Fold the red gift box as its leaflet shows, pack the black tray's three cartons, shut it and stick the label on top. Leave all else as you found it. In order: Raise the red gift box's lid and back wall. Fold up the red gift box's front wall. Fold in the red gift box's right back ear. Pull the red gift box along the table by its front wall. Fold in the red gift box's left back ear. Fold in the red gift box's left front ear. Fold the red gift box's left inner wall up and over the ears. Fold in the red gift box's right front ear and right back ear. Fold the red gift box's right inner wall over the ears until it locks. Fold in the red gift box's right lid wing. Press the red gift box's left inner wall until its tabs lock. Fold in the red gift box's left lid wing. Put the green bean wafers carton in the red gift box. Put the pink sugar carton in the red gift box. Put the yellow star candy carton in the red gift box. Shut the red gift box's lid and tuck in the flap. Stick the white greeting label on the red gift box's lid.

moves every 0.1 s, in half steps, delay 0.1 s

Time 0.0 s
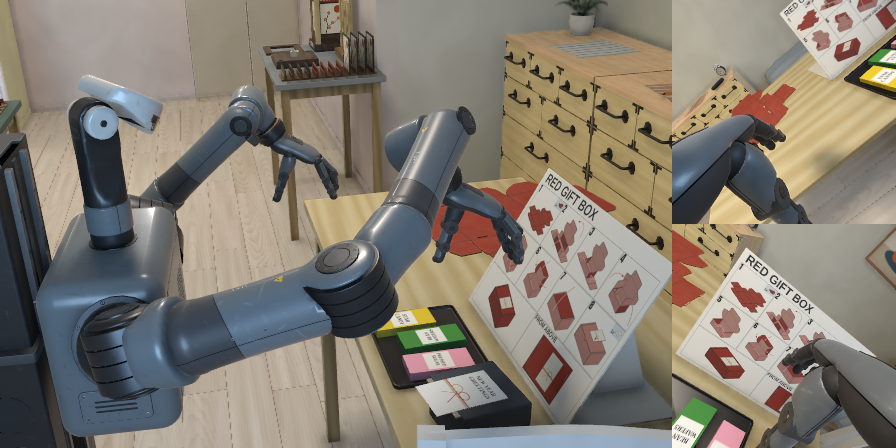C524 R549643538500600500599499512096t517487622i529606624m506607625r482607621e498610450 L476656639499600500401499488096t517513622i529394623m506393625r482393621e385666628

hold
R500498500 L500498500
R500490500e500490500 L500490500e500490500
R500480500e500480500 L500480500e500480500
R499470499e500470500 L499470499e499470499
R499464499e500462500 L499464499e499464499
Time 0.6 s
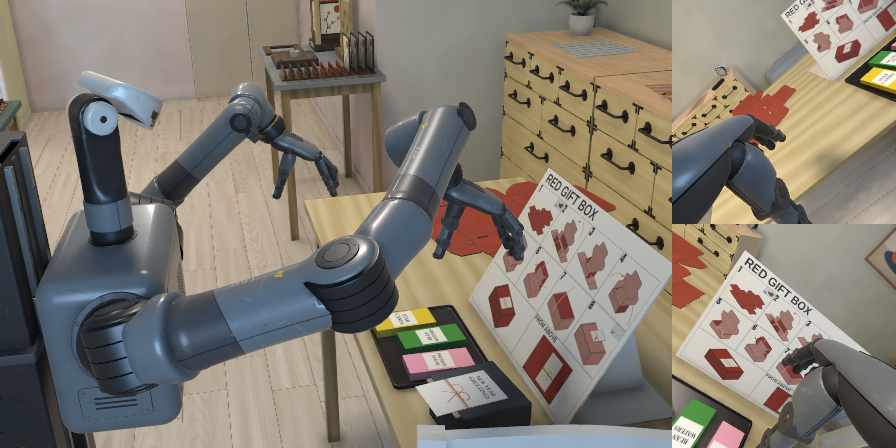C524 R549640538500600500599500512096t517487622i529606624m506607625r482607621e498608450 L476654639499600500401499488096t517513622i529394623m506393625r482393621e385664628

R500456500e500458500 L500456500e501458501
R500448500e499456501 L500448500e504454504
R500450500e499456501 L500450500e504456504
R500456500e500458500 L500458500e501460501
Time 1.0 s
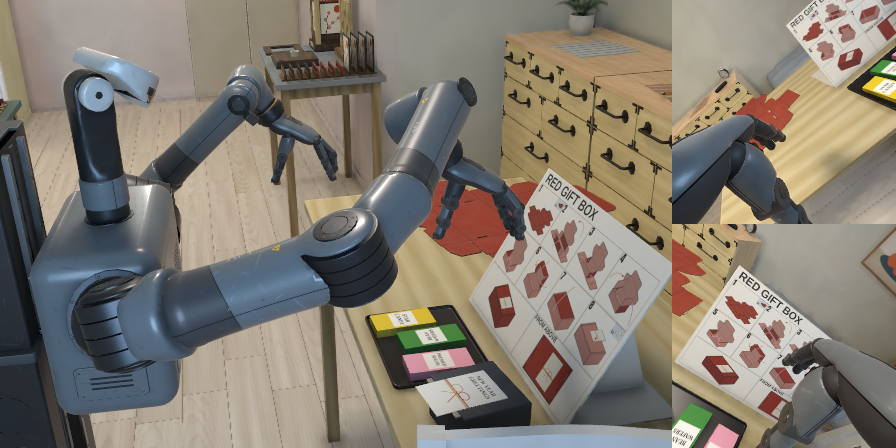C524 R549631538500600500599500512096t517487622i529606624m506607625r482607621e498599450 L476644639499600500401499488096t517513622i529394623m506393625r482393621e386655628

R500460500e500460500 L500460500e499460499
R500460500e500460500 L500460500e499458499
R500458500e500458500 L500458500e500458500
R499460499e500460500 L499460499e499460499
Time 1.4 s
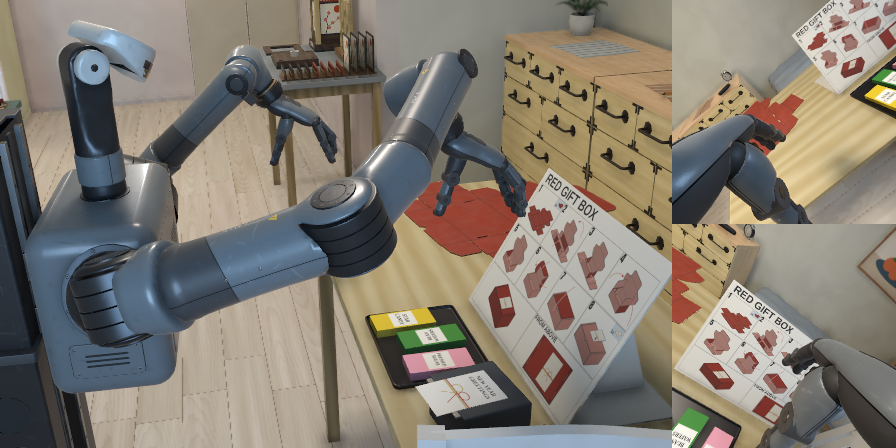C524 R549621538500600500599500512096t517487622i529606624m506607625r482607621e498590450 L476634639499600500401499488096t517513622i529394623m506393625r482393621e386646628

R499460499e500460500 L499458499e500460500
R500462500e500460500 L500460500e500460500
R500462500e500460500 L500462500e499460499
R500460500e500460500 L500460500e500460500
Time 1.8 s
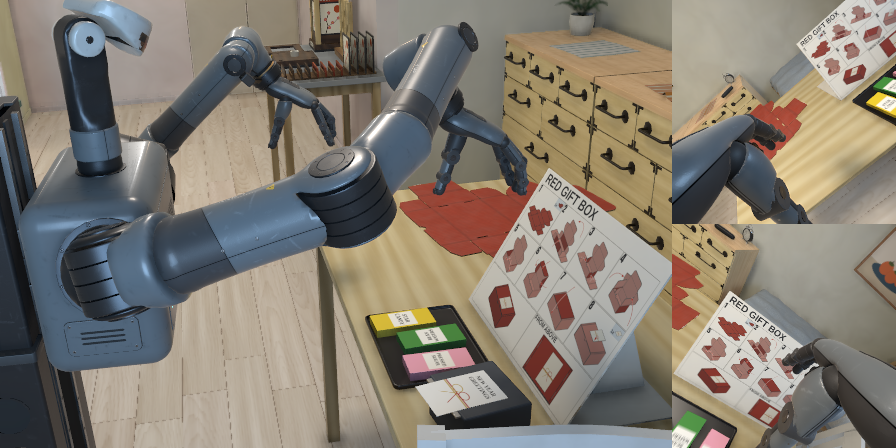C524 R549612538500600500599499512096t517487622i529606624m506607625r482607621e498581450 L476625639499600500401499488096t517513622i529394623m506393625r482393621e386637628

R500460500e500460500 L500460500e500460500
R500458500e500460500 L500460500e500460500
R500458500e500460500 L500460500e500460500
R500458500e500460500 L501458499e500460500
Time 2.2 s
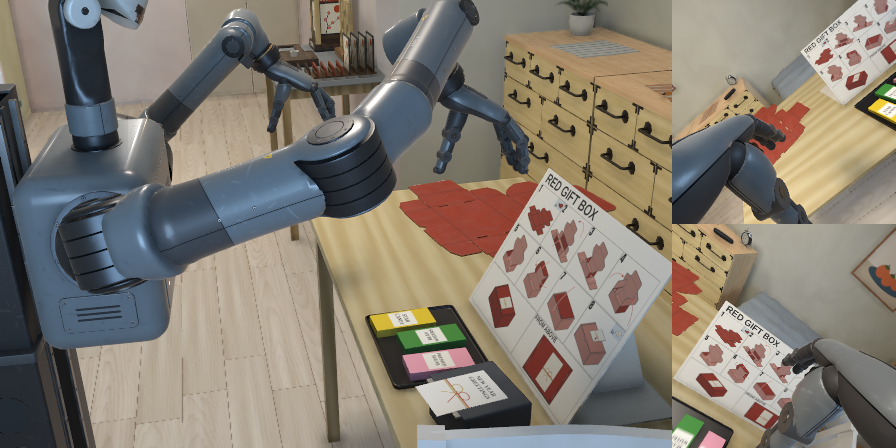C524 R549603538500600500599499512096t517487622i529606624m506607625r482607621e498572450 L476617639499600500401499488096t517513622i529394623m506393625r482393621e386628628

R499460499e500458500 L500458497e500460500
R499462499e501460499 L499460499e499460499
R500458500e500458500 L500458500e500458500
R500460500e500458500 L500460500e500460500
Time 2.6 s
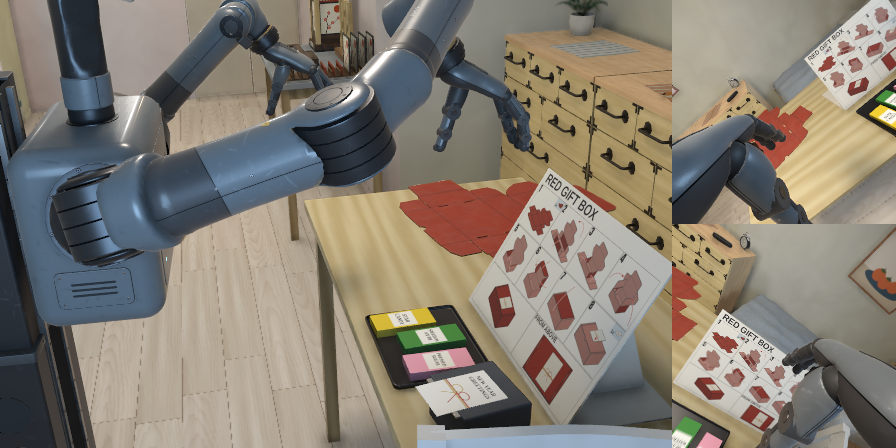C524 R549594538500600500599499512096t517487622i529606624m506607625r482607621e498563450 L476608639499600500401499488096t517513622i529394623m506393625r482393621e386619628

R500458500e500460500 L500460500e500460500
R500460500e500460500 L500460500e499460499
R500464500e501460499 L500464500e497460497
R499472499e501464499 L500472500e494466495
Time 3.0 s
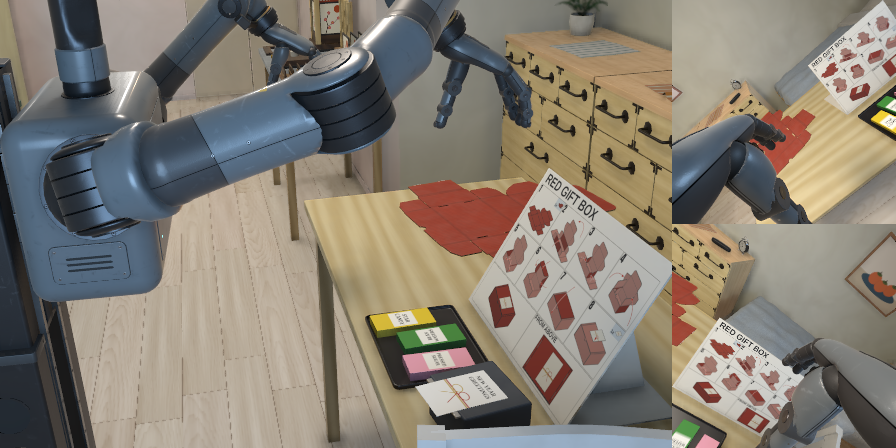C524 R549585538500600500599499512096t517487622i529606624m506607625r482607621e498554450 L476599639499600500401499488096t517513622i529394623m506393625r482393621e386610628

R499480499e501476499 L499480499e497476497
R501490499e500488500 L499490499e499488499
L500496500
hold
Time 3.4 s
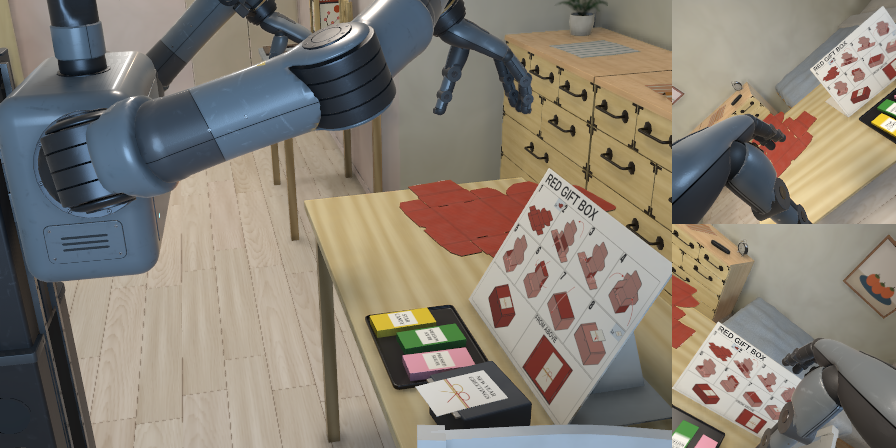C524 R549581538501600500599499512096t517487622i529606624m506607625r482607621e498548450 L476594639499600500401499488096t517513622i529394623m506393625r482393621e385605627

hold
hold
L511512488501504499500
L524528476500506497500
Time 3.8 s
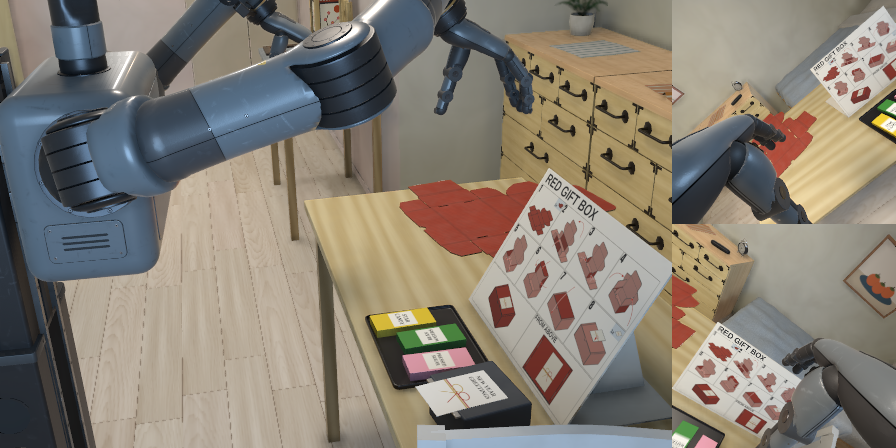C524 R549581538500600500599500512096t517487622i529606624m506607625r482607621e498548450 L476594639499600500401499488096t517513622i529394623m506393625r482393621e385605627

L541544464500510494500
L553556453500514494500
L557562449500516494500
L557564446501516493500
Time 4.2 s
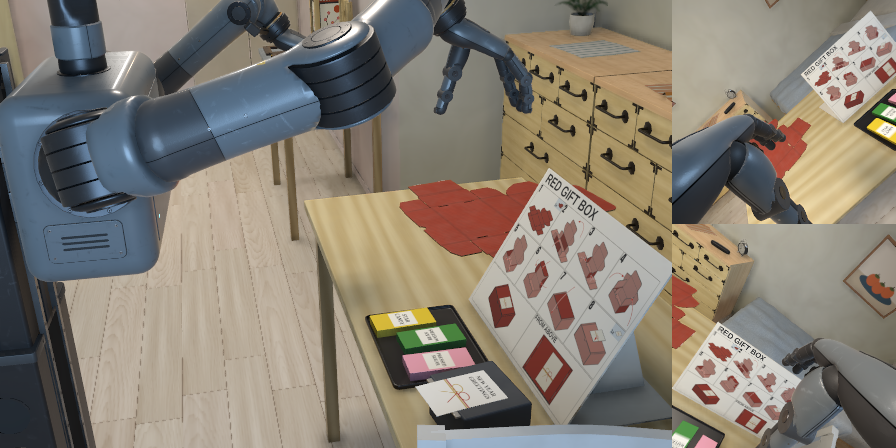C524 R549581538501600500599499512096t517487622i529606624m506607625r482607621e498548450 L484603631502600500400502496096t517513622i529394623m506393625r482393621e386607626

L557566446500516492500
L557566446500516492500
L557564449500516492500
L557564449498516493500
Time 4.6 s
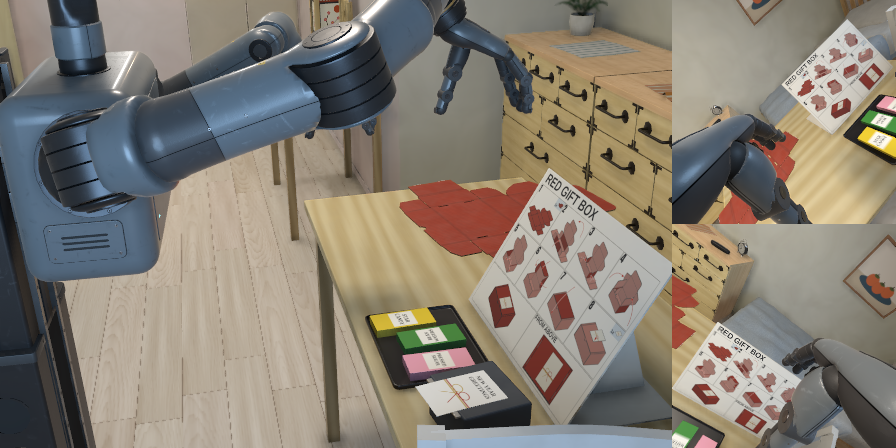C524 R549581538501600500599499512096t517487622i529606623m506607625r482607621e498548450 L497618620507600500401507508096t517513622i529394623m506393625r482393621e388609626

L558564448498516493500
L554562449500516492500
L545550460500512494500
L531534472498508496500
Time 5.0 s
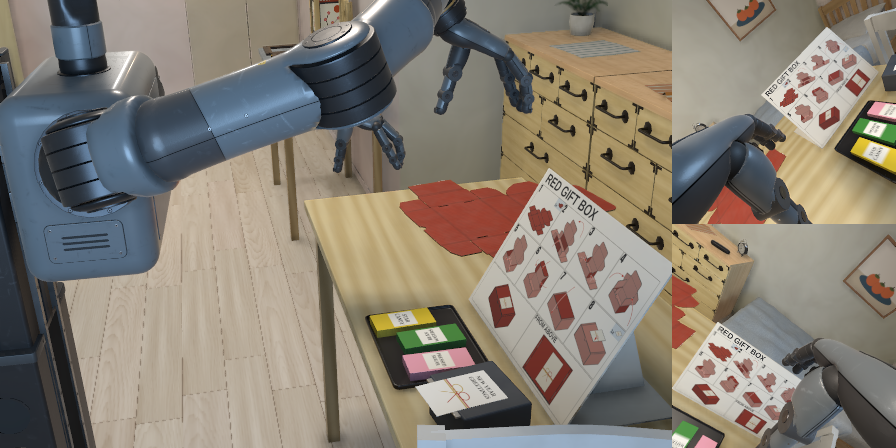C524 R549581538501600500599499512096t517487622i529606624m506607625r482607621e498548450 L510632609512599498403512520096t517513622i529394623m506393625r482393621e395612627

L516518485
L504506496500502497500
hold
hold
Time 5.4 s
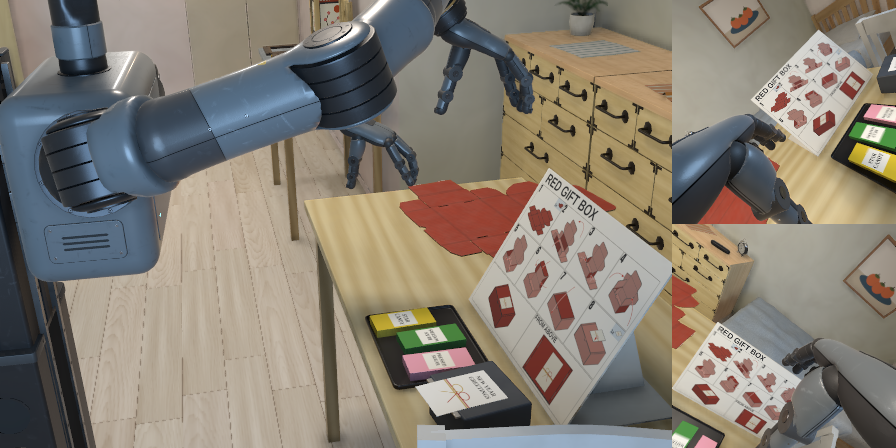C524 R549581538500600500599499512096t517487622i529606624m506607625r482607621e498548450 L514637605513599497404514524096t517513622i529394623m506393625r482393621e399614626

hold
R500500500
R499500501
R496504507506500503500
R491512519515502508500
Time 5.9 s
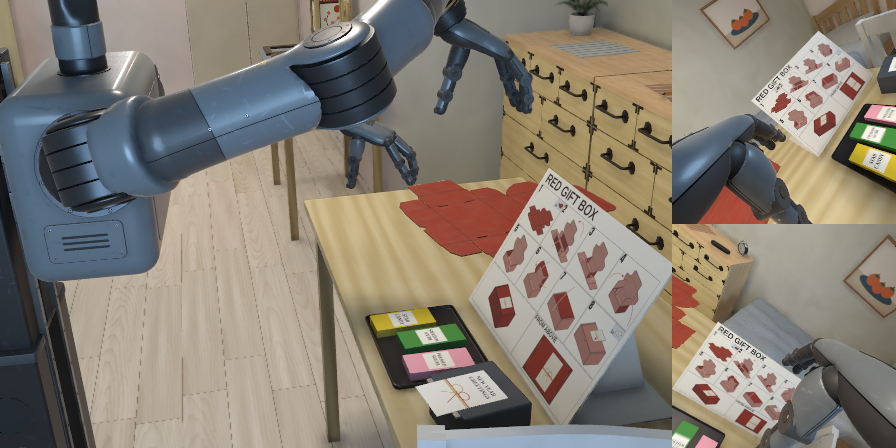C524 R549581538500600501599500512096t517487622i529606623m506607625r482607621e498548450 L514637605514599497404514524096t517513622i529394623m506393625r482393621e398614626

R486520530522506514500
R481524542531508523500e506524500
R476526554541510529500e506526497
R471526562551516536500e508536497
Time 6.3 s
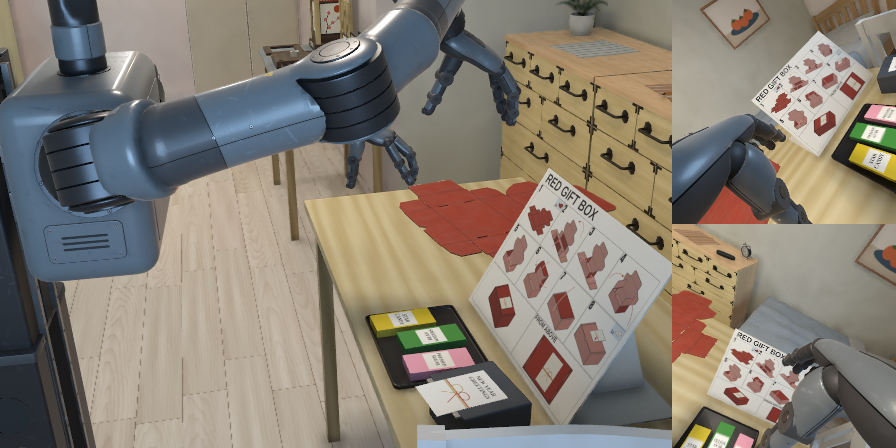C524 R545585547487597520599511509096t517487622i529606623m506607625r482607621e499552450 L514637605514599497404514524096t517513622i529394623m506393625r482393621e398614626

R467520570559522545500e510548498
R465510574567530558500e508556494
R471496574571536567500e507562493
R474478568572538576500e504564490
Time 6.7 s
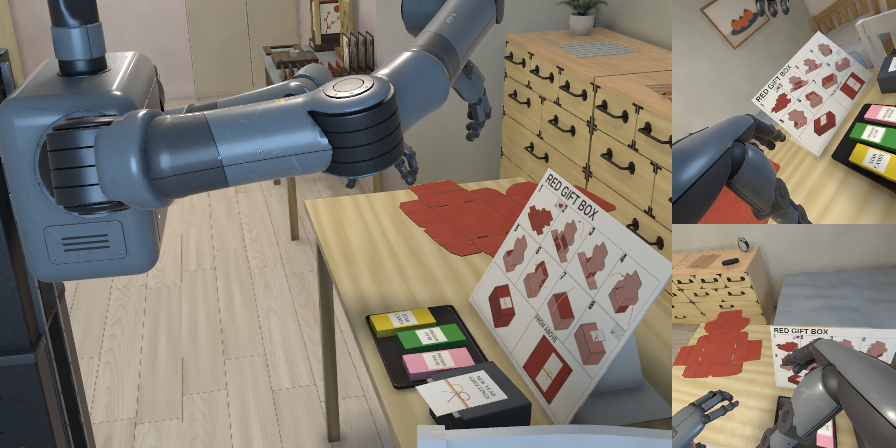C524 R536588564463568564589546504096t517487622i529606623m506607625r482607621e501562450 L514637605514599497404514524096t517513622i529394623m506393625r482393621e398614626

R469458558571532580500e502558489
R463438544568524577500e499552486
R463424529565520575500e498544482
R472418516562520578500e493542475
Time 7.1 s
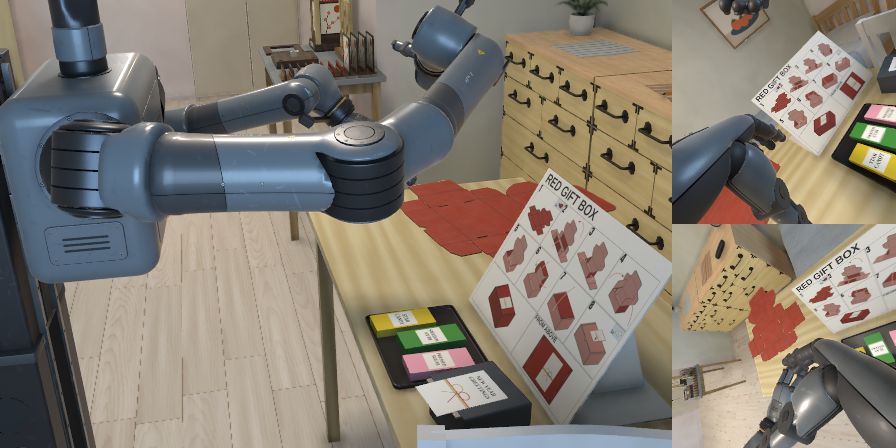C524 R529575576459502591551583521096t517487622i529606623m506607625r482607621e502574448 L514637605514599497404514524096t517513622i529394623m506393625r482393621e398614626

R490420499559522586500e493544478
R512426487557524592500e490544475
R533436476554528598500e489544476
R551460465549530604500e488546478
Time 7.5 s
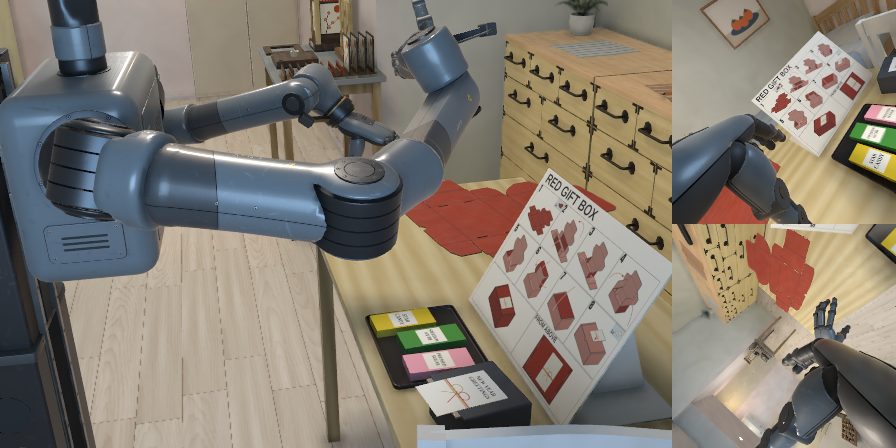C524 R530556575494446584499584554096t517487622i529606623m506607625r482607621e500582443 L514637605514599497404514524096t517513622i529394623m506393625r482393621e398614626

R562492459542530608500e485548478
R569528454537530614500e483548480
R573556450533532619500
R574576445530536619500
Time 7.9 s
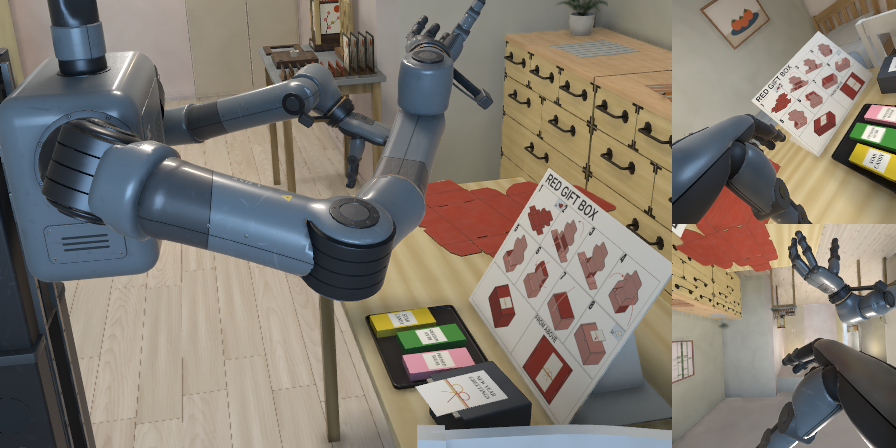C524 R547557566560449561457544579096t517487622i529606623m506607625r482607621e497592438 L514637605514599497404514524096t517513622i529394623m506393625r482393621e398614626

R569584441528538618500e480554498
R557592441527538611500e479554502
R534604442524536608500e476554503
R511608446519532601500e475550504
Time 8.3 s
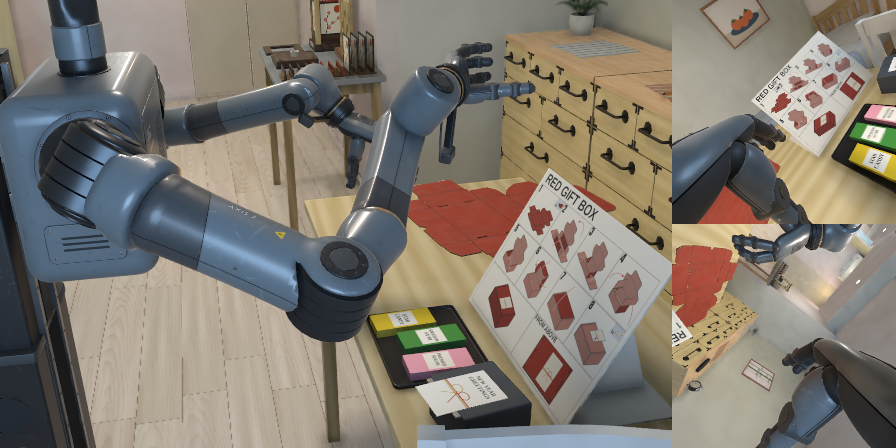C524 R562579552593511534467490594096t517487622i529606623m506607625r482607621e493603437 L514637605514599497404514524096t517513622i529394623m506393625r482393621e398614626

R492608449516528595500e476546503
R479610449513528593500e476540500
R479616443507528590500e477532493
R483616436504526585500
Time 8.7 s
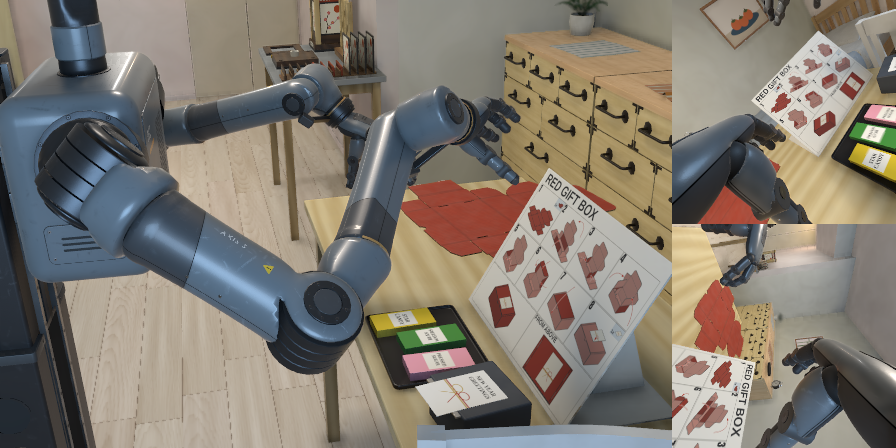C524 R559606540568570520505468595096t517487622i529606623m506607625r482607621e487613437 L514637605514599497404514524096t517513622i529394623m506393625r482393621e398614626

R487608434504524573500
R487590440502522561500
R488572448500518551500
R485554460502514540500e492500482
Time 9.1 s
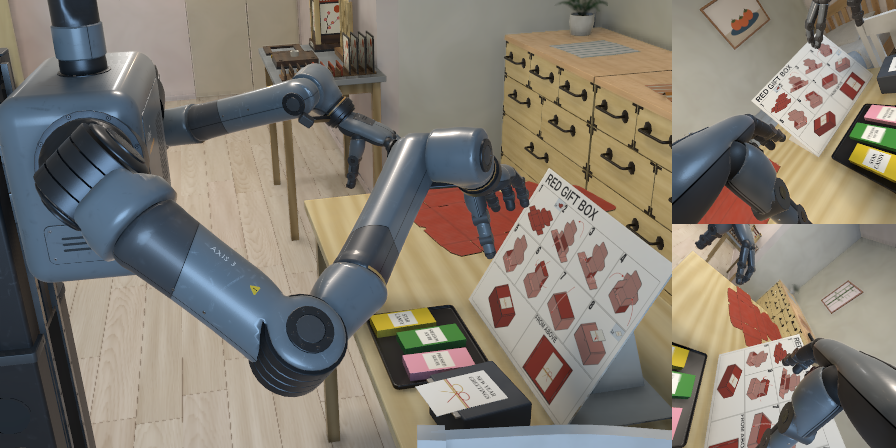C524 R555629526526596513536478591096t517487622i529606623m506607625r482607621e483618433 L514637605514599497404514524096t517513622i529394623m506393625r482393621e398614626

R486540471500512530500
R491526481500508521500
R495512490
R498502496500500503500
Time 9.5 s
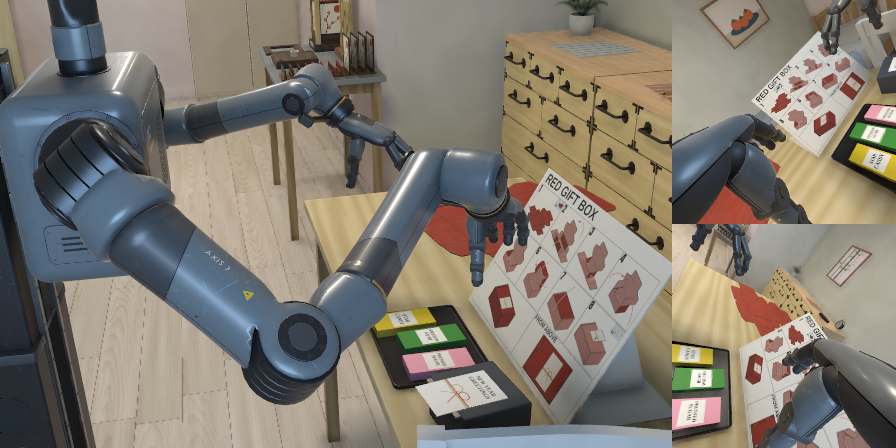C524 R552637521507599512546486588096t517487622i529606623m506607625r482607621e481618430 L514637605514599497404514524096t517513622i529394623m506393625r482393621e398614626

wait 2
R500500500
hold
Lm500510501r500504501
Lm500534493r502523499
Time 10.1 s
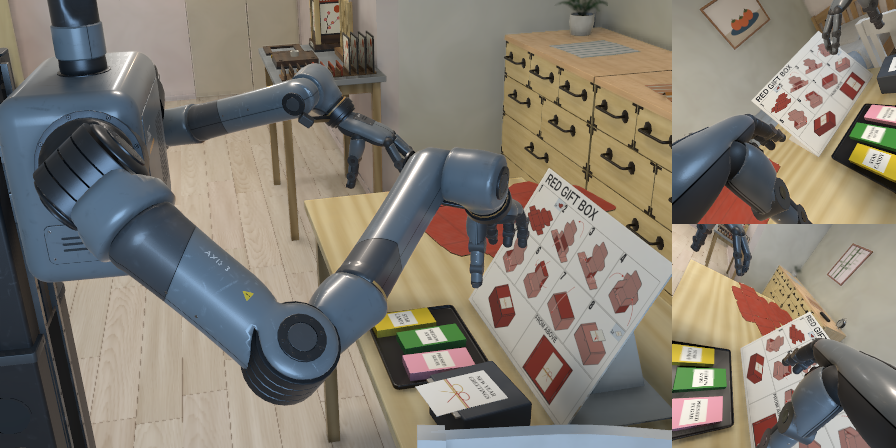C524 R552637520506599512546486588096t517487622i529606623m506607625r482607621e481618430 L514637605514599497404514524096t517513622i529394623m506393625r482393621e398614626

Li500501500m500555472r505557482
Lm500548458r504559457
Lm500526463r502537452
hold
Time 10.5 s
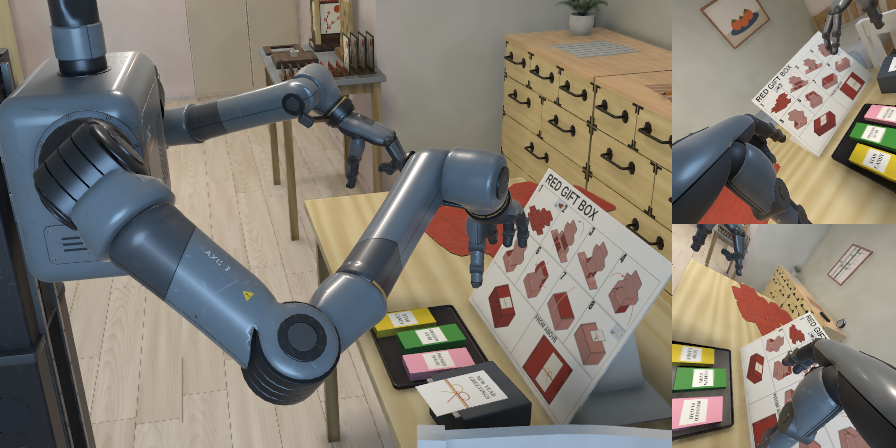C524 R552637520506599512546486588096t517487622i529606623m506607625r482607621e481618430 L514637605514599497404514524073t517513622i529395624m506452590r487456591e398614626

Lm500503492r500502488
Lm500500495r500500494
hold
Rm500490501r500497501 Lr500499497
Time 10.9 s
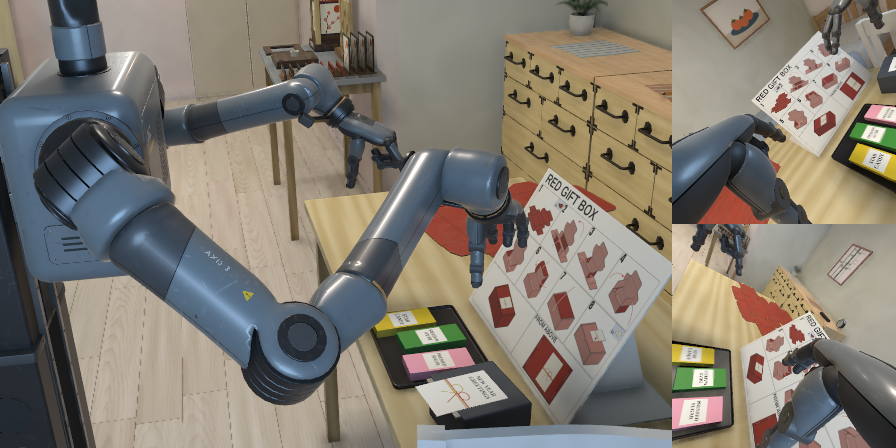C524 R552637520506599512546486588096t517487622i529606623m506607625r482607621e481618430 L514637605514599497404514524071t517513622i529395623m506456576r487460569e398614626

Rm500466493r502477499
Ri500499500m500445472r505443481
Rm500452458r504441456
Rm500474463r502463451
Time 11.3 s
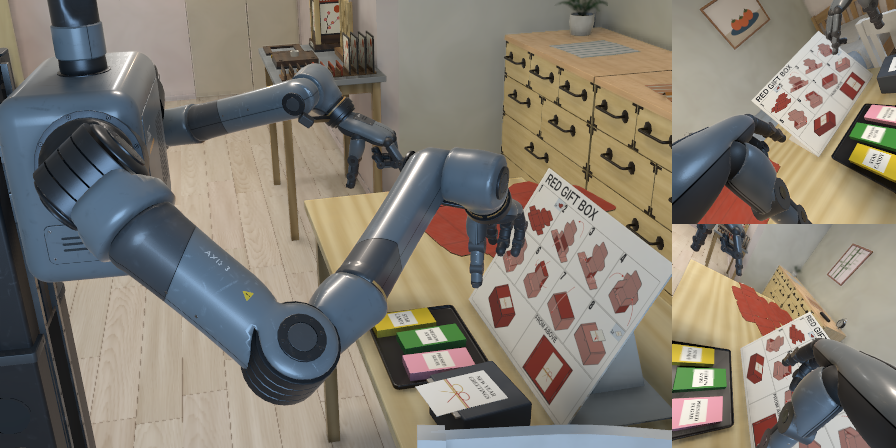C524 R552637520506599512546486588078t517487622i529605624m506559607r486562612e481618430 L514637605514599497404514524071t517513622i529395623m506456575r487460567e398614626

hold
Rm500497492
Rm500500495r500500495
hold
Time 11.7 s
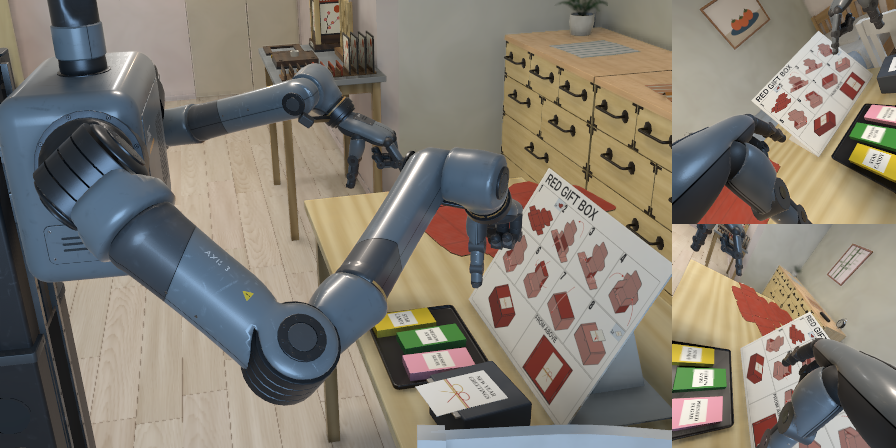C524 R552637520506599512546486588070t517487622i529605624m506543578r487540570e481618430 L514637605514599497404514524071t517513622i529395623m506456575r487460567e398614626

B500500504
Rr500500499 B500500510
B500500518
B500500525
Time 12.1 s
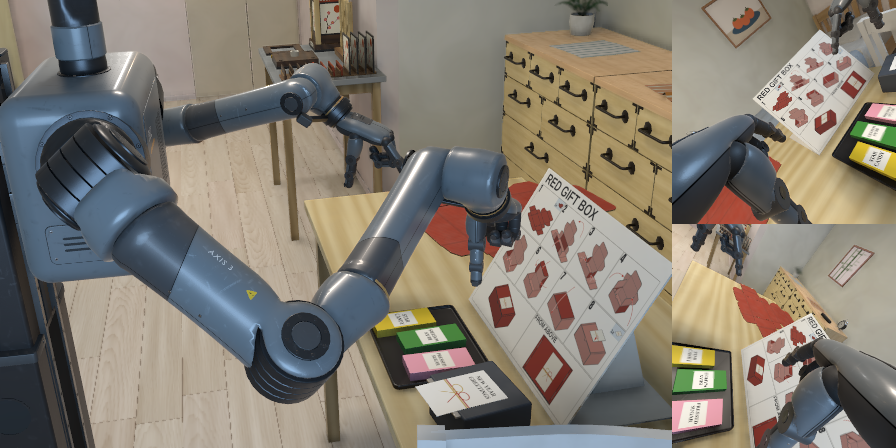C524 R552637523506599512545486588071t517487622i529605624m506544575r487540567e482618431 L512637607514599497404514522071t517513622i529395623m506456575r487460567e397614626

R499500504 L497500503 B500500531
B500500537
B500500542
B500500547
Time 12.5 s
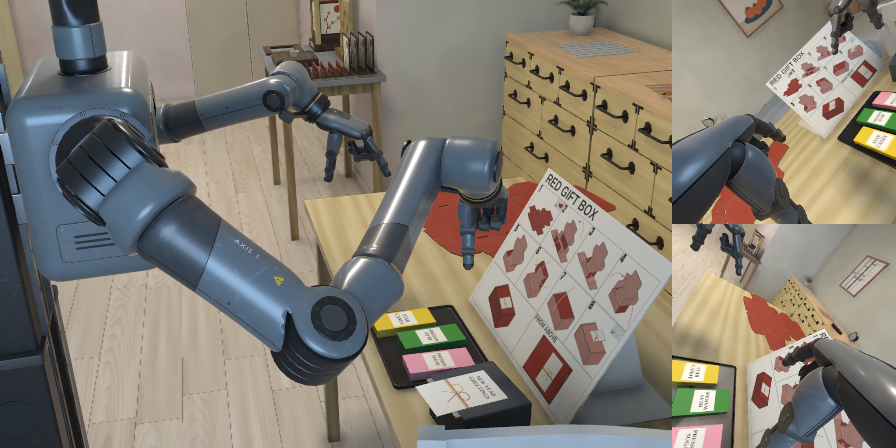C524 R549637538505599513535486592071t517487622i529605624m506544575r487540567e488618439 L502637618514599499402514513071t517513622i529395623m506456575r487460567e386614626

B500500552
L499500501 B500500557
L499500501500498500500 B500500562
R499500501 B500500566
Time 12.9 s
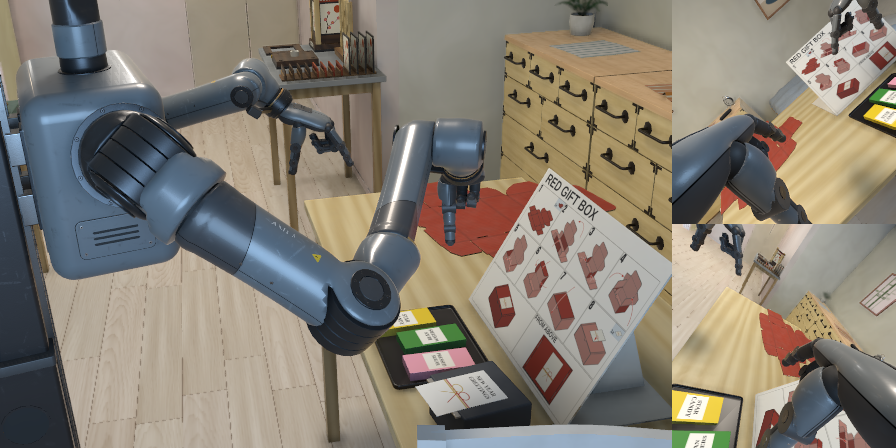C524 R542637562503599514520486597071t517487622i529605624m506544575r487540567e498618453 L482637633514599501401514496071t517513622i529395623m506456575r487460567e368614622

B500500571
B500500575
B500500578
R499498501 L497500500 B500500579
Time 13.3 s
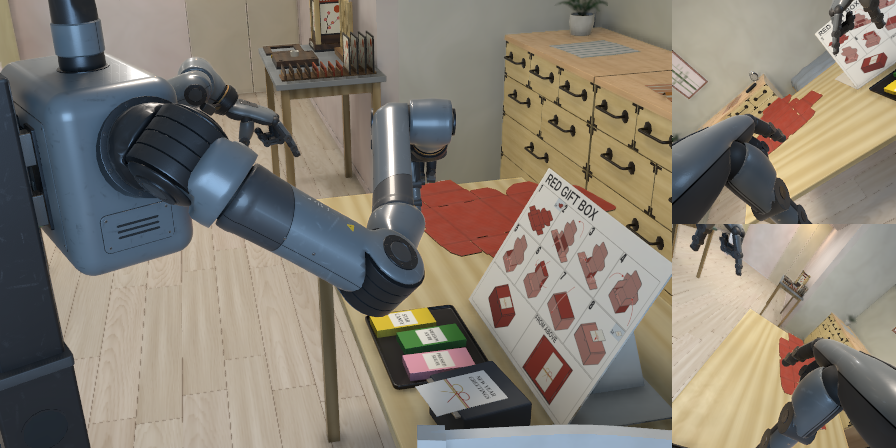C524 R527637592500599514498486599071t517487622i529605624m506544575r487540567e507618475 L453637648514599504404514474071t517513622i529395623m506456575r487460567e345614612

B500500581
B500500584
R499500499 B500500585
B500500585
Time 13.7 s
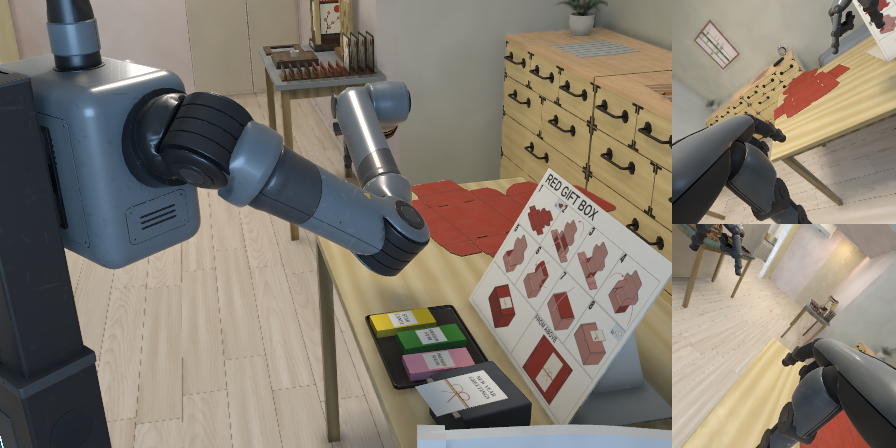C524 R502637621496599513474486596071t517487622i529605624m506544575r487540567e512618502 L417637656512599507414514452071t517513622i529395623m506456575r487460567e321614596

B500500585
B500500585
B500500585
B500500582
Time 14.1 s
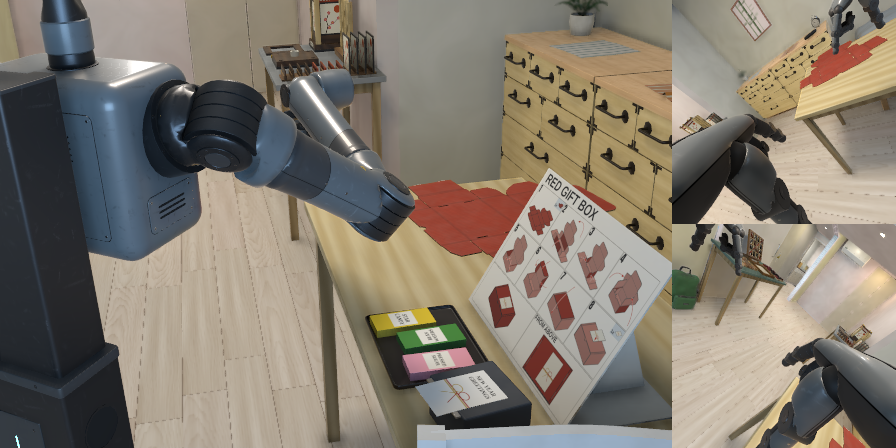C524 R470637643493599512450486586071t517487622i529605624m506544575r487540567e510618531 L378637656510599510429514431071t517513622i529395623m506456575r487460567e301614572

B500500580
B500500578
B500500575
B500500572
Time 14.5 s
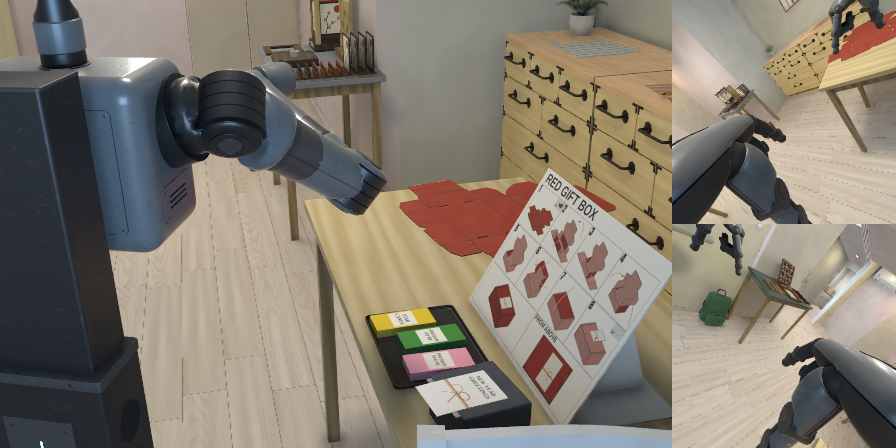C524 R435637656490599510431486571071t517487622i529605624m506544575r487540567e501618557 L343637646507599512447514416071t517513622i529395623m506456575r487460567e288614546

B500500568
B500500564
B500500559
R503500500 L503498500 B500500554
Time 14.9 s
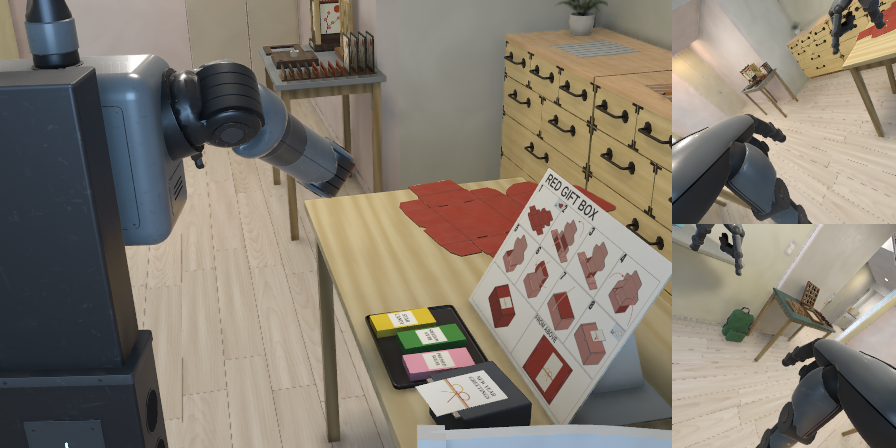C524 R404637660489599508418486556071t517487622i529605624m506544575r487540567e488618577 L316637632505599513466514407071t517513622i529395623m506456575r487460567e282614522

B500500548
B500500543
R503500500 B500500538
B500500532
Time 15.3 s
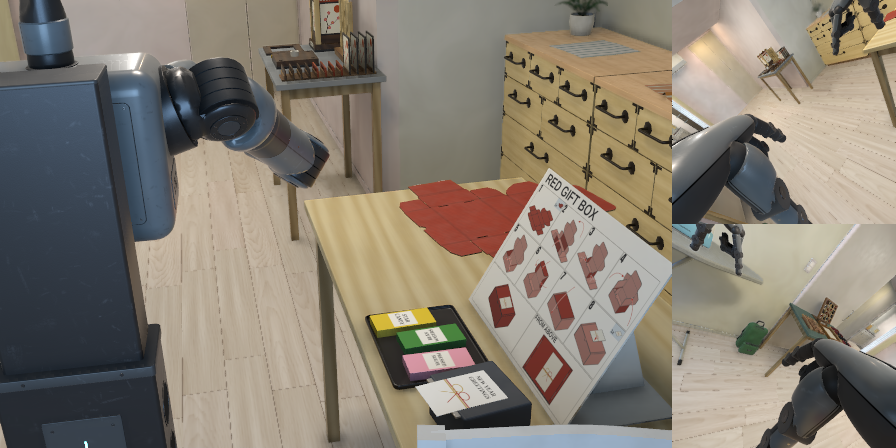C524 R383637659488599506411486544071t517487622i529605624m506544575r487540567e477618589 L299637618503599514479514403071t517513622i529395623m506456575r487460567e282614504

L501500501 B500500525
B500500519
B500500512
R504500501 L501500501 B500500506
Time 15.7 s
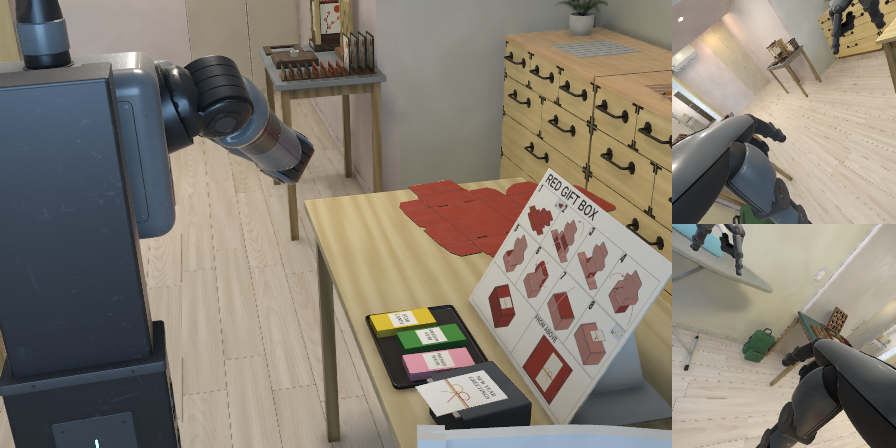C524 R372637657487599505408486537071t517487622i529605624m506544575r487540567e470618595 L292637611502599514486514402071t517513622i529395623m506456575r487460567e282614494

L501500501500502500500 B504500501
B513500500
B525500500
B537500500
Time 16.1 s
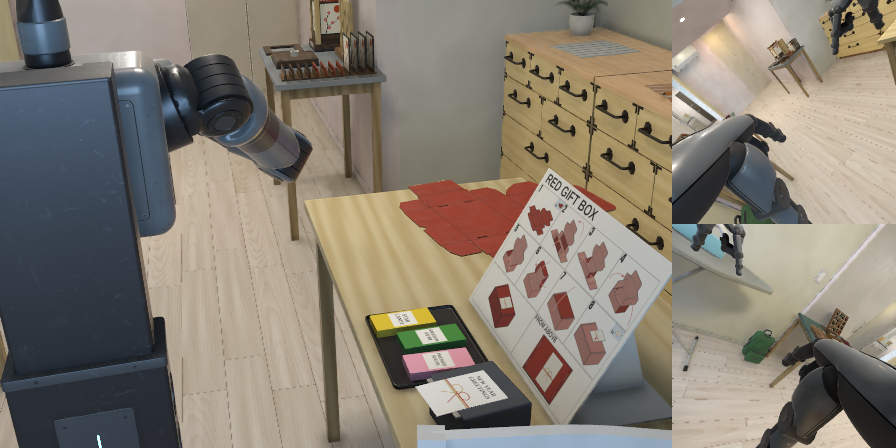C524 R371636660487599506408486536071t517487622i529605624m506544575r487540567e468618598 L291636613502599515486515402071t517513622i529395623m506456575r487460567e282614495

L498504509 B547500500
R497504506 B555500499
B561500499
B563500500
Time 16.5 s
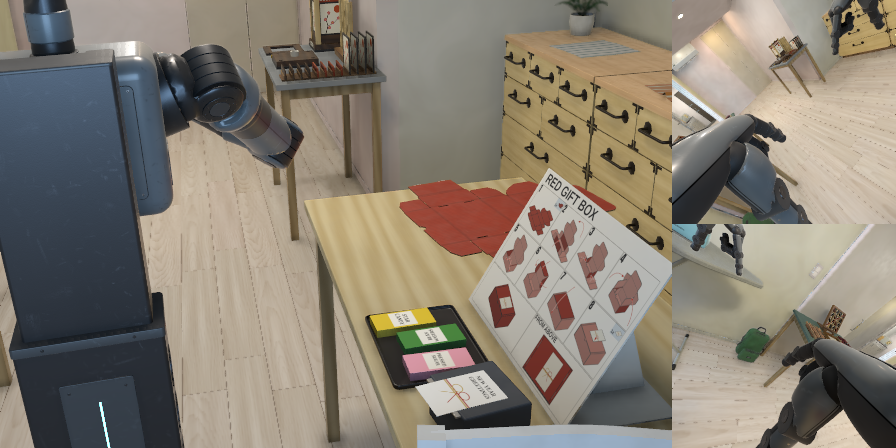C524 R366637681487599505408486537071t517487622i529605624m506544575r487540567e464618617 L286637635502599514486514402071t517513622i529395623m506456575r487460567e277614514

B563500500
B560500500
B555500500
B547500500
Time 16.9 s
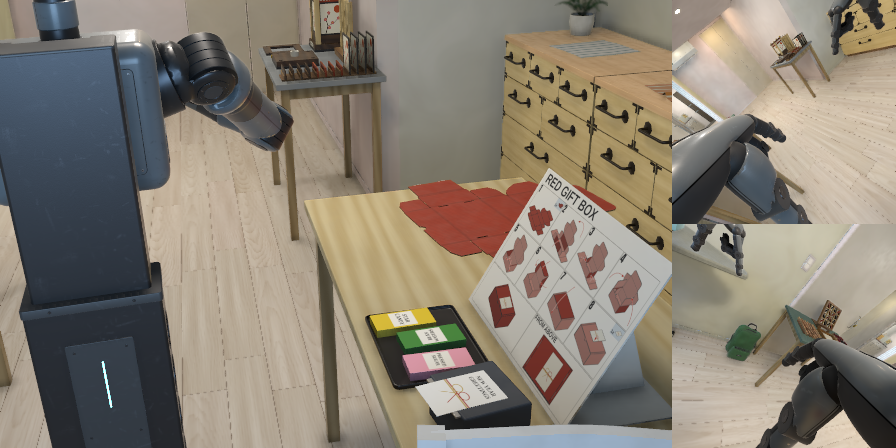C524 R359637708487599505408486537071t517487622i529605624m506544575r487540567e458618644 L279637662502599514486514402071t517513622i529395623m506456575r487460567e271614541

B537500500
B527500500
B514500500
B504500499
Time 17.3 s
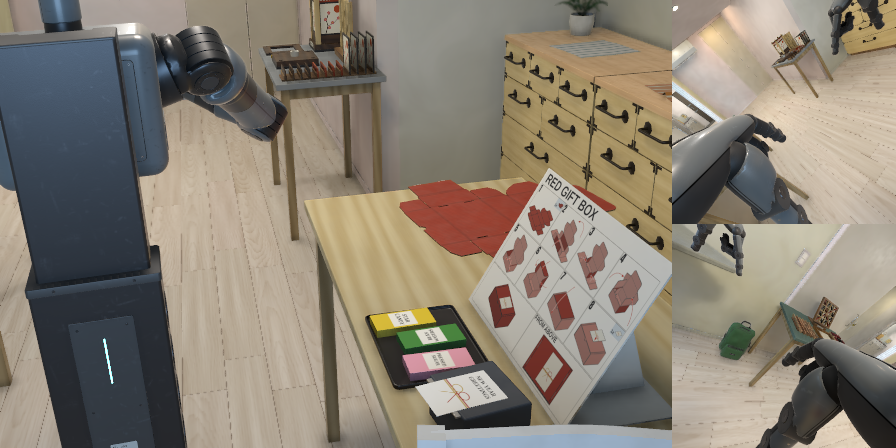C524 R356637723487599505408486537071t517487622i529605624m506544575r487540567e454618661 L276637677502599514486514402071t517513622i529395623m506456575r487460567e267614558

B502500495
B504500488
B508500481
B511500475
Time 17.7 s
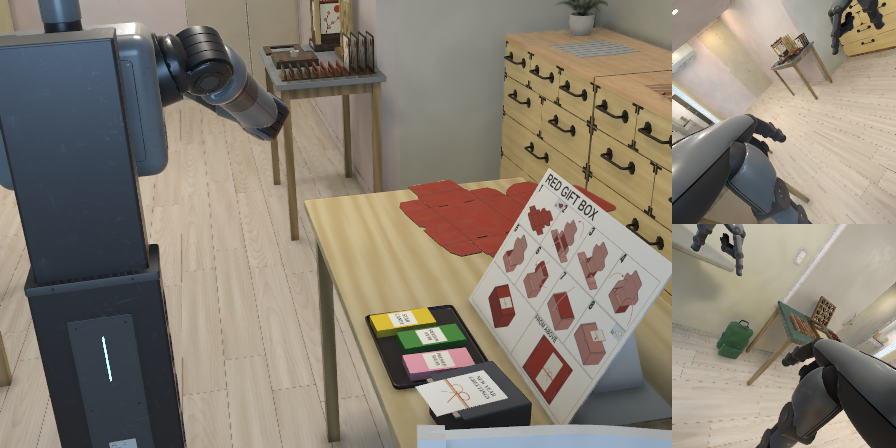C524 R359636724487599506409486538071t517487622i529605624m506544575r487540567e455618662 L278636679502599514484515402071t517513622i529395623m506456575r487460567e267614561

R503504506 L503502506 B513500469
B515499463
B518499458
R503498500 B520499454
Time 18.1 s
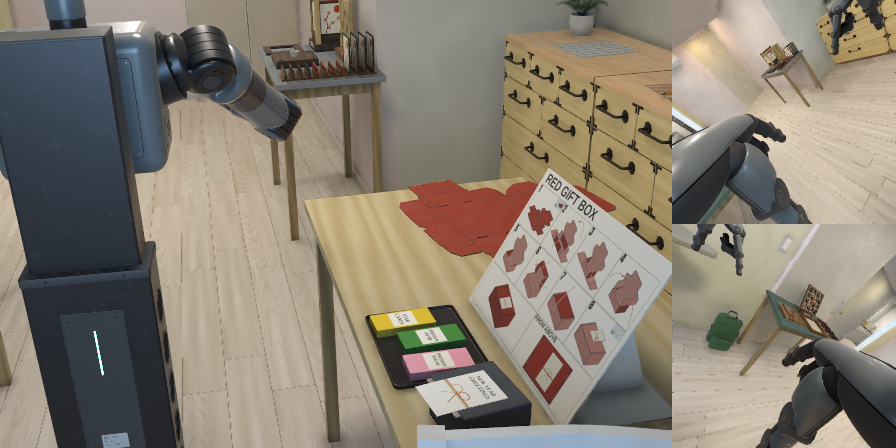C524 R373637732488599507413486548071t517487622i529605624m506544575r487540567e462618660 L288637696504599514474514404071t517513622i529395623m506456575r487460567e265614578

R502502504500502500500 B521499450
B524499445
R501500499 L501500501 B526499440
B528498435
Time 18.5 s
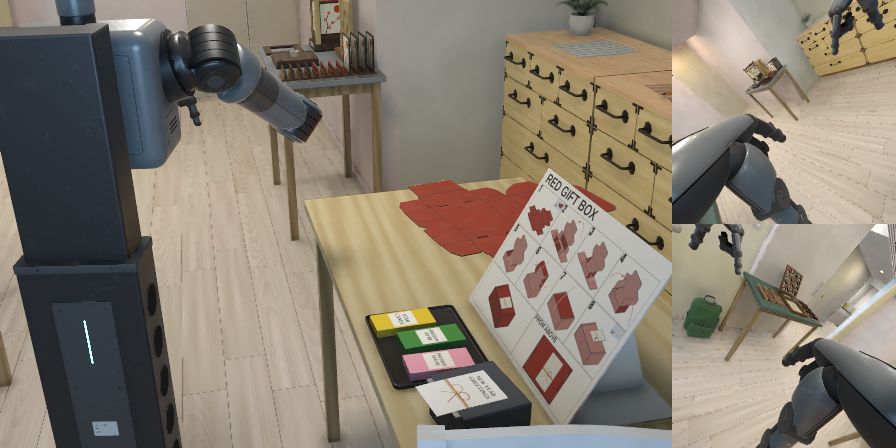C524 R397637742489599509422486561071t517487622i529605624m506544575r487540567e473619657 L307637719506599513460514410071t517513622i529395623m506456575r487460567e266614605

B529498430
R504500501 B531498429
B532498426
B533497422
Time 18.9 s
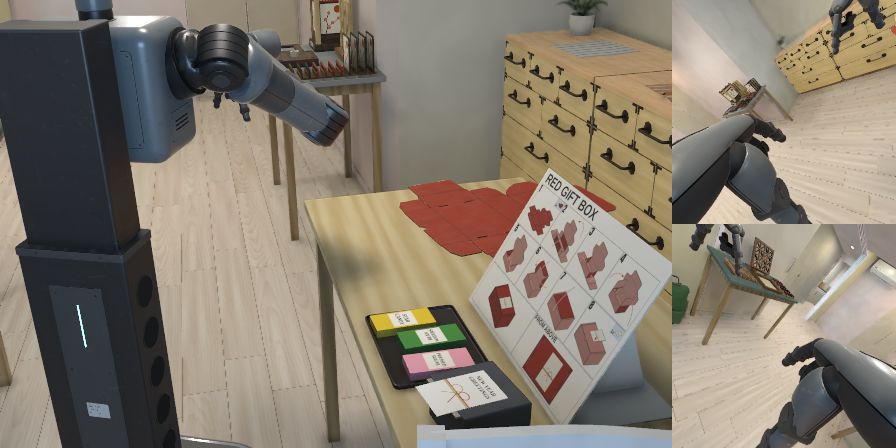C524 R432637748491599511437486576071t517487622i529605624m506544575r487540567e486619649 L339637746508599511441514420071t517513622i529395623m506456575r487460567e273614642

L503500500 B534497420
B535497419
B536497419
B536497418
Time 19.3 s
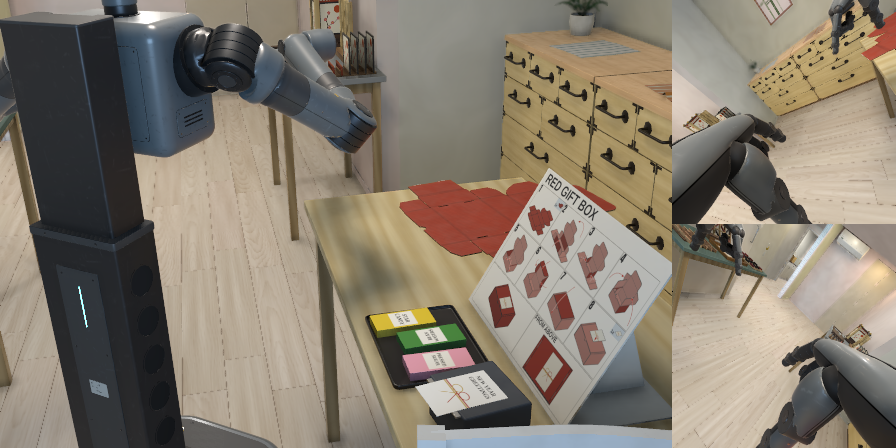C524 R472637747494599513458486590071t517487622i529605624m506544575r487540567e500618637 L382637767511599509423514438071t517513622i529395623m506456575r487460567e292614683

B536497417
B536497416
B536497416
B535497418
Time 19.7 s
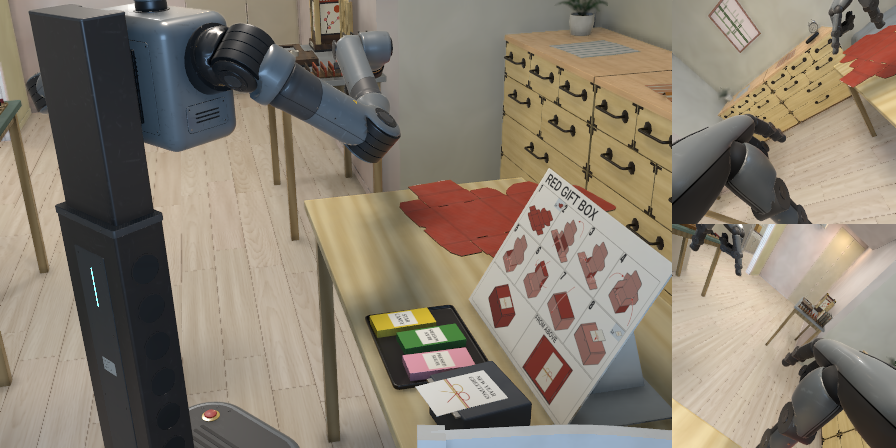C524 R512637735498599514482486597071t517487622i529605624m506544575r487540567e511618621 L430637778513599506410514459071t517513622i529395623m506456575r487460567e322614719

B535497419
B535497420
B534497423
B532497426
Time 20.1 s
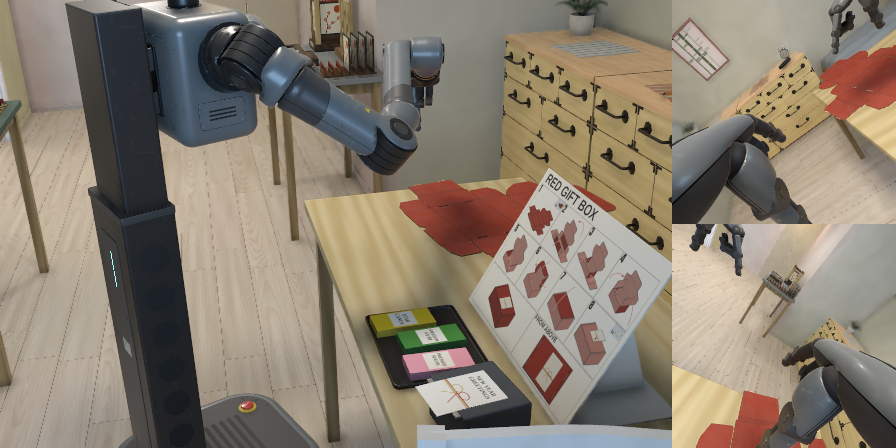C524 R546637713501599514507486599071t517487622i529605624m506544575r487540567e518618604 L478637775514599502402514483071t517513622i529395623m506456575r487460567e358614746

B531497429
B530497432
B528497437
R500500500 B526497441
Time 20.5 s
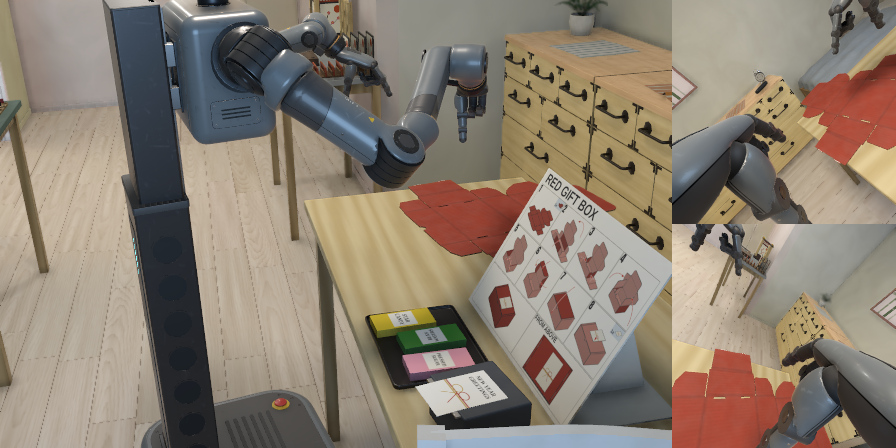C524 R572637688504599513529486595071t517487622i529605624m506544575r487540567e519618587 L518637763514599499401514505071t517513622i529395623m506456575r487460567e396614761

L497498500 B524498446
B522498451
B520498455
B518498459
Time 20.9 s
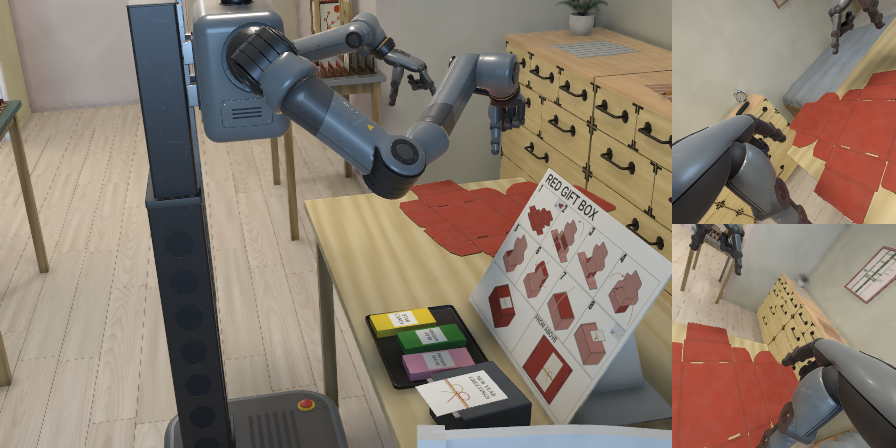C524 R587637665506599512544486589071t517487622i529605624m506544575r487540567e518618574 L547637749514599497403514521071t517513622i529395623m506456575r487460567e427614767

B515498464
R499500501 B513498471
L496498502 B511498476
B508499482
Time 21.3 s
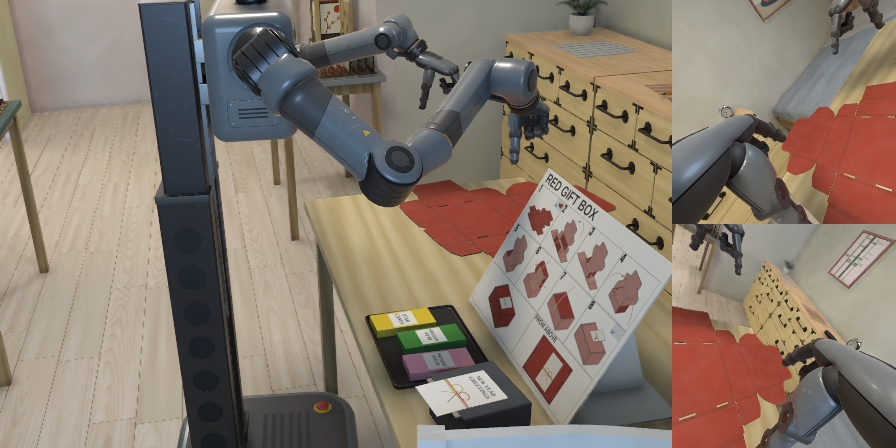C524 R594637649508599512554486583071t517487622i529605624m506544575r487540567e516619566 L564637737513599496406514532071t517513622i529395623m506456575r487460567e448614768

R499498504 L497500503 B505499488
R497498503 B503499492
hold
hold
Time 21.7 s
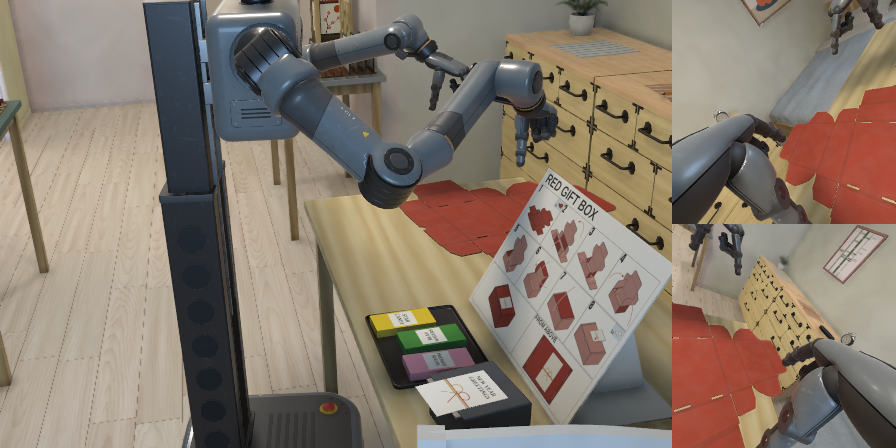C524 R596637646508599511556486582071t517487622i529605624m506544575r487540567e516618563 L568637734513599495407514534071t517513622i529395623m506456575r487460567e455614768

hold
R488514513497498494500t500505501i499494501 L517510505500498503500t500495501i499510501 B500500500
R476530530491494489500 L540522512502494504500t500490502i499516501
R466548547486492482500t500504501 L563536520503492508500t500489502i499515497
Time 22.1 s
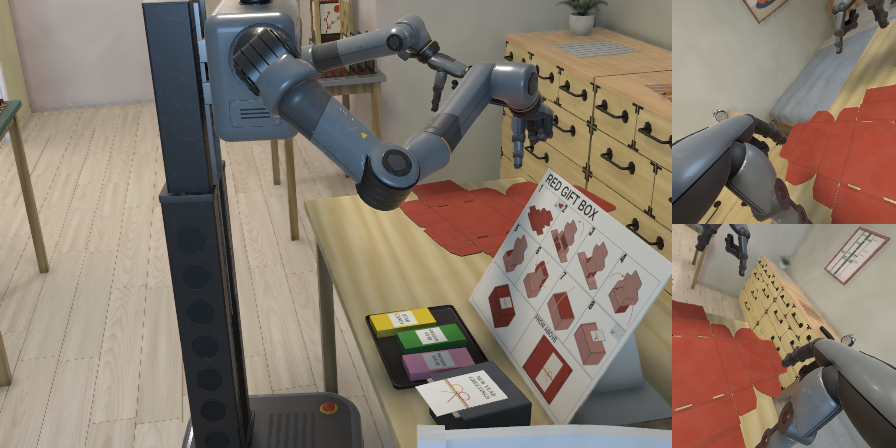C524 R594639647511599510555486583066t517490623i529601624m506544575r487540567e515619563 L570638734512599496407513533065t517510623i528402625m506456575r487460567e457614768

R455560562483490477500t500502501 L579548526503490511500t500489499i499513489
R448568566483488474500 L586550527503488511500t500489494i500507492
R448566566483486474500 L586550527503488508500t500489490i500504493
R448568563483488474500 L586550527503488508500t500494492i500503495
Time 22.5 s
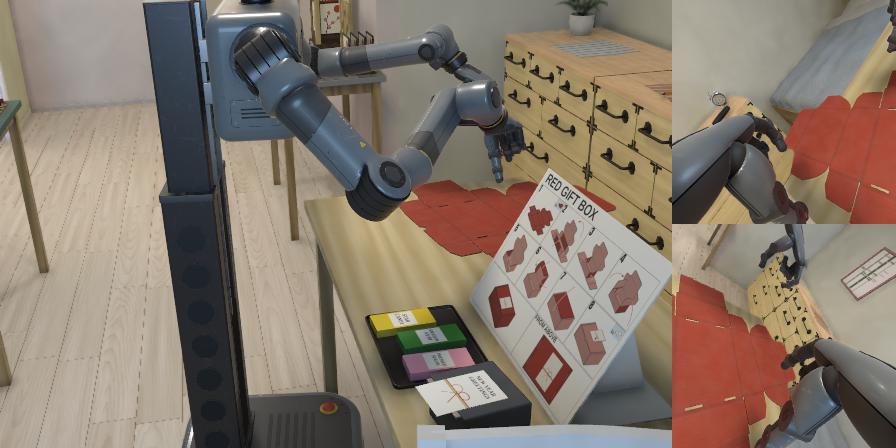C524 R585652660528596499545488588062t517493624i528599625m506544575r487540567e511626567 L587648741504600499404504526041t517494620i527418616m506456575r487460567e473615766

R447570565484488472500 L588552525503488511500t500496493
R448570566486486471500 L589552527503488511500t500498497i500501500
R451568563487486469500 L586552527502488510500t500495500i500504499m500500498r500500499
R449568562487486469500 L579548523502488510500t500498497i500500499m500501500r500501500
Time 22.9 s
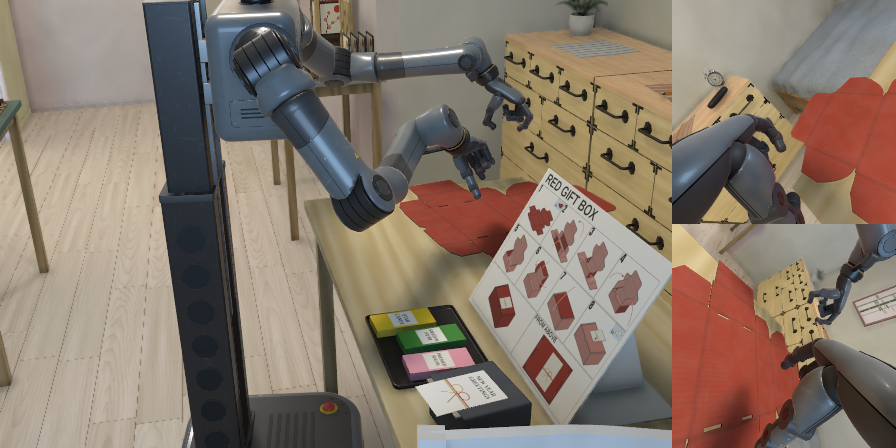C524 R574667674548588492534490594062t517493624i528599625m506544575r487540567e505634575 L606660747495600500402495517034t517488612i527421612m506456575r487460567e493615759

R449564559489488471500 L569542519502490507500t500497499i500502499m500500499r500500499
R459552549492490476500 L544526511503494503500t500494499i500505499m500500497r500500497
R471538535494492483500 L520512505t500501499i500498500m500500501r500500501
R484518518497496492500 L506504503501498499500m500500502r500500501
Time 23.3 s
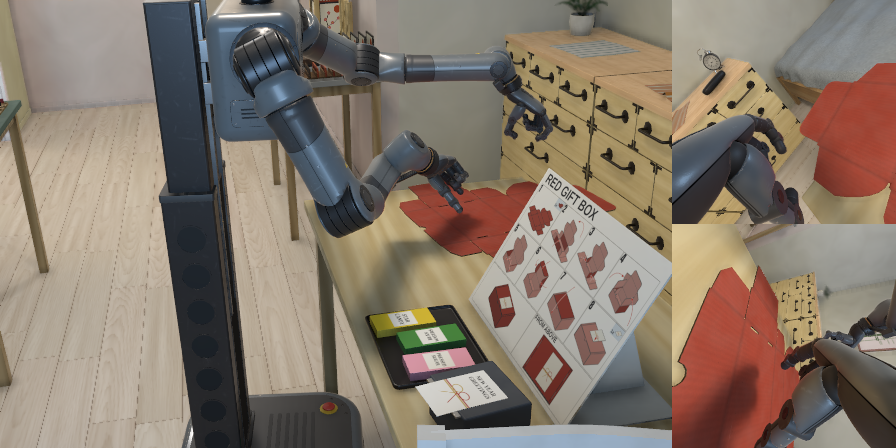C524 R565680686564576491524492597062t517493624i528599625m506544575r487540567e497641584 L618667751490599501401490511026t517483611i526425610m506456573r487460565e510612748

R494504503500498497500 Lm500500502r500500502
R500500500 L500500497500500500500
R501500499
R501502499
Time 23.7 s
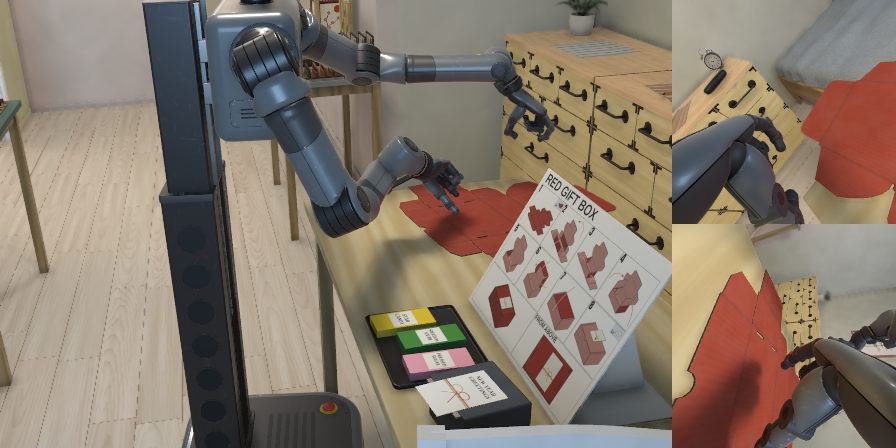C524 R564681687566574491522492597062t517493624i528599625m506544575r487540567e495642585 L619667751490599501401490511032t517487610i527420611m506456575r487460567e511612747

R500512500
R500524500
R500534500
R499540499
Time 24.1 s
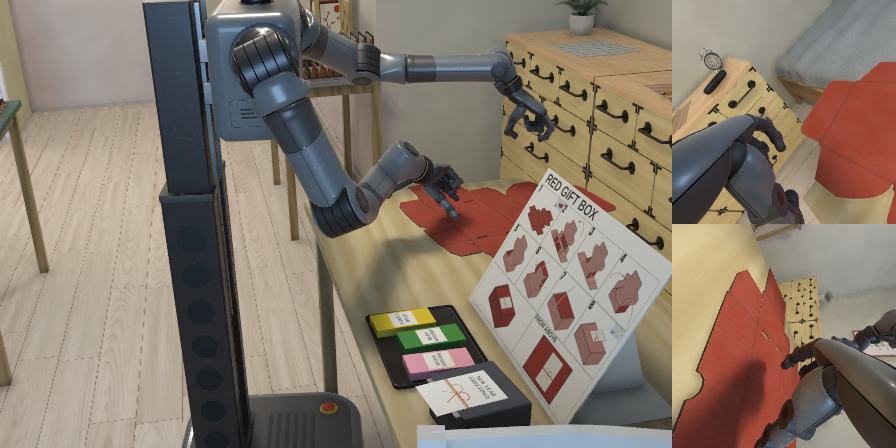C524 R564685687566574491523492597062t517493624i528599625m506544575r487540567e494642586 L618667751490599501401490511032t517487610i527420611m506456575r487460567e511612747

R499536499
R500524500
R500510500
hold
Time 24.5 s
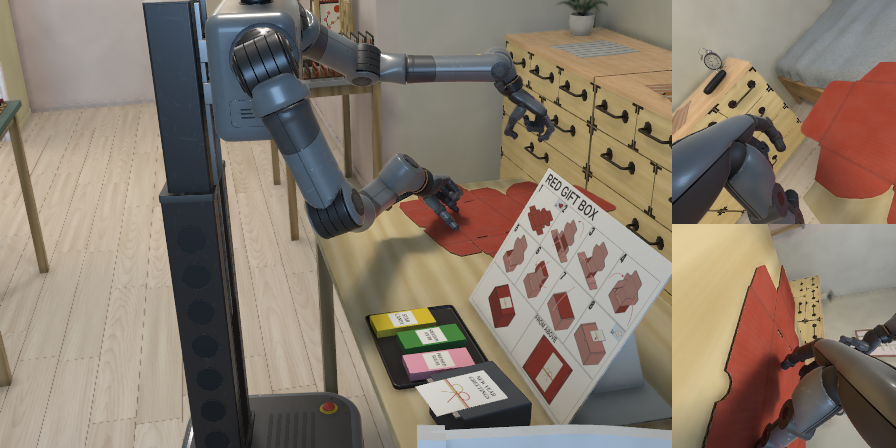C524 R564691687566574491522492597062t517493624i528599625m506544575r487540567e492643587 L619667751490599501401490511032t517487610i527420611m506456575r487460567e511612747

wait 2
R500506500
R500512500
R500514500
R500518497t501501500
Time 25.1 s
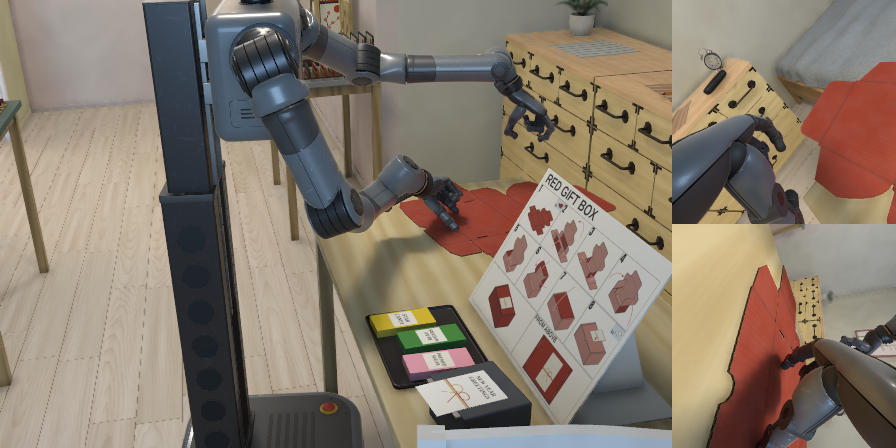C524 R564692687567574491522491597062t516492623i528599625m506544575r487540567e492644588 L618667751490599501401490511032t517487610i527420611m506456575r487460567e511612747

R500524497t502502500
R501528496i500501501
R501530496t503504501
R503532494t505505501
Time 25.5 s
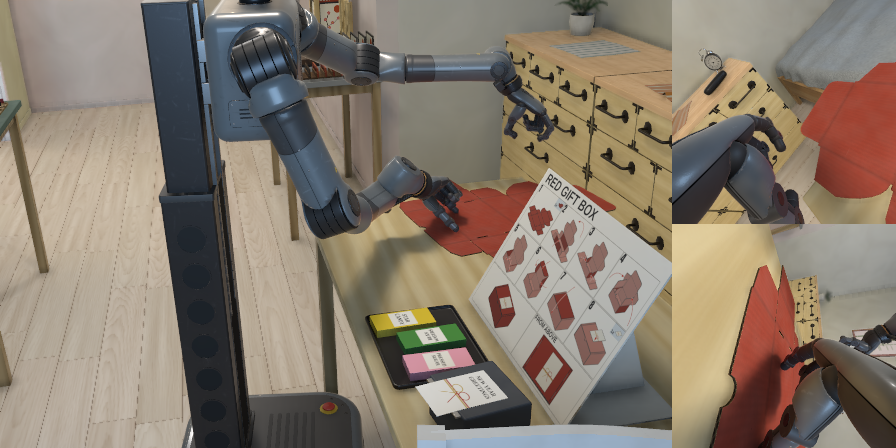C524 R564692687567573492523490597063t514491622i528598625m506544575r487540567e491644589 L618667751490600501401490511032t517487610i527420611m506456575r487460567e511612747

R504534496t506505502i500502499
hold
Rt507506503i500503499
Rt508507503i500503499
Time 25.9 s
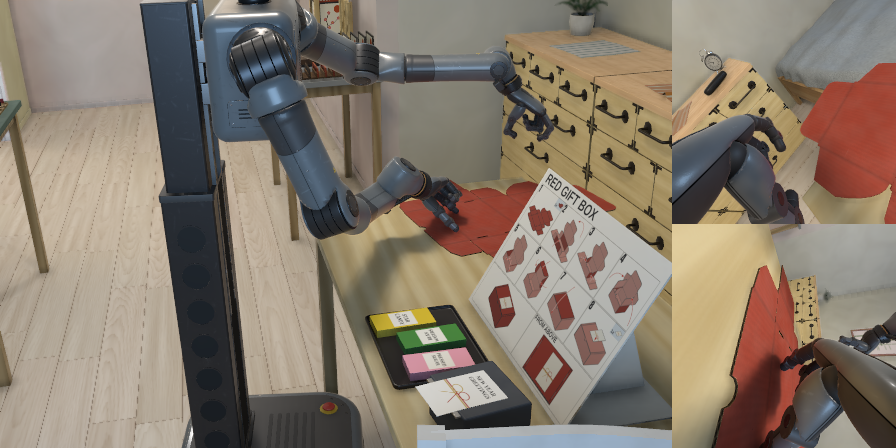C524 R563692687568573492523489597063t513491622i528597626m506544575r487540567e491644589 L618667751490600501401490511032t517487610i527420611m506456575r487460567e511612747

Rt509507503
Rt510507502i501503499
Rt506506502i500496501m500500499r500500499 L504506504
Rt504512503i499489502m500500497r500500497 L503520503500500503500
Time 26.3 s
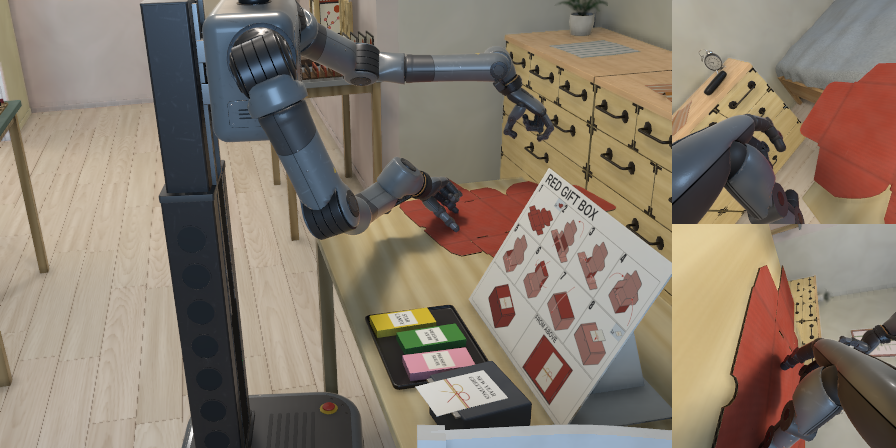C524 R563692687568573492523489597063t513492623i528598625m506544575r487540567e491644589 L618667751490600501401490511032t517487610i527420611m506456575r487460567e511612747

Rt504516504i499486502 L499536501500500506500
R503534494t504513503i500489501m500500497r500500497 L493556499500500506500
Rt504513503i499488501m500500497r500500497 L490570499502500507500
Rt504514503i499486501m500500497r500500497 L489574501500500508500
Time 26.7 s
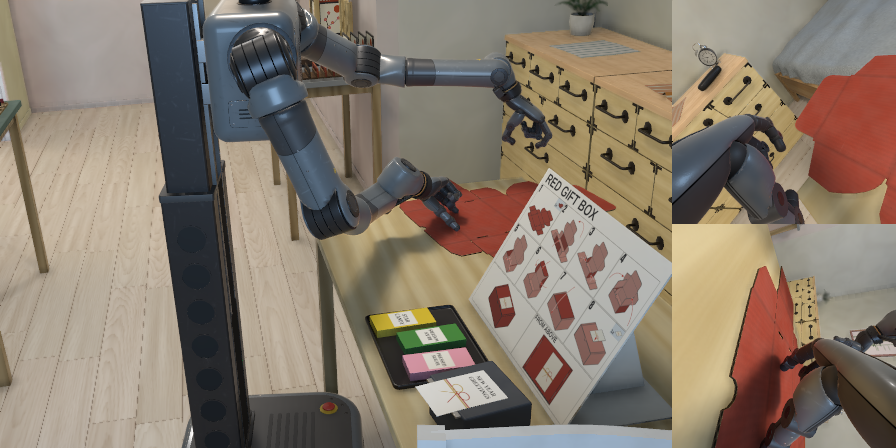C524 R564692688568573493522488597058t512495624i528596626m506544572r487540564e490644589 L616673751488599502401487511032t517487610i527420611m506456575r487460567e511614746

Rt504513503m500500497r500500497 L490566499500500506500
Rt505511502i499488501m500500497r500500497 L494554497500500503500
Rt506506502i500491502m500500497 L497544500
R502536491t506503501i500494501m500500497r500501498 L501532501
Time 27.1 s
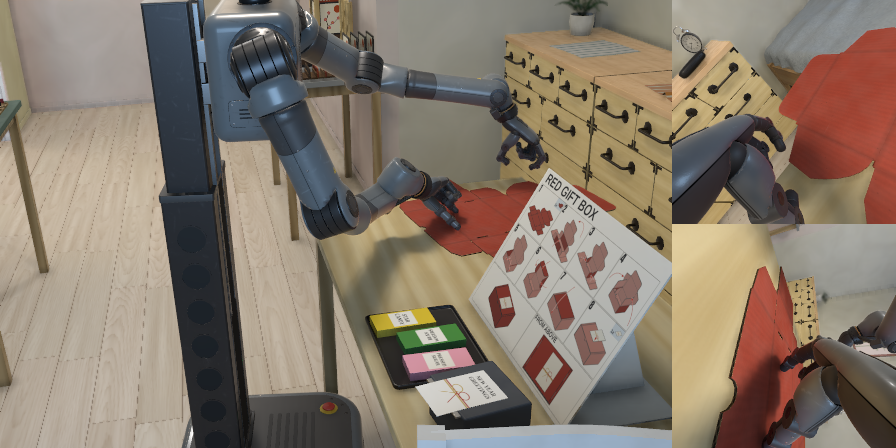C524 R564692688568573494522488597054t511499624i528595626m506544568r487540560e490644589 L613687750483599502402483511032t517487610i527420611m506456575r487460567e512616741

Rt506501501i500497501m500500497 L503522500
Rr500502499 L503514500
Rt506500500m500500501
Rr500501501
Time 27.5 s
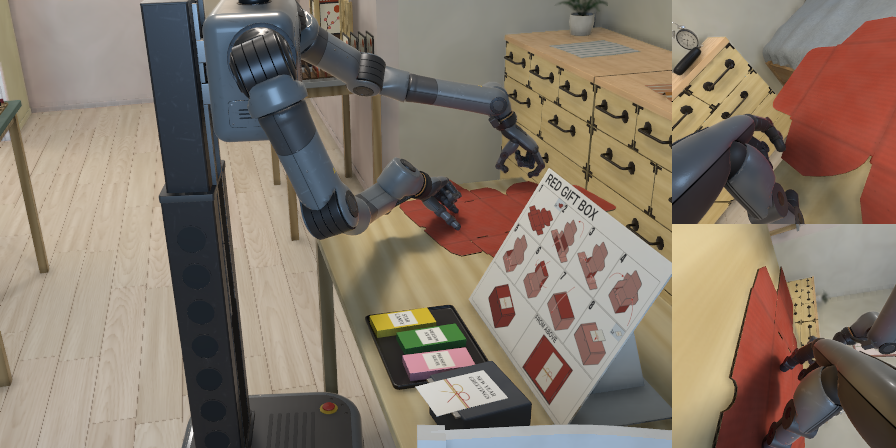C524 R563692688568573494522488597054t511499625i528595626m506544565r487541558e490644589 L613691750483599502402483511032t517487610i527420611m506456575r487460567e513617739

Rt506502501i500495500m500500501
Rt506502501i500496500m500500499r500500499
Rt506500501i500498500r500500499
Rt506499500i500499500m500500501r500499501 L506506503
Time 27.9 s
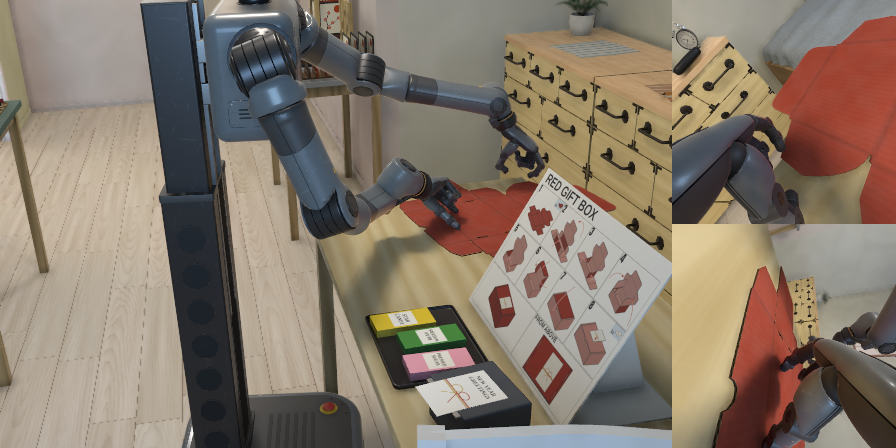C524 R564692688568573493522488597055t511498624i528595626m506544566r487542558e490644589 L613691750483599502402483511032t517487610i527420611m506456575r487460567e513617739

Rt506498500i500501500m500500503r500499503 L507508504
Rt506497500m500499504r500499504
Ri500501500m500499504 L506506503
Rm500500503r500500503
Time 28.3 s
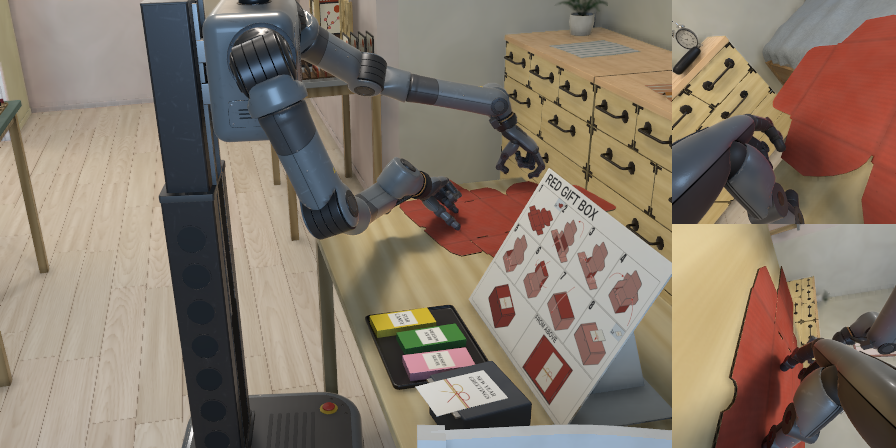C524 R563692688568573493522488597055t511498624i528596625m506544568r487541561e490644589 L613692750483599502402483511032t517487610i527420611m506456575r487460567e514617739

Rt506496500i500502500m500500503
Rr500500502
Rm500500502 L504508501
Rt506497500i500501500 L504512501
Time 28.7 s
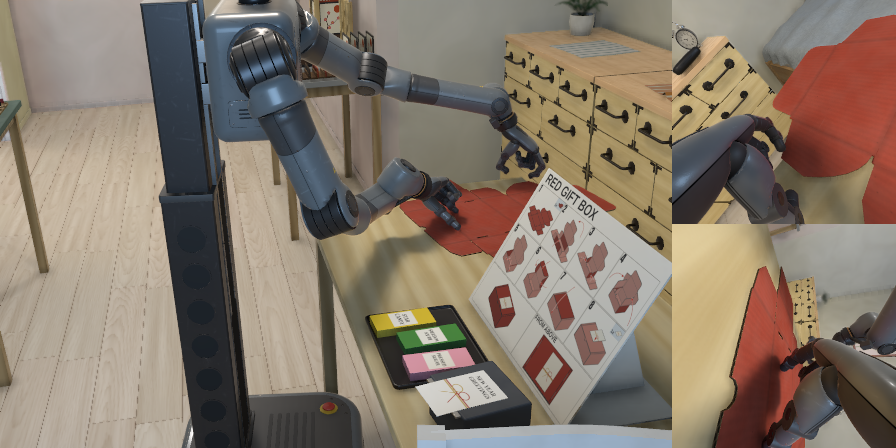C524 R564692688568573494522488597054t511499624i528596626m506543572r487541564e490644589 L613692750484599502402483511032t517487610i527420611m506456575r487460567e514617738

Rt506500500i500498500m500500499r500500499 L504514501
Rt506501501i500496501m500500497r500500498 L504514504
Rt506502501r500500497 L504514504
Rt506500500i500498500m500500497r500500497 L504514501
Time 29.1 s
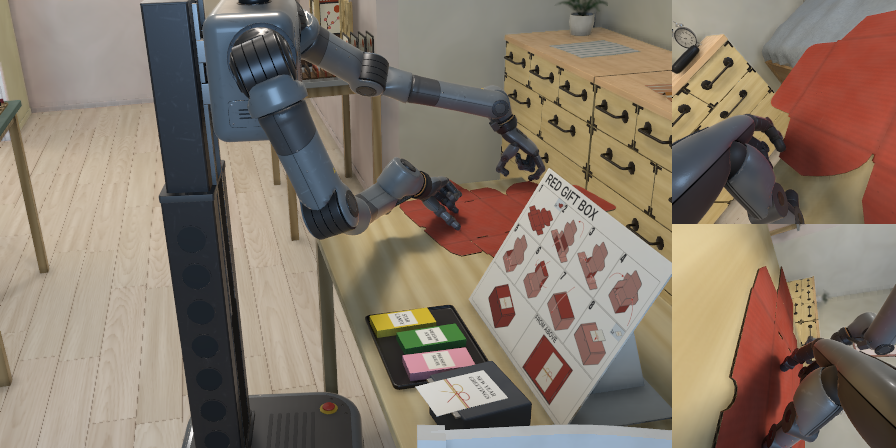C524 R564692688568573494522488597054t511499624i528596626m506544571r487541563e490644589 L614694750484599502402483511032t517487610i527420611m506456575r487460567e515617737

Rt506501501i500497500m500500497 L504516501
Rt506504501i500494500m500500497r500501498 L504516501
Rt506502501i500496501m500500497r500501498 L504514501
Rt506500501i500498501m500501499 L503504503
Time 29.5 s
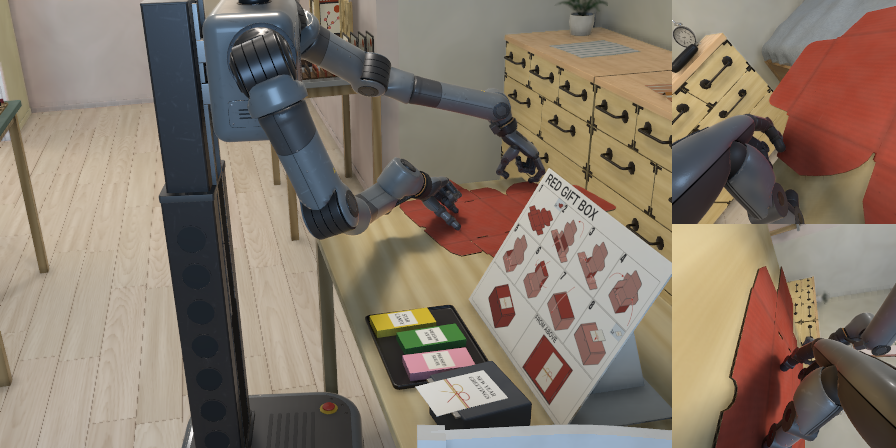C524 R564692688568573494522488597055t511498624i528596625m506544567r487542560e490644589 L614695750484599502402484511032t517487610i527421610m506456575r487460567e516616736

Rr500499500 Li500499501
Rm500500501r500500501
Rm500500501r500500501
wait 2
Rt506503501i500495501 L507504501500500503500
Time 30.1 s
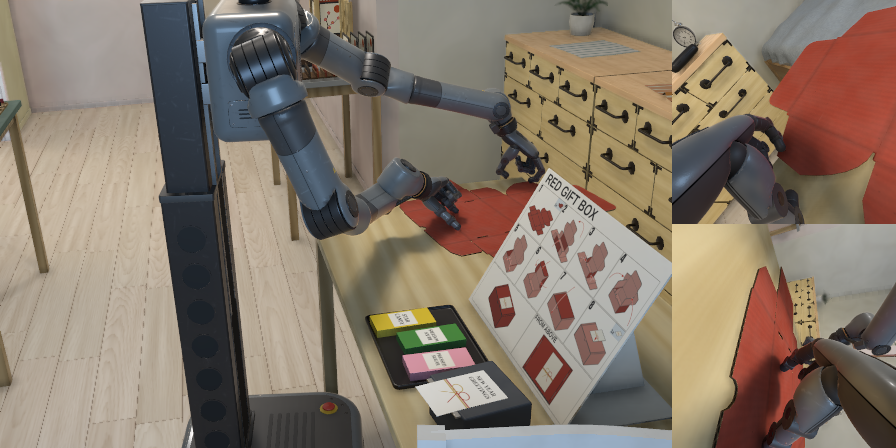C524 R564692688568573494522488597054t511499624i528596626m506544567r487542560e490644589 L614695750484599502402484511032t517487610i527420611m506456575r487460567e516616736

Rt506505501i500493501m500500499r500500499 L511502502
Ri500492501m500500498r500501498 L519502503
Rm500500497 L520504505
Ri500493501r500501498 L516502503
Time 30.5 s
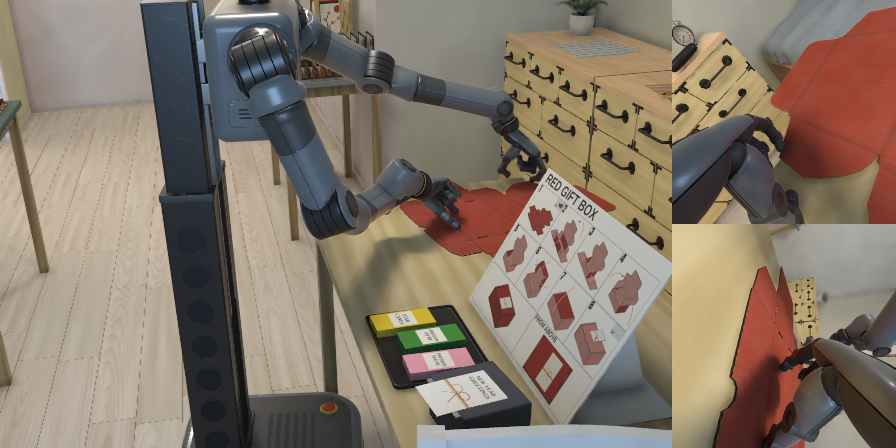C524 R563692688568573494522488597055t511498624i528596626m506544566r487542559e490644589 L615695751483598502402483511032t517487610i527420611m506456575r487460567e520614733

Rt506503501i500496500
Rt506502501i500497500
Rt506500501i500498500m500500502r500499501
Rt506498500i500499500m500500503r500499503
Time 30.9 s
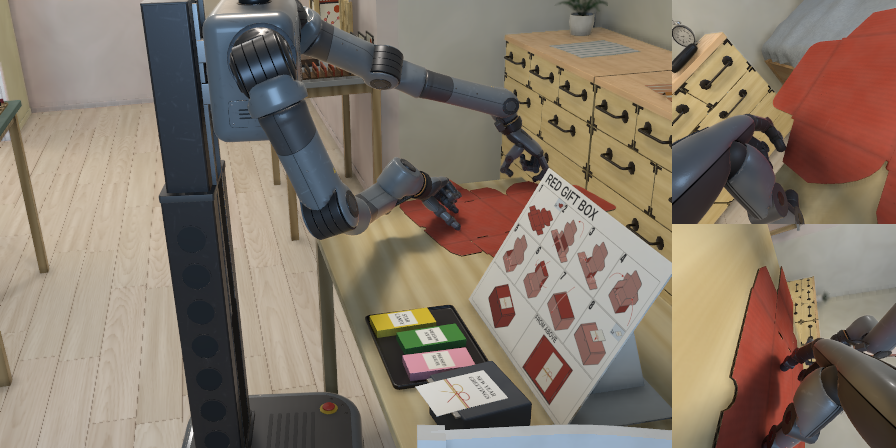C524 R564692688568573493522488597055t511498624i528596625m506544564r486543557e490644589 L617694751483598502402483511032t517487610i527420611m506456575r487460567e524611729

Ri500501500m500500504r500498504 L507508504498500496500
Rt506497500m500500504r500499504 L510508507498498490500
Rm500499504r500499503 L510512507498498490500
Ri500501500r500500503 L510518507498500490500
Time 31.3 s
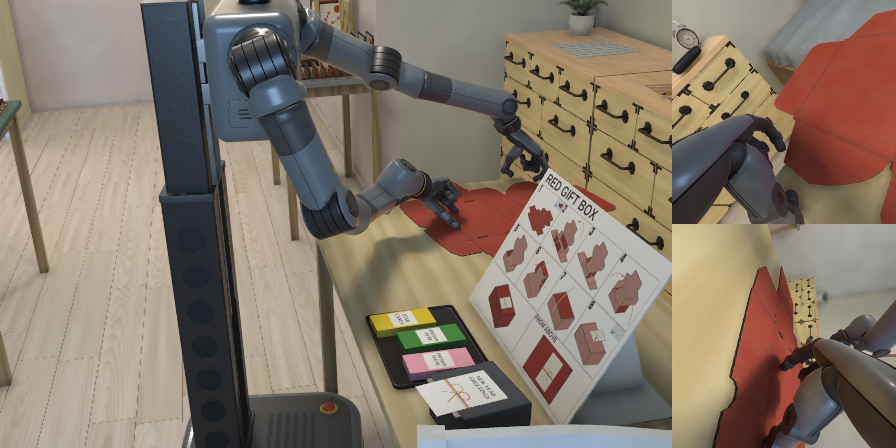C524 R564692688568573493522488597055t511498624i528596625m506544568r487541561e490644589 L618694752486599502401486510032t517487610i527420611m506456575r487460567e522612731

Rt506496500m500500503 L510518501
Ri500502500r500500502 Le521480476
L506506503
Rt506497500i500501500
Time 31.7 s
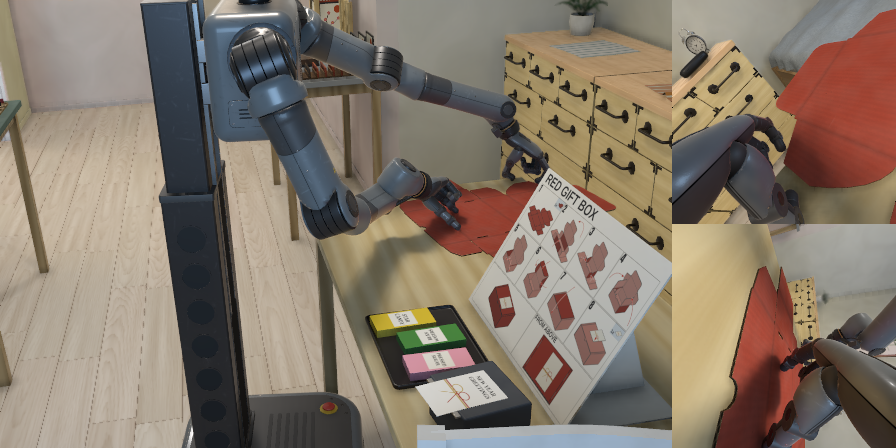C524 R564692688568573494522488597055t511498624i528596626m506544572r487541564e490644589 L618697752491600501401491511032t517487610i527420611m506456575r487460567e524610728

Rt506501500i500497500m500500499r500500499
Rt506503501i500494501m500500497r500500497
Rt506504501 L503508500
Rt506502501i500496501m500500497r500500497 L500510494e484522515
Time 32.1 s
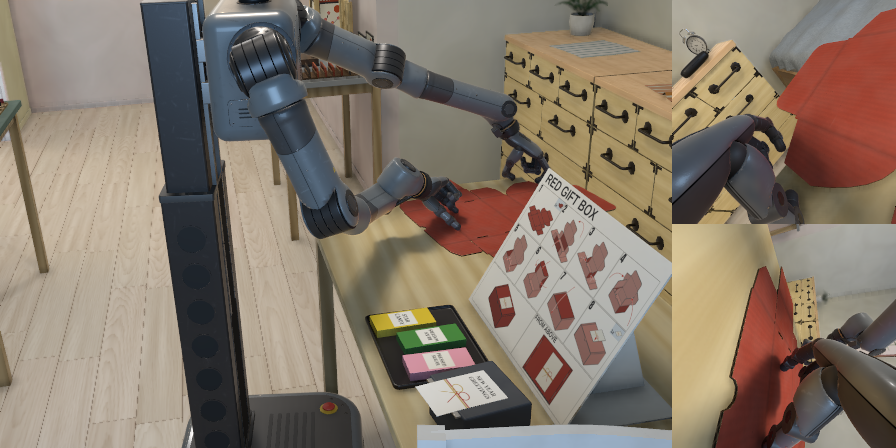C524 R564692688568573494522488597055t511498624i528596626m506544571r487541563e490644589 L619697752491600501401491510032t517487610i527420611m506456575r487460567e525609727

Rt506500501i500498500m500500497r500500497 L496506499e465538533
Rt506499501i500499500m500500498r500501499 L495502506e463534534
Rm500500501 L493502505e470526527
Rt506498500r500500502 L493506499
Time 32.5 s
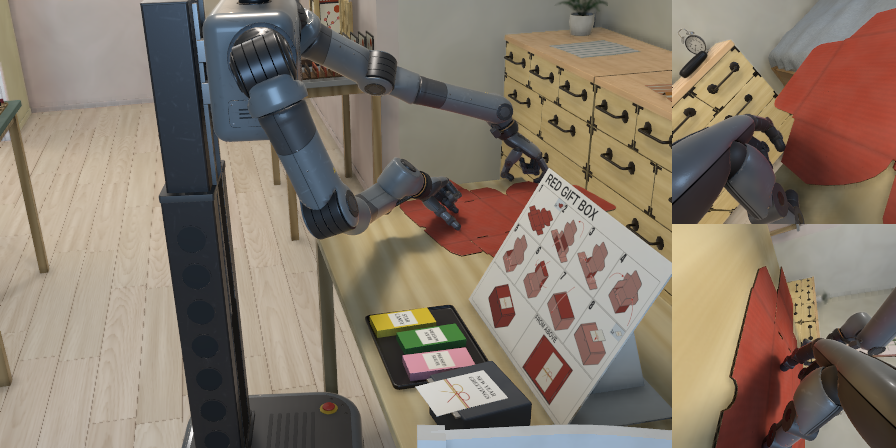C524 R564692688568573494522488597055t511498624i528596626m506544568r487541560e490644589 L617697752491600501401491510032t517487610i527420611m506456575r487460567e519615732

Rt506500500i500498500 L491506498
L504506501i500503500
Ri500499500
Li500505500
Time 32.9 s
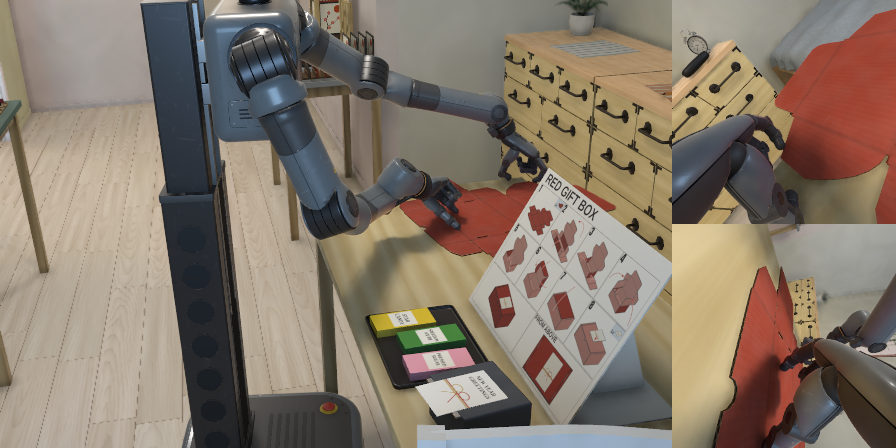C524 R564692688568573494522488597056t511498624i528596625m506544569r487541562e490644589 L616696752491600501401491510033t517487610i527418611m506456575r487460567e516617734

Rr500500499
hold
Li500503499
Rt506499501i500499501
Ri500500501r500500501 L501508501i500504499
Rt506498500i500501500m500500501r500500502
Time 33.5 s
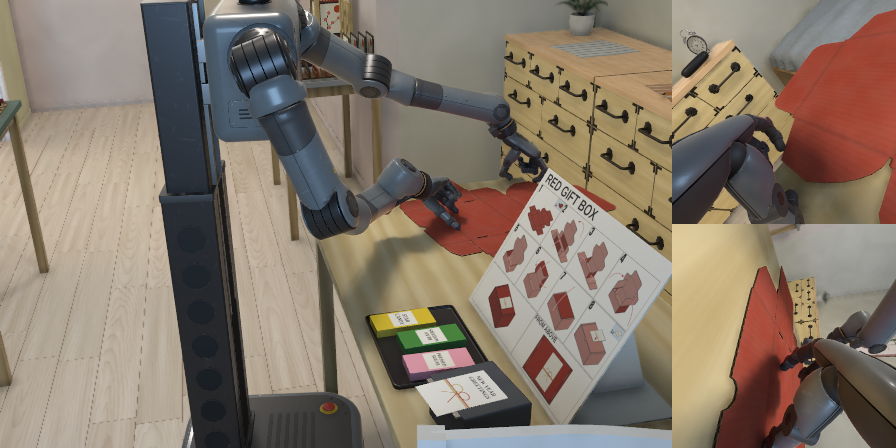C524 R564692688568573493522488597055t511498624i528596626m506544569r487541561e490644589 L617696751491600501401491510032t517487610i527420611m506456575r487460567e517617734

Rt506498500i500500499m500500502 L503508500500502503500
Rt506503501i500496500m500500501
Ri500495501m500500497r500500498 L501506499500502503500
Rt506502501i500497501m500500497 L500502500
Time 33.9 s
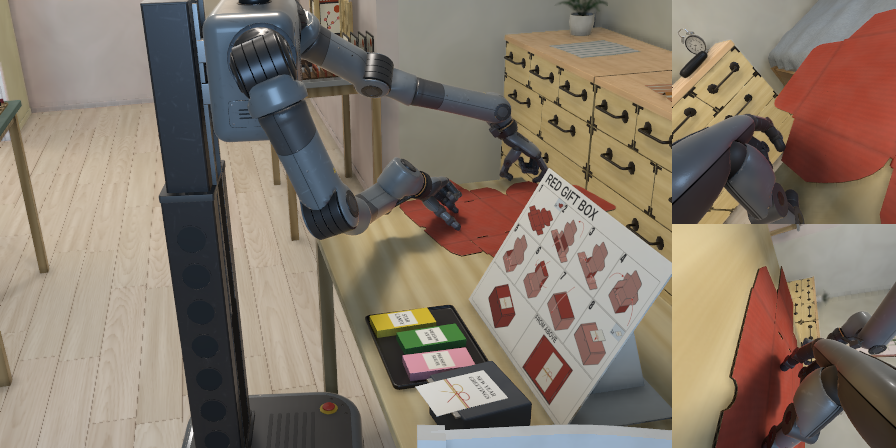C524 R564692688568573494522488597056t511498624i528596625m506544571r487541563e490644589 L617696751491600501401491511032t517487610i527420611m506456575r487460567e518616733

Rt506500501i500498501 L500496500500500503500
Rt506499501i500499500 L499492499
Ri500501500m500500501r500500501 L499486499
Rt506501500i500498500m500500502 L499482499500502503500i500505499
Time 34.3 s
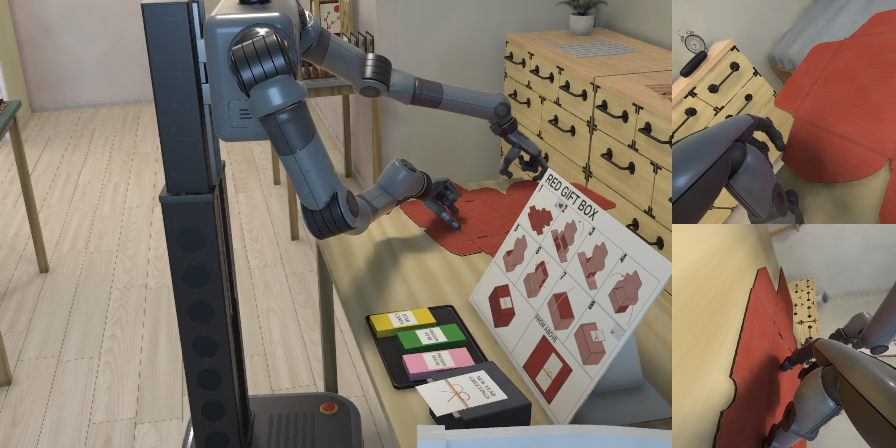C524 R564692688568573494522488597055t511498624i528596626m506544568r487541561e490644589 L617695751490599502401489510032t517487610i527419611m506456575r487460567e516617735

Rt506503501i500496501m500500501r500501500 L497480497499502504500
Rm500500498r500501498 L497480497499502504500
Rt506502501i500497500 L496480496i500506499
Rt506501501i500499500 L496480496499502504500
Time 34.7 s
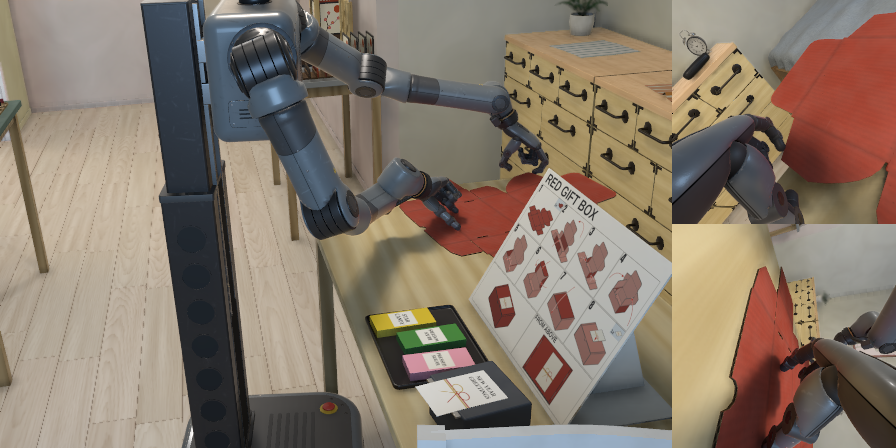C524 R564692688568573494522488597055t511498624i528596626m506544569r487542561e490644589 L616689751488599502401488510032t517487610i527419611m506456575r487460567e514617738

Rt506500501m500500501r500499500 L494480495
Rt506499500i500500501r500499501 L493480493500502503500
Ri500501500m500500502r500499502 L491482495
Ri500499500m500500502r500500503 L491482495
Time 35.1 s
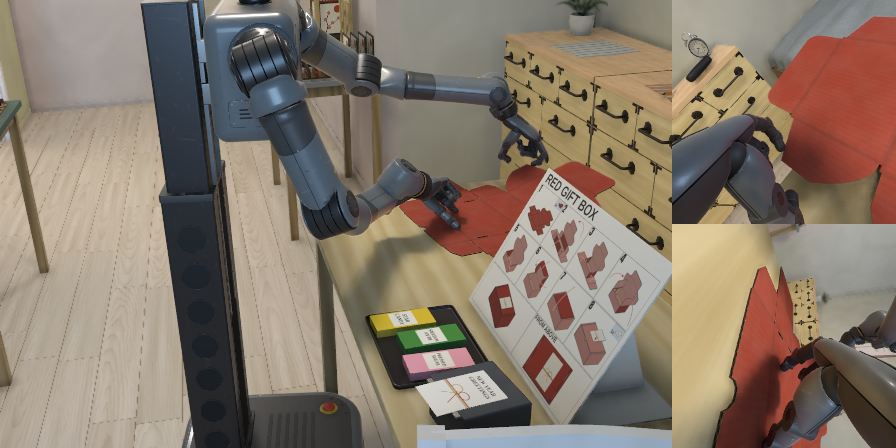C524 R564692688568573494522488597055t511498624i528595626m506544568r487541560e490644589 L614683750487599502401487510032t517487610i527420611m506456575r487460567e511618742

Rt506504501i500495500m500500501r500500501 L491482495499502504500i500506499
Rt506503501i500496500m500500498r500501498 L488482495500502506500
Rt506502501i500498500 L488482495500500506500
Rt506500501i500499500m500500499r500500499 L488484495499500507500
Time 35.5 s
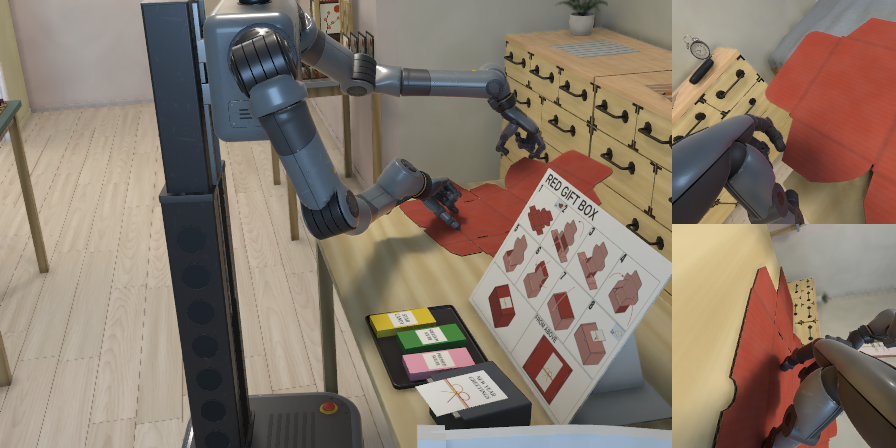C524 R564692688568573494522488597056t510497623i528596626m506544569r487541561e490644589 L612678750485599502402485510032t517487610i527420611m506456575r487460567e508618745

Ri500500501m500500501r500499501 L488486495500502508500
Rt506499501m500500502r500499502 L488486495500502508500
Ri500501500m500500503r500500503 L491488495499502507500
Rt506499500i500499499r500500502 L496494496
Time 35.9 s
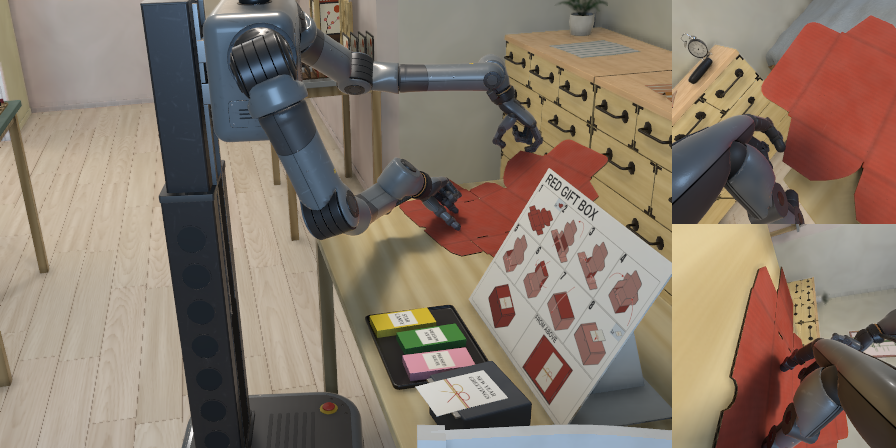C524 R563692688568573494522488597055t511498624i528596626m506544569r487541561e490644589 L610673748481598503402481510032t517487610i527421611m506456575r487460567e507618747

Rt506504501i500495500m500500501 L499500499499502504500
Rt506509502i499490501m500500498r500500498
Rt506506501i499493501m500500497r500500497 Li500503500
Rt506503501i500496501m500500497
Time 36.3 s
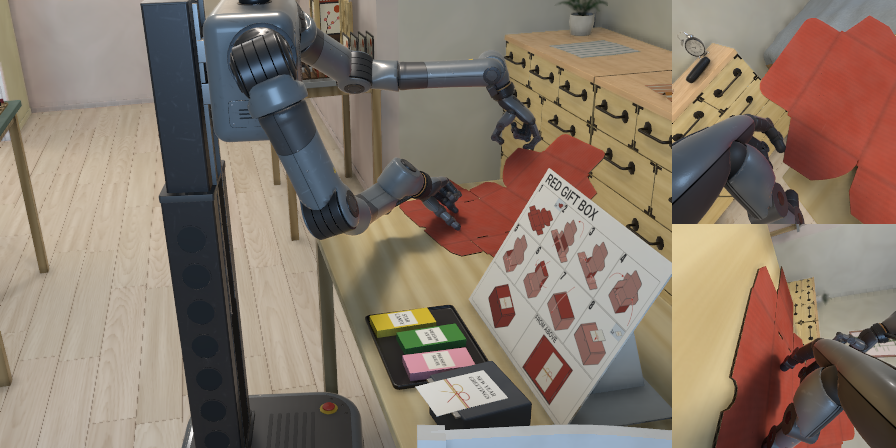C524 R563692688568573494522488597055t510498624i528596625m506544570r487541562e490644589 L609671748480598502403479511031t517487610i527422611m506456575r487460567e507617747

Rt506501501i500498501m500500497r500501498 L500506500
Rt506500501i500499500m500500499 L499504499500500503500
Rt506499501m500500502r500500501 L497500497502500504500i500503499
Ri500501500m500500503r500499503 L491492495502502507500i500502499
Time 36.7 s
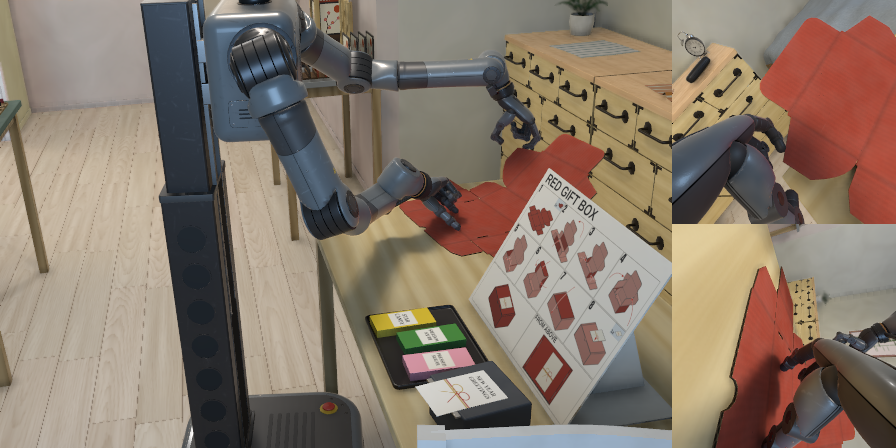C524 R563692688568573494522488597055t510498624i528596626m506544566r487542559e490644589 L608670748479598502403479510031t517487610i527422611m506456575r487460567e506617748

Rt506498500m500500503 L487486494500502508500
Rt506497500i500501500m500500503r500500503 L486484495500502508500
Rt506499500i500499500 L486484495500502508500
Rt506502501i500496500m500500499r500500499 L483482492500500508500
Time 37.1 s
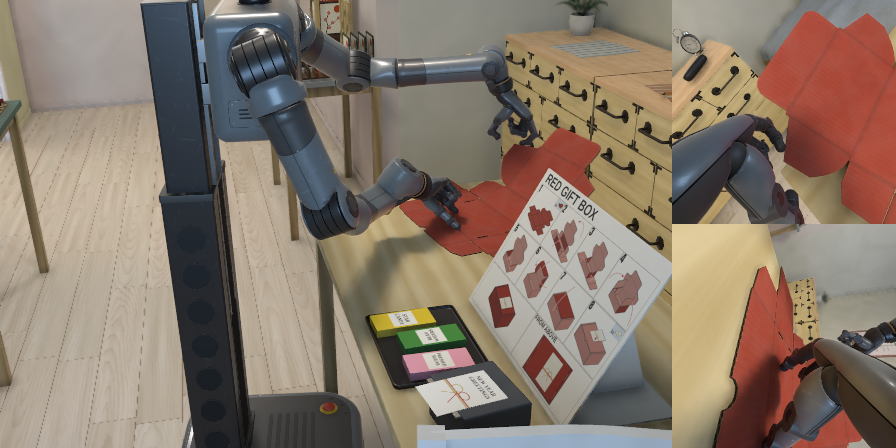C524 R563692688568573494522488597055t510498624i528596626m506544570r487541562e490644589 L605667747475597503404475510032t517487610i527421611m506456575r487460567e506616749

Rm500500497r500500497 L478482491500500508500
Rt506501501i500498501 L475482491499502510500i500502500
Rt506500500i500499500r500500499 L474482493501502511500
Rt506499500i500500501m500500501r500500501 L474482490501500511500
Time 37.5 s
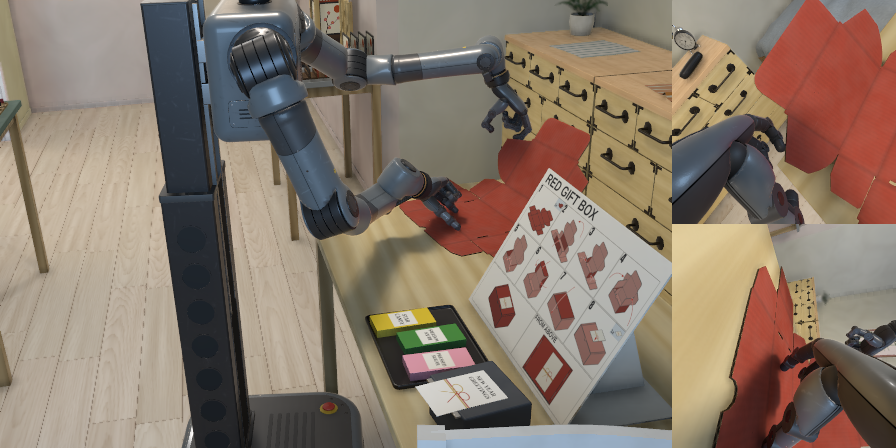C524 R563692688568573494522488597055t510498624i528596626m506544568r487541561e490644589 L600661745470595504405470510032t517487610i527421610m506456575r487460567e503616751

Ri500501500m500500502r500500502 L474484490501500514500
Rt506498501 L473490491501500514500
Rt506500501i500499500m500500502 L471494490499502513500
Rm500500501 L468502490499502510500i500501501
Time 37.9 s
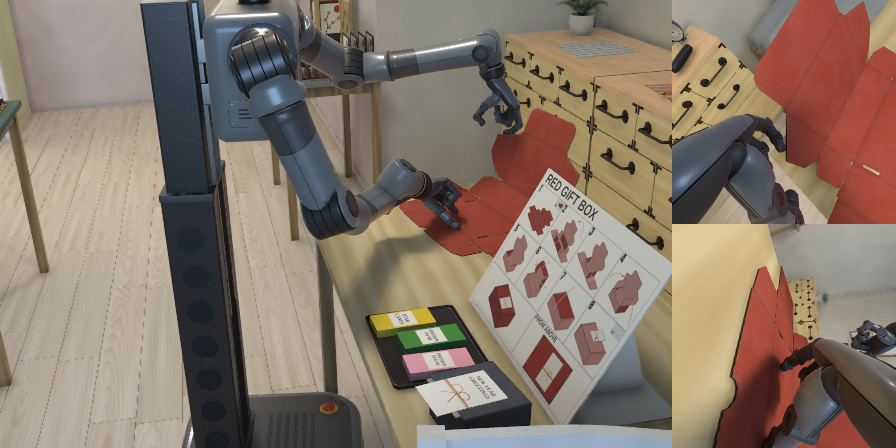C524 R563692688568573494522488597055t510498624i528596626m506544570r487541562e490644589 L593657742462592505408462509032t517487610i527421611m506456575r487460567e502615753

Rt506503501i500495500m500500499r500500499 L468506490
Rt506508502i499490501m500500497r500500498 L466512490501500499500
Rt506513502i499486501r500500497 L464518492498500493500
Rt506509502i499490502m500500497 L461522492498500487500e436516523
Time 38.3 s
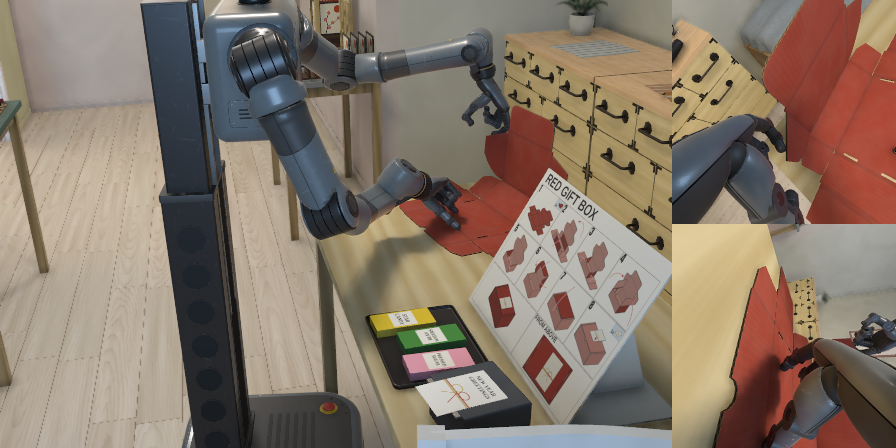C524 R563692688568573494522488597055t510498624i528596626m506544569r487541561e490644589 L585657739460591505409459510031t517487610i527422611m506456575r487460567e496617755

Rt506505501i499493501m500500497r500501497 L456524492498500482500i500500499
Rt507501501i500496501m500500497 L450522490496500475500i500500499
Rt507500500i500497500m500501498 L445520486496500469500
Rt507499500i500498500m500501500r500500501 L440522483495500466500i500501500
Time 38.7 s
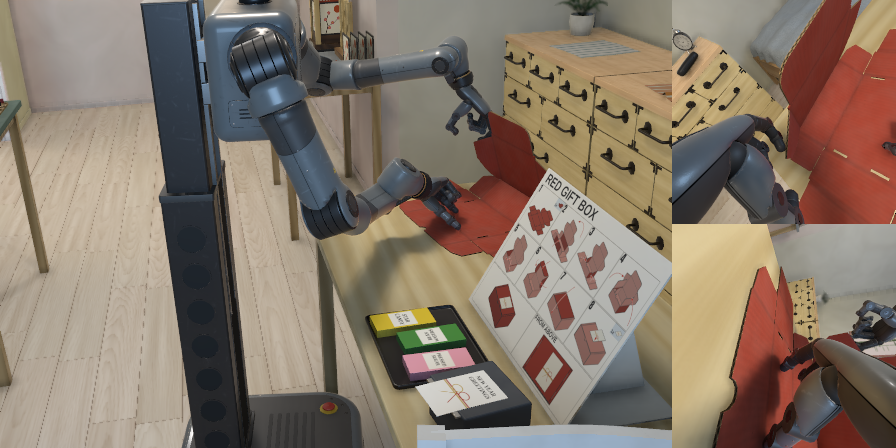C524 R563692688568573494522488597053t510500624i528596626m506544566r487542558e490644589 L575661737474596503404473510032t517487610i527420611m506456575r487460567e479622760

Rt506498500i500499500m500500502r500500502 L434528481495500466500
Rt506497500i500500501m500499504r500499503 L432536479496500469500
Ri500501500m500499504r500499503 L432542479496502472500
Rt506496500m500500504r500499503 L438548482496502478500
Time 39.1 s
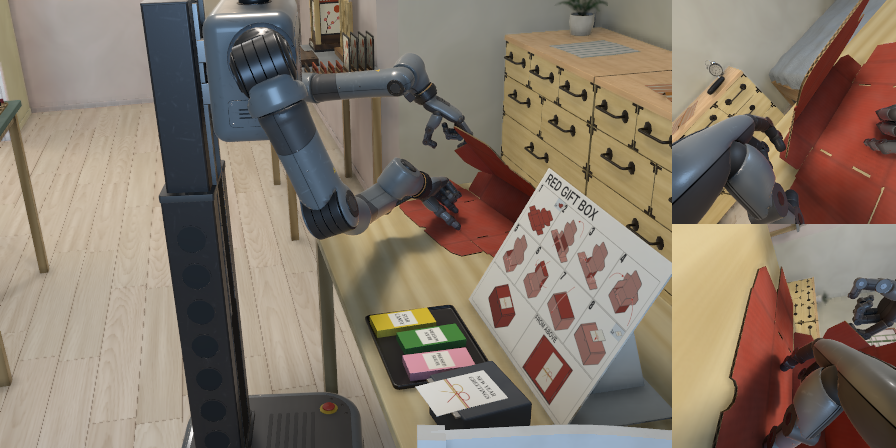C524 R563692688568573494522488597054t510499624i528596626m506544567r487542560e490644589 L561666732499600500401499510032t517487610i527420611m506456575r487460567e451626758

Rr500500503 L448548486498500485500
Rm500500502 L470536492
Ri500502500m500500502r500500502 L494518497
L529490510500500506500
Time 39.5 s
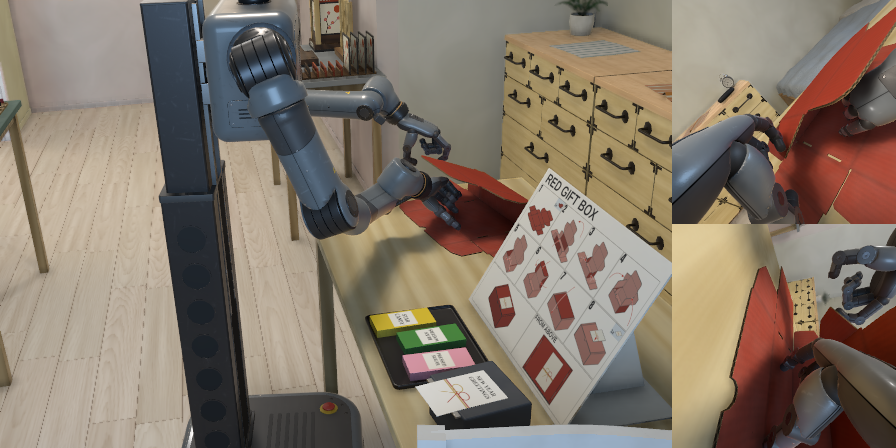C524 R563692688568573494522488597054t510500624i528596626m506544571r487541563e490644589 L550673728512599499401512511032t517487610i527420611m506456575r487460567e433627750

Rt506495500 L559466518501500511500i500501501
Rm500500501r500500501 L579460526502500515500i500500501
Rt506495500i500501499 L588464528502500518500
Rt506498501i500499500 L592474527501500517500
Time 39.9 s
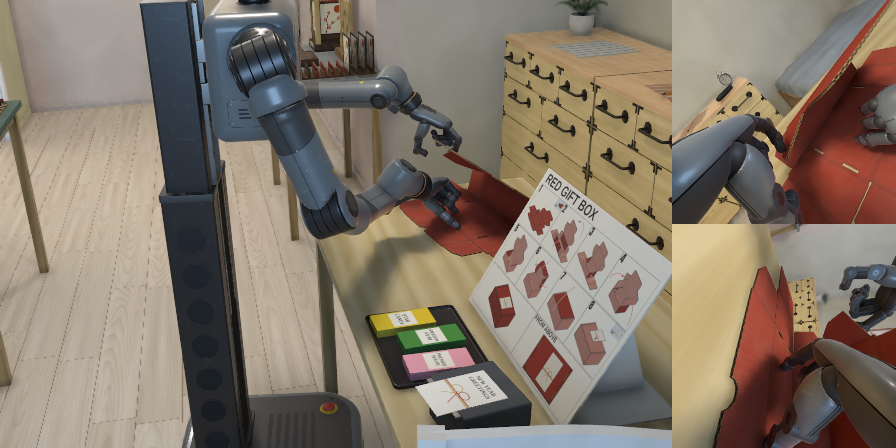C524 R563692688568573494522488597053t510500624i528596626m506544573r487541565e490644589 L559667731506600499401506511031t517487610i527422611m506456575r487460567e446627756

Rt507500501i500497500m500500498r500500498 L593484528502502515500
Rt507499500i500498500m500500497r500500497 L586498527501500514500i500499500
Ri500497500m500500497 L579508529501500511500
Ri500498500m500500497r500500498 L562516532
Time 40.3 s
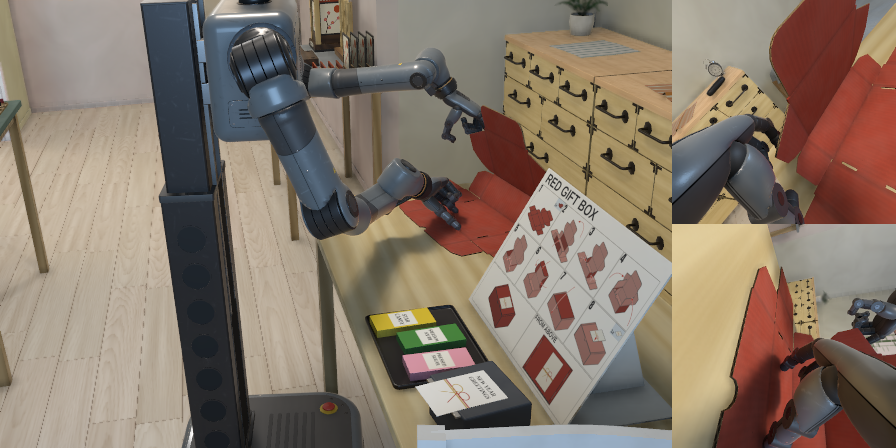C524 R564692688568573494522488597054t510499624i528596625m506544571r487541563e490644589 L577663737493600501401493511032t517487610i527421611m506456575r487460567e470624760

Rt507498500i500499500 L544520537
Rm500501500 L522518553
Rt507497500i500500501m500500502r500500501 L506514565500500497500
Rr500500502 L500512559
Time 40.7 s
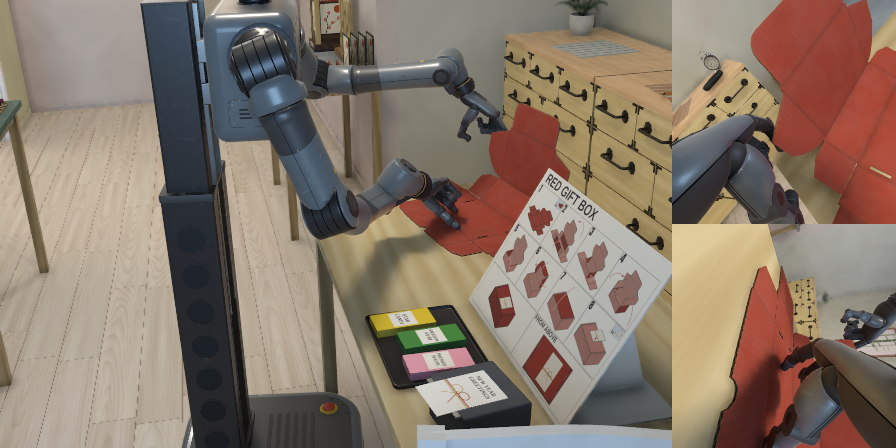C524 R564692688568573494522488597055t510499624i528597625m506544569r487541561e490644589 L587666746491600501401491511032t517487610i527420611m506456575r487460567e479622759

Rt506496500i500501500m500500502 L498510544500500497500
Rm500500502r500500502 L501506525
L505506510
Rm500500502
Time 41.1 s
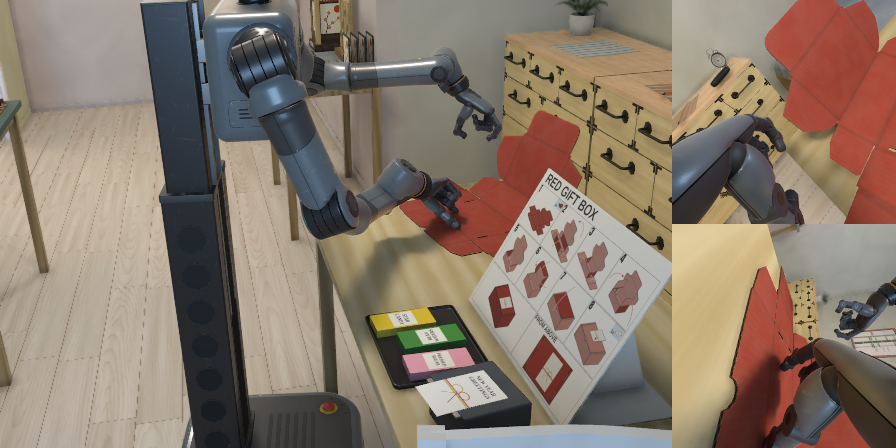C524 R563692688568573494522488597055t510498624i528596626m506544571r487541564e490644589 L585667755493600501401493511032t517487610i527420611m506456575r487460567e476621761

Rr500500501
hold
L516514503497500506500
L530524503495500512500
L544532502491500516500
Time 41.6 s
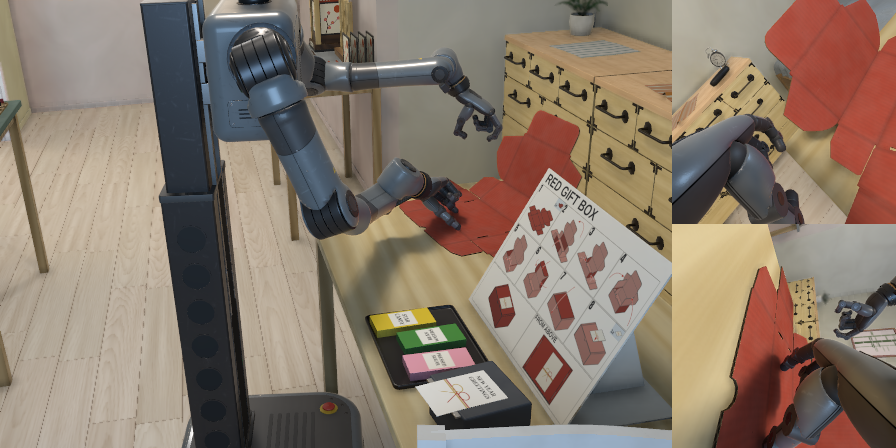C524 R563692688568573494522488597055t510499624i528597625m506544573r487541565e490644589 L586668756492600500401492511032t517487610i527420611m506456575r487460567e478621761

L554534497488500519500
L546524479491500519500
Ri500502500 L529510462495500514500
L513500455496500510500
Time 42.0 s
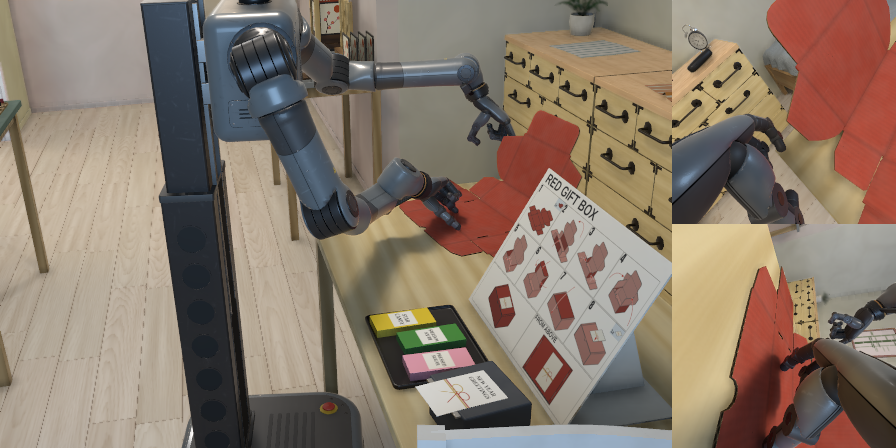C524 R564692688568573494522488597055t510498624i528596626m506544573r487541565e490644589 L595673754479597493403480512032t517487610i527420611m506456575r487460567e494619755

Rr500500501 L504494457498502509500
L493488466497506503500
L479482476497508500500
L469482483497516494500
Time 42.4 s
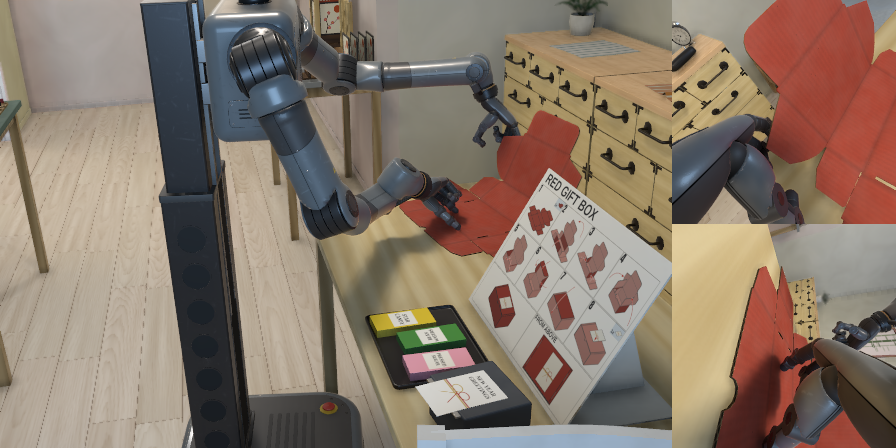C524 R563692688568573494522488597055t510499624i528596626m506544573r487541566e490644589 L595671744473596491404475515032t517487610i527420611m506456575r487460567e496619753

L468484487497522489500
L467488492497528489500
L467490492497532489500
L474496493495534490500i500500499
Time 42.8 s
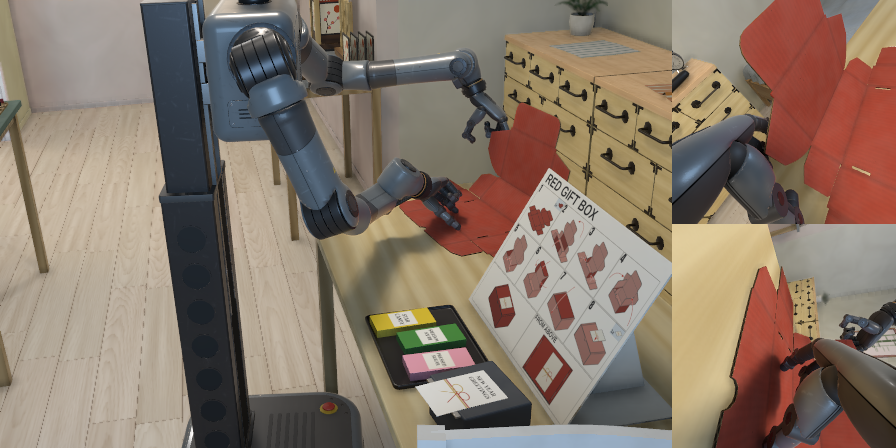C524 R563692688568573494522488597055t510499624i528596626m506544573r487541566e490644589 L587667741479598494406482530032t517487610i527421611m506456575r487460567e487620758

L480500493494534492500
L487504491494534495500
L490508491494536497500
L494508492493536499500
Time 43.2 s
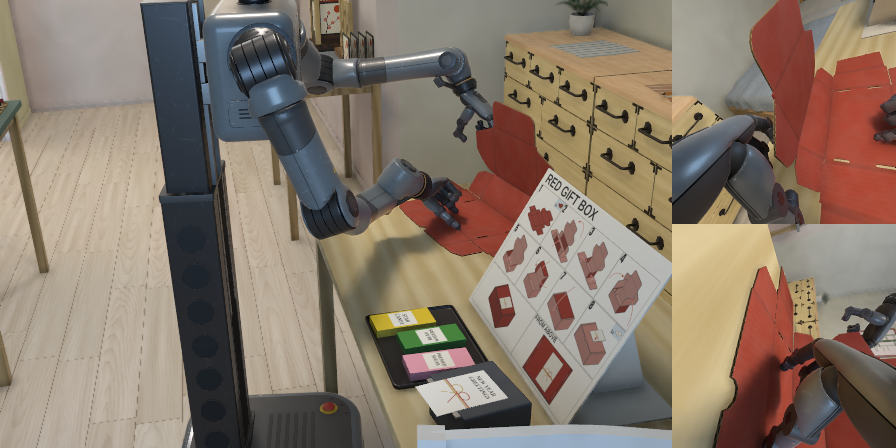C524 R563692688568573494522488597055t510499624i528596626m506544573r487541566e490644589 L582666738485599495416489554032t517487610i527421610m506456575r487460567e482620760

L495510490493536499500
L502514483494536500500i500499501
L507518474493536502500
L513520471492534503500
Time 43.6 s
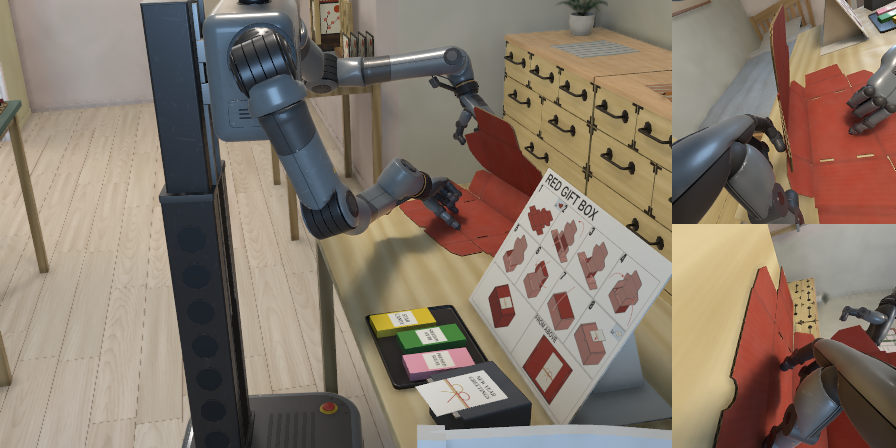C524 R563692688568573494522488597055t510499624i528596626m506544573r487541566e490644589 L580667735485599495434493575032t517487610i527421610m506456575r487460567e486619759

L516522471492534506500
L514518475493528505500
L512514481496520502500
L507510490499512501500i500498501
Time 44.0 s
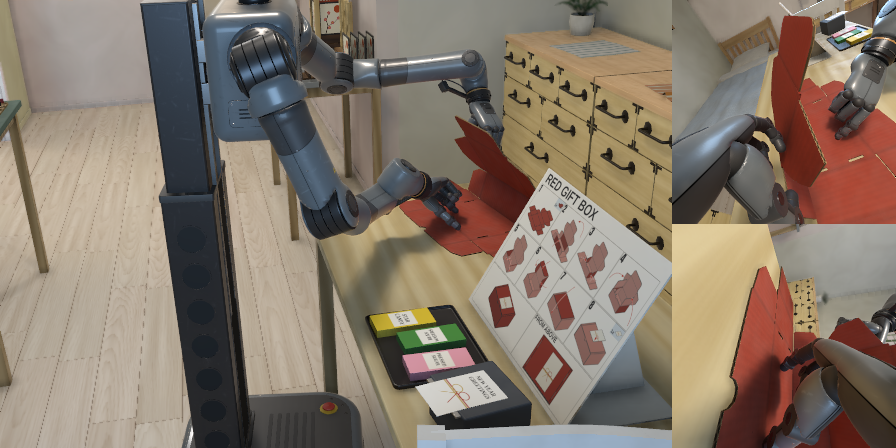C524 R563692688568573494522488597055t510499624i528596626m506544573r487541566e490644589 L582670729481598493454497589032t517487610i527421611m506456575r487460567e496619754

hold
hold
L507512495i500498500
L511520488499498501500
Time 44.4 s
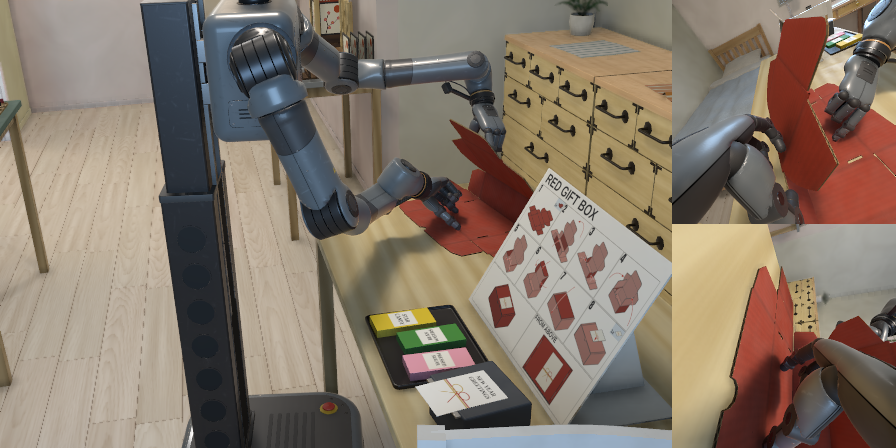C524 R563692688568573494522488597055t510499624i528596626m506544573r487541566e490644589 L583671728480598494459498591032t517487610i527421611m506456575r487460567e498619753

L514528478
L516534474500500503500
L513536474
L509536478i500498501
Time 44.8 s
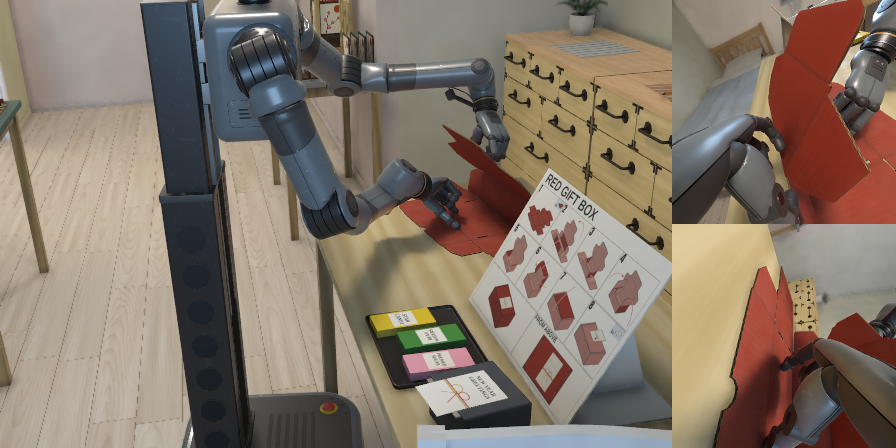C524 R563692688568573494522488597055t510499624i528596626m506544573r487541566e490644589 L585675723479598493459498591032t517487610i527421610m506456575r487460567e500620750

L503538484501500496500
L497538489502500491500
L488536492508500485500i500497502
L481540494513500482500
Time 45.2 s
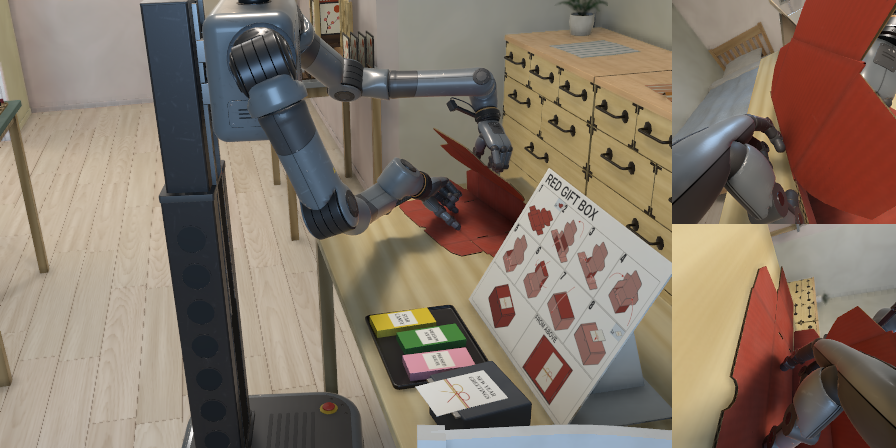C524 R563692688568573494522488597054t510499624i528597626m506544573r487541566e490644589 L585680719483598493459499591031t517487610i527423608m506456575r487460567e500622748

L476544497516500479500i501493506
L472546499516500479500i501491507
R503538494 L473550500516498482500i501490508
L479552502515498487500i501488509
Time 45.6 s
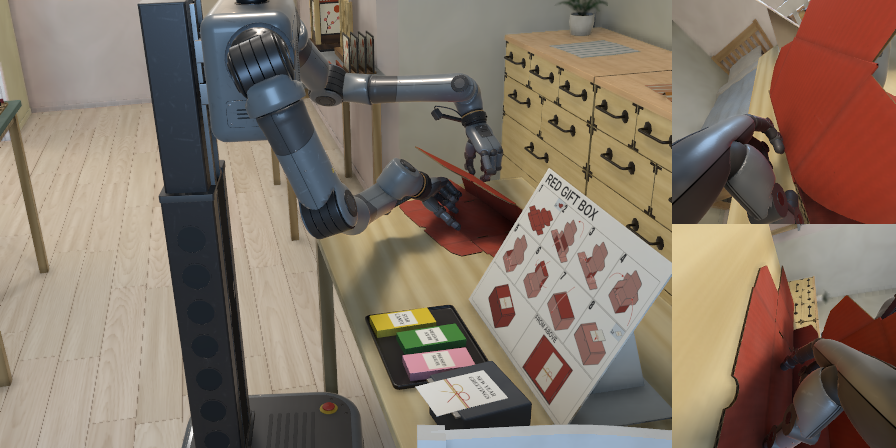C524 R563692688568573493522488597054t510500624i528598626m506544573r487541566e491644589 L580681716500600500459499591030t517487610i527426606m506456575r487460567e488626752

R504540496 L486552506512498489500t501500499i501487509
L492546506510498492500i501487507
Rt507496500 L486530498507498495500
R504538490i500501499 L481532497i501494503
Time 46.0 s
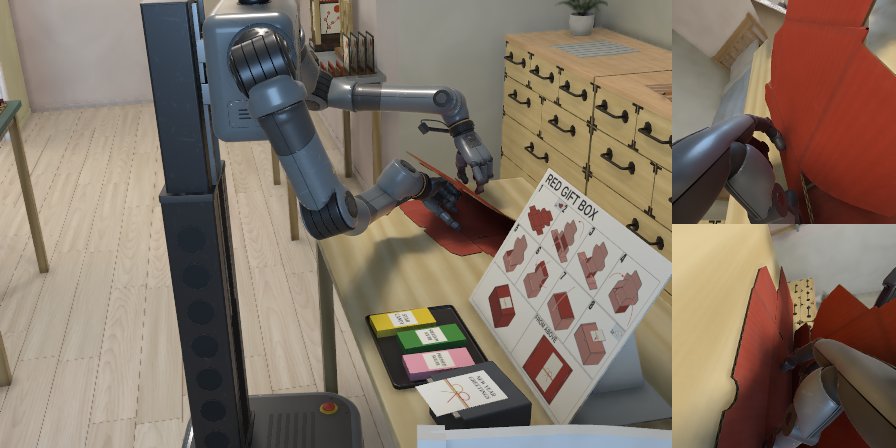C524 R563693688568573494522487597056t510498624i528596626m506544573r487541566e490644589 L577687716510599507458498591033t517487609i527418613m506456575r487460567e480629753

Rr500500499 L484536497503502503500t500500501
L487534496i500496502
L487534496i500496501
Lt501501501i500496501
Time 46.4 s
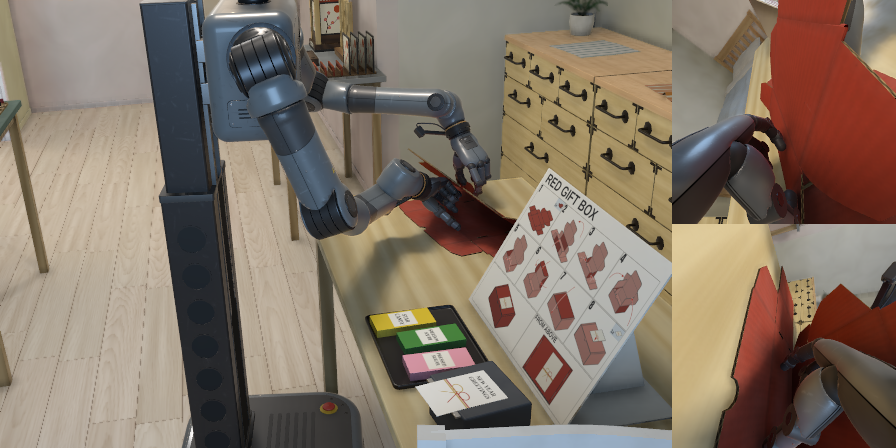C524 R563693688568573494522488597056t510498624i528597625m506544573r487541565e490644589 L576687716513599508457498590033t516486609i527418613m506456575r487460567e477629753

Ri500501500 Lt502501501i500497501
Li500497501
Li500498501
Rr500500501 L483534498t503501501i500498500
L479536497
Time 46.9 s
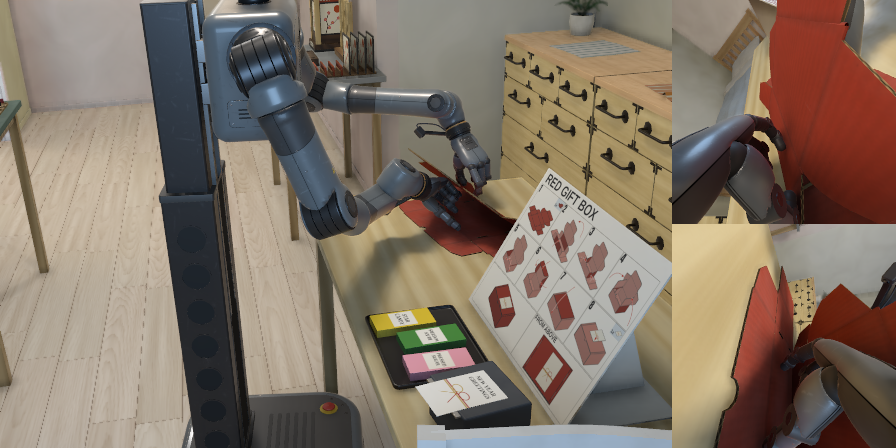C524 R563693688568573494522488597056t510498624i528597625m506544573r487541565e490644589 L576687715513599509457497590033t516486609i527418612m506456575r487460567e477629753

L477538495i500499500
L476540497t504502501i500499501
L476544497
L476546497t505501502i500499502
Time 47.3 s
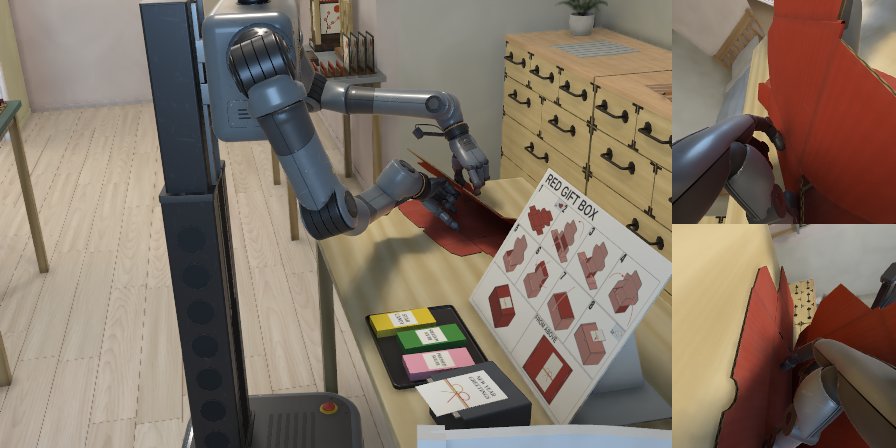C524 R563693688568573495521488597056t510498624i528597625m506544573r487541566e490644588 L575688715513599510457497590033t515487609i527419610m506456575r487460567e476629753

L476550497t506501502i500499502
L506506503499500501500i500499502
Lt507501502
L504510504t506501501
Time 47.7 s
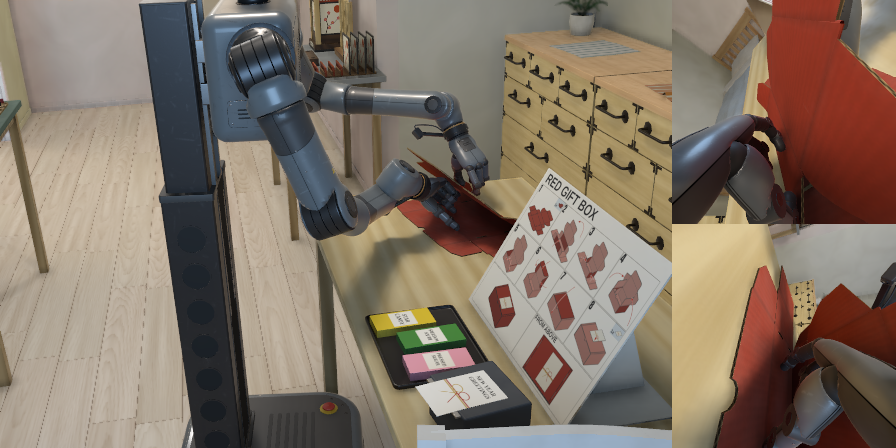C524 R563693688568573495520488597056t510497624i528597625m506544573r487541566e490644588 L575687715513599510456497590033t516487610i527420611m506456575r487460567e477629753

hold
Lt503500500i500499501
hold
Lt502500500
L503512506499500504500
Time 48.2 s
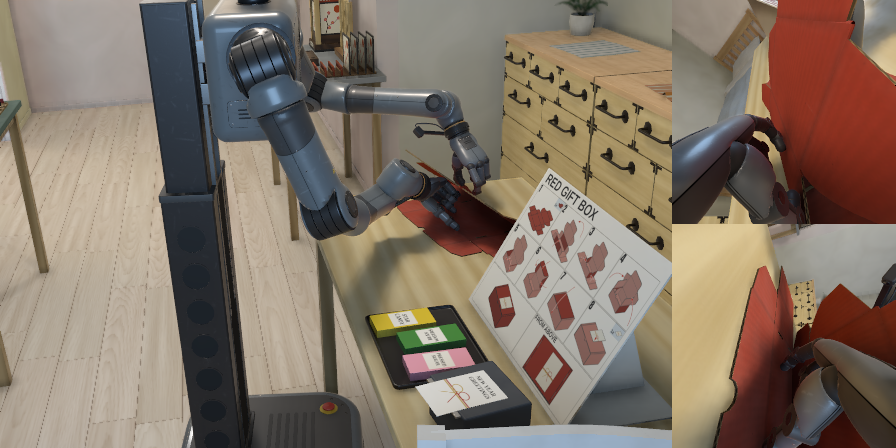C524 R563693688568573495520487597056t510497623i528597625m506544573r487541566e490644588 L576687715514599509457497590033t519487610i527420612m506456575r487460567e477629753

Rm500500501 L507510507498500509500t501500500
L516506509495500514500i500499500
L526500513494502519500
L533496514490502523500t498500500
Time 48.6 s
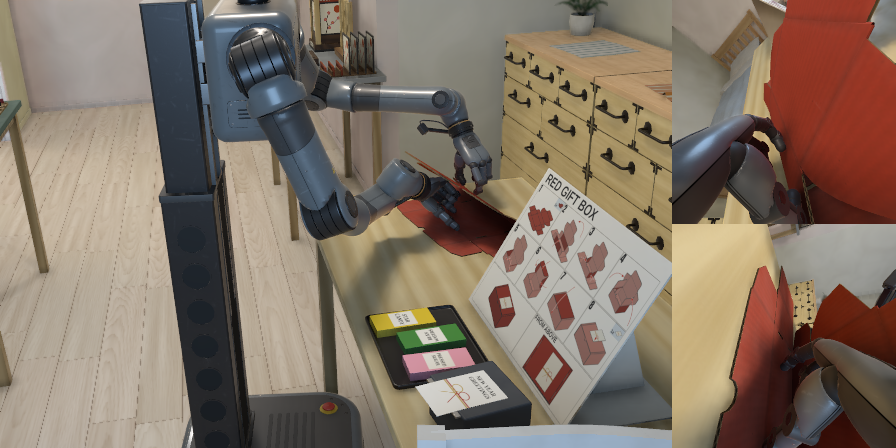C524 R563693688568573495520488597056t510497623i528597625m506544574r487541566e490644588 L577687716507600507457497590033t520487610i527419612m506456575r487460567e480629753

L536496514487500526500t498500499i500501499
L537498512486500528500t498500499
L539500514486500528500
L535502512490500523500
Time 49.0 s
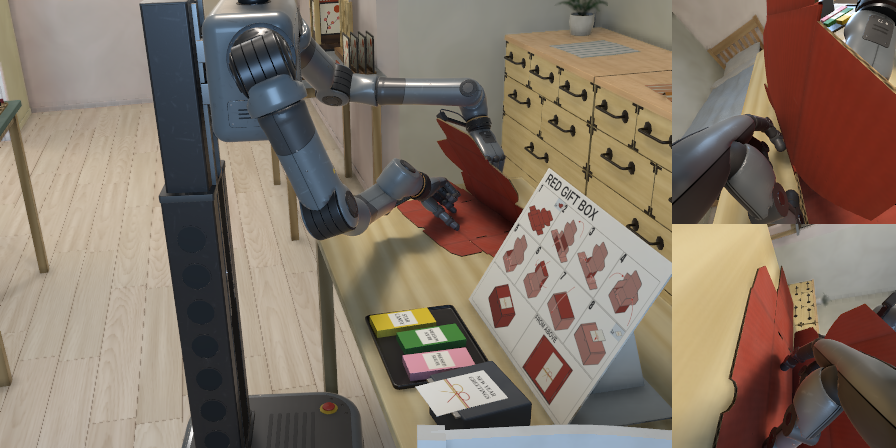C524 R563693688568573495520488597056t510497623i528597625m506544574r487541566e490644588 L583685718487599497458498591033t518487609i527420611m506456575r487460567e494625750

L526504510492500517500
L517506508496500510500
hold
hold
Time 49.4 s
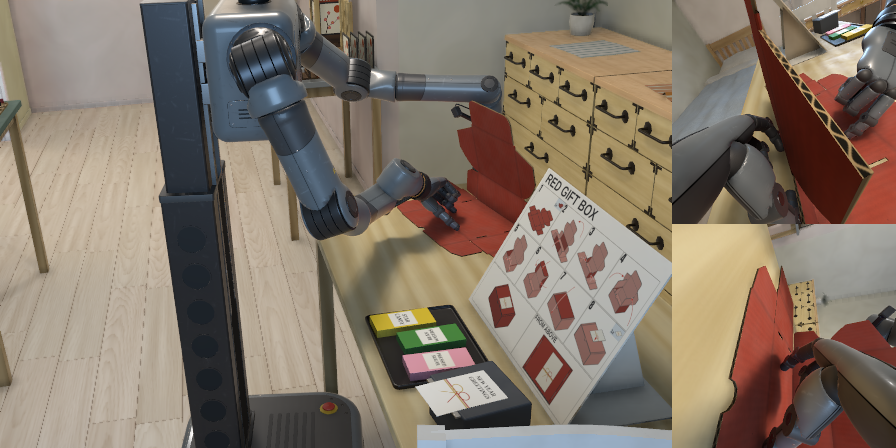C524 R563693688568573495520487597057t510497623i528596625m506544574r487541566e490644588 L587685720477597492459497591033t518487609i527420611m506456575r487460567e505621744

R510536492 L504504504
R510530492 L508504515
R508522491 L509506529i500501500
R505512491 L501502552
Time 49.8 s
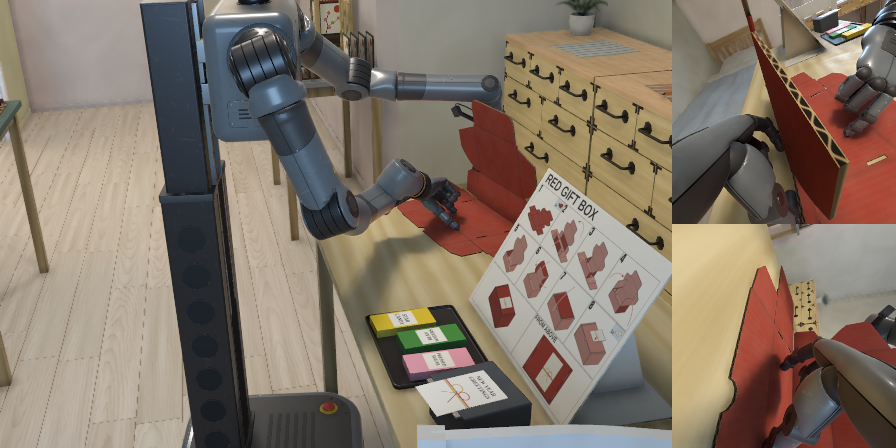C524 R563692688568574495520488597057t510497624i528597625m506544574r487541566e491644588 L587685722477597493458497591033t518487609i527420611m506456575r487460567e505621744

R501502490 L492498571
R494494492 L482494586
R490488493 L473490589
R490486496t502498500m500500501r500499501 L469488591
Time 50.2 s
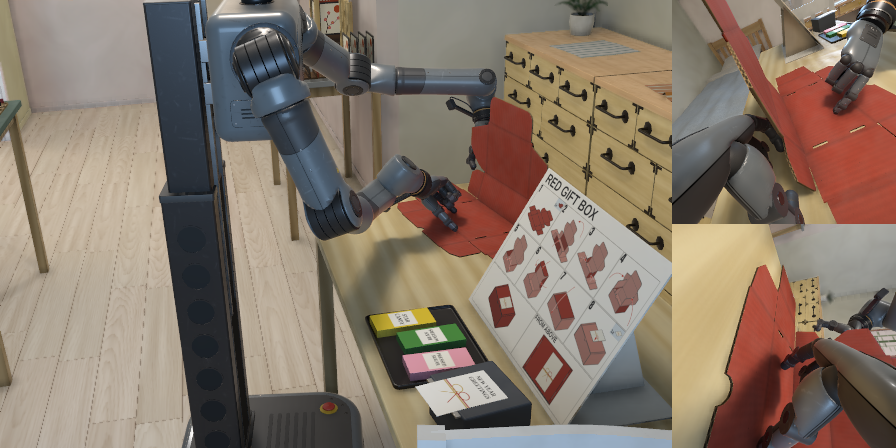C524 R562691687566574492522491597059t516495624i528599625m506544574r487541566e491644587 L584684738477597492458497591032t518487609i527421611m506456575r487460567e504618748

R494490497 L470490586
R497496500t500499500 L477494571
L484496548
L491498525
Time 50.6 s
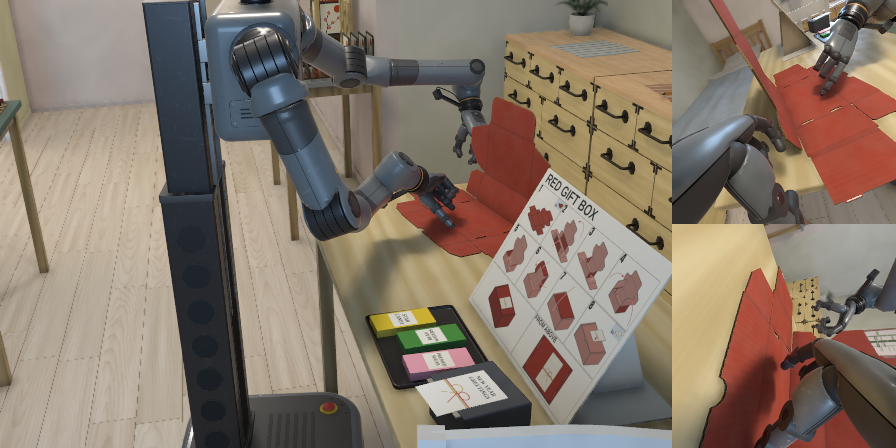C524 R561689686566574491522492597061t517493624i528599625m506544575r487540567e491644586 L578681755477597492458498591032t518487609i527421611m506456575r487460567e502615753

hold
hold
hold
hold
hold
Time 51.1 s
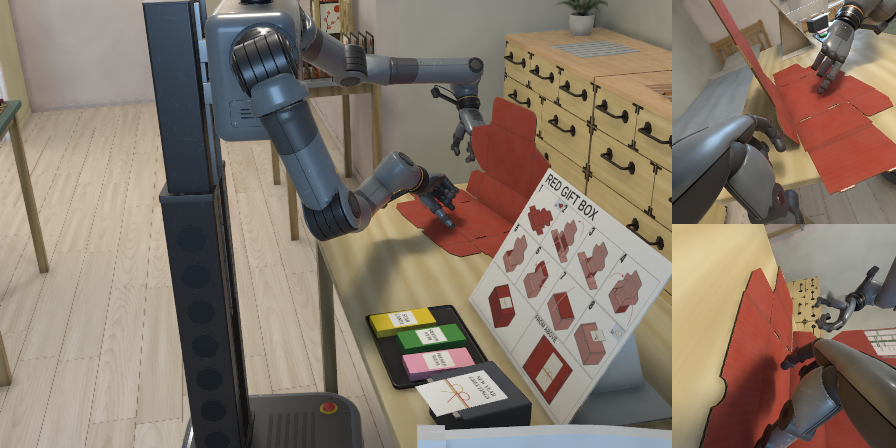C524 R561690686566574491522492597061t517493624i528599625m506544575r487540567e491644586 L578681757477597492458497591032t518487609i527421611m506456575r487460567e502614754

L499500499
L496498496
hold
hold
hold
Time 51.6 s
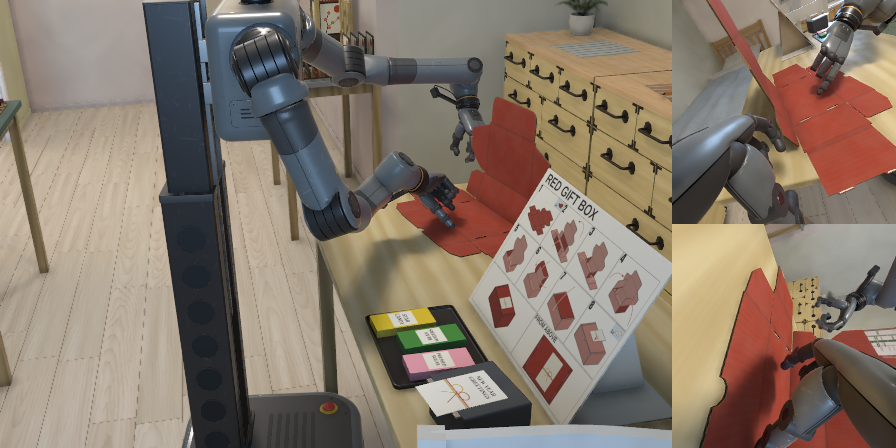C524 R561690686566574491522492597061t517493624i528599625m506544575r487540567e491644586 L577681756477597492458497591032t518487609i527421611m506456575r487460567e501614754

R501496496503508503500t500502500i500497500 L486484509501496496500t499502504i500497504
R502492489504516504500t500508500i499491500 L470466516501490490500t499507510i500492511
R501484484509522505500t500511497i499488494 L444448520502486483500t499512513i500491512e385498561
R501480482512528508500t500510494i499488490 L426438516502486480500t500509509i500494508
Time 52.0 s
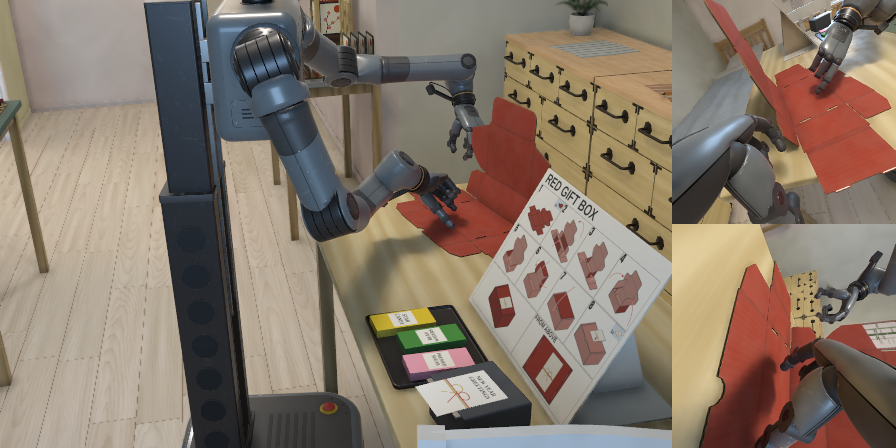C524 R562689685564576489528490595056t517496624i528594625m506544575r487540567e489645586 L574678758480598492455498589037t517490614i527416617m506456575r487460567e493615759

R501478482513532509500t500510488 L414438500498488479500i500496503
R499482483513534509500t500505493i500497493 L413448480495494479500
R499482486513534509500t500504493i500497495 L417466457492500482500i500498501
R496484486513532509500t500502500i500498499 L428486437491504486500t500501500
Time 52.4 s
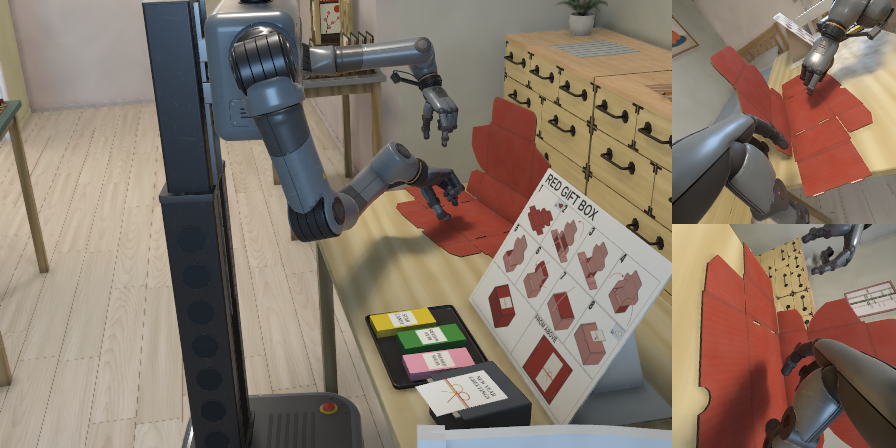C524 R561685681555581482550484585036t517510614i527582614m506544575r487540567e483647589 L557665757497600491448506585050t517499623i528409624m506456575r487460567e463612768

R496484486513532509500t500509499i499492499m500500498r500501498e481506518 L449506419494506489500
R495486487515532511500t500501500i500499500m500500499r500501500e492502512 L470520408497508492500
R494486492515530511500t500505498i500495498m500500498r500500498e500500508 L492530404500508494500
R491488492515530511500t501508498i500492497m500500497r500500497e495502512 L511536405506506497500
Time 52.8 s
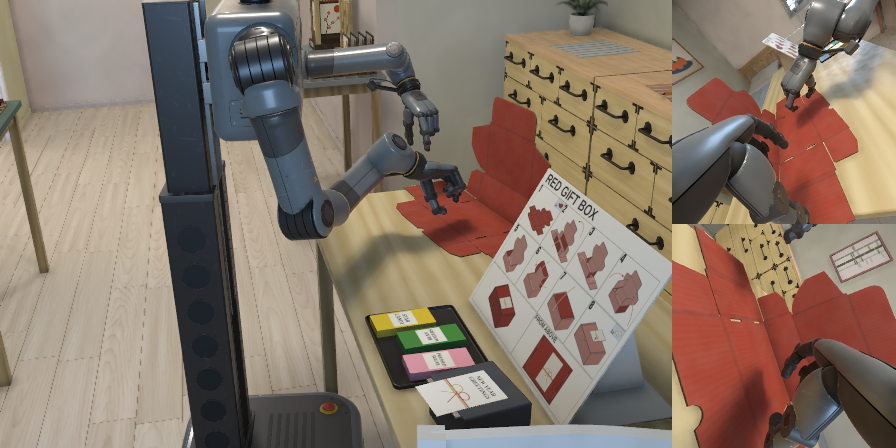C524 R560681678544587480570481568027t517516613i527576612m506544574r487541566e478648593 L546665740506599487453514587051t517500623i528408625m506456575r487460567e447615766

R490490493516530509500t501510498e493502510 L529540408510502498500
R487490494516530509500t500496497i501506499m500500502r500500502e496500507 L544540413514498496500
R485492492516530509500t499491499i501510502e491502510 L554540419517496496500
R487494491516530509500m500500503e482502516 L560540430518494498500
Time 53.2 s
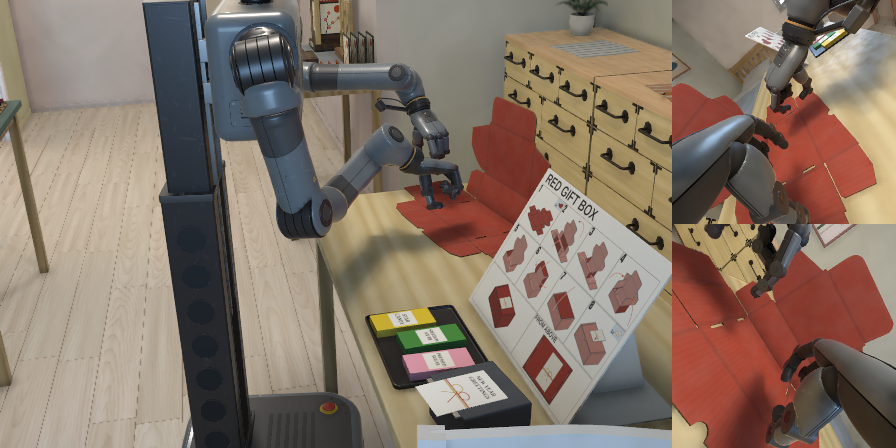C524 R557679676533593482585479548019t518522610i526571609m506544572r487541564e477648595 L552673720508600495455508589051t517500623i528408625m506456575r487460567e454620763

R487496491516532509500i500503501e488502513 L561542450514494499500
R484496494516530509500e496500504 L555542469
R483498492516530509500e489502506 L546542485501498501500
R482500490516530509500e479502511 L539540495500500503500
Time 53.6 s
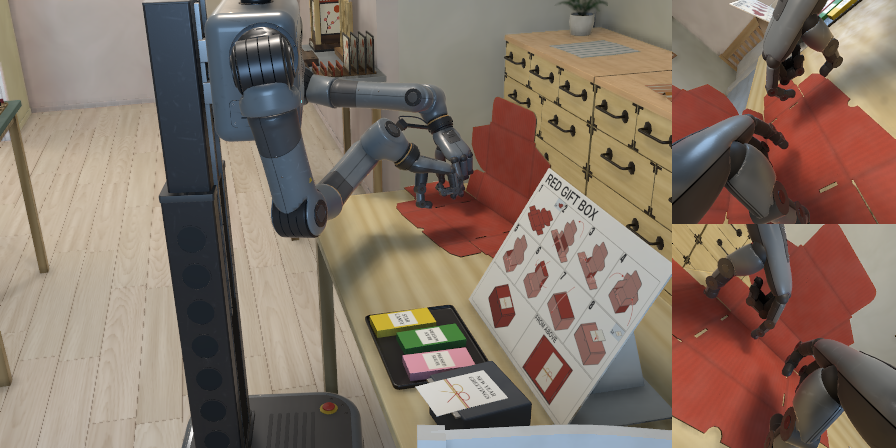C524 R554678674522597488595481524031t517513610i527579611m506544575r487540566e475648597 L565682709508600504452500588051t517500623i528408625m506456575r487460567e468627758

R481504488516530509500e483502506 L530538500497500503500
R481506488516528509500e493500499 L523534499497500503500
R485504489512524508500e493500499 L515524498
R490504491509516508500 L511516499499498501500
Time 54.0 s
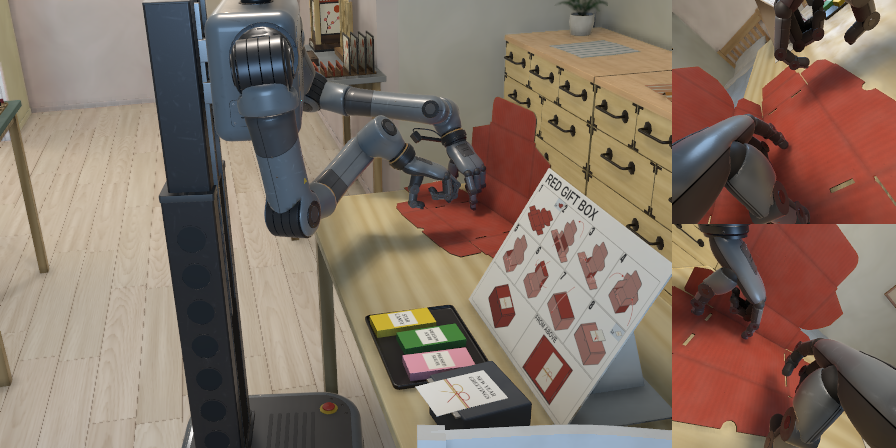C524 R549679672513599496599487500031t517513610i527579611m506544575r487540566e472649598 L572691709505600503452500588051t517500623i528408625m506456575r487460567e476629753

R494502495504508504500 L504508501
L501502501500500500500
hold
hold
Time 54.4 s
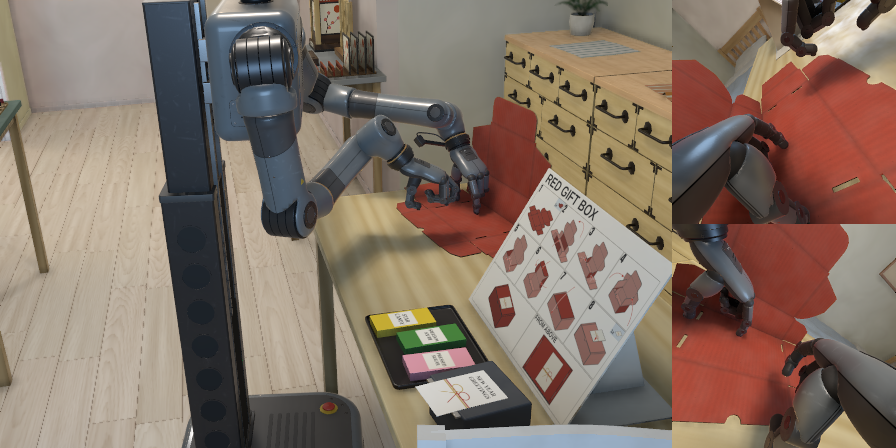C524 R548680671510600499599490492031t517513610i527579611m506544575r487540566e470649598 L573693709504600502452500587051t517500623i528407625m506456575r487460567e478630752

Li500501499
L500506500
L500512500
L499516501i500501500
L499522501i500501501
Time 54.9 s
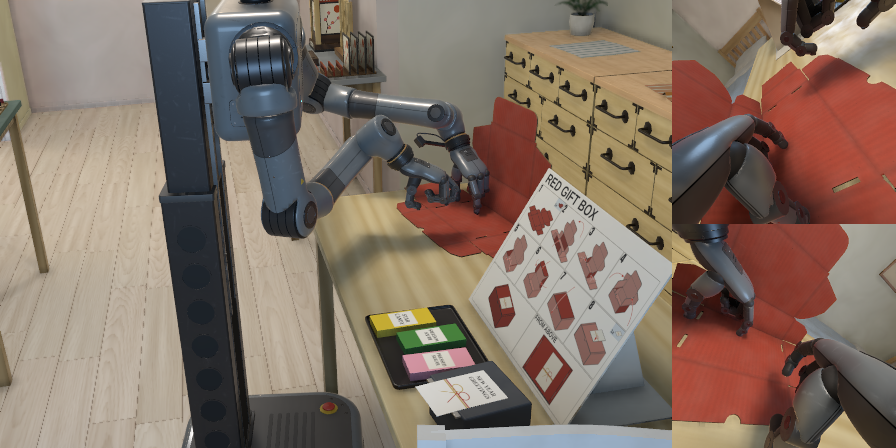C524 R548679671510600499599490492031t517513610i527579611m506544575r487540566e470649598 L573693708505600502452500588052t516500623i528408624m506456575r487460567e478630752

L499528501
L497534503
L497536503t501498501
L497540506t501497501
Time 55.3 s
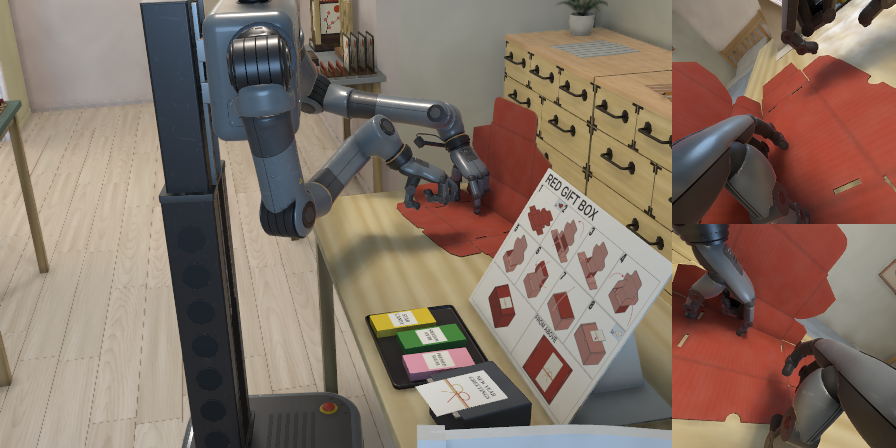C524 R547679671510599499599490492031t517513610i527579611m506544575r487540566e470649598 L574693708505600502452501588052t516502623i528409625m506456575r487460567e478630751

Li500498500
Lt501496501
Lt501495501
Li500497501
Lt501495501
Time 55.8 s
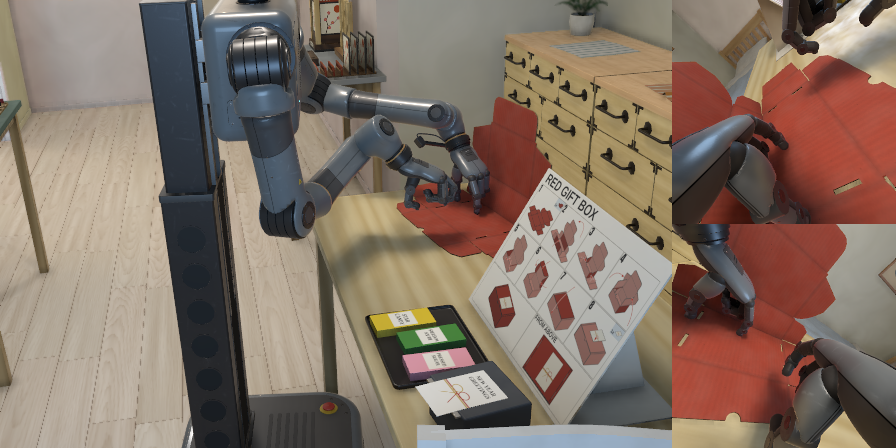C524 R547679671510599499599490492031t517513610i527579611m506544575r487540566e470649598 L574693708505600502452501588052t517501623i528410625m506456575r487460567e479630751

L496542504t501495501
R506506503 Lt500497501i500498500
R506514503 Lt501493501i500504500m500500499r500500499
R507526504 Lt500485501i499512500m500500497r500500497
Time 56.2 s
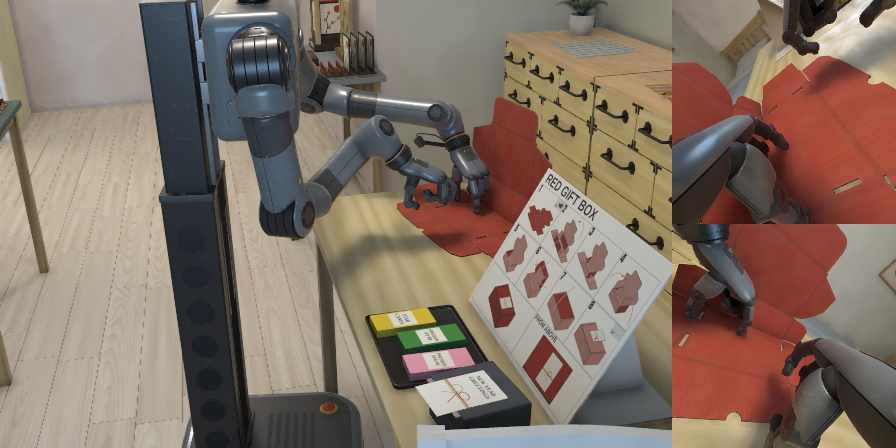C524 R547680671510599499599490492031t517513610i527579611m506544575r487540566e470649598 L574693708505600501452501588052t517501624i527410626m506456575r487460567e479630751

R506540505 Lt501476500i498520499
R505550507 Lt501477500m500500497r500500497
R505550507 Lt501480501i499516500m500500497r500500497
R506542505 Lt502484500i499512500m500500497r500500497
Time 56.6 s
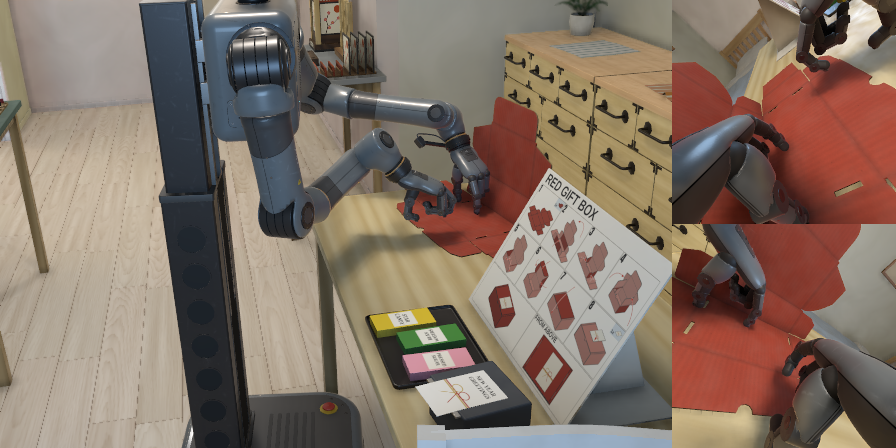C524 R547688672510599499599490492031t517513610i527579611m506544575r487540566e470649598 L574693708505600502452501587048t515498624i527412625m506456571r487460563e479630751

R507530504 Lt502490500i500508500m500500497r500500497
R506520503 Lt502494500i500504500m500500497r500500497
R506512503 Lt501497500m500500497
Lt501499500i500503500r500499499
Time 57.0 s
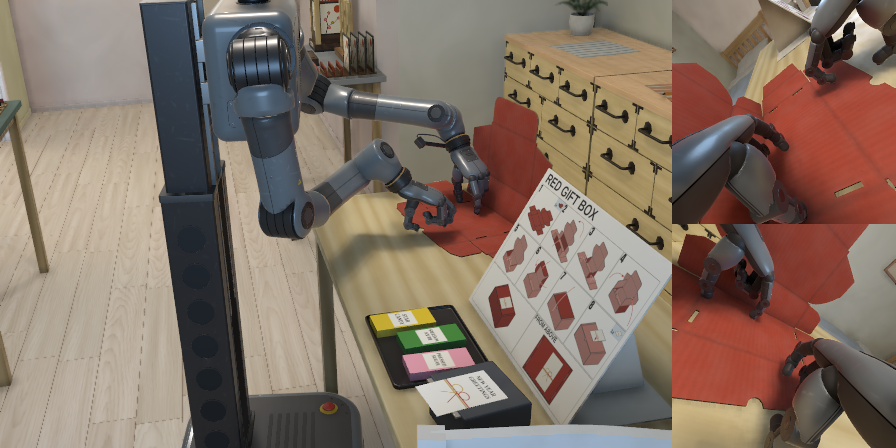C524 R547694672510599499599490492031t517513610i527579611m506544575r487540566e470649598 L574693708506600501452502588044t516494624i527412625m506456567r487460559e479630751

Lt501500500i500502500m500499500r500499500
Lt501501500i500501500m500500502r500499502
Lm500500503r500500503
Lt501501500m500501504r500500503
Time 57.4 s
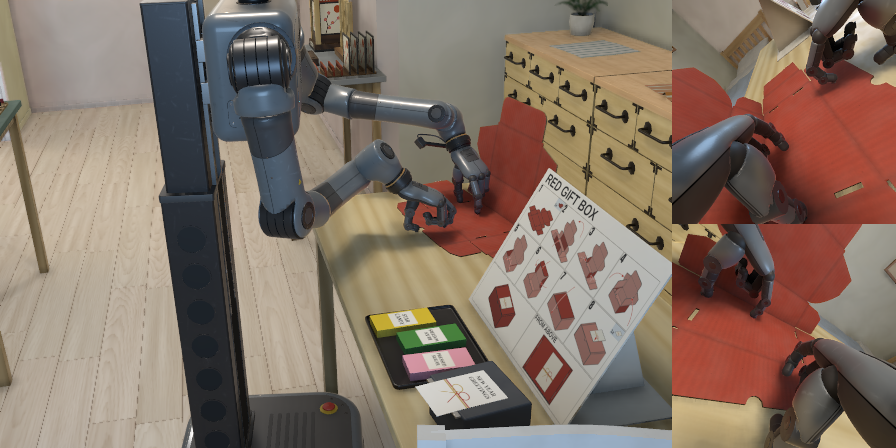C524 R547694672510599499599490492031t517513610i527579611m506544575r487540566e470649598 L574693708506600501452502587045t516495623i527412624m506456568r487459560e479630751

R506504503 Lt501502500i500500501r500501503
R510504504 L493542507m500500503
R509504505 Lr500500502
Lm500500502
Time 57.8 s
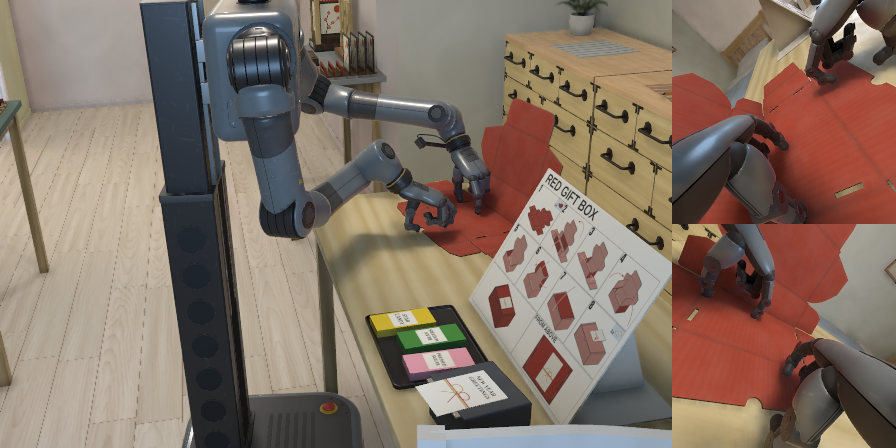C524 R547694672510599499599490492031t517513610i527579611m506544575r487540566e470649598 L574693708506600501451502587046t516495623i527410624m506456572r487460563e479630751

Lr500500501
Lr500500501
hold
Lt501502500i500501500
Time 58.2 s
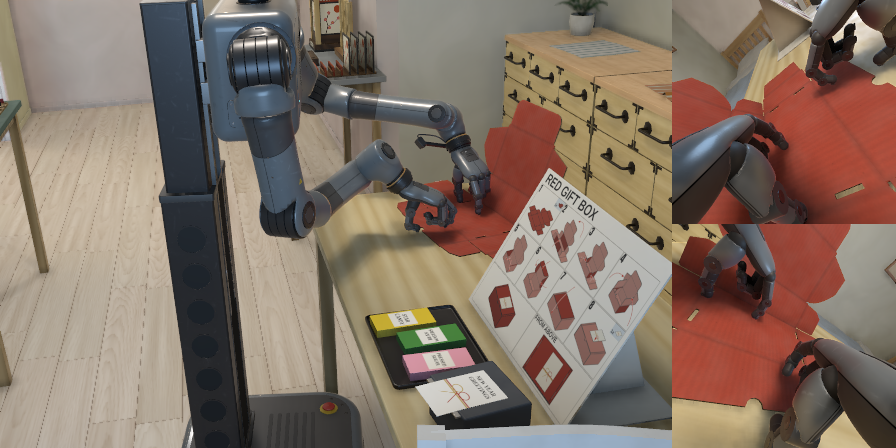C524 R547694672510599499599490492031t517513610i527579611m506544575r487540566e470649599 L574693708506600501451502587046t516496623i528410625m506456573r487459565e479630751

Lm500500501
hold
R504504501 L490542508
R504508501 Lr500500501
R506512503
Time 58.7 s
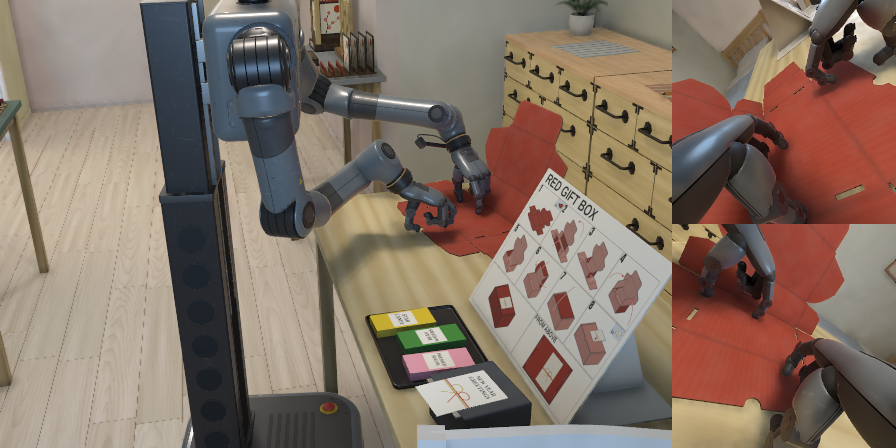C524 R547694672510599499599490492031t517513610i527579611m506544575r487540566e470649599 L574693708506600501452502587047t516496623i528409624m506456574r487459565e479630751

R506514503
R506512503
R504512501
R504502501
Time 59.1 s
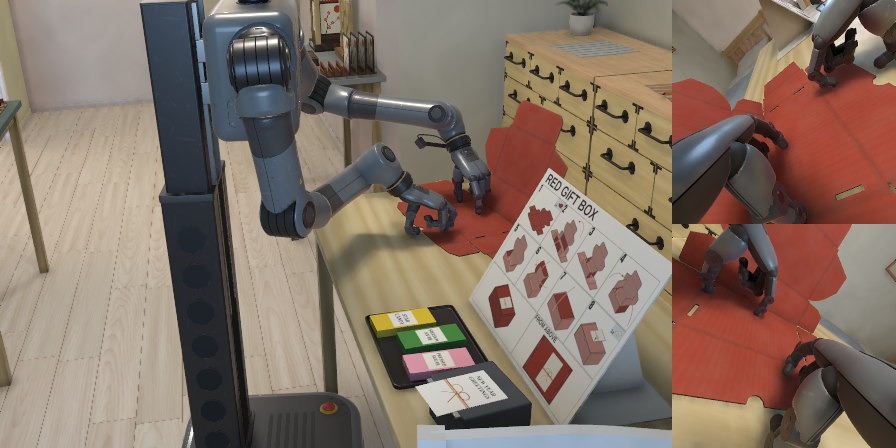C524 R548696672510599499599490492032t517513610i527579611m506544575r487540566e470649599 L574693708506600501451502587047t515496623i528409624m506456574r487459566e479630751

hold
hold
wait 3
R506504503 L490544508
R509504505
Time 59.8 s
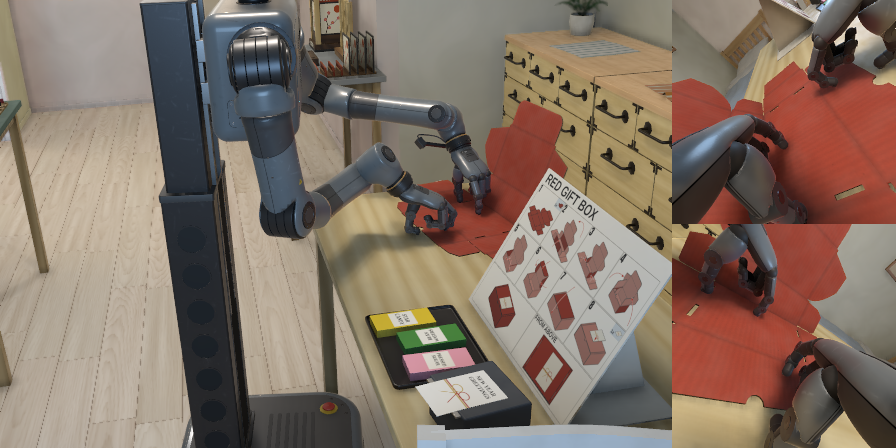C524 R547696672510599499599490492032t517513610i527579611m506544575r487540566e470649599 L574693708506600501451502587047t515496623i528409624m506456574r487459566e479630751

R512502505500502503500
R514502505
R514504505
R513504504
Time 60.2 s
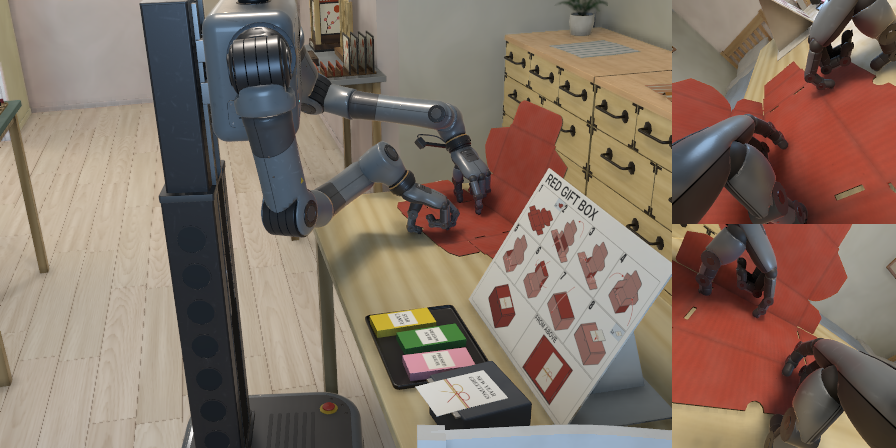C524 R549696673509600499599491491032t517513610i527579611m506544575r487540566e471649600 L574693708506600501451502587047t515496623i528409624m506456574r487459566e479630751

R514504505
R514504505
R514502505
R504504501
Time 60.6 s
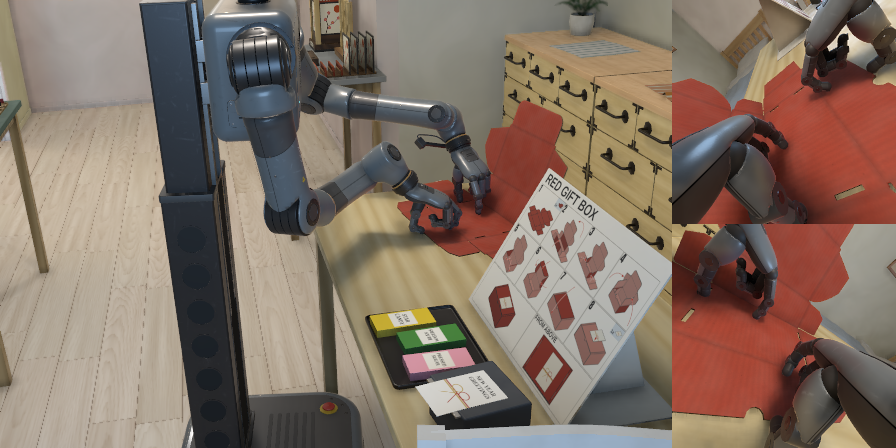C524 R550696673509600499599491491033t516512610i527579611m506544575r487540566e472648601 L574693708506600501451502587047t515496623i528409624m506456574r487459566e479630751

Rt502502499
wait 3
Rt501501499
hold
R507502504
R509502505
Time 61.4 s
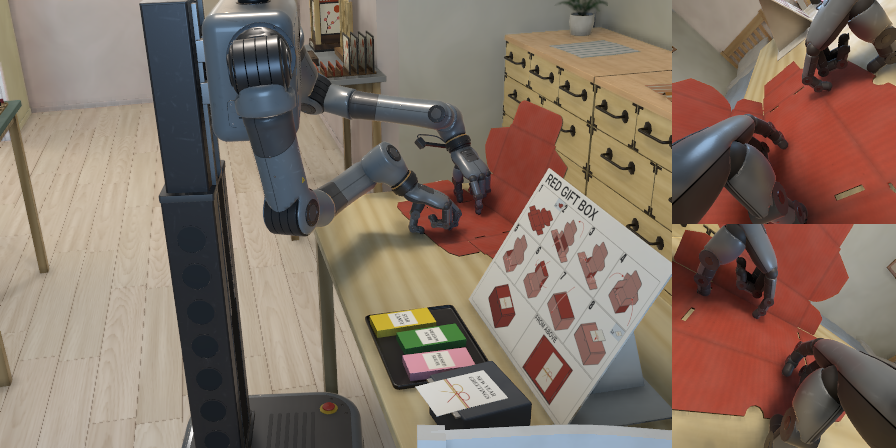C524 R550696673509600499599491491032t517513609i527579611m506544575r487540566e472648600 L574693708506600501451502587047t515496623i528409624m506456574r487459566e479630751

R512502505500498500500
R512500505
R512500505t502502500
R512496505
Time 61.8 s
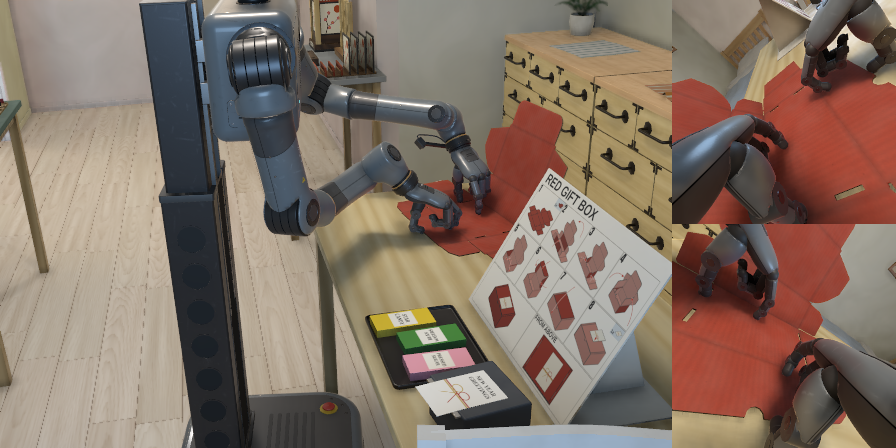C524 R550696673510600499599490492033t516512610i527579611m506544575r487540566e472648600 L574693708506600501451502587047t515496623i528409624m506456574r487459566e479630751

R512492505t502503499
R512486505
R513482506t503504498
R516480506
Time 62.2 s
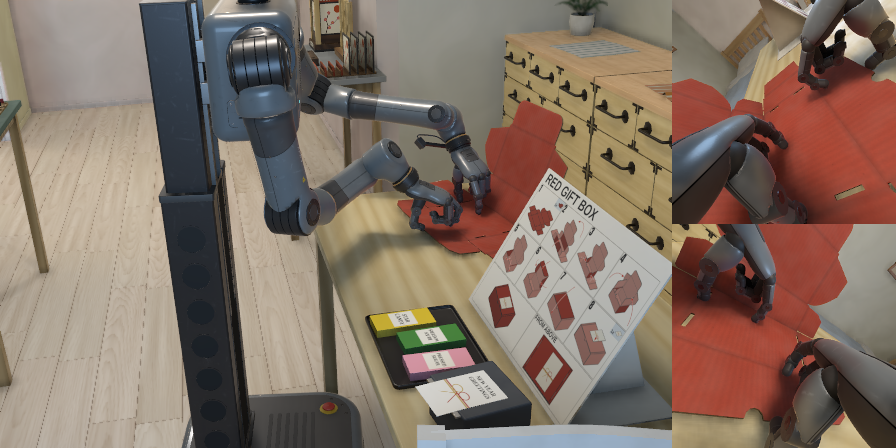C524 R551693673509600499599491493033t516511611i527579611m506544575r487540566e472648601 L574693708506600501451502587047t515496623i528409624m506456574r487459566e479630751

R517476508t503505498
R522476509
R522480509t502503499e521496503
R517484508t499498501e531496496
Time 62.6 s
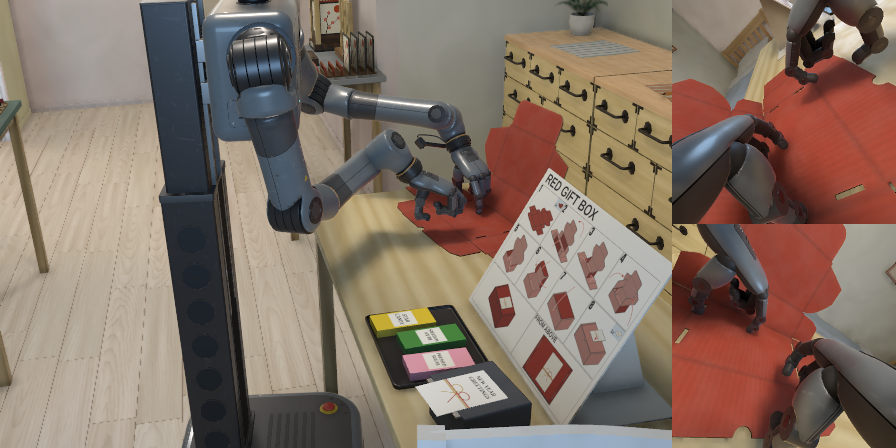C524 R553688674510600500599490492029t519516609i527579611m506544575r487540566e473648602 L575693708506600501451502587047t516496623i528409624m506456574r487459566e479630751

R519482506e531496496
R522484506e521496503
R520488507e515496508
R515492508
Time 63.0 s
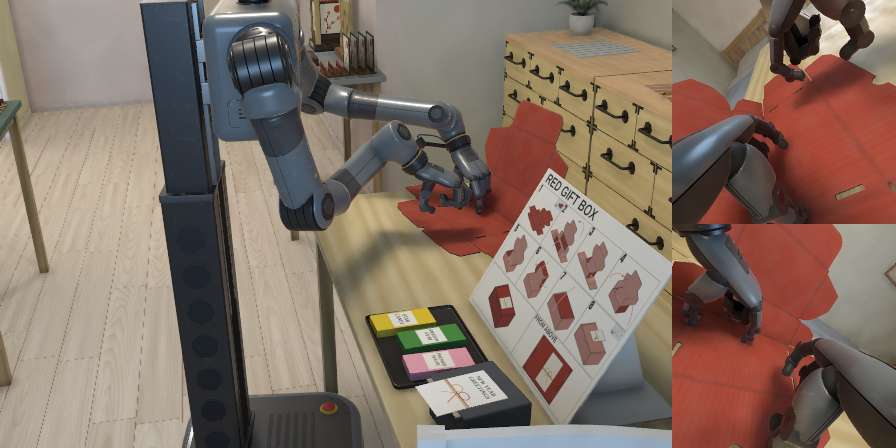C524 R557684675510600500599490492031t518514610i527579611m506544575r487540566e479647602 L575693708506600501451502587047t516496623i528409624m506456574r487459566e479630751

hold
hold
hold
R494506497
R483510492
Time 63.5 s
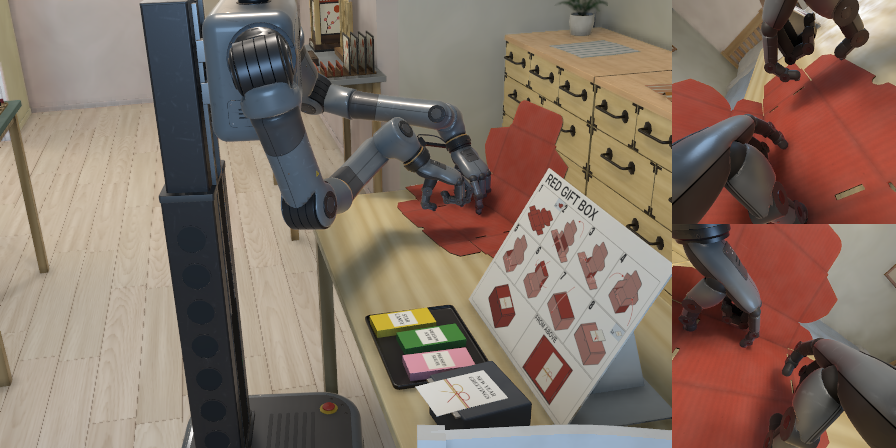C524 R557683676510600500599490492031t518513610i527579611m506544575r487540566e480647603 L575693708506600501451502587047t516496623i528409624m506456574r487459566e479630751

R468514487499502501500
R464518486
R475528491500502500500
R490534496
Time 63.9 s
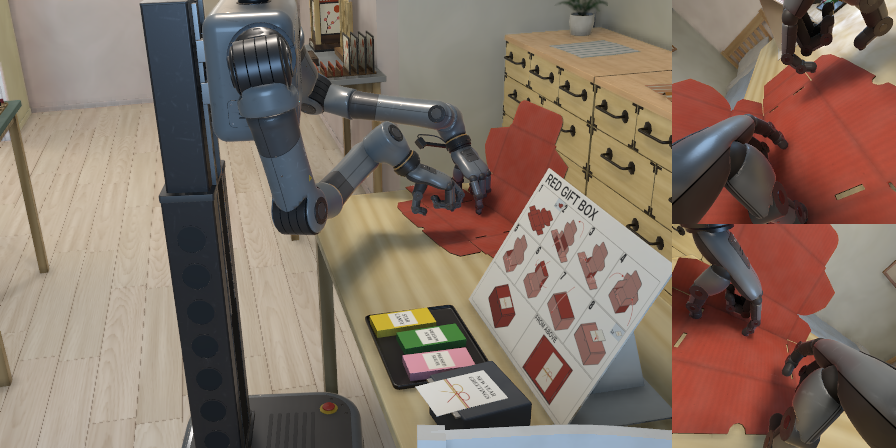C524 R550685673509600499599491491031t518513610i527579611m506544575r487540566e475648599 L575693708506600501451502587047t516496623i528409624m506456574r487459566e479630751

R500538500
R504536501
R504530501
R506522503
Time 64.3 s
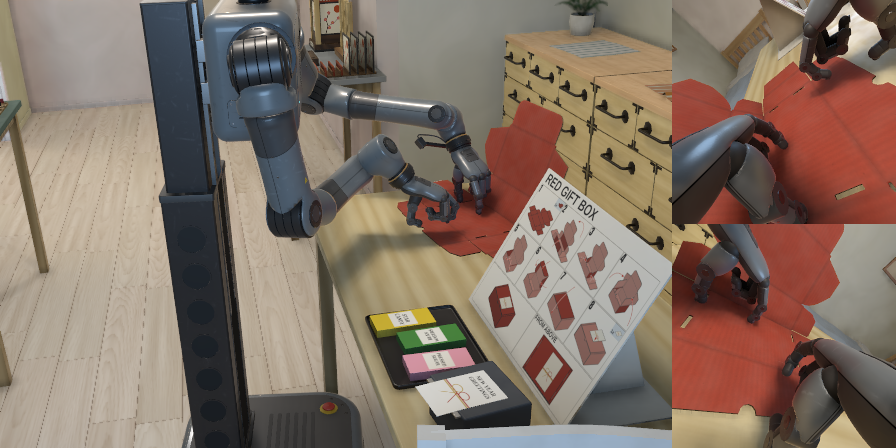C524 R549692672510600499599490491031t518513610i527579611m506544575r487540566e473649598 L575693708506600501451502587047t516496623i528409624m506456574r487459566e479630751

R506514503
hold
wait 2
R504506501
R504510501
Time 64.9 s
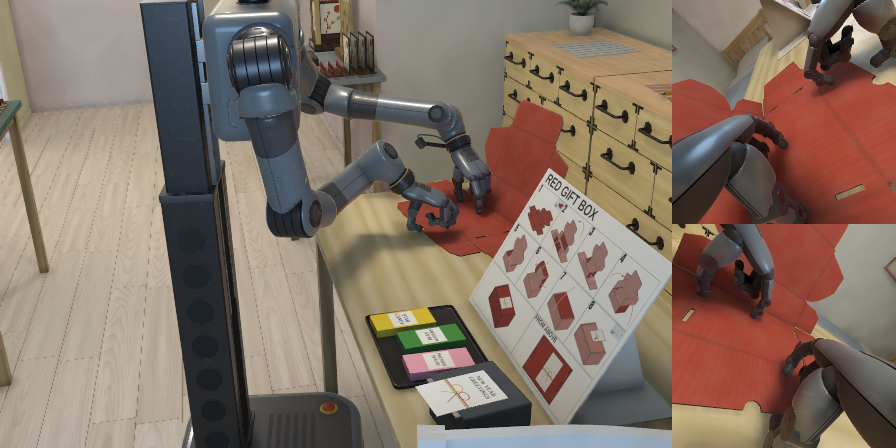C524 R549694672510600499599490491031t518513610i527579611m506544575r487540566e473649598 L575693708506600501451502587047t516496623i528409624m506456574r487459566e479630751

R504512501
R504512504
R504512504
R504504501
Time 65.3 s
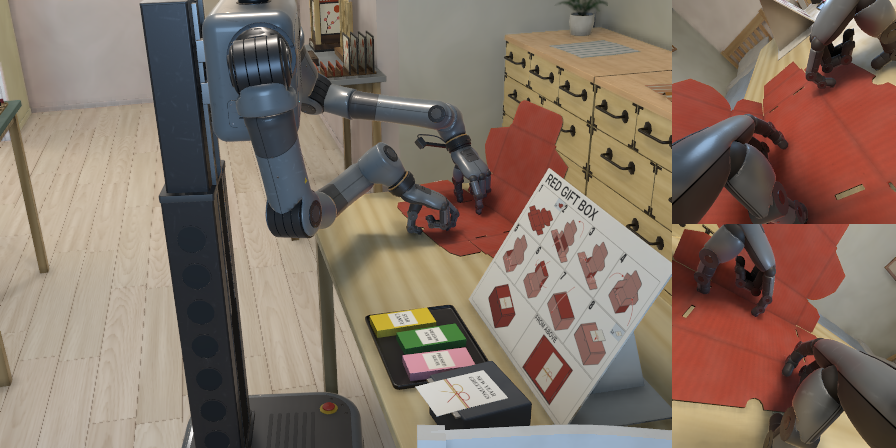C524 R549696672510600499599490491031t517513610i527579611m506544575r487540566e473649598 L575693708506600501451502587047t516496623i528409624m506456574r487459566e479630751

R504502501
Rt500499500
hold
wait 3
R509502502
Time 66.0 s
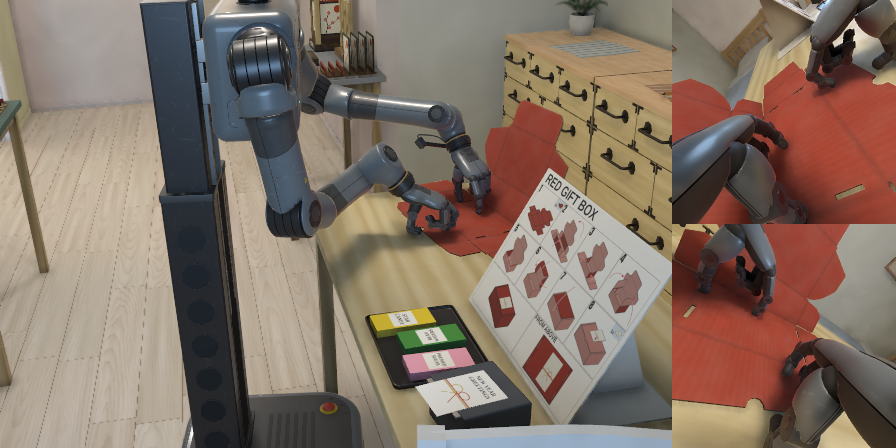C524 R548696672510600499599490491032t517513610i527579611m506544575r487540566e473649598 L575693708506600501451502587047t516496623i528409624m506456574r487459566e479630751

R512502505499500501500
R513504506
R514504505
R514504505
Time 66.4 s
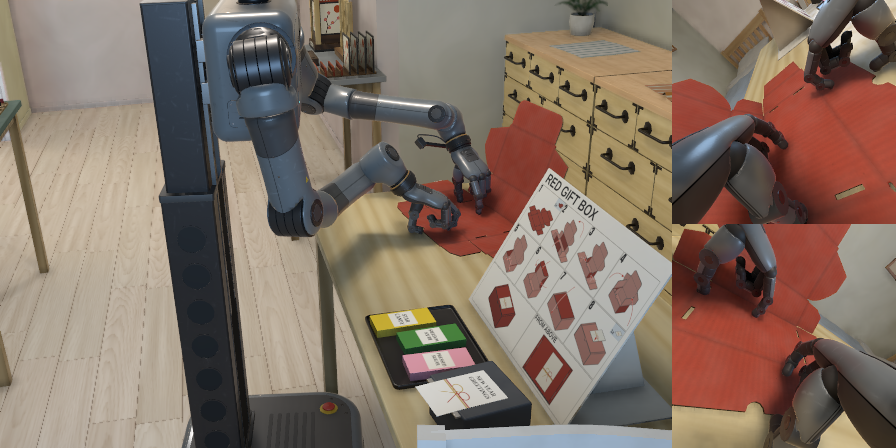C524 R550696673510600499599490491032t517513610i527579611m506544575r487540566e474648599 L575693708506600501451502587047t516496623i528409624m506456574r487459566e479630751

R513502504
R504504501
Rt501502500
hold
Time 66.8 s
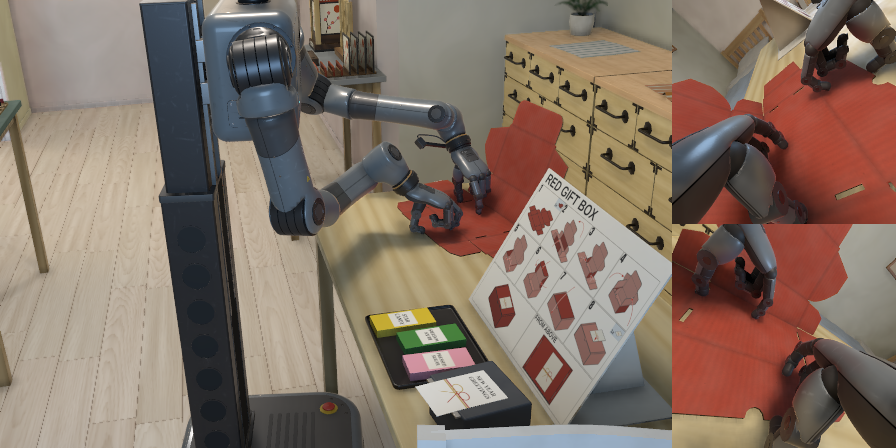C524 R551696673510600499599490491033t517512610i527579611m506544575r487540566e474648599 L575693708506600501451502587047t516496623i528409624m506456574r487459566e479630751

hold
R506504503
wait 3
R509502502
R510502504
R513504504500502500500t500501499
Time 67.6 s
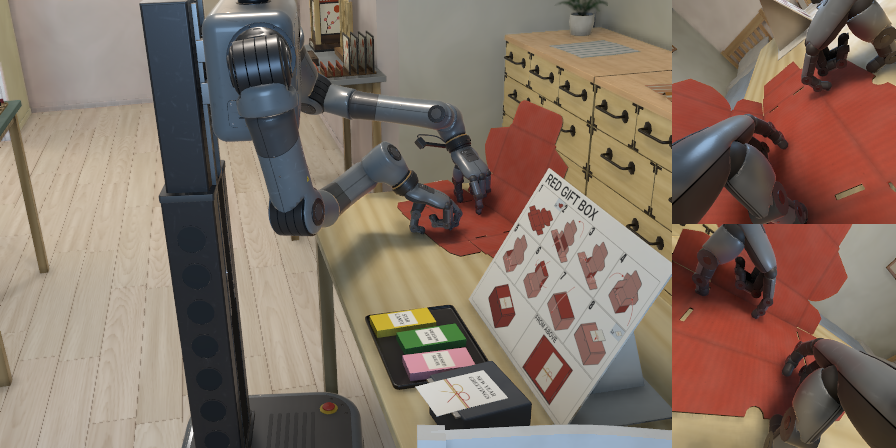C524 R551696673509600499599491491032t517512610i527579611m506544575r487540566e474648599 L575693708506600501451502587047t516496623i528409624m506456574r487459566e479630751

R513504504
R513504504
R513502504t502503499
R511498502
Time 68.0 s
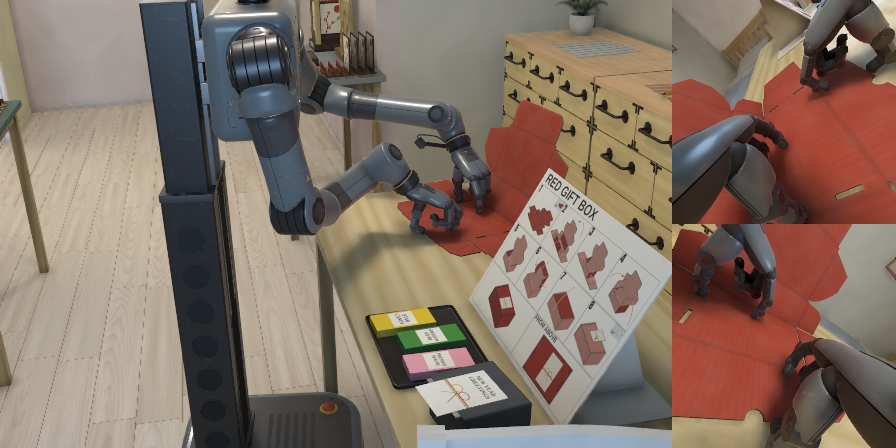C524 R551696673509600499599491490034t516511610i527579611m506544575r487540566e475648600 L575693708506600502451502587047t516496623i528409624m506456574r487459566e479630751

R511492502t503504499 L489546506
R513488504t503505498
R514484505
R516482506
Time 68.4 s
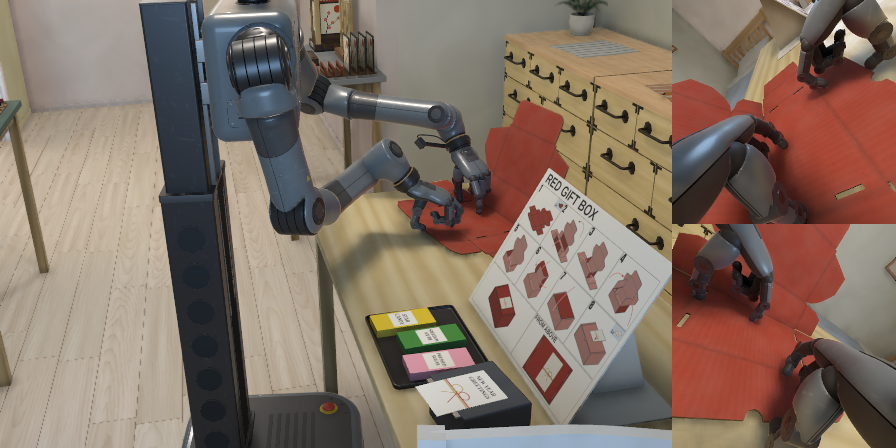C524 R551693673509600499599491491034t516511611i527579611m506544575r487540566e475648600 L575693708507600502451502587047t516496623i528409624m506456574r487459566e479630751

R517480508t503506497
R520478507
R522480509t504506497
R523480510t504506497 L487546505
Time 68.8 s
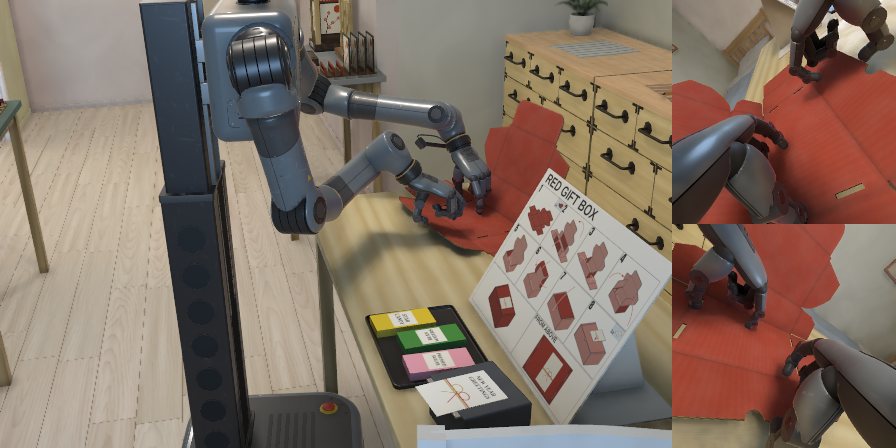C524 R553689673509600499599490491033t516512610i527579611m506544575r487540566e476648600 L575693708507600502450502587047t516496623i528408624m506456574r487459566e479630751

R522484509t501501500
R520484507t499497502
R519486506t498497502e520496505
R519490506e523494499
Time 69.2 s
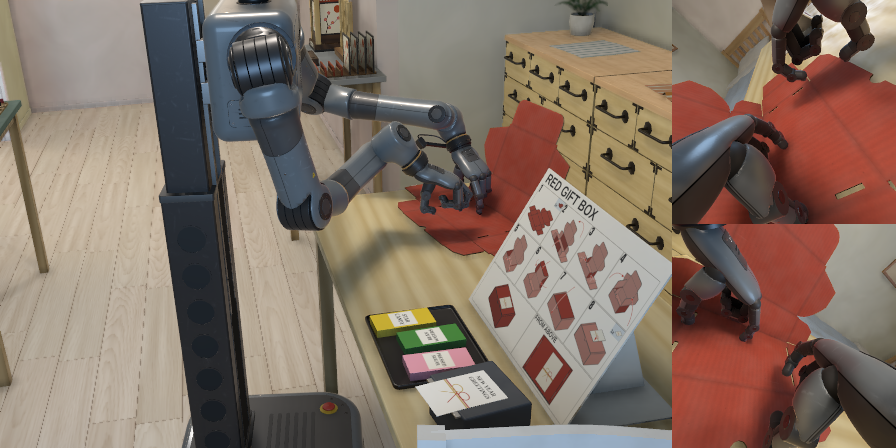C524 R557684675510600499599490490030t518515609i527579611m506544575r487540566e478647603 L575693708506600502451502587048t516497623i528409624m506456574r487459566e479630751

R514496505t499499500e517496499
hold
hold
R493506499
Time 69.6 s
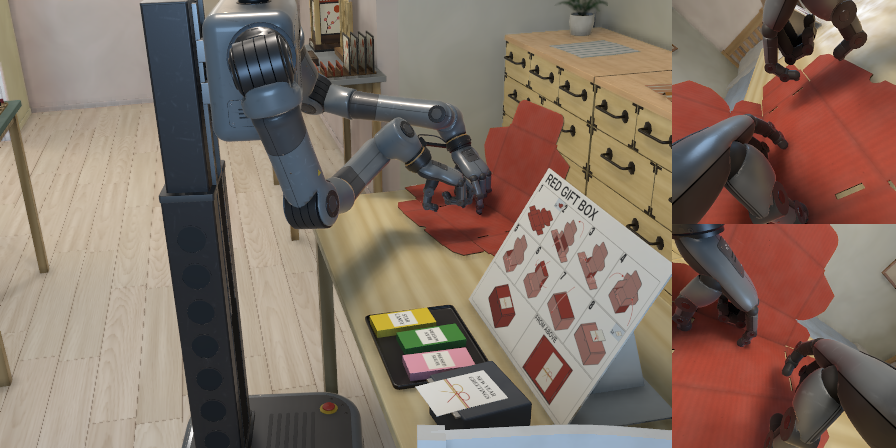C524 R558683675510600499599490490031t517514610i527579611m506544575r487540566e481646603 L575693708506600502451502587048t516497623i528409624m506456574r487459566e479630751

R480508493499498501500
R470512489
R465520488501498501500
R475526491501498501500
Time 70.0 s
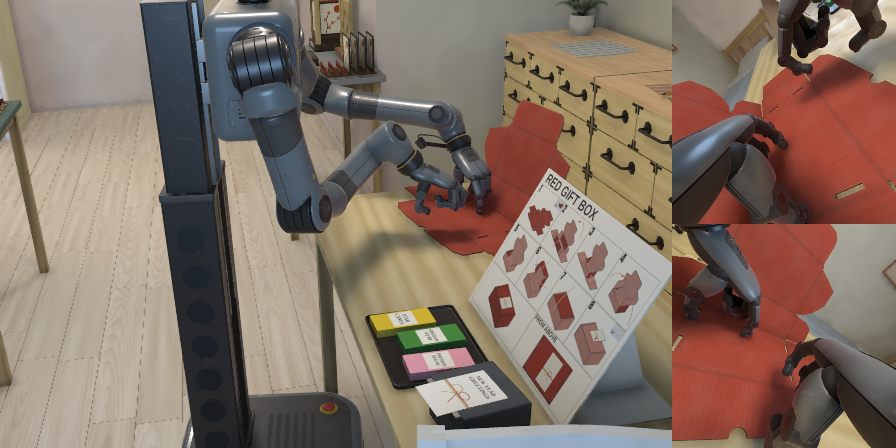C524 R552684673510600499599490491031t517514610i527579611m506544575r487540566e478648600 L575693708506600502451502587048t516497623i528409624m506456574r487459566e479630751

R490532496499498501500
R501538499
R506538503
R506530503
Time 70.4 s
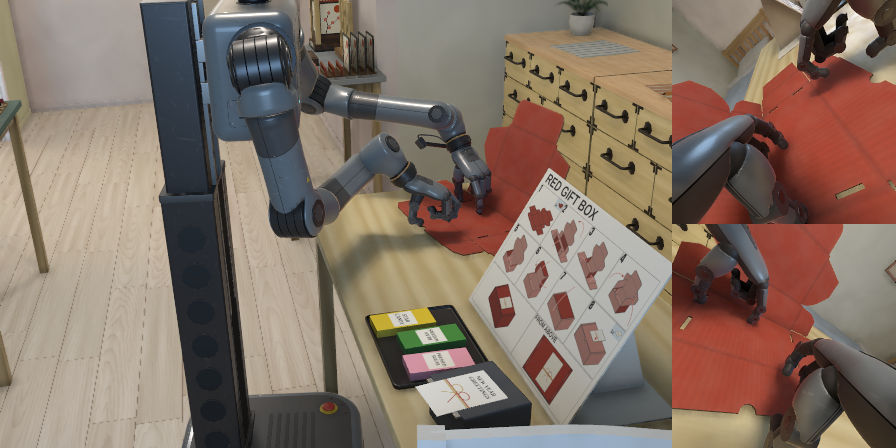C524 R549691672509600499599491492031t517514610i527579611m506544575r487540566e475648597 L575693708506600502451502587048t516497623i528409624m506456574r487459566e479630751

R504520504
hold
R504506501
hold
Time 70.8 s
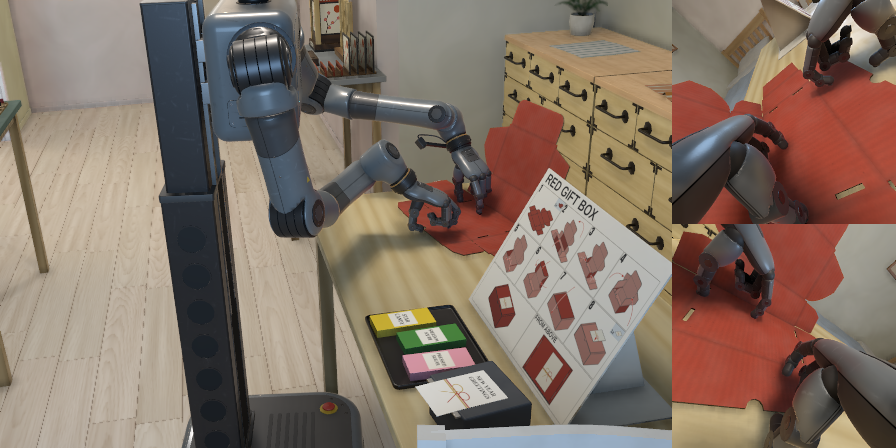C524 R549694672509600499599491492031t517514610i527579611m506544575r487540566e474648597 L575693708506600502451502587048t516497623i528409624m506456574r487459566e479630751

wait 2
R506506503
R506510503
R504512504
R503512503
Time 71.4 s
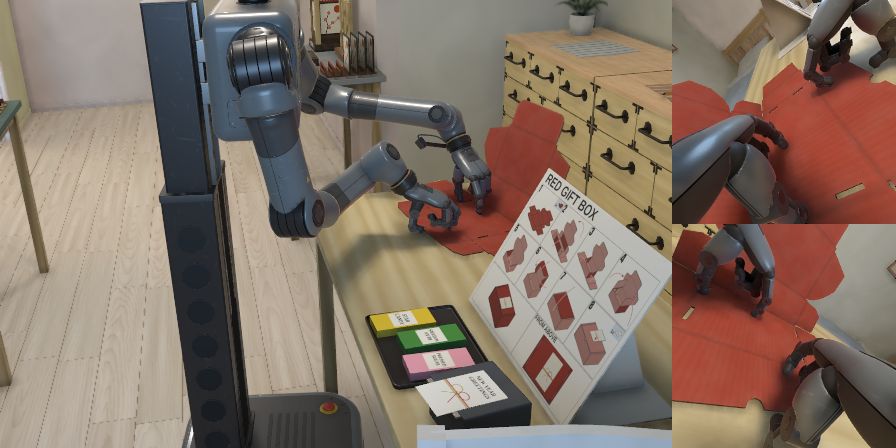C524 R550695672509600499599491492031t517514610i527579611m506544575r487540566e474648597 L575693708506600502451502587048t516497623i528409624m506456574r487459566e479630751

R504512501
R504514501
R504502501
Rt500499501
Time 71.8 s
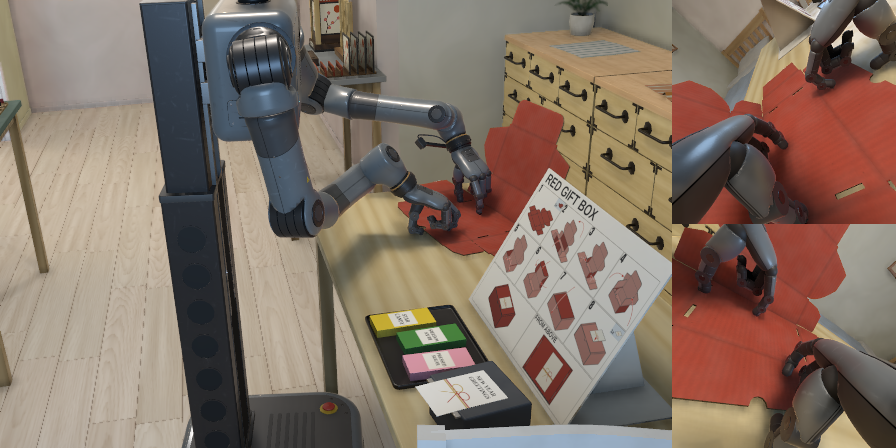C524 R549696672509600499599490492031t517514609i527579611m506544575r487540566e474648597 L575693708506600502451502587048t516497623i528409624m506456574r487459566e479630751

hold
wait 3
R506504503
R510504504
R513502504500498500500
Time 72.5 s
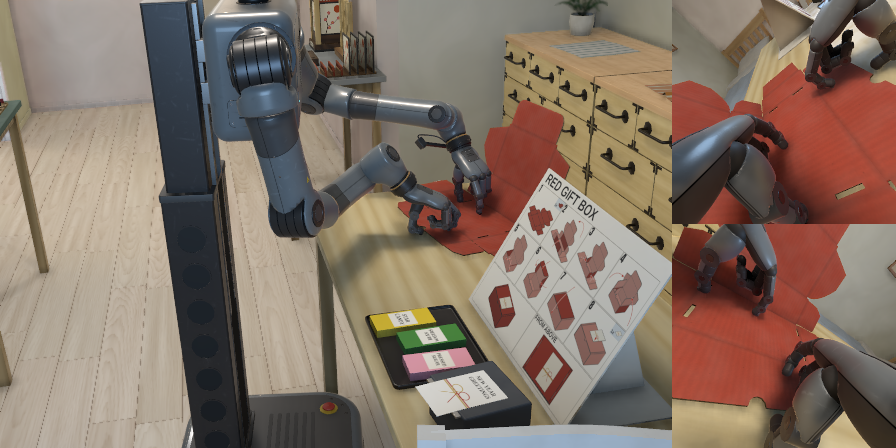C524 R549696672509600499599491492032t517513610i527579611m506544575r487540566e474648597 L575693708506600502451502587048t516497623i528409624m506456574r487459566e479630751

R514504505
R514504505500500500500
R513504506
R514504505
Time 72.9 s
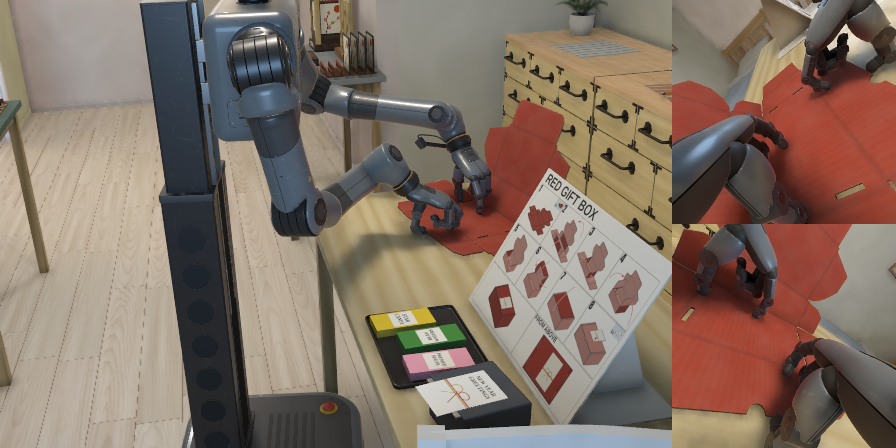C524 R551696673510600499599490493032t517513610i527579611m506544575r487540566e476648598 L575693708506600501451502587048t516497623i528409624m506456574r487459566e479630751

R514504505t501501500
R503504503
R501504501
hold
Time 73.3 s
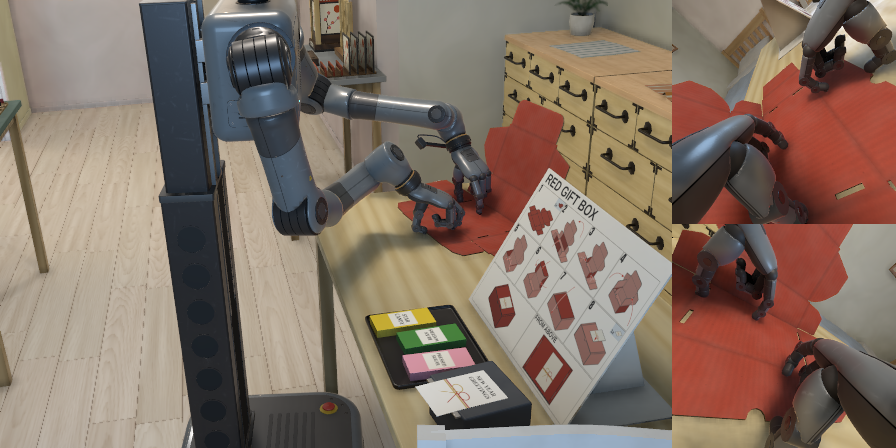C524 R552696673509600499599491493033t516512610i527579611m506544575r487540566e476648598 L575693708507600502451502587048t516497623i528409624m506456574r487459566e479630751

hold
Rt501501499
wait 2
R509504502
Rt502501500
R512504505
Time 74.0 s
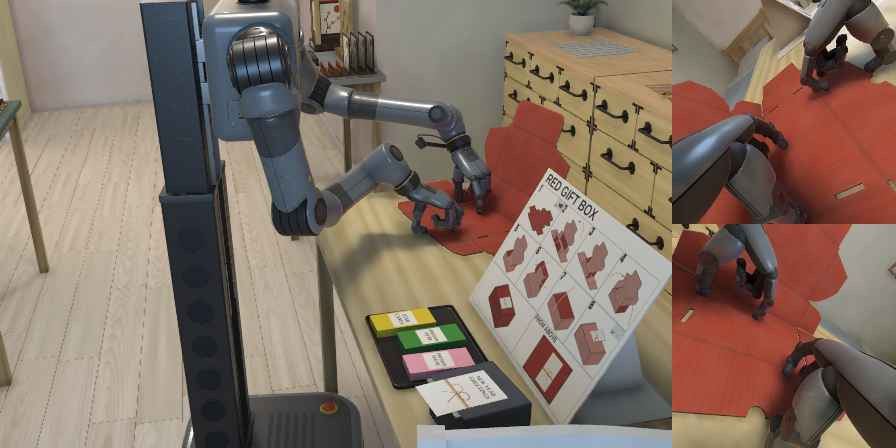C524 R552696673510600499599490493032t517513609i527579611m506544575r487540566e476648598 L575693708506600502451502587048t516497623i528409624m506456574r487459566e479630751

R514504505
R514504505
R514504505
R514502505
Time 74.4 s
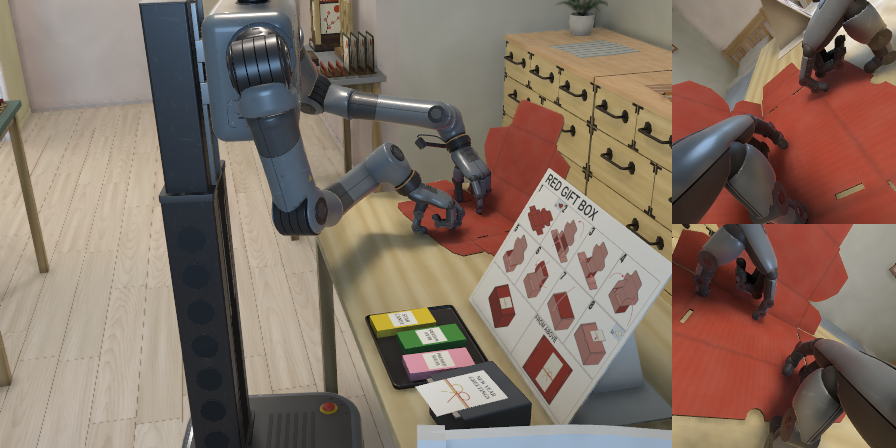C524 R552696673509600499599491493033t517512610i527579611m506544575r487540566e476648599 L575693708507600502451502587048t516497623i528409624m506456574r487459566e479630751

R514498505t502503499
R513492506t502504499
R513486506
R516482506t503505498
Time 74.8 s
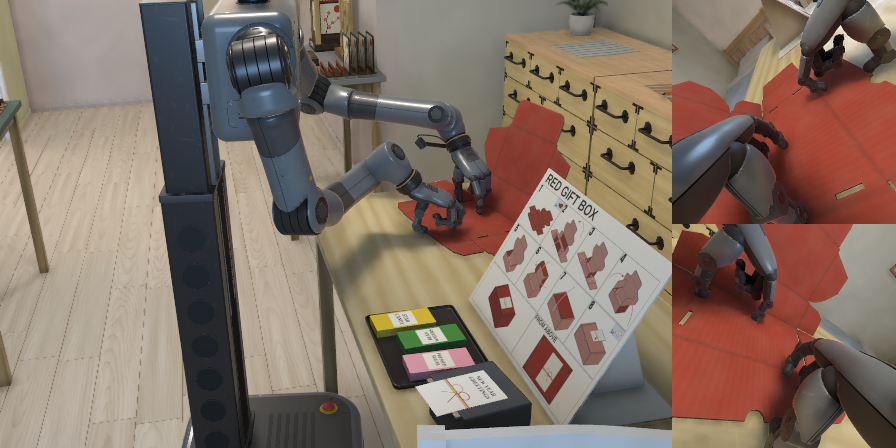C524 R552695673509600499599491493034t516511610i527579611m506544575r487540566e476648599 L575693708507600502450502587048t516497623i528409624m506456574r487459566e479630751

R519482506
R520480507t504506498
R522478509
R523478510t504506497
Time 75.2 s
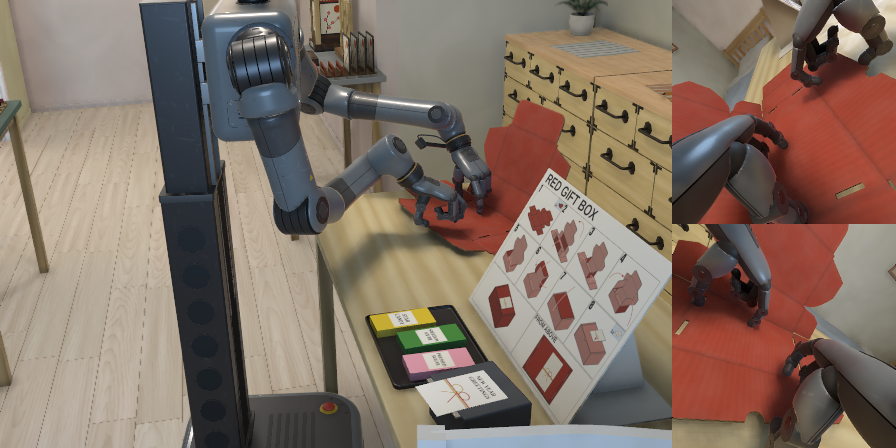C524 R553691673509600499599491493034t516511611i527579611m506544575r487540566e477648599 L575693708507600502450502587048t517497623i528409624m506456574r487459566e479630751

R525480512t504506497
R526480513
R528484514t505506498e520494510
R526488513e526494504
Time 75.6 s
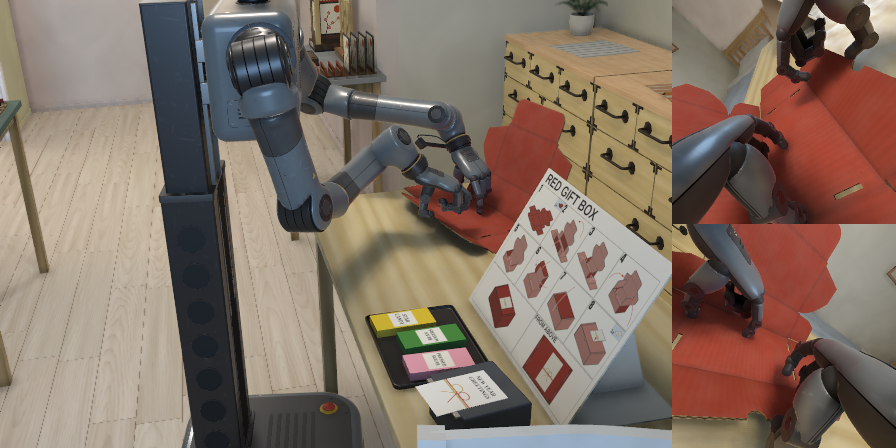C524 R556686674509600499599491493032t516513609i527579611m506544575r487540566e479647601 L575693708507600502450502587049t515498623i528408624m506456574r487459566e479630751

R522494509e523494502 L487548505
Rt505504499
R512506508
Rt505504500
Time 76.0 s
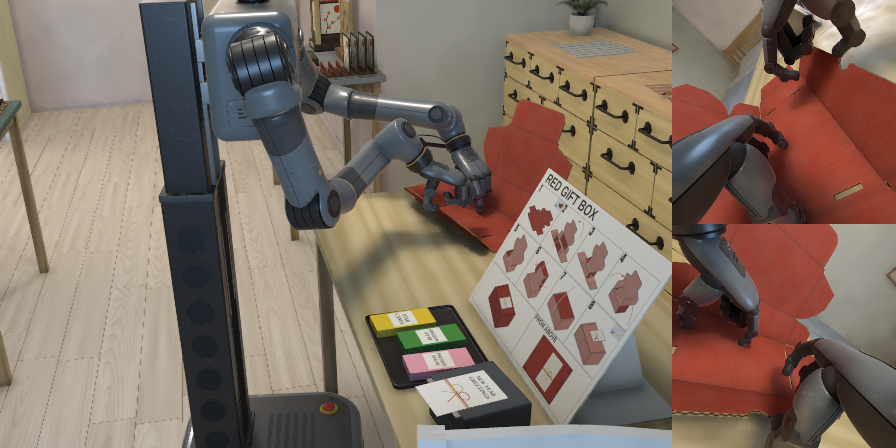C524 R559683675509600499599491493031t517514608i527579611m506544575r487540566e483646601 L575693708507600502450502587049t515498623i528409624m506456574r487459566e479630751

hold
Rt505503501
R513506506
R519502509500502497500
R525498512500498492500t505503501
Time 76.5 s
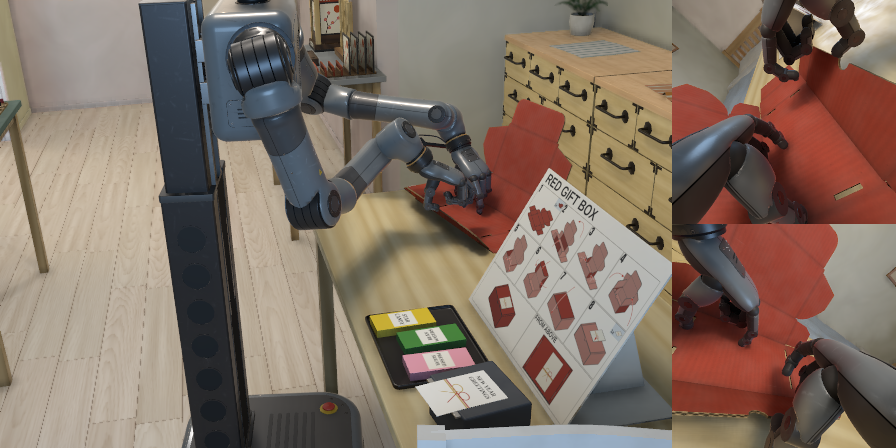C524 R559683675509600499599491493031t517514609i527579611m506544575r487540566e483646601 L575693708507600502450502587049t515498623i528409624m506456574r487459566e479630751

R533494514498494485500
R537494512499490477500
R539500508499486475500t505504501
R537508498499484475500
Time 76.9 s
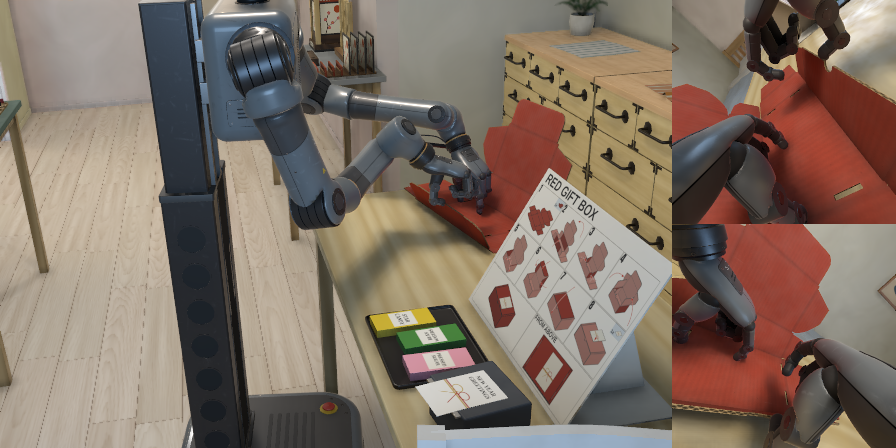C524 R563679677520598500598480499032t518513609i527579611m506544575r487540566e485646600 L575693708507600502450502587049t515498623i528409624m506456574r487459566e479630751

R536516490500482479500
R535518486501480487500t499503502
R538516485499478499500
R542514489498478509500t498503501
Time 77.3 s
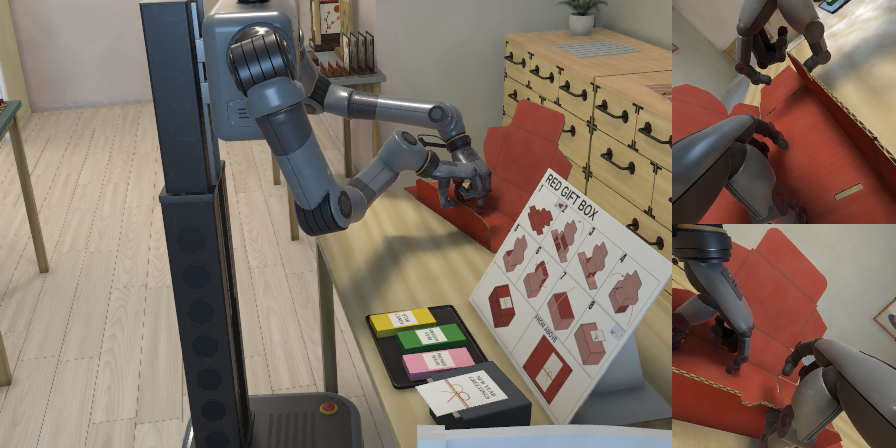C524 R570679676534594504593466512031t522513610i527579611m506544575r487540566e488645592 L575693708507600501450502587049t515498623i528408624m506456574r487459566e479630751

R545512495496482513500t497503500e539484484
R547512499498486511500t496504499
R550514505499492507500t496504499
R547518505t496504499
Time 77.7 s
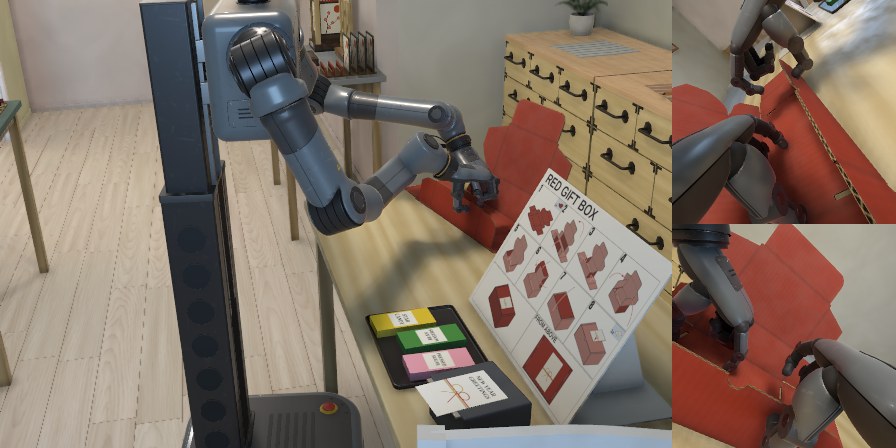C524 R577681675526596507593473525032t520512611i527579611m506544575r487540566e495642589 L575693708507600501450502587049t515498623i528408624m506456574r487459566e479630751

R537516507t497504499
R526514507
Rt499503499
R509508502
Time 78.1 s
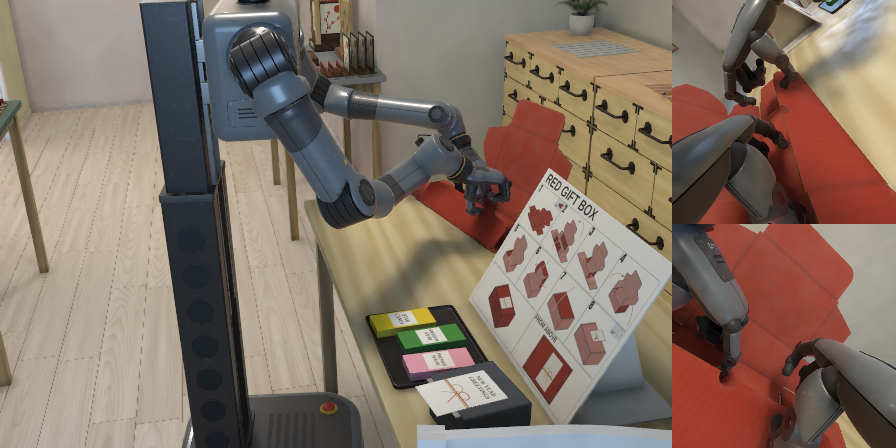C524 R583683676525597507593474526031t516514610i527579611m506544575r487540566e499640592 L575693708507600501450502587049t515498623i528409624m506456574r487459566e479630751

hold
Rt501502500
R510506504
R517508508499498501500
R522510512500494500500t501502500
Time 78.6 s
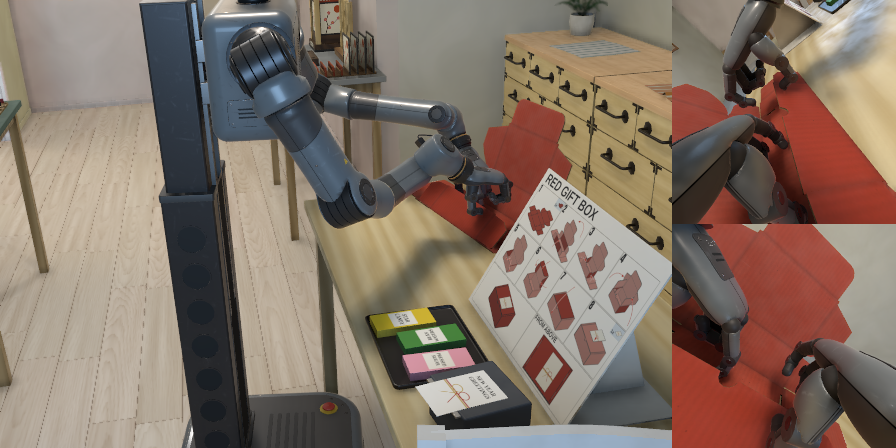C524 R584683676525597507593474526031t516514609i527579611m506544575r487540566e499640592 L575693708507600501450502587049t515498623i528409624m506456574r487459566e479630751

R525514512500494500500t502502500
R523522510
R519526509
R515526508500500500500
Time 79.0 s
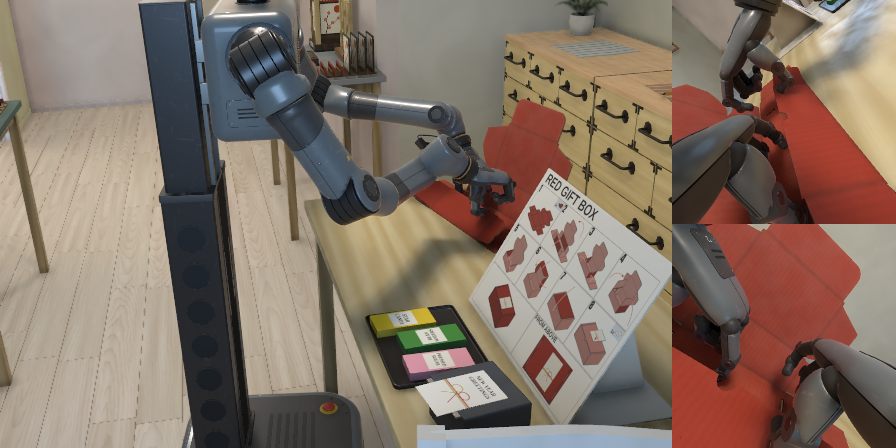C524 R586685677524597508592474530032t516513609i527579611m506544575r487540566e501639593 L575693708507600502450502587049t515498623i528409624m506456574r487459566e479630751

R514526505t503503501
R514526505 L486548504
Rt504503502 L486550504
hold
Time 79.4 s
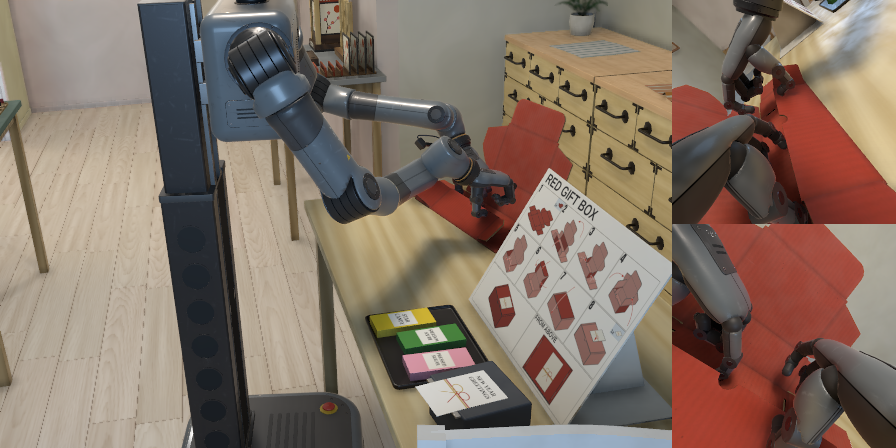C524 R587685678524597508592475530032t515513608i527579611m506544575r487540566e502639594 L575693708507600502450502586049t515498623i528409624m506456574r487459566e479631751

R514526505t505503503
hold
hold
R514530505t505503503
R514532505t506503503
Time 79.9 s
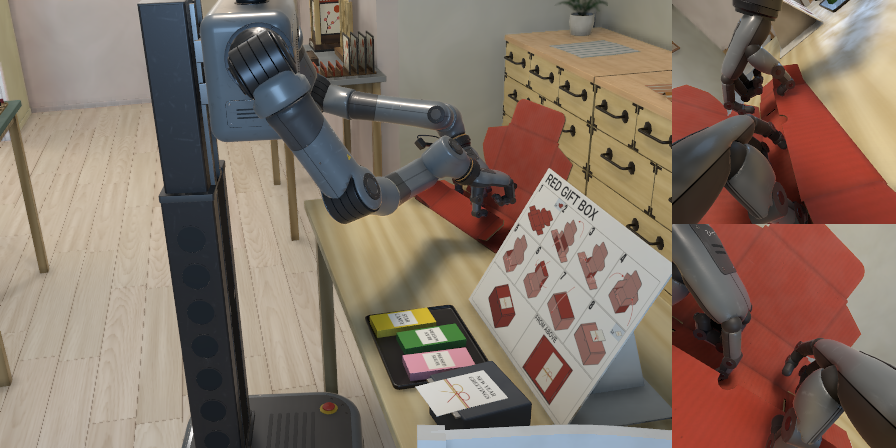C524 R587685678524597508592475531032t516513608i527579611m506544575r487540566e502639594 L575693708507600502450502586049t515498623i528409624m506456574r487459566e479631751

R514536505
Rt506503504
Rt507503504 L486552504
R513532504
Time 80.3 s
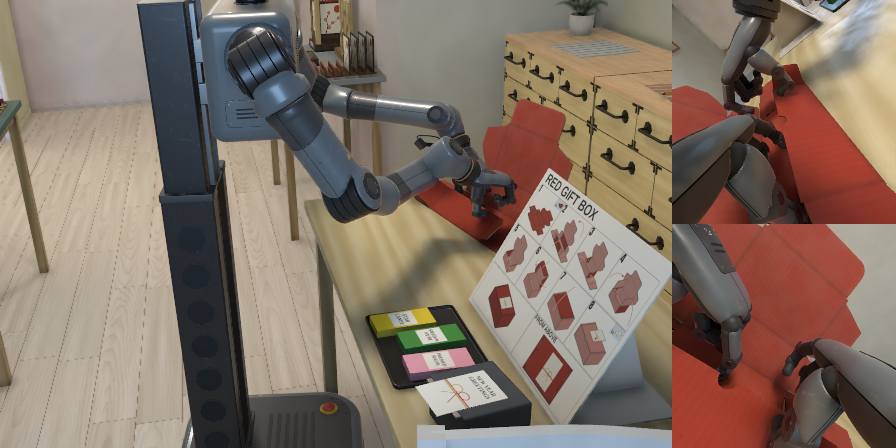C524 R587686678523597508592475531032t516513608i527579611m506544575r487540566e502639594 L575693708507600502449502586049t514498623i528409624m506456574r487459566e479631751

R512524505t507503504 L487552505
R509516505
R509508505t506504503
R503502506
R496496502
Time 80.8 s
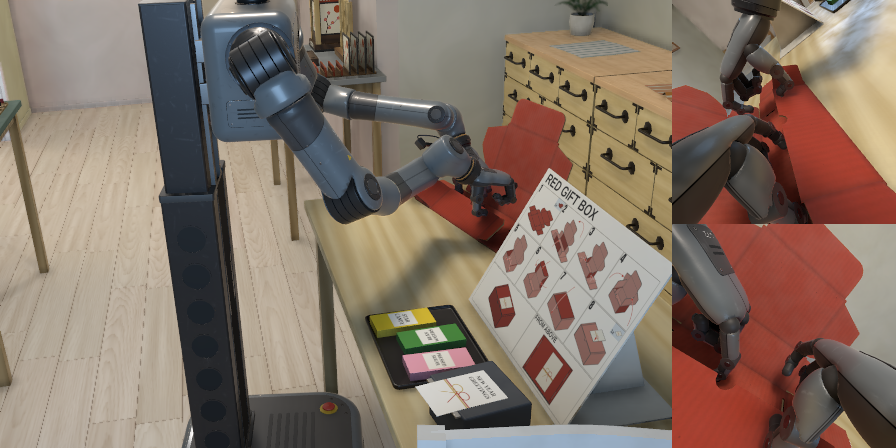C524 R587685678523597508592475531032t519512610i527579611m506544575r487540566e502639594 L575693708507600501450502586049t515498623i528409624m506456574r487459566e479631751

R487492496e491504481 L486550506
R480490493t501502500 L486548506
R474492490t499501500
R471498487t498500499
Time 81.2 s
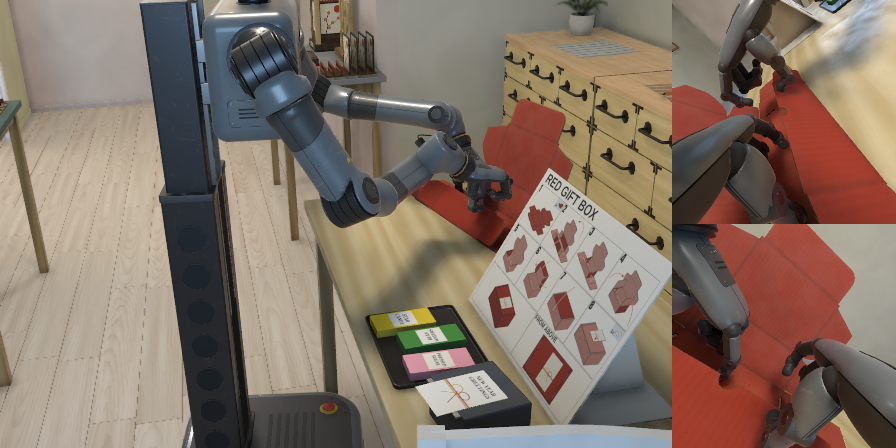C524 R583682677525597508592474530029t522516611i527579611m506544575r487540566e500640590 L575693708506600501450502586049t515498623i528409624m506456574r487459566e479631751

R473502489t497499499
R478504491t497499499 L487548505
R480508493t497498499
R480512493
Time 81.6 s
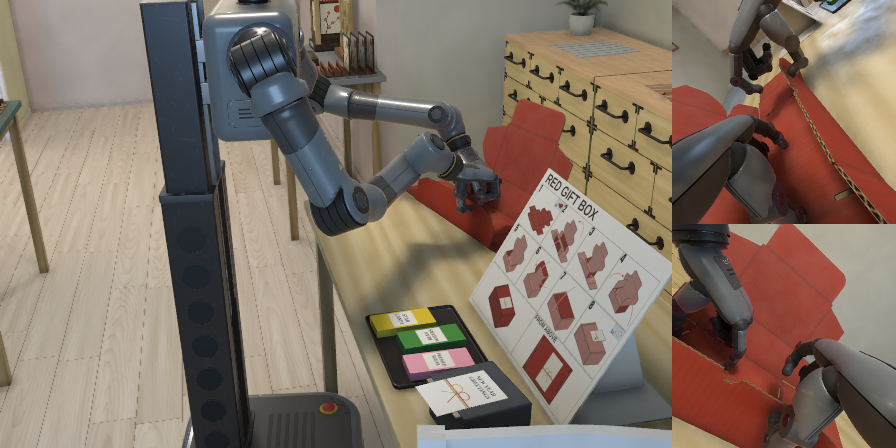C524 R576680673525597508592474530030t519515610i527579611m506544575r487540566e495642586 L575693708506600501450502586049t515498623i528409624m506456574r487459566e479631751

R483512495t498498500 L486548506
R487510496t499499500
R494508497
hold
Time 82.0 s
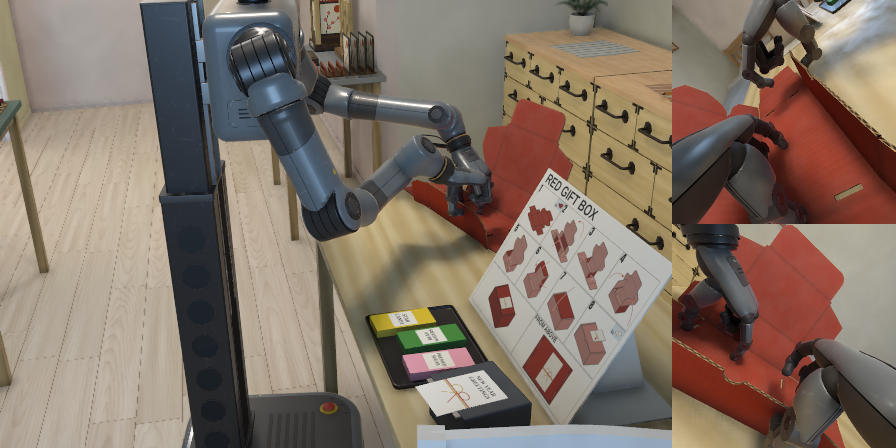C524 R571682671525597508592474530031t517513610i527579611m506544575r487540566e491643583 L575693708506600501450502587049t515499623i528409624m506456574r487459566e479630751

hold
R506506503
hold
R506506503
R506508503
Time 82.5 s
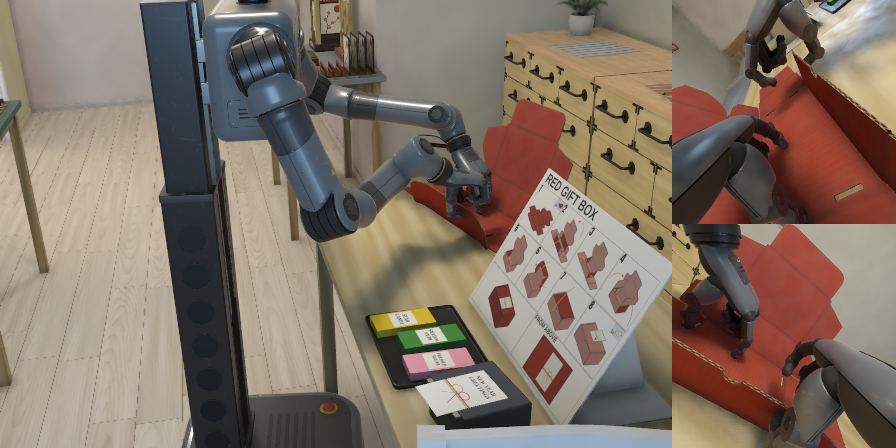C524 R571682671525597508592474530031t517513610i527579611m506544575r487540566e491643583 L575693708506600501450502587049t515499623i528409624m506456574r487459566e479630751

hold
hold
hold
R504492501
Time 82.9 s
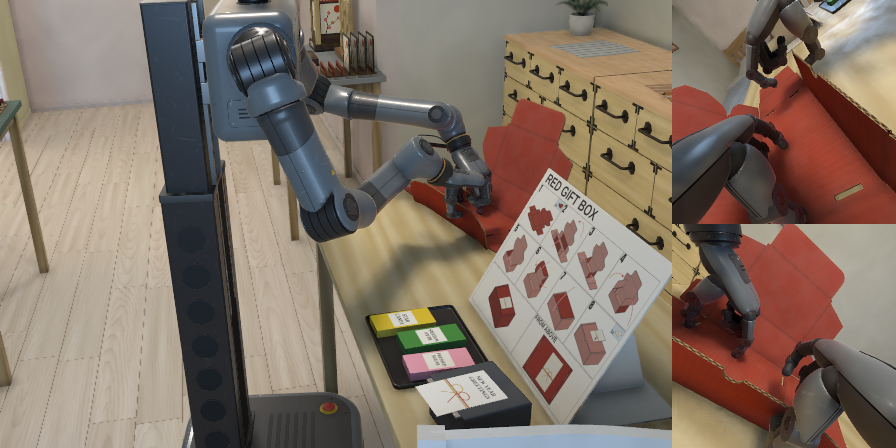C524 R571683671525597508592474530031t517513610i527579611m506544575r487540566e491643583 L575693708506600501450502587049t515499623i528409624m506456574r487459566e479630751

R506480500
R517470494503500503500
R535466486506500503500e519488482
R564474471513500504500e529482477
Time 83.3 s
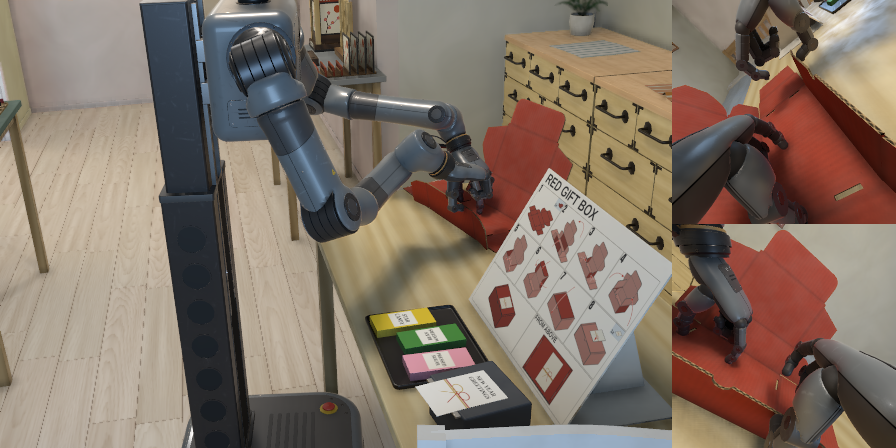C524 R573677670524597509592474529032t517513610i527579611m506544575r487540566e491643582 L575693708506600501450502587049t515498623i528409624m506456574r487459566e479630751

R587490460517500505500e531480477
R597510456519500506500e532480483
R598528457519500506500e532482489
R593546460517502505500e531484498
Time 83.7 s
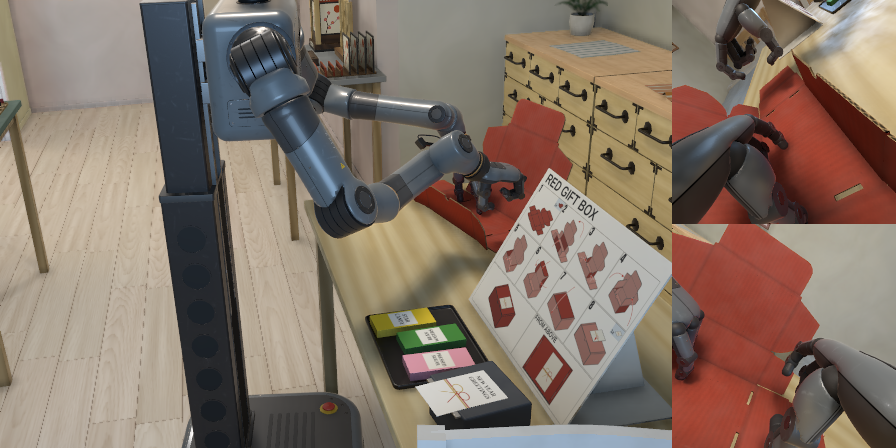C524 R590675662521596521593474526032t517513610i527579611m506544575r487540566e498639578 L575693708506600501450502587049t515499623i528409624m506456574r487459566e479630751

R585558463516502503500
R567554471513500504500
R544544481509500502500
R524526492 L486546506
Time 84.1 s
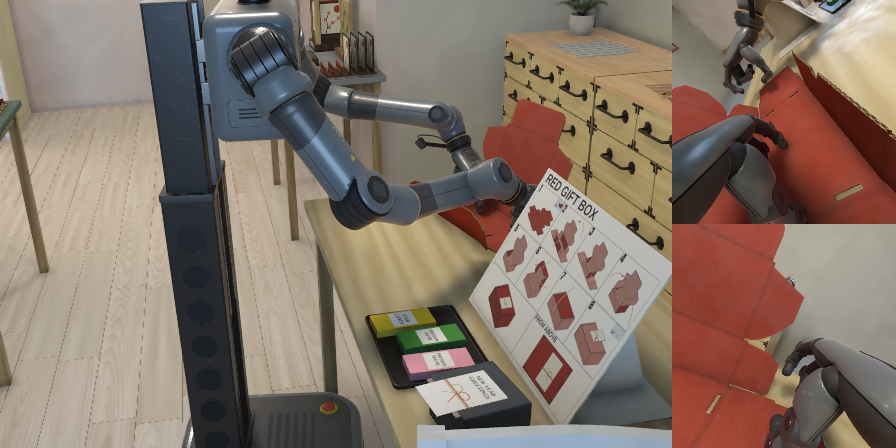C524 R606685655518593532594474523032t517513610i527579611m506544575r487540566e505635579 L575693708506600501450502587049t515499623i528409624m506456574r487459566e479631751

R511512499
hold
hold
R515512508499500504500
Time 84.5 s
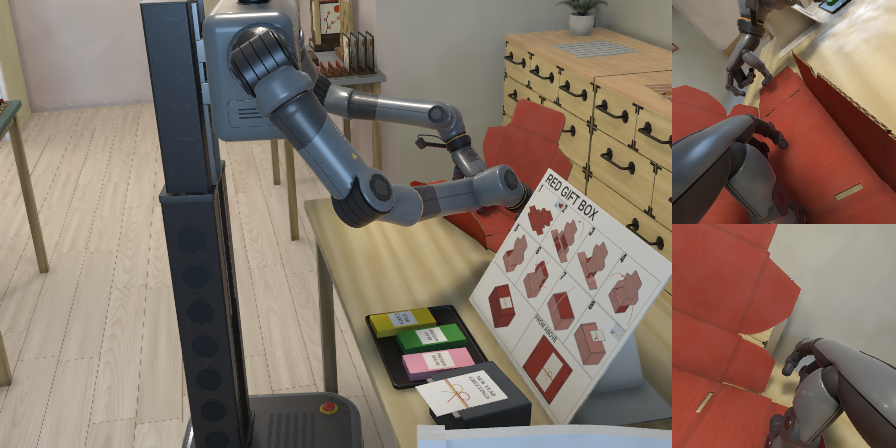C524 R607687654518593532594474523032t517513610i527579611m506544575r487540566e506635580 L575693708506600501450502587049t515498623i528409624m506456574r487459566e479631751

R528522514499500507500
R536528522499498510500
R534528531501498511500
R514516535505496507500
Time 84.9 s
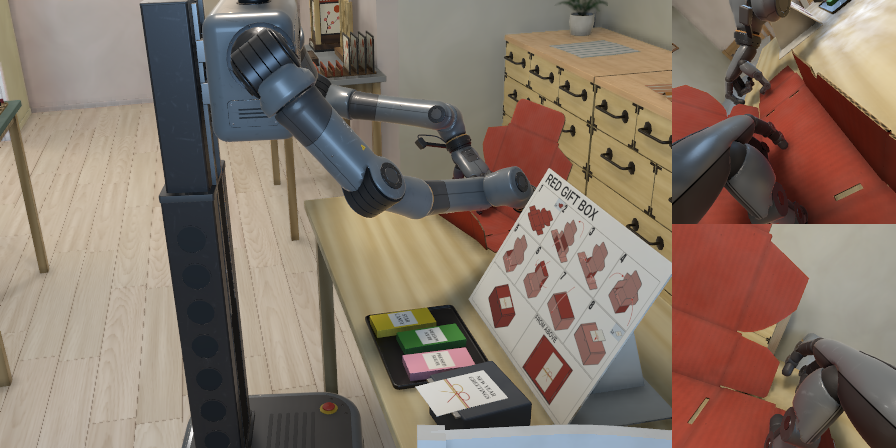C524 R612691657513594532595479523032t517513610i527579611m506544575r487540566e511632585 L575693708506600501450502587049t515498623i528409624m506456574r487459566e479631751

R489506536509494502500
R467492521507490495500
R455480508504484490500
R452476508501482493500
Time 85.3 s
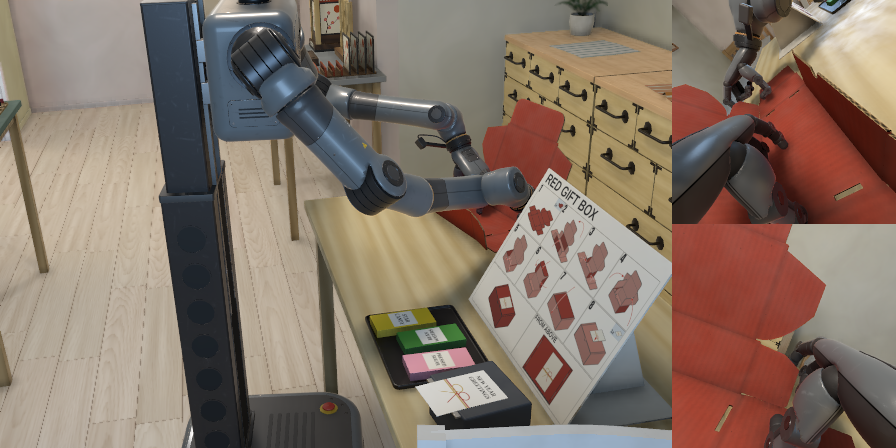C524 R608690663511592537593477528032t517513610i527580611m506544575r487540566e512632587 L575693708506600501450502587049t515498623i528409624m506456574r487459566e479630751

R453478522500482497500
R457484542503484500500
R464492554506490503500
R477502558506494503500
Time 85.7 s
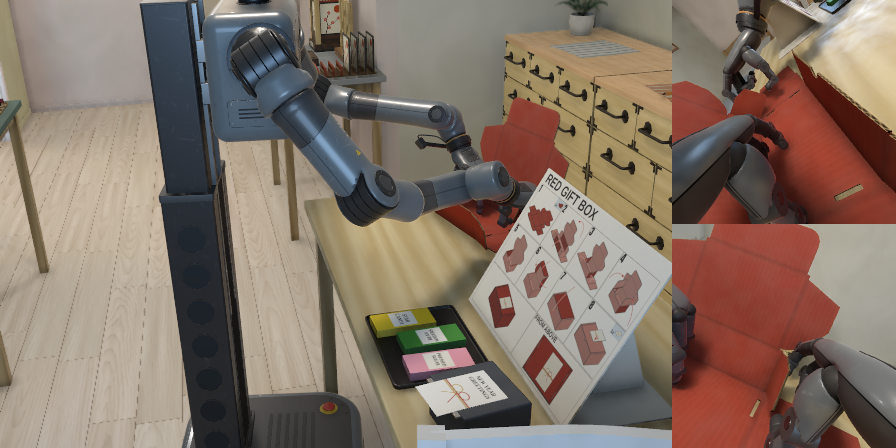C524 R597685668509591540589474538032t517513610i527579611m506544575r487540566e508633579 L575693708506600501450502587049t515499623i528409624m506456574r487459566e479630751

R489508554e502504531
R496508537
R506506511
R513502477
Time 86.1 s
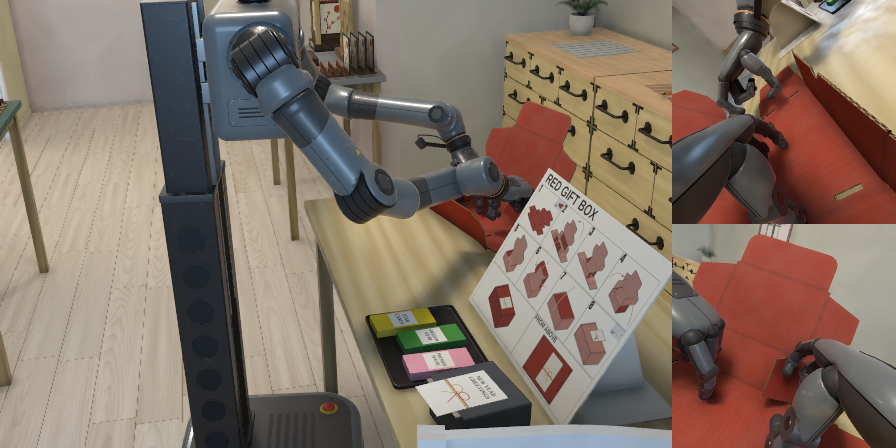C524 R594685677508590542588474539032t517513610i527579611m506544575r487540566e507634584 L575693708506600501450502587049t515498623i528409624m506456574r487459566e479630751

R517500451497502500500i500501500
R524504446494502500500
R533510454
R541514464497500500500
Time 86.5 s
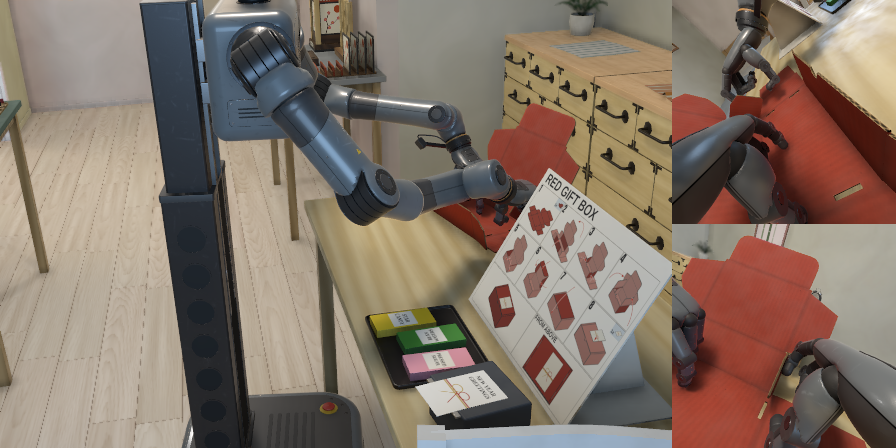C524 R597685667509591540588474539032t517513610i527580611m506544575r487540566e508633578 L575693708506600501450502587049t515498623i528409624m506456574r487459566e479630751

R538518470497502500500
R524512468502508504500
R501500463506514508500
R471482458506516508500
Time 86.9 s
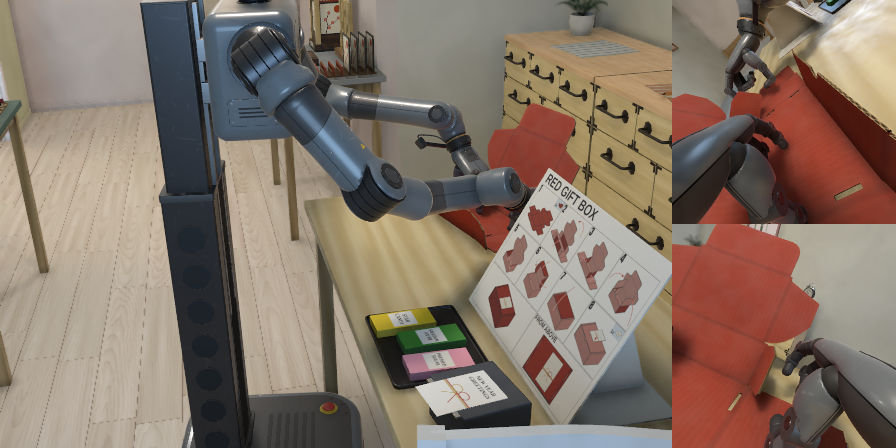C524 R603687659509591540590475535032t517513610i527580611m506544575r487540566e511630576 L575693708506600501450502587049t515498623i528409624m506456574r487459566e479630751

R447464457506516508500
R433448472500508506500
R429440489492498500500e465492441
R427442515483488498500e486482455
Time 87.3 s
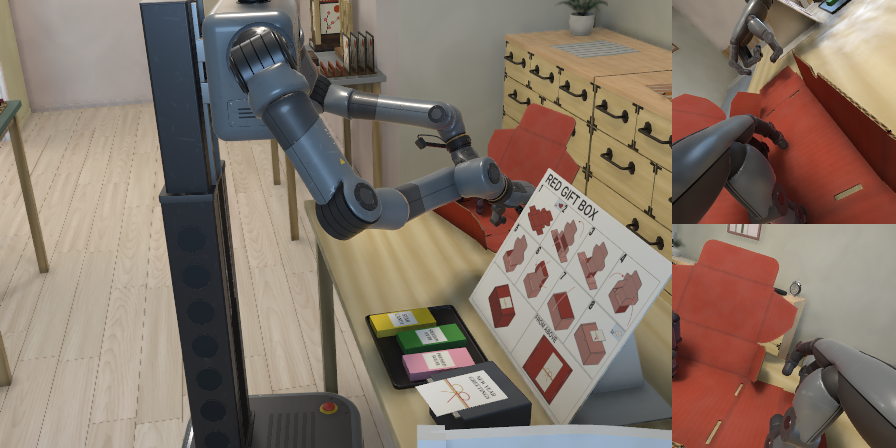C524 R590677651509591541594478527032t517513610i527580611m506544575r487540566e499633565 L575693708506600501450502587049t515498623i528409624m506456574r487459566e479630751

R425450538476482500500
R428468556470482500500
R431488570466486502500
R440508578465494506500
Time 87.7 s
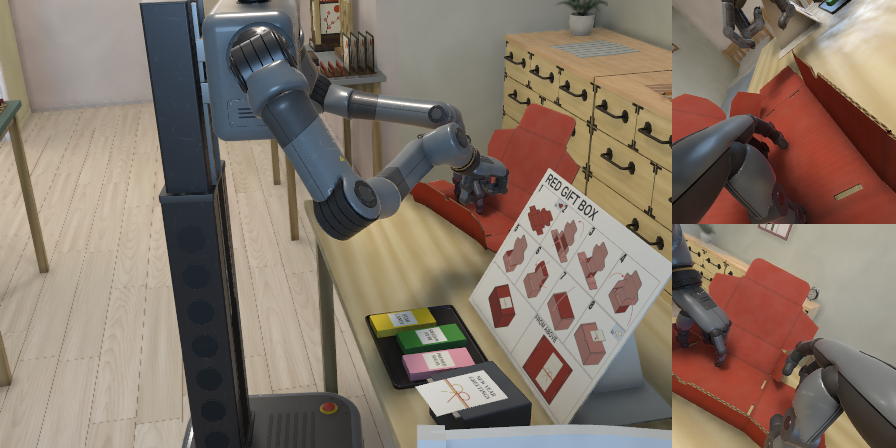C524 R573667658507597524590483541032t517513610i527580611m506544575r487540566e498631560 L575693708506600501450502587049t515498623i528409624m506456574r487459566e479630751

R449524578467500510500
R464528564474502511500
R478526545481504509500e524504554
R493516523
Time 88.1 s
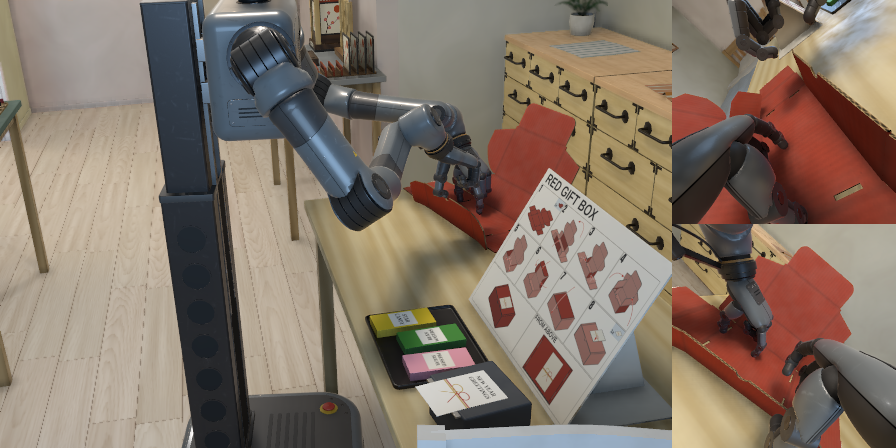C524 R561671672502600503590497543032t517513610i527580611m506544575r487540566e505634575 L575693708506600501450502587049t515498623i528409624m506456574r487459566e479630751

R502508507
hold
R506504503499500501500
hold
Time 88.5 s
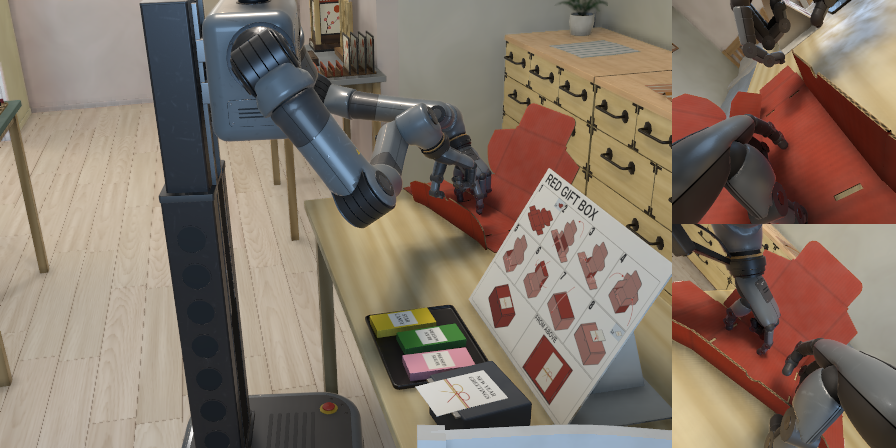C524 R560673673500600500591499542032t517513610i527580611m506544575r487540566e507634578 L575693708506600501450502587049t515498623i528409624m506456574r487459566e479630751

hold
hold
Rt500498503i500503504m500500504r500499501
Rt500492509i501511511m500503520r500498513
Rt500482512i502520512m500524541r500513540
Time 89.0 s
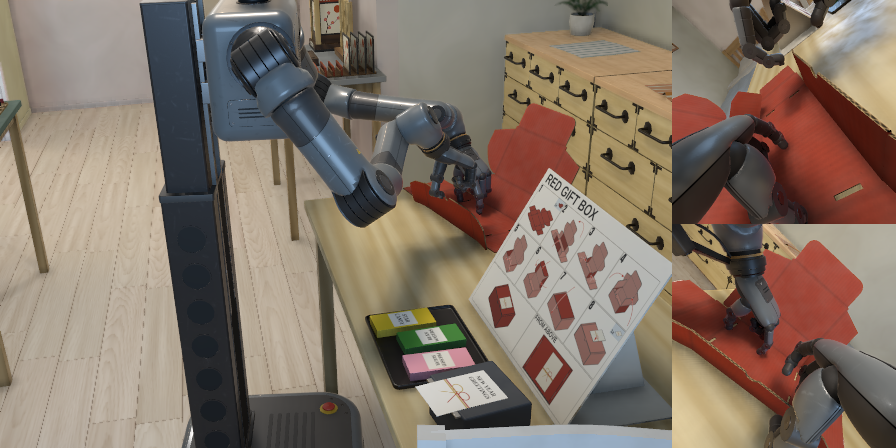C524 R560673673500600500591500542035t517512612i527582614m506544578r487540568e507633579 L575693708506600501450502587049t515498623i528409624m506456574r487459566e479630751

Rt500479509i501518508m500555543r497544552
Rt500483503i501513501m500552527r495561538
Rm500536507r496548514
Rm500517499r497528499
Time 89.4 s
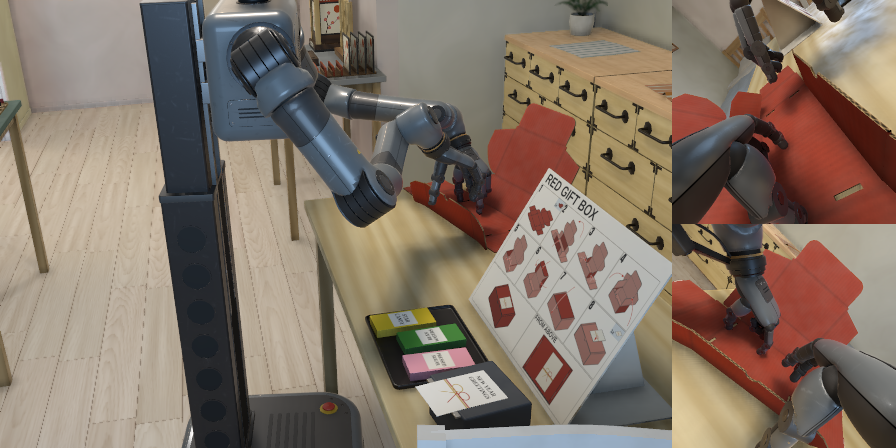C524 R560673673500600500591500542094t517489622i529605624m506595625r484588623e507633579 L575693708506600501450502587049t515498623i528409624m506456574r487459566e479630751

Rr499512498
Rm500504500
hold
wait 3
R510518504t500511502i500495502m500495500r500496500 L487538505t502492501i499509501r500500499
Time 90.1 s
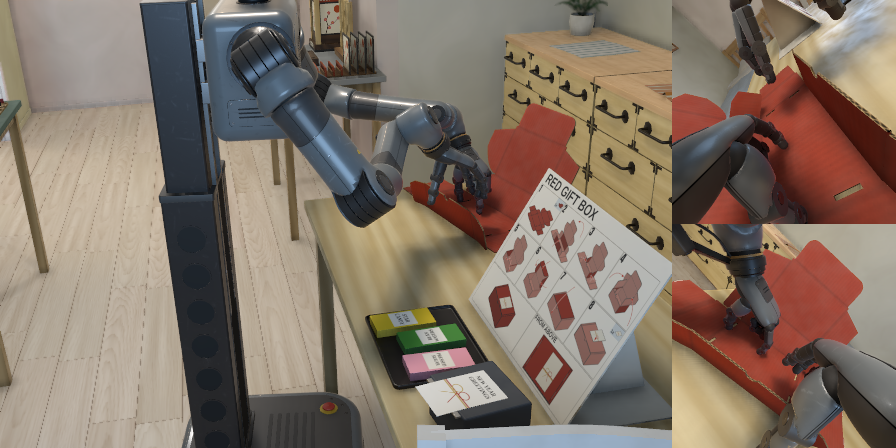C524 R560673673500600500591500542096t517487622i529606623m506607625r482606621e507633579 L575693708506600501450502587049t515498623i528409624m506456574r487459566e479630751

R514532505 L487528505t503481500i499520500m500500497r500500497
R514536505t500509501m500496500r500496500 L487512505t503469498i497531497
R512532505t500505500i500495500m500495500r500496500 L489494503503500503500t504466497i497535496m500500497r500500497
R507526504t500504500r500496500 L487476502501492501500m500500497r500500497
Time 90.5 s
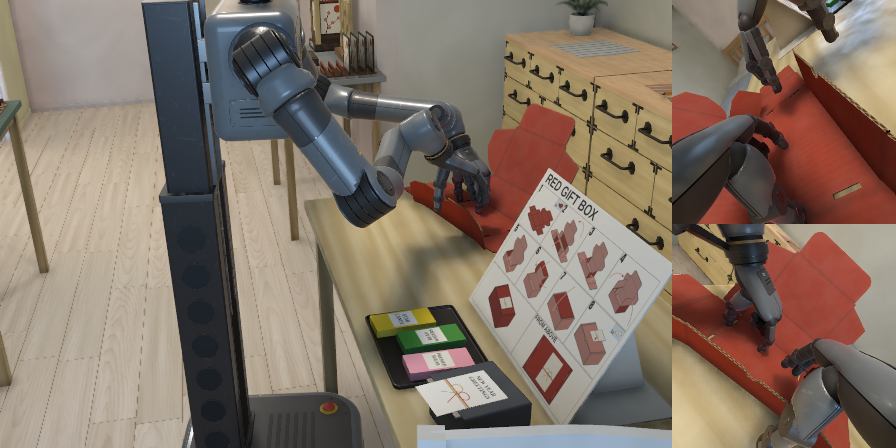C524 R562678674500600499591500542087t517498624i529602625m506602625r482602621e506634580 L574693708505600501450502587043t515494624i527413624m506456572r487459563e478630752

R504520501t500505500i500497500m500495500r500496500 L487460502499482499500t502487498i499509499m500500497
R500514500t500506500i500496500m500495500r500496500 L482458508496474496500t501496499i500501499m500500497r500500497
R499508501t500505500i500496500m500495500r500496500 L483466509496476496500t499532502i503470502m500500499r500500499
Rt500505500i500496500m500495500r500496500 L490484505497486497500t499529497i503474496m500500507r500501507
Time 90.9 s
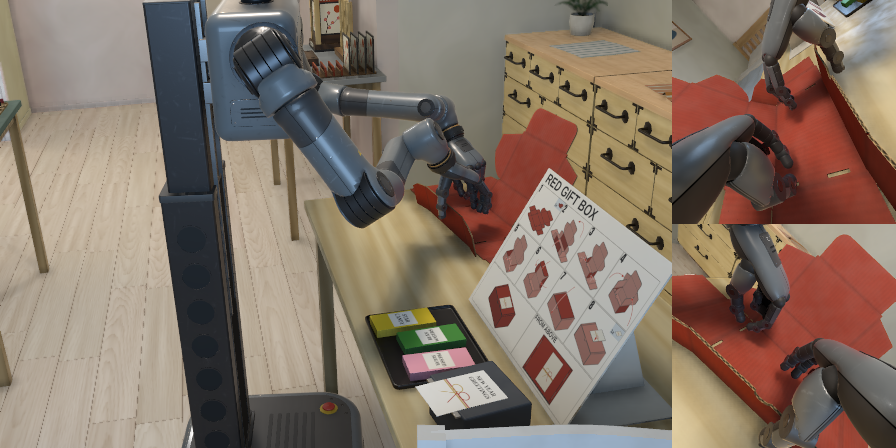C524 R563682675500600499591500542076t517504624i528596625m506596625r483597621e506635581 L571686709506600500440504580000t518464621i525442621m506456568r487459560e471630754

Rt500505500i500497500m500495500r500496500 Lt499516488
Ri500496500m500495500r500496500 Lt500503491i501497493r500500505
R501502499t500504500m500495500r500496500 Lt500499493i500503493
Rt500503500i500496500m500495500r500496500 L500502500t500497500i500505499
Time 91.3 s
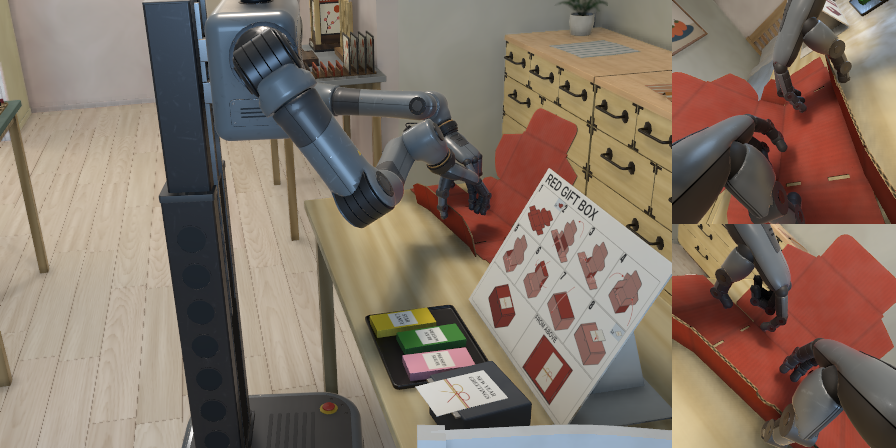C524 R563683675500600500591500542064t517509624i528591625m506590625r483592621e506635581 L570684710507600499435505576035t517488614i527417616m506456575r487460567e468630754

Rt500503500i500496500m500495500r500496500 Lt500501499i500500499
R500500500t500503500i500496500m500495500r500496500 L500500500t500497500i500503499
Rt500503500i500496500m500495500r500495500 Lt500490498i499510496m500500497r500500498
Rt500503500i500496500m500495500r500495500 Lt500501498i500499498m500499500r500500501
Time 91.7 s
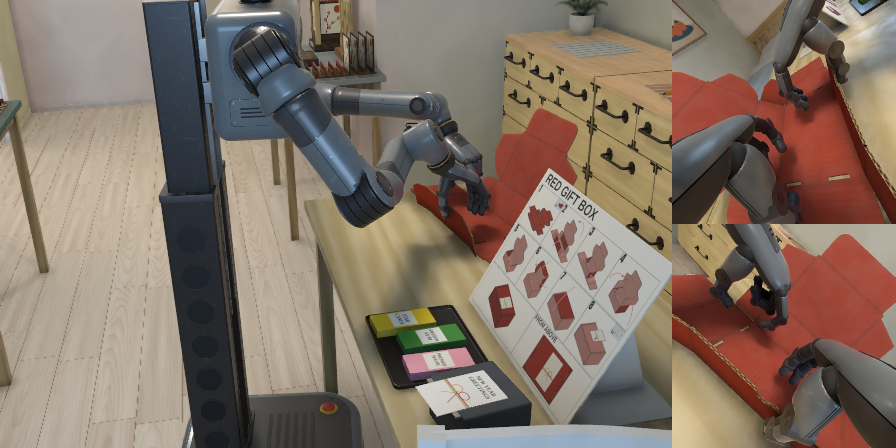C524 R563683675500600499591500542055t517513624i527586625m506584625r484587621e506635581 L570684710507600499435505576032t517487612i527421613m506456575r487460566e468630754

Rt500503500i500496500m500495500r500495500 Lt500500499i500499500m500500501r500500501
Rt500503500i500496500m500495500r500495500 L500498500t500505498i501494500
R496498499t500503500i500496500m500495500r500495500 L503486500499496499500
R494496497t500503500i500495500m500495500r500495500 L503474500496492496500t500502499
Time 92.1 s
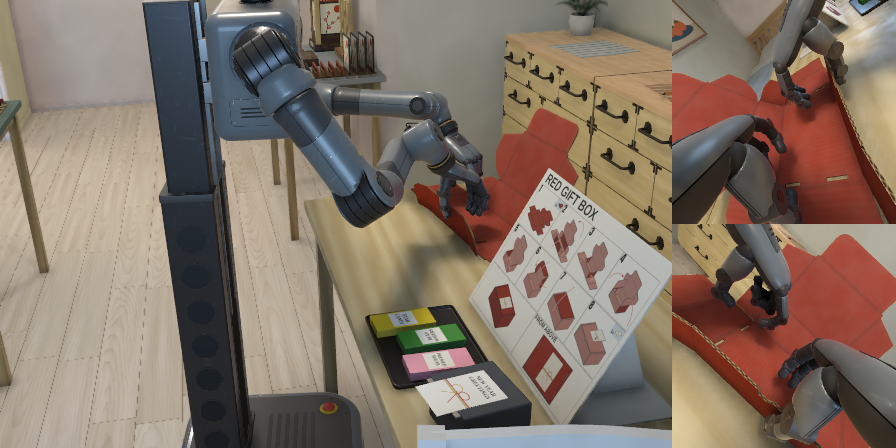C524 R564683675500600499591500542047t517516624i527581625m506577625r484581621e506635581 L570684710507600499435505576029t517485611i527422611m506456575r487460567e468630754

R494496497t500503500i500495500m500495500r500495500 L493468507493482496500
Rt500504500i499494500m500495500r500495500 L481466518491472498500
Rt500504500i499494500m500495500r500495500 L476470530490466499500
Rt500504500i499494500m500495500r500494500 L476474535489466501500
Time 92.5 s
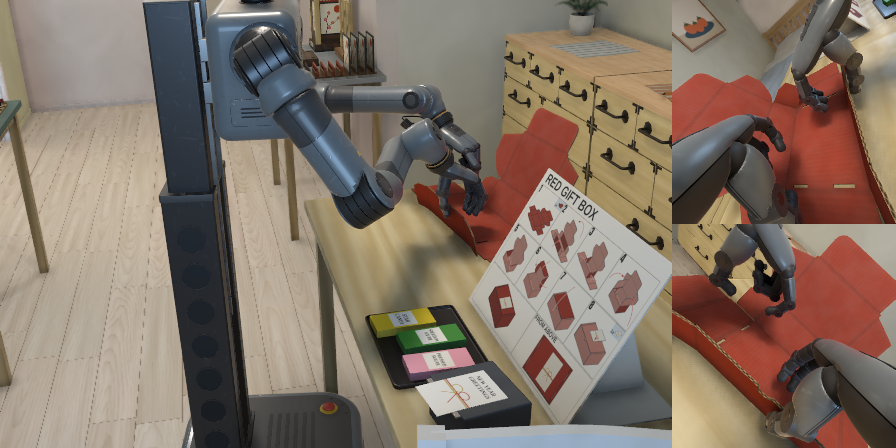C524 R563682674500600499591500542037t517519624i526575625m506571625r485575621e505635580 L569677712510599496426510566032t517487609i527420611m506456575r487460567e462630754

Rt500504500i499494500m500495500r501494500 L479478541489466503500
Rt500505500i499494500m500495500r501494500 L481484545487468505500
Rt500505500i499494500m500495500r501494500 L483490552487468505500
Rt500505500i499494500m500494500r501494500 L486496557486468506500
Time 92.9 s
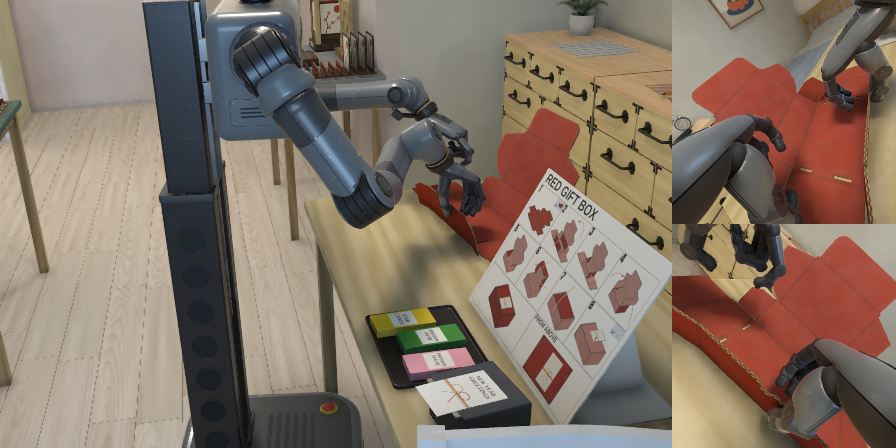C524 R563682674500600499591500542025t517524624i525567625m506565625r486567621e505635580 L564672720510599489411514544032t517487609i527420611m506456575r487460567e451631753

Rt500505500i499493500m500494500r501494500 L490506559485470508500
Rt500506500i499493500m500494500r501494500 L494514560485470508500
Rt500506500i499493500m500494500r501494500 L500520559485470508500
Rt500506500i499493500m500494500r501494499 L507524555486470506500
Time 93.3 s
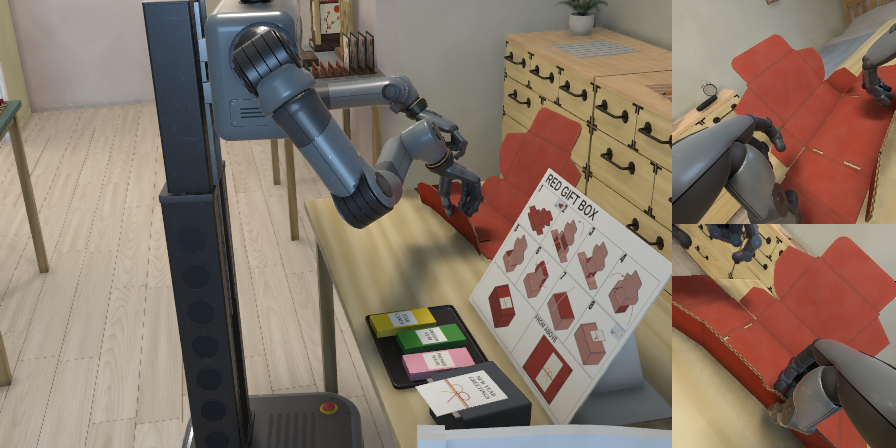C524 R563682674500600499591500542012t517530624i525559625m506558625r486560621e505635580 L561673733509598480403513520032t517487609i527420611m506456575r487460567e445631751

Rt500506499i499494499r501494499 L512532549486468506500
Rt500506499 L521538543487468505500
Rt500505498i500495498m500498499r500495500 L526542534489468503500
Rt501516494i499489496m500495497r500495500 L531544525490466502500
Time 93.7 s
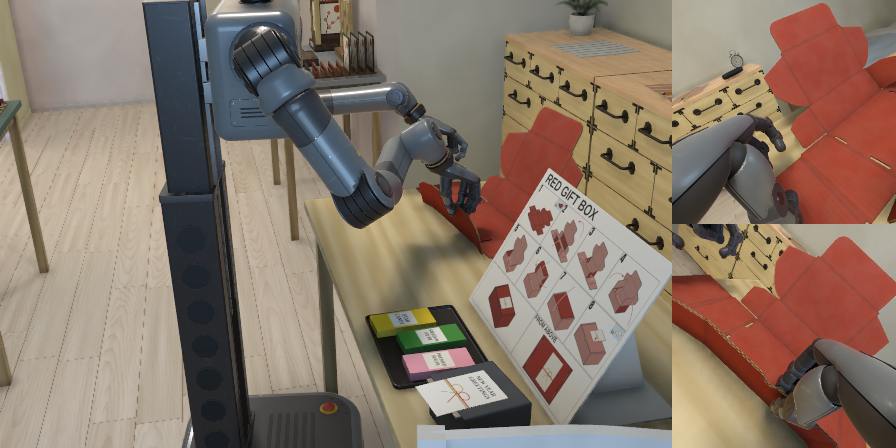C524 R563682674500600499591500542001t517535624i524554625m506552625r487552621e505635580 L564680743510595471401509495032t517487609i527420611m506456575r487460567e446634747

Rt503527489i499483493m500492496 L538546515494466500500
Rt504530486i498480491m500492495 L541546505497466500500
Rr500496498 L535540497499472501500
Rm500492496r500495498 L527528494500480500500
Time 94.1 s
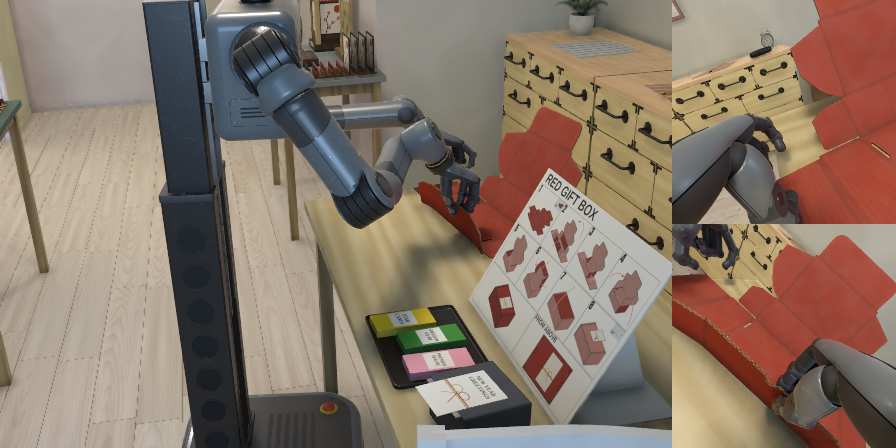C524 R563682674500600500591500542000t517537623i524552625m506551624r487549621e505635580 L572689748517594469405507470032t517487609i527420611m506456575r487460567e453641738

L514514496503488500500
L504504498
hold
hold
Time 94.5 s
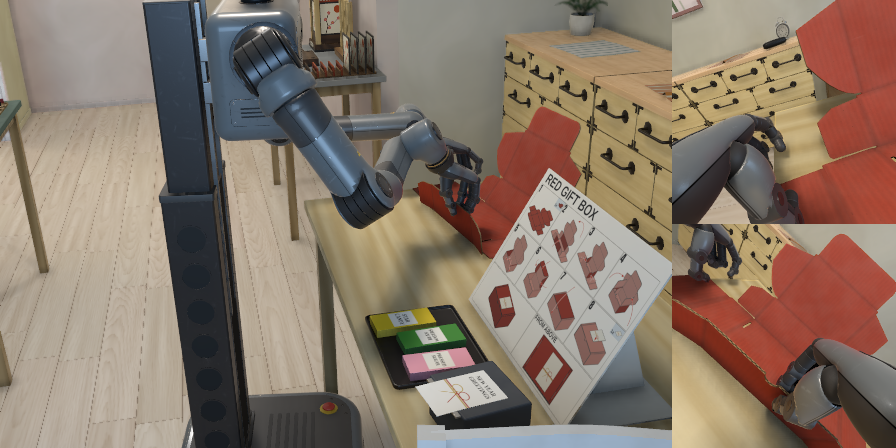C524 R563682674500600500591500542000t517538623i524552625m506551624r487548621e505635580 L576693747519594471408507460032t517487609i527420611m506456575r487460567e457644732

hold
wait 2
R497498497
R496496496 L500498500
hold
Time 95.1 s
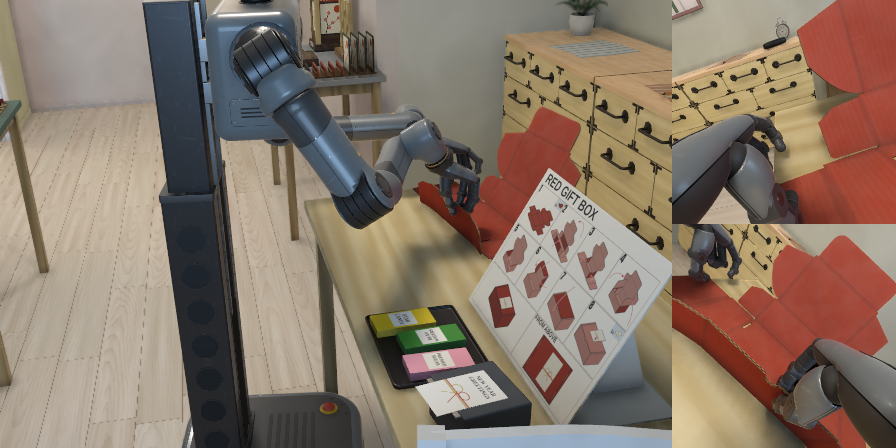C524 R562682674500600500591500542000t517538623i524552625m506551624r487548621e505635580 L576693747520594472408507460032t517487609i527420611m506456575r487460567e457644732

hold
R500500500
hold
B497500500
Rt505528487r500495497 B487500500
B472500500
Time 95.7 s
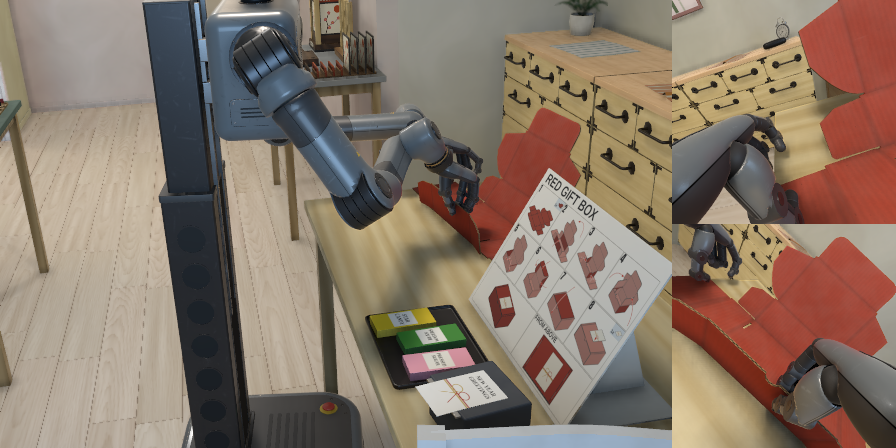C524 R562682674500600500591500542000t517538623i524552625m506551624r487548621e505635580 L576693747519594472408507460032t517487609i527420611m506456575r487460567e456644732

R492496500501500499500 B458500500
B450500501
B449500501
B455500500
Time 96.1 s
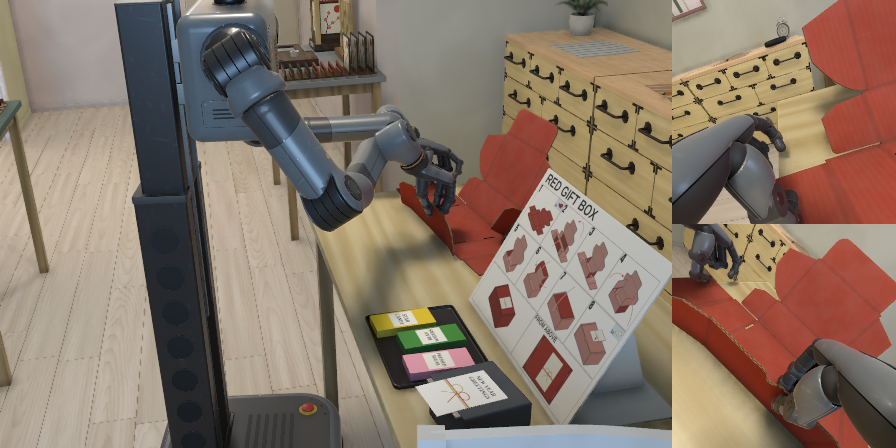C524 R545682674500600500591500542000t517538623i524553625m506550624r487547620e488635579 L559693747519594472408507461032t517487609i527420611m506456575r487460567e440644732

B467500500
B484500500
hold
hold
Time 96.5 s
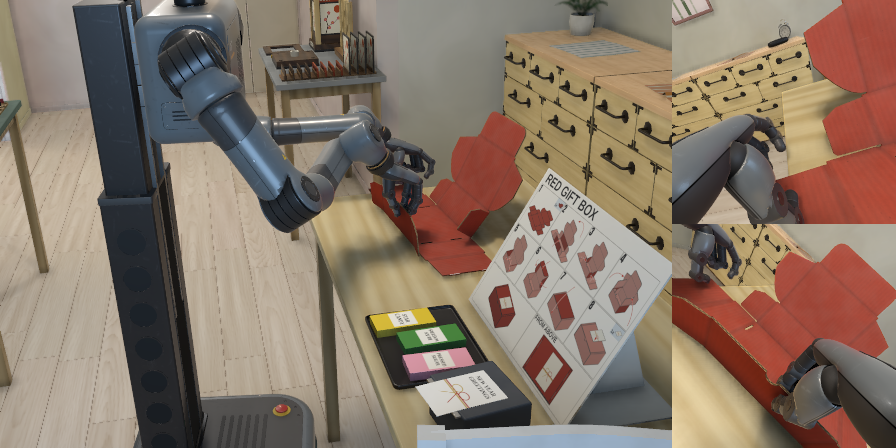C524 R529681674501600500591499542000t517538623i524553625m506550624r487547620e473635579 L543692747520594472409508460032t517487609i527420611m506456575r487460567e425644732

R500502494500502500500 L505504494500502500500 B500500500
R489498488500504500500 L499498486500504500500
R482498481500506500500 L497496476500506500500
R482498475500508500500 L503498470500508500500
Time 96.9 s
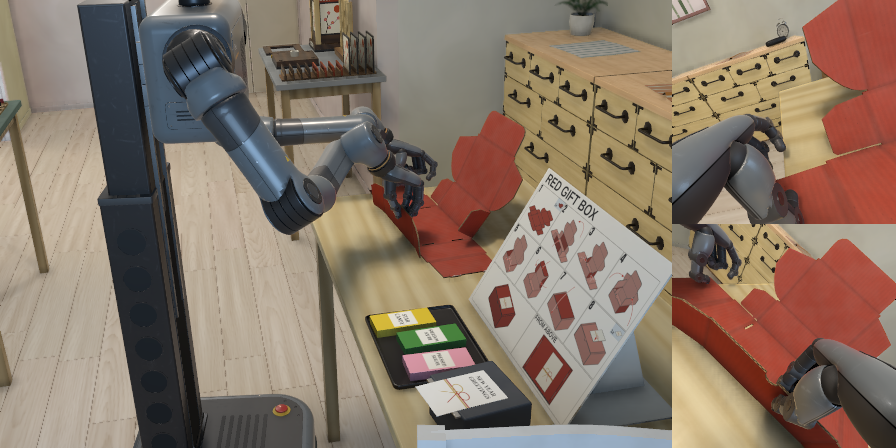C524 R530682672500600501591500541000t517538623i524552625m506550624r487547620e472636578 L545693745519594471408507462032t517487609i527420611m506456575r487460567e425644732

R484502472500510500500 L507502469500508500500
R484502472499510501500 L505502467500508500500
R482500473499508501500 L503500467500508500500
R482498475500508500500 L504498469500508500500
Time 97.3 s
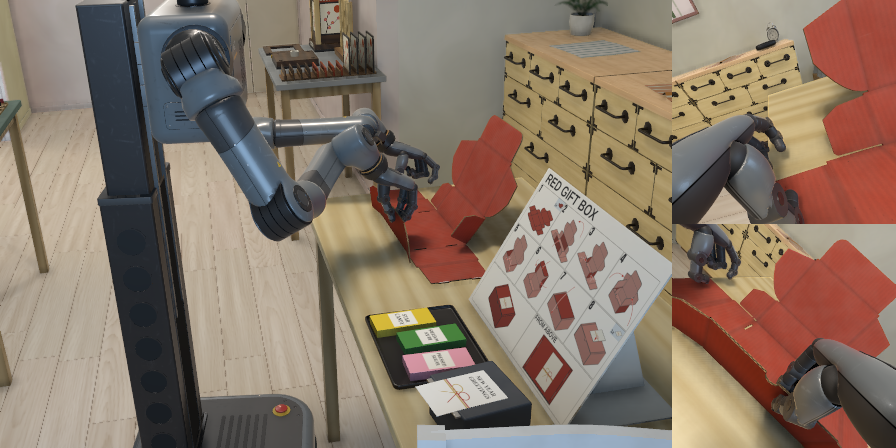C524 R526682667500600501594500535000t517538623i524552625m506550624r487547620e468637574 L546693739517594470406507467032t517487609i527420611m506456575r487460567e426644731

R488500481499506499500 L503498476500508500500
R492500488500504500500 L503500481500506500500
L502500491
hold
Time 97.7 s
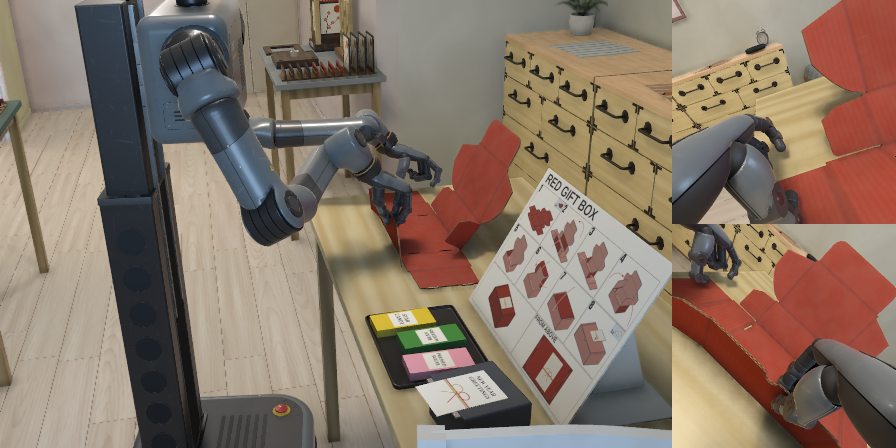C524 R523681662501600501595499530000t517538623i524552625m506550624r487547620e465638570 L546693733516594469404507472032t517487609i527420611m506456575r487460567e426644731

hold
hold
hold
R500506500
R500512500
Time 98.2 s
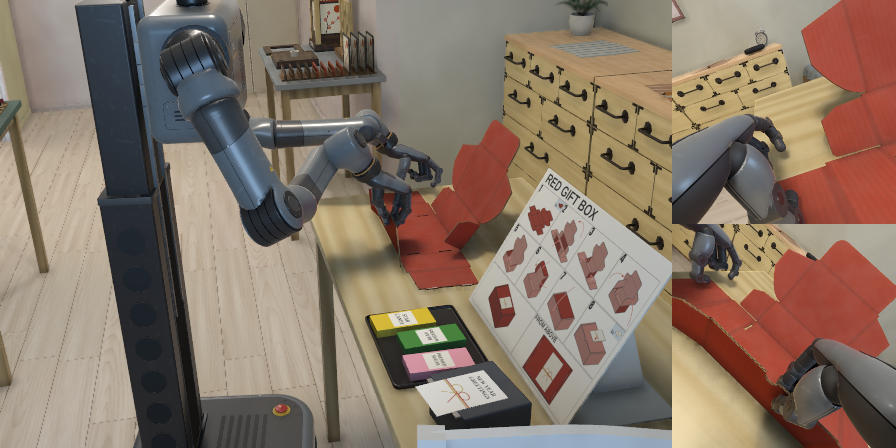C524 R523682662500600501595499530000t517538623i524552625m506550624r487547620e465638570 L546693733516594469404507472032t517487609i527420611m506456575r487460567e427644731

R499514499
R499518499
R499522499
R499522499
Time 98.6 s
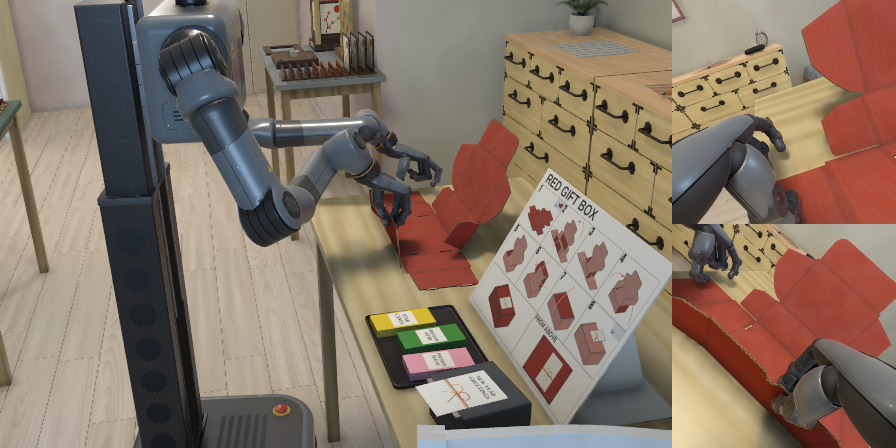C524 R523682662501600501595498530000t517538623i524552625m506550624r487547620e464638571 L546693733516594469404507472032t517487609i527420611m506456575r487460567e427644731

R499524499t504529486r500498499
R499526499
R497526497
R494526497
R493526496
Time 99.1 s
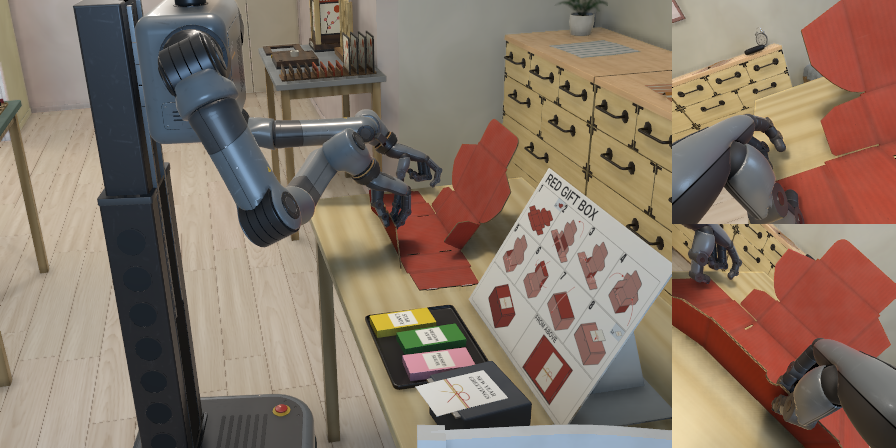C524 R523682662502600501595498530000t517538623i524552625m506550624r487547620e464638571 L546693733516594469404507473032t517487609i527420611m506456575r487460567e427644731

R493526496
hold
hold
hold
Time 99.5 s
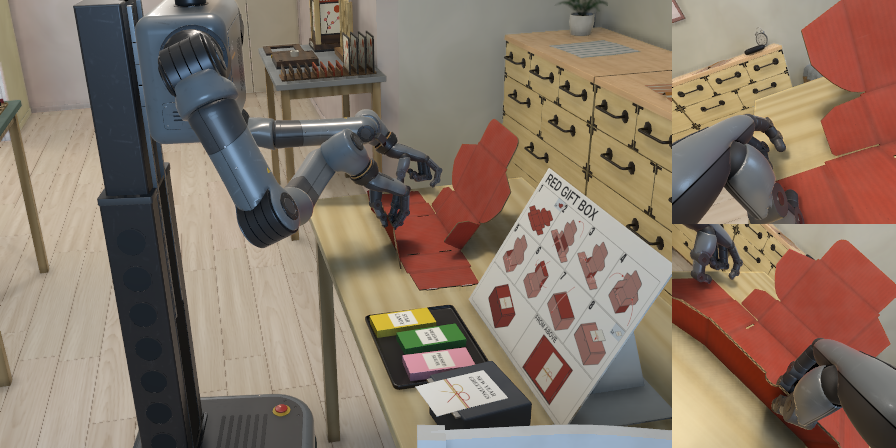C524 R522683662502600501595498530000t517537623i524552625m506550624r487547620e463638570 L546693733516594469404507472032t517487609i527420611m506456575r487460567e427644731

L513502485500508500500
L524502465499516499500
R499526499497500503500 L529502448500518497500
L525502436501516496500
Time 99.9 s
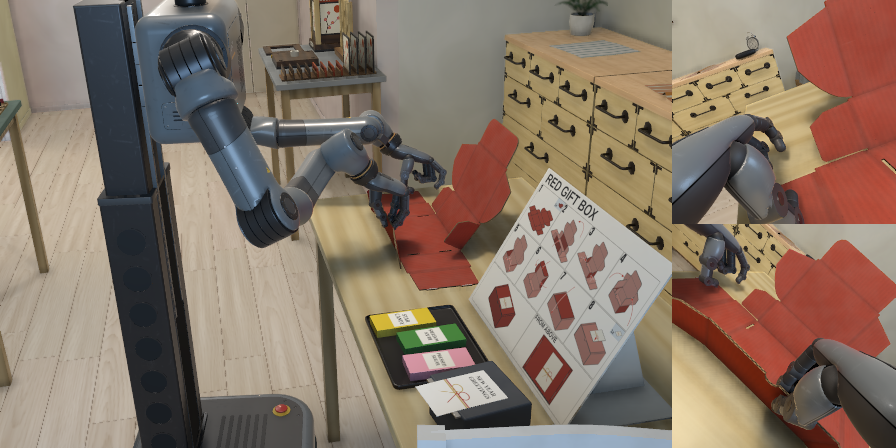C524 R522683662502600501595498530000t517537623i524552625m506550624r487547620e463638570 L549693728514594468402508480032t517487609i527420611m506456575r487460567e429644732

L507496442502510489500
L485488454503504481500
L467480462505500480500
L460474461506500481500i500501500
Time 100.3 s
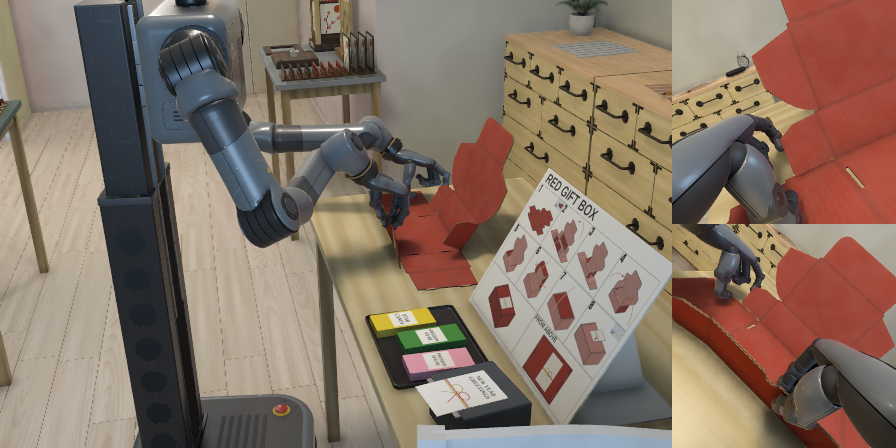C524 R522683662502600501595498530000t517537623i524552625m506549624r487546620e463638570 L549690716522593470403519486032t517487609i527420611m506456575r487460567e427645728

L467474456502500489500
L479480446
L494490438496502499500e489502482
L505498437494502497500e501502493
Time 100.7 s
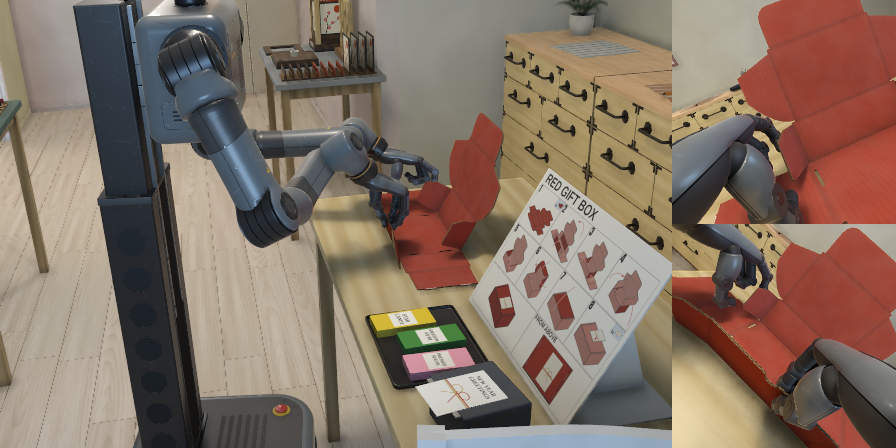C524 R522683662502600501595498530000t517537623i524552625m506549624r487546620e463638570 L542685705529591471404526486032t517487609i527421611m506456575r487460567e417647719

R499526499 L513504450e509504490
L515508468501500499500e512504484
L506504500
L493498531499500501500
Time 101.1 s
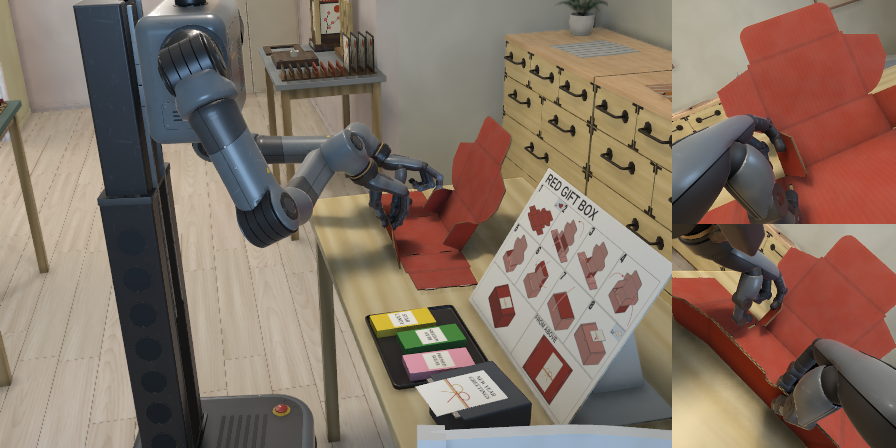C524 R522683662502600501595498530000t517537623i524552625m506549624r487546619e463638570 L544685696530590470405528486032t517487609i527421611m506456575r487460567e418647716

L490498553500500503500
L497504560503500503500
L508510556503500503500
L515510552503500503500
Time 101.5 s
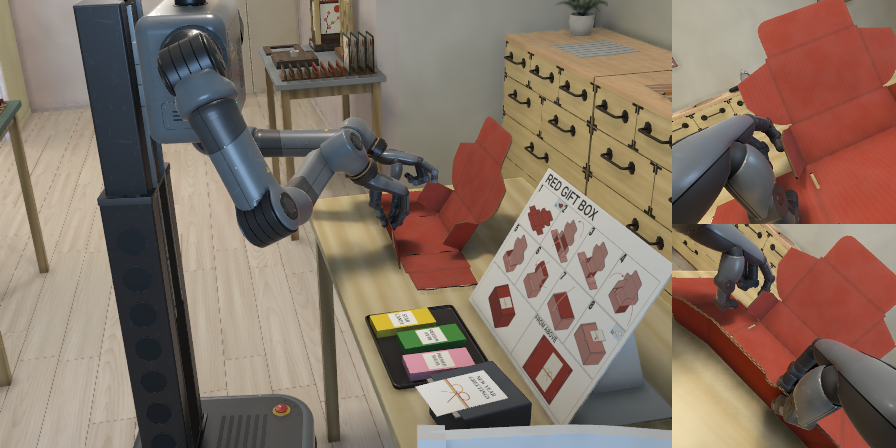C524 R522683662502600501595498530000t517537623i524552625m506549624r487546619e463638570 L542685707529591471404526487032t517487609i527421611m506456575r487460567e416646723

L515500546503502503500
L509486543506506503500
L495454538510512504500
L479428527517520505500
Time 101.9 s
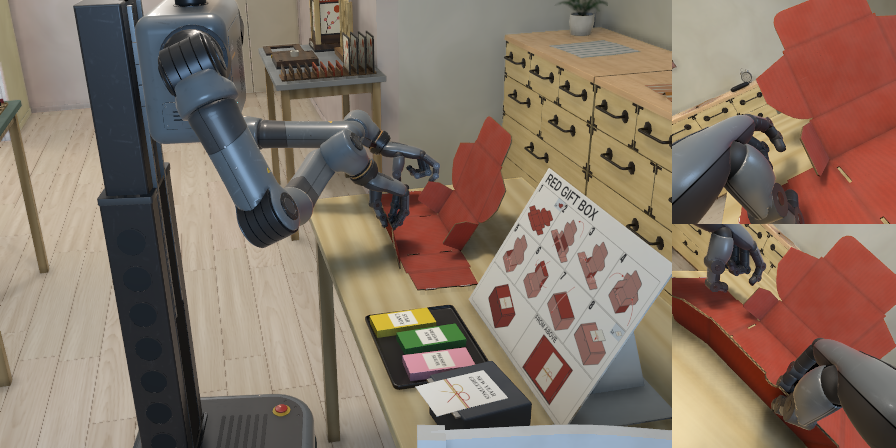C524 R522683662502600501595498530000t517537623i524552625m506549624r488546619e463638570 L544683717527593473404525491032t517487609i527421611m506456575r487460567e419643733

L465428503521526503500
L455442484524528503500
L447464466526526502500
L442486453527524503500
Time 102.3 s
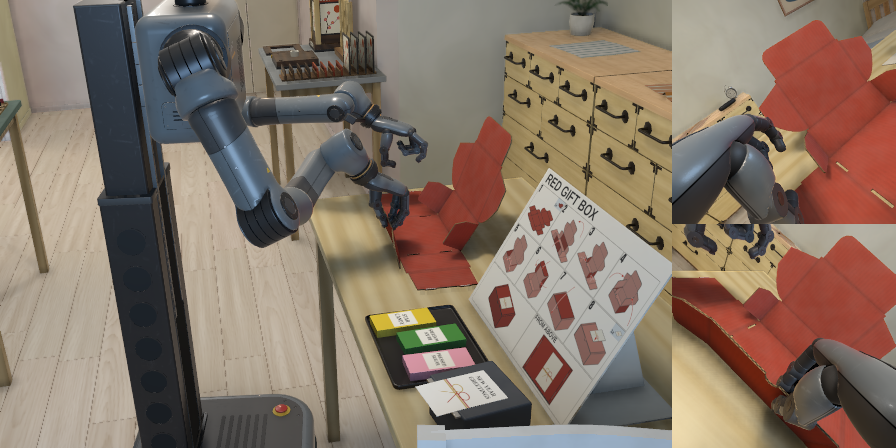C524 R522683662502600501595498530000t517537623i524552625m506549624r488546619e463638570 L534668717521597485404523513032t517487609i527421611m506456575r487460567e415634746

L440510451527522509500
L437530454528518514500
L440546465526514516500
L451556474524508519500
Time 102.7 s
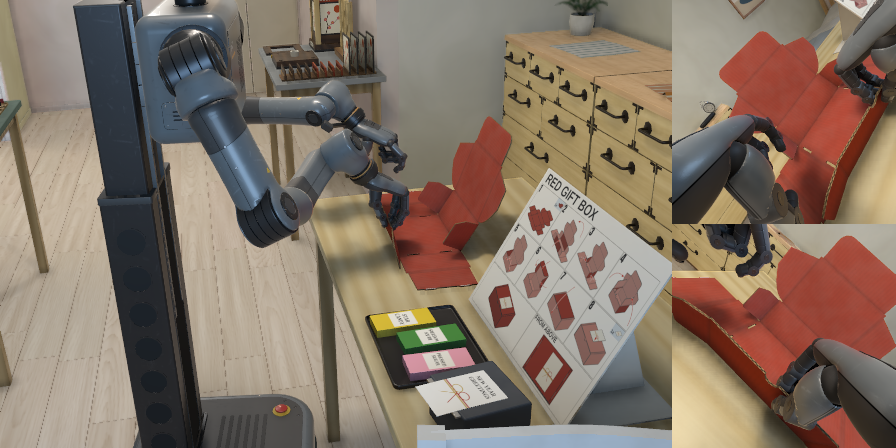C524 R522683662502600501595498530000t517537623i524552625m506549624r488546619e463638570 L520671707513599503406511531032t517487609i527421611m506456575r487460567e410632748

L471562484516504515500
L492564490507504507500
L510552495503510503500
L521534498499516501500
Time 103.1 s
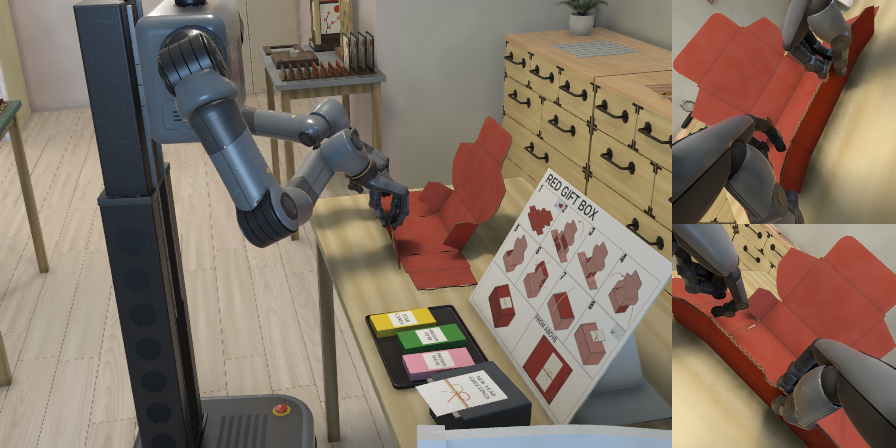C524 R522683662502600501595498530000t517537623i524552625m506549624r488546619e463638570 L514684704505599513407500536032t517487609i527421611m506456575r487460567e409633745

L533516500499526501500
L540502501500534500500
L544494496500534500500
L545494492499530501500
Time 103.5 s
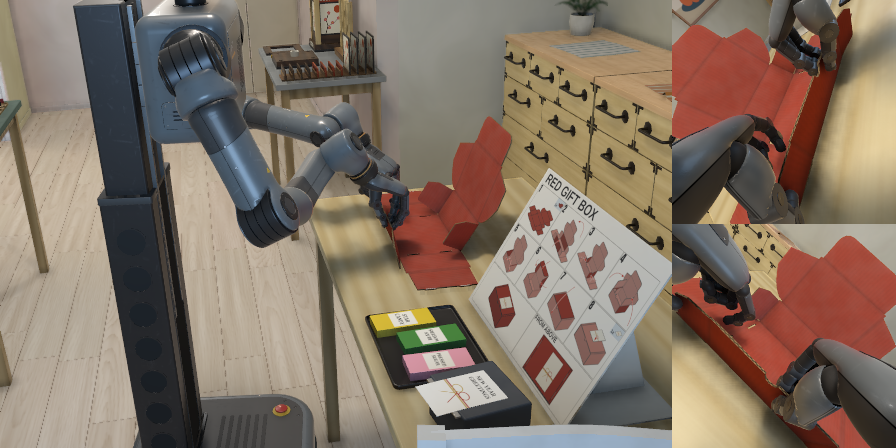C524 R522683662502600501595498530000t517537623i524552625m506549624r488546619e463638570 L520687703508599512416500555032t517487609i527421611m506456575r487460567e417631752

L549492479496520502500
L549494466494508503500
L542496454491504510500
L530500446484502518500
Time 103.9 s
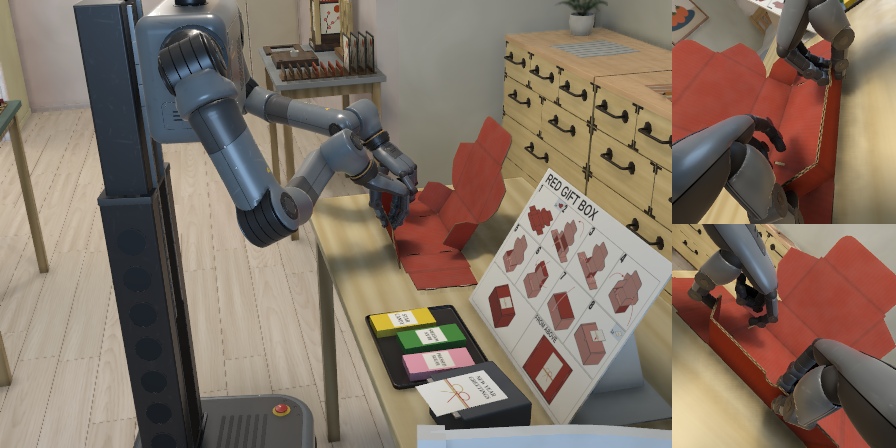C524 R522683662502600501595498530000t517537623i524552625m506549624r488546619e463638570 L530685698507599509424500565032t517487609i527421611m506456575r487460567e431629755

L513502447478496518500
L500504452475488515500
L491504465478486507500
L488502478486488501500
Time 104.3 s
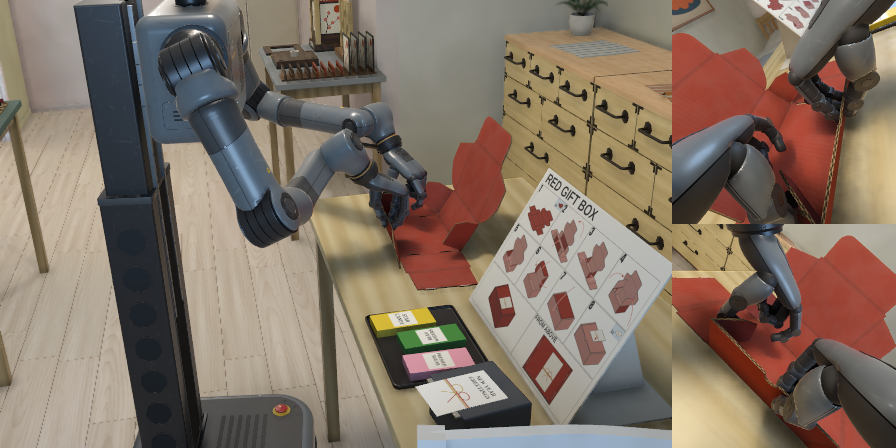C524 R522683662502600501595498530000t517537623i524552625m506549624r488546619e463638570 L532685686496600493421501561032t517487610i527421611m506456575r487460567e439632751

L499502499497498500500
L515502519510510501500
R500526497 L517502535520516496500t502500500
R500528497 L511502542522516490500
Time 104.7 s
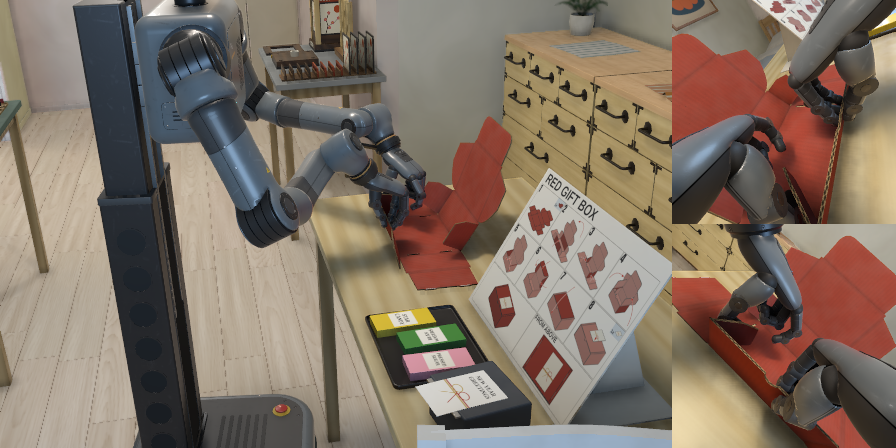C524 R522683662502600501595498530000t517537623i524552625m506549624r488546619e463638570 L532685687496600494422501563032t517487609i527421611m506456575r487460567e438632750

L501502547521508486500
L495500547518500484500t500500501
L494496548511502485500t499500500
L496492553507504490500
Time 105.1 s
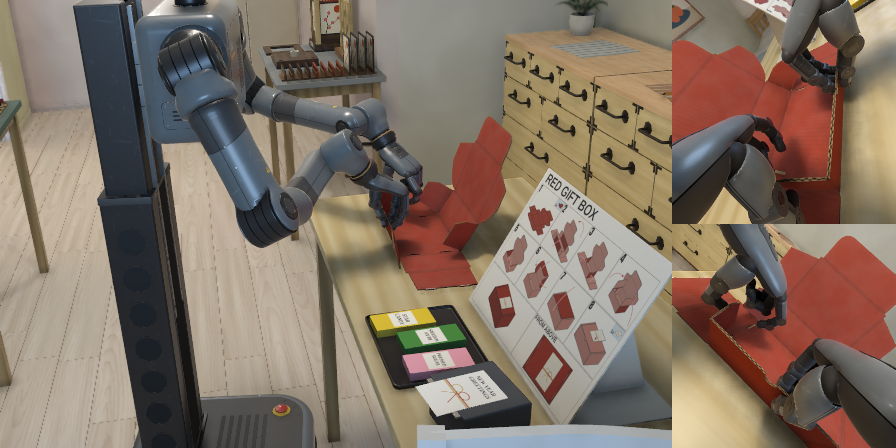C524 R522683662502600501595497530000t517537623i524552625m506549623r488546619e463638570 L531684698507599508425499567032t518487610i527421611m506456575r487460567e436629755

L501490568507504495500
L503490586506504503500
L500496595498510509500
L499502596489518509500
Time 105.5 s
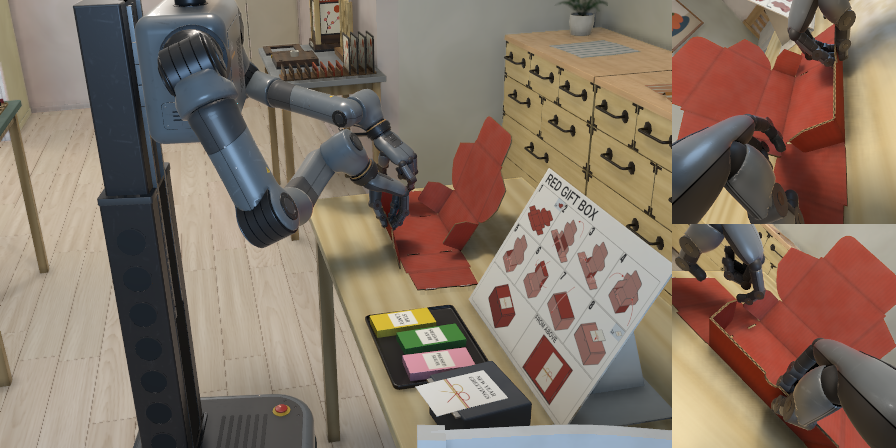C524 R522683662502600501595497530000t517537623i524552625m506549623r488546619e463638570 L530682714509599512428498570032t517487610i527421611m506456575r487460567e431621762

L509498589483524506500e516432539
L519490574478526504500e525458520
L522488553479522502500
L519490533485516502500
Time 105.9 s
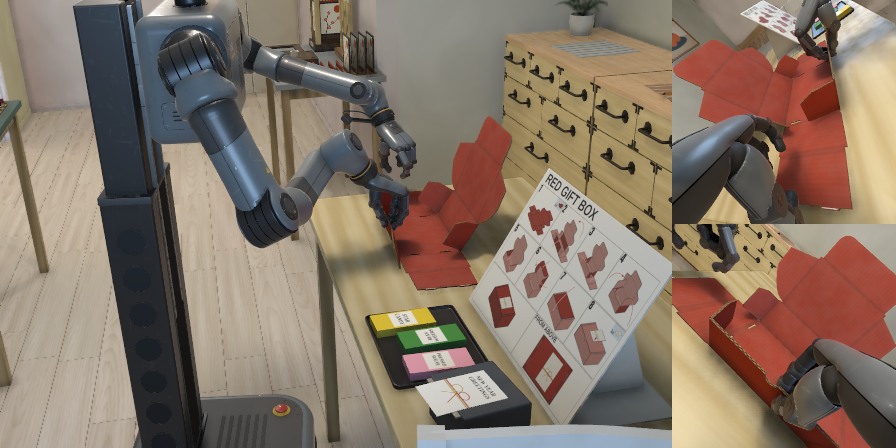C524 R522683662502600501595497530000t517537623i524552625m506549623r488546619e463638570 L531681732506600498441506581032t517487610i527421611m506456575r487460567e434607771

L511498515
L506502503497504500500
L503504500499502501500
L503502500
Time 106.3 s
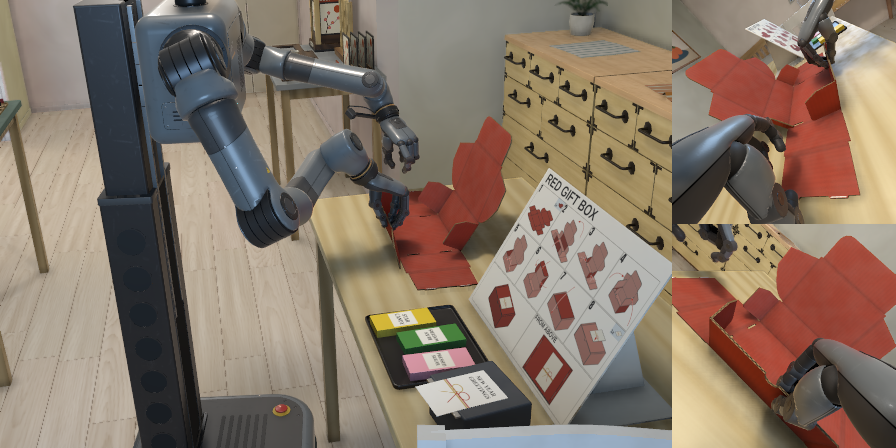C524 R522683662502600501595498530000t517537623i524552625m506549623r488546619e463638570 L533680734506599492446510584032t517487610i527421611m506456575r487460567e436607770

hold
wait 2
L504506501
hold
L504506501
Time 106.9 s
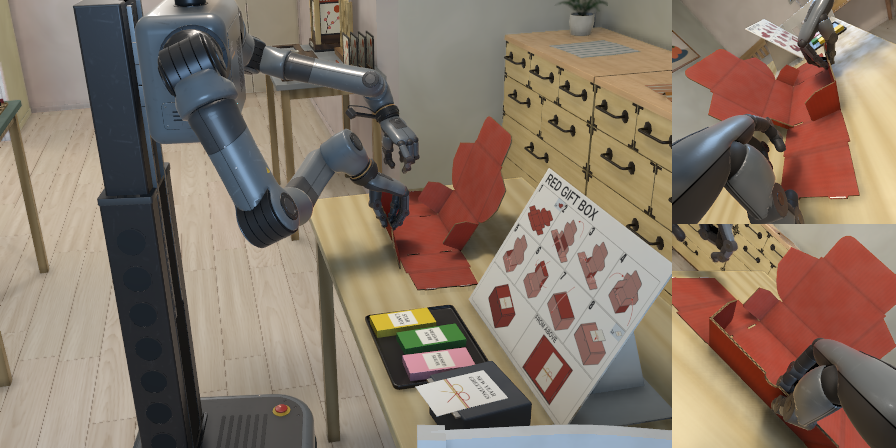C524 R522683662502600501595497530000t517537623i524552625m506549623r488546619e463638570 L533680734505600492446510584032t517487610i527421611m506456575r487460567e436608770

L504504501
hold
hold
L506514500
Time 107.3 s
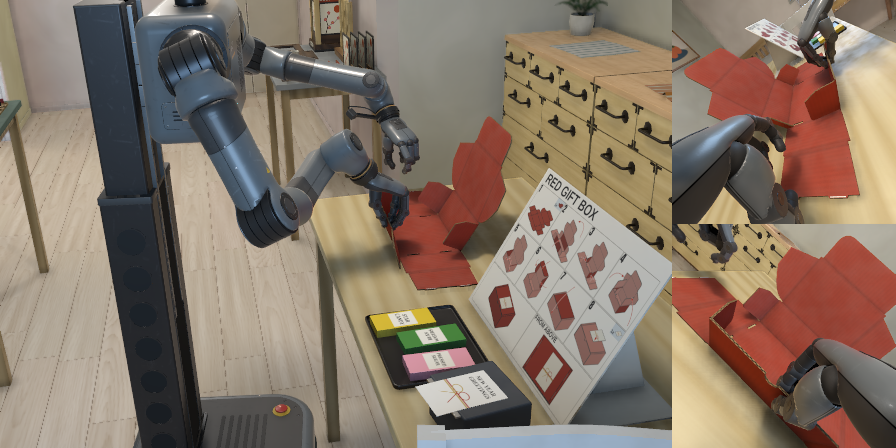C524 R522683662502600501595497530000t517537623i524552625m506549623r488546619e463638570 L533680734505600492446510584032t517487610i527421611m506456575r487460567e437608770

L508526500
L513540498500502500500
L514548496500504500500
L510550498
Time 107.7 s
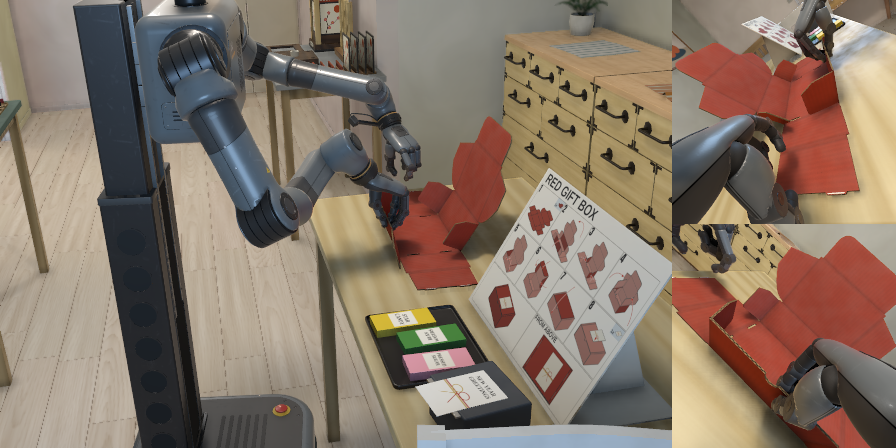C524 R522683662502600501595497530000t517537623i524552625m506549623r488546619e463638570 L534686734505600492447510584032t517487610i527421611m506456575r487460567e438611768

L508542500
L506530500
L504518501
L504510501
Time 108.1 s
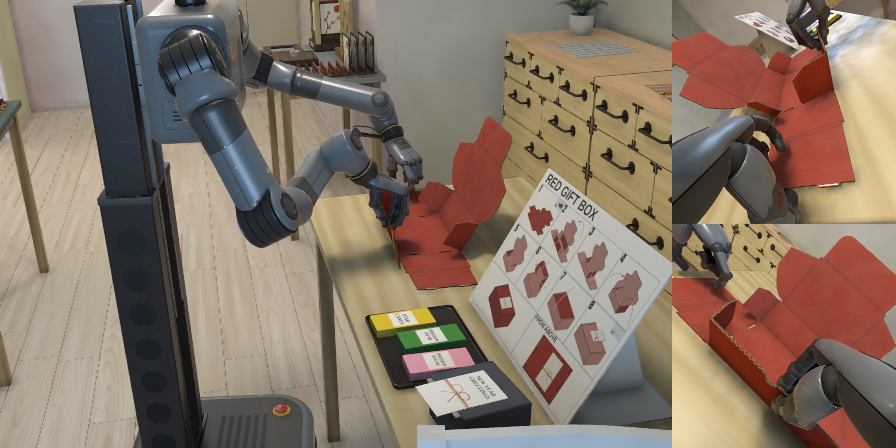C524 R522683662502600501595498530000t517537623i524552625m506549623r488546619e463638570 L535694733505600492448510585032t517487610i527421611m506456575r487460567e441616765

hold
hold
hold
L501506501
L501510501
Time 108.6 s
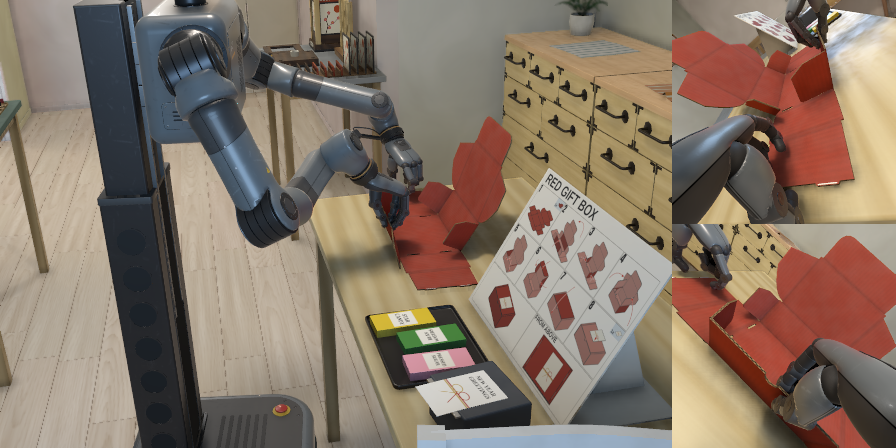C524 R522683662502600501595497530000t517537623i524552625m506549623r488546619e463638570 L535694734505600492448510585032t517487610i527421611m506456575r487460567e441616765

L504512501
L504512501
L503514500
L503514500
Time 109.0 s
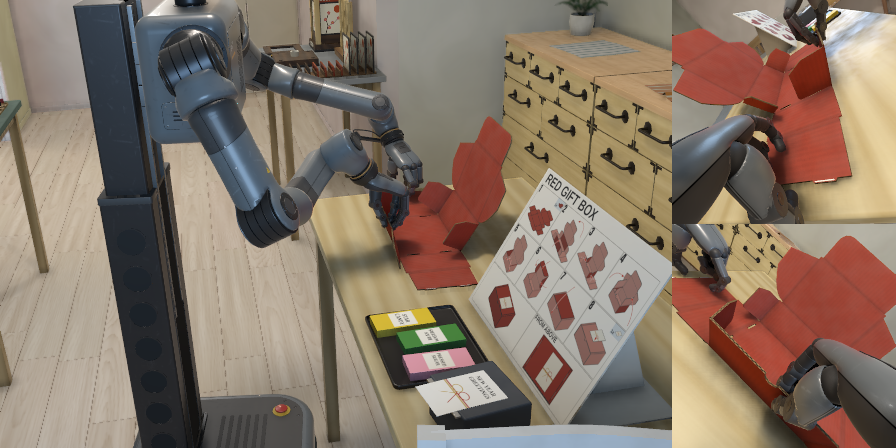C524 R522683662502600501595498530000t517537623i524552625m506549623r488546619e463638570 L535696734505600492448510585032t517487610i527421611m506456575r487460567e442617764

L504512501
L503502500
hold
hold
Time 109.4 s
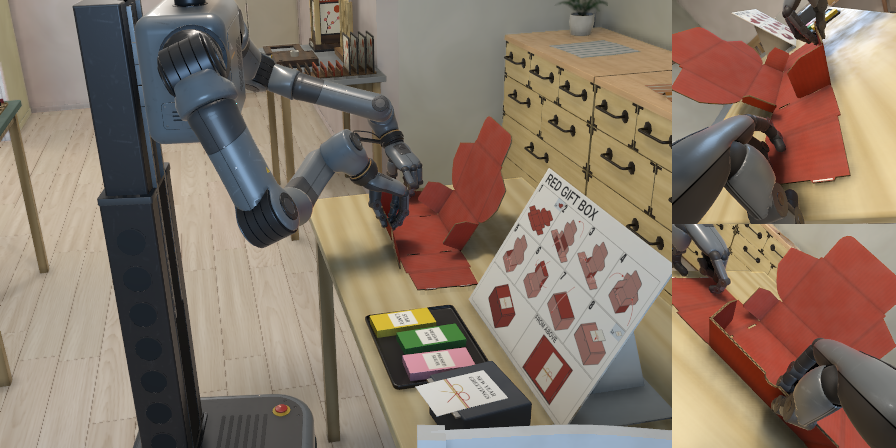C524 R522683662502600501595497530000t517537623i524552625m506549623r488546619e463638570 L535697733505600492448509585032t517487609i527421611m506456575r487460567e442617764

hold
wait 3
L503502497500502500500
L504502493
L504502490
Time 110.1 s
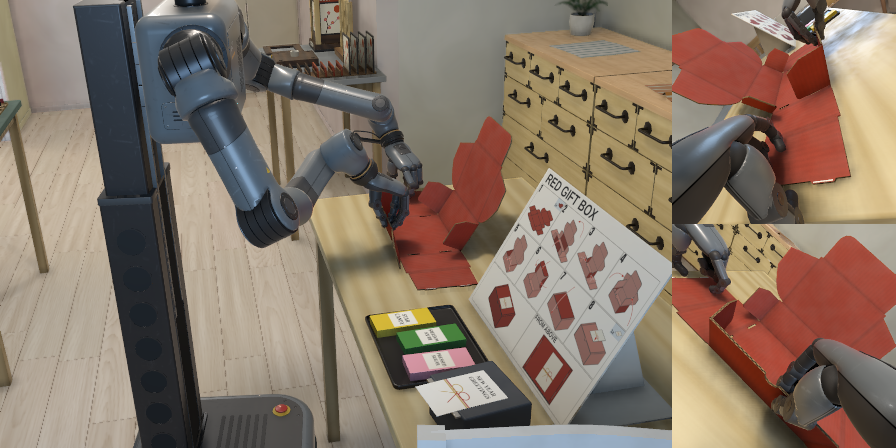C524 R522683662502600501595498530000t517537623i524552625m506549623r488546619e463638570 L535697733505600492448510585032t517487609i527421611m506456575r487460567e442617764

L504502490
L504504493499500501500
L504504493
L504504493
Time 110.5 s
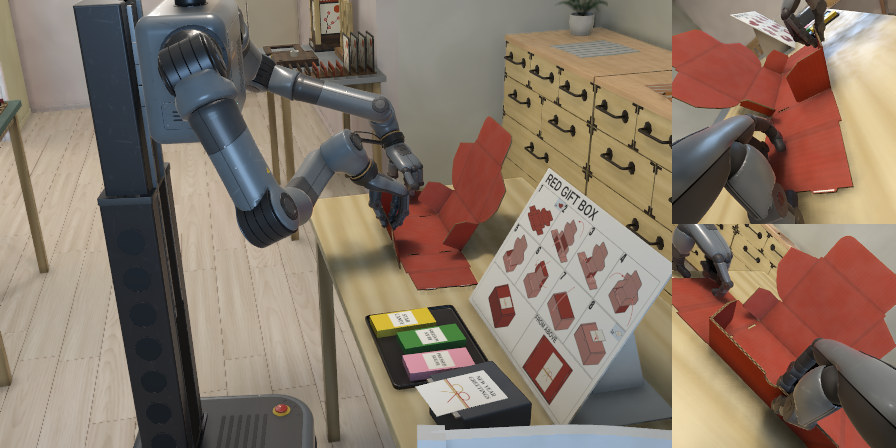C524 R522683662502600501595497530000t517537623i524552625m506549623r488546619e463638570 L535697731505600491448510585032t517487609i527421611m506456575r487460567e442618763

L504502490
L505502488
L503504503
Lt502498500
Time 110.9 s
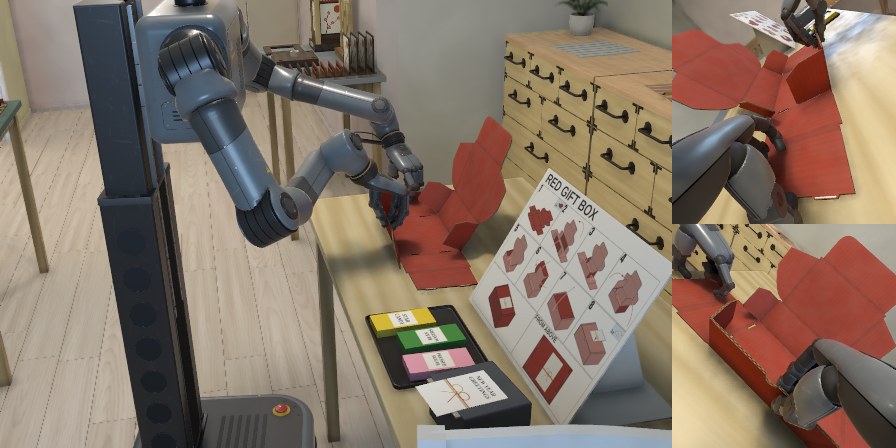C524 R522683662502600501595497530000t517537623i524552625m506549623r488546619e463638570 L535696730505600492448510585033t516488610i527421611m506456575r487460567e442618763

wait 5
L504504498
L503502497
L503500497501498501500
L504496496t502499499
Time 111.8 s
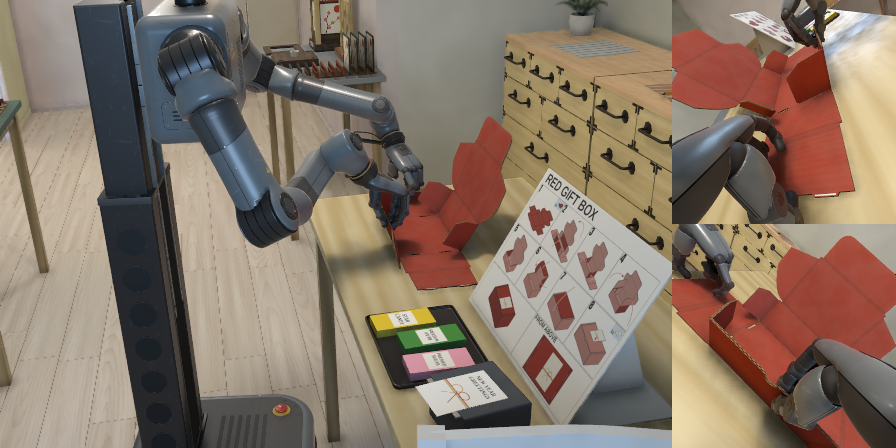C524 R522683662502600501595497530000t517537623i524552625m506549623r488546619e463638570 L535696730505600492449510585032t517487610i527421611m506456575r487460567e442618763

L504490496
L504482496t502498499
L504478493
L504476493
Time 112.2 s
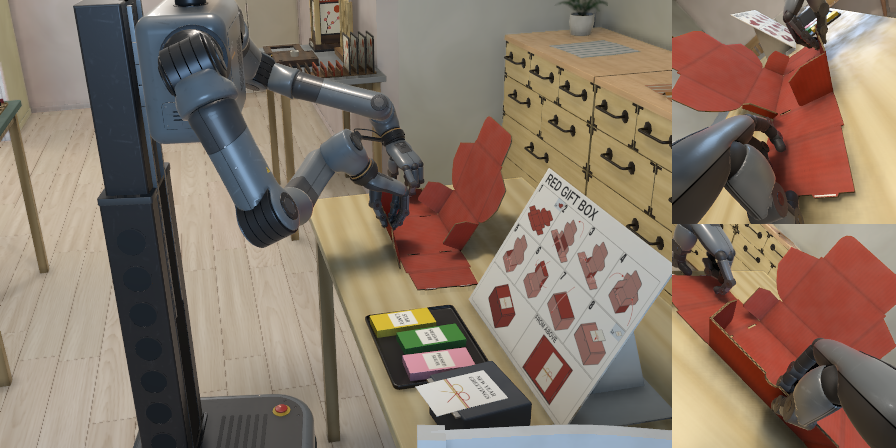C524 R522683662502600501595498530000t517537623i524552625m506549623r488546619e463638570 L535694730505600493448509585033t517487610i527421611m506456575r487460567e442616764

L504474490
L505474488
L505474488
L505474486
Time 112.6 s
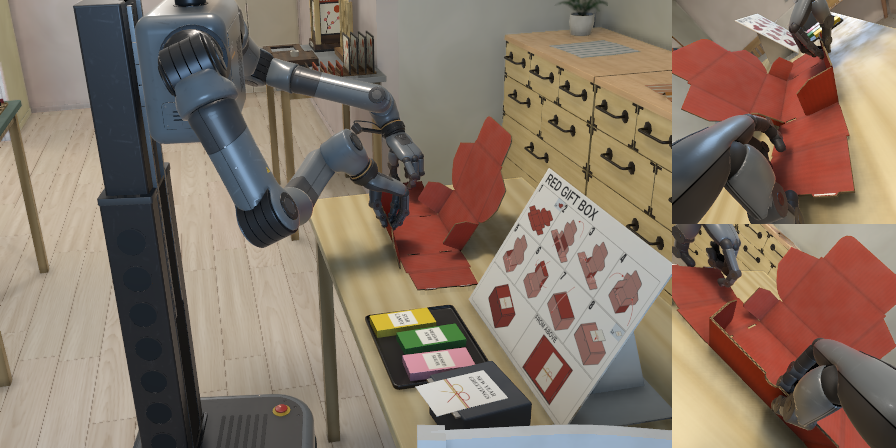C524 R522683662502600501595498530000t517537623i524552625m506549623r488546619e463638570 L535688729505600493448509585032t517487610i527421611m506456575r487460567e441614766

L505474486
L503476484
L505478483
L506478481
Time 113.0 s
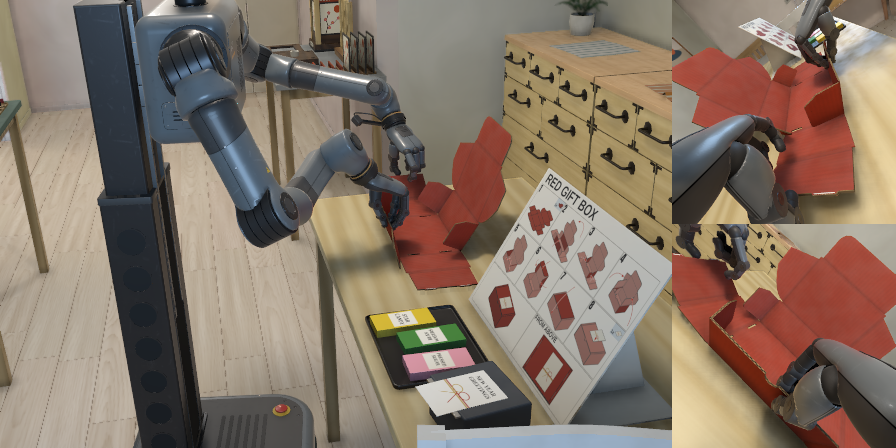C524 R522683662502600501595498530000t517537623i524552625m506549623r488546619e463638570 L536682726505600493448509585032t517487610i527421611m506456575r487460567e440612768

L505478480
L506480478
L506480478
L505484483
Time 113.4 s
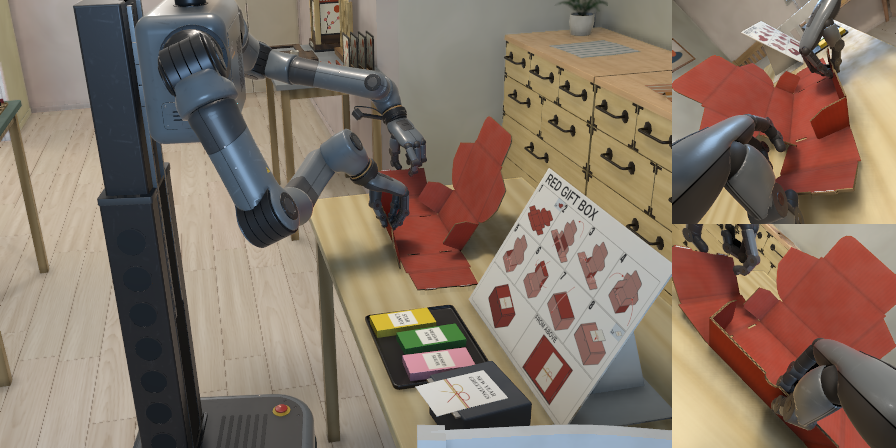C524 R522683662502600501595498530000t517537623i524552625m506549623r488546619e463638570 L536677723505600493448509585032t517487610i527421611m506456575r487460567e441610768

L505490488
L504496493
hold
hold
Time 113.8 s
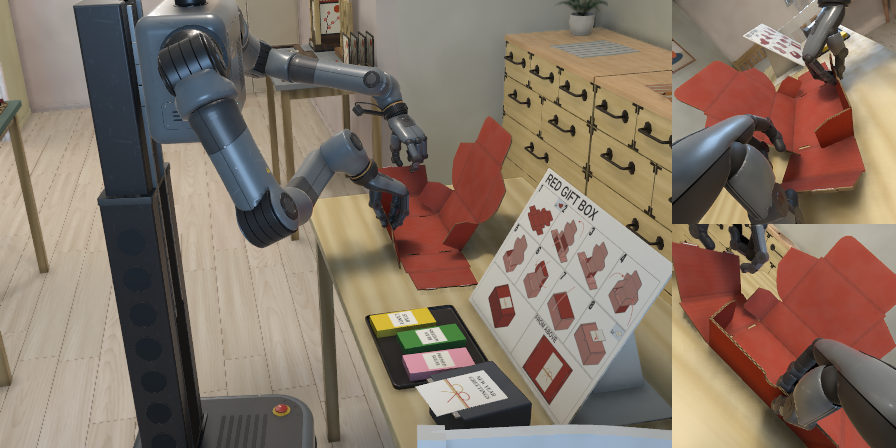C524 R522683662502600501595498530000t517537623i524552625m506549623r488546619e463638570 L536674720505600492448509585031t518486609i527421611m506456575r487460567e441610769

hold
L505496488t501500500
L506486476
L508478461
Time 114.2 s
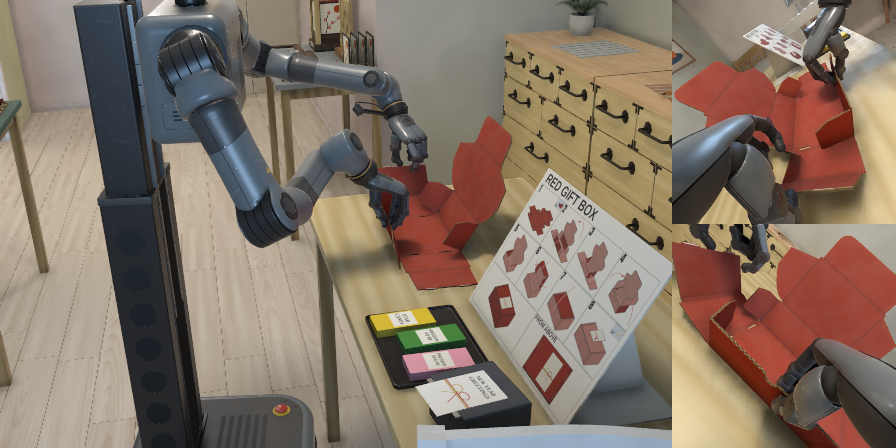C524 R522683662502600501595498530000t517537623i524552625m506549623r488546619e463638570 L537673719505600492448509585031t518486609i527421611m506456575r487460567e441610769

L509474451
L509474443
L509480443
L508486440
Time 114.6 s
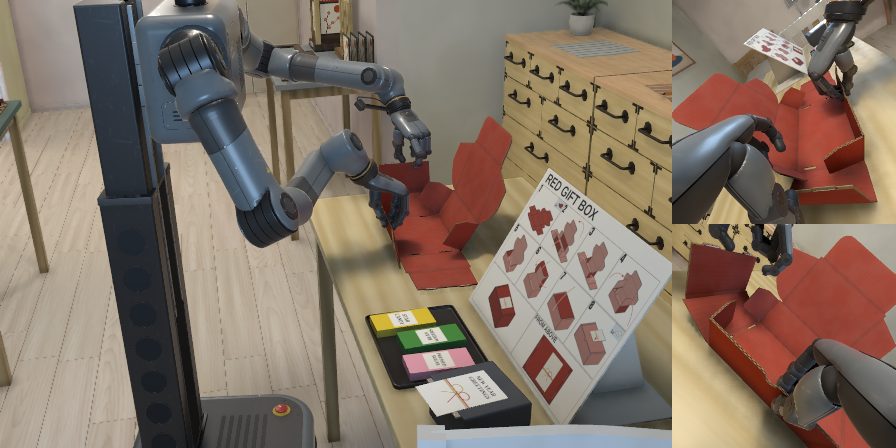C524 R522683662502600501595498530000t517537623i524552625m506549623r488546619e463638570 L538668709505600493448509585032t518487609i527421611m506456575r487460567e444610768

L510492439
L511496437
L510502439t499500500
L509508443
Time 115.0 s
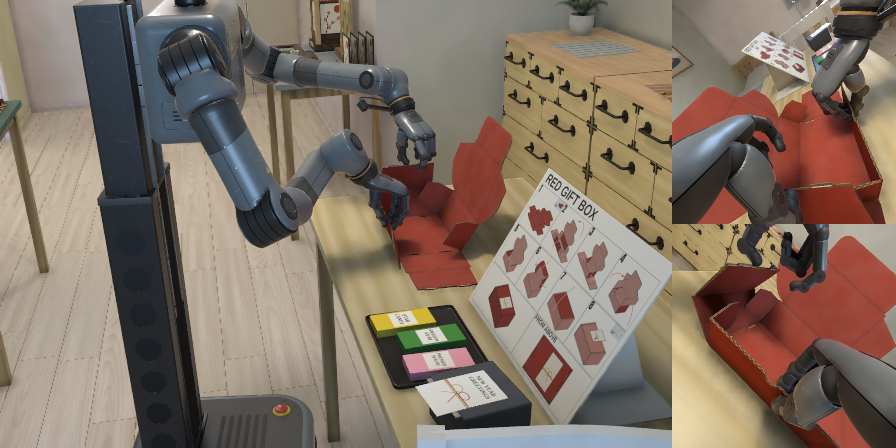C524 R522683662502600501595497530000t517537623i524552625m506549623r488546619e463638570 L539665696505600493448509585032t518487609i527421611m506456575r487460567e449614764

L509508454
L506504487
L503498524
L500498548
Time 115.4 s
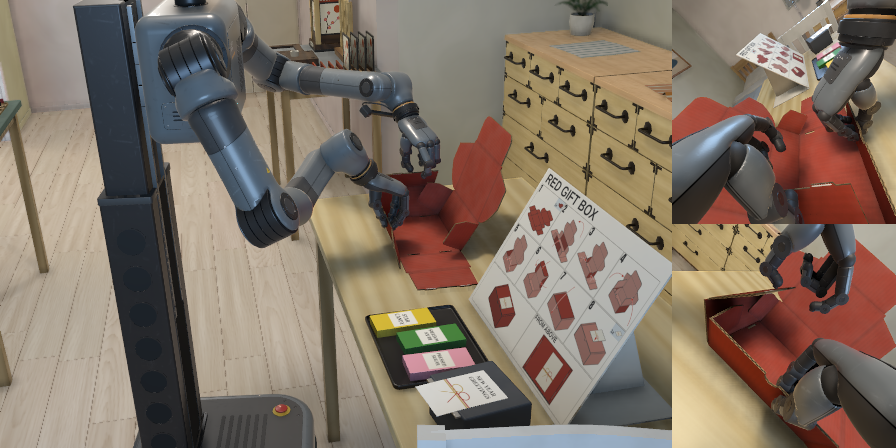C524 R522683662502600501595497530000t517537623i524552625m506549623r488546619e463638570 L540665687505600493448509585032t517487609i527421611m506456575r487460567e453617761

L499500558
L499502564
L497504562t500500501
L496504561
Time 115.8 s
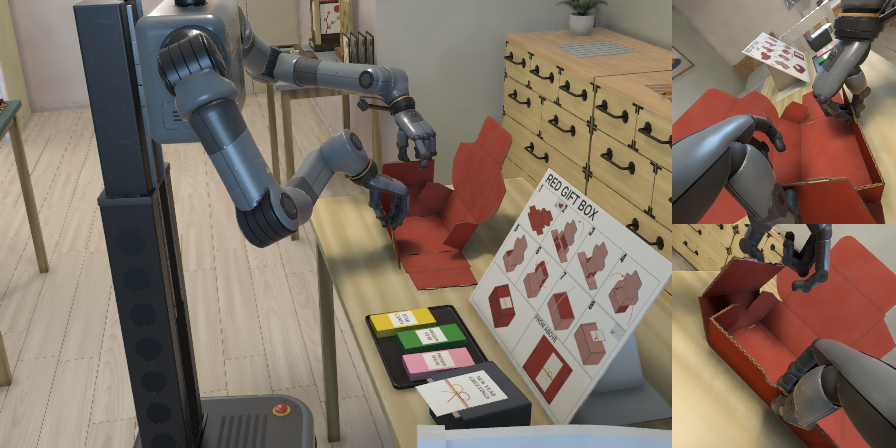C524 R522683662502600501595497530000t517537623i524552625m506549623r488546619e463638570 L539664699505600492448509585032t517487609i527421611m506456575r487460567e448612766

L496500561
L496494558
L494490560500502500500t500500499
L492482563496508499500
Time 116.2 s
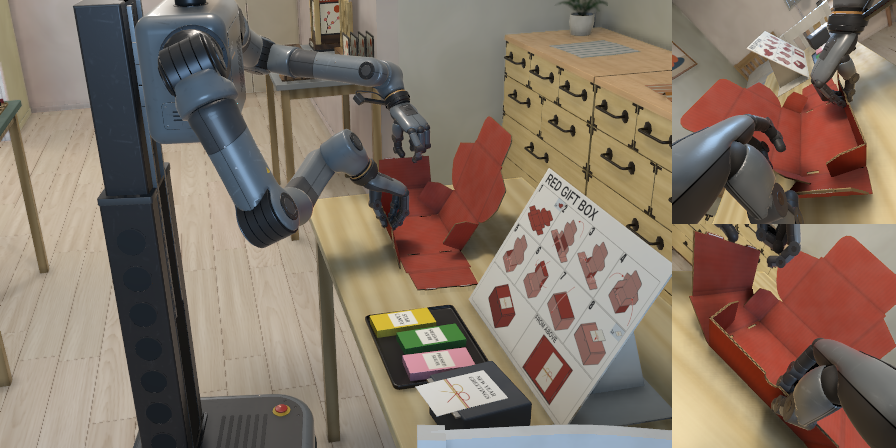C524 R522683662502600501595498530000t517537623i524552625m506549623r488546619e463638570 L537664712505600492448509585032t517487610i527421611m506456575r487460567e443607770

L492474563493514499500
L493472553494516497500
L493476540494514497500
L500488521496508499500
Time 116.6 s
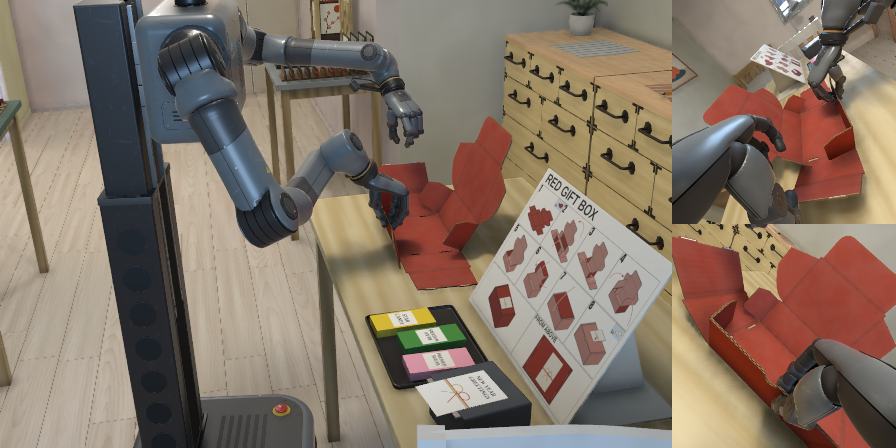C524 R522683662502600501595498530000t517537623i524552625m506549623r488546619e463638570 L534658724506599488455514588032t517487609i527421611m506456575r487460567e438602772

L505500507499504501500
hold
hold
L504502501
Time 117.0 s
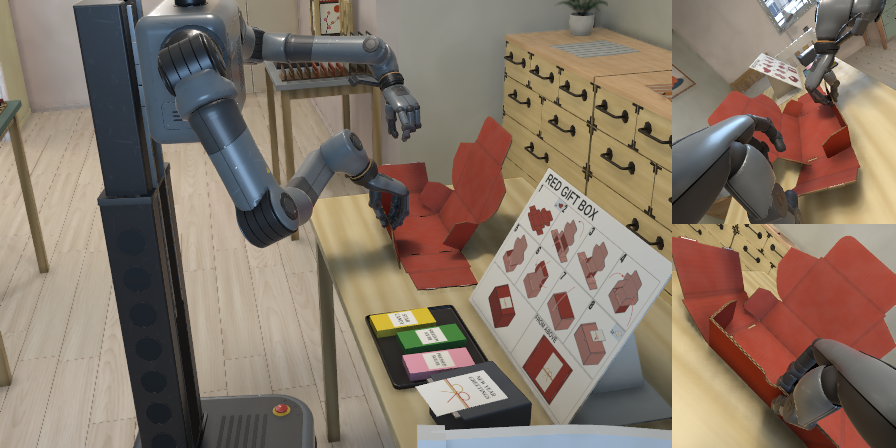C524 R522683662502600501595497530000t517537623i524552625m506549623r488546619e463638570 L533656727506599486459515590032t517487609i527421611m506456575r487460567e438602772

hold
hold
L504502501
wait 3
Lt500500501i500499502
Lt500504506i500493508m500499511
Lt500513512i501483513m500489531
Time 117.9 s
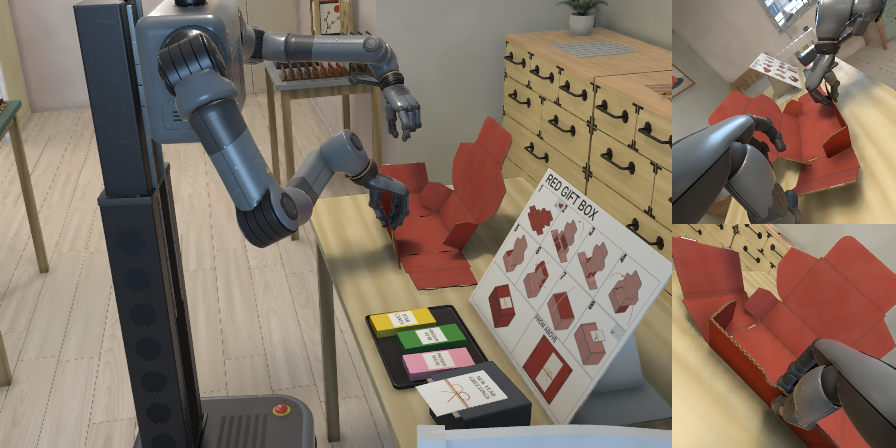C524 R522683662502600501595497530000t517537623i524552625m506549623r488546619e463638570 L533656727506599486459515590033t517487610i527420612m506456576r487460567e438602772

Lt500522511i502478510m500461545
Lt500520506i501484503m500441535
Li501495500m500456516
Li500498499m500476501
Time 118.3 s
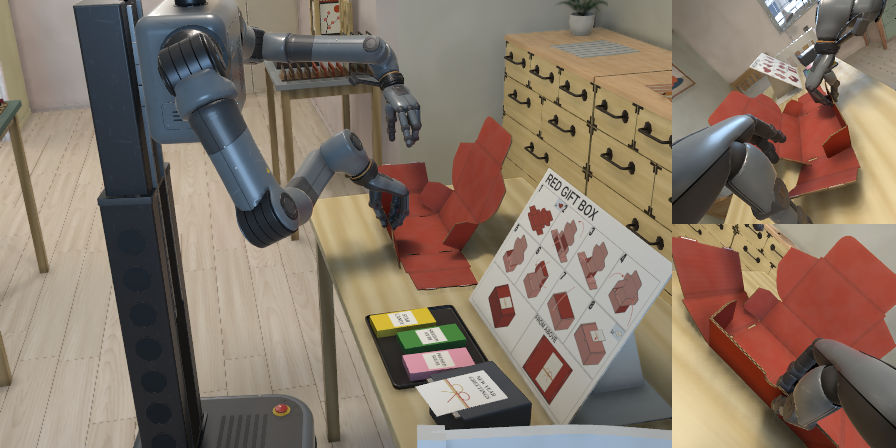C524 R522683662502600501595497530000t517537623i524552625m506549623r488546619e463638570 L533656727506599486459515590091t517510623i529396624m506410625r487460567e438602772

Lt500502500m500489500
Lm500493500
L503506506t500495501i500504500m500509500
L501512514497504500500t500489502i499510500
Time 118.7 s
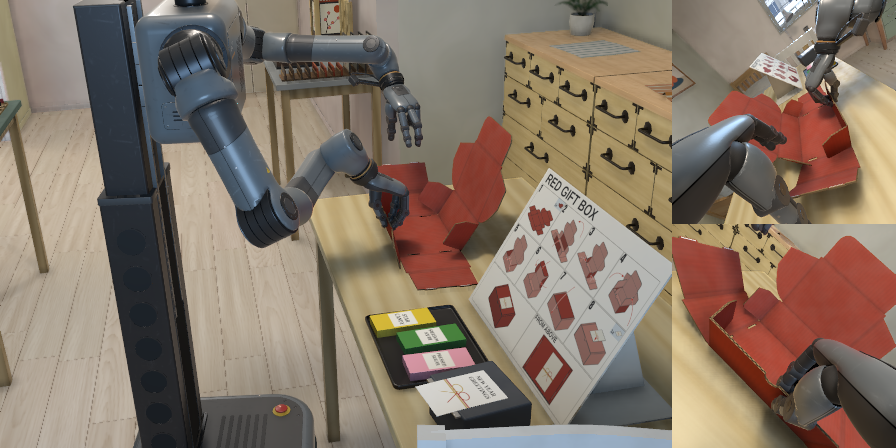C524 R522683662502600501595497530000t517537623i524552625m506549623r488546619e463638570 L533656727506599486459515590096t516513622i529398625m506394625r487460567e438602772

L494518524496508499500t500486502i499509500m500512500
L490526534494512497500i500505498m500511500e494508497
L488530540493514499500i499506499m500511500e497508497
L486532542494514500500i499508499m500505500
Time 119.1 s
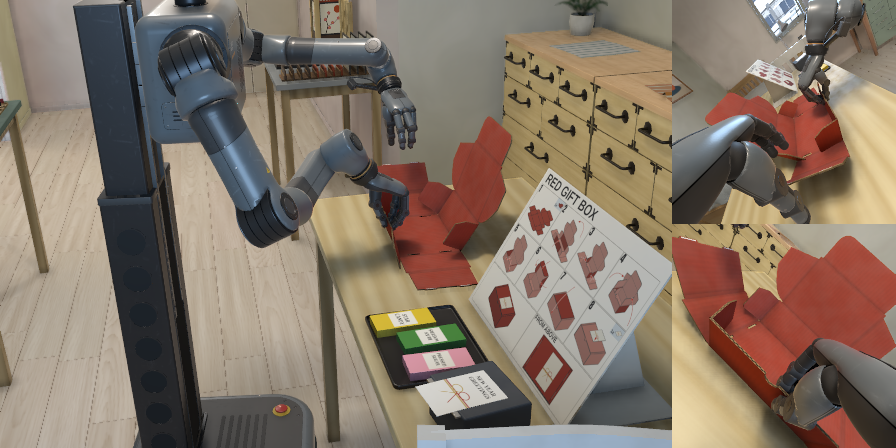C524 R522683662502600501595497530000t517537623i524552625m506549624r488546619e463638570 L531660733507598482466519592071t517498626i528410625m506411625r487460567e437603772

L486532542496514499500t500497498i500504500m500504500
L489532542494514497500t500493499i500503500
L491532537493512499500t500498500i500503500m500503500r500500499
L493534529494510500500t500489500i499509500m500507499r500500497
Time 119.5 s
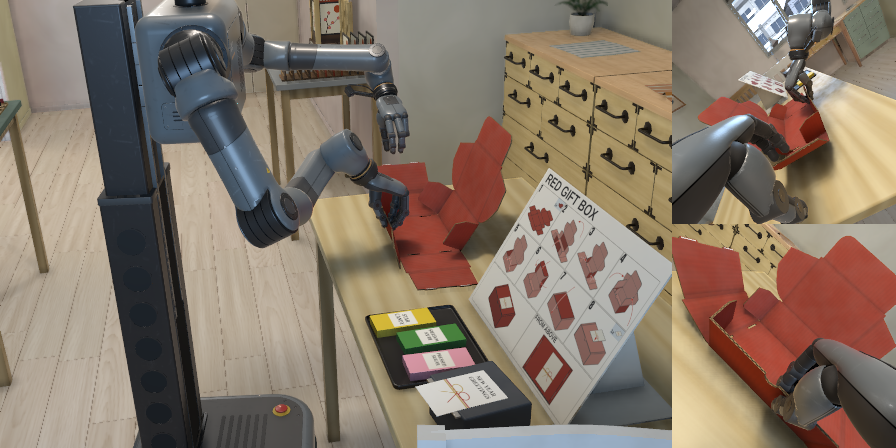C524 R522683662502600501595497530000t517537623i524552625m506549623r488546619e463638570 L527666741506597477476524594060t517493624i527416625m506417625r487460567e437607771

L497534516497508500500t500497500i500501500m500499500r500499500
L501534501t500490500i500503500m500503500r500500499
L505534491t500502500i500496500m500497501r500500502
L506530484501500501500m500498500
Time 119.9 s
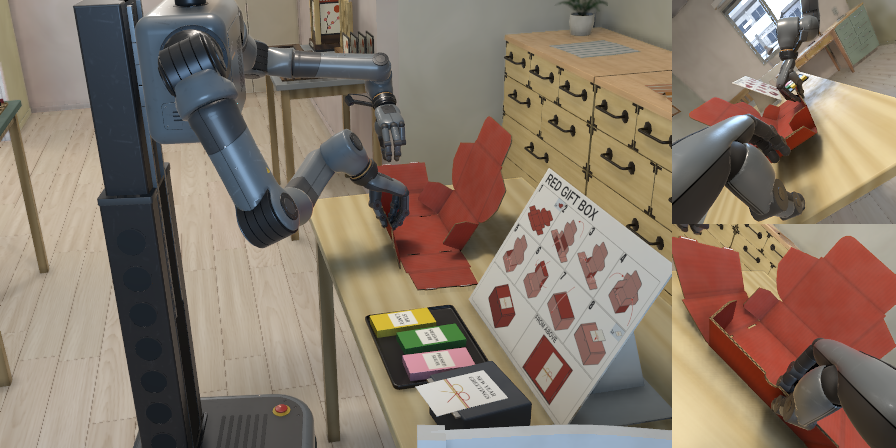C524 R522683662502600501595497530000t517537623i524552625m506549624r488546619e463638570 L526673743506596474480526594049t517485624i527421625m506420624r487459566e439610769

L507518474r500500501
L509502454
L510490441
L510486436e501496501
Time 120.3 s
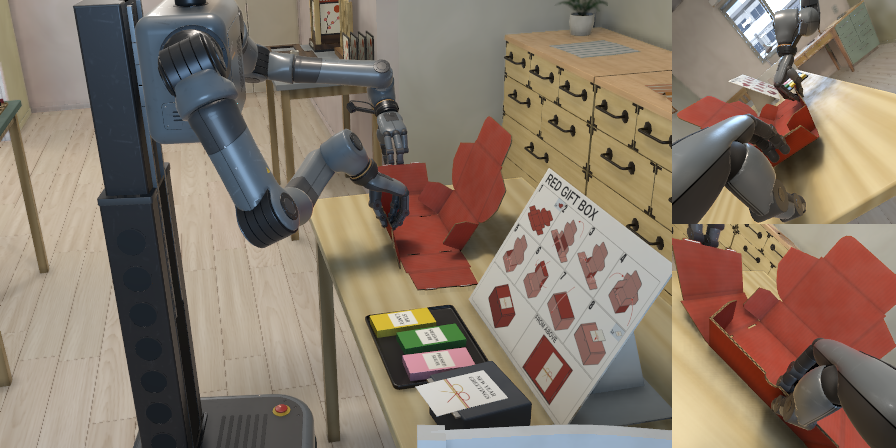C524 R522683662502600501595498530000t517537623i524552625m506549624r488546619e463638570 L527675736505597475480526595055t517489624i527417625m506418624r487460567e439613767

L510482436
L510478439
L510478439m500498501
L511478440501500501500
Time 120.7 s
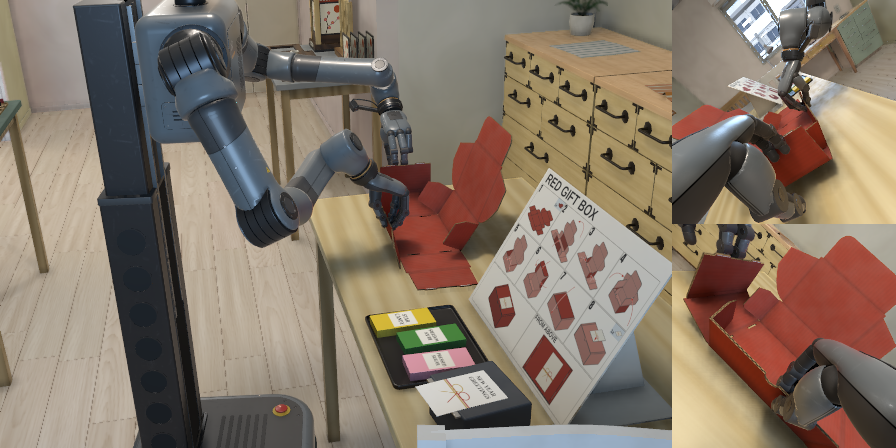C524 R522683662502600501595497530000t517537623i524552625m506549624r488546619e463638570 L529670722505597475480526595055t517489624i527417625m506417624r487460567e440612767

L510482439506500503500
L510488436511500502500
L511496434511500502500
L511506437507500501500
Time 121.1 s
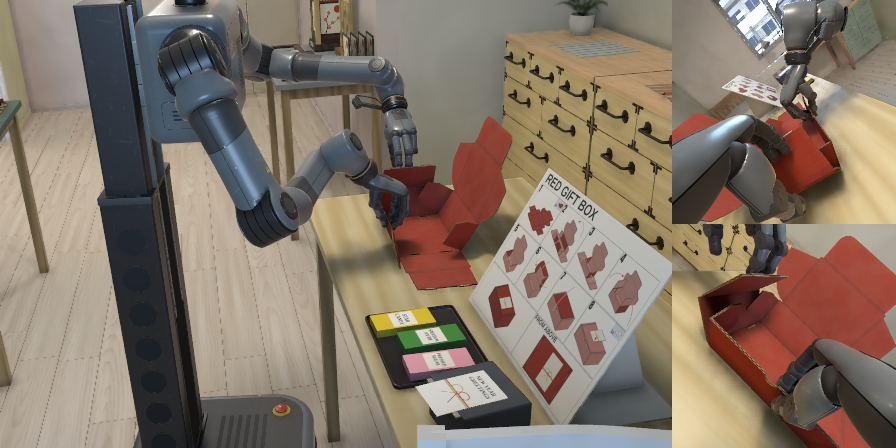C524 R522683662502600501595497530000t517537623i524552625m506549624r488546619e463638570 L530666708504598481480520596056t517490624i527418625m506416625r487460567e443612767

L510516447m500501500
L508520461501500501500m500501499
L507518477i500499500
Li500499500
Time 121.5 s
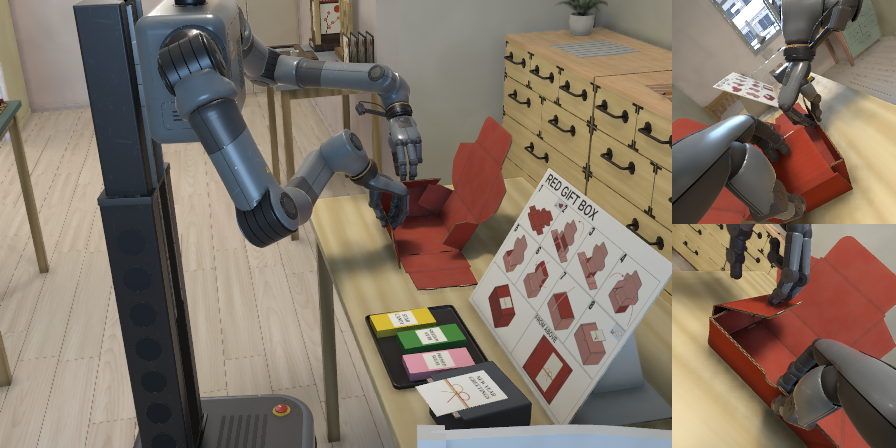C524 R522683662502600501595497530000t517537623i524552625m506549624r488546619e463638570 L532669698503599483480517596056t517490624i527417625m506417625r487460567e448615764

hold
hold
R501514499499500501500t502516494i499490496m500496498r500499500
R500522497499500504500t501500500i500499500m500499500r500499500
Rt500499500i500501500m500501500r500501500
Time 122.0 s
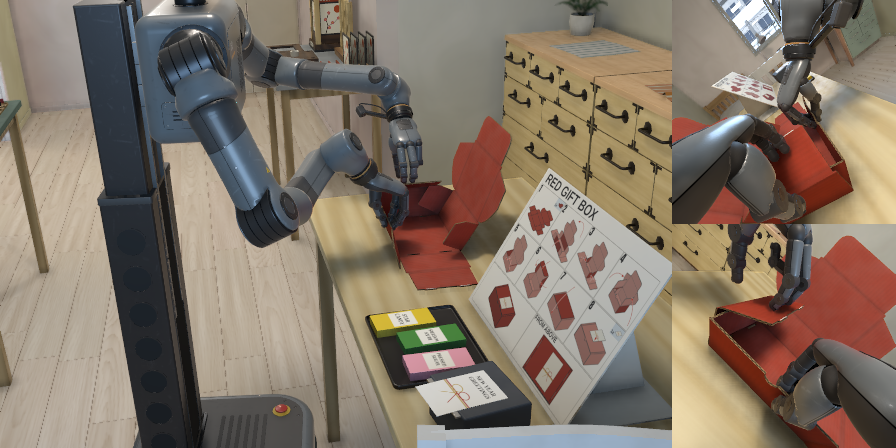C524 R522683662502600501595497530000t517537623i524552625m506549624r487546620e463638570 L532669697503598483480517596056t517490624i527416625m506417624r487460567e448615764

R497518497t500499500i500502500m500503500r500503500
R500514497t500500499i500505500m500504500r500504500 Li500501500
R500510497t500499499m500504500r500504500
R500504497t499493500i501514500m500511501r499513501
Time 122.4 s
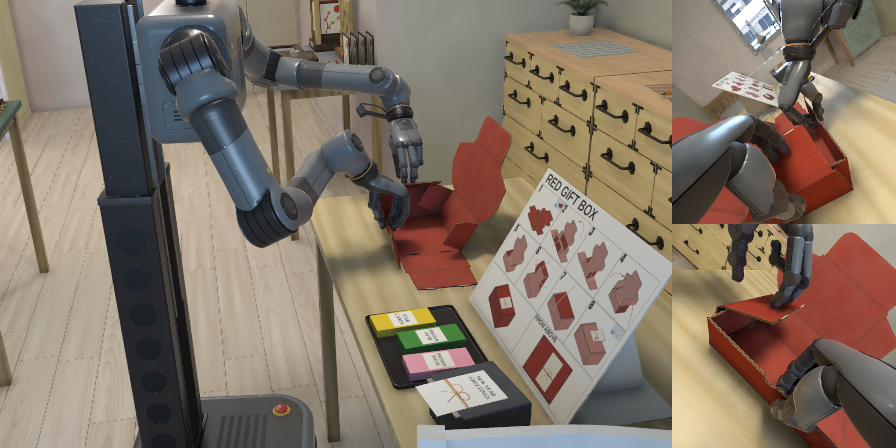C524 R522684662501600501595499530002t518533623i524553624m506551623r487548619e463638570 L532669697503598483480517596056t517490624i527416625m506417624r487460567e448615764

R500492500t499488501i502518500m500512501r498517501 L500502500
R500472500t500484501i502517500m500516501r498520501
R503456500500496500500t500484500i501515500m500516501r498519501
R511450494500488500500t500490500m500515501r499514501
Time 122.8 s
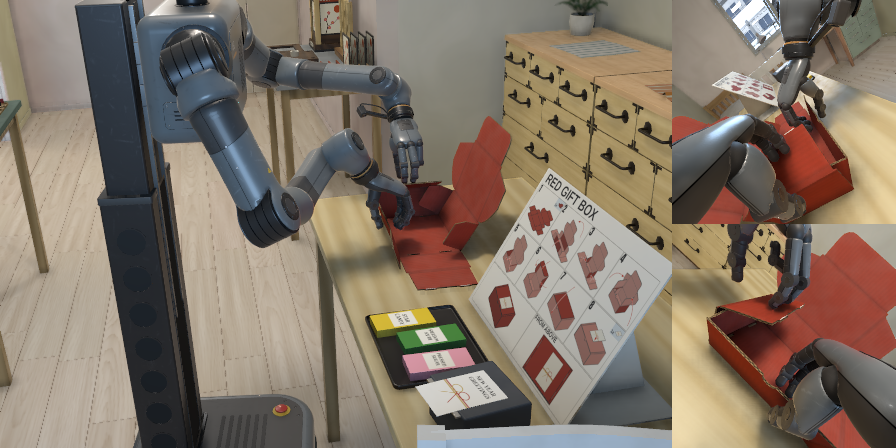C524 R522681662501600501595499530029t517522624i526571625m506565624r486566620e463638570 L532670698503598483480517596056t517490624i527417625m506417624r487460567e448615764

R519448491500480500500t500496500m500510500r499508500
R526452486500472503500
R529460483500468503500e535460464
R532464483501466501500r500501500
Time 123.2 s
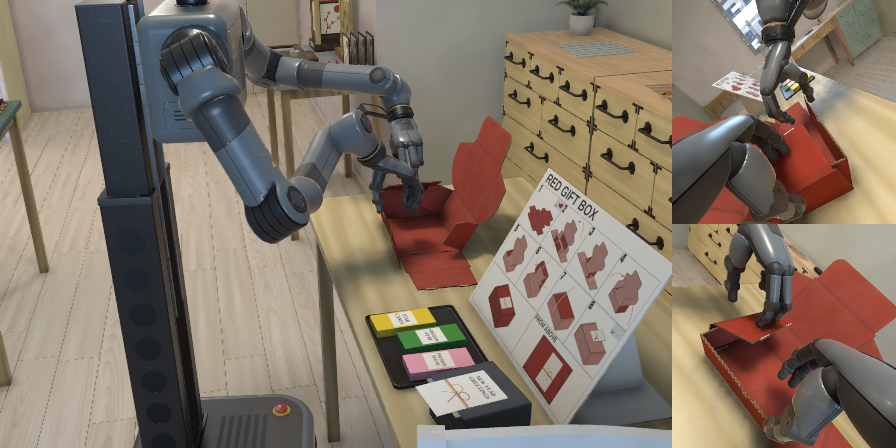C524 R526670660500600501590500543050t517513624i527580625m506580625r485579621e468634566 L532670698503598483480517596056t517490624i527417625m506417624r487460567e448615764

R532468483503464503500
R530474482503464503500
R530476482501464501500
R530482484501466501500
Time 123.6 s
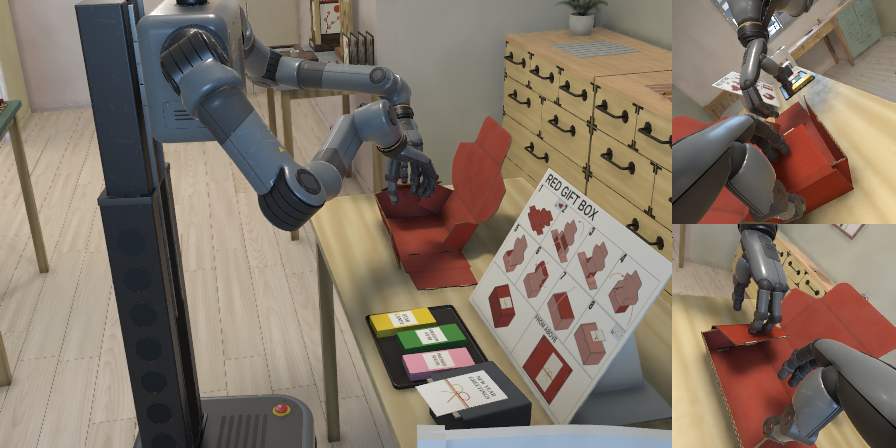C524 R532663657498600501575500566050t517513624i527580625m506580624r484580621e475624559 L532670698503598483480517596056t517490624i527417625m506417624r487460567e448615764

R530486484501466501500
R532492483501464501500 Li500500501
R530496482501464501500
R530500482500466503500
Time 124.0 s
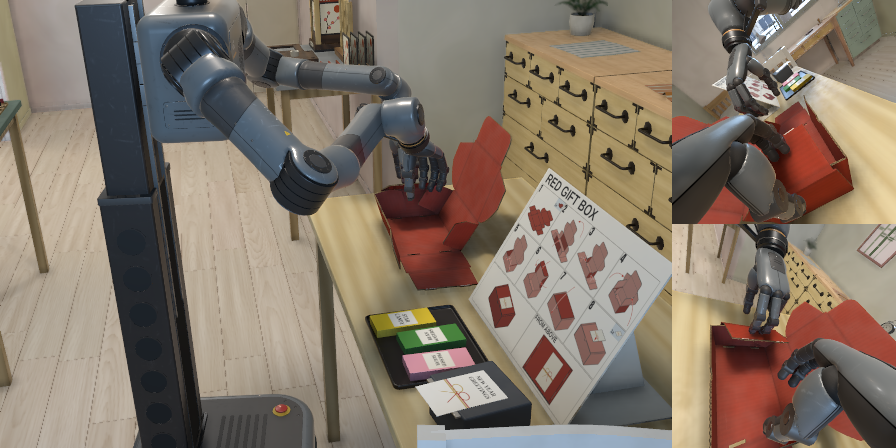C524 R539660653497600501555501584050t517513624i527580625m506580624r484580621e481615555 L532670698503598483480517596056t517490624i527417625m506417624r487460567e448615764

R529504483500466503500
R530510484501464501500
R529514483501464501500
R530518482500466503500 Li500501499
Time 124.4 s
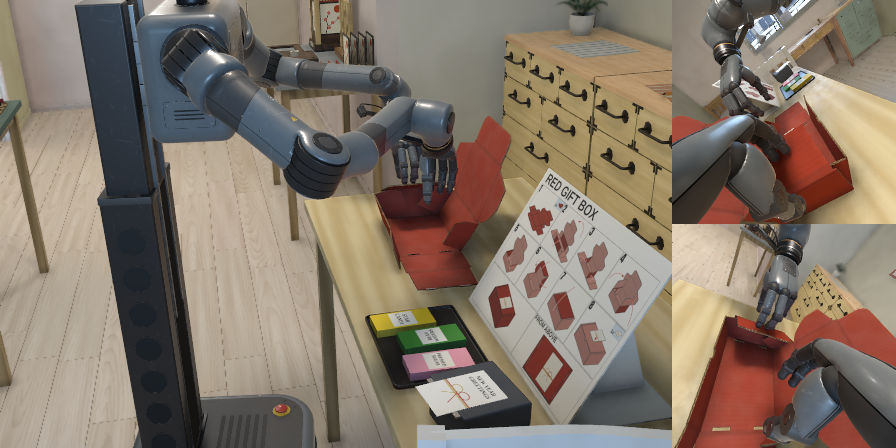C524 R546661649495600501530501595050t517513624i527580625m506580624r484580621e487609556 L532670698503598483480517596056t517490624i527417625m506417624r487460567e448615764

R530522484500466503500
R530528484501464501500
R528530484500466500500
R522526488500472500500
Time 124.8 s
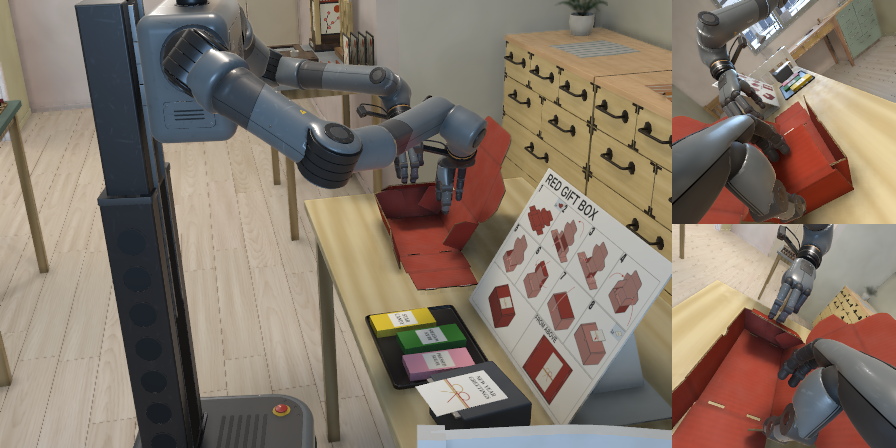C524 R552666646493600500504500600050t517513624i527580625m506580624r484580621e492608563 L532670697503598483480517596056t517490624i527418624m506417624r487460567e448615764

R514520491500480500500
R507510495500490500500 Li500499500
hold
hold
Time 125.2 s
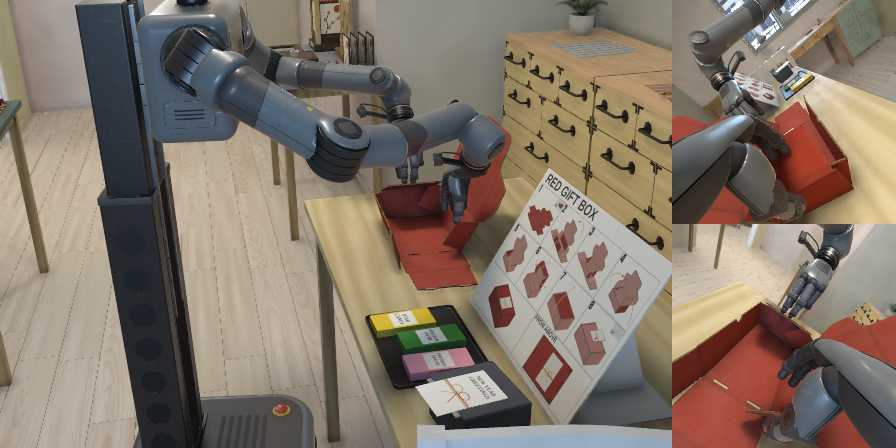C524 R556670644493600499489500599050t517513624i527580625m506580624r484580621e495608569 L532670698503598483480517596056t517490624i527417624m506417624r487460567e448615764

R497510500t500503500i500497500m500497500r500497500
R497524500t500505500i500495500m500495500r500495500
R496534502500500497500t500505500m500495500
R496538502t500505500i500495500m500495500r500495500
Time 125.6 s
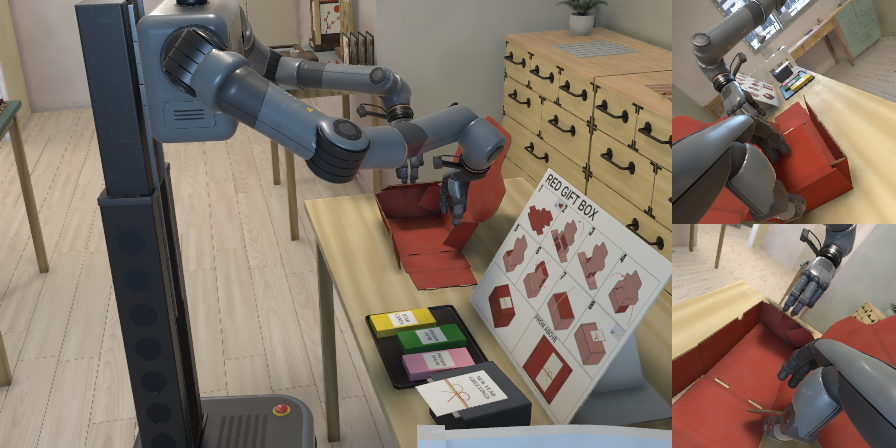C524 R555672644493600499489500599045t517515624i526577625m506578624r485578621e495609569 L532670698503599483480517596056t517490624i527417624m506417624r487460567e448615764

R497536500t500504500i500495500m500495500r500495500
R499526501t500504500i500495500m500495500r500495500 Li500500501
R499514501t500505500i500495500m500495500r500495500
Rt500505500i500495500m500495500r500495500
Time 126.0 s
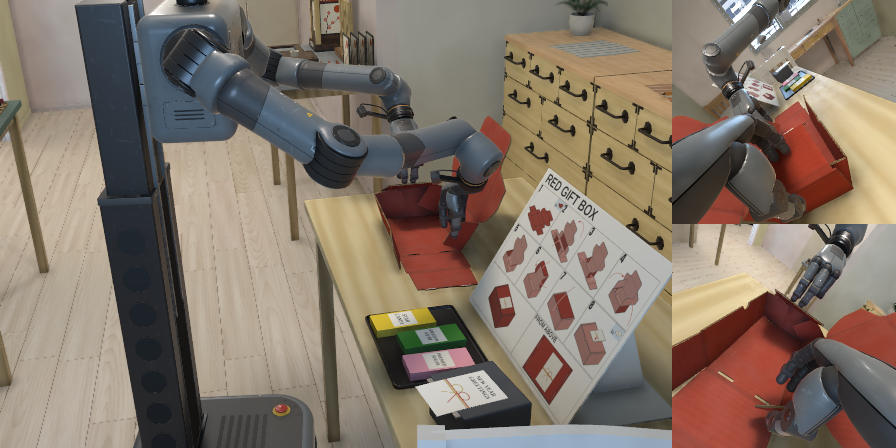C524 R555680644494600499489501599034t517521624i526571625m506571624r485571621e494612571 L532670698503598483480517596056t517490624i527417625m506417624r487460567e448615764

Rt500505500i500495500m500495500r500495500
R500500500t500505500i500495500m500495500r500495500
R500500503t500505500i500495500m500495500r500495500
R499500507500498500500t500506500i500495500m500495500r500495500 Li500500499
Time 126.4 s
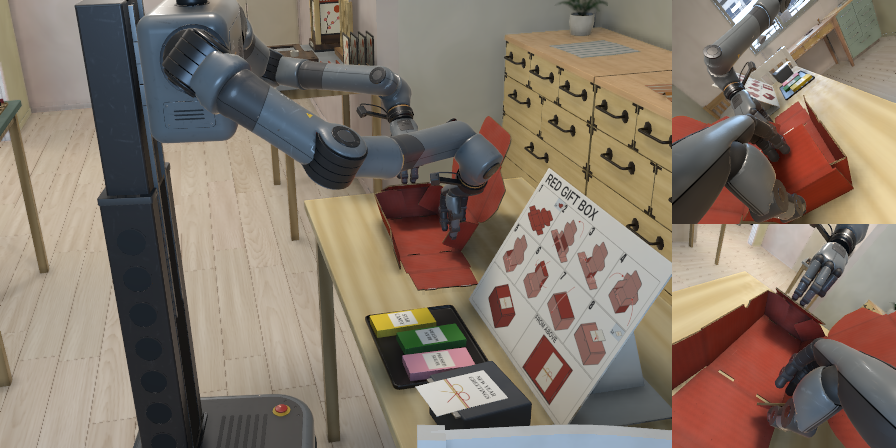C524 R555680644494600499489501599022t517526624i525565625m506565624r486565621e493612571 L532670698503598483480517596056t517490624i527417625m506417624r487460567e448615764

R499500507t500506500i500495500m500495500r500495500
R499500507500496500500t500506500i499495500m500495500r500495500
R499498507t500506500i499495500m500495500r500495500
R497498506500498500500t499506500i499494500m500495500r500495500
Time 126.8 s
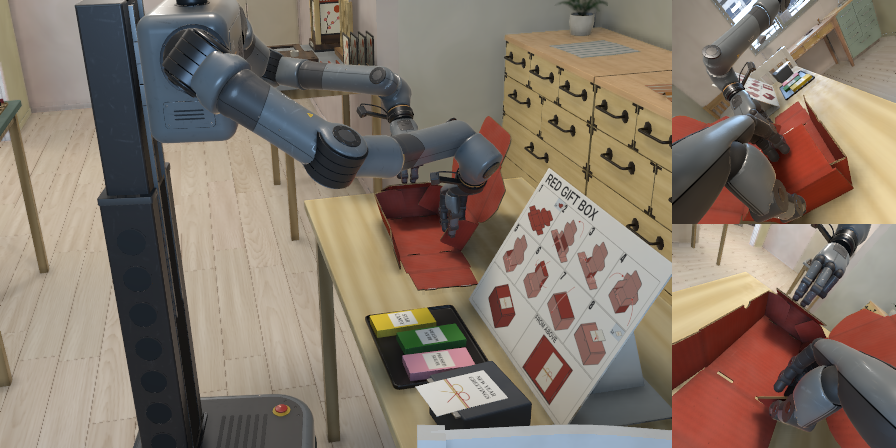C524 R554680646494600499487501599009t517533624i525559625m506559625r486559621e494612572 L532670698503598483480517596056t517490624i527417624m506417624r487460567e448615764

R499500504t499506500i499494500m500495500r500495500
Rt500507500m500495500r500496500
Rt501512495i500494497m500498498r501494500
Rt503524489i499488494m500495496r500496498 Li500500501
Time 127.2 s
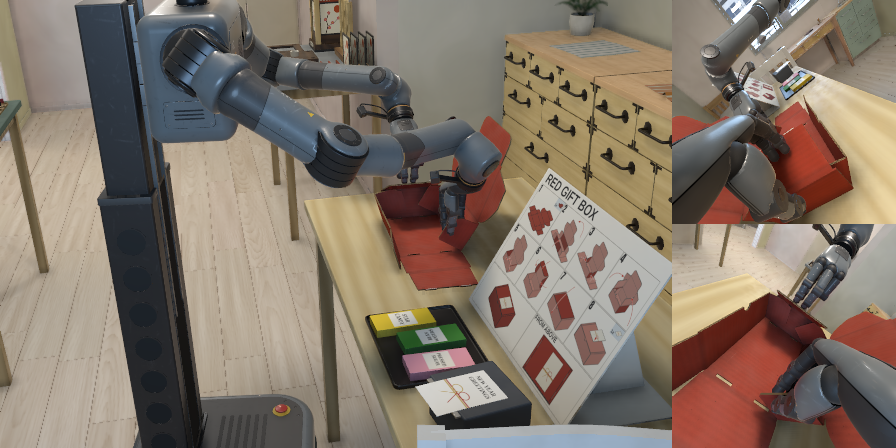C524 R554680647495600499486501599000t517537625i524553626m506554625r487554621e494612573 L532670698503598483480517596056t517490624i527417624m506417624r487460567e448615764

R500502500t504531483i499484491m500492495r500494497
Rt504530485r500495498
Ri498481491r500496498
hold
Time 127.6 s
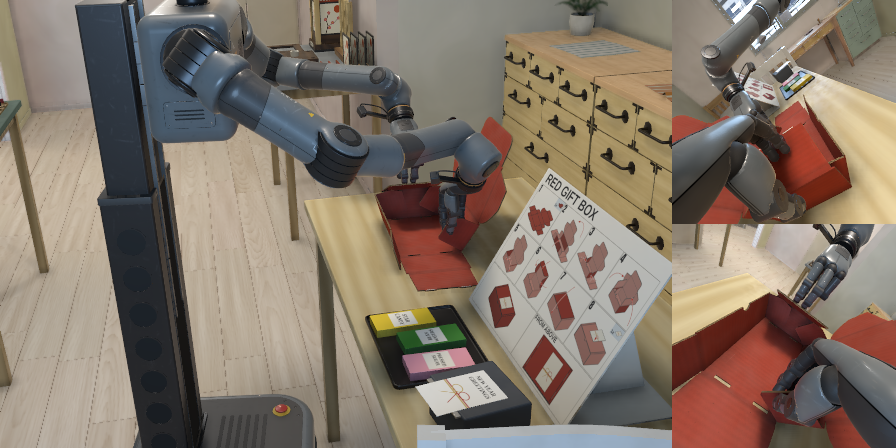C524 R554680647494600499486501599000t517540623i524554624m506553624r487552621e494612573 L532670697503598483480517596056t517490624i527417625m506417624r487460567e448615764

hold
hold
R497500500500500497500e498496490
R493502499501500493500e493498481 Li500500499
R486504498501502490500
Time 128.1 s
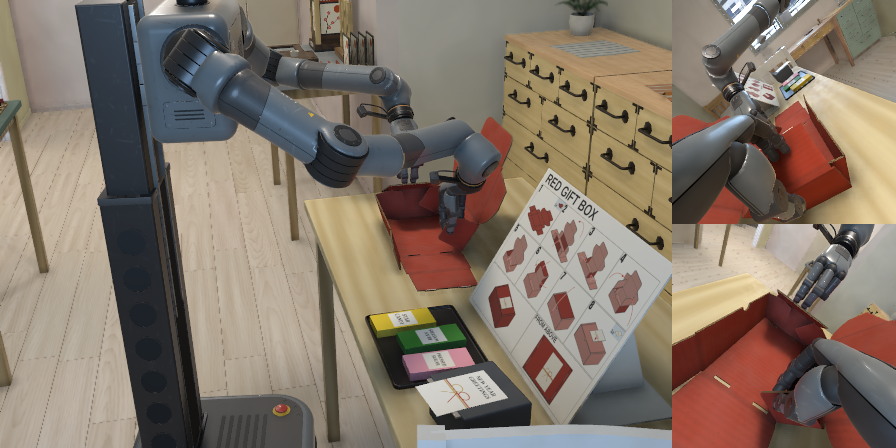C524 R554680647495600499486501599000t517540623i524554625m506553624r487552621e494612572 L532670698503598483480517596056t517490624i527417625m506417624r487460567e448615764

R483506498502504489500
R482510499502504489500
R482512499501502490500
R483514498500502492500
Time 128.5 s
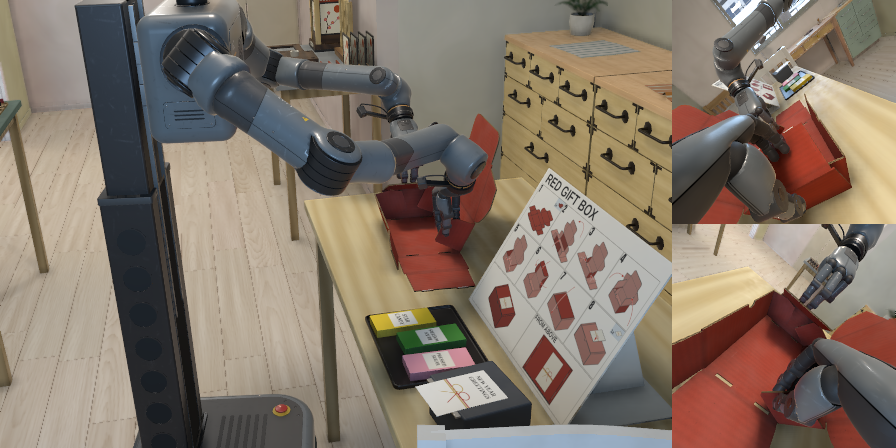C524 R551681646504600500488500599000t517540623i524554625m506553624r487551620e490613566 L532670698503599483480517596056t517490624i527417624m506417624r487460567e448615764

R483516498501502493500r500498499
R483518498500500494500 Li500500501
R483518495500500497500
R487518496501500499500r500500501
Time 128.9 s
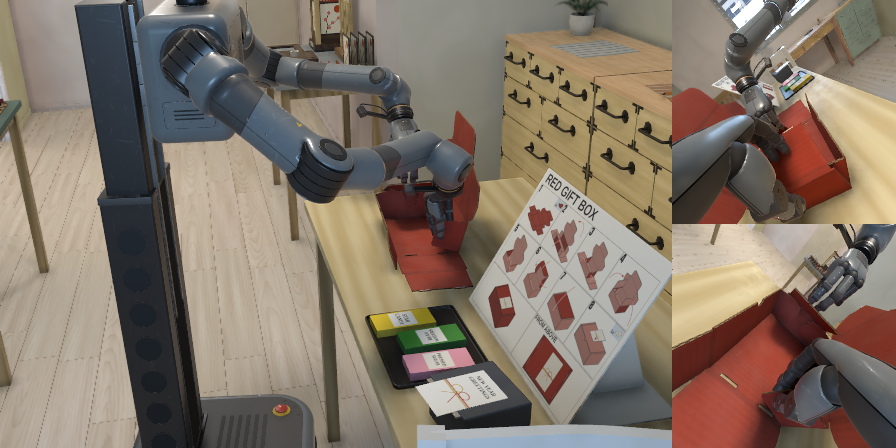C524 R548683646511599501489501599000t517540623i524554625m506552623r487550619e487615562 L532670698503598483480517596056t517490624i527417624m506417624r487460567e448615764

R491518498500500500500
R494514497
R497510497
hold
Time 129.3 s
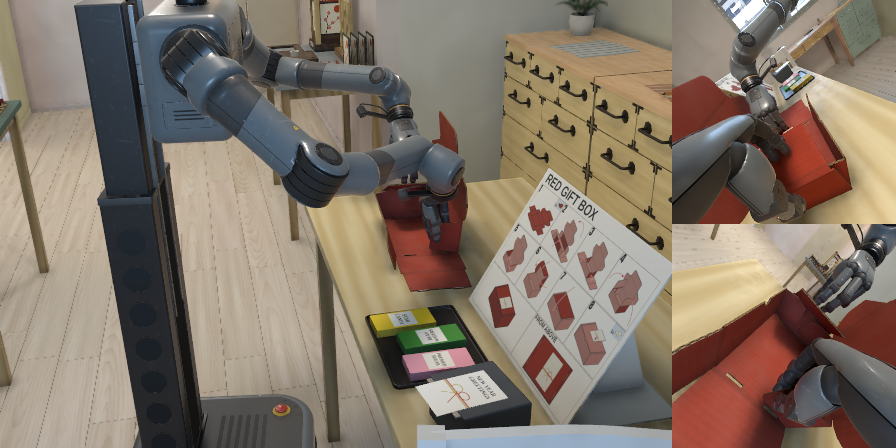C524 R546685646514599501489500599000t517540623i524554625m506552623r487551620e485616561 L532670698503598483480517596056t517490624i527417625m506417624r487460567e448615764

hold
hold
R499512499i498480490m500494498r500498499
R497514497
R497516497 Li500500499
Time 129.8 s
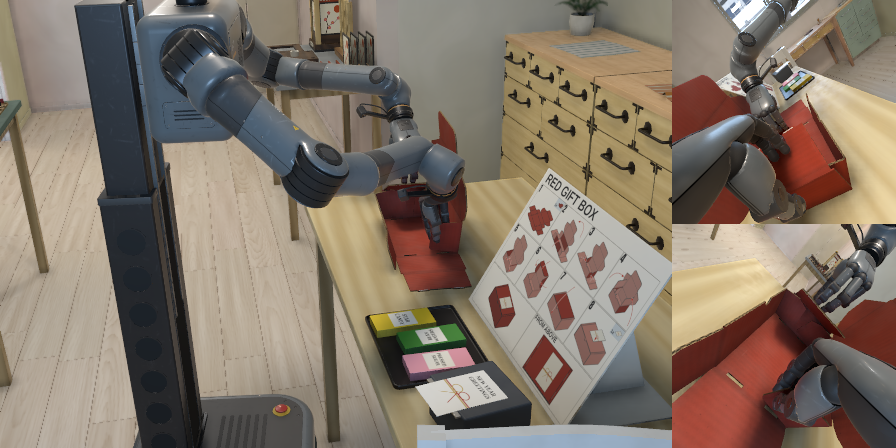C524 R546685646514599501489500599000t517540623i524554625m506552623r487551620e485616561 L532670698503598483480517596056t517490624i527417625m506417624r487460567e448615764

R497516497
R496516496r500500501
R496516496 Li500499500
R496516496
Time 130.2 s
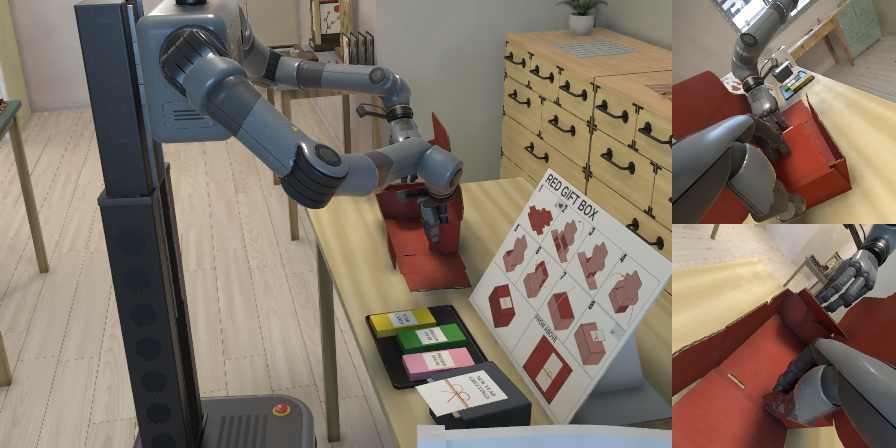C524 R546686646514599501489500599000t517540623i524554625m506552623r487550620e485616560 L532670698503599483480517596056t517490624i527417624m506417624r487460567e448615764

R497516497t505529486i498479490m500495499r500498499
R497518497
Li500499501
hold
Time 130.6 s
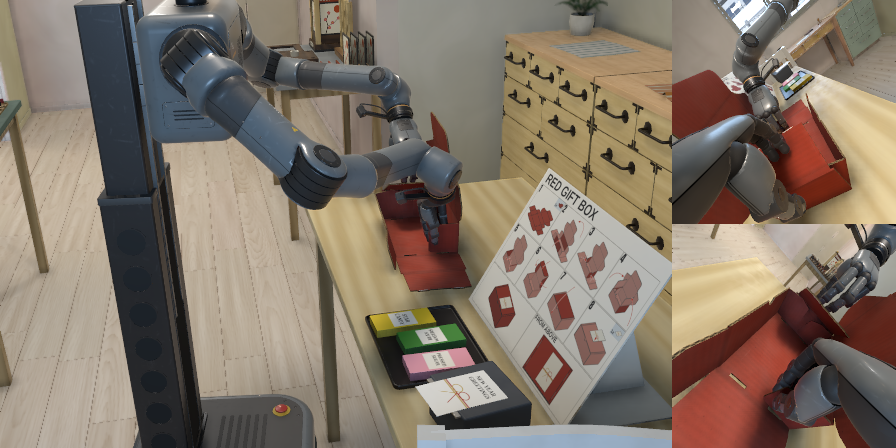C524 R546686646514599501489500599000t517540623i524554625m506552623r487550620e484616560 L532670698503599483480517596056t517490624i527417624m506417624r487460567e448615764

hold
R498518496
L501502499e505488507
Rm500496499r500500501 Le514464518
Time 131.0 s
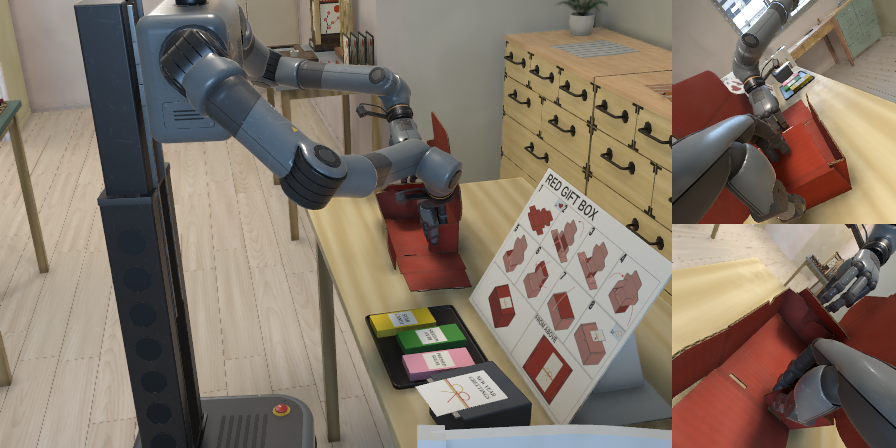C524 R545686646514599501489500599000t517540623i524554625m506552623r487550620e484616560 L532670698503598483480517596056t517490624i527417625m506417624r487460567e448615764

R498520496 L503502497e522448523
Le524444521
Rm500496500r500498499 Le525446517
Le520450513
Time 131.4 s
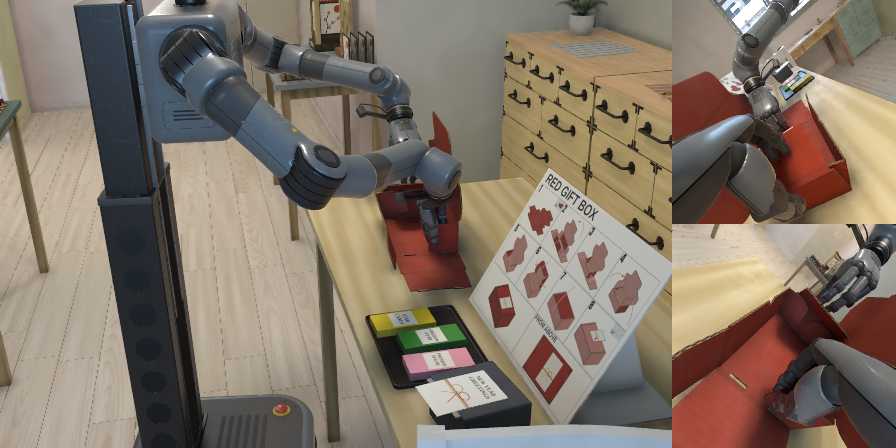C524 R545686646514599501489500599000t517540623i524554625m506552622r487550621e484617560 L532670697503599483480517596056t517490624i527417625m506417624r487460567e452605768

L500500500503492500500i500499499
L494500497504484501500
L487498494507474504500
L484498494510468504500
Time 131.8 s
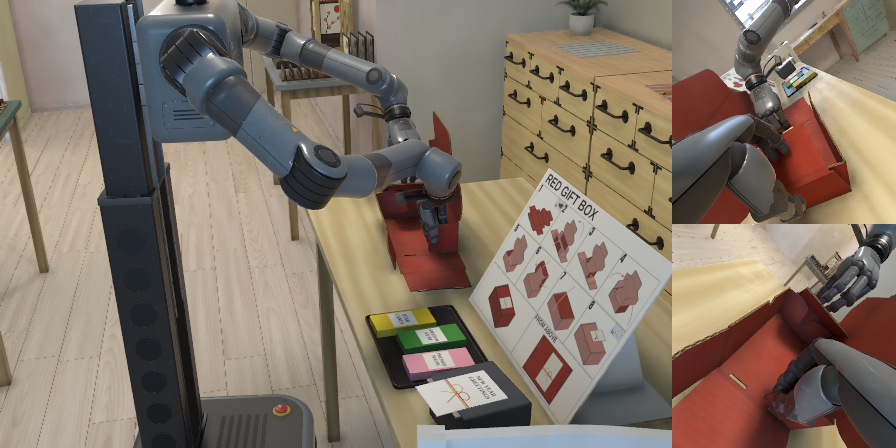C524 R545686646514599502489500599000t517540623i524554625m506552623r487550620e484616561 L531669697504599485474515595056t517490624i527417624m506417624r487460567e453598771

L484498494509466502500
L485498492506464503500
Ri498478489m500497500 L487500491501464501500i500499501
L488502489499464499500
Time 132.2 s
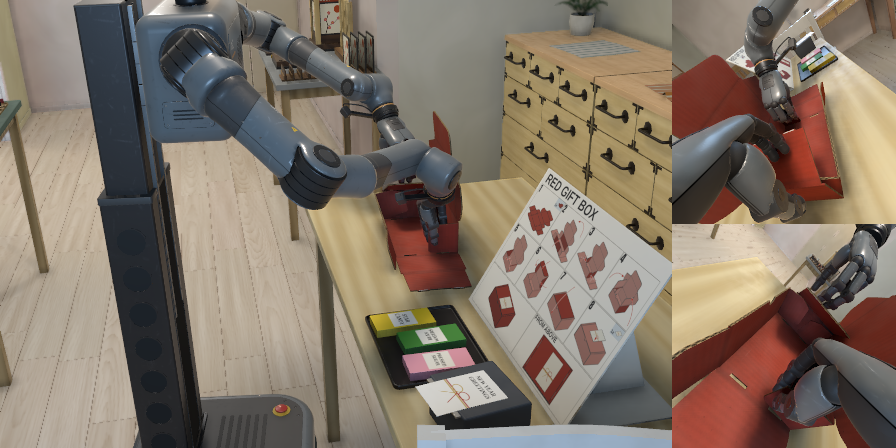C524 R545686646514599502489500599000t517540623i524554625m506552623r487550620e484616561 L527668696504600492450509586056t517490624i527417624m506417624r487460567e449593773

L488504486499464499500
L488504489499462499500
L490504491499462499500
L490504491500462497500
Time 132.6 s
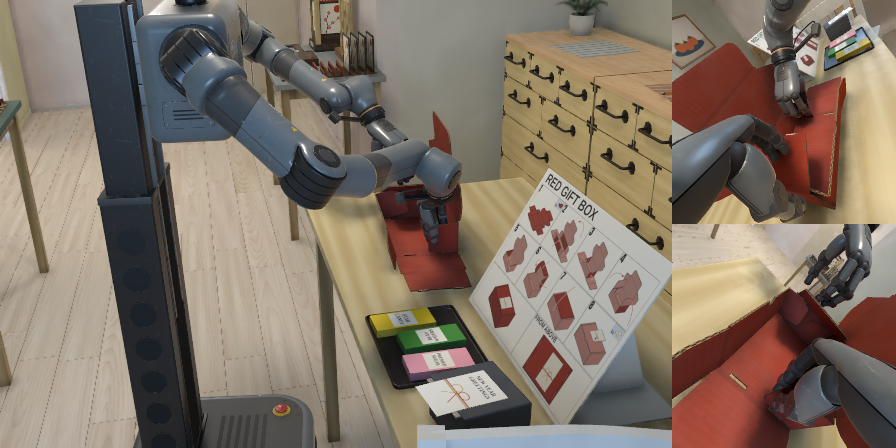C524 R545687646514599501489500599000t517540623i524554625m506552623r487550620e484616561 L524668694507599493429510569056t517490624i527418625m506417624r487460567e440601772

L491506492501462499500
L490506493500462500500
L490506493500462500500
R498520496 L488506492499462499500
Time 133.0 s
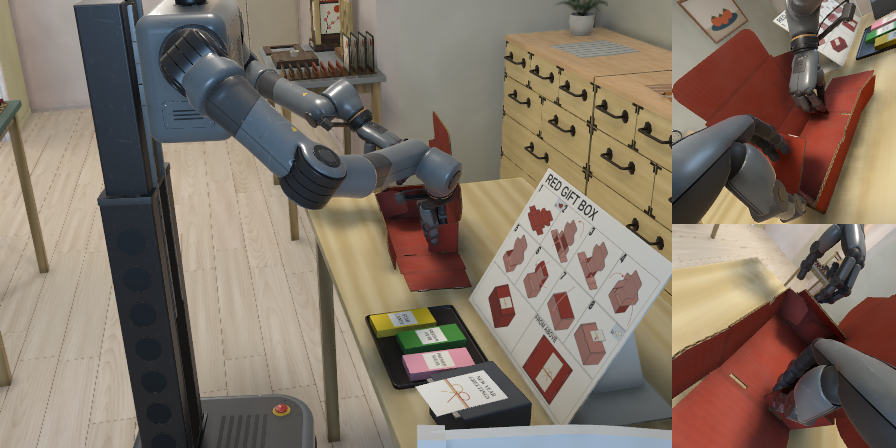C524 R545687646514599501489500599000t517540623i524554625m506552623r487550620e484616561 L521668691511599495412512546056t517490624i527417625m506417624r487460567e429615766

Rt504529486m500498501 L488506492499464499500
L491508492500466497500
L494510495499474489500
L496512496498482479500i500501499e450524466
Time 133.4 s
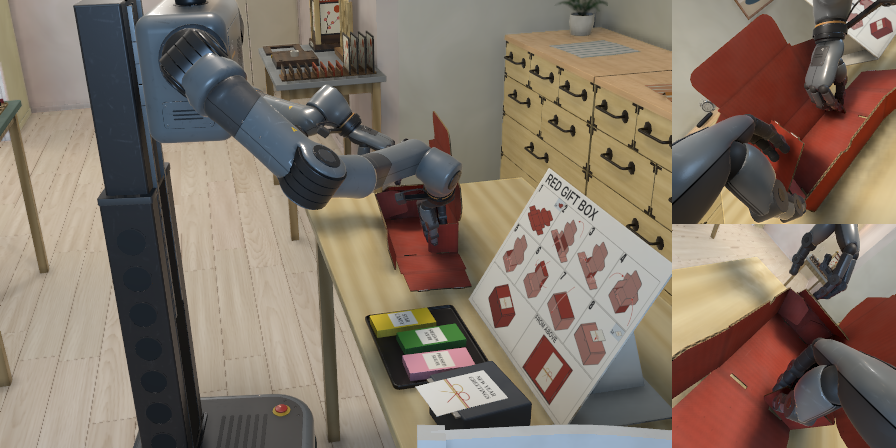C524 R545687646514599501489500599000t517540623i524554625m506552623r487550620e484616561 L519669689515599497403515521057t517490624i527416625m506417624r487460567e421627756

L499516499496488472500
L500518500495494466500
L501518501497496465500
Ri498477488 L503518500497496465500
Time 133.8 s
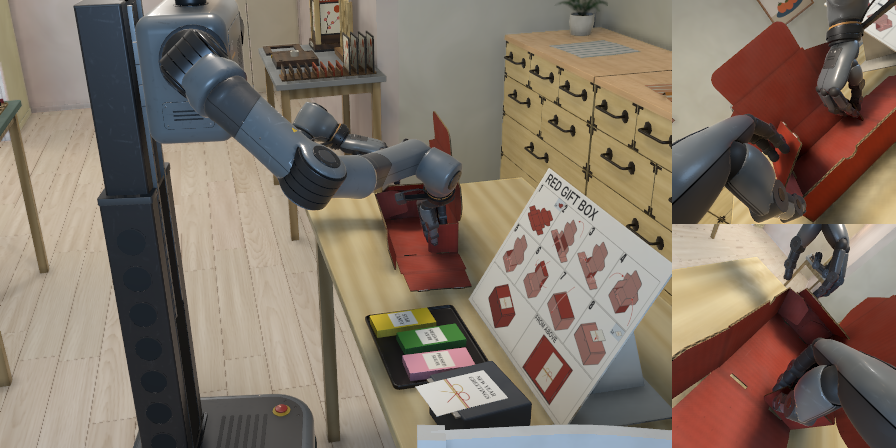C524 R545687646514599502489500599000t517540623i524554625m506552623r487550620e484617560 L518670689535594496407535510056t517490624i527417624m506417624r487460567e408631747

L503518500497496468500e428516413
L500516500497496470500i500501501e439512415
L503518500498498479500e465508441
L508520500498500487500e492508474
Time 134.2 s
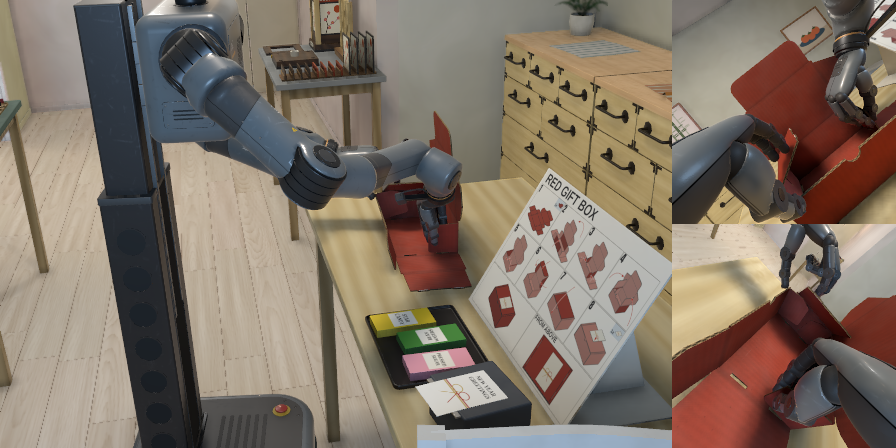C524 R545687646514599502489500599000t517540623i524554625m506552623r487550620e484617561 L519672688558582496419558506056t517490624i527417624m506417624r487460567e393635730

L518516501500500494500e506510484
L523510502e509512475
L524506500502500507500e510514471
L522506496501500514500e521514492
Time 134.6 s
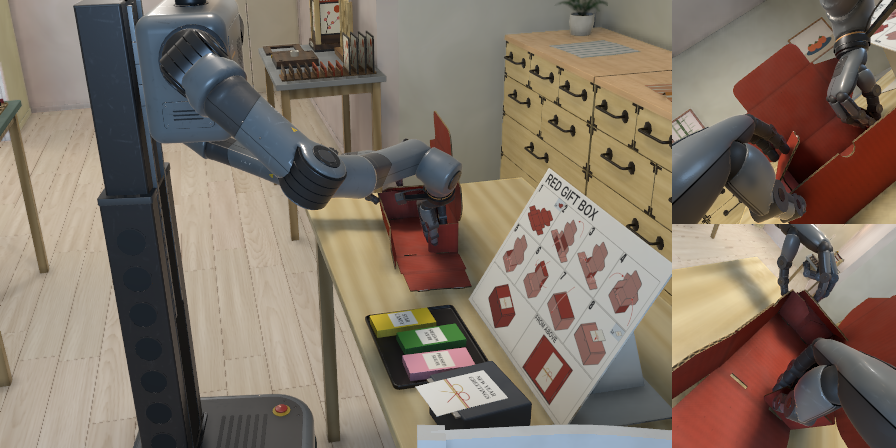C524 R545687646514599501489500599000t517540623i524554625m506552623r487550620e484617561 L521674688563578496422563506056t517490624i527417625m506417624r487460567e393637724

L522510490501500523500
L518516489502500531500
L512520489503500532500t501499499
R498520496 L507516493504500525500
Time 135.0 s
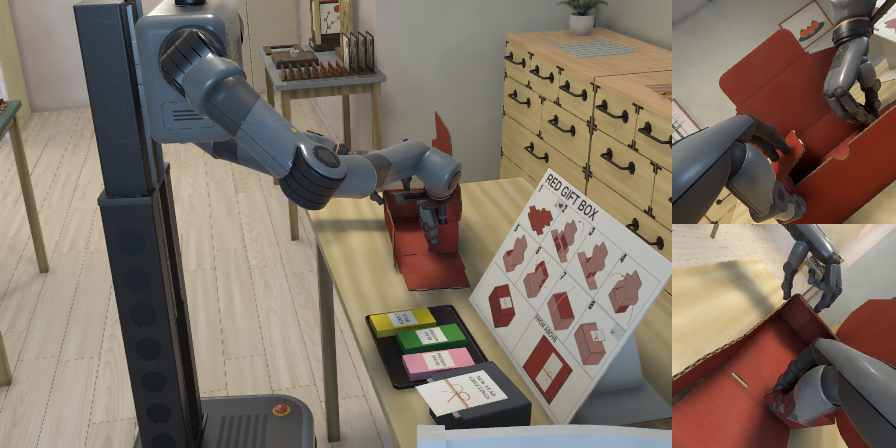C524 R545687646514599501489500599000t517540623i524554625m506552623r487550620e484617561 L525675687550586496414551505056t516490624i527418625m506417624r487460567e401639730

L505510494504500517500i500499500
hold
Lt500500501
Lm500501501
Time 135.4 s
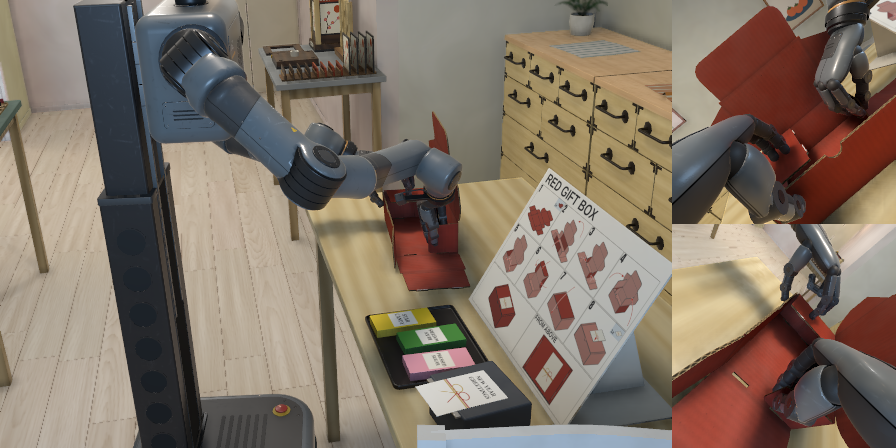C524 R545687646514599502489500599000t517540623i524554625m506552623r487550620e484617560 L525677685539592498408539506056t517489623i527417625m506416624r487460567e408639735

hold
L504502501500502506500
L507500501502504513500
R500520497 L509496502502506521500
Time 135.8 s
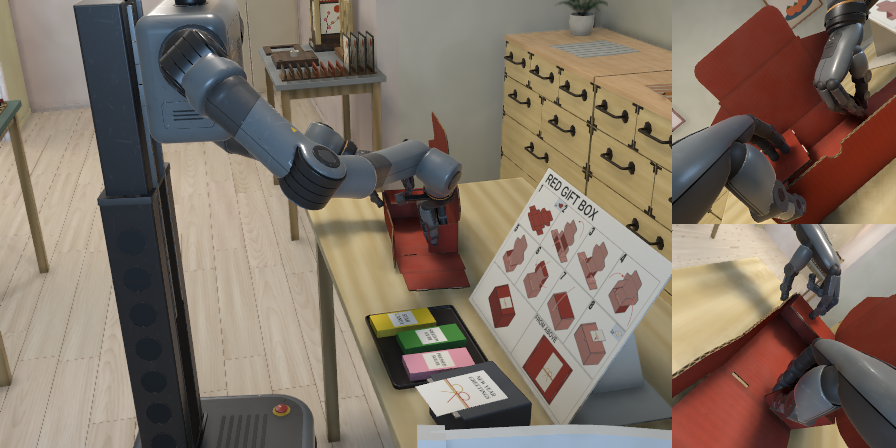C524 R545687646514599502489500599000t517540623i524554625m506552623r487550620e484617561 L525677685538592497408538507056t517490624i527417625m506416625r487460567e409639736

L511492502503506530500
L511492502505508537500
L513490501506510538500
L513490501506510538500
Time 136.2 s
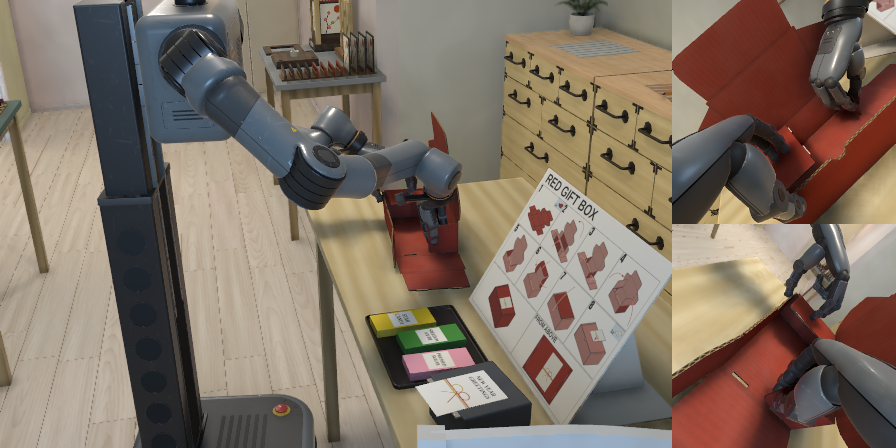C524 R545687646514599501489500599000t517540623i524554625m506552623r487550620e484617561 L526676686519598498403519512056t517490624i527417625m506418625r487460567e421637743

Rt504528487i498476488m500499501r500499500 L513490501505510537500
L511492502503514530500
L510496504502522518500
L510500507502530510500
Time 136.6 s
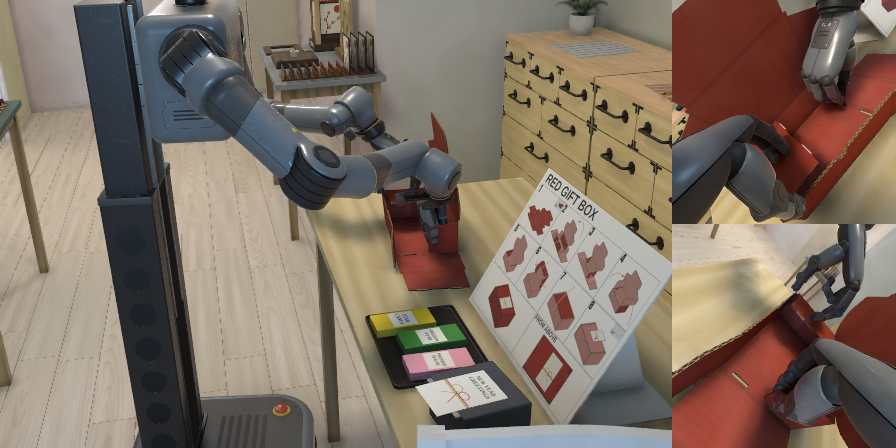C524 R545687646514599502489500599000t517540623i524554625m506552624r487550620e484617561 L527673687494600502403493521056t517490624i527417625m506418625r487460567e436635747

L512502508500536503500m500498500
L512502508500536500500
L510502509500536500500
L510502509499538501500m500498500
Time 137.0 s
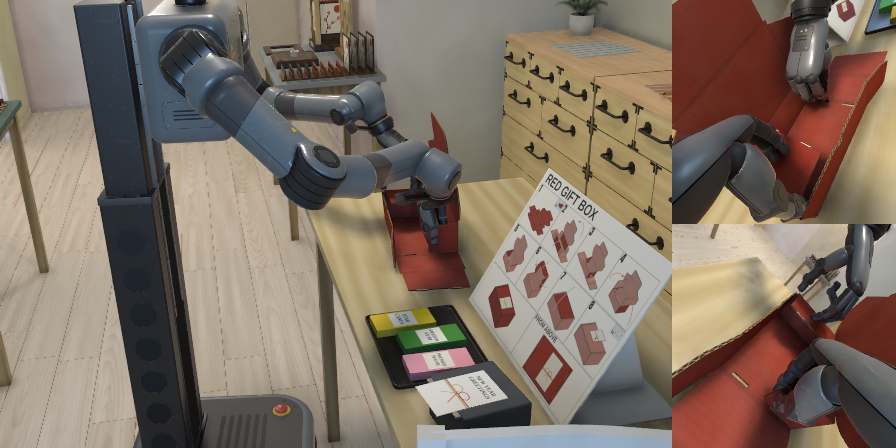C524 R545687646514599501489500599000t517540623i524554625m506553624r487550620e484617561 L528673688491599505411489545056t517490624i527417625m506417625r487460567e441630752

L510502507499538501500
L510502507500536500500m500500501
L509502508500536500500m500501500
L509502508500536500500
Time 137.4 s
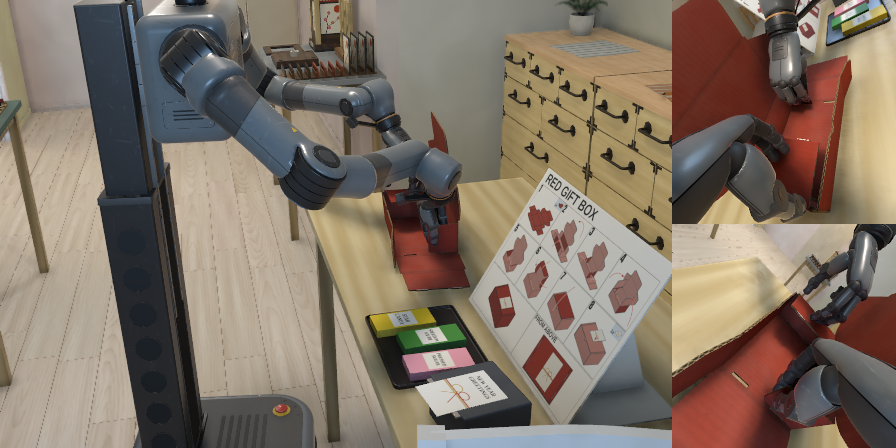C524 R545687646514599501490500599000t517540623i524554625m506553624r487550620e484617561 L529673690493599507428490568057t517490624i527417625m506416625r487460567e445624757

L510502509499538501500
L512502508499536501500
L512502508499536499500
L509504508494534497500i500501500
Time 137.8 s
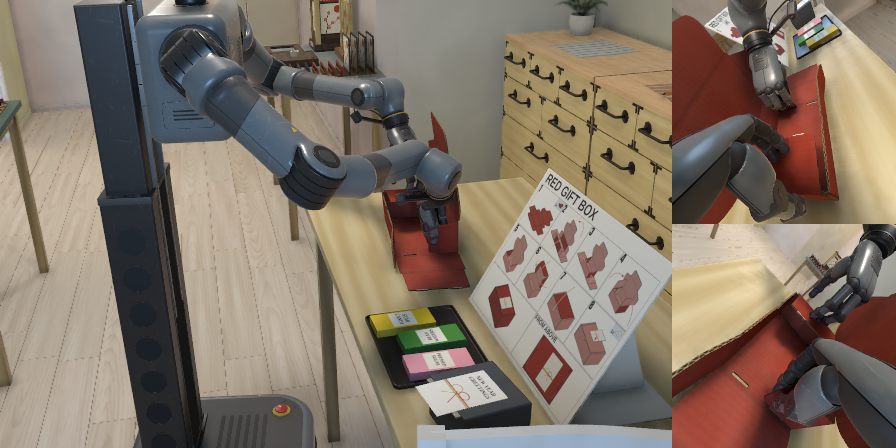C524 R545687646514599501490500599000t517540623i524554625m506553624r487550620e484617561 L531673692495599509449490586056t517490624i527417625m506417625r487460567e450619760

Ri498475487m500498500r500498499 L509508508486532498500
L510510507480530495500
L510510507477526493500
L510512507476524494500m500499500
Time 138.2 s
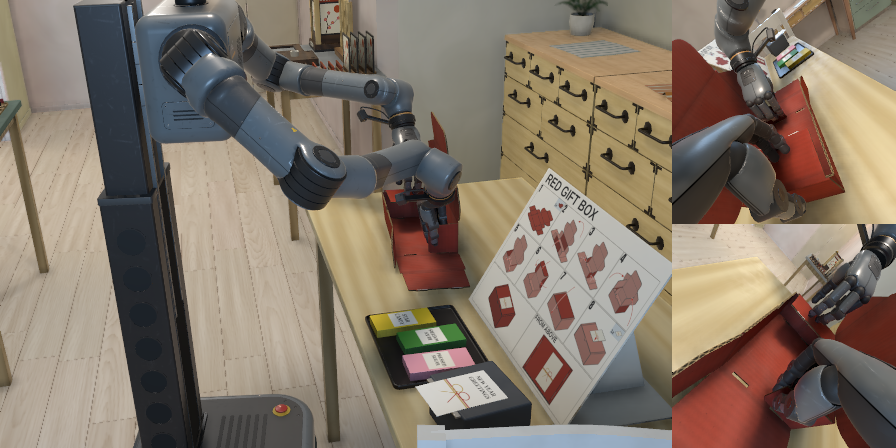C524 R545687646514599502489500599000t517540623i524554625m506553624r487550620e484617561 L533674693499600500472500596056t517490624i527417625m506418624r487460567e453617761

L510514504471520496500
L510518501469512496500
L510520498466504496500
L508520497469500496500
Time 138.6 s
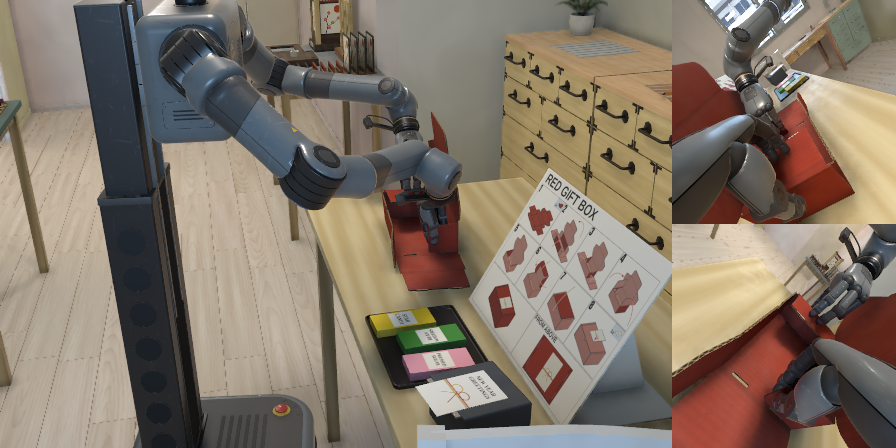C524 R545687646514599502489500599000t517540623i524554625m506553624r487550620e484617561 L534676693503598478486522597056t517490624i527417625m506417624r487460567e452620759

L508518497476500497500
L506512497484500499500m500499501
L504506498
hold
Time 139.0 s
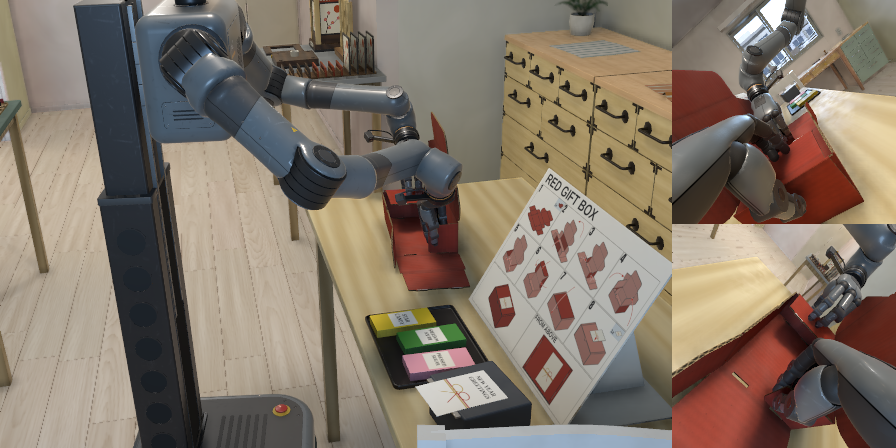C524 R545687646514599501489500599000t517540623i524554625m506553624r487550620e484617561 L535679692505591460488540591056t517490624i527417625m506417624r487460567e450625755

L503504500
hold
Rt504527487i498475486r500499500 L503506500t500501500i499505500m500506500
L503508500504500501500i499511500m500512500
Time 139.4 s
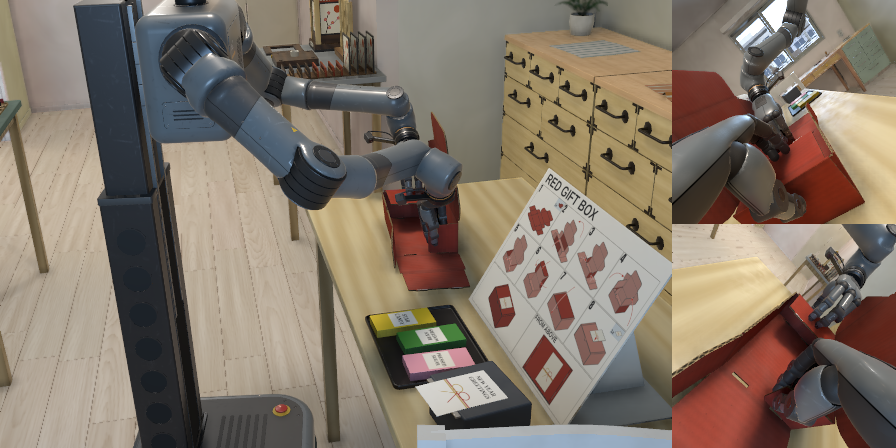C524 R545687646514599501489500599000t517540623i524554625m506553624r487550620e484617561 L535679692505591460488541590057t517490624i527417625m506416625r487460567e450625755

L503512500509500502500i499512500m500513500
L504514501511500502500t500495500i500501500m500501499
L504514501513500501500t500493499i500498499m500499498r500500498
L504514501516500501500m500498499
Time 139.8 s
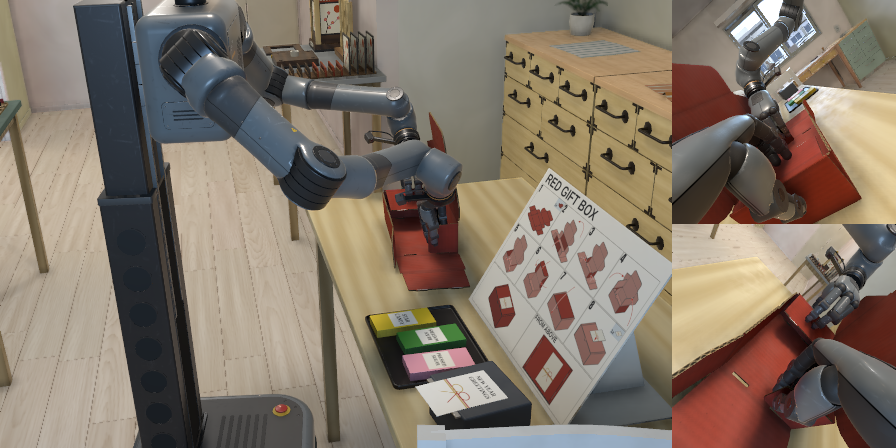C524 R545687646514599502490500599000t517540623i524554625m506553624r487550620e484617561 L535681692504593464487536593047t517490624i526427625m506424625r487460567e451625755

L503512500517500502500t500493499i500503499m500504499r500500498
L503512500516500503500t500495500i500504500m500505500r500500498
L503512503516500503500
L503512506514500502500t500496500i500504500m500505500
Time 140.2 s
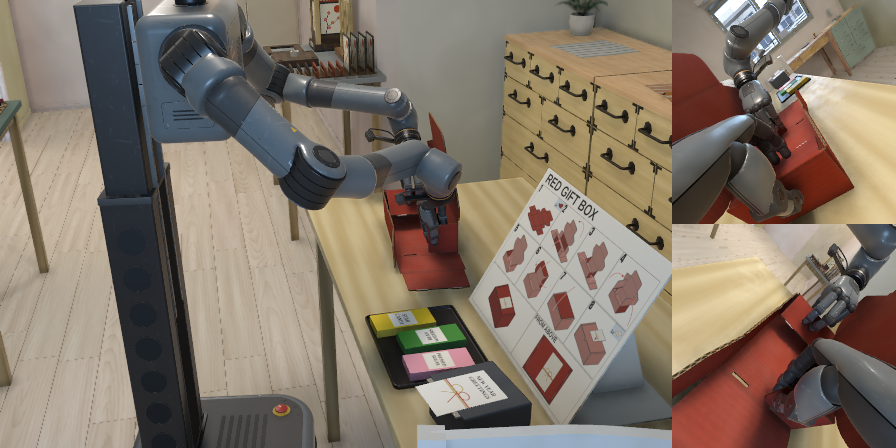C524 R545687646514599501490500599000t517540623i524554625m506552624r487550620e484617561 L535683693503597476487525596042t517483623i526426624m506423624r487460564e453623756

L503512506513500501500t500496500i500504500m500505499
L503510506511500502500i500504500m500505499
L502506504511500502500t500497500i500504499m500505499
L502506504509500502500t500496500
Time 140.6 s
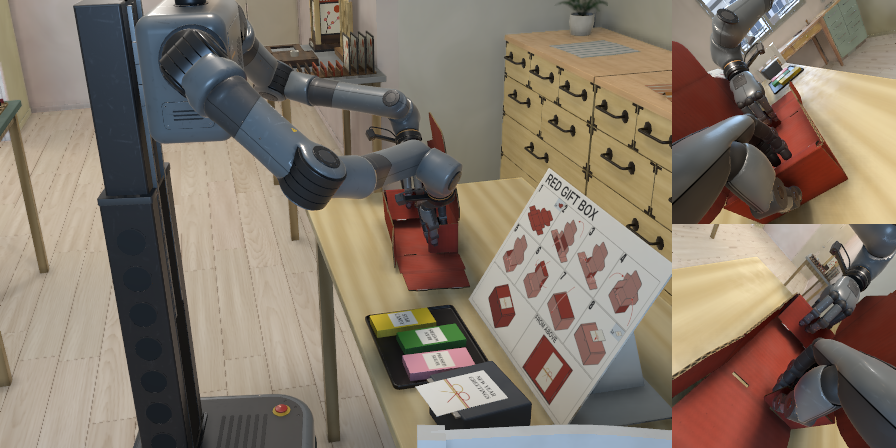C524 R545687646514599502489500599000t517540623i524554625m506552624r487550620e484617561 L535684694502599485487515598035t517479623i526428625m506426624r487460563e454622756

L503504503504500501500i500504500
L503502503503500500500t500497500m500504500
L503502503t500497500i500504500m500504500
Lt500496499i500505499m500505499
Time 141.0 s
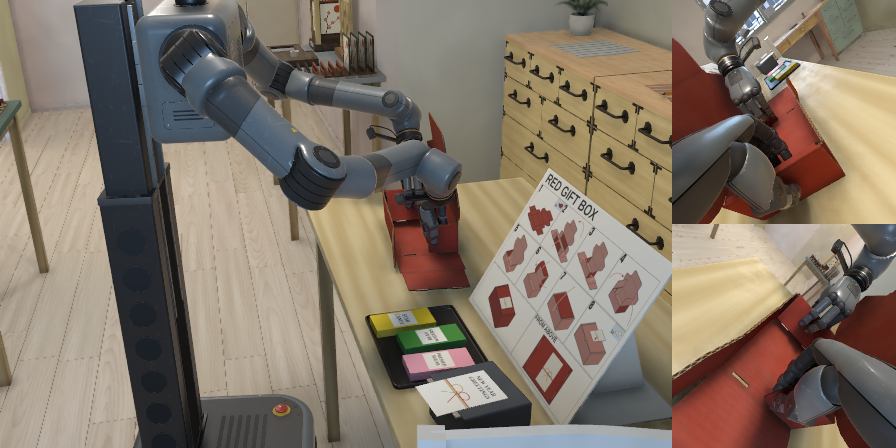C524 R545687646514599502489500599000t517540623i524554625m506552624r487550620e484617561 L535685694501599490487511599031t517476623i526430625m506428624r487460563e455621756

Lt500496499i500506499m500505499
Lt500496499m500505499
Lt500495499m500505499
Lt500494499i500506499m500505499r500500499
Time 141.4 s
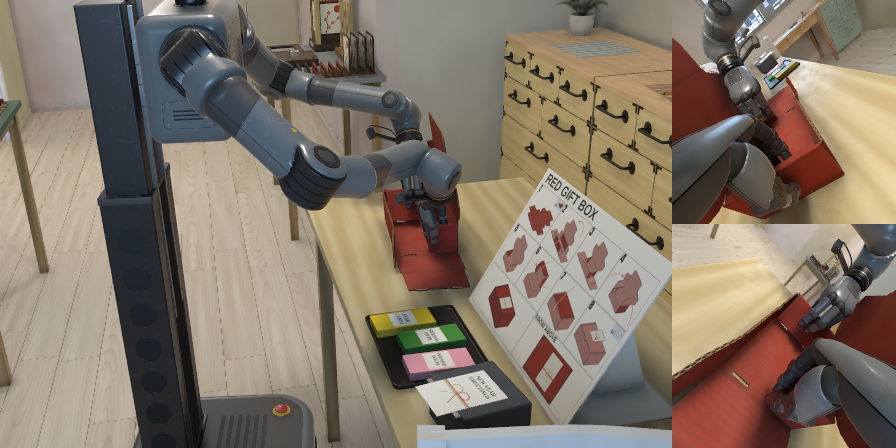C524 R545687646514599502489500599000t517540623i524554625m506552624r487550620e484617561 L535685694502599490487510599028t517475623i525432625m506430625r487460563e455621756

Lt501493499m500506499
L503500500506500503500t501491498i499507498m500506498r500499498
L503498500513500504500t501490498m500507498
L501498499521500503500t501490498i499507499m500507498
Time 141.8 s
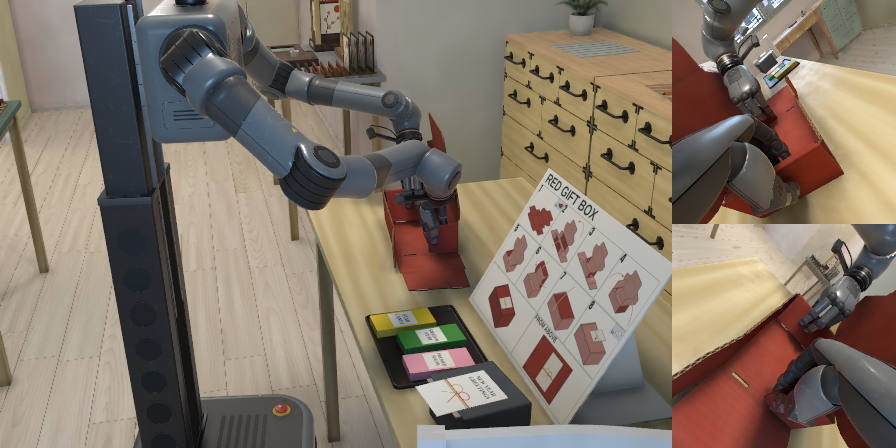C524 R545687646514599502489500599000t517540623i524554625m506552624r487550620e484617561 L535685695501600492487508599024t517473623i525434625m506432625r487459562e455621756

L501498499529500504500t501490498i499507499m500507498
L501496499531500504500t501489497i499507498m500507497
L501496499530500503500t501489497i499508498m500508497r500500499
L501498501524500503500t501487497i499509498m500509497
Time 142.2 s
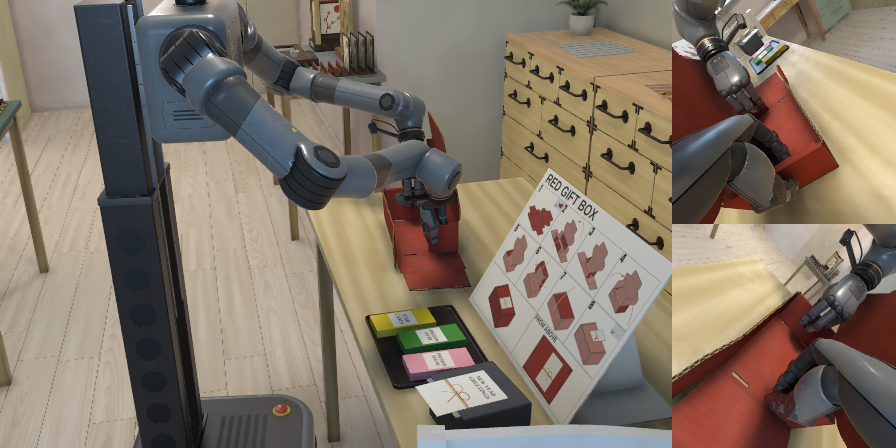C524 R545687646514599502490500599000t517540623i524554625m506552624r487550620e484617561 L535684695498599511487488598018t517470622i525437624m506435624r487459561e460619756

Rt504527488 L503500503517500502500t501485496
L500502503t501483495r500500499
Lt501482494m500509497
Lt501481494i499508497
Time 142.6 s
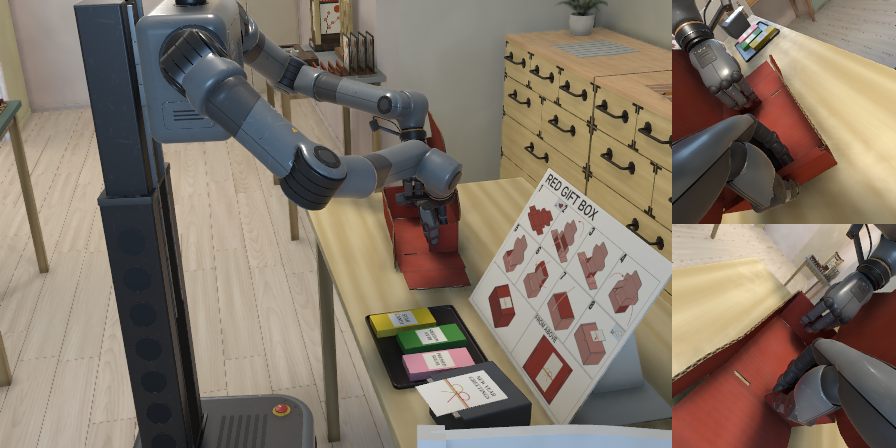C524 R545687646514599502489500599000t517540623i524553625m506553624r487551621e484617561 L535683695497597524487476596018t517471623i525438624m506435624r487459560e463618755

Lt502480493i499509497m500510497r500500499
hold
Lt502478492m500511496r500499499
Lt502477492i499510497
hold
Lt502475491i499511496m500512496r500500499
L502504504
L502506504t502474490i499512496m500513495
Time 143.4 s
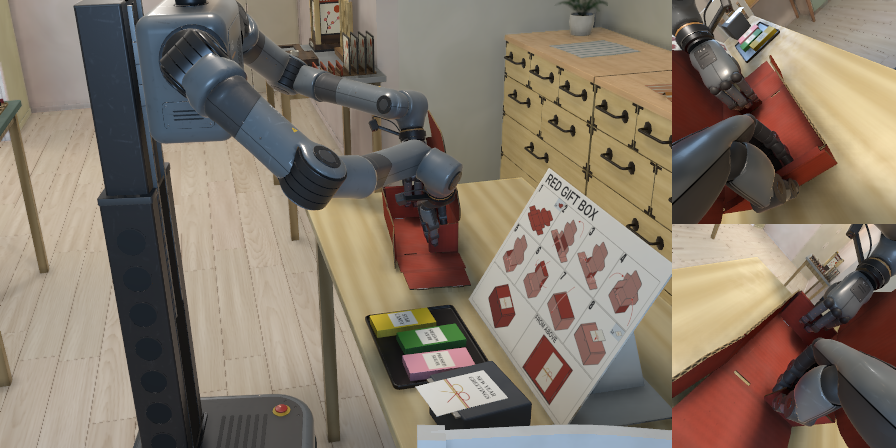C524 R545687646514599502489500599000t517540623i524553625m506553624r487551621e484617561 L535683695497597523487477596017t517471623i525439624m506435624r487458558e463618755

Lt503473489i499512495
L502506504
hold
hold
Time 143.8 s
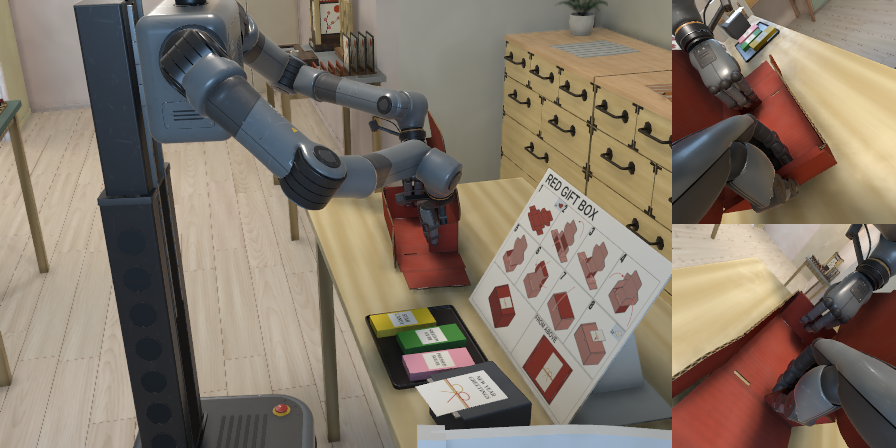C524 R545687646514599502489500599000t517540623i524553625m506553624r487551621e484617561 L535684696497597523487477596016t517470623i525439624m506436623r487458558e463618755

Lt502475490r500499499
Lt502475490i499512497m500512496
hold
hold
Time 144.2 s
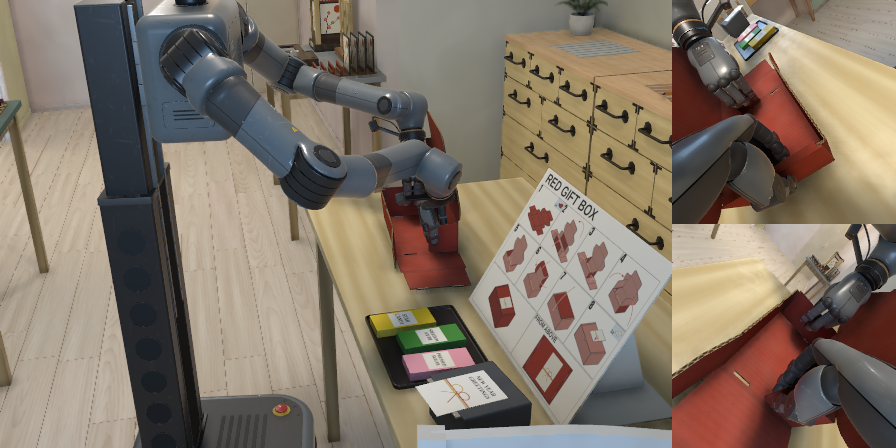C524 R545687646514599502489500599000t517540623i524553625m506553624r487551621e484617561 L535684697497597524487476596008t517466622i525442623m506440623r486457557e463618755

Lt502474490i499511496
hold
Lt502477491i499510496m500509496
L503504497497500500500t501482493i500507497m500507497
L503504500493500499500t501485495i500505498m500505498
L503506500487500499500t500488496i500504499m500504499
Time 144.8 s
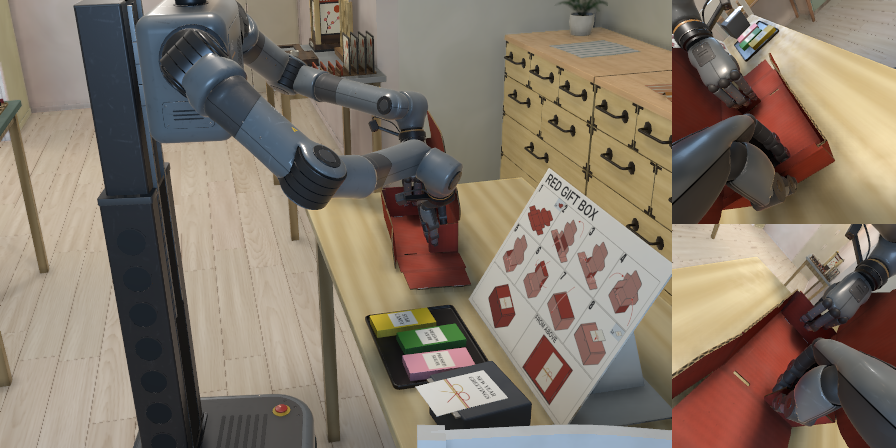C524 R545687646514599502489500599000t517540623i524553625m506553624r487551621e484617561 L535684696497597523487477596008t517467623i524443623m506441623r486457557e462618755

L503508500483500498500t500489497i500503499m500503499
Rt505526488i498476487r500497499 L503512500480500498500t500491497m500502499
L503510500480500498500i500502499
L503510500486500498500t500492497m500501499
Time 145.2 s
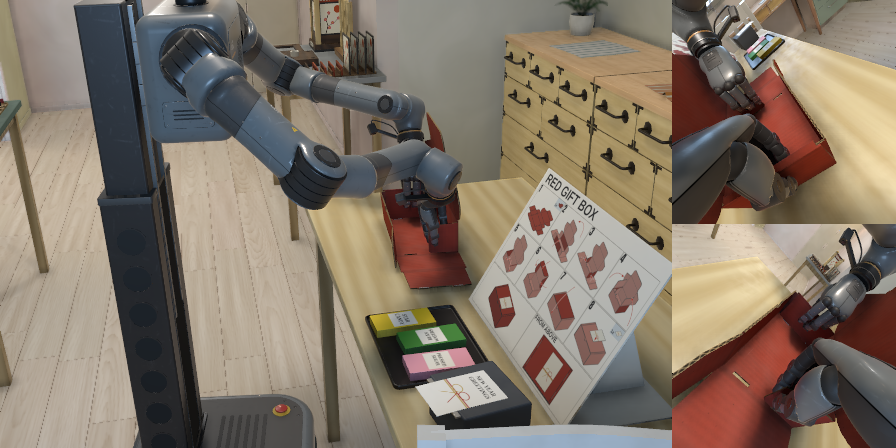C524 R546687646514599501489500599000t517540623i524553625m506553624r487551621e484617561 L535685696499599511487489598009t517467623i524443624m506441624r486457557e459619756

L503510500492500500500t500492498
R498520496 L503510500496500502500t500493499
Li500501500m500501500
hold
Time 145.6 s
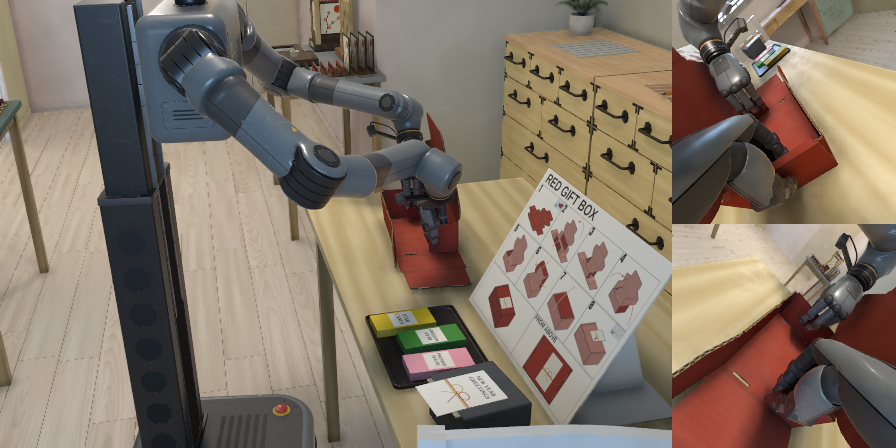C524 R546687646514599501489500599000t517540623i524553625m506553624r487551621e485617561 L535686696499600504487496599009t517467622i524443623m506441623r486457557e458619757

Lt500493498
L503510497
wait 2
L503516497
L503522497
L501526499t499494499
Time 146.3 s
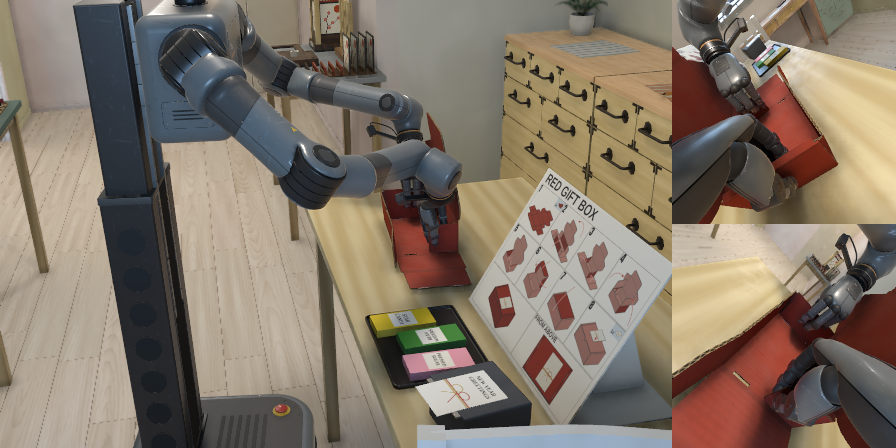C524 R546687646515599501489500599000t517540623i524553625m506553624r487551621e485617561 L535686696500600504487496599009t517467622i524443624m506441623r486457556e458619757

L503528500t501493498i500502499m500502499
R498522496 L503530500
L501532501i500501500
L501532501
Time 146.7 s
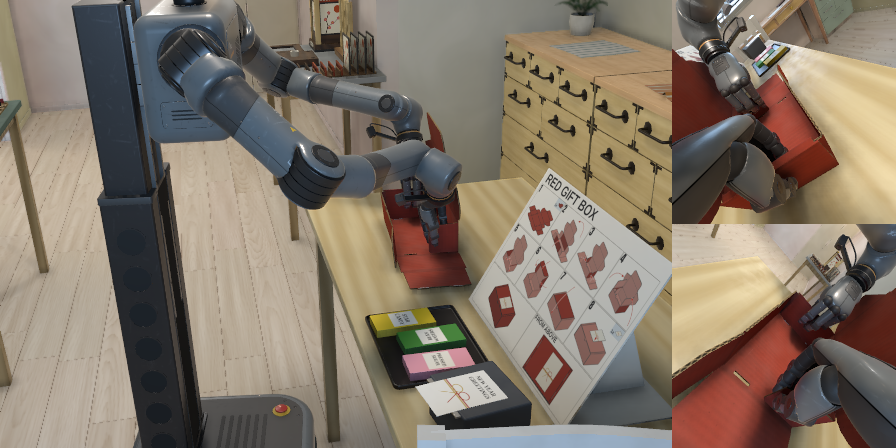C524 R545687646515599502489500599000t517540623i524553625m506553624r487551621e485617561 L535686696501600504487496599009t517468622i524444623m506442623r486457555e458620756

R499524499 L501534501499500504500
hold
Lt500492499
hold
R498524496
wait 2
Rt505526489m500497499r500496498
L500536503
L500538503
L500540503
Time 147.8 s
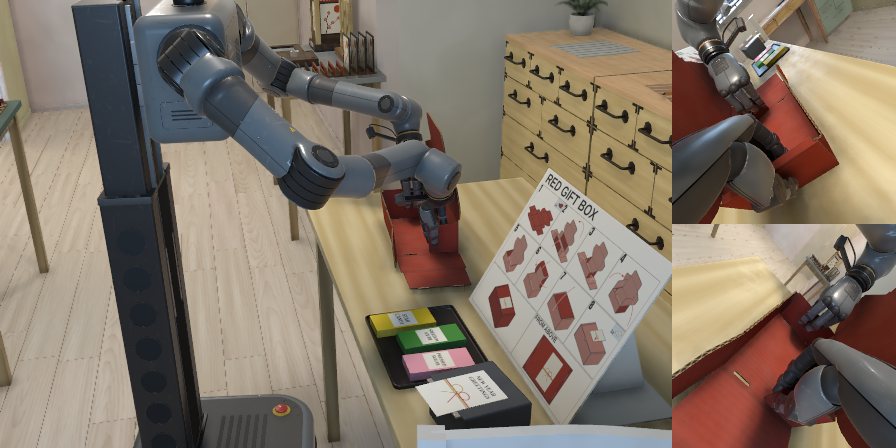C524 R545687646515599502489500599000t517539623i524553624m506553624r487551621e484617561 L535686696502600504487496599009t518469622i524444623m506443622r486457555e458620756

hold
L500540503
hold
L499542504
hold
L499542504
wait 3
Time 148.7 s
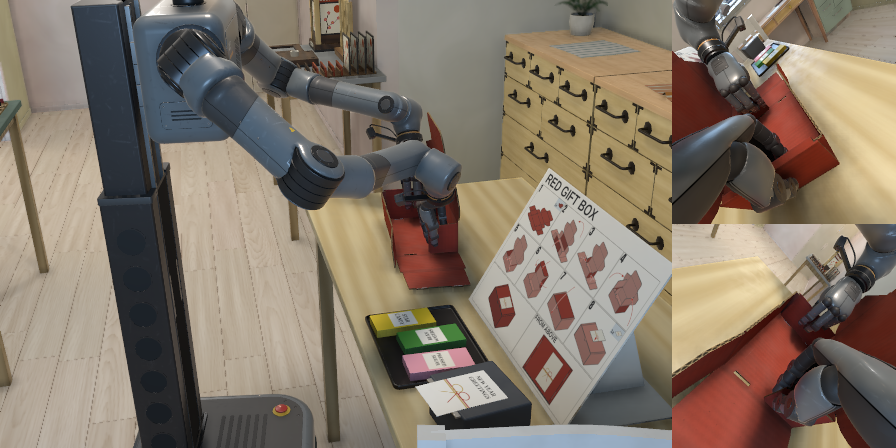C524 R545687646515599502489500599000t517539623i524553625m506553624r487551621e484617561 L535687696503600505487496599009t518469622i524444623m506443622r486457555e458620756

hold
hold
hold
hold
L496544504
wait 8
Rt506526489m500498500
hold
hold
hold
hold
hold
L497542506t501485496i500504499m500503499
L497540506t502475491i499508496m500507497r500501503
Lt503472489i499510496m500509496r500500502
L497538506
R501524499
hold
hold
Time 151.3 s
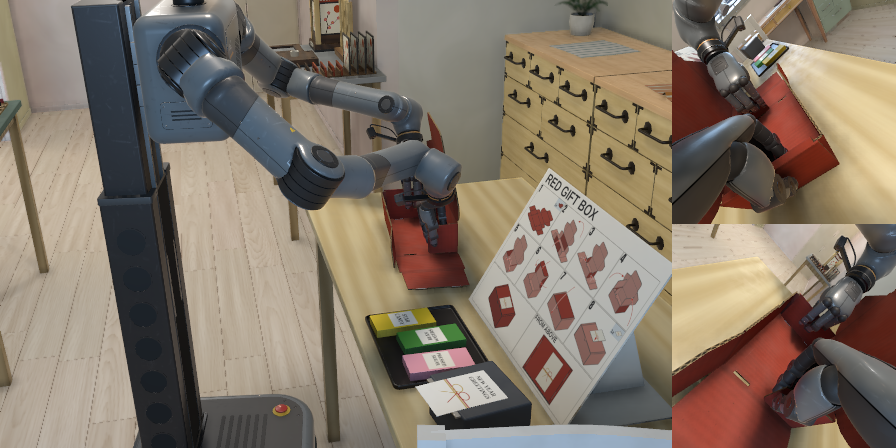C524 R545687646515599502489500599000t517539623i524553625m506552624r487551620e484617561 L535686696503600505488496599007t517468622i524445623m506444622r486457555e458620756

hold
R506514500499500504500t503515495i499486494m500499500r500498499
R501518499t500501500i500499500m500499500r500499500
R496512499499500507500t500499500i500501500m500501500r500501500
R491498498t500499500i500501500m500502500r500502500
R480472501t501499499i500502499m500503500r500503500
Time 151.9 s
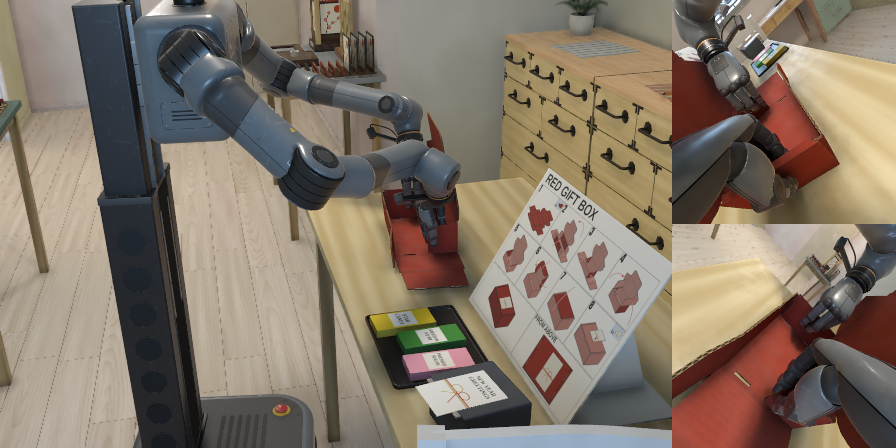C524 R544687646513599501489500599001t516537624i524555625m506553624r487552621e484617560 L535687696503600505488496599007t517468622i524445623m506444622r486457555e458620756

R469448507499504501500t501499500i500503500m500503500r500503500
R454452523500512500500t501493499i501508500m500508500r499510500 L496536504
R442468540500518500500t500493500i501508500m500508500r499508500
R436482553499524501500r499508500
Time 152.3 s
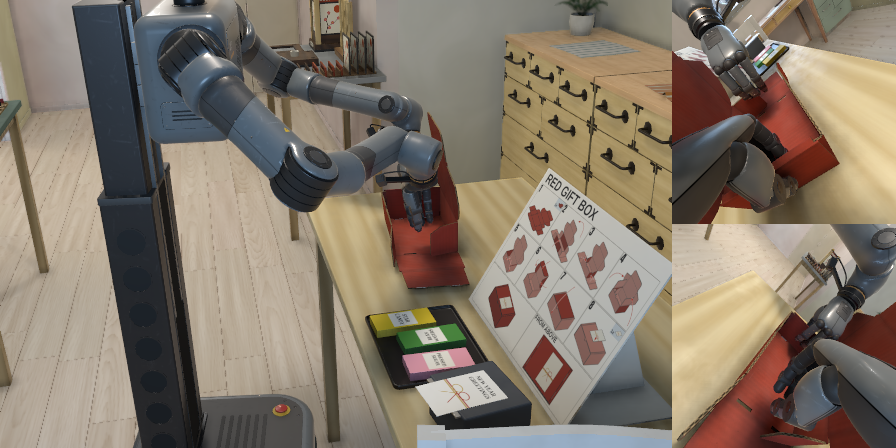C524 R535677649513599500495500600010t517533623i525560625m506560624r486559621e482615555 L535687696502600505488496599007t517468622i524445623m506444622r486457555e458620756

R432488560499526501500
R431494564500526500500
R434500564500526500500
R433510571499522501500
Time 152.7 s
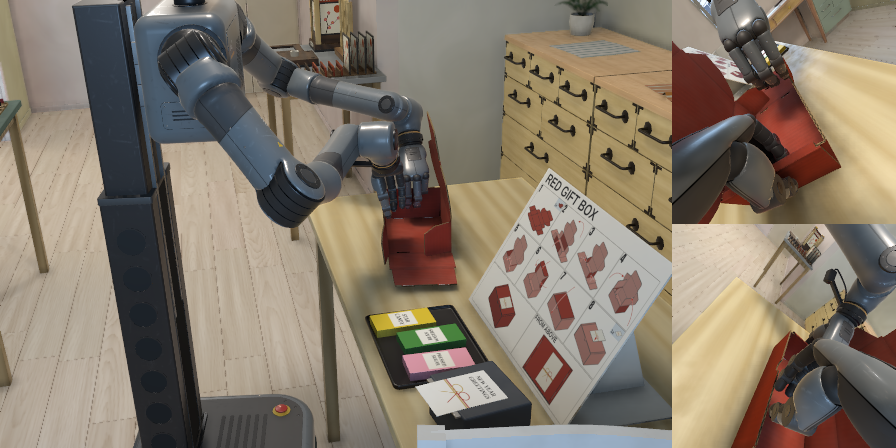C524 R520673660514599497515501599015t517529623i525559623m506563624r486564621e475622556 L535686696502600505488495599008t516470623i524447622m506444622r486457555e458620756

R439522574499516501500i501507502
R454538563500510503500i501508503 Lt506467488i500503498
R470550548500506503500i501509503 L499538507
R485554532i501511503 Lm500505497
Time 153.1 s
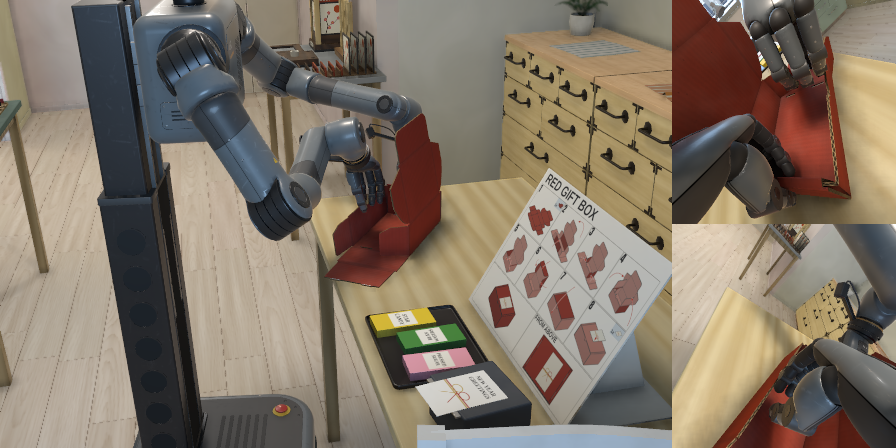C524 R509675673515599496527499596014t517529623i524557622m506563624r486564621e470633566 L535686696505600506490495599012t509479623i523454619m506447621r486456557e458620757

R491556519i501515504 L503538506
R495548509i501517504 L504536504i500499501
Ri502520505 L504536504
Ri502522505
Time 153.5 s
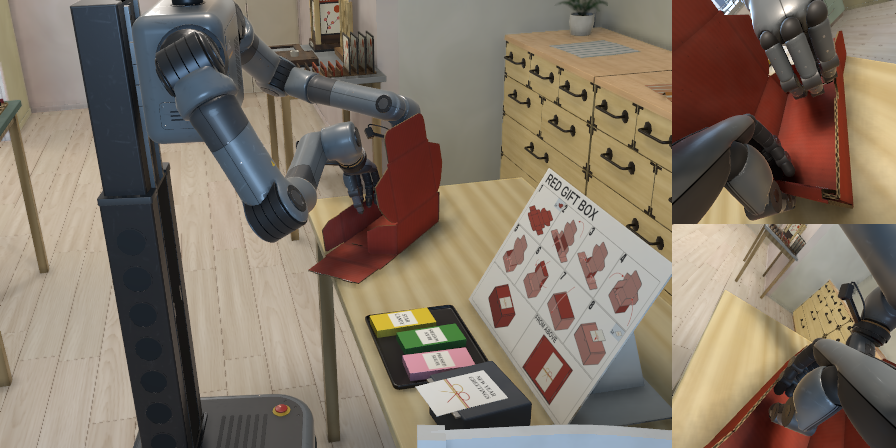C524 R507678677515599499528497596013t517529623i524555622m506563624r486564621e468635570 L535686696506600505492496600014t508481623i524454619m506447621r486456557e457620757

R499546499i502523505 Lt512459488
Ri502523504
Ri502523503
Ri502524503
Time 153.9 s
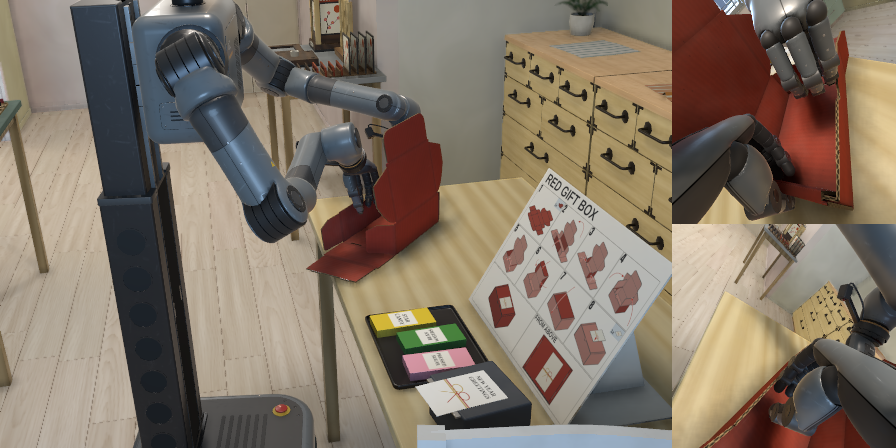C524 R507678677515599500528496596015t517529623i525559624m506563624r486564621e468635569 L535686696506600504492496600014t507481623i524453620m506448620r486456557e457620757

R499546504487502505500i502524503
R499546510487506505500i502524502
R498546514490508505500i502525502
R498546517490508505500i502527502
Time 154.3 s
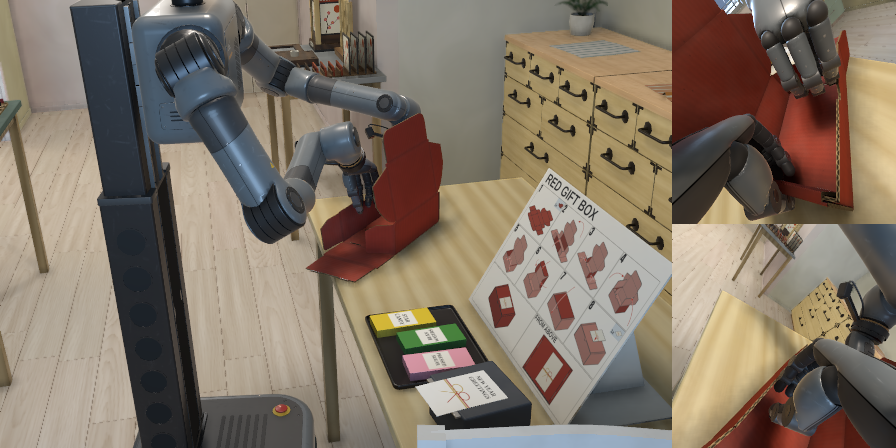C524 R507678677514599499531496595015t517529623i525558623m506563624r486564621e467636570 L535686696506600504492496600014t507481623i524453620m506448620r486456557e457620757

R499546518489508503500i503529503
R501544517489508503500i503530503
R498544517490508505500i503530503
R495530523492508503500i502523501
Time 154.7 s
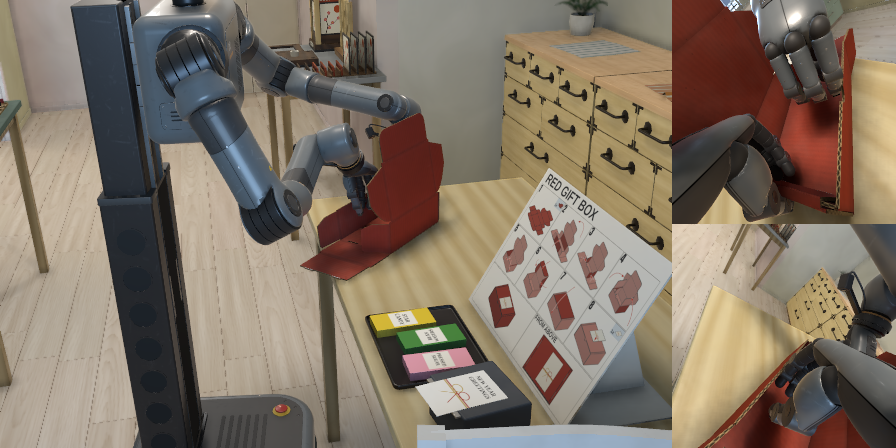C524 R508681679513599497539498592020t517529623i526569626m506563624r486564621e465638573 L535686696506600503493497600015t505482622i524453620m506449620r486456557e457620757

R507498501500496500500i502517500
Ri501515500
Ri501509500
Ri500505500 Lm500503499
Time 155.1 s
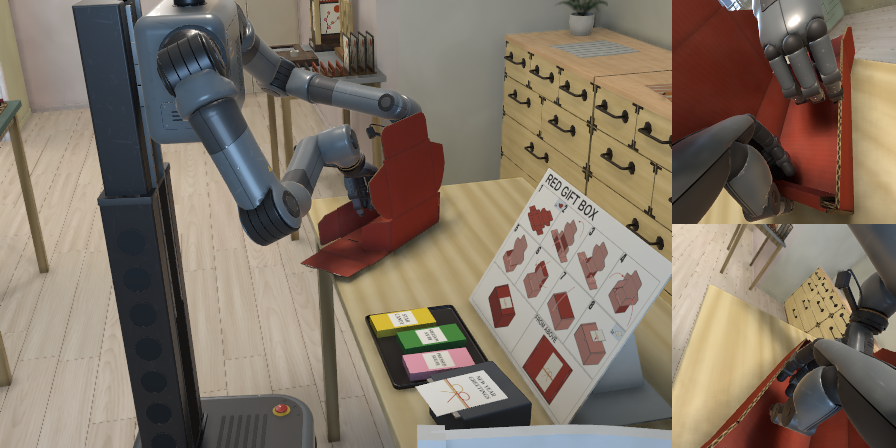C524 R508680678514599498539497592024t517529623i526577627m506563624r486564621e464638573 L535686696506600502493498600014t505482622i524453620m506448620r486456557e457620757

R502504507i500503500 L500536500
Ri500501500
R503504506i500500499
R506504503i500499500
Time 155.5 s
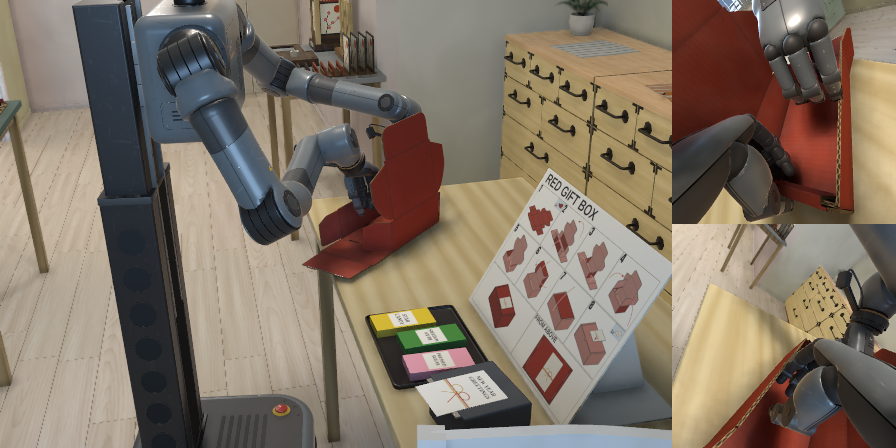C524 R508680678514599497539497592022t517529623i526572626m506563624r486564621e465638573 L535686696506600503492498600014t505481622i524453620m506448620r486456557e457620757

R507504498i500499500
R511504494
R512502492i500501500
R514496491i500501500
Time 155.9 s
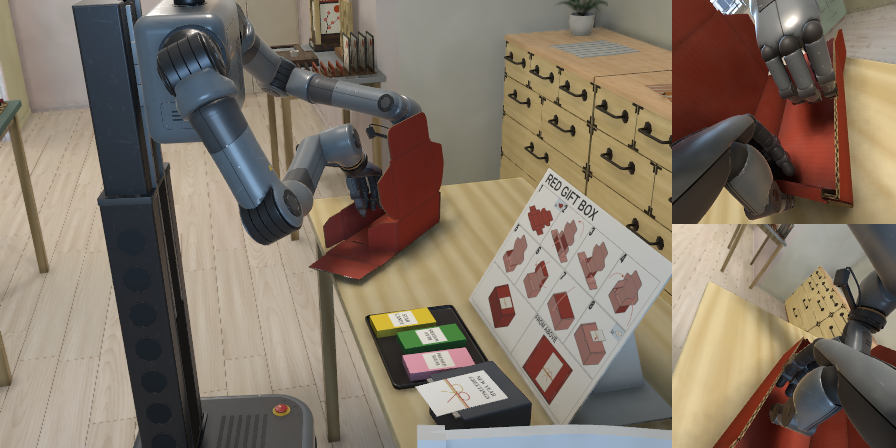C524 R510680676514599497539497592019t517529624i525567625m506563624r486564621e465638572 L535686696505600503491497600013t507479623i524453620m506447621r486456557e457620757

R513484495i500501500 L499536504
R508468500i500501500
R504456504i500501500 Lm500507497
R500450508
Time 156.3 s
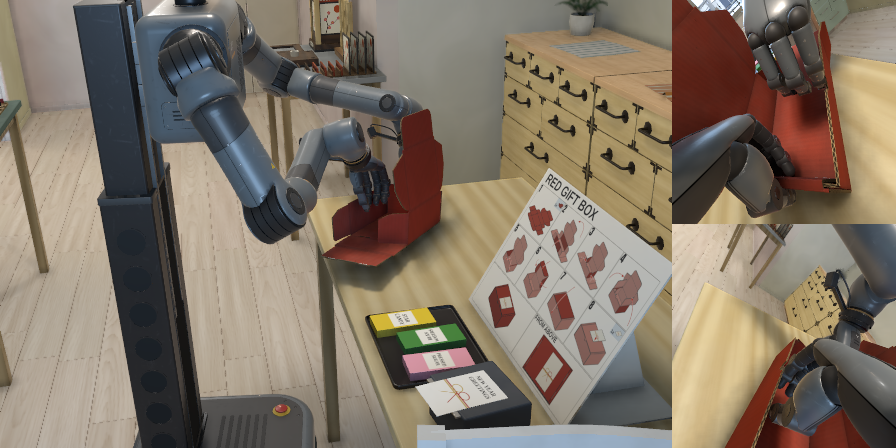C524 R511675675514599496539498592018t517529624i525565625m506563624r486564621e467636570 L536686696504600503490498599012t511475623i524453620m506441623r486456556e457620757

R496450510
R495458509501496501500
R499474507
Ri500499500 L497534506t507469489i500503498m500514493
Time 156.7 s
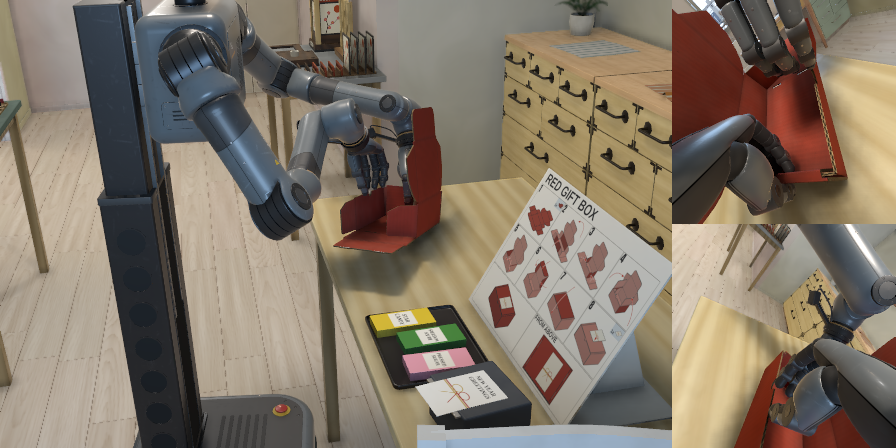C524 R510665676514599497538498592019t516529623i525566625m506563624r486564621e469635571 L535686696503600501490499599010t513471622i524450621m506438624r486456556e457620757

hold
Ri500498499 L498536509
L496536507
Ri500499500
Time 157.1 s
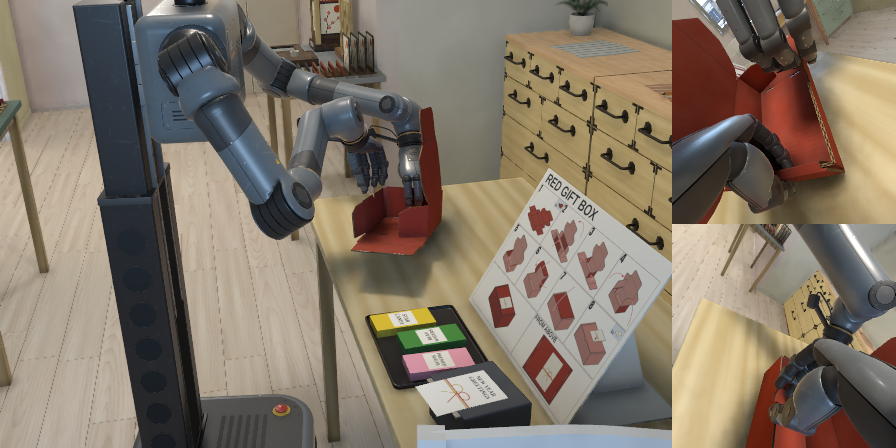C524 R510665676513599497538498593018t517529624i525564625m506563624r486564621e470635571 L536687695503600502488498599009t514469622i524448621m506438624r486457555e457620756

hold
hold
R509504502 L495538509
R511506502
hold
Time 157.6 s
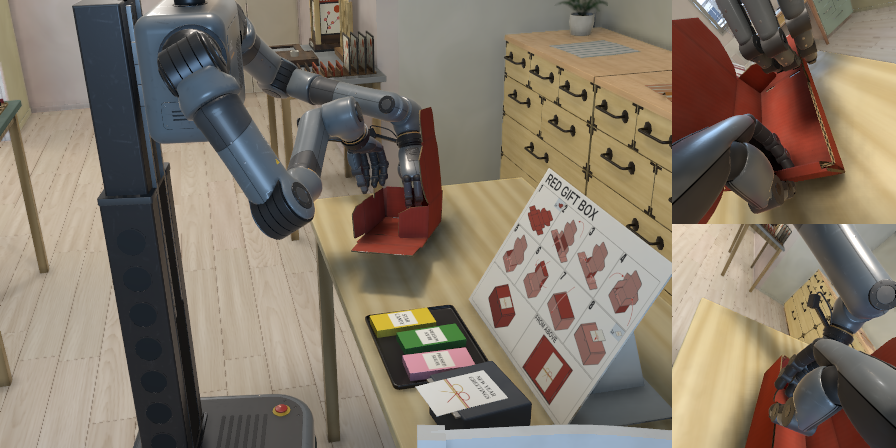C524 R511665676513599497538498593018t517529624i525564625m506563624r486564621e470634571 L536687695504600502488498599009t514469622i524448621m506438624r486457555e457620756

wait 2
R506504503 L495536509
L495534509
L495530509
L496528507
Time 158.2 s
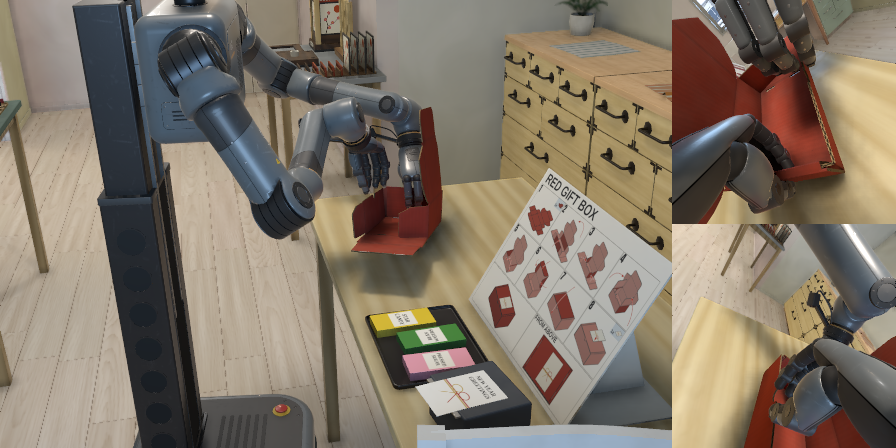C524 R511665676513599497538498593018t517529624i525564625m506563624r486564621e470634571 L536687695503600503488498599010t514469622i524448621m506438624r486457555e457620756

L496524507
L496520507
L497516506
L496514504
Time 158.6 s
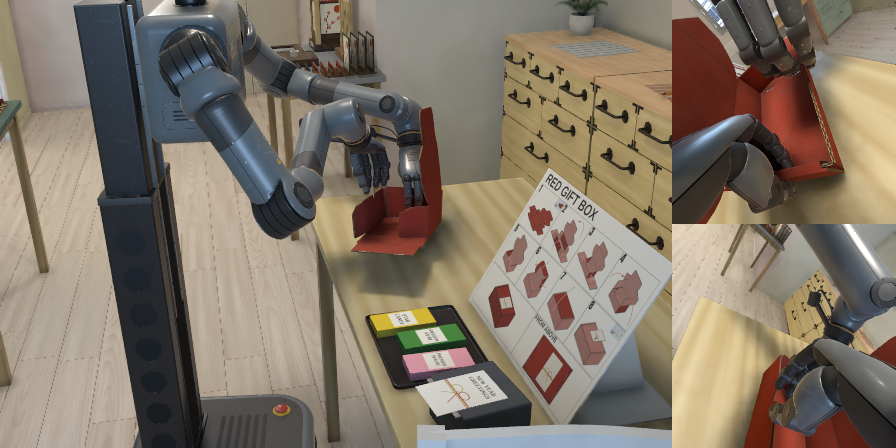C524 R511665676513599497538498593018t517529624i525564625m506563624r486564621e470635571 L536687695503600503488498599009t514469622i524448621m506438624r486457555e457620756

L497512506
hold
L497512506
hold
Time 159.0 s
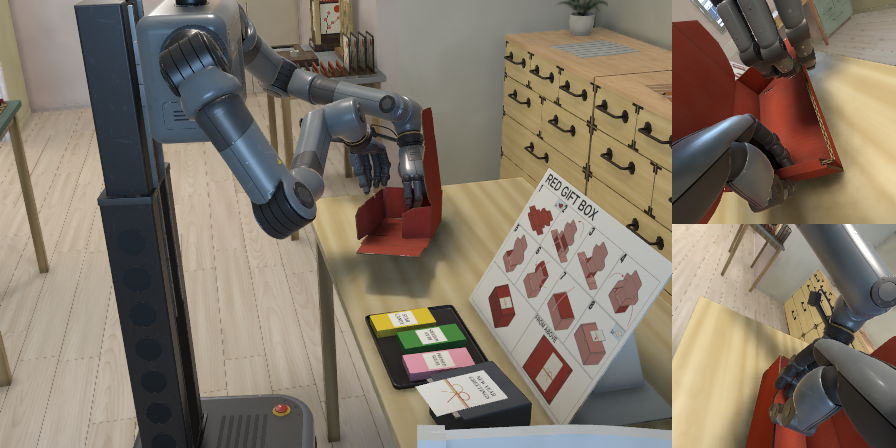C524 R512665676513599497538498593018t517529624i525564625m506563624r486564621e470634571 L536686695502600503488498599009t514468622i524447621m506438624r486457555e457620756

hold
R494498500t500497500i500503500m500504501r500503500 L497512506503494506500t506473489i499508497
R487494499500502500500t500492500i501509500m500509501r499509500 L497512506506490505500
R487492496501508501500t500490500i501511500m500511500r499510500 L496514504510486507500
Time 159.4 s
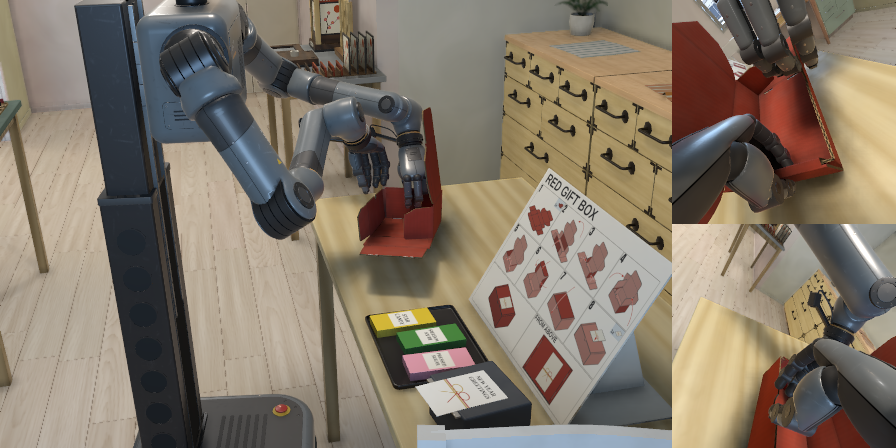C524 R511665676513599497538498593021t517528624i525565625m506566625r486566621e470635571 L535686695502600503486497599009t514468622i524447621m506438624r486457555e457620757

R493494493501516501500 L494516503513482506500
R502500491501526501500 L494518503514480505500
R512506489502532504500i500501500m500501500 L493520505514478505500
R517506491503534506500 L495520506513478506500
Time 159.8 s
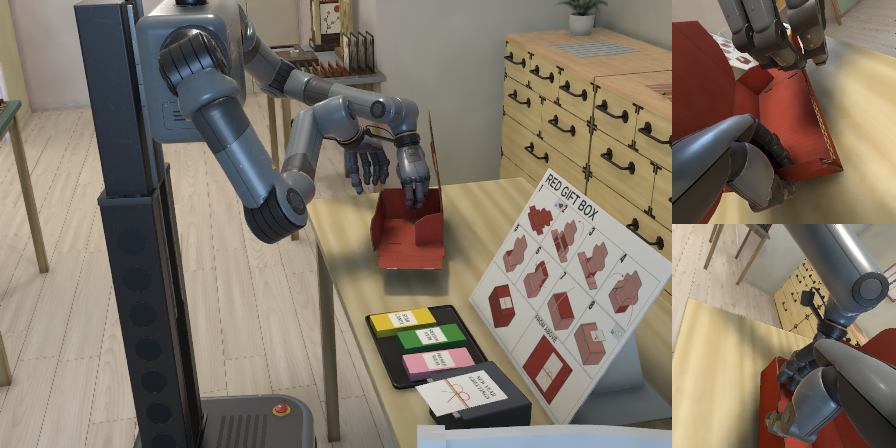C524 R509664674511599496551497586039t517519623i526575625m506575624r485575621e467637571 L535686695502599512474489596009t514468622i524447621m506438624r486457555e456620757

R518506489503536503500 L493522505513480506500
R518508489503536503500 L493524505513480506500
R518508489503534503500 L492526503512478508500
R518506489503534503500 L490526505512480508500i499506498m500514494
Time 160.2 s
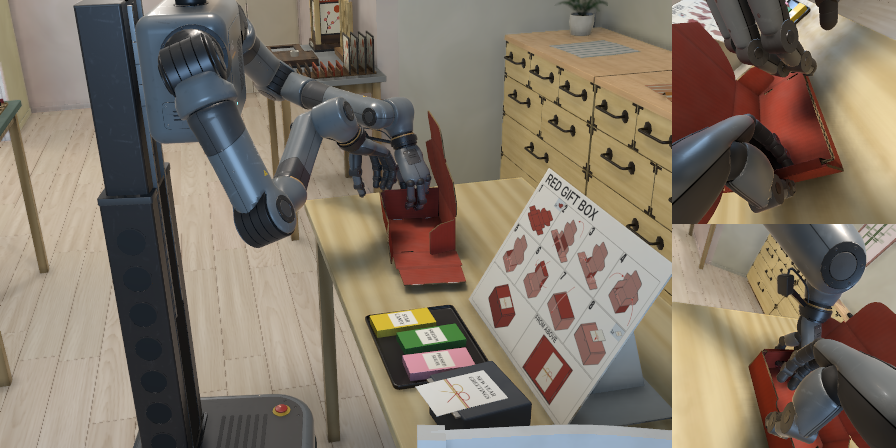C524 R513665671507600497572497569040t517519623i526575625m506575624r485575621e461640574 L535687695500598520461481590009t514468622i524448621m506439624r486457555e455622756

R517506491503534503500 L492528506510482507500
R518506489502534504500
R518506489502534504500 L493526507503494508500
R519508491503534503500e493508520
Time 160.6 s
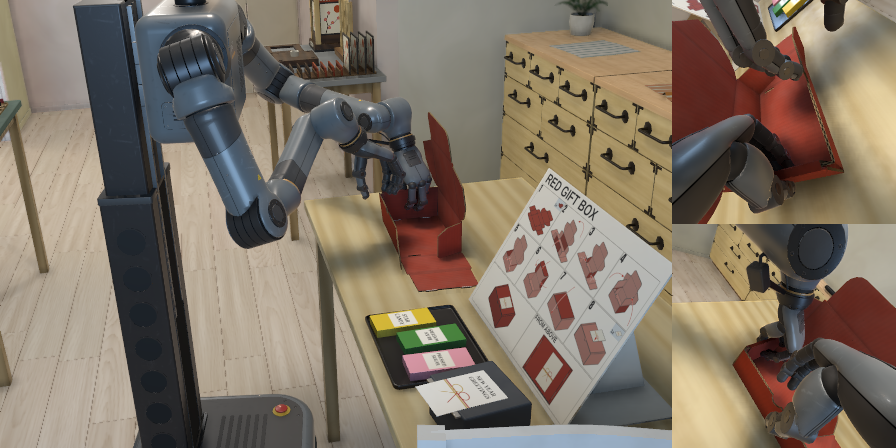C524 R516666669504600497588498548040t517519623i526575625m506575624r485575621e457643579 L535687694499597525453477585009t513469622i524448621m506439624r486457555e455623755

R518508489503534503500e494506519 L492526509502496507500
R518506489502534504500
R517504491502534504500
R514506491501528501500
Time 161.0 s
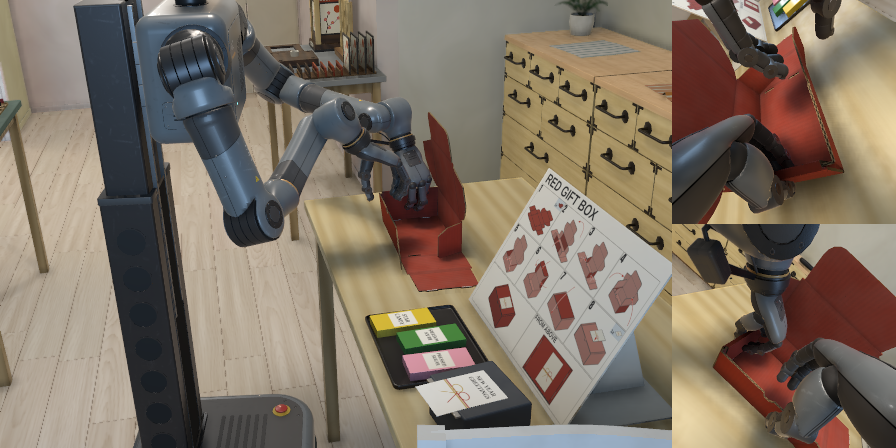C524 R519667666501600499597499523040t517519623i526575625m506575624r485575621e455645583 L535687694498597525453477585009t513469622i524448621m506439624r486457555e455623755

R511506494501518501500
hold
R504500501500502500500
hold
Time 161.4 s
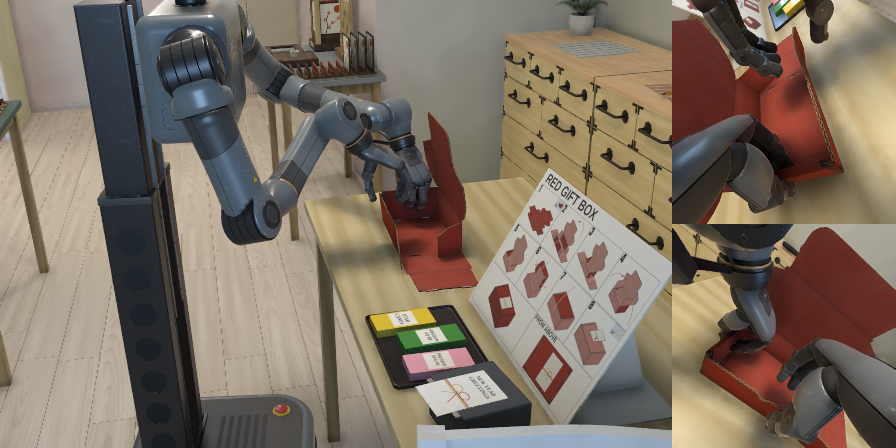C524 R520668665500600500599500511040t517519623i526575625m506575624r485575621e454645586 L535687694498597525453477585009t513469622i524448621m506439624r486457555e455623755

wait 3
R501502501
R500500500
hold
hold
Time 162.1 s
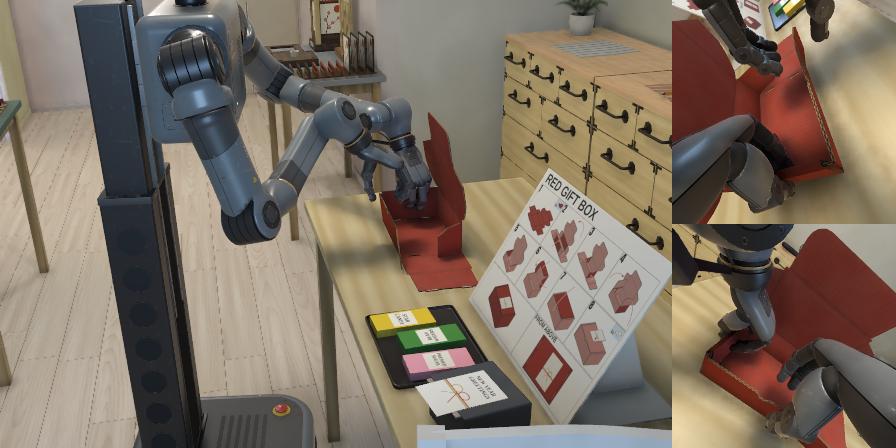C524 R520667665500600500599500512040t517519623i526575625m506575624r485575621e454645586 L535687694498597525453477585009t513469622i524448621m506439624r486457555e455623755

hold
R506510500t500505500i499494500m500495500r500495500
R510522498
R513534495499498501500t500505500i499494500m500495500
R517542494499496501500t500504500i499494500m500495500r500496500
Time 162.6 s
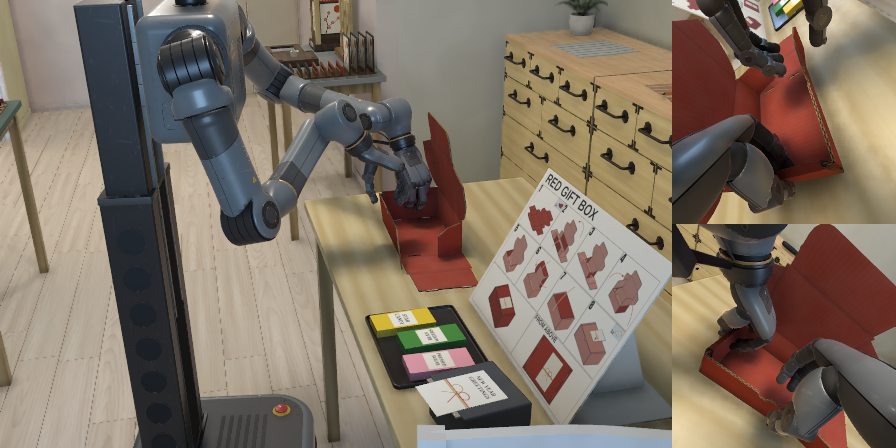C524 R521670665500600500599500512032t517522624i526571625m506572624r485571621e453646586 L535687694498597525453477585009t513469622i524448621m506439624r486457555e455623755

R515538495500496500500t500504500i499494500m500495500r500496500
R511534497t500504500i499494500m500495500r500496500
R507528498t500504500i499494500m500495500r500496500
R506524500t500504500i499494500m500495500r500496500
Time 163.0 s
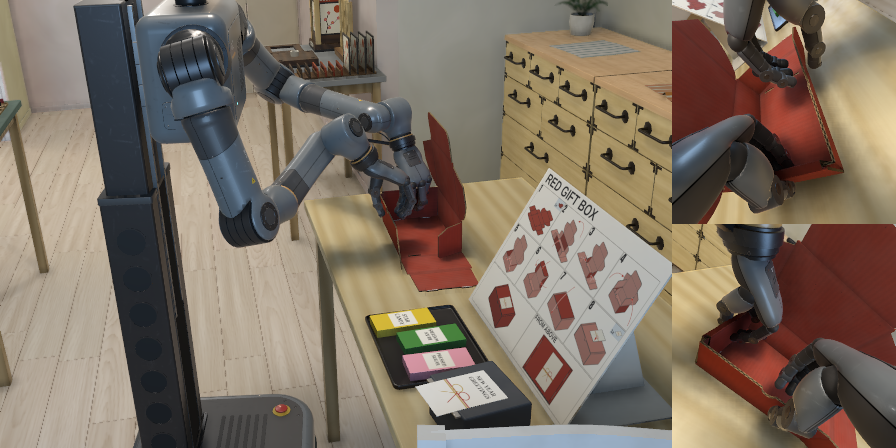C524 R523677663500600500599500514021t517527624i525564625m506566624r486567621e453645584 L535687694498597525453477585009t513469622i524448621m506439624r486457555e455623755

R504520501t500504500i499494500m500495500r500496500
R504516501t500504500i499493499m500495500r500496500
R503508503t500505500i499493499m500495500r500496500
R503504503t500505500m500495500r500496500
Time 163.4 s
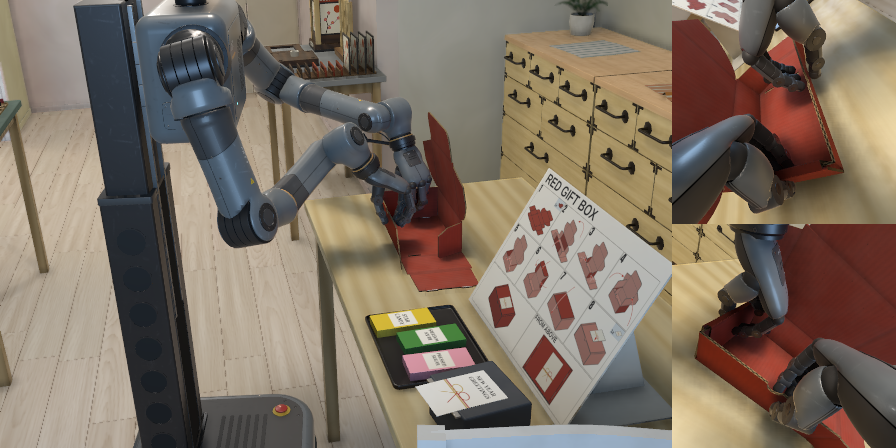C524 R524682663500600500599500514009t517531624i524556625m506559625r486562621e452646584 L535687694498597525453477585009t513469622i524448621m506439624r486457555e455623755

Rt500505500m500495500r500496500
Rt500499500i500499500m500495500r500496500
Rt501511496i500495498m500498498r501491500
Rt503522491i499488495m500497497r501492500
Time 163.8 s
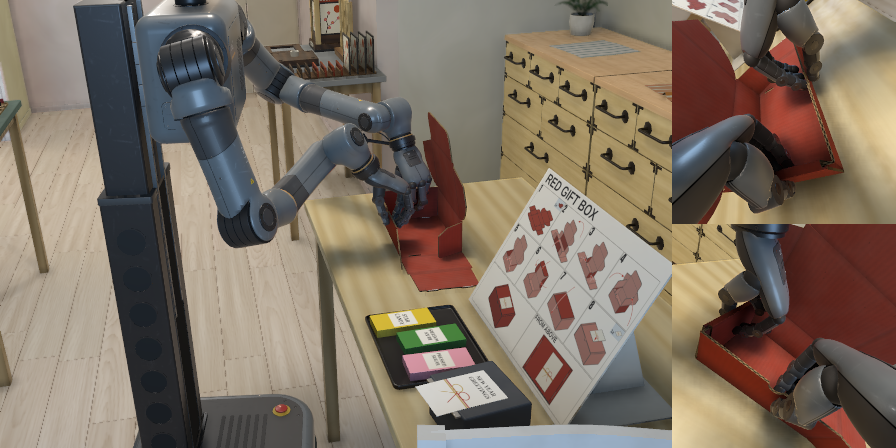C524 R524682663500600500599500514002t517534624i524552625m506553625r487557621e452646584 L535687694498597525453477585009t513469622i524448621m506439624r486457555e455623755

Rt504530486i499484492m500495496
Rt504528487m500494497r500495498
Ri499483492r500494497
hold
R501502501
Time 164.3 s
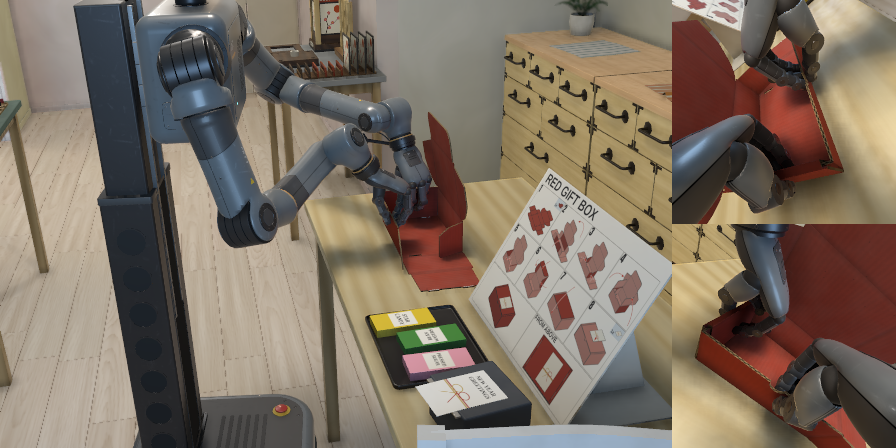C524 R524682663500600500599500514000t516537623i524551624m506552623r487551621e452646584 L535687694498597525453477585009t513469622i524448621m506439624r486457555e455623755

R501508501
R501514501
R501518501 L493526507
R501520501
R503522500
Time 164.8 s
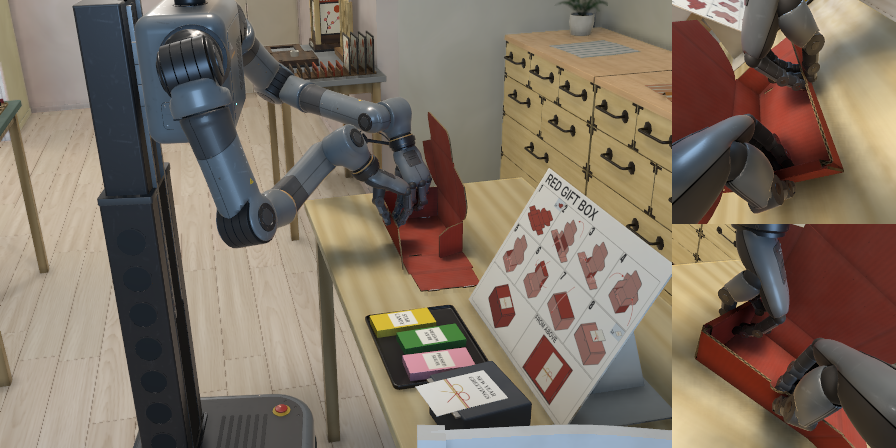C524 R524682663501600500599499514000t516537623i524551624m506551623r487551621e452646584 L535687694498597525453477585009t513469622i524448621m506439624r486457555e455623755

hold
R504524501
R506524500
R507524501
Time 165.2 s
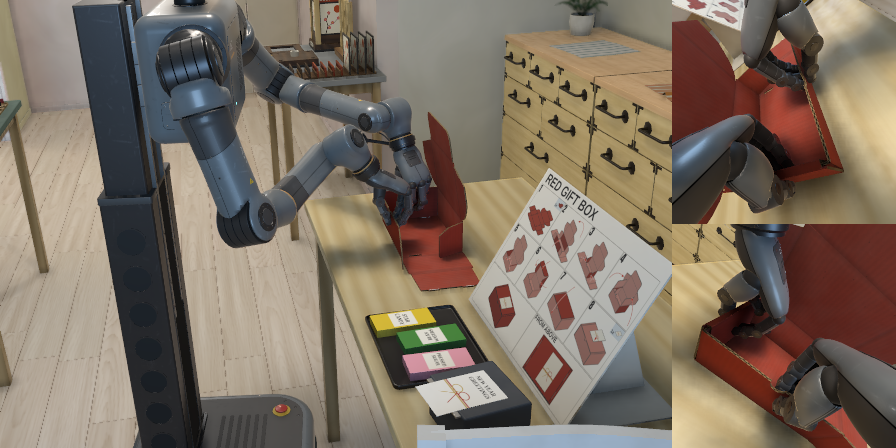C524 R524682663501600500599499514000t516537623i524550624m506551623r487551621e452646584 L535687694498597525453477585009t513469622i524448621m506439624r486457555e455623755

R507522501
R507522501
R508524500
R507522501
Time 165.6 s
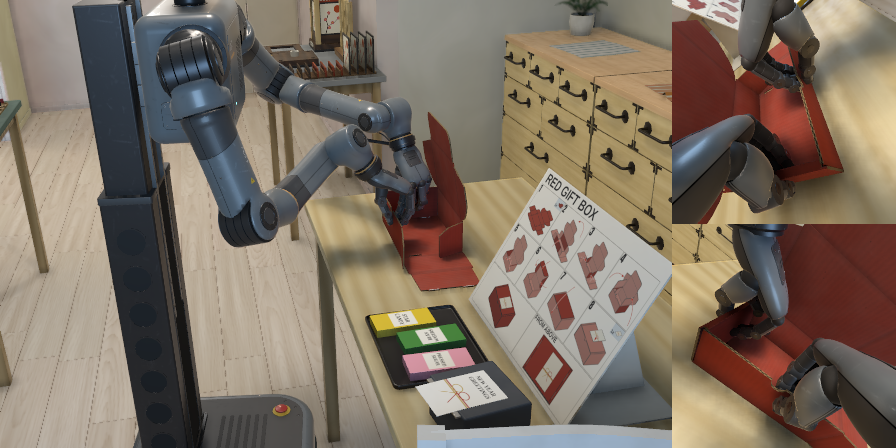C524 R525682664501600500599499514000t516537622i524550624m506551623r487551621e453645584 L535687694498597525453477585009t513469622i524448621m506439624r486457555e455623755

R507522501
hold
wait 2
L493530507500498508500
L493534510498502509500
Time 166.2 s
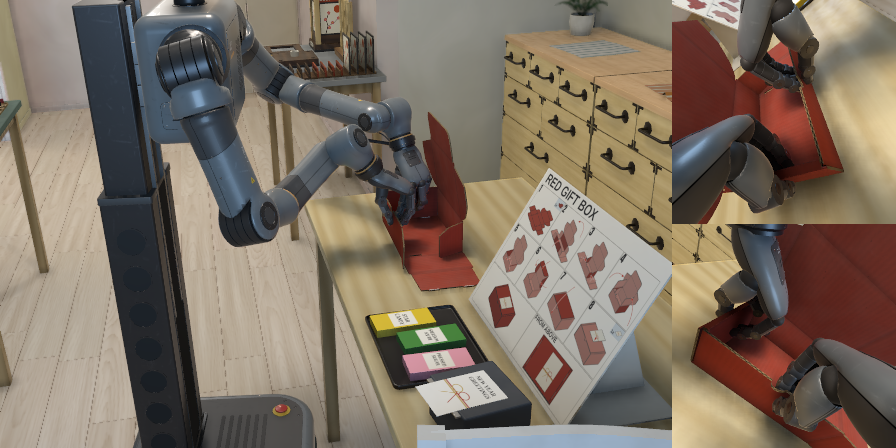C524 R526682664500600500599500514000t516537623i524550624m506551622r487550621e453645585 L535687694498597525453477585009t513469622i524448621m506439624r486457555e455623755

L492538512493506510500
L492540515489510512500
L494542516485512513500
L494542516482514514500
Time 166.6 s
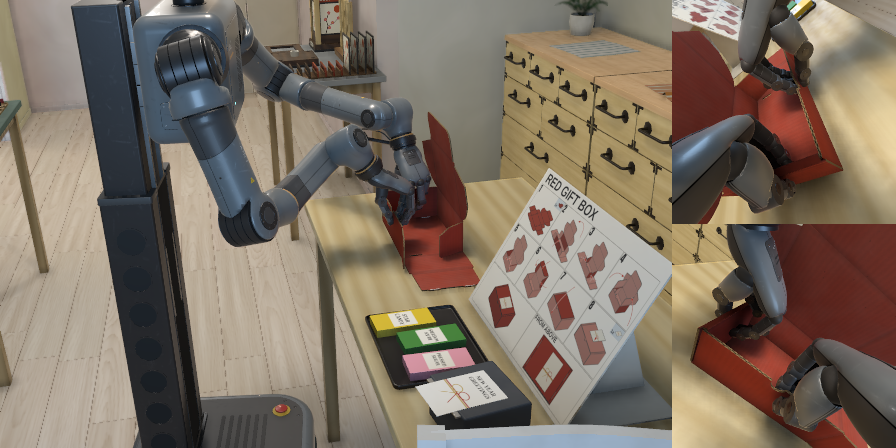C524 R526682664501600500599499514000t516537622i524550624m506551622r487550621e453645585 L534687694499598519460482590008t514469622i524448621m506442623r486457555e455622756

R506524500 L494544516482514514500
L495544517484512515500
L495544514484508515500
R506526500 L495544514487504515500
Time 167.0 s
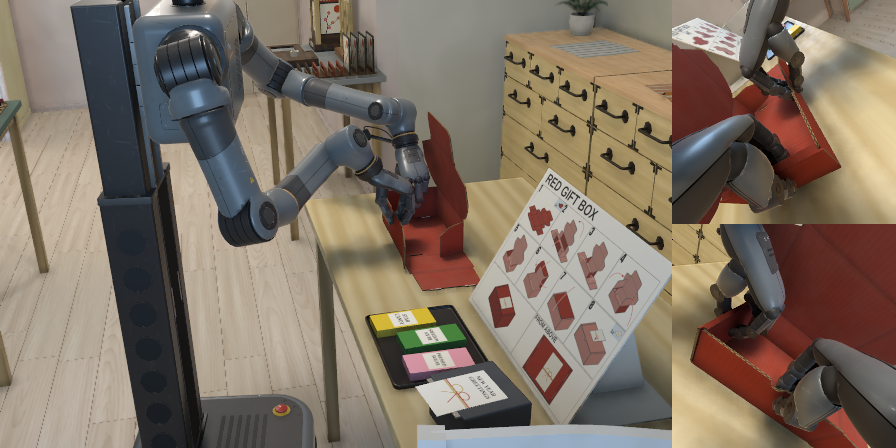C524 R526682664501600501599499514000t516537622i524550624m506551623r487551621e453645585 L534687695499600510471491595007t514469623i524448622m506444622r486457554e456621757

L495544514491502516500m500507496
hold
hold
hold
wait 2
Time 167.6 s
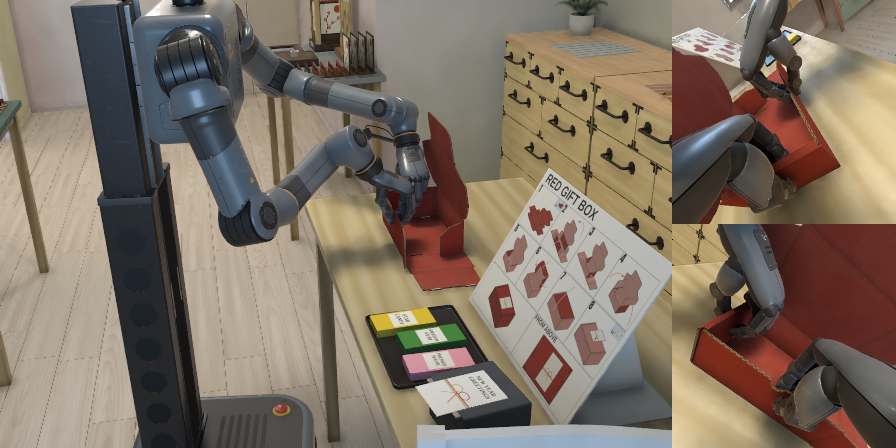C524 R526682664501600501599499514000t516537622i524550624m506551623r487551621e454645585 L534687695499600507475493596006t514469623i524448622m506445622r486457554e456620757

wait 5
L495546512
L495548512
L495550512
hold
hold
hold
R504528498
hold
hold
Lt505476491i500504498m500505497r500500502
Lt504479493i500502499m500503498
Lt504482495i500501500m500502499
Lt504483495m500501499
Lt504484496i500500501
Lt504485496m500500499
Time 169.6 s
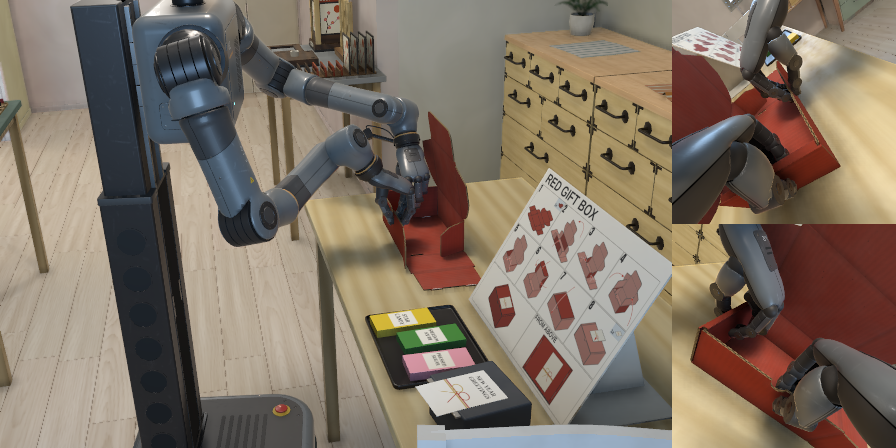C524 R526682664501600501599499514000t516537622i524550624m506551623r487551621e453645585 L534687695499600507475493596008t514470623i524447622m506444622r486457554e456620757

L495550512494496513500t504486497i500499500
hold
Lt504486497m500500501
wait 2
L494548513t503488497i500499500m500499500r500500503
L494546513t503493499i501494501m500495501r500501507
L494544513t503500500i501490502m500491502r500502511
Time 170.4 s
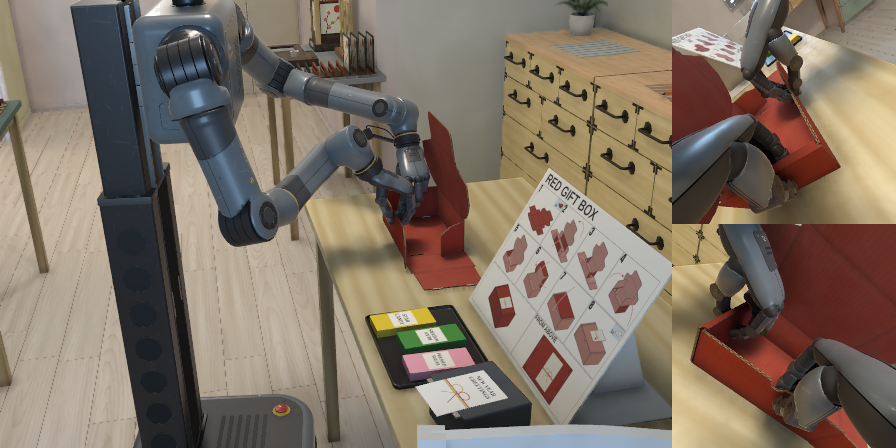C524 R526682664501600501599499515000t516537622i524550624m506551623r487551621e453645585 L534687695499600507474493596010t514471623i524446622m506443622r486458554e456620757

L494542513494498513500t502502501i501490502m500491502r500502512
L492540512t503502500r500501513
L492538512t502501500r500501513
L494536513496498513500t502500500r500500514
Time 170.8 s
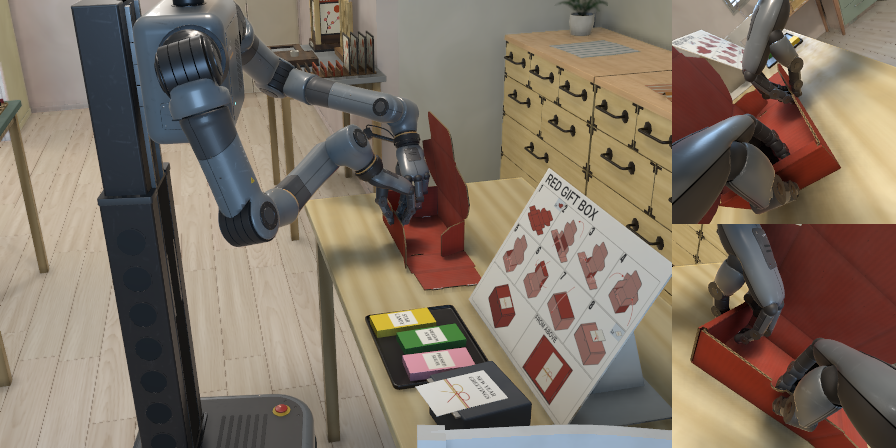C524 R526682664501600501599499515000t516537622i524550624m506551623r487551621e453645585 L534686695498600505475495597022t516473623i525435624m506434625r487459556e456620757

L494536513495500512500i500499500r500500514
L492534512t500499500r500499514
L493534510r500499514
L492534509r500498514
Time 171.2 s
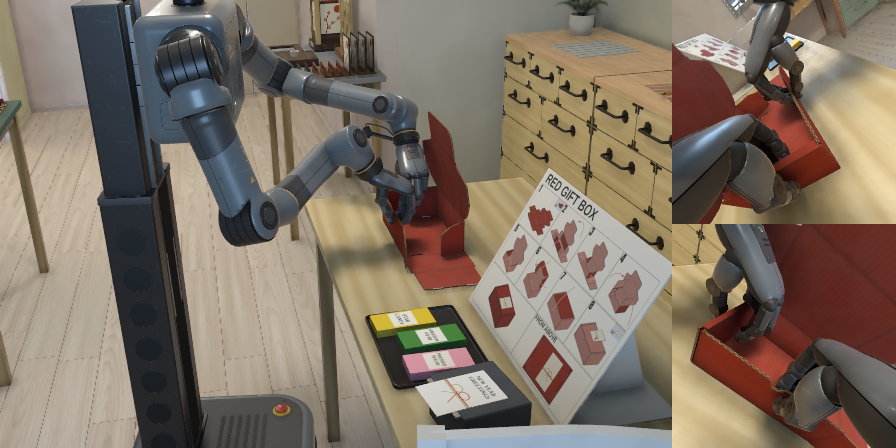C524 R526682664501600501599499515000t516537622i524550624m506551623r487551621e453645585 L534685695499600503475497597023t517473623i525434625m506434625r487460561e455620758

L492532509496500513500r500497515
L493532507
L493532505r500497513
L493530505r500497513
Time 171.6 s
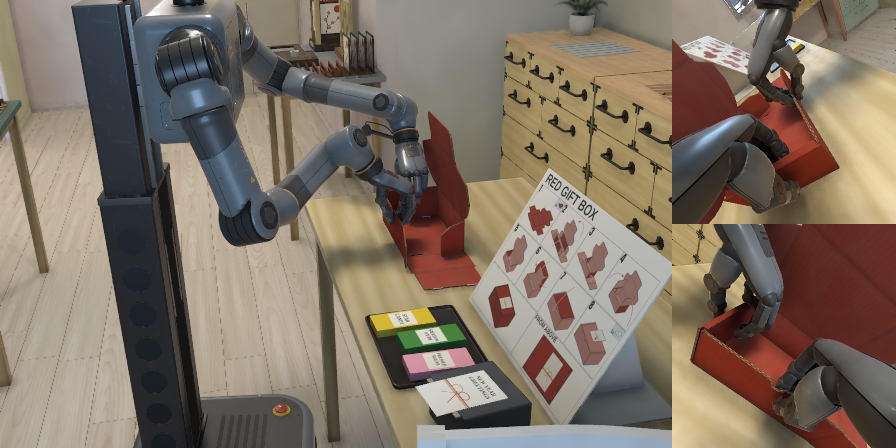C524 R526682664501600500599499515000t516537622i524550624m506551623r487551621e453645585 L534684696498600501475498597022t517473623i525434625m506434625r487460565e455620758

L494530503
R504526496 L494528500499502510500
L494528500r500497510
hold
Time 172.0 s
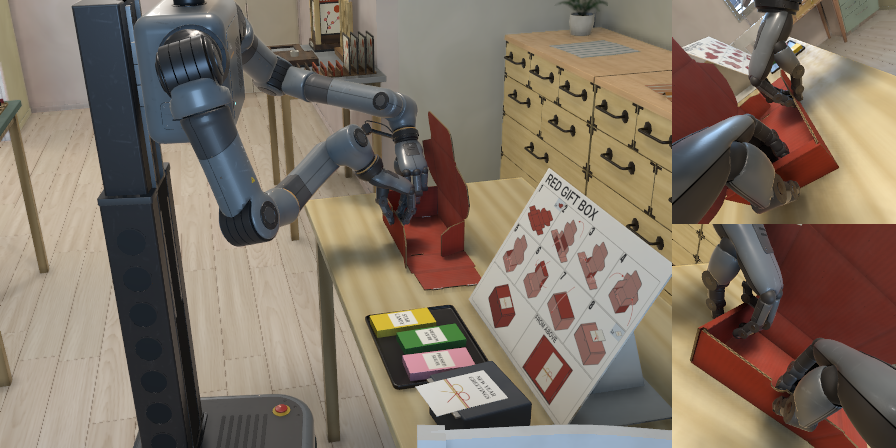C524 R526682664501600500599499515000t516537622i524550624m506551623r487551621e453645585 L534684697498600501475499597022t517473623i525434625m506434625r487461568e454619758

L494528500501502511500
Lr500497508
hold
Lr500497507
hold
R503526497 Lr500498506
Lr500498506
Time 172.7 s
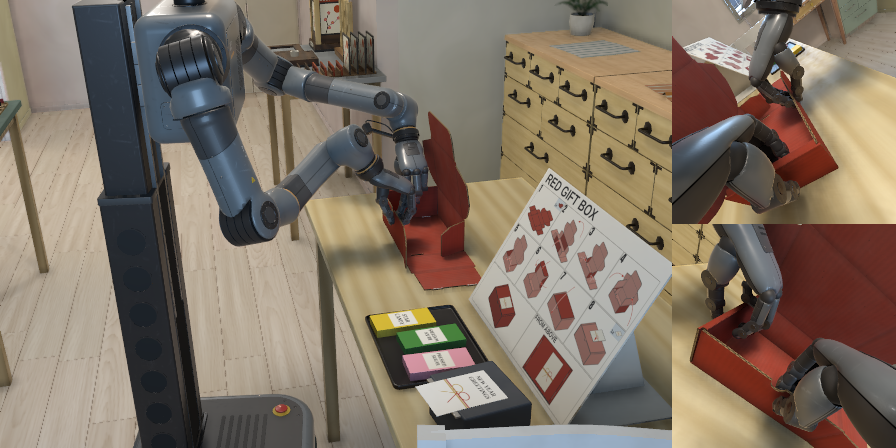C524 R526682664501600500599499514000t516537622i524550624m506551623r487551621e454645585 L533684697497600500475499597022t517473623i525434625m506434625r487460568e455619758

Lr500498505
L494524500
L494520500
L496512499r500498505
L497504497
L499500499
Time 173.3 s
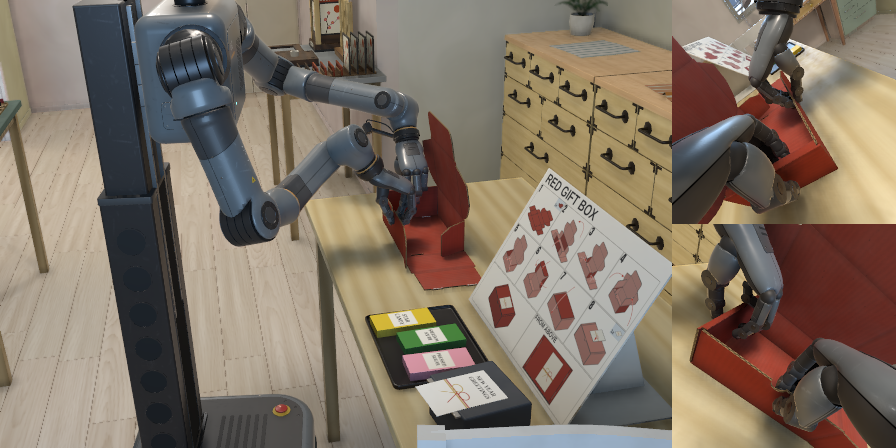C524 R526682664501600500599499514000t516537622i524550624m506551623r487551621e453645585 L533684696495600500475498597022t517473623i525434625m506434625r487459568e455619758

R501524496 L503496500
L504496501r500500501
L504498501r500501497
Lr500501495
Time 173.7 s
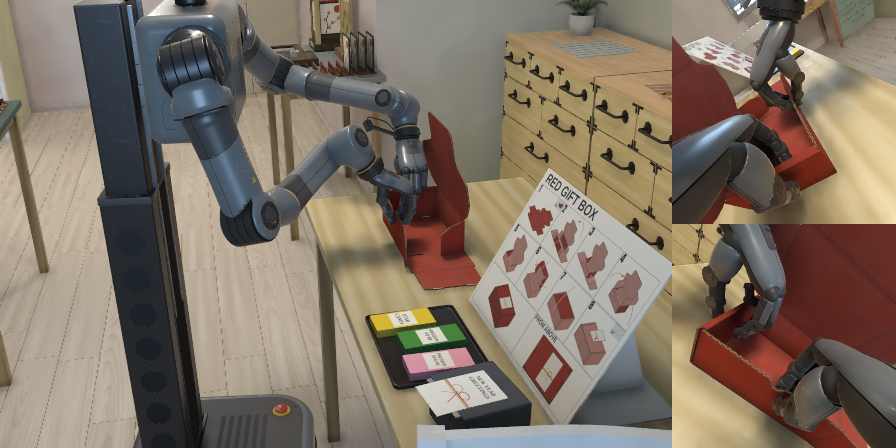C524 R526682664501600500599499514000t516537622i524550624m506551623r487551621e453645585 L533682696493600501476498597022t517473623i525434625m506434625r487458572e455619759

Lr500501496
hold
hold
hold
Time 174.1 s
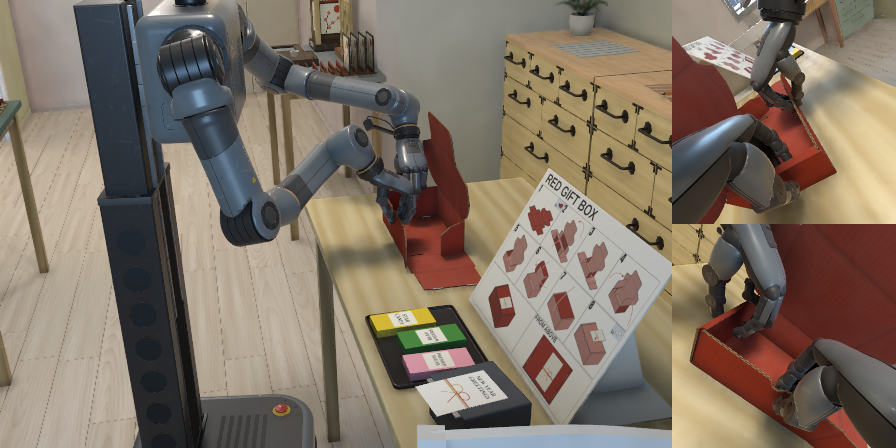C524 R526682664501600500599499514000t516537622i524550624m506551623r487551621e453645585 L533682696493600501476498597022t517473623i525434625m506434625r487459567e455618759

hold
L503504500
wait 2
Rt502515495i499492497m500498499r500498499 Lt500505500i500495500m500495500
Rt499500500i500499500m500499500r500499500
Rt500499500i500501500m500501500r500501500
Rt500499500i500502500m500502500r500502500
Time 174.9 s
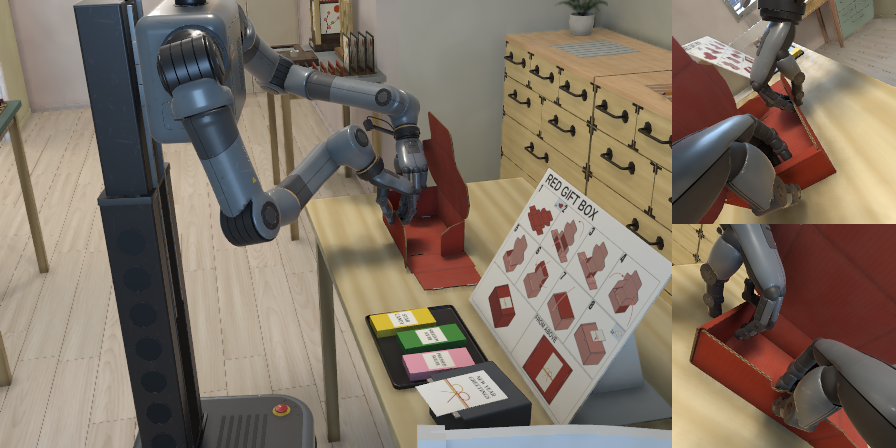C524 R526682664501600500599499514000t516535623i524550624m506551623r487551621e453645585 L533682696493600501476498597031t517477623i526430625m506429625r487459567e455618759

Rt500499500i500503500m500503500r500503500
Rt500498500i500503500m500503500r500503500
Rt501491500i501514500m500510501r499511500
Rt501485500i501515500m500516501r499516500
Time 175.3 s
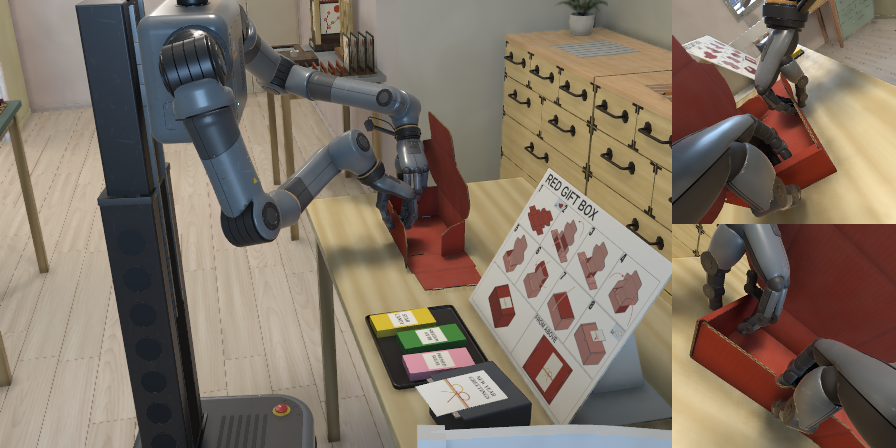C524 R526685664500600500599501514004t516533623i524554624m506555623r487555621e453646585 L533683696493600501476498597032t517477623i526429625m506429625r487459567e455619759

Rt501483500i502516500m500514501r498518500
Rt500489500i501514500m500514501r499511500
Rt500496501r499508500
hold
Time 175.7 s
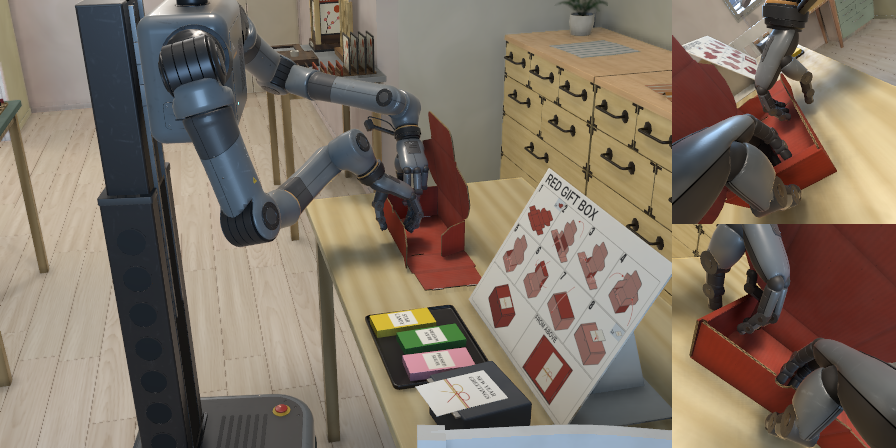C524 R526685664500600500599500514040t517516623i526574624m506573624r485573621e453645585 L533682696493600501476498597032t517477623i526429625m506429625r487459567e455618759

hold
R500500500
hold
L501498499
L500494497500500497500
L500486497501502496500
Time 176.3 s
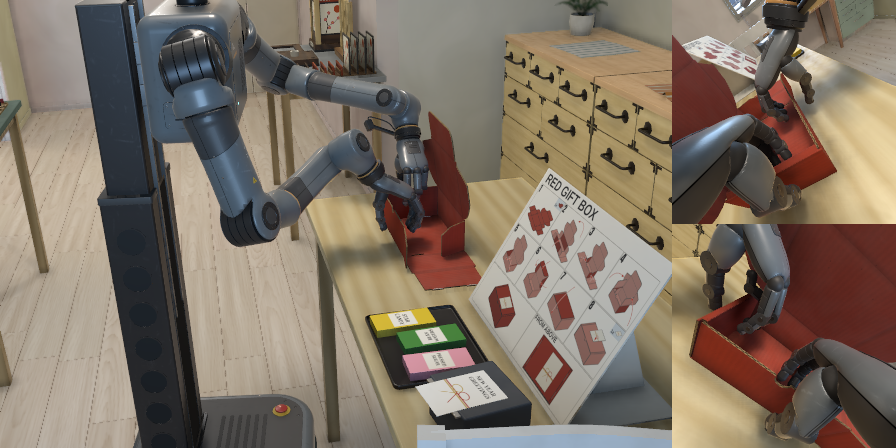C524 R526685664500600500599500514043t516517624i526577624m506576624r485577621e453645585 L533682696493600501476498597032t517477623i526429625m506429625r487459567e456618759

L500480500501502496500
R500498500 L501474499501502496500
R500488500 L500476497503500494500
R500476500 L501474496503500494500
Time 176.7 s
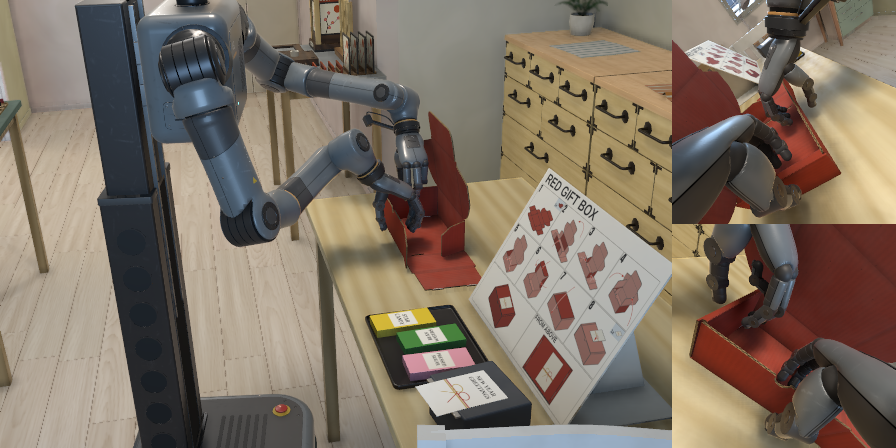C524 R526685664500600500599500514043t516517624i526577624m506576624r485577621e453645585 L533678696496600502477498597032t517477623i526429625m506429625r487459567e455617760

R501462499 L501474490500502497500
R500452497 L501474482497502497500
R501446493 L502480474497500497500
R502440483 L504492466496500499500
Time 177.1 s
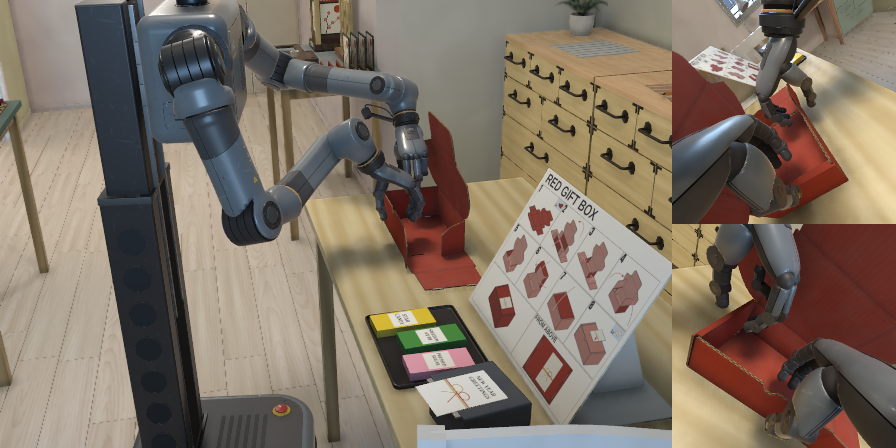C524 R527677663500600500599500514043t516517624i526577624m506576624r485577621e454645585 L534672694499600502478498597032t517477623i526429625m506429625r487459567e455616761

R505440467 L505506462
R507450447e503494467 L508518459
R508464437e498492458 L509528463
R508472437 L510540471
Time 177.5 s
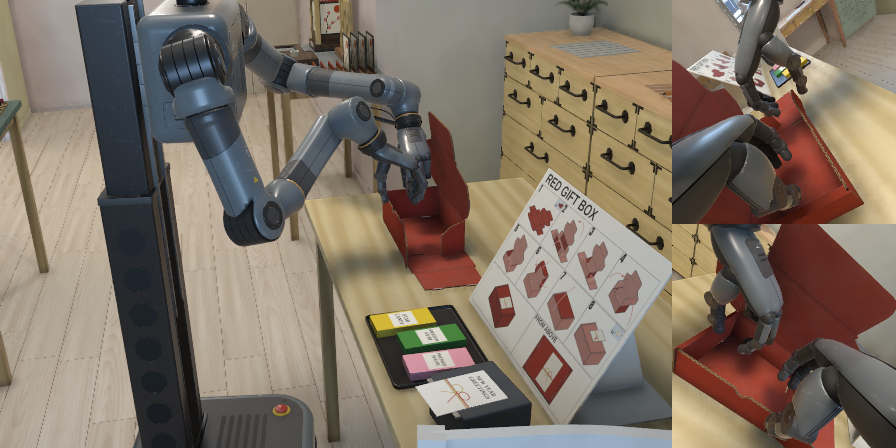C524 R528665657500600500599500514043t516517624i526577624m506576624r485577621e455644581 L535673686500600500477500597032t517477623i526429625m506429625r487459567e458619757

R505480453 L509550481
R502490477 L507558490
L506554497
R500500500 L504544498
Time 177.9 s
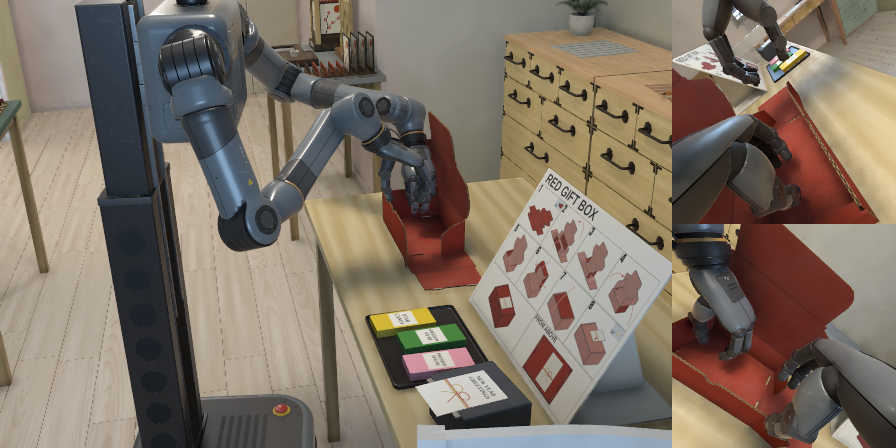C524 R529660646500600500599500514043t516517624i526577624m506576624r485577621e453643575 L537684681500600500478500597032t517477623i526429625m506429625r487459567e461623752

L501534499
L499524499
R500500500 L500514500
L500506500
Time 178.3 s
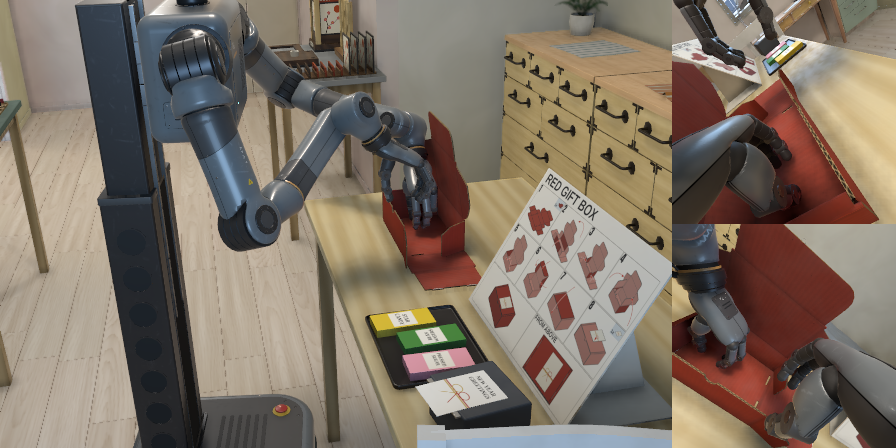C524 R529660646500600500599500514043t516517624i526577624m506576624r485577621e453643575 L538692681500600500478500597032t517477623i526429625m506429625r487459567e461625749

hold
hold
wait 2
L500498500
R497498500 L499496499
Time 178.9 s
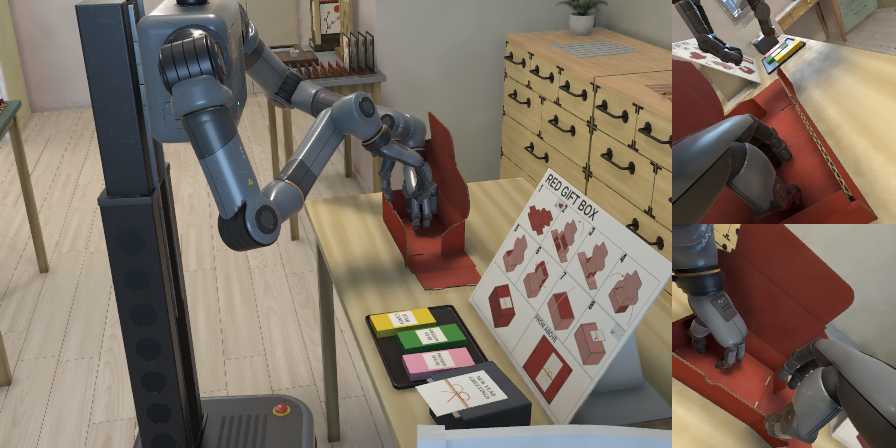C524 R529660646500600500599500514043t516517624i526577624m506576624r485577621e454643575 L538692681500600500478500597032t517477623i526429625m506429625r487459567e461626749

hold
L497498500
R499500499
hold
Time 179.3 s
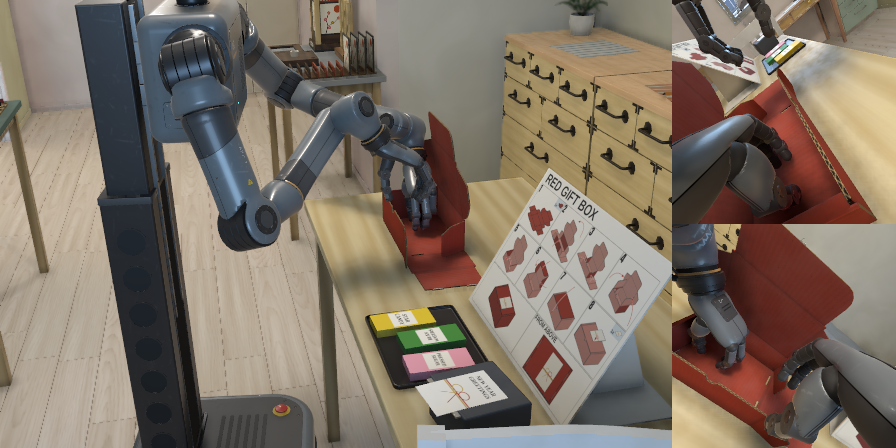C524 R529660646500600500599500514043t516517624i526577624m506576624r485577621e453643575 L537692681500600500478500597032t517477623i526429625m506429625r487459567e460625749

hold
L500504500
L500510500
L501512499
L501514499
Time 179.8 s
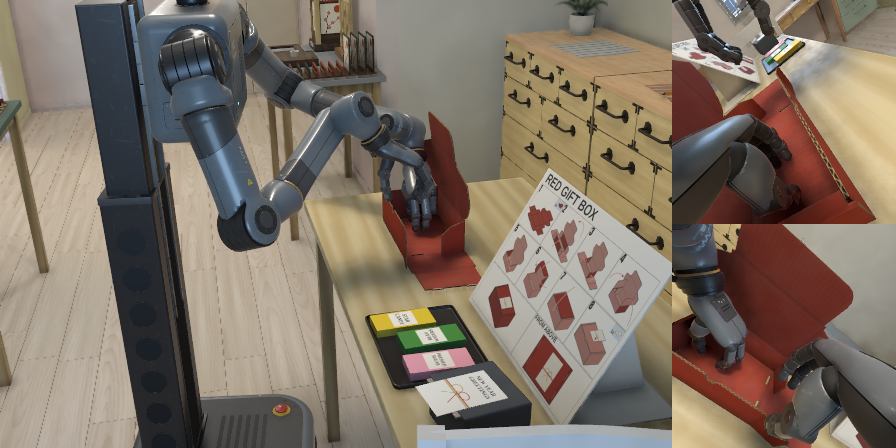C524 R529660646500600500599500514043t516517624i526577624m506576624r485577621e453643575 L537693681500600500478500597032t517477623i526429625m506429625r487459567e460626749

L499516499
L497520500t499499500
L499522501
L497522503t499498500
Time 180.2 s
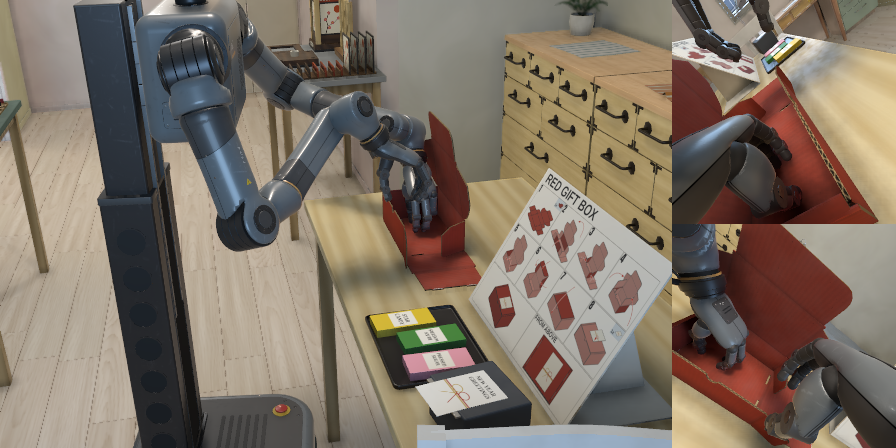C524 R528660646500600500599500514043t516517624i526577624m506576624r485577621e453643575 L538693680501600500477500597034t518479623i526429624m506429625r487459567e461626748

Lm500501500r500500499
L497524503t500494499i500502500m500503499r500500498
Lt500490499i500504500m500505499r500500497
Lt500489498i500505499r500500497
Lr500500497
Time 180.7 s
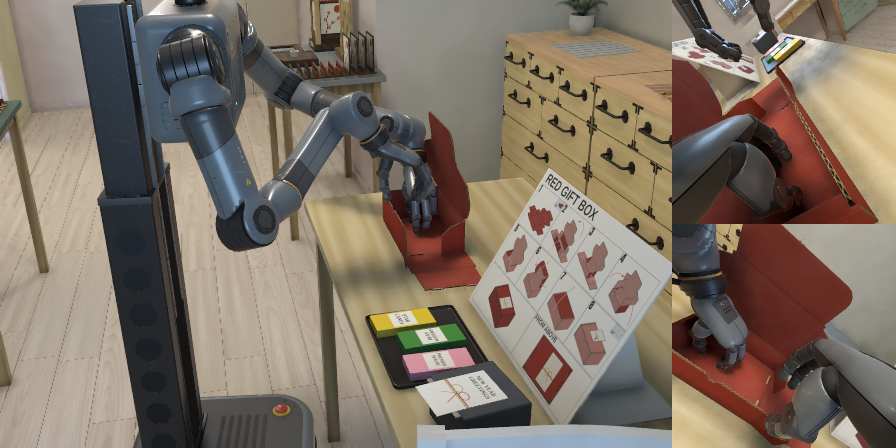C524 R528660646500600500599500514043t516517624i526577624m506576624r485577621e453643575 L538693680501600500478500597031t518479623i526430625m506433624r487459565e461626748

Lt500492499i500503499m500499500r500500497
Rm500501500 Lt500497500i500501500r500500497
Rt500498500i500502501m500499500 Lr500500497
Rt500491501i501510502m500486492r501493498 Lm500499500
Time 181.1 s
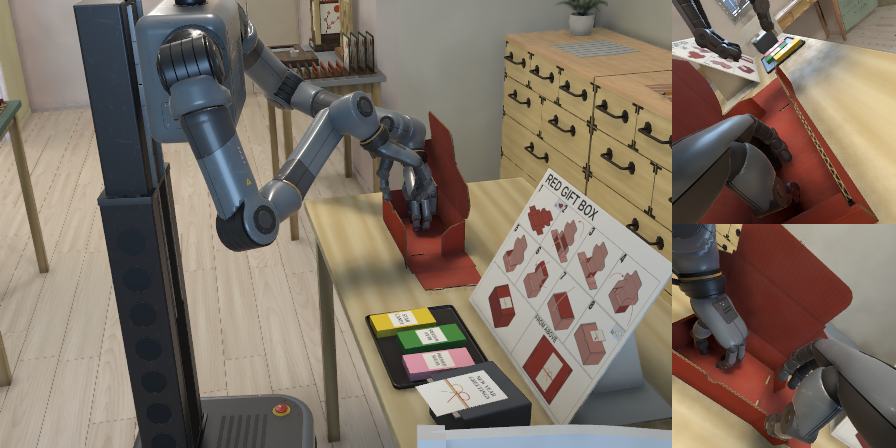C524 R528660646500600500599500514044t516517624i526577624m506577624r485577621e453643575 L538693680501600500478500597026t517475622i526431624m506432624r487459561e461626748

Rt500481500i502518501m500475478r502477485 Lr500499498
Rt501477499i502520500m500472461r502464462
Rt501480497i502517498m500482461r501474454
Ri501510498m500493479r500489465
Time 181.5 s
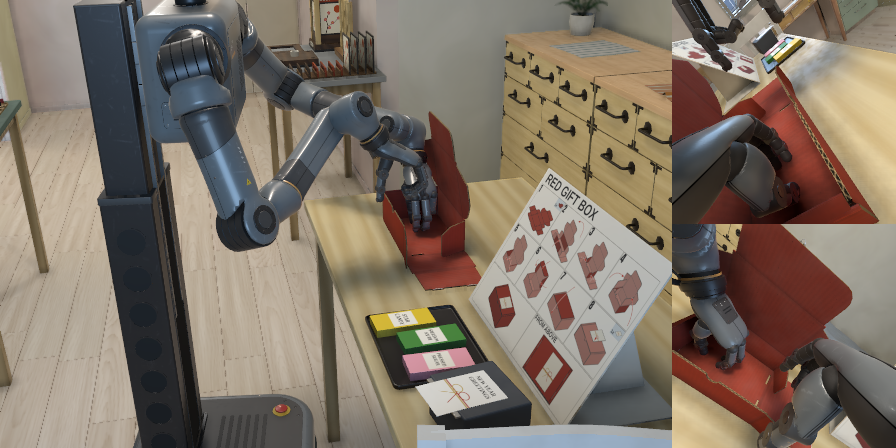C524 R528660646500600500599500514061t517495624i528599626m506547592r487544593e453643575 L538693680501600500478500597027t517475622i526431624m506432624r487458559e461626748

Rm500498493
Rm500500496r500500494
hold
Lt500499500m500499500r500500501
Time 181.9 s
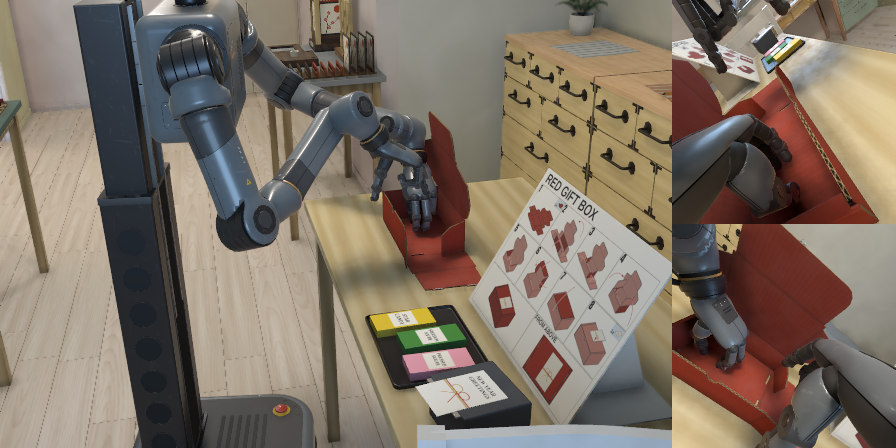C524 R528660646500600500599500514069t517488622i529604624m506544576r487540568e453643575 L538693680501600500478500597027t517475622i526431624m506432624r487458559e461626748

Lt500500501i500499501
Lt500501501r500500502
Rt500504501i500499500 Lm500499501r500501503
R505508486503500500500t499513502i499493501 Lt500502501r500501503
R507516466507502501500t500517499i499489501 Li500498500r500501503
R514526440511502502500t500515494i499491499 Lm500499500
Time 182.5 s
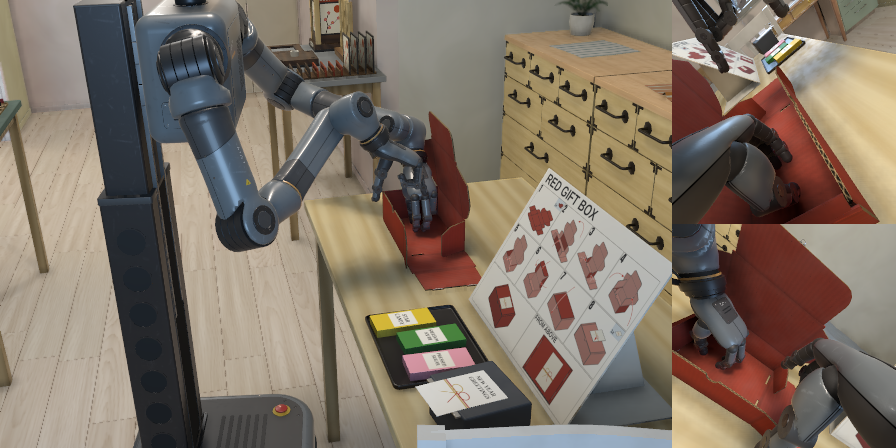C524 R528660645500600501599500514062t517492623i528599626m506544575r487540567e452643574 L538693680501600500478500597027t517475623i525432624m506430624r487459562e461626748

R524534420514502502500t500513487 Lr500500502
R540536414520500499500t500505493i500495493
R556534421524498497500t500504493i500491486
R571536437527496494500t500503500i500494497r500500499 Lr500500501
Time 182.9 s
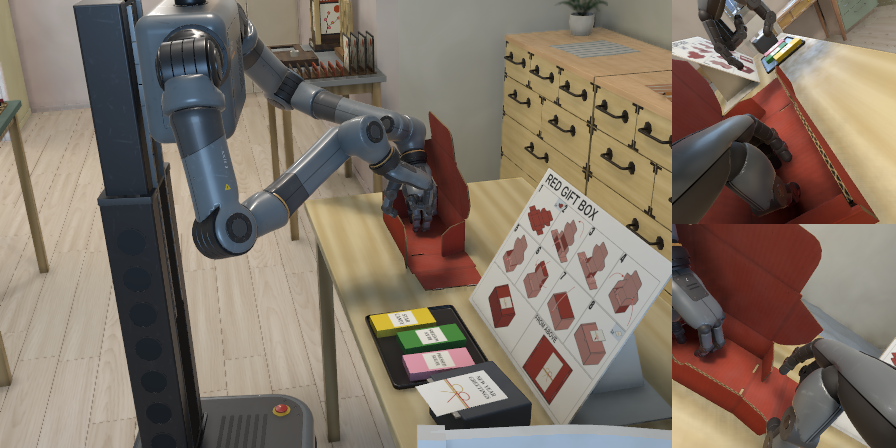C524 R533667630499599512599499513038t517511613i527588624m506544575r487540567e443642564 L538693680501600501478500597028t517475623i526431624m506430624r487460564e461626748

R580544454526494489500t500500499i500503501r500501500
R575556476522494482500t500501498i500498495r500501500
R564570498519498476500t500507499i499491496m500500499r500500499
R542570514513500477500t500500499i500501499r500499500
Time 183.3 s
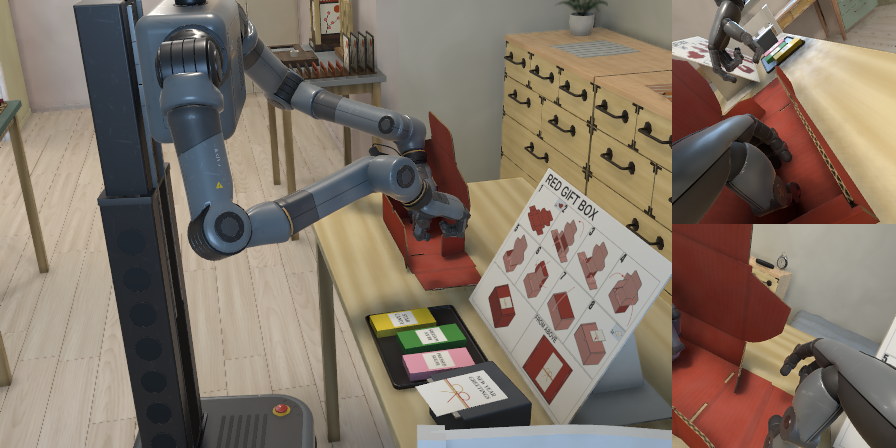C524 R549676620506595531598489516034t517513611i527583618m506544575r487541567e443639559 L538693680501600501478500597028t517475623i526431624m506430624r487460565e461626748

R521560519506502481500i500501498m500500501
R509538517502502489500t500504499i500495497m500500499r500500499
Rt500499499i500499496m500500501r500501500
R503504503t500504499i500497500m500500499r500500499
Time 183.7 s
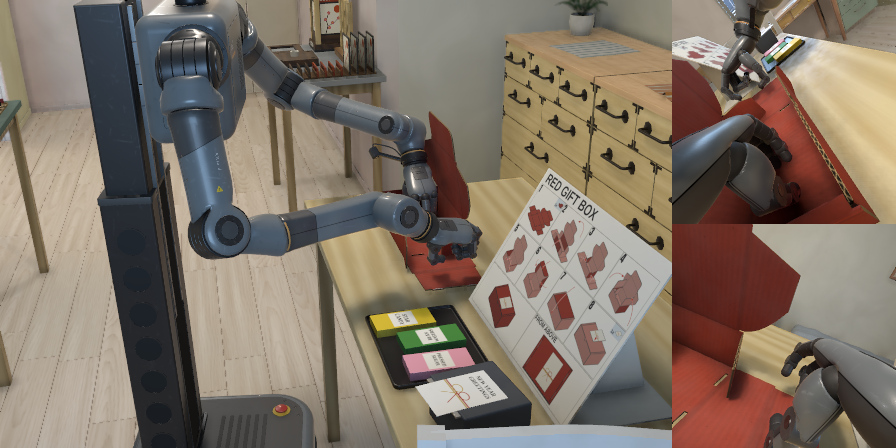C524 R555687623518591537596475515030t517515610i527578613m506544575r487540566e442643566 L538693680501600501478500597028t518475623i526431624m506429624r487460565e461626748

Rt500497500i500503499m500500501r500500501
R503502503500500500500t500497500
hold
R503504506
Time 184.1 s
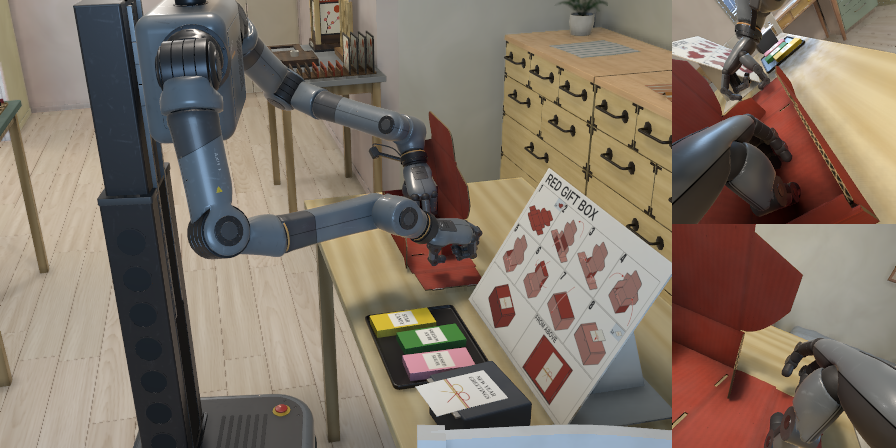C524 R555687623519591537595474515031t517514610i527579611m506544575r487540567e441643566 L538693680501600501478500597028t518475623i526431624m506429624r487460565e461626748

R506504517
R504502531
R495500541499500499500
R481500548
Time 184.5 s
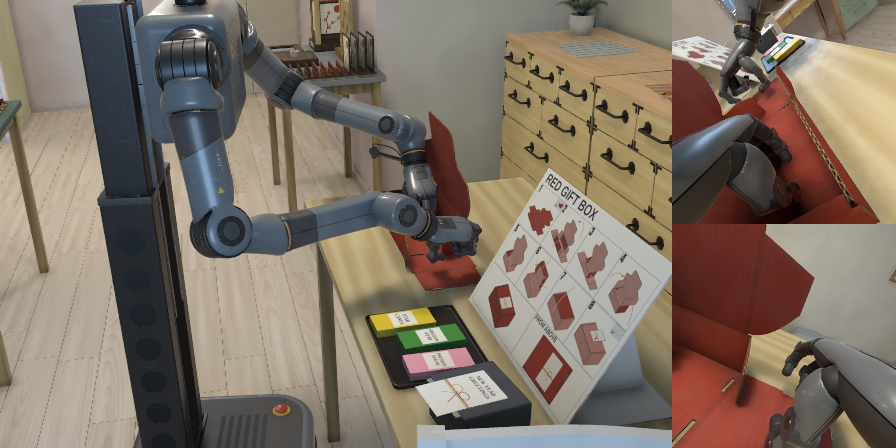C524 R555688628519591537595474515032t517513610i527579611m506544575r487540567e442644569 L538693680501600501478499597028t518475623i526431624m506429624r487460565e461626748

R467502546497500500500
R461502546
R467502551504500501500
R480502558506500500500
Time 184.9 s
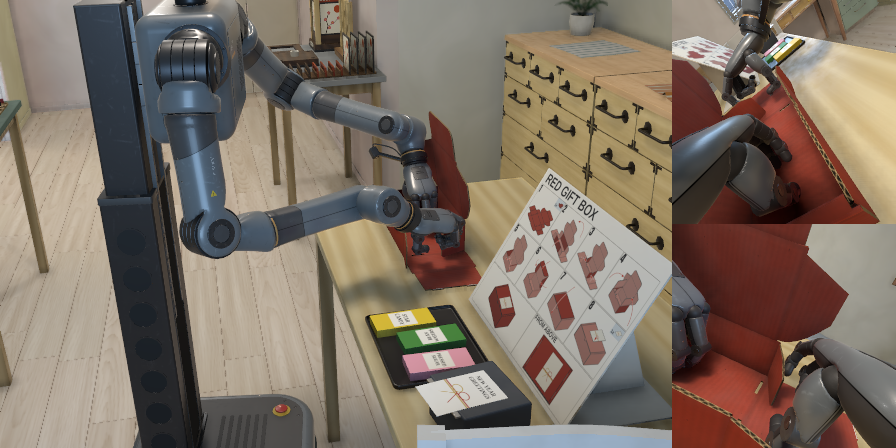C524 R547687638520591536595474515032t517513610i527579611m506544575r487540567e436647577 L538693680501600501478499597028t518475623i526431624m506429624r487460565e461626748

R496504561503498497500e502506534
R511506559500500492500e509506538
R525506547496502483500
R524504533493502481500
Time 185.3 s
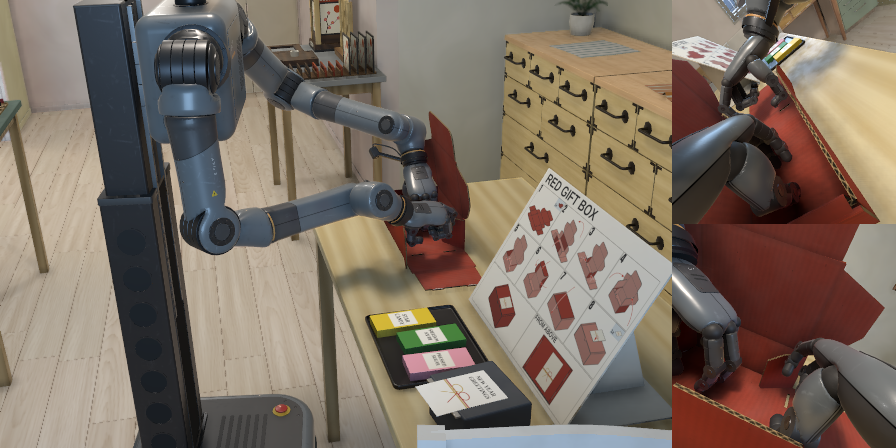C524 R547688650524590537594469514031t517513610i527579611m506544575r487540567e434648585 L538693680501600501478499597028t518475623i526431624m506429624r487460565e461626748

R511502512497502492500i500501500
R495502490502500507500
R484500467504498517500
R482500454505496518500i500501500
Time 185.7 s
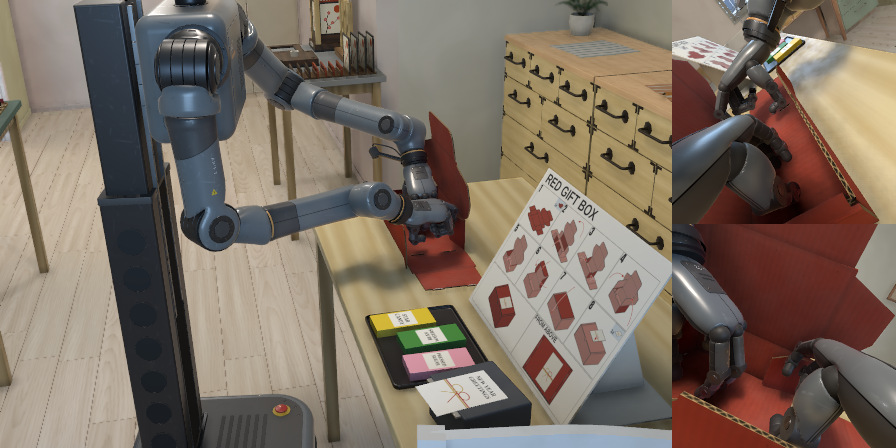C524 R547688651527589536593467514032t517513610i527579611m506544575r487540567e434649590 L538693680501600500478500597028t518474623i526431624m506429624r487460565e461626748

R489500450504498514500
R497500449499500507500
R507500450493498502500 L496526504
R513498450492494500500
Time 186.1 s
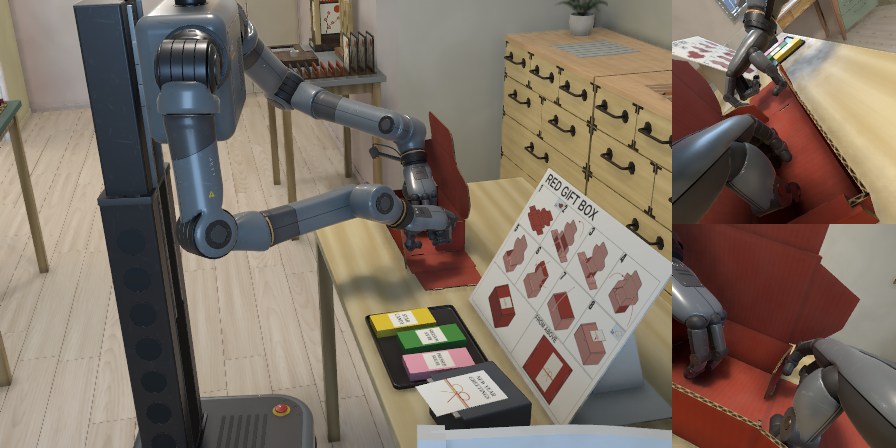C524 R545687640519591537595474515032t517513610i527580611m506544575r487540567e434647578 L538693680501600501478500597028t518475623i526431624m506429624r487460565e461626748

R513488444491486498500
R508478437490476496500
R502468435489470498500
R497460435489466498500
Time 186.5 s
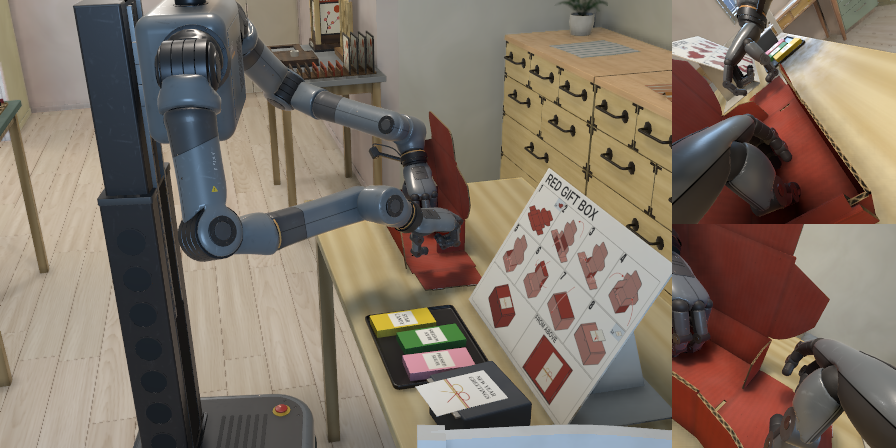C524 R547683627517593533592473529032t517513610i527580611m506544575r487540567e439642562 L538693680501600501478500597028t518475623i526431624m506429624r487460565e461626748

R490450445489466501500
R481442464486468504500
R469446499482470505500e535422440
R458458532476474505500e533454473
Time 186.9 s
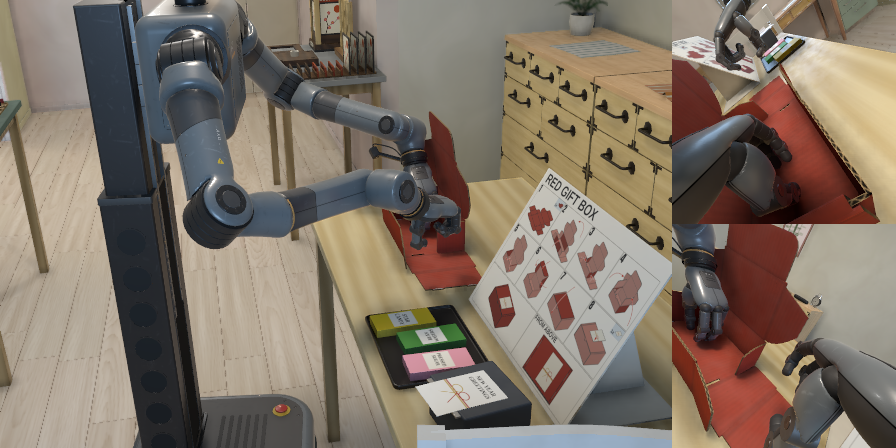C524 R543672617510596526581477553032t517513610i527580611m506544575r487540567e447623539 L538693680501600501478499597028t518475623i526431624m506429624r487460565e461626748

R456484557471480506500
R459508569469482502500
R465526565467482497500
R472538555470484494500
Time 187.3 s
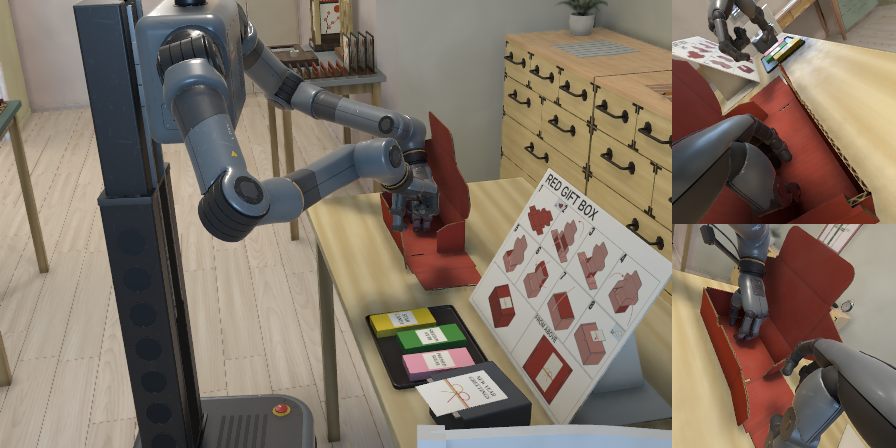C524 R532669628507600505572492569032t517513610i527580611m506544575r487540567e454620539 L538693680501600501478500597028t518475623i526431624m506429624r487460565e461626748

R481548542478484494500
R490556529487484496500
R504558520494486497500
R519552512499488499500
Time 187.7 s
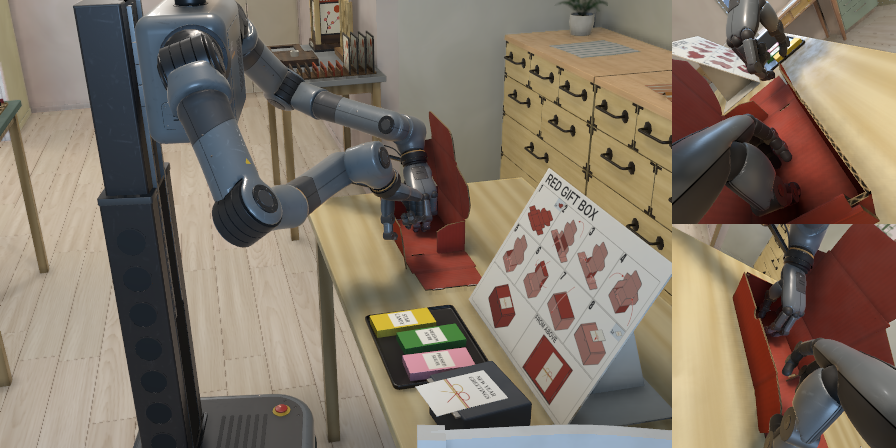C524 R528680635511599492563499577032t517513610i527580611m506544575r487540567e458626546 L538693680501600501478500597028t518475623i526431624m506429624r487460565e461626748

R537534509501488501500
R554516511501488501500
R560508520500492500500
R555506528
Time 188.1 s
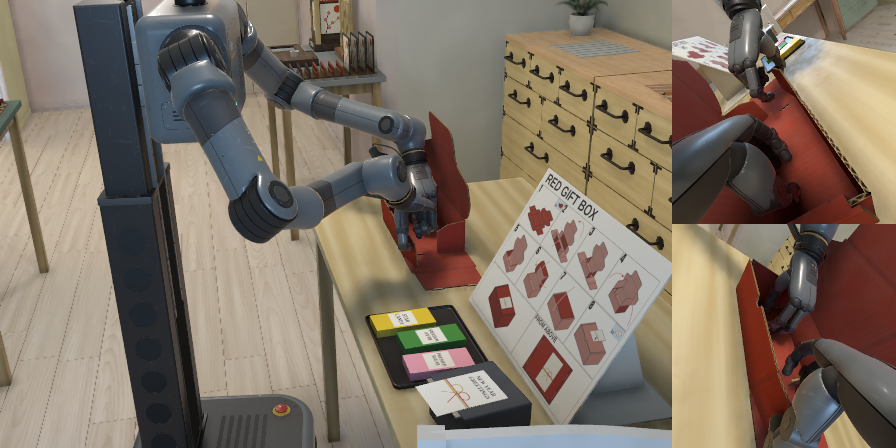C524 R537686638512599492556500583032t517513610i527580611m506544575r487540567e464626550 L538693680501600501478499597028t518475623i526431624m506429624r487460565e461626748

R546504542499504501500
R535504545497514503500
R523504543497524503500
R515506538496532504500t501501500
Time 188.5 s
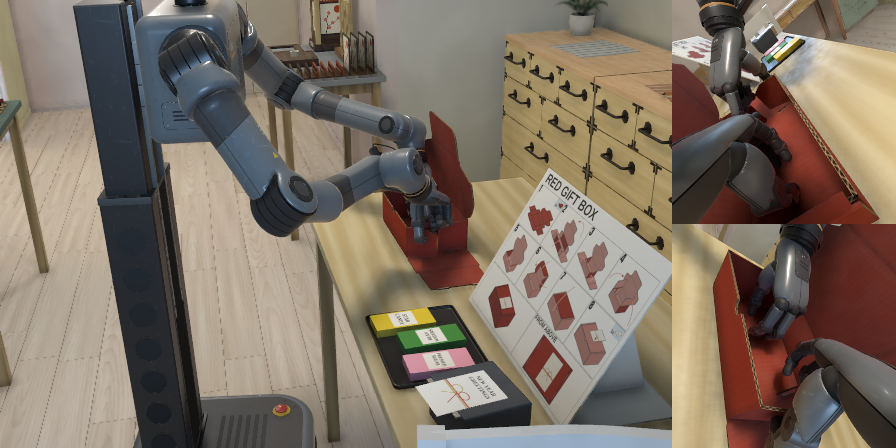C524 R545686647510599491561501579032t516513610i527580611m506544575r487540566e472628560 L538693680501600501478499597029t517475623i526431624m506429624r487460565e461626748

R507508528496536504500
R504510520496538504500
R499510516497538506500
R495510514497536506500r500501502
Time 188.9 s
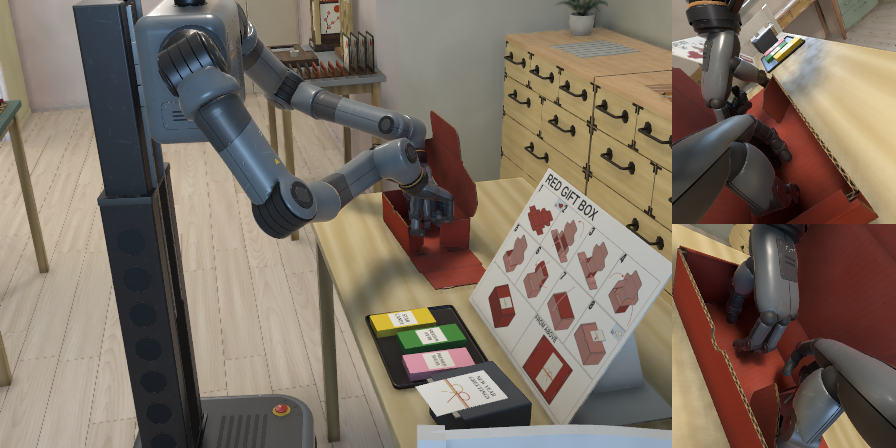C524 R545686652506599487580504560032t516513610i527580611m506544575r487540566e471634570 L538693680501600501478499597029t516476623i526431624m506429624r487460565e461626748

R484508515496534504500t502500500
R478508515497528503500
R489504509
R504504498499496501500t503498500e507494493
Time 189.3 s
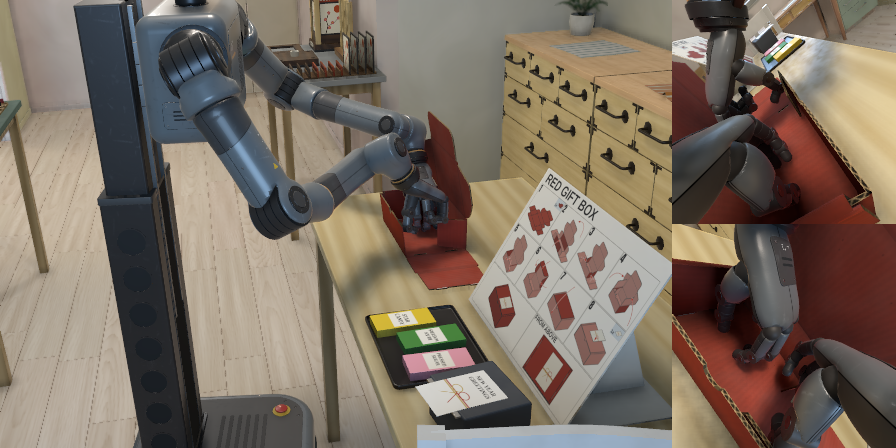C524 R542687655501599485591506542030t516515610i527580611m506544575r487541568e468638577 L538693680501600501478499597029t517476623i526431624m506429624r487460565e461626748

R518504486501480501500e514484475
R524506479500470500500r500500499e514480464
R520508475501464499500t500498500
R513510474503464500500
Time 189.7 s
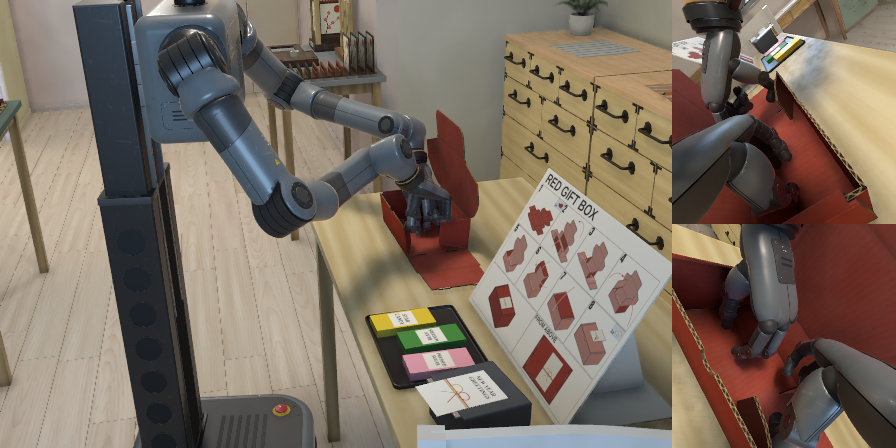C524 R545686653505599486582504557031t519514610i527580611m506543574r487540567e471635574 L538693680501600500478500597028t516474623i526430624m506429624r487460565e461626748

R507510474503464500500t499498500
R504510471503464500500r500500501
R500508467503464500500t499500500m500501502
R495506461503468500500
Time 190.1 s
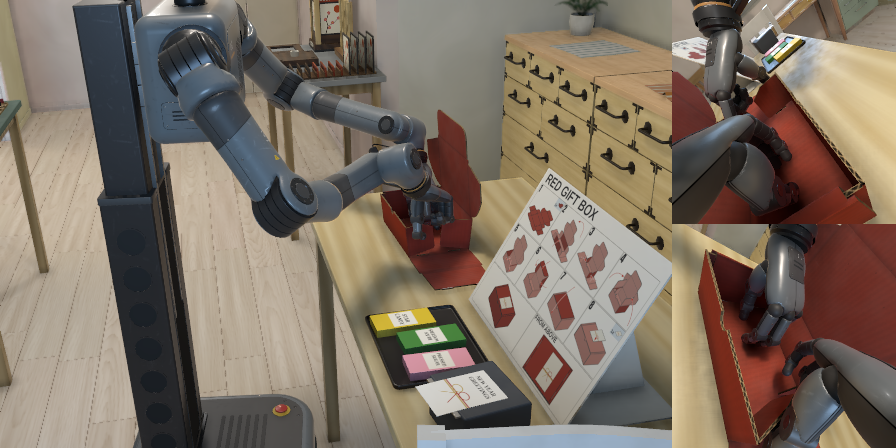C524 R545686648511599490564501577033t518512610i527580611m506543574r487540567e472630564 L538693680501600500478500597028t516474623i526430624m506429624r487460565e461626748

R490500448504474501500t499501500m500501502
R487492434507480501500
R489480417507486501500
R495466404510492501500
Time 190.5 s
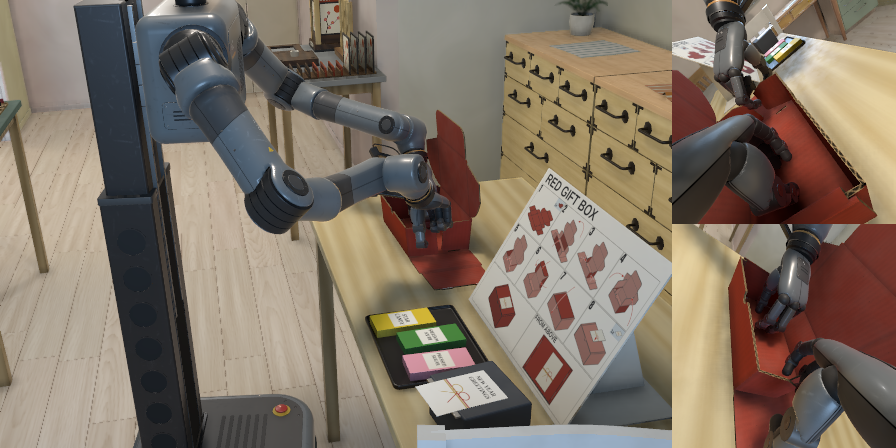C524 R543684636513599496549497587032t517513610i527580611m506544576r487540567e470623552 L538693680501600500478500597028t516474623i526430624m506429624r487460565e461626748

R499462400511496502500m500499499
R504462401513496504500
R509470416519492506500
R518482438519490509500
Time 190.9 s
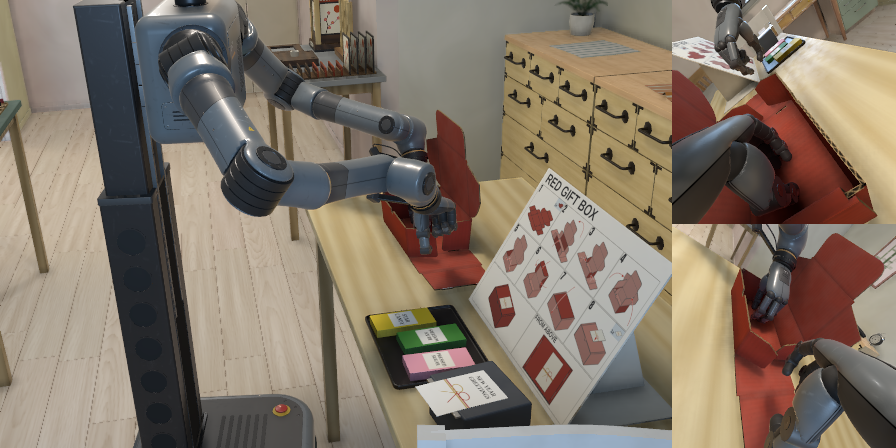C524 R543676615512599506545490589032t517513610i527580611m506544575r487540567e464608536 L538693680501600500478500597028t516474623i526430624m506429624r487460565e461626748

R526506475509482511500
R526528502501476511500
R517530505495478506500
R508522497493484502500e522504514
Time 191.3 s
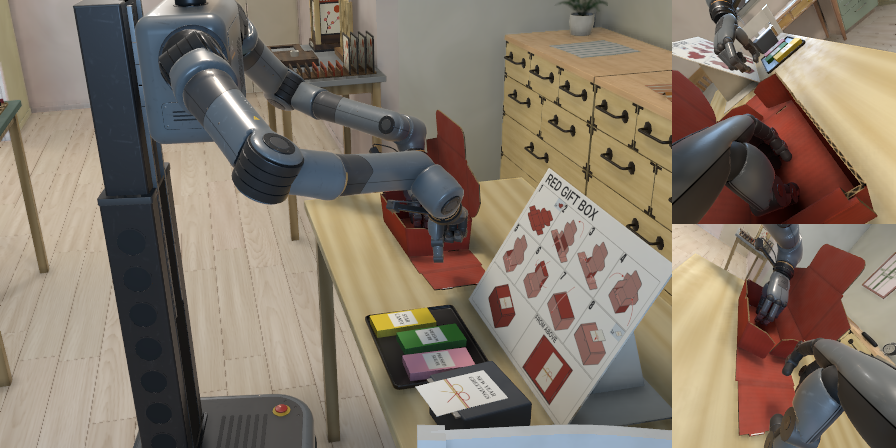C524 R547678610504599512533487594032t517513610i527580611m506543575r487540567e469603536 L538693680501600500478500597028t516474623i526430624m506429624r487460565e461626748

R504512496496492502500
hold
hold
hold
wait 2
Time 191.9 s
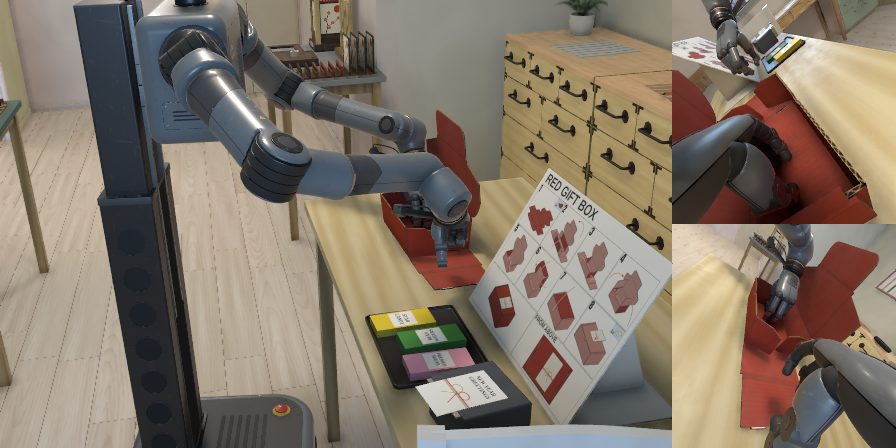C524 R547679609503599510528490596032t517513610i527580611m506543575r487540567e471603538 L538693680501600500478500597028t516474623i526430624m506429624r487460565e461626748

R506504503
hold
hold
hold
R499502504497508500500
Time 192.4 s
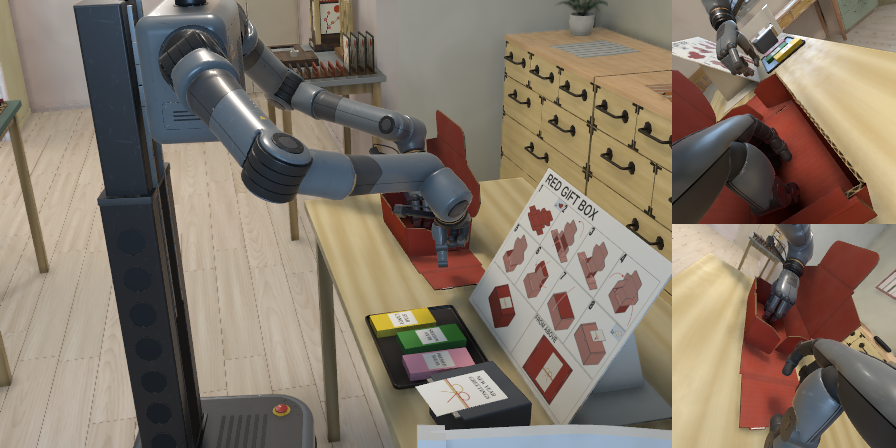C524 R548680610503599510528490596032t517513610i527580611m506543575r487540567e472604538 L538693680501600500478500597028t516474623i526430624m506429624r487460565e461626748

R496500510496516499500
R490498518496524499500
R484494523496532499500
R481492526496534499500
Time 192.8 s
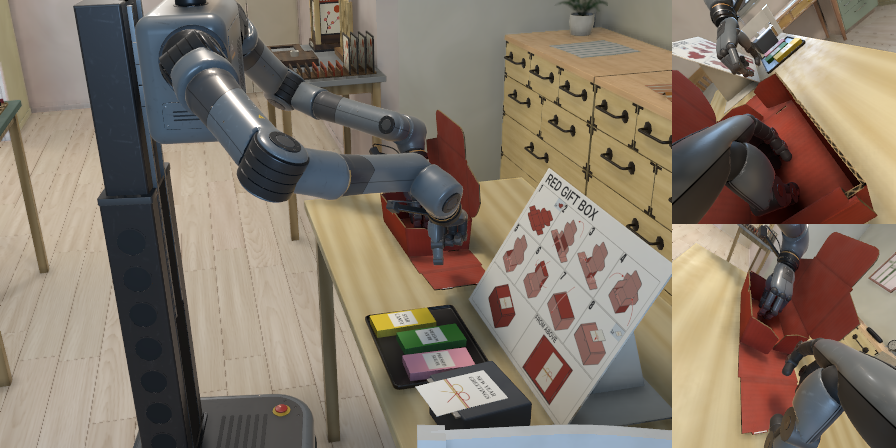C524 R546679611504600507538492592032t517513610i527580611m506543575r487540567e470602536 L538693680501600500478500597028t516474623i526430624m506429624r487460565e461626748

R481494526496536499500
R483494528496536499500
R483494528494536500500
R487492526493536499500
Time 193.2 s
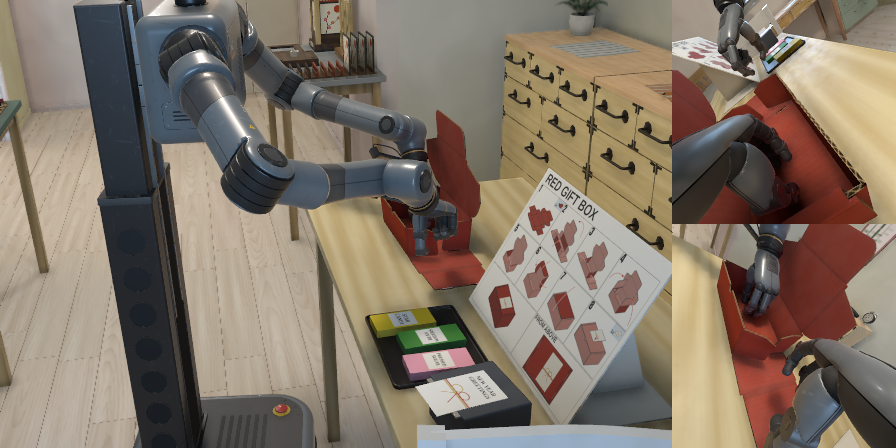C524 R541677617506600502561494579032t517513610i527580611m506543575r487540567e463608535 L538693680501600500478500597028t516474623i526430624m506429624r487460565e461626748

R487492526493536499500
R484494526494536500500
R484494526494536500500
R484494526494534500500
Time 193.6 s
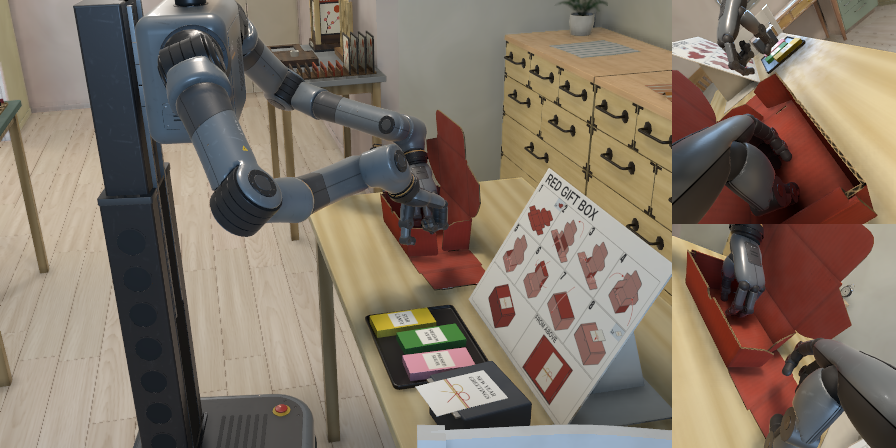C524 R537675622506600496580497560032t517513610i527580611m506543575r487540567e458619540 L538693680501600500478500597028t516474623i526430624m506429624r487460565e461626748

R487496526494534500500
R491508522496528502500
R494524516496518502500
R499538513497508500500
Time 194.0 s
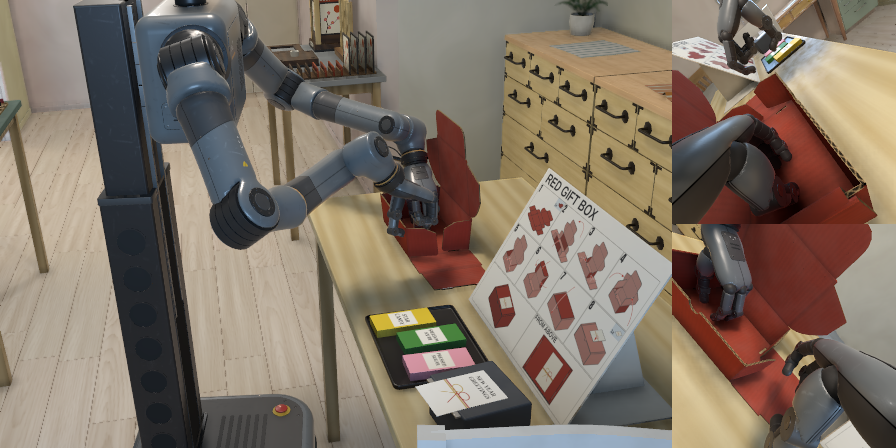C524 R533675627505600492592499538032t517513610i527580611m506543575r487540567e456628548 L538693680501600500478500597028t516474623i526430624m506429624r487460565e461626748

R505544513
R511534524e514510521
R516516536
R512506549
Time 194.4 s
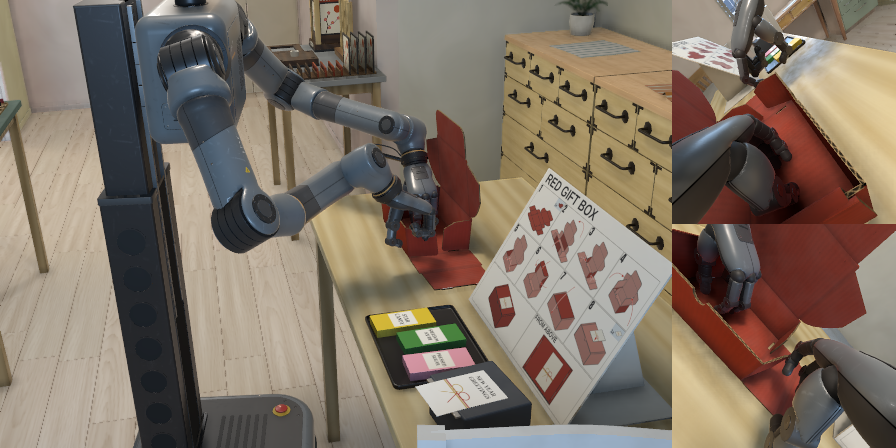C524 R533682630504599490594499535032t517513610i527580611m506543575r487540567e457632553 L538693680501600500478500597028t516474623i526430624m506429624r487460565e461626748

R505502554
R499500543
R497500530
R499502516
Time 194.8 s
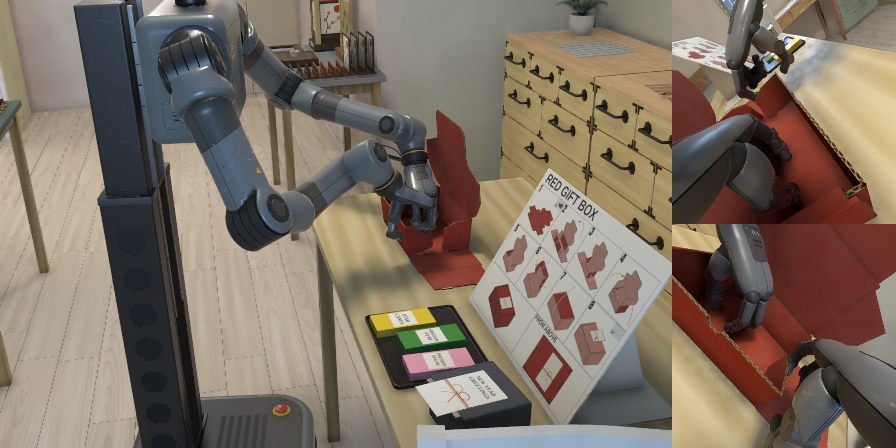C524 R534683640504599490594499535032t517513610i527580611m506543575r487540567e461635560 L538693680501600500478500597028t516474623i526430624m506429624r487460565e461626748

hold
hold
hold
R502502504t500505498i499495498
R502502507
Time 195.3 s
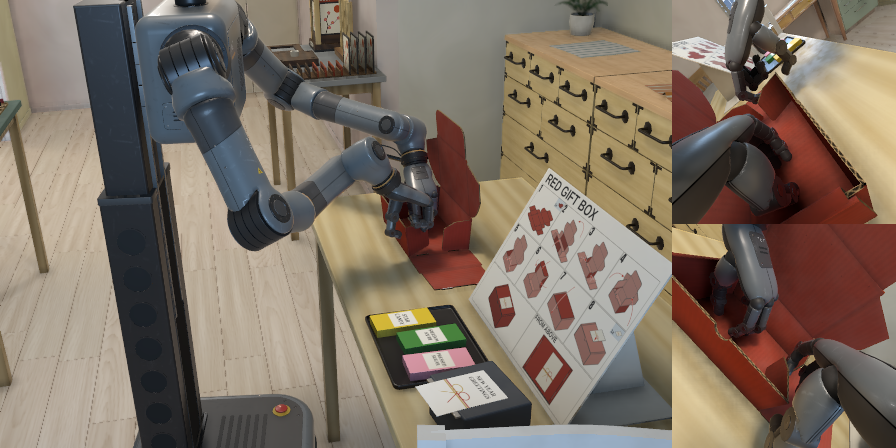C524 R534683642504599490594499535032t517513610i527580611m506543575r487540567e461635561 L538693680501600500478500597028t516474623i526430624m506429624r487460565e461626748

R502504510
R501504514t500504499i500496499
R501502514t500504500i499495500
R501502514i500499500
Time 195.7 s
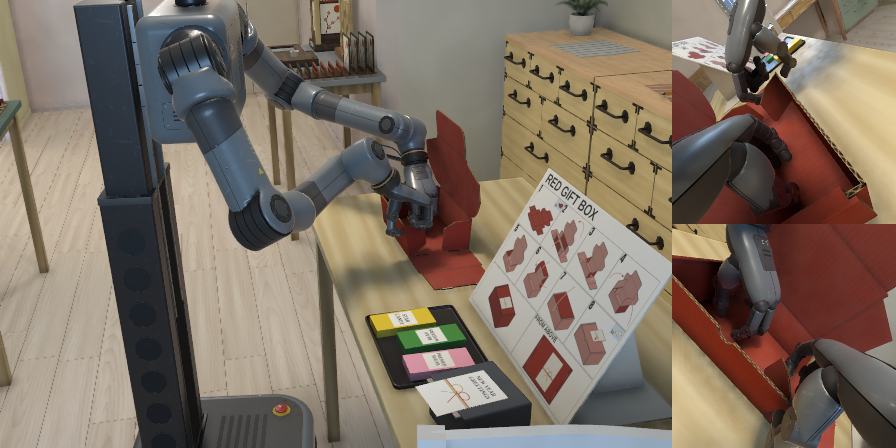C524 R533683644504599491594499535024t517518608i526574609m506543575r487540567e461636563 L538693680501600500478500597028t516474623i526430624m506429624r487460565e461626748

R501504511t500503500i500501500
R499504510i500502500
R499504510t500502500
R498504511t500503500i500501500
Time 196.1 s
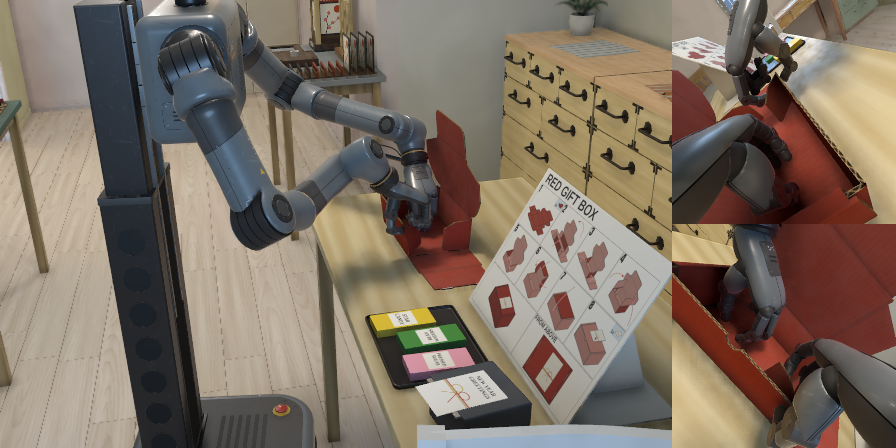C524 R533683646504599490594499535019t517523608i526573609m506543575r487540567e462637565 L538693680501600500478500597028t516474623i526430624m506429624r487460565e461626748

R499504510
R499504510t500503500
R499504510
R498506509
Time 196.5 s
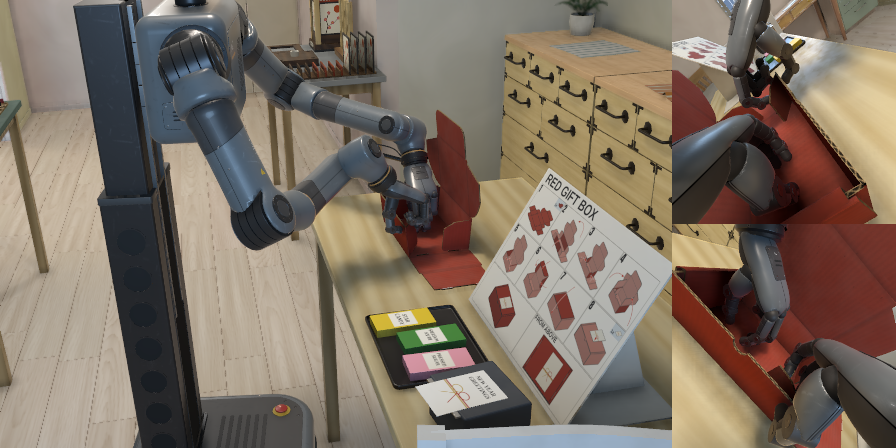C524 R532684648504599491594499535017t517525608i526574609m506543575r487540567e462637566 L538693680501600500478500597028t516474623i526430624m506429624r487460565e461626748

R499506507
R499506507t500501500
R499506507t501499499i500496499r500500499
R499506504t501506497i499490496m500500498r500500497
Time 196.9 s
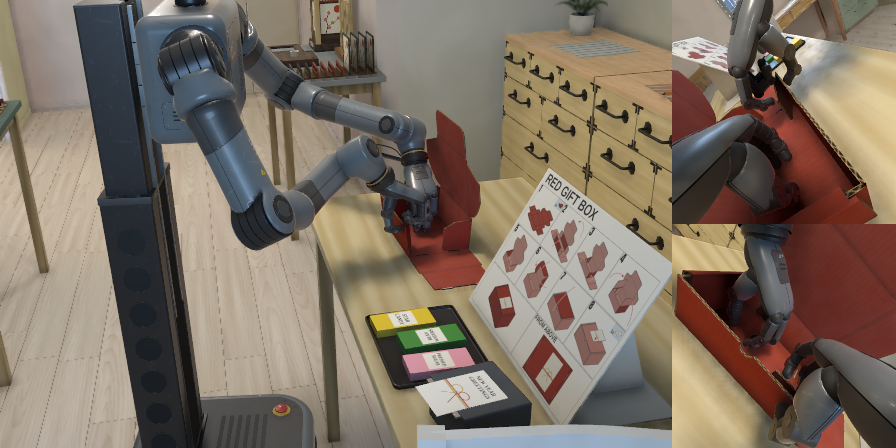C524 R531684650504599491594499535015t517527608i526574609m506543574r487540567e461638567 L538693680501600500478500597028t516474623i526430624m506429624r487460565e461626748

R500504503t502514494i499484493m500500497
Rt502516494i499485494m500500497r500500497
R504502501t501513495i499490497m500500497r500500497
Rt501513495i499493499m500500497r500500497
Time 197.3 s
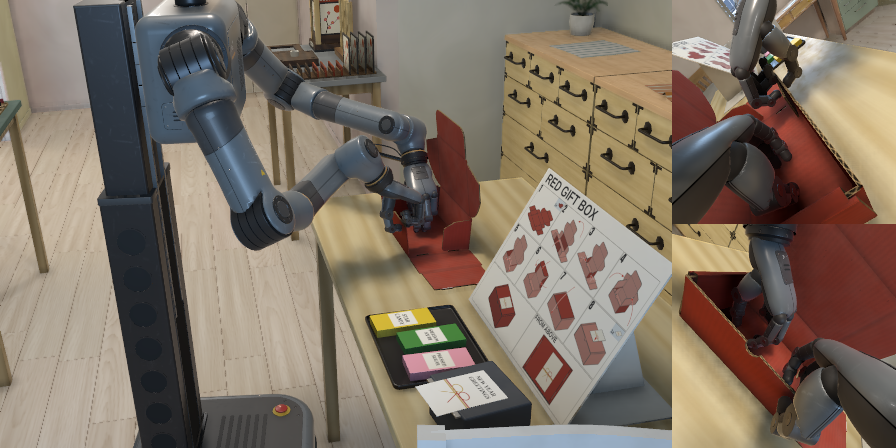C524 R530684650504599490594499535002t518533605i525560604m506544572r487540564e461638567 L538693680501600500478500597028t516474623i526430624m506429624r487460565e461626748

Rt501514495i499492498m500500497r500500497
R504504501499500501500t502514493i499490496m500500497r500500497
Rt502515493i499487495m500500497
Rt502515492i499486494m500500497r500501497
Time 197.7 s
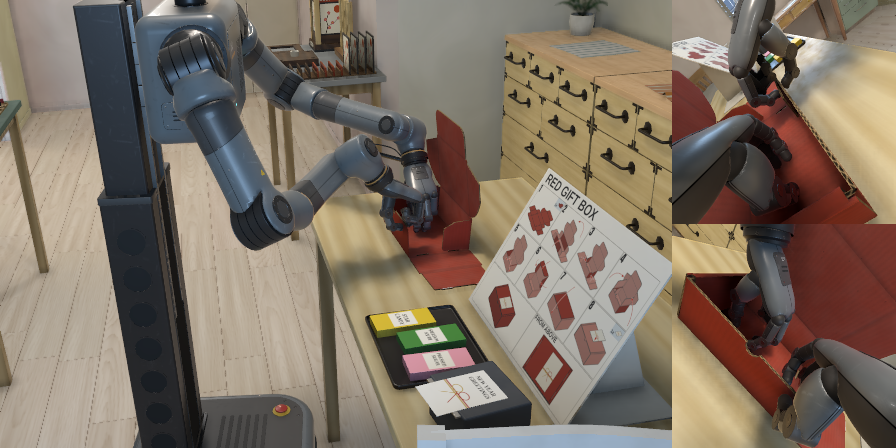C524 R530684650504599491594499534001t518535607i525560606m506544568r487540560e461638568 L538693680501600500478500597028t516474623i526430624m506429624r487460565e461626748

Rt501512494i499490496r500501499
R500508500t501504498i500497498m500500501r500500501
R497508500t500500499i500501499m500500502
R496508499t500498500i500502500
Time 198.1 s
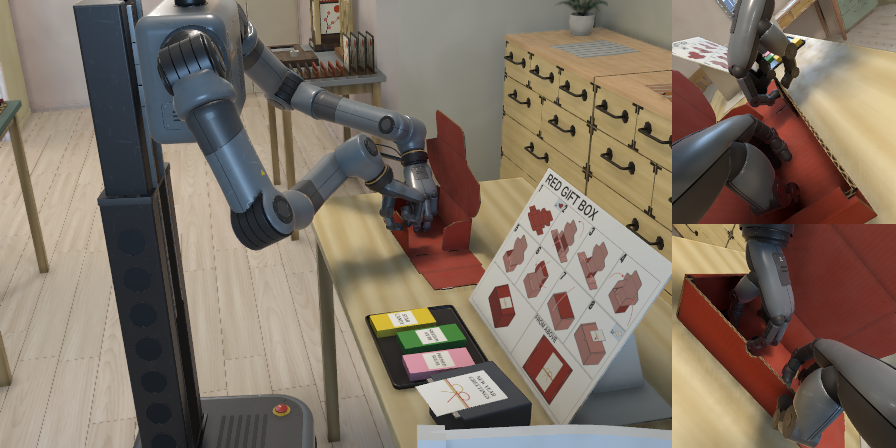C524 R530684650504599491594499534001t518535607i525560606m506544566r487541558e461638568 L538693680501600500478500597028t516474623i526430624m506429624r487460565e461626748

R493504499i500503500
R497502497t500497500i500503500e500494492
R501500496t500492500i501506500m500500501r500500501
R507500493t500487501i501513502m500500504r500499504
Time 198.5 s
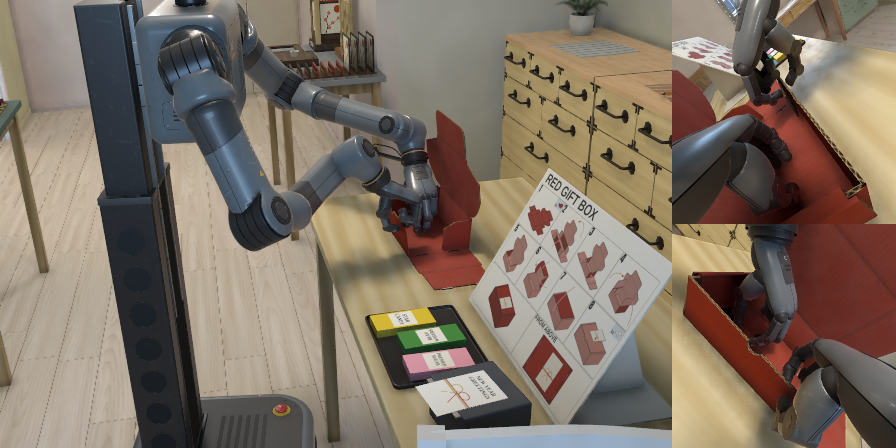C524 R528684650504599490594500534004t518533607i526564606m506544567r487541559e461638567 L538693680501600500478500597028t516474623i526430624m506429624r487460565e461626748

R510500492t500484503i502519507m500500505r500500505
R514500491i502517506m500500505r500500505
R516500488t499492501i501515505m500500504
R516500485i500505502r500500502
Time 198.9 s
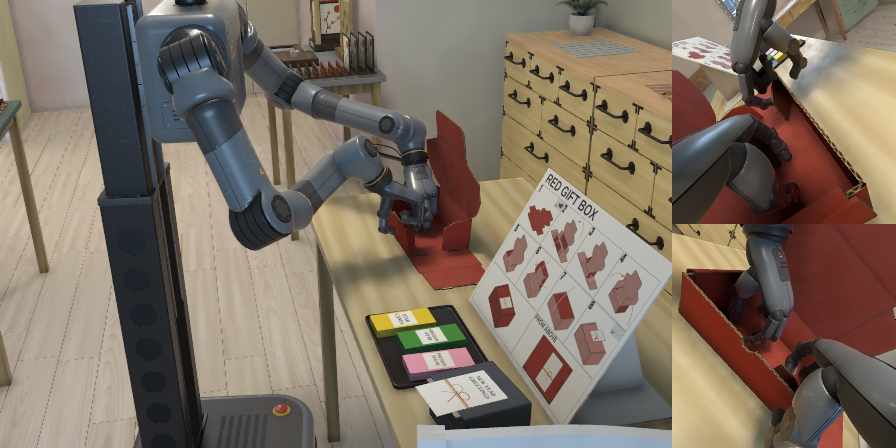C524 R530684648504599490594500535030t518517609i527583612m506544572r487540564e461637565 L538693680501600500478500597028t516474623i526430624m506429624r487460565e461626748

R516500485i500498501m500500503
R515500484i499493500
R513500480m500500501
R512500475m500500499
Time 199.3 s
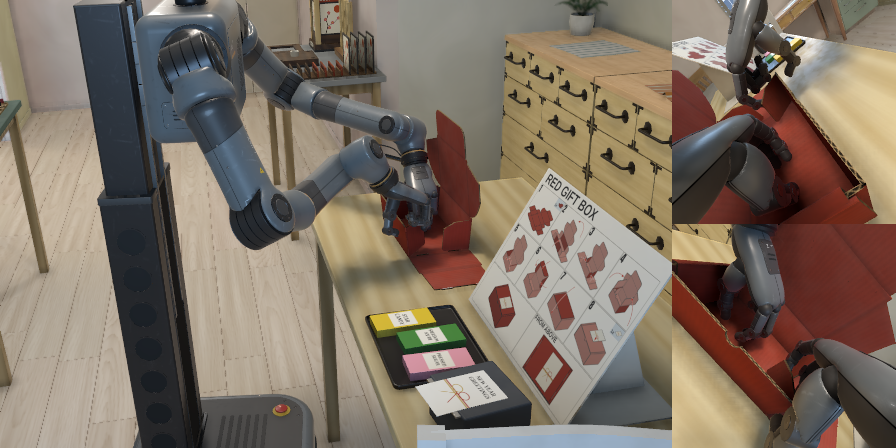C524 R533683645504599490594500535035t517513609i527585614m506544576r487540566e461636563 L538693680501600500478500597028t516474623i526430624m506429624r487460565e461626748

R513500471i500498500
R511502470
R510502468i500499499
R504502466i500498497
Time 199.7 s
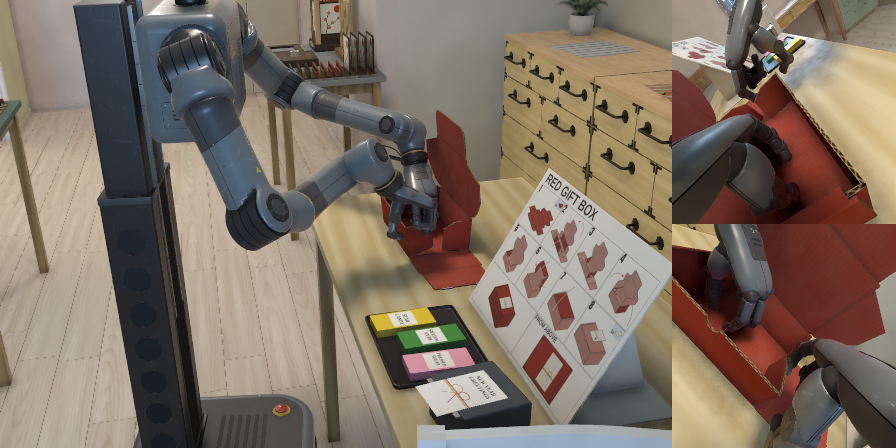C524 R535683638504599490594500535033t517513609i527582614m506544575r487540566e460634559 L538693680501600500478500597028t516474623i526430624m506429624r487460565e461626748

R498502466i500498497
R494498468
R493490472e489484471
R493472481
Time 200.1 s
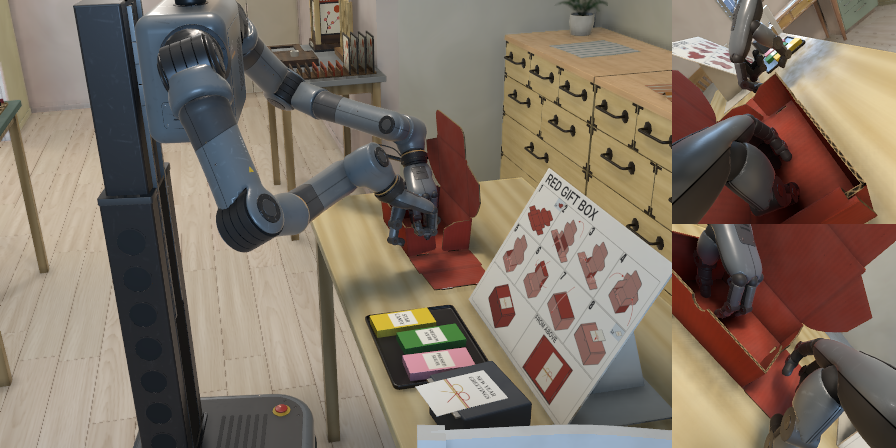C524 R534682631504599490594500535032t517513609i527580611m506544575r487540566e457632554 L538693680501600500478500597028t516474623i526430624m506429624r487460565e461626748

R499458486501498501500
R508466485501488501500
R516482485503478500500
R523498480504470498500
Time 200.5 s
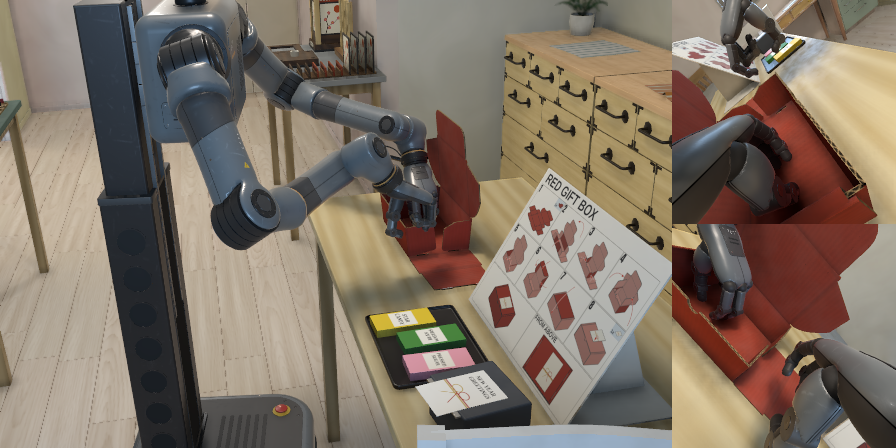C524 R533675627504600491592499538032t517513609i527579611m506544575r487540566e457628548 L538693680501600500478500597028t516474623i526430624m506429624r487460565e461626748

R527508479506466500500
R529512477506464500500
R529510477506464500500
R527510479504464501500
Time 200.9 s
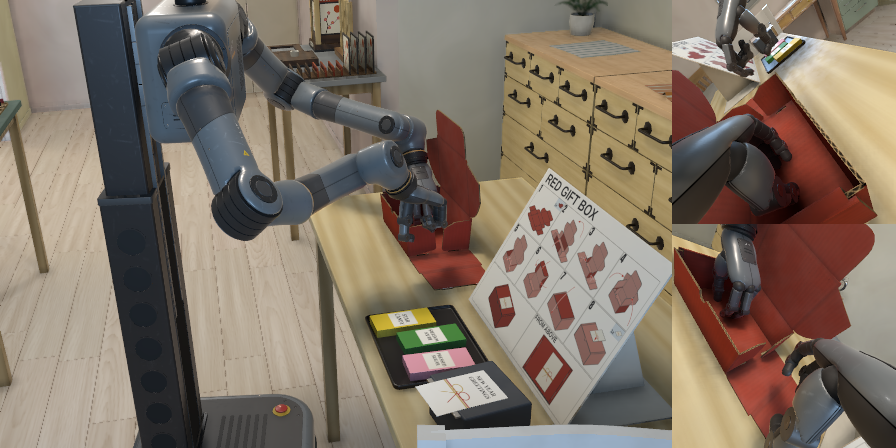C524 R538675623507600496580497560032t517513609i527579611m506544575r487540566e459619541 L538693680501600500478500597028t516474623i526430624m506429624r487460565e461626748

R527510476504464501500
R529510477507464501500
R529510477506464503500
R527510476506466503500
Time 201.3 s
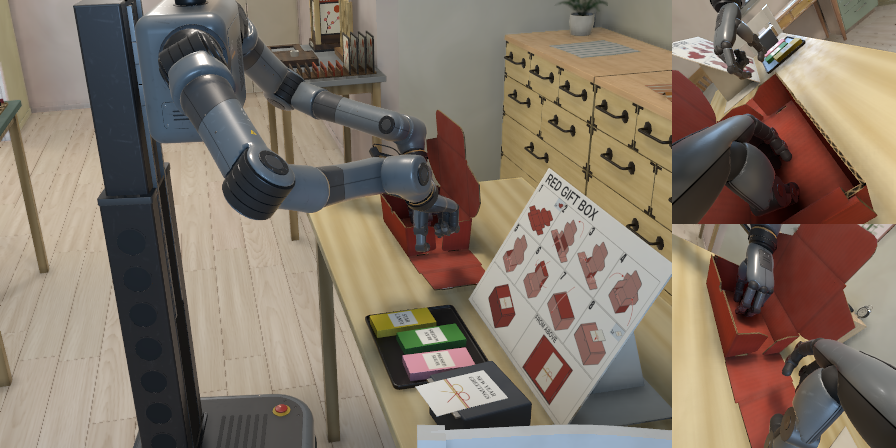C524 R544677618507600502560494579032t517513609i527579611m506544575r487540566e465608537 L538693680501600500478500597028t516474623i526430624m506429624r487460565e461626748

R529510477506466503500
R530512476503464503500
R527510482503464503500
R521506486506472503500e526502519
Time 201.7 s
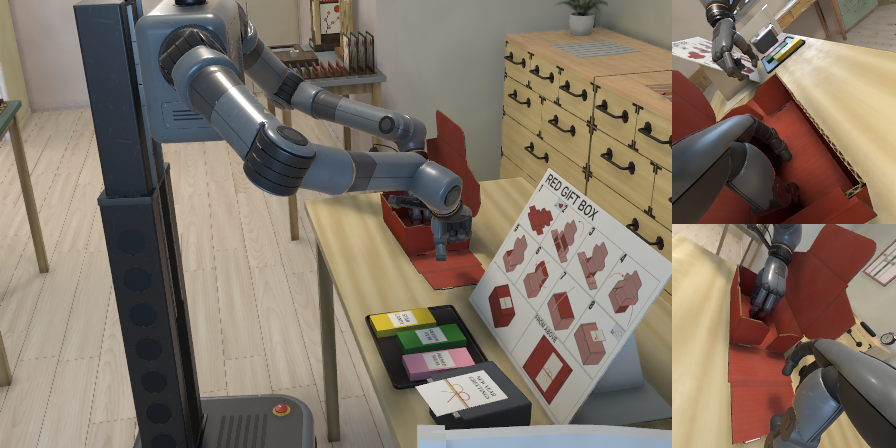C524 R550679613505600506538492592032t517513609i527579611m506544575r487540566e474601538 L538693680501600500478500597028t516474623i526430624m506429624r487460565e461626748

R515504492504480501500
R510504495501488501500
hold
hold
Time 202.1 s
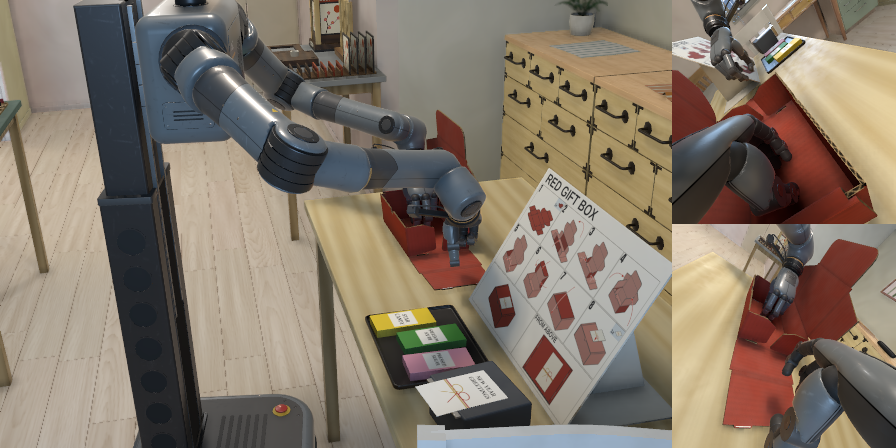C524 R553680610503599510522490597032t517513609i527579611m506544575r487540566e478602541 L538693680501600500478500597028t516474623i526430624m506429624r487460565e461626748

hold
R507512501
R513526504
R520540505
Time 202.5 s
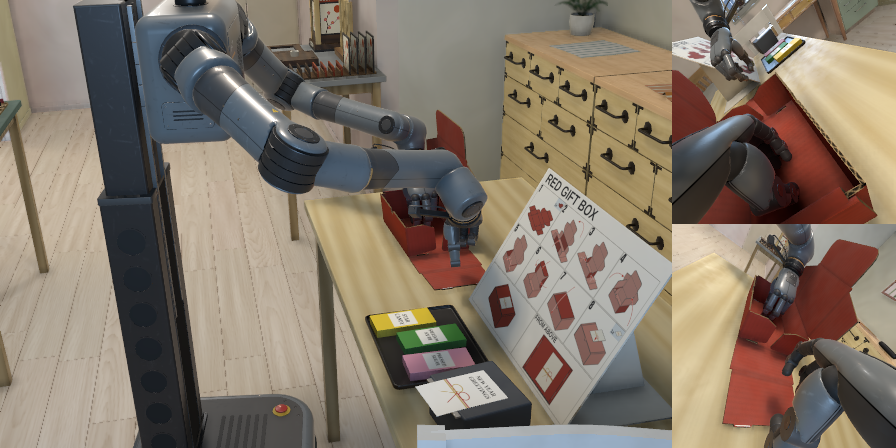C524 R553681610503599510522490597032t517513609i527579611m506544575r487540566e478602542 L538693680501600500478500597028t516474623i526430624m506429624r487460565e461626748

R523548505
R520550505
R514544502
R507530501
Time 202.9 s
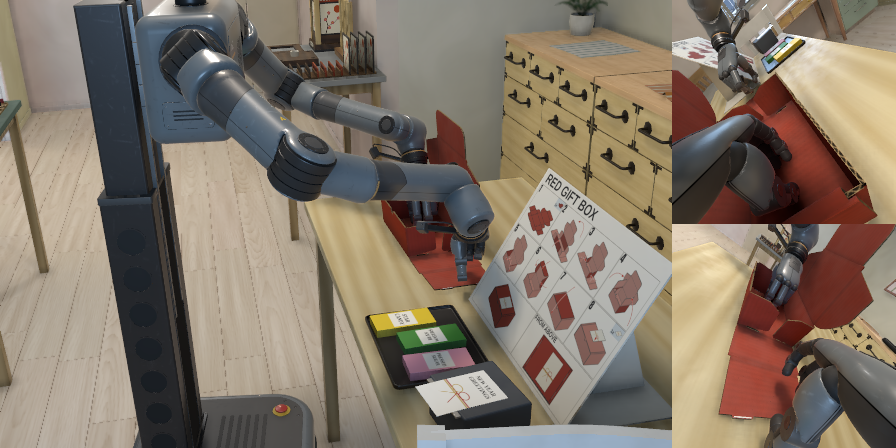C524 R557690611502599510522490597032t517513609i527579611m506544575r487540566e481608548 L538693680501600500478500597028t516474623i526430624m506429624r487460565e461626748

R503520500
hold
hold
hold
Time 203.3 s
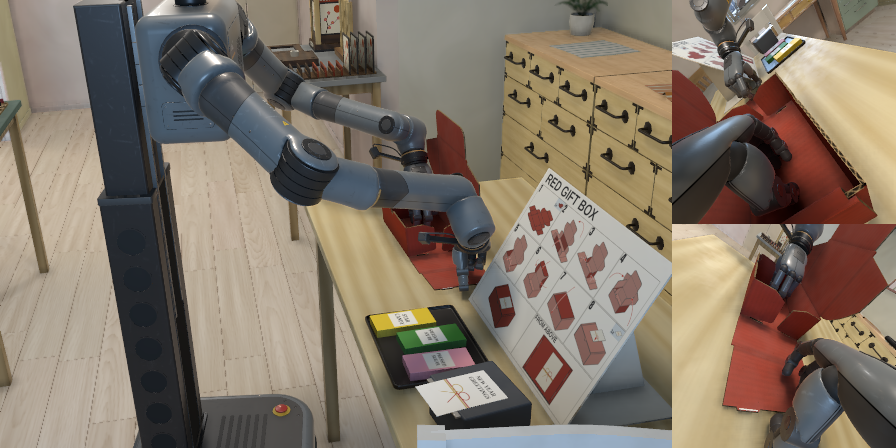C524 R558694611503599510522490597032t517513609i527579611m506544575r487540566e482610551 L538693680501600500478500597028t516474623i526430624m506429624r487460565e461626748

R504504501
R504508501
R501512501
R501512501
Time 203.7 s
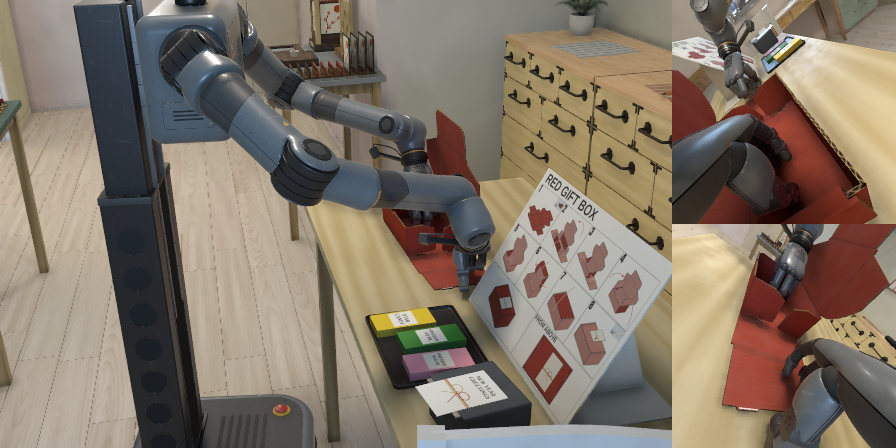C524 R558695611503599510522490597032t517513609i527579611m506544575r487540566e482611551 L538693680501600500478500597028t516474623i526430624m506429624r487460565e461626748

R503512500
R503502500t500500501
hold
hold
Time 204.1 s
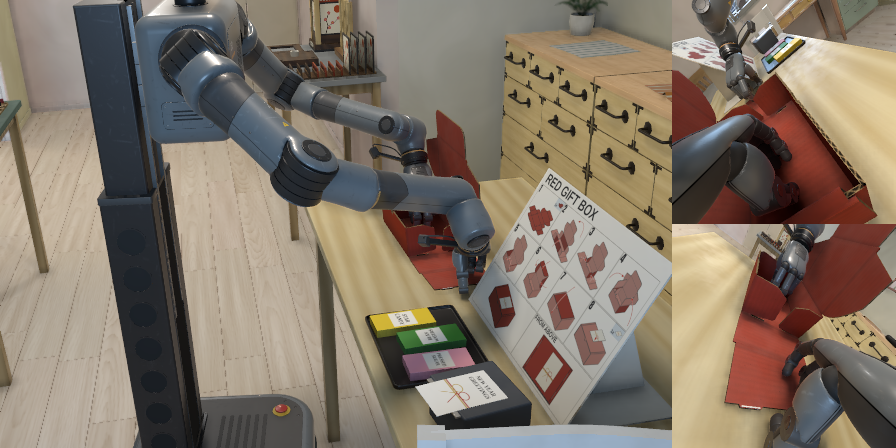C524 R558696611503600509522490597032t517513609i527579611m506544575r487540566e482611551 L538693680501600500478500597028t516474623i526430624m506429624r487460565e461626748

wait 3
R503504503
R503502506
R502502510
R501504511
R502504510499500501500
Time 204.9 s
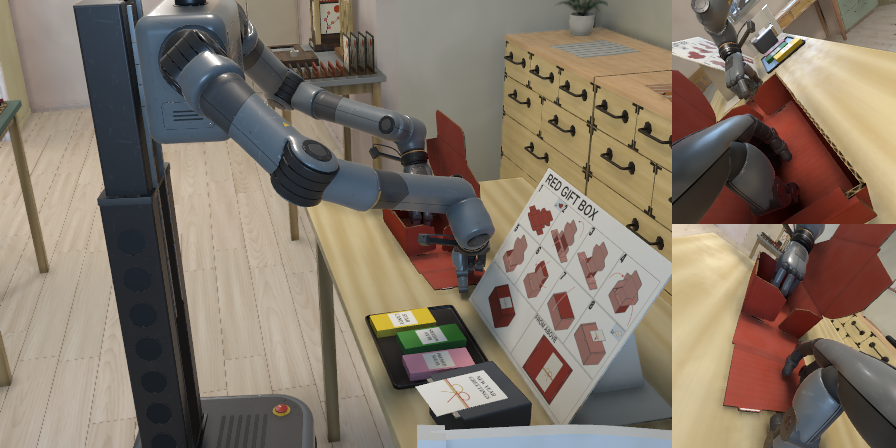C524 R558695612503600510522490597032t517513610i527579611m506544575r487540566e482611552 L538693680501600500478500597028t516474623i526430624m506429624r487460565e461626748

R502504510t500499500
R502502510
R501502511
R501504511
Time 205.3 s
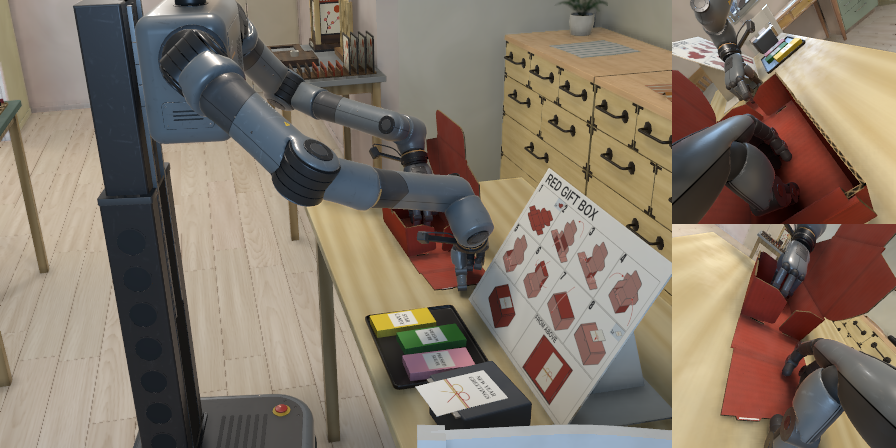C524 R557695614502600509522491597033t517512610i527579611m506544575r487540566e482611552 L538693680501600500478500597028t516474623i526430624m506429624r487460565e461626748

R503502500
Rt501502500
hold
hold
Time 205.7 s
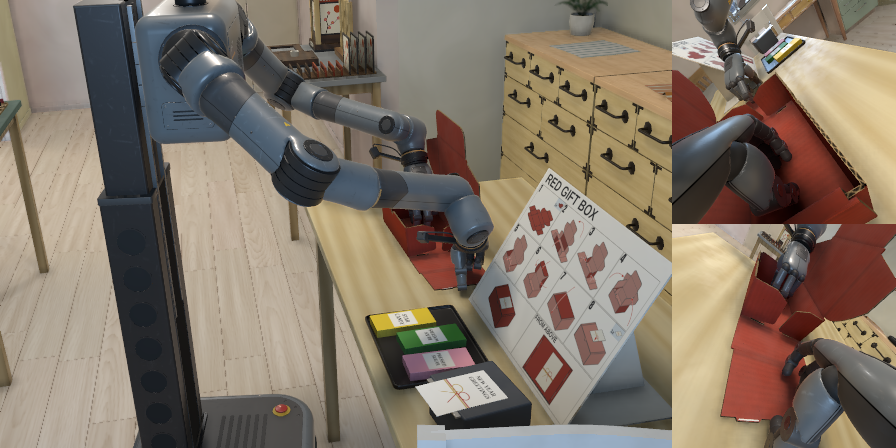C524 R557695614502600509522491597033t517512610i527579611m506544575r487540566e482611552 L538693680501600500478500597028t516475623i526430624m506429624r487460565e461626748

R503504503
Rt501501500
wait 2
R502502504501500501500
hold
R502500504t501502499
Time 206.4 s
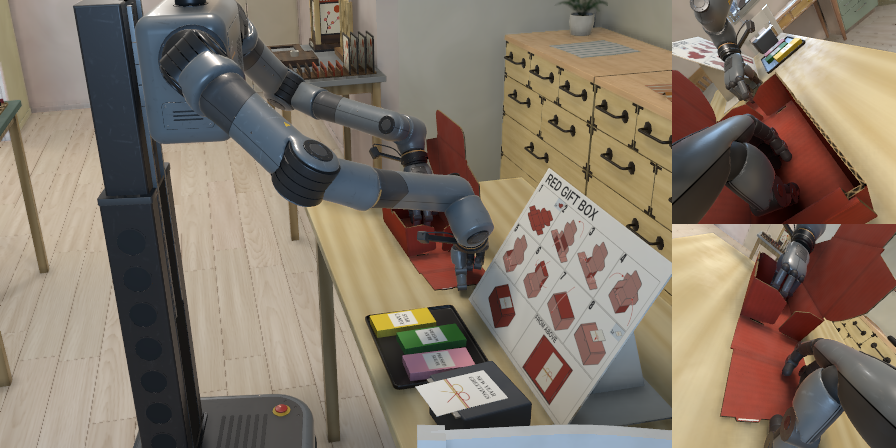C524 R557695614502600509522490597032t517512610i527579611m506544575r487540566e482611552 L538693680501600500478500597028t516475623i526430624m506429624r487460565e461626748

R502496504
R502492507
R502486507
R500478508
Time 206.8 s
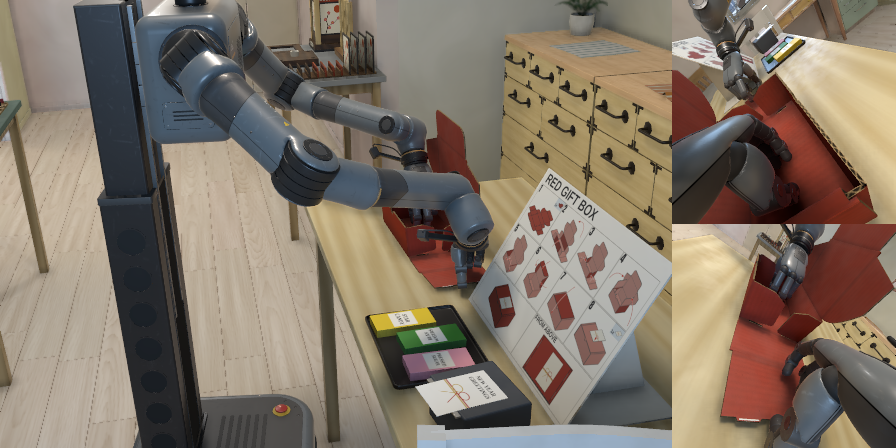C524 R557694614502600509522490597032t517513610i527579611m506544575r487540566e482611551 L538693680501600501478500597028t516475623i526430624m506429624r487460565e461626748

R502474510
R501474511
R501474511
R502474513t502502499
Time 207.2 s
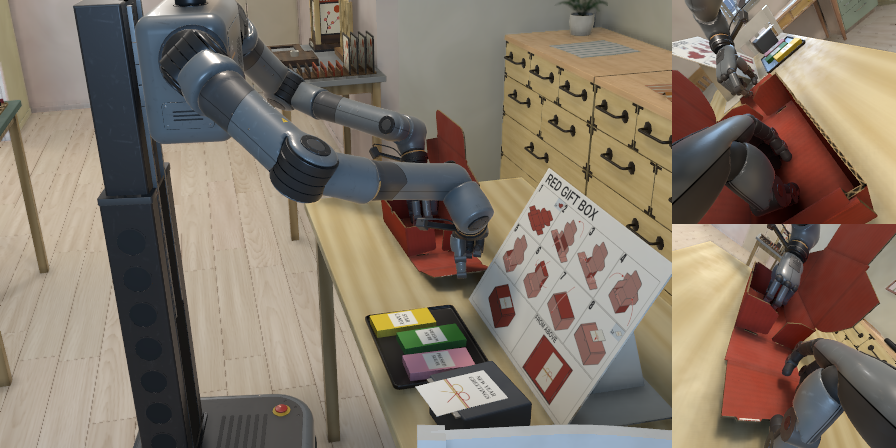C524 R557688615502600510522490597032t517513610i527579611m506544575r487540566e482608549 L538693680501600501478500597028t516475623i526430624m506429624r487460565e461626748

R502474515
R501474517
R499474516
R499476518
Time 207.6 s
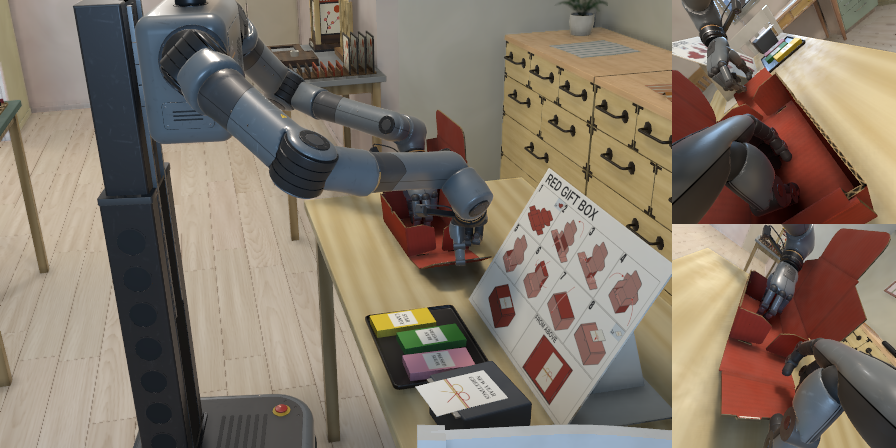C524 R556682617502600509522490597032t517513609i527579611m506544575r487540566e482606547 L538693680501600500478500597028t516475623i526430624m506429624r487460565e461626748

R499478518
R500478521
R500478521
R500480521e506486497
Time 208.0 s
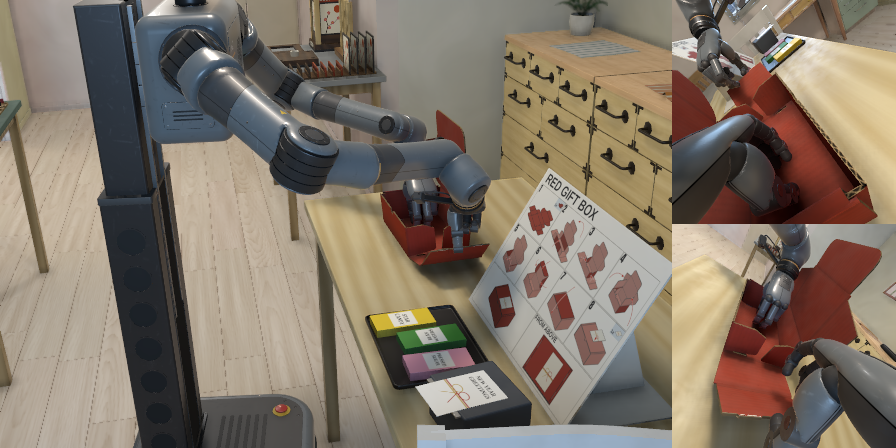C524 R556677621502600510522490597031t518514609i527579611m506544575r487540566e482604546 L538693680501600500478500597028t516475623i526430624m506429624r487460565e461626748

R499484518e506486497
R501490517
R502494510
hold
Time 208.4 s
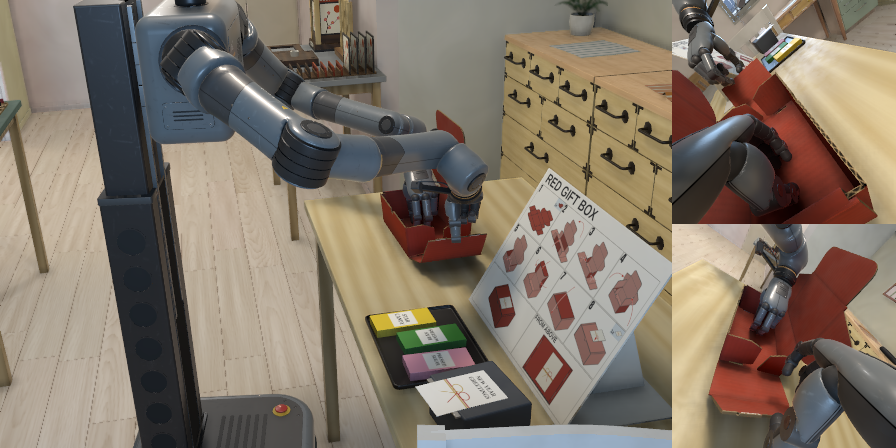C524 R555673624502600510522490597031t518514609i527579611m506544575r487540566e483602546 L538693680501600500478500597028t516475623i526430624m506429624r487460565e461626748

R503502503t501500500
Rt500500501
hold
R502498510
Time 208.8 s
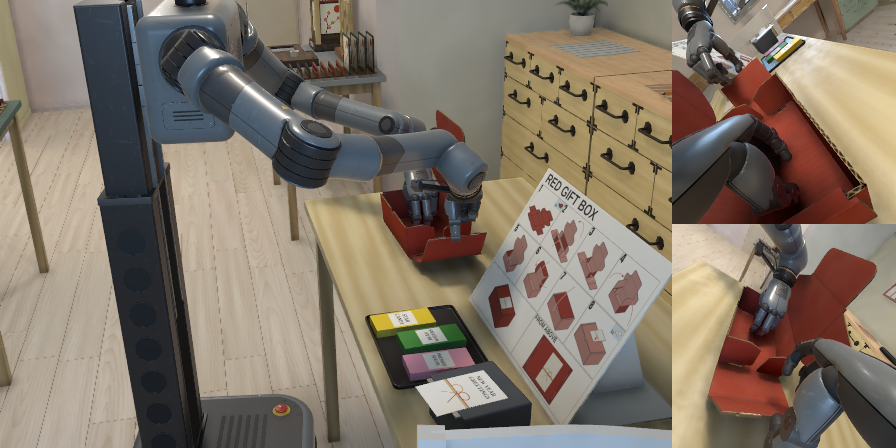C524 R555673624502600510522490597032t518513610i527579611m506544575r487540566e483601546 L538693680501600500478500597028t516475623i526430624m506429624r487460565e461626748

R501490520
R496480534
R494472548t500501499
R493472556
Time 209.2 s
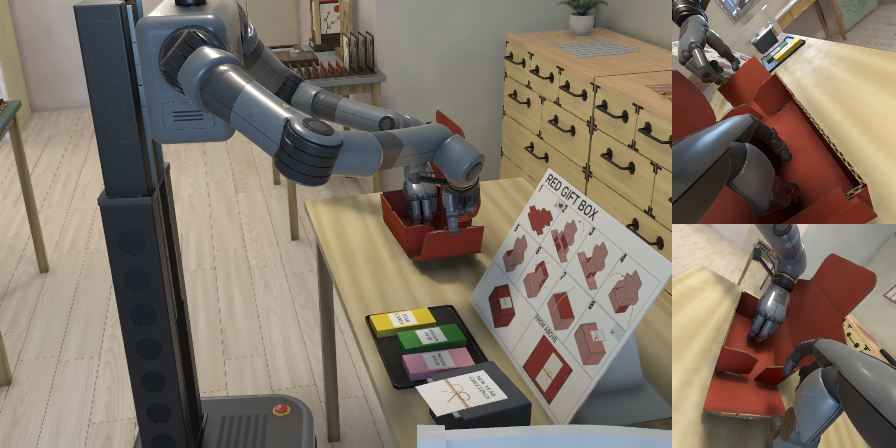C524 R554669629502600510522490597032t517513610i527579611m506544575r487540566e484601546 L538693680501600500478500597028t516475623i526430624m506429624r487460565e461626748

R493476558t501501499
R493484561
R493488561
R492494563
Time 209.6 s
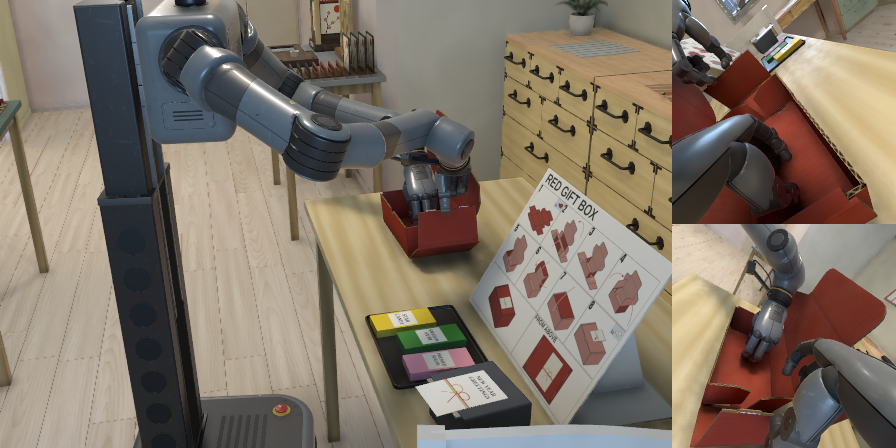C524 R551664642502600510522490597032t517513609i527579611m506544575r487540566e487600550 L538693680501600500478500597028t516475623i526430624m506429624r487460565e461626748

R492500563e518504527
R492506560
R493510553t500500501
R498506526
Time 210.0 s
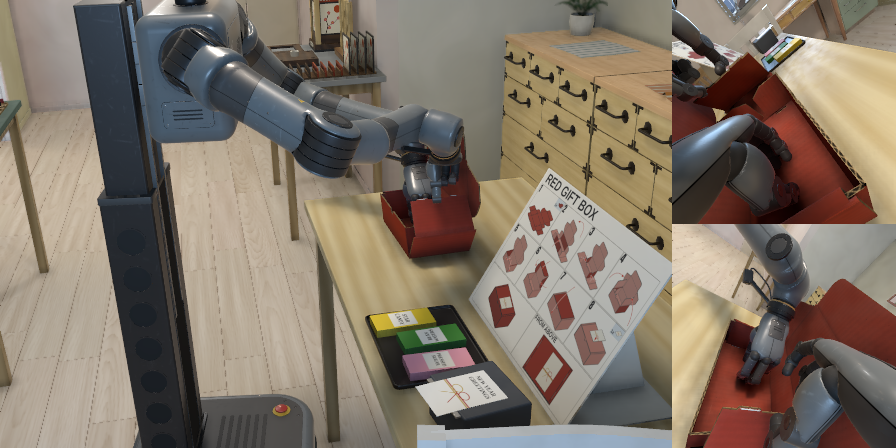C524 R548664655502600509522490597031t518514609i527579611m506544575r487540566e491601556 L538693680501600500478500597028t516474623i526430624m506429624r487460565e461626748

R507500490
R512496460
R514498445
R517502440
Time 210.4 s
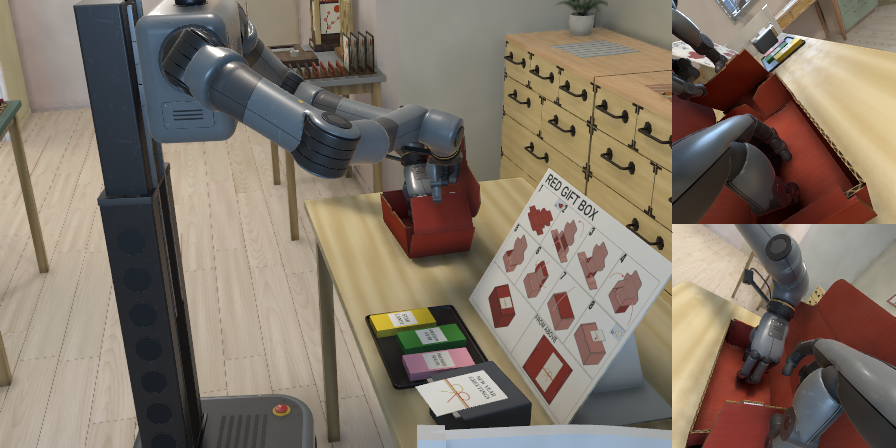C524 R549663651502600510522490597032t517513610i527579611m506544575r487540566e491601556 L538693680501600500478500597028t516474623i526430624m506429624r487460565e461626748

R514506440
R514504440
R513500441
R511494443
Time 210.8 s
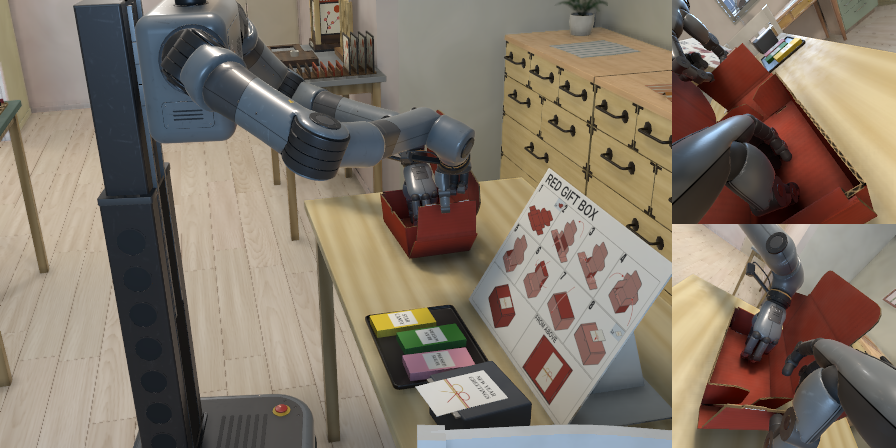C524 R552663638502599510522490597032t517513610i527579611m506544575r487540566e487600549 L538693680501600500478500597028t516474623i526430624m506429624r487460565e461626748

R510492444e485480475
R513484441503496500500
R515476438506490500500
R514472445507484501500
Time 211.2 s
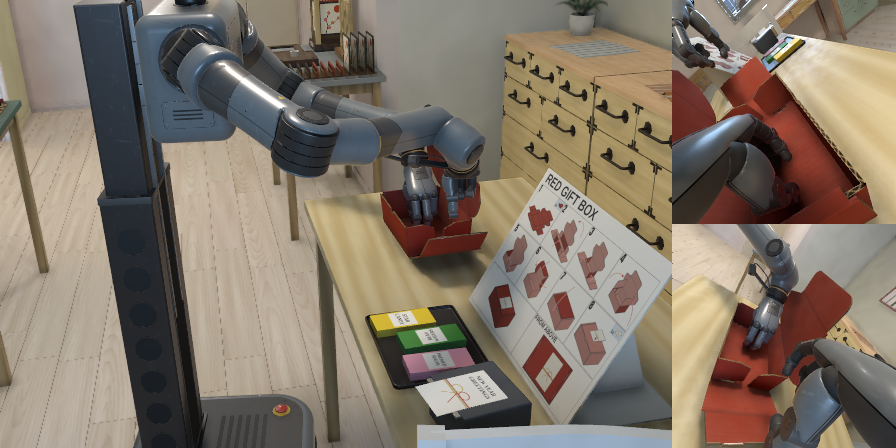C524 R554660625502599512520488597032t517513610i527579611m506544575r487540566e483596543 L538693680501600500478500597028t516474623i526430624m506429624r487460565e461626748

R512474457507484501500
R509484475506490500500
R505496491
hold
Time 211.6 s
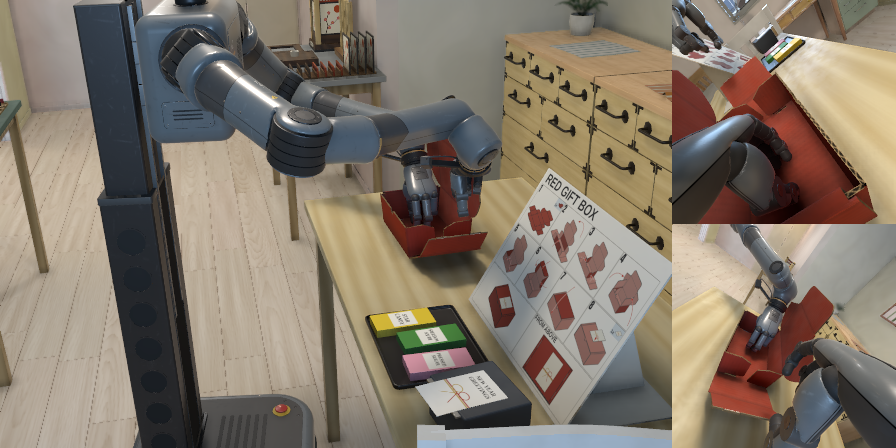C524 R556655617502599516511483598032t517513610i527579611m506544575r487540566e481595541 L538693680501600500478500597028t516474623i526430624m506429624r487460565e461626748

hold
R504502501
hold
Rt500499501i500502503m500500502
Rt500494507i501509509m500502515
Rt499485512i501518513m500518537
Rt500479510i502519509m500550545
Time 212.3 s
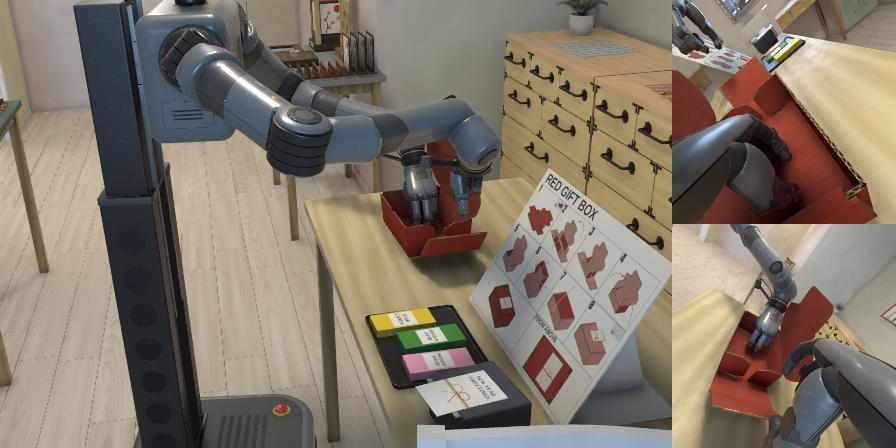C524 R556655617501599516511484598035t517511612i527583616m506544580r487540566e481595541 L538693680501600500478500597028t516474623i526430624m506429624r487460565e461626748

Rt500482505i501513503m500558531
Rm500539511
Rt500496499i500503499m500520500
Rt500498499i500502499
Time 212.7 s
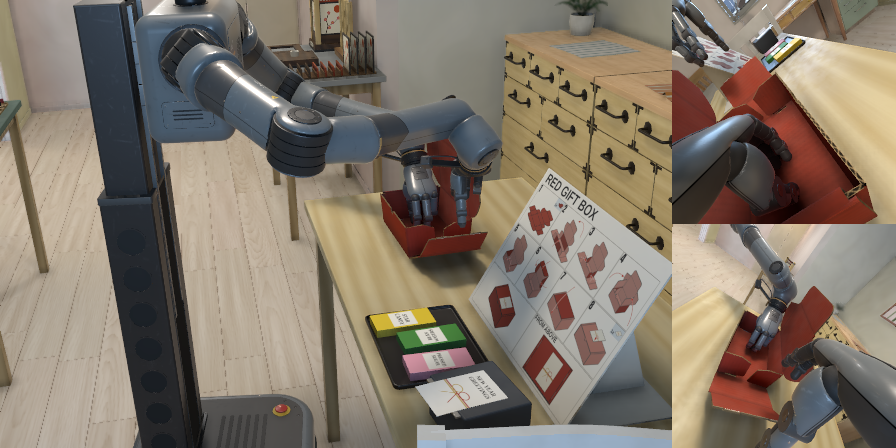C524 R556655617501599516511484598096t517489622i529604624m506599625r487540566e481595541 L538693680501600500478500597028t516474623i526430624m506429624r487460565e461626748

hold
Rt500499500
hold
hold
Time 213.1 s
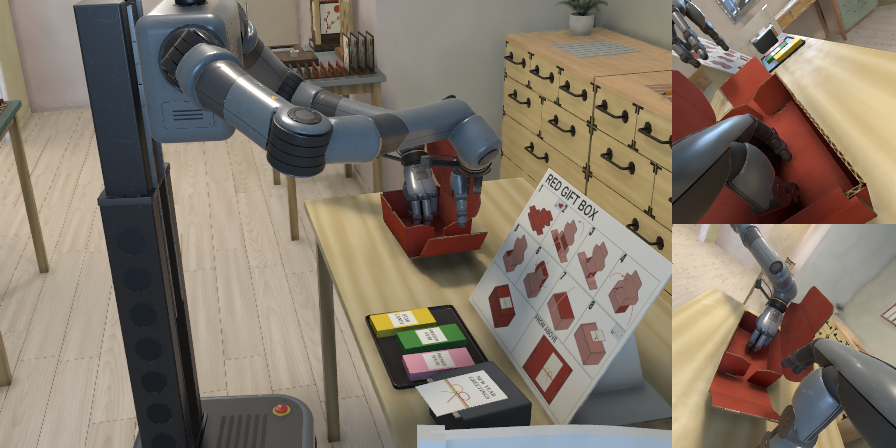C524 R556655617501599516511484598096t517487622i529602625m506607625r487540566e481595541 L538693680501600500478500597028t516474623i526430624m506429624r487460565e461626748

R502508491500496500500t500501501i500501500m500499500
R501516482503492500500t500506502i500496500m500493500
R500524470506490500500t500511502i499490500m500488500
R500530462507486501500t500511501i499489500m500488500
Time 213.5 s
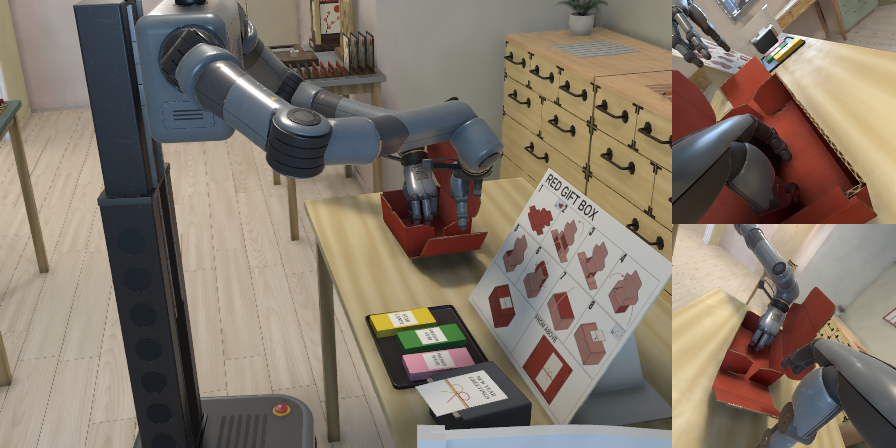C524 R555656615501599517508483598096t517489622i529601625m506605624r487540566e480596541 L538693680501600500478500597028t516474623i526430624m506429624r487460565e461626748

R499530459507484501500t500512500i499490499m500488500
R500532462507486501500t500510499i499491499m500488500
R499532459506486500500t500510500i500496500m500495500
R498532460506486500500t500506500i500496500m500495500
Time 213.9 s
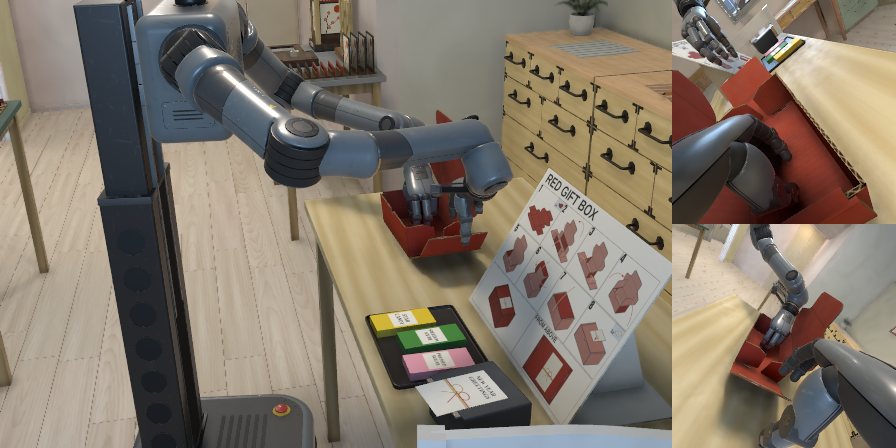C524 R555662606499597522498477597066t517504624i527586624m506588625r487540566e480600542 L538693680501600500478500597028t516474623i526430624m506429624r487460565e461626748

R500532470504488501500t500504500i500497500m500498500e509508511
R501534482504492501500t500512500i499492500m500494500r500500498
R503534497501496501500t500502500i500498500m500499500r500500501
R500534508t500498500i500502500r500500501
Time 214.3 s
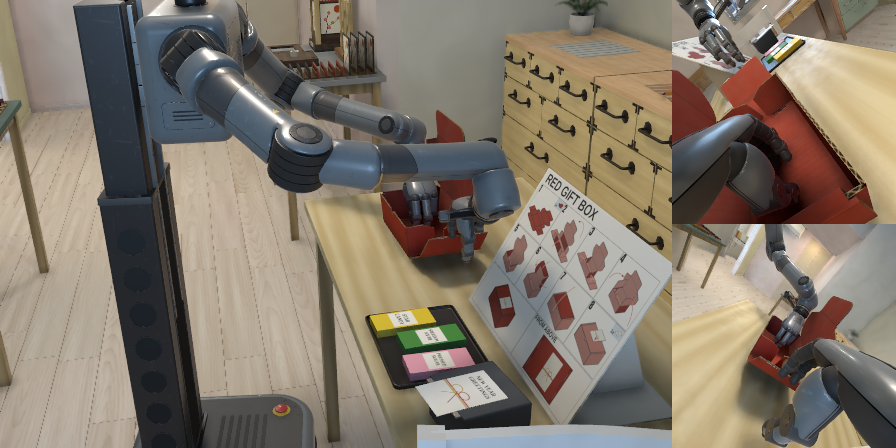C524 R554669599497596526489473596053t517513624i527581624m506583625r487540566e481603544 L538693680501600500478500597028t516474623i526430624m506429624r487460565e461626748

R499530518m500501500
R498522526
R498506541
R494492554
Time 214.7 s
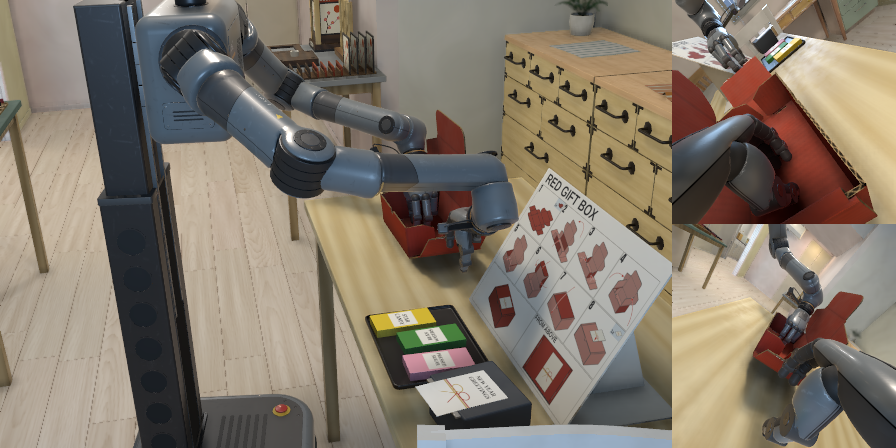C524 R553675603496596526489473596055t517511624i527583624m506583625r487540567e481606547 L538693680501600500478500597028t516474623i526430624m506429624r487460565e461626748

R492484563
R490482564m500502500e506492500
R492478563
R493474561
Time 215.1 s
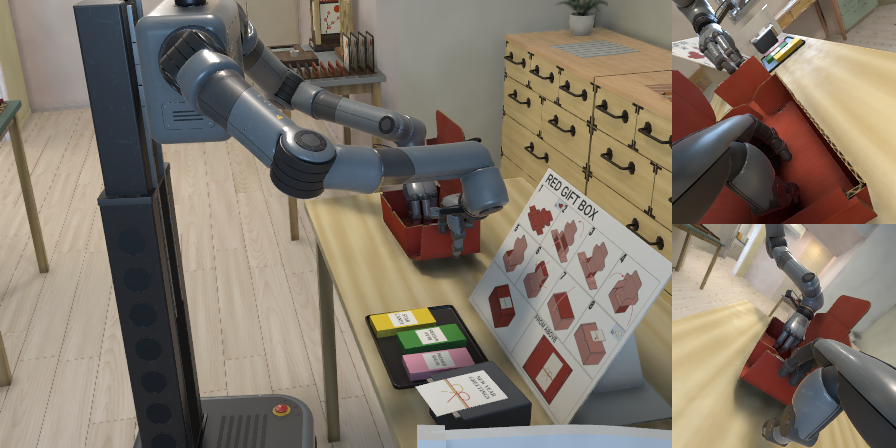C524 R551671615497596526489473596055t517511624i527583624m506582624r487540567e482605547 L538693680501600500478500597028t516474623i526430624m506429624r487460565e461626748

R492476563497500500500
R492482566493500499500
R491488567490500499500
R491494567490500499500
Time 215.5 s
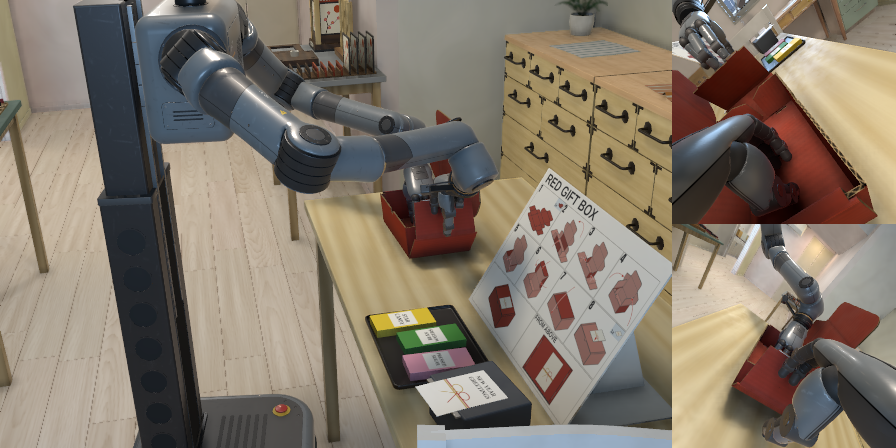C524 R548666628497597524489476596056t517511624i527583624m506583624r487540567e484604548 L538693680501600500478500597028t516475623i526430624m506429624r487460565e461626748

R493506564492498500500e524496524
R492520560e521504527
R494534548503500500500e510518525
R498544536510502501500
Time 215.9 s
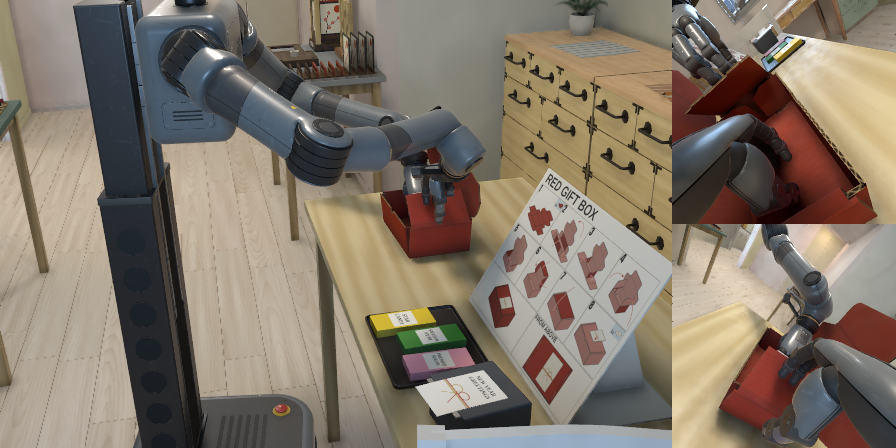C524 R545667642497598518488482598056t517511624i527582624m506584624r487540567e488604554 L538693680501600500478500597028t516474623i526430624m506429624r487460565e461626748

R503544524520502502500m500499500
R506540517528500501500
R509532508527500503500
R509524505520500502500m500501501
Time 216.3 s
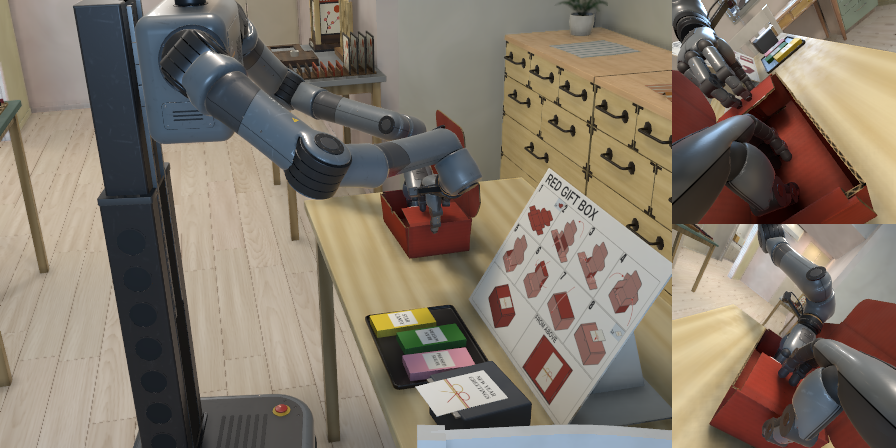C524 R544675648496595532489468594055t517511624i527583624m506582624r487540567e487612558 L538693680501600500478500597028t516474623i526430624m506429624r487460565e461626748

R506514503510500501500
hold
hold
R504508501497500500500t500503500i500497500m500497500
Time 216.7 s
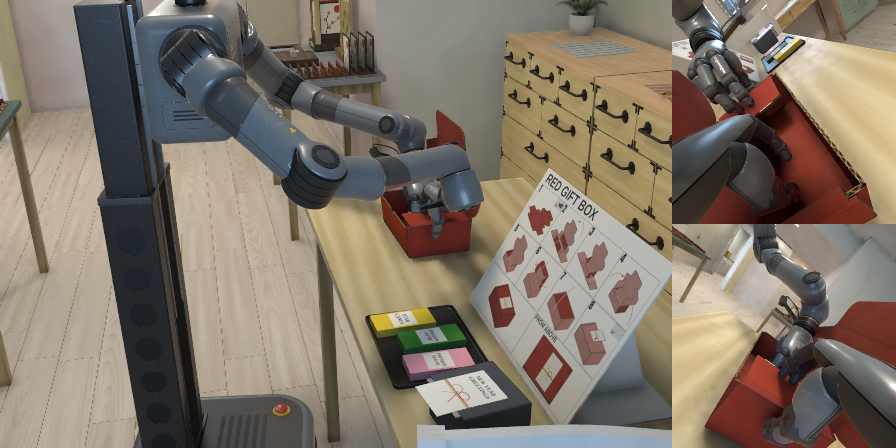C524 R545678649495591541489459591056t517511624i527583624m506583625r487540567e485616561 L538693680501600500478500597028t516474623i526430624m506429624r487460565e461626748

R504510501494500500500t500509500i499492500m500491500
R504514501492500500500t500512500i499488500m500488500
R503514500487500499500t500499500i499488500m500500499
R501514501484500499500t500504499i500501500m500499499r500500499
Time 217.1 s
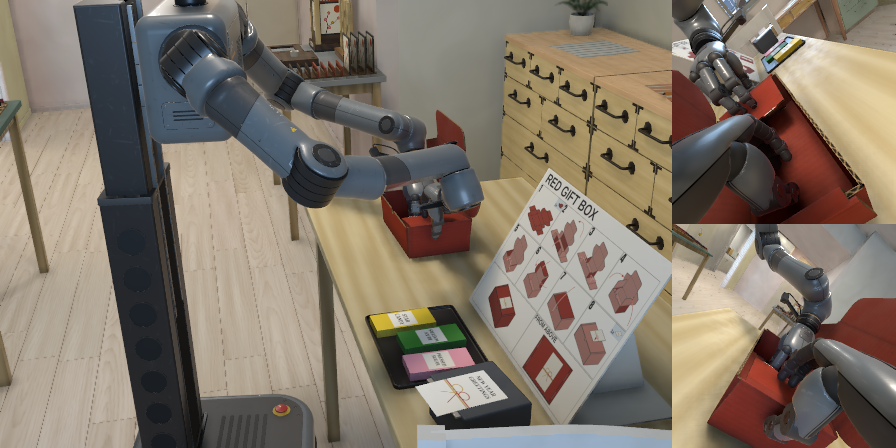C524 R545679649495593538489462592045t517516624i526575625m506578625r487540567e486616561 L538693680501600500478500597028t516474623i526430624m506429624r487460565e461626748

R503516503483500498500t500504499r500500498
R503516500483500498500t501509499i500500499m500495499r500500497
R503514500484500499500t500505500i500498500
R503514497484500499500t500504500i500497500m500495499e513484501
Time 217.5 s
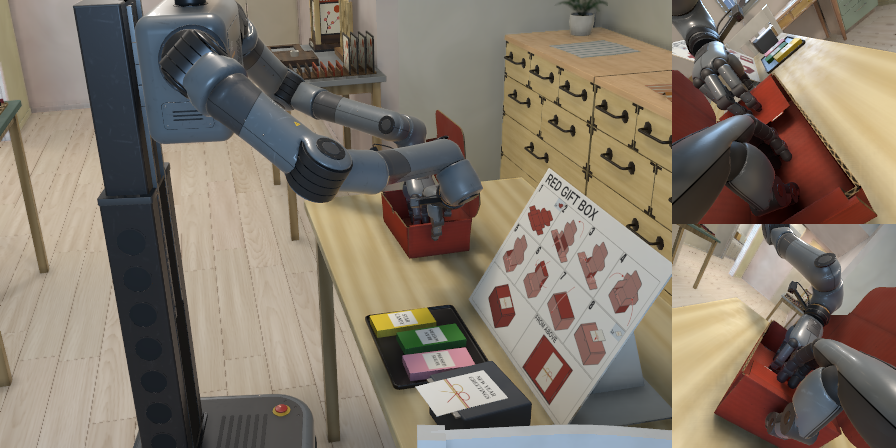C524 R545681648497596527488473596040t517519623i526574624m506578624r487540565e488613561 L538693680501600500478500597028t516474623i526430624m506429624r487460565e461626748

R503514497484500499500i500497500m500495500e513484501
R503514497487500499500t500502500i500497500e509488502
R503510497487500499500t500503500i500497500m500496500
R503508497490500499500t500504500
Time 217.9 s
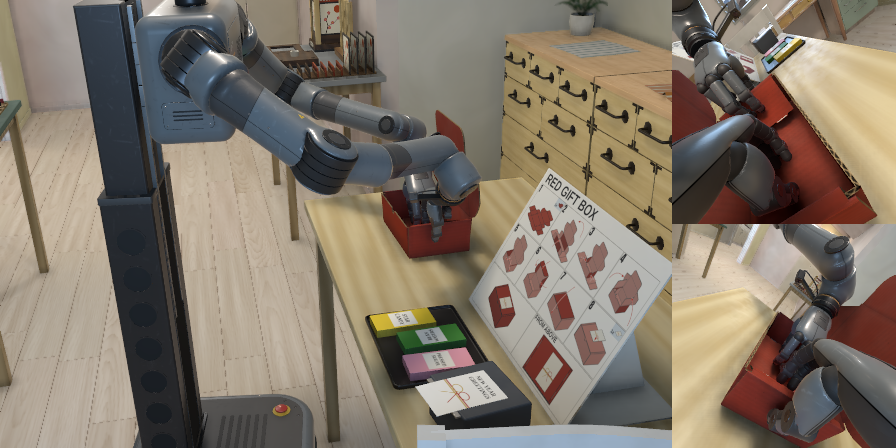C524 R545682648498599516488483598033t517523623i526571624m506574624r487540564e490610562 L538693680501600500478500597028t516474623i526430624m506429624r487460565e461626748

R503508497492500500500i500498500m500497500
R503506497t500503500i500497500m500496500
Rt500503500
Rt500503499i500497500m500496499
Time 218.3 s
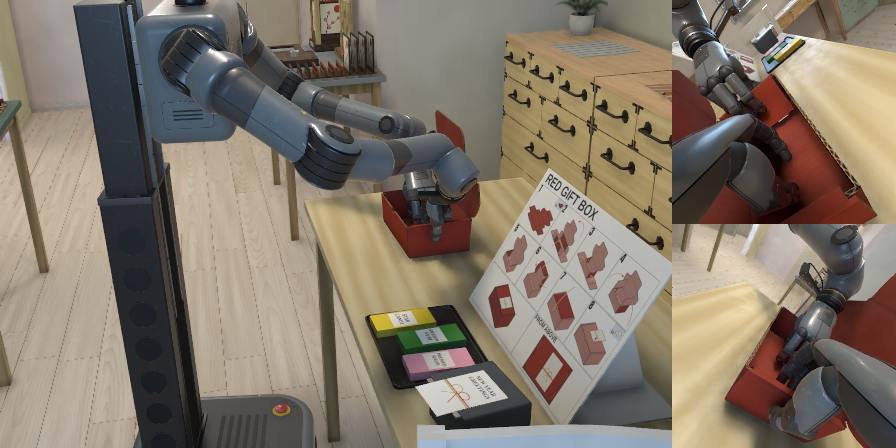C524 R545683647499599511488489599028t517526623i526570624m506572625r487540564e491609562 L538693680501600500478500597028t516474623i526430624m506429624r487460565e461626748

Rt500504499i500496500m500496499
Rt501504499m500495499r500500499
Rt501505499i500496499
Rt501507499i500495499m500495499r500501498
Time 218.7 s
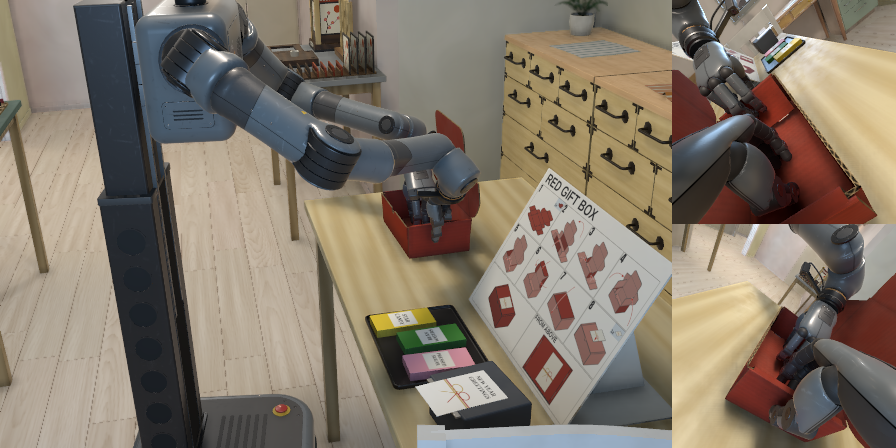C524 R545683647499599511488489599025t517528623i525568625m506570624r487540564e491609562 L538693680501600500478500597028t516474623i526430624m506429624r487460565e461626748

Rt501508499m500495499r500501498
R501502501497500500500t501508498i500495499m500494498
R501500501490500499500t501510498i500494499m500494498
R501500501483500498500t501510498i500493499m500493498
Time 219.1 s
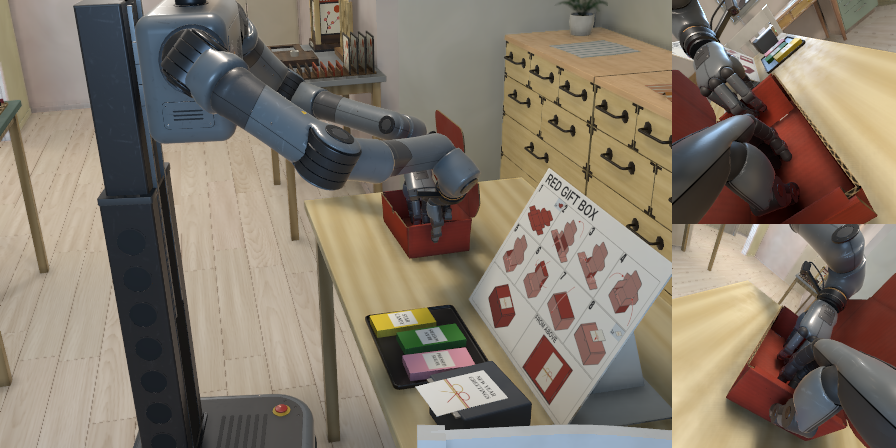C524 R545683647499600510488490599021t517529623i525566624m506568625r487541561e491609562 L538693680501600500478500597028t516474623i526430624m506429624r487460565e461626748

R501498501474498498500t501511497i499493498m500493498
R500494503467498497500t501512497i499493498m500492498r500500499
R502494504466500496500t501512497i499492498
R504494501473500497500t501514496m500492498
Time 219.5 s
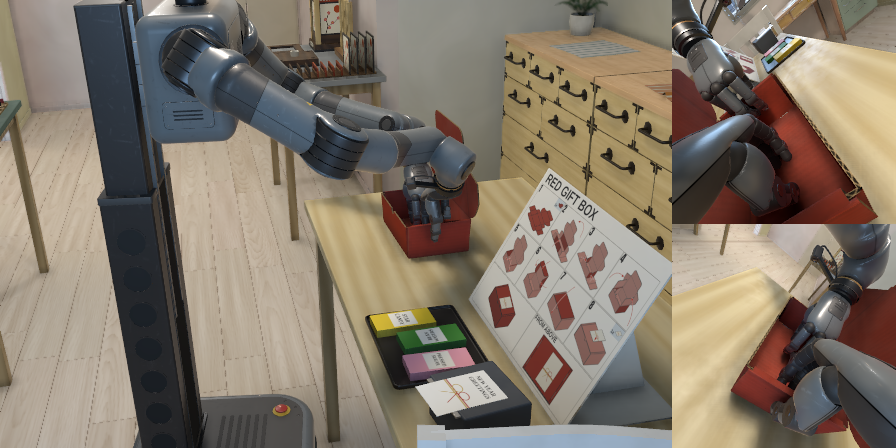C524 R545683646500600491488509599016t517532622i525564624m506565624r487541561e495604565 L538693680501600500478500597028t517474623i526430624m506429624r487460565e461626748

R504494498481500497500t502516495i499491498m500491497
R504496496489500498500t502518494r500500499
Rt502519493i499491497m500490496
hold
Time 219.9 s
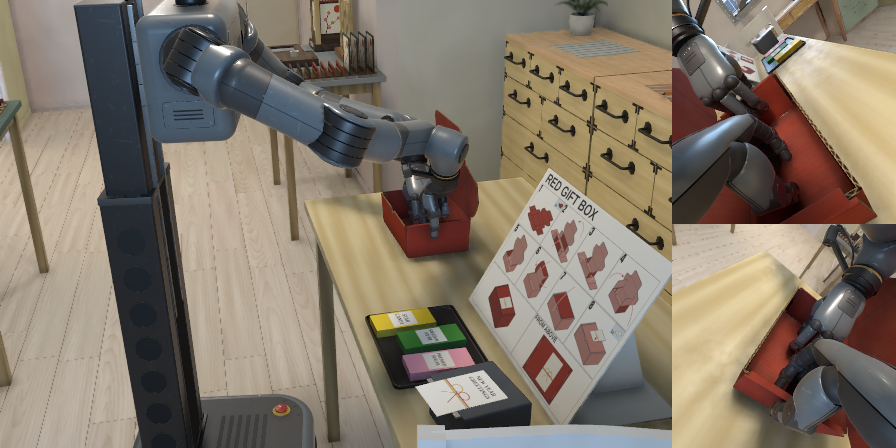C524 R545683646503597478488522597016t517531623i525563625m506566624r487541560e498602568 L538693680501600500478500597028t517474623i526430624m506429624r487460565e461626748

R507498495t502520492i499490496m500489496r500501499
Rt502521492
Rt502522491i499489496m500488496
hold
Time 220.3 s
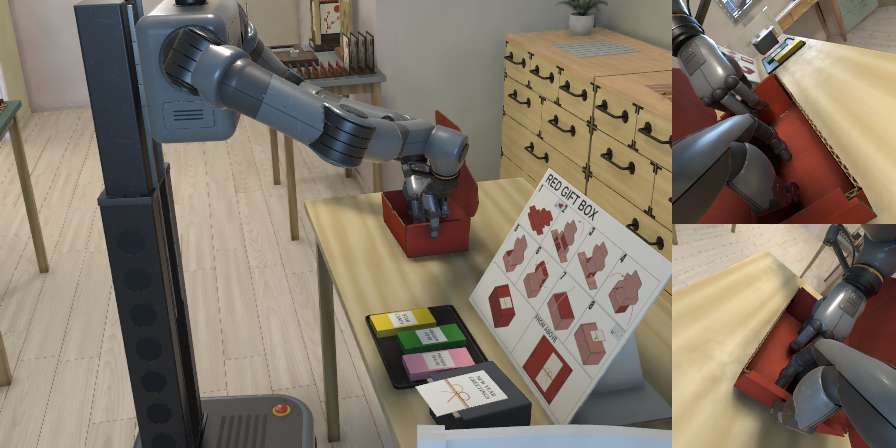C524 R545683646503597478488523597014t517532623i525562624m506565624r487542559e498602568 L538693680501600500478501598028t517474623i526430624m506429624r487460565e461626748

Rt502522491r500500499 L495526506
Rt502523491i499489497m500489497
Ri499489497m500490497
Rt502522491i499488496m500489496r500500499
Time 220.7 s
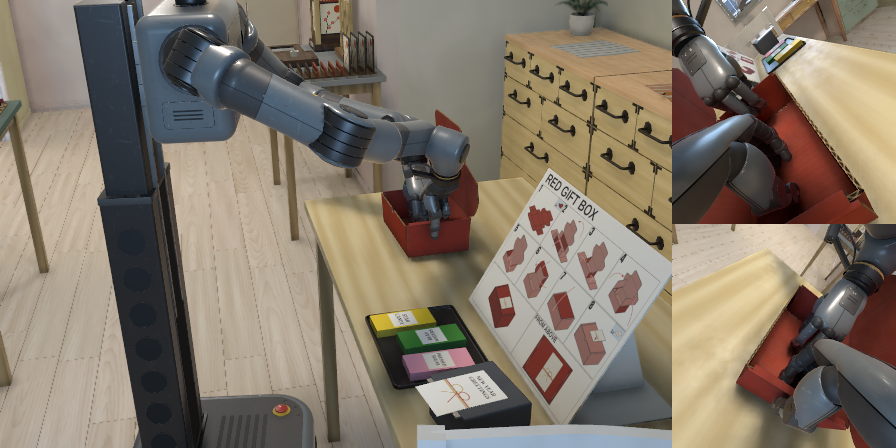C524 R545683645503597477488523596005t517538621i525559623m506560623r487542558e498602568 L538693680501600500478500598028t517475623i526431624m506430624r487460565e461626748

R503498503t503524489i499487495m500488495
R504500501
hold
R503500500
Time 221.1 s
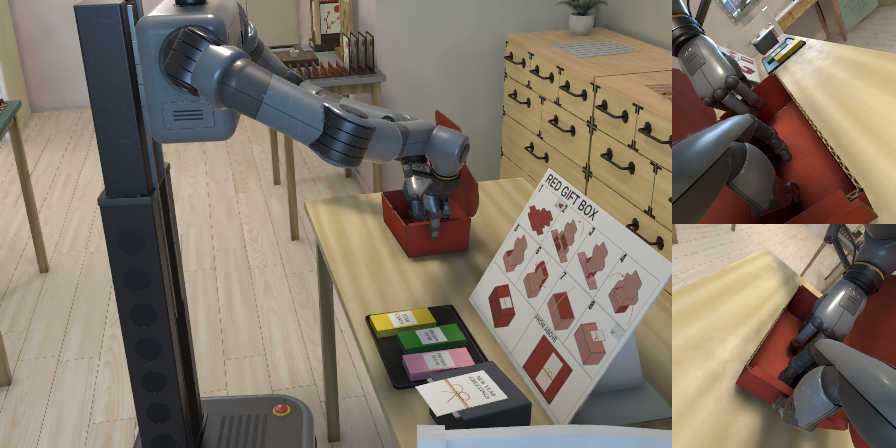C524 R545683645503597477488523596004t517537622i525558623m506559623r487542557e498602568 L538693680501600500478500597028t517474623i526430624m506430624r487460565e461626748

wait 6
R503498503
R503496503
hold
hold
hold
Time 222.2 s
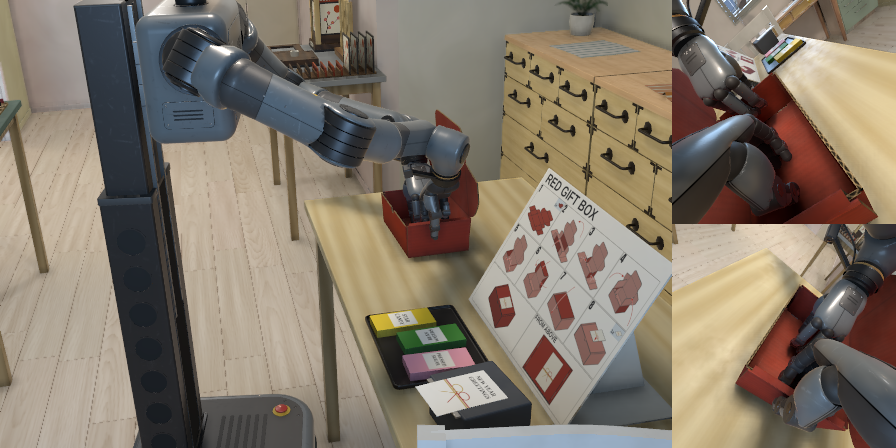C524 R545683645503597477488523596004t517537622i525558623m506559624r487542557e498602568 L538693680501600500478500597028t517474623i526430624m506429624r487460565e461626748

R501498501503502503500t502520492i499489497m500490496r500501499
R503500500507502501500t501516494i499491497m500492497
R503504500513500501500t501513496i500493498m500494498
R503506500517500502500t500512496i500494498m500495498
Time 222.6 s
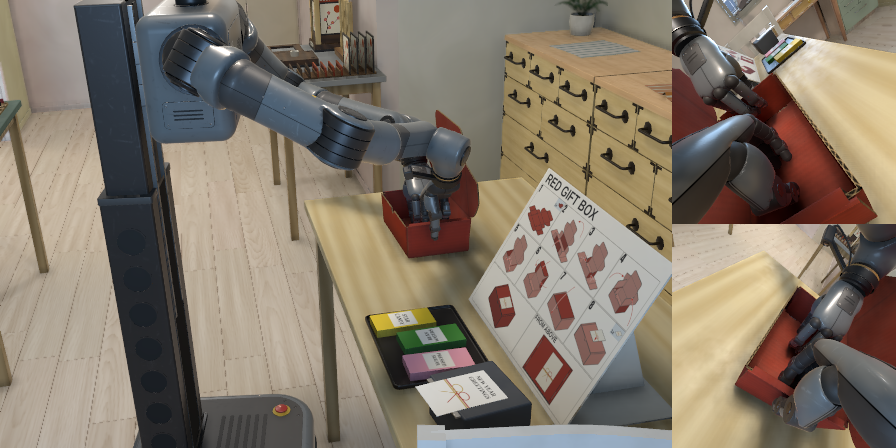C524 R545683645502598481489519597005t517537622i524558624m506559624r486543556e497602567 L538693680501600500478500597028t517474623i526430624m506429624r487460565e461626748

R503508500519500503500t500511496i500495498m500496498
R501512499519500503500t500510497i500496499
R503512500514500502500t500509497m500497499
R503512500507500501500t500508498i500497499
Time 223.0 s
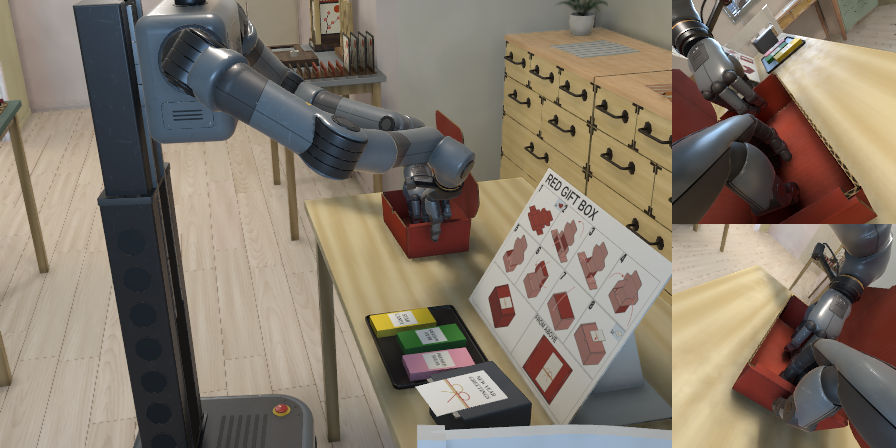C524 R545684645501600495488505599005t516537622i524557624m506559624r486543556e494605564 L538693680501600500478500597028t517474623i526430624m506429624r487460565e461626748

R501512501503500503500
Rt500507498
Rm500497499 L494526503
hold
hold
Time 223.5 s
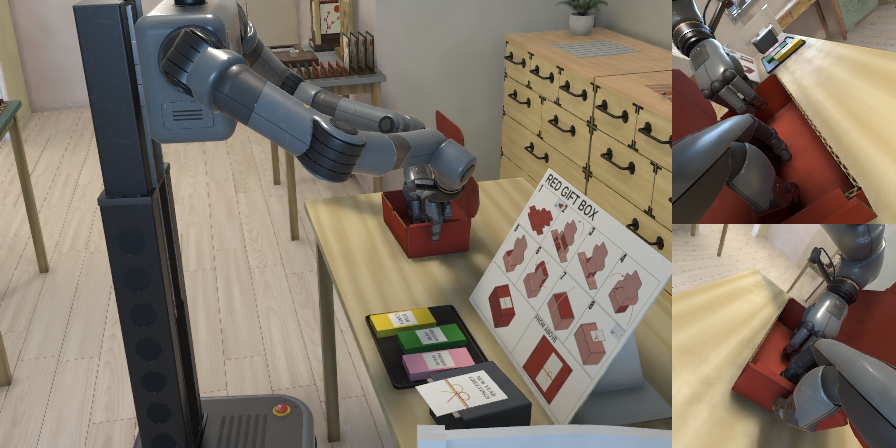C524 R545684645500600497488503599005t516536622i524558624m506559624r486543556e493606563 L538693680501600500478500597028t517474623i526430624m506429624r487460565e461626748

Ri500497499 L495526506
R501518501
R501524501
R501528501
R501532501t501507498
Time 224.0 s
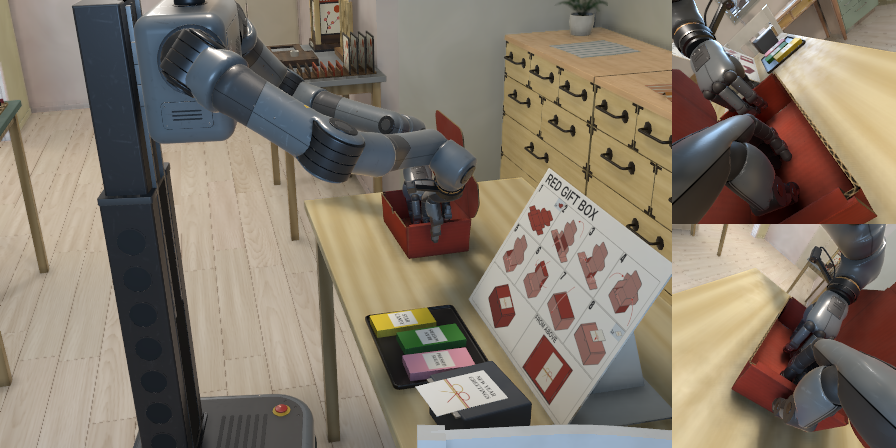C524 R545684645501600497488503599005t517537622i524557624m506559624r486543556e493606563 L538693680501600500478500597028t516474623i526430624m506429624r487460565e461626748

R501534501 L496528504
R500536500
hold
R500538500
hold
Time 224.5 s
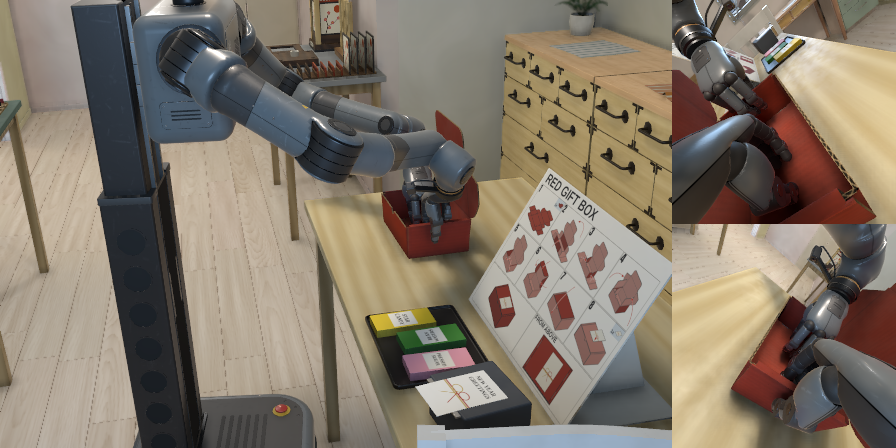C524 R546684645502600498488502599005t517536622i524557623m506558623r486543556e493607564 L538693680502600500478500597028t516474623i526430624m506429624r487460565e461626748

R501540499
hold
L496530504
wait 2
R504520501500500503500t500504500i500499500m500499500 L497530506
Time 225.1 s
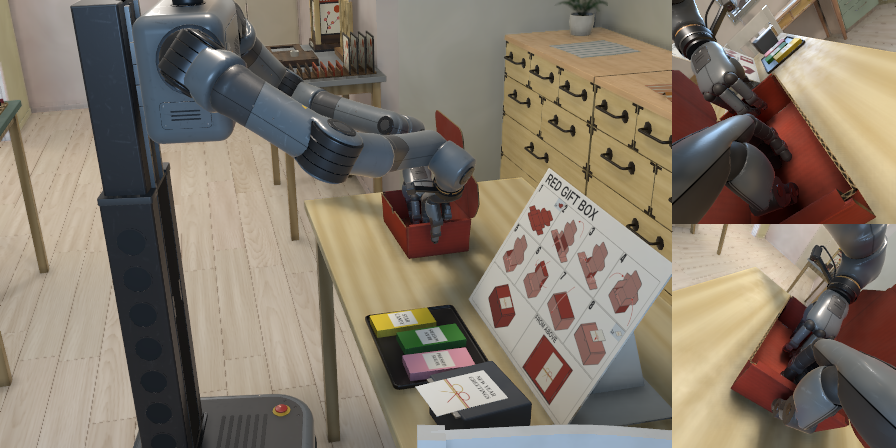C524 R546684645502600498488502599005t517536622i524556623m506558623r486543555e493607564 L538693680502600500478500597028t515474623i526430624m506429624r487460565e461626748

R501532499499500504500t500501500i500499500m500499500
R499536499t500499500i500501500m500501500
R497530494t500499499i500502500m500502500
R497528494496500507500t500499499i500503500m500503500r500500501 L497528506
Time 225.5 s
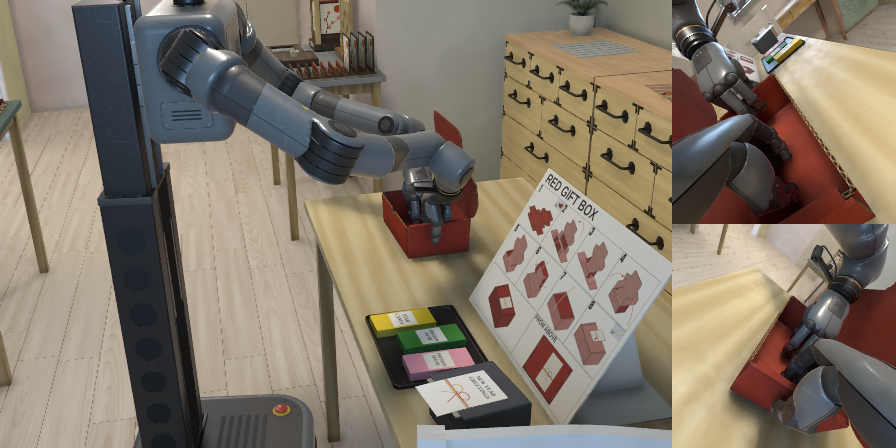C524 R546685646502600498488502599008t517533623i524557623m506558623r486543555e493607564 L538693680501600500478500597028t516474623i526430624m506429624r487460565e461626748

R497524492496502507500t500499500i500504500m500504500
R497522492t500491501i501511501m500511501r500499502 L496528504
R495520490t500482501i502517501m500516501r500498507 L496528504
R495518490t500478501i502520501m500518501r500498512
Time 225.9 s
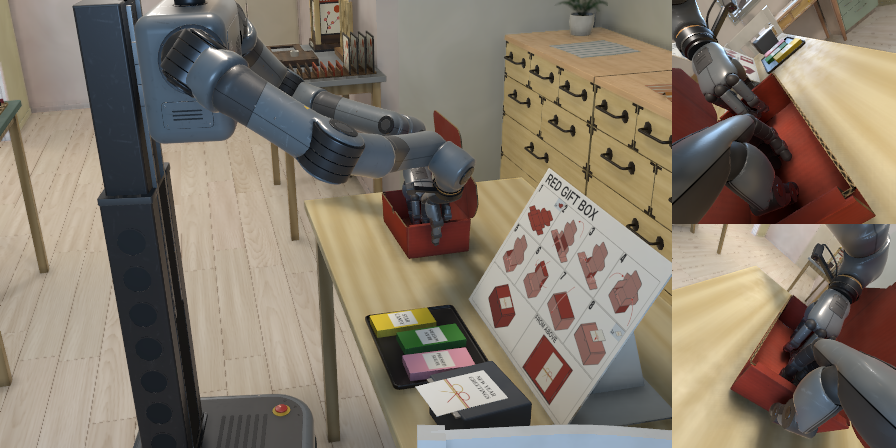C524 R546685646502600497488503599022t517527623i525565624m506567624r486543555e493607564 L538693680501600500478500597028t516474623i526430624m506429624r487460565e461626748

R495516490t500487500m500513500r500498513
R495514493t500495500
R494510495r500500509
R496492496499500507500i500501500r500501510
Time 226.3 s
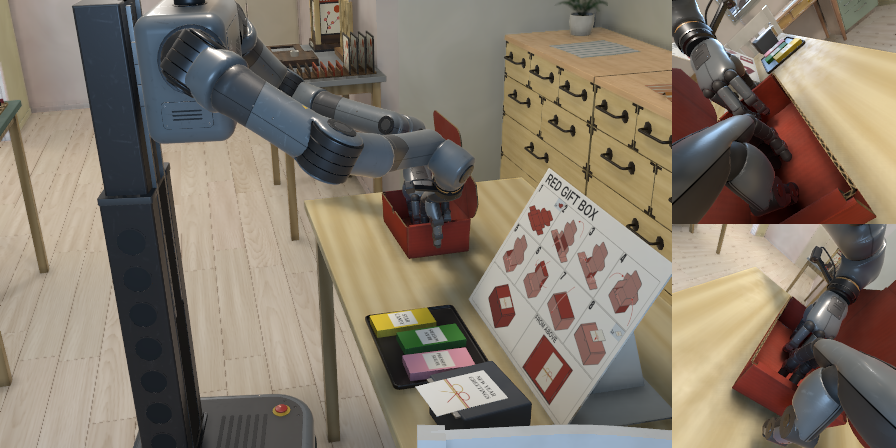C524 R545684644502600497489503599055t517511623i527582625m506583624r487540565e492606562 L538693680501600500478500597028t516474623i526430624m506429624r487460565e461626748

R499470499r500502508
R503448494502504504500r500501501
R501438484500508503500r500500495 L495526506
R498436463496518502500r500499494e488454451
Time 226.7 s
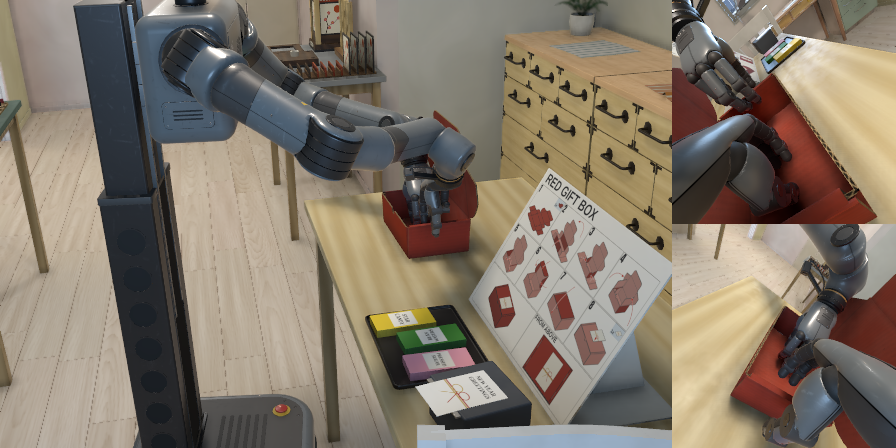C524 R544675643499600498491502600055t517511623i527583625m506583624r487541572e492604559 L538693680501600500478500598028t516474623i526430624m506429624r487460565e461626748

R499438448492528503500e479450443
R502438445492534503500
R509436454492536503500
R517434467493536502500
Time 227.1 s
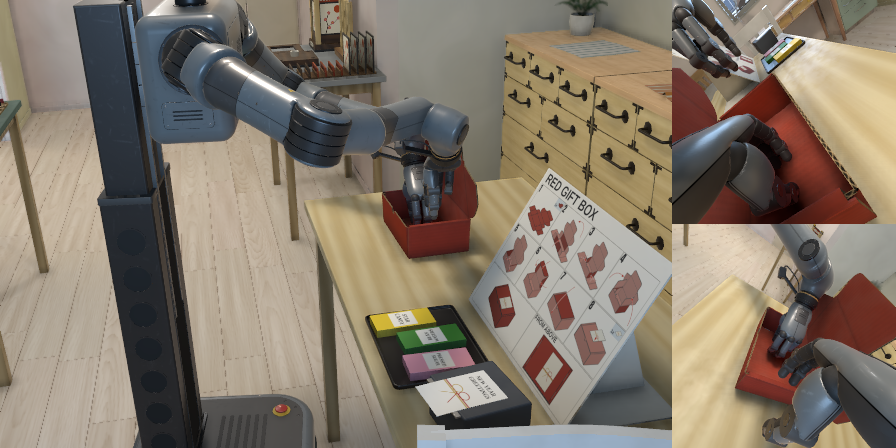C524 R544660632497600493512507599055t517511623i527583625m506583624r487540567e488594548 L538693680501600500478500598028t516474623i526430624m506429624r487460565e461626748

R524434476494536503500
R532436489496536502500
R540440498497536500500
R544444508497536500500
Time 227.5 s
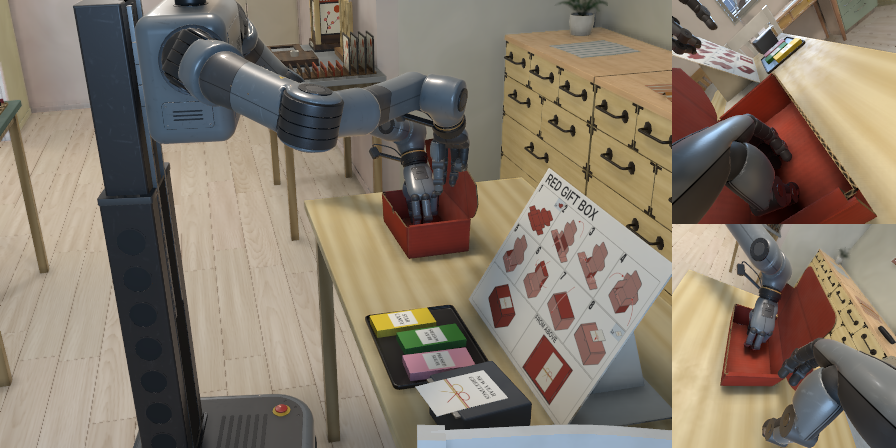C524 R549645628495599491539510591055t517511623i527583625m506583624r487540567e486586543 L538693680501600500478500598028t516474623i526430624m506429624r487460565e461626748

R547448513499536499500
R552458520499536499500e524484521
R552472523500536500500e528488528
R551492522500536500500
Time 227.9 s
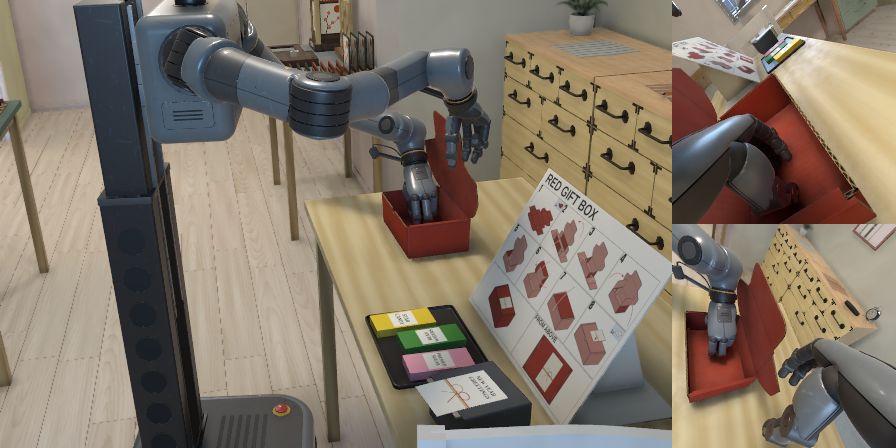C524 R559634631493599492563511577055t517511623i527583625m506583624r487540567e490582546 L538693680501600500478500597028t516474623i526430624m506429624r487460565e461626748

R546514518497536500500
R536542505494534503500
R524568495496530504500
R507590490496520504500
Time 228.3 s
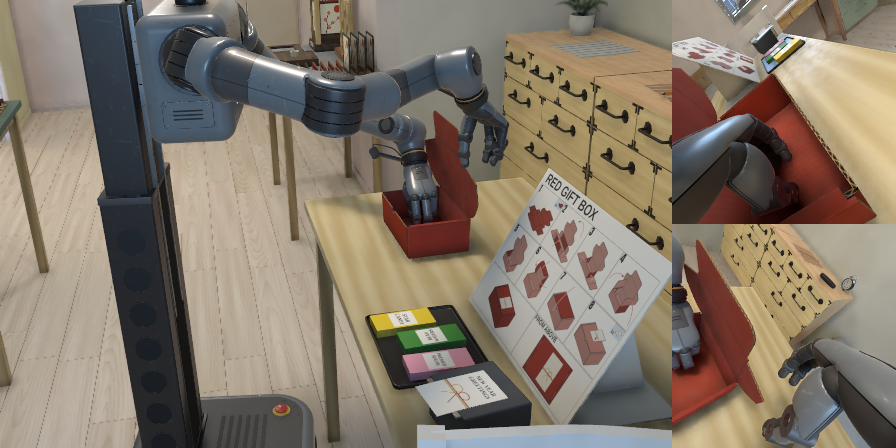C524 R567639633489599492580514558055t517511623i527583625m506583624r487540567e495584553 L538693680501600500478500597028t516474623i526430624m506429624r487460565e461626748

R494594489499510501500
R474576490503506497500
R454552491505506491500
R439534496509508481500
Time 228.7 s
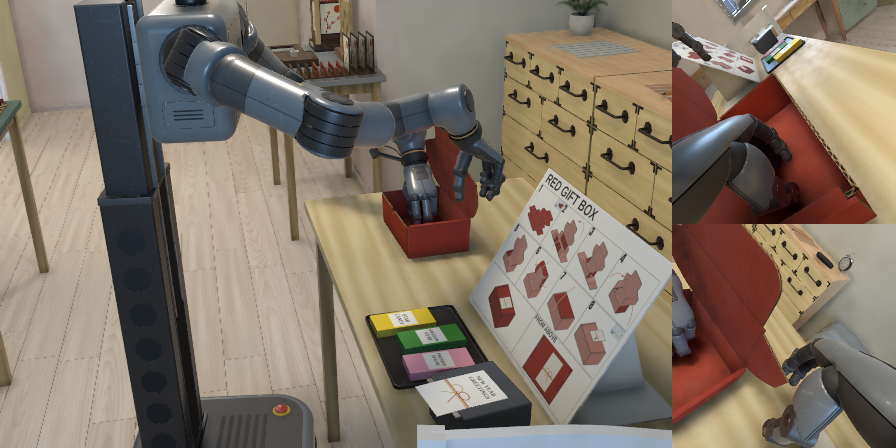C524 R563656631489599494585513550055t517511623i527583625m506583624r487540567e492592553 L538693680501600500478500598028t516474623i526430624m506429624r487460565e461626748

R431526505513512474500
R432522519514514472500
R439520534514514472500e448556486
R454516553511514473500
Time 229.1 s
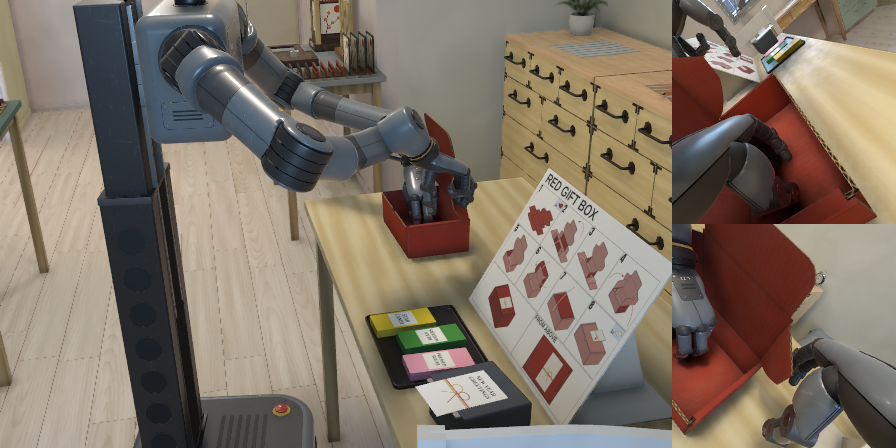C524 R549661632508600503590492542056t517511623i527584625m506583624r487540567e480602543 L538693680501600500478500598028t516474623i526430624m506429624r487460565e461626748

R466510567510516474500
R488502573510516474500
R511498575507514474500
R532498569505514477500
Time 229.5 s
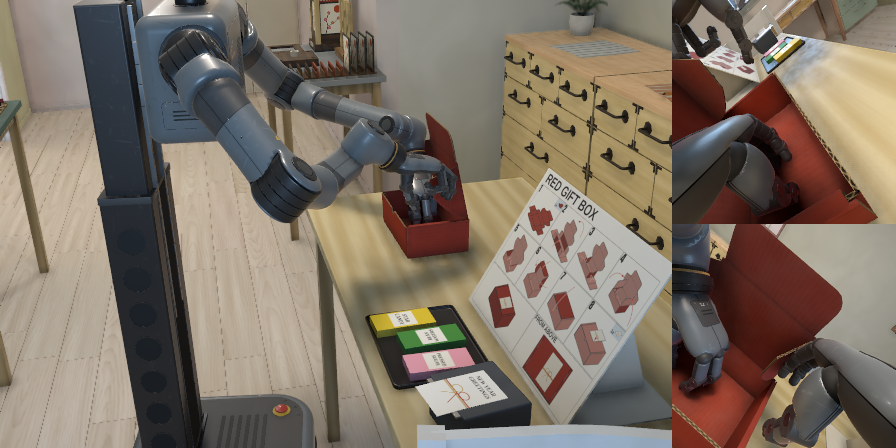C524 R544662646528596509591470529055t517511623i527582625m506583624r487540567e474616549 L538693680501600500478500598028t516474623i526431624m506429624r487460565e461626748

R546502563505514480500e523536570
R552506550503512481500e524522560
R550510537502508486500
R542508522501504493500
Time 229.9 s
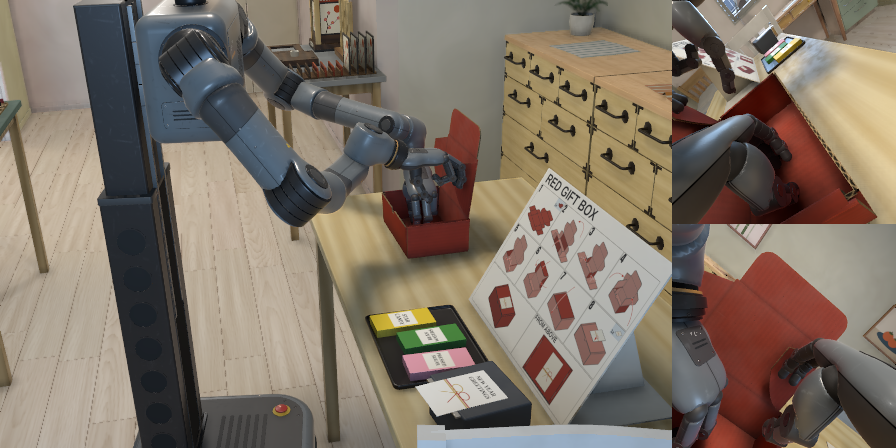C524 R553662658543590509588456519054t517511623i527581625m506583624r487540567e478625563 L538693680501600500478500597028t516474623i526430624m506429624r487460565e461626748

R530506508i500502499
R500502497
R471498484499496504500i500503500
R453496468498492511500e482484451
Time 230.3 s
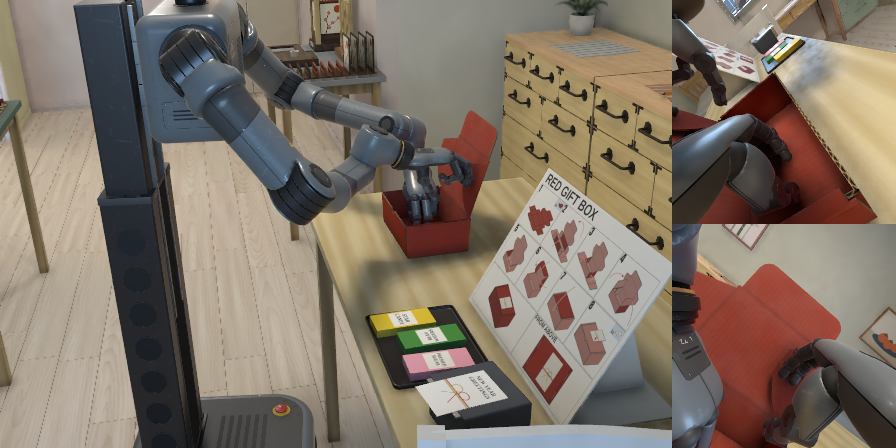C524 R555662659544589509587455519055t517511623i527582624m506583624r487540567e479626567 L538693680501600500478500597028t516474623i526430624m506429624r487460565e461626748

R452496454497488519500
R461500448494486522500i500501500
R473504449494486522500
R488502454497488519500
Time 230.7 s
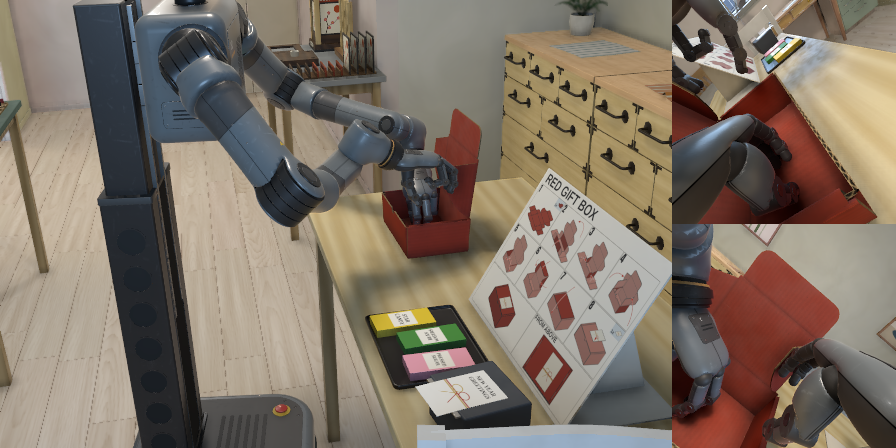C524 R545662649532594509590467528056t517511623i527584624m506583624r487540567e475621555 L538693680501600500478500597028t516474623i526430624m506429624r487460565e461626748

R502500459497490516500i500499500
R514498461495492514500
R518498462495492514500
R518498468496494510500e509460478
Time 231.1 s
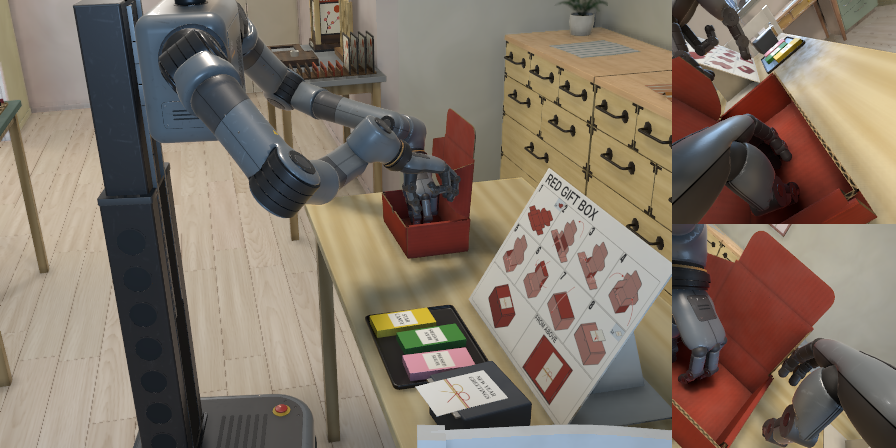C524 R544661639520598508591478535056t517511623i527583624m506583624r487540567e474613546 L538693680501600500478500597028t516474623i526430624m506429624r487460565e461626748

R516498477496496507500e508470485
R511500488
hold
hold
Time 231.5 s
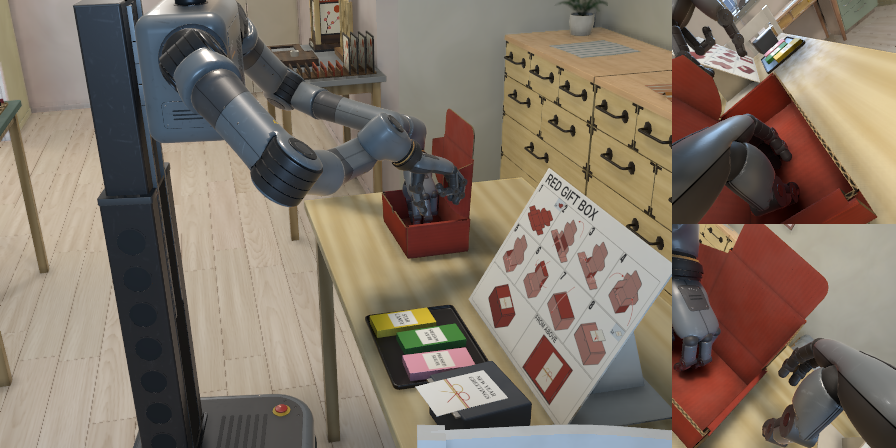C524 R546661635516599506591483538055t517511623i527583624m506583624r487540567e475607543 L538693680501600500478500597028t516474623i526430624m506429624r487460565e461626748

hold
hold
R504504501
R504508501
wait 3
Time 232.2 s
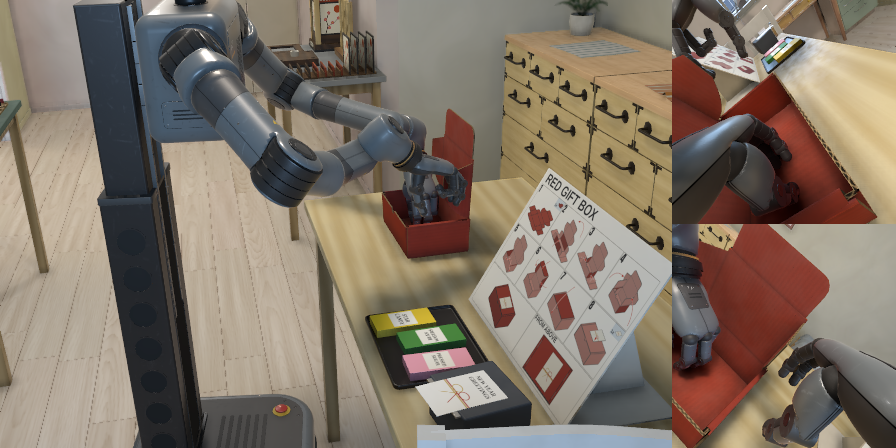C524 R547661635516599506591483538055t517511623i527583624m506583624r487540567e475608543 L538693680501600500478500597028t516474623i526430624m506429624r487460565e461626748

R497482494500496500500t500505500i499495500m500495500 L495514506499498501500
R491460486500492500500t500511500i499489500m500490500 L496502507499496501500
R483436480497486503500t500504500i500498500m500499500 L496480507499494501500
R474422481497480506500t501513498i500495499m500495499r500500498 L497456506499492501500i500499500
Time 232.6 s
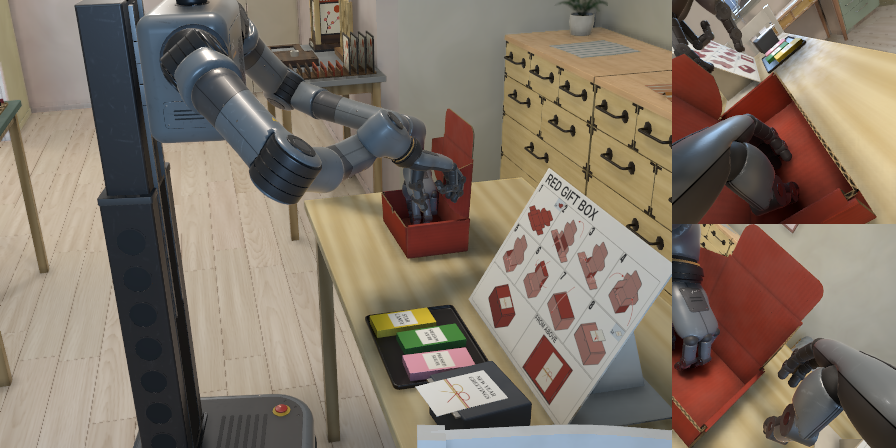C524 R546657634516599507590483541046t517515623i526578624m506578624r487540567e474604540 L538693680500600500476500597028t517474623i526430624m506429624r487460565e460626749

R470426489496474507500t500502500i500496500m500496500r500500499 L497436506499494501500t500502500r500500501
R474442498492468509500t500502500m500496500 L495428509
R481462509491466510500t499499501i500497501m500497501r500500501e517434494 L492424517500498500500r500500501
R484480518489466512500t500509499i500497500m500496500r500500499e524454506 L490426529
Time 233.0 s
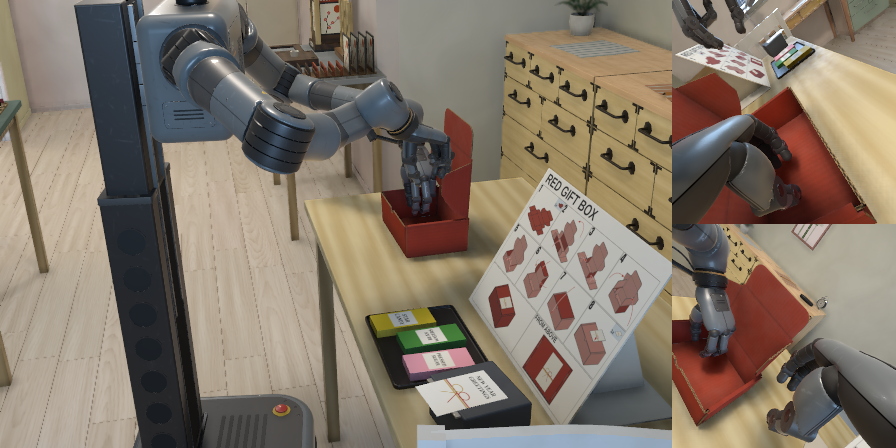C524 R540642631510599505581489558034t517522623i526573624m506573624r487540566e474589534 L537680682499600500472500596032t517477624i526429624m506429624r487460566e459622753

R487490523489468512500t500500501i500499500m500499500r500500501e531472517 L487446553503500503500
R487498526489468512500t501505499i500496499m500497499r500501500e532478518 L484468569
R490506529489468509500t500496500i500501500m500501500r500500501 L486492560504500501500
R493512531488468508500t500497500i500501500 L489508542
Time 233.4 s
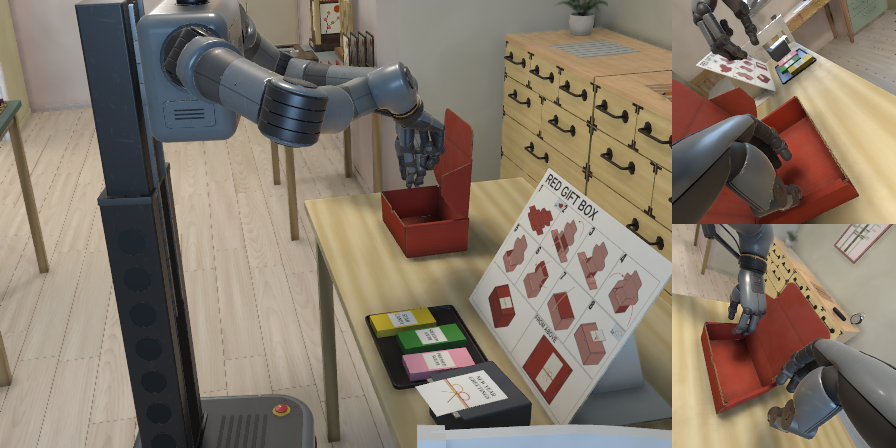C524 R536639635501600498564500577028t517525623i526570624m506570624r487540566e480581537 L534668692499600501472499596032t517478624i526429624m506429624r487460566e454615761

R496518534488468508500 L495508520
R498526536488466508500 L500504506
R498530538486466506500
R499534540487468505500
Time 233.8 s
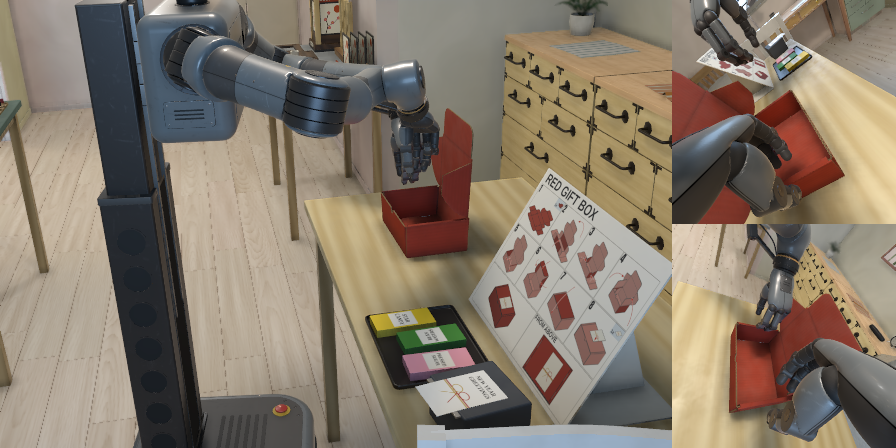C524 R535643642497599488543512590032t517523623i526571624m506571624r487540567e489581545 L532669698499600502472497596032t517478624i526429624m506429624r487460566e452613764

R502540542487468505500
R505546542486468504500
R508554545487466502500
R511562548489466503500
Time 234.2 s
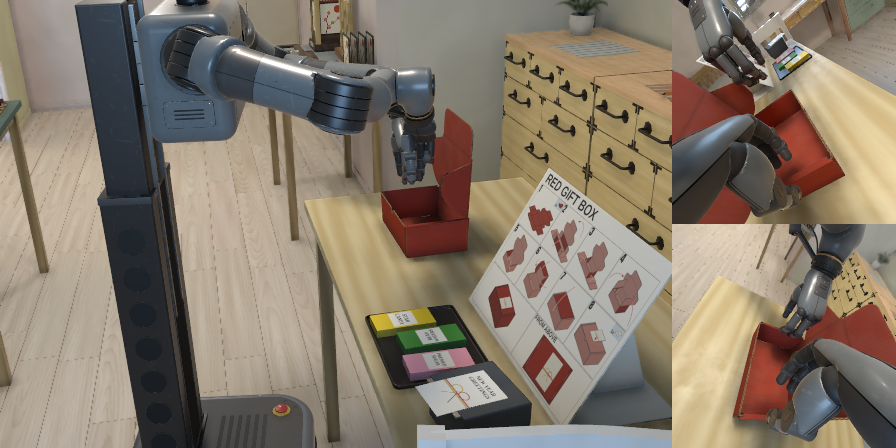C524 R535652651498597477519523596032t517522623i526571624m506571624r487540567e498585558 L532669698499600503472497596032t517478624i526429624m506429624r487460566e452613764

R519570550492468503500
R523578546493472502500e522532582
R524578536496480502500e512532570
R524572521500488500500e504534555
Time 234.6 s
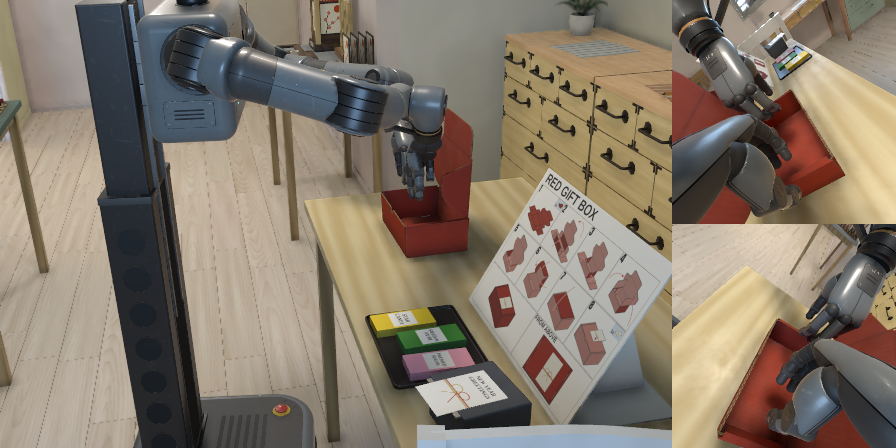C524 R539667661502595470495530595032t517522623i526571624m506571624r487540567e504591576 L532669698499600503472497596032t517478624i526429624m506429624r487460566e452613764

R520566510501494499500
R517558505 L499500499
R514550502
R513542504
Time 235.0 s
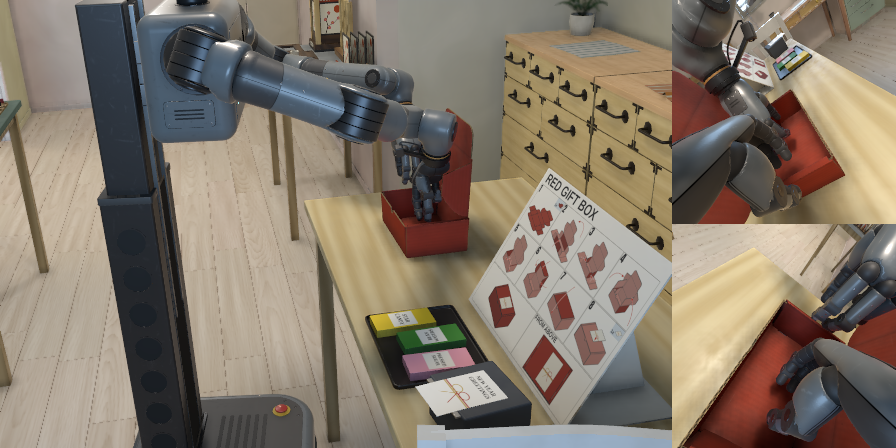C524 R543682665503595469489531595032t517522623i526571624m506571624r487540567e504598586 L532669698499600503472497596032t517478624i526429624m506429624r487460566e452613763

R509532502500500500500
R507520501
hold
R500502500
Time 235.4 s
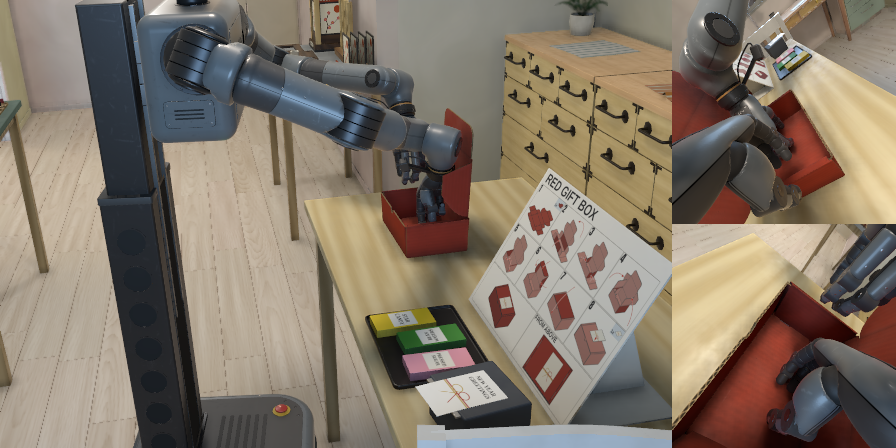C524 R546689665503595469489531595032t517522623i526571624m506571624r487540567e502602590 L532669698499600503472497596032t517478624i526429624m506429624r487460566e452613763

hold
hold
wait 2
R499498499
R497496497
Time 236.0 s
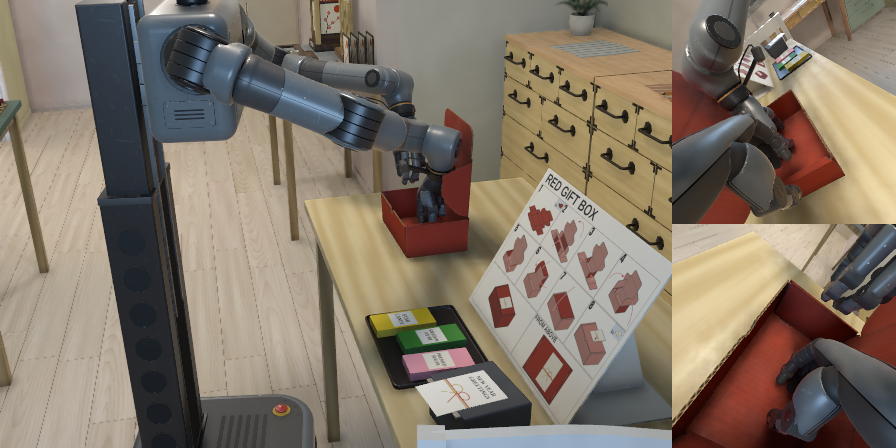C524 R546690665503595470489531595032t517522623i526571624m506571624r487540567e502603590 L532669698498600503472497596032t517478624i526429624m506429624r487460566e452613763

hold
hold
hold
R500502500
R500508500
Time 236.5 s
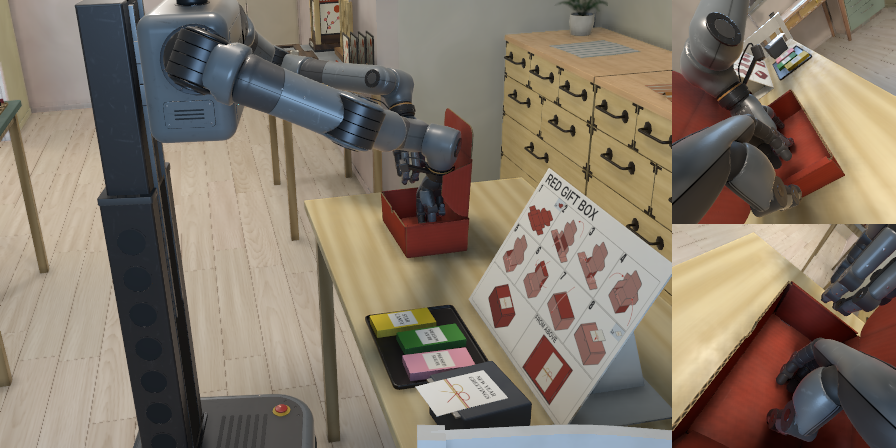C524 R545689665503595470489531595032t517522623i526571624m506571624r487540567e502602590 L532669698499600503472497596032t517478624i526429624m506429624r487460566e452613763

R499512501
R500514500
R499516499
R500516497
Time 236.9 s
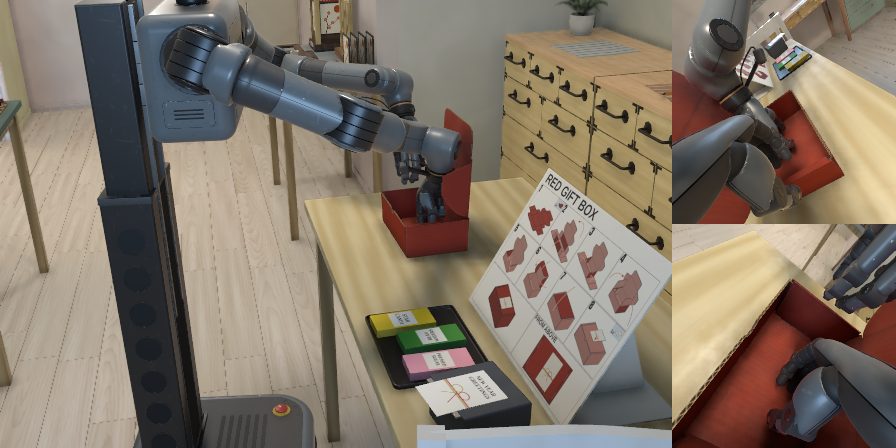C524 R545691666503595470489530595030t517522623i526569624m506570624r487540567e502603591 L532669698499600503472497596032t517478624i526429624m506429624r487460566e452613763

R500516494i500504501
R500518494i500505502
Ri501507502m500503502
R500518492i501508503m500504502
Ri501509503m500505502
Ri501511503
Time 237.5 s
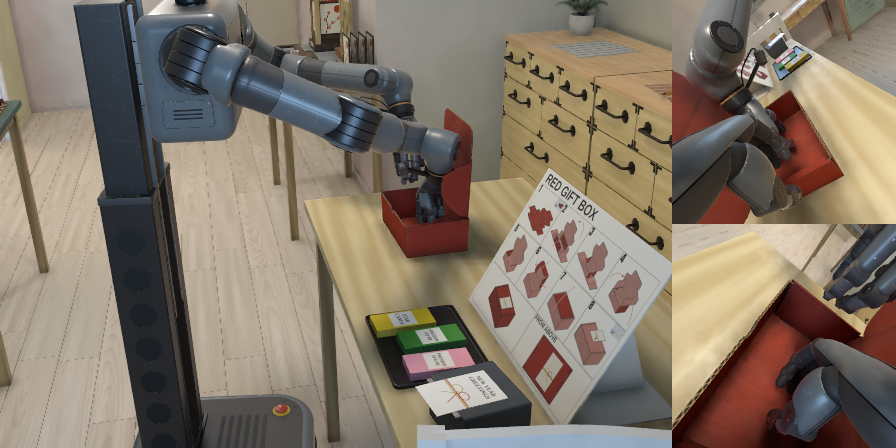C524 R545691666504596471489529595028t517522623i525566624m506568624r487540567e502604591 L532669698499600503472497596032t517478624i526429624m506429624r487460566e452613763

Ri501512502m500506502
Ri501513502
Ri501513502m500506502
R501522493i501514502 L503504500501502501500t500499500i500499500
Ri501515502m500506502 L506512497506502503500t500494499i500501500m500502499
R501520493 L505522494513502504500t500499500i500500501m500501500
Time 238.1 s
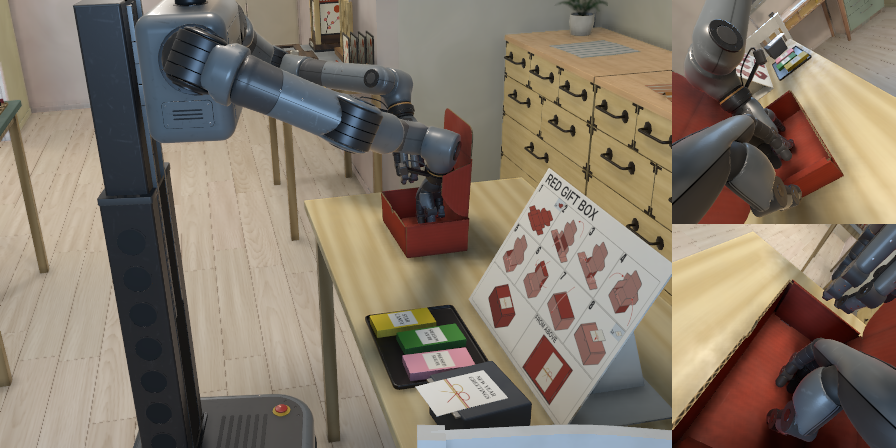C524 R545691666504596471489529595029t517522623i525567624m506570624r487540567e502604591 L532669698499600503472497596032t517478624i526429624m506429624r487460566e452613763

Ri501516502m500507502 L505532491516502503500t500498500i500501500m500501500
R500520494i502517502 L505536491517500505500t501490498i500505499m500505499r500500498
L504534496514500505500t500499500i500502500m500501500r500500501
Ri502517502m500506503 L504532498511500502500t500503501r500500501
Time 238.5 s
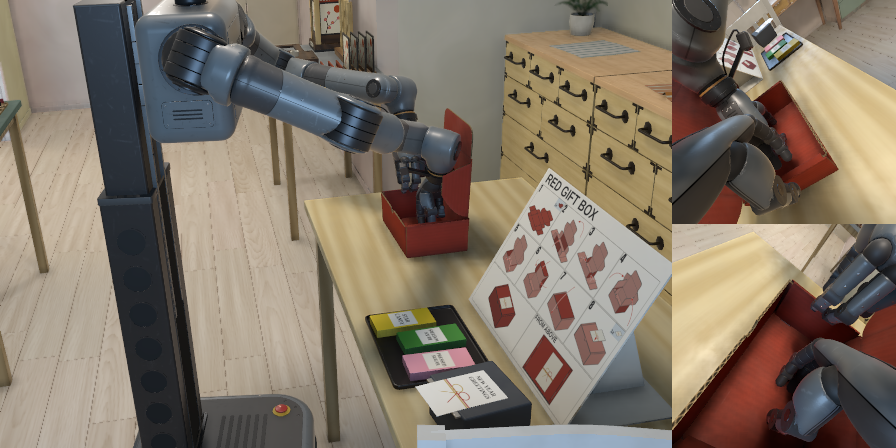C524 R545691666504596471489529595030t517522623i525568624m506571624r487540567e502604591 L532675697496599514473485595025t517473623i526431624m506432624r487460566e456615761

Ri502518502 L504532498509500502500t499506501m500498501
R500518494 L504528498509500502500
L504522498
R500520497i502518501m500505502 L504516501504500501500
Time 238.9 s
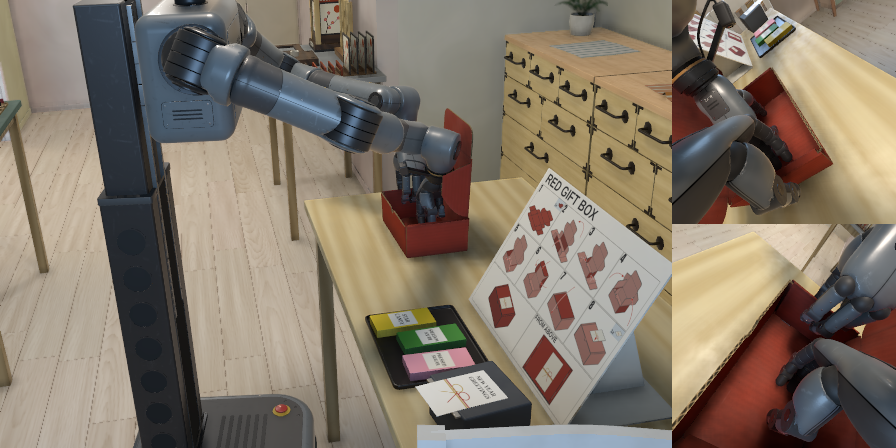C524 R545690666504596471489529595031t517522623i526569625m506572625r487540567e502604590 L532681696494597522474477594028t517475624i526431625m506431624r487460567e459617758

hold
R498520496
Rm500504501
Rm500503501
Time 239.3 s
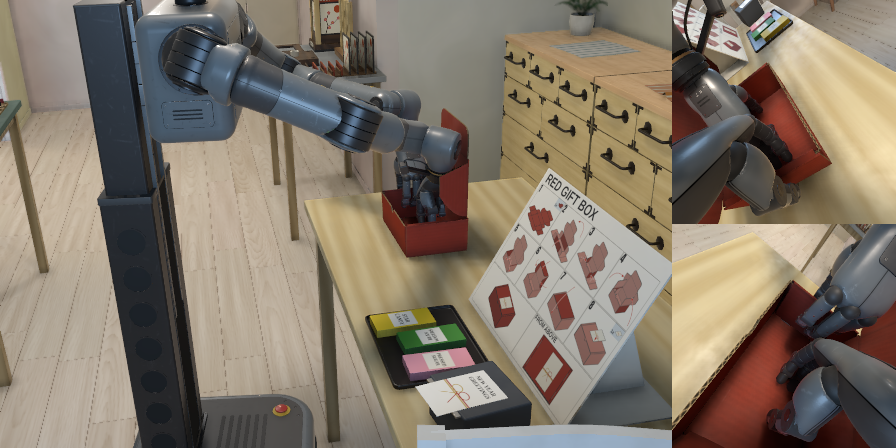C524 R546690666504596471489529595034t517522623i526573625m506573625r487540567e502603590 L532683697493597524474475593028t517476623i526431625m506431625r487460567e459618757

hold
Ri501513501m500502500
Rm500501500 L504504501
Ri501512501
L506504500
Ri501511501m500499500
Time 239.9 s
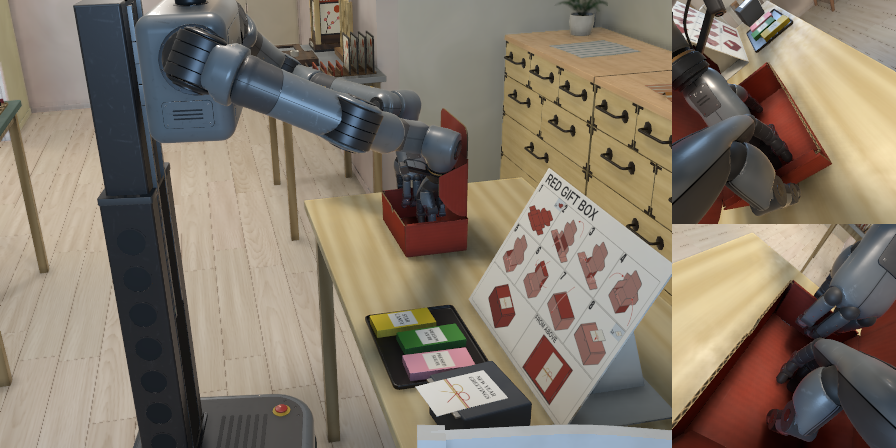C524 R546690666503596471489529595034t517522623i526573625m506573625r487540567e502603590 L532683697493597524474476593028t517476623i526431625m506431625r487460567e459618757

hold
Lt500498500i500502500m500502500
Ri501511502 Lt500494500i499506500m500505500
Rm500499500 Lm500505500
Ri501510502 Li499506500m500505500
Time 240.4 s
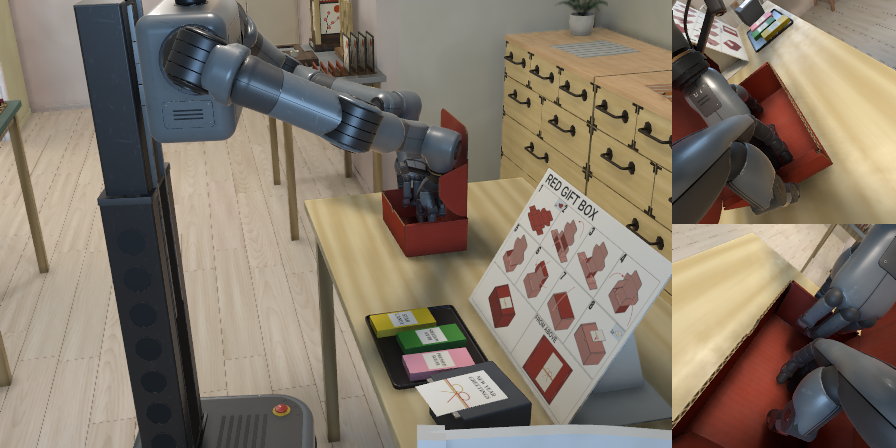C524 R546690666503596471489529595034t517522623i526572625m506572625r487540567e502603591 L533683697493597523474476593024t517474623i525433625m506433625r487460567e460618757

R498520493 Lt500496500i499506500m500505500
Lt500496500i499506500m500505500
Lt500496500i499506500m500505500
Lt500501500i499506500m500505500
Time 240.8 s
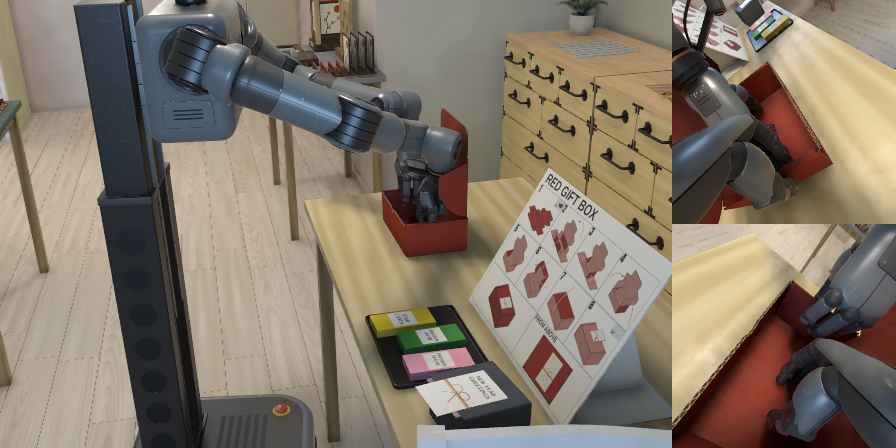C524 R545690666503596471489529595033t517522623i526572625m506572625r487540567e502603591 L533683697493597524474476593012t517469624i525441625m506440625r487460567e460618757

Ri501510501 Lt500497499i500503499m500502499
Lt502484495i499507496m500507496r500500498
R498520493 Lt503472490i499512495m500511494r500500497
Lt504469487i499515494m500514493r500500497
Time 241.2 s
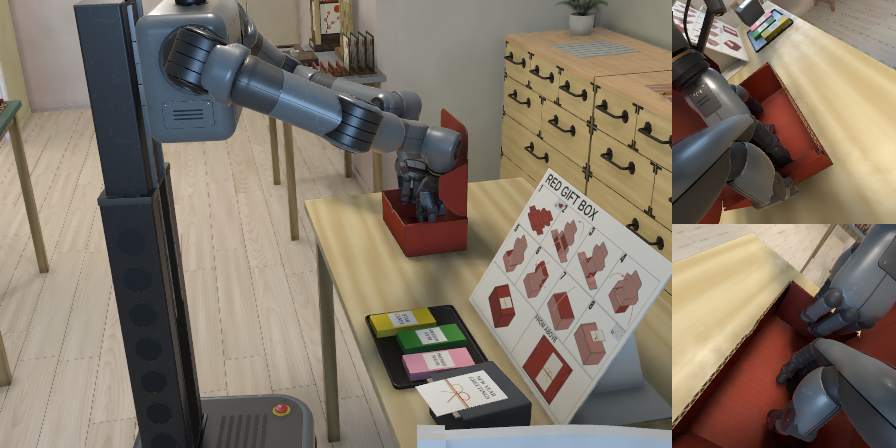C524 R545690666503596472489529595033t517522623i526572625m506572625r487540567e502603591 L533683697493597523474476593009t517468623i524444625m506442625r487460566e460618757

Lr500500497
Li499516493m500514493r500500497
Lr500500497
Lt504471487i499515493r500500497
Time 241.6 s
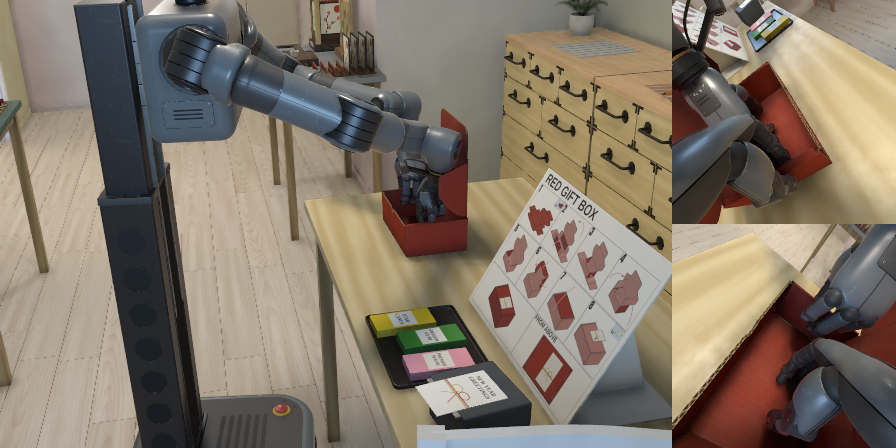C524 R545690666503596471489529595033t517522623i526572625m506572625r487540567e502603591 L533683697493597523474476593005t516465623i524445625m506443624r487459562e460618757

Ri501510500
Lr500499497
hold
Ri501509501
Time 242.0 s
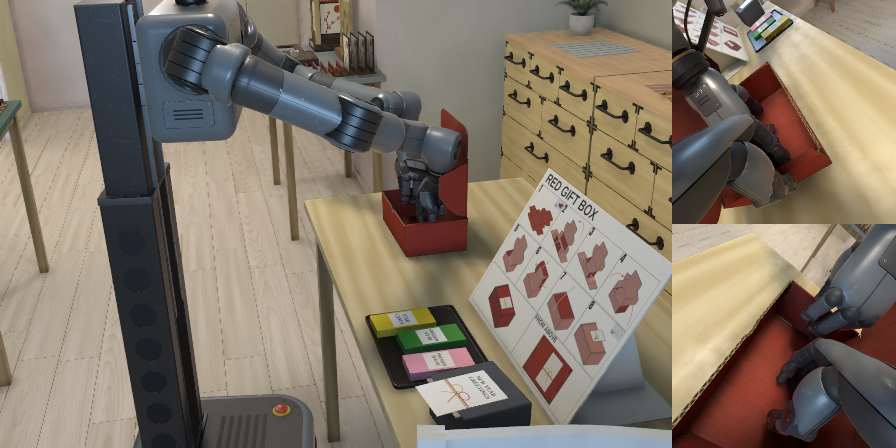C524 R545690666503596471489529595033t517522623i526572624m506571625r487540567e502604591 L533683697493597523474476594005t516465623i524445624m506443624r487459559e459618757

R498520493i501508502 Lt505471487r500499499
Rm500500499
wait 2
Ri501509502 L503502500497500500500t504474489i499513494m500512494r500499499
Rm500500501 L503504503493500499500t504478492i499511496m500510496
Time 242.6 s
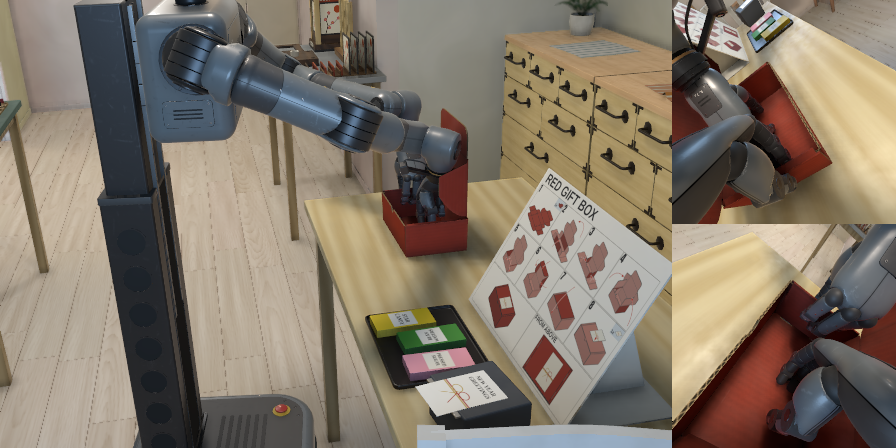C524 R545690666503596471489529595032t517522623i526571624m506571624r487540567e502604591 L533683697493597523474476594005t516465623i524445624m506443624r487458557e459618757

L503508506489500498500t503482493i499509496m500508496
L503512506487500496500t503484495i499508497m500507497
L503516508484502497500t502486495
Ri501509502 L503520508484502497500t502487496i499507497m500506497
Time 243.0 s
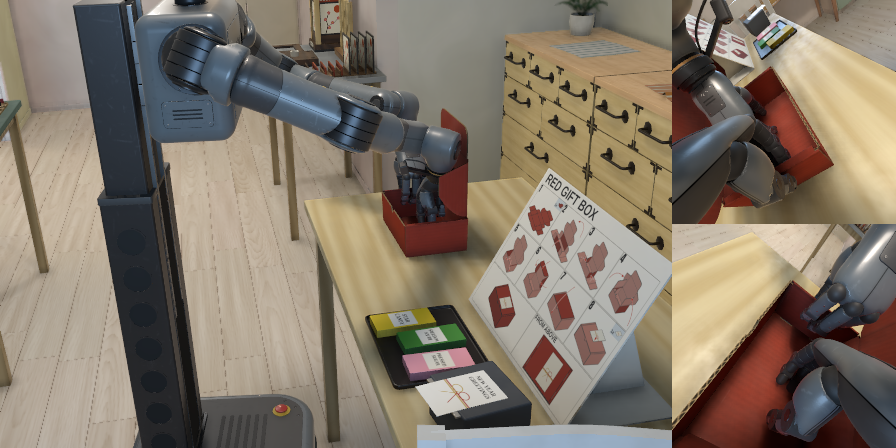C524 R545690666504596471489529595032t517522623i526571625m506571625r487540567e502604591 L533684697496599515474484595005t517465623i524445624m506443624r486457556e457618758

R498522493 L503520508489500498500t502489497i499506498m500505498
L503522508493498499500t501489497
Lt501490497
R500524492 L505520507499500501500
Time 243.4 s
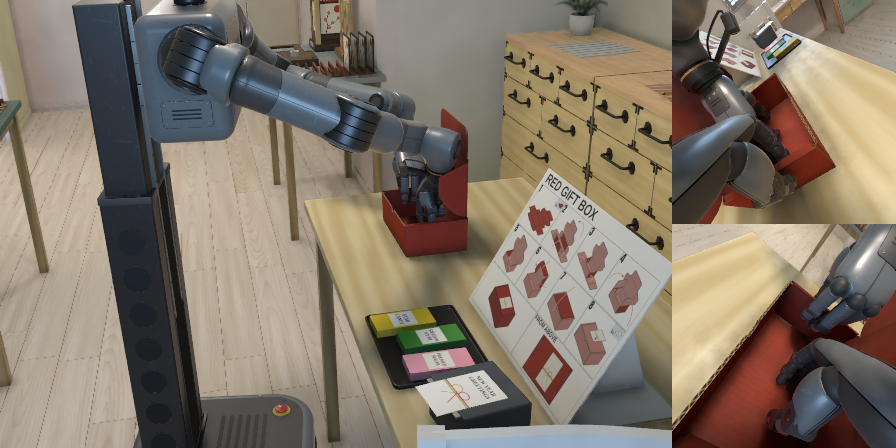C524 R545690666504596471489529595032t517522623i526571625m506571625r487540567e502604591 L533684697499600506474494596005t517465623i524444625m506443624r486457556e454618759

Lt501491498
Lm500505498
hold
Ri501510501
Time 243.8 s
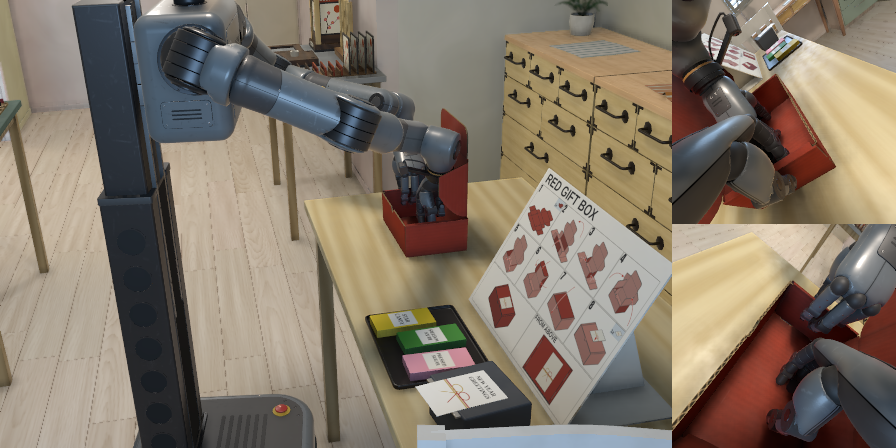C524 R545690666504596472489529595032t517522623i526571625m506571625r487540567e502604591 L533684697499600505474495597005t517465623i524444625m506442625r486457556e454618759

L505522507
L505526507
L505532507
L505536507
L503536508
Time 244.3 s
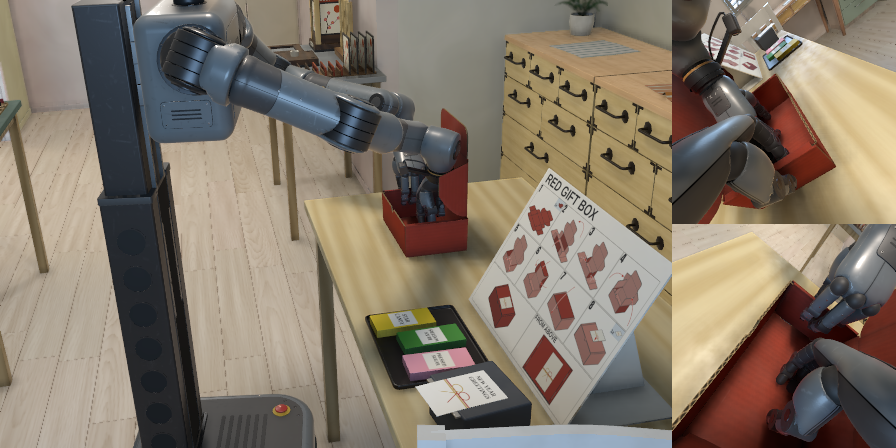C524 R545690666504596472490529595032t517522623i526571625m506571625r487540567e502604591 L533684697500600504474496597005t517465623i524444625m506442624r486457556e454618759

L503538508
hold
R498526493 L503540508
hold
hold
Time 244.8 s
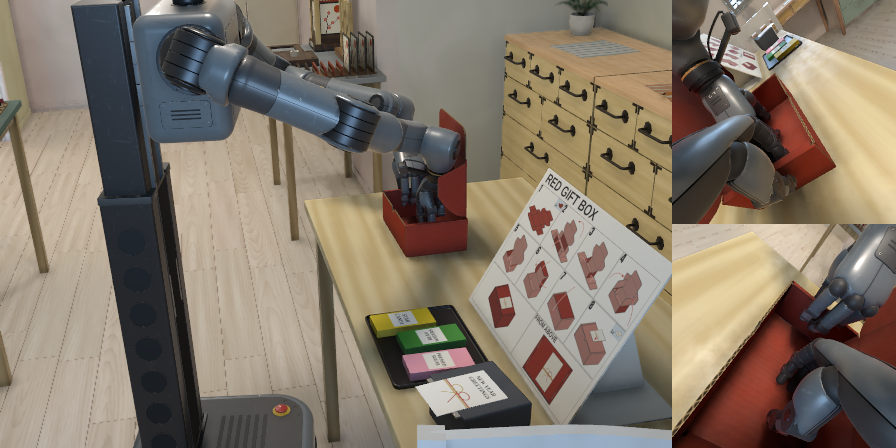C524 R545690666504596472490529595032t517522623i526571625m506571625r487540567e502604591 L533685697500600504474496597005t517465623i524445624m506443624r486457556e454619759

Ri501509501
L502540510
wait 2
L506522505t500495499i500503499m500502499
L503534508t500499500i500500501m500501500
Ri501508502 L503538511t500501500i500499500m500499500
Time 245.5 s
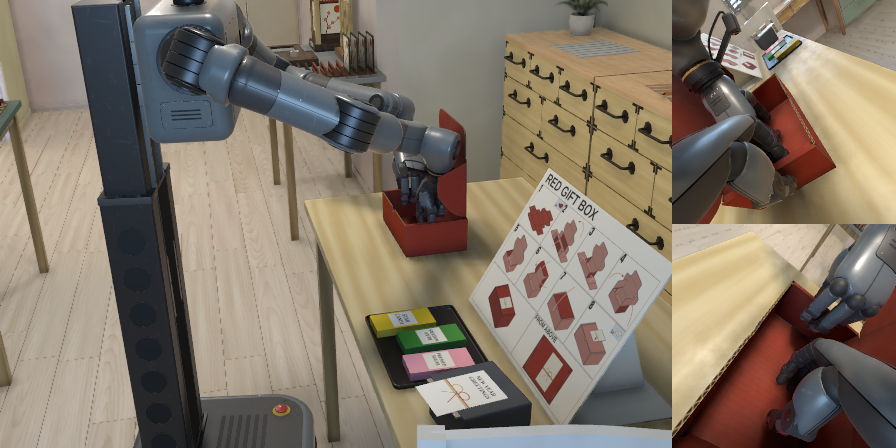C524 R545690666504596472490529595032t517522623i526571624m506571625r487540567e502604591 L533685697500600505474495597005t517466623i524445624m506443624r486457556e454619759

Ri501509502 L502528510502500504500t500501500i500498500m500498501
L501520511500498506500t500501500i500497500m500497501
L501518511t500502500i500497500m500496501
L502516513t500509500i501488500m500490500r500501502
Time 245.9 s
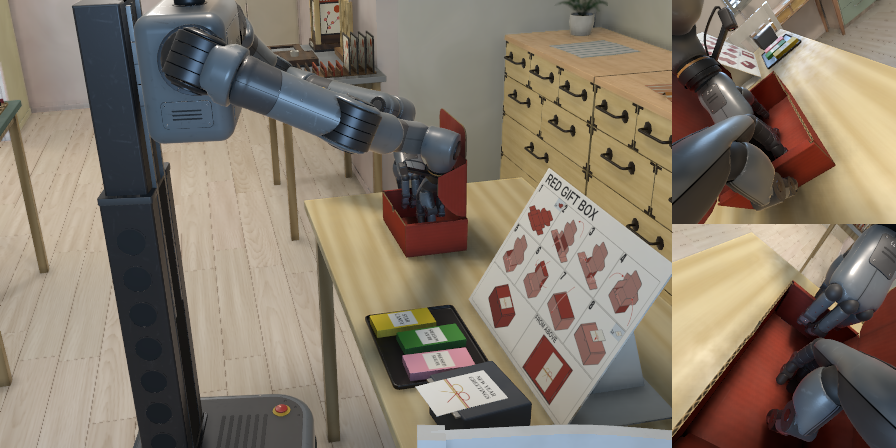C524 R545690666504596472490528595032t517522623i526571625m506571625r487540567e502604591 L533686697500600504475496597010t517468623i524442625m506441624r486457555e454619759

R498524493 L501512514t500517500i501485500m500485500r500502508
L501500514t500519500i502480500m500482500r500503511
L501488511497498506500t500514500i501484500m500485500r500502509
L503468506496498504500t500506500m500491500r500501507
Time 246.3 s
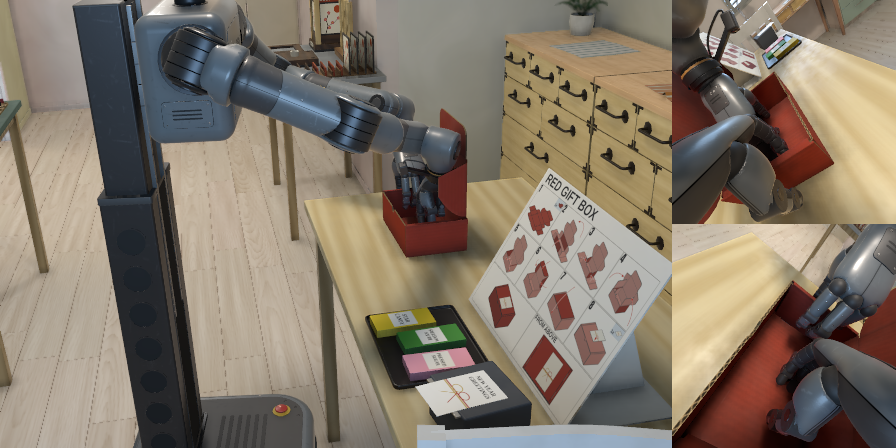C524 R545690667503596472489528595032t517522623i526570624m506571625r487540567e502604591 L533685698499600505474495597046t517486623i526424625m506423624r487459564e453618760

R499524489 L503448500496498502500t500502500r500500504
R499522489i501512502m500501500 L494442503500490500500r500500501
R499522489 L482446508503482500500r500500499
Ri501512502m500501500 L477450517507476498500
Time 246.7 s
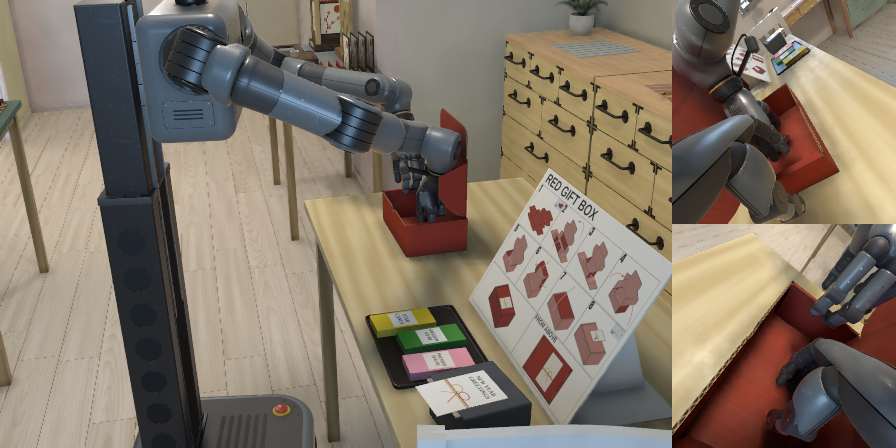C524 R545691667503596472489529595031t517522623i526569624m506571625r487540567e502604591 L531673699499600503469497595056t516489623i527417625m506417624r487460568e451615763

L480450522513470498500
Ri501513502 L486448525514466499500
L494444527511466499500
L504442531510466501500
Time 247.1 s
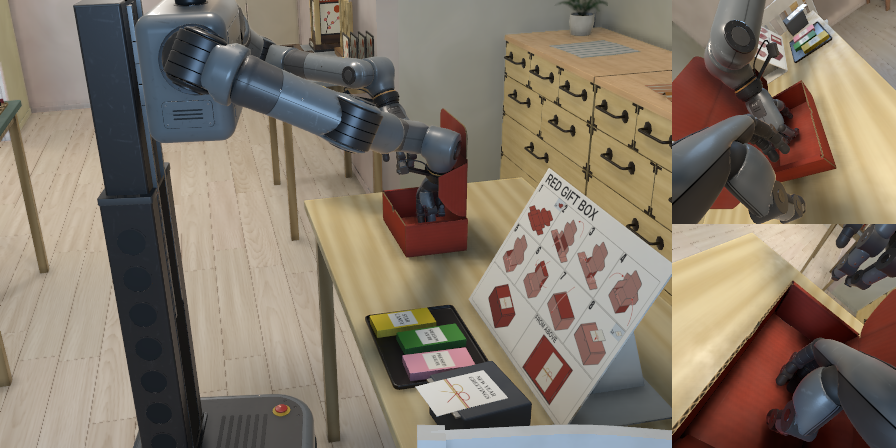C524 R545690667503596472489529595032t517522623i526570625m506571625r487540567e502604591 L527661704499599511448490585056t516489623i527417625m506417624r487460567e444608769

R498522490 L512442535511466502500
Ri501513501 L519440536509464502500
Ri501513501 L526440537509464502500
L533444535507466504500
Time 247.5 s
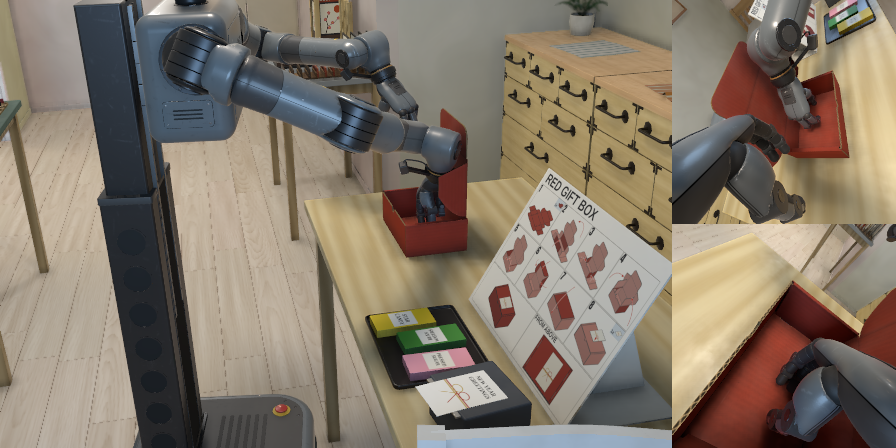C524 R545690666503596471489529595032t517522623i526570625m506571625r487540567e502604591 L529648712494598517427484567056t516489623i527417625m506417624r487460567e442601772

Ri501513502 L539450535506466503500
L544458532503464503500
L548466527500464503500
L552484520496466502500
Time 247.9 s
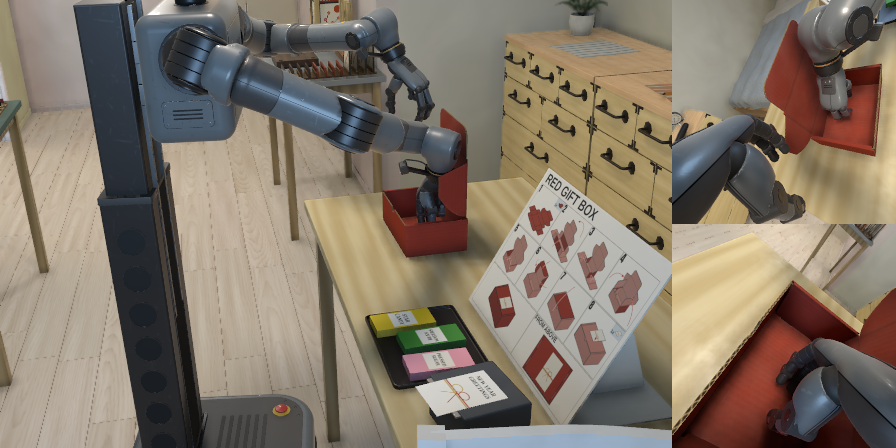C524 R545690666503596472489529595032t517522623i526571625m506571625r487540567e502604591 L536637720487597518412480544056t516489623i527417625m506417624r487460567e447598772

L554506511494466500500
R500522492 L554534497490468499500
L547560486487474499500
L530582484489482498500
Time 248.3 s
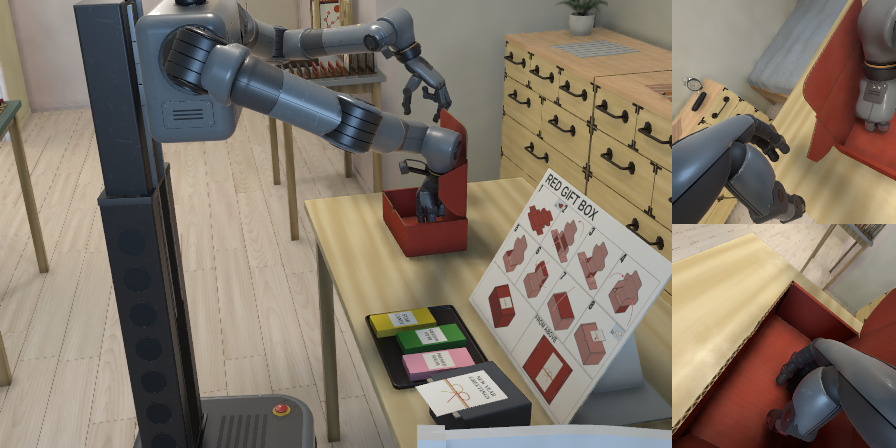C524 R545690666503596472489529595032t517522623i526571625m506571625r487540567e502604591 L547640721483598508404482522056t516489623i527417625m506417624r487460567e455602769

L509592487493490496500
R498520493 L481580488497496494500
Ri501513501 L458558489499496489500
L443538486498492479500
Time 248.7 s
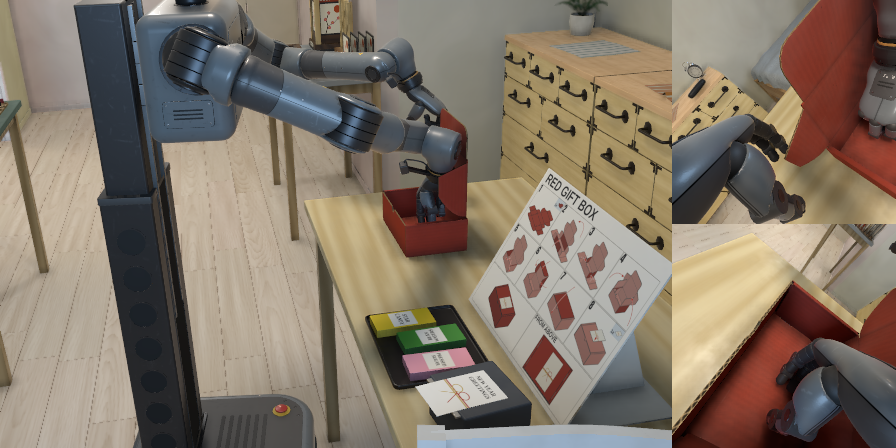C524 R545690666503596471489529595032t517522623i526571625m506571625r487540567e502604591 L546656718486599503402486516056t516489623i527417625m506417624r487460567e453610765

L435524479497488473500
L439520466497488470500
R498520493 L448520453497488470500i500502500
L465520441497486470500i500503500
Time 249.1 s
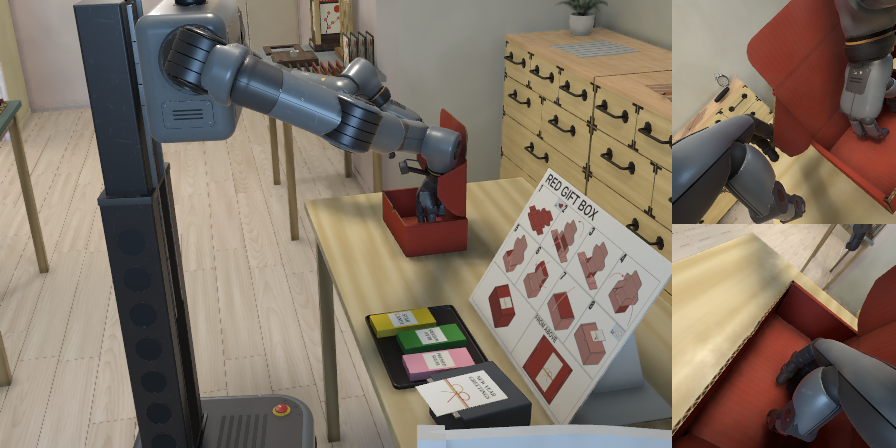C524 R545690666503596471489529595032t517522623i526571624m506571625r487540567e502604591 L534661712508600501401507507057t516489623i527415624m506417624r487460567e434616766

L484516434499484472500i500503500
L505512429500484473500i500503500
L524510432502484474500i500503500
Ri501513502 L542508441503484476500
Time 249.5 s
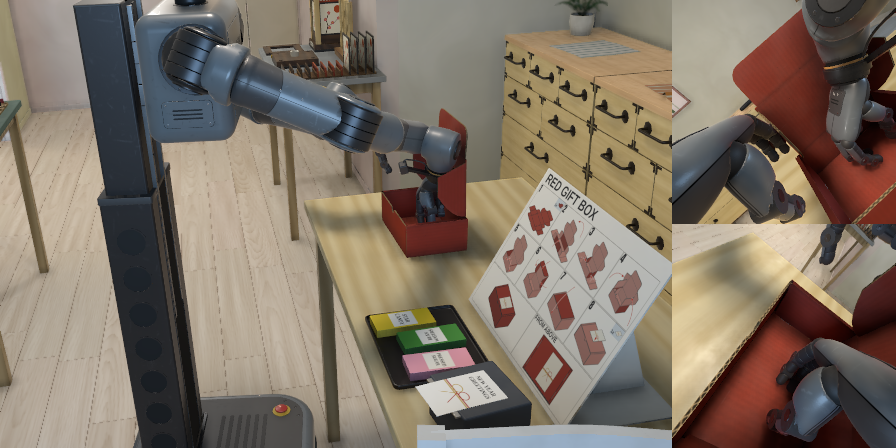C524 R545690666503596471489529595032t517522623i526571624m506571625r487540567e502604591 L532663698528596502404528495056t516489623i527417624m506417624r487460567e425630754

L556506451503486476500e539542439
L560508463503488481500e543528453
L557510479501492487500i500499501
L548508492501496493500i500498501
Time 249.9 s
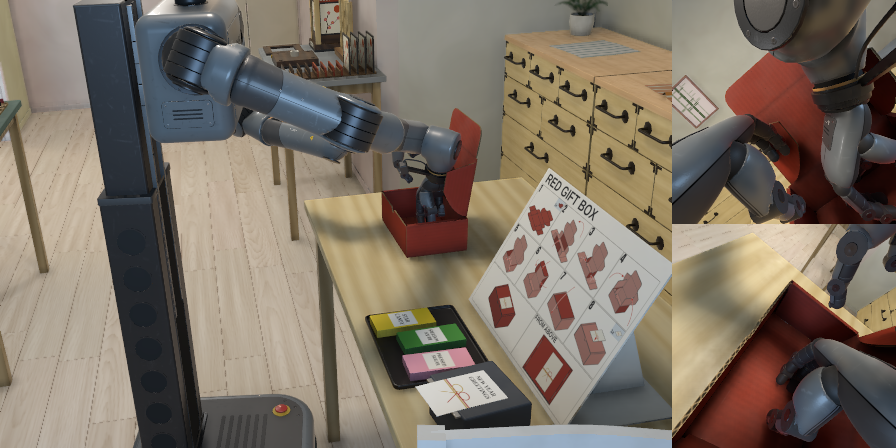C524 R545690666503596471489529595032t517522623i526571625m506571625r487540567e502604591 L544663689543590508411543485054t516489623i527420624m506417624r487460567e432639740

L533506500
L501502501499502501500i500497500
L471498506499504504500i500496500
L450496517498506511500
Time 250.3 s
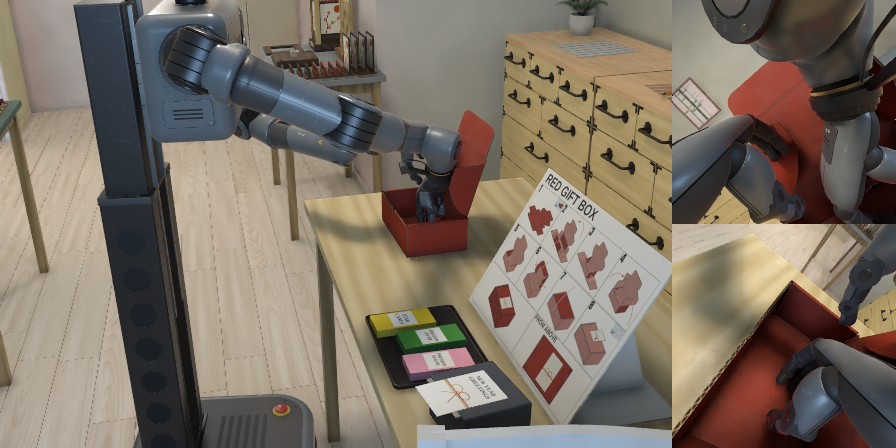C524 R545690666503596471489529595032t517522623i526571625m506571625r487540567e502604591 L547664688544589508412545485055t516489623i527419625m506417624r487460567e436641738

L443496527498510517500i500497500e461474549
L451498536498514520500
L462500542498514523500
L478498542498512520500
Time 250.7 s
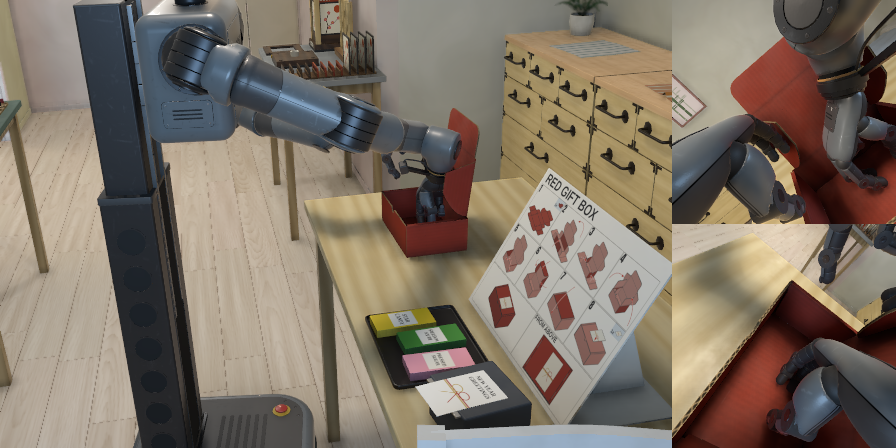C524 R545690666503596471489529595032t517522623i526571625m506571625r487540567e502604591 L534663694533594504406533492057t516489623i527416625m506417624r487460567e428635747

Ri501513501 L491496540501512517500i500501499
L501494541499510516500
L506496541501508514500i500501500
L507498534501506511500
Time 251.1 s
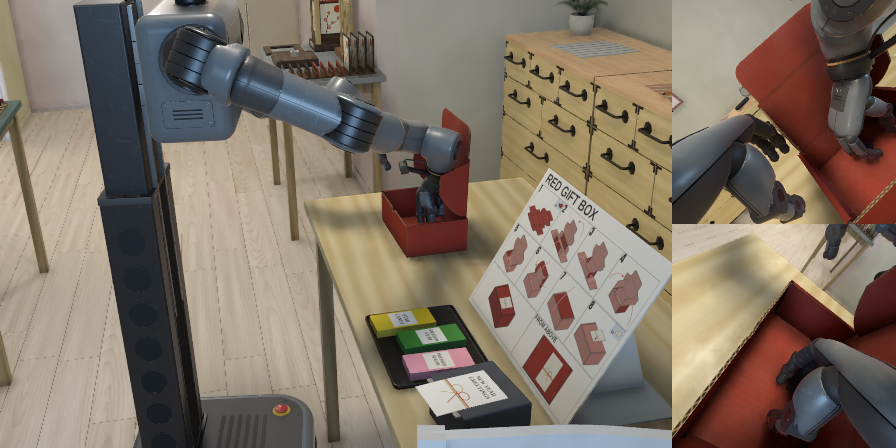C524 R545690666503596471489529595032t517522623i526571625m506571625r487540567e502604591 L531662703521598501402521500056t516489623i527417624m506417624r487460567e425627756

L507498525
L505498515500502503500
L503502506
hold
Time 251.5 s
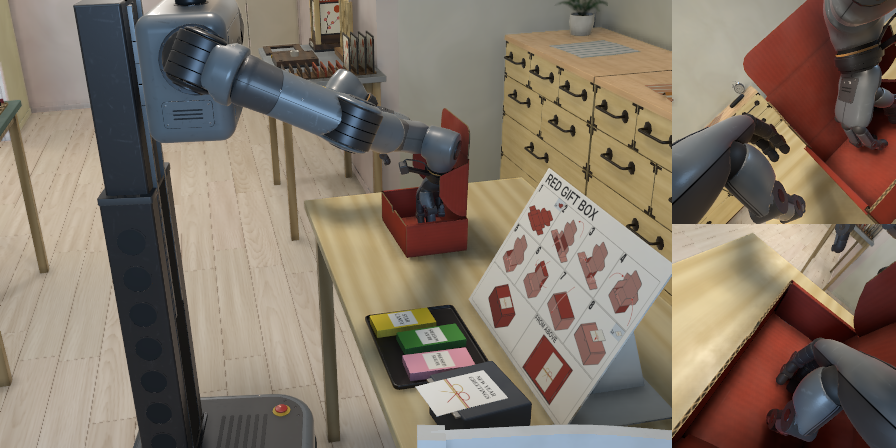C524 R545690666503596471489529595032t517522623i526571624m506571625r487540567e502604591 L532661708517598500402517503056t516489623i527417625m506417624r487460567e426622761

hold
L504502501
R500510492e497496503 L504492501e503488503
R500494492e497480503 L504476501e503472503
R498476496e499466504 L503460500e501462501
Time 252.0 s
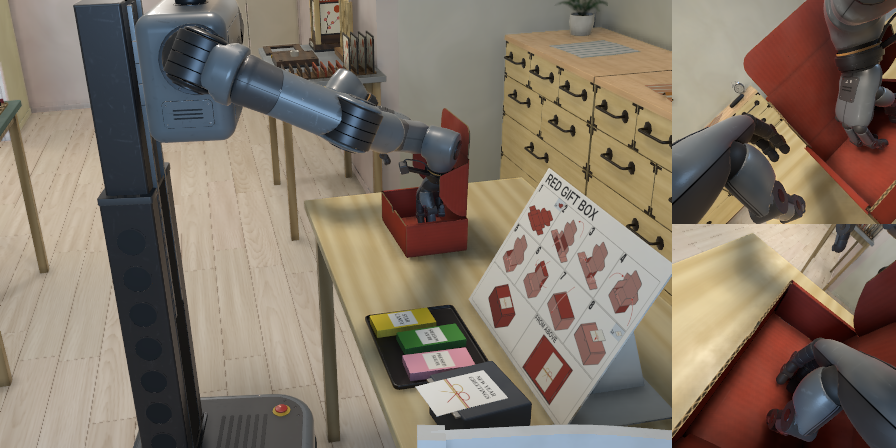C524 R545690666503596471489529595033t517522623i526573625m506571625r487540567e502603590 L532660708517599500402517503056t516489623i527417625m506417624r487460567e426621761

R499456501i500503500e501456501 L500450500e501458501
R499450501i499491499e501456499 L499452499e501458501
R499456499i499489499e500458500 L499458499e501460499
R499462499i499491499e499460501 L500462500e500460500
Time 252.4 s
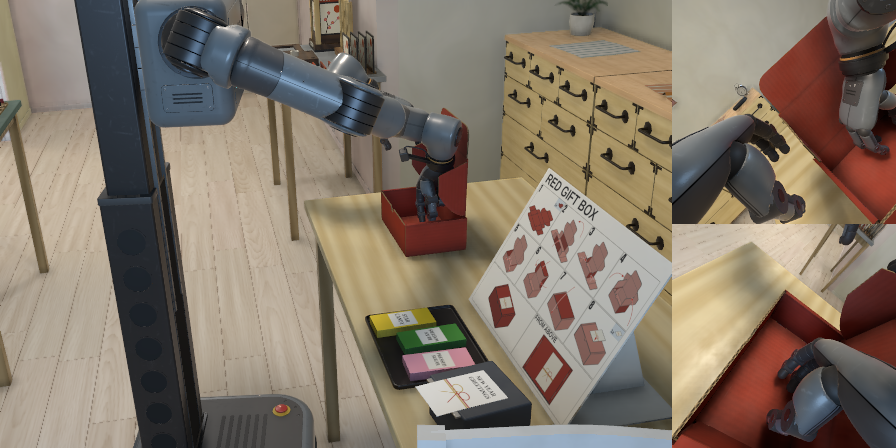C524 R545682665503595470489530595037t517522623i527580626m506571625r487540567e502594590 L532650708517599500402517503056t516489623i527417625m506417624r487460567e427612762

R500468500e499464504 L500468500e499462499
R500484500e496476507 L500482500e498472496
R500496500 Le498490496
L500502500
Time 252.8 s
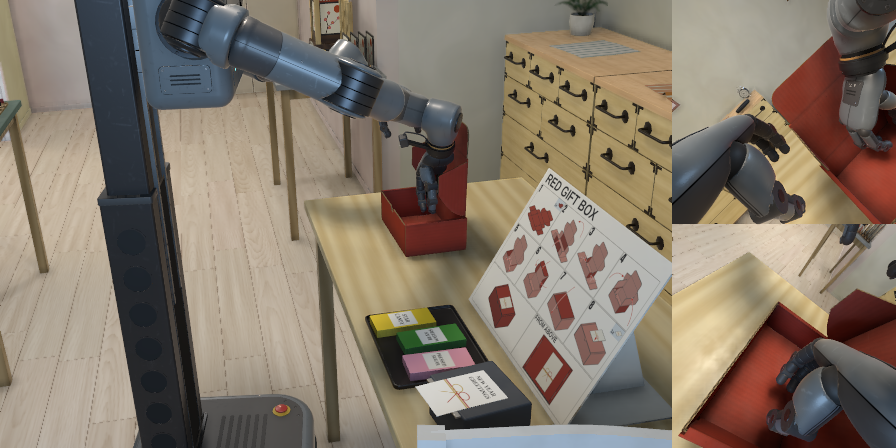C524 R545675665503595470489531595033t517522623i526571625m506571625r487540567e502587591 L532644708517599500401517503056t516489623i527417625m506417624r487460567e426604761

hold
hold
R490484496t500498500i500502500m500502500 L506496505499506501500
R477468495t500493500i501508500m500507500 L511494512499516501500
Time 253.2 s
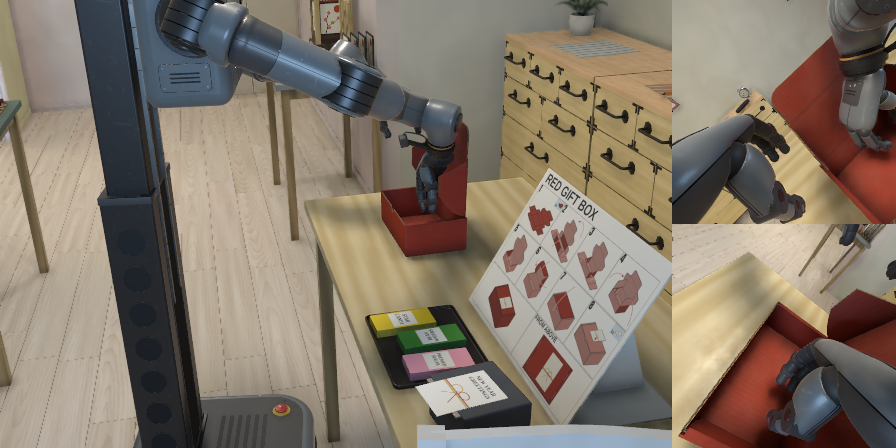C524 R545675665503595470489531595032t517522623i526571625m506571625r487540567e502587591 L532644708517599500401517503056t516489623i527417625m506417624r487460567e426605761

R466454493500502500500t500487500i501513500m500513500 L521492519497526503500
R460450488501508501500t500488500i501512500m500512500 L530494524496532504500
R462464479503518500500 L535498527496536504500
R466484475504528501500 L537502525496536504500
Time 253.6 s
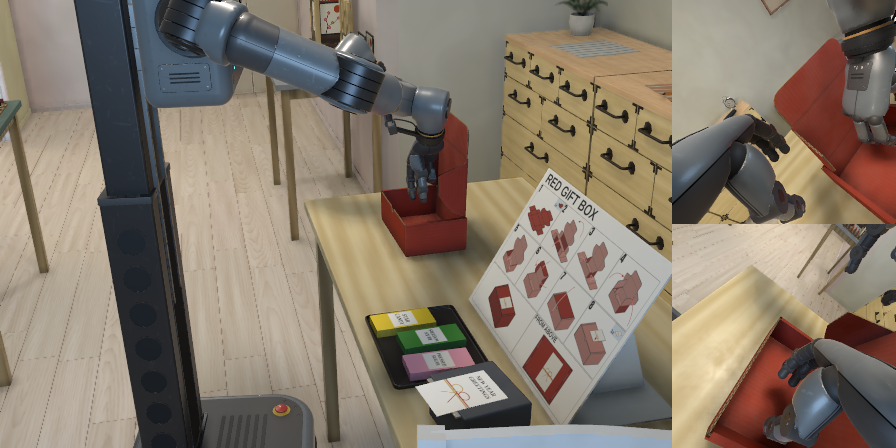C524 R539666663503595470492530595055t517511623i527583625m506583625r487540567e502583581 L536643712514599496403515520056t516489623i527417625m506417624r487460567e430595767

R470494470506532503500 L539506522499536504500
R473496467506534503500e479500446 L539512522499536504500
R473498467506536500500e476502446 L539518522499534504500
R474498469506536500500 L538520524500534506500
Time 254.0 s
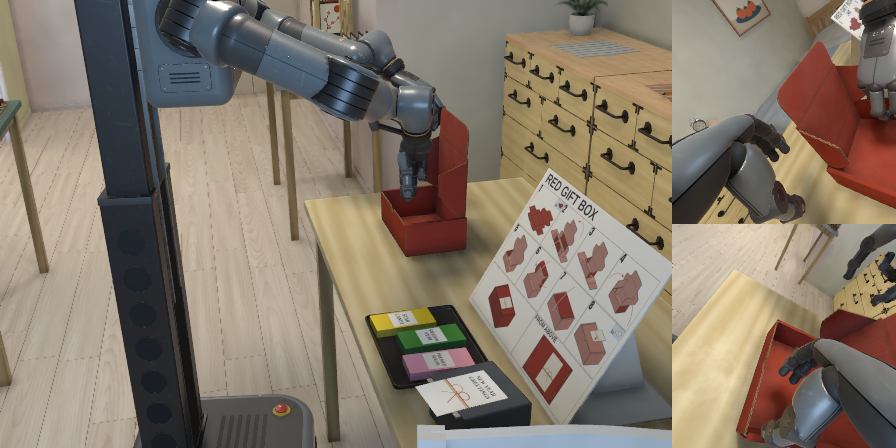C524 R532664657495596474514526596061t517508623i527586625m506586625r487540567e499582569 L545645717509599491412512546056t516489623i527417625m506417624r487460567e441582773

R477498469506536500500 L536524522500536506500
R480498466506536500500 L536526519500536506500
R481498464506536500500 L532530515500536506500
R484498464504536498500 L530532514500536506500
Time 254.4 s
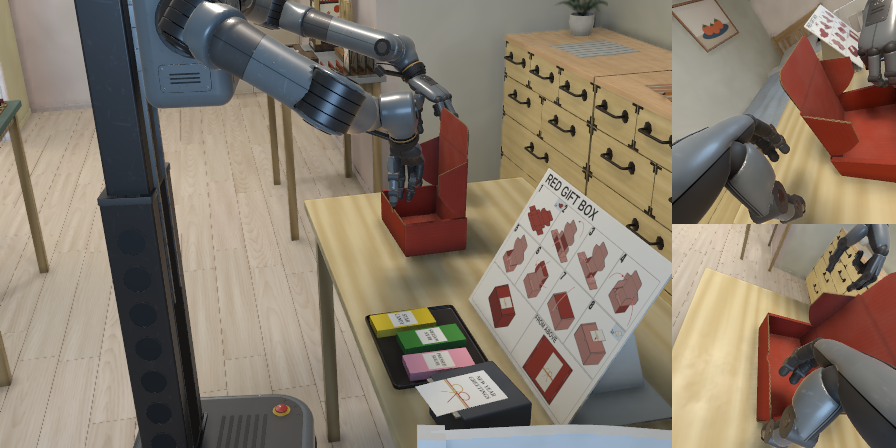C524 R527663650490598481539522589061t517508623i527586625m506586625r487540567e492585557 L553650723502599490426508567056t516489623i527417625m506417624r487460567e454580771

R487498464506536497500 L528536514502536507500
R488498465506536497500 L523538516502536507500
R491496462504536496500 L519540515502536507500
R494498462503534497500 L515540513503534508500
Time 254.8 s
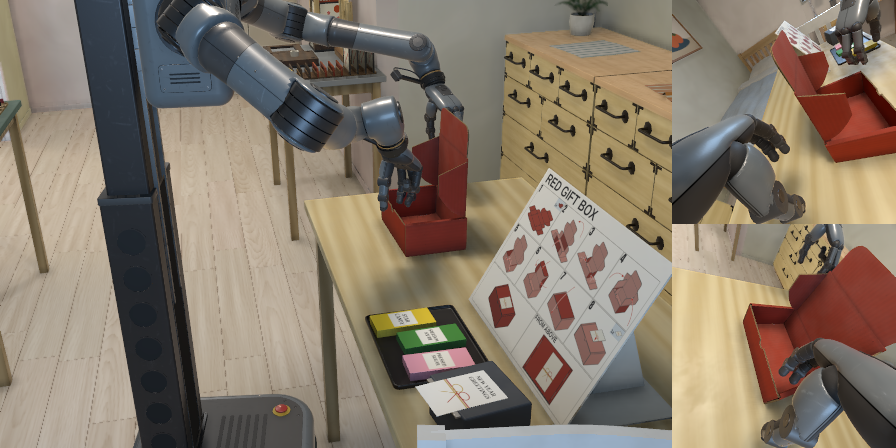C524 R524662643487599488563517576061t517508623i527586625m506586625r487540567e482588548 L559658726494599490447505585056t516489623i527417625m506417624r487460567e467587762

R497498459503534497500 L509540511503532508500
R498496460504536496500 L503536508505528507500
R501496457503536494500 L499524507504518504500
R504498457501536496500e469500480 L499510504503510503500
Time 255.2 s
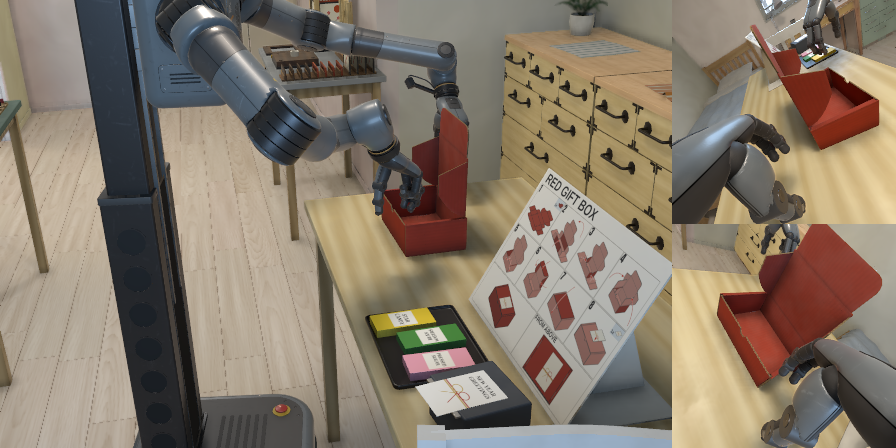C524 R523662634488599495581513557061t517508623i527586625m506586625r487540567e473590541 L561666729486599494469501595056t516489623i527417625m506417624r487460567e480590749

R505498456501536496500
R508496456501534496500
R510498453500536494500
R513498453498536496500
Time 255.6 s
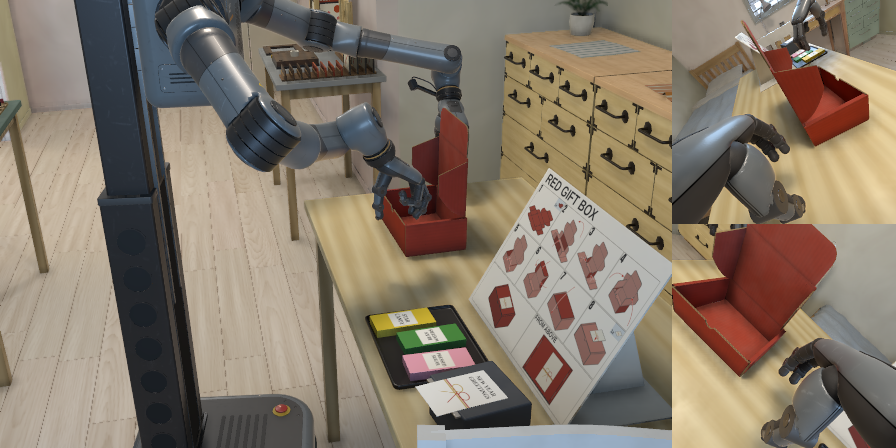C524 R525661624490600499594509533061t517508623i527586625m506586625r487540567e466590537 L560667729485599496473500596056t516489623i527417625m506417624r487460567e483590746

R513498450498536496500
R514498448498536496500
R516498447498536496500
R517498445498536496500e487494491
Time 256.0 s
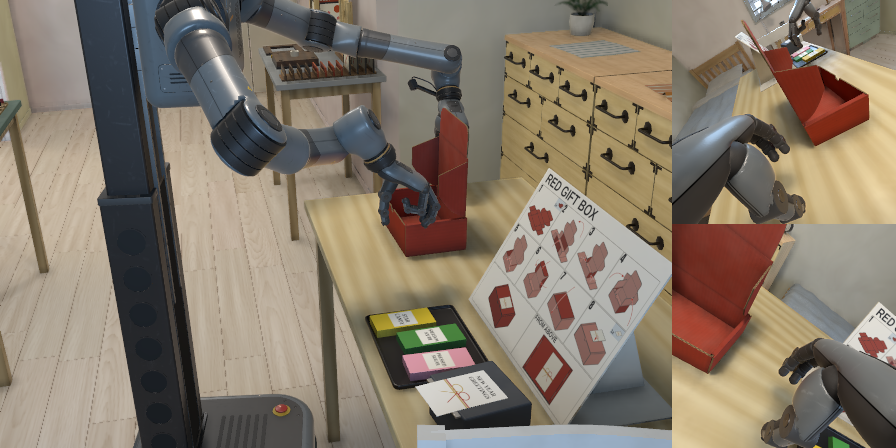C524 R528661613494600501600506506061t517508623i527586625m506586625r487540567e461591535 L560667729485599496473500596056t516489623i527417625m506417624r487460567e483590747

R516500444498536496500e490492491
R515500441497536497500
R514500440499534499500
R514500440499534499500
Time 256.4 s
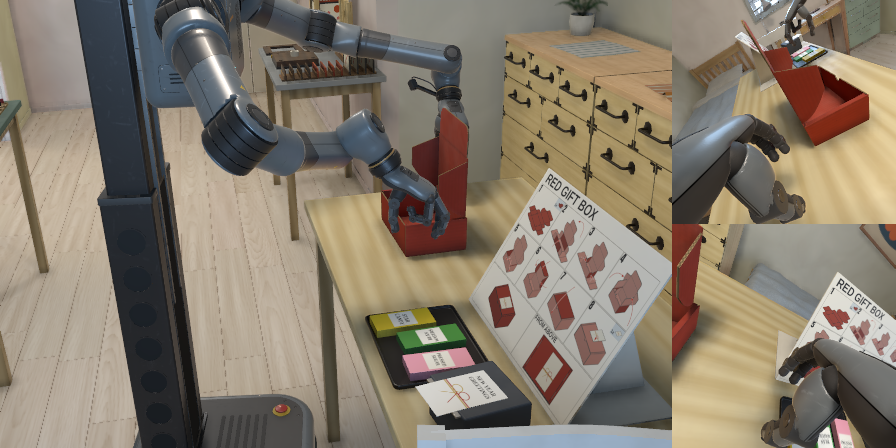C524 R532660601497600502597503478061t517508623i527586625m506586625r487540567e458590533 L560667729485599496473500596056t516489623i527417625m506417624r487460567e483590747

R513500438497536497500
R510502436497536497500
R509502433497536500500
R507502433497536500500e494492495
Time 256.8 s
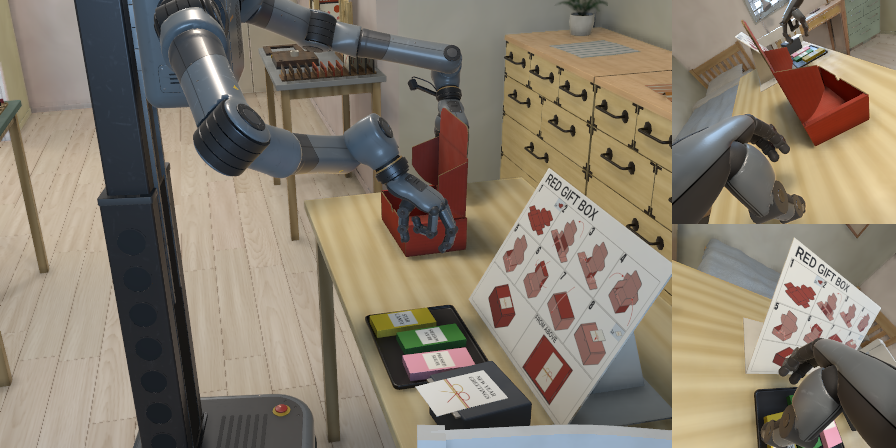C524 R535660587499600501588501453061t517508623i527586625m506586625r487540567e455589531 L560667729485599496473500596056t516489623i527417625m506417624r487460567e483590747

R505504435499536499500e494492495
R502504432499536499500e494492495
R498504431497536500500
R498502431497536500500
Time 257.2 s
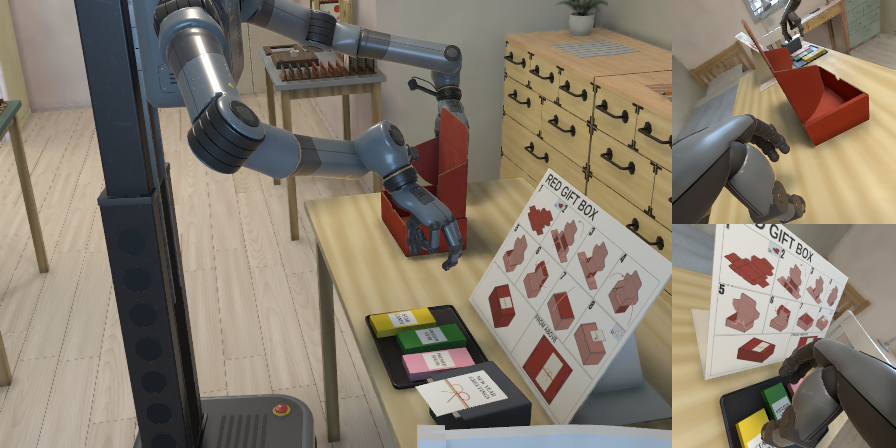C524 R537661572500600501572501430061t517508623i527586625m506586625r487540567e454587530 L560667729485599496473500596056t516489623i527417625m506417624r487460567e483590747

R495504431499536499500
R494504430499536499500
R489506428499536501500
R487506428499536501500
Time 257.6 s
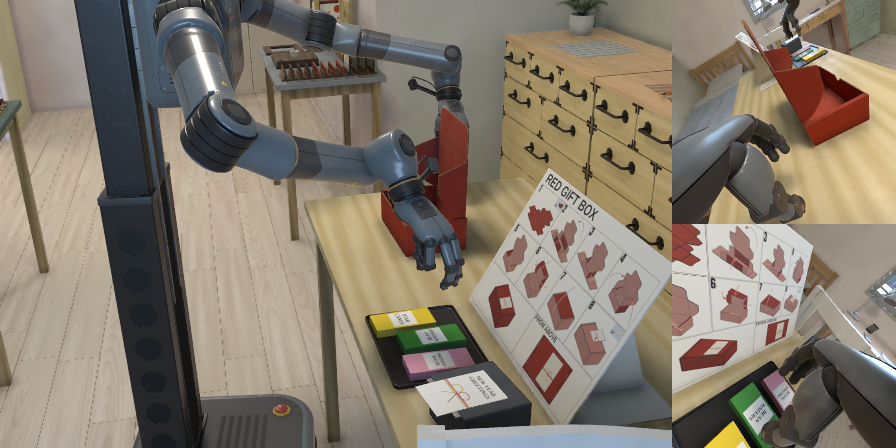C524 R536662557500600500550500413061t517508623i527586625m506586625r487540567e451587529 L560667729485599496473500596056t516489623i527417625m506417624r487460567e483590747

R484506429500536500500e493488493
R484506431500534500500
R487504445499528499500
R490502461499520499500
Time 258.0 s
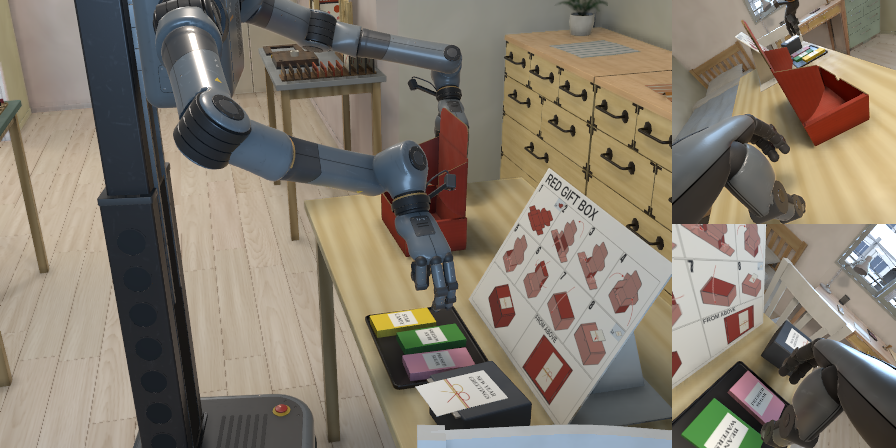C524 R533663541500600501525501403061t517508623i527586625m506586625r487540567e449585528 L560667729485599496473500596056t516489623i527417625m506417624r487460567e483590747

R495500479499510501500
R498500493
R500500500500500500500
hold
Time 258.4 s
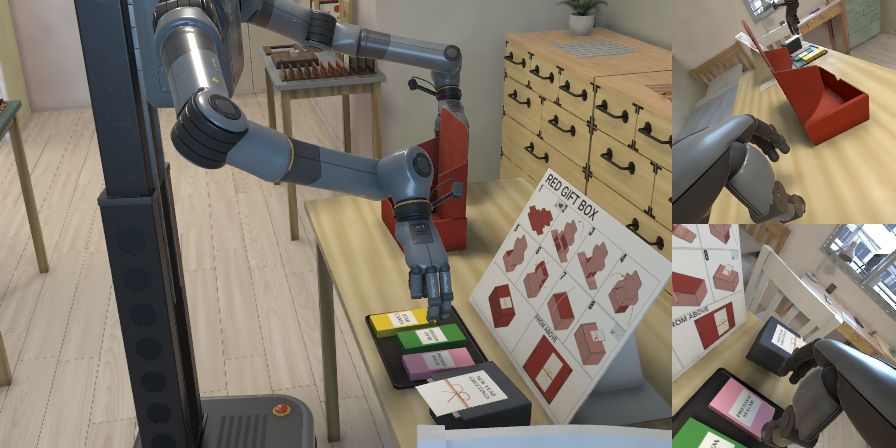C524 R532664536500600500515500401061t517508623i527586625m506586625r487540567e449585527 L560667729485599496473500596056t516489623i527417625m506417624r487460567e483590747

hold
hold
L497500500
L496498502
hold
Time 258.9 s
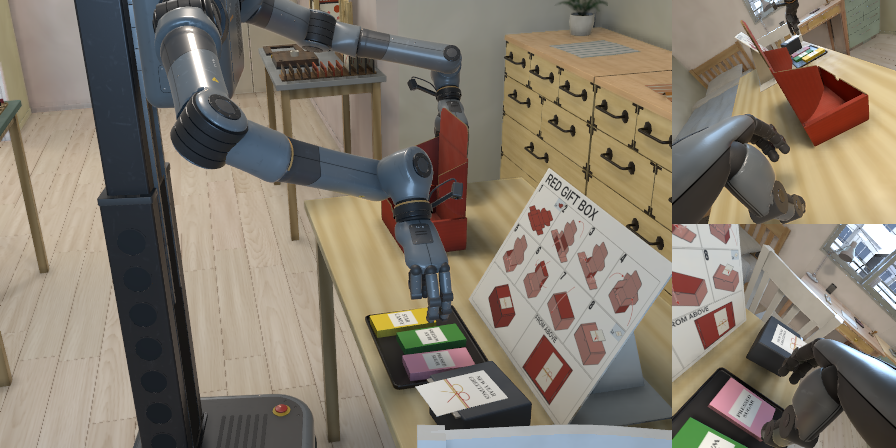C524 R532664536500600500515500401061t517508623i527586625m506586625r487540567e449585527 L560667729485599496473500596056t516489623i527417625m506417624r487460567e482590747

hold
hold
R504510514500498500500t500501500i500499500m500499500
R506522529500496500500
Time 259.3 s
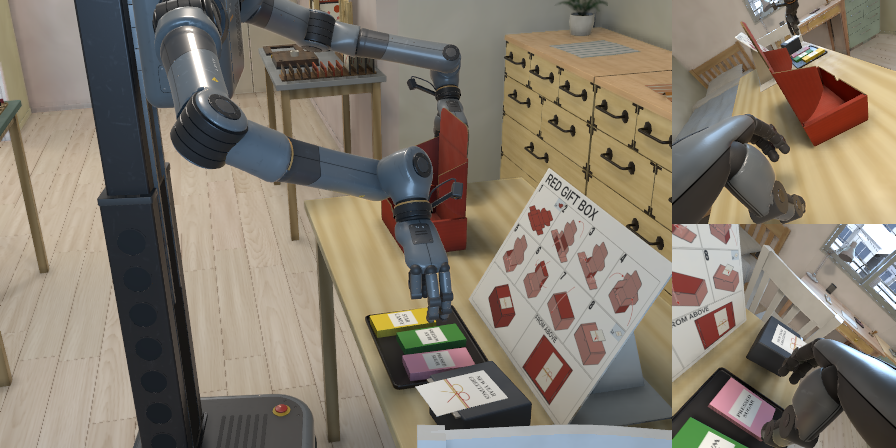C524 R532664536500600500516500401061t517508623i527586625m506586625r487540567e449585527 L560667729485599496473500596056t516489623i527417625m506417624r487460567e482590747

R509534546500494500500
R511544559500494500500i500499500
R510550555499494499500 L500500500
R506550541499494499500
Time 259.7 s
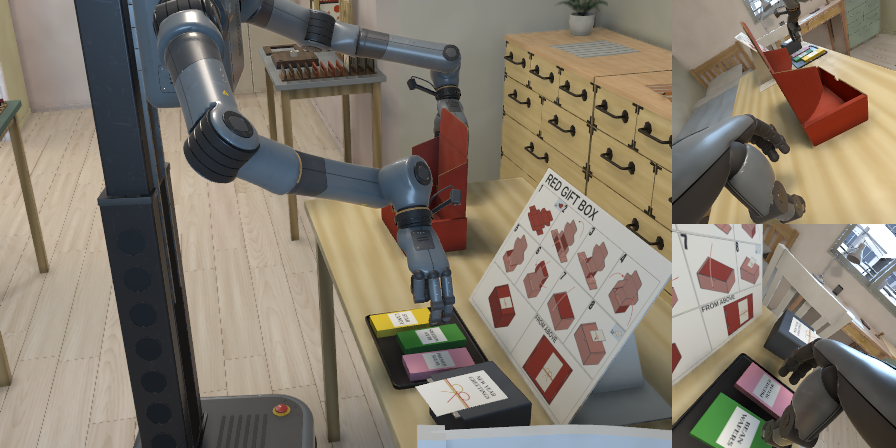C524 R534672547500600500520500402060t517509623i527585625m506585625r487540567e452592532 L560667729485599496473500596056t516489623i527417625m506417624r487460567e482590747

R504552525e514526521
R499550513e511520518
R498542509
R497528506
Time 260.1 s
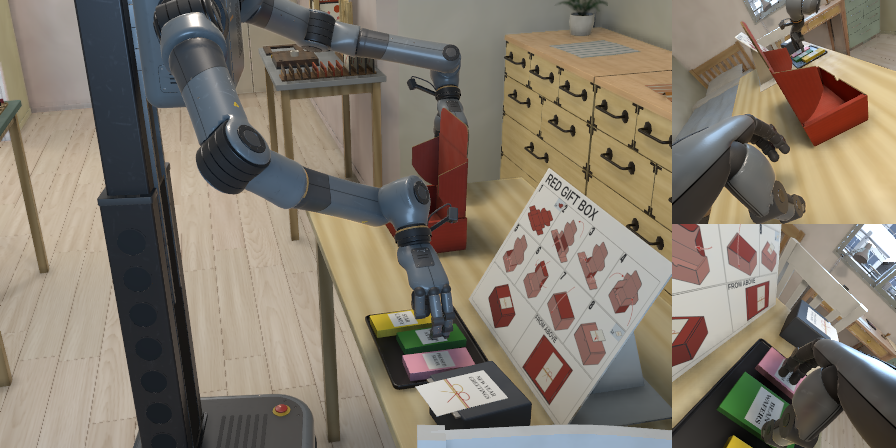C524 R534683552500600499522499402059t517509623i527585625m506585625r487540567e455599537 L560667729485599496473500596056t516489623i527417625m506417624r487460567e482590747

R499514501
hold
hold
hold
R499504501
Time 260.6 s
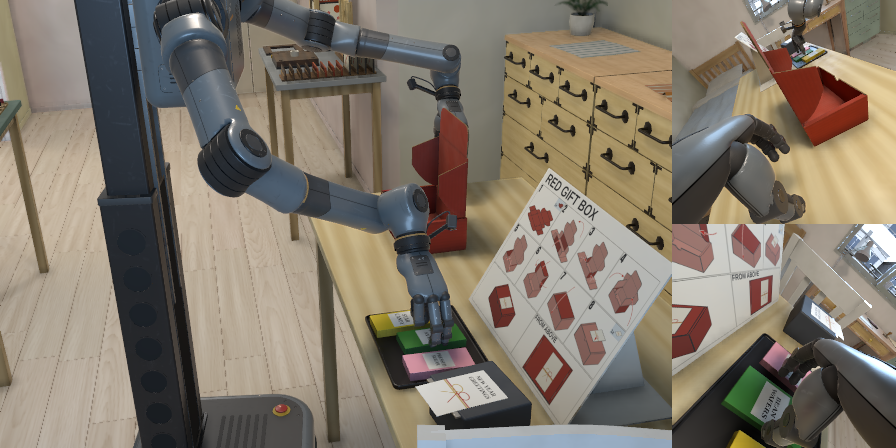C524 R534686552500600500522499402059t517509623i527585625m506585625r487540567e455601539 L560667729485599496473500596056t516489623i527417625m506417624r487460567e482590747

R500508503
R500510503
R500508500500502500500
R500506500
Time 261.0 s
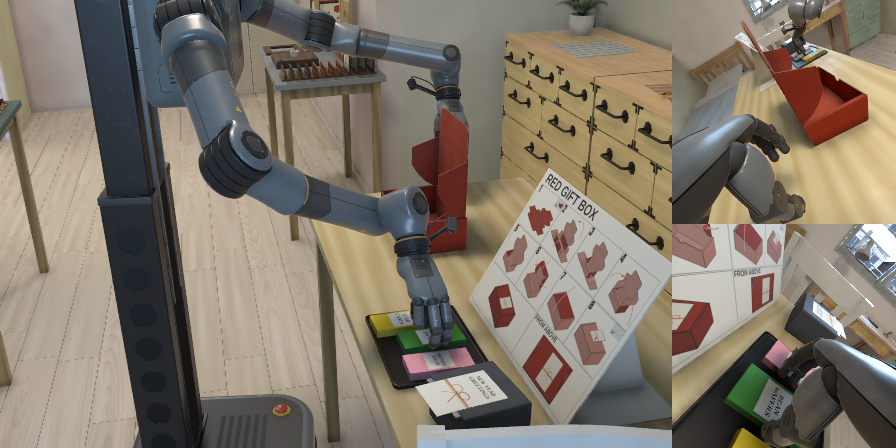C524 R534688553500600500521500402059t517509623i527585625m506585625r487540567e455601539 L560667729485599496473500596056t516489623i527417625m506417624r487460567e482590747

hold
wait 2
R500502500
R500506500
R500508500
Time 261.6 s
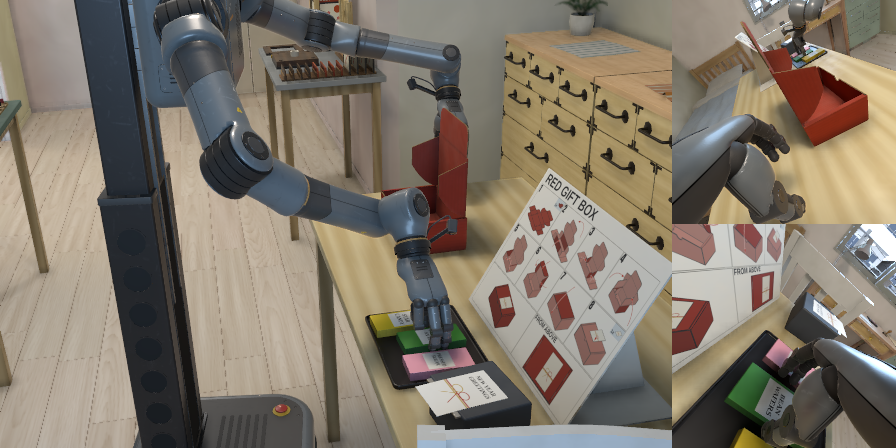C524 R534689552500600500521499402059t517509623i527585625m506585625r487540567e456602540 L560667729485599496473500596056t516489623i527417625m506417624r487460567e482590747

R500510500
R500500500
hold
hold
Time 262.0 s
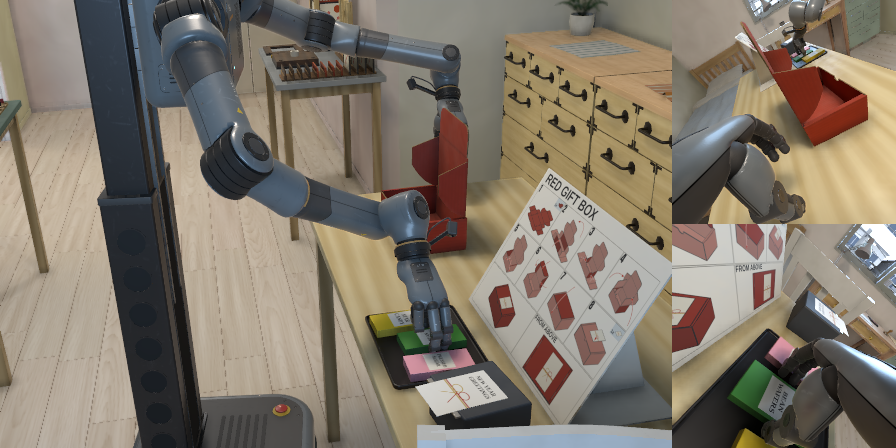C524 R534690553500600500521500402059t517509623i527585625m506585625r487540567e456602540 L560667729485599496473500596056t516489623i527417625m506417624r487460567e482590747

hold
hold
hold
hold
R499504499
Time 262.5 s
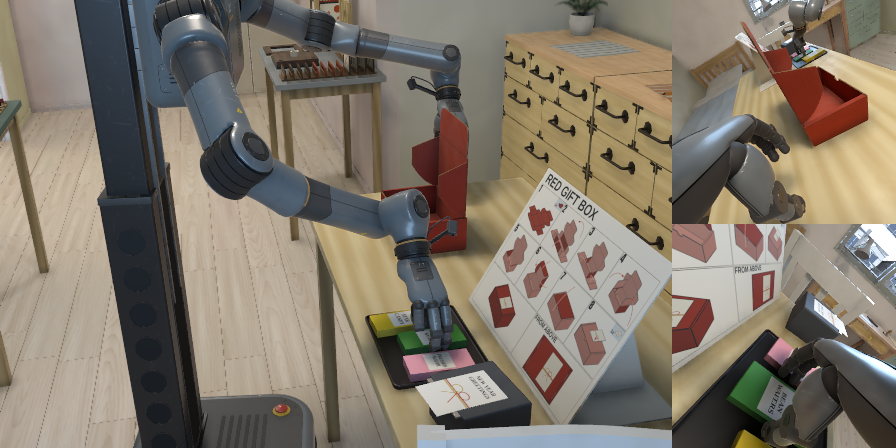C524 R534689552500600500521499402059t517509623i527585625m506585625r487540567e456602540 L560667729485599496473500596056t516489623i527417625m506417624r487460567e482590747

R499508499
R499510499501498501500
R499510499
R498512496
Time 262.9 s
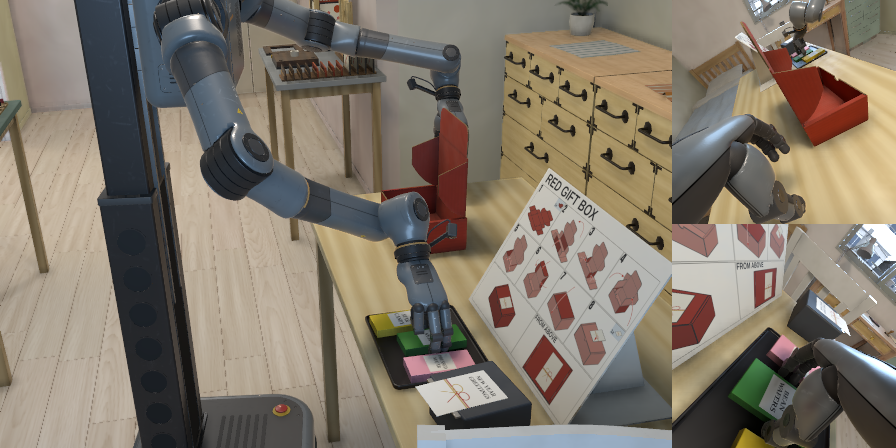C524 R534691552500600500522500402059t517509623i527585625m506585625r487540567e456603540 L560667729485599496473500596056t516489623i527417625m506417624r487460567e482590747

R500500500
hold
hold
hold
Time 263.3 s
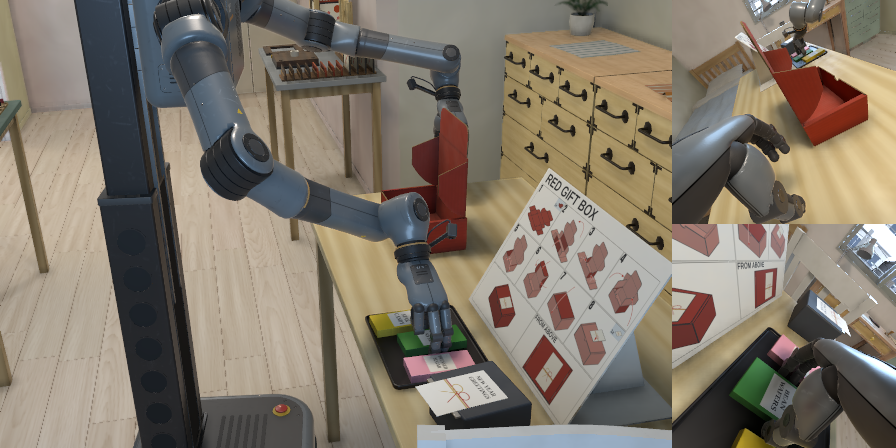C524 R534691552500600500522500402059t517509623i527585625m506585625r487540567e456603541 L560667729485599496473500596056t516489623i527417625m506417624r487460567e482590747

hold
hold
Rt500504500i500496500m500496500
R499498499t500505500i500495500m500495500
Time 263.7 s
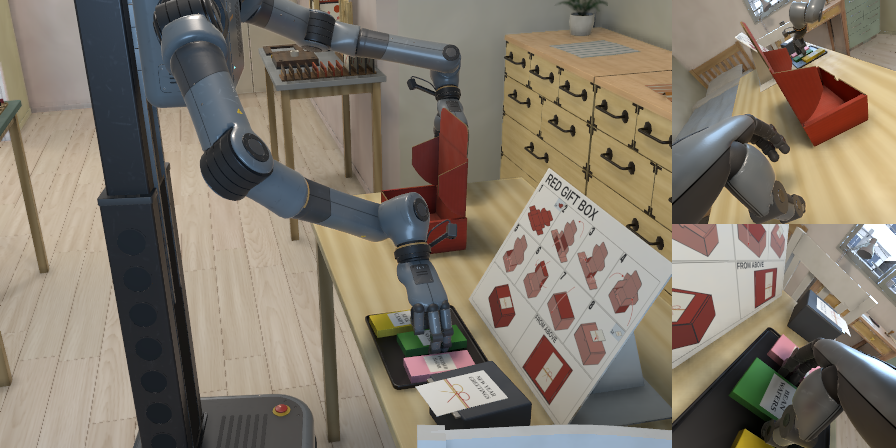C524 R534691552500600500522500402059t517509623i527584625m506585625r487540567e456603541 L560667729485599496473500596056t516489623i527417625m506417624r487460567e482590747

Rt500505500i500495500m500495500
Rt500501500i500499500m500499500
Rt500504500i500499500m500499500r500500499
Rt501509500i500497500m500497500r500500497
Rt501511499i500495500m500495499
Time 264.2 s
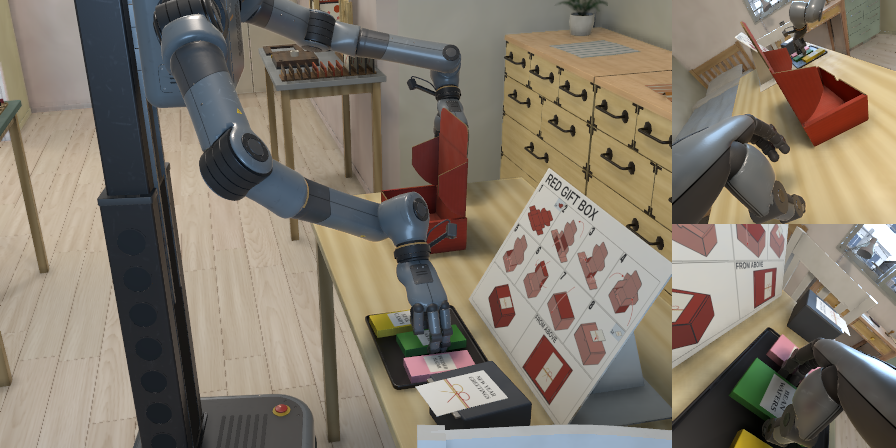C524 R534691552500600500522500402053t517511623i527581625m506581625r487540566e455603540 L560667729485599496473500596056t516489623i527417625m506417624r487460567e482590747

Rr500500497
Rt500511499i499493499m500494498r500500497
R500498500m500494499r500500497
Rr500500497
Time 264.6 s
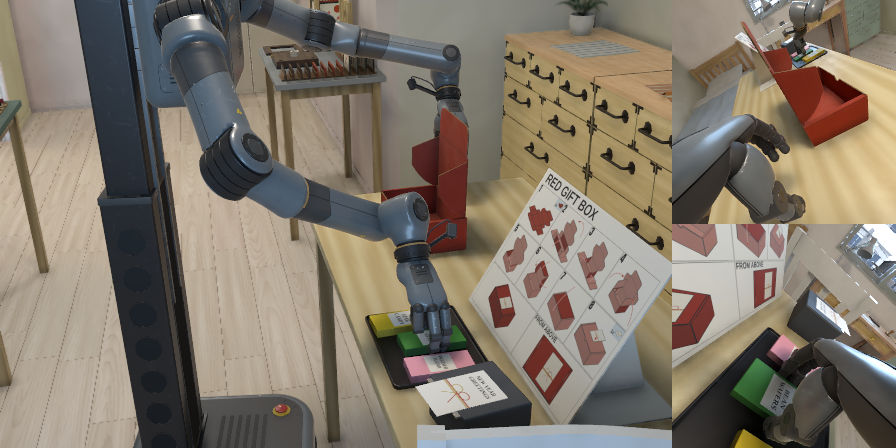C524 R534691552500600500522500402049t517514623i527580625m506580624r487540562e455603540 L560667729485599496473500596056t516489623i527417625m506417624r487460567e482590747

Rr500500497
hold
R500500500t501511499i500495500r500501498
hold
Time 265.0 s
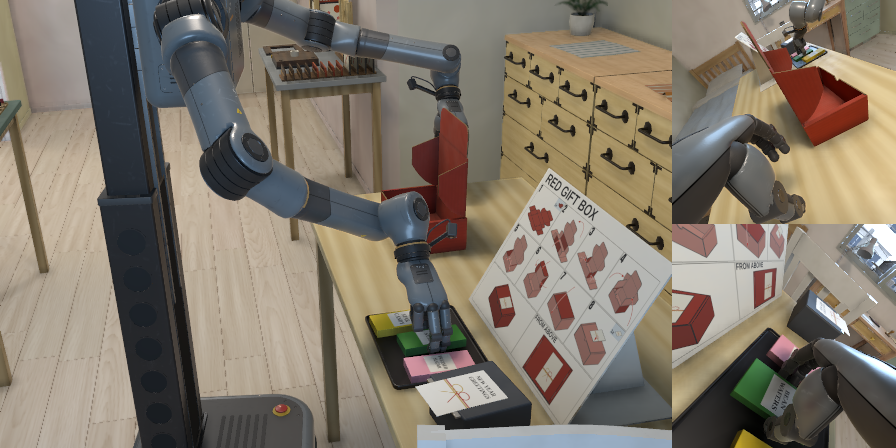C524 R534690552500600500522500402049t516514623i526579624m506579624r487540559e455603540 L560667729485599496473500596056t516489623i527417625m506417624r487460567e482590747

hold
R500492500r500501499
R500484500
R499466501
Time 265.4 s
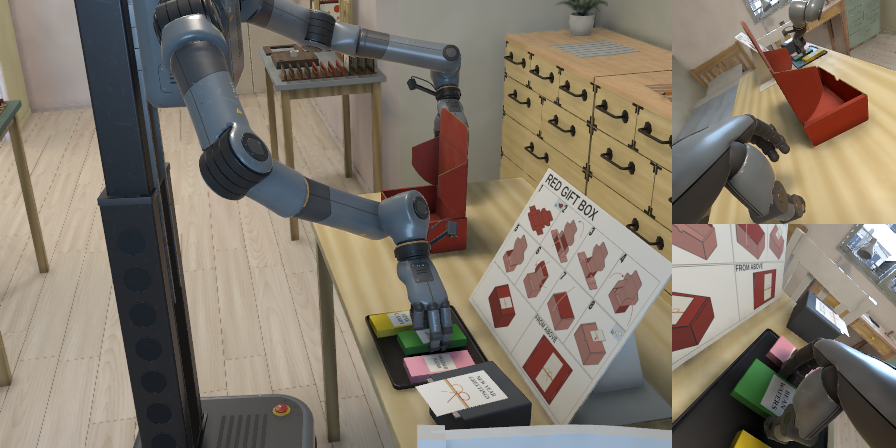C524 R534689552500600500522500402048t516514623i526579625m506579624r487542557e455602540 L560667729485599496473500596056t516489623i527417625m506417624r487460567e482590747

R499450504500498500500
R498448523500490500500
R495454547500482500500
R494464570500472500500e501488493
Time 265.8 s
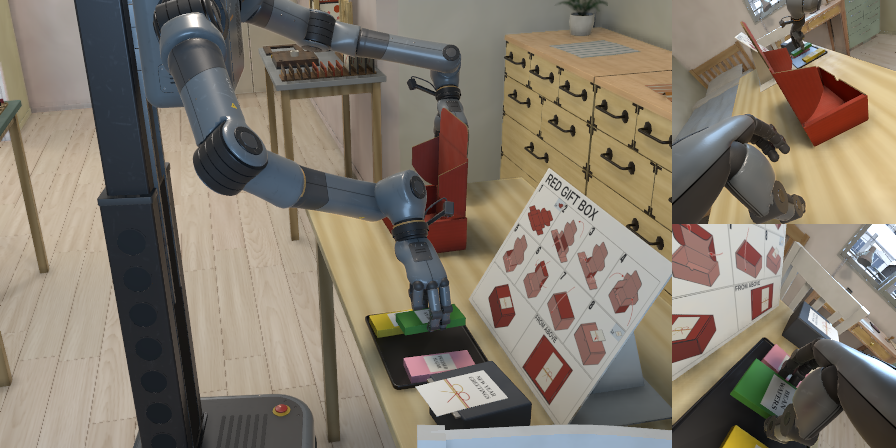C524 R533680556500600500527500404048t516514623i526579625m506579624r487542557e454599537 L560667729485599496473500596056t516489623i527417625m506417624r487460567e482590747

R491472584500466500500e506492497
R492476587500464500500e507500501
R492478590500464500500e509504505
R492480590501462499500e512506508
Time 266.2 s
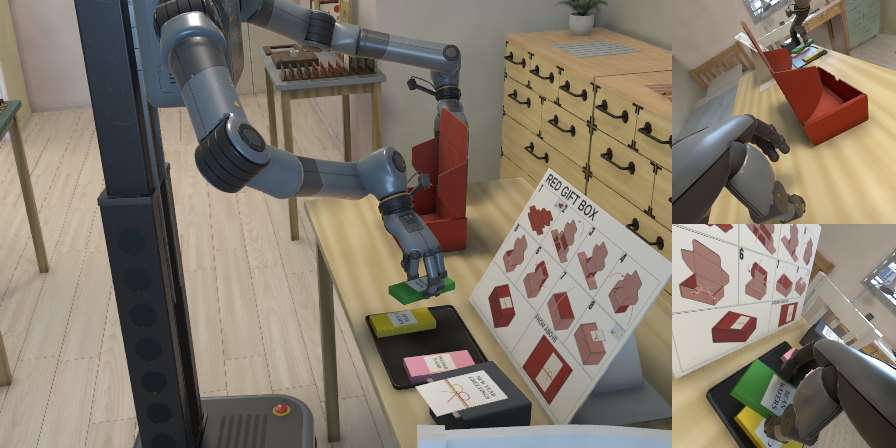C524 R531673574500600500550500413048t516514623i526579625m506579624r487542557e455598536 L560667729485599496473500596056t516489623i527417625m506417624r487460567e482590747

R493480588501462499500e515506511
R492482590501464501500e518510513
R492482590501464501500e521510516
R490484588500464500500e521510519
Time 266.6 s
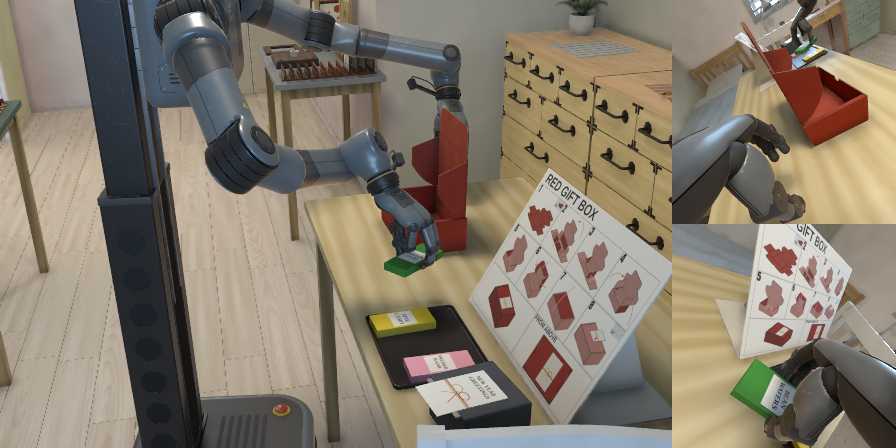C524 R529669593500600500572500431048t516514623i526579625m506579624r487542557e458600539 L560667729485599496473500596056t516489623i527417625m506417624r487460567e482590747

R492484590500462500500t502510499r500501499e524510521
R492488587501464501500e525512523
R490488588503464500500e527512524
R492486590501464499500e530510527
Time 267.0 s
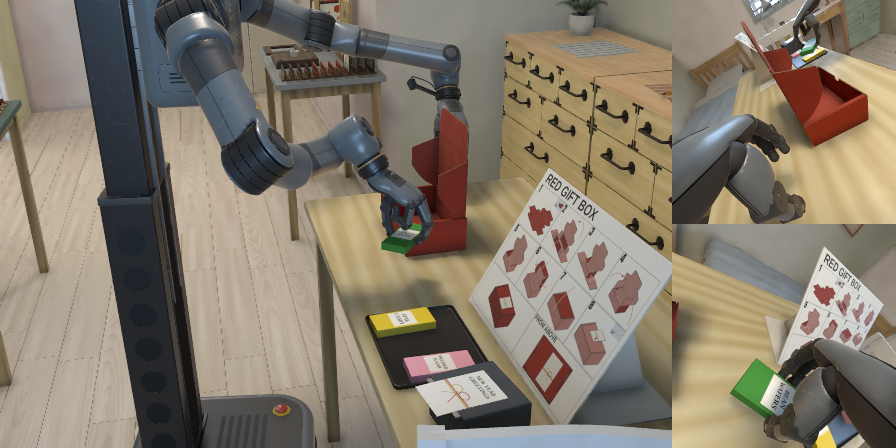C524 R527666613500600500589500454048t517514623i526579625m506579624r486543556e463602544 L560667729485599496473500596056t516489623i527417625m506417624r487460567e482590747

R492488587500464500500e530510530
R492490587500464500500e530510533
R490492588500462500500e531508534
R492492587501462501500e532506537
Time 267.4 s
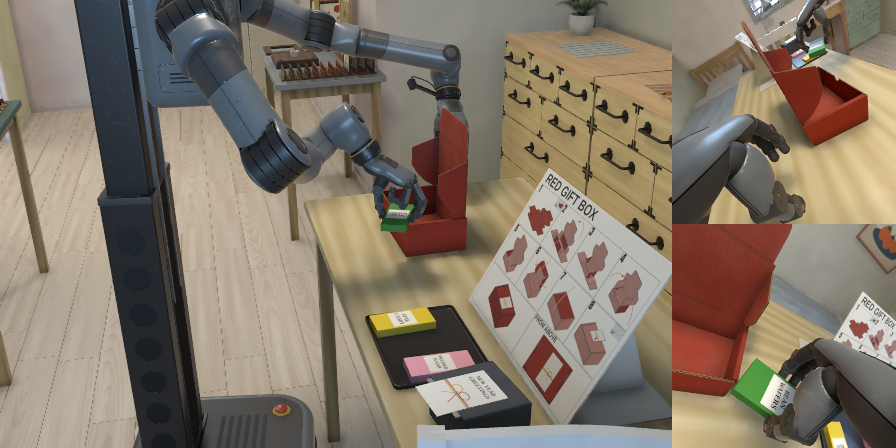C524 R525664632501600499598499480048t517514623i526579625m506579624r486543556e470605551 L560667729485599496473500596056t516489623i527417625m506417624r487460567e482590747

R493494588503464500500e533506538
R492496587501464499500e535504542
R494496587500466500500e533502544
R509498576501474501500e532502548
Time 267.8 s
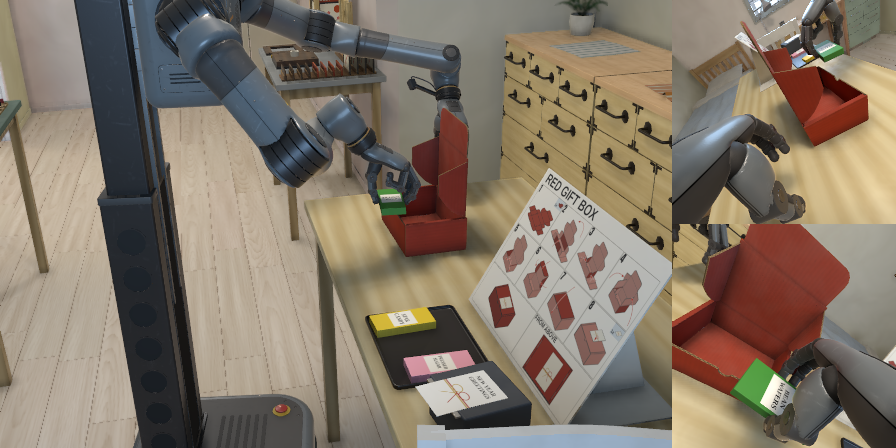C524 R523663652501600500600499508048t517514623i526579625m506579624r486543556e477606560 L560667729485599496473500596056t516489623i527417625m506417624r487460567e482590747

R526502567501482501500e529500548
R542506557e528500552
R551508548501498499500e525498553
R544508537
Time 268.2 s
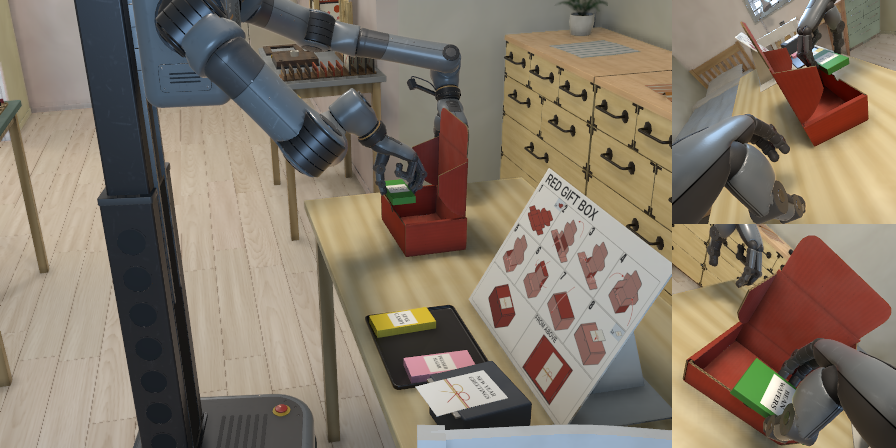C524 R529663666500600500598500519048t517514623i526579625m506579624r486543556e484606571 L560667729485599496473500596056t516489623i527417625m506417624r487460567e482590747

R532504527t500509499
R515502513
hold
R500498497
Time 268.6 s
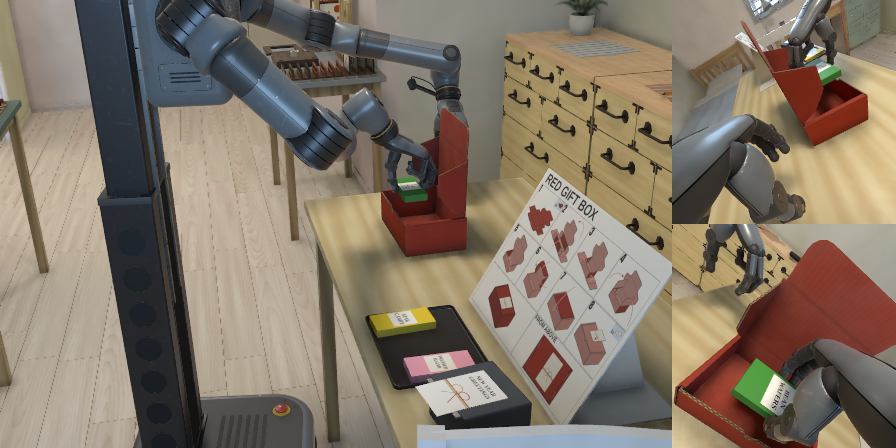C524 R535665672500600500598500519048t517514623i526579625m506579624r486543556e487606579 L560667729485599496473500596056t516489623i527417625m506417624r487460567e482590747

hold
hold
hold
R510514501
R521528503
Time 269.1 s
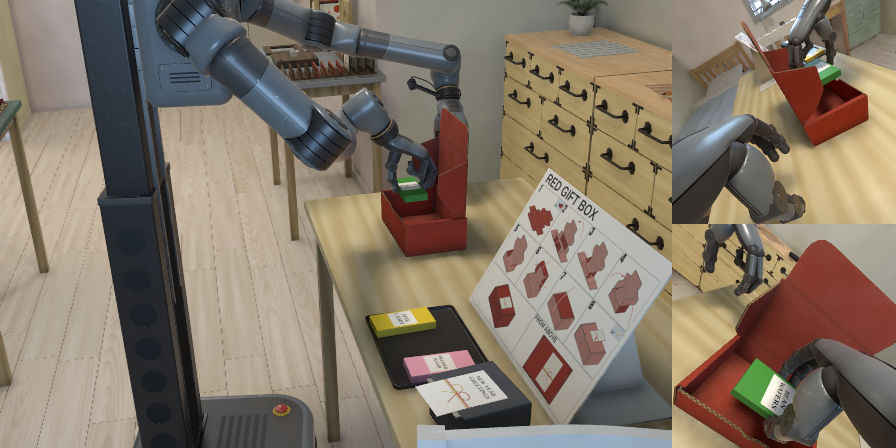C524 R535664671501600500598499519048t517514623i526579625m506579624r486543556e487606579 L560667729485599496473500596056t516489623i527417625m506417624r487460567e482590747

R524544506
R526556504500502500500
R519564503e496510526
R513562501e495510523
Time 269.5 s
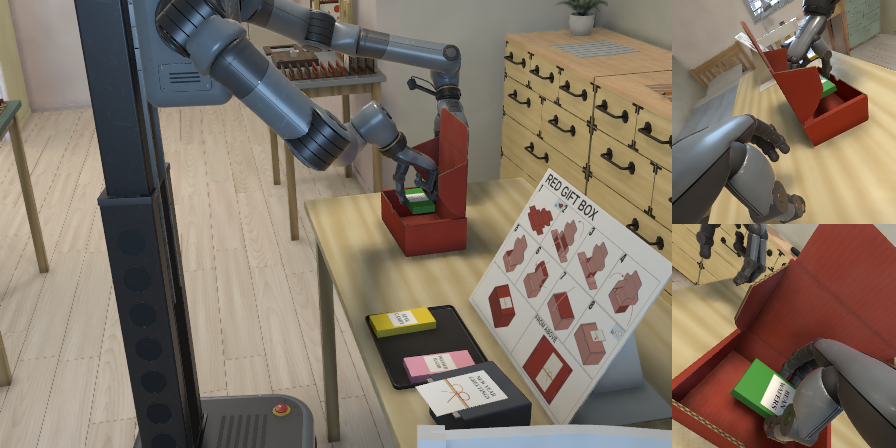C524 R540674672500600500598500518048t517514623i526579625m506579624r486543556e486608583 L560667729485599496473500596056t516489623i527417625m506417624r487460567e482590747

R507554501
R503544500
R501530499
R500518500
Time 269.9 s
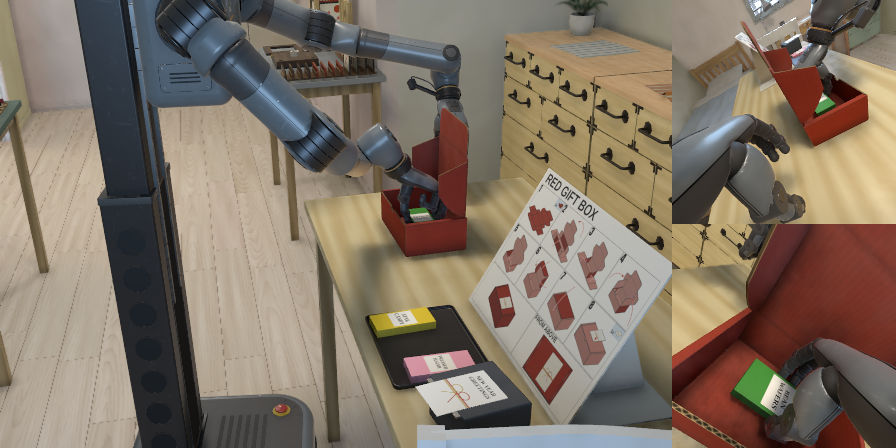C524 R542686673500600500598500518048t517514623i526579625m506579624r486543556e484610588 L560667729485599496473500596056t516489623i527417625m506417624r487460567e482590747

R500508500
hold
hold
R500500500
R500504500
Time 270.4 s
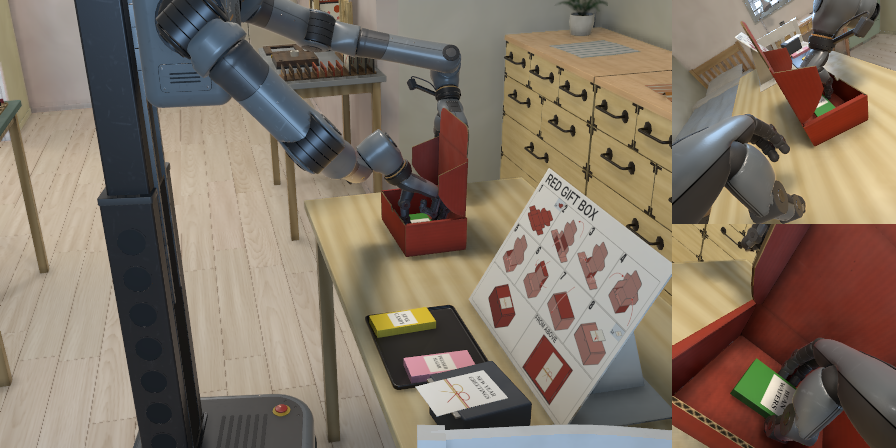C524 R542688673500600500598500518048t517514623i526579625m506579624r486543556e484611589 L560667729485599496473500596056t516489623i527417625m506417624r487460567e482590747

R500508500
R500510500
R499510501
R500510500
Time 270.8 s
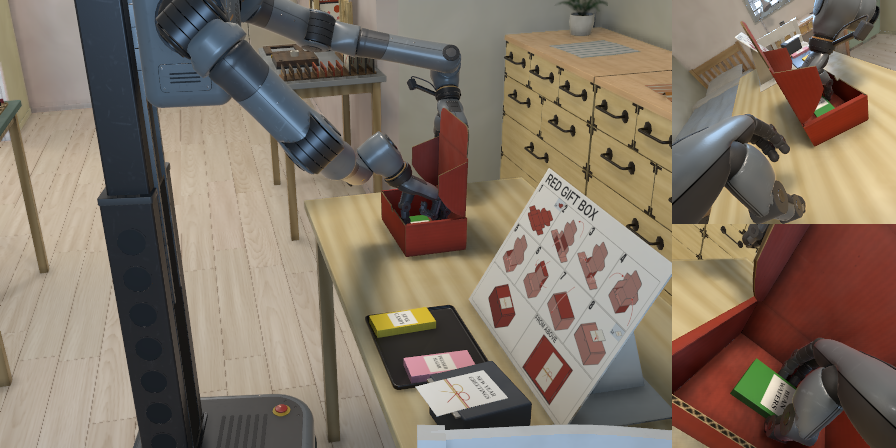C524 R542690673500600500598500518048t517514623i526579625m506579624r486543556e483611589 L560667729485599496473500596056t516489623i527417625m506417624r487460567e482590747

R499510499
R499508499
R500498500
hold
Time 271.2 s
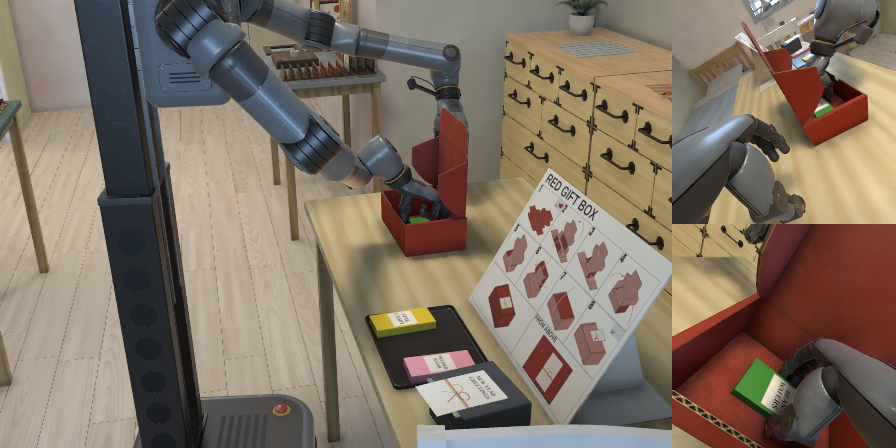C524 R542691673501600500598499518048t517515623i526579625m506579624r486543556e483612590 L560667729485599496473500596056t516489623i527417625m506417624r487460567e482590747

R501500499
hold
R499500499
hold
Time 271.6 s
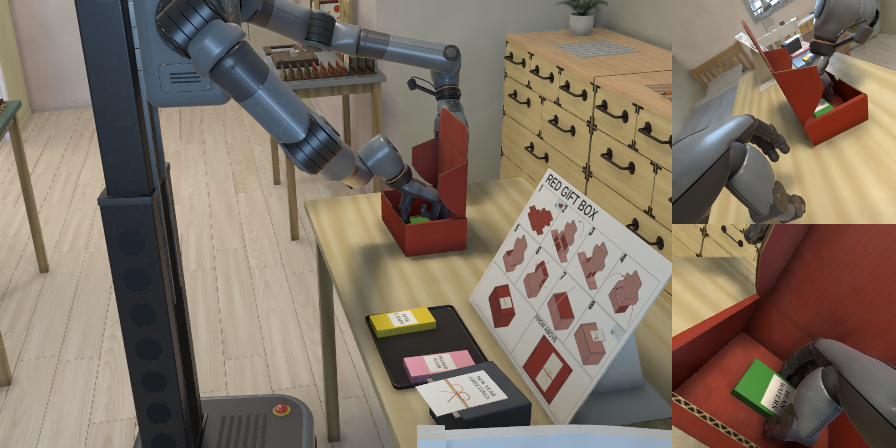C524 R542691673500600500598500518048t517515623i526579625m506579624r486543556e483612590 L560667729485599496473500596056t516489623i527417625m506417624r487460567e482590747

Rt500506500i500497500m500497500
Rt500501500i500499500m500499500
Rt500499500i500501500m500501500
Rt500499500i500502500m500502500
Rt500498500i500502500m500502500
Rt500498500i500503500m500503500
Rt500494500i501506500m500506500r500499503
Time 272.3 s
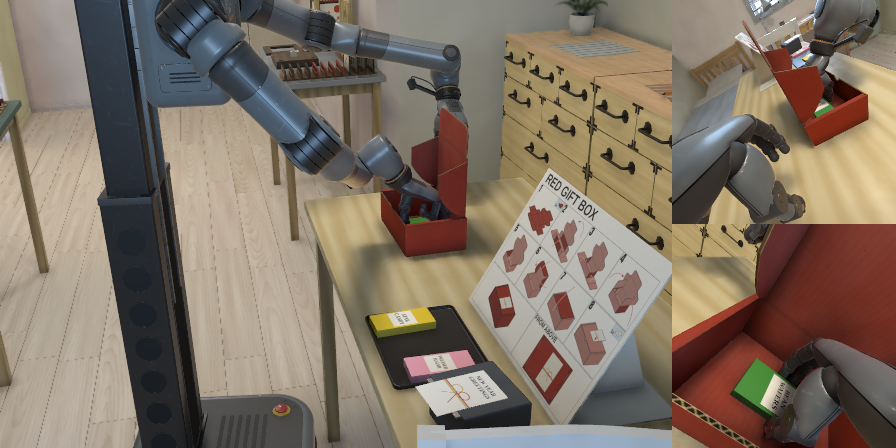C524 R542691673500600500598500518052t516512624i527581625m506581625r486543556e483612590 L560667729485599496473500596056t516489623i527417625m506417624r487460567e482590747

Rm500505500r500498506
Rr500497507
Rr500499506
R499498501r500500504
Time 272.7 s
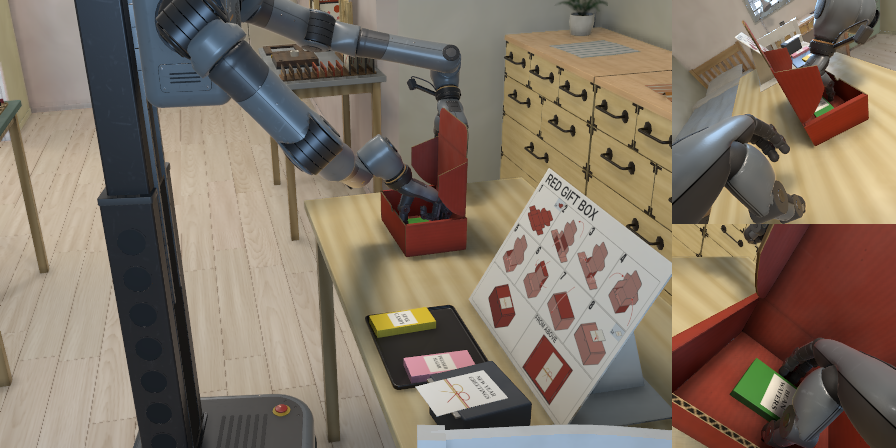C524 R542691673500600500598500518063t516507624i527587625m506587625r487541562e483612590 L560667729485599496473500596056t516489623i527417625m506417624r487460567e482590747

R499496501r500500503
R499486499
R499466499
R494444500
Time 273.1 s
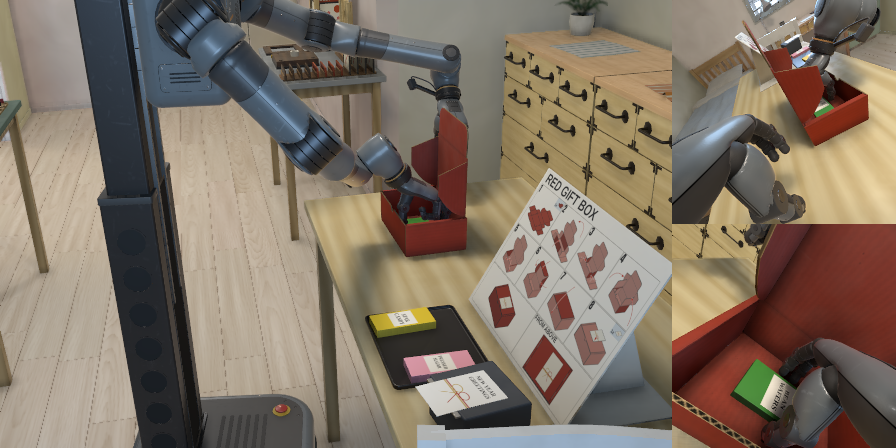C524 R542690673500600500598500518064t516506624i527587625m506587625r487540566e483611589 L560667729485599496473500596056t516489623i527417625m506417624r487460567e482590747

R489422498e515482468
R477414493e514478461
R461418486
R442432475
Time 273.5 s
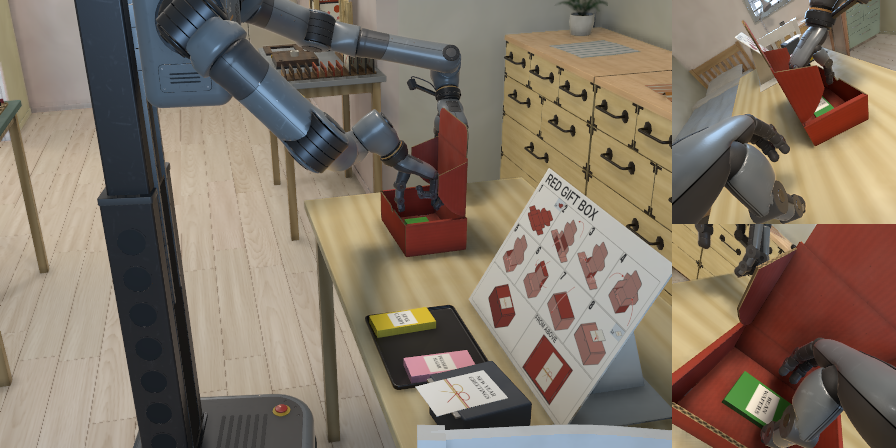C524 R539674672501600501598499518064t516506624i527587625m506587625r487540567e485608583 L560667729485599496473500596056t516489623i527417625m506417624r487460567e482590747

R430454453
R433472434499504501500e471496428
R453488417500514503500e467494429
R477498409499524501500e463496434
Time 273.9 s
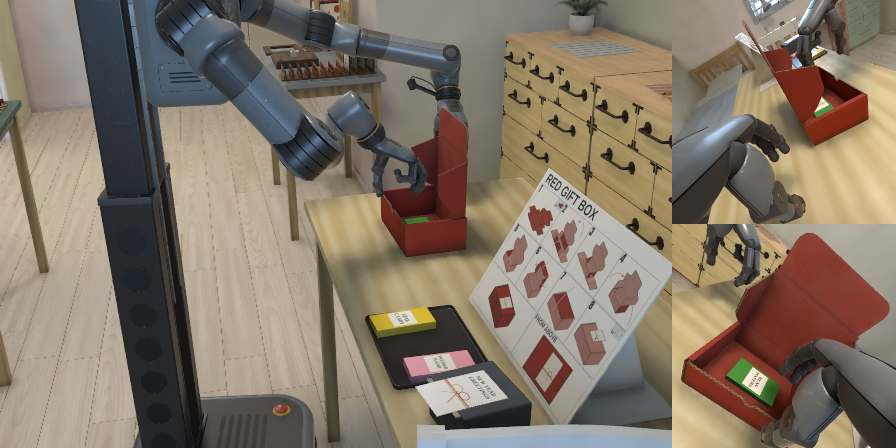C524 R526663662501600500599499517064t516506624i527587625m506587625r487540567e481607569 L560667729485599496473500596056t516489623i527417625m506417624r487460567e482590747

R495506401499532501500e460494440
R505508399499536501500e460492445
R508510396499538501500e459490450
R508510396500538500500e459488452
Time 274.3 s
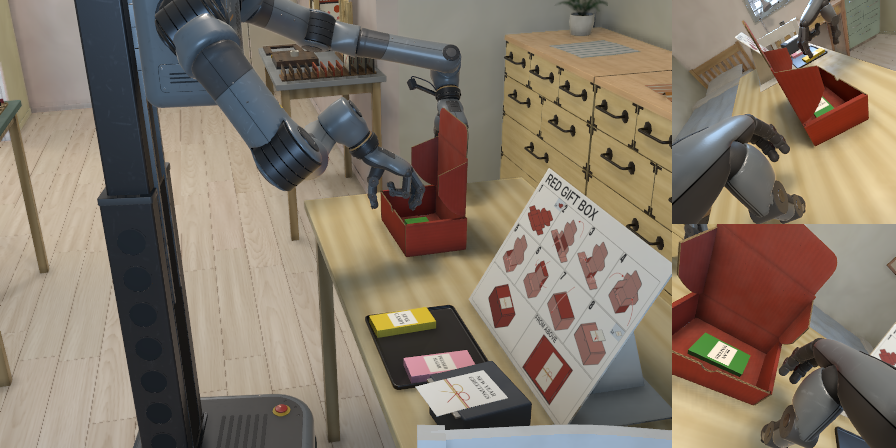C524 R524664641500600500600500495064t516506624i527587625m506587625r487540567e473606555 L560667729485599496473500596056t516489623i527417625m506417624r487460567e482590747

R508508396500538500500e462484455
R509508398500538500500e464482459
R509508398497538500500e466482463
R508508399497538500500e469480466
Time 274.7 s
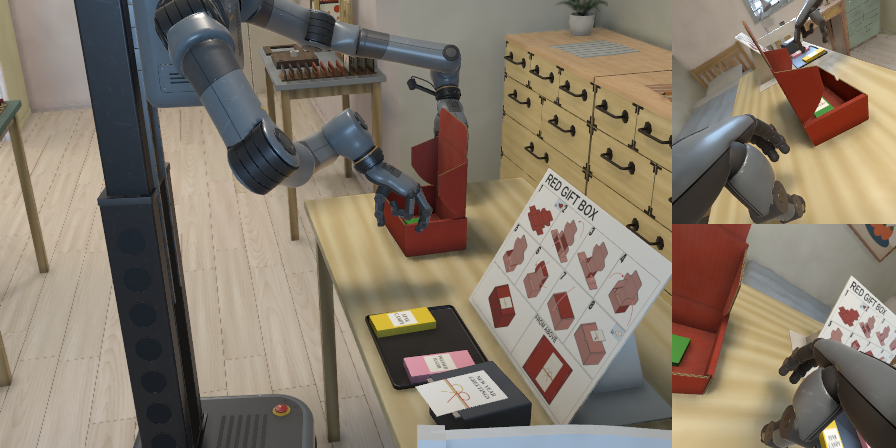C524 R526665618500600501594500466064t516506624i527587625m506587625r487540567e464602545 L560667729485599496473500596056t516489623i527417625m506417624r487460567e482590747

R508508399499536501500e470478467
R508508396500536500500e470478470
R508508396499538499500e473478473
R509508398497538500500
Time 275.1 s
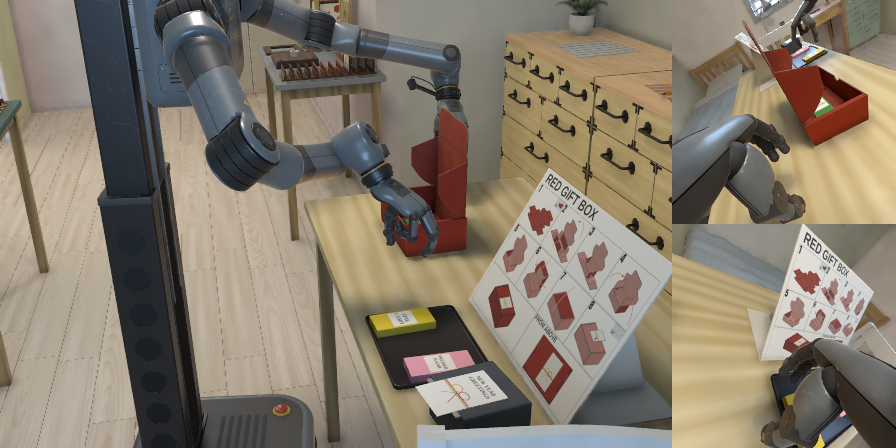C524 R528667596500600501581501442064t516506624i527587625m506587625r487540567e457597537 L560667729485599496473500596056t516489623i527417625m506417624r487460567e482590747

R509508398499538501500
R509508398500538500500
R509508398499536499500e487480485
R508508399499536499500e491480486
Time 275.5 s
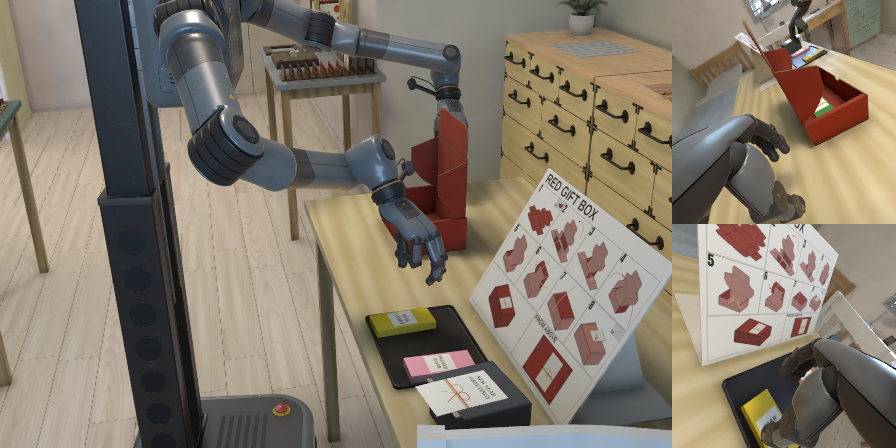C524 R531669573500600501561501421064t516506624i527587625m506587625r487540567e452593533 L560667729485599496473500596056t516489623i527417625m506417624r487460567e482590747

R509506398500538500500e492484490
R509506398499538501500e495488493
R509508398499536501500e498492496
R507506406499534499500e500496497
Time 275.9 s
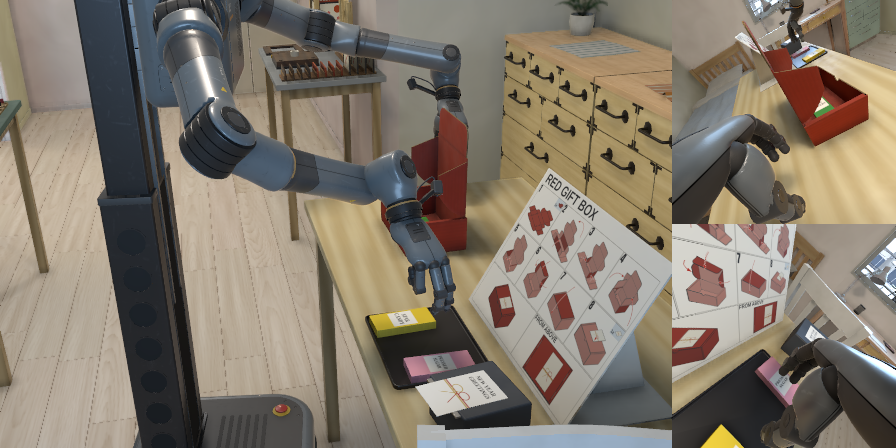C524 R533671550500600501536501407064t516506624i527587625m506587625r487540567e451589530 L560667729485599496473500596056t516489623i527417625m506417624r487460567e482590747

R505504426499528499500e503498500
R505502450499518501500
R502502477499508501500
hold
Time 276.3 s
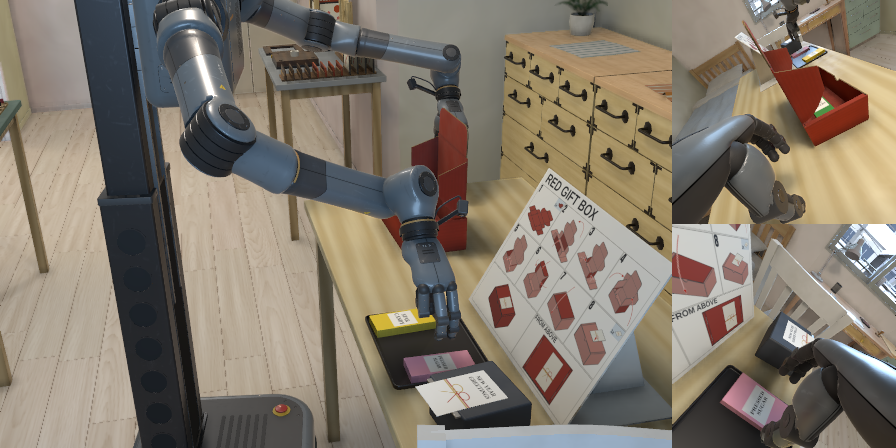C524 R535672534500600501516501401064t516506624i527587625m506587625r487540567e451589530 L560667729485599496473500596056t516489623i527417625m506417624r487460567e482590747

hold
hold
hold
R500512500
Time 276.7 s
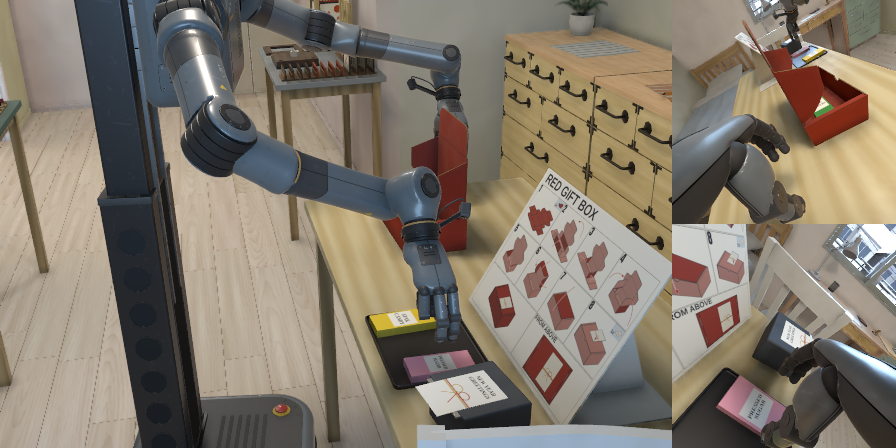C524 R535672533500600500515500401064t516506624i527587625m506587625r487540567e451589530 L560667729485599496473500596056t516489623i527417625m506417624r487460567e482590747

R500528497
R500546494
R501556493
R500550494
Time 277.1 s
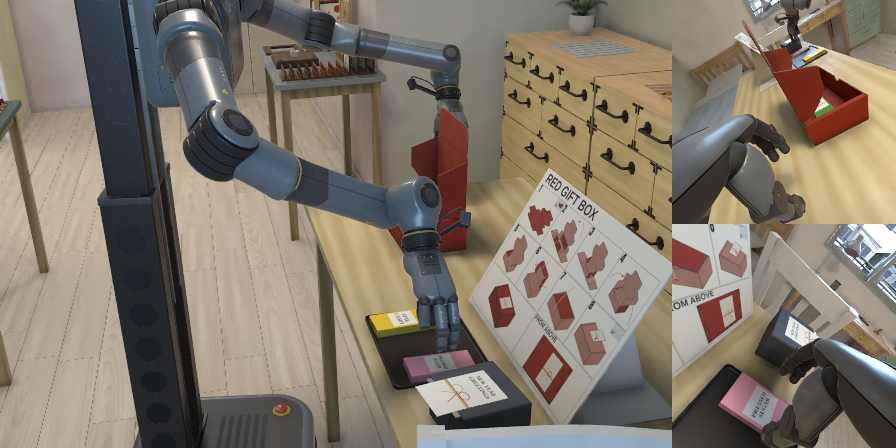C524 R535678533500600500515500401064t516506624i527587625m506587625r487540567e452592532 L560667729485599496473500596056t516489623i527417625m506417624r487460567e482590747

R501534496
R500516497
R499504499
hold
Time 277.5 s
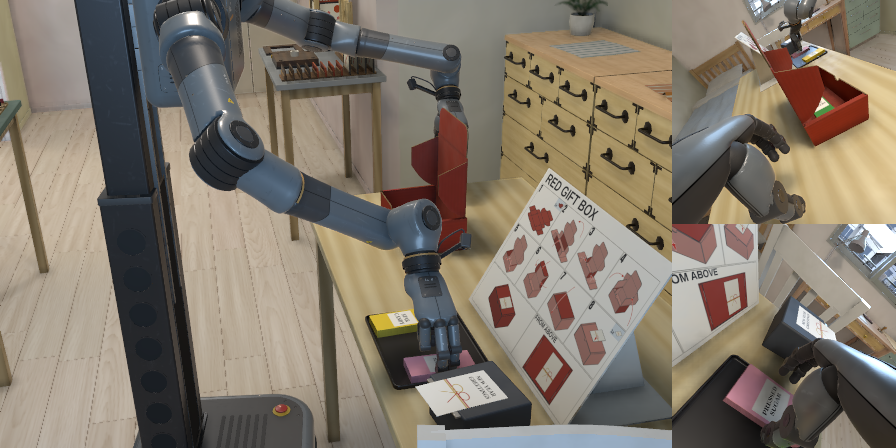C524 R535686532500600500515500401064t516506624i527587625m506587625r487540567e453596535 L560667729485599496473500596056t516489623i527417625m506417624r487460567e482590747

hold
R500506500
R500512500
R500518500
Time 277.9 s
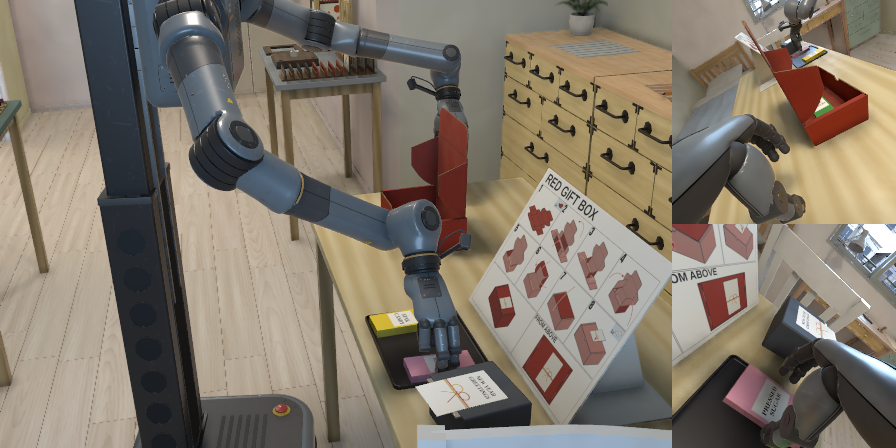C524 R535686531500600500515500401064t516506624i527587625m506587625r487540567e453596535 L560667729485599496473500596056t516489623i527417625m506417624r487460567e482590747

R499520501
R496514510
R497506516e503500500
R497500521
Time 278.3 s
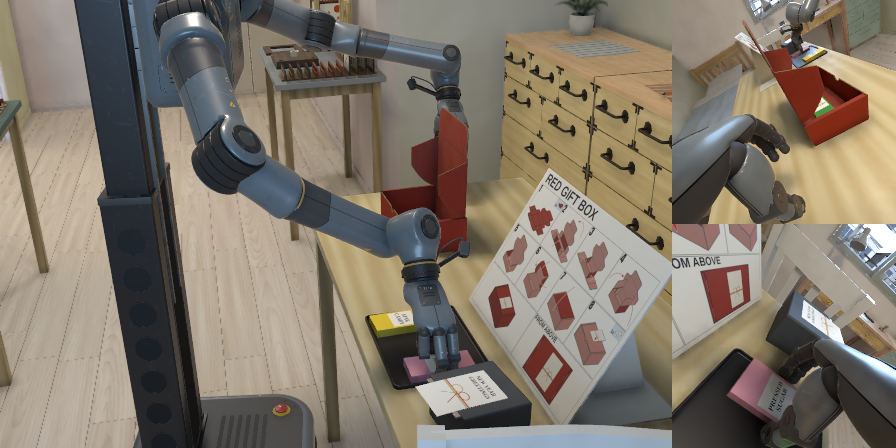C524 R535690532500600500515500401064t516506624i527587625m506587625r487540567e453599536 L560667729485599496473500596056t516489623i527417625m506417624r487460567e482590747

R497498521
R497500519
R498500514
hold
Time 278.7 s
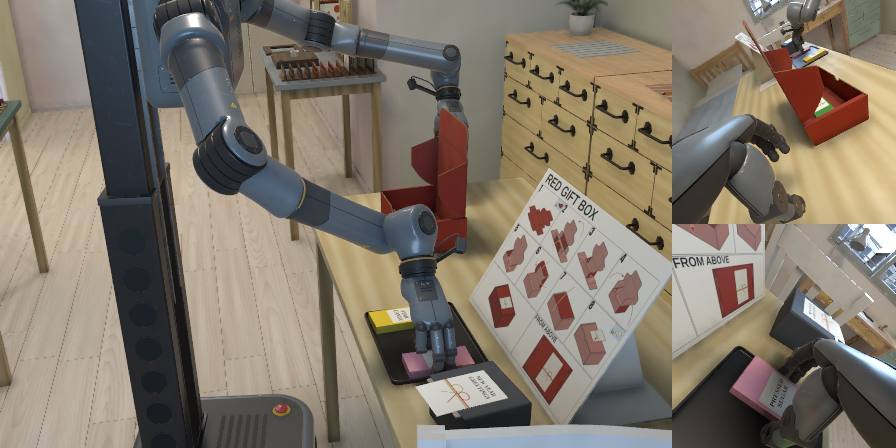C524 R534690537500600500515500401064t516506624i527587625m506587625r487540567e454599537 L560667729485599496473500596056t516489623i527417625m506417624r487460567e482590747

hold
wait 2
R500498503
R499496507
R498496514
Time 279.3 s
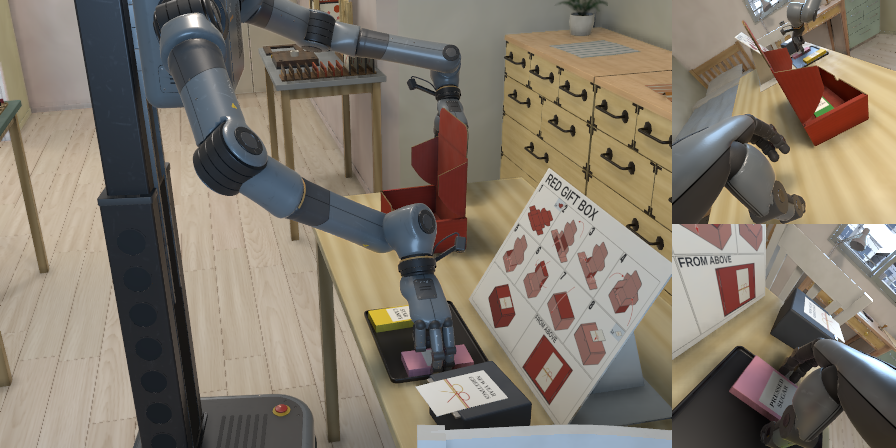C524 R534690538500600500515500401064t516506624i527587625m506587625r487540567e454599537 L560667729485599496473500596056t516489623i527417625m506417624r487460567e482590747

R497498519
R497500521500498500500
R498500517
R498500511
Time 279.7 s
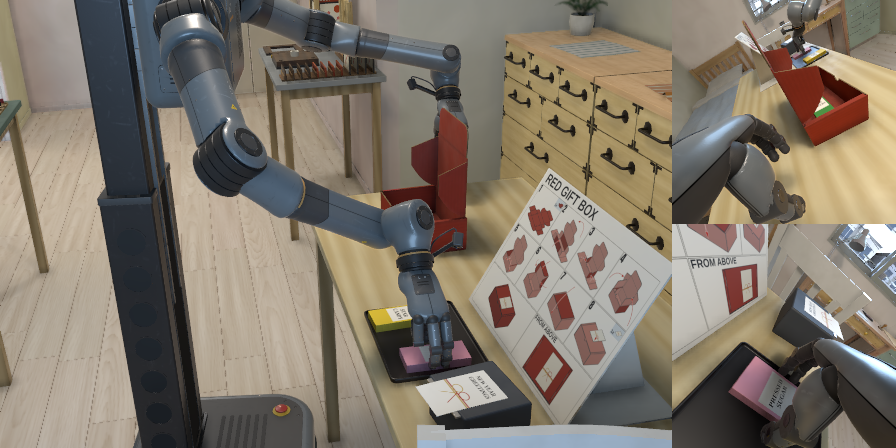C524 R533690541500600500516500401064t516506624i527587625m506587625r487540567e454600537 L560667729485599496473500596056t516489623i527417625m506417624r487460567e482590747

hold
hold
hold
R500502500
R500506500
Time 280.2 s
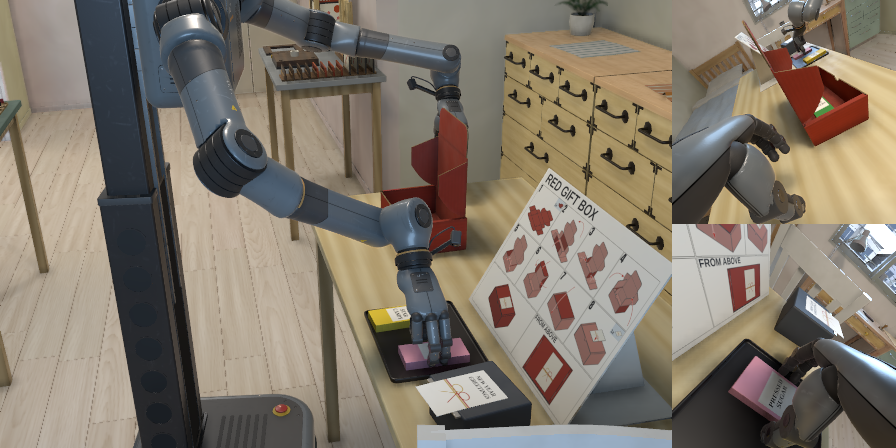C524 R533690543500600500516500401064t516506624i527587625m506587625r487540567e454600538 L560667729485599496473500596056t516489623i527417625m506417624r487460567e482590747

R501508501
R500510500
R499510501
R499510501
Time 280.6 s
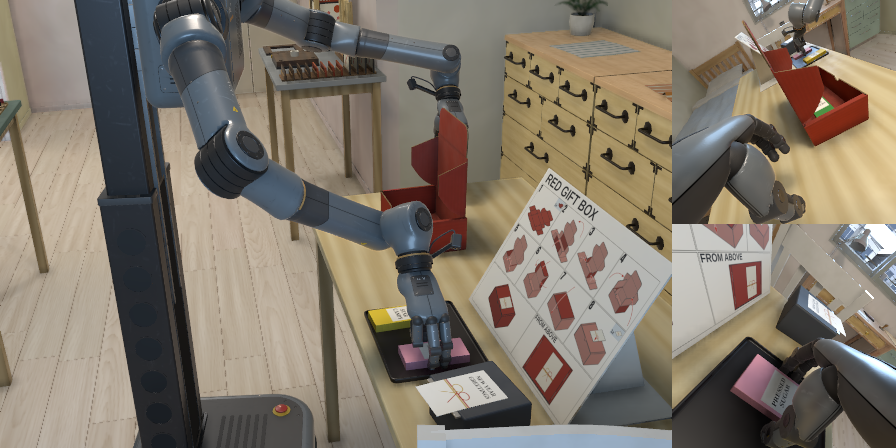C524 R533692543500600500516500401064t516506624i527587625m506587625r487540567e454601538 L560667729485599496473500596056t516489623i527417625m506417624r487460567e482590747

R500500500
hold
hold
R500500500
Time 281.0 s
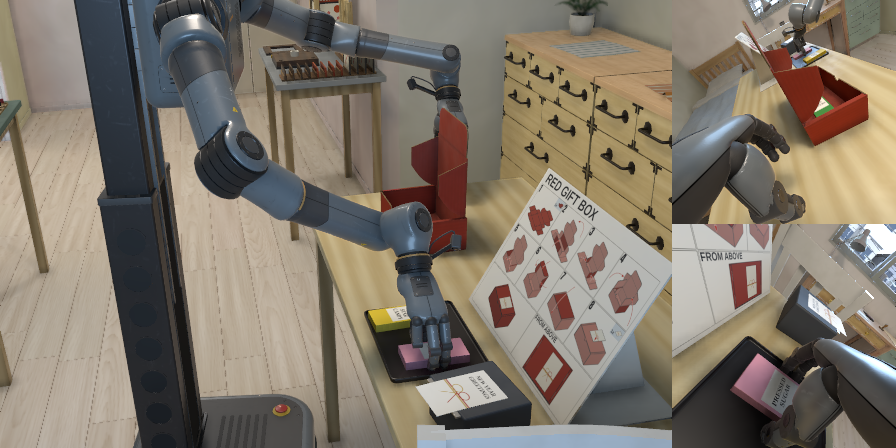C524 R533692543500600500516500401064t516506624i527587625m506587624r487540567e454601539 L560667729485599496473500596056t516489623i527417625m506417624r487460567e482590747

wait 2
Rt501503500i500498500m500498500
R499500501t501505500i500496500m500495500
R499498501t500505500i500496500
Rt500505500i500496500m500495500
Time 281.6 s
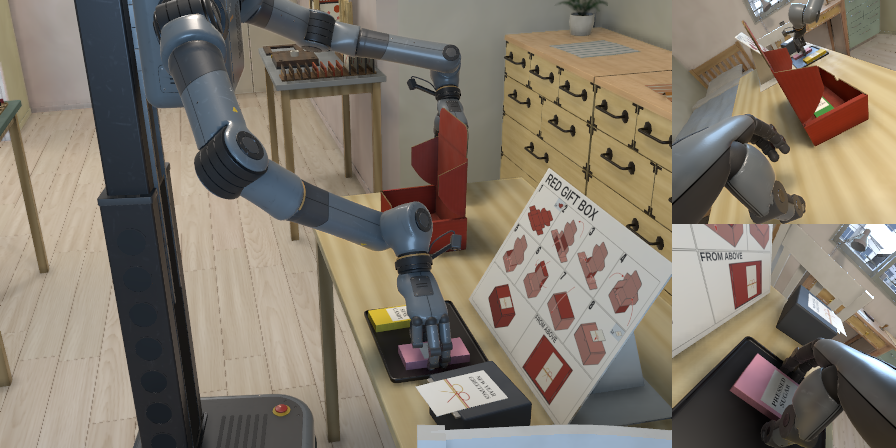C524 R533692543500600500516500401060t517509624i527585625m506585625r487540567e454601538 L560667729485599496473500596056t516489623i527417625m506417624r487460567e482590747

Rt500504500i500495500m500495500
Rt500499500m500498500
Rt500501500i500500499
Rt500506500i500499500m500498500r500500499
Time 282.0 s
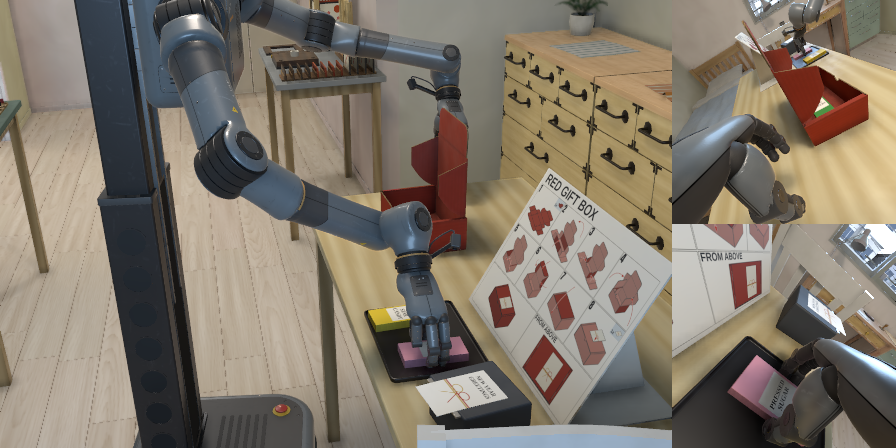C524 R533691543500600500516500401053t517511624i527581625m506581625r487540567e454601538 L560667729485599496473500596056t516489623i527417625m506417624r487460567e482590747

Rt501511499i500498500m500497499r500500497
Rt501512499i500496500m500496499
Ri500494500m500494499r500500497
Ri499493499m500493499r500500497
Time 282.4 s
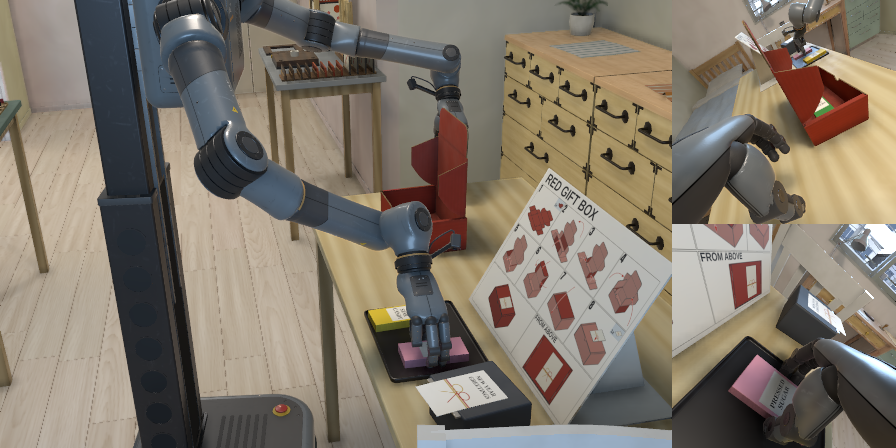C524 R533691543500600500516500401051t517513623i527582625m506581625r487540564e454601538 L560667729485599496473500596056t516489623i527417625m506417624r487460567e482590747

Rr500500497
R500498500t500510499r500500497
hold
Rt500511499i500495500r500501497
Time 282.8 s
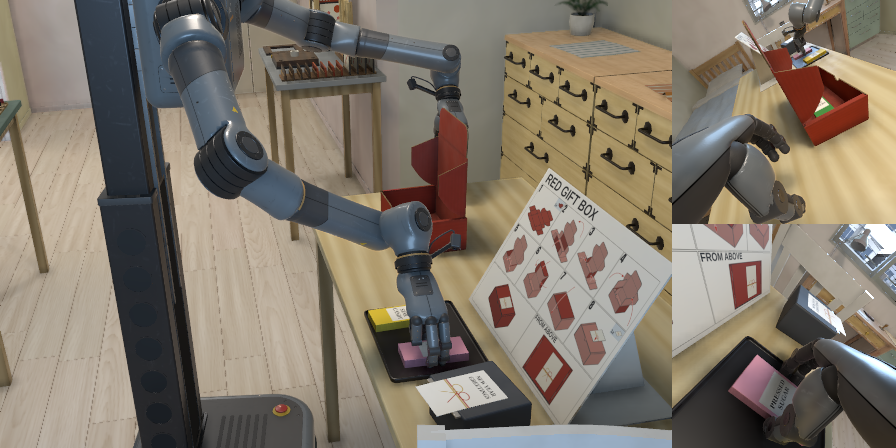C524 R533691543500600500516500401050t517513623i527580624m506580625r487540560e454601538 L560667729485599496473500596056t516489623i527417625m506417624r487460567e482590747

R500500500
hold
Rt501511499r500501499
hold
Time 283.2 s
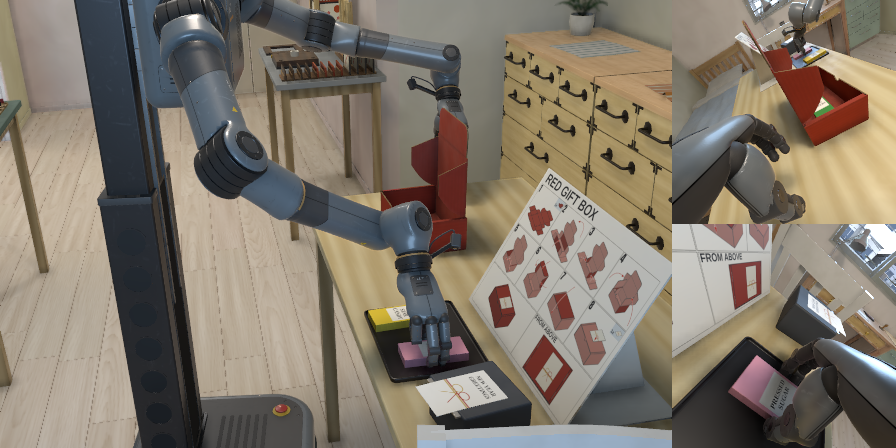C524 R533691543500600500516500401051t516513623i527580625m506580625r487542557e454601538 L560667729485599496473500596056t516489623i527417625m506417624r487460567e482590747

hold
R500494500
R500484500
R500468500
R499454504500498500500
R498450520500492500500
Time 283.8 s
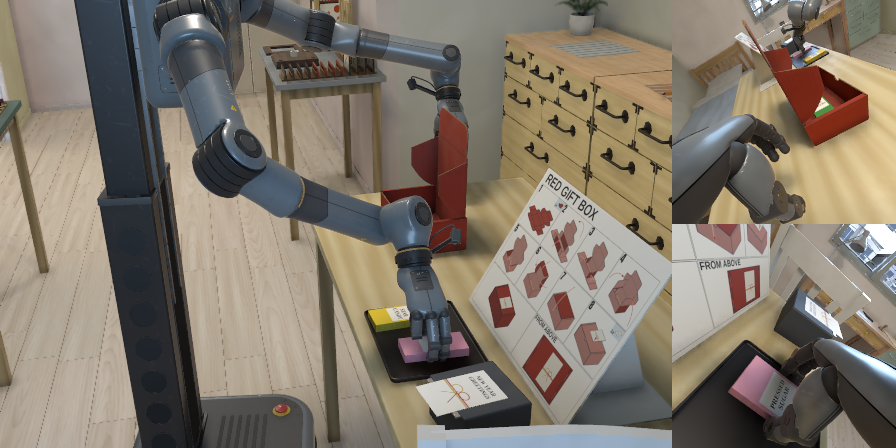C524 R533688543500600500516500401051t516513623i527580625m506580625r487542557e453600537 L560667729485599496473500596056t516489623i527417625m506417624r487460567e482590747

R495452541500484500500
R495462565500474500500
R493472582500468500500e503490494
R493478588500466500500
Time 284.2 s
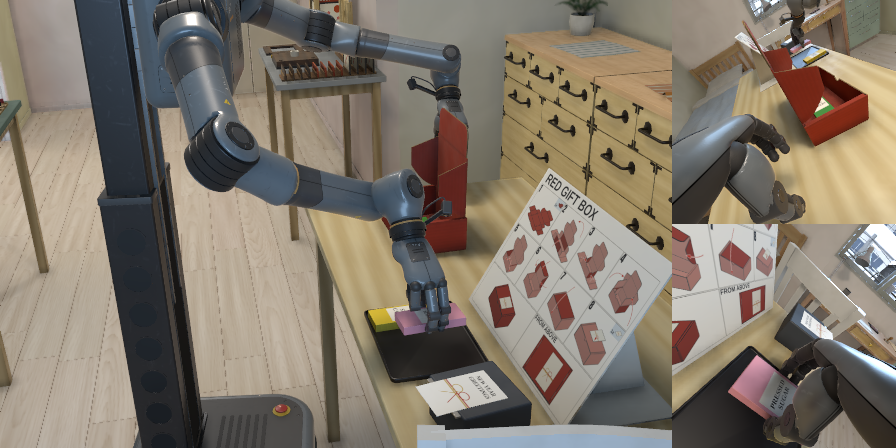C524 R532678552500600500528500404051t516513623i527580625m506580625r487542557e451596534 L560667729485599496473500596056t516489623i527417625m506417624r487460567e482590747

R493478588500464500500
R493480591501464501500
R493482591501464501500
R493482591501464499500e518506510
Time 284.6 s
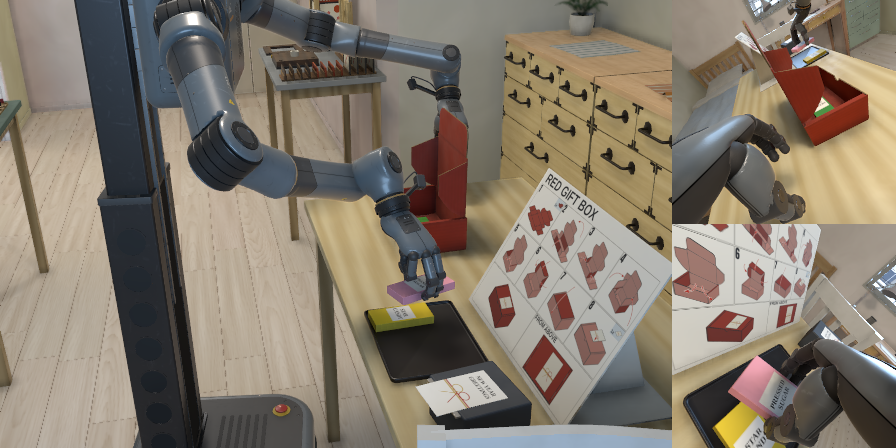C524 R530673571500600500552500415051t516513623i527580625m506580625r487542557e453597535 L560667729485599496473500596056t516489623i527417625m506417624r487460567e482590747

R493482591501464499500
R493484591501466501500
R493486588501466501500
R493484588500464500500e525512520
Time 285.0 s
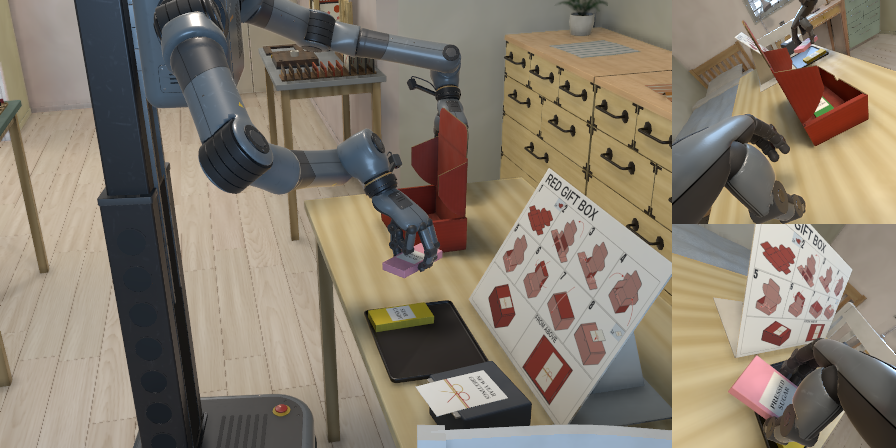C524 R528669591500600500573500432051t516513623i527580625m506580625r487542557e456599538 L560667729485599496473500596056t516489623i527417625m506417624r487460567e482590747

R492484590500464500500e529510521
R493486591501464499500e530512524
R493488588503466500500t502511499r500501499e528514528
R493490588501466501500e531514531
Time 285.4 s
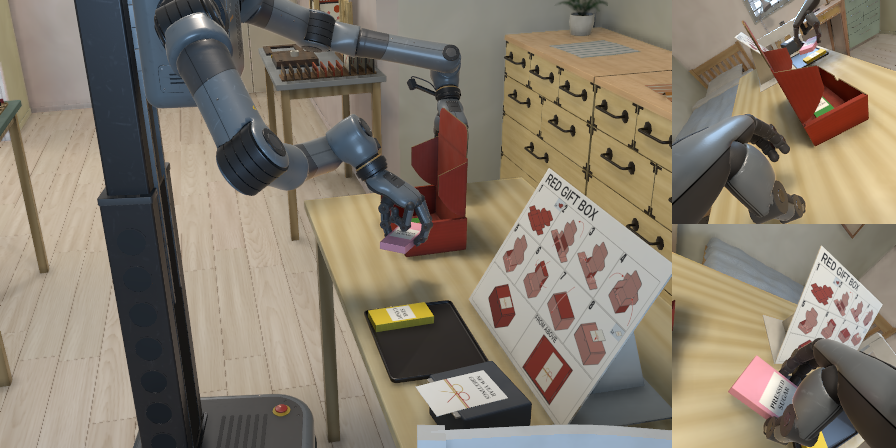C524 R526666611501600500589499454051t516513623i527580625m506580625r487542557e462602543 L560667729485599496473500596056t516489623i527417625m506417624r487460567e482590747

R493490588500464500500e533512532
R493490591500464500500e533510535
R493492591500464500500e533510538
R495494589503464500500e535508539
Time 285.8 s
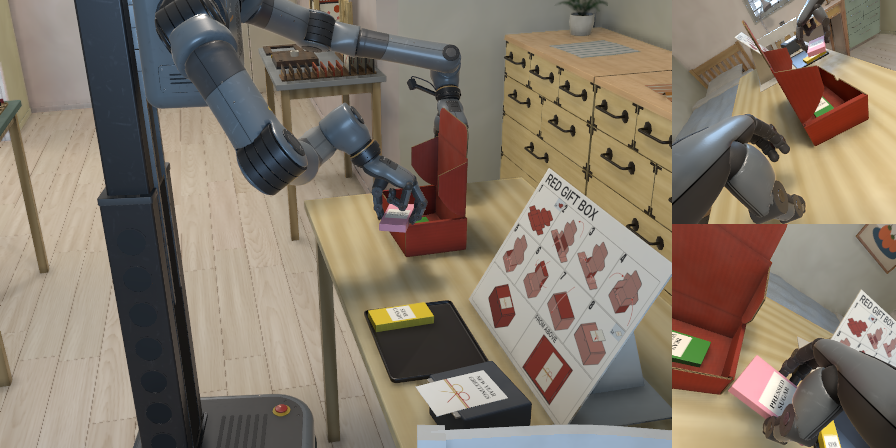C524 R524664631500600500598500480051t517513623i527581625m506580625r486543556e469605551 L560667729485599496473500596056t516489623i527417625m506417624r487460567e482590747

R493494588503466500500e533506541
R493494588500466500500e535504545
R499496585500468500500e533504546
R512500576501476501500e532502548
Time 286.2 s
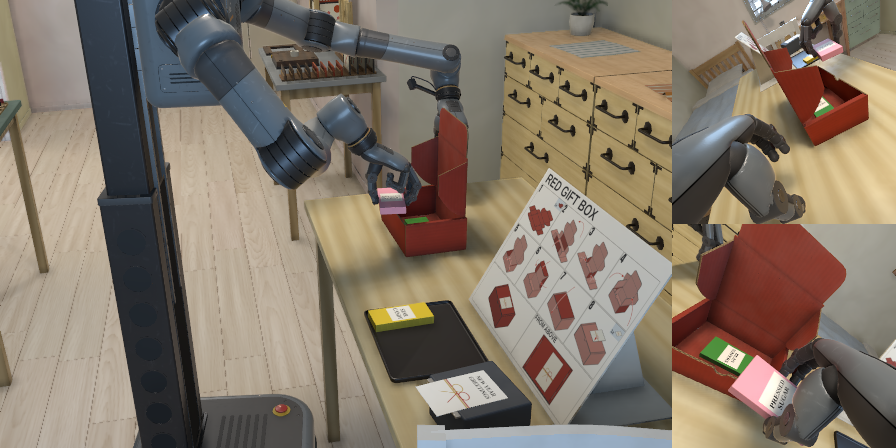C524 R523662651500600500600500506051t517513623i527581625m506580625r486543556e477606561 L560667729485599496473500596056t516489623i527417625m506417624r487460567e482590747

R527502565503484500500e531500549
R542506555
R550508546
R544506535
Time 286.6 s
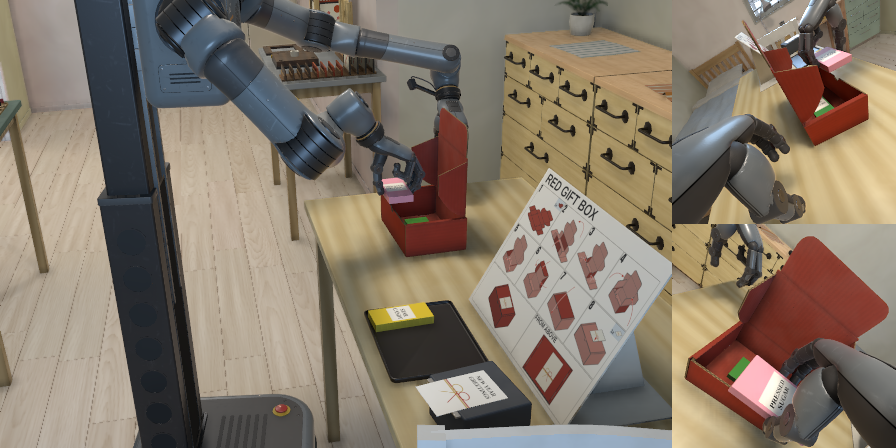C524 R528663666500600500598500519051t517513623i527581625m506580625r486543556e484607572 L560667729485599496473500596056t516489623i527417625m506417624r487460567e482590747

R530504524500500500500
R513502512
R503500503
hold
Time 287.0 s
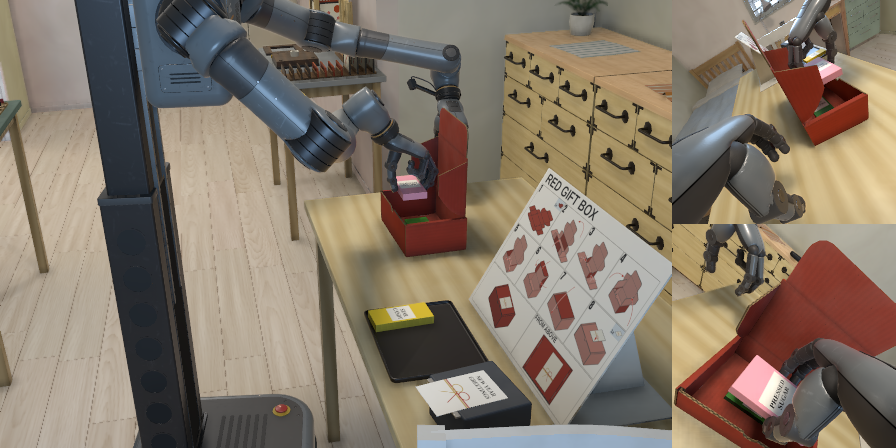C524 R535664672500600500598500519051t517513623i527581625m506580625r486543556e486607579 L560667729485599496473500596056t516489623i527417625m506417624r487460567e482590747

hold
R508512500
R518528501
R524542503
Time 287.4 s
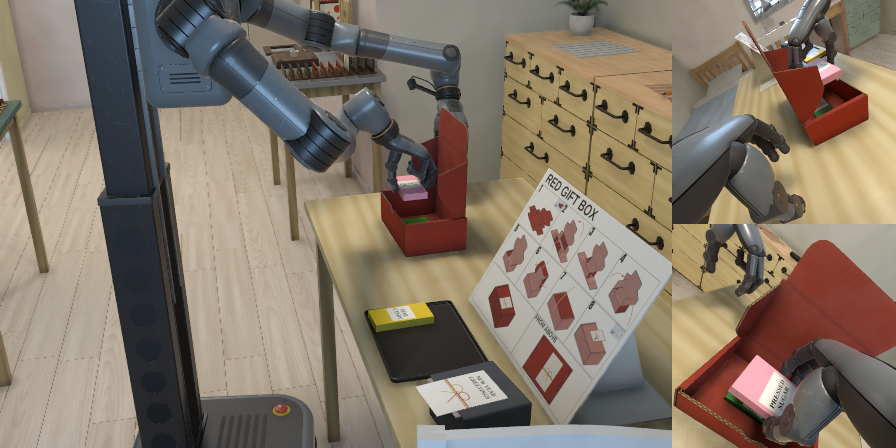C524 R535665672500600500598500519051t517513623i527581625m506580625r486543556e486607579 L560667729485599496473500596056t516489623i527417625m506417624r487460567e482590747

R526554504t500511499e501506523
R521560503e498506523
R516556501e494510522
R507548501e491512519
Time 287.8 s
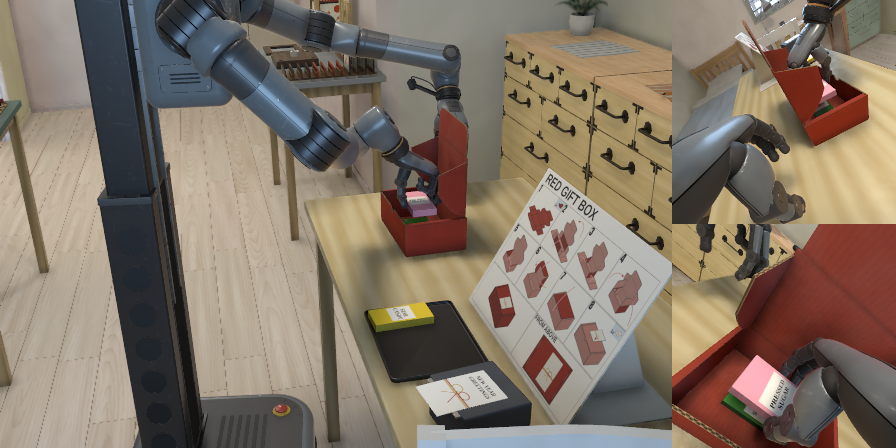C524 R541677673500600500598500519051t517513623i527581625m506580625r486543556e486608584 L560667729485599496473500596056t516489623i527417625m506417624r487460567e482590747

R503538500e492510515
R500526500e495506509
R500516500
R500508500
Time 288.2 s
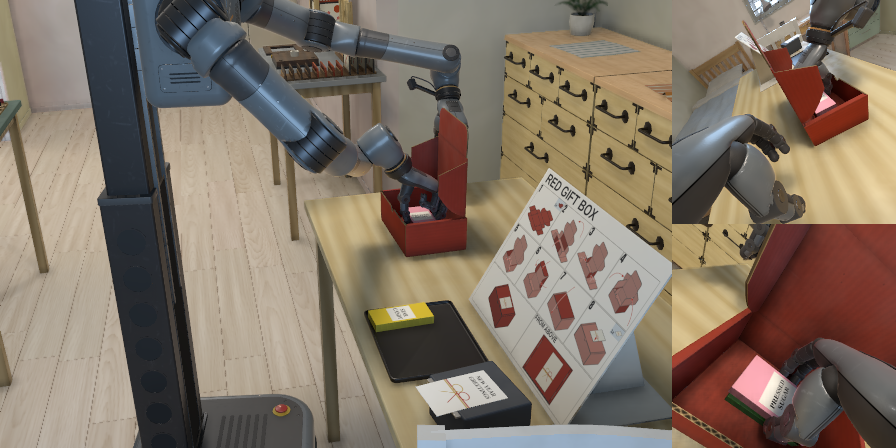C524 R542685673500600500598500519051t517513623i527580625m506580625r486543556e484610587 L560667729485599496473500596056t516489623i527417625m506417624r487460567e482590747

hold
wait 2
R500500500
R500504500
R500510500
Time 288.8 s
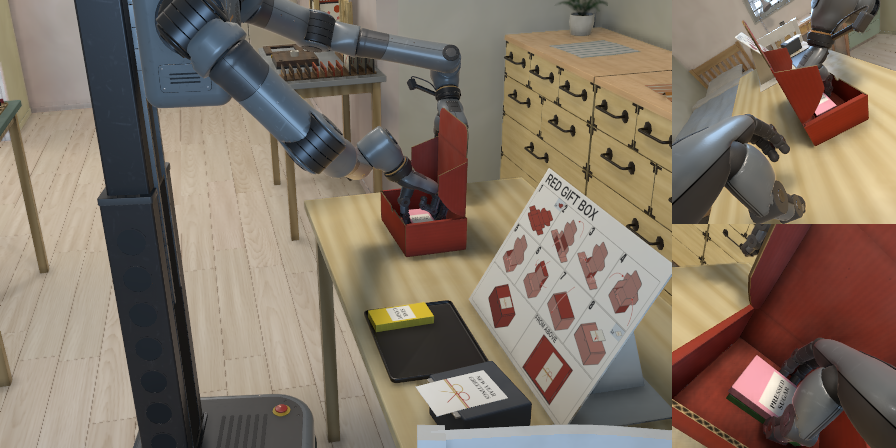C524 R542687673500600500598500519051t517513623i527580625m506580625r486543556e484610588 L560667729485599496473500596056t516489623i527417625m506417624r487460567e482590747

R500510500
R500510500
R499500499
hold
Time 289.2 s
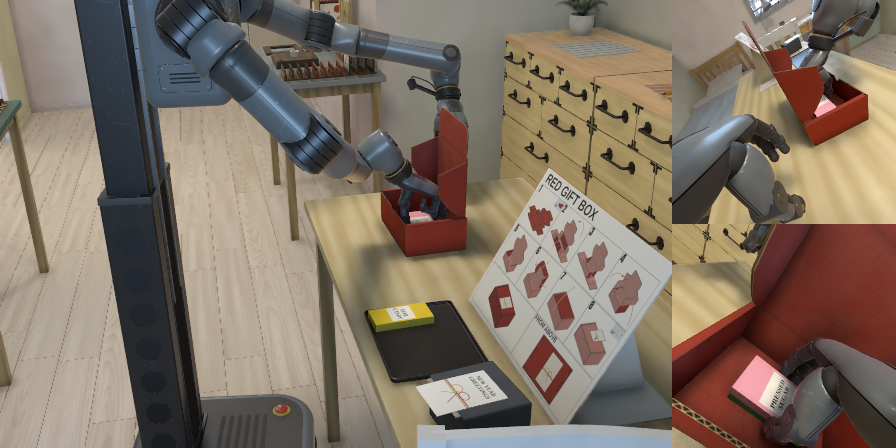C524 R542688673500600500598500519050t517513623i527580625m506580625r486543556e484611589 L560667729485599496473500596056t516489623i527417625m506417624r487460567e482590747

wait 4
Rt500508500i500497500m500496499
Rt500502500i500499500m500499500
Rt500499500i500501500m500501500
Rt500499500i500501500m500501500
Rt500499500i500502500m500502500
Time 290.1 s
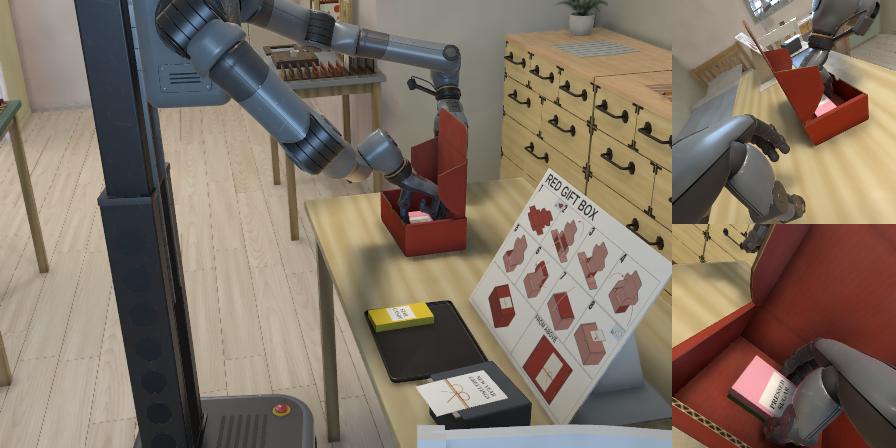C524 R542688673500600500598500519053t516511624i527582625m506581625r486543556e484611588 L560667729485599496473500596056t516489623i527417625m506417624r487460567e482590747

Rt500498500i500503500m500502500
Rt500495500i500505500m500505500r500499502
Rr500498506
Rt500497500r500497507
Rr500498506
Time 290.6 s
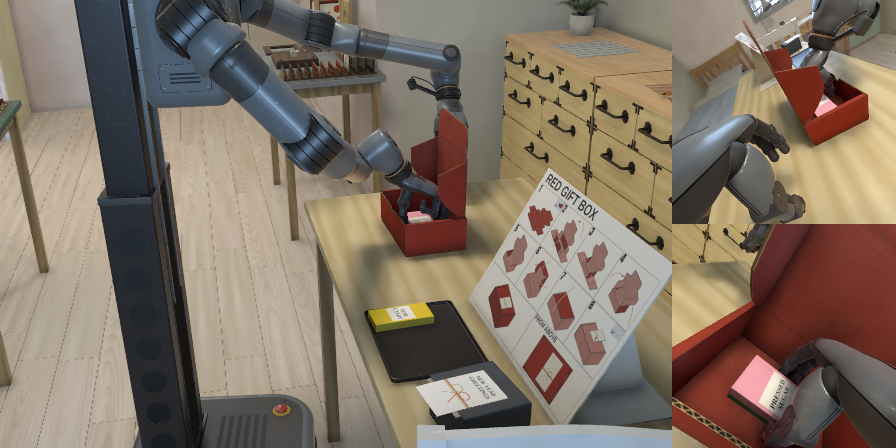C524 R542688673500600500598500519063t516506624i527587625m506586625r487541560e484611588 L560667729485599496473500596056t516489623i527417625m506417624r487460567e482590747

R500498500r500500505
R500496500t501500500
R500490500
R497474500499502499500r500500501
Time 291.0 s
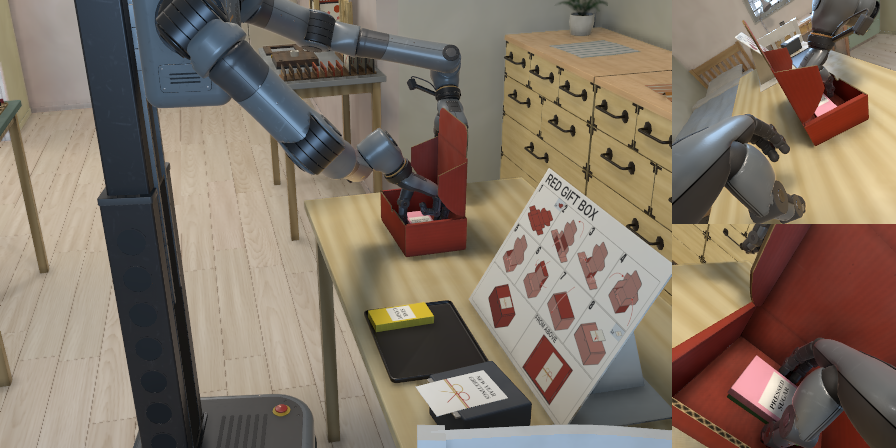C524 R542687673500600500598500519064t517506624i527587625m506587625r487540566e484611588 L560667729485599496473500596056t516489623i527417625m506417624r487460567e482590747

R494456500
R487434499500500500500
R477422495e511482467
R460424485e505484456
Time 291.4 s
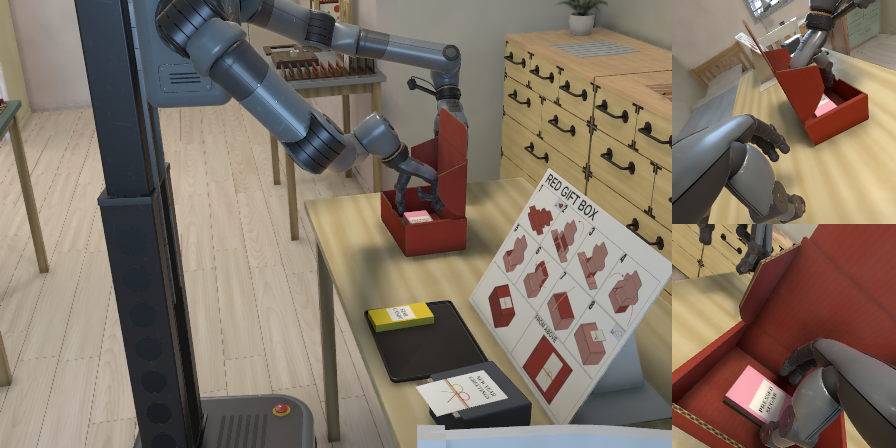C524 R540676673501600500598499519064t517506624i527587625m506587625r487540567e485610585 L560667729485599496473500596056t516489623i527417625m506417624r487460567e482590747

R442436472e492492449
R431456454e477500439
R433474440499504501500e470500435
R450492433499514501500e466502442
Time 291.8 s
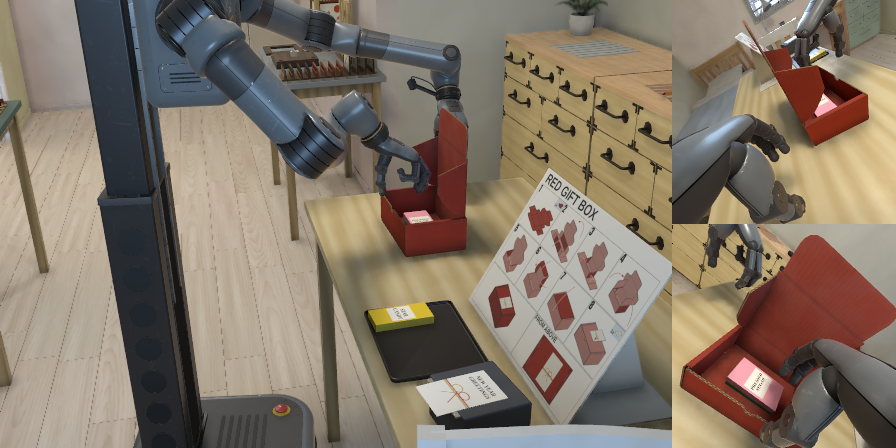C524 R527664665501600500598499518064t517506624i527587625m506587625r487540567e483607573 L560667729485599496473500596056t516489623i527417625m506417624r487460567e482590747

R471502431500524500500e467504454
R487508431499532501500e467506462
R495512431499536501500e469506469
R498512431500536500500
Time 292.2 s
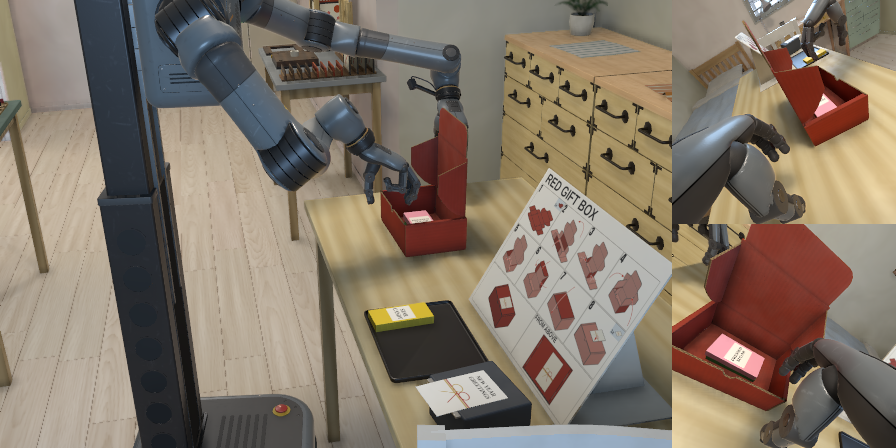C524 R522664649501600500600499499064t517506624i527587625m506587625r487540567e476608562 L560667729485599496473500596056t516489623i527417625m506417624r487460567e482590747

R498512431500536500500
R498512431499536501500
R498512431499536501500
R499510432499536499500e476498479
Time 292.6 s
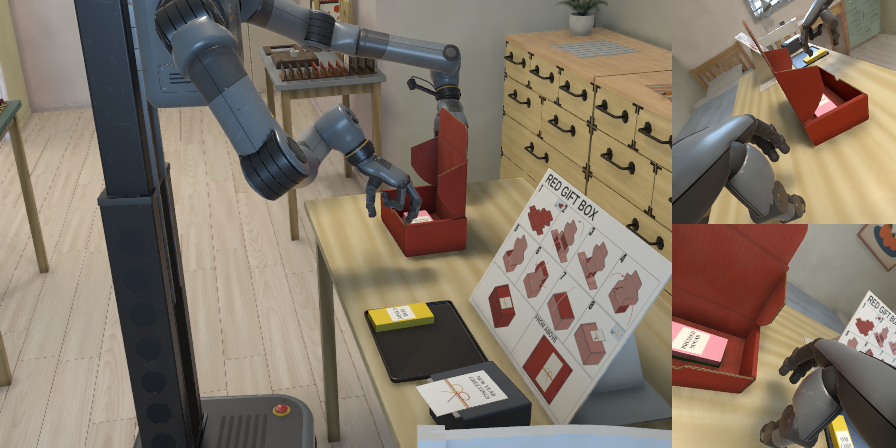C524 R522666634500600500596500472064t517506624i527587625m506587625r487540567e469610556 L560667729485599496473500596056t516489623i527417625m506417624r487460567e482590747

R499510432499536499500
R499512432500536500500
R498512431499536501500
R498510431499536501500
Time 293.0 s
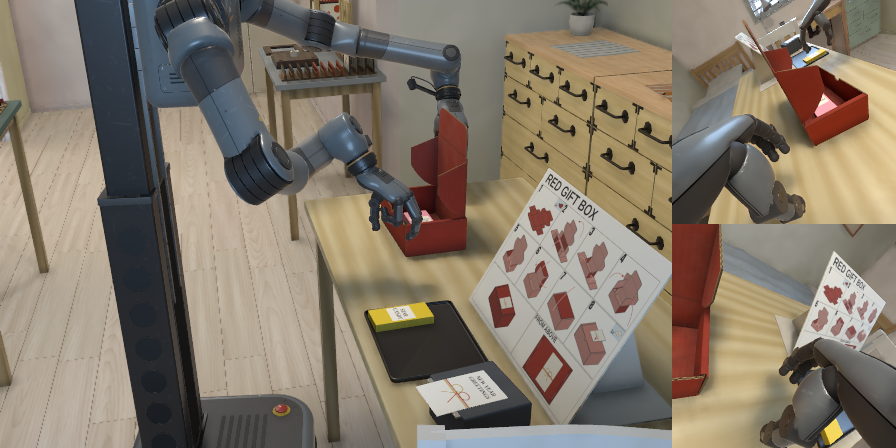C524 R522669619500600501585500447064t517506624i527587625m506587625r487540567e463609551 L560667729485599496473500596056t516489623i527417625m506417624r487460567e482590747

R498510431500536500500e478496483
R498512431499536499500e481494483
R499512432499536499500
R499510432499536501500
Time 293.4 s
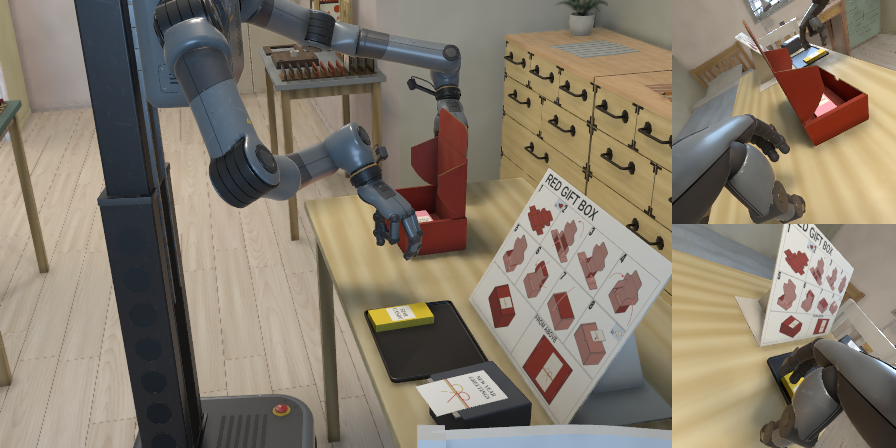C524 R522671604501600500567500425064t517506624i527587625m506587625r487540567e457609547 L560667729485599496473500596056t516489623i527417625m506417624r487460567e482590747

R498510431499536501500
R498510431500536500500
R499512432500536500500e484494488
R499512432499534499500e488494489
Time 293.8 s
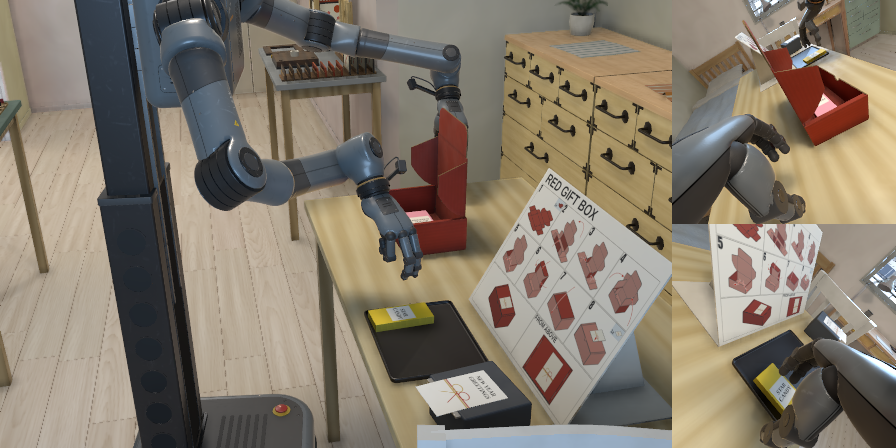C524 R522674589500600501544500410064t517506624i527587625m506587625r487540567e452609545 L560667729485599496473500596056t516489623i527417625m506417624r487460567e482590747

R500510435499534499500e488496492
R499508448499528501500
R498504463499518501500
R499502483500508500500
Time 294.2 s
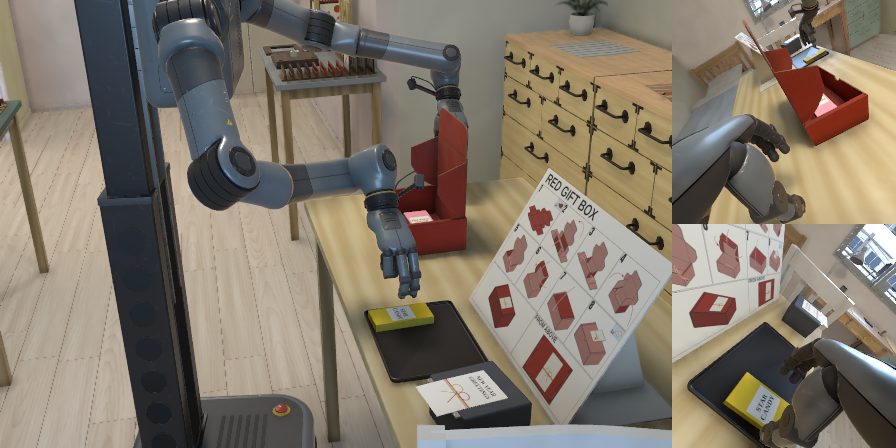C524 R522676576500600500522500403064t517506624i527587625m506587625r487540567e450608543 L560667729485599496473500596056t516489623i527417625m506417624r487460567e482590747

R500500494
hold
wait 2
R501502501
R500508500499500501500
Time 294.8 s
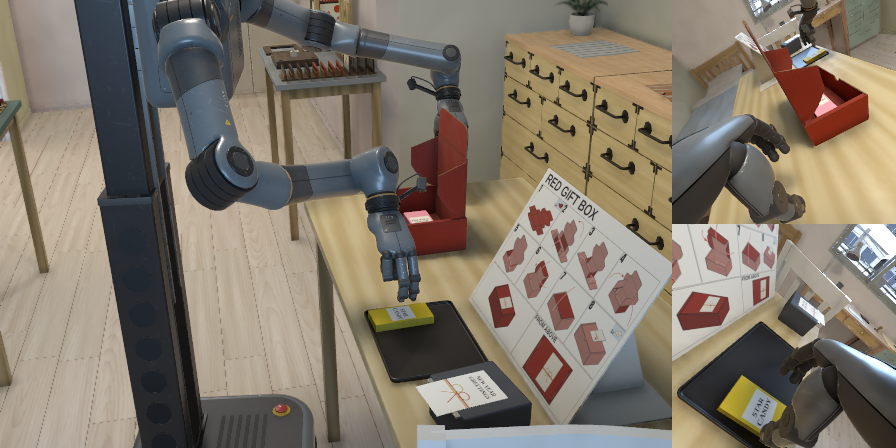C524 R522676574500600500520500402064t517506624i527587625m506587625r487540567e449608542 L560667729485599496473500596056t516489623i527417625m506417624r487460567e482590747

R500518500499500504500
R501530499499500507500
R500538497500498508500
R500534497499498507500
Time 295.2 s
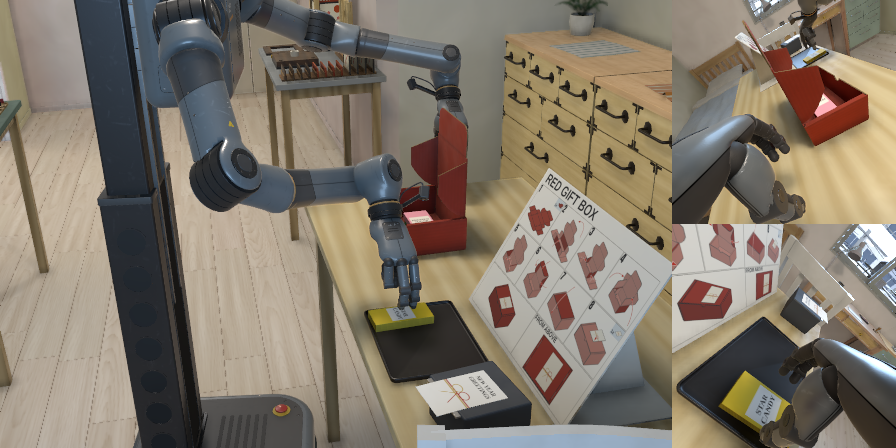C524 R522681574496600499520500402064t517506624i527587625m506587625r487540567e450609544 L560667729485599496473500596056t516489623i527417625m506417624r487460567e482590747

R500522497499498504500
R500512500
hold
hold
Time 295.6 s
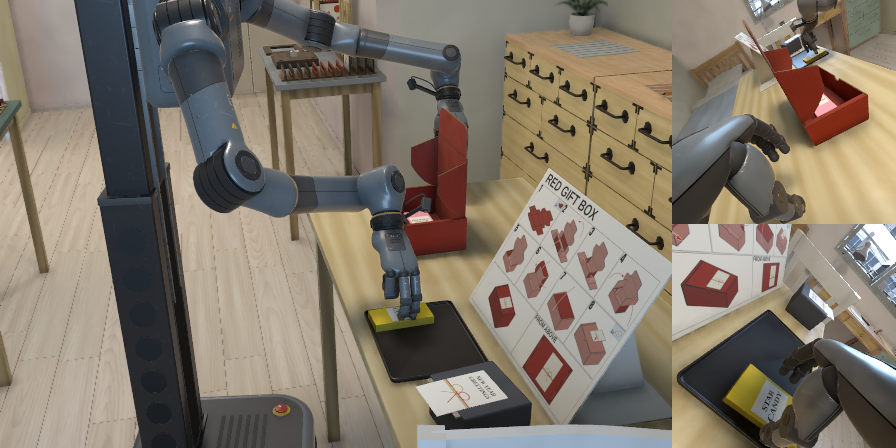C524 R522685574493600499522500402064t517506624i527587625m506587625r487540567e451610546 L560667729485599496473500596056t516489623i527417625m506417624r487460567e482590747

hold
R499504499
R499512499
R499518499
R501518496
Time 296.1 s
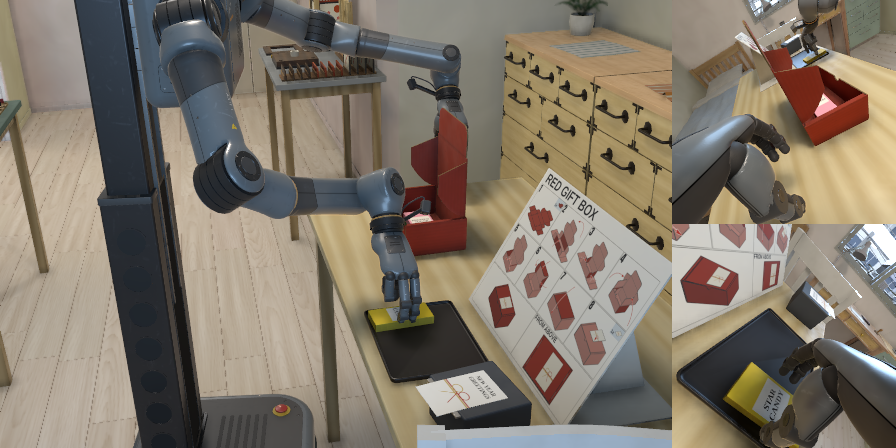C524 R522687574493600499522500402064t517506624i527587625m506587625r487540567e451611546 L560667729485599496473500596056t516489623i527417625m506417624r487460567e482590747

R502512489
R502504483
R501500484
R502500489
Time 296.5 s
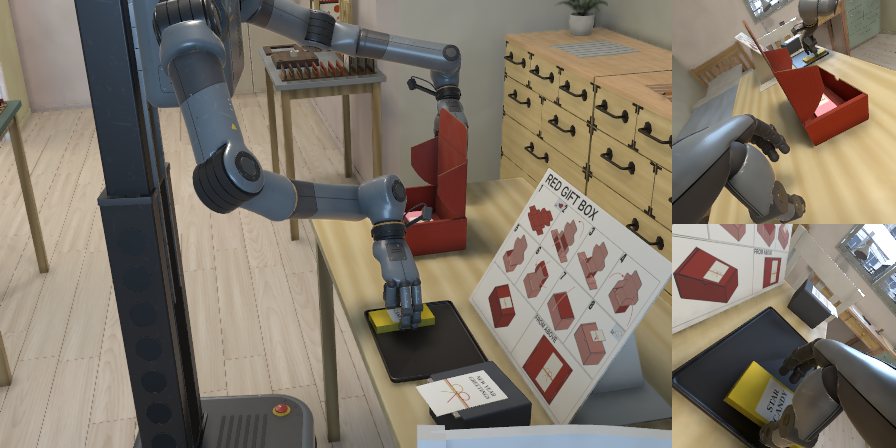C524 R522689571493600499522500402064t517506624i527587625m506587625r487540567e451611546 L560667729485599496473500596056t516489623i527417625m506417624r487460567e482590747

hold
hold
R500500500t500501500
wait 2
R500504500
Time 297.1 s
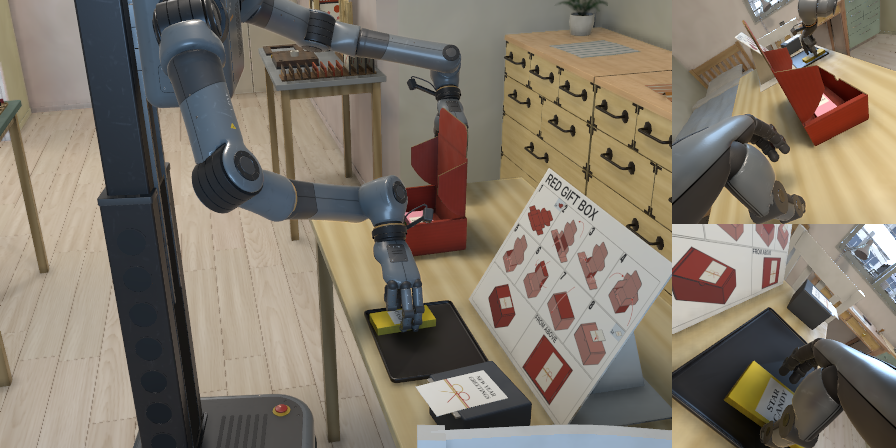C524 R523689570494600499522500402064t517506624i527587625m506587625r487540567e451611546 L560667729485599496473500596056t516489623i527417625m506417624r487460567e482590747

R500508500e506498500
R500508500
R500508500
R499510501
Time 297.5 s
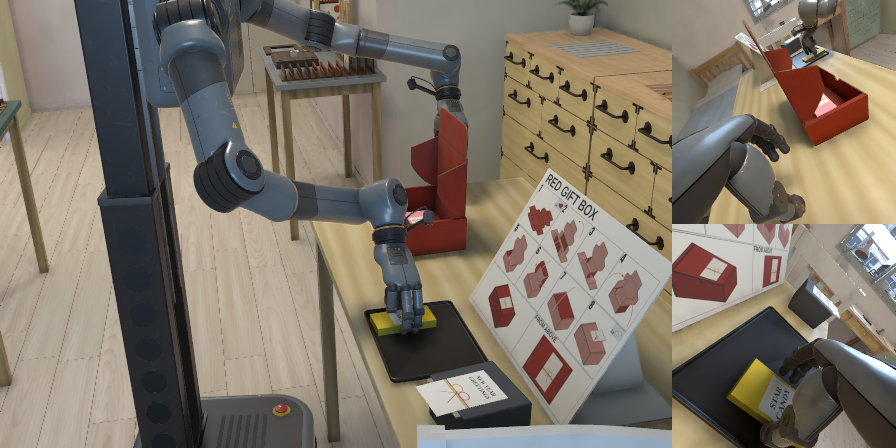C524 R523691570493600499522500402064t517507624i527587625m506587625r487540567e451610546 L560667729485599496473500596056t516489623i527417625m506417624r487460567e482590747

R499508501
R500500500
hold
hold
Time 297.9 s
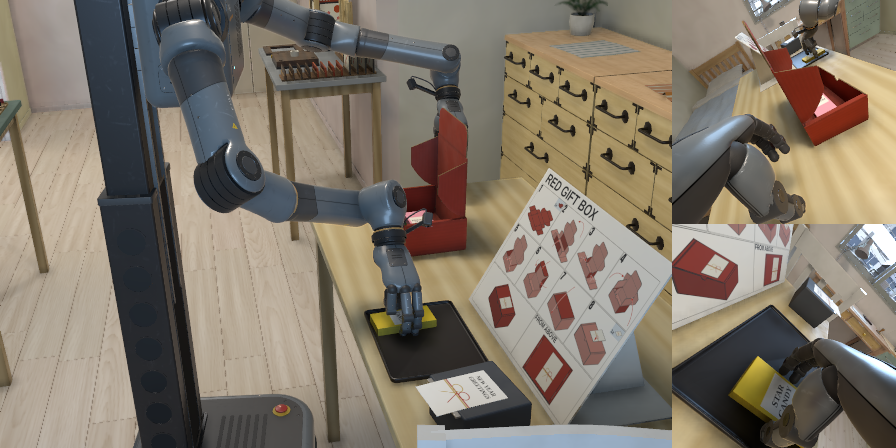C524 R523692570494600499522500402064t517507624i527587625m506587625r487540567e451611546 L560667729485599496473500596056t516489623i527417625m506417624r487460567e482590747

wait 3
Ri500499500m500499500
Rt500505500i500495500m500495500
R499498501
Rt500505500i500495500m500495500
Rt500504500i500495500m500495500
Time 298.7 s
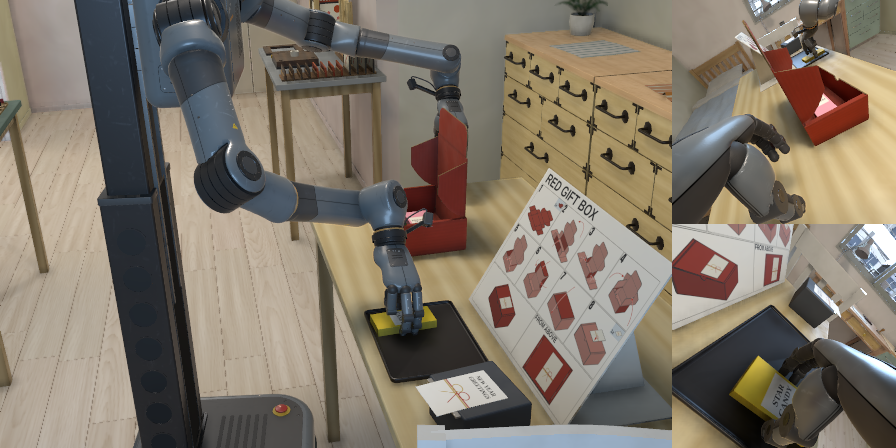C524 R523691570494600499522500402057t517510624i527584625m506583625r487540567e451611546 L560667729485599496473500596056t516489623i527417625m506417624r487460567e482590747

Rt500499500i500495500m500499500
Rt499500500i500499500
Rt500505500m500498500r500500499
Rt500510500i500498500m500496499r500500497
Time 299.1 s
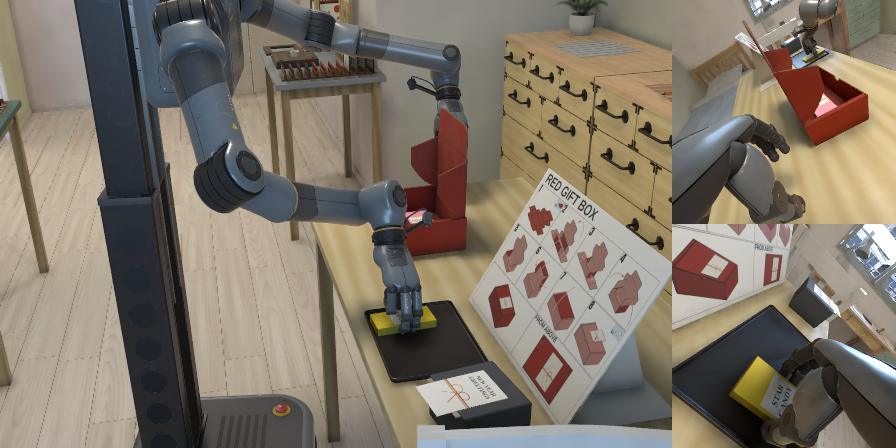C524 R523691570494600499522500402054t517510624i527580625m506581625r487540567e451611546 L560667729485599496473500596056t516489623i527417625m506417624r487460567e482590747

Rt501512499i500496500m500495499
Ri500495500r500500497
Rt501511499i500494500m500493499r500500497
Rr500500497
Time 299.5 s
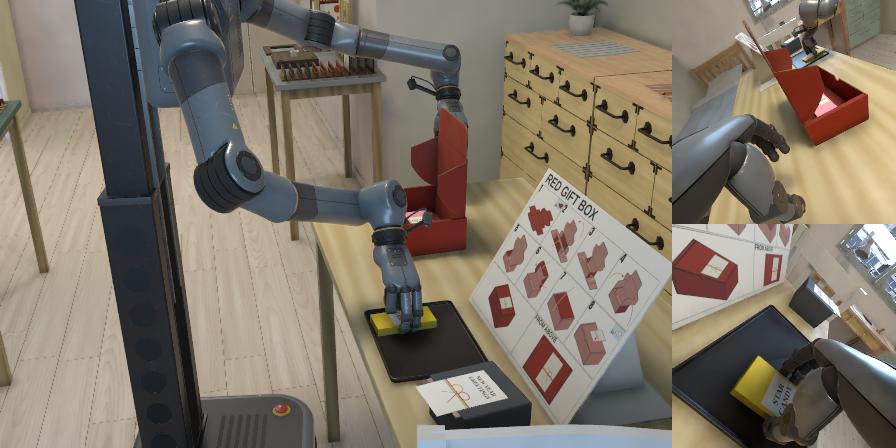C524 R523691570494600499522500402051t517513624i527581625m506581625r487540564e451611546 L560667729485599496473500596056t516489623i527417625m506417624r487460567e482590747

R500498500r500500497
Rr500500497
hold
Rr500501498
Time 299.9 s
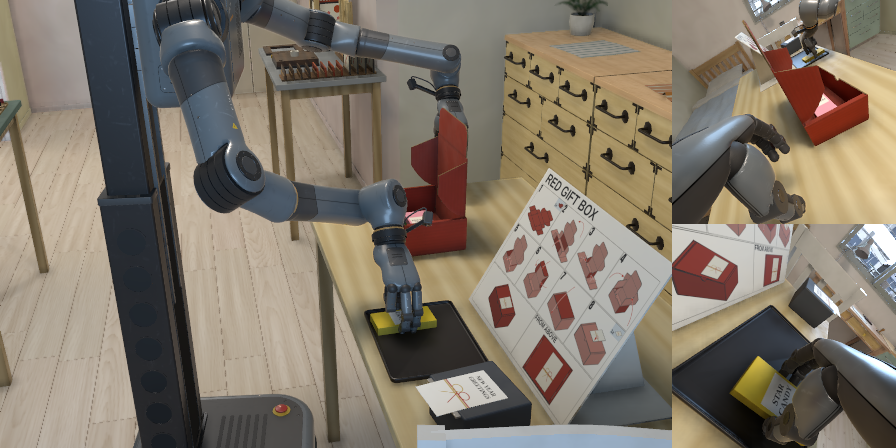C524 R523691570494600499522500402050t517513624i527580625m506580625r487540560e451611546 L560667729485599496473500596056t516489623i527417625m506417624r487460567e482590747

hold
hold
R500494500r500501499
R500484500
R500466500
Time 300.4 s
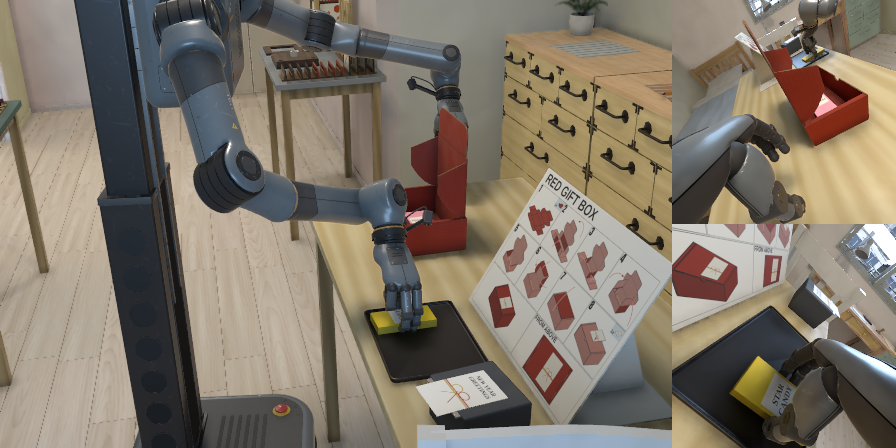C524 R523690570494600499522500402050t517513624i527580625m506580625r487542557e451611546 L560667729485599496473500596056t516489623i527417625m506417624r487460567e482590747

R500450503
R501448520500490500500
R499454540500480500500
R500464557500472500500e511492497
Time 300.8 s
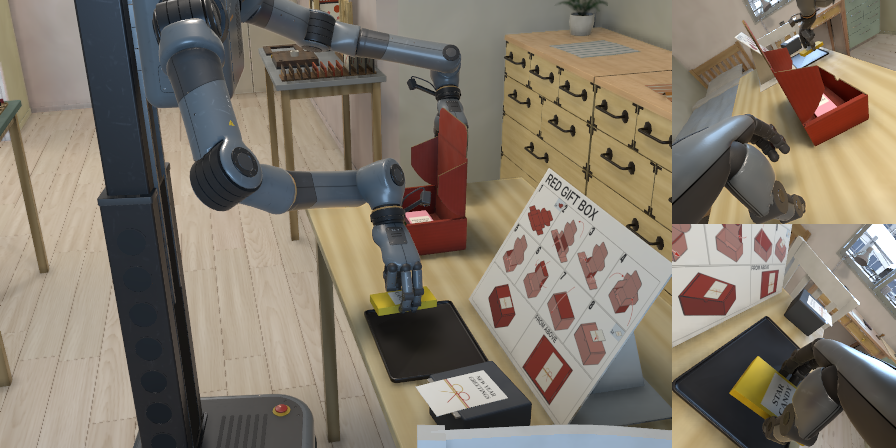C524 R523680573494600499527500404050t517513624i527580625m506580625r487542557e450608544 L560667729485599496473500596056t516489623i527417625m506417624r487460567e482590747

R501472568500466500500e517494502
R501476574501464499500e517500505
R502478575501464499500e517502508
R501478574501464499500e519502509
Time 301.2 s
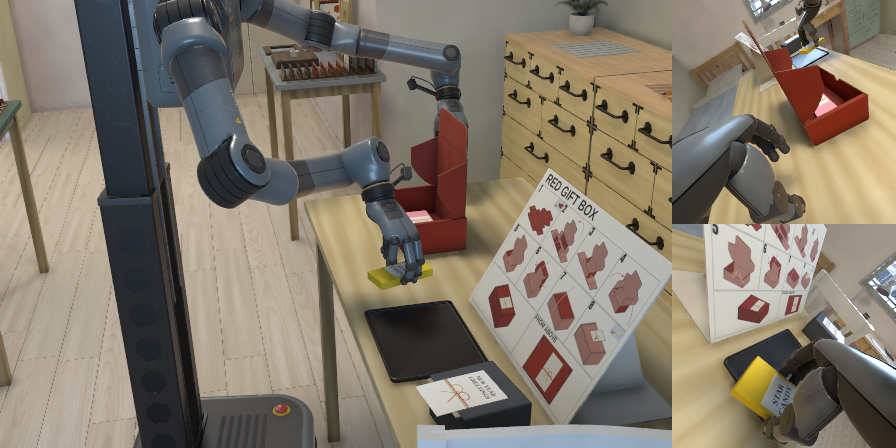C524 R523674588495600497550500413050t517513624i527580625m506580625r487542557e453608544 L560667729485599496473500596056t516489623i527417625m506417624r487460567e482590747

R499480575503464500500e520502510
R501482574503464500500e522502512
R502482575501464499500e523502513
R501484574501464499500e523502516
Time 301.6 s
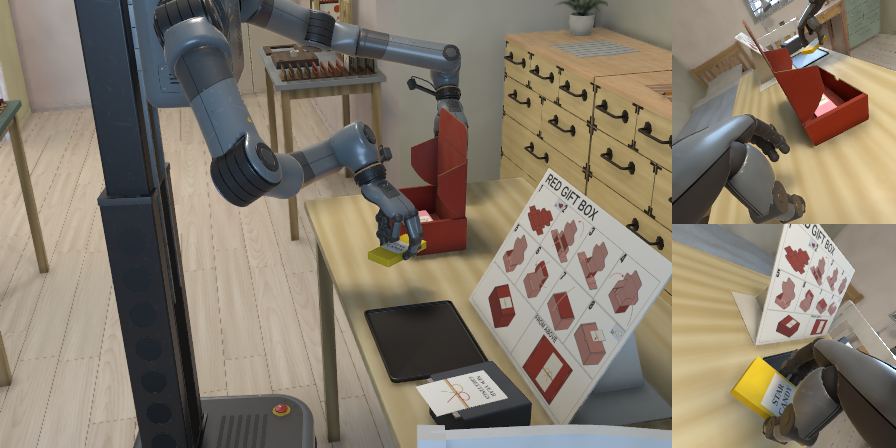C524 R523670605497600497572500431050t517513624i527580625m506580625r487542557e458608547 L560667729485599496473500596056t516489623i527417625m506417624r487460567e482590747

R501484574503464500500e523502516
R501484574503464500500e525500517
R499486572503464500500e526500519
R499488572504464498500e526500519
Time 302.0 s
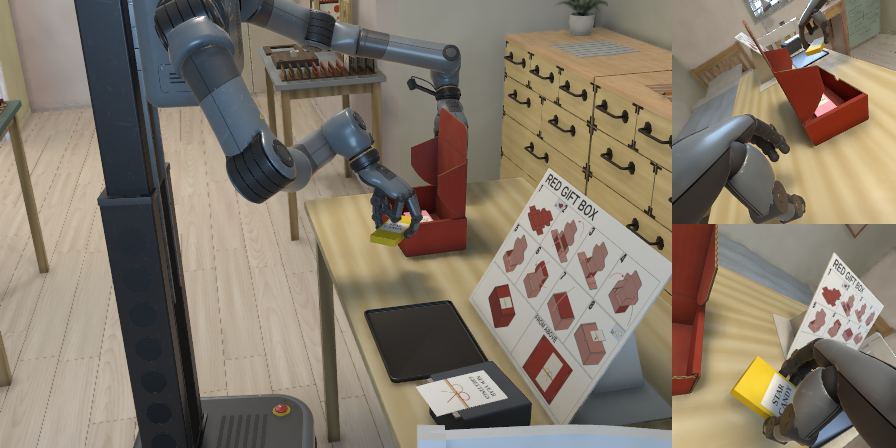C524 R522666621498600497588501453050t517513624i527580625m506580625r487542557e464609551 L560667729485599496473500596056t516489623i527417625m506417624r487460567e482590747

R501488574504464498500e528500520
R501490574501462499500
R501492574503464500500
R501492574503464500500
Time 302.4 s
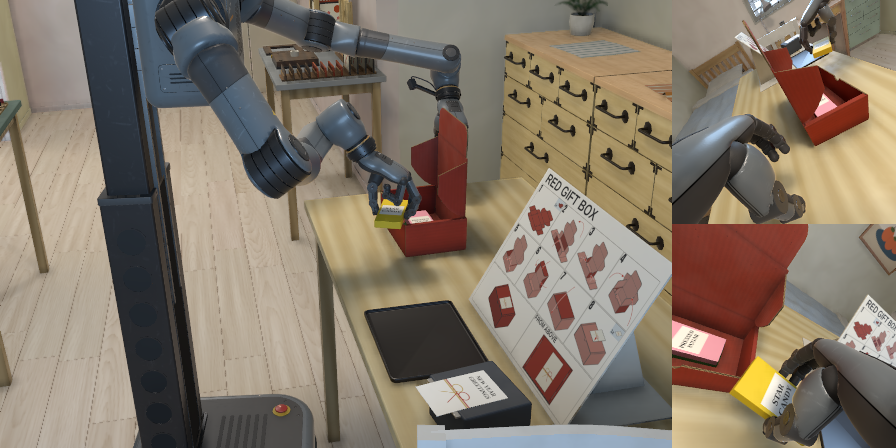C524 R522664637499600498598500480050t517513624i527580625m506580625r487542557e470609556 L560667729485599496473500596056t516489623i527417625m506417624r487460567e482590747

R501492574503464500500e532494527
R502494572503464500500
R503496571503466500500
R515498567503472500500
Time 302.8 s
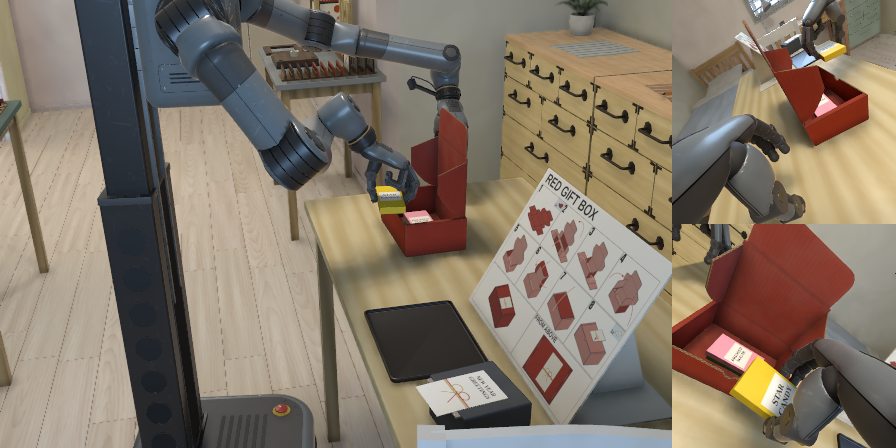C524 R522663654499600499600501507050t517513624i527580625m506580625r487542557e476608563 L560667729485599496473500596056t516489623i527417625m506417624r487460567e482590747

R530502559503482500500
R544508553501492501500e532494548
R551510548
R544506537501500499500
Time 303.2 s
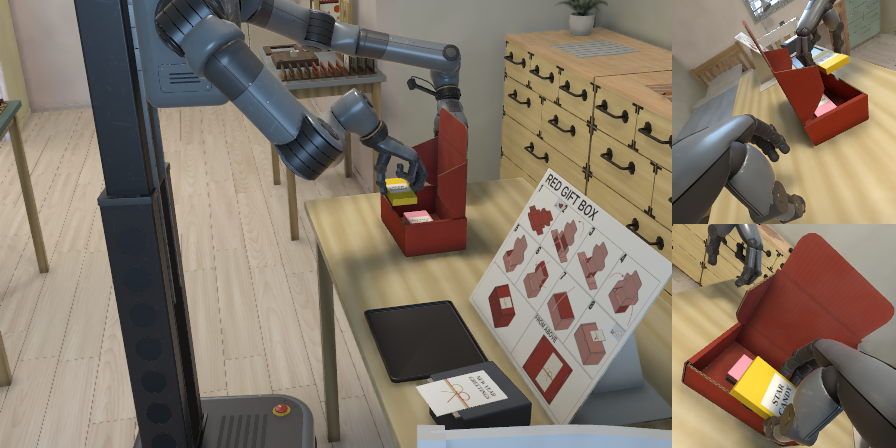C524 R530664667499600500598501519050t517513624i527580625m506580625r487542557e483608572 L560667729485599496473500596056t516489623i527417625m506417624r487460567e482590747

R531504525
R516502512
hold
hold
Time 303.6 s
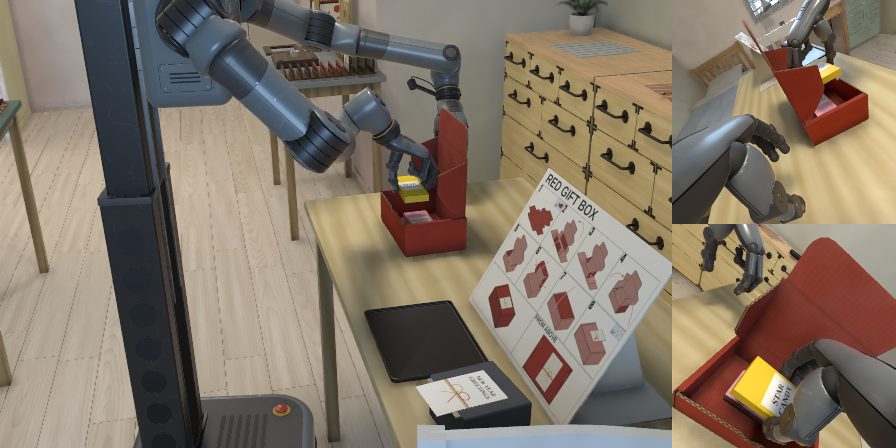C524 R535665672499600500598501519050t517513624i527580625m506580625r487542557e486607580 L560667729485599496473500596056t516489623i527417625m506417624r487460567e482590747

hold
R507510501
R514520502
R521534503
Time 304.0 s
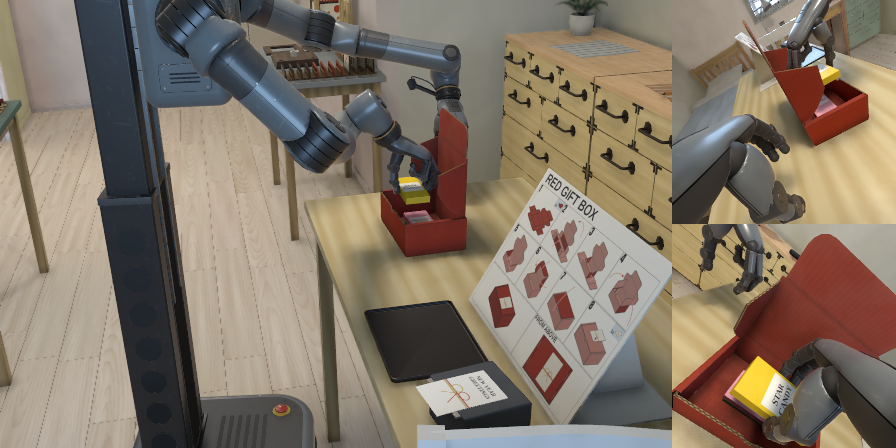C524 R536666672500600500598500518050t517513624i527580625m506580625r487542557e486607580 L560667729485599496473500596056t516489623i527417625m506417624r487460567e482590747

R524546503
R521548503
R514546502e501504517
R507538501
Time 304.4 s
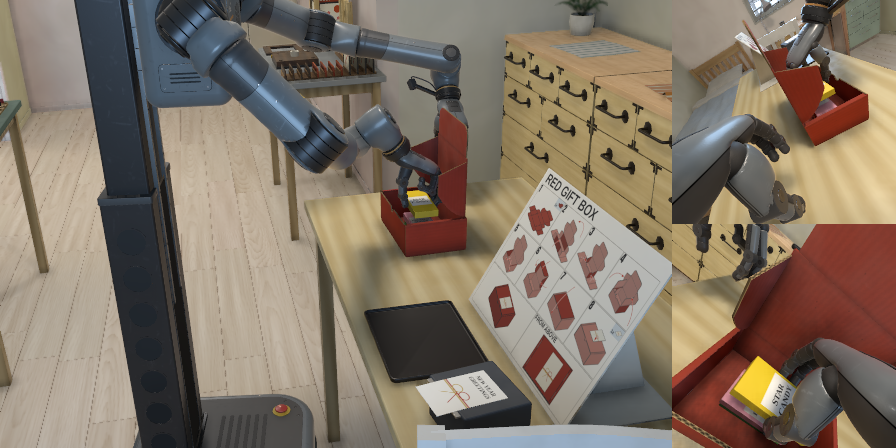C524 R541676673499600500598501519050t517513624i527580625m506580625r487542557e485609584 L560667729485599496473500596056t516489623i527417625m506417624r487460567e482590747

R504528501
R500522500
R499514499
hold
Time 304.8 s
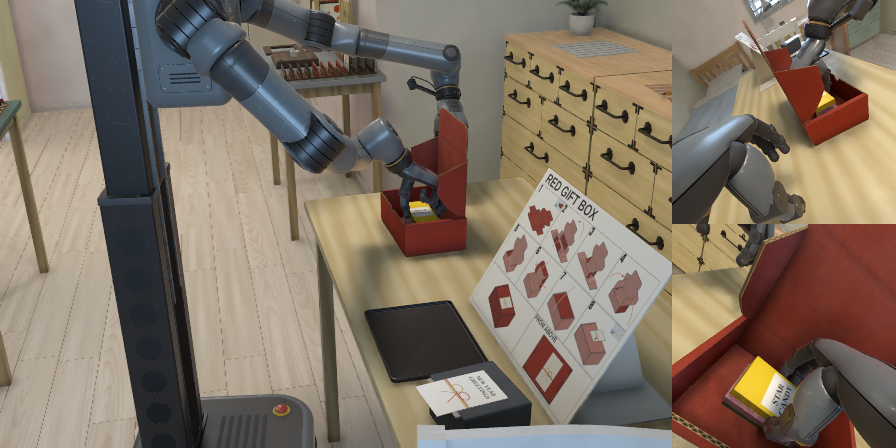C524 R542682673499600500598501519050t517513624i527580625m506580625r487542557e485610586 L560667729485599496473500596056t516489623i527417625m506417624r487460567e482590747

R500500500
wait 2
R500502500
R500506500
R500508500
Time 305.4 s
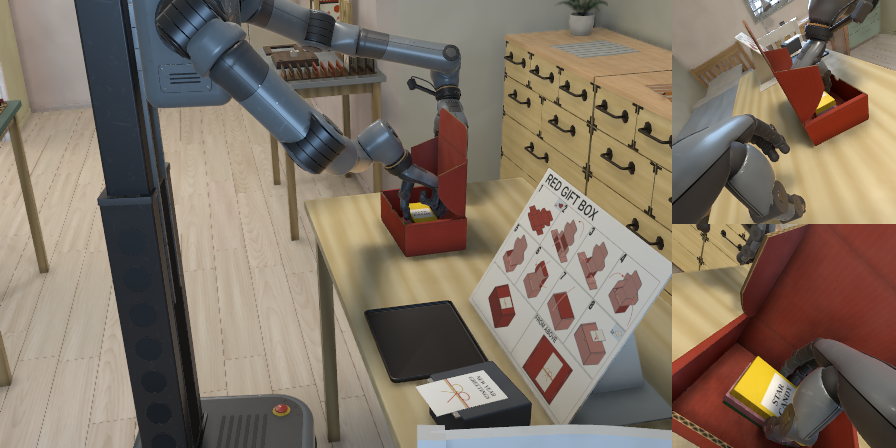C524 R542683673500600500598500519050t517513624i527580625m506580625r487542557e484610587 L560667729485599496473500596056t516489623i527417625m506417624r487460567e482590747

R500510500
R500510500
R499498499
hold
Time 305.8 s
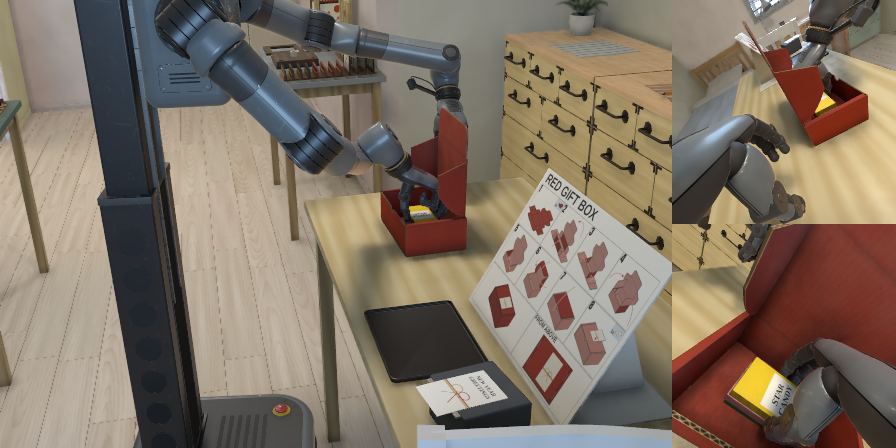C524 R542684673500600500598500519050t517513624i527580625m506580624r487542557e484611588 L560667729485599496473500596056t516489623i527417625m506417624r487460567e482590747

hold
hold
hold
R500500500
Rt501507500i500496500m500496500 L500500497
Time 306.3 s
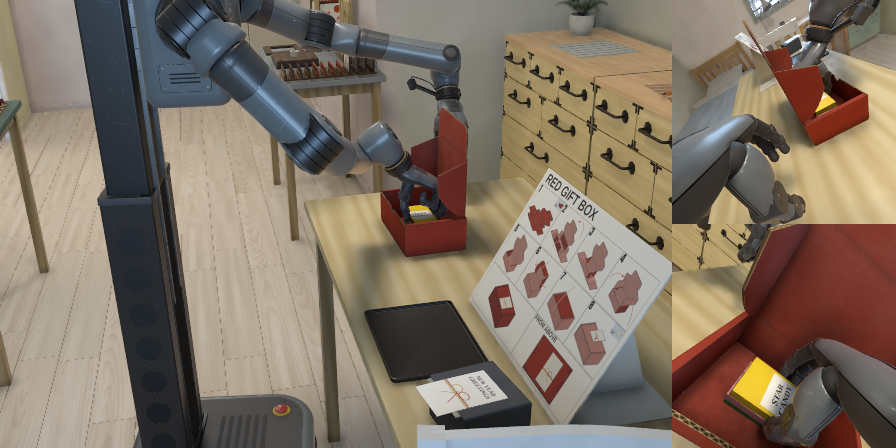C524 R542684673500600500598500519050t517513624i527580625m506580625r487542557e484611587 L560667729485599496473500596056t516489623i527417625m506417624r487460567e482590747

Rt500502500i500499500m500499500 L502500486
Rt500499500i500501500m500501500 L506500473
R499498499t500499500i500502500m500502500 L508500461
R499488499t500499500i500502500m500502500 L509500451
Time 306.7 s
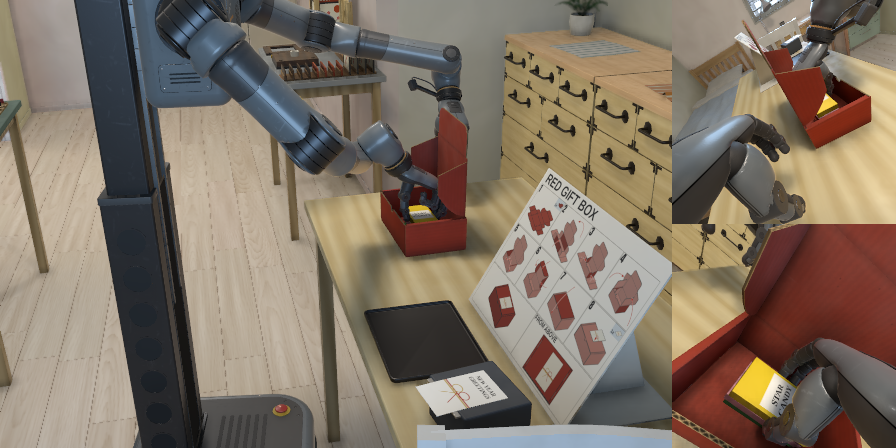C524 R542684673500600500598500519053t517511624i527581625m506581625r487542557e484611587 L560667726485599496473500596056t516489623i527417625m506417624r487460567e482590747

R496470499500498500500t500498500i500503500m500503500 L510500444500498500500
R489450498t500495500i501505500m500505500r500499502 L510500444
R476432494t500496500r500499505 L510500447
R466418493t500498500r500499505e507484466 L509502449
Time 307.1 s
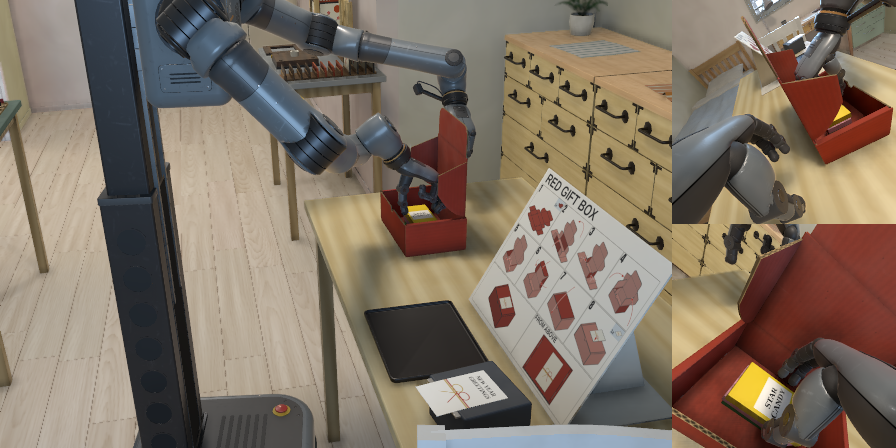C524 R541677673500600500598500519059t517508624i527584625m506584625r487542557e485610584 L563667715485599496472500596056t516489623i527417625m506417624r487460567e484592744

R463416493r500499506e510482468 L507504450
R470422494r500499505 L506512449
R481446497 L504524457
R493472499 L501532460
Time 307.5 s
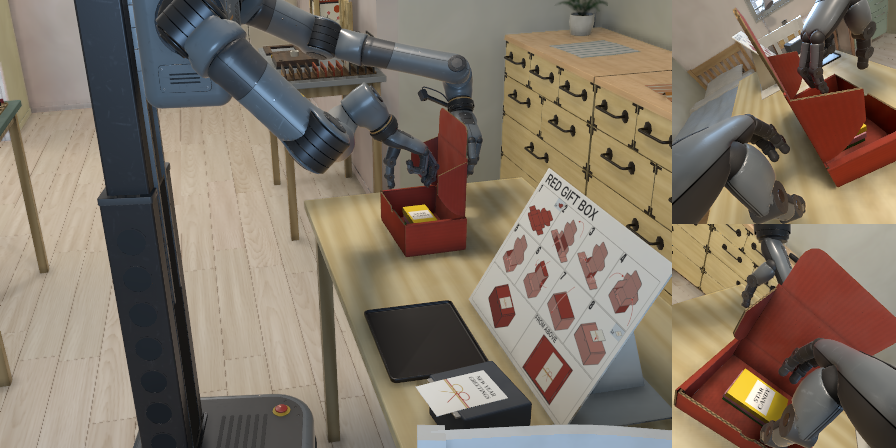C524 R534660671500600501598500519064t517506624i527587625m506587625r487540565e486607578 L565669704485599496472500596056t516489623i527417625m506417624r487460567e486593739

R500490500r500500501 L498536463
L500538465
L500538462
L498534463
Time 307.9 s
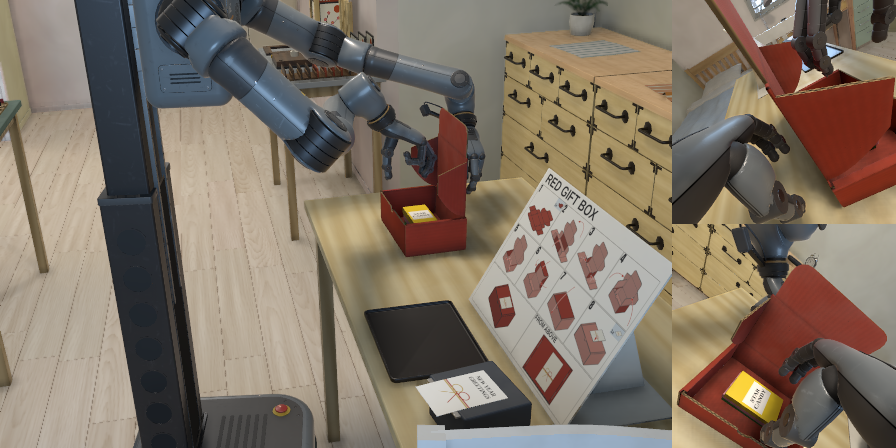C524 R533656671500600500598500519064t517506624i527587625m506587625r487540567e486606577 L565677696485599496472500596056t516489623i527417625m506417624r487460567e488596732

L499528472
L501518482
L500510492
L499502499500498500500
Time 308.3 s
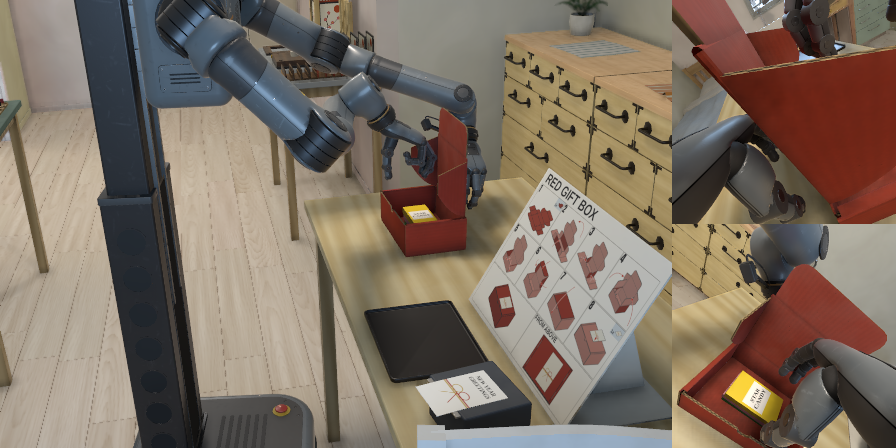C524 R533656671500600500598500519064t517506624i527587625m506587625r487540567e486606577 L565683689485599496472500596056t516489623i527417625m506417624r487460567e490598726

hold
L500500500
hold
hold
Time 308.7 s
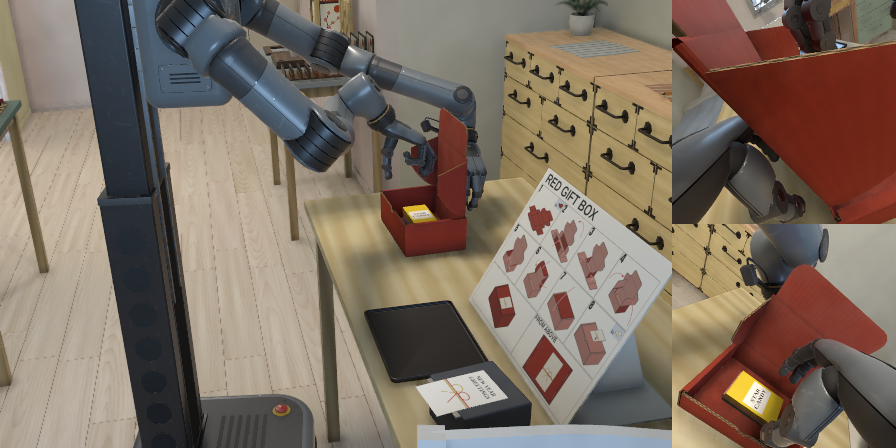C524 R533656671500600500598500519064t517506624i527587625m506587625r487540567e486606577 L565683689485599496471500596056t516489623i527417625m506417624r487460567e489598726

hold
R501482501501504496500i500502500m500499500
R504462504502506489500t500506500i500496500m500493500
R509438508505508483500t500511500i499491500m500488500
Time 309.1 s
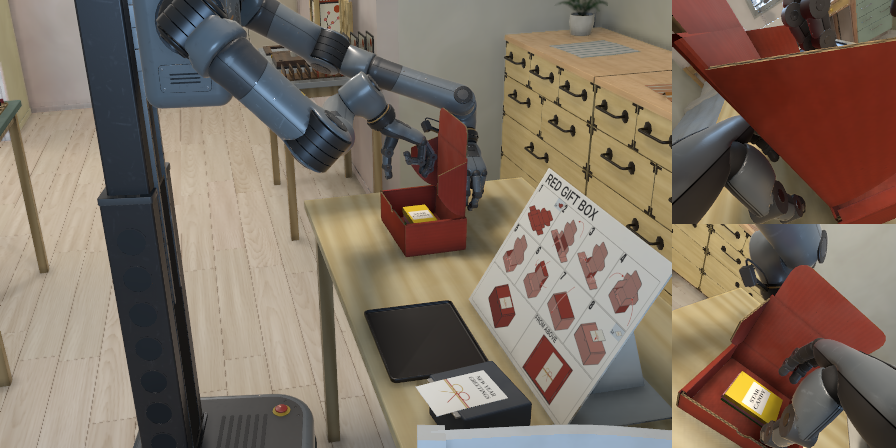C524 R533655671501600500598499518064t517506624i527587625m506587625r487540567e486606577 L565683689485599496472500596056t516489623i527417625m506417624r487460567e490598725

R515420511505510483500t500511500m500488500e516484506
R520410510505508486500t500510500i499490500m500488500e525476512
R526408513502504489500t500510500i499488500m500494500e526474516
R532412513i499493500m500495500e528472520
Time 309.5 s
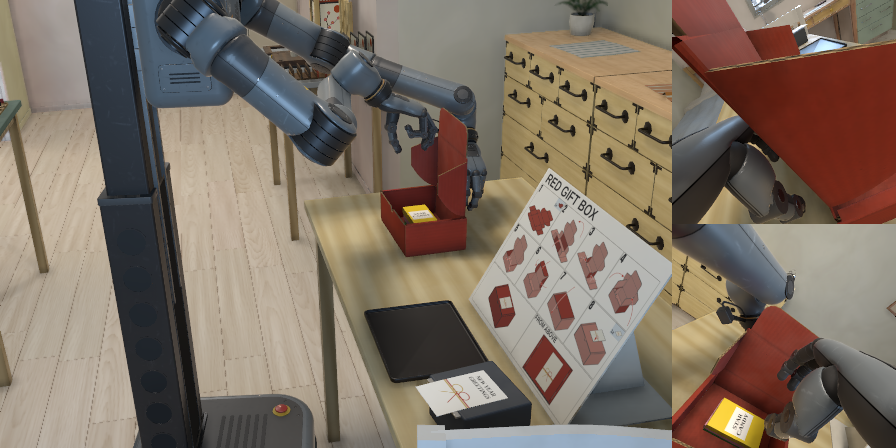C524 R536638673513599504598486512040t517518624i526577625m506573625r487540567e489603579 L565683689485599496472500596056t516489623i527417625m506417624r487460567e490598725

R537412512499498499500t500503500i500495500e531466523
R547418513499496504500t500501499i500497499m500498499e532460524
R557430511496494510500t500501500i500498500
R570454506495490514500t500501500
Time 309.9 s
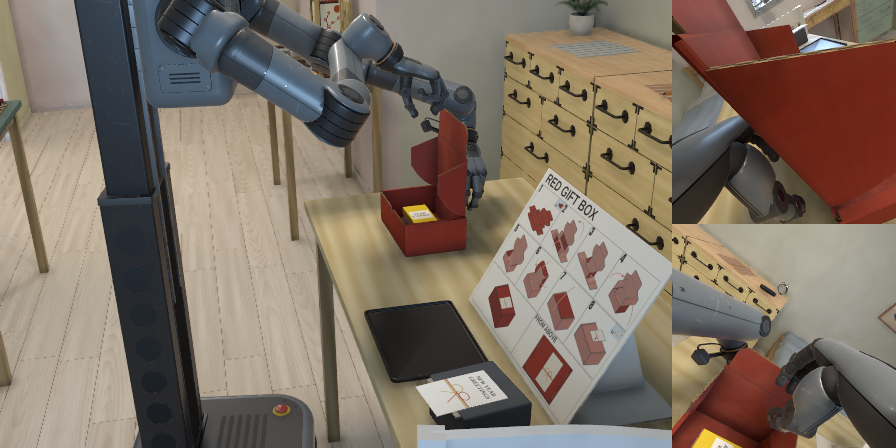C524 R545619676514599504598486513027t517524624i525568625m506568625r487540567e496596583 L565683689485599496472500596056t516489623i527417625m506417624r487460567e490598725

R577478502495490517500m500501501
R565502497497494516500
R545514495499498510500i500500499
R522512496499500504500
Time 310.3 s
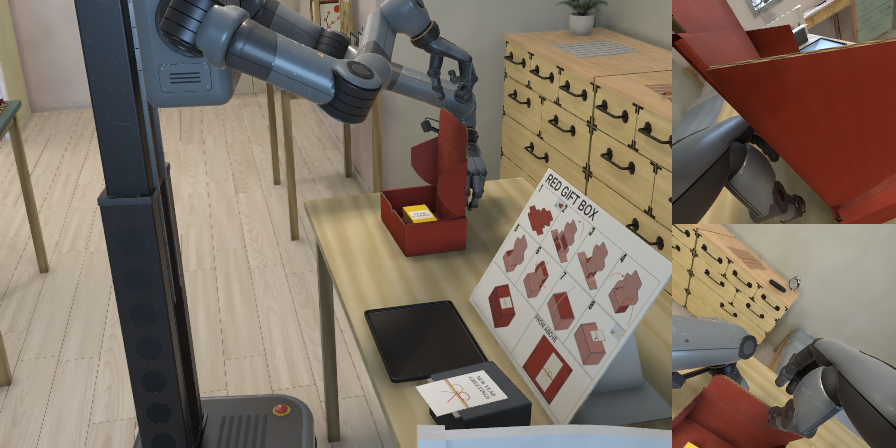C524 R559614677502600500598498519026t517525624i525568625m506568625r487540567e501588589 L565683689485599496472500596056t516489623i527417625m506417624r487460567e490598725

hold
hold
hold
R494514497500500497500t500503500i500498501m500496500 L497500500
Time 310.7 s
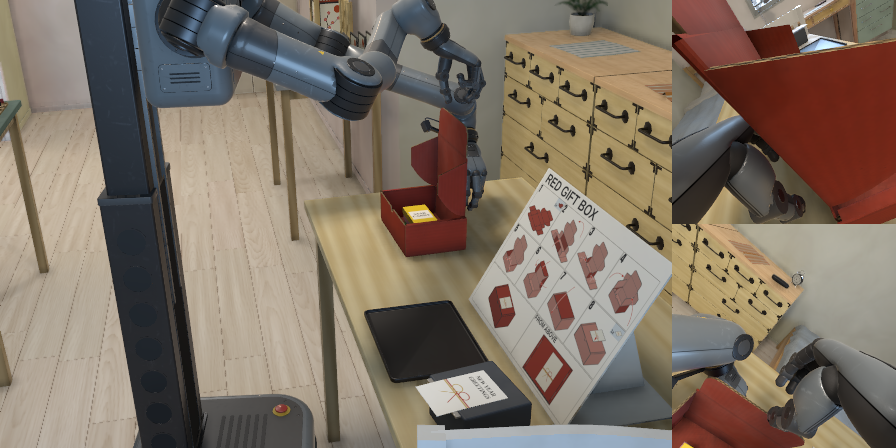C524 R562615677499600500598501519026t517525624i525568624m506568625r487540567e501587590 L565683689485599496472500596056t516489623i527417625m506417624r487460567e490598725

R487528496501500496500t500505500i500496501m500494500 L492500500
R481536497501500496500t500505500i500495500m500494500 L487500502
R483536498501500496500t500505500i499493500m500494500e491516486 L485498502e487502529
R490532499t500505500i499493500m500494500 L482498502e486502530
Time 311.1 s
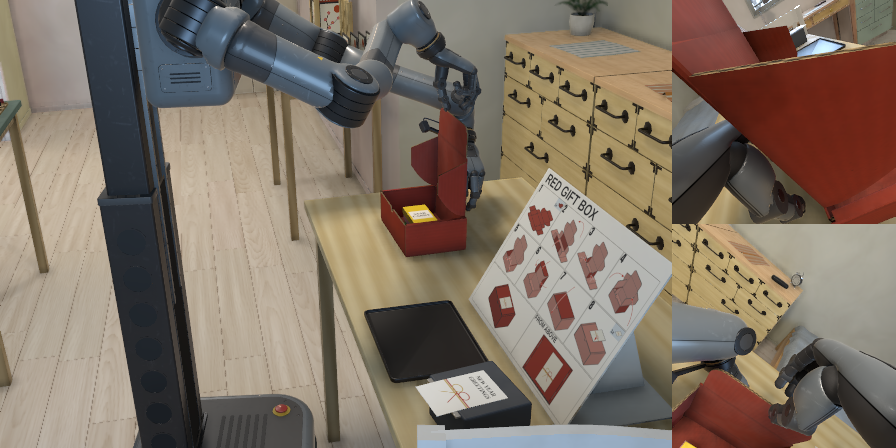C524 R560620676502600500598498519018t517529624i525564625m506563625r487540567e499591588 L564683689485599496472500596056t516489623i527417625m506417624r487460567e488599728

R497524500t500505500i499493500m500494500 L482500502e486504525
R500520500t500505500i499493499m500494499 L489500501
R500514500t500505500i499493499m500494499 L494500500
R500508500t500505500
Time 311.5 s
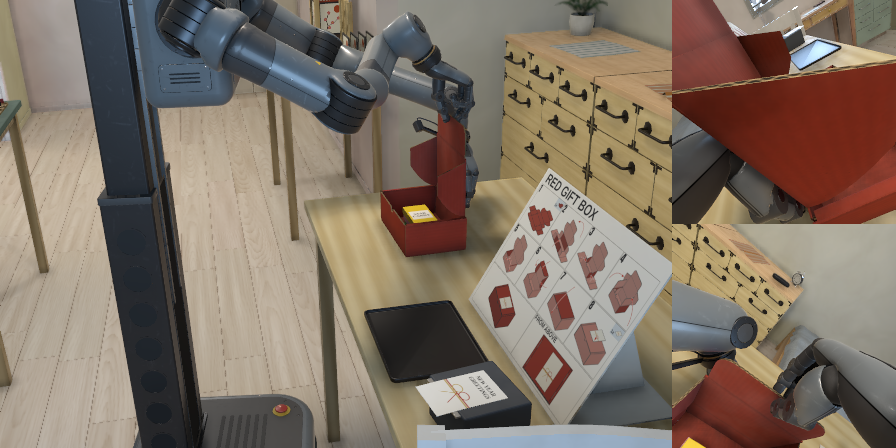C524 R559626676503600500598497519004t517535624i524556625m506556625r487540567e498593587 L560683690485599496472500596056t516489623i527417625m506417624r487460567e485599733

Rt500505498i500498499m500498499
Rt502517493i499493496m500494496r500500498
Rt503527487i499487494m500489493r500500497 L500500500
Rt504529486i499485493m500487492r500500497
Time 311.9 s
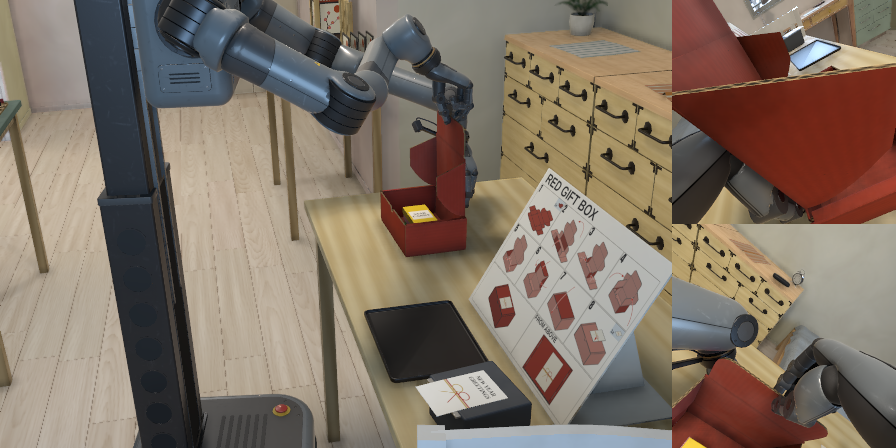C524 R558627676503600501598497519000t517538623i524553624m506553624r487540566e498593587 L560683689485599496472500596056t516489623i527417625m506417624r487460567e485600733

R501500499m500487493r500500497
Rt504527487r500500497
Rr500500497
Rr500500497
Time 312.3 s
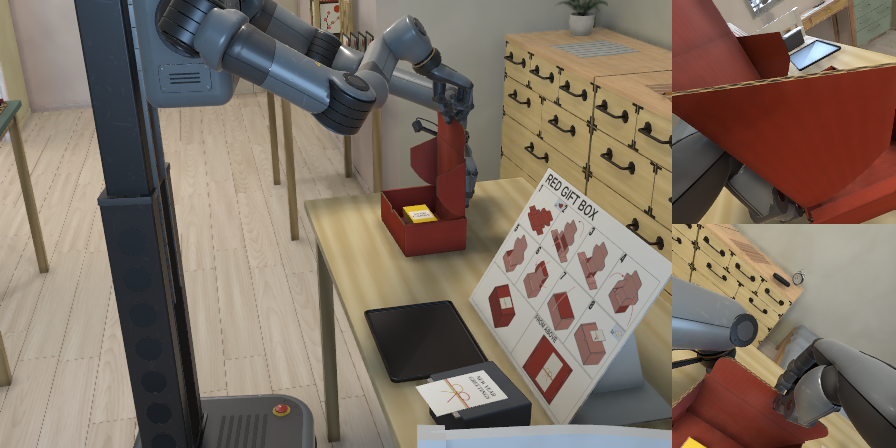C524 R559627676503600501598497519000t517539623i524553624m506553624r487540562e498593587 L560683689485599496472500596056t516489623i527417625m506417624r487460567e485600733

R499500499501500493500
R496502499503500484500r500501497
R491502498504500474500
R490504499505500467500
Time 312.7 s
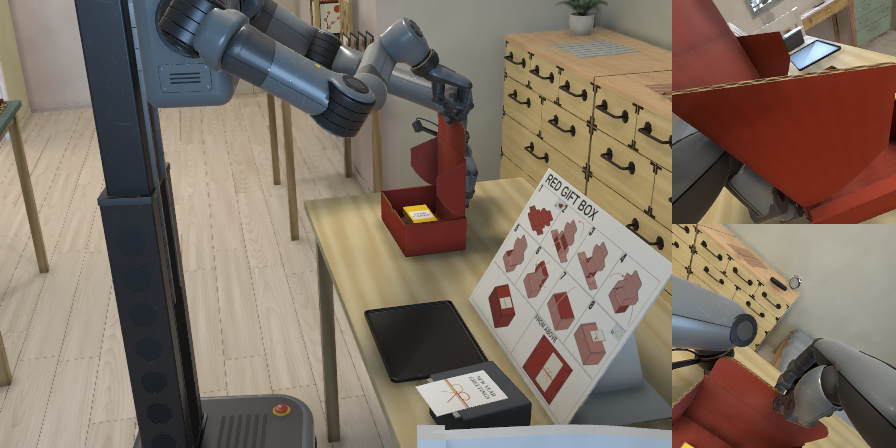C524 R559627676509600502598491519000t517539623i524553624m506553624r487540559e497594585 L560683689485599496472500596056t516489623i527417625m506417624r487460567e485600733

R490506499507500466500r500501499
R489508498507500466500
R486508498505500464500
R481510497505500464500e481518480
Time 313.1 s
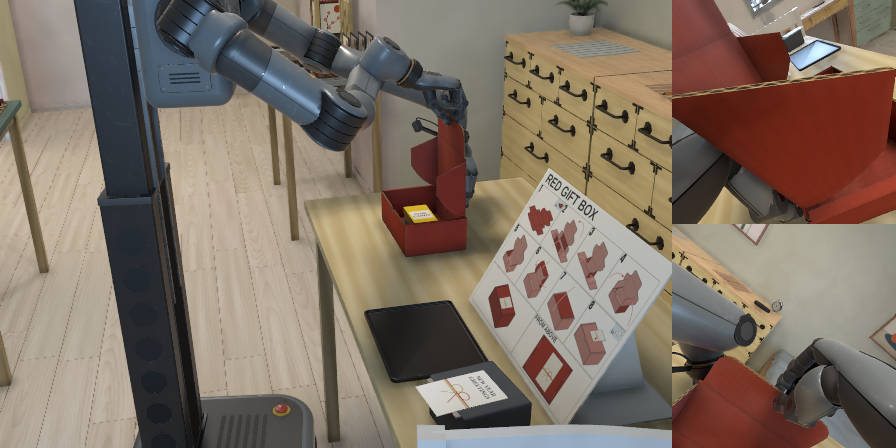C524 R557627675533594507592466518000t517540622i524553624m506553624r487542557e493599580 L560683689485599496472500596056t516489623i527417625m506417624r487460567e485600733

R481510497507500466500e482516481
R481512497505500467500e481518485
R479514497506500470500t505525488i499483492m500485491r500501499e481516488
R476514497506500473500
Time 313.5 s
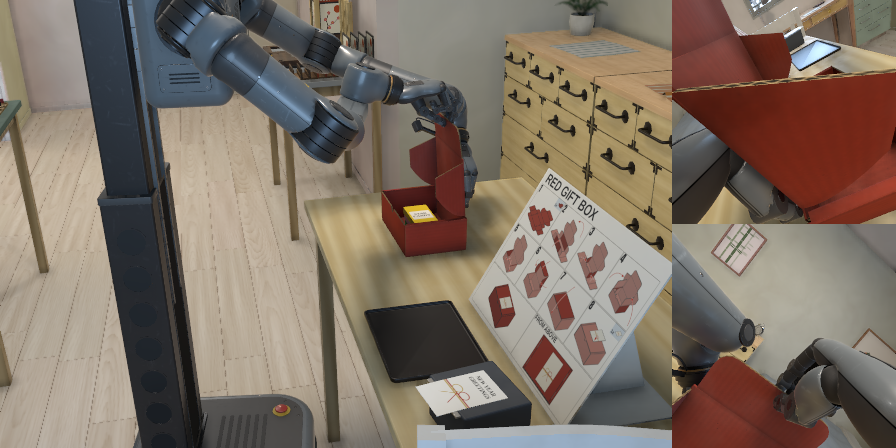C524 R554628675556582511580443516000t516541622i524554625m506554625r487542557e489602577 L560683689485599496472500596056t516489623i527417625m506417624r487460567e485600733

R476516497505500477500
R477518495503500479500
R477520495502500483500
R480522495502500486500t505524489m500484491
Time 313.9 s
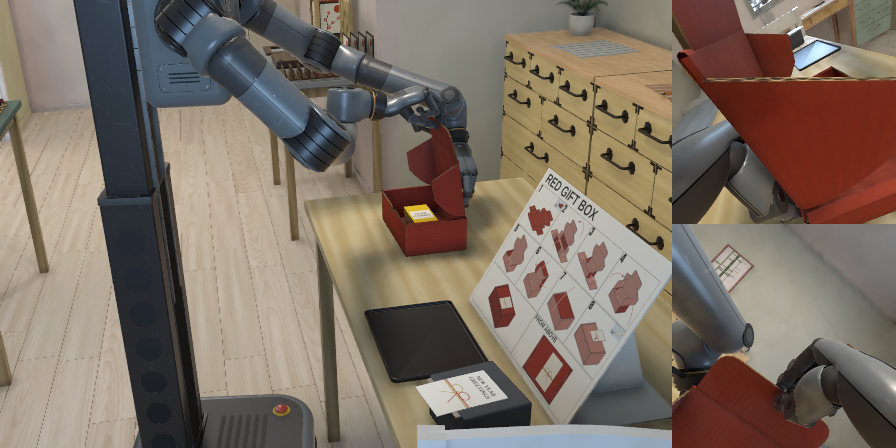C524 R549629674570570514568428513000t517541622i524554625m506554625r486543556e486605575 L560683689485599496472500596056t516489623i527417625m506417624r487460567e485599733

R480524495502500489500
R483528495501500493500
R486530495501500496500
R487532496
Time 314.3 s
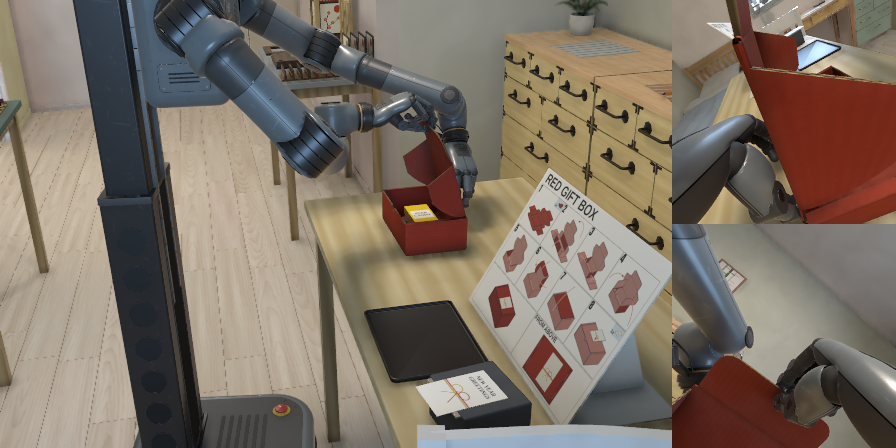C524 R543631673577562515561422512000t517542622i524555625m506555625r486543556e483608574 L560683689485599496471500596056t516489623i527417625m506417624r487460567e485599733

R491534498t504524488i499483493m500485492
R494536497 Lt501500500
R494540497e497506503
R497542497 Lt502500500i500501499
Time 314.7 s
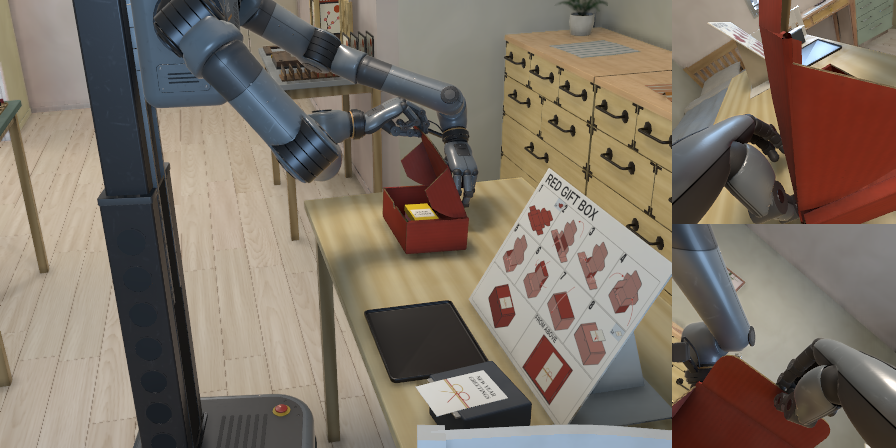C524 R539633672578561516559420511000t517543621i524555625m506555625r486543556e481609573 L560683690485599496471500596056t515489623i527417625m506417624r487460567e485599733

R500542497496500507500 Lt503501501
R500540497498502509500
R497528497t504527487i499485493m500487493
R497522497499500504500
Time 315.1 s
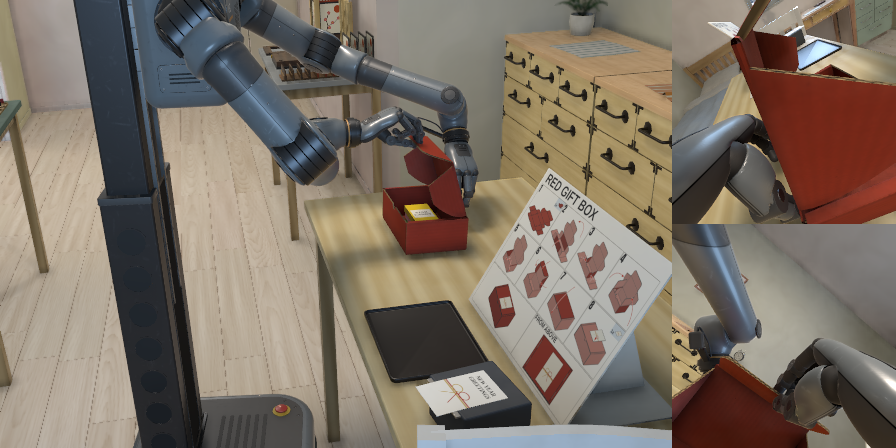C524 R537639672577562516561422512000t516539623i524553624m506554624r486543556e480611573 L560683689485599496471500596056t517490624i527417624m506417624r487460567e485600733

R501518499497500506500
Ri499487494m500487494 Li500500501
Lt502499500
R507514498 Lt501500500
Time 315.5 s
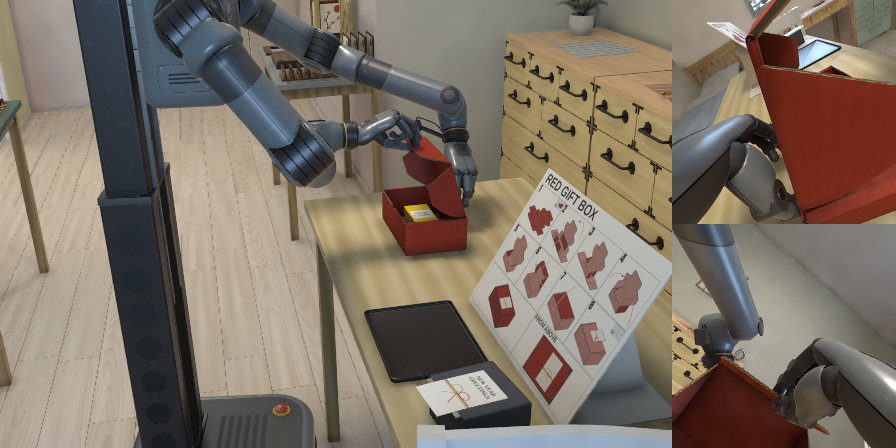C524 R535640672576563515562422512000t516538623i524553624m506554623r486543556e480611573 L560683689485599496471500596056t517490624i527417624m506417624r487460567e485600733

Rt504527487i499489495m500488495 Lt500496500i500503500m500502500r500500499
R504518498499500507500t504524489i499491496m500490496 Lt500492500i500505500m500504500r500500497
R504520498498500511500t503522491i499492497m500491497 Lt500491499
R503524500497502516500t503521492i499493498m500492498 Lt501494499i500503500r500500497
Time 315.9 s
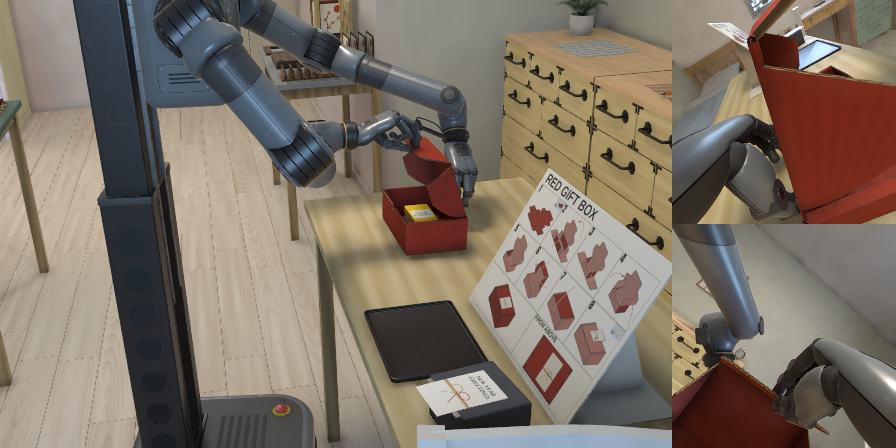C524 R535641672576564515562423513000t516537623i524553624m506554623r486543556e479611573 L560683689485599496471500596050t516486624i527418625m506420624r487460565e485600733

R501528501497502519500t503520492i499494498m500492498 Lt501499500i500501500m500499500r500500497
R500530503498502520500t503520492m500493498 Lt500503500r500500497
R500530503497502521500i500496499m500494499 Lm500498500r500499498
R501530501495502523500t502522493i499493498m500492498 Lt500503500i500499500
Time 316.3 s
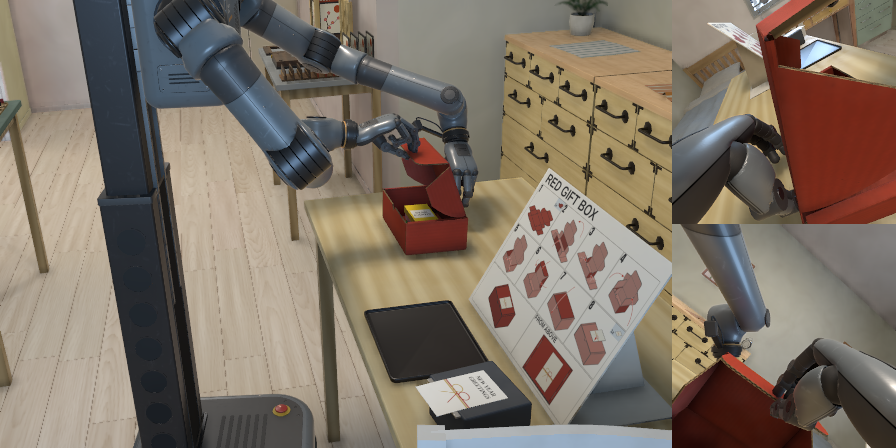C524 R534643672569571513570429513005t516532625i524552624m506554623r486543556e478612574 L560683689485599496471500596048t517484623i527419625m506420624r487460561e485600733

R503530500497500524500t502521494i500494498m500493499e501500501 Lt500503500m500499500r500500501
R504532501496500526500t502517496i500498499m500496500r500500501e503498500 Lm500499500r500500502
R506534500494500524500t501516496i500501500m500499501r500499503 Lt501503500r500500503
R506524500495500520500t502517495i500499499r500499504 Lm500499500
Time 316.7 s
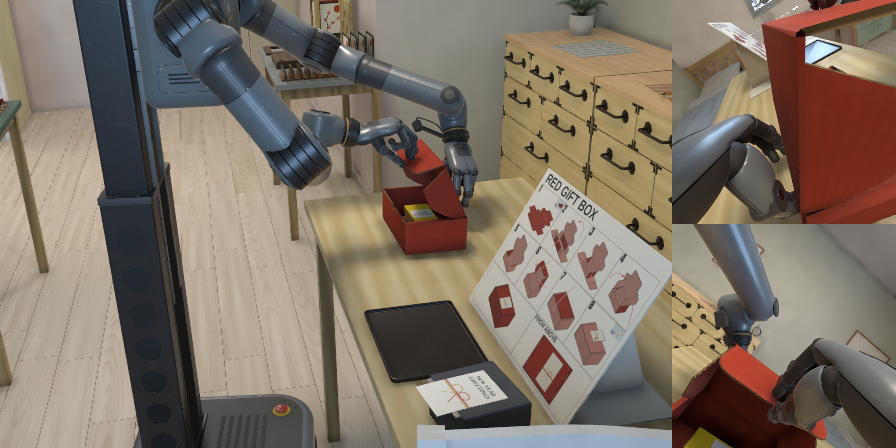C524 R533648672559580511579440514007t516529626i524550624m506555624r486543556e478612574 L560683689485599496471500596051t516486623i527419625m506418624r487459562e485600733

R503512500498500514500t501512497i500499500m500496499r500499503 Lr500500502
Rt501507498m500497499r500499502
Rt501507498 Lt500502500
Rt501507498i500497499m500498499
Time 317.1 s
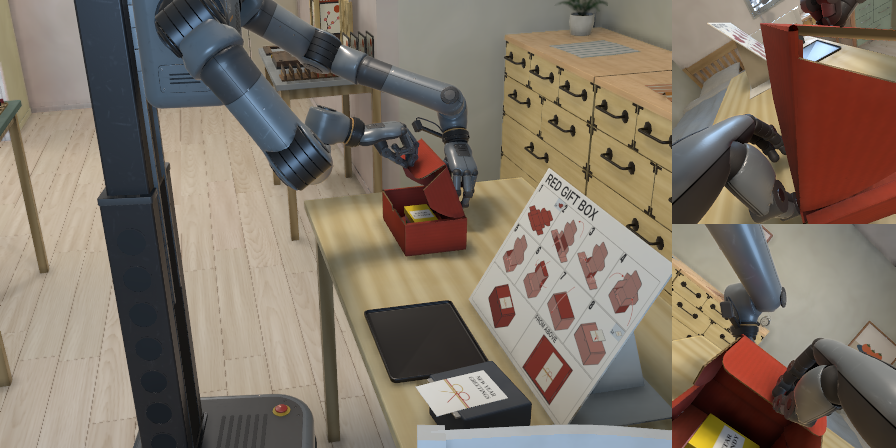C524 R533650672553584510583446515000t517540623i524551624m506551623r487541560e478613574 L560683689485599496471500596053t517487623i527418625m506418624r487459565e485600733

Rt501508498m500498499r500500499 Lr500500501
Rt502509497i500496499m500497499r500501499 L500498500
Rt501505498i500498499m500499499 L500488500501502499500
Rm500499500 L500476497500502497500
R500502500t501506498i500497499r500500501 L500460494501504496500
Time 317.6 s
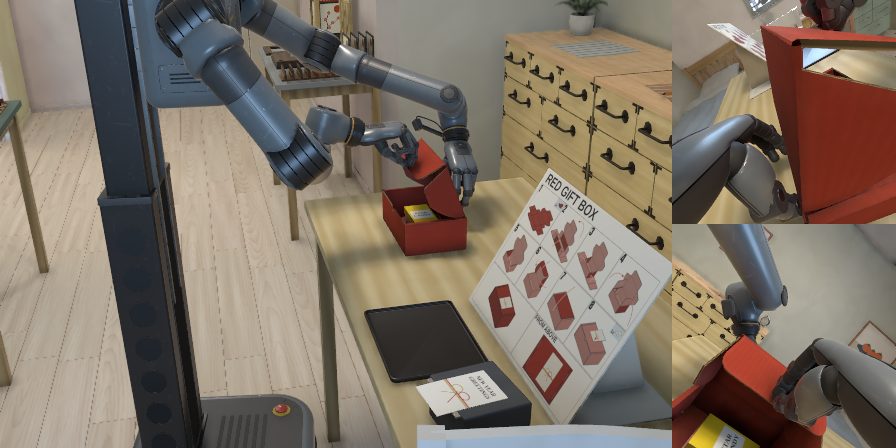C524 R533650672552585510583447515000t516540623i524551624m506550623r487542560e478613574 L560681689485599496472500596054t517489623i527418625m506418624r487459566e484599734

Rt501507498m500498499 L498448490501504496500
Rt501506498m500499499 L489438488501504493500
Rt501507498m500498499 L482434487502502491500t500501500i500499499m500499500r500501501
R500502500t502508498i500496499r500500499 L477434487501500493500
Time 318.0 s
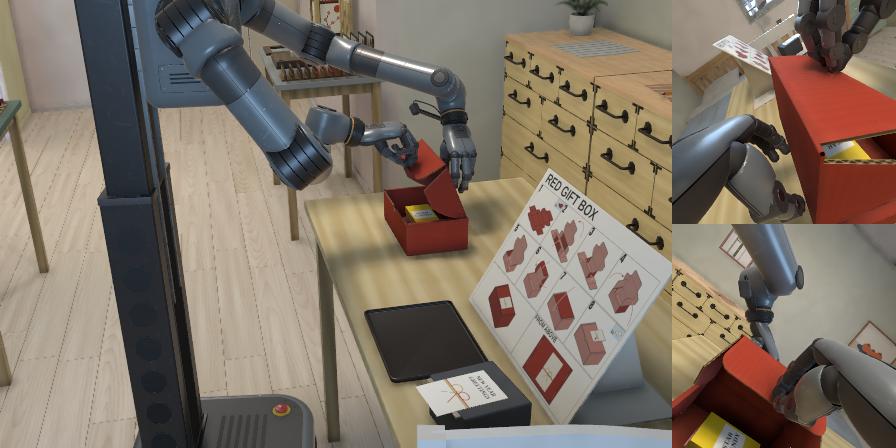C524 R533650672552585510583447515000t516540623i524551624m506550623r487542560e478613574 L559670687490600498475500597054t517489623i527418625m506418624r487459566e482597741

Rt502509497i500496498m500497499 L474430484500500492500i500499500e480474546
Rt501507497m500498499 L472430483502500491500
Rt501505499i500497499m500499500 L472432483502500491500
Rr500500501 L478446486501502493500
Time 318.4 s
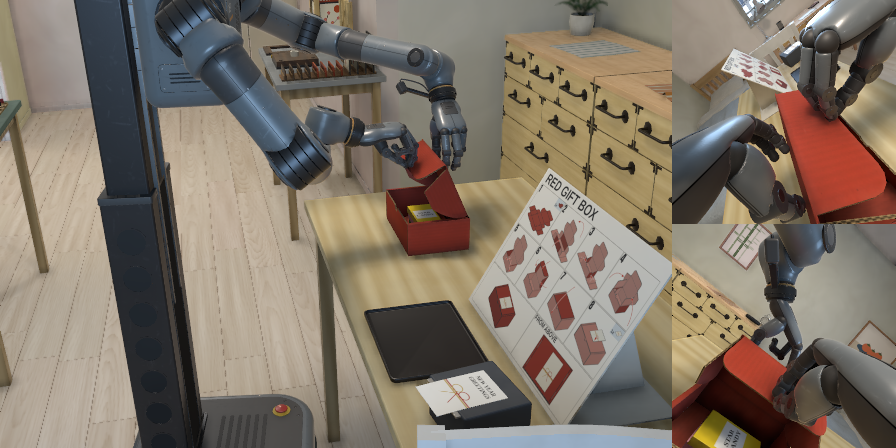C524 R533650672552585510583447515000t516541623i524551624m506550623r487542560e478612574 L553654684497600500474500597056t517489623i527417625m506417624r487460567e477591752

L485462489501502496500
Rt501507498m500498499 L494480495
Rt501508497i500496498
Rt502509497i500495498m500497498
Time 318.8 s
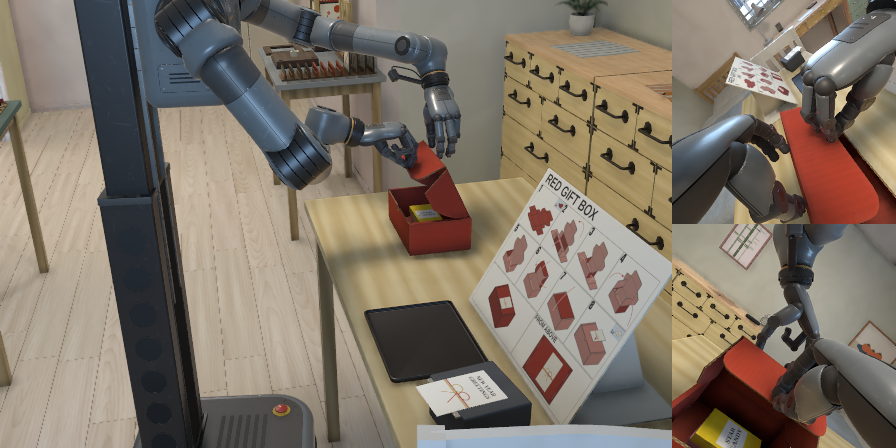C524 R533650672552585510583447515000t516541623i524551625m506550624r487542560e478612574 L550647682500600500475500597056t517489623i527417625m506417624r487460567e474589755

Rt502510497m500496498r500500499 L500500500
Rt502510496i500494498
R500506500500502500500t502511496i499493498m500496498r500500498 L497502500
R500512500t502512496m500495498 L496504499
R499520501500504497500t502513495i499492497r500501498 L494506497500502500500
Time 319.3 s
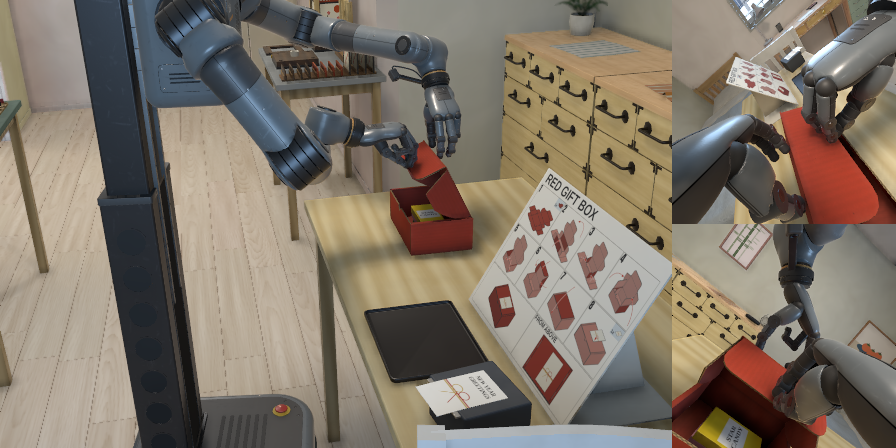C524 R533650672552585509583447515000t516541623i524551625m506549623r487542559e478613574 L550647682500600500475500597056t517489623i527417625m506417624r487460567e474589755

R499524501501504496500t502514495 L494508497500504500500
R497526500501504496500m500495497 L493508496
R497524500500504494500t502513495i500494497m500496497r500500499 L490508496500502500500
R497524500500502494500t502513495i499493497 L489508498
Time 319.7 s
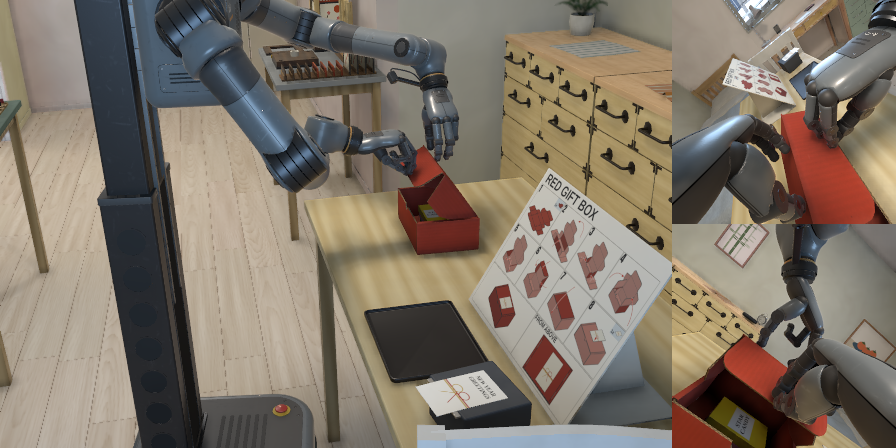C524 R533655672555583508582445512000t516541623i524550625m506549624r486543557e476615576 L549649681500600500476500597056t517489623i527417625m506417624r487460567e474589755

R497522500501500493500t503514495m500495498 L487508499
R497520500501500493500e502502504 L487510499
R497520500500500494500 L489510498
R499518499501500496500m500495497 L489512498
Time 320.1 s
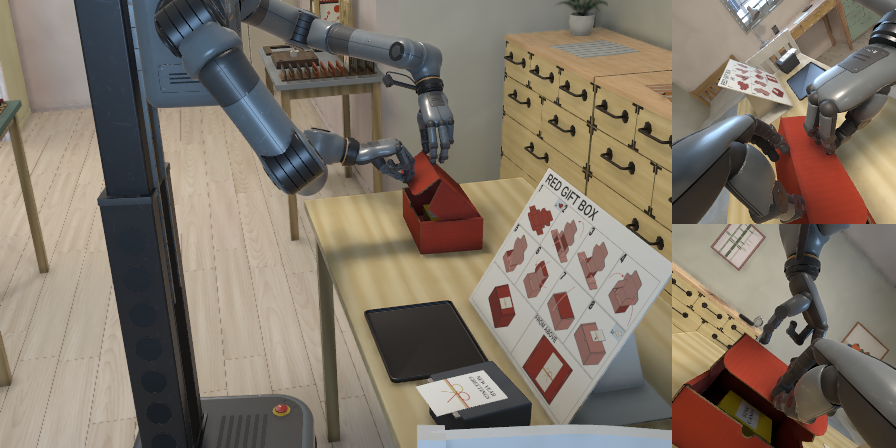C524 R532660672559580508579440511000t516542623i524551625m506549624r486543557e475616578 L546651681500600500477500597056t517489623i527417625m506417624r487460567e472590756

R496518499501500496500t502513495 L487512499
R496514499t501506498i500496498m500499499r500501498 L490510499
R497510500500500497500t501501499i500499499m500501500r500500499 L493506499
R500506500r500499502
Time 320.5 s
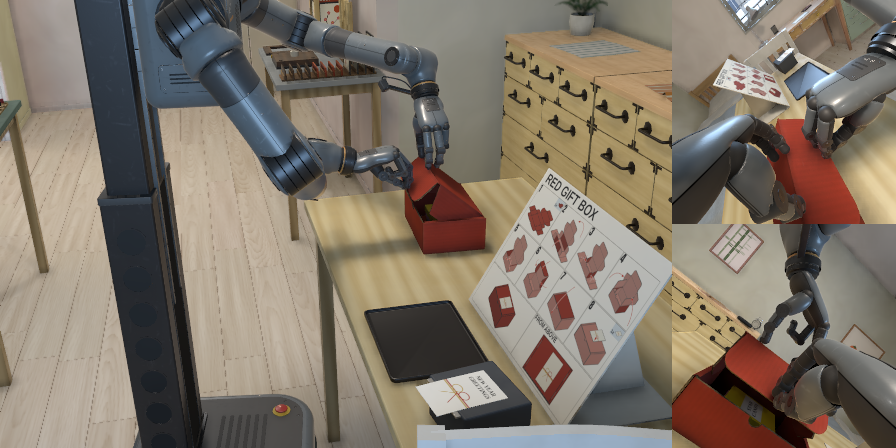C524 R531663672562578509577438511000t516542623i524551625m506549624r486543556e474617578 L544653680500600500477500597056t517489623i527417625m506417624r487460567e471591757

Rr500499504
Rr500499504
Rt500503499
Rr500499502
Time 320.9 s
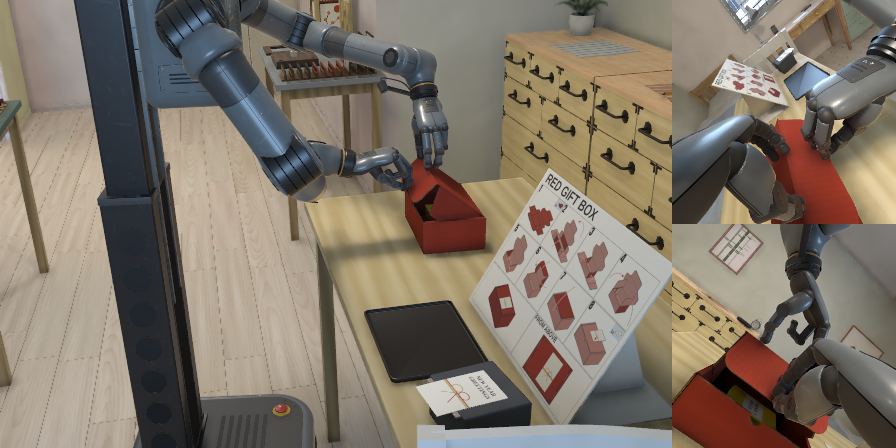C524 R531664672562578509577437511000t517540623i524552624m506550624r487542559e474617579 L543653680500600500477500597056t517489623i527417625m506417624r487460567e470591757

hold
L504496498
L513494495500502500500
L529502489500504500500
L544516481500506500500
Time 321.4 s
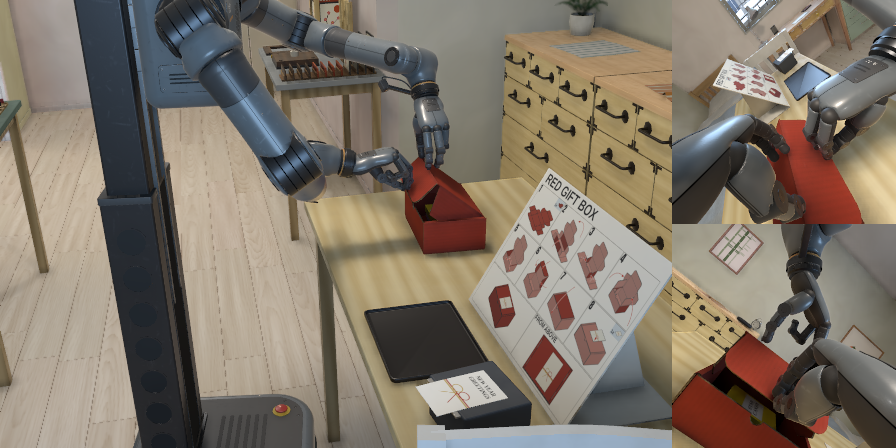C524 R531664672562578509577437511000t516540623i524552624m506550624r487541561e474617579 L544653680500600500477500597056t517489623i527417625m506417624r487460567e471591756

L554530476500506500500
L558538477
L554542479
L544540481
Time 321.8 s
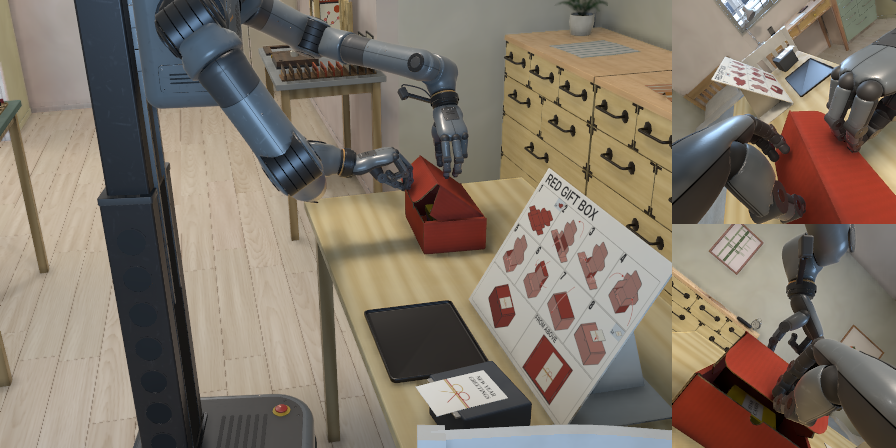C524 R531664672562578509577437511000t516540623i524552624m506550624r487541561e474617579 L556658676500600500481500598056t517489623i527417625m506417624r487460567e480594746

L528532487
Ri500498500 L513524495
R500502500 L504514501
R501502501500502500500 L500508500
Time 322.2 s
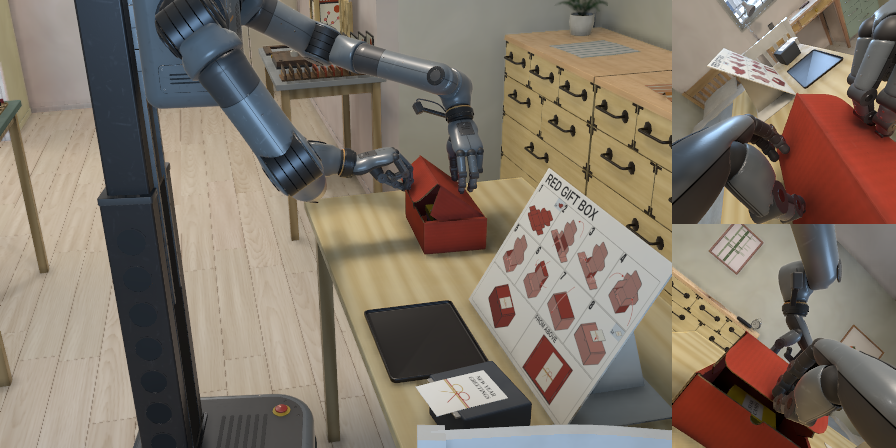C524 R531664671562578509577437511000t516540623i524551624m506550624r487541561e474617579 L563666673500600500481500598056t517489623i527417625m506417624r487460567e485596737

R504504501 L499508501
R508508500501504499500
R511510499500506497500
R510508501500504497500
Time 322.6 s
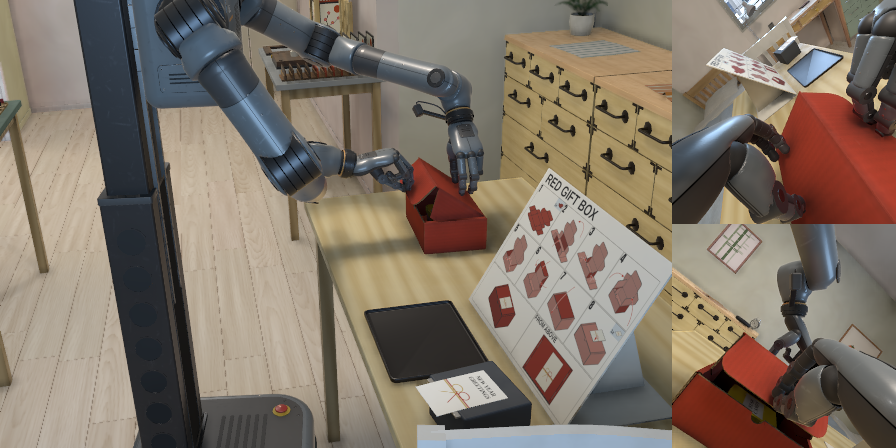C524 R532665672563577508577437509000t516540623i524551625m506550624r487541561e474617580 L563666673500600500481500598056t517489623i527417625m506417624r487460567e485597737

R510508501500502497500
R510508501500502497500 Li500501500
R513508501500502497500t501503499
R513508501501500496500i500501500 Li500502500
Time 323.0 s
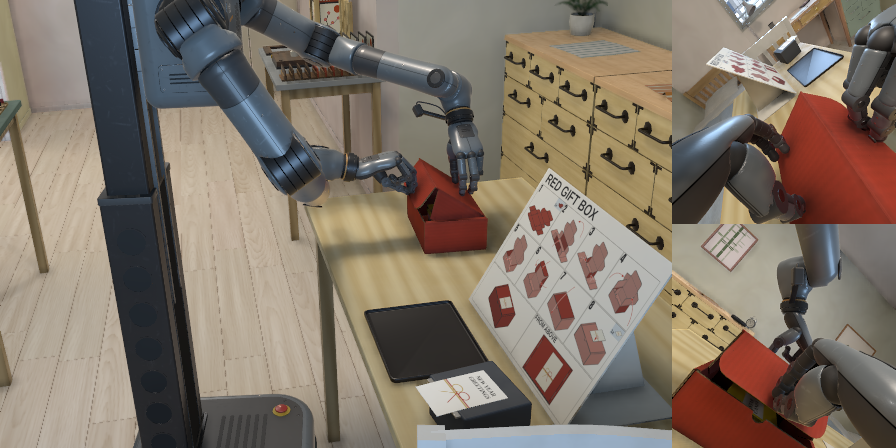C524 R534666672565576506576435507000t516540623i524550624m506550624r487541561e473618582 L563667673500600500481500598057t517489623i527416625m506417624r487460567e485597737

R513508501501500496500i500501500
R513506501500500497500
R513506501500500497500
R513506501t500503499 Li500502500
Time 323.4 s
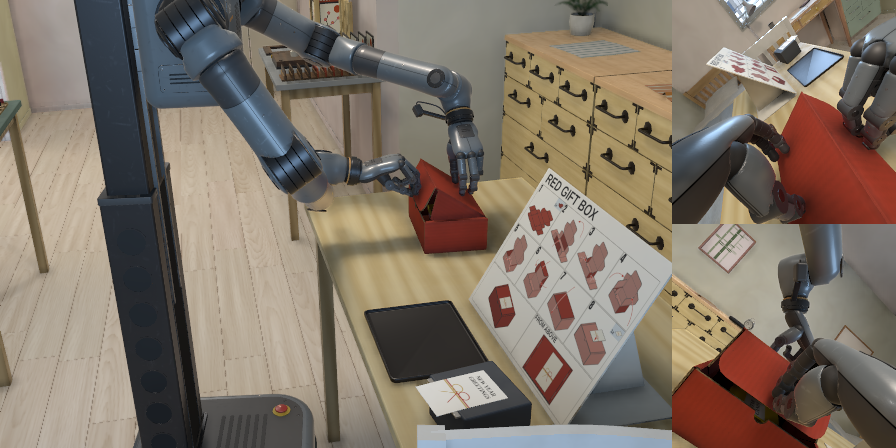C524 R536668672567574506574433507000t516540623i524550624m506550624r487541561e474618584 L563667673500600500481500598057t517490623i527416625m506417624r487460567e485597737

R511504499
R508502500
Li500503500
R506500500t501502499
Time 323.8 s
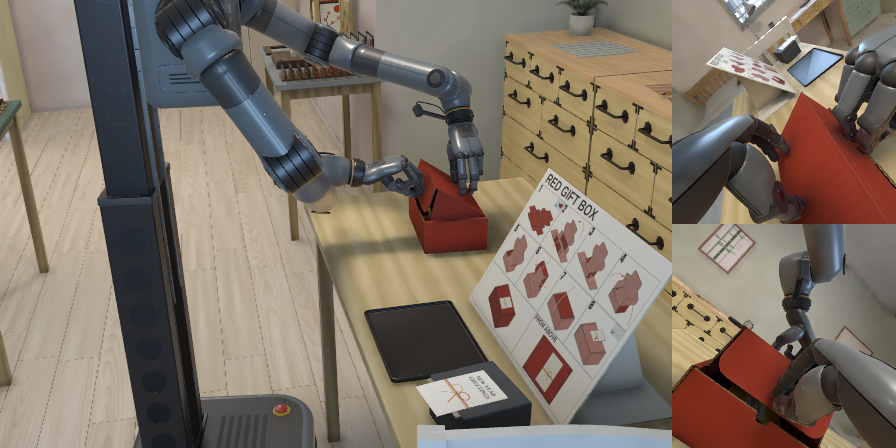C524 R538669672567574507573432507000t516540623i524550624m506550624r487541561e474618585 L563667673500600500481500598056t516490623i527416625m506417624r487460567e485597737

hold
hold
R503502500500502497500t500503499 L500502500500502500500
R503502500500502494500 Lt501500501
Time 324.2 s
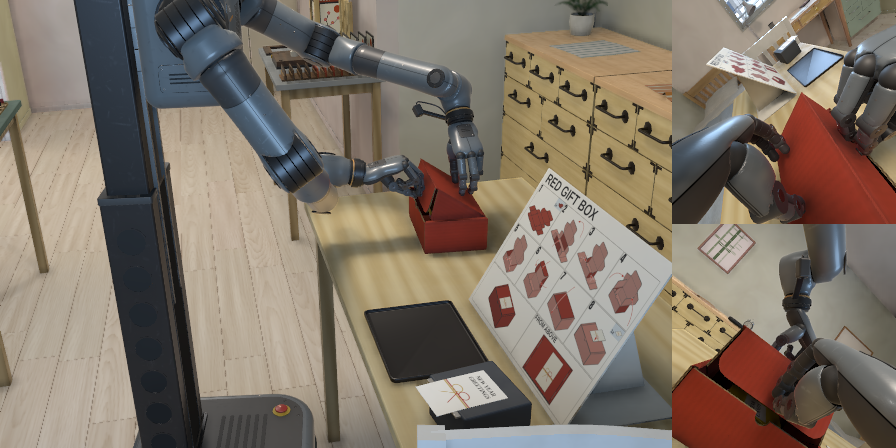C524 R538669672567574507573432507000t516539623i524550624m506549623r487541561e474618585 L563666673500600500481500598056t516490623i527417625m506417624r487460567e485597737

R503502500501502493500 L500502500501504501500
R503504500500504492500 L500500500501506501500
R504506498500504492500 L500502500
R503506500501502493500 L500502500500502500500
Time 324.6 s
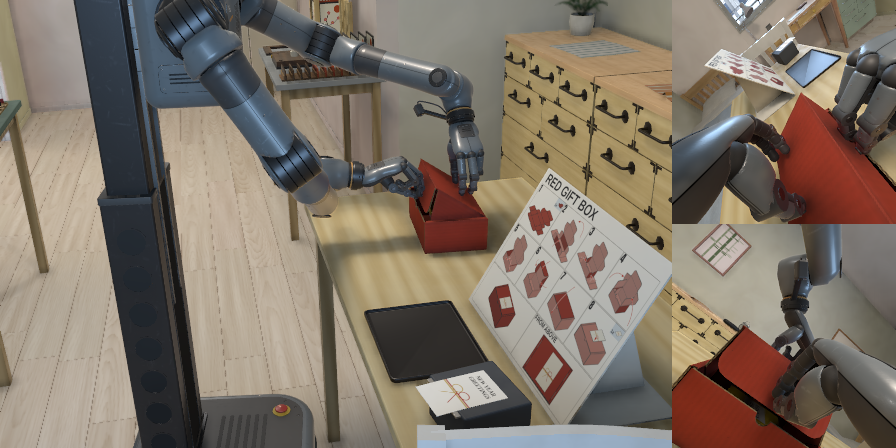C524 R538669672571570505570429505000t516539623i524550624m506549623r487541561e473619587 L563666673500600500483500599056t517490624i527418625m506417624r487460567e486596737

R503508500501502493500 L499504499500502500500t500500499
R500510500501502493500 L496506499
R499510499500500494500 L496506499i500501500
R499508499 L497506500
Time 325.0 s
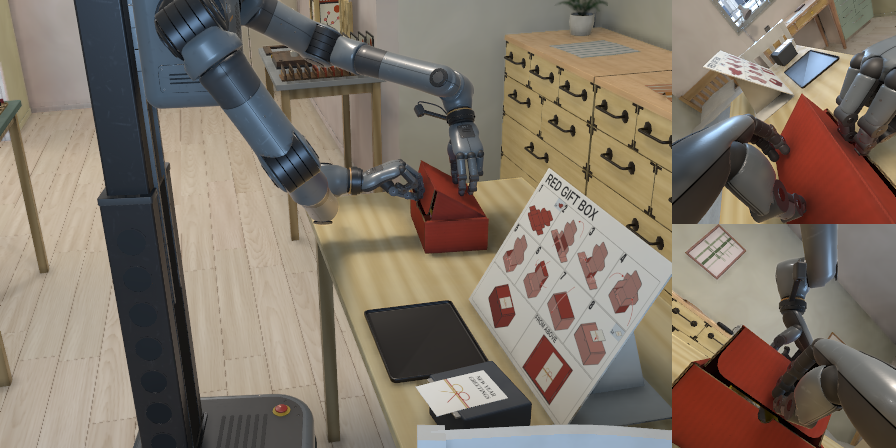C524 R538671672575566505566425504000t516539623i524550624m506549623r487541561e473620589 L563667673500600500484500599055t517489624i527418625m506417624r487460567e486597736

R497506500500500497500 L496508499i500500499
R496506499 L494508500
R496506499 L494508500i500499500
L496508502
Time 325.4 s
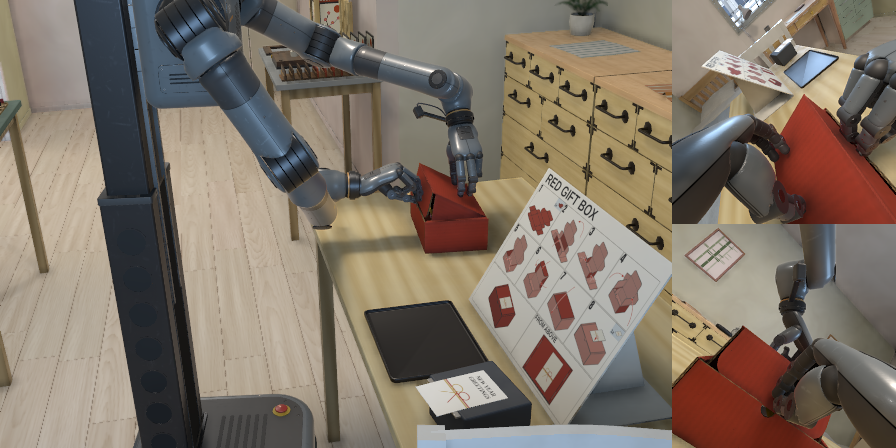C524 R537672672576564505564424504000t516539623i524550624m506549623r487541561e472620590 L562668673500600500484500599056t517490623i527418624m506417624r487460567e485597736

R497500500 L497508500
R497500500 L497508500i500500501
Lt500500501
L499504499
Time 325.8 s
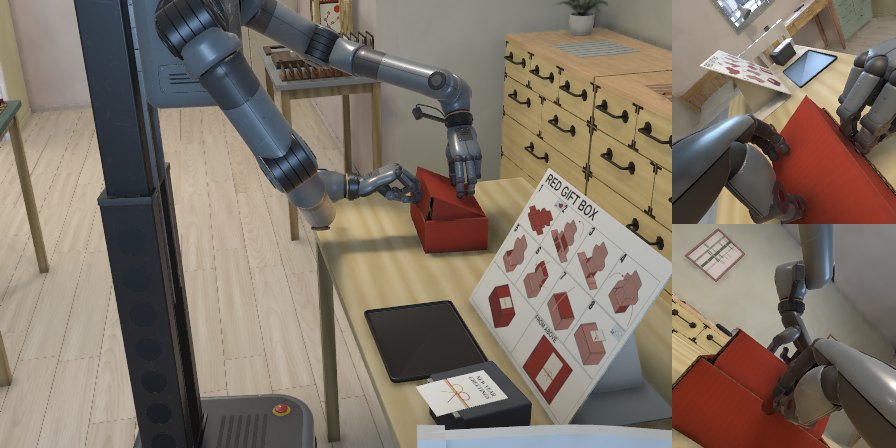C524 R537672672576564505564424504000t516540622i524552625m506550624r487541561e472620590 L562668673500600500484500599056t517489623i527417624m506417624r487460567e485597736

hold
Li500499500
R497500500 Lt500500499
R490496499e504496498
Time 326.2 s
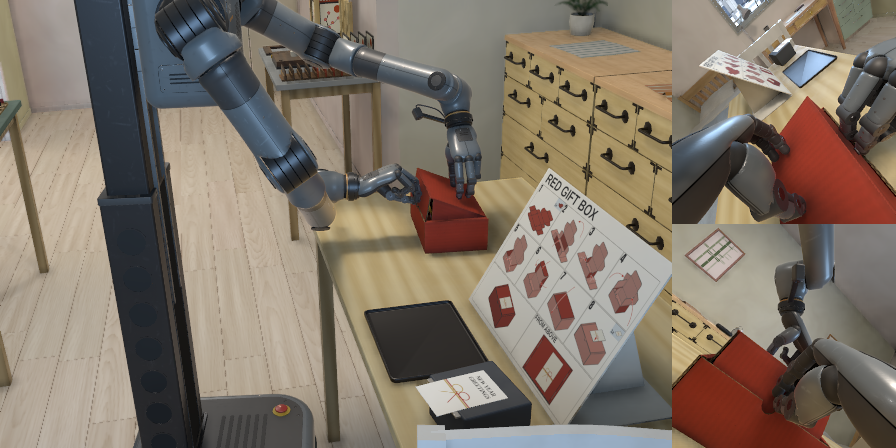C524 R537672672576564505564424504000t516540622i524552625m506550624r487541561e472620590 L562669673500600500484500599056t517490624i527418625m506417624r487460567e485597736

R480490498500502503500i500499500
R467476497500502508500t500503500 L499506499i500499500
R456464492499502513500i500498499 L499508499500502500500
R451454488498502517500i500498499 L499508499
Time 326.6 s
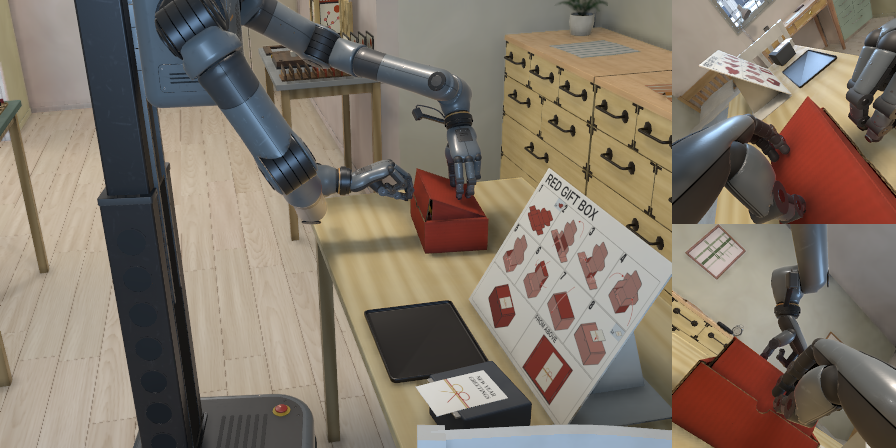C524 R531669672574568504568426503000t516540623i524552625m506550624r487541561e471620588 L561669673500600500485500599056t517490623i527418625m506417624r487460567e485597736

R454452485499502518500 L499510499
R465460488501500514500m500499500 L496512499503502500500i500498500
R477474493499500510500 L496514499
L497516500
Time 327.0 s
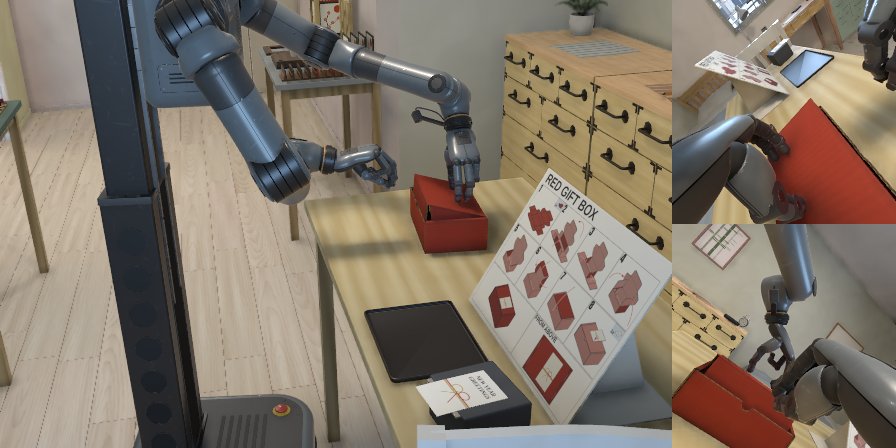C524 R522660669565576503576435504000t516540623i524552624m506550624r487541561e469620579 L561671673500600500486500599056t517490623i527417625m506417624r487460567e485598736

R497498500t500503499 L497516500500500500500
L500514500
L500512500
L500510500
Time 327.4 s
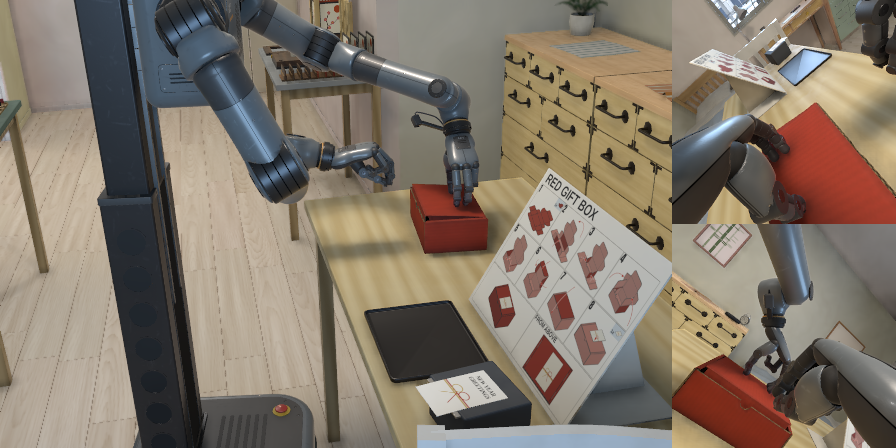C524 R521659668564577503577436504000t516541623i524552624m506550624r487541561e468620578 L560673673500600500486500599056t517490623i527417625m506417624r487460567e485599735

L500508497
Lt500500501
hold
Ri500498499
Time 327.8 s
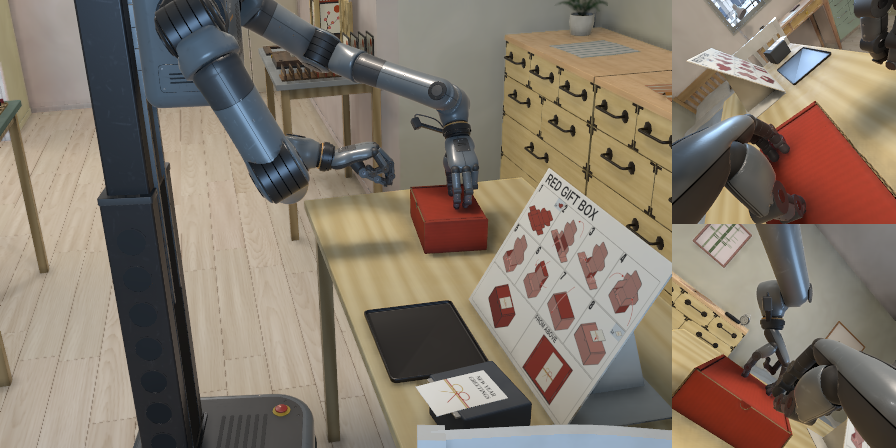C524 R521659668564577503577436504000t516541623i524552624m506550624r487541561e468620578 L560674673500600500486500599057t517490624i527416625m506417624r487460567e485599734

Li500501500
L501502501
L501506501
L500510500
L500510500m500500501
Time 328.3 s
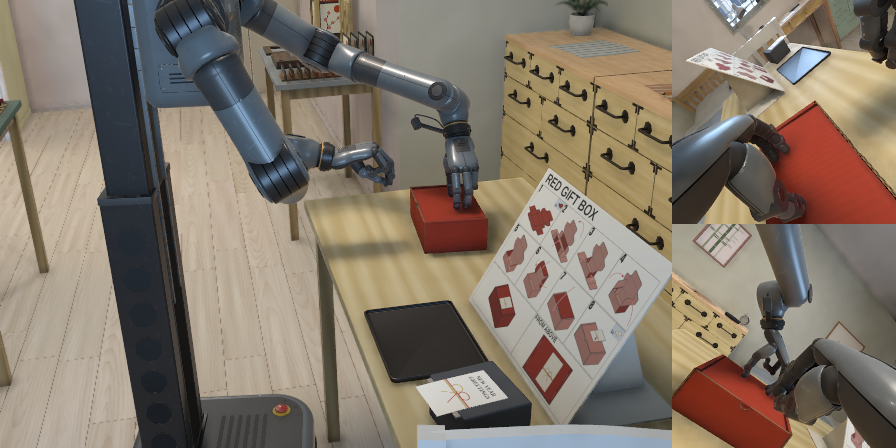C524 R521659668564577503577436504000t516541623i524552624m506550624r487541561e468620578 L560675673500600500486500599056t517490624i527417625m506417624r487460567e485599734

R503500500 L501512501
L501514501
Lt499498499
Lm500498501
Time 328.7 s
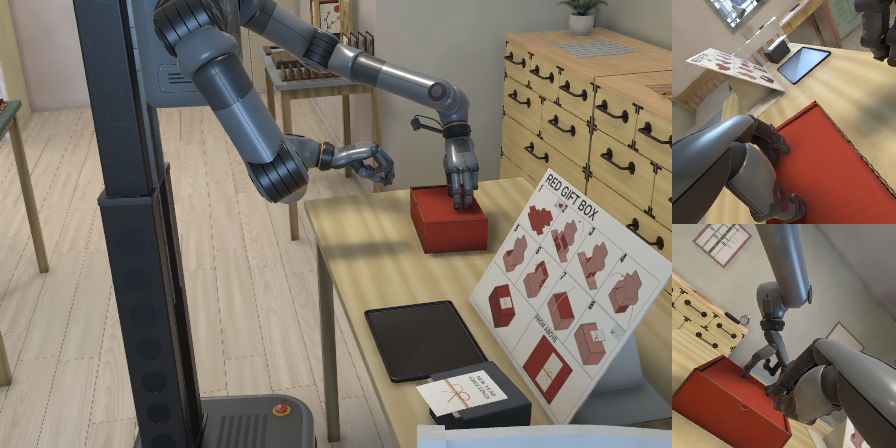C524 R521659668564577503576436504000t516541623i524552624m506550624r487541561e468620578 L560675672501600500486500599057t517491624i527417625m506418624r487460567e485599733

L500516503
hold
Rt500503500 Lt500496500m500497502
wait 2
Rt501504499
Lt500495501m500496502
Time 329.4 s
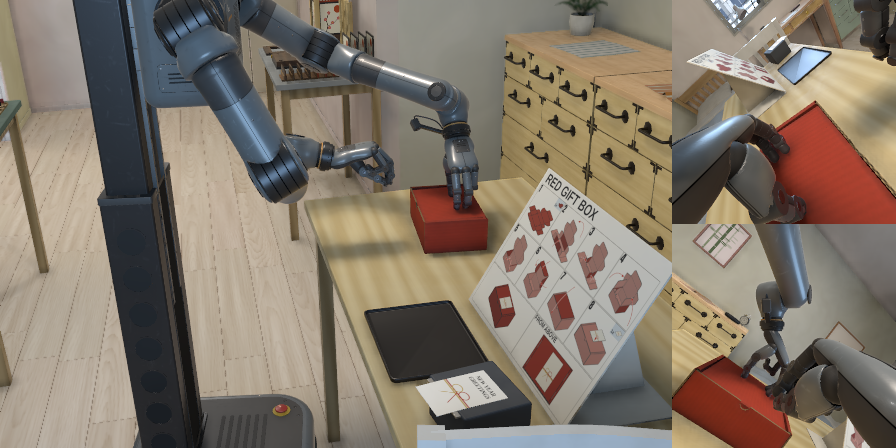C524 R521659669564577503576436504000t516541624i524552624m506550624r487541561e468620578 L560675673501600500486501599057t517491623i527417625m506418624r487460567e484600734

Rt500503499
Rt500503499 L500516503
hold
Lt500495500
R505498494t500502499i500498500m500500499r500500501 L500512503m500496502
R509488478500496503500t500496500i500505501m500507501r500500502e511486473 L501504501
R515474460500492506500t500487501i501513501m500514501r500499504e516474447 L500492506
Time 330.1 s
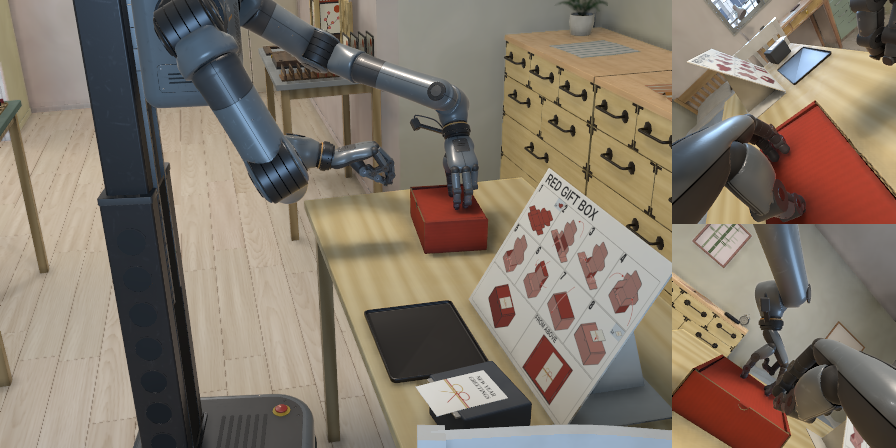C524 R521658667564577503577436504000t516541623i524552625m506551624r487541562e468620578 L560675673501600500486500599054t517488624i527417625m506417625r487460567e484599734

R520460440499490507500t500483501i502517500m500519502r500499505e513462423 L498474514501496501500t500501500
R522450425499488507500t500487500i501512499m500513500e508448408 L493460529500492500500t500503500m500500499
R520448421499488507500i501507499e504436404 L487456556500486500500m500502499
R520446421498488509500t501497499e497428408 L483460579500482500500t500503500m500503499
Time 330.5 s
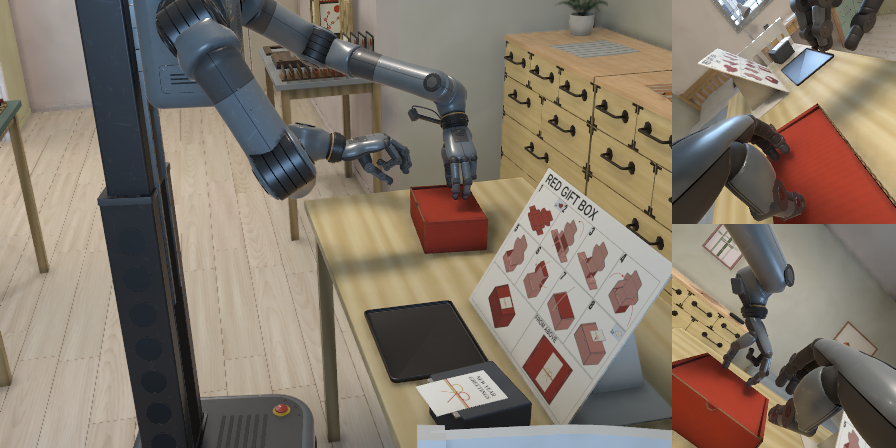C524 R526649654559580508579440511027t516525624i525568625m506569625r487540567e471612562 L559669678500600500482500598055t517488624i527417625m506415626r487460567e482598739

R522446422496488507500e490420410 L482462589500480500500m500502499
R524448422499488507500e485412416 L480464587499480501500
R526448421499488507500e478404420 L480464587499480501500
R523448421498488509500e470400429 L480464585501480501500
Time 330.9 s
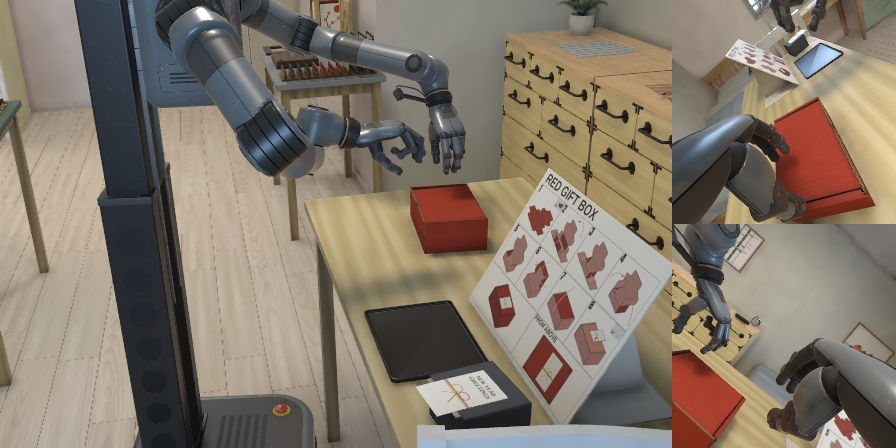C524 R531638637554584512581445520030t517523623i526570624m506570625r487540567e470594542 L555660697500600500467500594056t517490624i527417625m506417625r487460567e472593754

R522446420498488509500e460394437 L479462586501480501500
R523446421499488507500e453390447 L480462587500480500500
R524446420499488507500 L480462587500480500500
R523448421498488509500 L480464587500480500500
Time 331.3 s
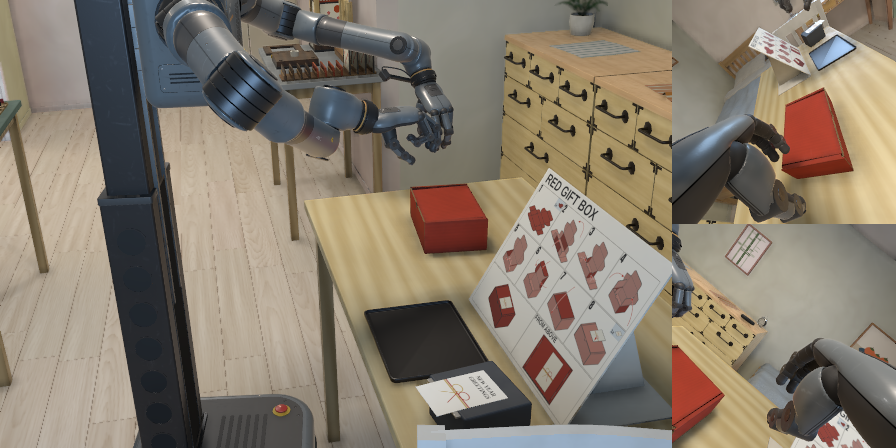C524 R536626620547587515582451528030t517523623i526570624m506570625r487540567e462571528 L550652716500600500453500588056t517490624i527417625m506417625r487460567e461585766

R524448420498488509500 L480464587500480503500
R523450424499488507500 L482464586500480503500
R519456434499490507500 L480464585500480500500
R516466450499492504500 L480464587500480500500
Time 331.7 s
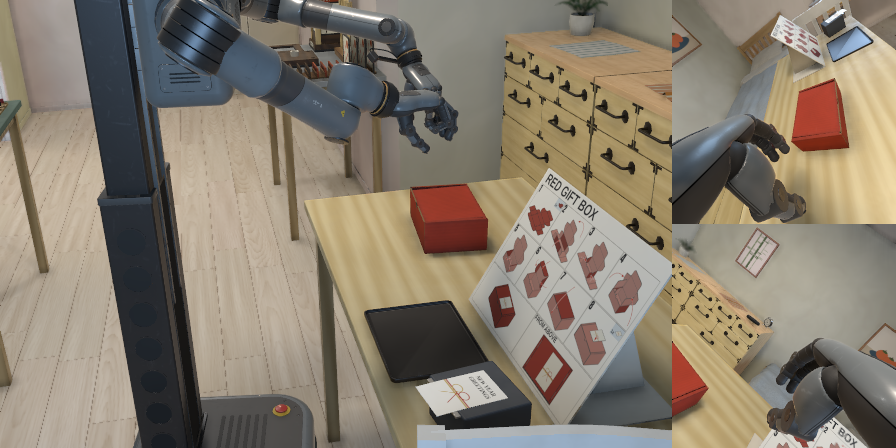C524 R541615603540590518582456537030t517523623i526570624m506570625r487540567e450550523 L545644735499600500440499580056t517490624i527417625m506417625r487460567e450575773

R509482473500496503500 L480464587501480501500e464444516
R504496487 L481466580501482501500e474442511
R501500499 L486474560500486500500
L493484540500490500500
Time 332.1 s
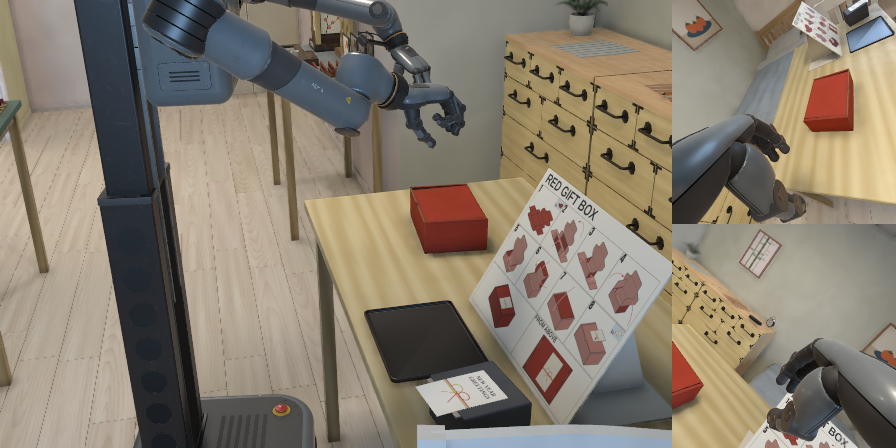C524 R542611598538591519582458539030t517523623i526570624m506570625r487540567e445543523 L540636752499600500429499570056t517490624i527417625m506417625r487460567e442563776

L497494519
hold
hold
hold
R498504496499498501500
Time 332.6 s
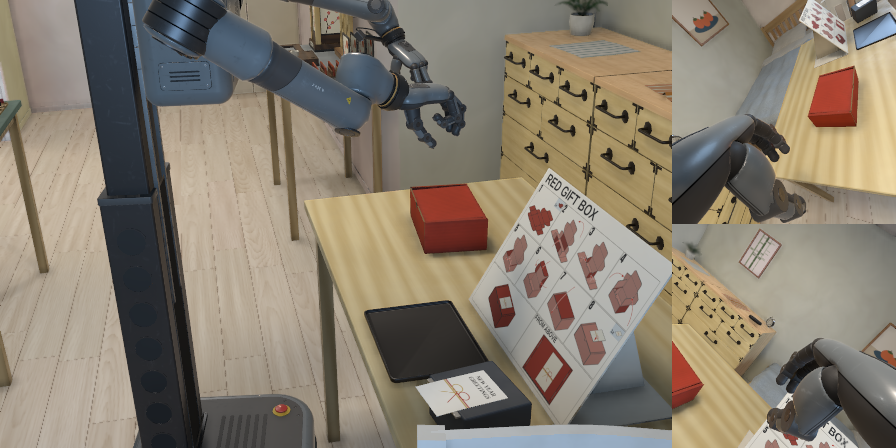C524 R543611598538591519582458539030t517523623i526570624m506570625r487540567e445543523 L540635756499600500427499568056t517490624i527417625m506417625r487460567e440560777

R498520485496496507500
R494540468495494514500
R489558452495490523500
R484570437497486527500
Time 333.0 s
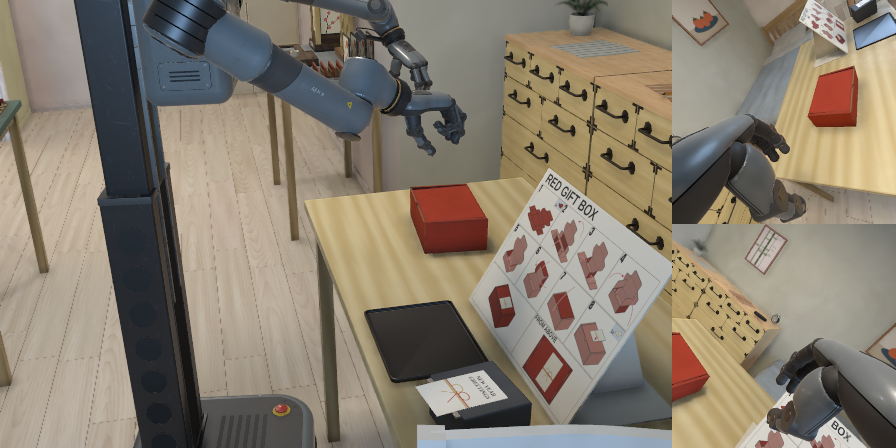C524 R542616594532593517583463542030t517523623i526570624m506570625r487540567e445543523 L540635756499600500427499568056t517490624i527417625m506417625r487460567e440560777

R478570426503482527500e494506500
R472566418508478524500e494504500
R473550414515478513500e497500500
R478532408521482500500e496502499
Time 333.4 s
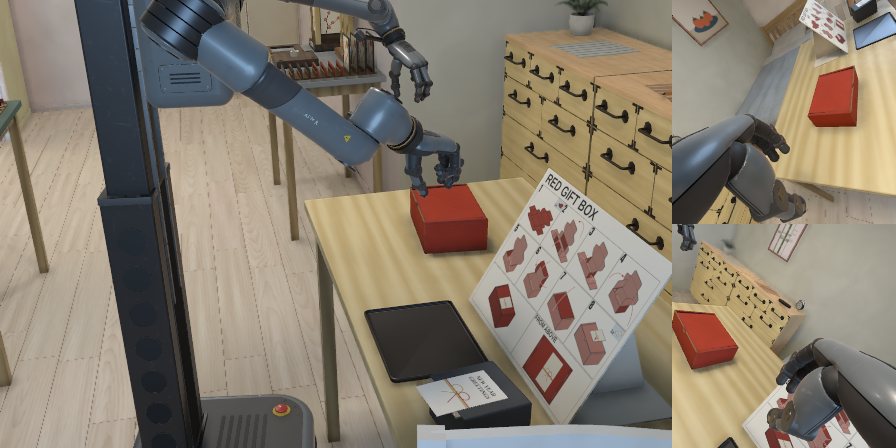C524 R537631579511597522582479553030t517523623i526570624m506570625r487540567e444544523 L540635756499600501427499568056t517490624i527417625m506417625r487460567e440560777

R485518400525488487500e496504499
R493502394523494475500
R502486391517500464500
R503478395512506460500
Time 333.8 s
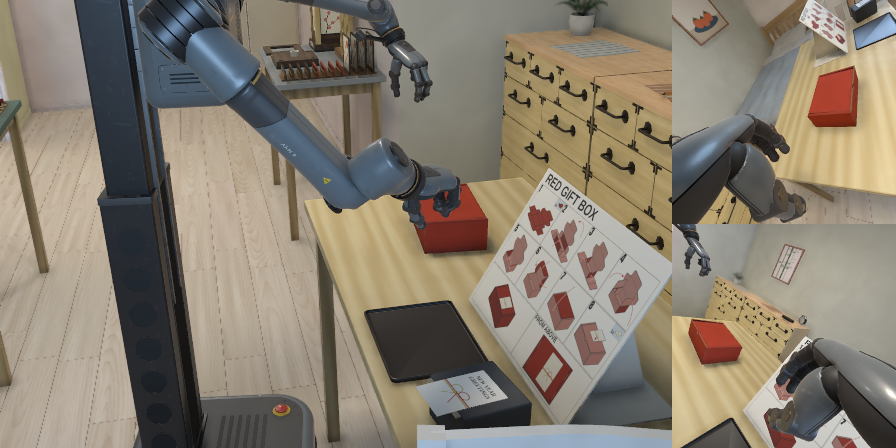C524 R534635558515591539574463557030t517523623i526570624m506570625r487540567e443545523 L540635756499600500427499568056t517490624i527417625m506417625r487460567e440560777

R502472402507508460500
R500474419501510463500e503500500
R500480441499508472500
R503486467498506485500
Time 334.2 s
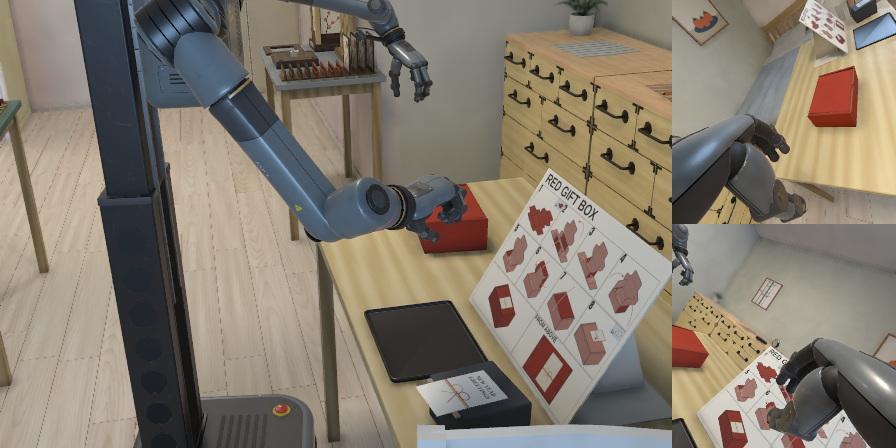C524 R536629536543580543562440550030t517523623i526570624m506570625r487540567e443546522 L540635756499600501427499568056t517490624i527417625m506417625r487460567e440560777

R501496487 L500500500
hold
R499500501500500500500
hold
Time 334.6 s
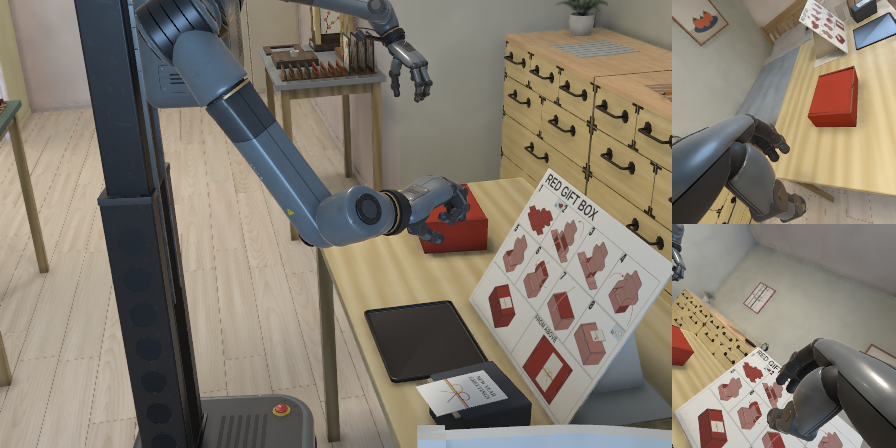C524 R536627532549577541559436549030t517523623i526570624m506570625r487540567e443546522 L540635756499600500427499568056t517490624i527417625m506417625r487460567e440560777

B499500500
B492500500
R500500500 B479500500
B464500500
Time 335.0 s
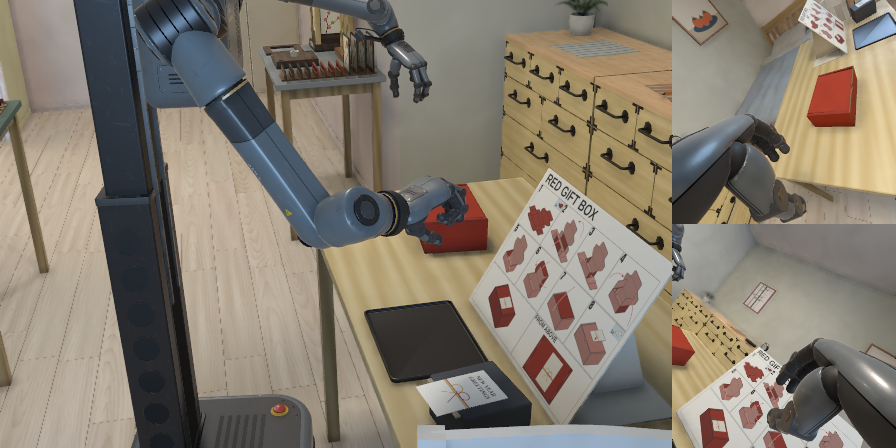C524 R535628532549577541560436549030t517523623i526570624m506570625r487540567e441546522 L538636756499600501427499568056t517490624i527417625m506417625r487460567e438560777

B453500500
B445500500
B442500500
B444500500
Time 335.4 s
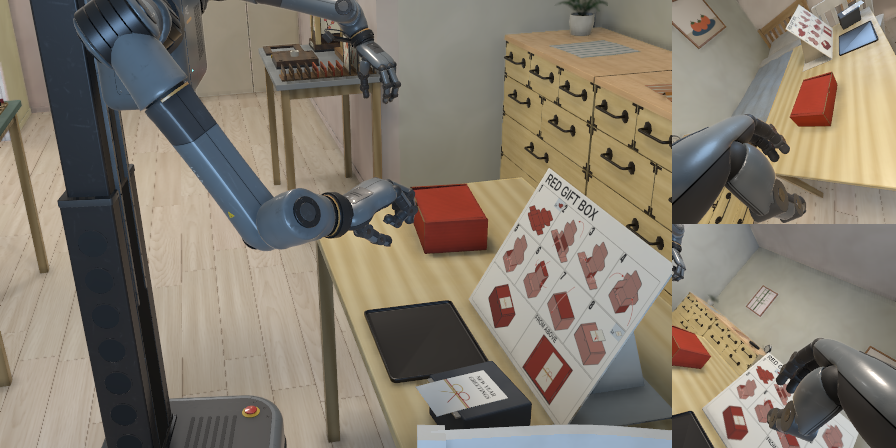C524 R512627532549577541559436549030t517523623i526570624m506570625r487540567e422546522 L516635756499600501427499568056t517490624i527417625m506417625r487460567e420560776

B452500500
B462500500
B475500500
hold
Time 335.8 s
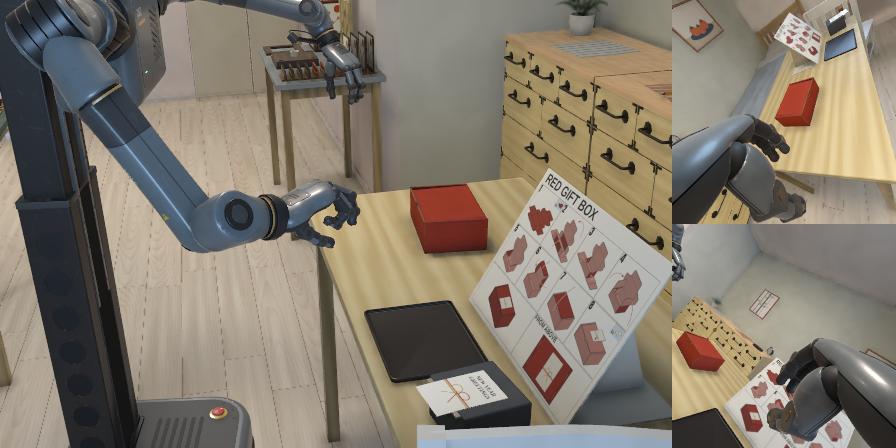C524 R492627531550576541559436549030t517523623i526570624m506570625r487540567e401546522 L496635755500600501427499568056t517490624i527417625m506417625r487460567e398560776

B500500493
B504500480
R504504498 B505500464
L498498496 B506500450
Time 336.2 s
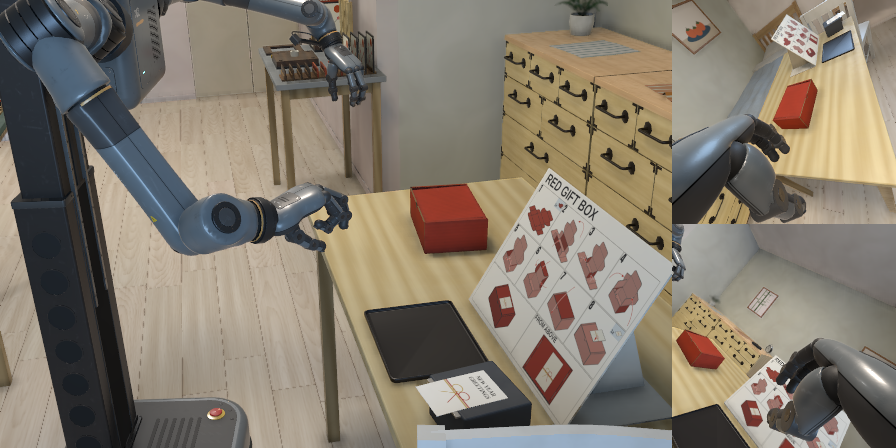C524 R489627528551577539561436547030t517523623i526570624m506570625r487540567e396546521 L500635751499600500429499571056t517490624i527417625m506417625r487460567e398560776

R491500495 L497496494 B507499440
B508499433
L503500497 B508499429
R503500500 B509499427
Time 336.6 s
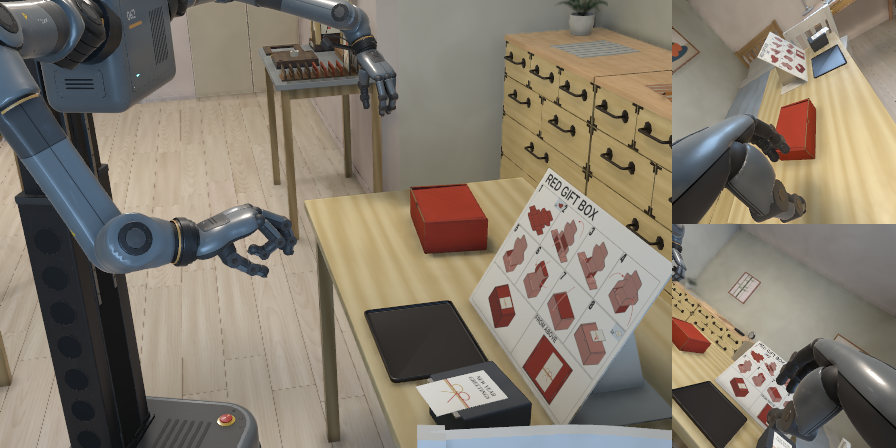C524 R467627506557577529568436534030t517523623i526570624m506570625r487540567e377546518 L520635724499600501444499583056t517490624i527417625m506417625r487460567e423561768

L500500500500502500500 B509499427
B509499431
B508499438
B506499448
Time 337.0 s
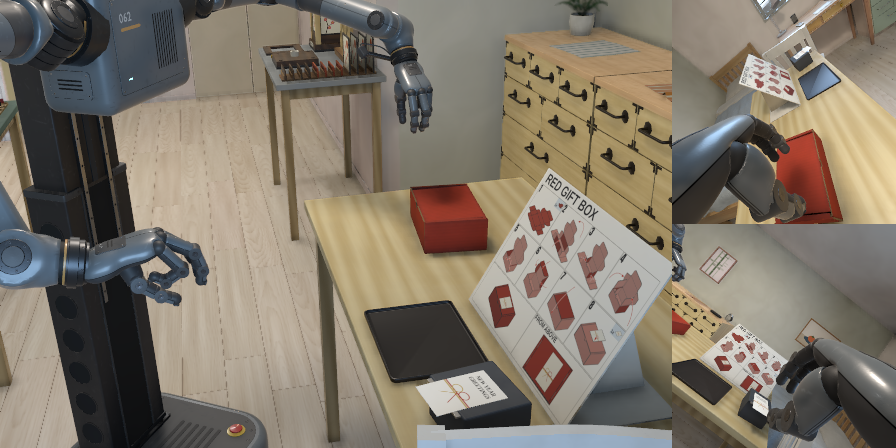C524 R438627488562577516574436519030t517523623i526570624m506570625r487540567e352546519 L537635689499600501464499593056t517490624i527417625m506417625r487460567e452561753

L500500503 B505499459
R502498504 L500500506 B504500472
R503498503 L500500506 B502500486
R506498503 L500500506500498500500 B504500502
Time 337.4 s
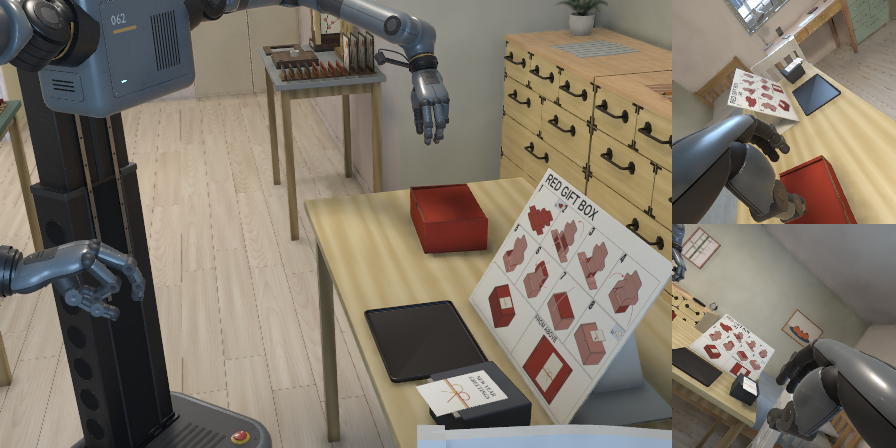C524 R421627481564577509576436510030t517523623i526570624m506570625r487540567e337546522 L542635669499600501475499597056t517490624i527417625m506417625r487460567e468561741

R503498503 L499500504 B515500517
B530501533
R511504497 L508506497 B543502547
L514510496 B552502556
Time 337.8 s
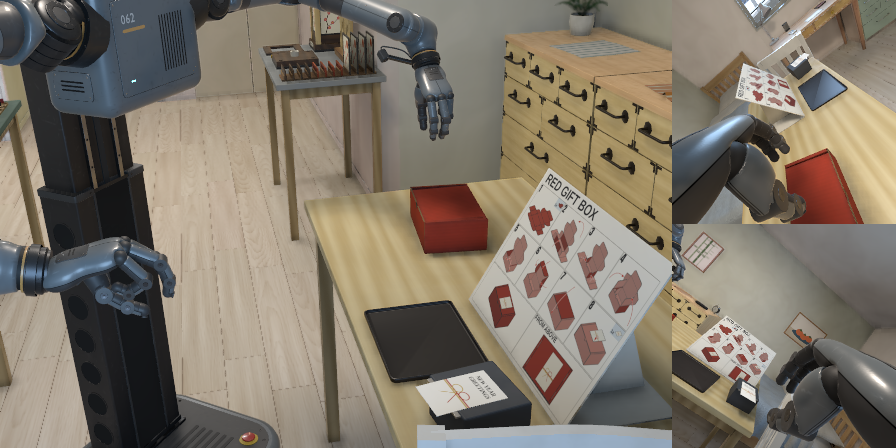C524 R438626480564576512575435515030t517523623i526570624m506570625r487540567e348546518 L547634676500600501468499595056t517490624i527417625m506417625r487460567e470560741

R514504499 B557503559
L502502504 B557503560
B552503555
B543502544
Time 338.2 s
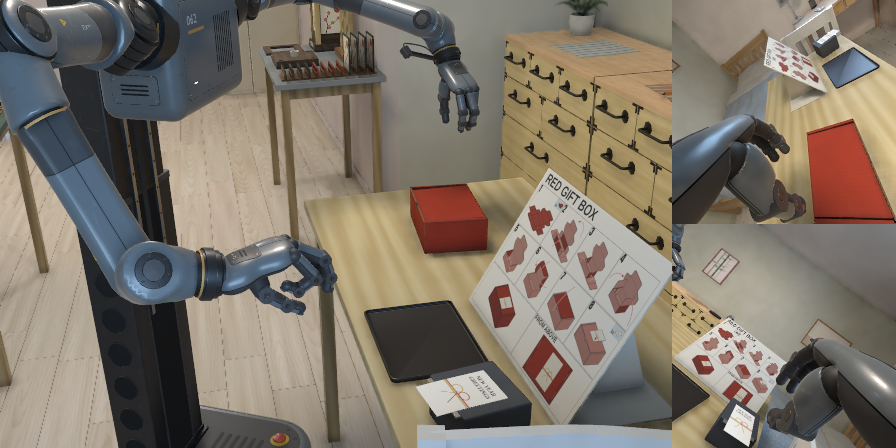C524 R490628482560577524572436528030t517523623i526570624m506570625r487540567e392546504 L563635694499600501452499588056t517490624i527417625m506417625r487460567e473560745

L494496500 B531501531
R491498498 B516501515
L493494496
hold
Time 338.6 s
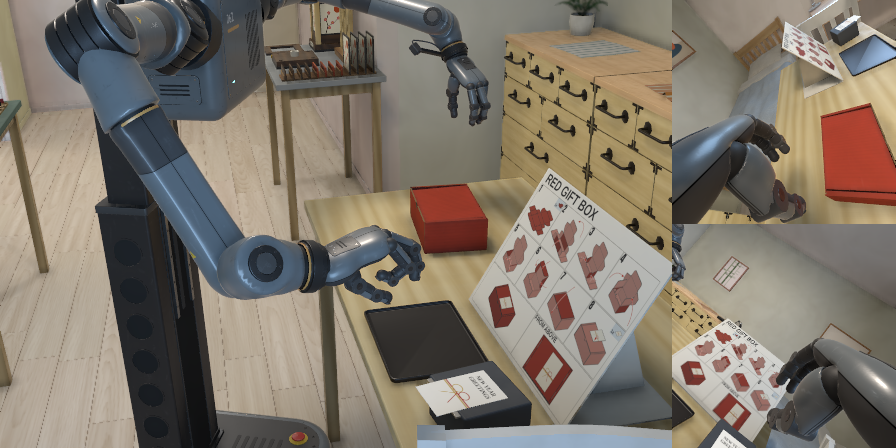C524 R514628487557577528569436534030t517523623i526570624m506570625r487540567e419546499 L569636704499600501445499583056t517490624i527417625m506417625r487460567e475560747

hold
hold
R506502500
hold
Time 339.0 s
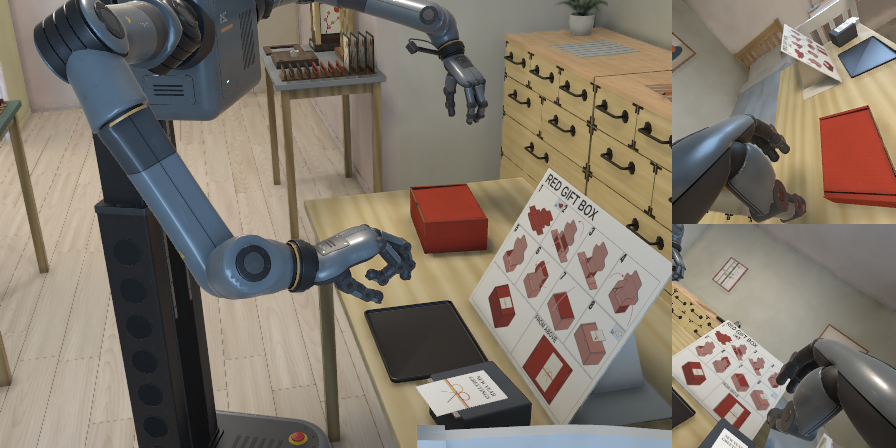C524 R511627486558577528569436533030t517523623i526570624m506570625r487540567e418546499 L567635703499600501445499584056t517490624i527417625m506417625r487460567e476560747

hold
hold
hold
B500500500
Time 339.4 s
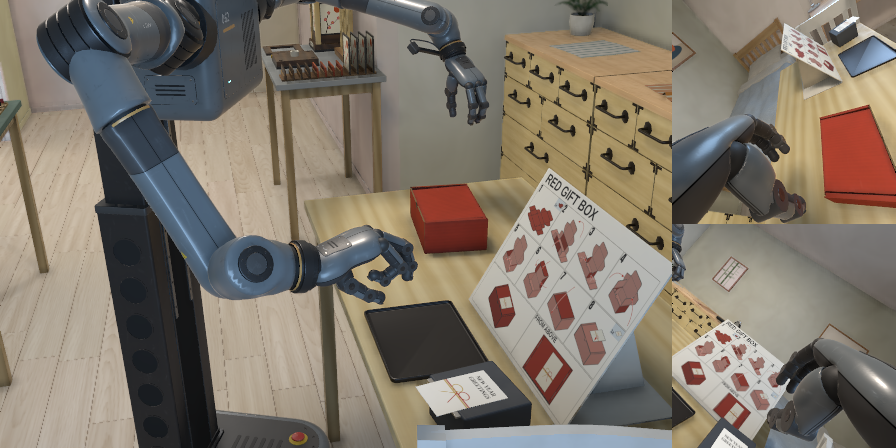C524 R511627486558577528569436533030t517523623i526570624m506570625r487540567e418546499 L568635703499600501445499584056t517490624i527417625m506417625r487460567e476560747

R503506500 L503506500
R501518501e500518500 L501520501e500518500
R500534500e500536500 L500536500e500536500
R499546499e500546500 L497546500e500546500
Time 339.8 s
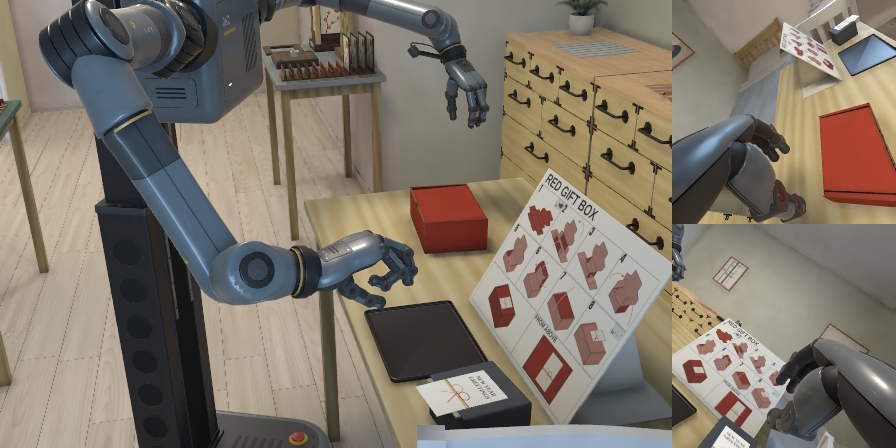C524 R511630486558577528569436533030t517523623i526570624m506570625r487540567e418547499 L568638703499600501445499584056t517490624i527417625m506417625r487460567e476562747

R499552499e504548498 L500550500e500548500
R500550500e503546500 L500548500e500546500
R501542501e500542500 L500542500e500542500
R500534500e496538502 L500534500e500536500
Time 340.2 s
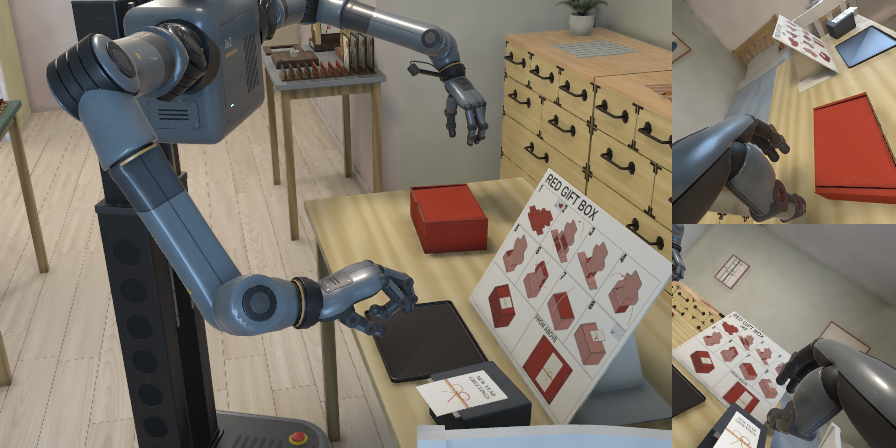C524 R511641486558577528569436533030t517523623i526570624m506570625r487540567e419558499 L568649703499600501445499584056t517490624i527417625m506417625r487460567e476572747

R499518499e494524503 L500518500e500524500
hold
hold
hold
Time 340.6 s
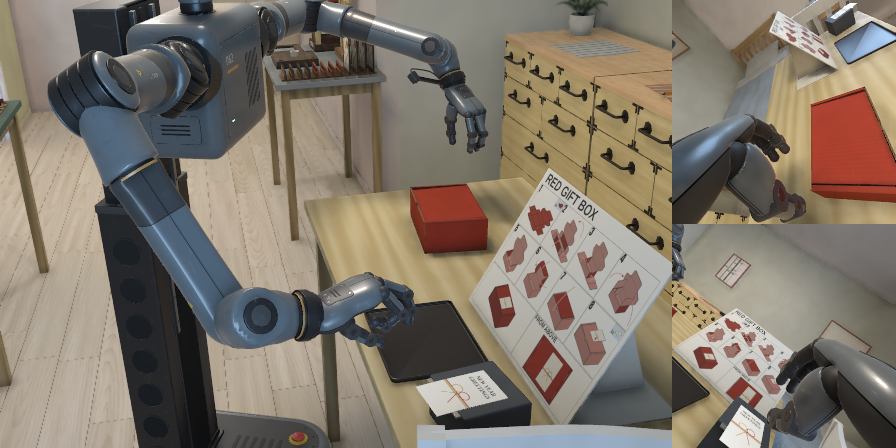C524 R511644486558577528569436533030t517523623i526570624m506570625r487540567e418563499 L568652703499600501445499584056t517490624i527417625m506417625r487460567e476578747

hold
R501504501
R503516500503502494500
R504534498505502488500
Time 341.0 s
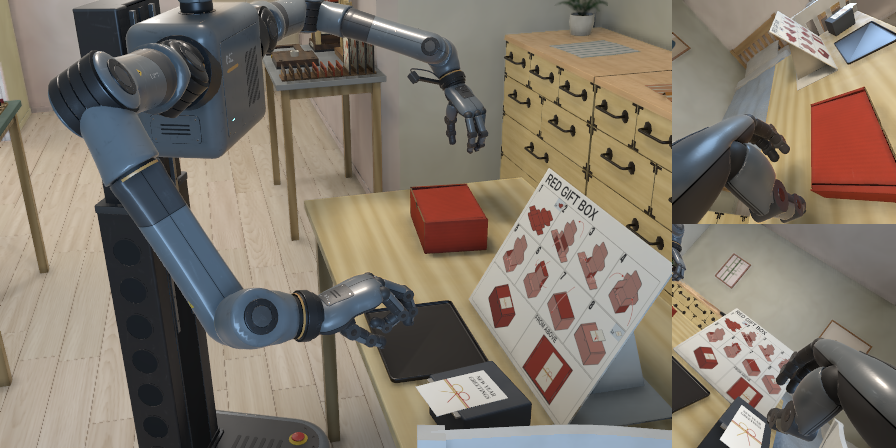C524 R512645486558576528569435533030t517523623i526570624m506570625r487540567e418563499 L568652703499600501445499584056t517490624i527417625m506417625r487460567e476578747

R506560497508504483500
R511578497510506477500
R515586495510508474500
R517584496510510474500
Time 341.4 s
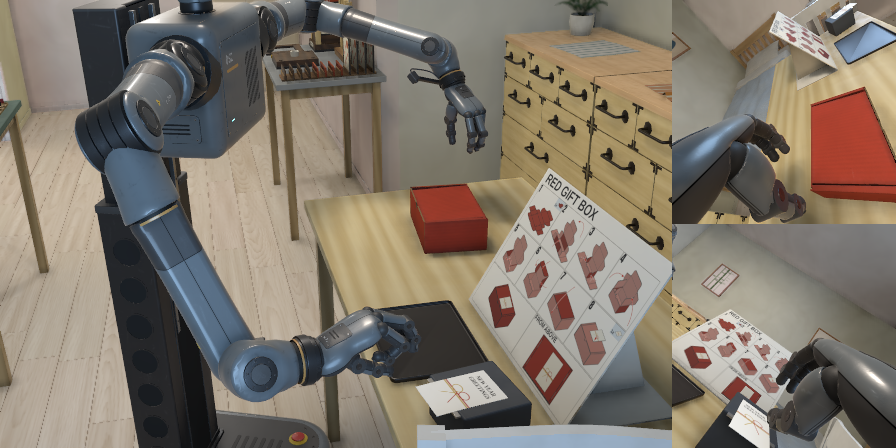C524 R514658485570565531559424526030t517523623i526570624m506570625r487540567e425576498 L568652703499600501445499584056t517490624i527417625m506417625r487460567e476578747

R516576501507510477500
R517562505506510478500
R514544505505508483500
R512528505504506490500
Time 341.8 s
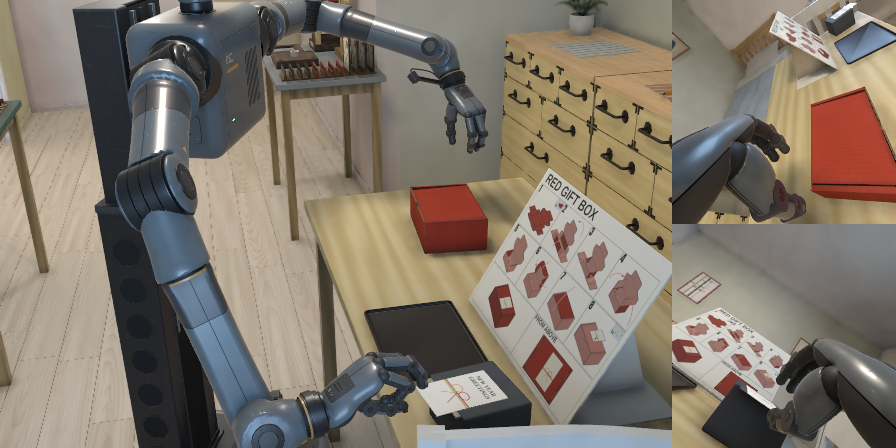C524 R518673486582549530547413517030t517523623i526570624m506570625r487540567e433599501 L568652703499600501445499584056t517490624i527417625m506417625r487460567e476578747

R506512503
hold
hold
R504502501
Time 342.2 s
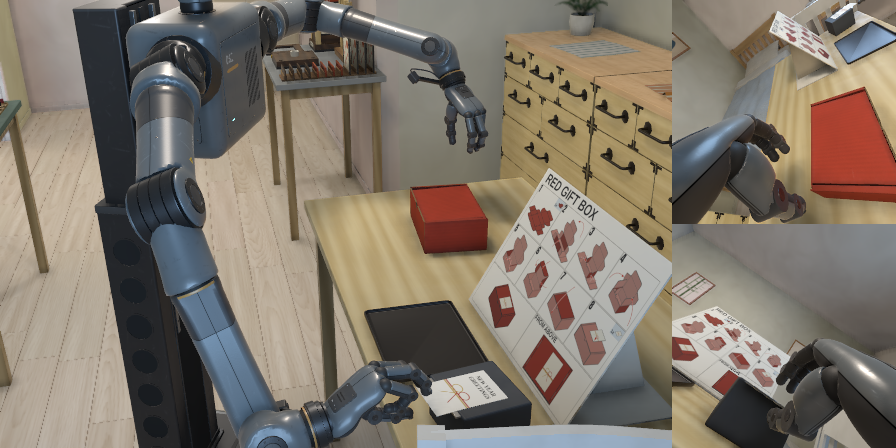C524 R519675486583547529544412515030t517523623i526570624m506570625r487540567e435605504 L568652703499600501445499584056t517490624i527417625m506417625r487460567e476578747

R510506504
R516506506
R520504505
R522504506
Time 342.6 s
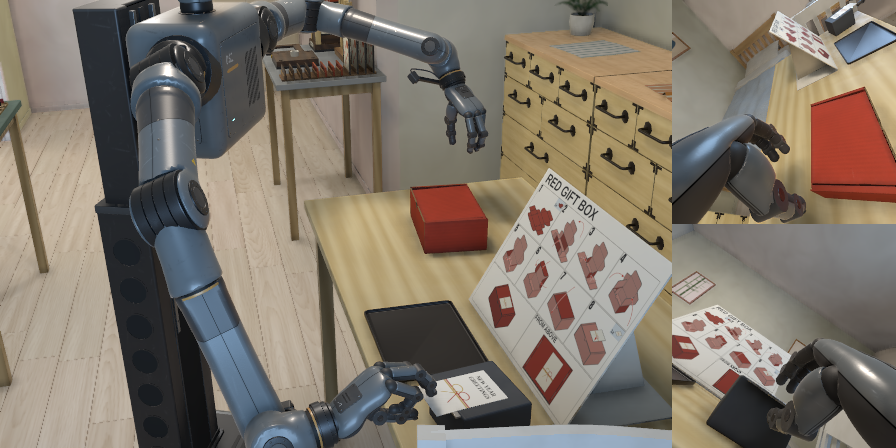C524 R521677487583547529545412515030t517523623i526570624m506570625r487540567e436606505 L568652703499600501445499584056t517490624i527417625m506417625r487460567e476578747

R520502507
R514500505
R509500502
hold
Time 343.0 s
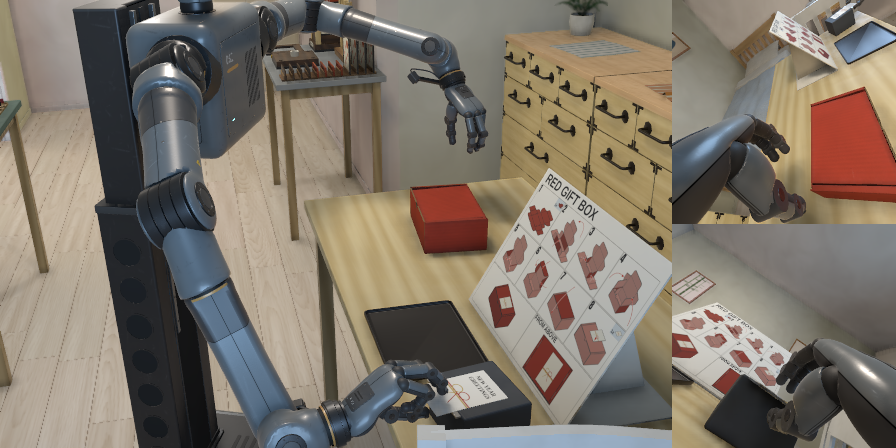C524 R525677488583547529545412515030t517523623i526570624m506570625r487540567e438607506 L568652703499600501445499584056t517490624i527417625m506417625r487460567e476578747

R501500501
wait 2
Rt500503500i500498500m500497499
Rt500505500i500496500m500494499
Rm500495500
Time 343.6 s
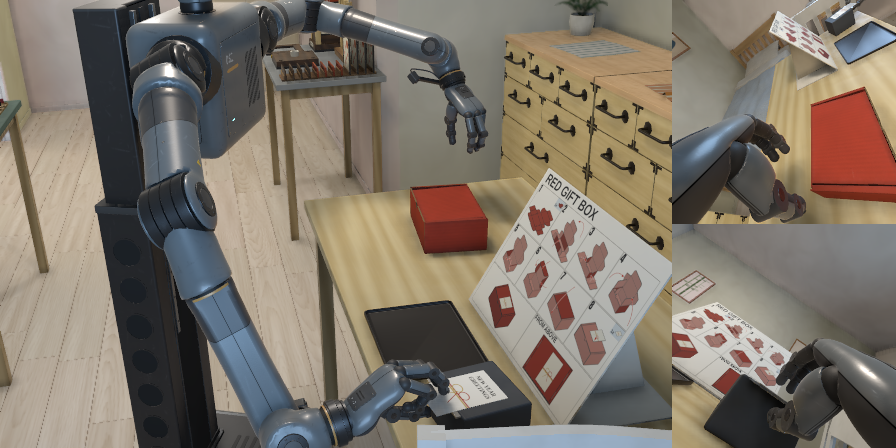C524 R526677488583547529545412515027t517525623i526569624m506568624r487540567e438607506 L568652703499600501445499584056t517490624i527417625m506417625r487460567e476578747

Rt500504500i500496500m500496500
Rt500503500i500496500m500496500
Rt500503500i500496500m500495500
Rt500503500i500496500m500496500
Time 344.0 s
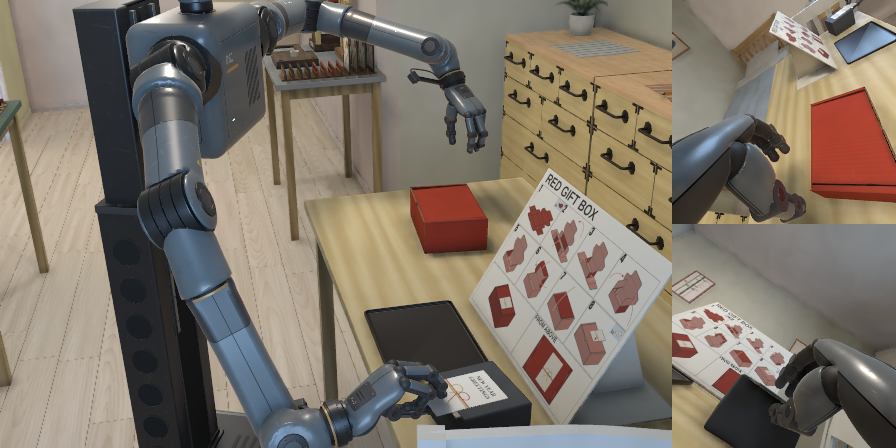C524 R526677488583547529545412515017t517529623i525564624m506562624r487540567e438607506 L568652703499600501445499584056t517490624i527417625m506417625r487460567e476578747

Rt500503500i500496500m500495500
Rt500503500i500496500m500495500
Rt500504500i500496500m500495500
Ri500495500m500495500
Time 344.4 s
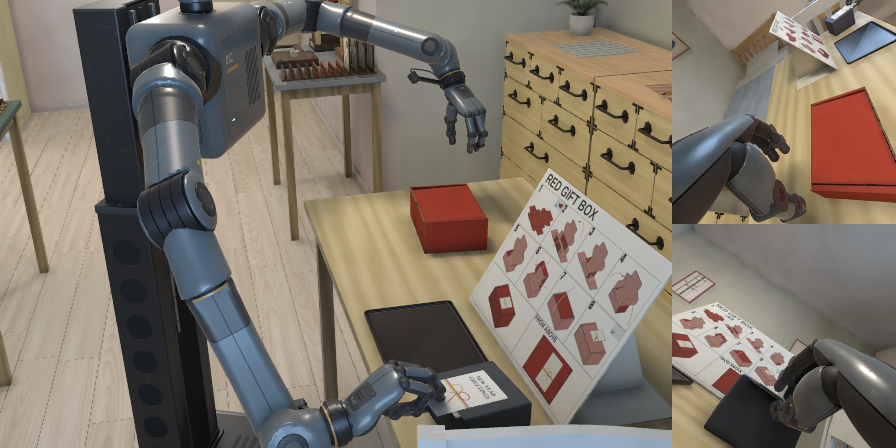C524 R526677488583547529545412515008t517533623i525559625m506556625r487540567e438607506 L568652703499600501445499584056t517490624i527417625m506417625r487460567e476578747

Rt500504500i500495500m500499500
Rt500504500i500495500
R500502500t500504500i500496500m500501499
Rt500503499i500498499m500496499r500500499
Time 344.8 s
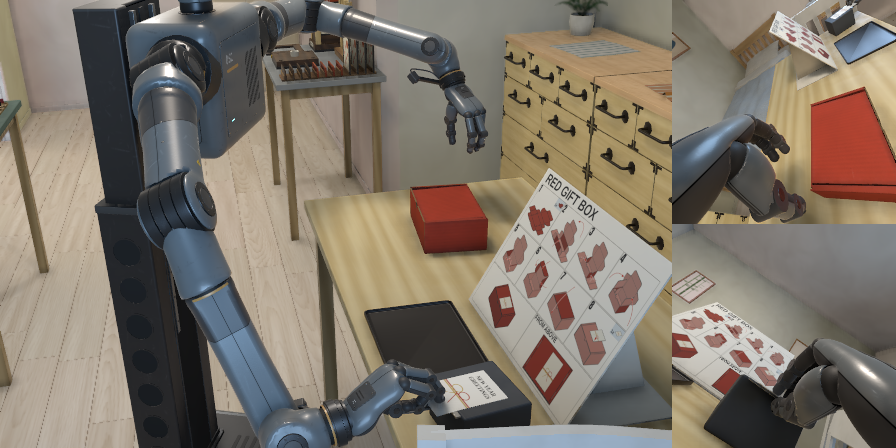C524 R526677488583547529545412515002t517536624i524555625m506555625r487540567e438607506 L568652703499600501445499584056t517490624i527417625m506417625r487460567e476578747

Rt501507497i500496497m500493497r500500497
Rt501511496i500494497m500491497
Rr500500497
Rr500500497
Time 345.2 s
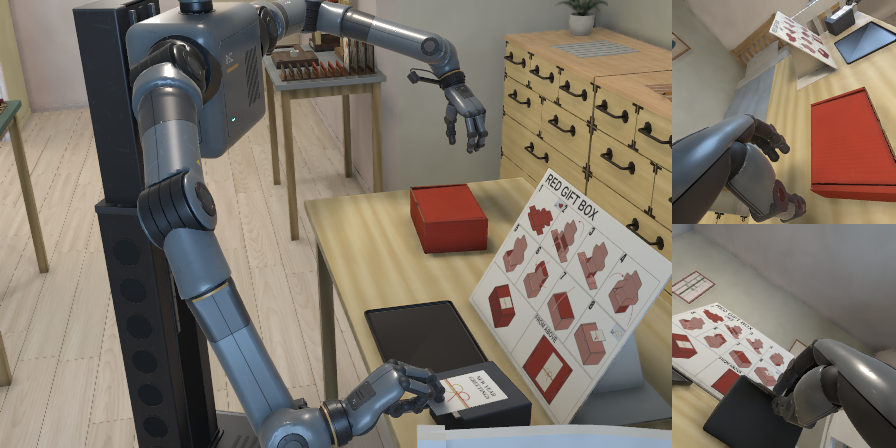C524 R526677488584547529544412515000t517538623i524554624m506554625r487540564e438608506 L568652703499600501445499584056t517490624i527417625m506417625r487460567e476578747

Rr500500497
Rr500500497
Rr500500497
hold
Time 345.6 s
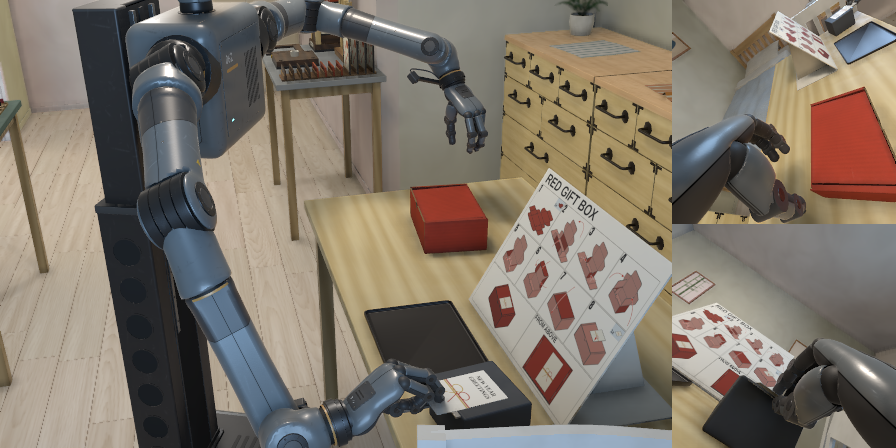C524 R526676488584546529544411515000t517539623i524554624m506554625r487540560e438608506 L568652703499600501445499584056t517490624i527417625m506417625r487460567e476578747

Rr500501498
hold
hold
R500500500m500492496r500501499
R499494499
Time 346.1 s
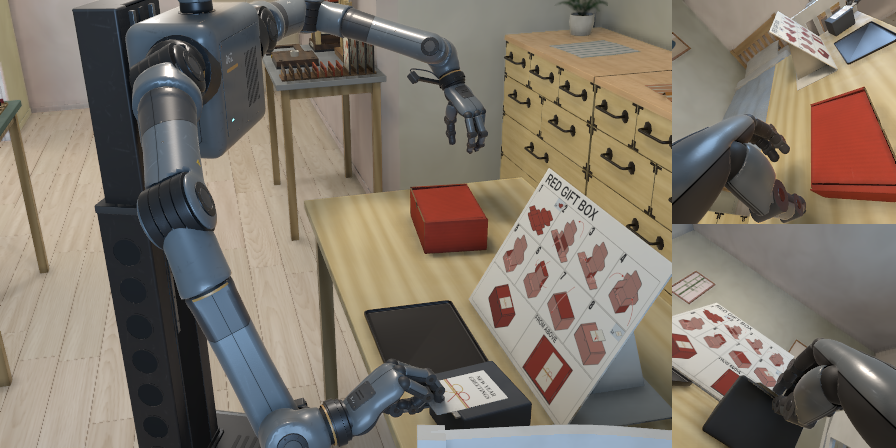C524 R526676488584546529544411515000t517539623i524554624m506554625r487541558e438608506 L568652703499600501445499584056t517490624i527417625m506417625r487460567e476578747

R499486499
R499476499r500501499
R496468499
R494462497
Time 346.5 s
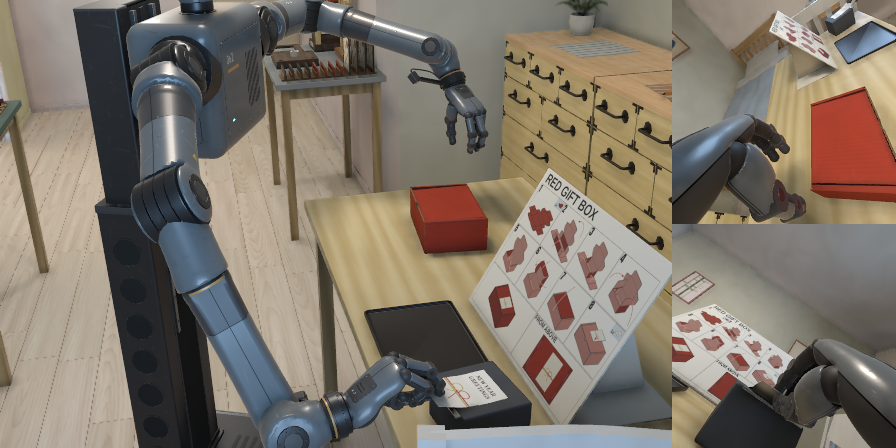C524 R526673488583547529545412515000t517540622i524553624m506552624r486542557e437604504 L568652703499600501445499584056t517490624i527417625m506417625r487460567e476578747

R497456497i499493498
R499454499
R500448500e484448488
R499440499e484444488
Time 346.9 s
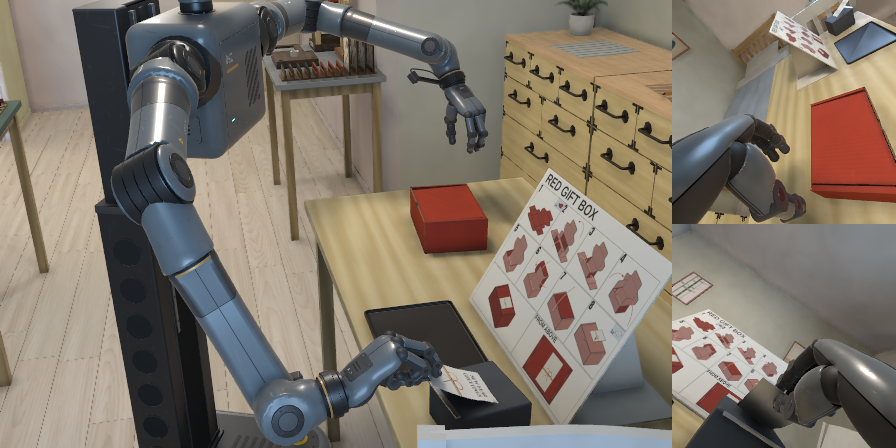C524 R525663488583547529545412515000t517540622i524553624m506552624r486543556e433595500 L568652703499600501445499584056t517490624i527417625m506417625r487460567e476578747

R497436500e480442490
R497434500
R499446499
R499460499
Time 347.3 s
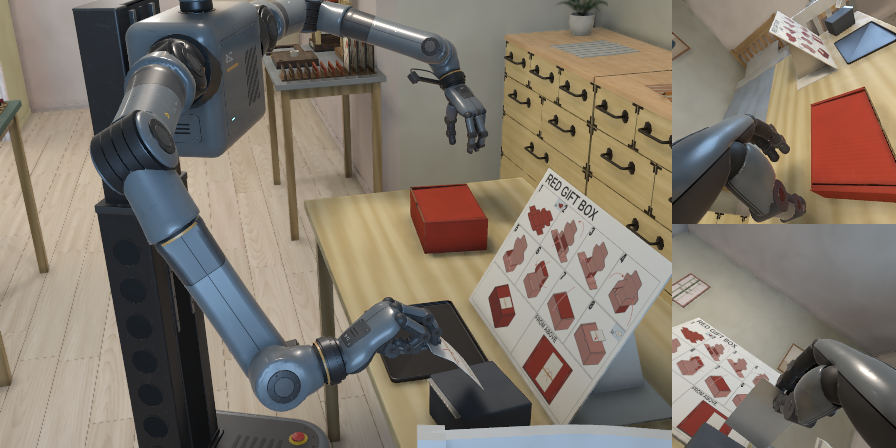C524 R524649488583547528545412515000t517540622i524553625m506552624r486543556e428583498 L568652703499600501445499584056t517490624i527417625m506417625r487460567e476578747

R500482500
hold
hold
hold
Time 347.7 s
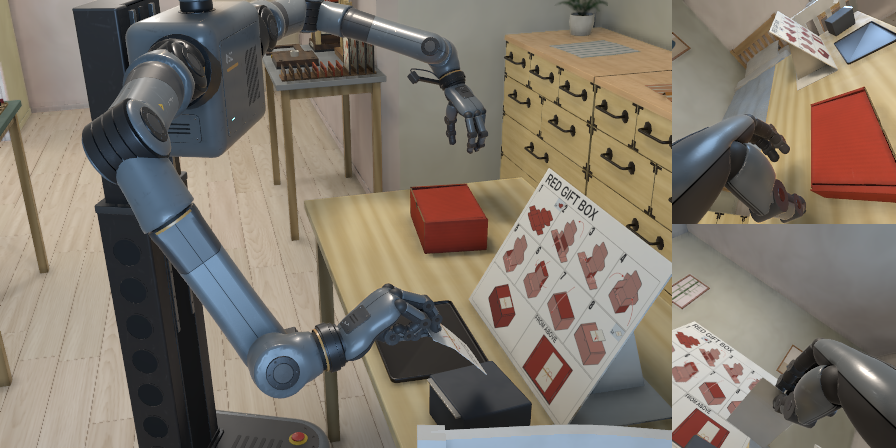C524 R524646488583547529545412515000t517540622i524553625m506552624r486543556e426579498 L568652703499600501445499584056t517490624i527417625m506417625r487460567e476578747

R501500523499502499500 L494494516499500499500t500498500i500503500m500503500
R504502549499506499500 L489486527497500500500t500496500i500505500m500505500
R508504577499508499500 L488480513499490501500i500505500m500505500
R510504596497510500500 L491484489503480503500t500496500i500505500m500505500
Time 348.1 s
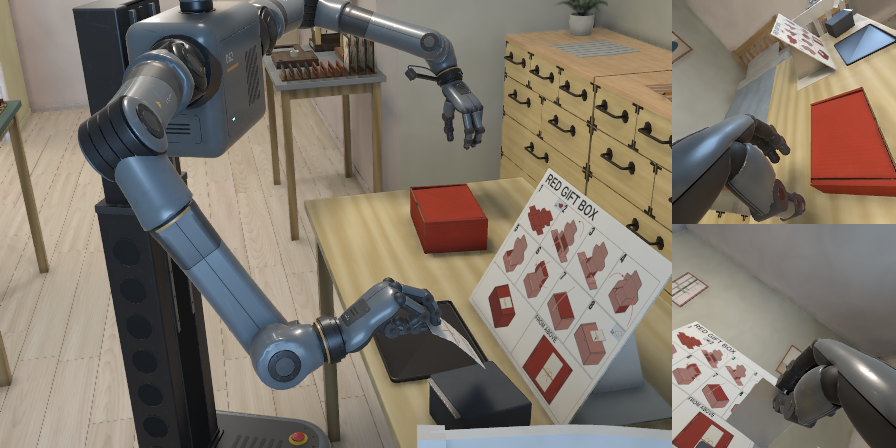C524 R525646495585547526544412514000t517540622i524553625m506552624r486543556e425577498 L566650706499600500444500583050t517487624i527420625m506421625r487460567e474575747

R512504606497510500500 L491512462504472501500t500496500i500505500m500505500
R512506606497510500500 L490540445501470499500t500496500i500505500m500505500
R515504605499508499500e513502498 L489548452497478497500t500496500i500505500m500505500
R514502607497508500500e518510501 L490542469497488497500t500496500i500505500m500505500
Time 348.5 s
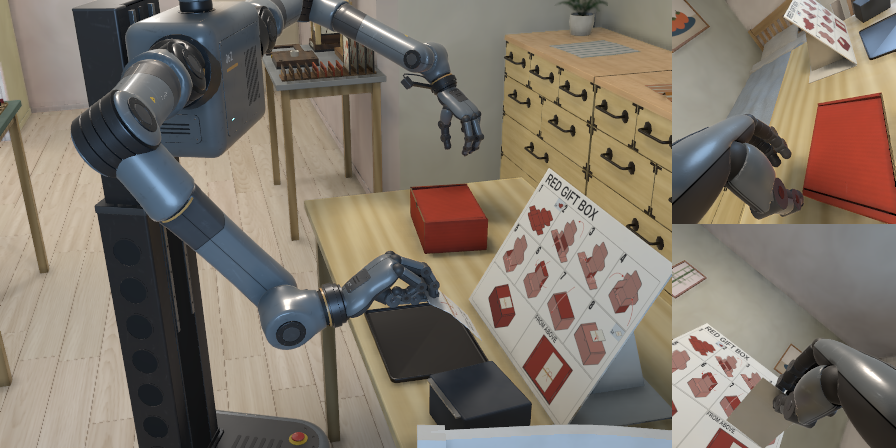C524 R527647518586547518545412512000t517540622i524553625m506552624r486543556e424576498 L564654698499600501429498570040t517483624i526426625m506427625r487460567e473571748

R515500608496508499500 L492526485497494497500t500495500i500505500m500505500
R514502607497508500500 Lt500495500i499505500m500505500
R514500604497508500500 Lt500495500i499505500m500505500
R514500604497508500500 Lt500494500i499505500m500505500
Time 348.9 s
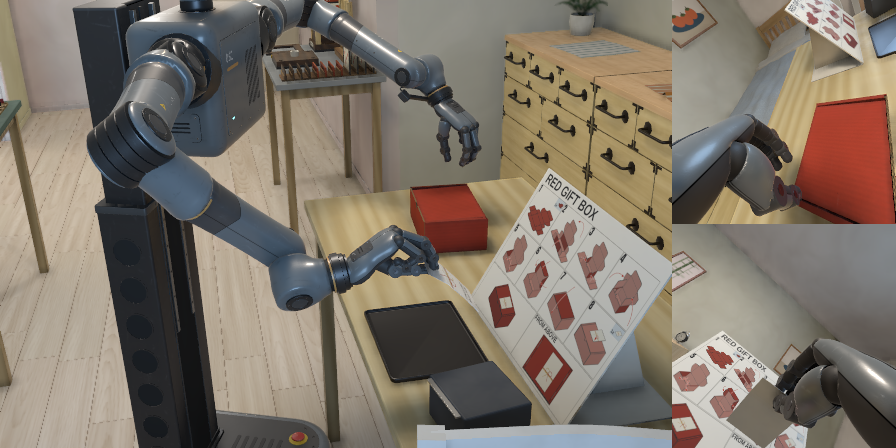C524 R530648541588547512545412511000t517540622i524553625m506552624r486543556e428580498 L563659695500600499426500567028t517477624i525433625m506433625r487460567e473574748

R516500604497506500500 Lt500494500i499506500m500505500
R517498607499506501500e547552513 Lt500494500i499506500m500505500
R518494605499506501500e556552518 Lt500494500i499506500m500505500
R518494605499506501500 Lt500494500i499506500m500505500
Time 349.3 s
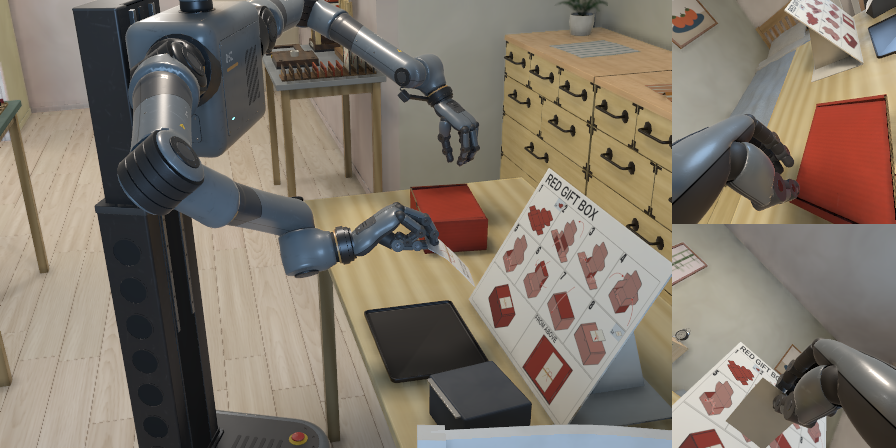C524 R533647564588547506546412509000t517540622i524553625m506552624r486543556e436591500 L563659695500600500426500567014t517470624i525440625m506439625r487460567e473574748

R518494605499504501500 Lt500494500i499506500m500505500
R518494605499504501500 L500500500t500494500i499506500m500505500
R519492604499504501500 Lt500494500m500505500
R521490602500502503500e562554554 Lt500494499i500503499
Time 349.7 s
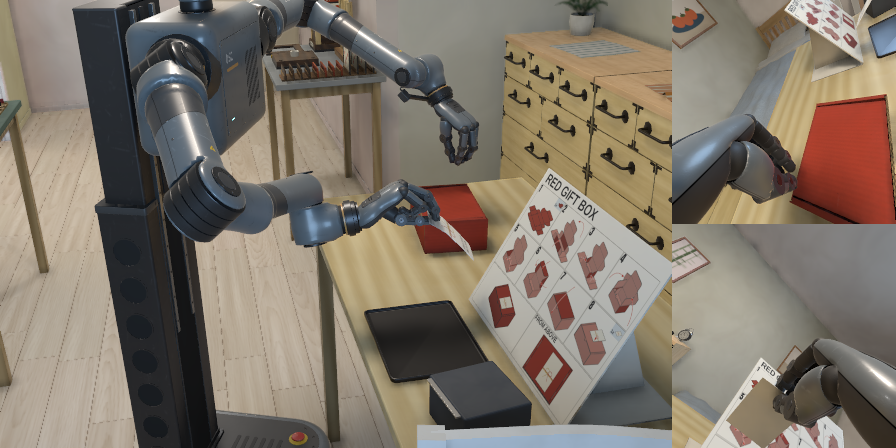C524 R537646587588548502548412508000t517540622i524553625m506552624r486543556e448605507 L563659695500600500426500567001t517463624i524447625m506446625r487460567e473574748

R522490604500500503500e564548561 Li500503499m500502499
R522490604499500504500e560546568 Lt501492497i500505498m500504498r500499498
R521486602500500506500e554542571 Lt501493498r500500497
R523484602502500504500e552536577 Lt500497499i500503499m500501500r500500497
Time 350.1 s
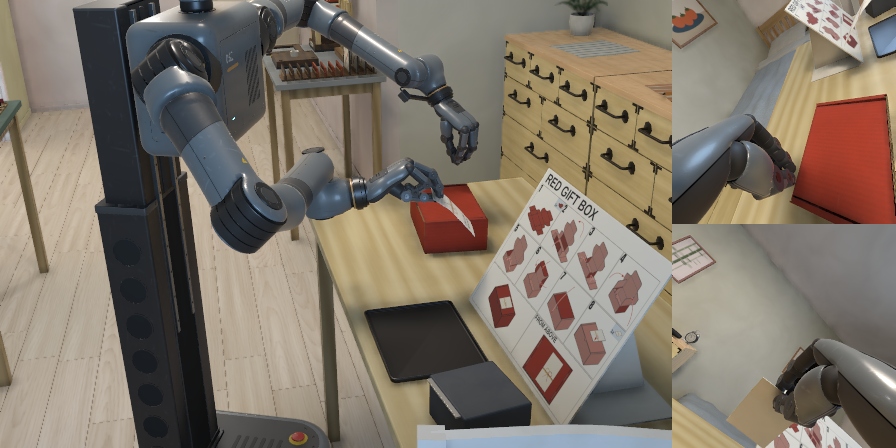C524 R541644610586550501550414508000t517540622i524553625m506552624r486543556e461616521 L563659695500600500426500567000t517459623i524448625m506449624r487460565e473574748

R525486601503498506500i499493497m500495498e549528580 Lr500500497
R526486599503496506500e546522580
R528486601503496508500e542516581 Lr500499498
R528488601505496510500e540512584
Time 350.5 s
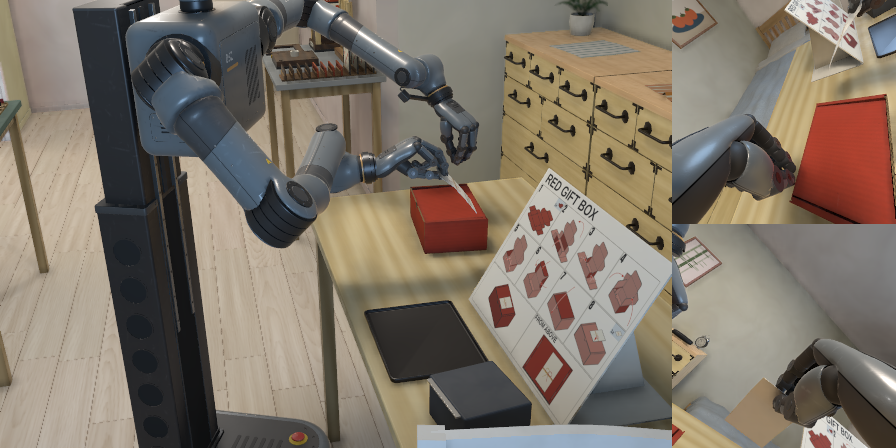C524 R547641633584554503554416507000t517540622i524552624m506552625r486543556e472623538 L563659695500600500426500567000t516460623i524448625m506449624r487459562e473574748

R526498599505496510500e531508588
R526508599505496510500e524508592
R522522595505500510500e516508598
R516534590502504510500e508504602
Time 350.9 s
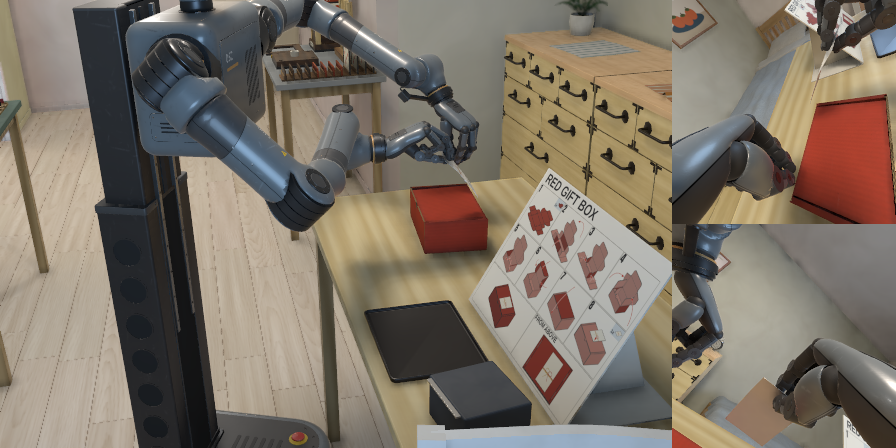C524 R552642655580560506560420505000t517540622i524552624m506552625r486543556e478625559 L563659695500600500426500567000t516460623i524448625m506449624r487459561e473574748

R509536573500506508500e508492586
R504530549500504506500e514482562
R501518523e510488531
hold
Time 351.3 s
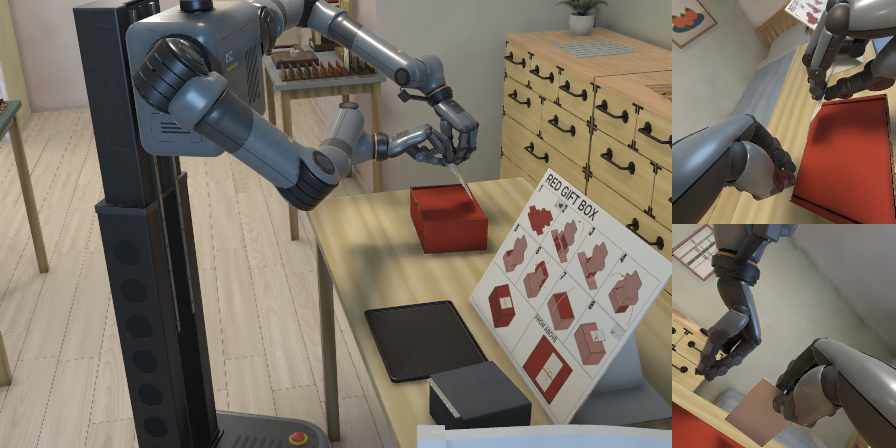C524 R553649669577564503564423503000t517540622i524552624m506552625r486543556e480624577 L563659695500600499426500567000t516460623i524448625m506449624r487459561e473574748

hold
hold
R504508498
R508518500500498500500
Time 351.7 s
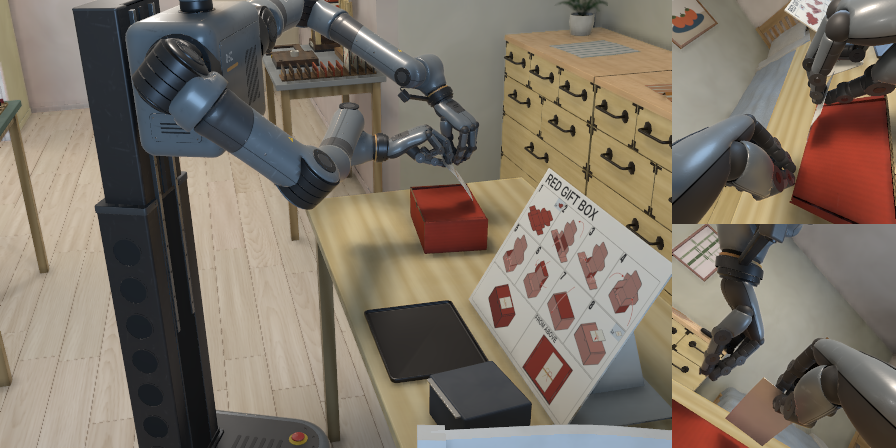C524 R553649669577564503564423503000t517540622i524552624m506552625r486543556e481623578 L563659695500600500426500567000t516460623i524448625m506449624r487459561e473574748

R511528499500494500500
R507534498500494500500
R497534497
R487534499500498500500
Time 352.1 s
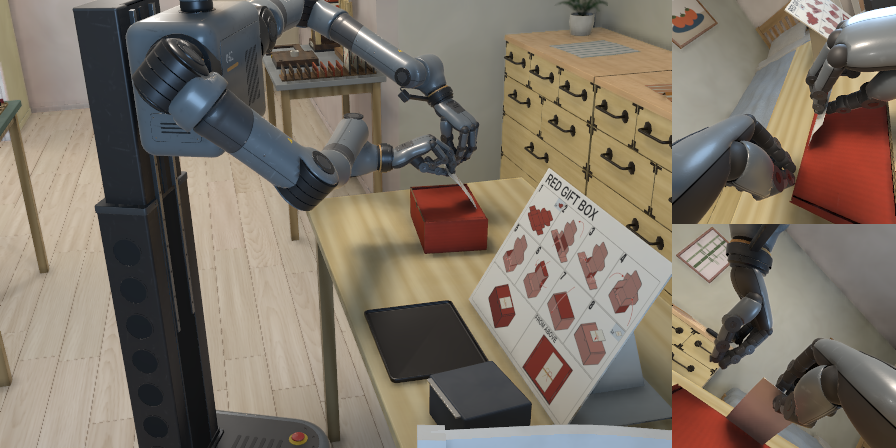C524 R555656669576564506564423505000t517540622i524552624m506552625r486543556e480624578 L563659695500600500426500567000t516460623i524448625m506449624r487459561e473574748

R482532499 L500502492
R479530500 L499504483
R479528500e494506503 L500508467
R482526499 L499512456
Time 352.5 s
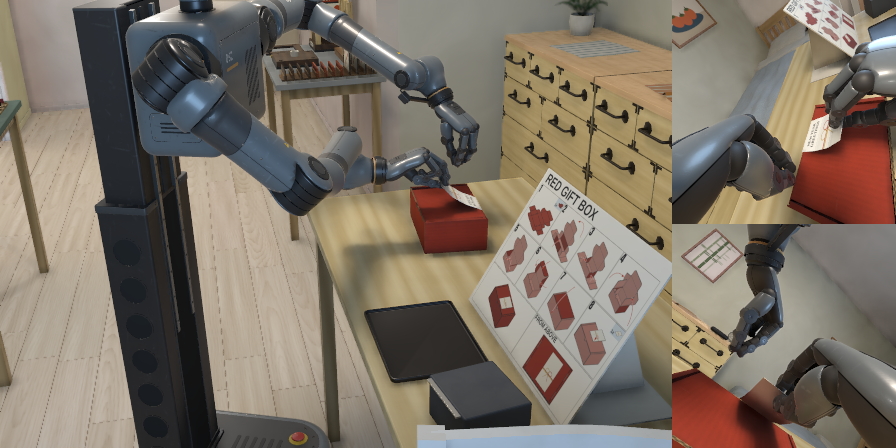C524 R551663669576564506564423505000t517540622i524552624m506552625r486543556e477627579 L563660692500600500426500567000t516460623i524448625m506449624r487459561e474575748

R483526501 L499514453
R484524499 L501512457
R484520499 L500506470
R487516499e483514501 L498504485
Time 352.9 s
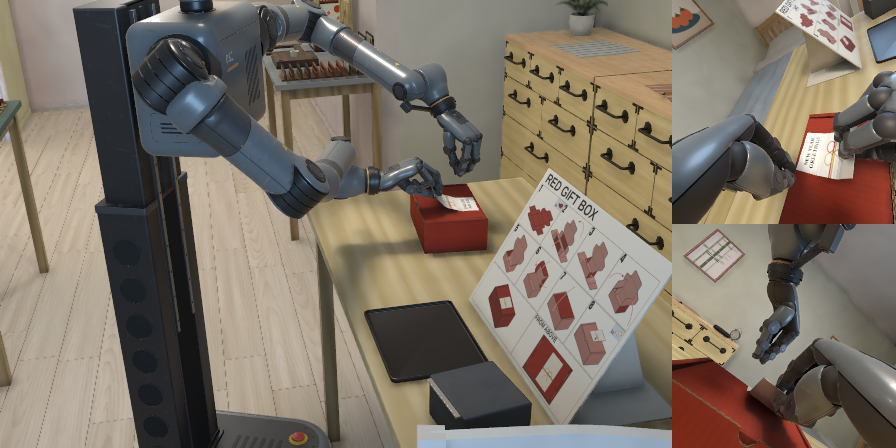C524 R548669669576564506564423506000t517540622i524552624m506552625r486543556e476628580 L563662683500600500426500568000t516460623i524448625m506449624r487459561e476583747

R490514499e480516501
R493508499e483514501 L499500499
R497504500
hold
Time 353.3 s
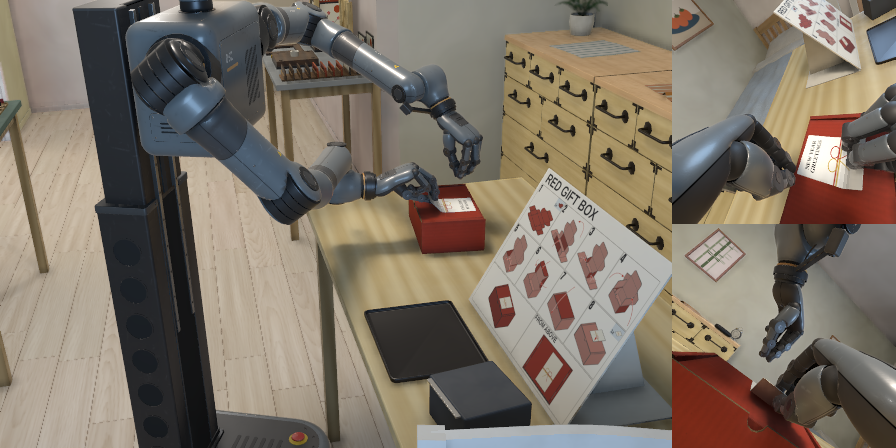C524 R546671669576564506564423505000t517540622i524552624m506552625r486543556e472631580 L563663682500600500426500568000t516460623i524448625m506449624r487459561e476585746

hold
hold
L501504493
L501512484
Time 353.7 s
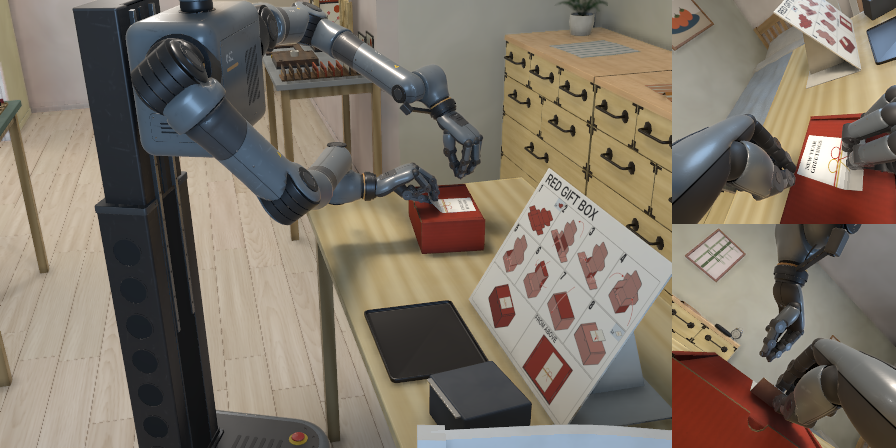C524 R546671669576564506564423506000t517540622i524552624m506552625r486543556e472631580 L563663681500600500426500568000t516460623i524448625m506449624r487459561e476585746

L500520473
L501526466
L501530466500502500500
L503530470
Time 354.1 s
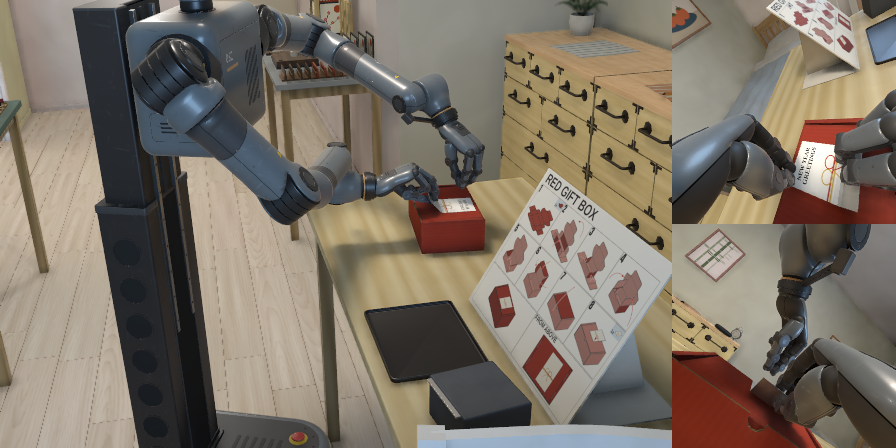C524 R546671669576564506564423506000t517540622i524552624m506552625r486543556e472631580 L564668675500600500426500568000t516460623i524448625m506449624r487459561e478592744

L500528479
L501524487
L501518493
L500512497
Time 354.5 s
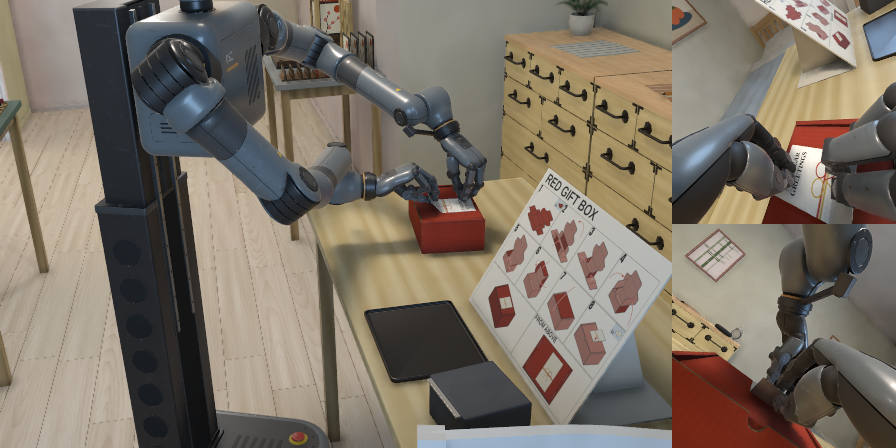C524 R546671669576564506564423506000t517540622i524552624m506552625r486543556e472631580 L564673671500600500427500568000t516460623i524448625m506449624r487459561e479599741

L500506500
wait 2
L500504500t501492497i500505498m500503498
L500508500t502487495i499507497m500505497r500500498
Lr500500497
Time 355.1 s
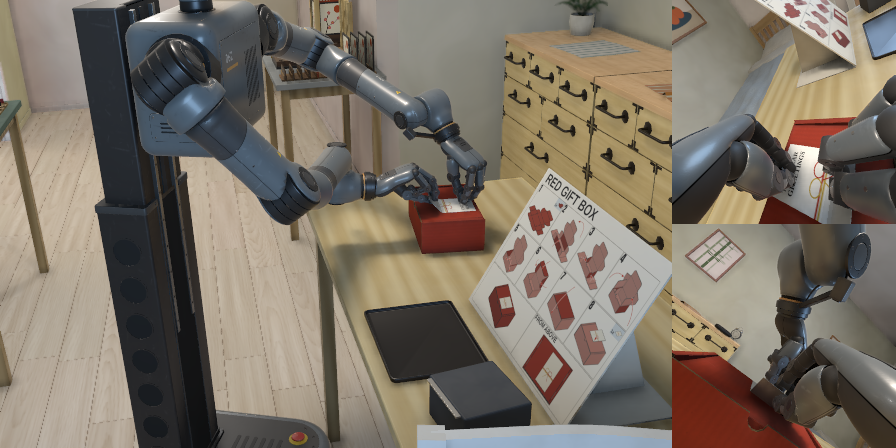C524 R546671669576564506564423506000t517540622i524552624m506552625r486543556e472631580 L564674671500600500427500568000t516459623i524449625m506450624r487459561e480600741

L500510500t502488496
Lr500499498
L500512500
Lr500499499
Lr500499499
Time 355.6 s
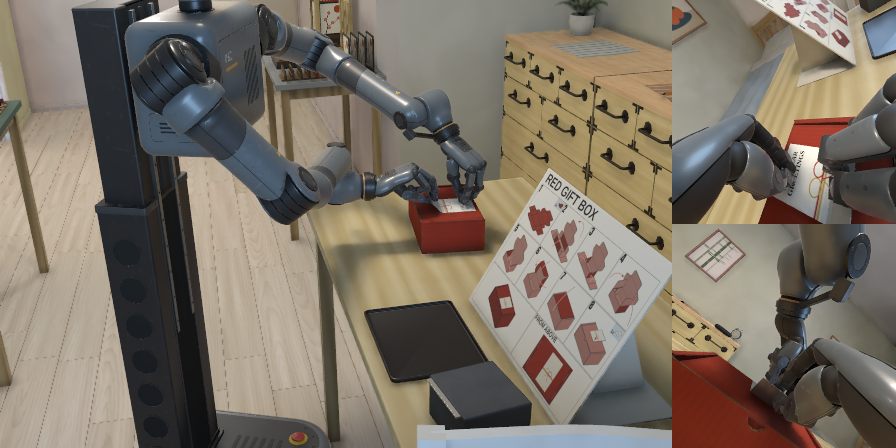C524 R546671669576564506564423506000t517540623i524552624m506552625r486543556e472631580 L564674671500600500427501568000t516458623i524449625m506451623r487458557e480600741

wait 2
Rt501504499i500496499m500497499
Rt500501500i500499500m500499500
Rt500499500i500501500m500501500 Lt502489496
R500500500t500499500i500502500m500502500
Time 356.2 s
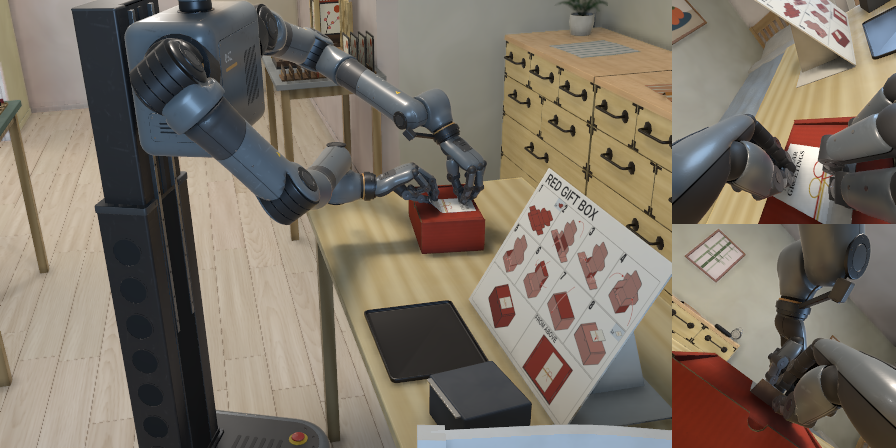C524 R546671669576564506564423506000t517539623i524553625m506552625r486543556e472631580 L564674671500600500427500568000t516458623i524449625m506451623r486457557e480600741

Rt500498500i500503500m500503500 Lt501490496i500506498
Rt500498500i500503500m500503500
Rt500493500i501507500m500508500r500499504 Li500505498m500503499
Rt500492500r500498506 Li500505498
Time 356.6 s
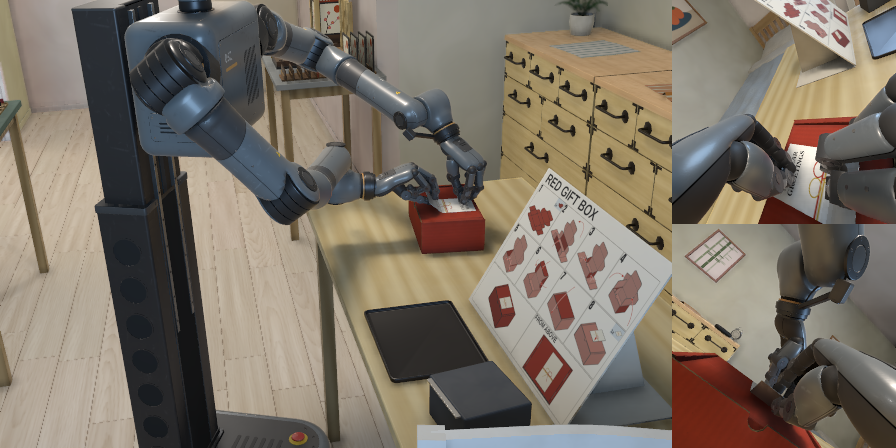C524 R546671669576564506564423506003t517536623i524556624m506555625r486543556e472631580 L564674671500600500427501568000t516458623i524449625m506451623r486457557e480600741

Rt500492500r500498507 Li500506498
Rt500494500i500502500m500502500r500499505 Lm500503498
Rr500500504 Lt502489496
Li499506497
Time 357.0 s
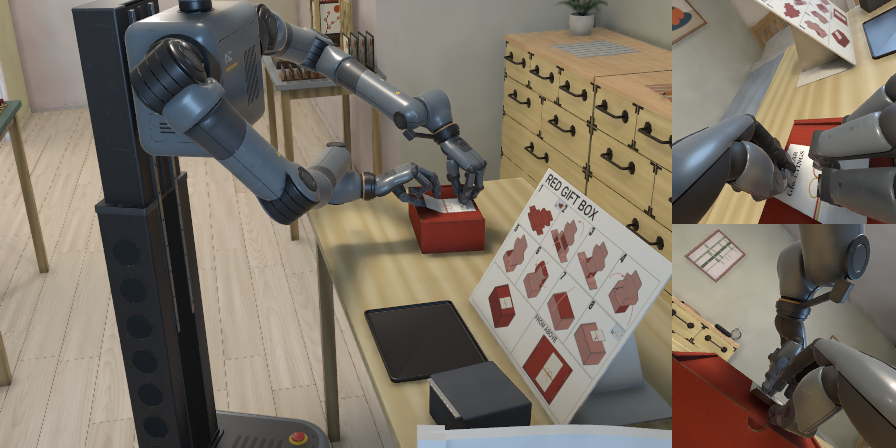C524 R546671669576564506564423506018t517527623i525561624m506562625r487540564e472631580 L564674671500600500427501568000t516459623i524449625m506451623r486457557e480600741

Rt499499500r500500502
Rt499500500
Rt499501500
hold
Rt499502500
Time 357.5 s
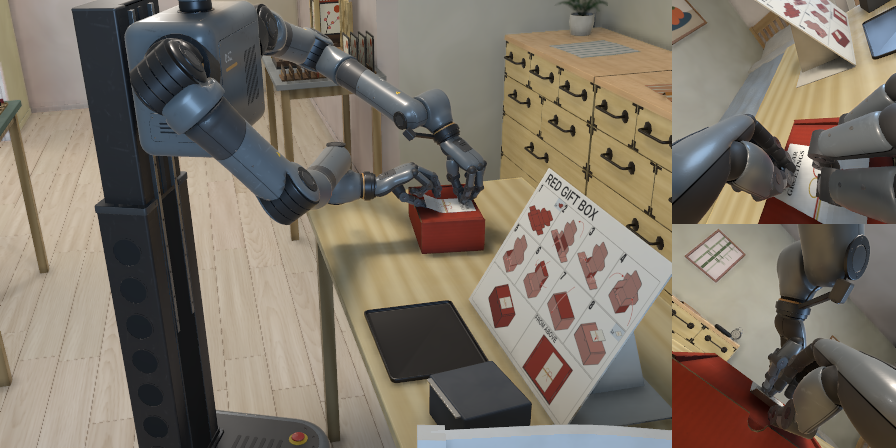C524 R546671669576564506564423506018t517527623i525562624m506562625r487540567e472631580 L564674671500600500427501568000t516458623i524449624m506451623r486457557e480600741

hold
hold
Rt500501500
hold
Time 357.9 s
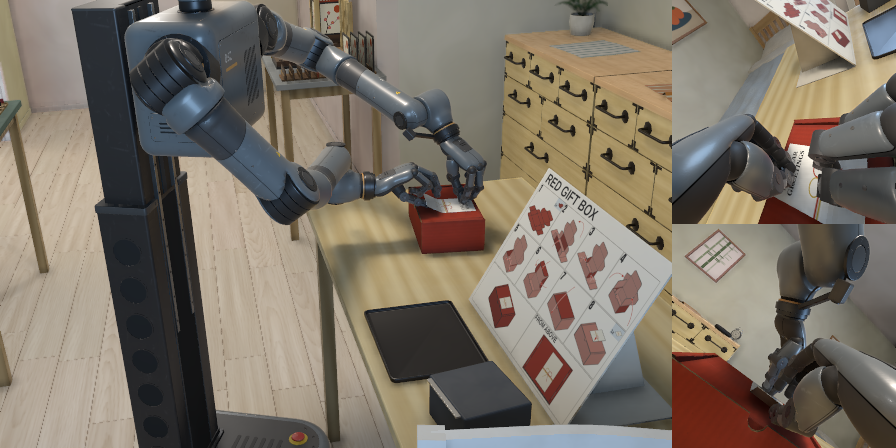C524 R546671669576564506564423506017t517528623i525562624m506562625r487540567e472631580 L564674671500600500427501568000t516458623i524449624m506451623r486457557e480600741

R504502498
Rt500501501
hold
hold
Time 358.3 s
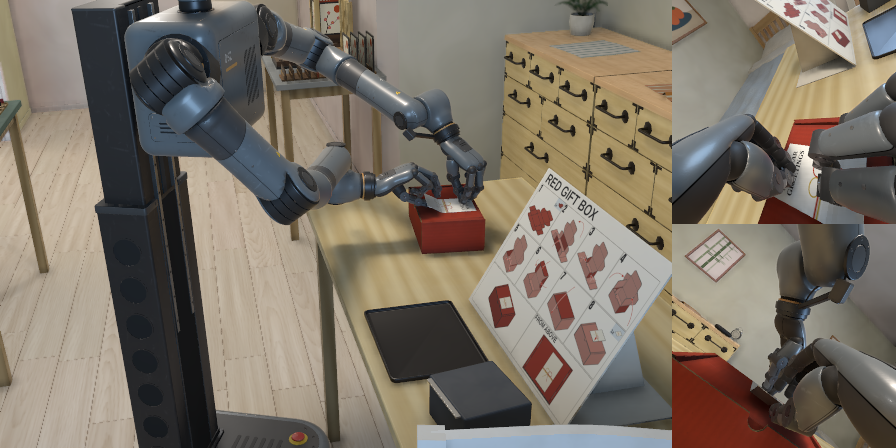C524 R546671669576564506564423506016t517529623i525562624m506562625r487540567e472631580 L564675671501600500427501568000t516458622i524449624m506451623r486457557e480600741

L500512500
hold
R500502500t500499500 L500514500
R497502500
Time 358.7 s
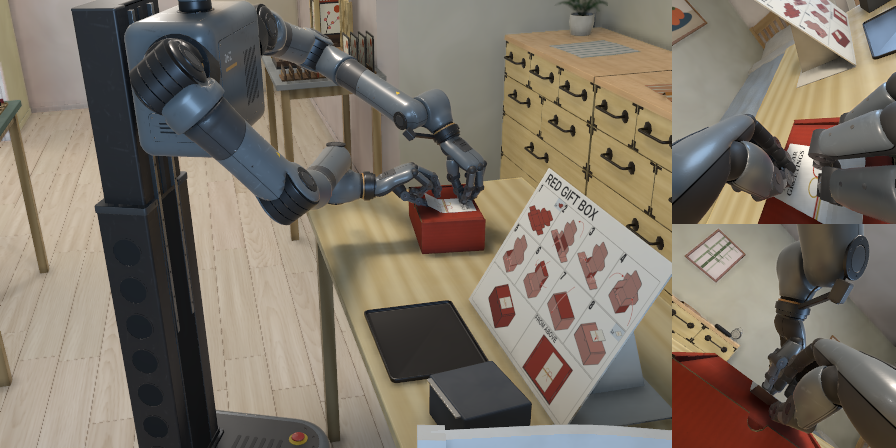C524 R546671669576564506564423506015t517530624i525562624m506562625r487540567e472631580 L564675671501600500427501568000t516458622i524449624m506451623r486457557e480600741

R489500501t499499499
R482498499
R476500497500502500500t500502500 L500512500
R473502494
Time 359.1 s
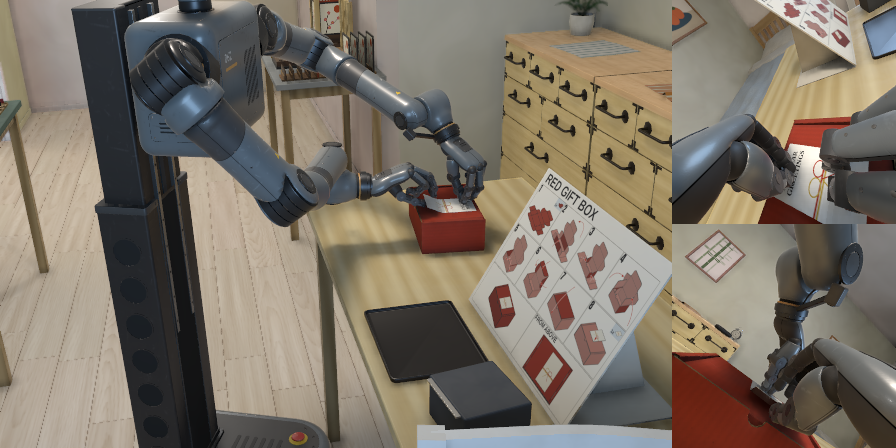C524 R543671669576564506564423506016t516529624i525562624m506562625r487540567e471632579 L564675671501600500427501568000t516458622i524449624m506451623r486457557e480600741

R467504492500504500500
R466504490t500501500e475518491 L500514500
R464504492501504501500e467524492
R467506492500506500500e470520494 L500512500
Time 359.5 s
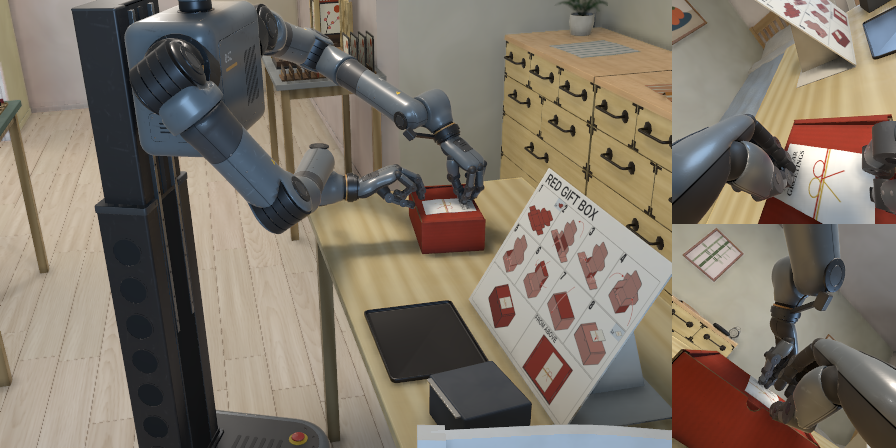C524 R536671667577564504564423504014t517531624i525562624m506562625r487540567e468635577 L564675671501600500427501568000t516458622i524449624m506451623r486457557e480600741

R477518493e477514501
R486530495500502500500e476514505
R496542499 L500514500
R506550500
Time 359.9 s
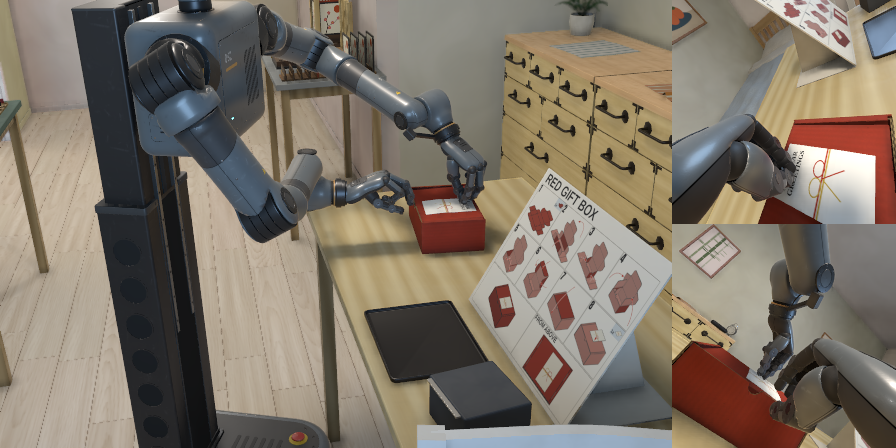C524 R530675665577564502564423502014t517531624i525562624m506562625r487540567e462639576 L564675671501600500427501568000t516458622i524449624m506451623r486457557e480600741

R511546499
R514536499e508494518
R514524502e518488513
R513512501e516490509
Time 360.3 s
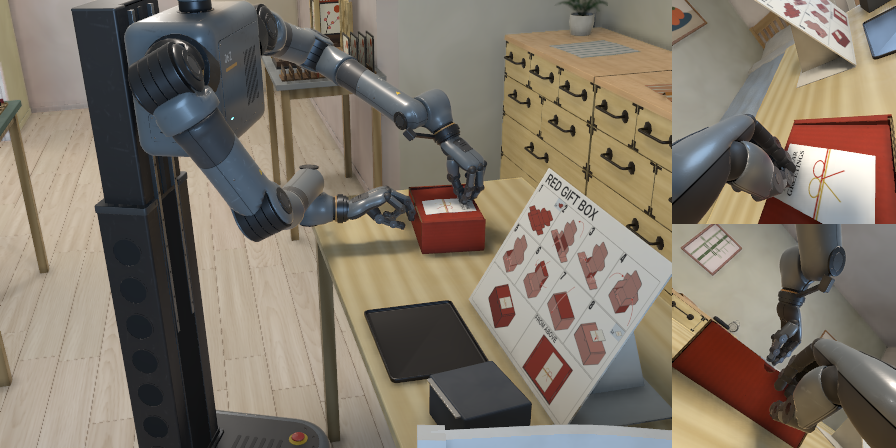C524 R531684665577564502564423502014t517531624i525562624m506562625r487540567e461639580 L564675671501600500427501568000t516458622i524449624m506451623r486457557e480600741

R508506500e510494504
hold
Rm500502500
hold
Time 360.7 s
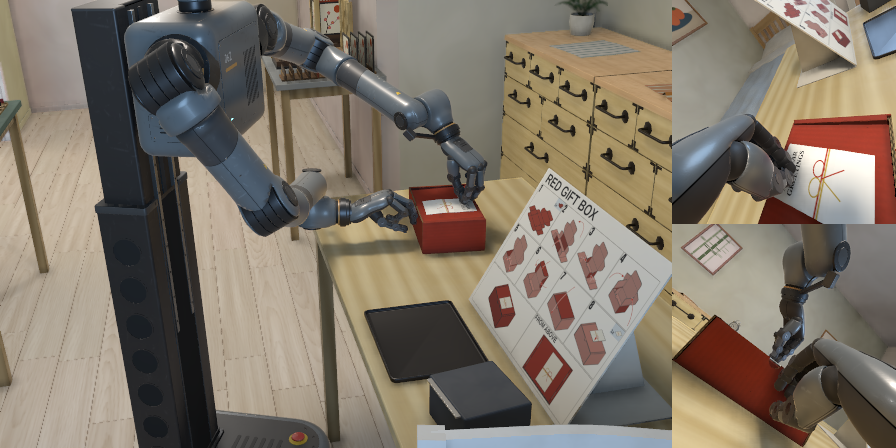C524 R532685665577564502564423502013t517531624i525562624m506561624r487540567e463638581 L564675671501600500427501568000t516458622i524449624m506451623r486457557e480600741

hold
R504502498m500503501 L501510499
L507510495
L514508494501500501500
L515508492
Rm500499500 L505508494501498501500
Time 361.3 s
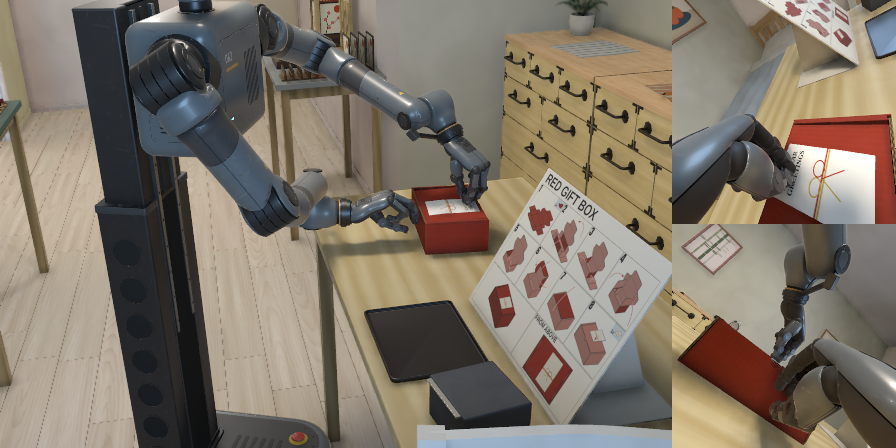C524 R533686665577564502564423502014t517531624i525562624m506563625r487540567e463638581 L566675670500600500427500568000t516458622i524449624m506451623r486457557e481601740

L491508498
L477510498
L469510499
L465510500
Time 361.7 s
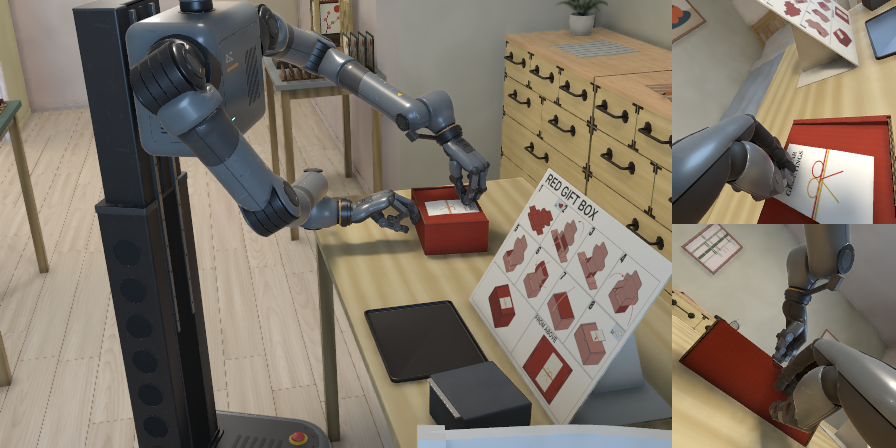C524 R533686665577564502564423502014t517532624i525562624m506562625r487540567e463638581 L564675669500600500427500568000t516458622i524449624m506451623r486457557e481602740

L465510500
L465510500t502490497i499507498
L463512502
L463512502
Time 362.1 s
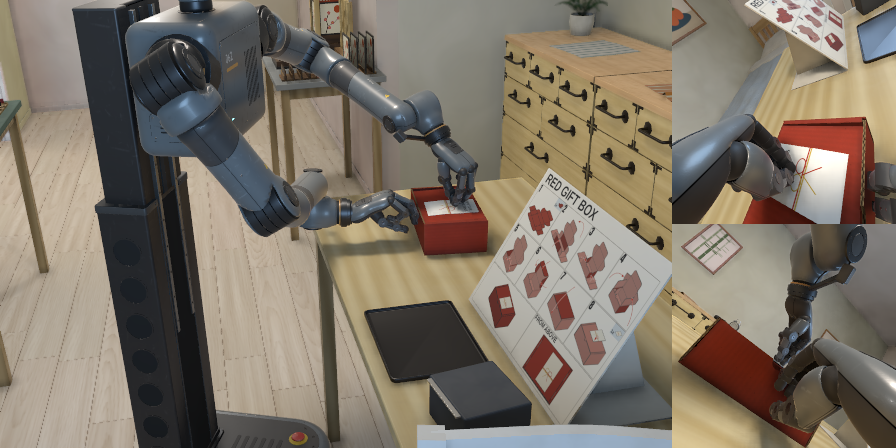C524 R533686665577564502564423502014t517532624i525562624m506562625r487540567e463638581 L558674668501600500426501568000t516457623i524448625m506450623r486457557e477601742

L462512503
L466508502
L465508500
L465508500t502489496
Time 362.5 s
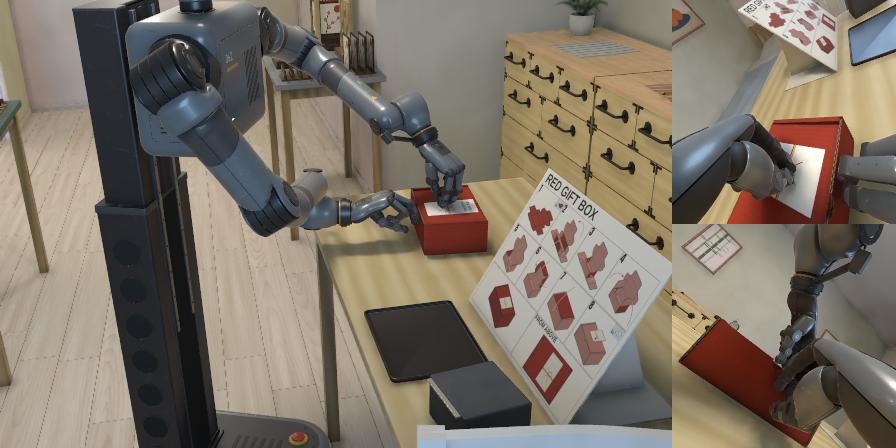C524 R533686665577564502564423502013t517532624i525562624m506562624r487540567e463638581 L551675668500600500426500568000t516458623i524449625m506450623r486457557e472600744

L466508502
L472510501
L479510500
L486510501t502492497i500505497m500502499r500500499
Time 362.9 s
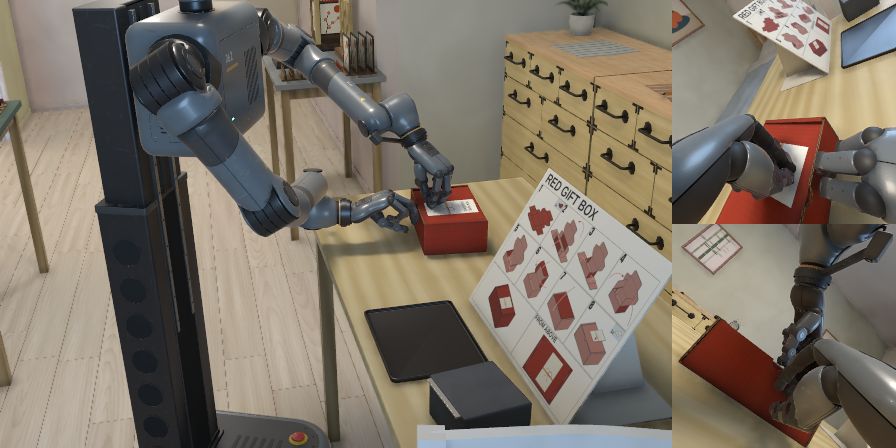C524 R532686665577564502564423502013t517532624i525562624m506562624r487540567e463638581 L545675668501600500426501568000t516458623i524449625m506450623r486457557e468599746

Rm500501500 Lt501499499i500502499m500499500
Lr500501501
Lt500499499i500502499r500501503
Lr500501504
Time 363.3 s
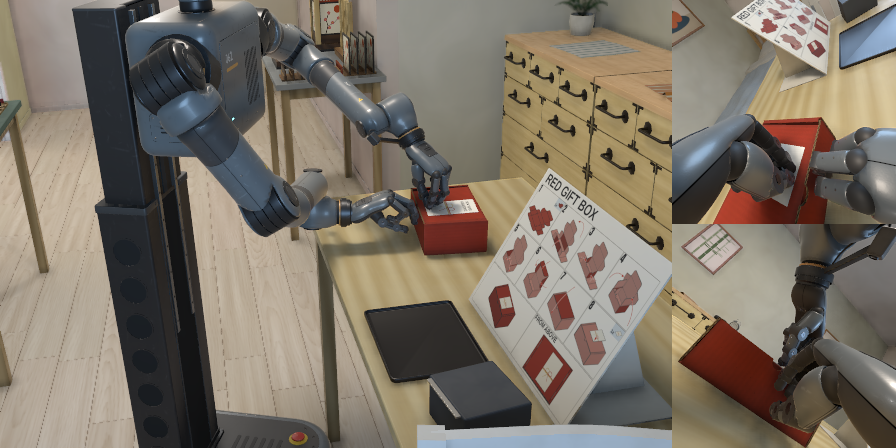C524 R532686665577564502564423502013t517532624i525562624m506562624r487540567e463638581 L544675668501600500426501568000t516459623i524448625m506449623r486458557e467599746

Lr500501503
Rm500501501 L497508503i500502500
R494500497 L499502501r500500501
R484498494e484510488 L503494503r500500501
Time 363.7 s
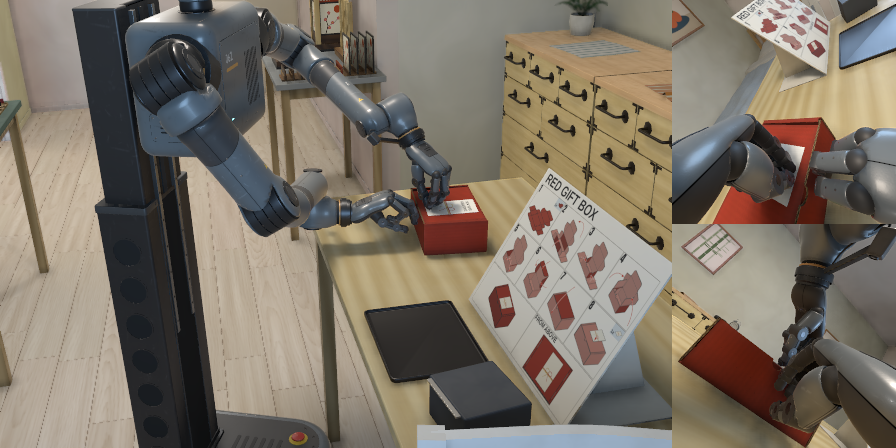C524 R532686665577564502564423502014t517532624i525562624m506562625r487540567e463638581 L544675668500600500426500568000t516459622i524448625m506449623r487459560e467599746

R473492491e469518480 L521488500501500499500
R463482493e461522478 L541482499501502496500
R459462503m500500499e461520481 L556486497500502494500
R458444511 L571492497500500492500
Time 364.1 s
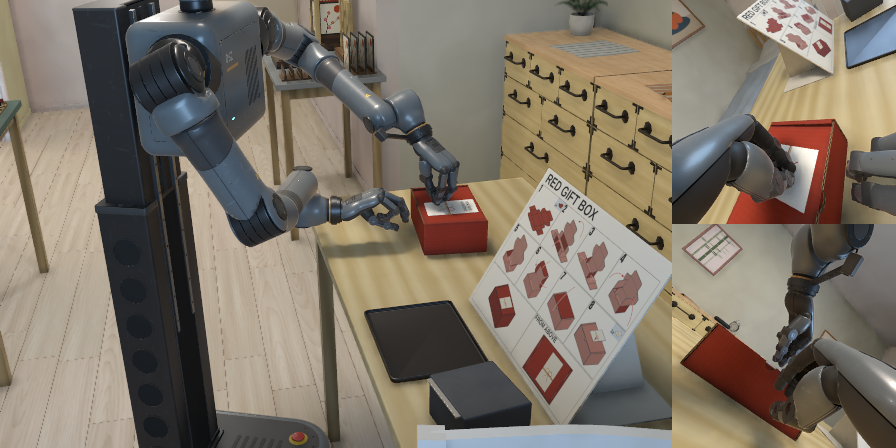C524 R526683664577564502564423502014t517532624i525562624m506563625r487540567e457641577 L550673668502600501427501568000t516459622i524448625m506449623r487459561e470598745

R458436513 L575498498501500490500
R457436515 L571500499501500490500i500502499
R462446512 L552504499
R474462508 L533510500498500496500
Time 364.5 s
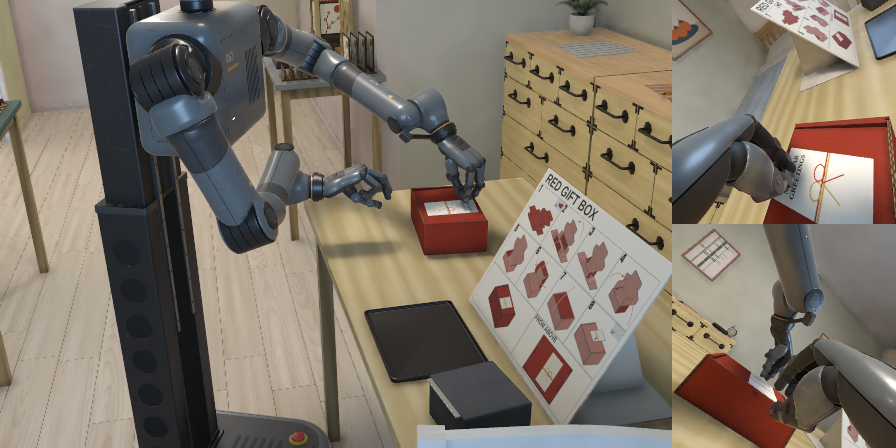C524 R516669667576564503564423502014t517532624i525562624m506562624r487540567e453643574 L566672668508600501427505568000t516459622i524448625m506449623r487459561e478602741

R486480506 L516514501500500497500
R494492503 L507512501
hold
Lt501493498i500504498m500502499
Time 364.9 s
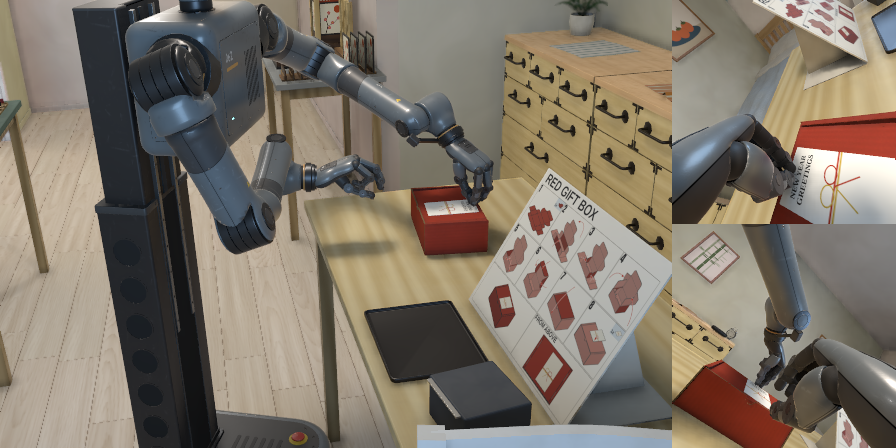C524 R514665668577564502564423502014t517532624i525562624m506562624r487540567e452643575 L569674668509600501427506568000t516459622i524449625m506449623r487459561e480605739

Lt502488496i499507497m500505498r500500499
Lr500499497
hold
L499506501r500499497
L499508501
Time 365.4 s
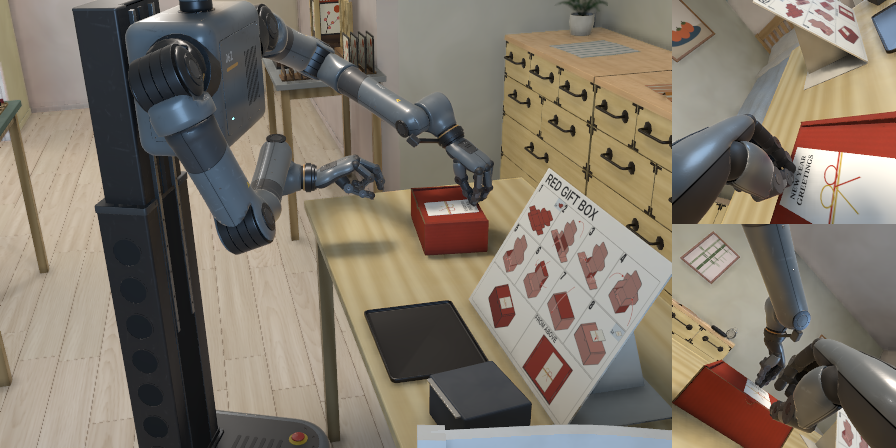C524 R514665667577564502564423502014t517532624i525562624m506562624r487540567e452643575 L569674668510600501427507568000t516458622i524449624m506451623r487458558e480605739

L499510501
hold
L499512501
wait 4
L500498500
L500492503
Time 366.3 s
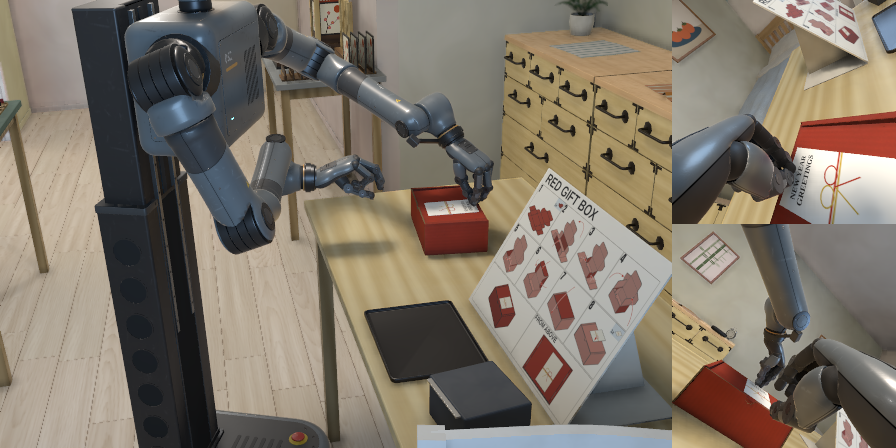C524 R514665667577564502564423502014t517532624i525562624m506562624r487540567e452643575 L569674668510600501427507568000t516458622i524449624m506451623r486457557e480605738

L499476510500502500500
L494460524500506503500
L492452544502510504500
L492450560500514506500
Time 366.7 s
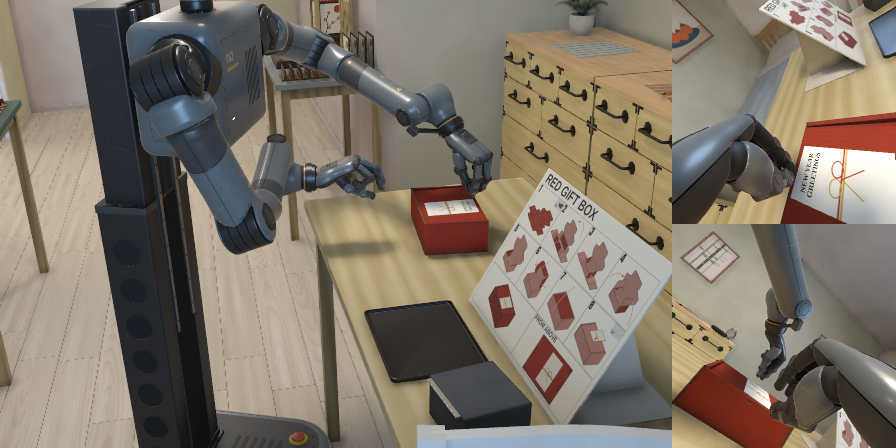C524 R514665667577564502564423502014t517532624i525562624m506562624r487540567e452643575 L569668672508600501429505571000t516458622i524449624m506451623r486457557e480599741

L492450571499516507500
L492450571500516508500
L491450573502516507500t501496499i500503499m500501500r500499498
L491452567502514507500t501499500i500501500m500499501r500500501
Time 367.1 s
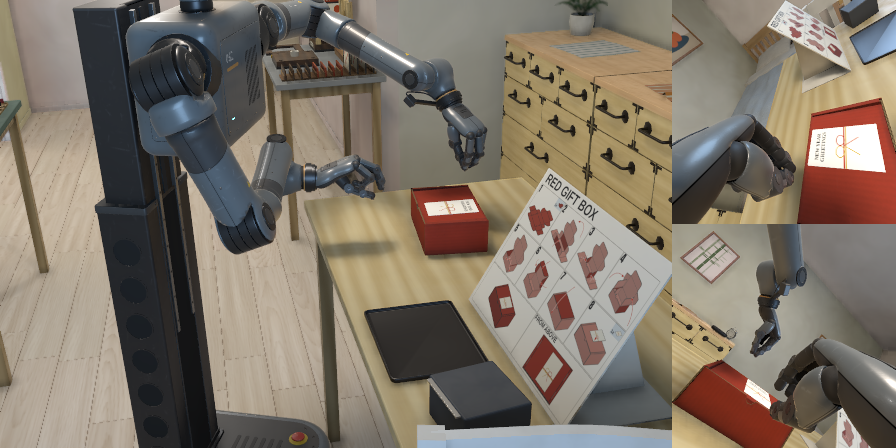C524 R514665668577564502564423502014t517532624i525562624m506562624r487540567e452643575 L566658687504600500437502578000t516458622i524449624m506451623r486457557e478580746

L491462554500512506500r500501502
L495474538500510506500r500501504
L498488520r500501503
L500496506
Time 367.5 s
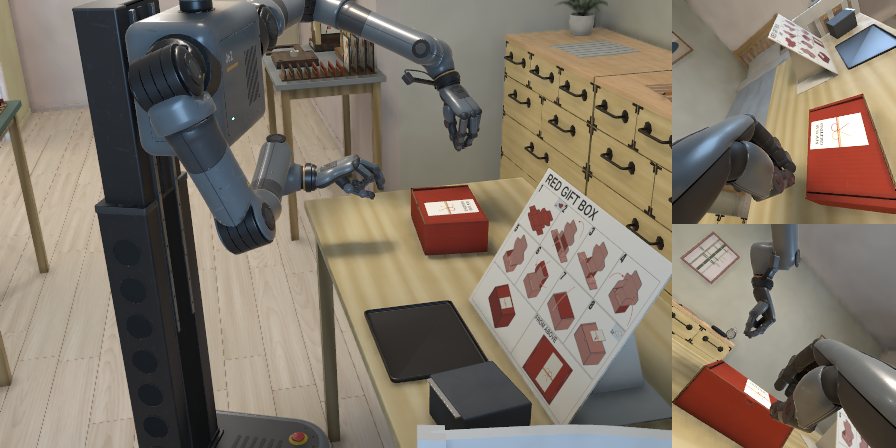C524 R514665668577564502564423502014t517532624i525562624m506562624r487540567e452643575 L565651698500600500444500583000t516459623i524448625m506450624r487458559e475571747

hold
Lr500500501
Rt500497499i500503500m500502500 Lt500498499
R498496496t500492499i501509500m500508500 L499498504t500505501i500495501m500493501r500501502
R495492493t500487500i501514500m500513500 L500494508t500517501i502483501m500482502r500501504
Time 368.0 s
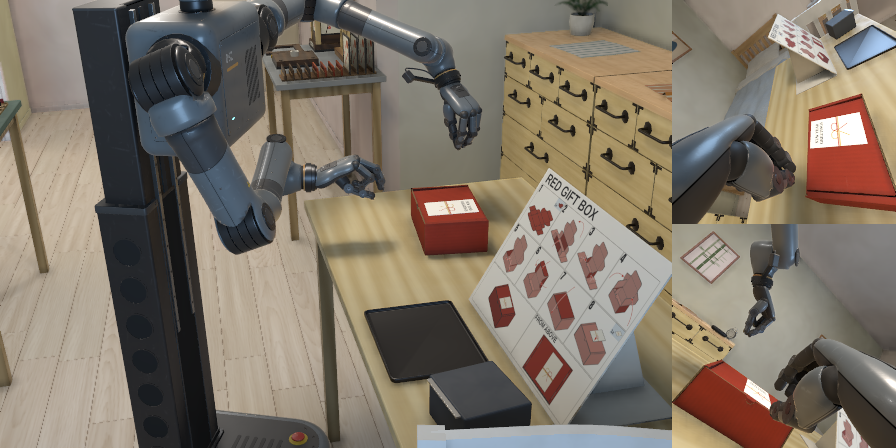C524 R514665667577564502564423502015t517531624i525562624m506563624r487540567e452643575 L565650698500600501444499583000t516459623i524448625m506450624r487458561e475571747

R494488489t500485500i501515500m500515500 L499490513t501522501i502480500m500479500r500501505
R492484488 L498486517t500519500i502481499m500484499
R492482485t500494500 L498484520m500488499r500500502
R491482483 L501484520
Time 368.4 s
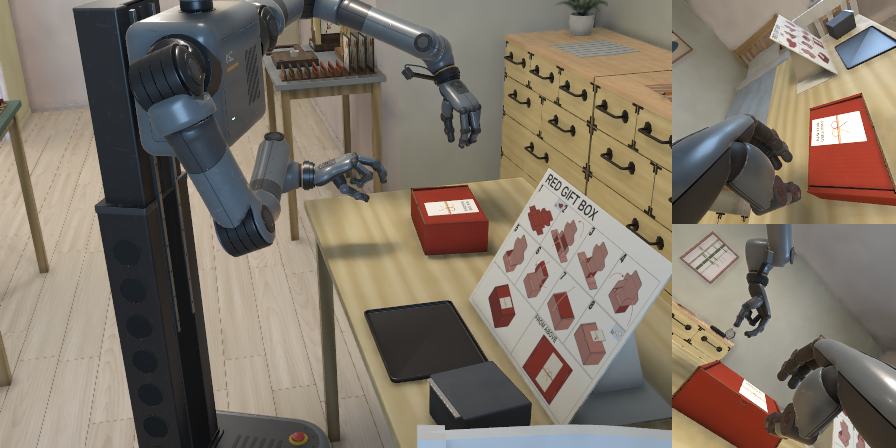C524 R513662665577564502564423502046t517516623i526579625m506579624r487540567e452644572 L564648701500600501444499583034t517479624i526428625m506429625r487460566e474568747

R491482486 L500486521i500498500
R491484486 L499486518m500499500
R494488489 L501490514
R495492493 L499492510
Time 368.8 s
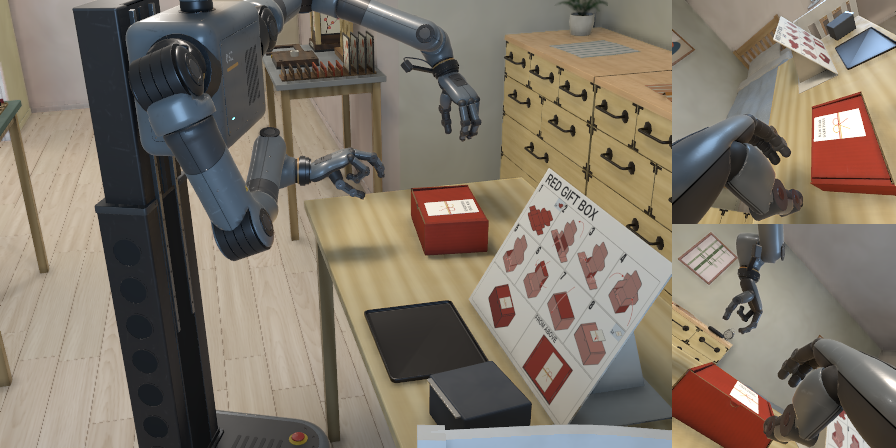C524 R511659662577564502564423502050t517513623i527580624m506580624r487540567e451644568 L564645705500600501444499583045t516484624i526423625m506422624r487460566e473565747

R498496496 L500496506
hold
L500500500
hold
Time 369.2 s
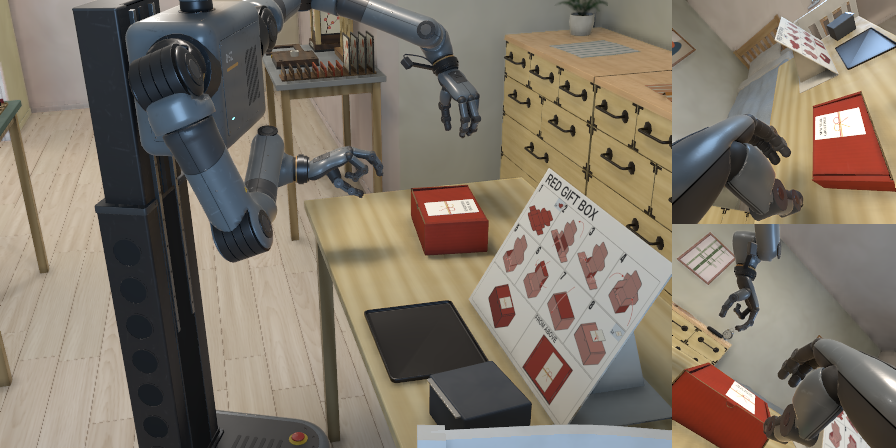C524 R510658661577564502564423502050t517513623i527580624m506580624r487540567e451644567 L564644707500600501444499583045t516484624i526423625m506422624r487460566e473564747

hold
hold
R499498501
R497498500
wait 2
R500500500
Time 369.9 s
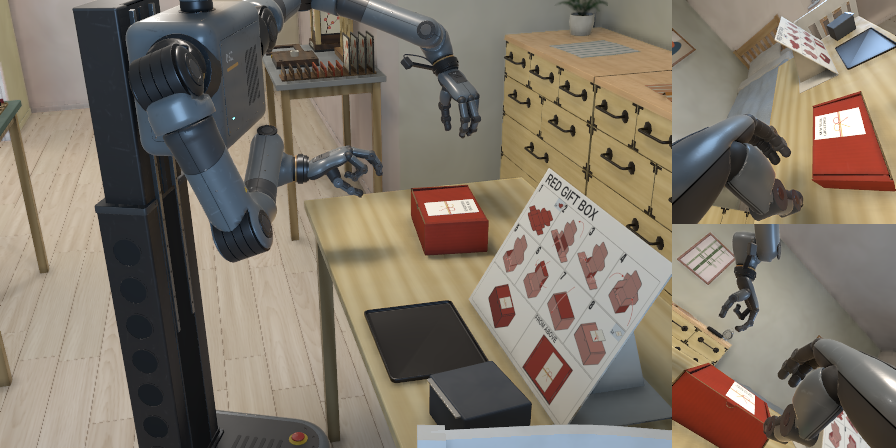C524 R510657661577564502564423502050t517513623i527580624m506580624r487540567e451644567 L564644707500600501444499583045t516484624i526423625m506422624r487460566e473564747

hold
hold
hold
hold
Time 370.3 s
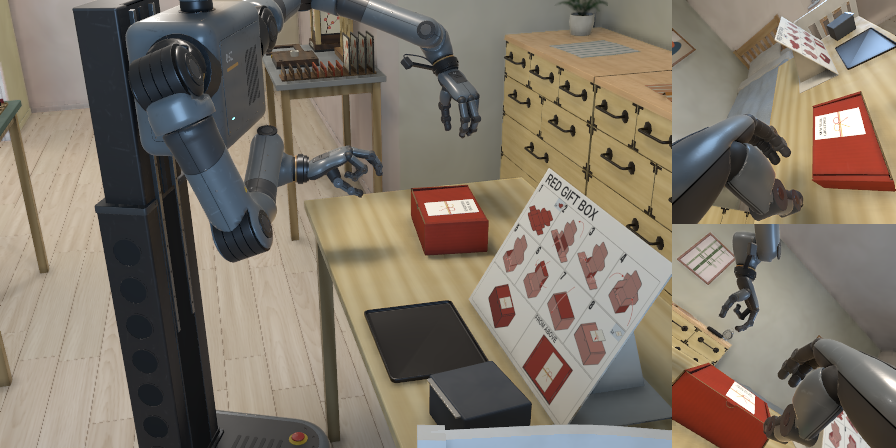C524 R510657661577564502564423502050t517513623i527580624m506580624r487540567e451644568 L564644707500600501444499583045t516484624i526423625m506422624r487460566e473564747

hold
hold
hold
hold
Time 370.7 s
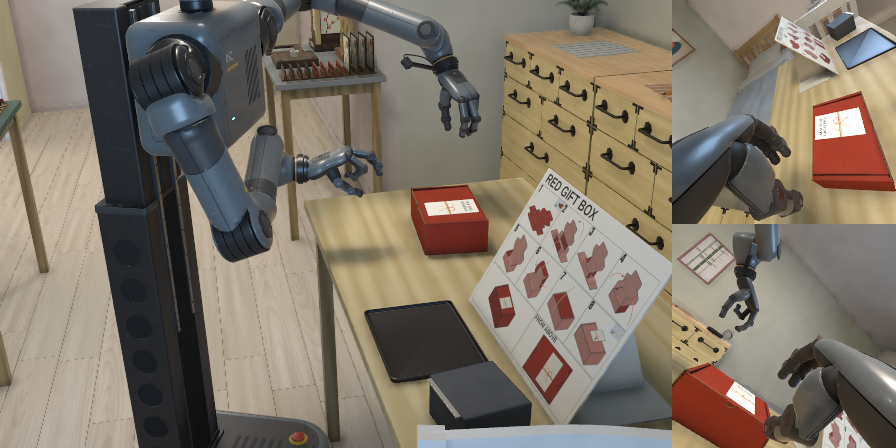C524 R510657661577564502564423502050t517513623i527580624m506580624r487540567e451644568 L564644707500600501444499583045t516484624i526423625m506422624r487460566e473564747

done
